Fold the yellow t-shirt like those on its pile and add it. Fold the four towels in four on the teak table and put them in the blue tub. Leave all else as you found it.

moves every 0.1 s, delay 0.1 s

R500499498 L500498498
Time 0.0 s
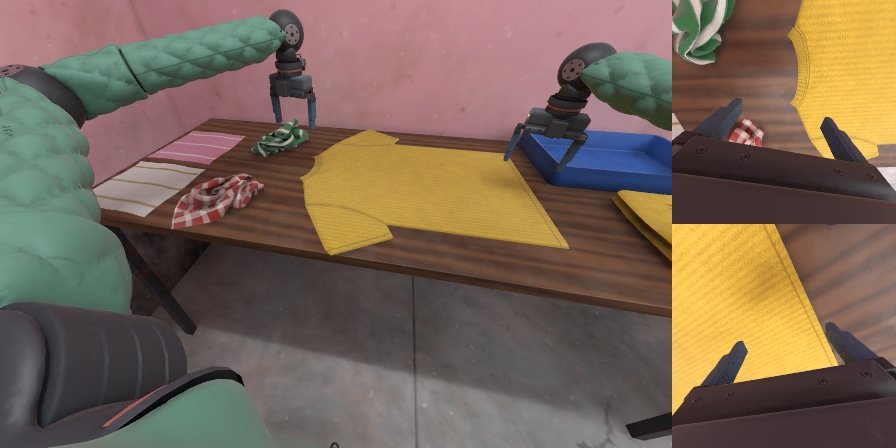C541 R628579400500600500587500451110e663539278 L469567440500600500587500451110e366531368 E529541

E491499
E467496
R501498499 L501498499 E433493
E399489
E374486
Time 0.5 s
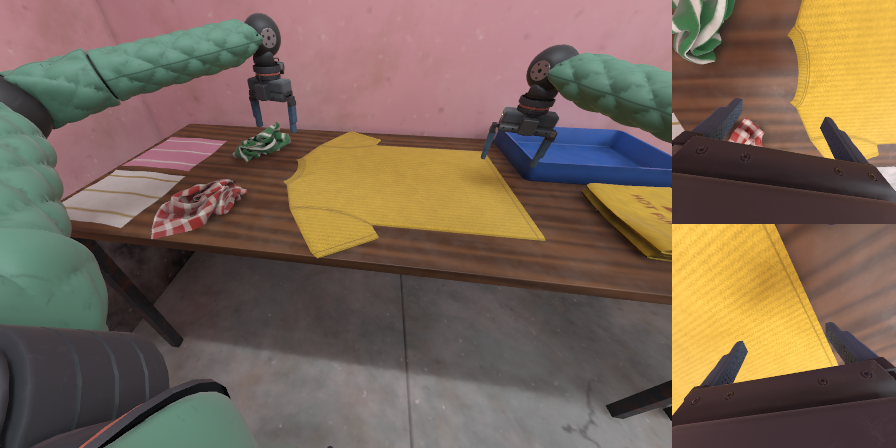C540 R610580412500600499592500461110e657539296 L446567436500600500592500461110e352531353 E523540

E363485
E365485
E385488
E419491
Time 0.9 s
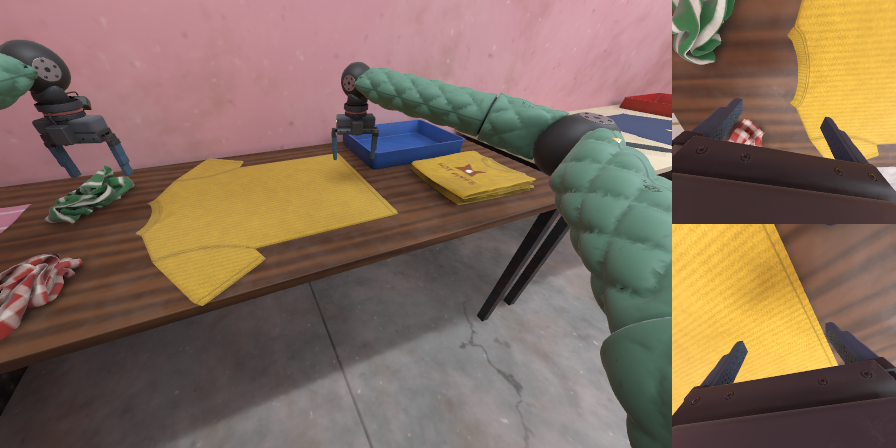C537 R499581443500600500599500514110e600540368 L347568379500600500599500514110e310532259 E491537

hold
hold
hold
hold
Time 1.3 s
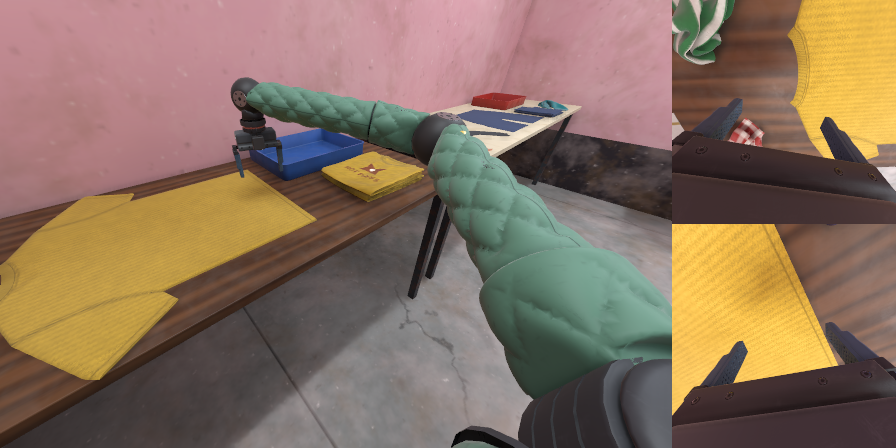C535 R440581435501600500591500541110e558541391 L312569332500600500591500541110e309533206 E475535

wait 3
R501498499
R501496499 L501495499
R501492499e492497501 L501491499e500494507
R501488499e493492501 L502487499e500489507
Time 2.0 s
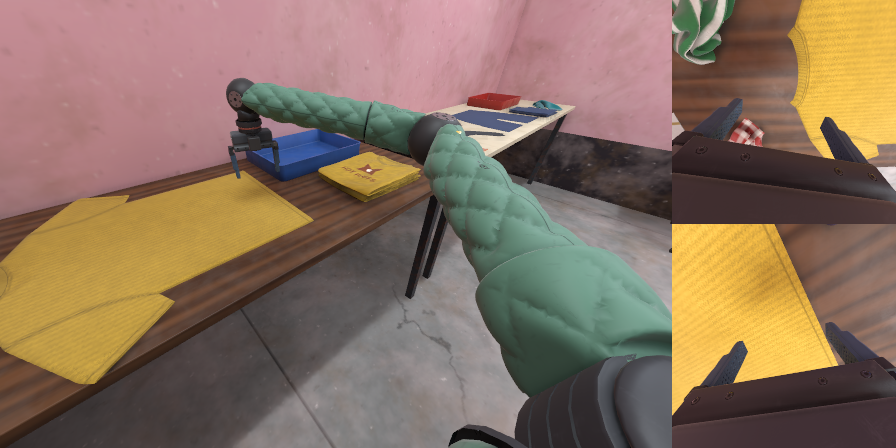C535 R439581435501600500591500541110e557540391 L312569330500600500591500541110e309533205 E475535

R502484499e493489501 L502485500e500485507
R502483500e492487501 L501482499e500483508
R501479500e492483500 L501478500e500480508
R501475499e491481500 L501475500e500479508
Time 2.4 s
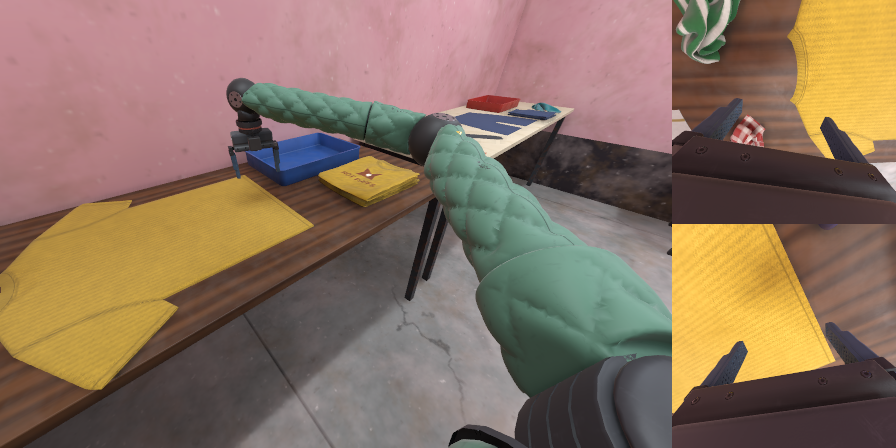C535 R439581435500600500591500541110e558541391 L312569330500600500591500541110e309533205 E475535

R501472499e491482500 L502472499e500479508
R501473500e491482500 L502472499e500478508
R501477499e492483501 L502476499e500479508
R502478499e492482501 L501478500e500479508
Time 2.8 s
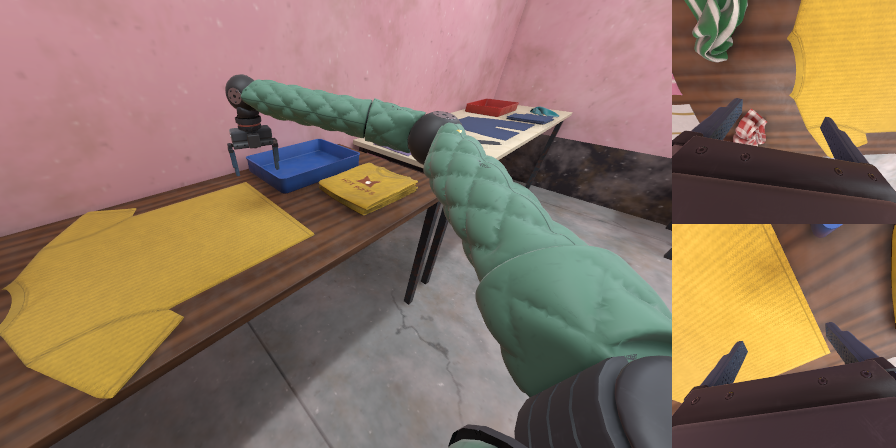C535 R439579435500600500591500541110e557540391 L312567330500600500591500541110e309532205 E475535

R502478500e492481501 L501477500e500478508
R501476500e492481500 L502475500e500478508
R501477499e492482501 L502476499e500479508
R501477499e492482501 L501477499e500478508
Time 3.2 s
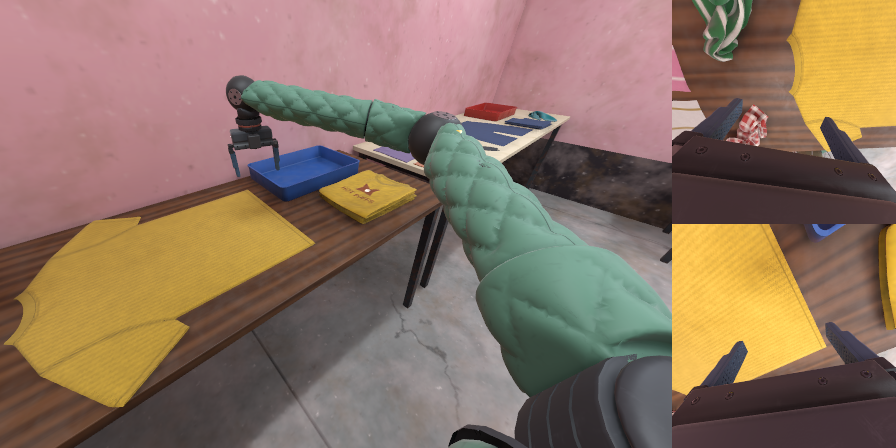C535 R439580435500600500591500541110e558540391 L312567330500600500591500541110e309532205 E475535

R502477499e492481501 L501476499e500477508
R502475499e492480500 L502475499e500476508
R502476499e491481500 L502476499e500478508
R501478500e491483501 L502477500e500480509
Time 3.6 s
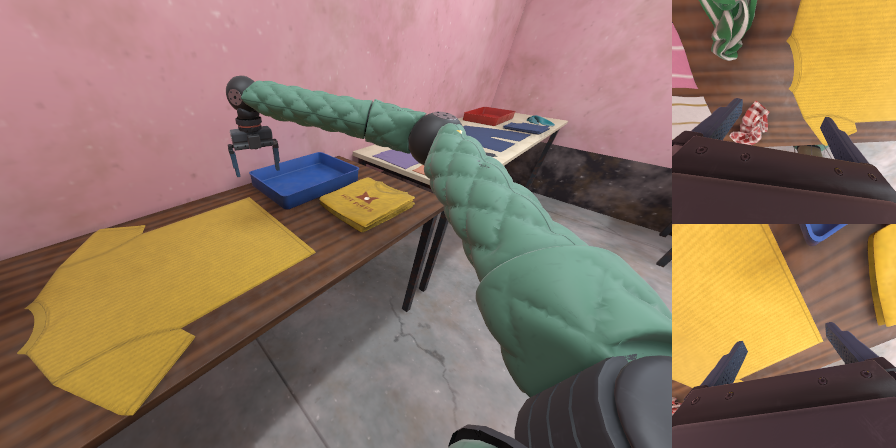C535 R439580435500600500591500541110e558540391 L312568330500600500591500541110e309532204 E475535

R501477500e491482501 L501476500e500479509
R501477499e491481501 L501476500e500477508
R502476499e491481501 L502476499e500477508
R502474499e491480500 L502474499e500477508
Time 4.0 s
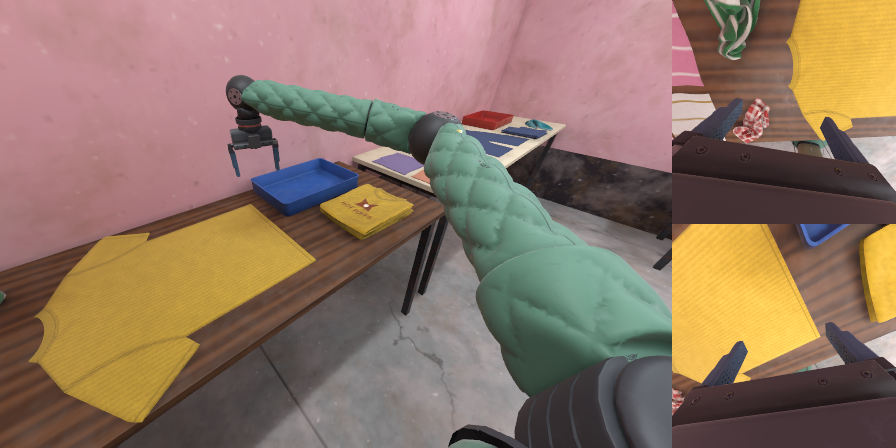C535 R439580435500600500591500541110e558540390 L312568330500600500591500541110e309532204 E475535

R502477499e491482500 L502476499e500479509
R501481499e491485501 L502480499e500481509
R501480500e490484501 L502480499e500480509
R501477500e490482501 L501477500e500478509
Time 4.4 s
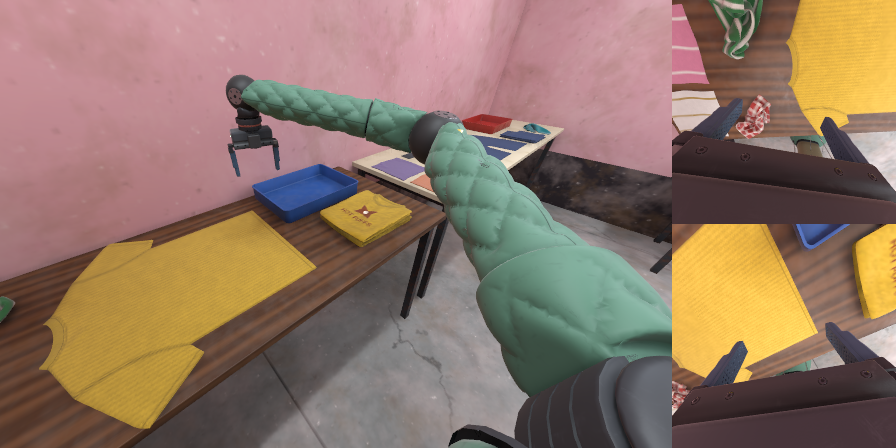C535 R439579434500600500591500541110e558539391 L312567330500600500591500541110e309531204 E475535

R502476499e491481501 L501475499e500478509
R502476499e491481501 L502475499e500477509
R502475499e490480501 L502475499e500476509
R501474499e490479500 L502473500e500476510
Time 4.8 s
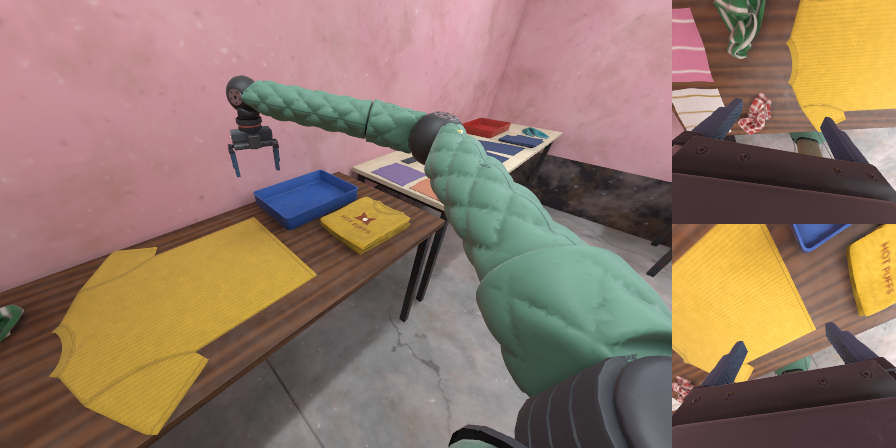C535 R439580434501600500591500541110e558540390 L312568330500600500591500541110e309533204 E475535

R501477499e490482500 L502477499e500478509
R501478500e490484501 L502478499e500480509
R502477500e490482501 L501477499e500478509
R502476499e491481500 L502476500e500477510
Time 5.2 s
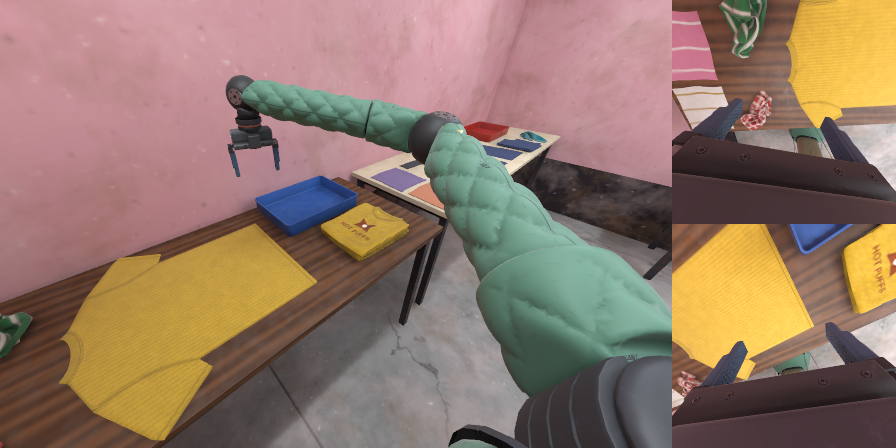C535 R439580434500600500591500541110e558540390 L312567330500600500591500541110e309532204 E475535

R502478499e491482500 L502476500e500478510
R502478499e490483501 L502477499e500479510
R502477499e490482501 L502477499e500479509
R501476499e490481501 L502476499e500478510
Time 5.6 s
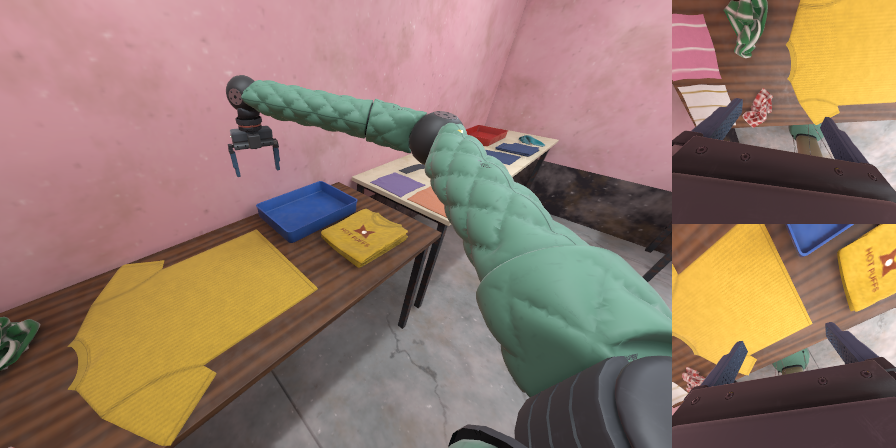C535 R439580434500600500591500541110e558540390 L312567330500600500591500541110e309532204 E475535

R501476499e490480501 L502476499e500477510
R502479499e490482501 L502478499e500477509
R502482499e490483501 L502480500e500477509
R502486499e490488501 L502485499e500483510
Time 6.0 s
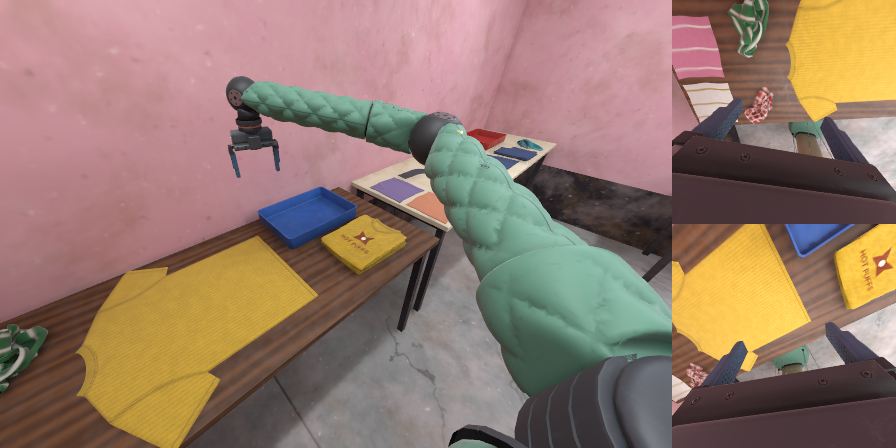C535 R439581434500600500591500541110e559540390 L312568330500600500591500541110e309533204 E475535

R502489500e489493501 L502489499e500489510
R502492500e489498500 L501493499e500494510
hold
R501497499
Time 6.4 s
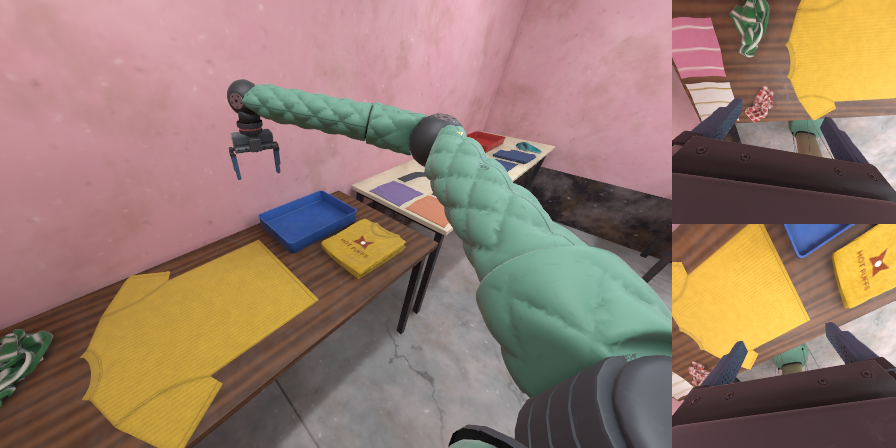C535 R439582434500600500591500541110e559541390 L312569330500600500591500541110e309533204 E475535

hold
hold
hold
B501499501
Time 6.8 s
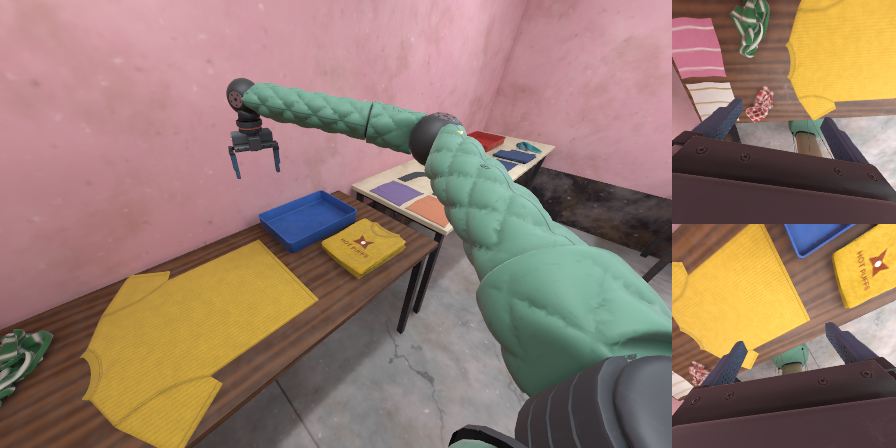C535 R439581434501600500591500541110e559541390 L312569330500600500591500541110e310533203 E475535

L502497499 B503498502
B506496504
L502498501 B509493507
B512490509
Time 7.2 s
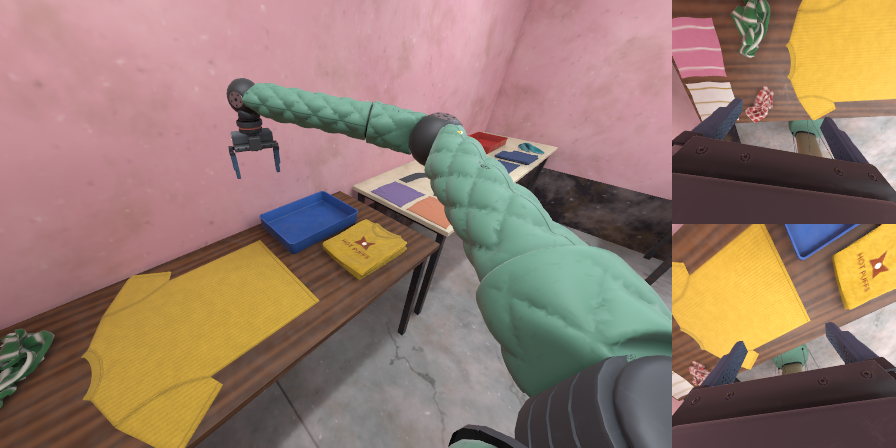C535 R439581435500600500591500541110e559541390 L312569330500600500591500541110e309533204 E475535

B516488511
B518487513
B521485516
B523483517
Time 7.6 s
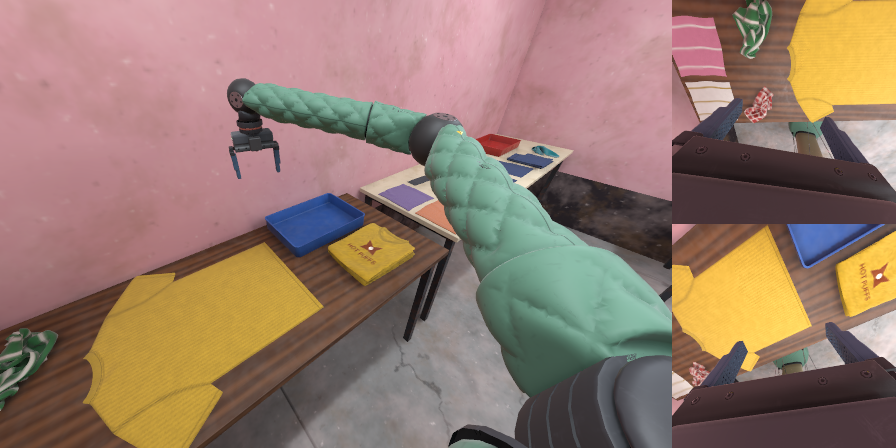C535 R439582435500600500591500541110e559541389 L312569330500600500591500541110e309532204 E475535

B525482518
B526481520
B528479521
B529478521
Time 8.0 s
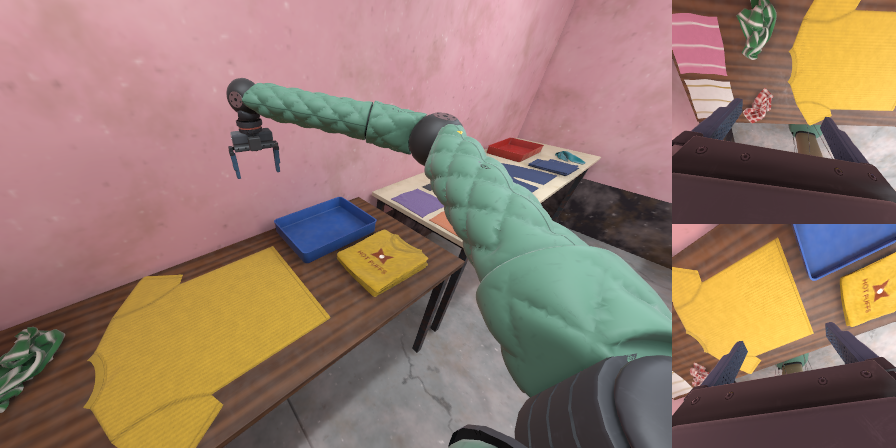C535 R439581434501600500591500541110e560541388 L312569330500600500591500541110e309532204 E475535

B529479521
B530478522
B530478522
B530478522
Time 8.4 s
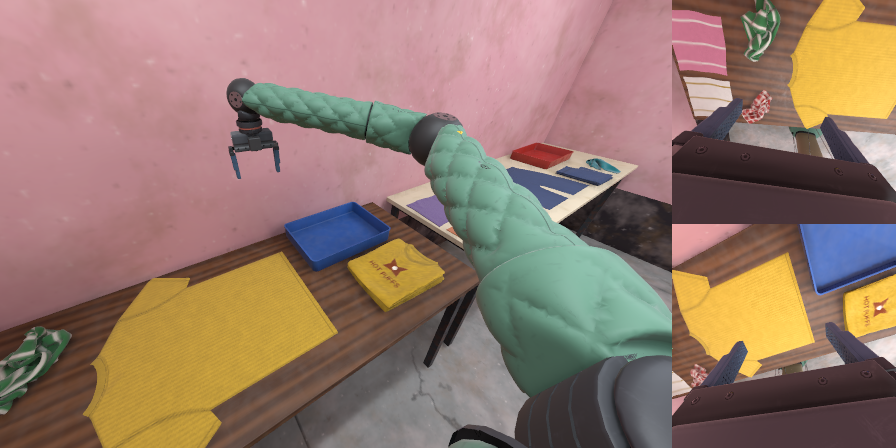C535 R439581434501600500591500541110e559541388 L312569330500600500591500541110e309532203 E475535

B529479521
B528480520
B526481519
B525481519
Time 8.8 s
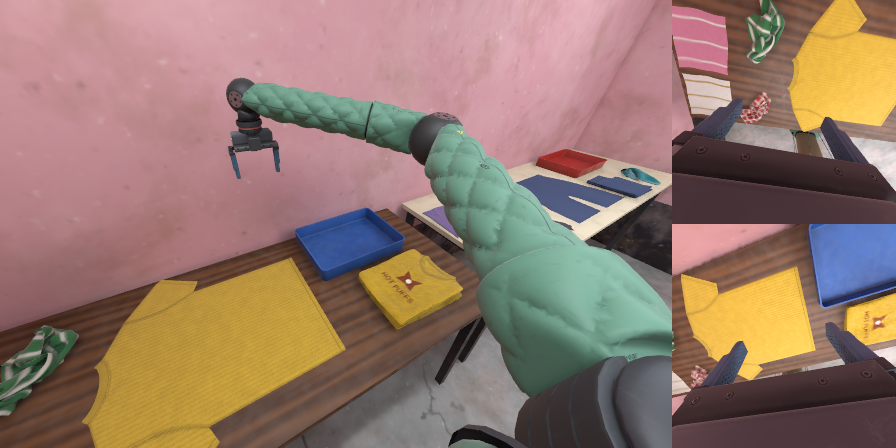C535 R439581434501600500591500541110e559540388 L312569330500600500591500541110e309533203 E475535

B522483516
B520485515
B517487513
B514489511
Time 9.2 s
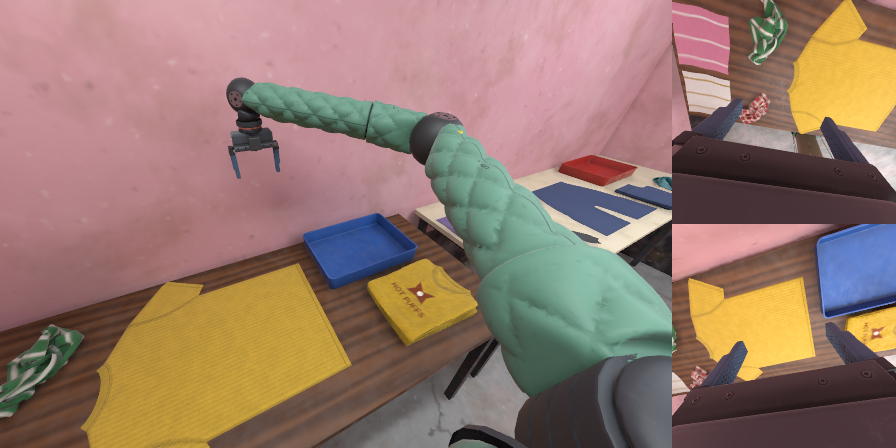C535 R439581434500600500591500541110e559540388 L312569329500600500591500541110e309532202 E475535

B512491509
B509494506
B506496504
hold
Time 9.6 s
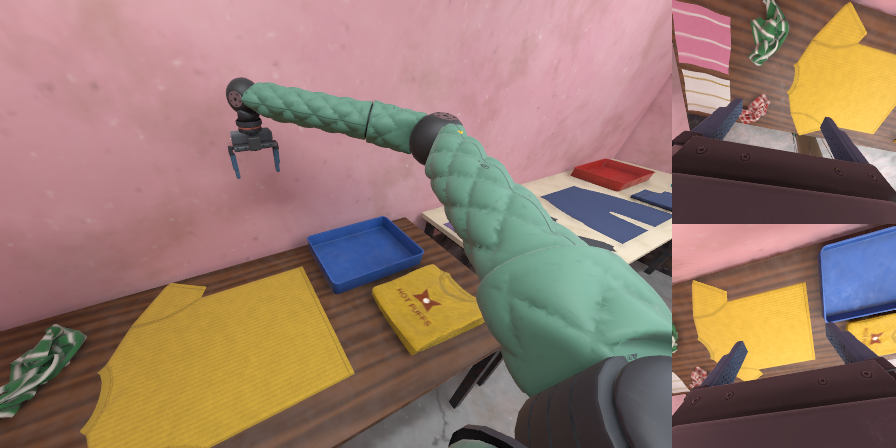C535 R439581434501600500591500541110e559540389 L312569329500600500591500541110e309533202 E475535

hold
hold
hold
hold
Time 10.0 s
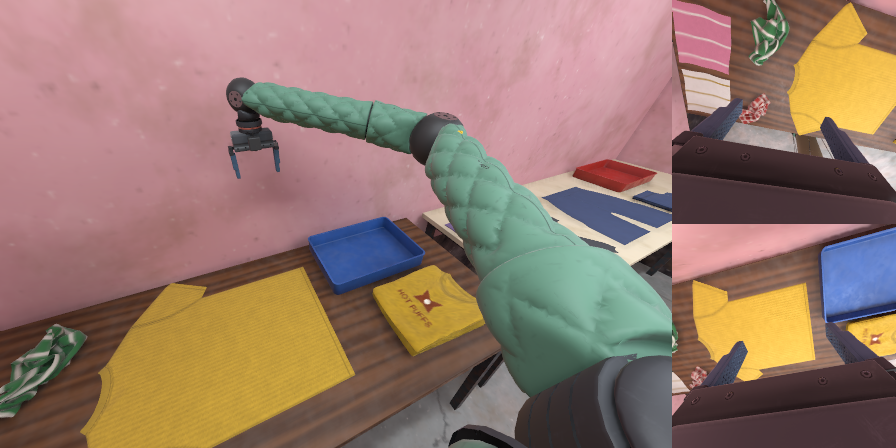C535 R439581434501600500591500541110e559540390 L312569329500600500591500541110e309533203 E475535

hold
R502499500 E502502
E519516
E547540
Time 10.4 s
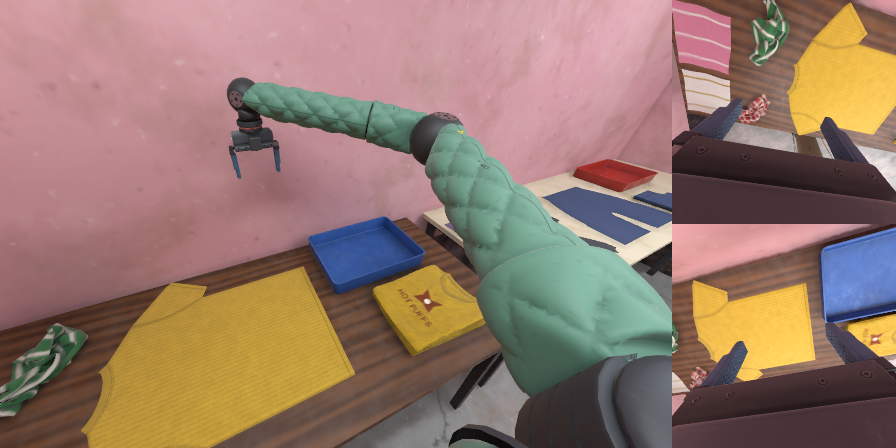C535 R440581434501600500591500541110e559540390 L313569331500600500591500541110e309532204 E475535

E576564
E589575
E581568
E554545
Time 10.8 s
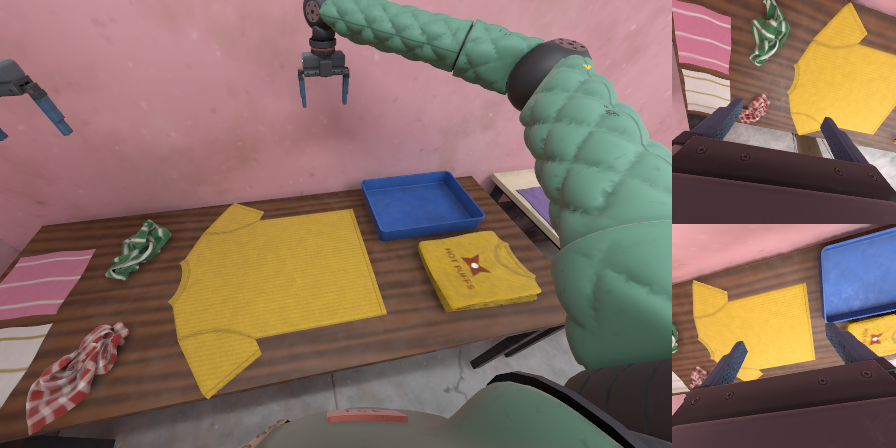C549 R502576445500600500599500513110e603536368 L349564382500600500599500513110e310528262 E492549

hold
hold
hold
hold
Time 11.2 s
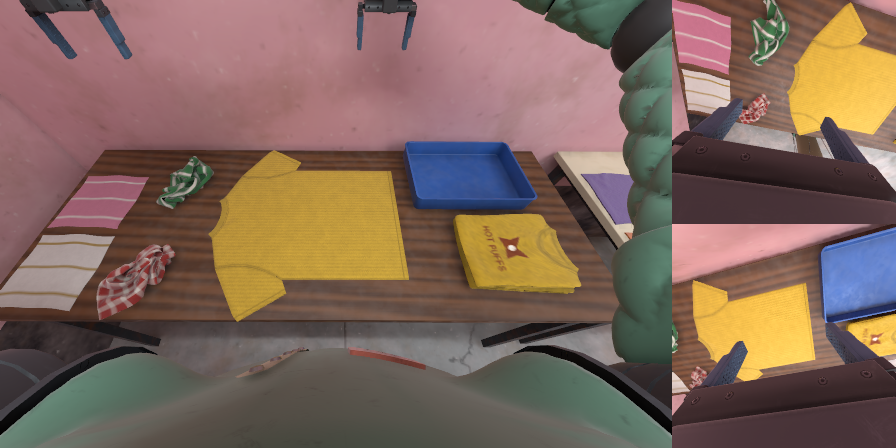C556 R531574444500600500600500499110e621534354 L372562403500600500600500499110e316526289 E500556

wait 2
R502503492500500500460 L505503495500500500460
R503508485500500500460 L509509492500500500460
R505513477500500500460 L513517487500500500460
R507516471500500500460 L517521484500500500460
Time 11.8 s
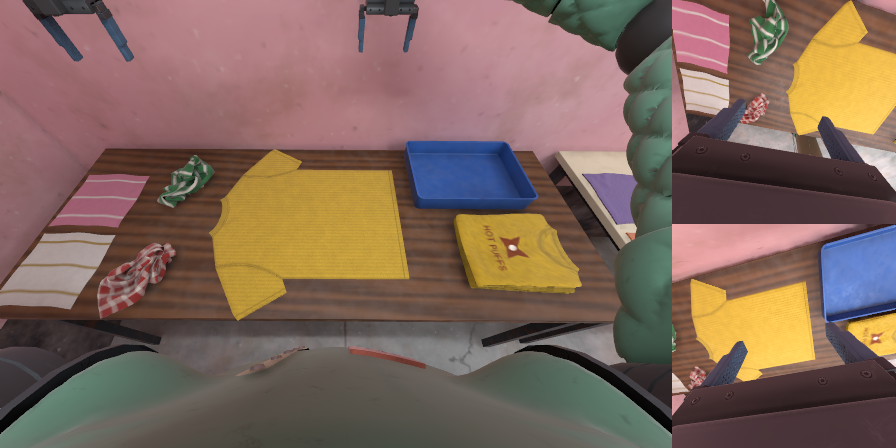C556 R531576441501600500600499499106e623535353 L373564402500600500600500499091e316526289 E500556

R508522464500500500460 L520528480500500500475
R508527459e519515490 L523533476
R508529457e519515489 L524536474
R508528458e519516488 L523535474e499507500
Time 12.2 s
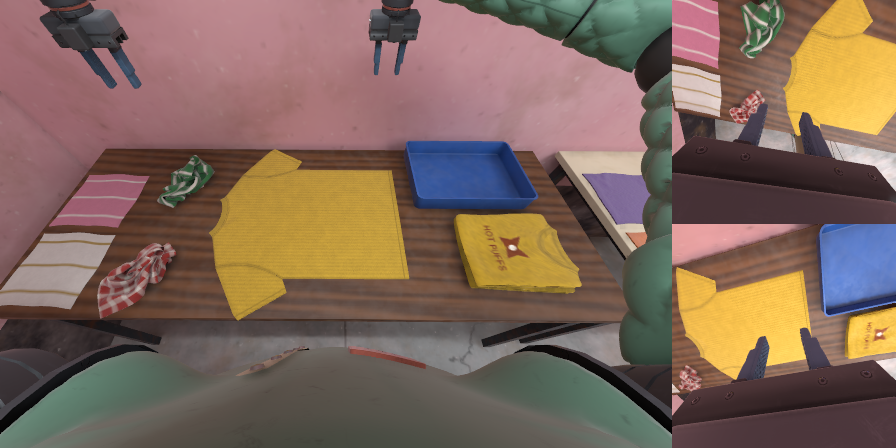C556 R534586428501600500600499499044e633540348 L381576394500600500600500499045e314531286 E500556

R508530458e517518489 L522536474
R508531458e518517488 L523535473e501504503
R508532459e517518488 L523537472e500510503
R508531459500500501500e516518488 L523536471e502506505
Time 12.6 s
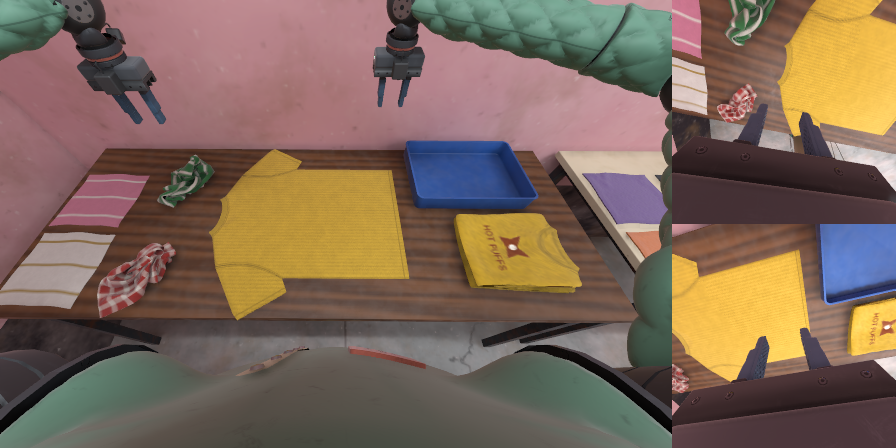C556 R537598411501600500600499499044e643545341 L390592384500600500600500499045e312534284 E500556

R507531460e515518488 L522537470e500513503
R507532460e513518488 L522536470e500513503
R507531461e512517489 L520536470e501511505
R508532461e512516488 L520535470
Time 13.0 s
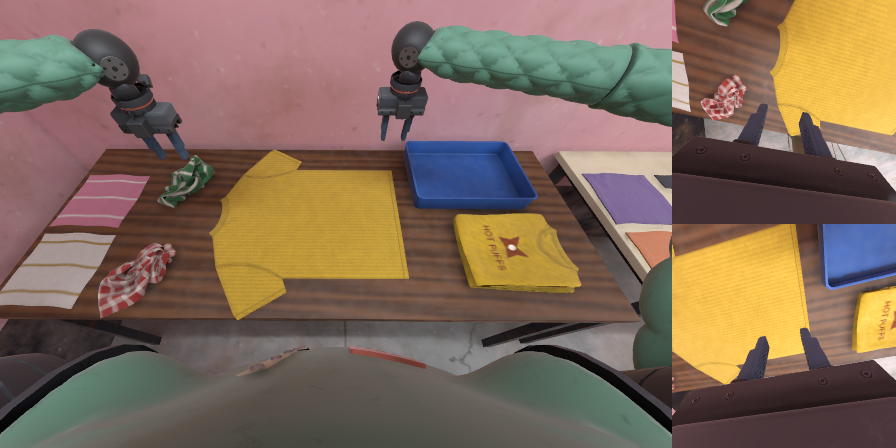C556 R539612394500600500600500499044e651552334 L399608372500600500600500499045e311539282 E500556

R507532462 L520536469500501500500
R508533462 L520537468
R507531464 L519535468e503506509
R507534464 L519536467
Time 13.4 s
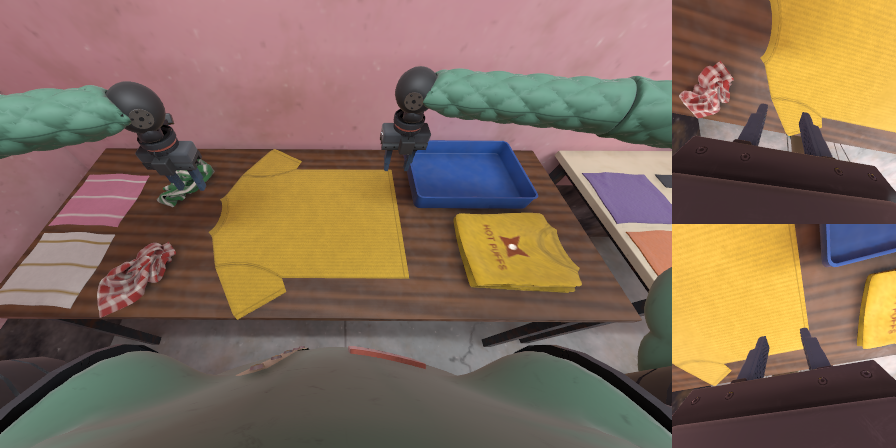C556 R541626379500600500600500499044e657558328 L406623360500600500600500498045e310544282 E500556

R506533465 L518535468
R507534465 L517537467
R507532466500501500500 L517535467
R506533466 L517535467
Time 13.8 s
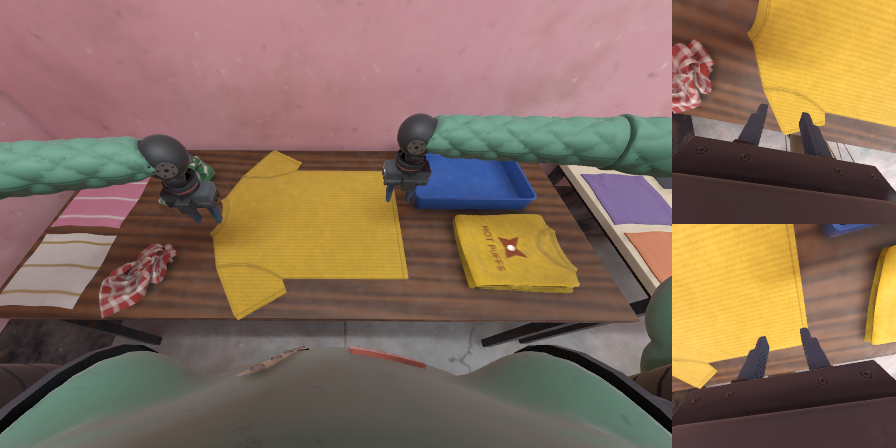C556 R544642364500600500600500499044e661566322 L414641346500600500600500498045e311549284 E500556

R507534467 L516535467e506512515
R507533468 L516534465
R506533467e506516490 L516534463
R506532468e504514491 L515532462
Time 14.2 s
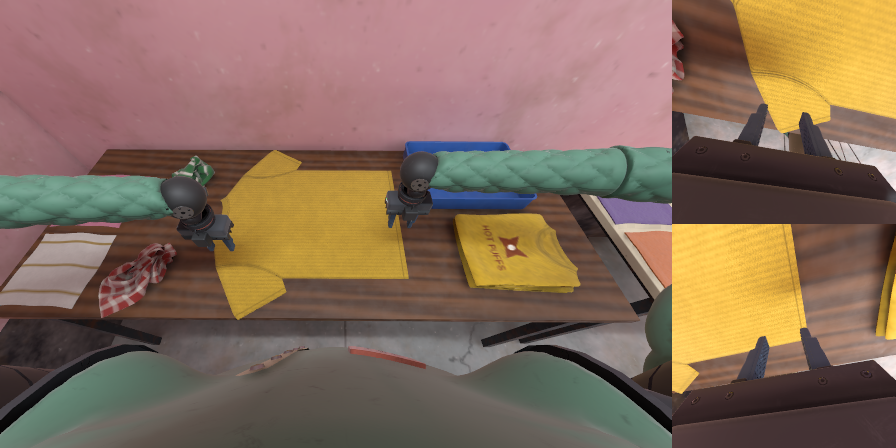C556 R546656351500600500600500498044e664573317 L420656333500600500600500498045e312554288 E500556

R506532469e504516490 L513532462
R506533471e503517490 L513532462
R505536474e502518492 L512535463
R504537478e499519494 L510536467
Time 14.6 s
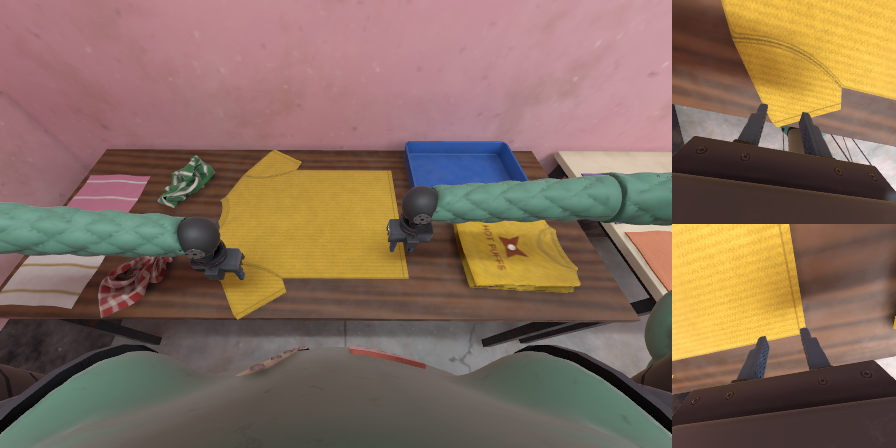C556 R548670338500600500600500498044e666579312 L426670317500600500600500498045e314562292 E500556

R503535484e497518496 L508534474e508529507
R503532488e496516497 L506532480e506529502
R502525492e496513499 L504526486
R501518495e497509500 L502518490
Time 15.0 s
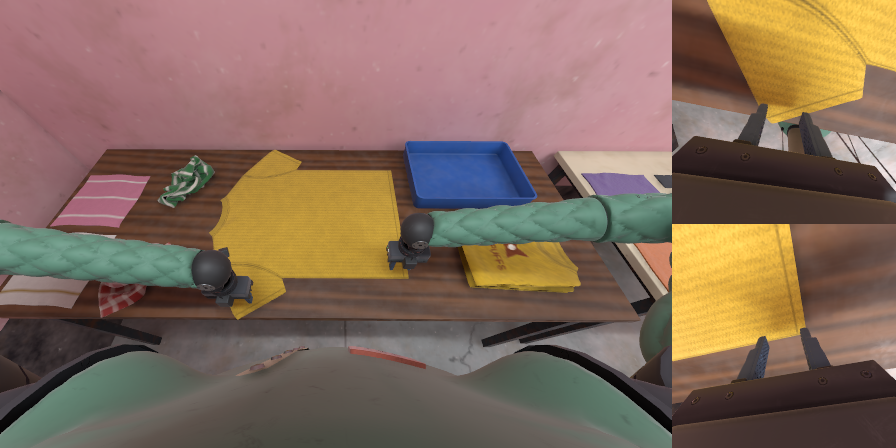C556 R549685332500600500600500498044e665587310 L429685306500600500600500498045e317574294 E500556

R501509498 L501508495
hold
hold
hold
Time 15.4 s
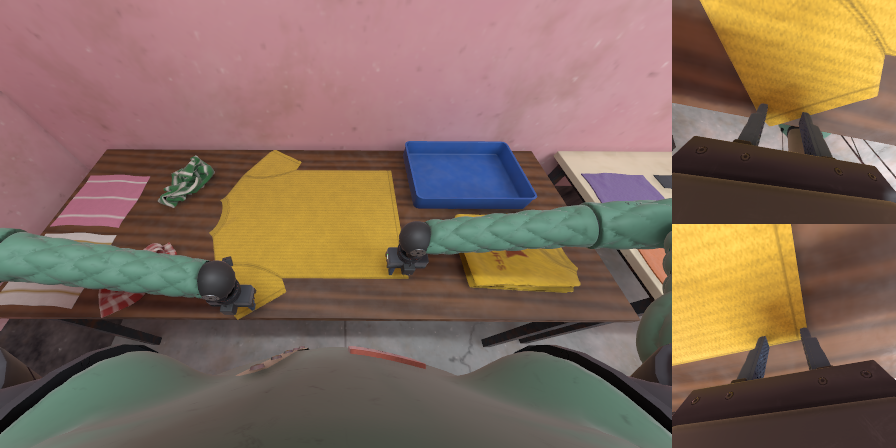C556 R550690330500600500600500498044e665589309 L429690304500600500600500498045e318577295 E500556

hold
hold
R501498499 L501498499
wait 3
R499501499 L499501500
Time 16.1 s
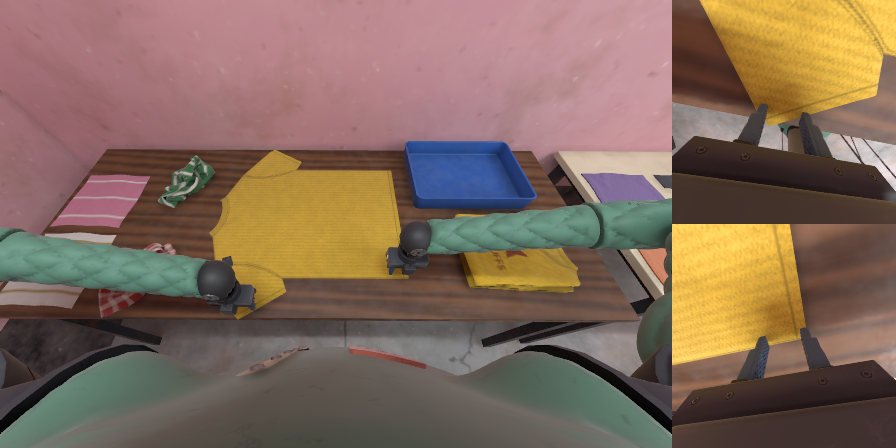C556 R550690330500600500600500498044e665589309 L429690304500600500600500498045e318577295 E500556

R497504499 L498504503
R496505499 L498505503
R498504499 L499504502
R500502500 L500502500
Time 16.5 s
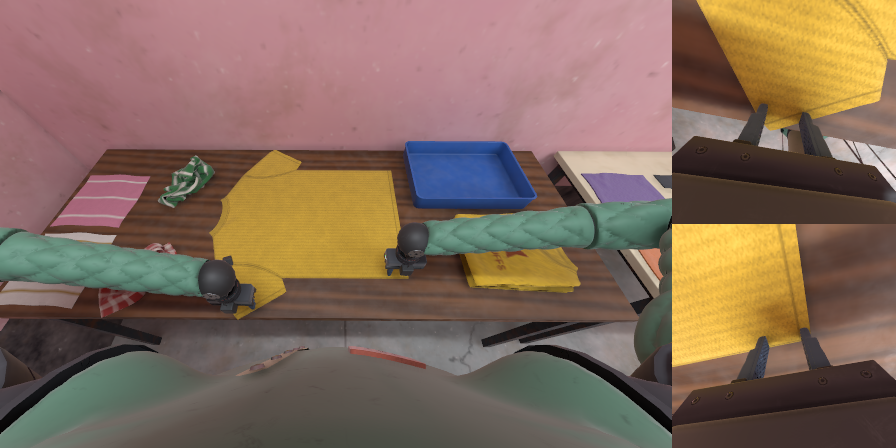C556 R549692330500600500600500498044e664591310 L429692305500600500600500498045e318578295 E500556

R501501499 L500501499
R500501499 L500501499
R500502499 L500502499
L501502499
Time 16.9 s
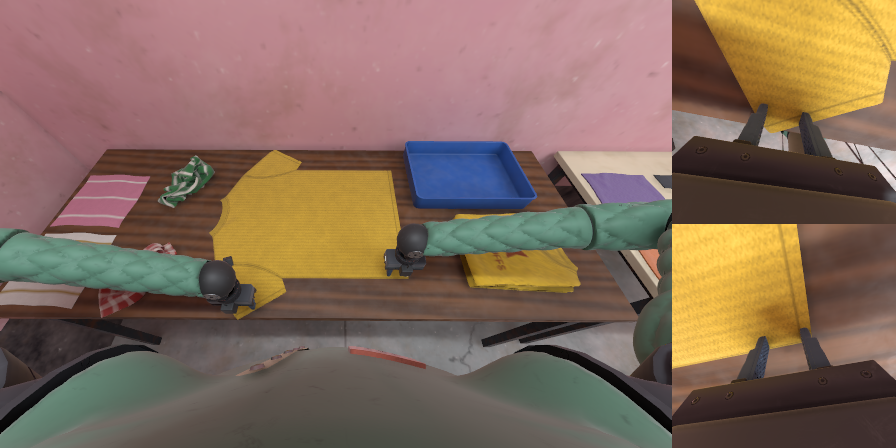C556 R549693330500600500600500498044e664591310 L428693305500600500600500498045e318578295 E500556

R501501499 L501501499
R501502499 L501501499
R501502499 L500502499
R500502499
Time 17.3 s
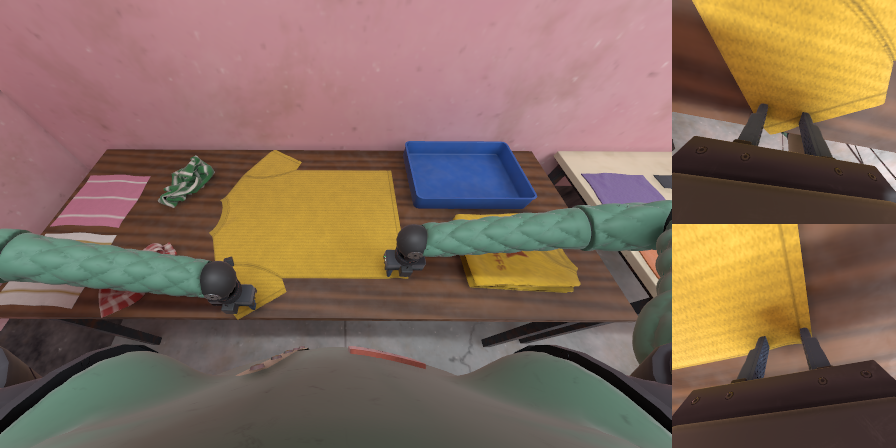C556 R549694331500600500600500498044e664592310 L429693305500600500600500498045e319579295 E500556

hold
hold
R501502499500500501490 L500501499501500500490
R501501499500500501490 L500501499501500500490
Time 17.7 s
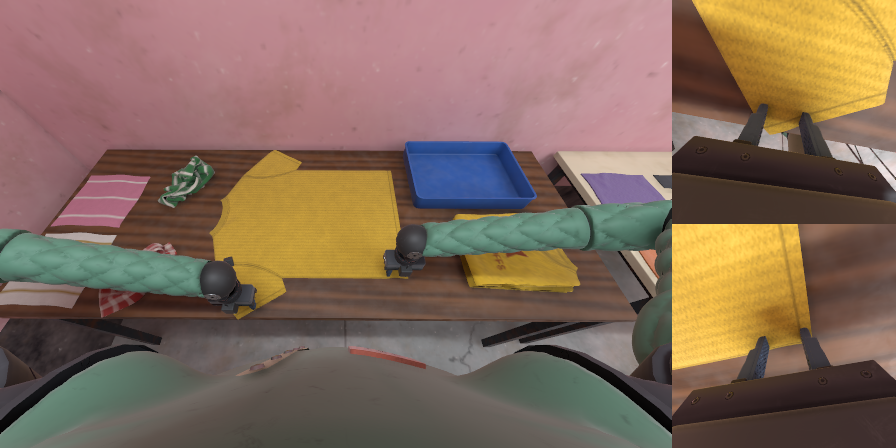C556 R549694331500600500600500498044e663592310 L428693305500600500600500498045e319579295 E500556

R500501499500500500490 L501501499500500501490
R500502499499500500490 L501501499500500501490
R500501499499500501490 L500501499500500500490
R501501499500500501490 L500501499500500500490
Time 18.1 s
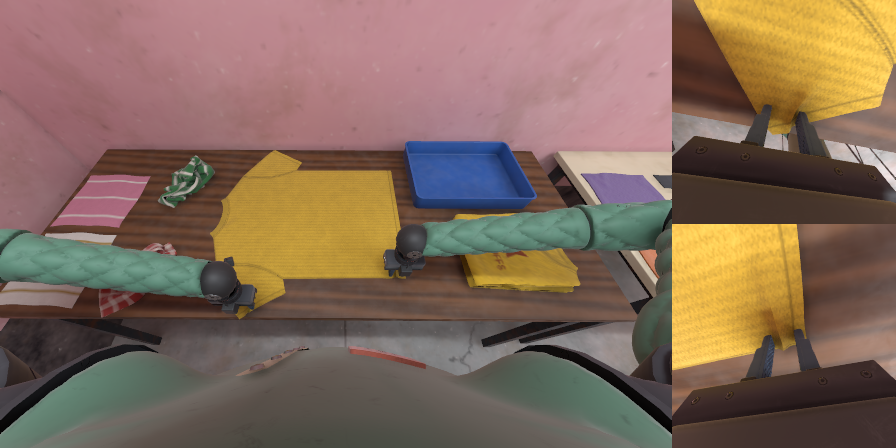C556 R549694331500600500600500498025e663592310 L429693305500600500600500498032e319579295 E500556

R501501499500500500490 L500501498500500501490
R501501499500500500490 L500501498500500501490
R500502499500500500492 L500501499500500500492
R500502499500500500495 L500501499500500500492
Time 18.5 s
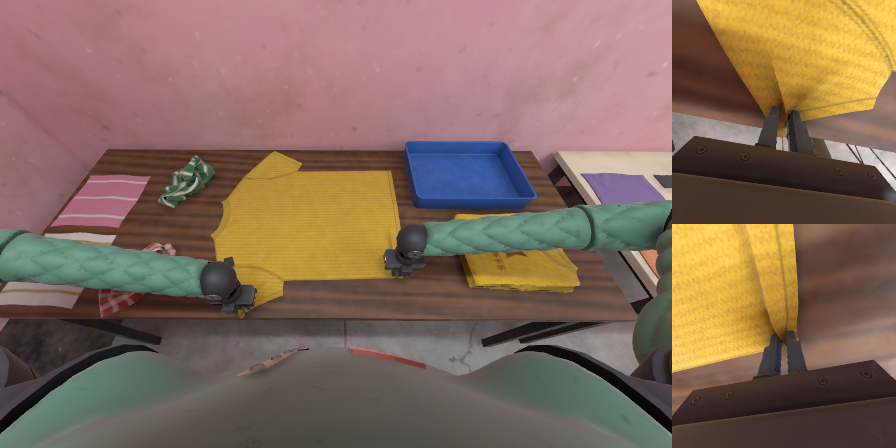C556 R549694331500600500600500498006e664592310 L429693305500600500600500498007e319579295 E500556

R500501499
L500501499500500500495
hold
hold
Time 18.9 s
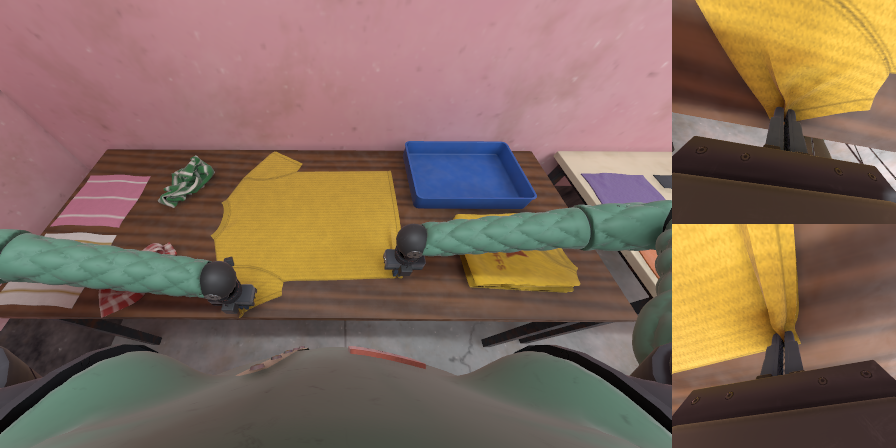C556 R549694331500600500600500498004e663592310 L429693305500600500600500498004e319579295 E500556

R501502499500500500490
hold
R501501499
hold
hold
R501502499
hold
hold
R501501499
hold
hold
R501502499
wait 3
R501501499 L500502498
hold
hold
R501499499 L500497499499500501500
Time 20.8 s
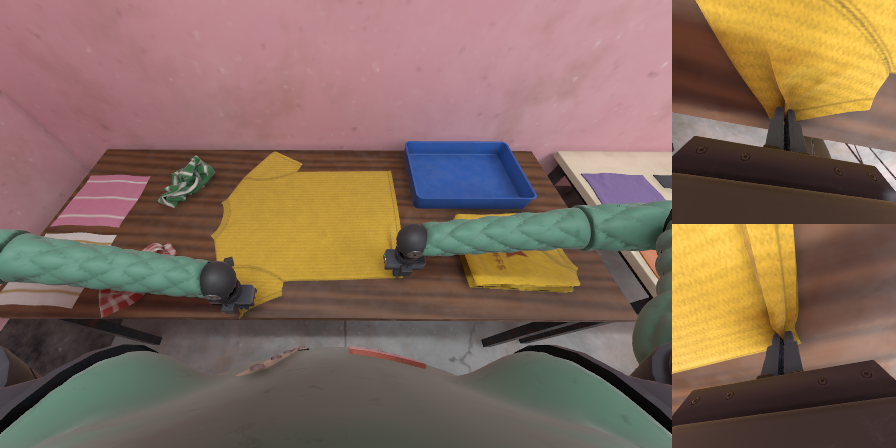C556 R549694331500600500600500498003e664592310 L429693305500600500600500498004e319579295 E500556

R501496499499499500500 L499491500
R501491500498499500500 L500483501498500501500
R501487501497500500500 L500476503497499500500
R501484503496500500500 L500470507496499500500
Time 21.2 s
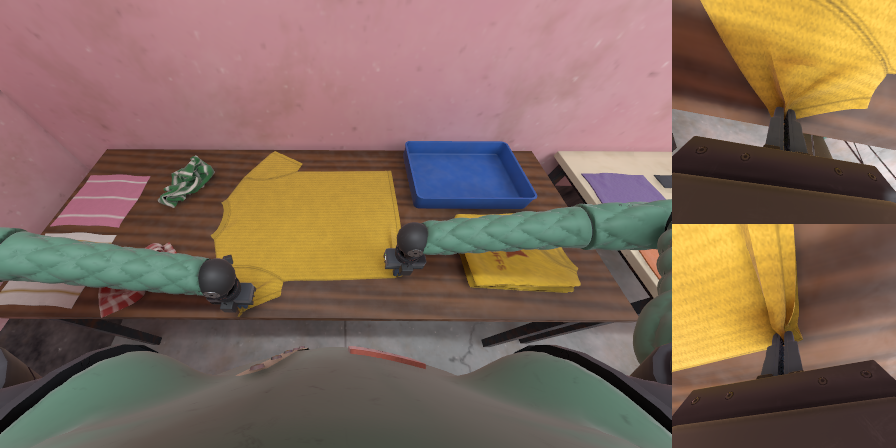C556 R549693331500600499600500499003e664591310 L428691305500600499600500498004e318577294 E500556

R501483505495500500500 L500468511495500501500
R501484507495500500500 L501468516494500501500e501481511
R501486508495500500500 L501471519494500500500e502482511
R501486510494500500500 L501473522494500500500e503483512
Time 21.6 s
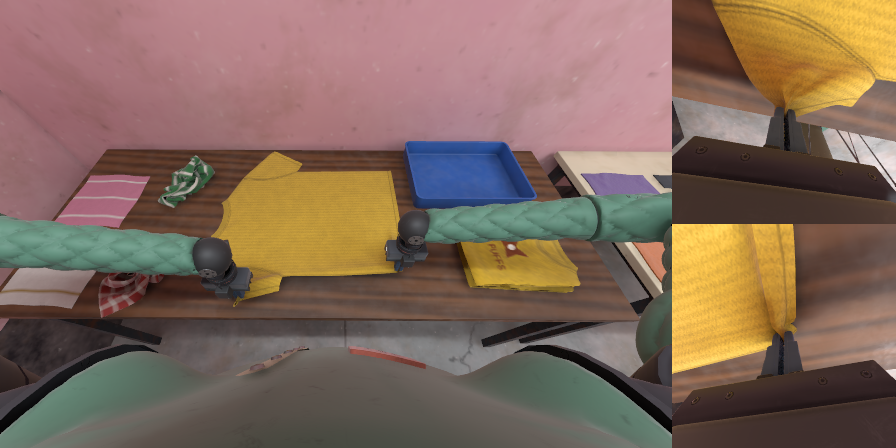C556 R549686333500600492600500498003e664588311 L429678310499600492600501499004e317570295 E500556

R500486510494500500500 L501475524494500500500
R500487511494499501500 L501476526494500500500
R501489512494499500500 L501478527494500501500
R501490513494500500500 L501481529494500501500
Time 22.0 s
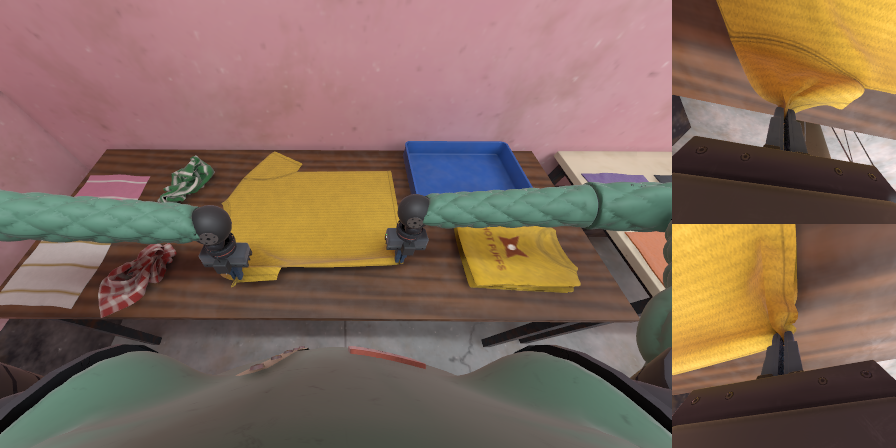C556 R549681337500599485600500498003e664584313 L429668319500599484600500499004e318564298 E500556

R500490513494500500500 L501483529494500500500
R501492513493500500500e492495513 L501485530494500500500e511490520
R501493513493500500500 L500487531494500500500
R501493514494500500500 L501489532494500500500
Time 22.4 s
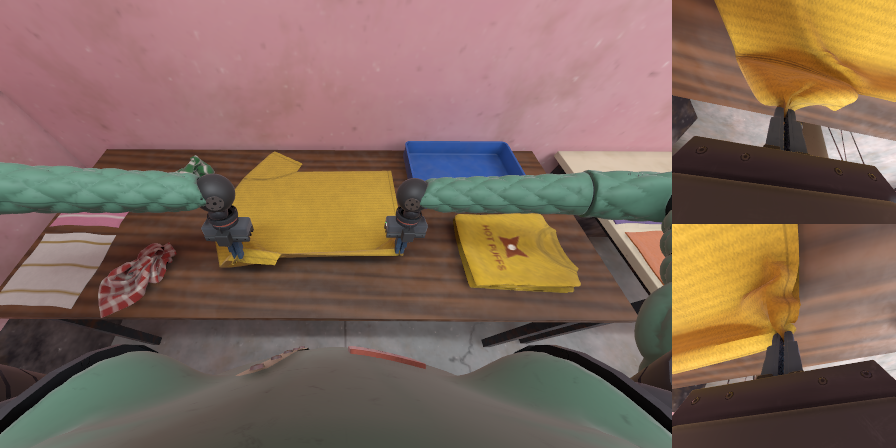C556 R549677343499597474600500499003e662582317 L429660333499597474600500499004e321560304 E500556

R500494515494500500500 L501490532493500500500
R500495514494500500500 L501493532493500501500
R501496514494500500500 L501494533494500501500e518497527
R501497515494500500500 L501496534494500500500
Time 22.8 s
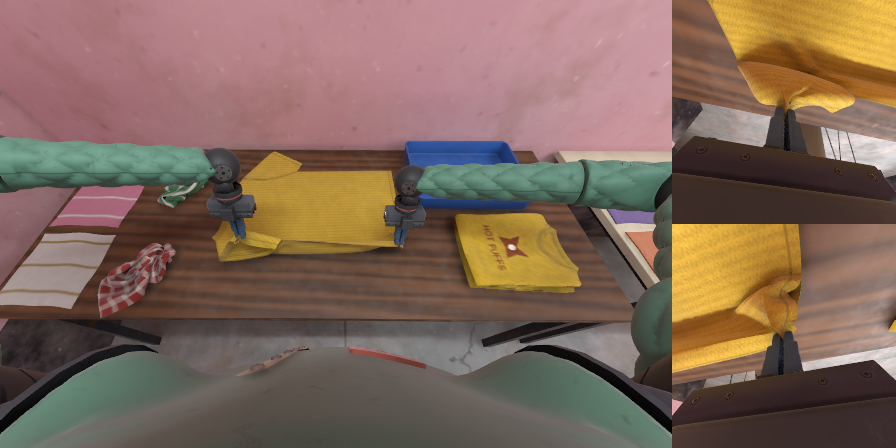C556 R549674349499594465600500499003e659581320 L429656347499594465600501499003e326558312 E500556

R501498514493499500500 L501498533494500500500
R501498514493499500500 L501500532494501500500
R501499515494500500500 L501501532494501500500
R500500515494500500500e486502514 L501503532494500501500e524505527
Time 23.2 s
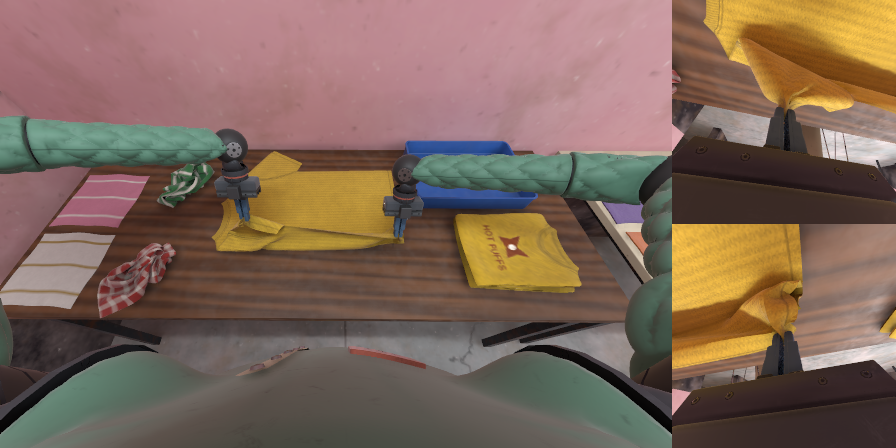C556 R549674356499590456600500499003e655581324 L430656361499590456600500498003e332558321 E500556

R500501514494500500500 L501505532494500501500e526507528
R501502514494500500500 L501507532494500500500e526507527
R501504513494500500500 L501510531494500500500
R501505513494500500500 L501512530494500500500
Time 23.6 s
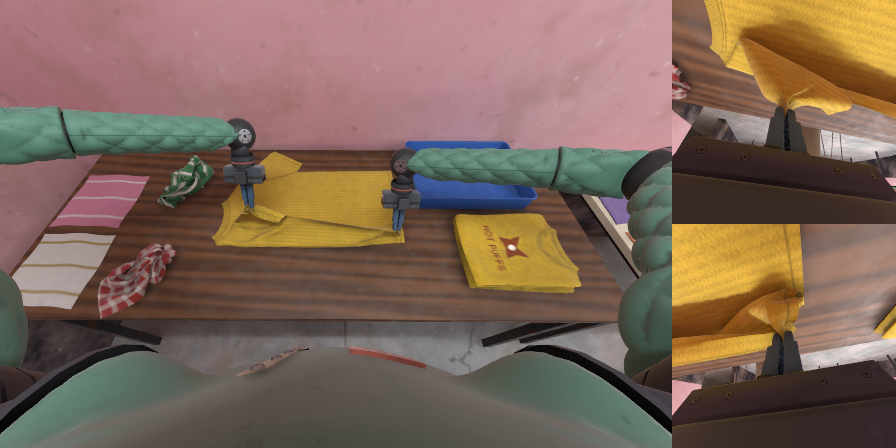C556 R549675362499585448600501499003e651582328 L430659375499585448600500498003e341560330 E500556

R501505513494500500500 L501514529494500501500
R500506512494500500500 L500516527495500501500
R500508511494500500500 L500519526495500500500
R500510510494499500500 L500522523495500500500e534521523
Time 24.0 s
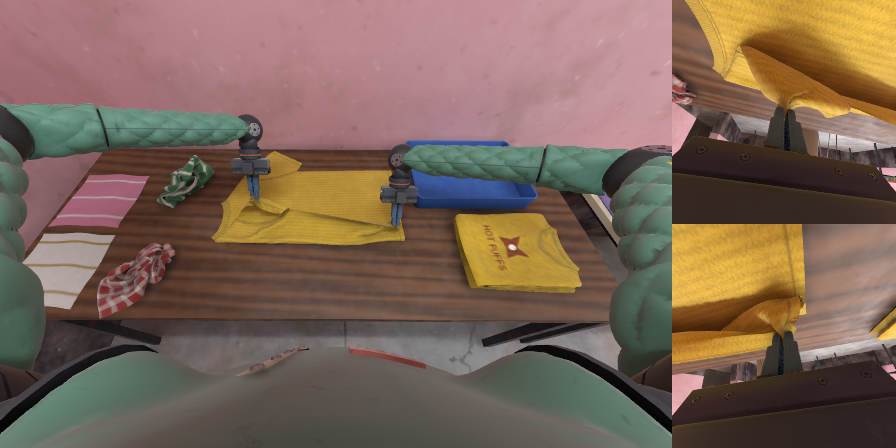C556 R549677368499580440600501498003e646585331 L430665387498580440600501498003e351565338 E500556

R500511509495499500500 L501524521495500500500e536521523
R501511507495500500500 L501527517495500501500e536523521
R501513505495500500500 L501528513496500501500
R501512504496500500500 L500526509497501500500
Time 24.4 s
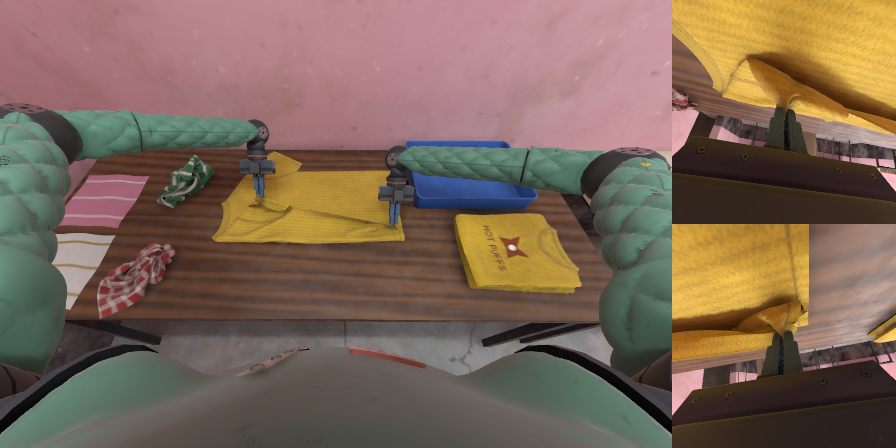C556 R549682372499575434600501498003e640589334 L430676397499575433600501499003e362572345 E500556

R500510502497500500500 L500522506497501500500
R500508500 L500518502498500500500
R500506499499499500500 L500513500499500500500
L500506499
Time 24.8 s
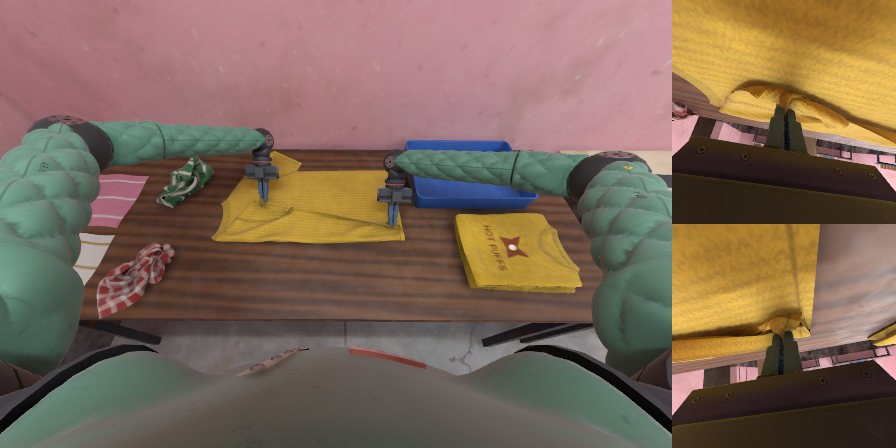C556 R549687373498571430600501498003e637592335 L430686400498571430600501498003e369580348 E500556

L500501499
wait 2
L500499499
hold
R500498499 L500496498
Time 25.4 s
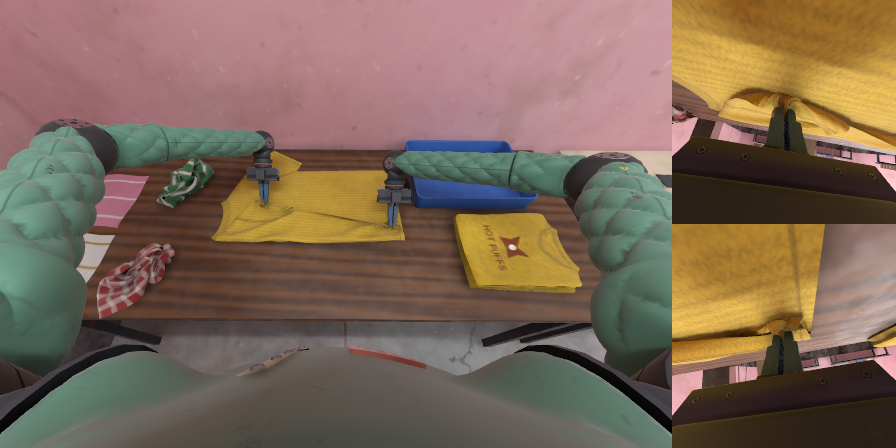C556 R549688373499571430600501499003e636593336 L430688400498571430600500498003e370581348 E500556

R500496499499500500500 L500491497499500500500
R500493498 L500485495e505497503
R500491497499500499500 L500480493499500500500e502493503
R500489495499500499500 L500474490499499500500e498491502
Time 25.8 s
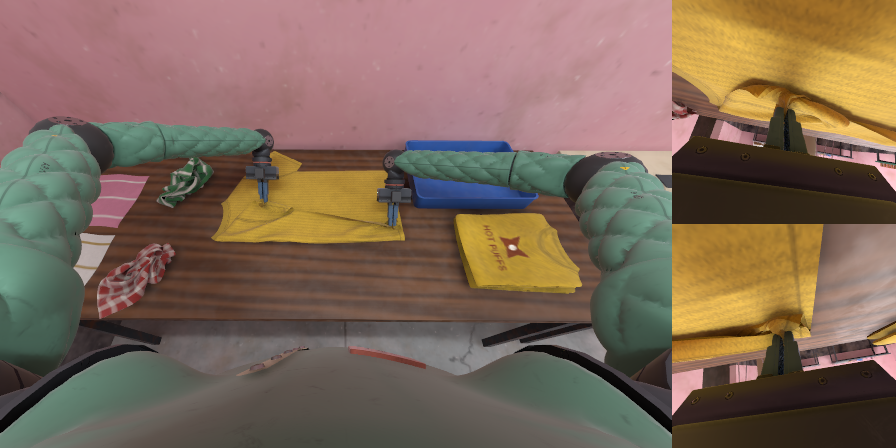C556 R549687373499570429600501499003e636593336 L430684399498570429600500498003e369580348 E500556

R500488493498500500500 L500471486498499500500
R500486492498500500500e497497503 L499468483498500500500
R500487491498500500500e497497503 L500469480497500500500
R500488490498500500500e498498502 L499470478
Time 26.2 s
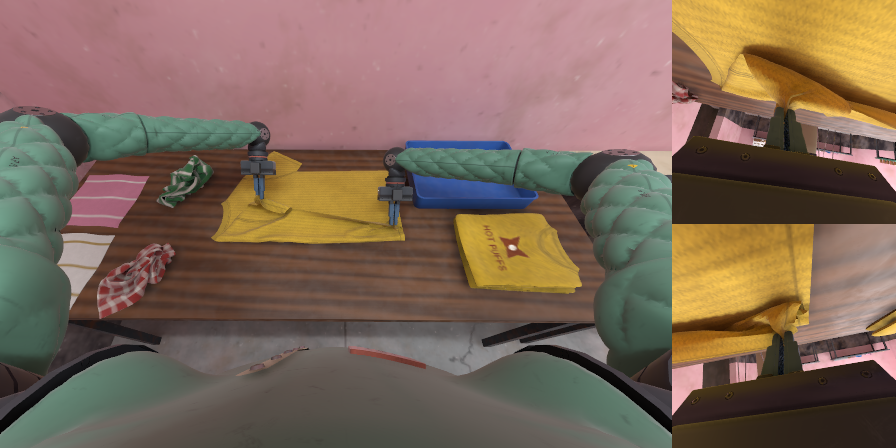C556 R549682371499569427600500498003e638591335 L430672393499569428600500498003e363573345 E500556

R500489489497500500500 L500473476497500500500
R500489487 L499475473
R500490486498500500500 L500478471498500500500
R500491485498500500500 L500481469498500500500
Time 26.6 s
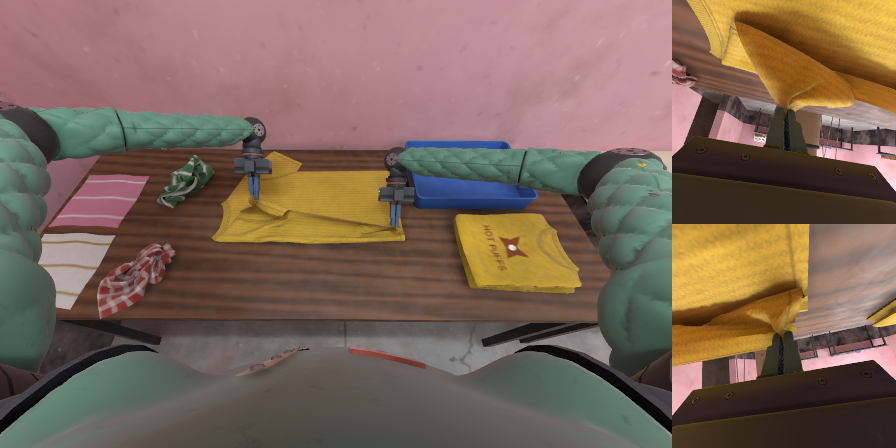C556 R549678366499566425600500498003e640589334 L430662383499567426600500498003e355568341 E500556

R501494484498500500500 L500484468497500500500e491496493
R501495484 L500487469e492495494
R500496485499500500500 L500490472
R500497488499500500500 L500493477499500500500
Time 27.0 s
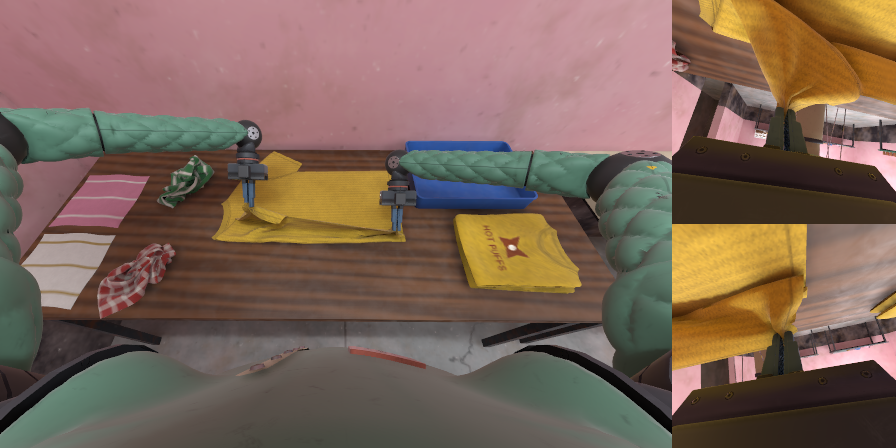C556 R549676360499565424600500498003e643589333 L430656371499565424600500498003e348564336 E500556

R500498491 L500496483
R501499494 L500498489499500500500
L500498495
hold
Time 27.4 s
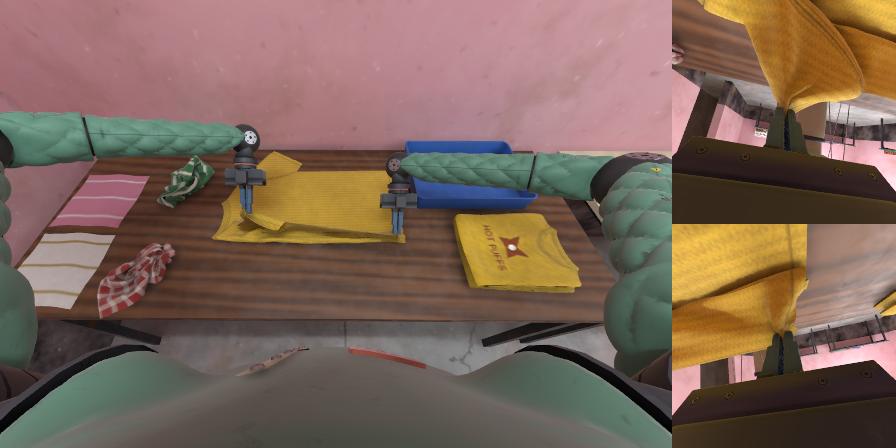C556 R549675357499564423600500498003e644589331 L430655365499564423600500498003e344564332 E500556

hold
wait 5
R500498497501500500500 L501497495501500500500
R500496496503500500500 L501495490503500500500
R500495493506500500500 L500492484506500500500
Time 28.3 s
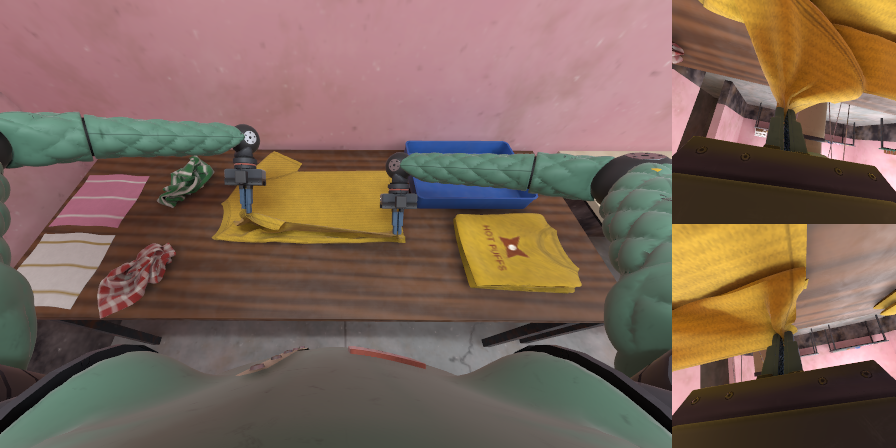C556 R549675357499564424600500498003e645589331 L430655364499564423600500499003e343564332 E500556

R500494492508499500500 L500491479508500500500
R500494489509499500500 L500490473509500500500
R501494488510500500500e509492495 L499490470510500500500e485491483
R501495487511500500500e510491494 L499491469511500500500e483490481
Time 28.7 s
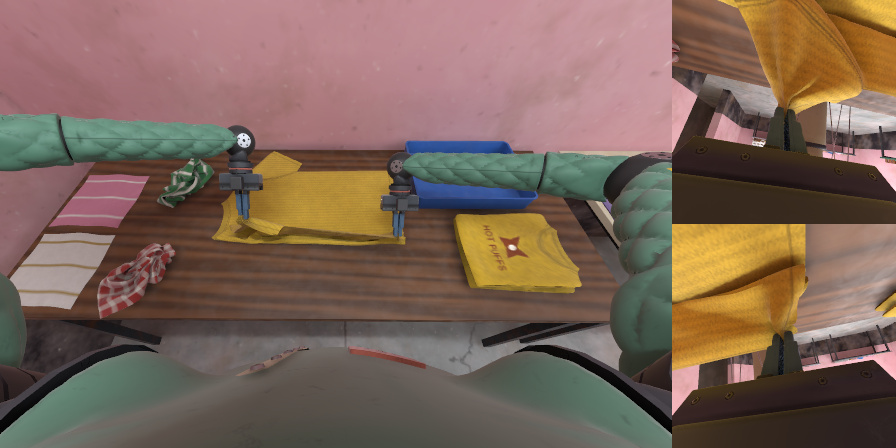C556 R549674354499572430600500499003e648586329 L430652356499572431600500498003e337561326 E500556

R501495487512500501500 L500493469512500499500e484494480
R500497485512500500500 L500496468512500499500e483497478
R500498485511500500500 L500497467511500500500e485497480
R500499484511499500500 L499499467511500500500e486498480
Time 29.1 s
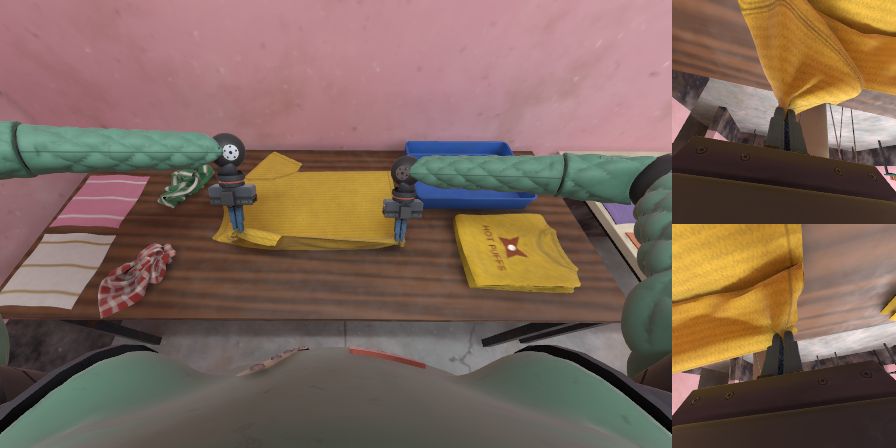C556 R549673349499583444600500498003e654583324 L429650344499583444600500498003e328558315 E500556

R501499485511500500500 L500500469510500500500
R501501486509500500500 L500504472509500500500
R501502488507500500500 L500507476507500500500
R501502492505500500500 L500507483505500500500
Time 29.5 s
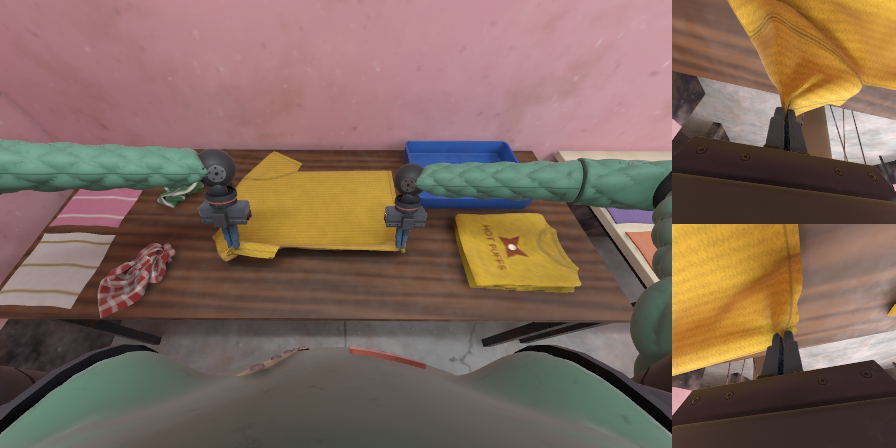C556 R549672343499590457600500499003e659581320 L429650331499590457600500498003e322557306 E500556

R500501494504500500500 L501506488504500500500
hold
L500500497
R501499499
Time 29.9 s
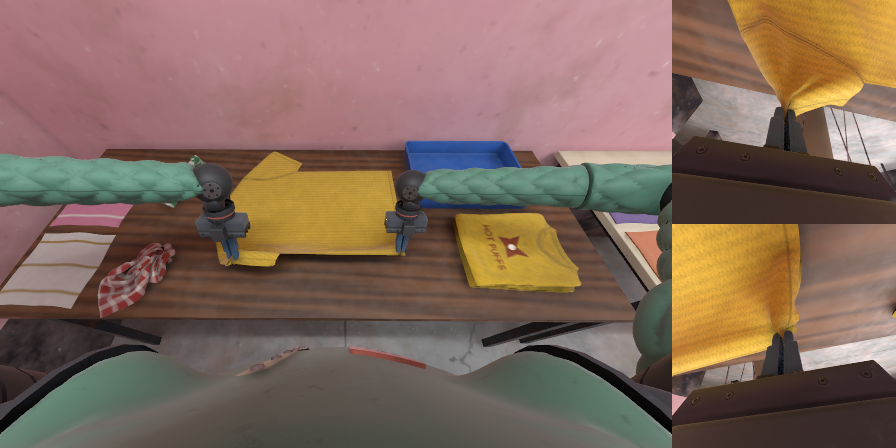C556 R549673341500592462600500498003e660581319 L429653326499593462600500499003e320558303 E500556

hold
hold
R500499498501500500500
hold
R501499499
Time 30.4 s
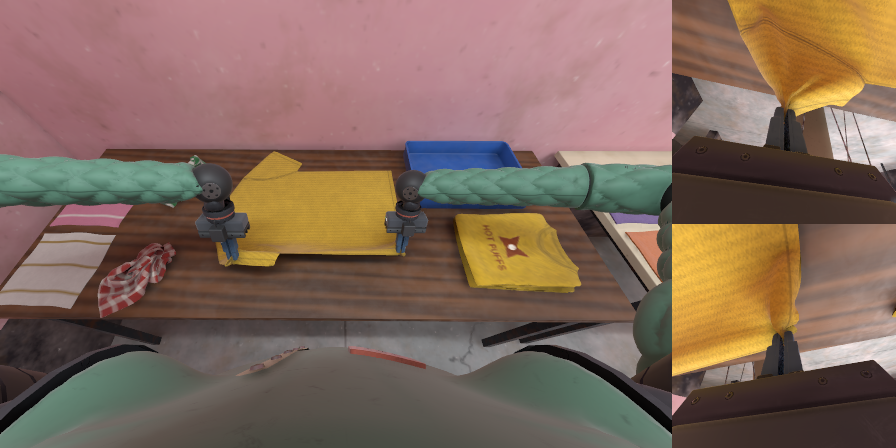C556 R549673341500593462600500498003e660581318 L429653326500593462600500499003e320558303 E500556

hold
hold
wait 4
R500499501498500500500 L501497503499500500500
R499498503496500500500 L502495508496500500500
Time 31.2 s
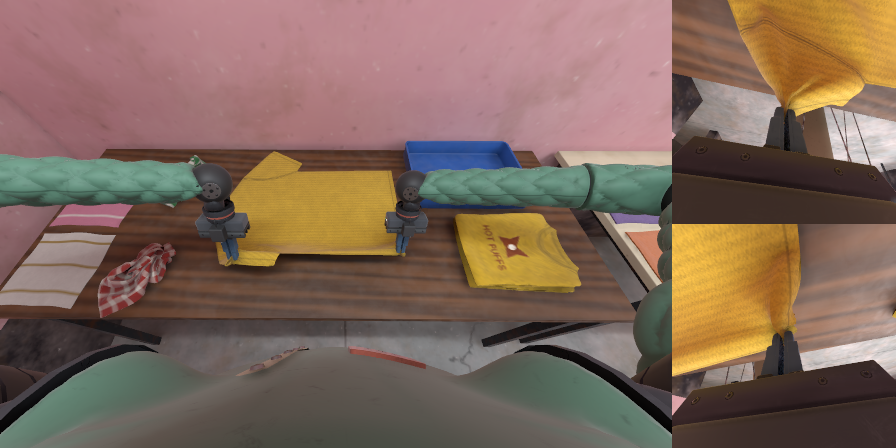C556 R549673341500593462600500498003e661581318 L429653326500593462600500499003e320558303 E500556

R499498505493500500500 L503494514493500500500
R499499507491499500500 L503494519491500501500
R499499509489500501500 L504494525489500501500e519499530
R498498510487500501500 L504494529487500500500e523501533
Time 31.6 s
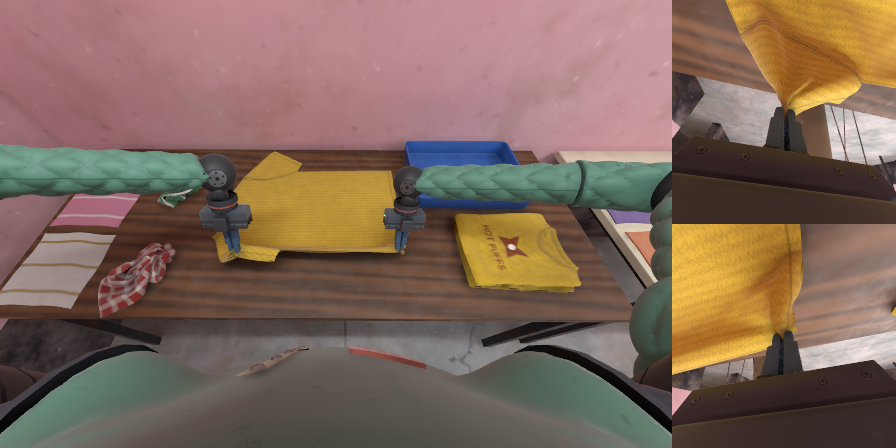C556 R548673343499589454600500498003e658582321 L430651332499589454600500499003e323558308 E500556

R499499510487500500500 L504496530487501500500e523504532
R499499509487500500500 L504498531487500500500e526507533
R498500508488500500500 L504502530488500501500e526508532
R498501509489499500500 L503505530489500500500e527509531
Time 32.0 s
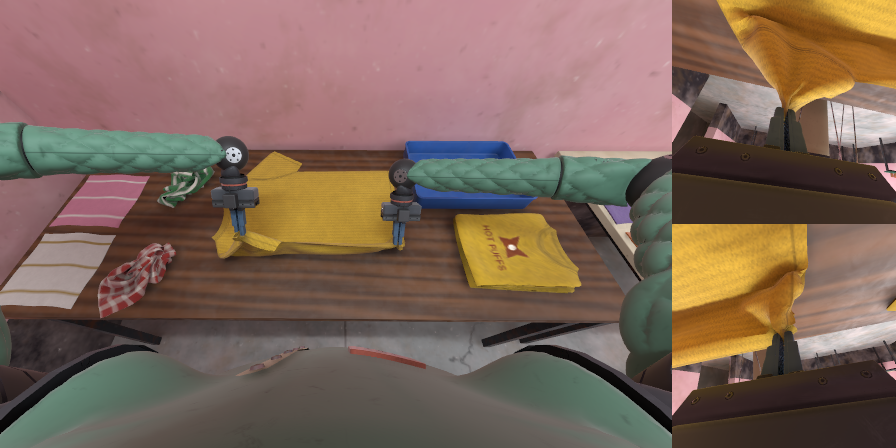C556 R547673348499578438600500498003e652585325 L431651345499578438600500498003e331559319 E500556

R499502509489499500500 L503507530489500500500
R500503508489500500500 L502508530489500500500
R500504507489500500500 L502511528490501501500
R500504507490500500500 L501513528491501501500
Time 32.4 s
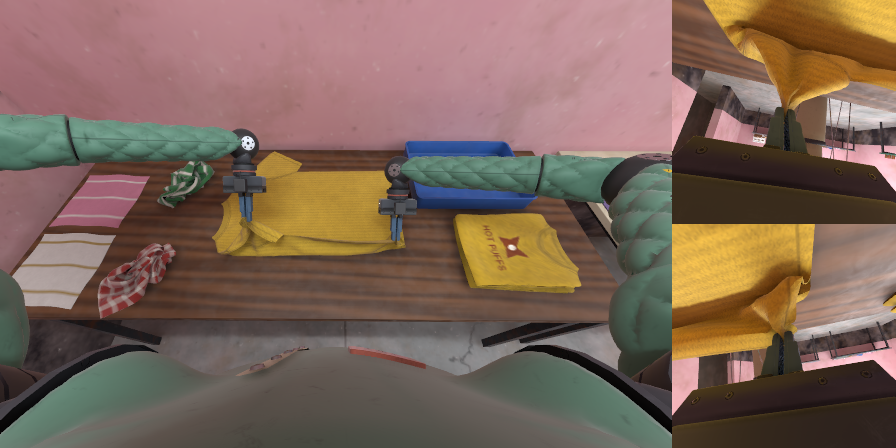C556 R547675351499567426600500498003e647588330 L432654358499567426600500499003e341563330 E500556

R500504507492500500500 L501515526492500500500
R500504507492500500500 L501517525492500500500e532519524
R500505506492500500500 L500521522492500500500e534521524
R500506506492499500500 L500523521492500500500e535522523
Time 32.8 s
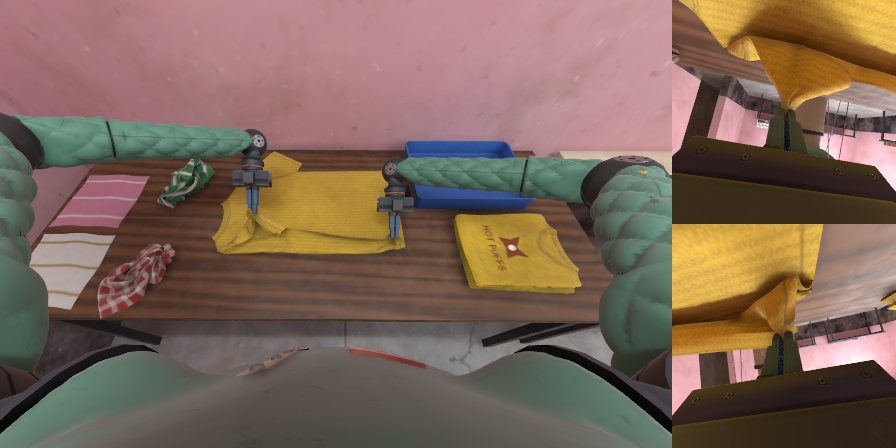C556 R547677354498558418600500498003e641592332 L433659368499557418600500498003e351569338 E500556

R502507505492499500500e481509511 L500525519493500500500
R502507505493500500500 L499526517493501501500
R502506504495500500500 L498523512495501501500
R502506502496500500500 L499521508496500500500
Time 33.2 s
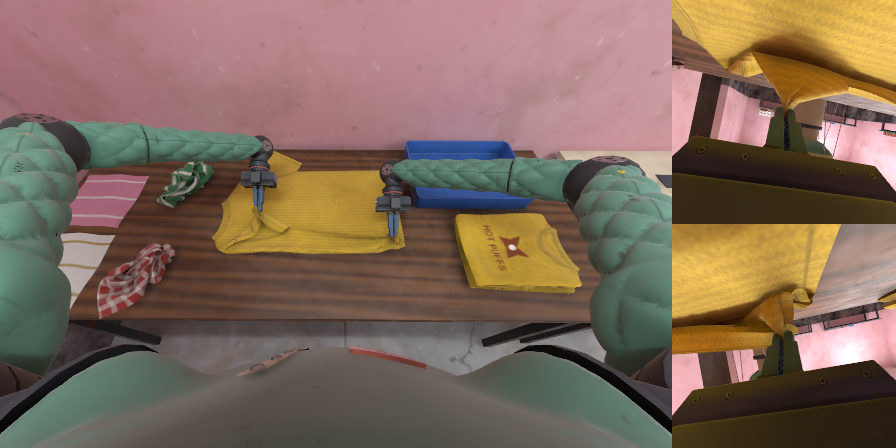C556 R547680357498547412600500498003e636595335 L432671378498546411600500498003e363577345 E500556

R502503501497500500500 L499515505497500500500
R502502500497500500500 L499511503
L499505501499500500500
hold
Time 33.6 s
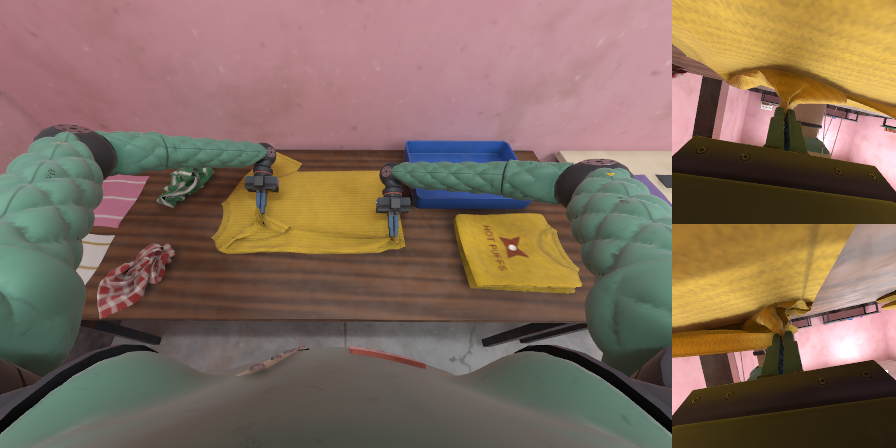C556 R548682358498542409600500498003e634597336 L432678381498541409600500498003e369584347 E500556

hold
hold
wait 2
R501499502 L500500502
R501500505 L499500505
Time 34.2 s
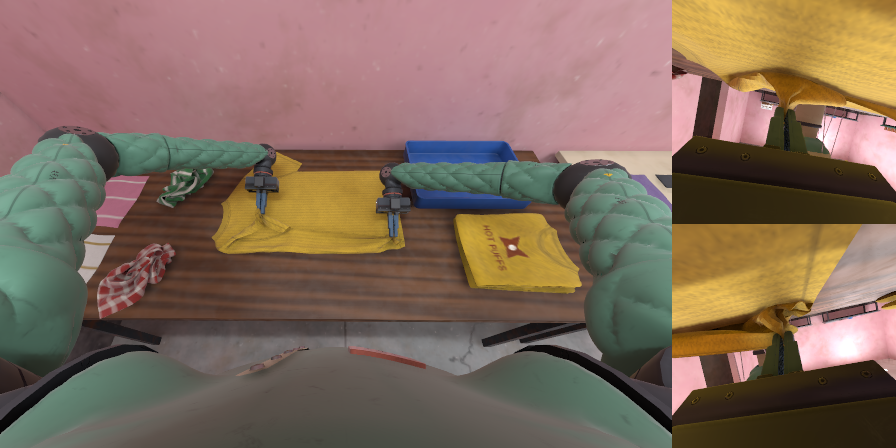C556 R548682358498541409600500498003e633597336 L432679381498541409600500498003e369584347 E500556

R502500508 L498501507
R502501510 L498501509
R502501511 L498501509
R502501510500499500500 L498501509
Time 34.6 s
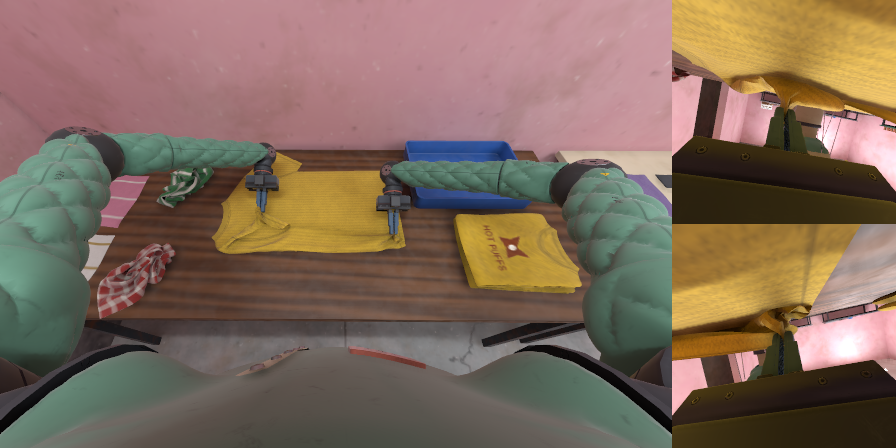C556 R548683362498541409600500498003e632598337 L431680384499541409600500498003e372585348 E500556

R502500508e485500510 L498501507
R502500506e486496511 L498500506
Re488498509 L499499503
R501499500
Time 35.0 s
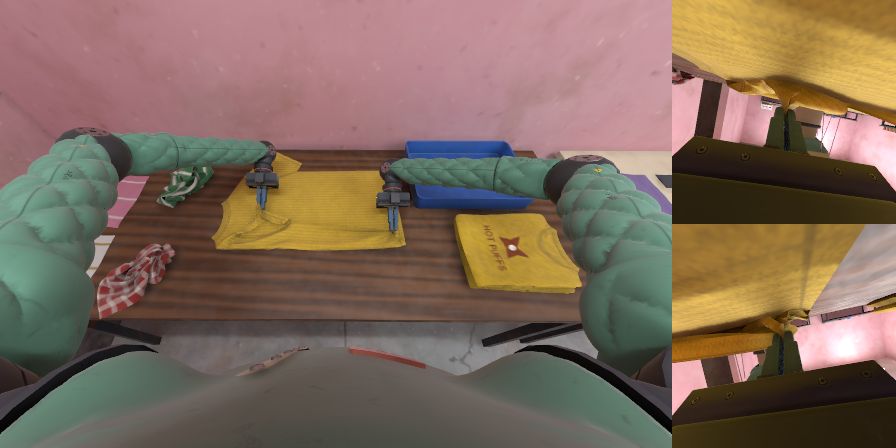C556 R549684366499541409600500499003e629596339 L430681388499541409600500498003e374586349 E500556

hold
hold
hold
R500497505501500500540 L500497504501500500540
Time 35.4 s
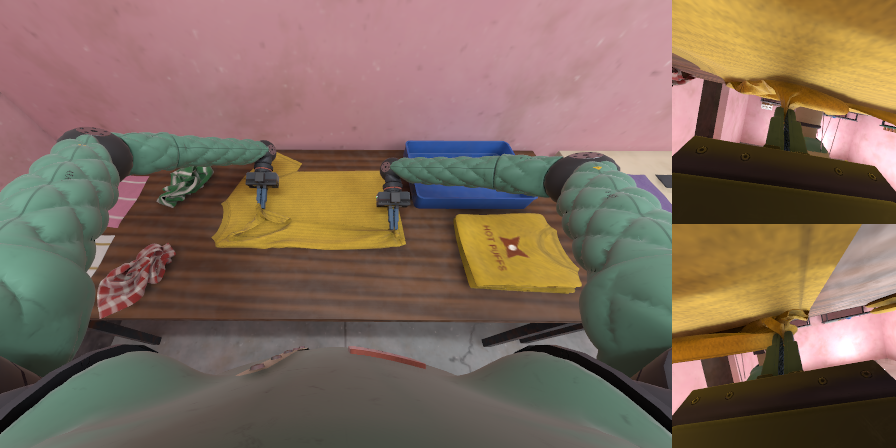C556 R549684366499541409600500499003e629596340 L430681388498541409600500498003e374586349 E500556

R500494511502500500540 L500495510502500500540e517500509
R500491516505500500540 L499491515505500500535
R500488520508500500537 L500487517508500501500
R500483524511500500500 L500484518512500500500
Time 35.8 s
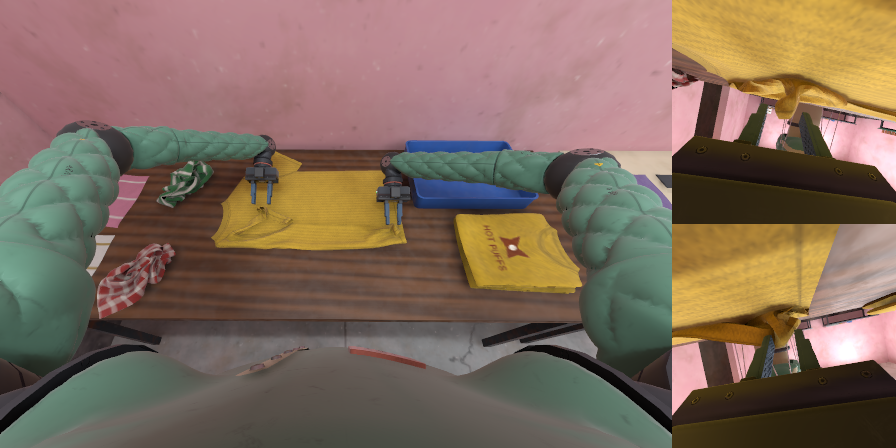C556 R549681372498545411600500498040e628594340 L430679393499545411600500498045e376584350 E500556

R500481525514500500500e496483509 L500482520515500500500
R500479525516500500500e499480508 L498481519516500500500
R501478524516500500500e500481507 L499480517515500500500
R501476522516500500500 L500479515515500500500
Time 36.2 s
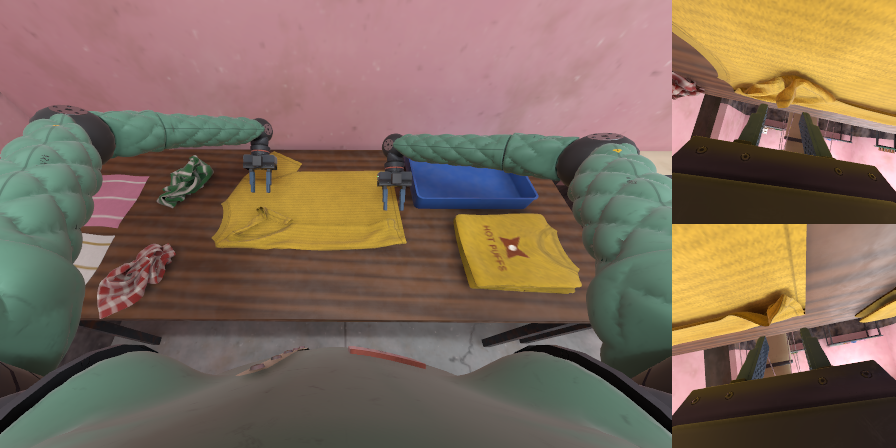C556 R549674382499562422600500498045e630586342 L430672402498563422600500498045e372576350 E500556

R500476519515500500500 L500479513515500500500
R500477514514500500500 L500480510514500500500
R500480509512500500500 L499483506512500500500
R500484504509500500500 L500486503509500500500
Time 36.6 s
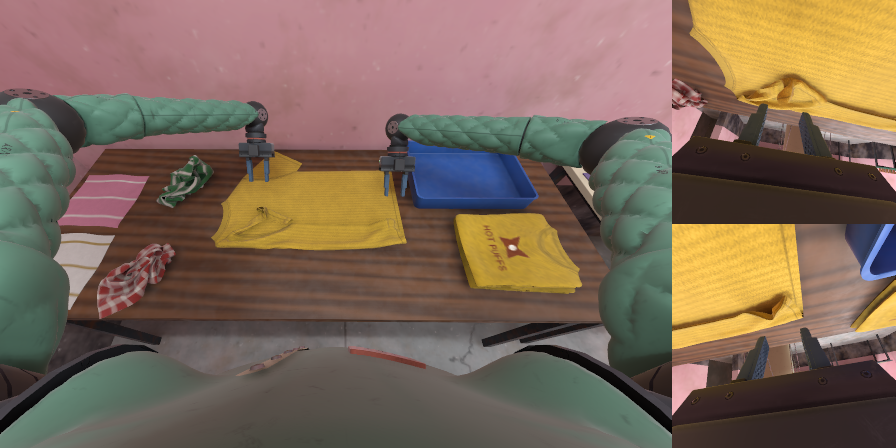C556 R550665390499577436600500499045e635577342 L430664407498577436600501498045e365567348 E500556

R500488502506500500500 L500489501507500500500
R501493500503500500500 Le505498503
hold
R500499499
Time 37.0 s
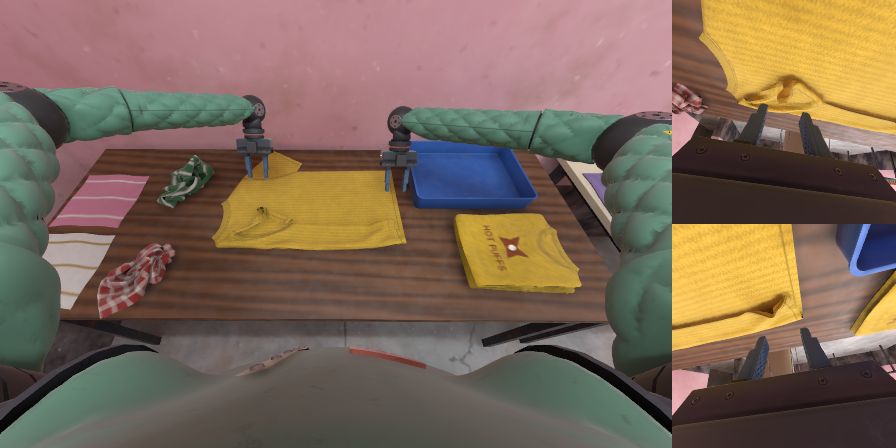C556 R550661391499582442600500499045e638574341 L430661408498582443600501498045e361563346 E500556

hold
hold
hold
L500497498
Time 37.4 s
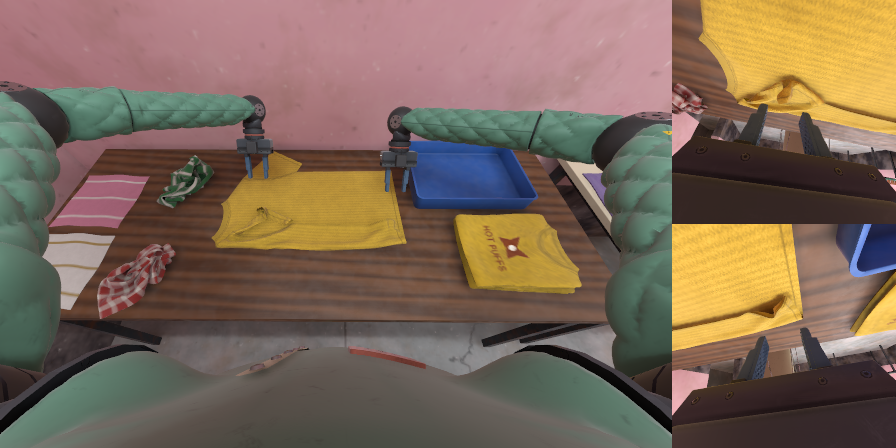C556 R550662391499582442600500499045e638574340 L430662408498582443600501498045e361563346 E500556

R500498498
hold
hold
hold
L501500493502500500510
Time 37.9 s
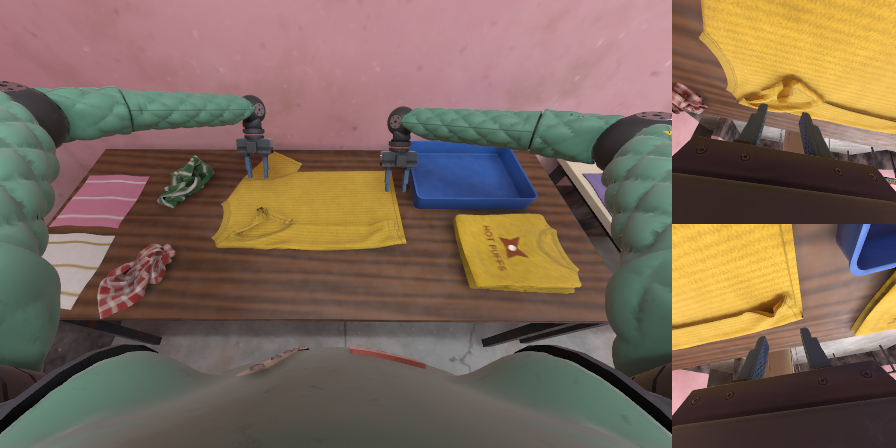C556 R550661391499582442600500499045e638574340 L430661408498582443600501498045e361563346 E500556

L502501486504500499500
L502502478506500499500
L504504471508500500500
L505507465510500500500e483499487
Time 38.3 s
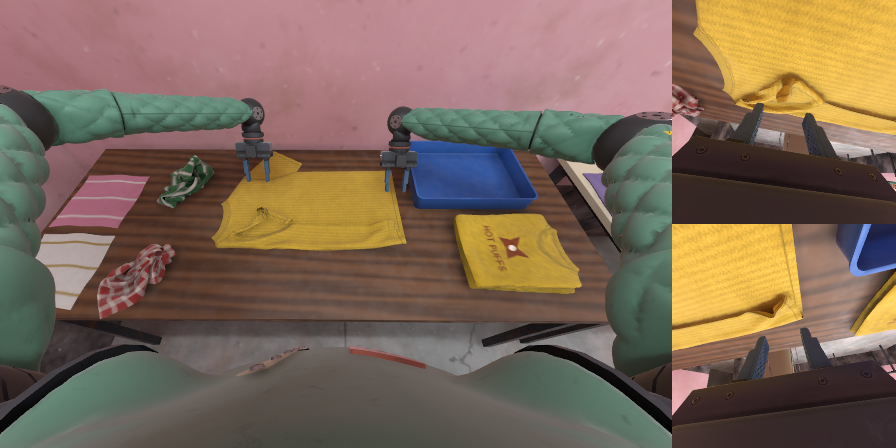C556 R549661391499582442600500499045e638574340 L431662403499585447600500498055e356562342 E500556

L506510461511500499500e482501485
L506513460512500499500e481503483
L505514459512500499500e482503483
L505517460513500500500
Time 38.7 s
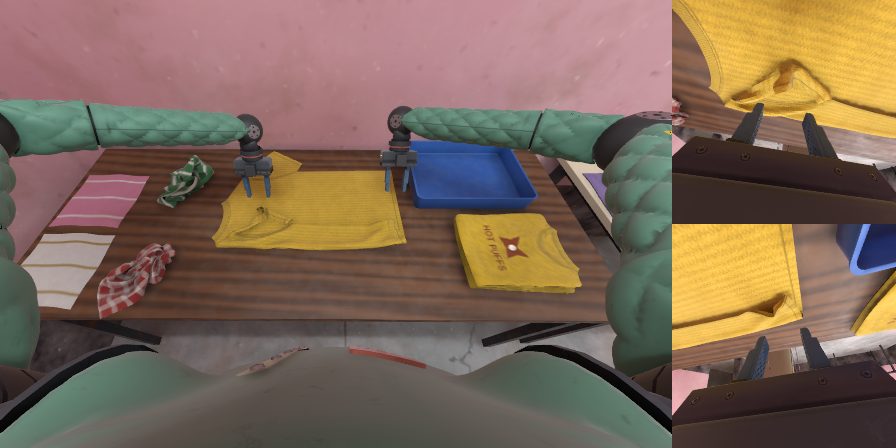C556 R550661391499582442600500499045e639574340 L433667388499592461600500498055e346561335 E500556

L505518463513500500500
L503526468510500500500
L501532475508500500500
L501533485505500499500e504517501
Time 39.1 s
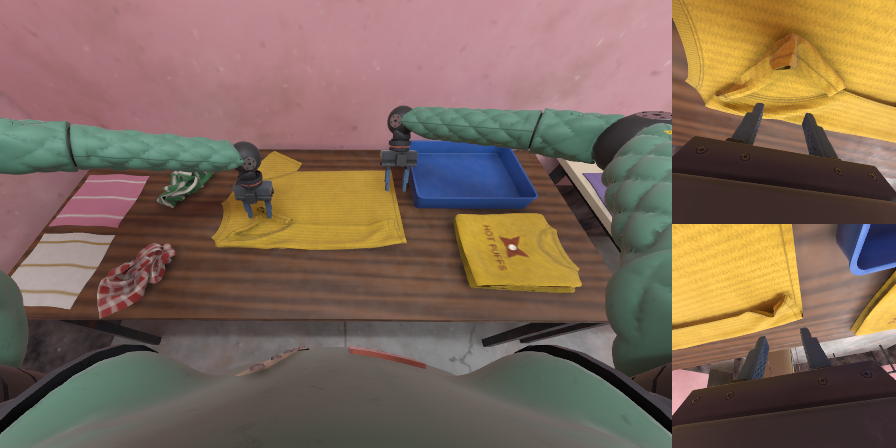C556 R550661391499582442600500499045e639574341 L434675373499597477600500498055e339563327 E500556

L500531494503500499500
L500523502502500500500
L501514505
L501506504
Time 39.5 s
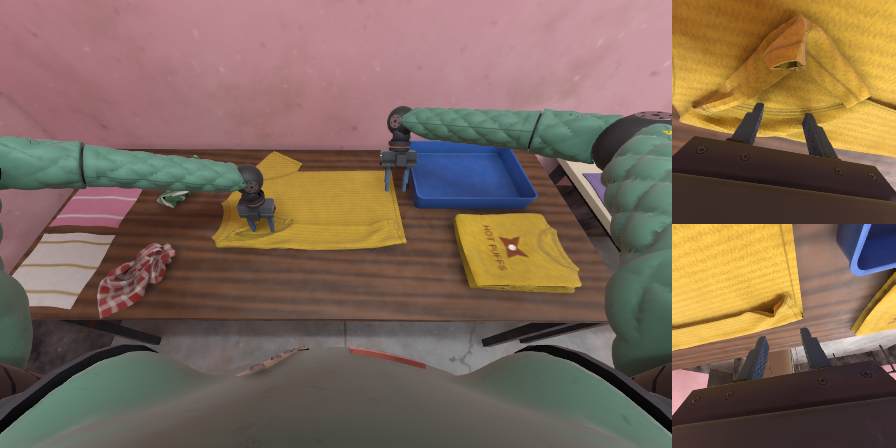C556 R550661391499582442600500499045e638574341 L434688370500598482600500498055e339569327 E500556

hold
hold
hold
hold
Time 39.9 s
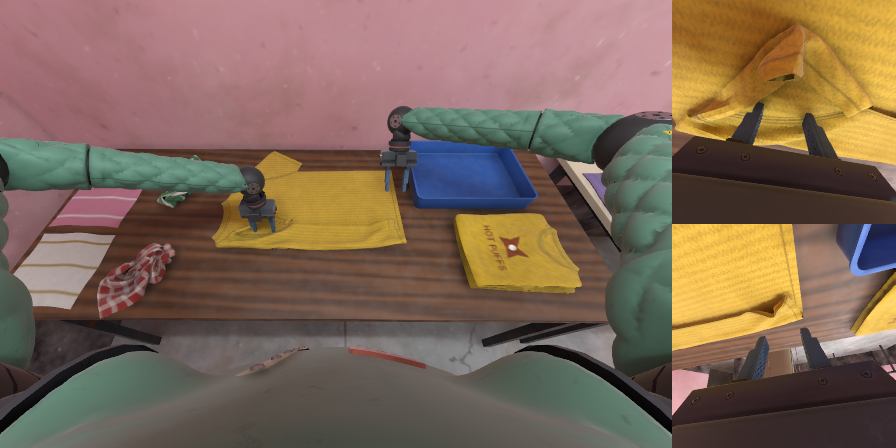C556 R550661391499582442600500499045e638574341 L434690371500599483600500498055e340570327 E500556

hold
L501499500
L502499500
hold
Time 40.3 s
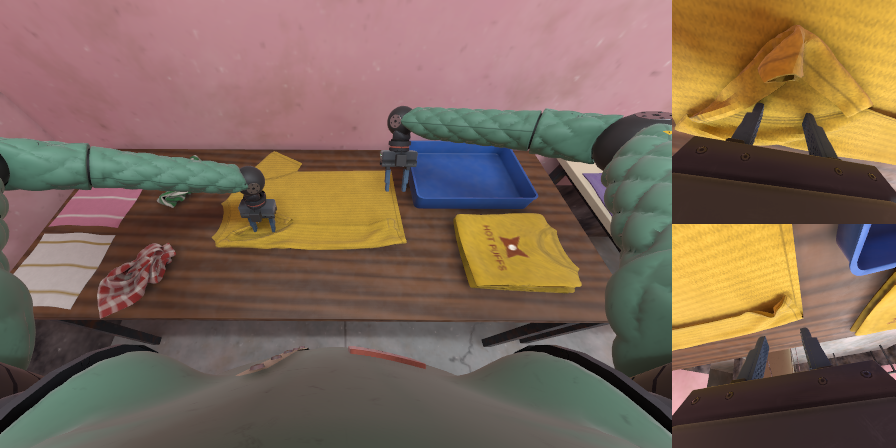C556 R550661391499582442600500499045e638574341 L434690371500599483600500498055e340570327 E500556

hold
hold
L500498503
L500498507
L500499513
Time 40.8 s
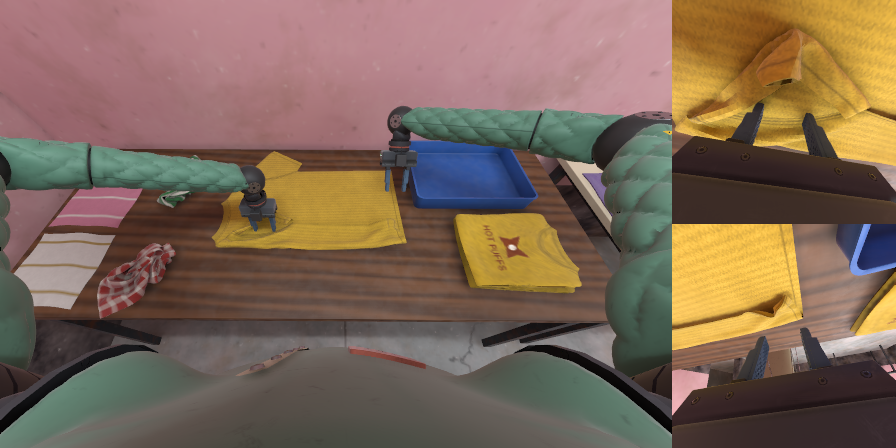C556 R550661391499582442600500499045e638574341 L435690373500599483600500498055e341570328 E500556

L501499517
L501499522e514501514
L501498524
L500498526
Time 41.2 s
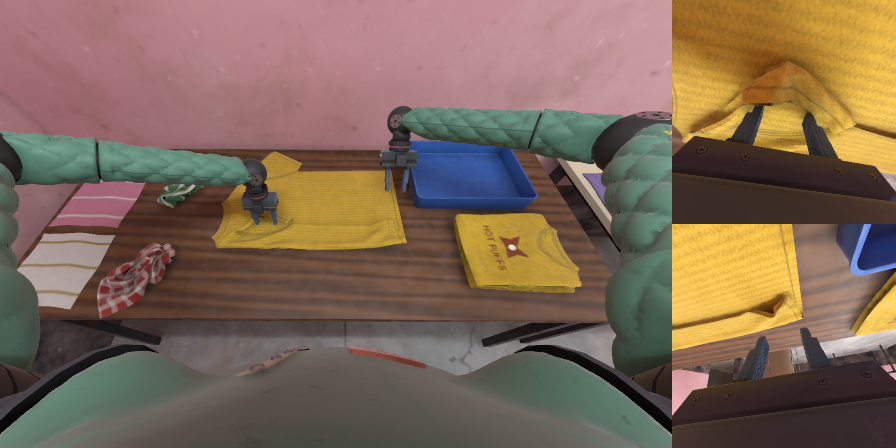C556 R550661391499582442600500499045e638574341 L435690381500599483600500498055e343570330 E500556

L500498526500499500500
L501499526
L501498527
L501499527e519503516
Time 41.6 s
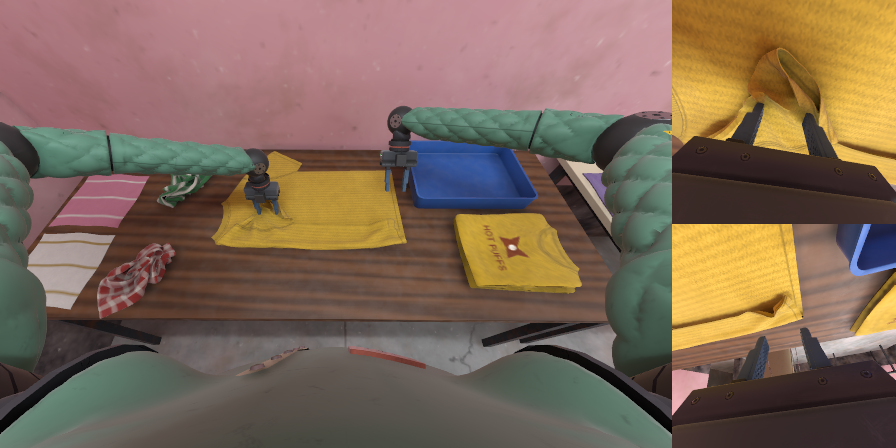C556 R550661391499582442600500499045e638574341 L435690392500598482600499499055e348571334 E500556

L501499526
L500498526
L500498526
L500498526
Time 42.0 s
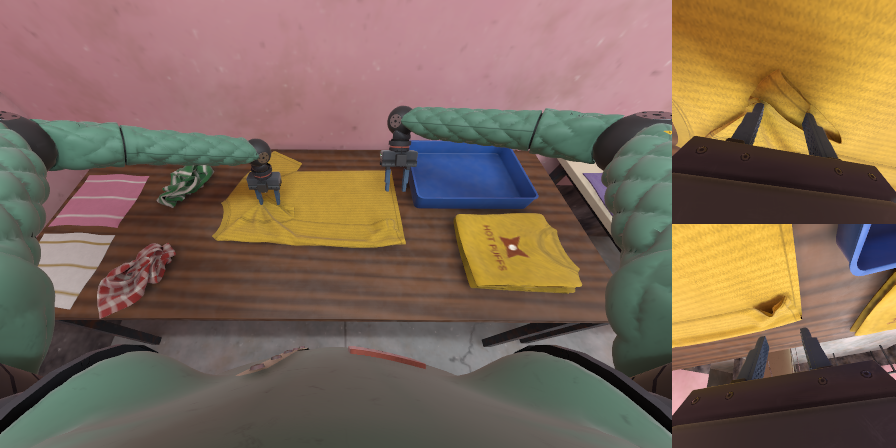C556 R549661391499582442600500499045e638574340 L435690403500598482600500499055e353571339 E500556

L501498527
L501497526501500501500e522505515
L500495526502500501500e522503515
L499489525503500500500e518500513
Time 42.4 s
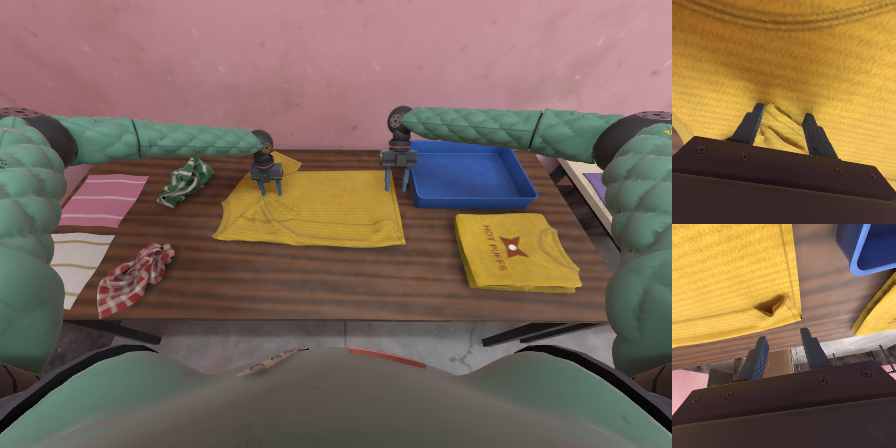C556 R550661391499582442600500499045e639574340 L435690413500598482600500499055e359572343 E500556

L498485523503500500500e514502509
L498480520504500500500e511500508
L499478516504500500500e508497506
L499478512504500500500e506495505
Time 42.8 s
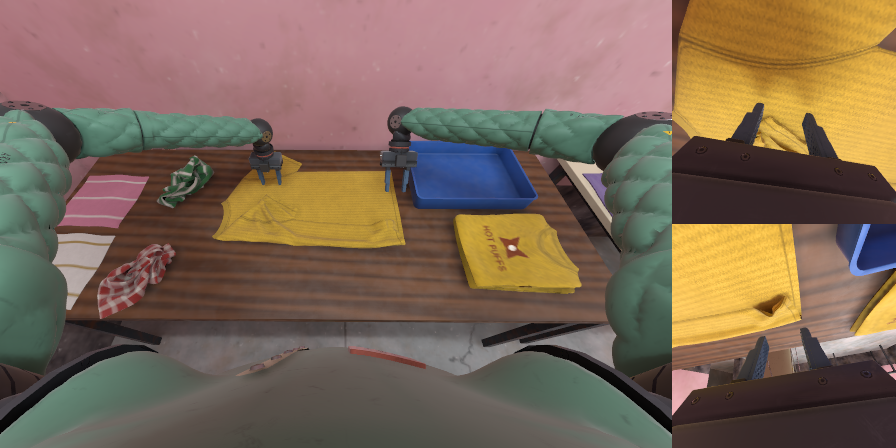C556 R549661391499582442600500499045e638574340 L435684424500599487600500499055e361571345 E500556

L499480507e506496505
L499484504502500500500
L499488502
L499492501501500500500
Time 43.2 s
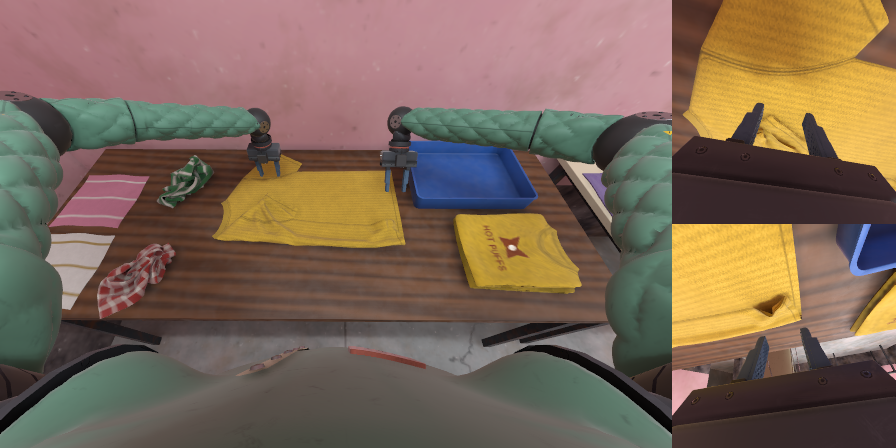C556 R549661391499582442600500499045e638574340 L434677428500600491600500499055e360566345 E500556

hold
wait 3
L500499498
hold
hold
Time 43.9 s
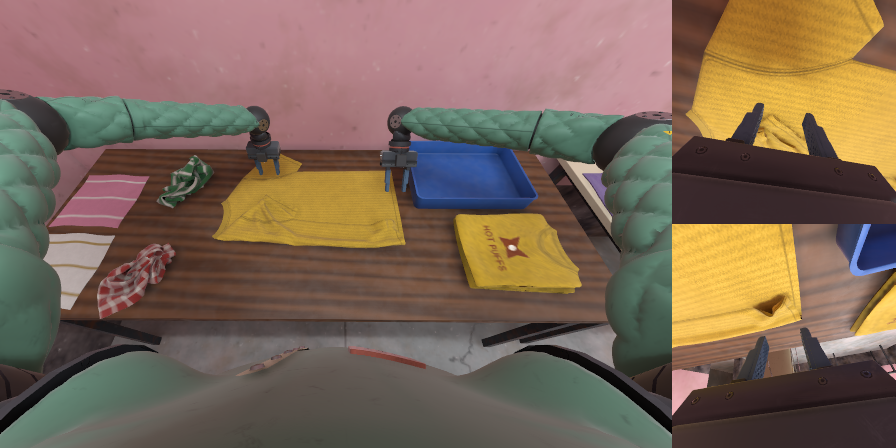C556 R549661391499582442600500499045e638574340 L434676428500600491600500499055e360566345 E500556

hold
L498498492501500500540
L495498485
L492498478501500500500
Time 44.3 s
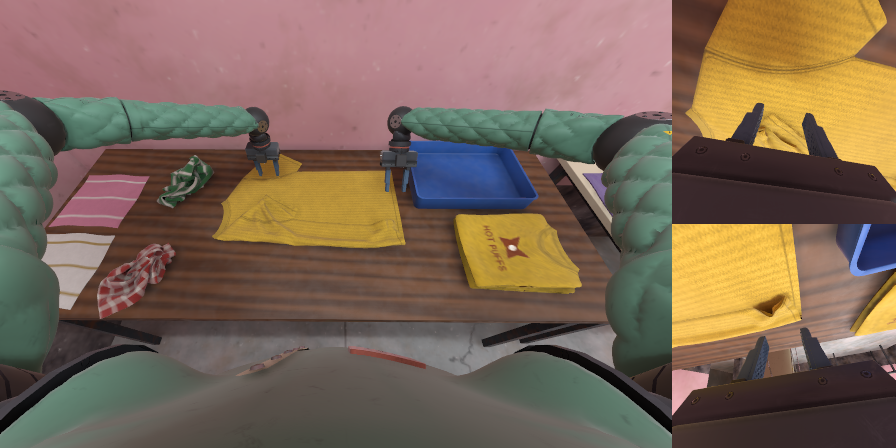C556 R549661391499582442600500499045e638574340 L433676426500600492600500499055e359566344 E500556

L490499471501500500500e488499491
L488499464502500500500
L487499459502500500500
L487500457502500500500
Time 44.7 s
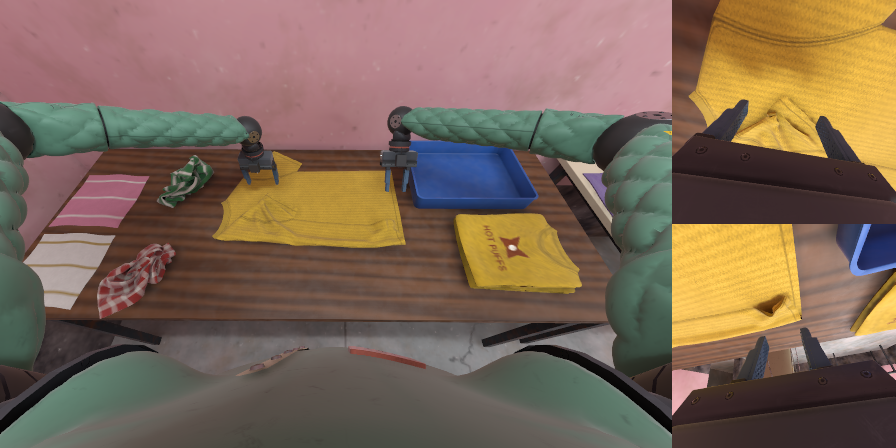C556 R549661391499582442600500499045e639574340 L429676414500600494600500499095e350563337 E500556

L487501455502500500500e479499480
L487503455502501500500
L489505458502501500500
L489511458502500500500
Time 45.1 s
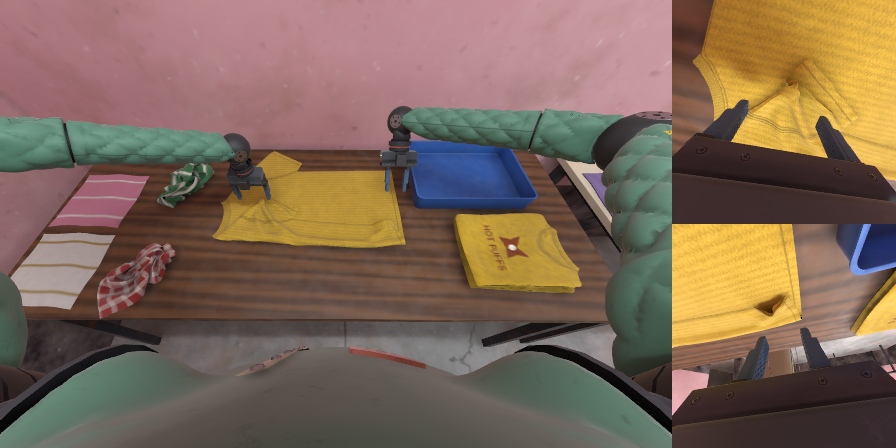C556 R550661391499582442600500499045e639574341 L423677396500600498600500498095e339562327 E500556

L492516461502500500500
L496522470e497509495
L499524481
L501522490
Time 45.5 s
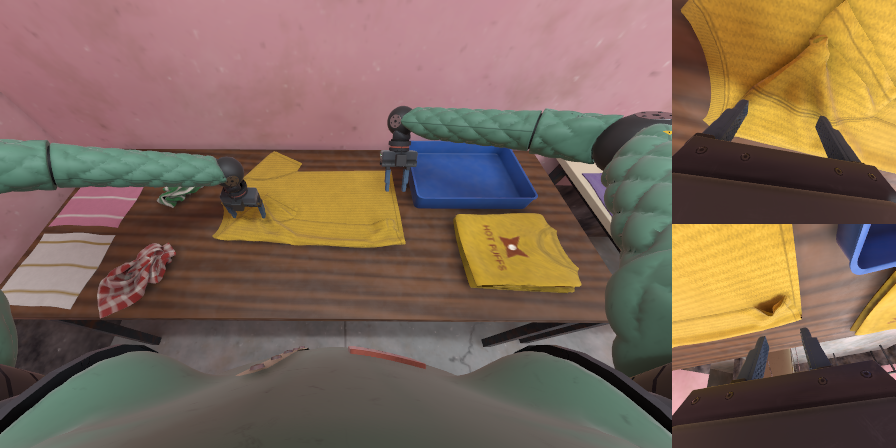C556 R550661392499582442600500499045e639574341 L421685382500600500600500498095e332564319 E500556

L501517494
L501508497
hold
hold
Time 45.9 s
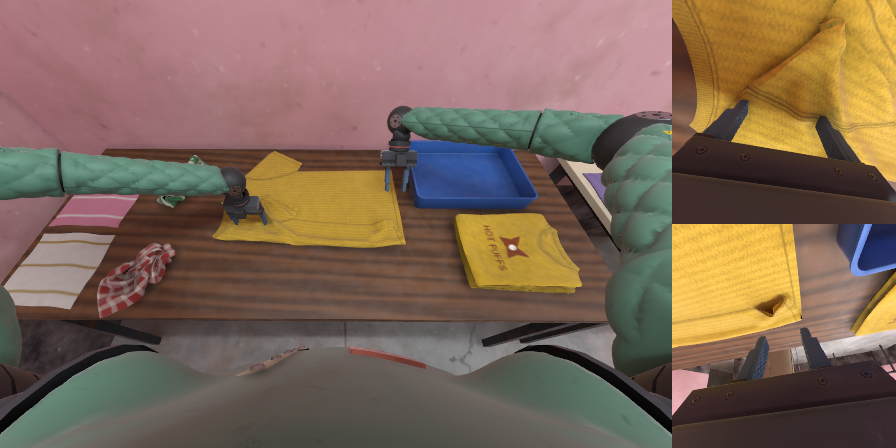C556 R550661391499582442600500499045e638574341 L420692380500600500600500498095e333568319 E500556

hold
hold
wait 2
L501499499
hold
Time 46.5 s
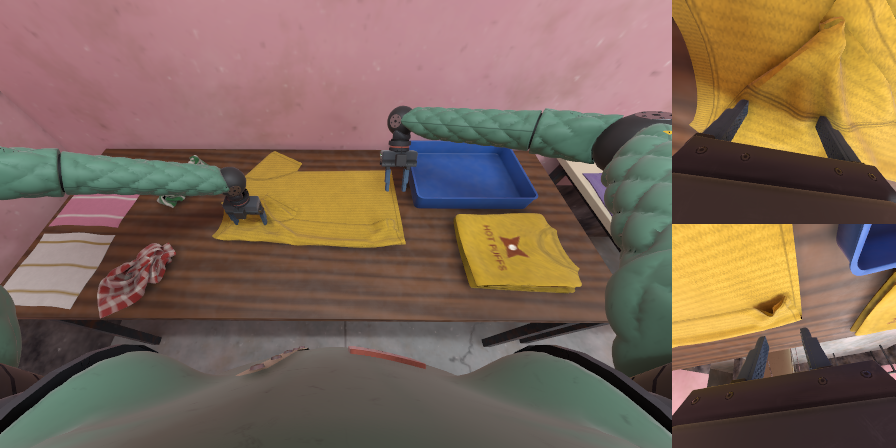C556 R550661391499582442600500499045e639574341 L420691380500600500600500498095e333568319 E500556

hold
L501498499
hold
L501498498
L501499496
L501499493
L501499490
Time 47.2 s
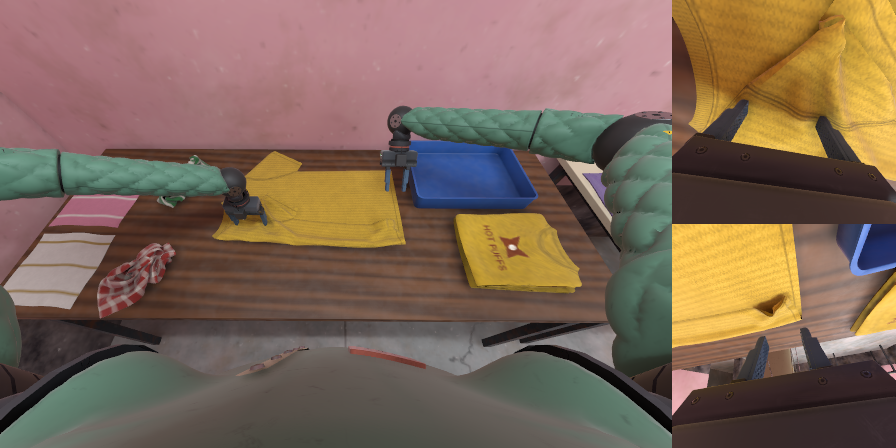C556 R550661391499582442600500499045e639574341 L421692379500600500600500498095e333568319 E500556

L500498487501499500500
L500498485
L500499483
L501499483
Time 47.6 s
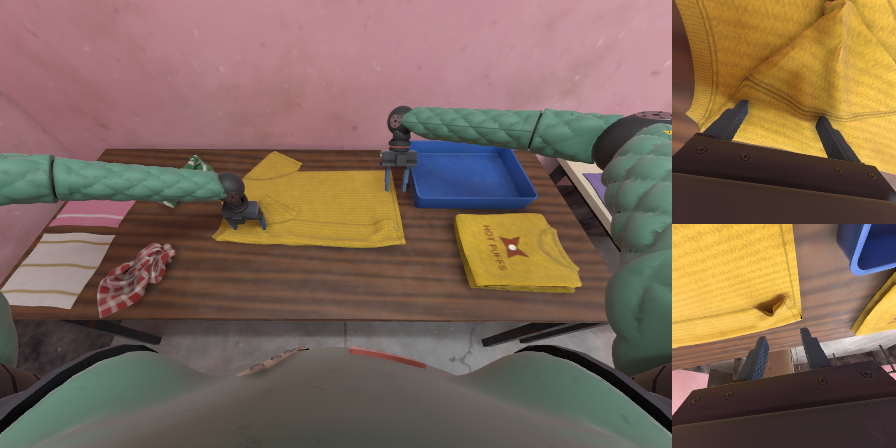C556 R550661391499582442600500499045e639574341 L421691374500600501600500499095e331568316 E500556

L501499483e501500501
L501498484
L501498485
L500499486
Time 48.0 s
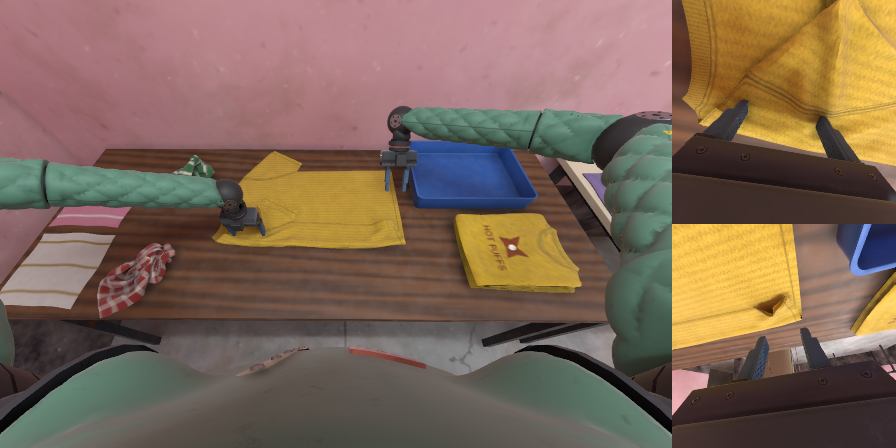C556 R550661392499582442600500499045e639574341 L421691368500600501600500499095e329568314 E500556

L500499489
L501498491
L501498494
L501499497
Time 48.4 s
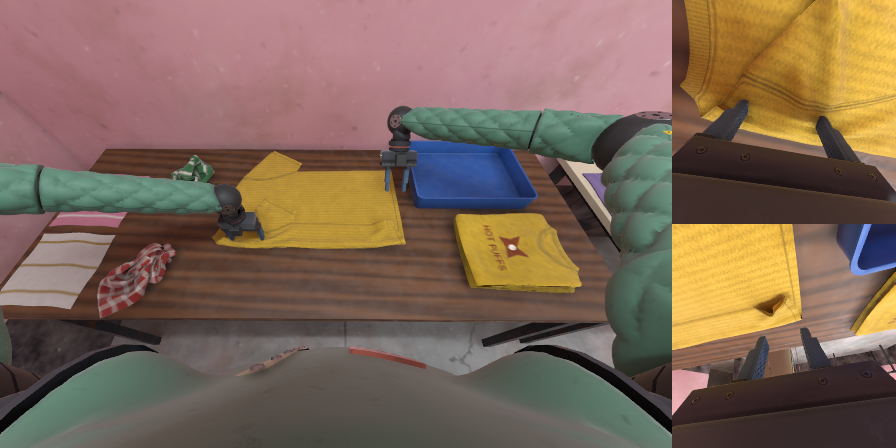C556 R550661392499582442600500499045e639574341 L421691364500600501600500499095e327568312 E500556

hold
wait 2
L500498498
L500498496
L500499494
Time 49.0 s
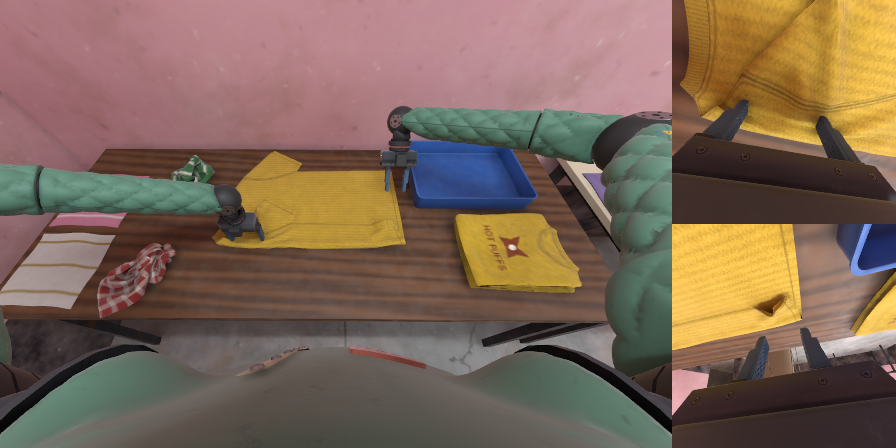C556 R550661392499582442600500499045e639574341 L420692363500600500600500499095e327568311 E500556

L501499493
L501498494499500501500
L501498495
L501499496
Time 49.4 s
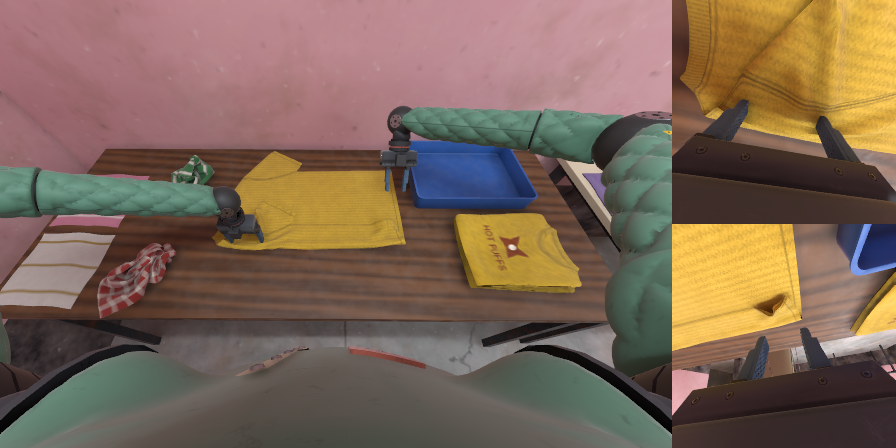C556 R550661392499582442600500499045e639574341 L420692361500600500600500499095e326568311 E500556

hold
hold
hold
hold
R501499500502501499491 L501491500500500500490
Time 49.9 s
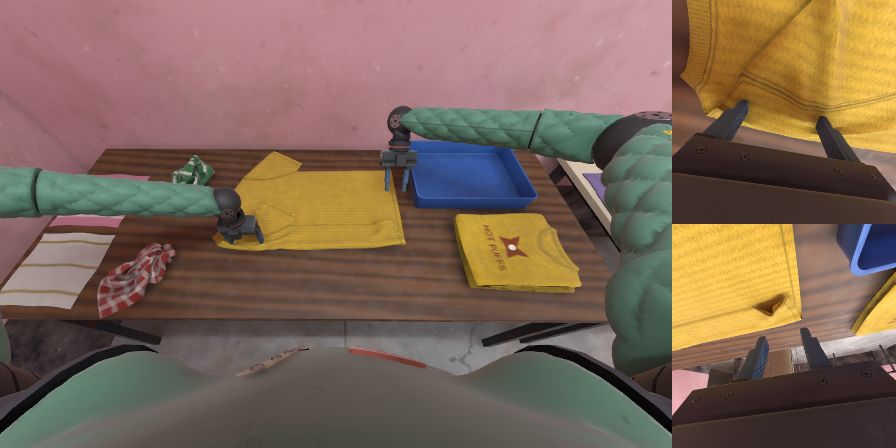C556 R550661392499582442600500499045e639574341 L420692361500600500600500499095e326568310 E500556

R501499502503502499500 L501483500500501500490
R502500505505503498500 L501474502501501500490e498489500
R502501507506505497500 L501470504501502500460e499485502
R502501510507509496500 L501471509500508500460e500486504
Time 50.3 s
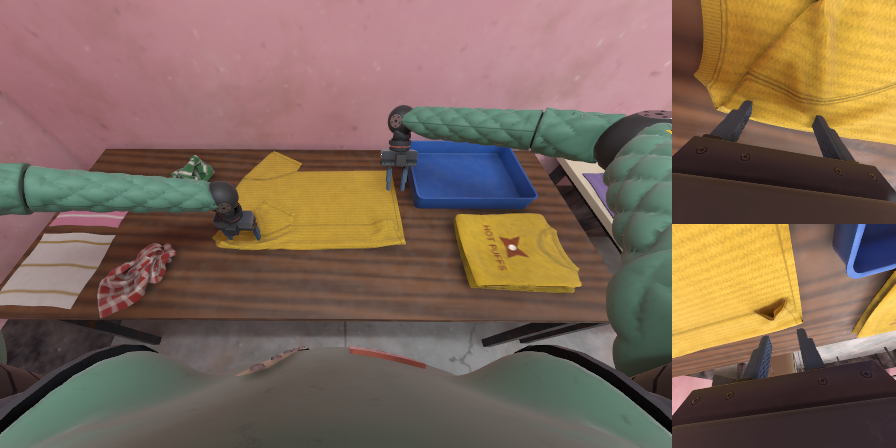C556 R550661393499585447600498495036e639574341 L420684361500600500600500498085e325566309 E500556

R502501512506513495500 L502478514500514500460e504489509
R502501513506515494500 L502482521500517500500
R501502514506515494500e493497506 L503484526500517500500
R501502514506515494500 L504485531500517500472
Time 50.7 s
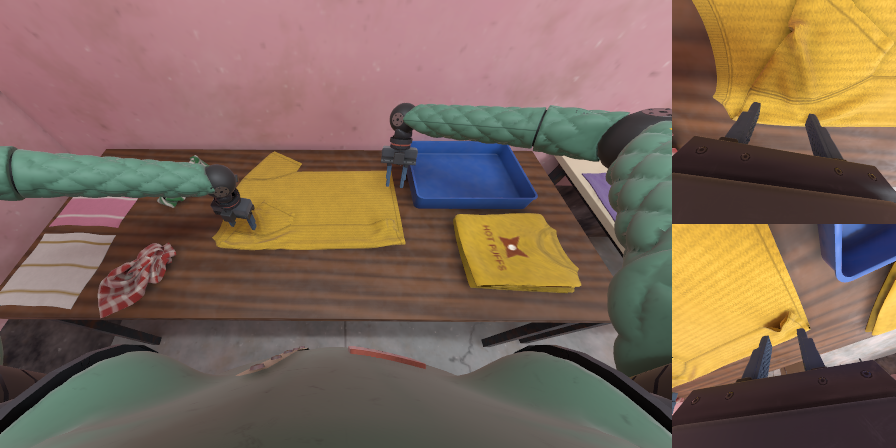C556 R550663399497589455597491476036e640572341 L421676369500600500598500478053e325560310 E500556

R502501514506515493500 L505487534500517500500
R503502513506515493500 L506488537500517500500e520495527
R503502514506515494500 L506489540500517500500e522495529
R502502515506515494500 L506491541500517500500e523496529
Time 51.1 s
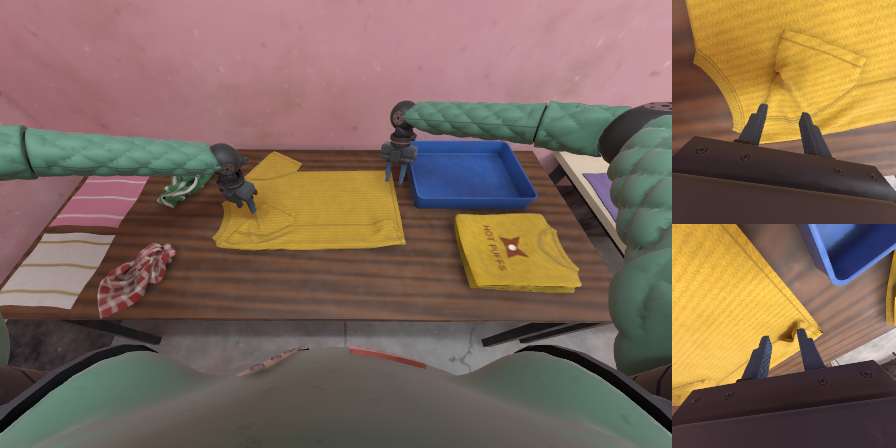C556 R551664405497593463588485455036e639570341 L423671384501600500589499454045e330558317 E500556

R502503515506514494500 L506493540501517500500
R502502516507515494500 L506493541501518500500
R503503515506515494500 L505496538501517501500
R503502515506515495500 L505497537501517500500e525503526
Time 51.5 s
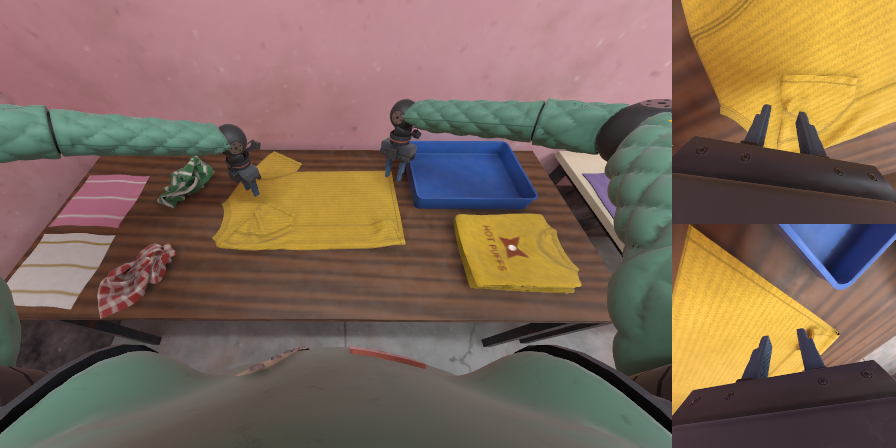C556 R551666412498596471574482436036e638569342 L425669401501600500575499433036e337556326 E500556

R503503515506516496500 L504499535500517500500e526502526
R503503515505516497500 L504500534500516500500
R502503516505517497500 L505500535501516500500
R503504516505516498500e489503507 L504502534501516500500
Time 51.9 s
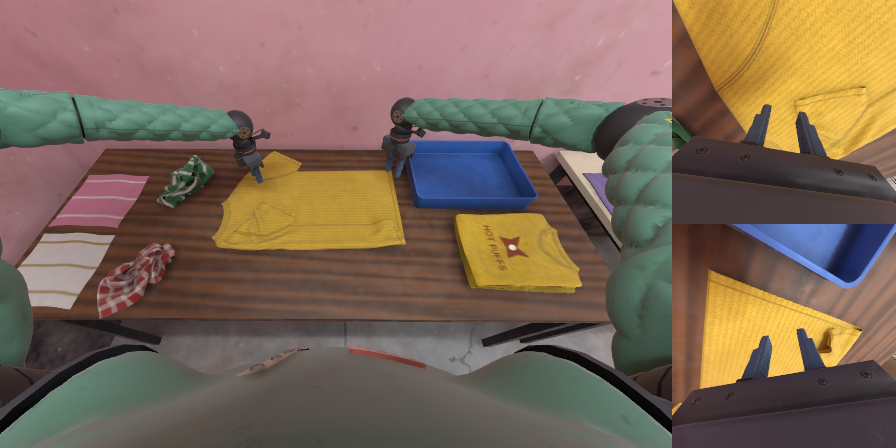C556 R552667419498598479556483419036e636569343 L426669416501600499556499417036e345555334 E500556

R503505516505516498500e489505506 L504502534501516500500
R503504516505516497500e488508506 L505503535501517501500
R503506516505516497500e487507507 L505504535501517501500
R504507516505516498500 L505506534500516500500
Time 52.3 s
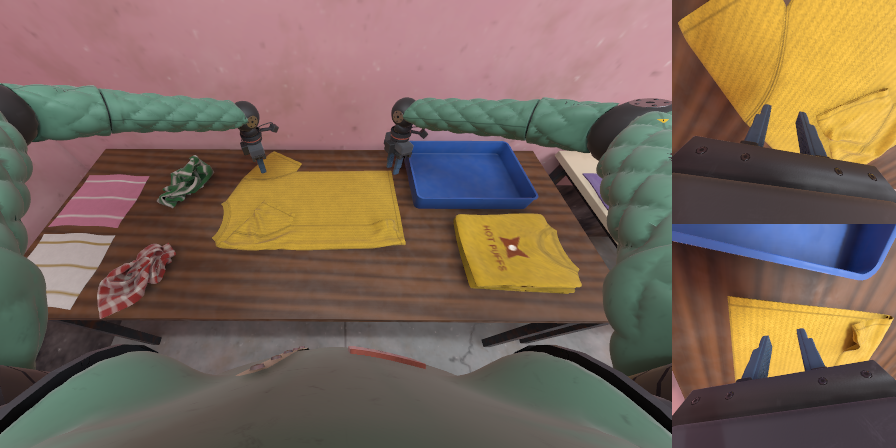C556 R553670426498599486534487407036e635570344 L428671431500600500534500406036e354558342 E500556

R504507516505516498500 L504506535500516500500
R504508516506517497500 L504506536501516500500e539518524
R503510516506516497500 L504508536501516500500e541518522
R503515516505512498500 L503513537501513500500e546526523
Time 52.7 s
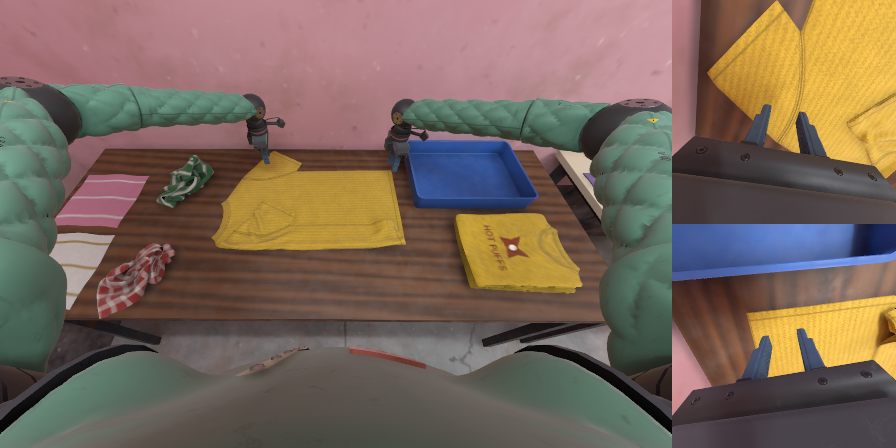C556 R555674433499600494511494401036e632571345 L430674447501600499511499401036e366563349 E500556

R503519516504509499500 L503518538501509500500e551530522
R502523513503505500500 L503522532501505500500
R502522511503503500500 L503521528
R501518507 L502519519501501501500
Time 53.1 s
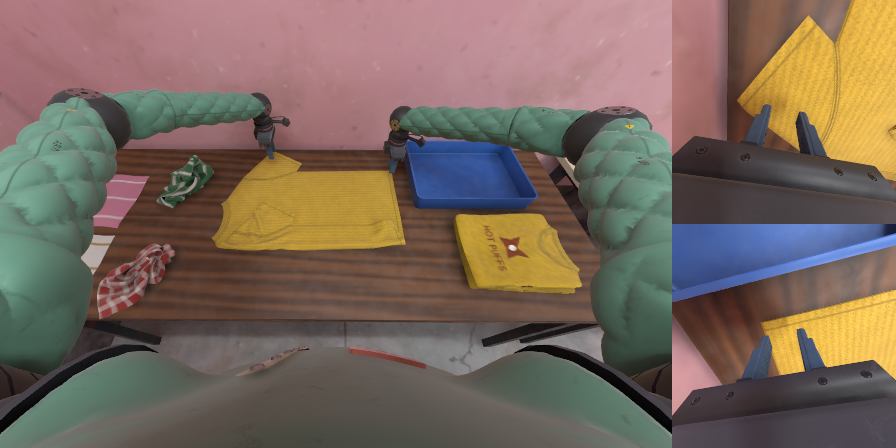C556 R556683440500600498499498400036e628576347 L431683462501600499499499400036e381571355 E500556

R500512505 L501513513501501501500
R500505502501501500500 L500506505
L499500500
hold
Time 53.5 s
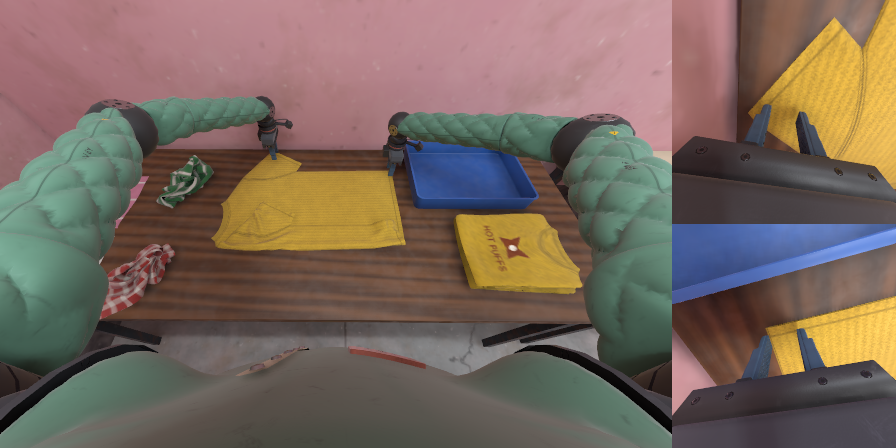C556 R556688441500600500498500400036e625580347 L432688466500600499498499400036e390578358 E500556

hold
R500499499 L500500499
R500505499500499500500 L499505500
R500510498 L498510500500499500500
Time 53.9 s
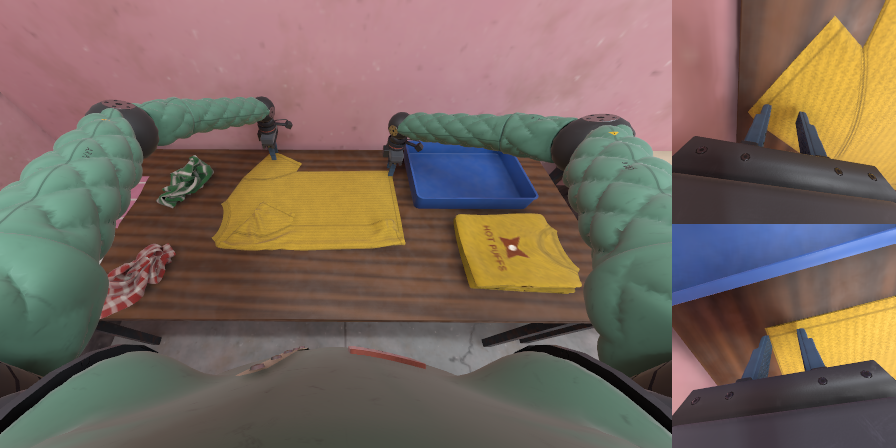C556 R556688442500600500498500400036e625580347 L432689467500600500498500400036e390578358 E500556

R500511498 L497510499
R499507499 L498507499
R499503499 L499503499
R500502498 L500502498
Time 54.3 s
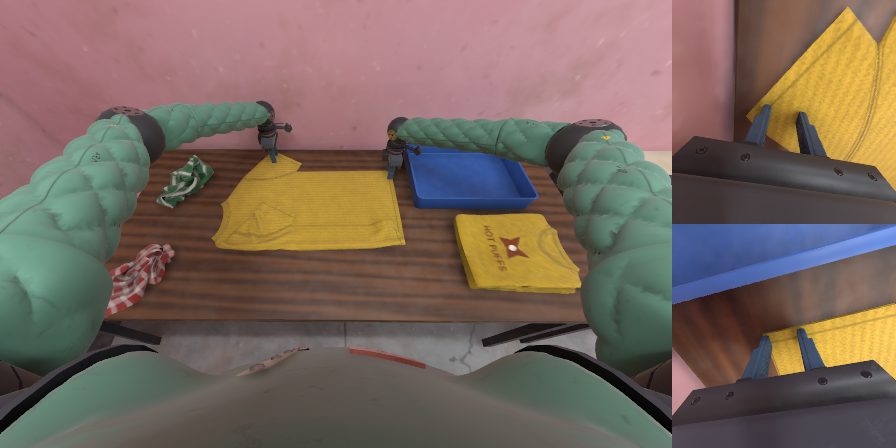C556 R556693441500600500498500400036e624582347 L431693467500600500499500400036e392581358 E500556

R500502499 L500502498
R500502499
hold
hold
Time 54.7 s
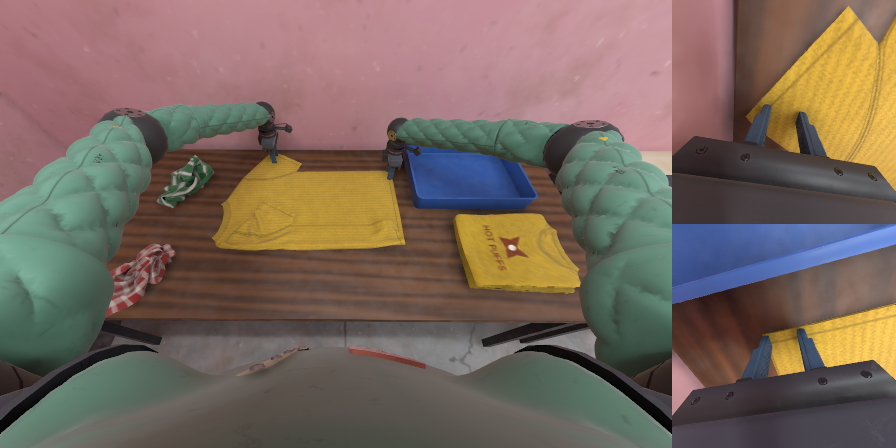C556 R556693442500600500498500400036e623583348 L431693468500600500499500400036e393582359 E500556

hold
R500502499501499500490 L500501498500500501490
R500501499501499500490 L500501498500500501490
R500501498500500500490 L500502498500500500490
R500502498500500500490 L500502498500500500490
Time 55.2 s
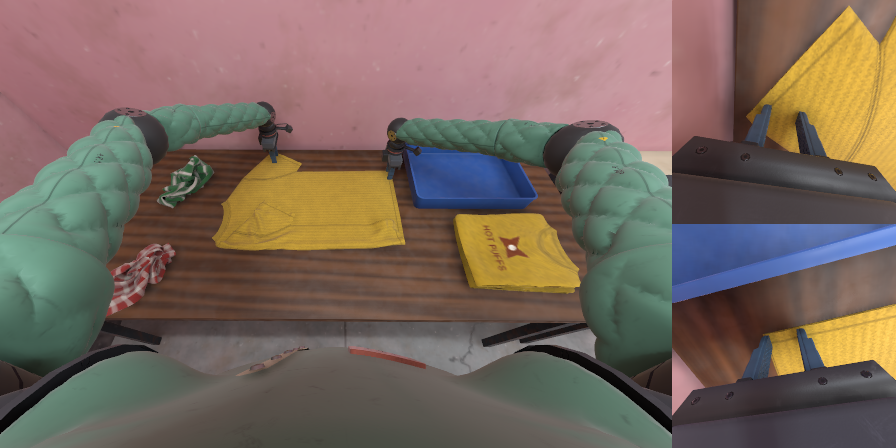C556 R556693442500600500499500400027e623583348 L431693468500600500499500400026e393582359 E500556

R500502499501500500490 L499501498500500500490
R500501499501500500490 L499501498500500500490
R500501498500500500492
R500502498500500500492 L500501498500500500492
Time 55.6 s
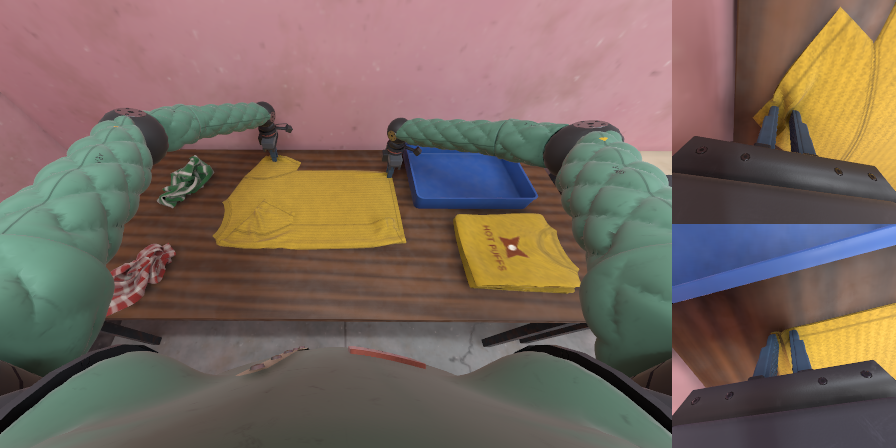C556 R556693442500600500499500400017e623583348 L431693468500600500499500400016e393582359 E500556

R500501499500500500495 L500501498500500500492
R500501498 L500501498500500500495
hold
hold
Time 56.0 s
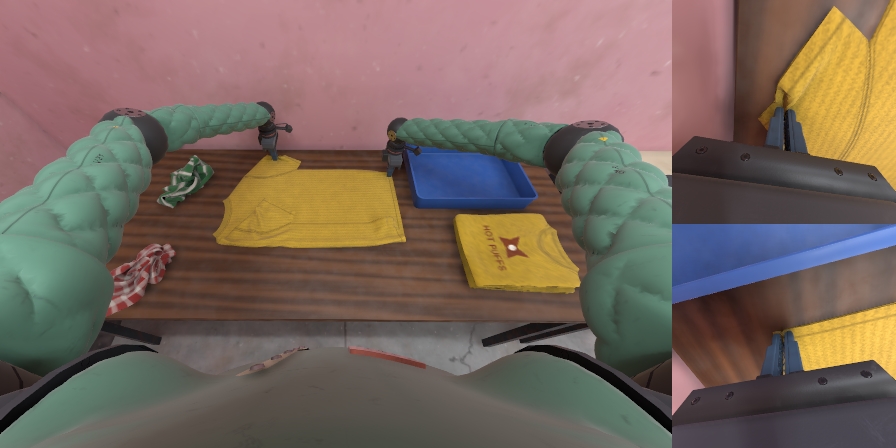C556 R556693442500600500499500400004e623583348 L431693468500600500499500400004e393582359 E500556

hold
R500502498
hold
hold
hold
L500502498
hold
L500501498
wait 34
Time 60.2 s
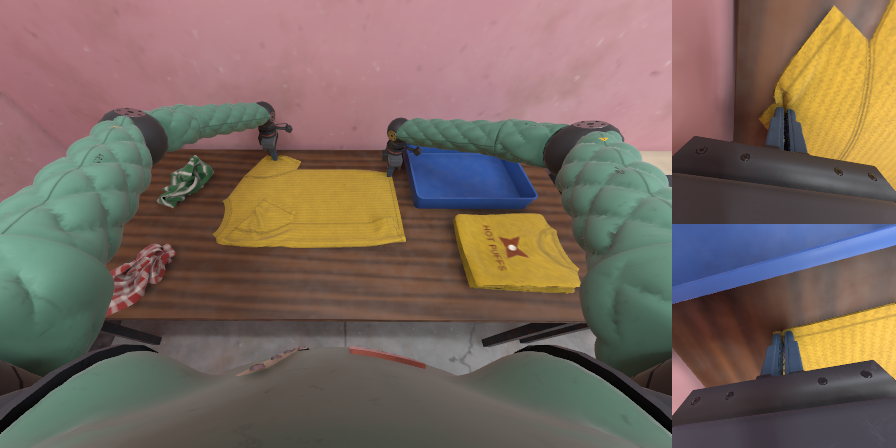C556 R556693442500600500499500400004e623583348 L431693468500600500499500400003e393582359 E500556

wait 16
R500499498501500500500 L500497497501500500500
R499497498 L500491497
R499494497502500500500 L499483496502501500500
R500490496503500500500 L499475494503500500500
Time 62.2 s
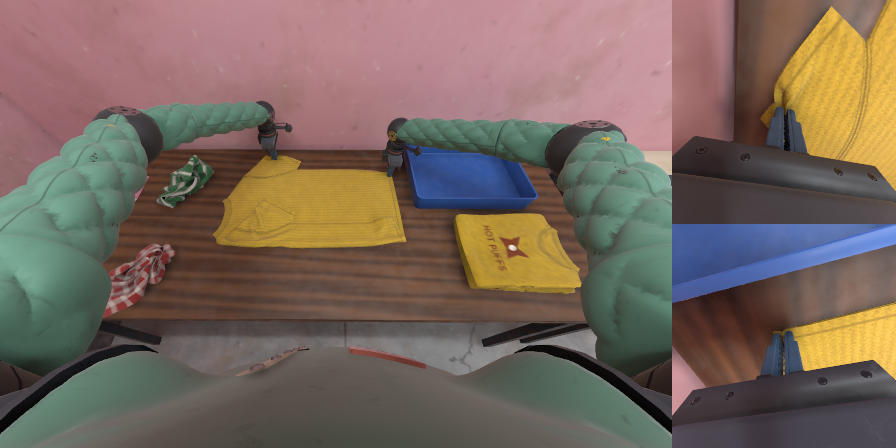C556 R556693441500600501499501400004e624583347 L431691467500600501499501400003e391581358 E500556

R500487495505500500500 L499469490505500500500
R500486494505500500500 L500467486505500500500e484483496
R500487493506500500500 L499468483505500500500e482481494
R500488492506500500500 L500471480506500500500
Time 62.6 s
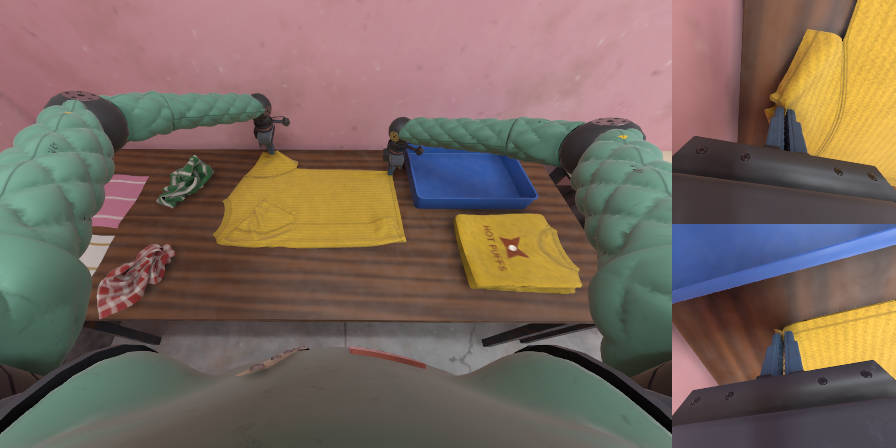C556 R556688440500600508499508400004e629580345 L431680463500600508498508400003e379572355 E500556

R501489491506500500500 L499474477506500500500
R499489491506500500500 L499475476506500500500
R500490490507500500500 L500477474506500500500
R500491489507500500500e506498497 L500480472507500500500e482489487
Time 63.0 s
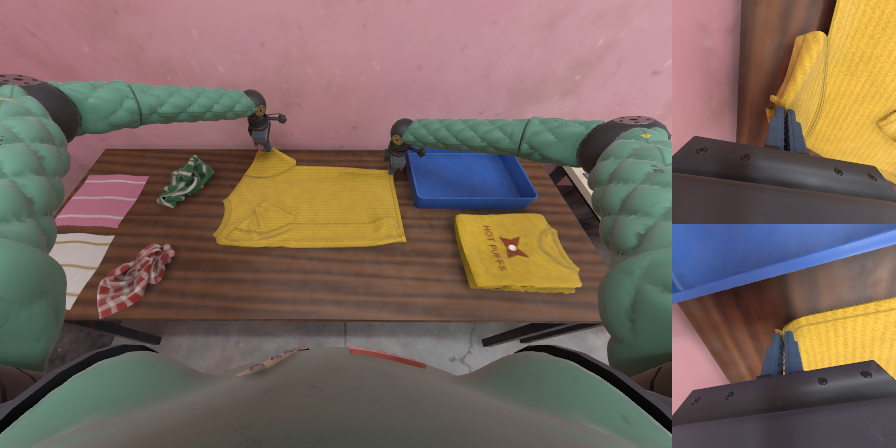C556 R556684437501599517499517401004e635577342 L430669454500598517498517402003e366562349 E500556

R500492488507500500500e505498497 L500482470507500500500e481490487
R500492488507500500500e505500496 L499484469507500500500e481492487
R500494488507500500500e506502495 L500486468507500499500e482495486
R500494488508500500500e506502495 L500488467507501499500
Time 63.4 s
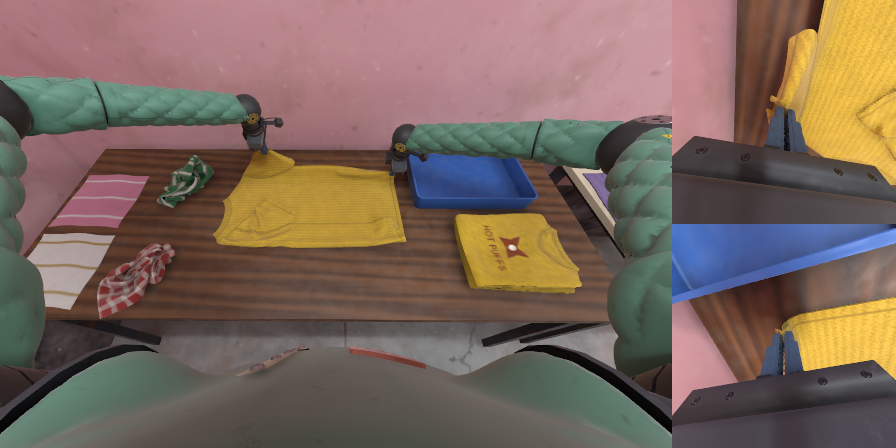C556 R556681432501596527499527404004e640575339 L430662442500596528499528404003e354555342 E500556

R500494488508500500500 L500491467507501500500
R500495487508500500500 L500493468507500500500
R501497487507500500500 L500496467507499500500
R500498487507500500500 L500498466507500500500
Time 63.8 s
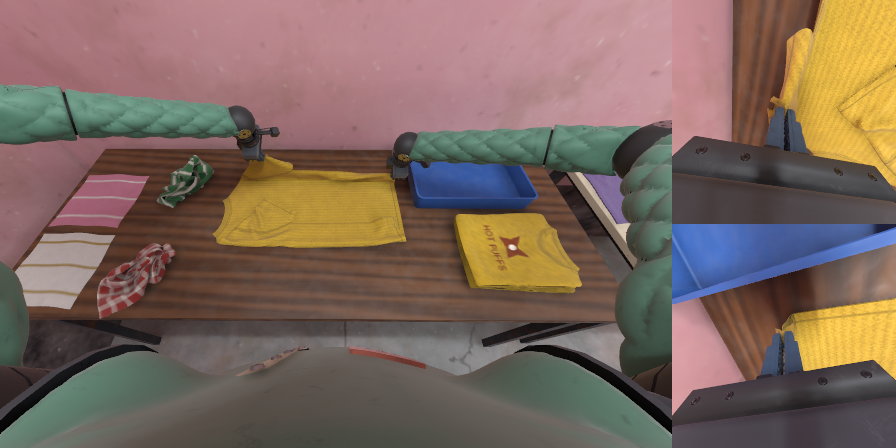C556 R556679427501593538499538407004e645574335 L430659429501593538498538407003e344553333 E500556

R500498487508500500500 L500499467507500500500
R500499487508500500500e506514490 L499501466508500500500e488507486
R500500487508500500500e506520488 L500504466508500500500
R500500487508500500500e505519489 L500506467508500500500
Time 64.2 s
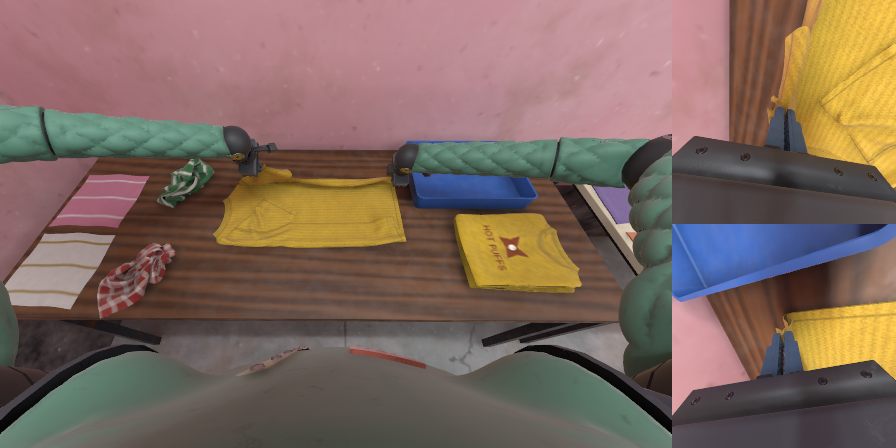C556 R556679423501588547499547412004e650578330 L430659415501588548499548412003e336555325 E500556

R501502487508500500500e505520488 L500510467507500500500
R500502488508500500500e504521488 L500512469507500500500
R500504489508500500500e503518490 L500515471508500500500
R500505489508500500500e502519490 L501518471508500500500
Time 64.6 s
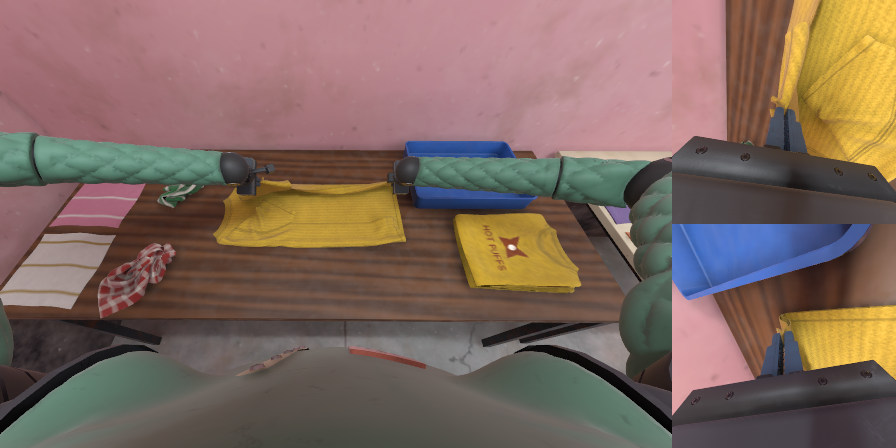C556 R556680418501582557499557418004e653585324 L430664403501582557499557418003e330560318 E500556

R500505491507500500500e501525487 L500519474507500500500
R500507491507500500500e501531483 L500522477507500500500
R500508492507500500500e500532483 L500525481507500500500
R501508493507500500500e498530484 L501527484506500500500
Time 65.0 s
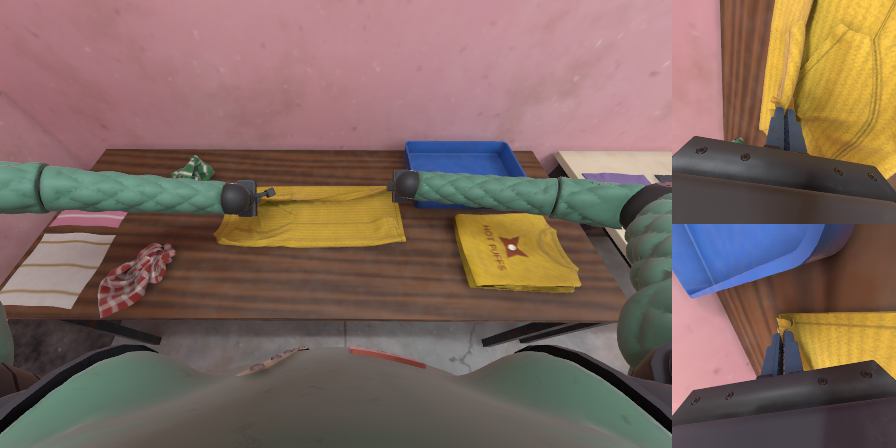C556 R556683415501576565499565424004e656594318 L429673393501576565499565424003e328569313 E500556

R501508496506500500500e497526486 L501526488505500500500
R501507497504500500500e496521490 L501523492504501500500
R501506498503500500500e496516494 L500518496503500500500
R501504498e496511497 L500512498502500500500
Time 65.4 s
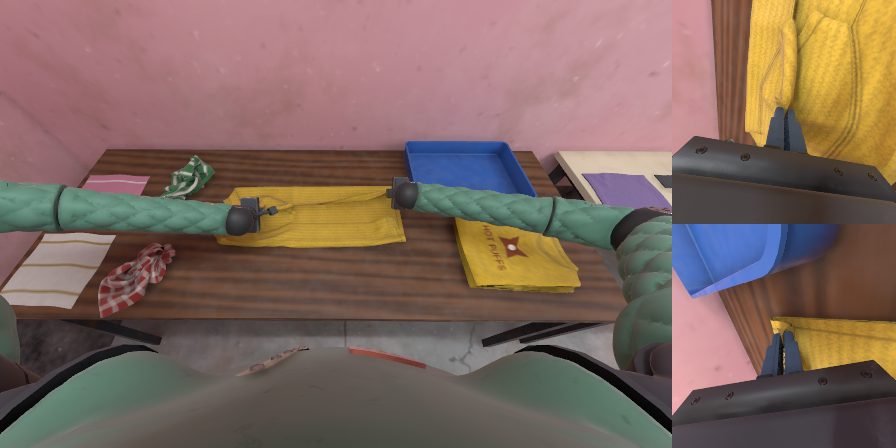C556 R556687413501572569499569428004e656605311 L430684389501572570498570428003e329577312 E500556

R500501499502500500500
L500501498
hold
hold
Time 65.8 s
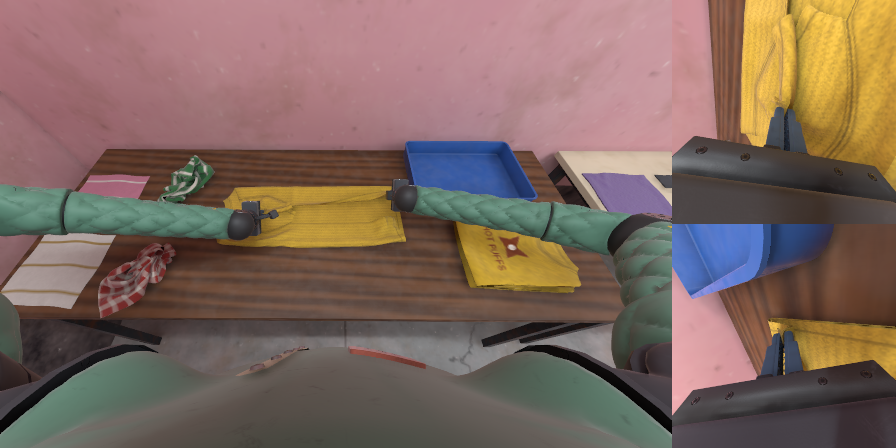C556 R556688413501571571499571429004e655607309 L430687388501571570499570429003e329580312 E500556

hold
hold
R501499500
L499498500
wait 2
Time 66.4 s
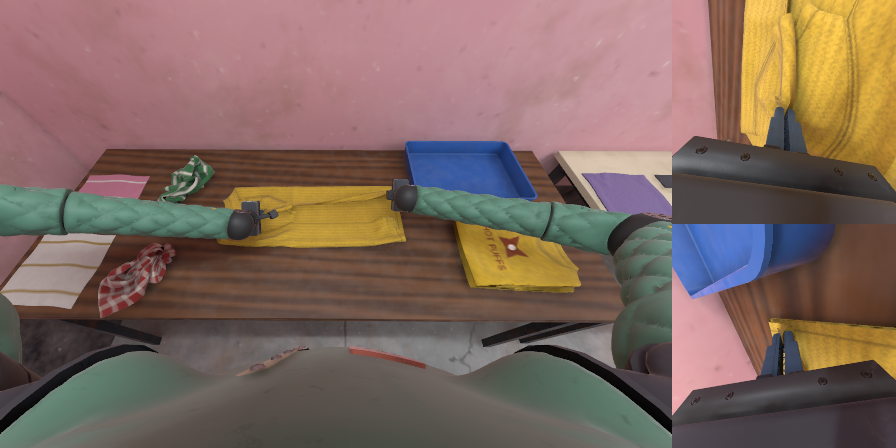C556 R556688413501571571499571429004e655607309 L429686389501571571499571429003e329580312 E500556

hold
hold
L501499499
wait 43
R500497498e497505500 L500498498501500500500
R500496496501500501500e498509496 L501497497502500500500
R500495493502500501500e499510493 L501496496502500500500
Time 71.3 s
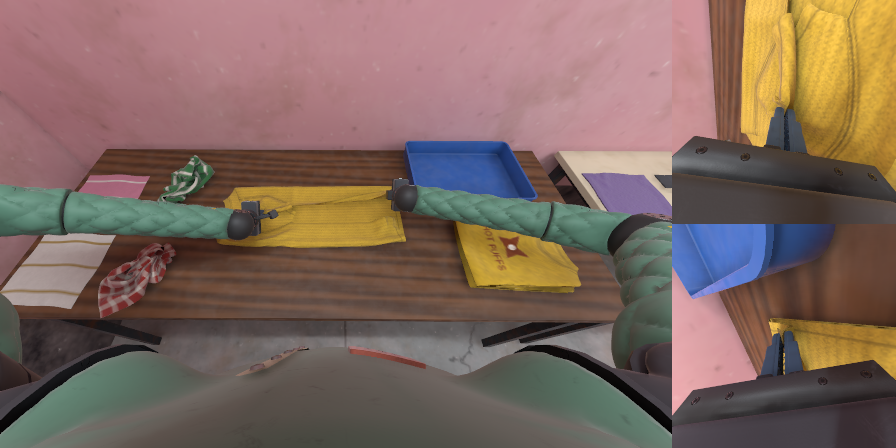C556 R556688413501571571499571429004e655608309 L429686388501571571499571429003e329580312 E500556

R501494492502500500500e499511492 L501495496502500500500
R501494493502500500500e498511492 L501495497502500500500
R500496495502500500500e498510494 L501496497502500500500
R500497497e497507498
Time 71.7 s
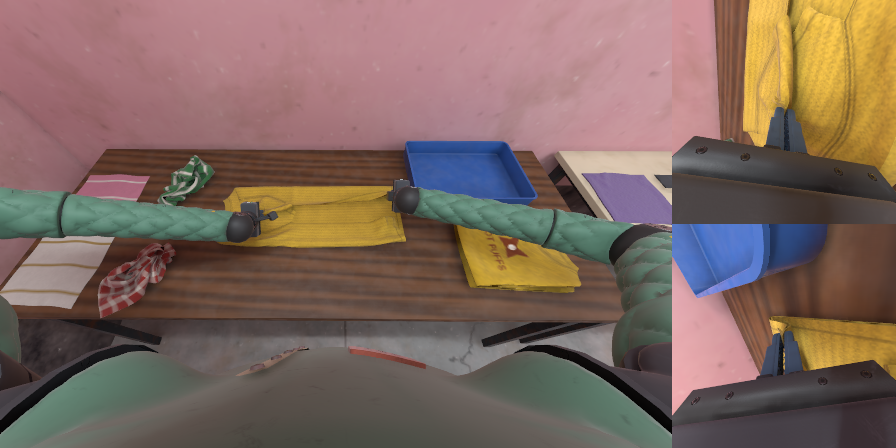C556 R556686411501569572499572431004e657611305 L429685387501569573499573431003e329580311 E500556

R500499498
hold
hold
hold
R501495495499500500520e499503499 L501495494499500500521
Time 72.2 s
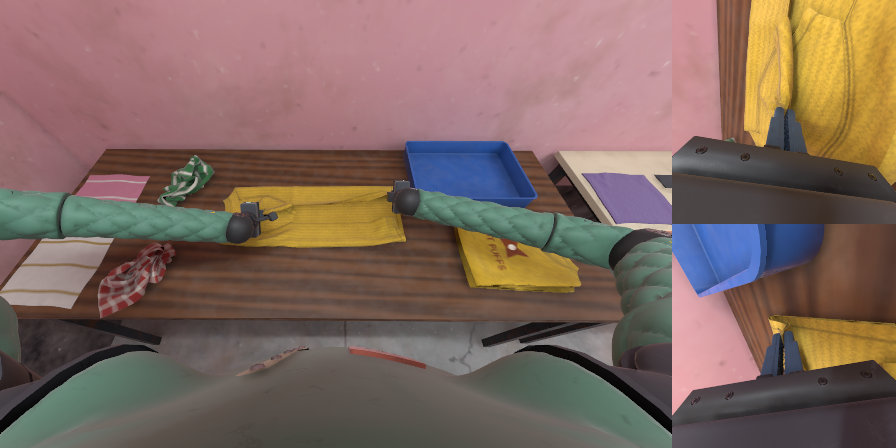C556 R556686410501568573499573432004e657613303 L430685387501568573499573432003e328580310 E500556

R501490490498500500500e501504495 L501491490498500500500
R500485485496499500500e502504492 L501486487495499499500
R499481482494498499500e502504492 L500482487493499499500
R499477480491496497500e503500496 L499479489490498499500
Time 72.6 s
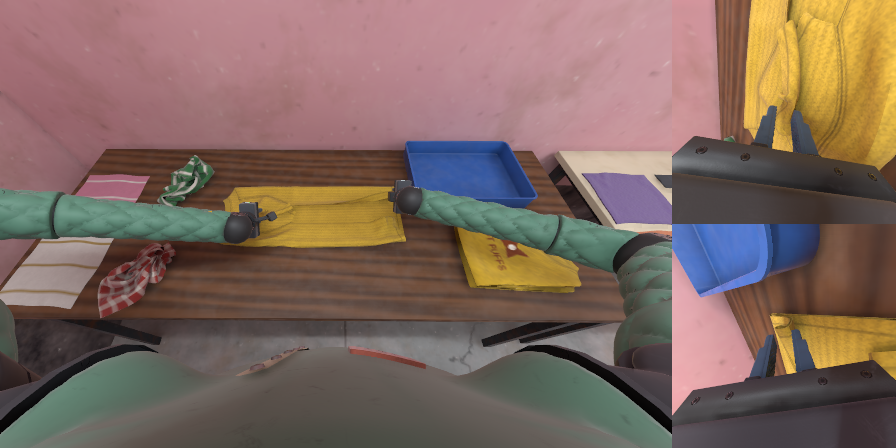C556 R556682407501571571499571429024e658613300 L430682384501571571499571429024e327578309 E500556

R499476480488494496500e504491504 L498477490488498499500
R497475482486493496500 L497476492487498499500
R495475483486493496500 L496477492486498499500
R493476484486493496500 L495477493486497499500
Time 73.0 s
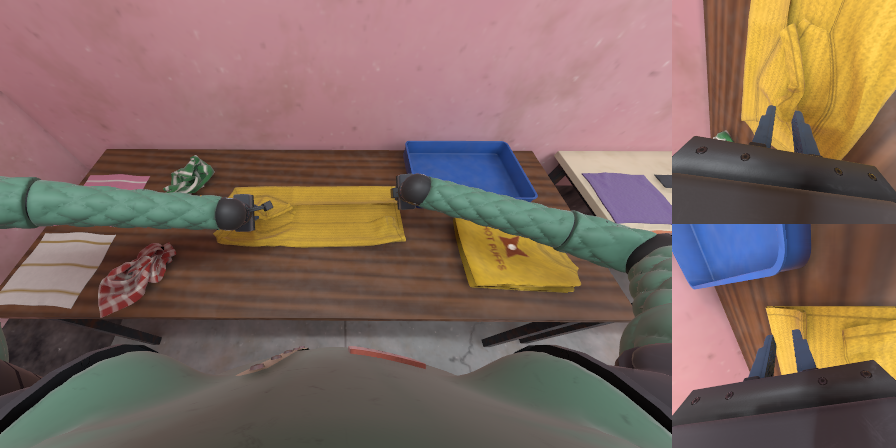C556 R555673399499581559508559419024e661610300 L429673380501581559502559419024e324570308 E500556

R493478485487493495500 L495478493486498499500
R493481489488494496500 L495480494488498499500
R493485492489495497500 L495484495490498499500
R494488496492496498500e491493517 L495488497492499499500
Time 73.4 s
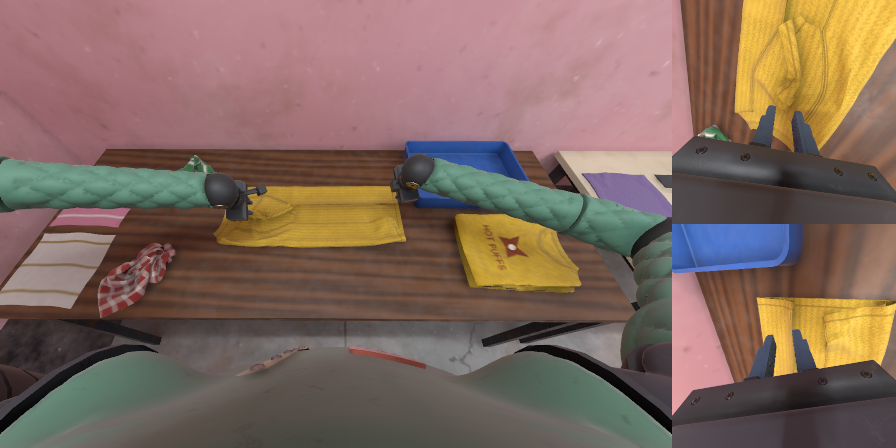C556 R552664393500590543519542411024e660604305 L427664378500591542506542410024e322561307 E500556

R496491497495497498500e492494514 L496492498494499499500
R499495498497499499500 L498495498
hold
hold
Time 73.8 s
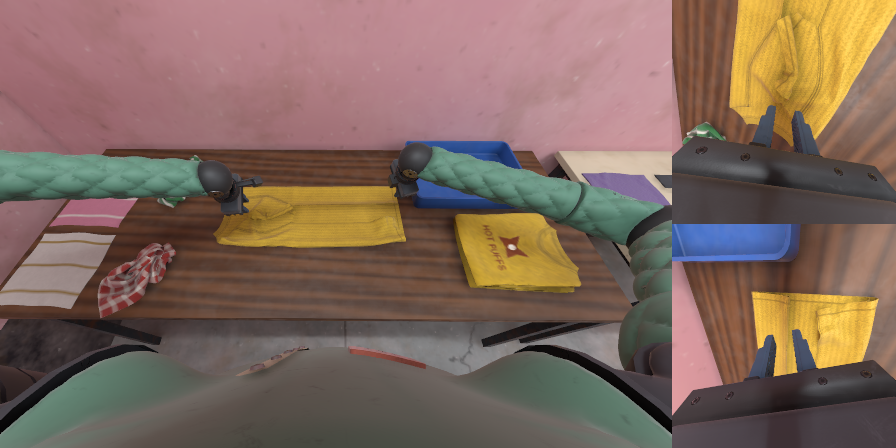C556 R550661392500594535524533409024e659601309 L425661377501594534508534406024e322558305 E500556

hold
R501499498500498499516 L502499501499498500536
R501500497499496499500 L502499504499495499500
R501500496498494498500 L503500507498492498500
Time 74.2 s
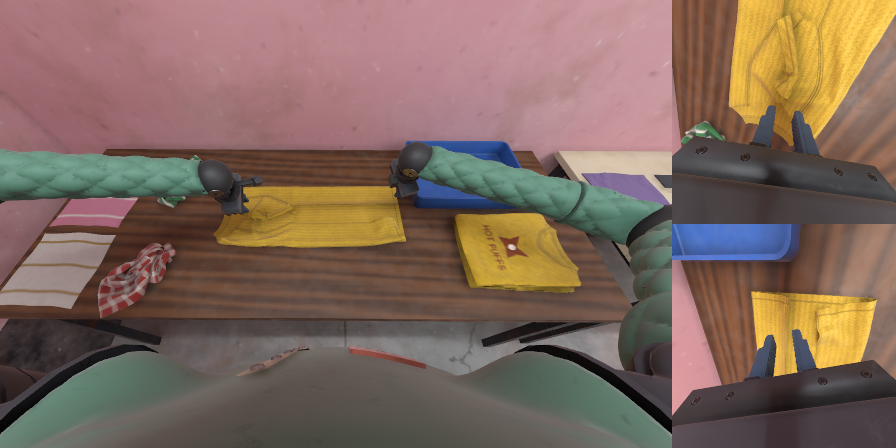C556 R550661392500594534526533409025e659601310 L425661377501594534510534406025e322558306 E500556

R501500495498492497500 L504501509498489497500e510500516
R501500493498489497500 L505501511498486497500e510501517
R501501492497488497500 L506501512497485496500
R502502491497487496500 L506502512497484495500
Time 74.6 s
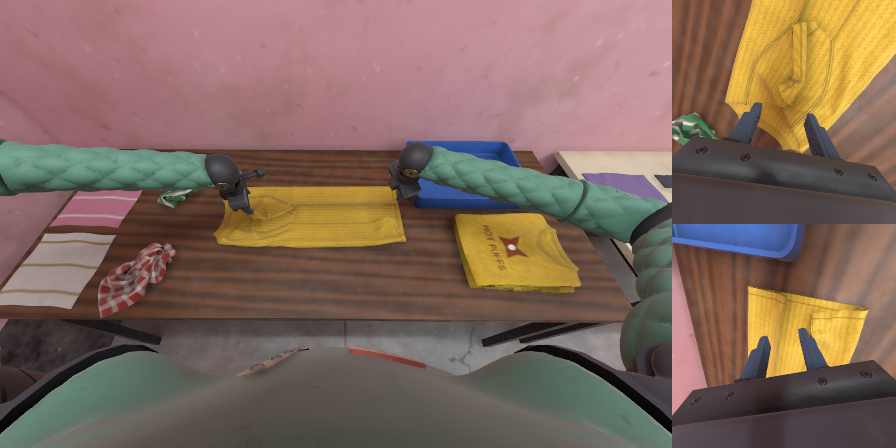C556 R550662390500595531539529412040e659600310 L427662382499595531527530409060e324559310 E500556

R501502491497487496500 L506503512497483495500
R501501491497487496500 L505504512497483496500
R501501491497487496500 L505504512497483496500
R501503491497487497500 L505504512497484495500
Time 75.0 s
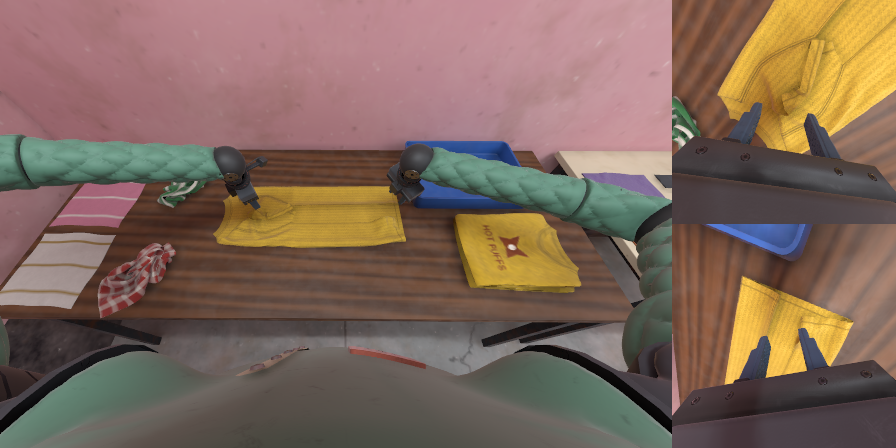C556 R551663387500596527557522421040e660598310 L429664387499597526551523417060e328562315 E500556

R501503490497487497500 L505504512498484495500e511505514
R502502491497487496500e498494506 L505504511498484496500
R502502491497487496500 L505504511497484496500
R501503491496486497500 L506505512497483496500
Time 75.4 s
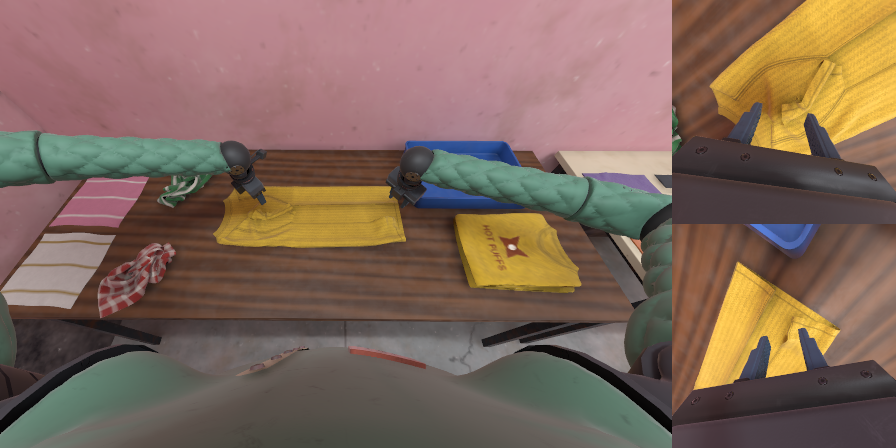C556 R551665383500597522572515432040e661596310 L431667392500598522570516431060e331563319 E500556

R501503490496484497500 L505506513498482496500
R501502490496484498500 L505505514499483497500
R501503490496484498500 L505505514498483497500
R502503490496484498500 L505506513498483497500
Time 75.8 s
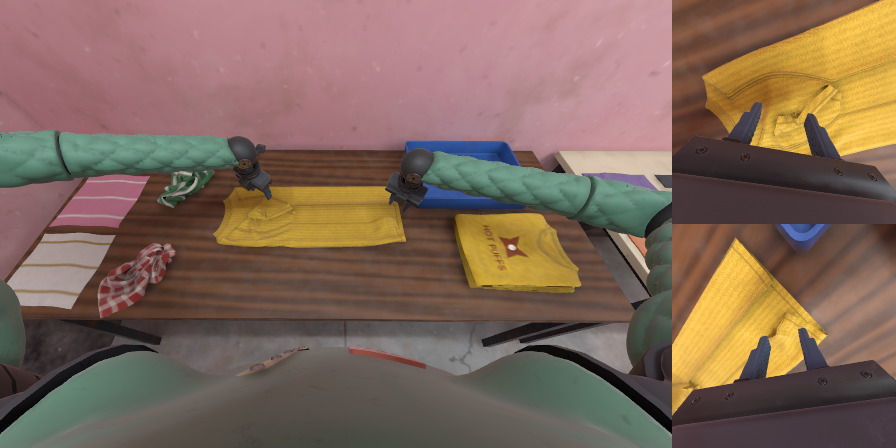C556 R551666380500598517584510447040e661594310 L433669398500598519585510448060e335567323 E500556

R502503490495484498500 L505507513499483497500
R501504490495484498500 L504508512499483497500
R501506489496483498500e497497506 L503511510498483497500e514510512
R501507488496483498500 L503513507498483497500
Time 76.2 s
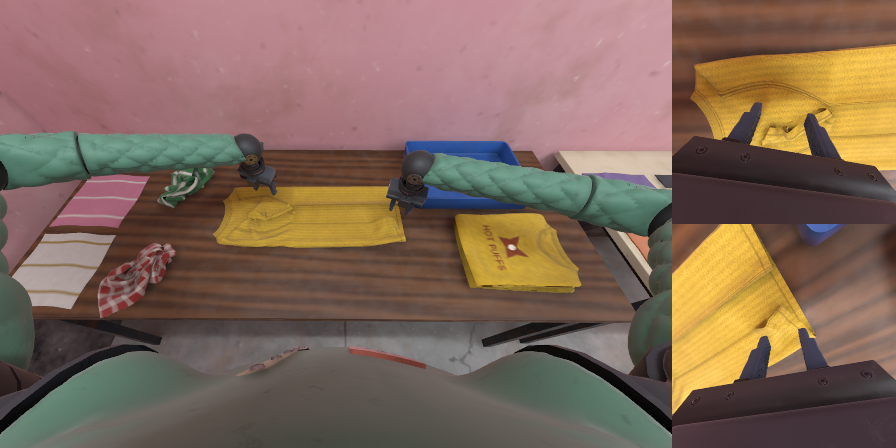C556 R552669376499600510596504471040e662593310 L434674404500599515596504473060e339571326 E500556

R502508487496484498500 L502514504499484497500
R502512488496487498500 L501520498499487498500
R501515488495489499500 L500524495500491499500
R501515490496492500500 L500522494500495499500
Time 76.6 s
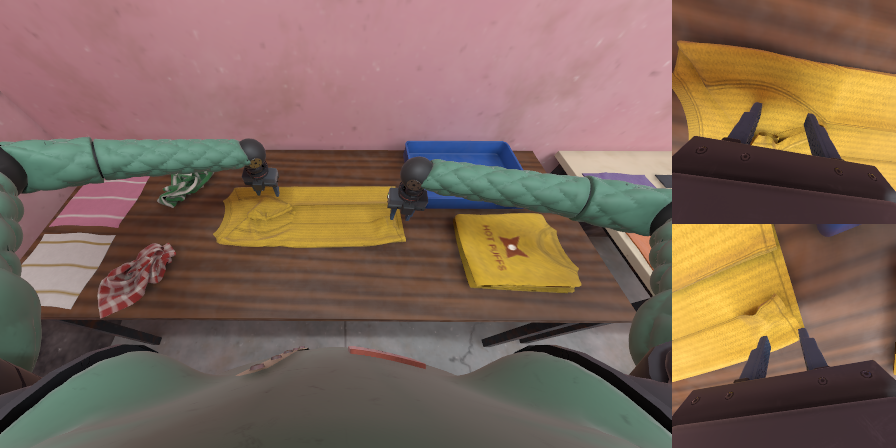C556 R552673371500600504600500492040e662592311 L435681405500599513600500494060e342576328 E500556

R501511493497495500500 L500517495500497499500
R501505496 L500508497501498500500
R500501498
R500499499500500500500
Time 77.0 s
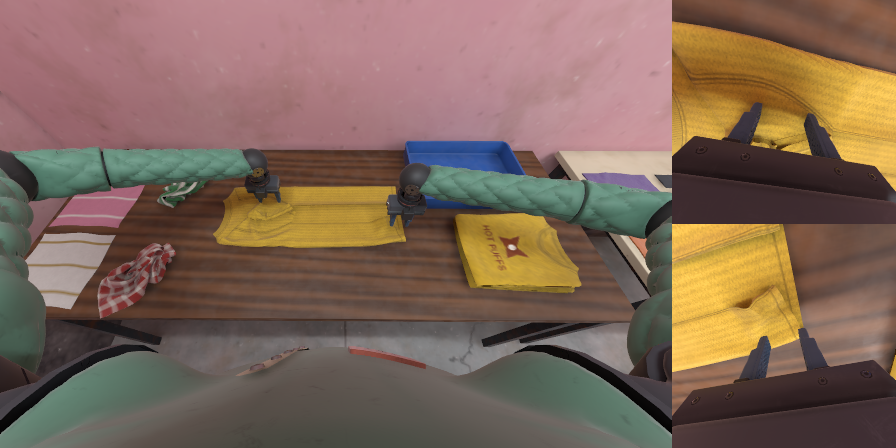C556 R553678369500600500600500498040e661593311 L435688404500599513600500498060e343580327 E500556

hold
hold
L500499496e503498504
L500499492
L500498488
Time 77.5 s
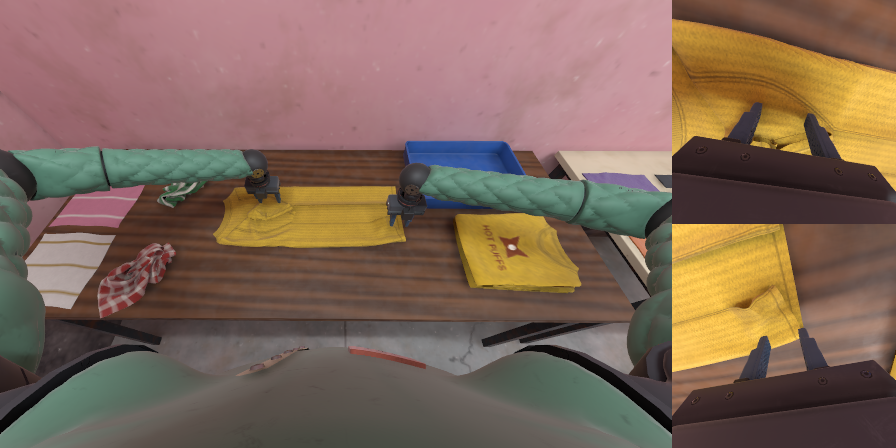C556 R553678369500600500600500498040e661593311 L435688403500599514600500498060e342580328 E500556

L499498484
L499498480
L499499478
L500499477
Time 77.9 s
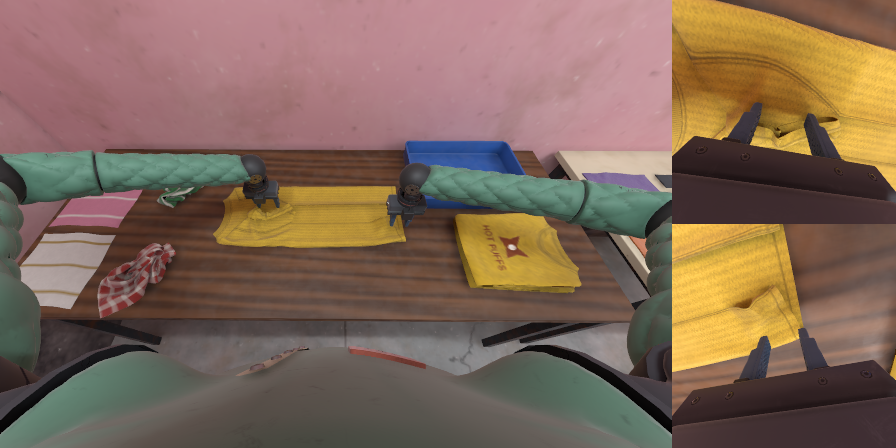C556 R553677369500600500600500498040e661593311 L435687396500599514600500498060e340579325 E500556

L500499477
L499498478
L499497477e496500495
L500497480e497498497
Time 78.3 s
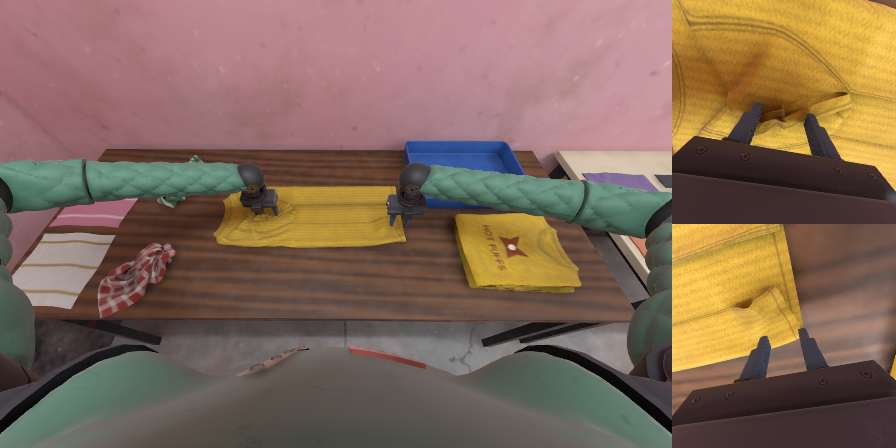C556 R553677369500600500600500498040e661593311 L435687387500599514600500498060e336580321 E500556

L500497483
L500497487
L500497490
L500498494
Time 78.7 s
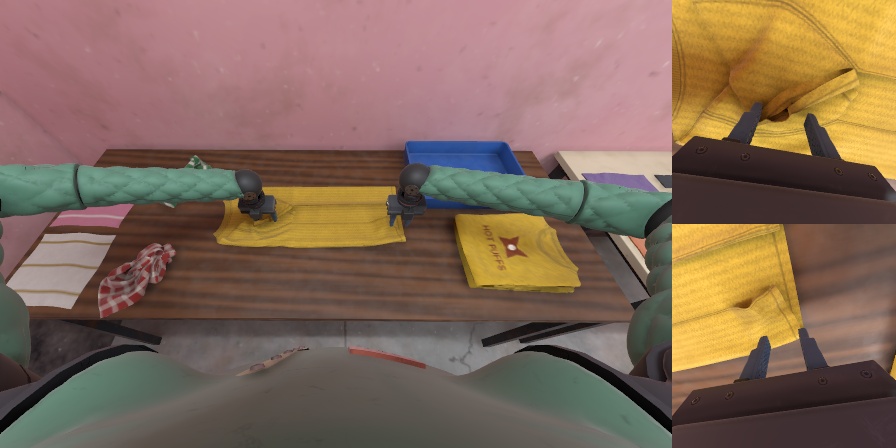C556 R553678369500600500600500498040e661594311 L435687381500599514600500498060e334579318 E500556

hold
hold
hold
L501498499
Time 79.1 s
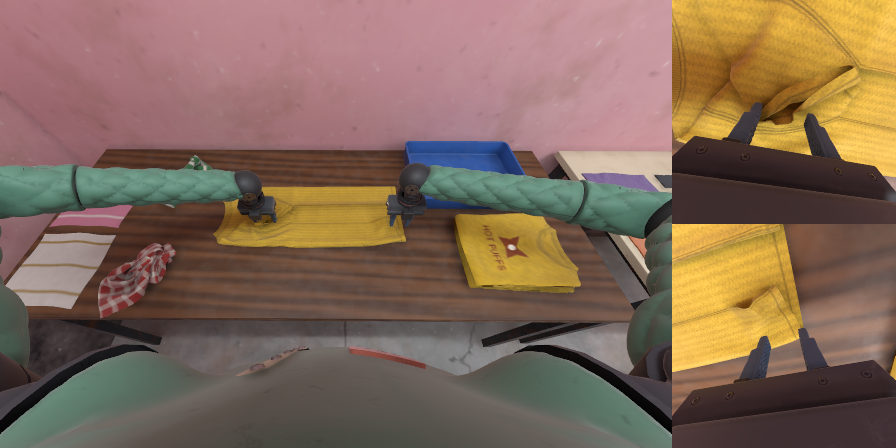C556 R553678369500600500600500498040e661594311 L435687380500599514600500498060e334579318 E500556

hold
hold
hold
hold
hold
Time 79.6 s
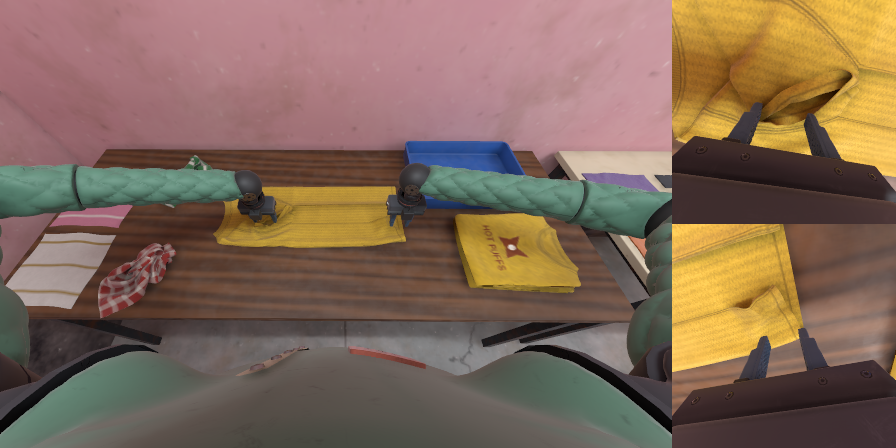C556 R553678369500600500600500498040e661594311 L435687380500599514600500498060e334579318 E500556

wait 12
L500500493
L500500487
L500500479
L500498474
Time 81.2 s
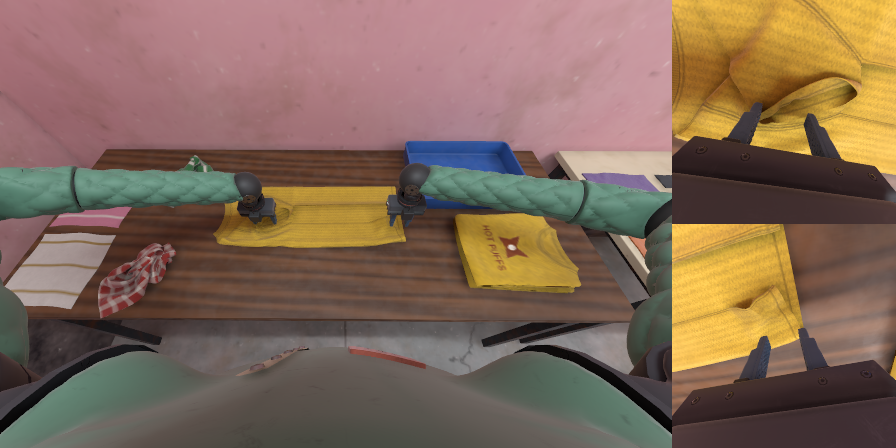C556 R553678369500600500600500498040e661594311 L435687378500599514600500498060e333579317 E500556

L502490473e495497495
L504479478499500500500
L510470486497500500500
L515467494496500500500
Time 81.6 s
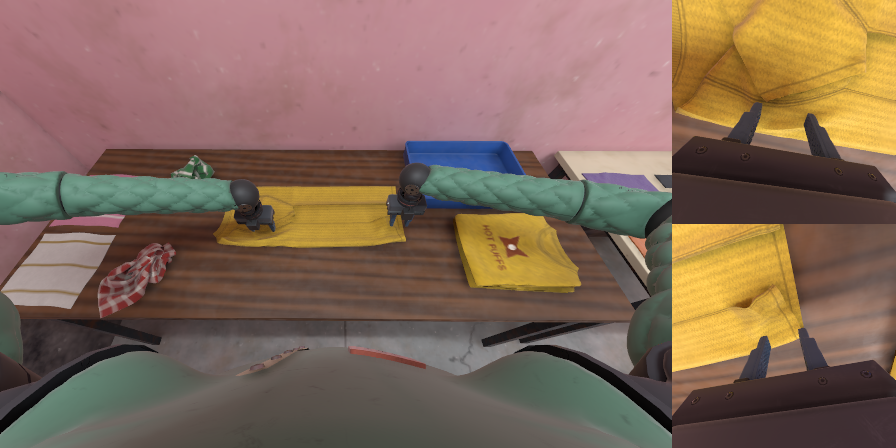C556 R553677369500600500600500498040e661594311 L436682368500599513600500498060e330578313 E500556

L523470504497500500500
L529477511498500500500e522496529
L533482516498500500500
L532485520498500500500
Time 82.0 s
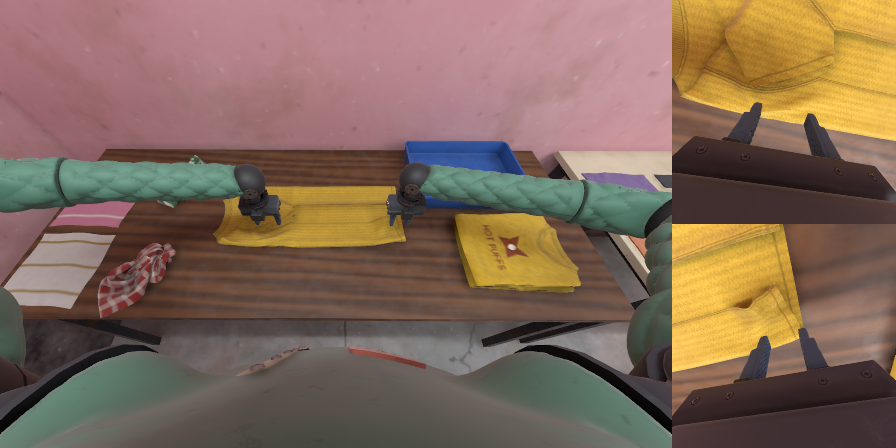C556 R553677369500600500600500498040e661594311 L444671369501600509600500498060e334575319 E500556

L532488521
L532489522499500500500
L531491522499500500500e532502530
L532492523499500500500e534499531
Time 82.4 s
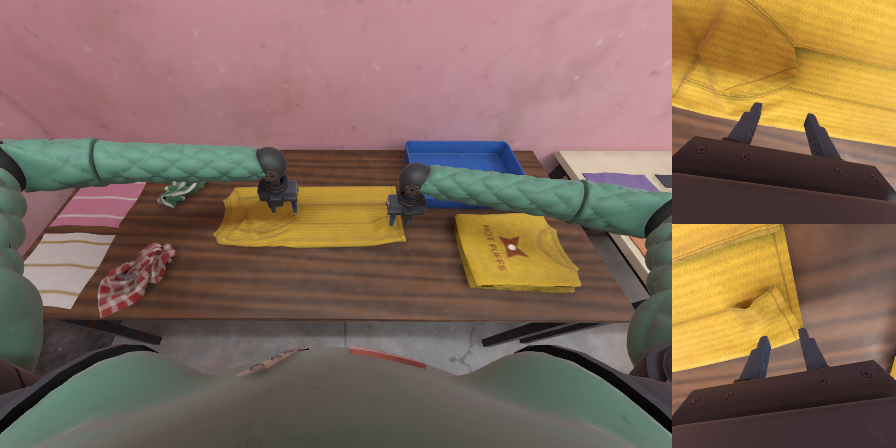C556 R552678369500600500600500498040e661594311 L458666377500600507600500498060e344575331 E500556

L532494522499500500500
L532495522499500500500
L532495521499500500500
L532496520499500500500
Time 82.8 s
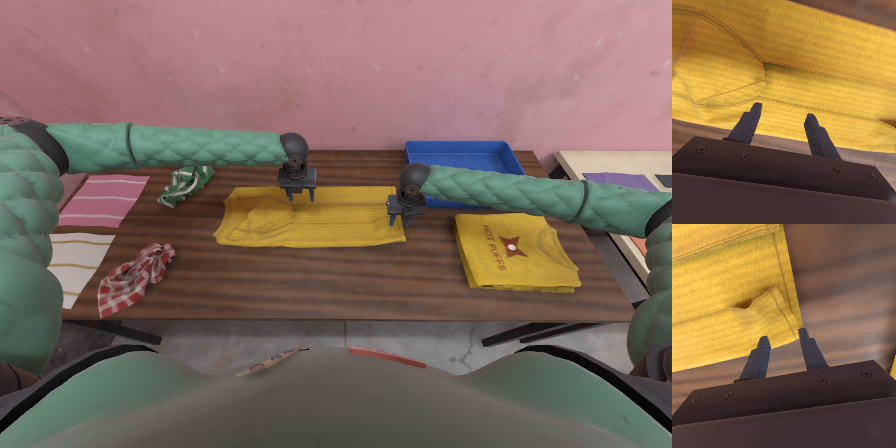C556 R552678369500600500600500498040e661594311 L470664386500600505600500498060e357575342 E500556

L534498519499500500500
L535500519e538505522
L535502518499500499500e539505521
L535502518
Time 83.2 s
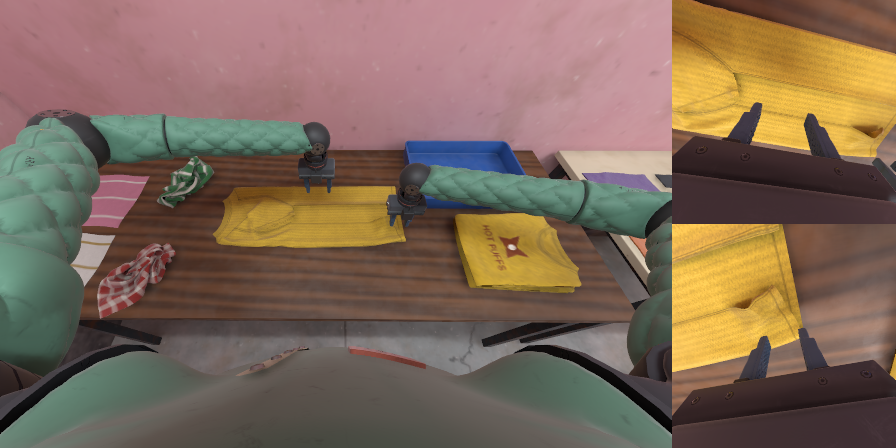C556 R552678368500600500600500498040e661593310 L486664396500600503600500498060e371577351 E500556

L534504517
L534505516500500500500
L535506515499500500500
L535507515e544509514
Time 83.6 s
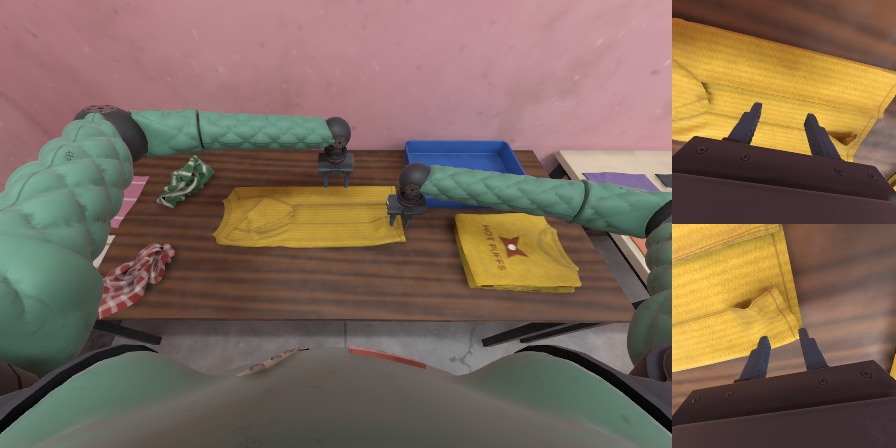C556 R552677368500600500600500498040e661593310 L500666403500600501600500498060e386580357 E500556

L531508513
L526507511500500500500
L518505507
L512503505
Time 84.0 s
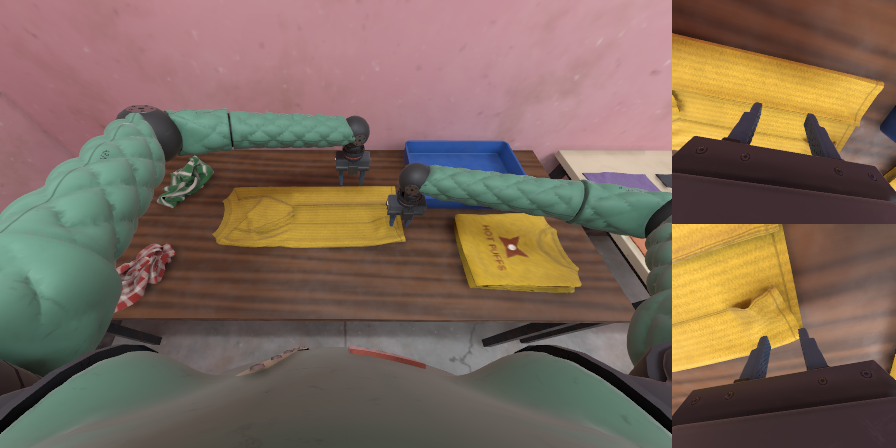C556 R552678368500600500600500498040e660593310 L512669409500600500600500498060e400583362 E500556

L506501502
hold
hold
hold
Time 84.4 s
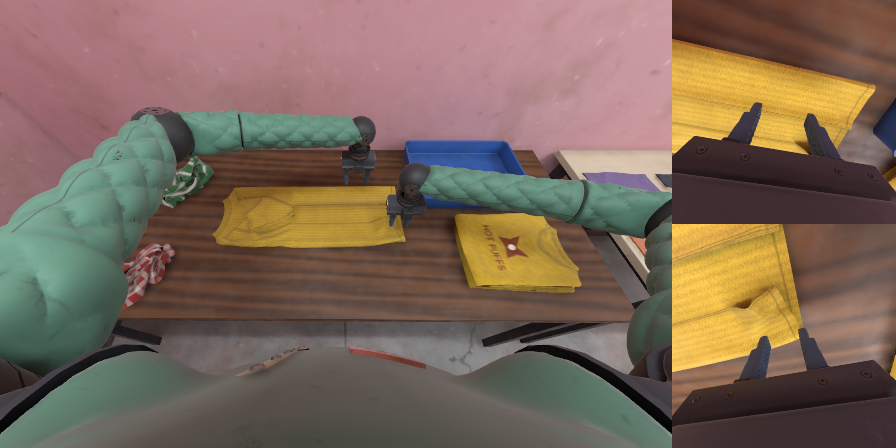C556 R552677368500600500600500498040e660593310 L517671411500600500600500499060e404584362 E500556

hold
hold
L498498499
hold
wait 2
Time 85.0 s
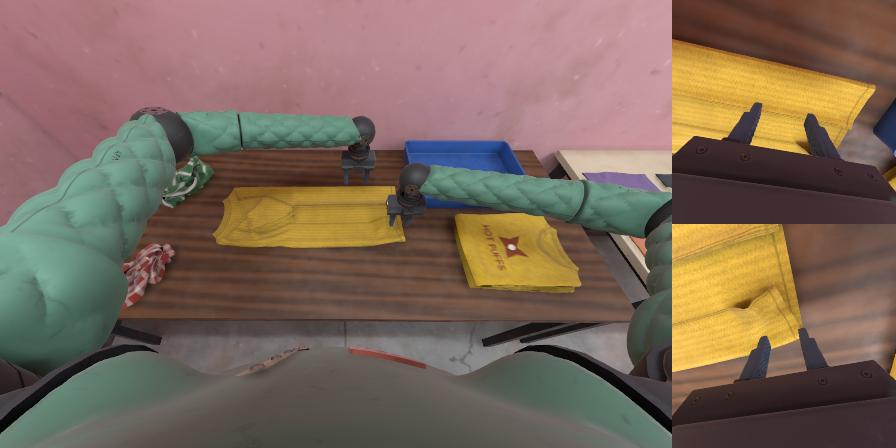C556 R552678368500600500600500498040e660593310 L517671411500600500600500499060e404584362 E500556

R499499499500500500504 L504499499500500500484
L511499500
R499499499 L518499501
R499499499 L523500503e529504505
R499501499 L529502503e535505505
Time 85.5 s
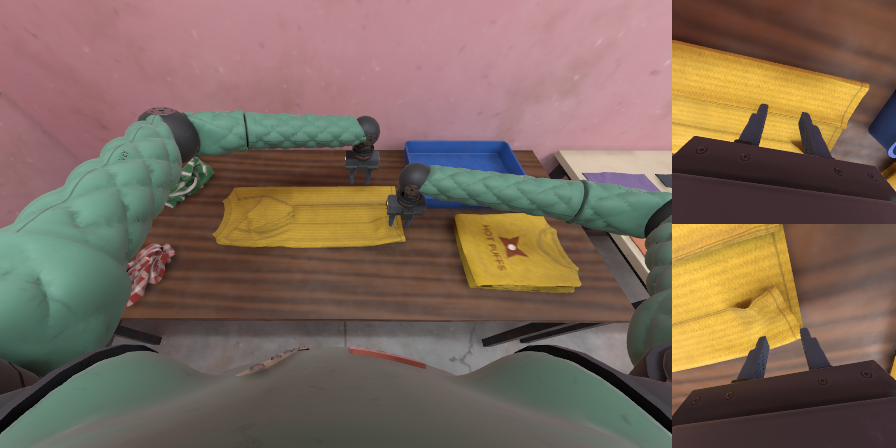C556 R552678368500600500600500498044e660594310 L521671411500600500600500498044e408584363 E500556

R498502499 L533504504e540507504
R498503498 L535506504e542511502
R498504498 L534508504e543511501
R499506497500499500500 L534512503e544513499
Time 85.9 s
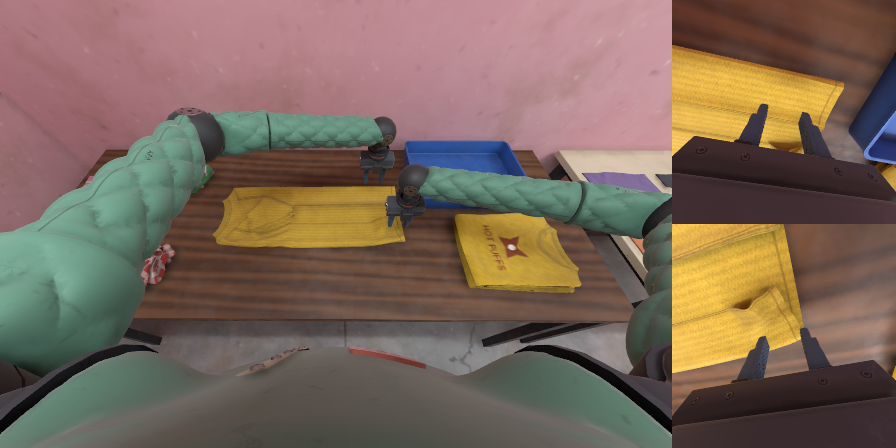C556 R551679368500600500600500498044e660594311 L535674413500600500600500499044e422586365 E500556

R499506498 L531514502e541513497
R499508497 L525517501e538515496
R498507498 L517517501e530514495
R498506498 L511516500e523514494
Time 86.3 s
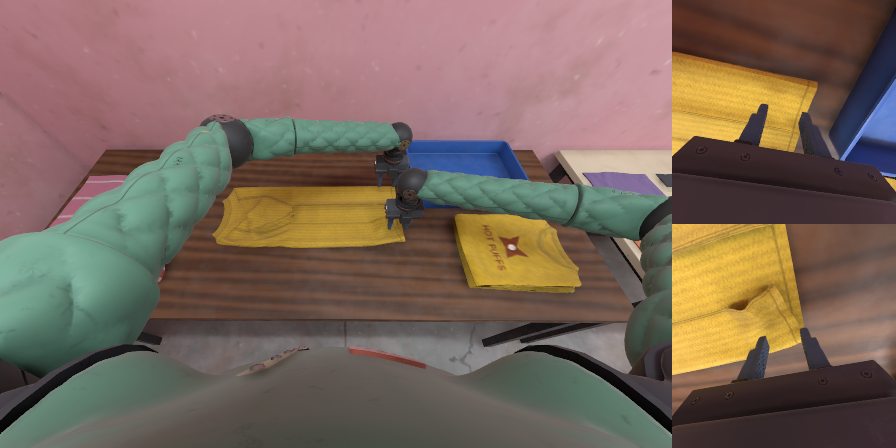C556 R551682368500600500600500499044e659596310 L548680415500600500600500498044e436590364 E500556

R498504498 L507511499e519512495
R499502498 L502505500e514507497
L501500499
hold
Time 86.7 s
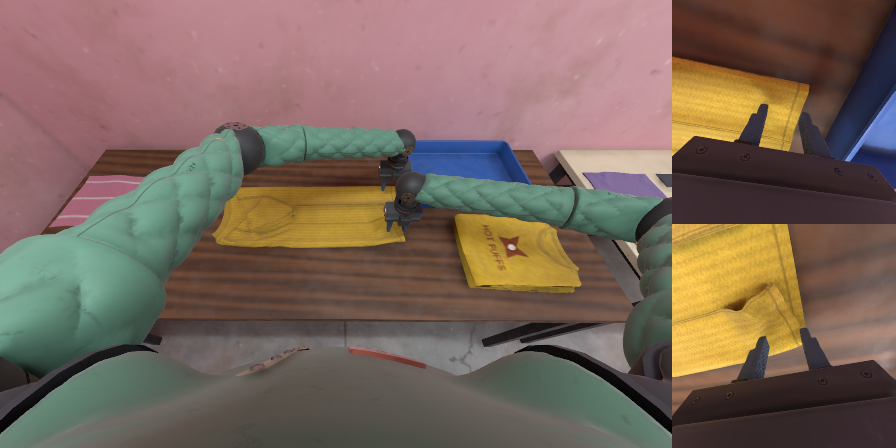C556 R551685367500600500600500499044e658597310 L551686415500600500600500499044e441593363 E500556

hold
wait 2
R498498499
hold
hold
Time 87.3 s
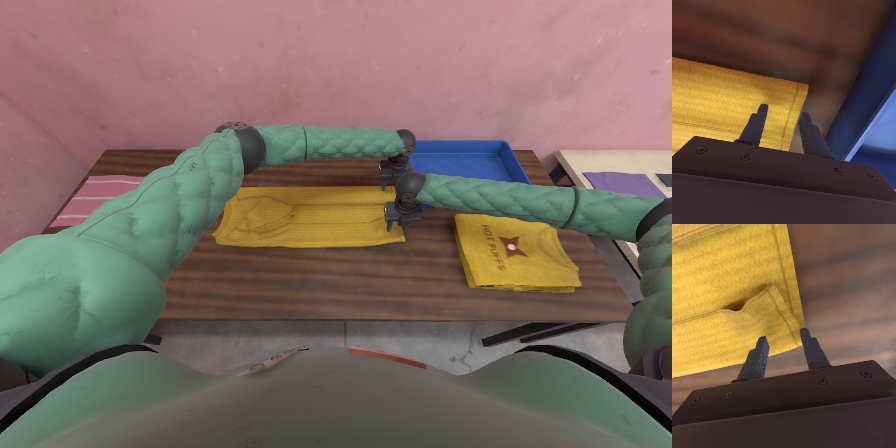C556 R551685367500600500600500499044e658597310 L551686415500600500600500499044e441593363 E500556

R499499499
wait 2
R499503499 L498503499
R499512499501501499500 L497511499500500499500
R499517499 L497515499
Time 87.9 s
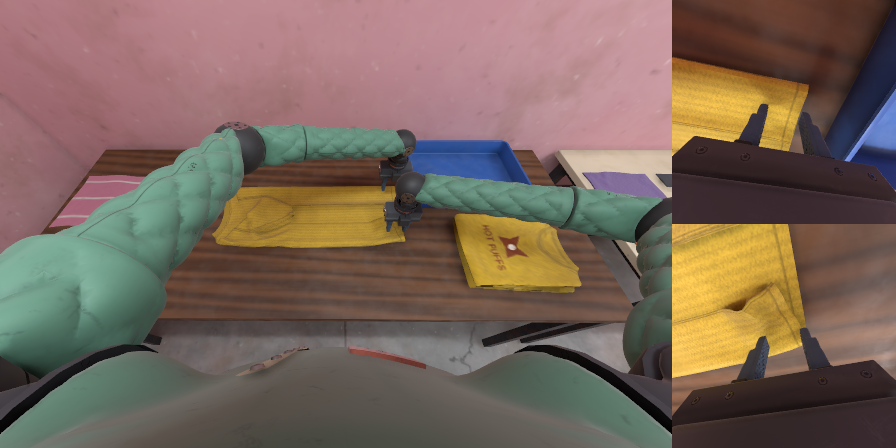C556 R551685367500600500600500499044e658597310 L551686415500600500600500499044e441593363 E500556

R499515499 L498513500
R500509499 L499508499
R500505498 L499504499
R499502499 L498501499
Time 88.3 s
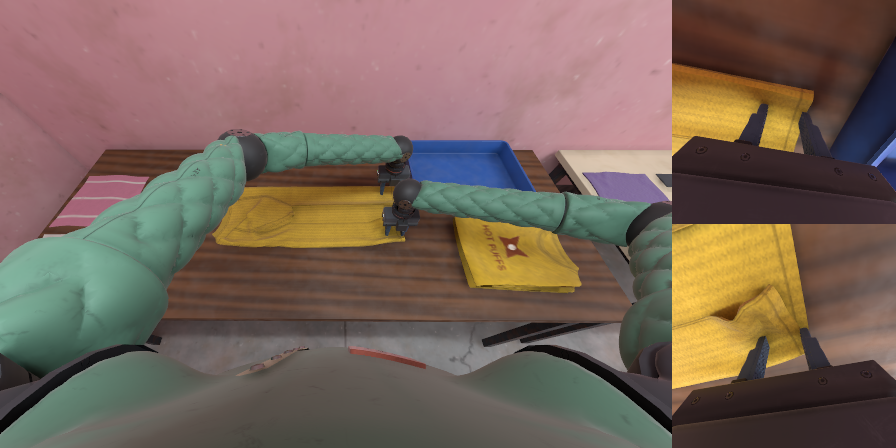C556 R551692367501600500600499498044e657600310 L551692415501600500600499498044e442597362 E500556

R499501499 L498501499
hold
R499501499 L499501499
hold
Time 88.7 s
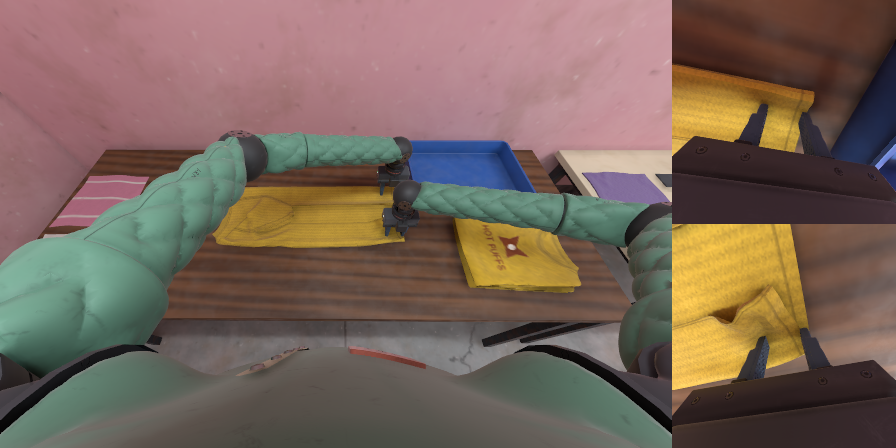C556 R551693368501600501600500498044e657601310 L551693416501600500600499498044e442597362 E500556

hold
R499501499500500500490 L498501499500500500490
R499501499500500500490 L498501499500500500490
R499501499500500500490 L499501499500500500490
R499501498500500500490 L499501499500500500490
R500501498500500500490 L499501499500500500490
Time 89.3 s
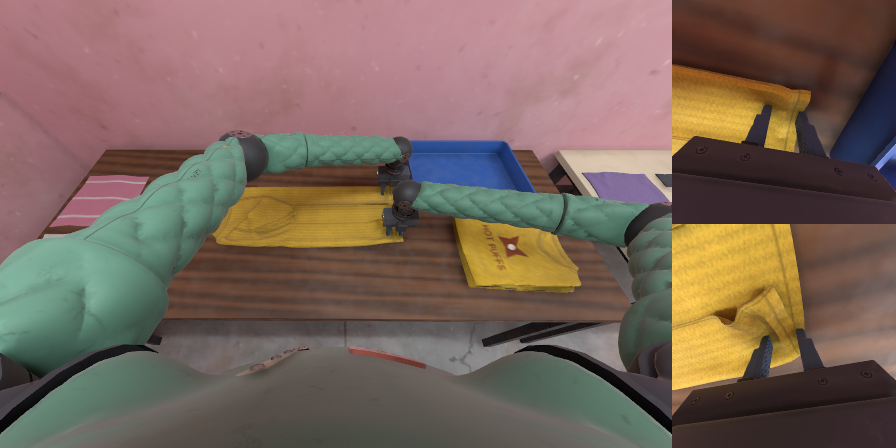C556 R551693368500600501600500498034e657601311 L551693416501600500600499498034e442597362 E500556

R500501499500500500490 L498501499500500500490
R499501499500500500490 L498501498500500501490
R499501499500500500492 L498501498500500501490
R499501499500500500492 L499502499500500500492
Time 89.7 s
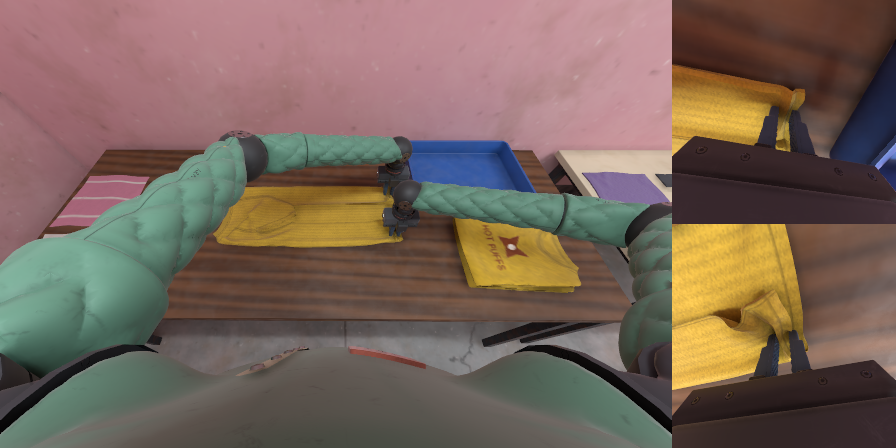C556 R551693368500600501600500498016e657601310 L551692416501600500600499498016e442597362 E500556

L499501499500500500494
R499501499500500500495 L498501499500500500495
hold
hold
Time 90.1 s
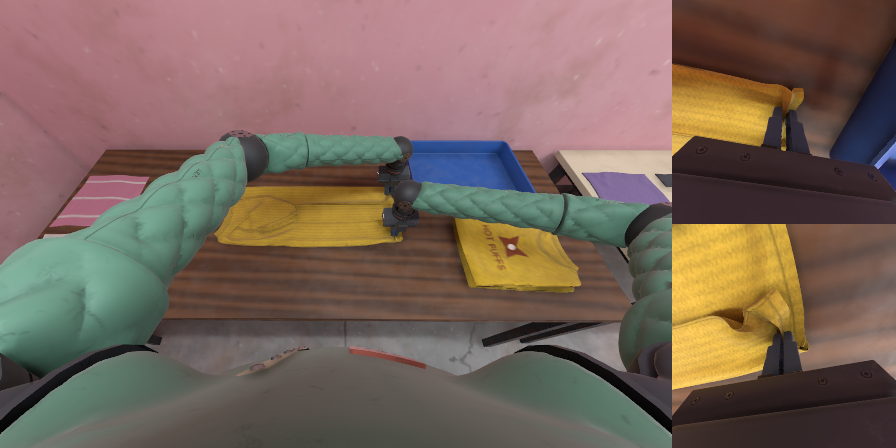C556 R551693368500600501600500498002e657601310 L551692416500600500600500498007e443597362 E500556

hold
hold
hold
hold
hold
hold
L499501499
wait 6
R499495498500500499500 L498496499500500499500
R499489498499500498500 L498490499
R497480499499500497500 L497483499500500498500
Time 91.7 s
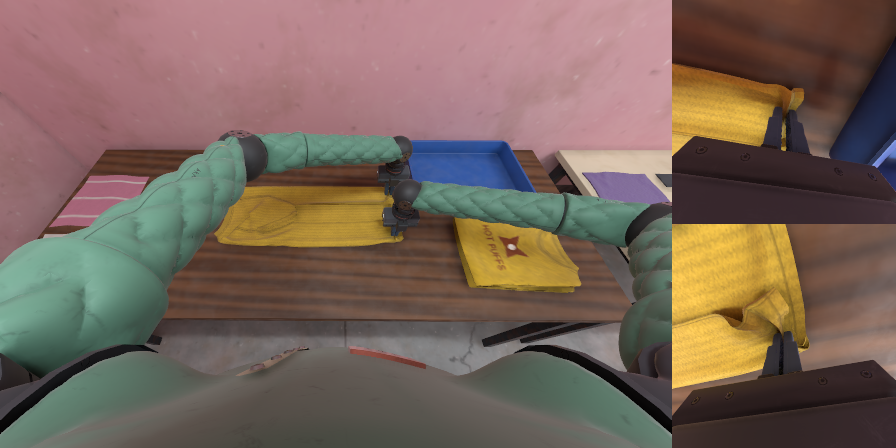C556 R551691367501600501600499498002e657600310 L551691416501600500600499498007e442597362 E500556

R495473499500500497500 L496475498500500497500
R491466499500500496500 L492468498500500496500
R488463498500500495500e490489518 L489464498500500495500e482488504
R483463498499500495500 L485464498500500495500e478487503
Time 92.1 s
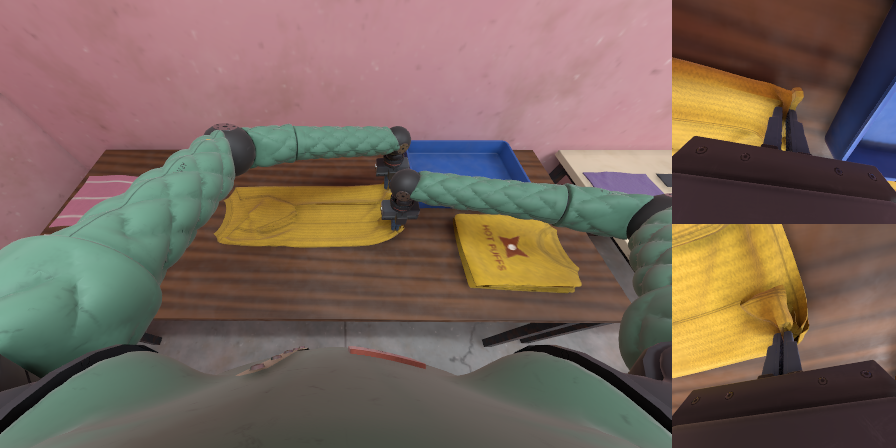C556 R548680367505600500600495498002e656598313 L548681415505600500600495498007e435594363 E500556

R480465499500500495500 L480465499500500495500e474489502
R477467499500500495500 L476468499500500495500e471492500
R474469498500500495500 L475469499500500495500e470492499
R473471499499500495500 L473470499500500495500
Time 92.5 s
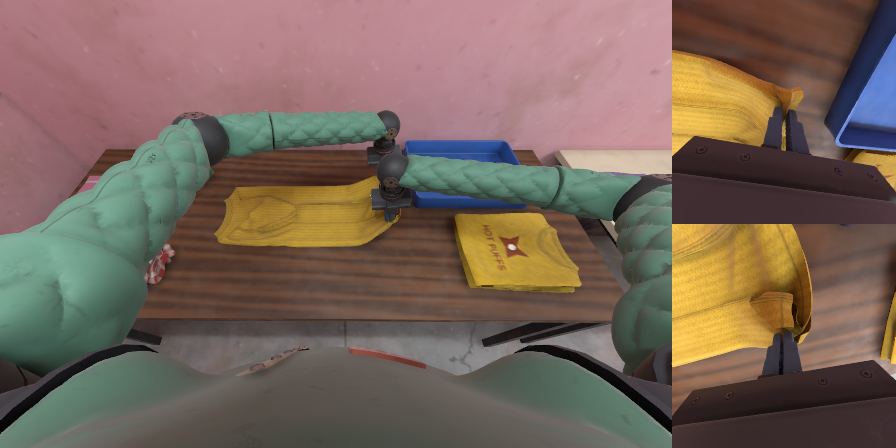C556 R540666367512599500599488498002e651594322 L541668415512599500599488498007e422588364 E500556

R470473498499500495500 L470472499499500496500
R468475499500500495500 L469475498499500496500
R466477499500500495500 L467477499500500495500
R466481499500500495500 L465481498500500495500e468497492
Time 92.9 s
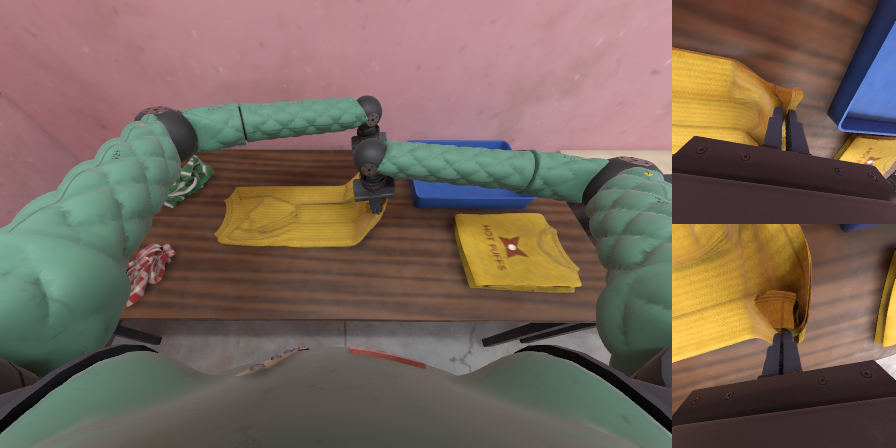C556 R528656367519598499598481499002e640593332 L529657415519598500598481498007e406584363 E500556

R463483498500500495500e461488532 L463483499500500495500e466496490
R463486498500500495500e459473536 L464485498500500495500
R463486499500500495500e457465537 L463487498500500495500
R466489498500500496500e460475529 L467490498499500496500
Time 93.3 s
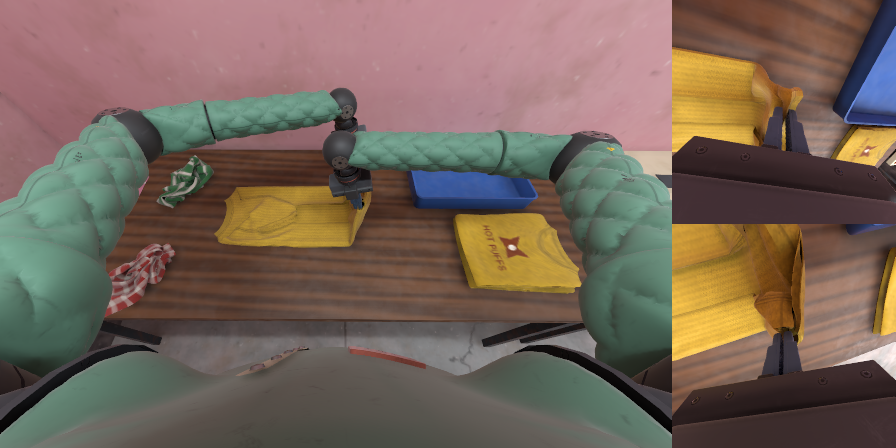C556 R514650367526596499596474499002e625587345 L514650415526597500597474498007e390581358 E500556

R471492498500500497500e465481522 L472493499499500496500
R479496498500500497500e473486516 L480495499500500497500
R486497499e478487512 L485496498500500498500
R493498498e488494506 L493498498
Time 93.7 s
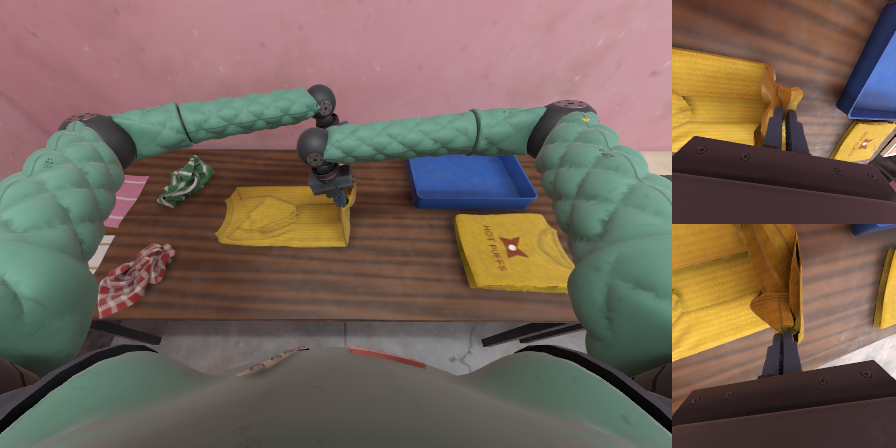C556 R503647367531595499595469499002e612577356 L504648415531595500595469498006e379581353 E500556

Re495499502
hold
hold
hold
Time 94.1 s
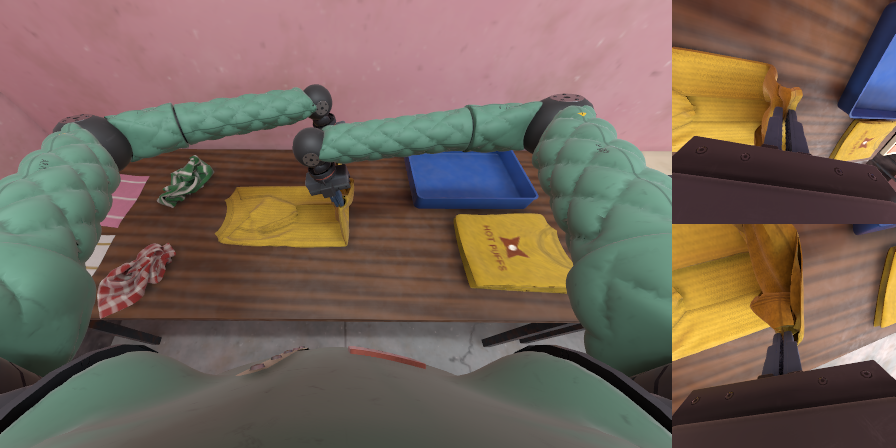C556 R502647367531595499595469499002e609575357 L502648415531595499595469498006e377581352 E500556

hold
hold
R501499499 L501499499
hold
hold
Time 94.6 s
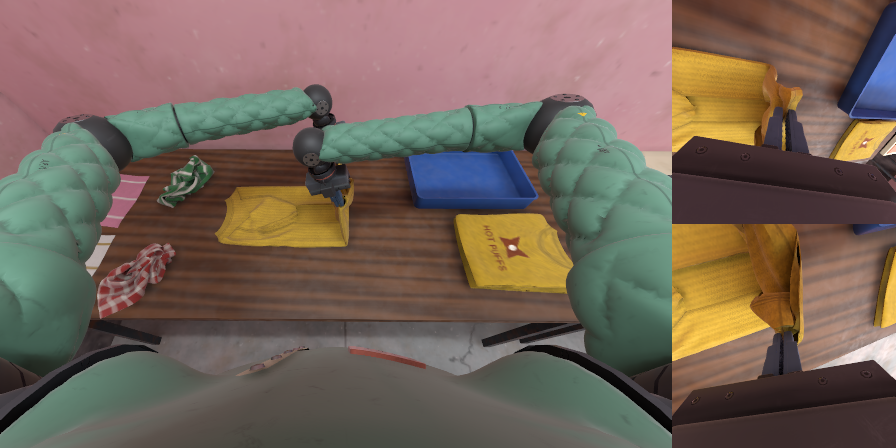C556 R502647367531595499595469499002e609575357 L503648415531595499595469498006e377581352 E500556

hold
L501498498
hold
hold
hold
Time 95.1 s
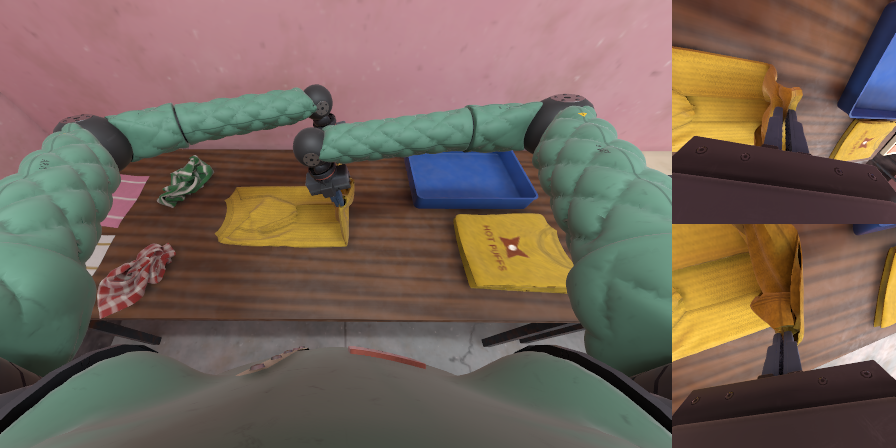C556 R502647367531595499595469499002e609575357 L503648415531595499595469498006e377581352 E500556

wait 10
R501498499
hold
hold
hold
hold
B500501500
B500508500
B500519500
B500530499
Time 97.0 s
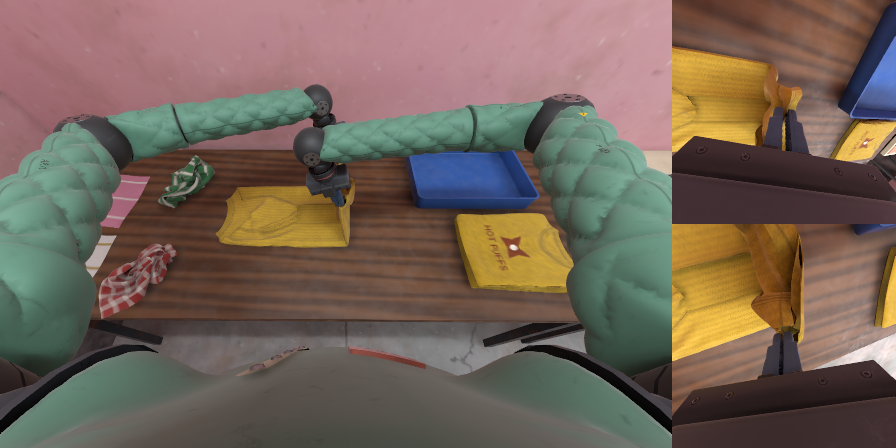C556 R502647367531595499595469499002e608575357 L502648415531595499595469498006e376581352 E500556

B500540499
B500548500
B501552500
B501552499
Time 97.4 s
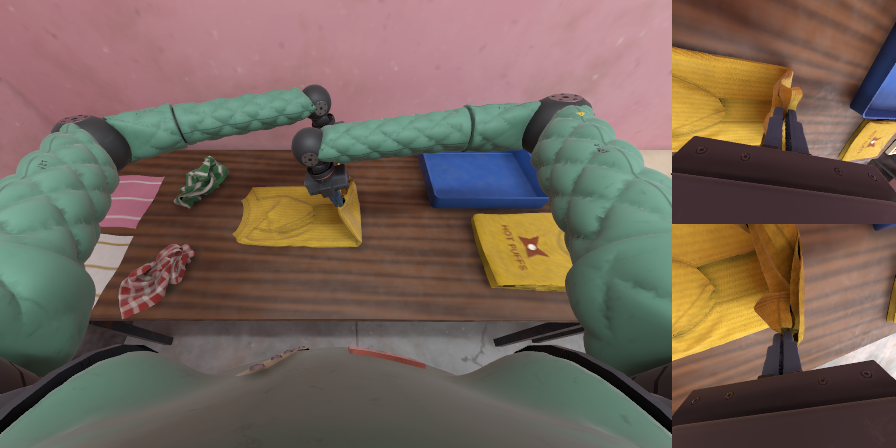C556 R501647367531595499595469499002e610575357 L502648415531595499595469498006e378581351 E500556

B500551500
B500546500
B500538500
B500529500
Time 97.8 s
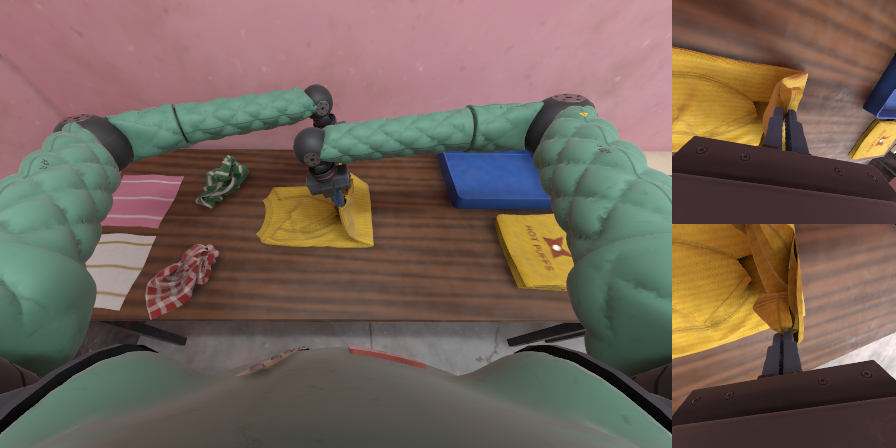C556 R503647367531595499595469499002e612575357 L503648414531595499595469498006e380581352 E500556

B500518500
hold
hold
hold
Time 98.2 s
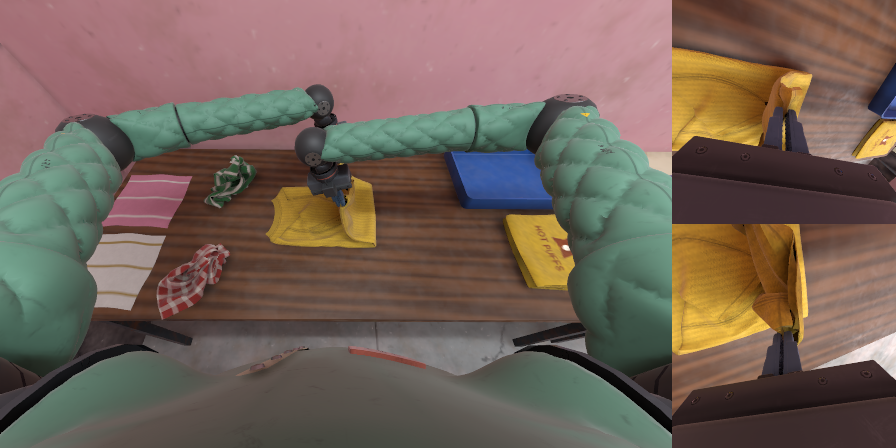C556 R504647367531595499595469499002e612575357 L504648415531595499595469498006e379581352 E500556

hold
hold
hold
hold
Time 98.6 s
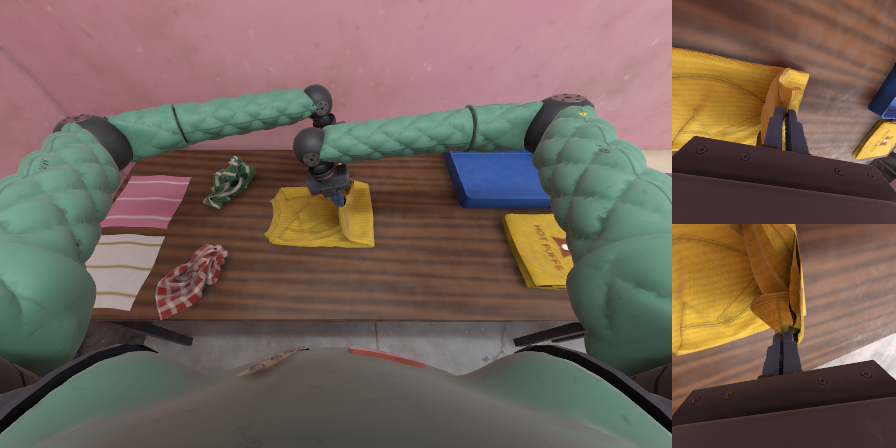C556 R502647367531595499595469499002e609575357 L502648415531595499595469498006e376581352 E500556

hold
hold
hold
hold
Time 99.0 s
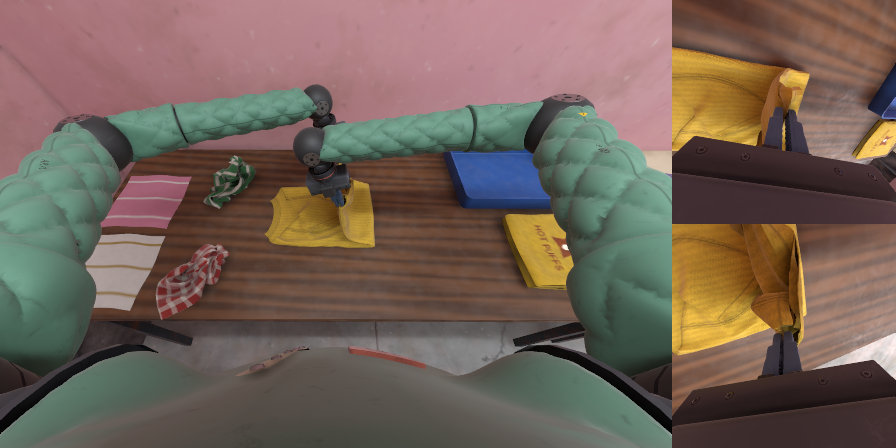C556 R502647367531595499595469499002e609575357 L503648415531595499595469498006e377581352 E500556

R496499498500500499500 L496498499500500499500
R491499498500500498500 L491499498500500498500
R484501497500500496500e475492511 L485500498500500496500
R480502498500500494500e466483515 L481500499500500495500
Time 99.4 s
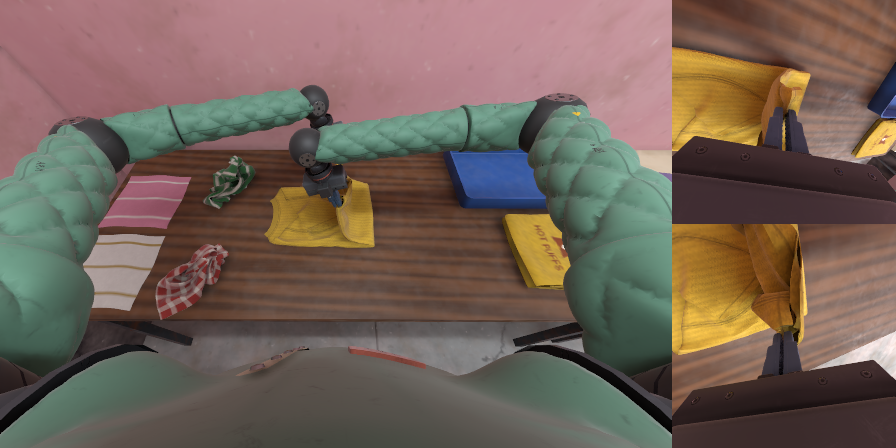C556 R500647366533595499594467499002e606575358 L500648414533594499594467498006e375582351 E500556

R475503497500500493500e458482516 L476502499500500493500
R472506497500500493500e450477517 L472505498500500492500
R471508497501500493500e447478515 L472507498500499492500
R471508498501500492500e445480512 L473507499500499492500
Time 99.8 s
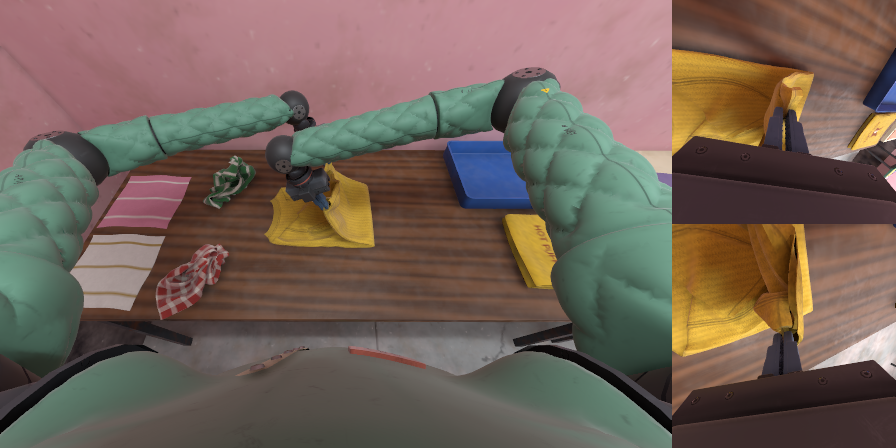C556 R489650366542591499591458499002e590566365 L490650414542591499591458499006e365584344 E500556

R474511497500500492500e448491508 L475510498500500493500
R475514498500500493500e455505504 L476512498500500493500
R477516498500500494500e456508502 L477516498500500493500
R478516498500500494500e452497501 L477517499500500493500
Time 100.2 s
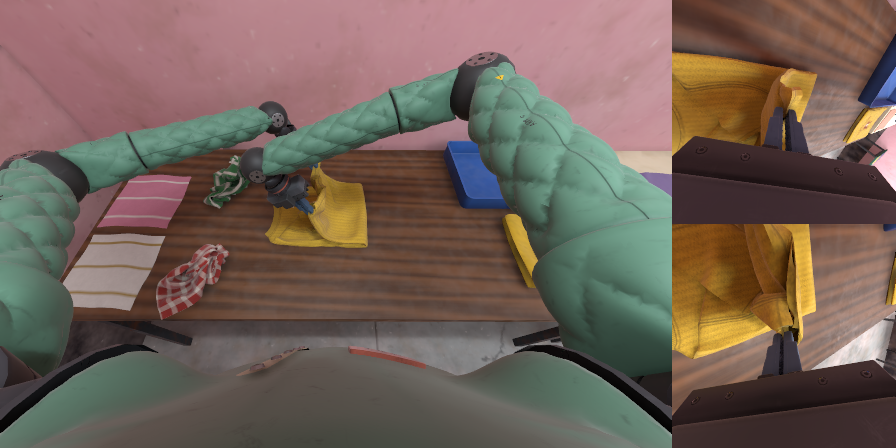C556 R478656366552585499585448499002e570562369 L479655414552586499586448499006e357589335 E500556

R479519498500500494500e452498500 L479520498500500494500
R479520499501500494500e456511497 L479520498500500494500
R480523498500499494500e462521495 L480523498500500494500
R482521499500499495500 L482521500501500494500
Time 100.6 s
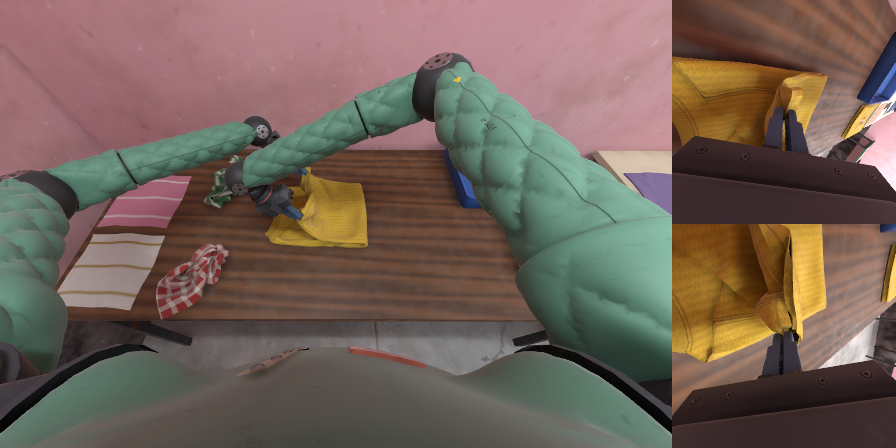C556 R469664365560580499580440499002e552563369 L470664414559581499581441499006e351595327 E500556

R483525498500500495500 L484526498500500495500
R485524499501500495500 L486523498500499495500
R488522499501500496500 L488522499500499496500
R490519498500500497500 L490519499501500496500
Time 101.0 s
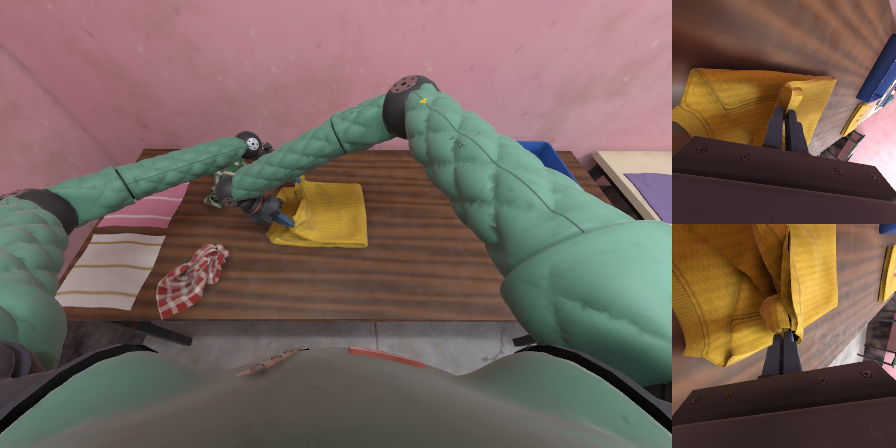C556 R462675365566575499575434499002e539571366 L463675414565576499576435500006e348601321 E500556

R494515499500500498500 L493515499e505511498
R496511498 L496510498500500498500
R499504499 L499504499
hold
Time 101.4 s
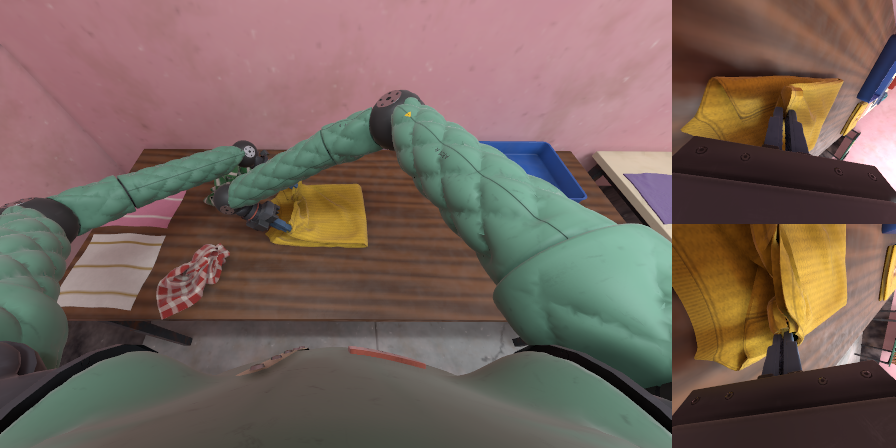C556 R460681365568574499574432499002e533576364 L461681414568573499573432499006e348605319 E500556

R501499499500500499500
hold
hold
hold
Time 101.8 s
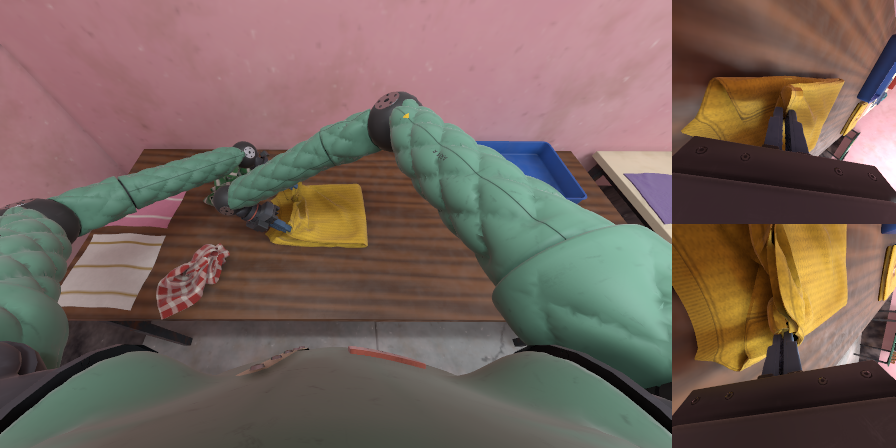C556 R459681365568573499573432499002e532577364 L461681414568573499573432499006e348605319 E500556

R499498498 L499498499
R497499498 L498499499
R494500497 L496500500500500499500
R493501496500500499500e484504495 L495500500
R491501495 L493500500500500499500
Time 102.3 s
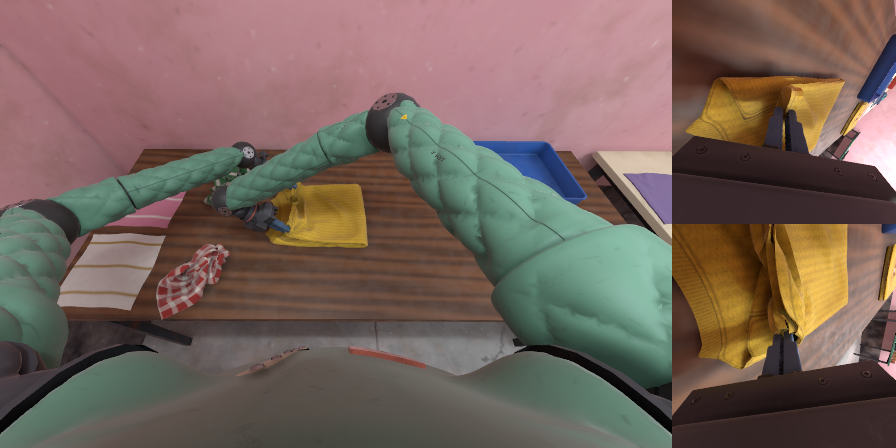C556 R458682365568573499573432499002e530578363 L459682414568573499573432499006e348606318 E500556

R489500495501500498500 L492500500500500499500
R489501494 L492501500500500498500
R491501495500499499500 L493501500
R494500497 L496500499
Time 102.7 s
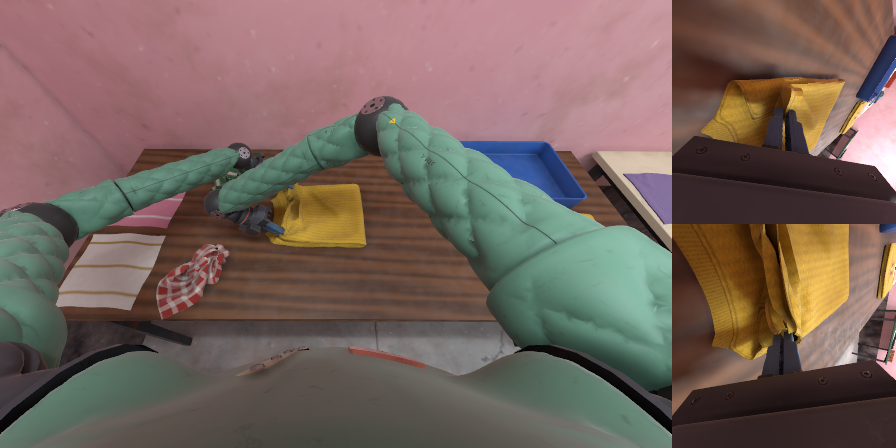C556 R453682363570571499571430499002e525579361 L456682415570571499571430499006e347606316 E500556

R496499498500500499500 L498499499
R499499498
hold
hold
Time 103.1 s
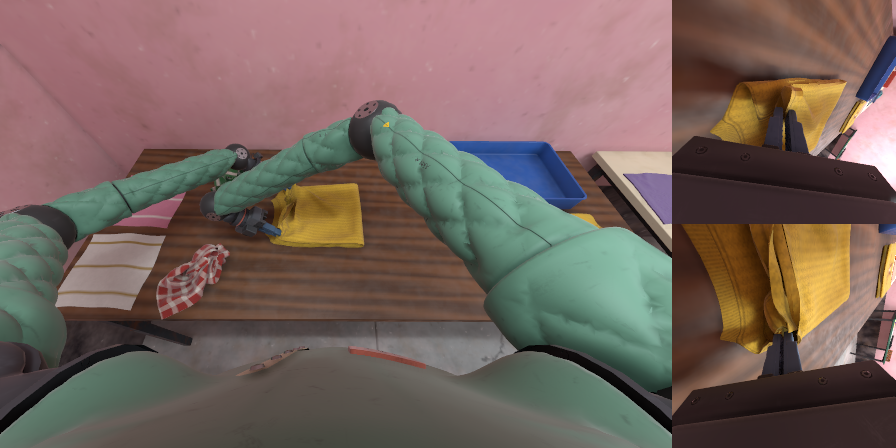C556 R451683362571571499571429499002e522580360 L454683415570571499571430499006e347607316 E500556

hold
R496495499500500501525 L496494499501500500522
R492490499500500503500 L491490499501500502500
R491484499500500506500 L489485499500500506500
R493481500501500510500 L492481499500500509500
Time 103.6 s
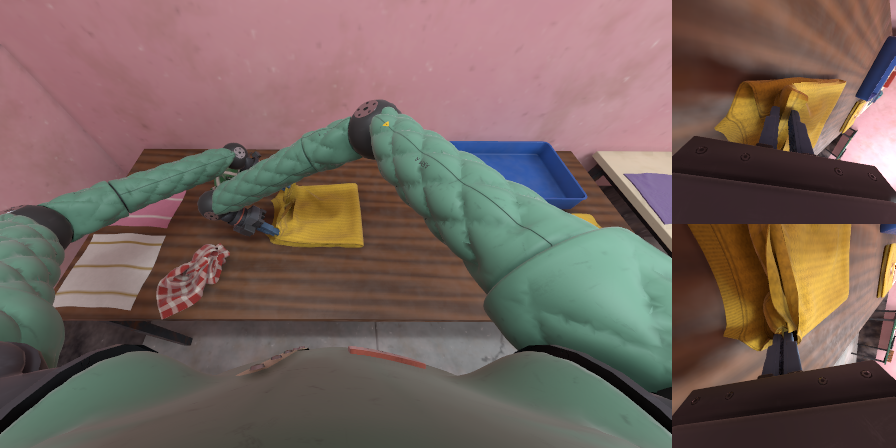C556 R449681362569572499572431499008e522579360 L452681415570572499572430499025e345605315 E500556

R496480500501500513500 L496478499500500513500e500477514
R498478500500500516500 L498477499500500516500
R499478500499500517500e530489509 L498476499500500518500
R499479501500500517500e531491508 L497480498500500518500
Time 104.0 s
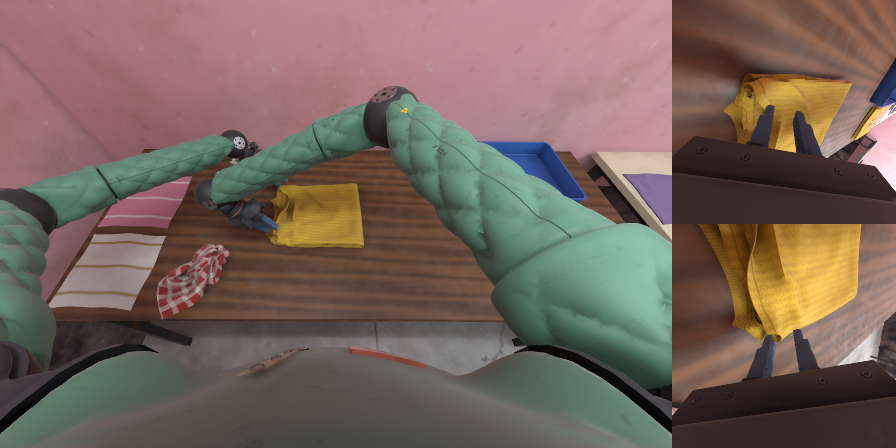C556 R447674363556583500583444499027e532574364 L450674415556583500583444499028e344596319 E500556

R499481501500500518500e533494507 L497480499500500518500
R500483501500500517500 L497483499500500517500
R501486501500501516500 L498486499500500516500
R501490500500501513500 L499490498500500514500
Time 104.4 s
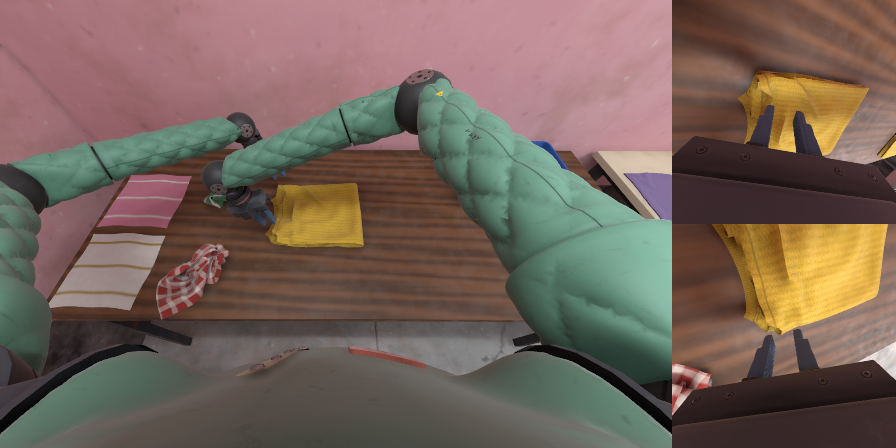C556 R446666364533594500594467499027e546568368 L448666415534594500594466499028e344586325 E500556

R502495500500500510500 L499494498500500510500
R502496500500500507500 L499496498500500507500
R502498499500500504500
hold
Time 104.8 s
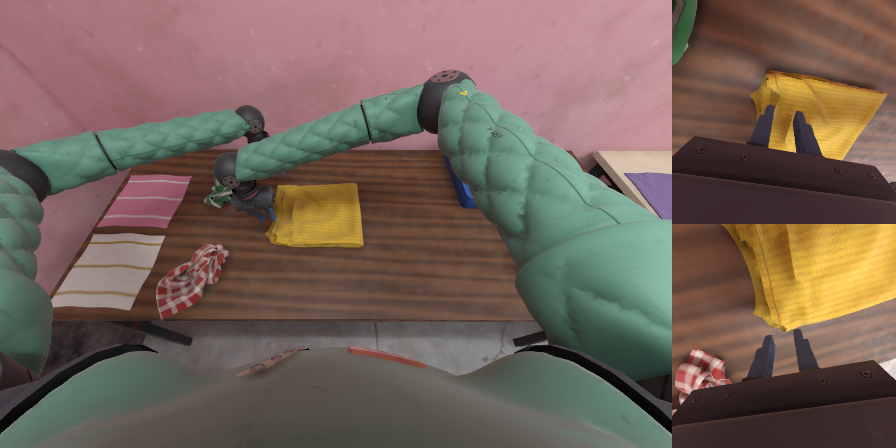C556 R446663364518598500598482498027e556569368 L446664414519598500598481499028e346582329 E500556

L501498499
hold
hold
hold
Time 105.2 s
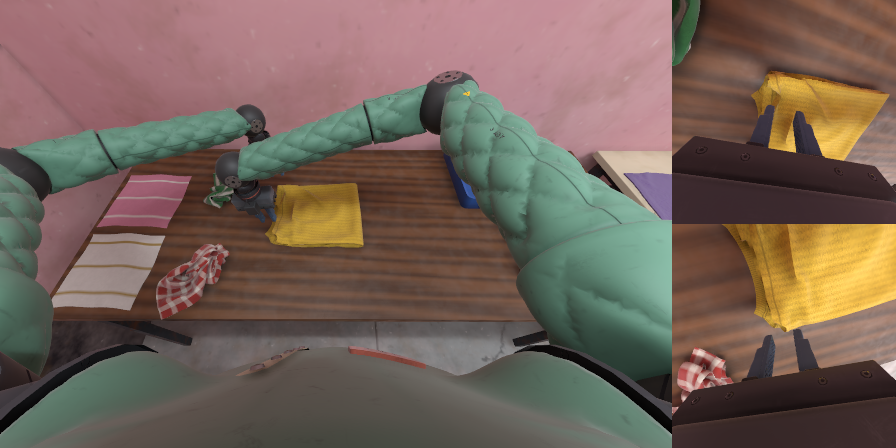C556 R446663364517599500599483499027e557570368 L447663414518598500598482499028e347582329 E500556

R505501500500500501529 L505501499500500502528
R509505500500500502500 L509505499500500503500e513502511
R513509501500500504500 L513510500500501504500
R516513501500500505500 L514514501500500506500
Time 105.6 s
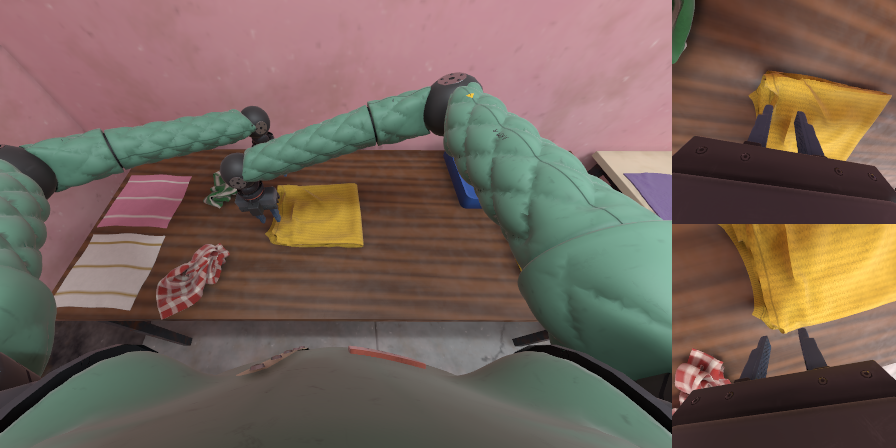C556 R448665364515599500599485499050e560571368 L449665414516599500599484499042e349583331 E500556

R518520501500500507500 L517519500500500507500
R518524502500500508500 L516523500500500508500
R516527502500500507500e521521494 L514527499500500507500
R512528501500500505500e512518495 L511528500501500506500
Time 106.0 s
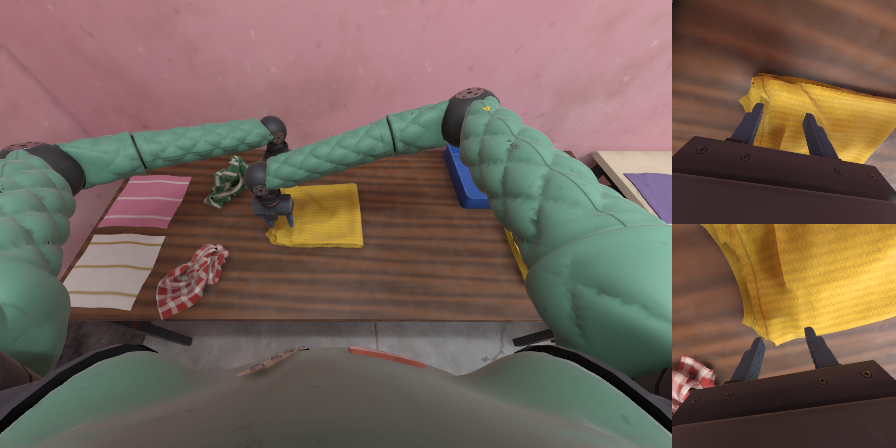C556 R455675366505600500600495499056e570577366 L455675415505600499600495499056e357586337 E500556

R508526500500500503500 L507526500501500504500
R505522499500500502500 L505522499500500503500
R503516499500500502500 L502516499e514509506
R502511499 L502511499e511506505
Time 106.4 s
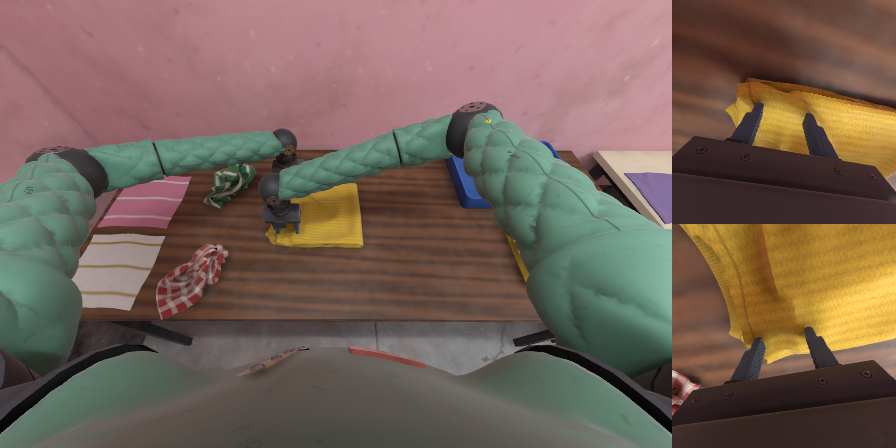C556 R458685366501600500600499499056e574583364 L457686415500600499600500499056e363590340 E500556

R502506499 L502505499
hold
hold
hold
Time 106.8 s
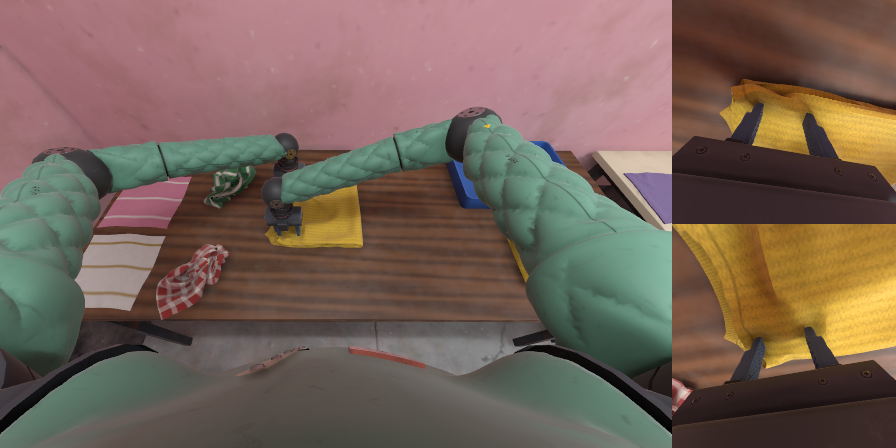C556 R458688366500600500600500499056e575585363 L458688415500600500600500499056e364591340 E500556

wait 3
R501499499
R501502499 L501502500
R501505499 L501505500
R501506499 L501506499
R501505500 L501505500501500500500
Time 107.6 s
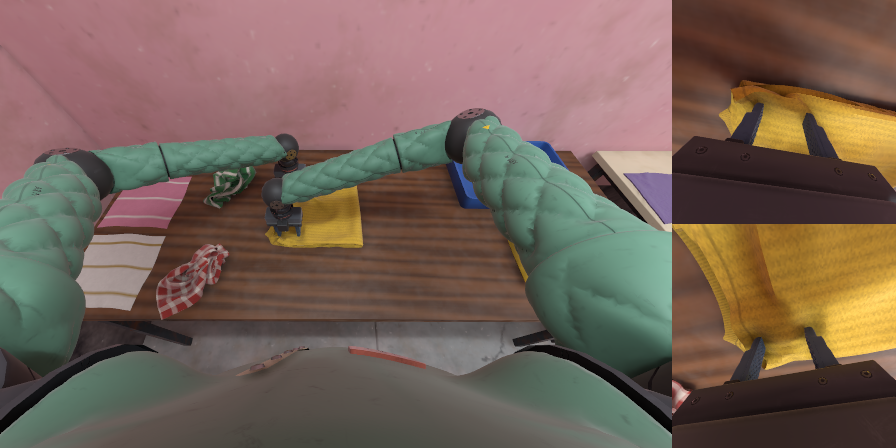C556 R458690366500600500600500499056e575586363 L458690415500600500600500499056e365592340 E500556

R501504499 L501505499
R501503499 L501504499
hold
L500502499
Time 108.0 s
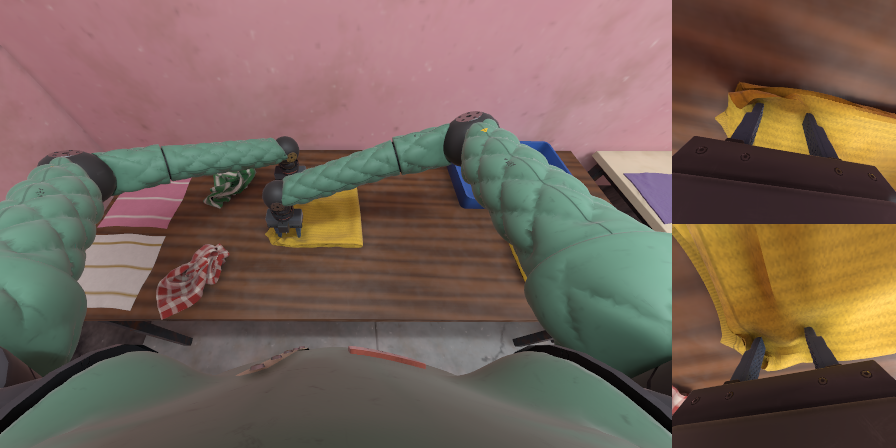C556 R458691366500600500600500499056e574588363 L458692416500600501600500498055e365593340 E500556

R501501499
R501502499
L501503499
hold
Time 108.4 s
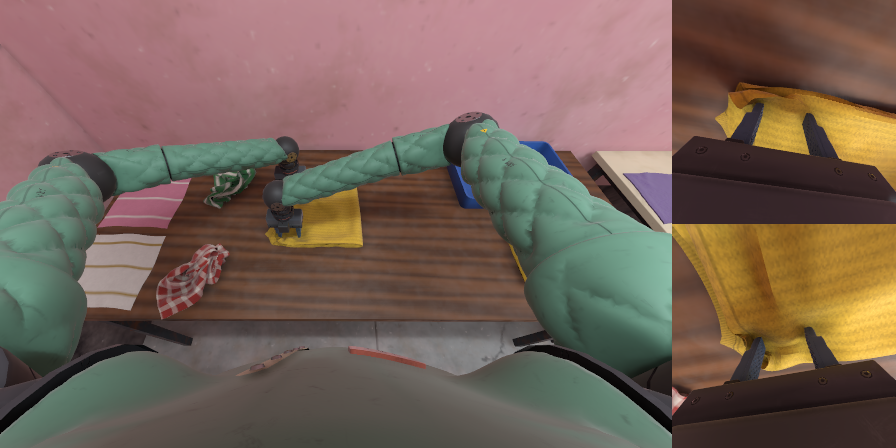C556 R458692367500600500600500499056e574588363 L458692416500600501600500498055e365593341 E500556

hold
hold
R501501499501499501490 L500502498500500500490
R501501499501499501490 L500502498500500500490
R501502499500500500490 L501502499500500501490
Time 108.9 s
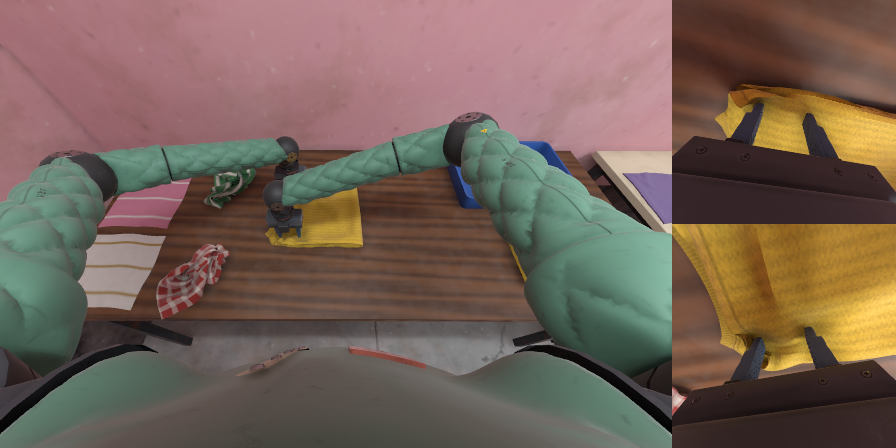C556 R458692367500600500600500499056e574588363 L458692416500600500600500498055e365594341 E500556

R500502498500500500490
R500501498500500500490 L501502498500500500490
R501502499500500500490 L500502498500500500490
R501502499500500500490 L500502498500500500490
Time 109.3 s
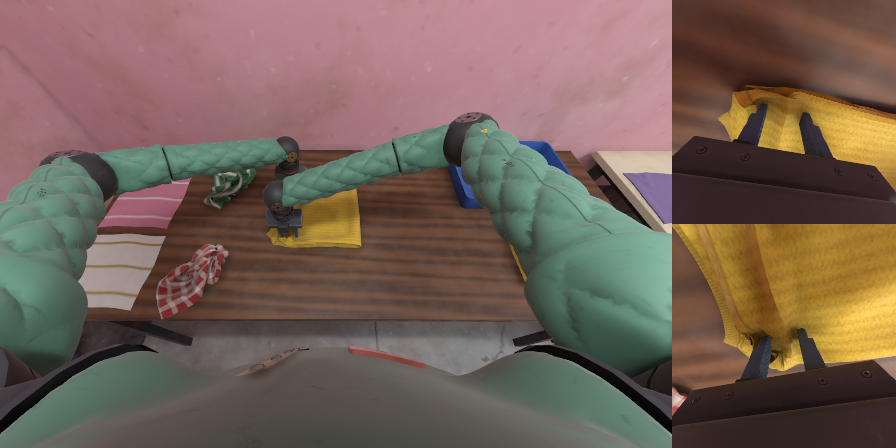C556 R458692367500600500600500499037e574588363 L458692416500600500600500498046e365594341 E500556

R501501498500500500490 L501502498500500500490
R501502498500500500490 L501503498500500500490
R501502499500500501490 L501503498500500500490
R501502499500500501490 L501502498500499500490
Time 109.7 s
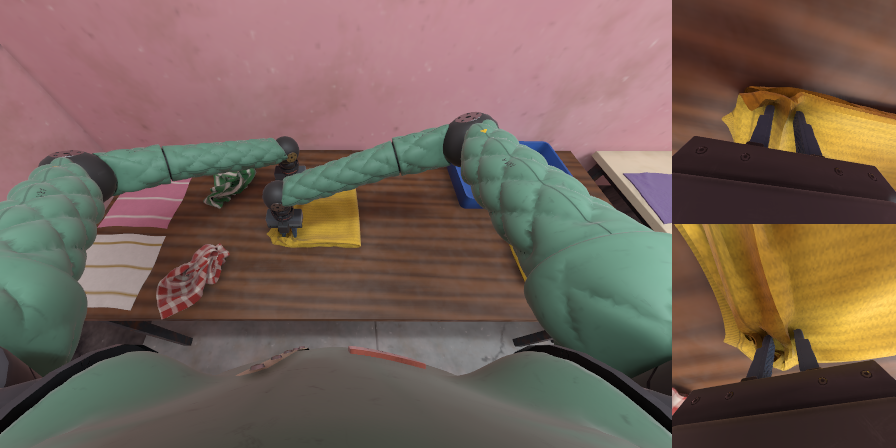C556 R458692367500600500600500499025e574588363 L458692416500600501600500498028e365594341 E500556

R501502498500500500490 L501502498500499500490
R501502498500500500492 L501503498500500500490
R501502498500500500494 L501503498500500500495
R501502498500500500495 L501502498500500500495
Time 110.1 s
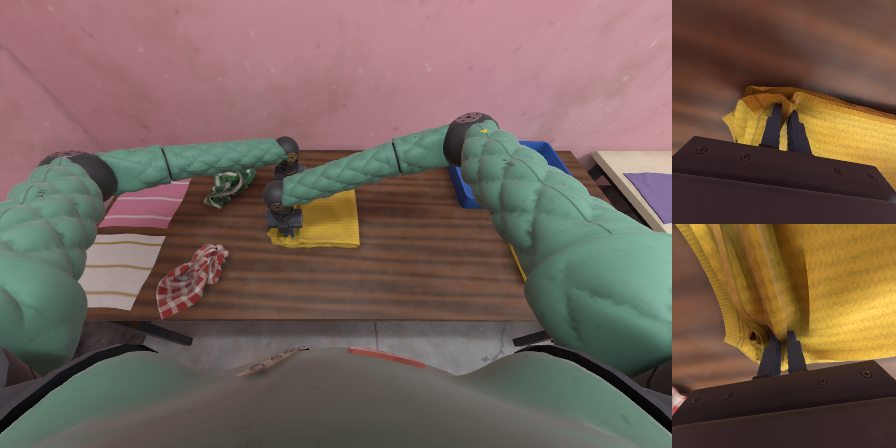C556 R458692367500600500600500499010e574588363 L458692416500600501600500499011e365594341 E500556

hold
hold
hold
hold
hold
L501503498
hold
hold
hold
L501502498
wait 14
R501501498500500500540 L501502498499500500540
R501501498499500500540 L501501498499501499540
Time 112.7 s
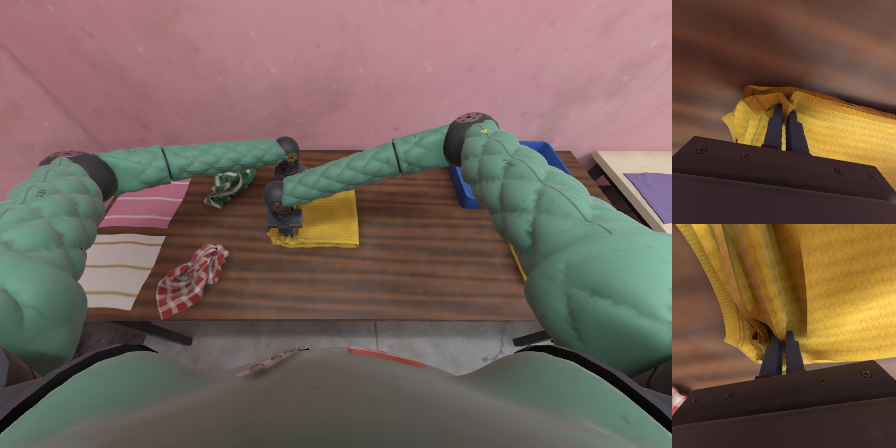C556 R458692367500600500600500499006e574588363 L458692416500600501600500499007e365594341 E500556

R501501498499501500540 L501501498499501499540
R501501498500501500540 L501501498499500500540
R502500498500500500524 L501501498500500500540
L501501498500500500540
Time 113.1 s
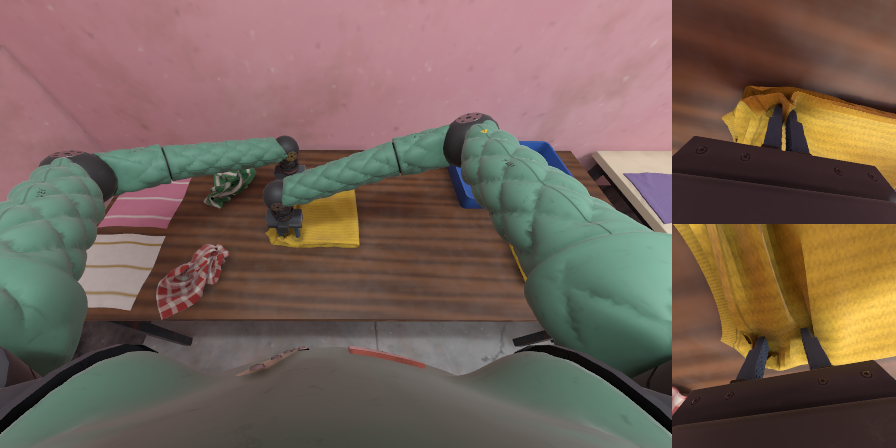C556 R458692366500600500600500498046e575588363 L458692416500600499600500498017e365594341 E500556

R501501499 L500501498500500500529
hold
hold
hold
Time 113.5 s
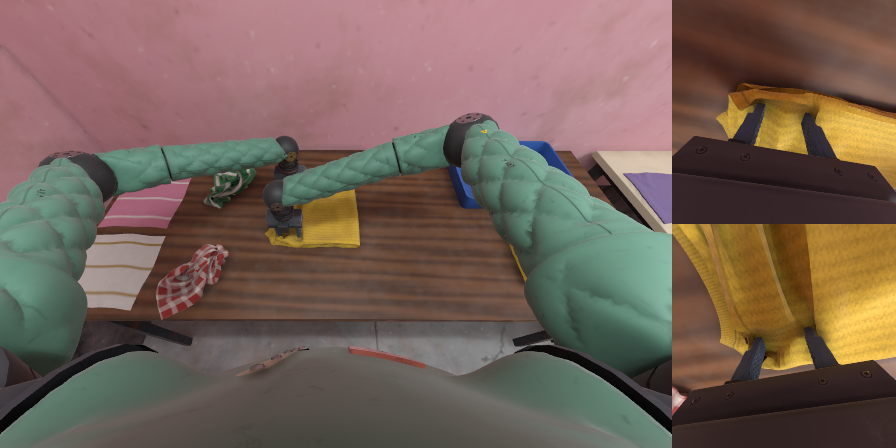C556 R458692366500600500600500499055e575588363 L458692416500600500600500498056e365594340 E500556

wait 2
R501496498 L501496498
R501490498 L501491498
R501483498500500499500 L500484498
R499478498501500498500 L499479498500499499500
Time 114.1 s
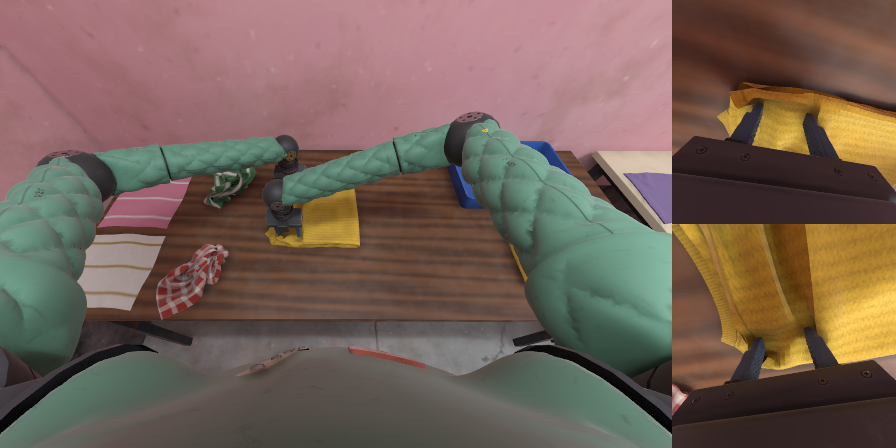C556 R458690366500600500600500499056e575588363 L458690415500600499600500498056e365593340 E500556

R491479496501500496500 L493479498501499496500
R483484493500500494500e471491505 L486483498501500494500
R478490493500500495500 L481490499500500494500
R479495495500500496500 L482495499500500496500
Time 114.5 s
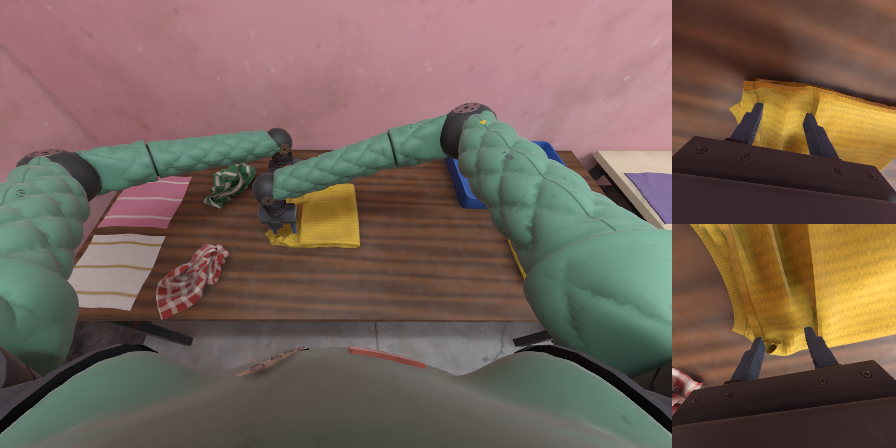C556 R454683365505600500600495499056e569583365 L454683415505600500600495499056e358590337 E500556

R485499496500500497500 L487498500500500497500
R489498497500500498500 L492498500e499500499
R496498499 L496499499
R499498498 L500498499500500500500
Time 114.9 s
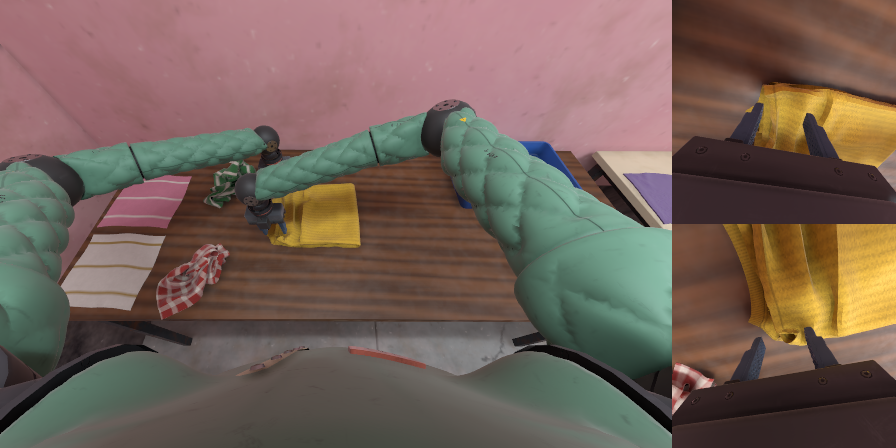C556 R448682364510599500599490498056e561582365 L449682415510599500599490499056e355589333 E500556

hold
L501498499
hold
hold
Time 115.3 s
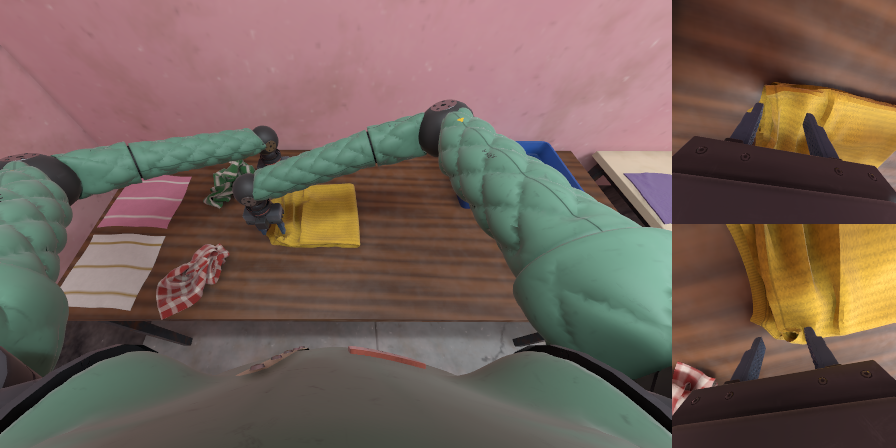C556 R447682363510599500599490499056e559582365 L448682415510599500599490499056e354589333 E500556

R501500499500500500520 L501500499500500500519
R502502499 L501501499
R502504499 L502503499
R502505499 L502505499
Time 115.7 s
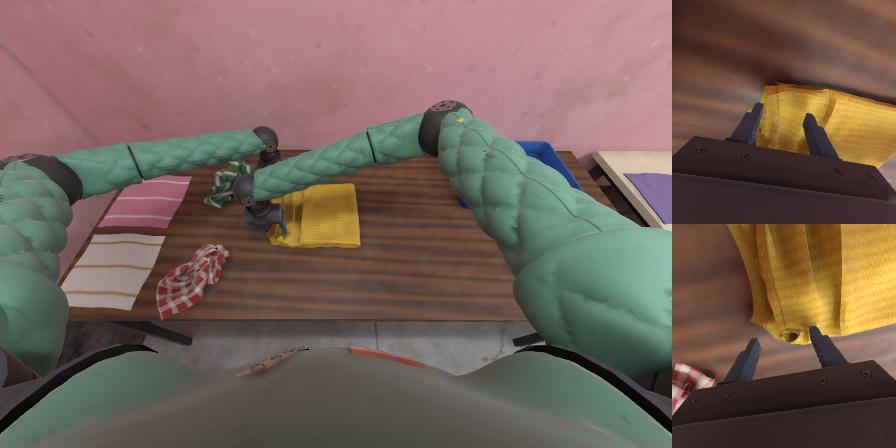C556 R447682363510599500599490499076e560583365 L448682415510599500599490499062e354589333 E500556

R502506499500500499500 L502507500
R502508499 L501507500500500499500
R502508498 L501507500
R502506498 L501505500
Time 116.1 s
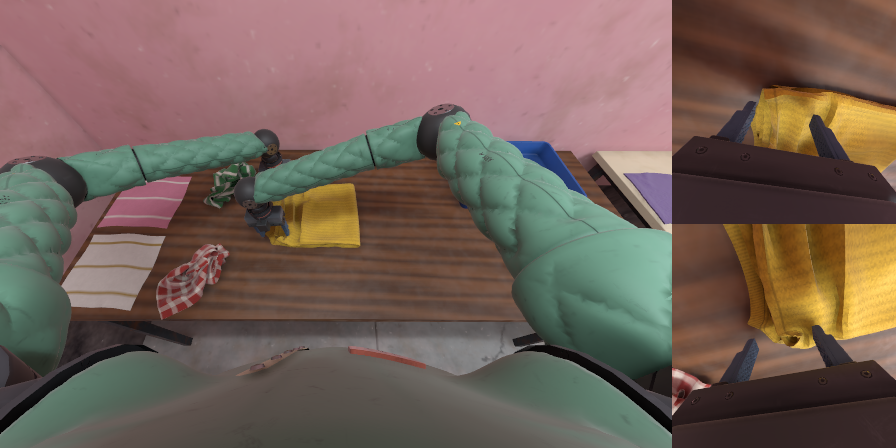C556 R447685363511599500599489499076e559585365 L449686416511599500599489499075e355591333 E500556

R502503499 L502503500
R502502499 L501502499
L501500499
hold
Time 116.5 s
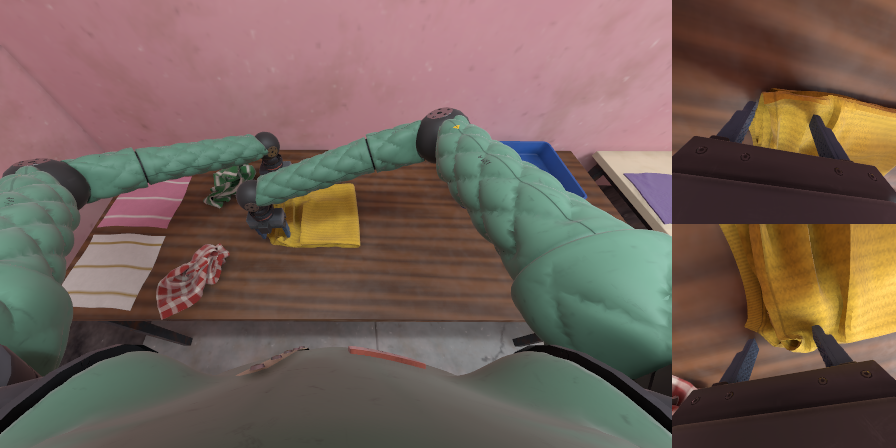C556 R448688363511599500599489499076e559586364 L449688416511599500599489499075e356592333 E500556

hold
R500501499 L501501499
R501506499500499500500 L502507499
R502510499 L503510499
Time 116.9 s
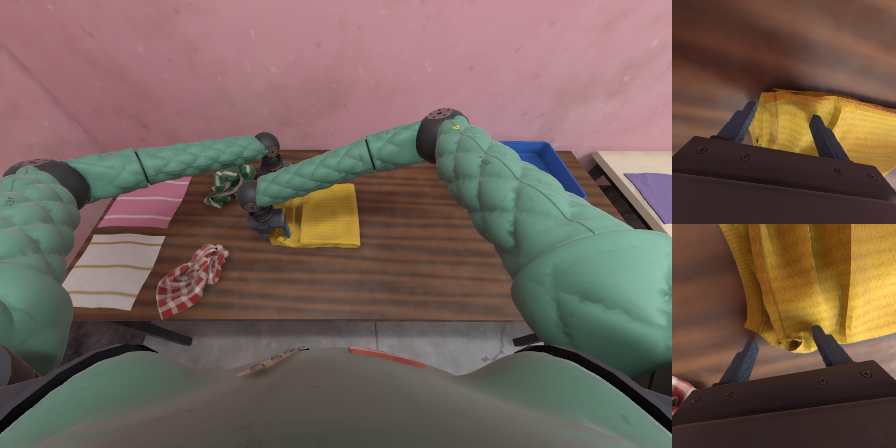C556 R448688363511599500599489499076e559587364 L449688416511599500599489499075e356593333 E500556

R502509500 L503509500
R502506499 L502506500
R501504499 L502504499
R501504499 L501504498
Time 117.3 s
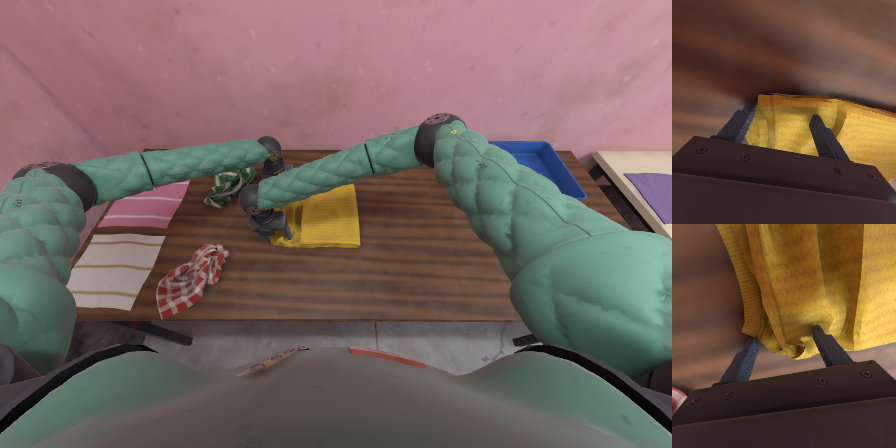C556 R448692363511599500599489499076e559589363 L449692416511599500599489499075e357595333 E500556

R501503499
L501503499
hold
hold
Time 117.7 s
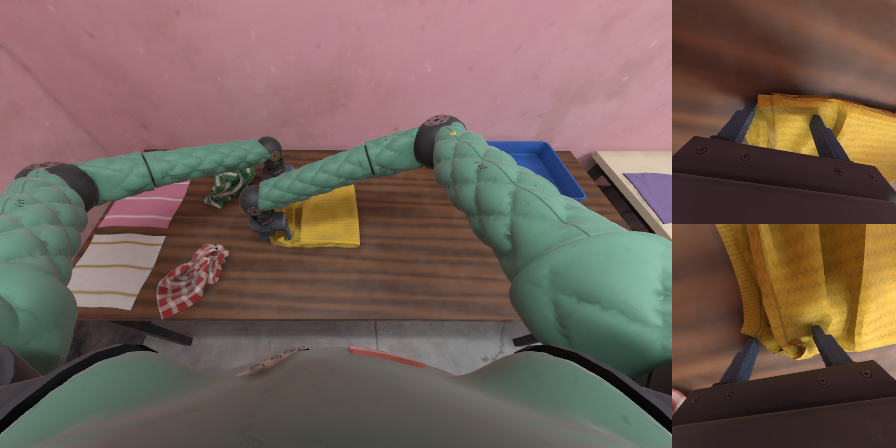C556 R448693364511599500599489499075e558590364 L449692417511599500599489499075e357595334 E500556

hold
R502503499500500499490 L501502498500500499490
R502503499500500499490 L501502498501500499490
R501502499500500499490 L501502499501500499490
R501502499500500499490 L501502498500500499490
R502502499501500500490 L502502498500500499490
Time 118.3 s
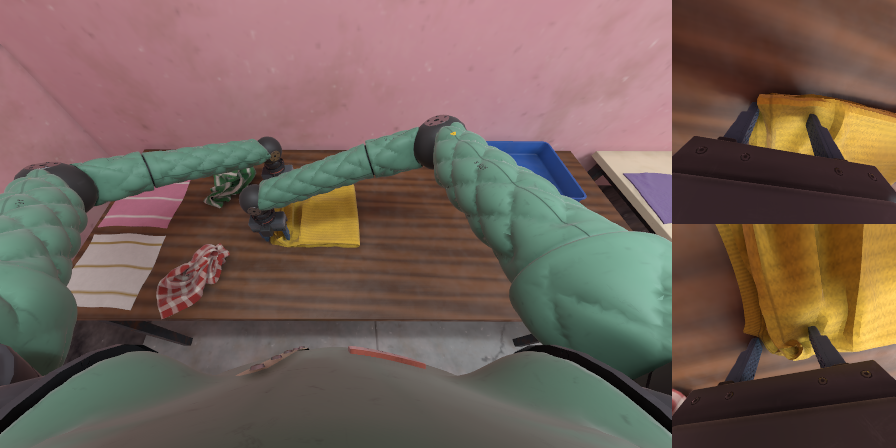C556 R448693364511599500599489500066e558590364 L449692417511599500599489499065e357595334 E500556

R502502499501500500490 L501502499500500500490
R501501498500500500490 L501501499500500500490
R501502498500500500490 L500502498500500500490
R500502498500500501490 L500502498500500500490
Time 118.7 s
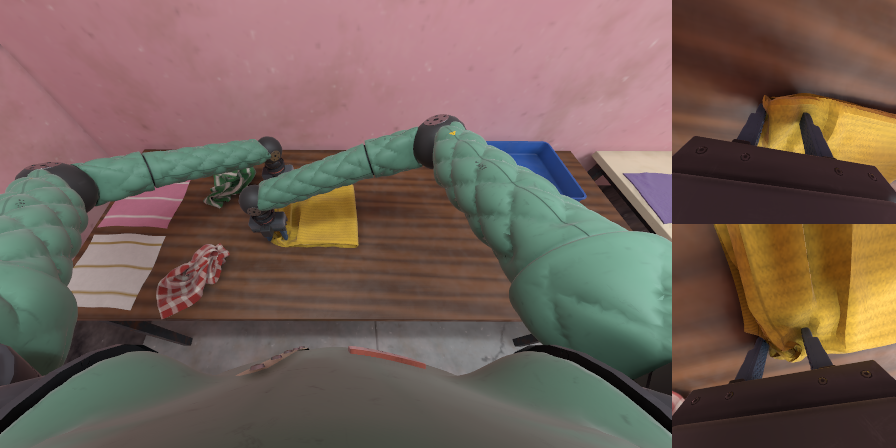C556 R448693364512599500599488499047e558589364 L449692417511599500599489499046e357595334 E500556

R500502498500500501490 L499502498500500500490
R500503498500500501490 L499503498500500500490
R500502498500500501490 L499503498500500501490
R500503498500500501490 L500503499500500501490
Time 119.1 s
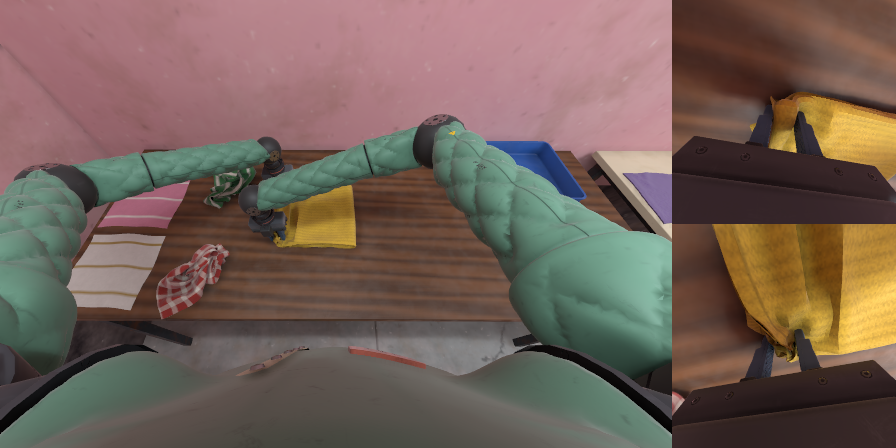C556 R448692364512599500599488499029e558589364 L449692417512599500599488499029e357595334 E500556

R501503498500500501490 L500503499500500501490
R501503498499500501490 L499503498500500501490
R501503498499500501490 L499503498500500501492
R500504498500500501492 L499504499500500501493
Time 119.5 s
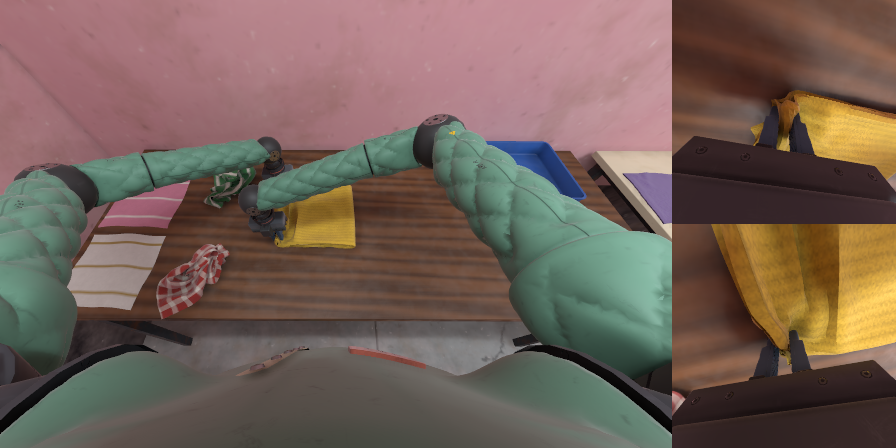C556 R448692364512599500599488499015e558589364 L449692417512599500599488499014e357595334 E500556

R500503498500500501492 L499504499500500501494
R501503498500500501494 L499503499500500501494
R501503499500500501494 L500503499499500501495
R501503499499500501494
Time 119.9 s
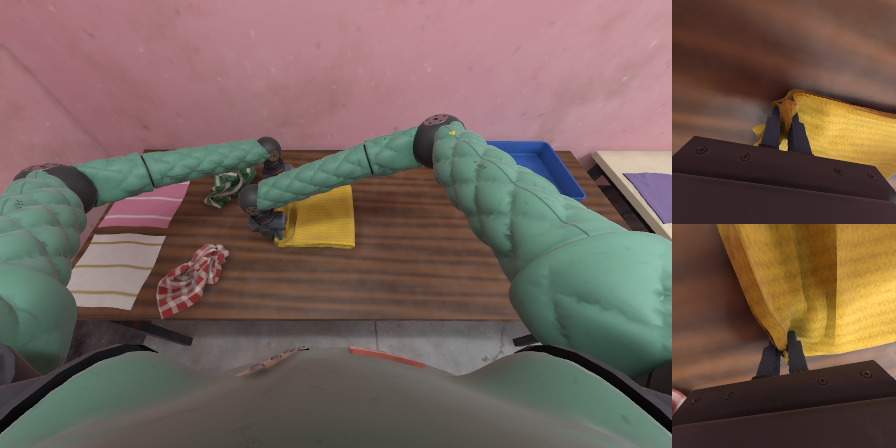C556 R448692364512599501599488499011e558589364 L449692417512599501599488499011e357595334 E500556

R501503498499500501495 L500503498500500501500
R501503498500500501495
R500502498500500501495
L499502499
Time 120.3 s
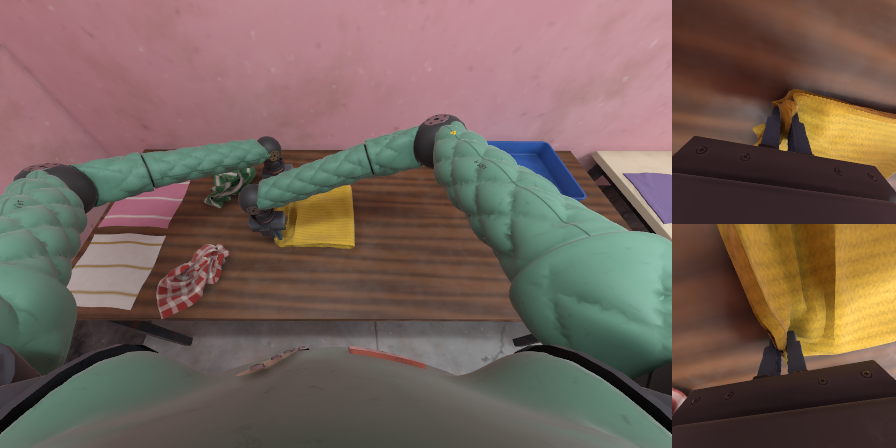C556 R448692364512599500599488499009e558589364 L449692417512599500599488499011e357595334 E500556

hold
L500503498
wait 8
R501499498 L500499499
R501494498 L500494499499500502500
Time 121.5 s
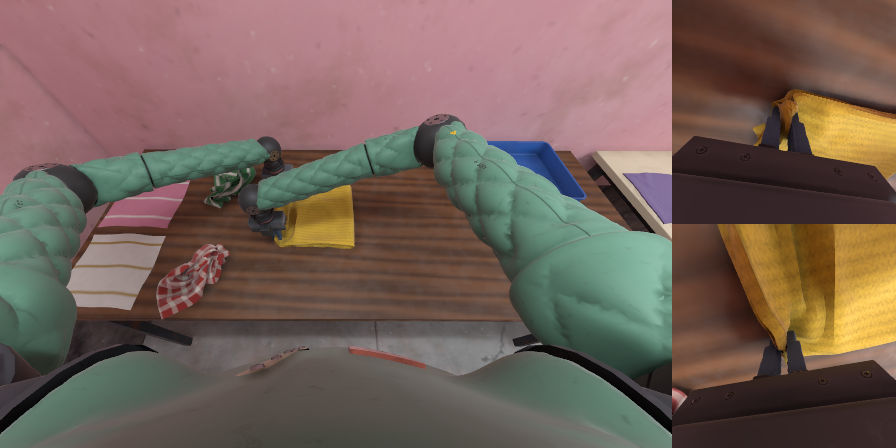C556 R448692364512599500599488499009e558589364 L449692417512599500599488499011e357595334 E500556

R501488499500500502500 L501487498
R502482499 L502481498500500502500
R503476498500500503500 L502475498500500503500
R504472497500499503500e509489503 L503471498500500503500
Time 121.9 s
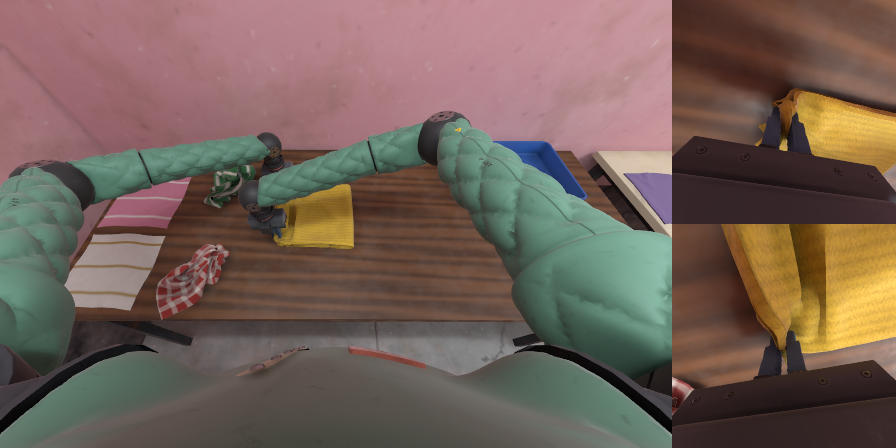C556 R448687363510599500599490499008e561587364 L450688416510599500599490499010e357593333 E500556

R505470498500500503500e511488503 L504469499500500503500
R505471499500500503500e512487503 L505471499500500504500
R507471499499500504500 L507471499500500504500
R509473500499500504500 L507473499500500504500e509490511
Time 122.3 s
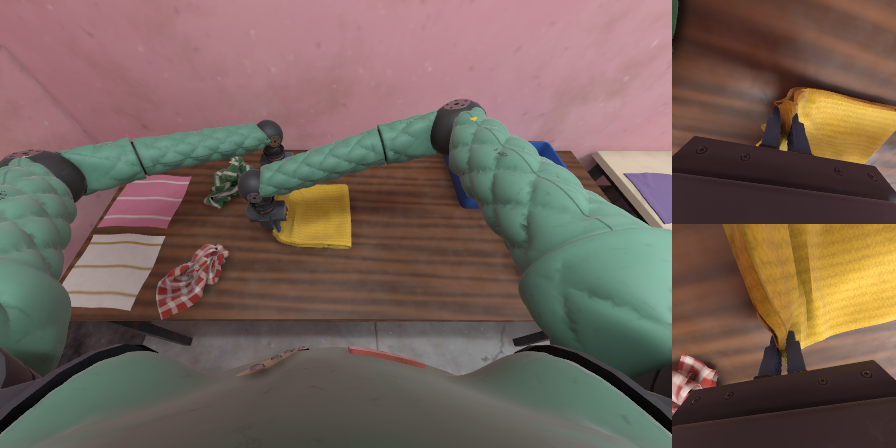C556 R450676363506600500600494499008e567581366 L451676416505600500600495499010e356588335 E500556

R509476499500500503500 L508475499500500503500e509490511
R507479499500500502500 L508478499500500503500
R506484499500500502500 L506485499
R504488498 L504488499500500502500
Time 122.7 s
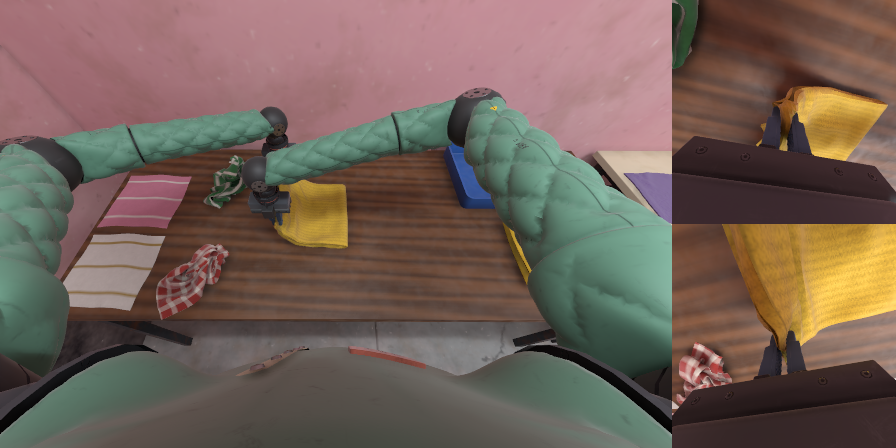C556 R453666363501600500600499499008e573576366 L453666416501600500600499499010e357583338 E500556

R503494498 L502493499
hold
hold
R501499499
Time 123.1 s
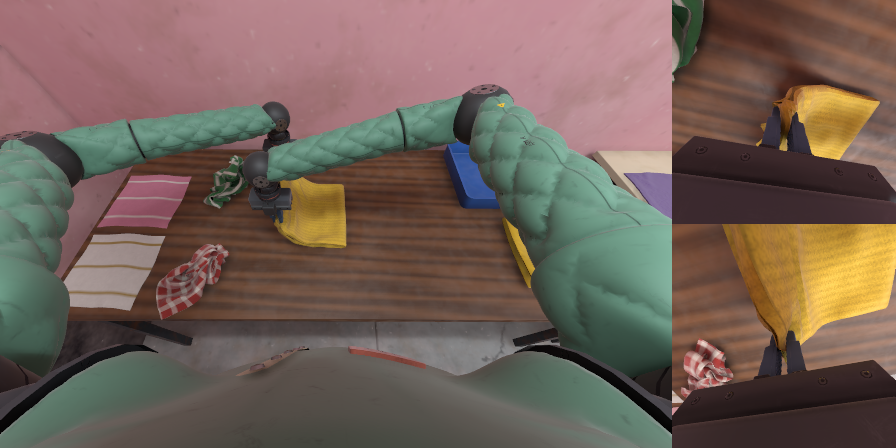C556 R454663363500600500600500499008e575575366 L454663416500600500600500499010e358581339 E500556

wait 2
R503494499500500501500 L503494499
R505488499 L505488499500500501500
R507481499500500501500 L507481499
R509476499500500502500e509487501 L509475499500500502500
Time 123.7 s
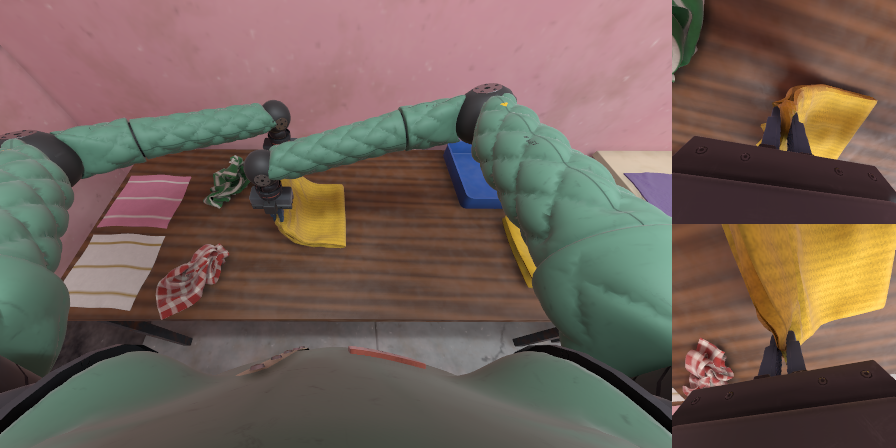C556 R455661363499600500600501499008e577574366 L455661416499600500600501499010e358581339 E500556

R511470499e513483501 L511469499
R512465499500500502500 L512464499500500502500
R512463499500500502500 L512464498500500502500e510485511
R511464499500500502500 L512463499500500502500
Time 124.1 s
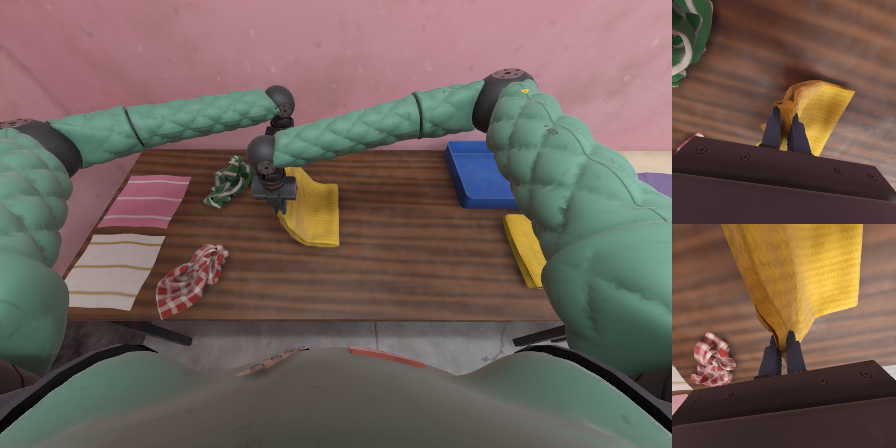C556 R458650363497600500600503499008e583567366 L459650416497600500600503499010e359576342 E500556

R510463499500500502500 L511463499500500502500
R510463499500500502500 L510463499500500502500
R509463499 L509463499
R509463499500500501500e509481499 L509461499
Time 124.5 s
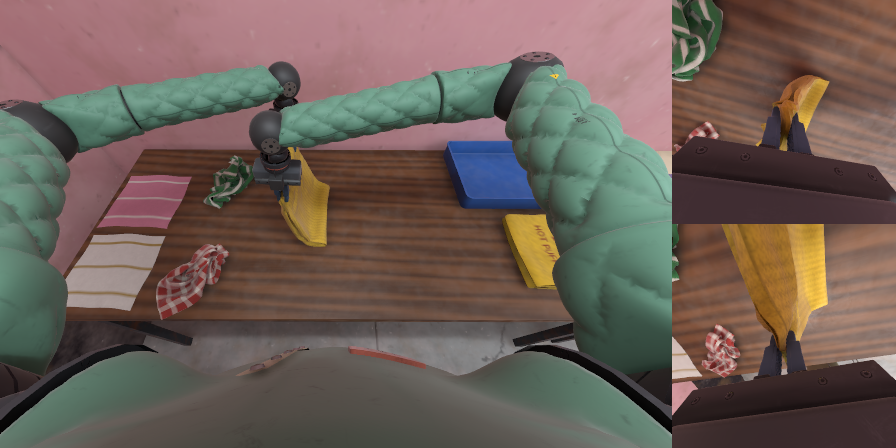C556 R462637363495600500600505499008e590560365 L462637416495600500600505499010e361569345 E500556

R508463498 L508463498500501501500e511484510
R508462498500500501500 L508463499500501502500
R507462498 L508462499500500502500
R507463499500500502500 L508462499
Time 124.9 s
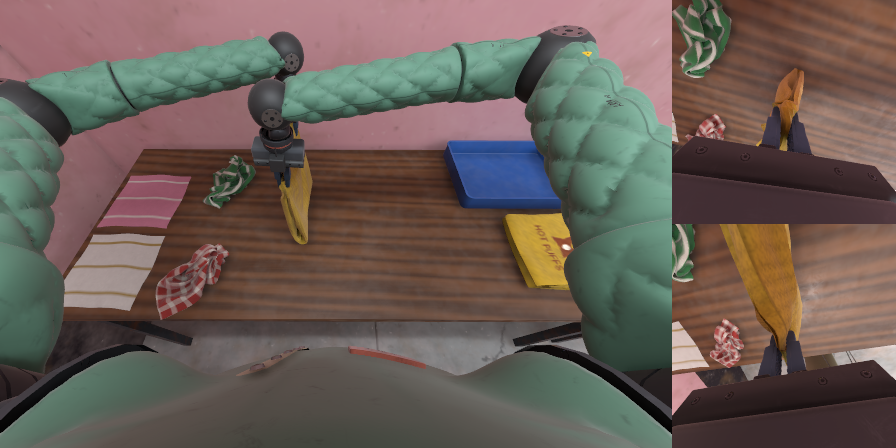C556 R465620363493600500600507499008e594550365 L466620416493600500600507498010e363562347 E500556

R506468499 L506467499
R505471499 L505471499500500501500
R503477498 L503478499
R502484499 L503483499e509493506
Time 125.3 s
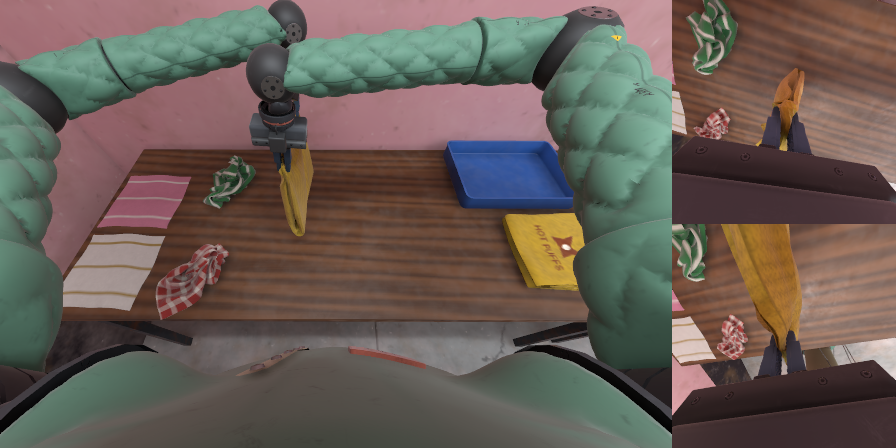C556 R467606363491600500600509499008e598544364 L468607416492600500600508499010e365556349 E500556

R502491499 L502490498e506495504
R502496499500500501500 L502496498500500501500
hold
hold
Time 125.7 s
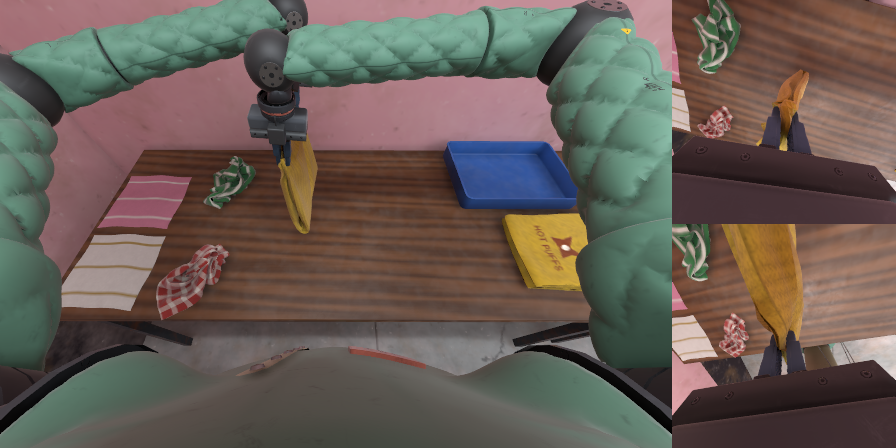C556 R468603363491600500600509499008e598543364 L469603416491600500600509499010e366554350 E500556

L501498499
hold
B500498500
B499494500
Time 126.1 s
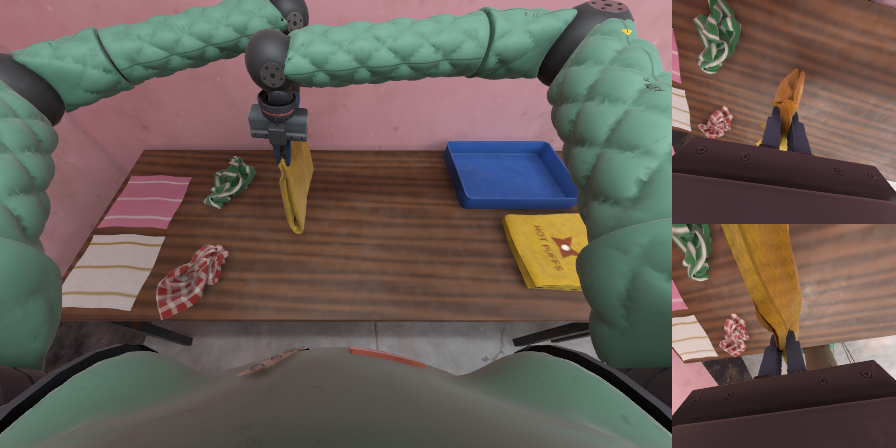C556 R468603363491600500600509499008e599543363 L469603416491600500600509499010e366554350 E500556

B497488500
R503498498 B496482500
B495476500
B494471500
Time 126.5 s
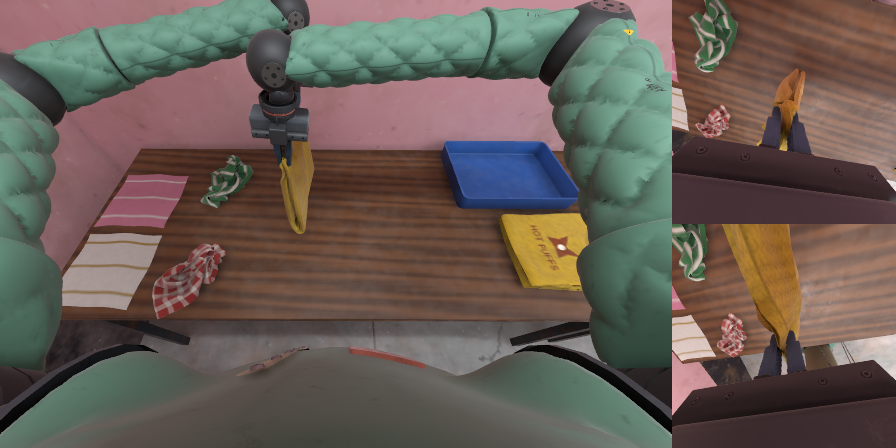C556 R469603363491600500600509499008e601543363 L470603416491600500600509499010e368554350 E500556

B493467500
B492462499
B491458499
B490453499
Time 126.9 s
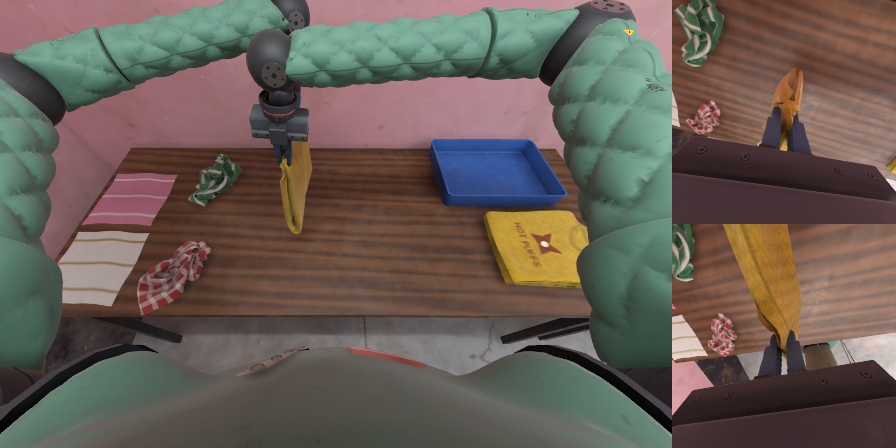C556 R469603363491600500600509499008e599543363 L469603416491600500600509499010e367554350 E500556

B489448499
B489445499
B488442499
B487439499
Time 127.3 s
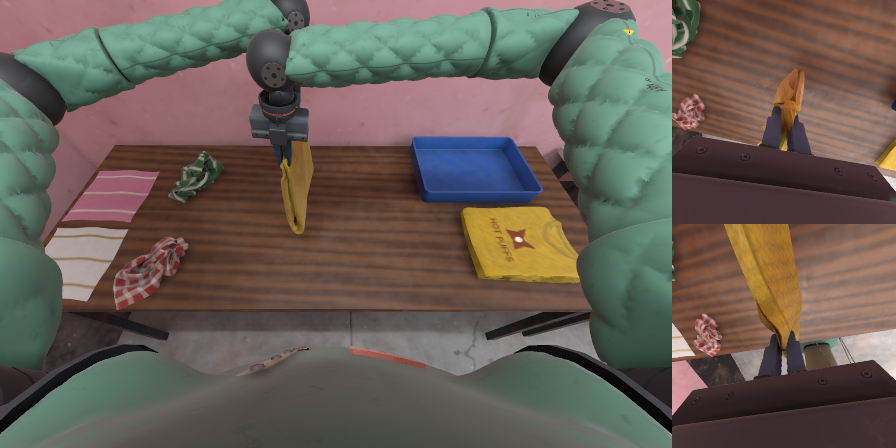C556 R469603363491600500600509499008e600543363 L469603416491600500600509499010e367554350 E500556

B487436499
B487434499
B486433499
B485431499
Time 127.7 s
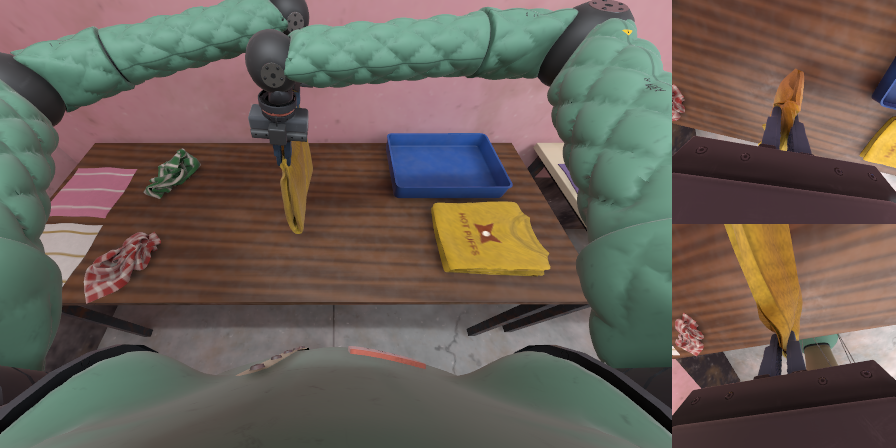C556 R468603363491600500600509499008e599543363 L469603416491600500600509499010e366554350 E500556

B485430499
B486430499
B486429499
B485430499
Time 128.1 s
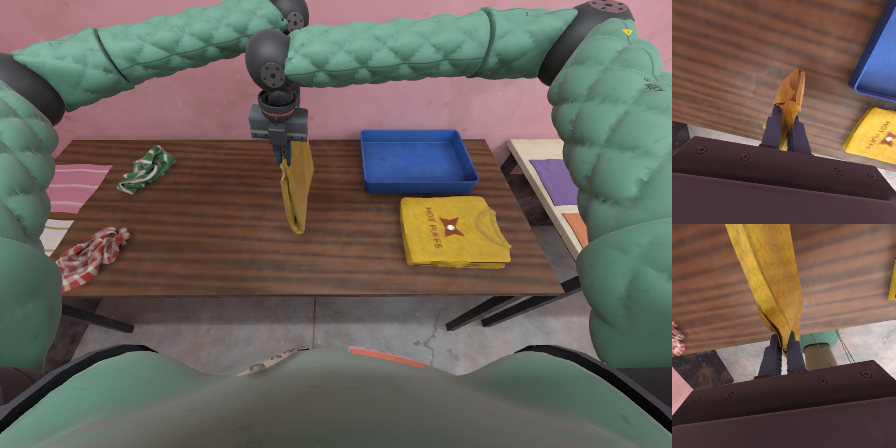C556 R468603363491600500600509499008e599543363 L469603416491600500600509499010e366554350 E500556

B485430499
B486434499
B486434499
B487437499
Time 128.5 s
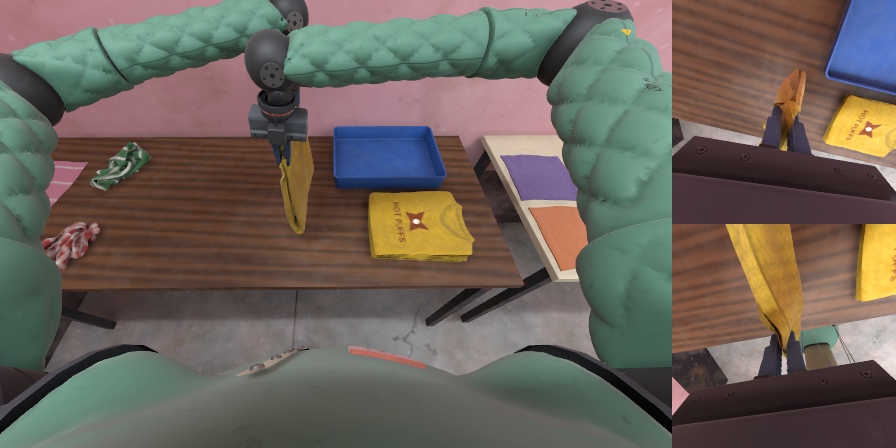C556 R468603363491600500600509499008e598543363 L468603416491600500600509499010e366554350 E500556

B487438499
B488442499
B489445499
B490449499
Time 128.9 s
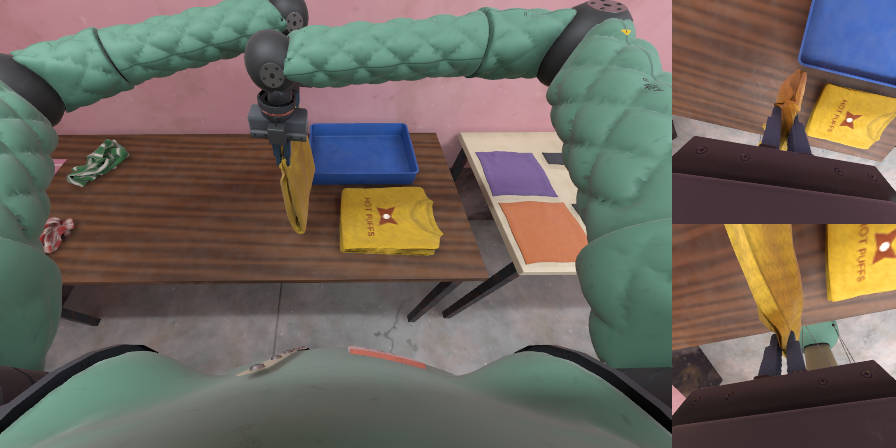C556 R468603363491600500600509499008e598543364 L468603416491600500600509499010e366554350 E500556

B490453499
B491457500
B492463500
B493467499
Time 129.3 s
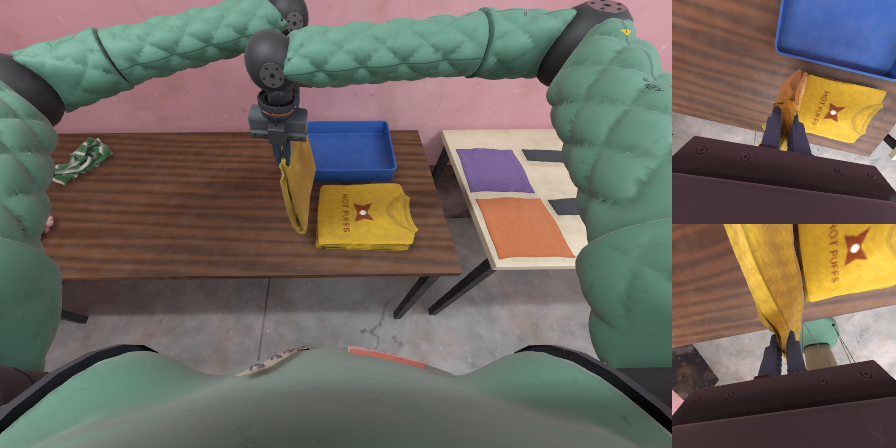C556 R468603363491600500600509499008e597543364 L468603416491600500600509499010e365554350 E500556

B494472499
B495478500
B496483500
B498488500
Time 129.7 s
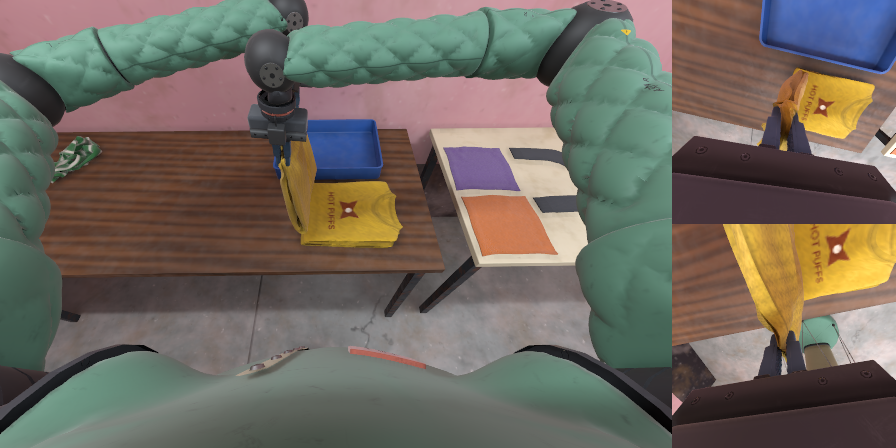C556 R468603363491600500600509499008e597543364 L468603416491600500600509499010e365554350 E500556

hold
hold
hold
hold
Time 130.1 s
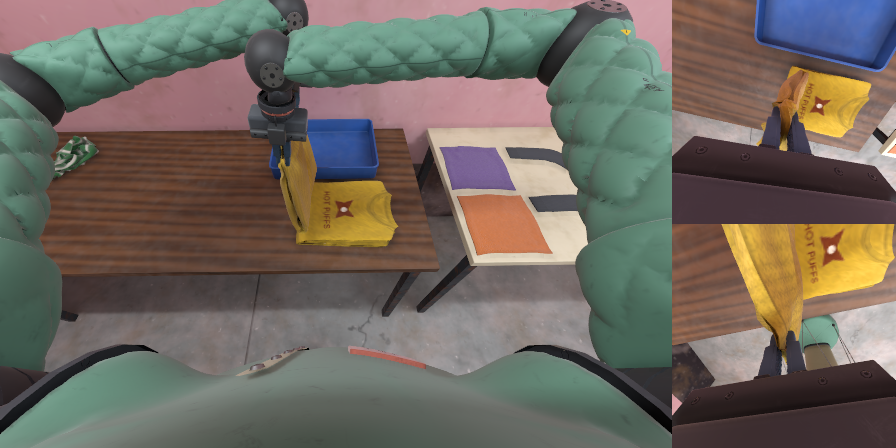C556 R468603363491600500600509499008e598543364 L468603416491600500600509499010e365554350 E500556

hold
hold
hold
hold
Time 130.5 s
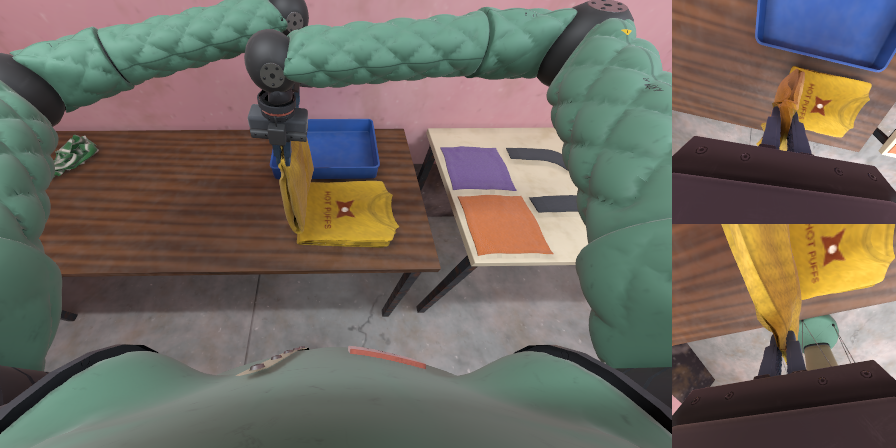C556 R468603363491600500600509499008e599543363 L469603416491600500600509499010e366554350 E500556

hold
hold
hold
hold
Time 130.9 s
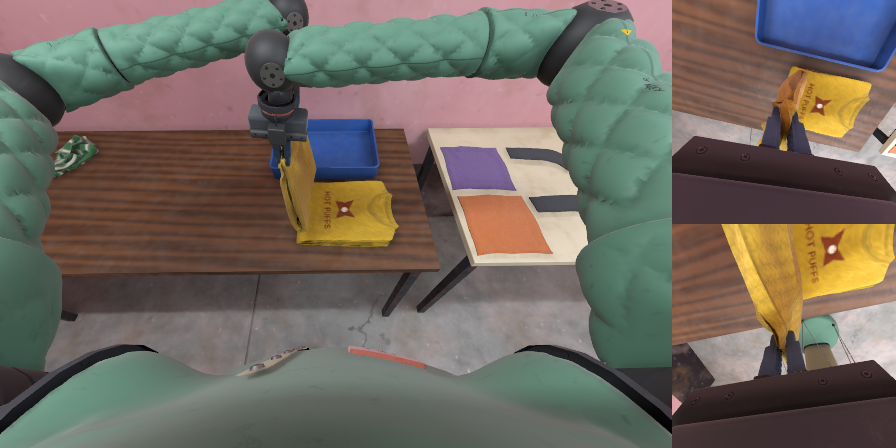C556 R468603363491600500600509499008e598543363 L468603416491600500600509499010e366554350 E500556

hold
hold
hold
hold
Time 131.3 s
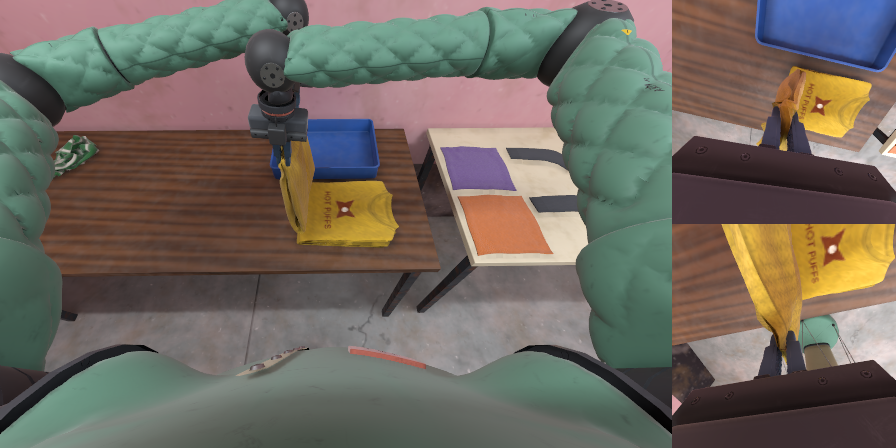C556 R468603363491600500600509499008e599543363 L469603416491600500600509499010e366554350 E500556

hold
hold
hold
hold
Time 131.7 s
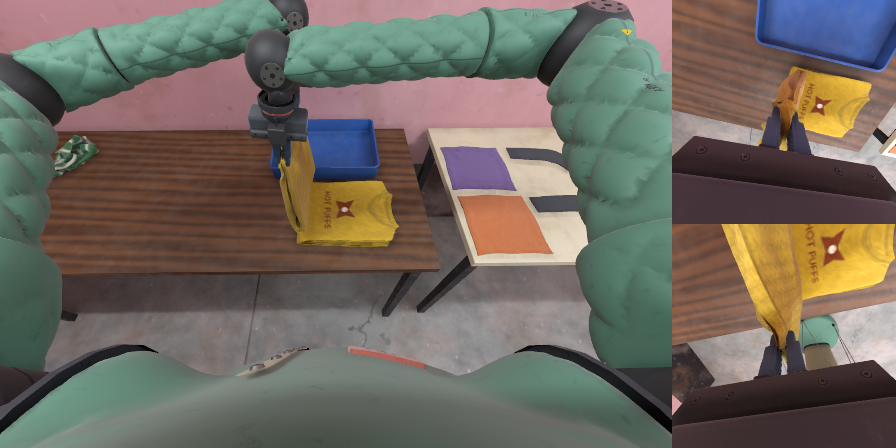C556 R468603363491600500600509499008e598543363 L469603416491600500600509499010e366554350 E500556

hold
hold
hold
hold
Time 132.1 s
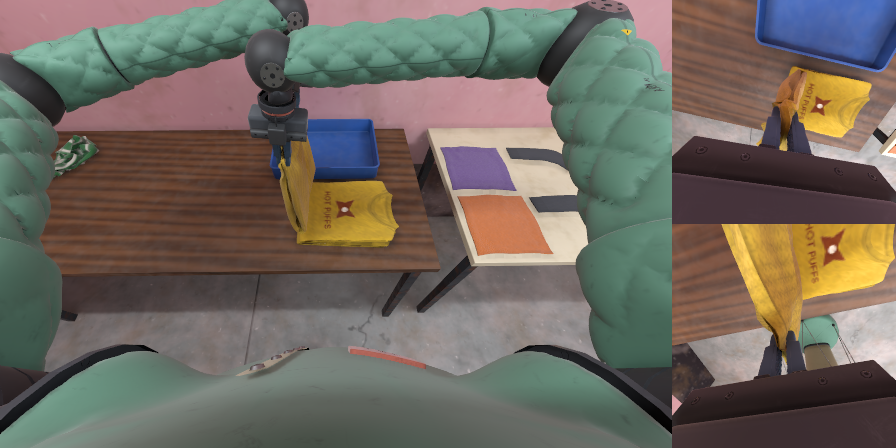C556 R468603363491600500600509499008e599543363 L469603416491600500600509499010e366554350 E500556

hold
hold
R501501499 L497500499
R500503500 L493503500
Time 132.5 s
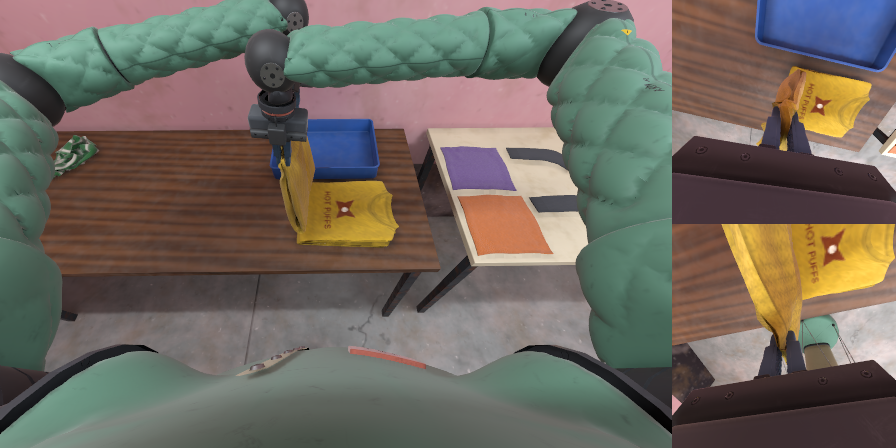C556 R468603363491600500600509499008e599543363 L468603416491600500600509499010e366554350 E500556

R498506501500500501500 L487506501500500501500
R497509502500499502500 L483509502500499502500
R498516503500499502500 L481515503
R500520503500499502500 L484519503500499502500
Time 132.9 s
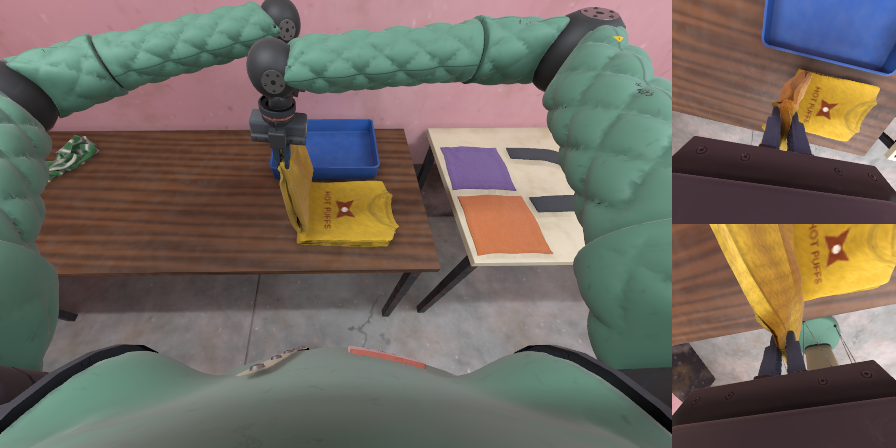C556 R467607364490599500599510500008e598545364 L462607417490599500599510499010e363555348 E500556

R505523502500499504500 L494522502500499505500
R510522500500500507500 L508522500501499506500
R518519499501500507500 L521520499501500507500e527506517
R523515498501500507500e529518488 L527515499500500507500
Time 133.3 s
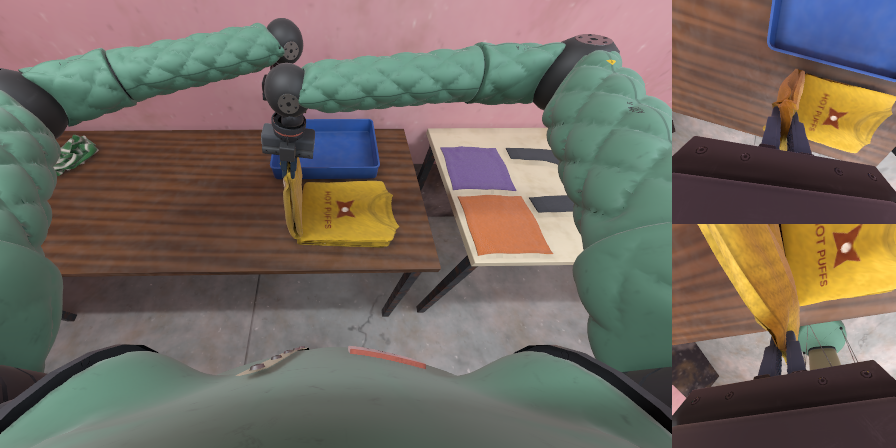C556 R470617365483599500599517500008e603553362 L462617418484599500599516501010e364559348 E500556

R525512499500500507500e532515486 L529511499500500507500
R525511499499500507500 L528510499500500507500
R524509498500500507500 L528508499500500507500
R525506499500500508500 L529506499500500507500
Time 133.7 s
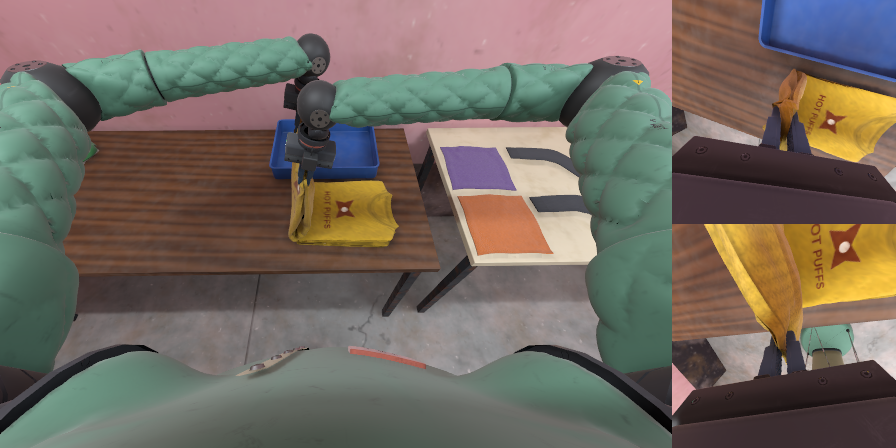C556 R479622365474597500597526501008e616559356 L472622418474597500597526501010e375559355 E500556

R526505499500500508500 L530505499501500507500e542496519
R527505499500500508500 L530505499501501508500e544483519
R526506499500500508500 L530505499500501508500e546486518
R526507499500500508500 L529506499500500507500e547490516
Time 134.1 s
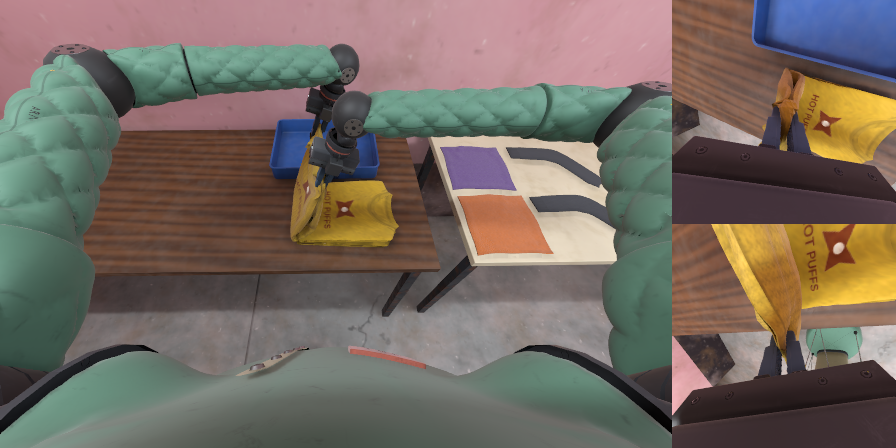C556 R490625365464593500593536501008e632565347 L485626418463593500593537500010e390556362 E500556

R525510499500500507500 L528509499500500507500e547489514
R524511499500500507500 L527509500500500507500e549494513
R522514499499500507500 L525513499500500507500e546499510
R521513500500500507500 L524513499500500507500e548494509
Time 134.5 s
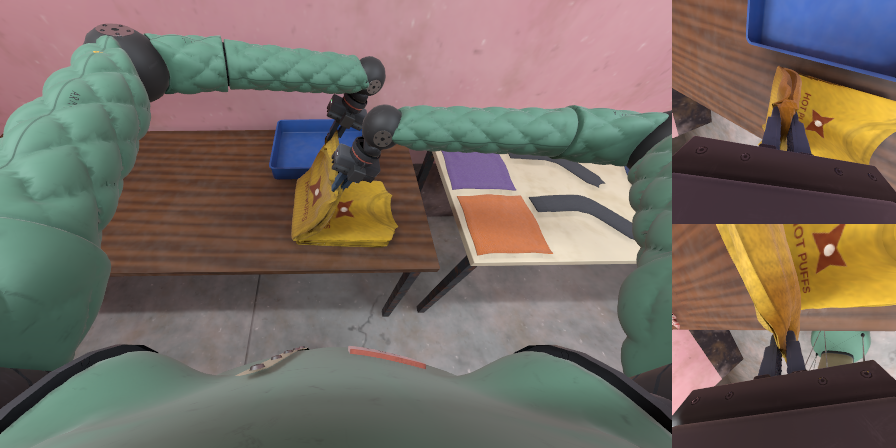C556 R500630365454589500589546501008e645569336 L496630418454589500589546500010e407551367 E500556

R521515499500500507500 L524514499501500507500
R521516498500500507500 L523516499500500506500
R521516499500500507500e520510475 L523516499500500506500e546513503
R519518500500500507500e517509477 L522518499500500507500e550505503
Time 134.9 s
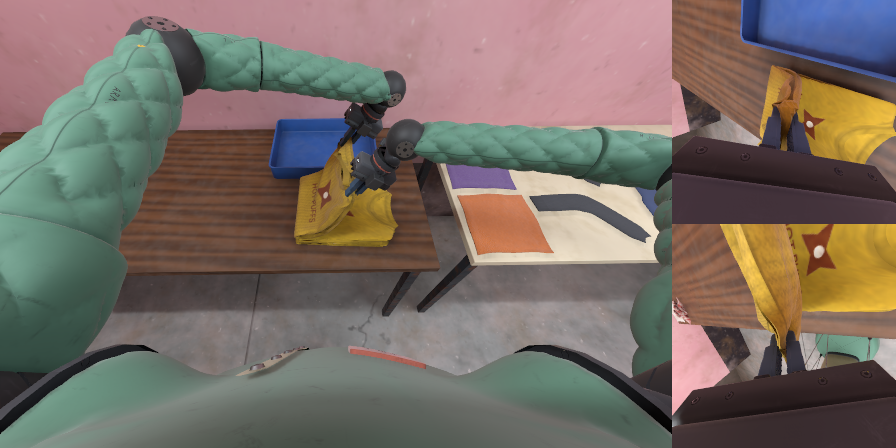C556 R509636365445584500584555501008e655574324 L506636418446584499584554500009e423549370 E500556

R519519499500500507500 L522518499501500507500e553502501
R519519499500500507500 L521518499501500507500e550510499
R518519499500501507500 L520518499500500507500e547519497
R517520499500500507500 L519520499500501506500e545525496
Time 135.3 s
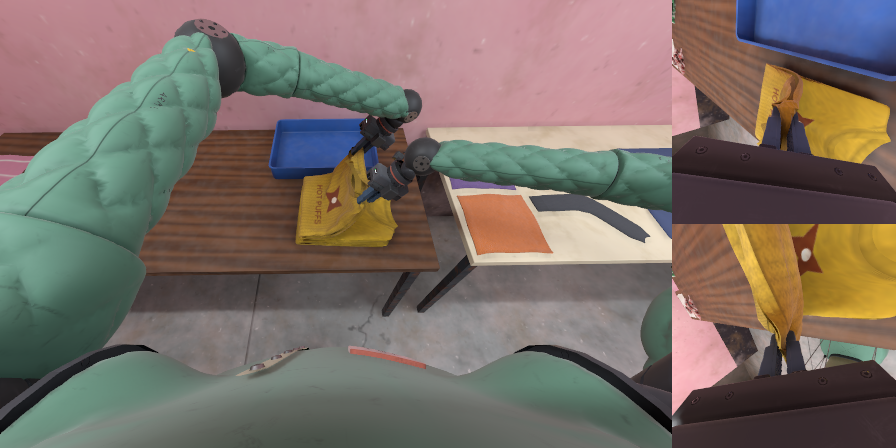C556 R517645366437578500578563501008e662578314 L515645418437578500578563501009e441550371 E500556

R517521499500500507500 L518522499500501506500e546526494
R515522499500500507500 L517521499500500506500
R515524499500500507500 L517523499500500507500
R513524499500500506500 L515524499501500507500
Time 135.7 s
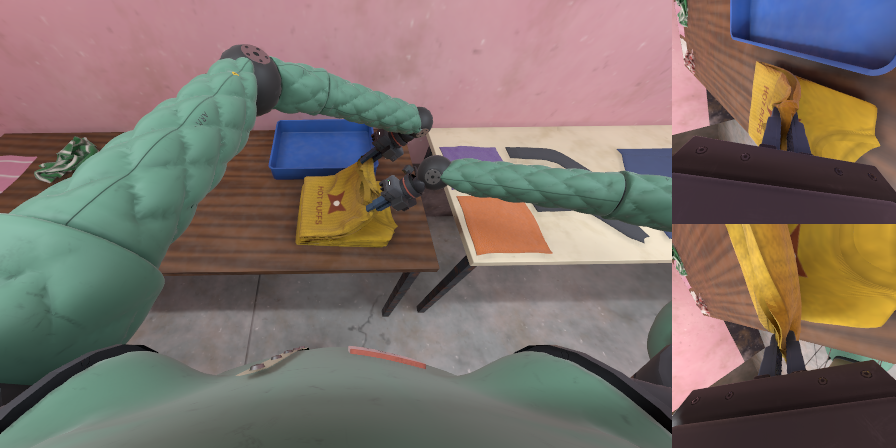C556 R524656366430571499571570500008e667582305 L523656419430572499572570500009e456559369 E500556

R512524499500501506500 L513525498501501506500
R510525499500500506500 L511524499500501506500
R507524499501500505500 L509522499500500505500
R505519499501500504500 L507519498500500504500
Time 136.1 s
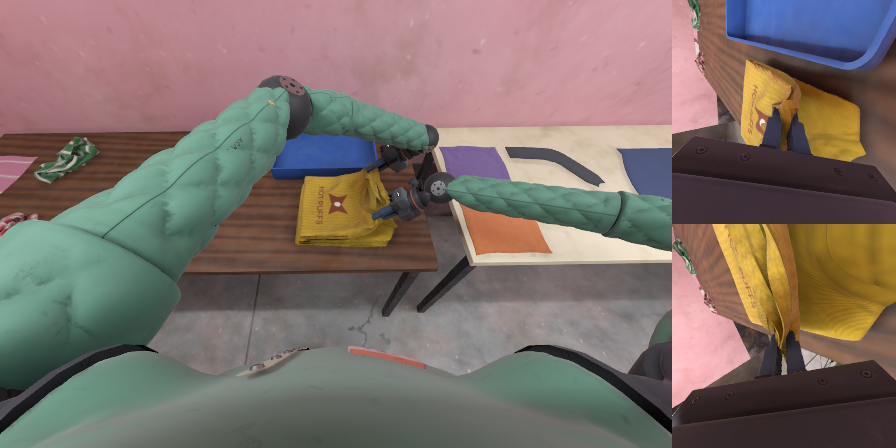C556 R529667366424565499565576500008e669589298 L529667419424565499565576500009e470570365 E500556

R503515499500500503500 L503515498501501503500
R501510498500500502500 L502510498501501502500
R500504499 L500504499500500501500
hold
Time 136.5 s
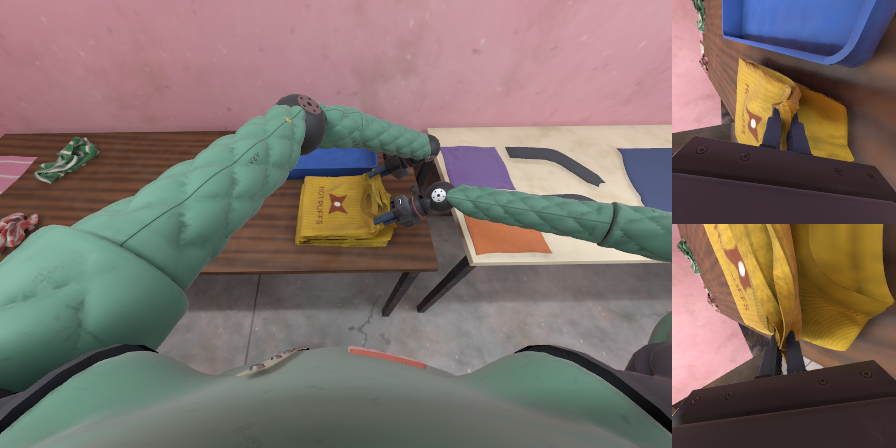C556 R531673366421562500562579500008e669593296 L531673419421562500562579500009e477577361 E500556

hold
R498498498500500501500
hold
R499499499
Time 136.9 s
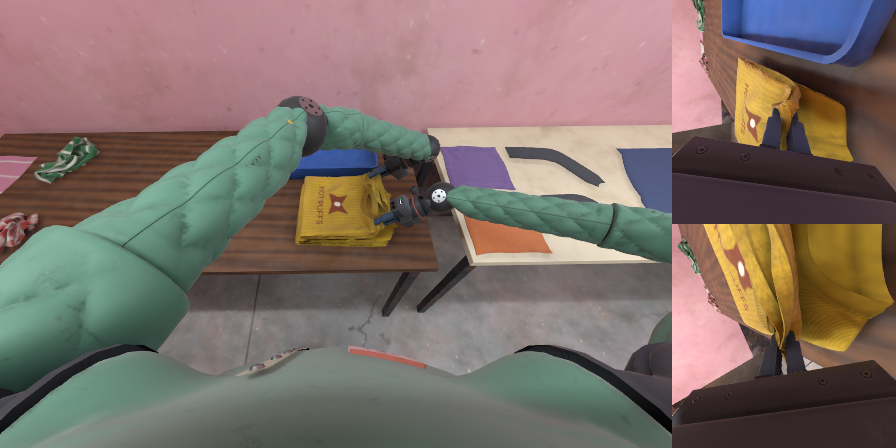C556 R531673366421561500561579501008e669594295 L531673419421562500562579500009e478577361 E500556

hold
hold
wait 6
R504495499500500499536 L504496499500500500535
R510491499500500497500e503492500 L510492499500500498500
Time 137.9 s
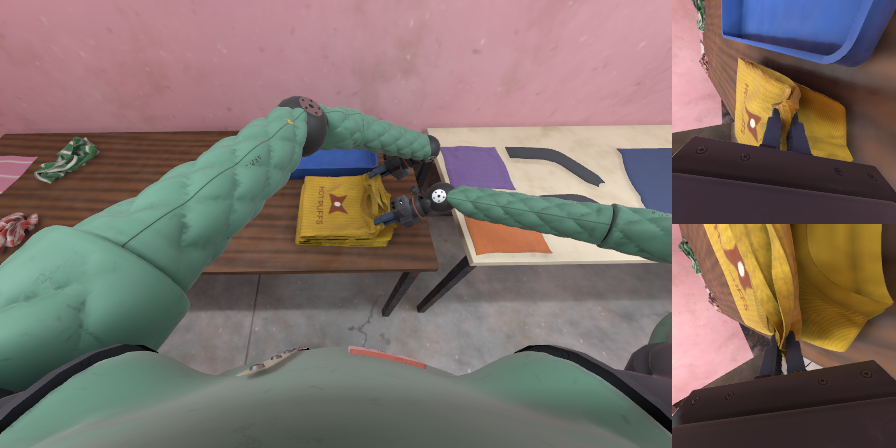C556 R531673366421561500561579500008e669594295 L531673419421562500562579500009e478577361 E500556

R517487499500500495500e506485499 L517487498500500495500
R521484499500500493500 L520484498500500493500
R524480500500500489500 L524480498500500490500
R524476499500500487500 L523476499500500487500
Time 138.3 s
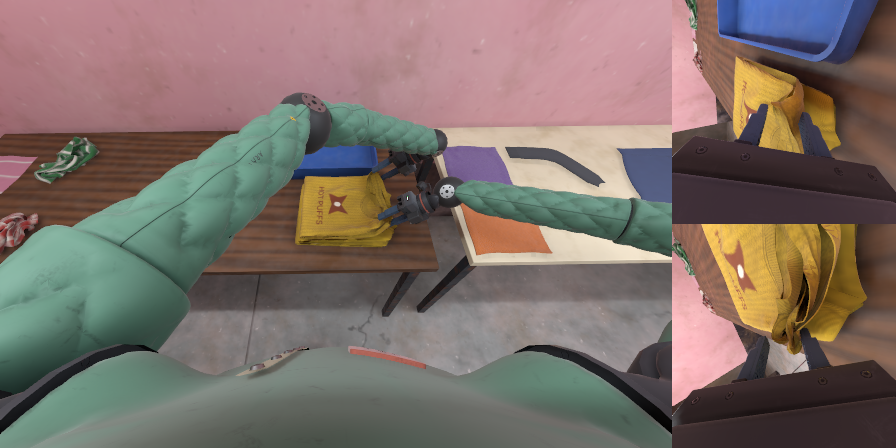C556 R538669366425566500566575500044e672587293 L538669419425566500566575500044e480575360 E500556

R516474499500500485500 L514473500501500485500
R507475498500500484500 L505475500501499484500
R502475497500500484500 L499476501500499484500
R503475497500500484500 L498476502500500484500e474489508
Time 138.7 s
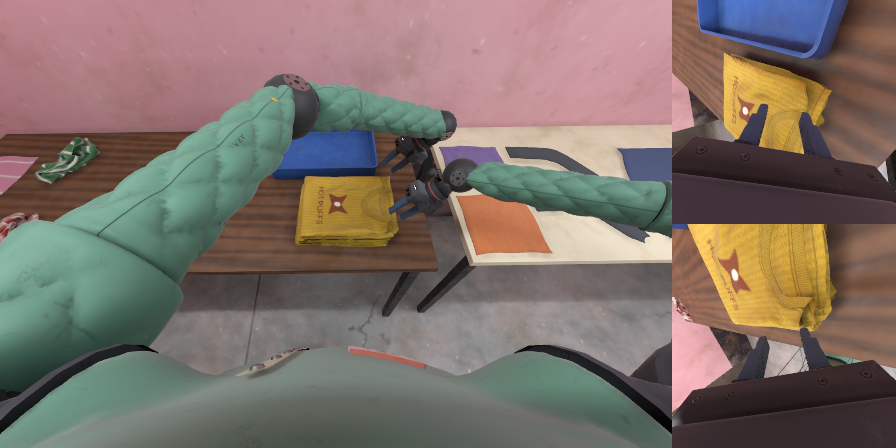C556 R545659366440580500580560500044e674578294 L544659419440580500580560501044e471568365 E500556

R504476495500499483500 L497476502500500484500e471489507
R504478495500499484500e493486519 L495477502500500484500e471493506
R503480495500500486500 L492480502500500485500e469497505
R502483495500500488500 L491483503500500488500
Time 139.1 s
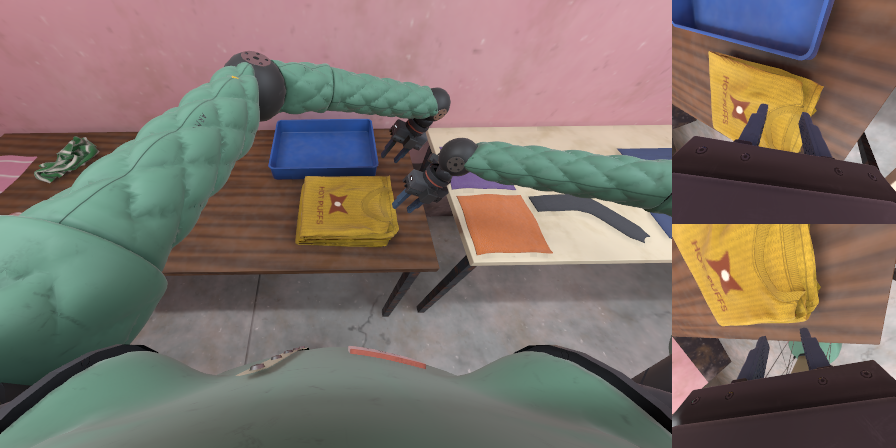C556 R548649365460592500592540500044e673571299 L544649420460592500592540501044e455561369 E500556

R501488495500500490500 L491488502500500491500
R501492496500500493500 L493491501500500493500
R500495498 L495495500
hold
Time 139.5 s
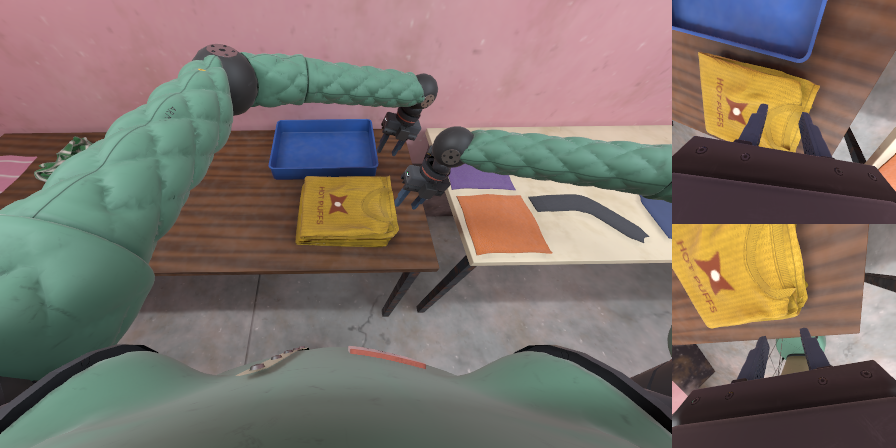C556 R549645363473596500596527500044e672568303 L541645422473596500596527500044e444559370 E500556

hold
L499498499
hold
hold
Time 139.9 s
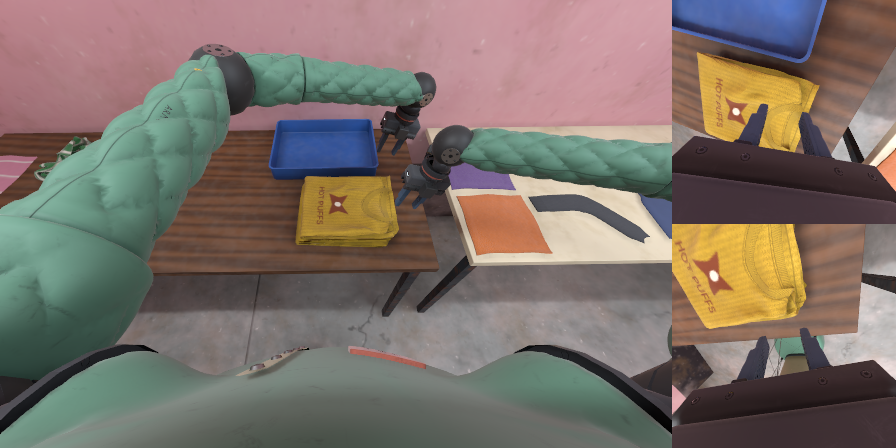C556 R549644363474597500597526500044e672567304 L541644422474597500597526500044e443559370 E500556

R497498499 L497498499
R497499498 L497498499
R497499498
hold
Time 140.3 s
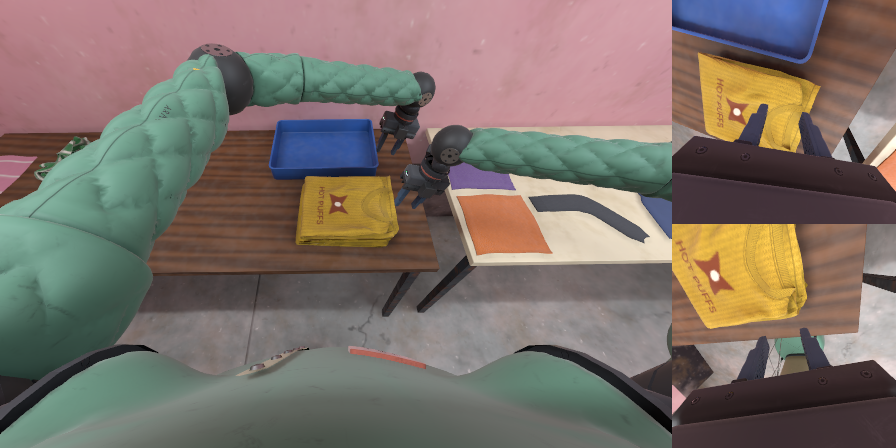C556 R549644363474597500597526500044e671568304 L541644422474597500597526500044e442559370 E500556

hold
hold
B500501500
B501505500
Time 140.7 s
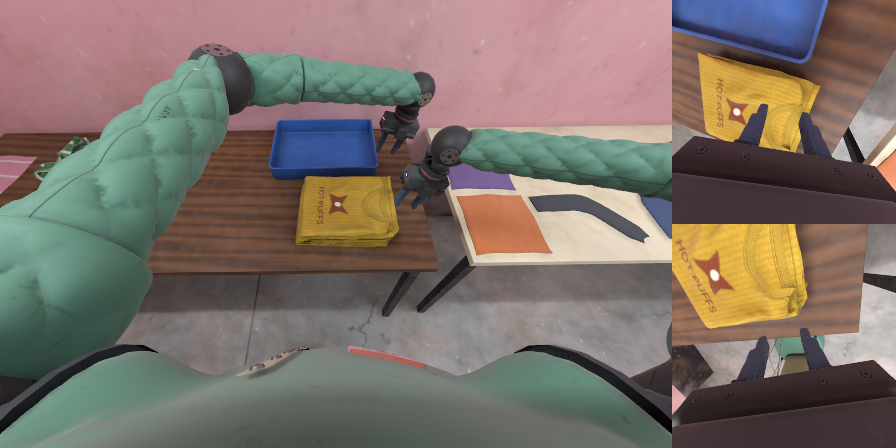C556 R548644363474597500597526500044e671568304 L541644422474597500597526500044e442559370 E500556

B503511500
B505518500
B506525500
B507532500
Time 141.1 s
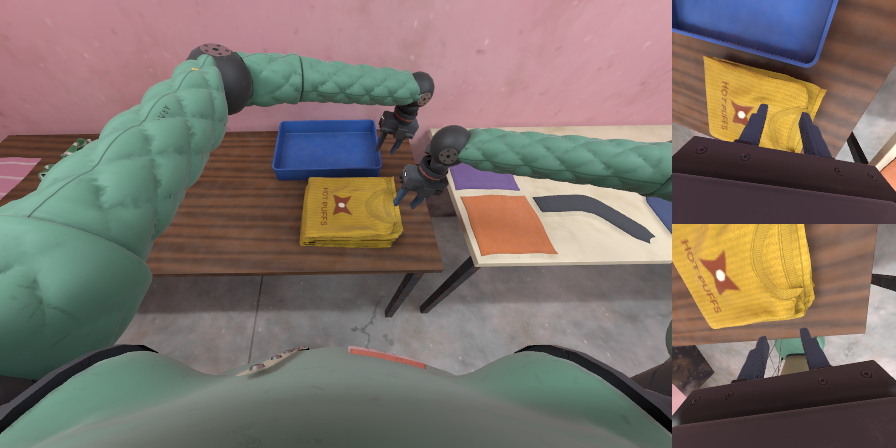C556 R547644363474597500597526500044e671568305 L539644422474596500596526500044e442559370 E500556

B509539501
L498498498 B511544501
B512550501
B513555500
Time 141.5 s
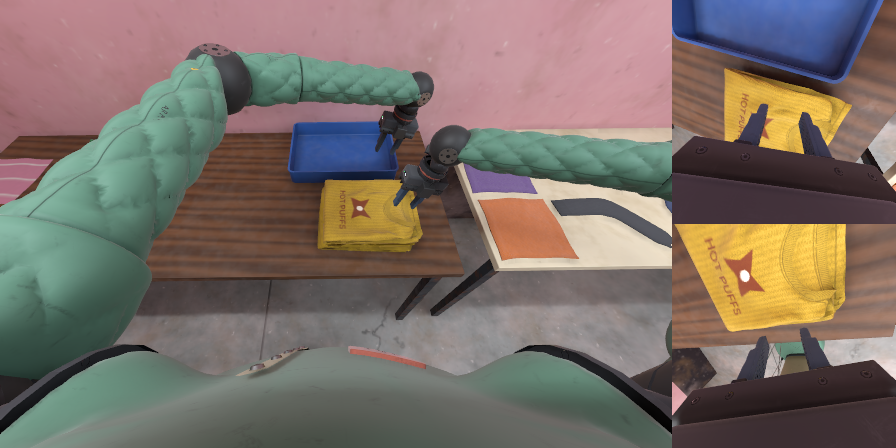C556 R548644363474597500597526500044e673568304 L540644422474597500597526500044e444559370 E500556

B515560501
B516564501
B516566501
B516570501
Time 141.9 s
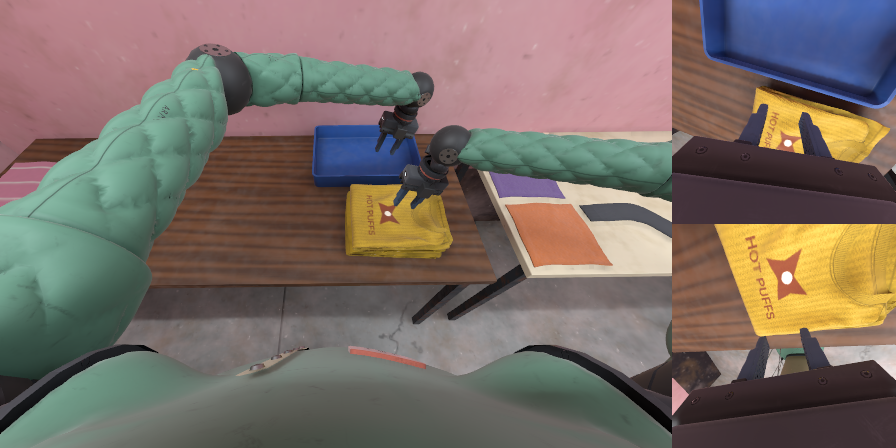C556 R548644363474597500597526500044e674568304 L540644422474597500597526500044e445559369 E500556

B517572502
B518573501
B517572501
R501499499 B517574501
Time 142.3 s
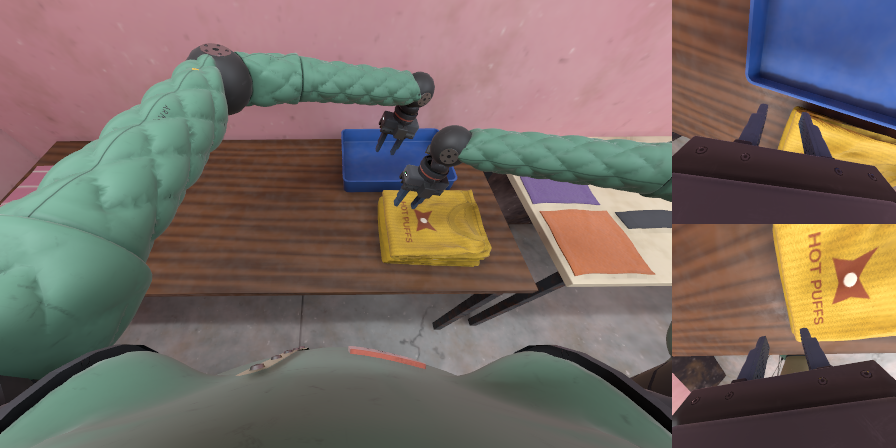C556 R548644363474597500597526500044e675568303 L540644422474597500597526500044e446559369 E500556

B518573501
B518572501
B516568501
B516567502
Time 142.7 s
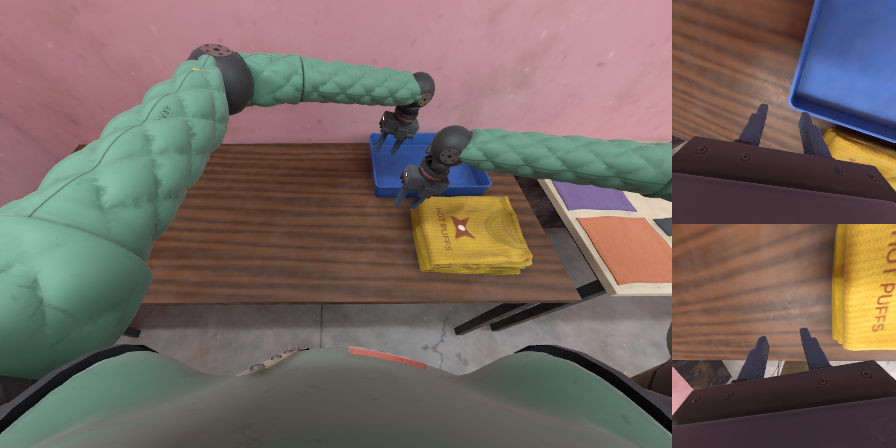C556 R549644363474597500597526500044e675568303 L541644422474597500597526500044e446559369 E500556

B515563501
B514558501
B513554501
B512549501
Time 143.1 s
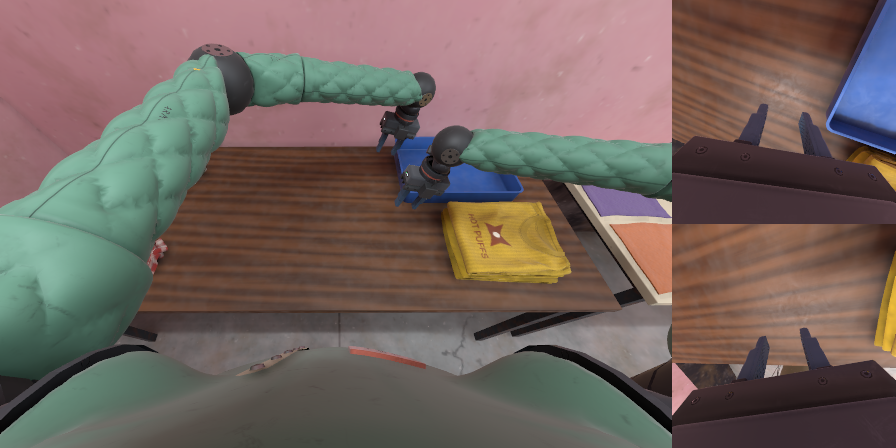C556 R549644363474597500597526500044e672568303 L541644422474597500597526500044e443559370 E500556

B510542500
B509537500
B507530501
B505523501
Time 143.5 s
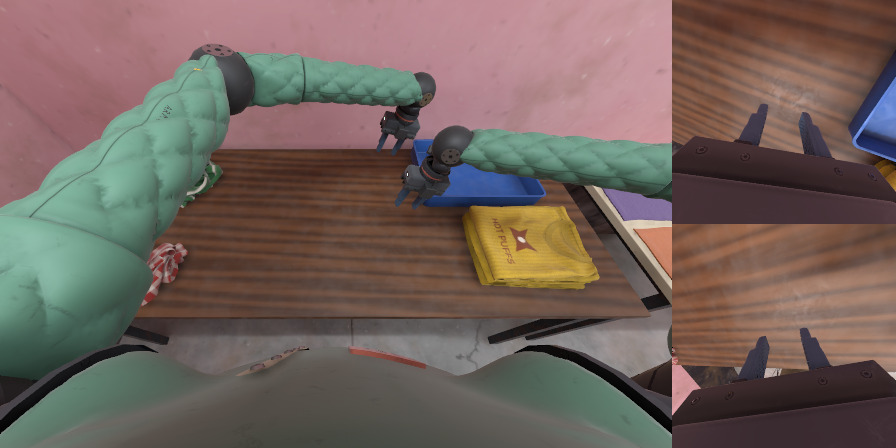C556 R549644363474597500597526500044e674568303 L541644422474597500597526500044e445559370 E500556

B504516500
B503510500
hold
hold
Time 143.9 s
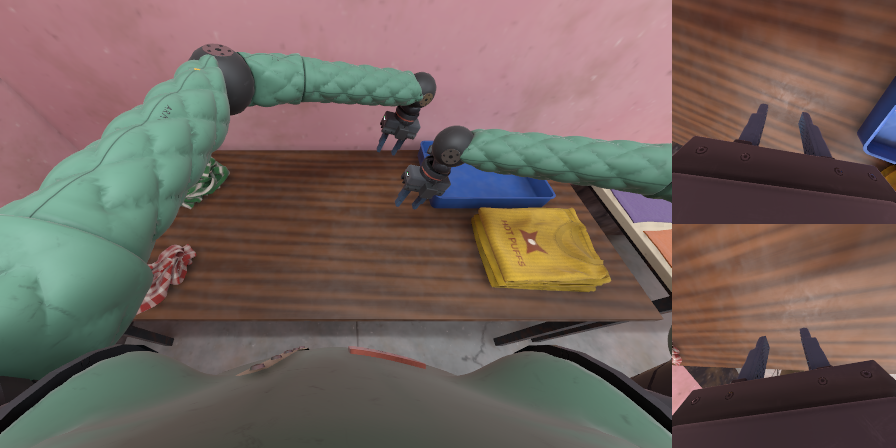C556 R549644363474597500597526500044e673568303 L541644422474597500597526500044e444559370 E500556

hold
hold
hold
hold
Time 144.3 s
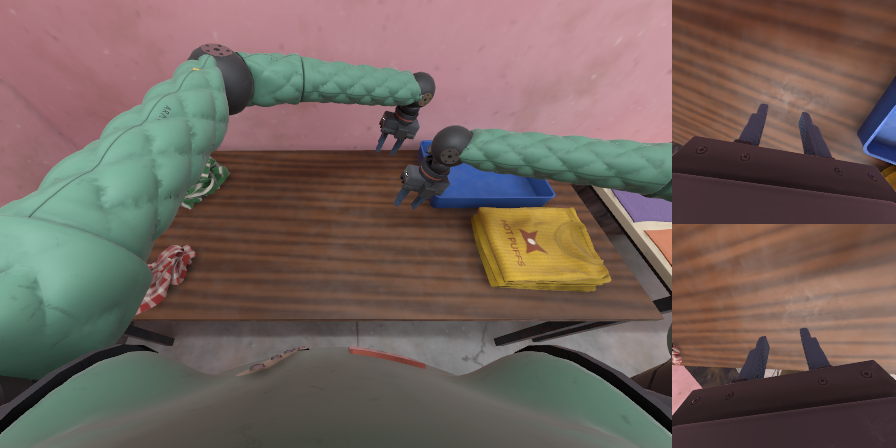C556 R548644363474597500597526500044e671568304 L540644422474597500597526500044e442559370 E500556

E514500
E541500
E573500
E593500
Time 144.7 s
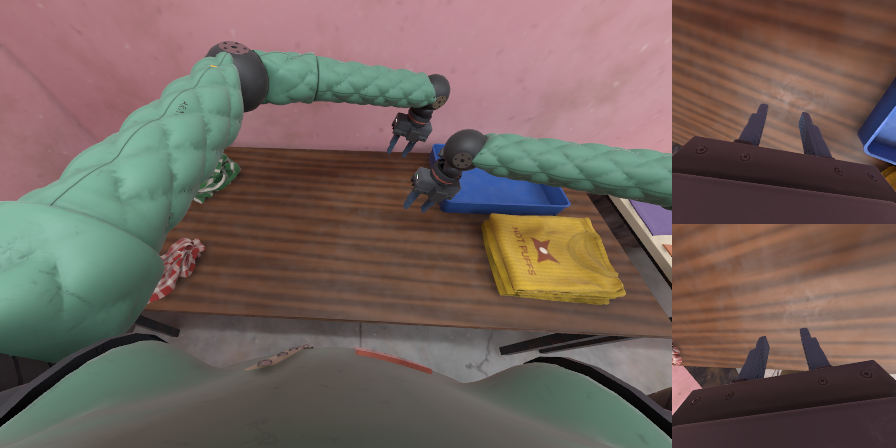C556 R559644358474597502596526492044e677568289 L557644417474597503596526492044e454559374 E505556

E594500
E573500
L498498499
hold
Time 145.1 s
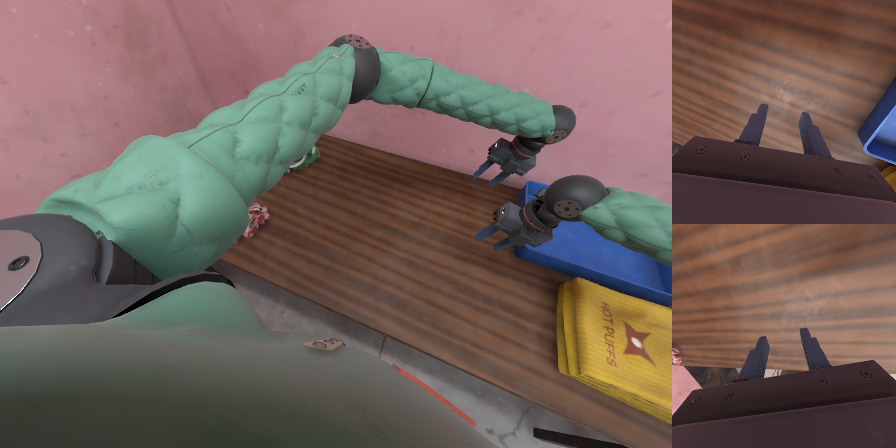C556 R599644329477597511587526459044e685568222 L617644385477597512587526459044e507559381 E526556

hold
hold
hold
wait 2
L491497501500500499489
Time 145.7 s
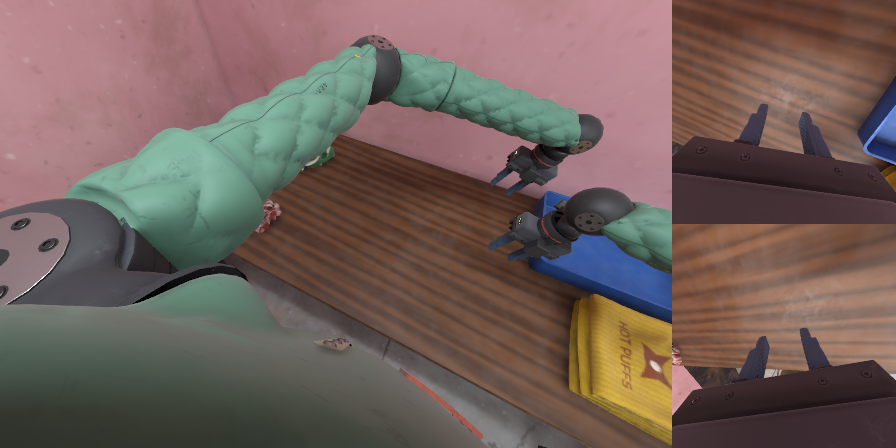C556 R603644324477597512585526455044e684568215 L623644380477597512585526455044e513559380 E528556

L482496503
L472495505499500499500
L464494505499500499500
L454494507499500498500e461498518
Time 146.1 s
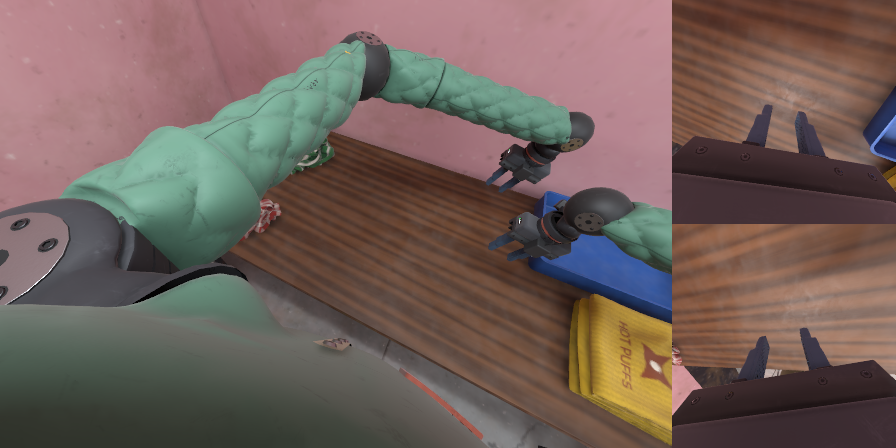C556 R603644324477597512585526455044e684568215 L617643381478597512586525455033e506558384 E528556

L449494508498500497500e455497519
L445494509498500498500e453498517
L446493508498500498500e452499515
L445495509498500498500e451500513
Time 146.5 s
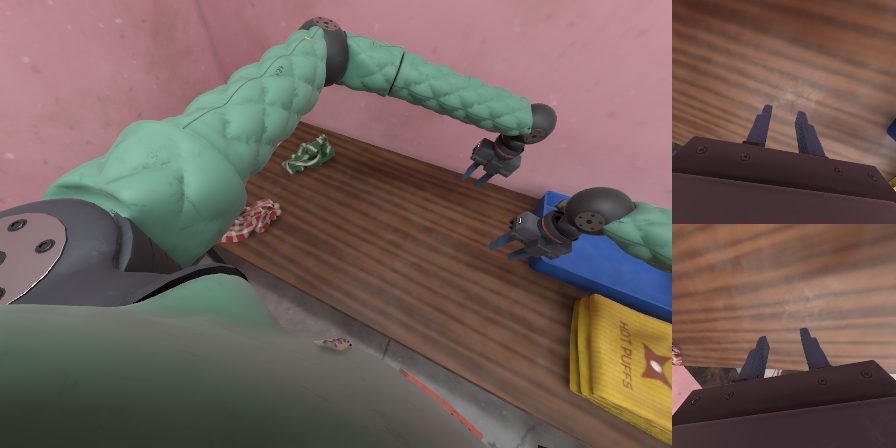C556 R603645324477597512585526455044e684568214 L598642384482598510586521454033e485556393 E528556

L445497509498500498500e449501511
L446495509499500498500
L444497508499500498500
L446496507498500498500
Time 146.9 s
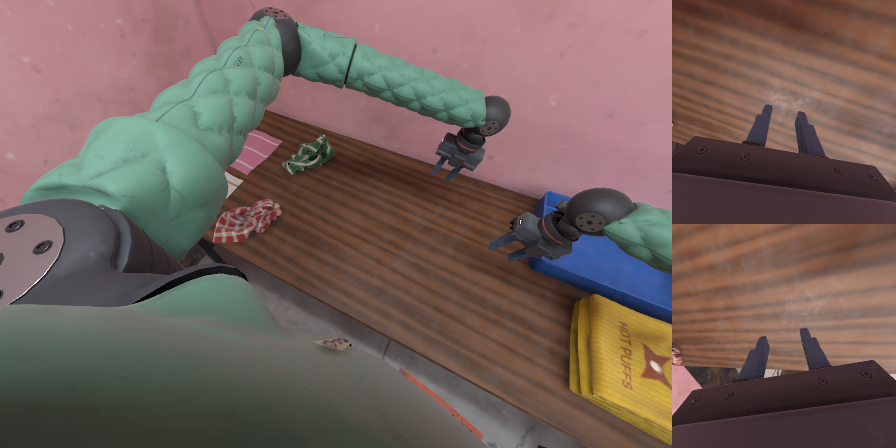C556 R604644324477597512585526455044e685568214 L575640388485599509587517454033e461554398 E528556

L444497508498500498500e448501501
R499499499e499502504 L445498507498500498500e448499500
L445498508498500497500e447499497
Re500506504 L445500507e446503494
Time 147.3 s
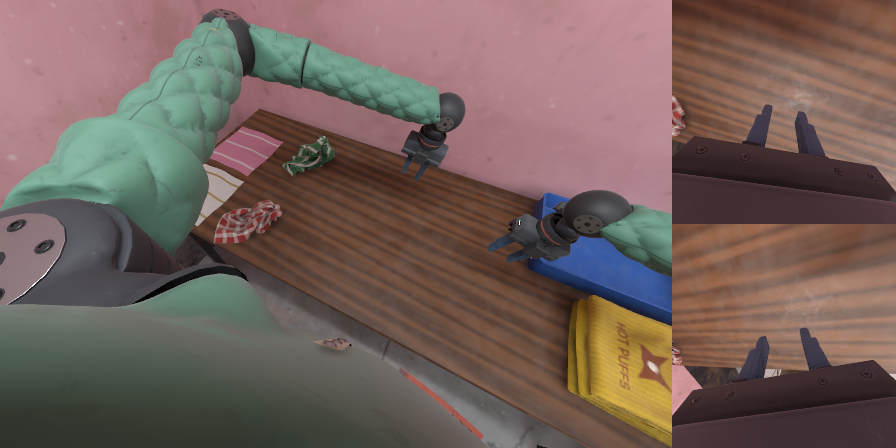C556 R604646324477597512586526455044e685568214 L554641392489599507587513453033e437554399 E528556

L445497508499501498500e446502491
Re499497506 L446497507499501498500e448499489
L445502506498500498500e448502487
L445500507498500498500e447503484
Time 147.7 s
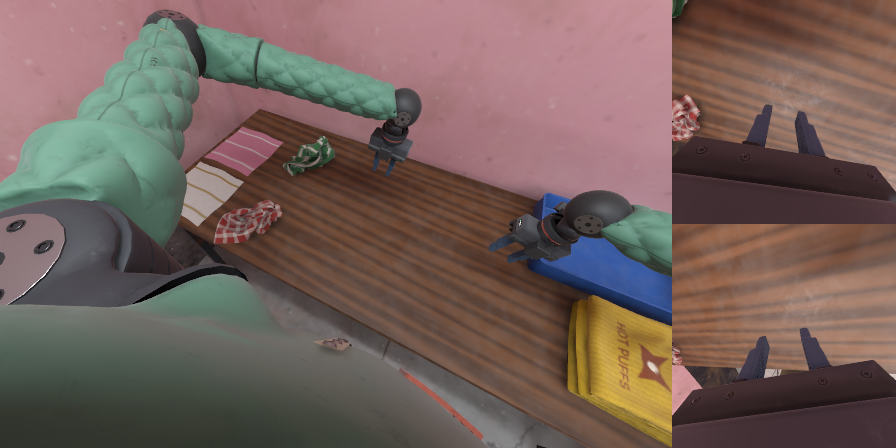C556 R604646324477597512585526455044e685568214 L531641395492600505587509452033e413554395 E528556

L446498508499500498500e450501482
L444501507e451501480
L444504506499500499500e455500479
L446503506
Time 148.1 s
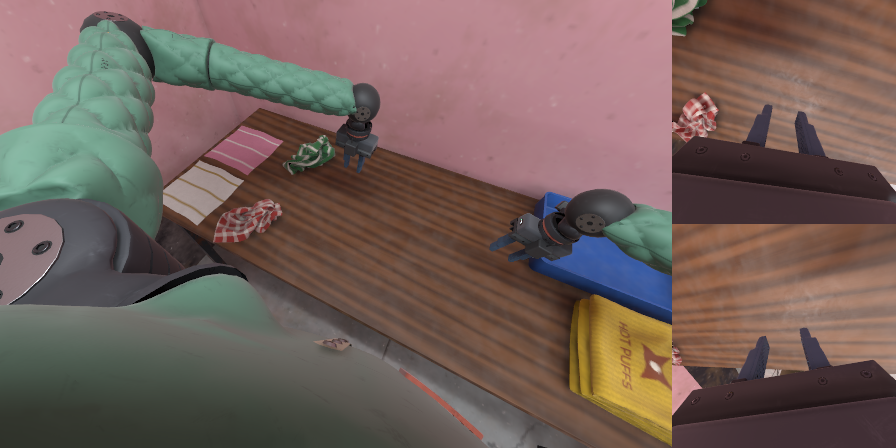C556 R605645324477597512585526455044e686568214 L509640399495600503588506452033e389552387 E528556

L446505506
L447506506499500499500
L446508506e462502473
L447508505500499499500e465499473
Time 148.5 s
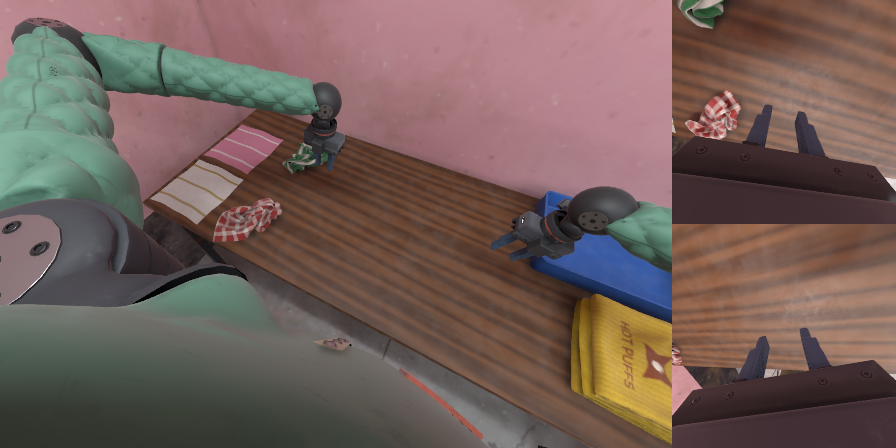C556 R605643324477597512585526455044e686567214 L486641402497600502588504452033e369552376 E528556

L447509505500499499500
L447510505
L448509505499500499500
L448511504
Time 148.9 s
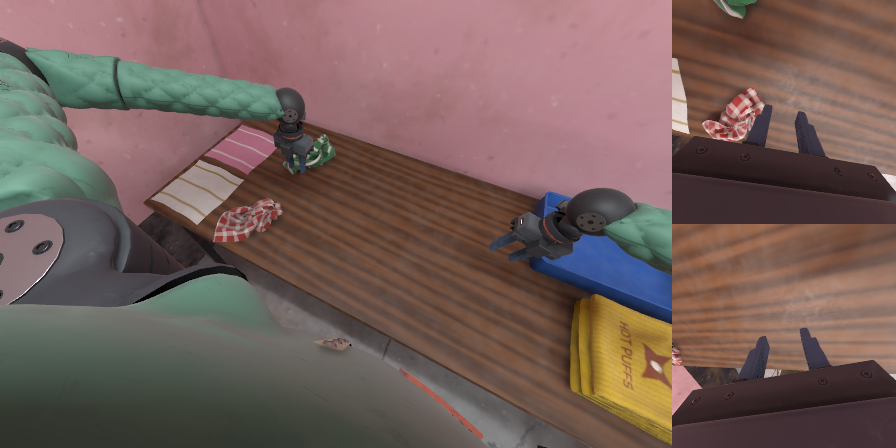C556 R605644324477597512586526455044e686568214 L464646405498600501588502453033e352553362 E528556

L448512504
L454510504500500500500
L461509502500500499500
L472506501
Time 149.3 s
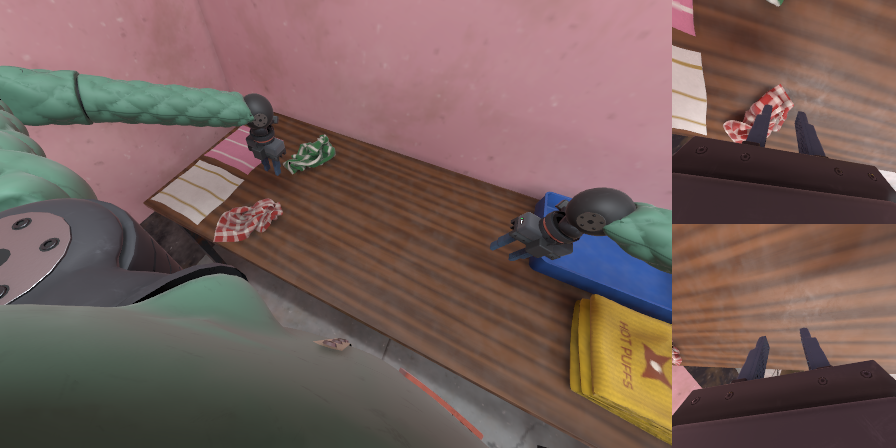C556 R605644325477597512586526455044e687568214 L443652407499600500588501452033e340553348 E528556

L480504501500500500500
L490501500
hold
hold
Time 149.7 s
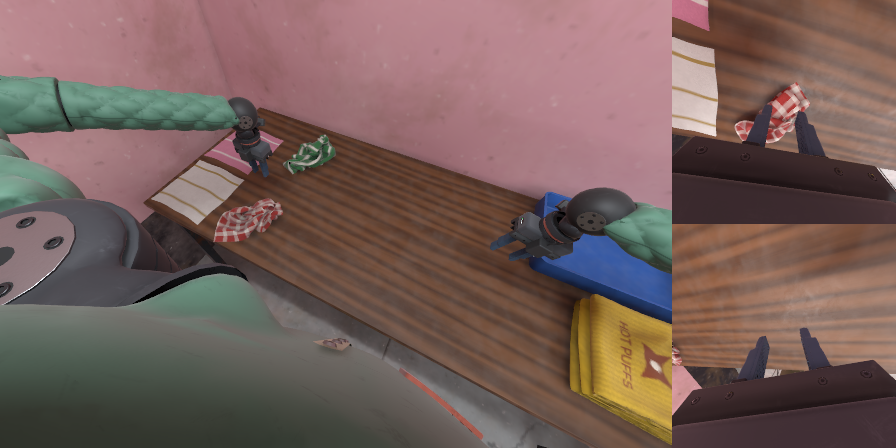C556 R605644325477597512586526455044e687568214 L434654408500600500588500452033e336553343 E528556

hold
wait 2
L502497498
hold
hold
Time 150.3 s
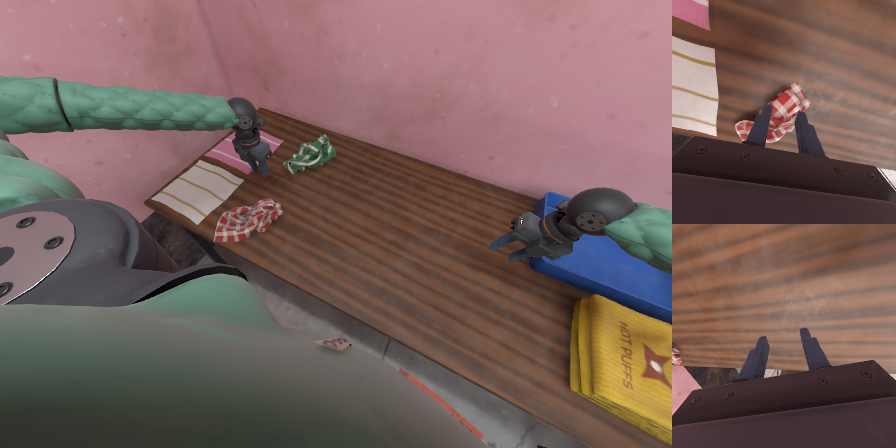C556 R605644325477597512586526455044e687568214 L434654408500600500588500452033e335553342 E528556

hold
B500500503
B500500513
B500499527
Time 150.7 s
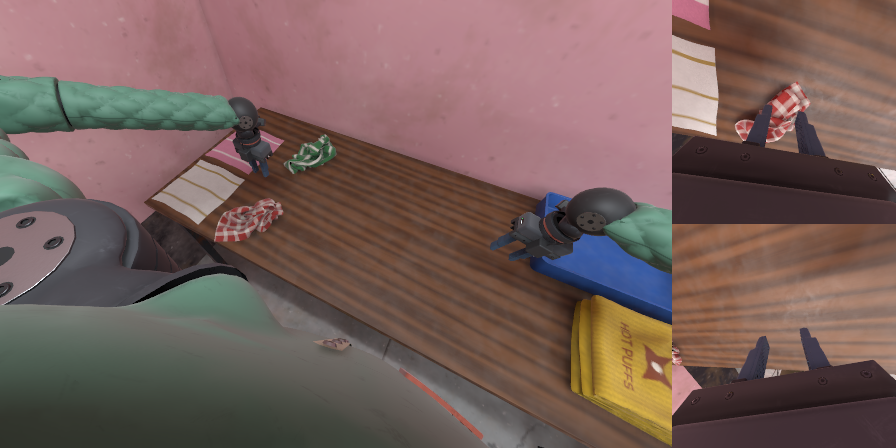C556 R605644325477597512585526455044e686568213 L434654408500600500588500452033e336553343 E528556

B500498542
B500498554
B499498565
B499498570
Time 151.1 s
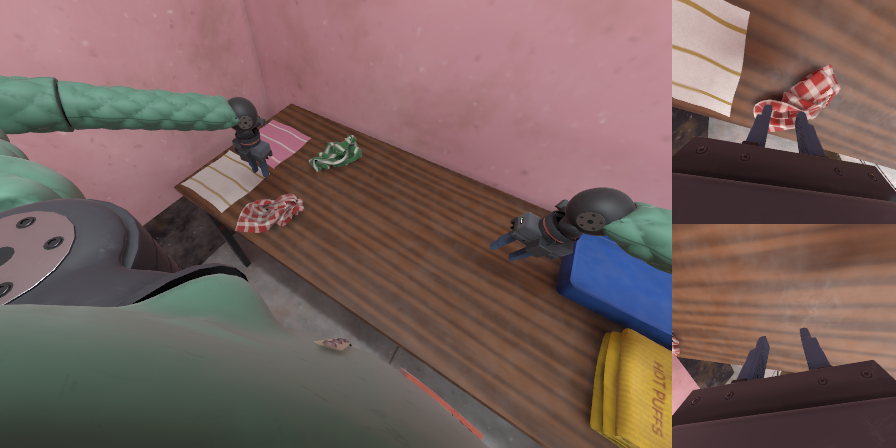C556 R605644325477597512585526455044e686568210 L434654408500600500588500452033e338553346 E528556

B499497574
B500497573
B500498567
B499498561
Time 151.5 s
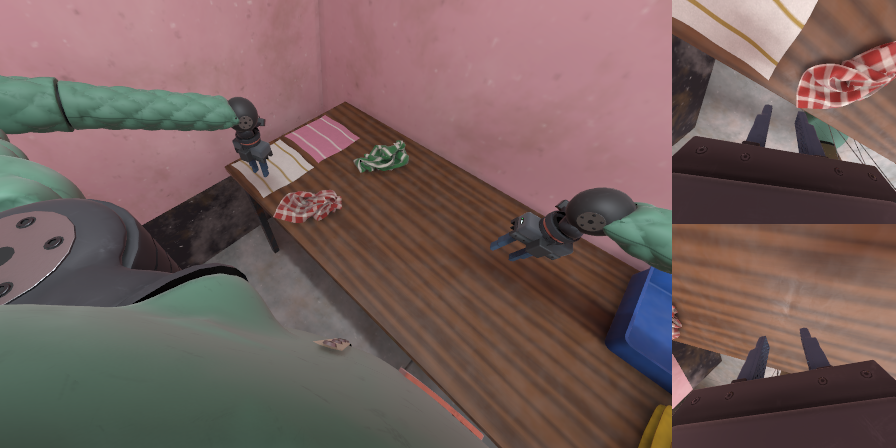C556 R605644325477597512586526455044e687568209 L434654408500600500588500452033e339553346 E528556

B499498550
B500499534
L501498498 B500500519
hold
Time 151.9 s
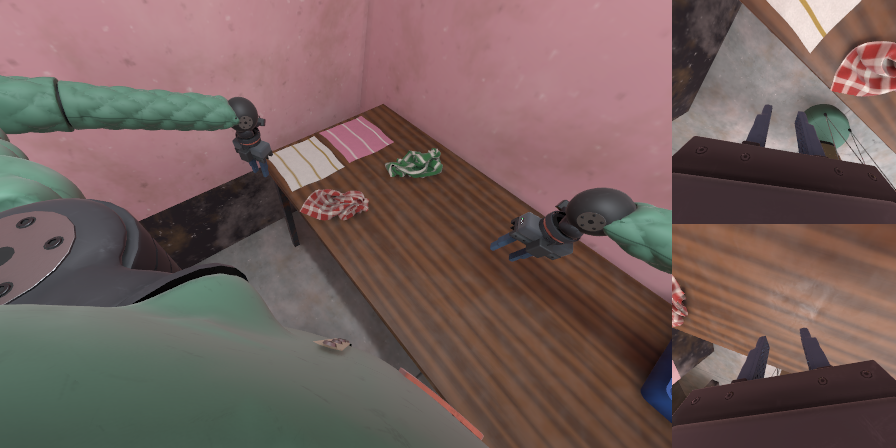C556 R605644325477597512586526455044e687568213 L434654408500600500588500452033e337553344 E528556

hold
hold
hold
B500500500
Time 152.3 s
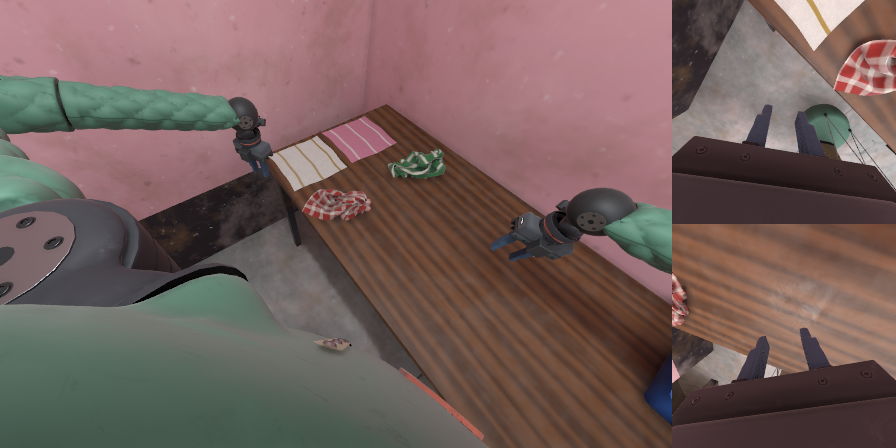C556 R605644325477597512585526455044e686568214 L434654408500600500588500452033e335553343 E528556

E490500
E465500
E434500
E409500
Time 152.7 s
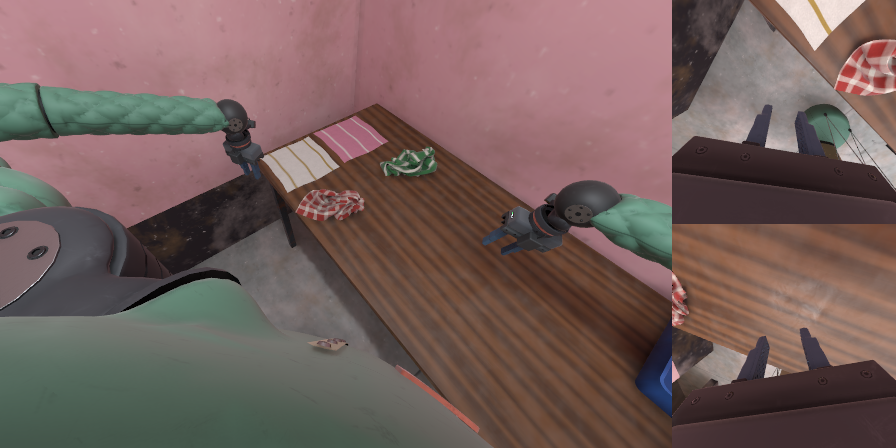C556 R599644332476597510588526461044e688568227 L422654403500600500591500459033e328553331 E524556

E404500
E422500
L501498499 E452500
hold
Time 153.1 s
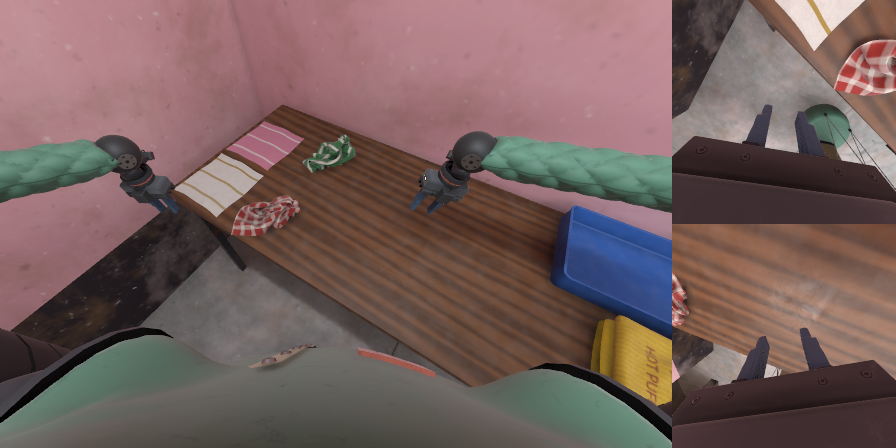C556 R556644362474597501597526496044e677568296 L366654364500600500600500494033e304553263 E503556

hold
hold
hold
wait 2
R495499501500498499492 L502499499500500500497
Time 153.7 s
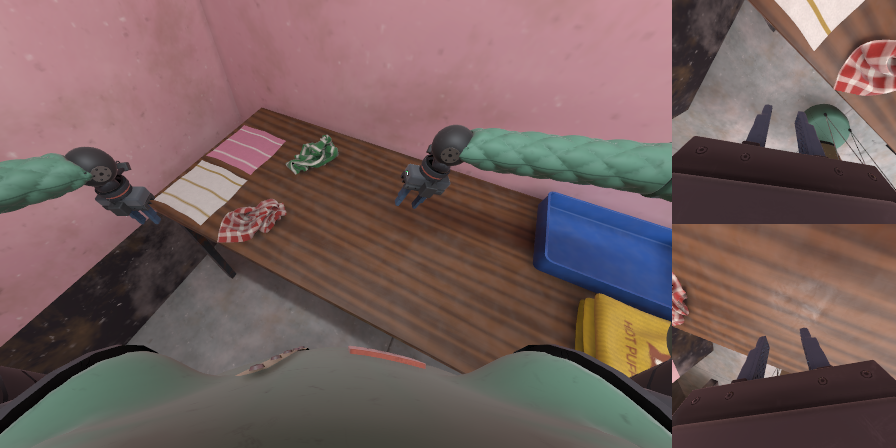C556 R550644364474597500597526500044e674568305 L360654358500600500600500499033e303553254 E500556

R487500502501495499500 L503500500500499500500
R478501505501492498500 L504502502500498500500
R471501506501490497500 L506503502500497500500
R464501508502487497500 L507503502500497500500
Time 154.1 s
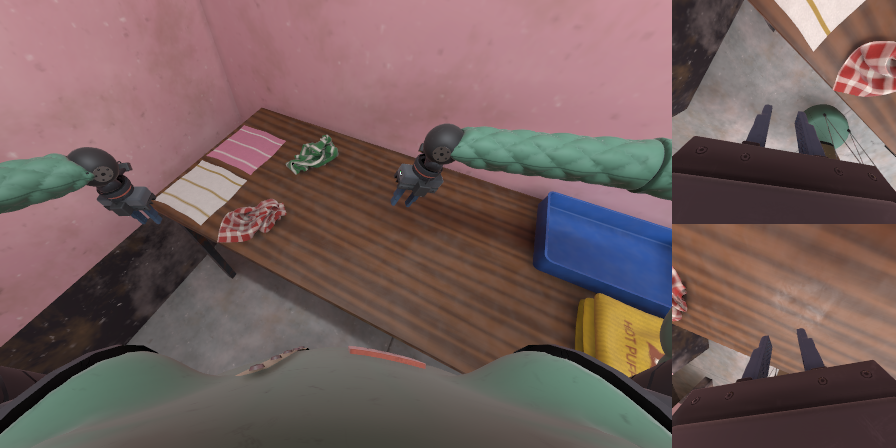C556 R545645366476597499597524507036e669569311 L360655358500600500600500501033e303553255 E500556

R460502509503485496500e461504545 L508504503500497500500
R457503509503484496500e457504546 L509504503500496500500
R457503509502484496500e455504544 L509504502500496500500
R458503508502484496500e454504541 L509504502501496500500
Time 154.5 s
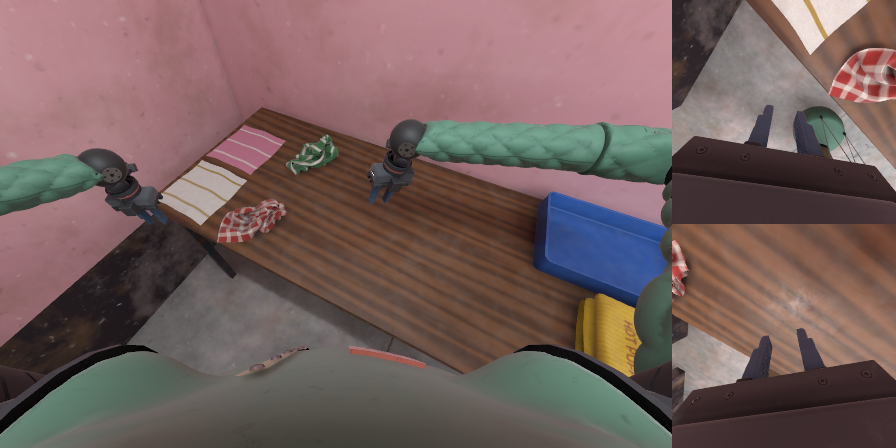C556 R528646370482598497594518527036e655571328 L364657360500600500600500506030e304554258 E500556

R459503508503484496500 L509504502501496500500
R461503508503484496500 L509504502500496500500
R461503508502484496500 L509504502500496500500
R461503508502485496500 L509504502500497500500
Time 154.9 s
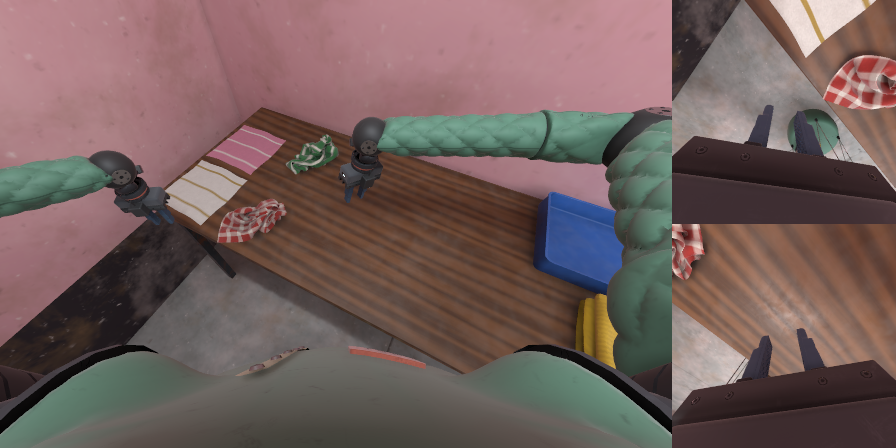C556 R511648374489599497586511549036e638572343 L367660361500600500599500512030e305555262 E500556

R462504507503484496500e452499528 L509505502500497501500
R462504507503484496500e449497527 L509504502500496501500
R464504507502484496500 L508504501500496500500
R464504506502484497500 L508504501500497500500
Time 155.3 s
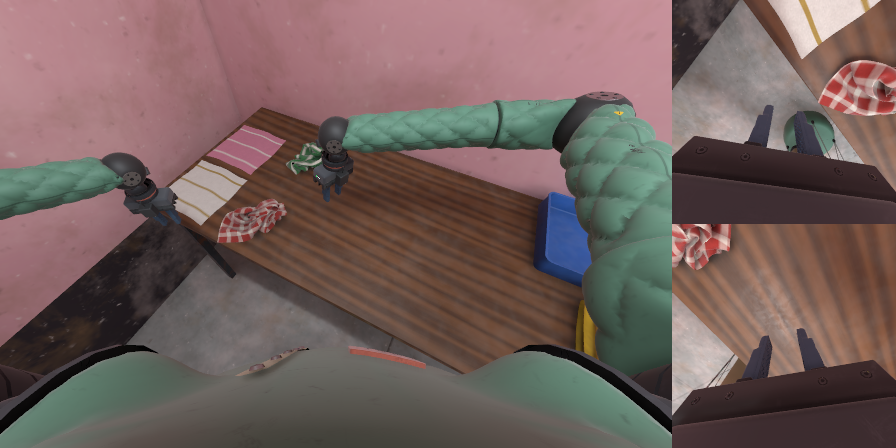C556 R494650377496600498573505568036e619572355 L371662362500600500599500517030e306556266 E500556

R464504505502484497500 L509504501
R464505505502484499500 L509504501
R463504505501484500500e456503513 L508504501500501500500
R463504504500484500500e455502512 L508503501500502500500
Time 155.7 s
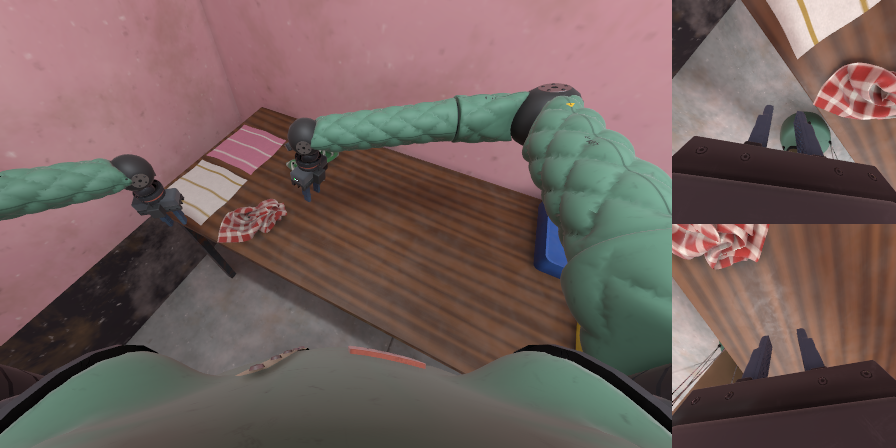C556 R479653380500600500555500584036e602572362 L374665363500600500598500519030e308557269 E500556

R462503504500484500500 L507502501
R463505504501483501500 L507502501501502500500
R464505503501483501500 L508502501
R466506503501484500500 L508503500500502500500
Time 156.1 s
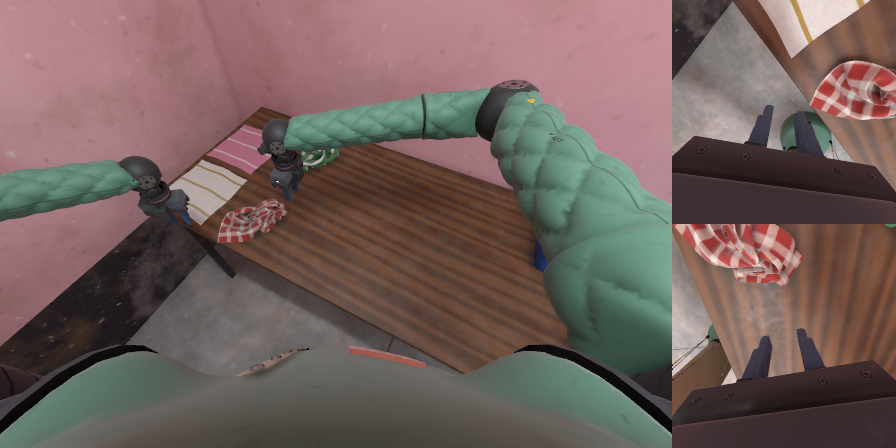C556 R463655383500600499533501594036e585573366 L377667364500600500599500517030e308558272 E500556

R466507503500484500500e458505504 L509504500500502500500
R468508503500483500500 L509505500500502500500
R471509502501483501500 L510505501500502500500
R475511501501484501500 L511506501500502500500
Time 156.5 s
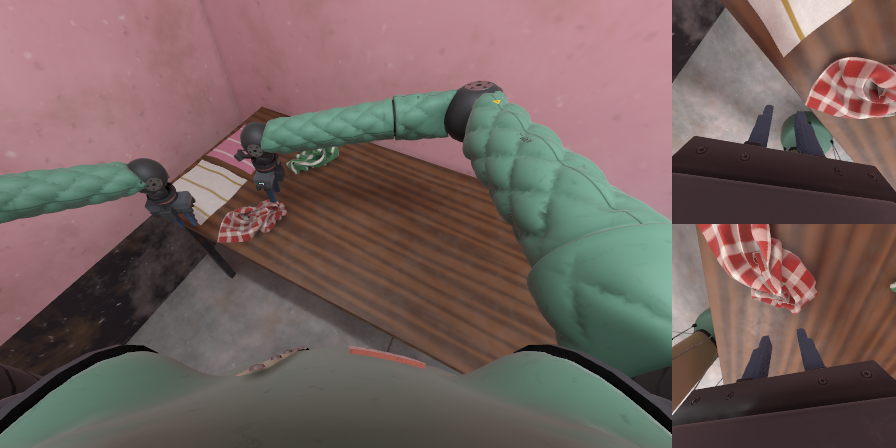C556 R448658385501600499509501600036e570574368 L380669364500600500599500514030e310559275 E500556

R478514501500484500500 L513508501500502500500
R483519502500488500500 L515511501500502500500e508505522
R488522502501492501500 L515512501500503500500
R493521501501495501500 L513510501
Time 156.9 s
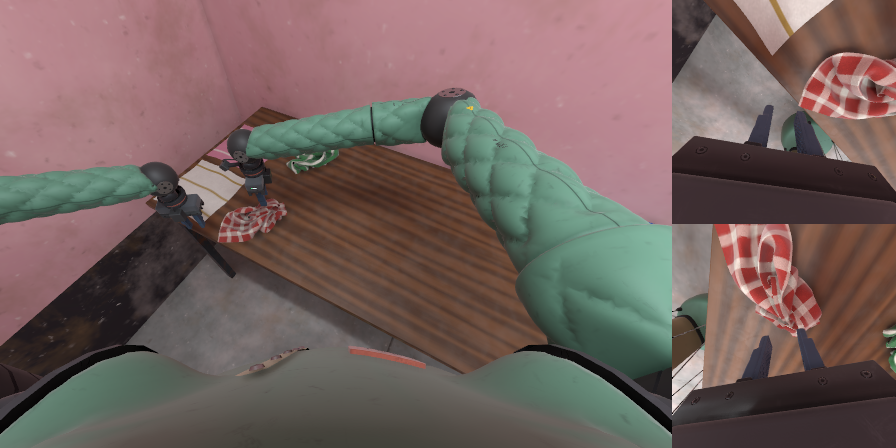C556 R439665386500600499488501599036e560578367 L385674365500600500599500511030e312560280 E500556

R496517500 L511509499500502500500
R499509499 L506504499
R500501498500500500500
R501498498
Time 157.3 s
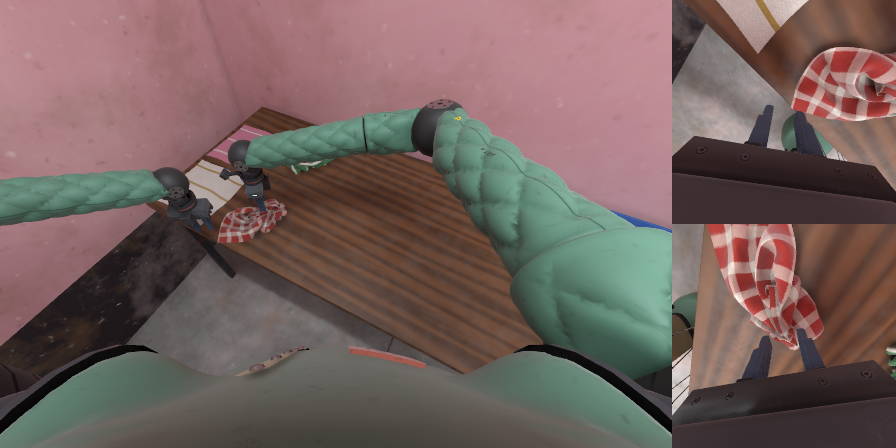C556 R436673386500600500483500599036e557582366 L389678365500600500600500508030e313562284 E500556

hold
hold
hold
R502498500
R503498500 L502499499
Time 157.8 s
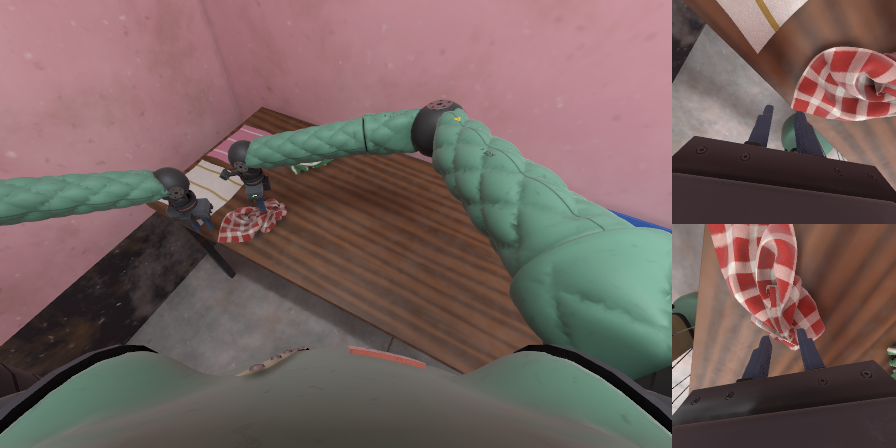C556 R436673386500600500483500599036e557583366 L389678365500600500600500508030e313562284 E500556

R503498499
hold
L501498499
hold
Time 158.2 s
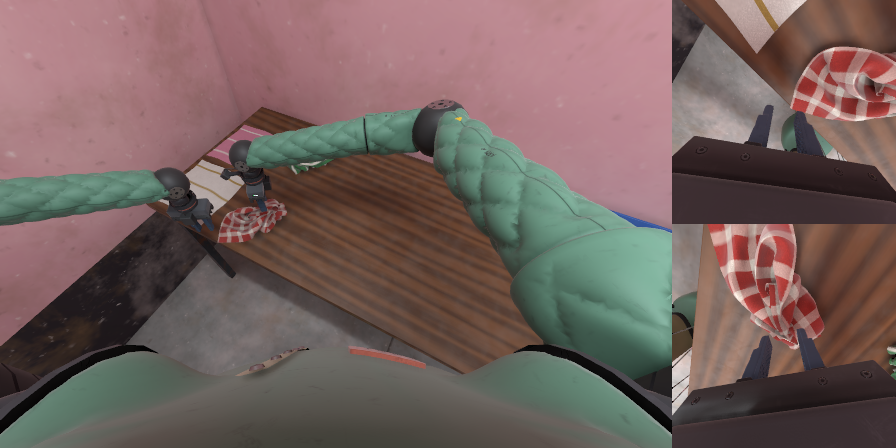C556 R437673386500600500483500599036e557582366 L389678365500600500600500508030e313562284 E500556

R501499499
R501500499e491500500
R501502499e492502499
R501504499
R501506498
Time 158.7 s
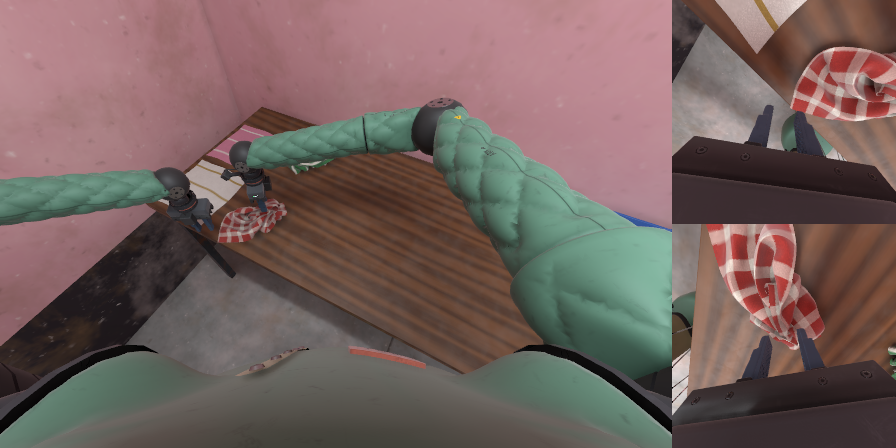C556 R437674386500600500483500599036e557582366 L389678365500600500600500508030e313562284 E500556

R501508499
R500509499501500500500
R500509499
R501508499
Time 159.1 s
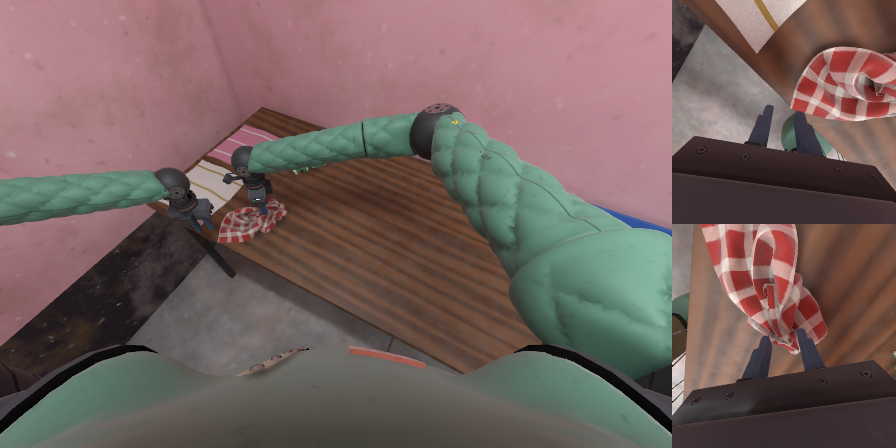C556 R436678386500600500483500599036e556584365 L389678365500600500600500508030e313562284 E500556

R501506499
R501503498
R501500498
hold
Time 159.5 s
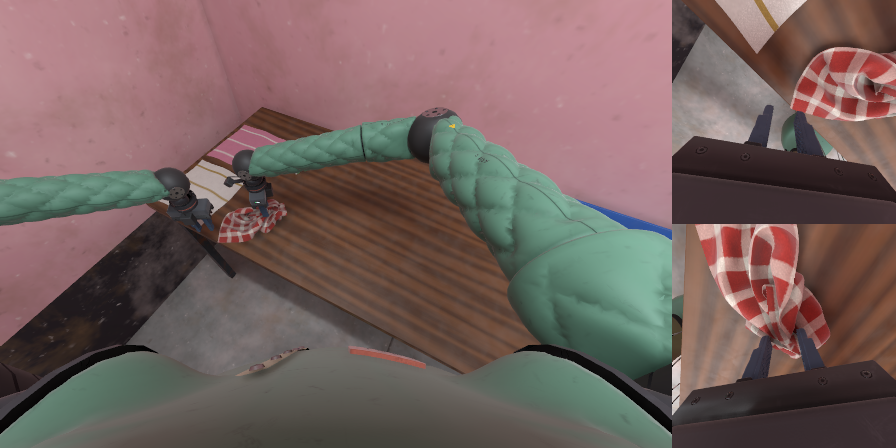C556 R437681386500600500483500599036e556586365 L389678365500600500600500508030e313562284 E500556

hold
R501499499500500500464
hold
hold
R501498499
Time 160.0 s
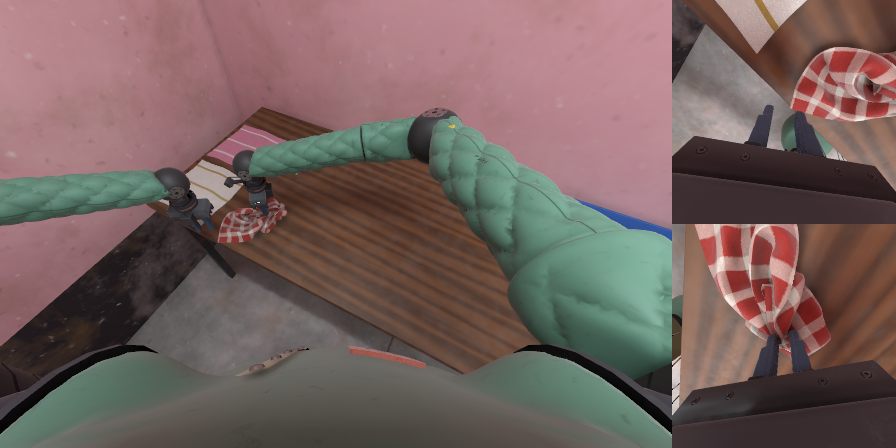C556 R437681386500600500483500599006e556586365 L389678365500600500600500508030e313562284 E500556

hold
hold
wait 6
R501494499
R502488499
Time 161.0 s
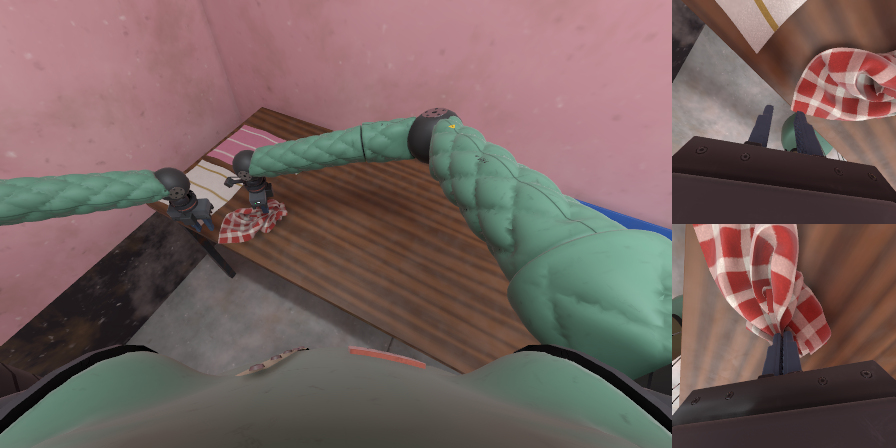C556 R437681386500600500483500599002e556586365 L389678365500600500600500508030e313562284 E500556

R503482500500501500500
R505478499500503500500e500490503
R509473499500506500500
R513471499500508500500
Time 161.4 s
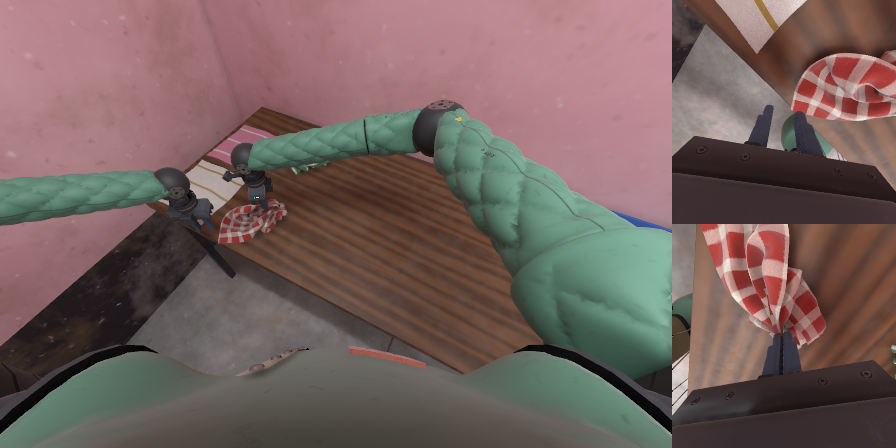C556 R438673386500600500486500599002e558583366 L389678365500600500600500508030e313562284 E500556

R516475500500508500500
R516480498500507500500
R514486498500506500500
R511490499500504500500
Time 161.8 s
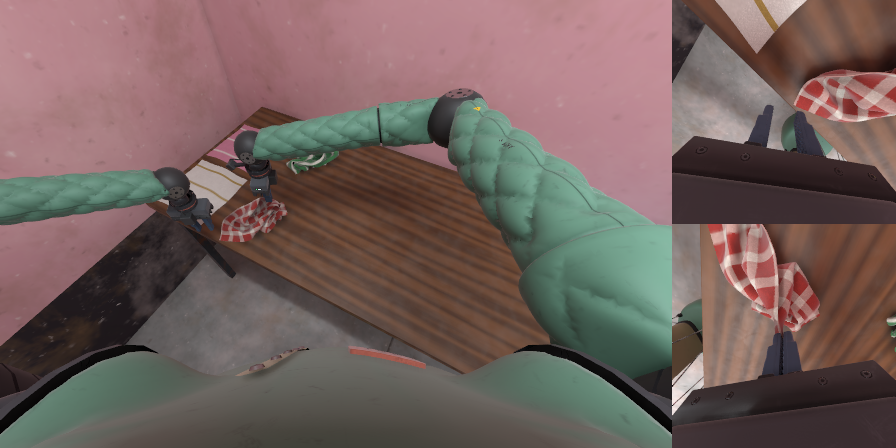C556 R444664386500600501497499600002e565577367 L389678365500600500600500508030e313562284 E500556

R506494499500502500500
hold
hold
hold
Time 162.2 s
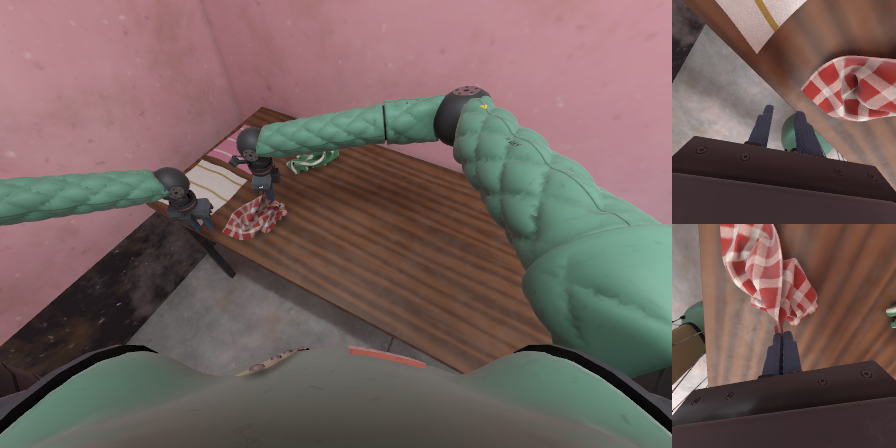C556 R445663386500600500499500600002e567576367 L389678365500600500600500508030e313562284 E500556

hold
hold
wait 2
L504498501500503500500
L506499503500505500500
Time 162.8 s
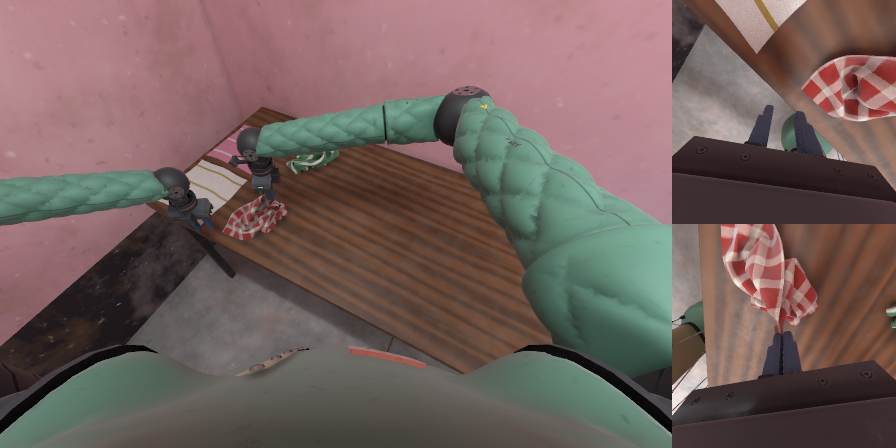C556 R446663386500600500499500600002e567576367 L389678365500600500600500508030e313562284 E500556

L509500505501508500500
L512501506501511501500
L515503508500514501500
L517506510500516500500
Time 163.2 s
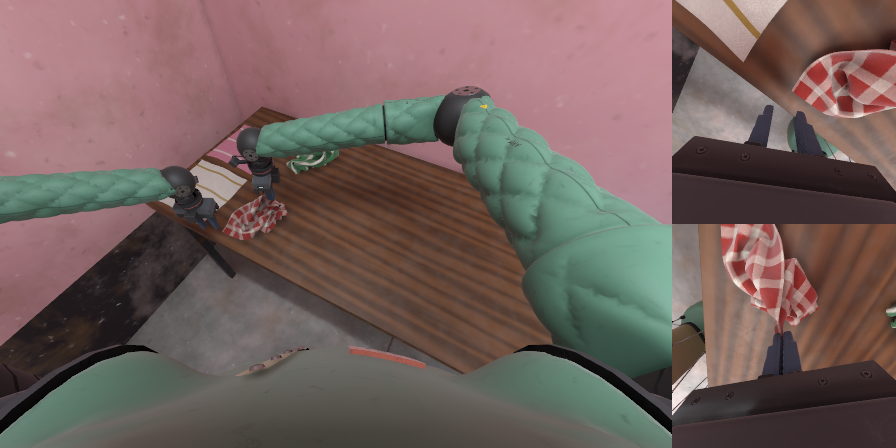C556 R446663386500600500499500600002e567576367 L393679368500600500600500494030e315563288 E500556

L517509510500517500500e513504527
L517512510500516500500
L515515508500512500500
L511518505500508500500
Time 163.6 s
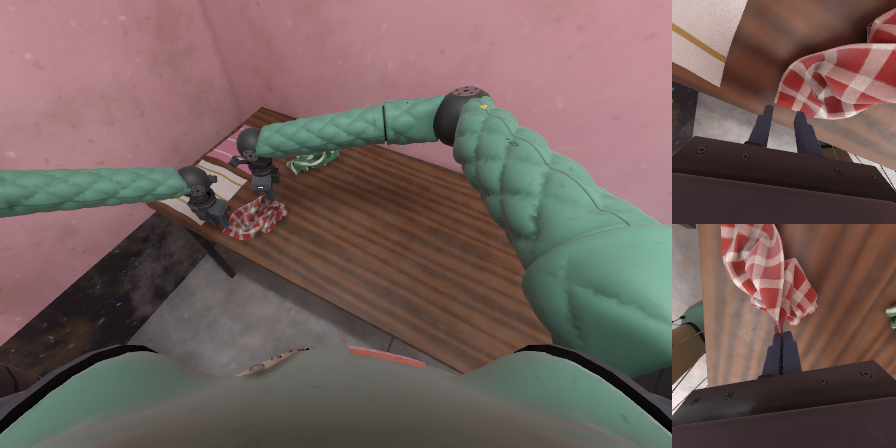C556 R445663386500600500499500600002e567576367 L400684373500600500596500472030e319565297 E500556

L507515503501505500500
L504511502501503500500
L502504500
L502500499
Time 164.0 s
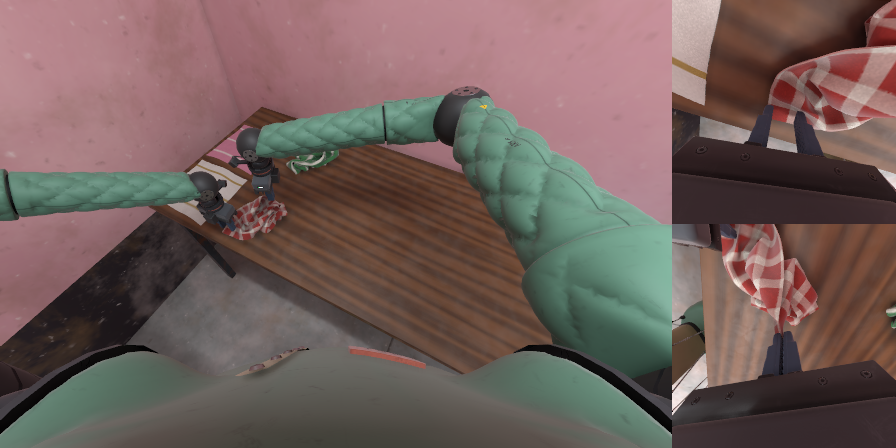C556 R445663386500600500499500600002e567576367 L402690374500600500594500465030e322568301 E500556

hold
hold
L501499499
L501503499
L501506499
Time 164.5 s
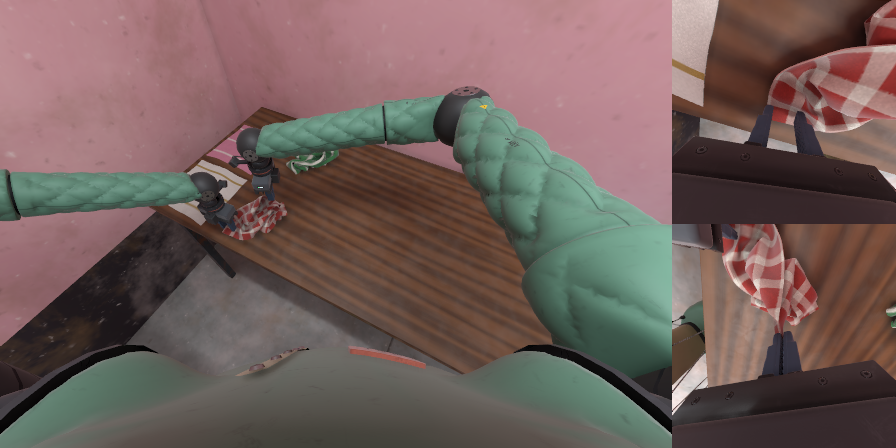C556 R445663386500600500499500600002e567576367 L402691374500600501594500465030e322569302 E500556

L500506499499500500500
L500505499
L501503499
L501501499
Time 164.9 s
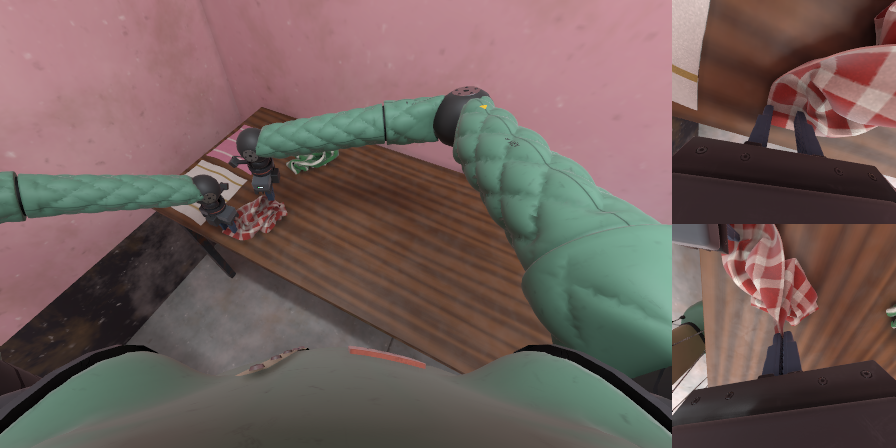C556 R445663386500600500499500600002e567576367 L402694374500600499594500465030e323570303 E500556

L501502499
L501501499
hold
hold
hold
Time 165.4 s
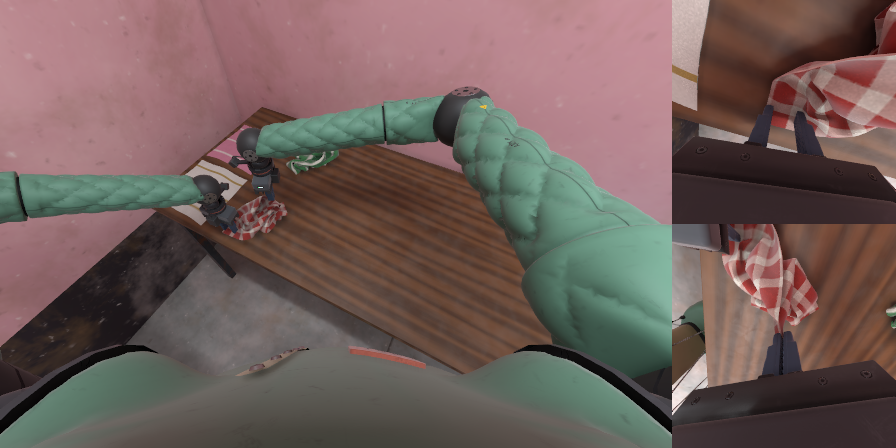C556 R445663386500600500499500600002e567577367 L402694374500600500594500465030e323570303 E500556

L500501499500500500490
L500501499500500500490
L501500499501500500490
L501500498501500500490
L501501498500500500491
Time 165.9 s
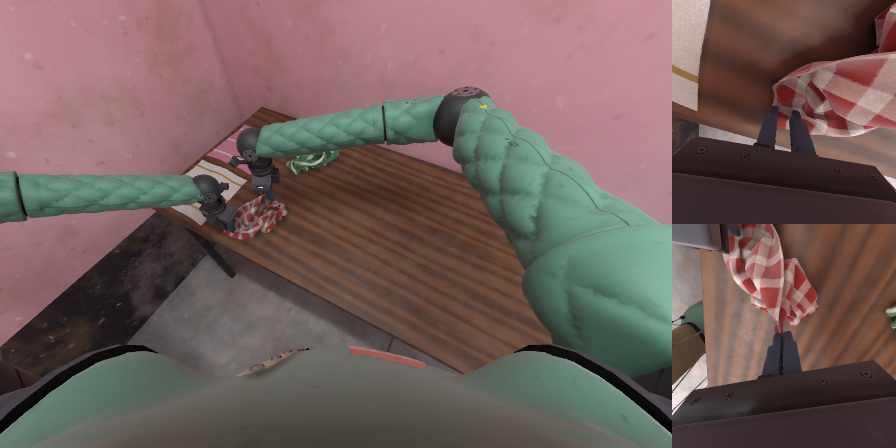C556 R445663386500600500499500600002e567577367 L402694374500600500594500465017e323570303 E500556

L501501498500500500494
hold
hold
hold
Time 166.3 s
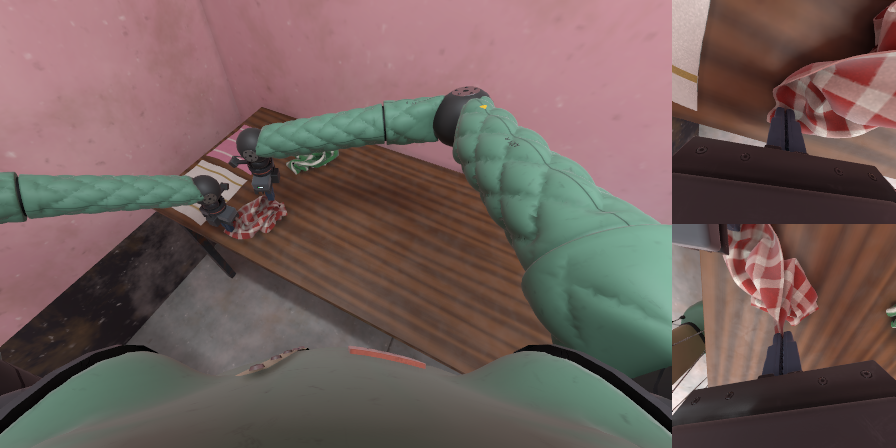C556 R445663386500600500499500600002e567576367 L402694374500600500594500465002e323570303 E500556

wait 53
L500499498
L500497498
L501495498499500500500
L502493499
L502493499500500500495
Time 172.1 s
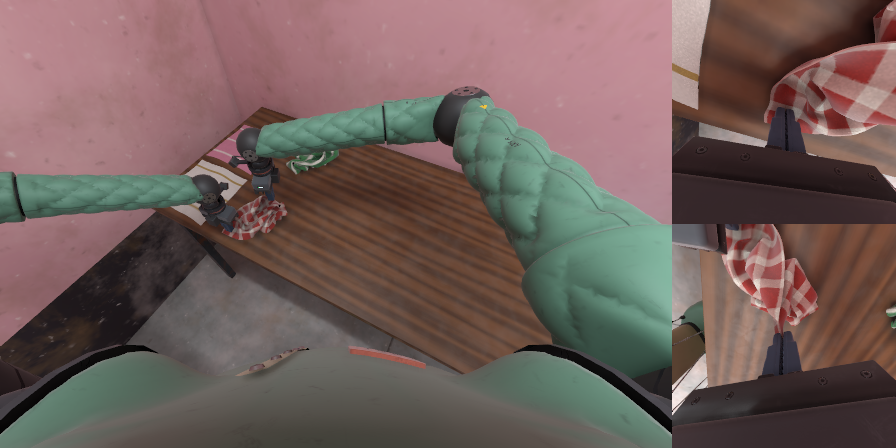C556 R445663386500600500499500600002e567576367 L402693374500600499594500465001e323570302 E500556

L501494498
L501496498
hold
hold
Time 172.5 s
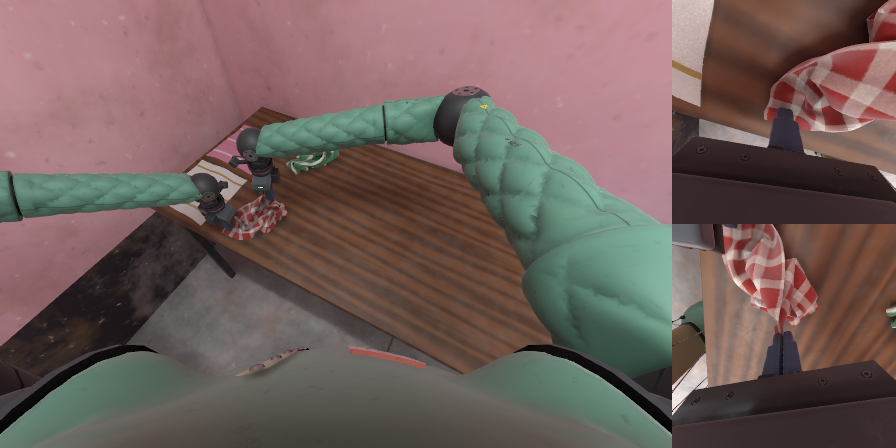C556 R445663386500600501499499600002e567576367 L403691374500600500594500465000e323569302 E500556

L502498498500501500540
L504498497500501500540
L506498497500501500540
L507499496500502500540
L506499496500502500526
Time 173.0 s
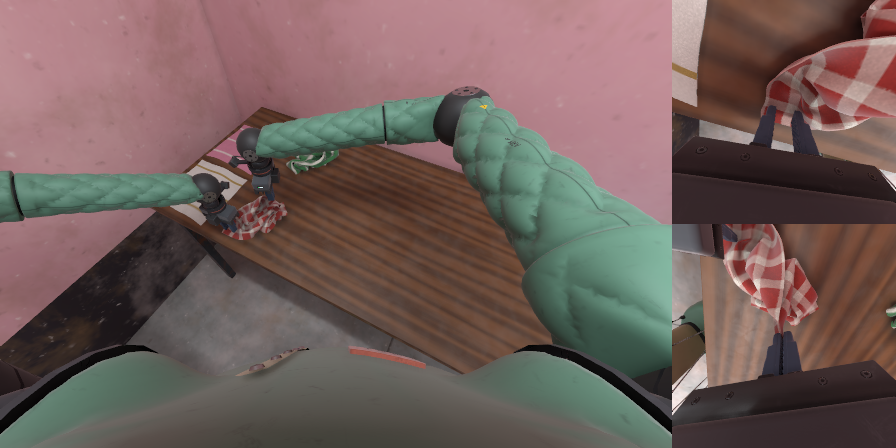C556 R445663386500600500499500600002e567576367 L404691373500600500593500464034e323570302 E500556

L505499496
hold
L502498499
hold
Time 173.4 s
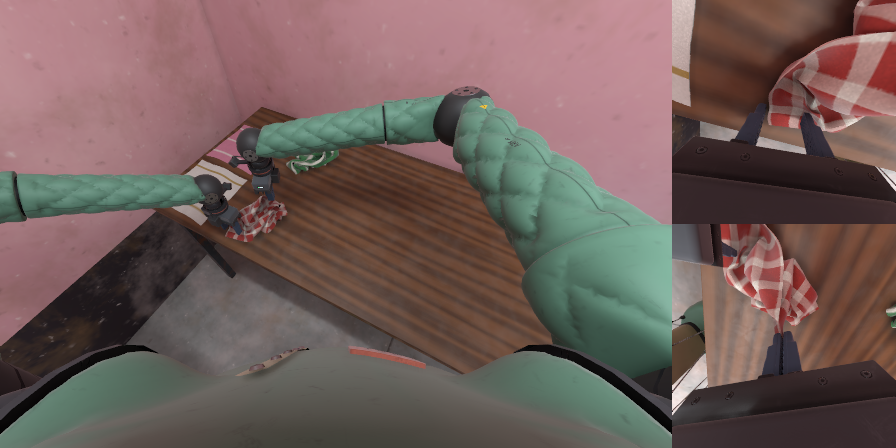C556 R445663386500600500499500600002e567576367 L406691372500600500593499463049e323570303 E500556

hold
L501499499501501501500
L501502499
L500504499
L500505499
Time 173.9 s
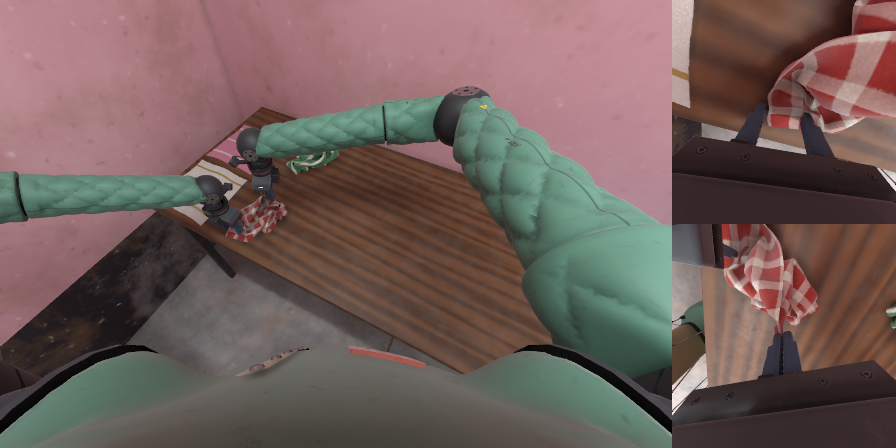C556 R445663386500600500499500600002e567576367 L406692372500600500592500462049e323570303 E500556

L501504499
L501503498
L501502498
hold
hold
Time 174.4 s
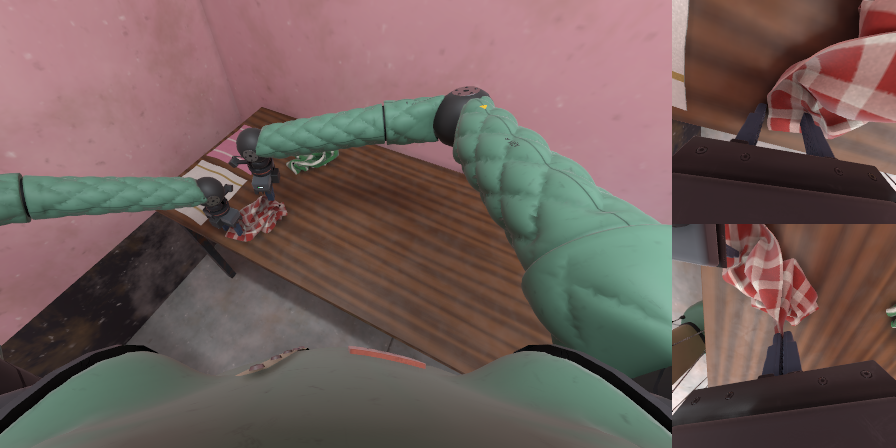C556 R445663386500600501499499600002e567576367 L406694373500600500592500462049e324571303 E500556

hold
R501498499
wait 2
L501502498501500501497
hold
L500501498
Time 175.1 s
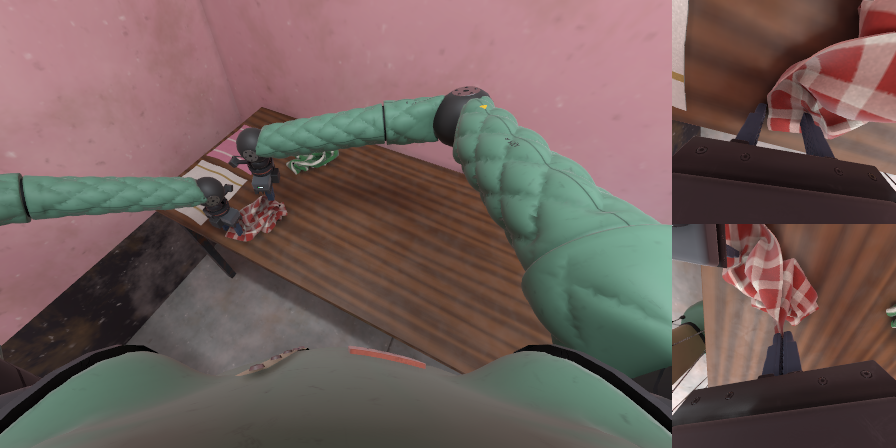C556 R445663386500600500499500600002e567576367 L406694373500600500592500462046e324571304 E500556

L500501499500500501497
L500502499
L500502499500500500497
hold
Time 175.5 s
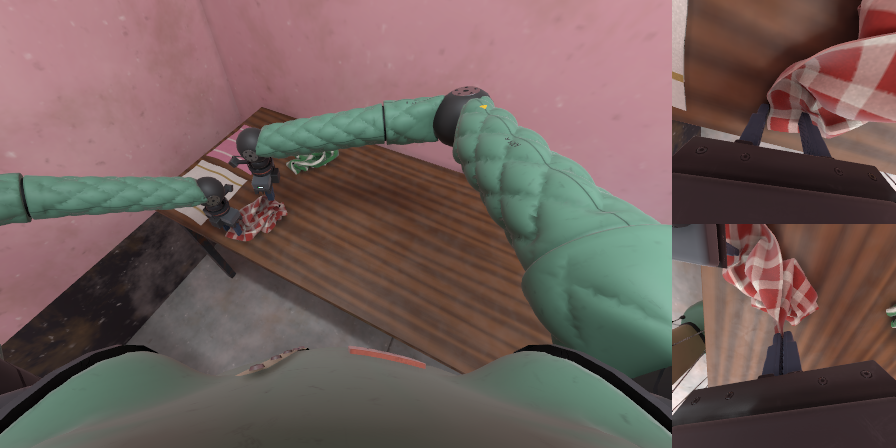C556 R445663386500600500499500600002e567576367 L406694373500600500592500462040e324571304 E500556

L500501498501500501497
hold
L500502499501500501497
hold
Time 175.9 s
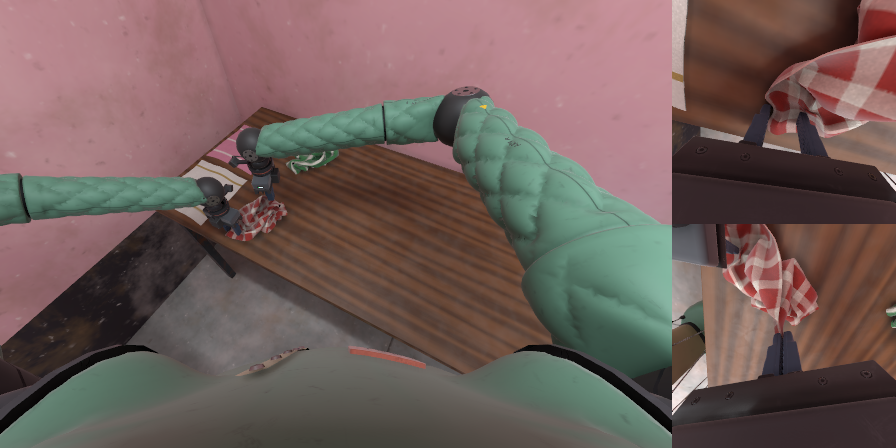C556 R445663386500600500499500600002e567576367 L406694373500600500592500462035e324571303 E500556

L500501498500500501497
hold
L500502499500500501497
hold
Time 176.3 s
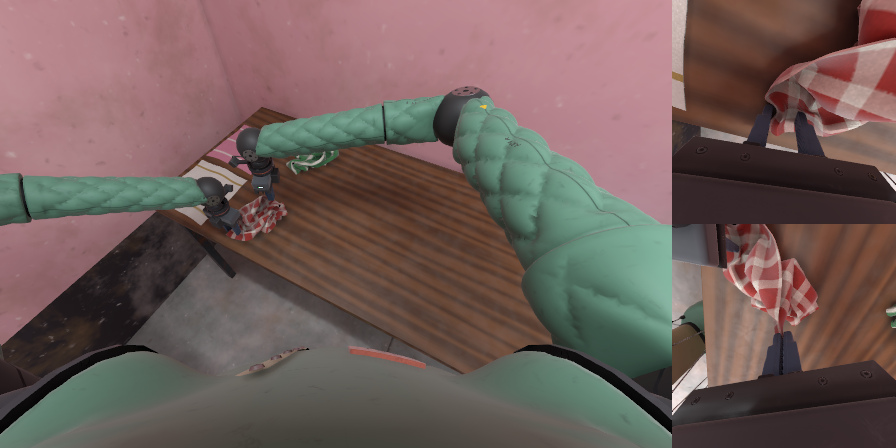C556 R445663386500600500499500600002e567576367 L406694373500600500592500462029e324571304 E500556

L500502499501500501497
L500501498
L500501498501500500497
L500502499
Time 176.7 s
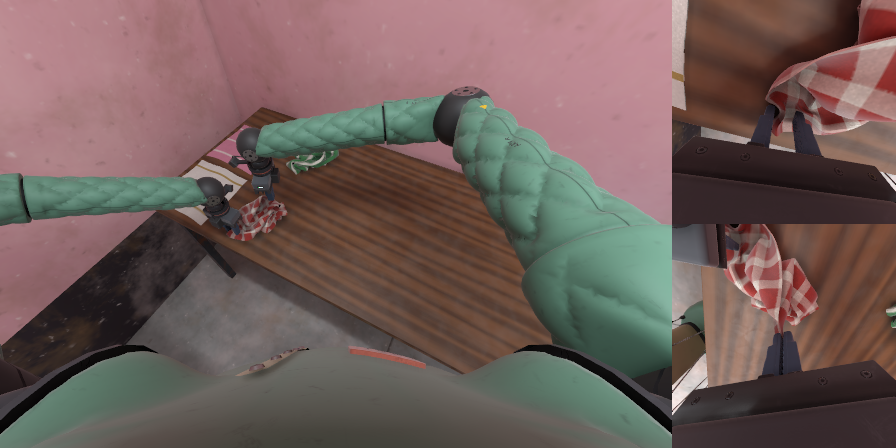C556 R445663386500600501499499600002e567576367 L405694373500600500592500462026e324571304 E500556

L500502499500500501497
hold
L500501499500500501497
hold
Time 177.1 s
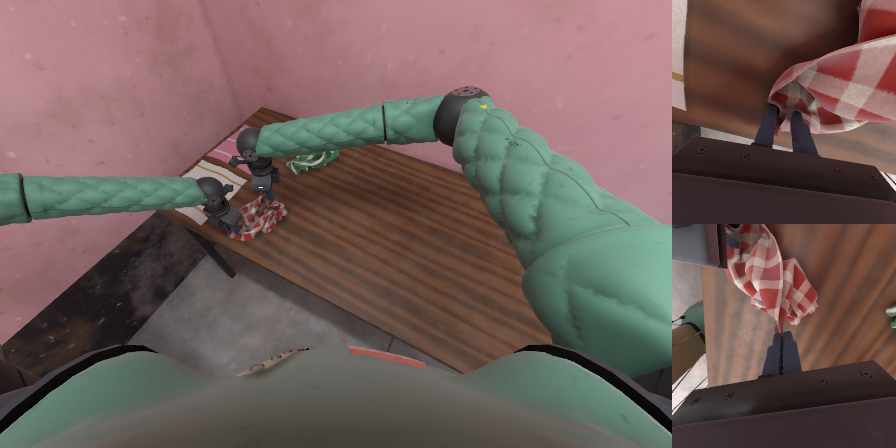C556 R445663386500600501499499600002e567576367 L406694373500600500592500462018e324571304 E500556

L500502498501500500497
hold
L500501498500500501497
L500501498500500501500
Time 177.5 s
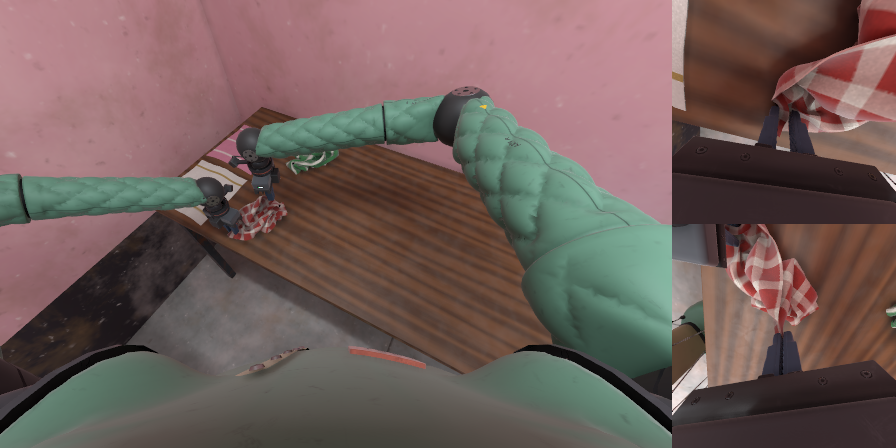C556 R445663386500600500499500600002e567576367 L406694373500600500592500462013e323571303 E500556

L500502499500500501497
hold
hold
L500501498
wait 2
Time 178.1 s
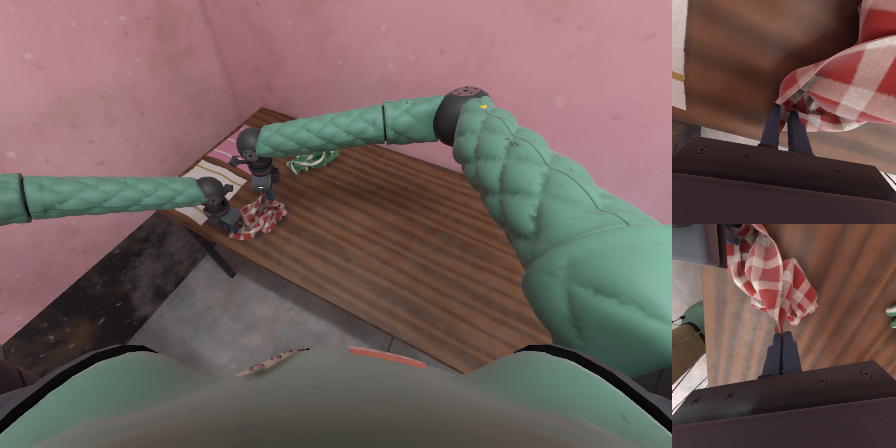C556 R445663386500600500499500600002e567576367 L405694373500600500592500462012e324571304 E500556

L500502499
hold
hold
L500501498
hold
hold
L500502498
hold
hold
L500501499
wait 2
L501502498
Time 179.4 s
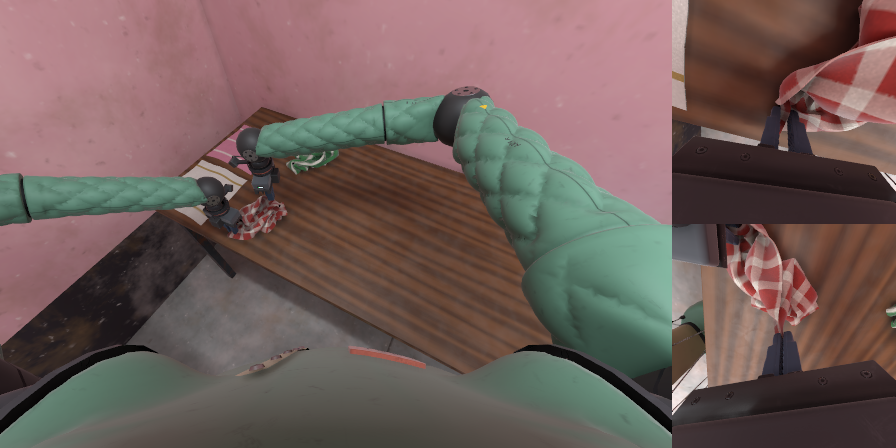C556 R445663386500600500499500600002e567576367 L405694373500600500592500462012e324571304 E500556

hold
hold
hold
L500501498
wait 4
L501502498501500500494
L501502498501500500494
L500502498500500500494
L500502499
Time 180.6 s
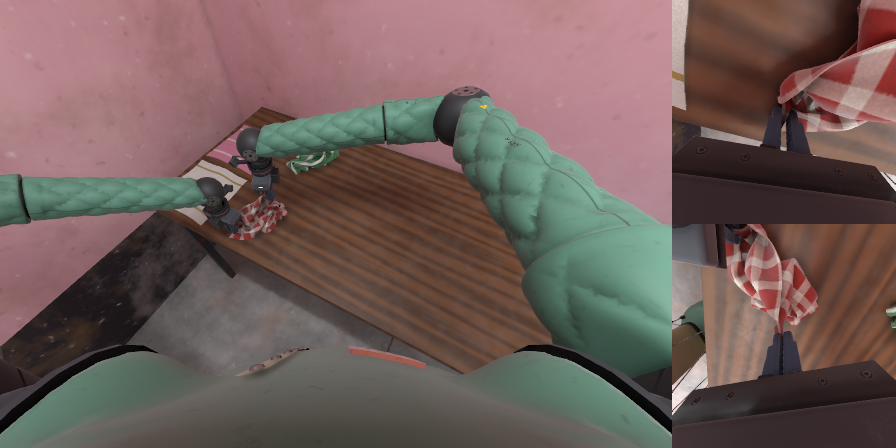C556 R445663386500600501499499600002e567576367 L406694373500600501592500462008e323572303 E500556

hold
hold
hold
R504497498 L500496499500502501500
R508495497 L500488500500504501500
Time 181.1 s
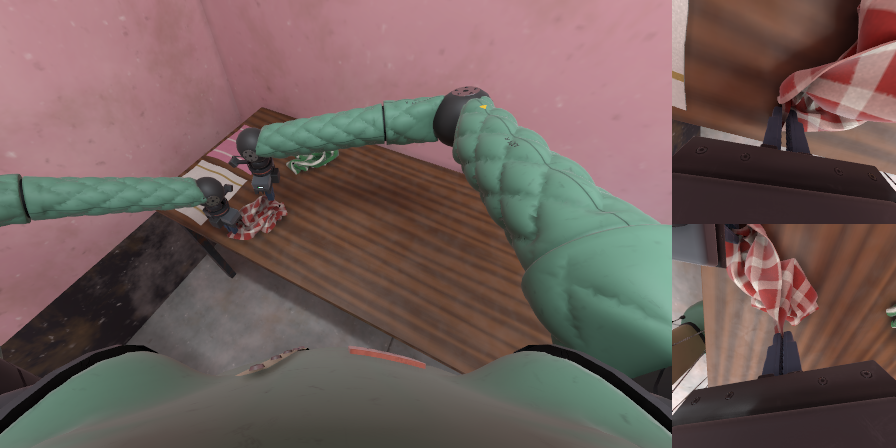C556 R445663386500600500499500600002e567576367 L405694373500600500592500462007e323572303 E500556

R514493497 L501478501500507500500
R517490495 L501469501500509500500
R521487494499501500500 L502461501500512501500
R522484494 L503456501500515501500e498482501
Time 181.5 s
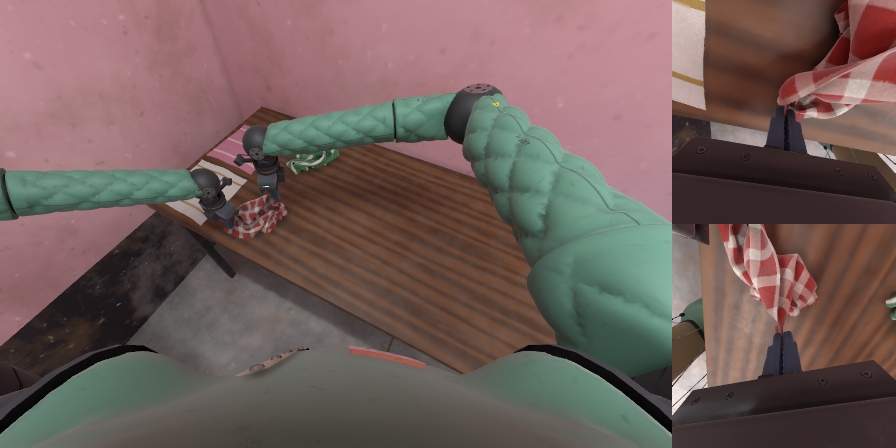C556 R451660385500600501500499600002e573575367 L406684373500600500587500452003e322568301 E500556

R522482495 L503457502500516500500
R520480495 L505459503499517500500
R519479496e513488500 L507462502499517500500
R517479497 L508465502500517500500
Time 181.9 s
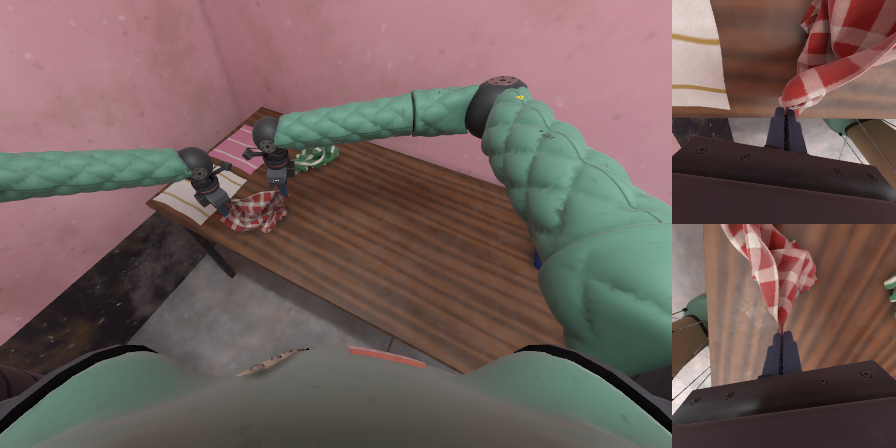C556 R458653383500600500500500600002e581571367 L406668374500600500576501435003e319561299 E500556

R517477497 L509466501500517500500
R516476496 L511467500500517500500
R517475496 L513466500500518500500
R518475496 L514466499500518500500e505488510
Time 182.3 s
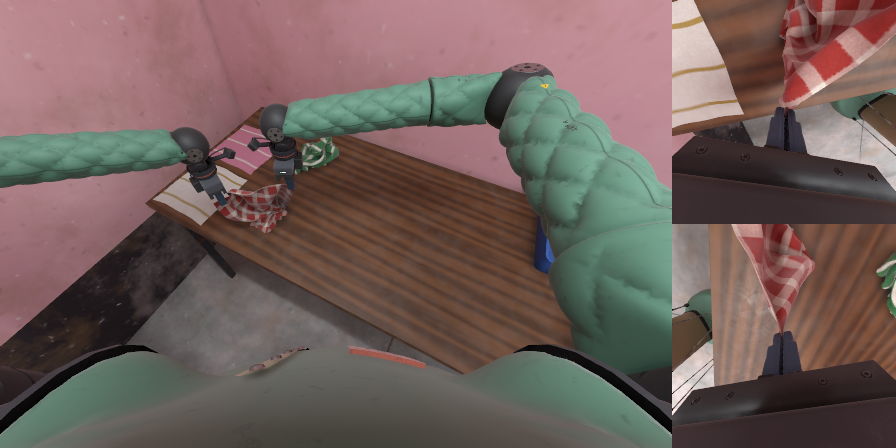C556 R466643382500600500500500600002e589565366 L410653375500600500554500416003e319556298 E500556

R519474495 L514466500500517500500
R520472495 L515465500500516501500
R522471494e519486496 L517463499500514500500
R526469493e520483495 L519461498500512500500
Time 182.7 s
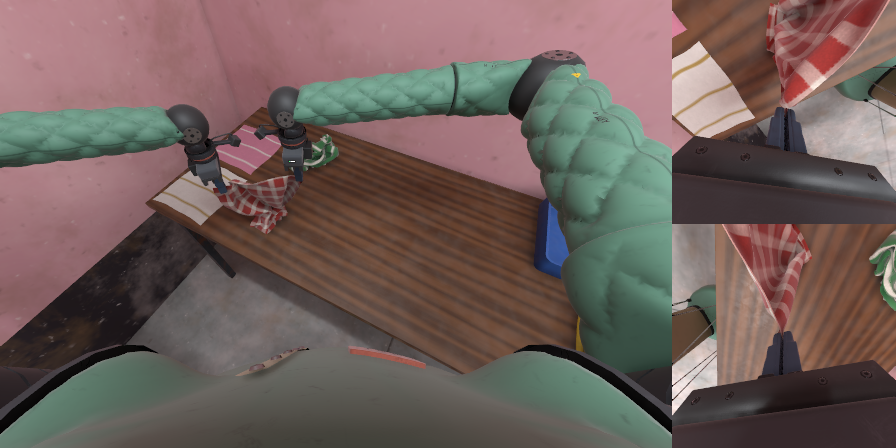C556 R474632380500600500500500600002e597560364 L416639375500600501532501405003e320551300 E500556

R528468491e525484493 L522460497500510500500
R529468491e525485492 L526461496500508500500
R529468491 L528462495499507500500
R530469490 L529463494499507500500
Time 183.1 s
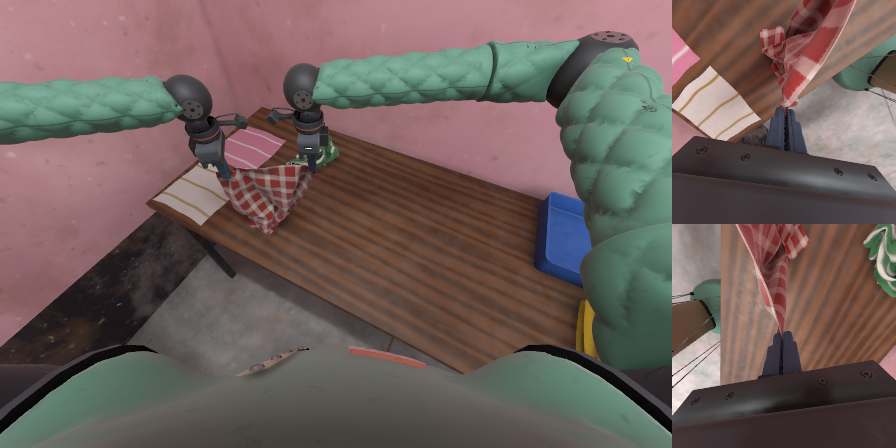C556 R483621378500600500500500600002e608552361 L424625375500600501520501402003e322545304 E500556

R531468489500500500500 L531464493500507500500
R532470489 L531466493500507500500e515485522
R534470489 L533467492500507500500
R536471488e530485483 L535468491500507500500
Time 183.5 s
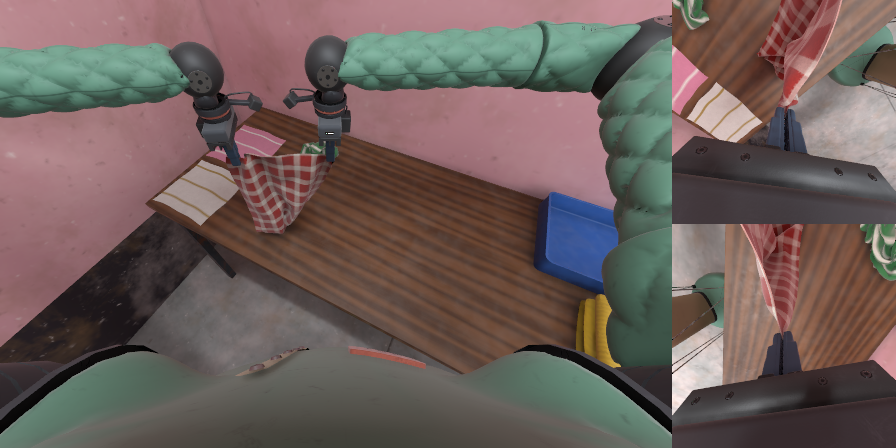C556 R497607373500600500500500600002e621545355 L437609372500600501509501400003e326540312 E500556

R537473487 L536472490500505500500
R538475487 L537474489500503500500
R539478487 L538477488500502500500
R538480487 L539479488e528487529
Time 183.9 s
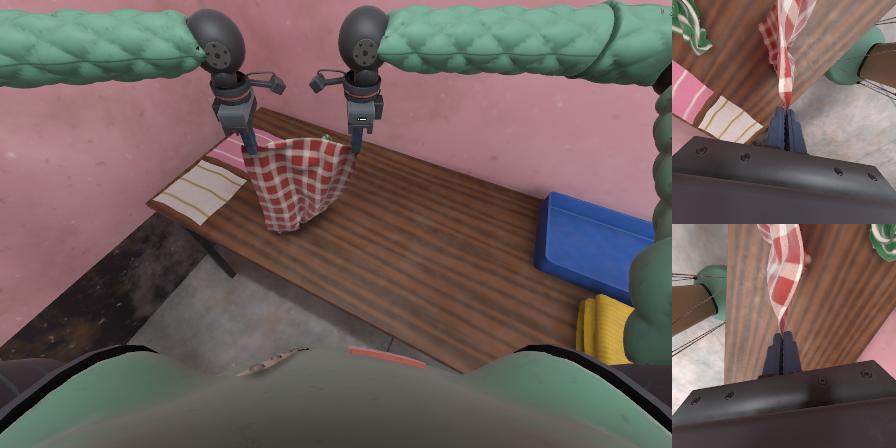C556 R513596368500600500500500600002e635539346 L452597368500600501502501400003e334533321 E500556

R535483488 L536483489500501500500e528487527
R531485490 L531485490500502500500
R524489491 L523490491
R516493493 L516493493
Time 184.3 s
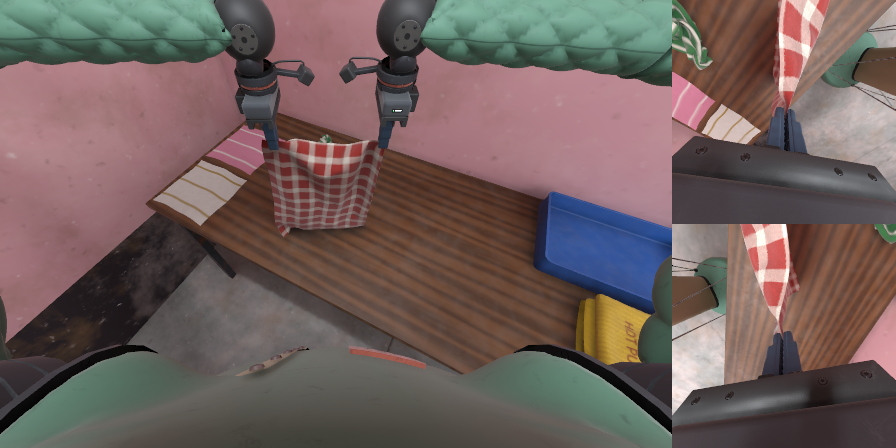C556 R526590364500600500500500600002e647537336 L465591364500600501500501400003e343528331 E500556

R507496496 L508496496
hold
hold
R499498499
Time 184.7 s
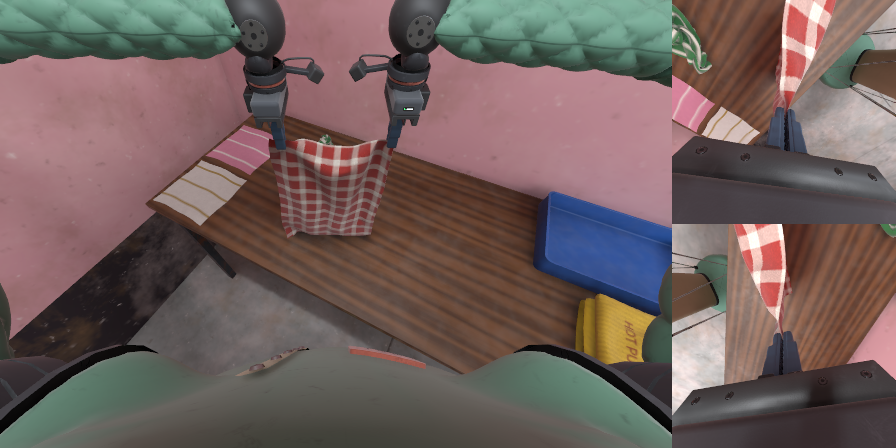C556 R529589363500600500500500600002e651536333 L469590363500600501500501400003e346527334 E500556

hold
hold
R500499498
R499499498 L500499498
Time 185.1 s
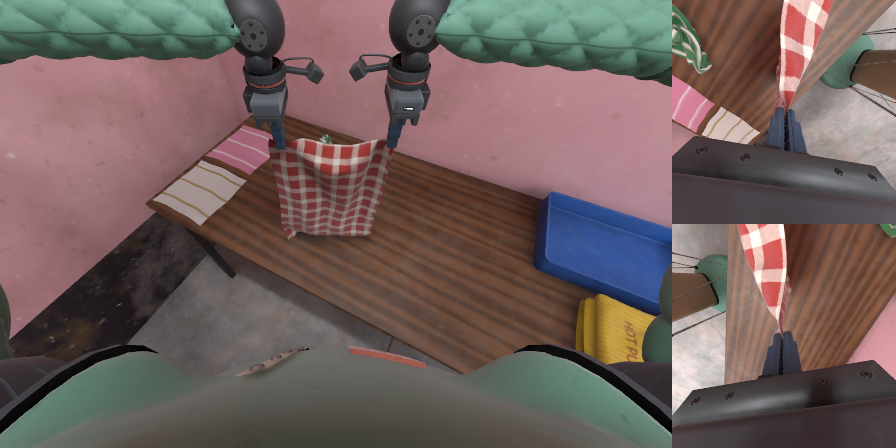C556 R529589363500600500500500600002e651536333 L469590363500600501500501400003e347527334 E500556

hold
L499499498
hold
hold
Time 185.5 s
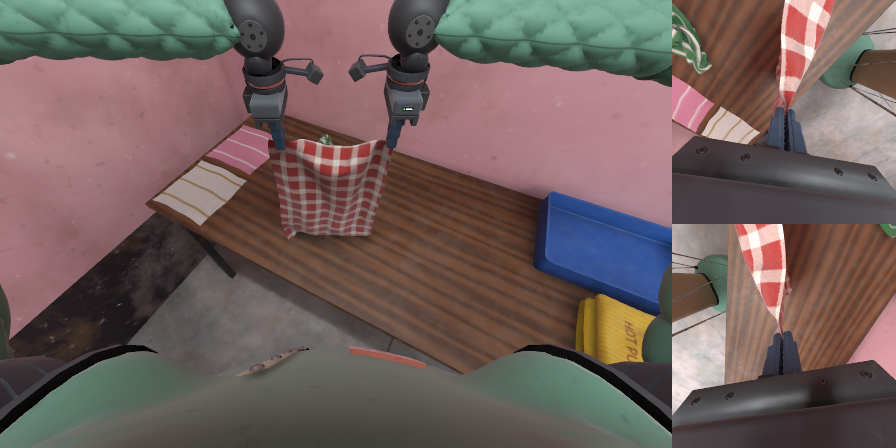C556 R529589363500600500500500600002e651536333 L468590363500600501500501400003e346527334 E500556

hold
hold
hold
hold
hold
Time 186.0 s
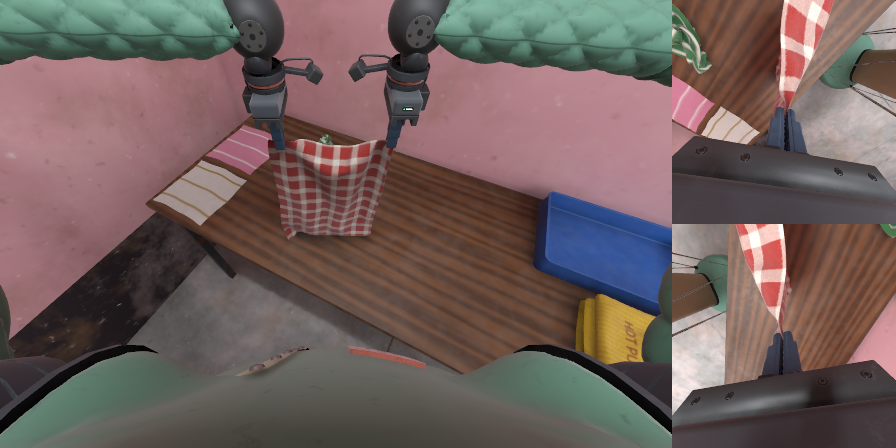C556 R529589363500600500500500600002e651536333 L468590363500600501500501400003e346527334 E500556

hold
hold
R501496493 L500497494
R502494487e502497498 L499494488
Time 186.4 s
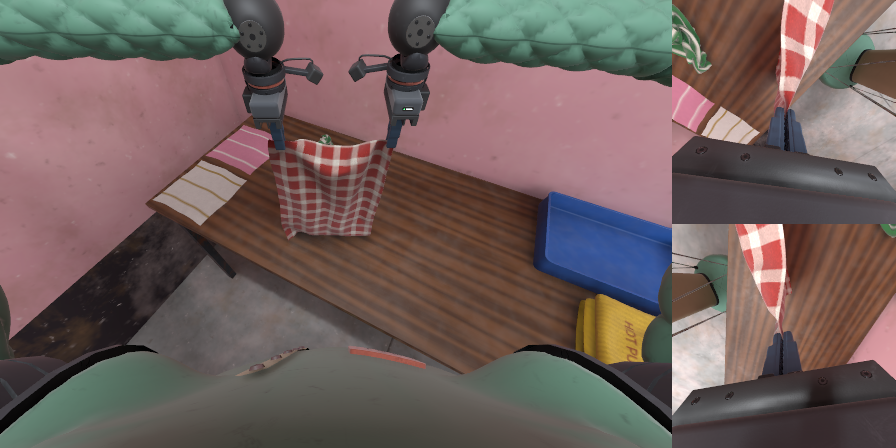C556 R529589362500600500500500600002e651536333 L468590363500600501500501400003e346527334 E500556

R502492480 L498491480
R503490474 L497489474
R504488468 L497487468
R504486465 L496485465499500500500e494493492
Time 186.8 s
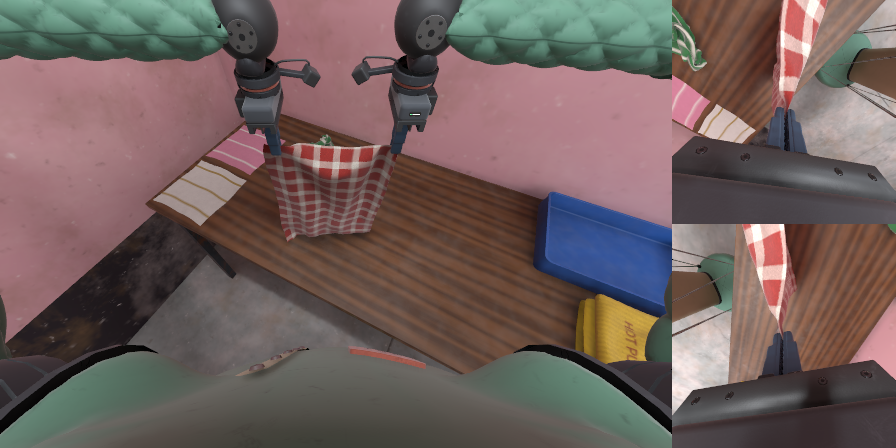C556 R530586354500600500500500600002e653534331 L467587354500600501500501400003e344526332 E500556

R504486464 L496485463e493490491
R505487464 L496485464
R504487467e506492493 L496486468
R504489472 L497489473
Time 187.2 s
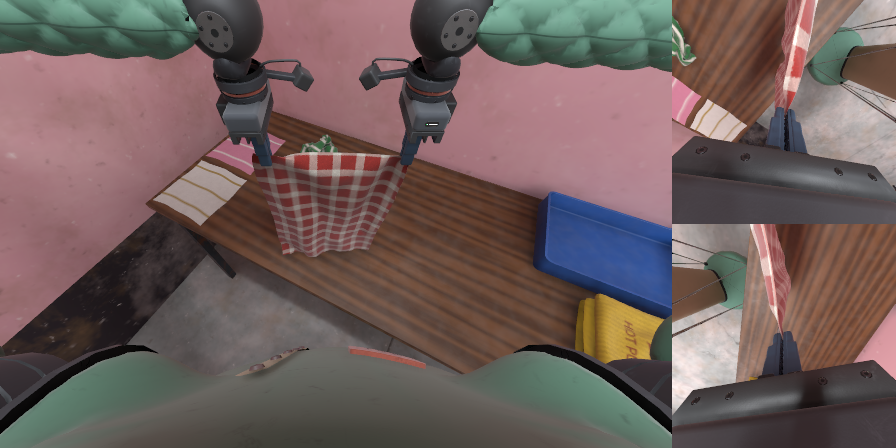C556 R532581340500600500500500600002e656531327 L466581340500600500500500400003e341521328 E500556

R502492479 L497491479
R502494485500501500500 L498494484
R501496492 L499496492
hold
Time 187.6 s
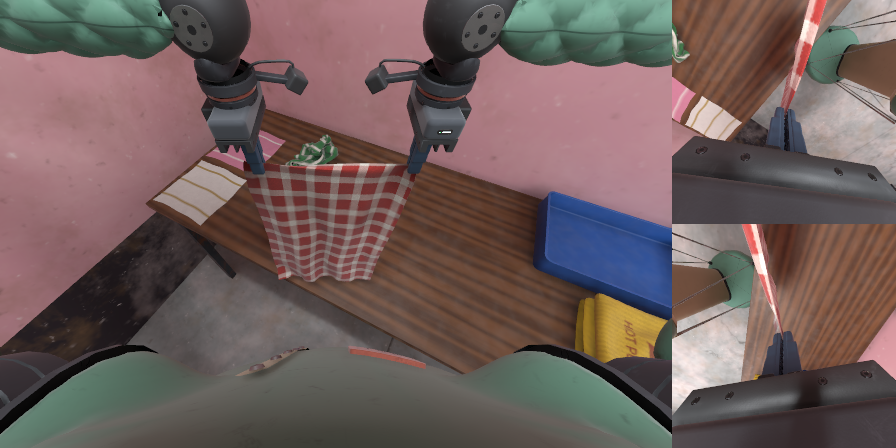C556 R533578332500600500501500600002e658528325 L465578332500600500500500400003e340519326 E500556

hold
hold
hold
B500500496
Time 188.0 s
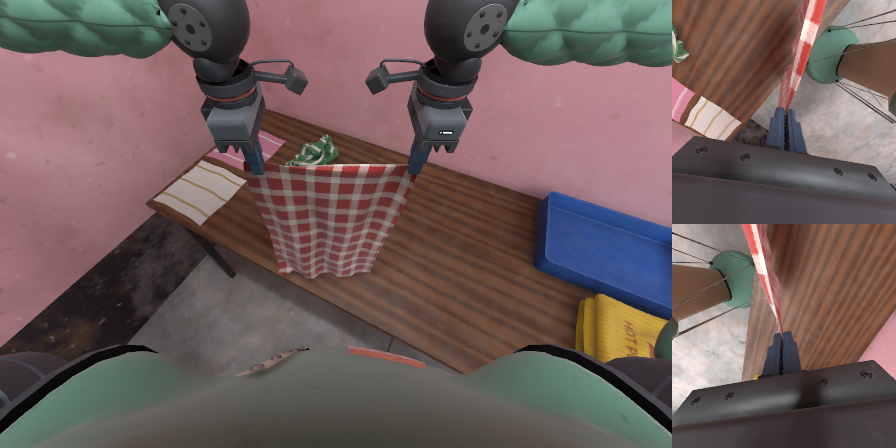C556 R533578332500600500501500600002e658528325 L465578332500600500500500400003e340519325 E500556

B500500486
B500500472
B500500458
B500500444
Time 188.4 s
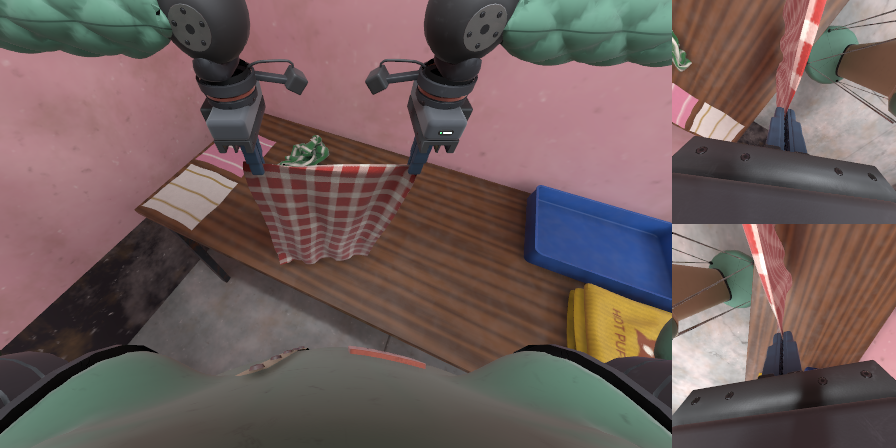C556 R533578332500600500501500600002e657528328 L465578332500600500500500400003e339519323 E500556

B501499434
B501499429
B500499425
B500499428
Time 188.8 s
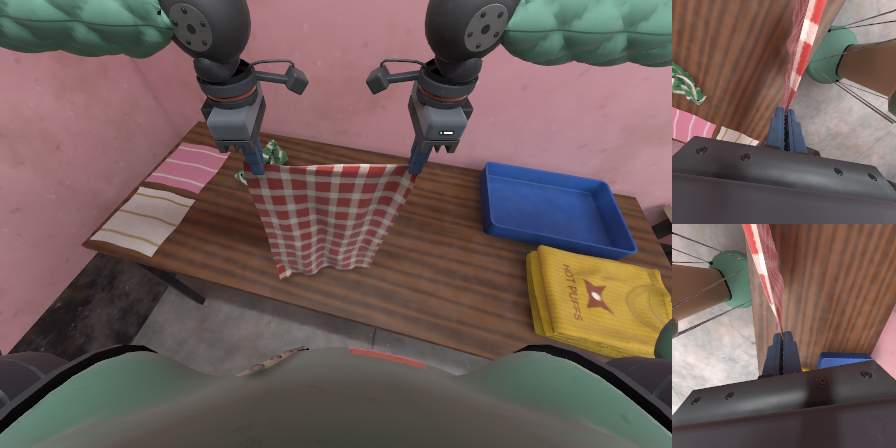C556 R533578332500600500501500600002e655528329 L465578332500600500500500400003e337519321 E500556

B500499431
B500500440
B500500452
B500500465
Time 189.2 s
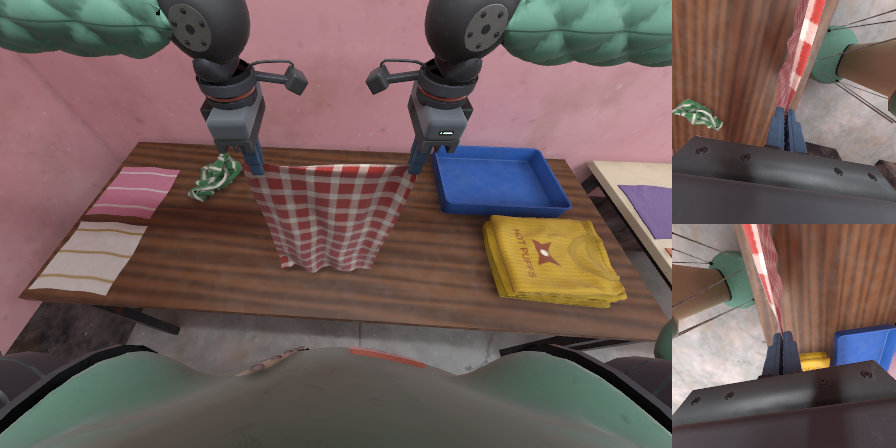C556 R532578332499600500501500600002e655528328 L465578332500600500500500400003e337519323 E500556

B500500481
hold
hold
hold
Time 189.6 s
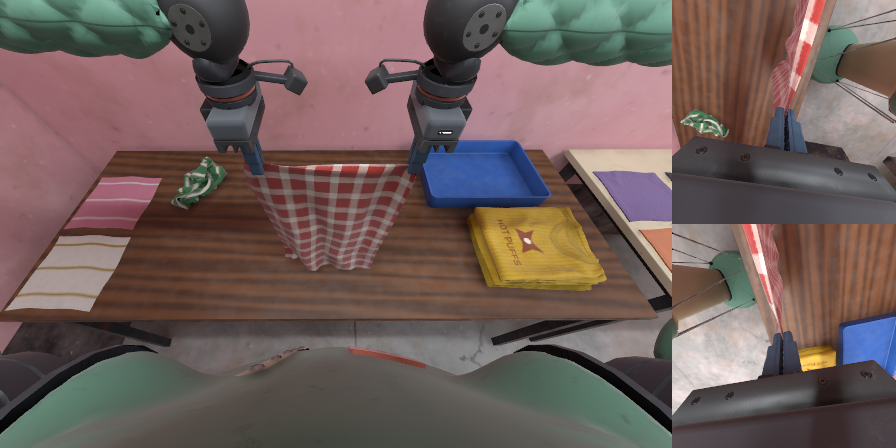C556 R532578332500600500501500600002e657528325 L464578332500600500500500400003e339519325 E500556

hold
hold
B500500500
hold
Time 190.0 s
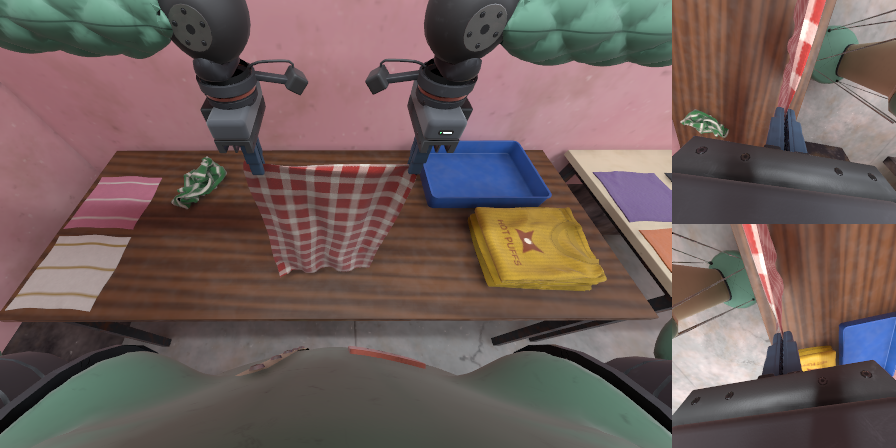C556 R533578332500600500501500600002e658528325 L465578332500600500500500400003e340519325 E500556

hold
hold
hold
hold
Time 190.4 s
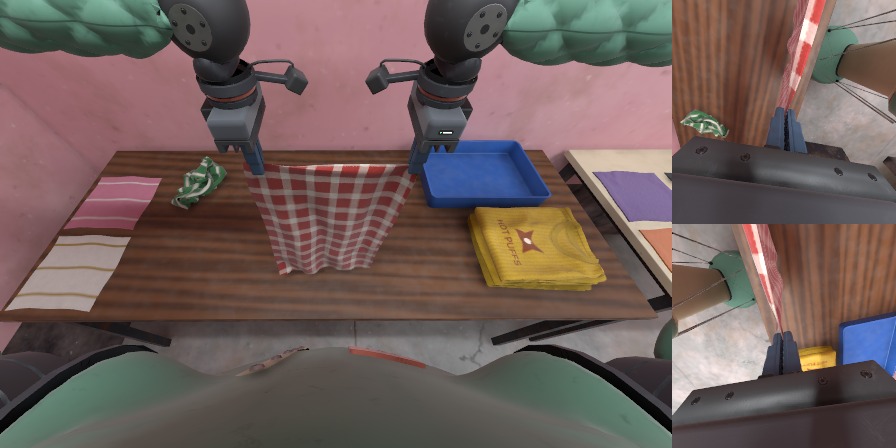C556 R533578332500600500501500600002e658528325 L465578332500600500500500400003e340519325 E500556

hold
hold
hold
hold
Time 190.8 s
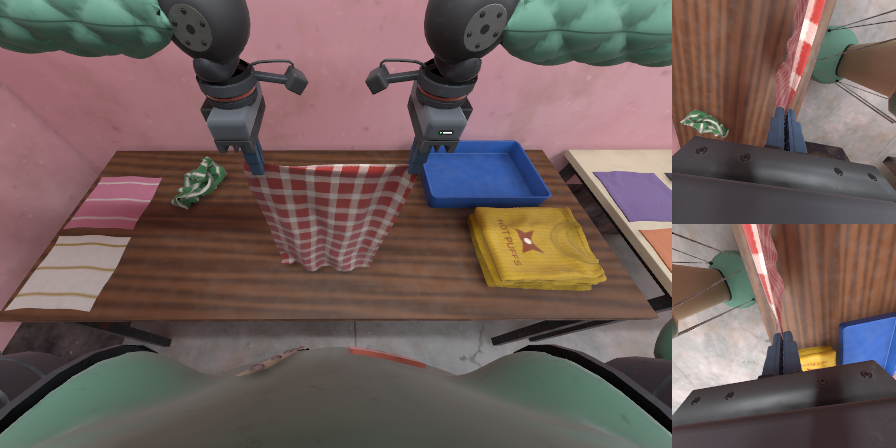C556 R533578332500600500501500600002e658528325 L465578332500600500500500400003e340519325 E500556

hold
hold
hold
hold
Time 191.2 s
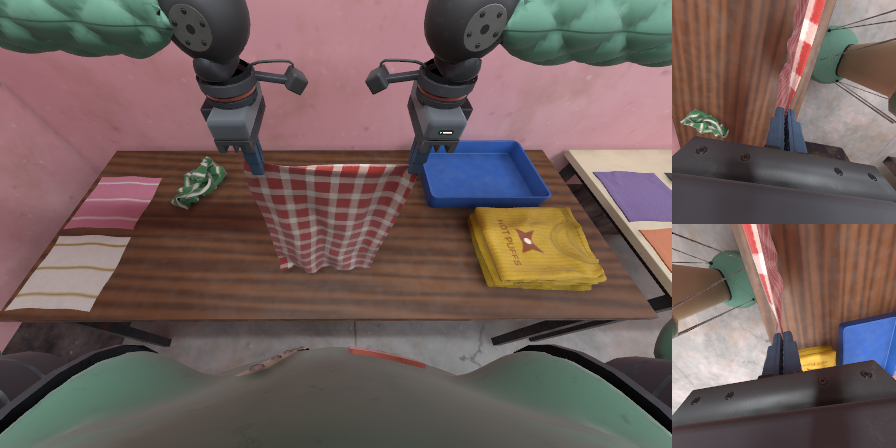C556 R533578332500600500501500600002e658528325 L465578332500600500500500400003e340519325 E500556

hold
hold
hold
hold
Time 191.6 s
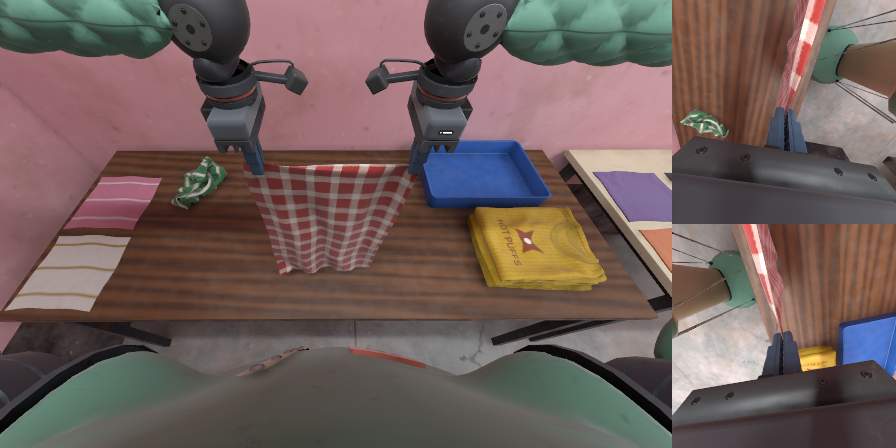C556 R533578332500600500501500600002e658528325 L465578332500600500500500400003e340519325 E500556

hold
hold
hold
hold
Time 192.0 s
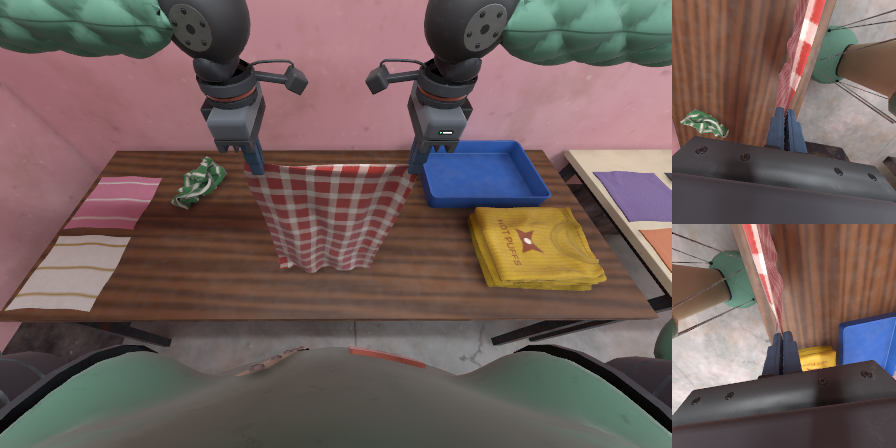C556 R533578332500600500501500600002e658528325 L465578332500600500500500400003e340519325 E500556

hold
hold
R500503502 L500503502
R500508506 L500509506
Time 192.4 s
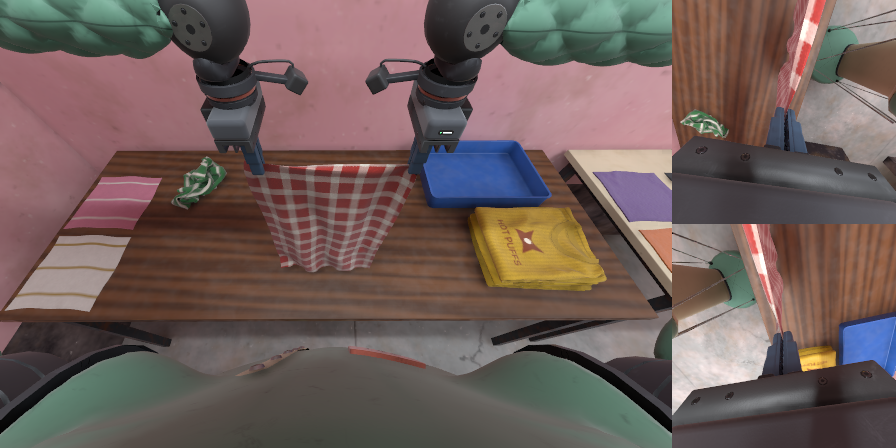C556 R533578332500600500501500600002e658528325 L465578332500600500500500400003e340519325 E500556

R499514511 L501514511
R499518515 L501518515
R499523520 L501522521
R499524524 L501524525
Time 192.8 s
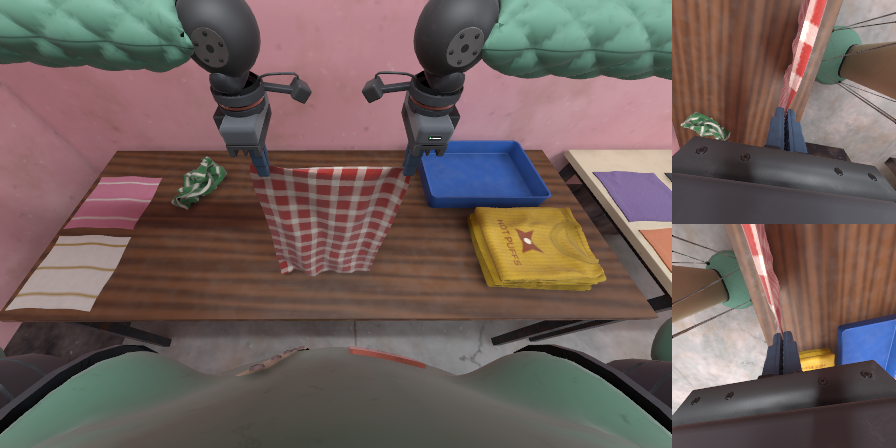C556 R532585338500600500501500600002e657532326 L465585338500600500500500400003e340523327 E500556

R499523527 L501522528e506515509
R499521530 L501521529e504512508
R500517531 L501517531e505510508
R500515532 L500515533
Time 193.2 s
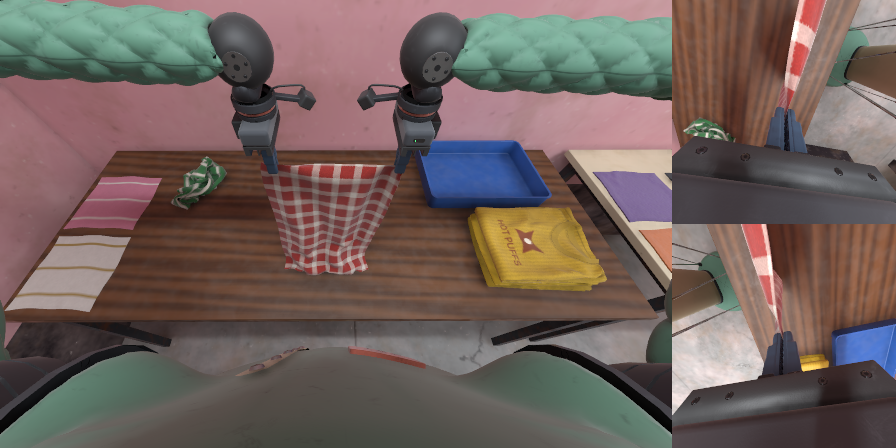C556 R532595350500600500501500600002e656539328 L466595350500600499500499400003e342529330 E500556

R500513534e492507508 L500512534
R500512536 L500512535
R500511535 L500512535
R499512534 L500512534
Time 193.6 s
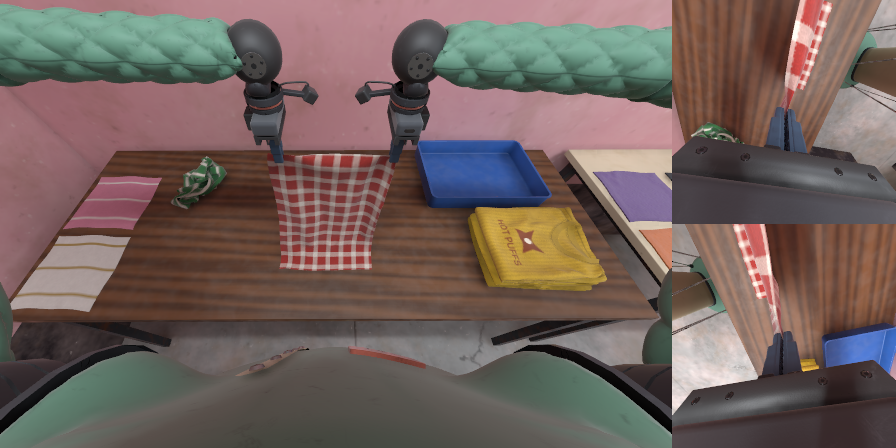C556 R532601365500600500501500600002e654542331 L466601365500600499500499400003e344532333 E500556

R499514534 L500514534e512509512
R500515533 L500516533e512508512
R500516532 L500516532
R500518532 L500517532
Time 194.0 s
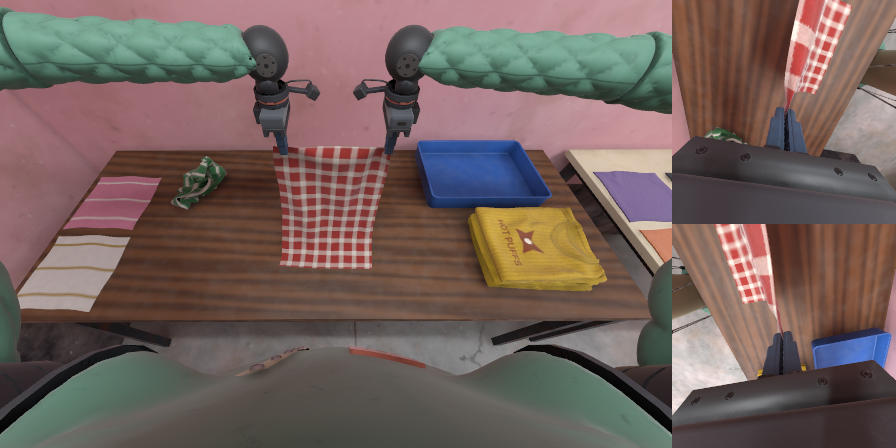C556 R532608380500600500501500600002e651545334 L466608380500600499500499400003e348535336 E500556

R500519531e487509512 L500519531
R500519531 L500520531
R499519530 L500520531
R500521530 L500521530
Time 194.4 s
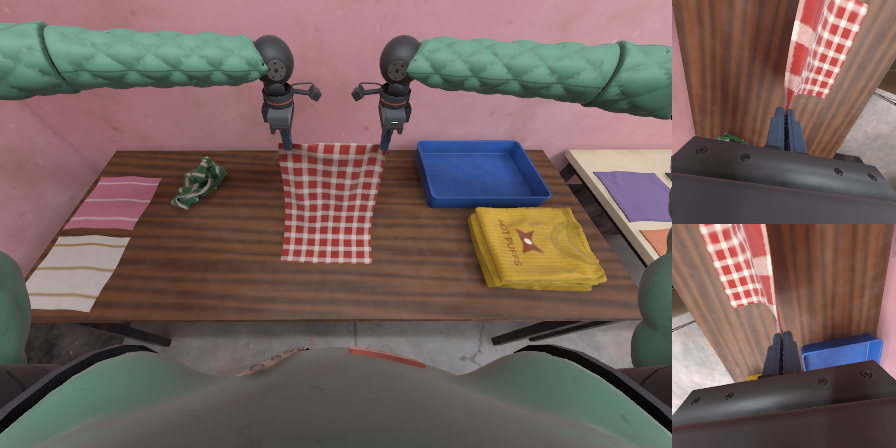C556 R532616393500600500501500600002e646549337 L466616394500600499500499400003e352540340 E500556

R500521531 L500521530e516512513
R500521531e482512514 L500521530e518512515
R500521530 L500521531e520514515
R500521530 L500521530e519515514
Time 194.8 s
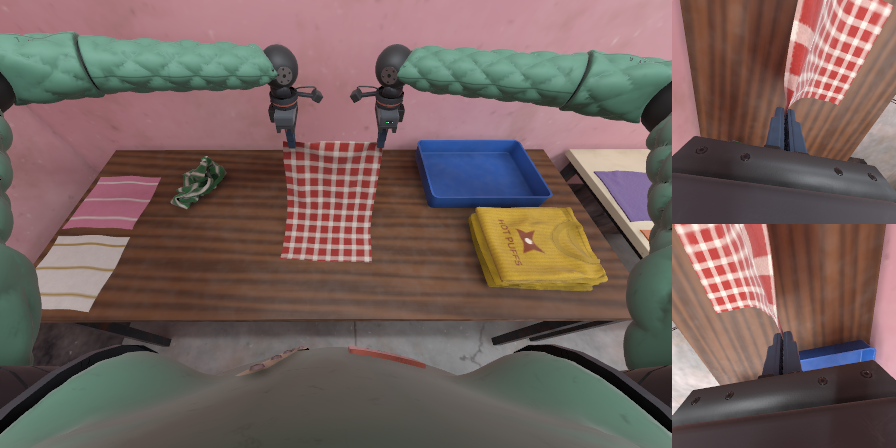C556 R533626406500600500501500600002e641553341 L466625407500600499500499400003e357544344 E500556

R500522529e487509509 L500522529e520516514
R500522529e478516514 L500522529
R499521529e478519513 L500521529
R499522527e476517514 L500521528
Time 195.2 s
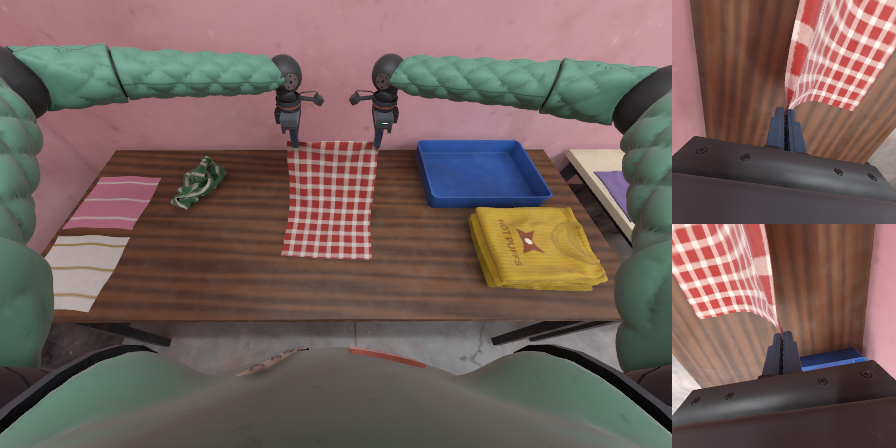C556 R533635419500600500501500600002e635557345 L466635419500600499499499400003e364549349 E500556

R499520525 L500521525
R500517521 L500517521
R500512514 L500511514
R500508510 L501508509
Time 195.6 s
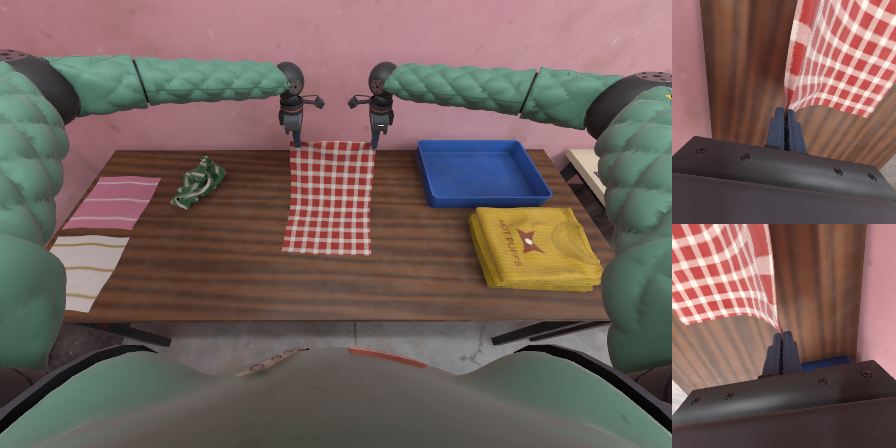C556 R533644429500600500501500600002e629562348 L466644430500600499500499400003e370554352 E500556

R500503504 L500503505
hold
hold
hold
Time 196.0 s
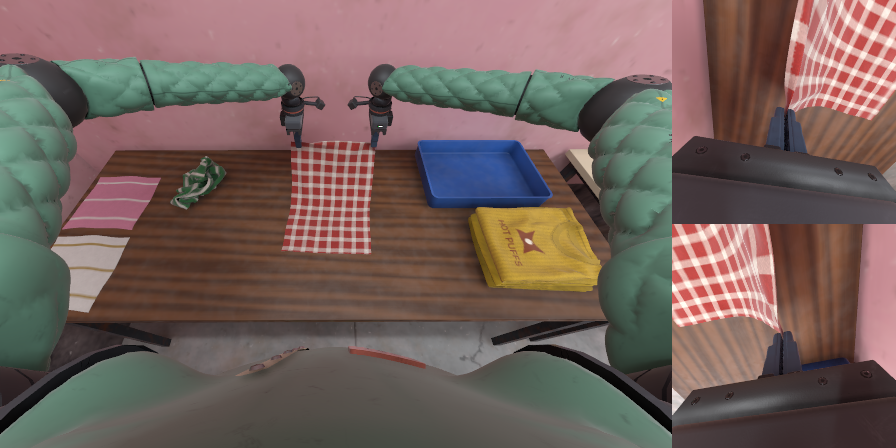C556 R533646431500600500501500600002e627563349 L466646432500600500500500400003e372556353 E500556

hold
hold
R500499500
R499499500 L500498499
hold
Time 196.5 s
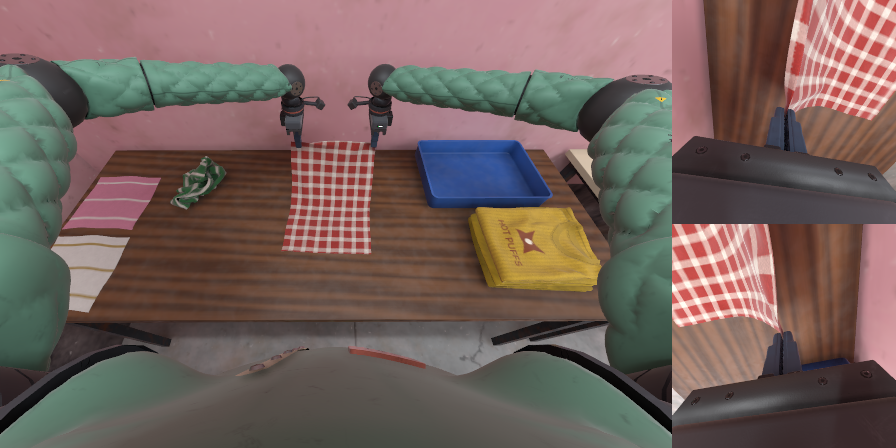C556 R533646432500600500501500600002e627563349 L466646432500600500500500400003e372556353 E500556

L500498499
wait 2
R500499494501500500500 L499499495501500500500
R499499489502500500500 L499499490502500500500
R499499482503500500500 L498499484503500500500
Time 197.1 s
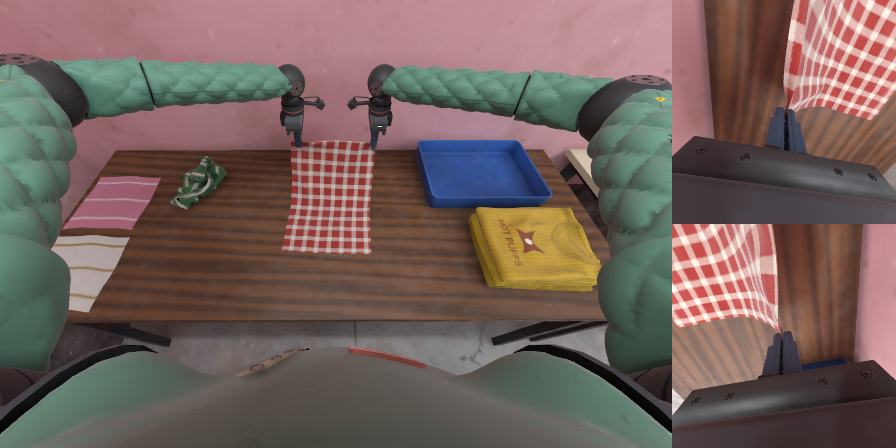C556 R532646431500600501501499600002e627563349 L466646431500600500500500400003e371556353 E500556

R499499477504500500500 L498500479504500500500
R498502471505500500500e508503494 L497502474506501500500e490501495
R497503468506500500500e510503493 L497503470506501500500
R498504467506500500500e508504494 L497504470506500500500
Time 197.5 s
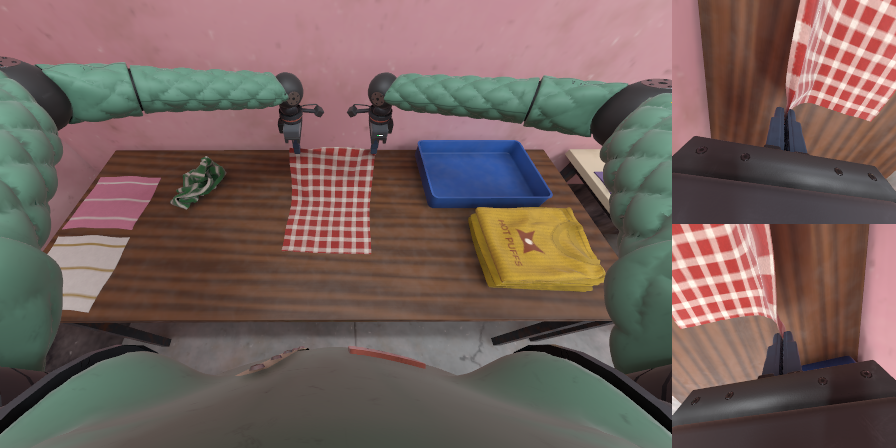C556 R532647422500600506501494600002e633563346 L465647424500600506499506400003e365555349 E500556

R498505466506500500500 L497506469507500500500
R497506467507500500500 L497506471507500500500
R497507468507500500500 L497507470507500500500
R497508469508500500500 L498508471507500500500
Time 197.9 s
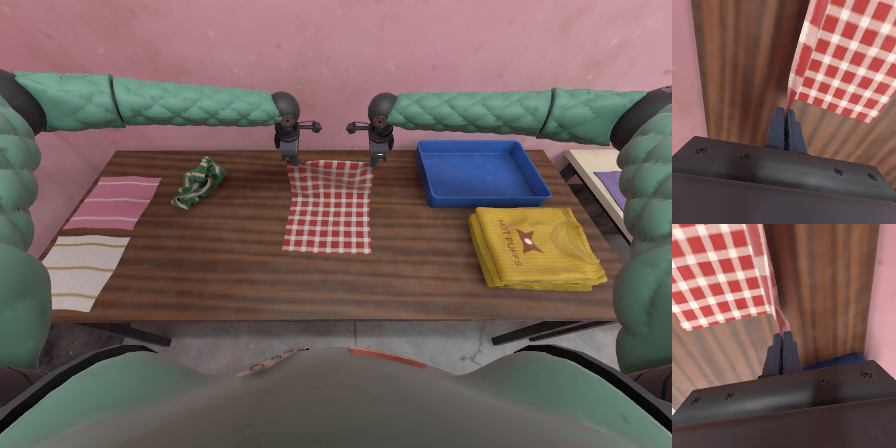C556 R531649409500599516501484599002e639564342 L464650412500599517499517401003e358556345 E500556

R498510469508500500500 L497510471508500500500
R498512469508500500500 L498512472508500500500
R498513470508500500500e504511495 L498513472508500500500e493511493
R498514470508500500500e503512495 L498514473508500500500e494512494
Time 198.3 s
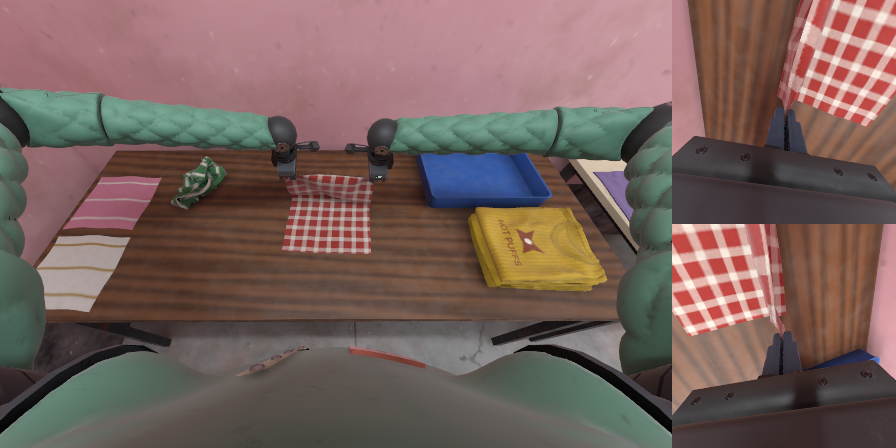C556 R529654396500596527500473596002e644568338 L463654400500596528499528404003e352559340 E500556

R498515471508500500500e502515495 L498515474508500500500e494513494
R498516470509500500500e502519494 L497517473509500500500
R498515472509500500500e502519494 L498515474509500500500
R498517471509500500500e500519495 L498517474509500500500
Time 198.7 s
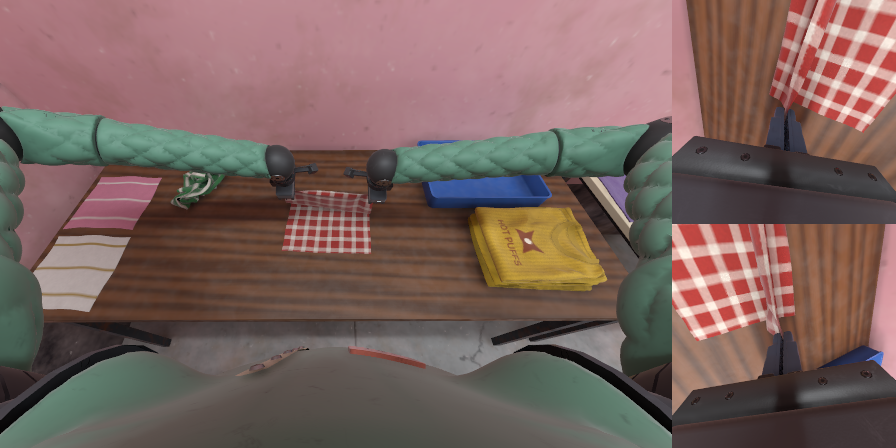C556 R528660385500592539501461592002e646573335 L462661390500592539499539408003e348564337 E500556

R498518473510500500500 L498518476509500500500
R498520474510500500500 L498520476509500500500
R499520475509500500500 L498520477510500500500
R499521475509500500500 L498521477510500500500
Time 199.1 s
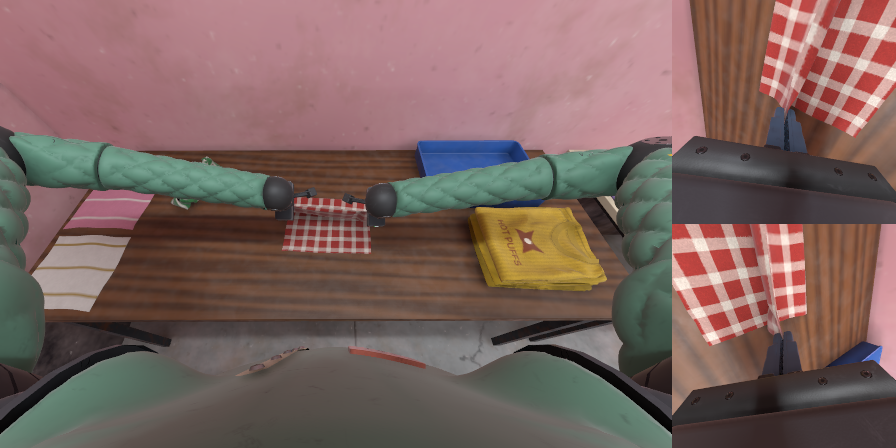C556 R528669374500586551500449586002e646582332 L461669380500586551499551414003e346573333 E500556

R499522476510500500500 L498522478509500500500
R498524476510500500500e493526495 L499523478509500500500
R498523478509500500500 L498523480509500500500
R498521481508500500500 L499522483509500500500e503522495
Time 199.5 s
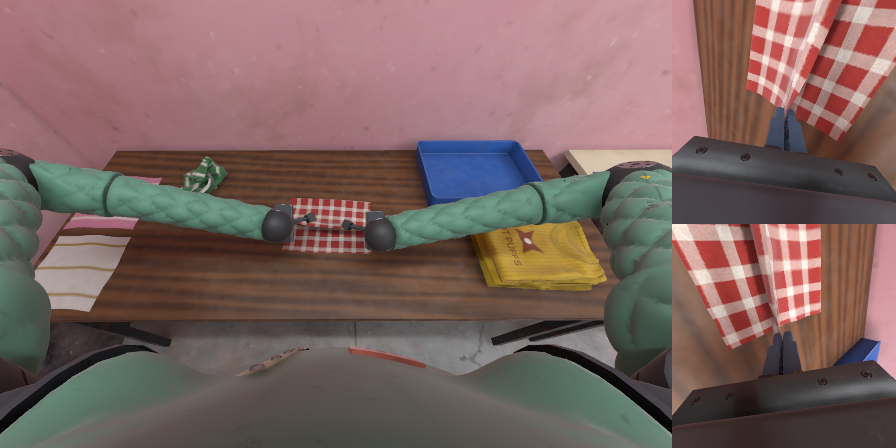C556 R527678364500579562500438579002e645593329 L460678371501579562499562421003e345584329 E500556

R499519485507500500500 L499519486508500500500e505518497
R500514489506500500500 L500514490506500500500
R501510492504500500500 L499509493
R500504495 L500504495502500500500
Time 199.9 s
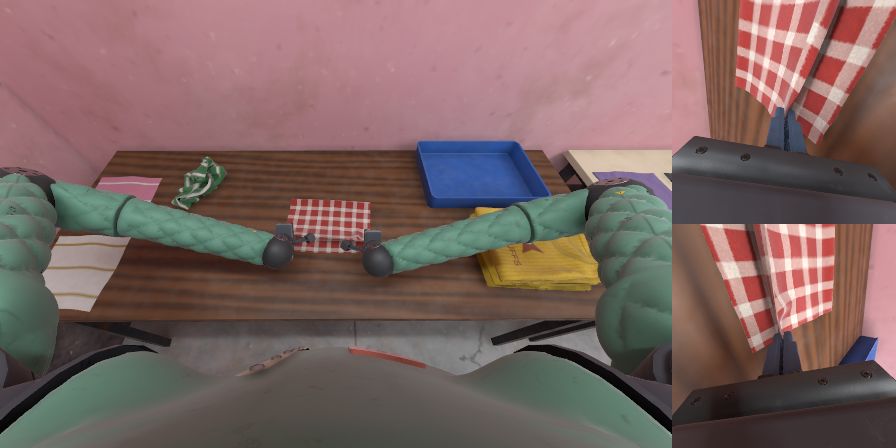C556 R526686359500573569500431573002e643602327 L459686366501572569500569428003e347592327 E500556

hold
R500499499 L500499499
hold
hold
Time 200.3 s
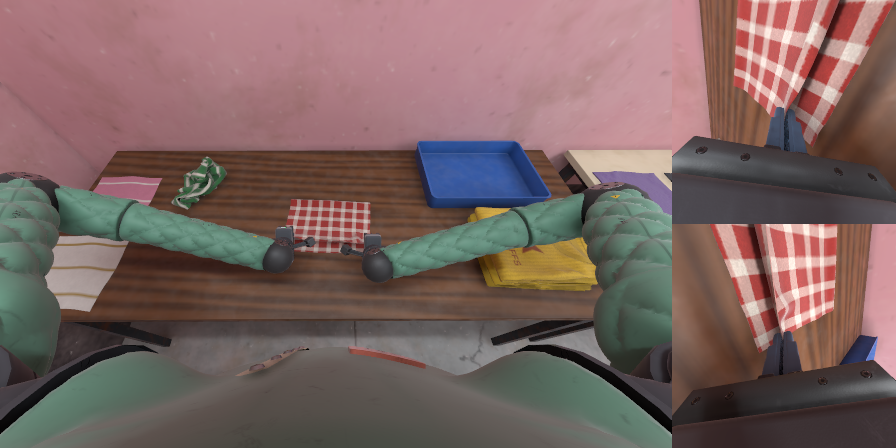C556 R526688357500571570500430571002e643603326 L459688365501570571500571430003e347594326 E500556

hold
R501499499
hold
R501499499
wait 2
R500493494500500500522 L500493494499500501521
R500487490499501500500 L500488490498499501500
R501482489496502501500 L500482490495497499500
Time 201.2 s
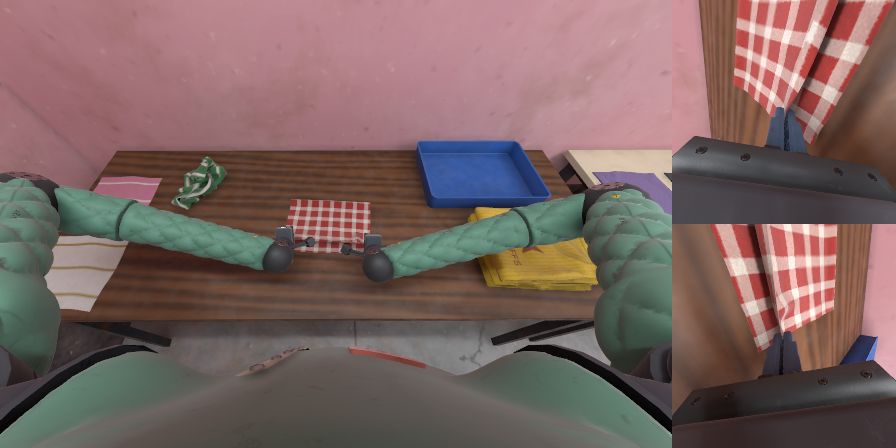C556 R526688356500571570500430571002e643603326 L459688364501571571499571429003e346593326 E500556

R502478491493504503500e506488502 L501478494492495497500
R504475494490507505500e508484502 L503475497490493496500e497483505
R505473495488509505500 L504474499488492495500e498482506
R507474495487509506500 L506474500487491494500e499482506
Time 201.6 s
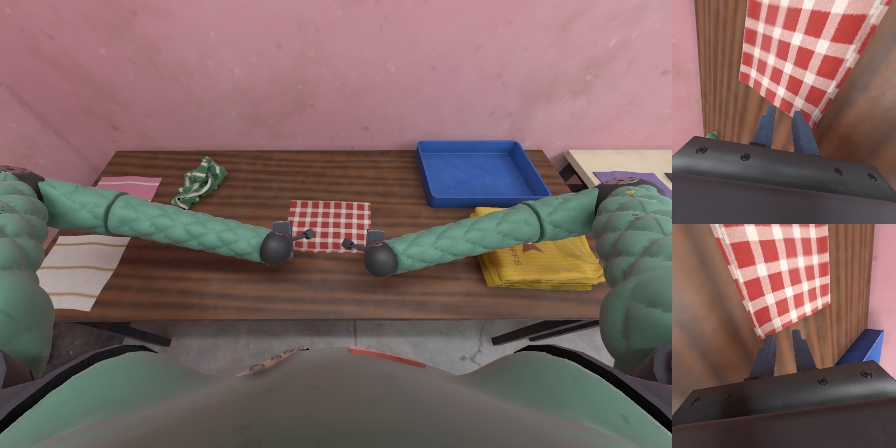C556 R527679353501577563507437577024e646599326 L460679361499578563507563422024e344588326 E500556

R508476495487509506500 L506477500487491494500e500485506
R508479495486510506500 L507479501486491494500
R507483495487510506500 L508483501486490494500
R506488497489511505500 L508486503489489494500
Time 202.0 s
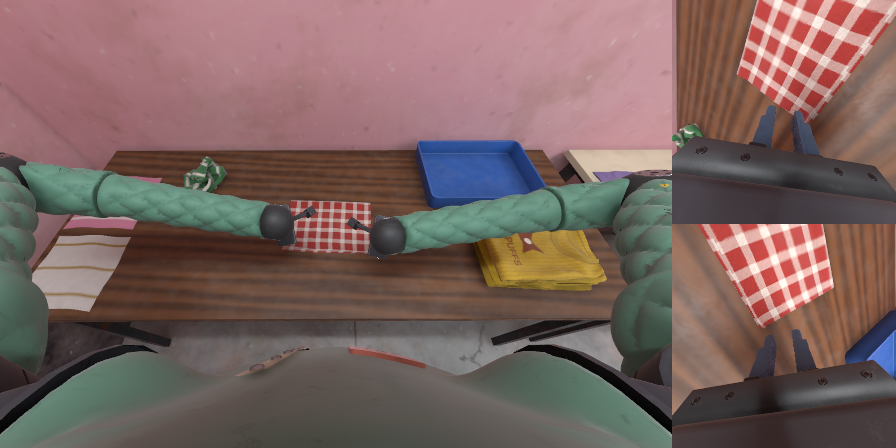C556 R530669351502588547524454586024e651592324 L462669362499589546522546414024e343582328 E500556

R505492497491513504500 L508490504491487495500
R505494498492514504500 L508491507493485496500
R505494499494515504500 L508492510494485497500
R505494499494516503500 L509492513494484497500e514500513
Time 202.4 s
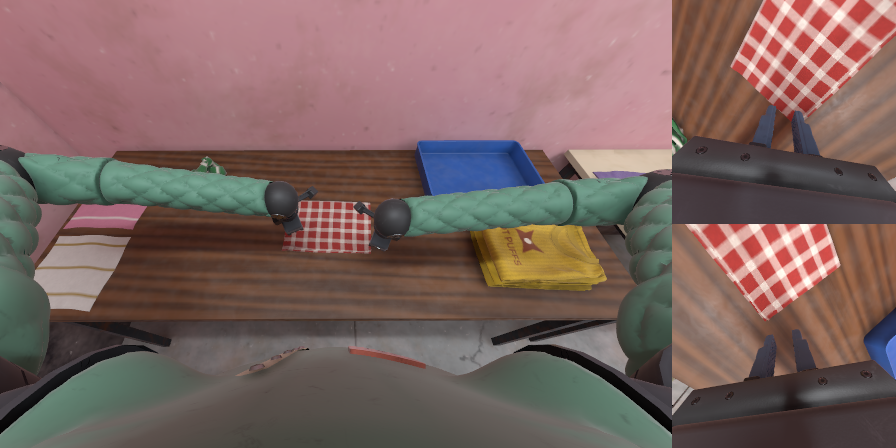C556 R532665350503594534542468585024e654590322 L465665364498594533541531414024e346581331 E500556

R504495498494516503500 L509492515494484497500
R503495499495516503500 L510493517495484497500
R504496499495516503500 L511494519495484497500
R503495500494516503500e500500500 L512494520494484497500
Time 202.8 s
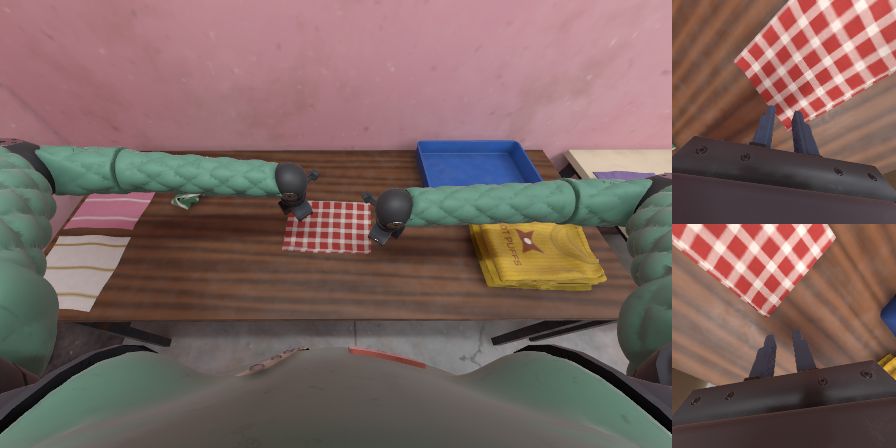C556 R534664350505597525562478575024e654592320 L469662370496597524561522424024e351582335 E500556

R503496500494516503500e500498501 L513494521494484497500
R503496500494516503500e500501499 L514494521495484497500
R503497500494516503500e500504498 L516495521495485497500
R502497500494516503500 L517495521495484497500
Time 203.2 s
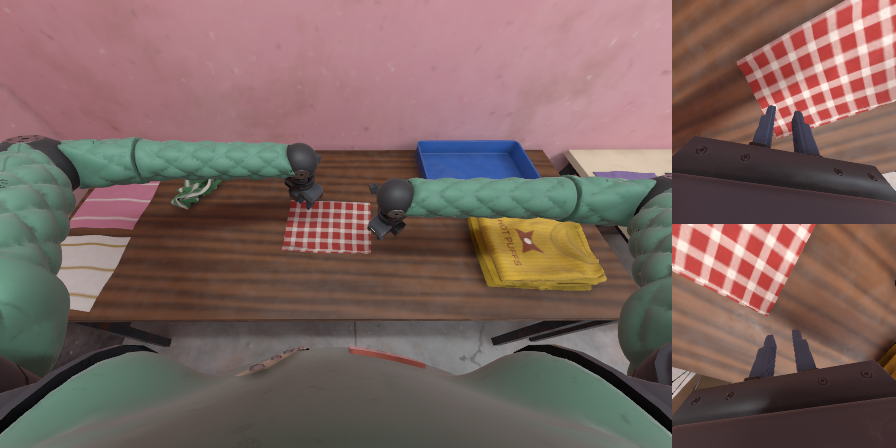C556 R535663350505599515579487560024e655592319 L475661379495599515578513439024e357583340 E500556

R501497500495516503500 L518496520494484497500
R501497501495516503500 L518497518494484497500
R500498501495516503500 L520497517495484497500
R499499501495516503500 L523498516496484497500e525507513
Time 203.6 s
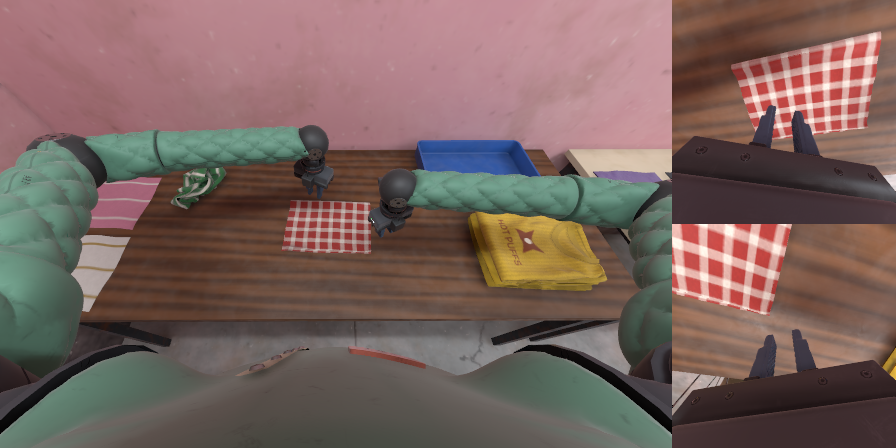C556 R536661351503600506591495540024e656593317 L482659388497600505591505458024e366586345 E500556

R498501501496516502500 L527500515497484497500
R496505503498516501500 L534506514498484498500
R493511504499515500500 L540511512499485500500
R492513503500513500500 L540512510501487500500
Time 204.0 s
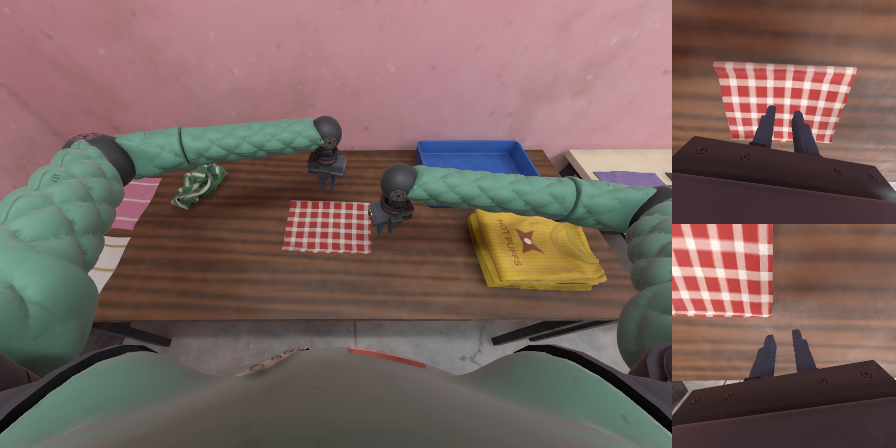C556 R536662352501600500598499521024e655596316 L492660394500600500597500478024e377590350 E500556

R492512502500511500500 L535511507501489500500e538512512
R493508501500508500500 L526509504501492500500
R495505501500505500500 L517505503501495500500
R497502500 L508502501
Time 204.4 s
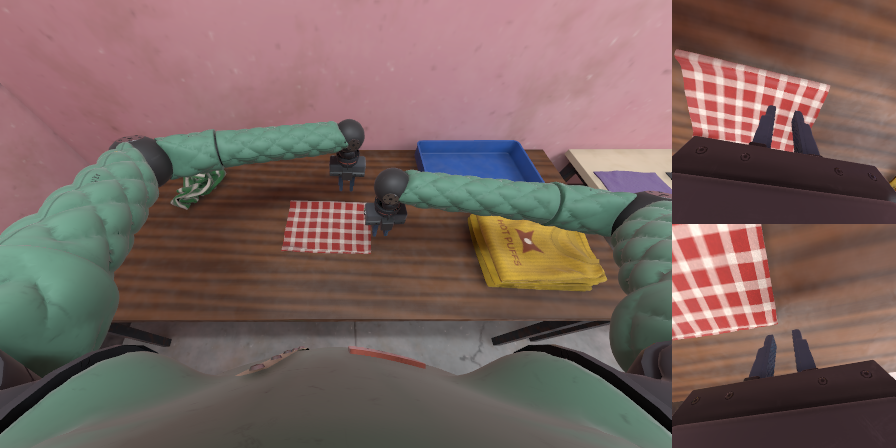C556 R532668353500600499600500502024e652601317 L508666398500600499600500497024e391595354 E500556

R498500499501501500500 L502500500500499499500
hold
hold
hold
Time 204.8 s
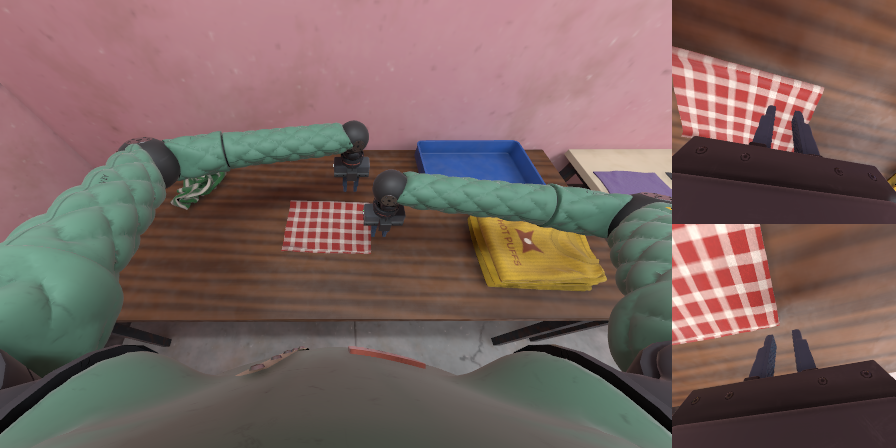C556 R532669353500600500600500499024e651602317 L511667399500600499600500499024e393596355 E500556

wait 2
R498498499
hold
L499498499
hold
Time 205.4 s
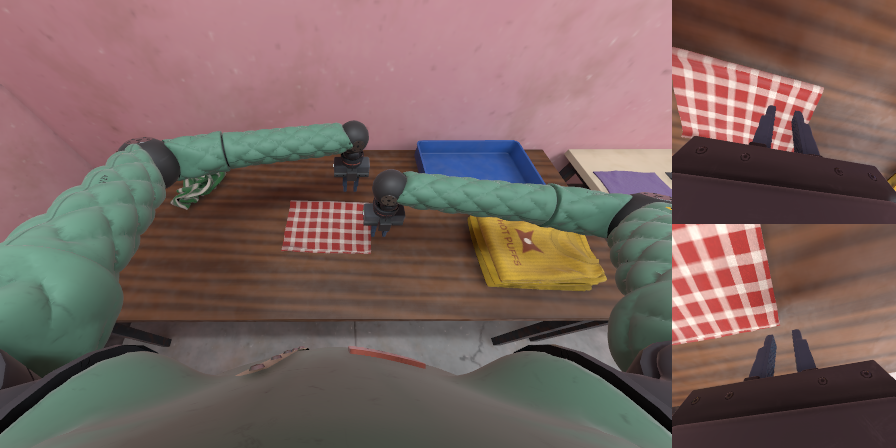C556 R532669354500600500600500499024e651602317 L511667399500600499600500499024e393596355 E500556

hold
R497500500500500500526 L504500499500500500526
R494502501500501500500e494501506 L509503499501501501500
R491505502500502501500 L515507499501502501500
R489507504500502501500 L519511500500502501500
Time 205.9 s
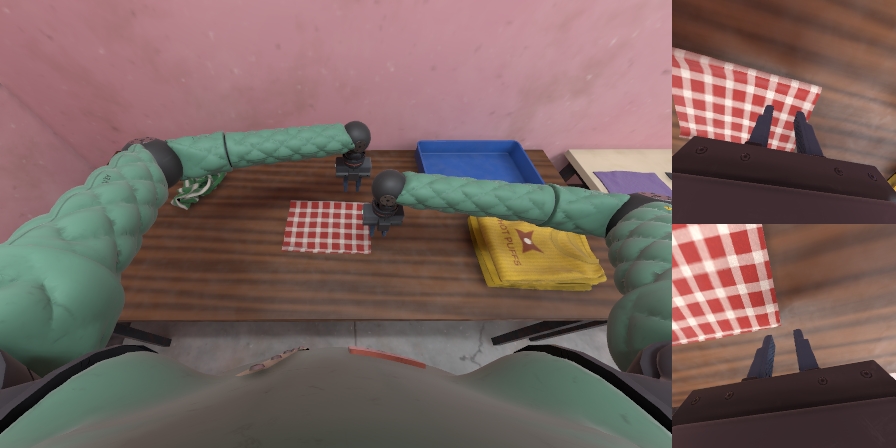C556 R531670354500600500600500499038e651602318 L513668399500600500600500499040e396597355 E500556

R487512504500503502500 L522516500500503501500
R487517503500503502500 L523521500501503502500
R489523502500503502500 L519526500501503502500e531511504
R491527500500503502500 L515529499500503502500e528512502
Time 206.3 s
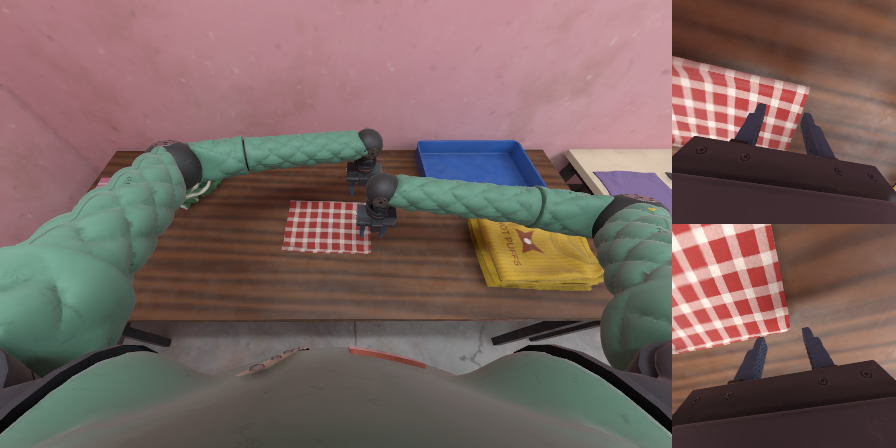C556 R526675356498600499600502495050e647606319 L522675399498600500600502495050e406600357 E500556

R494527500 L509527499e522513499
R496523499501500501500 L504523499501500501500
R497519499501500501500 L502518499
R498513498 L501512498
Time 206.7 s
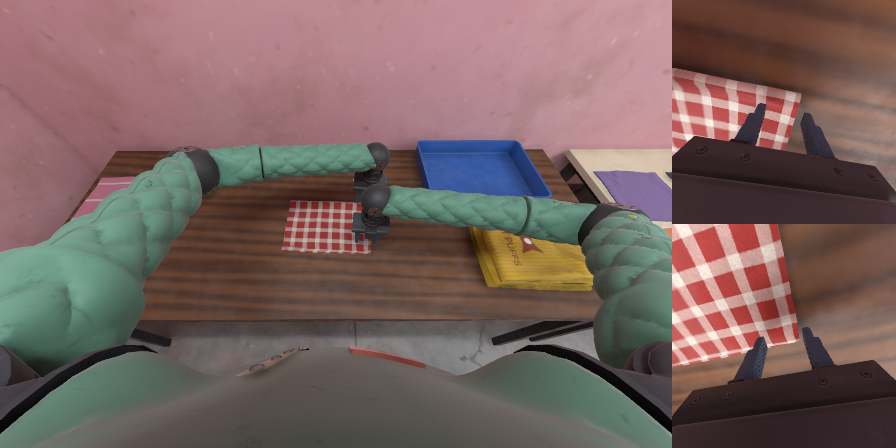C556 R524687356496600500600504492050e644611318 L526687399495600500600505492050e413604356 E500556

R499506498 L499505499500500500500
hold
hold
hold
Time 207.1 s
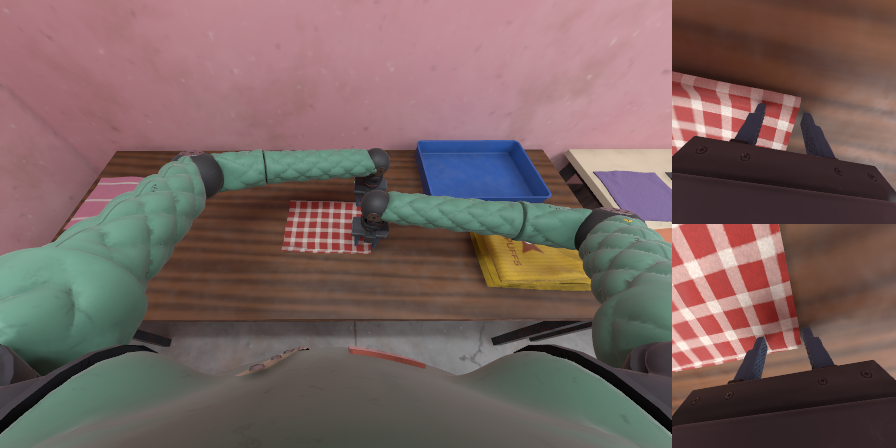C556 R523690356495600500600505492050e644613317 L527690399495600500600505492050e414606356 E500556

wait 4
R499501499 L498501499
R499505500 L497505499
R499507499 L496507499
R499506499 L497507499
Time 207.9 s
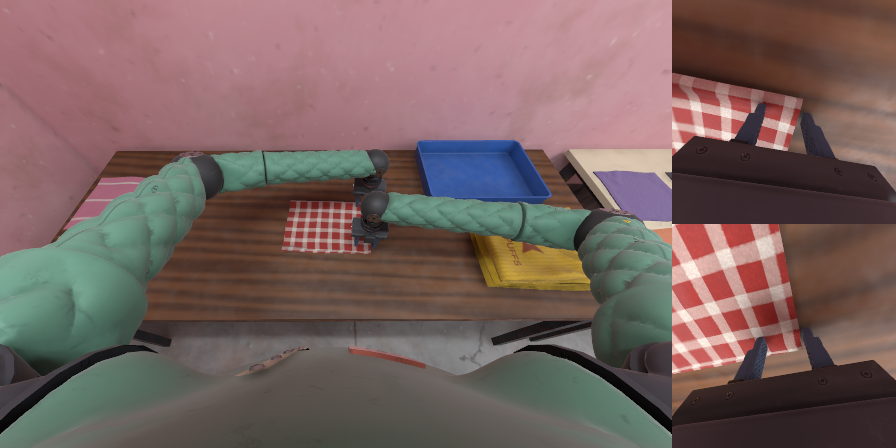C556 R523692356495600500600505492050e643614317 L526692399495600500600505492050e414607356 E500556

R499504499 L498505499
R499502499 L499503499
R499502499 L499502499
R499503499 L499503499
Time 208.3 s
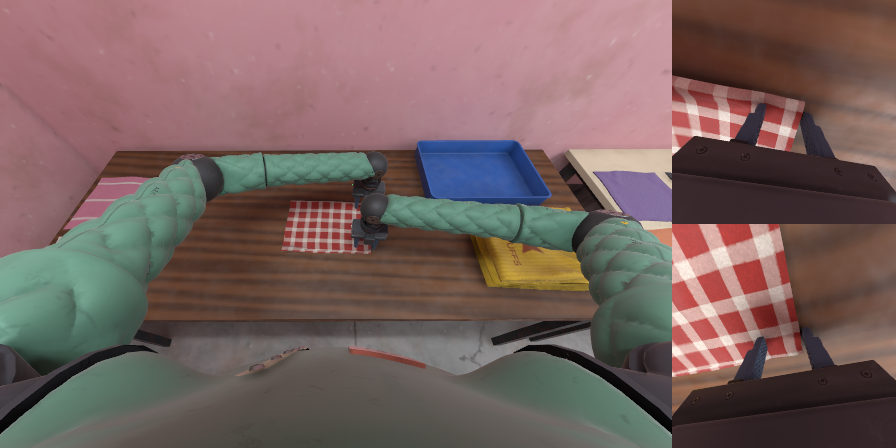C556 R523694356495600500600505492050e643615317 L526694400495600500600505492050e414608355 E500556

hold
R499503499500499501500 L499502499
hold
R499502499500500501500
hold
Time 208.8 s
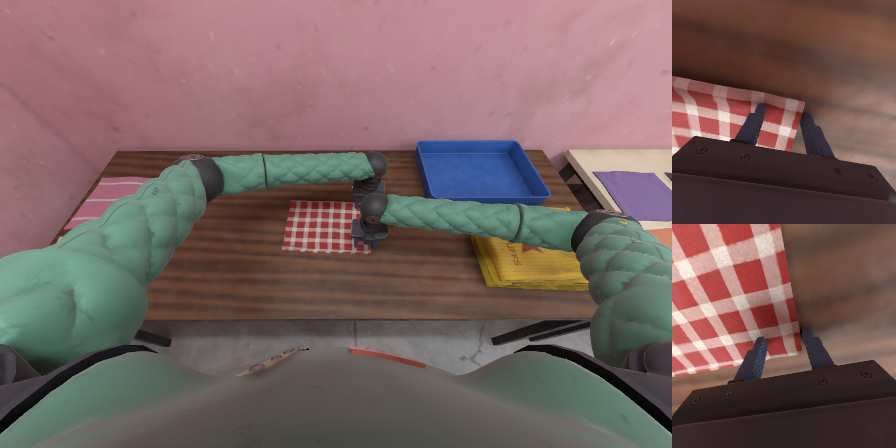C556 R524694357495600500600505493050e643615317 L526694400495600500600505492049e414608356 E500556

hold
R499502499500500501460 L499502499500500501490
R499502499500500501460 L499502499500500501490
R499502499500500501460 L499501499500500501490
R498502499500500501490 L498502499500500501490
R500502499500500500492 L497502499500500500490
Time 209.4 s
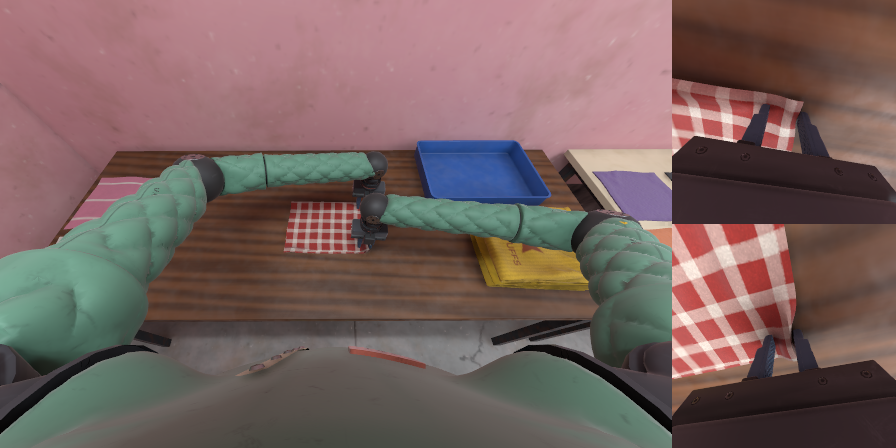C556 R523694357495600500600505492016e643615317 L526694400495600500600505492040e414608356 E500556

R500502499500500500494 L497502499500500500490
R499501498500500500490 L498501499500500501490
R499501498500500500490 L499502499500500501490
R500502499500500500495 L499502499500500500490
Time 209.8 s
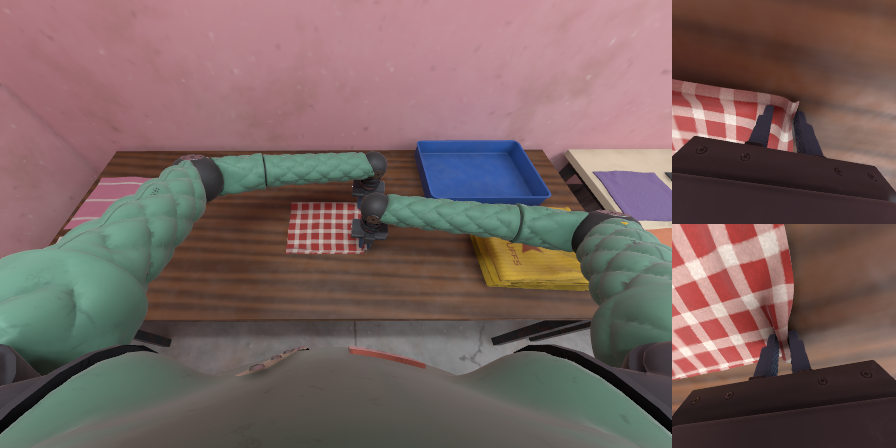C556 R523694357494600500600506492007e643615317 L526694400495600500600505492026e414608355 E500556

R500502499500500500491 L499502498500500500490
R500502499500500499493 L499502498500500500491
R500502498500500499495 L499502498500500500494
hold
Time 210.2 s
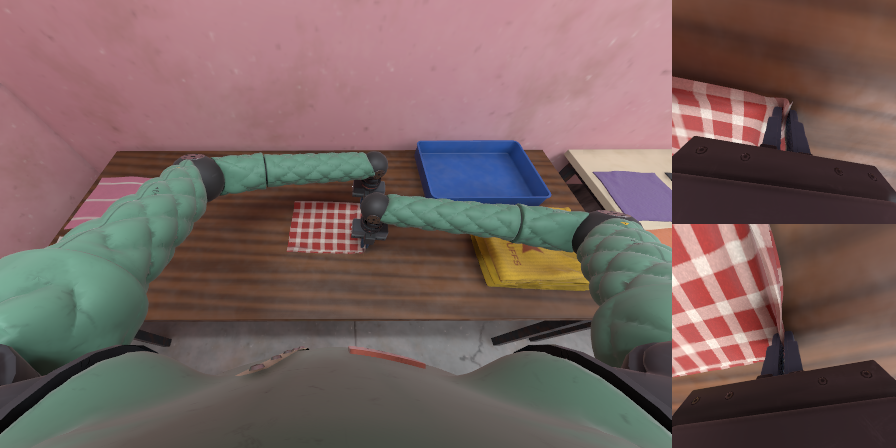C556 R523694357494600500600506492004e643615317 L526694400494600500600506492008e415608356 E500556

hold
hold
L499502499
L499502499500500500490
hold
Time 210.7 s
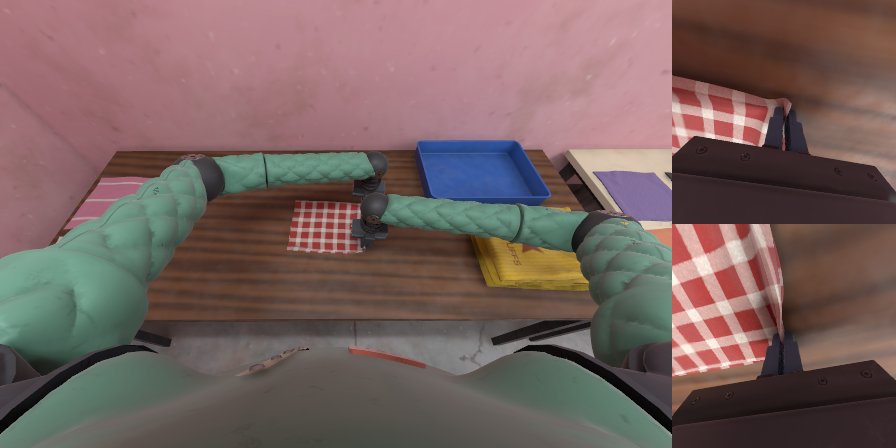C556 R523694357494600500600506492003e643615317 L526694400495600500600505492005e414608355 E500556

hold
hold
R500503498
hold
R500502498
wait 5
L498501499
R500503498
L499502499
R500502498
hold
hold
hold
hold
R499498498500499499500 L498498499500499498500
R498493498500499497500 L497493499500499497500
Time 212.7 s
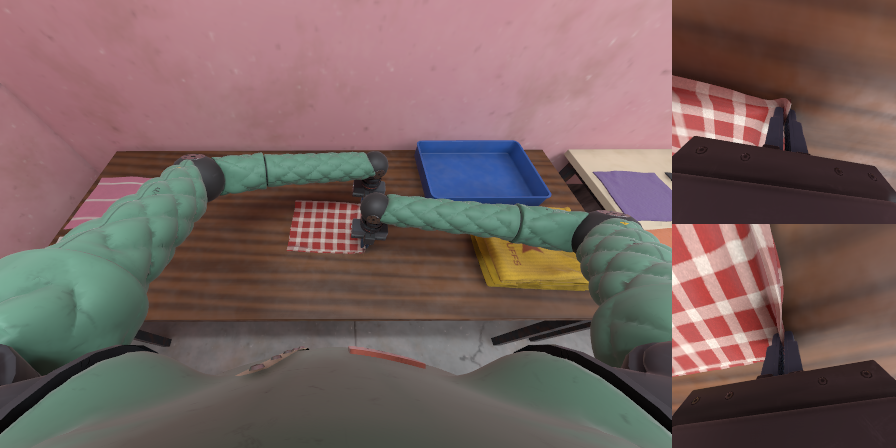C556 R523694357494600500600506492003e643615317 L526694400494600500600506492004e415608356 E500556

R496485499500499495500 L495485499500499496500
R493479499501499494500 L493479499500499494500
R487476499501499493500 L488476499500499492500
R482476498500499492500 L483476499500500492500
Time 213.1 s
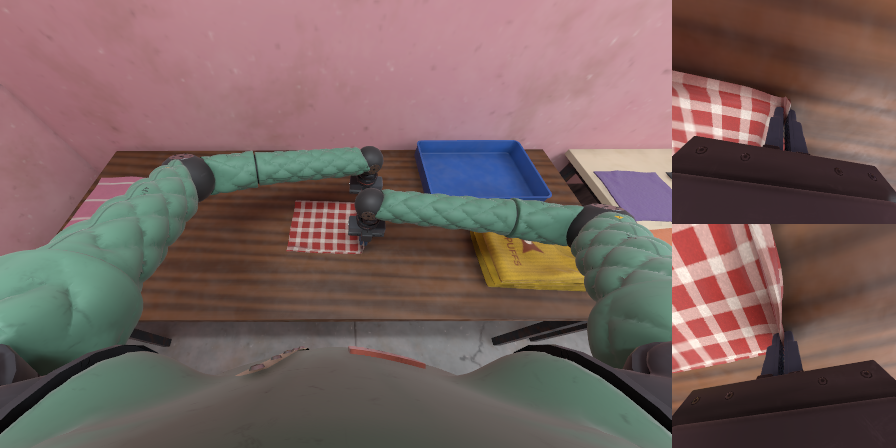C556 R521688356501600501600499494003e640614320 L523688399501600500600499494004e409607354 E500556

R479477499499500491500 L479477499500500491500
R477480500500500491500e466497529 L477479500500500491500e468496491
R474482500500500490500 L474483501500500491500e466497489
R473484500500500490500 L474484501500500490500e467499487
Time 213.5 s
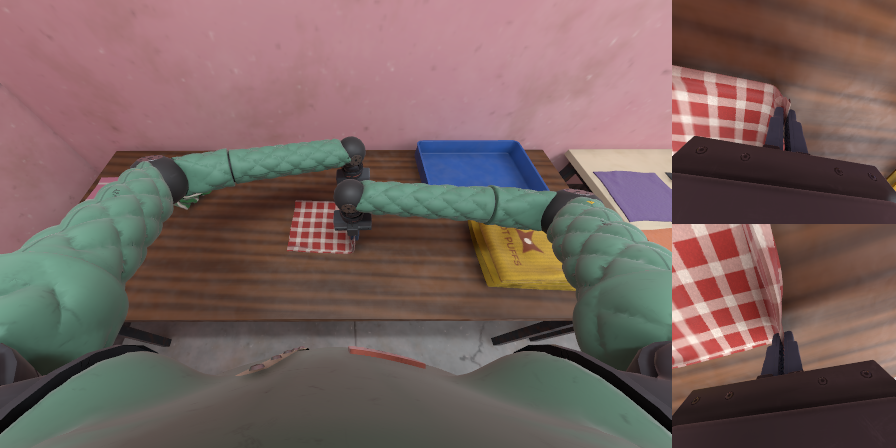C556 R513679357513599501599487494003e630613330 L515679400514599500599486494004e395606351 E500556

R472487500500500490500 L472487500500500490500e466501484
R472489499500500490500e456492529 L471489499500500490500
R471491499500500491500e453476536 L471491500500500490500
R471493500500500491500e452466538 L471493500500500490500
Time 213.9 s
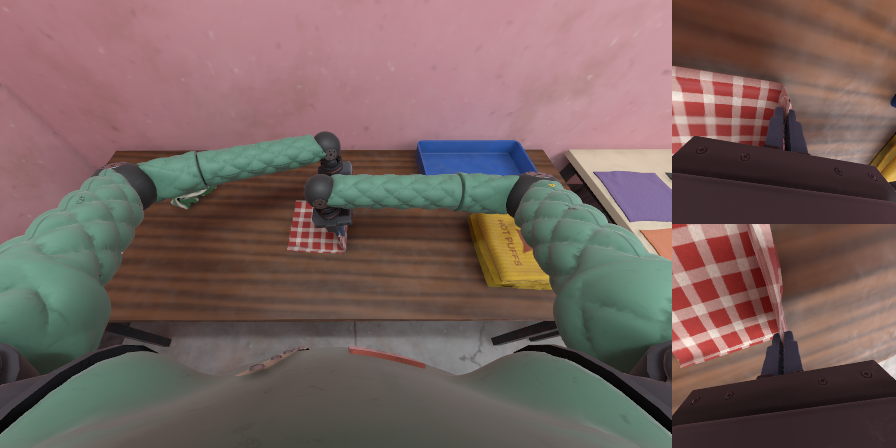C556 R502674357527596500596473494003e613611341 L504674400527596500596473494004e379604344 E500556

R471495500500500490500e448462537 L471496501500500490500
R471497500500500490500e445463533 L471498500500500490500
R471499500500500491500e443464528 L472499500500500490500
R471501499499500491500e440465524 L471501500500500490500
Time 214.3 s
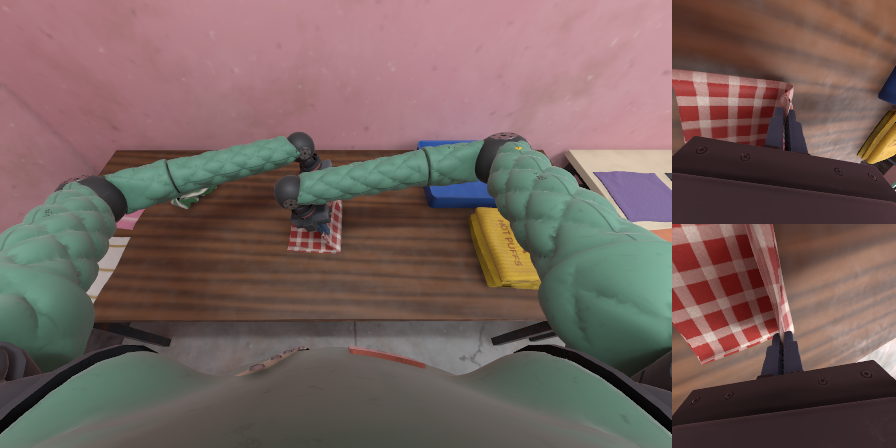C556 R490673358541591501591459494003e593596357 L492673401541591500591459494004e366605335 E500556

R472503499499500491500e438466520 L472503501500500490500
R473505500500500490500e439476513 L472507500500500490500
R474508500500500490500e439481508 L474509501501500490500
R475512500500501491500e441490503 L475512500501500491500
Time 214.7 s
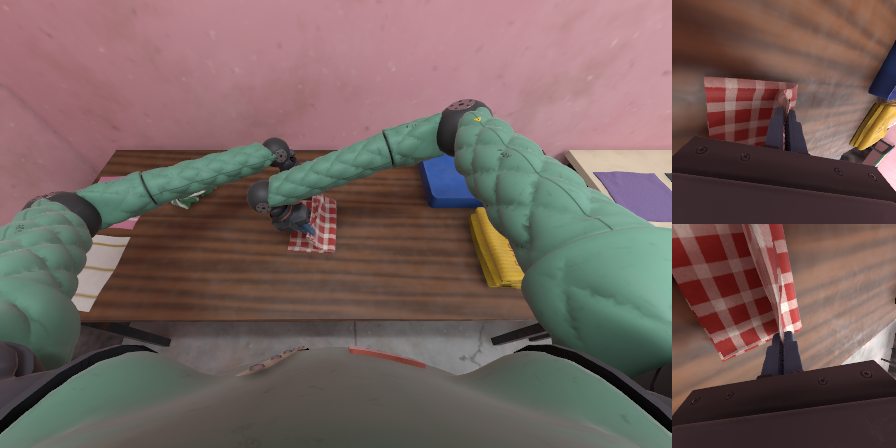C556 R478675358554584500584447495003e569582365 L480675401553585499584447494004e355607325 E500556

R478516500500500491500e450505497 L478515500500499491500
R481518499500500492500e456516493 L481519500500499491500
R486519499501500493500e464518492 L487520500500500492500
R492518499501500494500e472517492 L493518499500500494500
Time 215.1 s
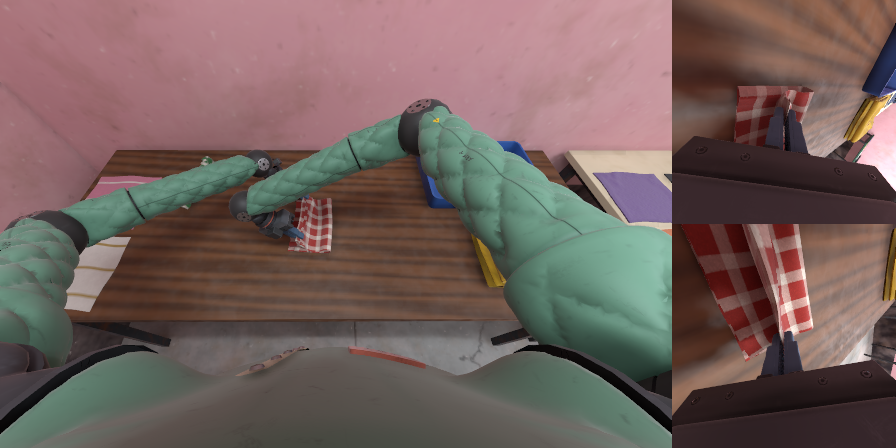C556 R470682359563578499577437495003e548582365 L472682402563578500578437495004e349611316 E500556

R497515499500500495500e479515493 L496515499500500495500
R499510499 L499510499
R500506498500500499500 L501505499
R501501498
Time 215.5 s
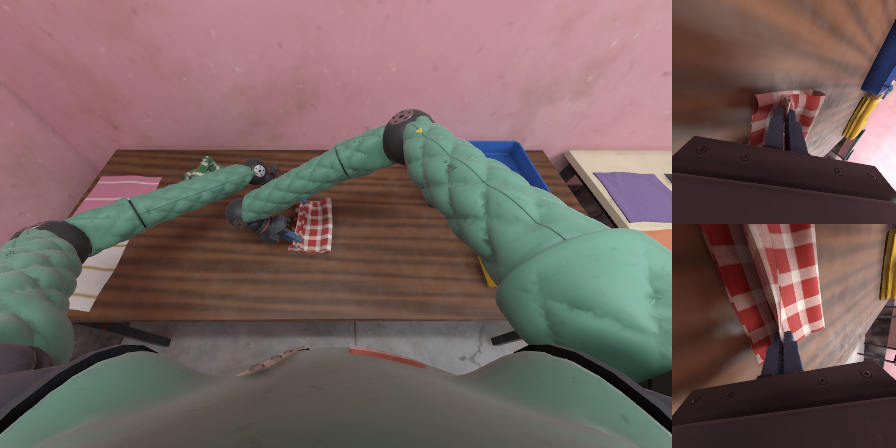C556 R468688359568573499573432494003e541586363 L469688402568573499573432494004e349616312 E500556

hold
hold
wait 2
R502499499
L503498500
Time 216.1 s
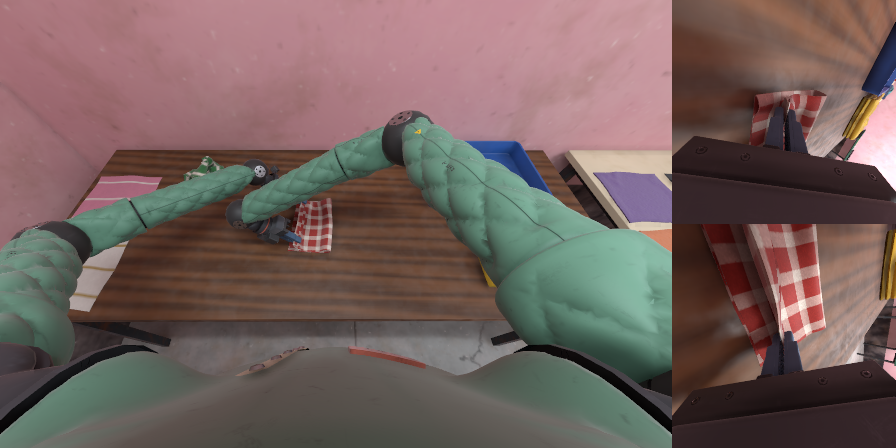C556 R467689359568573500573432494003e540587363 L469689402568573499573432494004e349616312 E500556

R502499498
L502499499
hold
hold
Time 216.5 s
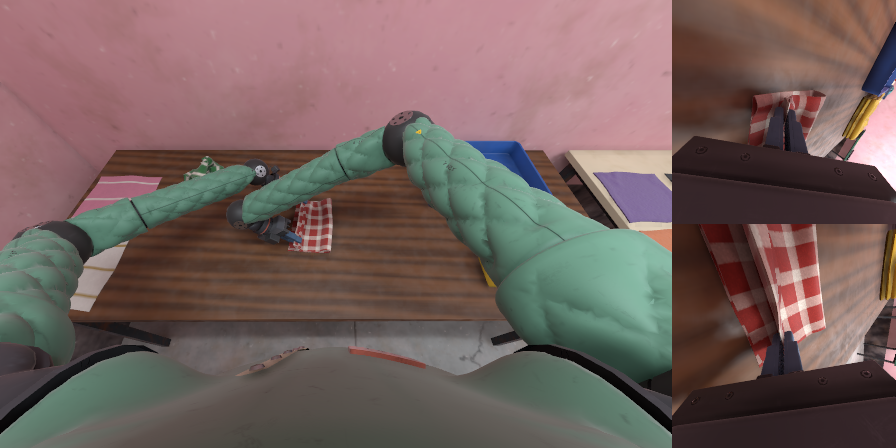C556 R468689359568573500573432494003e541587363 L470689402568573499573432494004e350616312 E500556

hold
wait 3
R497493499500500501524 L498493500501500500523
R493487499501500502500 L494487500502501501500
R492480499501501504500 L489480500502501503500
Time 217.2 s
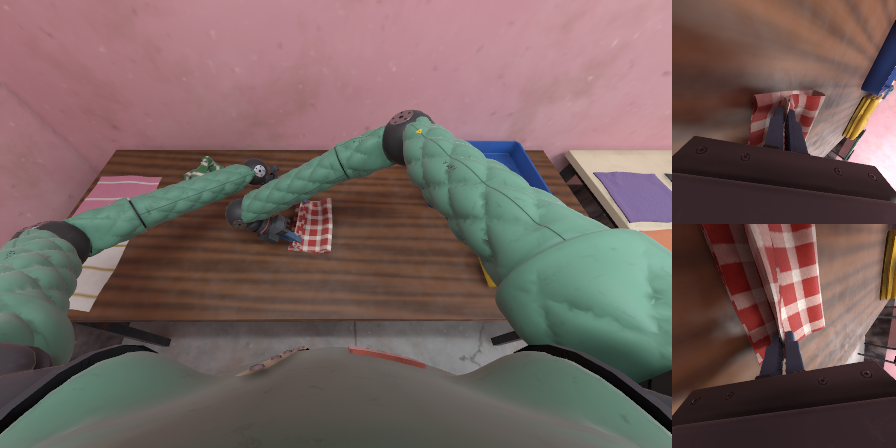C556 R467687359568574500573432494016e541586363 L469688402568573500573432494004e349616312 E500556

R493476500501501507500 L486476499501501507500
R498471501500501511500e520483507 L483472499500500511500
R501469502500500515500 L483469500500500515500
R504473502500500516500 L481470501500500516500
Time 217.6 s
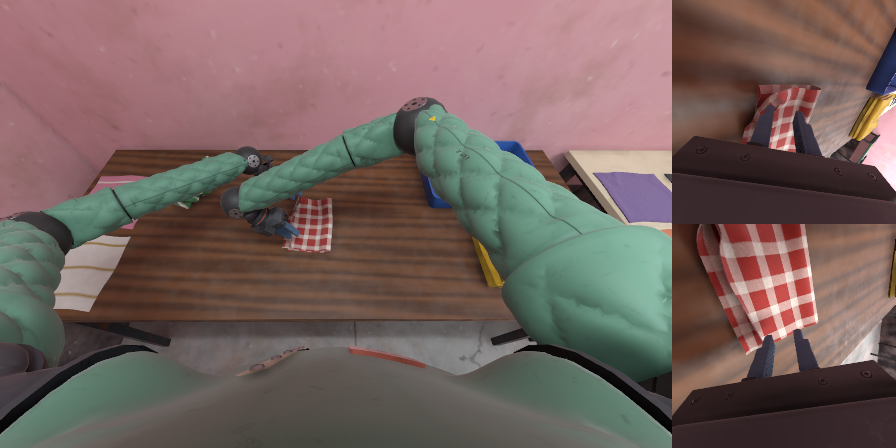C556 R465677359558581500581442493027e546581365 L463678402559581500581441492027e345608313 E500556

R505478502500500516500 L479472501500500516500
R508483504500500515500 L472472503500499515500e495474510
R512488507500500514500 L464470506499499514500
R516492510500500512500 L461472508499498512500
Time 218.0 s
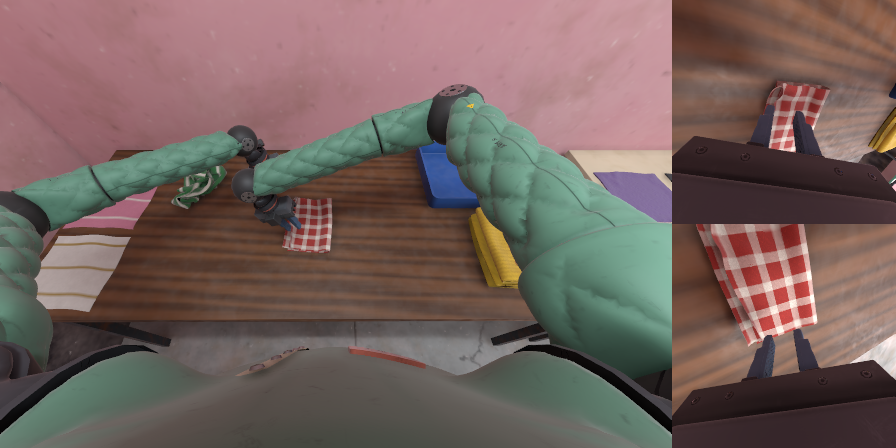C556 R466669361538592500592462493027e562576367 L452666403540592501592460493027e341597316 E500556

R520493513500500511500 L459473510499498512500
R522494514500501510500 L458477512499498511500
R523495514500500510500 L458479514499498510500
R523496514500500510500e538500493 L456482515500498510500e497484504
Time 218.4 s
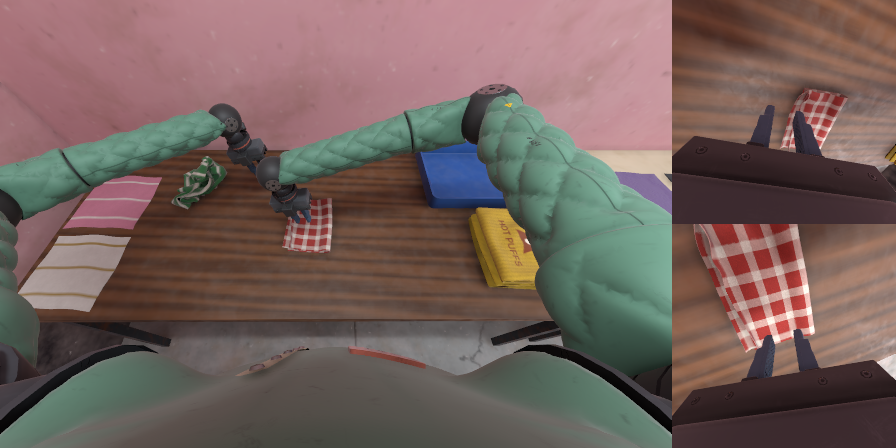C556 R474667367523597500597477492027e580575366 L434656408525597501597475496027e336587316 E500556

R522497514500500510500e537501492 L454485516500498511500e498485504
R519498513500500510500e532504491 L455490517500499510500e501489506
R516500511500500509500 L456495517499499508500e502494505
R514502510500500507500 L454497519500499506500e502496504
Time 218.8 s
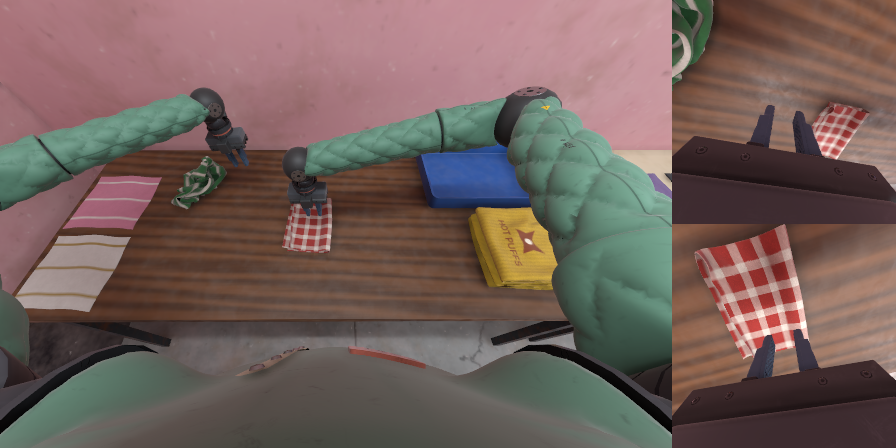C556 R482666372509600500599491493027e596574362 L415652416511599501599489498027e333580315 E500556

R513504508500500506500 L456499520500500505500e503497505
R512506507500500506500 L457498522500500504500
R511507507500500505500 L460498522500500504500
R509507506500500505500 L464498520
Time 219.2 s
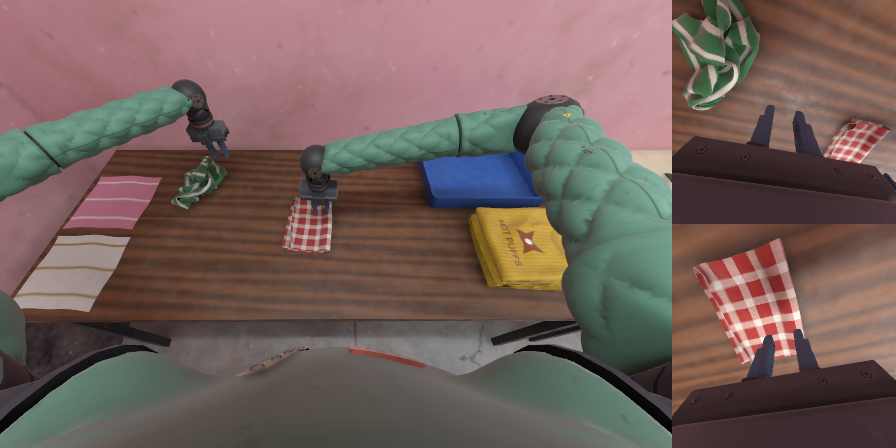C556 R488669376500600500600500493027e606576358 L396651425505600500600495499027e332577315 E500556

R507507504500500504500 L471498517501500503500
R505506502500500503500 L478498513
R503504501 L484498509500500502500
L492498504
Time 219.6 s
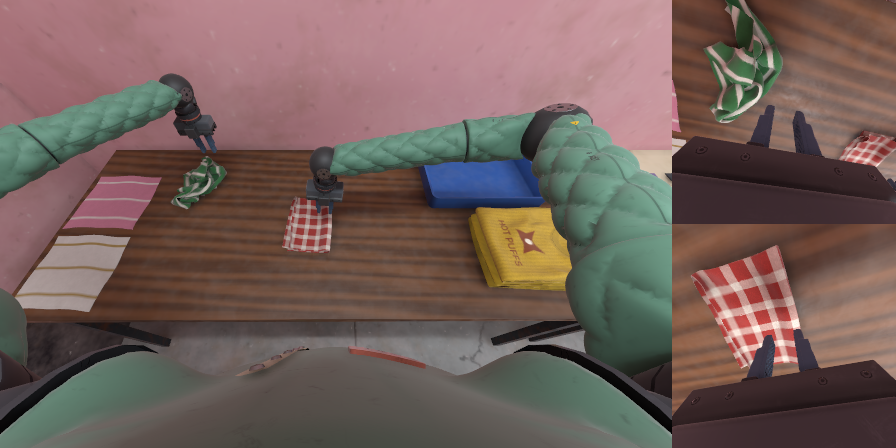C556 R490672378495600500600505493027e611579356 L384652432502600500600498499027e333577316 E500556

R501500499
hold
hold
hold
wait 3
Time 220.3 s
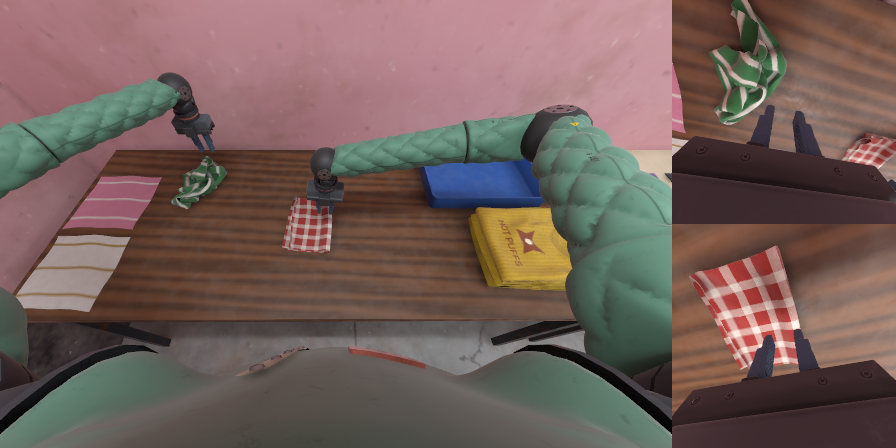C556 R490673378495600500600505493027e611580356 L383652433501600500600499499027e334577316 E500556

hold
R501504499500500501529
R501510499
R501515499501499501500
R500518498501498501500e493511500
R500521498500498501500e494512499
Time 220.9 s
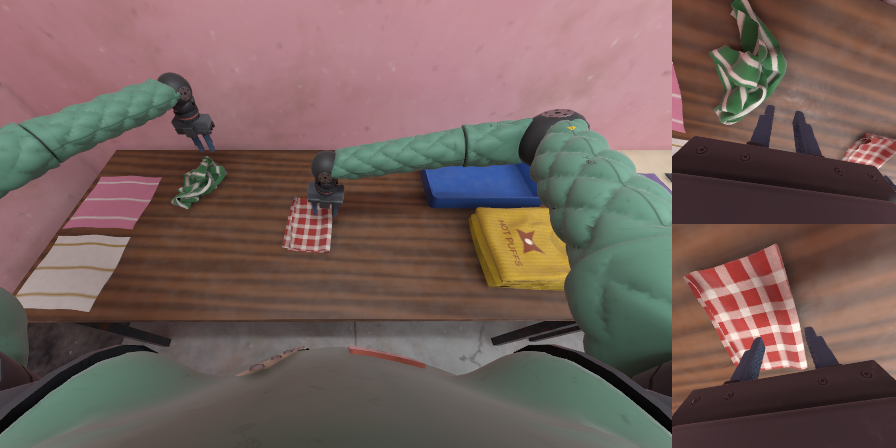C556 R490677379494600500600506493056e611582355 L383652433501600500600499499027e334577316 E500556

R500520499500499501500e492514499
R500517499500499501500e495513498
R500513498501499501500e495511499
R501507498 L501497498
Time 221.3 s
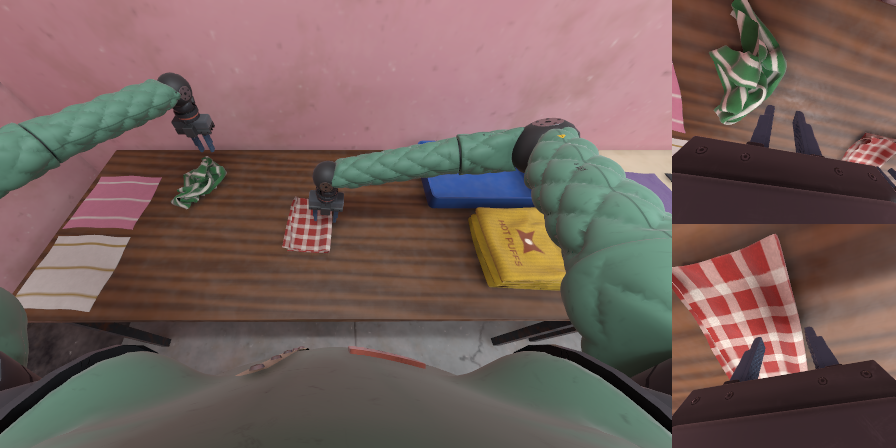C556 R490685378493600500600507495056e610586354 L383652433501600500600499499027e334577316 E500556

hold
L501497499
hold
R501499499
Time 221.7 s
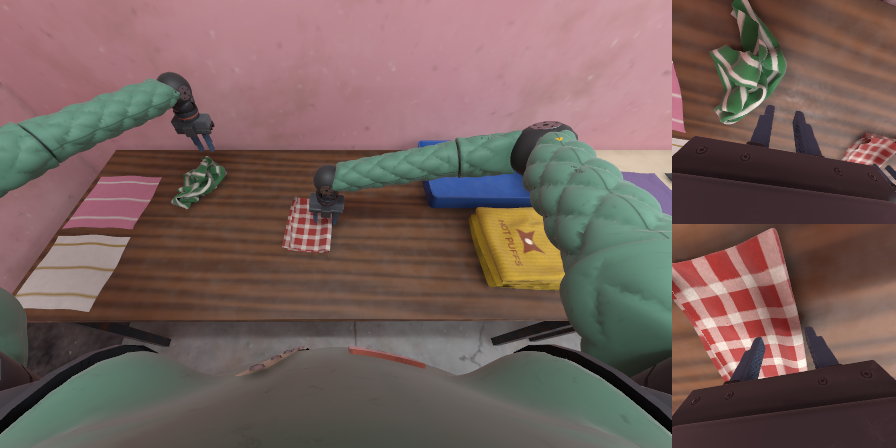C556 R490687378493600501600507496056e610587354 L383651433501600500600499499027e333577316 E500556

R501505499
R501511499499500500500
R500512499
R500509499
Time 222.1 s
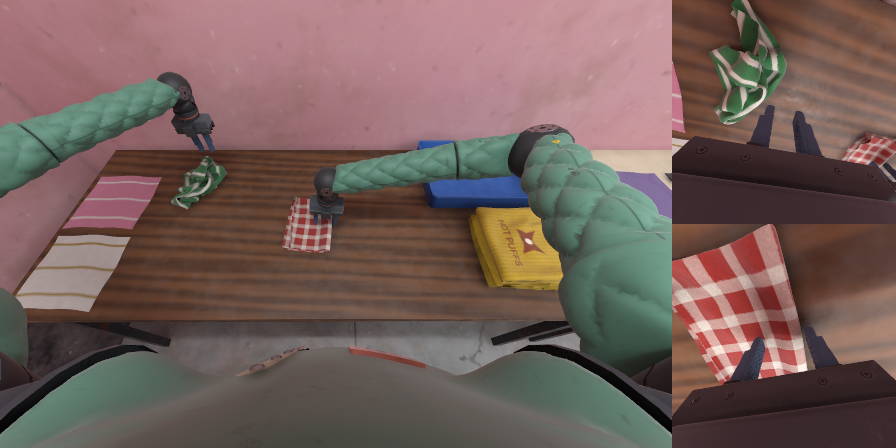C556 R490691378493600500600507496056e610589354 L383651433501600500600499499027e334577316 E500556

R501506499
R501503499
R501502499
R500502499
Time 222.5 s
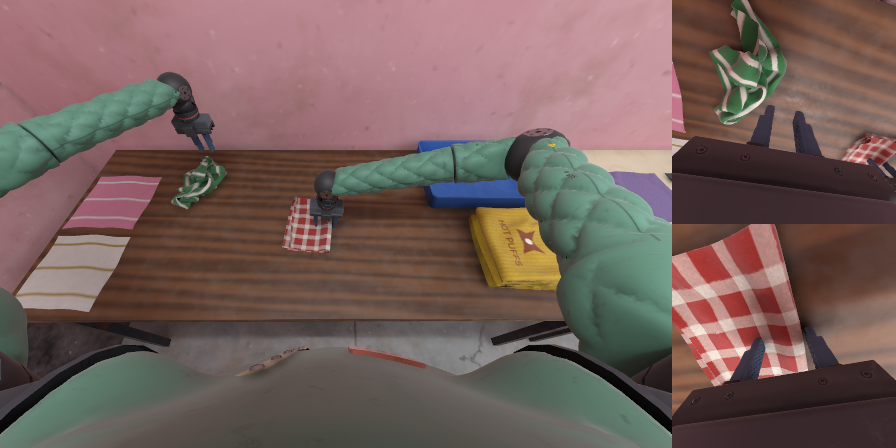C556 R489693378493600500600507496057e609591353 L383651433501600500600499499027e334577316 E500556

hold
hold
hold
R501502499500500501460
R501502499500500501460
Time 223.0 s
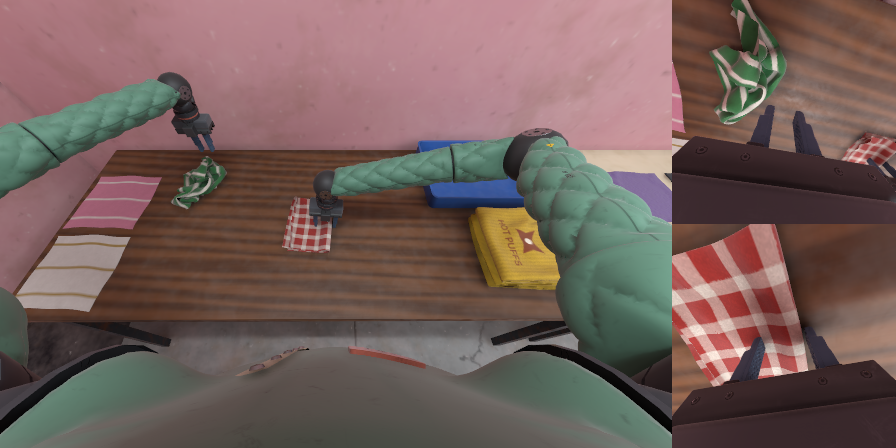C556 R489693378494600500600506496057e608591354 L383651433501600500600499499027e334577317 E500556

R501501499500500501460
R499501499500500502460
R500501499500500501490
R502502499500500500493
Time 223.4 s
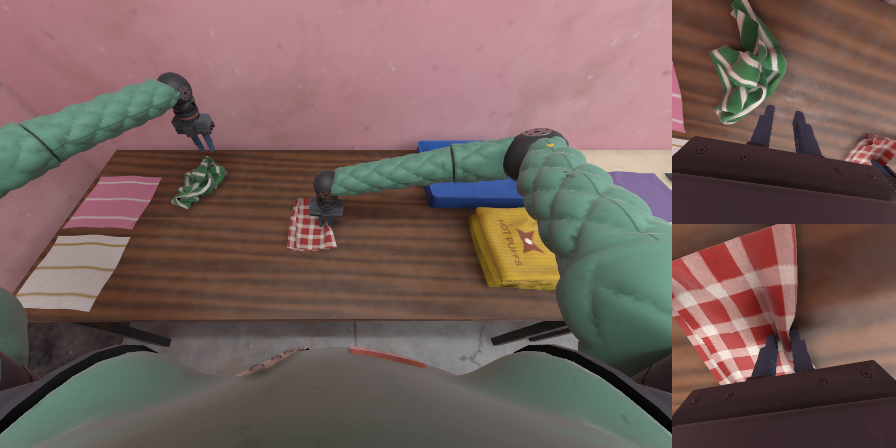C556 R489693378493600500600507496014e608591354 L383651433501600500600499499027e334577317 E500556

R502502498500500500492
R502501498500500500494
R501502498
hold
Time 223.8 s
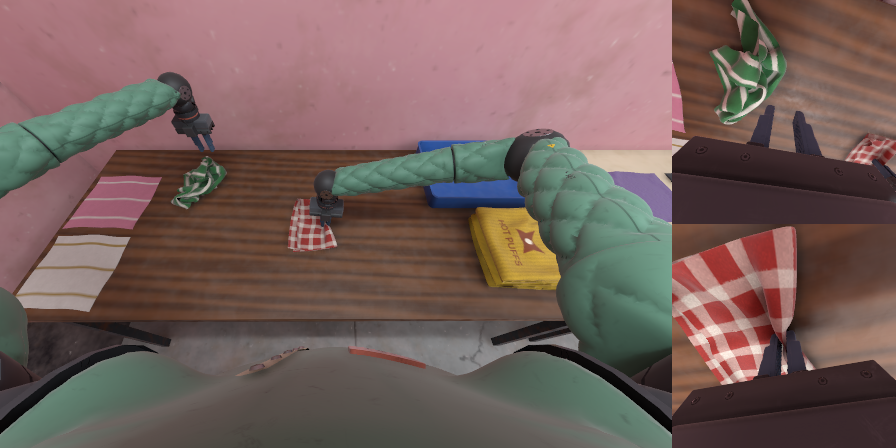C556 R489693378493600500600507495008e609591353 L383651433501600500600499499027e334577317 E500556

hold
hold
hold
R501501498
hold
hold
R501502499
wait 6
R501501498
hold
hold
R501502498
hold
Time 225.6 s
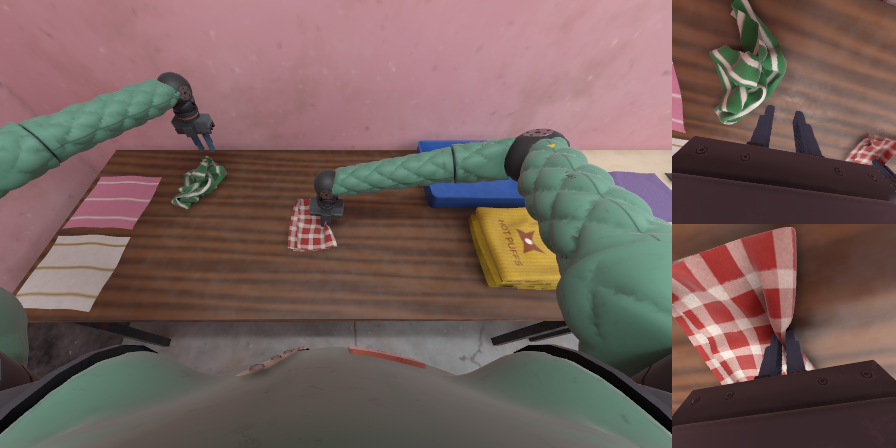C556 R489693378493600500600507495008e609591353 L383651433501600500600499499027e334577317 E500556

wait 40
R501495499
R501487499
R503478499
R505470499500499500500e504485503
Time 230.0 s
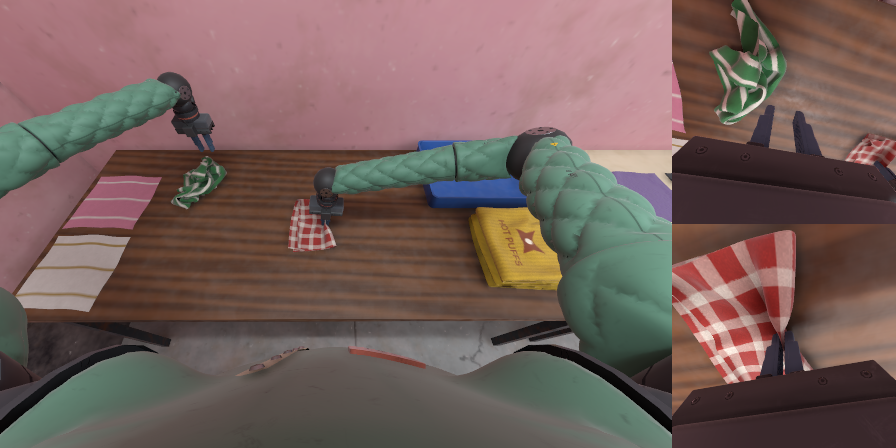C556 R489691378493600500600507496005e609590353 L383651433501600500600499499027e334577317 E500556

R507462500500499500495e506479504
R511456502e508477503
R515456505e513478500
R519458508e514477499
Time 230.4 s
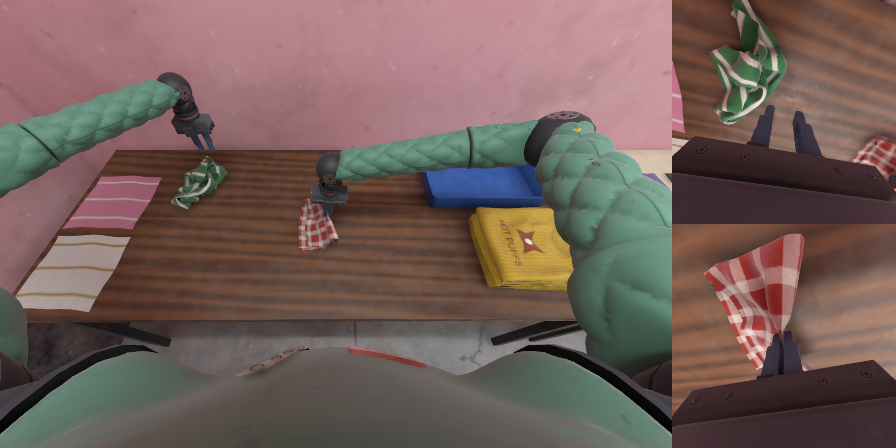C556 R493674379493600500600507496003e614582354 L383651433501600500600499499027e334577316 E500556

R523462511
R526463513
R530468515
R532473516
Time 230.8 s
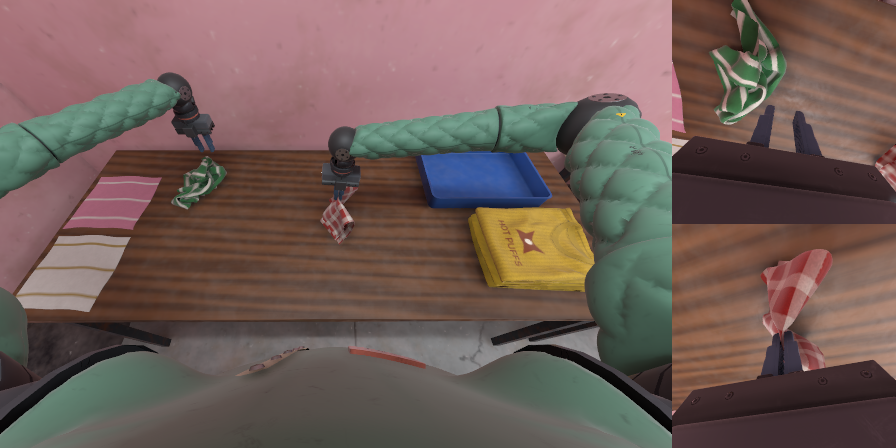C556 R502659384493600500600507496003e623572351 L383652433501600500600499499027e334577316 E500556

R534475519
R536479519e518486491
R537483520500499499500
R538483521
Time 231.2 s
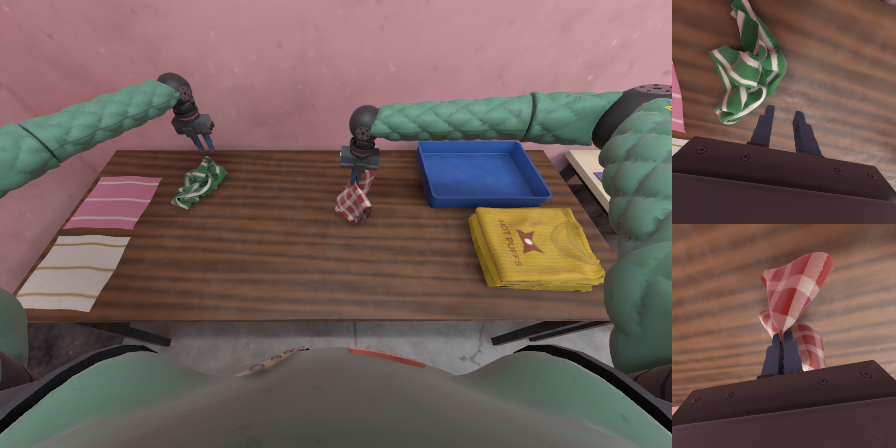C556 R516650392493600500600507497003e633565346 L382651433501600500600499499027e333577316 E500556

R538485520
R539486521
R539487521e514493490
R539488521501499500500e512494491
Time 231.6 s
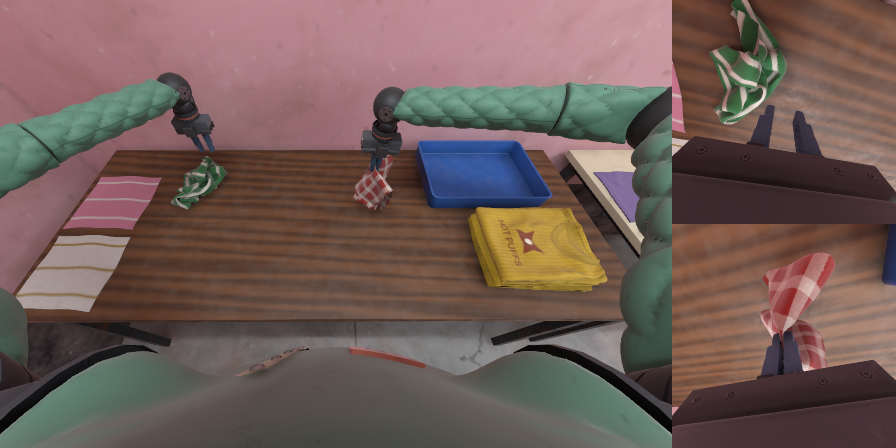C556 R532644401493600499600507497003e642561340 L382651433501600500600499499027e333577316 E500556

R539489521e512494491
R540490521 Le507503508
R540490521
R539491520
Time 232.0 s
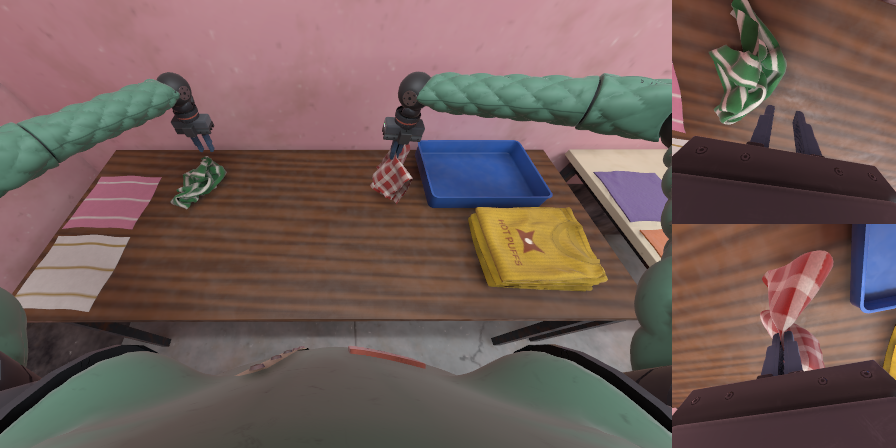C556 R548640411493600500600507498003e650557334 L382651433501600500600499499027e333577316 E500556

R541494519500499500500
R541494519
R542495518
R542496517e504500496
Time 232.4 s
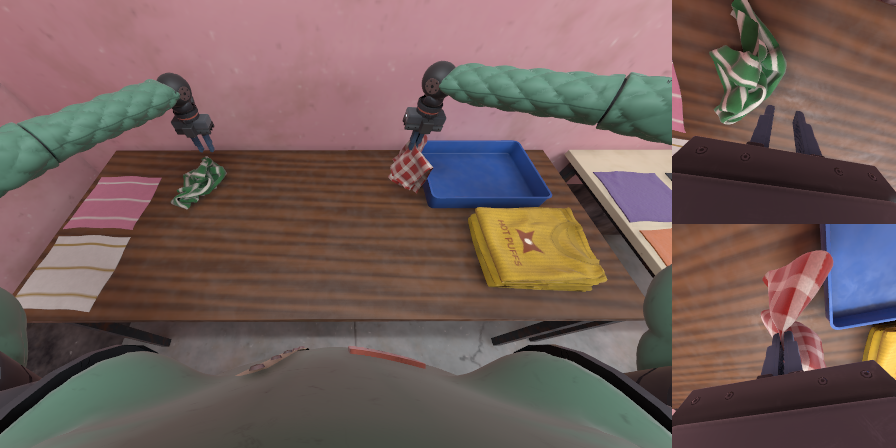C556 R565638419493600500600507499003e655556329 L382651433501600500600499499027e333577316 E500556

R543497516e503500497
R543497516e502501498
R544499515e501503499
R543500514e500504500
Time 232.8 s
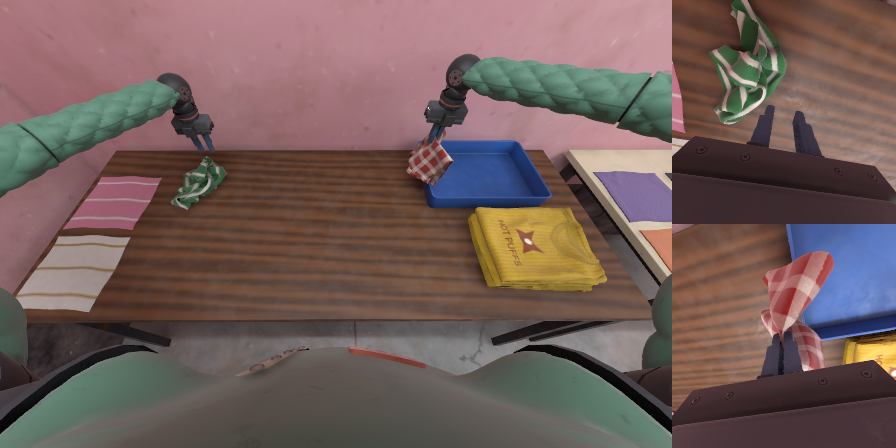C556 R581637425493600500600507499003e659555325 L382651433501600500600499499027e333577316 E500556

R543501513e501505498
R544502513e499505501
R544503512
R543503511
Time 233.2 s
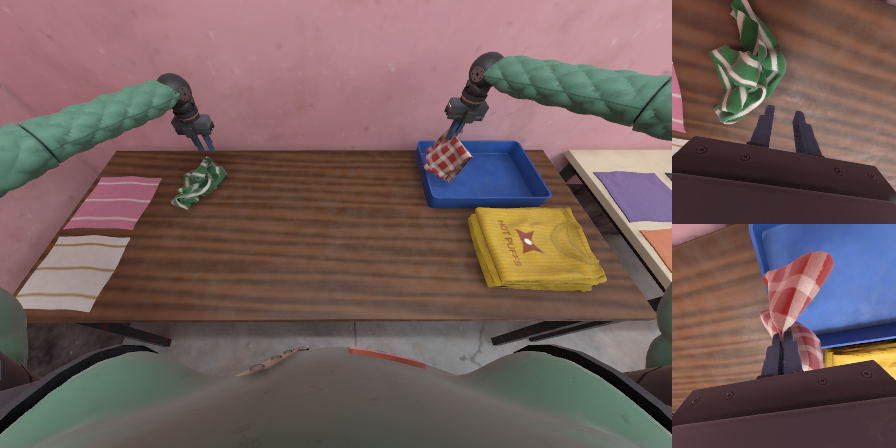C556 R599638431493600500600507499003e662556321 L382652433501600500600499499027e332577316 E500556

R538503509
R532503508
R524502505
R517501503e493502508
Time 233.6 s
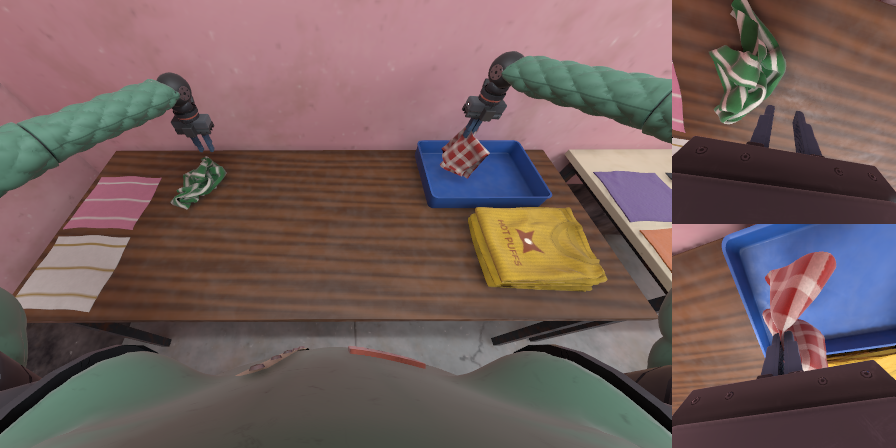C556 R616640436493600500600507499003e664557319 L382651433501600500600499499027e332577316 E500556

R509500501
hold
hold
hold
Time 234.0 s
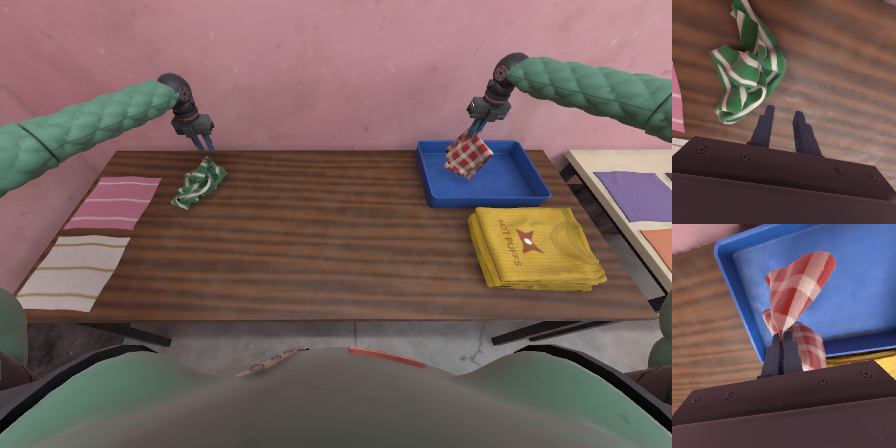C556 R619641437493600500600507499003e664557319 L382652433501600500600499499027e332577316 E500556

hold
hold
hold
R499498499
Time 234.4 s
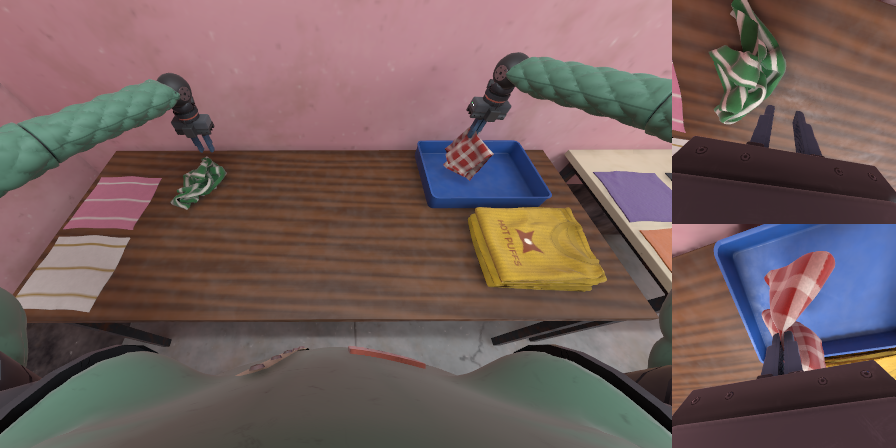C556 R619641437493600500600507499003e664557319 L382652433501600500600499499027e332577316 E500556

hold
hold
hold
hold
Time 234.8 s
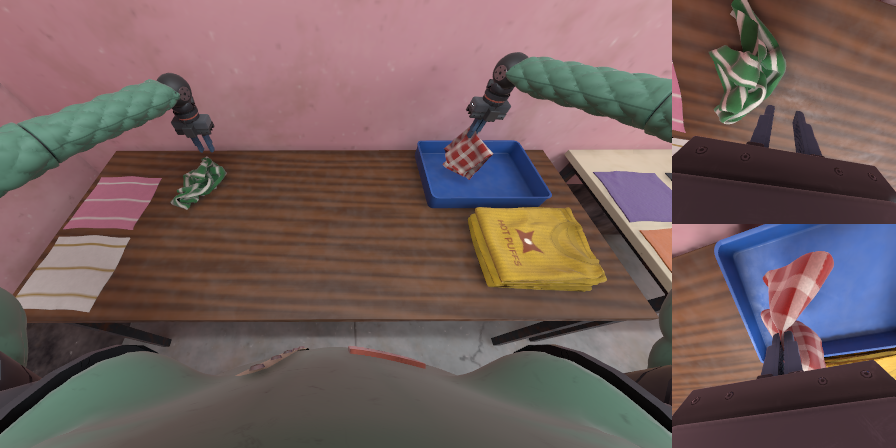C556 R619641437493600500600507499003e664557319 L382652433501600500600499499027e332577316 E500556

hold
hold
hold
hold
hold
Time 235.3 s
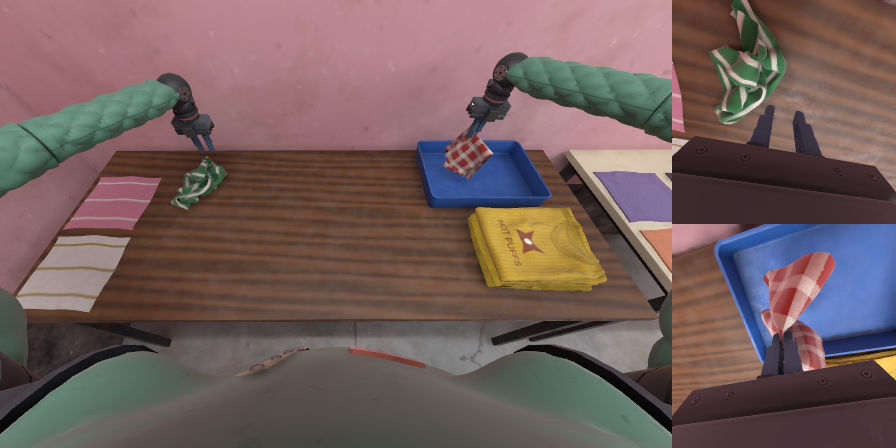C556 R619641437493600500600507499003e664557319 L382651433501600500600499499027e332577316 E500556

hold
hold
hold
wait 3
R500502498
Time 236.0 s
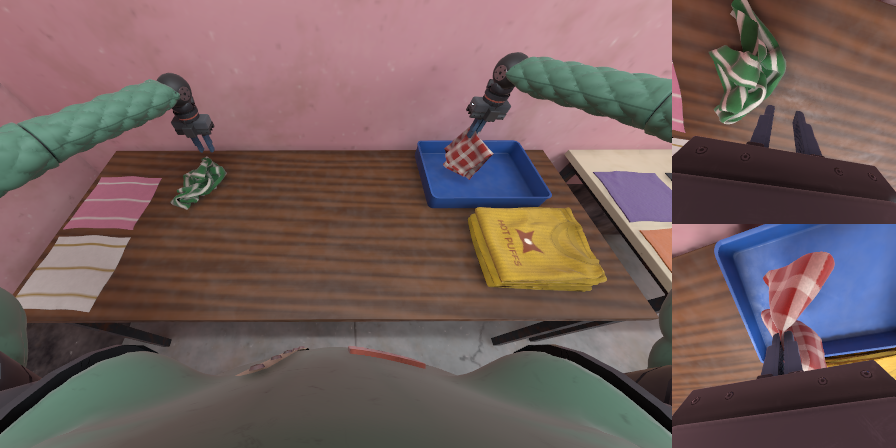C556 R619641437493600500600507499003e664557319 L382652433501600500600499499027e332577316 E500556

R500507499
R501512499500499501500
R502516499
R504521499
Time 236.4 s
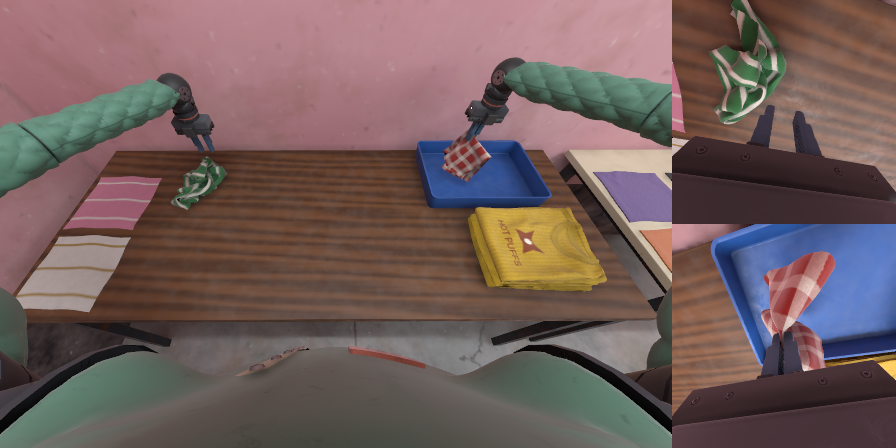C556 R620645437493600500600507500003e664559319 L382652433501600500600499499027e332577316 E500556

R506524499501500501500
R509525499501500502500
R513522499500500502500e491513508
R517520499500500503500e491512509
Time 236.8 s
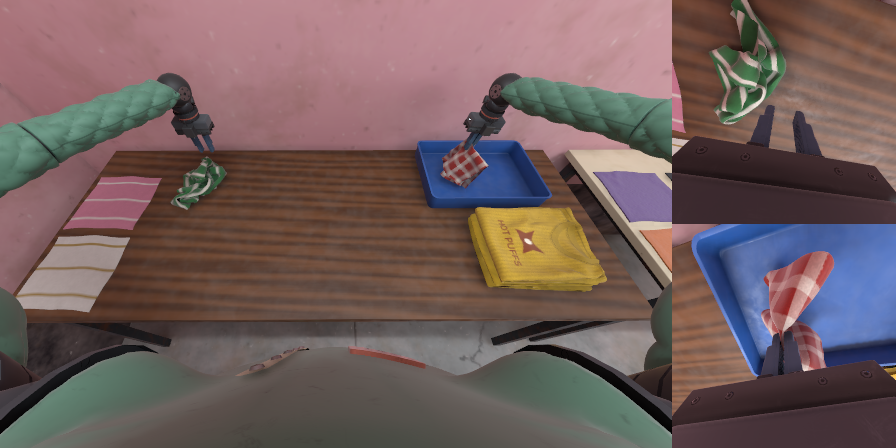C556 R623656437491600500600509500003e663564319 L382652433501600500600499499027e332577316 E500556

R520515500500500503500
R522512499501500503500
R523512499501500503500
R525512499500500503500
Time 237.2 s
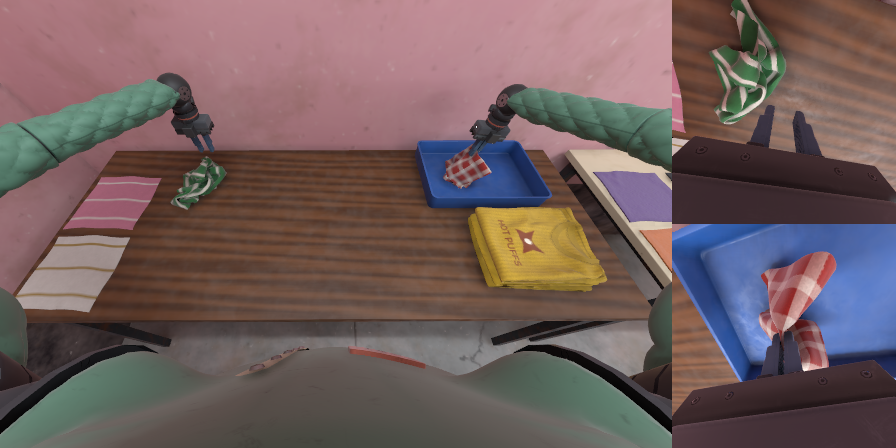C556 R631663437486599500599514500003e663567318 L382651433501600500600499499027e332577316 E500556

R525512499500500503500
R524511499500500502500
R525511498500500502500
R524510498500500502500e489511511
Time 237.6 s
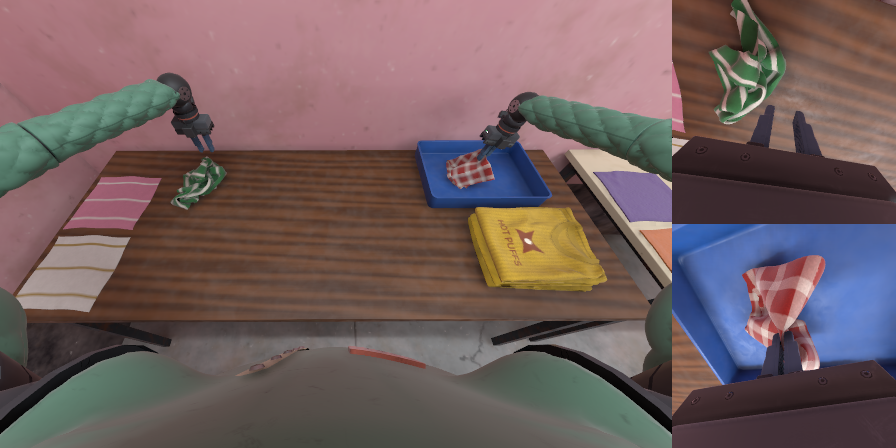C556 R642669438482598500598518500003e663571317 L382651433501600500600499499027e332577316 E500556

R525510499501500502500e489511511
R524510500e488512511
R524512499e487515511
R524512499e485514514
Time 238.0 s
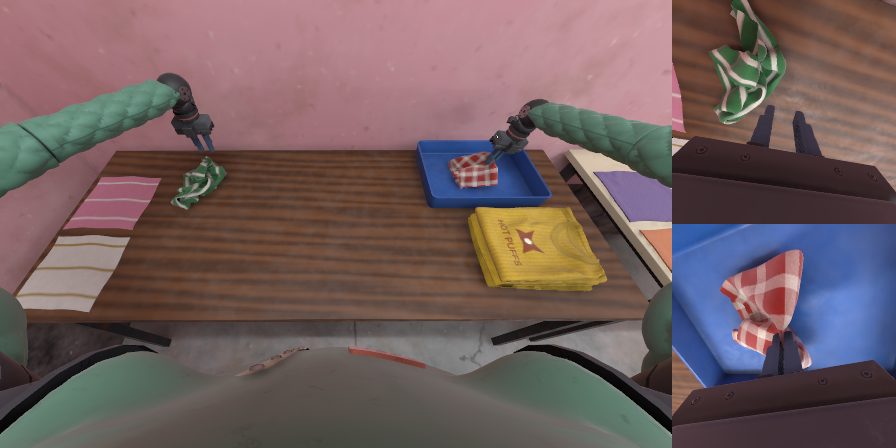C556 R652674437480598500598520500003e663573317 L382651433501600500600499499027e332576316 E500556

R524512498500500499500
R525512498500500498500
R525512498500501497500
R525513498500500497500
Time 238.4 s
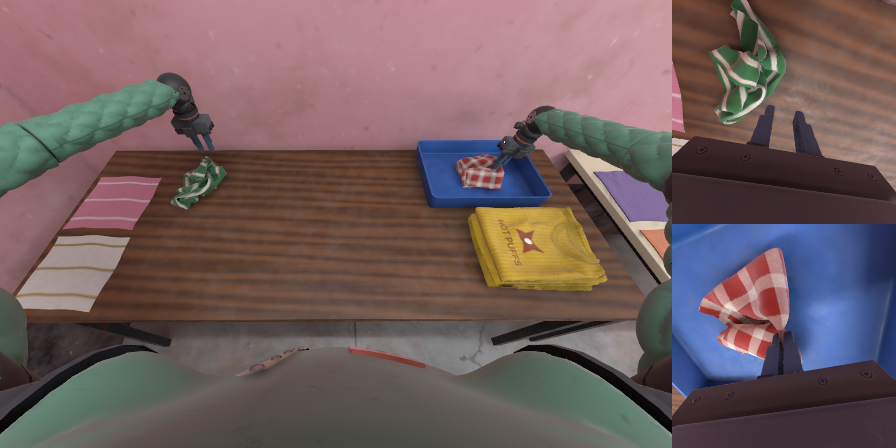C556 R661679437481598500598519500003e661577318 L382651433501600500600499499027e332577316 E500556

R524512499500500496500
R521511499500500496500
R519509498500500495500
R514506498
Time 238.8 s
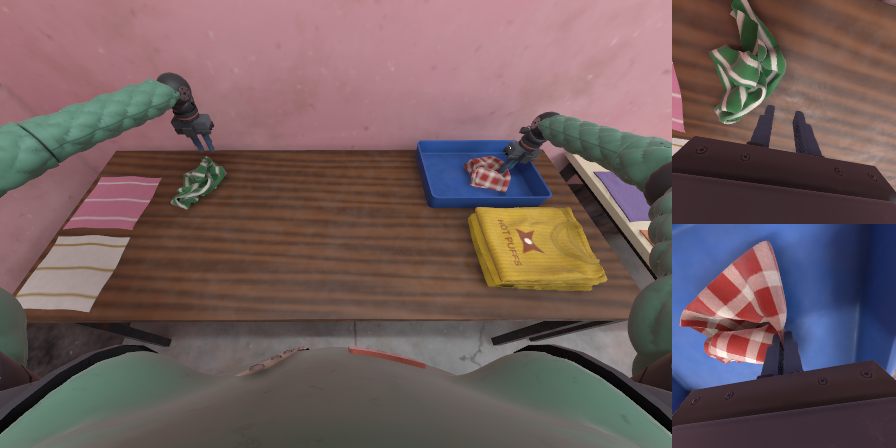C556 R672686437486599500599514500003e657581321 L382651433501600500600499499027e332577316 E500556

R509503499501500497500
R504501499
hold
hold
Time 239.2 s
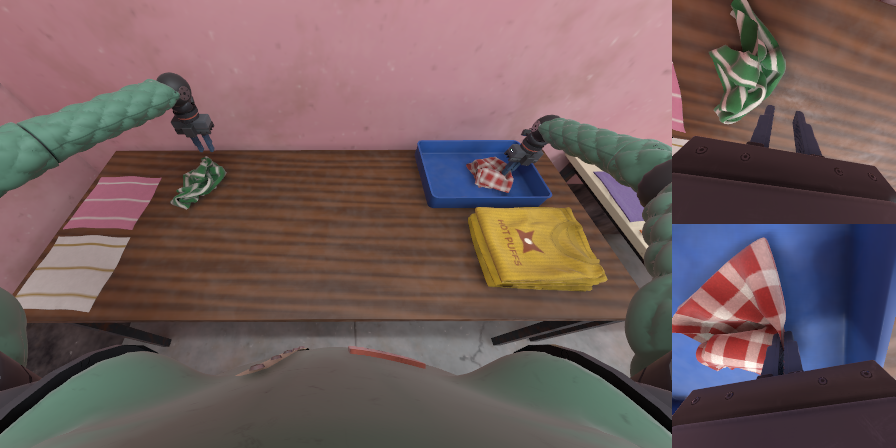C556 R676688437490599500599510500003e656582322 L382651433501600500600499499027e332577316 E500556

hold
R500493498499500500540
R500488498499500500540
R500482499500500500540e492495510
R499477499500498499526
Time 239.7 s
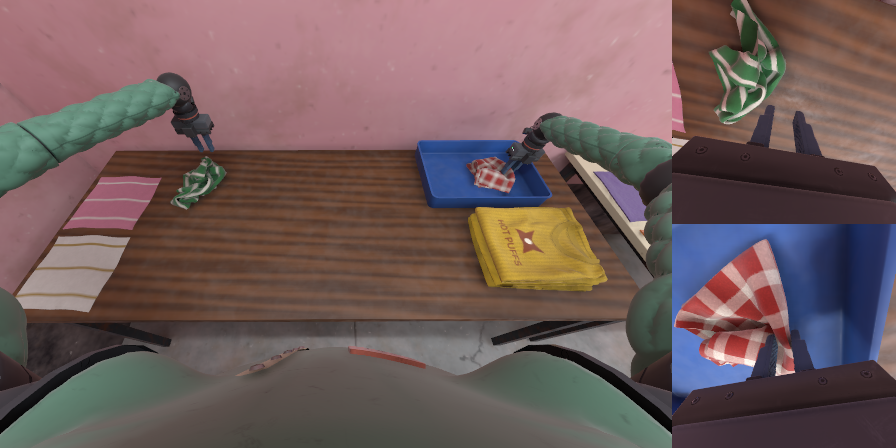C556 R676685437489599499599511500031e656582322 L382651433501600500600499499027e332577316 E500556

R496472500501495498500
R494469500501492498500
R492468501501490497500
R488469503501488497500
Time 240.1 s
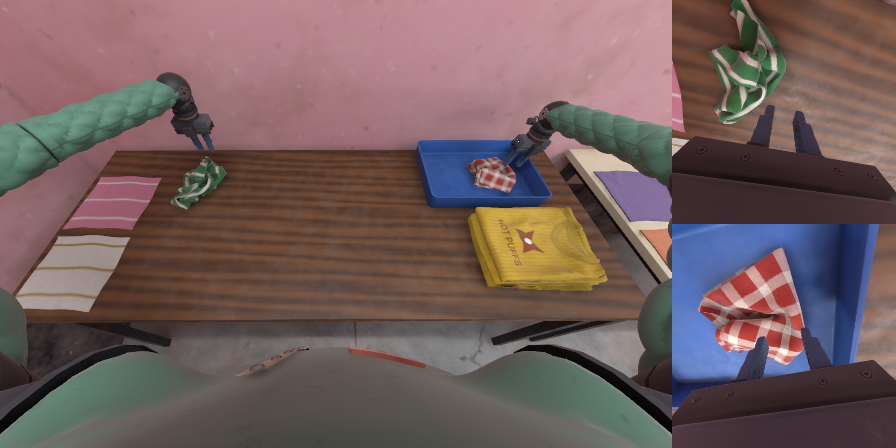C556 R675674438492600500599508508046e661575319 L382651433501600500600499499027e332576316 E500556

R487474502500487497500
R486476503500485497500
R485480503500484497500e490493513
R486482503501484498500
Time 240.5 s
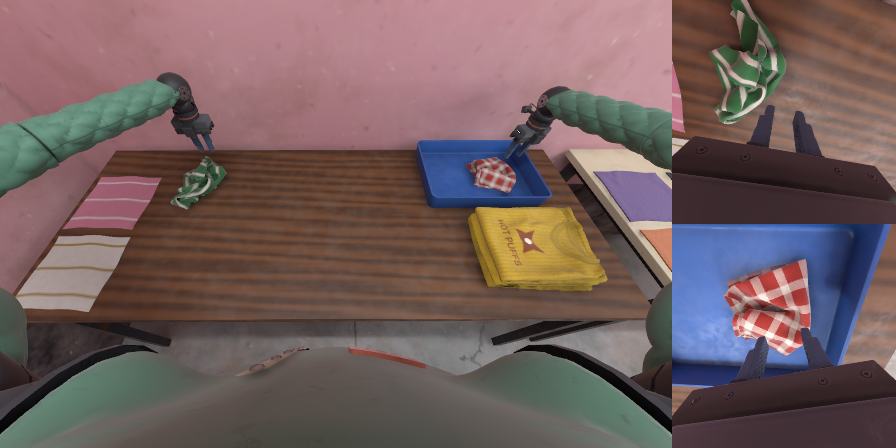C556 R670664439497600499596503528046e663569318 L382651433501600500600499499027e332577316 E500556

R487487502500487498500
R489491501500489498500
R491494501500491499500
R494497500500494499500
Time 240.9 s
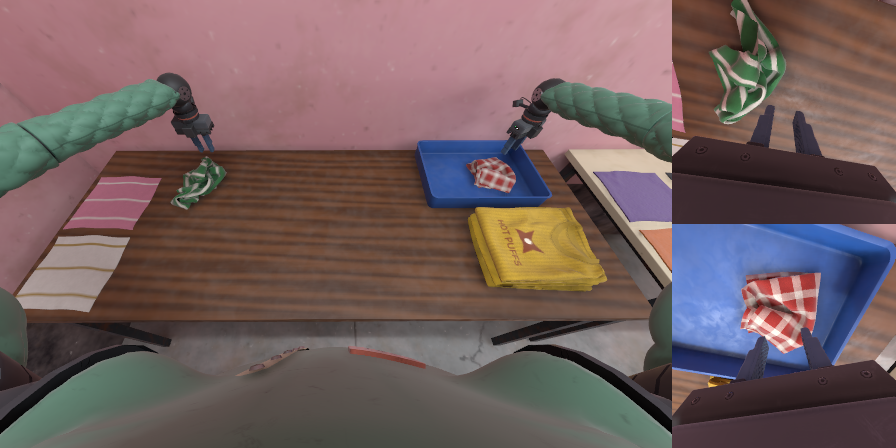C556 R665660441500600499589500546046e663566319 L382651433501600500600499499027e332577316 E500556

R496498499500497500500
hold
hold
hold
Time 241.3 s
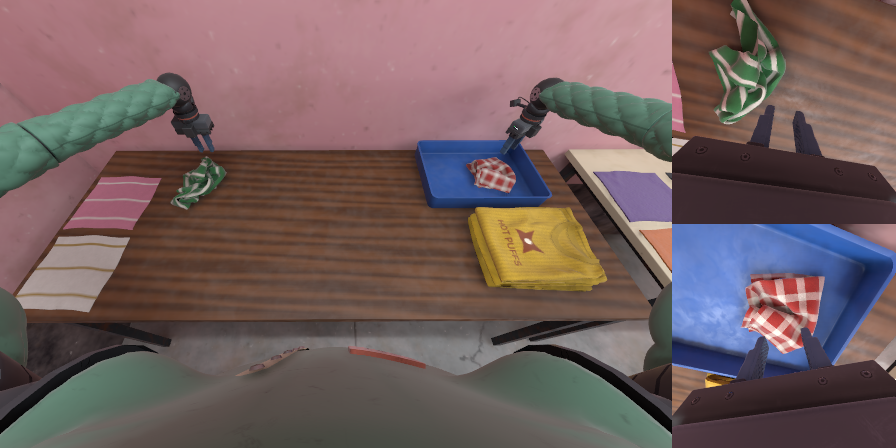C556 R664660441500600499587501549046e663566319 L382651433501600500600499499027e332577316 E500556

hold
R499498499 L498501499500500502509
L497504500500500505500
L496507501501500508500
L494509501501500510500
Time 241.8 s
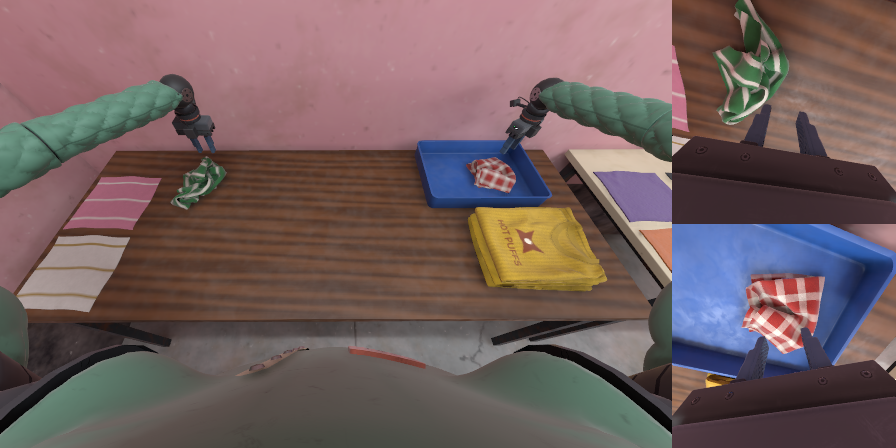C556 R664660441500600499587501549046e663566319 L381653433496600500600504499036e333577317 E500556

L493511502500500513500
L492512502500500515500
L492513502500500516500
L491514502500500516500
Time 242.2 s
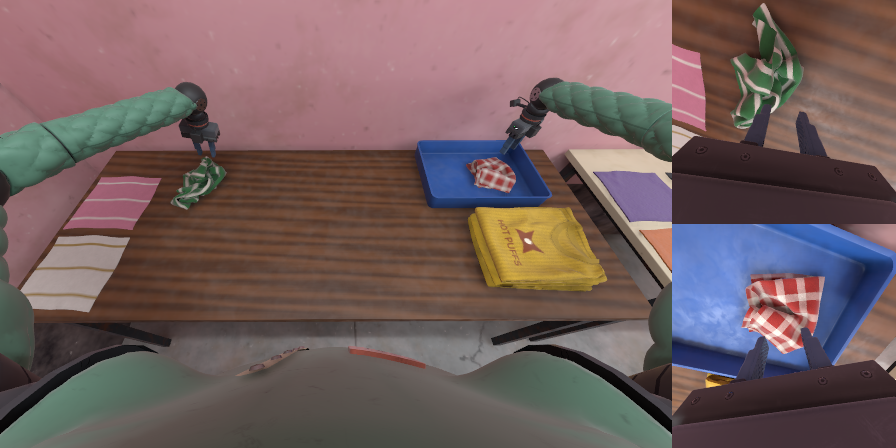C556 R664660441500600499587501549046e663566319 L378658434477597501597523499036e336577321 E500556

L492513502500500516500e521504522
L491513502500500516500
L491512502500500516500
L491513502500500516500
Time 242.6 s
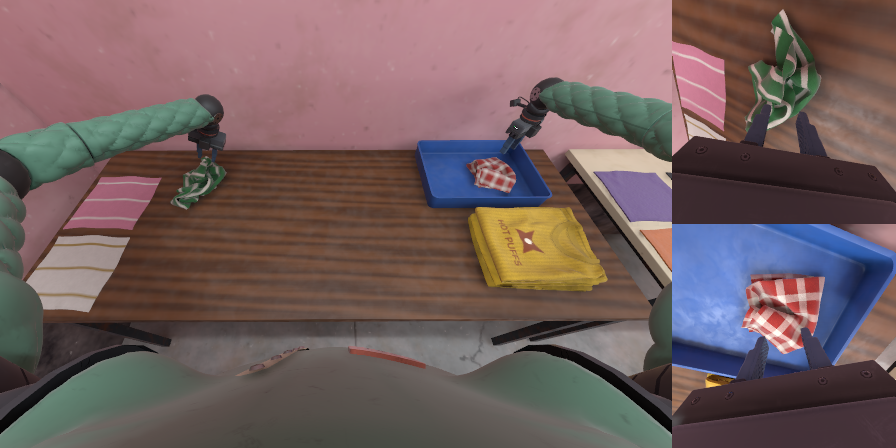C556 R664660441500600499587501549046e663566319 L375664436456590500590544499036e341578326 E500556

L493511501500500515500
L494509501500500512500
L495506501501500509500
L496504500501500507500
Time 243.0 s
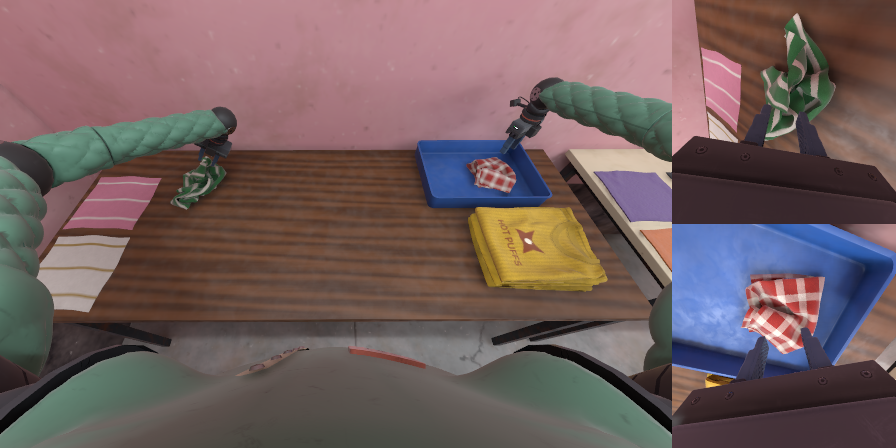C556 R664660441500600499587501549046e662566318 L372669437439579500579561499036e347580331 E500556

hold
L499500499
hold
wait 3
L498499499
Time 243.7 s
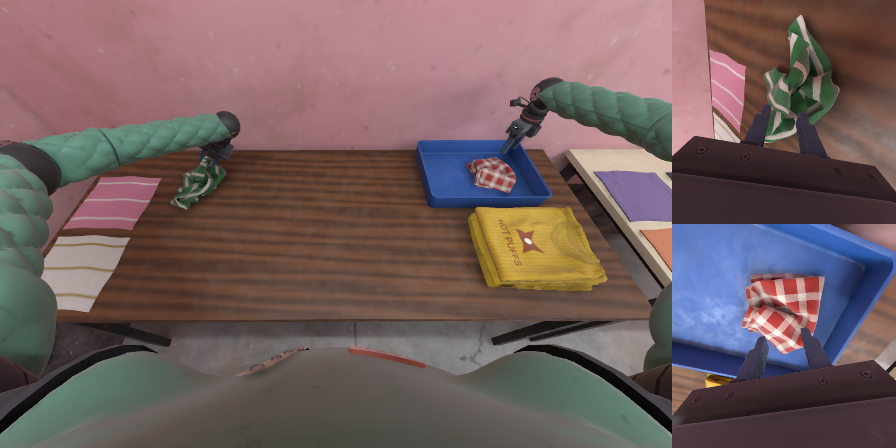C556 R664660441500600499587501549046e663566318 L371670437436576501576564500036e348581332 E500556

L497500499
hold
hold
hold
L499501499
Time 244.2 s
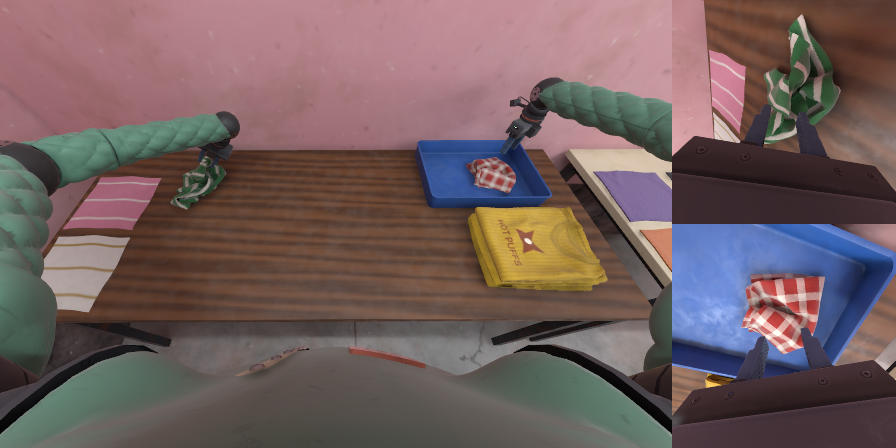C556 R664660441500600499587501549046e663566318 L371670437436576501576564500036e348581332 E500556

L498504499
L496508498499500500500
L494510498
L493512498e511507507
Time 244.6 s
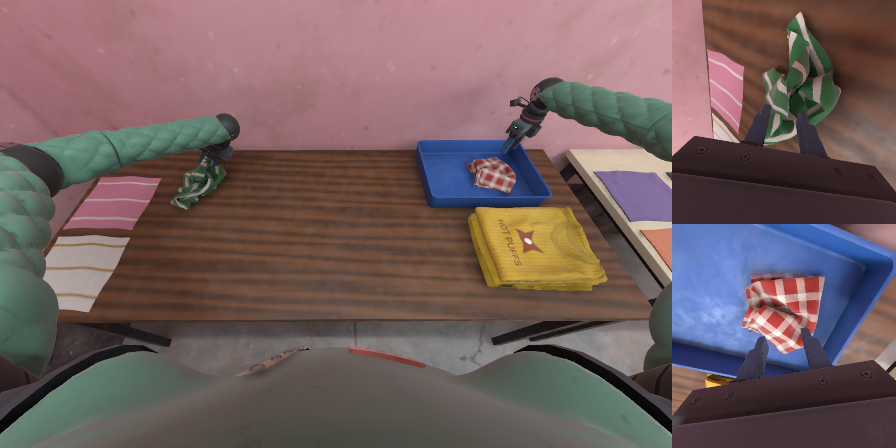C556 R664660441500600499587501549046e663566319 L370673437436576500576564499036e349582332 E500556

L491514498
L489514498
L488514498
L489511498
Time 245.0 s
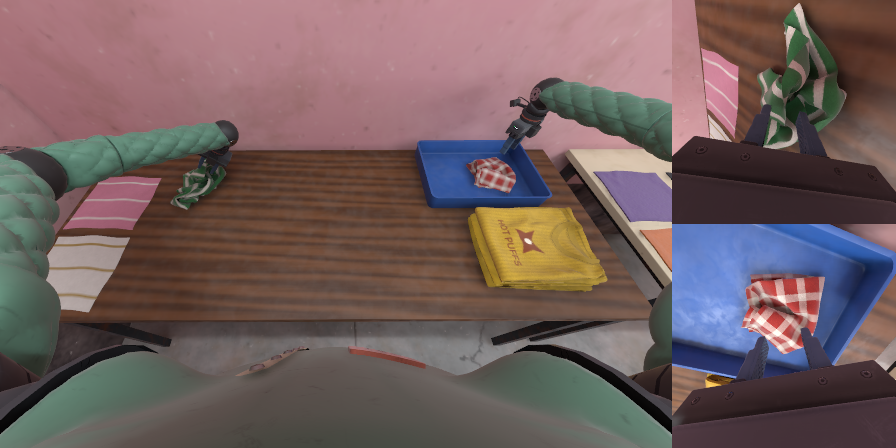C556 R664660441500600499587501549046e663566318 L366679437436576500576564499036e349584332 E500556

L490509499
L492506499
L494503499
hold
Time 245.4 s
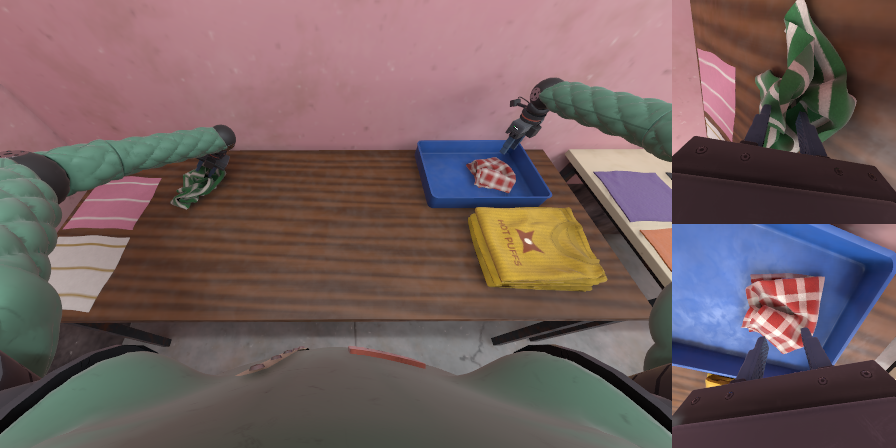C556 R664660441500600499587501549046e663566318 L363683437436576500576564499036e349586331 E500556

L498500499
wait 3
L499499498500500500464
hold
hold
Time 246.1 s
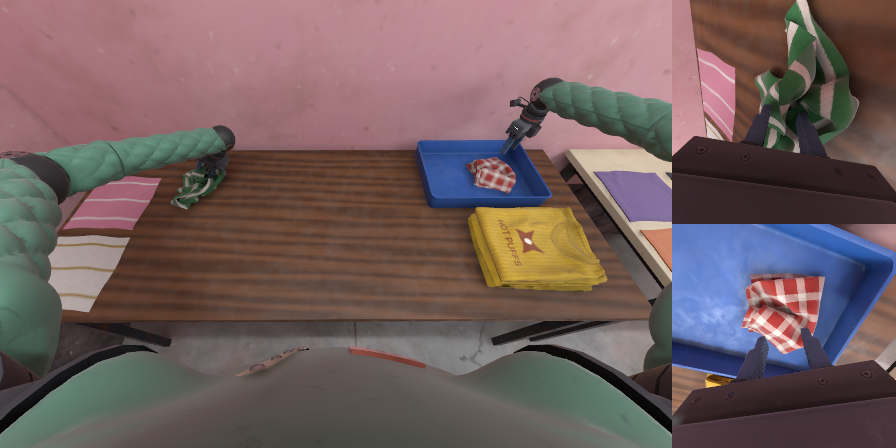C556 R664660441500600499587501549046e663566318 L362683437435576500576565499036e349586331 E500556

L500499499
hold
hold
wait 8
R498495497500499499503 L500493498500501499500
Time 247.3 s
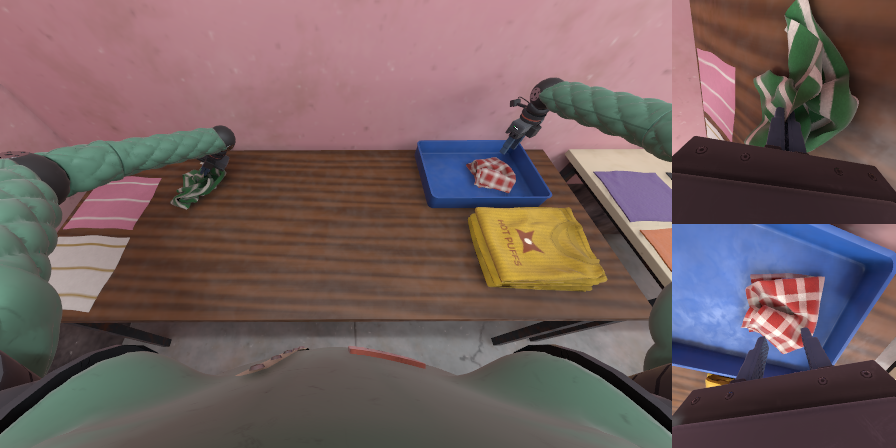C556 R664660441500600499587501549046e663566318 L363683437435576500576565499002e349587331 E500556

R496492496501498499500 L501486497499501498500
R493488495501497500500 L503477496499502497500
R491485493500497500500 L506471495498503497500e498488502
R488483491500496500500 L507464494498503496500e496484502
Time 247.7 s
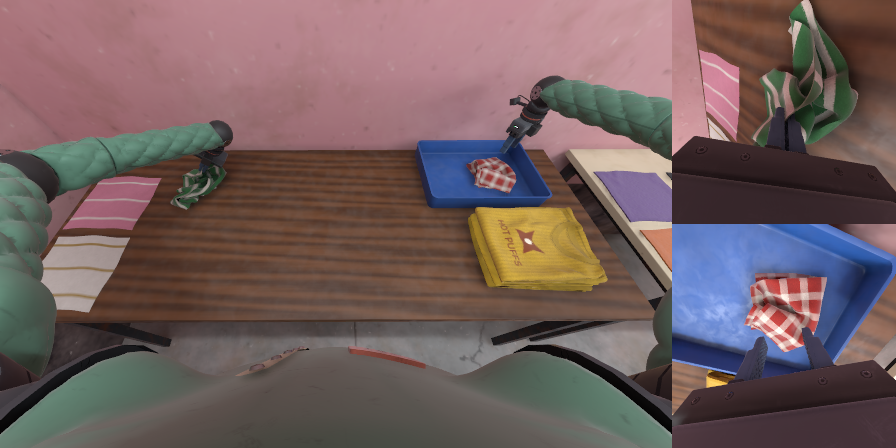C556 R662657440500600500586500552049e664565317 L364677436438578501578562497002e347584330 E500556

R484482489500495500500 L509458492497503495500
R480483487501494501500 L509457490497505493500
R477483485501493503500e502495499 L510457490497508493500
R473484484501491505500 L511457489497510492500
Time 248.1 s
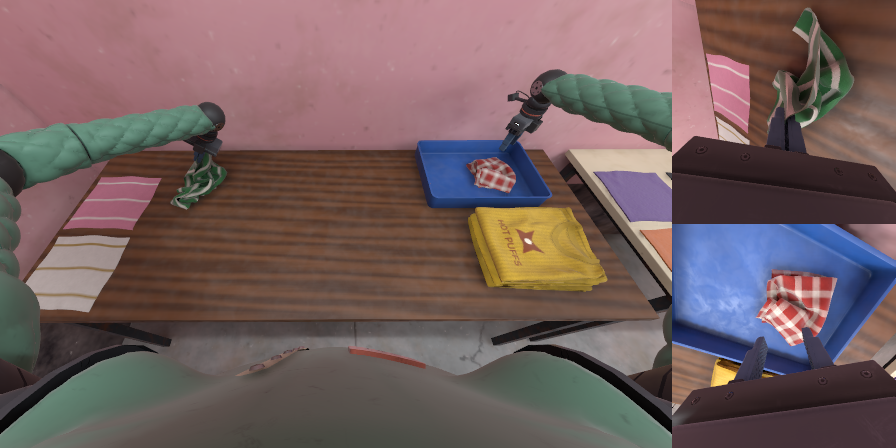C556 R655651435499600501582500558049e668561312 L368660433444583502582556489002e340576326 E500556

R470484483501491507500 L512458488497510491500
R467486481501491507500 L511460486497510491500
R465486480501491507500 L513460486497511491500e491485493
R463486480501491507500 L513461485497511491500
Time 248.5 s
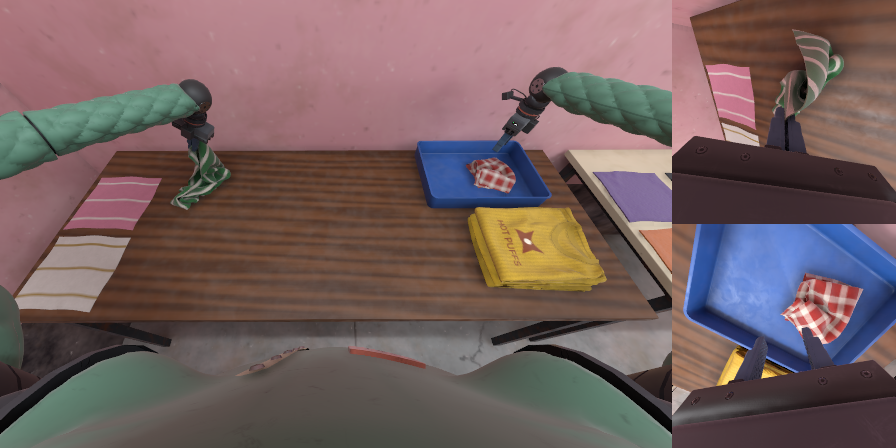C556 R643646429490600502573506568049e672560306 L373644428455589506585545474002e333569319 E500556

R462487479501491507500e502499497 L513460484497511491500
R461487479501491507500e501500498 L515461483497511491500
R460488479501491508500e500501500 L517461484497511491500
R461490479501491508500 L518461483498512491500
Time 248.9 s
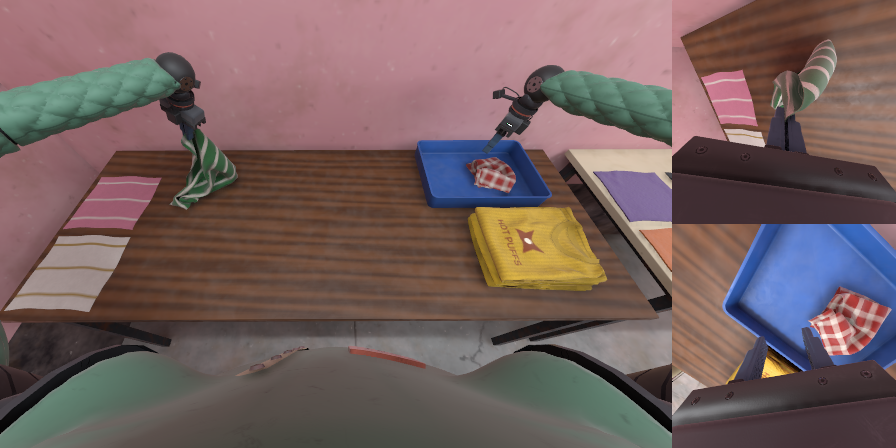C556 R627641421481598502562511577049e676558301 L380627422467594509585533459002e326562313 E500556

R463490481502491508500 L519462484499513492500
R464490482502491508500 L521462484500514492500
R466491482503492508500 L523464484502514492500e495490493
R468492483503493508500 L524465484503514493500
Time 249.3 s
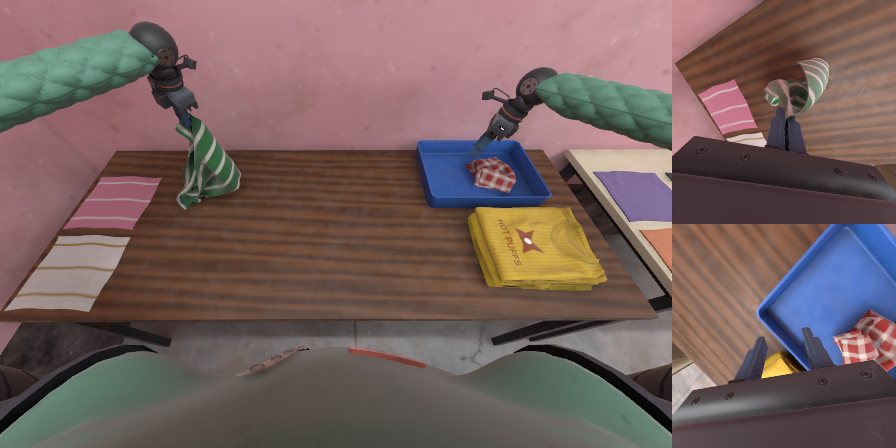C556 R612637414470595502550515585049e678559298 L388611415481597513578524443002e322557307 E500556

R468492483503493508500 L526464483503515493500
R468492483503493509500 L528467483503515492500
R468492484503493508500 L529467484503514492500
R467493484503493508500 L530468483503514493500
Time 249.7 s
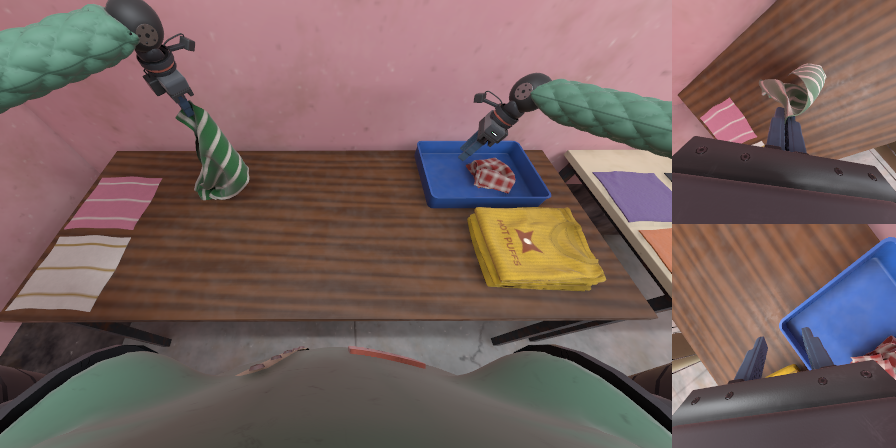C556 R598635407458591502540516590049e679560295 L400598409494598521567519428002e319554303 E500556

R467493484503493508500e498504504 L531469483503515493500
R466493483504493509500e497504505 L533470483503515492500e502494504
R466493484504493508500e496504507 L534470483503515492500
R464494483504493508500 L535471483503515493500
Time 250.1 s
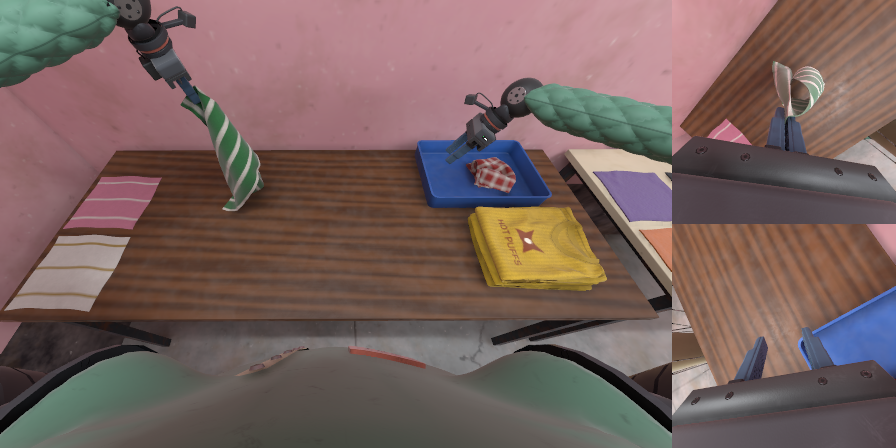C556 R584632401448586502529515595049e680561294 L413585402509596525552517416002e318551301 E500556

R463496483504493509500 L535475483504515494500
R462496484504493509500 L536475484506514494500
R460495485505493509500 L538476484506514495500
R460495485506494508500 L539478485506513496500e507497515
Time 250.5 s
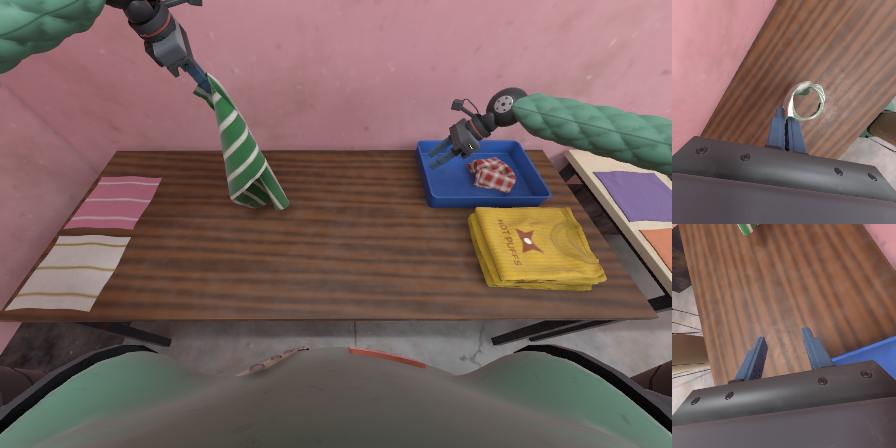C556 R568631395438579501517512598049e679564295 L428574396523593528535519408002e319549302 E500556

R461496486506494508500 L539480486507513496500e509497516
R459495485506494508500e491510514 L540480485507513495500e510499517
R460496486505494508500e490511515 L540481485506513495500e512501519
R464496488504495507500e491510514 L536484488506511496500e512500519
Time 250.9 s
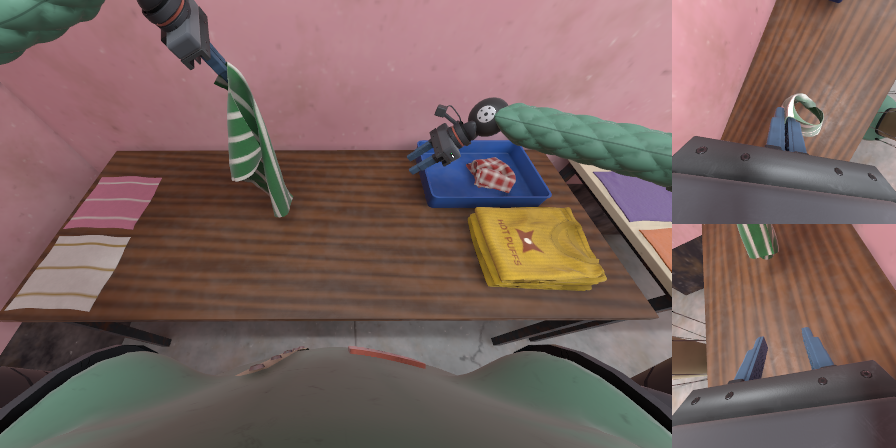C556 R552629389430571502507505600049e677567297 L445566390534589532519526405002e322548307 E500556

R469497489504496506500 L531488489505510497500
R476498491503497505500 L524491491504508498500
R484498494502498504500 L517492493503505498500
R491498496 L509495496
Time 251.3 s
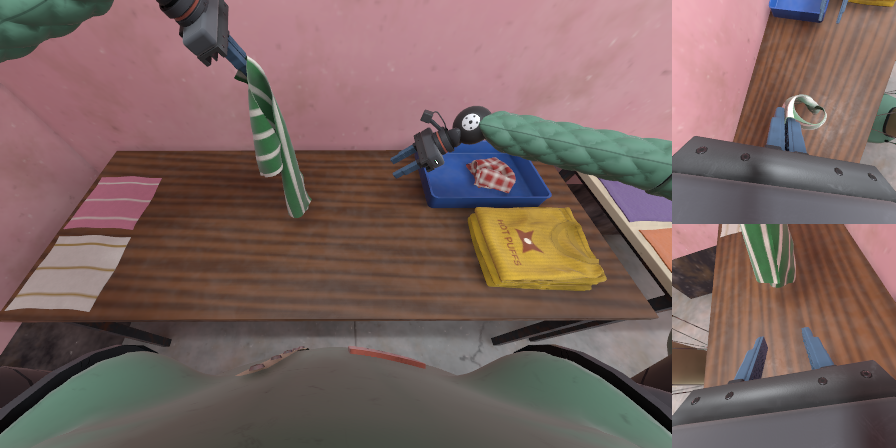C556 R540629386424565501502500600049e675571301 L457562386541585532508532406002e325547313 E500556

hold
L499499498500501500500
L499499498
hold
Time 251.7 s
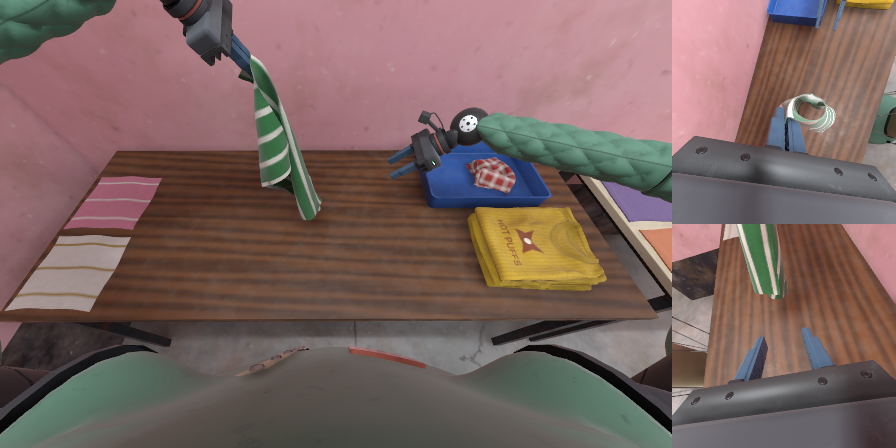C556 R539629385423564501501500600049e674572301 L458562386542585532506533406002e326548314 E500556

hold
hold
hold
hold
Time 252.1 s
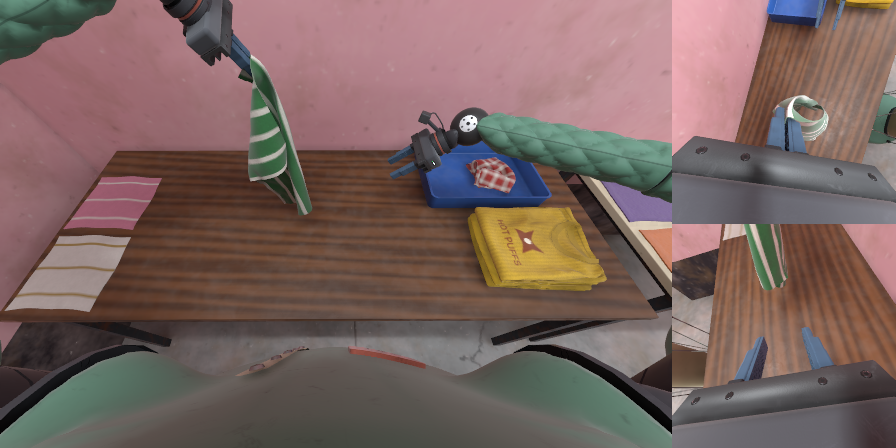C556 R539629385423564501501500600049e674572301 L458562386542585532506533406002e326548314 E500556

hold
hold
hold
hold
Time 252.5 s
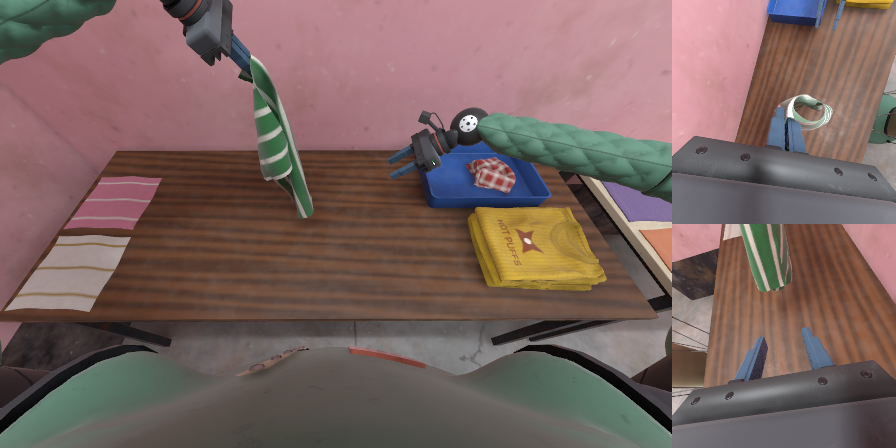C556 R539629385423564501501500600049e674572301 L458562386542585532506533406002e326548314 E500556

hold
hold
hold
hold
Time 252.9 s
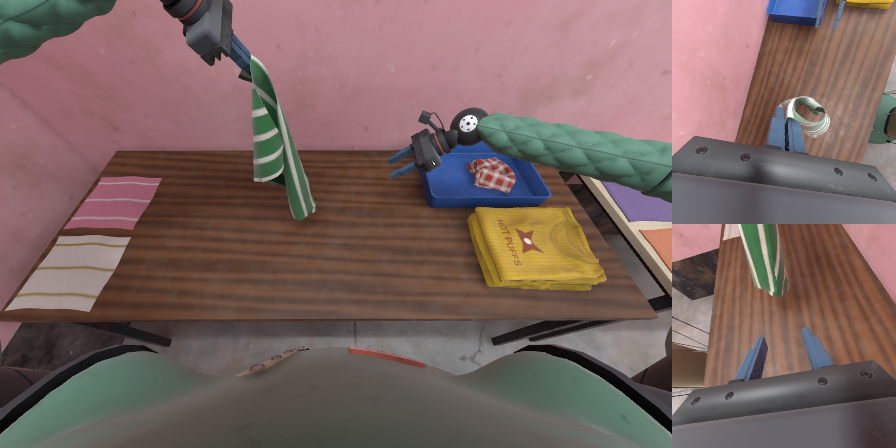C556 R539629385423564501501500600049e674572301 L458562386542585532506533406002e326548314 E500556

hold
hold
hold
hold
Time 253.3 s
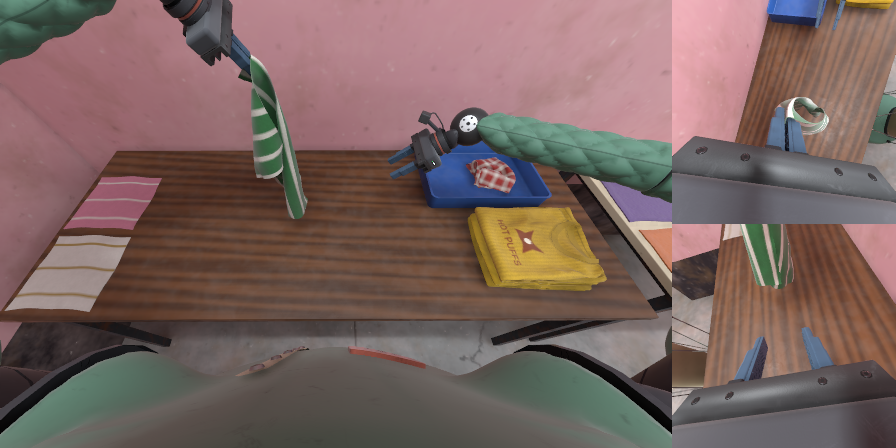C556 R539629385423564501501500600049e674572301 L458562386542585532506533406002e326548314 E500556

hold
hold
hold
hold
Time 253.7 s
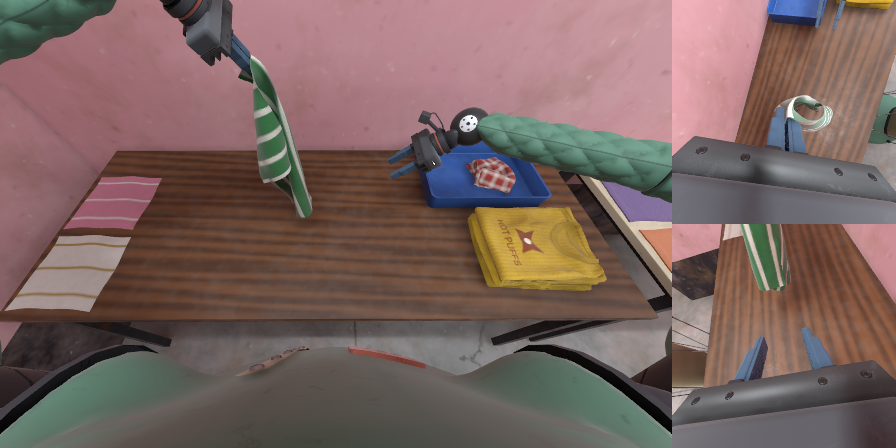C556 R539629385423564501501500600049e674572301 L458562386542585532506533406002e326548314 E500556

hold
hold
hold
hold
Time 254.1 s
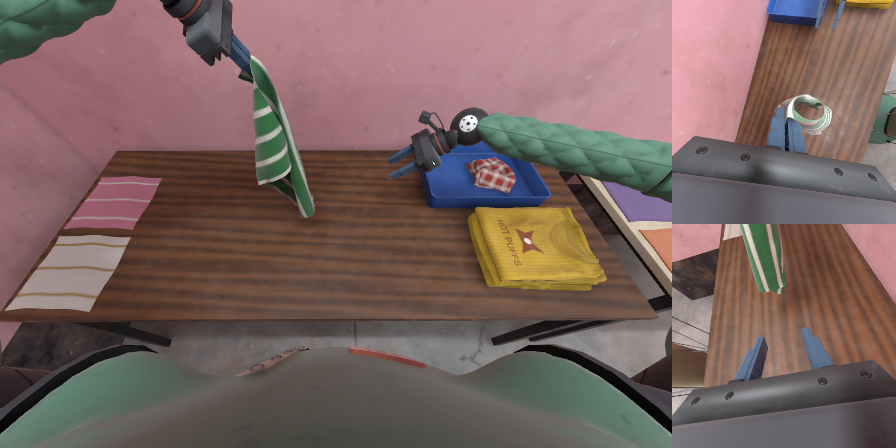C556 R539629385423564501501500600049e674572301 L458562386542585532506533406002e326548314 E500556

hold
hold
hold
hold
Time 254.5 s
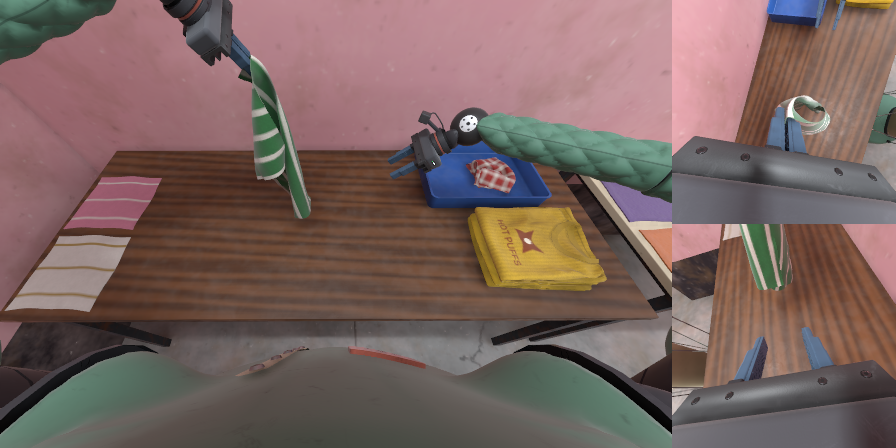C556 R539629385423564501501500600049e674572301 L458562386542585532506533406002e326548314 E500556

hold
hold
hold
hold
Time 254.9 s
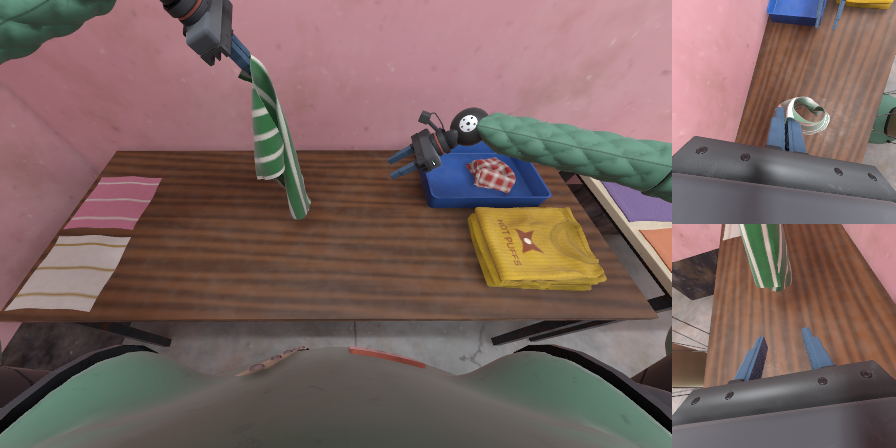C556 R539629385423564501501500600049e674572301 L458562386542585532506533406002e326548314 E500556

hold
hold
hold
hold
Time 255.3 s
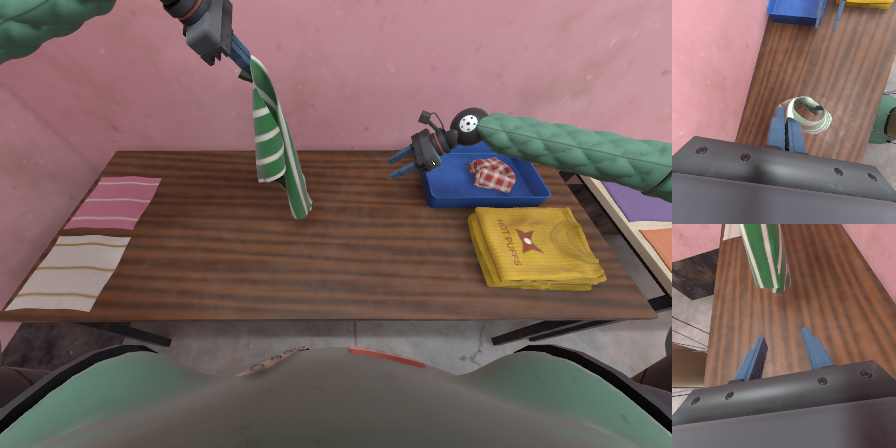C556 R539629385423564501501500600049e674572301 L458562386542585532506533406002e326548314 E500556

hold
hold
hold
hold
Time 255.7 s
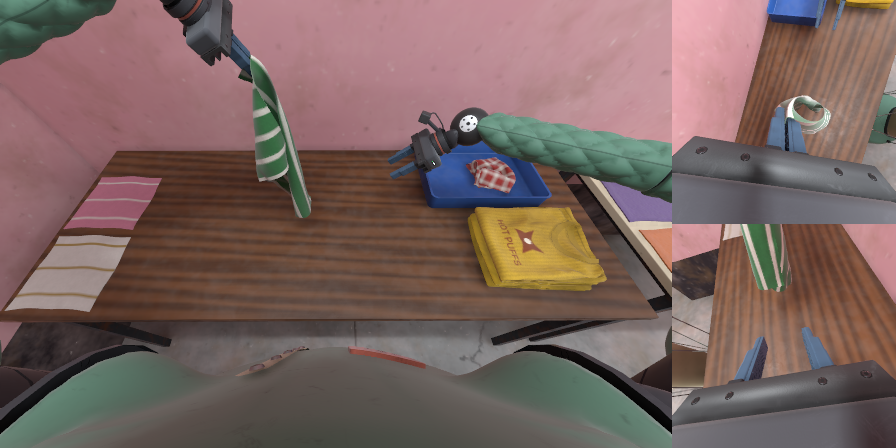C556 R539629385423564501501500600049e674572301 L458562386542585532506533406002e326548314 E500556

hold
hold
hold
hold
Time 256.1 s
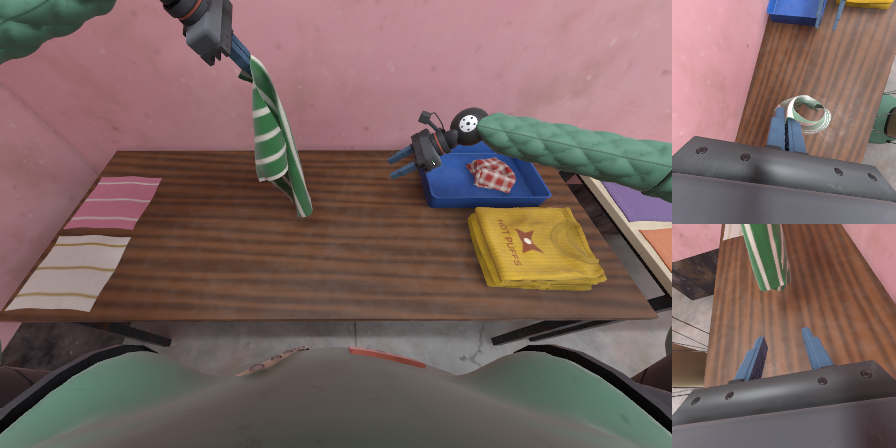C556 R539629385423564501501500600049e674572301 L458562386542585532506533406002e326548314 E500556

hold
hold
hold
hold
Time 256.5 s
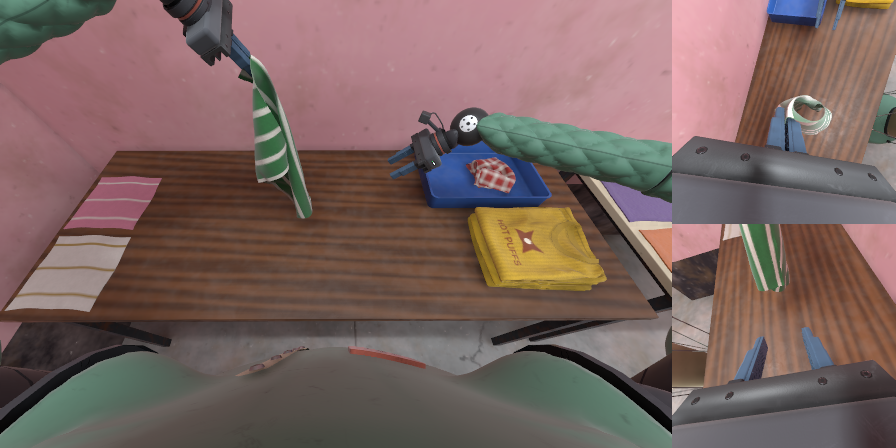C556 R539629385423564501501500600049e674572301 L458562386542585532506533406002e326548314 E500556

hold
hold
hold
hold
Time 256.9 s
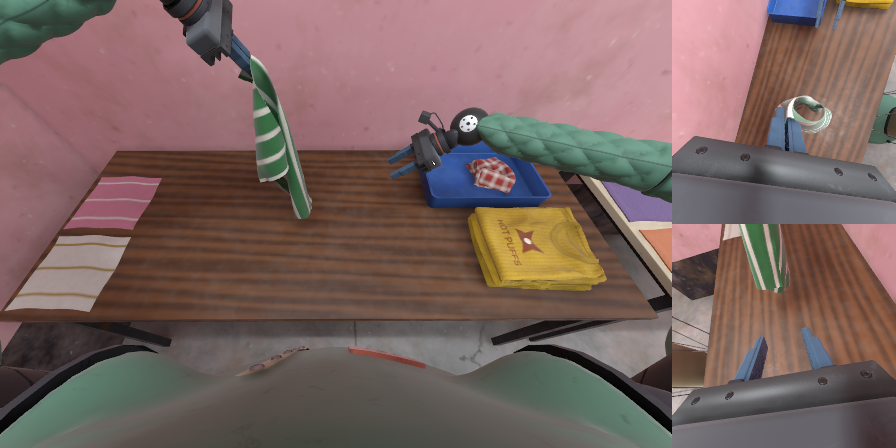C556 R539629385423564501501500600049e674572301 L458562386542585532506533406002e326548314 E500556

hold
hold
hold
hold
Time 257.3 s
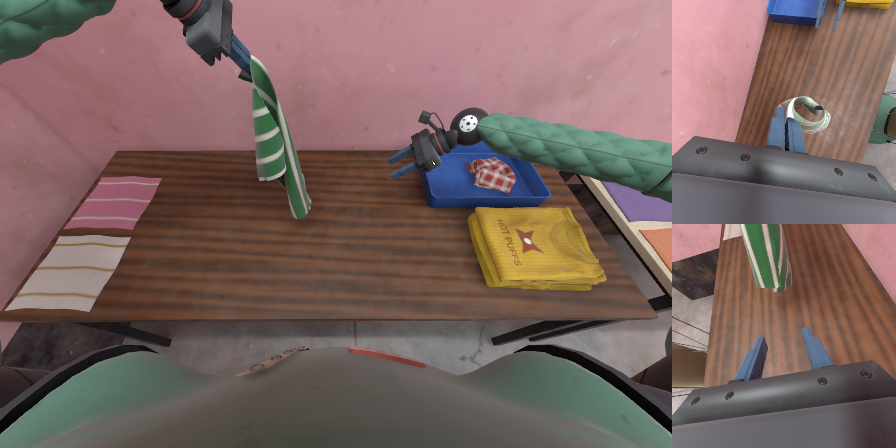C556 R539629385423564501501500600049e674572301 L458562386542585532506533406002e326548314 E500556

hold
hold
hold
hold
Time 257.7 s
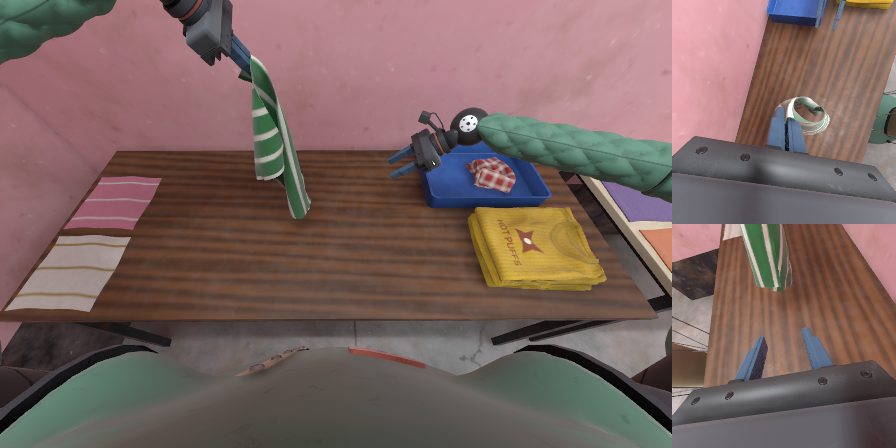C556 R539629385423564501501500600049e674572301 L458562386542585532506533406002e326548314 E500556

hold
hold
hold
hold
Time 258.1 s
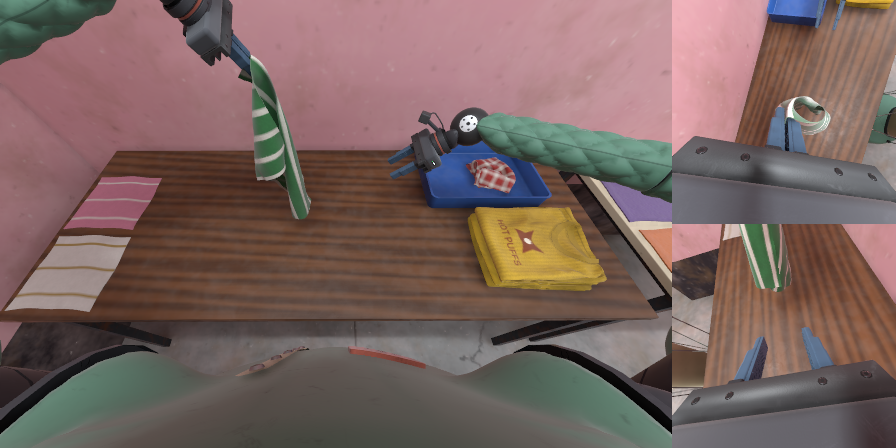C556 R539629385423564501501500600049e674572301 L458562386542585532506533406002e326548314 E500556

hold
hold
hold
hold
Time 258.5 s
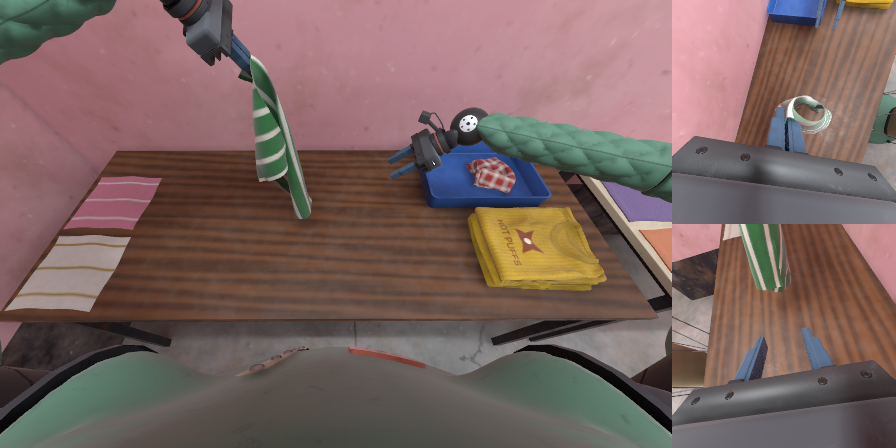C556 R539629385423564501501500600049e674572301 L458562386542585532506533406002e326548314 E500556

hold
hold
hold
hold
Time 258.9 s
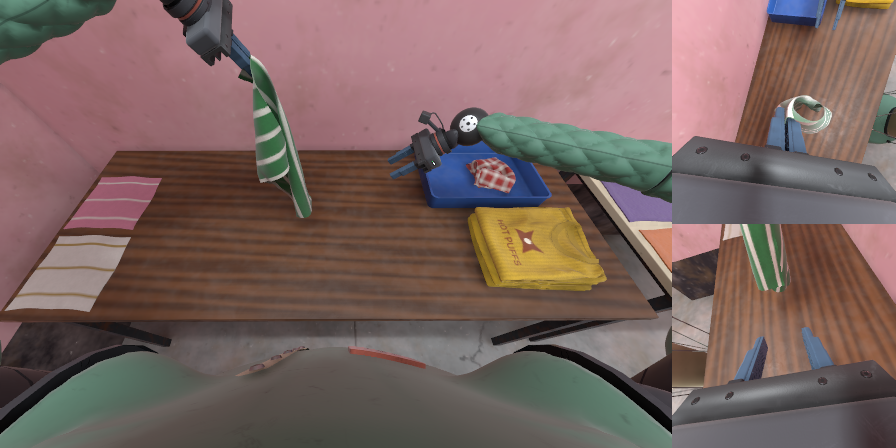C556 R539629385423564501501500600049e674572301 L458562386542585532506533406002e326548314 E500556

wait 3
R498497498 L498498499500499502500
R496495497501499501500 L496498499501499504500
R493493496501499502500 L493497498501499507500
R492491496500500502500 L491497498502498510500
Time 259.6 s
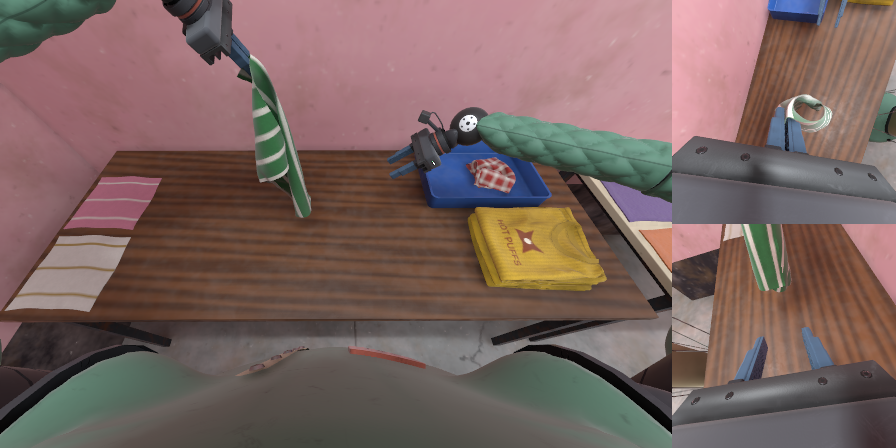C556 R538628385423564501501500600049e674572301 L458562386540585533507533406002e327547314 E500556

R489489495500500503500 L488497498502497513500
R487488495500500503500 L487497498502497514500
R486489494500500503500 L486497499502497515500
R485488494500500504500e494502509 L485497499502497515500
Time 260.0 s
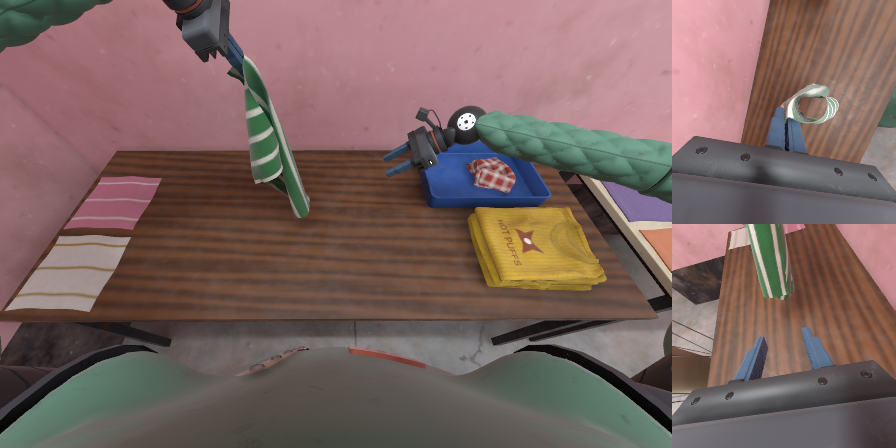C556 R534625383421561501501499600049e674572302 L453561386524590536504537407002e328543317 E500556

R485488494500500504500 L485497499502497515500
R484488495500500503500 L484497499502497515500
R483489495500500503500 L484497498503497515500
R483489495500500503500 L484498499503497515500e507489508
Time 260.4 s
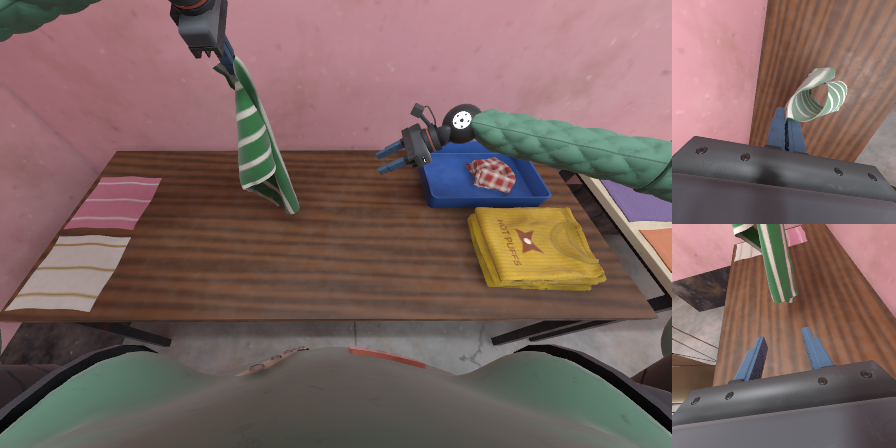C556 R527620381418557501501499600049e672572304 L447561386502592540500540408002e331538320 E500556

R482488495500500504500 L484498499502497515500
R482488496500500504500 L484497498500496515500
R482489496500500503500 L484498498499496515500e510484509
R481490496500500503500e489503515 L484498498499497515500e509476506
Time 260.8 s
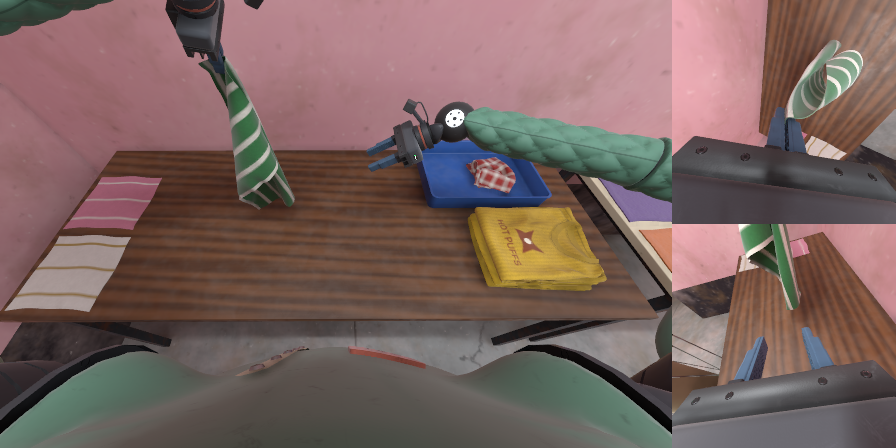C556 R520616380415553501501500600049e670574307 L440560386481589541495541409002e334533322 E500556

R480490496500500503500e489503515 L483498498499497515500e509472504
R479489496500500503500e488504515 L483498498499497515500e510472504
R479489497501500503500e487506515 L483498498499496514500e512473504
R478490497501500503500e487506516 L482498498498496515500e512472504
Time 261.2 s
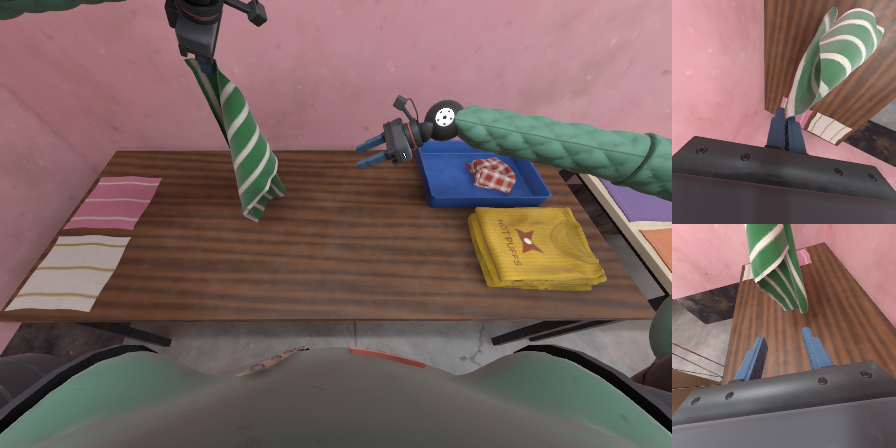C556 R512612379413549501501500600049e667574312 L433560386460583539491538408002e337522323 E500556

R478491497500500503500e486506516 L482498499498497515500e512473503
R477490496500500503500e485506517 L483498499499497514500e513472503
R478491497500500503500e486506516 L484498499499497513500e514472503
R482493497500500503500 L487499498499497511500e514475503
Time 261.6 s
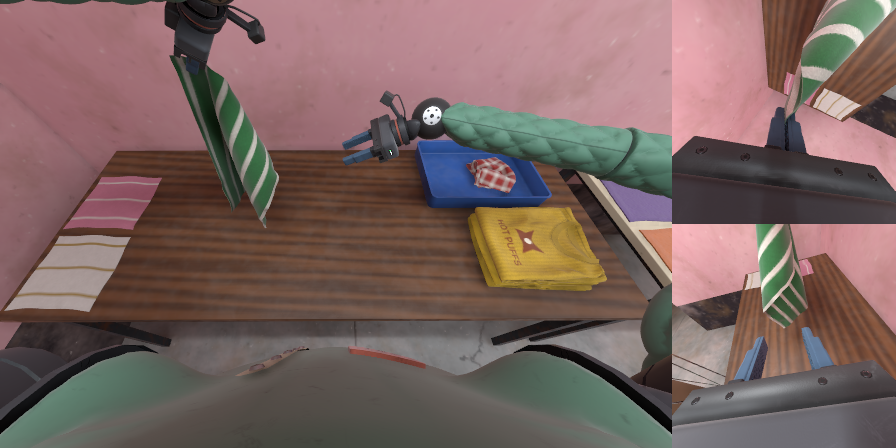C556 R503609378411545501501500600049e663575317 L426560386442573535488534407002e340509322 E500556

R486494497 L490498498499498509500e512479503
R490495498500500501500 L493498498499499506500e511486504
Le507493504
hold
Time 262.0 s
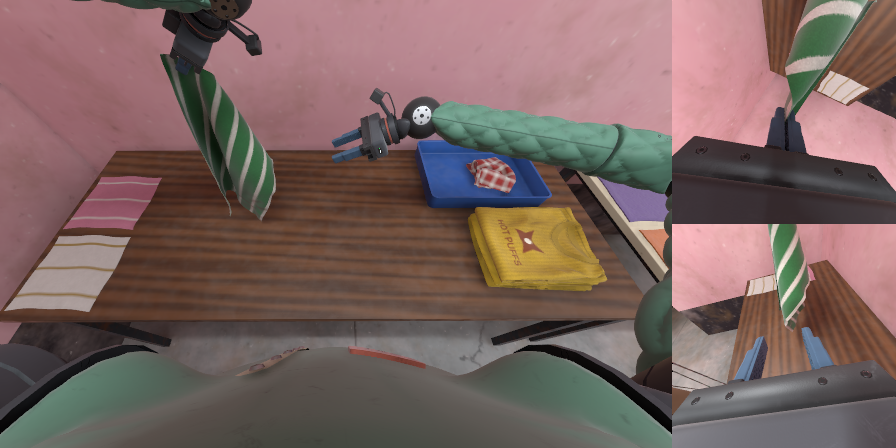C556 R497606378410543500500500600049e659575321 L421560386432566532487531406002e344500321 E500556

R500499498 L500499499500500500500
hold
hold
hold
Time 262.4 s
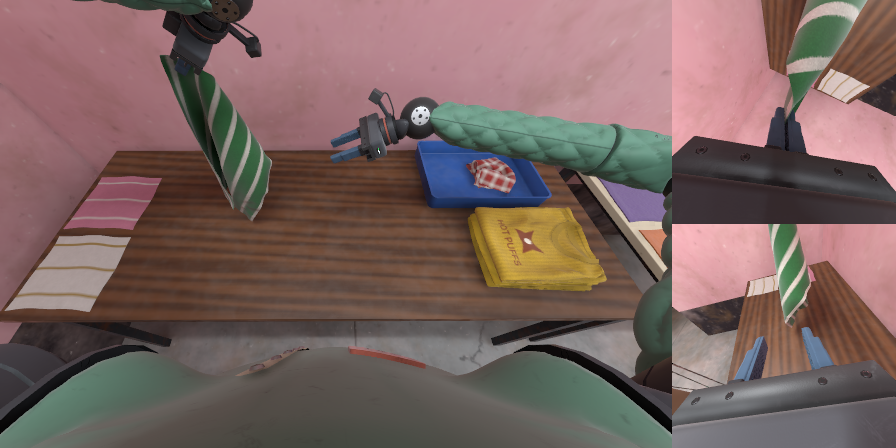C556 R496607378409542500500500600049e659575321 L421560386431565531487531406002e345499321 E500556

L501498498
hold
L501498498
hold
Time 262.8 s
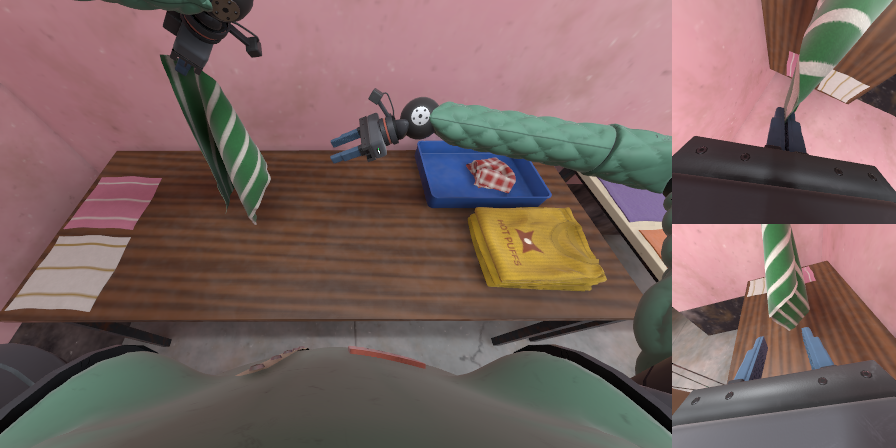C556 R496607378409542500500500600049e659575321 L421560386431565531487531406002e345499321 E500556

hold
hold
hold
hold
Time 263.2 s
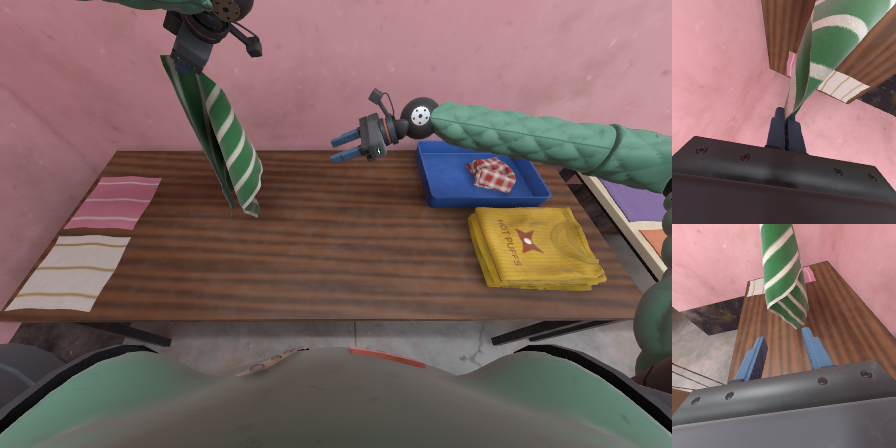C556 R496607378409542500500500600049e659575321 L421560386431565531487531406002e345499322 E500556

hold
hold
hold
hold
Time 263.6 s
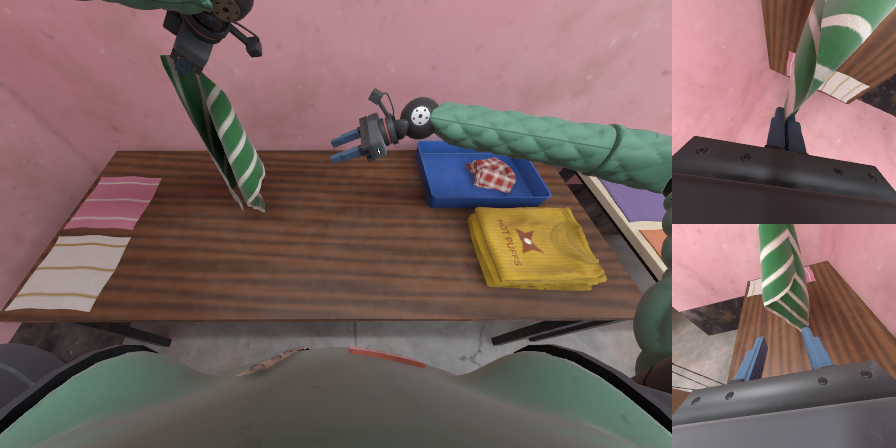C556 R496607378409542500500500600049e659575321 L421560386431565531487531406002e345499322 E500556

hold
hold
hold
hold
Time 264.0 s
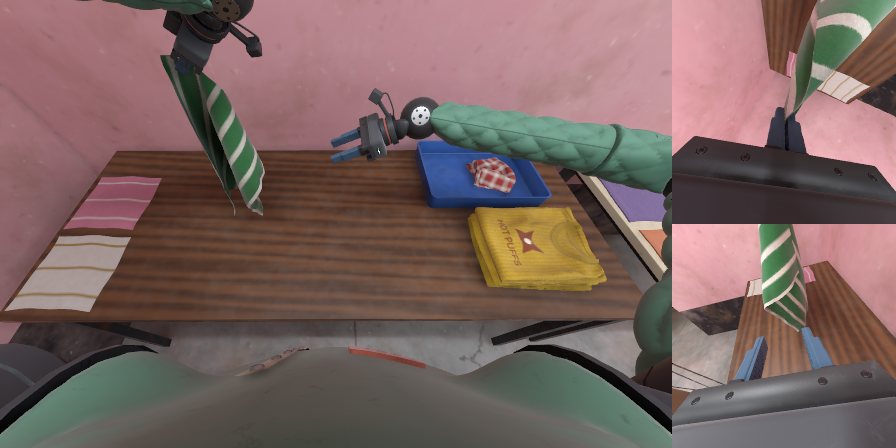C556 R496607378409542500500500600049e659575321 L421560386431565531487531406002e345499322 E500556

hold
hold
hold
hold
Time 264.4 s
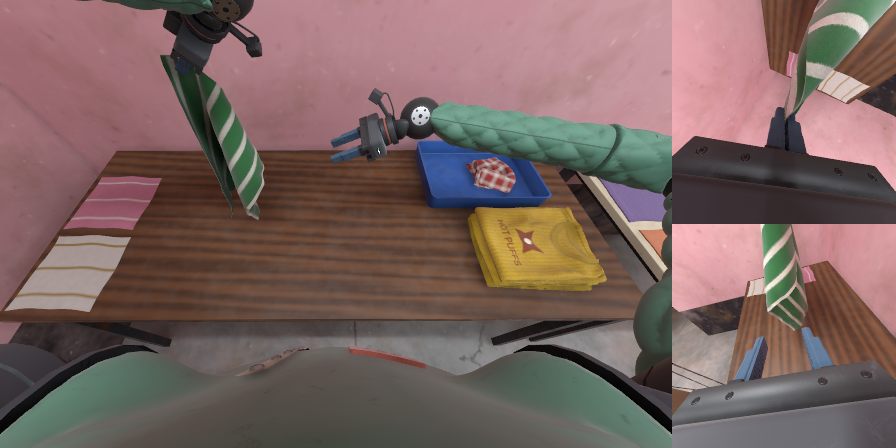C556 R496607378409542500500500600049e659575321 L421560386431565531487531406002e345499322 E500556

hold
hold
hold
hold
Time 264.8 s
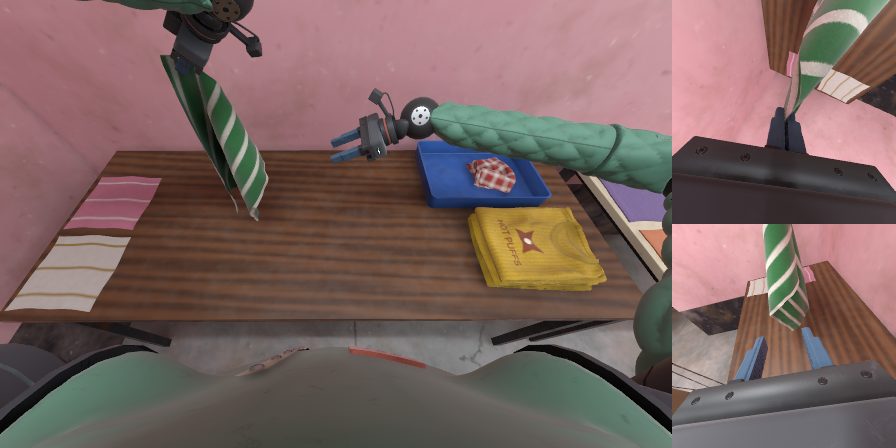C556 R496607378409542500500500600049e659575321 L421560386431565531487531406002e345499322 E500556

hold
hold
hold
hold
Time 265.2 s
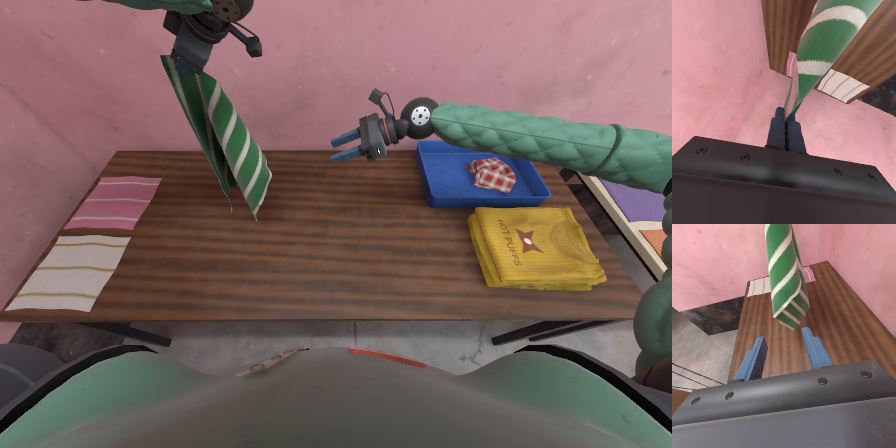C556 R496607378409542500500500600049e659575321 L421560386431565531487531406002e345499322 E500556

hold
hold
hold
hold
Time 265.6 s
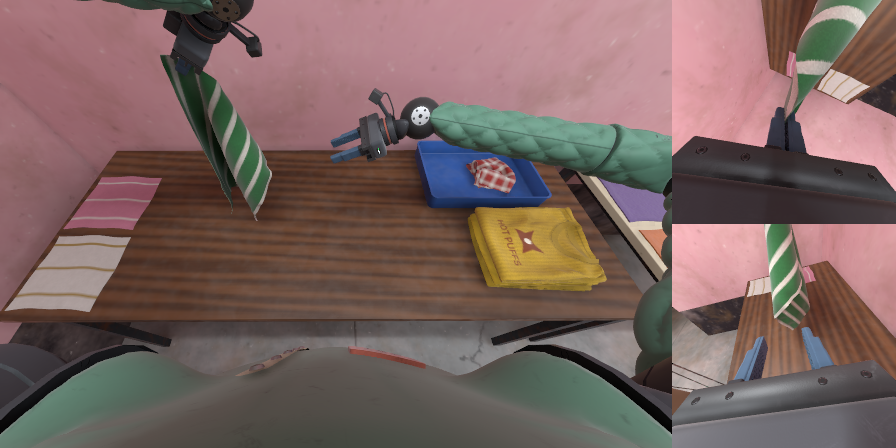C556 R496607378409542500500500600049e659575321 L421560386431565531487531406002e345499322 E500556

hold
hold
hold
hold
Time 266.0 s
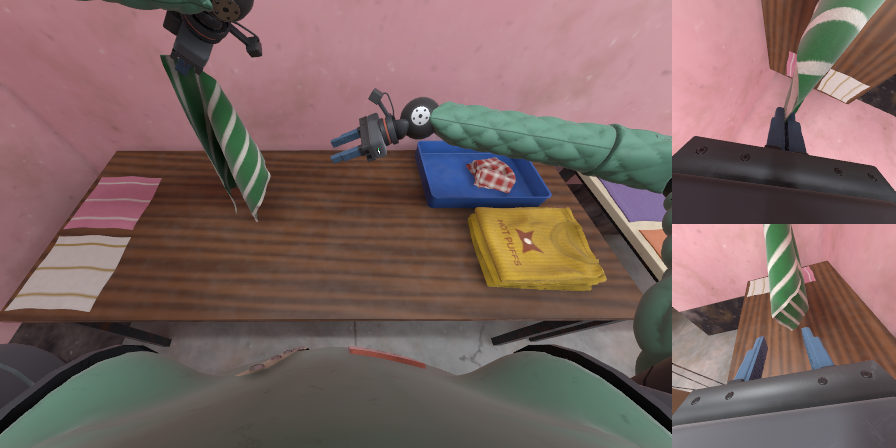C556 R496607378409542500500500600049e659575321 L421560386431565531487531406002e345499322 E500556

hold
hold
hold
hold
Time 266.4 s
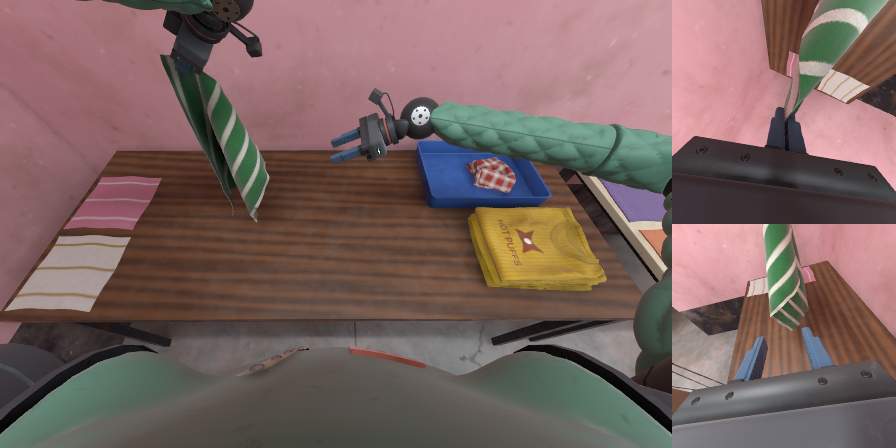C556 R496607378409542500500500600049e659575321 L421560386431565531487531406002e345499322 E500556

hold
hold
hold
hold
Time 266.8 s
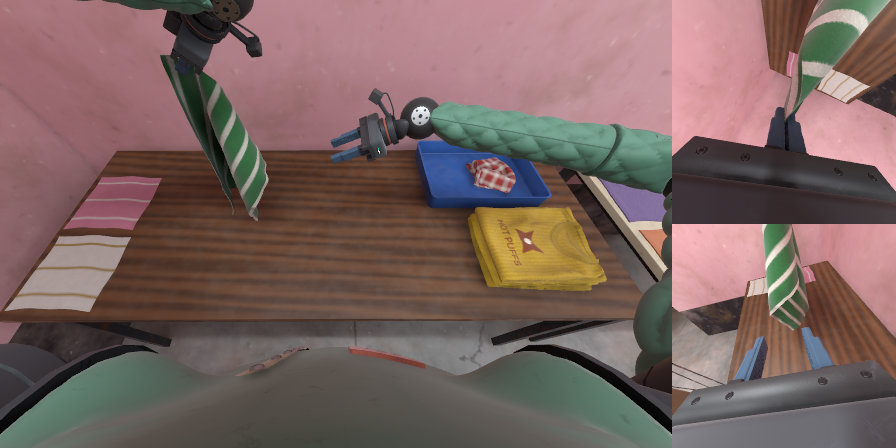C556 R496607378409542500500500600049e659575321 L421560386431565531487531406002e345499322 E500556

hold
hold
hold
hold
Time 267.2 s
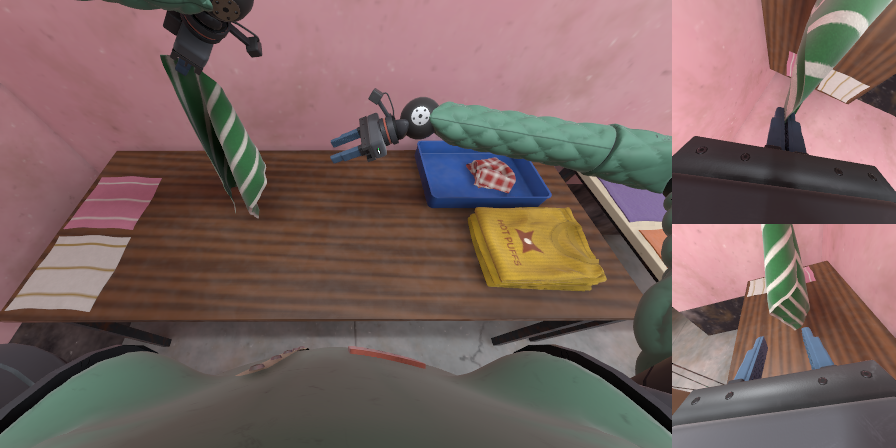C556 R496607378409542500500500600049e659575321 L421560386431565531487531406002e345499322 E500556

hold
hold
hold
hold
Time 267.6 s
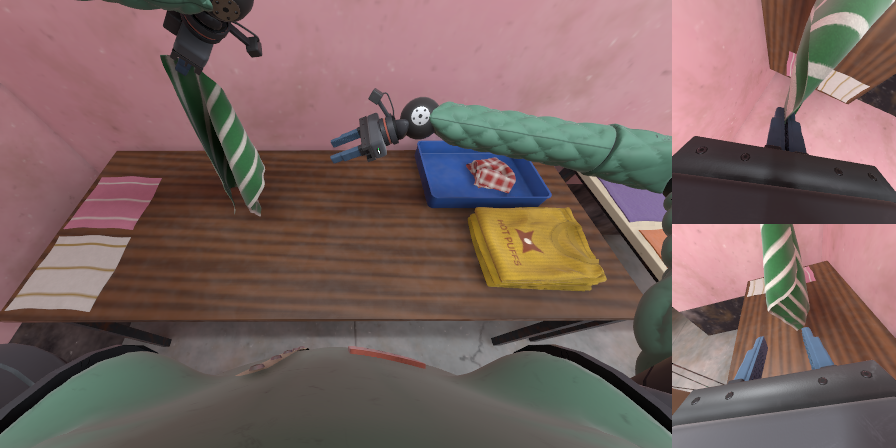C556 R496607378409542500500500600049e659575321 L421560386431565531487531406002e345499322 E500556

hold
hold
hold
hold
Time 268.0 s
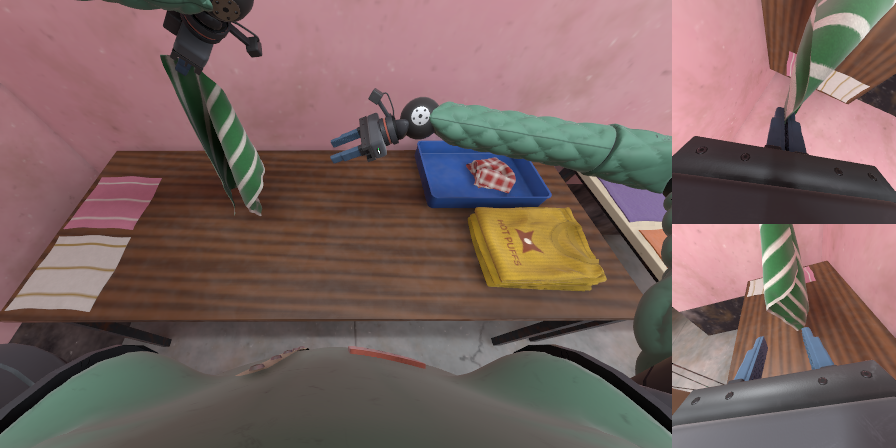C556 R496607378409542500500500600049e659575321 L421560386431565531487531406002e345499322 E500556

hold
hold
hold
hold
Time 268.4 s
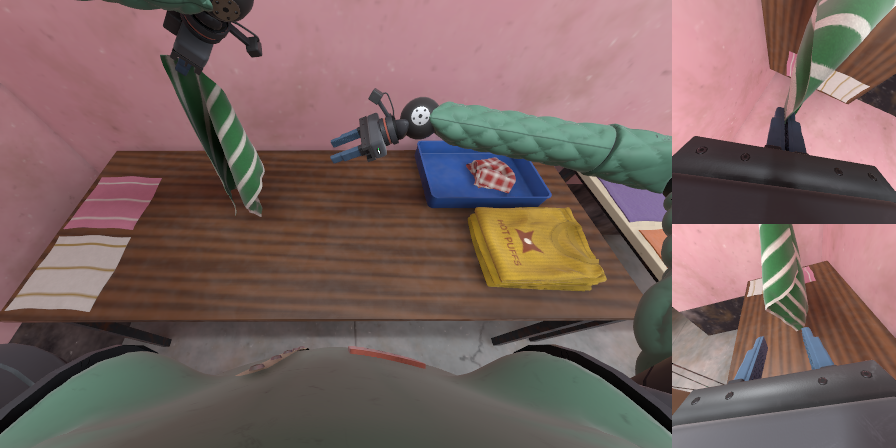C556 R496607378409542500500500600049e659575321 L421560386431565531487531406002e345499322 E500556

hold
hold
hold
hold
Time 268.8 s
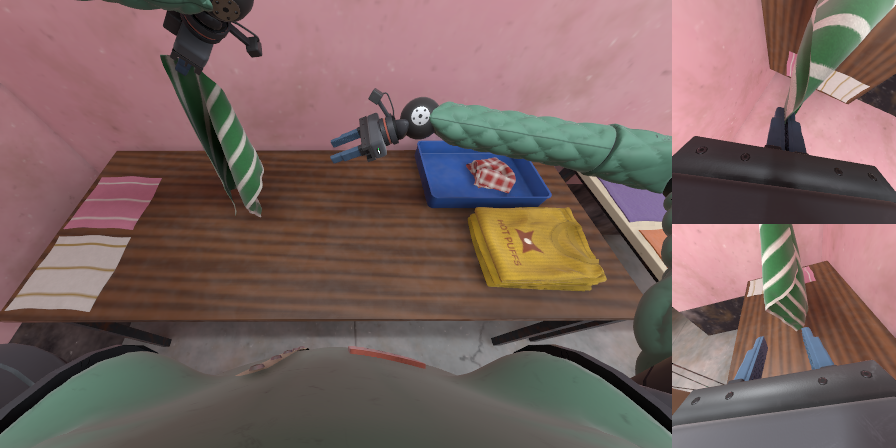C556 R496607378409542500500500600049e659575321 L421560386431565531487531406002e345499322 E500556

hold
hold
hold
hold
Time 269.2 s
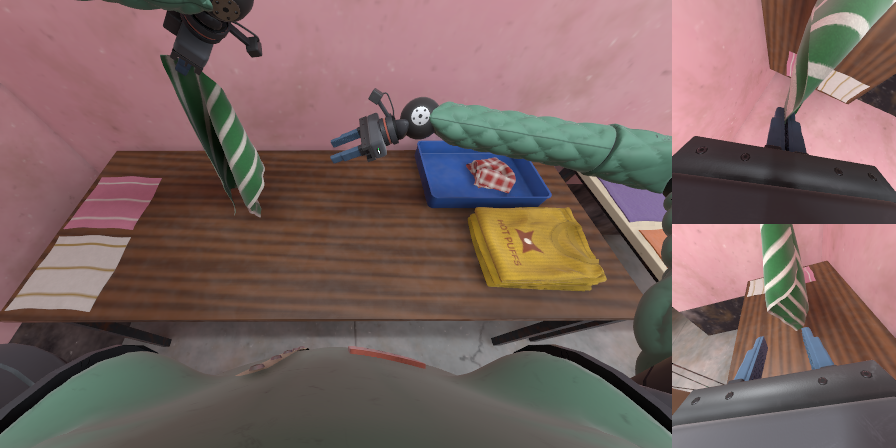C556 R496607378409542500500500600049e659575321 L421560386431565531487531406002e345499322 E500556

hold
hold
hold
hold
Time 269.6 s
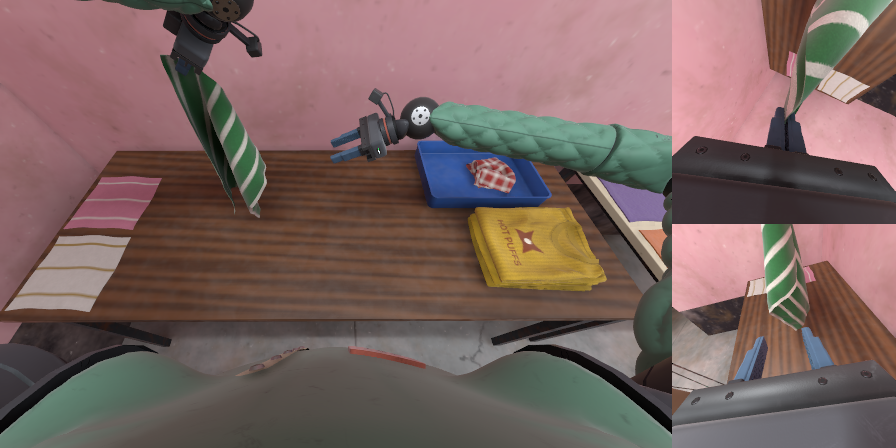C556 R496607378409542500500500600049e659575321 L421560386431565531487531406002e345499322 E500556

hold
hold
hold
hold
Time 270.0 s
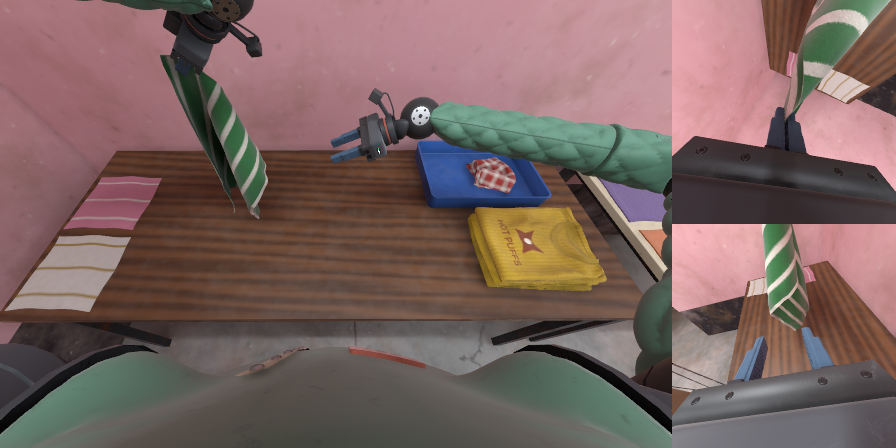C556 R496607378409542500500500600049e659575321 L421560386431565531487531406002e345499322 E500556

hold
hold
hold
hold
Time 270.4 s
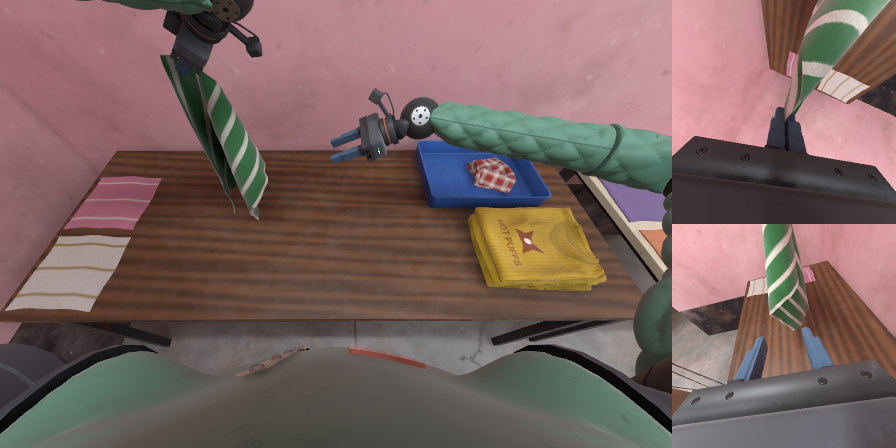C556 R496607378409542500500500600049e659575321 L421560386431565531487531406002e345499322 E500556

hold
R497502496500502500508 L500499498e505498504
R495506491500505501500 Le507494503
R492510486501509501500 L500500498e508491502
R490513484501511501500 L500501498e508491502
R489512485500510501500 Le507493503
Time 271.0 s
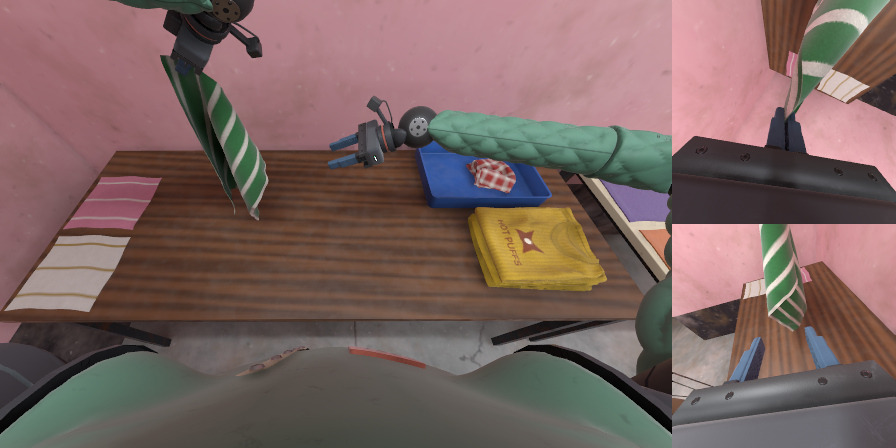C556 R494609375409542507507499600057e660573321 L421561386431565531487531406002e346496321 E500556

R490510486500508501500e493499507 L499500499
R490510487500507500500e494519502 L499501499e505497504
R490511487500507500500e494533498 L500501499e506496504
R489511487500508501500e492543495 L501500499e507496504
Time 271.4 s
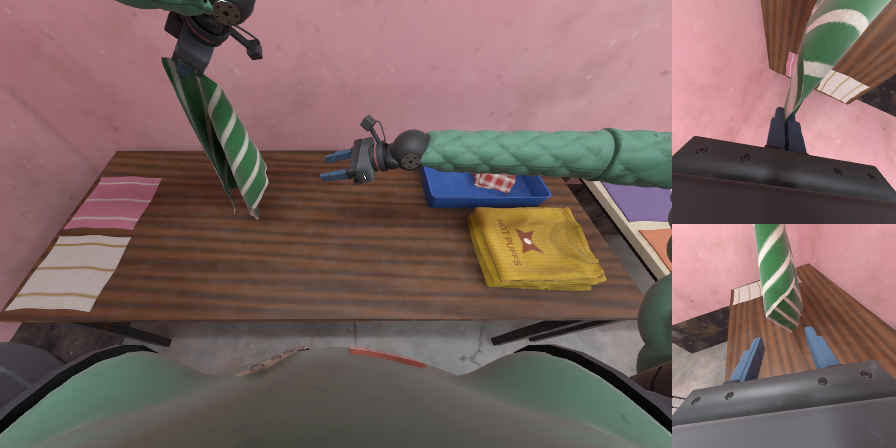C556 R491615370410541518520499598057e659572323 L421562386431565531487531406002e347493320 E500556

R488511487501510501500e490549493 L501500498e507496504
R486513486501510501500e487551492 L501501498e507496504
R483515486501511502500e482552492 L500500498e506497505
R479520484500514502500e476558492 L500501499
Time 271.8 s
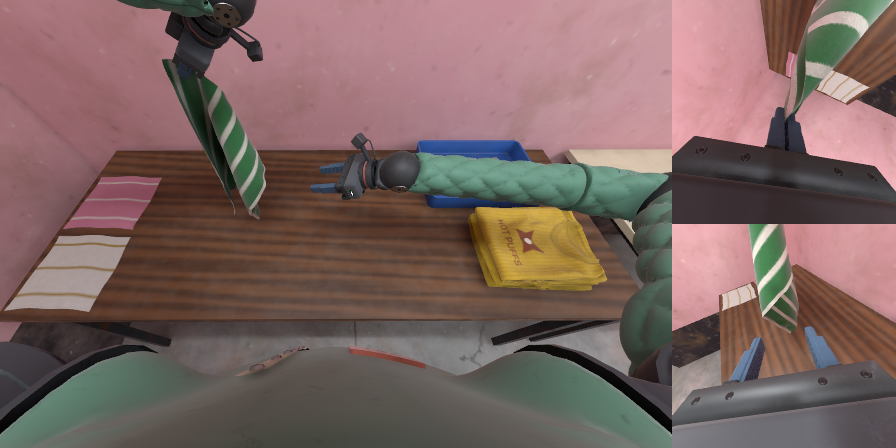C556 R486619366413540529531499595057e655592319 L421562386431565531487531406002e348490320 E500556

R475522483501516502500e468564491 L500502499
R474521485501516502500e463568486 L499503499
R473521485502516502500e458570482 L499502499
R473521485502515502500 L500502498
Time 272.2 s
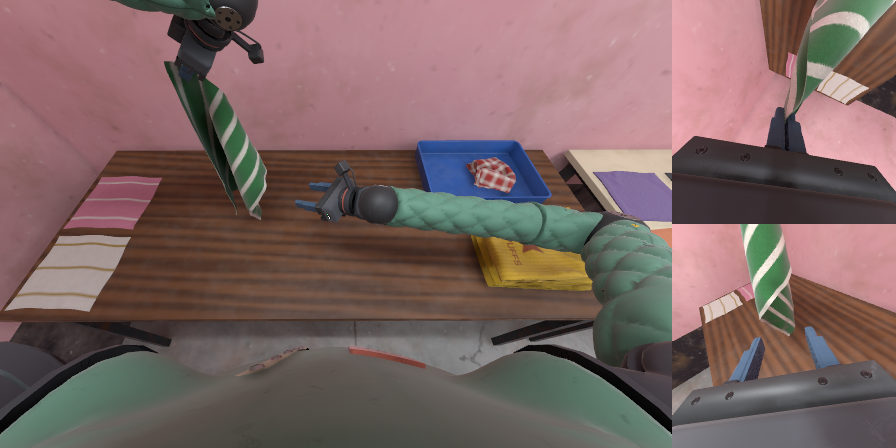C556 R476629359420537548551500586057e643618315 L422563386431565531487531406002e349490320 E500556

R472520486502514501500 L501502498
R471520487501514501500 L501501499
R470521488501514501500e447551478 L501501499
R470519489502513501500e449544478 L501501499
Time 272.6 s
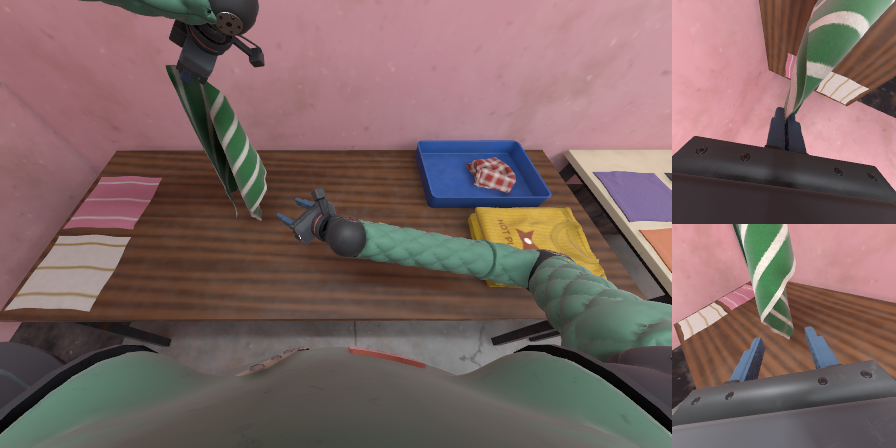C556 R464637354431534564568500573057e624644306 L422565386431565531487531406002e349491321 E500556

R468519491502514501500e444546470 L502502499
R469519493502514501500e443543467 L502502498
R469519495501513501500 L502501498
R469517498501513501500 L502501499
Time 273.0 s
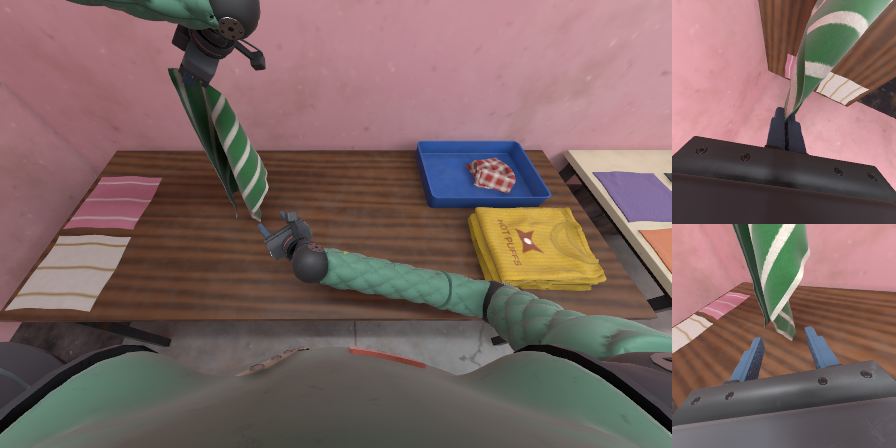C556 R451646351445532577581500559057e601664293 L422566386431565531487531406002e350492322 E500556

R468516500502512501500 L502501499
R468516501502512501500e447516486 L501502499
R467516502501512500500e447512489 L502502499
R466514504501512500500e445509490 L502501499
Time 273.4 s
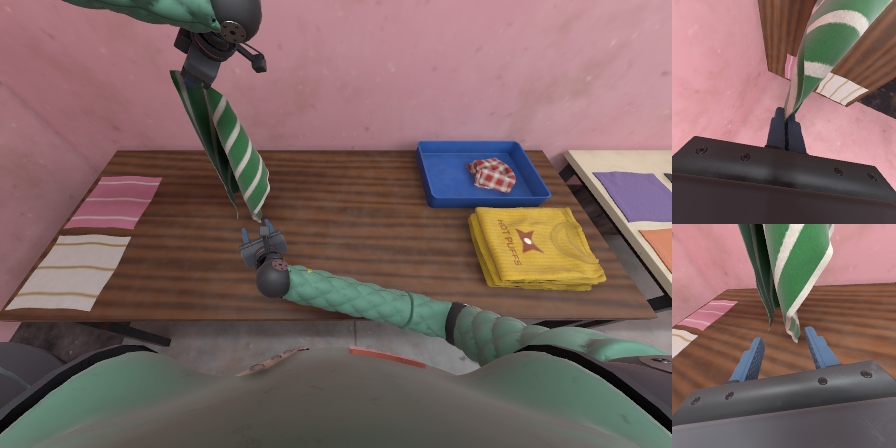C556 R438654352459529586590500543057e580673284 L422567386431565531487531406002e350492323 E500556

R469513504501510501500e450507491 L502500499
R473510504501509501500e457504494 L502500498
R480507503501507500500 L502500498
R485504502500505500500
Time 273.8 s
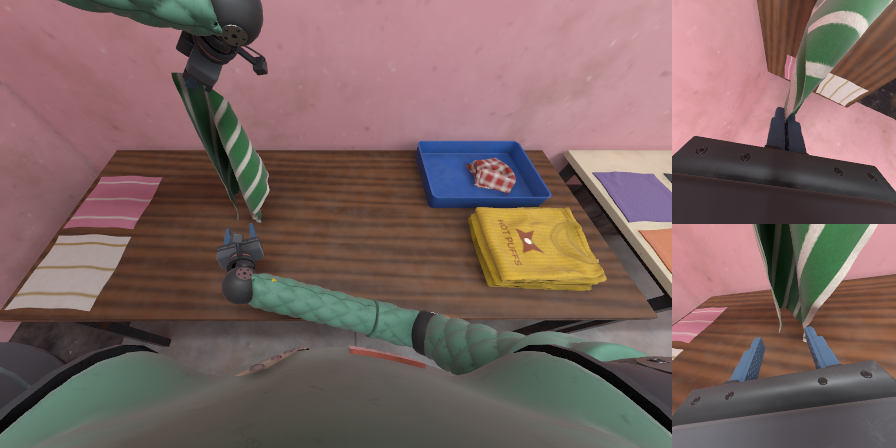C556 R425660354473528592596500529057e560677280 L422569386431565531487531406002e351492323 E500556

R492503501500503500500 L502499499
R497500500
hold
hold
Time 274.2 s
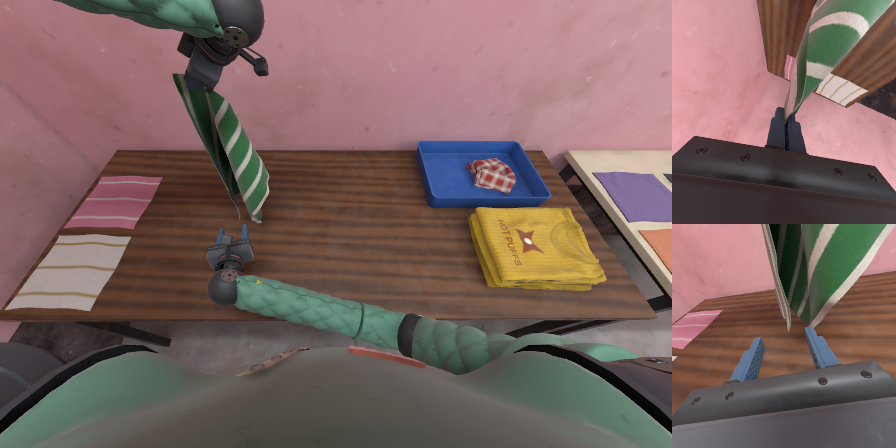C556 R421661355478528593597500524057e553677279 L423569387431565531487531406002e351493324 E500556

hold
hold
R501499500
L502498498
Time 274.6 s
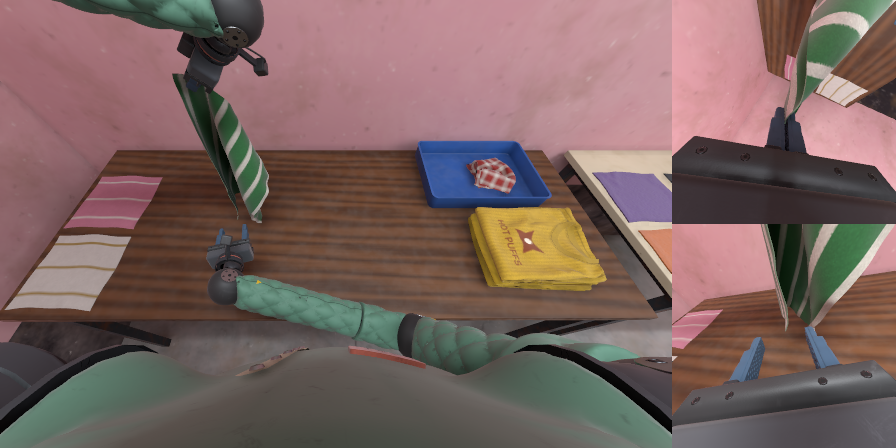C556 R420661355477528593597500524057e552677279 L423569387431565531487531406002e351493323 E500556

hold
hold
hold
hold
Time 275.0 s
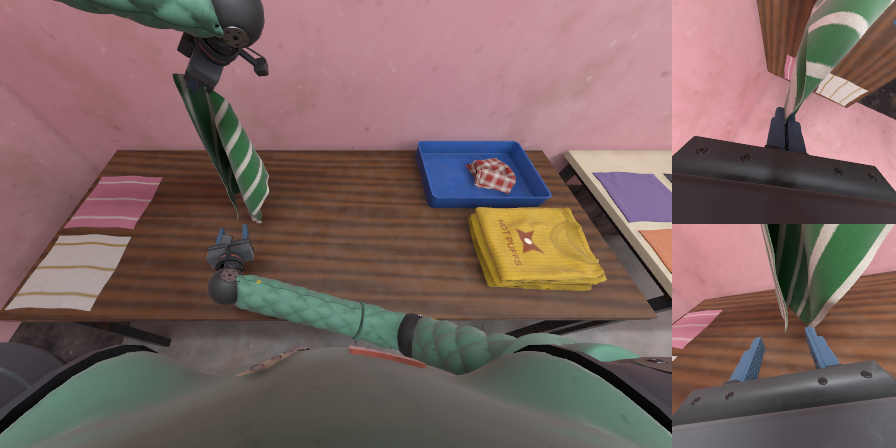C556 R420662356477528593597500524057e553677279 L423569386431565531487531406002e351493323 E500556

hold
hold
hold
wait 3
Re502494517
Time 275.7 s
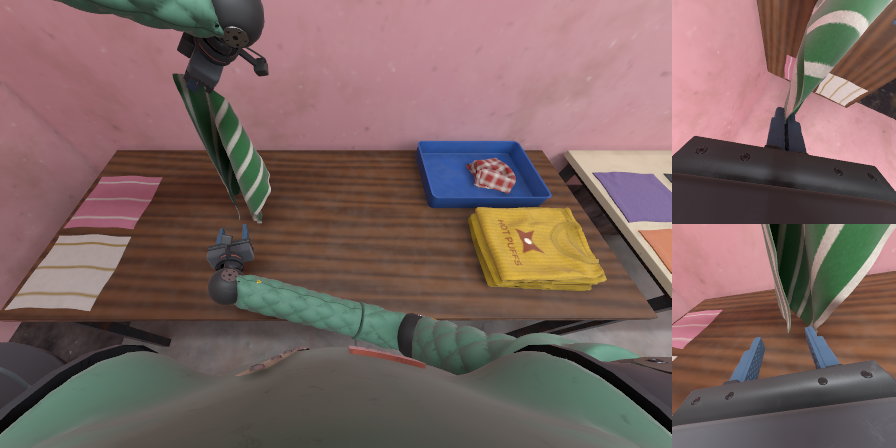C556 R420662356477528593597500524057e553677279 L423569386431565531487531406002e351493323 E500556

Re505488532
Re506484540
Re505483540
Re504482538
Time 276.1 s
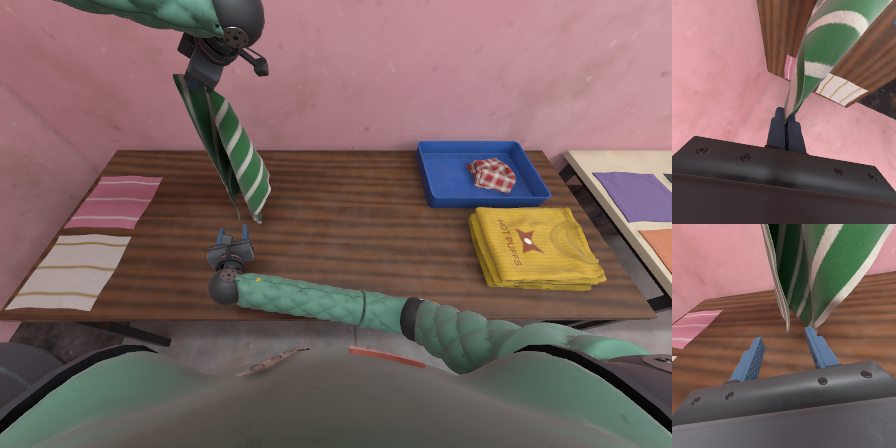C556 R421662356477527593597500524057e555673289 L423569386431565531487531406002e351493324 E500556

Re503481538
Re501479537
Re500478537
Re499477535
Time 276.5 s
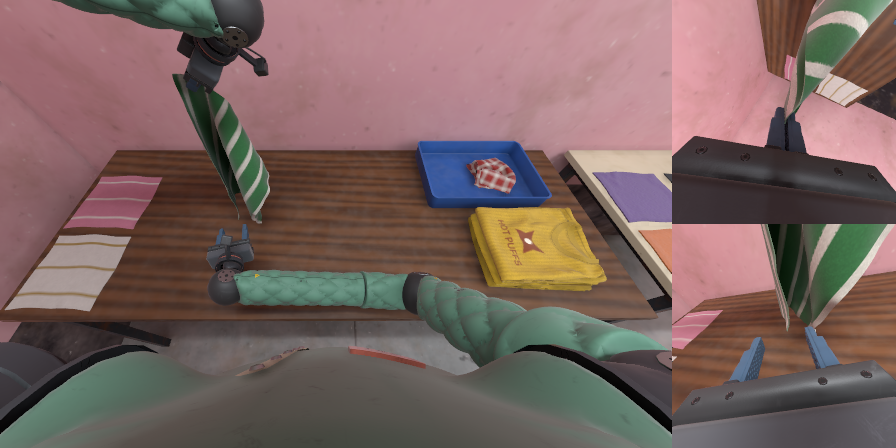C556 R420662355477527594597500524057e557666304 L423569386431565531487531406002e351493323 E500556

Re498477534
Re497476533
Re496474533
Re495474531
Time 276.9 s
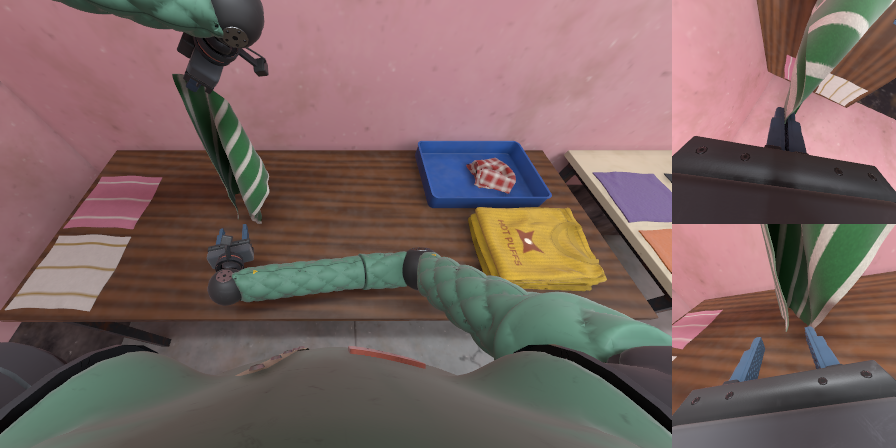C556 R421662355477527594597500524057e558656318 L423569386431565531487531406002e351493323 E500556

Re495480523
hold
hold
hold
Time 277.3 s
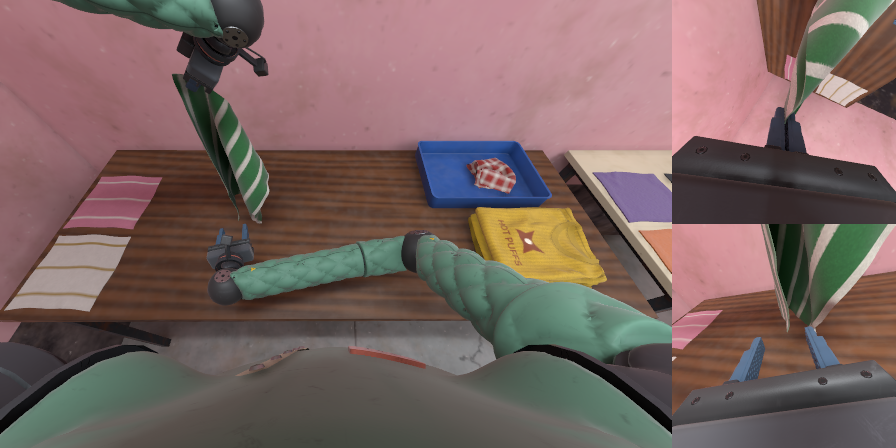C556 R421662355477527593597500524057e557649326 L423569386431565531487531406002e351493323 E500556

hold
R501500502
R501502506
R501503511
R500504514e500496505
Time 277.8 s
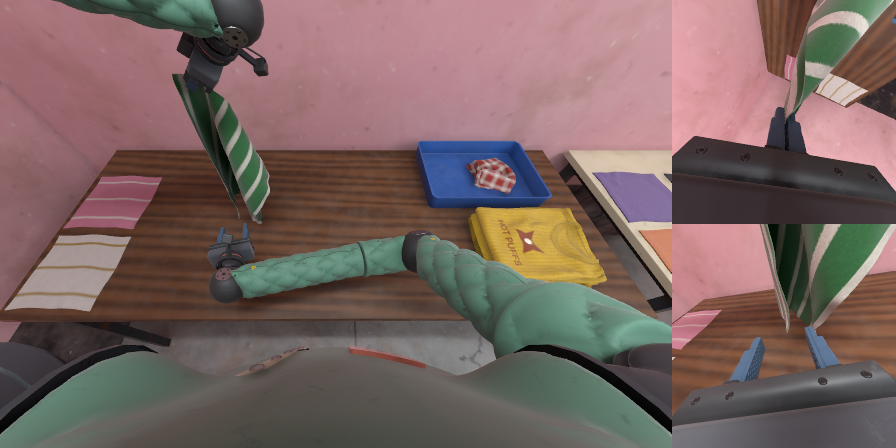C556 R421662357477528593597499524057e557649327 L423569386431565531487531406002e351493323 E500556

R500505519e500494506
R500506522500500501500e500494506
R499506523e499495505
R498506522e497495505
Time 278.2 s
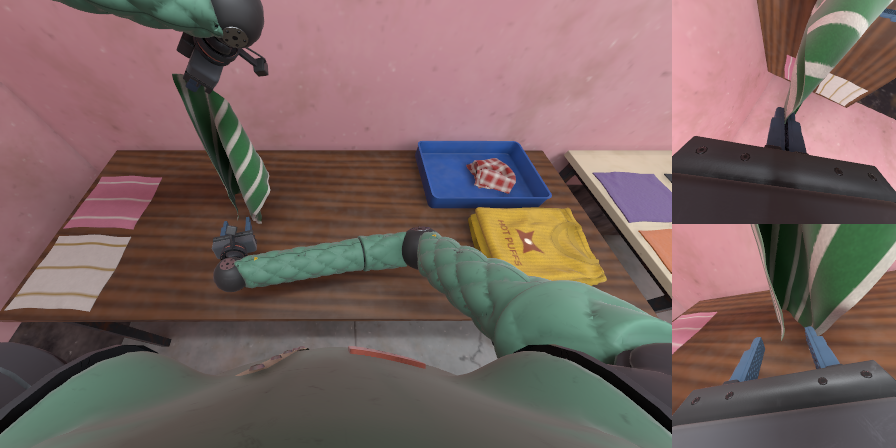C556 R420665366477527593597500523057e557647328 L423569386431565531487531406002e351493323 E500556

R497504519e496495505
R497503517
R497502512
R498501508
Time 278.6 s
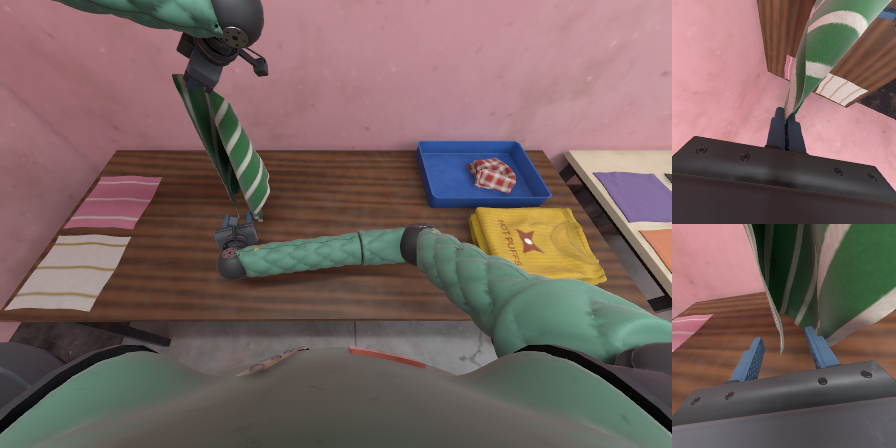C556 R419668374477527593597500523057e557645330 L423569386431565531487531406002e351493323 E500556

R499500503
hold
hold
hold
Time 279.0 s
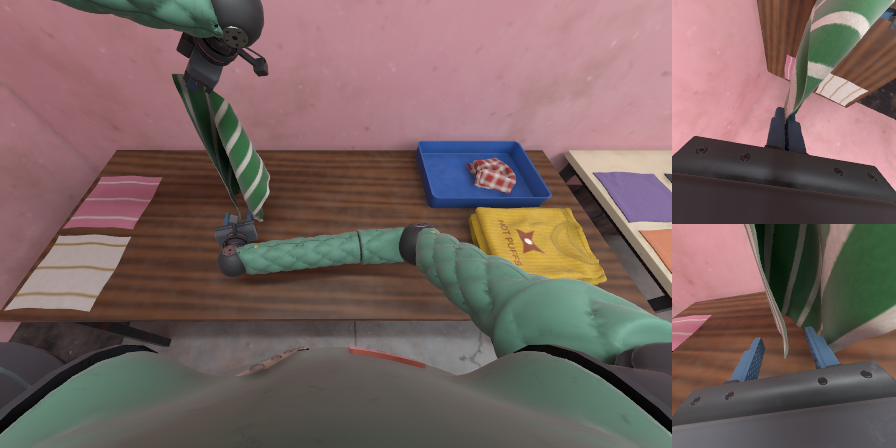C556 R418668375477528593597500524057e556645330 L423569386431565531487531406002e351492323 E500556

hold
hold
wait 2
R501498499500500500460
R501498499500500500460
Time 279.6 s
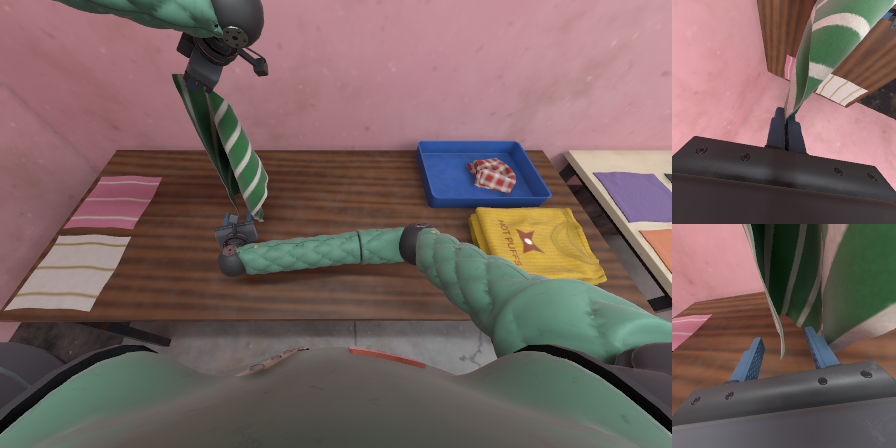C556 R418668375477528593597500524057e556645330 L423569386431565531487531406002e351492323 E500556

R501498499500500500460
R501498499500500500460
hold
hold
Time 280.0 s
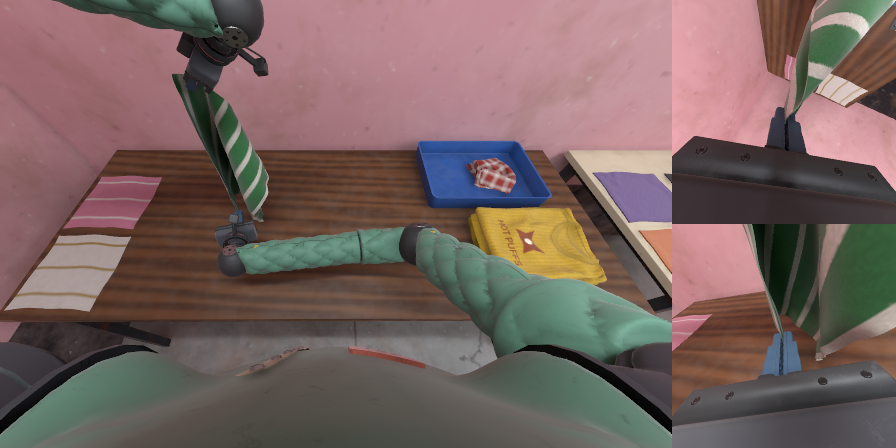C556 R418668375477528593597500524002e556645330 L423569386431565531487531406002e351492323 E500556

hold
hold
hold
hold
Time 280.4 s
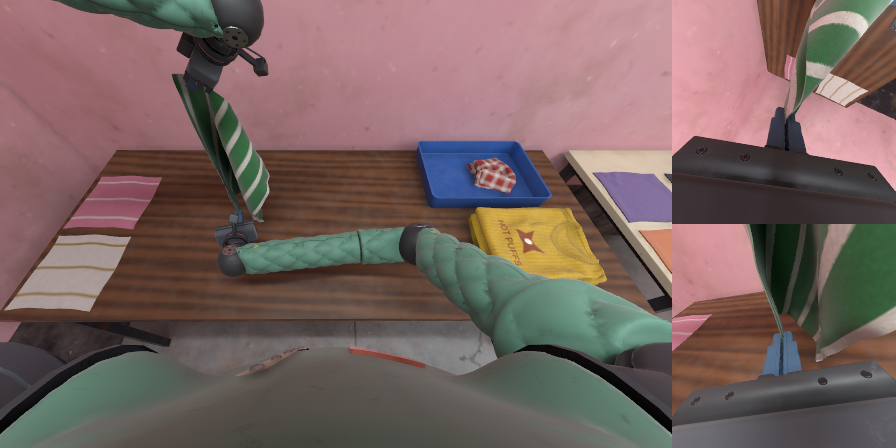C556 R418668375477528593597500524002e556645330 L423569386431565531487531406002e351492323 E500556

hold
hold
hold
hold
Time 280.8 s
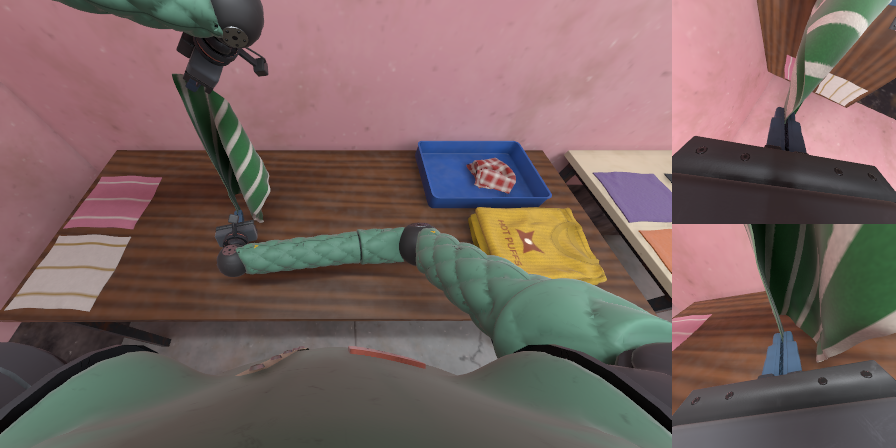C556 R418668375477528593597500524002e556645330 L423569386431565531487531406002e351492323 E500556

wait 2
L502498499
R501496496499500500500 L501496501500498500500
R502493492497501500500 L500495503500496499500
R504489488495501499500 L499493505499494499500
R505486485493501499500e499499501 L499492507499492498500e506499506
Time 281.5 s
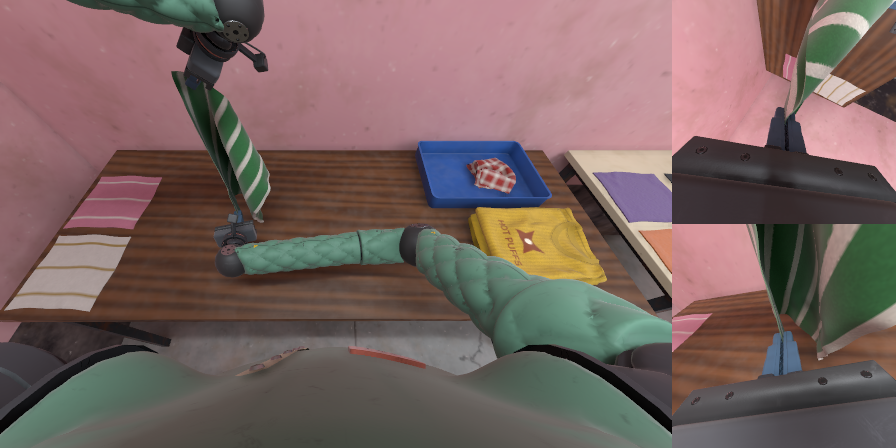C556 R418667373478531593597501523002e556645330 L422568387431566528491531405002e351492323 E500556

R506482481491501499500e499499501 L500491510499489498500e513491507
R507480479490502499500e497501499 L501492512499488498500e518486508
R508479477490502499500e496503497 L502494513499487497500e517492510
R508478476489502499500e495502497 L503496514499487497500e514501513
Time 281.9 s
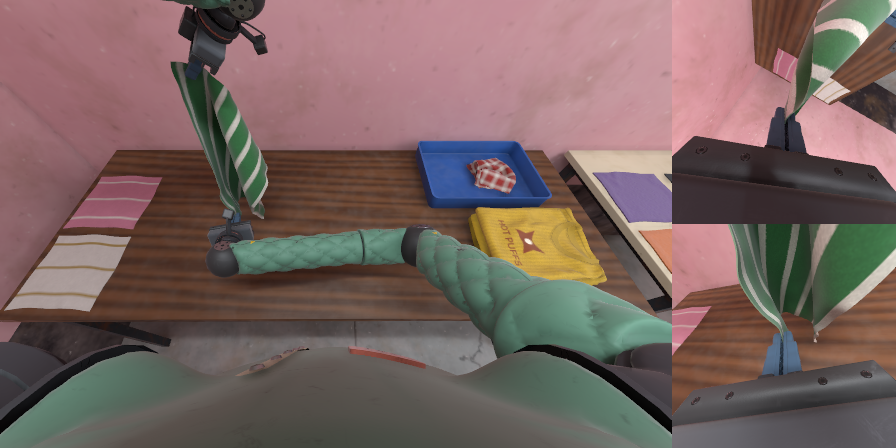C556 R421660366480543588598502521002e557646329 L422565392429569516507529405002e356488325 E500556

R508477476489502499500 L504499514499487497500e514507517
R508476475490502498500 L506500516499487497500
R509476476490502498500 L509501516499487497500
R509475476490502499500 L512500515499487497500e524500519
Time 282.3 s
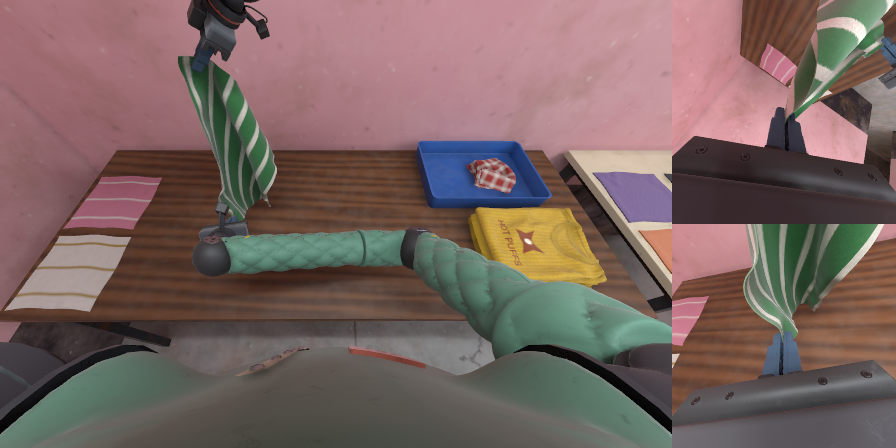C556 R424651356483556581598503519002e555647328 L423566399431572501526527407002e361488329 E500556

R510475477489502499500 L513500514499487498500e529492517
R511476477489502499500 L513500512499486498500e527496516
R511477477490502498500 L513503511499486497500e520507517
R510478479490502498500 L511505510499487497500
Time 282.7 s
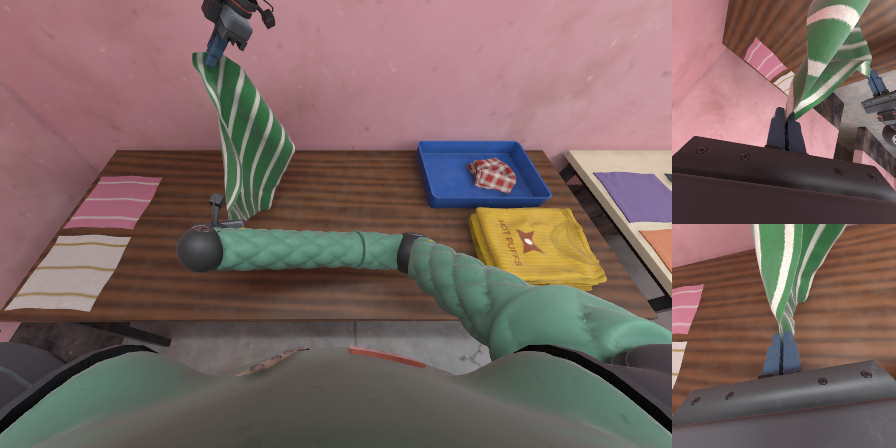C556 R427641346486569571599505516002e551649325 L428566405434574486545524414002e371485335 E500556

R507484485493502499500 L507505507500491498500
R505490491495501499500 L504504503500495498500
R504492493497501500500e499493507 L504502501500496499500
R504493493497501500500e502486515 L505501501500496499500
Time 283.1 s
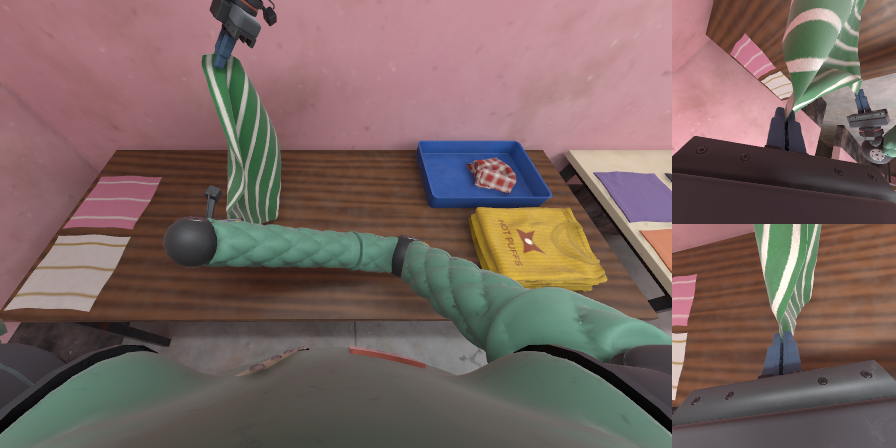C556 R430635341488576564599504514002e547650323 L430569408439576478555521420002e374488338 E500556

R503492493497500500500e504474527 L506502502500496499500
R502491493497500500500e506455544 L505503502500496499500
R504491493496501500500e508439554 L505503502500495499500
R509488489493501499500e507441548 L507508504499492498500
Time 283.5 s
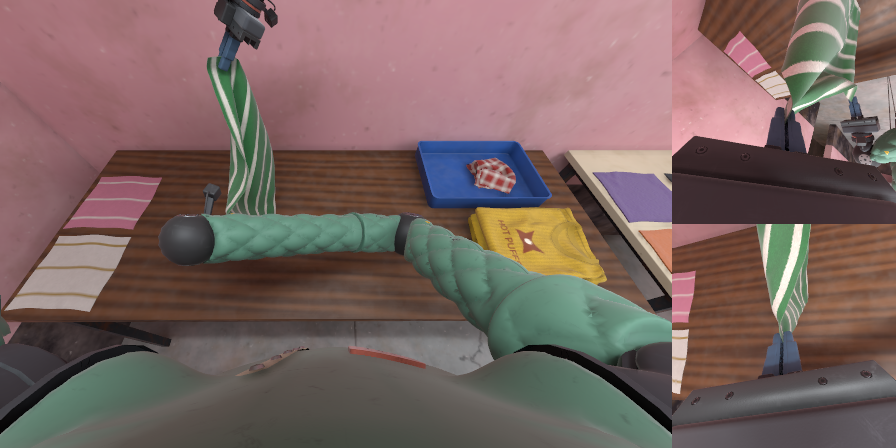C556 R431633338489578562599504513002e548640335 L432571409441577474560520423002e376490341 E500556

R512483484490501499500e505447538 L511513506499489498500
R513480483489502498500e503455529 L513516506499487498500
R514478483488502498500e503461522 L514515506499487497500
R514479485488502499500e507470517 L514516505499487497500
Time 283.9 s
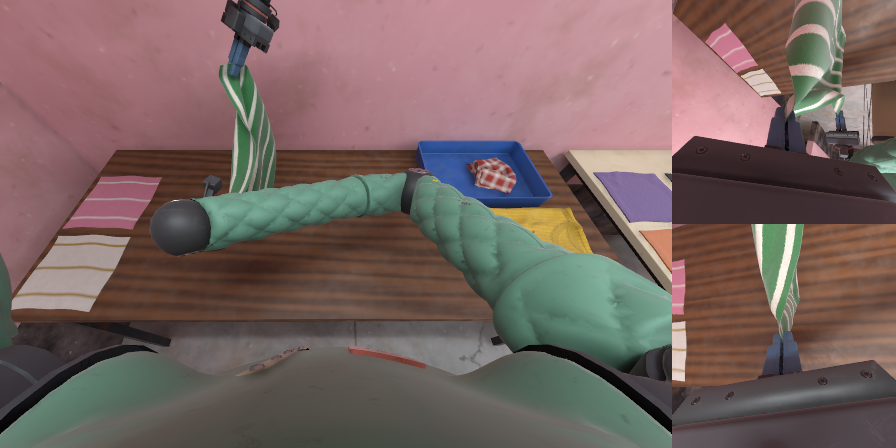C556 R435626332491585552599504510002e549617351 L436577412449578464573517433002e379494344 E500556

R515480487488502499500e510476513 L515516504499487497500
R515481488489502499500e512479511 L516516504499487497500
R516481489489502499500e514477511 L516516504499486497500
R517481490489502498500e515477511 L517518504499486497500
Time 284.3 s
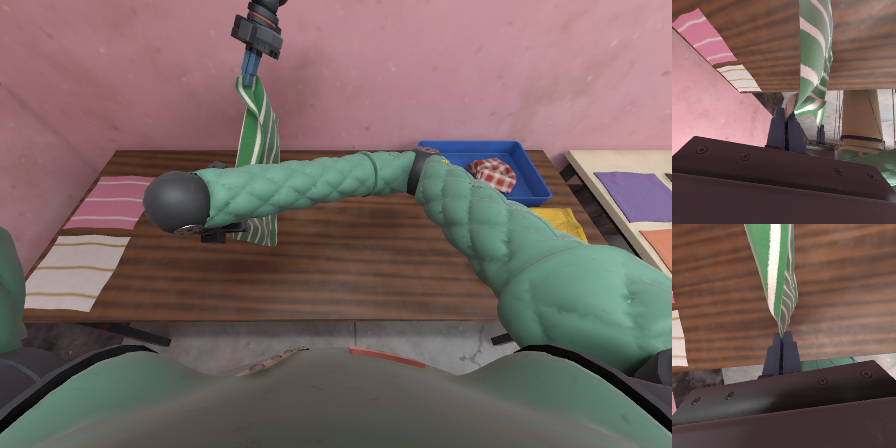C556 R441619327494592537600504507002e551606357 L442584414460579454585512448002e383501349 E500556

R518482490489502498500e518476511 L518518504499486497500
R517485491489502499500e520476510 L518518503499487497500
R517486493489502499500e523476509 L517517502499487497500
R517488493489501499500e525477508 L517518502499487497500
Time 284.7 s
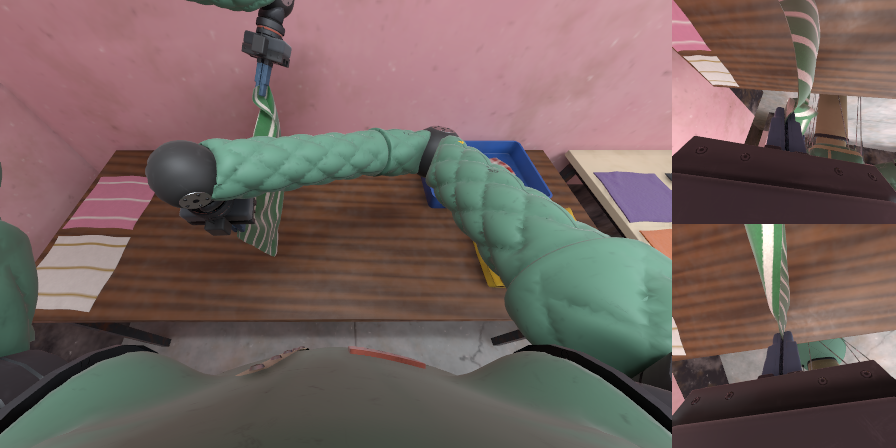C556 R448612324496597522600503504002e557595361 L449592416473579445594508466002e386507353 E500556

R516489494489501499500e525476507 L517517503499486497500e506530511
R516490494489502498500e525476507 L516517503499486497500e505532511
R516491495489502498500e525477505 L515516503499487497500
R514493495490502499500e524482503 L514514502500488497500
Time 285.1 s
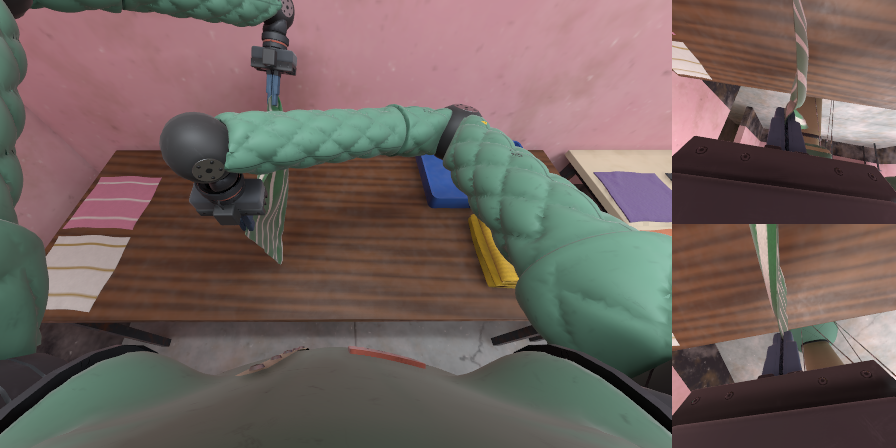C556 R454608322499600507600501501002e565584365 L455601418488579440599504485002e386516356 E500556

R513494496492501499500e521489501 L513512501500490498500
R510495496494501499500e518490501 L510508500500492498500
R507497497495501499500e515490501 L507506500500495498500
R504498498e509495500 L504502499500497499500
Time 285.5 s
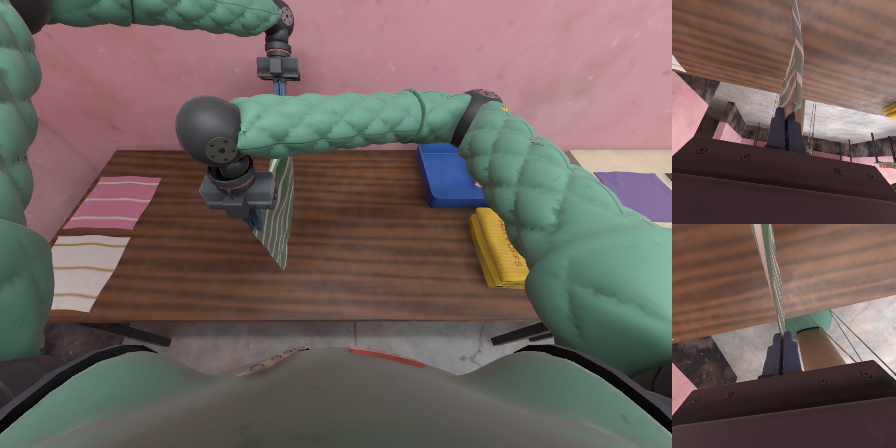C556 R459607321500600496600500499002e572577366 L459606419498579439600500498002e386521357 E500556

Re508500500 L502500499
hold
hold
R501499498
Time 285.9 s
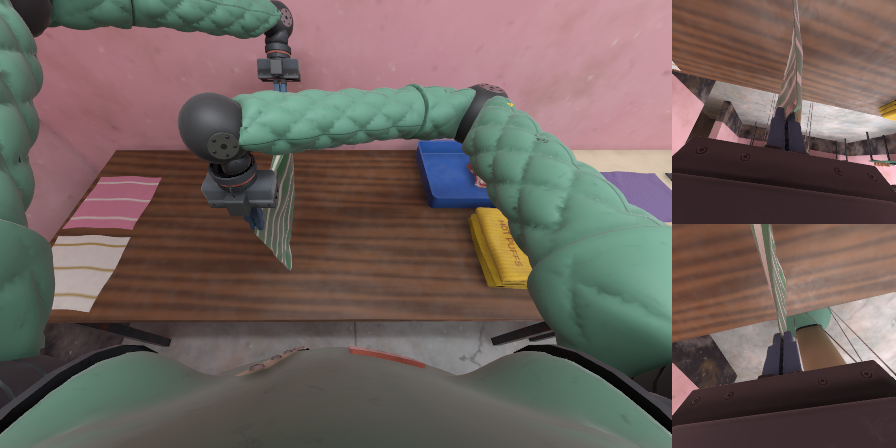C556 R459606321500600495600499499002e573575366 L460606419500579438600500499002e386522357 E500556

hold
hold
R501499497
hold
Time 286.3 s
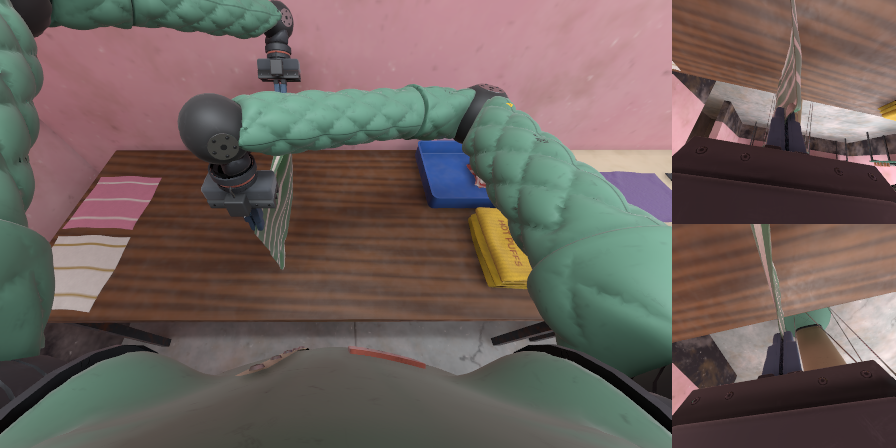C556 R459606321501600495600499499002e573575366 L460606419500579438600500499002e386522357 E500556

hold
hold
hold
hold
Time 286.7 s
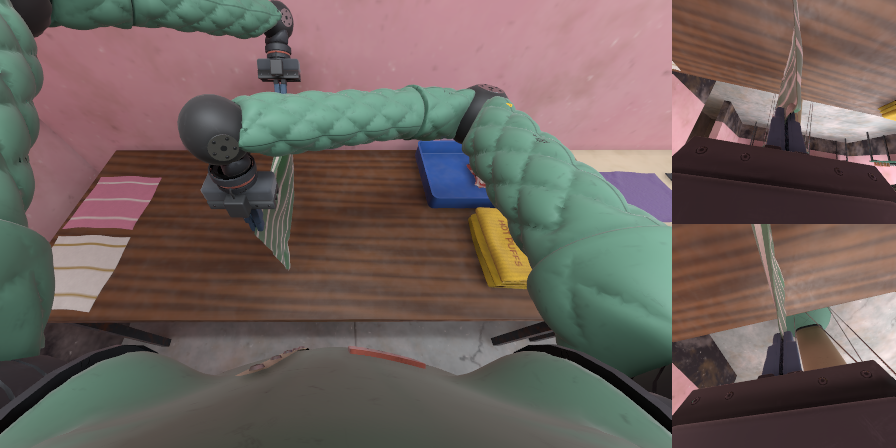C556 R459607320501600495600499499002e573575366 L460606419500579438600500499002e386522357 E500556

hold
hold
hold
hold
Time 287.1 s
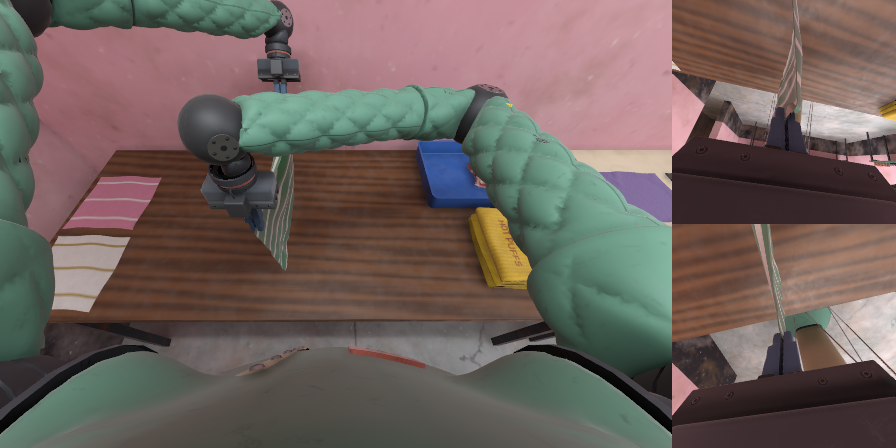C556 R459607320501600495600499499002e573575366 L460606419500579438600500499002e386522357 E500556

hold
hold
hold
hold
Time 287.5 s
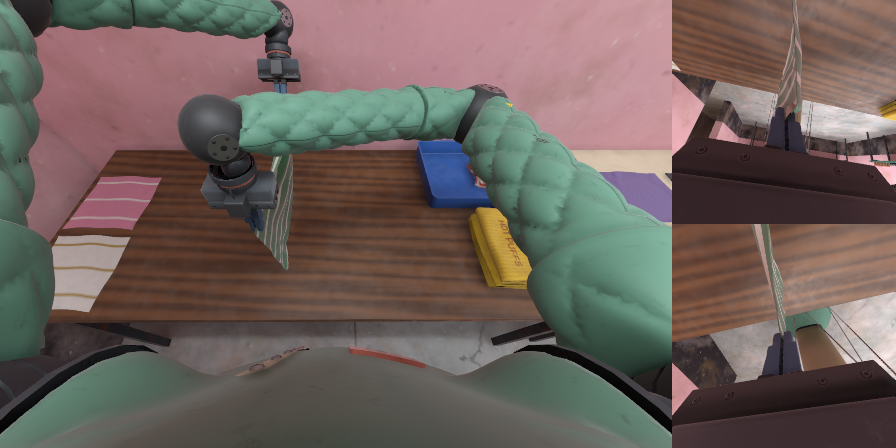C556 R459607320501600495600499499002e573575366 L460606419500579438600500499002e386522357 E500556

hold
hold
hold
R502501498e508498500 L502502498
R503505498e511492501 L503507498501500500500
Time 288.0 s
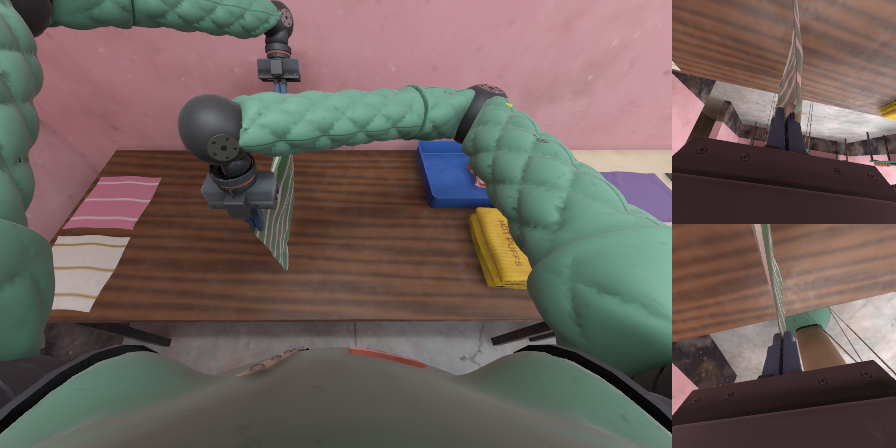C556 R459607320501600495600499499002e573575366 L460606419500579438600500499002e386522357 E500556

R505509498500500501500e514487501 L505513499502500500500
R508513498e516494499 L507516499503500500500
R511516498 L510520499504499501500
R513518498 L513521499505499501500
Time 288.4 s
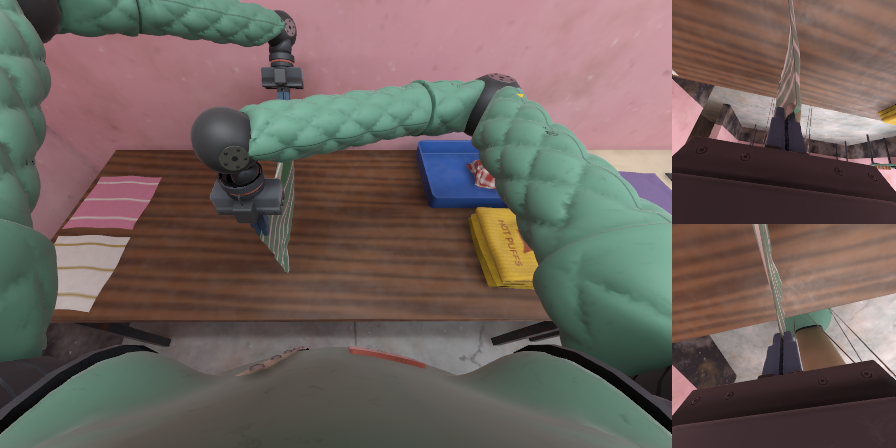C556 R461612320500600495600500499002e576570367 L462613419500580441600500499002e387524358 E500556

R516519498500500502500 L516522499504500502500
R518519498500500503500 L518520499502501502500
R520517498500500504500 L521518499501501503500e530516514
R521516498500500504500 L521515499501501504500e531514513
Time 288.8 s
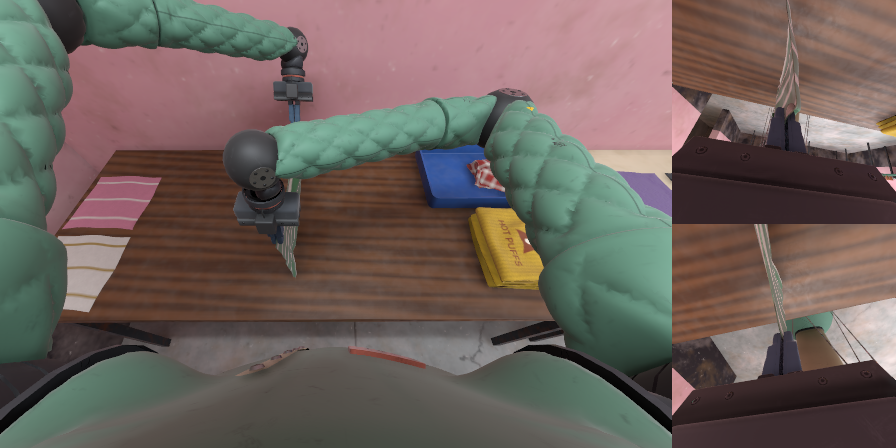C556 R468620320497600495600503500002e585576364 L468622419497583444600503499002e391528360 E500556

R522516498500501504500 L522514499501501504500e533514513
R523515499500501504500 L522514499501501504500
R522514498500500504500 L522514499500501503500
R522515498500500503500 L523515499500501503500
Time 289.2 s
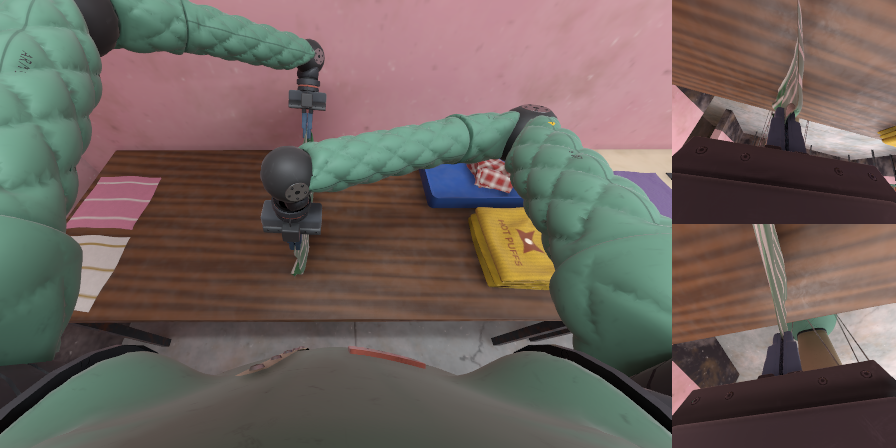C556 R476627320491599495600509499002e598582359 L477629419491583444600508497002e400530364 E500556

R522515498500500503500e536521479 L522515499500501503500
R522515499500500503500e537522477 L522515499501501503500
R523515499500500503500e537516477 L523515499501501503500
R522514499500500502500e536508480 L522514499
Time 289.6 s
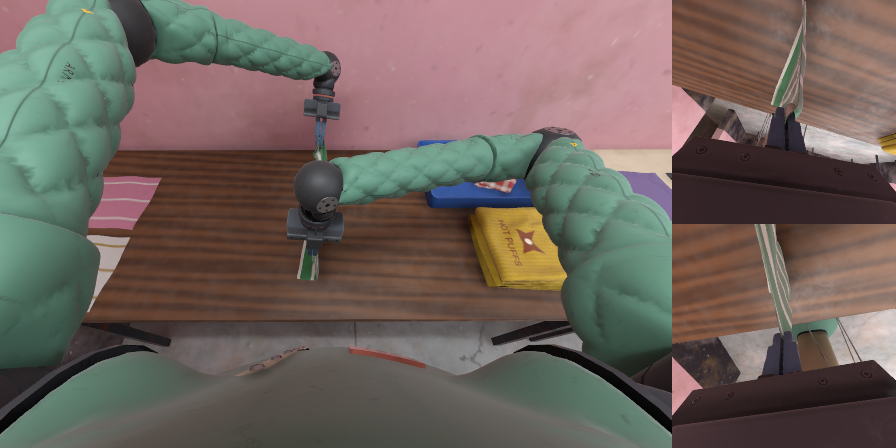C556 R485634319486599495599514499002e612589352 L486636419487582444599512495002e410536367 E500556

R522515498500500502500e536506479 L522514498500500502500
R521514498500500503500e535504478 L521513499500500503500
R521514499 L522514499501501503500
R522514499500501502500 L522514499501501502500
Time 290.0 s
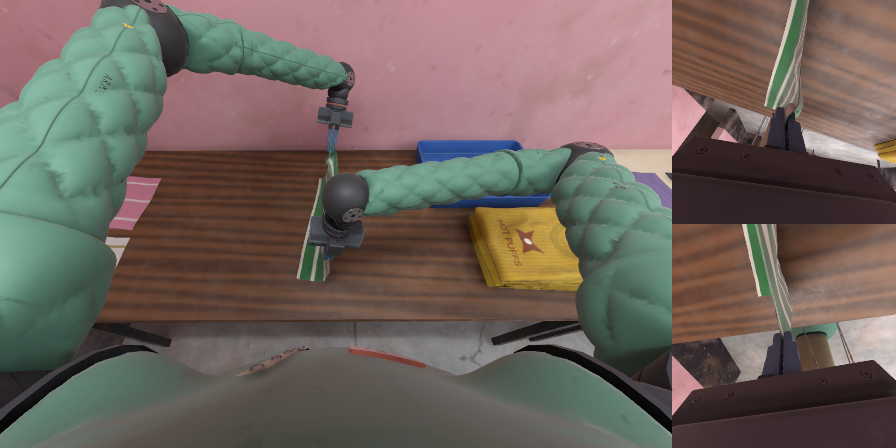C556 R494640319483598495599517499002e625592343 L494642419484581444599516495002e420541369 E500556

R522514499 L522513499e534522504
R522514498500500501500 L522513499500500501500e536521503
R522515498500500501500 L522514498
R523514498500500501500 L522514498501501501500
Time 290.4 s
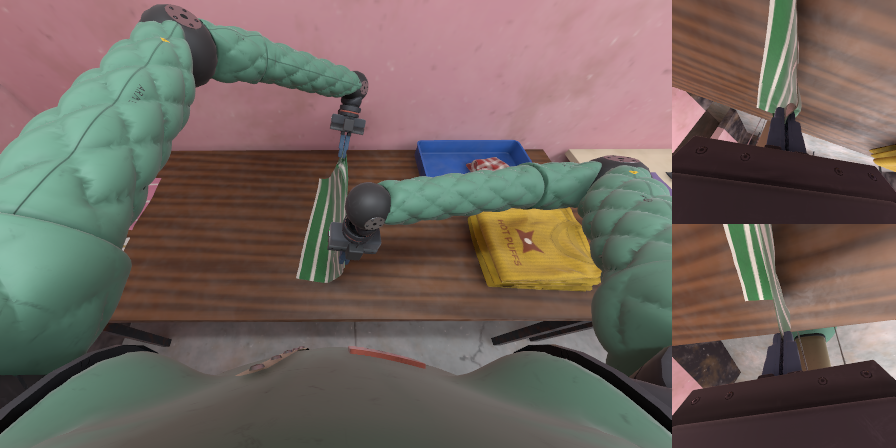C556 R503646320481598495598519499002e637594334 L504648419482581444598518494002e431546370 E500556

R522513499500500501500 L522513499501501501500
R522513499500500501500 L523512499
R523513499 L524512499500500501500e539525497
R523511499 L523511499e540525497
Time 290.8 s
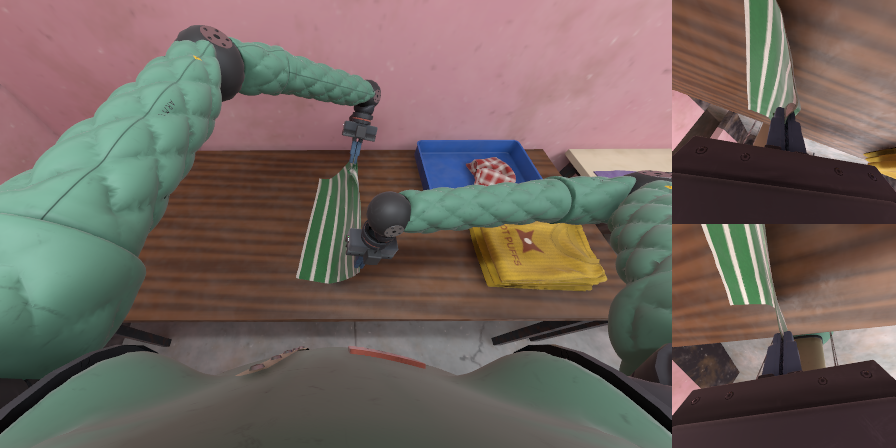C556 R514653319479598495598521499002e648594324 L515655419480581444598519493002e441552370 E500556

R524511499 L523511499e540525496
R524511499 L524511499
R524510499e523490476 L524510499
R523509499e522489477 L523509499
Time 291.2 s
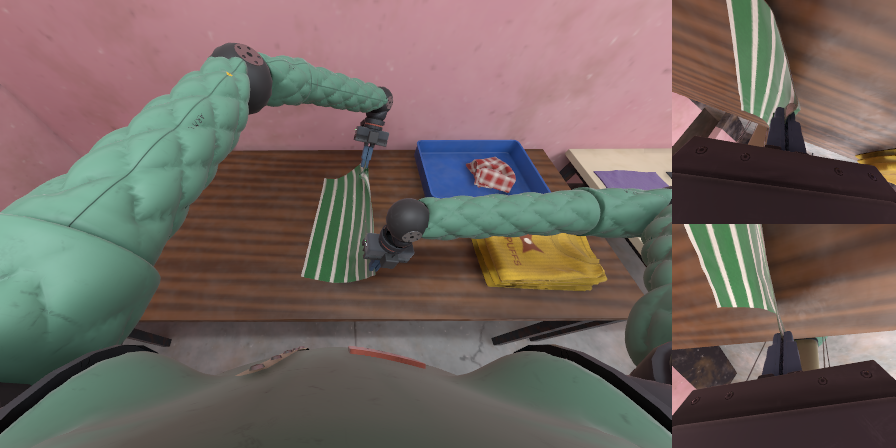C556 R524658320479598495598521499002e658592314 L525660419480580444598520493002e452558369 E500556

R521508499e519490479 L520507498
R518507498500500500500 L518507497
R513504499 L513503499
R509503499 L509502499
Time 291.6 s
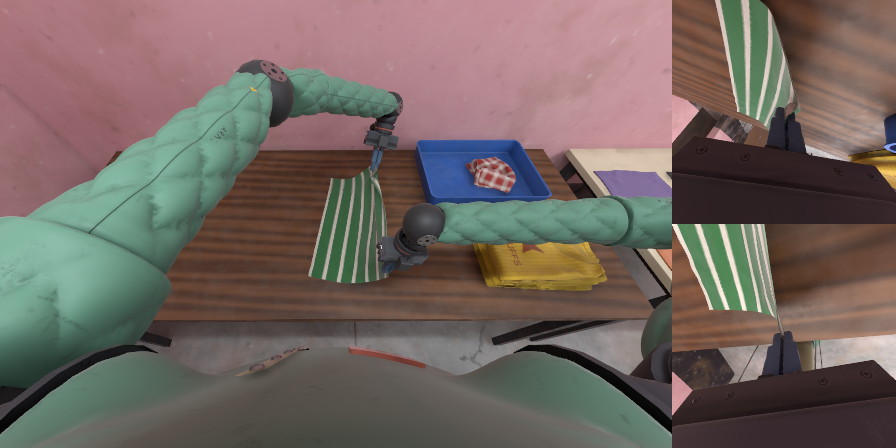C556 R533662320479598495598521499002e665588305 L533664419480581444598520493002e462564367 E500556

hold
hold
L499498499
hold
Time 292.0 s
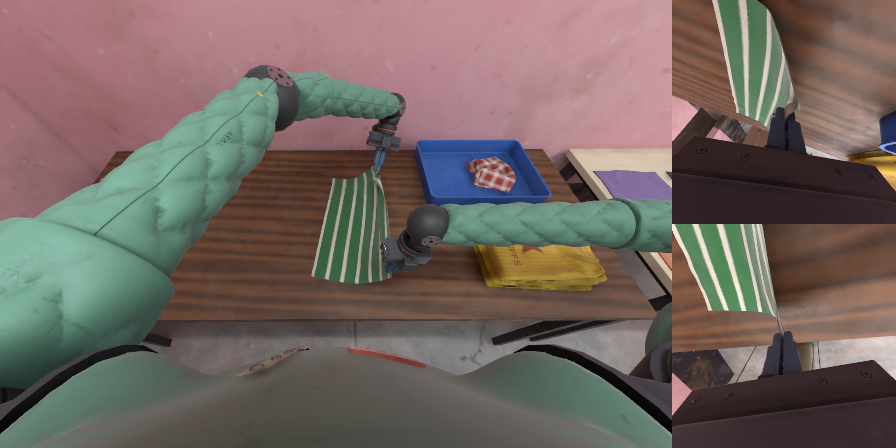C556 R535663320479598495598521499002e667587303 L535665419480581444598520493002e464566367 E500556

hold
hold
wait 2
R497499499
hold
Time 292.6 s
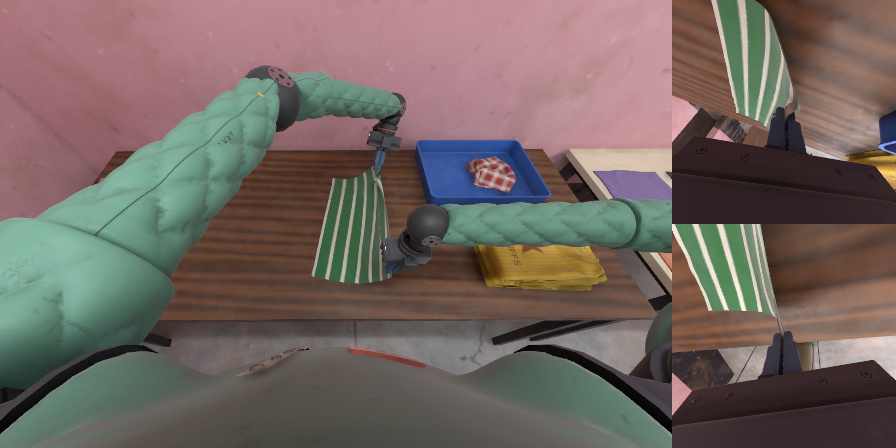C556 R535662320479598495598521499002e667587302 L536665419480581444598520493002e465566366 E500556

hold
hold
hold
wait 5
R496499500500501499500 L497499499500500499500
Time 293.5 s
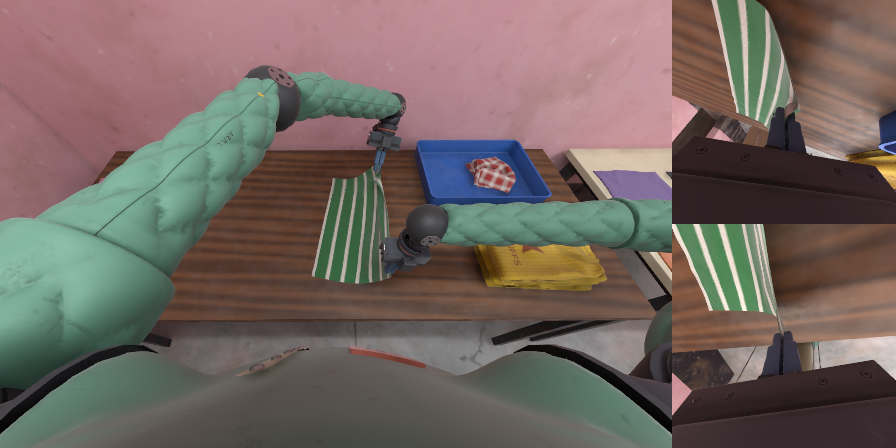C556 R534663320479598495598521499002e667587303 L536665419480581444598520493002e465566366 E500556

R492499501500501497500 L495500500500501497500
R487499502500502495500 L492501501501501496500
R484499502499503494500 L490502502501502494500
R481499503499504493500 L488503504500502493500
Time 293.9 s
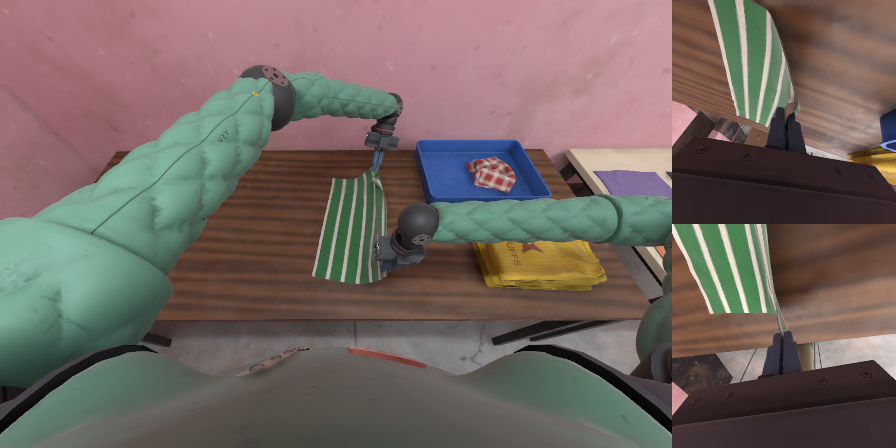C556 R531663321483599495599516496002e663589308 L534665420483582445598516492002e462566367 E500556

R478499504500505491500 L487504504500502492500
R478500505500505491500e466508534 L487504503500502491500
R477500504499505490500 L486503504501503491500
R477500504499505490500 L486505504501503491500e495512499
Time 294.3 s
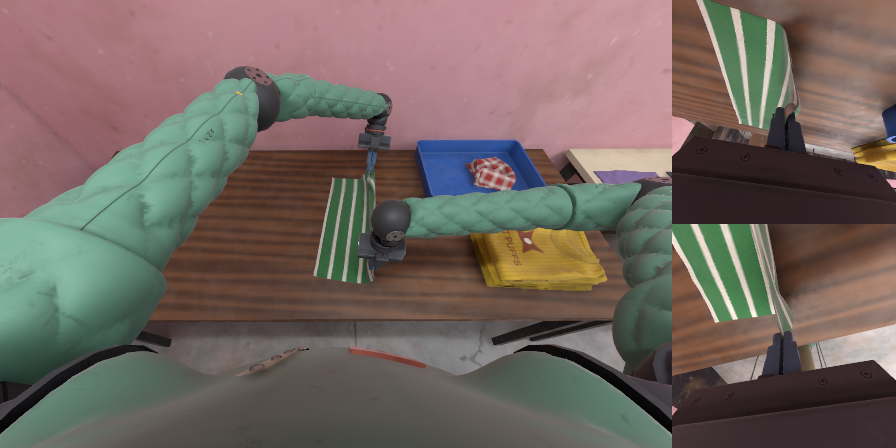C556 R523663323495600495599504490002e651594321 L529668422491583445599503489002e455567368 E500556

R478501504499504490500 L487505503500502491500e496513498
R479502504499502490500 L487505503500499491500
R479503504499501490500 L487505504500498491500
R479505504499500490500 L487506503500498491500
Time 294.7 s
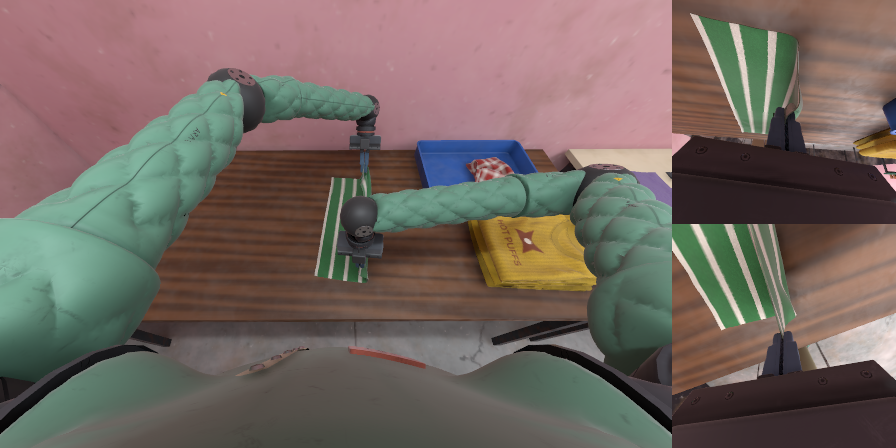C556 R514664325509599493598490485002e635598334 L524671424500584445599491488002e447568369 E500556

R479507504499500490500 L487506503500497491500
R479508504499500489500 L487506503500497491500
R480509503498500490500e461504519 L487506503500497491500
R481509503498500490500e460494522 L487507502500497491500
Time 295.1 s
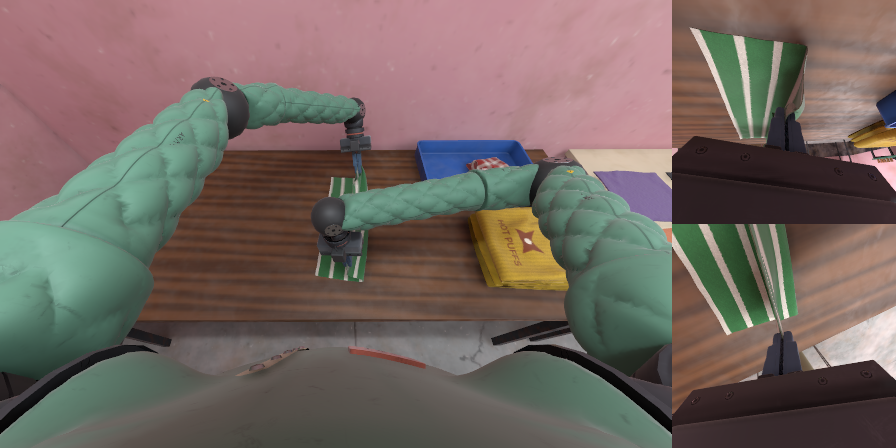C556 R506668327524597491596475485002e619602343 L520674426513583445597479491002e438572368 E500556

R481510503498499489500e457485526 L488506502500497491500
R480509503499499489500e453480527 L487506503500497491500
R481510503499500489500e453480524 L487506502500497490500
R482511503498500489500e452479522 L487508502500497490500
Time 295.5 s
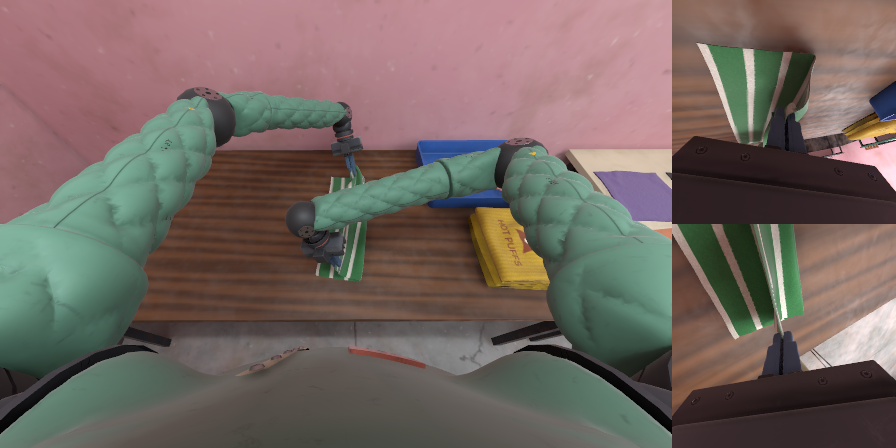C556 R499672329538592489591460487002e601597353 L515677427525580445594467495002e430577367 E500556

R482512502498500489500e451481519 L488507502500497490500
R484512502498500489500e452483515 L490507502500497491500
R485514501498500489500e451486512 L491508501500497490500
R486515501498500489500e455495507 L494509500500497491500
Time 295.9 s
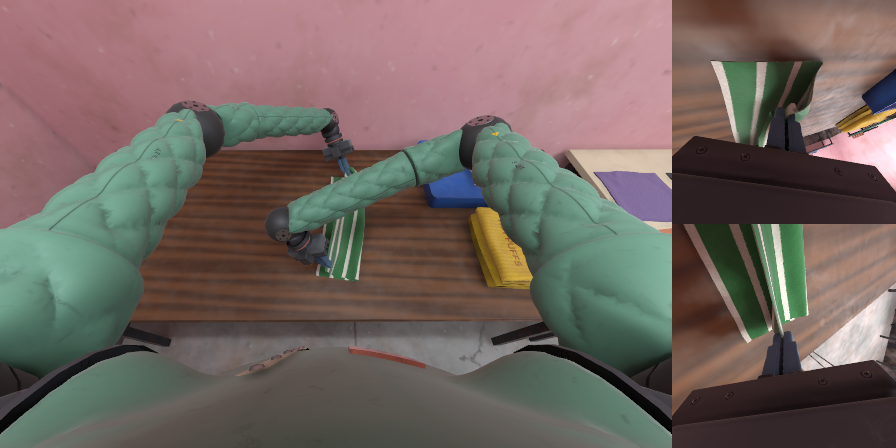C556 R493677330551585487584447488002e581589361 L511681428537576446589455498002e423582365 E500556

R488516501499499490500e457496505 L495510500500498493500
R491515501499499491500e461493504 L498509500500498494500
R494513500499500493500e470498501 L499507500501498495500
R496511499499500495500e481504499 L501506499
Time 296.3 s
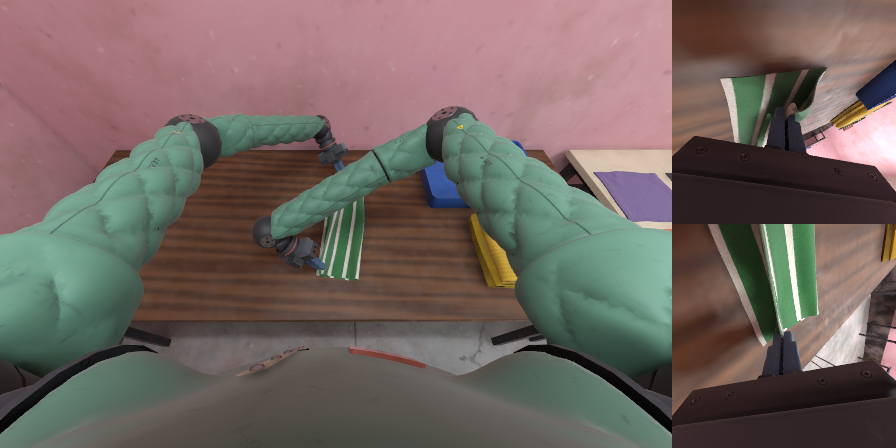C556 R488685331565575485574434490002e563586364 L509686429548570447583445502002e419589363 E500556

R497507499499500497500e488507498 L501503499500499498500
R499503499500500498500e494506498
Re498503499
hold
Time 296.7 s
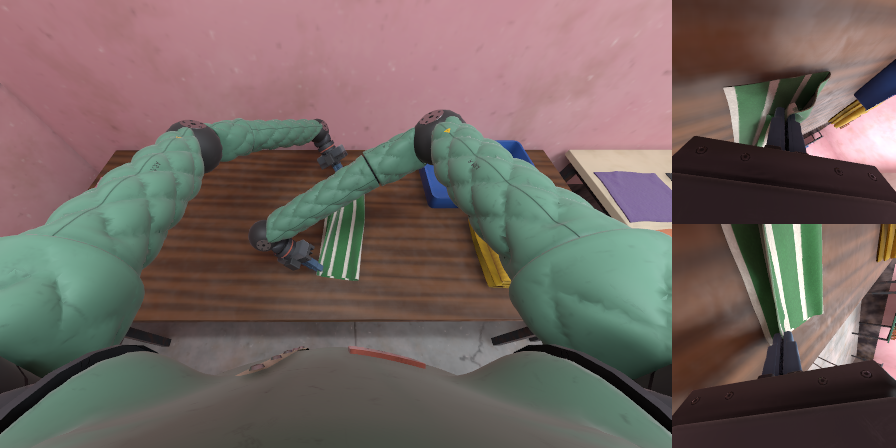C556 R487688332568572485571431491002e557587364 L509688429550569448582442502002e419591362 E500556

hold
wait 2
R502499499
R503499499
hold
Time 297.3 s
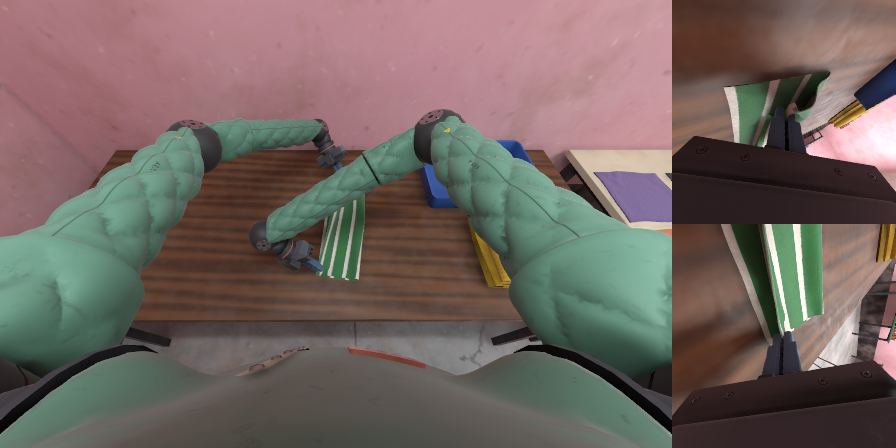C556 R487688332568572485571431491002e556587364 L509687429550569448582443502002e419591362 E500556

hold
hold
L500498499501502499500
L500497500502505498500
L500496500503508497500
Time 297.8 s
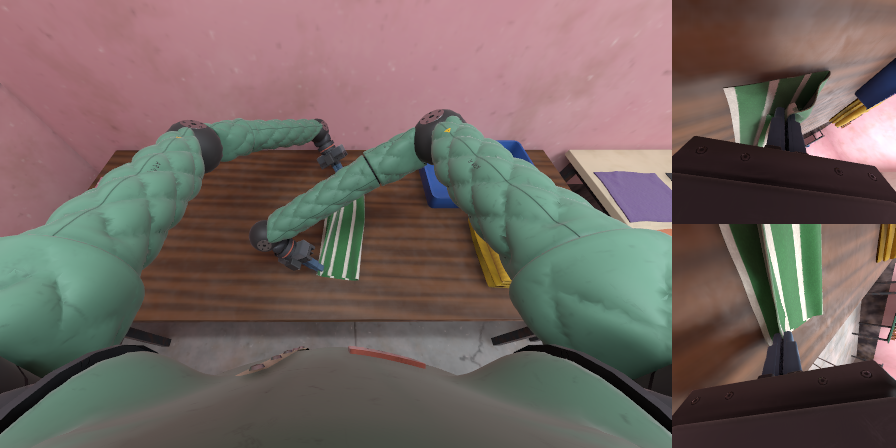C556 R487688332568572485571431491002e557587364 L509687429550569447581442500002e419591362 E500556

L500495499504510496500
L499495499504513496500
L498495499505515495500e534507502
L499495499505516494500e536506502
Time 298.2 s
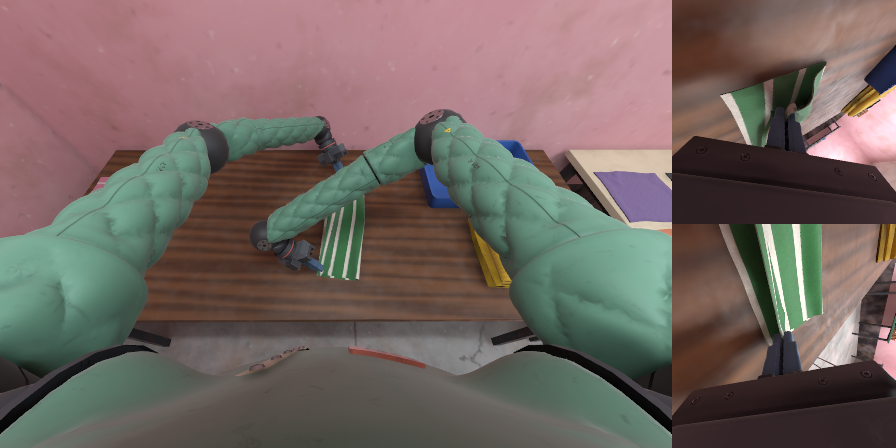C556 R487688332568572485571431491002e557587364 L508686429545569443576437484002e423592362 E500556

L497495500505516494500
L498497498505517495500
L497496499505517495500
L498497499505516495500
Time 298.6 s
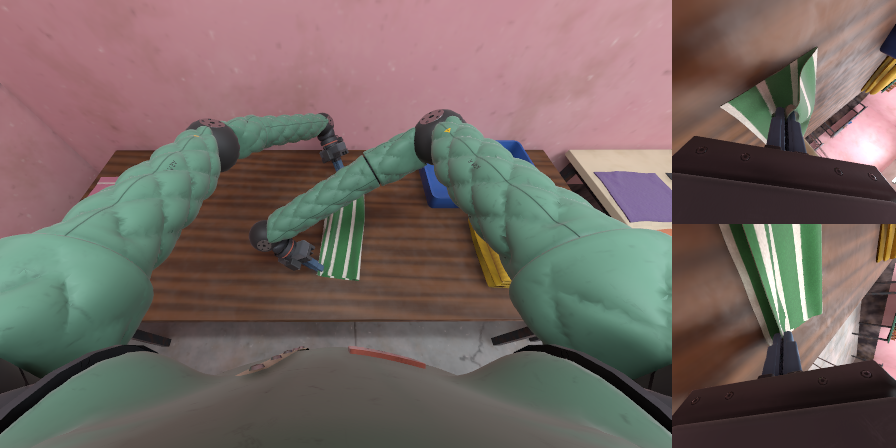C556 R487688332568572485571431491002e557587364 L507685430536570438564433463002e429591363 E500556

L498497498505517495500
L497498498506517495500
L497498498505516495500
L498499498505516494500
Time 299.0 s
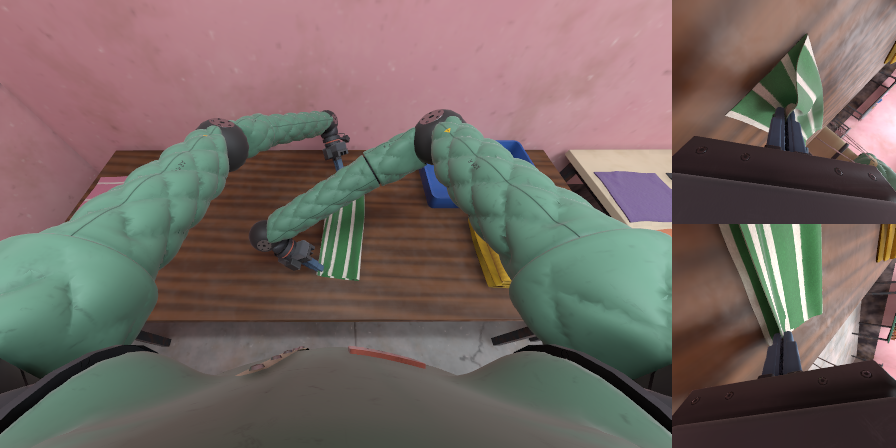C556 R487688332568572485571431491002e556587364 L505685430527572436548432444002e434591363 E500556

L498500498505517494500e537507498
L497501499505517495500
L498500499505516495500
L498500498506516495500
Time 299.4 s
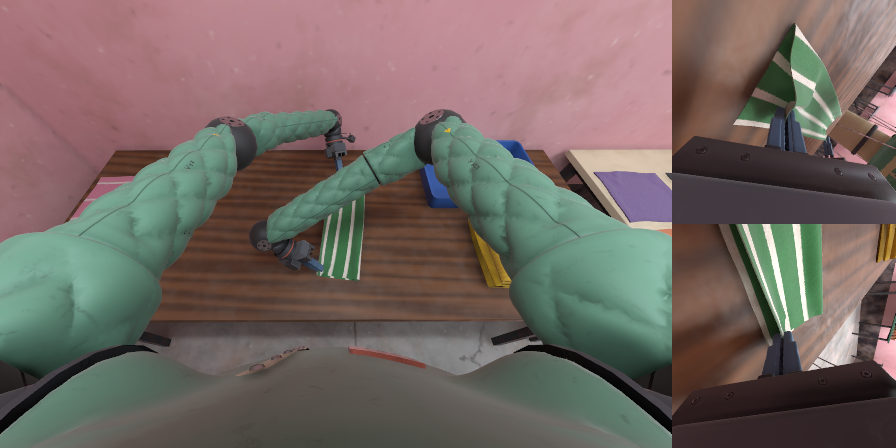C556 R487688332568572485571431491002e557587364 L505686430518574435527433431002e439590363 E500556

L497500499506516494500
L496501499505516494500
L497502498505516495500
L498502498505515496500
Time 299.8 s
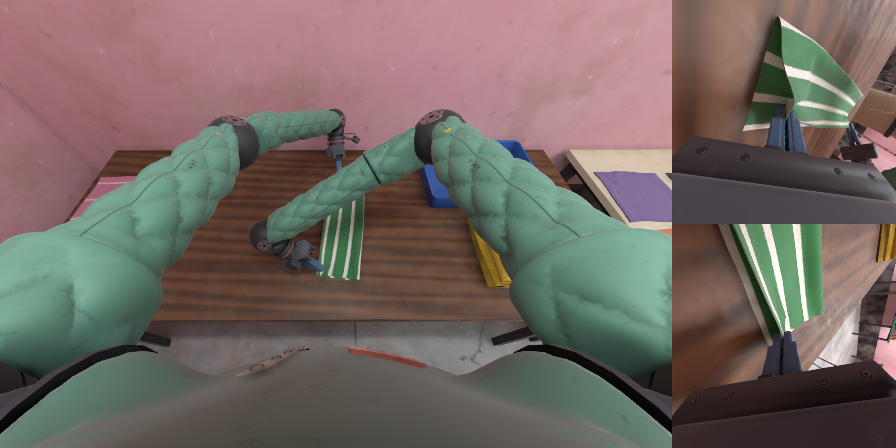C556 R487688332568572485571431491002e556587364 L503687431510577438504437422002e441590364 E500556

L498501499504512496500
L499501499503509497500e525507497
L499500498502507498500
hold
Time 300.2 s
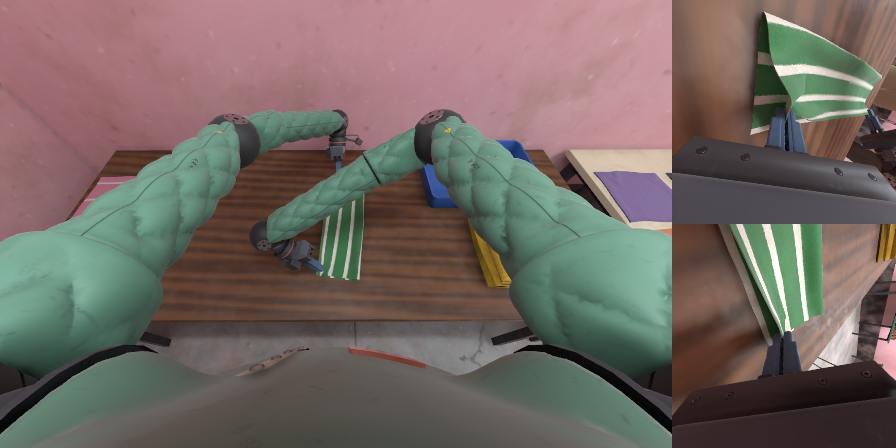C556 R487688332568572485571431491002e556587364 L503688431504580440488441420002e441589364 E500556

hold
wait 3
L499499498
hold
hold
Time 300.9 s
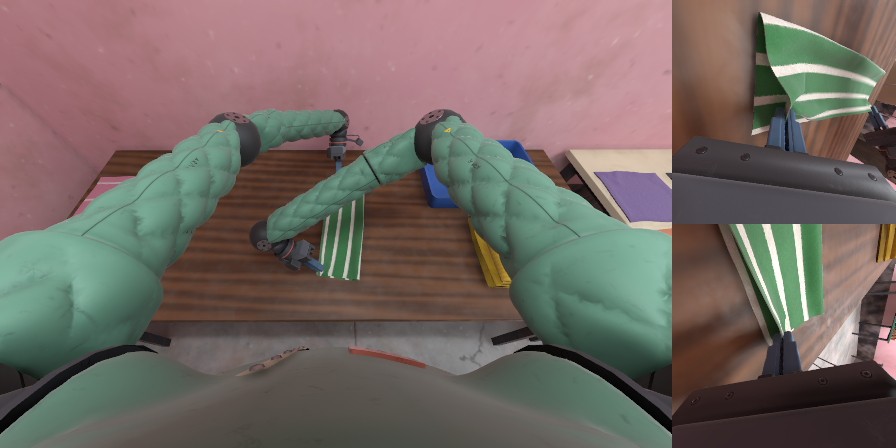C556 R487688332568572485571431491002e556587364 L502688431503581441486442420002e442588364 E500556

hold
R500498499500500500522 L500498498500500500522
hold
hold
hold
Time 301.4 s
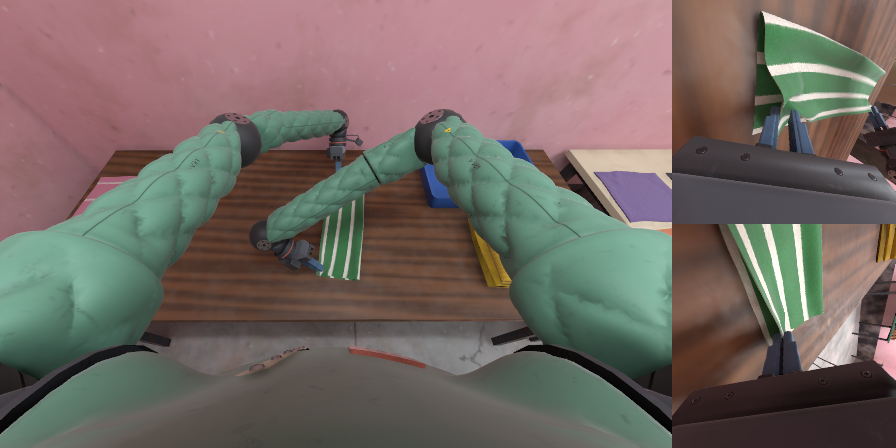C556 R487688332568572485572431491002e556587364 L502688431503580441486441420024e442589364 E500556

hold
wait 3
R500499499 L500498498
R498499499 L500498500
R495498499 L500497502
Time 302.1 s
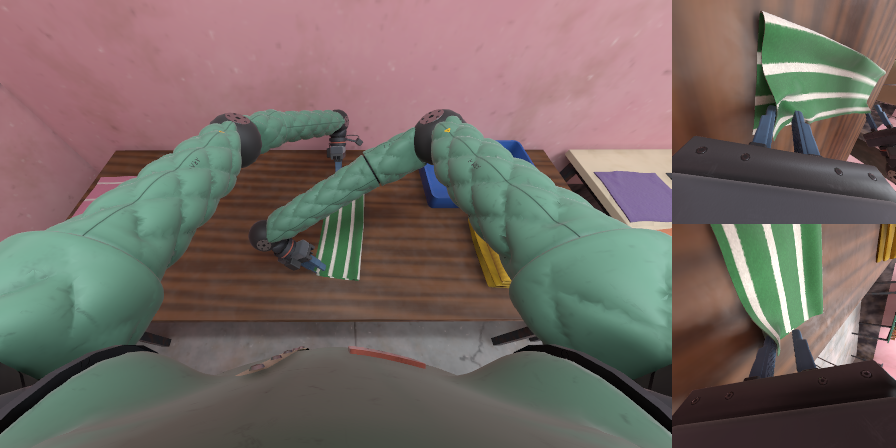C556 R487688332568572485571431491024e556587364 L502688431503580441486441420024e442589364 E500556

R493497499 L500497505
R491496500 L500495506501500500500
R490495501501500501500 L501494506502500500500
R489493501503500502500 L501492508504500500500
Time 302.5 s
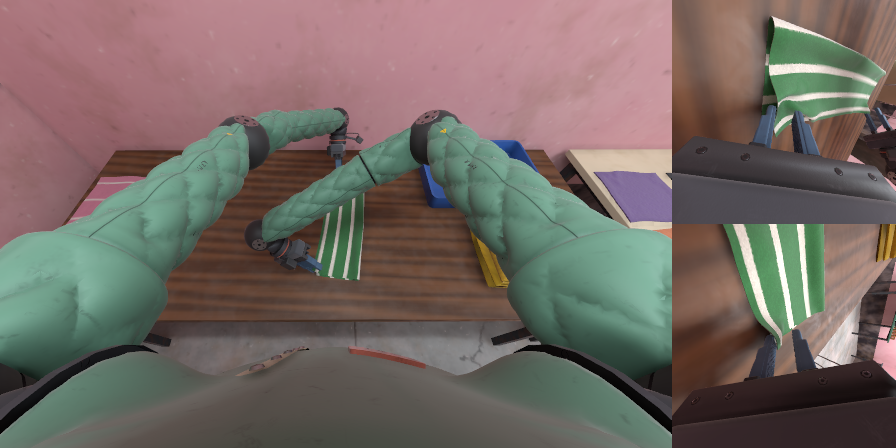C556 R483687332568572485572431491024e554587364 L502688435503581441486442420024e447590363 E500556

R489491501504499503500 L501491507505500500500
R490489500504499503500 L500490507507500499500
R491488500504499504500 L500490505507500499500
R493489500504499503500 L500489504507500500500
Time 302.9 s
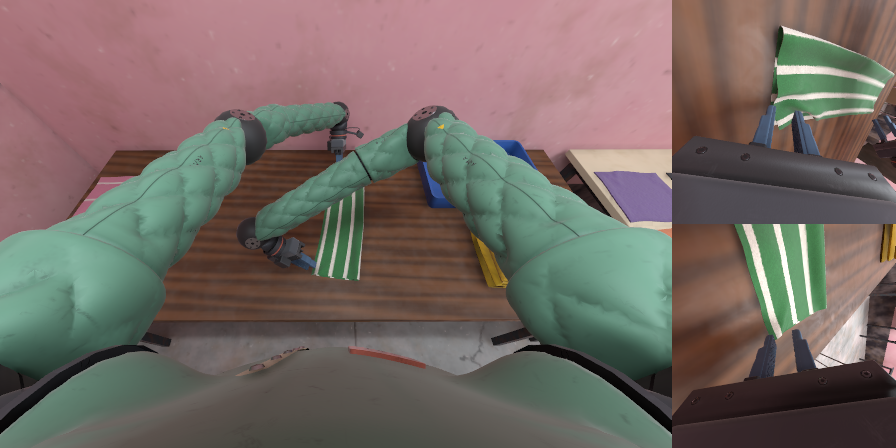C556 R479683333565575489574434488024e552585364 L503685439504585447485448416024e445587364 E500556

R496489500504499503500 L500489503506499500500
R498491500503499502500 L501491501504499499500e508498500
R499492500502499502500 L501493499503500499500e511501500
R500495499 L501493499502500500500
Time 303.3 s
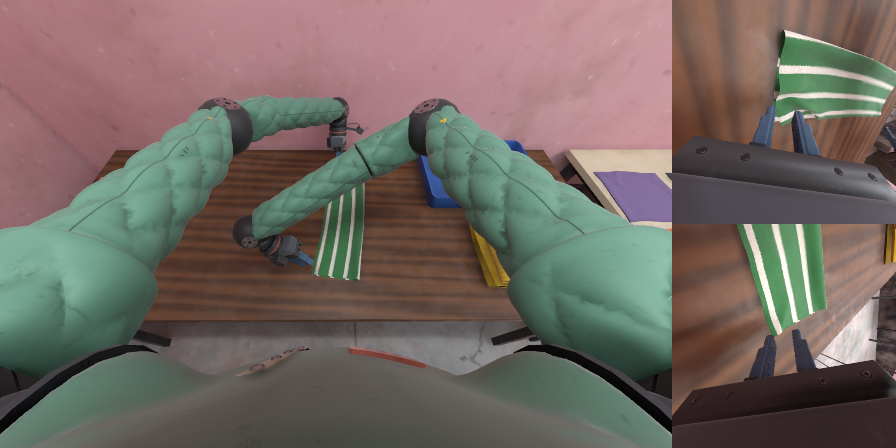C556 R477680333562578494577438486024e552582365 L503682441505588454486455412024e439581366 E500556

hold
hold
hold
R502496501500499502526 L500496499501500500526
R504492504499497504500 L499494499503500500500
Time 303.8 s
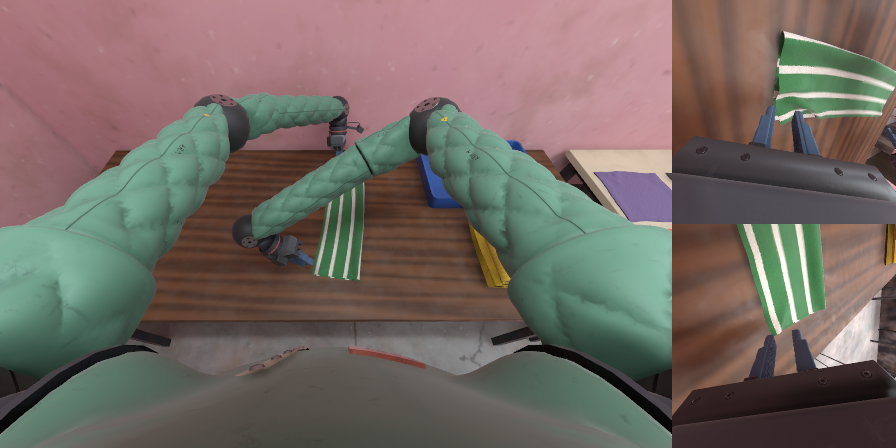C556 R477679333562579494578438486024e552581365 L503681441505589455486456411024e438580366 E500556

R506487507498495506500 L498491499504500500500
R508484510496493507500 L497489500506500499500
R510482514495490509500e530481504 L497487501507500499500
R513481517495489511500 L497487500508499499500
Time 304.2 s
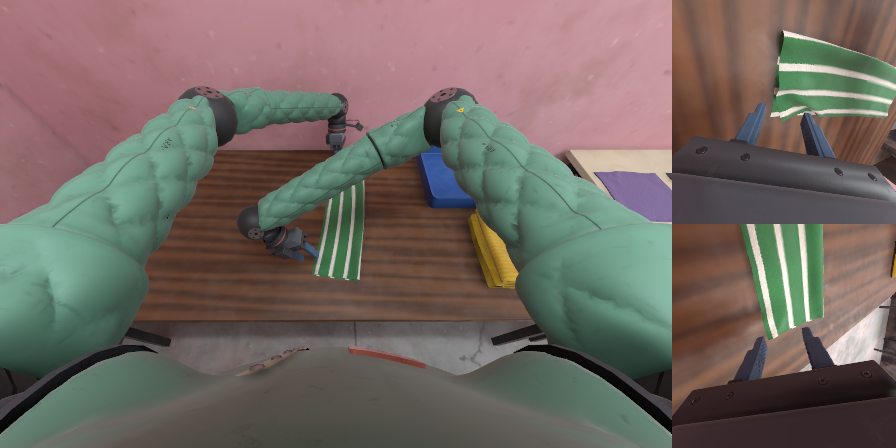C556 R479675336556583496583444493050e559577366 L503678441506591460485461409050e432576367 E500556

R514481519495489512500 L497487500508499499500
R516484519494489512500 L497488500508499499500
R517487520495488510500 L498491499507500499500
R519489522496487509500 L498492499506500499500
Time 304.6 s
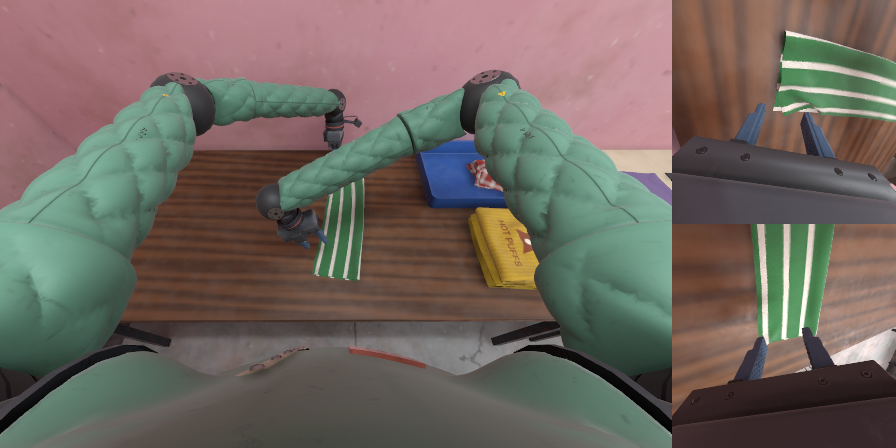C556 R485667345540592497591461514050e575569367 L501674442508596472486473405050e422570368 E500556

R522490524497486508500 L498493499504499499500e501500500
R526490525498485508500 L498494499503499499500e503501500
R529491525498485508500 L499494498503500499500
R531492526498485507500e543486489 L499494498503500499500
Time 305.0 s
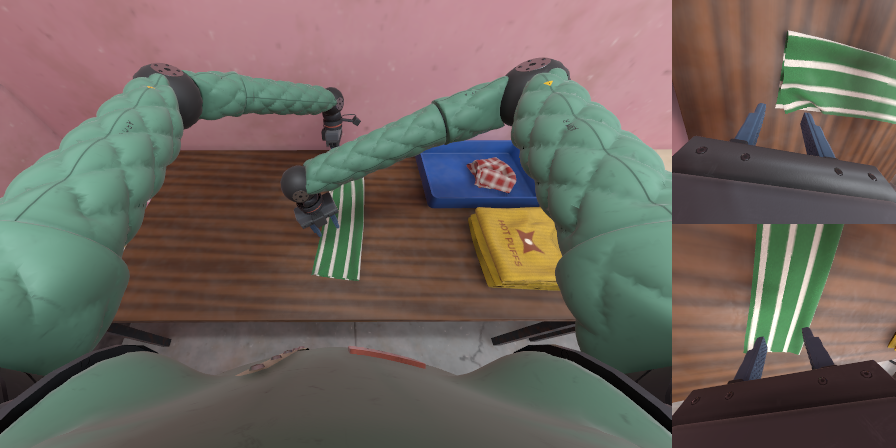C556 R495664356529596500590473534050e592563364 L500671442509597478486479403050e417566367 E500556

R532492527498485507500e543486487 L498495498503500499500
R532493529498485507500 L497496498503500499500
R531493530498485507500 L497496498503500500500
R530494531498485507500 L498496498503500500500
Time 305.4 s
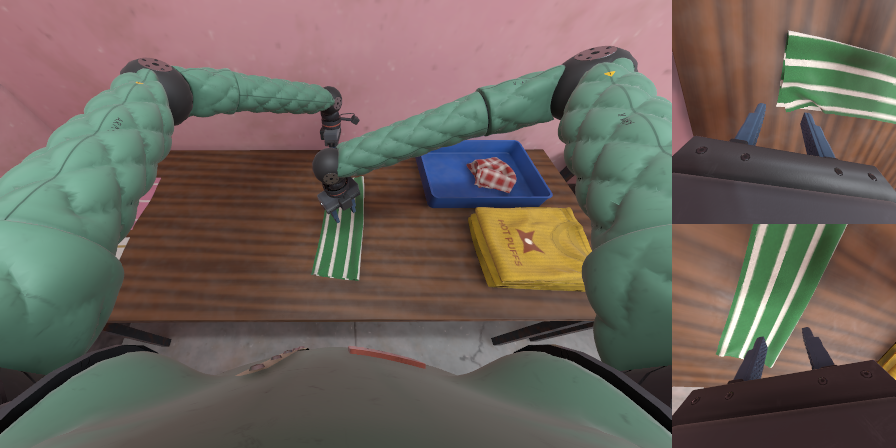C556 R508661368519598502583483554050e610556359 L499670441511598482486483402050e412563367 E500556

R528494532498485508500 L499496498503500499500
R526495532498485508500e528496485 L498497497503500499500
R521496533498485507500e522497488 L498497497503499499500
R517496536498484507500 L497497497503499499500
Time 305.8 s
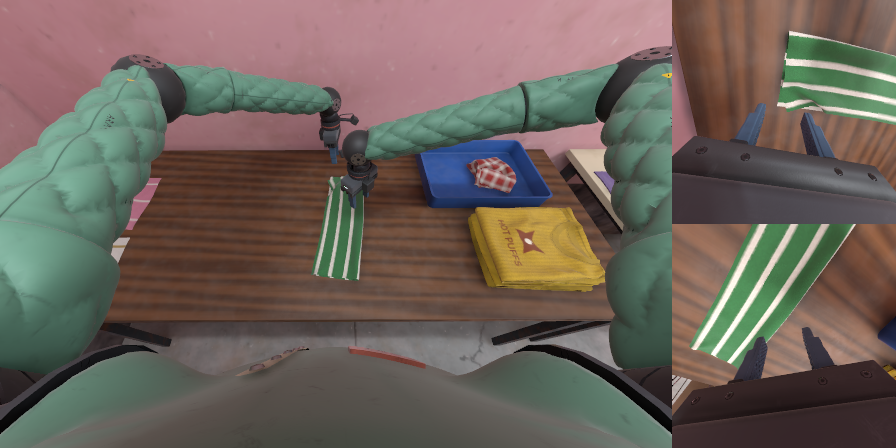C556 R519660381507600502570494571050e626554351 L498669441511598486486488402050e409562367 E500556

R512499536499485506500 L497498497504500499500
R509500538500485505500 L497498498504500500500
R506502540500484504500e493508504 L498498497503500500500
R505504541501484504500e491509505 L498498497503500500500
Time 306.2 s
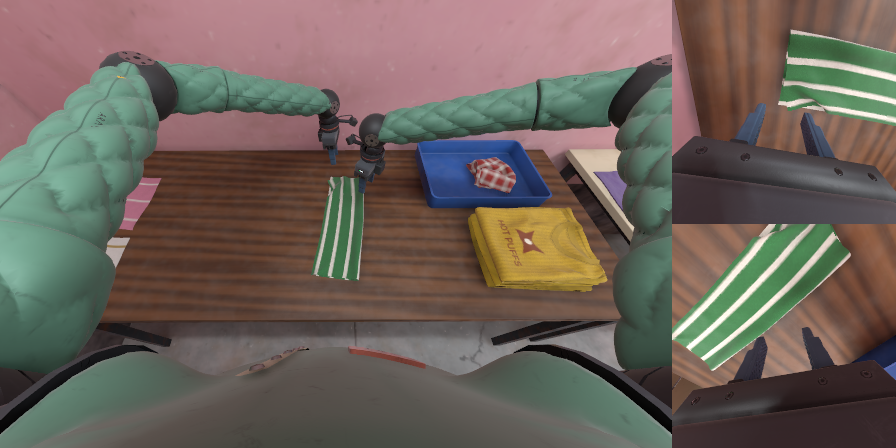C556 R525660397498600500552501585050e632554347 L498669440512599491487493401050e406560366 E500556

R504508543502485504500e487514507 L497498496503500500500
R504509542502486504500e485516508 L497498496503500500500
R503510541501486503500e482518509 L498499496503500500500
R502510541501487503500e479519510 L498498496503500500500
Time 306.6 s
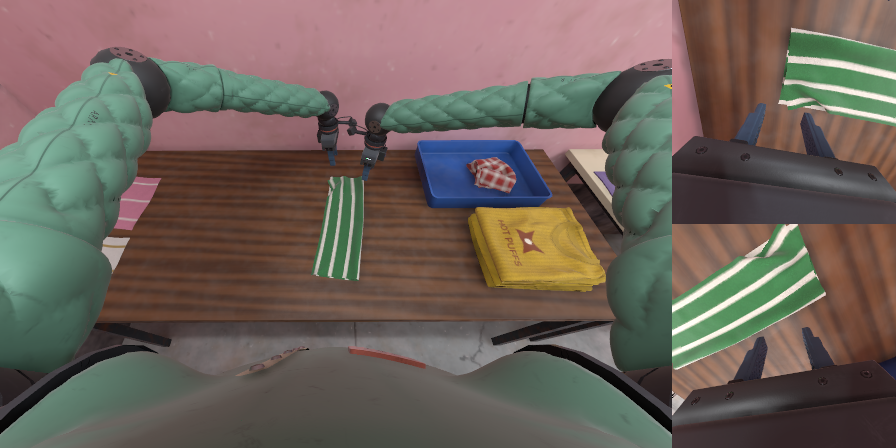C556 R527663416492600500532502595050e629557349 L497669439512599495487497401050e404559366 E500556

R500510537502489503500e477519511 L498498496503499500500
R500509530502491502500
R499506522501493501500 L499498497502500500500
R498504516501495501500
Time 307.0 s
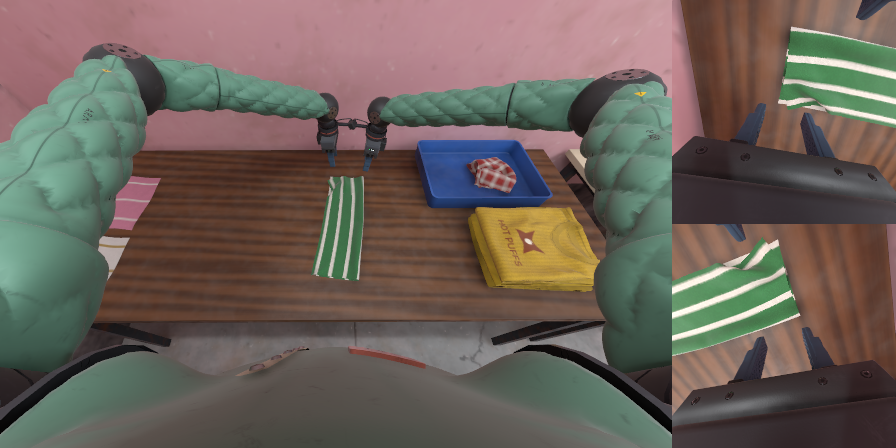C556 R528668430488599500517502599050e623562352 L497669438512599499487500401050e402557365 E500556

R499501508501497501500
hold
hold
hold
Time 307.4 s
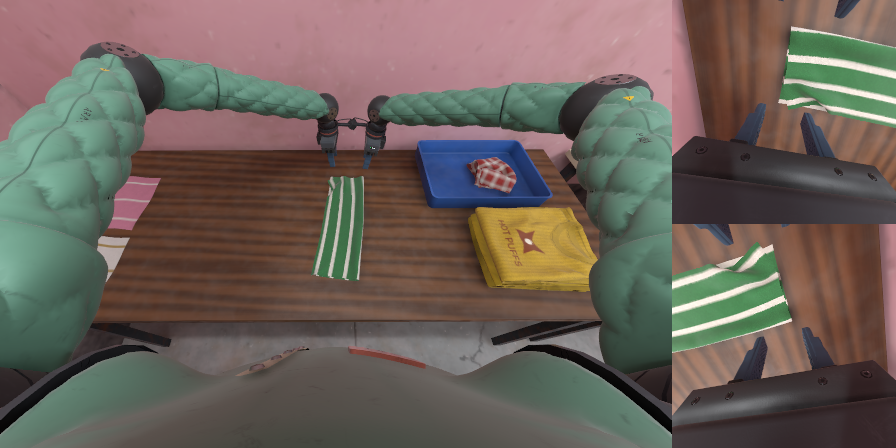C556 R528669434487599500513502599050e621565352 L497669438512599500487501401050e402557365 E500556

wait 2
R498498499 L498498499
hold
R498498499
hold
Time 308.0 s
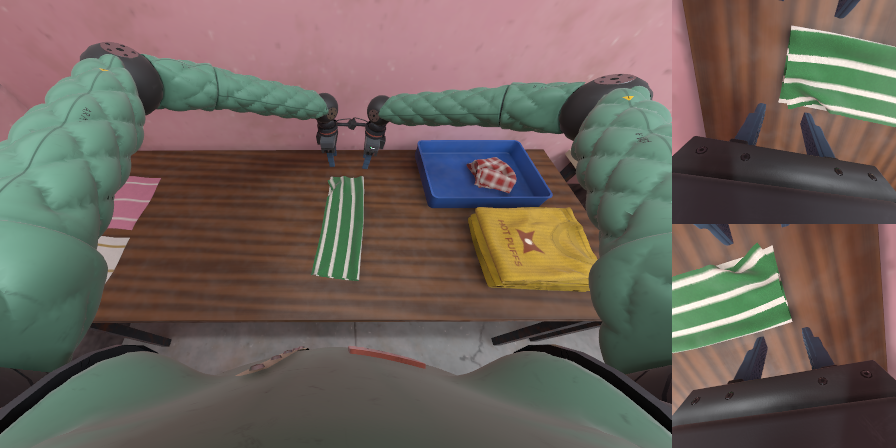C556 R528669434487599500513502599050e621565353 L496669438512599500487501401050e401557365 E500556

hold
R499500498 L499500496
R499502498500500499500 L500502494
R498504498500499499500 L500505492500499500500
R497505498 L500508490e509510502
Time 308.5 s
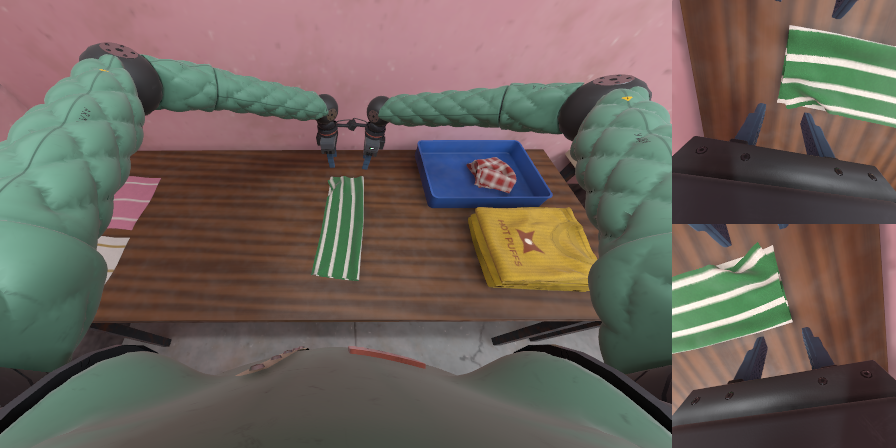C556 R527670434487599500513502599050e620565353 L496670437512599500487501401050e401557365 E500556

R497508497500499499500 L500511488499499500500
R497510497500498499500 L500513488499499501500
R497512497500498499500e484512506 L500515488499498501500
R496514497500498499500e483512506 L501516489
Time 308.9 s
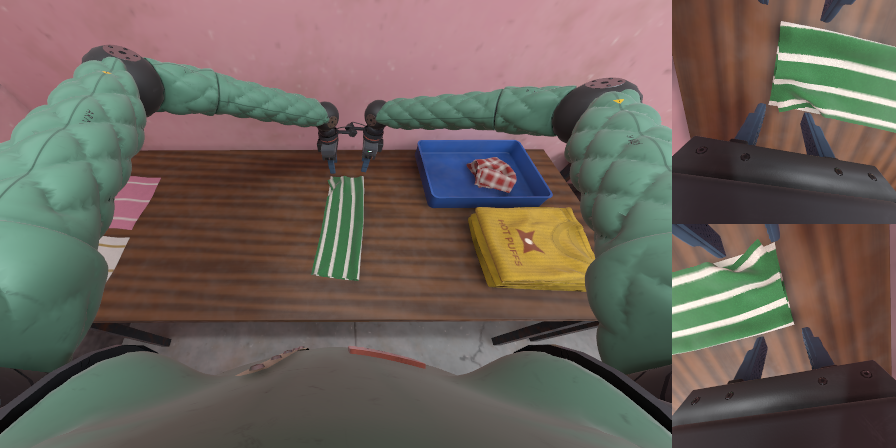C556 R527672433488599500512502599050e619567353 L497674433512599499489500401050e401558365 E500556

R496515497500498499500 L501517491499498500500
R496516497500498499500 L500518493499498500500
R496516498 L499518497499499501500
R495516497499499500500 L499518499499499501500
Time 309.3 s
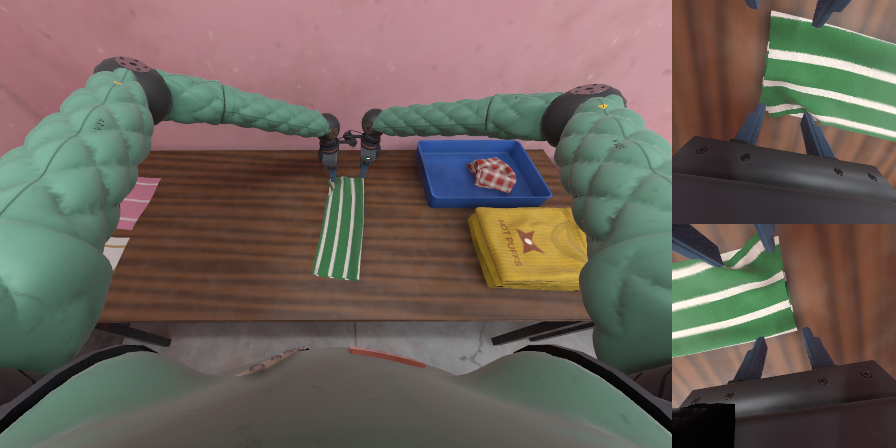C556 R525680433490599499508502600050e615570354 L497683429511599498492499400050e403563365 E500556

R496517497 L500517501498500500500e517522501
R496517498498500500500 L500515503498500500500
R497513498 L500508508498500500500
R498508499498500500500 L500505510
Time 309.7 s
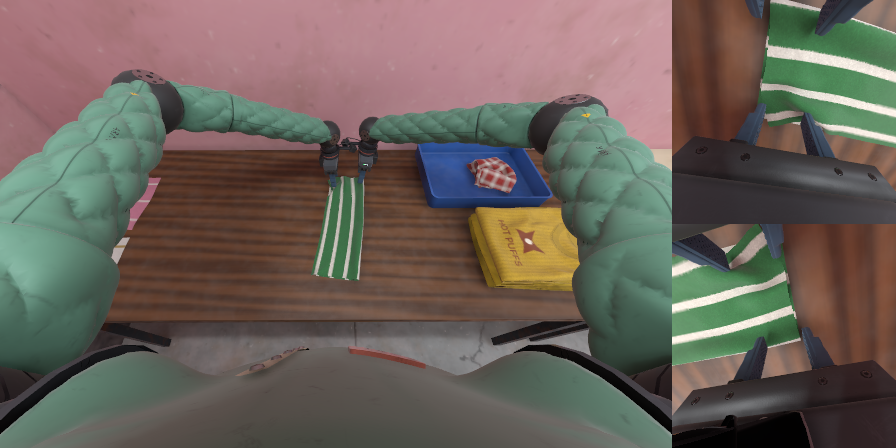C556 R524688432490599497507504600050e612575355 L498690430510599495492496400050e406568365 E500556

R499503500e485510504 L500501509499500500500
R499501499e487506504 L500499506
R500500499e489507503 L500498503
hold
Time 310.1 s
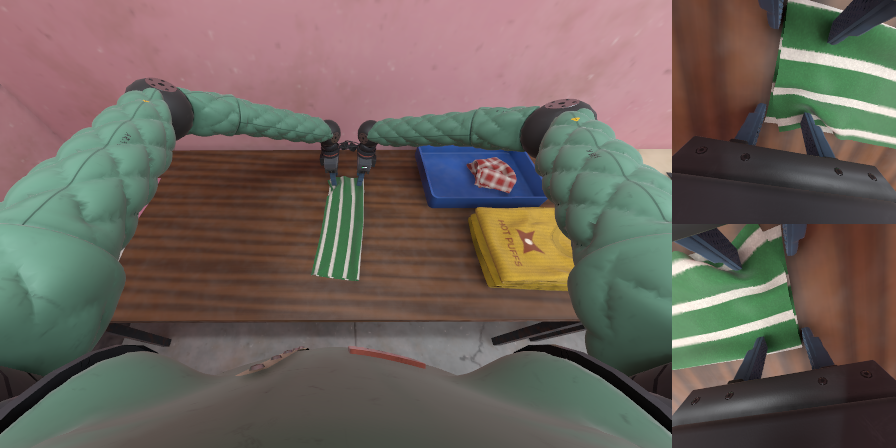C556 R523691432490599495507506600050e610577355 L498692434510599493492494400050e410571365 E500556

L499498499
hold
hold
R499501499 L499500500
R499503499 L500502500
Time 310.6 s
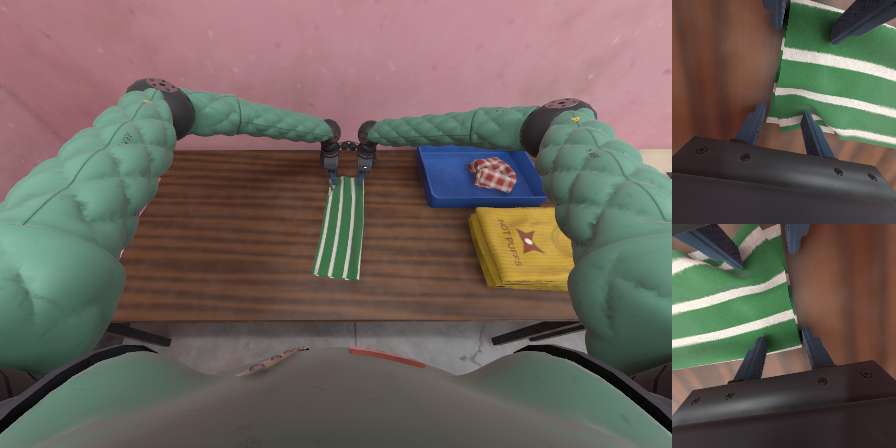C556 R523691432490599495507506600050e610577355 L498692435510599493492494400050e410571365 E500556

R499504498 L500503499
R499503498 L500502499
R499503498 L499502499
L499503498
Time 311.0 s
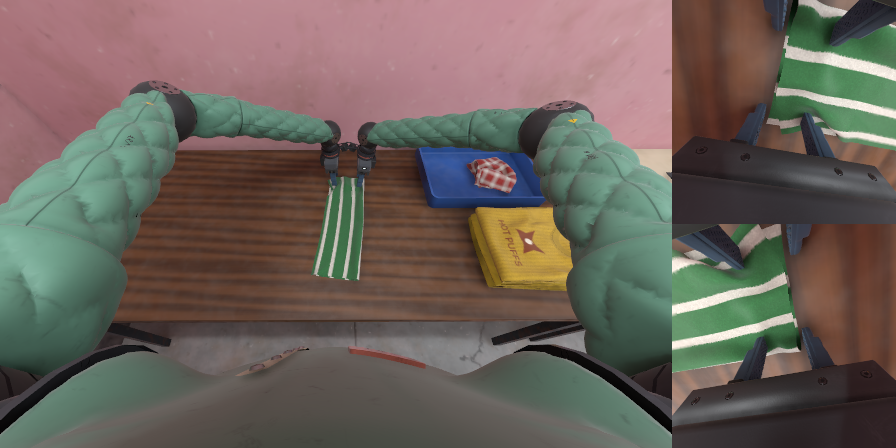C556 R523693432489599495508506600050e610578355 L498693435510599493492494400050e410573365 E500556

hold
R500503499
hold
hold
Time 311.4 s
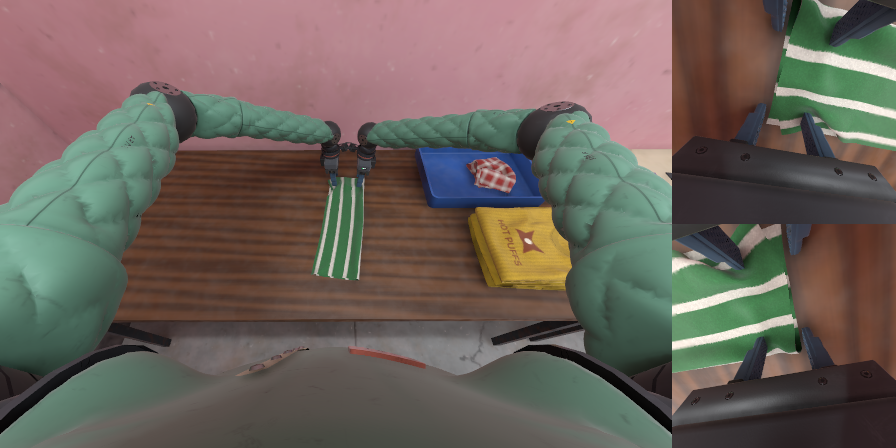C556 R523693433490599495508506600050e609578356 L498693435510599494492495400050e410573366 E500556

hold
R499501498500500500460 L499502498499500500460
R499501498500500500460 L499502498499500500460
R499501498499500500460 L499502499499500500460
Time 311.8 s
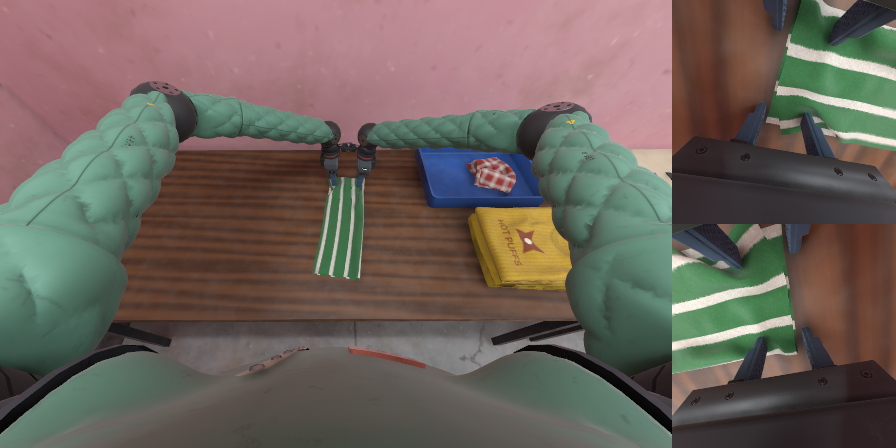C556 R523693433490599495508506600050e609579356 L498693435510599494492495400050e410573366 E500556

R499500498499500500460 L500502497499500500490
R499501497500500500490 L499502498499500500492
R500501498500500500495 L499502497500500500490
L499502498500500500490
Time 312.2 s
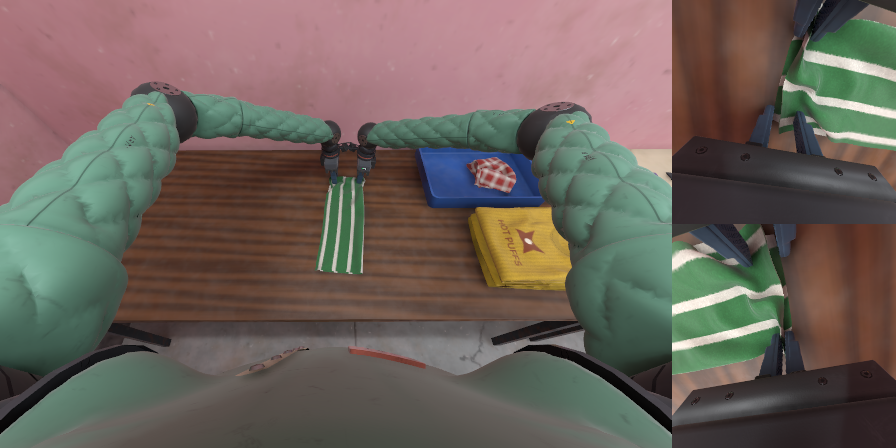C556 R523693433490599495508506600004e609578356 L498693435510599493492494400023e411573365 E500556

R499501498500500500494 L499502498500501500495
L499502498500501500495
R499502498 L499502498500500500489
hold
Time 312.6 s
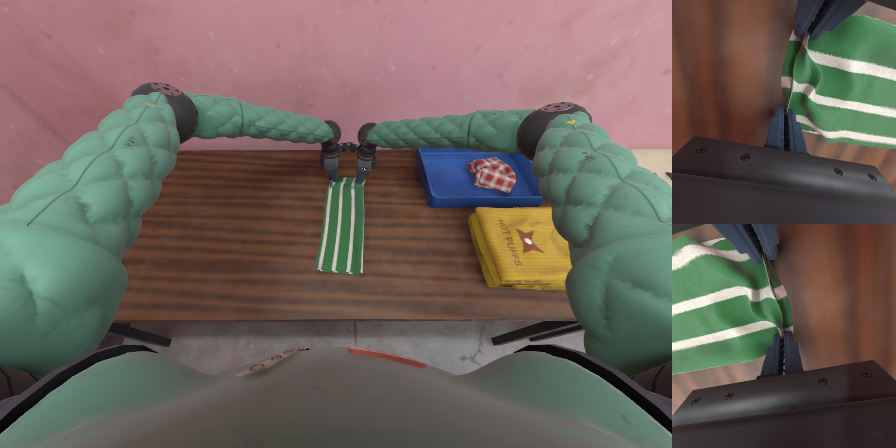C556 R523693433489599495508506600004e609579356 L498693435510599493492494401004e411573366 E500556

R499502498500500500490
hold
hold
hold
R500501498 L499502498
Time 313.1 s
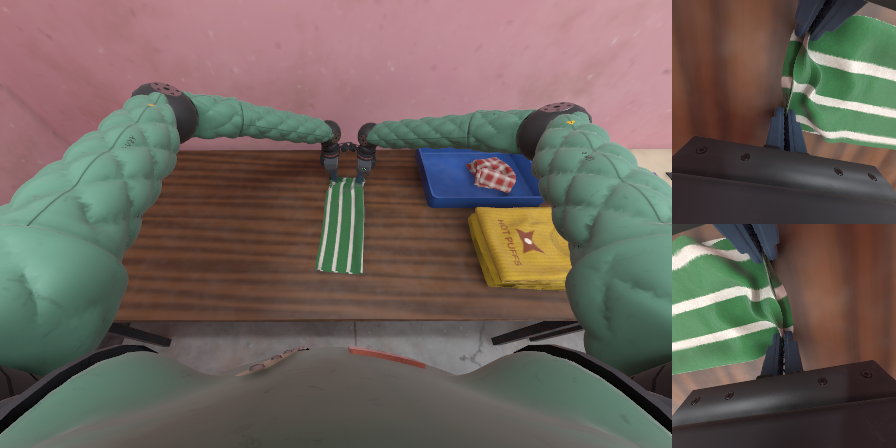C556 R523693433489599495508506600004e609579356 L498693436510599493492494401003e411573366 E500556

hold
hold
R499502498 L499501498
hold
L499502498
R500501498
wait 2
R499502499
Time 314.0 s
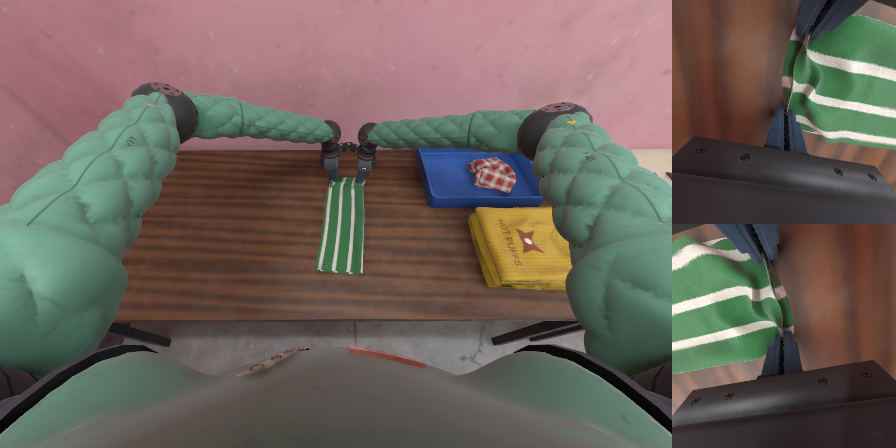C556 R523693433489599495508506600003e610579356 L498693435510599493492494401003e411573366 E500556

hold
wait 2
R500501498
hold
hold
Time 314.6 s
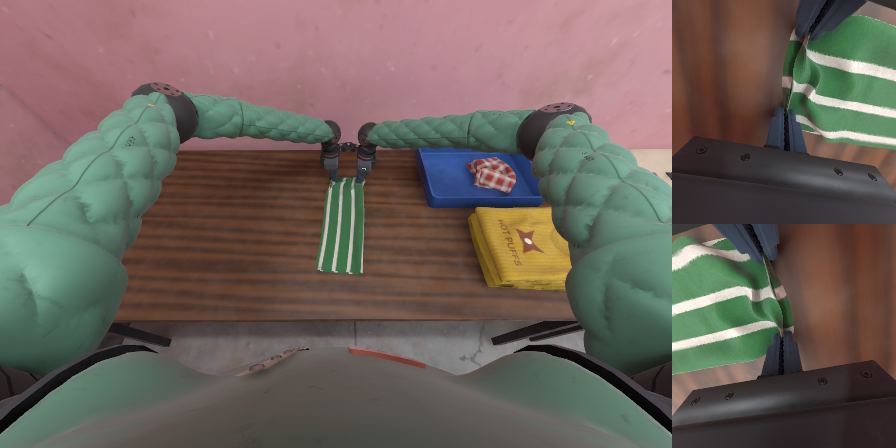C556 R523693433489599495508506599003e609579356 L498693435510599493492494401003e411573366 E500556

R499502498
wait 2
R499497498 L499498498501500500500
R499492497501500500500 L499493497502500499500
R499485496503500501500 L499485496503501499500
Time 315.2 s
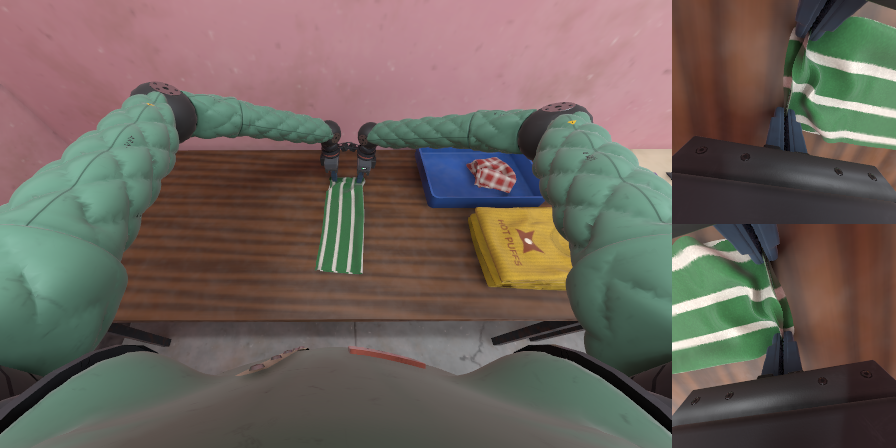C556 R523692432489599495508506600003e610579356 L498693435510599494492494400003e410573365 E500556

R500478494504500501500 L499478494503501499500
R499472491504500500500e507488499 L499472490504500499500e492487500
R498470487505500500500e507485500 L498470487505500499500e490483500
R498472484505501500500 L497471484505500499500e489483499
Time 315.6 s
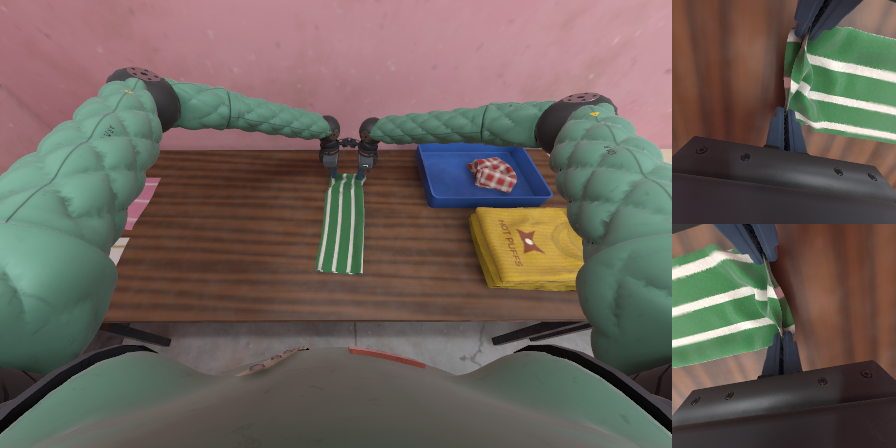C556 R523684429488599500508501600002e615573354 L498684432512599499492500400003e405566364 E500556

R498474481505501500500 L498474481505500499500e490485499
R498476479505500499500 L497477480505499499500
R498478477506500499500 L498479477505500499500
R498480476506500499500 L497479476506500500500
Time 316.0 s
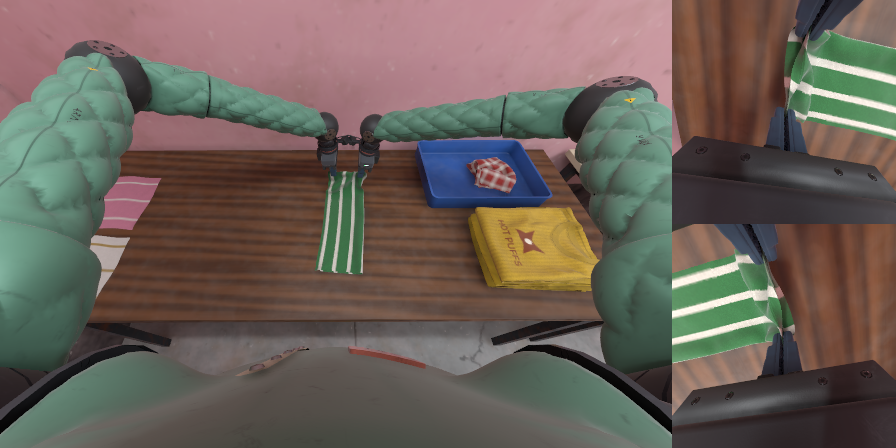C556 R522674422489599508508492599002e622565352 L497674425513599506492508401003e397556364 E500556

R497481474505500500500 L497481474506500500500
R498483473505500500500 L497483472506499500500e490488497
R497485472506501499500 L497485472506499499500e492489497
R497487471506501499500 L497486471506500500500e493490497
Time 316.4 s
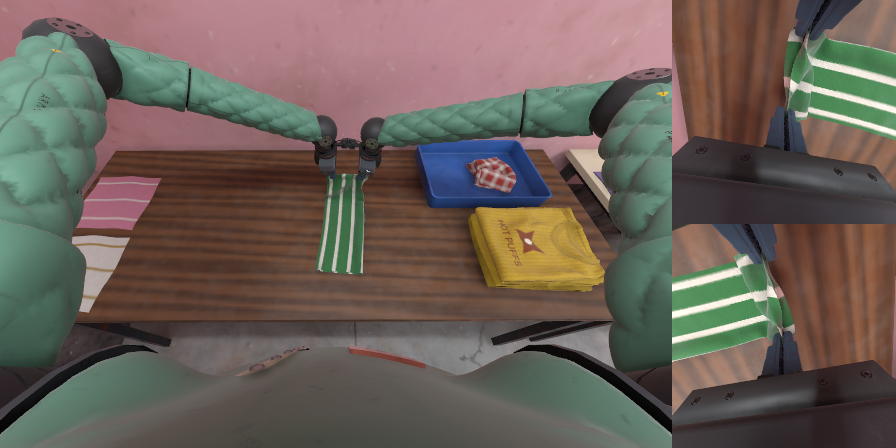C556 R521667411489598517509484598002e629560349 L496667414513598515493516402003e390548362 E500556

R497488471506500499500e506498496 L496488471506500500500e491494495
R497490471506500500500e506498496 L497490470506500500500e492498496
R497490471506500500500 L497490471506500499500e490497496
R498493470506501499500 L497494470506500499500
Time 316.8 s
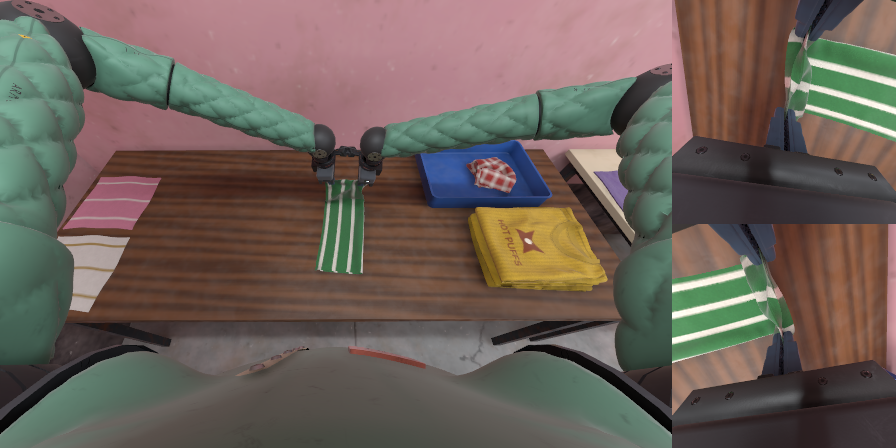C556 R520662400490596526509475596002e634557346 L495662402514596524493525404003e385542360 E500556

R497494469506501499500 L497495469506499499500
R497496469506500499500 L496496468506499500500
R497497469506500499500 L496497469506500500500
R497498469506500500500 L497498470506500500500e495508498
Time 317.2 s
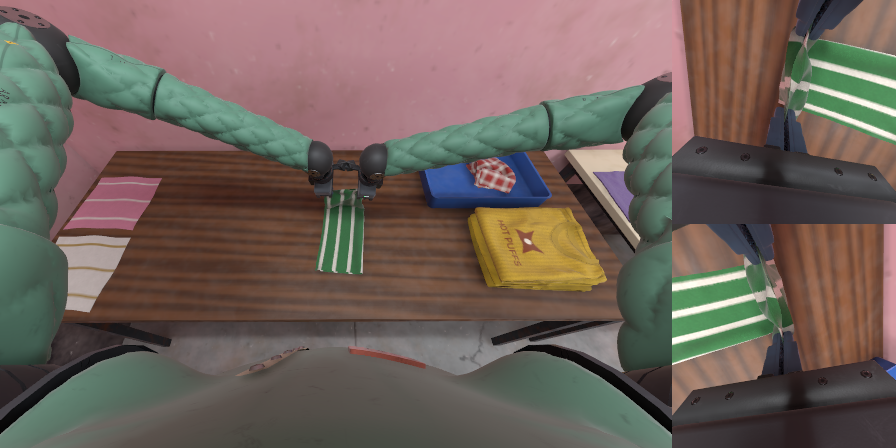C556 R519660388491594534509467594002e637559344 L494660390515593532494534406003e379543358 E500556

R497500468507501500500 L497500468506499500500e495512498
R498501470507501499500e499511500 L497501469506499499500e495514498
R497502469506500499500e497510501 L497502469507500499500
R497503469506500499500e496511501 L497503469507500500500
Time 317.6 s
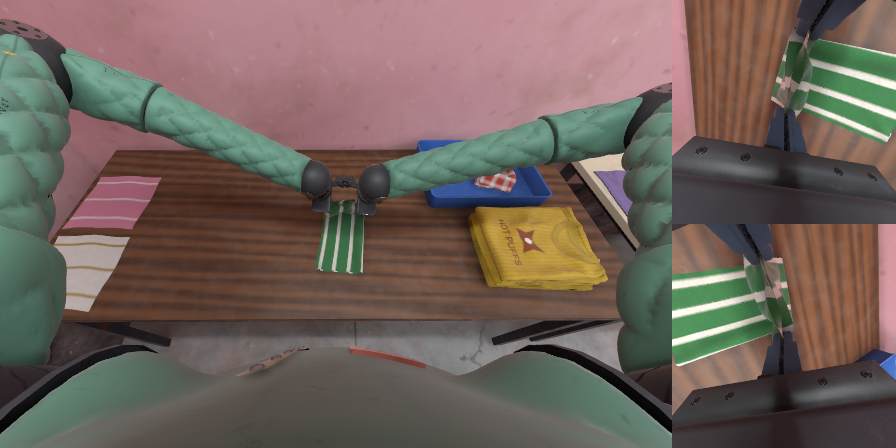C556 R518660375492590543510458590002e639562343 L493660378516590541495542409003e376546356 E500556

R497506469506501499500 L497507469507500500500
R497507470507501499500 L497508470506500500500
R497509471506500499500 L497509471506499499500
R498511473506500500500 L498511472506499499500
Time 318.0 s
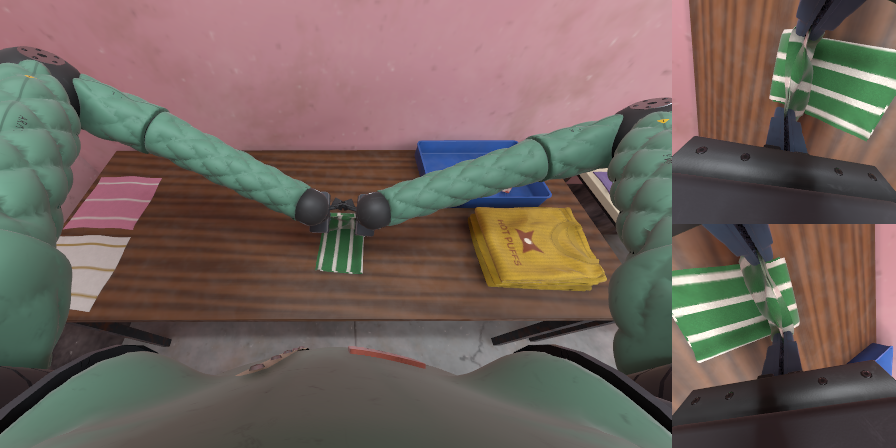C556 R517663363493586551510450586002e637569343 L492663365516586549495550413003e375554356 E500556

R498513472507500500500e493522500 L498513472507500499500e503526499
R498515474507501499500 L498514474507500500500e505525500
R498516475506501499500 L497517475506500500500e504530497
R498519477506501499500 L498519476506500500500e495544489
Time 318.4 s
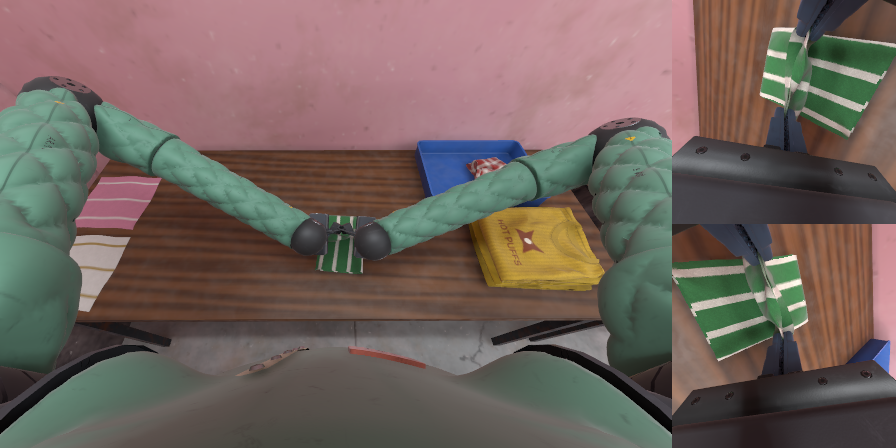C556 R516669352494581558510442581002e634578343 L491669355516581556496558418003e375565355 E500556

R498521479506500500500 L498521479506499499500e493548485
R498523482506500500500 L497524482506499499500
R499525485505500499500 L498525485506500499500e497538486
R500524489505500499500 L500523489505500500500e493539483
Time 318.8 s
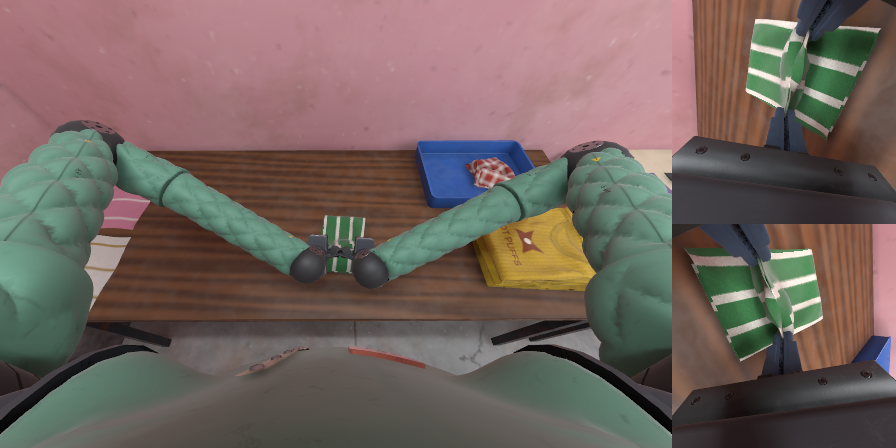C556 R516679344494576565510436576002e631590342 L490679347517576563498564423003e375583351 E500556

R499521492504500500500 L499521493504500500500e495532485
R500516496 L499517496503500500500e498519492
R500511498502500500500 L499512498502500500500e501509496
R500505499 L500505498e501503499
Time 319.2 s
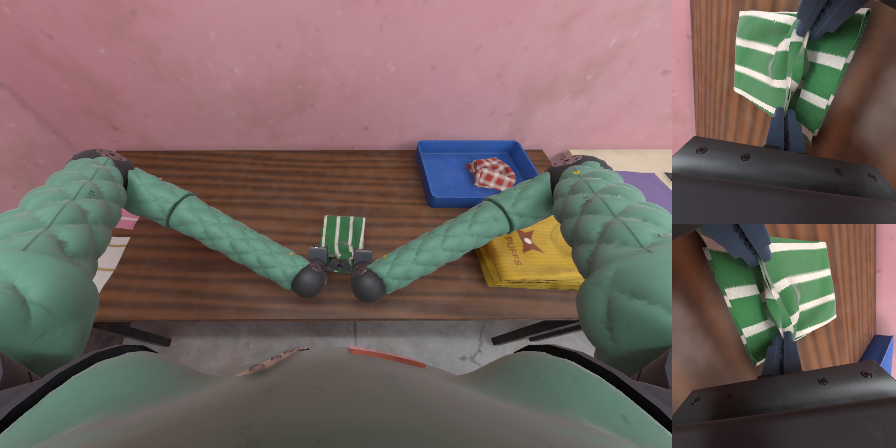C556 R515687342495573568510432573002e628598341 L490687344517573567498568426003e373596345 E500556

hold
hold
hold
hold
hold
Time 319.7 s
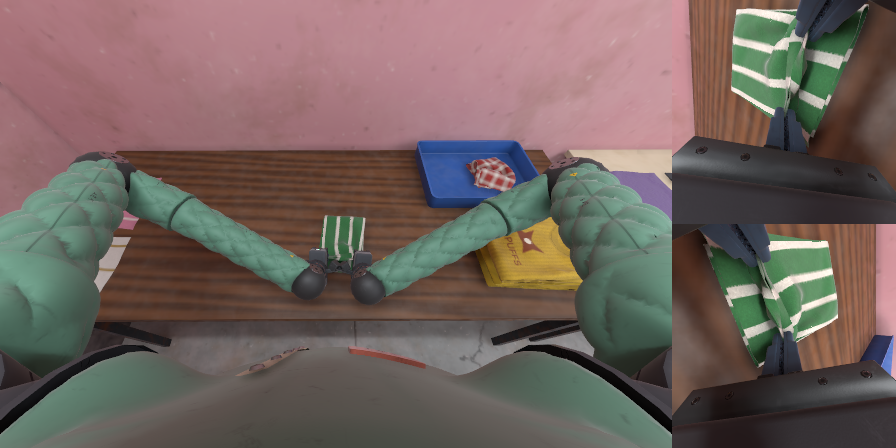C556 R515688342495572569510432572002e627599340 L490689344517573567498568427003e373598345 E500556

R501500499 L500499500
hold
R501499499
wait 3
R500499498 L499500497
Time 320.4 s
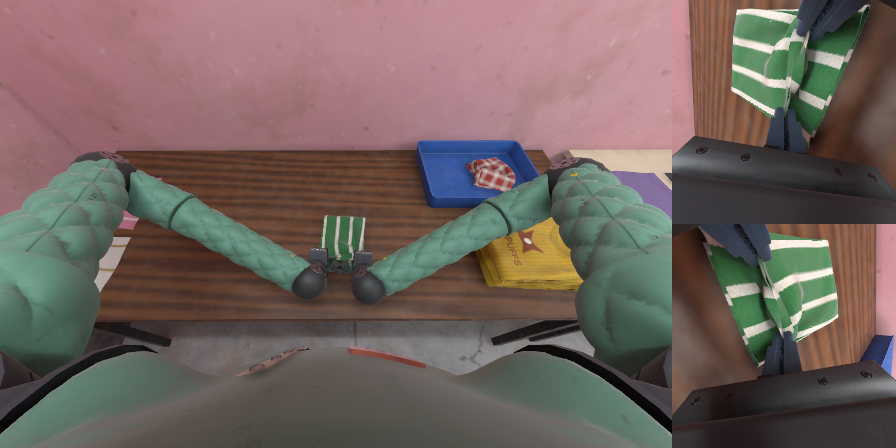C556 R515689342495572569510432572002e627599340 L490689344517573567498568427003e373597345 E500556

R499500496 L499500496
R499500493 L498500494
R498500492 L498500493
R498500492 L498500492
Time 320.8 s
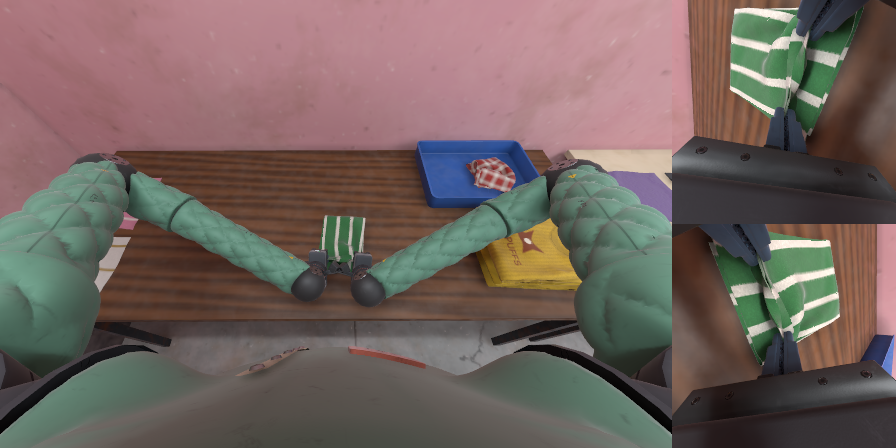C556 R515689340495572569510432572002e627600340 L490689343517573567498568427003e373598345 E500556

R498500493 L498500493
R498500494 L499499494
R498500495 L499499495
L500499496
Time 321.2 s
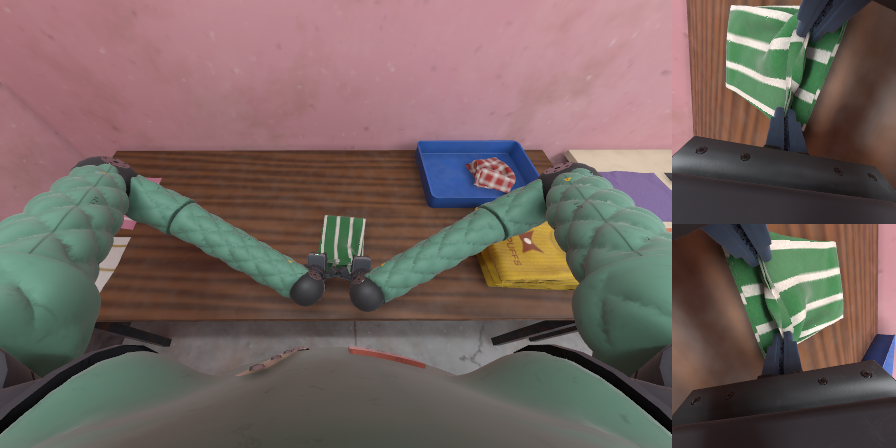C556 R514689338495572569510432572002e626602340 L489689340517573567498568427003e373600344 E500556

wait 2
L500499499
R500498499500500500522 L500499499501500499521
Le501497502
L500499499500500500500
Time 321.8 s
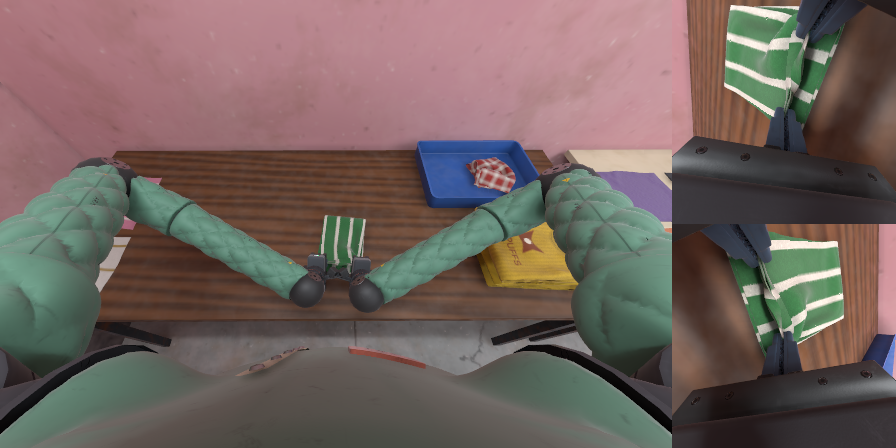C556 R514689338495572569510432572002e626603340 L489689340517572567498568427003e373600343 E500556

hold
hold
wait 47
R500499498
R500498496 L500498497
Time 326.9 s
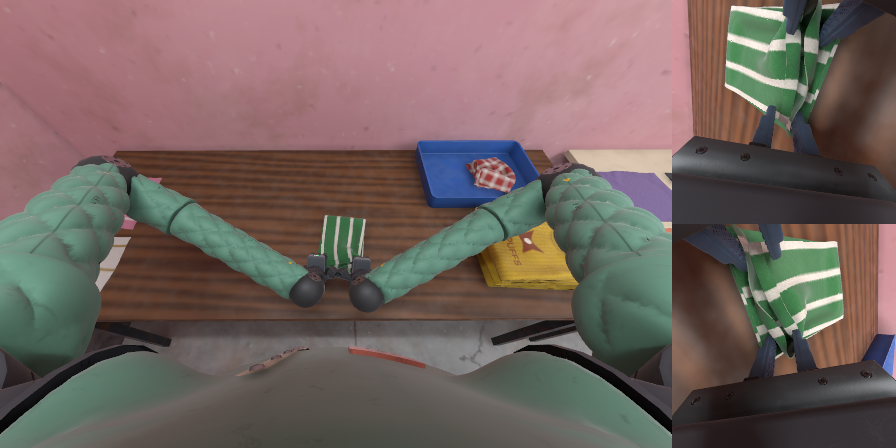C556 R514689338495572569510432572024e626602340 L489689340517572567498568427024e373599344 E500556

R500497494 L500498494
R499497491e497499502 L499498491e496506495
R499498488 L499498488e493512489
R498498485 L498497485e489516485
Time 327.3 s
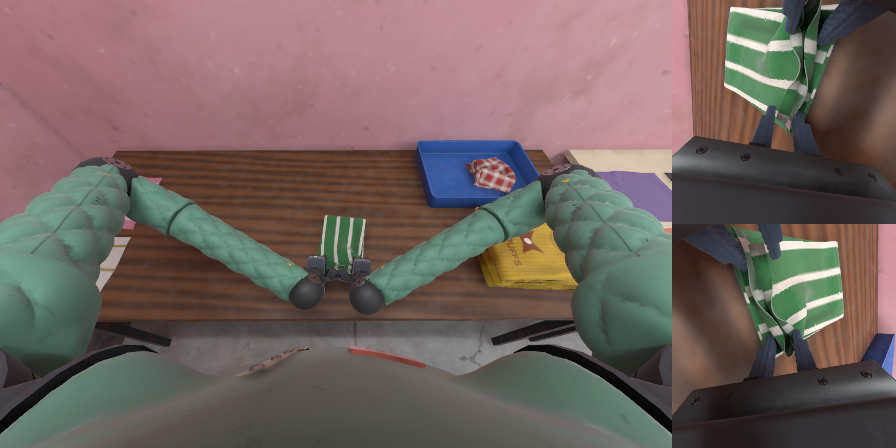C556 R514689336495572569510432572024e625603340 L489689338517572567498568427024e373601343 E500556

R499496484 L498496484e492512488
R499494484 L498494483
R500491485499500500500 L499491485500500500500
R501488488496500500500 L499488489497500500500
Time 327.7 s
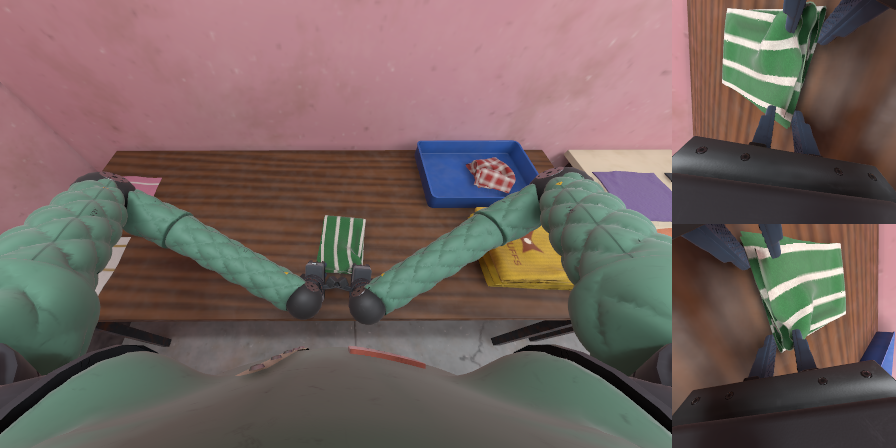C556 R514687330495572569510432572024e624605340 L488688332517572567498568427024e370606339 E500556

R501485493493500501500 L498485493494500500500
R501484495491500502500 L497484495491501500500
R502485496490499502500e515478502 L497485495490501500500
R504487496490499502500 L497486496491500501500
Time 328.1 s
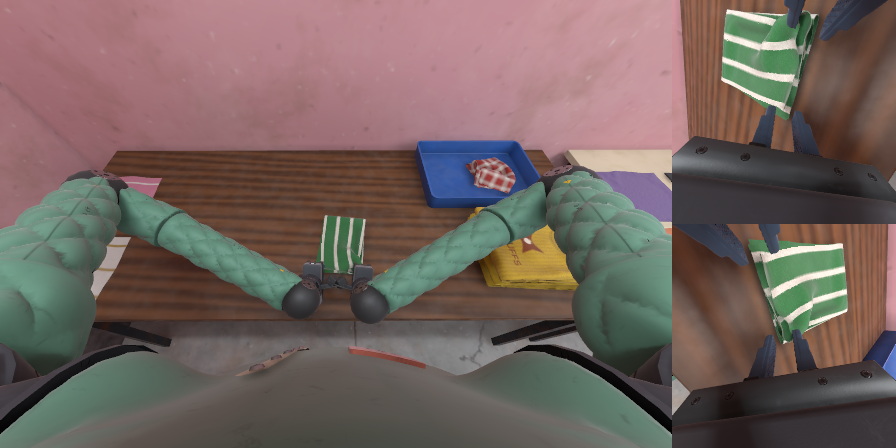C556 R514682326494578562511439578024e627603339 L487682329517578561498562422024e367603338 E500556

R504488497491499501500 L498488497493500501500e494483505
R503491497493499501500 L498491498494501500500e496484503
R502493499496500501500 L499493498496501500500
R501496498 L499496498498500500500
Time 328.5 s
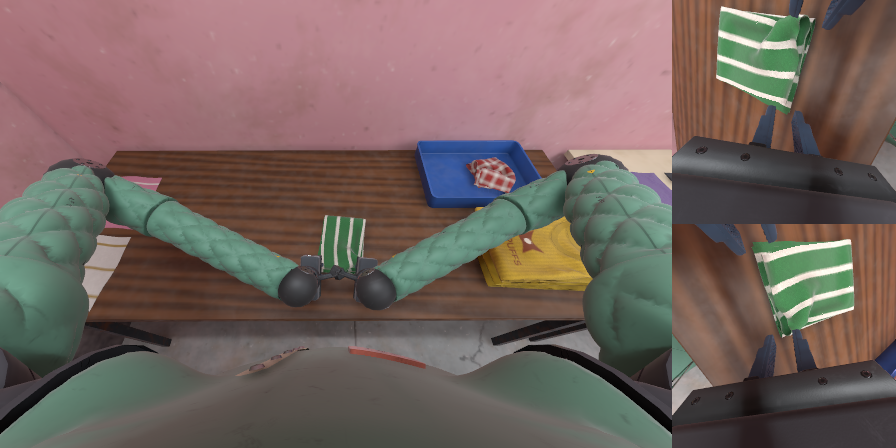C556 R515678325491585552511449586024e632595339 L486678328517584552497553415024e364597340 E500556

R500498498499500500500
R500499499
hold
R500499500500500500525 L500499500500500500525
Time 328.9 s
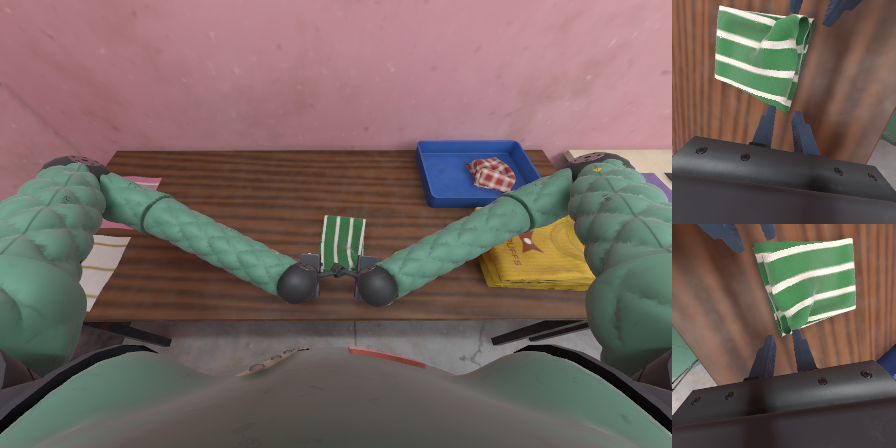C556 R515677325491586550511451587024e633594339 L486677327517585550497551414024e364596340 E500556

R501498503499500500500 L500498504498500500500
R501496508497500500500 L500496509496501500500
R502494515495500500500 L501494516494501501500
R502493520493500500500 L501493521492501501500e496473508
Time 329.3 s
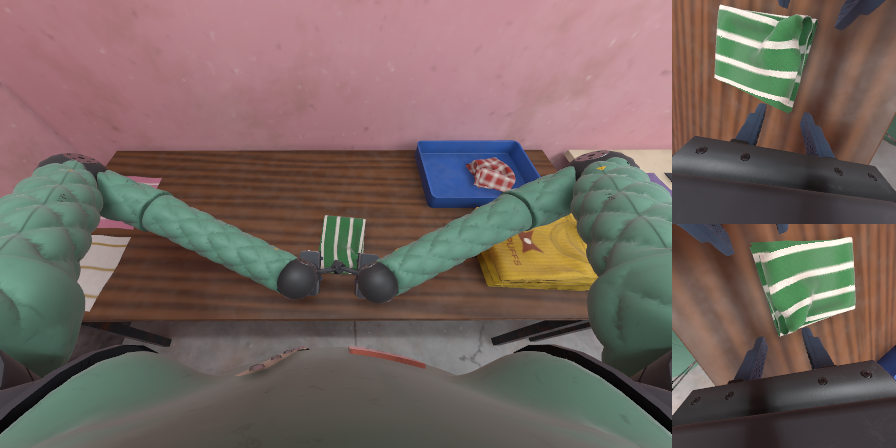C556 R516676327490587548511453588049e634593339 L486676330517586548496549413049e363594340 E500556

R503492525491500500500 L502492527490502501500e496467510
R503492529489500500500 L502492532488502501500e496465510
R504493533488500500500 L502494535487502501500e500467510
R503496532488500500500 L503496534487501501500
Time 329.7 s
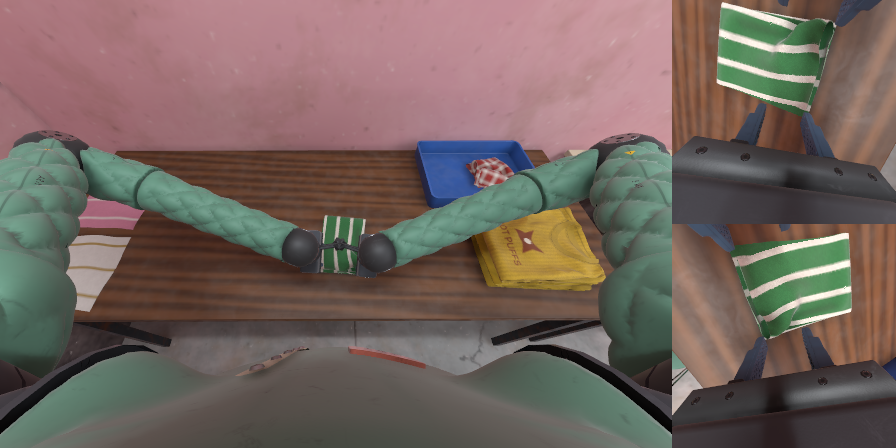C556 R517674338491593537511465593049e638582339 L487674341517592535493536407049e362582344 E500556

R502497533489500500500e501477505 L505497534488501501500
R502499535490499500500e499479506 L506498535489501501500
R502500535491499501500e498481506 L506499535491501501500
R502501535491500501500 L507501535491501501500
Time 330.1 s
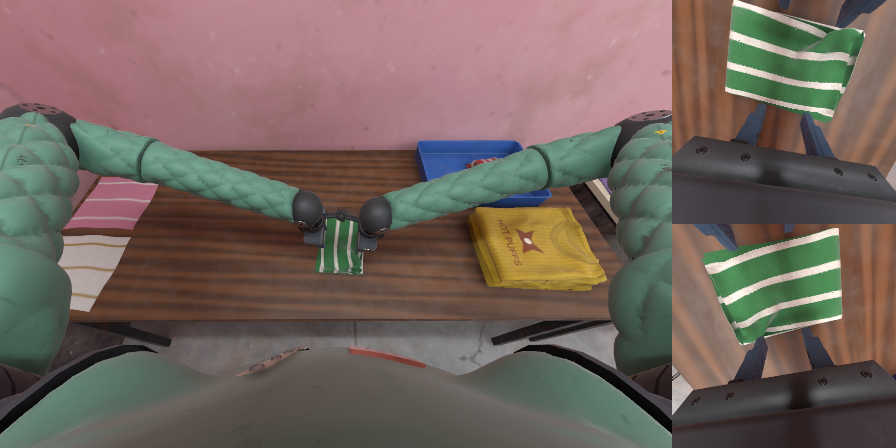C556 R518673352491597521511480597049e640572341 L489673355515597518491519402049e364572348 E500556

R502501535491500501500 L508502533491500502500
R502502535490499501500 L508502534490500502500
R502503535489499501500 L508503534490501502500
R502505532490499501500 L506505532490501501500e521503511
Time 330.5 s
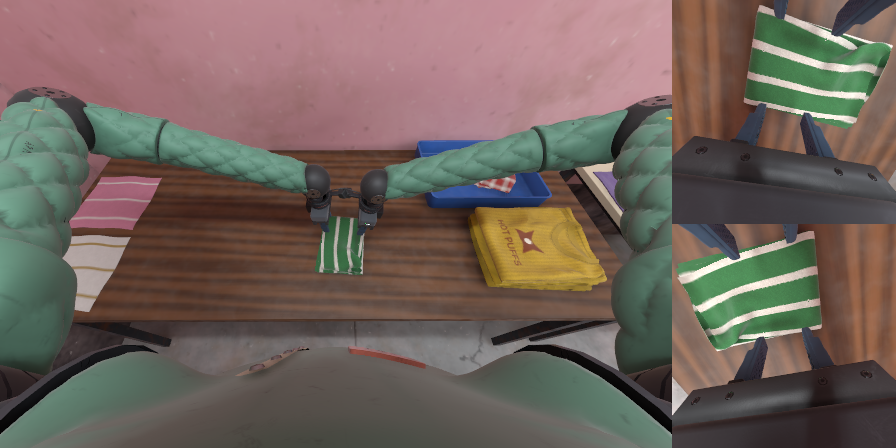C556 R519674367489599507511494599049e638567342 L492674370513599504490505401049e371568352 E500556

R502511525492500501500 L504511524492501501500e519507509
R501517517495500501500 L501516517495500501500e516512506
R500516509497500500500 L500516509497500500500e513514504
R500512505498500500500 L499512506498500500500
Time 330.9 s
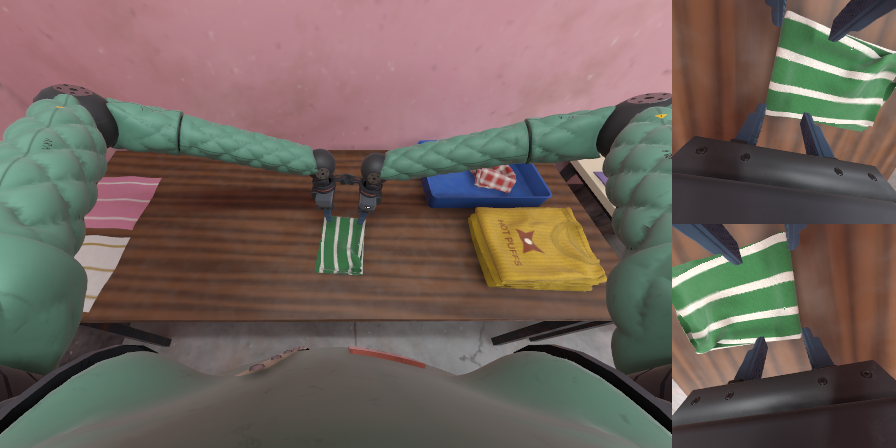C556 R520679377487599495510507599049e635568344 L494679381511599492489493401049e378569355 E500556

R500506502 L499506501
L500501499
hold
L500499499
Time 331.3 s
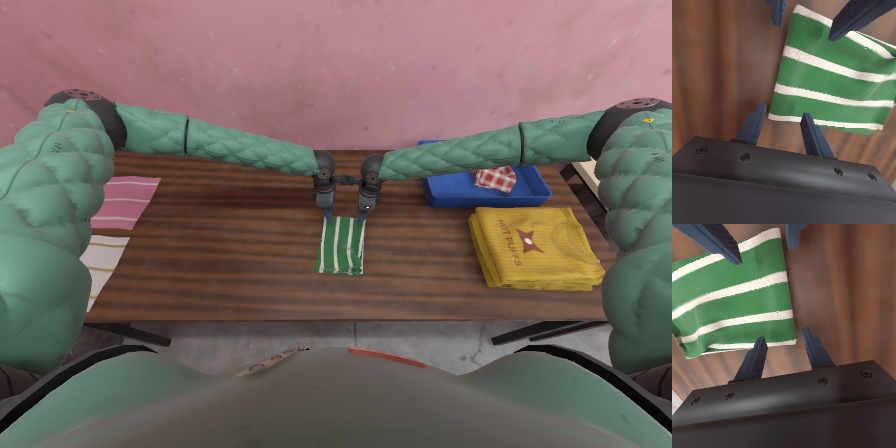C556 R520683379487599493510509599049e633570345 L494683383511599490489491401049e379571355 E500556

R500499499
R500502499 L500502499
R500505498 L500505499
R499508497e494505503 L500508499
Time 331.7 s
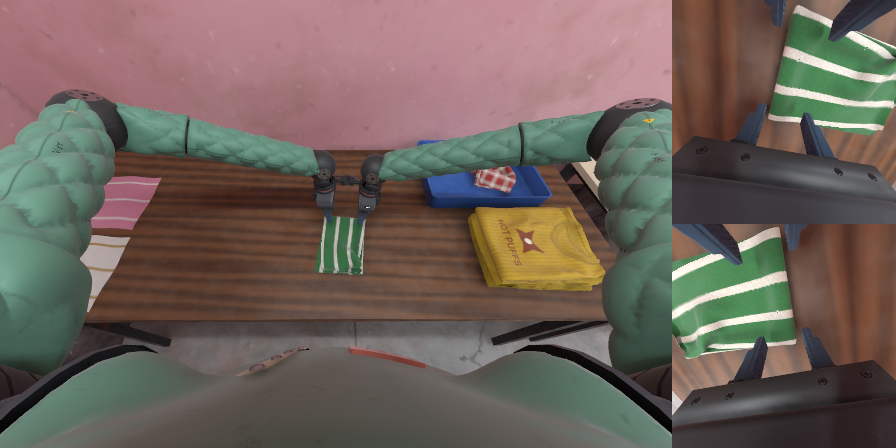C556 R520683379487599493510509599049e633571345 L494683383511599490489491401049e380572356 E500556

R499509497 L500509500
R499510498 L499511499
R500511497500499500500 L499511499
R499508497 L500509499
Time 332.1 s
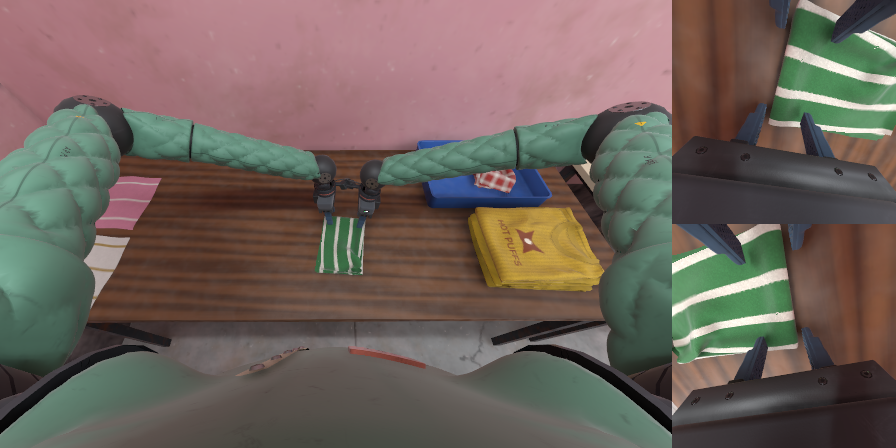C556 R520688379487599493510509599049e632573345 L494688383511599490489491401049e381575356 E500556

R499506497 L500506499
R499503498 L500503499
hold
hold
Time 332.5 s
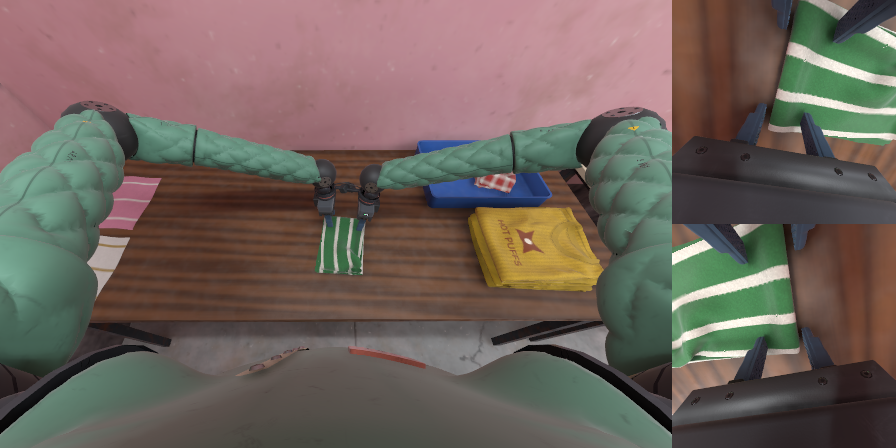C556 R520691378487599492509509599049e632575345 L494691383511599490489491401049e381577355 E500556

L499498499
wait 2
R500500499 L499500499
R499502499500501499500 L499502499
R499504499 L500504499
R499504499 L500504499
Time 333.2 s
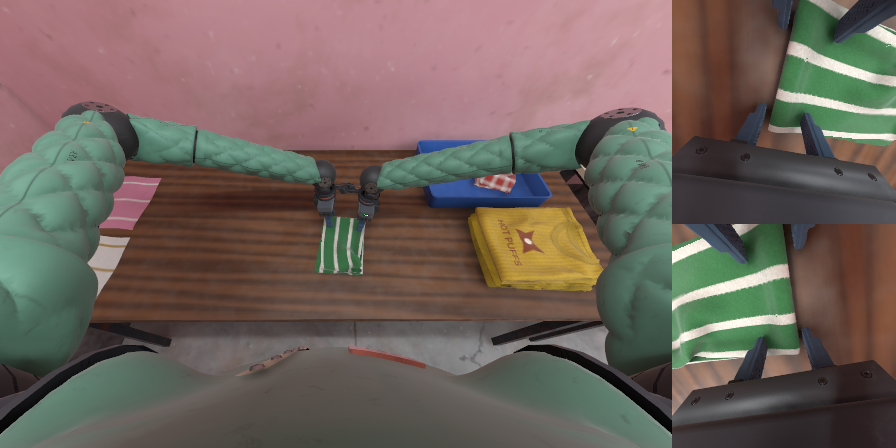C556 R520692378487599493510509599049e631575345 L494692383511599490489491401049e381577355 E500556

R500503499 L500503498
R499502499 L500502498
R499502499 L500502498
hold
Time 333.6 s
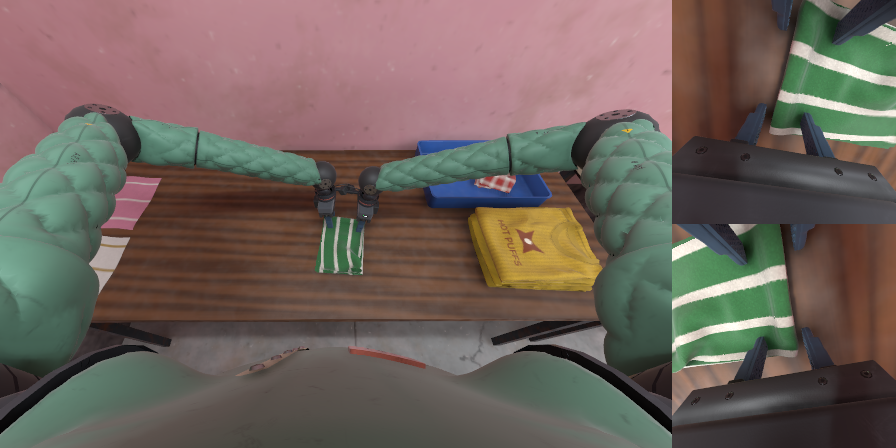C556 R520693378488599493510509599049e631576346 L494693383511599490489492401049e382578355 E500556

R499502499
hold
hold
R499502499500499501460 L500502498499500500460
R499502499500499501460 L500502498499500500460
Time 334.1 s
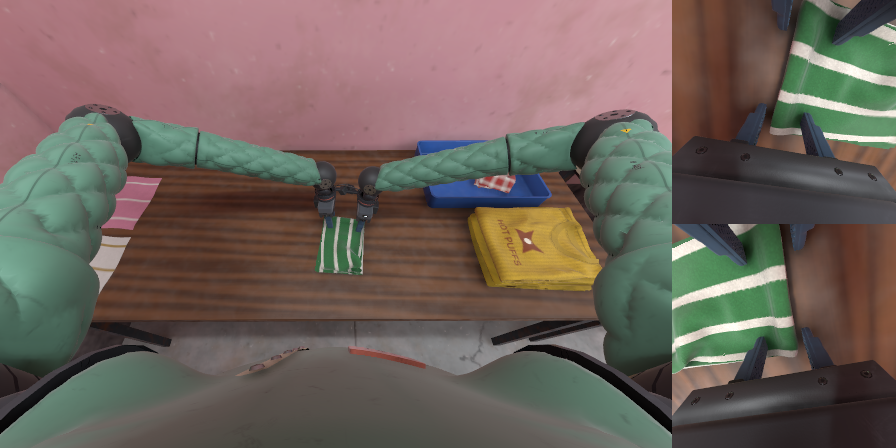C556 R520693379488599493510508599049e630576346 L494693383511599491489492401049e382578356 E500556

R499501499500500500460 L500502497500500500460
R499501498500500500460 L499502498500500500490
L499502497500500500494
L499502497500500500493
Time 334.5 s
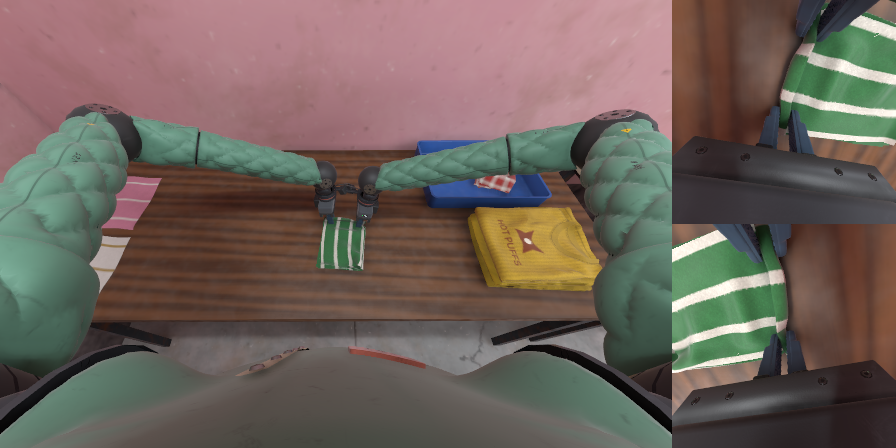C556 R520693379488599493510508599009e630576346 L494693383511599490489491401014e382578356 E500556

L499502497500500500493
L499502498500500500494
L499502498500500500494
L499502498500500500494
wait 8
R500501498
hold
hold
R499502497
hold
hold
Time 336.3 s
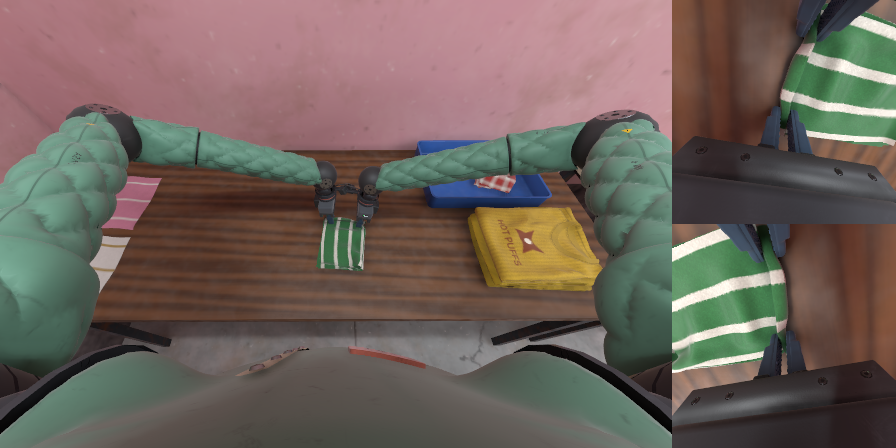C556 R520693379488599493510508599009e631576346 L495693383511599490490491401012e382578356 E500556

R500502498
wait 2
R500497498499501500500 L499497498500502500500
R500491498499503500500 L499492498500503500500
R499484498500505500500 L499485498500505500500
R500478498500505500500 L499478497500505500500
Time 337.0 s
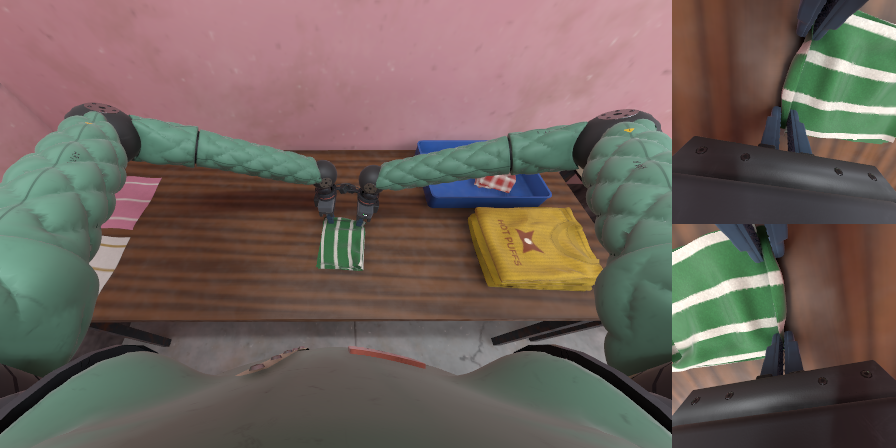C556 R520691378487599492512509599004e631576345 L495692383511599490487491401011e382577356 E500556

R500472495 L499471495
R500468491500500500500e505485499 L499468491500500500500e494485501
R500468489500498500500e505484500 L499468488500498500500e494484500
R500467489e505485499 L499468487e494485500
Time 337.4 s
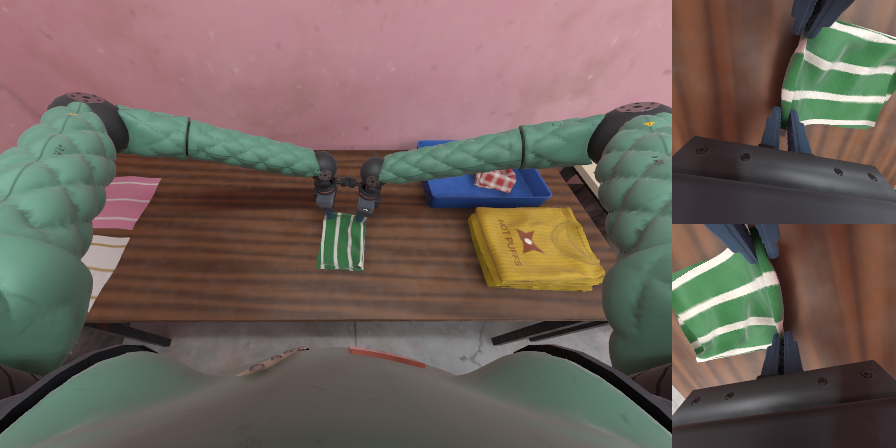C556 R520681377487599493516509598003e635571344 L494681381511599490483492402011e379572355 E500556

R500468491500498500500e504486499 L499468489500498500500e495487500
R500466496e504485500 L499466493e495486499
R500465499500498500500e503484500 L499466496501498500500e496484500
R500465499501498500500e502485500 L499466498501498500500
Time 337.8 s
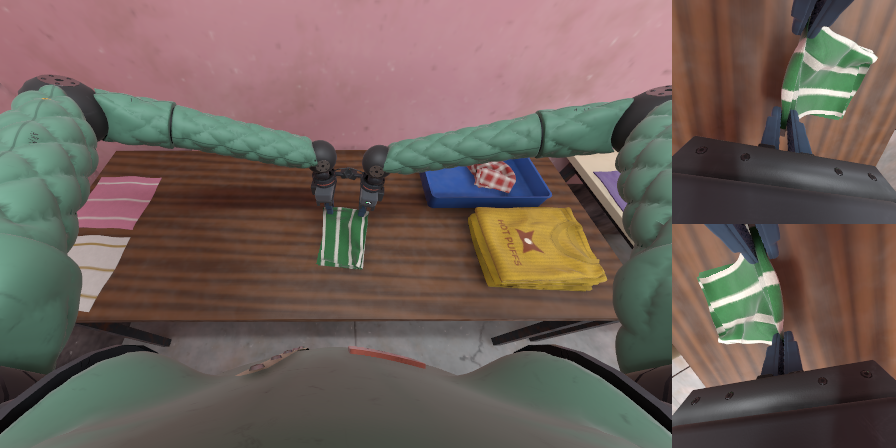C556 R520668374487599493513508599003e638563343 L494668377511599490486492401011e375564355 E500556

R500465500501498499500e503484500 L499465498501498500500
R500466500501498499500e502486500 L499466498501498500500
R500466501502498500500e501484500 L499466498501498500500
R500466501502498500500 L499466500502498500500
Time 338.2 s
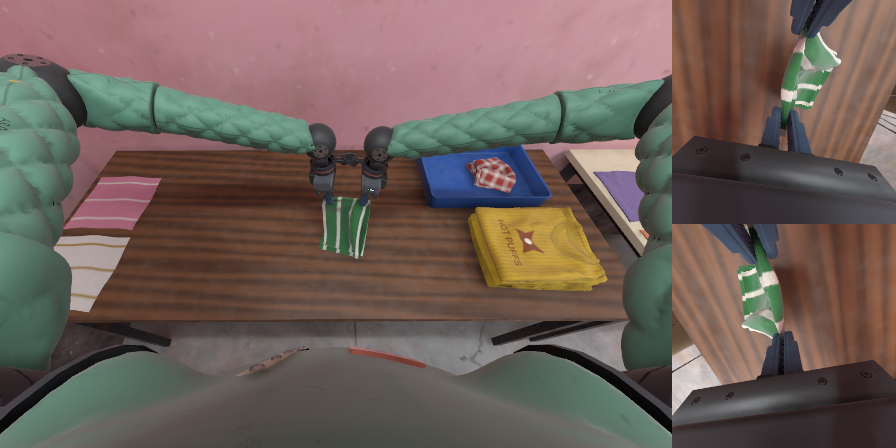C556 R520654374487599494510507599003e640556342 L494654377512599493489494401011e372556354 E500556

R500465504502498500500 L499466503502498500500
R499466508501498500500 L499466507502498500500
R499468512501498499500 L498468511501498500500
R499470515502498499500e494487504 L498470514501498500500
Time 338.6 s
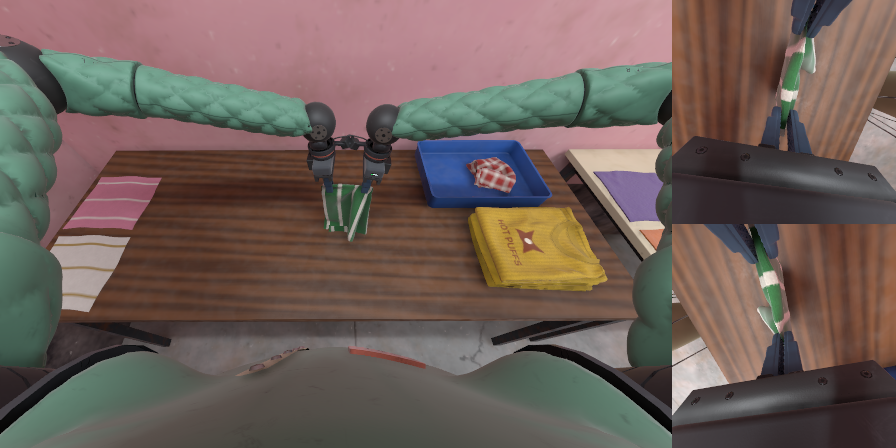C556 R520640376487599497508504600003e642548341 L494640378512599496492497400011e370549353 E500556

R499471518502498500500e494485504 L498472516502498500500e502485501
R499472520502498500500e494488504 L498473517502498501500e503486502
R498473522502499500500 L498473521502498501500e506489503
R499477523502499500500 L498478522501498500500e506495503
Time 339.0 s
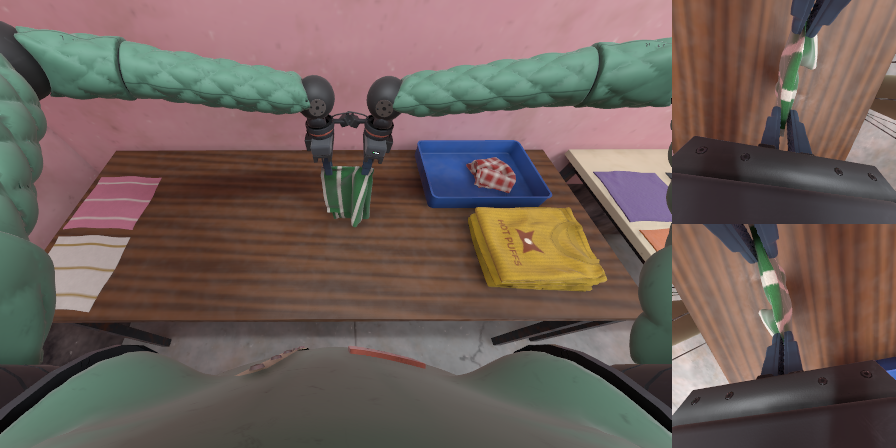C556 R520629384487599499505502600003e641542341 L494629385513599498495499400011e370542352 E500556

R499479527501498500500 L499479525501498500500e508494504
R499482528 L498482525501498500500
R499486526500498500500 L498487524500498500500
R499489523 L498489521
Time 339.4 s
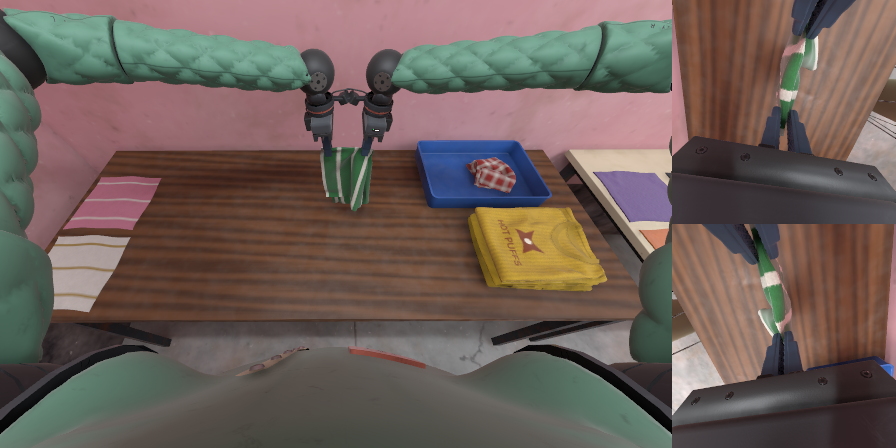C556 R519620394487599499503501600003e639538343 L494620395512599500497500400011e371538353 E500556

R499493517 L499493516
R500494512 L499495511501499500500
R500496505501499500500 L499497505
hold
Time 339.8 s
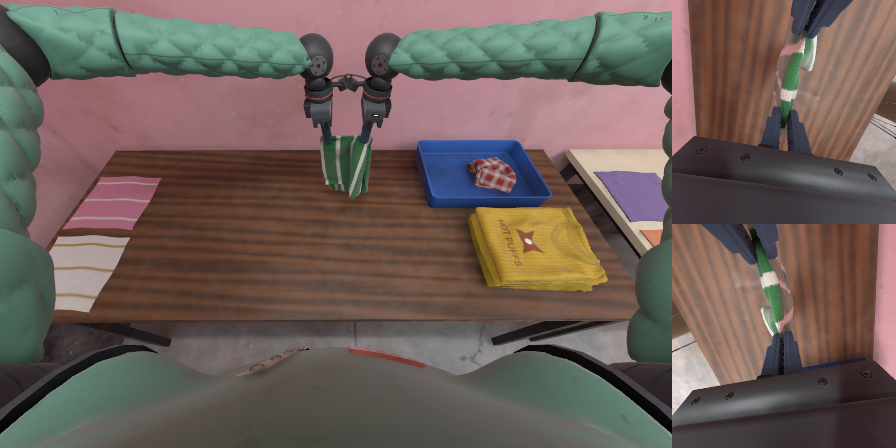C556 R519617402487599499501501600003e636538344 L493617402513599500499500400011e372538353 E500556

hold
hold
hold
hold
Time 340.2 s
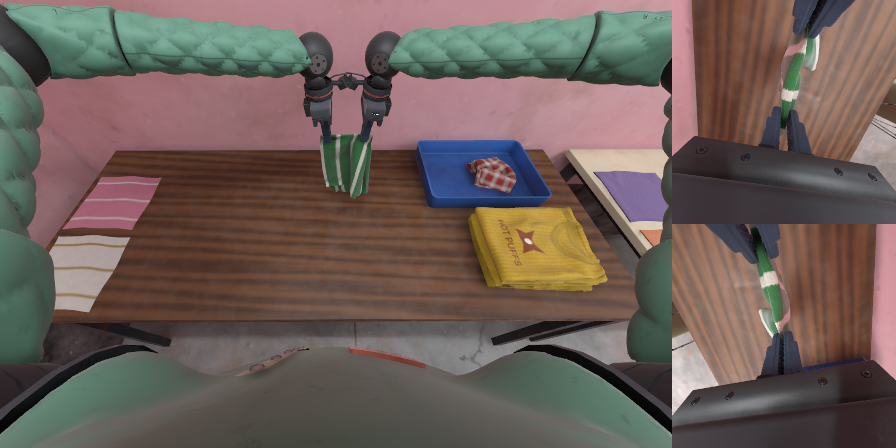C556 R519617403487599500500500600003e636538345 L493617403513599500499500400011e372538353 E500556

hold
hold
hold
hold
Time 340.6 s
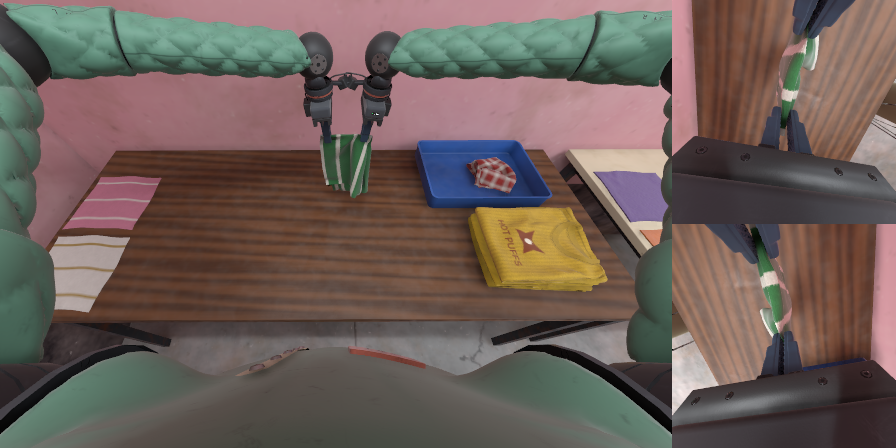C556 R519617403487599500500500600003e636538344 L493617403513599500499500400011e372538353 E500556

hold
hold
hold
hold
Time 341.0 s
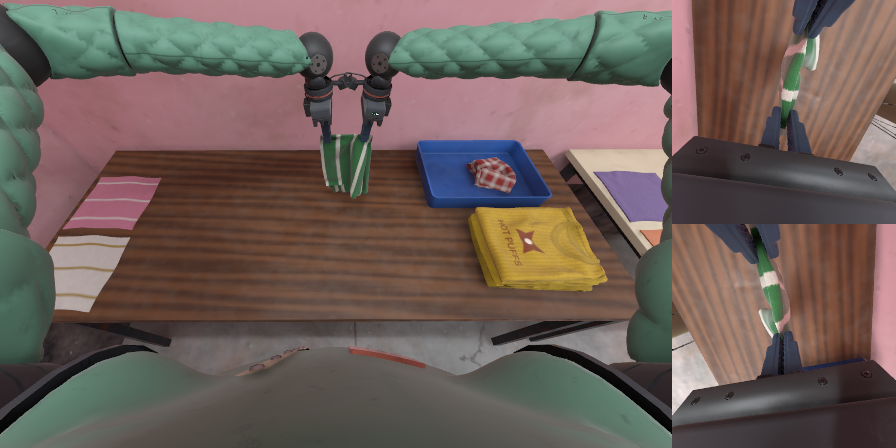C556 R519617403487599500500500600003e636538344 L493617403513599500499500400011e372538353 E500556

hold
hold
hold
hold
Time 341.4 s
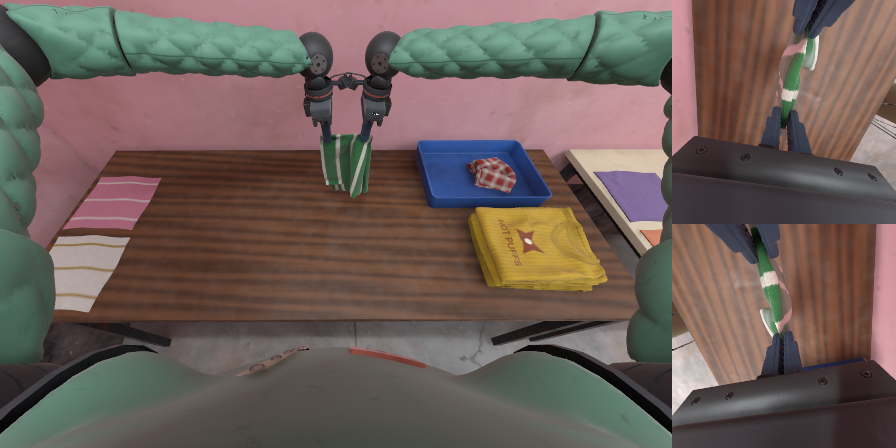C556 R519617403487599500500500600003e636538344 L493617403513599500499500400011e372538353 E500556

hold
hold
hold
hold
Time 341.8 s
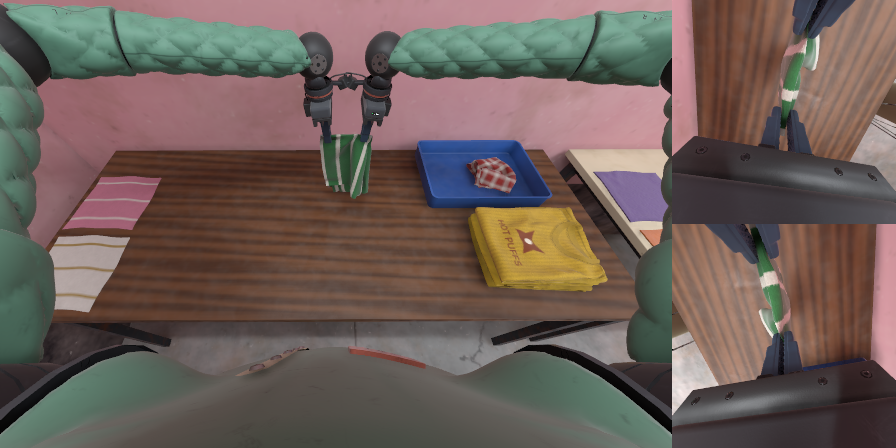C556 R519617403487599500500500600003e636538344 L493617403513599500499500400011e372538353 E500556

R498501497e493502505 L498501496
R496504494 L496504493
R493506490 L493507489
R490509486 L490510486
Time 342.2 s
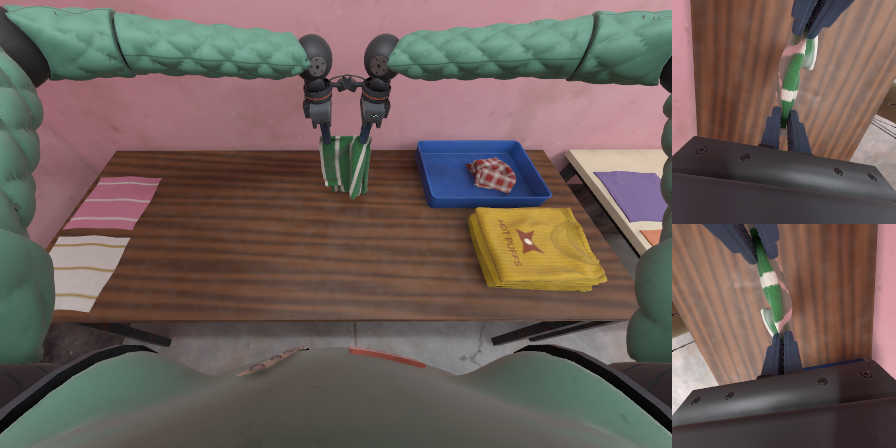C556 R518618402487599500500500600003e635538345 L493618402513599500499500400011e371538353 E500556

R488512483500500499500 L488512483e492507496
R486514482 L487514482
R485515481 L486515480
R486516480 L486516480499500501500
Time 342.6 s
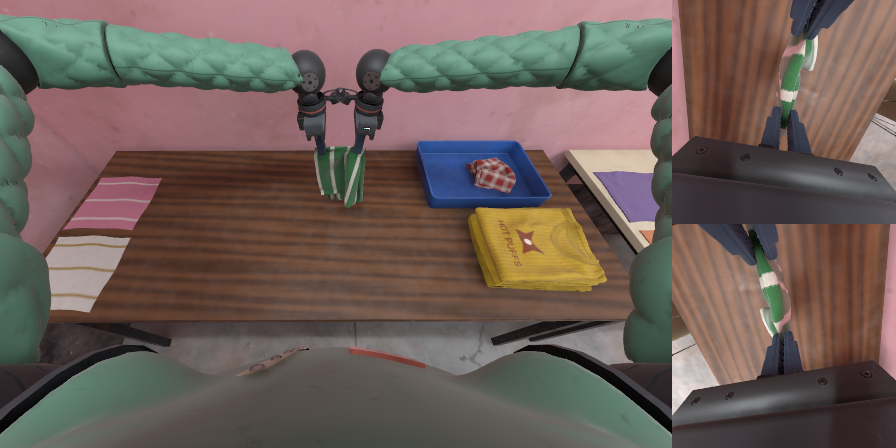C556 R514624396488599500501500600003e633540347 L488624396513599500499500400011e367540350 E500556

R487515480 L487514480
R487514479e487509508 L487514479
R486513478499500500500e488507508 L486514479499500500500
R486512479 L486513478498500500500
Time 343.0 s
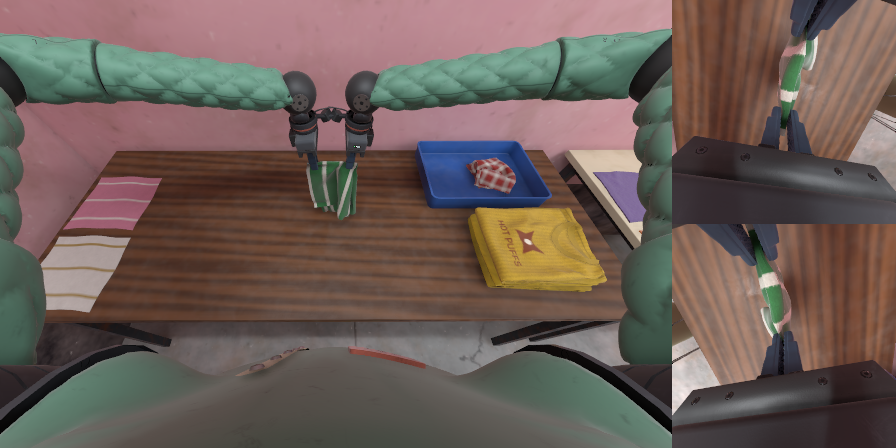C556 R508631388488599500501500600003e630543349 L483631388512599500499500400011e361543347 E500556

R487514479498500500500 L486514479498500500500
R489516481498500500500 L489516481498500500500
R495519488497500500500 L495520488497500500500e502513502
R503523495495500500500 L503523495495501500500e511514508
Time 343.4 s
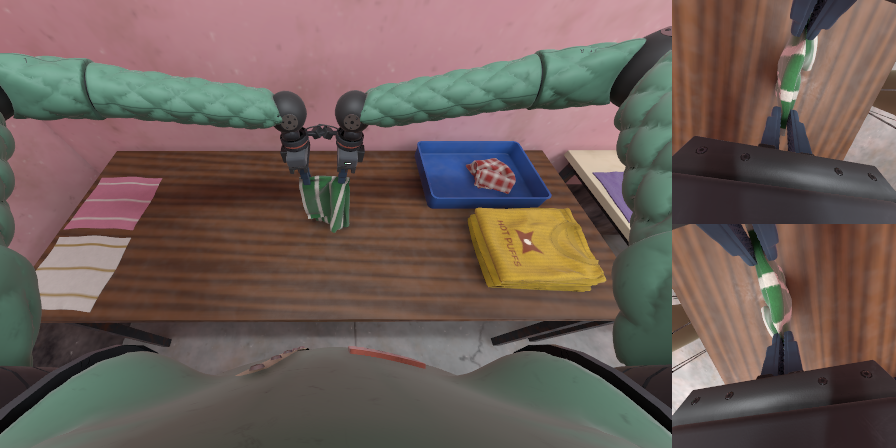C556 R503637381489599498501502600003e626547352 L478637381512599498499498400011e356548343 E500556

R510525501494500501500 L510525501495501501500
R514523505495499501500 L513523505495500501500
R515522506495499500500e501515499 L515522506495500500500
R514520508496500500500e499512500 L514520508495500500500
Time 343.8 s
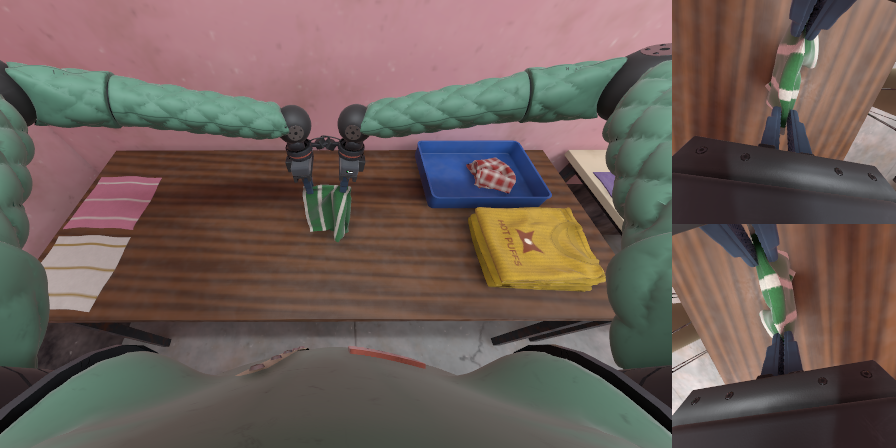C556 R505647380488599490500510599003e627554351 L480647380511599490499490401011e361552347 E500556

R514518510496500500500 L513518510496500500500
R514518512495499500500 L513517513496500500500
R514517515495499500500 L514517515496500500500e526516514
R513516515496500500500 L513517515496501500500e526516513
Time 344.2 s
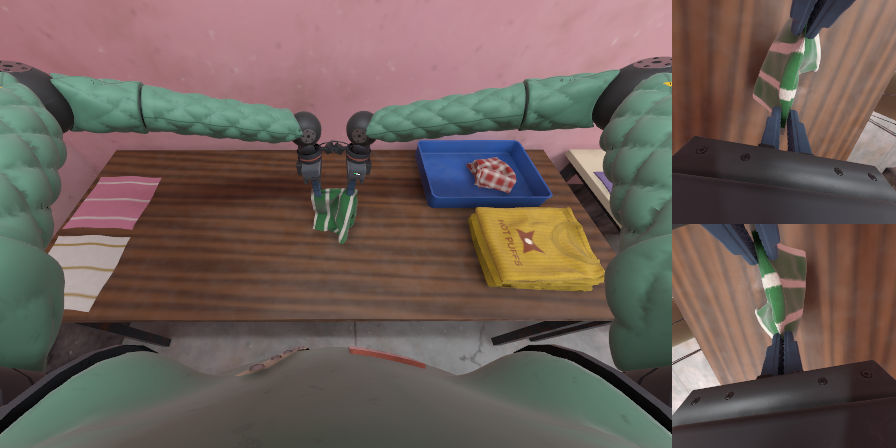C556 R511656384488598483500517599003e628558350 L485656385512598483499483401011e368558351 E500556

R513517515496500500500 L513517514496501500500e526517512
R513517515495500500500 L513517515495500500500e526519511
R512517515495500500500 L512517515495500500500e527519511
R511517516495499500500 L511516516495500500500
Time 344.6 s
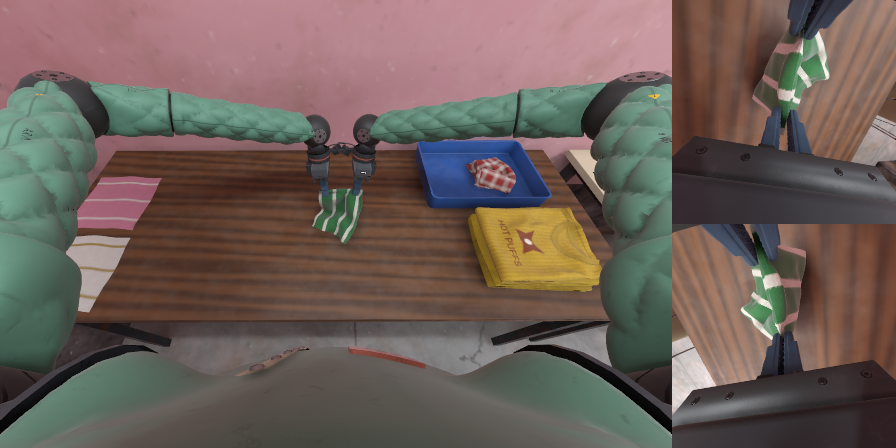C556 R516664391488596476500524597003e627563350 L491664391511596476498476403011e377564355 E500556

R511516517495499500500 L510516517495500500500
R511515517495500499500 L510516517496500500500
R510515517496500499500 L510515517496500500500
R510514518496500500500 L510514517495501500500
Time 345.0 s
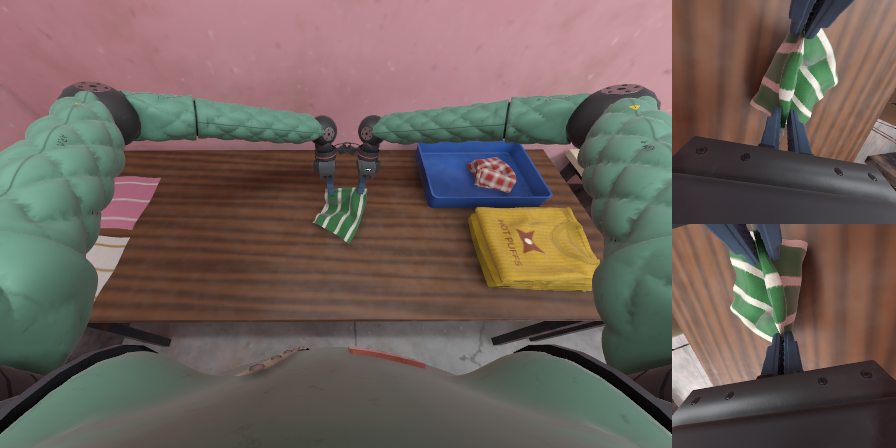C556 R521671398488594469499531595003e625568350 L496671398511594468498469405011e387570359 E500556

R509514518495500500500e480516507 L510513518495501499500
R509513519495499500500e478515508 L509513519495500500500
R509512519495499500500e475518509 L508513519495500500500
R508513519494500500500e474520508 L508513519495500500500
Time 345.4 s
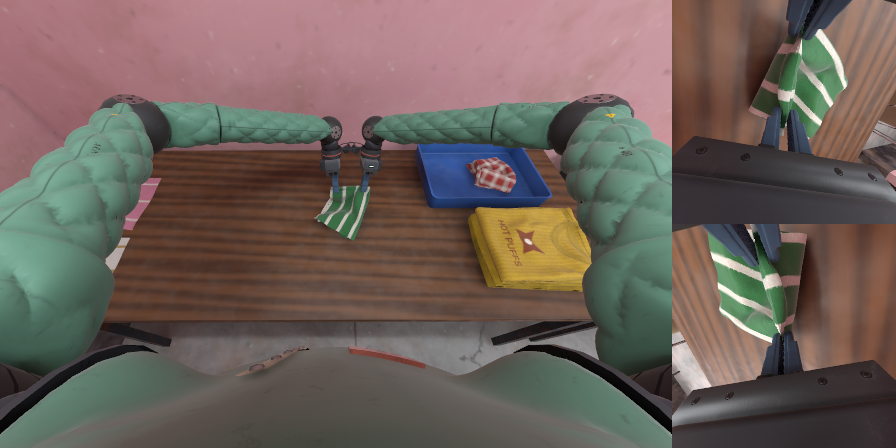C556 R525678407488592462498538592003e619573352 L500678407511591461497461408011e397577361 E500556

R508512520494500499500e470519509 L507512521495500500500
R507511521495500499500e467520510 L507511521495500500500
R507510522495499500500e464520510 L507510522495501500500
R506510521494499500500 L506511521494501500500
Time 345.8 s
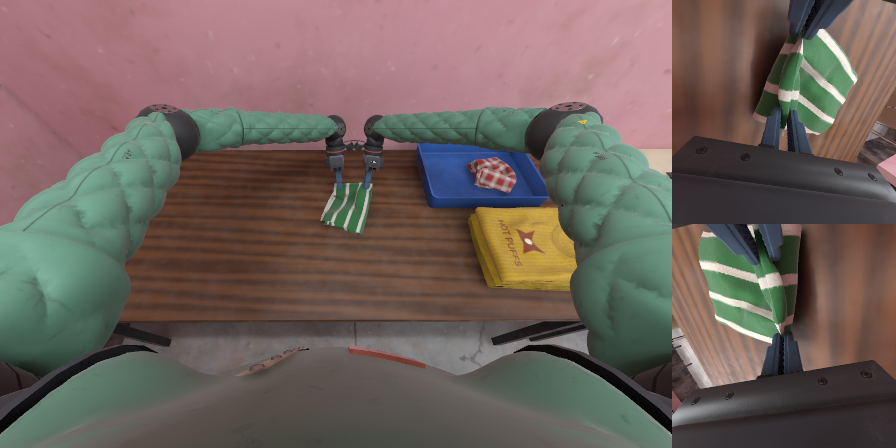C556 R529683415488588454498546589003e612578354 L503683415511588453497453412011e410583362 E500556

R505508519494500500500 L504508518495500500500
R503506516495500499500 L503506515496500500500
R502504512497500499500 L502504512497500500500
R501501508498499500500 L501501508497500500500
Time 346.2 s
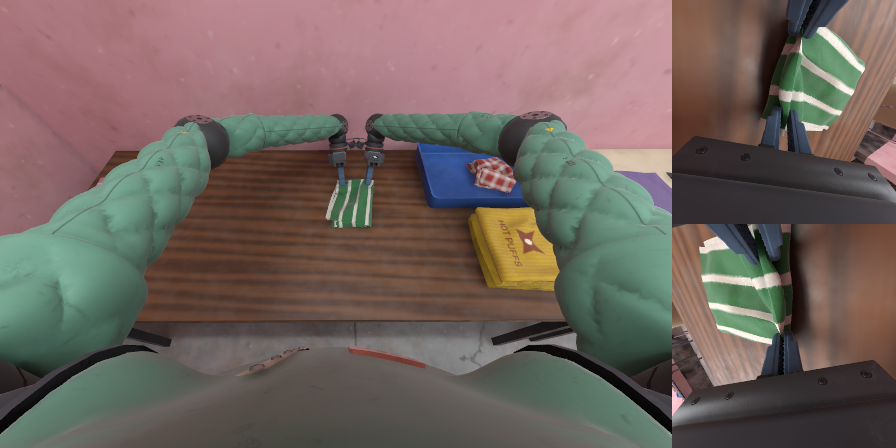C556 R531688424488583446498554584003e601585357 L506688424511584446496446416011e424590363 E500556

R501500503 L500500503
hold
R500498499500500499500
R499498499
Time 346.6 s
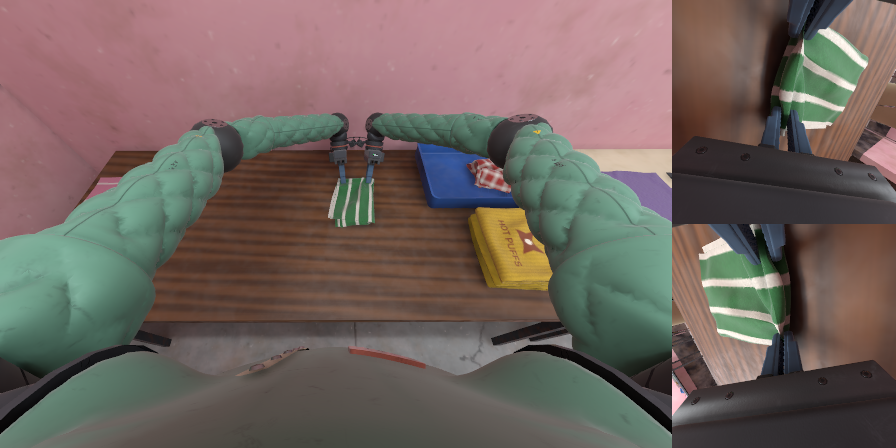C556 R531689426488582445497555583003e597586357 L506689426511582444496444417011e430591362 E500556

hold
hold
hold
R499498500 L499498499
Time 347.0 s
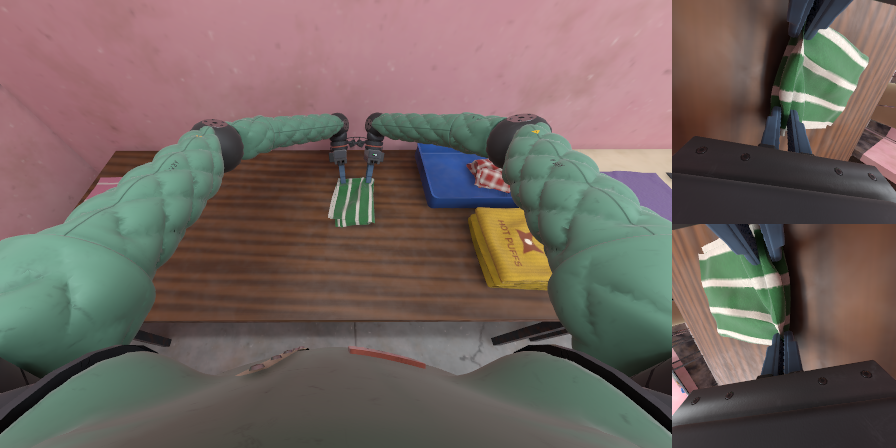C556 R531689426489582445497556583003e597586358 L506689426511582444496444417011e430592362 E500556

R499498502 L499498501
R499499503 L499499503501500500500
R499499504501501500500 L499499504502500500500
R499499506 L498499505502500500500
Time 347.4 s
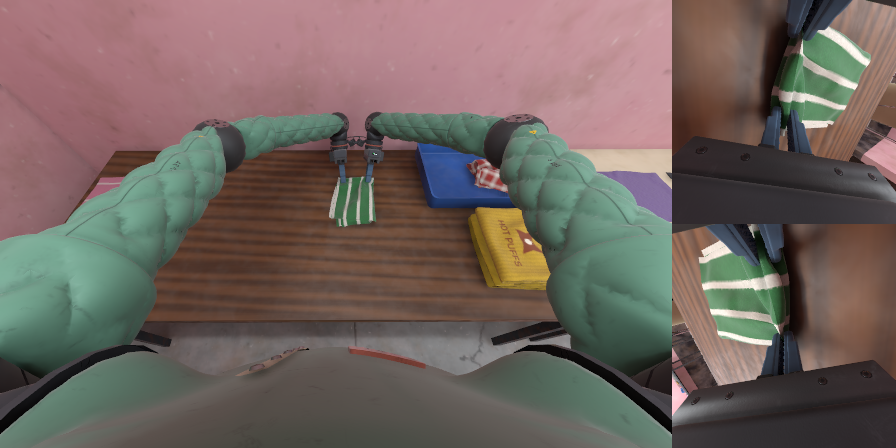C556 R531689428489582445497555583003e596586358 L506689428511582444496445417011e431592363 E500556

R500499507502500500500 L499498507502500500500
R499499506502500500500 L499499506503500500500
R500499506503500500500 L500500505
R500500504 L499500503502500500500
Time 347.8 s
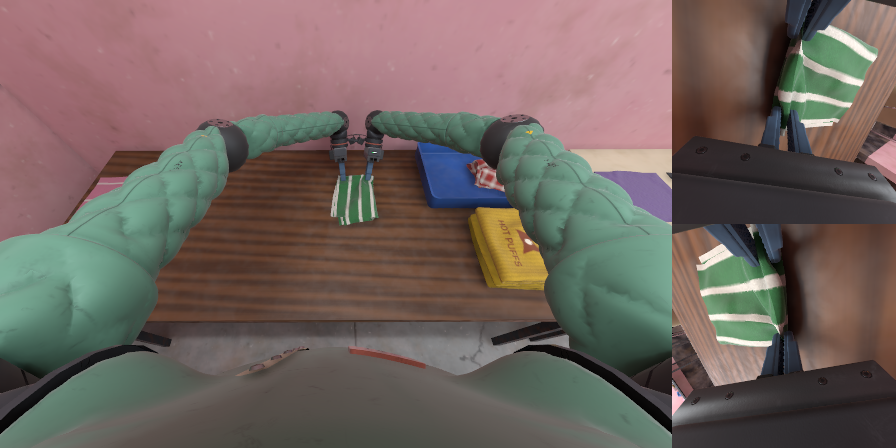C556 R531689431488584447498553585003e594587358 L506689431511584447496447415011e433592363 E500556

R500500502 L500499501
R500499500 L499499500
R499498499501500499500 L499499499501500500500
hold
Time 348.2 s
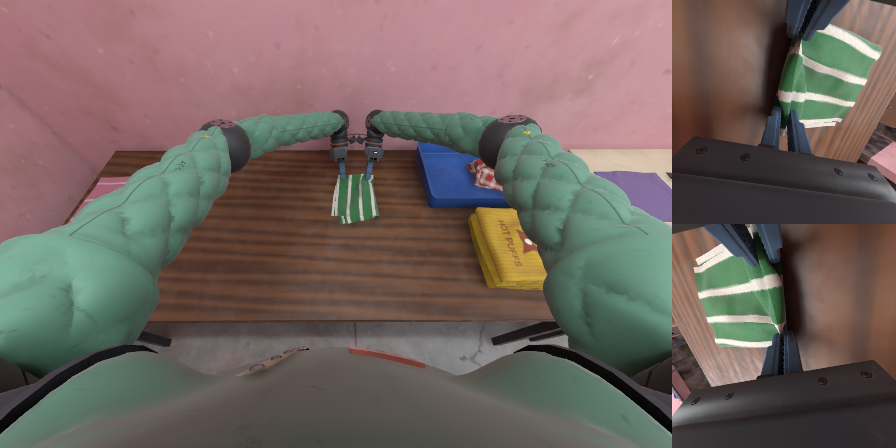C556 R532690432488585448498552585003e593587358 L507690432511585448496448415011e435592363 E500556

R500498498500500500500
R500498499
hold
hold
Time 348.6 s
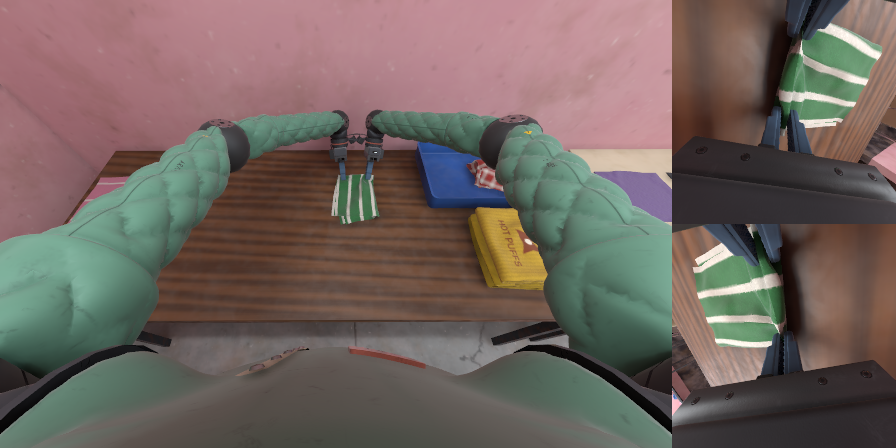C556 R532690432488585448498552586003e593587358 L507690432511585449496449414011e434592363 E500556

R499498498500500500521 L499498498500500500518
Re481505503
Le524504499
hold
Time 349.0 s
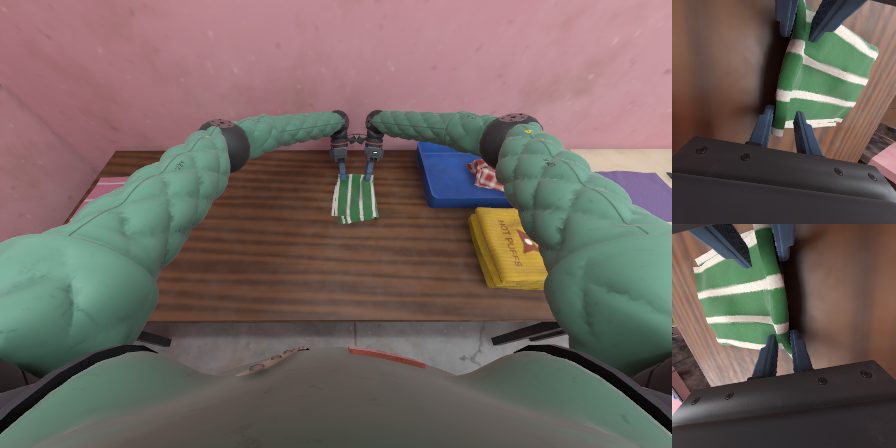C556 R531690432488585448498552585018e593586358 L507690432511585448496449414029e434592363 E500556

hold
hold
R500498499 L498498499
R501497503502500500500 L498497503502500500500
R502496508504500500500 L498495508504500500500
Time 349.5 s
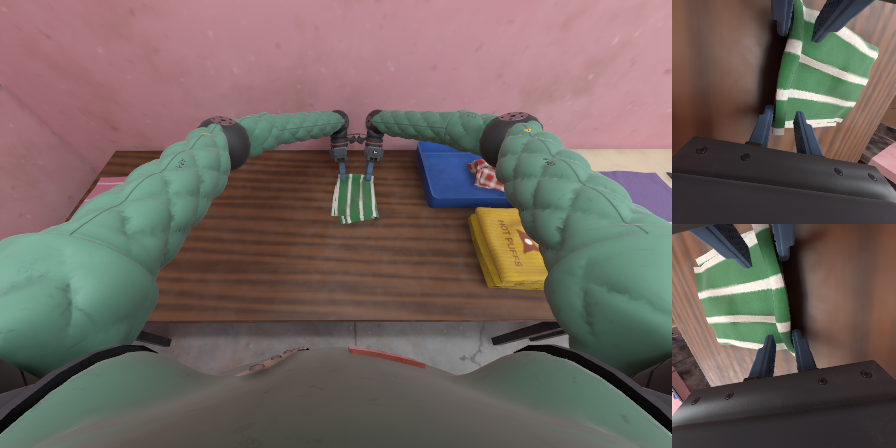C556 R532690432488585448498552586024e593586359 L507690432511585449496449414029e435590363 E500556

R501494514506500500500 L498493515506500500500
R500492519508500500500 L499492519508499500500
R499484519511501500500 L499484518511499500500
R499475513514501500500 L498475513514499500500
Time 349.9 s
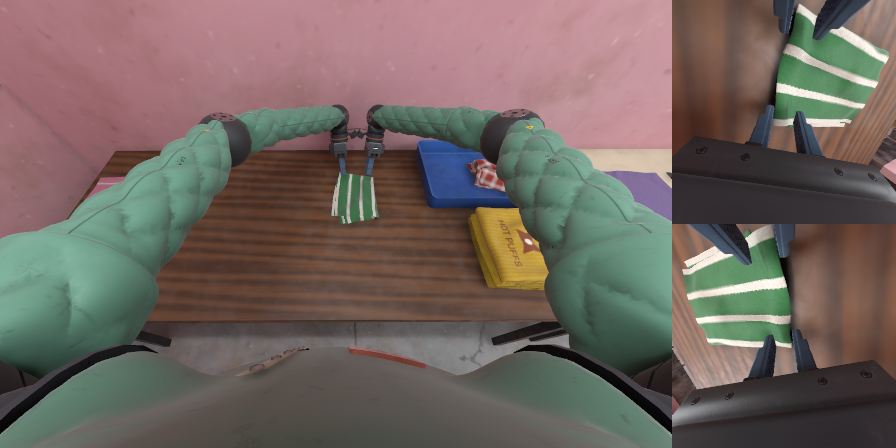C556 R532688439488589457498543590024e593584359 L507687439511589457497457410029e436588363 E500556

R498468505516501499500e521477500 L497468506516499501500e476476504
R497467496516501500500e525475497 L497468497516498500500e470474504
R497471486513502501500 L494473489512495499500e470480501
R499478479511504501500 L490479484508492498500
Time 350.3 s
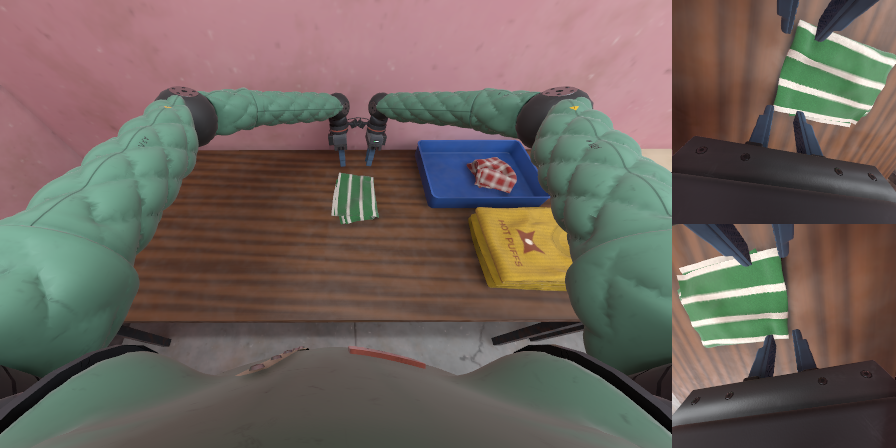C556 R532675441487597477499523597024e606573358 L506675441512597478499478403029e420576366 E500556

R499483473508504501500 L487485481505491498500
R499486470506503502500 L485488480503491498500
R499489468505503502500e521494490 L484490479503492498500
R499490467505503501500e518493491 L484491479503492498500
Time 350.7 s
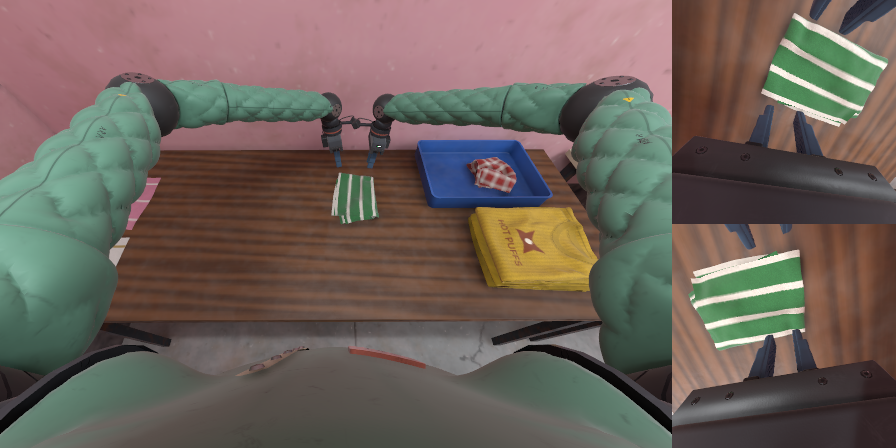C556 R531669430485598490504511599024e621565352 L501670434516598487511485402029e403568364 E500556

R499491468505503501500e515495492 L485492479502493498500
R499494467505503501500 L485495479502493499500
R499496467505504502500 L487496479502492499500
R498496467504505502500 L489497480501492498500e485502494
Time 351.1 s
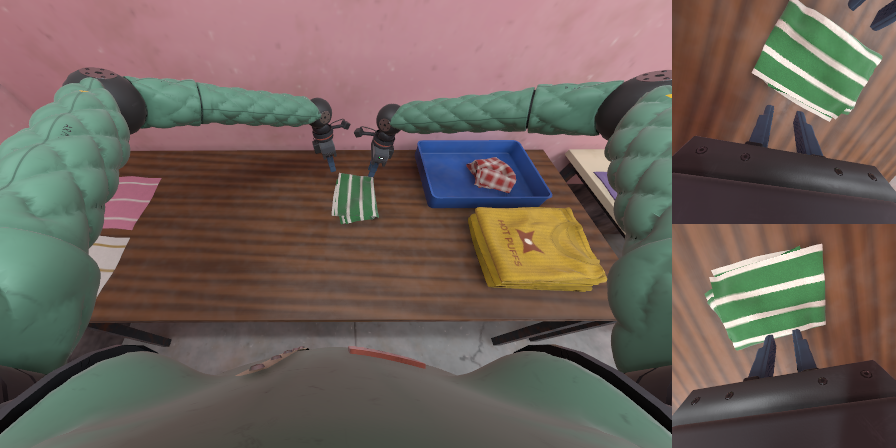C556 R531667417483599498509503600024e632560347 L495668426519598493521489403029e390565361 E500556

R498498466504506502500 L489498480499493498500e485503493
R496498466504506502500 L489499479497494497500e486505493
R495500466503506503500 L490499478497494497500
R494500467503506503500 L490499479497494498500
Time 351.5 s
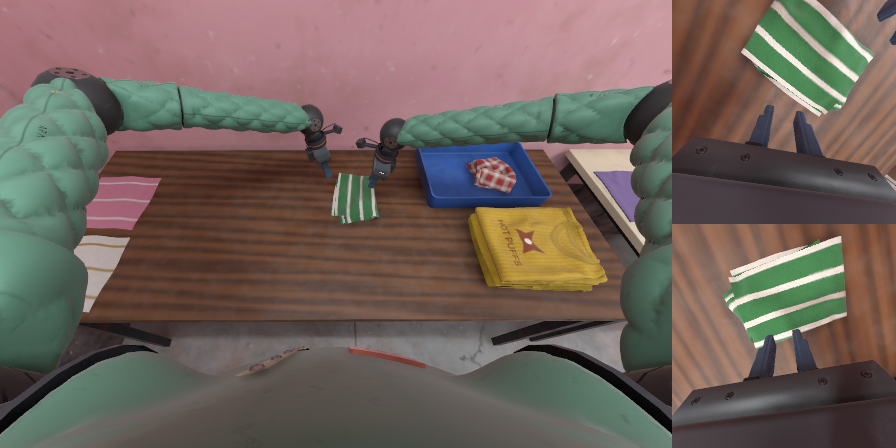C556 R530666403480598506517497598024e640559341 L490667418524597494531486406029e381563357 E500556

R493500467503507502500e507506494 L491500479497494498500
R492500467504507502500e504505496 L492500480497494498500
R491501467504506503500 L493500480497494498500
R491502468503506503500 L493500481498494498500
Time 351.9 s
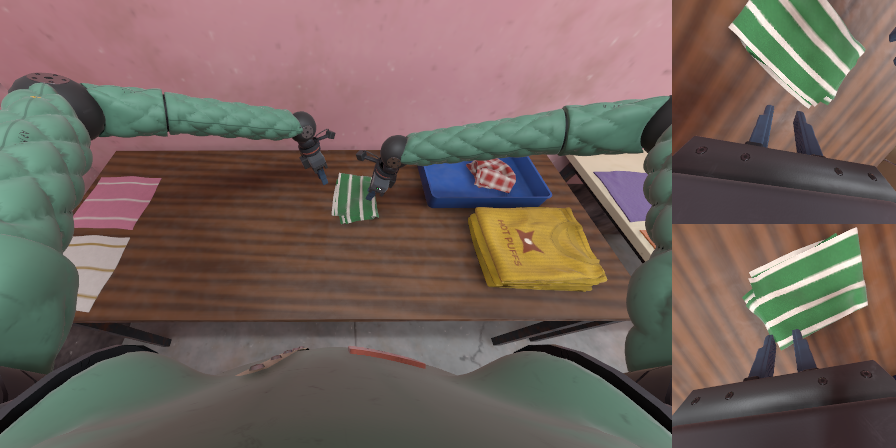C556 R527667390478597514527493596024e645561337 L487668410527596492539482410029e374564354 E500556

R492503471503506502500 L494500483498495498500
R493502476503505501500 L495500486498496498500
R494502481502503501500 L497501490498497499500e499503499
R495501487501502501500 L498501492499498499500
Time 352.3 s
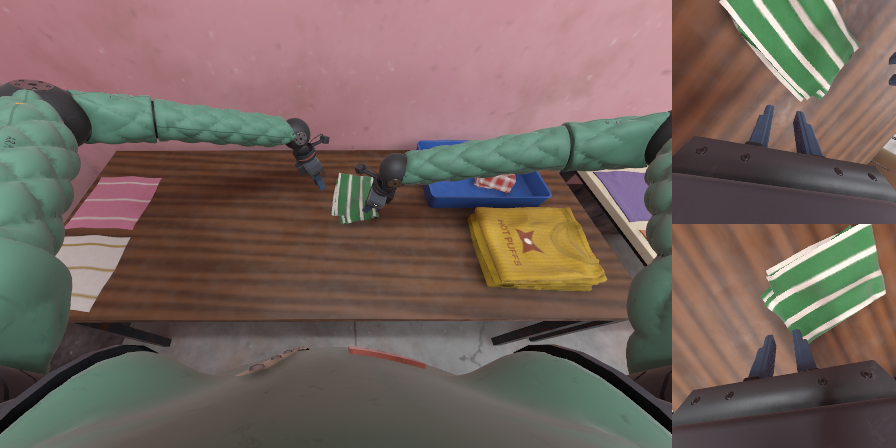C556 R524668379476595520535489593024e648565334 L485668404530595491545478413029e368565351 E500556

R497500493
hold
hold
hold
R499500498500500499475 L503498502500498501540
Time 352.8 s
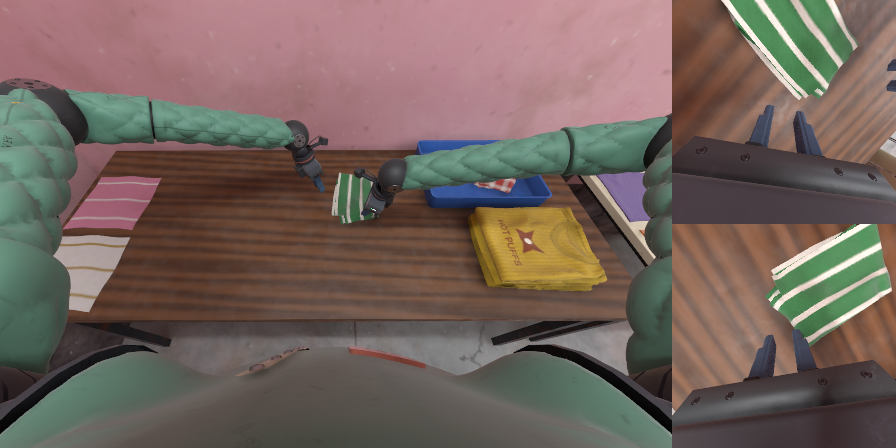C556 R524669377476595520536489593024e649567334 L485669402531595491546477414029e367564350 E500556

R498502498500499498500e491499508 L506499506499495502540
R497503498499497497500 L510500510499492504540
R495504499499496496500 L513501514499490505540
R494505499498495495500 L517501518499488506540
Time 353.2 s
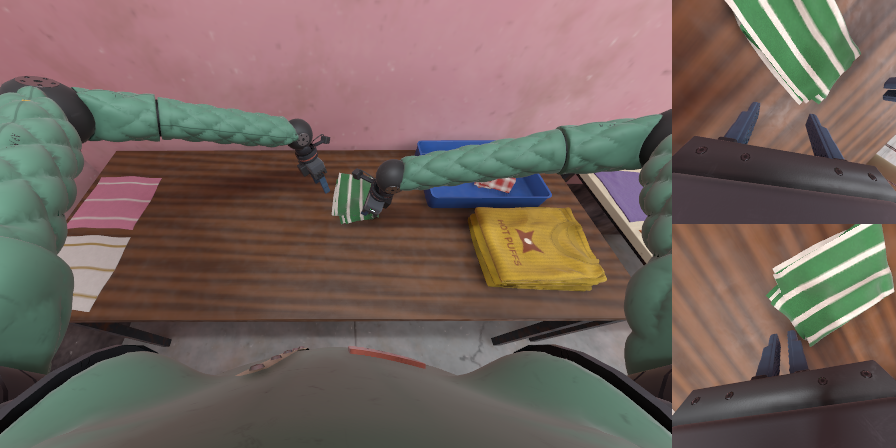C556 R523670377478596519534489593001e647566336 L487669405528596492552478417069e371564353 E500556

R493506498498494495500 L520502521498486507533
R493506498498494494500 L521503522498485507500
R493507498498494494500 L522503522498485507500e544503518
R492506498498494495500 L522503521499485507500e545502517
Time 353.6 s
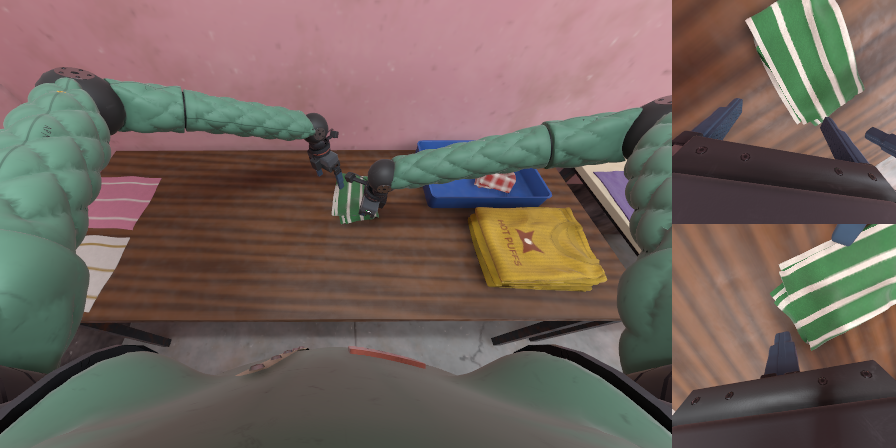C556 R520673377483597515526489596000e641566340 L495671414521598494569481430110e384563359 E500556

R492505498498494495500 L523503522501485506500e545505515
R492505499498494495500 L523503521501485505500e542508512
R492504500498495496500 L522503521501485505500e545509512
R492505500498495496500 L522505521501485505500
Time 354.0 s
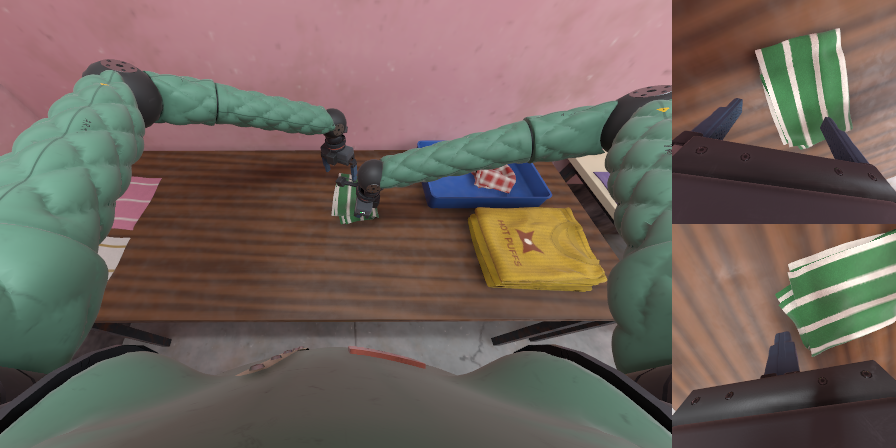C556 R517676376489599511516491598000e633565345 L505673423513599497584487447110e400563364 E500556

R492504502498494496500 L522506521501485505500
R491507503497493495500 L522508521501485505500
R492510503497494495500e476504513 L520510520501485505500
R492514502497495496500e477505512 L515513516501488505500
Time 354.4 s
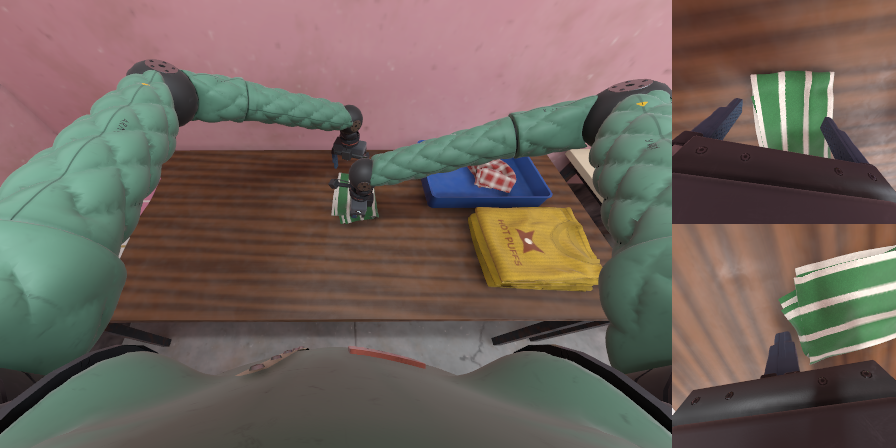C556 R514678377494600506507494600000e626565350 L514676432506600499594494466110e416565368 E500556

R494515502496497497500 L509514511500492504500
R495513502497498497500 L506513507500496502500
R496509501498498498500 L503509504501497501500
R498504499 L501504501
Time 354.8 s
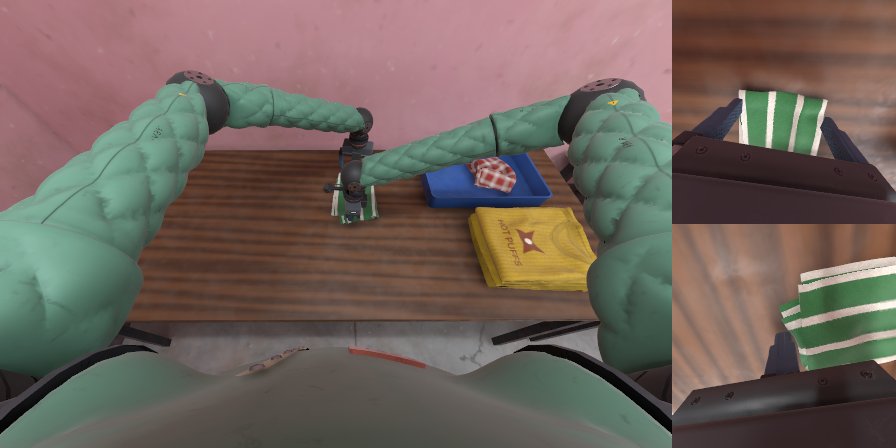C556 R512685379499600501502499600000e619567353 L520682438500600499598499479110e429570368 E500556

R499501499
hold
hold
hold
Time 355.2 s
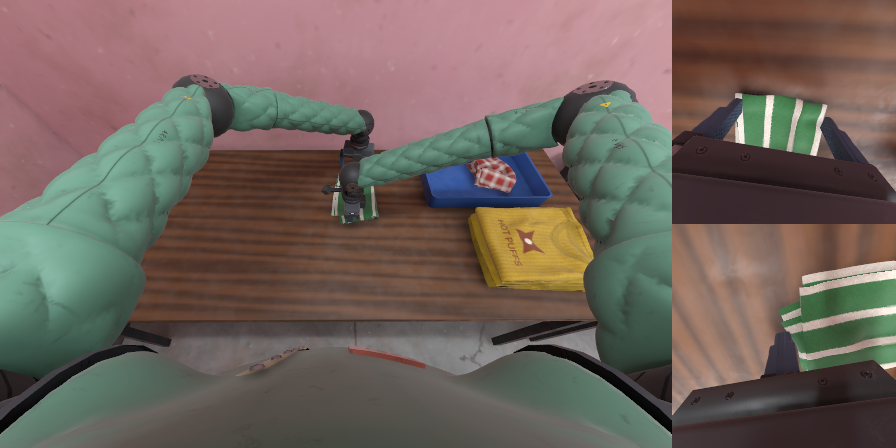C556 R511686379500600500501500600000e618568354 L520684438500600500598500480110e430571368 E500556

hold
hold
L498498499
hold
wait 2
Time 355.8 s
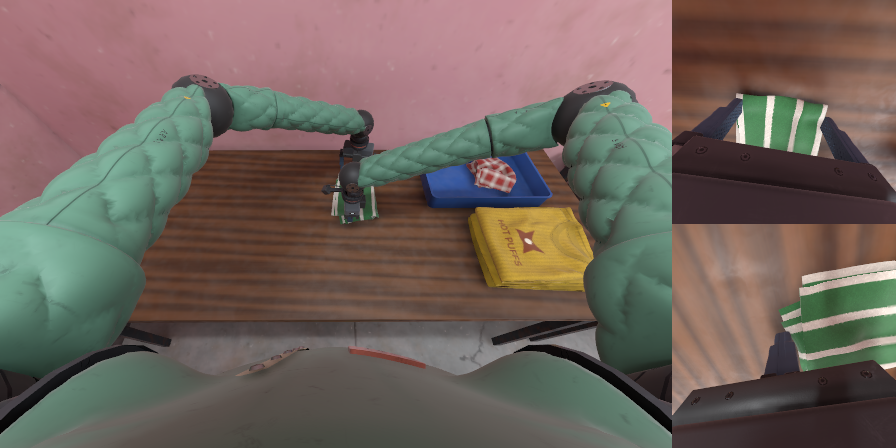C556 R511686379500600500501500600000e618568354 L520684439500600500598500480110e430571368 E500556

R498500500 L499500499
R497503500 L499504499
R497505501 L499507499e515513499
R497505501 L499509500500499499500
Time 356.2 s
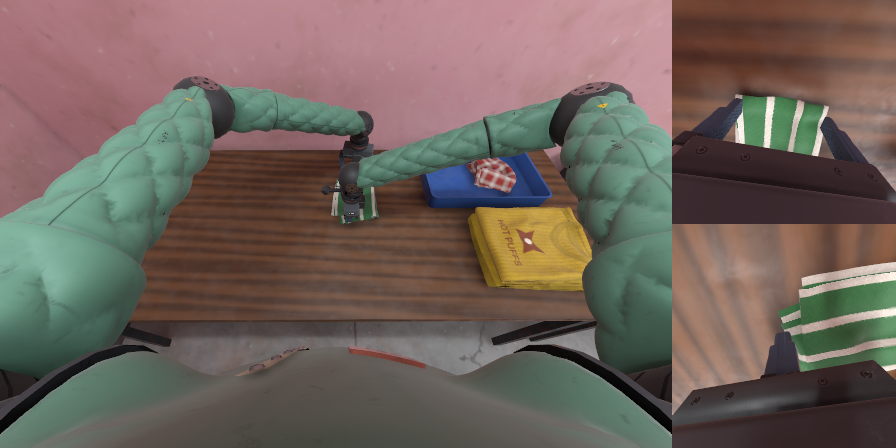C556 R511688379500600500501500600000e617568354 L520685439500600500598500480110e430572368 E500556

R497506502 L499509500
R497506502499500499500 L498510499500499499500
R497505501 L499507499
R497503500 L499505500
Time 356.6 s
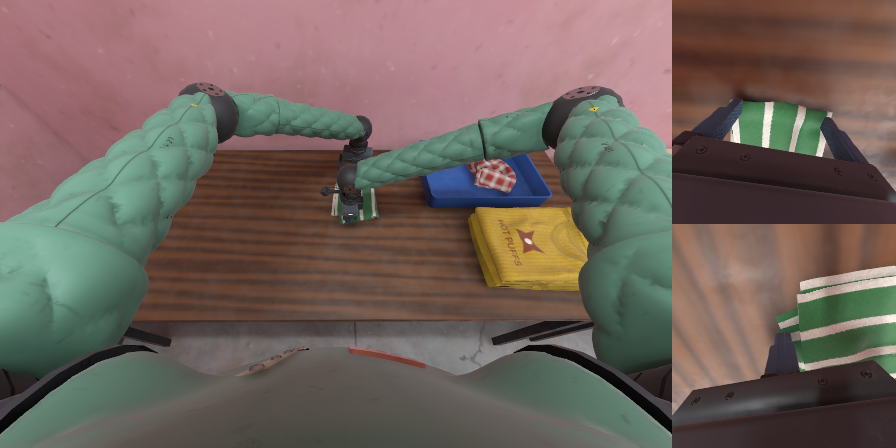C556 R510691381500600499501501600000e615570354 L520690439501600500598499482110e431575367 E500556

hold
hold
hold
hold
R499499499 L499499499
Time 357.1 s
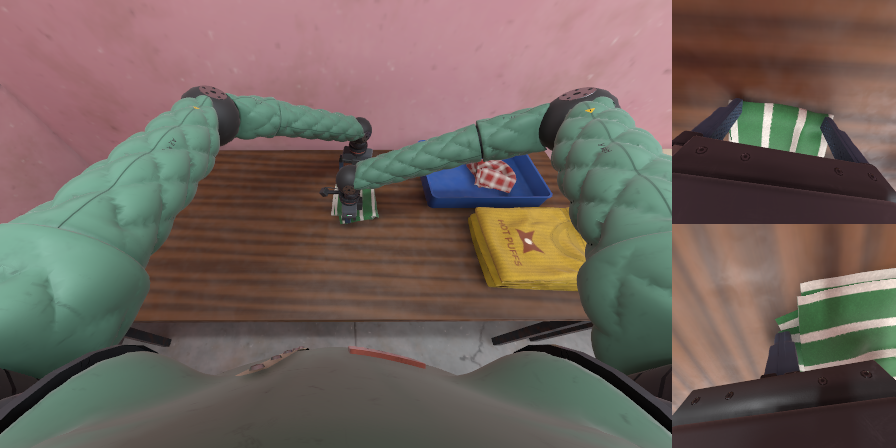C556 R510692381500600499501501600000e615571355 L520691439501600500598499482110e432576367 E500556

R499502500501500500500 L499501499500499499500
R500504500 L499503499
R500504499501500500500 L499503499
R500502499 L500502498
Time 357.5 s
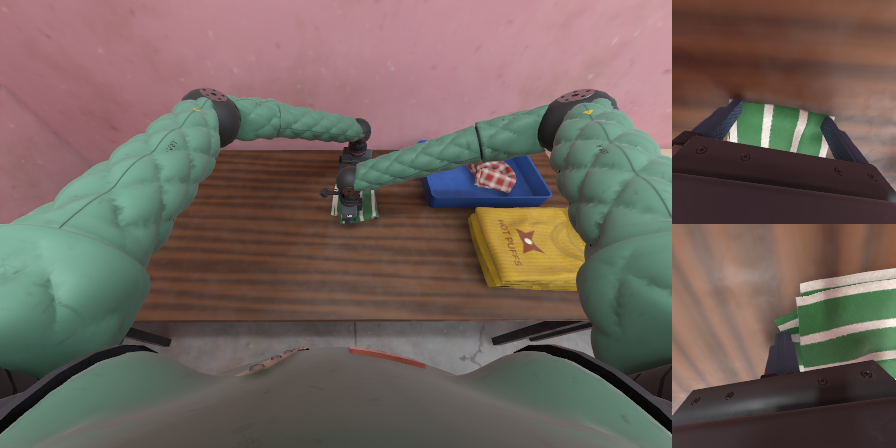C556 R510693381500600500501500600000e614572355 L520692439502600500598498483110e432577367 E500556

hold
R499501499 L499500499
R499501499
hold
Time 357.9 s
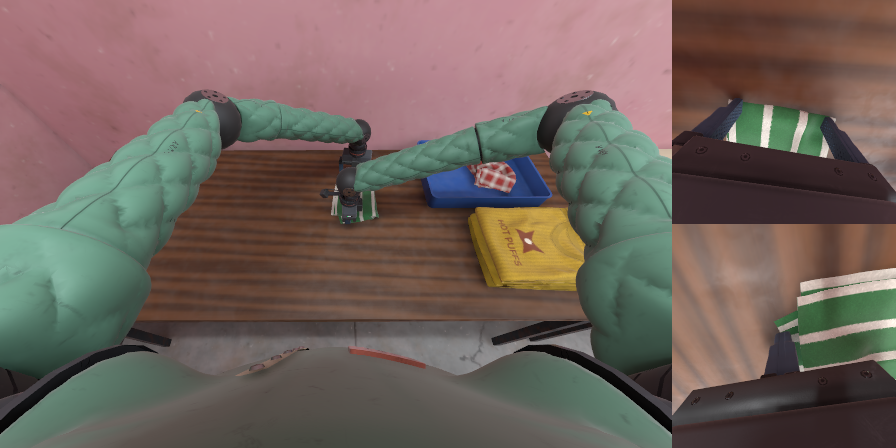C556 R510693381500600501501499600000e614572355 L520693440502600500598498483110e432578367 E500556

R498500499
R497500500
R495500501
R494500502
R492500502
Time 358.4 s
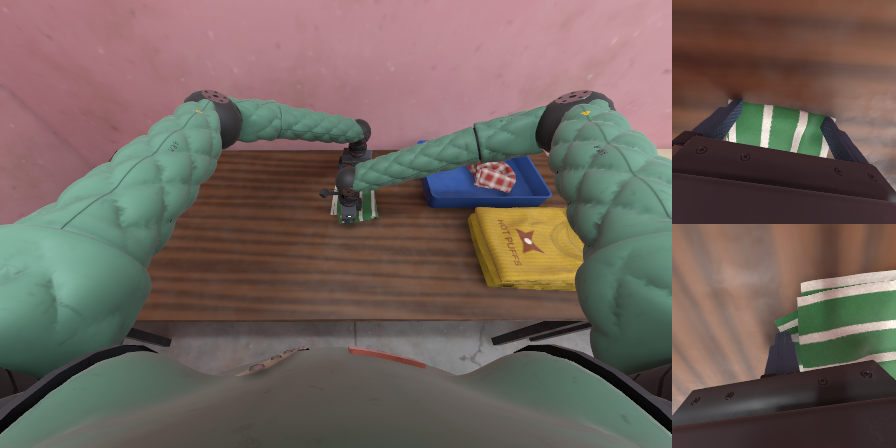C556 R509693382500600501501499600000e614573355 L520693440502600500598498483110e432578367 E500556

R491500502
R490500503
R490500504
R490500504
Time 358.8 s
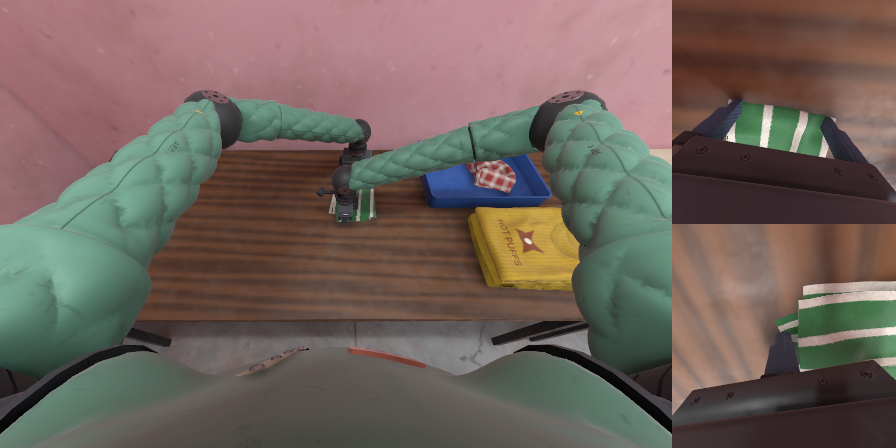C556 R506693383500600501501499600000e611573356 L520693440502600500598498483110e432578367 E500556

R490500503
R490500503
R491500503
R492500502
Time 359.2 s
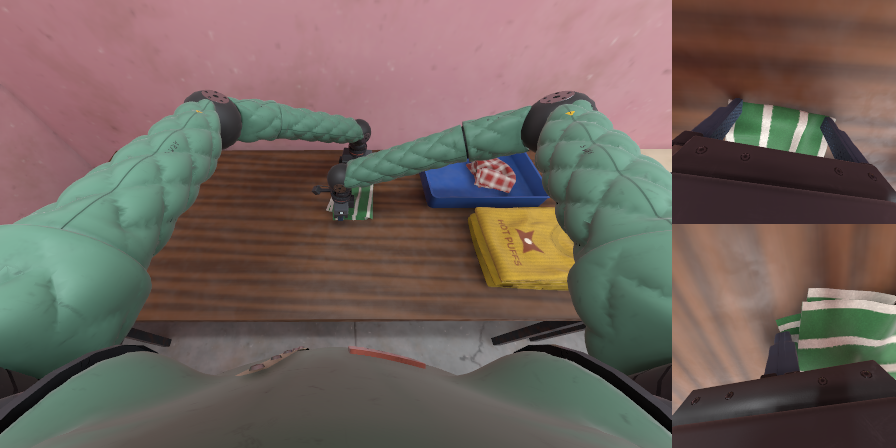C556 R503693385500600500501499600000e608574357 L520693440502600500598498483110e433578367 E500556

R494500502
R495500501
R496500501
hold
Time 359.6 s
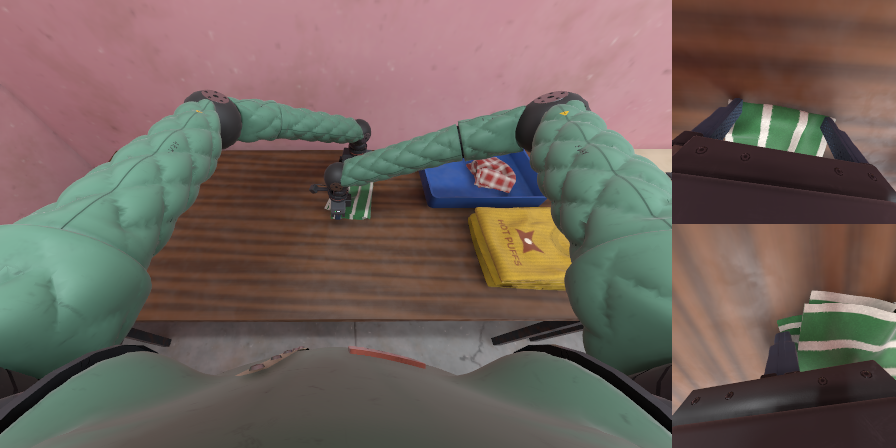C556 R500693386500600501501499600000e606575358 L520693440502600500598498483110e433578367 E500556

R498500499
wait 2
R498500499500500501500 L499495498501501499500
R498499499500500502500 L498490498501503498500
R498499498500500503500 L496483498501504498500
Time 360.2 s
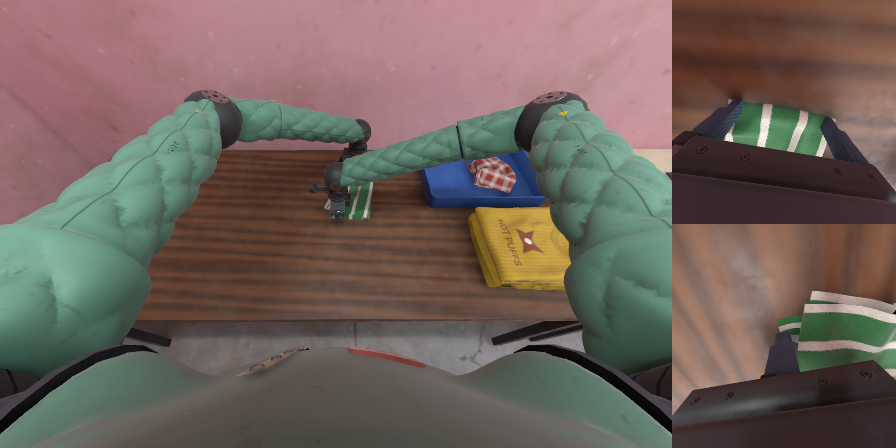C556 R500693387500600501501499600000e606575358 L520693439502600500598498482110e432577367 E500556

R499499498500500503500 L494477498500505498500
R499499498500500504500 L492473497501508496500
R499499498500500506500 L489474495502511495500e482493500
R499499498500499506500 L484480493502513494500e475495497
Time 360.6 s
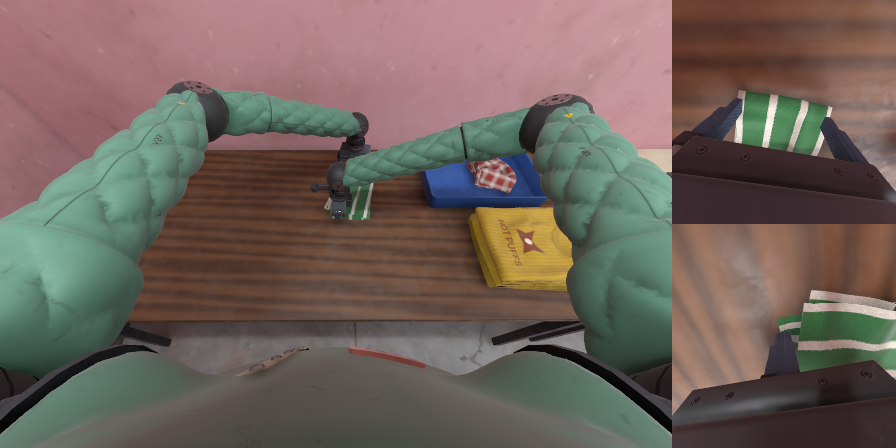C556 R500693386495600501501500600000e608575356 L518685439506600501596494474110e425573367 E500556

R499499499500499504500 L483486492502514494500
R500499499499500502500 L486492494502510496500
R499499499
hold
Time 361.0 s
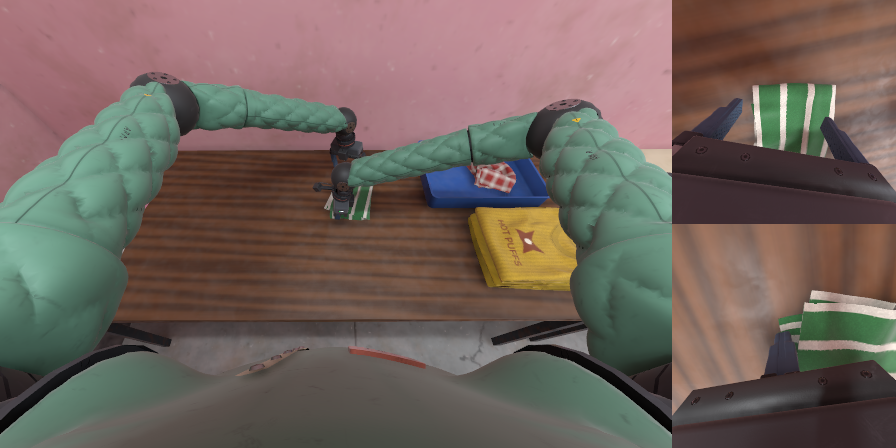C556 R500693386489599500500500600000e612577355 L512679437514599502590489457110e412569366 E500556

hold
hold
hold
R500499499501500501500 L489495495500506497460
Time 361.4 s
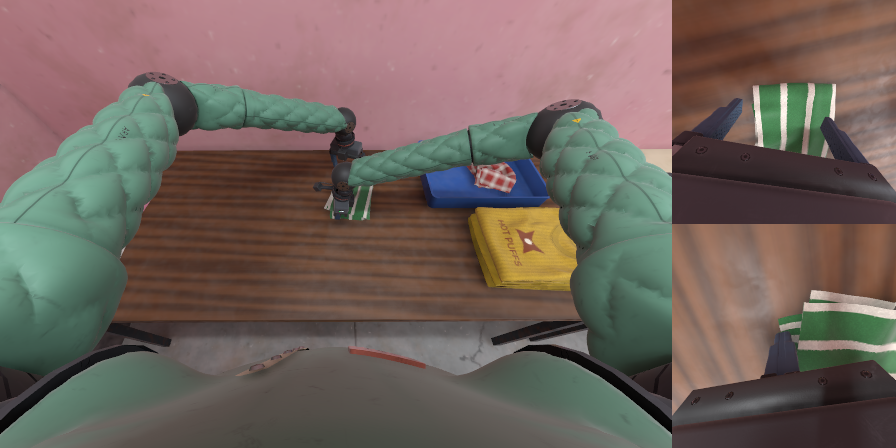C556 R500693386489599500501500600000e612577355 L512679436514599502589489457110e412569366 E500556

R500499500501500503500 L478491490501513495460
R500498499501500504500 L472491487503516494460
R499498499500500504500 L474492485503516493460e468506490
R500499499500500504500 L477495485503516493460
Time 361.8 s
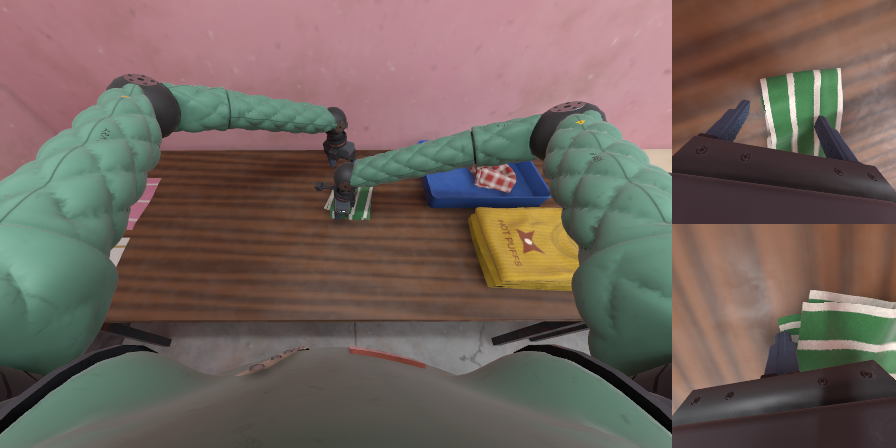C556 R500693386486599501500499600000e614577354 L506677433519598502581485444080e401569364 E500556

R499499499500500504500 L480495485503517493460
R500499499500500504500 L485497485504516494460
R500499499500500504500 L488498486504516494500
R500499499500500504500 L492500487505516494500
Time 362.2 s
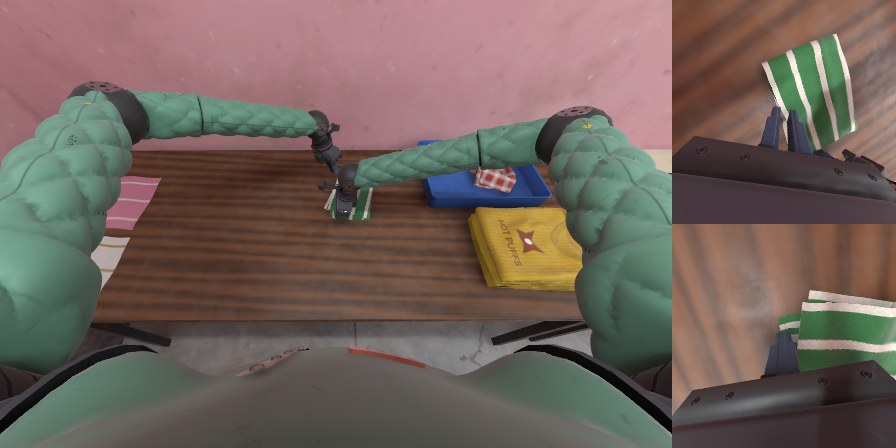C556 R500693387480598501501500600000e618579352 L497675428529596501564481426001e387570359 E500556

R500499499500500504500 L493501487507516494500e486513491
R500498499500500503500 L494501487508515494500e488512492
R500498499500500503500 L494502487507515494500e488514491
R499499499500500504500 L495503487507515494500
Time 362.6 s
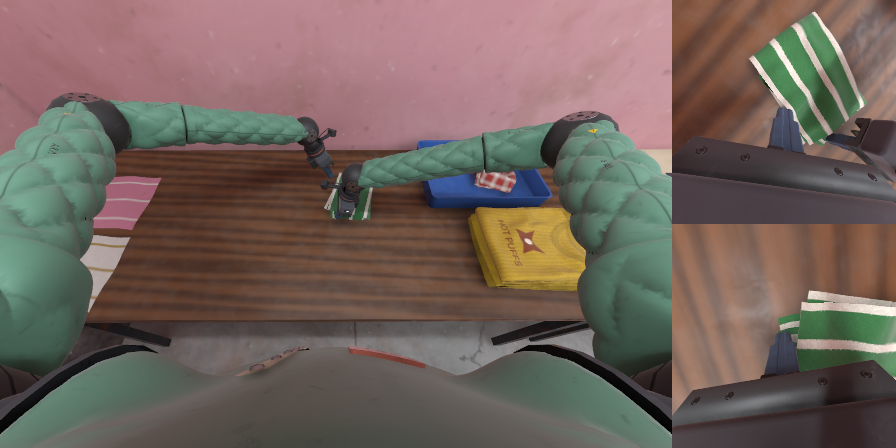C556 R501693387475597500501500600000e620580350 L494676423537593502544484412000e379573355 E500556

R500499499500500504500 L496504487507515494500
R500498499500500504500 L497504486507516494500
R501499498500500504500 L498505485507515494500
R501499498500500504500 L499505485507515494500
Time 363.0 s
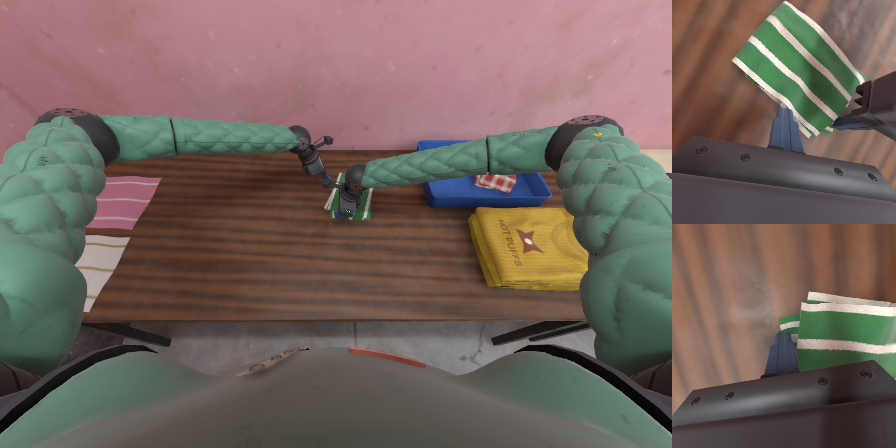C556 R500692387470595500501500600000e623581349 L492678418546589501522490403000e372578350 E500556

R501499499500500504500 L499507484507515494500e495520491
R500498499501500505500 L502507484508515494500e497519492
R500498499501501506500 L503509483508514494500e497521491
R501498499500500507500 L506509484508512494500e499522492
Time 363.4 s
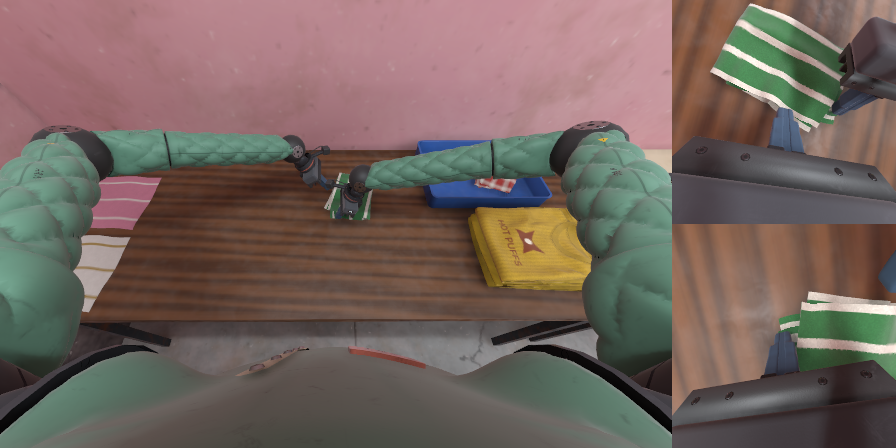C556 R501693387464593501501500600000e626583346 L492681412553585500499500400000e367584345 E500556

R501499499500500508500 L509509485507510494500e502522493
R501499499500500507500 L510507488505508495500e505519496
R501498499500500504500 L508506491504505496500
R500499499500500502500 L504502495
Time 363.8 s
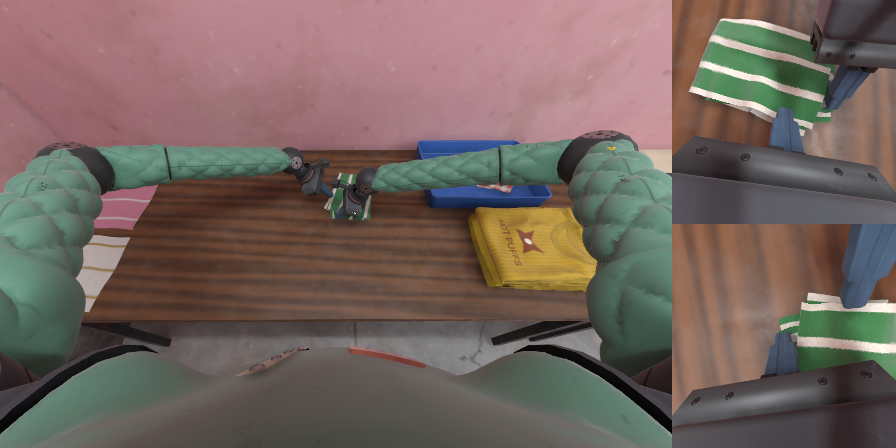C556 R501692387455589501501500600000e630586343 L495685406560580499485510402000e365590342 E500556

L501500497
hold
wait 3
L501498499
R501499498 L502498499
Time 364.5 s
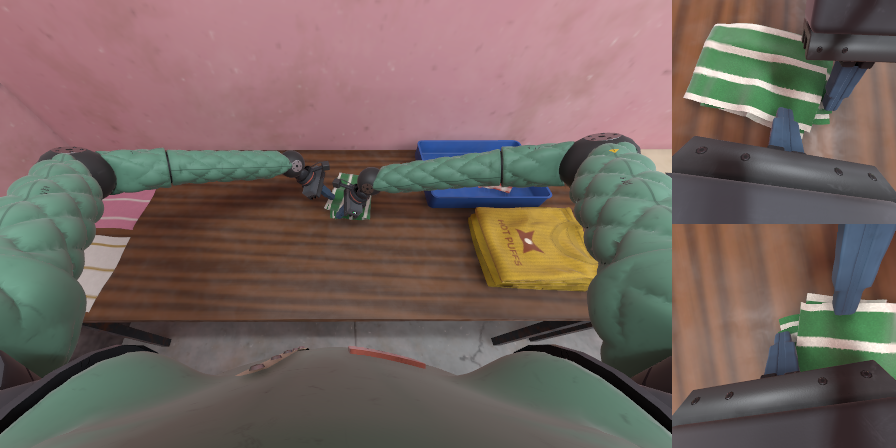C556 R501692387453588501501500600000e631586342 L496686405562579500483513402000e365592341 E500556

hold
hold
L500499498
hold
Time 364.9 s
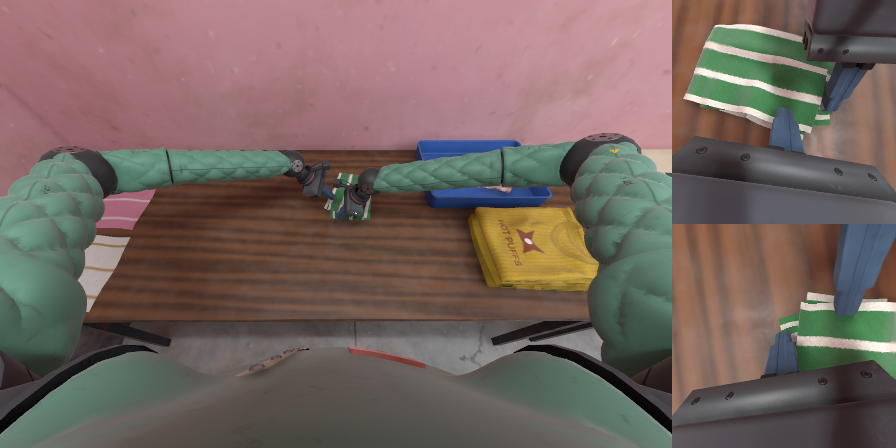C556 R501692387453588501501500600000e631586342 L496686405562579500483513402000e365592341 E500556

L500500498
L500501498
L499503496500501500500
L499504495
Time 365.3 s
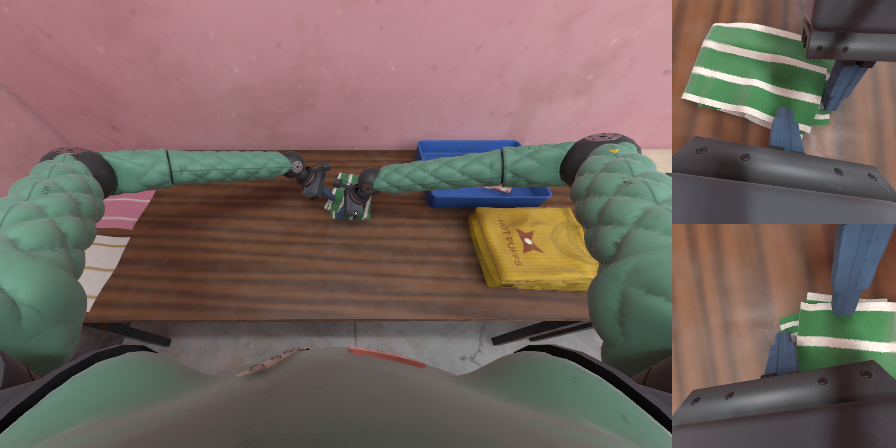C556 R501692387453588501501500600000e631586342 L496687405562579500483513402000e365592341 E500556

L499505495
L499505495
L499504495
L499503495
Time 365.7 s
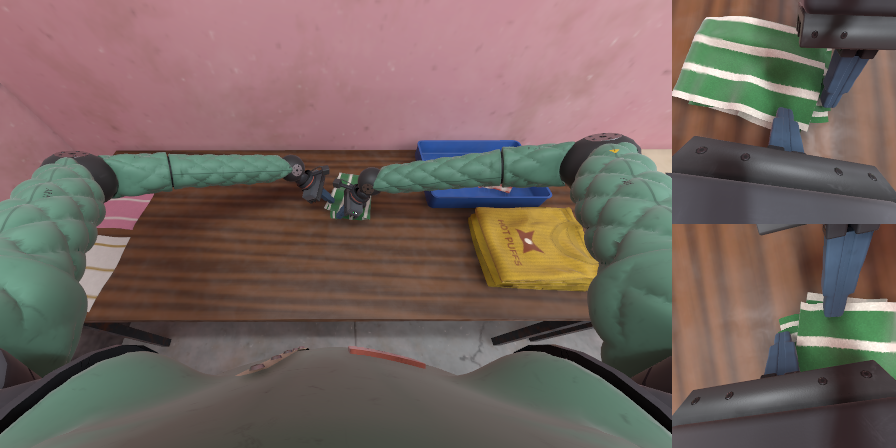C556 R501692387453588501501500600000e631586342 L496689403562579499482513402000e365594340 E500556

L499502497
hold
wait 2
L501500498
L502502498
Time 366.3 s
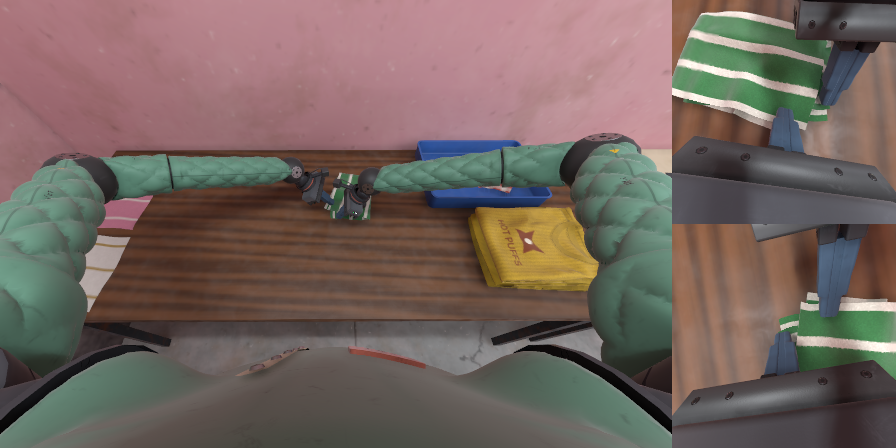C556 R501692387453588501501500600000e631586342 L495691403562579499482513402000e365595340 E500556

R499500499 L502503499
hold
R499501498 L501501499
hold
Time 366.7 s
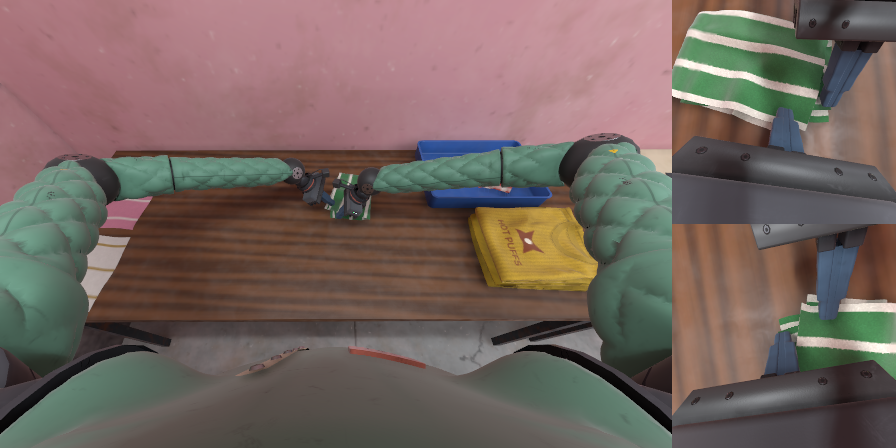C556 R501692387453588501501500600000e631586343 L496692403562579499482513402000e365595340 E500556

hold
R500500499
L501501498
L501500497
L500500495
R500501499 L500501493
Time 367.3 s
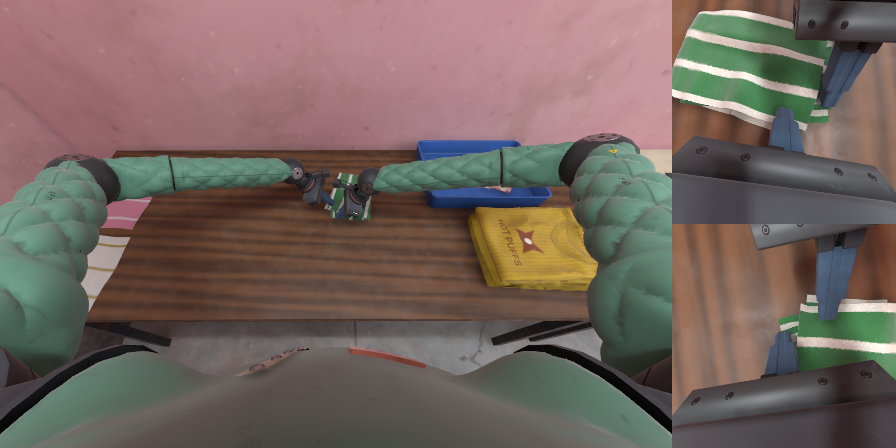C556 R501692387453588501501500600000e631587343 L496692403562579499483513402000e365595340 E500556

L500501492
R500500498 L500501491
L500501491
L500501490
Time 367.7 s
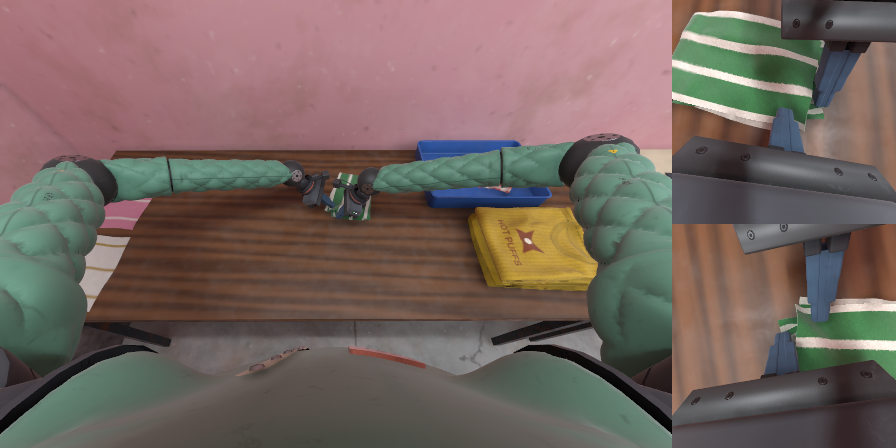C556 R501692387453588501501500600000e631587343 L496692400562579499483513402000e364595340 E500556

L500501490
L500501490
L499501491
R500501499 L499501492
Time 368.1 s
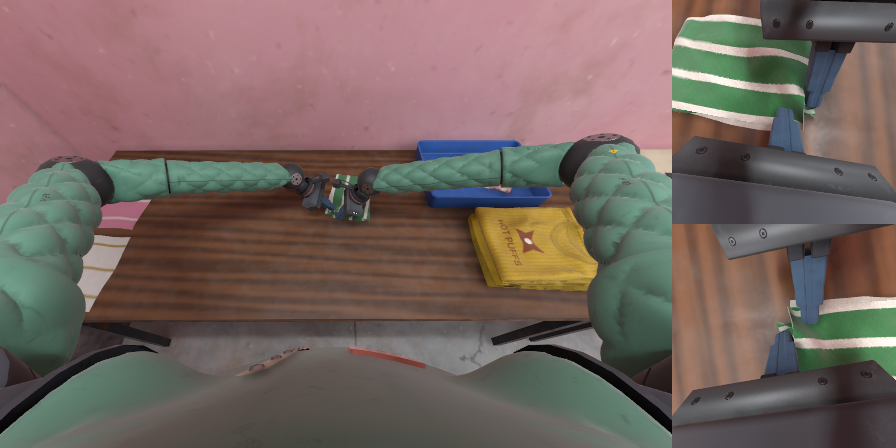C556 R501692387453588501501499600000e631587343 L496692397562579499483513402000e363595339 E500556

L500501493
L500501494
L500501495
R500500499
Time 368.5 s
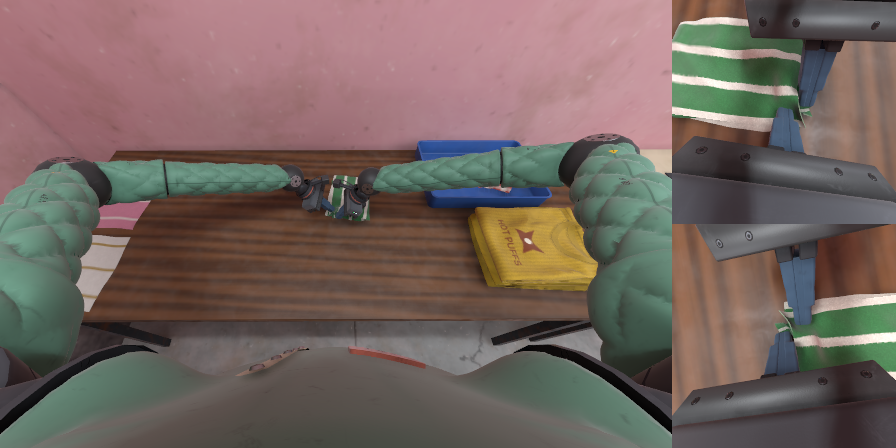C556 R501692387453588501501500600000e631587343 L496692395562579499483513402000e362595338 E500556

hold
L501501498
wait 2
R500497498 L500498498
R501495497 L499495498
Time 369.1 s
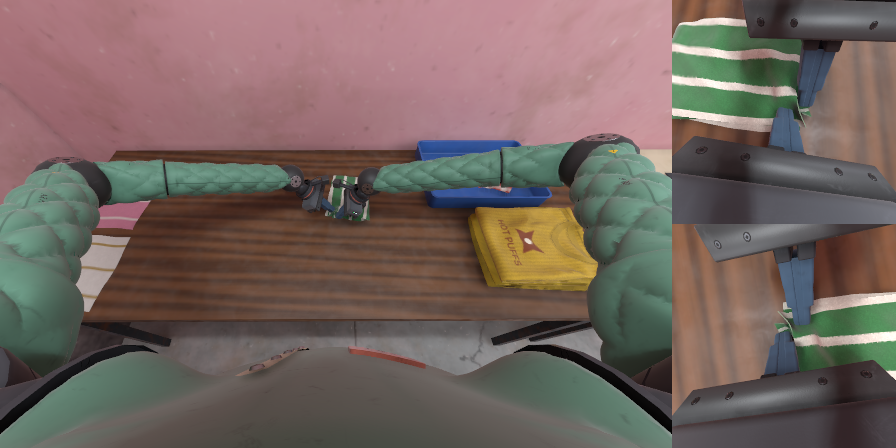C556 R501692387453588501501500600000e631587343 L496692395562579499483513402000e362595338 E500556

R501493494 L497490499
R502492490 L494485499500499501500
R505491485500500499500 L493482499500499502500
R508491483500500498500 L494482499500499505500
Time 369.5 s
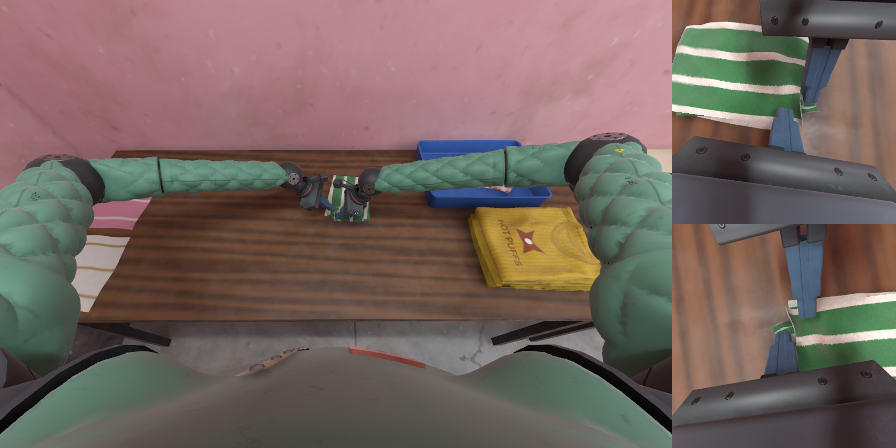C556 R501690384453588501501500600000e632586341 L494687394561579500483512402000e360593337 E500556

R513489488501501495500 L496482498499498509500e508479514
R517487493501502493500 L499483496499498513500
R520486496501502491500 L500485495499497516500
R521488497500502491500e502485503 L501489494498497516500
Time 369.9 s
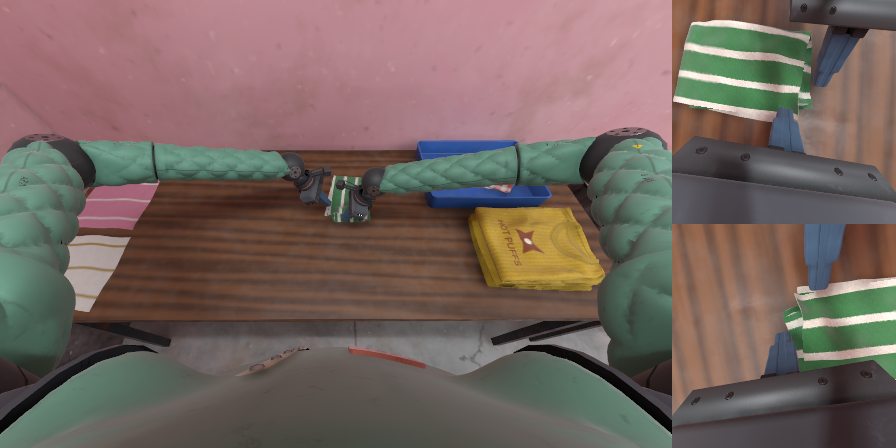C556 R507686380460592503503499600000e636582340 L493681394549587500484509402000e361584341 E500556

R521487499501502491500e501483504 L502491495499497515500
R520487500501502492500 L501493495500497514500
R511491500501501495500 L501496496501498508500
L500498498501499503500
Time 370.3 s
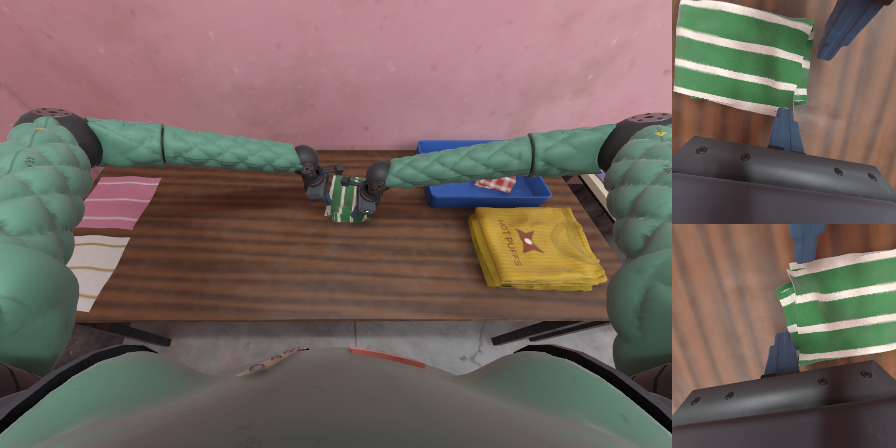C556 R515681380471596505505497600000e639574340 L493678392531595501487506401000e367576348 E500556

hold
hold
R500499499
hold
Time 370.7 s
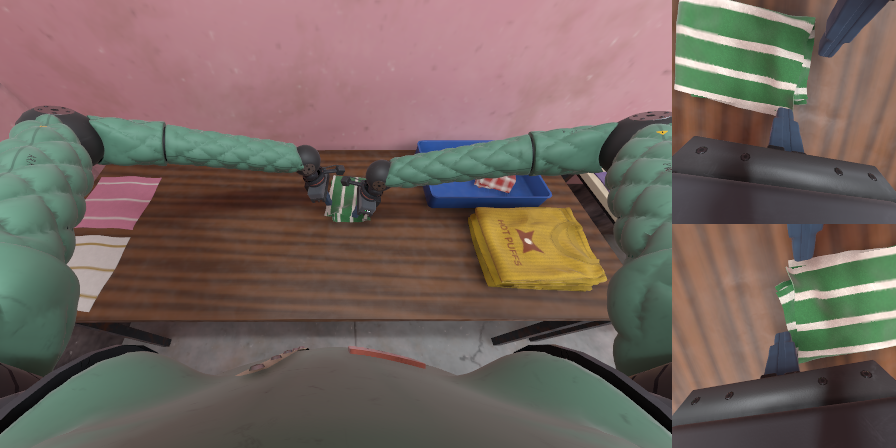C556 R516681380472596505505497600000e639574340 L493678392530595502488506401000e368575349 E500556

R504496501500501498540 L501497498500499502540
R511492506500503494540 L502495497501498506540
R515489509501503492540 L504494497502498509540
R514491510501502493540 L504496498502498508540
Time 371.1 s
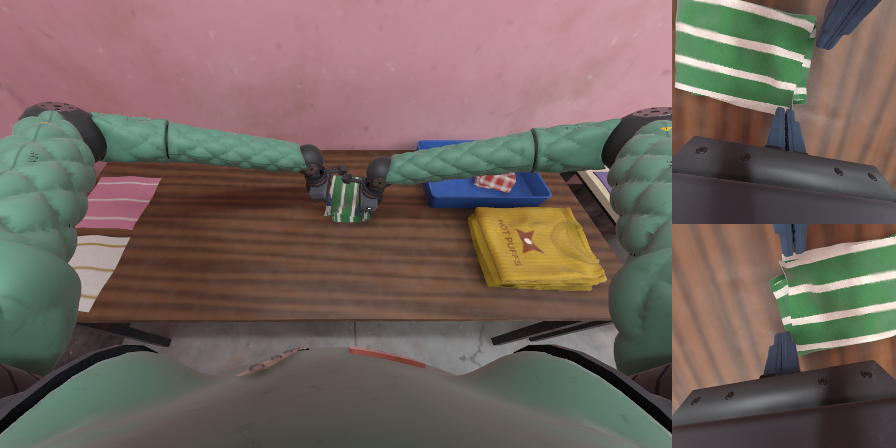C556 R519679382477597506508496600010e639572340 L494677391525597504489506401012e370574350 E500556

R511493508500502495540 L503498498502498506538
R508494506500502496500 L502498497501498505500
R505496503 L501498498
hold
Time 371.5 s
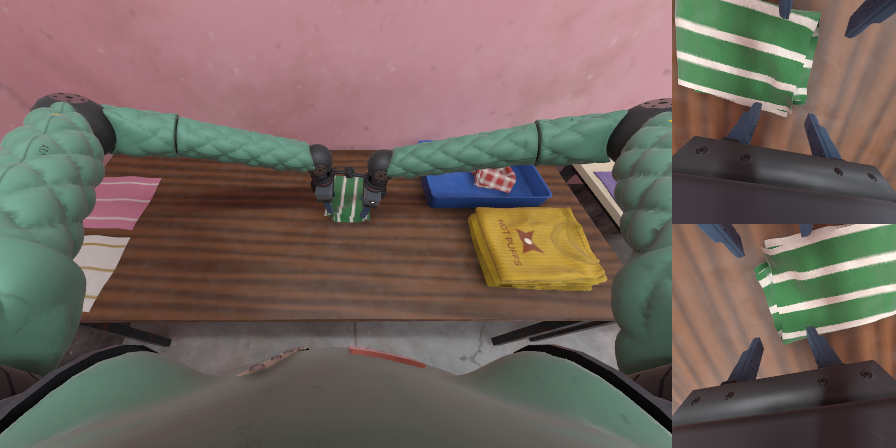C556 R523677385484599506510495599061e639568341 L495676391516599506491507401061e375572353 E500556

hold
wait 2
R499500500 L502500498
R499502501 L504502497
R500505502501499500500 L507505496e510506504
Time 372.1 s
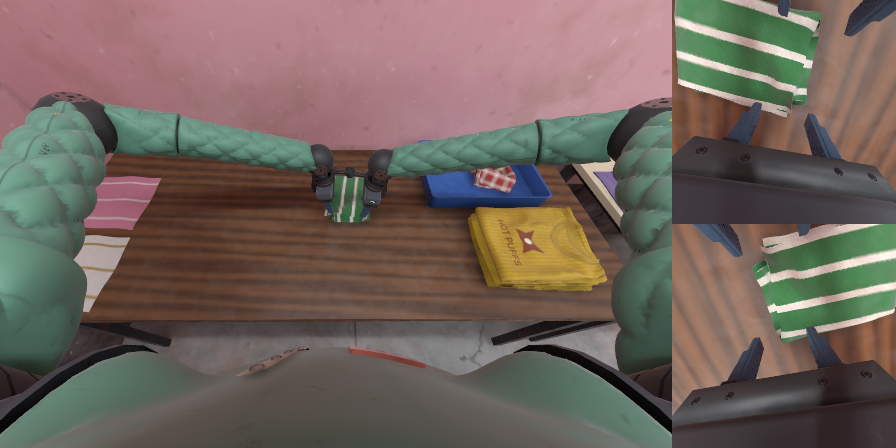C556 R523677386484599506510495599061e639568341 L495677391516599506491507401061e376572354 E500556

R500508502501498500500 L508508495499499500500e513507505
R500511502500498500500 L510511495499498499500
R500513503500498500500 L509514496
R499516502e491509505 L506516496499499499500
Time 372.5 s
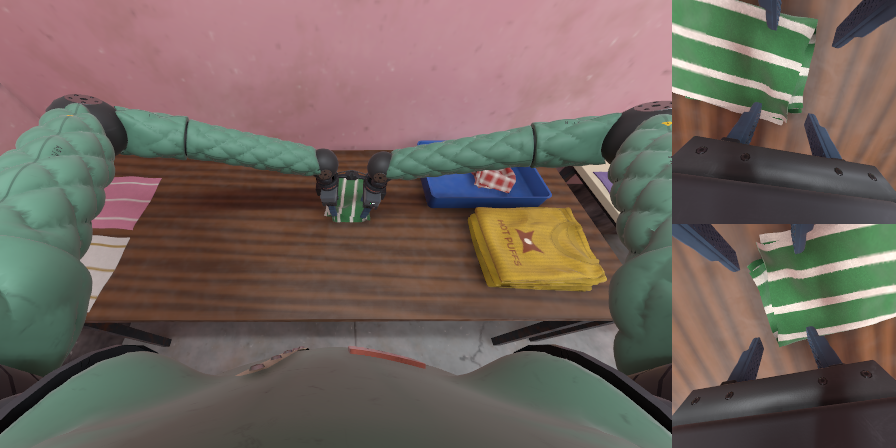C556 R523681387484598507508495600061e638570342 L499680389516599505493506400061e379574355 E500556

R499517500501499500500 L503517497499499499500
R499515500 L501515498
R500513499 L500513499
R500510498500500500500 L499510499
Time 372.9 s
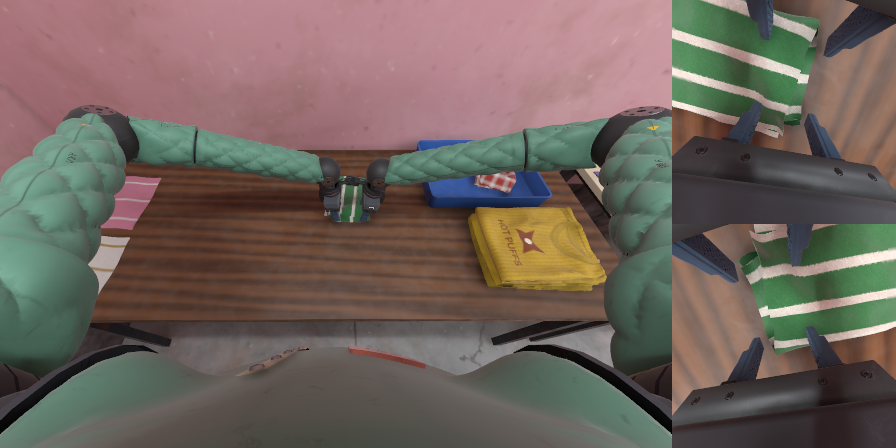C556 R523687388484598507506494600061e636573342 L501687388517598504494505400061e381579355 E500556

R500506499 L499507499
R499502499
R499500499
hold
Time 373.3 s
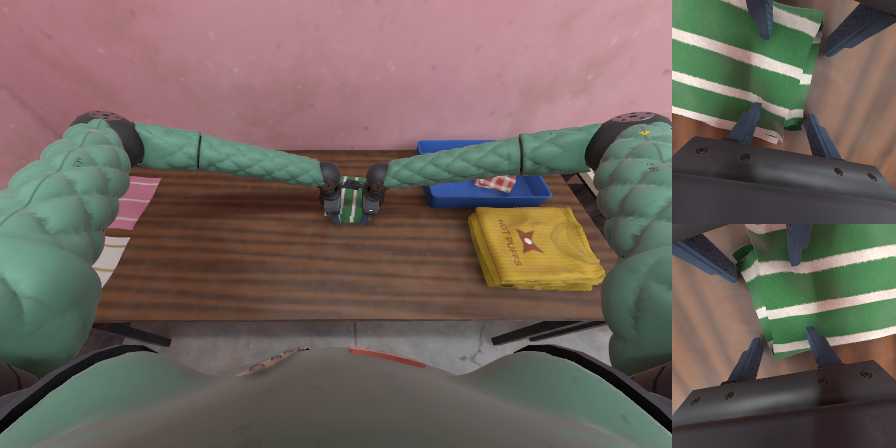C556 R523691388484598507506494600061e635575342 L501691389517598504494505400061e382581355 E500556

hold
hold
hold
R499498499 L498499499
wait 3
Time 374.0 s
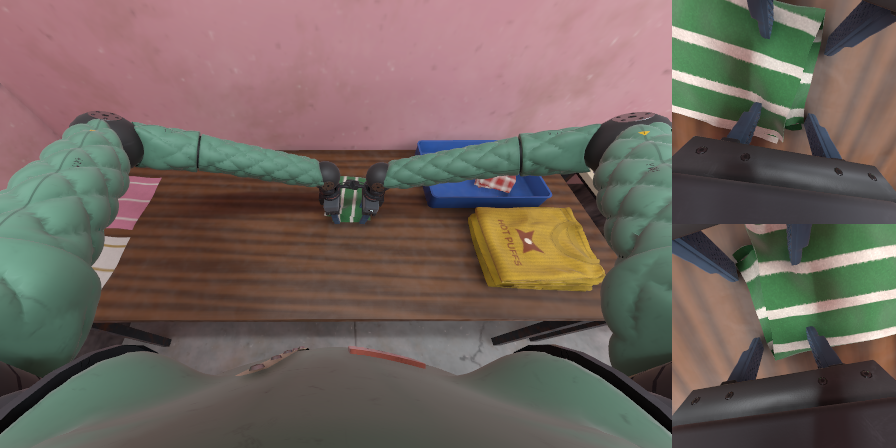C556 R523691388484598507506494600061e635575342 L500691389517598504494505400061e382581354 E500556

hold
R499500499 L500500499
R499503499499500501500 L500502499500499499500
R499505499 L500504499
R499504499 L500504499
R499503499 L501503499
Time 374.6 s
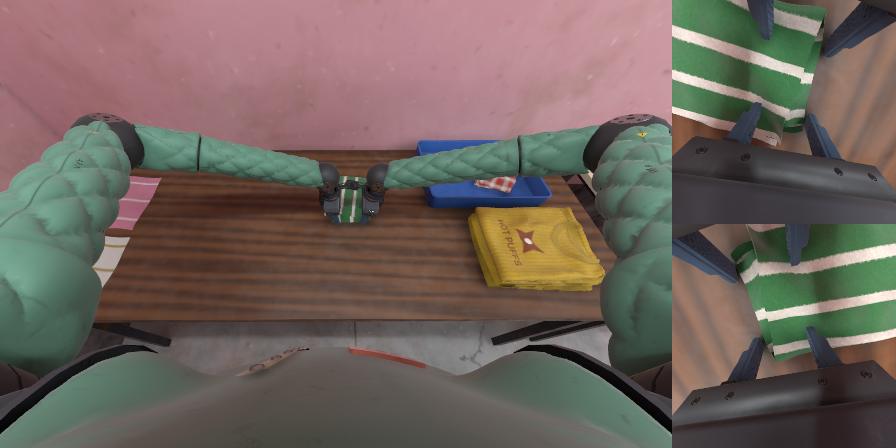C556 R523692388483598506506495600061e635577342 L501692389518598504495505400061e382582354 E500556

R499502499 L500503499
R499503499
hold
L500502499
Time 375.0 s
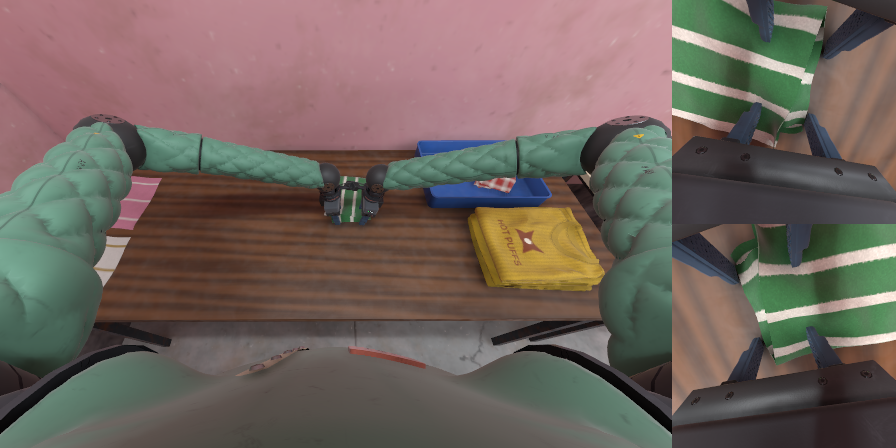C556 R523693389483598506506495600061e635577343 L501693389518598504495505400061e382583355 E500556

hold
hold
R499502499501500500460 L500502499501500500490
R499502499501500500460 L500501499501500500490
R500501499501500500460 L500501499500500500490
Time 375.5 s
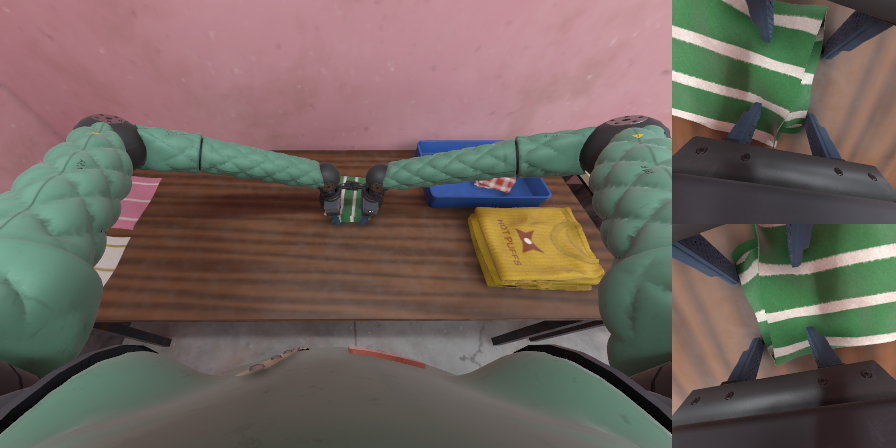C556 R523693389483598505506496600061e634577343 L501693389518598504495505400061e382583355 E500556

L499501499500500500490
R499501498500500500490 L499501499500500499490
R499502497500500500490 L500502499501500499490
R499502498500500500490 L500502498500500500490
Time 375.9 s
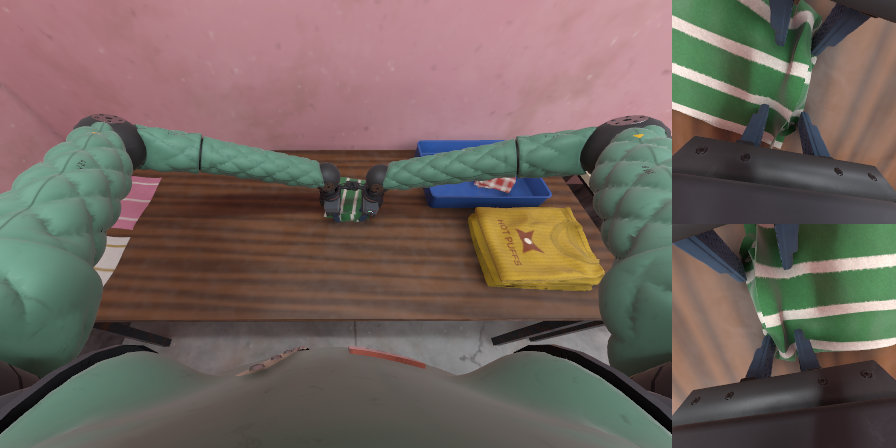C556 R523693389483598506506495600030e634577343 L501693389518598504495505400041e382583355 E500556

R500501498500500500490 L499501498500500500490
R500502498499500500494 L499501498500500500490
R500502499499500500490 L499502498500500500490
R500502499500500500490 L499502498499500500490
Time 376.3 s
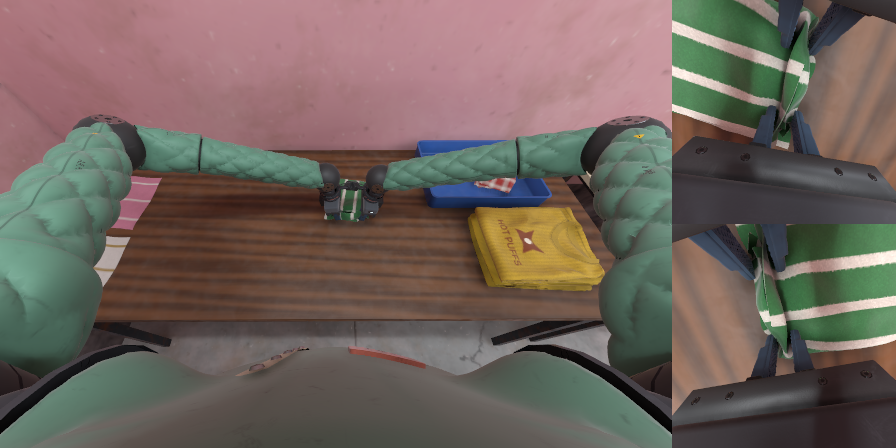C556 R523693389483598506506495600020e635577343 L501693389518598505495506400023e382583355 E500556

R500502498500500500495 L499502498499500500490
R500502498499500500495 L499503499500500500493
R500502498499500500495 L499502499500500500493
hold
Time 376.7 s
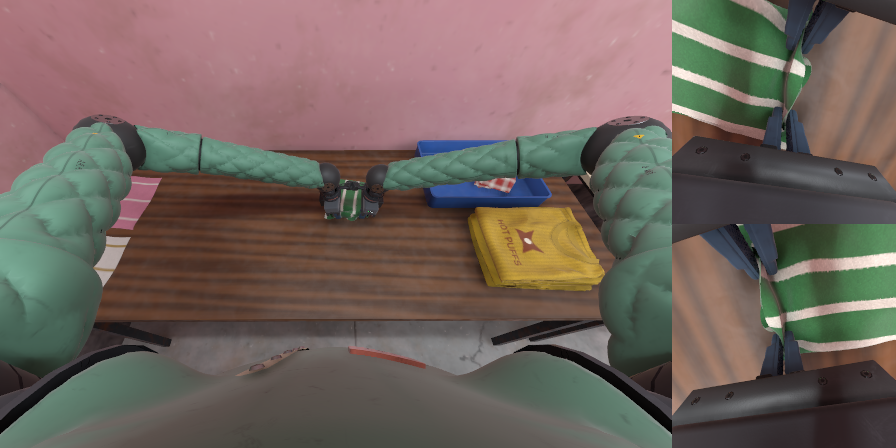C556 R523693389482598506506495600005e635577343 L501693389518598505495506400008e382583355 E500556

hold
hold
hold
L499502499
hold
hold
hold
L499501499
hold
L499502500
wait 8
L499501499
hold
L499502499
hold
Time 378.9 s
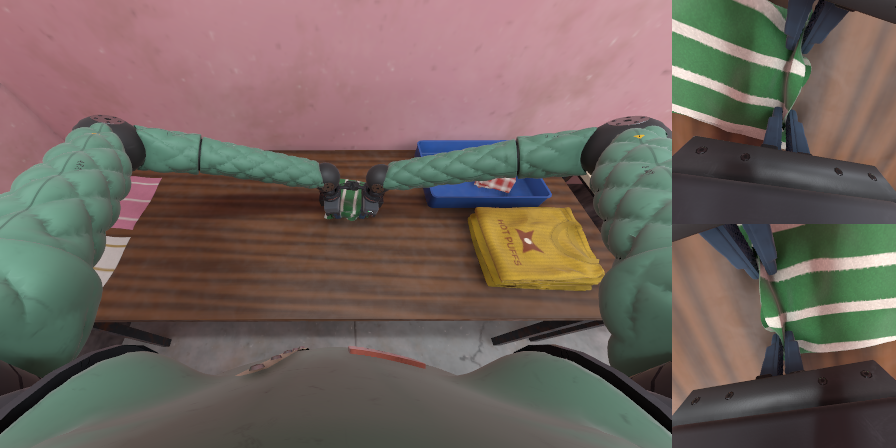C556 R523693389482598506506495600005e635577343 L501693389518598504495505400007e382583355 E500556

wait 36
R500501498
R500500498 L499501499500499501500
R500497499500499499500 L499499499
R500493499500498499500 L500496500500498501500
R499490499500498499490 L500492500
R499487500 L499488500500499500500
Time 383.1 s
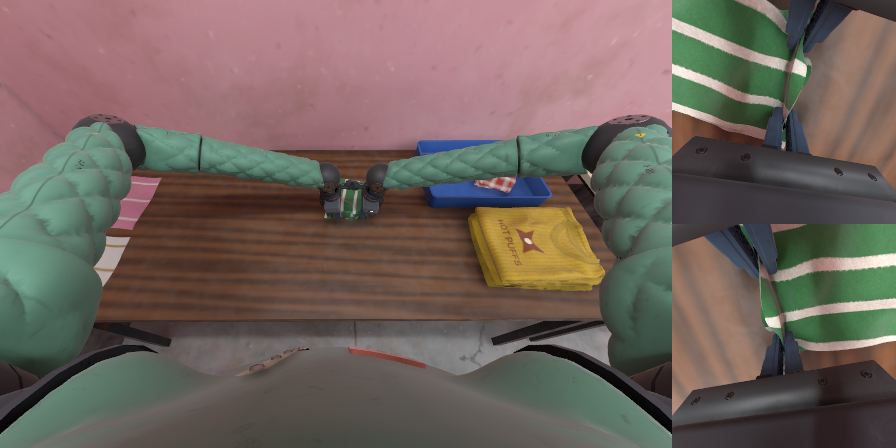C556 R523692388483598506504495600004e635576342 L501692389517598505497505400006e382583354 E500556

R499485500500499500500 L499485500500499500500
R499484501 L499484501
R500484502 L499484502
R500484503 L499484503
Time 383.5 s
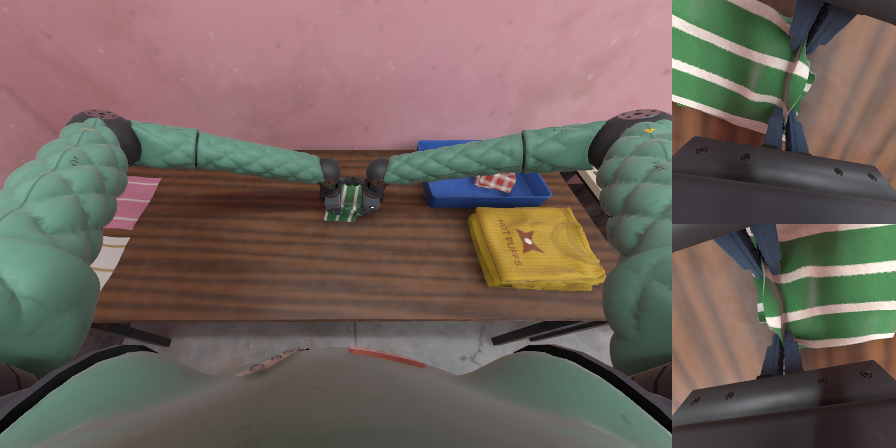C556 R523687389483598505503495600004e636574342 L501687389517598505498505400006e381580354 E500556

R499485503 L500485503
R499486502e496494504 L500487502e504494503
R500488502e496494504 L500488502
R500491501 L499491501
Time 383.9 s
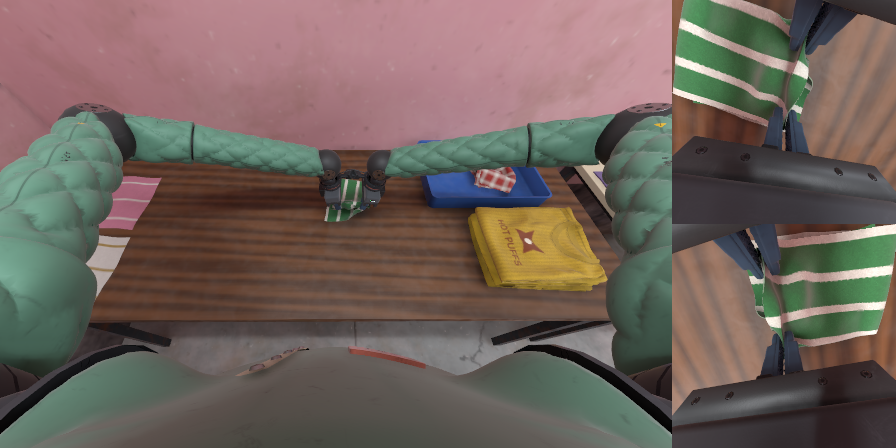C556 R523681390483598505503495600004e637571342 L501681391517598505498505400006e380577355 E500556

R499493500 L499493500
R499495500
hold
hold
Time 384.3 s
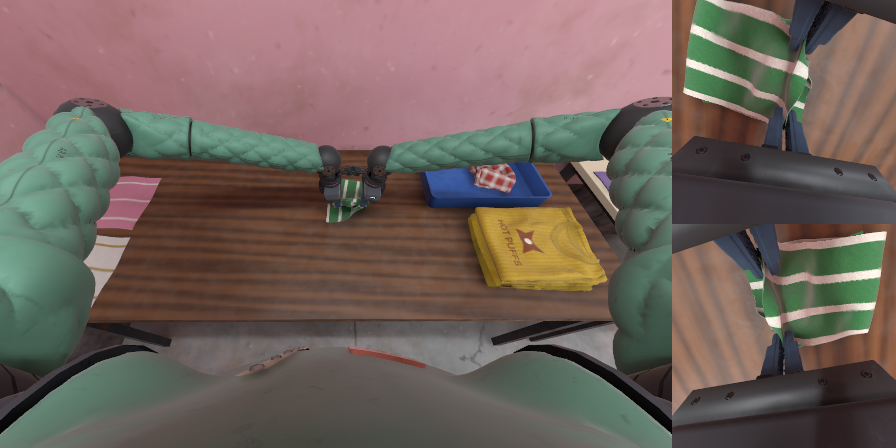C556 R523678391483598505503495600004e637569343 L501679392517598505498505400006e380575355 E500556

hold
R499502498 L499502499
R499505498 L499505499
R499509498 L499509498501500501500
R499512498501500501500 L499511498
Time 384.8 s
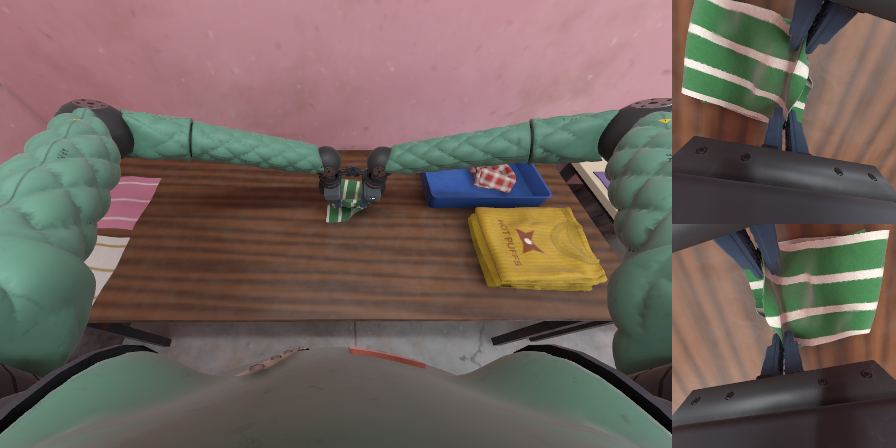C556 R523680391483598505503495600004e637570343 L501680392517598505498505400006e380576355 E500556

R500515496501500502500 L498515498501500501500
R500517496 L498517498502500500500
R500516496500500501500 L499516497502500500500
R499514496500500501500 L498513497
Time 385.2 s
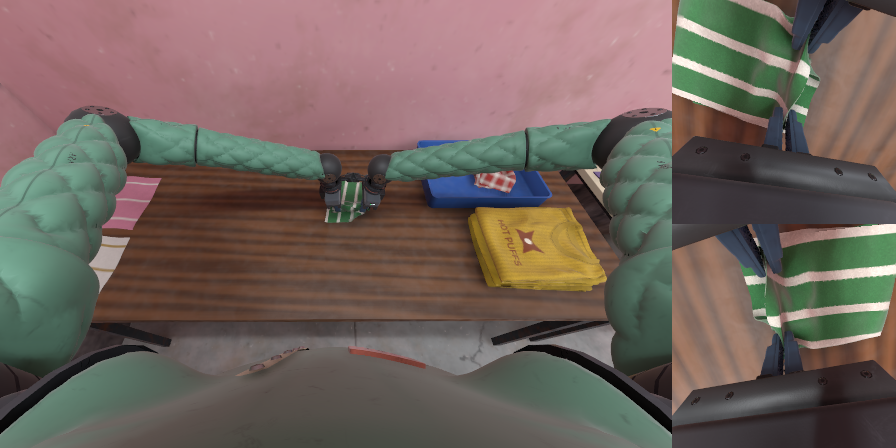C556 R523686390481598506503495600004e636574342 L501686391516599506498507400006e381579355 E500556

R499510497e494508502 L498509498501500500500e506506501
R499507497500500501500e494505503 L498507498
hold
R500501498
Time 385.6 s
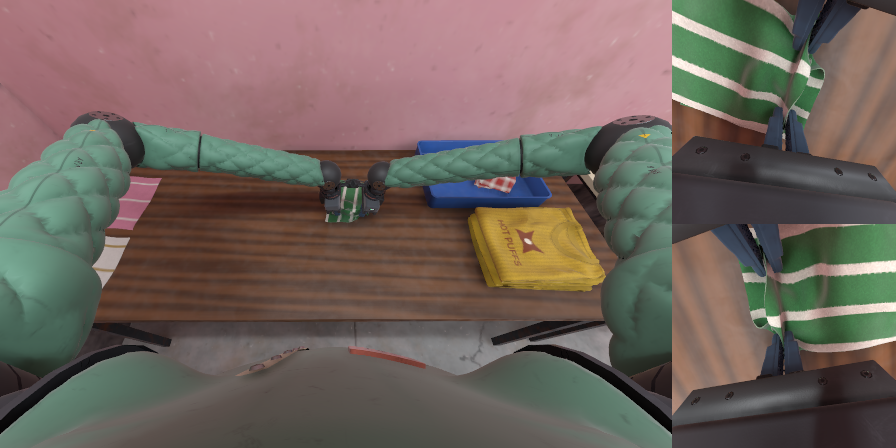C556 R523691389480598506503495600004e636577342 L500691391516598508498508400006e382582355 E500556

hold
hold
hold
L499499499500500500540
L499499499500500500540
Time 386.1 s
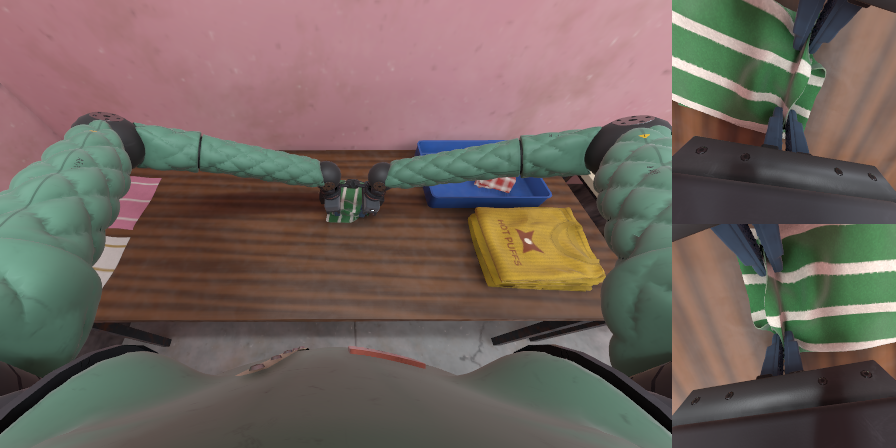C556 R523692389479598506503495600004e636577342 L500691391516598508498508400006e382582355 E500556

L499499499500500500540
L499499499501500500540
L500499499501500500523
hold
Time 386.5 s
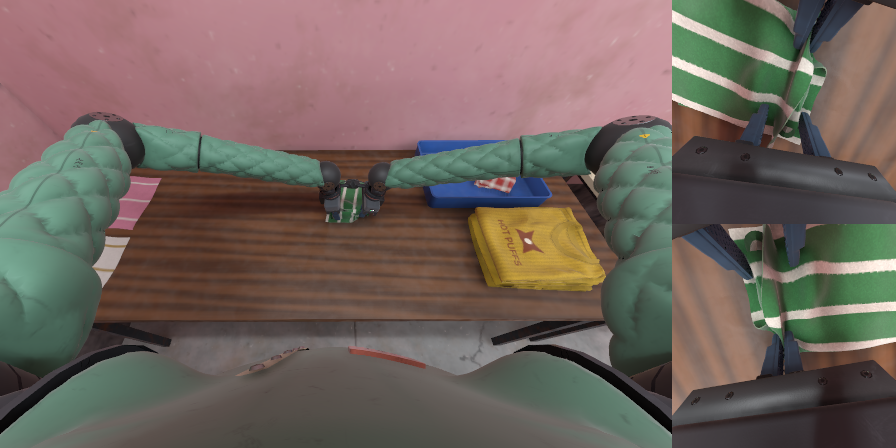C556 R523692389479598506503495600004e636577342 L500691391516598508498509400046e382582354 E500556

hold
hold
L499499498
L499499496500499500500
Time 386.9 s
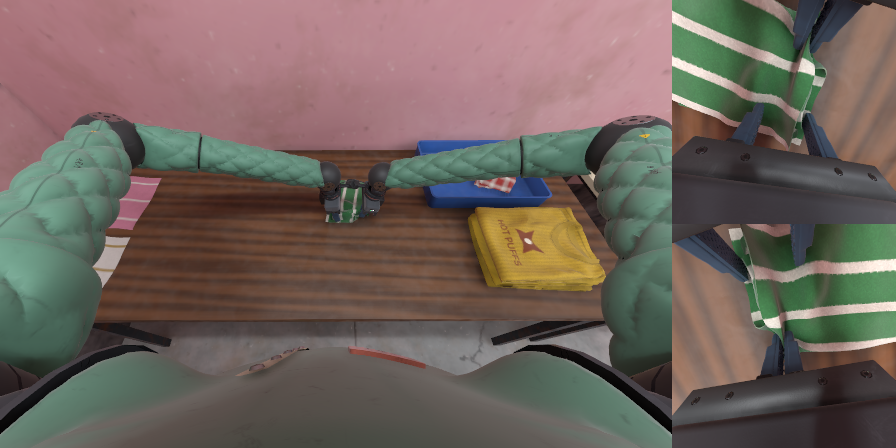C556 R523692389479598506503495600004e636577342 L500691391516598508498509400055e382582354 E500556

L499499494
L499499492
L499499493
hold
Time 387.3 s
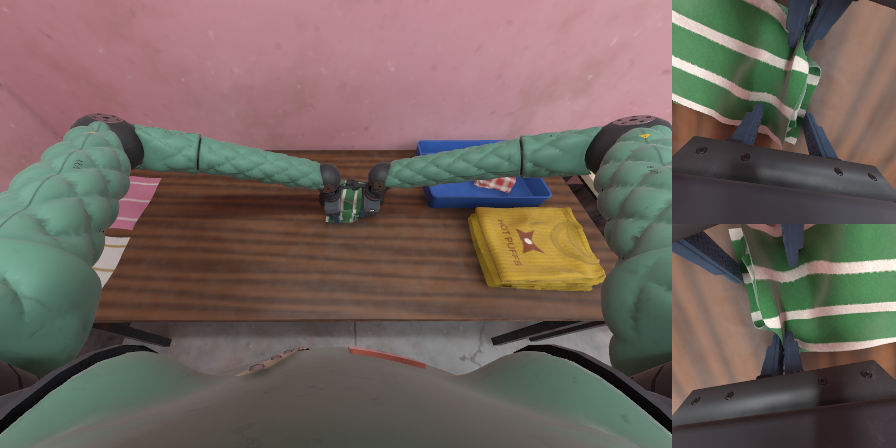C556 R523692389479598506503495600004e636577342 L500691388516598508499509400055e382582354 E500556

hold
hold
L500499497
L500499495500501501500
L499499495
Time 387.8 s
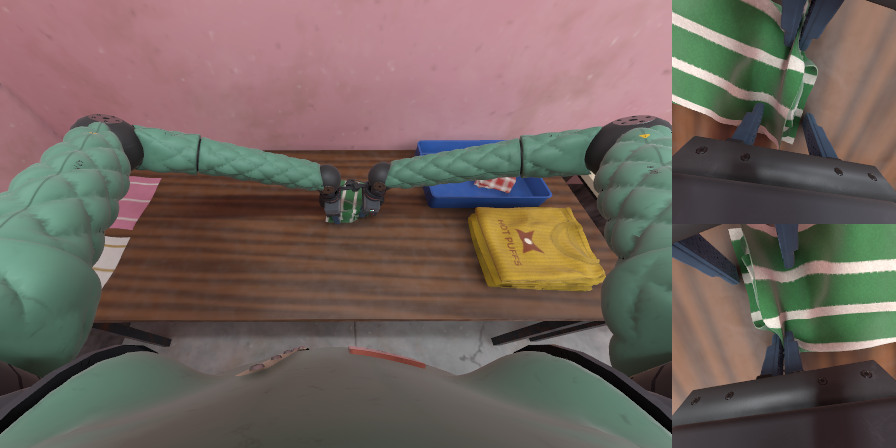C556 R523692389479598506503495600004e636577342 L500692388516598508499509400055e381583354 E500556

hold
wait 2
L500500499
L500503499500500499500
L500504499
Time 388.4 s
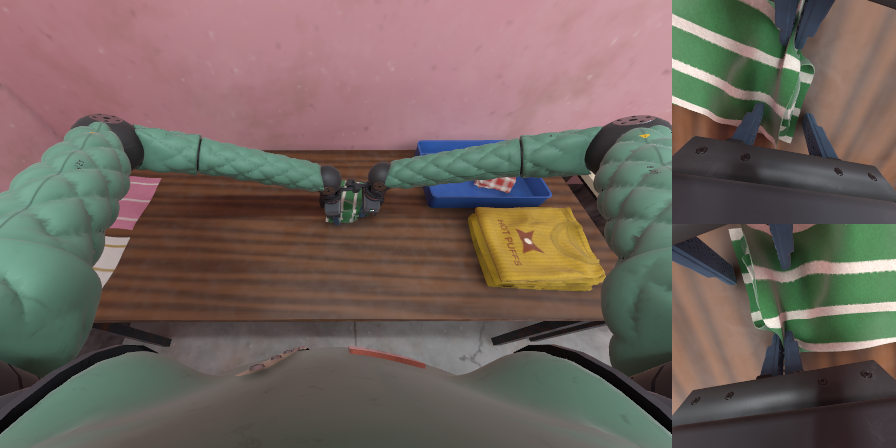C556 R523692389479598506503495600004e636577342 L500692387515599508498509400055e382583354 E500556

L500504499
L500503500
hold
hold
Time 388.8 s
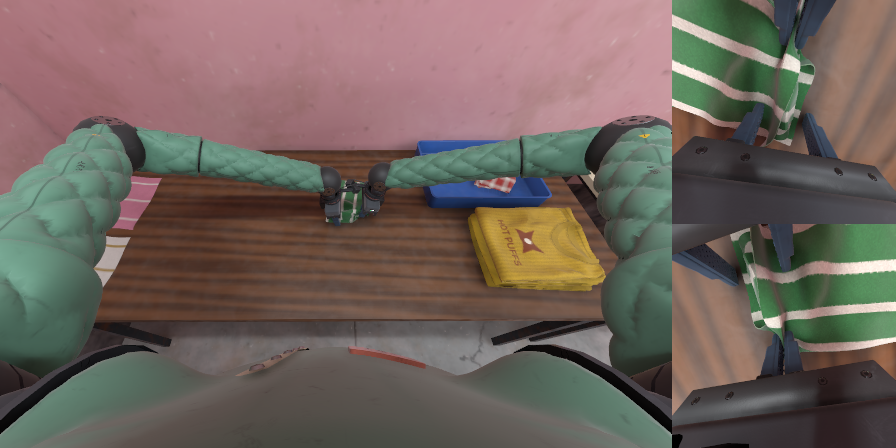C556 R523692389479598506503495600004e636577342 L501693387516598508498508400055e382584354 E500556

L500502499
hold
hold
L500502499501499499490
L500502499501499499490
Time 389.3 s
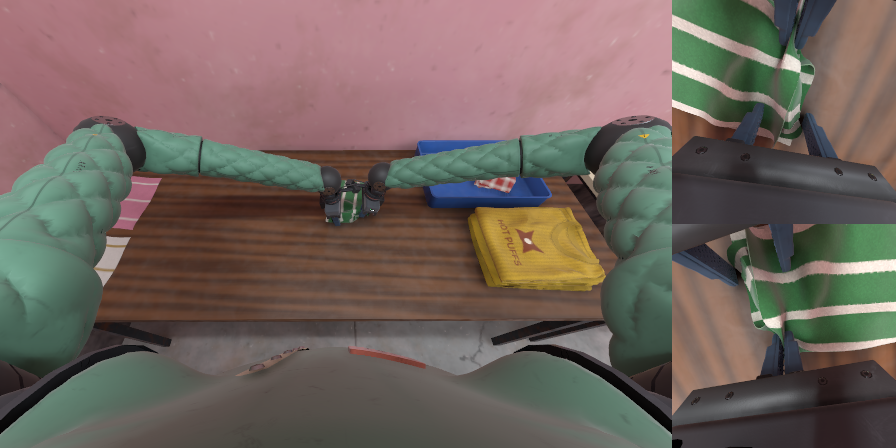C556 R523692389479598506503495600004e636577342 L500693387516599507498508400055e382584354 E500556

L500501499501500500490
L500501501502500500490
L500501500501500500490
L500502498500500499490
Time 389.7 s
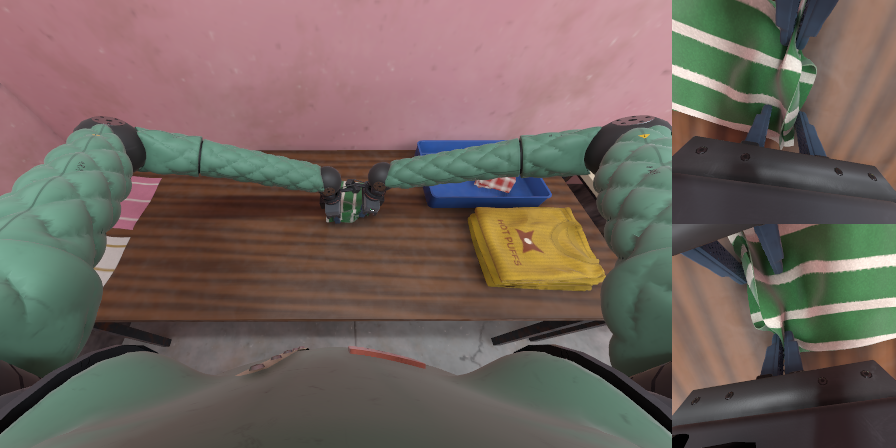C556 R523692389479598506503495600004e636577342 L500693387516598508498509400034e382584354 E500556

L500502499500500499490
L500502499501500500490
L499502498500500500490
L499502498500500500490
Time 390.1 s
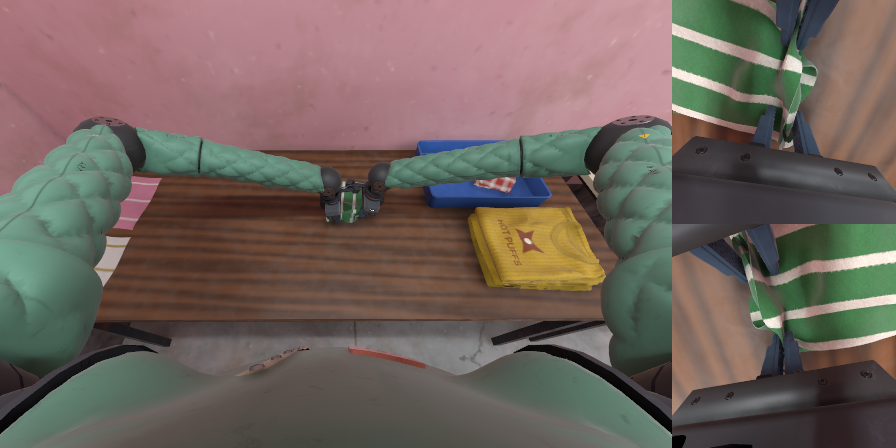C556 R523692389479598506503495600004e636577342 L501693388516598509498509400025e382584354 E500556

L500502498499500500490
L500502497499500500491
L499502497499500500492
L499503498500500500492
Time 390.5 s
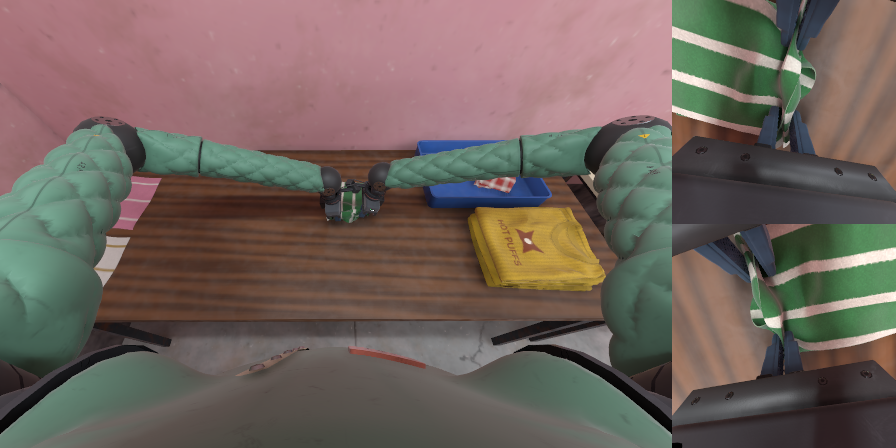C556 R523692389479598506503495600004e636577342 L501693388516598509498509400016e382584354 E500556

L499503498500500500492
L499503498499500500494
L499503498499500500494
L499503498499500500494
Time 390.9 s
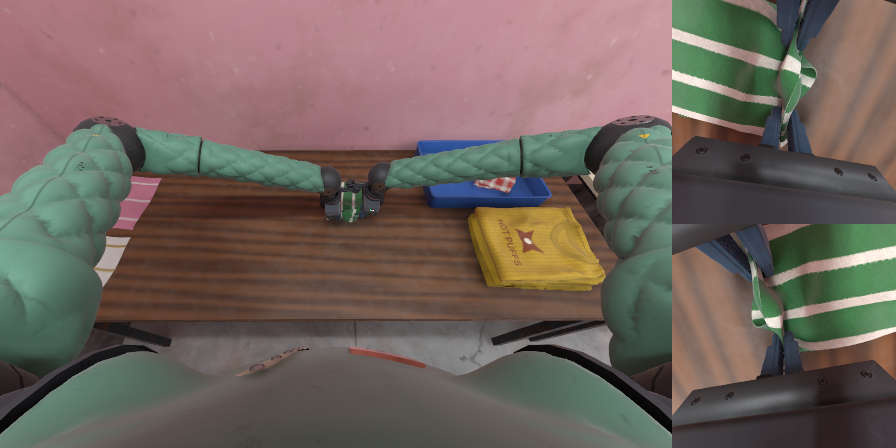C556 R523692389479598506503495600004e636577342 L501693388516598509498509400011e382584354 E500556

L499503498499500500494
L499503498499500500494
hold
L499502498
hold
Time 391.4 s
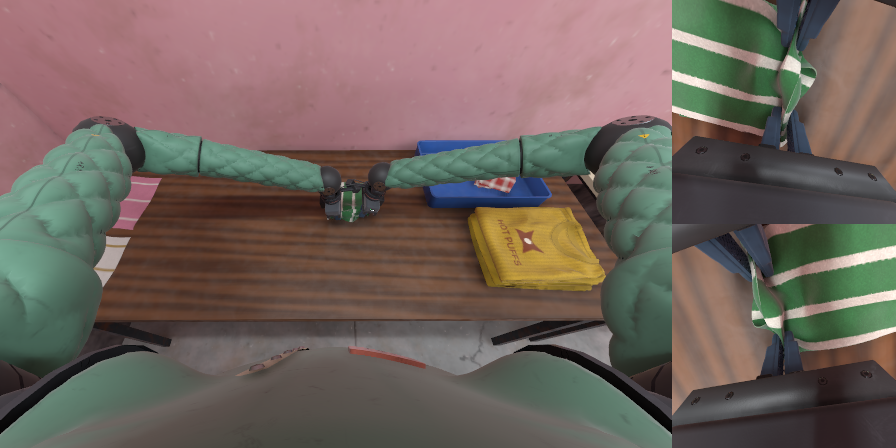C556 R523692389479598506503495600004e636577342 L501692388516598509498509400010e382584354 E500556

L499503498
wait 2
L498502498
hold
L499503498
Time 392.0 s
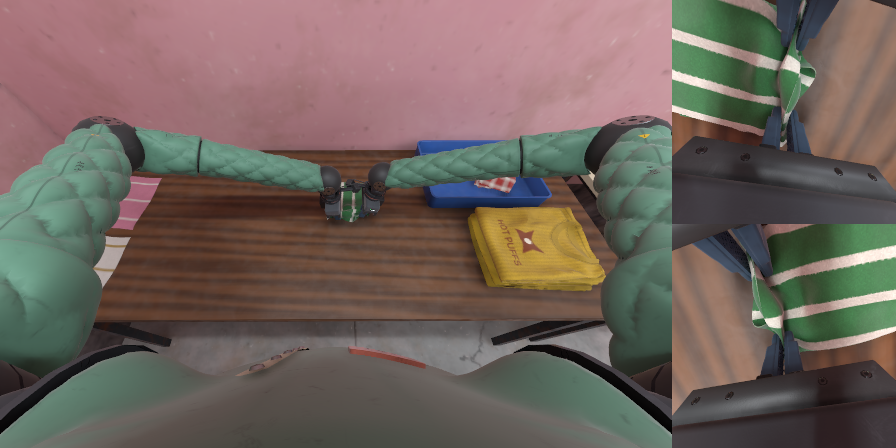C556 R523692389479598506503495600004e636577342 L501692388516598509498509400009e381584354 E500556

hold
hold
hold
L499502498
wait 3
R499498499501498499500 L499502498499498500500
R499497499501496498500 L499501498499496499500
R499494499501494497500 L499498498499494499500
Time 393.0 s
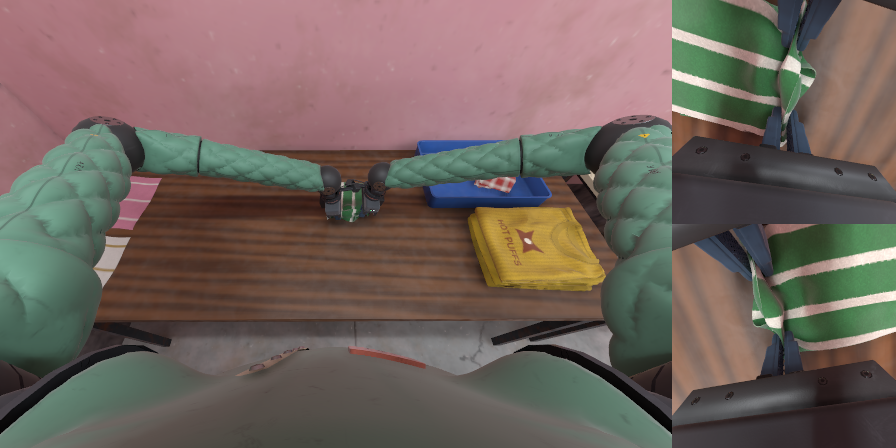C556 R523692389480598506501494600004e636577342 L501692388516598509500509400009e381584354 E500556

R499491499501493497500 L499493498498494499500
R499485500501496498500 L499487500
R499480502 L499482502
R499478503500502500500 L500478504500501500500
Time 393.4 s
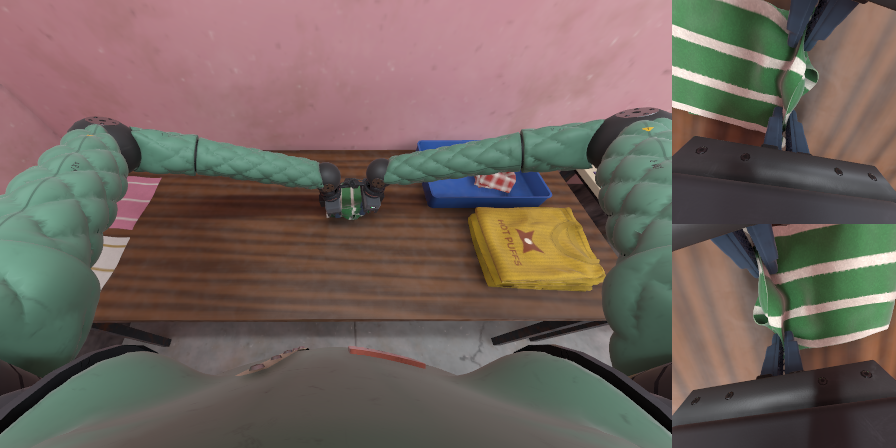C556 R523687389483598506494493600004e635574343 L501688388517598508507507400007e380583353 E500556

R500479503 L500478504500502500500
R500478504499502500500 L500478506499502500500e502489504
R499479505 L499480507499502500500e503489504
R499482505499501500500 L499482506e503493503
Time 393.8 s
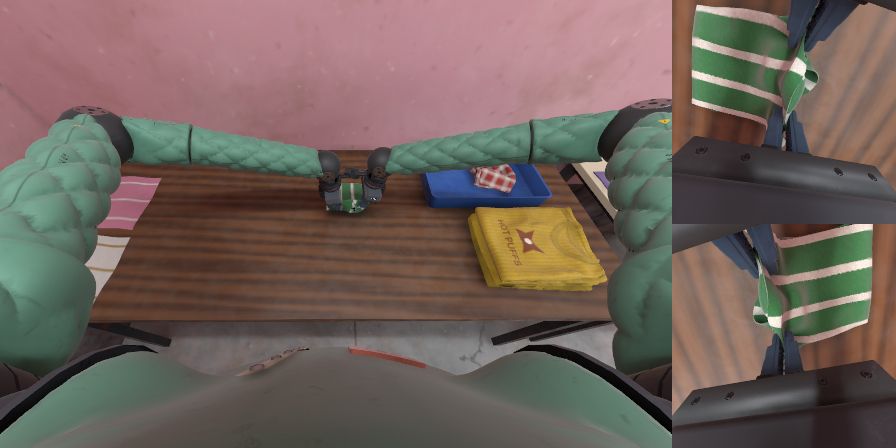C556 R523678392483598506497494600004e637569343 L501680390517598507504506400007e379578354 E500556

R499485504 L499485505499501499500e504495503
R499488503500501500500 L499488504e503498502
R499491502 L499491503500501500500e504499502
L500495500
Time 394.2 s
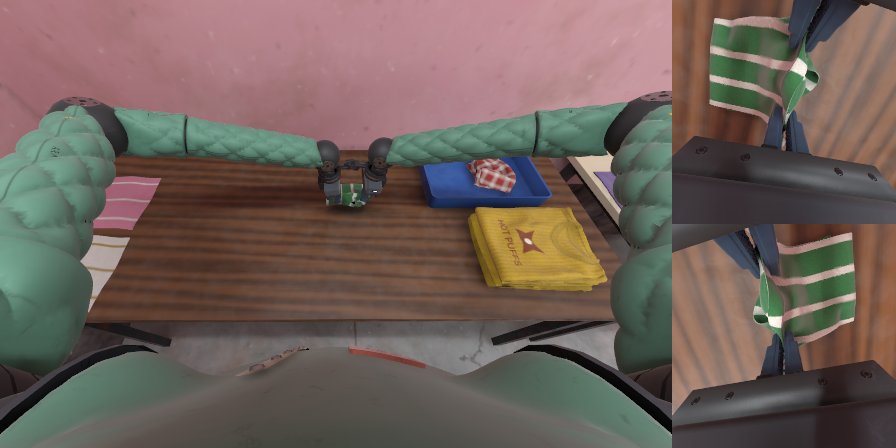C556 R523673393483598505498494600004e637566343 L500674393518598505503505400007e378574354 E500556

R500497500 L500497500500500500500
hold
hold
hold
R499495500 L499494501
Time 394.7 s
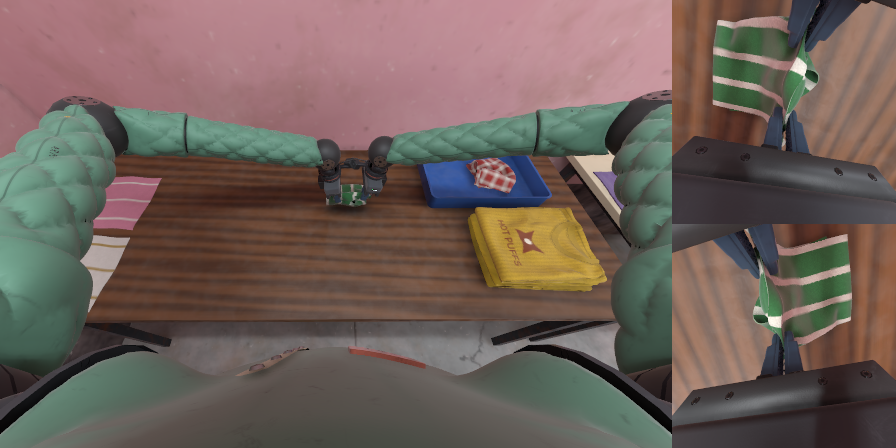C556 R523673394483598505498494600004e637566343 L501674393517598505502505400007e378574355 E500556

R499491503 L499489503
R499485506500501500500 L500484507500501500500
R499481508e493492506 L500480509
R499476511500501499500 L500475512500501500500
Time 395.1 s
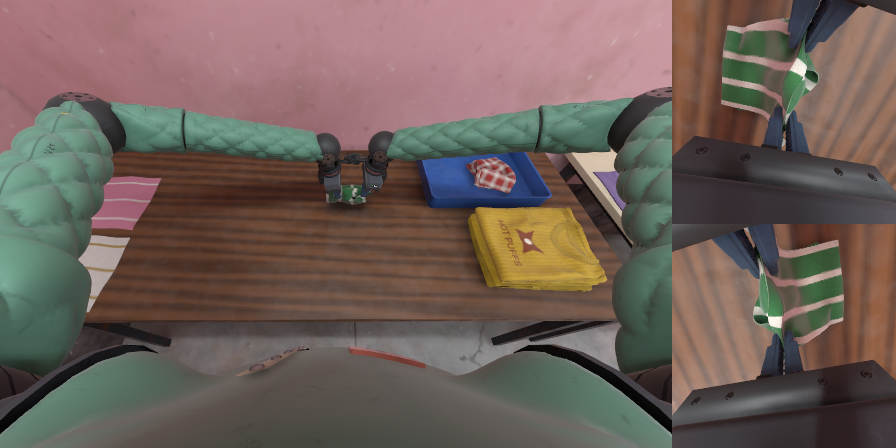C556 R523669396482598505499494600004e638565343 L501670395517598505502505400007e378572355 E500556

R499472514 L499471515
R499472515499501500500 L499470517500501500500e506487505
R499471517 L499469518500502500500e506486505
R499472517500501500500 L500471518e507488505
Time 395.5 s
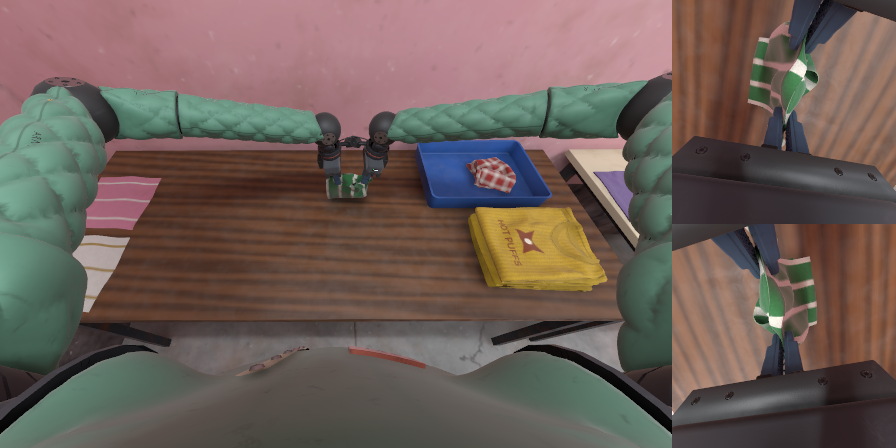C556 R523658402483598505501495600004e637558344 L501658402517598505500505400007e379566356 E500556

R499472518 L500473518
R500472519 L500471519
R500472520 L499471520
R499472521e487491509 L500473520
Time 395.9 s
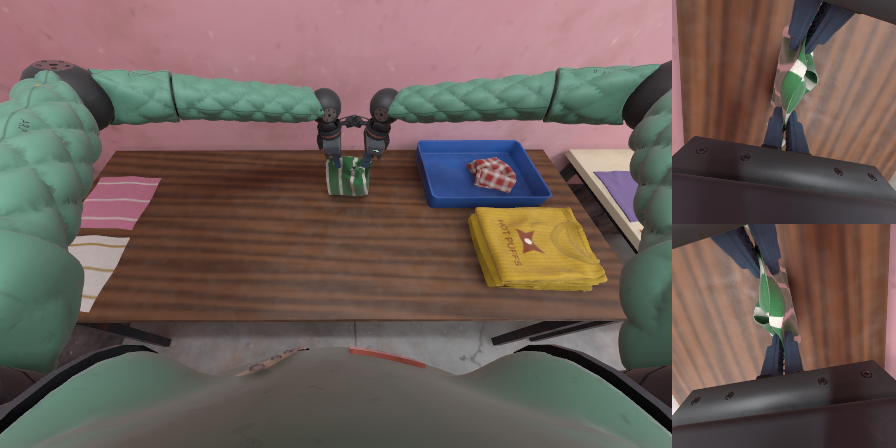C556 R523647410483598505501495600004e636553345 L501646411517598505499505400007e379560357 E500556

R499473521 L500474521
R499474522 L500473522
R499475522 L499475522e511493505
R499475523501500500500 L499475522501500500500e513493506
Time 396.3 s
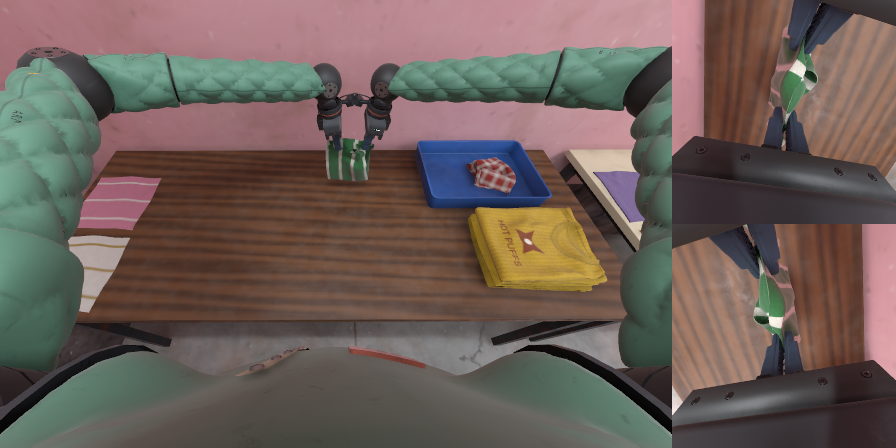C556 R523637420483598505501495600004e634549346 L501636420517598505499505400007e382556358 E500556

R499476524 L499475524e514495506
R499477524501500500500 L499477525501500500500e516496507
R499477524 L500478524
R499481522e481499511 L500481521501500500500
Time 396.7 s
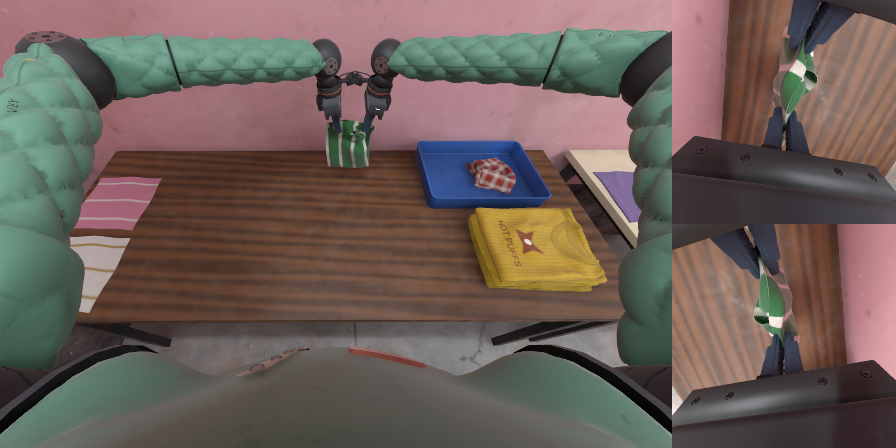C556 R523627430483598506501494600004e630544349 L501627431517598506499506400007e385550360 E500556

R500482520501500500500 L499482519
R499488513 L498488514501499500500
R499490509 L499490509
R499494504 L500494504
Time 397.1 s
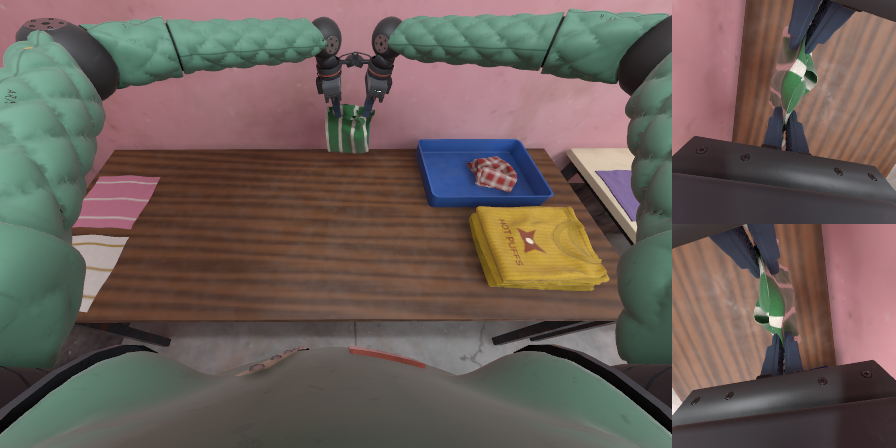C556 R523620438483598506501494600004e626541350 L501620438517598506500507400007e388547361 E500556

hold
hold
hold
hold
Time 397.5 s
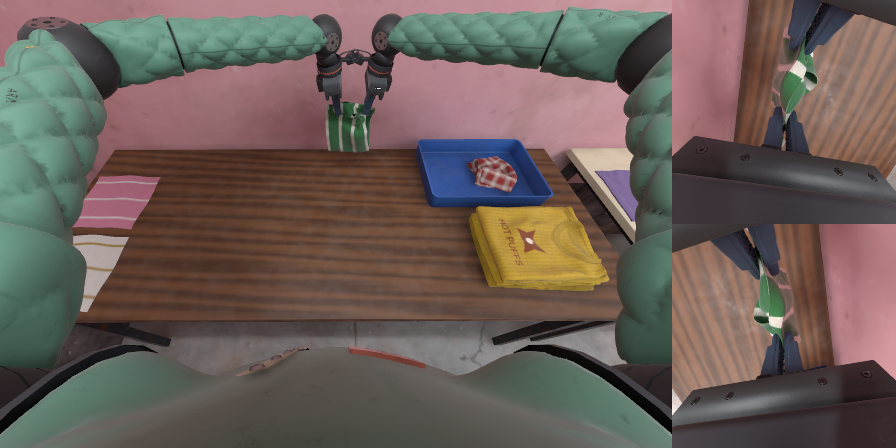C556 R523619439483598506501494600004e626541351 L501619439517598507500507400007e389547361 E500556

hold
hold
hold
hold
hold
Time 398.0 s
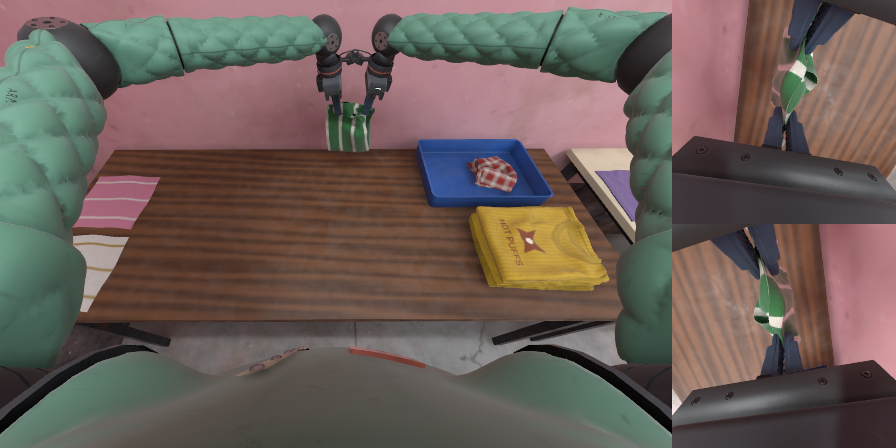C556 R523619439483598506501494600004e626541351 L501619439517598507500507400007e389547361 E500556

B500497500
B500490500
B500483500
B500477500
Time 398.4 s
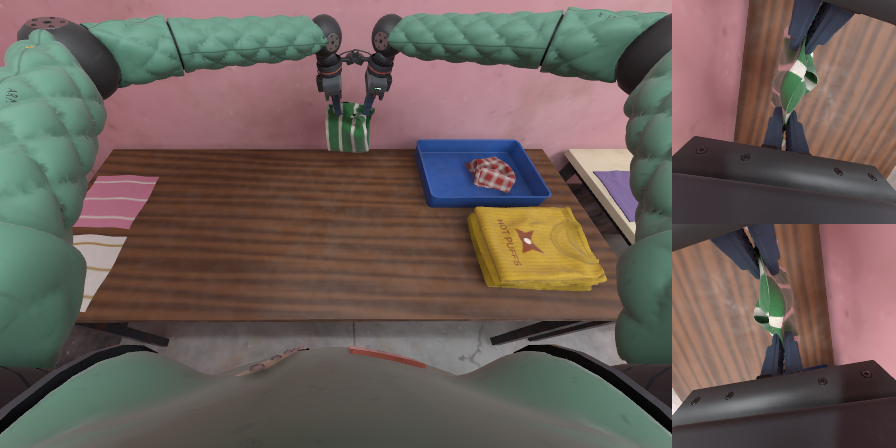C556 R524619439483598506501494600004e626541351 L502619439518598507500507400007e390547361 E500556

B500470500
B500464500
B500458500
R500498499 B500453500
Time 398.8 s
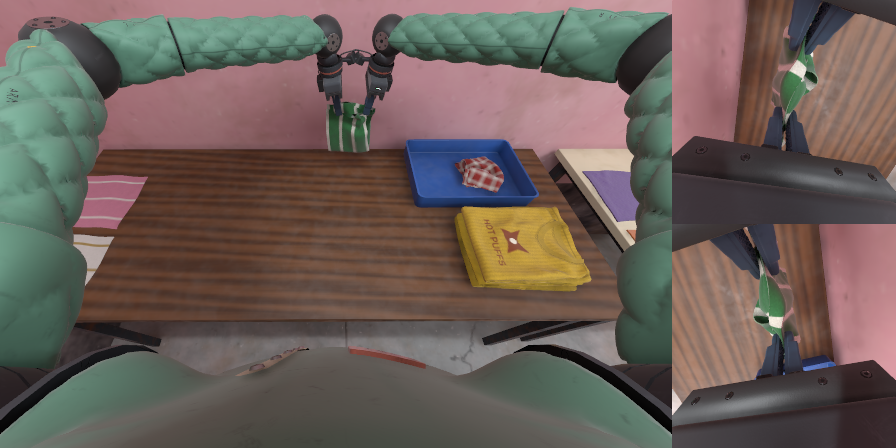C556 R524619439483598506501494600004e624541351 L502619439517598507500507400007e388547361 E500556

B501448501
B501446500
B500443499
B500441500
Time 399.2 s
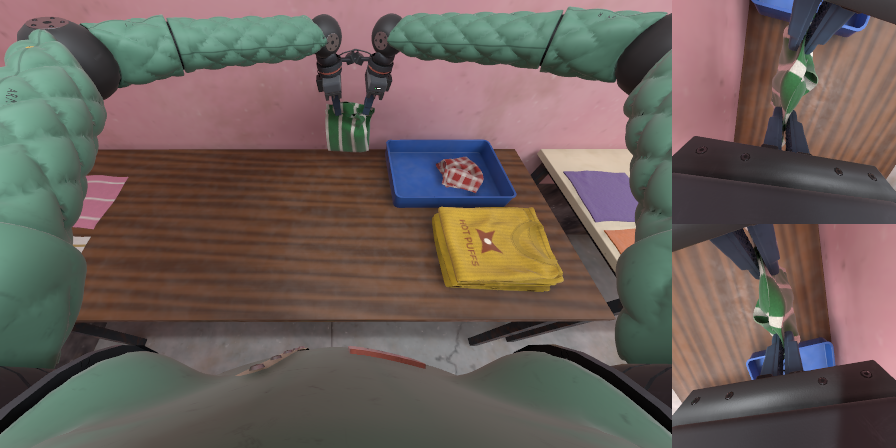C556 R523619439483598506501494600004e623541351 L501619439517598507500507400007e387547361 E500556

B500440500
B500439500
B500440500
B500442500
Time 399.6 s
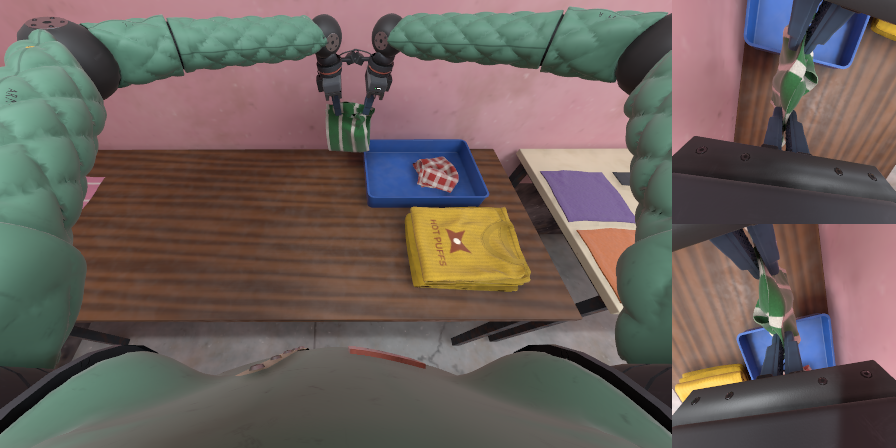C556 R523619439483598506501494600004e623541351 L501619439517598507500507400007e386547361 E500556

B500445500
B500447500
B501452500
B501457499
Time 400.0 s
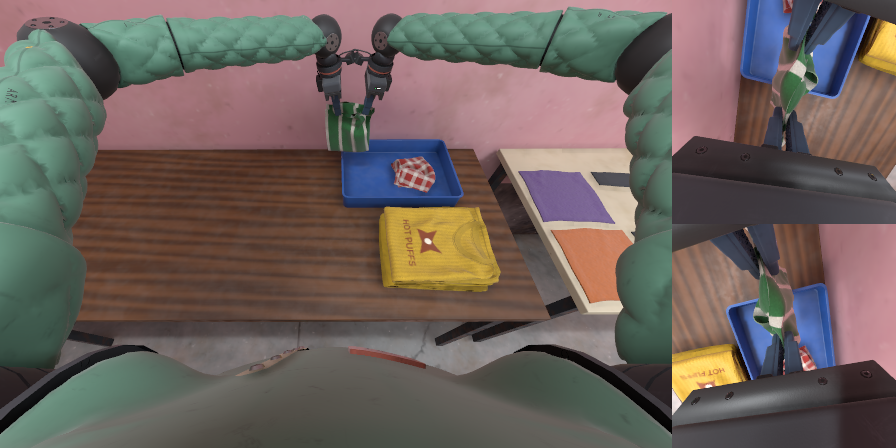C556 R523619439483598506501494600004e622541351 L501619439517598507500507400007e386547361 E500556

B500462499
B500467500
B500474500
B500481500
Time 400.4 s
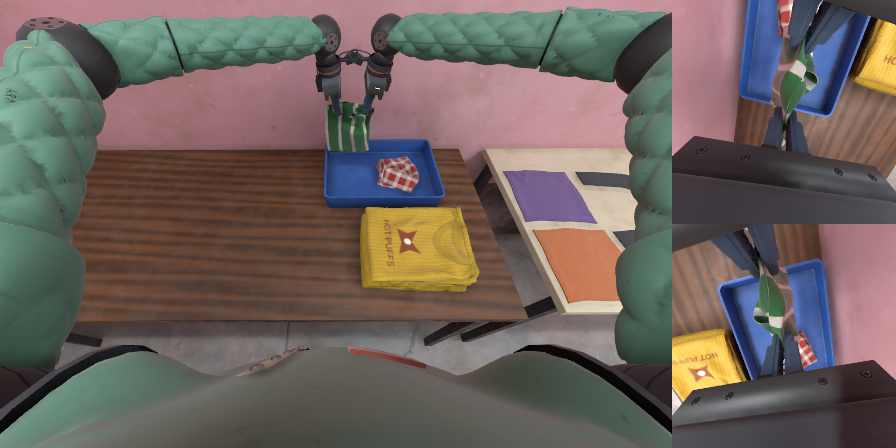C556 R522619439482598506501494600004e623541351 L500619439517598507500507400007e386547361 E500556

B500488500
hold
hold
hold
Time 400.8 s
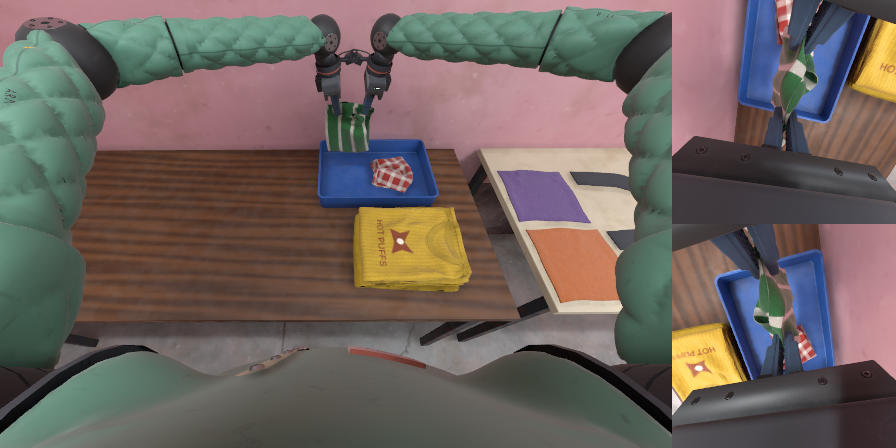C556 R522619439483598506501494600004e624541351 L500619439517598507500507400007e387547361 E500556

hold
hold
hold
hold
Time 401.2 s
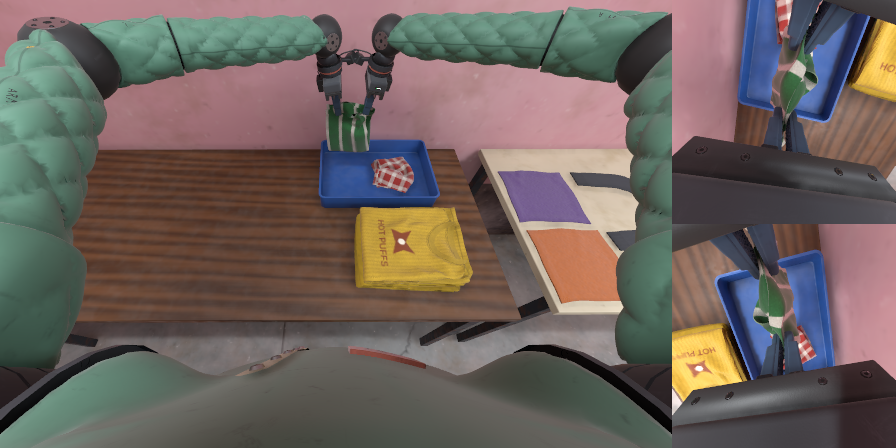C556 R523619439483598506501494600004e626541351 L501619439517598507500507400007e389547361 E500556

hold
hold
R498500502 L498500502
R499502506501500500500 L498502507501500500500
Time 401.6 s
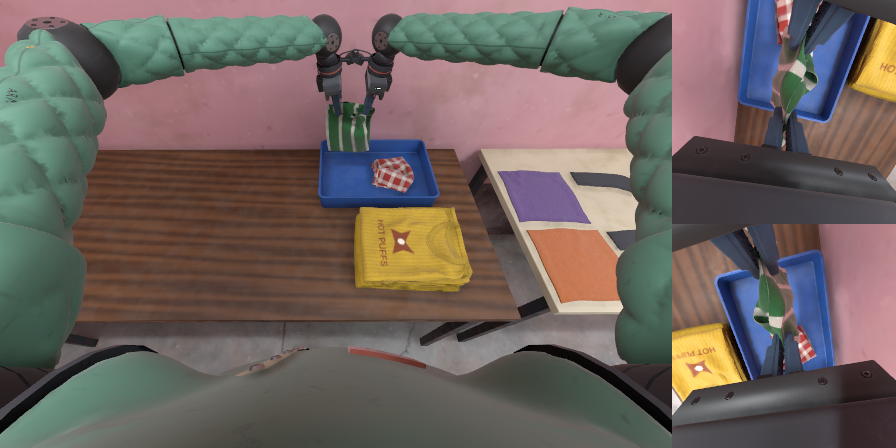C556 R523619439483598506501494600004e626541351 L501619439517598507500507400007e389547361 E500556

R499504512502500500500 L499504512
R500506516502500500500 L499506516502500500500
R499510519502500500500 L499510519502500500500
R499513521503501500500 L499513521503500499500
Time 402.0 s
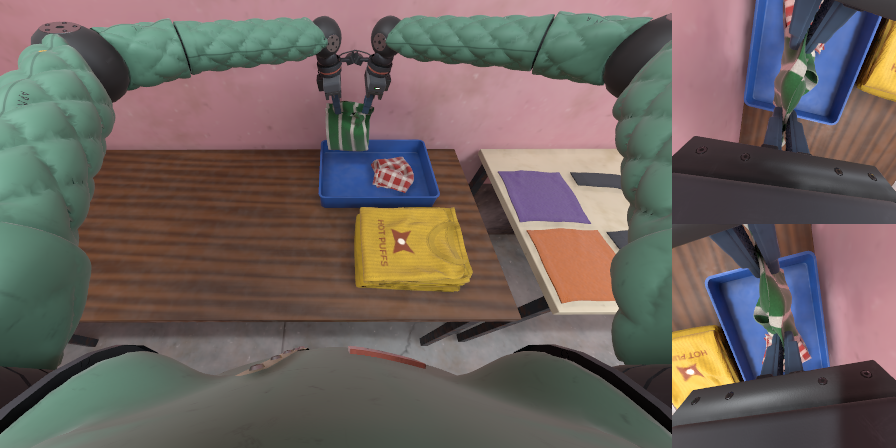C556 R523622445483598508501492600004e623543352 L501622445517598509500509400007e392549362 E500556

R499514522504501500500e477514512 L499514521503500499500e520514506
R499515521504500500500 L499515521503499500500
R498516520503500500500 L499516520503500500500
R500519518502500499500 L500518518503500500500
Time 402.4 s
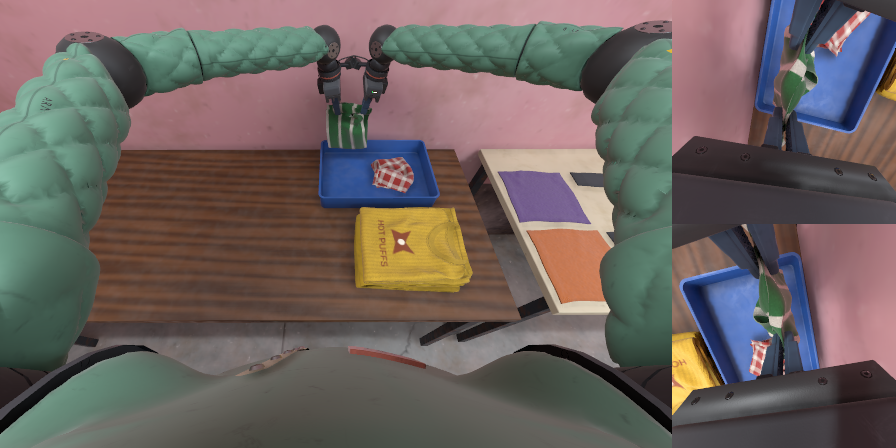C556 R523629454482598512501488599004e618547355 L501629454517598512501512401007e397552363 E500556

R500519518502500499500 L499520517
R499521515503500500500 L499521514502500500500
R499523509503501500500e481520507 L499523509502500500500
R499525503e483519506 L499525504503499500500e518519503
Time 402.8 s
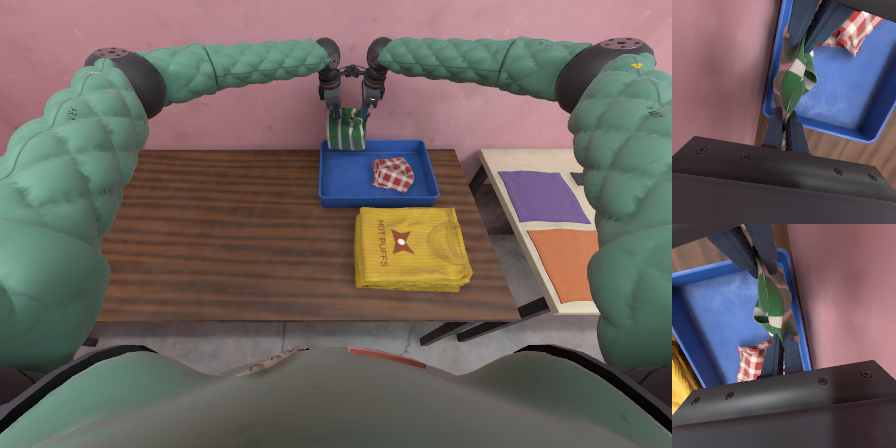C556 R523638462483597515502485599004e613553357 L501639462518597514500514401007e402559365 E500556

R499525500502500500500e484521505 L500525500
R499526497503500500500e487523504 L500525497502500500500
R499524492503500500500e491519502 L499525492503500500500
R499522487503500500500 L499522488
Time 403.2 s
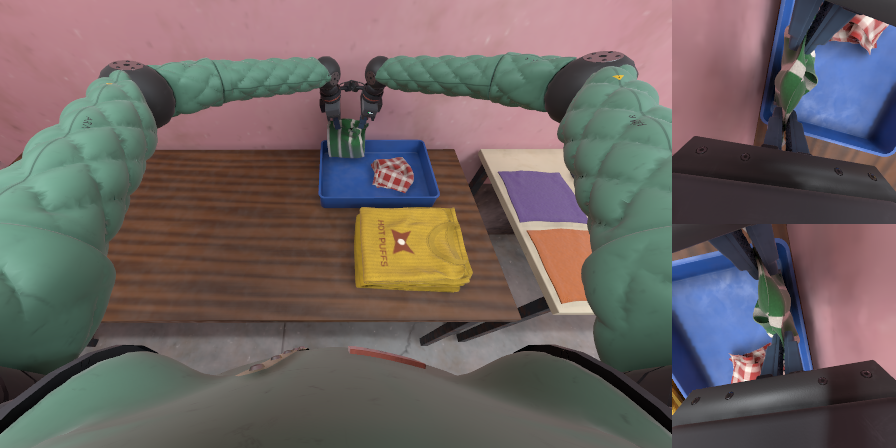C556 R523650462483597518502482598004e611558358 L501650462517597517501517401007e404563365 E500556

R499520483503500500500 L499520483503500499500
R500519481503500500500 L499520480503500500500
R500518480503500500500 L499519480503500500500
R500518480503501500500 L500517481503500500500
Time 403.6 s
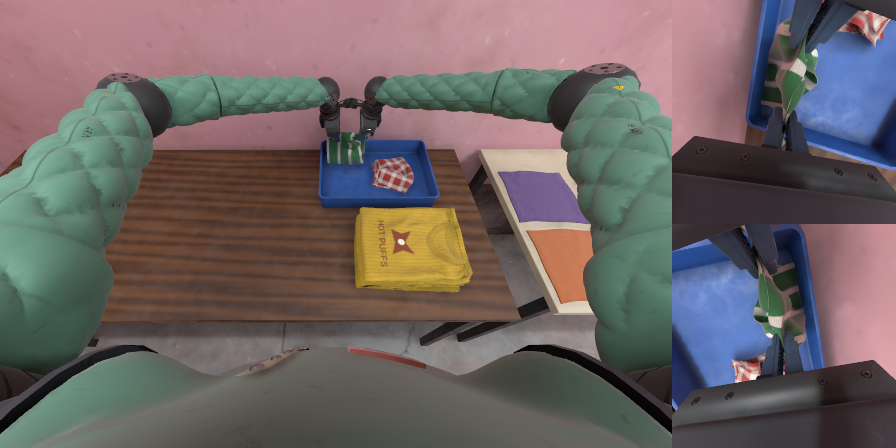C556 R523659455483596522502478598004e615562356 L501660455517596521501521402007e400568363 E500556

R499519480503501500500 L499518480503500500500e498513497
R499519479503500500500e499512499 L499519479503500500500e499512498
R499517480503500500500 L500517480503500499500e500512498
R499517479503500500500 L500517478503499500500
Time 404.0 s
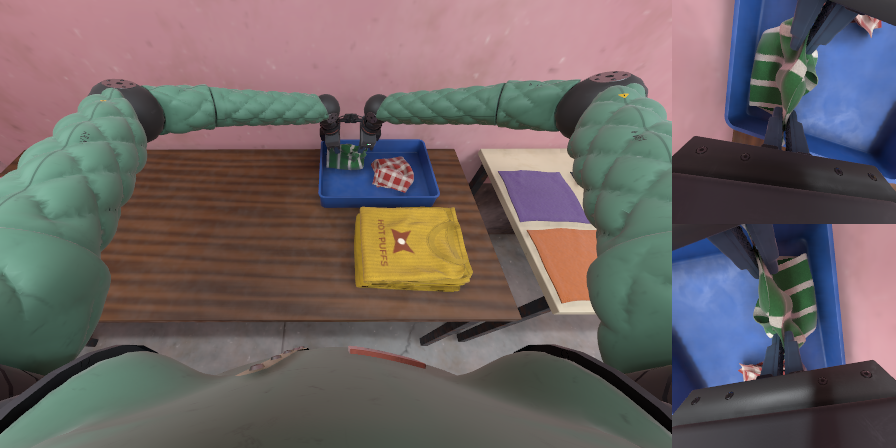C556 R523666448483595525503475597004e619564354 L501666449517595525501525403007e396570362 E500556

R499517479503500500500 L499517479503499500500
R500518479 L499518479503500500500
R500518479502500500500 L499518479503500500500
R499518478503501500500 L500518478503500500500
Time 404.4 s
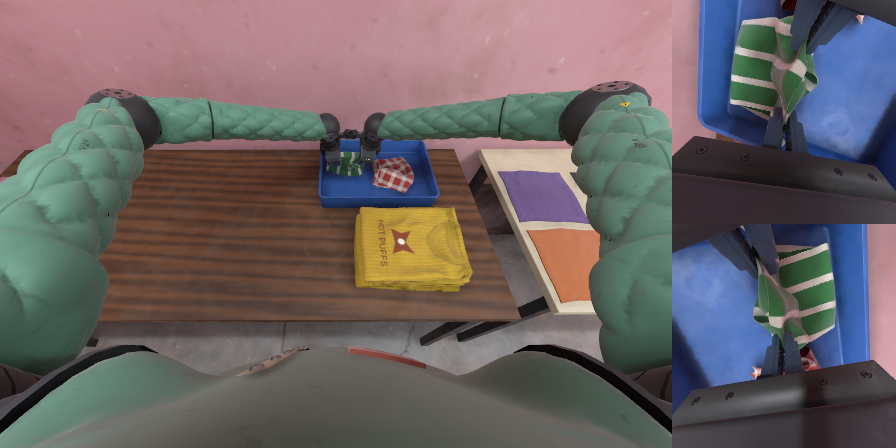C556 R523675439483594529503471596004e622567352 L501675439517594530502530405007e392574360 E500556

R499516479504501500500 L500516479503500500500
R499515478503500500500e498512499 L499515479503500500500
R500514479503500500500 L499513480
R499510482 L499511482502500500500
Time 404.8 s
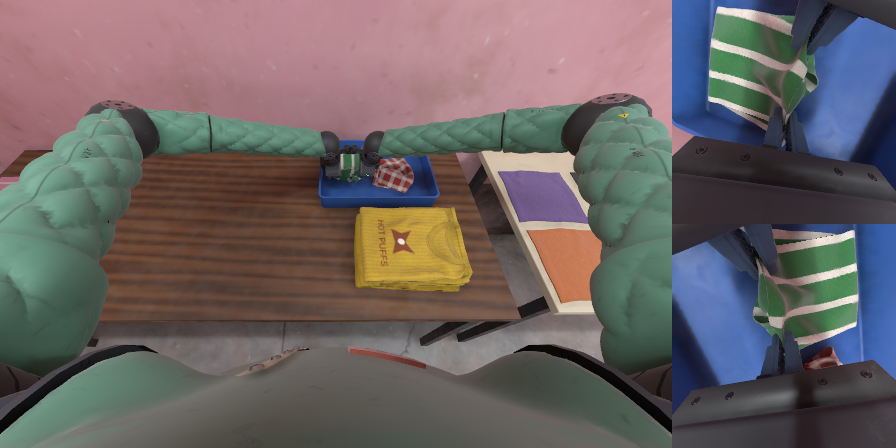C556 R523683430483593534504467594004e625571349 L501683431517593533502533406007e390578358 E500556

R499507486502500500500 L499507486502500500500e502508499
R499504490 L500504489502500499500e503506500
R500502494 L500501494
hold
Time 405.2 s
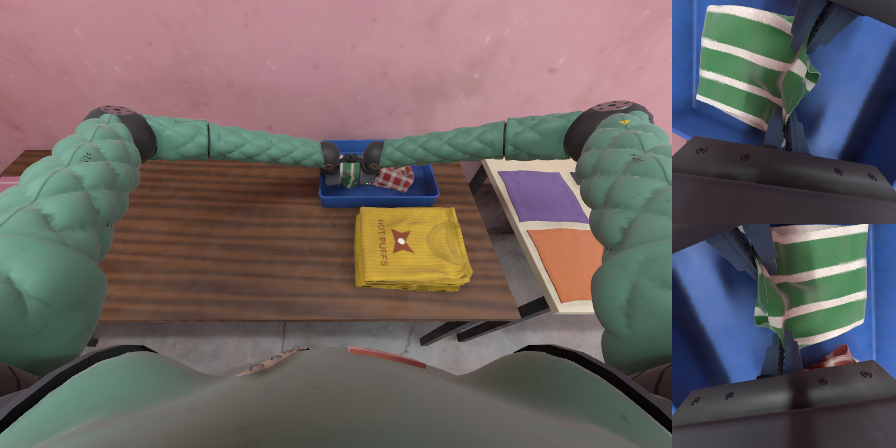C556 R523686426483592536504464593004e627574348 L501686426518592536503536407007e388580357 E500556

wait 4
L500498499
hold
hold
L500498498
hold
hold
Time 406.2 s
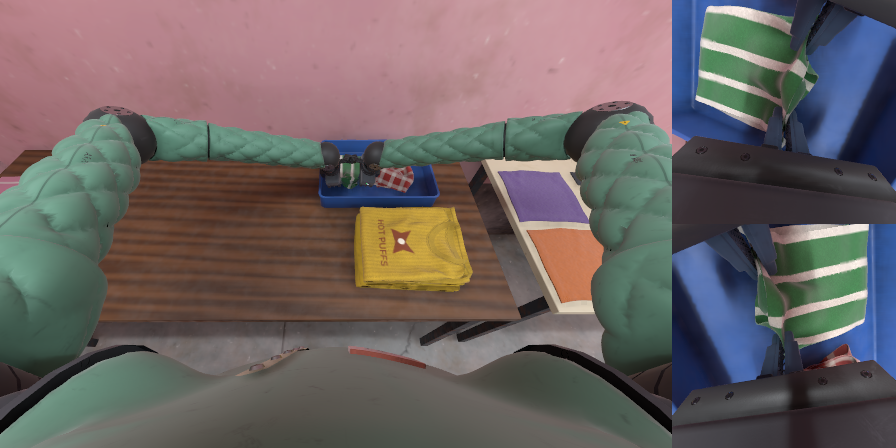C556 R523686426483592536504465593004e627574348 L501686426518592536503536407007e388580357 E500556

hold
R500498497500500500540 L500498498500500501539
R501498495500500500540 L500498496
R501498494501500500540 L500497494
R500498493501500500527 L499497493
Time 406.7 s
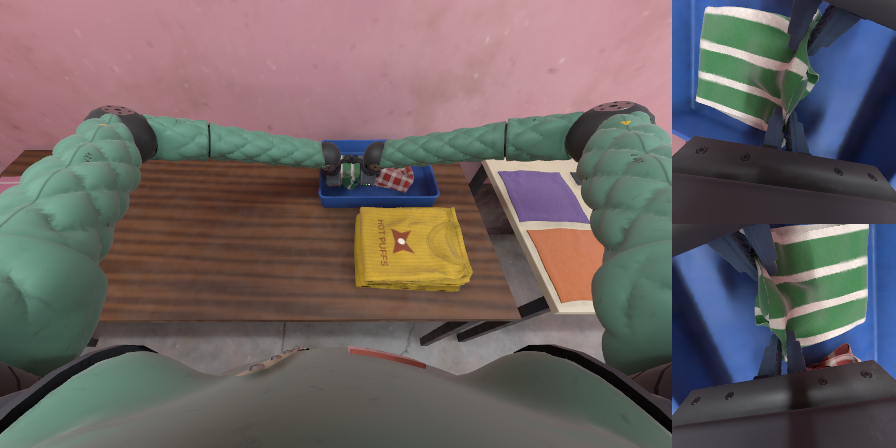C556 R523686425483592535504465593019e628574347 L501686425517592535502536407013e388580357 E500556

R499497492 L499497493
R499496492 L499497492
R500497493499500499500 L499497493499500500500
R500498494498500499500 L499497494498500500500
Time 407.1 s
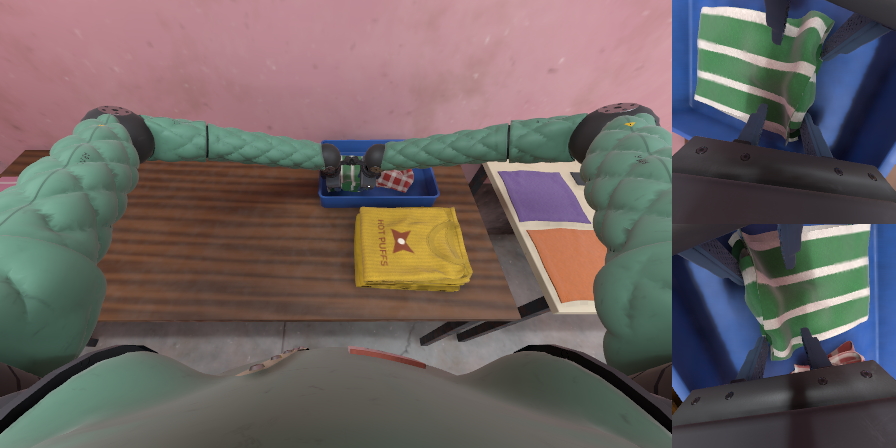C556 R523685422483592536504464593046e629574347 L501685423517592536502536407046e387580357 E500556

hold
R499498498
hold
hold
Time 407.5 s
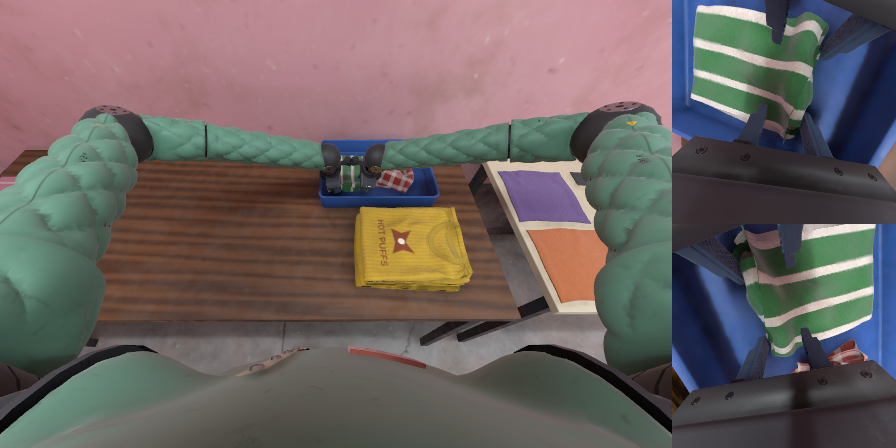C556 R523685421484592535504466594046e629573347 L501685421517593534502534406046e386580357 E500556

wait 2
R500499496498500500500 L499499496498500500500
R500499493495500501500 L499499492496500500500
R500498489492499501500 L499498488493500500500
R500497486490499500500e493495505 L499498485490501500500
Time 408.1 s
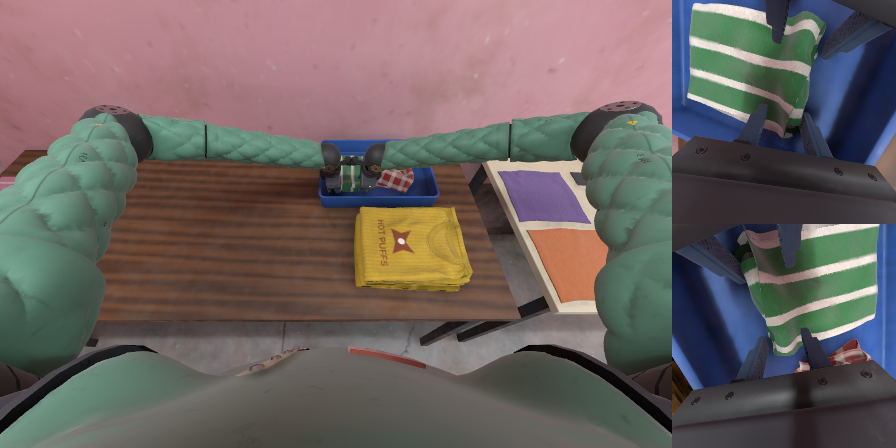C556 R523685420483593531504469595046e629573347 L501685420517593531502531405046e386580357 E500556

R500496482488499499500e492494506 L499496483487501500500
R500494482486499500500 L499494482486501500500
R500489485487498500500 L499489485487501500500
R499484491490499500500 L499485490490501500500e505496503
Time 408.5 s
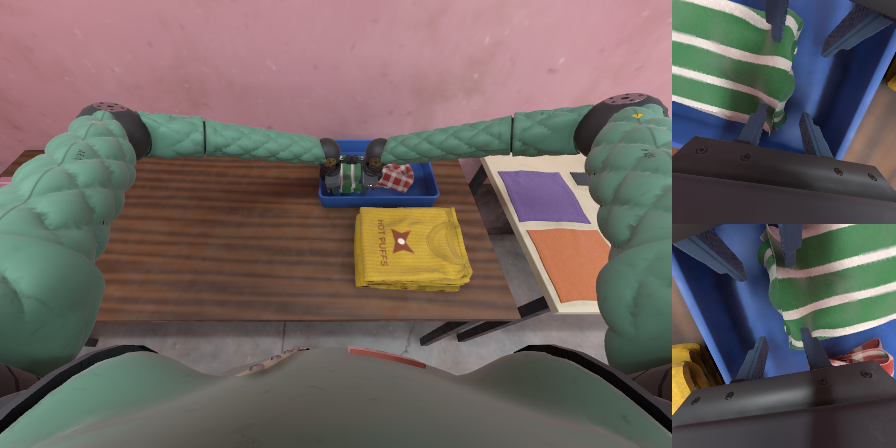C556 R524684414482597515503485599046e629570347 L501684414517597515501515401046e386578357 E500556

R499481495494499500500 L500481495494501500500e504493503
R499481497496500500500 L500481498496501500500
R500481499497500500500 L500481499497500500500
R499482499497500499500 L499482499497500500500
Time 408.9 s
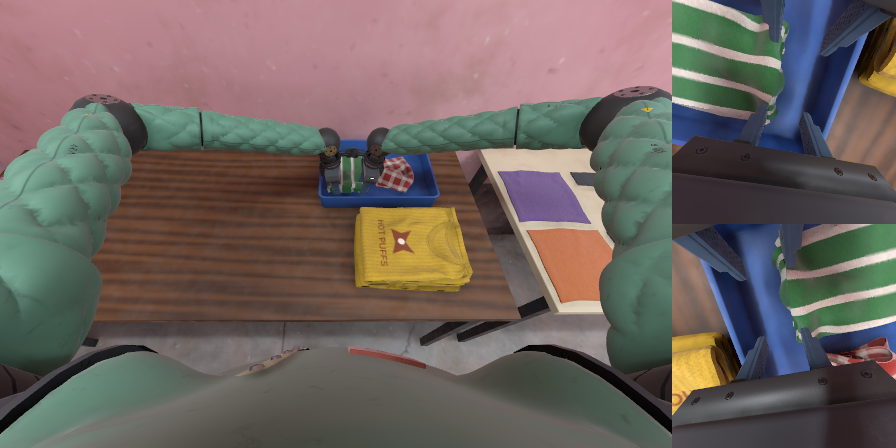C556 R524677411482598505501495600046e630567347 L501677412517598505500505400046e386574358 E500556

R500482500497500499500 L499482500497500500500
R499481500497500499500e493495505 L499481500497500500500
R502482502498501499500e495492504 L500482500
R504482503499502499500 L500482500
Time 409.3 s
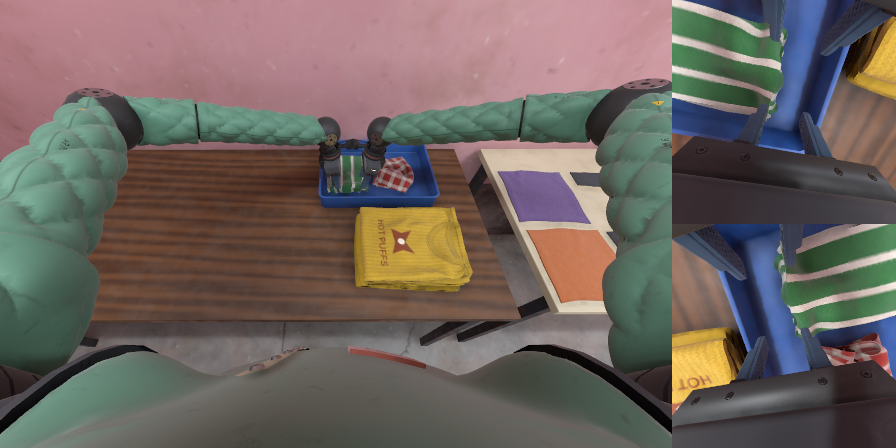C556 R524671412483599501501500600046e630563348 L501670412517599500500500400046e385572358 E500556

R508484505500502498500 L500484499
R509485505500502498500 L501486499
R510487506500502498500 L501488499e506497503
R511489506500502498500 L501489500
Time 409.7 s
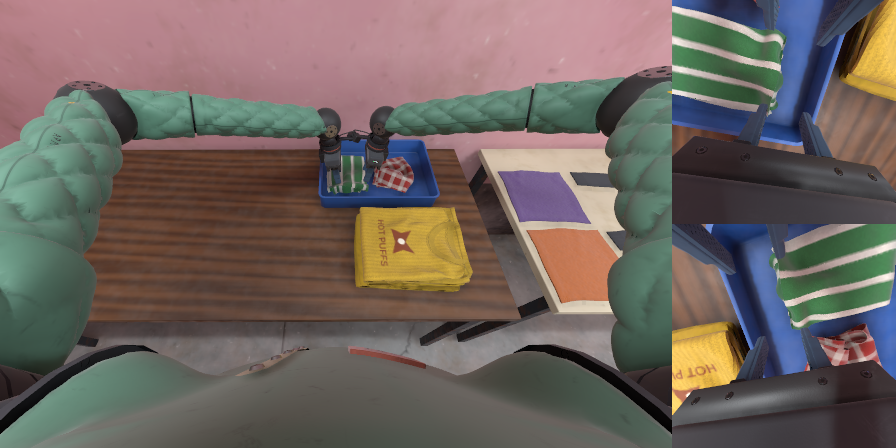C556 R527664414485599500504500600046e631559347 L501664412517599500500500400046e384569358 E500556

R512490507 L501490500
R513490507500502499500 L501490499
R514491507499502498500 L501491499
R514492507 L501492499
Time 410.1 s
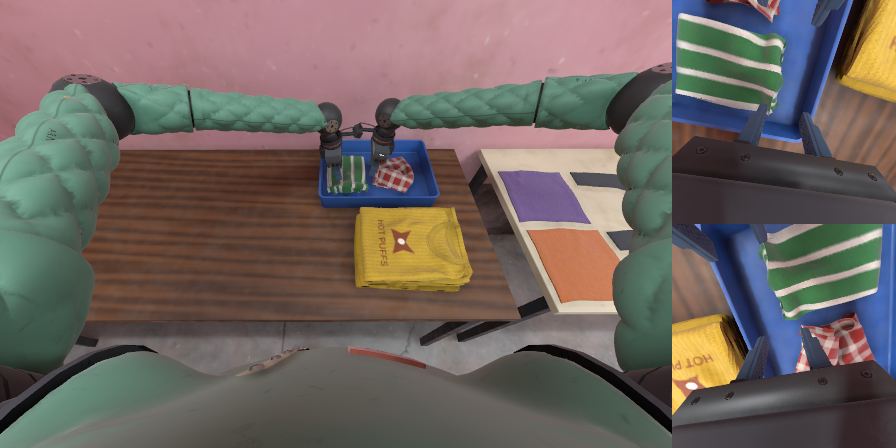C556 R532660417487599500507501600046e634557346 L502660412517599500500500400046e384566358 E500556

R512494506500501499500 L501494499
R510495505500501499500 L501495499
R507496504500501499500
R505497502 L500497499
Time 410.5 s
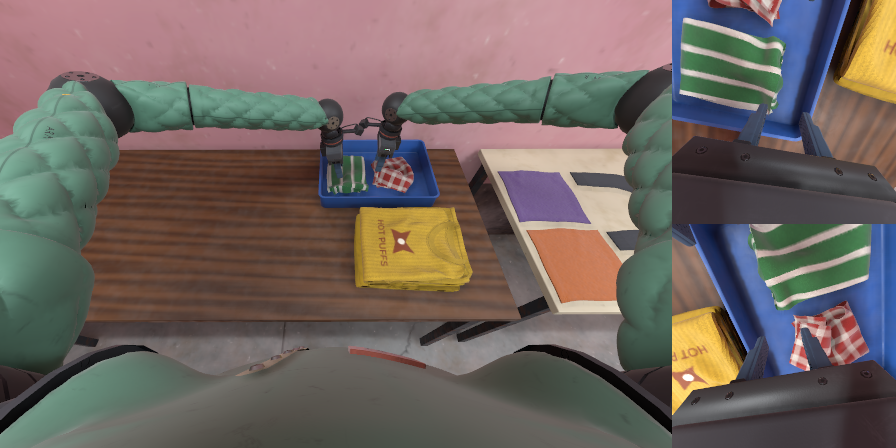C556 R537658420488599500509501600046e635556345 L502658412517599500500500400046e385565359 E500556

R502498500
Re491502506
hold
hold
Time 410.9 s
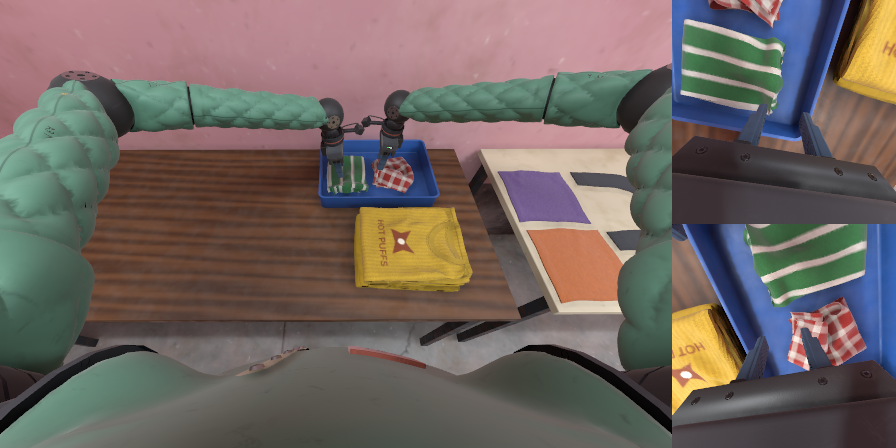C556 R539658421489599500509501600046e636555345 L503658412517599500500500400046e385565359 E500556

hold
hold
R502498502500499500460 L499502500500500500460
R504498506501498500460 L500506502500500501460
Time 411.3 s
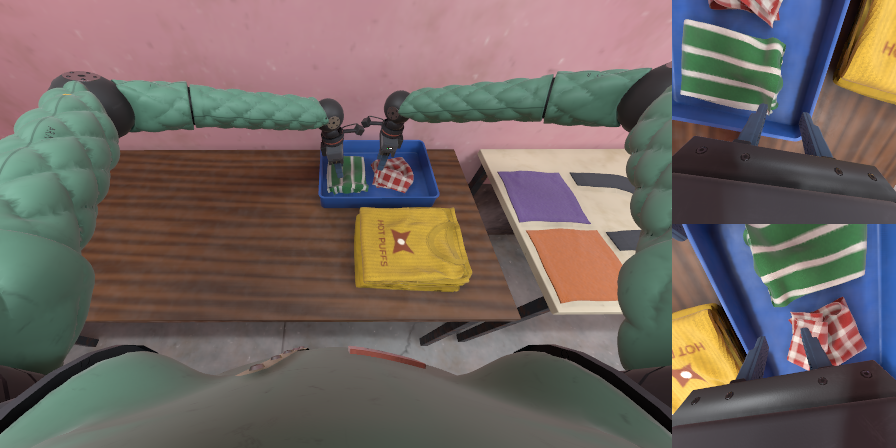C556 R539658421489599500509501600046e635555345 L503658413517599500500500400046e385565359 E500556

R507499511501496500460 L501511504500500502460
R510500514501494501477 L502515506500499502460
R513500518500492501500 L502520507500499502478
R515500521501490501500 L502522507500499503500e522515506
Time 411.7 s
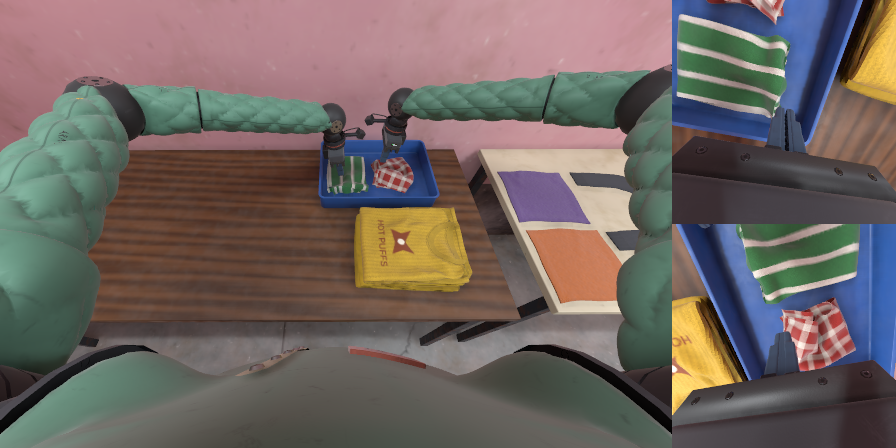C556 R543659426488599500502501600000e636556345 L504664415515599500501499400001e388568360 E500556

R514501522501489501500 L502523506500498503500e522512506
R514502522501489502500 L501522505500497503500
R514504521500488502500e485513509 L501521504500497503500
R514506521500487502500 L500521504500497503500
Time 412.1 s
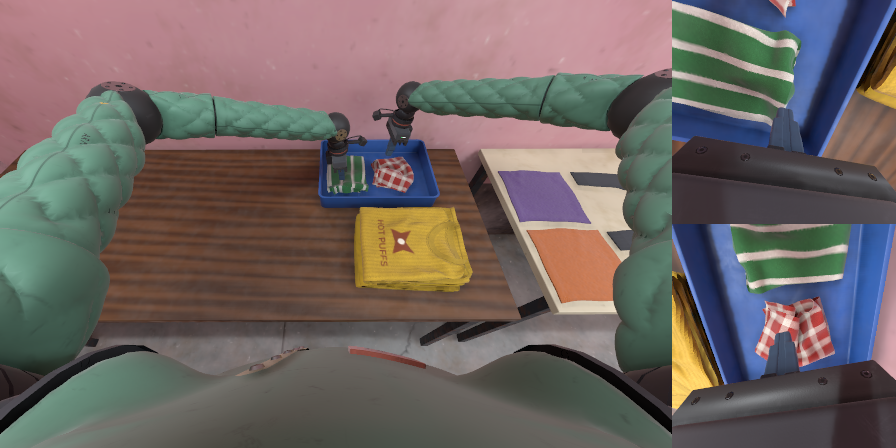C556 R549660436485599498486500599000e634558345 L504674418510599499504499400000e394571361 E500556

R511507521500486502500 L500520503501497502500
R510509520500486502500 L499520501501498501500
R507510518500487502500 L499519500500499501500
R504511514500489502500 L499516499e514514500
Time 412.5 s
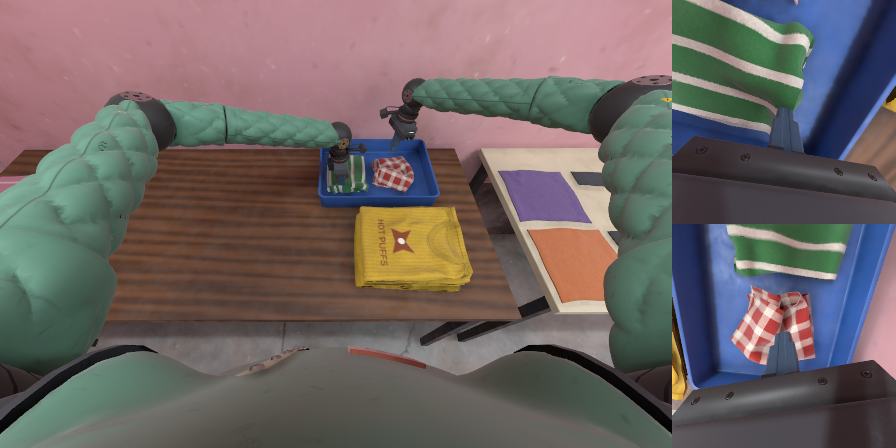C556 R554663445483598494467500594000e630562347 L505683419507600500507499400000e398576362 E500556

R502508511500491502500 L500512499e513511500
R501505506500494501500 L499508499
R500502502500497500500 L499504498
hold
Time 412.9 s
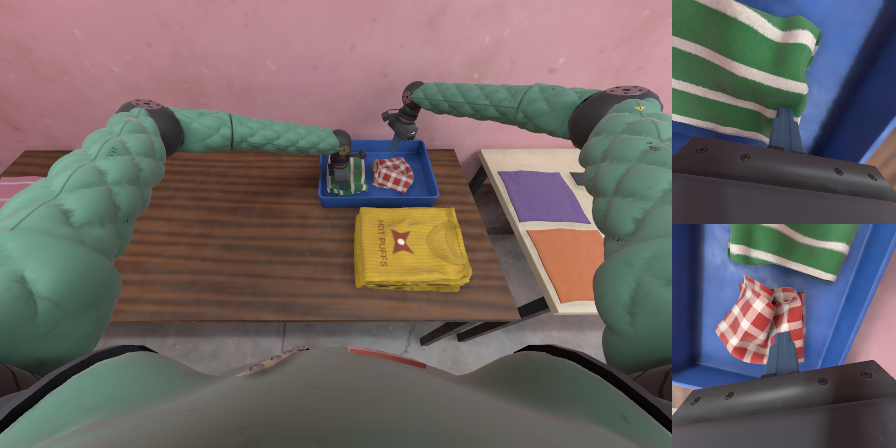C556 R555668449481598491456500590000e625568349 L505689419507600500507499400000e401580361 E500556

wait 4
L499499499
R499498499
hold
L499499499
hold
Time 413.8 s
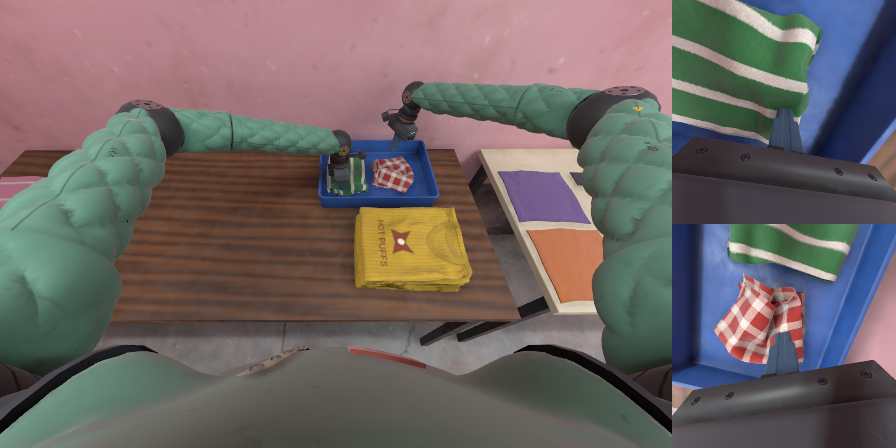C556 R556668449481598491455500590000e625568350 L505689419507600500507499400000e401580361 E500556

hold
L499495499
R499499500 L499490499500499499500
R499499501500499500500 L500483499
R499500501 L502479498501498499500
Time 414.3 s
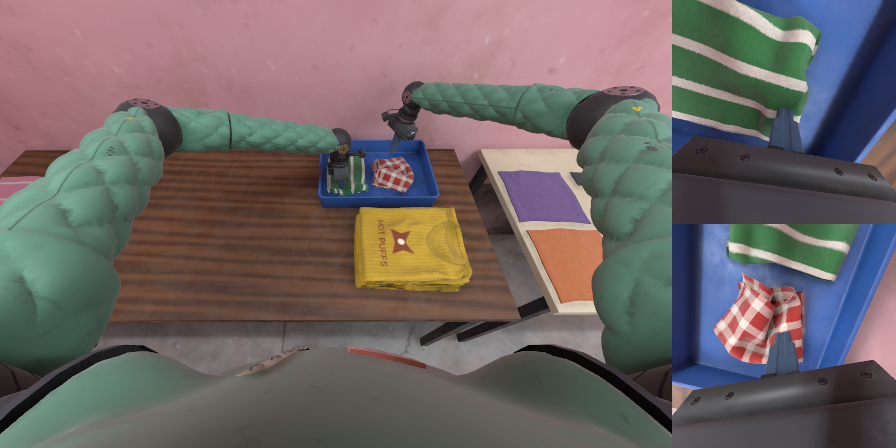C556 R555668450481598491455500589000e625568350 L504687419508600500508499400000e400579361 E500556

R499501501500499500500 L505474499501497498500
R499502501500499500500 L508472500501495497500e504493503
R499501501500499500500 L515474501501493497500e509493504
R499501500500499500500 L522478501501491496500e515499505
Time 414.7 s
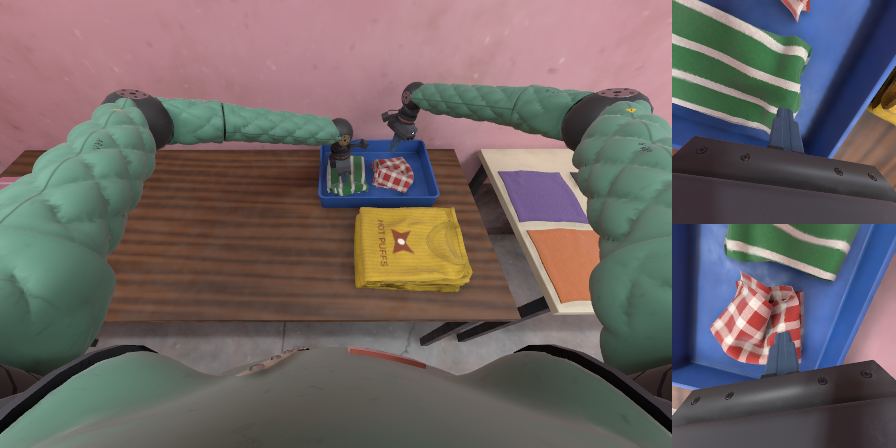C556 R556669451481598490454500589000e624569350 L508676419511599502514500401000e398575362 E500556

R499502500 L526483501501491496500e517503504
R499502500500499499500 L527486502501492496500e520507504
R499502500 L529490502501492496500e525509505
R499502500500499500500 L528494503501492496500e526508505
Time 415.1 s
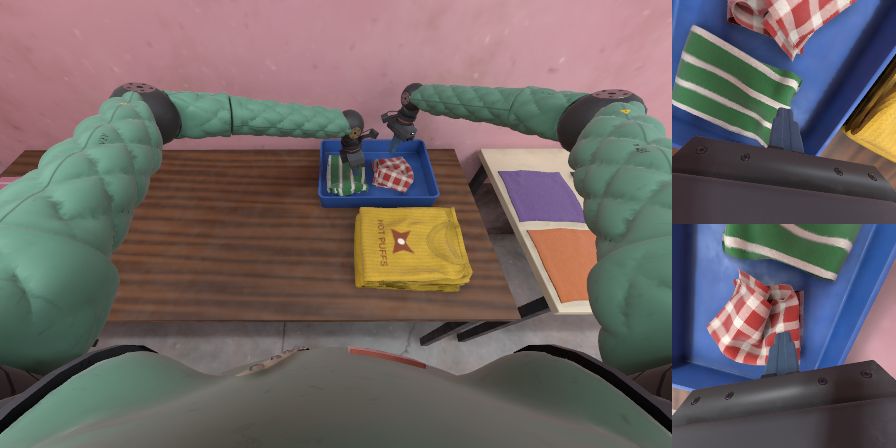C556 R555671451482598490453500588000e622570351 L519670420516599504526500403000e402573363 E500556

R499502500 L529497504501492497500
R500501500 L529499505501492498500
R500501500 L530502505501492499500
R500501500501499500500 L528502506501493499500
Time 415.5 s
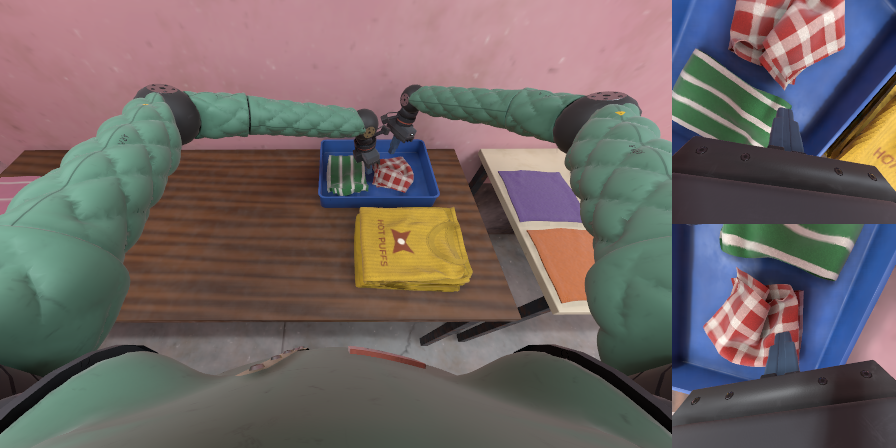C556 R555672452482598490452500588000e621571351 L530669422519598507536500407000e412574365 E500556

R498502500 L528504505501492498500
R499504500 L526506505501492498500e534513501
R498509500 L522512505501494499500
R499514501 L518518503501496499500
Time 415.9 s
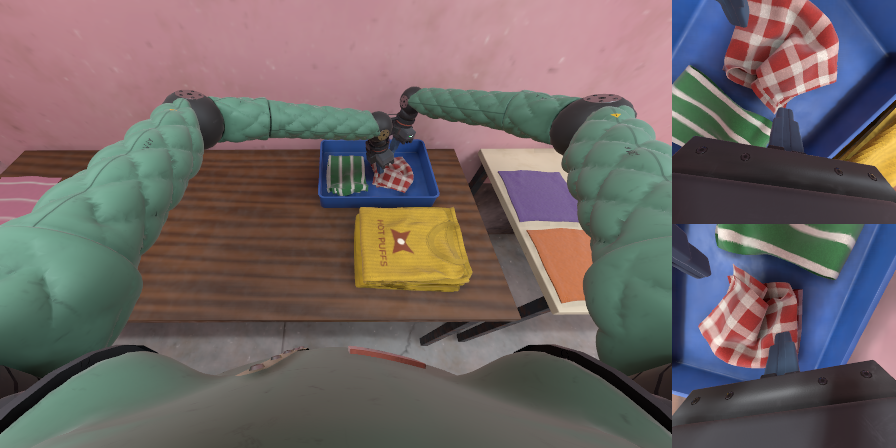C556 R555674452481598490451499587000e620572351 L542672425519598510546500411000e422577366 E500556

R499519501500499499500e476519507 L511525501
R499520501e475519508 L505527500
R498519501500500500500e475520507 L501523500
R499518500 L499520499
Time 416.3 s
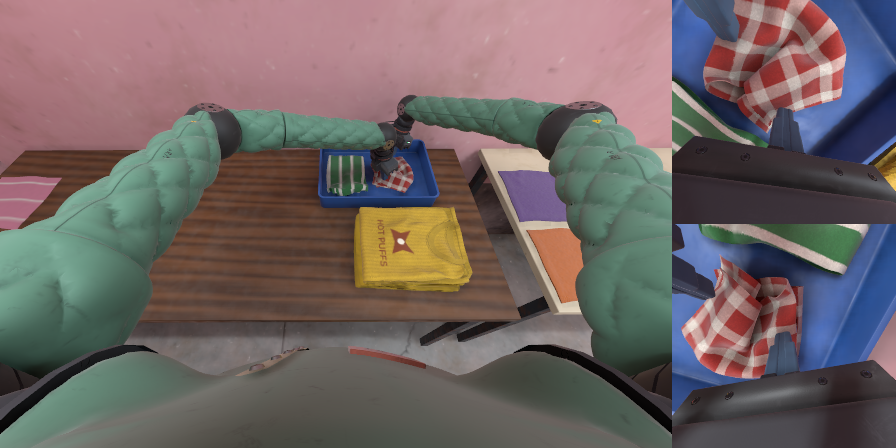C556 R555683453482598490451500587000e616576352 L547683426520597511549500413000e430584365 E500556

R500515499 L499514499
R500510499 L499510498
R500504499 L499504498
hold
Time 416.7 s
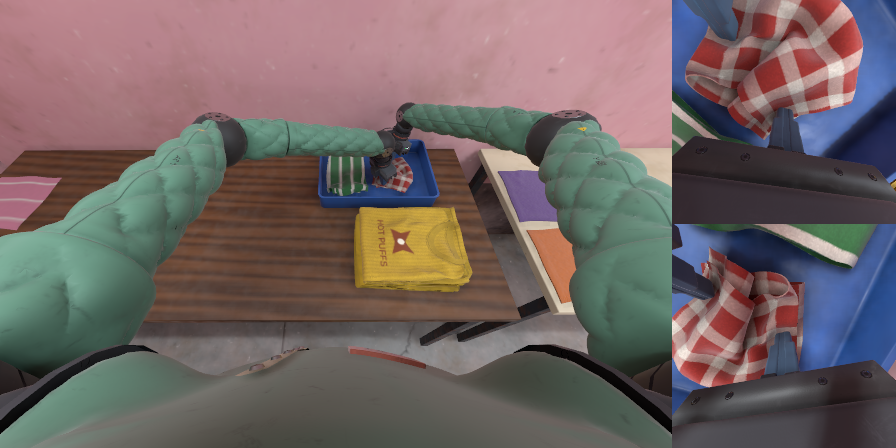C556 R555689454482598490451500587000e613581353 L547690426520597511549500413000e432588364 E500556

hold
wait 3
R499499499 L500500499
R499502499500500499500 L500502499
R498503499
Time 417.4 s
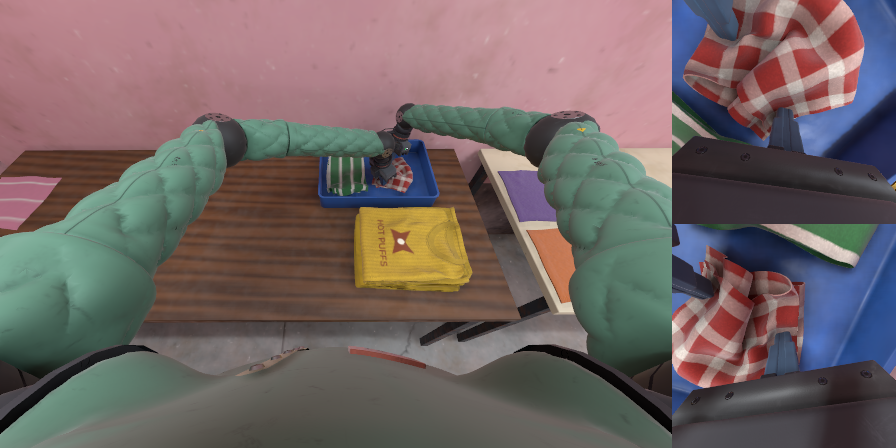C556 R555690454482598490451500587000e613581353 L547690426520597511549500413000e432589364 E500556

R498502498 L499501498
R498502498 L499500498
R499501499
L500501498500500501500
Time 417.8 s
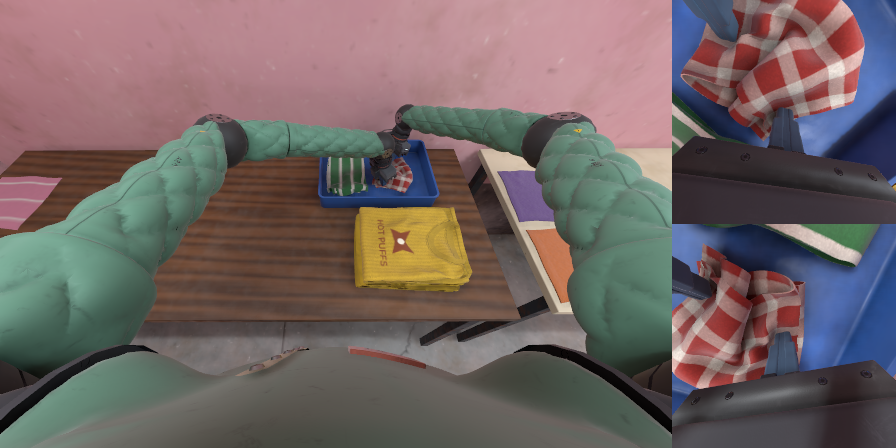C556 R555691454482598490451500587000e612582353 L548690427520597512549500413000e432589364 E500556

R498500500 L500501496
R498500501501500499500 L500500494499500501500
R498500502501500498500 L500500493499500501500
R498499503501500498500 L501500492499500502500
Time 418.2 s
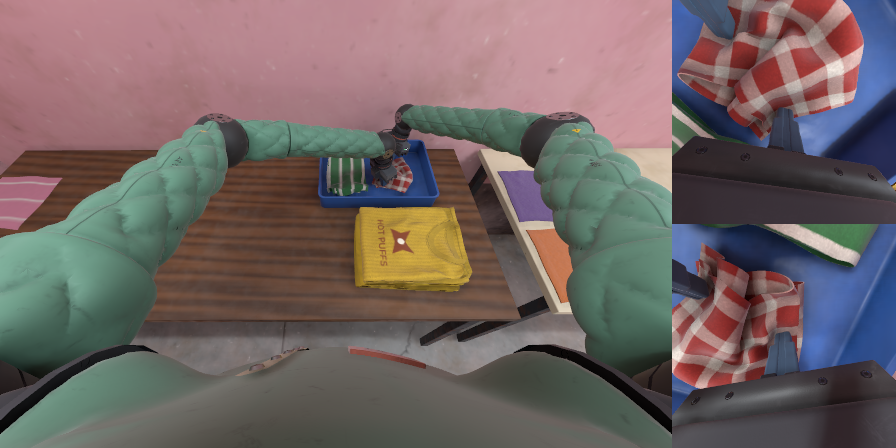C556 R555691455483598490451500587000e612582354 L548690426519598511549501413000e433589364 E500556

R498499503501500498500 L501500491499500502500
R499500503502500498500 L501500491498500502500
R499500503 L501500491
R499499503502500498500 L501500490499500502500
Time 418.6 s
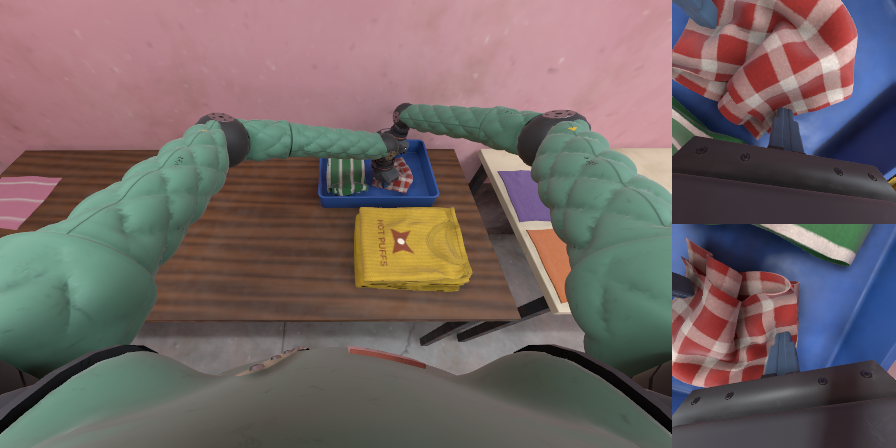C556 R555691456486599491451501587000e610582354 L548691423516598510549501413000e434589364 E500556

R498500504 L501499490499500502500
R498500504501500498500 L501499491499500502500
R498499503501500498500 L501499491499500502500
R498500503502500497500 L501500491499500502500
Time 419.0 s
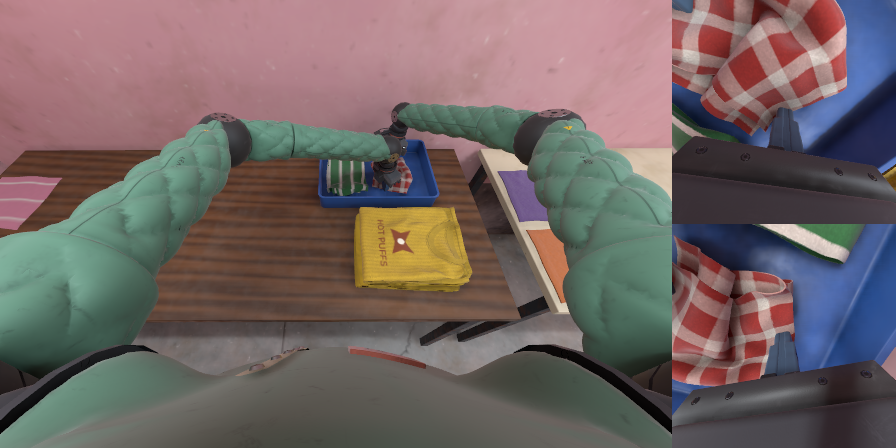C556 R555691458488599493451500587000e608582355 L549691419513599508549501413000e435589364 E500556

R499499504 L501500491499500502500
R499499504502500498500 L501500492499500501500
R498499503 L501500492499500501500
R498499502501500499500 L501500493499500501500
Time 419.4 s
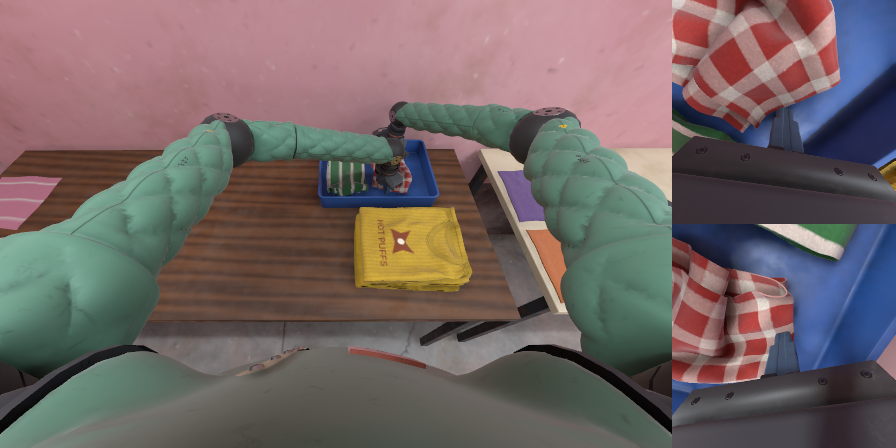C556 R555691460491599494451501587000e606581356 L550692416511599507549501413000e436589364 E500556

R498499502501500499500 L501500493499500501500
R499499501 L500500494499500501500
R499499500501500499500
hold
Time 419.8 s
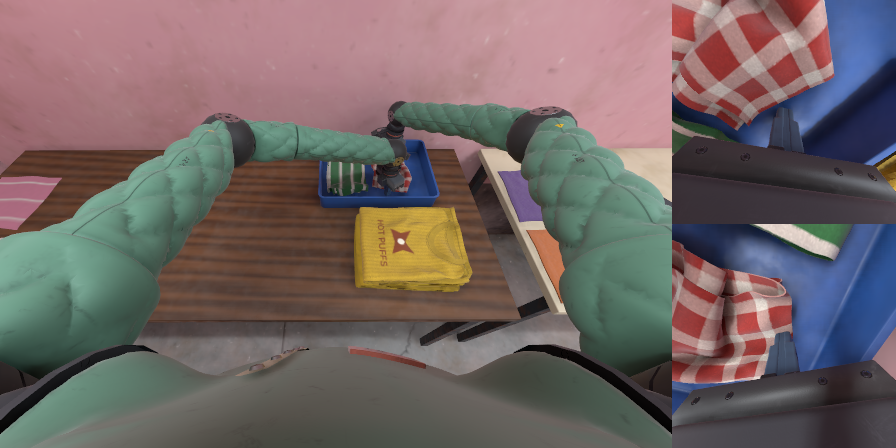C556 R554691461492600495451501587000e605581357 L550692414509599506549501413000e437589364 E500556

hold
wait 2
L500495498
L500490498500501499500
L499482500500502498500
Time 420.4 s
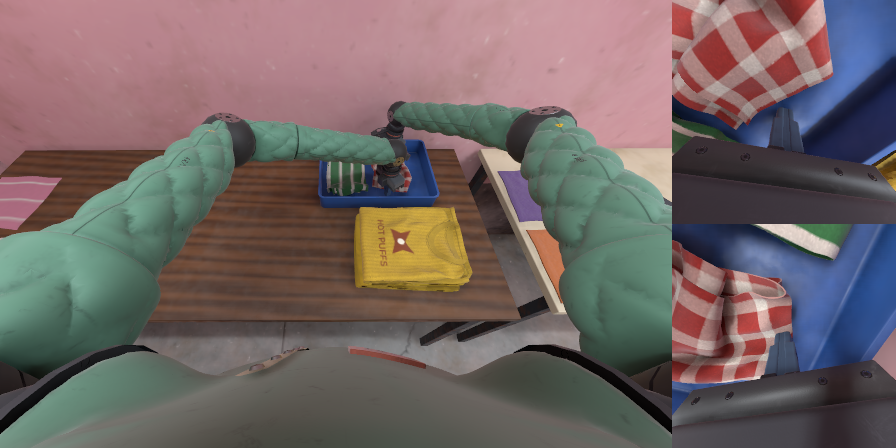C556 R554691461493600495451501587000e604581357 L550691414509599506549501413000e437589364 E500556

L497476500501503497500
L494471501501506496500
L490468501501510496500e486488503
L485470502501512496500
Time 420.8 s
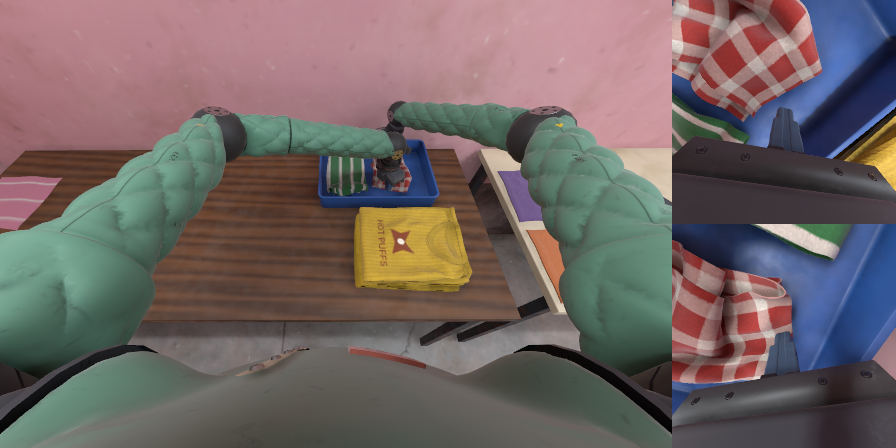C556 R554691461493600495451501587000e604581357 L549683414513599506545500411000e431585365 E500556

L480471503502513496500
L475477503501514496500
L474480503501515496500
L473486504500514497500
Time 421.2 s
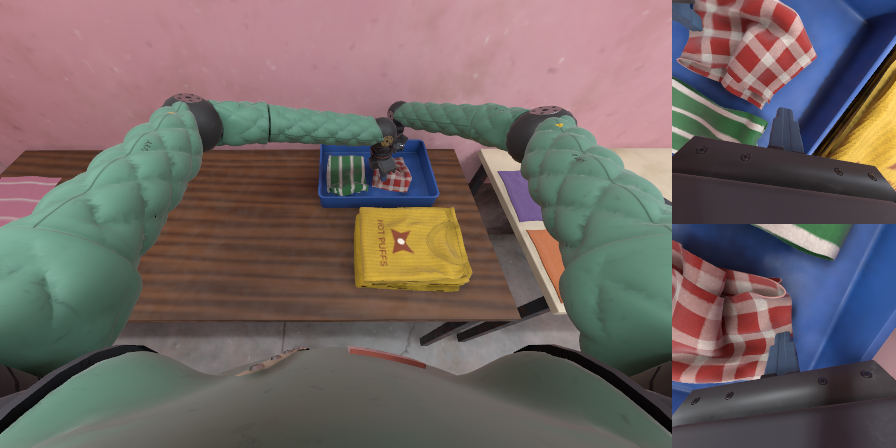C556 R554691461493600495451501587000e604581357 L543672415519598506530500405000e420579366 E500556

L478490504500511498500e485500497
L482494504500508499500
L488495502500506499500
L492497501
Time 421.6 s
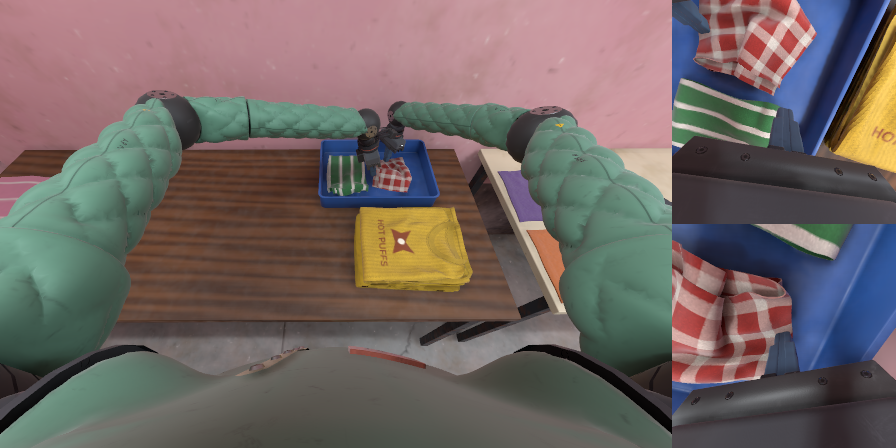C556 R555691461493600495451501587000e605581357 L533667418523597502511499401000e411577364 E500556

hold
hold
hold
R500497499500499500500 L503499499501502500540
R500495499 L507500499501504501500
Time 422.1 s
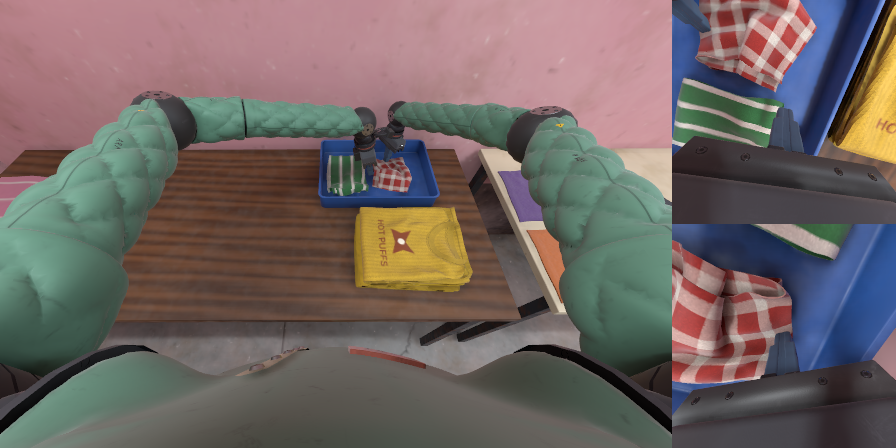C556 R555691461493600495451501587000e605581357 L531667418524597501508499400000e409577364 E500556

R500492500500498501500 L511502500502505503500
R500490499 L514503502502507504500
R500490498500497502500 L518505503503510504500
R499490498500496502500 L521507504503511504500
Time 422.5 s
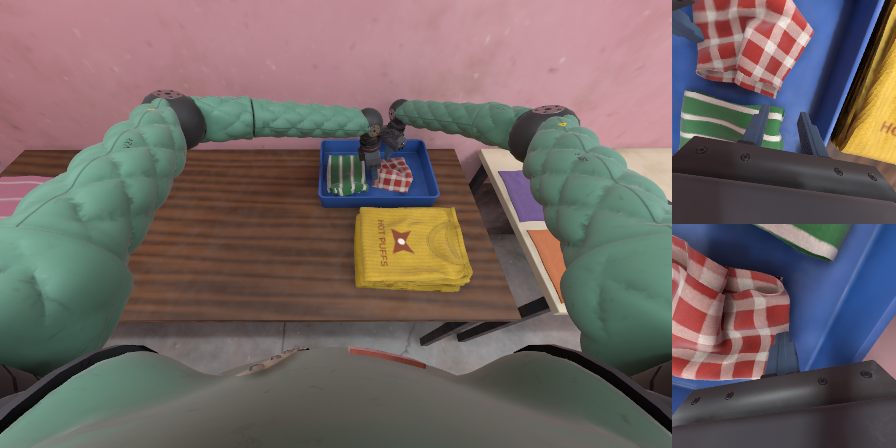C556 R555689461492600495449500586000e606580356 L536668419521598501500501400040e415577365 E500556

R498492496499495502500 L521509506504511504500e540507503
R496494494498494502500 L519510509503511503500e540507502
R495497493498493503500 L515513509503510503500
R495498493498494503500 L512516506503509503500
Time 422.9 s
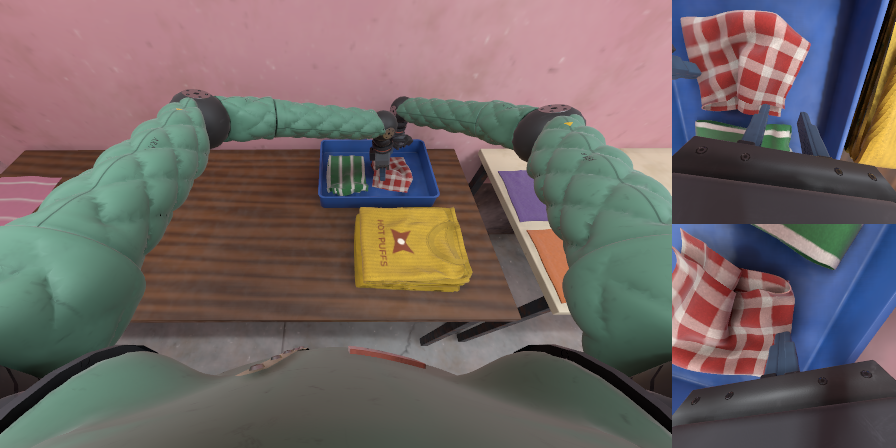C556 R554687460489599493443500582000e607580356 L544673422516599503484505401040e427577366 E500556

R496502494499495502500 L509517502502507502500
R498505495499496501500 L504516500501505501500
R498506496 L501513499
R499504497 L499509499501501501500
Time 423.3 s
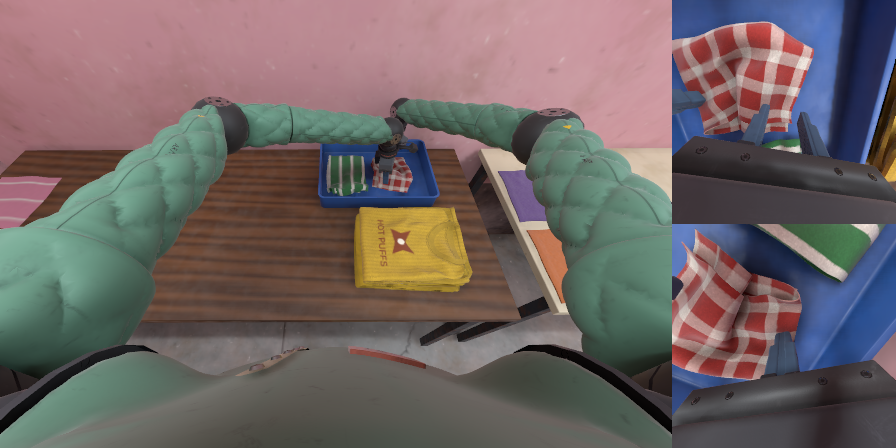C556 R553688458487599490437499578000e607582355 L548680423513599503473507404040e435582366 E500556

R499502498500499500500 L500504498
L500500498
hold
hold
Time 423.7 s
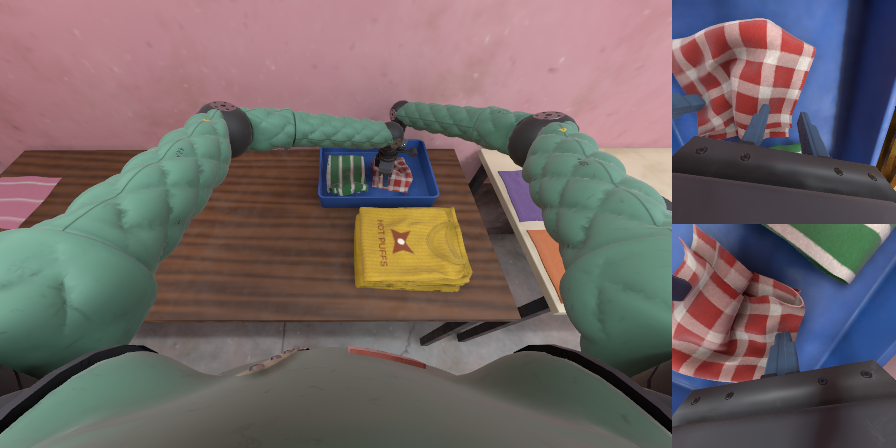C556 R553690457486598489436500577000e606583355 L549683423512599504472507404040e437583365 E500556

hold
hold
R500497499
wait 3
R499499498 L499504499
R498502498500501499500 L499513500
R498504498 L500519501
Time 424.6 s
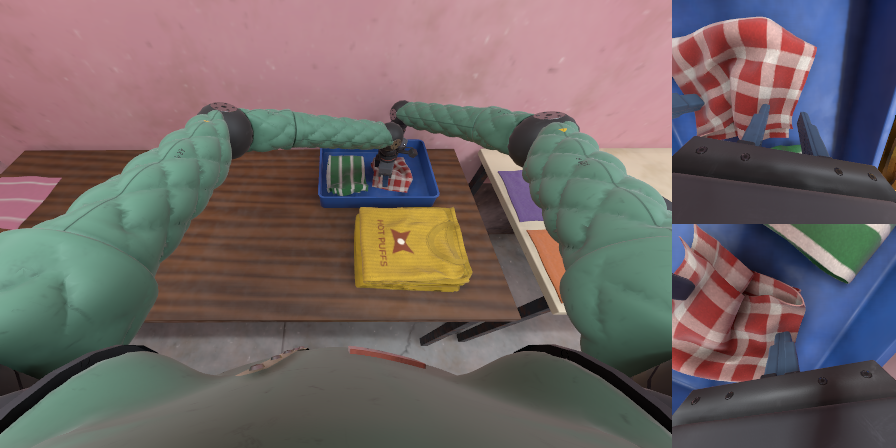C556 R553690457486598489436500577000e606583355 L549685424512599504472507404040e437584365 E500556

R498504498 L500519501
L500513500
L498508499
L498504499
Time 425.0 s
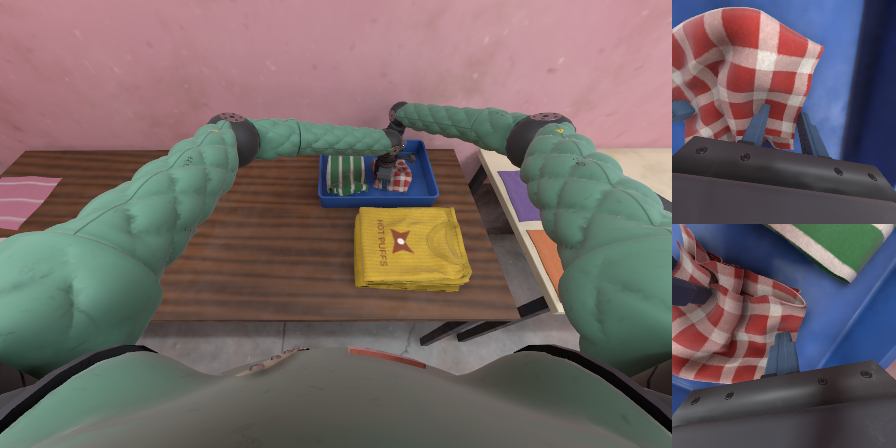C556 R553691458487599489436500577000e605584356 L549691425512599504472508404040e439589364 E500556

R499502498 L498503499499500500500
L498502499
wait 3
L498502499499500500490
L498502499499500500490
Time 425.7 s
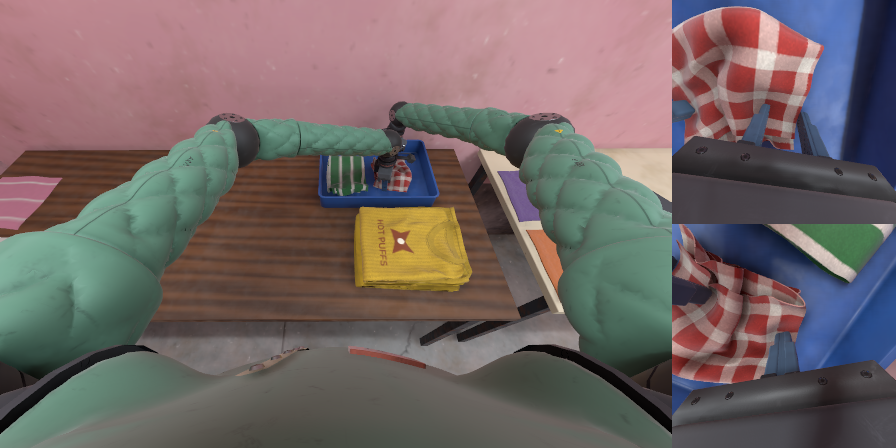C556 R553691458487599489436500577000e605584356 L549691425512599505472508404040e440589365 E500556

L497501499499500500490
L498501498499500500490
L498502498499500500490
R499501498 L498502498500500500490
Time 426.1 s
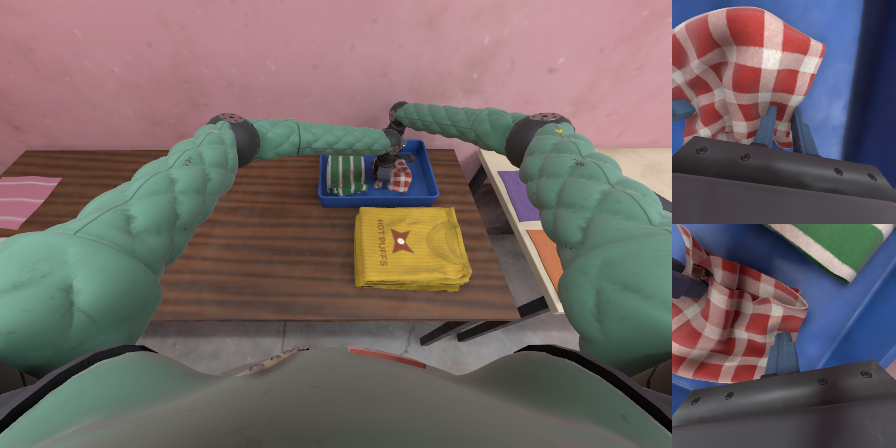C556 R553691458487599489436500577000e605584356 L549691425513599504472508404021e439589364 E500556

L498501498500500500490
L498501499500500500494
L498501499499500500494
R499502498
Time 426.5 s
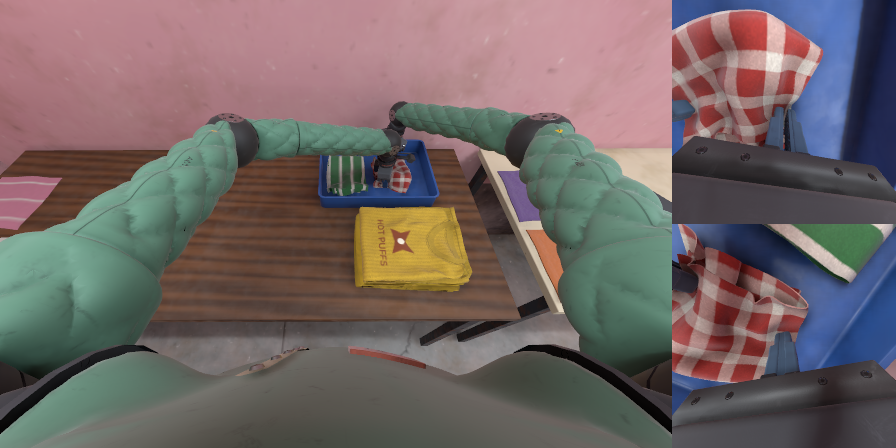C556 R553691458487599489436500577000e605584356 L549691425513599504472508404004e439589364 E500556

hold
hold
hold
R499501498
hold
R499502498
hold
hold
hold
hold
hold
hold
R499501498
hold
R499502498
hold
hold
hold
hold
hold
hold
R499501498
hold
R499502498
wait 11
R499501498
hold
R499502498
hold
hold
hold
hold
hold
hold
hold
hold
hold
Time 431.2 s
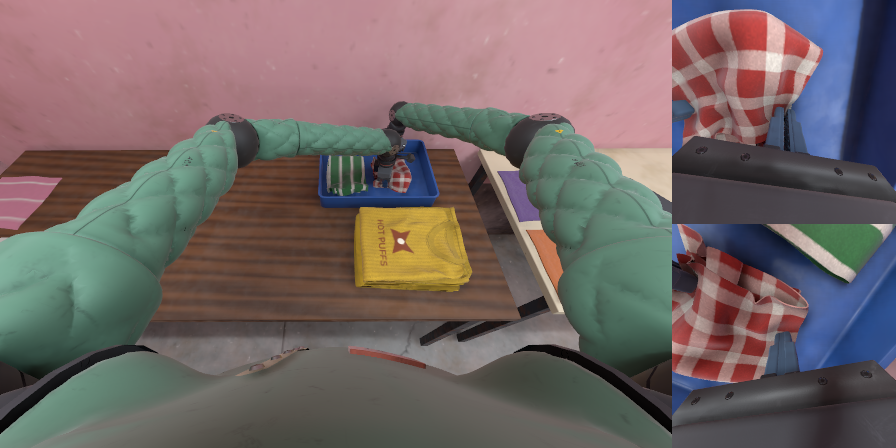C556 R553691458487599489436500577000e605584356 L549691425513599504472507404004e439589364 E500556

hold
hold
R499501497
hold
R499502498
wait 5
L498501498500499501500
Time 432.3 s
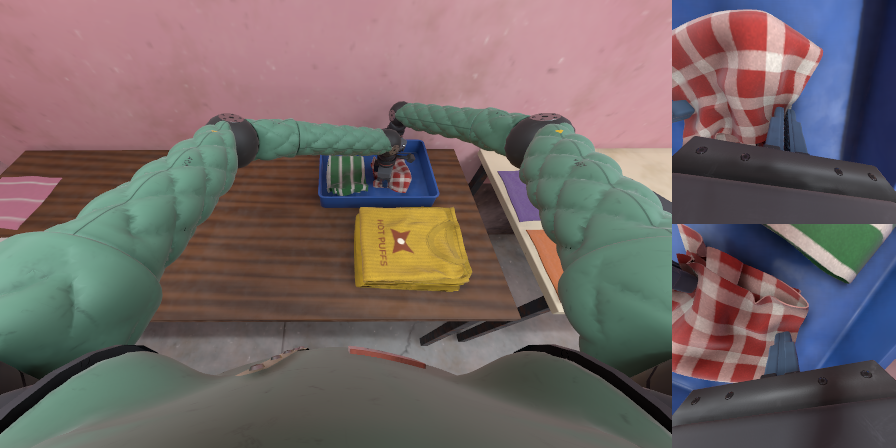C556 R553691458487599489436500577000e605584356 L549691425513599504472507404004e439589364 E500556

L498500496500498501500
L498500495500497501500
L497500493499496501500
L497500491499496502500
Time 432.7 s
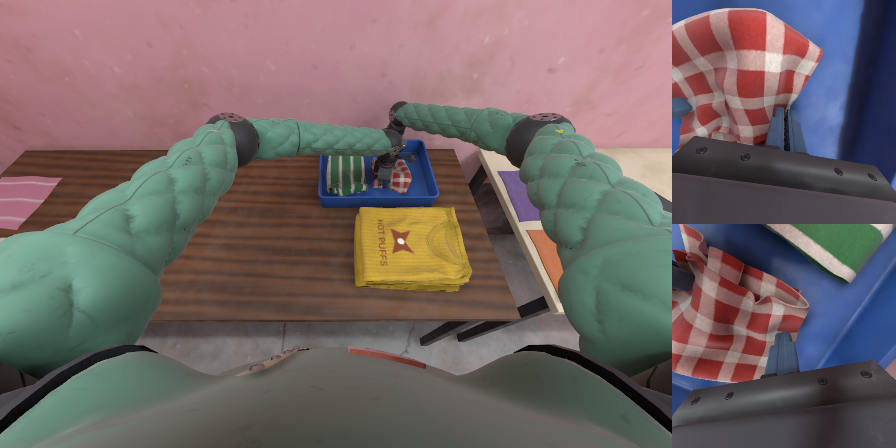C556 R553691458487599489436500577000e605584356 L549691424511599504475507403003e439589364 E500556

L497500491498495502500
R499501498 L497500491498495502500
L497500490498495501500
L497499491498495501495
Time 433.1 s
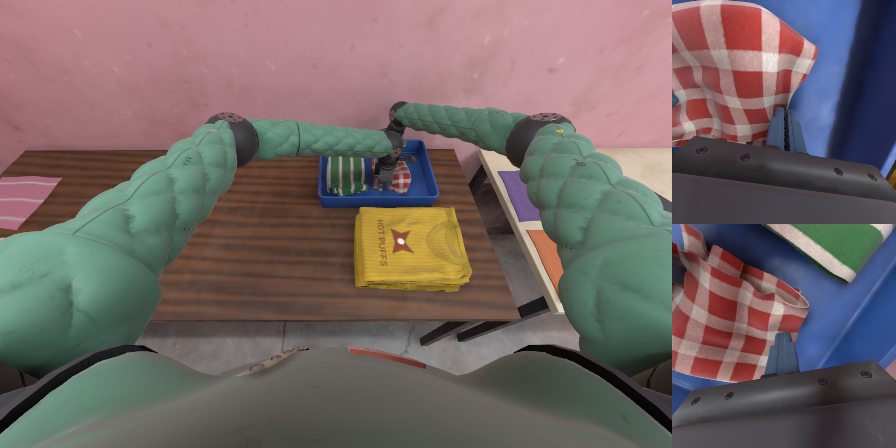C556 R553691458487599489436500577000e605584356 L548691421509600503481504402003e439588364 E500556

L497499492499495501500
L498500494499497501500
L498500495499498501500
hold
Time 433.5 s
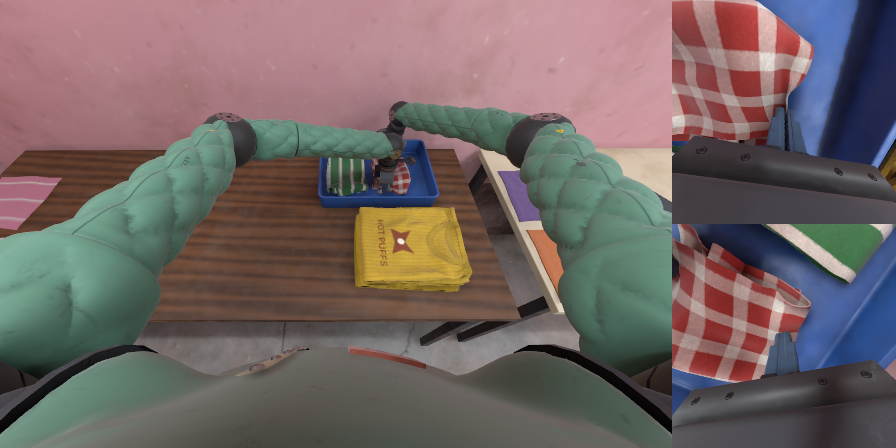C556 R553691458487599489436500577000e605584356 L548691418507600502486503401002e438589364 E500556

R499502498
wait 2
L499497499
L499495500499501499500
L499492501
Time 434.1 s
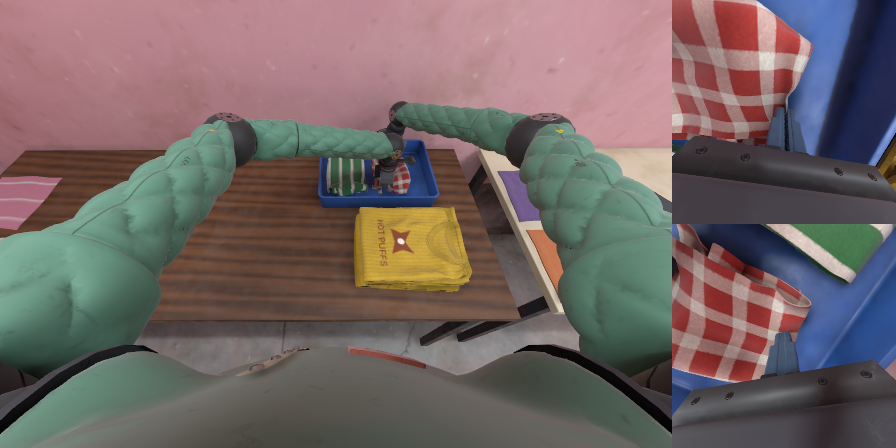C556 R553691458487599489436500577000e605584356 L547691418507600501487502401002e438589364 E500556

L499490503500501499500
L500487505500502498500
R499501498 L500487507500502498500
L499487510501502498500
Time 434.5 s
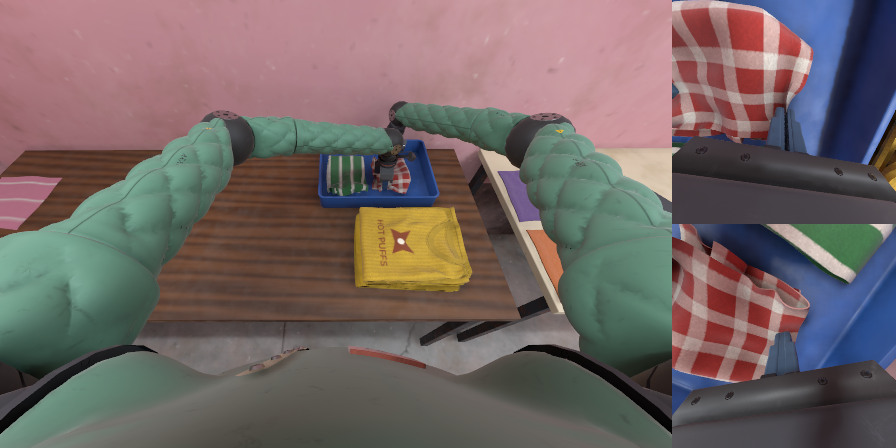C556 R553691458487599489436500577000e605584356 L548687420509600500485502401002e437588365 E500556

L500489512501502499500
L500493512502503499500
L500496510504503499500
L499497508504502499500
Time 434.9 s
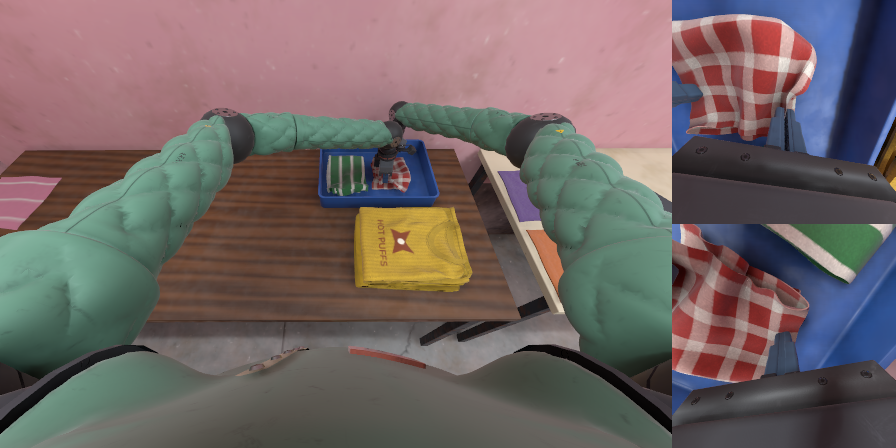C556 R553691458487599489436500577000e605584355 L548684425511599502481504402002e437586365 E500556

L500497506503502499500
L500498503
Le510503499
L499499499501500500500
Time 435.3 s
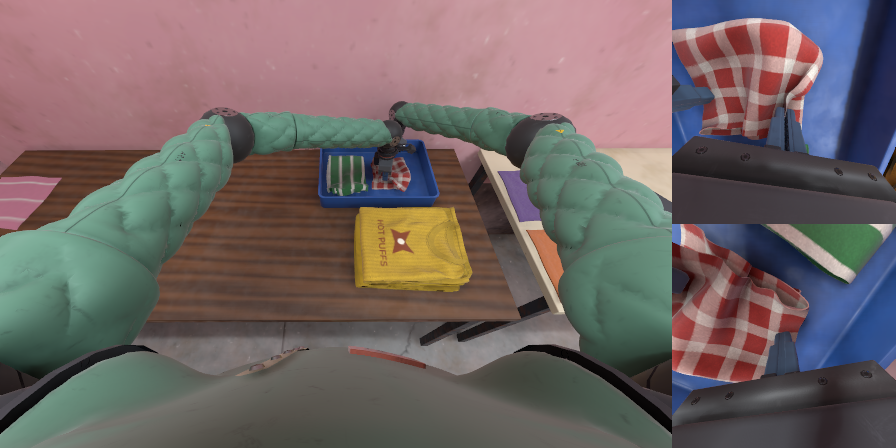C556 R553691458487599489436500577000e605584355 L548683427512599505479508403002e437586365 E500556

L499498499
hold
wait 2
L499498499501499500540
L499499500501498499500
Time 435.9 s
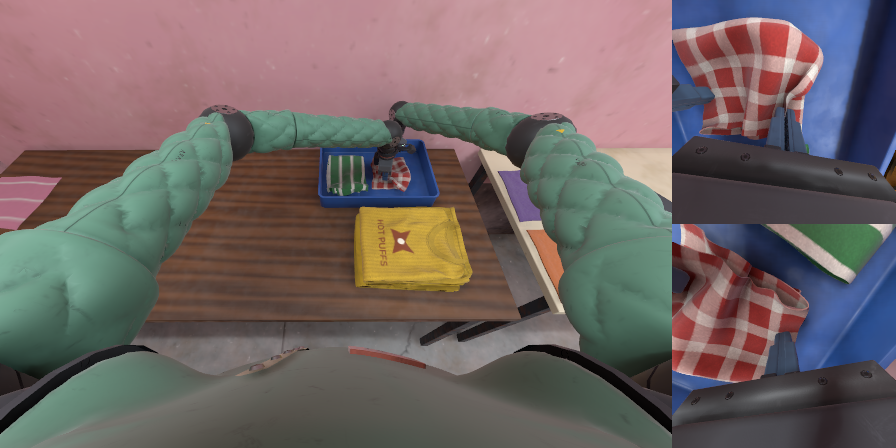C556 R553691458487599489436500577000e605584355 L548683427512599506479508403002e437585365 E500556

L499499499501497499500
L498500498502495500500
L498499496502494500500
L497500495501493501500
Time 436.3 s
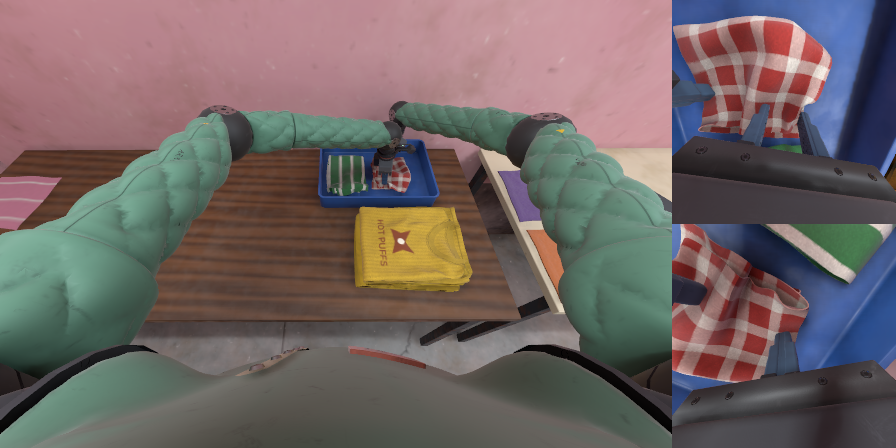C556 R553691458487599489436500577000e605584355 L548684427512599508483510402042e436585365 E500556

L497501494501493501500
L498503493502493501500
L498505495501495501500
L499506497500497500500
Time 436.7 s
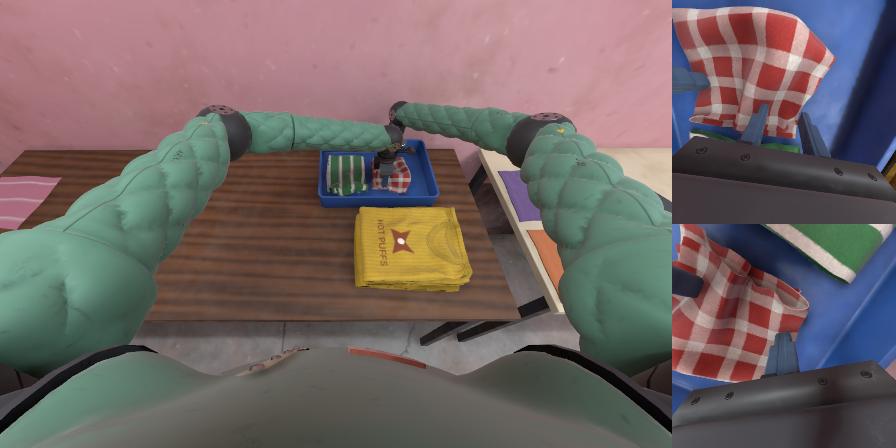C556 R553691458487599489436500577000e605584356 L547685425510599511493512401042e435585365 E500556

R500502498 L499504498
L499501499500499500500
hold
L499498499
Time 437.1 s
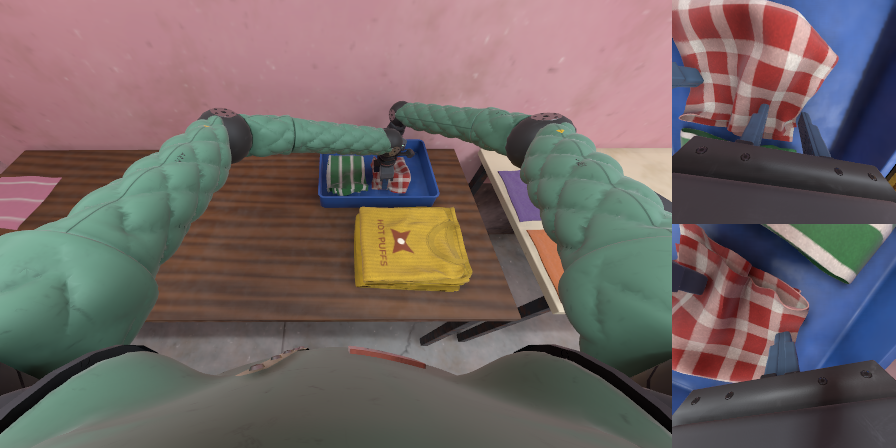C556 R553691458487599489436500577000e605584356 L547687425509599512496512401042e436586365 E500556

hold
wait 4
L499501498
L499509499501500501500
L499512499501500502500
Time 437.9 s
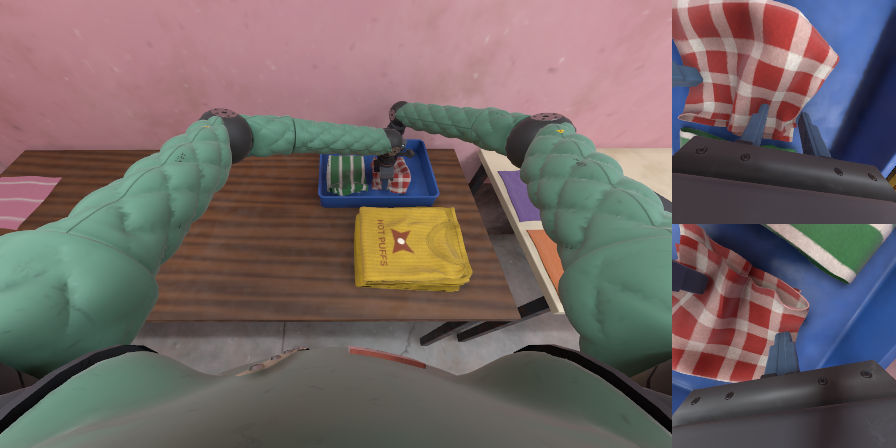C556 R553691458487599489436500577000e605584356 L547688425509599512497512401042e436586365 E500556

L500508499
L499503499
L499503499
R499501498
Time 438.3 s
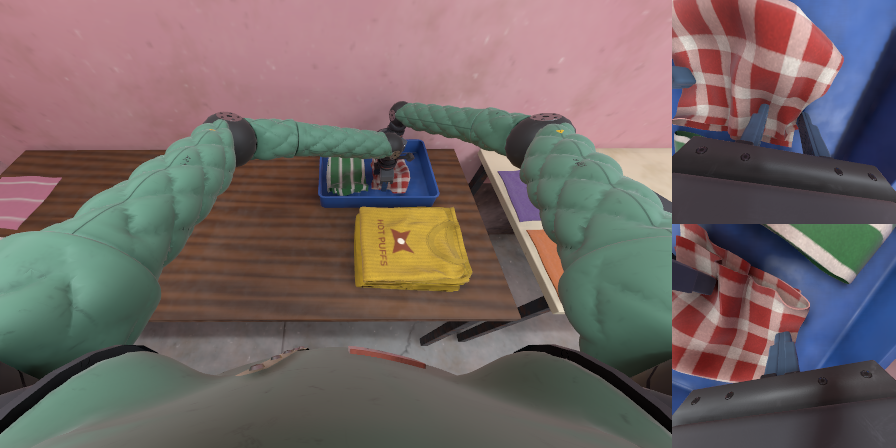C556 R553691458487599489436500577000e605584356 L547691425507599512496513401042e438588365 E500556

hold
R499502498 L499502499
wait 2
L499502499500500500490
L499502499500500500490
L499502499500500499490
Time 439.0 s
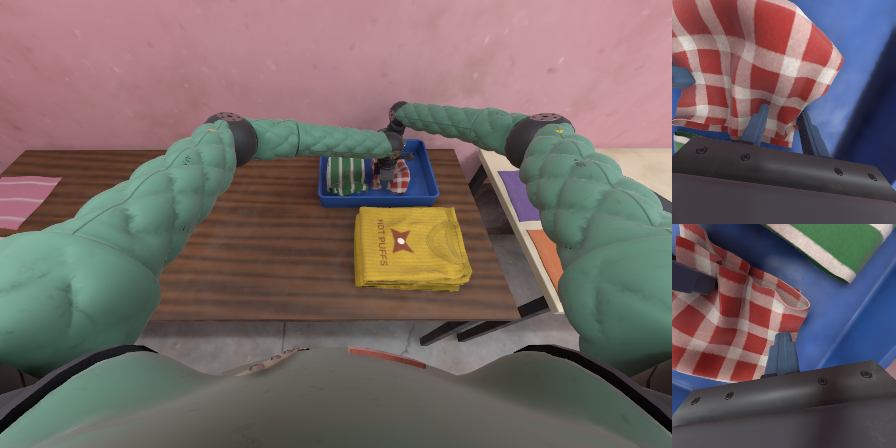C556 R553691458487599489436500577000e605584356 L547691425507599512496512401033e438588365 E500556

L499502499500500499490
L499502500500500500490
L499501499500500500490
L499502498500500500490
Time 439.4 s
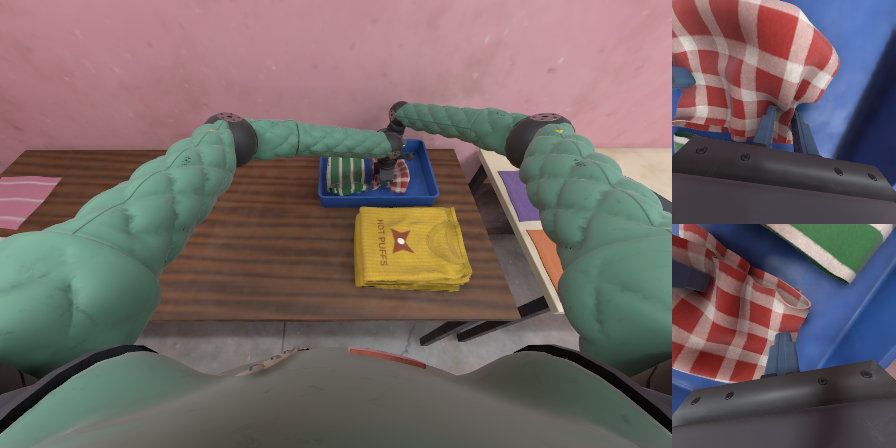C556 R553691458487599489436500577000e605584356 L547691426507599512496512401016e438589365 E500556

L499502498500500500492
L499502498500500500492
hold
hold
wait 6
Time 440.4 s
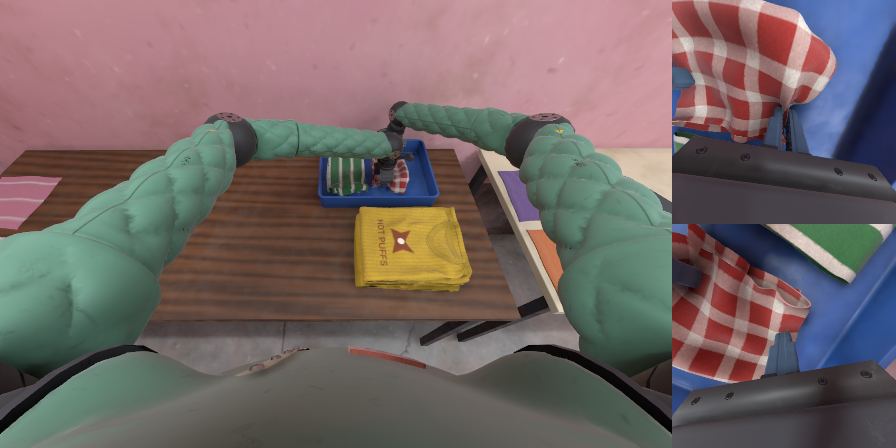C556 R553691458487599489436500577000e605584356 L547691425507599512496513401007e438589365 E500556

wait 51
L499500499
L499499498
L499497498
L499495497
L499493495499499499500
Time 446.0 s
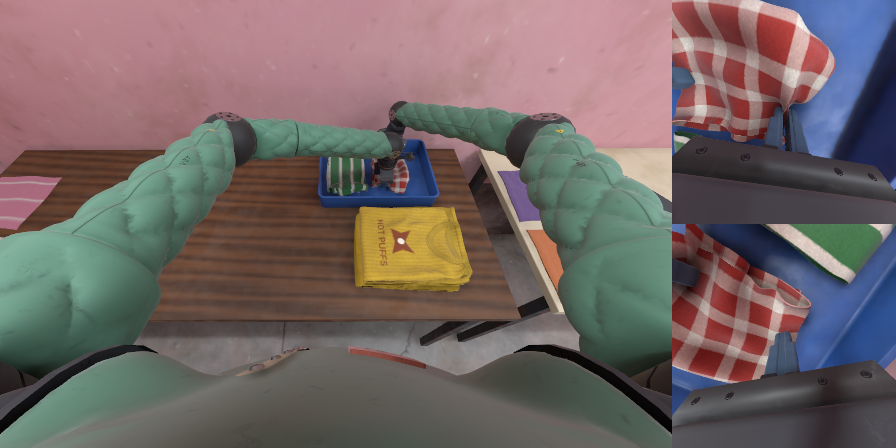C556 R553691458487599489436500577000e605584356 L547690425507599512496512401006e438588364 E500556

L499491494
R500501497 L498491493499498500500
L498492492
L498494493499498500500
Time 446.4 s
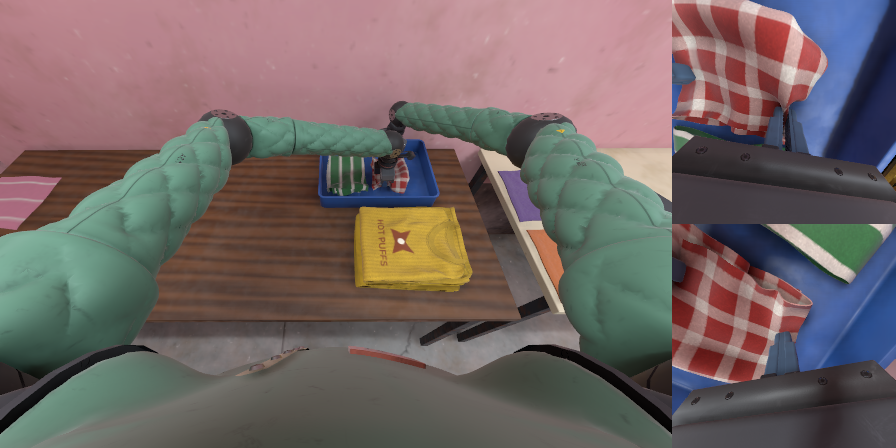C556 R553690458487599489436500577000e606584355 L547687422508599511498511401006e436587365 E500556

L498494493
L498496494500499500500
L498497496
R499502498 L499498497
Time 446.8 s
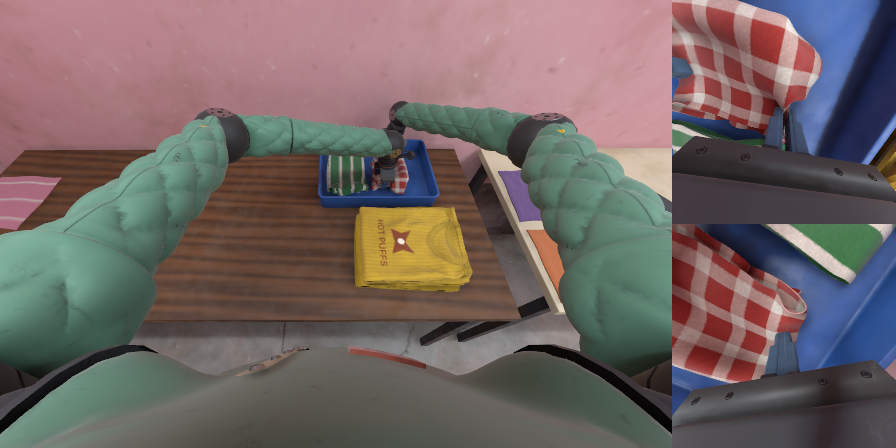C556 R553690458487599489436500577000e606584355 L547686420507599511500511401006e434586365 E500556

hold
L500498498
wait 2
L499497499499500500500
L500496501
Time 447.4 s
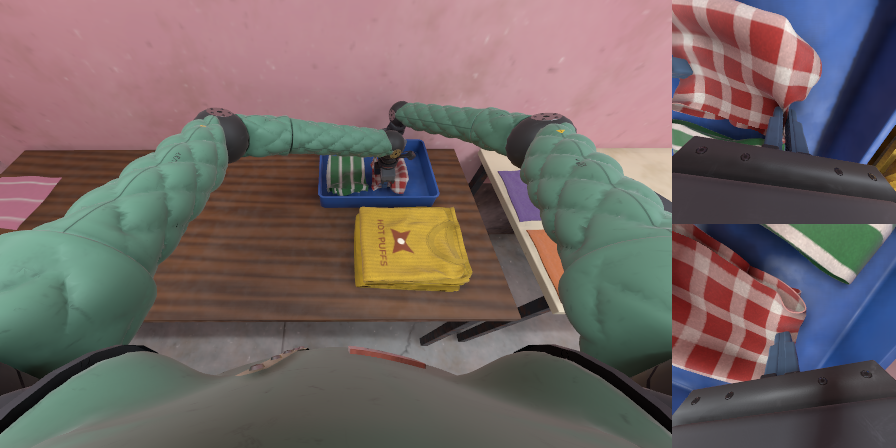C556 R552691458487599489436500577000e605584355 L546686420507599511500511401006e434586365 E500556

L500494504499501499500
L500493506499502499500
L500492508499502499500
R500501498 L501491509499503499500
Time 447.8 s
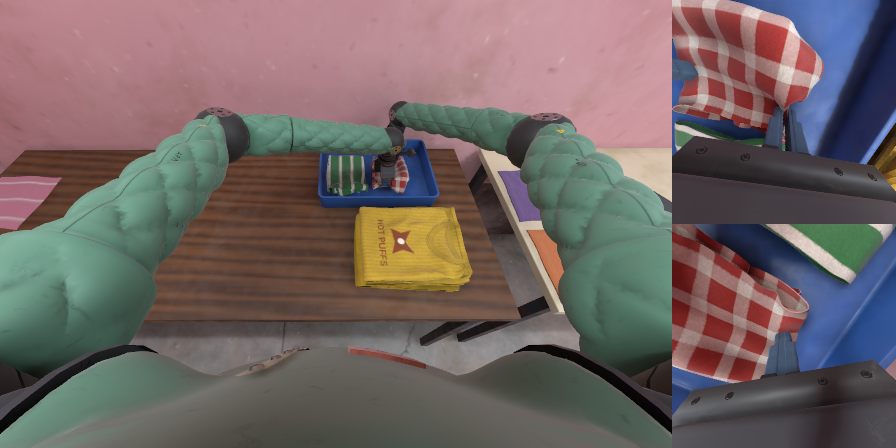C556 R552691458487599489436500577000e605584356 L547684422508599509499509400006e434586365 E500556

L501491510500503499500e513500500
R500502498 L501492512501502498500
L502493510502502498500
L501495508502502498500
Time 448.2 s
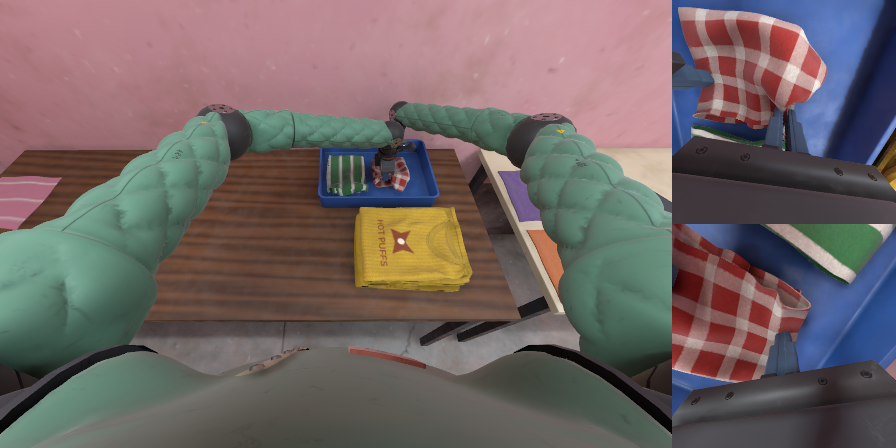C556 R553691458487599489436500577000e606584355 L548681427510599509495509401006e436584365 E500556

L501495506
L500496505501500499500
hold
hold
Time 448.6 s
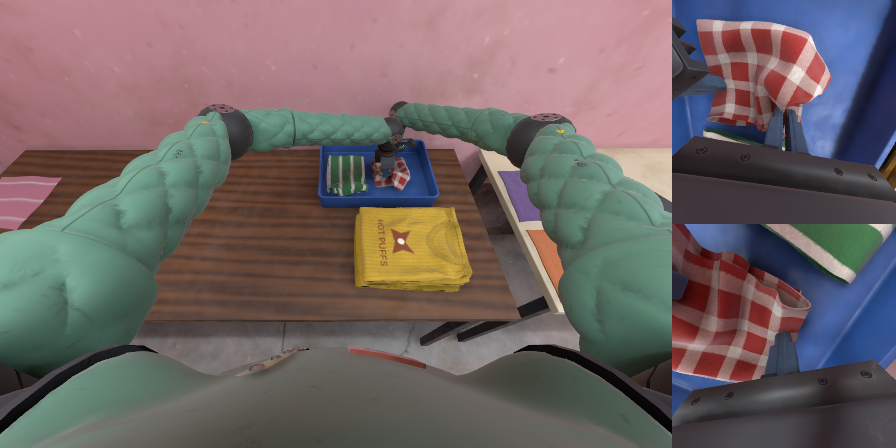C556 R553691458487599489436500577000e606584355 L549680430512599510494511401006e436584365 E500556

hold
hold
hold
L497502502501500498500
L495505504502499497500
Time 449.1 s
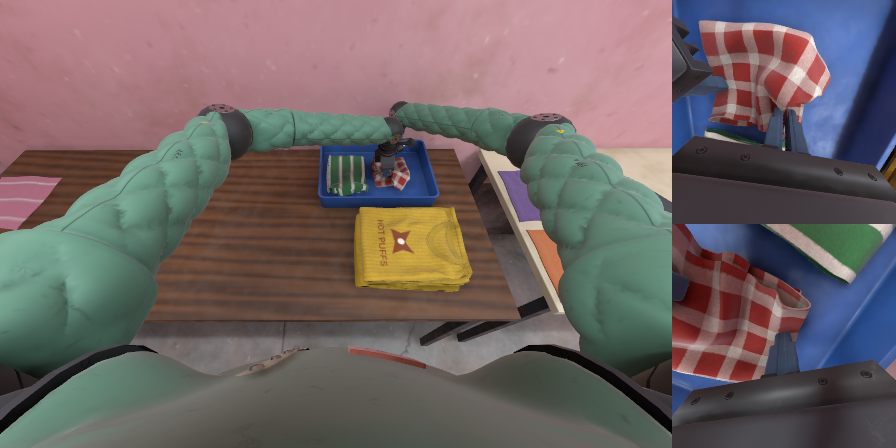C556 R553691458487599489436500577000e606584355 L549680430513599511494512401006e436584365 E500556

L493508504502497498500
L494508504502496499500
L496507502501496500500
L498503499
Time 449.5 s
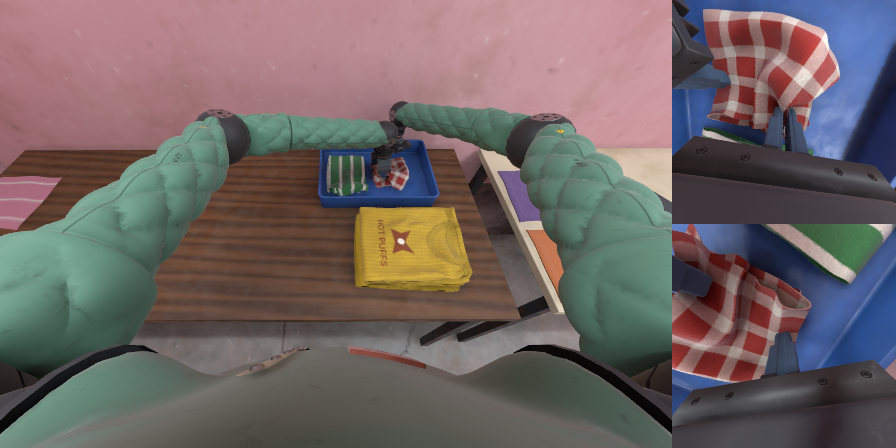C556 R553691458487599489436500577000e606584355 L547684433515598514498514401006e435587365 E500556

L499500498500499500500
L499499499
hold
hold
L498498495500498501540
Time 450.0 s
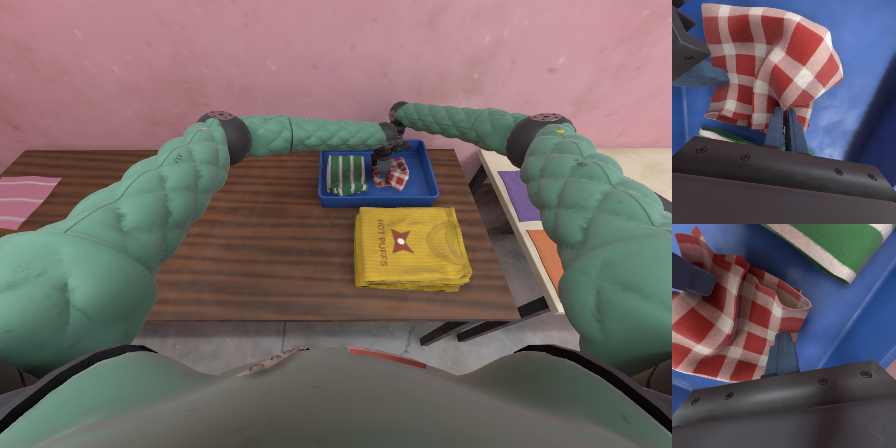C556 R553691458487599489436500577000e606584355 L546685432514598514499514401006e435588364 E500556

L498498491500497501540
L499499487499497501540
L499500487498497501527e508503499
L499501488497497502500
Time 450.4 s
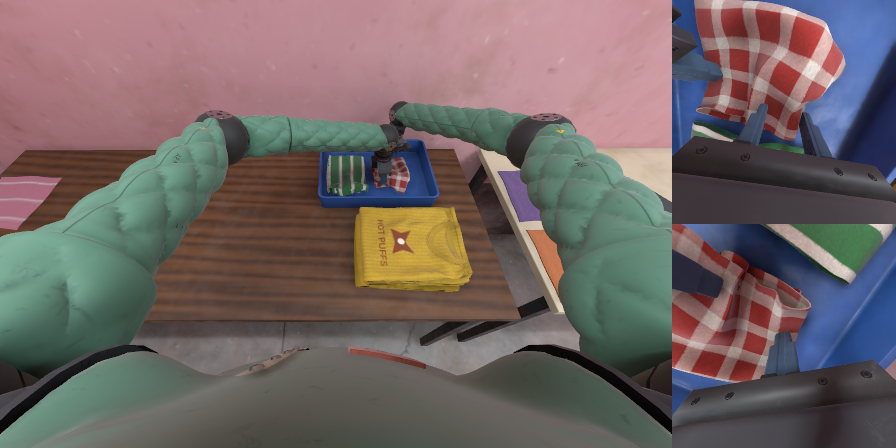C556 R553691458487599489436500577000e606584355 L546685429513598513503513401046e434587364 E500556

L499502491498498502500
L499503494
L499503498
R499501498
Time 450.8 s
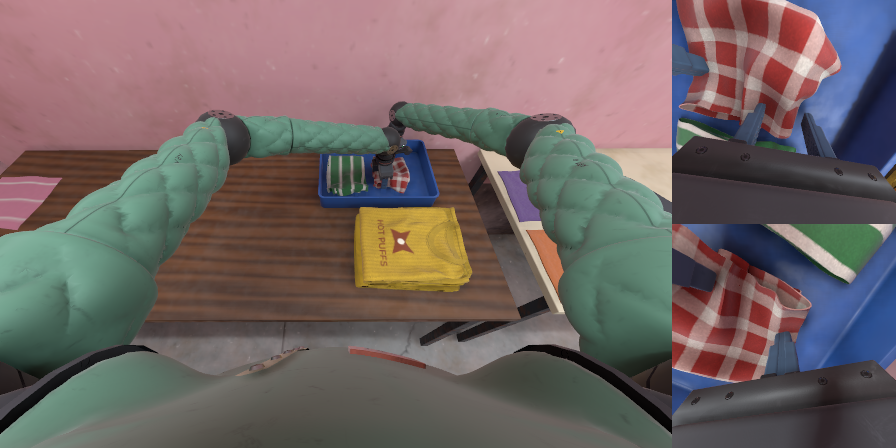C556 R553691458487599489436500577000e605584356 L546687426510599511505511401051e434587365 E500556

L499500499
hold
hold
L499499499500500501500
R500502498 L499504499500500502500
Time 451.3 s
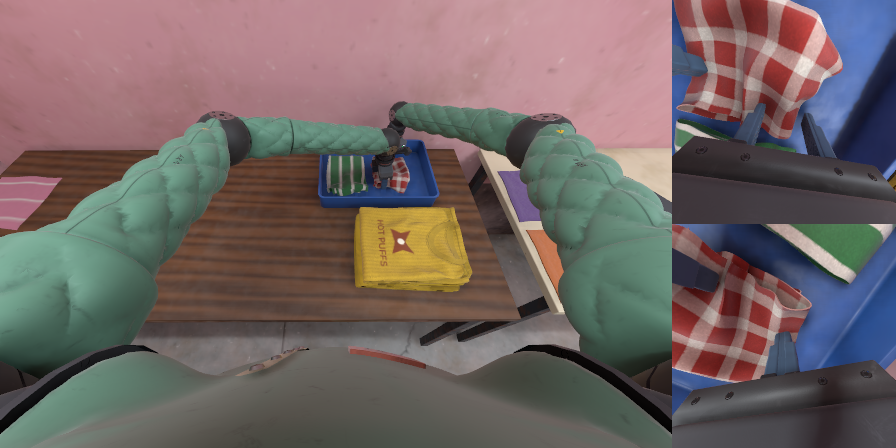C556 R553691458487599489436500577000e605584355 L546687426510599511505511401051e435588364 E500556

L499509500500500504500
L499509500
L499505500
L498503499
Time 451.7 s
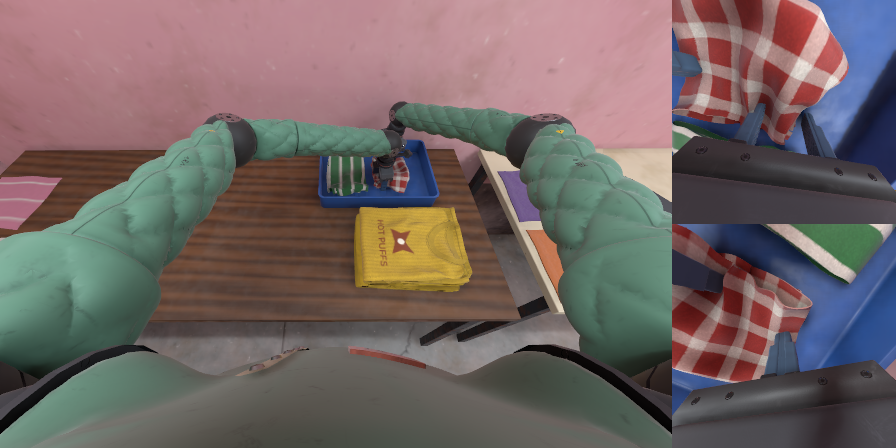C556 R553691458487599489436500577000e605584356 L546690427506599511505511401051e438589364 E500556

R499502498
L499501499
hold
hold
hold
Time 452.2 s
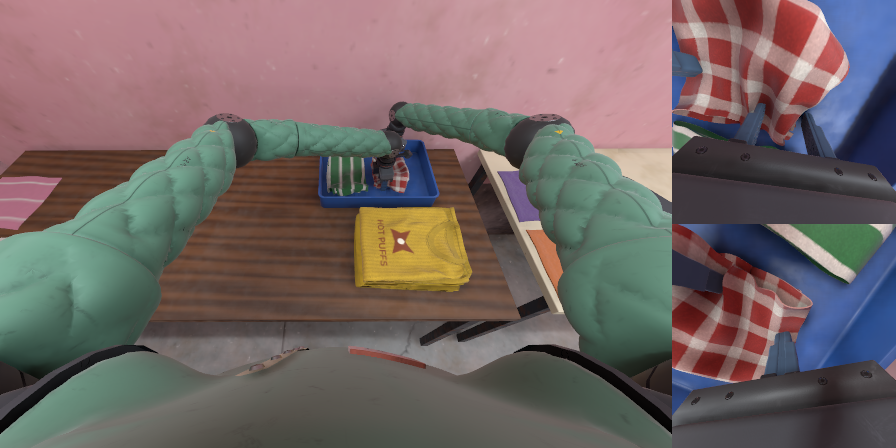C556 R553691458487599489436500577000e605585356 L546690427506599512505512401051e438589364 E500556

L499501500499500500460
L498501503499500500460
L498501506499500500460
L498501507499500500460
L499501505499500500490
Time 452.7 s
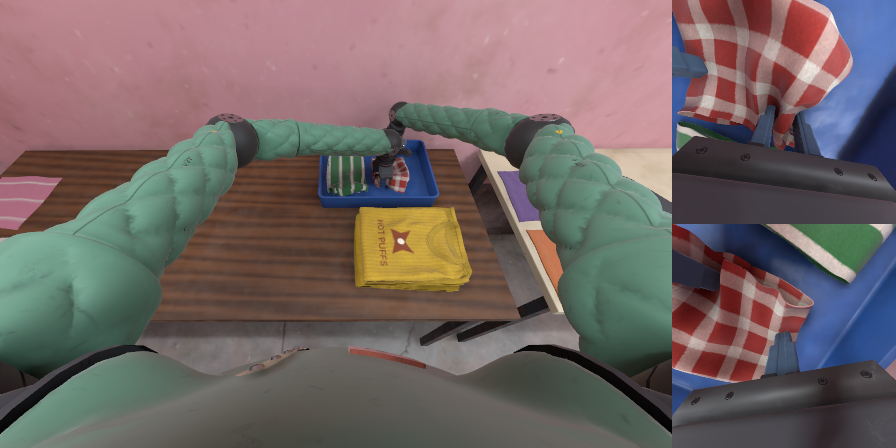C556 R553691458487599489436500577000e605585356 L546690429506599512505512401016e439589364 E500556

L498500505499500500494
L498500504500500500495
L499501503500500499495
hold
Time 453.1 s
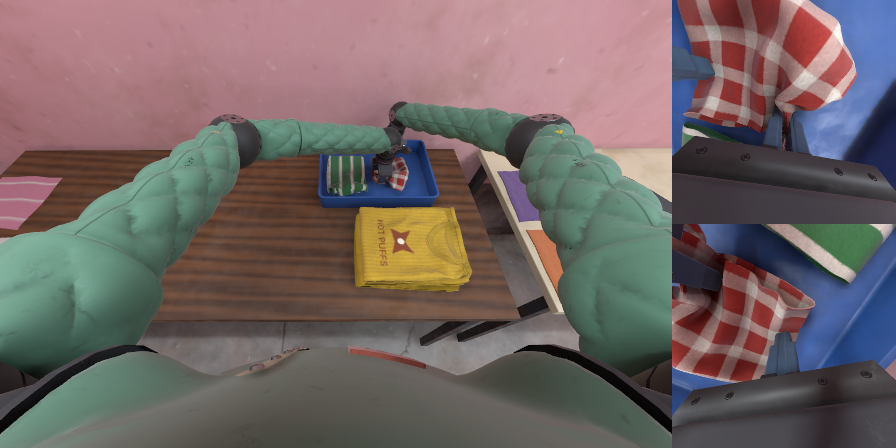C556 R553691458487599489436500577000e605585356 L546690431506599511505511401007e440589364 E500556

hold
L499500500
hold
hold
L499501499
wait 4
L499500499
L499500497
L499500496
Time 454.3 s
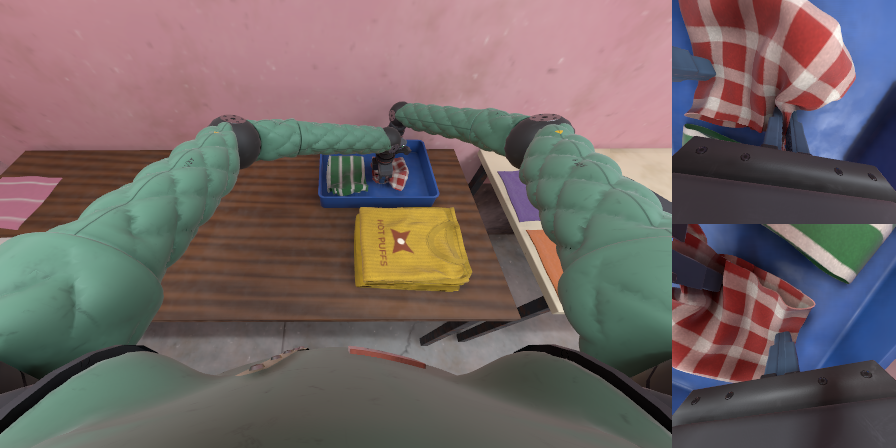C556 R553691458487599489436500577000e605585356 L546690431506599511505511401007e440590364 E500556

L499500493
L499500491
R499501498 L499500490
L499500489
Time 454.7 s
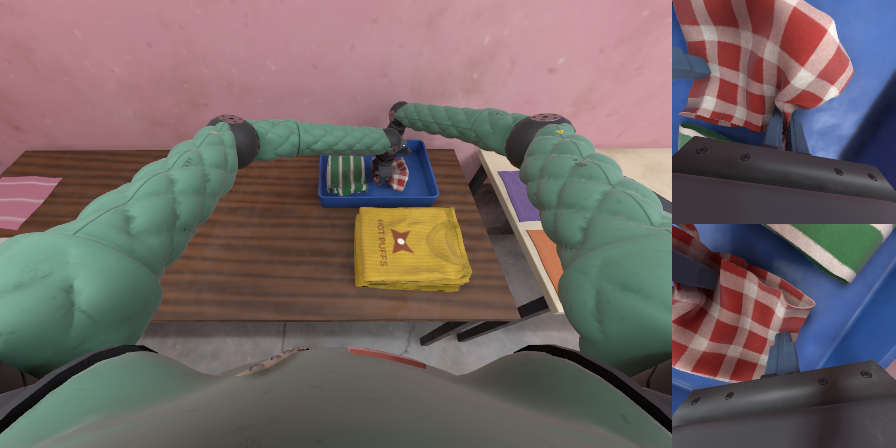C556 R553691458487599489436500577000e605584356 L546690429506599511505511401006e439590364 E500556

L499500489
L499500489
L500500489
L500500490
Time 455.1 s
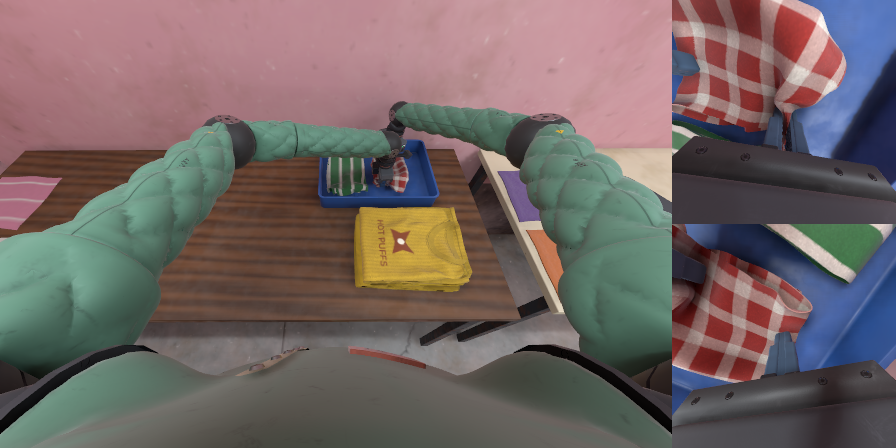C556 R553691458487599489436500577000e605584356 L546690426506599512505511401006e437590364 E500556

L500501492
L499501493
R499502498 L499500494
hold
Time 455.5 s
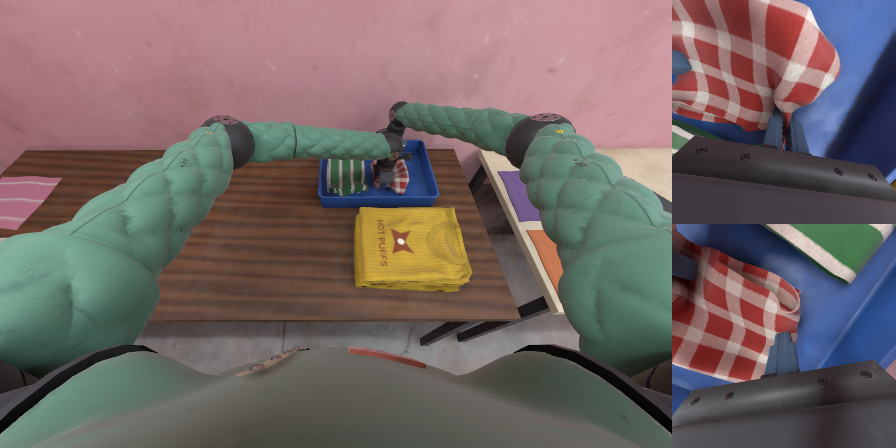C556 R553691458487599489436500577000e605584356 L546691423507599512505512401007e436590364 E500556

hold
L499501497
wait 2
L499499497
L499496497
L499494498
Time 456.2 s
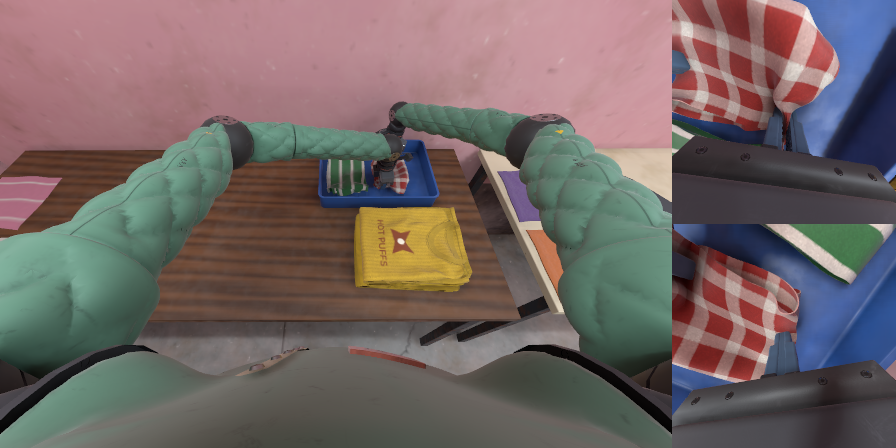C556 R553691458487599489436500577000e605584356 L546690423507599512505512401007e436590364 E500556

L499491499
R500501498 L499488500499500500500
L499486501
L499487501
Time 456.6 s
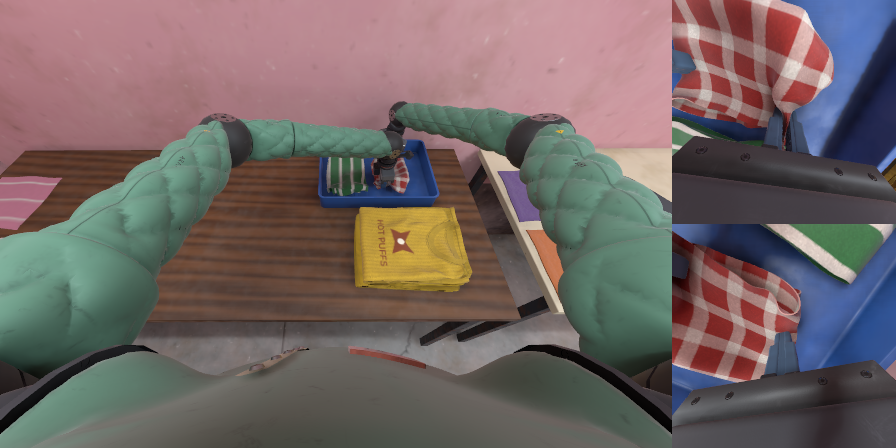C556 R553691458487599489436500577000e605584355 L546687423506599511505511401006e435589364 E500556

L499489500500500499500
L499491500
L499493500
hold
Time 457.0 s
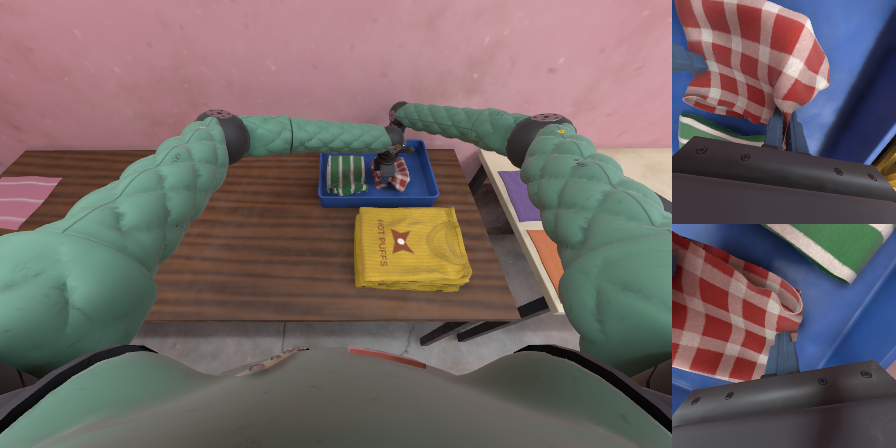C556 R553691458487599489436500577000e606584355 L546684424507599511505511401006e434587365 E500556

hold
hold
R499502499 L499499500
L499500502501500500500
L499501505502500500500
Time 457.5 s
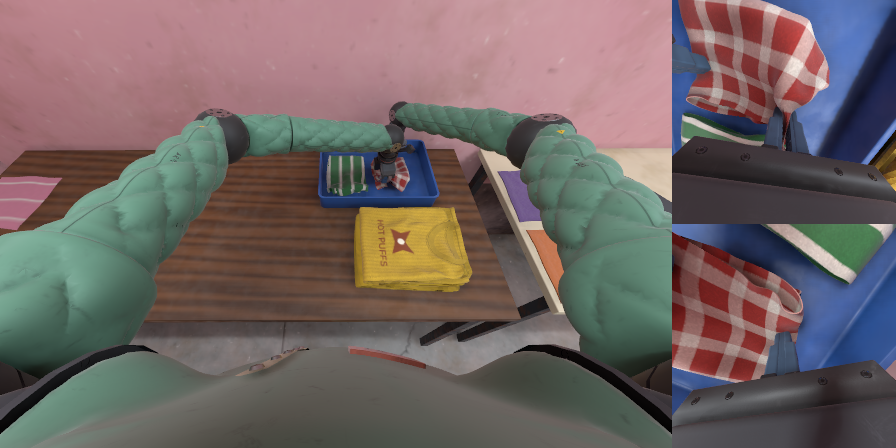C556 R553691458487599489436500577000e605584355 L546683424507599511505511401006e434587365 E500556

L499503507503500501500
L498506508504500501500
R500502498 L499508507505500502500
L498509505e515506498
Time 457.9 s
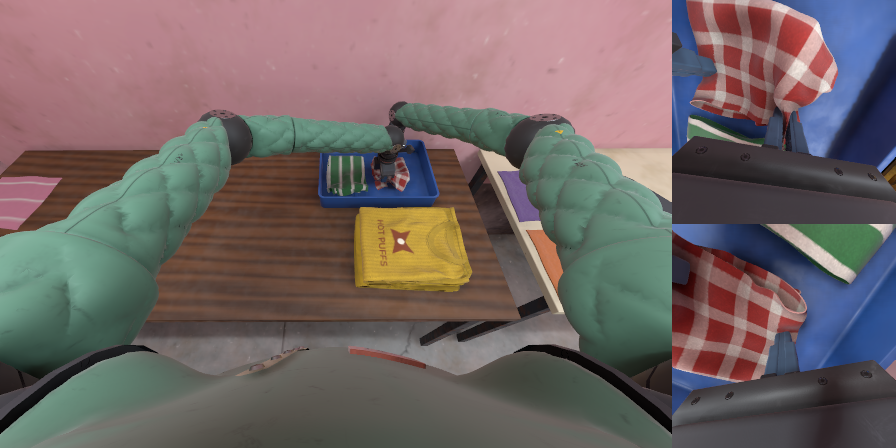C556 R553691458487599489436500577000e605585356 L546685427506599515505515401006e436587365 E500556

L499507502502500501500
L499505501
L499504499
hold
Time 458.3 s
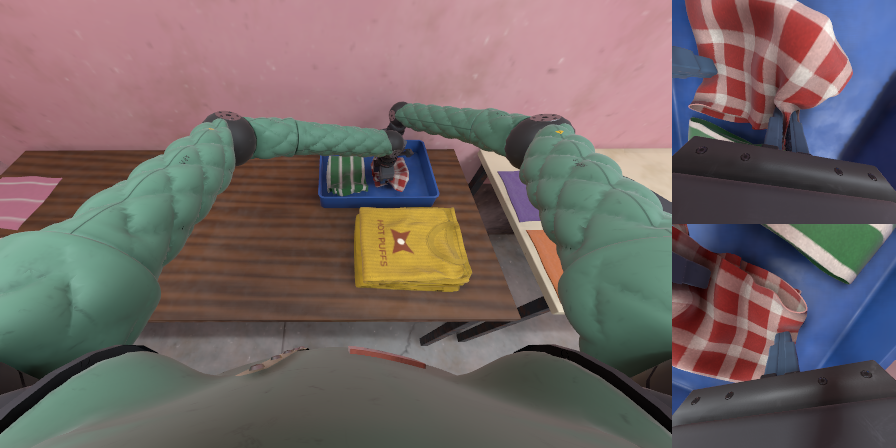C556 R553691458487599489436500577000e605585356 L546689429505598518505518402006e438588364 E500556

hold
L499499499
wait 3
L499499500
L499501500501500500500
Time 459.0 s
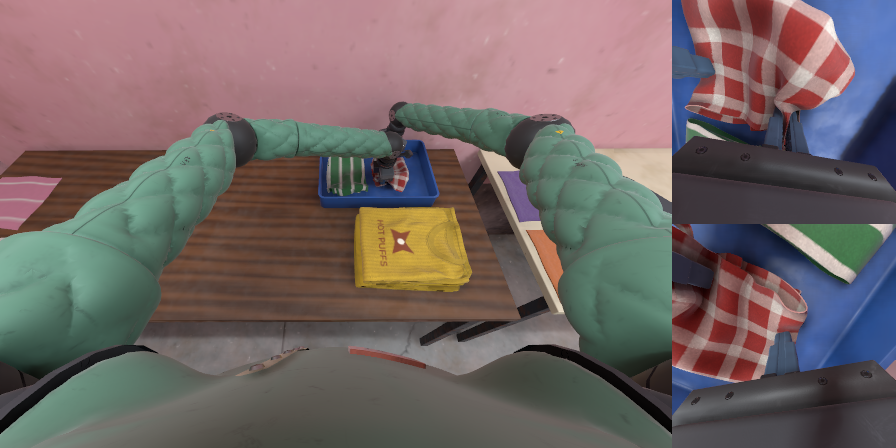C556 R553691458487599489436500577000e605585356 L546690429505598519505518402006e438588364 E500556

L499502500
L499502500
hold
hold
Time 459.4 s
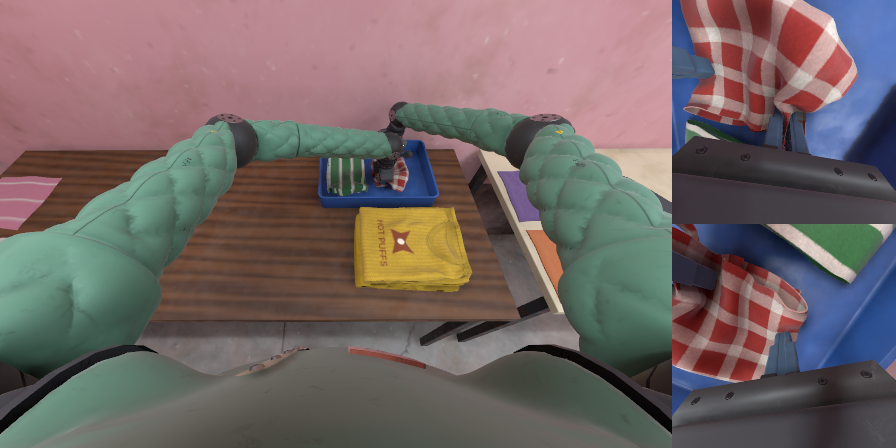C556 R553691458487599489436500577000e605585356 L546691430505598519505519402006e438589364 E500556

L499500498
L499500496
L499500494
L499500493
L499501492
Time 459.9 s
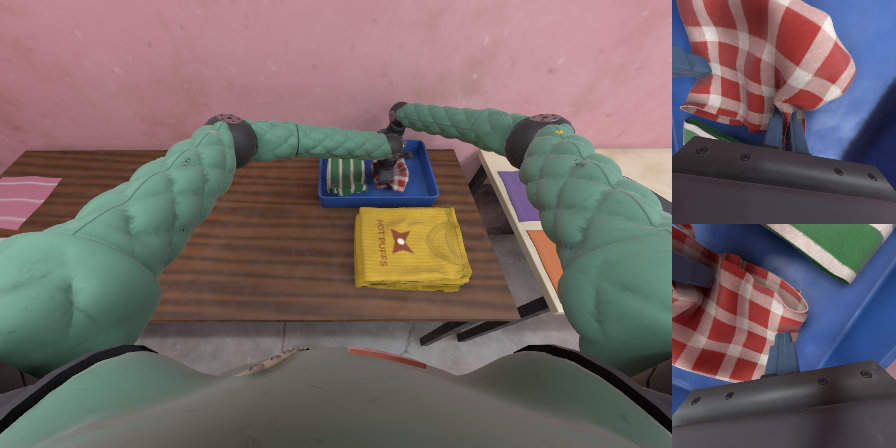C556 R553691458487599489436500577000e605585356 L546691429505598520505519402006e438589364 E500556

L499501491
R499501498 L500501490
L500501490
L499502490
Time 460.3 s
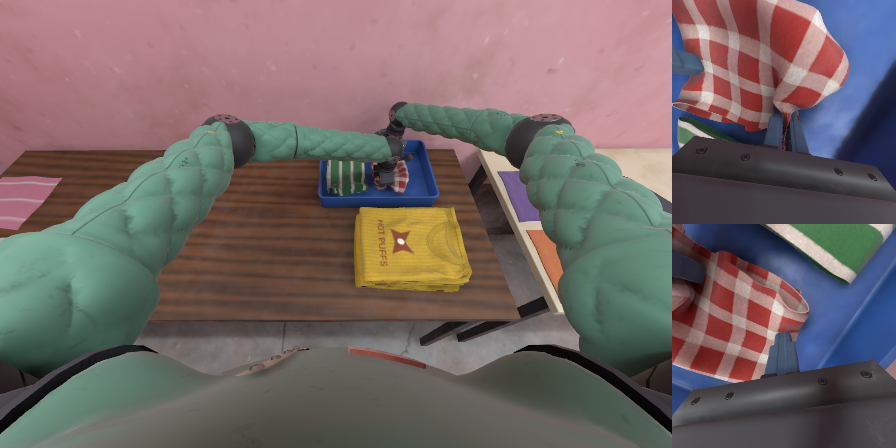C556 R553691458487599489436500577000e605585356 L546691426505598520505520402006e437589364 E500556

R499502498 L499502491
L499502492
hold
hold
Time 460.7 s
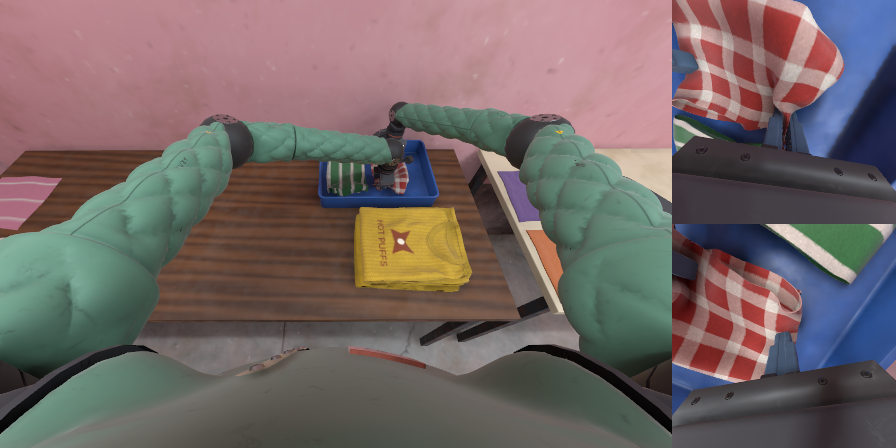C556 R553691458487599489436500577000e605585356 L546691424505598520505520402006e436589364 E500556

L499502496
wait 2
L499498496495499500500
L499494495492499500500
L499492496491500500500
R500501499 L500492496492501499500
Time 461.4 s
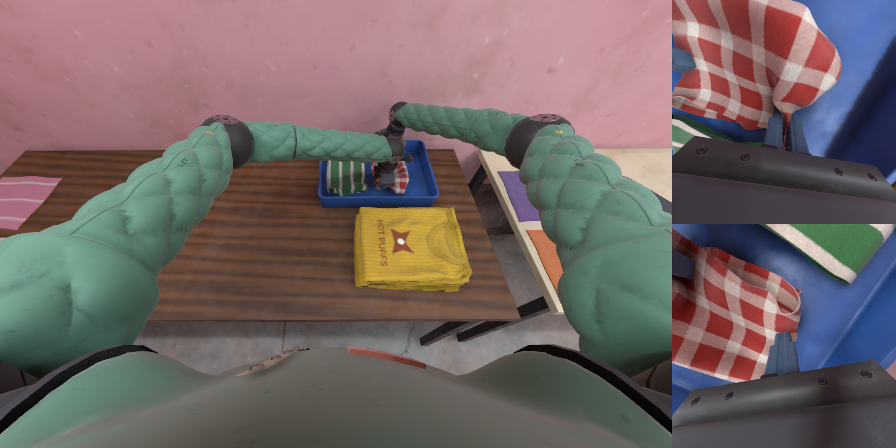C556 R553691458487599489436501577000e605585356 L546690423504599515506515401006e436590364 E500556

L499494496
L499496497498500500500
hold
hold
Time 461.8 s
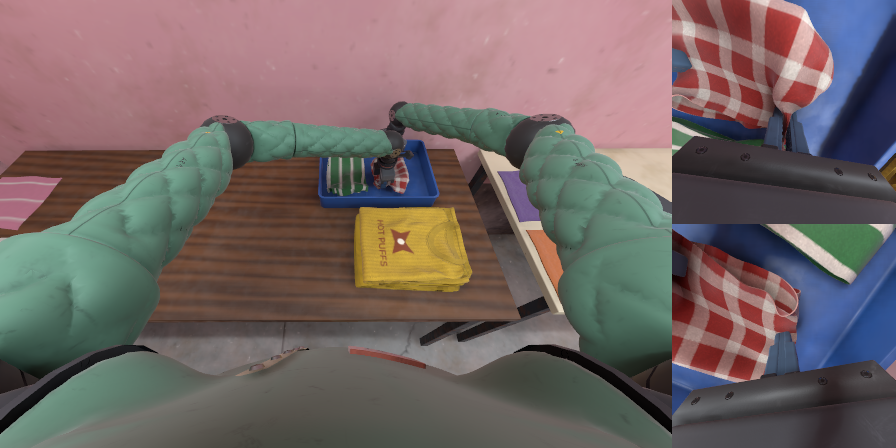C556 R553691458487599489436501577000e605585355 L546688422505599509505509400006e436590364 E500556

L499499497
L499498495498500500518
L498496492497501500500
L498495488495501500500
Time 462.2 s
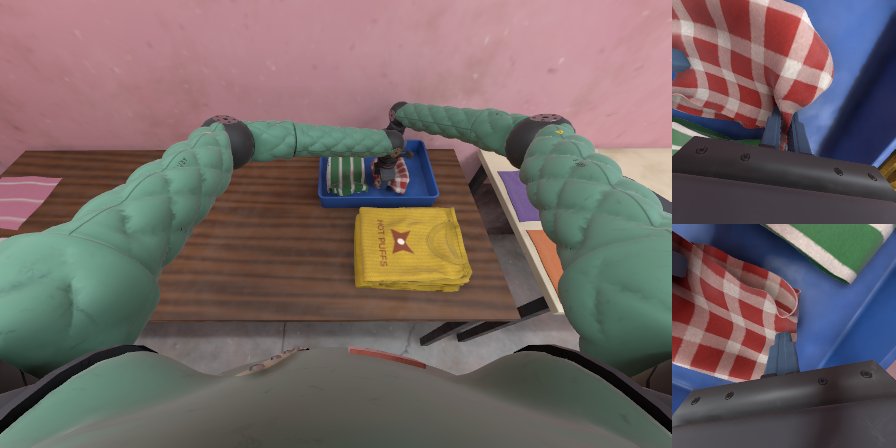C556 R553691458487598489436501577000e605585355 L546688421505600507505507400021e436590364 E500556

R499502498 L498497487495500500500
L499499486495500499500
L499501485495500499500
L499501485495500500500e506507498
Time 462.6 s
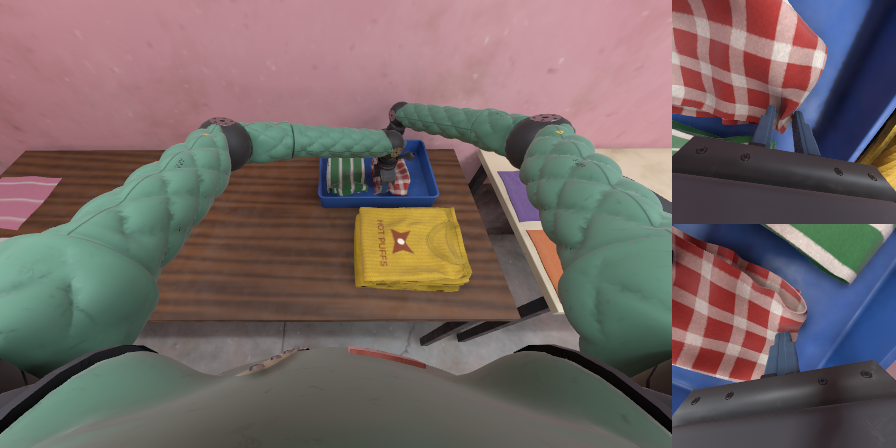C556 R553691458487599489436500577000e605585356 L545687417505600501505500400024e434591364 E500556

L500501485495500500500e509506499
L500498488496501500500
L499497490497500500500
L498490493498500499500
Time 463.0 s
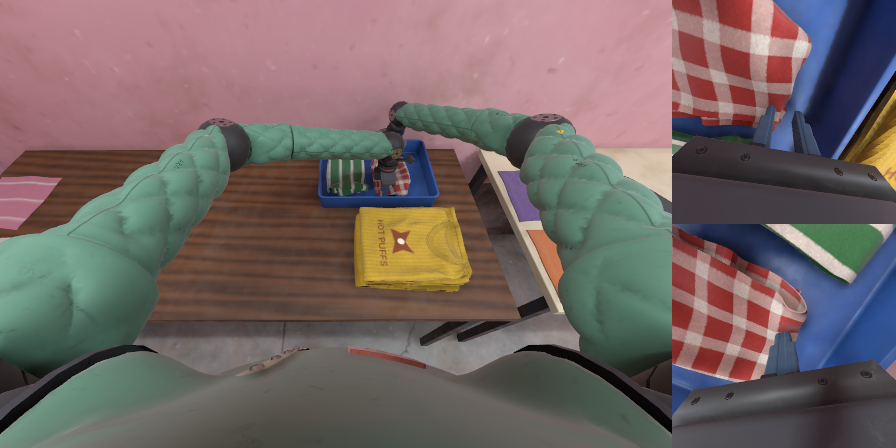C556 R553691458487599489436500577000e605584356 L546688411505600494504494400024e434591363 E500556

L498481496499500498500
L495471500501500497500
L489466502503500496500
L481465505504500495500e474486502
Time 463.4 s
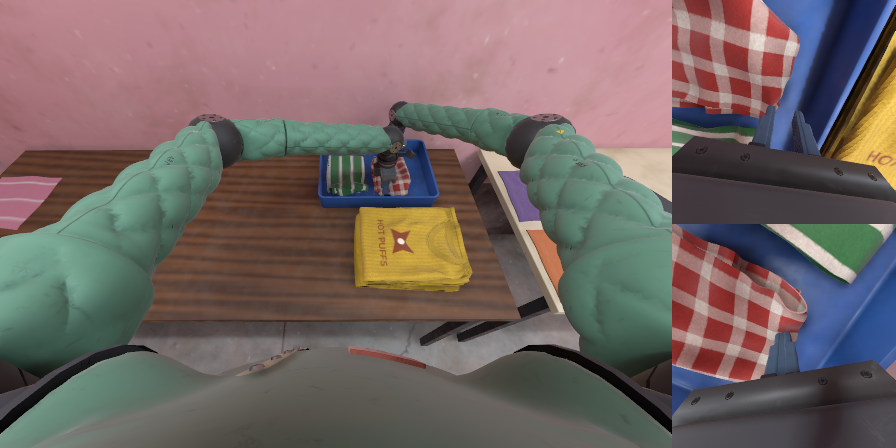C556 R552691458487599489436500577000e605584355 L544679410508599494504494400024e430589364 E500556

R499501498 L475471507504500494500e469488500
L474478508504499495500
L476486507502499496500
R500502498 L484492503
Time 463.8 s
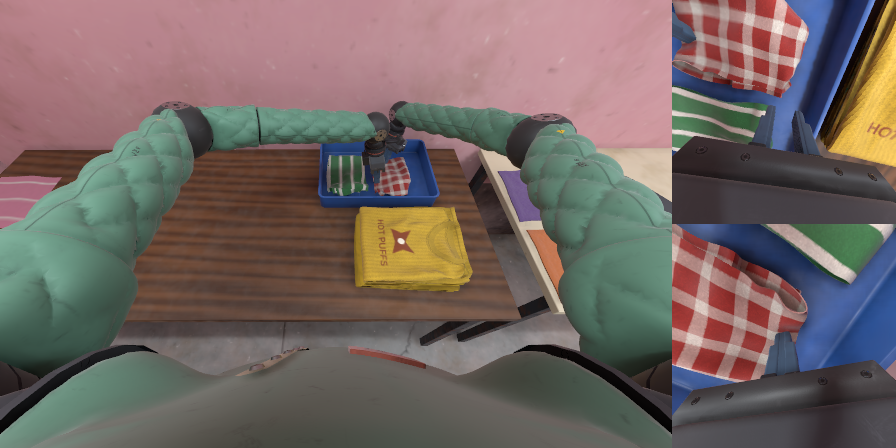C556 R553690458487599489436500577000e606584355 L535668414516599500505500400024e415582364 E500556

hold
L499498499
hold
hold
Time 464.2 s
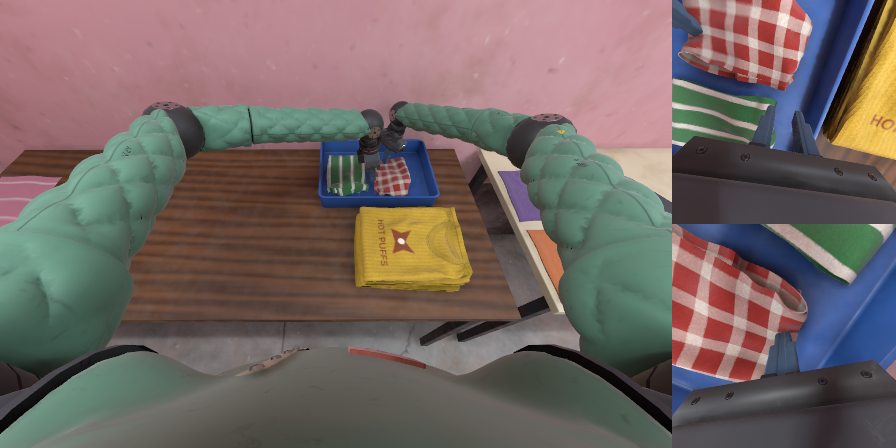C556 R553691458487599489436500577000e606584355 L532667414517599500505499400024e411582364 E500556

hold
hold
L498499499
hold
hold
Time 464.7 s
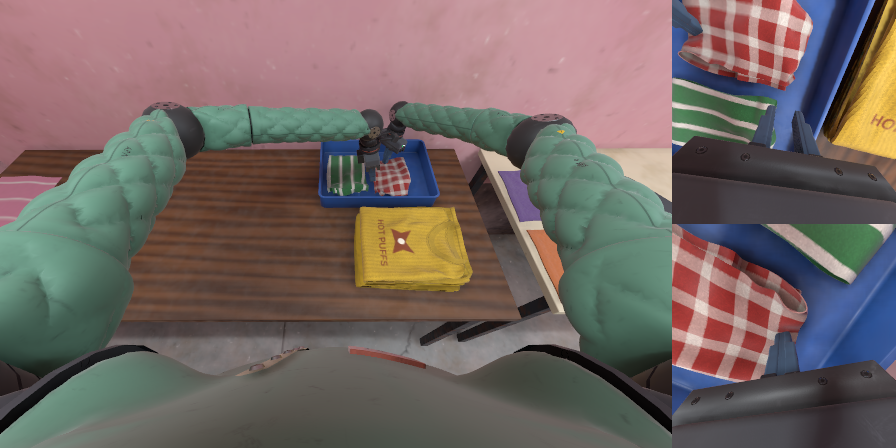C556 R553691458487599489436500577000e606584355 L532668414517599500505499400024e411582364 E500556

hold
R500494498 L494496497500499500517
R501486498500501500500 L487492494500496500500
R501474499501502500500e497492503 L478487491499493501500
R500464498501503500500e500485504 L472484486499491502500
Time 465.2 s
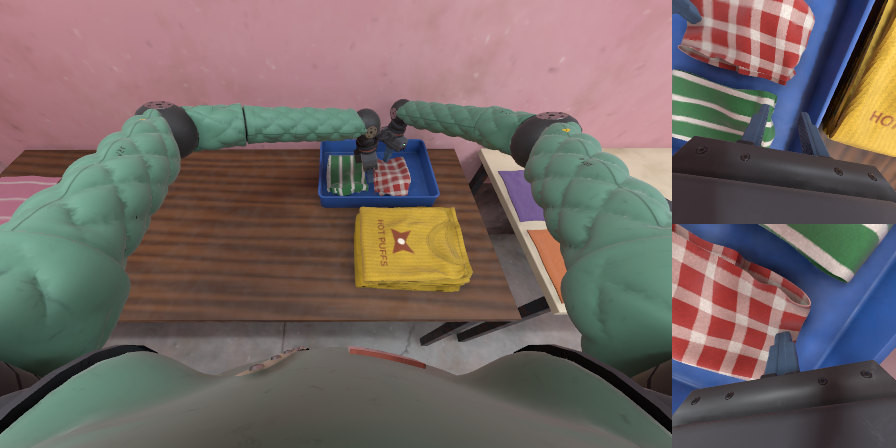C556 R553688457487599489437500578000e607583354 L529666413517599500508499400041e408581362 E500556

R499458497501506499500 L462483482499489502500
R497460495501509498500 L455485479498487502500e464493490
R490465492500512498500 L452488479498487503500e463494488
R485468490500514499500 L450490479498487503500e462495486
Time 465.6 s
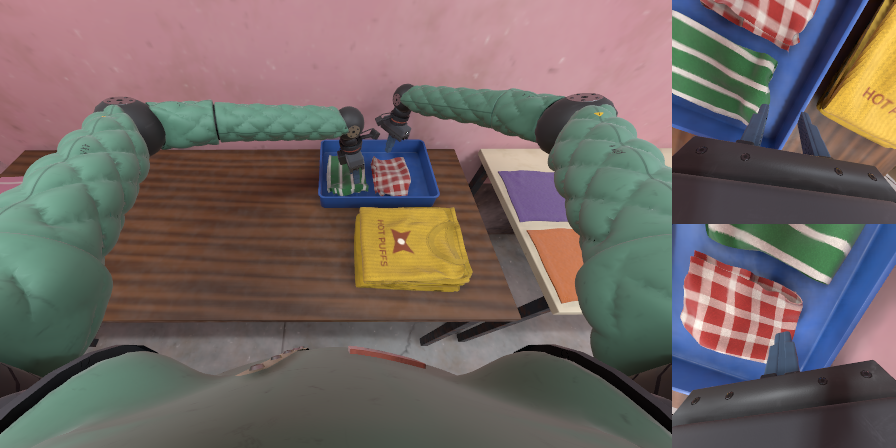C556 R553672456488599492445500584000e615574354 L513660406513599501525497403041e393577360 E500556

R478474486500515499500 L452493479498487503500e464497485
R475475484500516498500 L452493479498487503500e464497483
R471477482500516498500 L452494478498487503500e465496482
R468481481500517499500 L451495478498486503500e464496480
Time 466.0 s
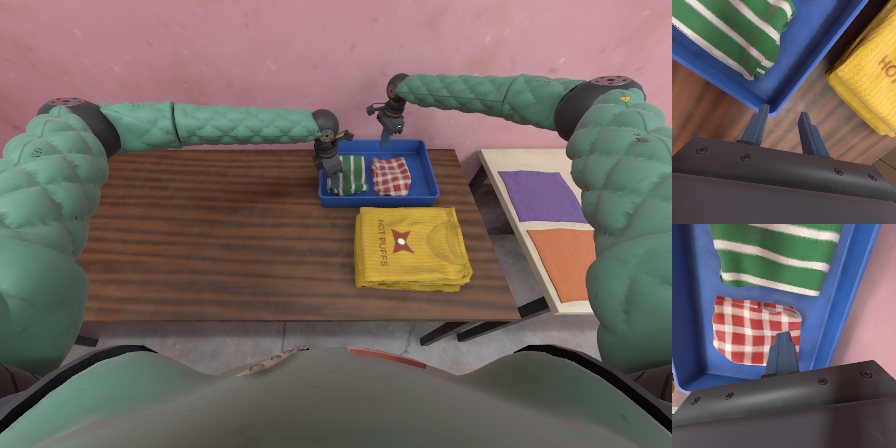C556 R544661451489599495466501594000e619566353 L493657397509600501543497410041e375574353 E500556

R467487482499518499500 L455496479499487503500e469497481
R468492484499519499500 L460498480499488503500
R469496486499518499500 L465500482499490503500
R469498486499519499500 L467501483499491502500
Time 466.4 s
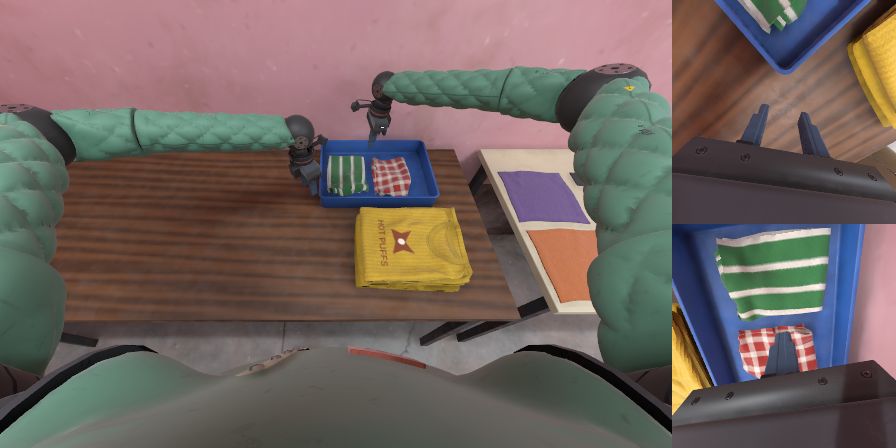C556 R531657445489599498492501600000e618561355 L475657390505600501559498419041e360571344 E500556

R468497487499519499500e477504510 L470501484500491502500
R467497486499518499500e473502512 L472501484500491502500
R466497487499518499500e474502510 L473501484500492502500
R465497487499519500500e472504511 L474501484500492502500
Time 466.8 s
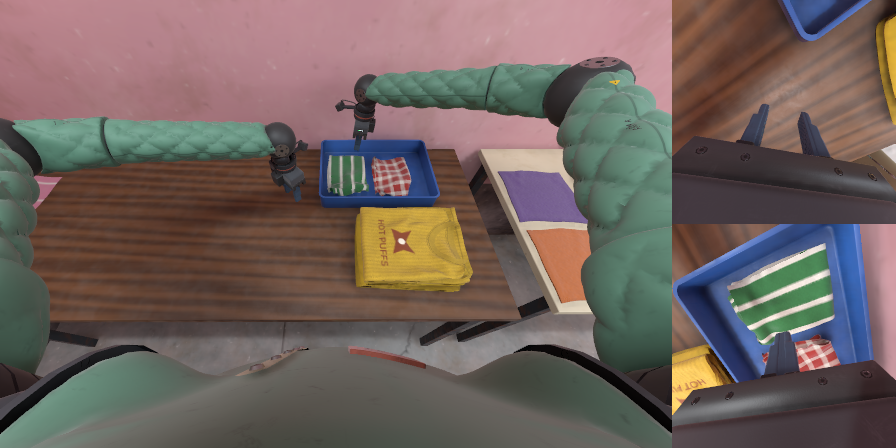C556 R517657439491600499519503598000e612560358 L462658383502600501569499428041e350571335 E500556

R466498487499519500500e471506511 L476502485499492502500
R464498487499519499500e470505510 L477501486499491502500
R465498487499518499500e469505510 L478502487500491502500e488499488
R465499487499518499500e469506509 L480503486500492502500
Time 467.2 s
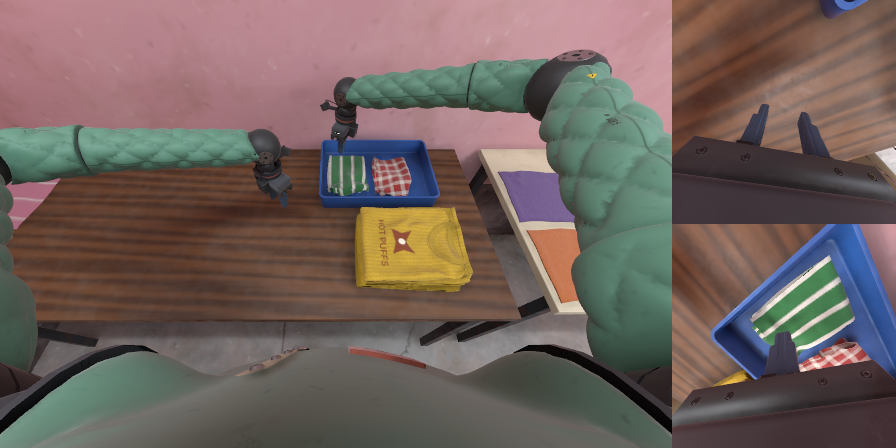C556 R502656435492600500545504589000e604558362 L452658378500600501577501437041e342570328 E500556

R466497488499519500500e470505508 L480502487500492502500
R467498487499519500500e469506508 L481502487500492502500
R468498487499518500500e470507507 L482502489500492502500
R469499487499518500500e469508507 L483502489500493501500
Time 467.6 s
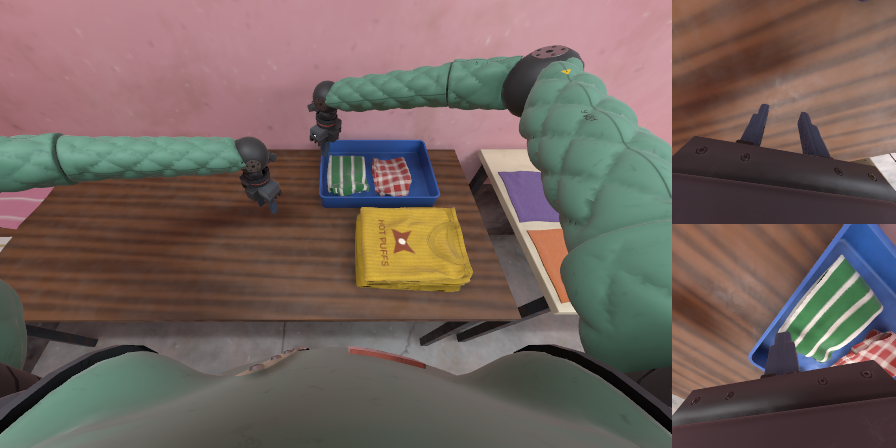C556 R489656431493600500565504576000e594558365 L444660373498600501584503445041e336569322 E500556

R469500487499518500500e469508506 L483502489500494501500
R468501487499519500500e469508505 L483502489500495501500
R469502487499519500500e467510505 L484502490501495501500
R468504487499519500500e469511503 L484503490501495501500
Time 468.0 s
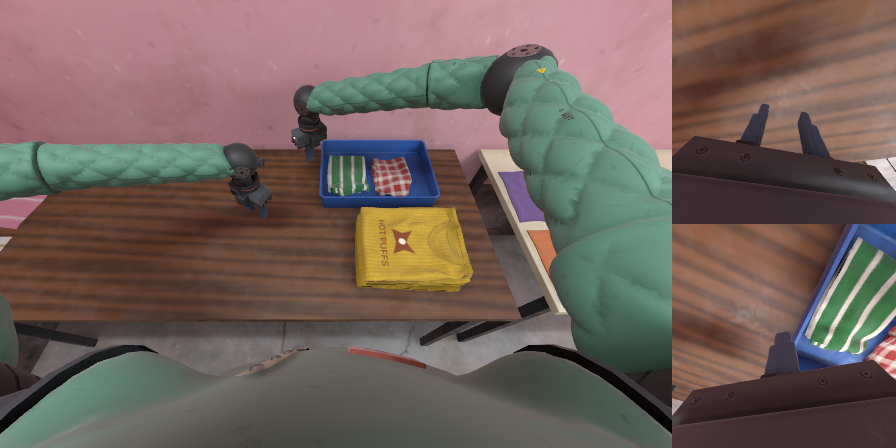C556 R474657425493600501585505553000e585558367 L436662369496600501589504454041e331569316 E500556

R470504488499518501500e469511503 L485502491501496501500
R469506486499518501500 L486503490500496501500
R469506487499519500500 L486503491500495501500
R469507487499519500500 L486504491501495500500
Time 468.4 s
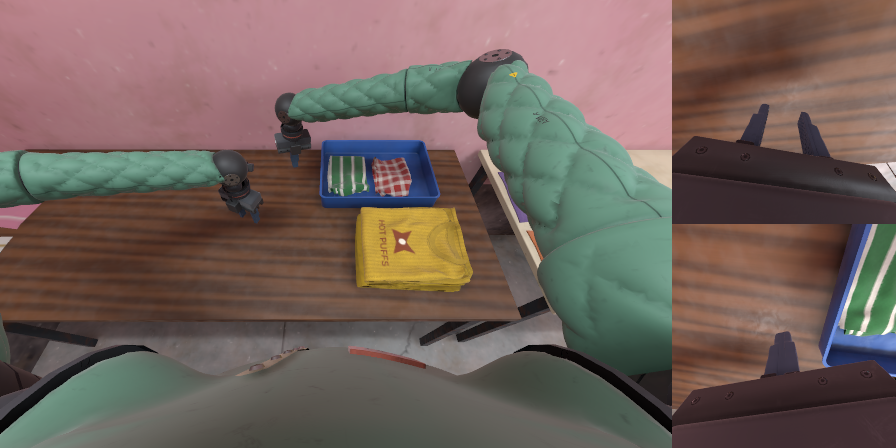C556 R461660420493600501596506528000e575561368 L429664365495600501591505460041e327569310 E500556

R469508487499519501500e467513500 L487504491501495500500
R470508487500518501500 L488503491500495501500
R470509487500518500500 L489503492500495501500
R472510487499518500500 L490504493501496501500
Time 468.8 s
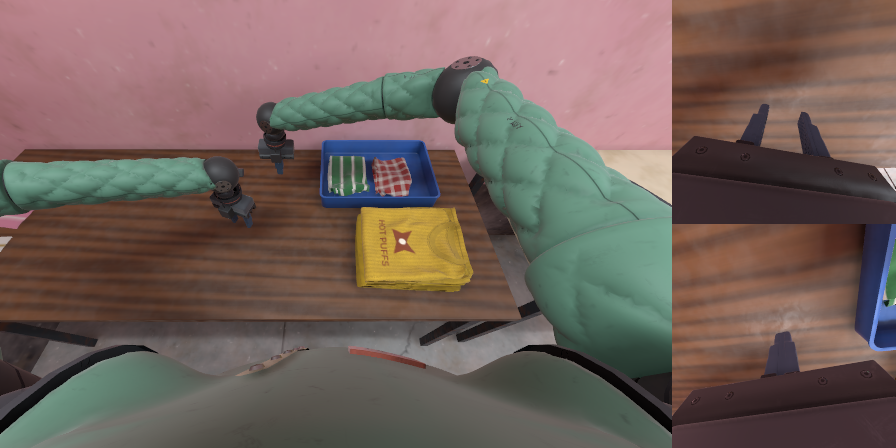C556 R448664416493600502600507501000e564564369 L424666362494600502594506467041e324569304 E500556

R475509488499517500500 L492504494501496501500
R479507490500514500500e471511497 L494503495500497501500
R484505493500510501500e477510497 L495501496500497500500
R489503494500507501500e480509498 L497500497
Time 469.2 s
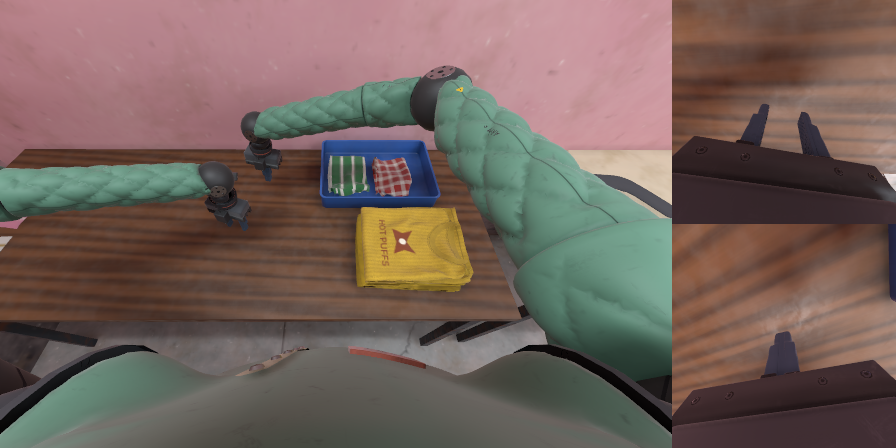C556 R437668412494600502597506479000e553568368 L420668361493600502596507472041e322569301 E500556

R495500496500504500500e485508498
R499498498 L501499498
hold
L501499499
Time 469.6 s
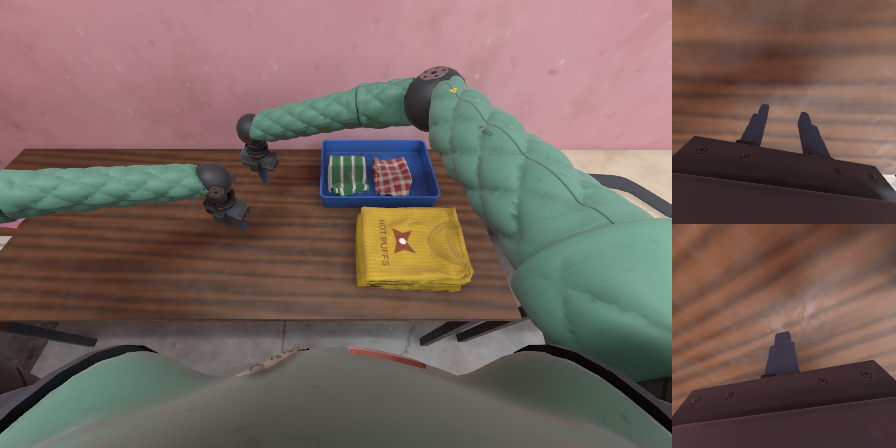C556 R435668411494600502596506474000e550568368 L420668360494600502596507473041e321569299 E500556

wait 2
R502499499 L502498499
L503498499
hold
R502498499
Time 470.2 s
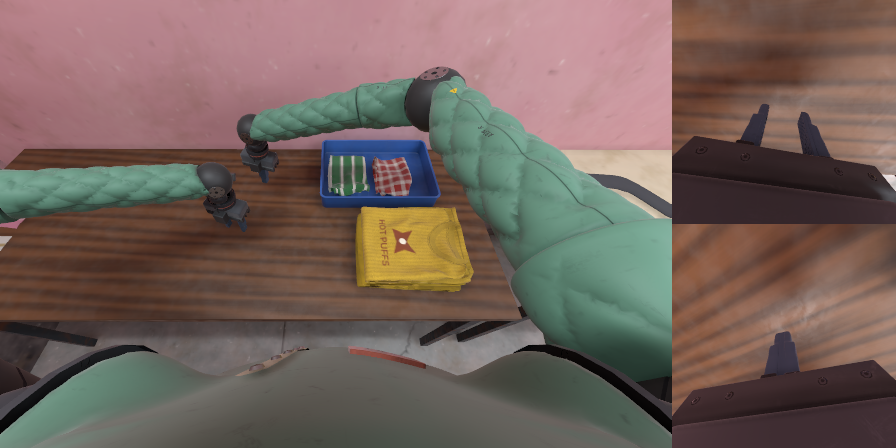C556 R435669411494600502596506474000e551568368 L420668360494600502596507473041e322569300 E500556

hold
hold
hold
B500502500
B500505501
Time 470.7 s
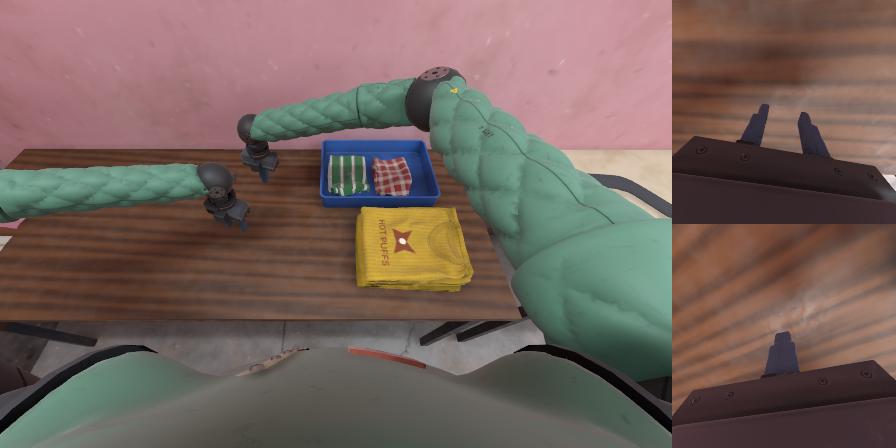C556 R435669411494600502596506474000e551568368 L420668360494600502596507473041e321569300 E500556

B500508502
B500511502
B499515503
B499518504
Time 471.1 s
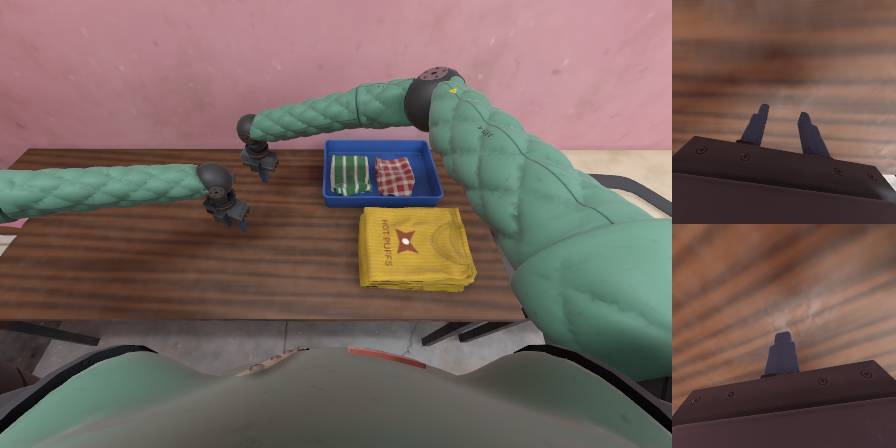C556 R435669411494600502596506474000e550568368 L420668360494600502596507473041e321569299 E500556

B499520504
B499524505
B499527505
B499530506
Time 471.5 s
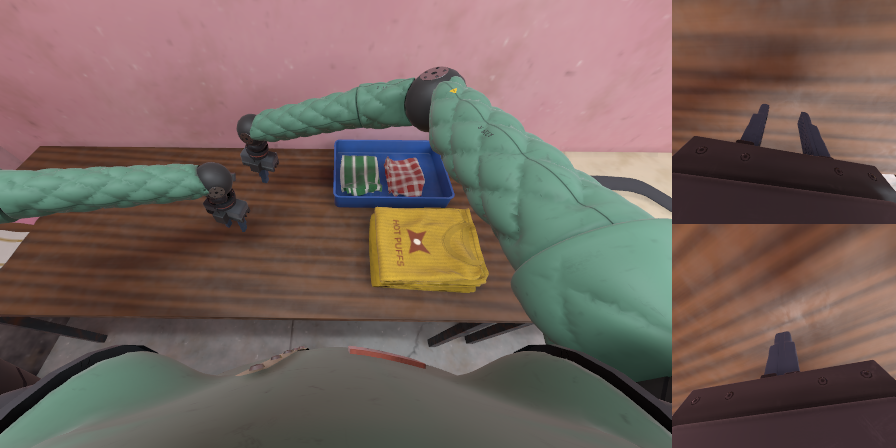C556 R435669411494600502596506474000e550568368 L420668360494600502596507473041e321569300 E500556

B499532507
B499534507
B499537508
B499539508
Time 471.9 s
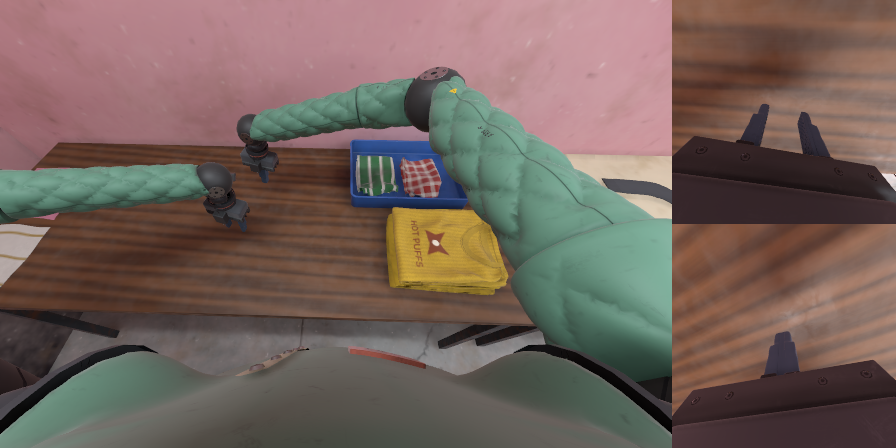C556 R435669411494600502596506474000e550568368 L420668360494600502596507473041e321569299 E500556

B499541509
B498543509
B498544509
B498547510
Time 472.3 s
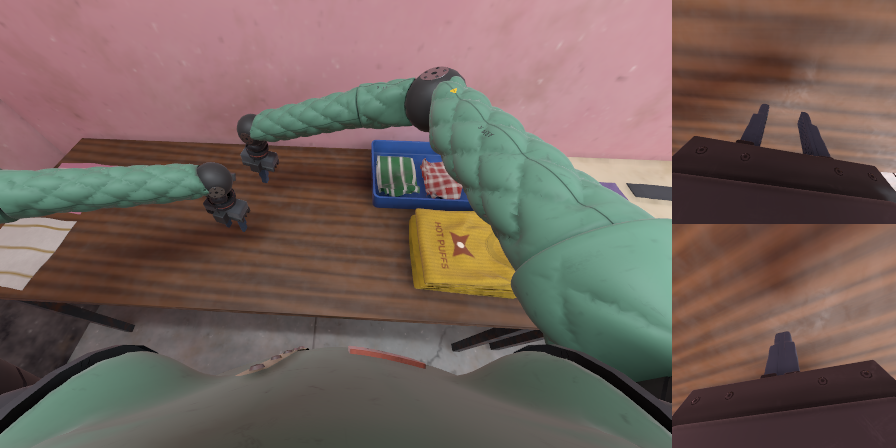C556 R435669411494600502596506474000e550568368 L420668360494600502596507473041e321569299 E500556

B499547510
B499548510
B498550510
B498551510
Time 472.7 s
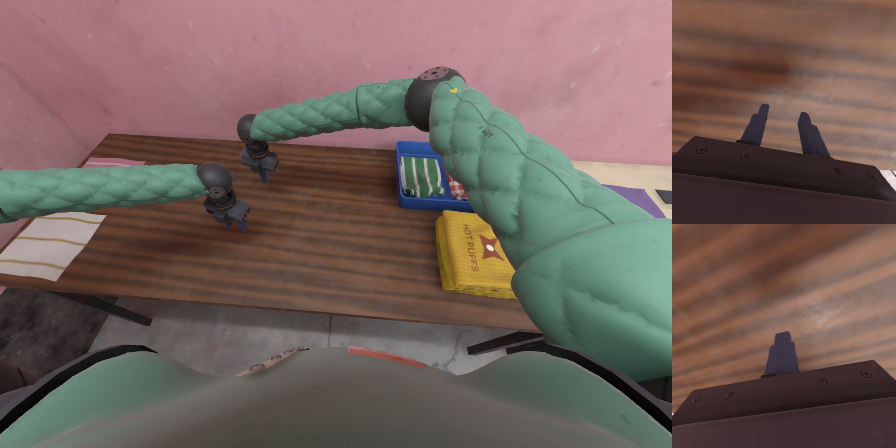C556 R435669411494600502596506474000e551568368 L420668360494600502596507473041e322569300 E500556

B498550511
B498552511
B498552511
B498551511
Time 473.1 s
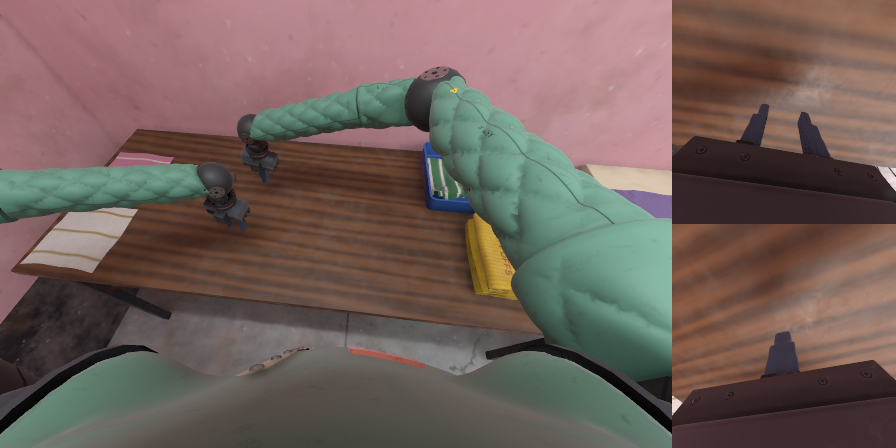C556 R435669411494600502596506474000e550568368 L420668360494600502596507473041e321569300 E500556

B498551511
B498552510
B498552510
B498550511
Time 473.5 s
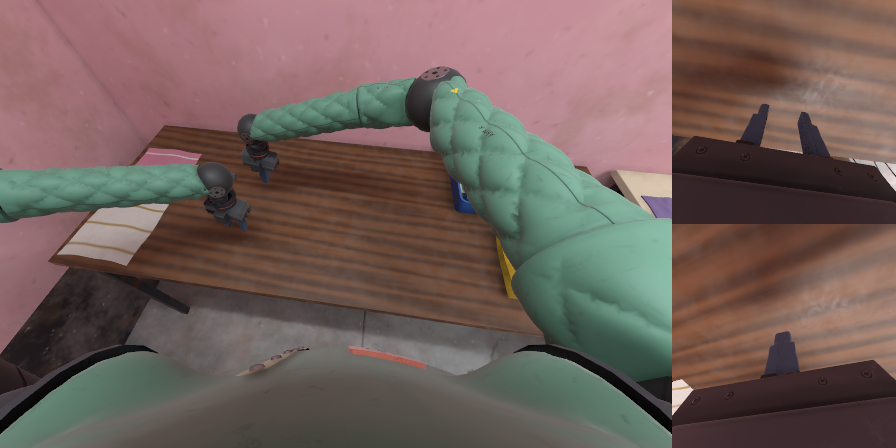C556 R436669411494600502596506474000e551568368 L420668360494600502596507473041e321569300 E500556

B498548511
B498549510
B498548509
B499545509
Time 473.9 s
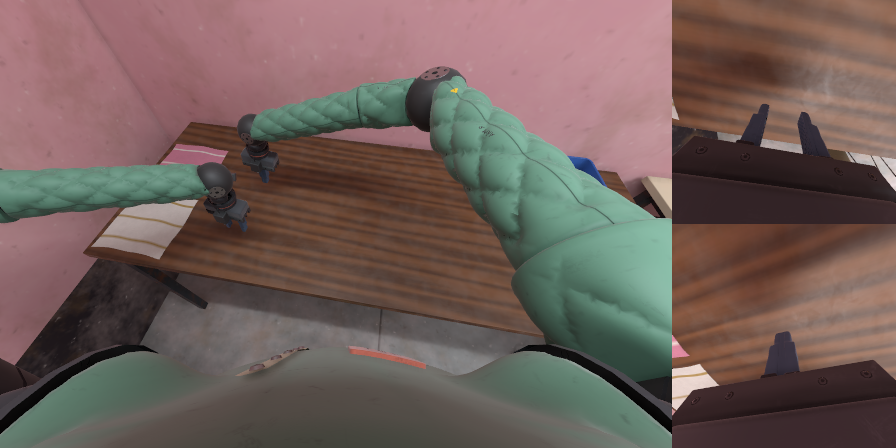C556 R436669411494600502596506474000e551568368 L420668360494600502596507473041e322569300 E500556

B499543509
B498542509
B498539508
B499538508
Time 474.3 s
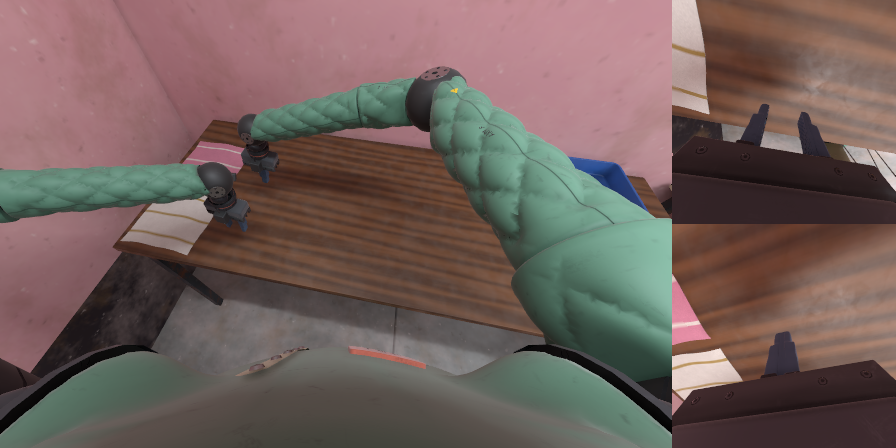C556 R436669411494600502596506474000e552568368 L421668360494600502596507473041e322569300 E500556

B499536508
B499533507
B499531506
B499528505
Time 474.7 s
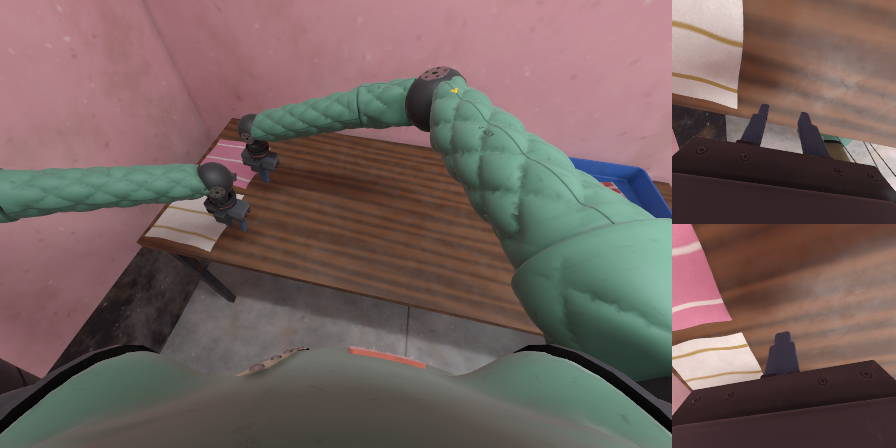C556 R436669411494600502596506474000e551568368 L420668360494600502596507473041e322569300 E500556

B499525505
B499522505
B499519504
B500516503
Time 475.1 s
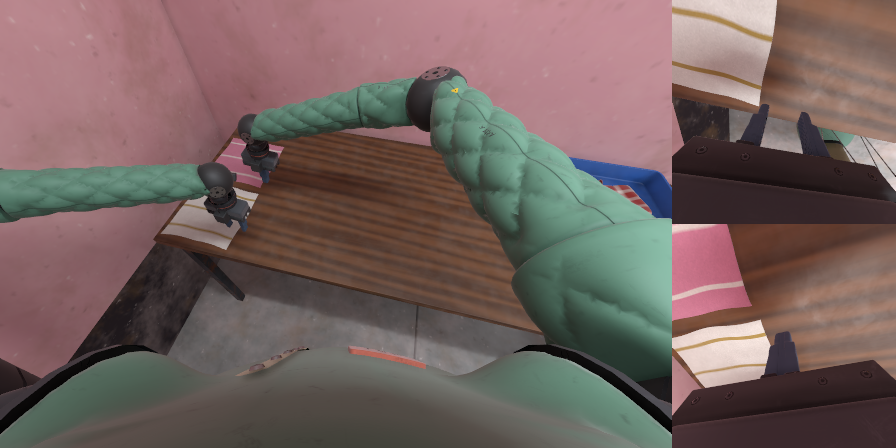C556 R436669411494600502596506474000e552568368 L421668360494600502596507473041e322569300 E500556

B500513503
B500510503
B499507501
B500504500
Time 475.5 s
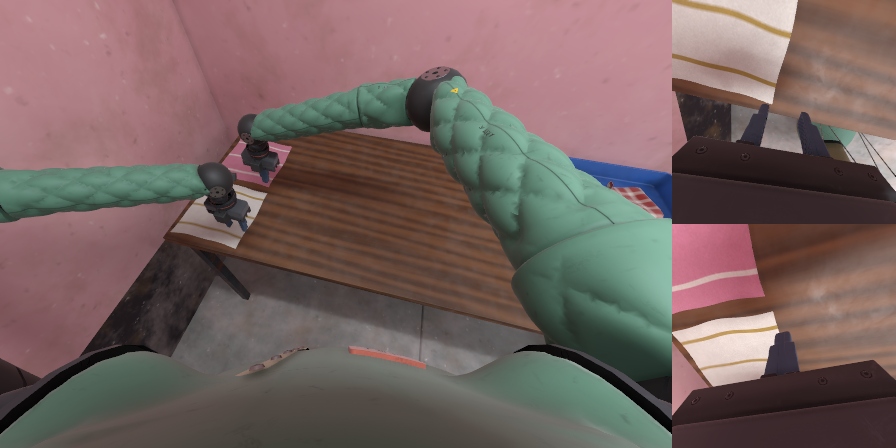C556 R436669411494600502596506474000e551568368 L420668360494600502596507473041e322569300 E500556

hold
hold
hold
hold
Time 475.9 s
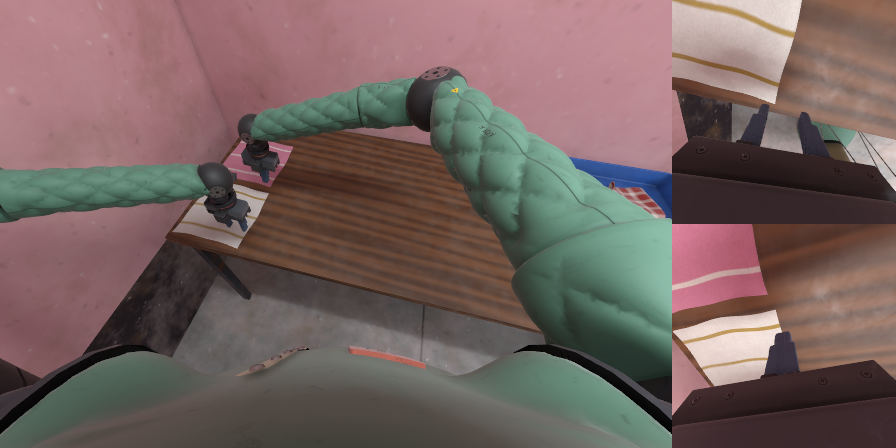C556 R436669411494600502596506474000e551568368 L420668360494600502596507473041e322569300 E500556

hold
R498500499500500500540 L498501499
R496503499500500500540 L495504500
R492506499500500500540 L492507501
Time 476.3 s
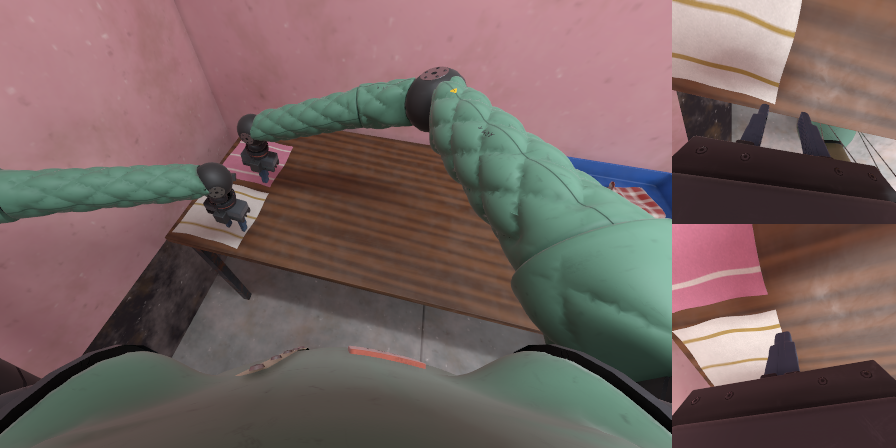C556 R435669411494600502596506474000e550568368 L420668360494600502596507473041e321569300 E500556

R490509499500500500521 L490510501500499499500
R488513499 L488515501
R488517500500500499500 L487519501
R490520501 L490521501
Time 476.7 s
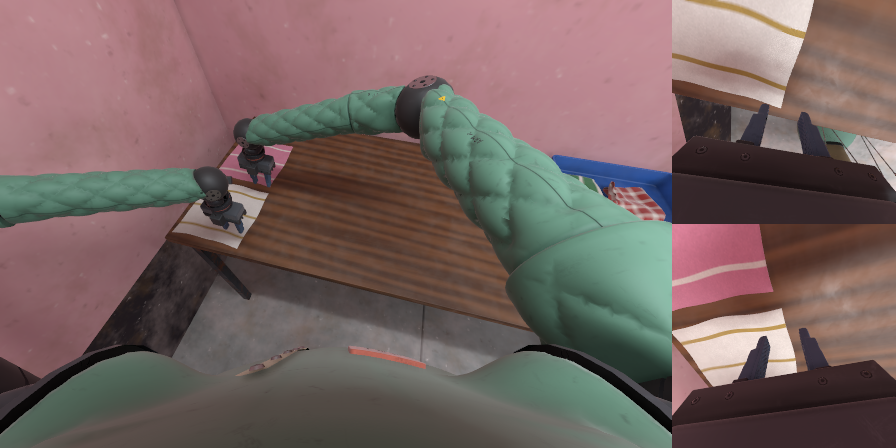C556 R431673411494600501596506474042e545572367 L415673361495600502596506474041e320570297 E500556

R491521500e475521491 L492522501
R496519501e480519492 L495520500500500500500
R497516500e483517492 L498517500
R499512500e485515493 L499512500
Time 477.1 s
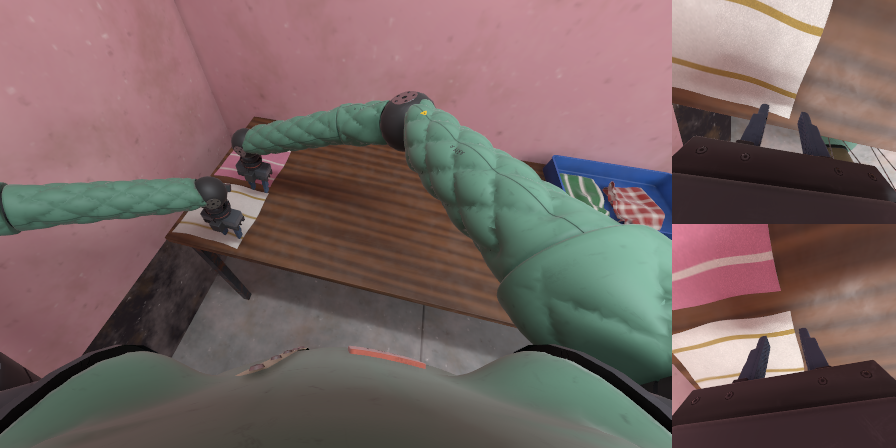C556 R427683412495600501596505474042e539578365 L412683362495600501596505474041e321574296 E500556

R500508499e487513494 L500508499
R501504498e489510495 L500504499
hold
hold
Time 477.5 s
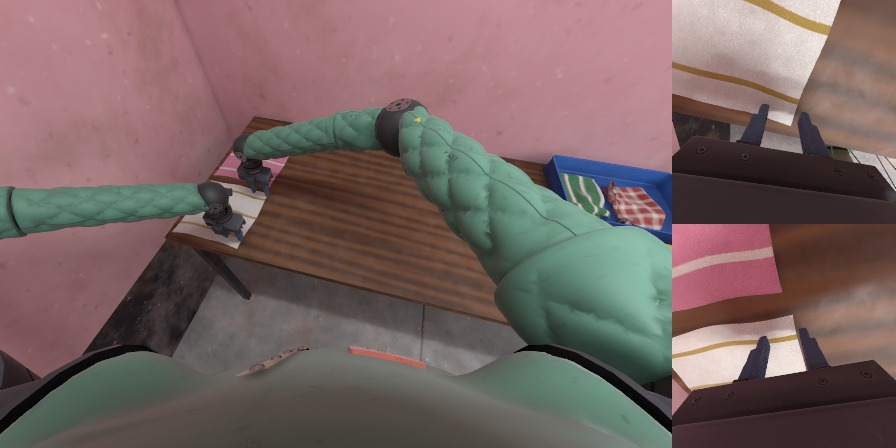C556 R426687412495600501596505474042e537581364 L411687362495600502596505474041e321575297 E500556

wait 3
R500498499
hold
L500498499
hold
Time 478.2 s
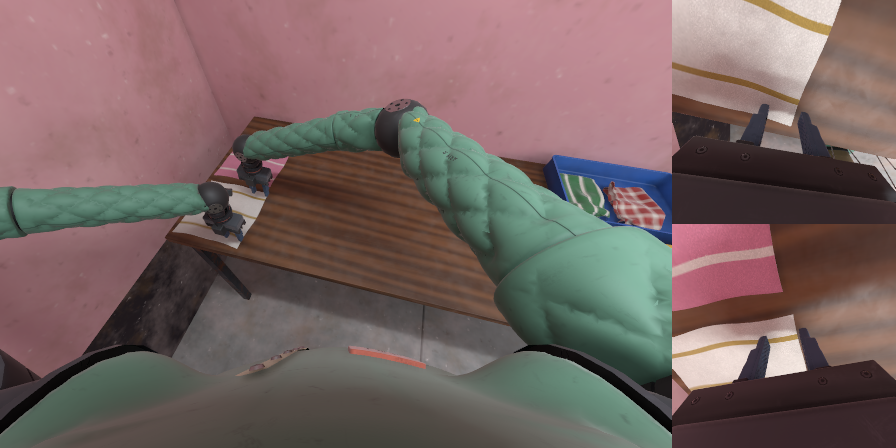C556 R426687412495600501596505474042e536581364 L411687362495600502596506474041e321575297 E500556

hold
hold
R501502499 L502502499
R501509499 L502509498500499499500
R501512499 L502513498
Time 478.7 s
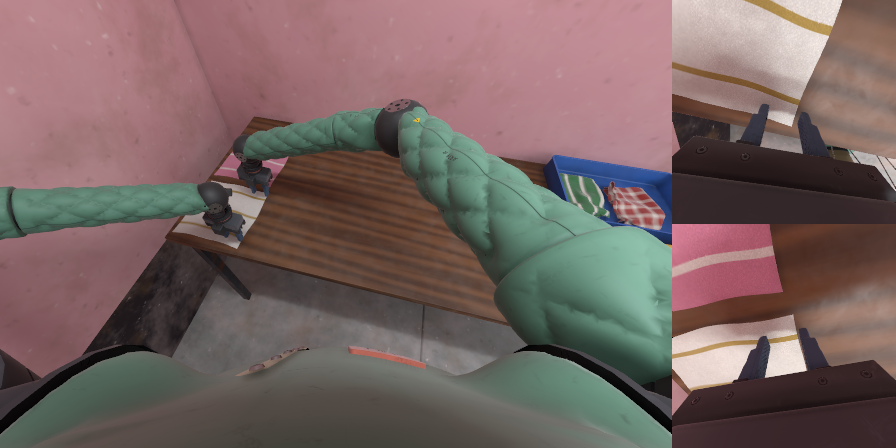C556 R426688412495600501596505474042e536581364 L411688362495600502596506474041e321575297 E500556

R501510499 L501511499500500500500
R501507499 L502507499
R501504498 L501504499
R501503498 L501503498
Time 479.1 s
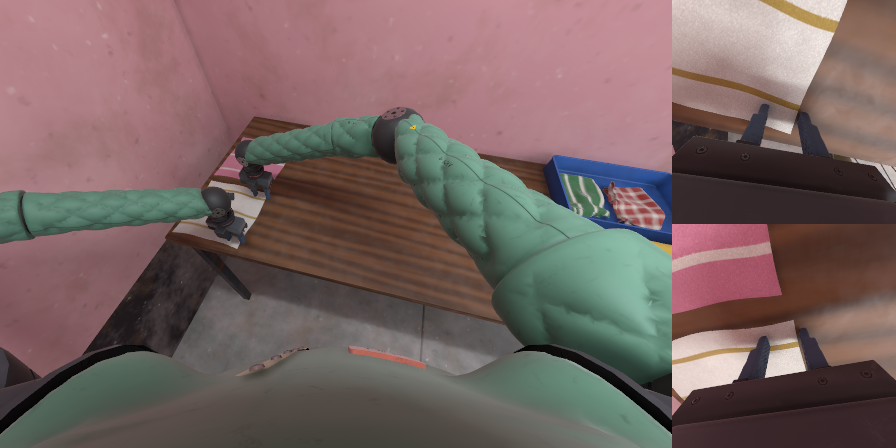C556 R426692412495600501596505474042e535585363 L411692362495600501597505474041e322578298 E500556

R501502498500499501500 L501502498
hold
hold
R501502498500500501460 L501502498500500501460
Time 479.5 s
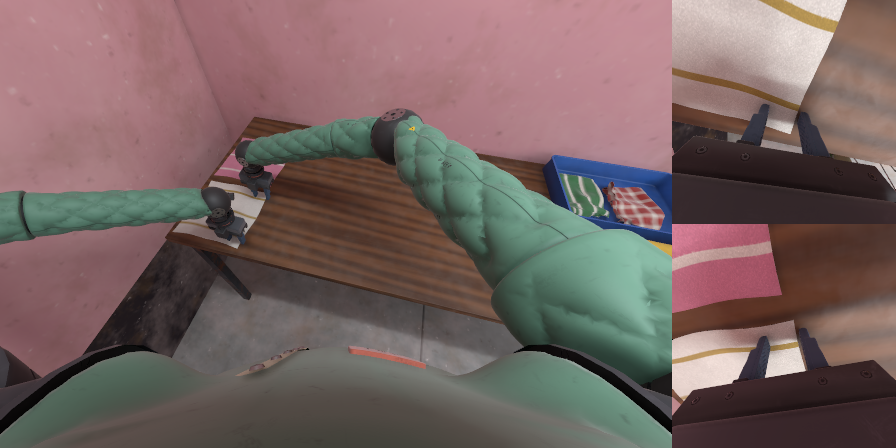C556 R426692413495600501597505475042e535585363 L411692363496600502597504474041e322578298 E500556

R501502498500500501460
R501501498500500501460 L501501498
R499500499501500501490 L500501499
R499501499501500500495
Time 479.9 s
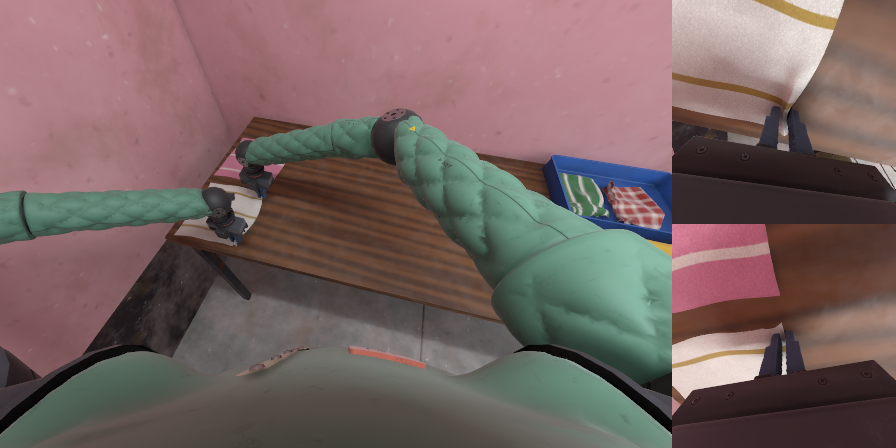C556 R426692413495600501597505475016e534585363 L411692363495600501597505474004e322578299 E500556

R500501499500500500483
L500501499500500500500
hold
hold
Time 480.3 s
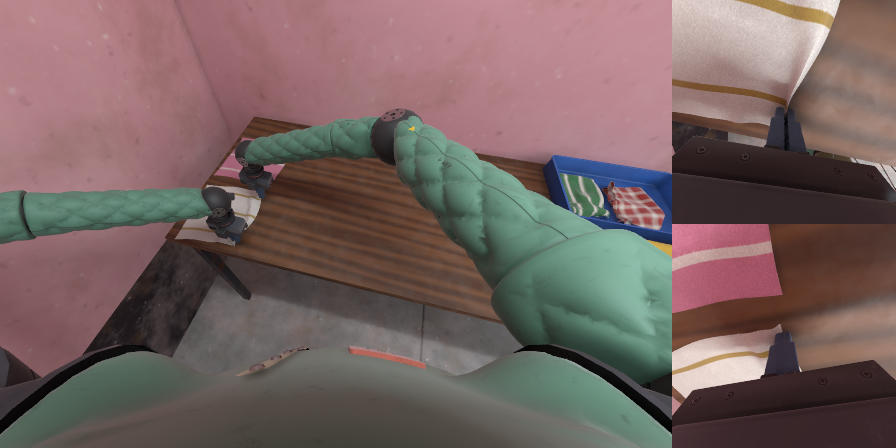C556 R426692413495600501597505475000e534585363 L411692363496600501597505474002e322578299 E500556

R501501498
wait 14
R501498498
R501494499
R499491500500500499500
R498489500
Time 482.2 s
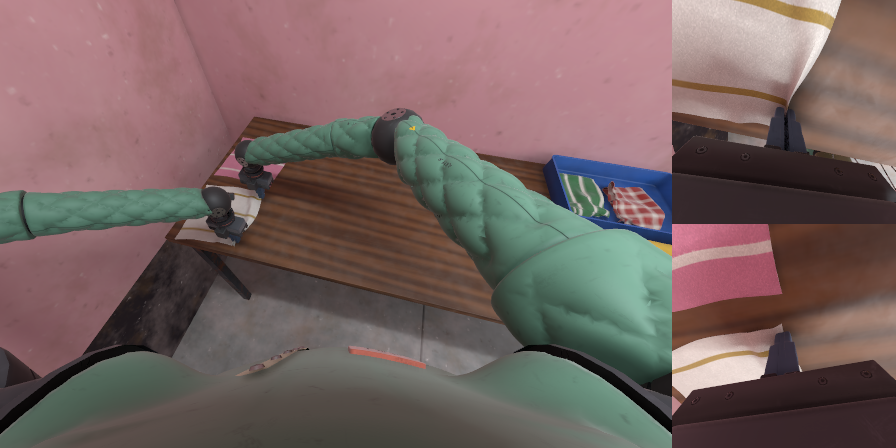C556 R426692412495600501597505475000e535585363 L411692362496600501597505474002e322578298 E500556

R498492499
hold
L501502499
hold
R501498499500501500540
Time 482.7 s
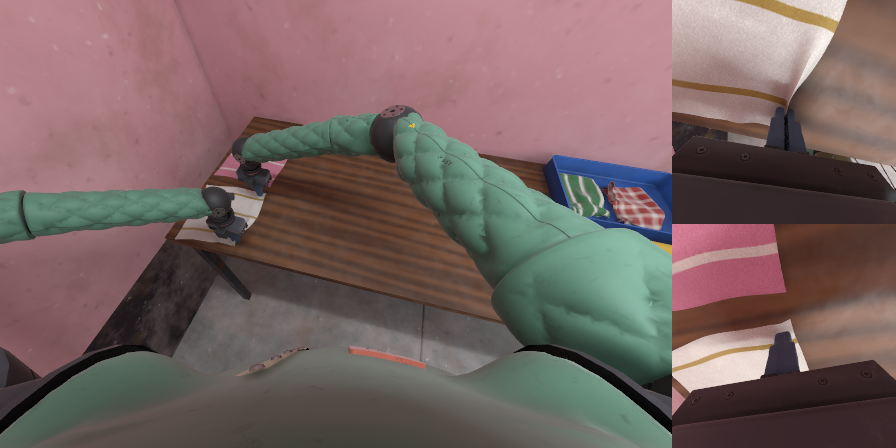C556 R425689413496600501597504475000e534584363 L411692362495600501597505474002e322578298 E500556

R498495500499501499540
R495493501499500498540
R493494501500500498527
R495497500
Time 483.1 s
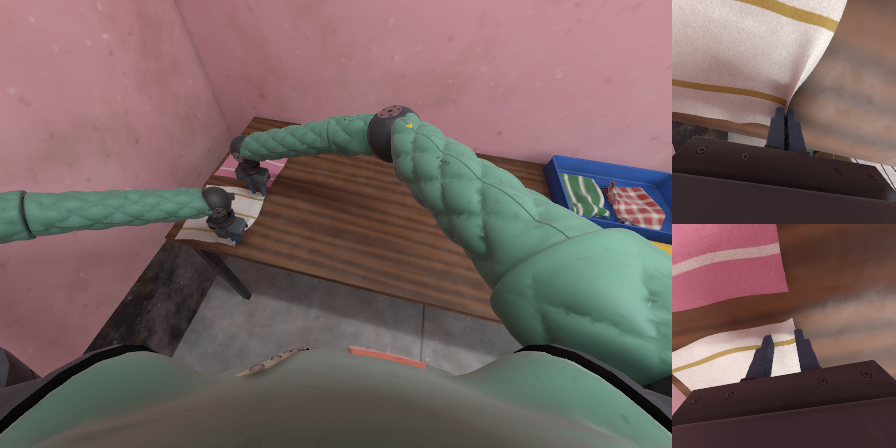C556 R424688413497600500596503474039e532583363 L411692362495600501597505474002e322578298 E500556

R497498499
R500498500500500500500
hold
hold
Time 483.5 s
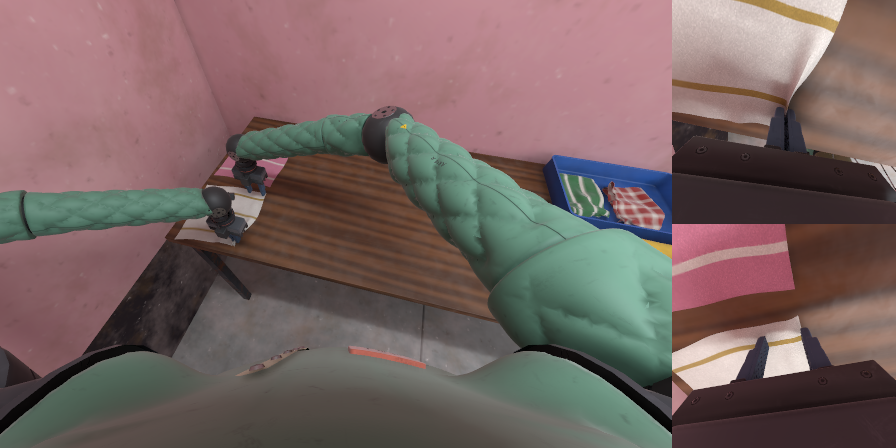C556 R422688414499600500596501474046e529583362 L411692362495600501597505474002e323578298 E500556

R504501498500500500493
R507503497500499500500
R507505497
R505505497
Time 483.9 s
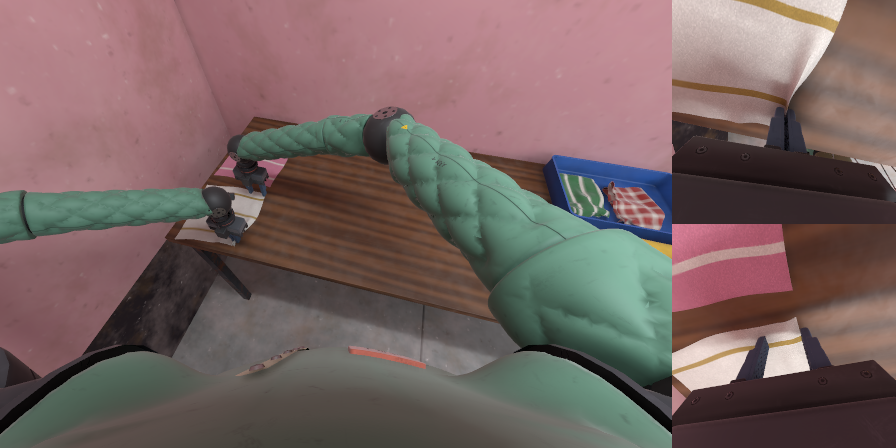C556 R423689413499600500597501474039e530584362 L411692362495600501597505474002e323578298 E500556

hold
hold
hold
hold
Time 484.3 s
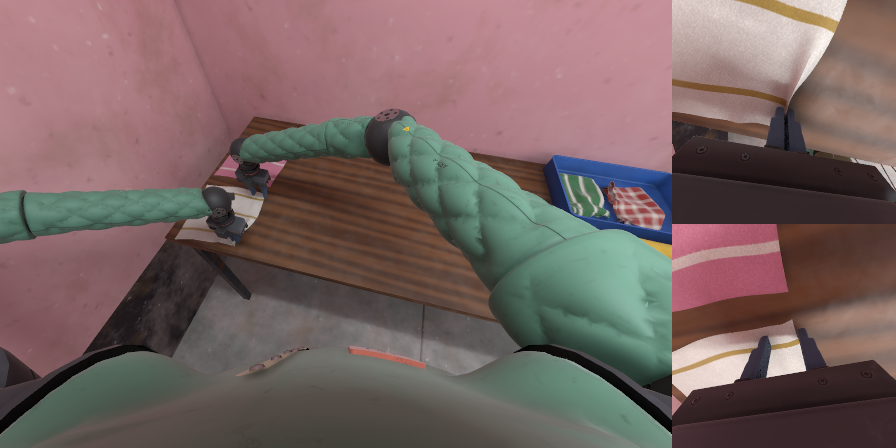C556 R424690413499600500597501475039e531585362 L411692362495600501597505474002e323578298 E500556

hold
R501500499
R501503499
R501505499501501500500
R501504499
R501503499
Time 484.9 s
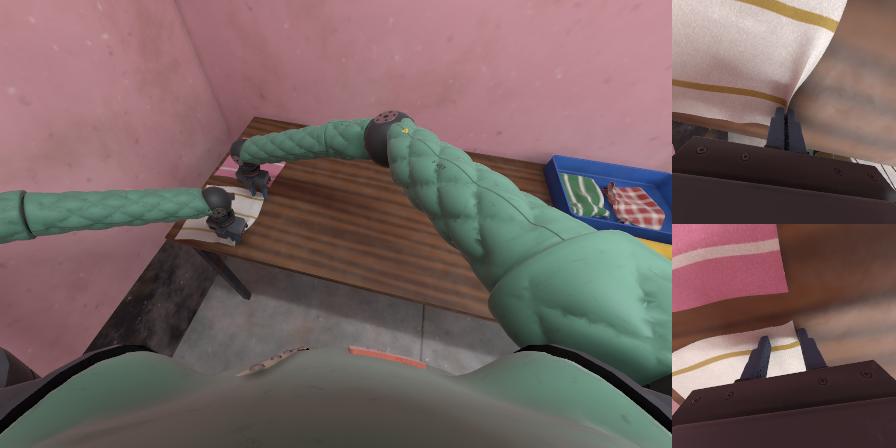C556 R424692413499600500597501474039e531586362 L411692362495600501597505474002e322578298 E500556

R501503499
hold
hold
R502502499500500499490
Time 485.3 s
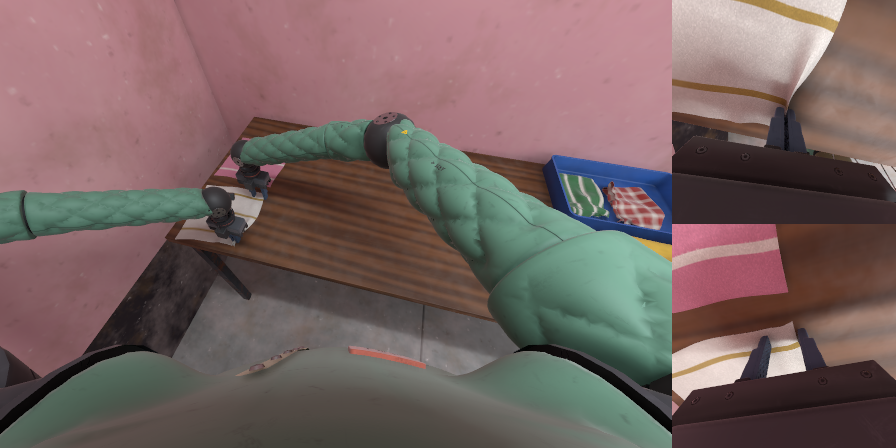C556 R424693413498600501596502474038e530587362 L411692363495600501597505474002e322578299 E500556

R502502499500500499490
R501502499500500500490
R502502499499500500490
R502501499499500499490
R502501499500500499490
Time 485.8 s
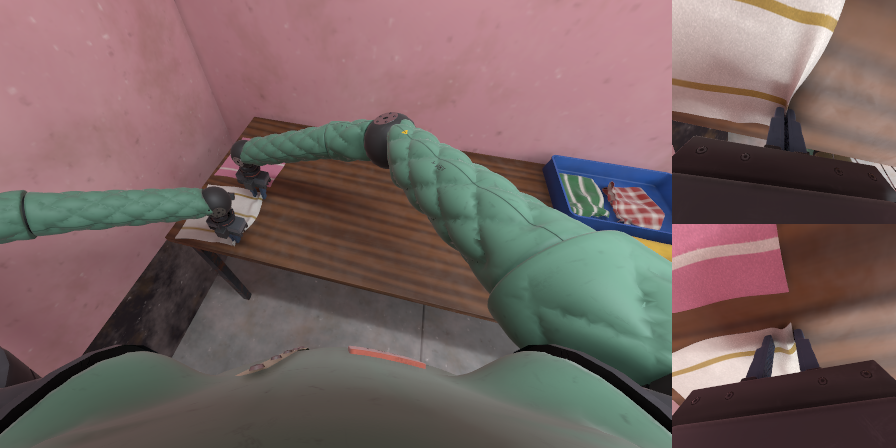C556 R424693413498600501596502474029e531587362 L411692363495600501597505474002e322578299 E500556

R502502499500500499490
R503502499500500499491
R503501499500500500490
R503502499500500500495
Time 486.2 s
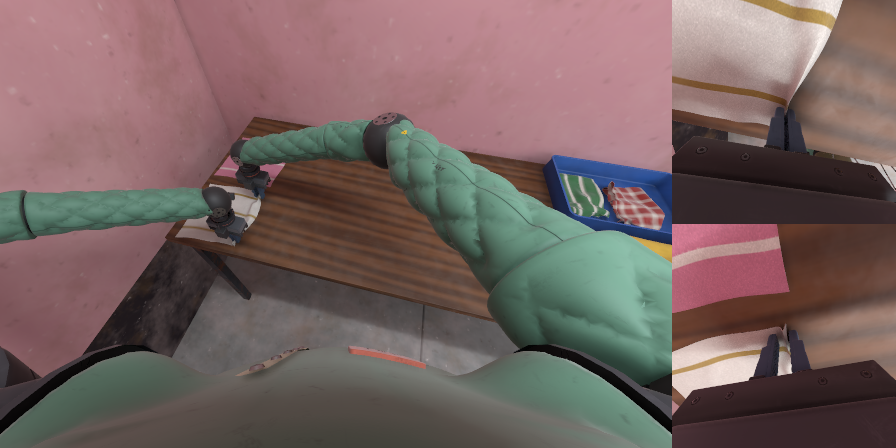C556 R424693413499600501596501474010e530587362 L411692363495600501597505474002e322578299 E500556

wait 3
R502501499
hold
R502502499
hold
hold
R502501499
hold
hold
R502502499
hold
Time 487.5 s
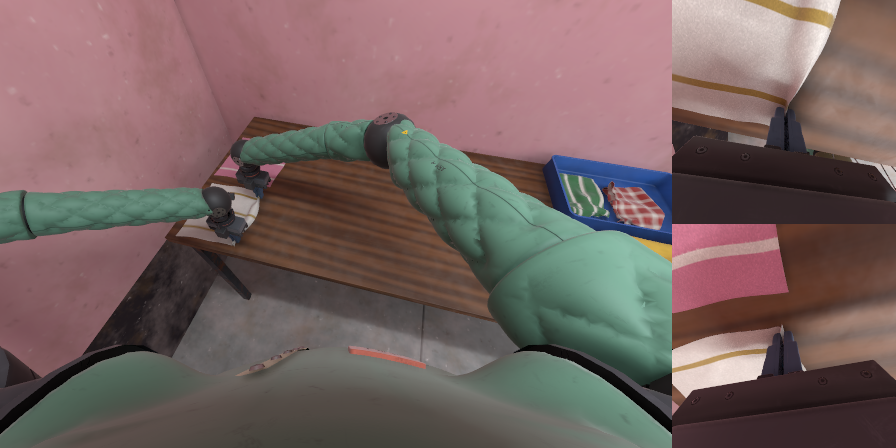C556 R424693413498600501596502474003e531587362 L411692363495600501597505474002e322578299 E500556

hold
R502501499
hold
R502502499
hold
hold
hold
R502501499
hold
R502502499
hold
hold
R502501499
hold
R502502499
hold
hold
hold
R502501499
hold
R502502499
hold
hold
hold
R502501499
hold
R502502499
hold
hold
hold
R502501499
hold
R502502499
hold
hold
R502501499
hold
R502502499
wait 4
R502501499
hold
hold
R504497498 L503497498
R508492497500499501500 L507493497
R514488496 L514489496
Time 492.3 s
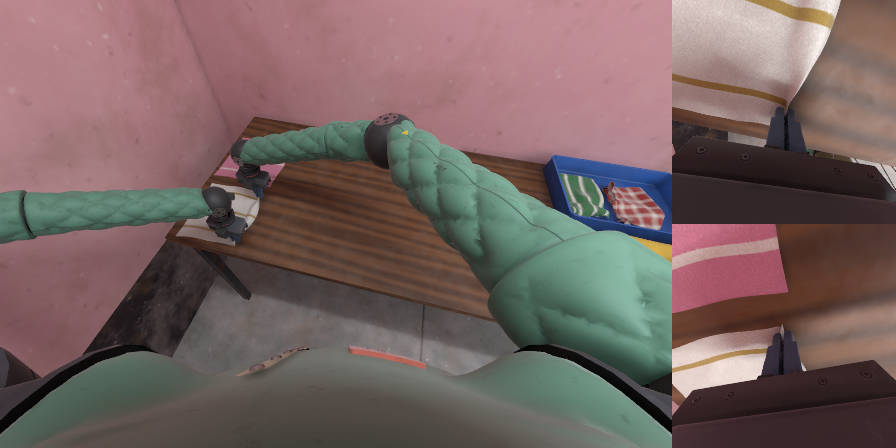C556 R425692413499600501596502474003e531587362 L411692362495600501597505474002e323578299 E500556

R521486494501500502500 L520487494501500501500
R528488492501500503500 L528488491501500502500
R534491490501500504500e535496506 L533491490500500503500
R536494490e535497504 L535495490
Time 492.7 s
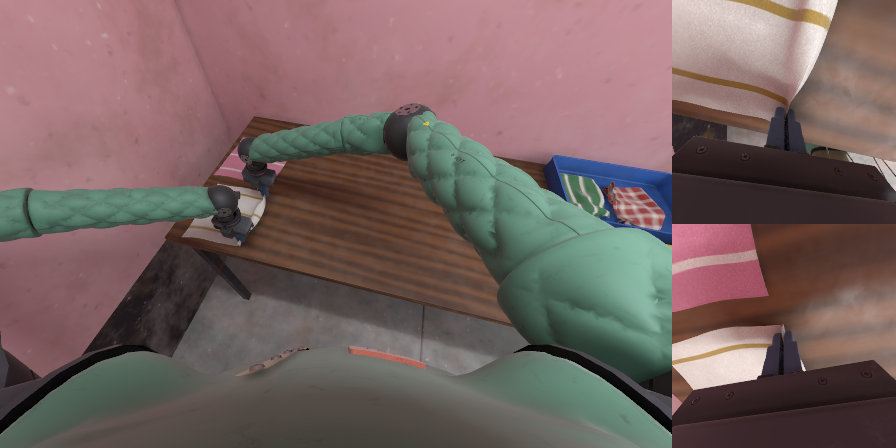C556 R431688411496600501597504474003e544583364 L417688360495600502597506474002e325579301 E500556

R537496490500500502500e535499502 L535497490500500502500
R535499490500500502500e531501501 L535498490
R536499490e531500500 L536498490
R536499490e529501499 L536499490
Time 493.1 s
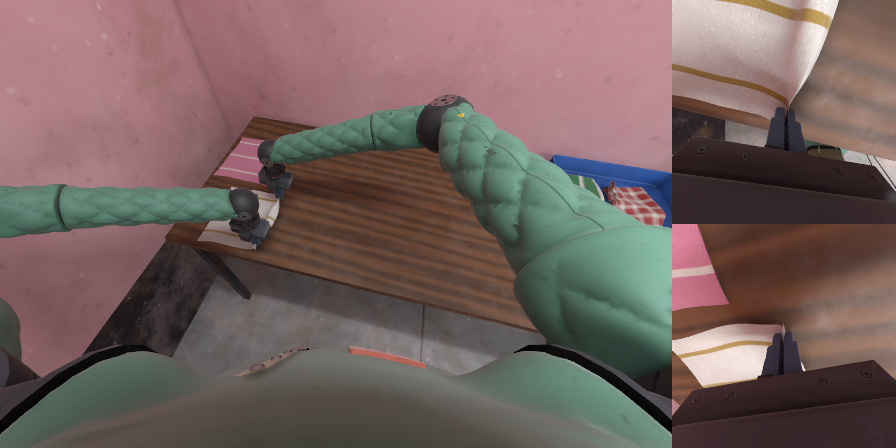C556 R447687406492600503596509474003e561580366 L433687356491600502596509475002e331583310 E500556

R537498490e530500498 L537499490e523512524
R537498490e530500497 L537499490501500501500e525512525
R538499490500500501500e530500496 L537499490e526513525
R538500490e530500496 L537499490
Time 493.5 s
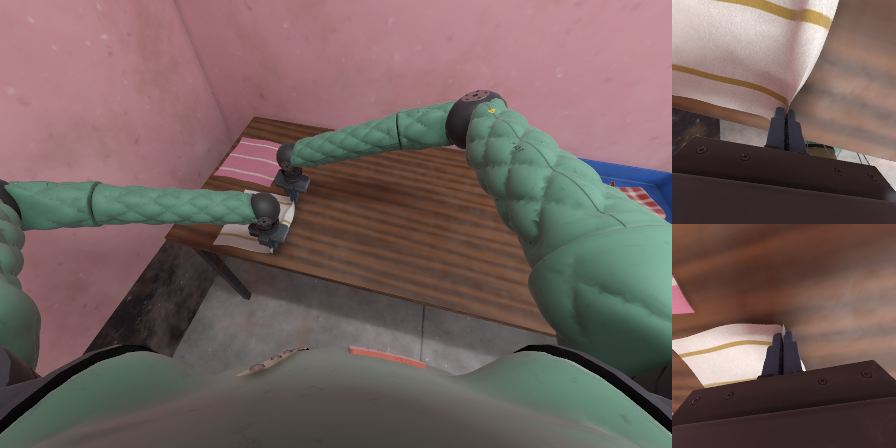C556 R461687402491600503596509474003e576578366 L448687352491600502596509475002e340588319 E500556

R537499491 L537499490
R536499490 L537499490
R536498490 L536499490
R537499490e527498493 L537499490
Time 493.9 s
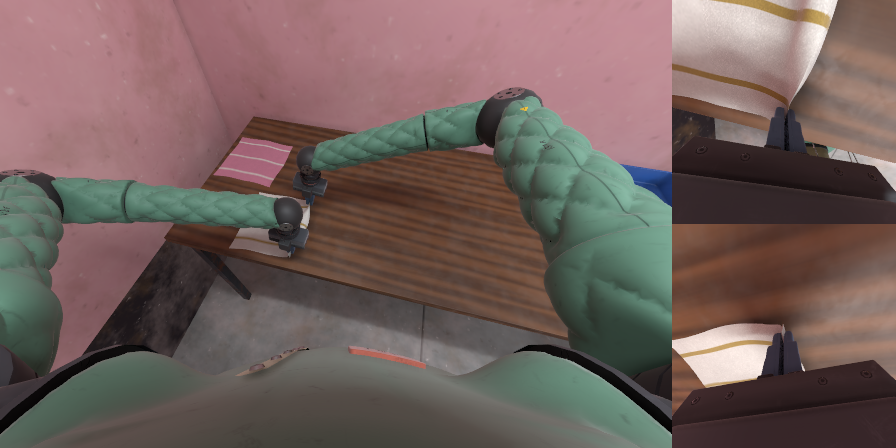C556 R476687399490599503596510474003e591575363 L463687348490600503596510475002e350594328 E500556

R538499490e526497493 L538499490
R536499490e526498492 L537499491
R538500490499500499500 L537500490
R537499491 L536499490e532512517
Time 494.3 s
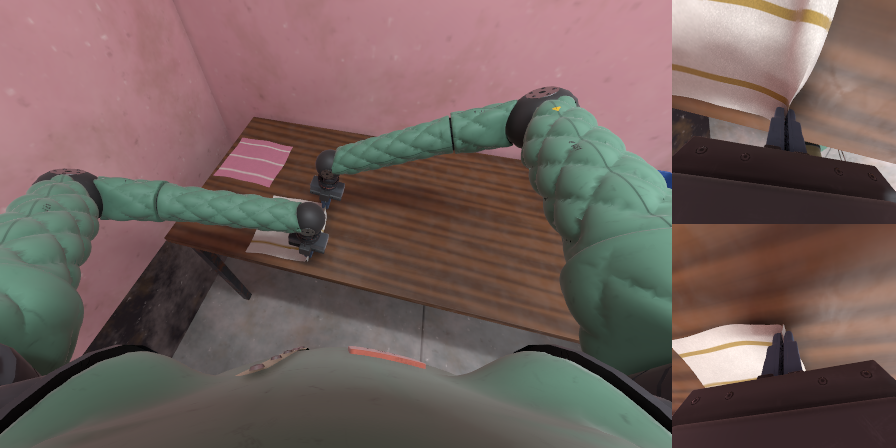C556 R491687395491600503596510474003e604573360 L478687345491600503596510475002e362600335 E500556

R536499490 L536500490500501499500e532511516
R532499491 L533499491e530510513
R527500492500500499500 L527500492e525510509
R521500494 L520499494e520507507
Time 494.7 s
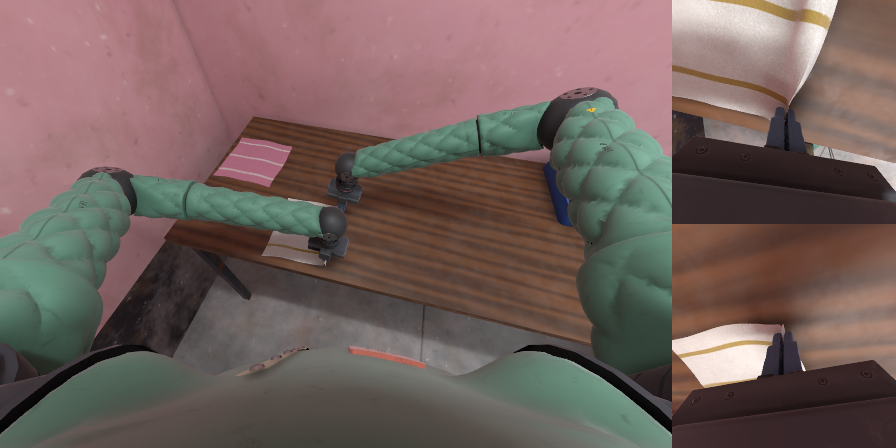C556 R505687391491600502596509475003e616571355 L492687341491600503596509474002e374605341 E500556

R514500495 L514499495e514506505
R507498497 L507499497e507503503
R502498498
hold
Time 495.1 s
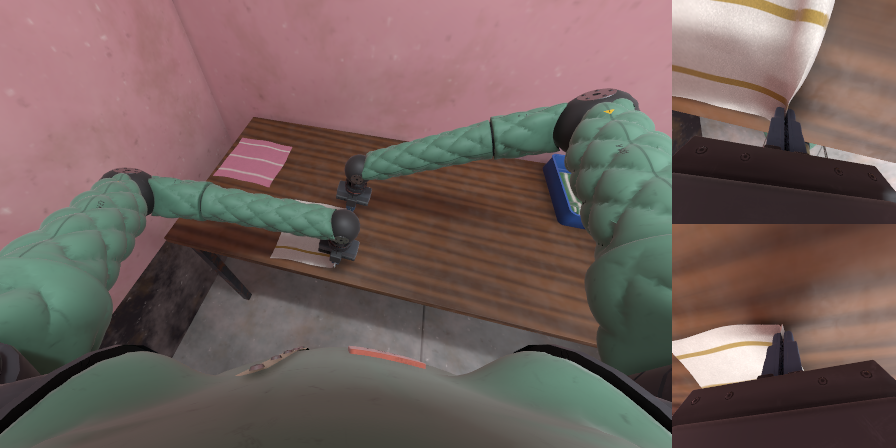C556 R512687389492600502596508474003e621570353 L498687339491600503596509474002e380608343 E500556

hold
R499499499 L500499499
hold
R499499499
R498499499 L499499499
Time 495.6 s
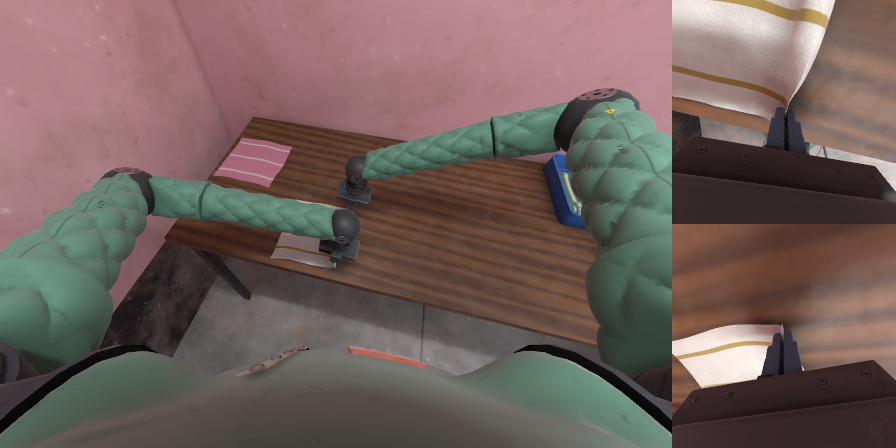C556 R512687389492600502596508474003e621570353 L498687339491600503596509474002e380608343 E500556

hold
R499499499
hold
hold
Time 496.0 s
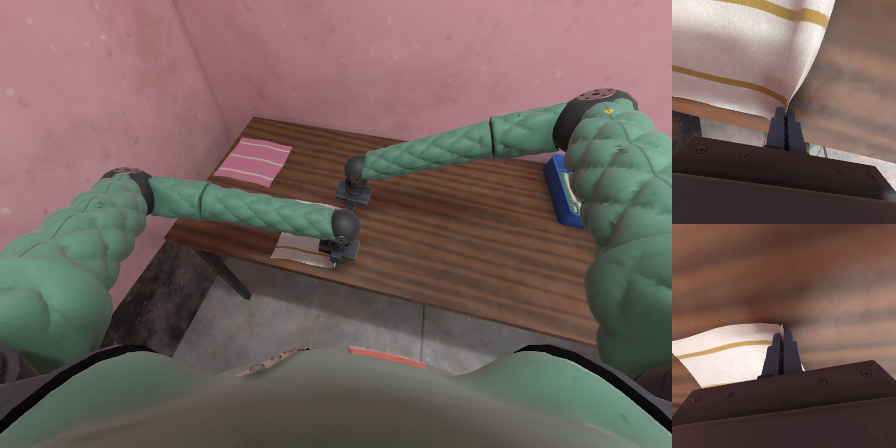C556 R512687390492600502596508474003e621570353 L498687339491600503596509474002e380608343 E500556

R499495499500500499500 L500496499499499499500
R499491499500500498500 L499492499499499498500
R497487500499500497500 L497487500499500496500
R495484500499500496500 L494484501499500495500
R490481501499500494500e478489512 L490482502498500494500
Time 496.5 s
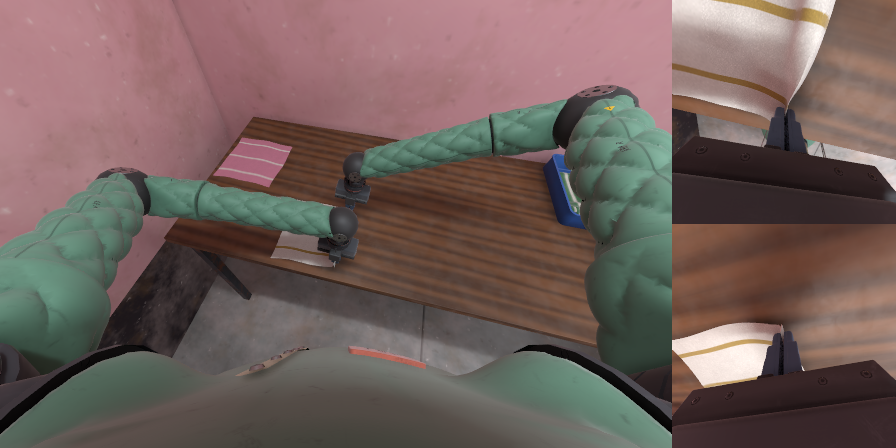C556 R511685390494600501597506474003e619569354 L498685339494600501597506474002e378607342 E500556

R487481501498500492500 L486482502498500492500
R483483503498500491500 L483482503498500491500
R481485504498500491500 L481485503498500491500
R480488504498500491500 L481488503498500491500
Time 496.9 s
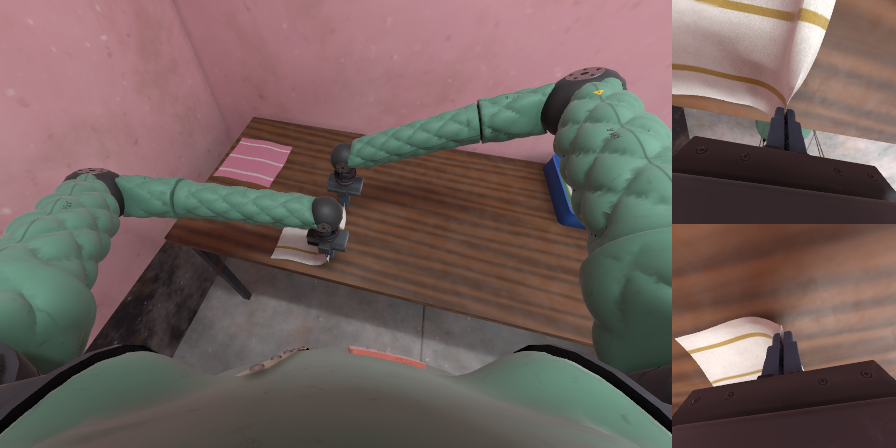C556 R506678391505600499597495474003e610563359 L492678341505600499597495475002e366603337 E500556

R479488503497500491500 L480490504498500491500e467487480
R480491504498500491500 L479491504497500491500
R480493504498500491500e459500511 L480492504497500491500
R480495503498500491500e458500510 L479495504498500492500
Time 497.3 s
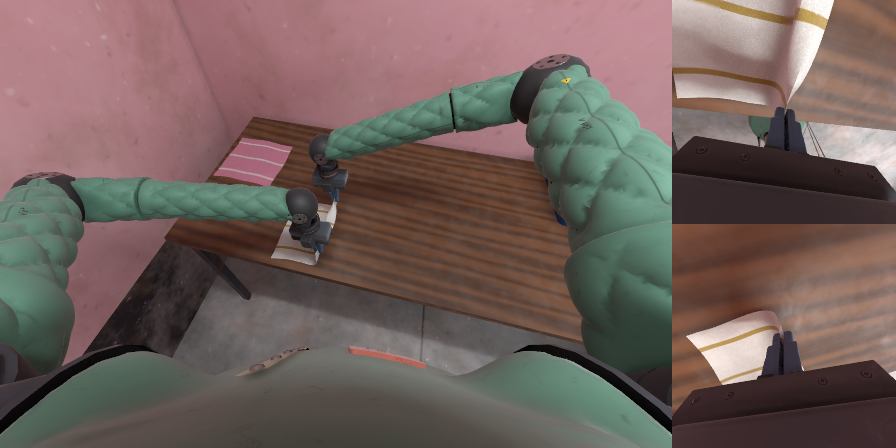C556 R498674393517598496595482475003e597561364 L484674343518598495595482475002e353598329 E500556

R479495504498500491500e456501509 L479497504498500492500
R479497504498500491500 L479498504498500491500
R479498504498500492500 L479498505498500491500
R480500504498500492500 L479500504498500491500
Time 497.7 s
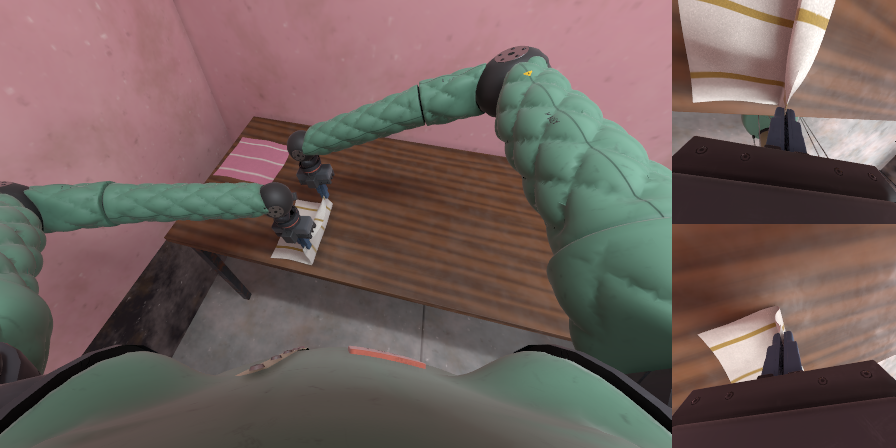C556 R489672395530595492592469476003e580559368 L476672345530595492592469476002e341594318 E500556

R480502504498500491500 L479502504497499491500
R480503504498500491500 L480503504497500491500
R479505504498500491500 L480505504498500491500
R481506504498500492500e454514497 L481507504498500492500
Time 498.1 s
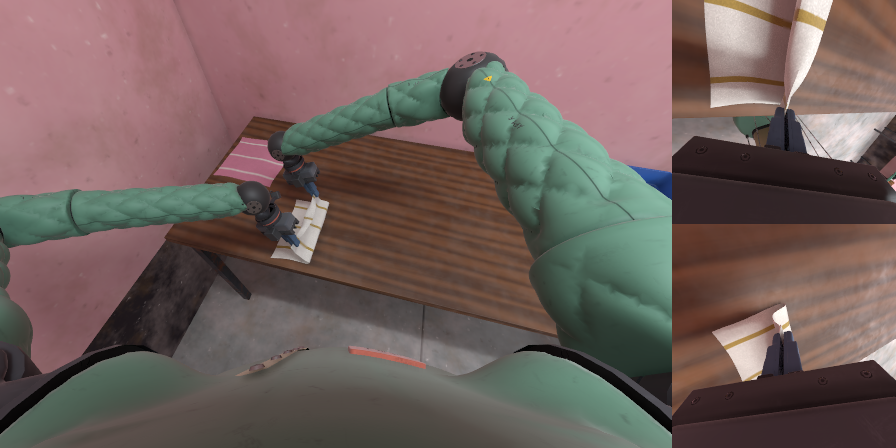C556 R482673397540591489588458477003e564563369 L468673347540591489588458477002e331591307 E500556

R481508504498500492500e453516495 L480508504498500492500
R482509504499500492500e451519494 L482510504498500492500
R483512502499499491500e453523491 L483512503498499491500
R485513503498499492500e455524489 L485513503498500491500
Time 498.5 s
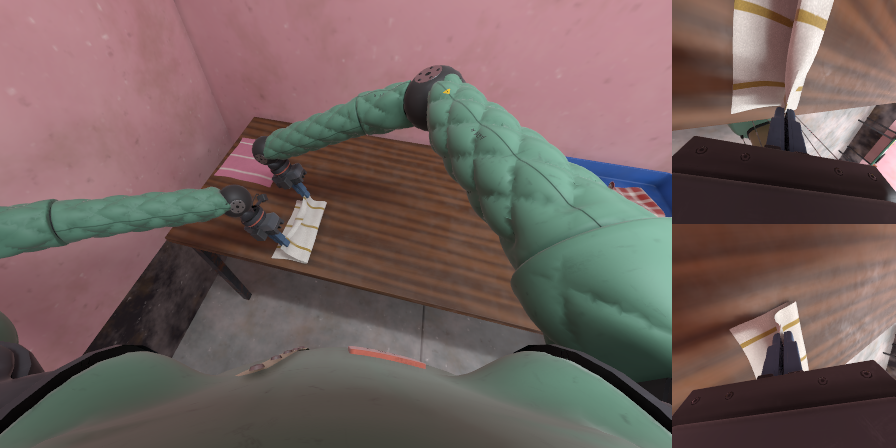C556 R472678399552584486581446478003e547568368 L458678349552584486581446479002e326590299 E500556

R487516502498500492500e454527487 L487515502498500492500
R491515501499500493500 L492516501498500494500
R495514500499500495500 L495514500499500495500
R499511500500500497500 L498511500499500496500
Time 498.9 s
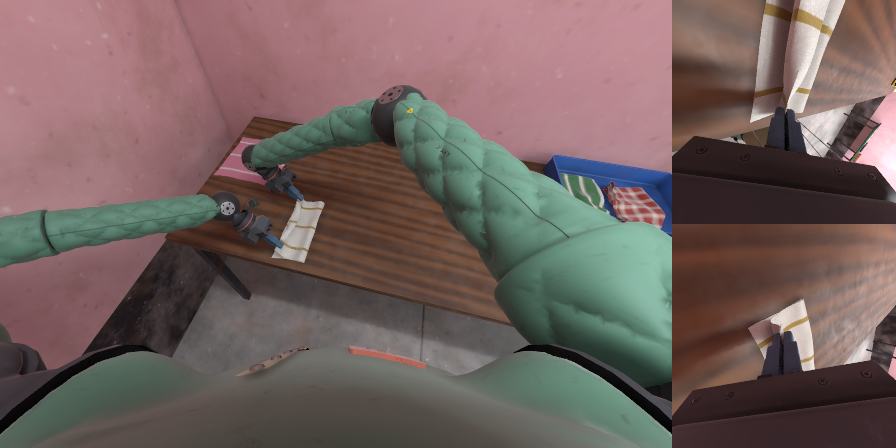C556 R467684401562577483574436480003e533575365 L453684351562577483574436481002e325592294 E500556

R500507499500500498500 L500508499
R501503499 L501503499500500499500
hold
hold
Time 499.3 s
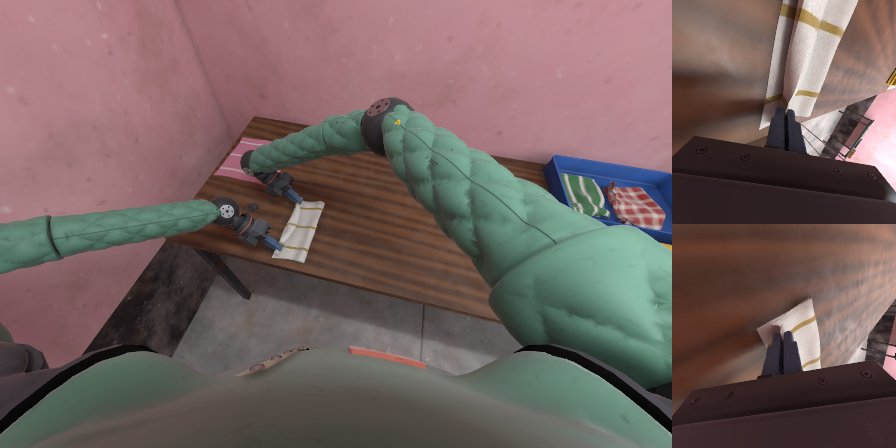C556 R466688401564575482572433481003e529580363 L452688351565574482572433481002e325594292 E500556

L501499499
Le502500504
hold
R502498499
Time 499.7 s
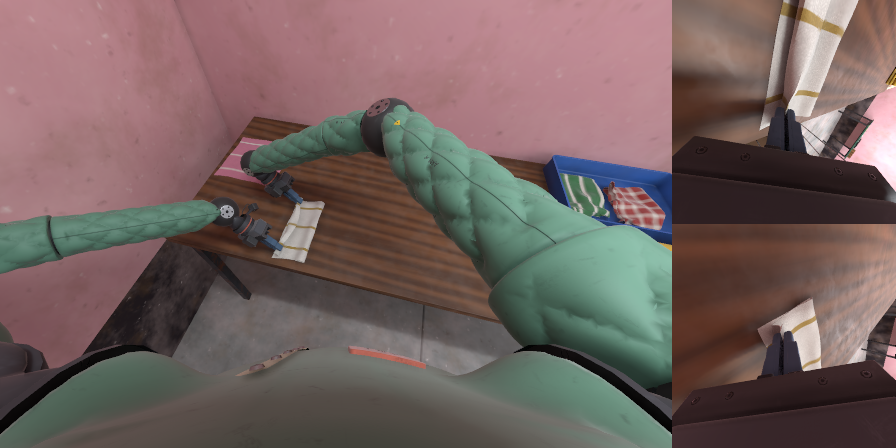C556 R466688401564575483572433481003e529580363 L452688351565574483572433481002e325594293 E500556

R503498499
hold
hold
hold
R503496498500500499500 L503495498
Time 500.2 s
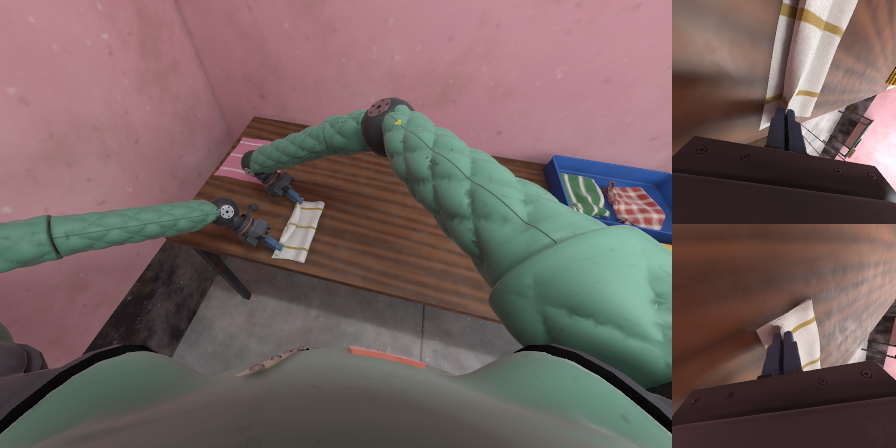C556 R466688401564575483572433481003e529579363 L452688351565574482572433481002e325593293 E500556

R505493497 L506492497
R508493497500500499500 L508492496500500499500
R510495496499500498500 L510495496500500498500
R509499496 L509499497
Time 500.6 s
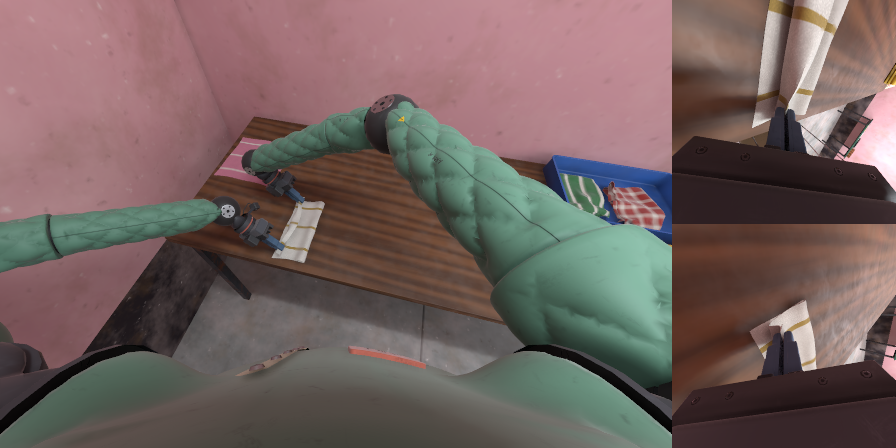C556 R468686401565574483571432481003e531578363 L454686350565574482571432481002e325593293 E500556

R507502497 L507502498
R504503498 L504503498
R502502498 L502503498
R501500499
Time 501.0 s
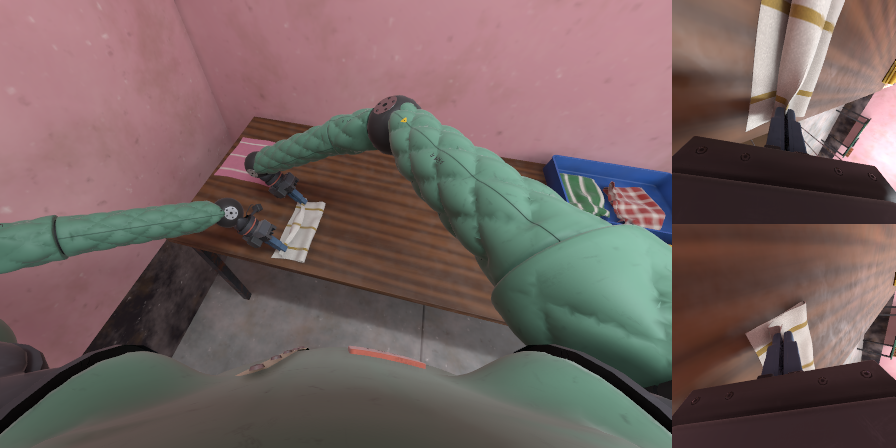C556 R470687400566573482570431481003e532579364 L456687350566573482571432481002e326595294 E500556

hold
hold
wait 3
L502498499
hold
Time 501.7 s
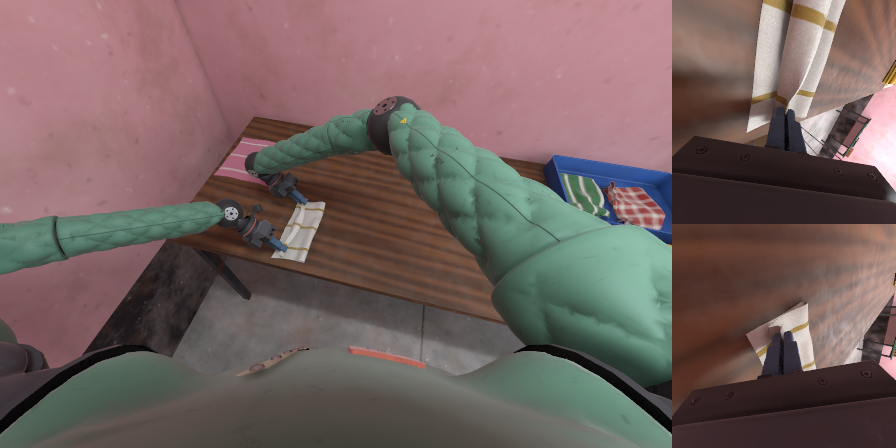C556 R470688400566573482570431481003e532579364 L456688350566573482571432481002e326595294 E500556

hold
hold
R500498499501500501514 L500499499500500501514
R499498499501500503500 L498499500501500502500
R496498500501500504500e492502498 L496499500501500504500
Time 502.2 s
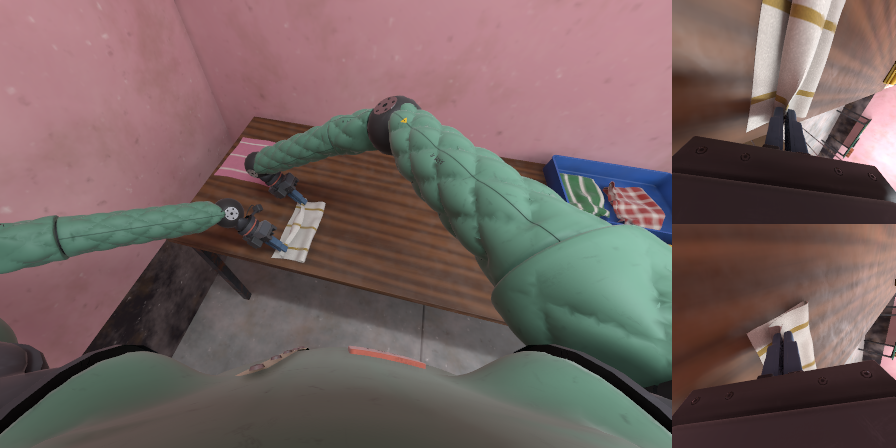C556 R470688400566573483571432481006e532579364 L456687350565574482571432481014e326595294 E500556

R493498501502500505500 L493498501501500505500
R490498501502500506500 L490499502501500506500
R488499502502500507500 L487499502502500506500
R487500502502500507500 L487499502502500507500
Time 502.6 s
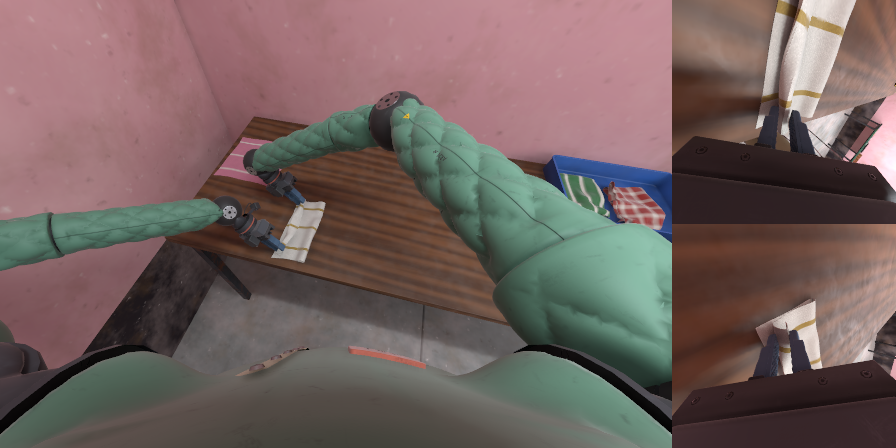C556 R466687401560579484576438479017e533577364 L452688351560578484576438480016e325593294 E500556

R485499503502500507500 L486498503502500507500
R485497503502500507500 L485497504502500507500
R485494503502500507500 L485494503502500508500e498490503
R486488502502500508500 L486489503502500509500
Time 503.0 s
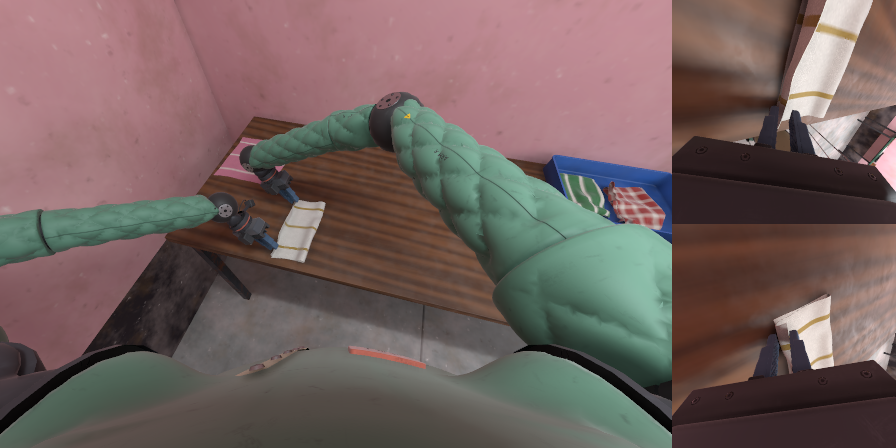C556 R460687403552584487581446478017e533577364 L446687352552584486581446478016e324590293 E500556

R488483503502499510500 L487484504503501509500
R493479504501496512500 L490480505505505510500
R497476505500491514500e520488506 L493476507506509510500
R502477505499488514500e523488506 L495477509507511510500
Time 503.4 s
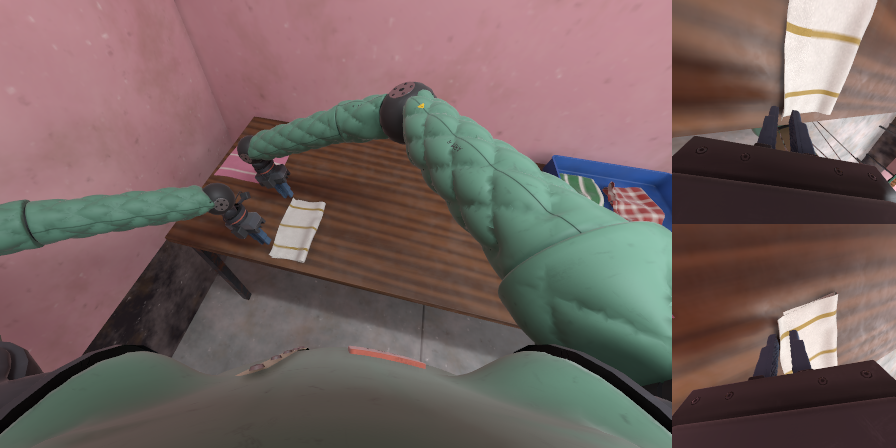C556 R455681404539591490589460481017e538573366 L441681355540591489587459472016e323585294 E500556

R504480505499487513500e522491505 L497480511507512509500
R505486503499489511500 L500486510506512507500
R505490502499491508500 L501491508504510504500
R504494501499495504500 L501495504502506502500
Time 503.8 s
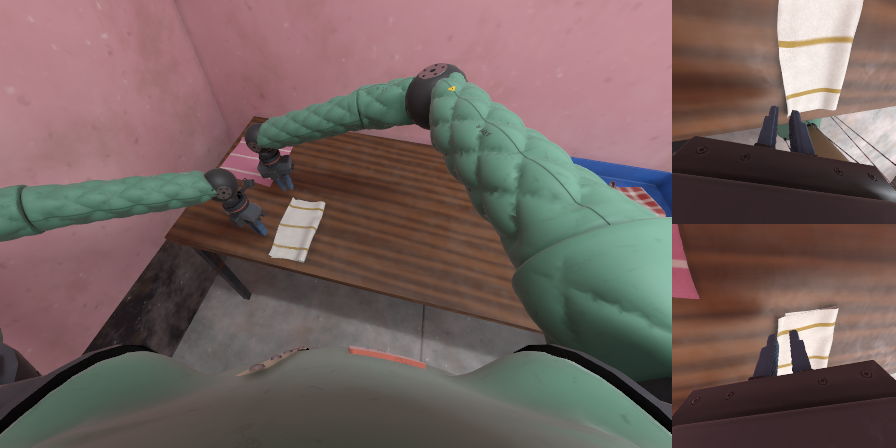C556 R456673406524597494597476497017e550567369 L439673359528596492584472454016e323581298 E500556

R501497499500498502500 L500498500501502501500
hold
R501498499500500500500
L502498499
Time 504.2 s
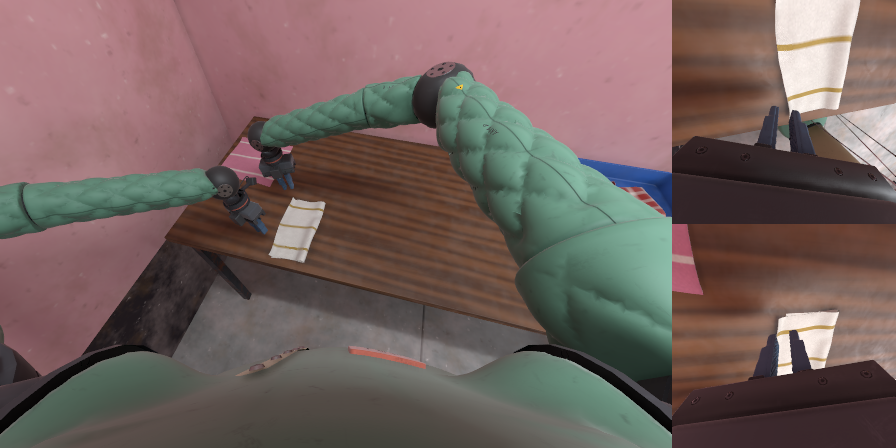C556 R456673407521598495598479501017e554566369 L439673360527596493583473451016e324580299 E500556

hold
hold
R504498499500498501526 L501498501501502500526
R507498499500495502500 L502497503501504500500
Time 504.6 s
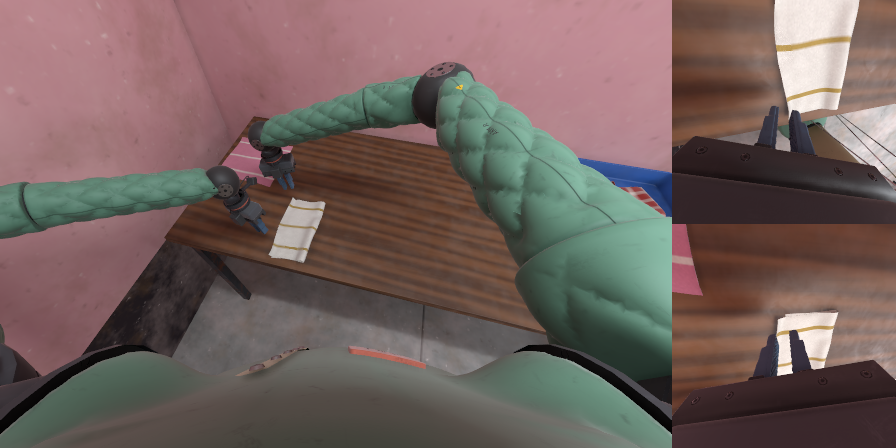C556 R457673407521598495598479501017e554566369 L439673360527596493583473451016e324581300 E500556

R511497499499491504500 L503497506502507500500
R513496499499488505500 L504496508502509501500
R515496499499486506500 L505496511503512501500e509499515
R517496498499484506500 L507496514503514500500
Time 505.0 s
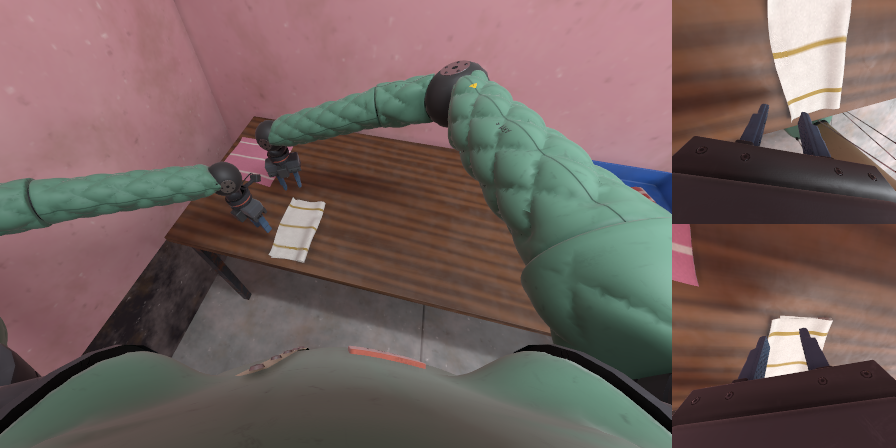C556 R460672407517598496598483512043e560566369 L440672362526596493578475443042e325581302 E500556

R518497497499483506500 L507496515503514500500
R517497497499482507500 L507497515503514500500
R517497496499483507500e522504498 L508497516504514500500
R517498495499483507500e520503498 L508498517504514500500
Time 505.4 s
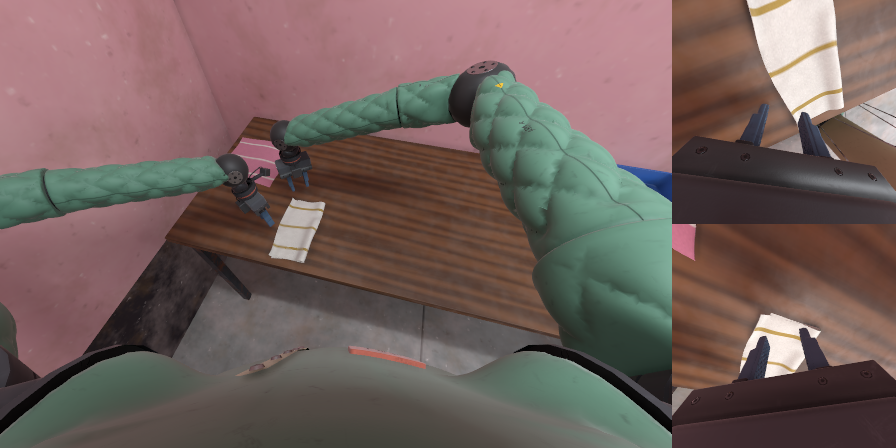C556 R467672406508600498592494539043e572565368 L443672370524597492563478426042e328581307 E500556

R517498495500483506500 L509498518504516500500
R517499495501483506500 L510499517504517500500
R517500494501483505500 L511500518504517500500
R517501493502482505500 L512500519504518500500e519502523
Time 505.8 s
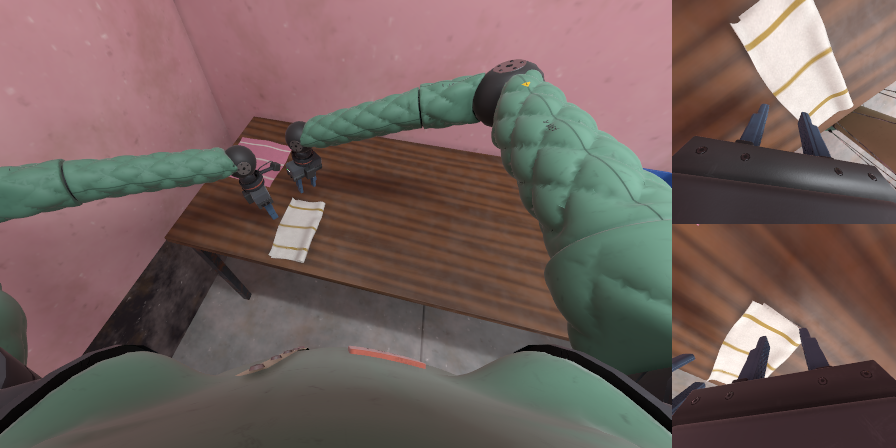C556 R474672404499600499580501560043e583564367 L446672377522597492544482412042e333581314 E500556

R517501493502482505500 L513500521504519500500
R517501493502482506500 L514501521504518500500
R515502493502482506500 L515502521504518500500
R513502494502483505500e515507495 L515502522504518500500
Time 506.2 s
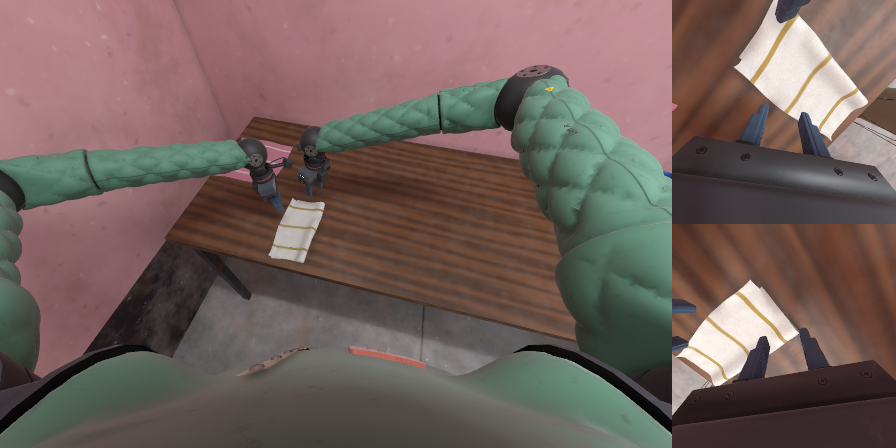C556 R481673402491600501561505579043e594566364 L451673386520597491519487403042e339582322 E500556

R509503495502483505500e508507497 L517503524504518500500
R506505495503484504500 L518505525504518499500
R505509495503485504500 L521509526504518499500
R503513495503486504500 L522513525504517500500e534508527
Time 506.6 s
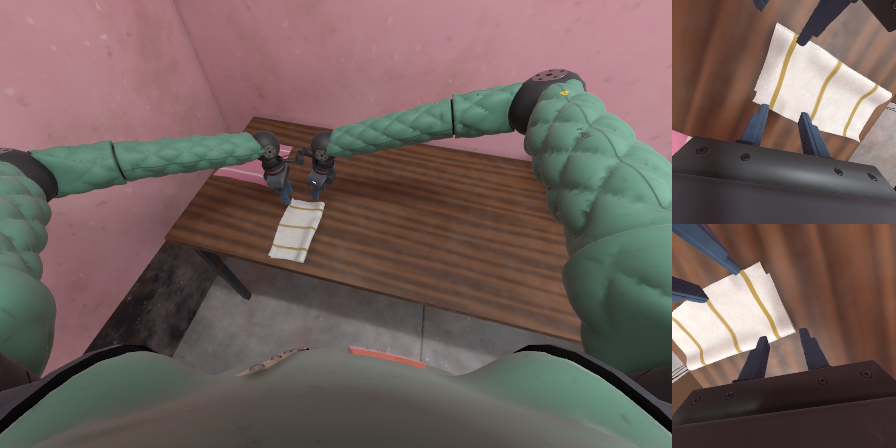C556 R484675400485599502540505592043e601566362 L458675397519598491492492401042e348584330 E500556

R502517496503489503500 L519516517503514500500
R500518498502493502500 L513517509502510500500
R499516499501496501500 L506518501
R498513499 L502513499501501500500
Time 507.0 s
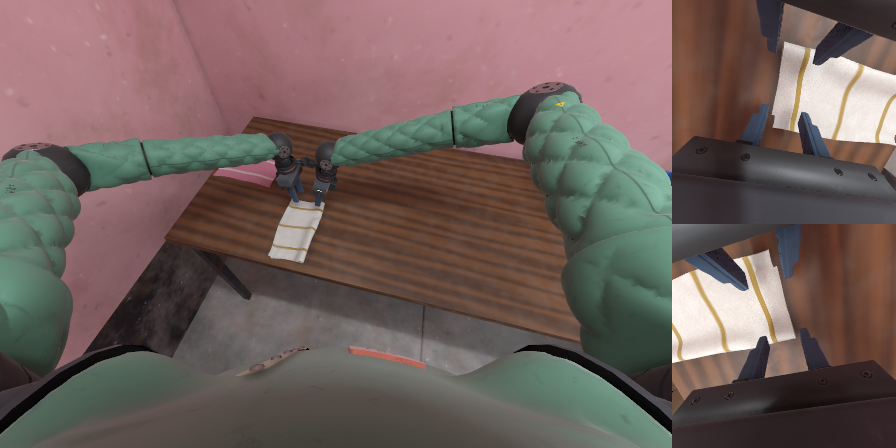C556 R483683399481598502526503596043e602571360 L464683403517598490474495404042e357587337 E500556

R499507499 L501506498
hold
L502499499
hold
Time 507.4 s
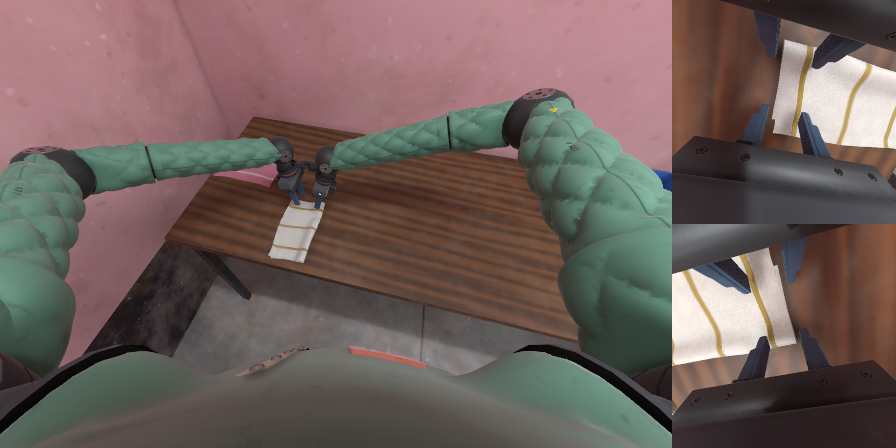C556 R483686399481598502525503597043e601574360 L465686403518598491474496404042e359589337 E500556

R501500499 L501500499
R500507498500500499500 L500507498500500501500
R499514497500500498500 L500515496500500502500
R499514498 L501516496
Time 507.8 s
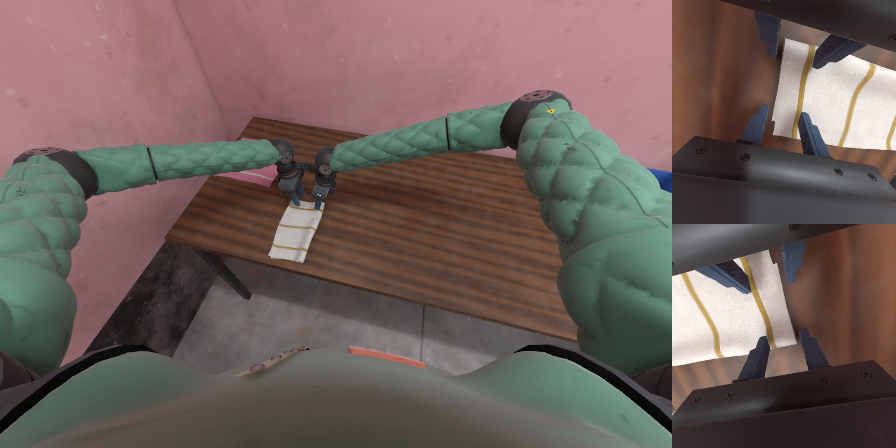C556 R483688399482598502525503597043e600575360 L464688403517598491474495404042e359589338 E500556

R500511499 L501511497501500501500
R501506498 L501506498
R501503498 L501504498
R501503499 L501503498
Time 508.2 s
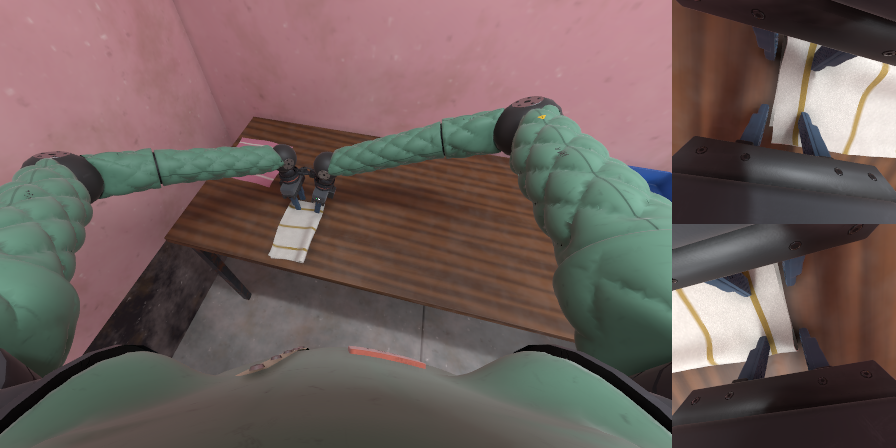C556 R483692399482598502526503597042e598578360 L465692403516598492474496403042e361592338 E500556

hold
hold
R500502499500500500460 L501502498499500500460
R500502499501500500460 L501502498500500500460
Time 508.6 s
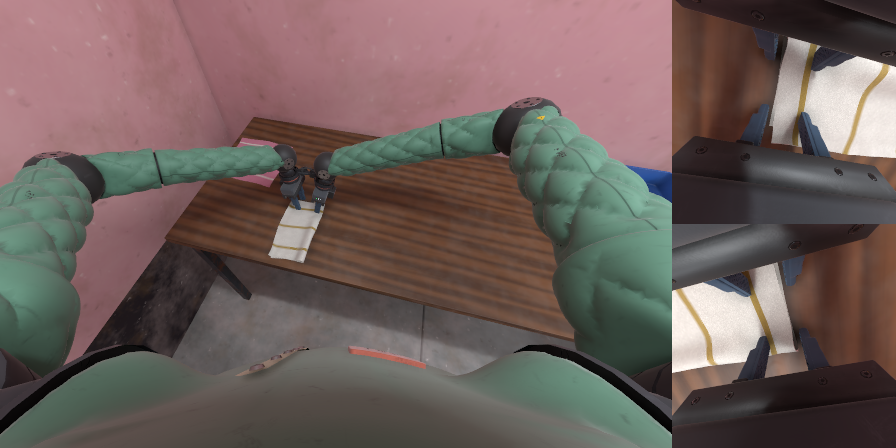C556 R483692399482598502526503597043e598579361 L465692403515598492474496403042e361592338 E500556

R501502499501500500460 L501502498500500500460
R502502500501500500490 L500502498500500500490
R502502500500500500495 L499502499500500500495
R502502499 L499501499500500500491
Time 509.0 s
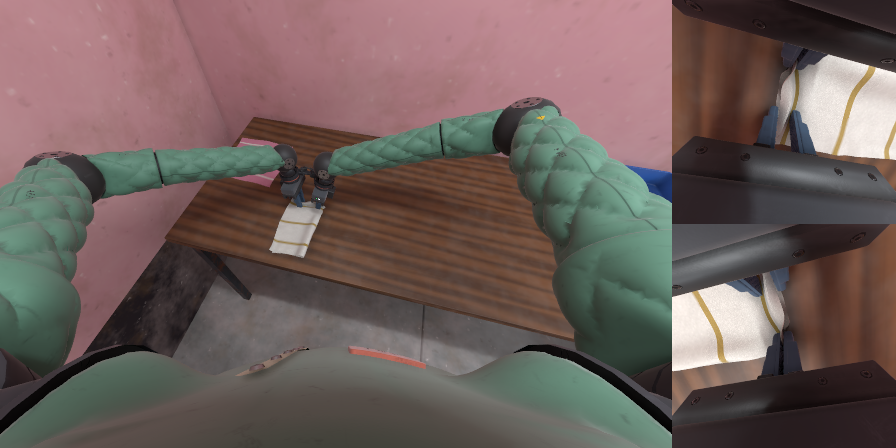C556 R482692399482598502526503597009e598579361 L465692403515598492474496403018e361592339 E500556

L499502499500500500491
L499502498500500500491
L499502498500500500495
R502501499
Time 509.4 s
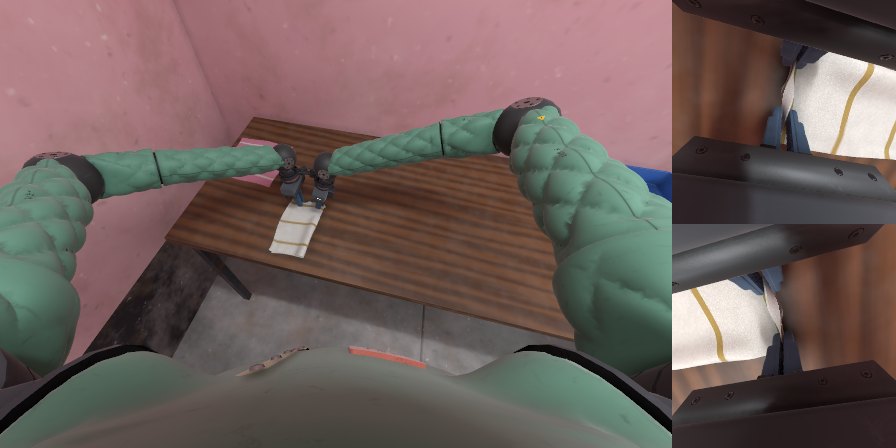C556 R482692399482598502526503597003e598579361 L465692403516598491474496404006e361592338 E500556

L499502499
R502502499
hold
L499502499500500501490
hold
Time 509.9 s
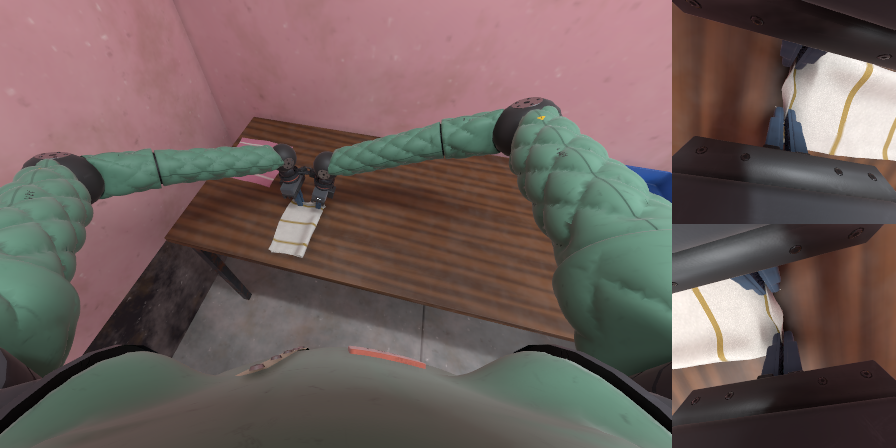C556 R482692399482598502526503597003e598579361 L465692403516598491474496404003e360592338 E500556

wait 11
R502499499501500499500 L499499499501500501500
R502495498502501499500 L499495498502500501500
R501490497503501499500 L498490497503500501500
R501484495504500498500 L498484495504499500500
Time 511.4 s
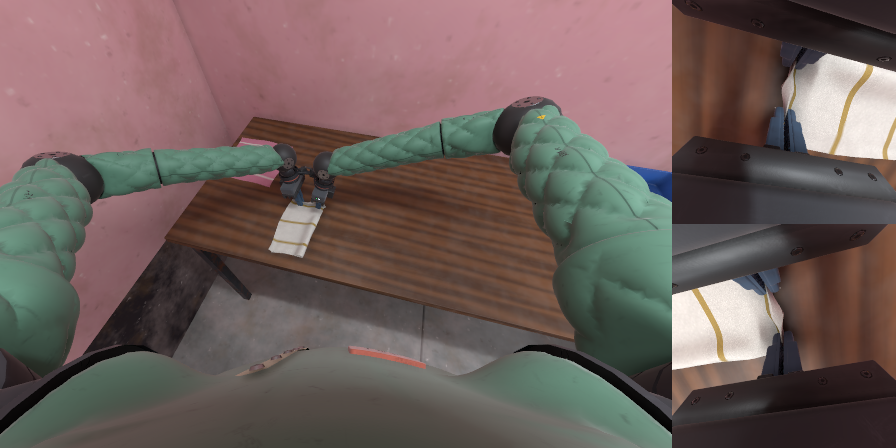C556 R482692399483598502526502597003e598578361 L465691403516598492474496404003e360592338 E500556

R500480492506500498500 L498480493506499499500
R499479489507501498500 L497479490507499499500
R498480487507501498500 L496479488507500499500
R498482486506500498500e494488504 L496482486507500498500
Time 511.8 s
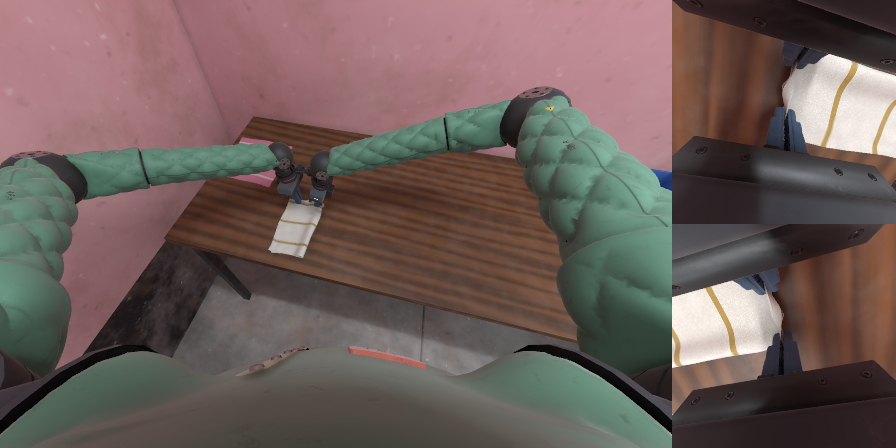C556 R482685396485598511527494596002e600573361 L464685400517599500475504403003e355589334 E500556

R497485484507500498500e493490504 L495484485507499498500
R497486483507501498500 L495486484507499498500
R496487481507501498500 L495487483508499499500
R496488481508501498500 L494488481508499499500e485496486
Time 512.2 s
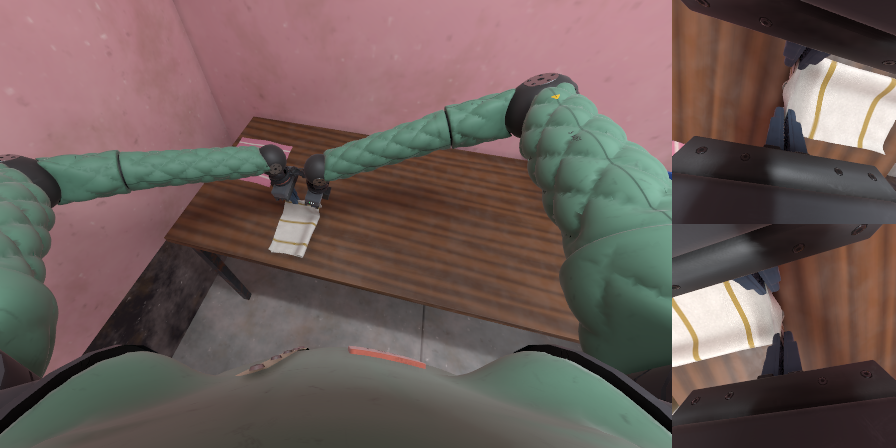C556 R480678390487597520527484595002e599568362 L463678394520597510476514404003e347586328 E500556

R496491480508501497500 L494490480508499498500e485497485
R496492479508501497500 L494491481508499498500
R496494481507501498500 L494494483507499498500
R497495485506500498500 L495495486506500499500
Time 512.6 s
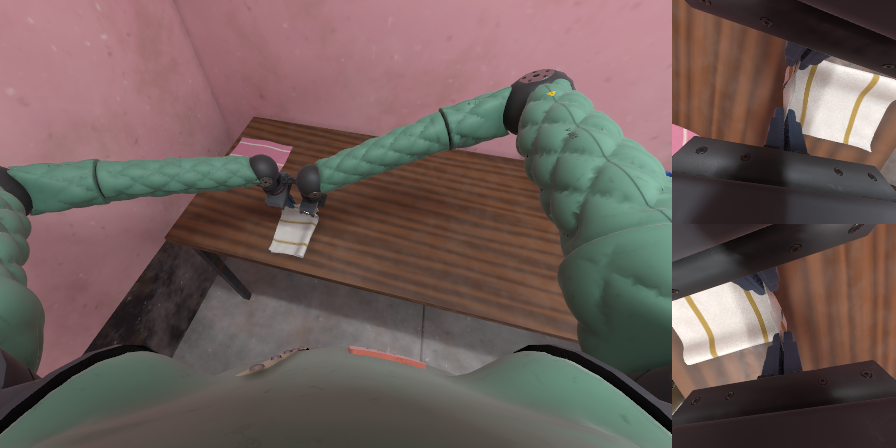C556 R478674382491595531527472592002e596567364 L460674387523595521478526406003e340585321 E500556

R498497488504500499500 L496497489505500499500
R499498491503501499500 L498497491504499500500
L499498495
R501498497501500499500
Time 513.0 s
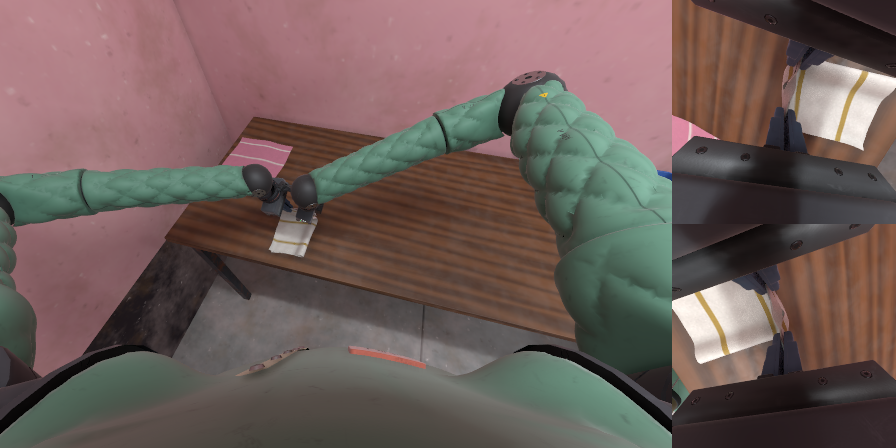C556 R476673378492592537528466590002e594568364 L459673382525593528479533408003e336586317 E500556

hold
hold
L499498499501500500500
R501499498 L499498498
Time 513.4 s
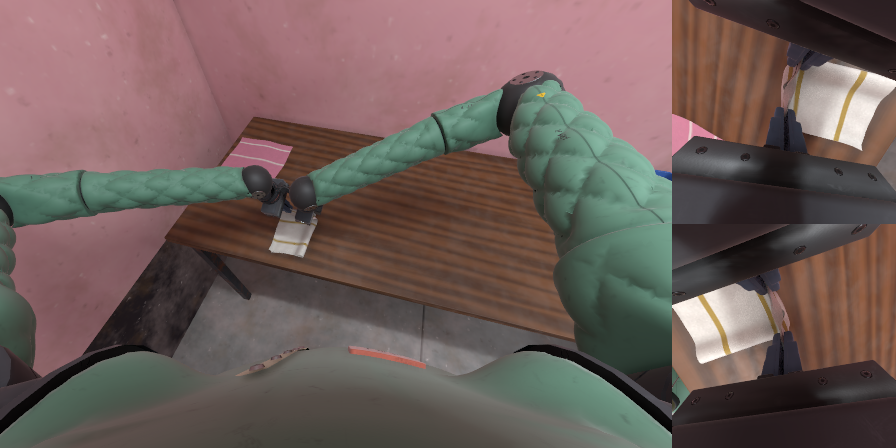C556 R476673377493592538527465590002e593568364 L459673382524593528479533408003e336586316 E500556

R500498496501500500500 L499498496502500500500
R499498493503500500500 L499497493503500499500
R498498489504500499500e490502502 L498497489504500499500
R496498485505500499500e487501503 L497498486505500499500
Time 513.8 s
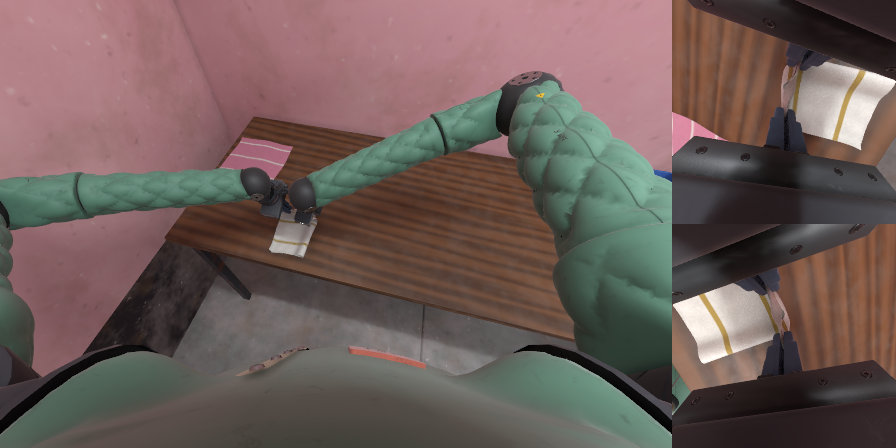C556 R475673376493591540527463589002e593568364 L458673381525592530479536409003e334586314 E500556

R495498482506500498500e484504503 L496498483507500498500
R495500480507500498500 L495500482508499497500
R495502480508501498500 L495502480508499498500
R496505480508501498500 L496505481509499498500
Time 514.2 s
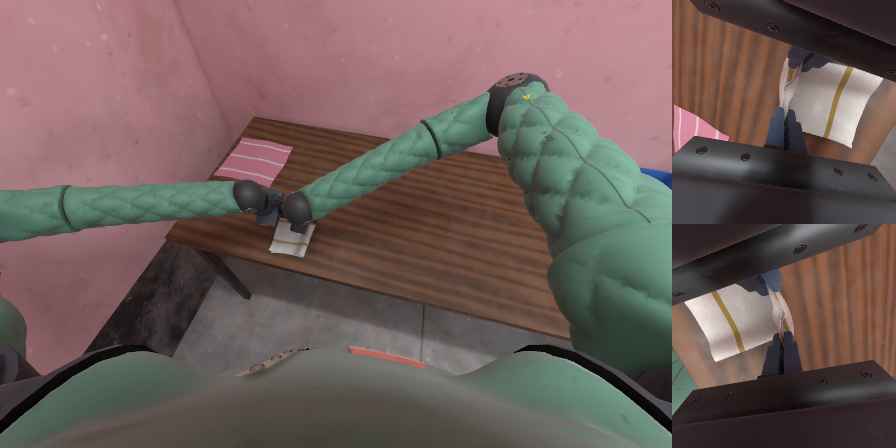C556 R473673370495588547526456586002e587570366 L456673375528588538481544412003e330588308 E500556

R496507481508501498500 L496507482509499498500
R496508483508501498500 L496509483508499498500
R496510483508501498500e478516500 L496510484507500498500
R497512484508501498500e476514500 L497512485507500498500
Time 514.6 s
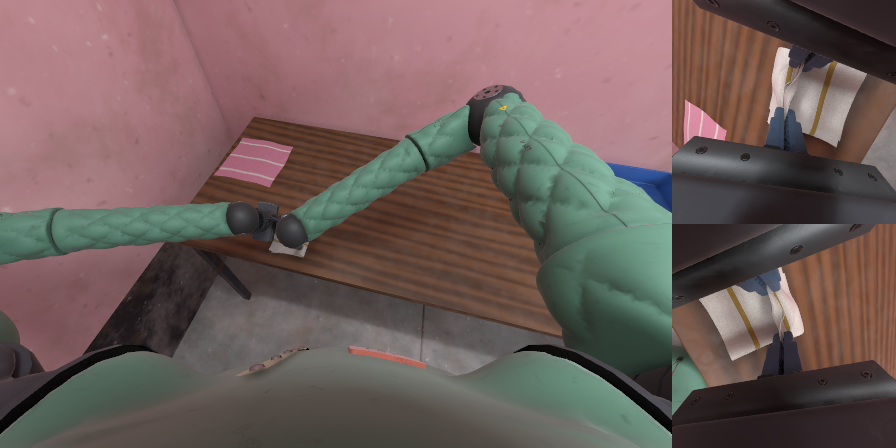C556 R471676363498582557526446580002e580576366 L454676368530582549483555418003e326592299 E500556

R497515486507500498500 L497514487507499498500
R498516489506500498500 L498516490507499498500
R499515492505501499500 L499515493506499499500
R500512495504501500500 L500513496505499499500
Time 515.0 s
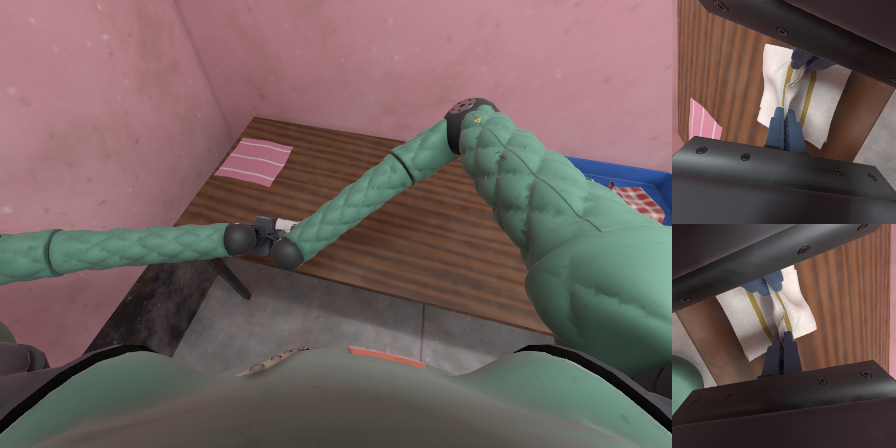C556 R470682358501576565525437574002e572582366 L453682363532576556485563423003e325597292 E500556

R501510497503500500500 L500509498
R501506498502500499500 L500506498502500500500
L500502499
hold
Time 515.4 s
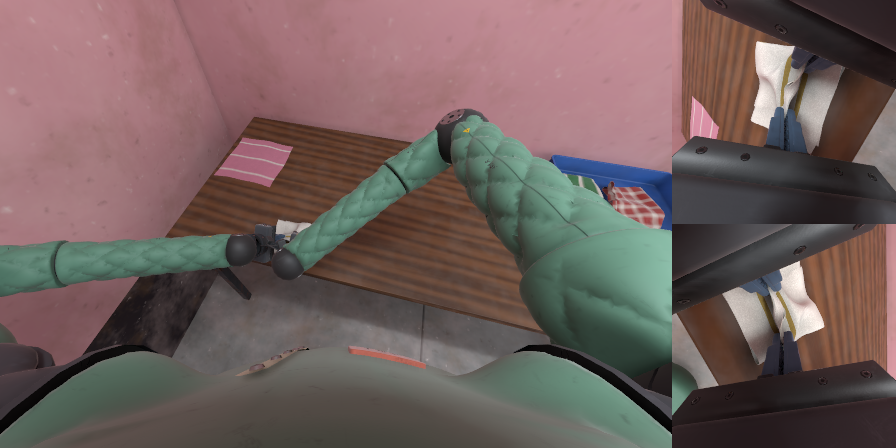C556 R469687356502573568525434571002e569587365 L453687362533573560486566427003e325601289 E500556

hold
hold
R501499497501500501516 L500499497500499500515
R500498494 L500499495
R500498492499500501500e498500500 L499499493498500500500e499495503
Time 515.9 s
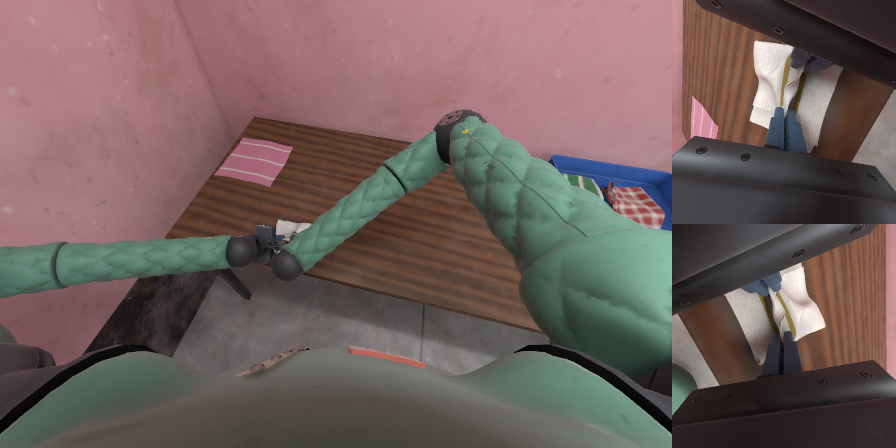C556 R469687356502573568525434570002e569587365 L453687361533573560487567427003e325601289 E500556

R499497490496500501500 L498498491497500501500
R498498488494499501500 L498498488495500502500
R497499486493499501500 L498498485493501502500
R497499485493500502500 L498498484492501502500
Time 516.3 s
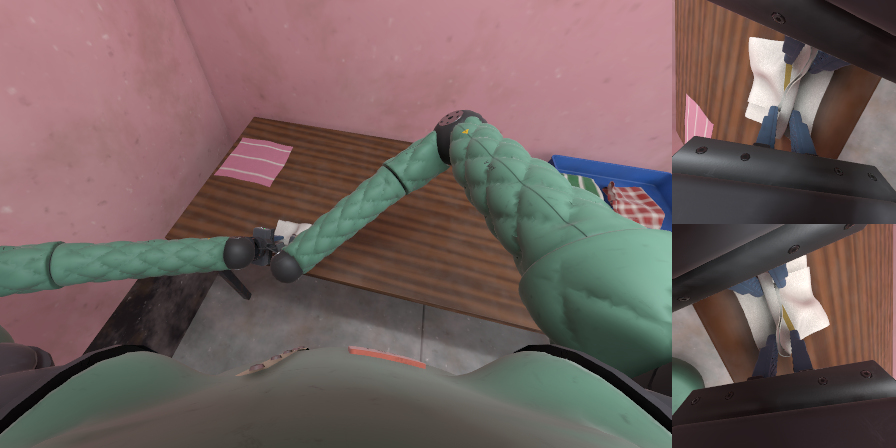C556 R469687352500576565526437573018e569587365 L451687358531576557486563424018e324599289 E500556

R497498484492500503500 L497499484491501503500
R497497483491499503500e507499500 L496498484491501503500
R497495484490499502500 L496495484490501503500
R497491486489499502500 L498491485489501503500
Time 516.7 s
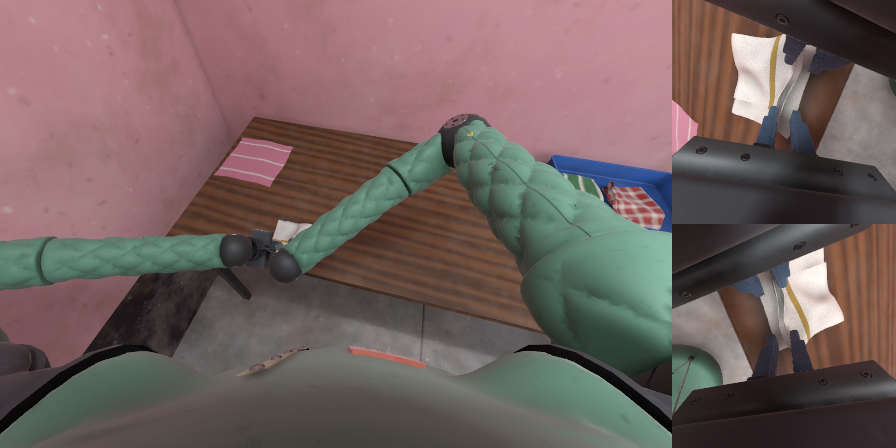C556 R467687347498582557527446579018e572588364 L450687352530582548483554418018e323595290 E500556

R498487488487499503500 L498487488487501504500
R499483492485498504500 L499483492485501504500
R500483495484498504500 L501482496484502504500
R501485501485499504500e522488500 L503484500485502504500
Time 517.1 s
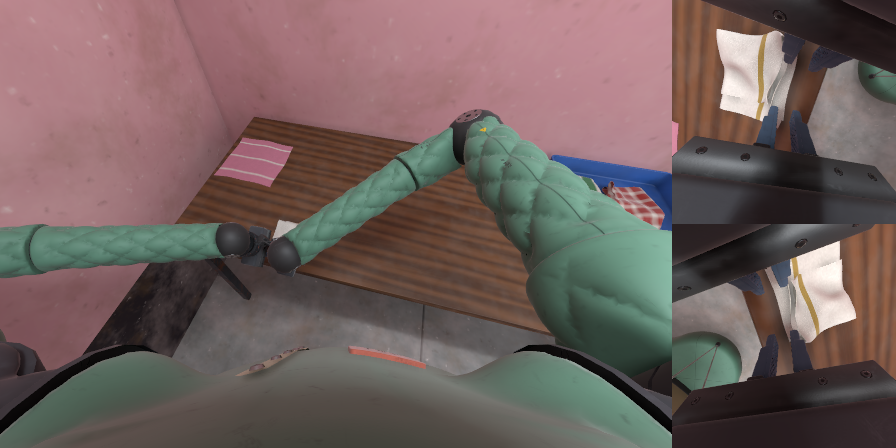C556 R466682341493592539527464589018e578586364 L448682347526592531480536409018e323589293 E500556

R502486505486499504500e521487500 L503486504486501504500e509487525
R503490506489499503500 L502490506488501504500
R503493506492499503500 L502493506491501503500
L502496502
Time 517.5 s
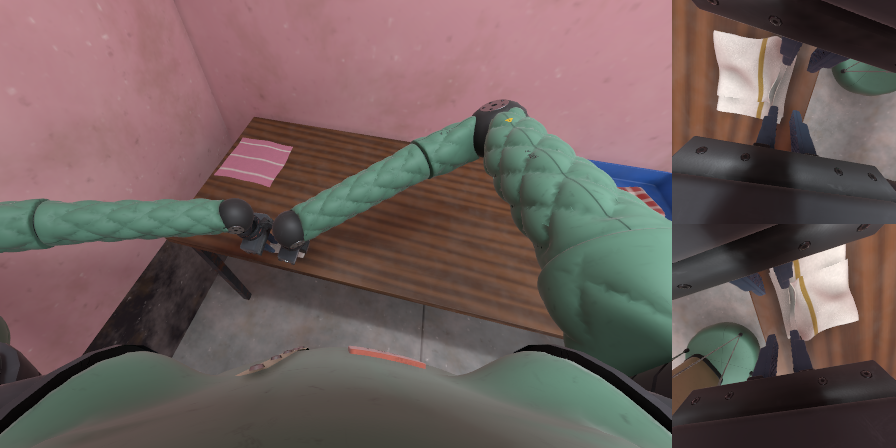C556 R466677343488597520527483595018e586581364 L449677348521597511476516404018e325584302 E500556

hold
R500498498499500500500
hold
R501499499500500500500
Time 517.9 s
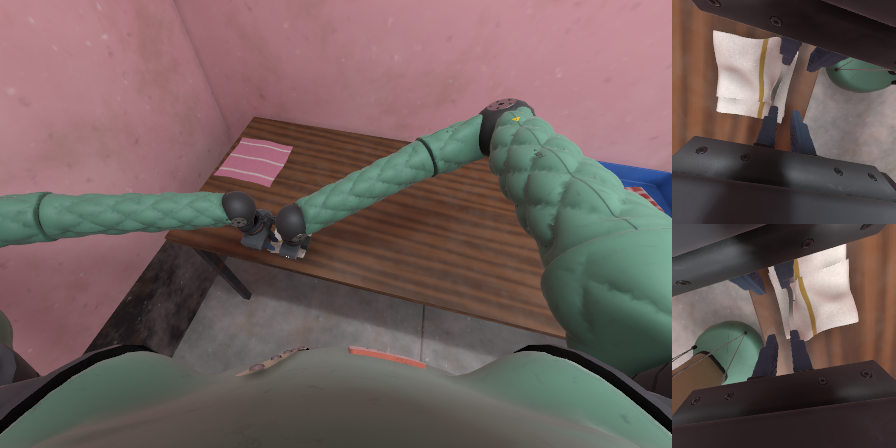C556 R466676344486598517527488596018e588581363 L449676349520598508476512404018e326583303 E500556

R502500499500500500524 L502499500500500500525
R503500501 L502499501
R504499503 L502499503499500500500
R505500504 L502500504
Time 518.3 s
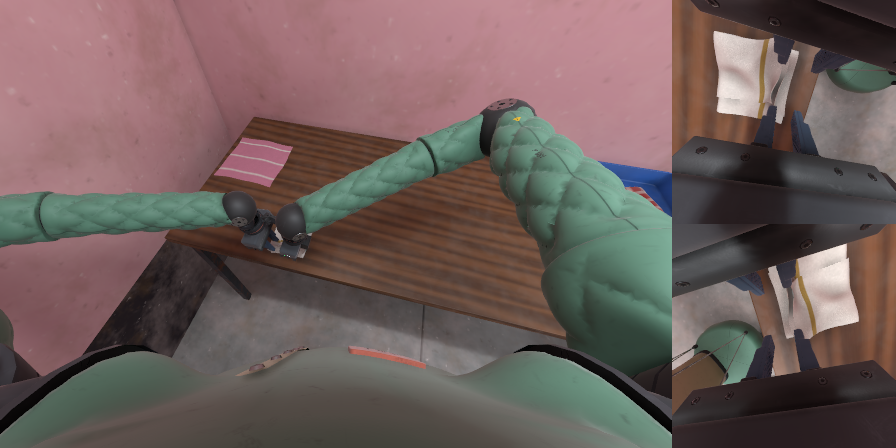C556 R466677344486598516527488596040e589581363 L449676349520598508476512404033e326583304 E500556

R505502506499500501500 L503502505498501500500
R505505508 L504505506498501500500
R504508509499500501500 L505507508498500500500
R503511507499499501500 L504510506498500500500
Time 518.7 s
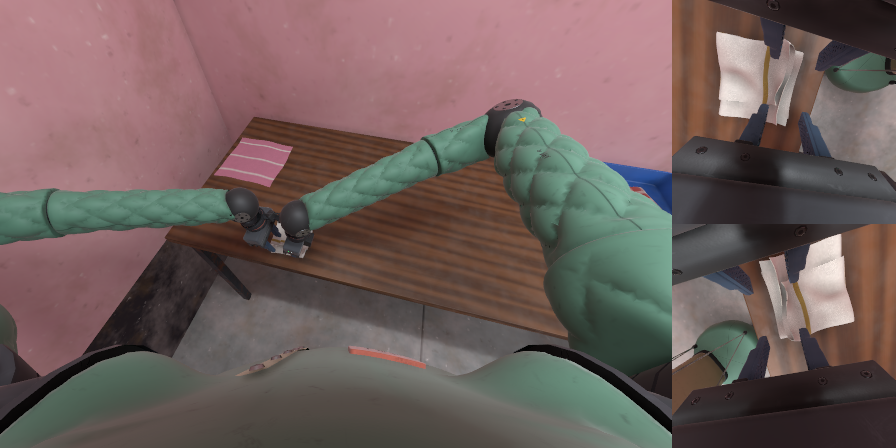C556 R468678347485598515527489596042e592581363 L450678352520598505475510404043e328584306 E500556

R501512504499499501500 L503512503
R501511502 L502511500499500500500
R500509500e497506499 L501510499
R501506499e497503500 L501507499
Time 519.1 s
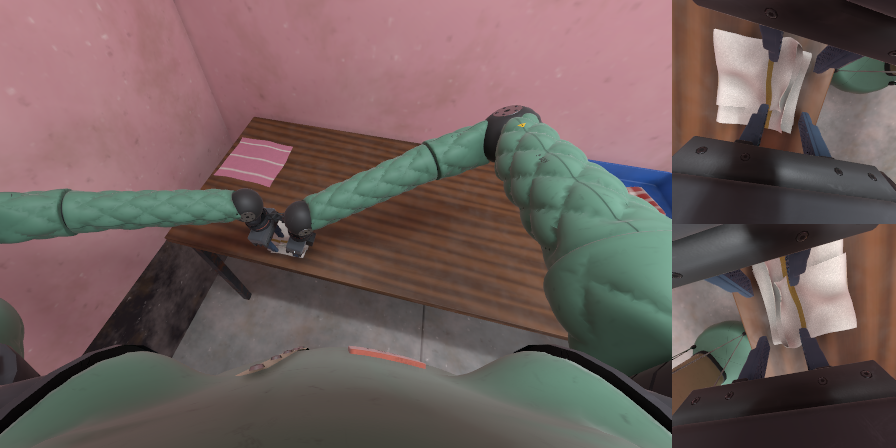C556 R468683349484598513526491596042e593584361 L451683354520598502475508403043e330587308 E500556

R501505498e497503500 L501504499
L501501499
R501500499
hold
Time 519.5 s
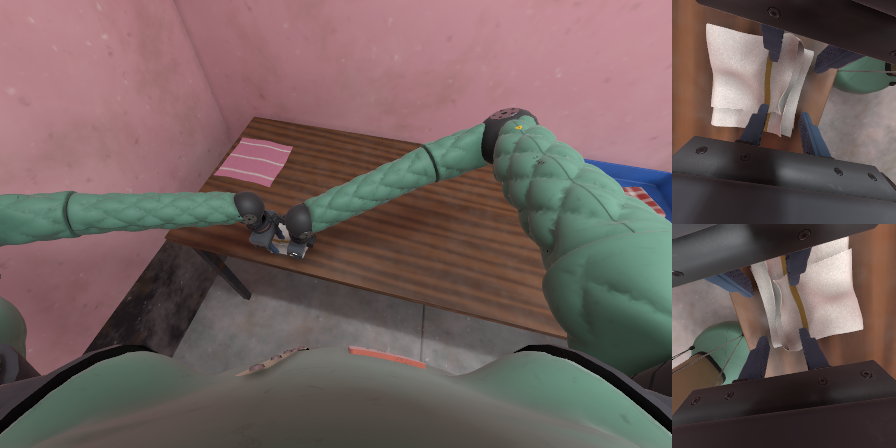C556 R468686349484598514526491596042e592584361 L451686354520598502475507403043e331588308 E500556

hold
R501500499 L501500499
R501506499 L501506499
R501512498500501500500 L502512499501500500500
R501513498 L502513498
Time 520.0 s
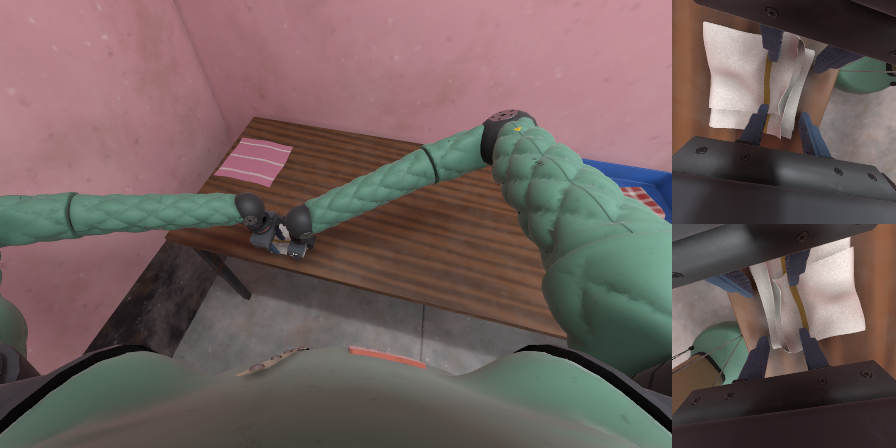C556 R468688349484598514526491596042e592585361 L451688354520598502475508403043e331588308 E500556

R501509499500500500500 L502511498
R501505499 L502506499
R500503499 L502503499
R500502499 L502502499
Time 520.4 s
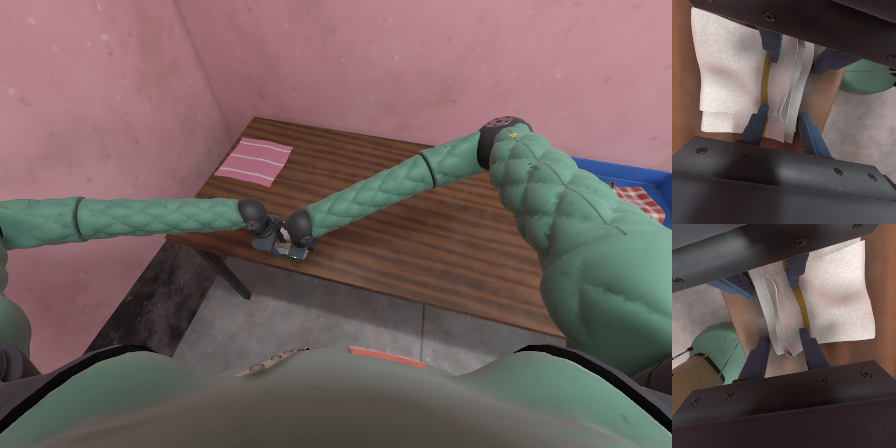C556 R468692349484598513527491596042e591588360 L451692354520598503475508403043e332591309 E500556

R500502500
hold
L502502499500500500500
hold
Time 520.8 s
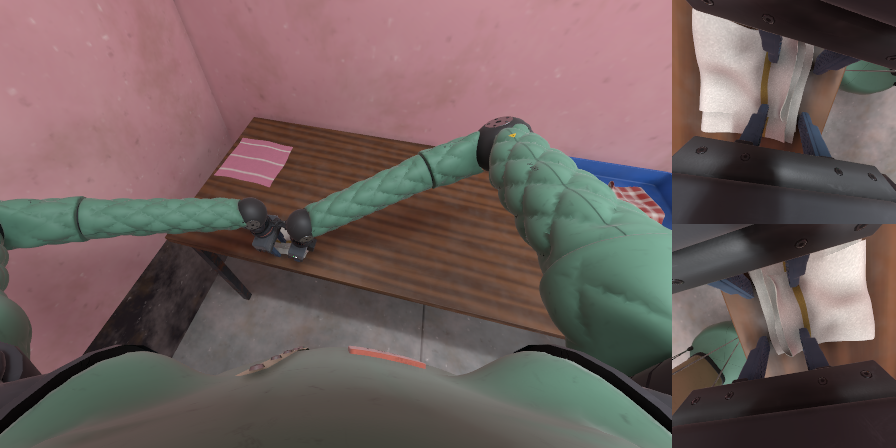C556 R468692350484598513527492596042e591589361 L451692354520598503475508403043e332591309 E500556

hold
R500502500501500500460 L502501499501500500490
R500502499501500500460 L502501499501500500490
R500501499501501500460 L502501499500500499490
R501501501501501500490 L501501499500500499490
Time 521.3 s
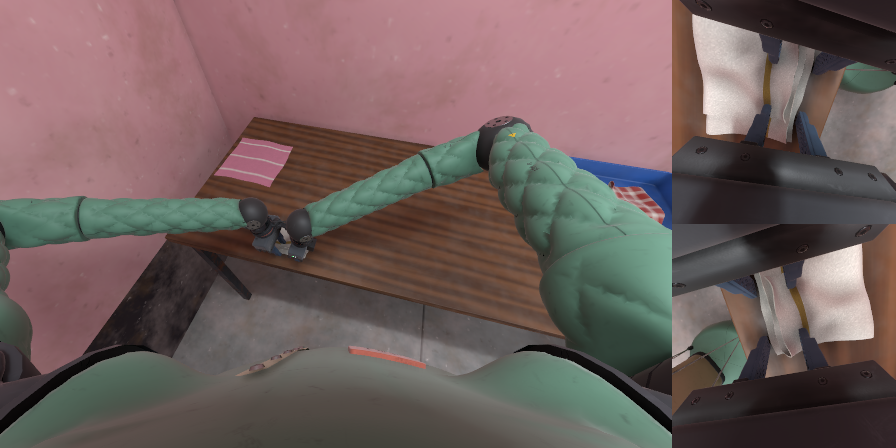C556 R468692349485598513526492596032e591589361 L451692354519598503475508404034e332591310 E500556

R501502500500500501495 L501501499500500500490
L501501499500500500490
R502501500500500500480 L501501499500500500490
L501502498500500500490
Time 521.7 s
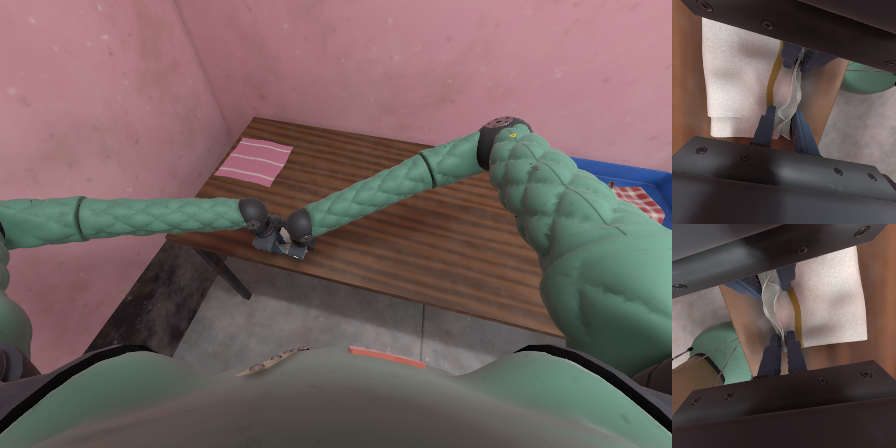C556 R468692350484598513527491596004e591589361 L451692354520598503475508404024e332591309 E500556

R501501498 L501502498499500500490
L501501498499500500492
R501502499 L501501498499500500493
hold
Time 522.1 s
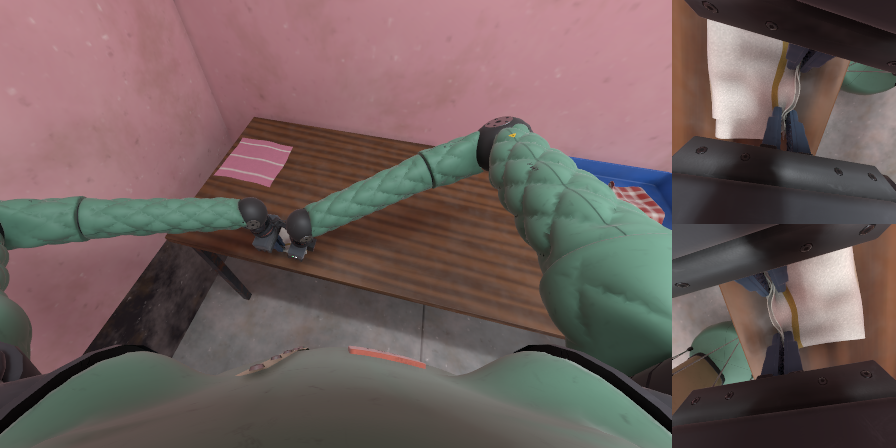C556 R468692349484598513527491596003e591589361 L452691354520598503475509404009e332591309 E500556

L500502498
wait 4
R501501499
hold
R501502499 L500502497500500501500
hold
hold
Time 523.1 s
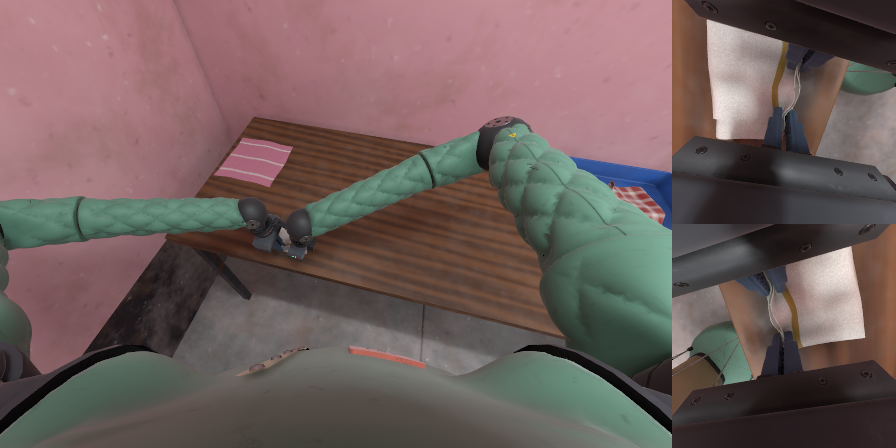C556 R468692350484598513527491596003e591589361 L451691354520598504475509404007e332591309 E500556

hold
hold
R501501499
hold
R501502499
L500501498
hold
L501502498
hold
hold
hold
R501501499
hold
R501502499 L500501498
hold
L501502498
hold
hold
hold
hold
hold
hold
L500501498
hold
R501501499 L501502498
hold
R501502499
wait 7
L500501498
R501501499
L501502499
R501502499
hold
hold
L500501498
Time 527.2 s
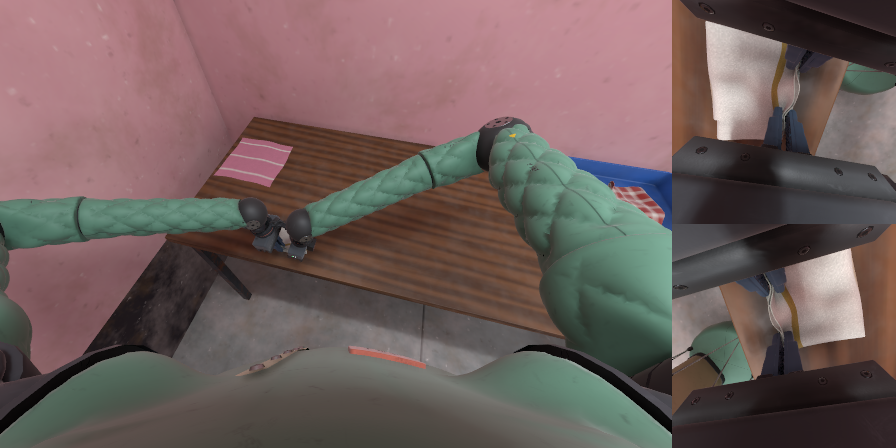C556 R468692350485598513527491596003e591589361 L451691354520598504475509404007e332591309 E500556

hold
L501502498
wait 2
R501499499 L501499499
R501496499 L501496499499500500500
R501492500 L501492499
R501487500 L501487500
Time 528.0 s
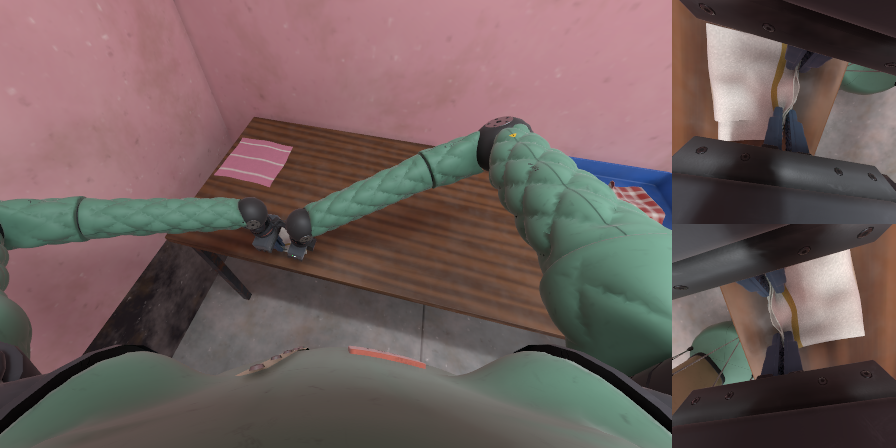C556 R468691349484598513527492596003e591589361 L452691354520598503475508404006e332591309 E500556

R501483501 L501483501500500501490
R501482502 L502482502
R502481504 L503481503
R503482505 L503481505
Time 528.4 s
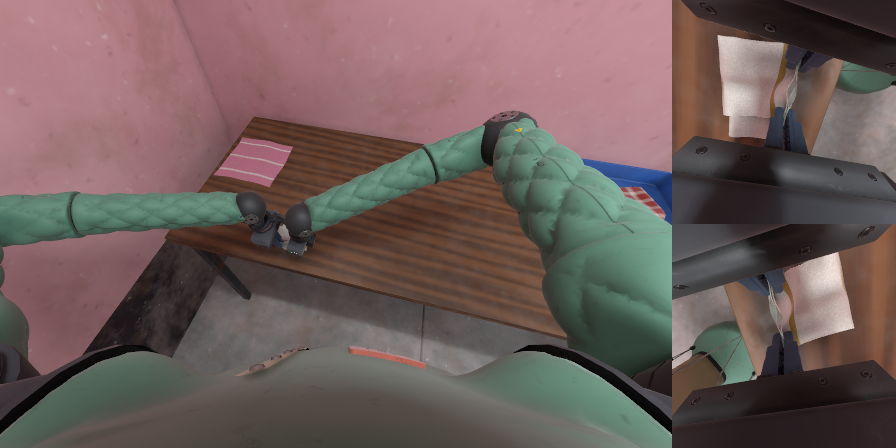C556 R468685350484598513527492596003e593585361 L452685355519598503475508403004e331589309 E500556

R503485505e501488503 L502484505
R502487505 L502487505
R501489504 L502490504
R501492502 L502493503
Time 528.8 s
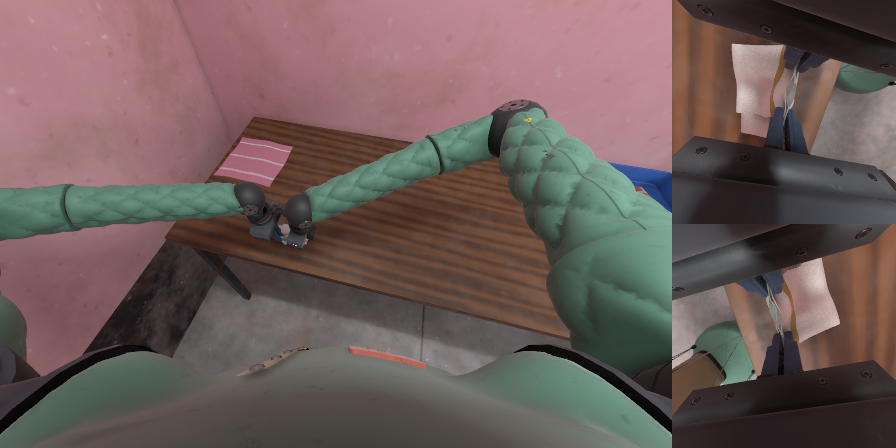C556 R469679353484598513527491596003e594580362 L452679357519598503475508403004e331586310 E500556

L501496500
hold
hold
hold
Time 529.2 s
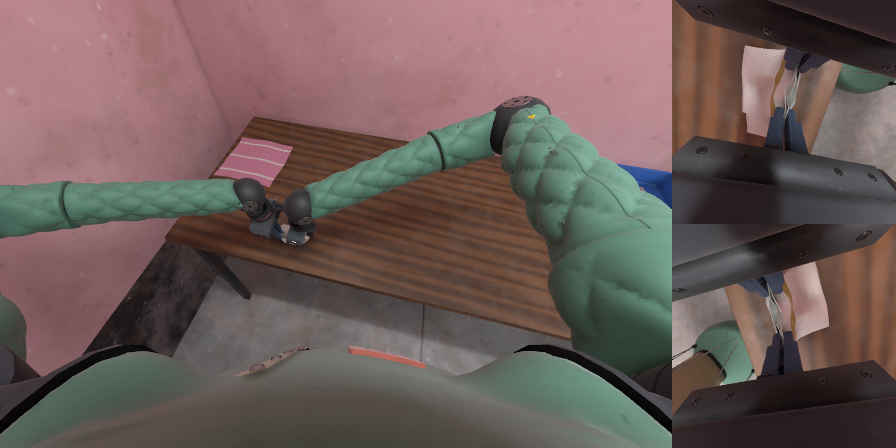C556 R469677353485598513527492596003e594579362 L453677358519598503475508403004e331585310 E500556

R502493501 L502494501
R503487504 L503488504
R504480507501499500500 L504480507501499499500
R505476510500498500500 L505476509501498499500e502490507
R508471514500498500500 L507471513
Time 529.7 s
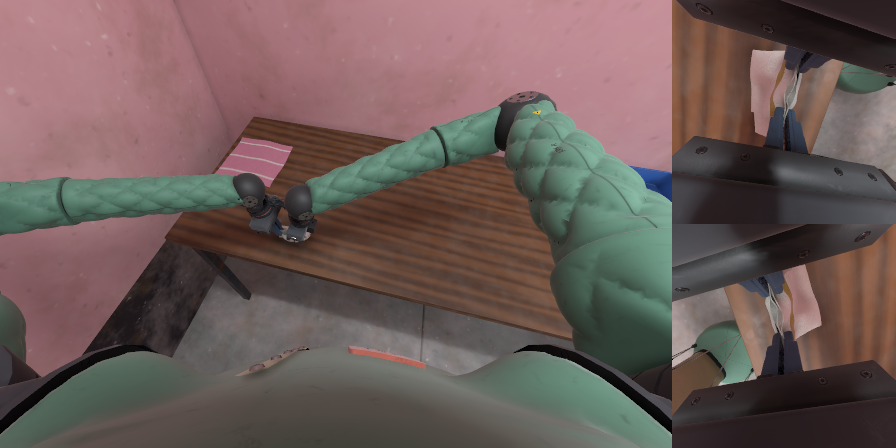C556 R470673355484598513526491596003e596576362 L453673360520598503476508403004e331584311 E500556

R510468520500498500500 L510468518500498500500
R511470523500497500500e513476500 L512470522500497500500
R513472527500497500500e513477499 L513473526500497500500
R514476529500497500500e513480498 L513476527500497501500
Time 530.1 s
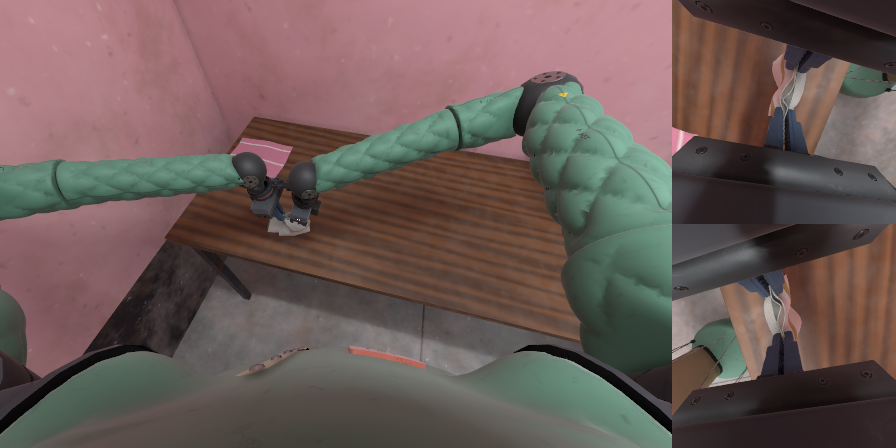C556 R473661363484598512523491597003e601566363 L457661367520598504479509403004e333579316 E500556

R516478531501497500500e513483497 L515477529
R517480532501497500500e514486496 L516480530501497500500
R517482532e513489496 L517482531
R517484533500498500500e512491496 L517484531500497500500
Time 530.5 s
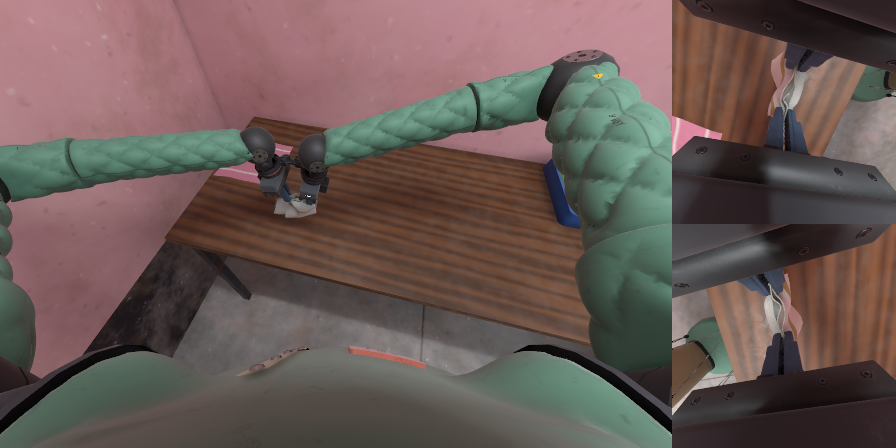C556 R479652376484598512518491598003e608558361 L462652379520598505483509402004e339577324 E500556

R518487533500497500500e511494496 L518486531500497500500
R518488535501497500500e508495497 L519487533501497500500
R519491534501497500500e508497497 L518492532501497500500
R518492533500497500500 L518493532500497500500
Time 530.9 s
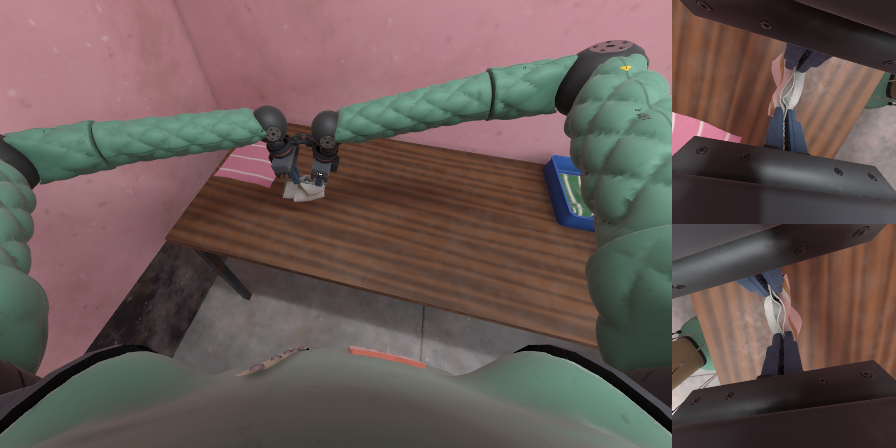C556 R486647391483598512515491598003e613553359 L469647393520598506487509401004e347576333 E500556

R519492534500497500500 L519491532500497500500
R519494534501497500500 L519492532501497500500e529499523
R520493534501497500500 L519493532501497500500
R519493533500497500500 L519494532501497500500
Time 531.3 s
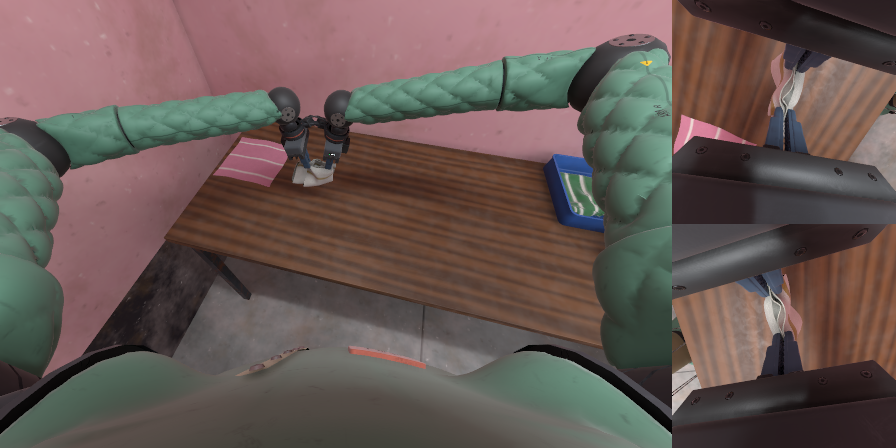C556 R494644405482598511511491599003e617551356 L477644407520598507491509401004e357575341 E500556

R519495534500498500500e498505501 L520495532500497501500
R520496534501498500500e496502502 L520495533500497501500
R520495535501497500500 L520495533501497500500
R520495534501497500500 L520495533501497500500e536500519
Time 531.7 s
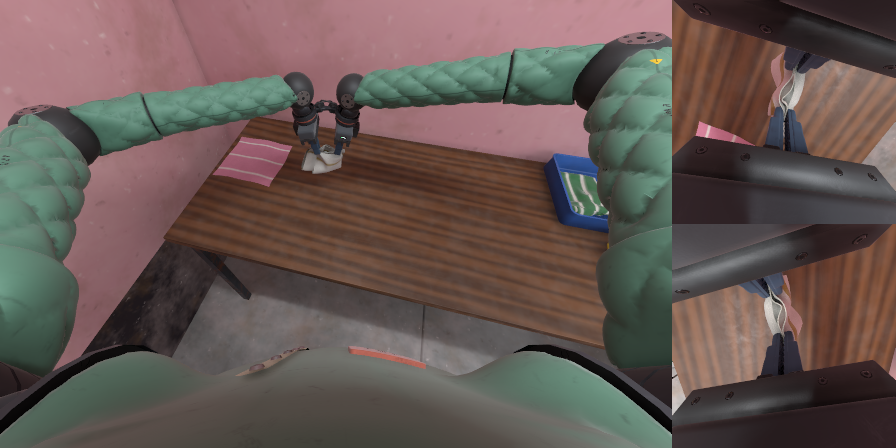C556 R501641420482598510507491599003e618550356 L485642421519598507495508400004e369574349 E500556

R520496532500497500500 L519496531501497500500e536500518
R518497529 L518496527e534502516
R515499525501498500500 L515499523501498500500e530505513
R511497519 L511498518
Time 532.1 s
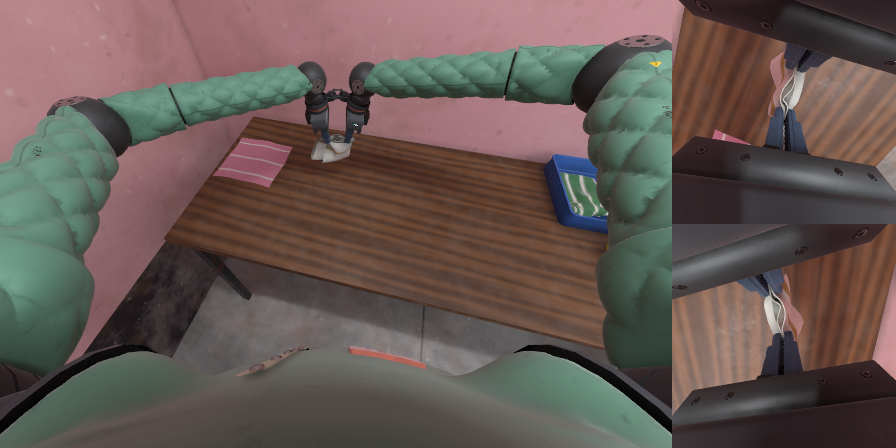C556 R510642434481598509503492600003e618552355 L492642434519598508498508400004e380574355 E500556

R507497512501499499500 L507498512
R503498505 L504498505500499500500
hold
R500498499
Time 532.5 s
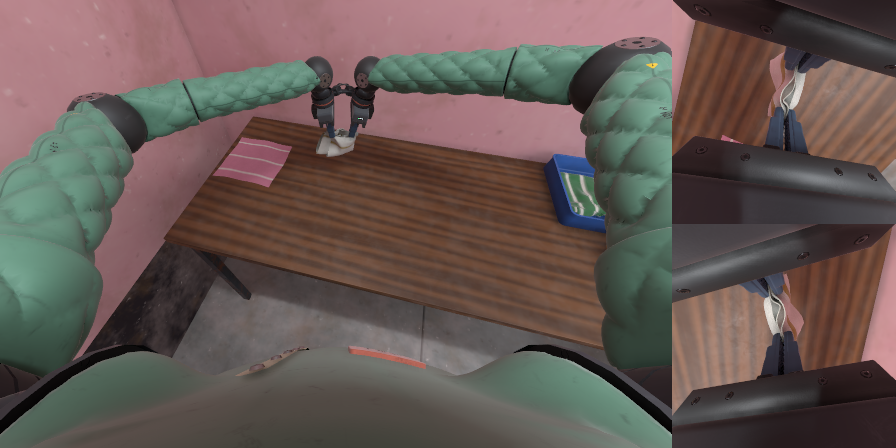C556 R513641440482598510502491600003e617552355 L496642440518598509500509400004e386574357 E500556

hold
hold
hold
R499499499 L499498499
R498499499 L498498499
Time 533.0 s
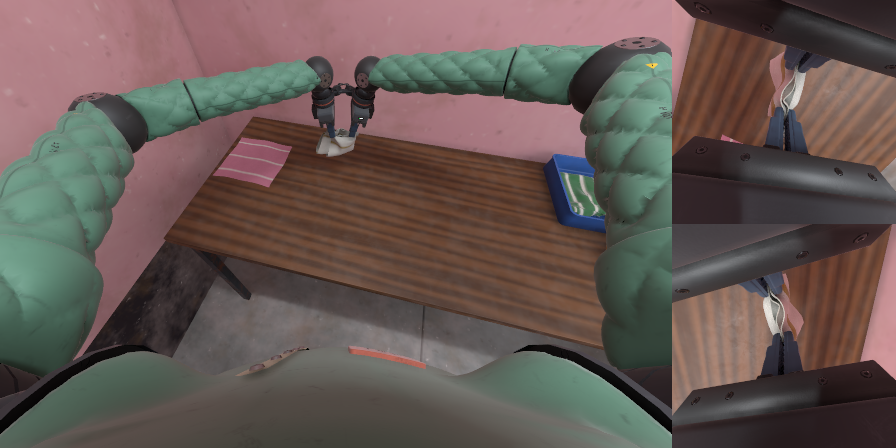C556 R513641440482598510502490600003e617552355 L496641440518598509500509400004e386574357 E500556

R498498499
hold
hold
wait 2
B500496499
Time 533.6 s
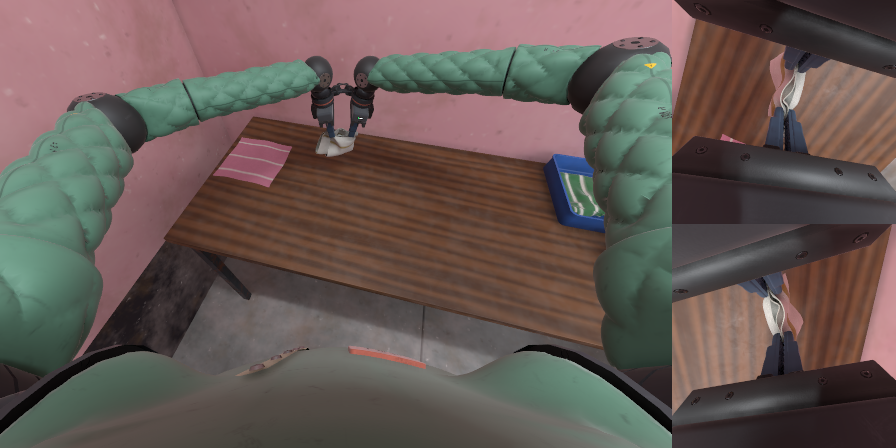C556 R513641440482598510502490600003e617552356 L496641440518598509500509400004e386574357 E500556

B500491498
B501486498
B501482497
B501477496
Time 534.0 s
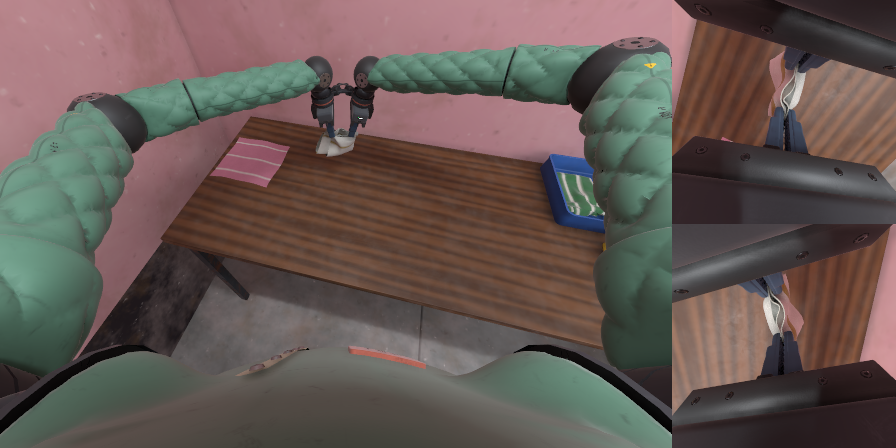C556 R513641440482598510502490600003e618552356 L496641440518598509500509400004e387574357 E500556

B501473495
B501468494
B501464493
B502460492
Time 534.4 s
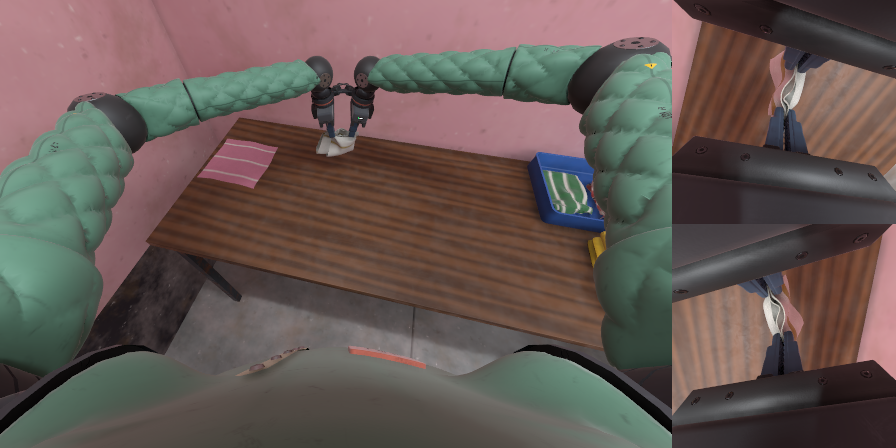C556 R513641440482598510502491600003e618552355 L496641440518598509500509400004e387574357 E500556

B502457491
B502452491
B501449490
B501445489
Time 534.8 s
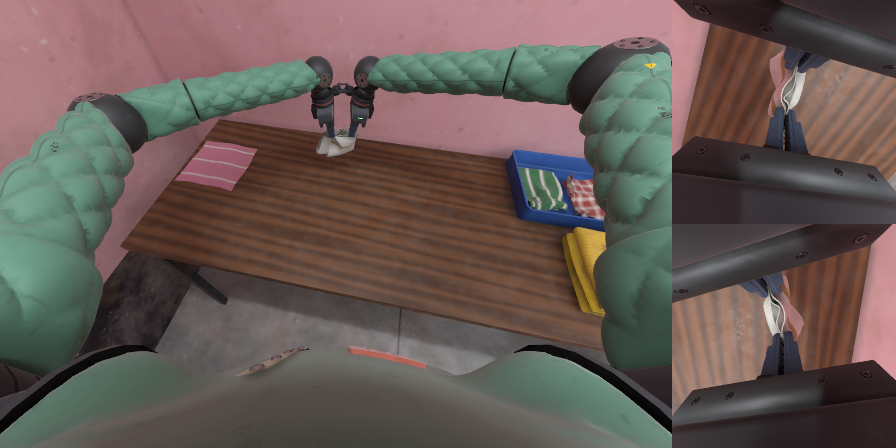C556 R513641440482598510502490600003e621552355 L496641440518598508500509400004e389574358 E500556

B502443489
B502441489
B502438488
B502437487
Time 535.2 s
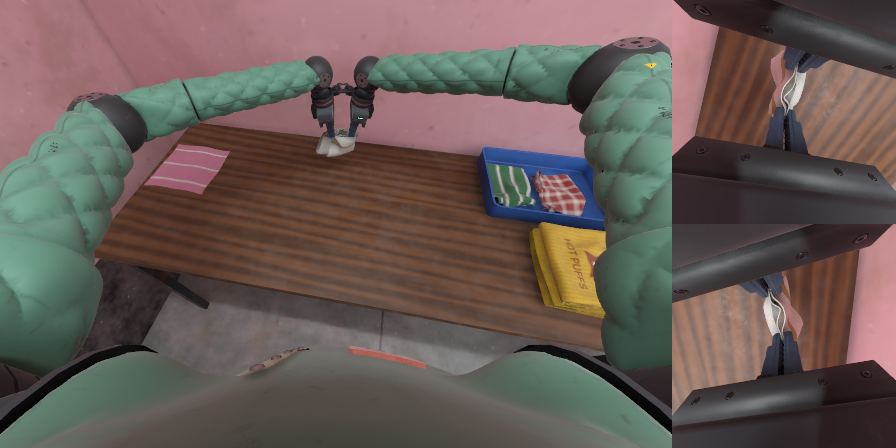C556 R513641440482598510502490600003e617552356 L496641440518598509500509400004e386574357 E500556

B502437488
B502435487
B502435487
B502435487
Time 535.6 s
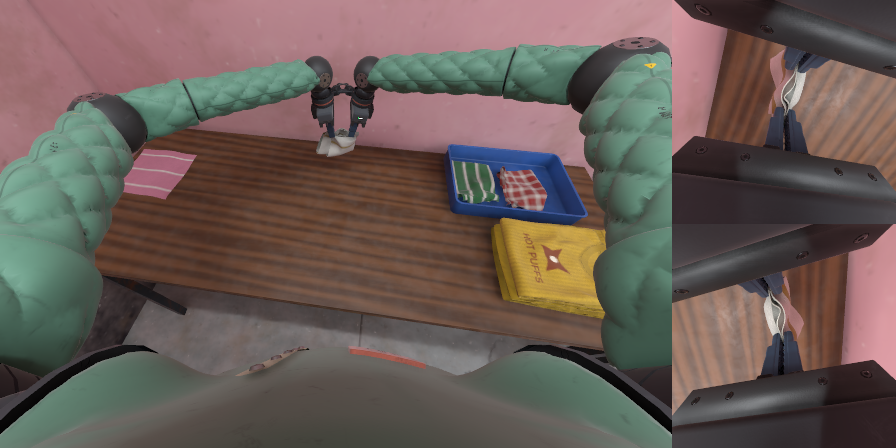C556 R513641440482598510502491600003e617552355 L496641440518598508500509400004e386574357 E500556

B502435488
B503435488
B503435487
B502437488
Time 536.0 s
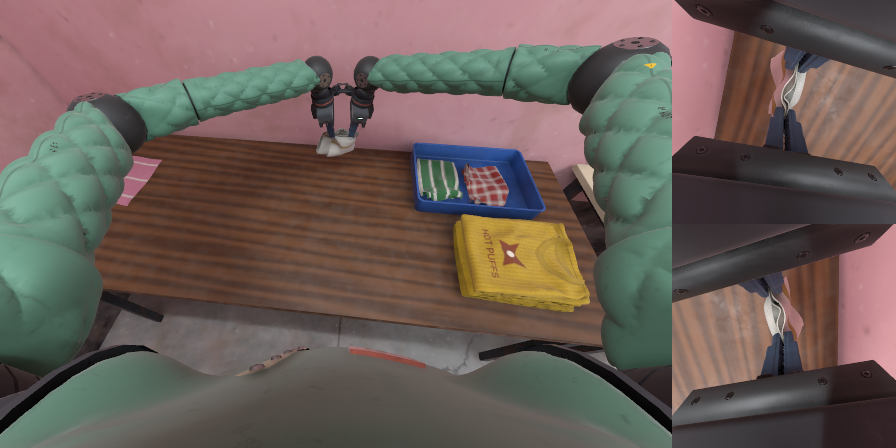C556 R513641440482598510502490600003e617552356 L496641440518598509500509400004e386574357 E500556

B502437488
B502441489
R498498498500500500500 B502442488
B501444489
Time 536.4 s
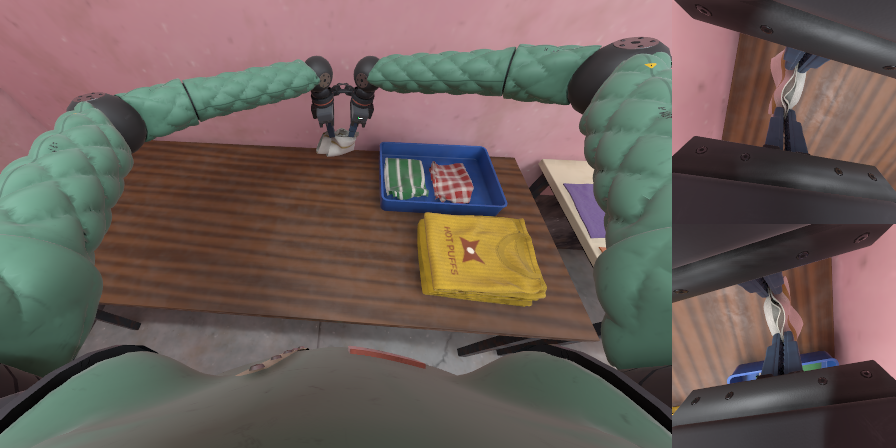C556 R512641440482598510502490600003e617552355 L496641440518598509500509400004e385574357 E500556

B501448490
R499498499 B502450490
B502455491
B502458492
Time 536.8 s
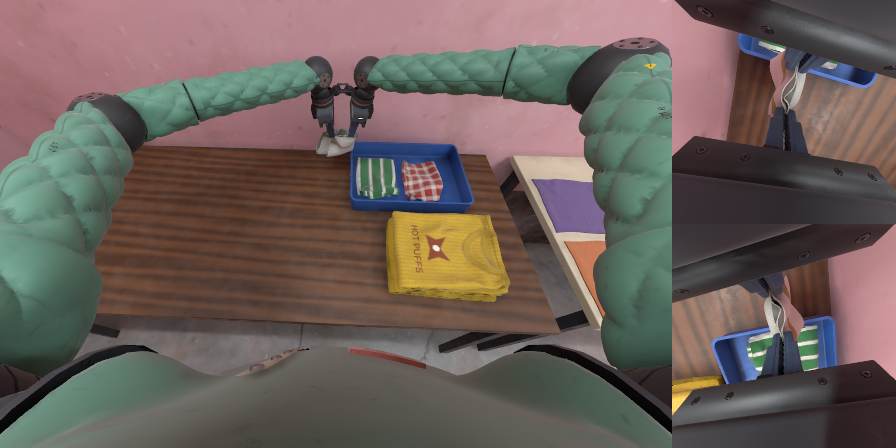C556 R512641440482598509501491600003e617552356 L495641440518598509500509400004e385574357 E500556

B501462493
B501465493
B501470494
B501475495
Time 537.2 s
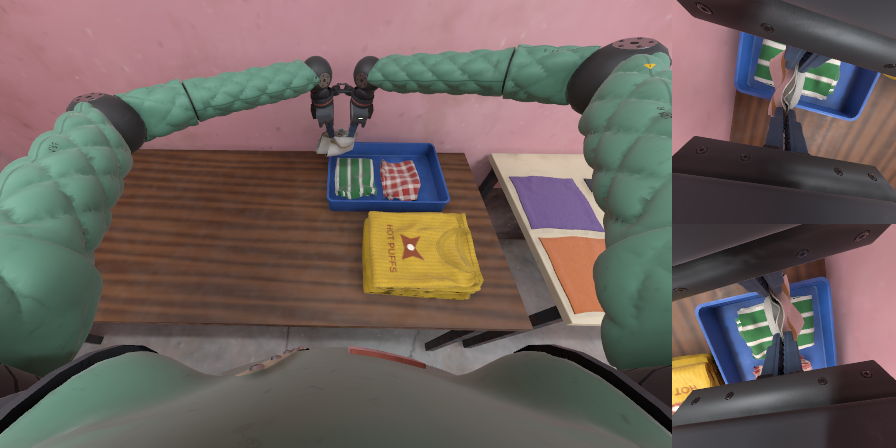C556 R512641440482598509501491600003e617552355 L495641440518598508501509400004e385574357 E500556

B501479496
B501483497
B500488498
B500493499
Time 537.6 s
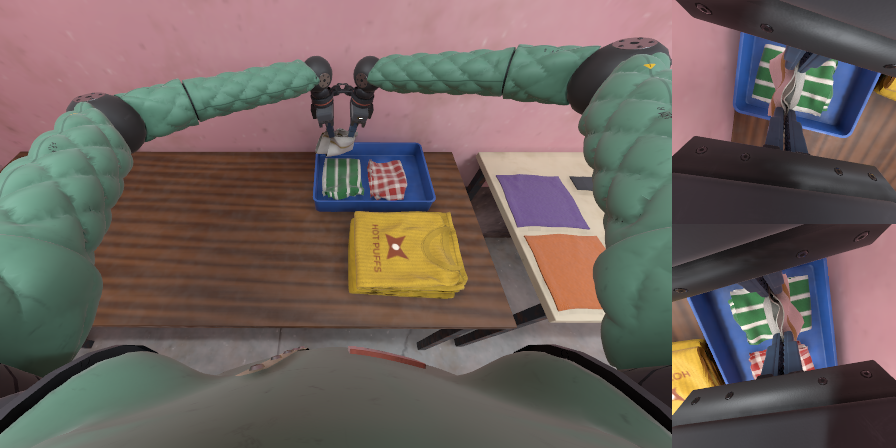C556 R512641440481598509501491600003e617552356 L495641440518598509501509400004e386574357 E500556

hold
hold
hold
hold
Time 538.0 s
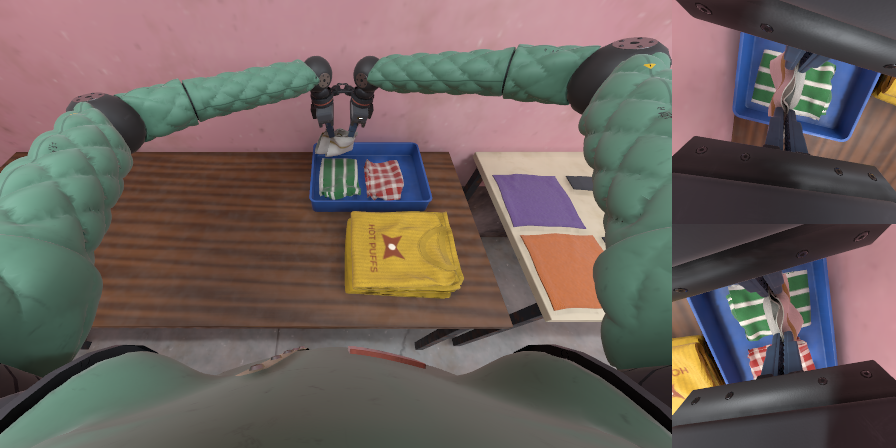C556 R512641440482598509501491600003e617552356 L495641440518598509501509400004e385574357 E500556

hold
R502501500 L501501500
R503503502501500500500 L502503502501500500500
R504506504 L503506505
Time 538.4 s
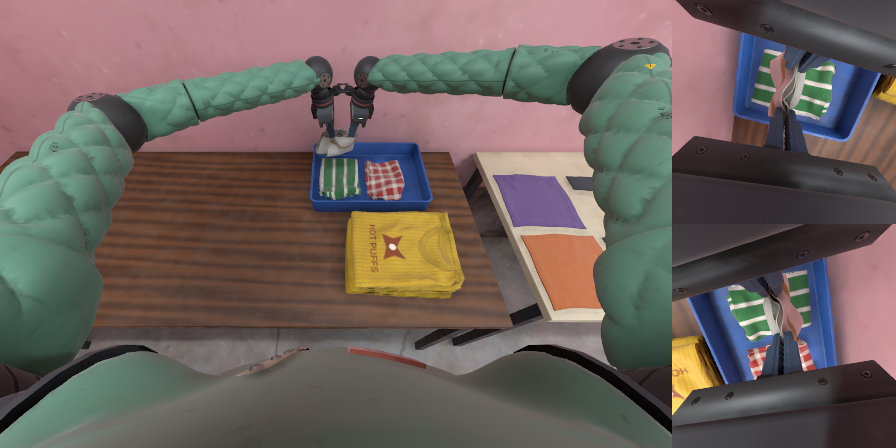C556 R513642440482598509501491600003e617553356 L496642440518598509501509400004e386574357 E500556

R505508506502501500500 L504508507502500500500
R506512508502501499500 L504512508
R507514510502501499500 L505514508502500501500
R507516510502500500500 L505515509503500501500
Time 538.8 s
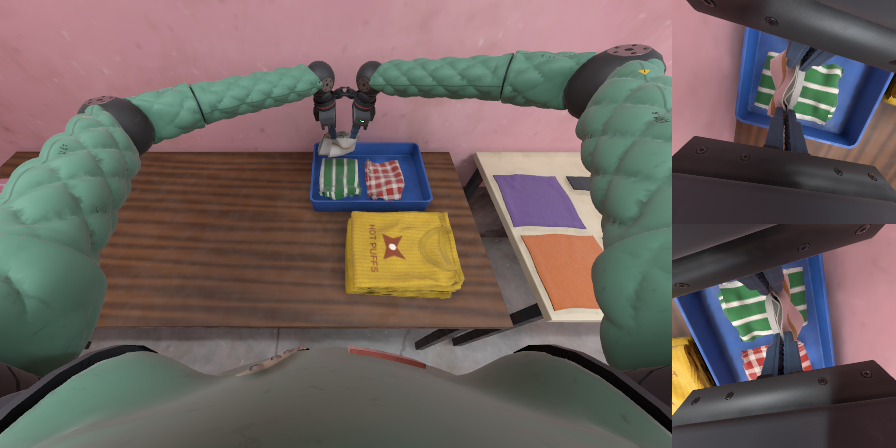C556 R515646443482598511502489599003e617555356 L497646443518598510501510401004e389576358 E500556

R507516509503500500500 L505515510503501501500
R506516509503501499500e486514505 L504516509503500500500
R505516509503501499500e487513504 L504517509504500500500
R504516509504501500500e488515504 L502517509504500500500
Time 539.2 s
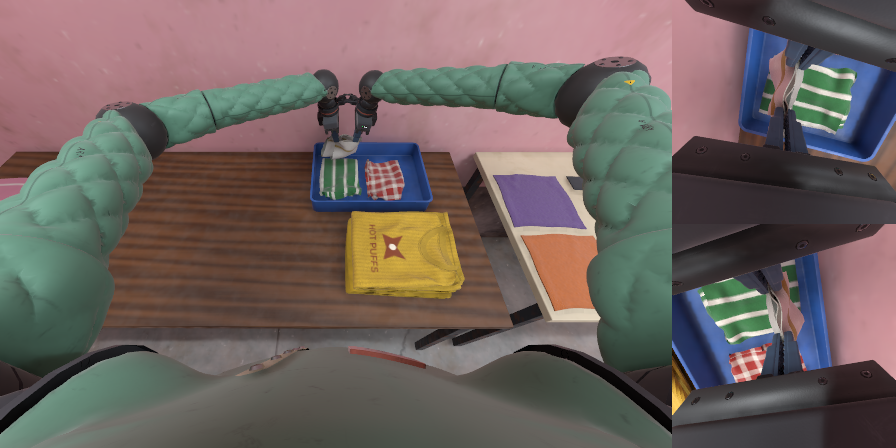C556 R518654447482597514502486599003e616559356 L500653448518598513500514401004e394580359 E500556

R504517508504500500500e489518503 L502517508504500500500
R503517507504500499500e486517504 L502517507504499500500
R502518504504501499500e487517503 L501518504504499500500
R501519499505501500500e492517501 L500518499505500500500
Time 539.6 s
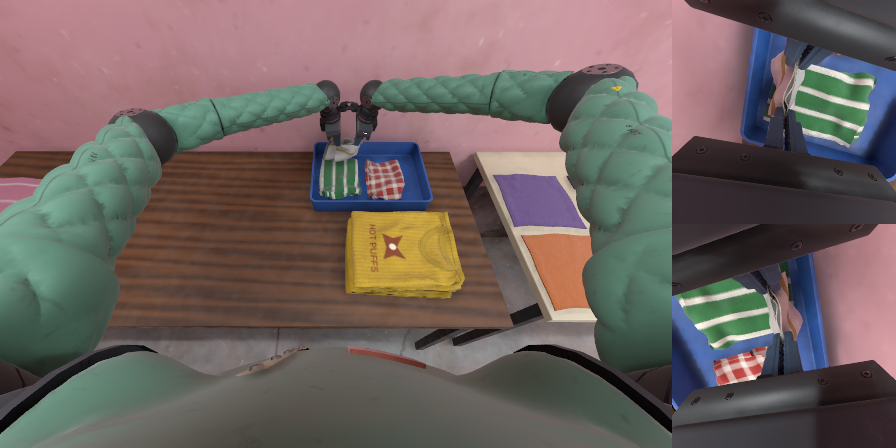C556 R519660451482597518503482598003e614562356 L501660451518597518500518402004e397583359 E500556

R500518494506500500500e495516500 L499518494506500500500
R500515490506500500500e498513499 L499516490506499500500
R500513487507501500500 L499513488506499500500
R500512485507501500500 L499512485507500500500e498509496
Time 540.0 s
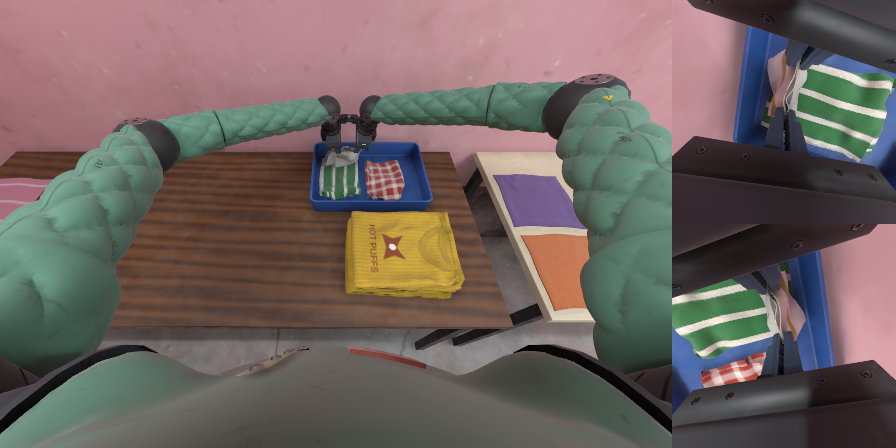C556 R519669450483595526503474596003e615566355 L502669450518595526501526403004e395588357 E500556

R499511484507501500500 L498511484507500500500
R500510483507501499500 L499510483507499500500
R500511482507501499500 L499511483506499500500
R500510484506500500500 L499511483506499500500
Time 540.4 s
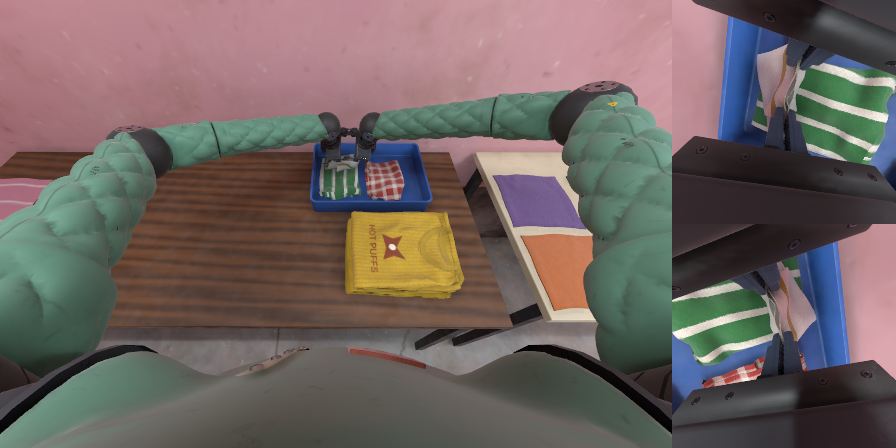C556 R519675444483592536505464593003e619568353 L501675444518592535502535406004e391590355 E500556

R499511483506500500500 L499511483507500500500
R500511483506501500500 L499511483507500501500
R500510483506501500500 L499510484506499500500
R500509486506501500500 L499510485505499500500
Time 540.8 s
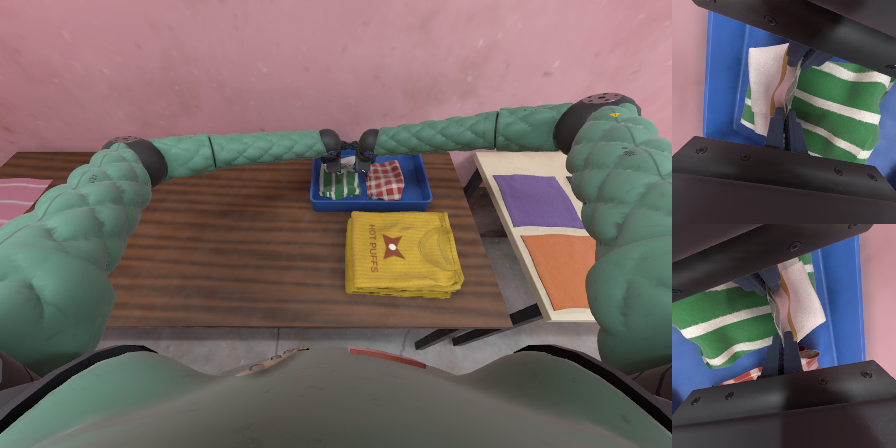C556 R519680438484588544505456590003e623572351 L501680438517588544502544410004e387595352 E500556

R500508488504500500500 L499507488504500500500
R500506490503500500500e495509501 L499505491503500500500
R500504493 L499505493
hold
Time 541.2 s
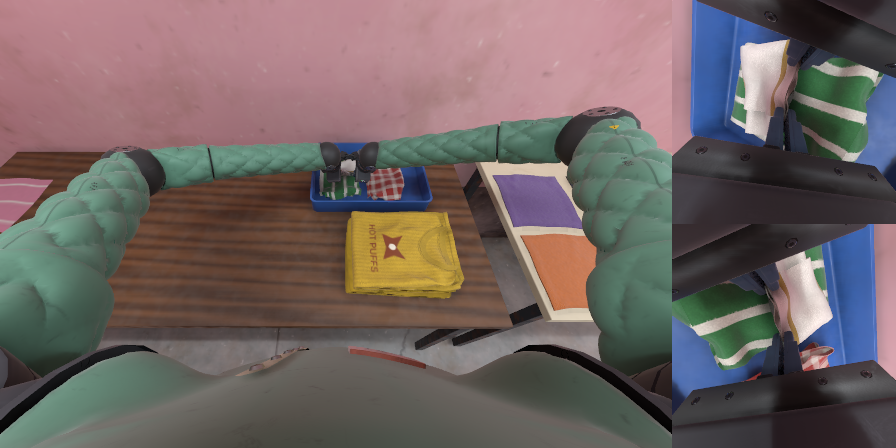C556 R519684433483585549506451587003e625577348 L501683433518586549503549413004e385599349 E500556

R500500498
hold
hold
R500498497500500499520 L499498497500500501519
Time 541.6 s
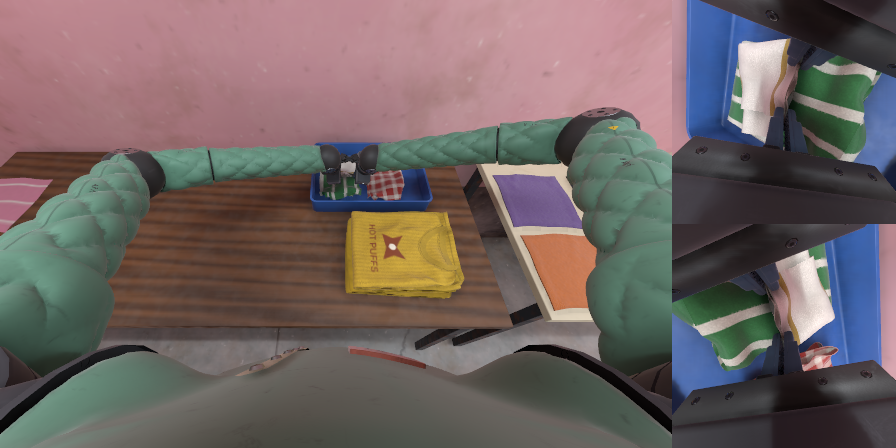C556 R519684432483585550506451587003e625577348 L501684433518585549503549413004e385599349 E500556

R500498496499500498500 L499498496499500501500
R500499494496500499500 L499498494497500500500e506497504
R499499492494500500500 L500499492494500500500
R499500490491499500500 L500501490491500500500
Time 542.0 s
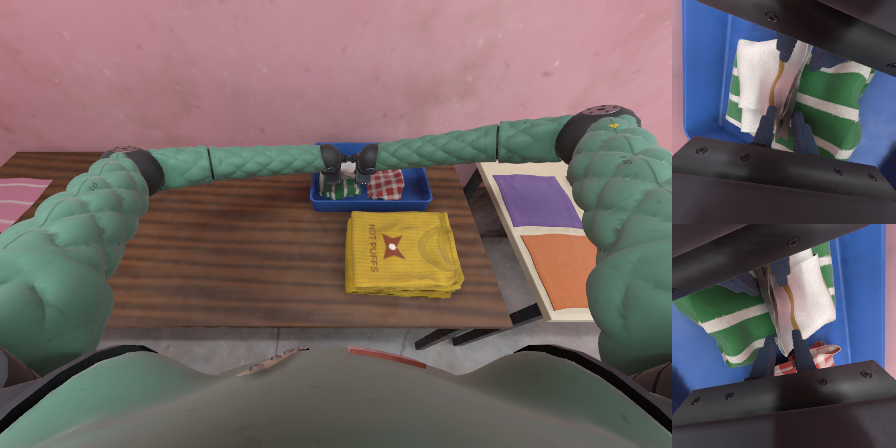C556 R520685431484587546505454589023e625576349 L501684431517587546503547412023e384598349 E500556

R499501488489499499500 L500502488489501500500
R499502488487499499500 L499502488487501500500
R499503487486499500500 L499502487486501500500
R500502488486498500500 L499501487486501500500
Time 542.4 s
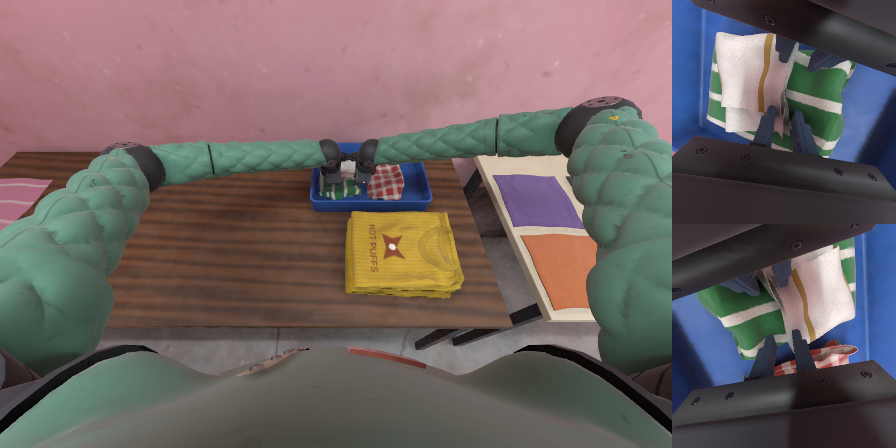C556 R519686426484594531504469595023e623573350 L501686427517593531502531405023e385597351 E500556

R500500487486498500500 L500500487486502500500
R500499488488499500500 L500500488487502501500
R499498489489500500500e489503505 L500498489489501501500
R500493491492499500500 L500493491492500500500
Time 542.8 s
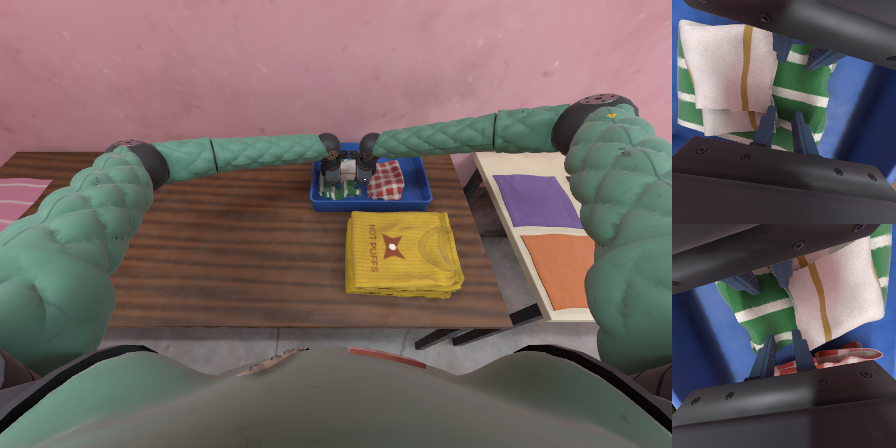C556 R519687422483598513502487599023e622572351 L501687422517598512500513401023e388596352 E500556

R499486493494499500500 L499487493494500500500e506496504
R499479493496500500500 L499479494496501500500e504492505
R499472494497500500500 L499472494e501490504
R501467494 L499466494499500500500e499489504
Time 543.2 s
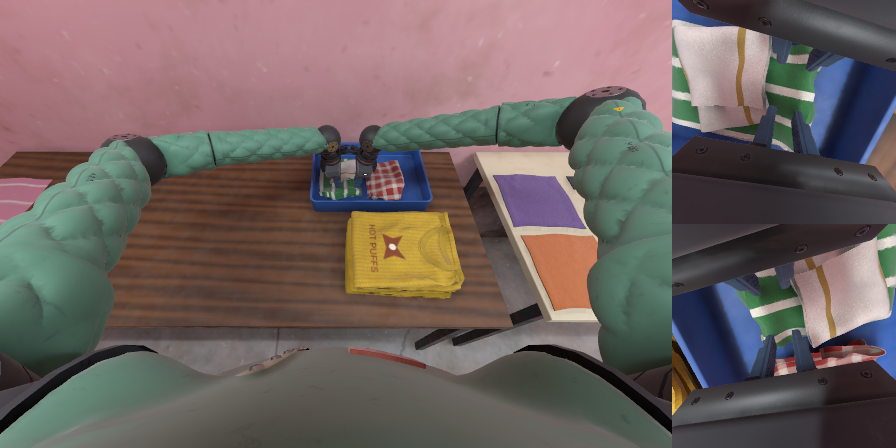C556 R519680419483598505502495600023e622569351 L501680419517598505499505400023e387593353 E500556

R500465494 L500464494e499488504
R500469494 L499469494e499490503
R499473495 L500474495
R499482495 L500482496
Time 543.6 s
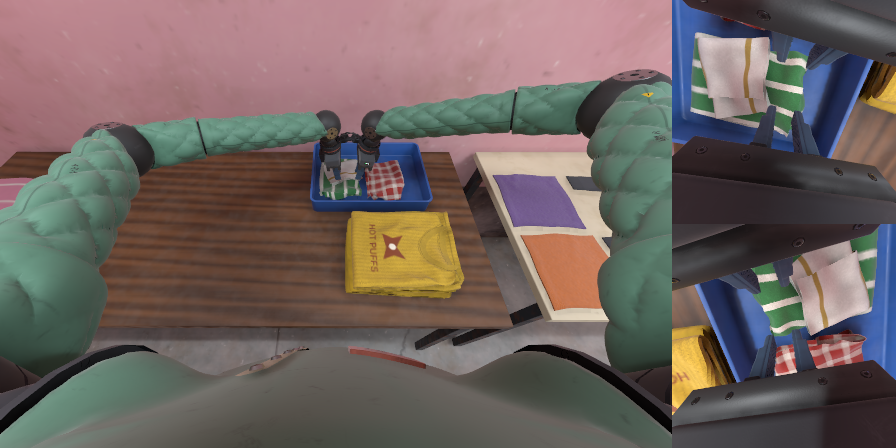C556 R519669417483598504501496600023e626562351 L501668418517598504499505400023e384587354 E500556

R499488497 L500489497
L499494498
hold
hold
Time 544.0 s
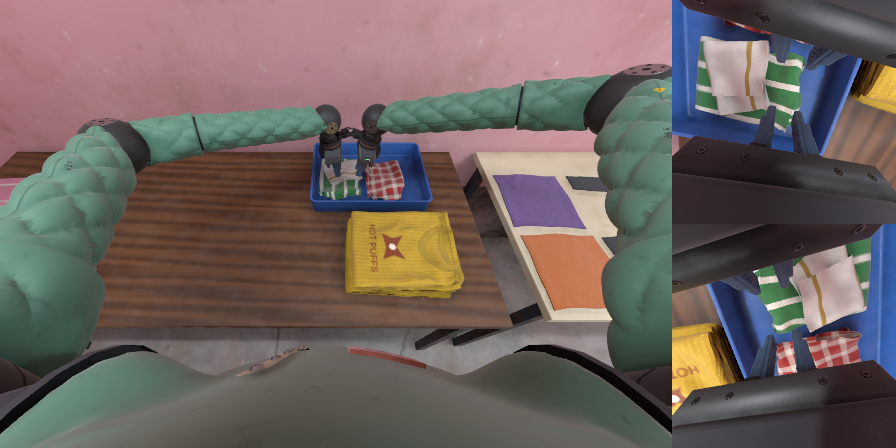C556 R519663416483598504501496600023e627559350 L501663417517598504499504400023e383585354 E500556

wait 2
R500498498
L500498498
L501498498
hold
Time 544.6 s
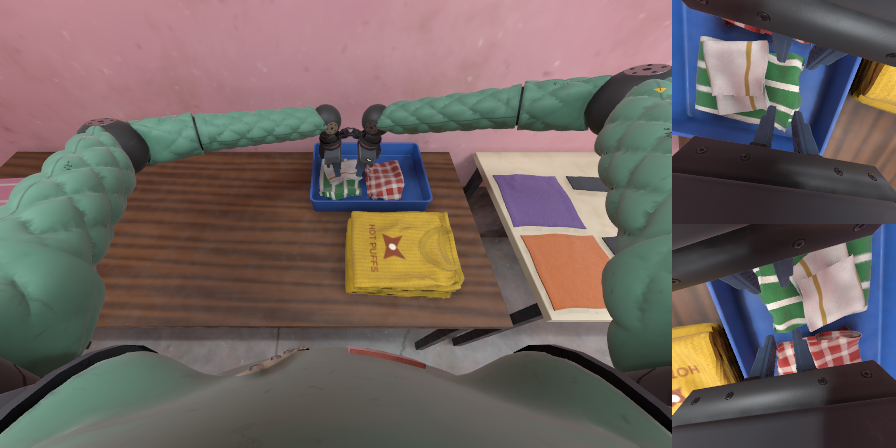C556 R519663416483598504501496600023e627559350 L501663416517598504499504400023e383585354 E500556

hold
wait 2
B501503500
B501508501
B502513502
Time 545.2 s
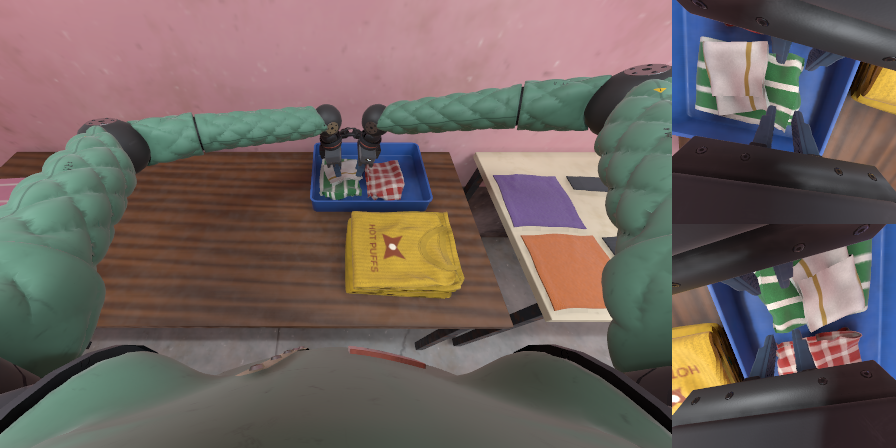C556 R519663416483598504501496600023e627559350 L501663416517598504499504400023e382585354 E500556

B502517503
B503521503
B504526504
B504529505
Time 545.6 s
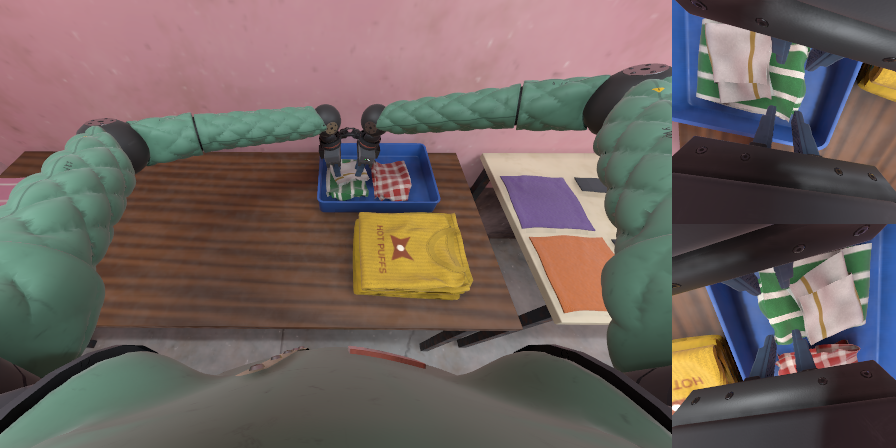C556 R519663416483598504501496600023e626559350 L501663416517598504499504400023e382585354 E500556

B504533505
B505538506
B506541506
B506544507
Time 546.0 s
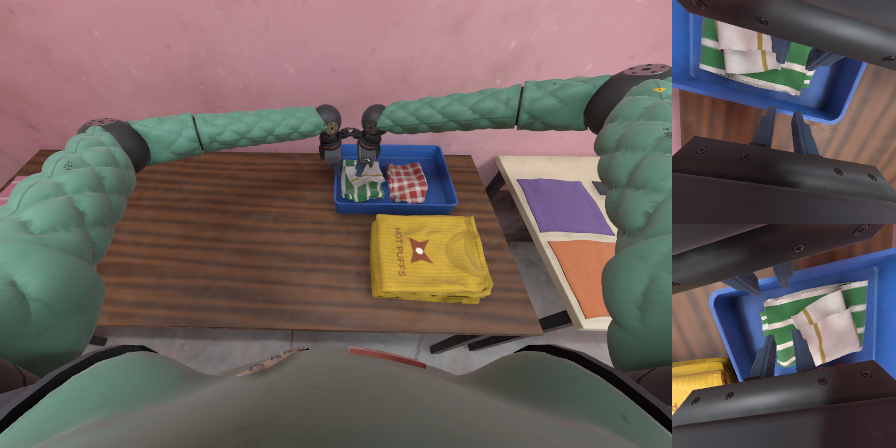C556 R519663416483598504501496600023e626559350 L501663416517598504499504400023e382585354 E500556

B507547508
B507551508
B507554508
B508557509
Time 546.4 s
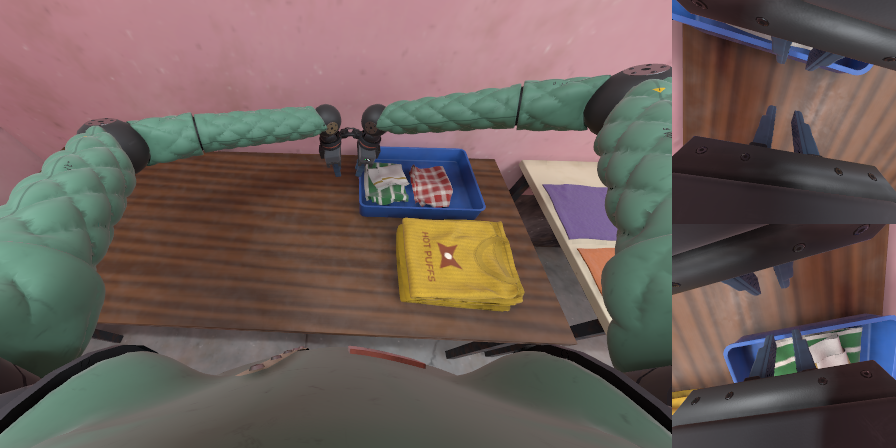C556 R519664416483598504501496600023e627559350 L501663416517598504499504400023e382585354 E500556

B508559509
B508562510
B509563510
B509566511
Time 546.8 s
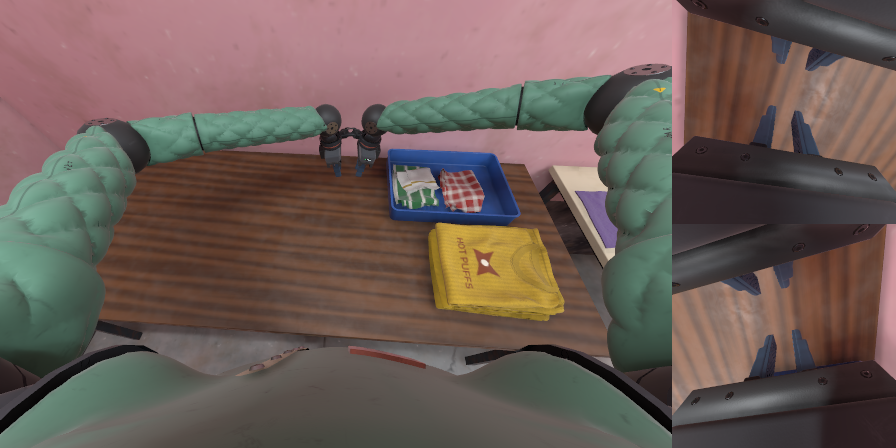C556 R519664416483598504501496600023e627559350 L501663416517598504499504400023e383585354 E500556

B509567511
B509568511
B510569510
B510570511
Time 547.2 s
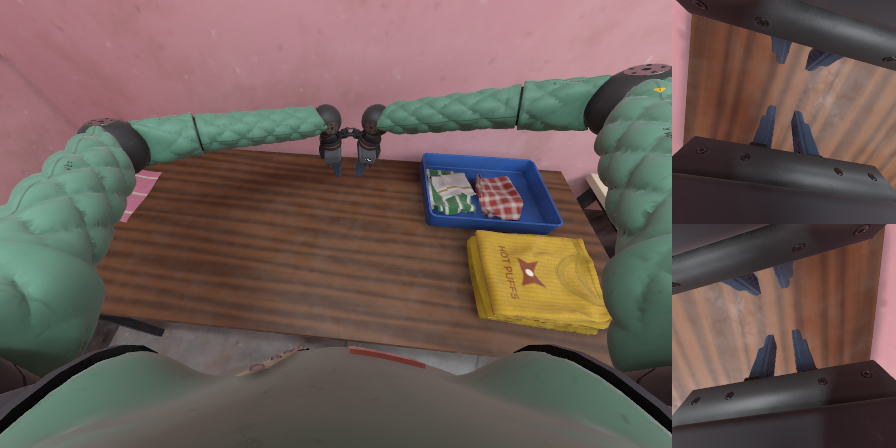C556 R519663416483598504501496600023e627559350 L501663416517598504499504400023e383585354 E500556

B509569511
B509569511
B509569511
B509570511
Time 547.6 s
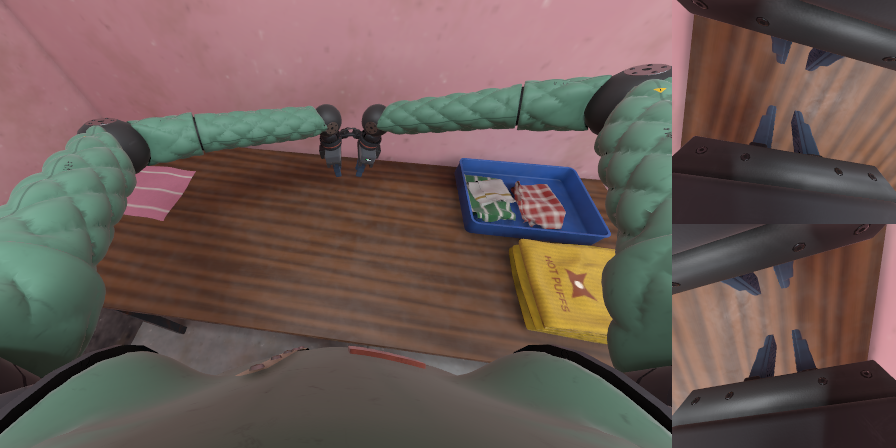C556 R520664416483598504501496600023e628559350 L502663416517598504499504400023e383585353 E500556

B509569510
B509567510
B509566511
B509566511
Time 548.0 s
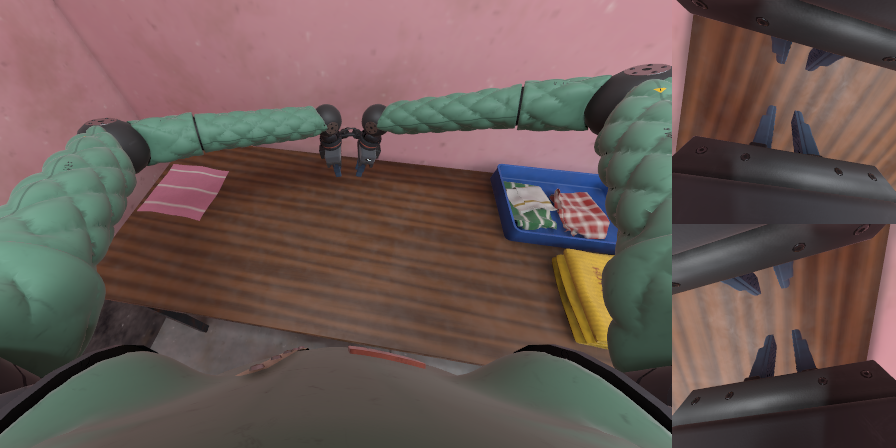C556 R520663416483598504501496600023e628559350 L502663416517598504499504400023e384585354 E500556

B509561509
B508559509
B508558509
B508556509
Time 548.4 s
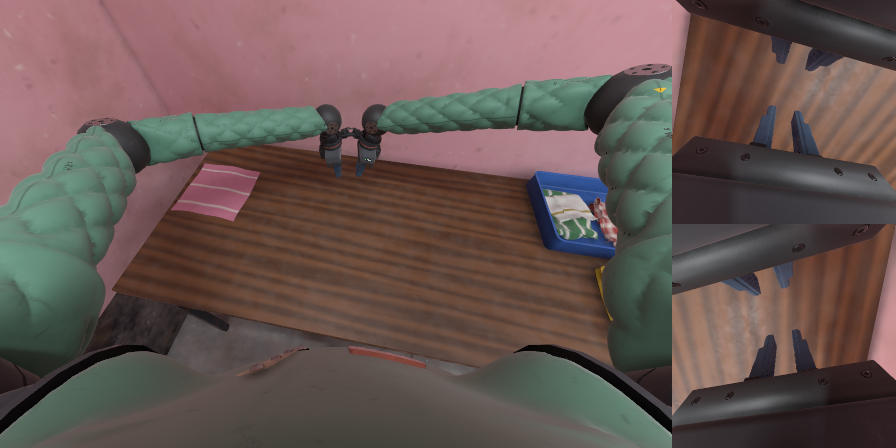C556 R520663416483598504501496600023e628559350 L502663416517598504499504400023e383585353 E500556

B507554509
B506550508
B506546507
B506543507
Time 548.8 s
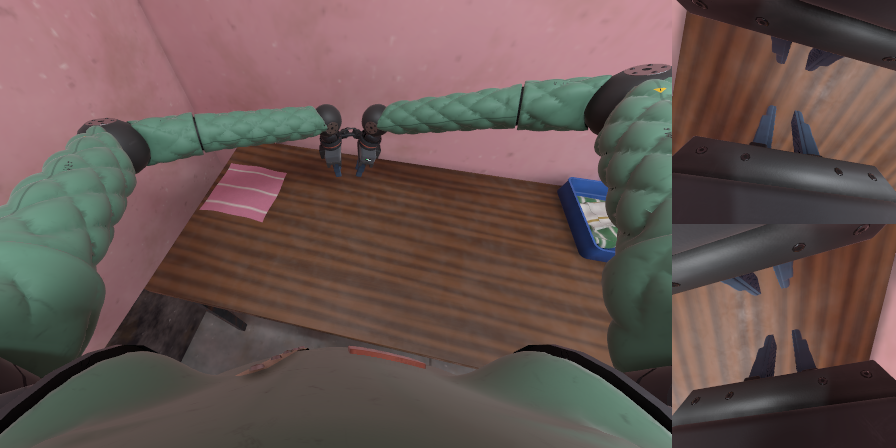C556 R520664416483598504501496600023e628559350 L502663416517598504499504400023e384585353 E500556

B506539506
B505536505
B504531505
B504527504
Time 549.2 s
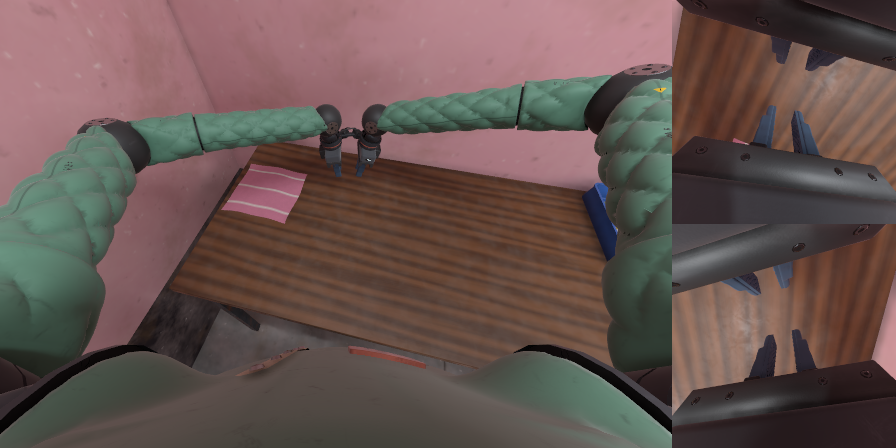C556 R520663416483598504501496600023e628559350 L502663416517598504499504400023e383585354 E500556

B504524504
B503519503
B502515502
B501511501
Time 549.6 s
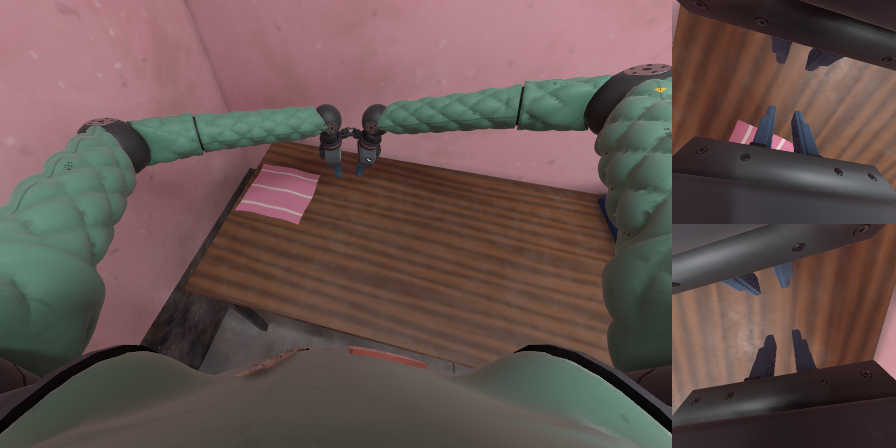C556 R520663416483598504501496600023e628559350 L502663416517598504499504400023e384585354 E500556

B501506501
hold
hold
B500501500
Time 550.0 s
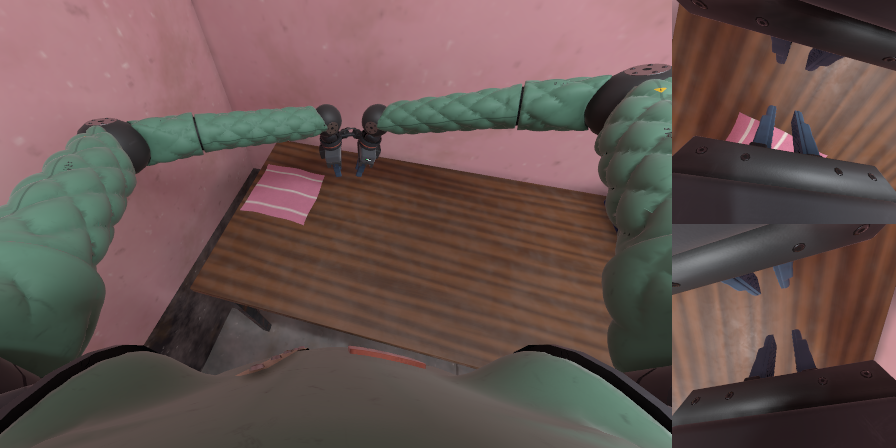C556 R520663416483598504501496600023e628559350 L502663416517598504499504400023e384585354 E500556

B500502500
B500503500
B501504501
B501505501
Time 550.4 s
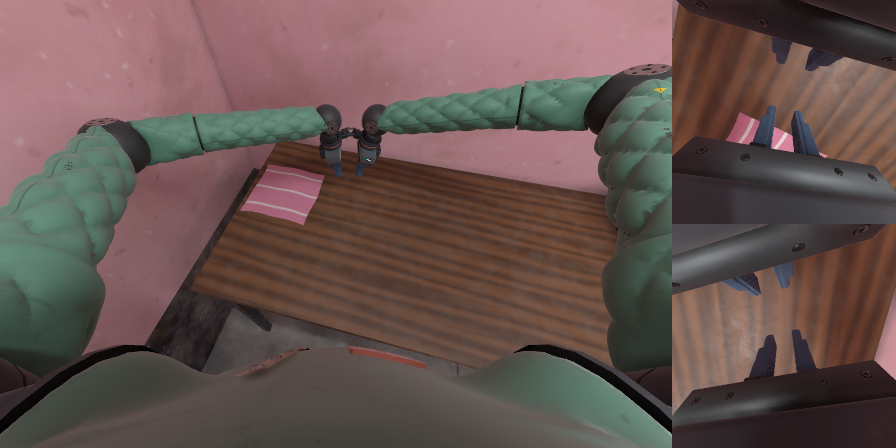C556 R519664416483598504501496600023e627559350 L501663416517598504499504400023e383585354 E500556

B501506501
B501507501
B501508501
B501509501
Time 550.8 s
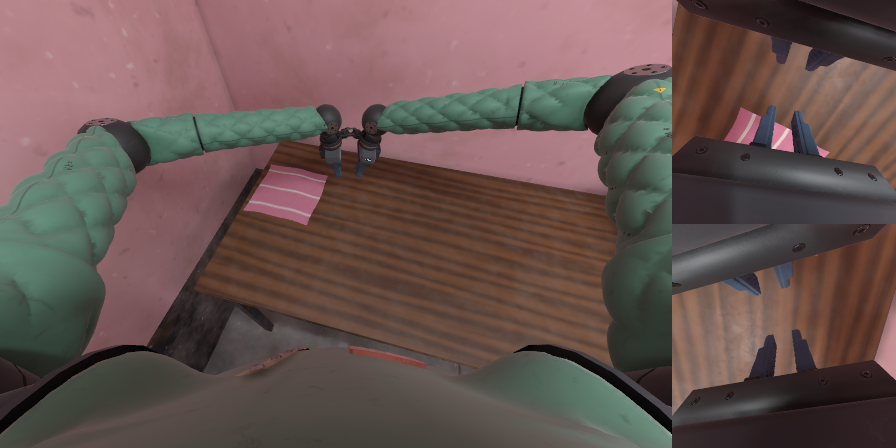C556 R519664416483598504501496600023e627559350 L501663416517598504499504400023e383585354 E500556

B501509501
B501509501
B502510502
B502511502
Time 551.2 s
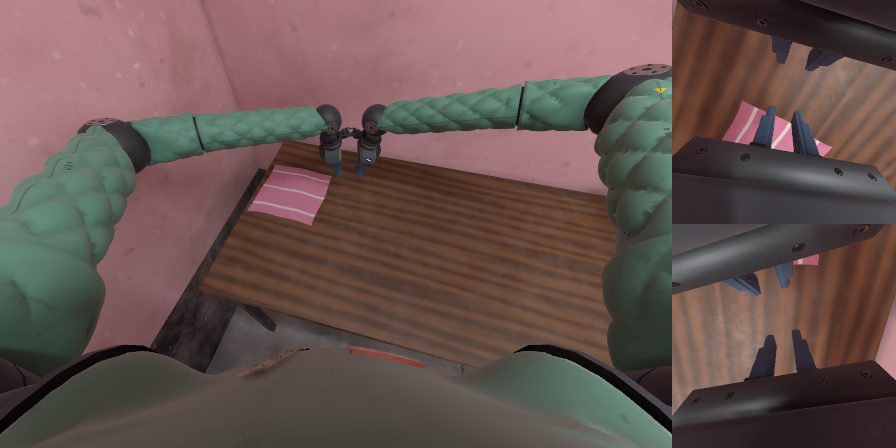C556 R519663416483598504501496600023e627559350 L501663416517598504499504400023e383585354 E500556

B501511502
B501511502
B502511502
B502511501
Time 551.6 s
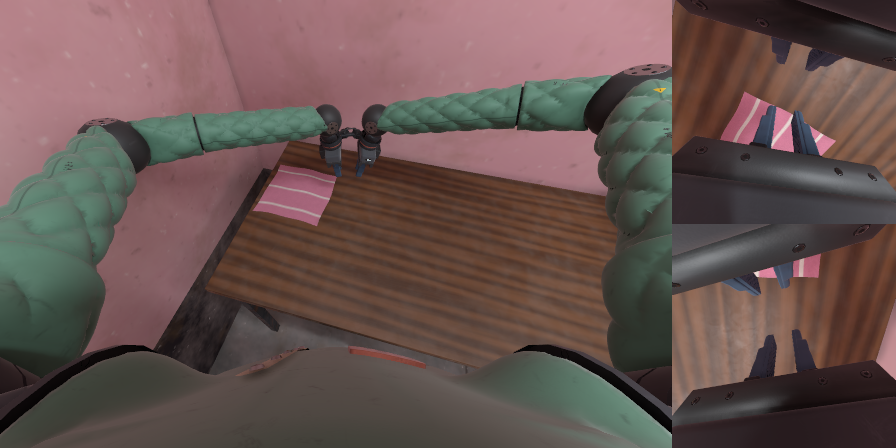C556 R519664416483598504501496600023e627559350 L501663416517598504499504400023e383585354 E500556

B502511501
B501511502
B501511502
B502510502
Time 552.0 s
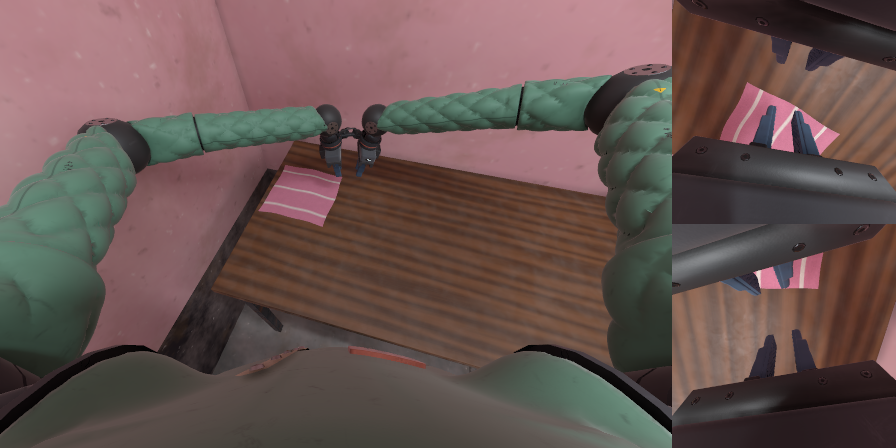C556 R519664416483598504501496600023e627559350 L501663416517598504499504400023e383585354 E500556

B502510502
B501510501
B501509501
B501508501
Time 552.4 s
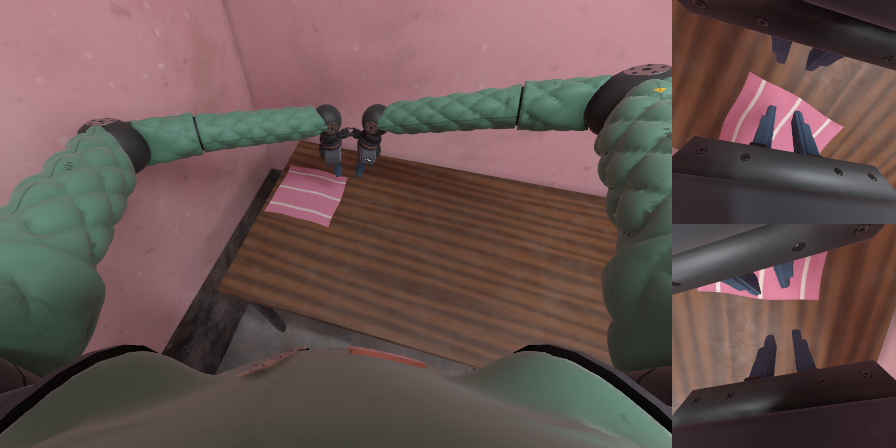C556 R519664416483598504501496600023e627559350 L501663416517598504499504400023e383585354 E500556

B501508501
B501507501
B501506501
B501506501
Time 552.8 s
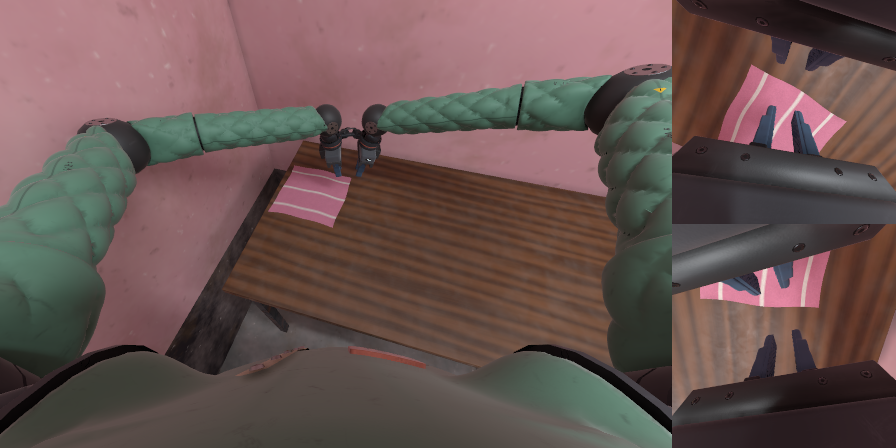C556 R519663416483598504501496600023e627559350 L501663416517598504499504400023e383585354 E500556

B501505501
B501504501
hold
B500502500
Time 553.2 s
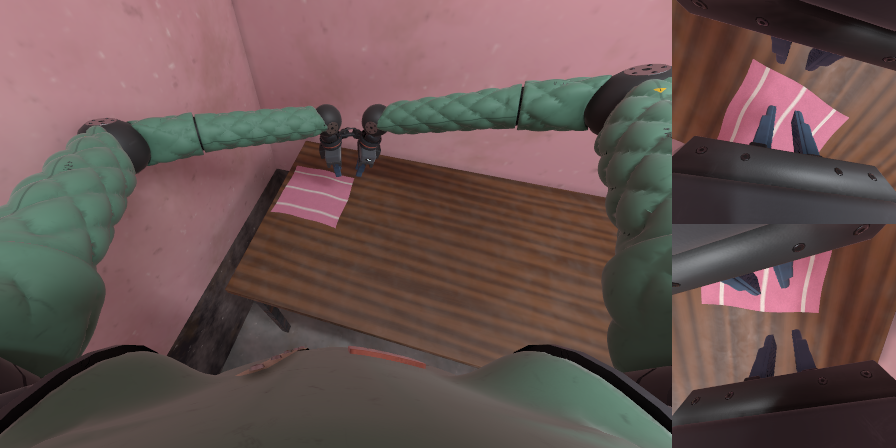C556 R519663416483598504501496600023e627559350 L502663416517598504499504400023e383585354 E500556

hold
hold
hold
hold
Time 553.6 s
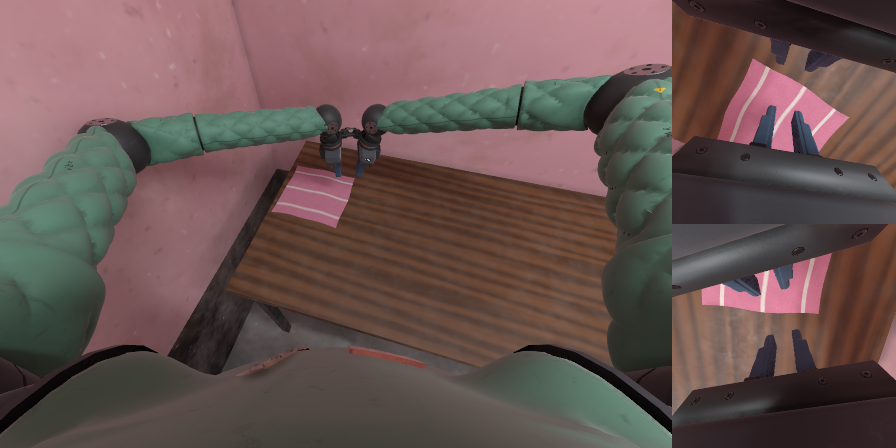C556 R519663416483598504501496600023e627559350 L501663416517598504499504400023e383585354 E500556

L499498499 B499496499
B497490498
B497491499
hold
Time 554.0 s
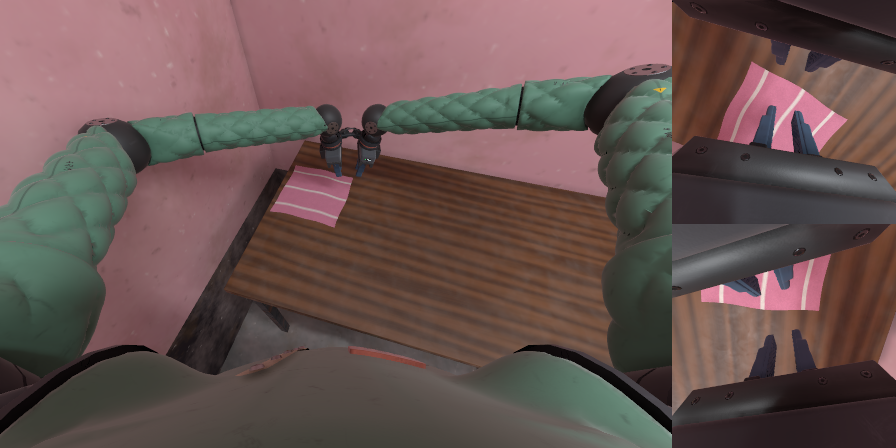C556 R520664416483598504501496600023e628559350 L502663416517598504499504400023e384585354 E500556

hold
hold
hold
hold
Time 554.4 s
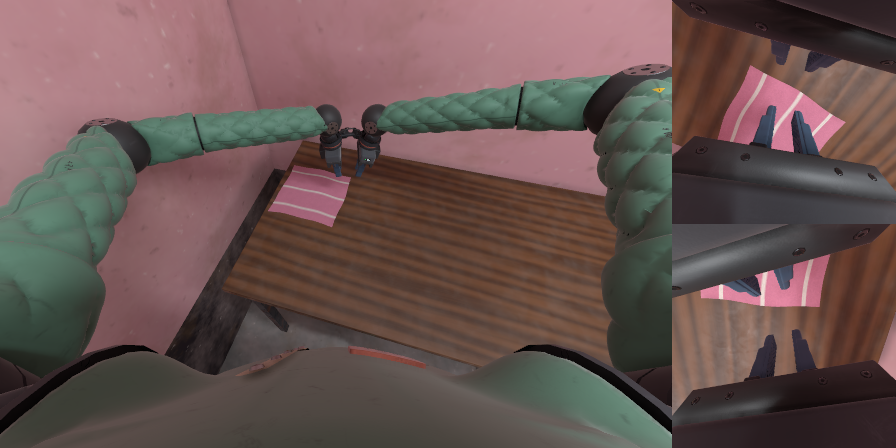C556 R519664416483598504501496600023e627559350 L501663416517598504499504400023e383585354 E500556

L500498498
hold
hold
hold
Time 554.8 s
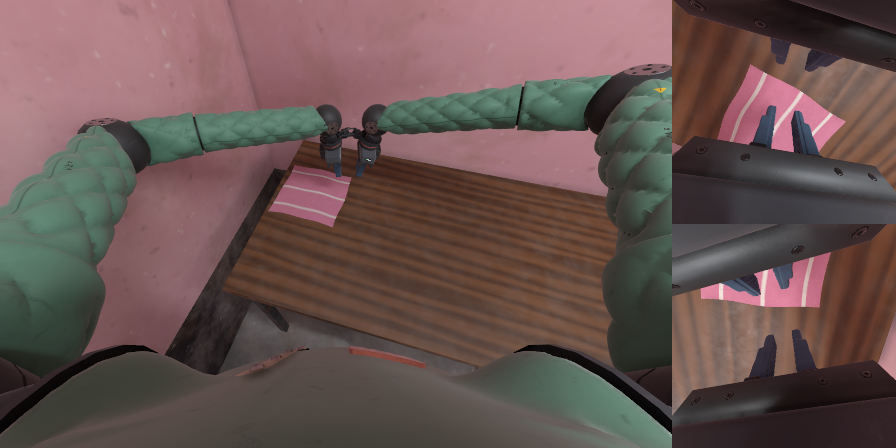C556 R519663416483598504501496600023e627559350 L501663416517598504499504400023e383585354 E500556

hold
hold
hold
hold
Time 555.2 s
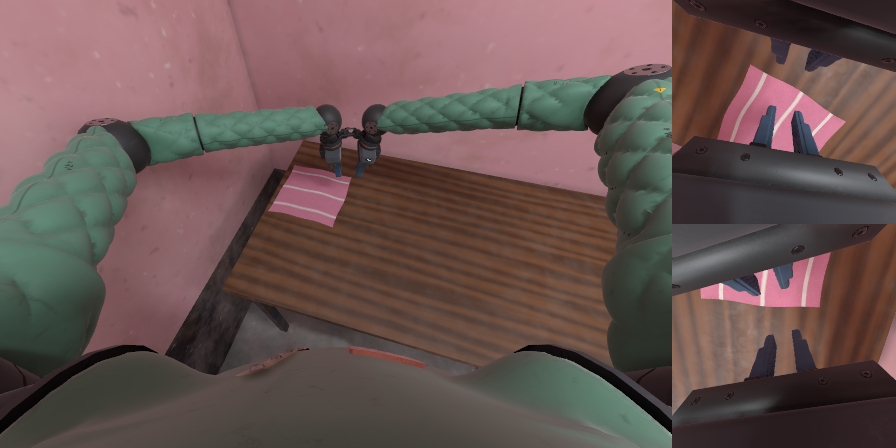C556 R519664416483598504501496600023e627559350 L502663416517598504499504400023e383585354 E500556

hold
B500499500
B497492502
B494481505
B490469508
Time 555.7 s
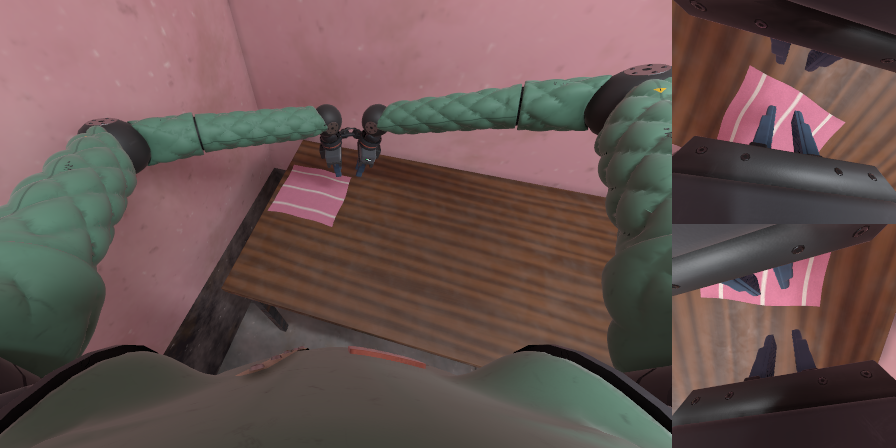C556 R520664416483599504501496600023e628559349 L502664416517598504499504400023e384584354 E500556

B487459509
B484452511
B483448512
B483447512
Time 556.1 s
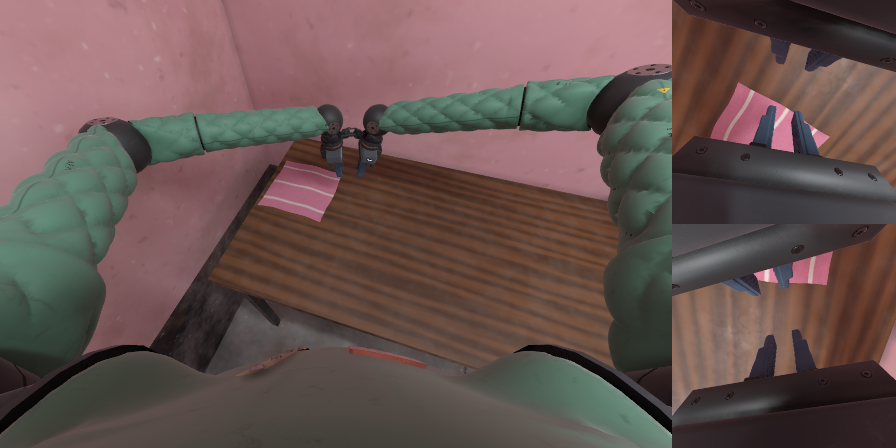C556 R520663416483598504501496600023e626559350 L502663416517598504499504400023e382584355 E500556

B484449512
B486456510
B488464508
B491474506
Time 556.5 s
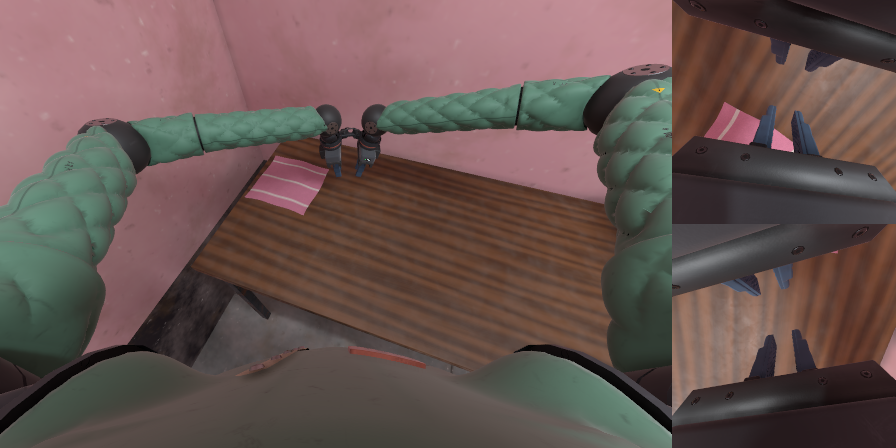C556 R519664417483598504501496600023e624560351 L501663417517599504499504400023e380585355 E500556

B495486503
hold
hold
hold
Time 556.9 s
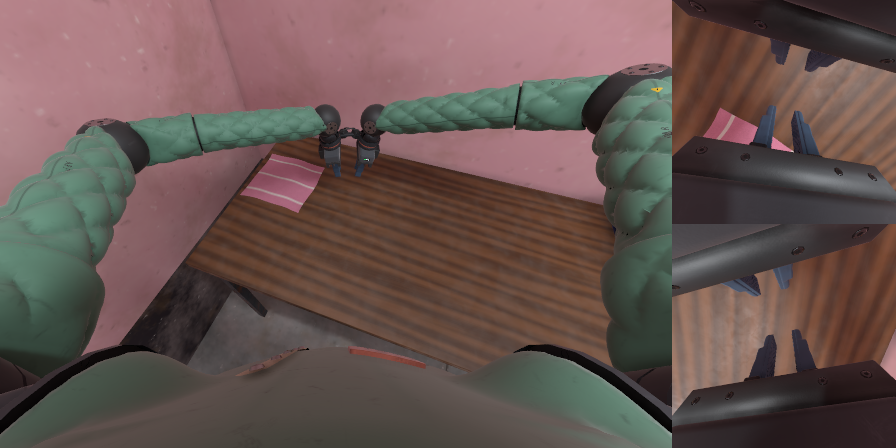C556 R518663417483598504501496600023e625559351 L500663417517598504499504400023e381585354 E500556

hold
hold
R500498500500502500518 L499498496500498501519
R498498503499505500500 L495499494499497501500
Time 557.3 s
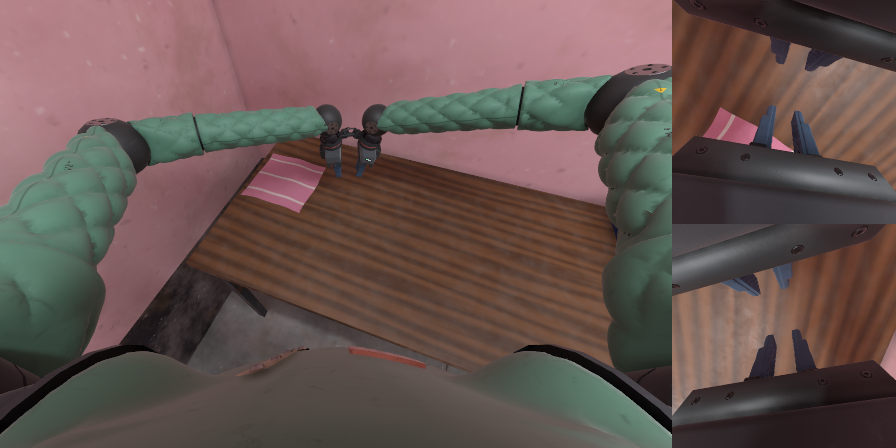C556 R520663416483598504502496600023e627559350 L502663416517598504499504400023e383585354 E500556

R495499507499509499500 L491499492499495501500
R494499511499512498500 L489499491498493501500
R493499513498515498500 L487499489498491502500
R493498514498517498500 L487499487497490502500
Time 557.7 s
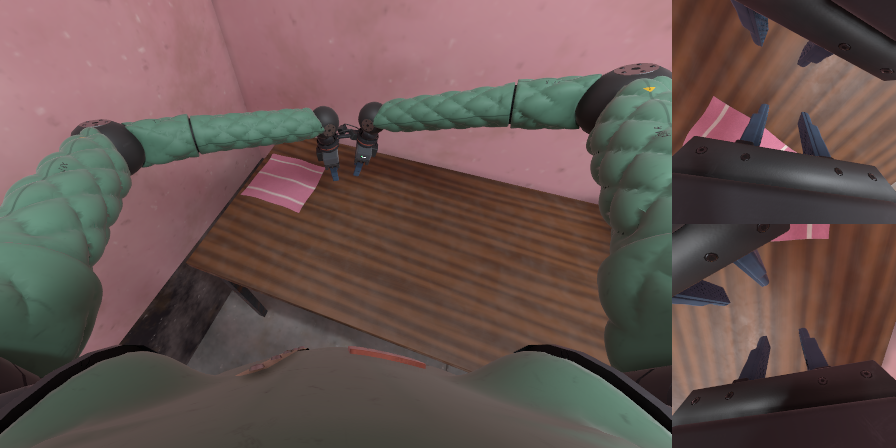C556 R518664420485599505515498599041e624560352 L498663413515599503508502400042e381585353 E500556

R493498514498518498500e476504512 L487500487497489502500
R492498514498517498500e476504511 L487500488497489503500
R491498513498517499500e477506510 L487500489498490503500
R491499511498518499500e475507511 L487500490498490503500
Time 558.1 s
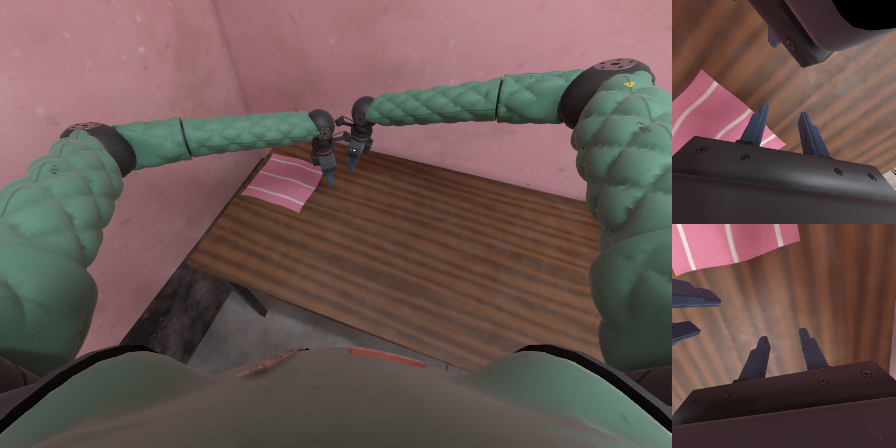C556 R515664426489599504540501592041e618560355 L493664408511599501523499403042e377585350 E500556

R490499510498518499500 L487501491498489502500
R489499510498518499500 L487501492499488502500
R488500510498518499500 L486501493499488502500
R487501510499518499500 L487502493499488502500
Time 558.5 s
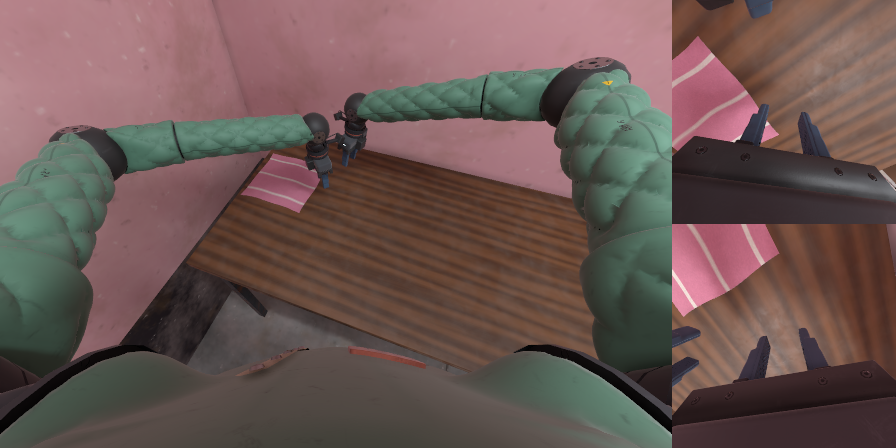C556 R510664431491600504563503578041e611560358 L487665405508600501539498408042e373585348 E500556

R487501510499518500500 L487502493499488502500
R486502509499518500500e474509508 L487503493499487502500
R487502510499518500500e472509509 L487503495500487502500e498502498
R486503509499518499500e471511508 L487504495500488502500
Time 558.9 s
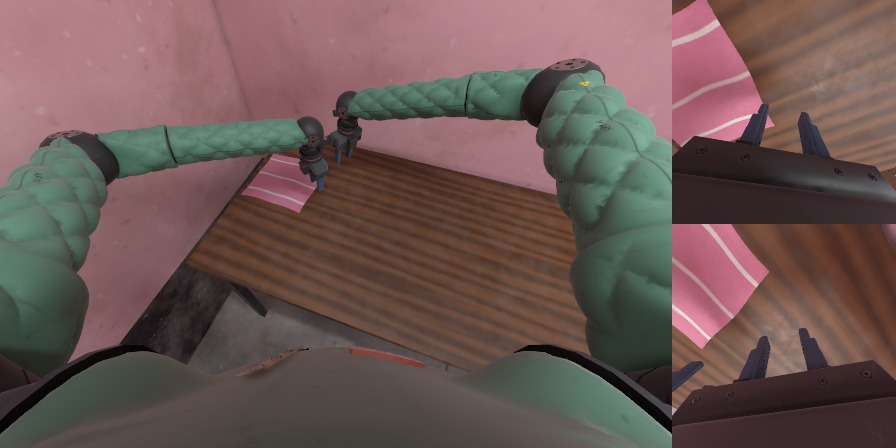C556 R505665436493600504581504559041e604562361 L481666403505600501555498417042e369586346 E500556

R486504508498518499500e472513506 L487504496499488502500
R486505507498517500500e472513506 L488504495499488502500
R487505508499517500500 L488504496500488502500
R487505507499518499500 L488505495500488502500
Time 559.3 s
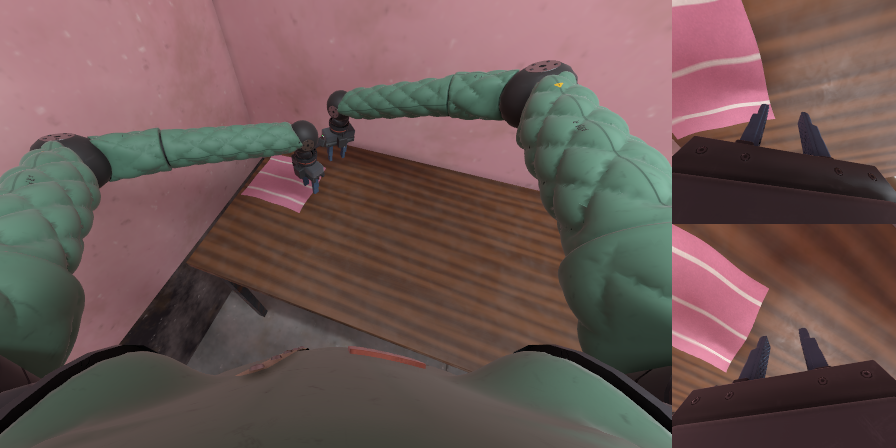C556 R499668440494600502593505536041e595564363 L476669401502600500569499428042e366586344 E500556

R486505506499518499500 L488505496499488502500
R486505506499518500500 L489506497500488502500
R486506506499518500500 L488506497500488501500
R486507505499518499500e468513503 L488506496501489501500
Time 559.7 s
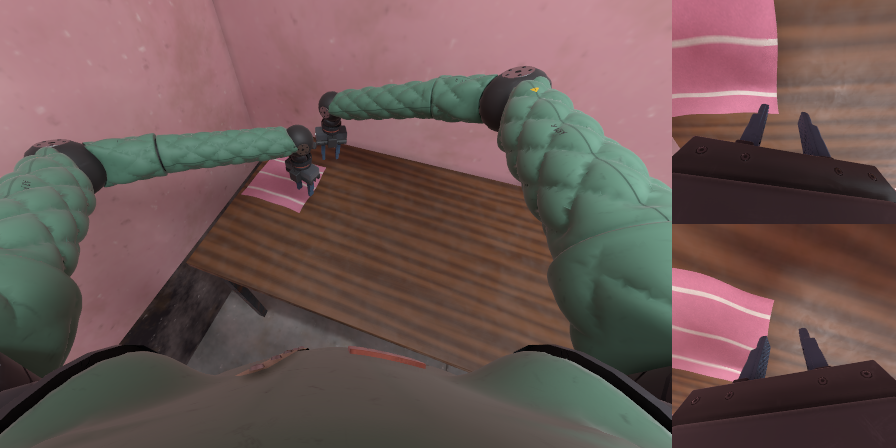C556 R493670443496600502599504510041e587567365 L471672400499600500581501441042e364588341 E500556

R485509505499518499500e465513503 L488507497501489501500
R485510505500518499500 L488510497501488502500
R487514504500518499500 L489513498500488502500
R490516504500517499500 L491514499500489501500
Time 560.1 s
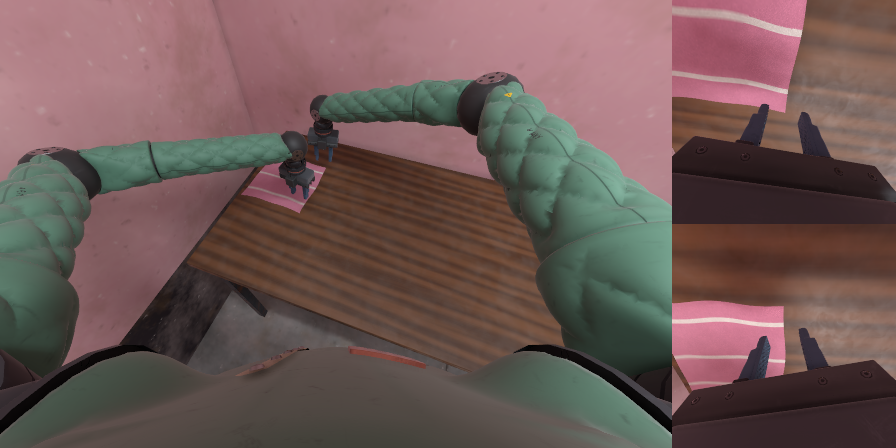C556 R487676446498600501599502484041e577570366 L465676400498600501590503456042e361590338 E500556

R492519503499514499500 L494517500501492501500
R495520501499509500500 L496519500501496501500e506511500
R497517499500505500500 L498518499e508509502
R499512499501503500500 L499512500500499500500e507507502
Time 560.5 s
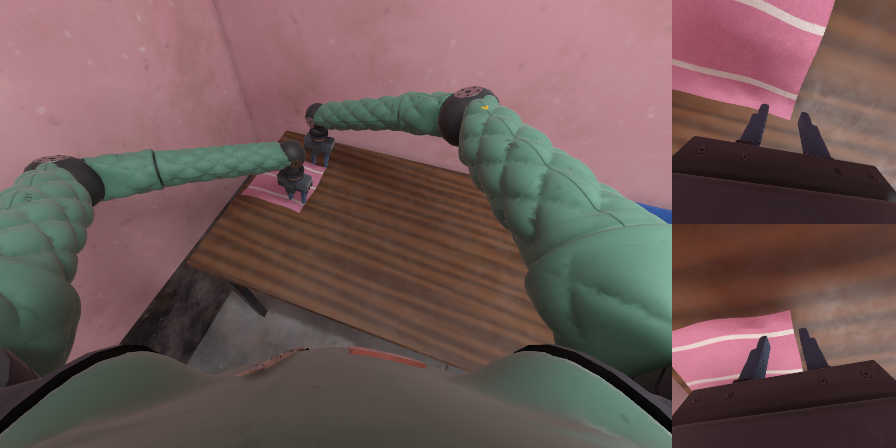C556 R484684447499600500594501466041e569576366 L463684400496600501593504465042e361593336 E500556

R499506499 L500505499
hold
L501499499
hold
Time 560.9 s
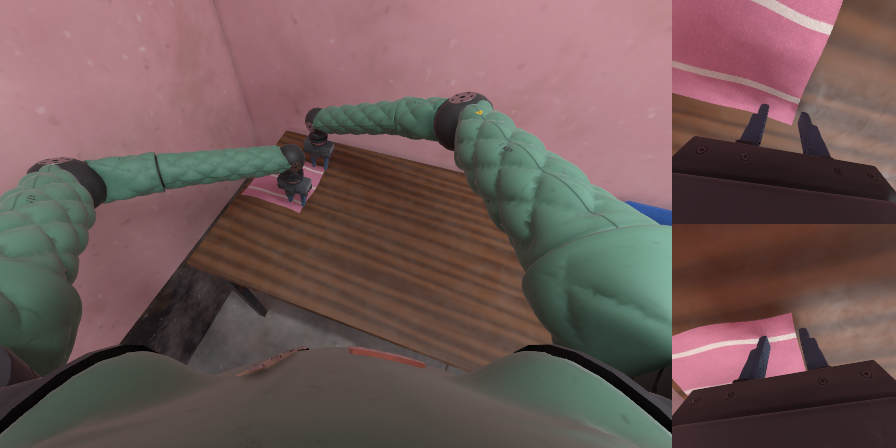C556 R483687447499600501594501465041e568579366 L462687400497600501594503465042e361595336 E500556

hold
hold
R502498499
R503497498 L502498499
R503497498
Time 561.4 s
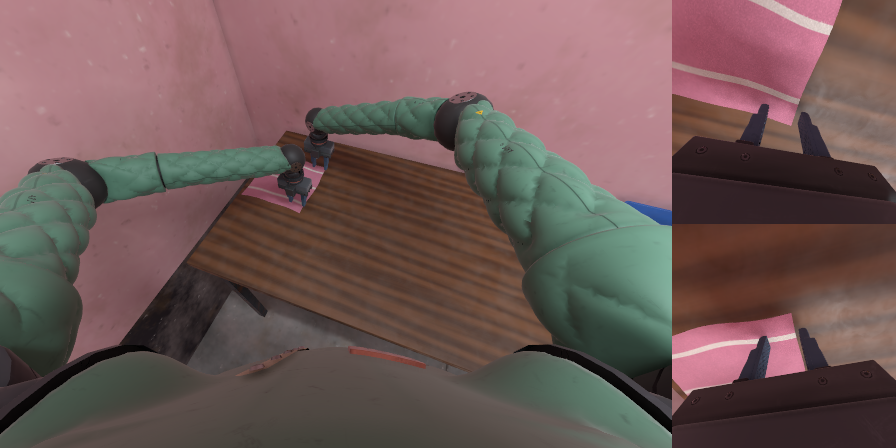C556 R483687447499600501594501465041e568579366 L463687400497600501594503465042e361595336 E500556

hold
hold
hold
R500503499 L501503499
R499510500 L501510499
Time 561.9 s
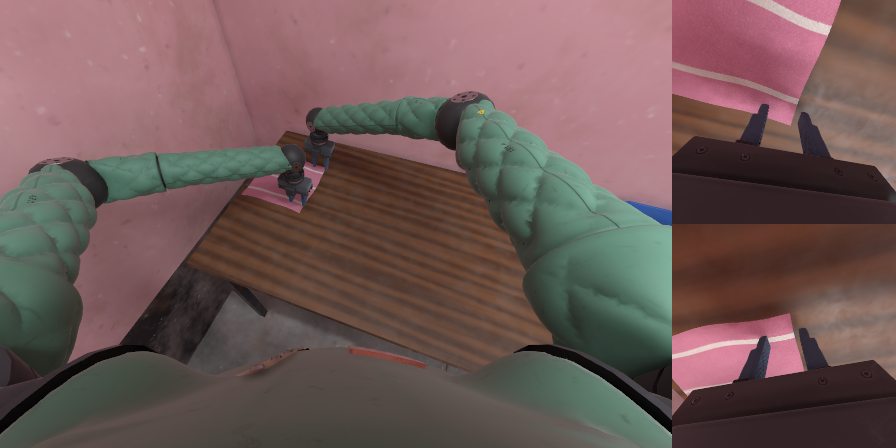C556 R484687447499600501594501465041e568579366 L463687400497600501594503465042e361595336 E500556

R498514500 L501514499501501500500
R499512500 L500512499
R500508499500500500500 L501507499
R501503499 L501503499500500500500
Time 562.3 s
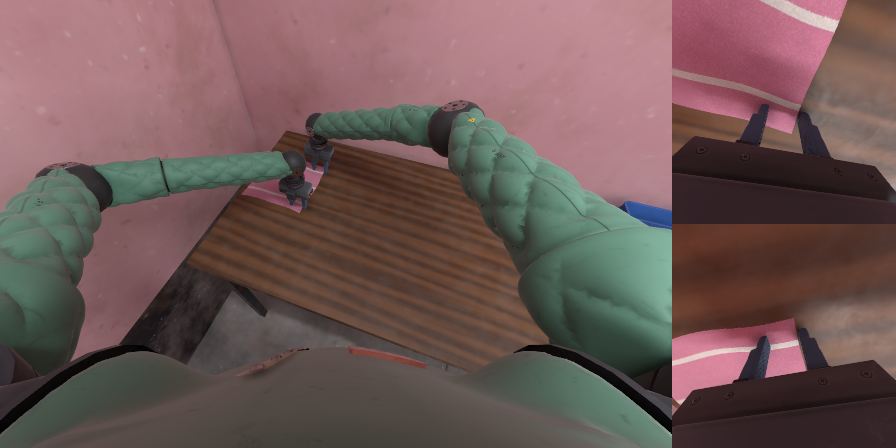C556 R483692448499600500594501465041e565583365 L463692400497600502593504464042e362598336 E500556

hold
R501502498
hold
hold
R501502498499500499460 L501502499500500501460
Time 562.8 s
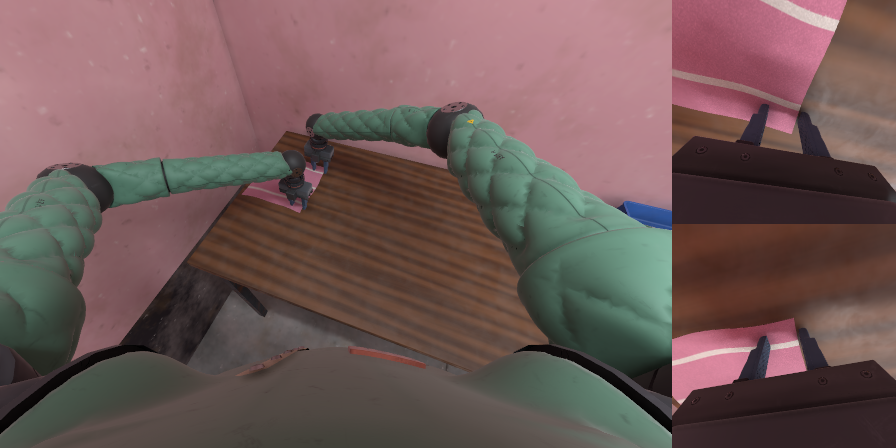C556 R483693449498600501594502465041e565584365 L463693401497600501593503464042e362598337 E500556

R501501498 L501502499500500501460
L501501499500500501461
hold
hold
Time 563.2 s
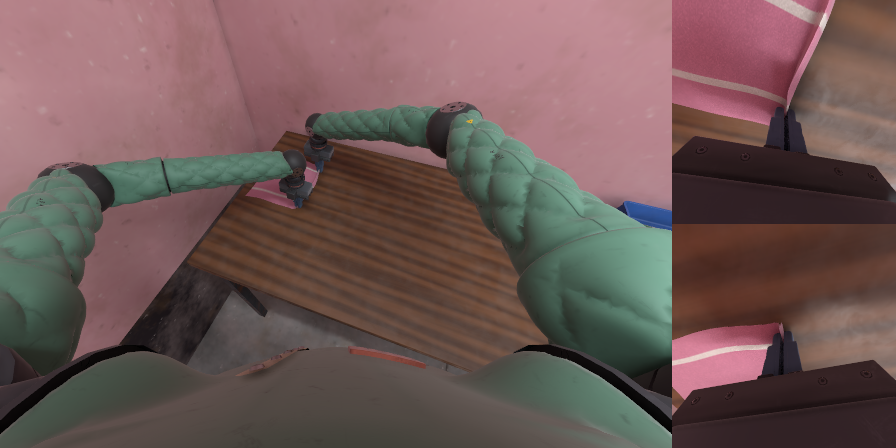C556 R482692449499600500594501465002e564583365 L463692401496600501593504464003e363598337 E500556

hold
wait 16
R504496498500500501500 L504497498
R508492496 L507493496501499500500
R514488494501500502500 L514489494
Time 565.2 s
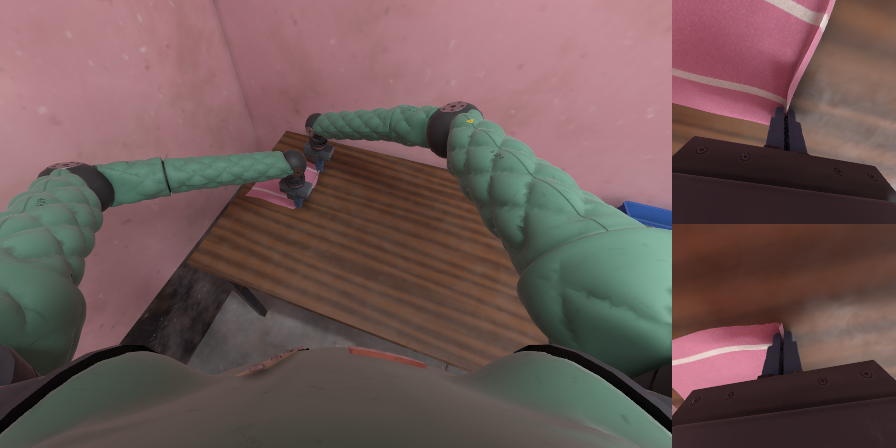C556 R483692448499600500594501465002e565583365 L463692401496600501593504464003e363598337 E500556

R519486491501500503500 L519486491501500501500
R526487488501500504500 L526487487501500502500
R529491485501500503500e530498496 L531491485501500502500
R532494484501500503500e532498495 L534495483500500502500
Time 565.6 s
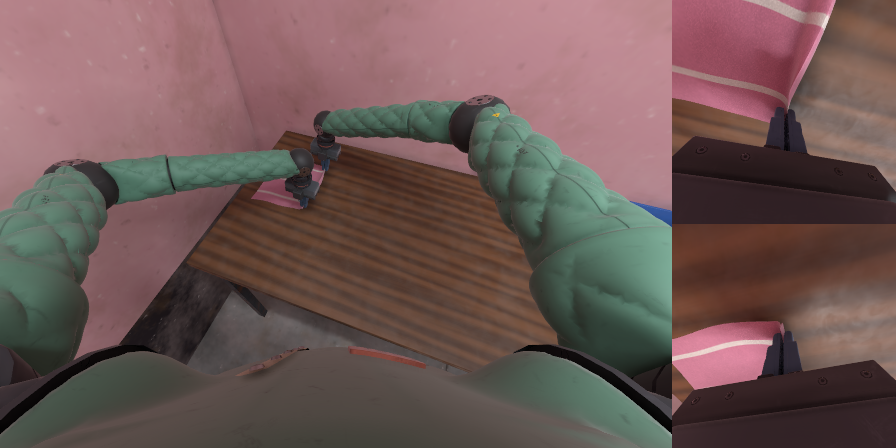C556 R490688445495600502594505465002e578580364 L470688397495600503594506465003e366598338 E500556

R531496484e530499493 L533497484500500502500
R533498484500500502500e530502492 L533498483
R532499483 L533499483
R534499482 L534499482500500501500e528508512
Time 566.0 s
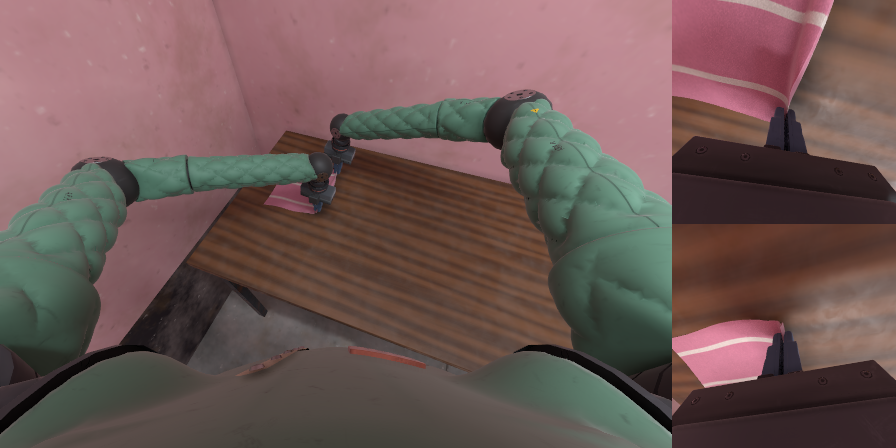C556 R502686438492600503593509465002e594576362 L483686391493600503593508465003e374600343 E500556

R533499482 L534499482e529508512
R534498483500500501500 L535498482e529509510
R533498483 L533499483e529510508
R534499484 L533499484501500501500e530509509
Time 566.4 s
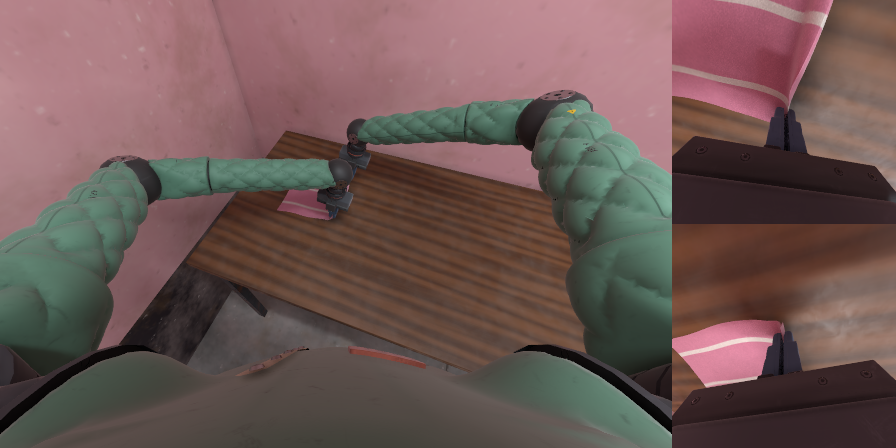C556 R516686431491600503593510465002e609574357 L497687383492600503593509465003e384603347 E500556

R533499484 L533499484e532509509
R534499485 L534499484
R534498485 L534499485
R534499485500500500500e523499487 L534499485
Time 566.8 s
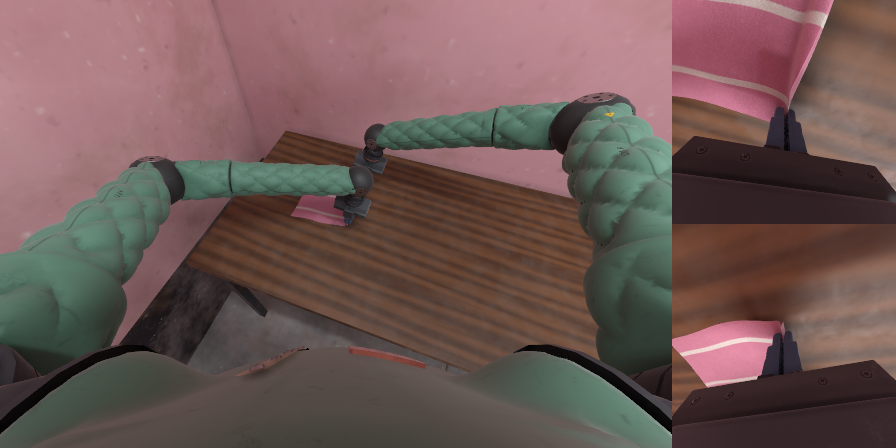C556 R530687425490599503593510465002e622572351 L511687377491599504593510465003e395606350 E500556

R533498486 L533499486
R533498486 L533499486e532507505
R534499485 L533499486e533506504
R534499486 L534499486e534506504
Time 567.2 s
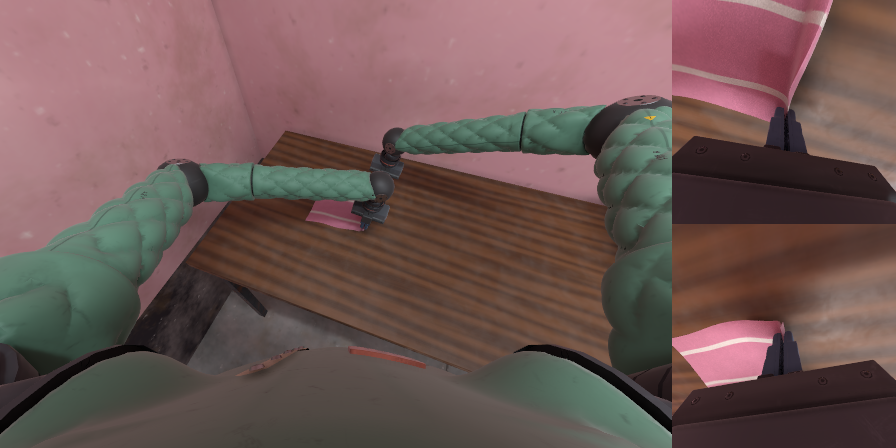C556 R542686420490599504593511465002e634569344 L523687372491599504593510465003e407610352 E500556

R533499486 L533499486
R533500486 L533499486
R534499486 L534499486500500499500
R534499486500500499500e516500486 L534499486
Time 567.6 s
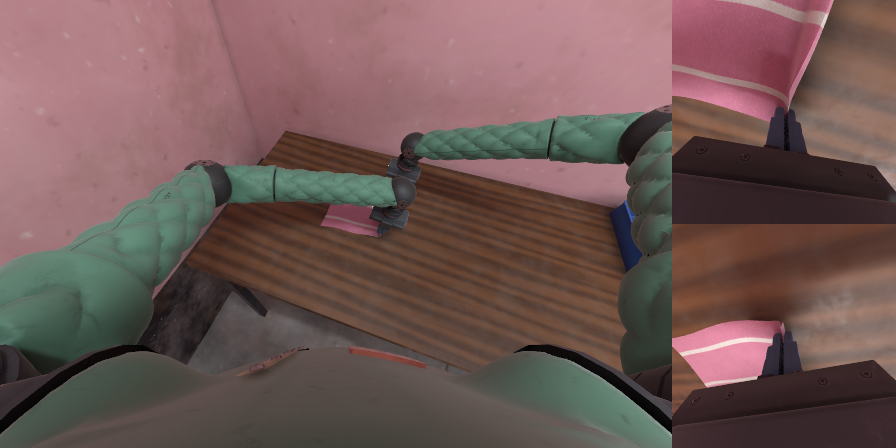C556 R558687414490599503593511465002e644568336 L539687366491599504593510465003e420612354 E500556

R534499487e515497487 L533499486500500499500
R529499488500500499500 L529499488500500499500
R525499489 L525500489
R518498492 L518499492500500499500e521501499
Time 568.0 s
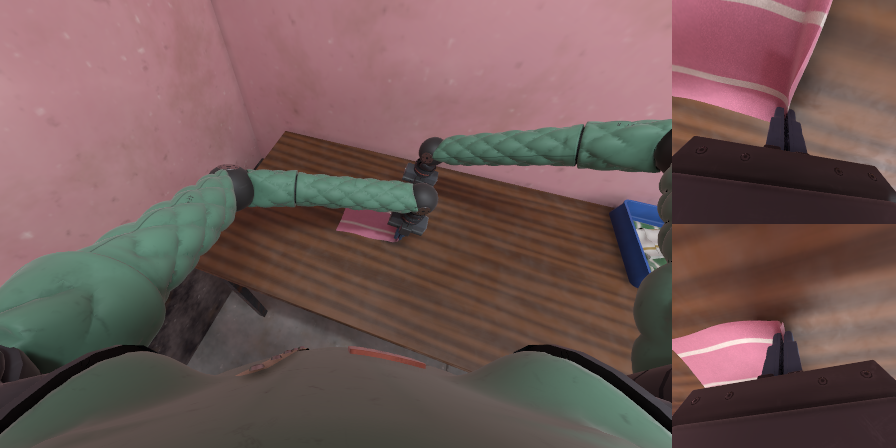C556 R572687409491600503593510465002e653566329 L553687361492600503593509465003e433615353 E500556

R512499494499500499500 L513499494
R506499497 L506498497
hold
R499498499
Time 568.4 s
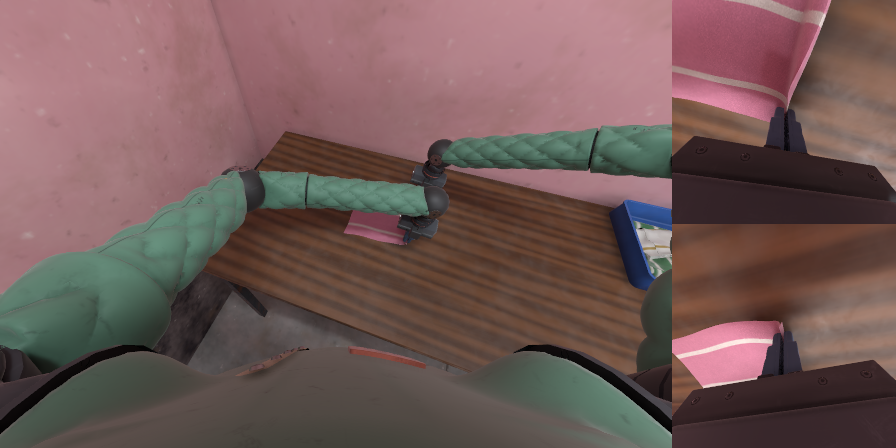C556 R578688407492600503593509465002e656566325 L559688359492600503593508465003e438616353 E500556

hold
hold
hold
R498498499501500500500
R497498499 L498499498
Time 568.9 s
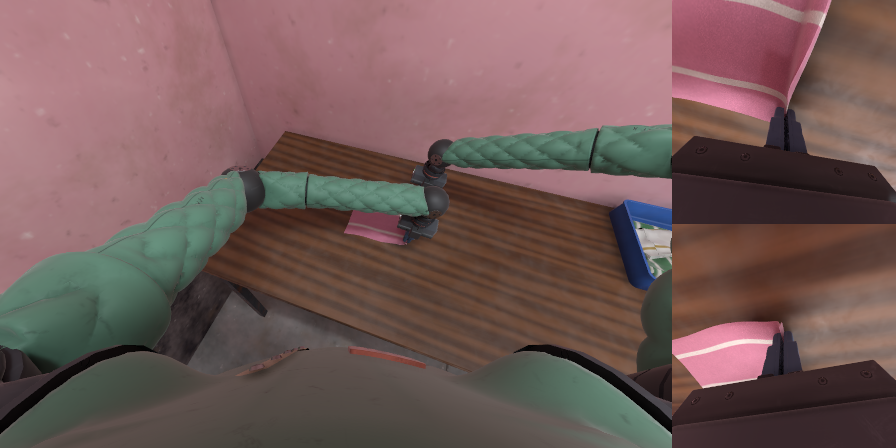C556 R578688407492600502593509465002e656566325 L559688359492600503593508465003e438616353 E500556

hold
hold
L499498499
hold
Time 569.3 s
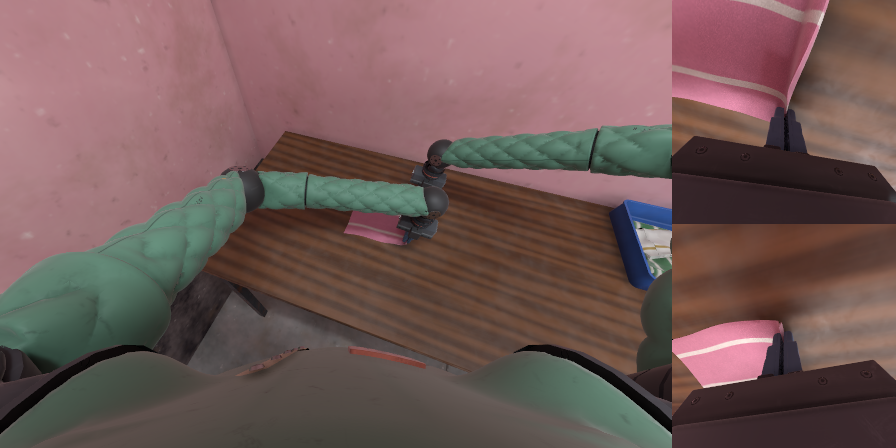C556 R578687407492600503593509465002e656566325 L559688358492600503593508465003e438616353 E500556

R499497499 L499497499
R499494499499500499500 L498494499499500499500
R498490499499500497500 L497490500499500498500
R496487500499500496500 L496486500498500496500
R493484501498500494500 L494484501498500495500
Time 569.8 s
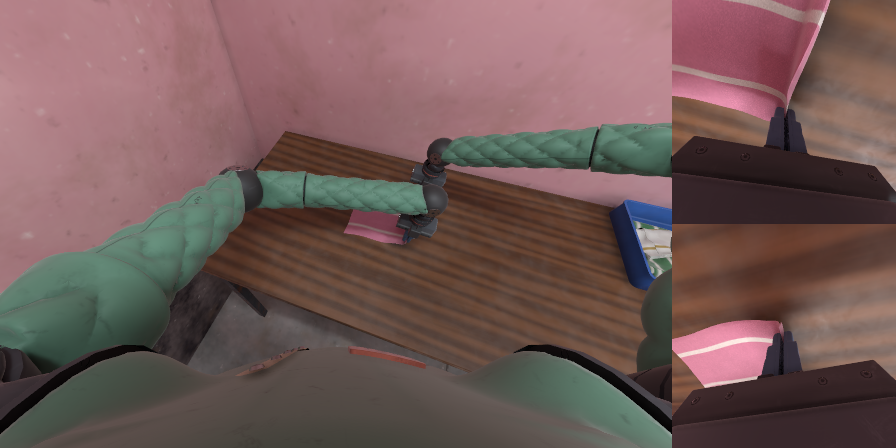C556 R577686407493600502593507465002e655565326 L558686359494600502593507465003e436615353 E500556

R490483502497500493500 L490483502498500494500
R487483503497500492500 L487484503497500492500
R485485504497500492500e477492523 L486485504497500492500
R484487504497500492500e474494524 L484488504497500492500e474501497
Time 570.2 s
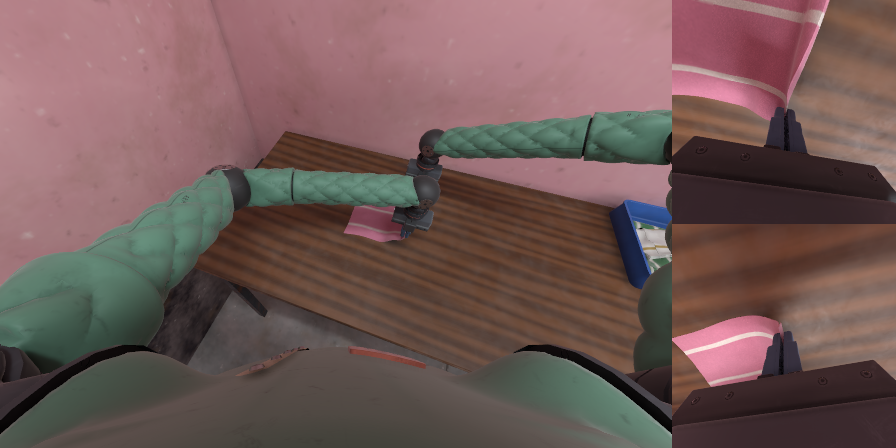C556 R574680408502600499594498465002e651562331 L555680360502600499594497465003e428615353 E500556

R483489504497500491500 L483489505497500492500e473500496
R483491504497500491500 L482490505497500492500e472501494
R482492504497500491500 L482493505497500491500e472505492
R482493505497500492500 L482494504497500491500
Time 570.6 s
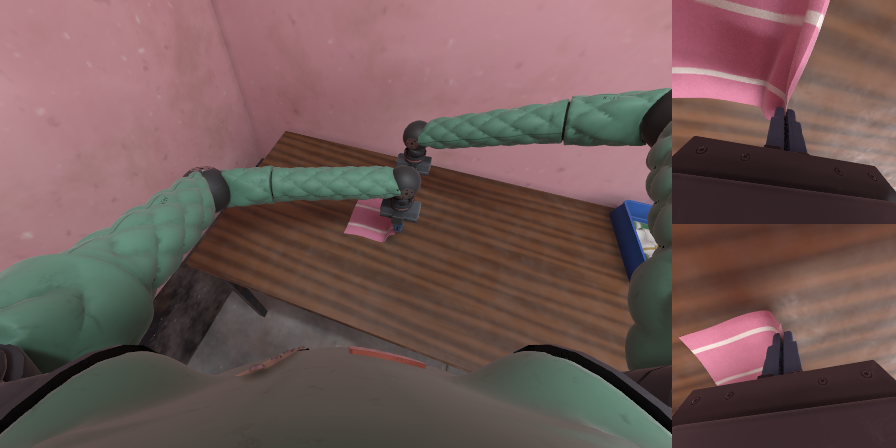C556 R567676410514599494593485465002e642558339 L548675362514599495593485465003e416615351 E500556

R481495506497500492500 L481496505497500492500
R481497505497500492500 L481497505497500492500
R480497505497500491500 L481498506496500491500
R480498505497500491500 L481500506497500491500
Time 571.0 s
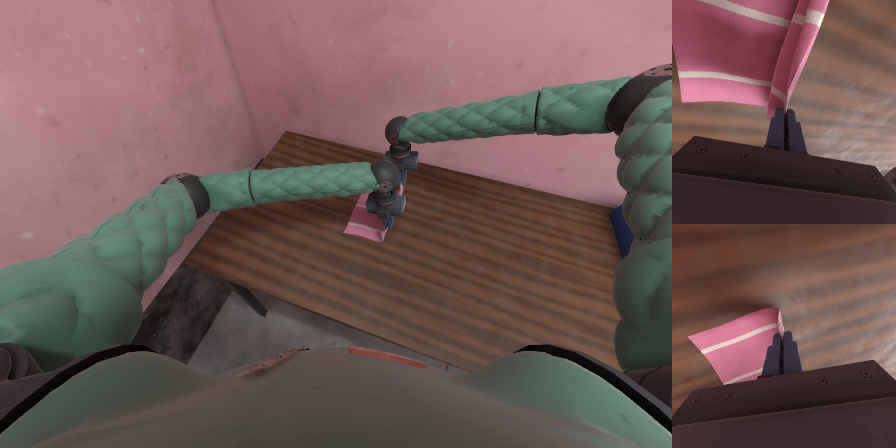C556 R561674412524597490590474466002e631557348 L542674364524597491590474466003e403617347 E500556

R480500506497499491500 L480501505497500492500
R482502505498499492500e460507520 L481501505497500492500
R482503505498500492500 L482503505497500492500
R482504505497500492500 L482505505497500491500
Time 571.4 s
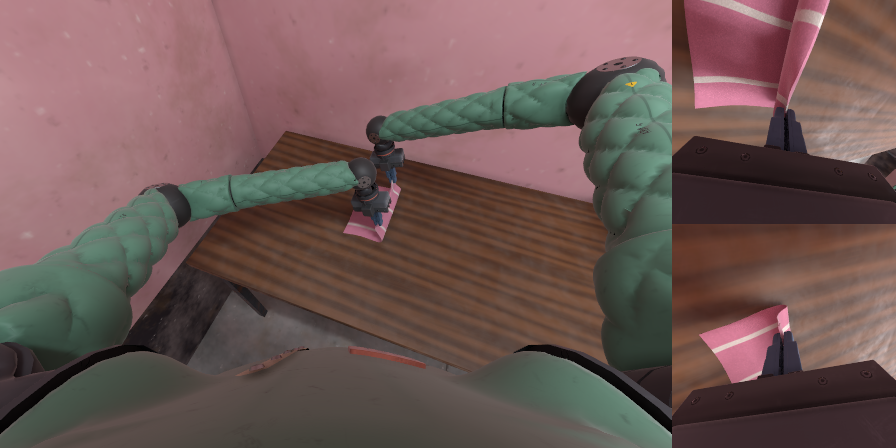C556 R553675415537592486586460468002e618558355 L534674367537592486586461468003e393620341 E500556

R482506504497500492500 L483506505497500491500
R483507504498500492500 L484508504497500492500
R484509504498500491500 L484509505497499492500
R486511504497500492500 L486512504497500492500
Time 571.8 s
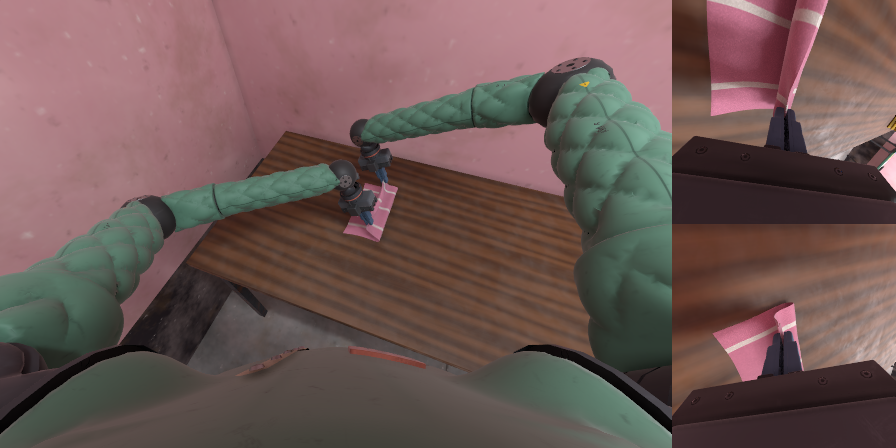C556 R546678418547586482581450470002e605562361 L527678370547586482581449470003e384623335 E500556

R488513503497500492500 L487513503498500492500e490509488
R491513502498500493500 L490513502498500493500
R493513501499499494500e467518505 L493513501498500494500
R496510501499500496500e473515503 L497511500498500496500
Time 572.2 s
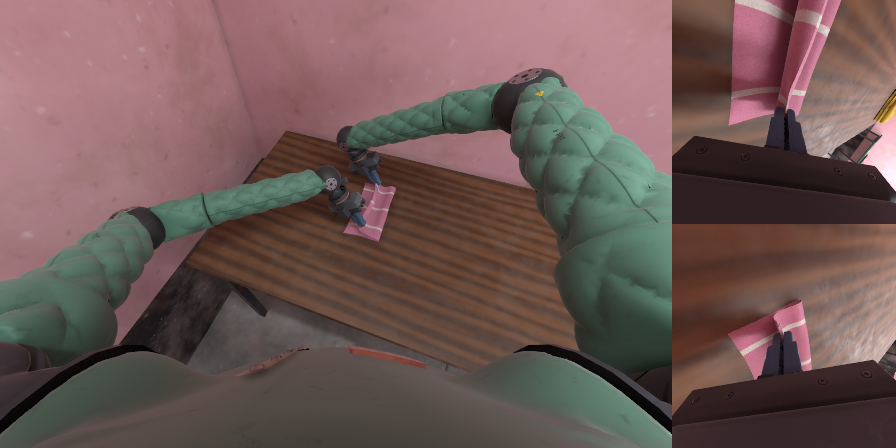C556 R541683419557580478574439472002e592568364 L522683372557580479575440472003e378626329 E500556

R498509499499500497500 L499509499499500497500
R501505499 L500505500
R501501499
hold
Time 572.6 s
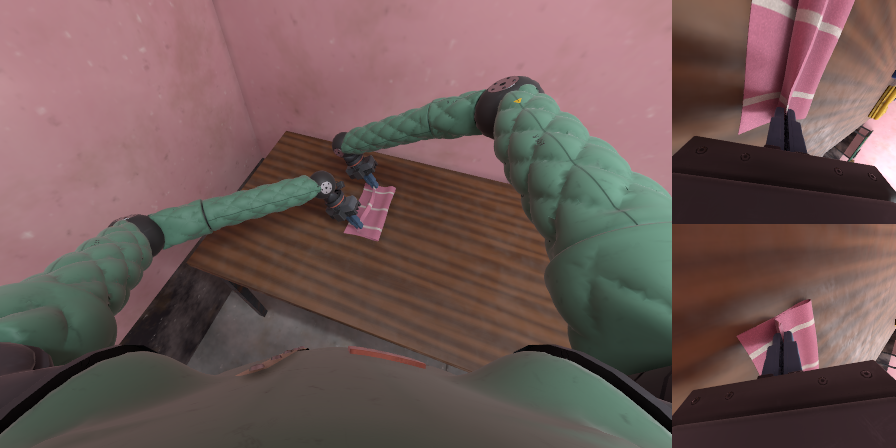C556 R540688420560577477572436473002e586571365 L521688372560576477572435473003e377629326 E500556

hold
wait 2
R502499499 L502499498
hold
L502498499
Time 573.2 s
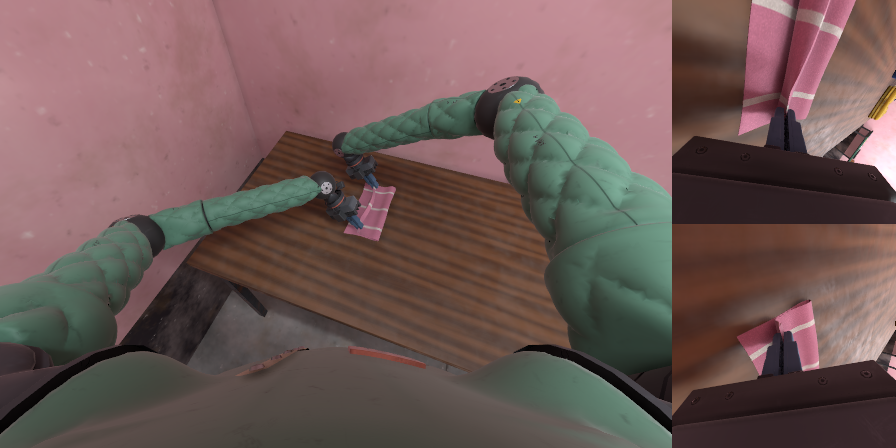C556 R540688420560577478572436473002e586571365 L521688372560577477572436473003e377629326 E500556

hold
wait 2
R500497499500500500514 L500499499500500500514
R498496500 L498498499
R495497501 L495498500500500501500
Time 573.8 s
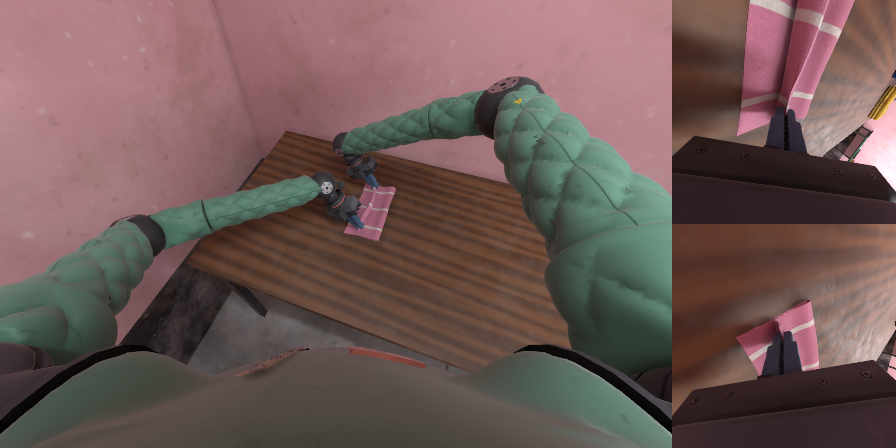C556 R540688420560577478572436473002e586571365 L521688372560577477572436473003e378629326 E500556

R492498502500500501500 L493498502501500502500
R490499502501500503500 L490499503501500503500
R488499504502500505500 L488500504502500504500
R487499504502500506500 L486500504502500506500
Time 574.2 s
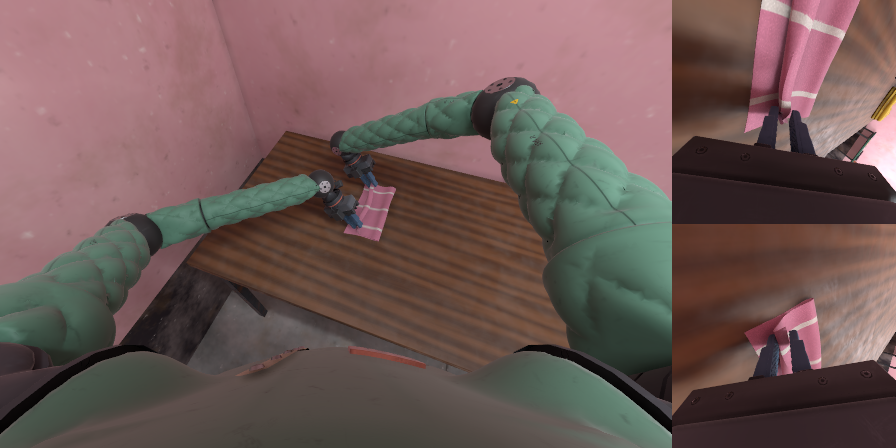C556 R537687421559578478573437473016e585571365 L518688373558578478573438473017e376628326 E500556

R486498505502500506500 L486499504502500507500
R486497505503500507500 L485496505502500507500
R485495504503500507500e493503501 L485494505503500507500
R486489504503500508500 L485489505503500508500
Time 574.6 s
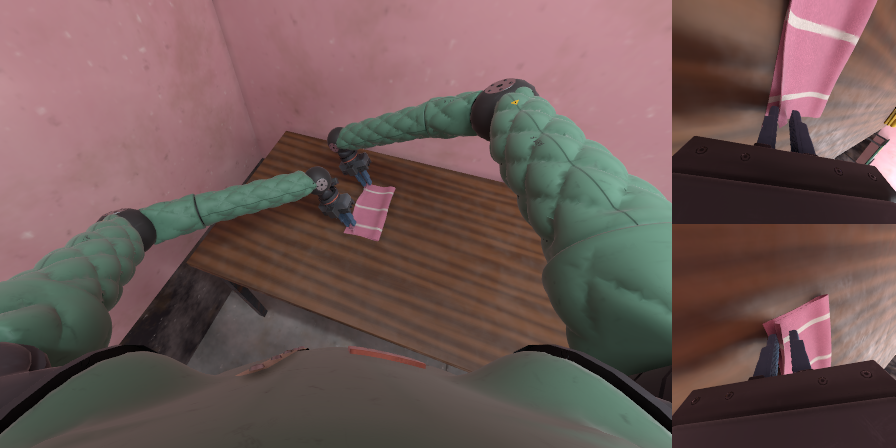C556 R531687424552583480578445471016e585572365 L512688375551583480578445471017e374624327 E500556

R487483504503499509500 L488484504504501509500
R492478505502496512500 L490479506506504510500
R497477505501492514500 L493477508508509510500
R503478505501489514500 L496478510508512509500e510477521
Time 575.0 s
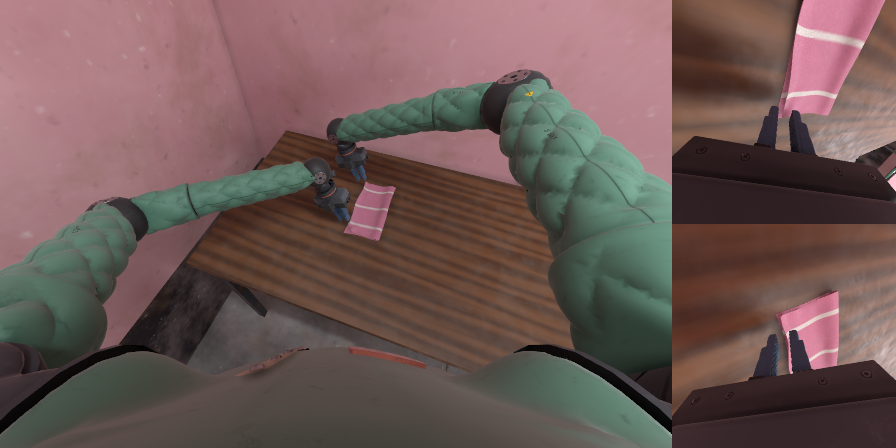C556 R525681426540590485585457471016e590567365 L507681378540590485584457466017e372618331 E500556

R506480505500487513500 L498480512508513508500
R506485503500488511500 L500485510506511506500
R505491501500490509500 L502491508504509504500
L501495504502506502500
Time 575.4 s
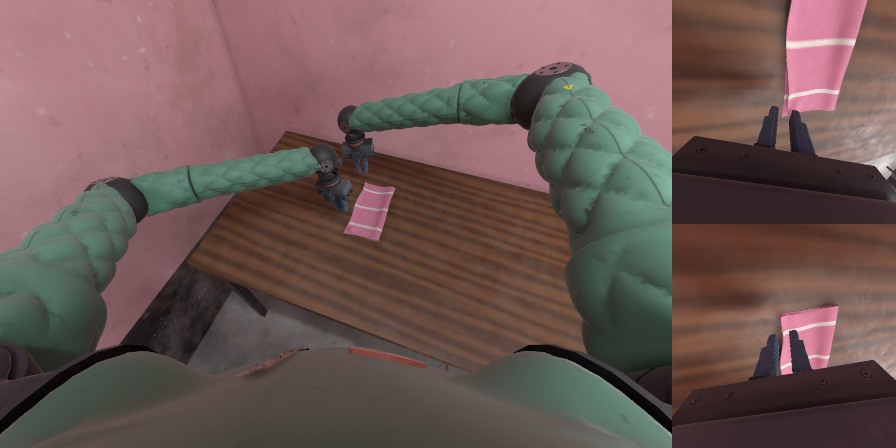C556 R526674428525596491596474487016e601563362 L505674383528595490580471448017e374609338 E500556

L500497501501502501500
R499498499
R499498499500500500500
hold
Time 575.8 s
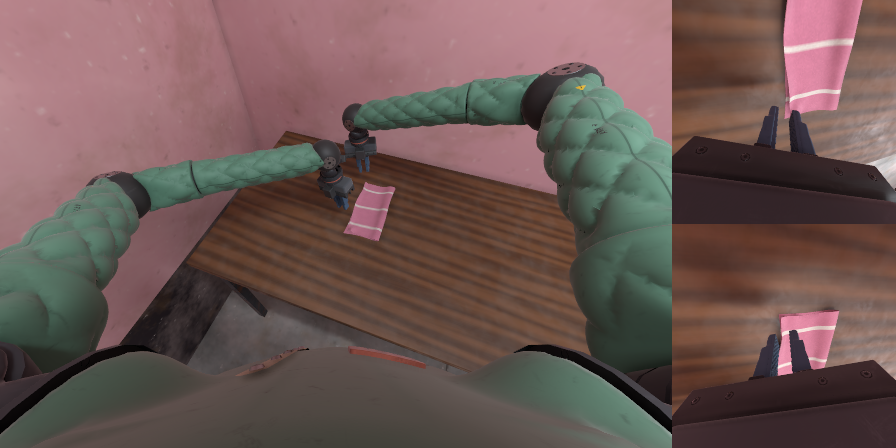C556 R527673428522597492597478491016e604563361 L505673384526596490578473444017e376608340 E500556

hold
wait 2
R500499498 L500499499
hold
hold
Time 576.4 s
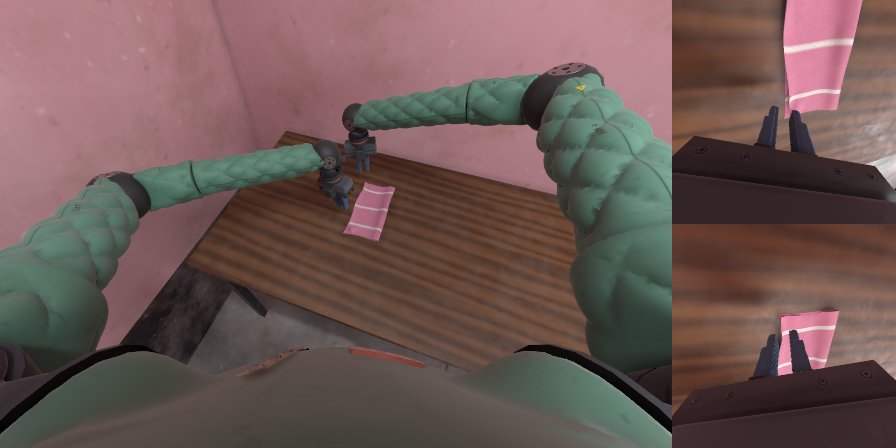C556 R527673428522597492597478491016e604563361 L505673384526596490578473444017e376608340 E500556

hold
R503497499500497501526e496503501 L501498501501502500526
R506497499500494502500e501502499 L502497503501505500500
R509496498500491504500e507503497 L503496506502507500500
R511496498500489505500e511504495 L505496508503509500500
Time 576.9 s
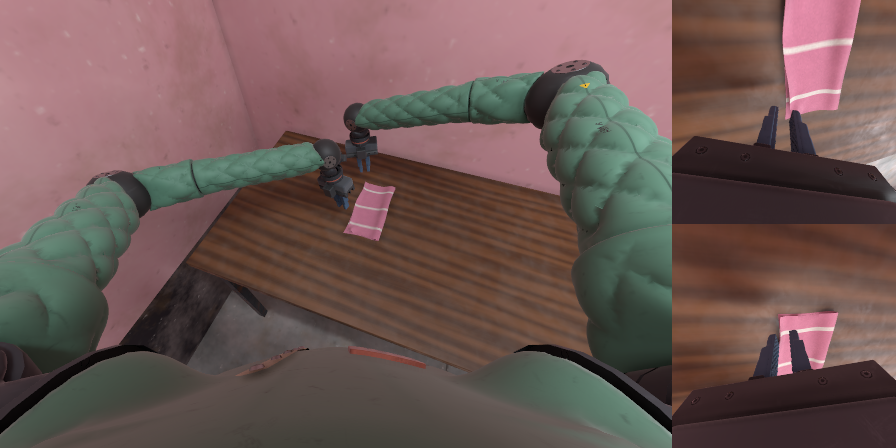C556 R528673428521598493598479495020e606562360 L506673385526596490576474441027e376607341 E500556

R515495497500486506500e513504495 L506496511503512500500
R515495497499484507500 L507496513503514500500
R517496497499483507500 L508496515503514500500
R515497495500483507500 L508497515504514500500
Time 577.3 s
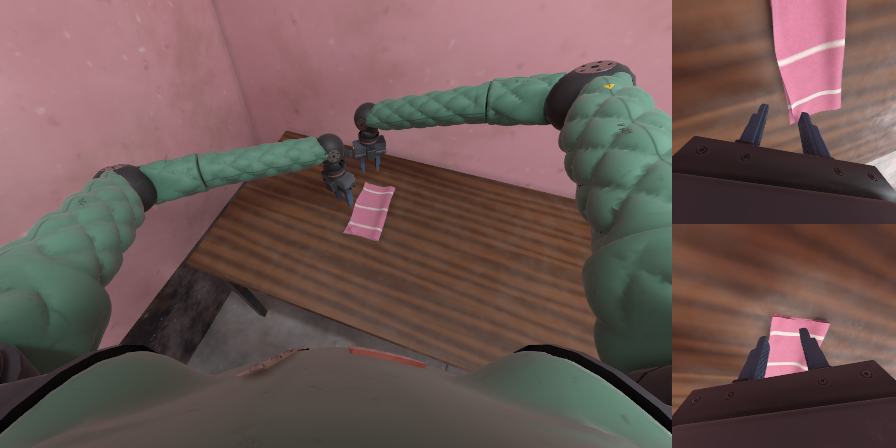C556 R533672427513599495598488515042e615561357 L508672390524597490565476428043e380605344 E500556

R515497495500483507500 L509496516504514499500
R514498494500482507500 L508497516504515499500
R515499493501482506500e514506492 L509499515504516500500
R515499493502482506500 L509499516504518500500
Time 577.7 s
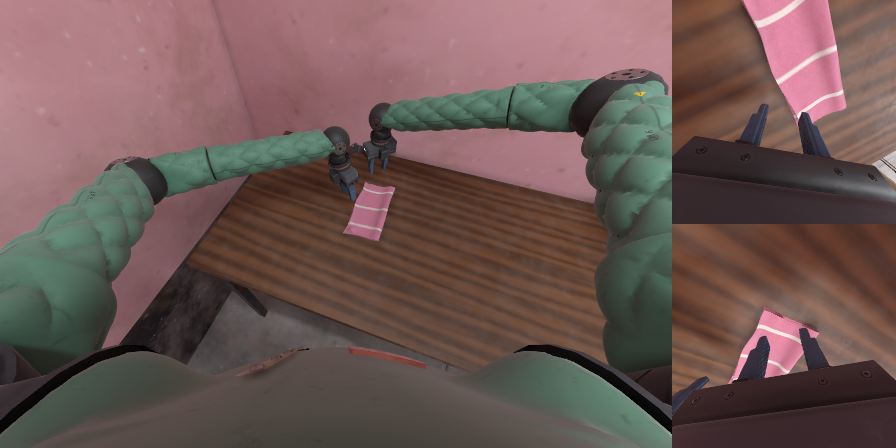C556 R539671426504600497592497539042e625562351 L511671397523597490549480415043e385603347 E500556

R515499493502483505500 L510500517504518499500e523494512
R515500492502483505500 L511500518504518499500
R514501492503482505500 L511501519504518499500
R514502492503482505500 L512501518504518499500
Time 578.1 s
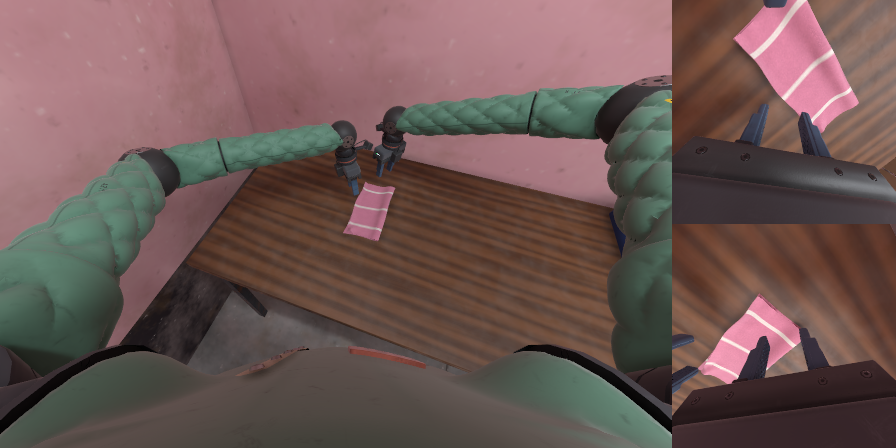C556 R546672423496600500579503561042e634562345 L515672404521597489525484404043e393600352 E500556

R511501492502482505500 L513501519504518499500
R510502493502482505500 L515502520504519499500
R506504494503483504500e505508495 L516504522504519499500
R504505494503484503500e501508498 L518505523504518500500
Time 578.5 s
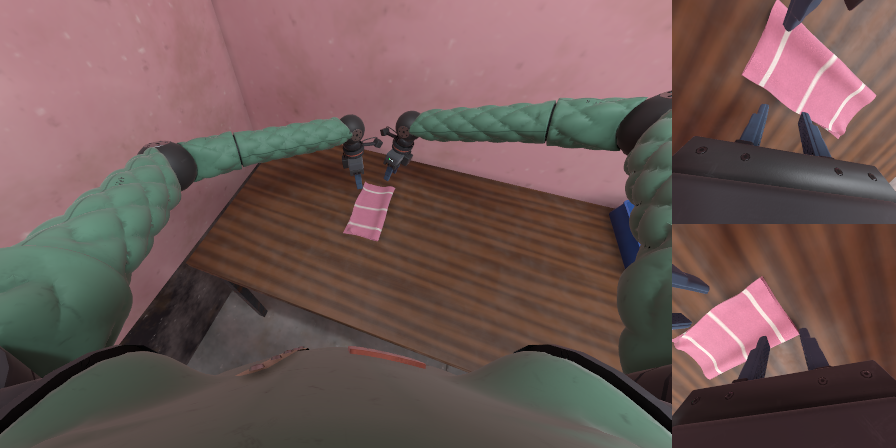C556 R551673420489599502560506580042e641565340 L521673413519598489498489401043e402599356 E500556

R502507494503485503500e499511499 L521509523504517500500
R501512495503487502500e497513500 L522513522504516500500
R500517496502490501500e493515503 L518517514503513500500
R498518498502493501500e490517505 L511517506503509500500
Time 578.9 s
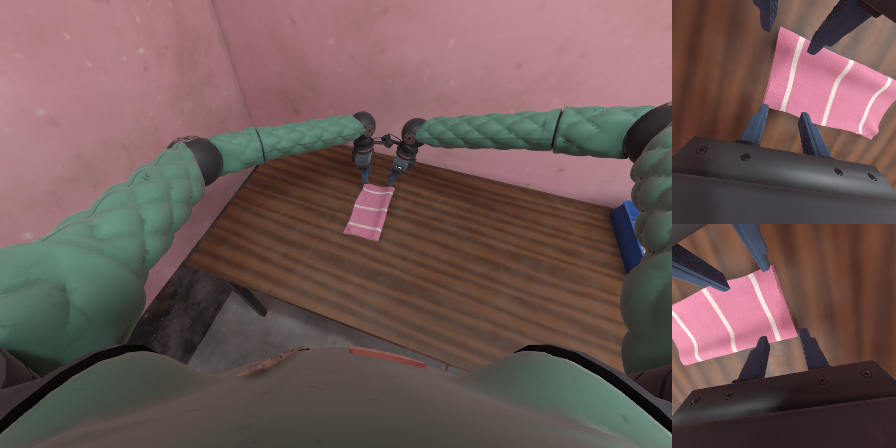C556 R552678418484599503541504591042e644567337 L530678423516598489472494404043e417599359 E500556

R497517498e489516506 L504516501502505500500
R497512499 L501511499
R498506500 L499506498
hold
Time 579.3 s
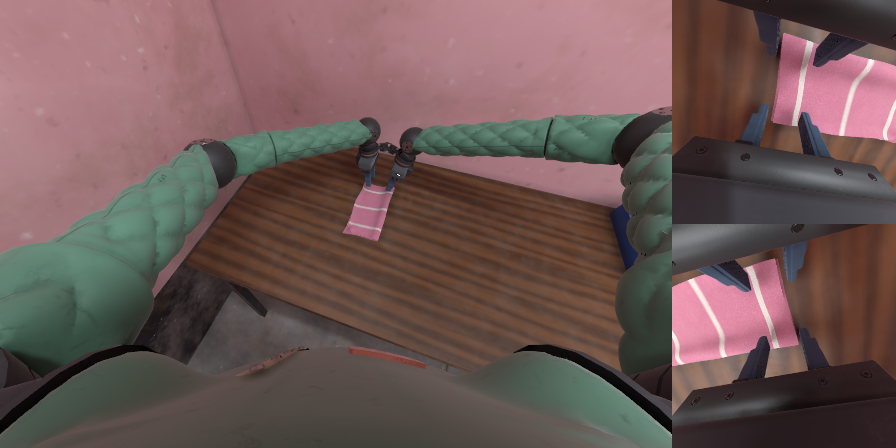C556 R551685418483598503535503594042e642570337 L533685424515598490464496407043e423601359 E500556

hold
R499498498
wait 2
R498498499 L498498499
L497498499
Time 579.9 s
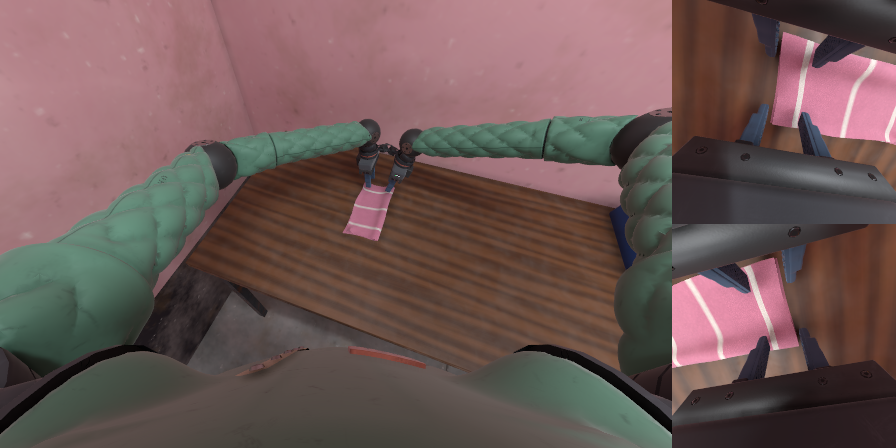C556 R552685418482598504535503594042e642571338 L533686424515598490464496407043e423602359 E500556

R498498499
hold
R499498499
hold
R499503499 L499503499
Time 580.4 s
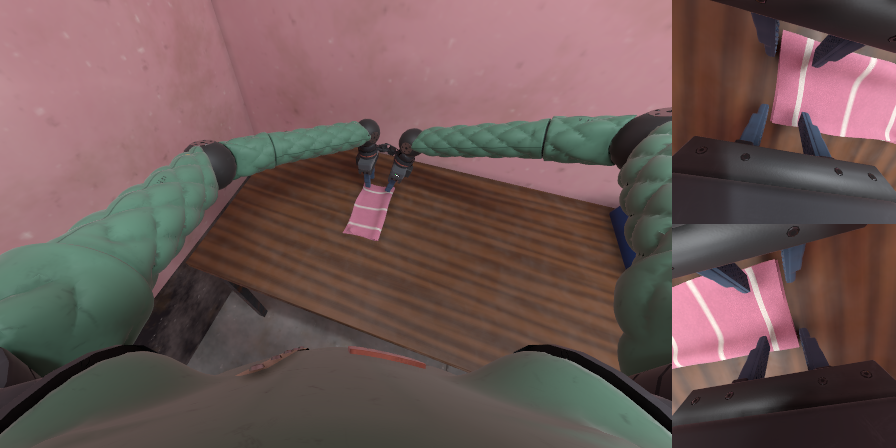C556 R551685418482598504535503594042e641571338 L533685424515598490464496407043e423602359 E500556

R499511499500499499500 L499511498500499501500
R499516499 L499516497
R499514499 L500513497
R500509500 L500508498
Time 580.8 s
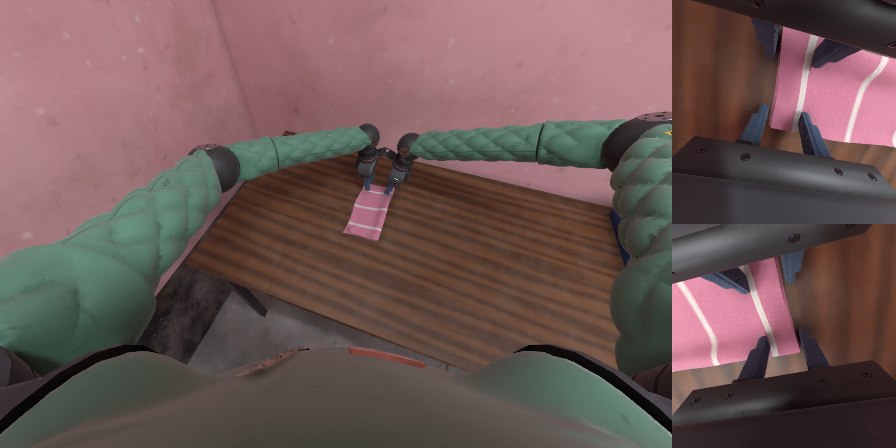C556 R551690418483599503534503594042e640573338 L533691424514598490465495406043e424604358 E500556

R499504499 L500504498
R499502499 L500503498
hold
hold
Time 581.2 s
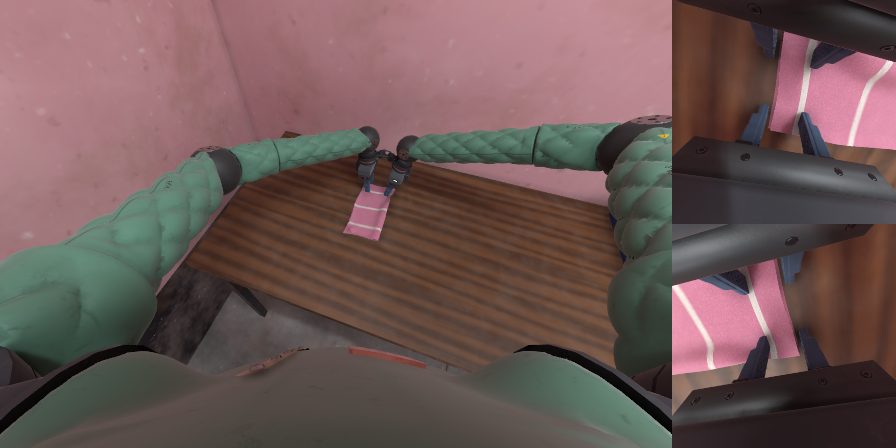C556 R551692419483599503534503594042e639575339 L533692425514599490465496406043e425605358 E500556

hold
R499502499500500500460 L499502498500500499460
R499502499501500500460 L499502498500500499460
R499502498501500500461 L499502498500500500460
R501502498 L499502498500500500463
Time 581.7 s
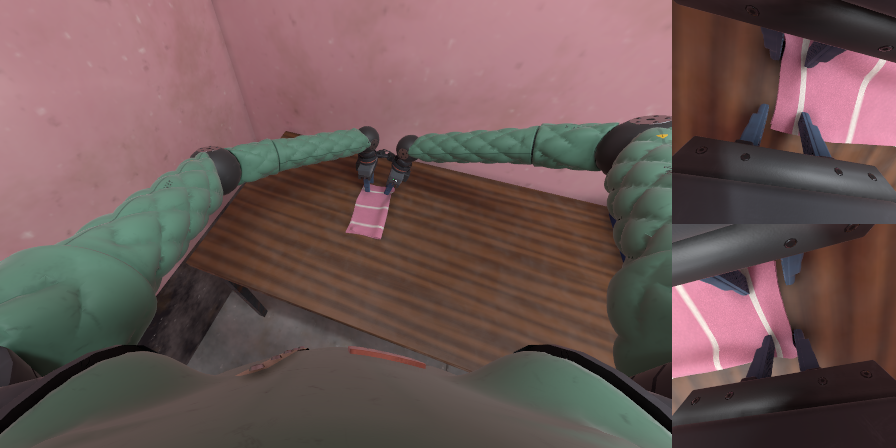C556 R551692419483598503534503594018e639575340 L533692425515598490465496406037e425605358 E500556

L499502499
hold
hold
hold
L498502499
R501502499
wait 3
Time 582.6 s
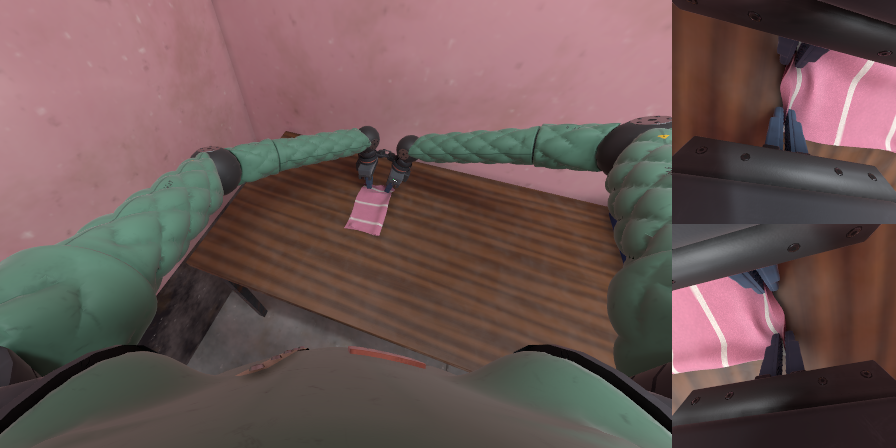C556 R551692419482598503534503594006e639575339 L533692425515598490465496406004e425605358 E500556

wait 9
R501499498501501499500 L498498498
R500495498 L498494498502500500500
R499489497502501498500 L498489497503500499500
R499485494503501497500 L497483495504500499500
R498480491505501497500 L495478492505500498500
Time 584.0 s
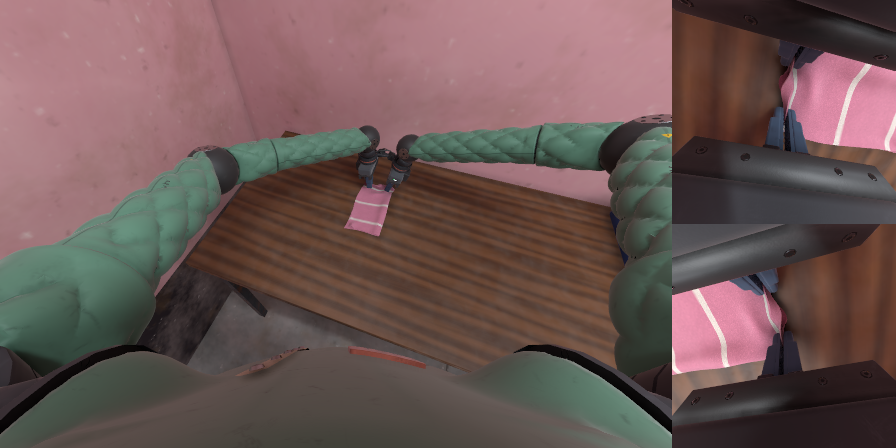C556 R550690418483598505535501594002e640574338 L533690423515598492465498406004e423604357 E500556

R496478488506501497500 L494477489506500498500
R495479485507501497500 L493478487507500497500
R495482484507501497500e503492499 L493481485507499497500
R494484484507500497500e502492500 L492484484507499498500
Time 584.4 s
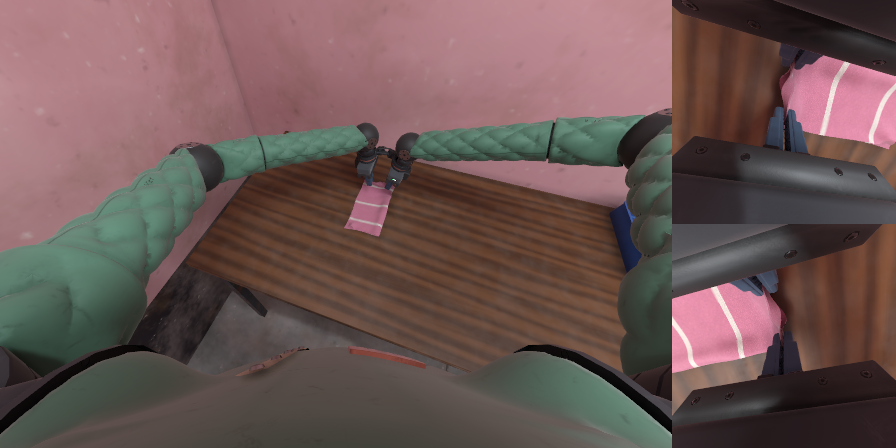C556 R549682414487598514536492593002e644569336 L532682420519598500465507407004e414602357 E500556

R494486483507500497500 L492485483507499498500
R493487481507501497500 L491486482508500497500e480497496
R493488480507501497500 L491487481508500497500
R492490479508501496500 L490489480508499497500
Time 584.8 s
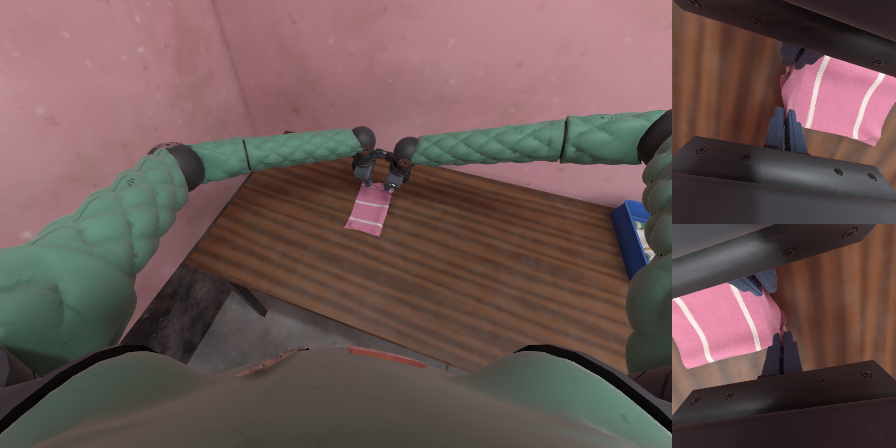C556 R547676408491597524536481591002e647565334 L529676413522597510467518407004e403600356 E500556

R492493478508501496500 L490493479508499497500
R492495478508501497500 L490494479508499497500
R492496478508501497500 L490496479508499497500
R492498478508501497500 L490497479508499497500
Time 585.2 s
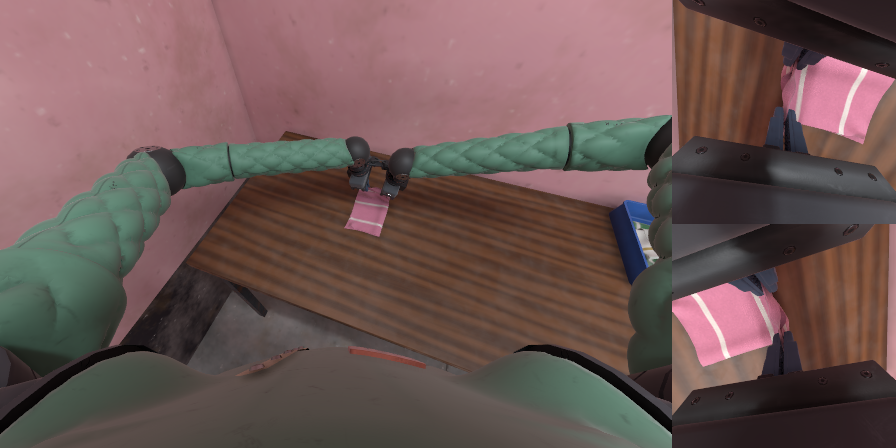C556 R543674400495594535536469588002e649566333 L526673405526594522469529410004e394601353 E500556

R492499478508501496500e495509503 L490499479508499497500
R492502478508501496500e494510504 L490501479509499497500
R492503479508501496500e493513504 L490503479509499497500
R493506479508501497500e492516503 L491505480508499497500
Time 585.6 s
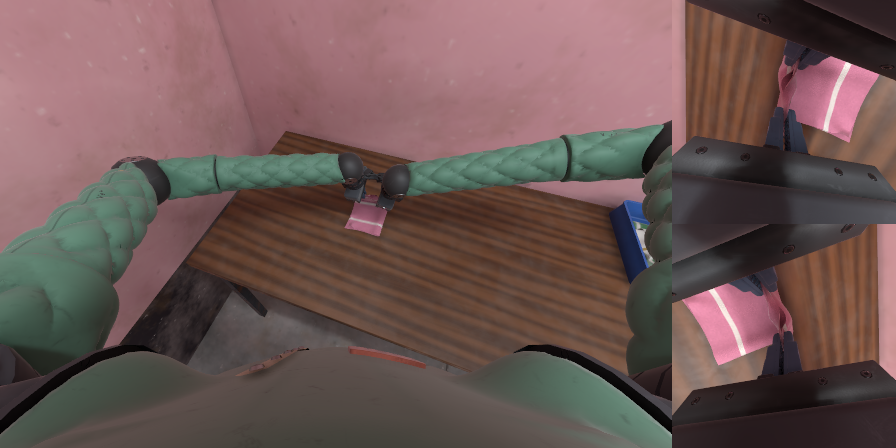C556 R540673391499589546536458583002e649570332 L523673397530590533471541414004e385605348 E500556

R493508479508501497500 L491507480508499497500
R493510481508501497500 L491509481508499497500
R493513482507501497500 L491512482508499497500
R494516484507501496500 L493515484508499497500
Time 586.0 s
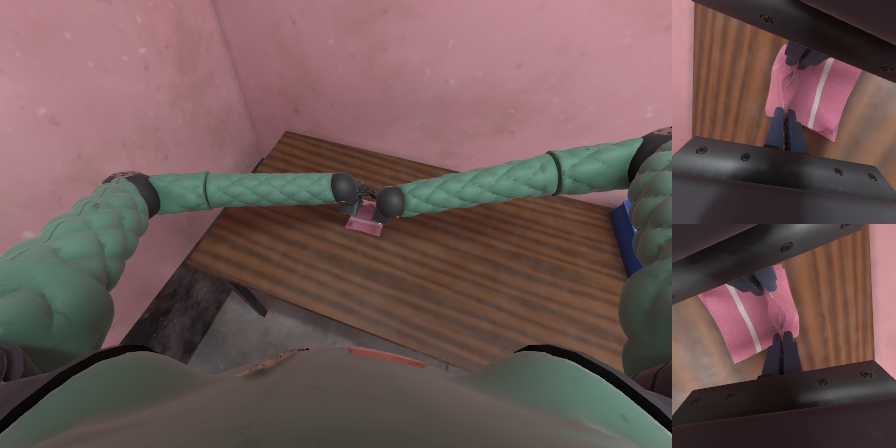C556 R537677383503583555535447578002e647576333 L520677389534584543474552418004e379611342 E500556

R495518486507501496500 L493517487508499497500
R497517490506501497500e488518504 L494517491507499498500
R498515494505501498500e490513504 L496514494505500498500
R499512497 L498511497504500499500
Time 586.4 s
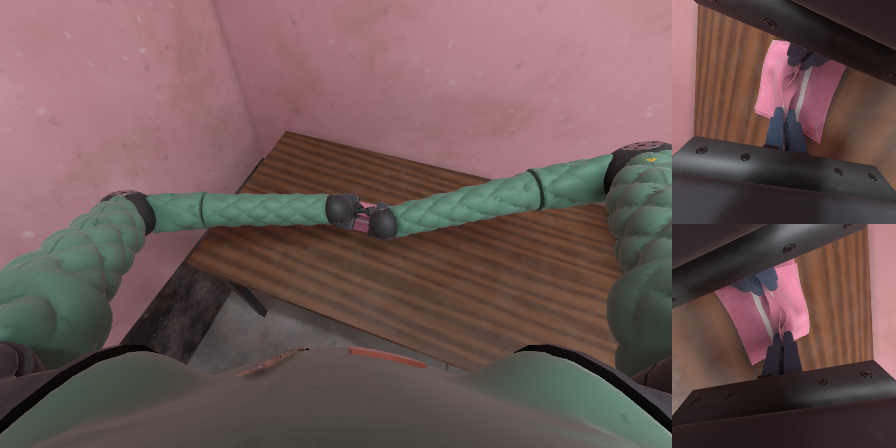C556 R535684378507578563533439572002e643585334 L518684384536578551477561424004e376618335 E500556

R500509498502500499500 L498508498
R500504498 L498503499502499500500
L498500499
R500499499
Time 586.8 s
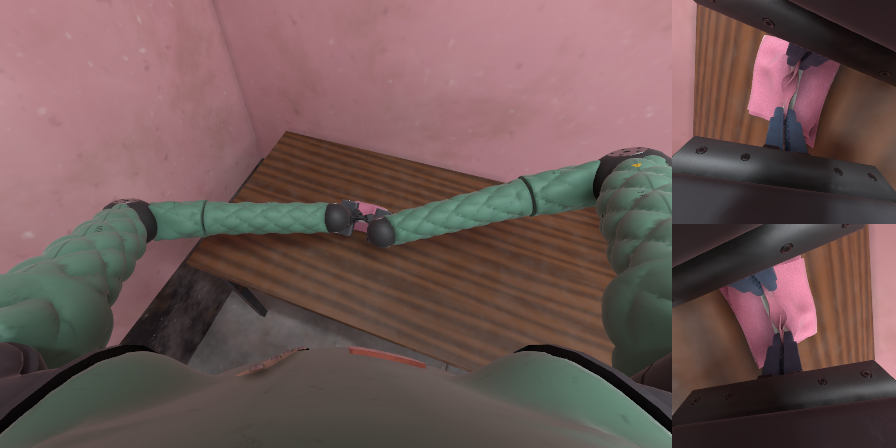C556 R535688378507575565533436570002e642588334 L518688383537576554478563426004e376622332 E500556

hold
R500499499500500499516 L498498499500500499514
R499498497 L498498498
R499498495 L497497497e499497502
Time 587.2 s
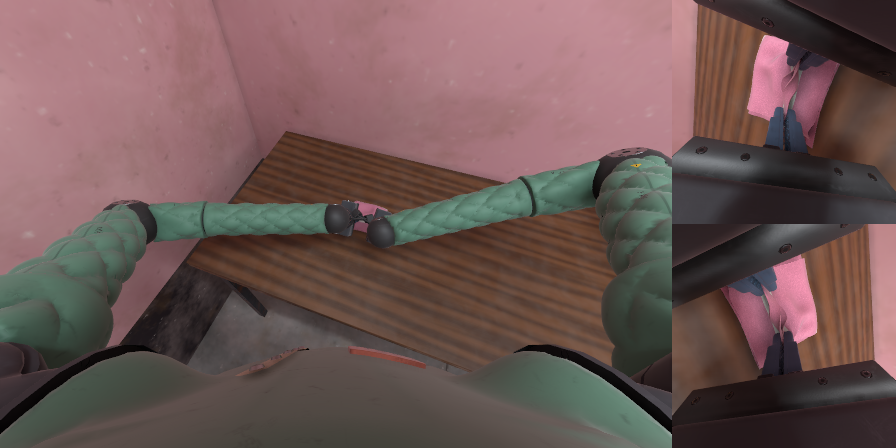C556 R535688378508575565533436570002e642588334 L518688383538575554478564426004e376622332 E500556

R498498493 L496497494500500500500e499496503
R496498491498500500500 L496497491498500500500
R495498488496500501500 L496498488496500501500
R494498487494500502500 L495499487494500503500
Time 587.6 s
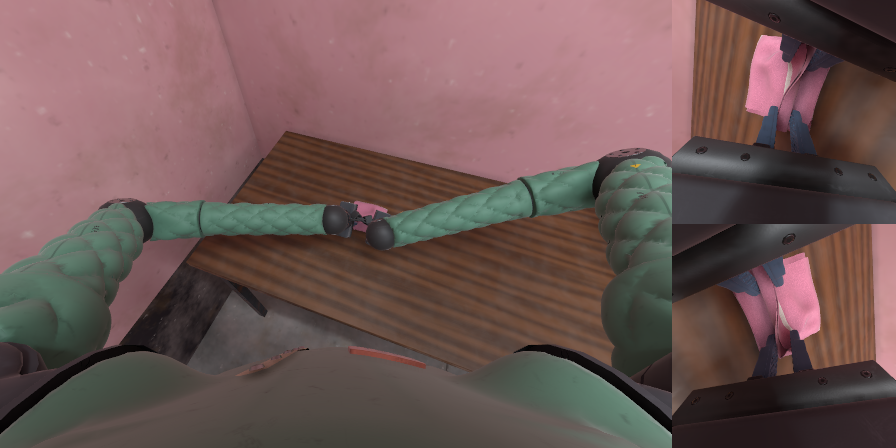C556 R534687375508577564533438571018e641588334 L516687381538576553478562425018e374621332 E500556

R494500485492499503500 L494500485493501503500
R494500484491499503500e499495502 L494499484492501503500
R494498484491499503500 L493498484491501504500
R494495485491499503500 L494495485490501504500
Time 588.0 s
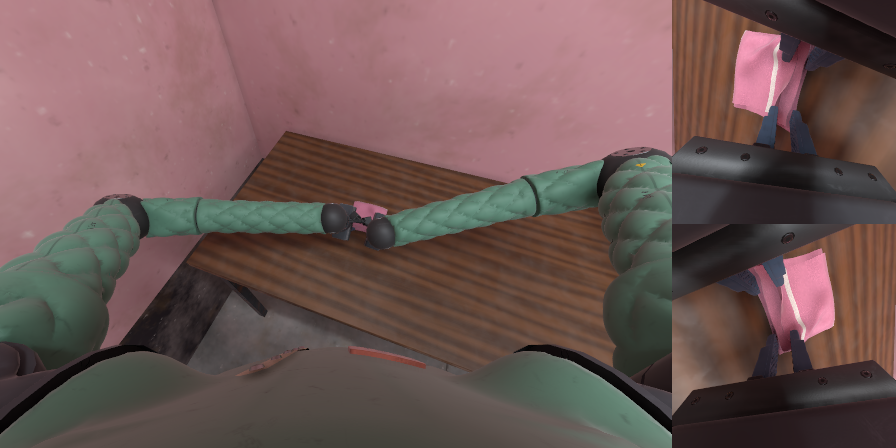C556 R532688369504583556534446577018e642587334 L514687376535582545475554420018e373618333 E500556

R495490486489499504500 L495490486489501504500
R495485488487499504500 L496486487488501505500
R497483492486499505500 L497483491486501505500
R498484496485498505500 L498483496485502505500
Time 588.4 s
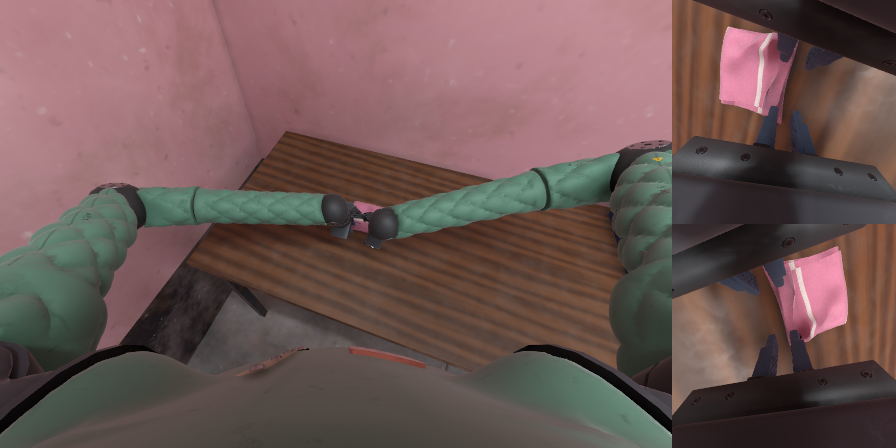C556 R530684364498591540536463586018e645583333 L512684370529591529471538412018e373613337 E500556

R500484501486498505500e506476502 L500483501485502505500
R501486504488499504500e504481502 L501486504487501505500
R502489505490499503500e503486501 L502489506490501504500
R501493505493499503500e501491501 L502494505493501503500
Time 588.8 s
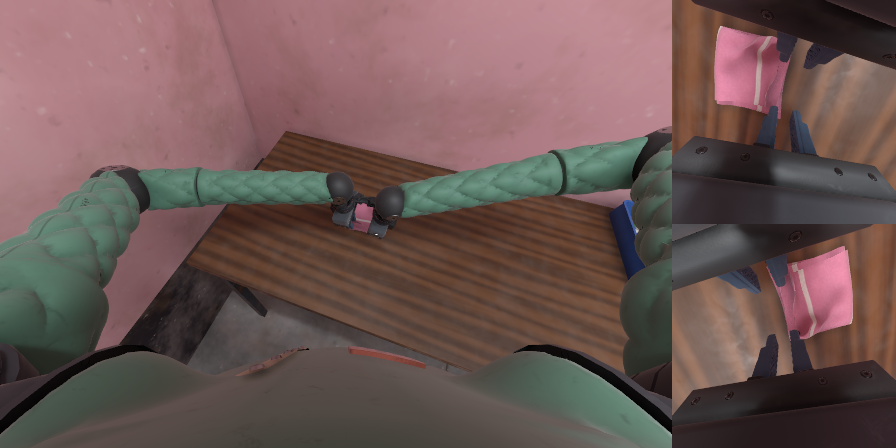C556 R530678364491597523536482592018e648575332 L512678370523597510467517407018e377605343 E500556

R500496503496500502500 L501495503
L499498500
R499498499
hold
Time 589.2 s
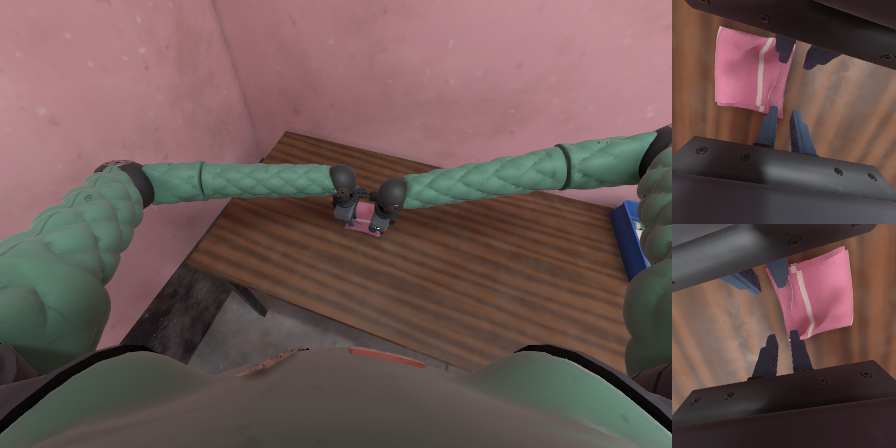C556 R530677365489598518536488592018e649572332 L513677372521598506466513407018e379604345 E500556

L499499499499500500500
hold
R500500499 L500499499500500500500
hold
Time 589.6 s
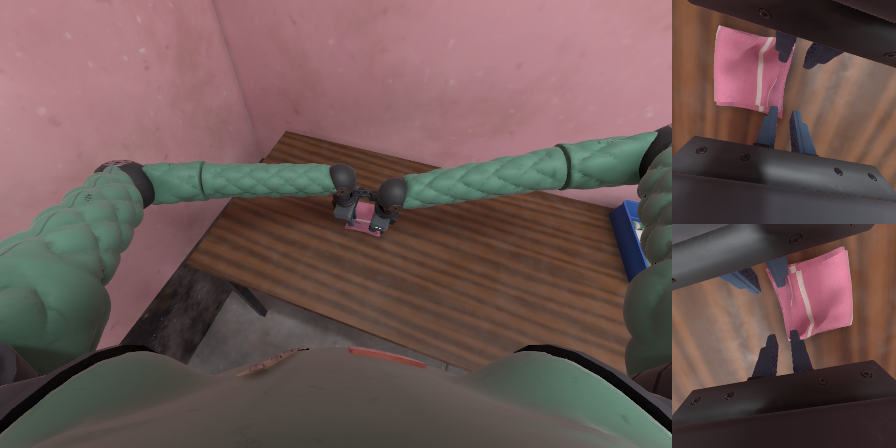C556 R530677366489598518536487592018e649572332 L513677372521598505466512407018e379604345 E500556

hold
hold
R500500500500500500524 L499500500500500500525
R501502502 L500502502
R502505503499500500500 L502505504499500500500
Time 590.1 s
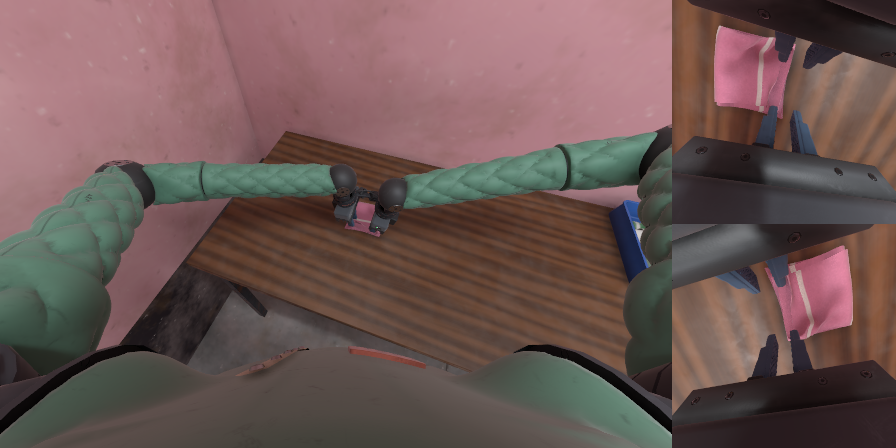C556 R531678366489598518536488592018e649572332 L513677372521598505466512407031e380604345 E500556

R502507505499500501500 L503507505
R503509506499500501500 L504510506499500500500
R503510507499499501500 L504510507498500500500
R502509506499499501500 L503510507
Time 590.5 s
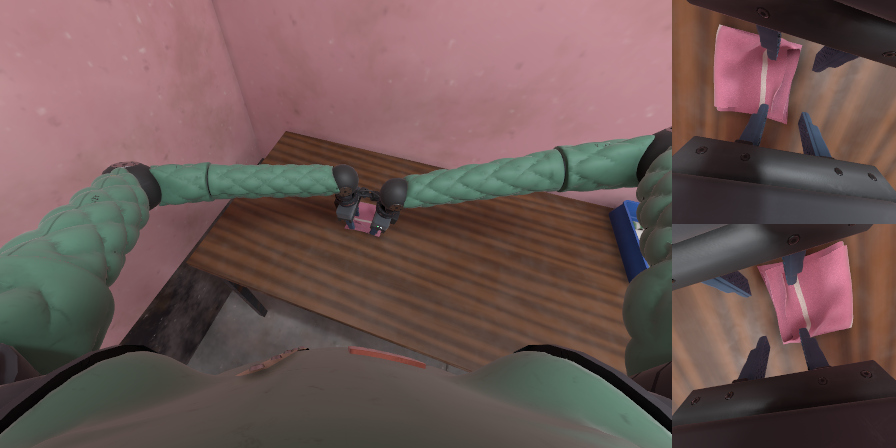C556 R532681368487598516536489593042e649573331 L515681374520598503466510407043e382605346 E500556

R502508505499500501500 L502508506499500500500
R501505503 L502506504
R501503502 L502503503
R500501501500500500500 L500501501500500501500e506498504
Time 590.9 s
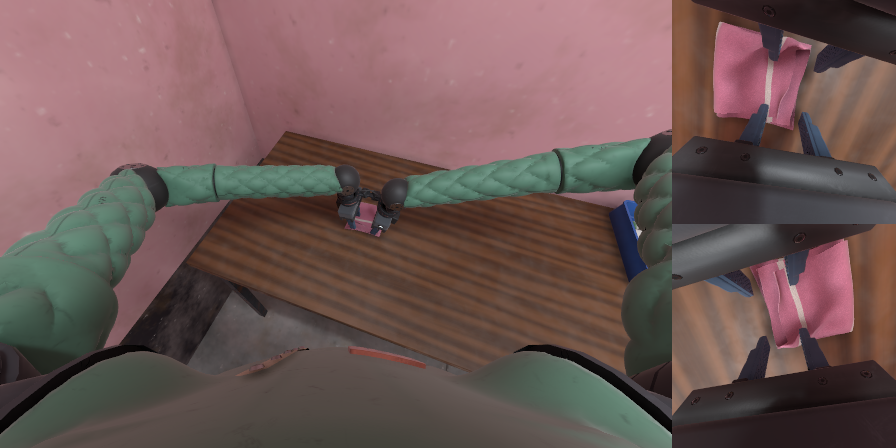C556 R533685371486598515536491593042e649575331 L516685377520598501466508406043e385607346 E500556

hold
L499498500500500500500
hold
hold
hold
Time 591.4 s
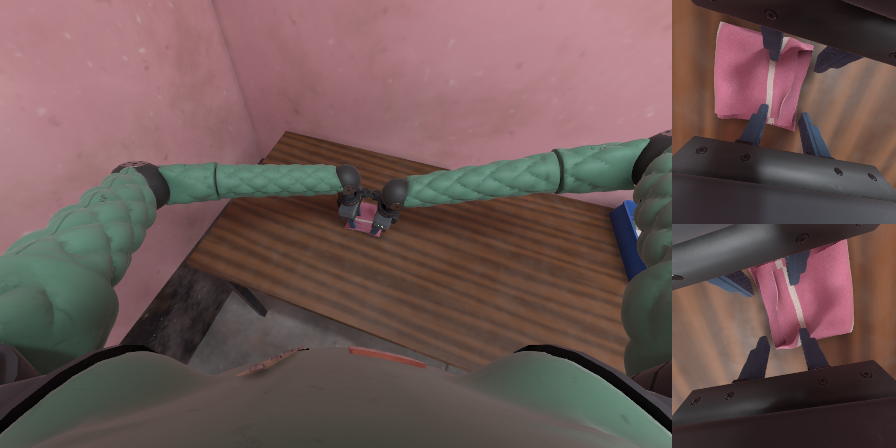C556 R533685371486598515536491593042e649575331 L516685378520598501466508406043e385606347 E500556

R499503499 L499503498
R499510499 L499511498
R499514499 L499515498
R499513499 L500513499
R499509499 L500509499
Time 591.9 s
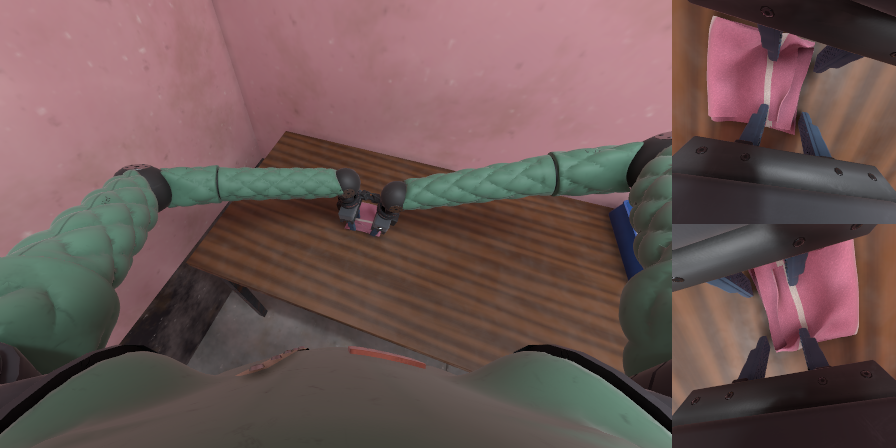C556 R533689371486598514536491593042e648577331 L516689377520598501466508406043e386608346 E500556

R499504499 L500505499
R498502499 L500503499
hold
L500502499
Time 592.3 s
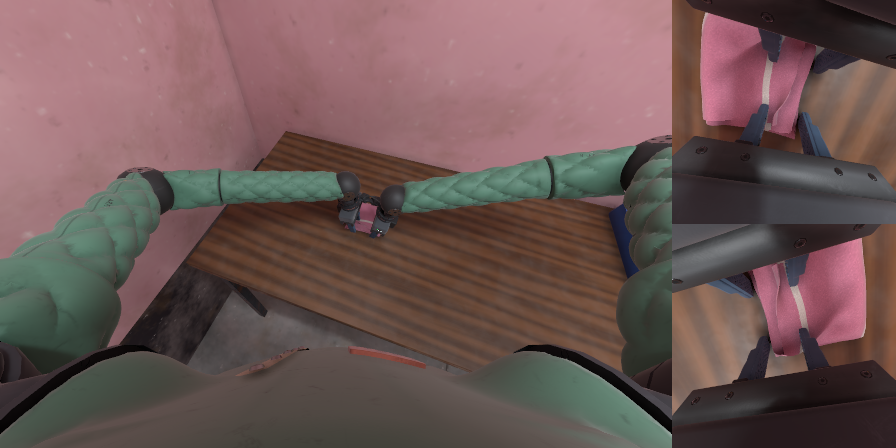C556 R533692372486598515536491593042e648579332 L516692378520598501466508406043e387610346 E500556

hold
hold
R499501499500500500460 L500502499500500499490
R499501499500500500460 L499502499500500499490
R499501499501500500460 L499501499500500500490
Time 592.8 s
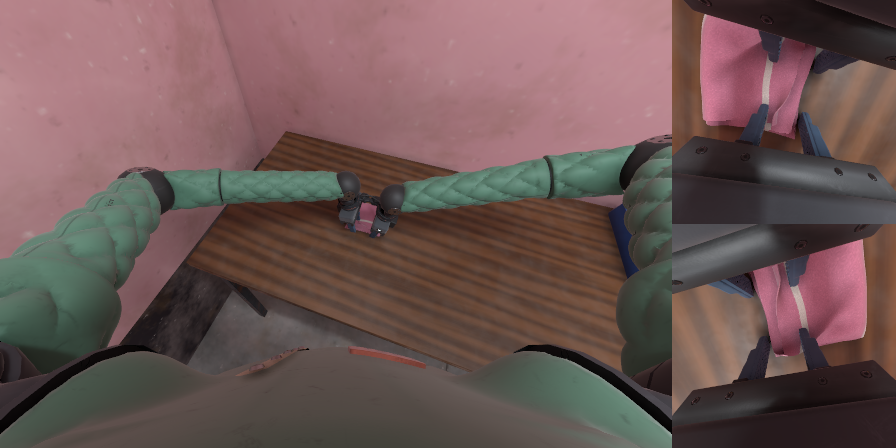C556 R533692372486598514535492593042e648579332 L516692378520598501466508406040e387610346 E500556

R499501500501500500463 L499501498499500500490
L499502498499500500490
L499502498500500500490
R499502498 L499502498500500500490
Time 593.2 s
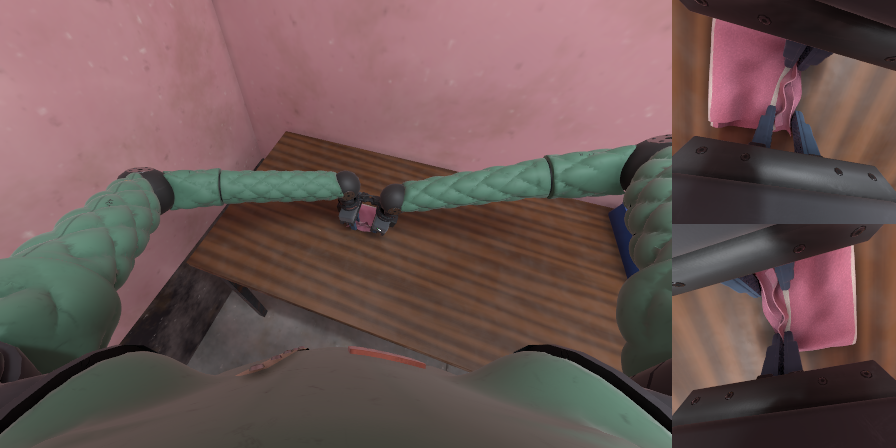C556 R533691372486598515535491593003e648579332 L517692378520598501466508406025e387610346 E500556

L498502498499500500492
R500502498 L498502498499500500492
L499502498499500500492
L498503498
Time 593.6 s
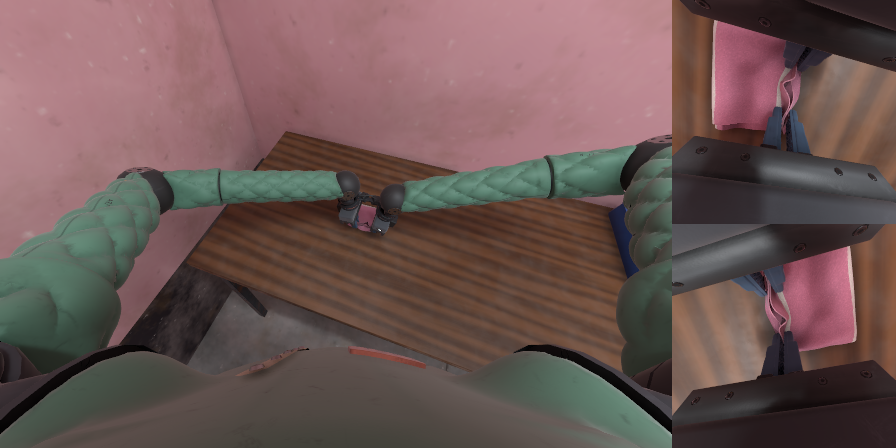C556 R533691372486598515535491593003e648579332 L517691378520598501465508407008e386609346 E500556

hold
L498502498500500501500
R500501498
hold
R500502498
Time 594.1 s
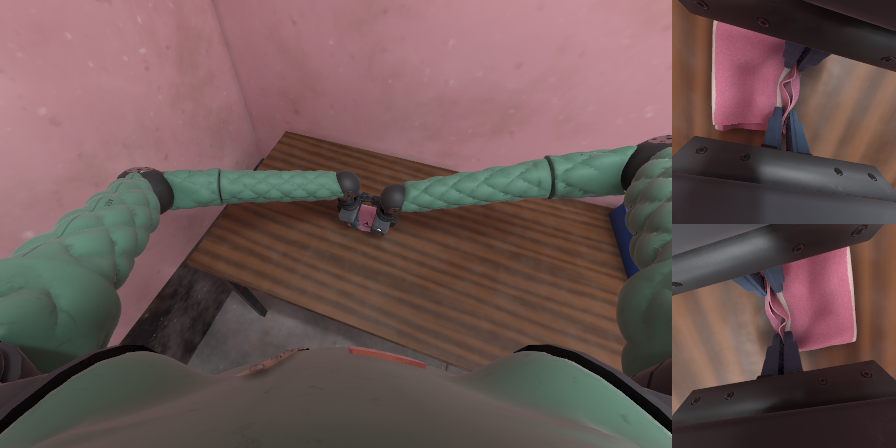C556 R533691372485598515535491593003e648579332 L517691378520598501465508407007e387609346 E500556

L498503499
hold
L498502499
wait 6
L498503498
hold
hold
L498502499
hold
hold
hold
L498503499
hold
hold
L498502498
hold
L498503499
hold
hold
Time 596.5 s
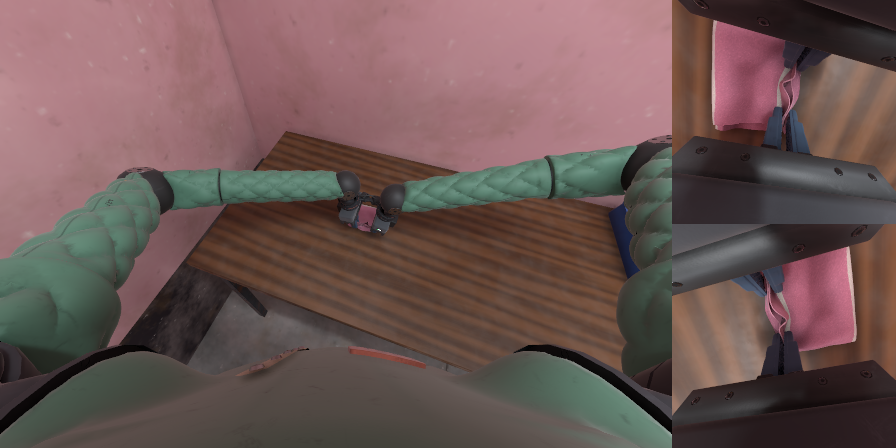C556 R533691372485598515535491593003e648579332 L517691378520598501465508407007e387610346 E500556

L498502499
hold
hold
hold
L498503499
hold
hold
L498502499
R500503498
hold
R500502498
L498503499
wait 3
L498502498
hold
hold
L498503499
hold
R500501498 L498502499
R500502498
hold
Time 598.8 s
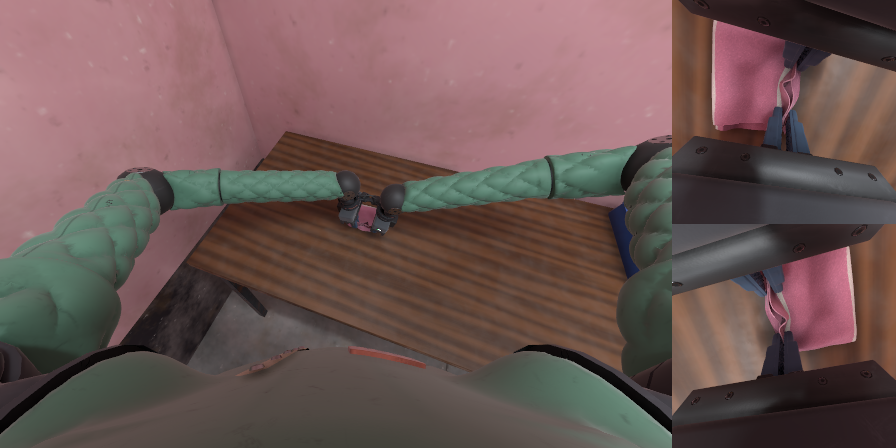C556 R533691372485598515535491593003e648579332 L517691378520598501465508407007e387610346 E500556

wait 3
R500500498 L498501499
R500498498 L498499499
R500495498 L499496499
R500492499500501499500 L499493500
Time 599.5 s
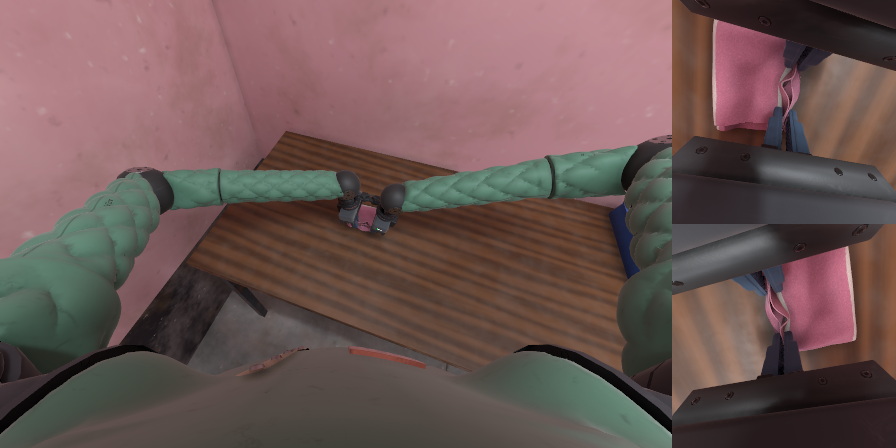C556 R533691372486598514535491593003e648579331 L517691378520598501465508407007e387609346 E500556

R500489500 L499490500500499501500
R500487501 L499487500500499501495
R500486501 L500486501
R500487501 L500487502
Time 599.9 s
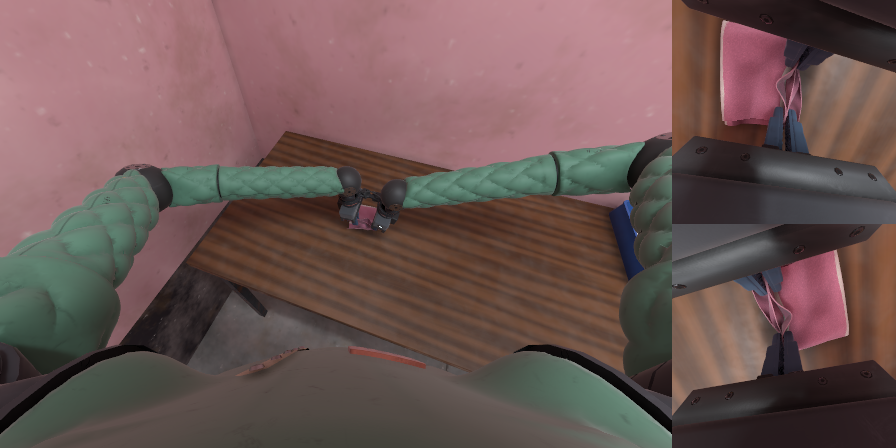C556 R533687372486598515536491593003e649577331 L517687378519598501466507406006e386608346 E500556

R501487502 L501487502
R501487503 L501487503
R501487504 L501487503
R500487503 L500487503
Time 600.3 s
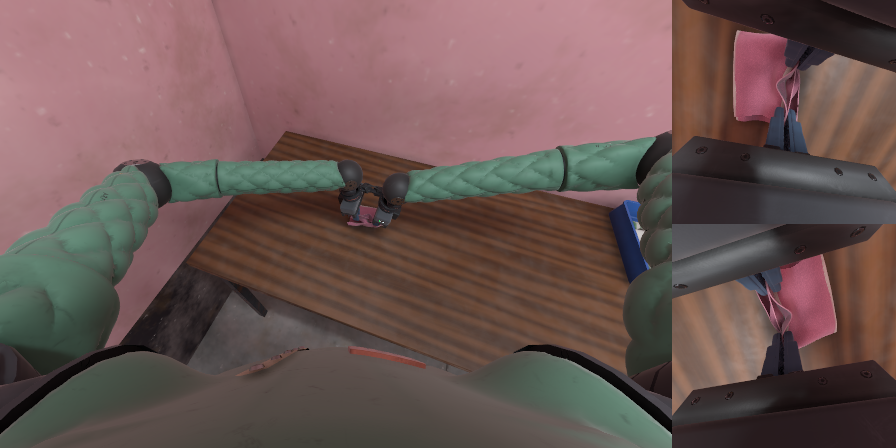C556 R534682373486598515536491593003e650574330 L517682380519598501466507406004e387606348 E500556

R500489503 L500489503
R501491502e496493505 L500491503
R501493502e497495504 L500492502
R500494501 L500494501
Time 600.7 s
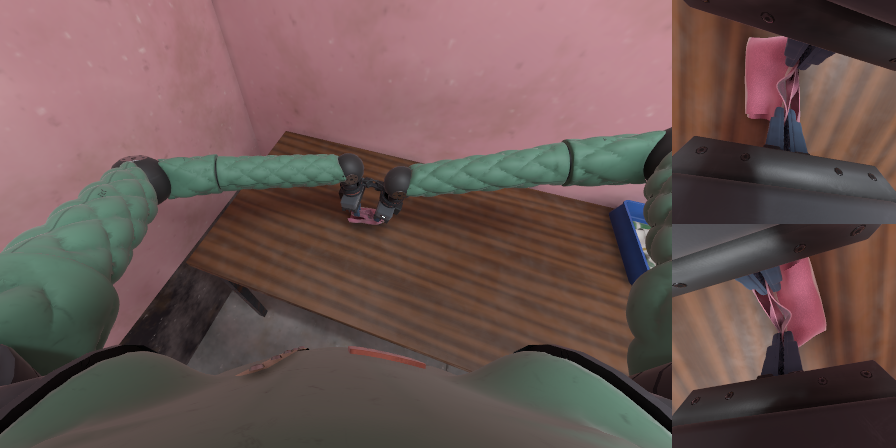C556 R534678375486598515536491593003e651571331 L518678381519598501466507406004e387604349 E500556

hold
hold
R499499499 L499498499
hold
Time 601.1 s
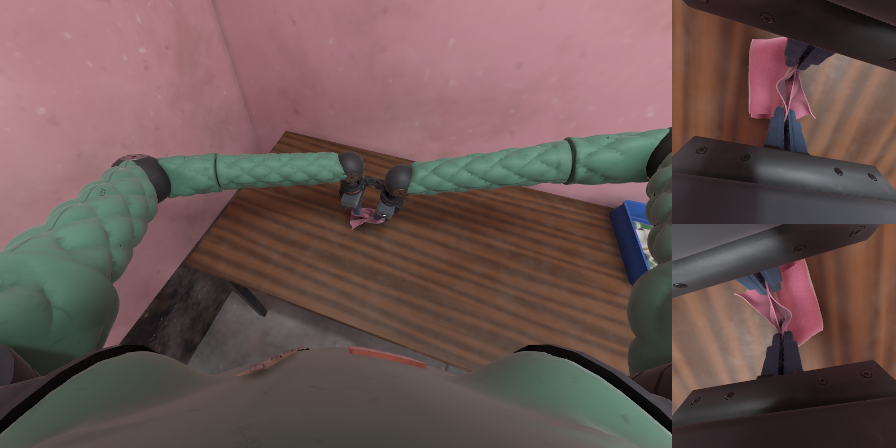C556 R535677375486598515536491593003e651570330 L518677381519598501466507406004e387603349 E500556

hold
hold
hold
hold
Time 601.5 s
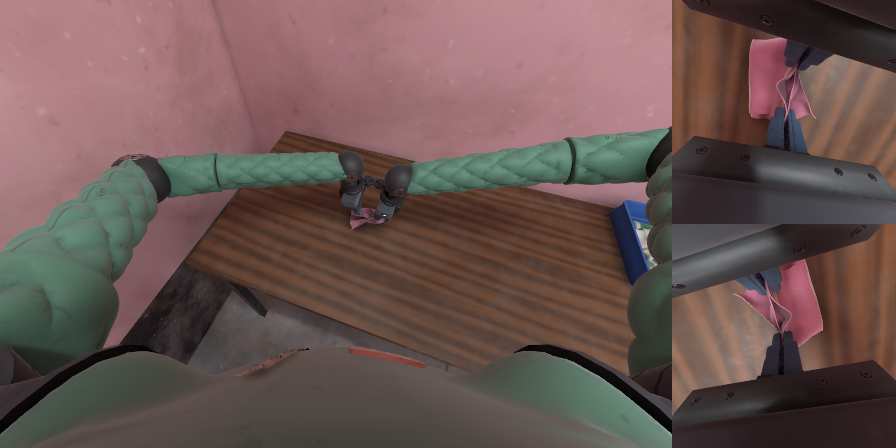C556 R535677375486598515536491593003e651570331 L518677381519598501466507406004e387603349 E500556

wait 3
L499499499
R499500498 L499500498
R499502498 L498502497
R498505497 L498504496
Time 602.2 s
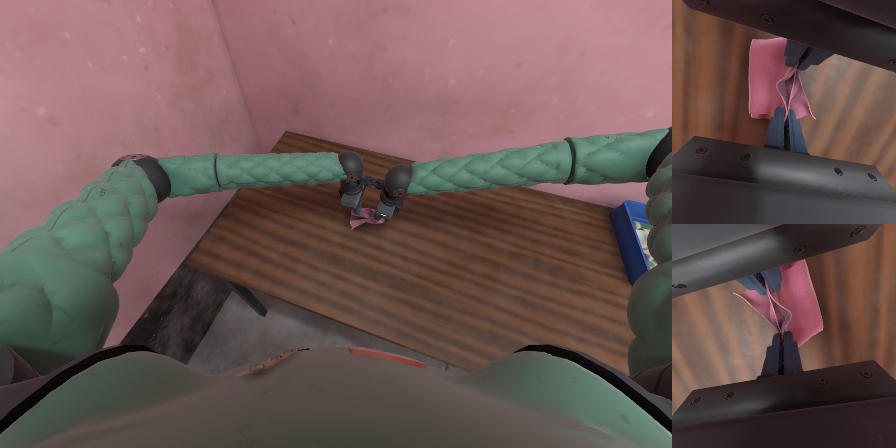C556 R535677375486598515536491593003e651570331 L518677381519598501466507406004e387603349 E500556

R498507496 L497506495
R498509495 L497508494501500499500
R498510494 L496509493
R497511494 L496510492
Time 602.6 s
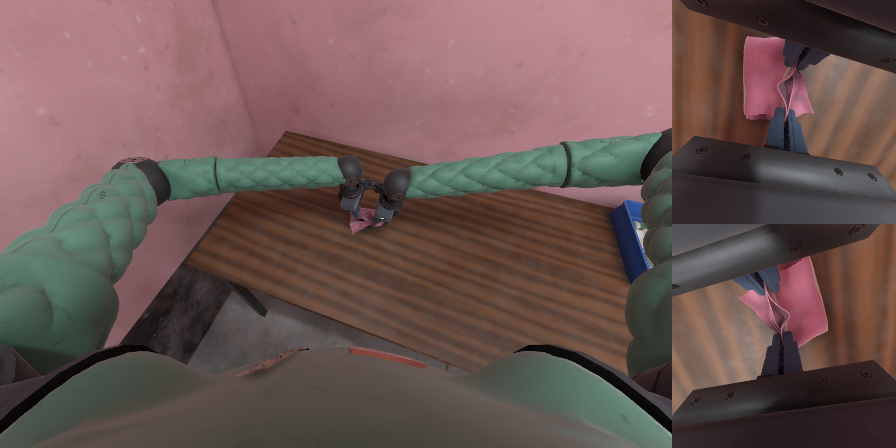C556 R534680374486598514536491593003e650573331 L517680380520598501466508406004e386605348 E500556

R498511494 L496510492
R498511494 L496510493501501499500
R498510495500499500500 L496509494
R498509495 L497508494501500500500e500503499
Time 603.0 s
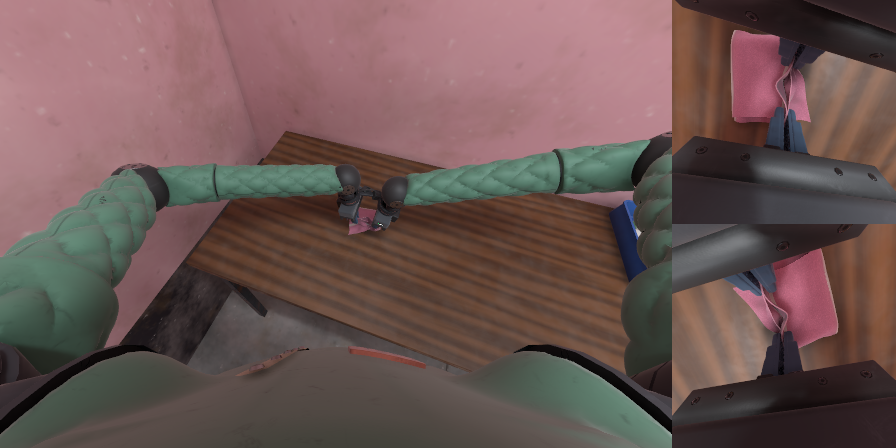C556 R533685372486598515536491593003e649576331 L516685377520598502466509406004e385608346 E500556

R499508495 L497506494501500500500
R499506496e493503505 L498504495
R499504498 L498503496
L498501498
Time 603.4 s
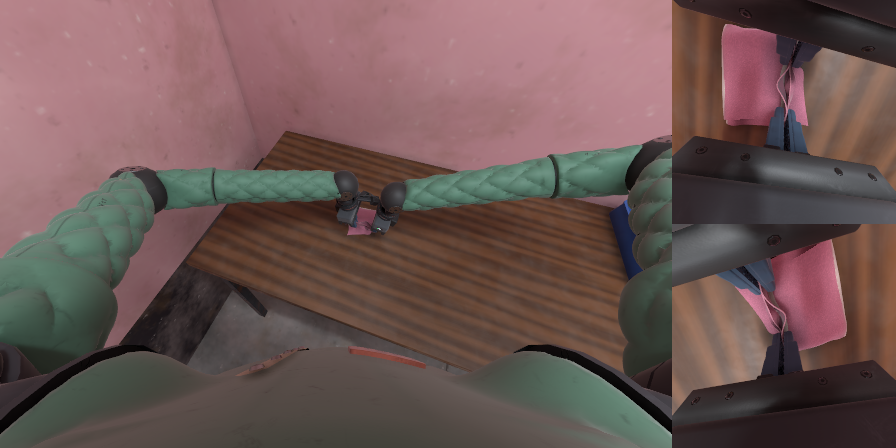C556 R533689371486598514535492593003e649578331 L515688375521598503466510407004e384608345 E500556

L498500498
R500499499
hold
L499498499500500500540
L498497496501499500540
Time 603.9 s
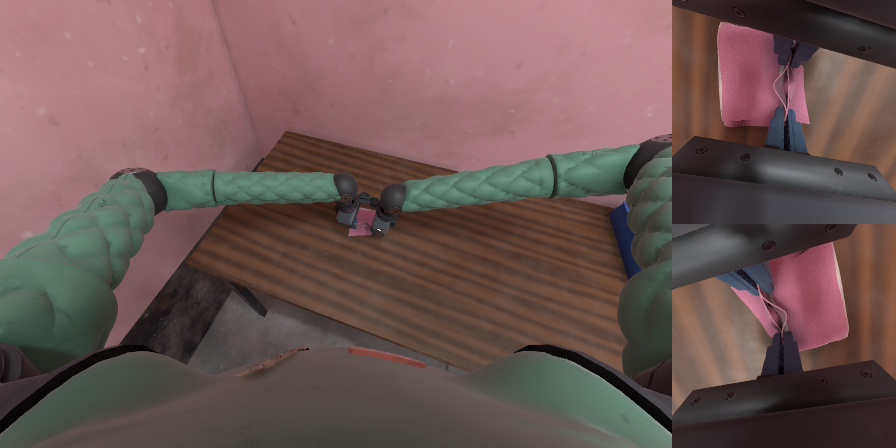C556 R533690371486598514535492593003e648578331 L515689375521598503466510407004e384609345 E500556

L496496493501499500540
L495495489500500500532
L495495487
L496495489
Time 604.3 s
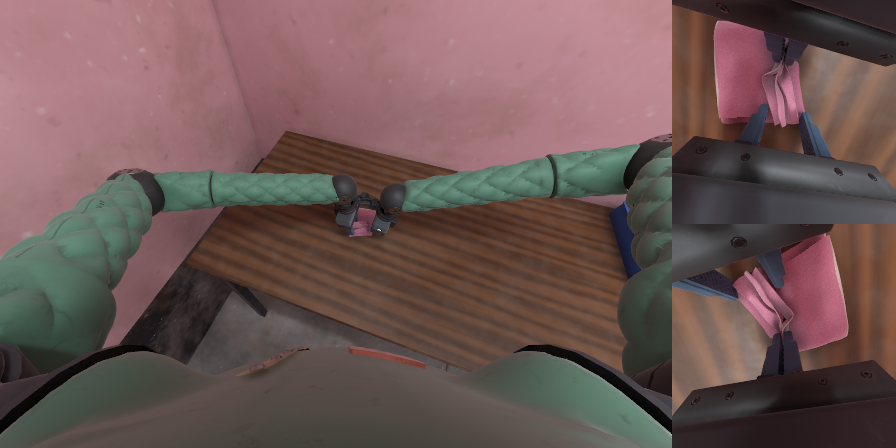C556 R533690371486598514535492593003e648578331 L514688372521598504466511406045e382609344 E500556

L497496493
L498497496
hold
hold
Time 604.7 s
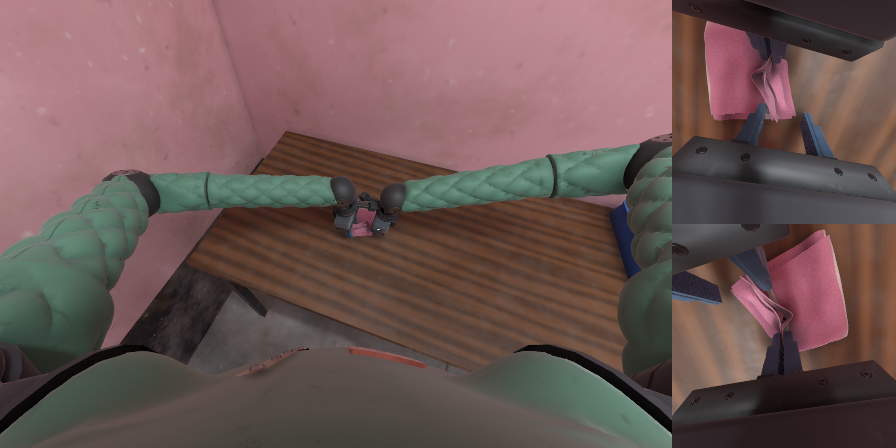C556 R533690371486598514535492593003e648578331 L513687369521598504466511406048e380609343 E500556

hold
L500499498500500501500
R499498498501500502500 L501499498501500501500
R499498498501500503500 L502500498501500501500
R500499499501500504500 L502500497501500502500
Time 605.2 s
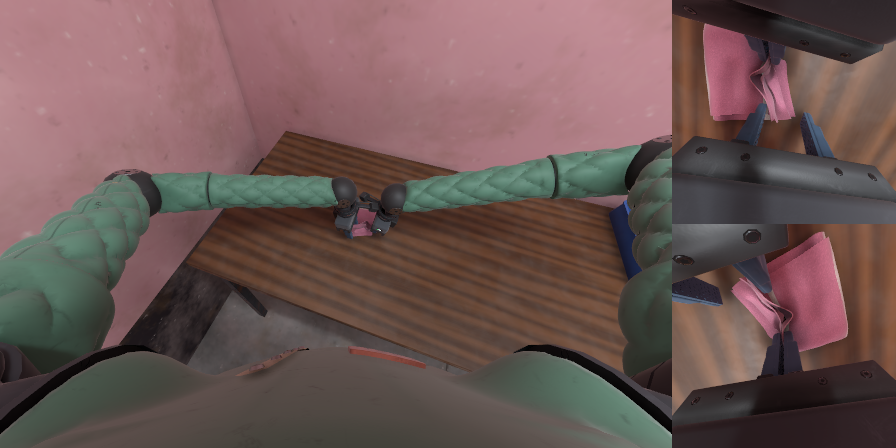C556 R533690370484598515536492593003e649578331 L514687369520598504466511407048e381609343 E500556

R500499499502500504500 L503500497501500502500
R500499499502500504500 L503500497501500502500
R499498499502500503500 L502500497501500502500
R498498499501500503500 L501500498
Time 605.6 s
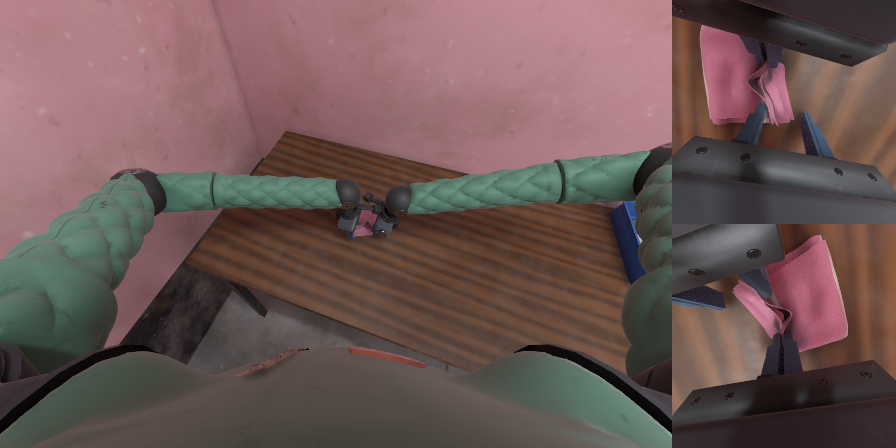C556 R533690371479596517536491593003e651579328 L515688368517598505466511407048e383609344 E500556

hold
hold
hold
hold
L500503499
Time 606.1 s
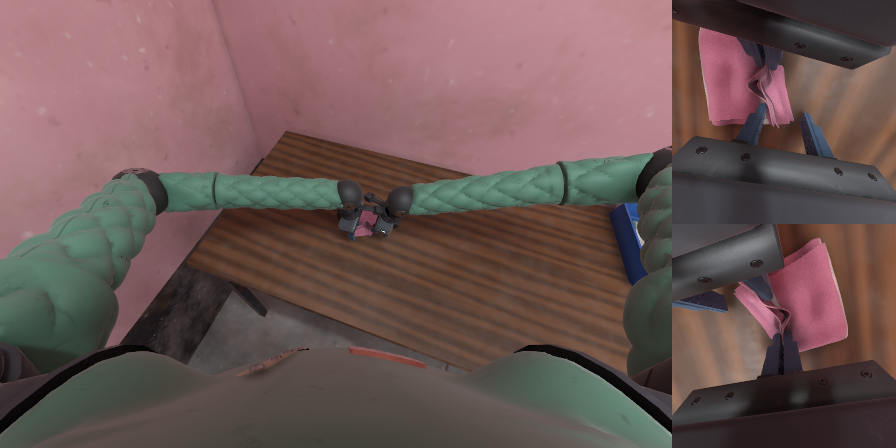C556 R533689371477596518536492593003e653580327 L515688368516599506466511407048e384609345 E500556

L500507500501500500500
L500507501
L499505501
L499504500
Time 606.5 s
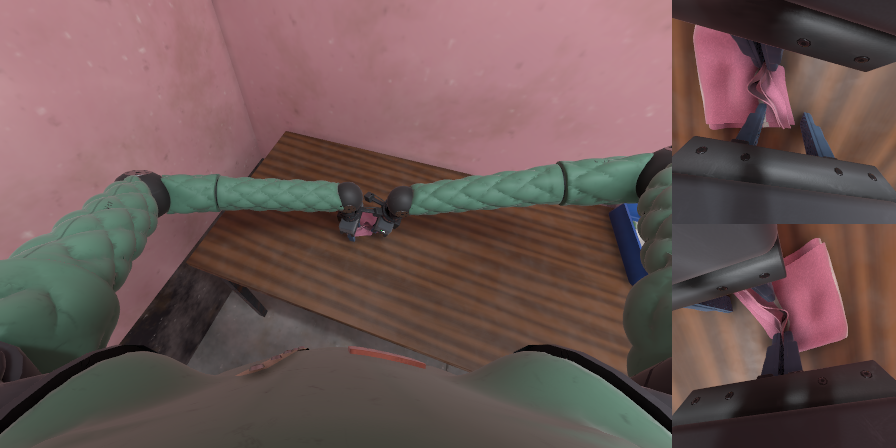C556 R533689371477596518536492593003e653580327 L515691369516598506466512407048e385611344 E500556

L499503499
hold
hold
hold
L500502501500500500460
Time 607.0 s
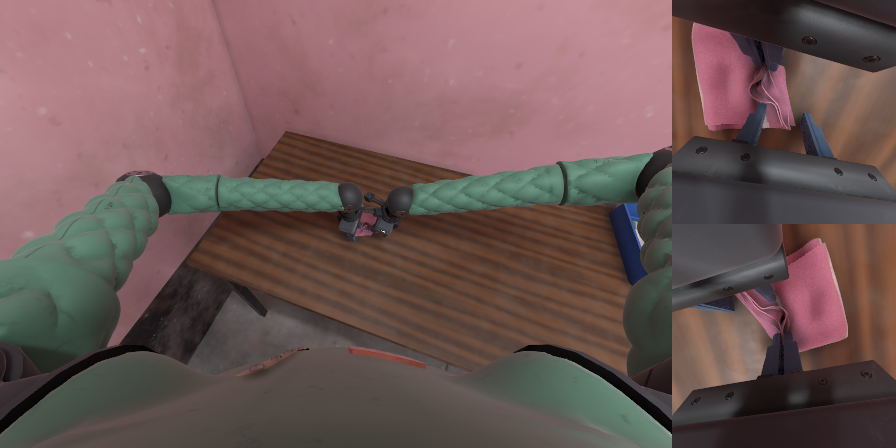C556 R533690371477596518536492593003e653580327 L516691369516599506465511407048e385611345 E500556

L501502504500500500460
L502501507501499499460
L503501510
L502500508501500499490
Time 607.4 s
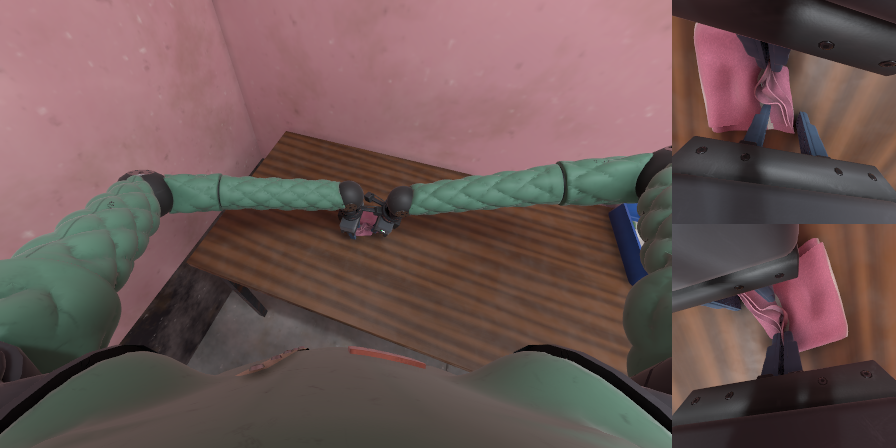C556 R533689371477596518536492593003e653580327 L516692370516599506466511407026e386611345 E500556

L501501504500500500495
L500501503500500500492
L500500501500500500492
hold
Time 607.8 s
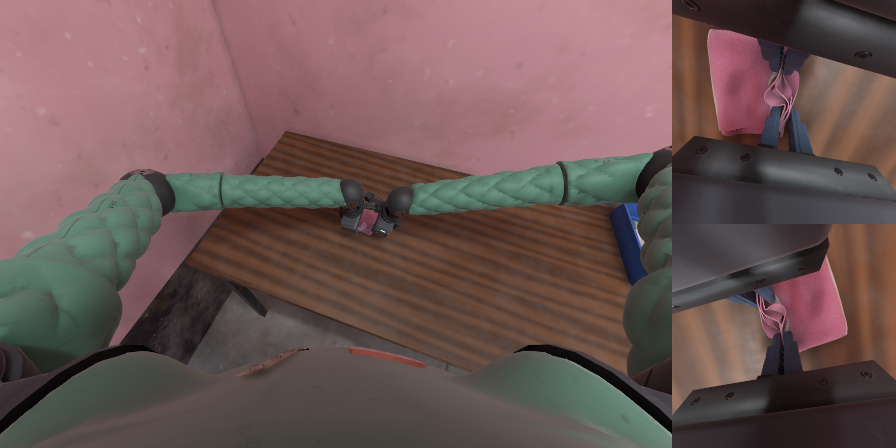C556 R533689371477596518536492593003e652580327 L517691373516598506466512407007e387611346 E500556

L499502499
hold
hold
L499501498
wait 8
L499500499
L499499499
L499497499
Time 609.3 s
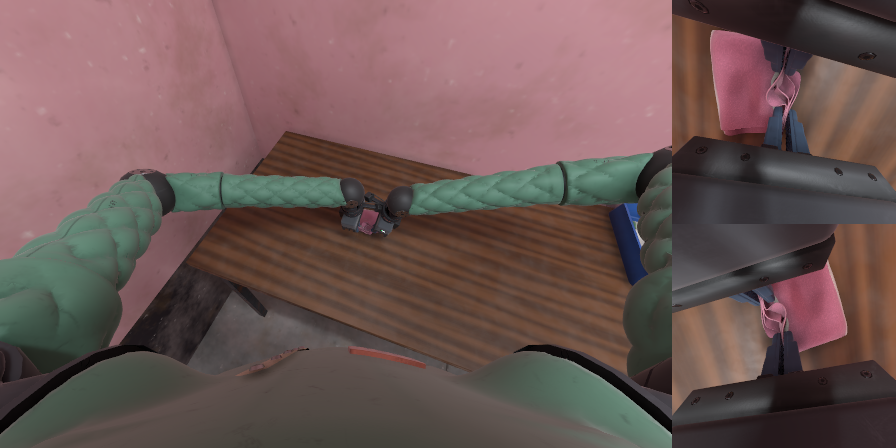C556 R533689371477596518536492593003e652580327 L517691373516598506466512407007e387611346 E500556

L499496499
hold
L500497500500500500495
hold
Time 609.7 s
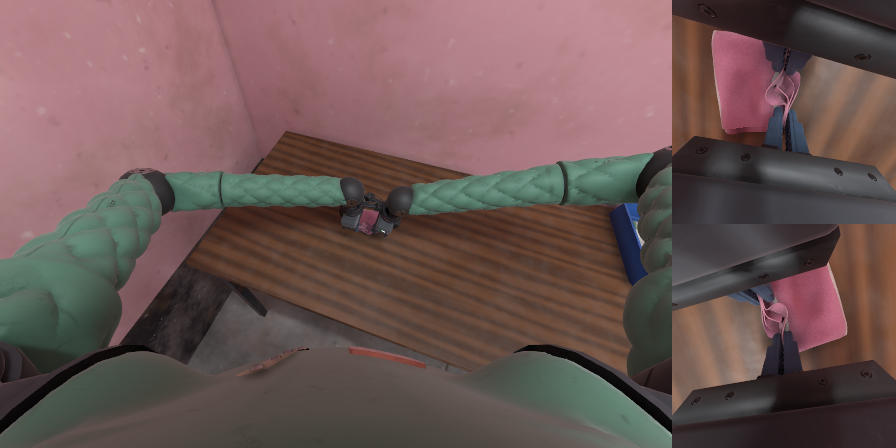C556 R533689371477596518536492593003e653580326 L517690373516598506466511407006e387610346 E500556

hold
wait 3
R500498499 L499497499
R500496499500500499500 L498495500
R500494499500500498500 L498493501
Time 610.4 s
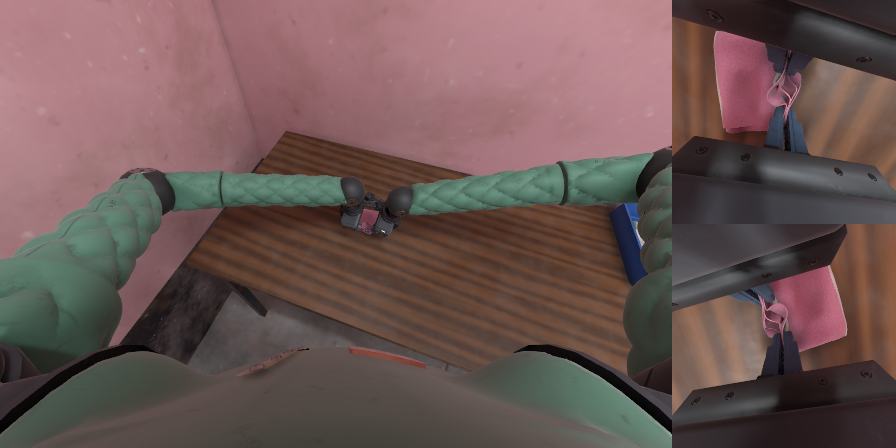C556 R533689371477596518536492593003e653579326 L517690373516598506466511407004e387610346 E500556

R499492500500500498500 L498491502499500499500
R500490500500500498500 L499488503
R501488501499500498500 L499486504499500499500
R501488501499500497500 L499486504499501499500
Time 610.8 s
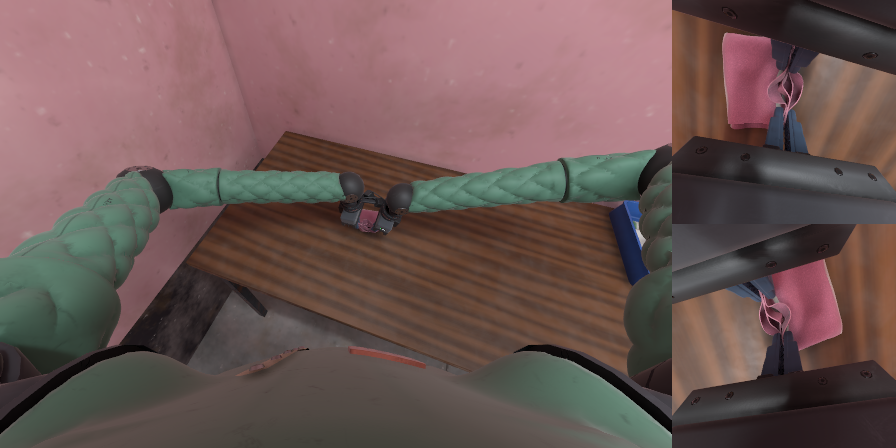C556 R533687371479596517536491593003e652578327 L517687375517598505466511407004e386609346 E500556

R501487502 L498487505
R500487502500500498500 L499487505499500499500
R501487502499500498500 L499486505
R501486502499501497500 L499486505499500499500
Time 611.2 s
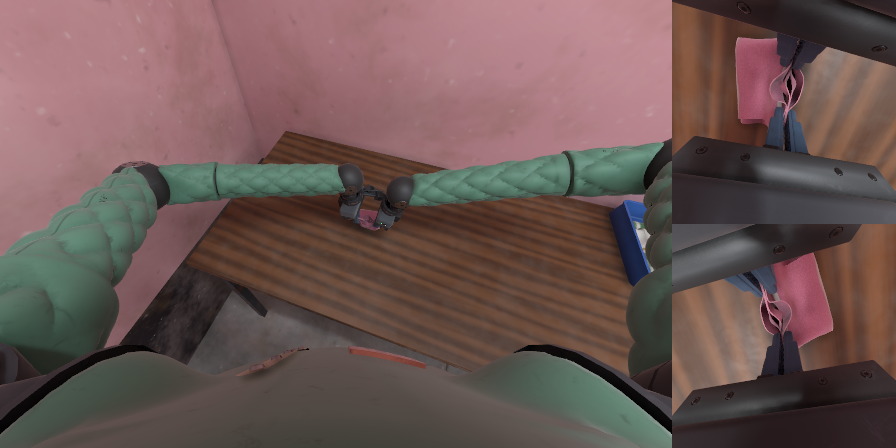C556 R534682372482597516536491593003e653575328 L517682377518598504465510407004e386606347 E500556

R501486502499501497500e495489508 L499487506
R500488501 L499489505
R500489502500500498500 L499490504500500499500
R500492501500500498500 L499492502
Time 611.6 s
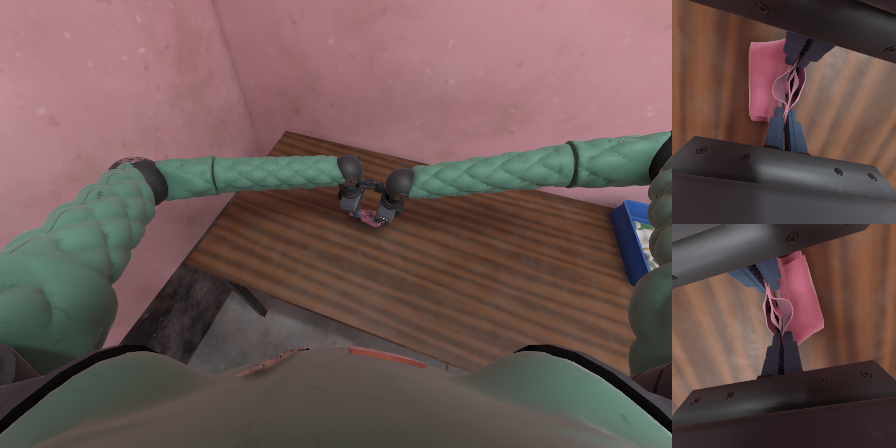C556 R534677373485598515536491593003e652571329 L517677379519598503466509407004e385604348 E500556

R500494500 L499494502500500500500
R500496500
hold
L499498499500500500500
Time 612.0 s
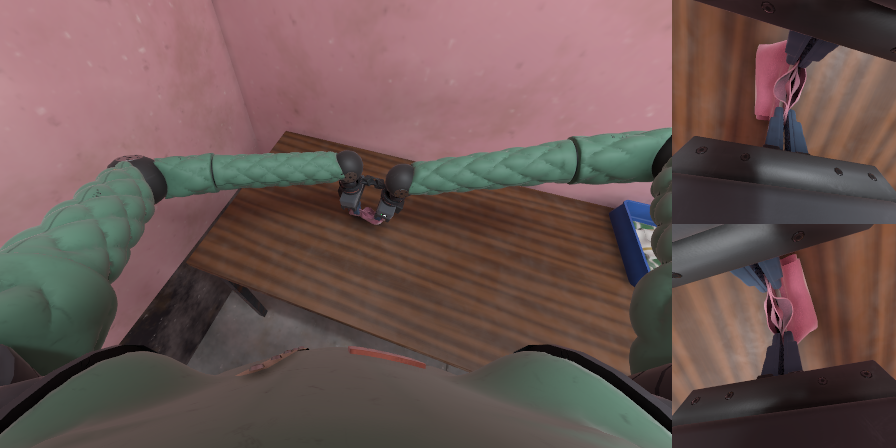C556 R535675374486598515536491593003e652569330 L517675380520598502466509407004e385603348 E500556

hold
R500498498
R500494499 L499494499
R500489500500499499500 L499489500500499500500
R500484501500498499500 L499483501500498500500
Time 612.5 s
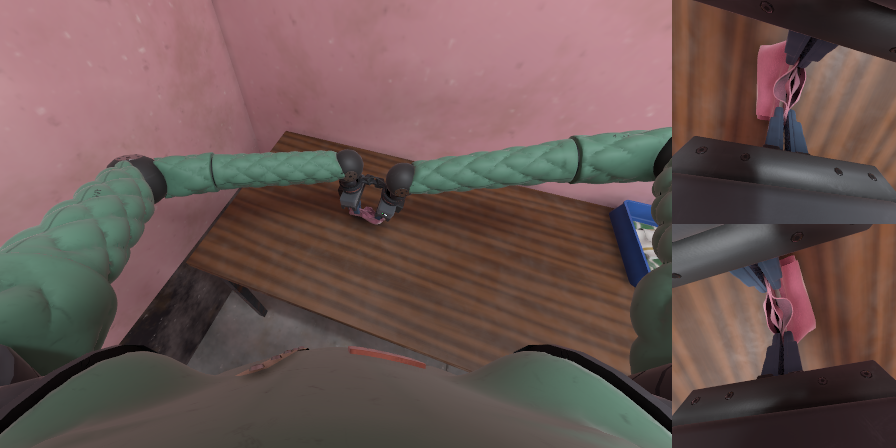C556 R535673374486598515536491593003e652569330 L517673380520598502466509407004e385603348 E500556

R501479503500498499500 L500479502500498500500
R502474505499498500500 L501474503500497500500e504488507
R502471507499497500500 L502471505500497500500e505486508
R502470511500495500500 L502469509500496500500
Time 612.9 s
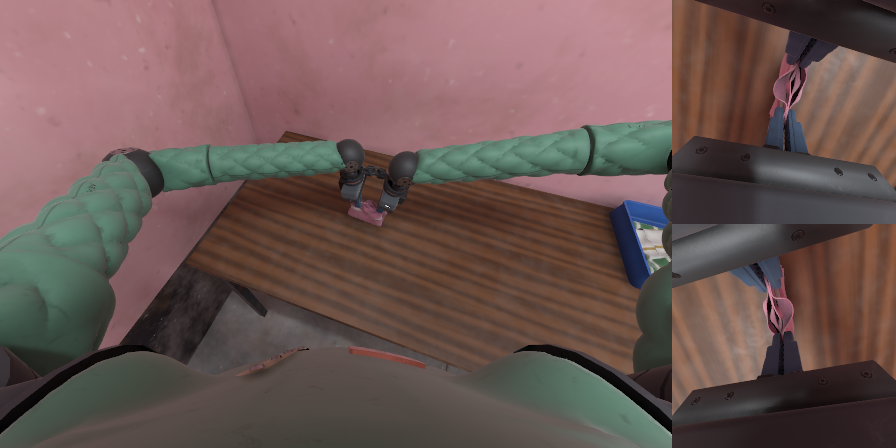C556 R535665376485598514533492594003e654565329 L518665382520598502469509405004e385599350 E500556

R502473514500494499500 L502472512500495500500
R502476518500494499500 L502476515500494500500
R501477522500494499500e493487508 L501477518500494500500
R500479524500494500500e492487509 L500479521500494500500
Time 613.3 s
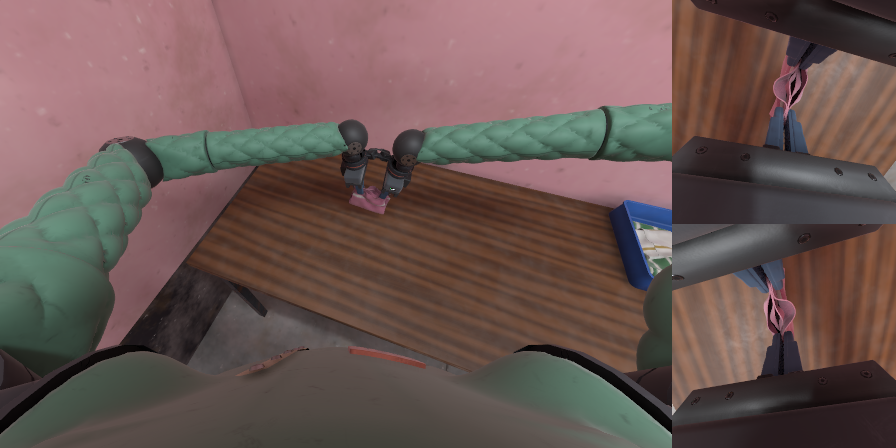C556 R537654383485598513525491596003e654558329 L519654388520598504476508403004e386594353 E500556

R500481524500495500500 L500482521500494500500
R500483525500495500500 L500483522501494500500
R500484527500495500500 L500483524501495500500
R499487527500495500500 L499487524500495500500e512492507
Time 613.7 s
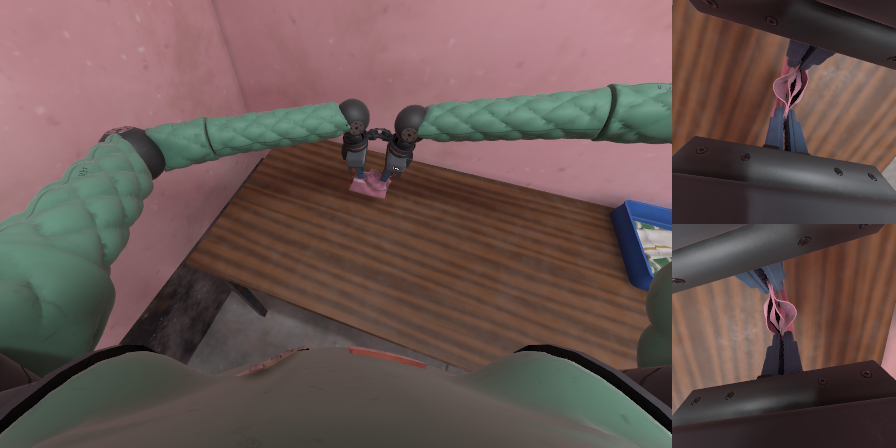C556 R537647394484598511517492598003e652553331 L520646397520598505484509402004e389590355 E500556

R499488528501495500500 L498488525500495500500
R499489529501496499500 L498489526501495500500
R499490529501496499500e484500514 L498491526501496500500
R499492529500496500500e484499514 L498492527501496500500
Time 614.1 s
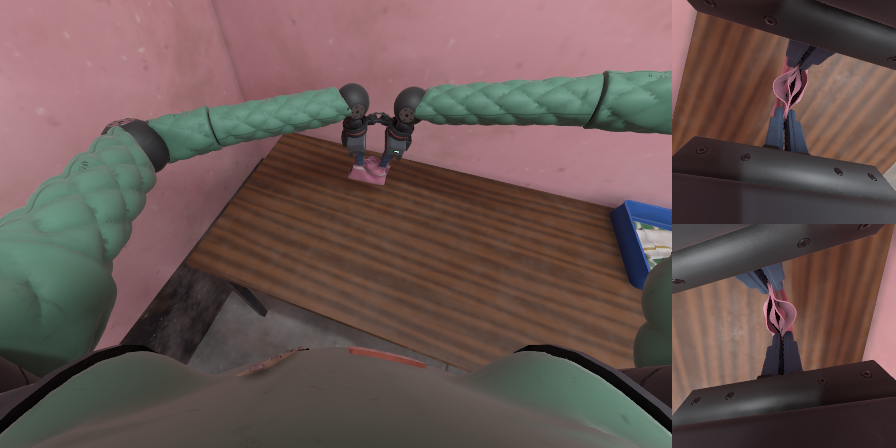C556 R537643406483598510511492599003e649551334 L519643408519598507491509401004e391587357 E500556

R498493529500496500500 L498493527500496500500
R499494529500497500500 L498494526500496500500
R499494529501497500500 L498493526501496500500
R499497525501497500500 L498496523501496500500e515496505
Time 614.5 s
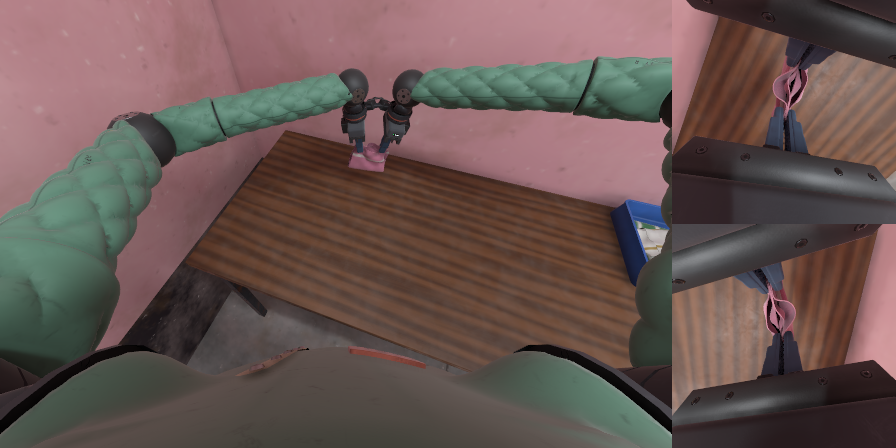C556 R537640419482598509506492600003e644549338 L519640420519598507496508400004e395584359 E500556

R498497521501497499500 L498497519
R498497516 L498497514500498500500
R498499511500499500500 L498499510
R500498505500499500500 L498498505
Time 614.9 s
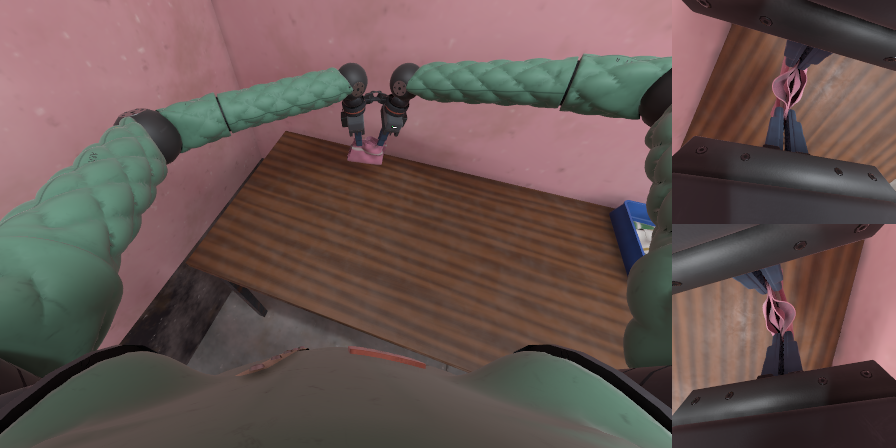C556 R537640427483598509502491600003e639551342 L519640428518598508500508400004e398583360 E500556

hold
hold
R499498499
hold
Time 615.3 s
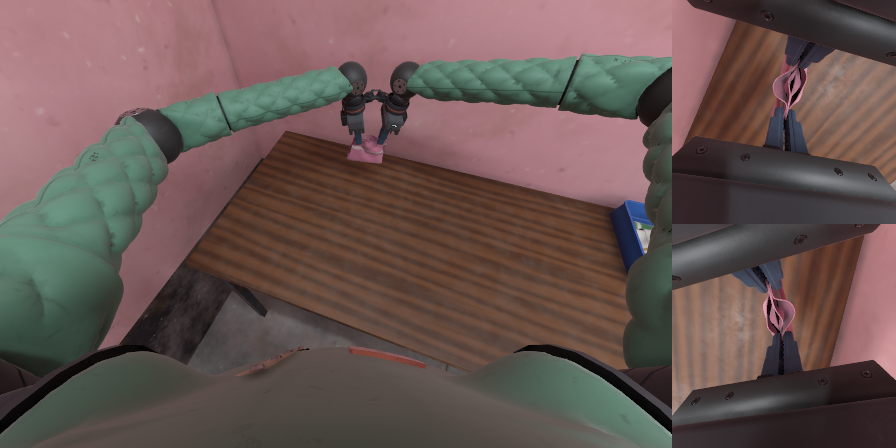C556 R537640428482598509501492600003e639551342 L519640429518598508500508400004e399583360 E500556

hold
hold
hold
hold
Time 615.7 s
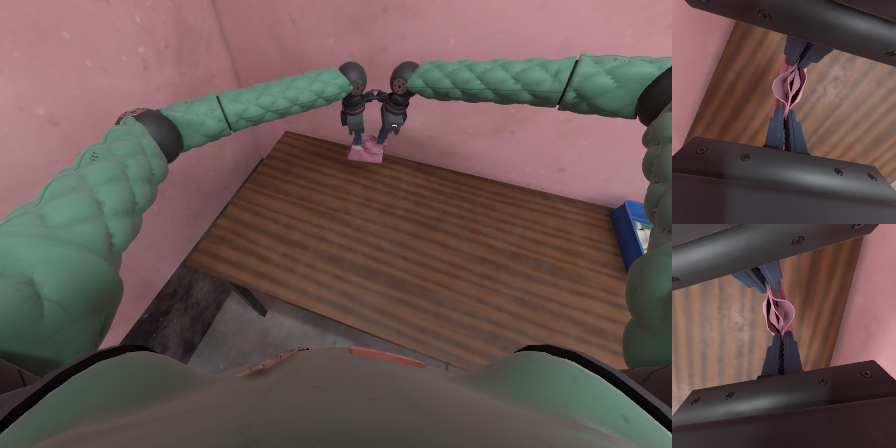C556 R537640429482598509501492600003e639551342 L519640429518598508500508400004e399583360 E500556

B500498499
B498494497
B497488494
B495481490
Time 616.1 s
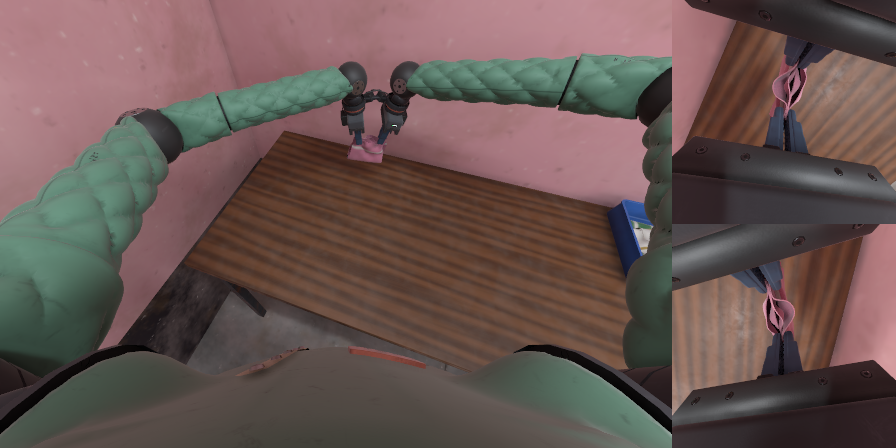C556 R537640428483598508501492600003e639551343 L519640429519598508500508400004e399583360 E500556

B493474486
B491467481
B490461478
B488456476
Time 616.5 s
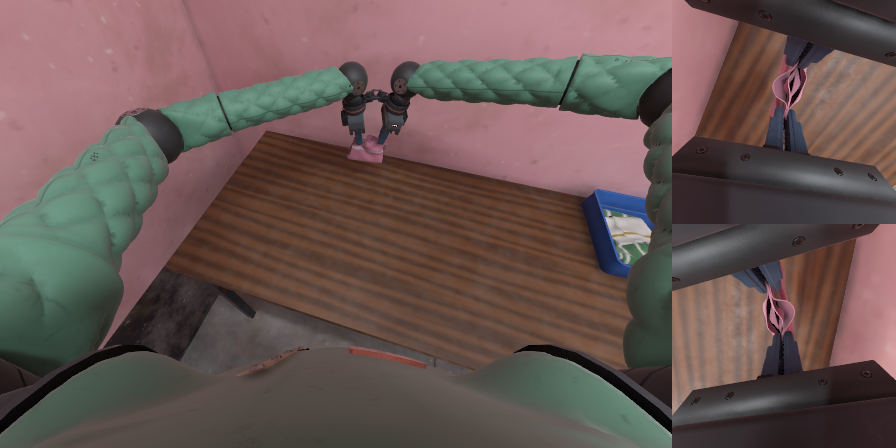C556 R538640428483598509501492600003e637551343 L520640428518598508500508400004e397583360 E500556

B486451473
B485448471
B485445469
B485445469
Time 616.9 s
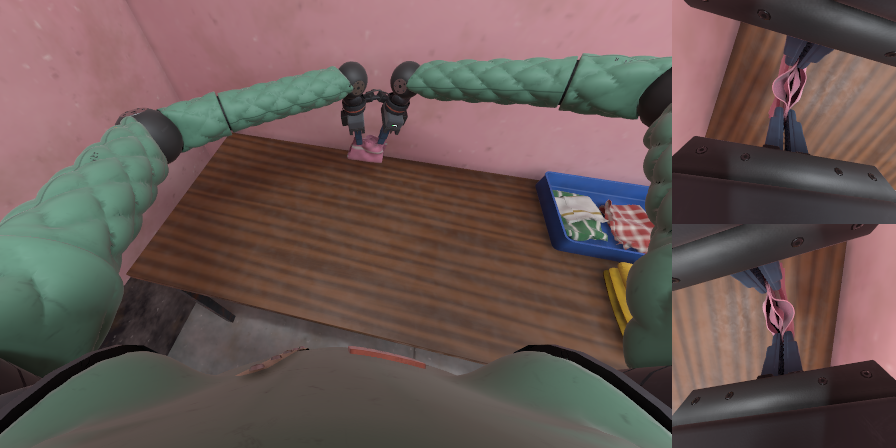C556 R537640428482598509501492600003e635551344 L519640428518598508500508400004e395583360 E500556

B484442467
B484442468
B484444469
B485448470
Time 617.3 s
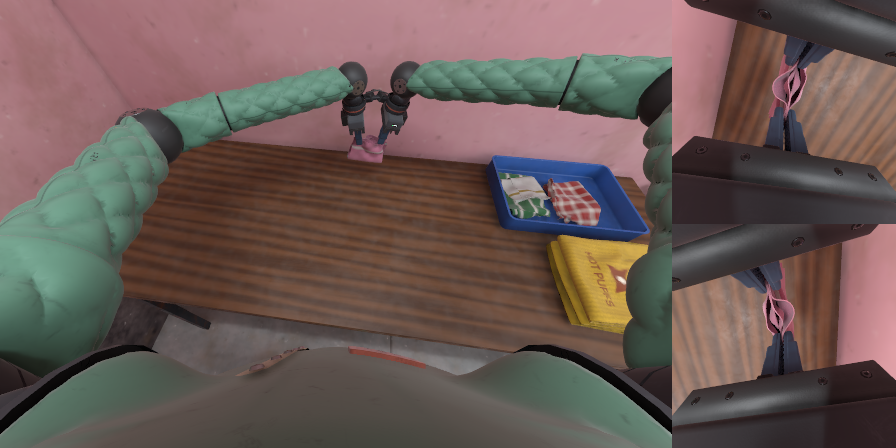C556 R537640428482598509501492600003e635551344 L519640428518598508500508400004e395583360 E500556

B486450471
B488455475
B489460478
B491466481
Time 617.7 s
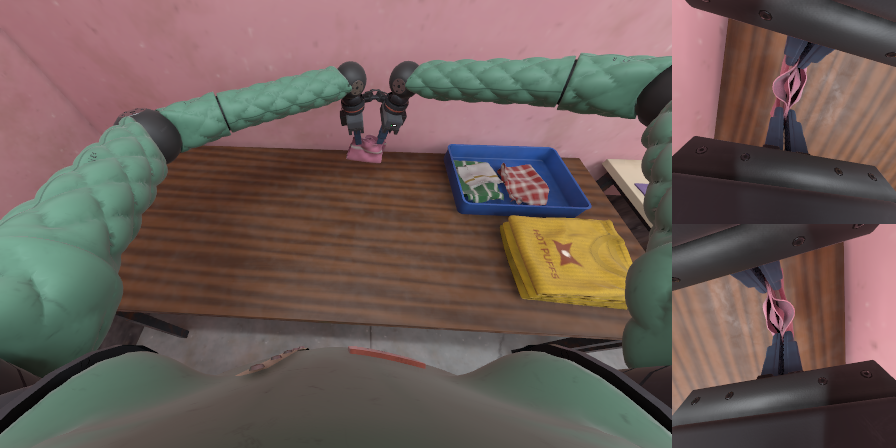C556 R536640429482598509501491600003e634551345 L518640429518598508500508400004e394583360 E500556

B493472484
B494479488
B496486493
hold
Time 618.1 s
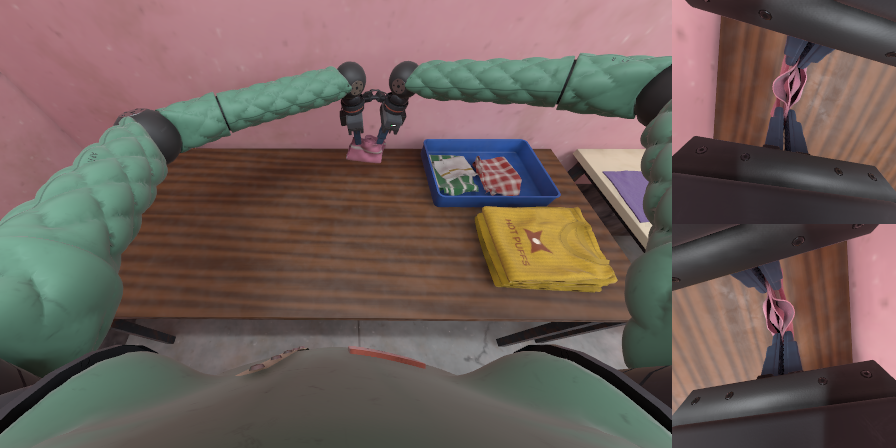C556 R536640429482598508501492600003e636551344 L518640429518598508500508400004e396583360 E500556

B500497499
B500494500
B500489501
B501483501
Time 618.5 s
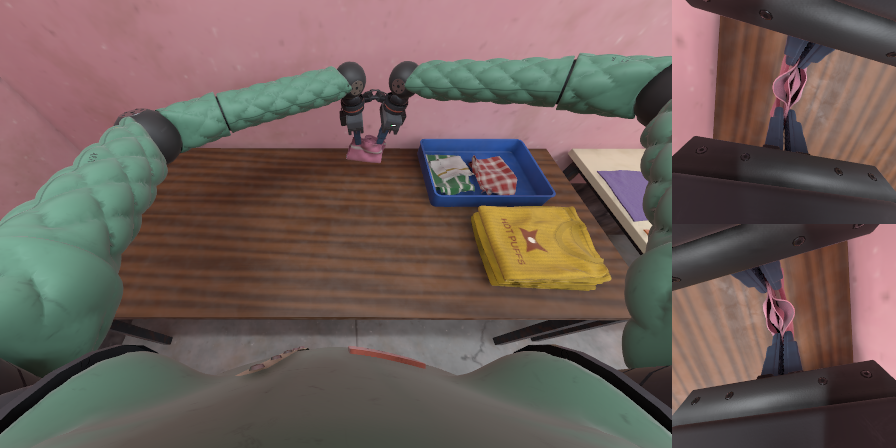C556 R537640429483598508501492600003e639551343 L519640429519598508500508400004e399583360 E500556

B501478500
B501473501
B501468501
B501465500
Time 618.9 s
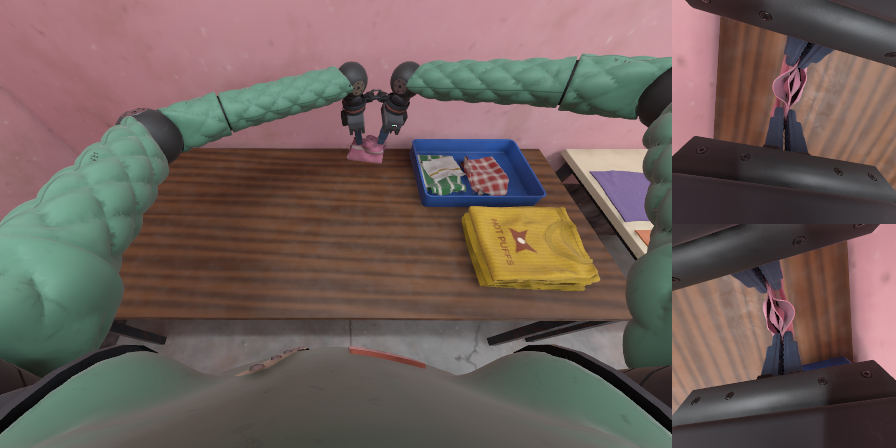C556 R537640429482598509501492600003e638551342 L519640429518598508500508400004e398583360 E500556

B501460500
B501456500
B501453500
B501449500
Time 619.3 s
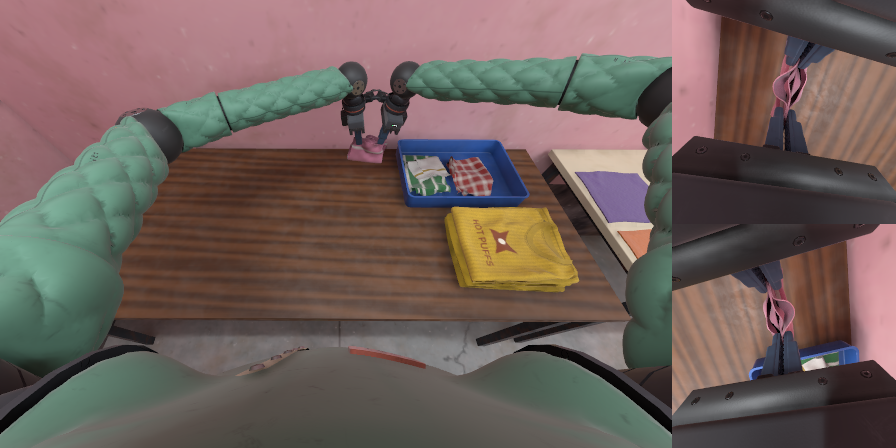C556 R537640429482598508501492600003e637551342 L519640429518598508500508400004e397583360 E500556

B502445500
B502444500
B502442500
B501442500
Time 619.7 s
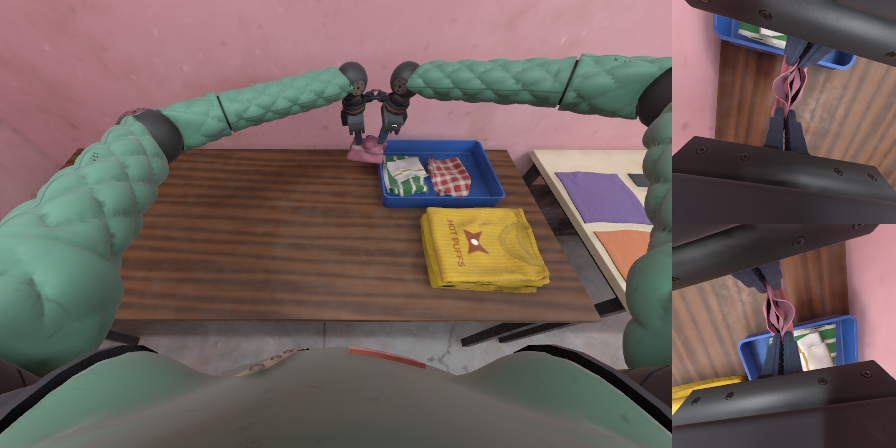C556 R537640429482598508501492600003e636551342 L519640429518598508500508400004e396583360 E500556

B501441500
B502442500
B502440500
B502441500
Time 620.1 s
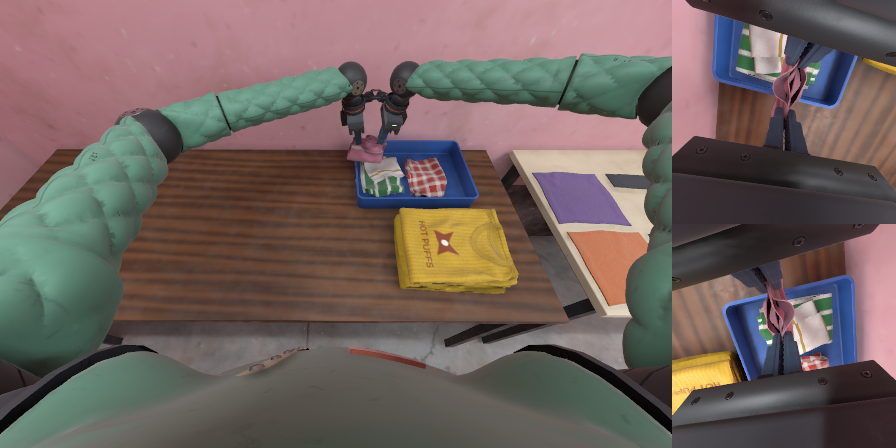C556 R537640429482598509501491600003e636551343 L519640429518598508500509400004e396583360 E500556

B501444500
B501444500
B502447501
B502449501
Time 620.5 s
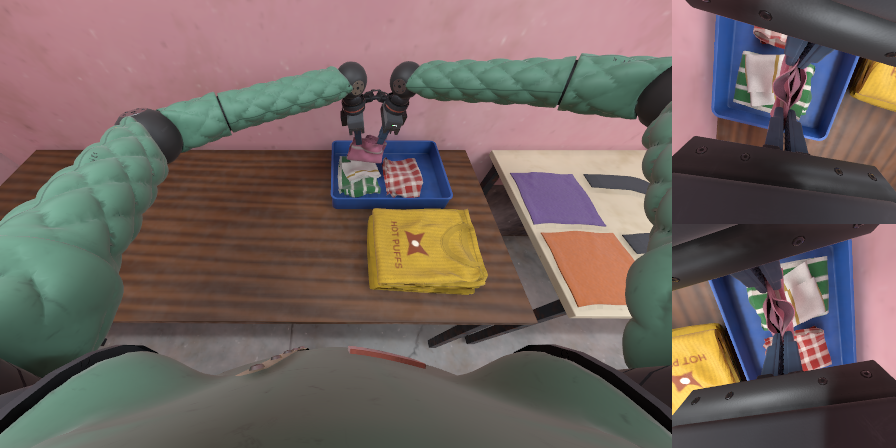C556 R537640429482598508501492600003e635551342 L519640429518598508500508400004e396583360 E500556

B501452500
B501456500
B501460500
L498498499 B501464500
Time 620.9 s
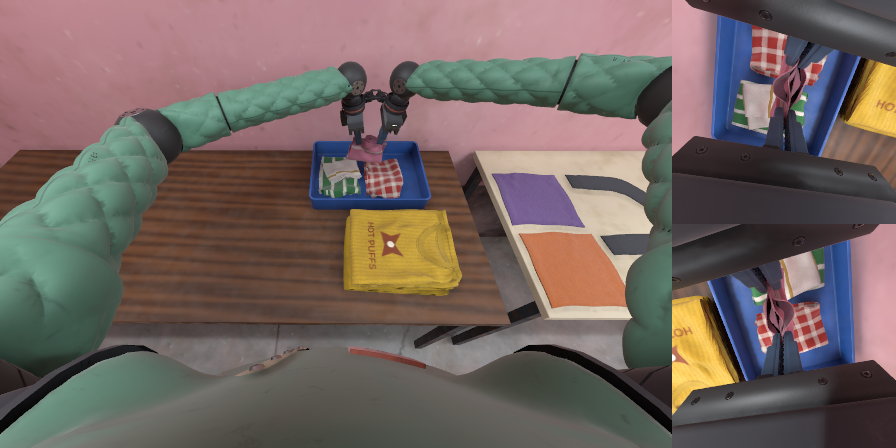C556 R536640429482598508501492600003e636551342 L518640429518598508500508400004e396583360 E500556

B501468500
B501472500
B500477500
B500483500
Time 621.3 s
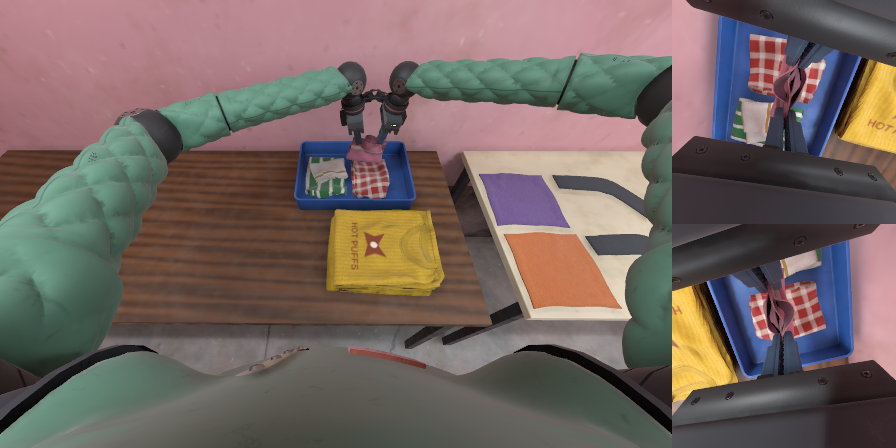C556 R536640429482598508501492600003e637551343 L518640429518598508500508400004e397583360 E500556

B500489500
B501494500
hold
hold
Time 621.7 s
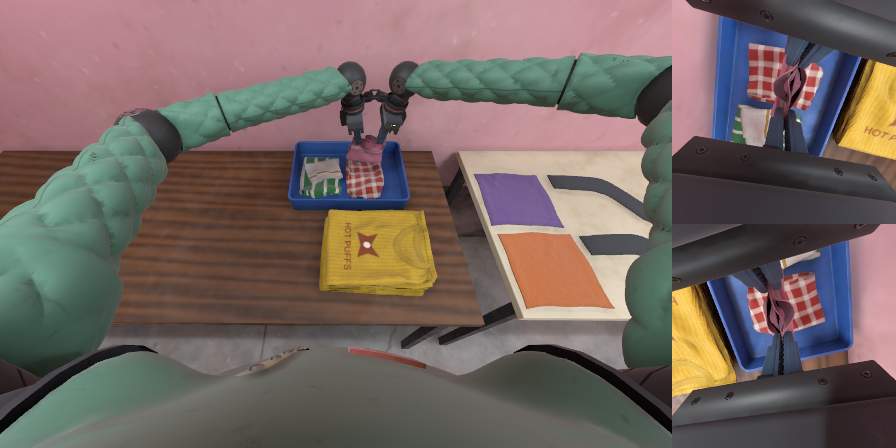C556 R536640429482598509501492600003e637551343 L518640429518598508500509400004e397583360 E500556

hold
hold
hold
R501499501 L500499501
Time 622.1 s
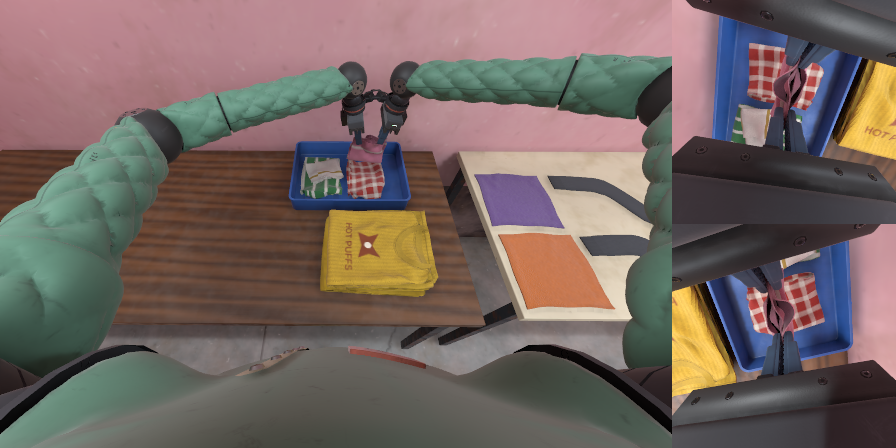C556 R537640429482598508501492600003e639551342 L519640429518598508500508400004e399583360 E500556

R500500505 L500501505
R500501509501500500500 L500502509501500500500
R501502511 L501503511
R503503514502501500500 L503505514502500500500
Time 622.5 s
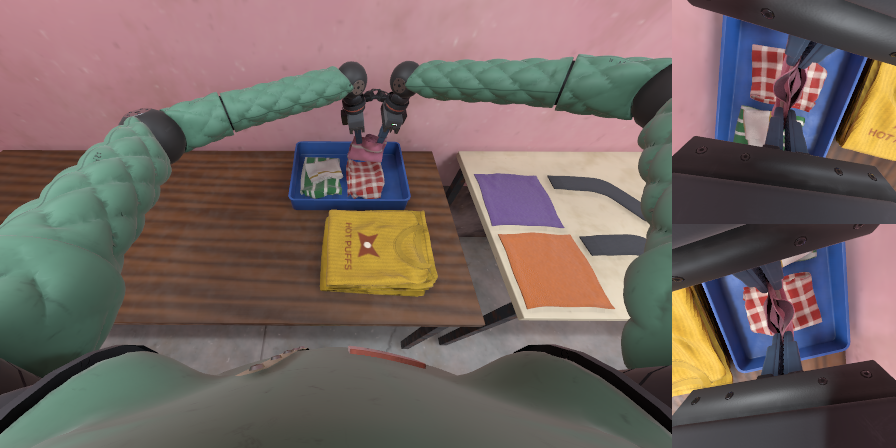C556 R537641432482598509501491600003e638552343 L519641432518598509500509400004e400584361 E500556

R503505516 L503507516
R503507516502501500500 L503508516502500500500
R503507515 L503508515
R503508516502501500500e484510510 L502510515502500500500
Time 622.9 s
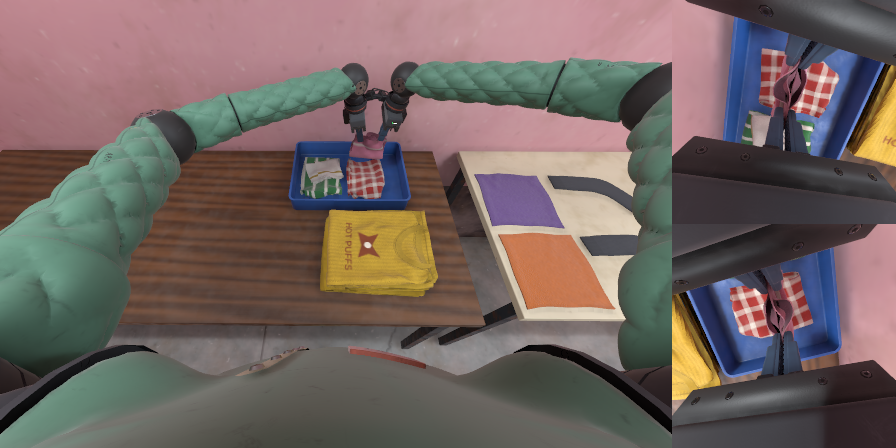C556 R539644438482598511502489599003e635554344 L521645439518598511500511401004e405585361 E500556

R502509515502501500500 L501511515502500500500
R500511514503500500500 L501512514503501500500
R500512513503500500500 L500513513503500500500
R500512512503501500500 L499514512503500500500
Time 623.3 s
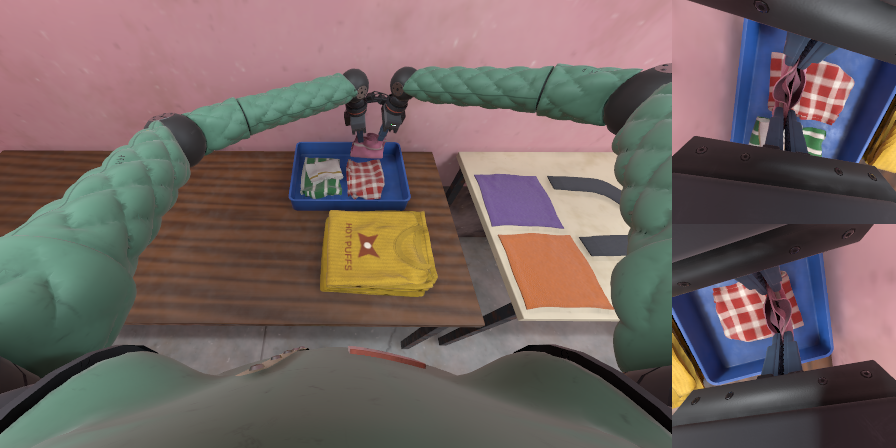C556 R540649444482597513502487599003e632557346 L522650445518597513500513401004e410587362 E500556

R500513512503501500500 L499515512503500500500
R499514510503501499500 L499516510504500500500
R499515509504500499500 L499516509504500500500
R499516506504500500500e486513507 L499517506504500500500e514509500
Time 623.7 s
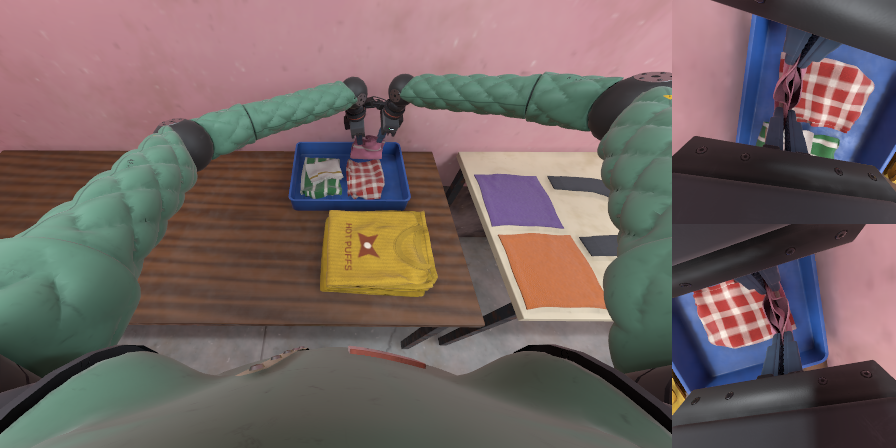C556 R540656450482597517503483598003e629561348 L522658450518597517500518402004e413590361 E500556

R500516504504501500500 L499517503504499500500
R500516500505501500500 L499517500504499500500
R499516494505501500500 L499517495505500500500
R499515490506501500500 L499515490506500500500
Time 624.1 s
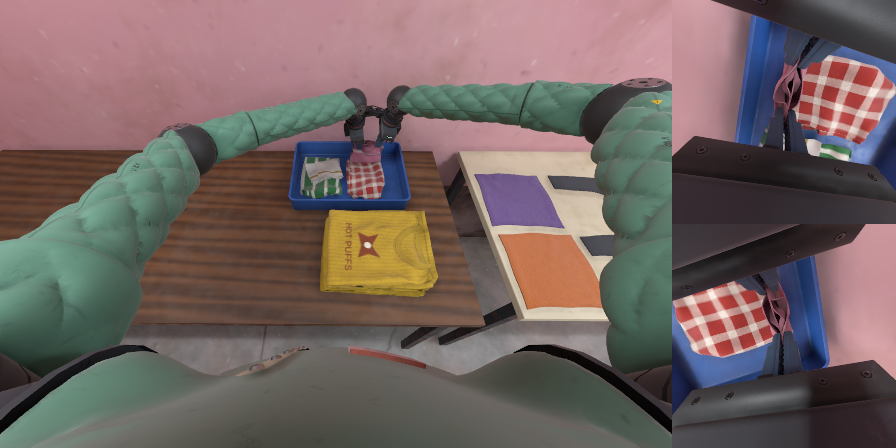C556 R540663451482596523504477597003e628564348 L522666452518596522501523403004e414592360 E500556

R499514488507501500500 L498513488507499500500
R499512486507500500500 L499510486507499500500
R499510484506500500500 L499510484507500500500
R499510483506501500500e502509497 L499511484507500500500
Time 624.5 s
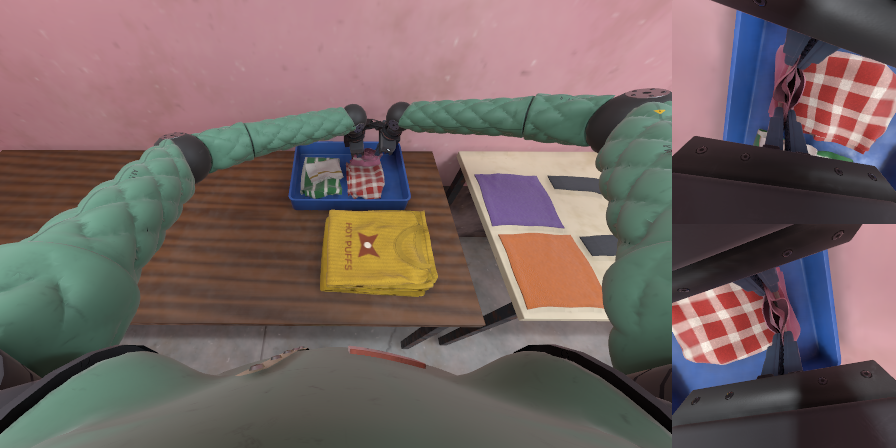C556 R540670447482593532504468595003e632567346 L522671447518593532501532405004e410597358 E500556

R499510484507501500500e502508497 L499510484506500499500
R499510483507501499500 L499510484506499500500
R499511483506500500500 L498510484507499500500
R499510484506500500500 L499510484507500500500
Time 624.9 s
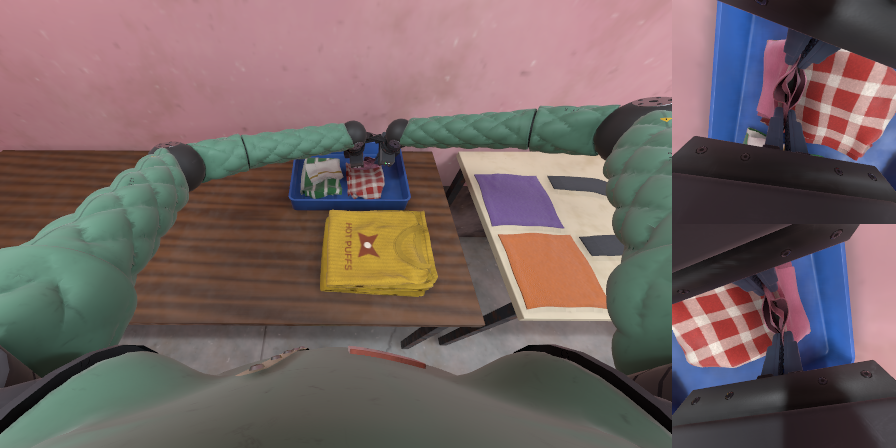C556 R540675441483590541505459591003e636569343 L522677441518590540502540409004e405601356 E500556

R499510485506501500500 L499510484506500500500e498510495
R499509486506501500500 L499508486505499500500e501508497
R499509488505501500500 L499507488504499500500
R499505490 L499505491503500500500
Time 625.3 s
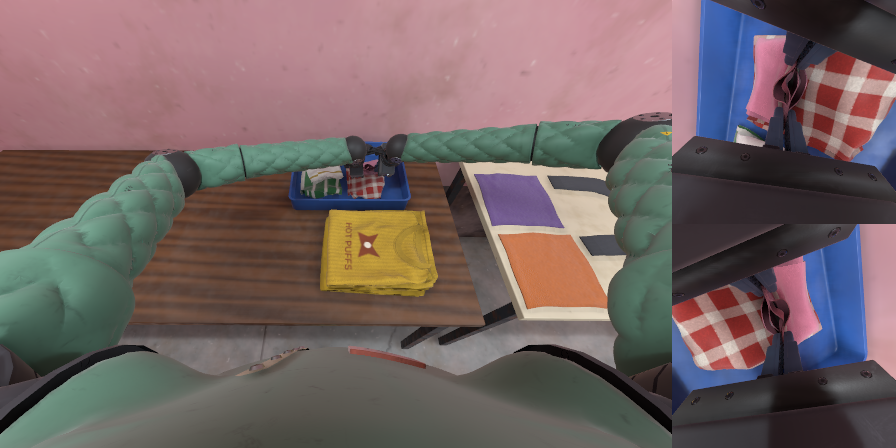C556 R540679435483586548506452588003e639574339 L522681435518586548503548412004e402604354 E500556

R499504493 L499503493502500500500
R499501496501500500500
hold
L499498499
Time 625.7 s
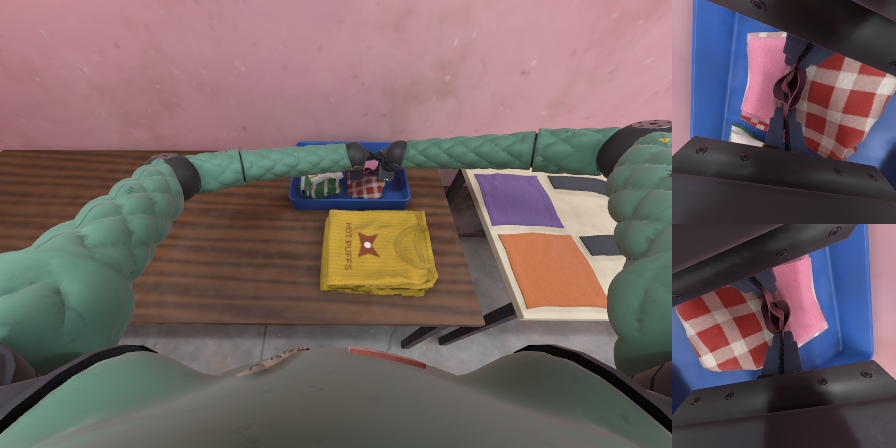C556 R540681433483585550507450587003e640576338 L522682433518585549503550413004e401606353 E500556

hold
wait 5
R499498498499500499520 L498499498499500499519
R499498497498499499500 L498499497498500499500
R498497494496499499500 L498499495496500499500
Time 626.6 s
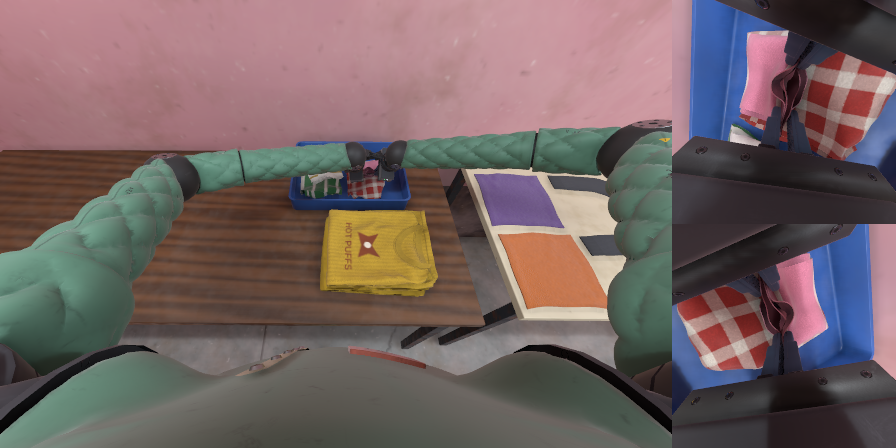C556 R540681433483586549506451587005e640576338 L522683433518586548503549413021e401606353 E500556

R499498491494499499500 L500499492494501500500
R499498490491499500500 L499500490492501500500
R500499489489499500500e490490510 L499501489489501500500
R499499488488499500500 L499501488487501500500
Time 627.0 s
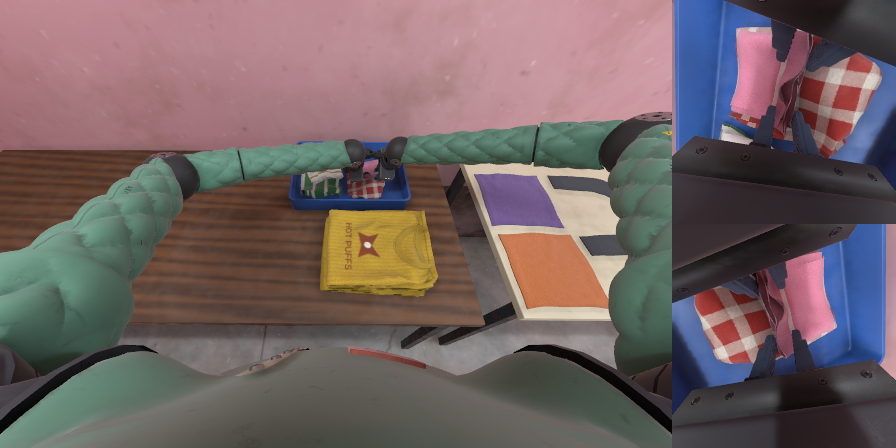C556 R540681430483590540505460592023e640573339 L521683430519590540503540408023e401605353 E500556

R499500487486499499500 L500501487486502500500
R499500487485499499500 L499501486486502501500
R499499487486499500500 L499501487486501501500
R499499487488499500500 L499500488487501500500
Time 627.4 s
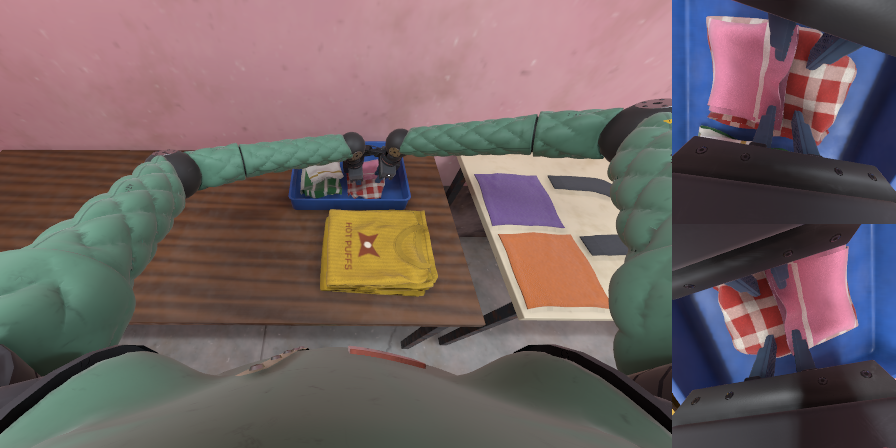C556 R540681425483596521503479598023e637569342 L522684425519596521500521402023e402604354 E500556

R499498488489499500500 L499500488489501500500e511501502
R498494490492499500500 L499495489492501500500
R499489492494499500500 L499488492495501500500
R500481493496500500500 L499480493496500500500
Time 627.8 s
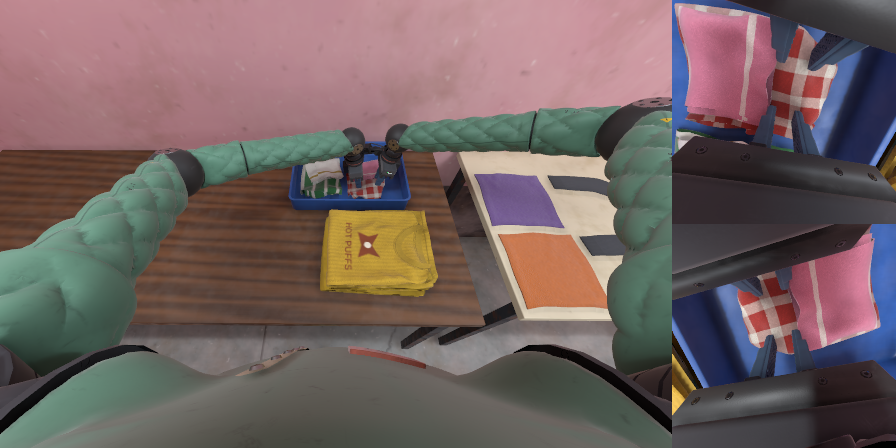C556 R539680420482598508502493600023e636569342 L521684421519598507499507400023e404604354 E500556

R500475493497500500500e498492503 L499473494497500500500
R499471494 L500466494
R499469495 L499464494
R499471494 L499465494
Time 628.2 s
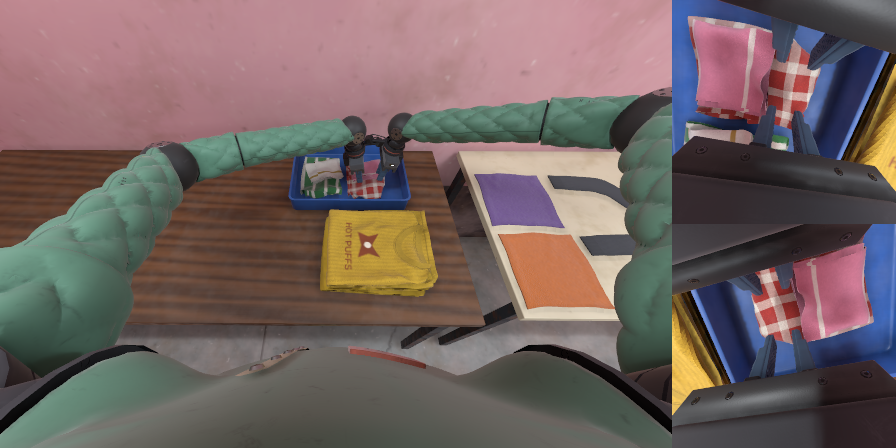C556 R540670418482598504502496600023e638564342 L522672419519598504499504400023e402600355 E500556

R499474495 L498470495e501487505
R499484496 L499480497
hold
hold
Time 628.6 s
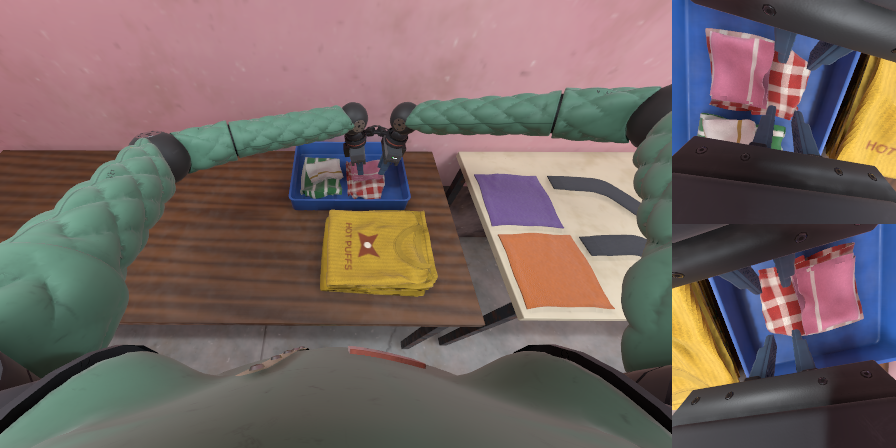C556 R540662417482598504502496600023e641560340 L521663418519598504499504400023e399594357 E500556

hold
R499502500500500499477 L497493497500500500540
R498506501 L494487495500500500540
R498511502500500499500 L490480494500500500540
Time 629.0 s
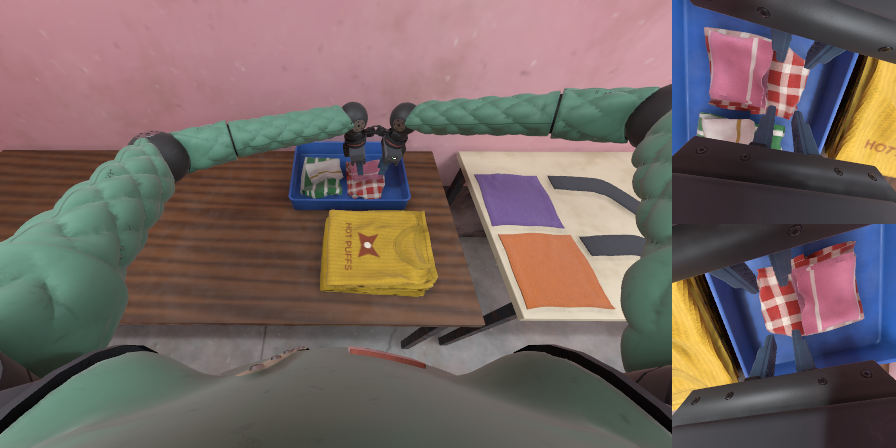C556 R539664417482598504502496600023e641560340 L521661417519598503499504400023e399594357 E500556

R499515502500500499500e486511509 L487476492500500501540
R499518502500500498500 L482472489500500501540
R498517503500500498500 L478470486500501501540
R498516502500500498500 L473471484500500501540
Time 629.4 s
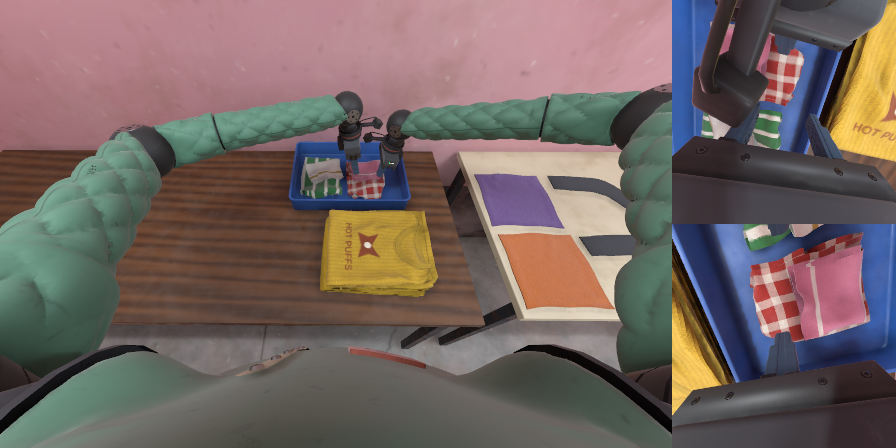C556 R539671419484599503501497600000e638563342 L515652414518598504499504400076e393590356 E500556

R499514502500500498500 L472472483499500502523
R499512501500500497500 L471475482
R499511500 L469475482500500502500e476486493
R499510500500500498500 L468478481500500502500
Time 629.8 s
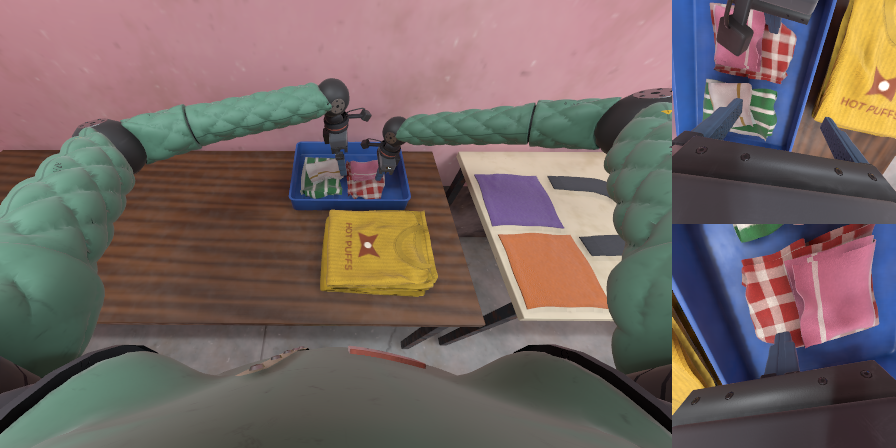C556 R539677420488599503501497600000e634566344 L503641407516599503499504400110e381585353 E500556

R500509500500501498500 L468479481
R499507500500501498500 L468481480499500501500
R499506499500500498500e485505509 L466483480500500502500
R499504499499500498500e486504508 L465486479
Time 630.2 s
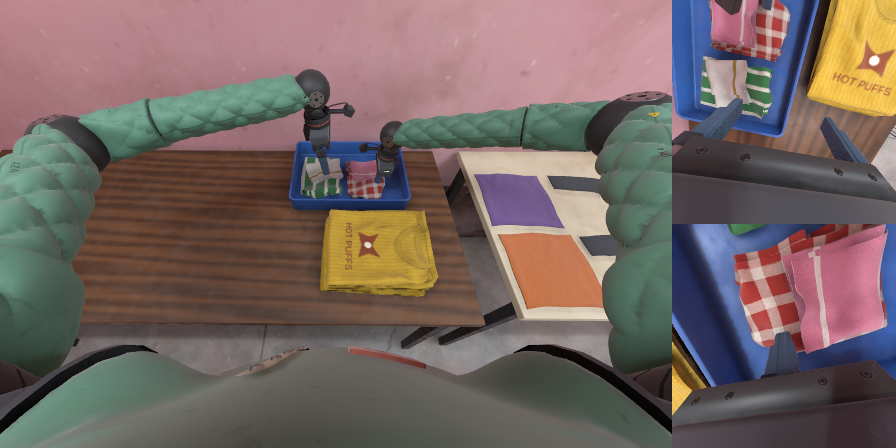C556 R539681420490599503502498600000e632568346 L490632399514599504499504400110e368579348 E500556

R499502500500500498500 L465488480499500502500
R500502499500500498500 L469491482
R500501499 L474493484
L480495487500500501500
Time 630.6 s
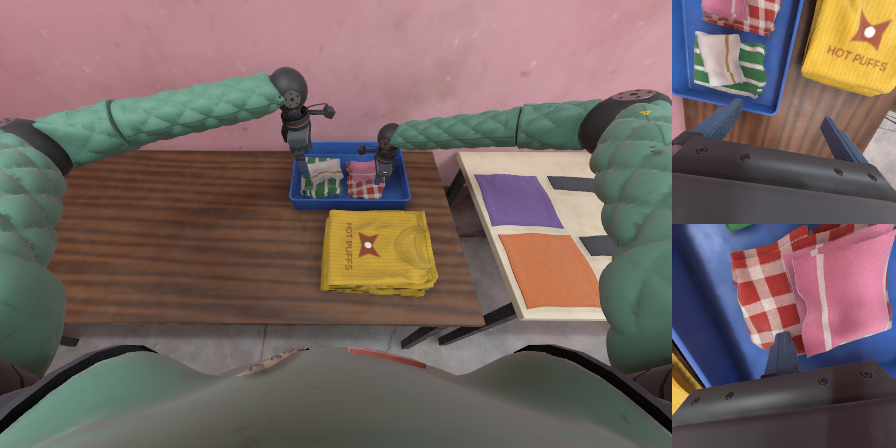C556 R540683421493600502502498600000e631568347 L477629392511599503499503400110e356576340 E500556

R500499499500500499500 L486496490
R501499499 L493498495
L498499498
hold
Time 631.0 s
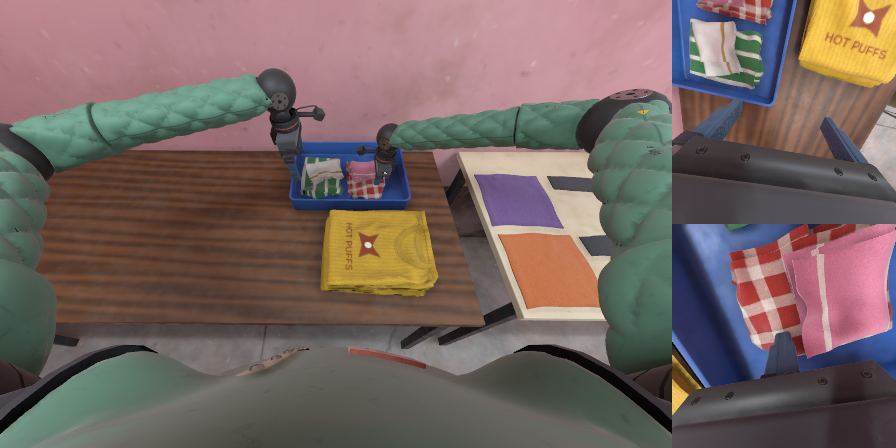C556 R540683421494600502502498600000e630568348 L472628389511599503499503400110e351575336 E500556

hold
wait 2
L501498498
R501498499
hold
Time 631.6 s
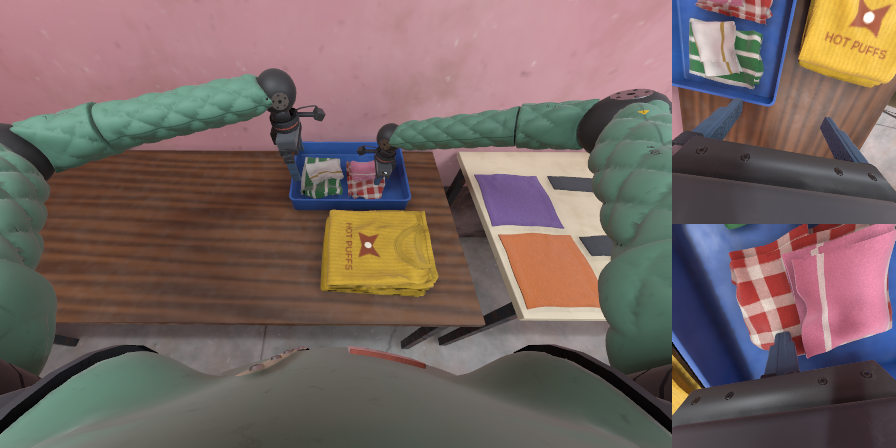C556 R540683421494600502502498600000e630568348 L472628389511599503499503400110e351575336 E500556

L501499499
hold
hold
R501500498
R501502498500500501500
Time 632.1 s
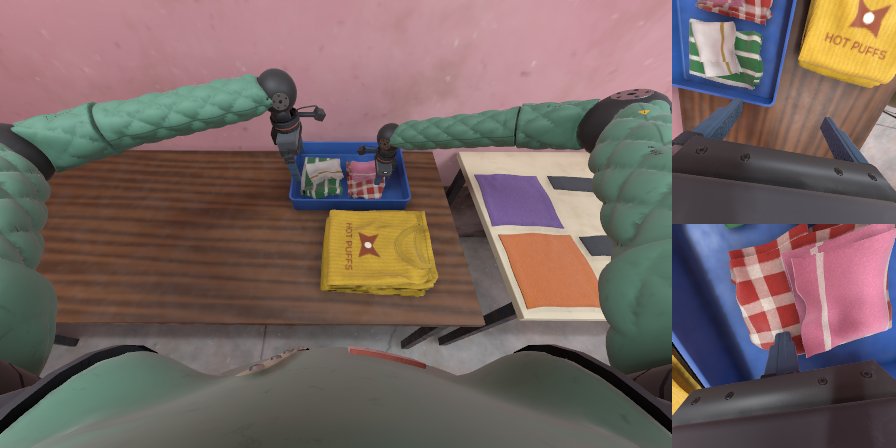C556 R540683421494600502502498600000e630568348 L472628389511599503499503400110e351575336 E500556

R501504498
R500505499
R500505499
R500504499
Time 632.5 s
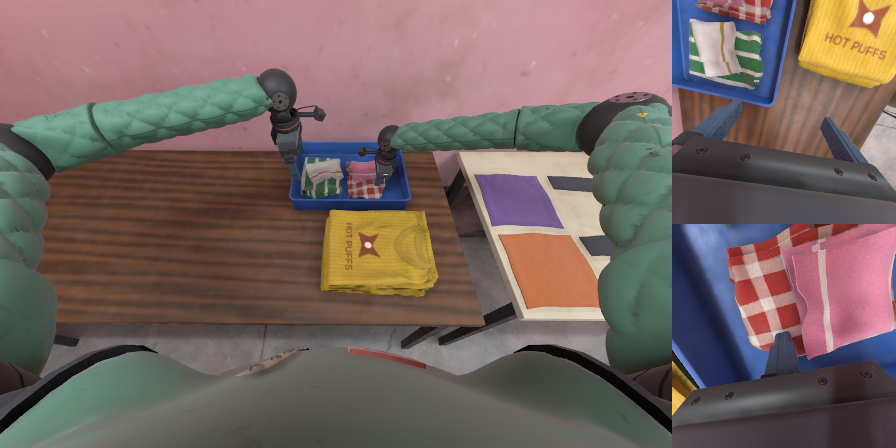C556 R540685421493600502502498600000e630569347 L472628389511599503499503400110e351575336 E500556

R500504498
R500505499
R501505499
R500504499
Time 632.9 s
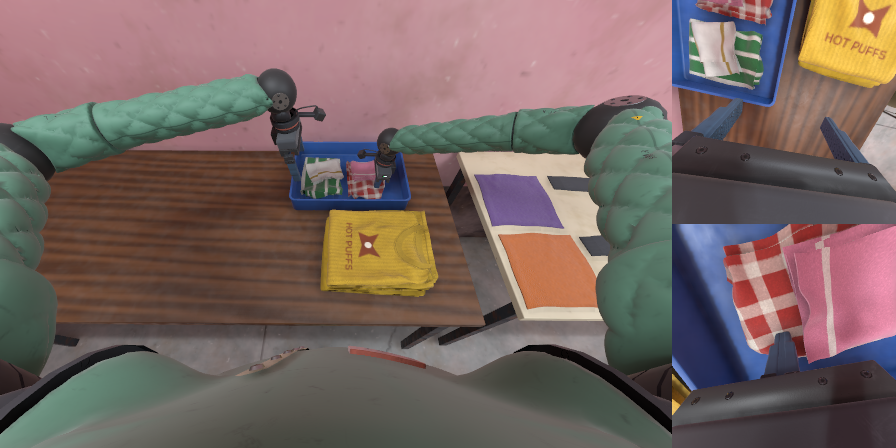C556 R540688420493600502502499600000e630571347 L472628389511599503499503400110e351575336 E500556

R500503499
R500504499
hold
R500499499
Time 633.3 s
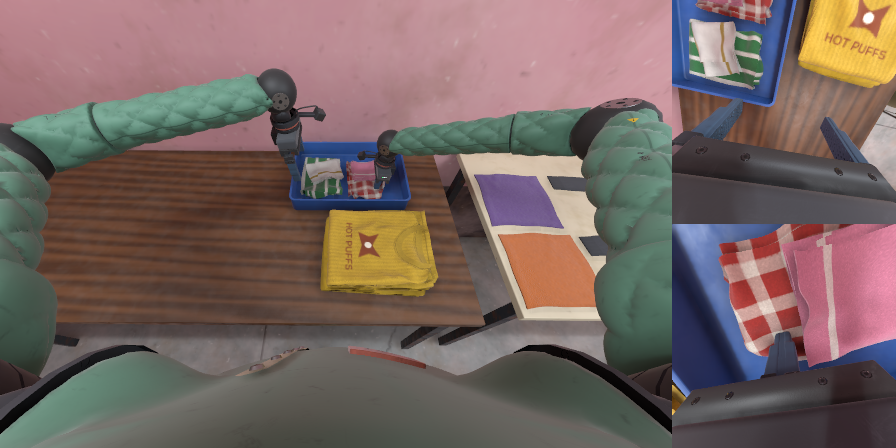C556 R540689421493600502502498600000e629572348 L472628389511599503499503400110e351575336 E500556

R500496499
R500494498
R500493498
R501492499
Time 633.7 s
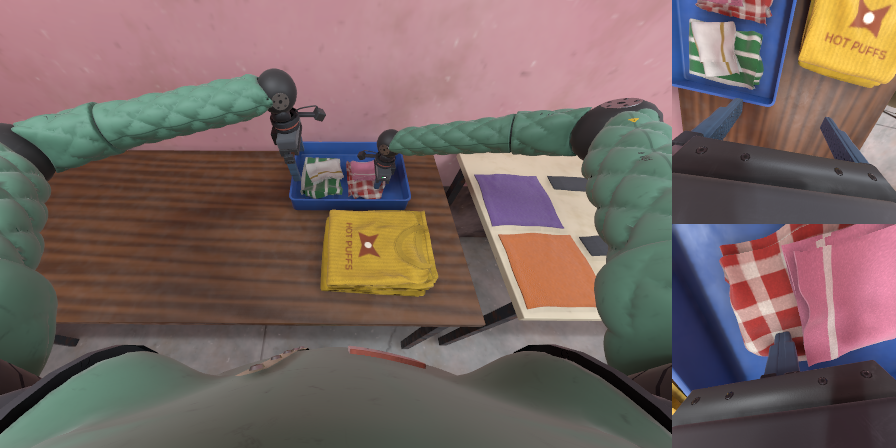C556 R540689421493600502502498600000e629572347 L472628389511599503499503400110e351575336 E500556

R501492499
R500493499
R500493499e494498504
R500493499e494498504
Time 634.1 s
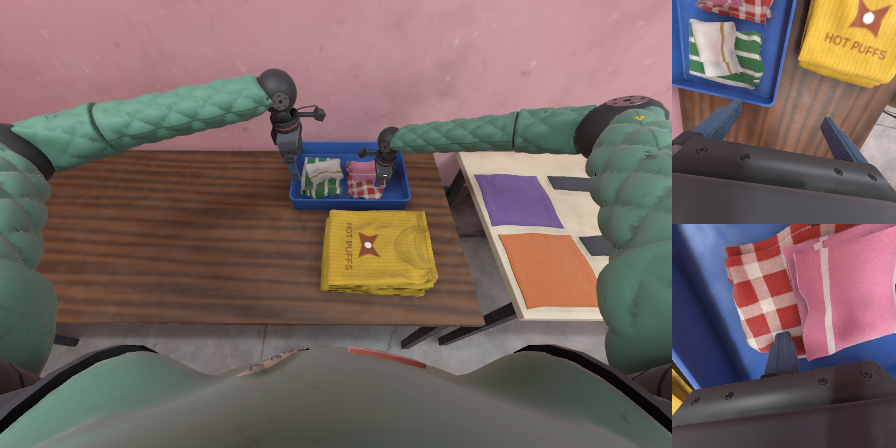C556 R540686421493600502502498600000e630571347 L472628389511599503499503400110e351575336 E500556

R500492499
R500492499
R500492499
R500492499
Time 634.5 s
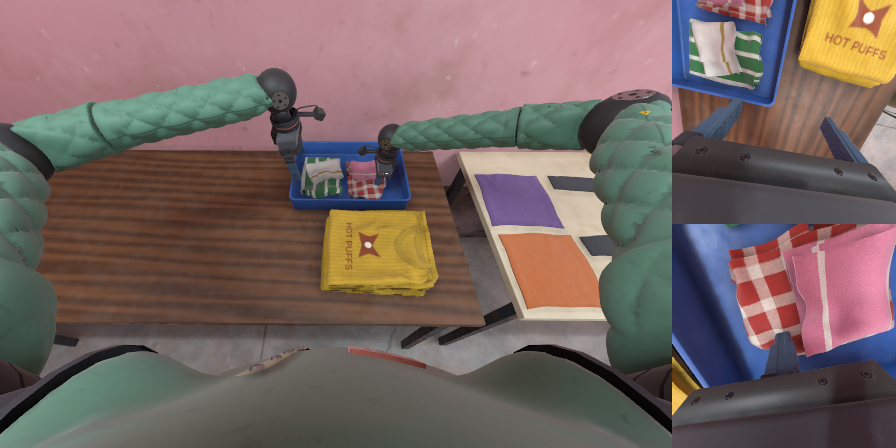C556 R540683421493600502502498600000e631568347 L472628389511599503499503400110e351575336 E500556

R500492499
R500493499
R500493498
R500493498
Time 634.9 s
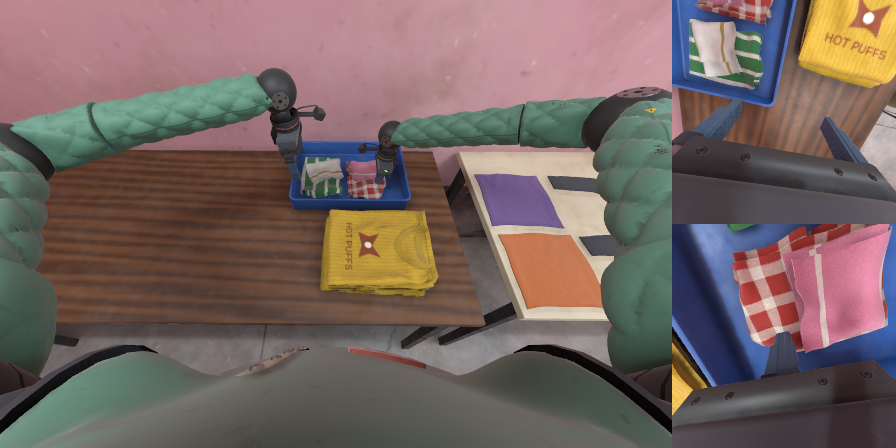C556 R540681421493600502502498600000e631567347 L472628389511599503499503400110e351575336 E500556

R500493499
R500493499
R500492499
R500493499
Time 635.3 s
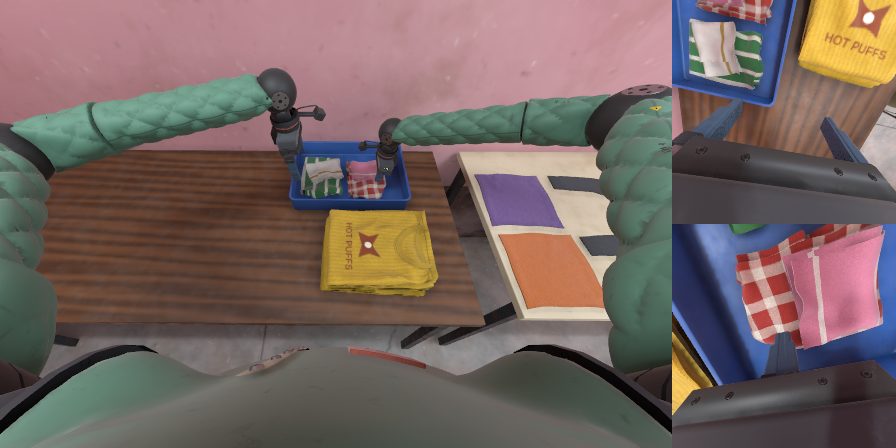C556 R540678421493600502502498600000e632566347 L472628389511599503499503400110e351575336 E500556

R500493499
R500493498
R500492499
R501492499
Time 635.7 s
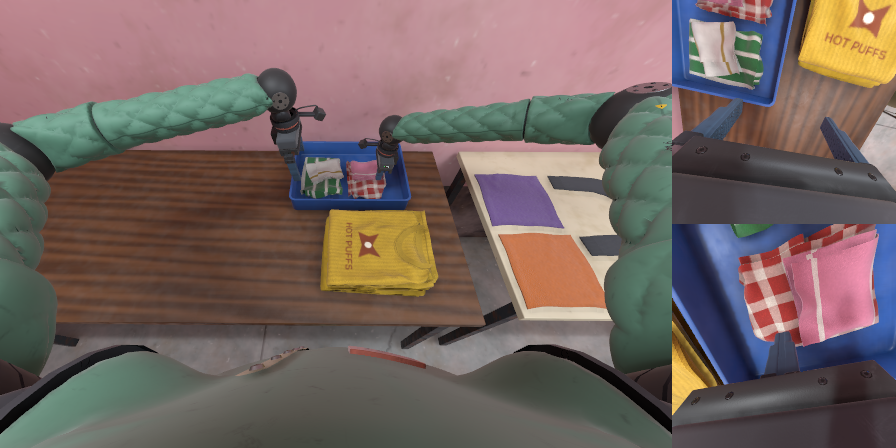C556 R540676420493600502502498600000e632565347 L472628389511599503499503400110e351575336 E500556

R501492499
R500492499
R500492499
R500493499
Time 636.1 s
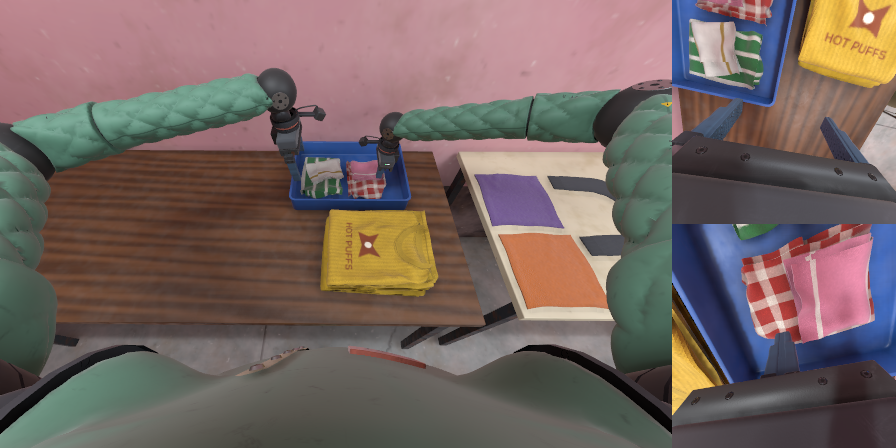C556 R540674420493600502502498600000e633563346 L472628389511599503499503400110e351575336 E500556

R500493499
R500493499e494498504
R500493499e494498504
Re492503505
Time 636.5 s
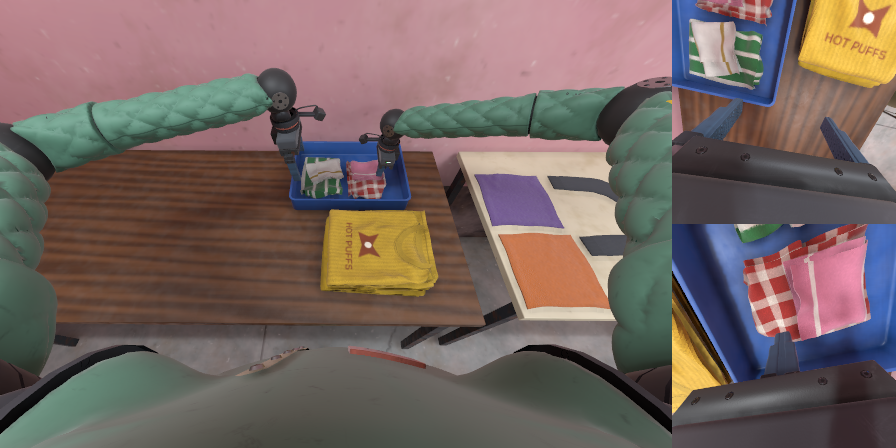C556 R540671420493600502502498600000e634562346 L472628389511599503499503400110e351575336 E500556

hold
hold
R501493498500500500540
R501486497500500500540
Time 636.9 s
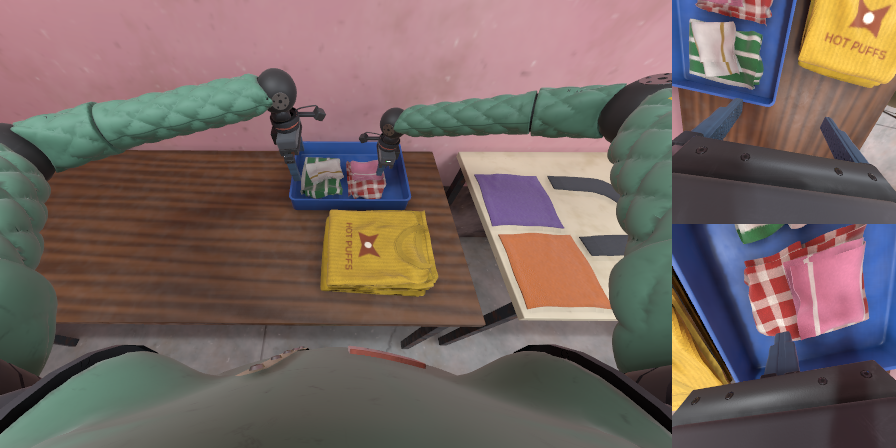C556 R540670420493600502502499600000e633561346 L472628389511599503499503400110e351575336 E500556

R502478496500500500540
R502472495500500500540
R503466492500500500540e506487497
R505463488500500500540e507484496 Le505500504
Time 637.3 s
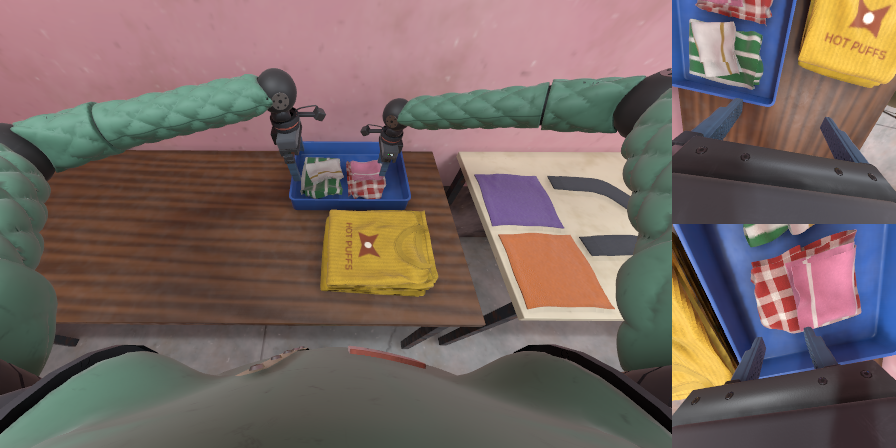C556 R540661419493600502502498600065e636557345 L472628389511599503499503400110e351575336 E500556

R508462485500500500535e512483492
R509463482
R511468478500500501500
R512468475
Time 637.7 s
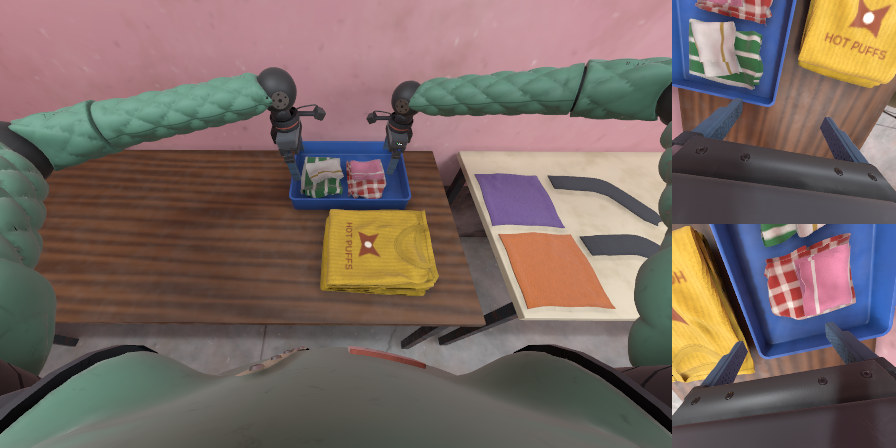C556 R544645413492600502502498600110e643549340 L472627389511599503499503400110e351574336 E500556

R514472472501500501500
R515473471e519489482
R516476469500500501500e519491481
R515479469e520494480
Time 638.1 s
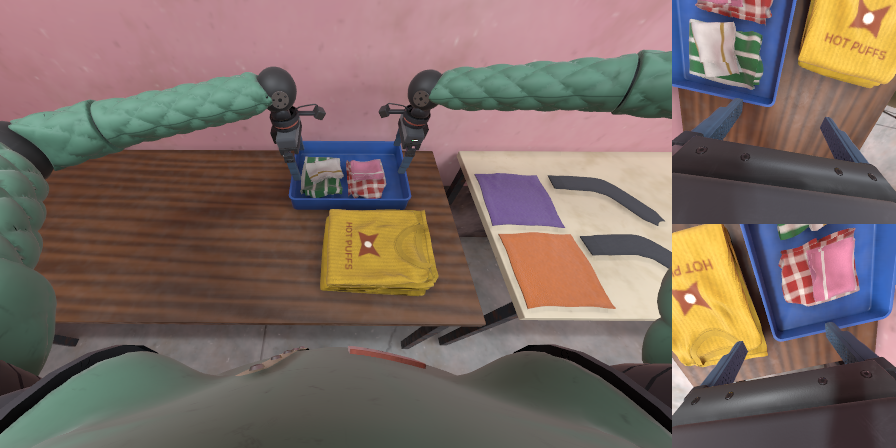C556 R549634402491600504502496600110e653543331 L472627389511599503499503400110e350574336 E500556

R514484471e516497483
R513487474500500501500e514498484
R510492480
R507493486
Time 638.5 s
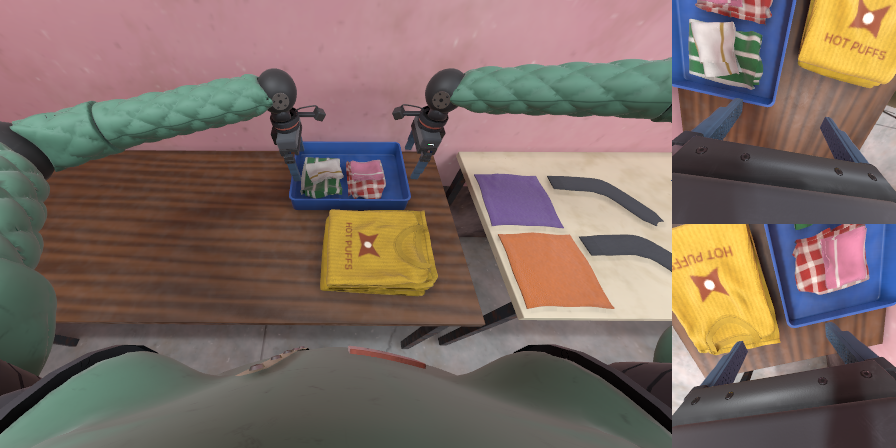C556 R555629390490599504502496600110e662541321 L472628389511599503499503400110e350574337 E500556

R502496492
R500498496
hold
hold
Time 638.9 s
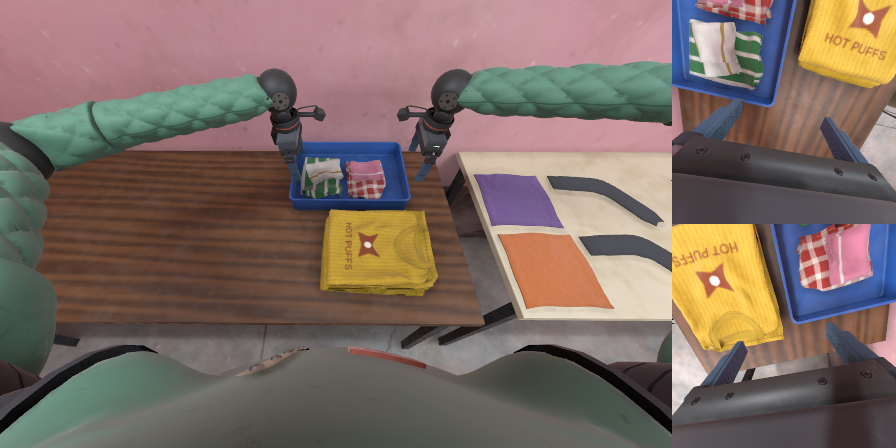C556 R557628388489599504502496600110e665541318 L472628389511599503499503400110e350574337 E500556

hold
hold
R499498499
R498498499
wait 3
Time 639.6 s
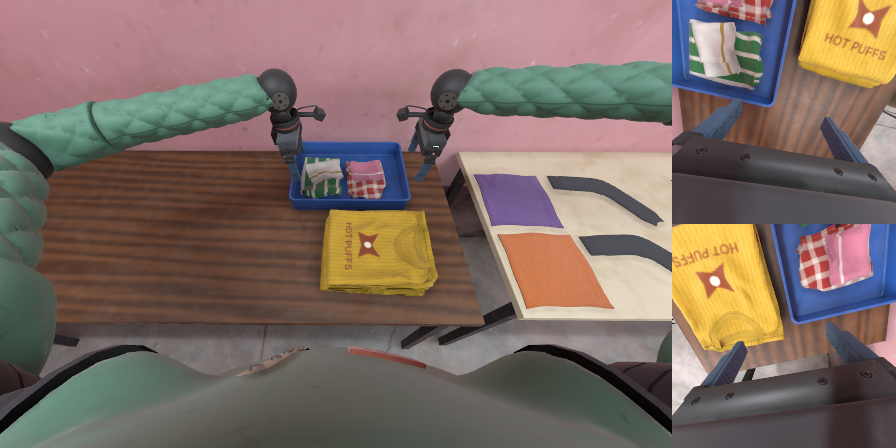C556 R556628388489599504502497600110e665541318 L472628389511599503499503400110e350574337 E500556

hold
hold
hold
hold
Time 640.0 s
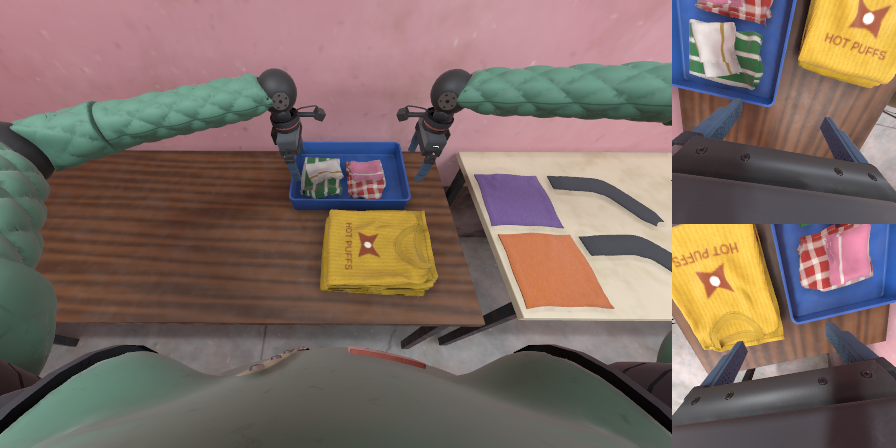C556 R556628388489599504502497600110e665541318 L472628389511599503499503400110e350574337 E500556

hold
hold
hold
hold
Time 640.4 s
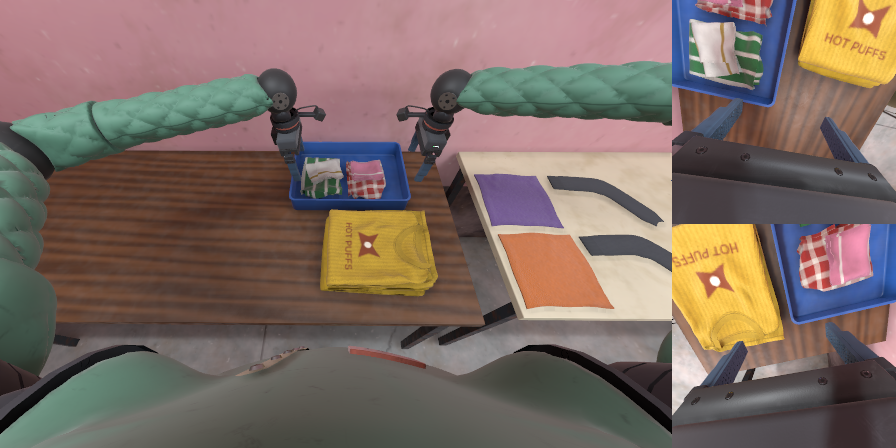C556 R556628388489599504502497600110e665541318 L472628389511599503499503400110e350574337 E500556

done
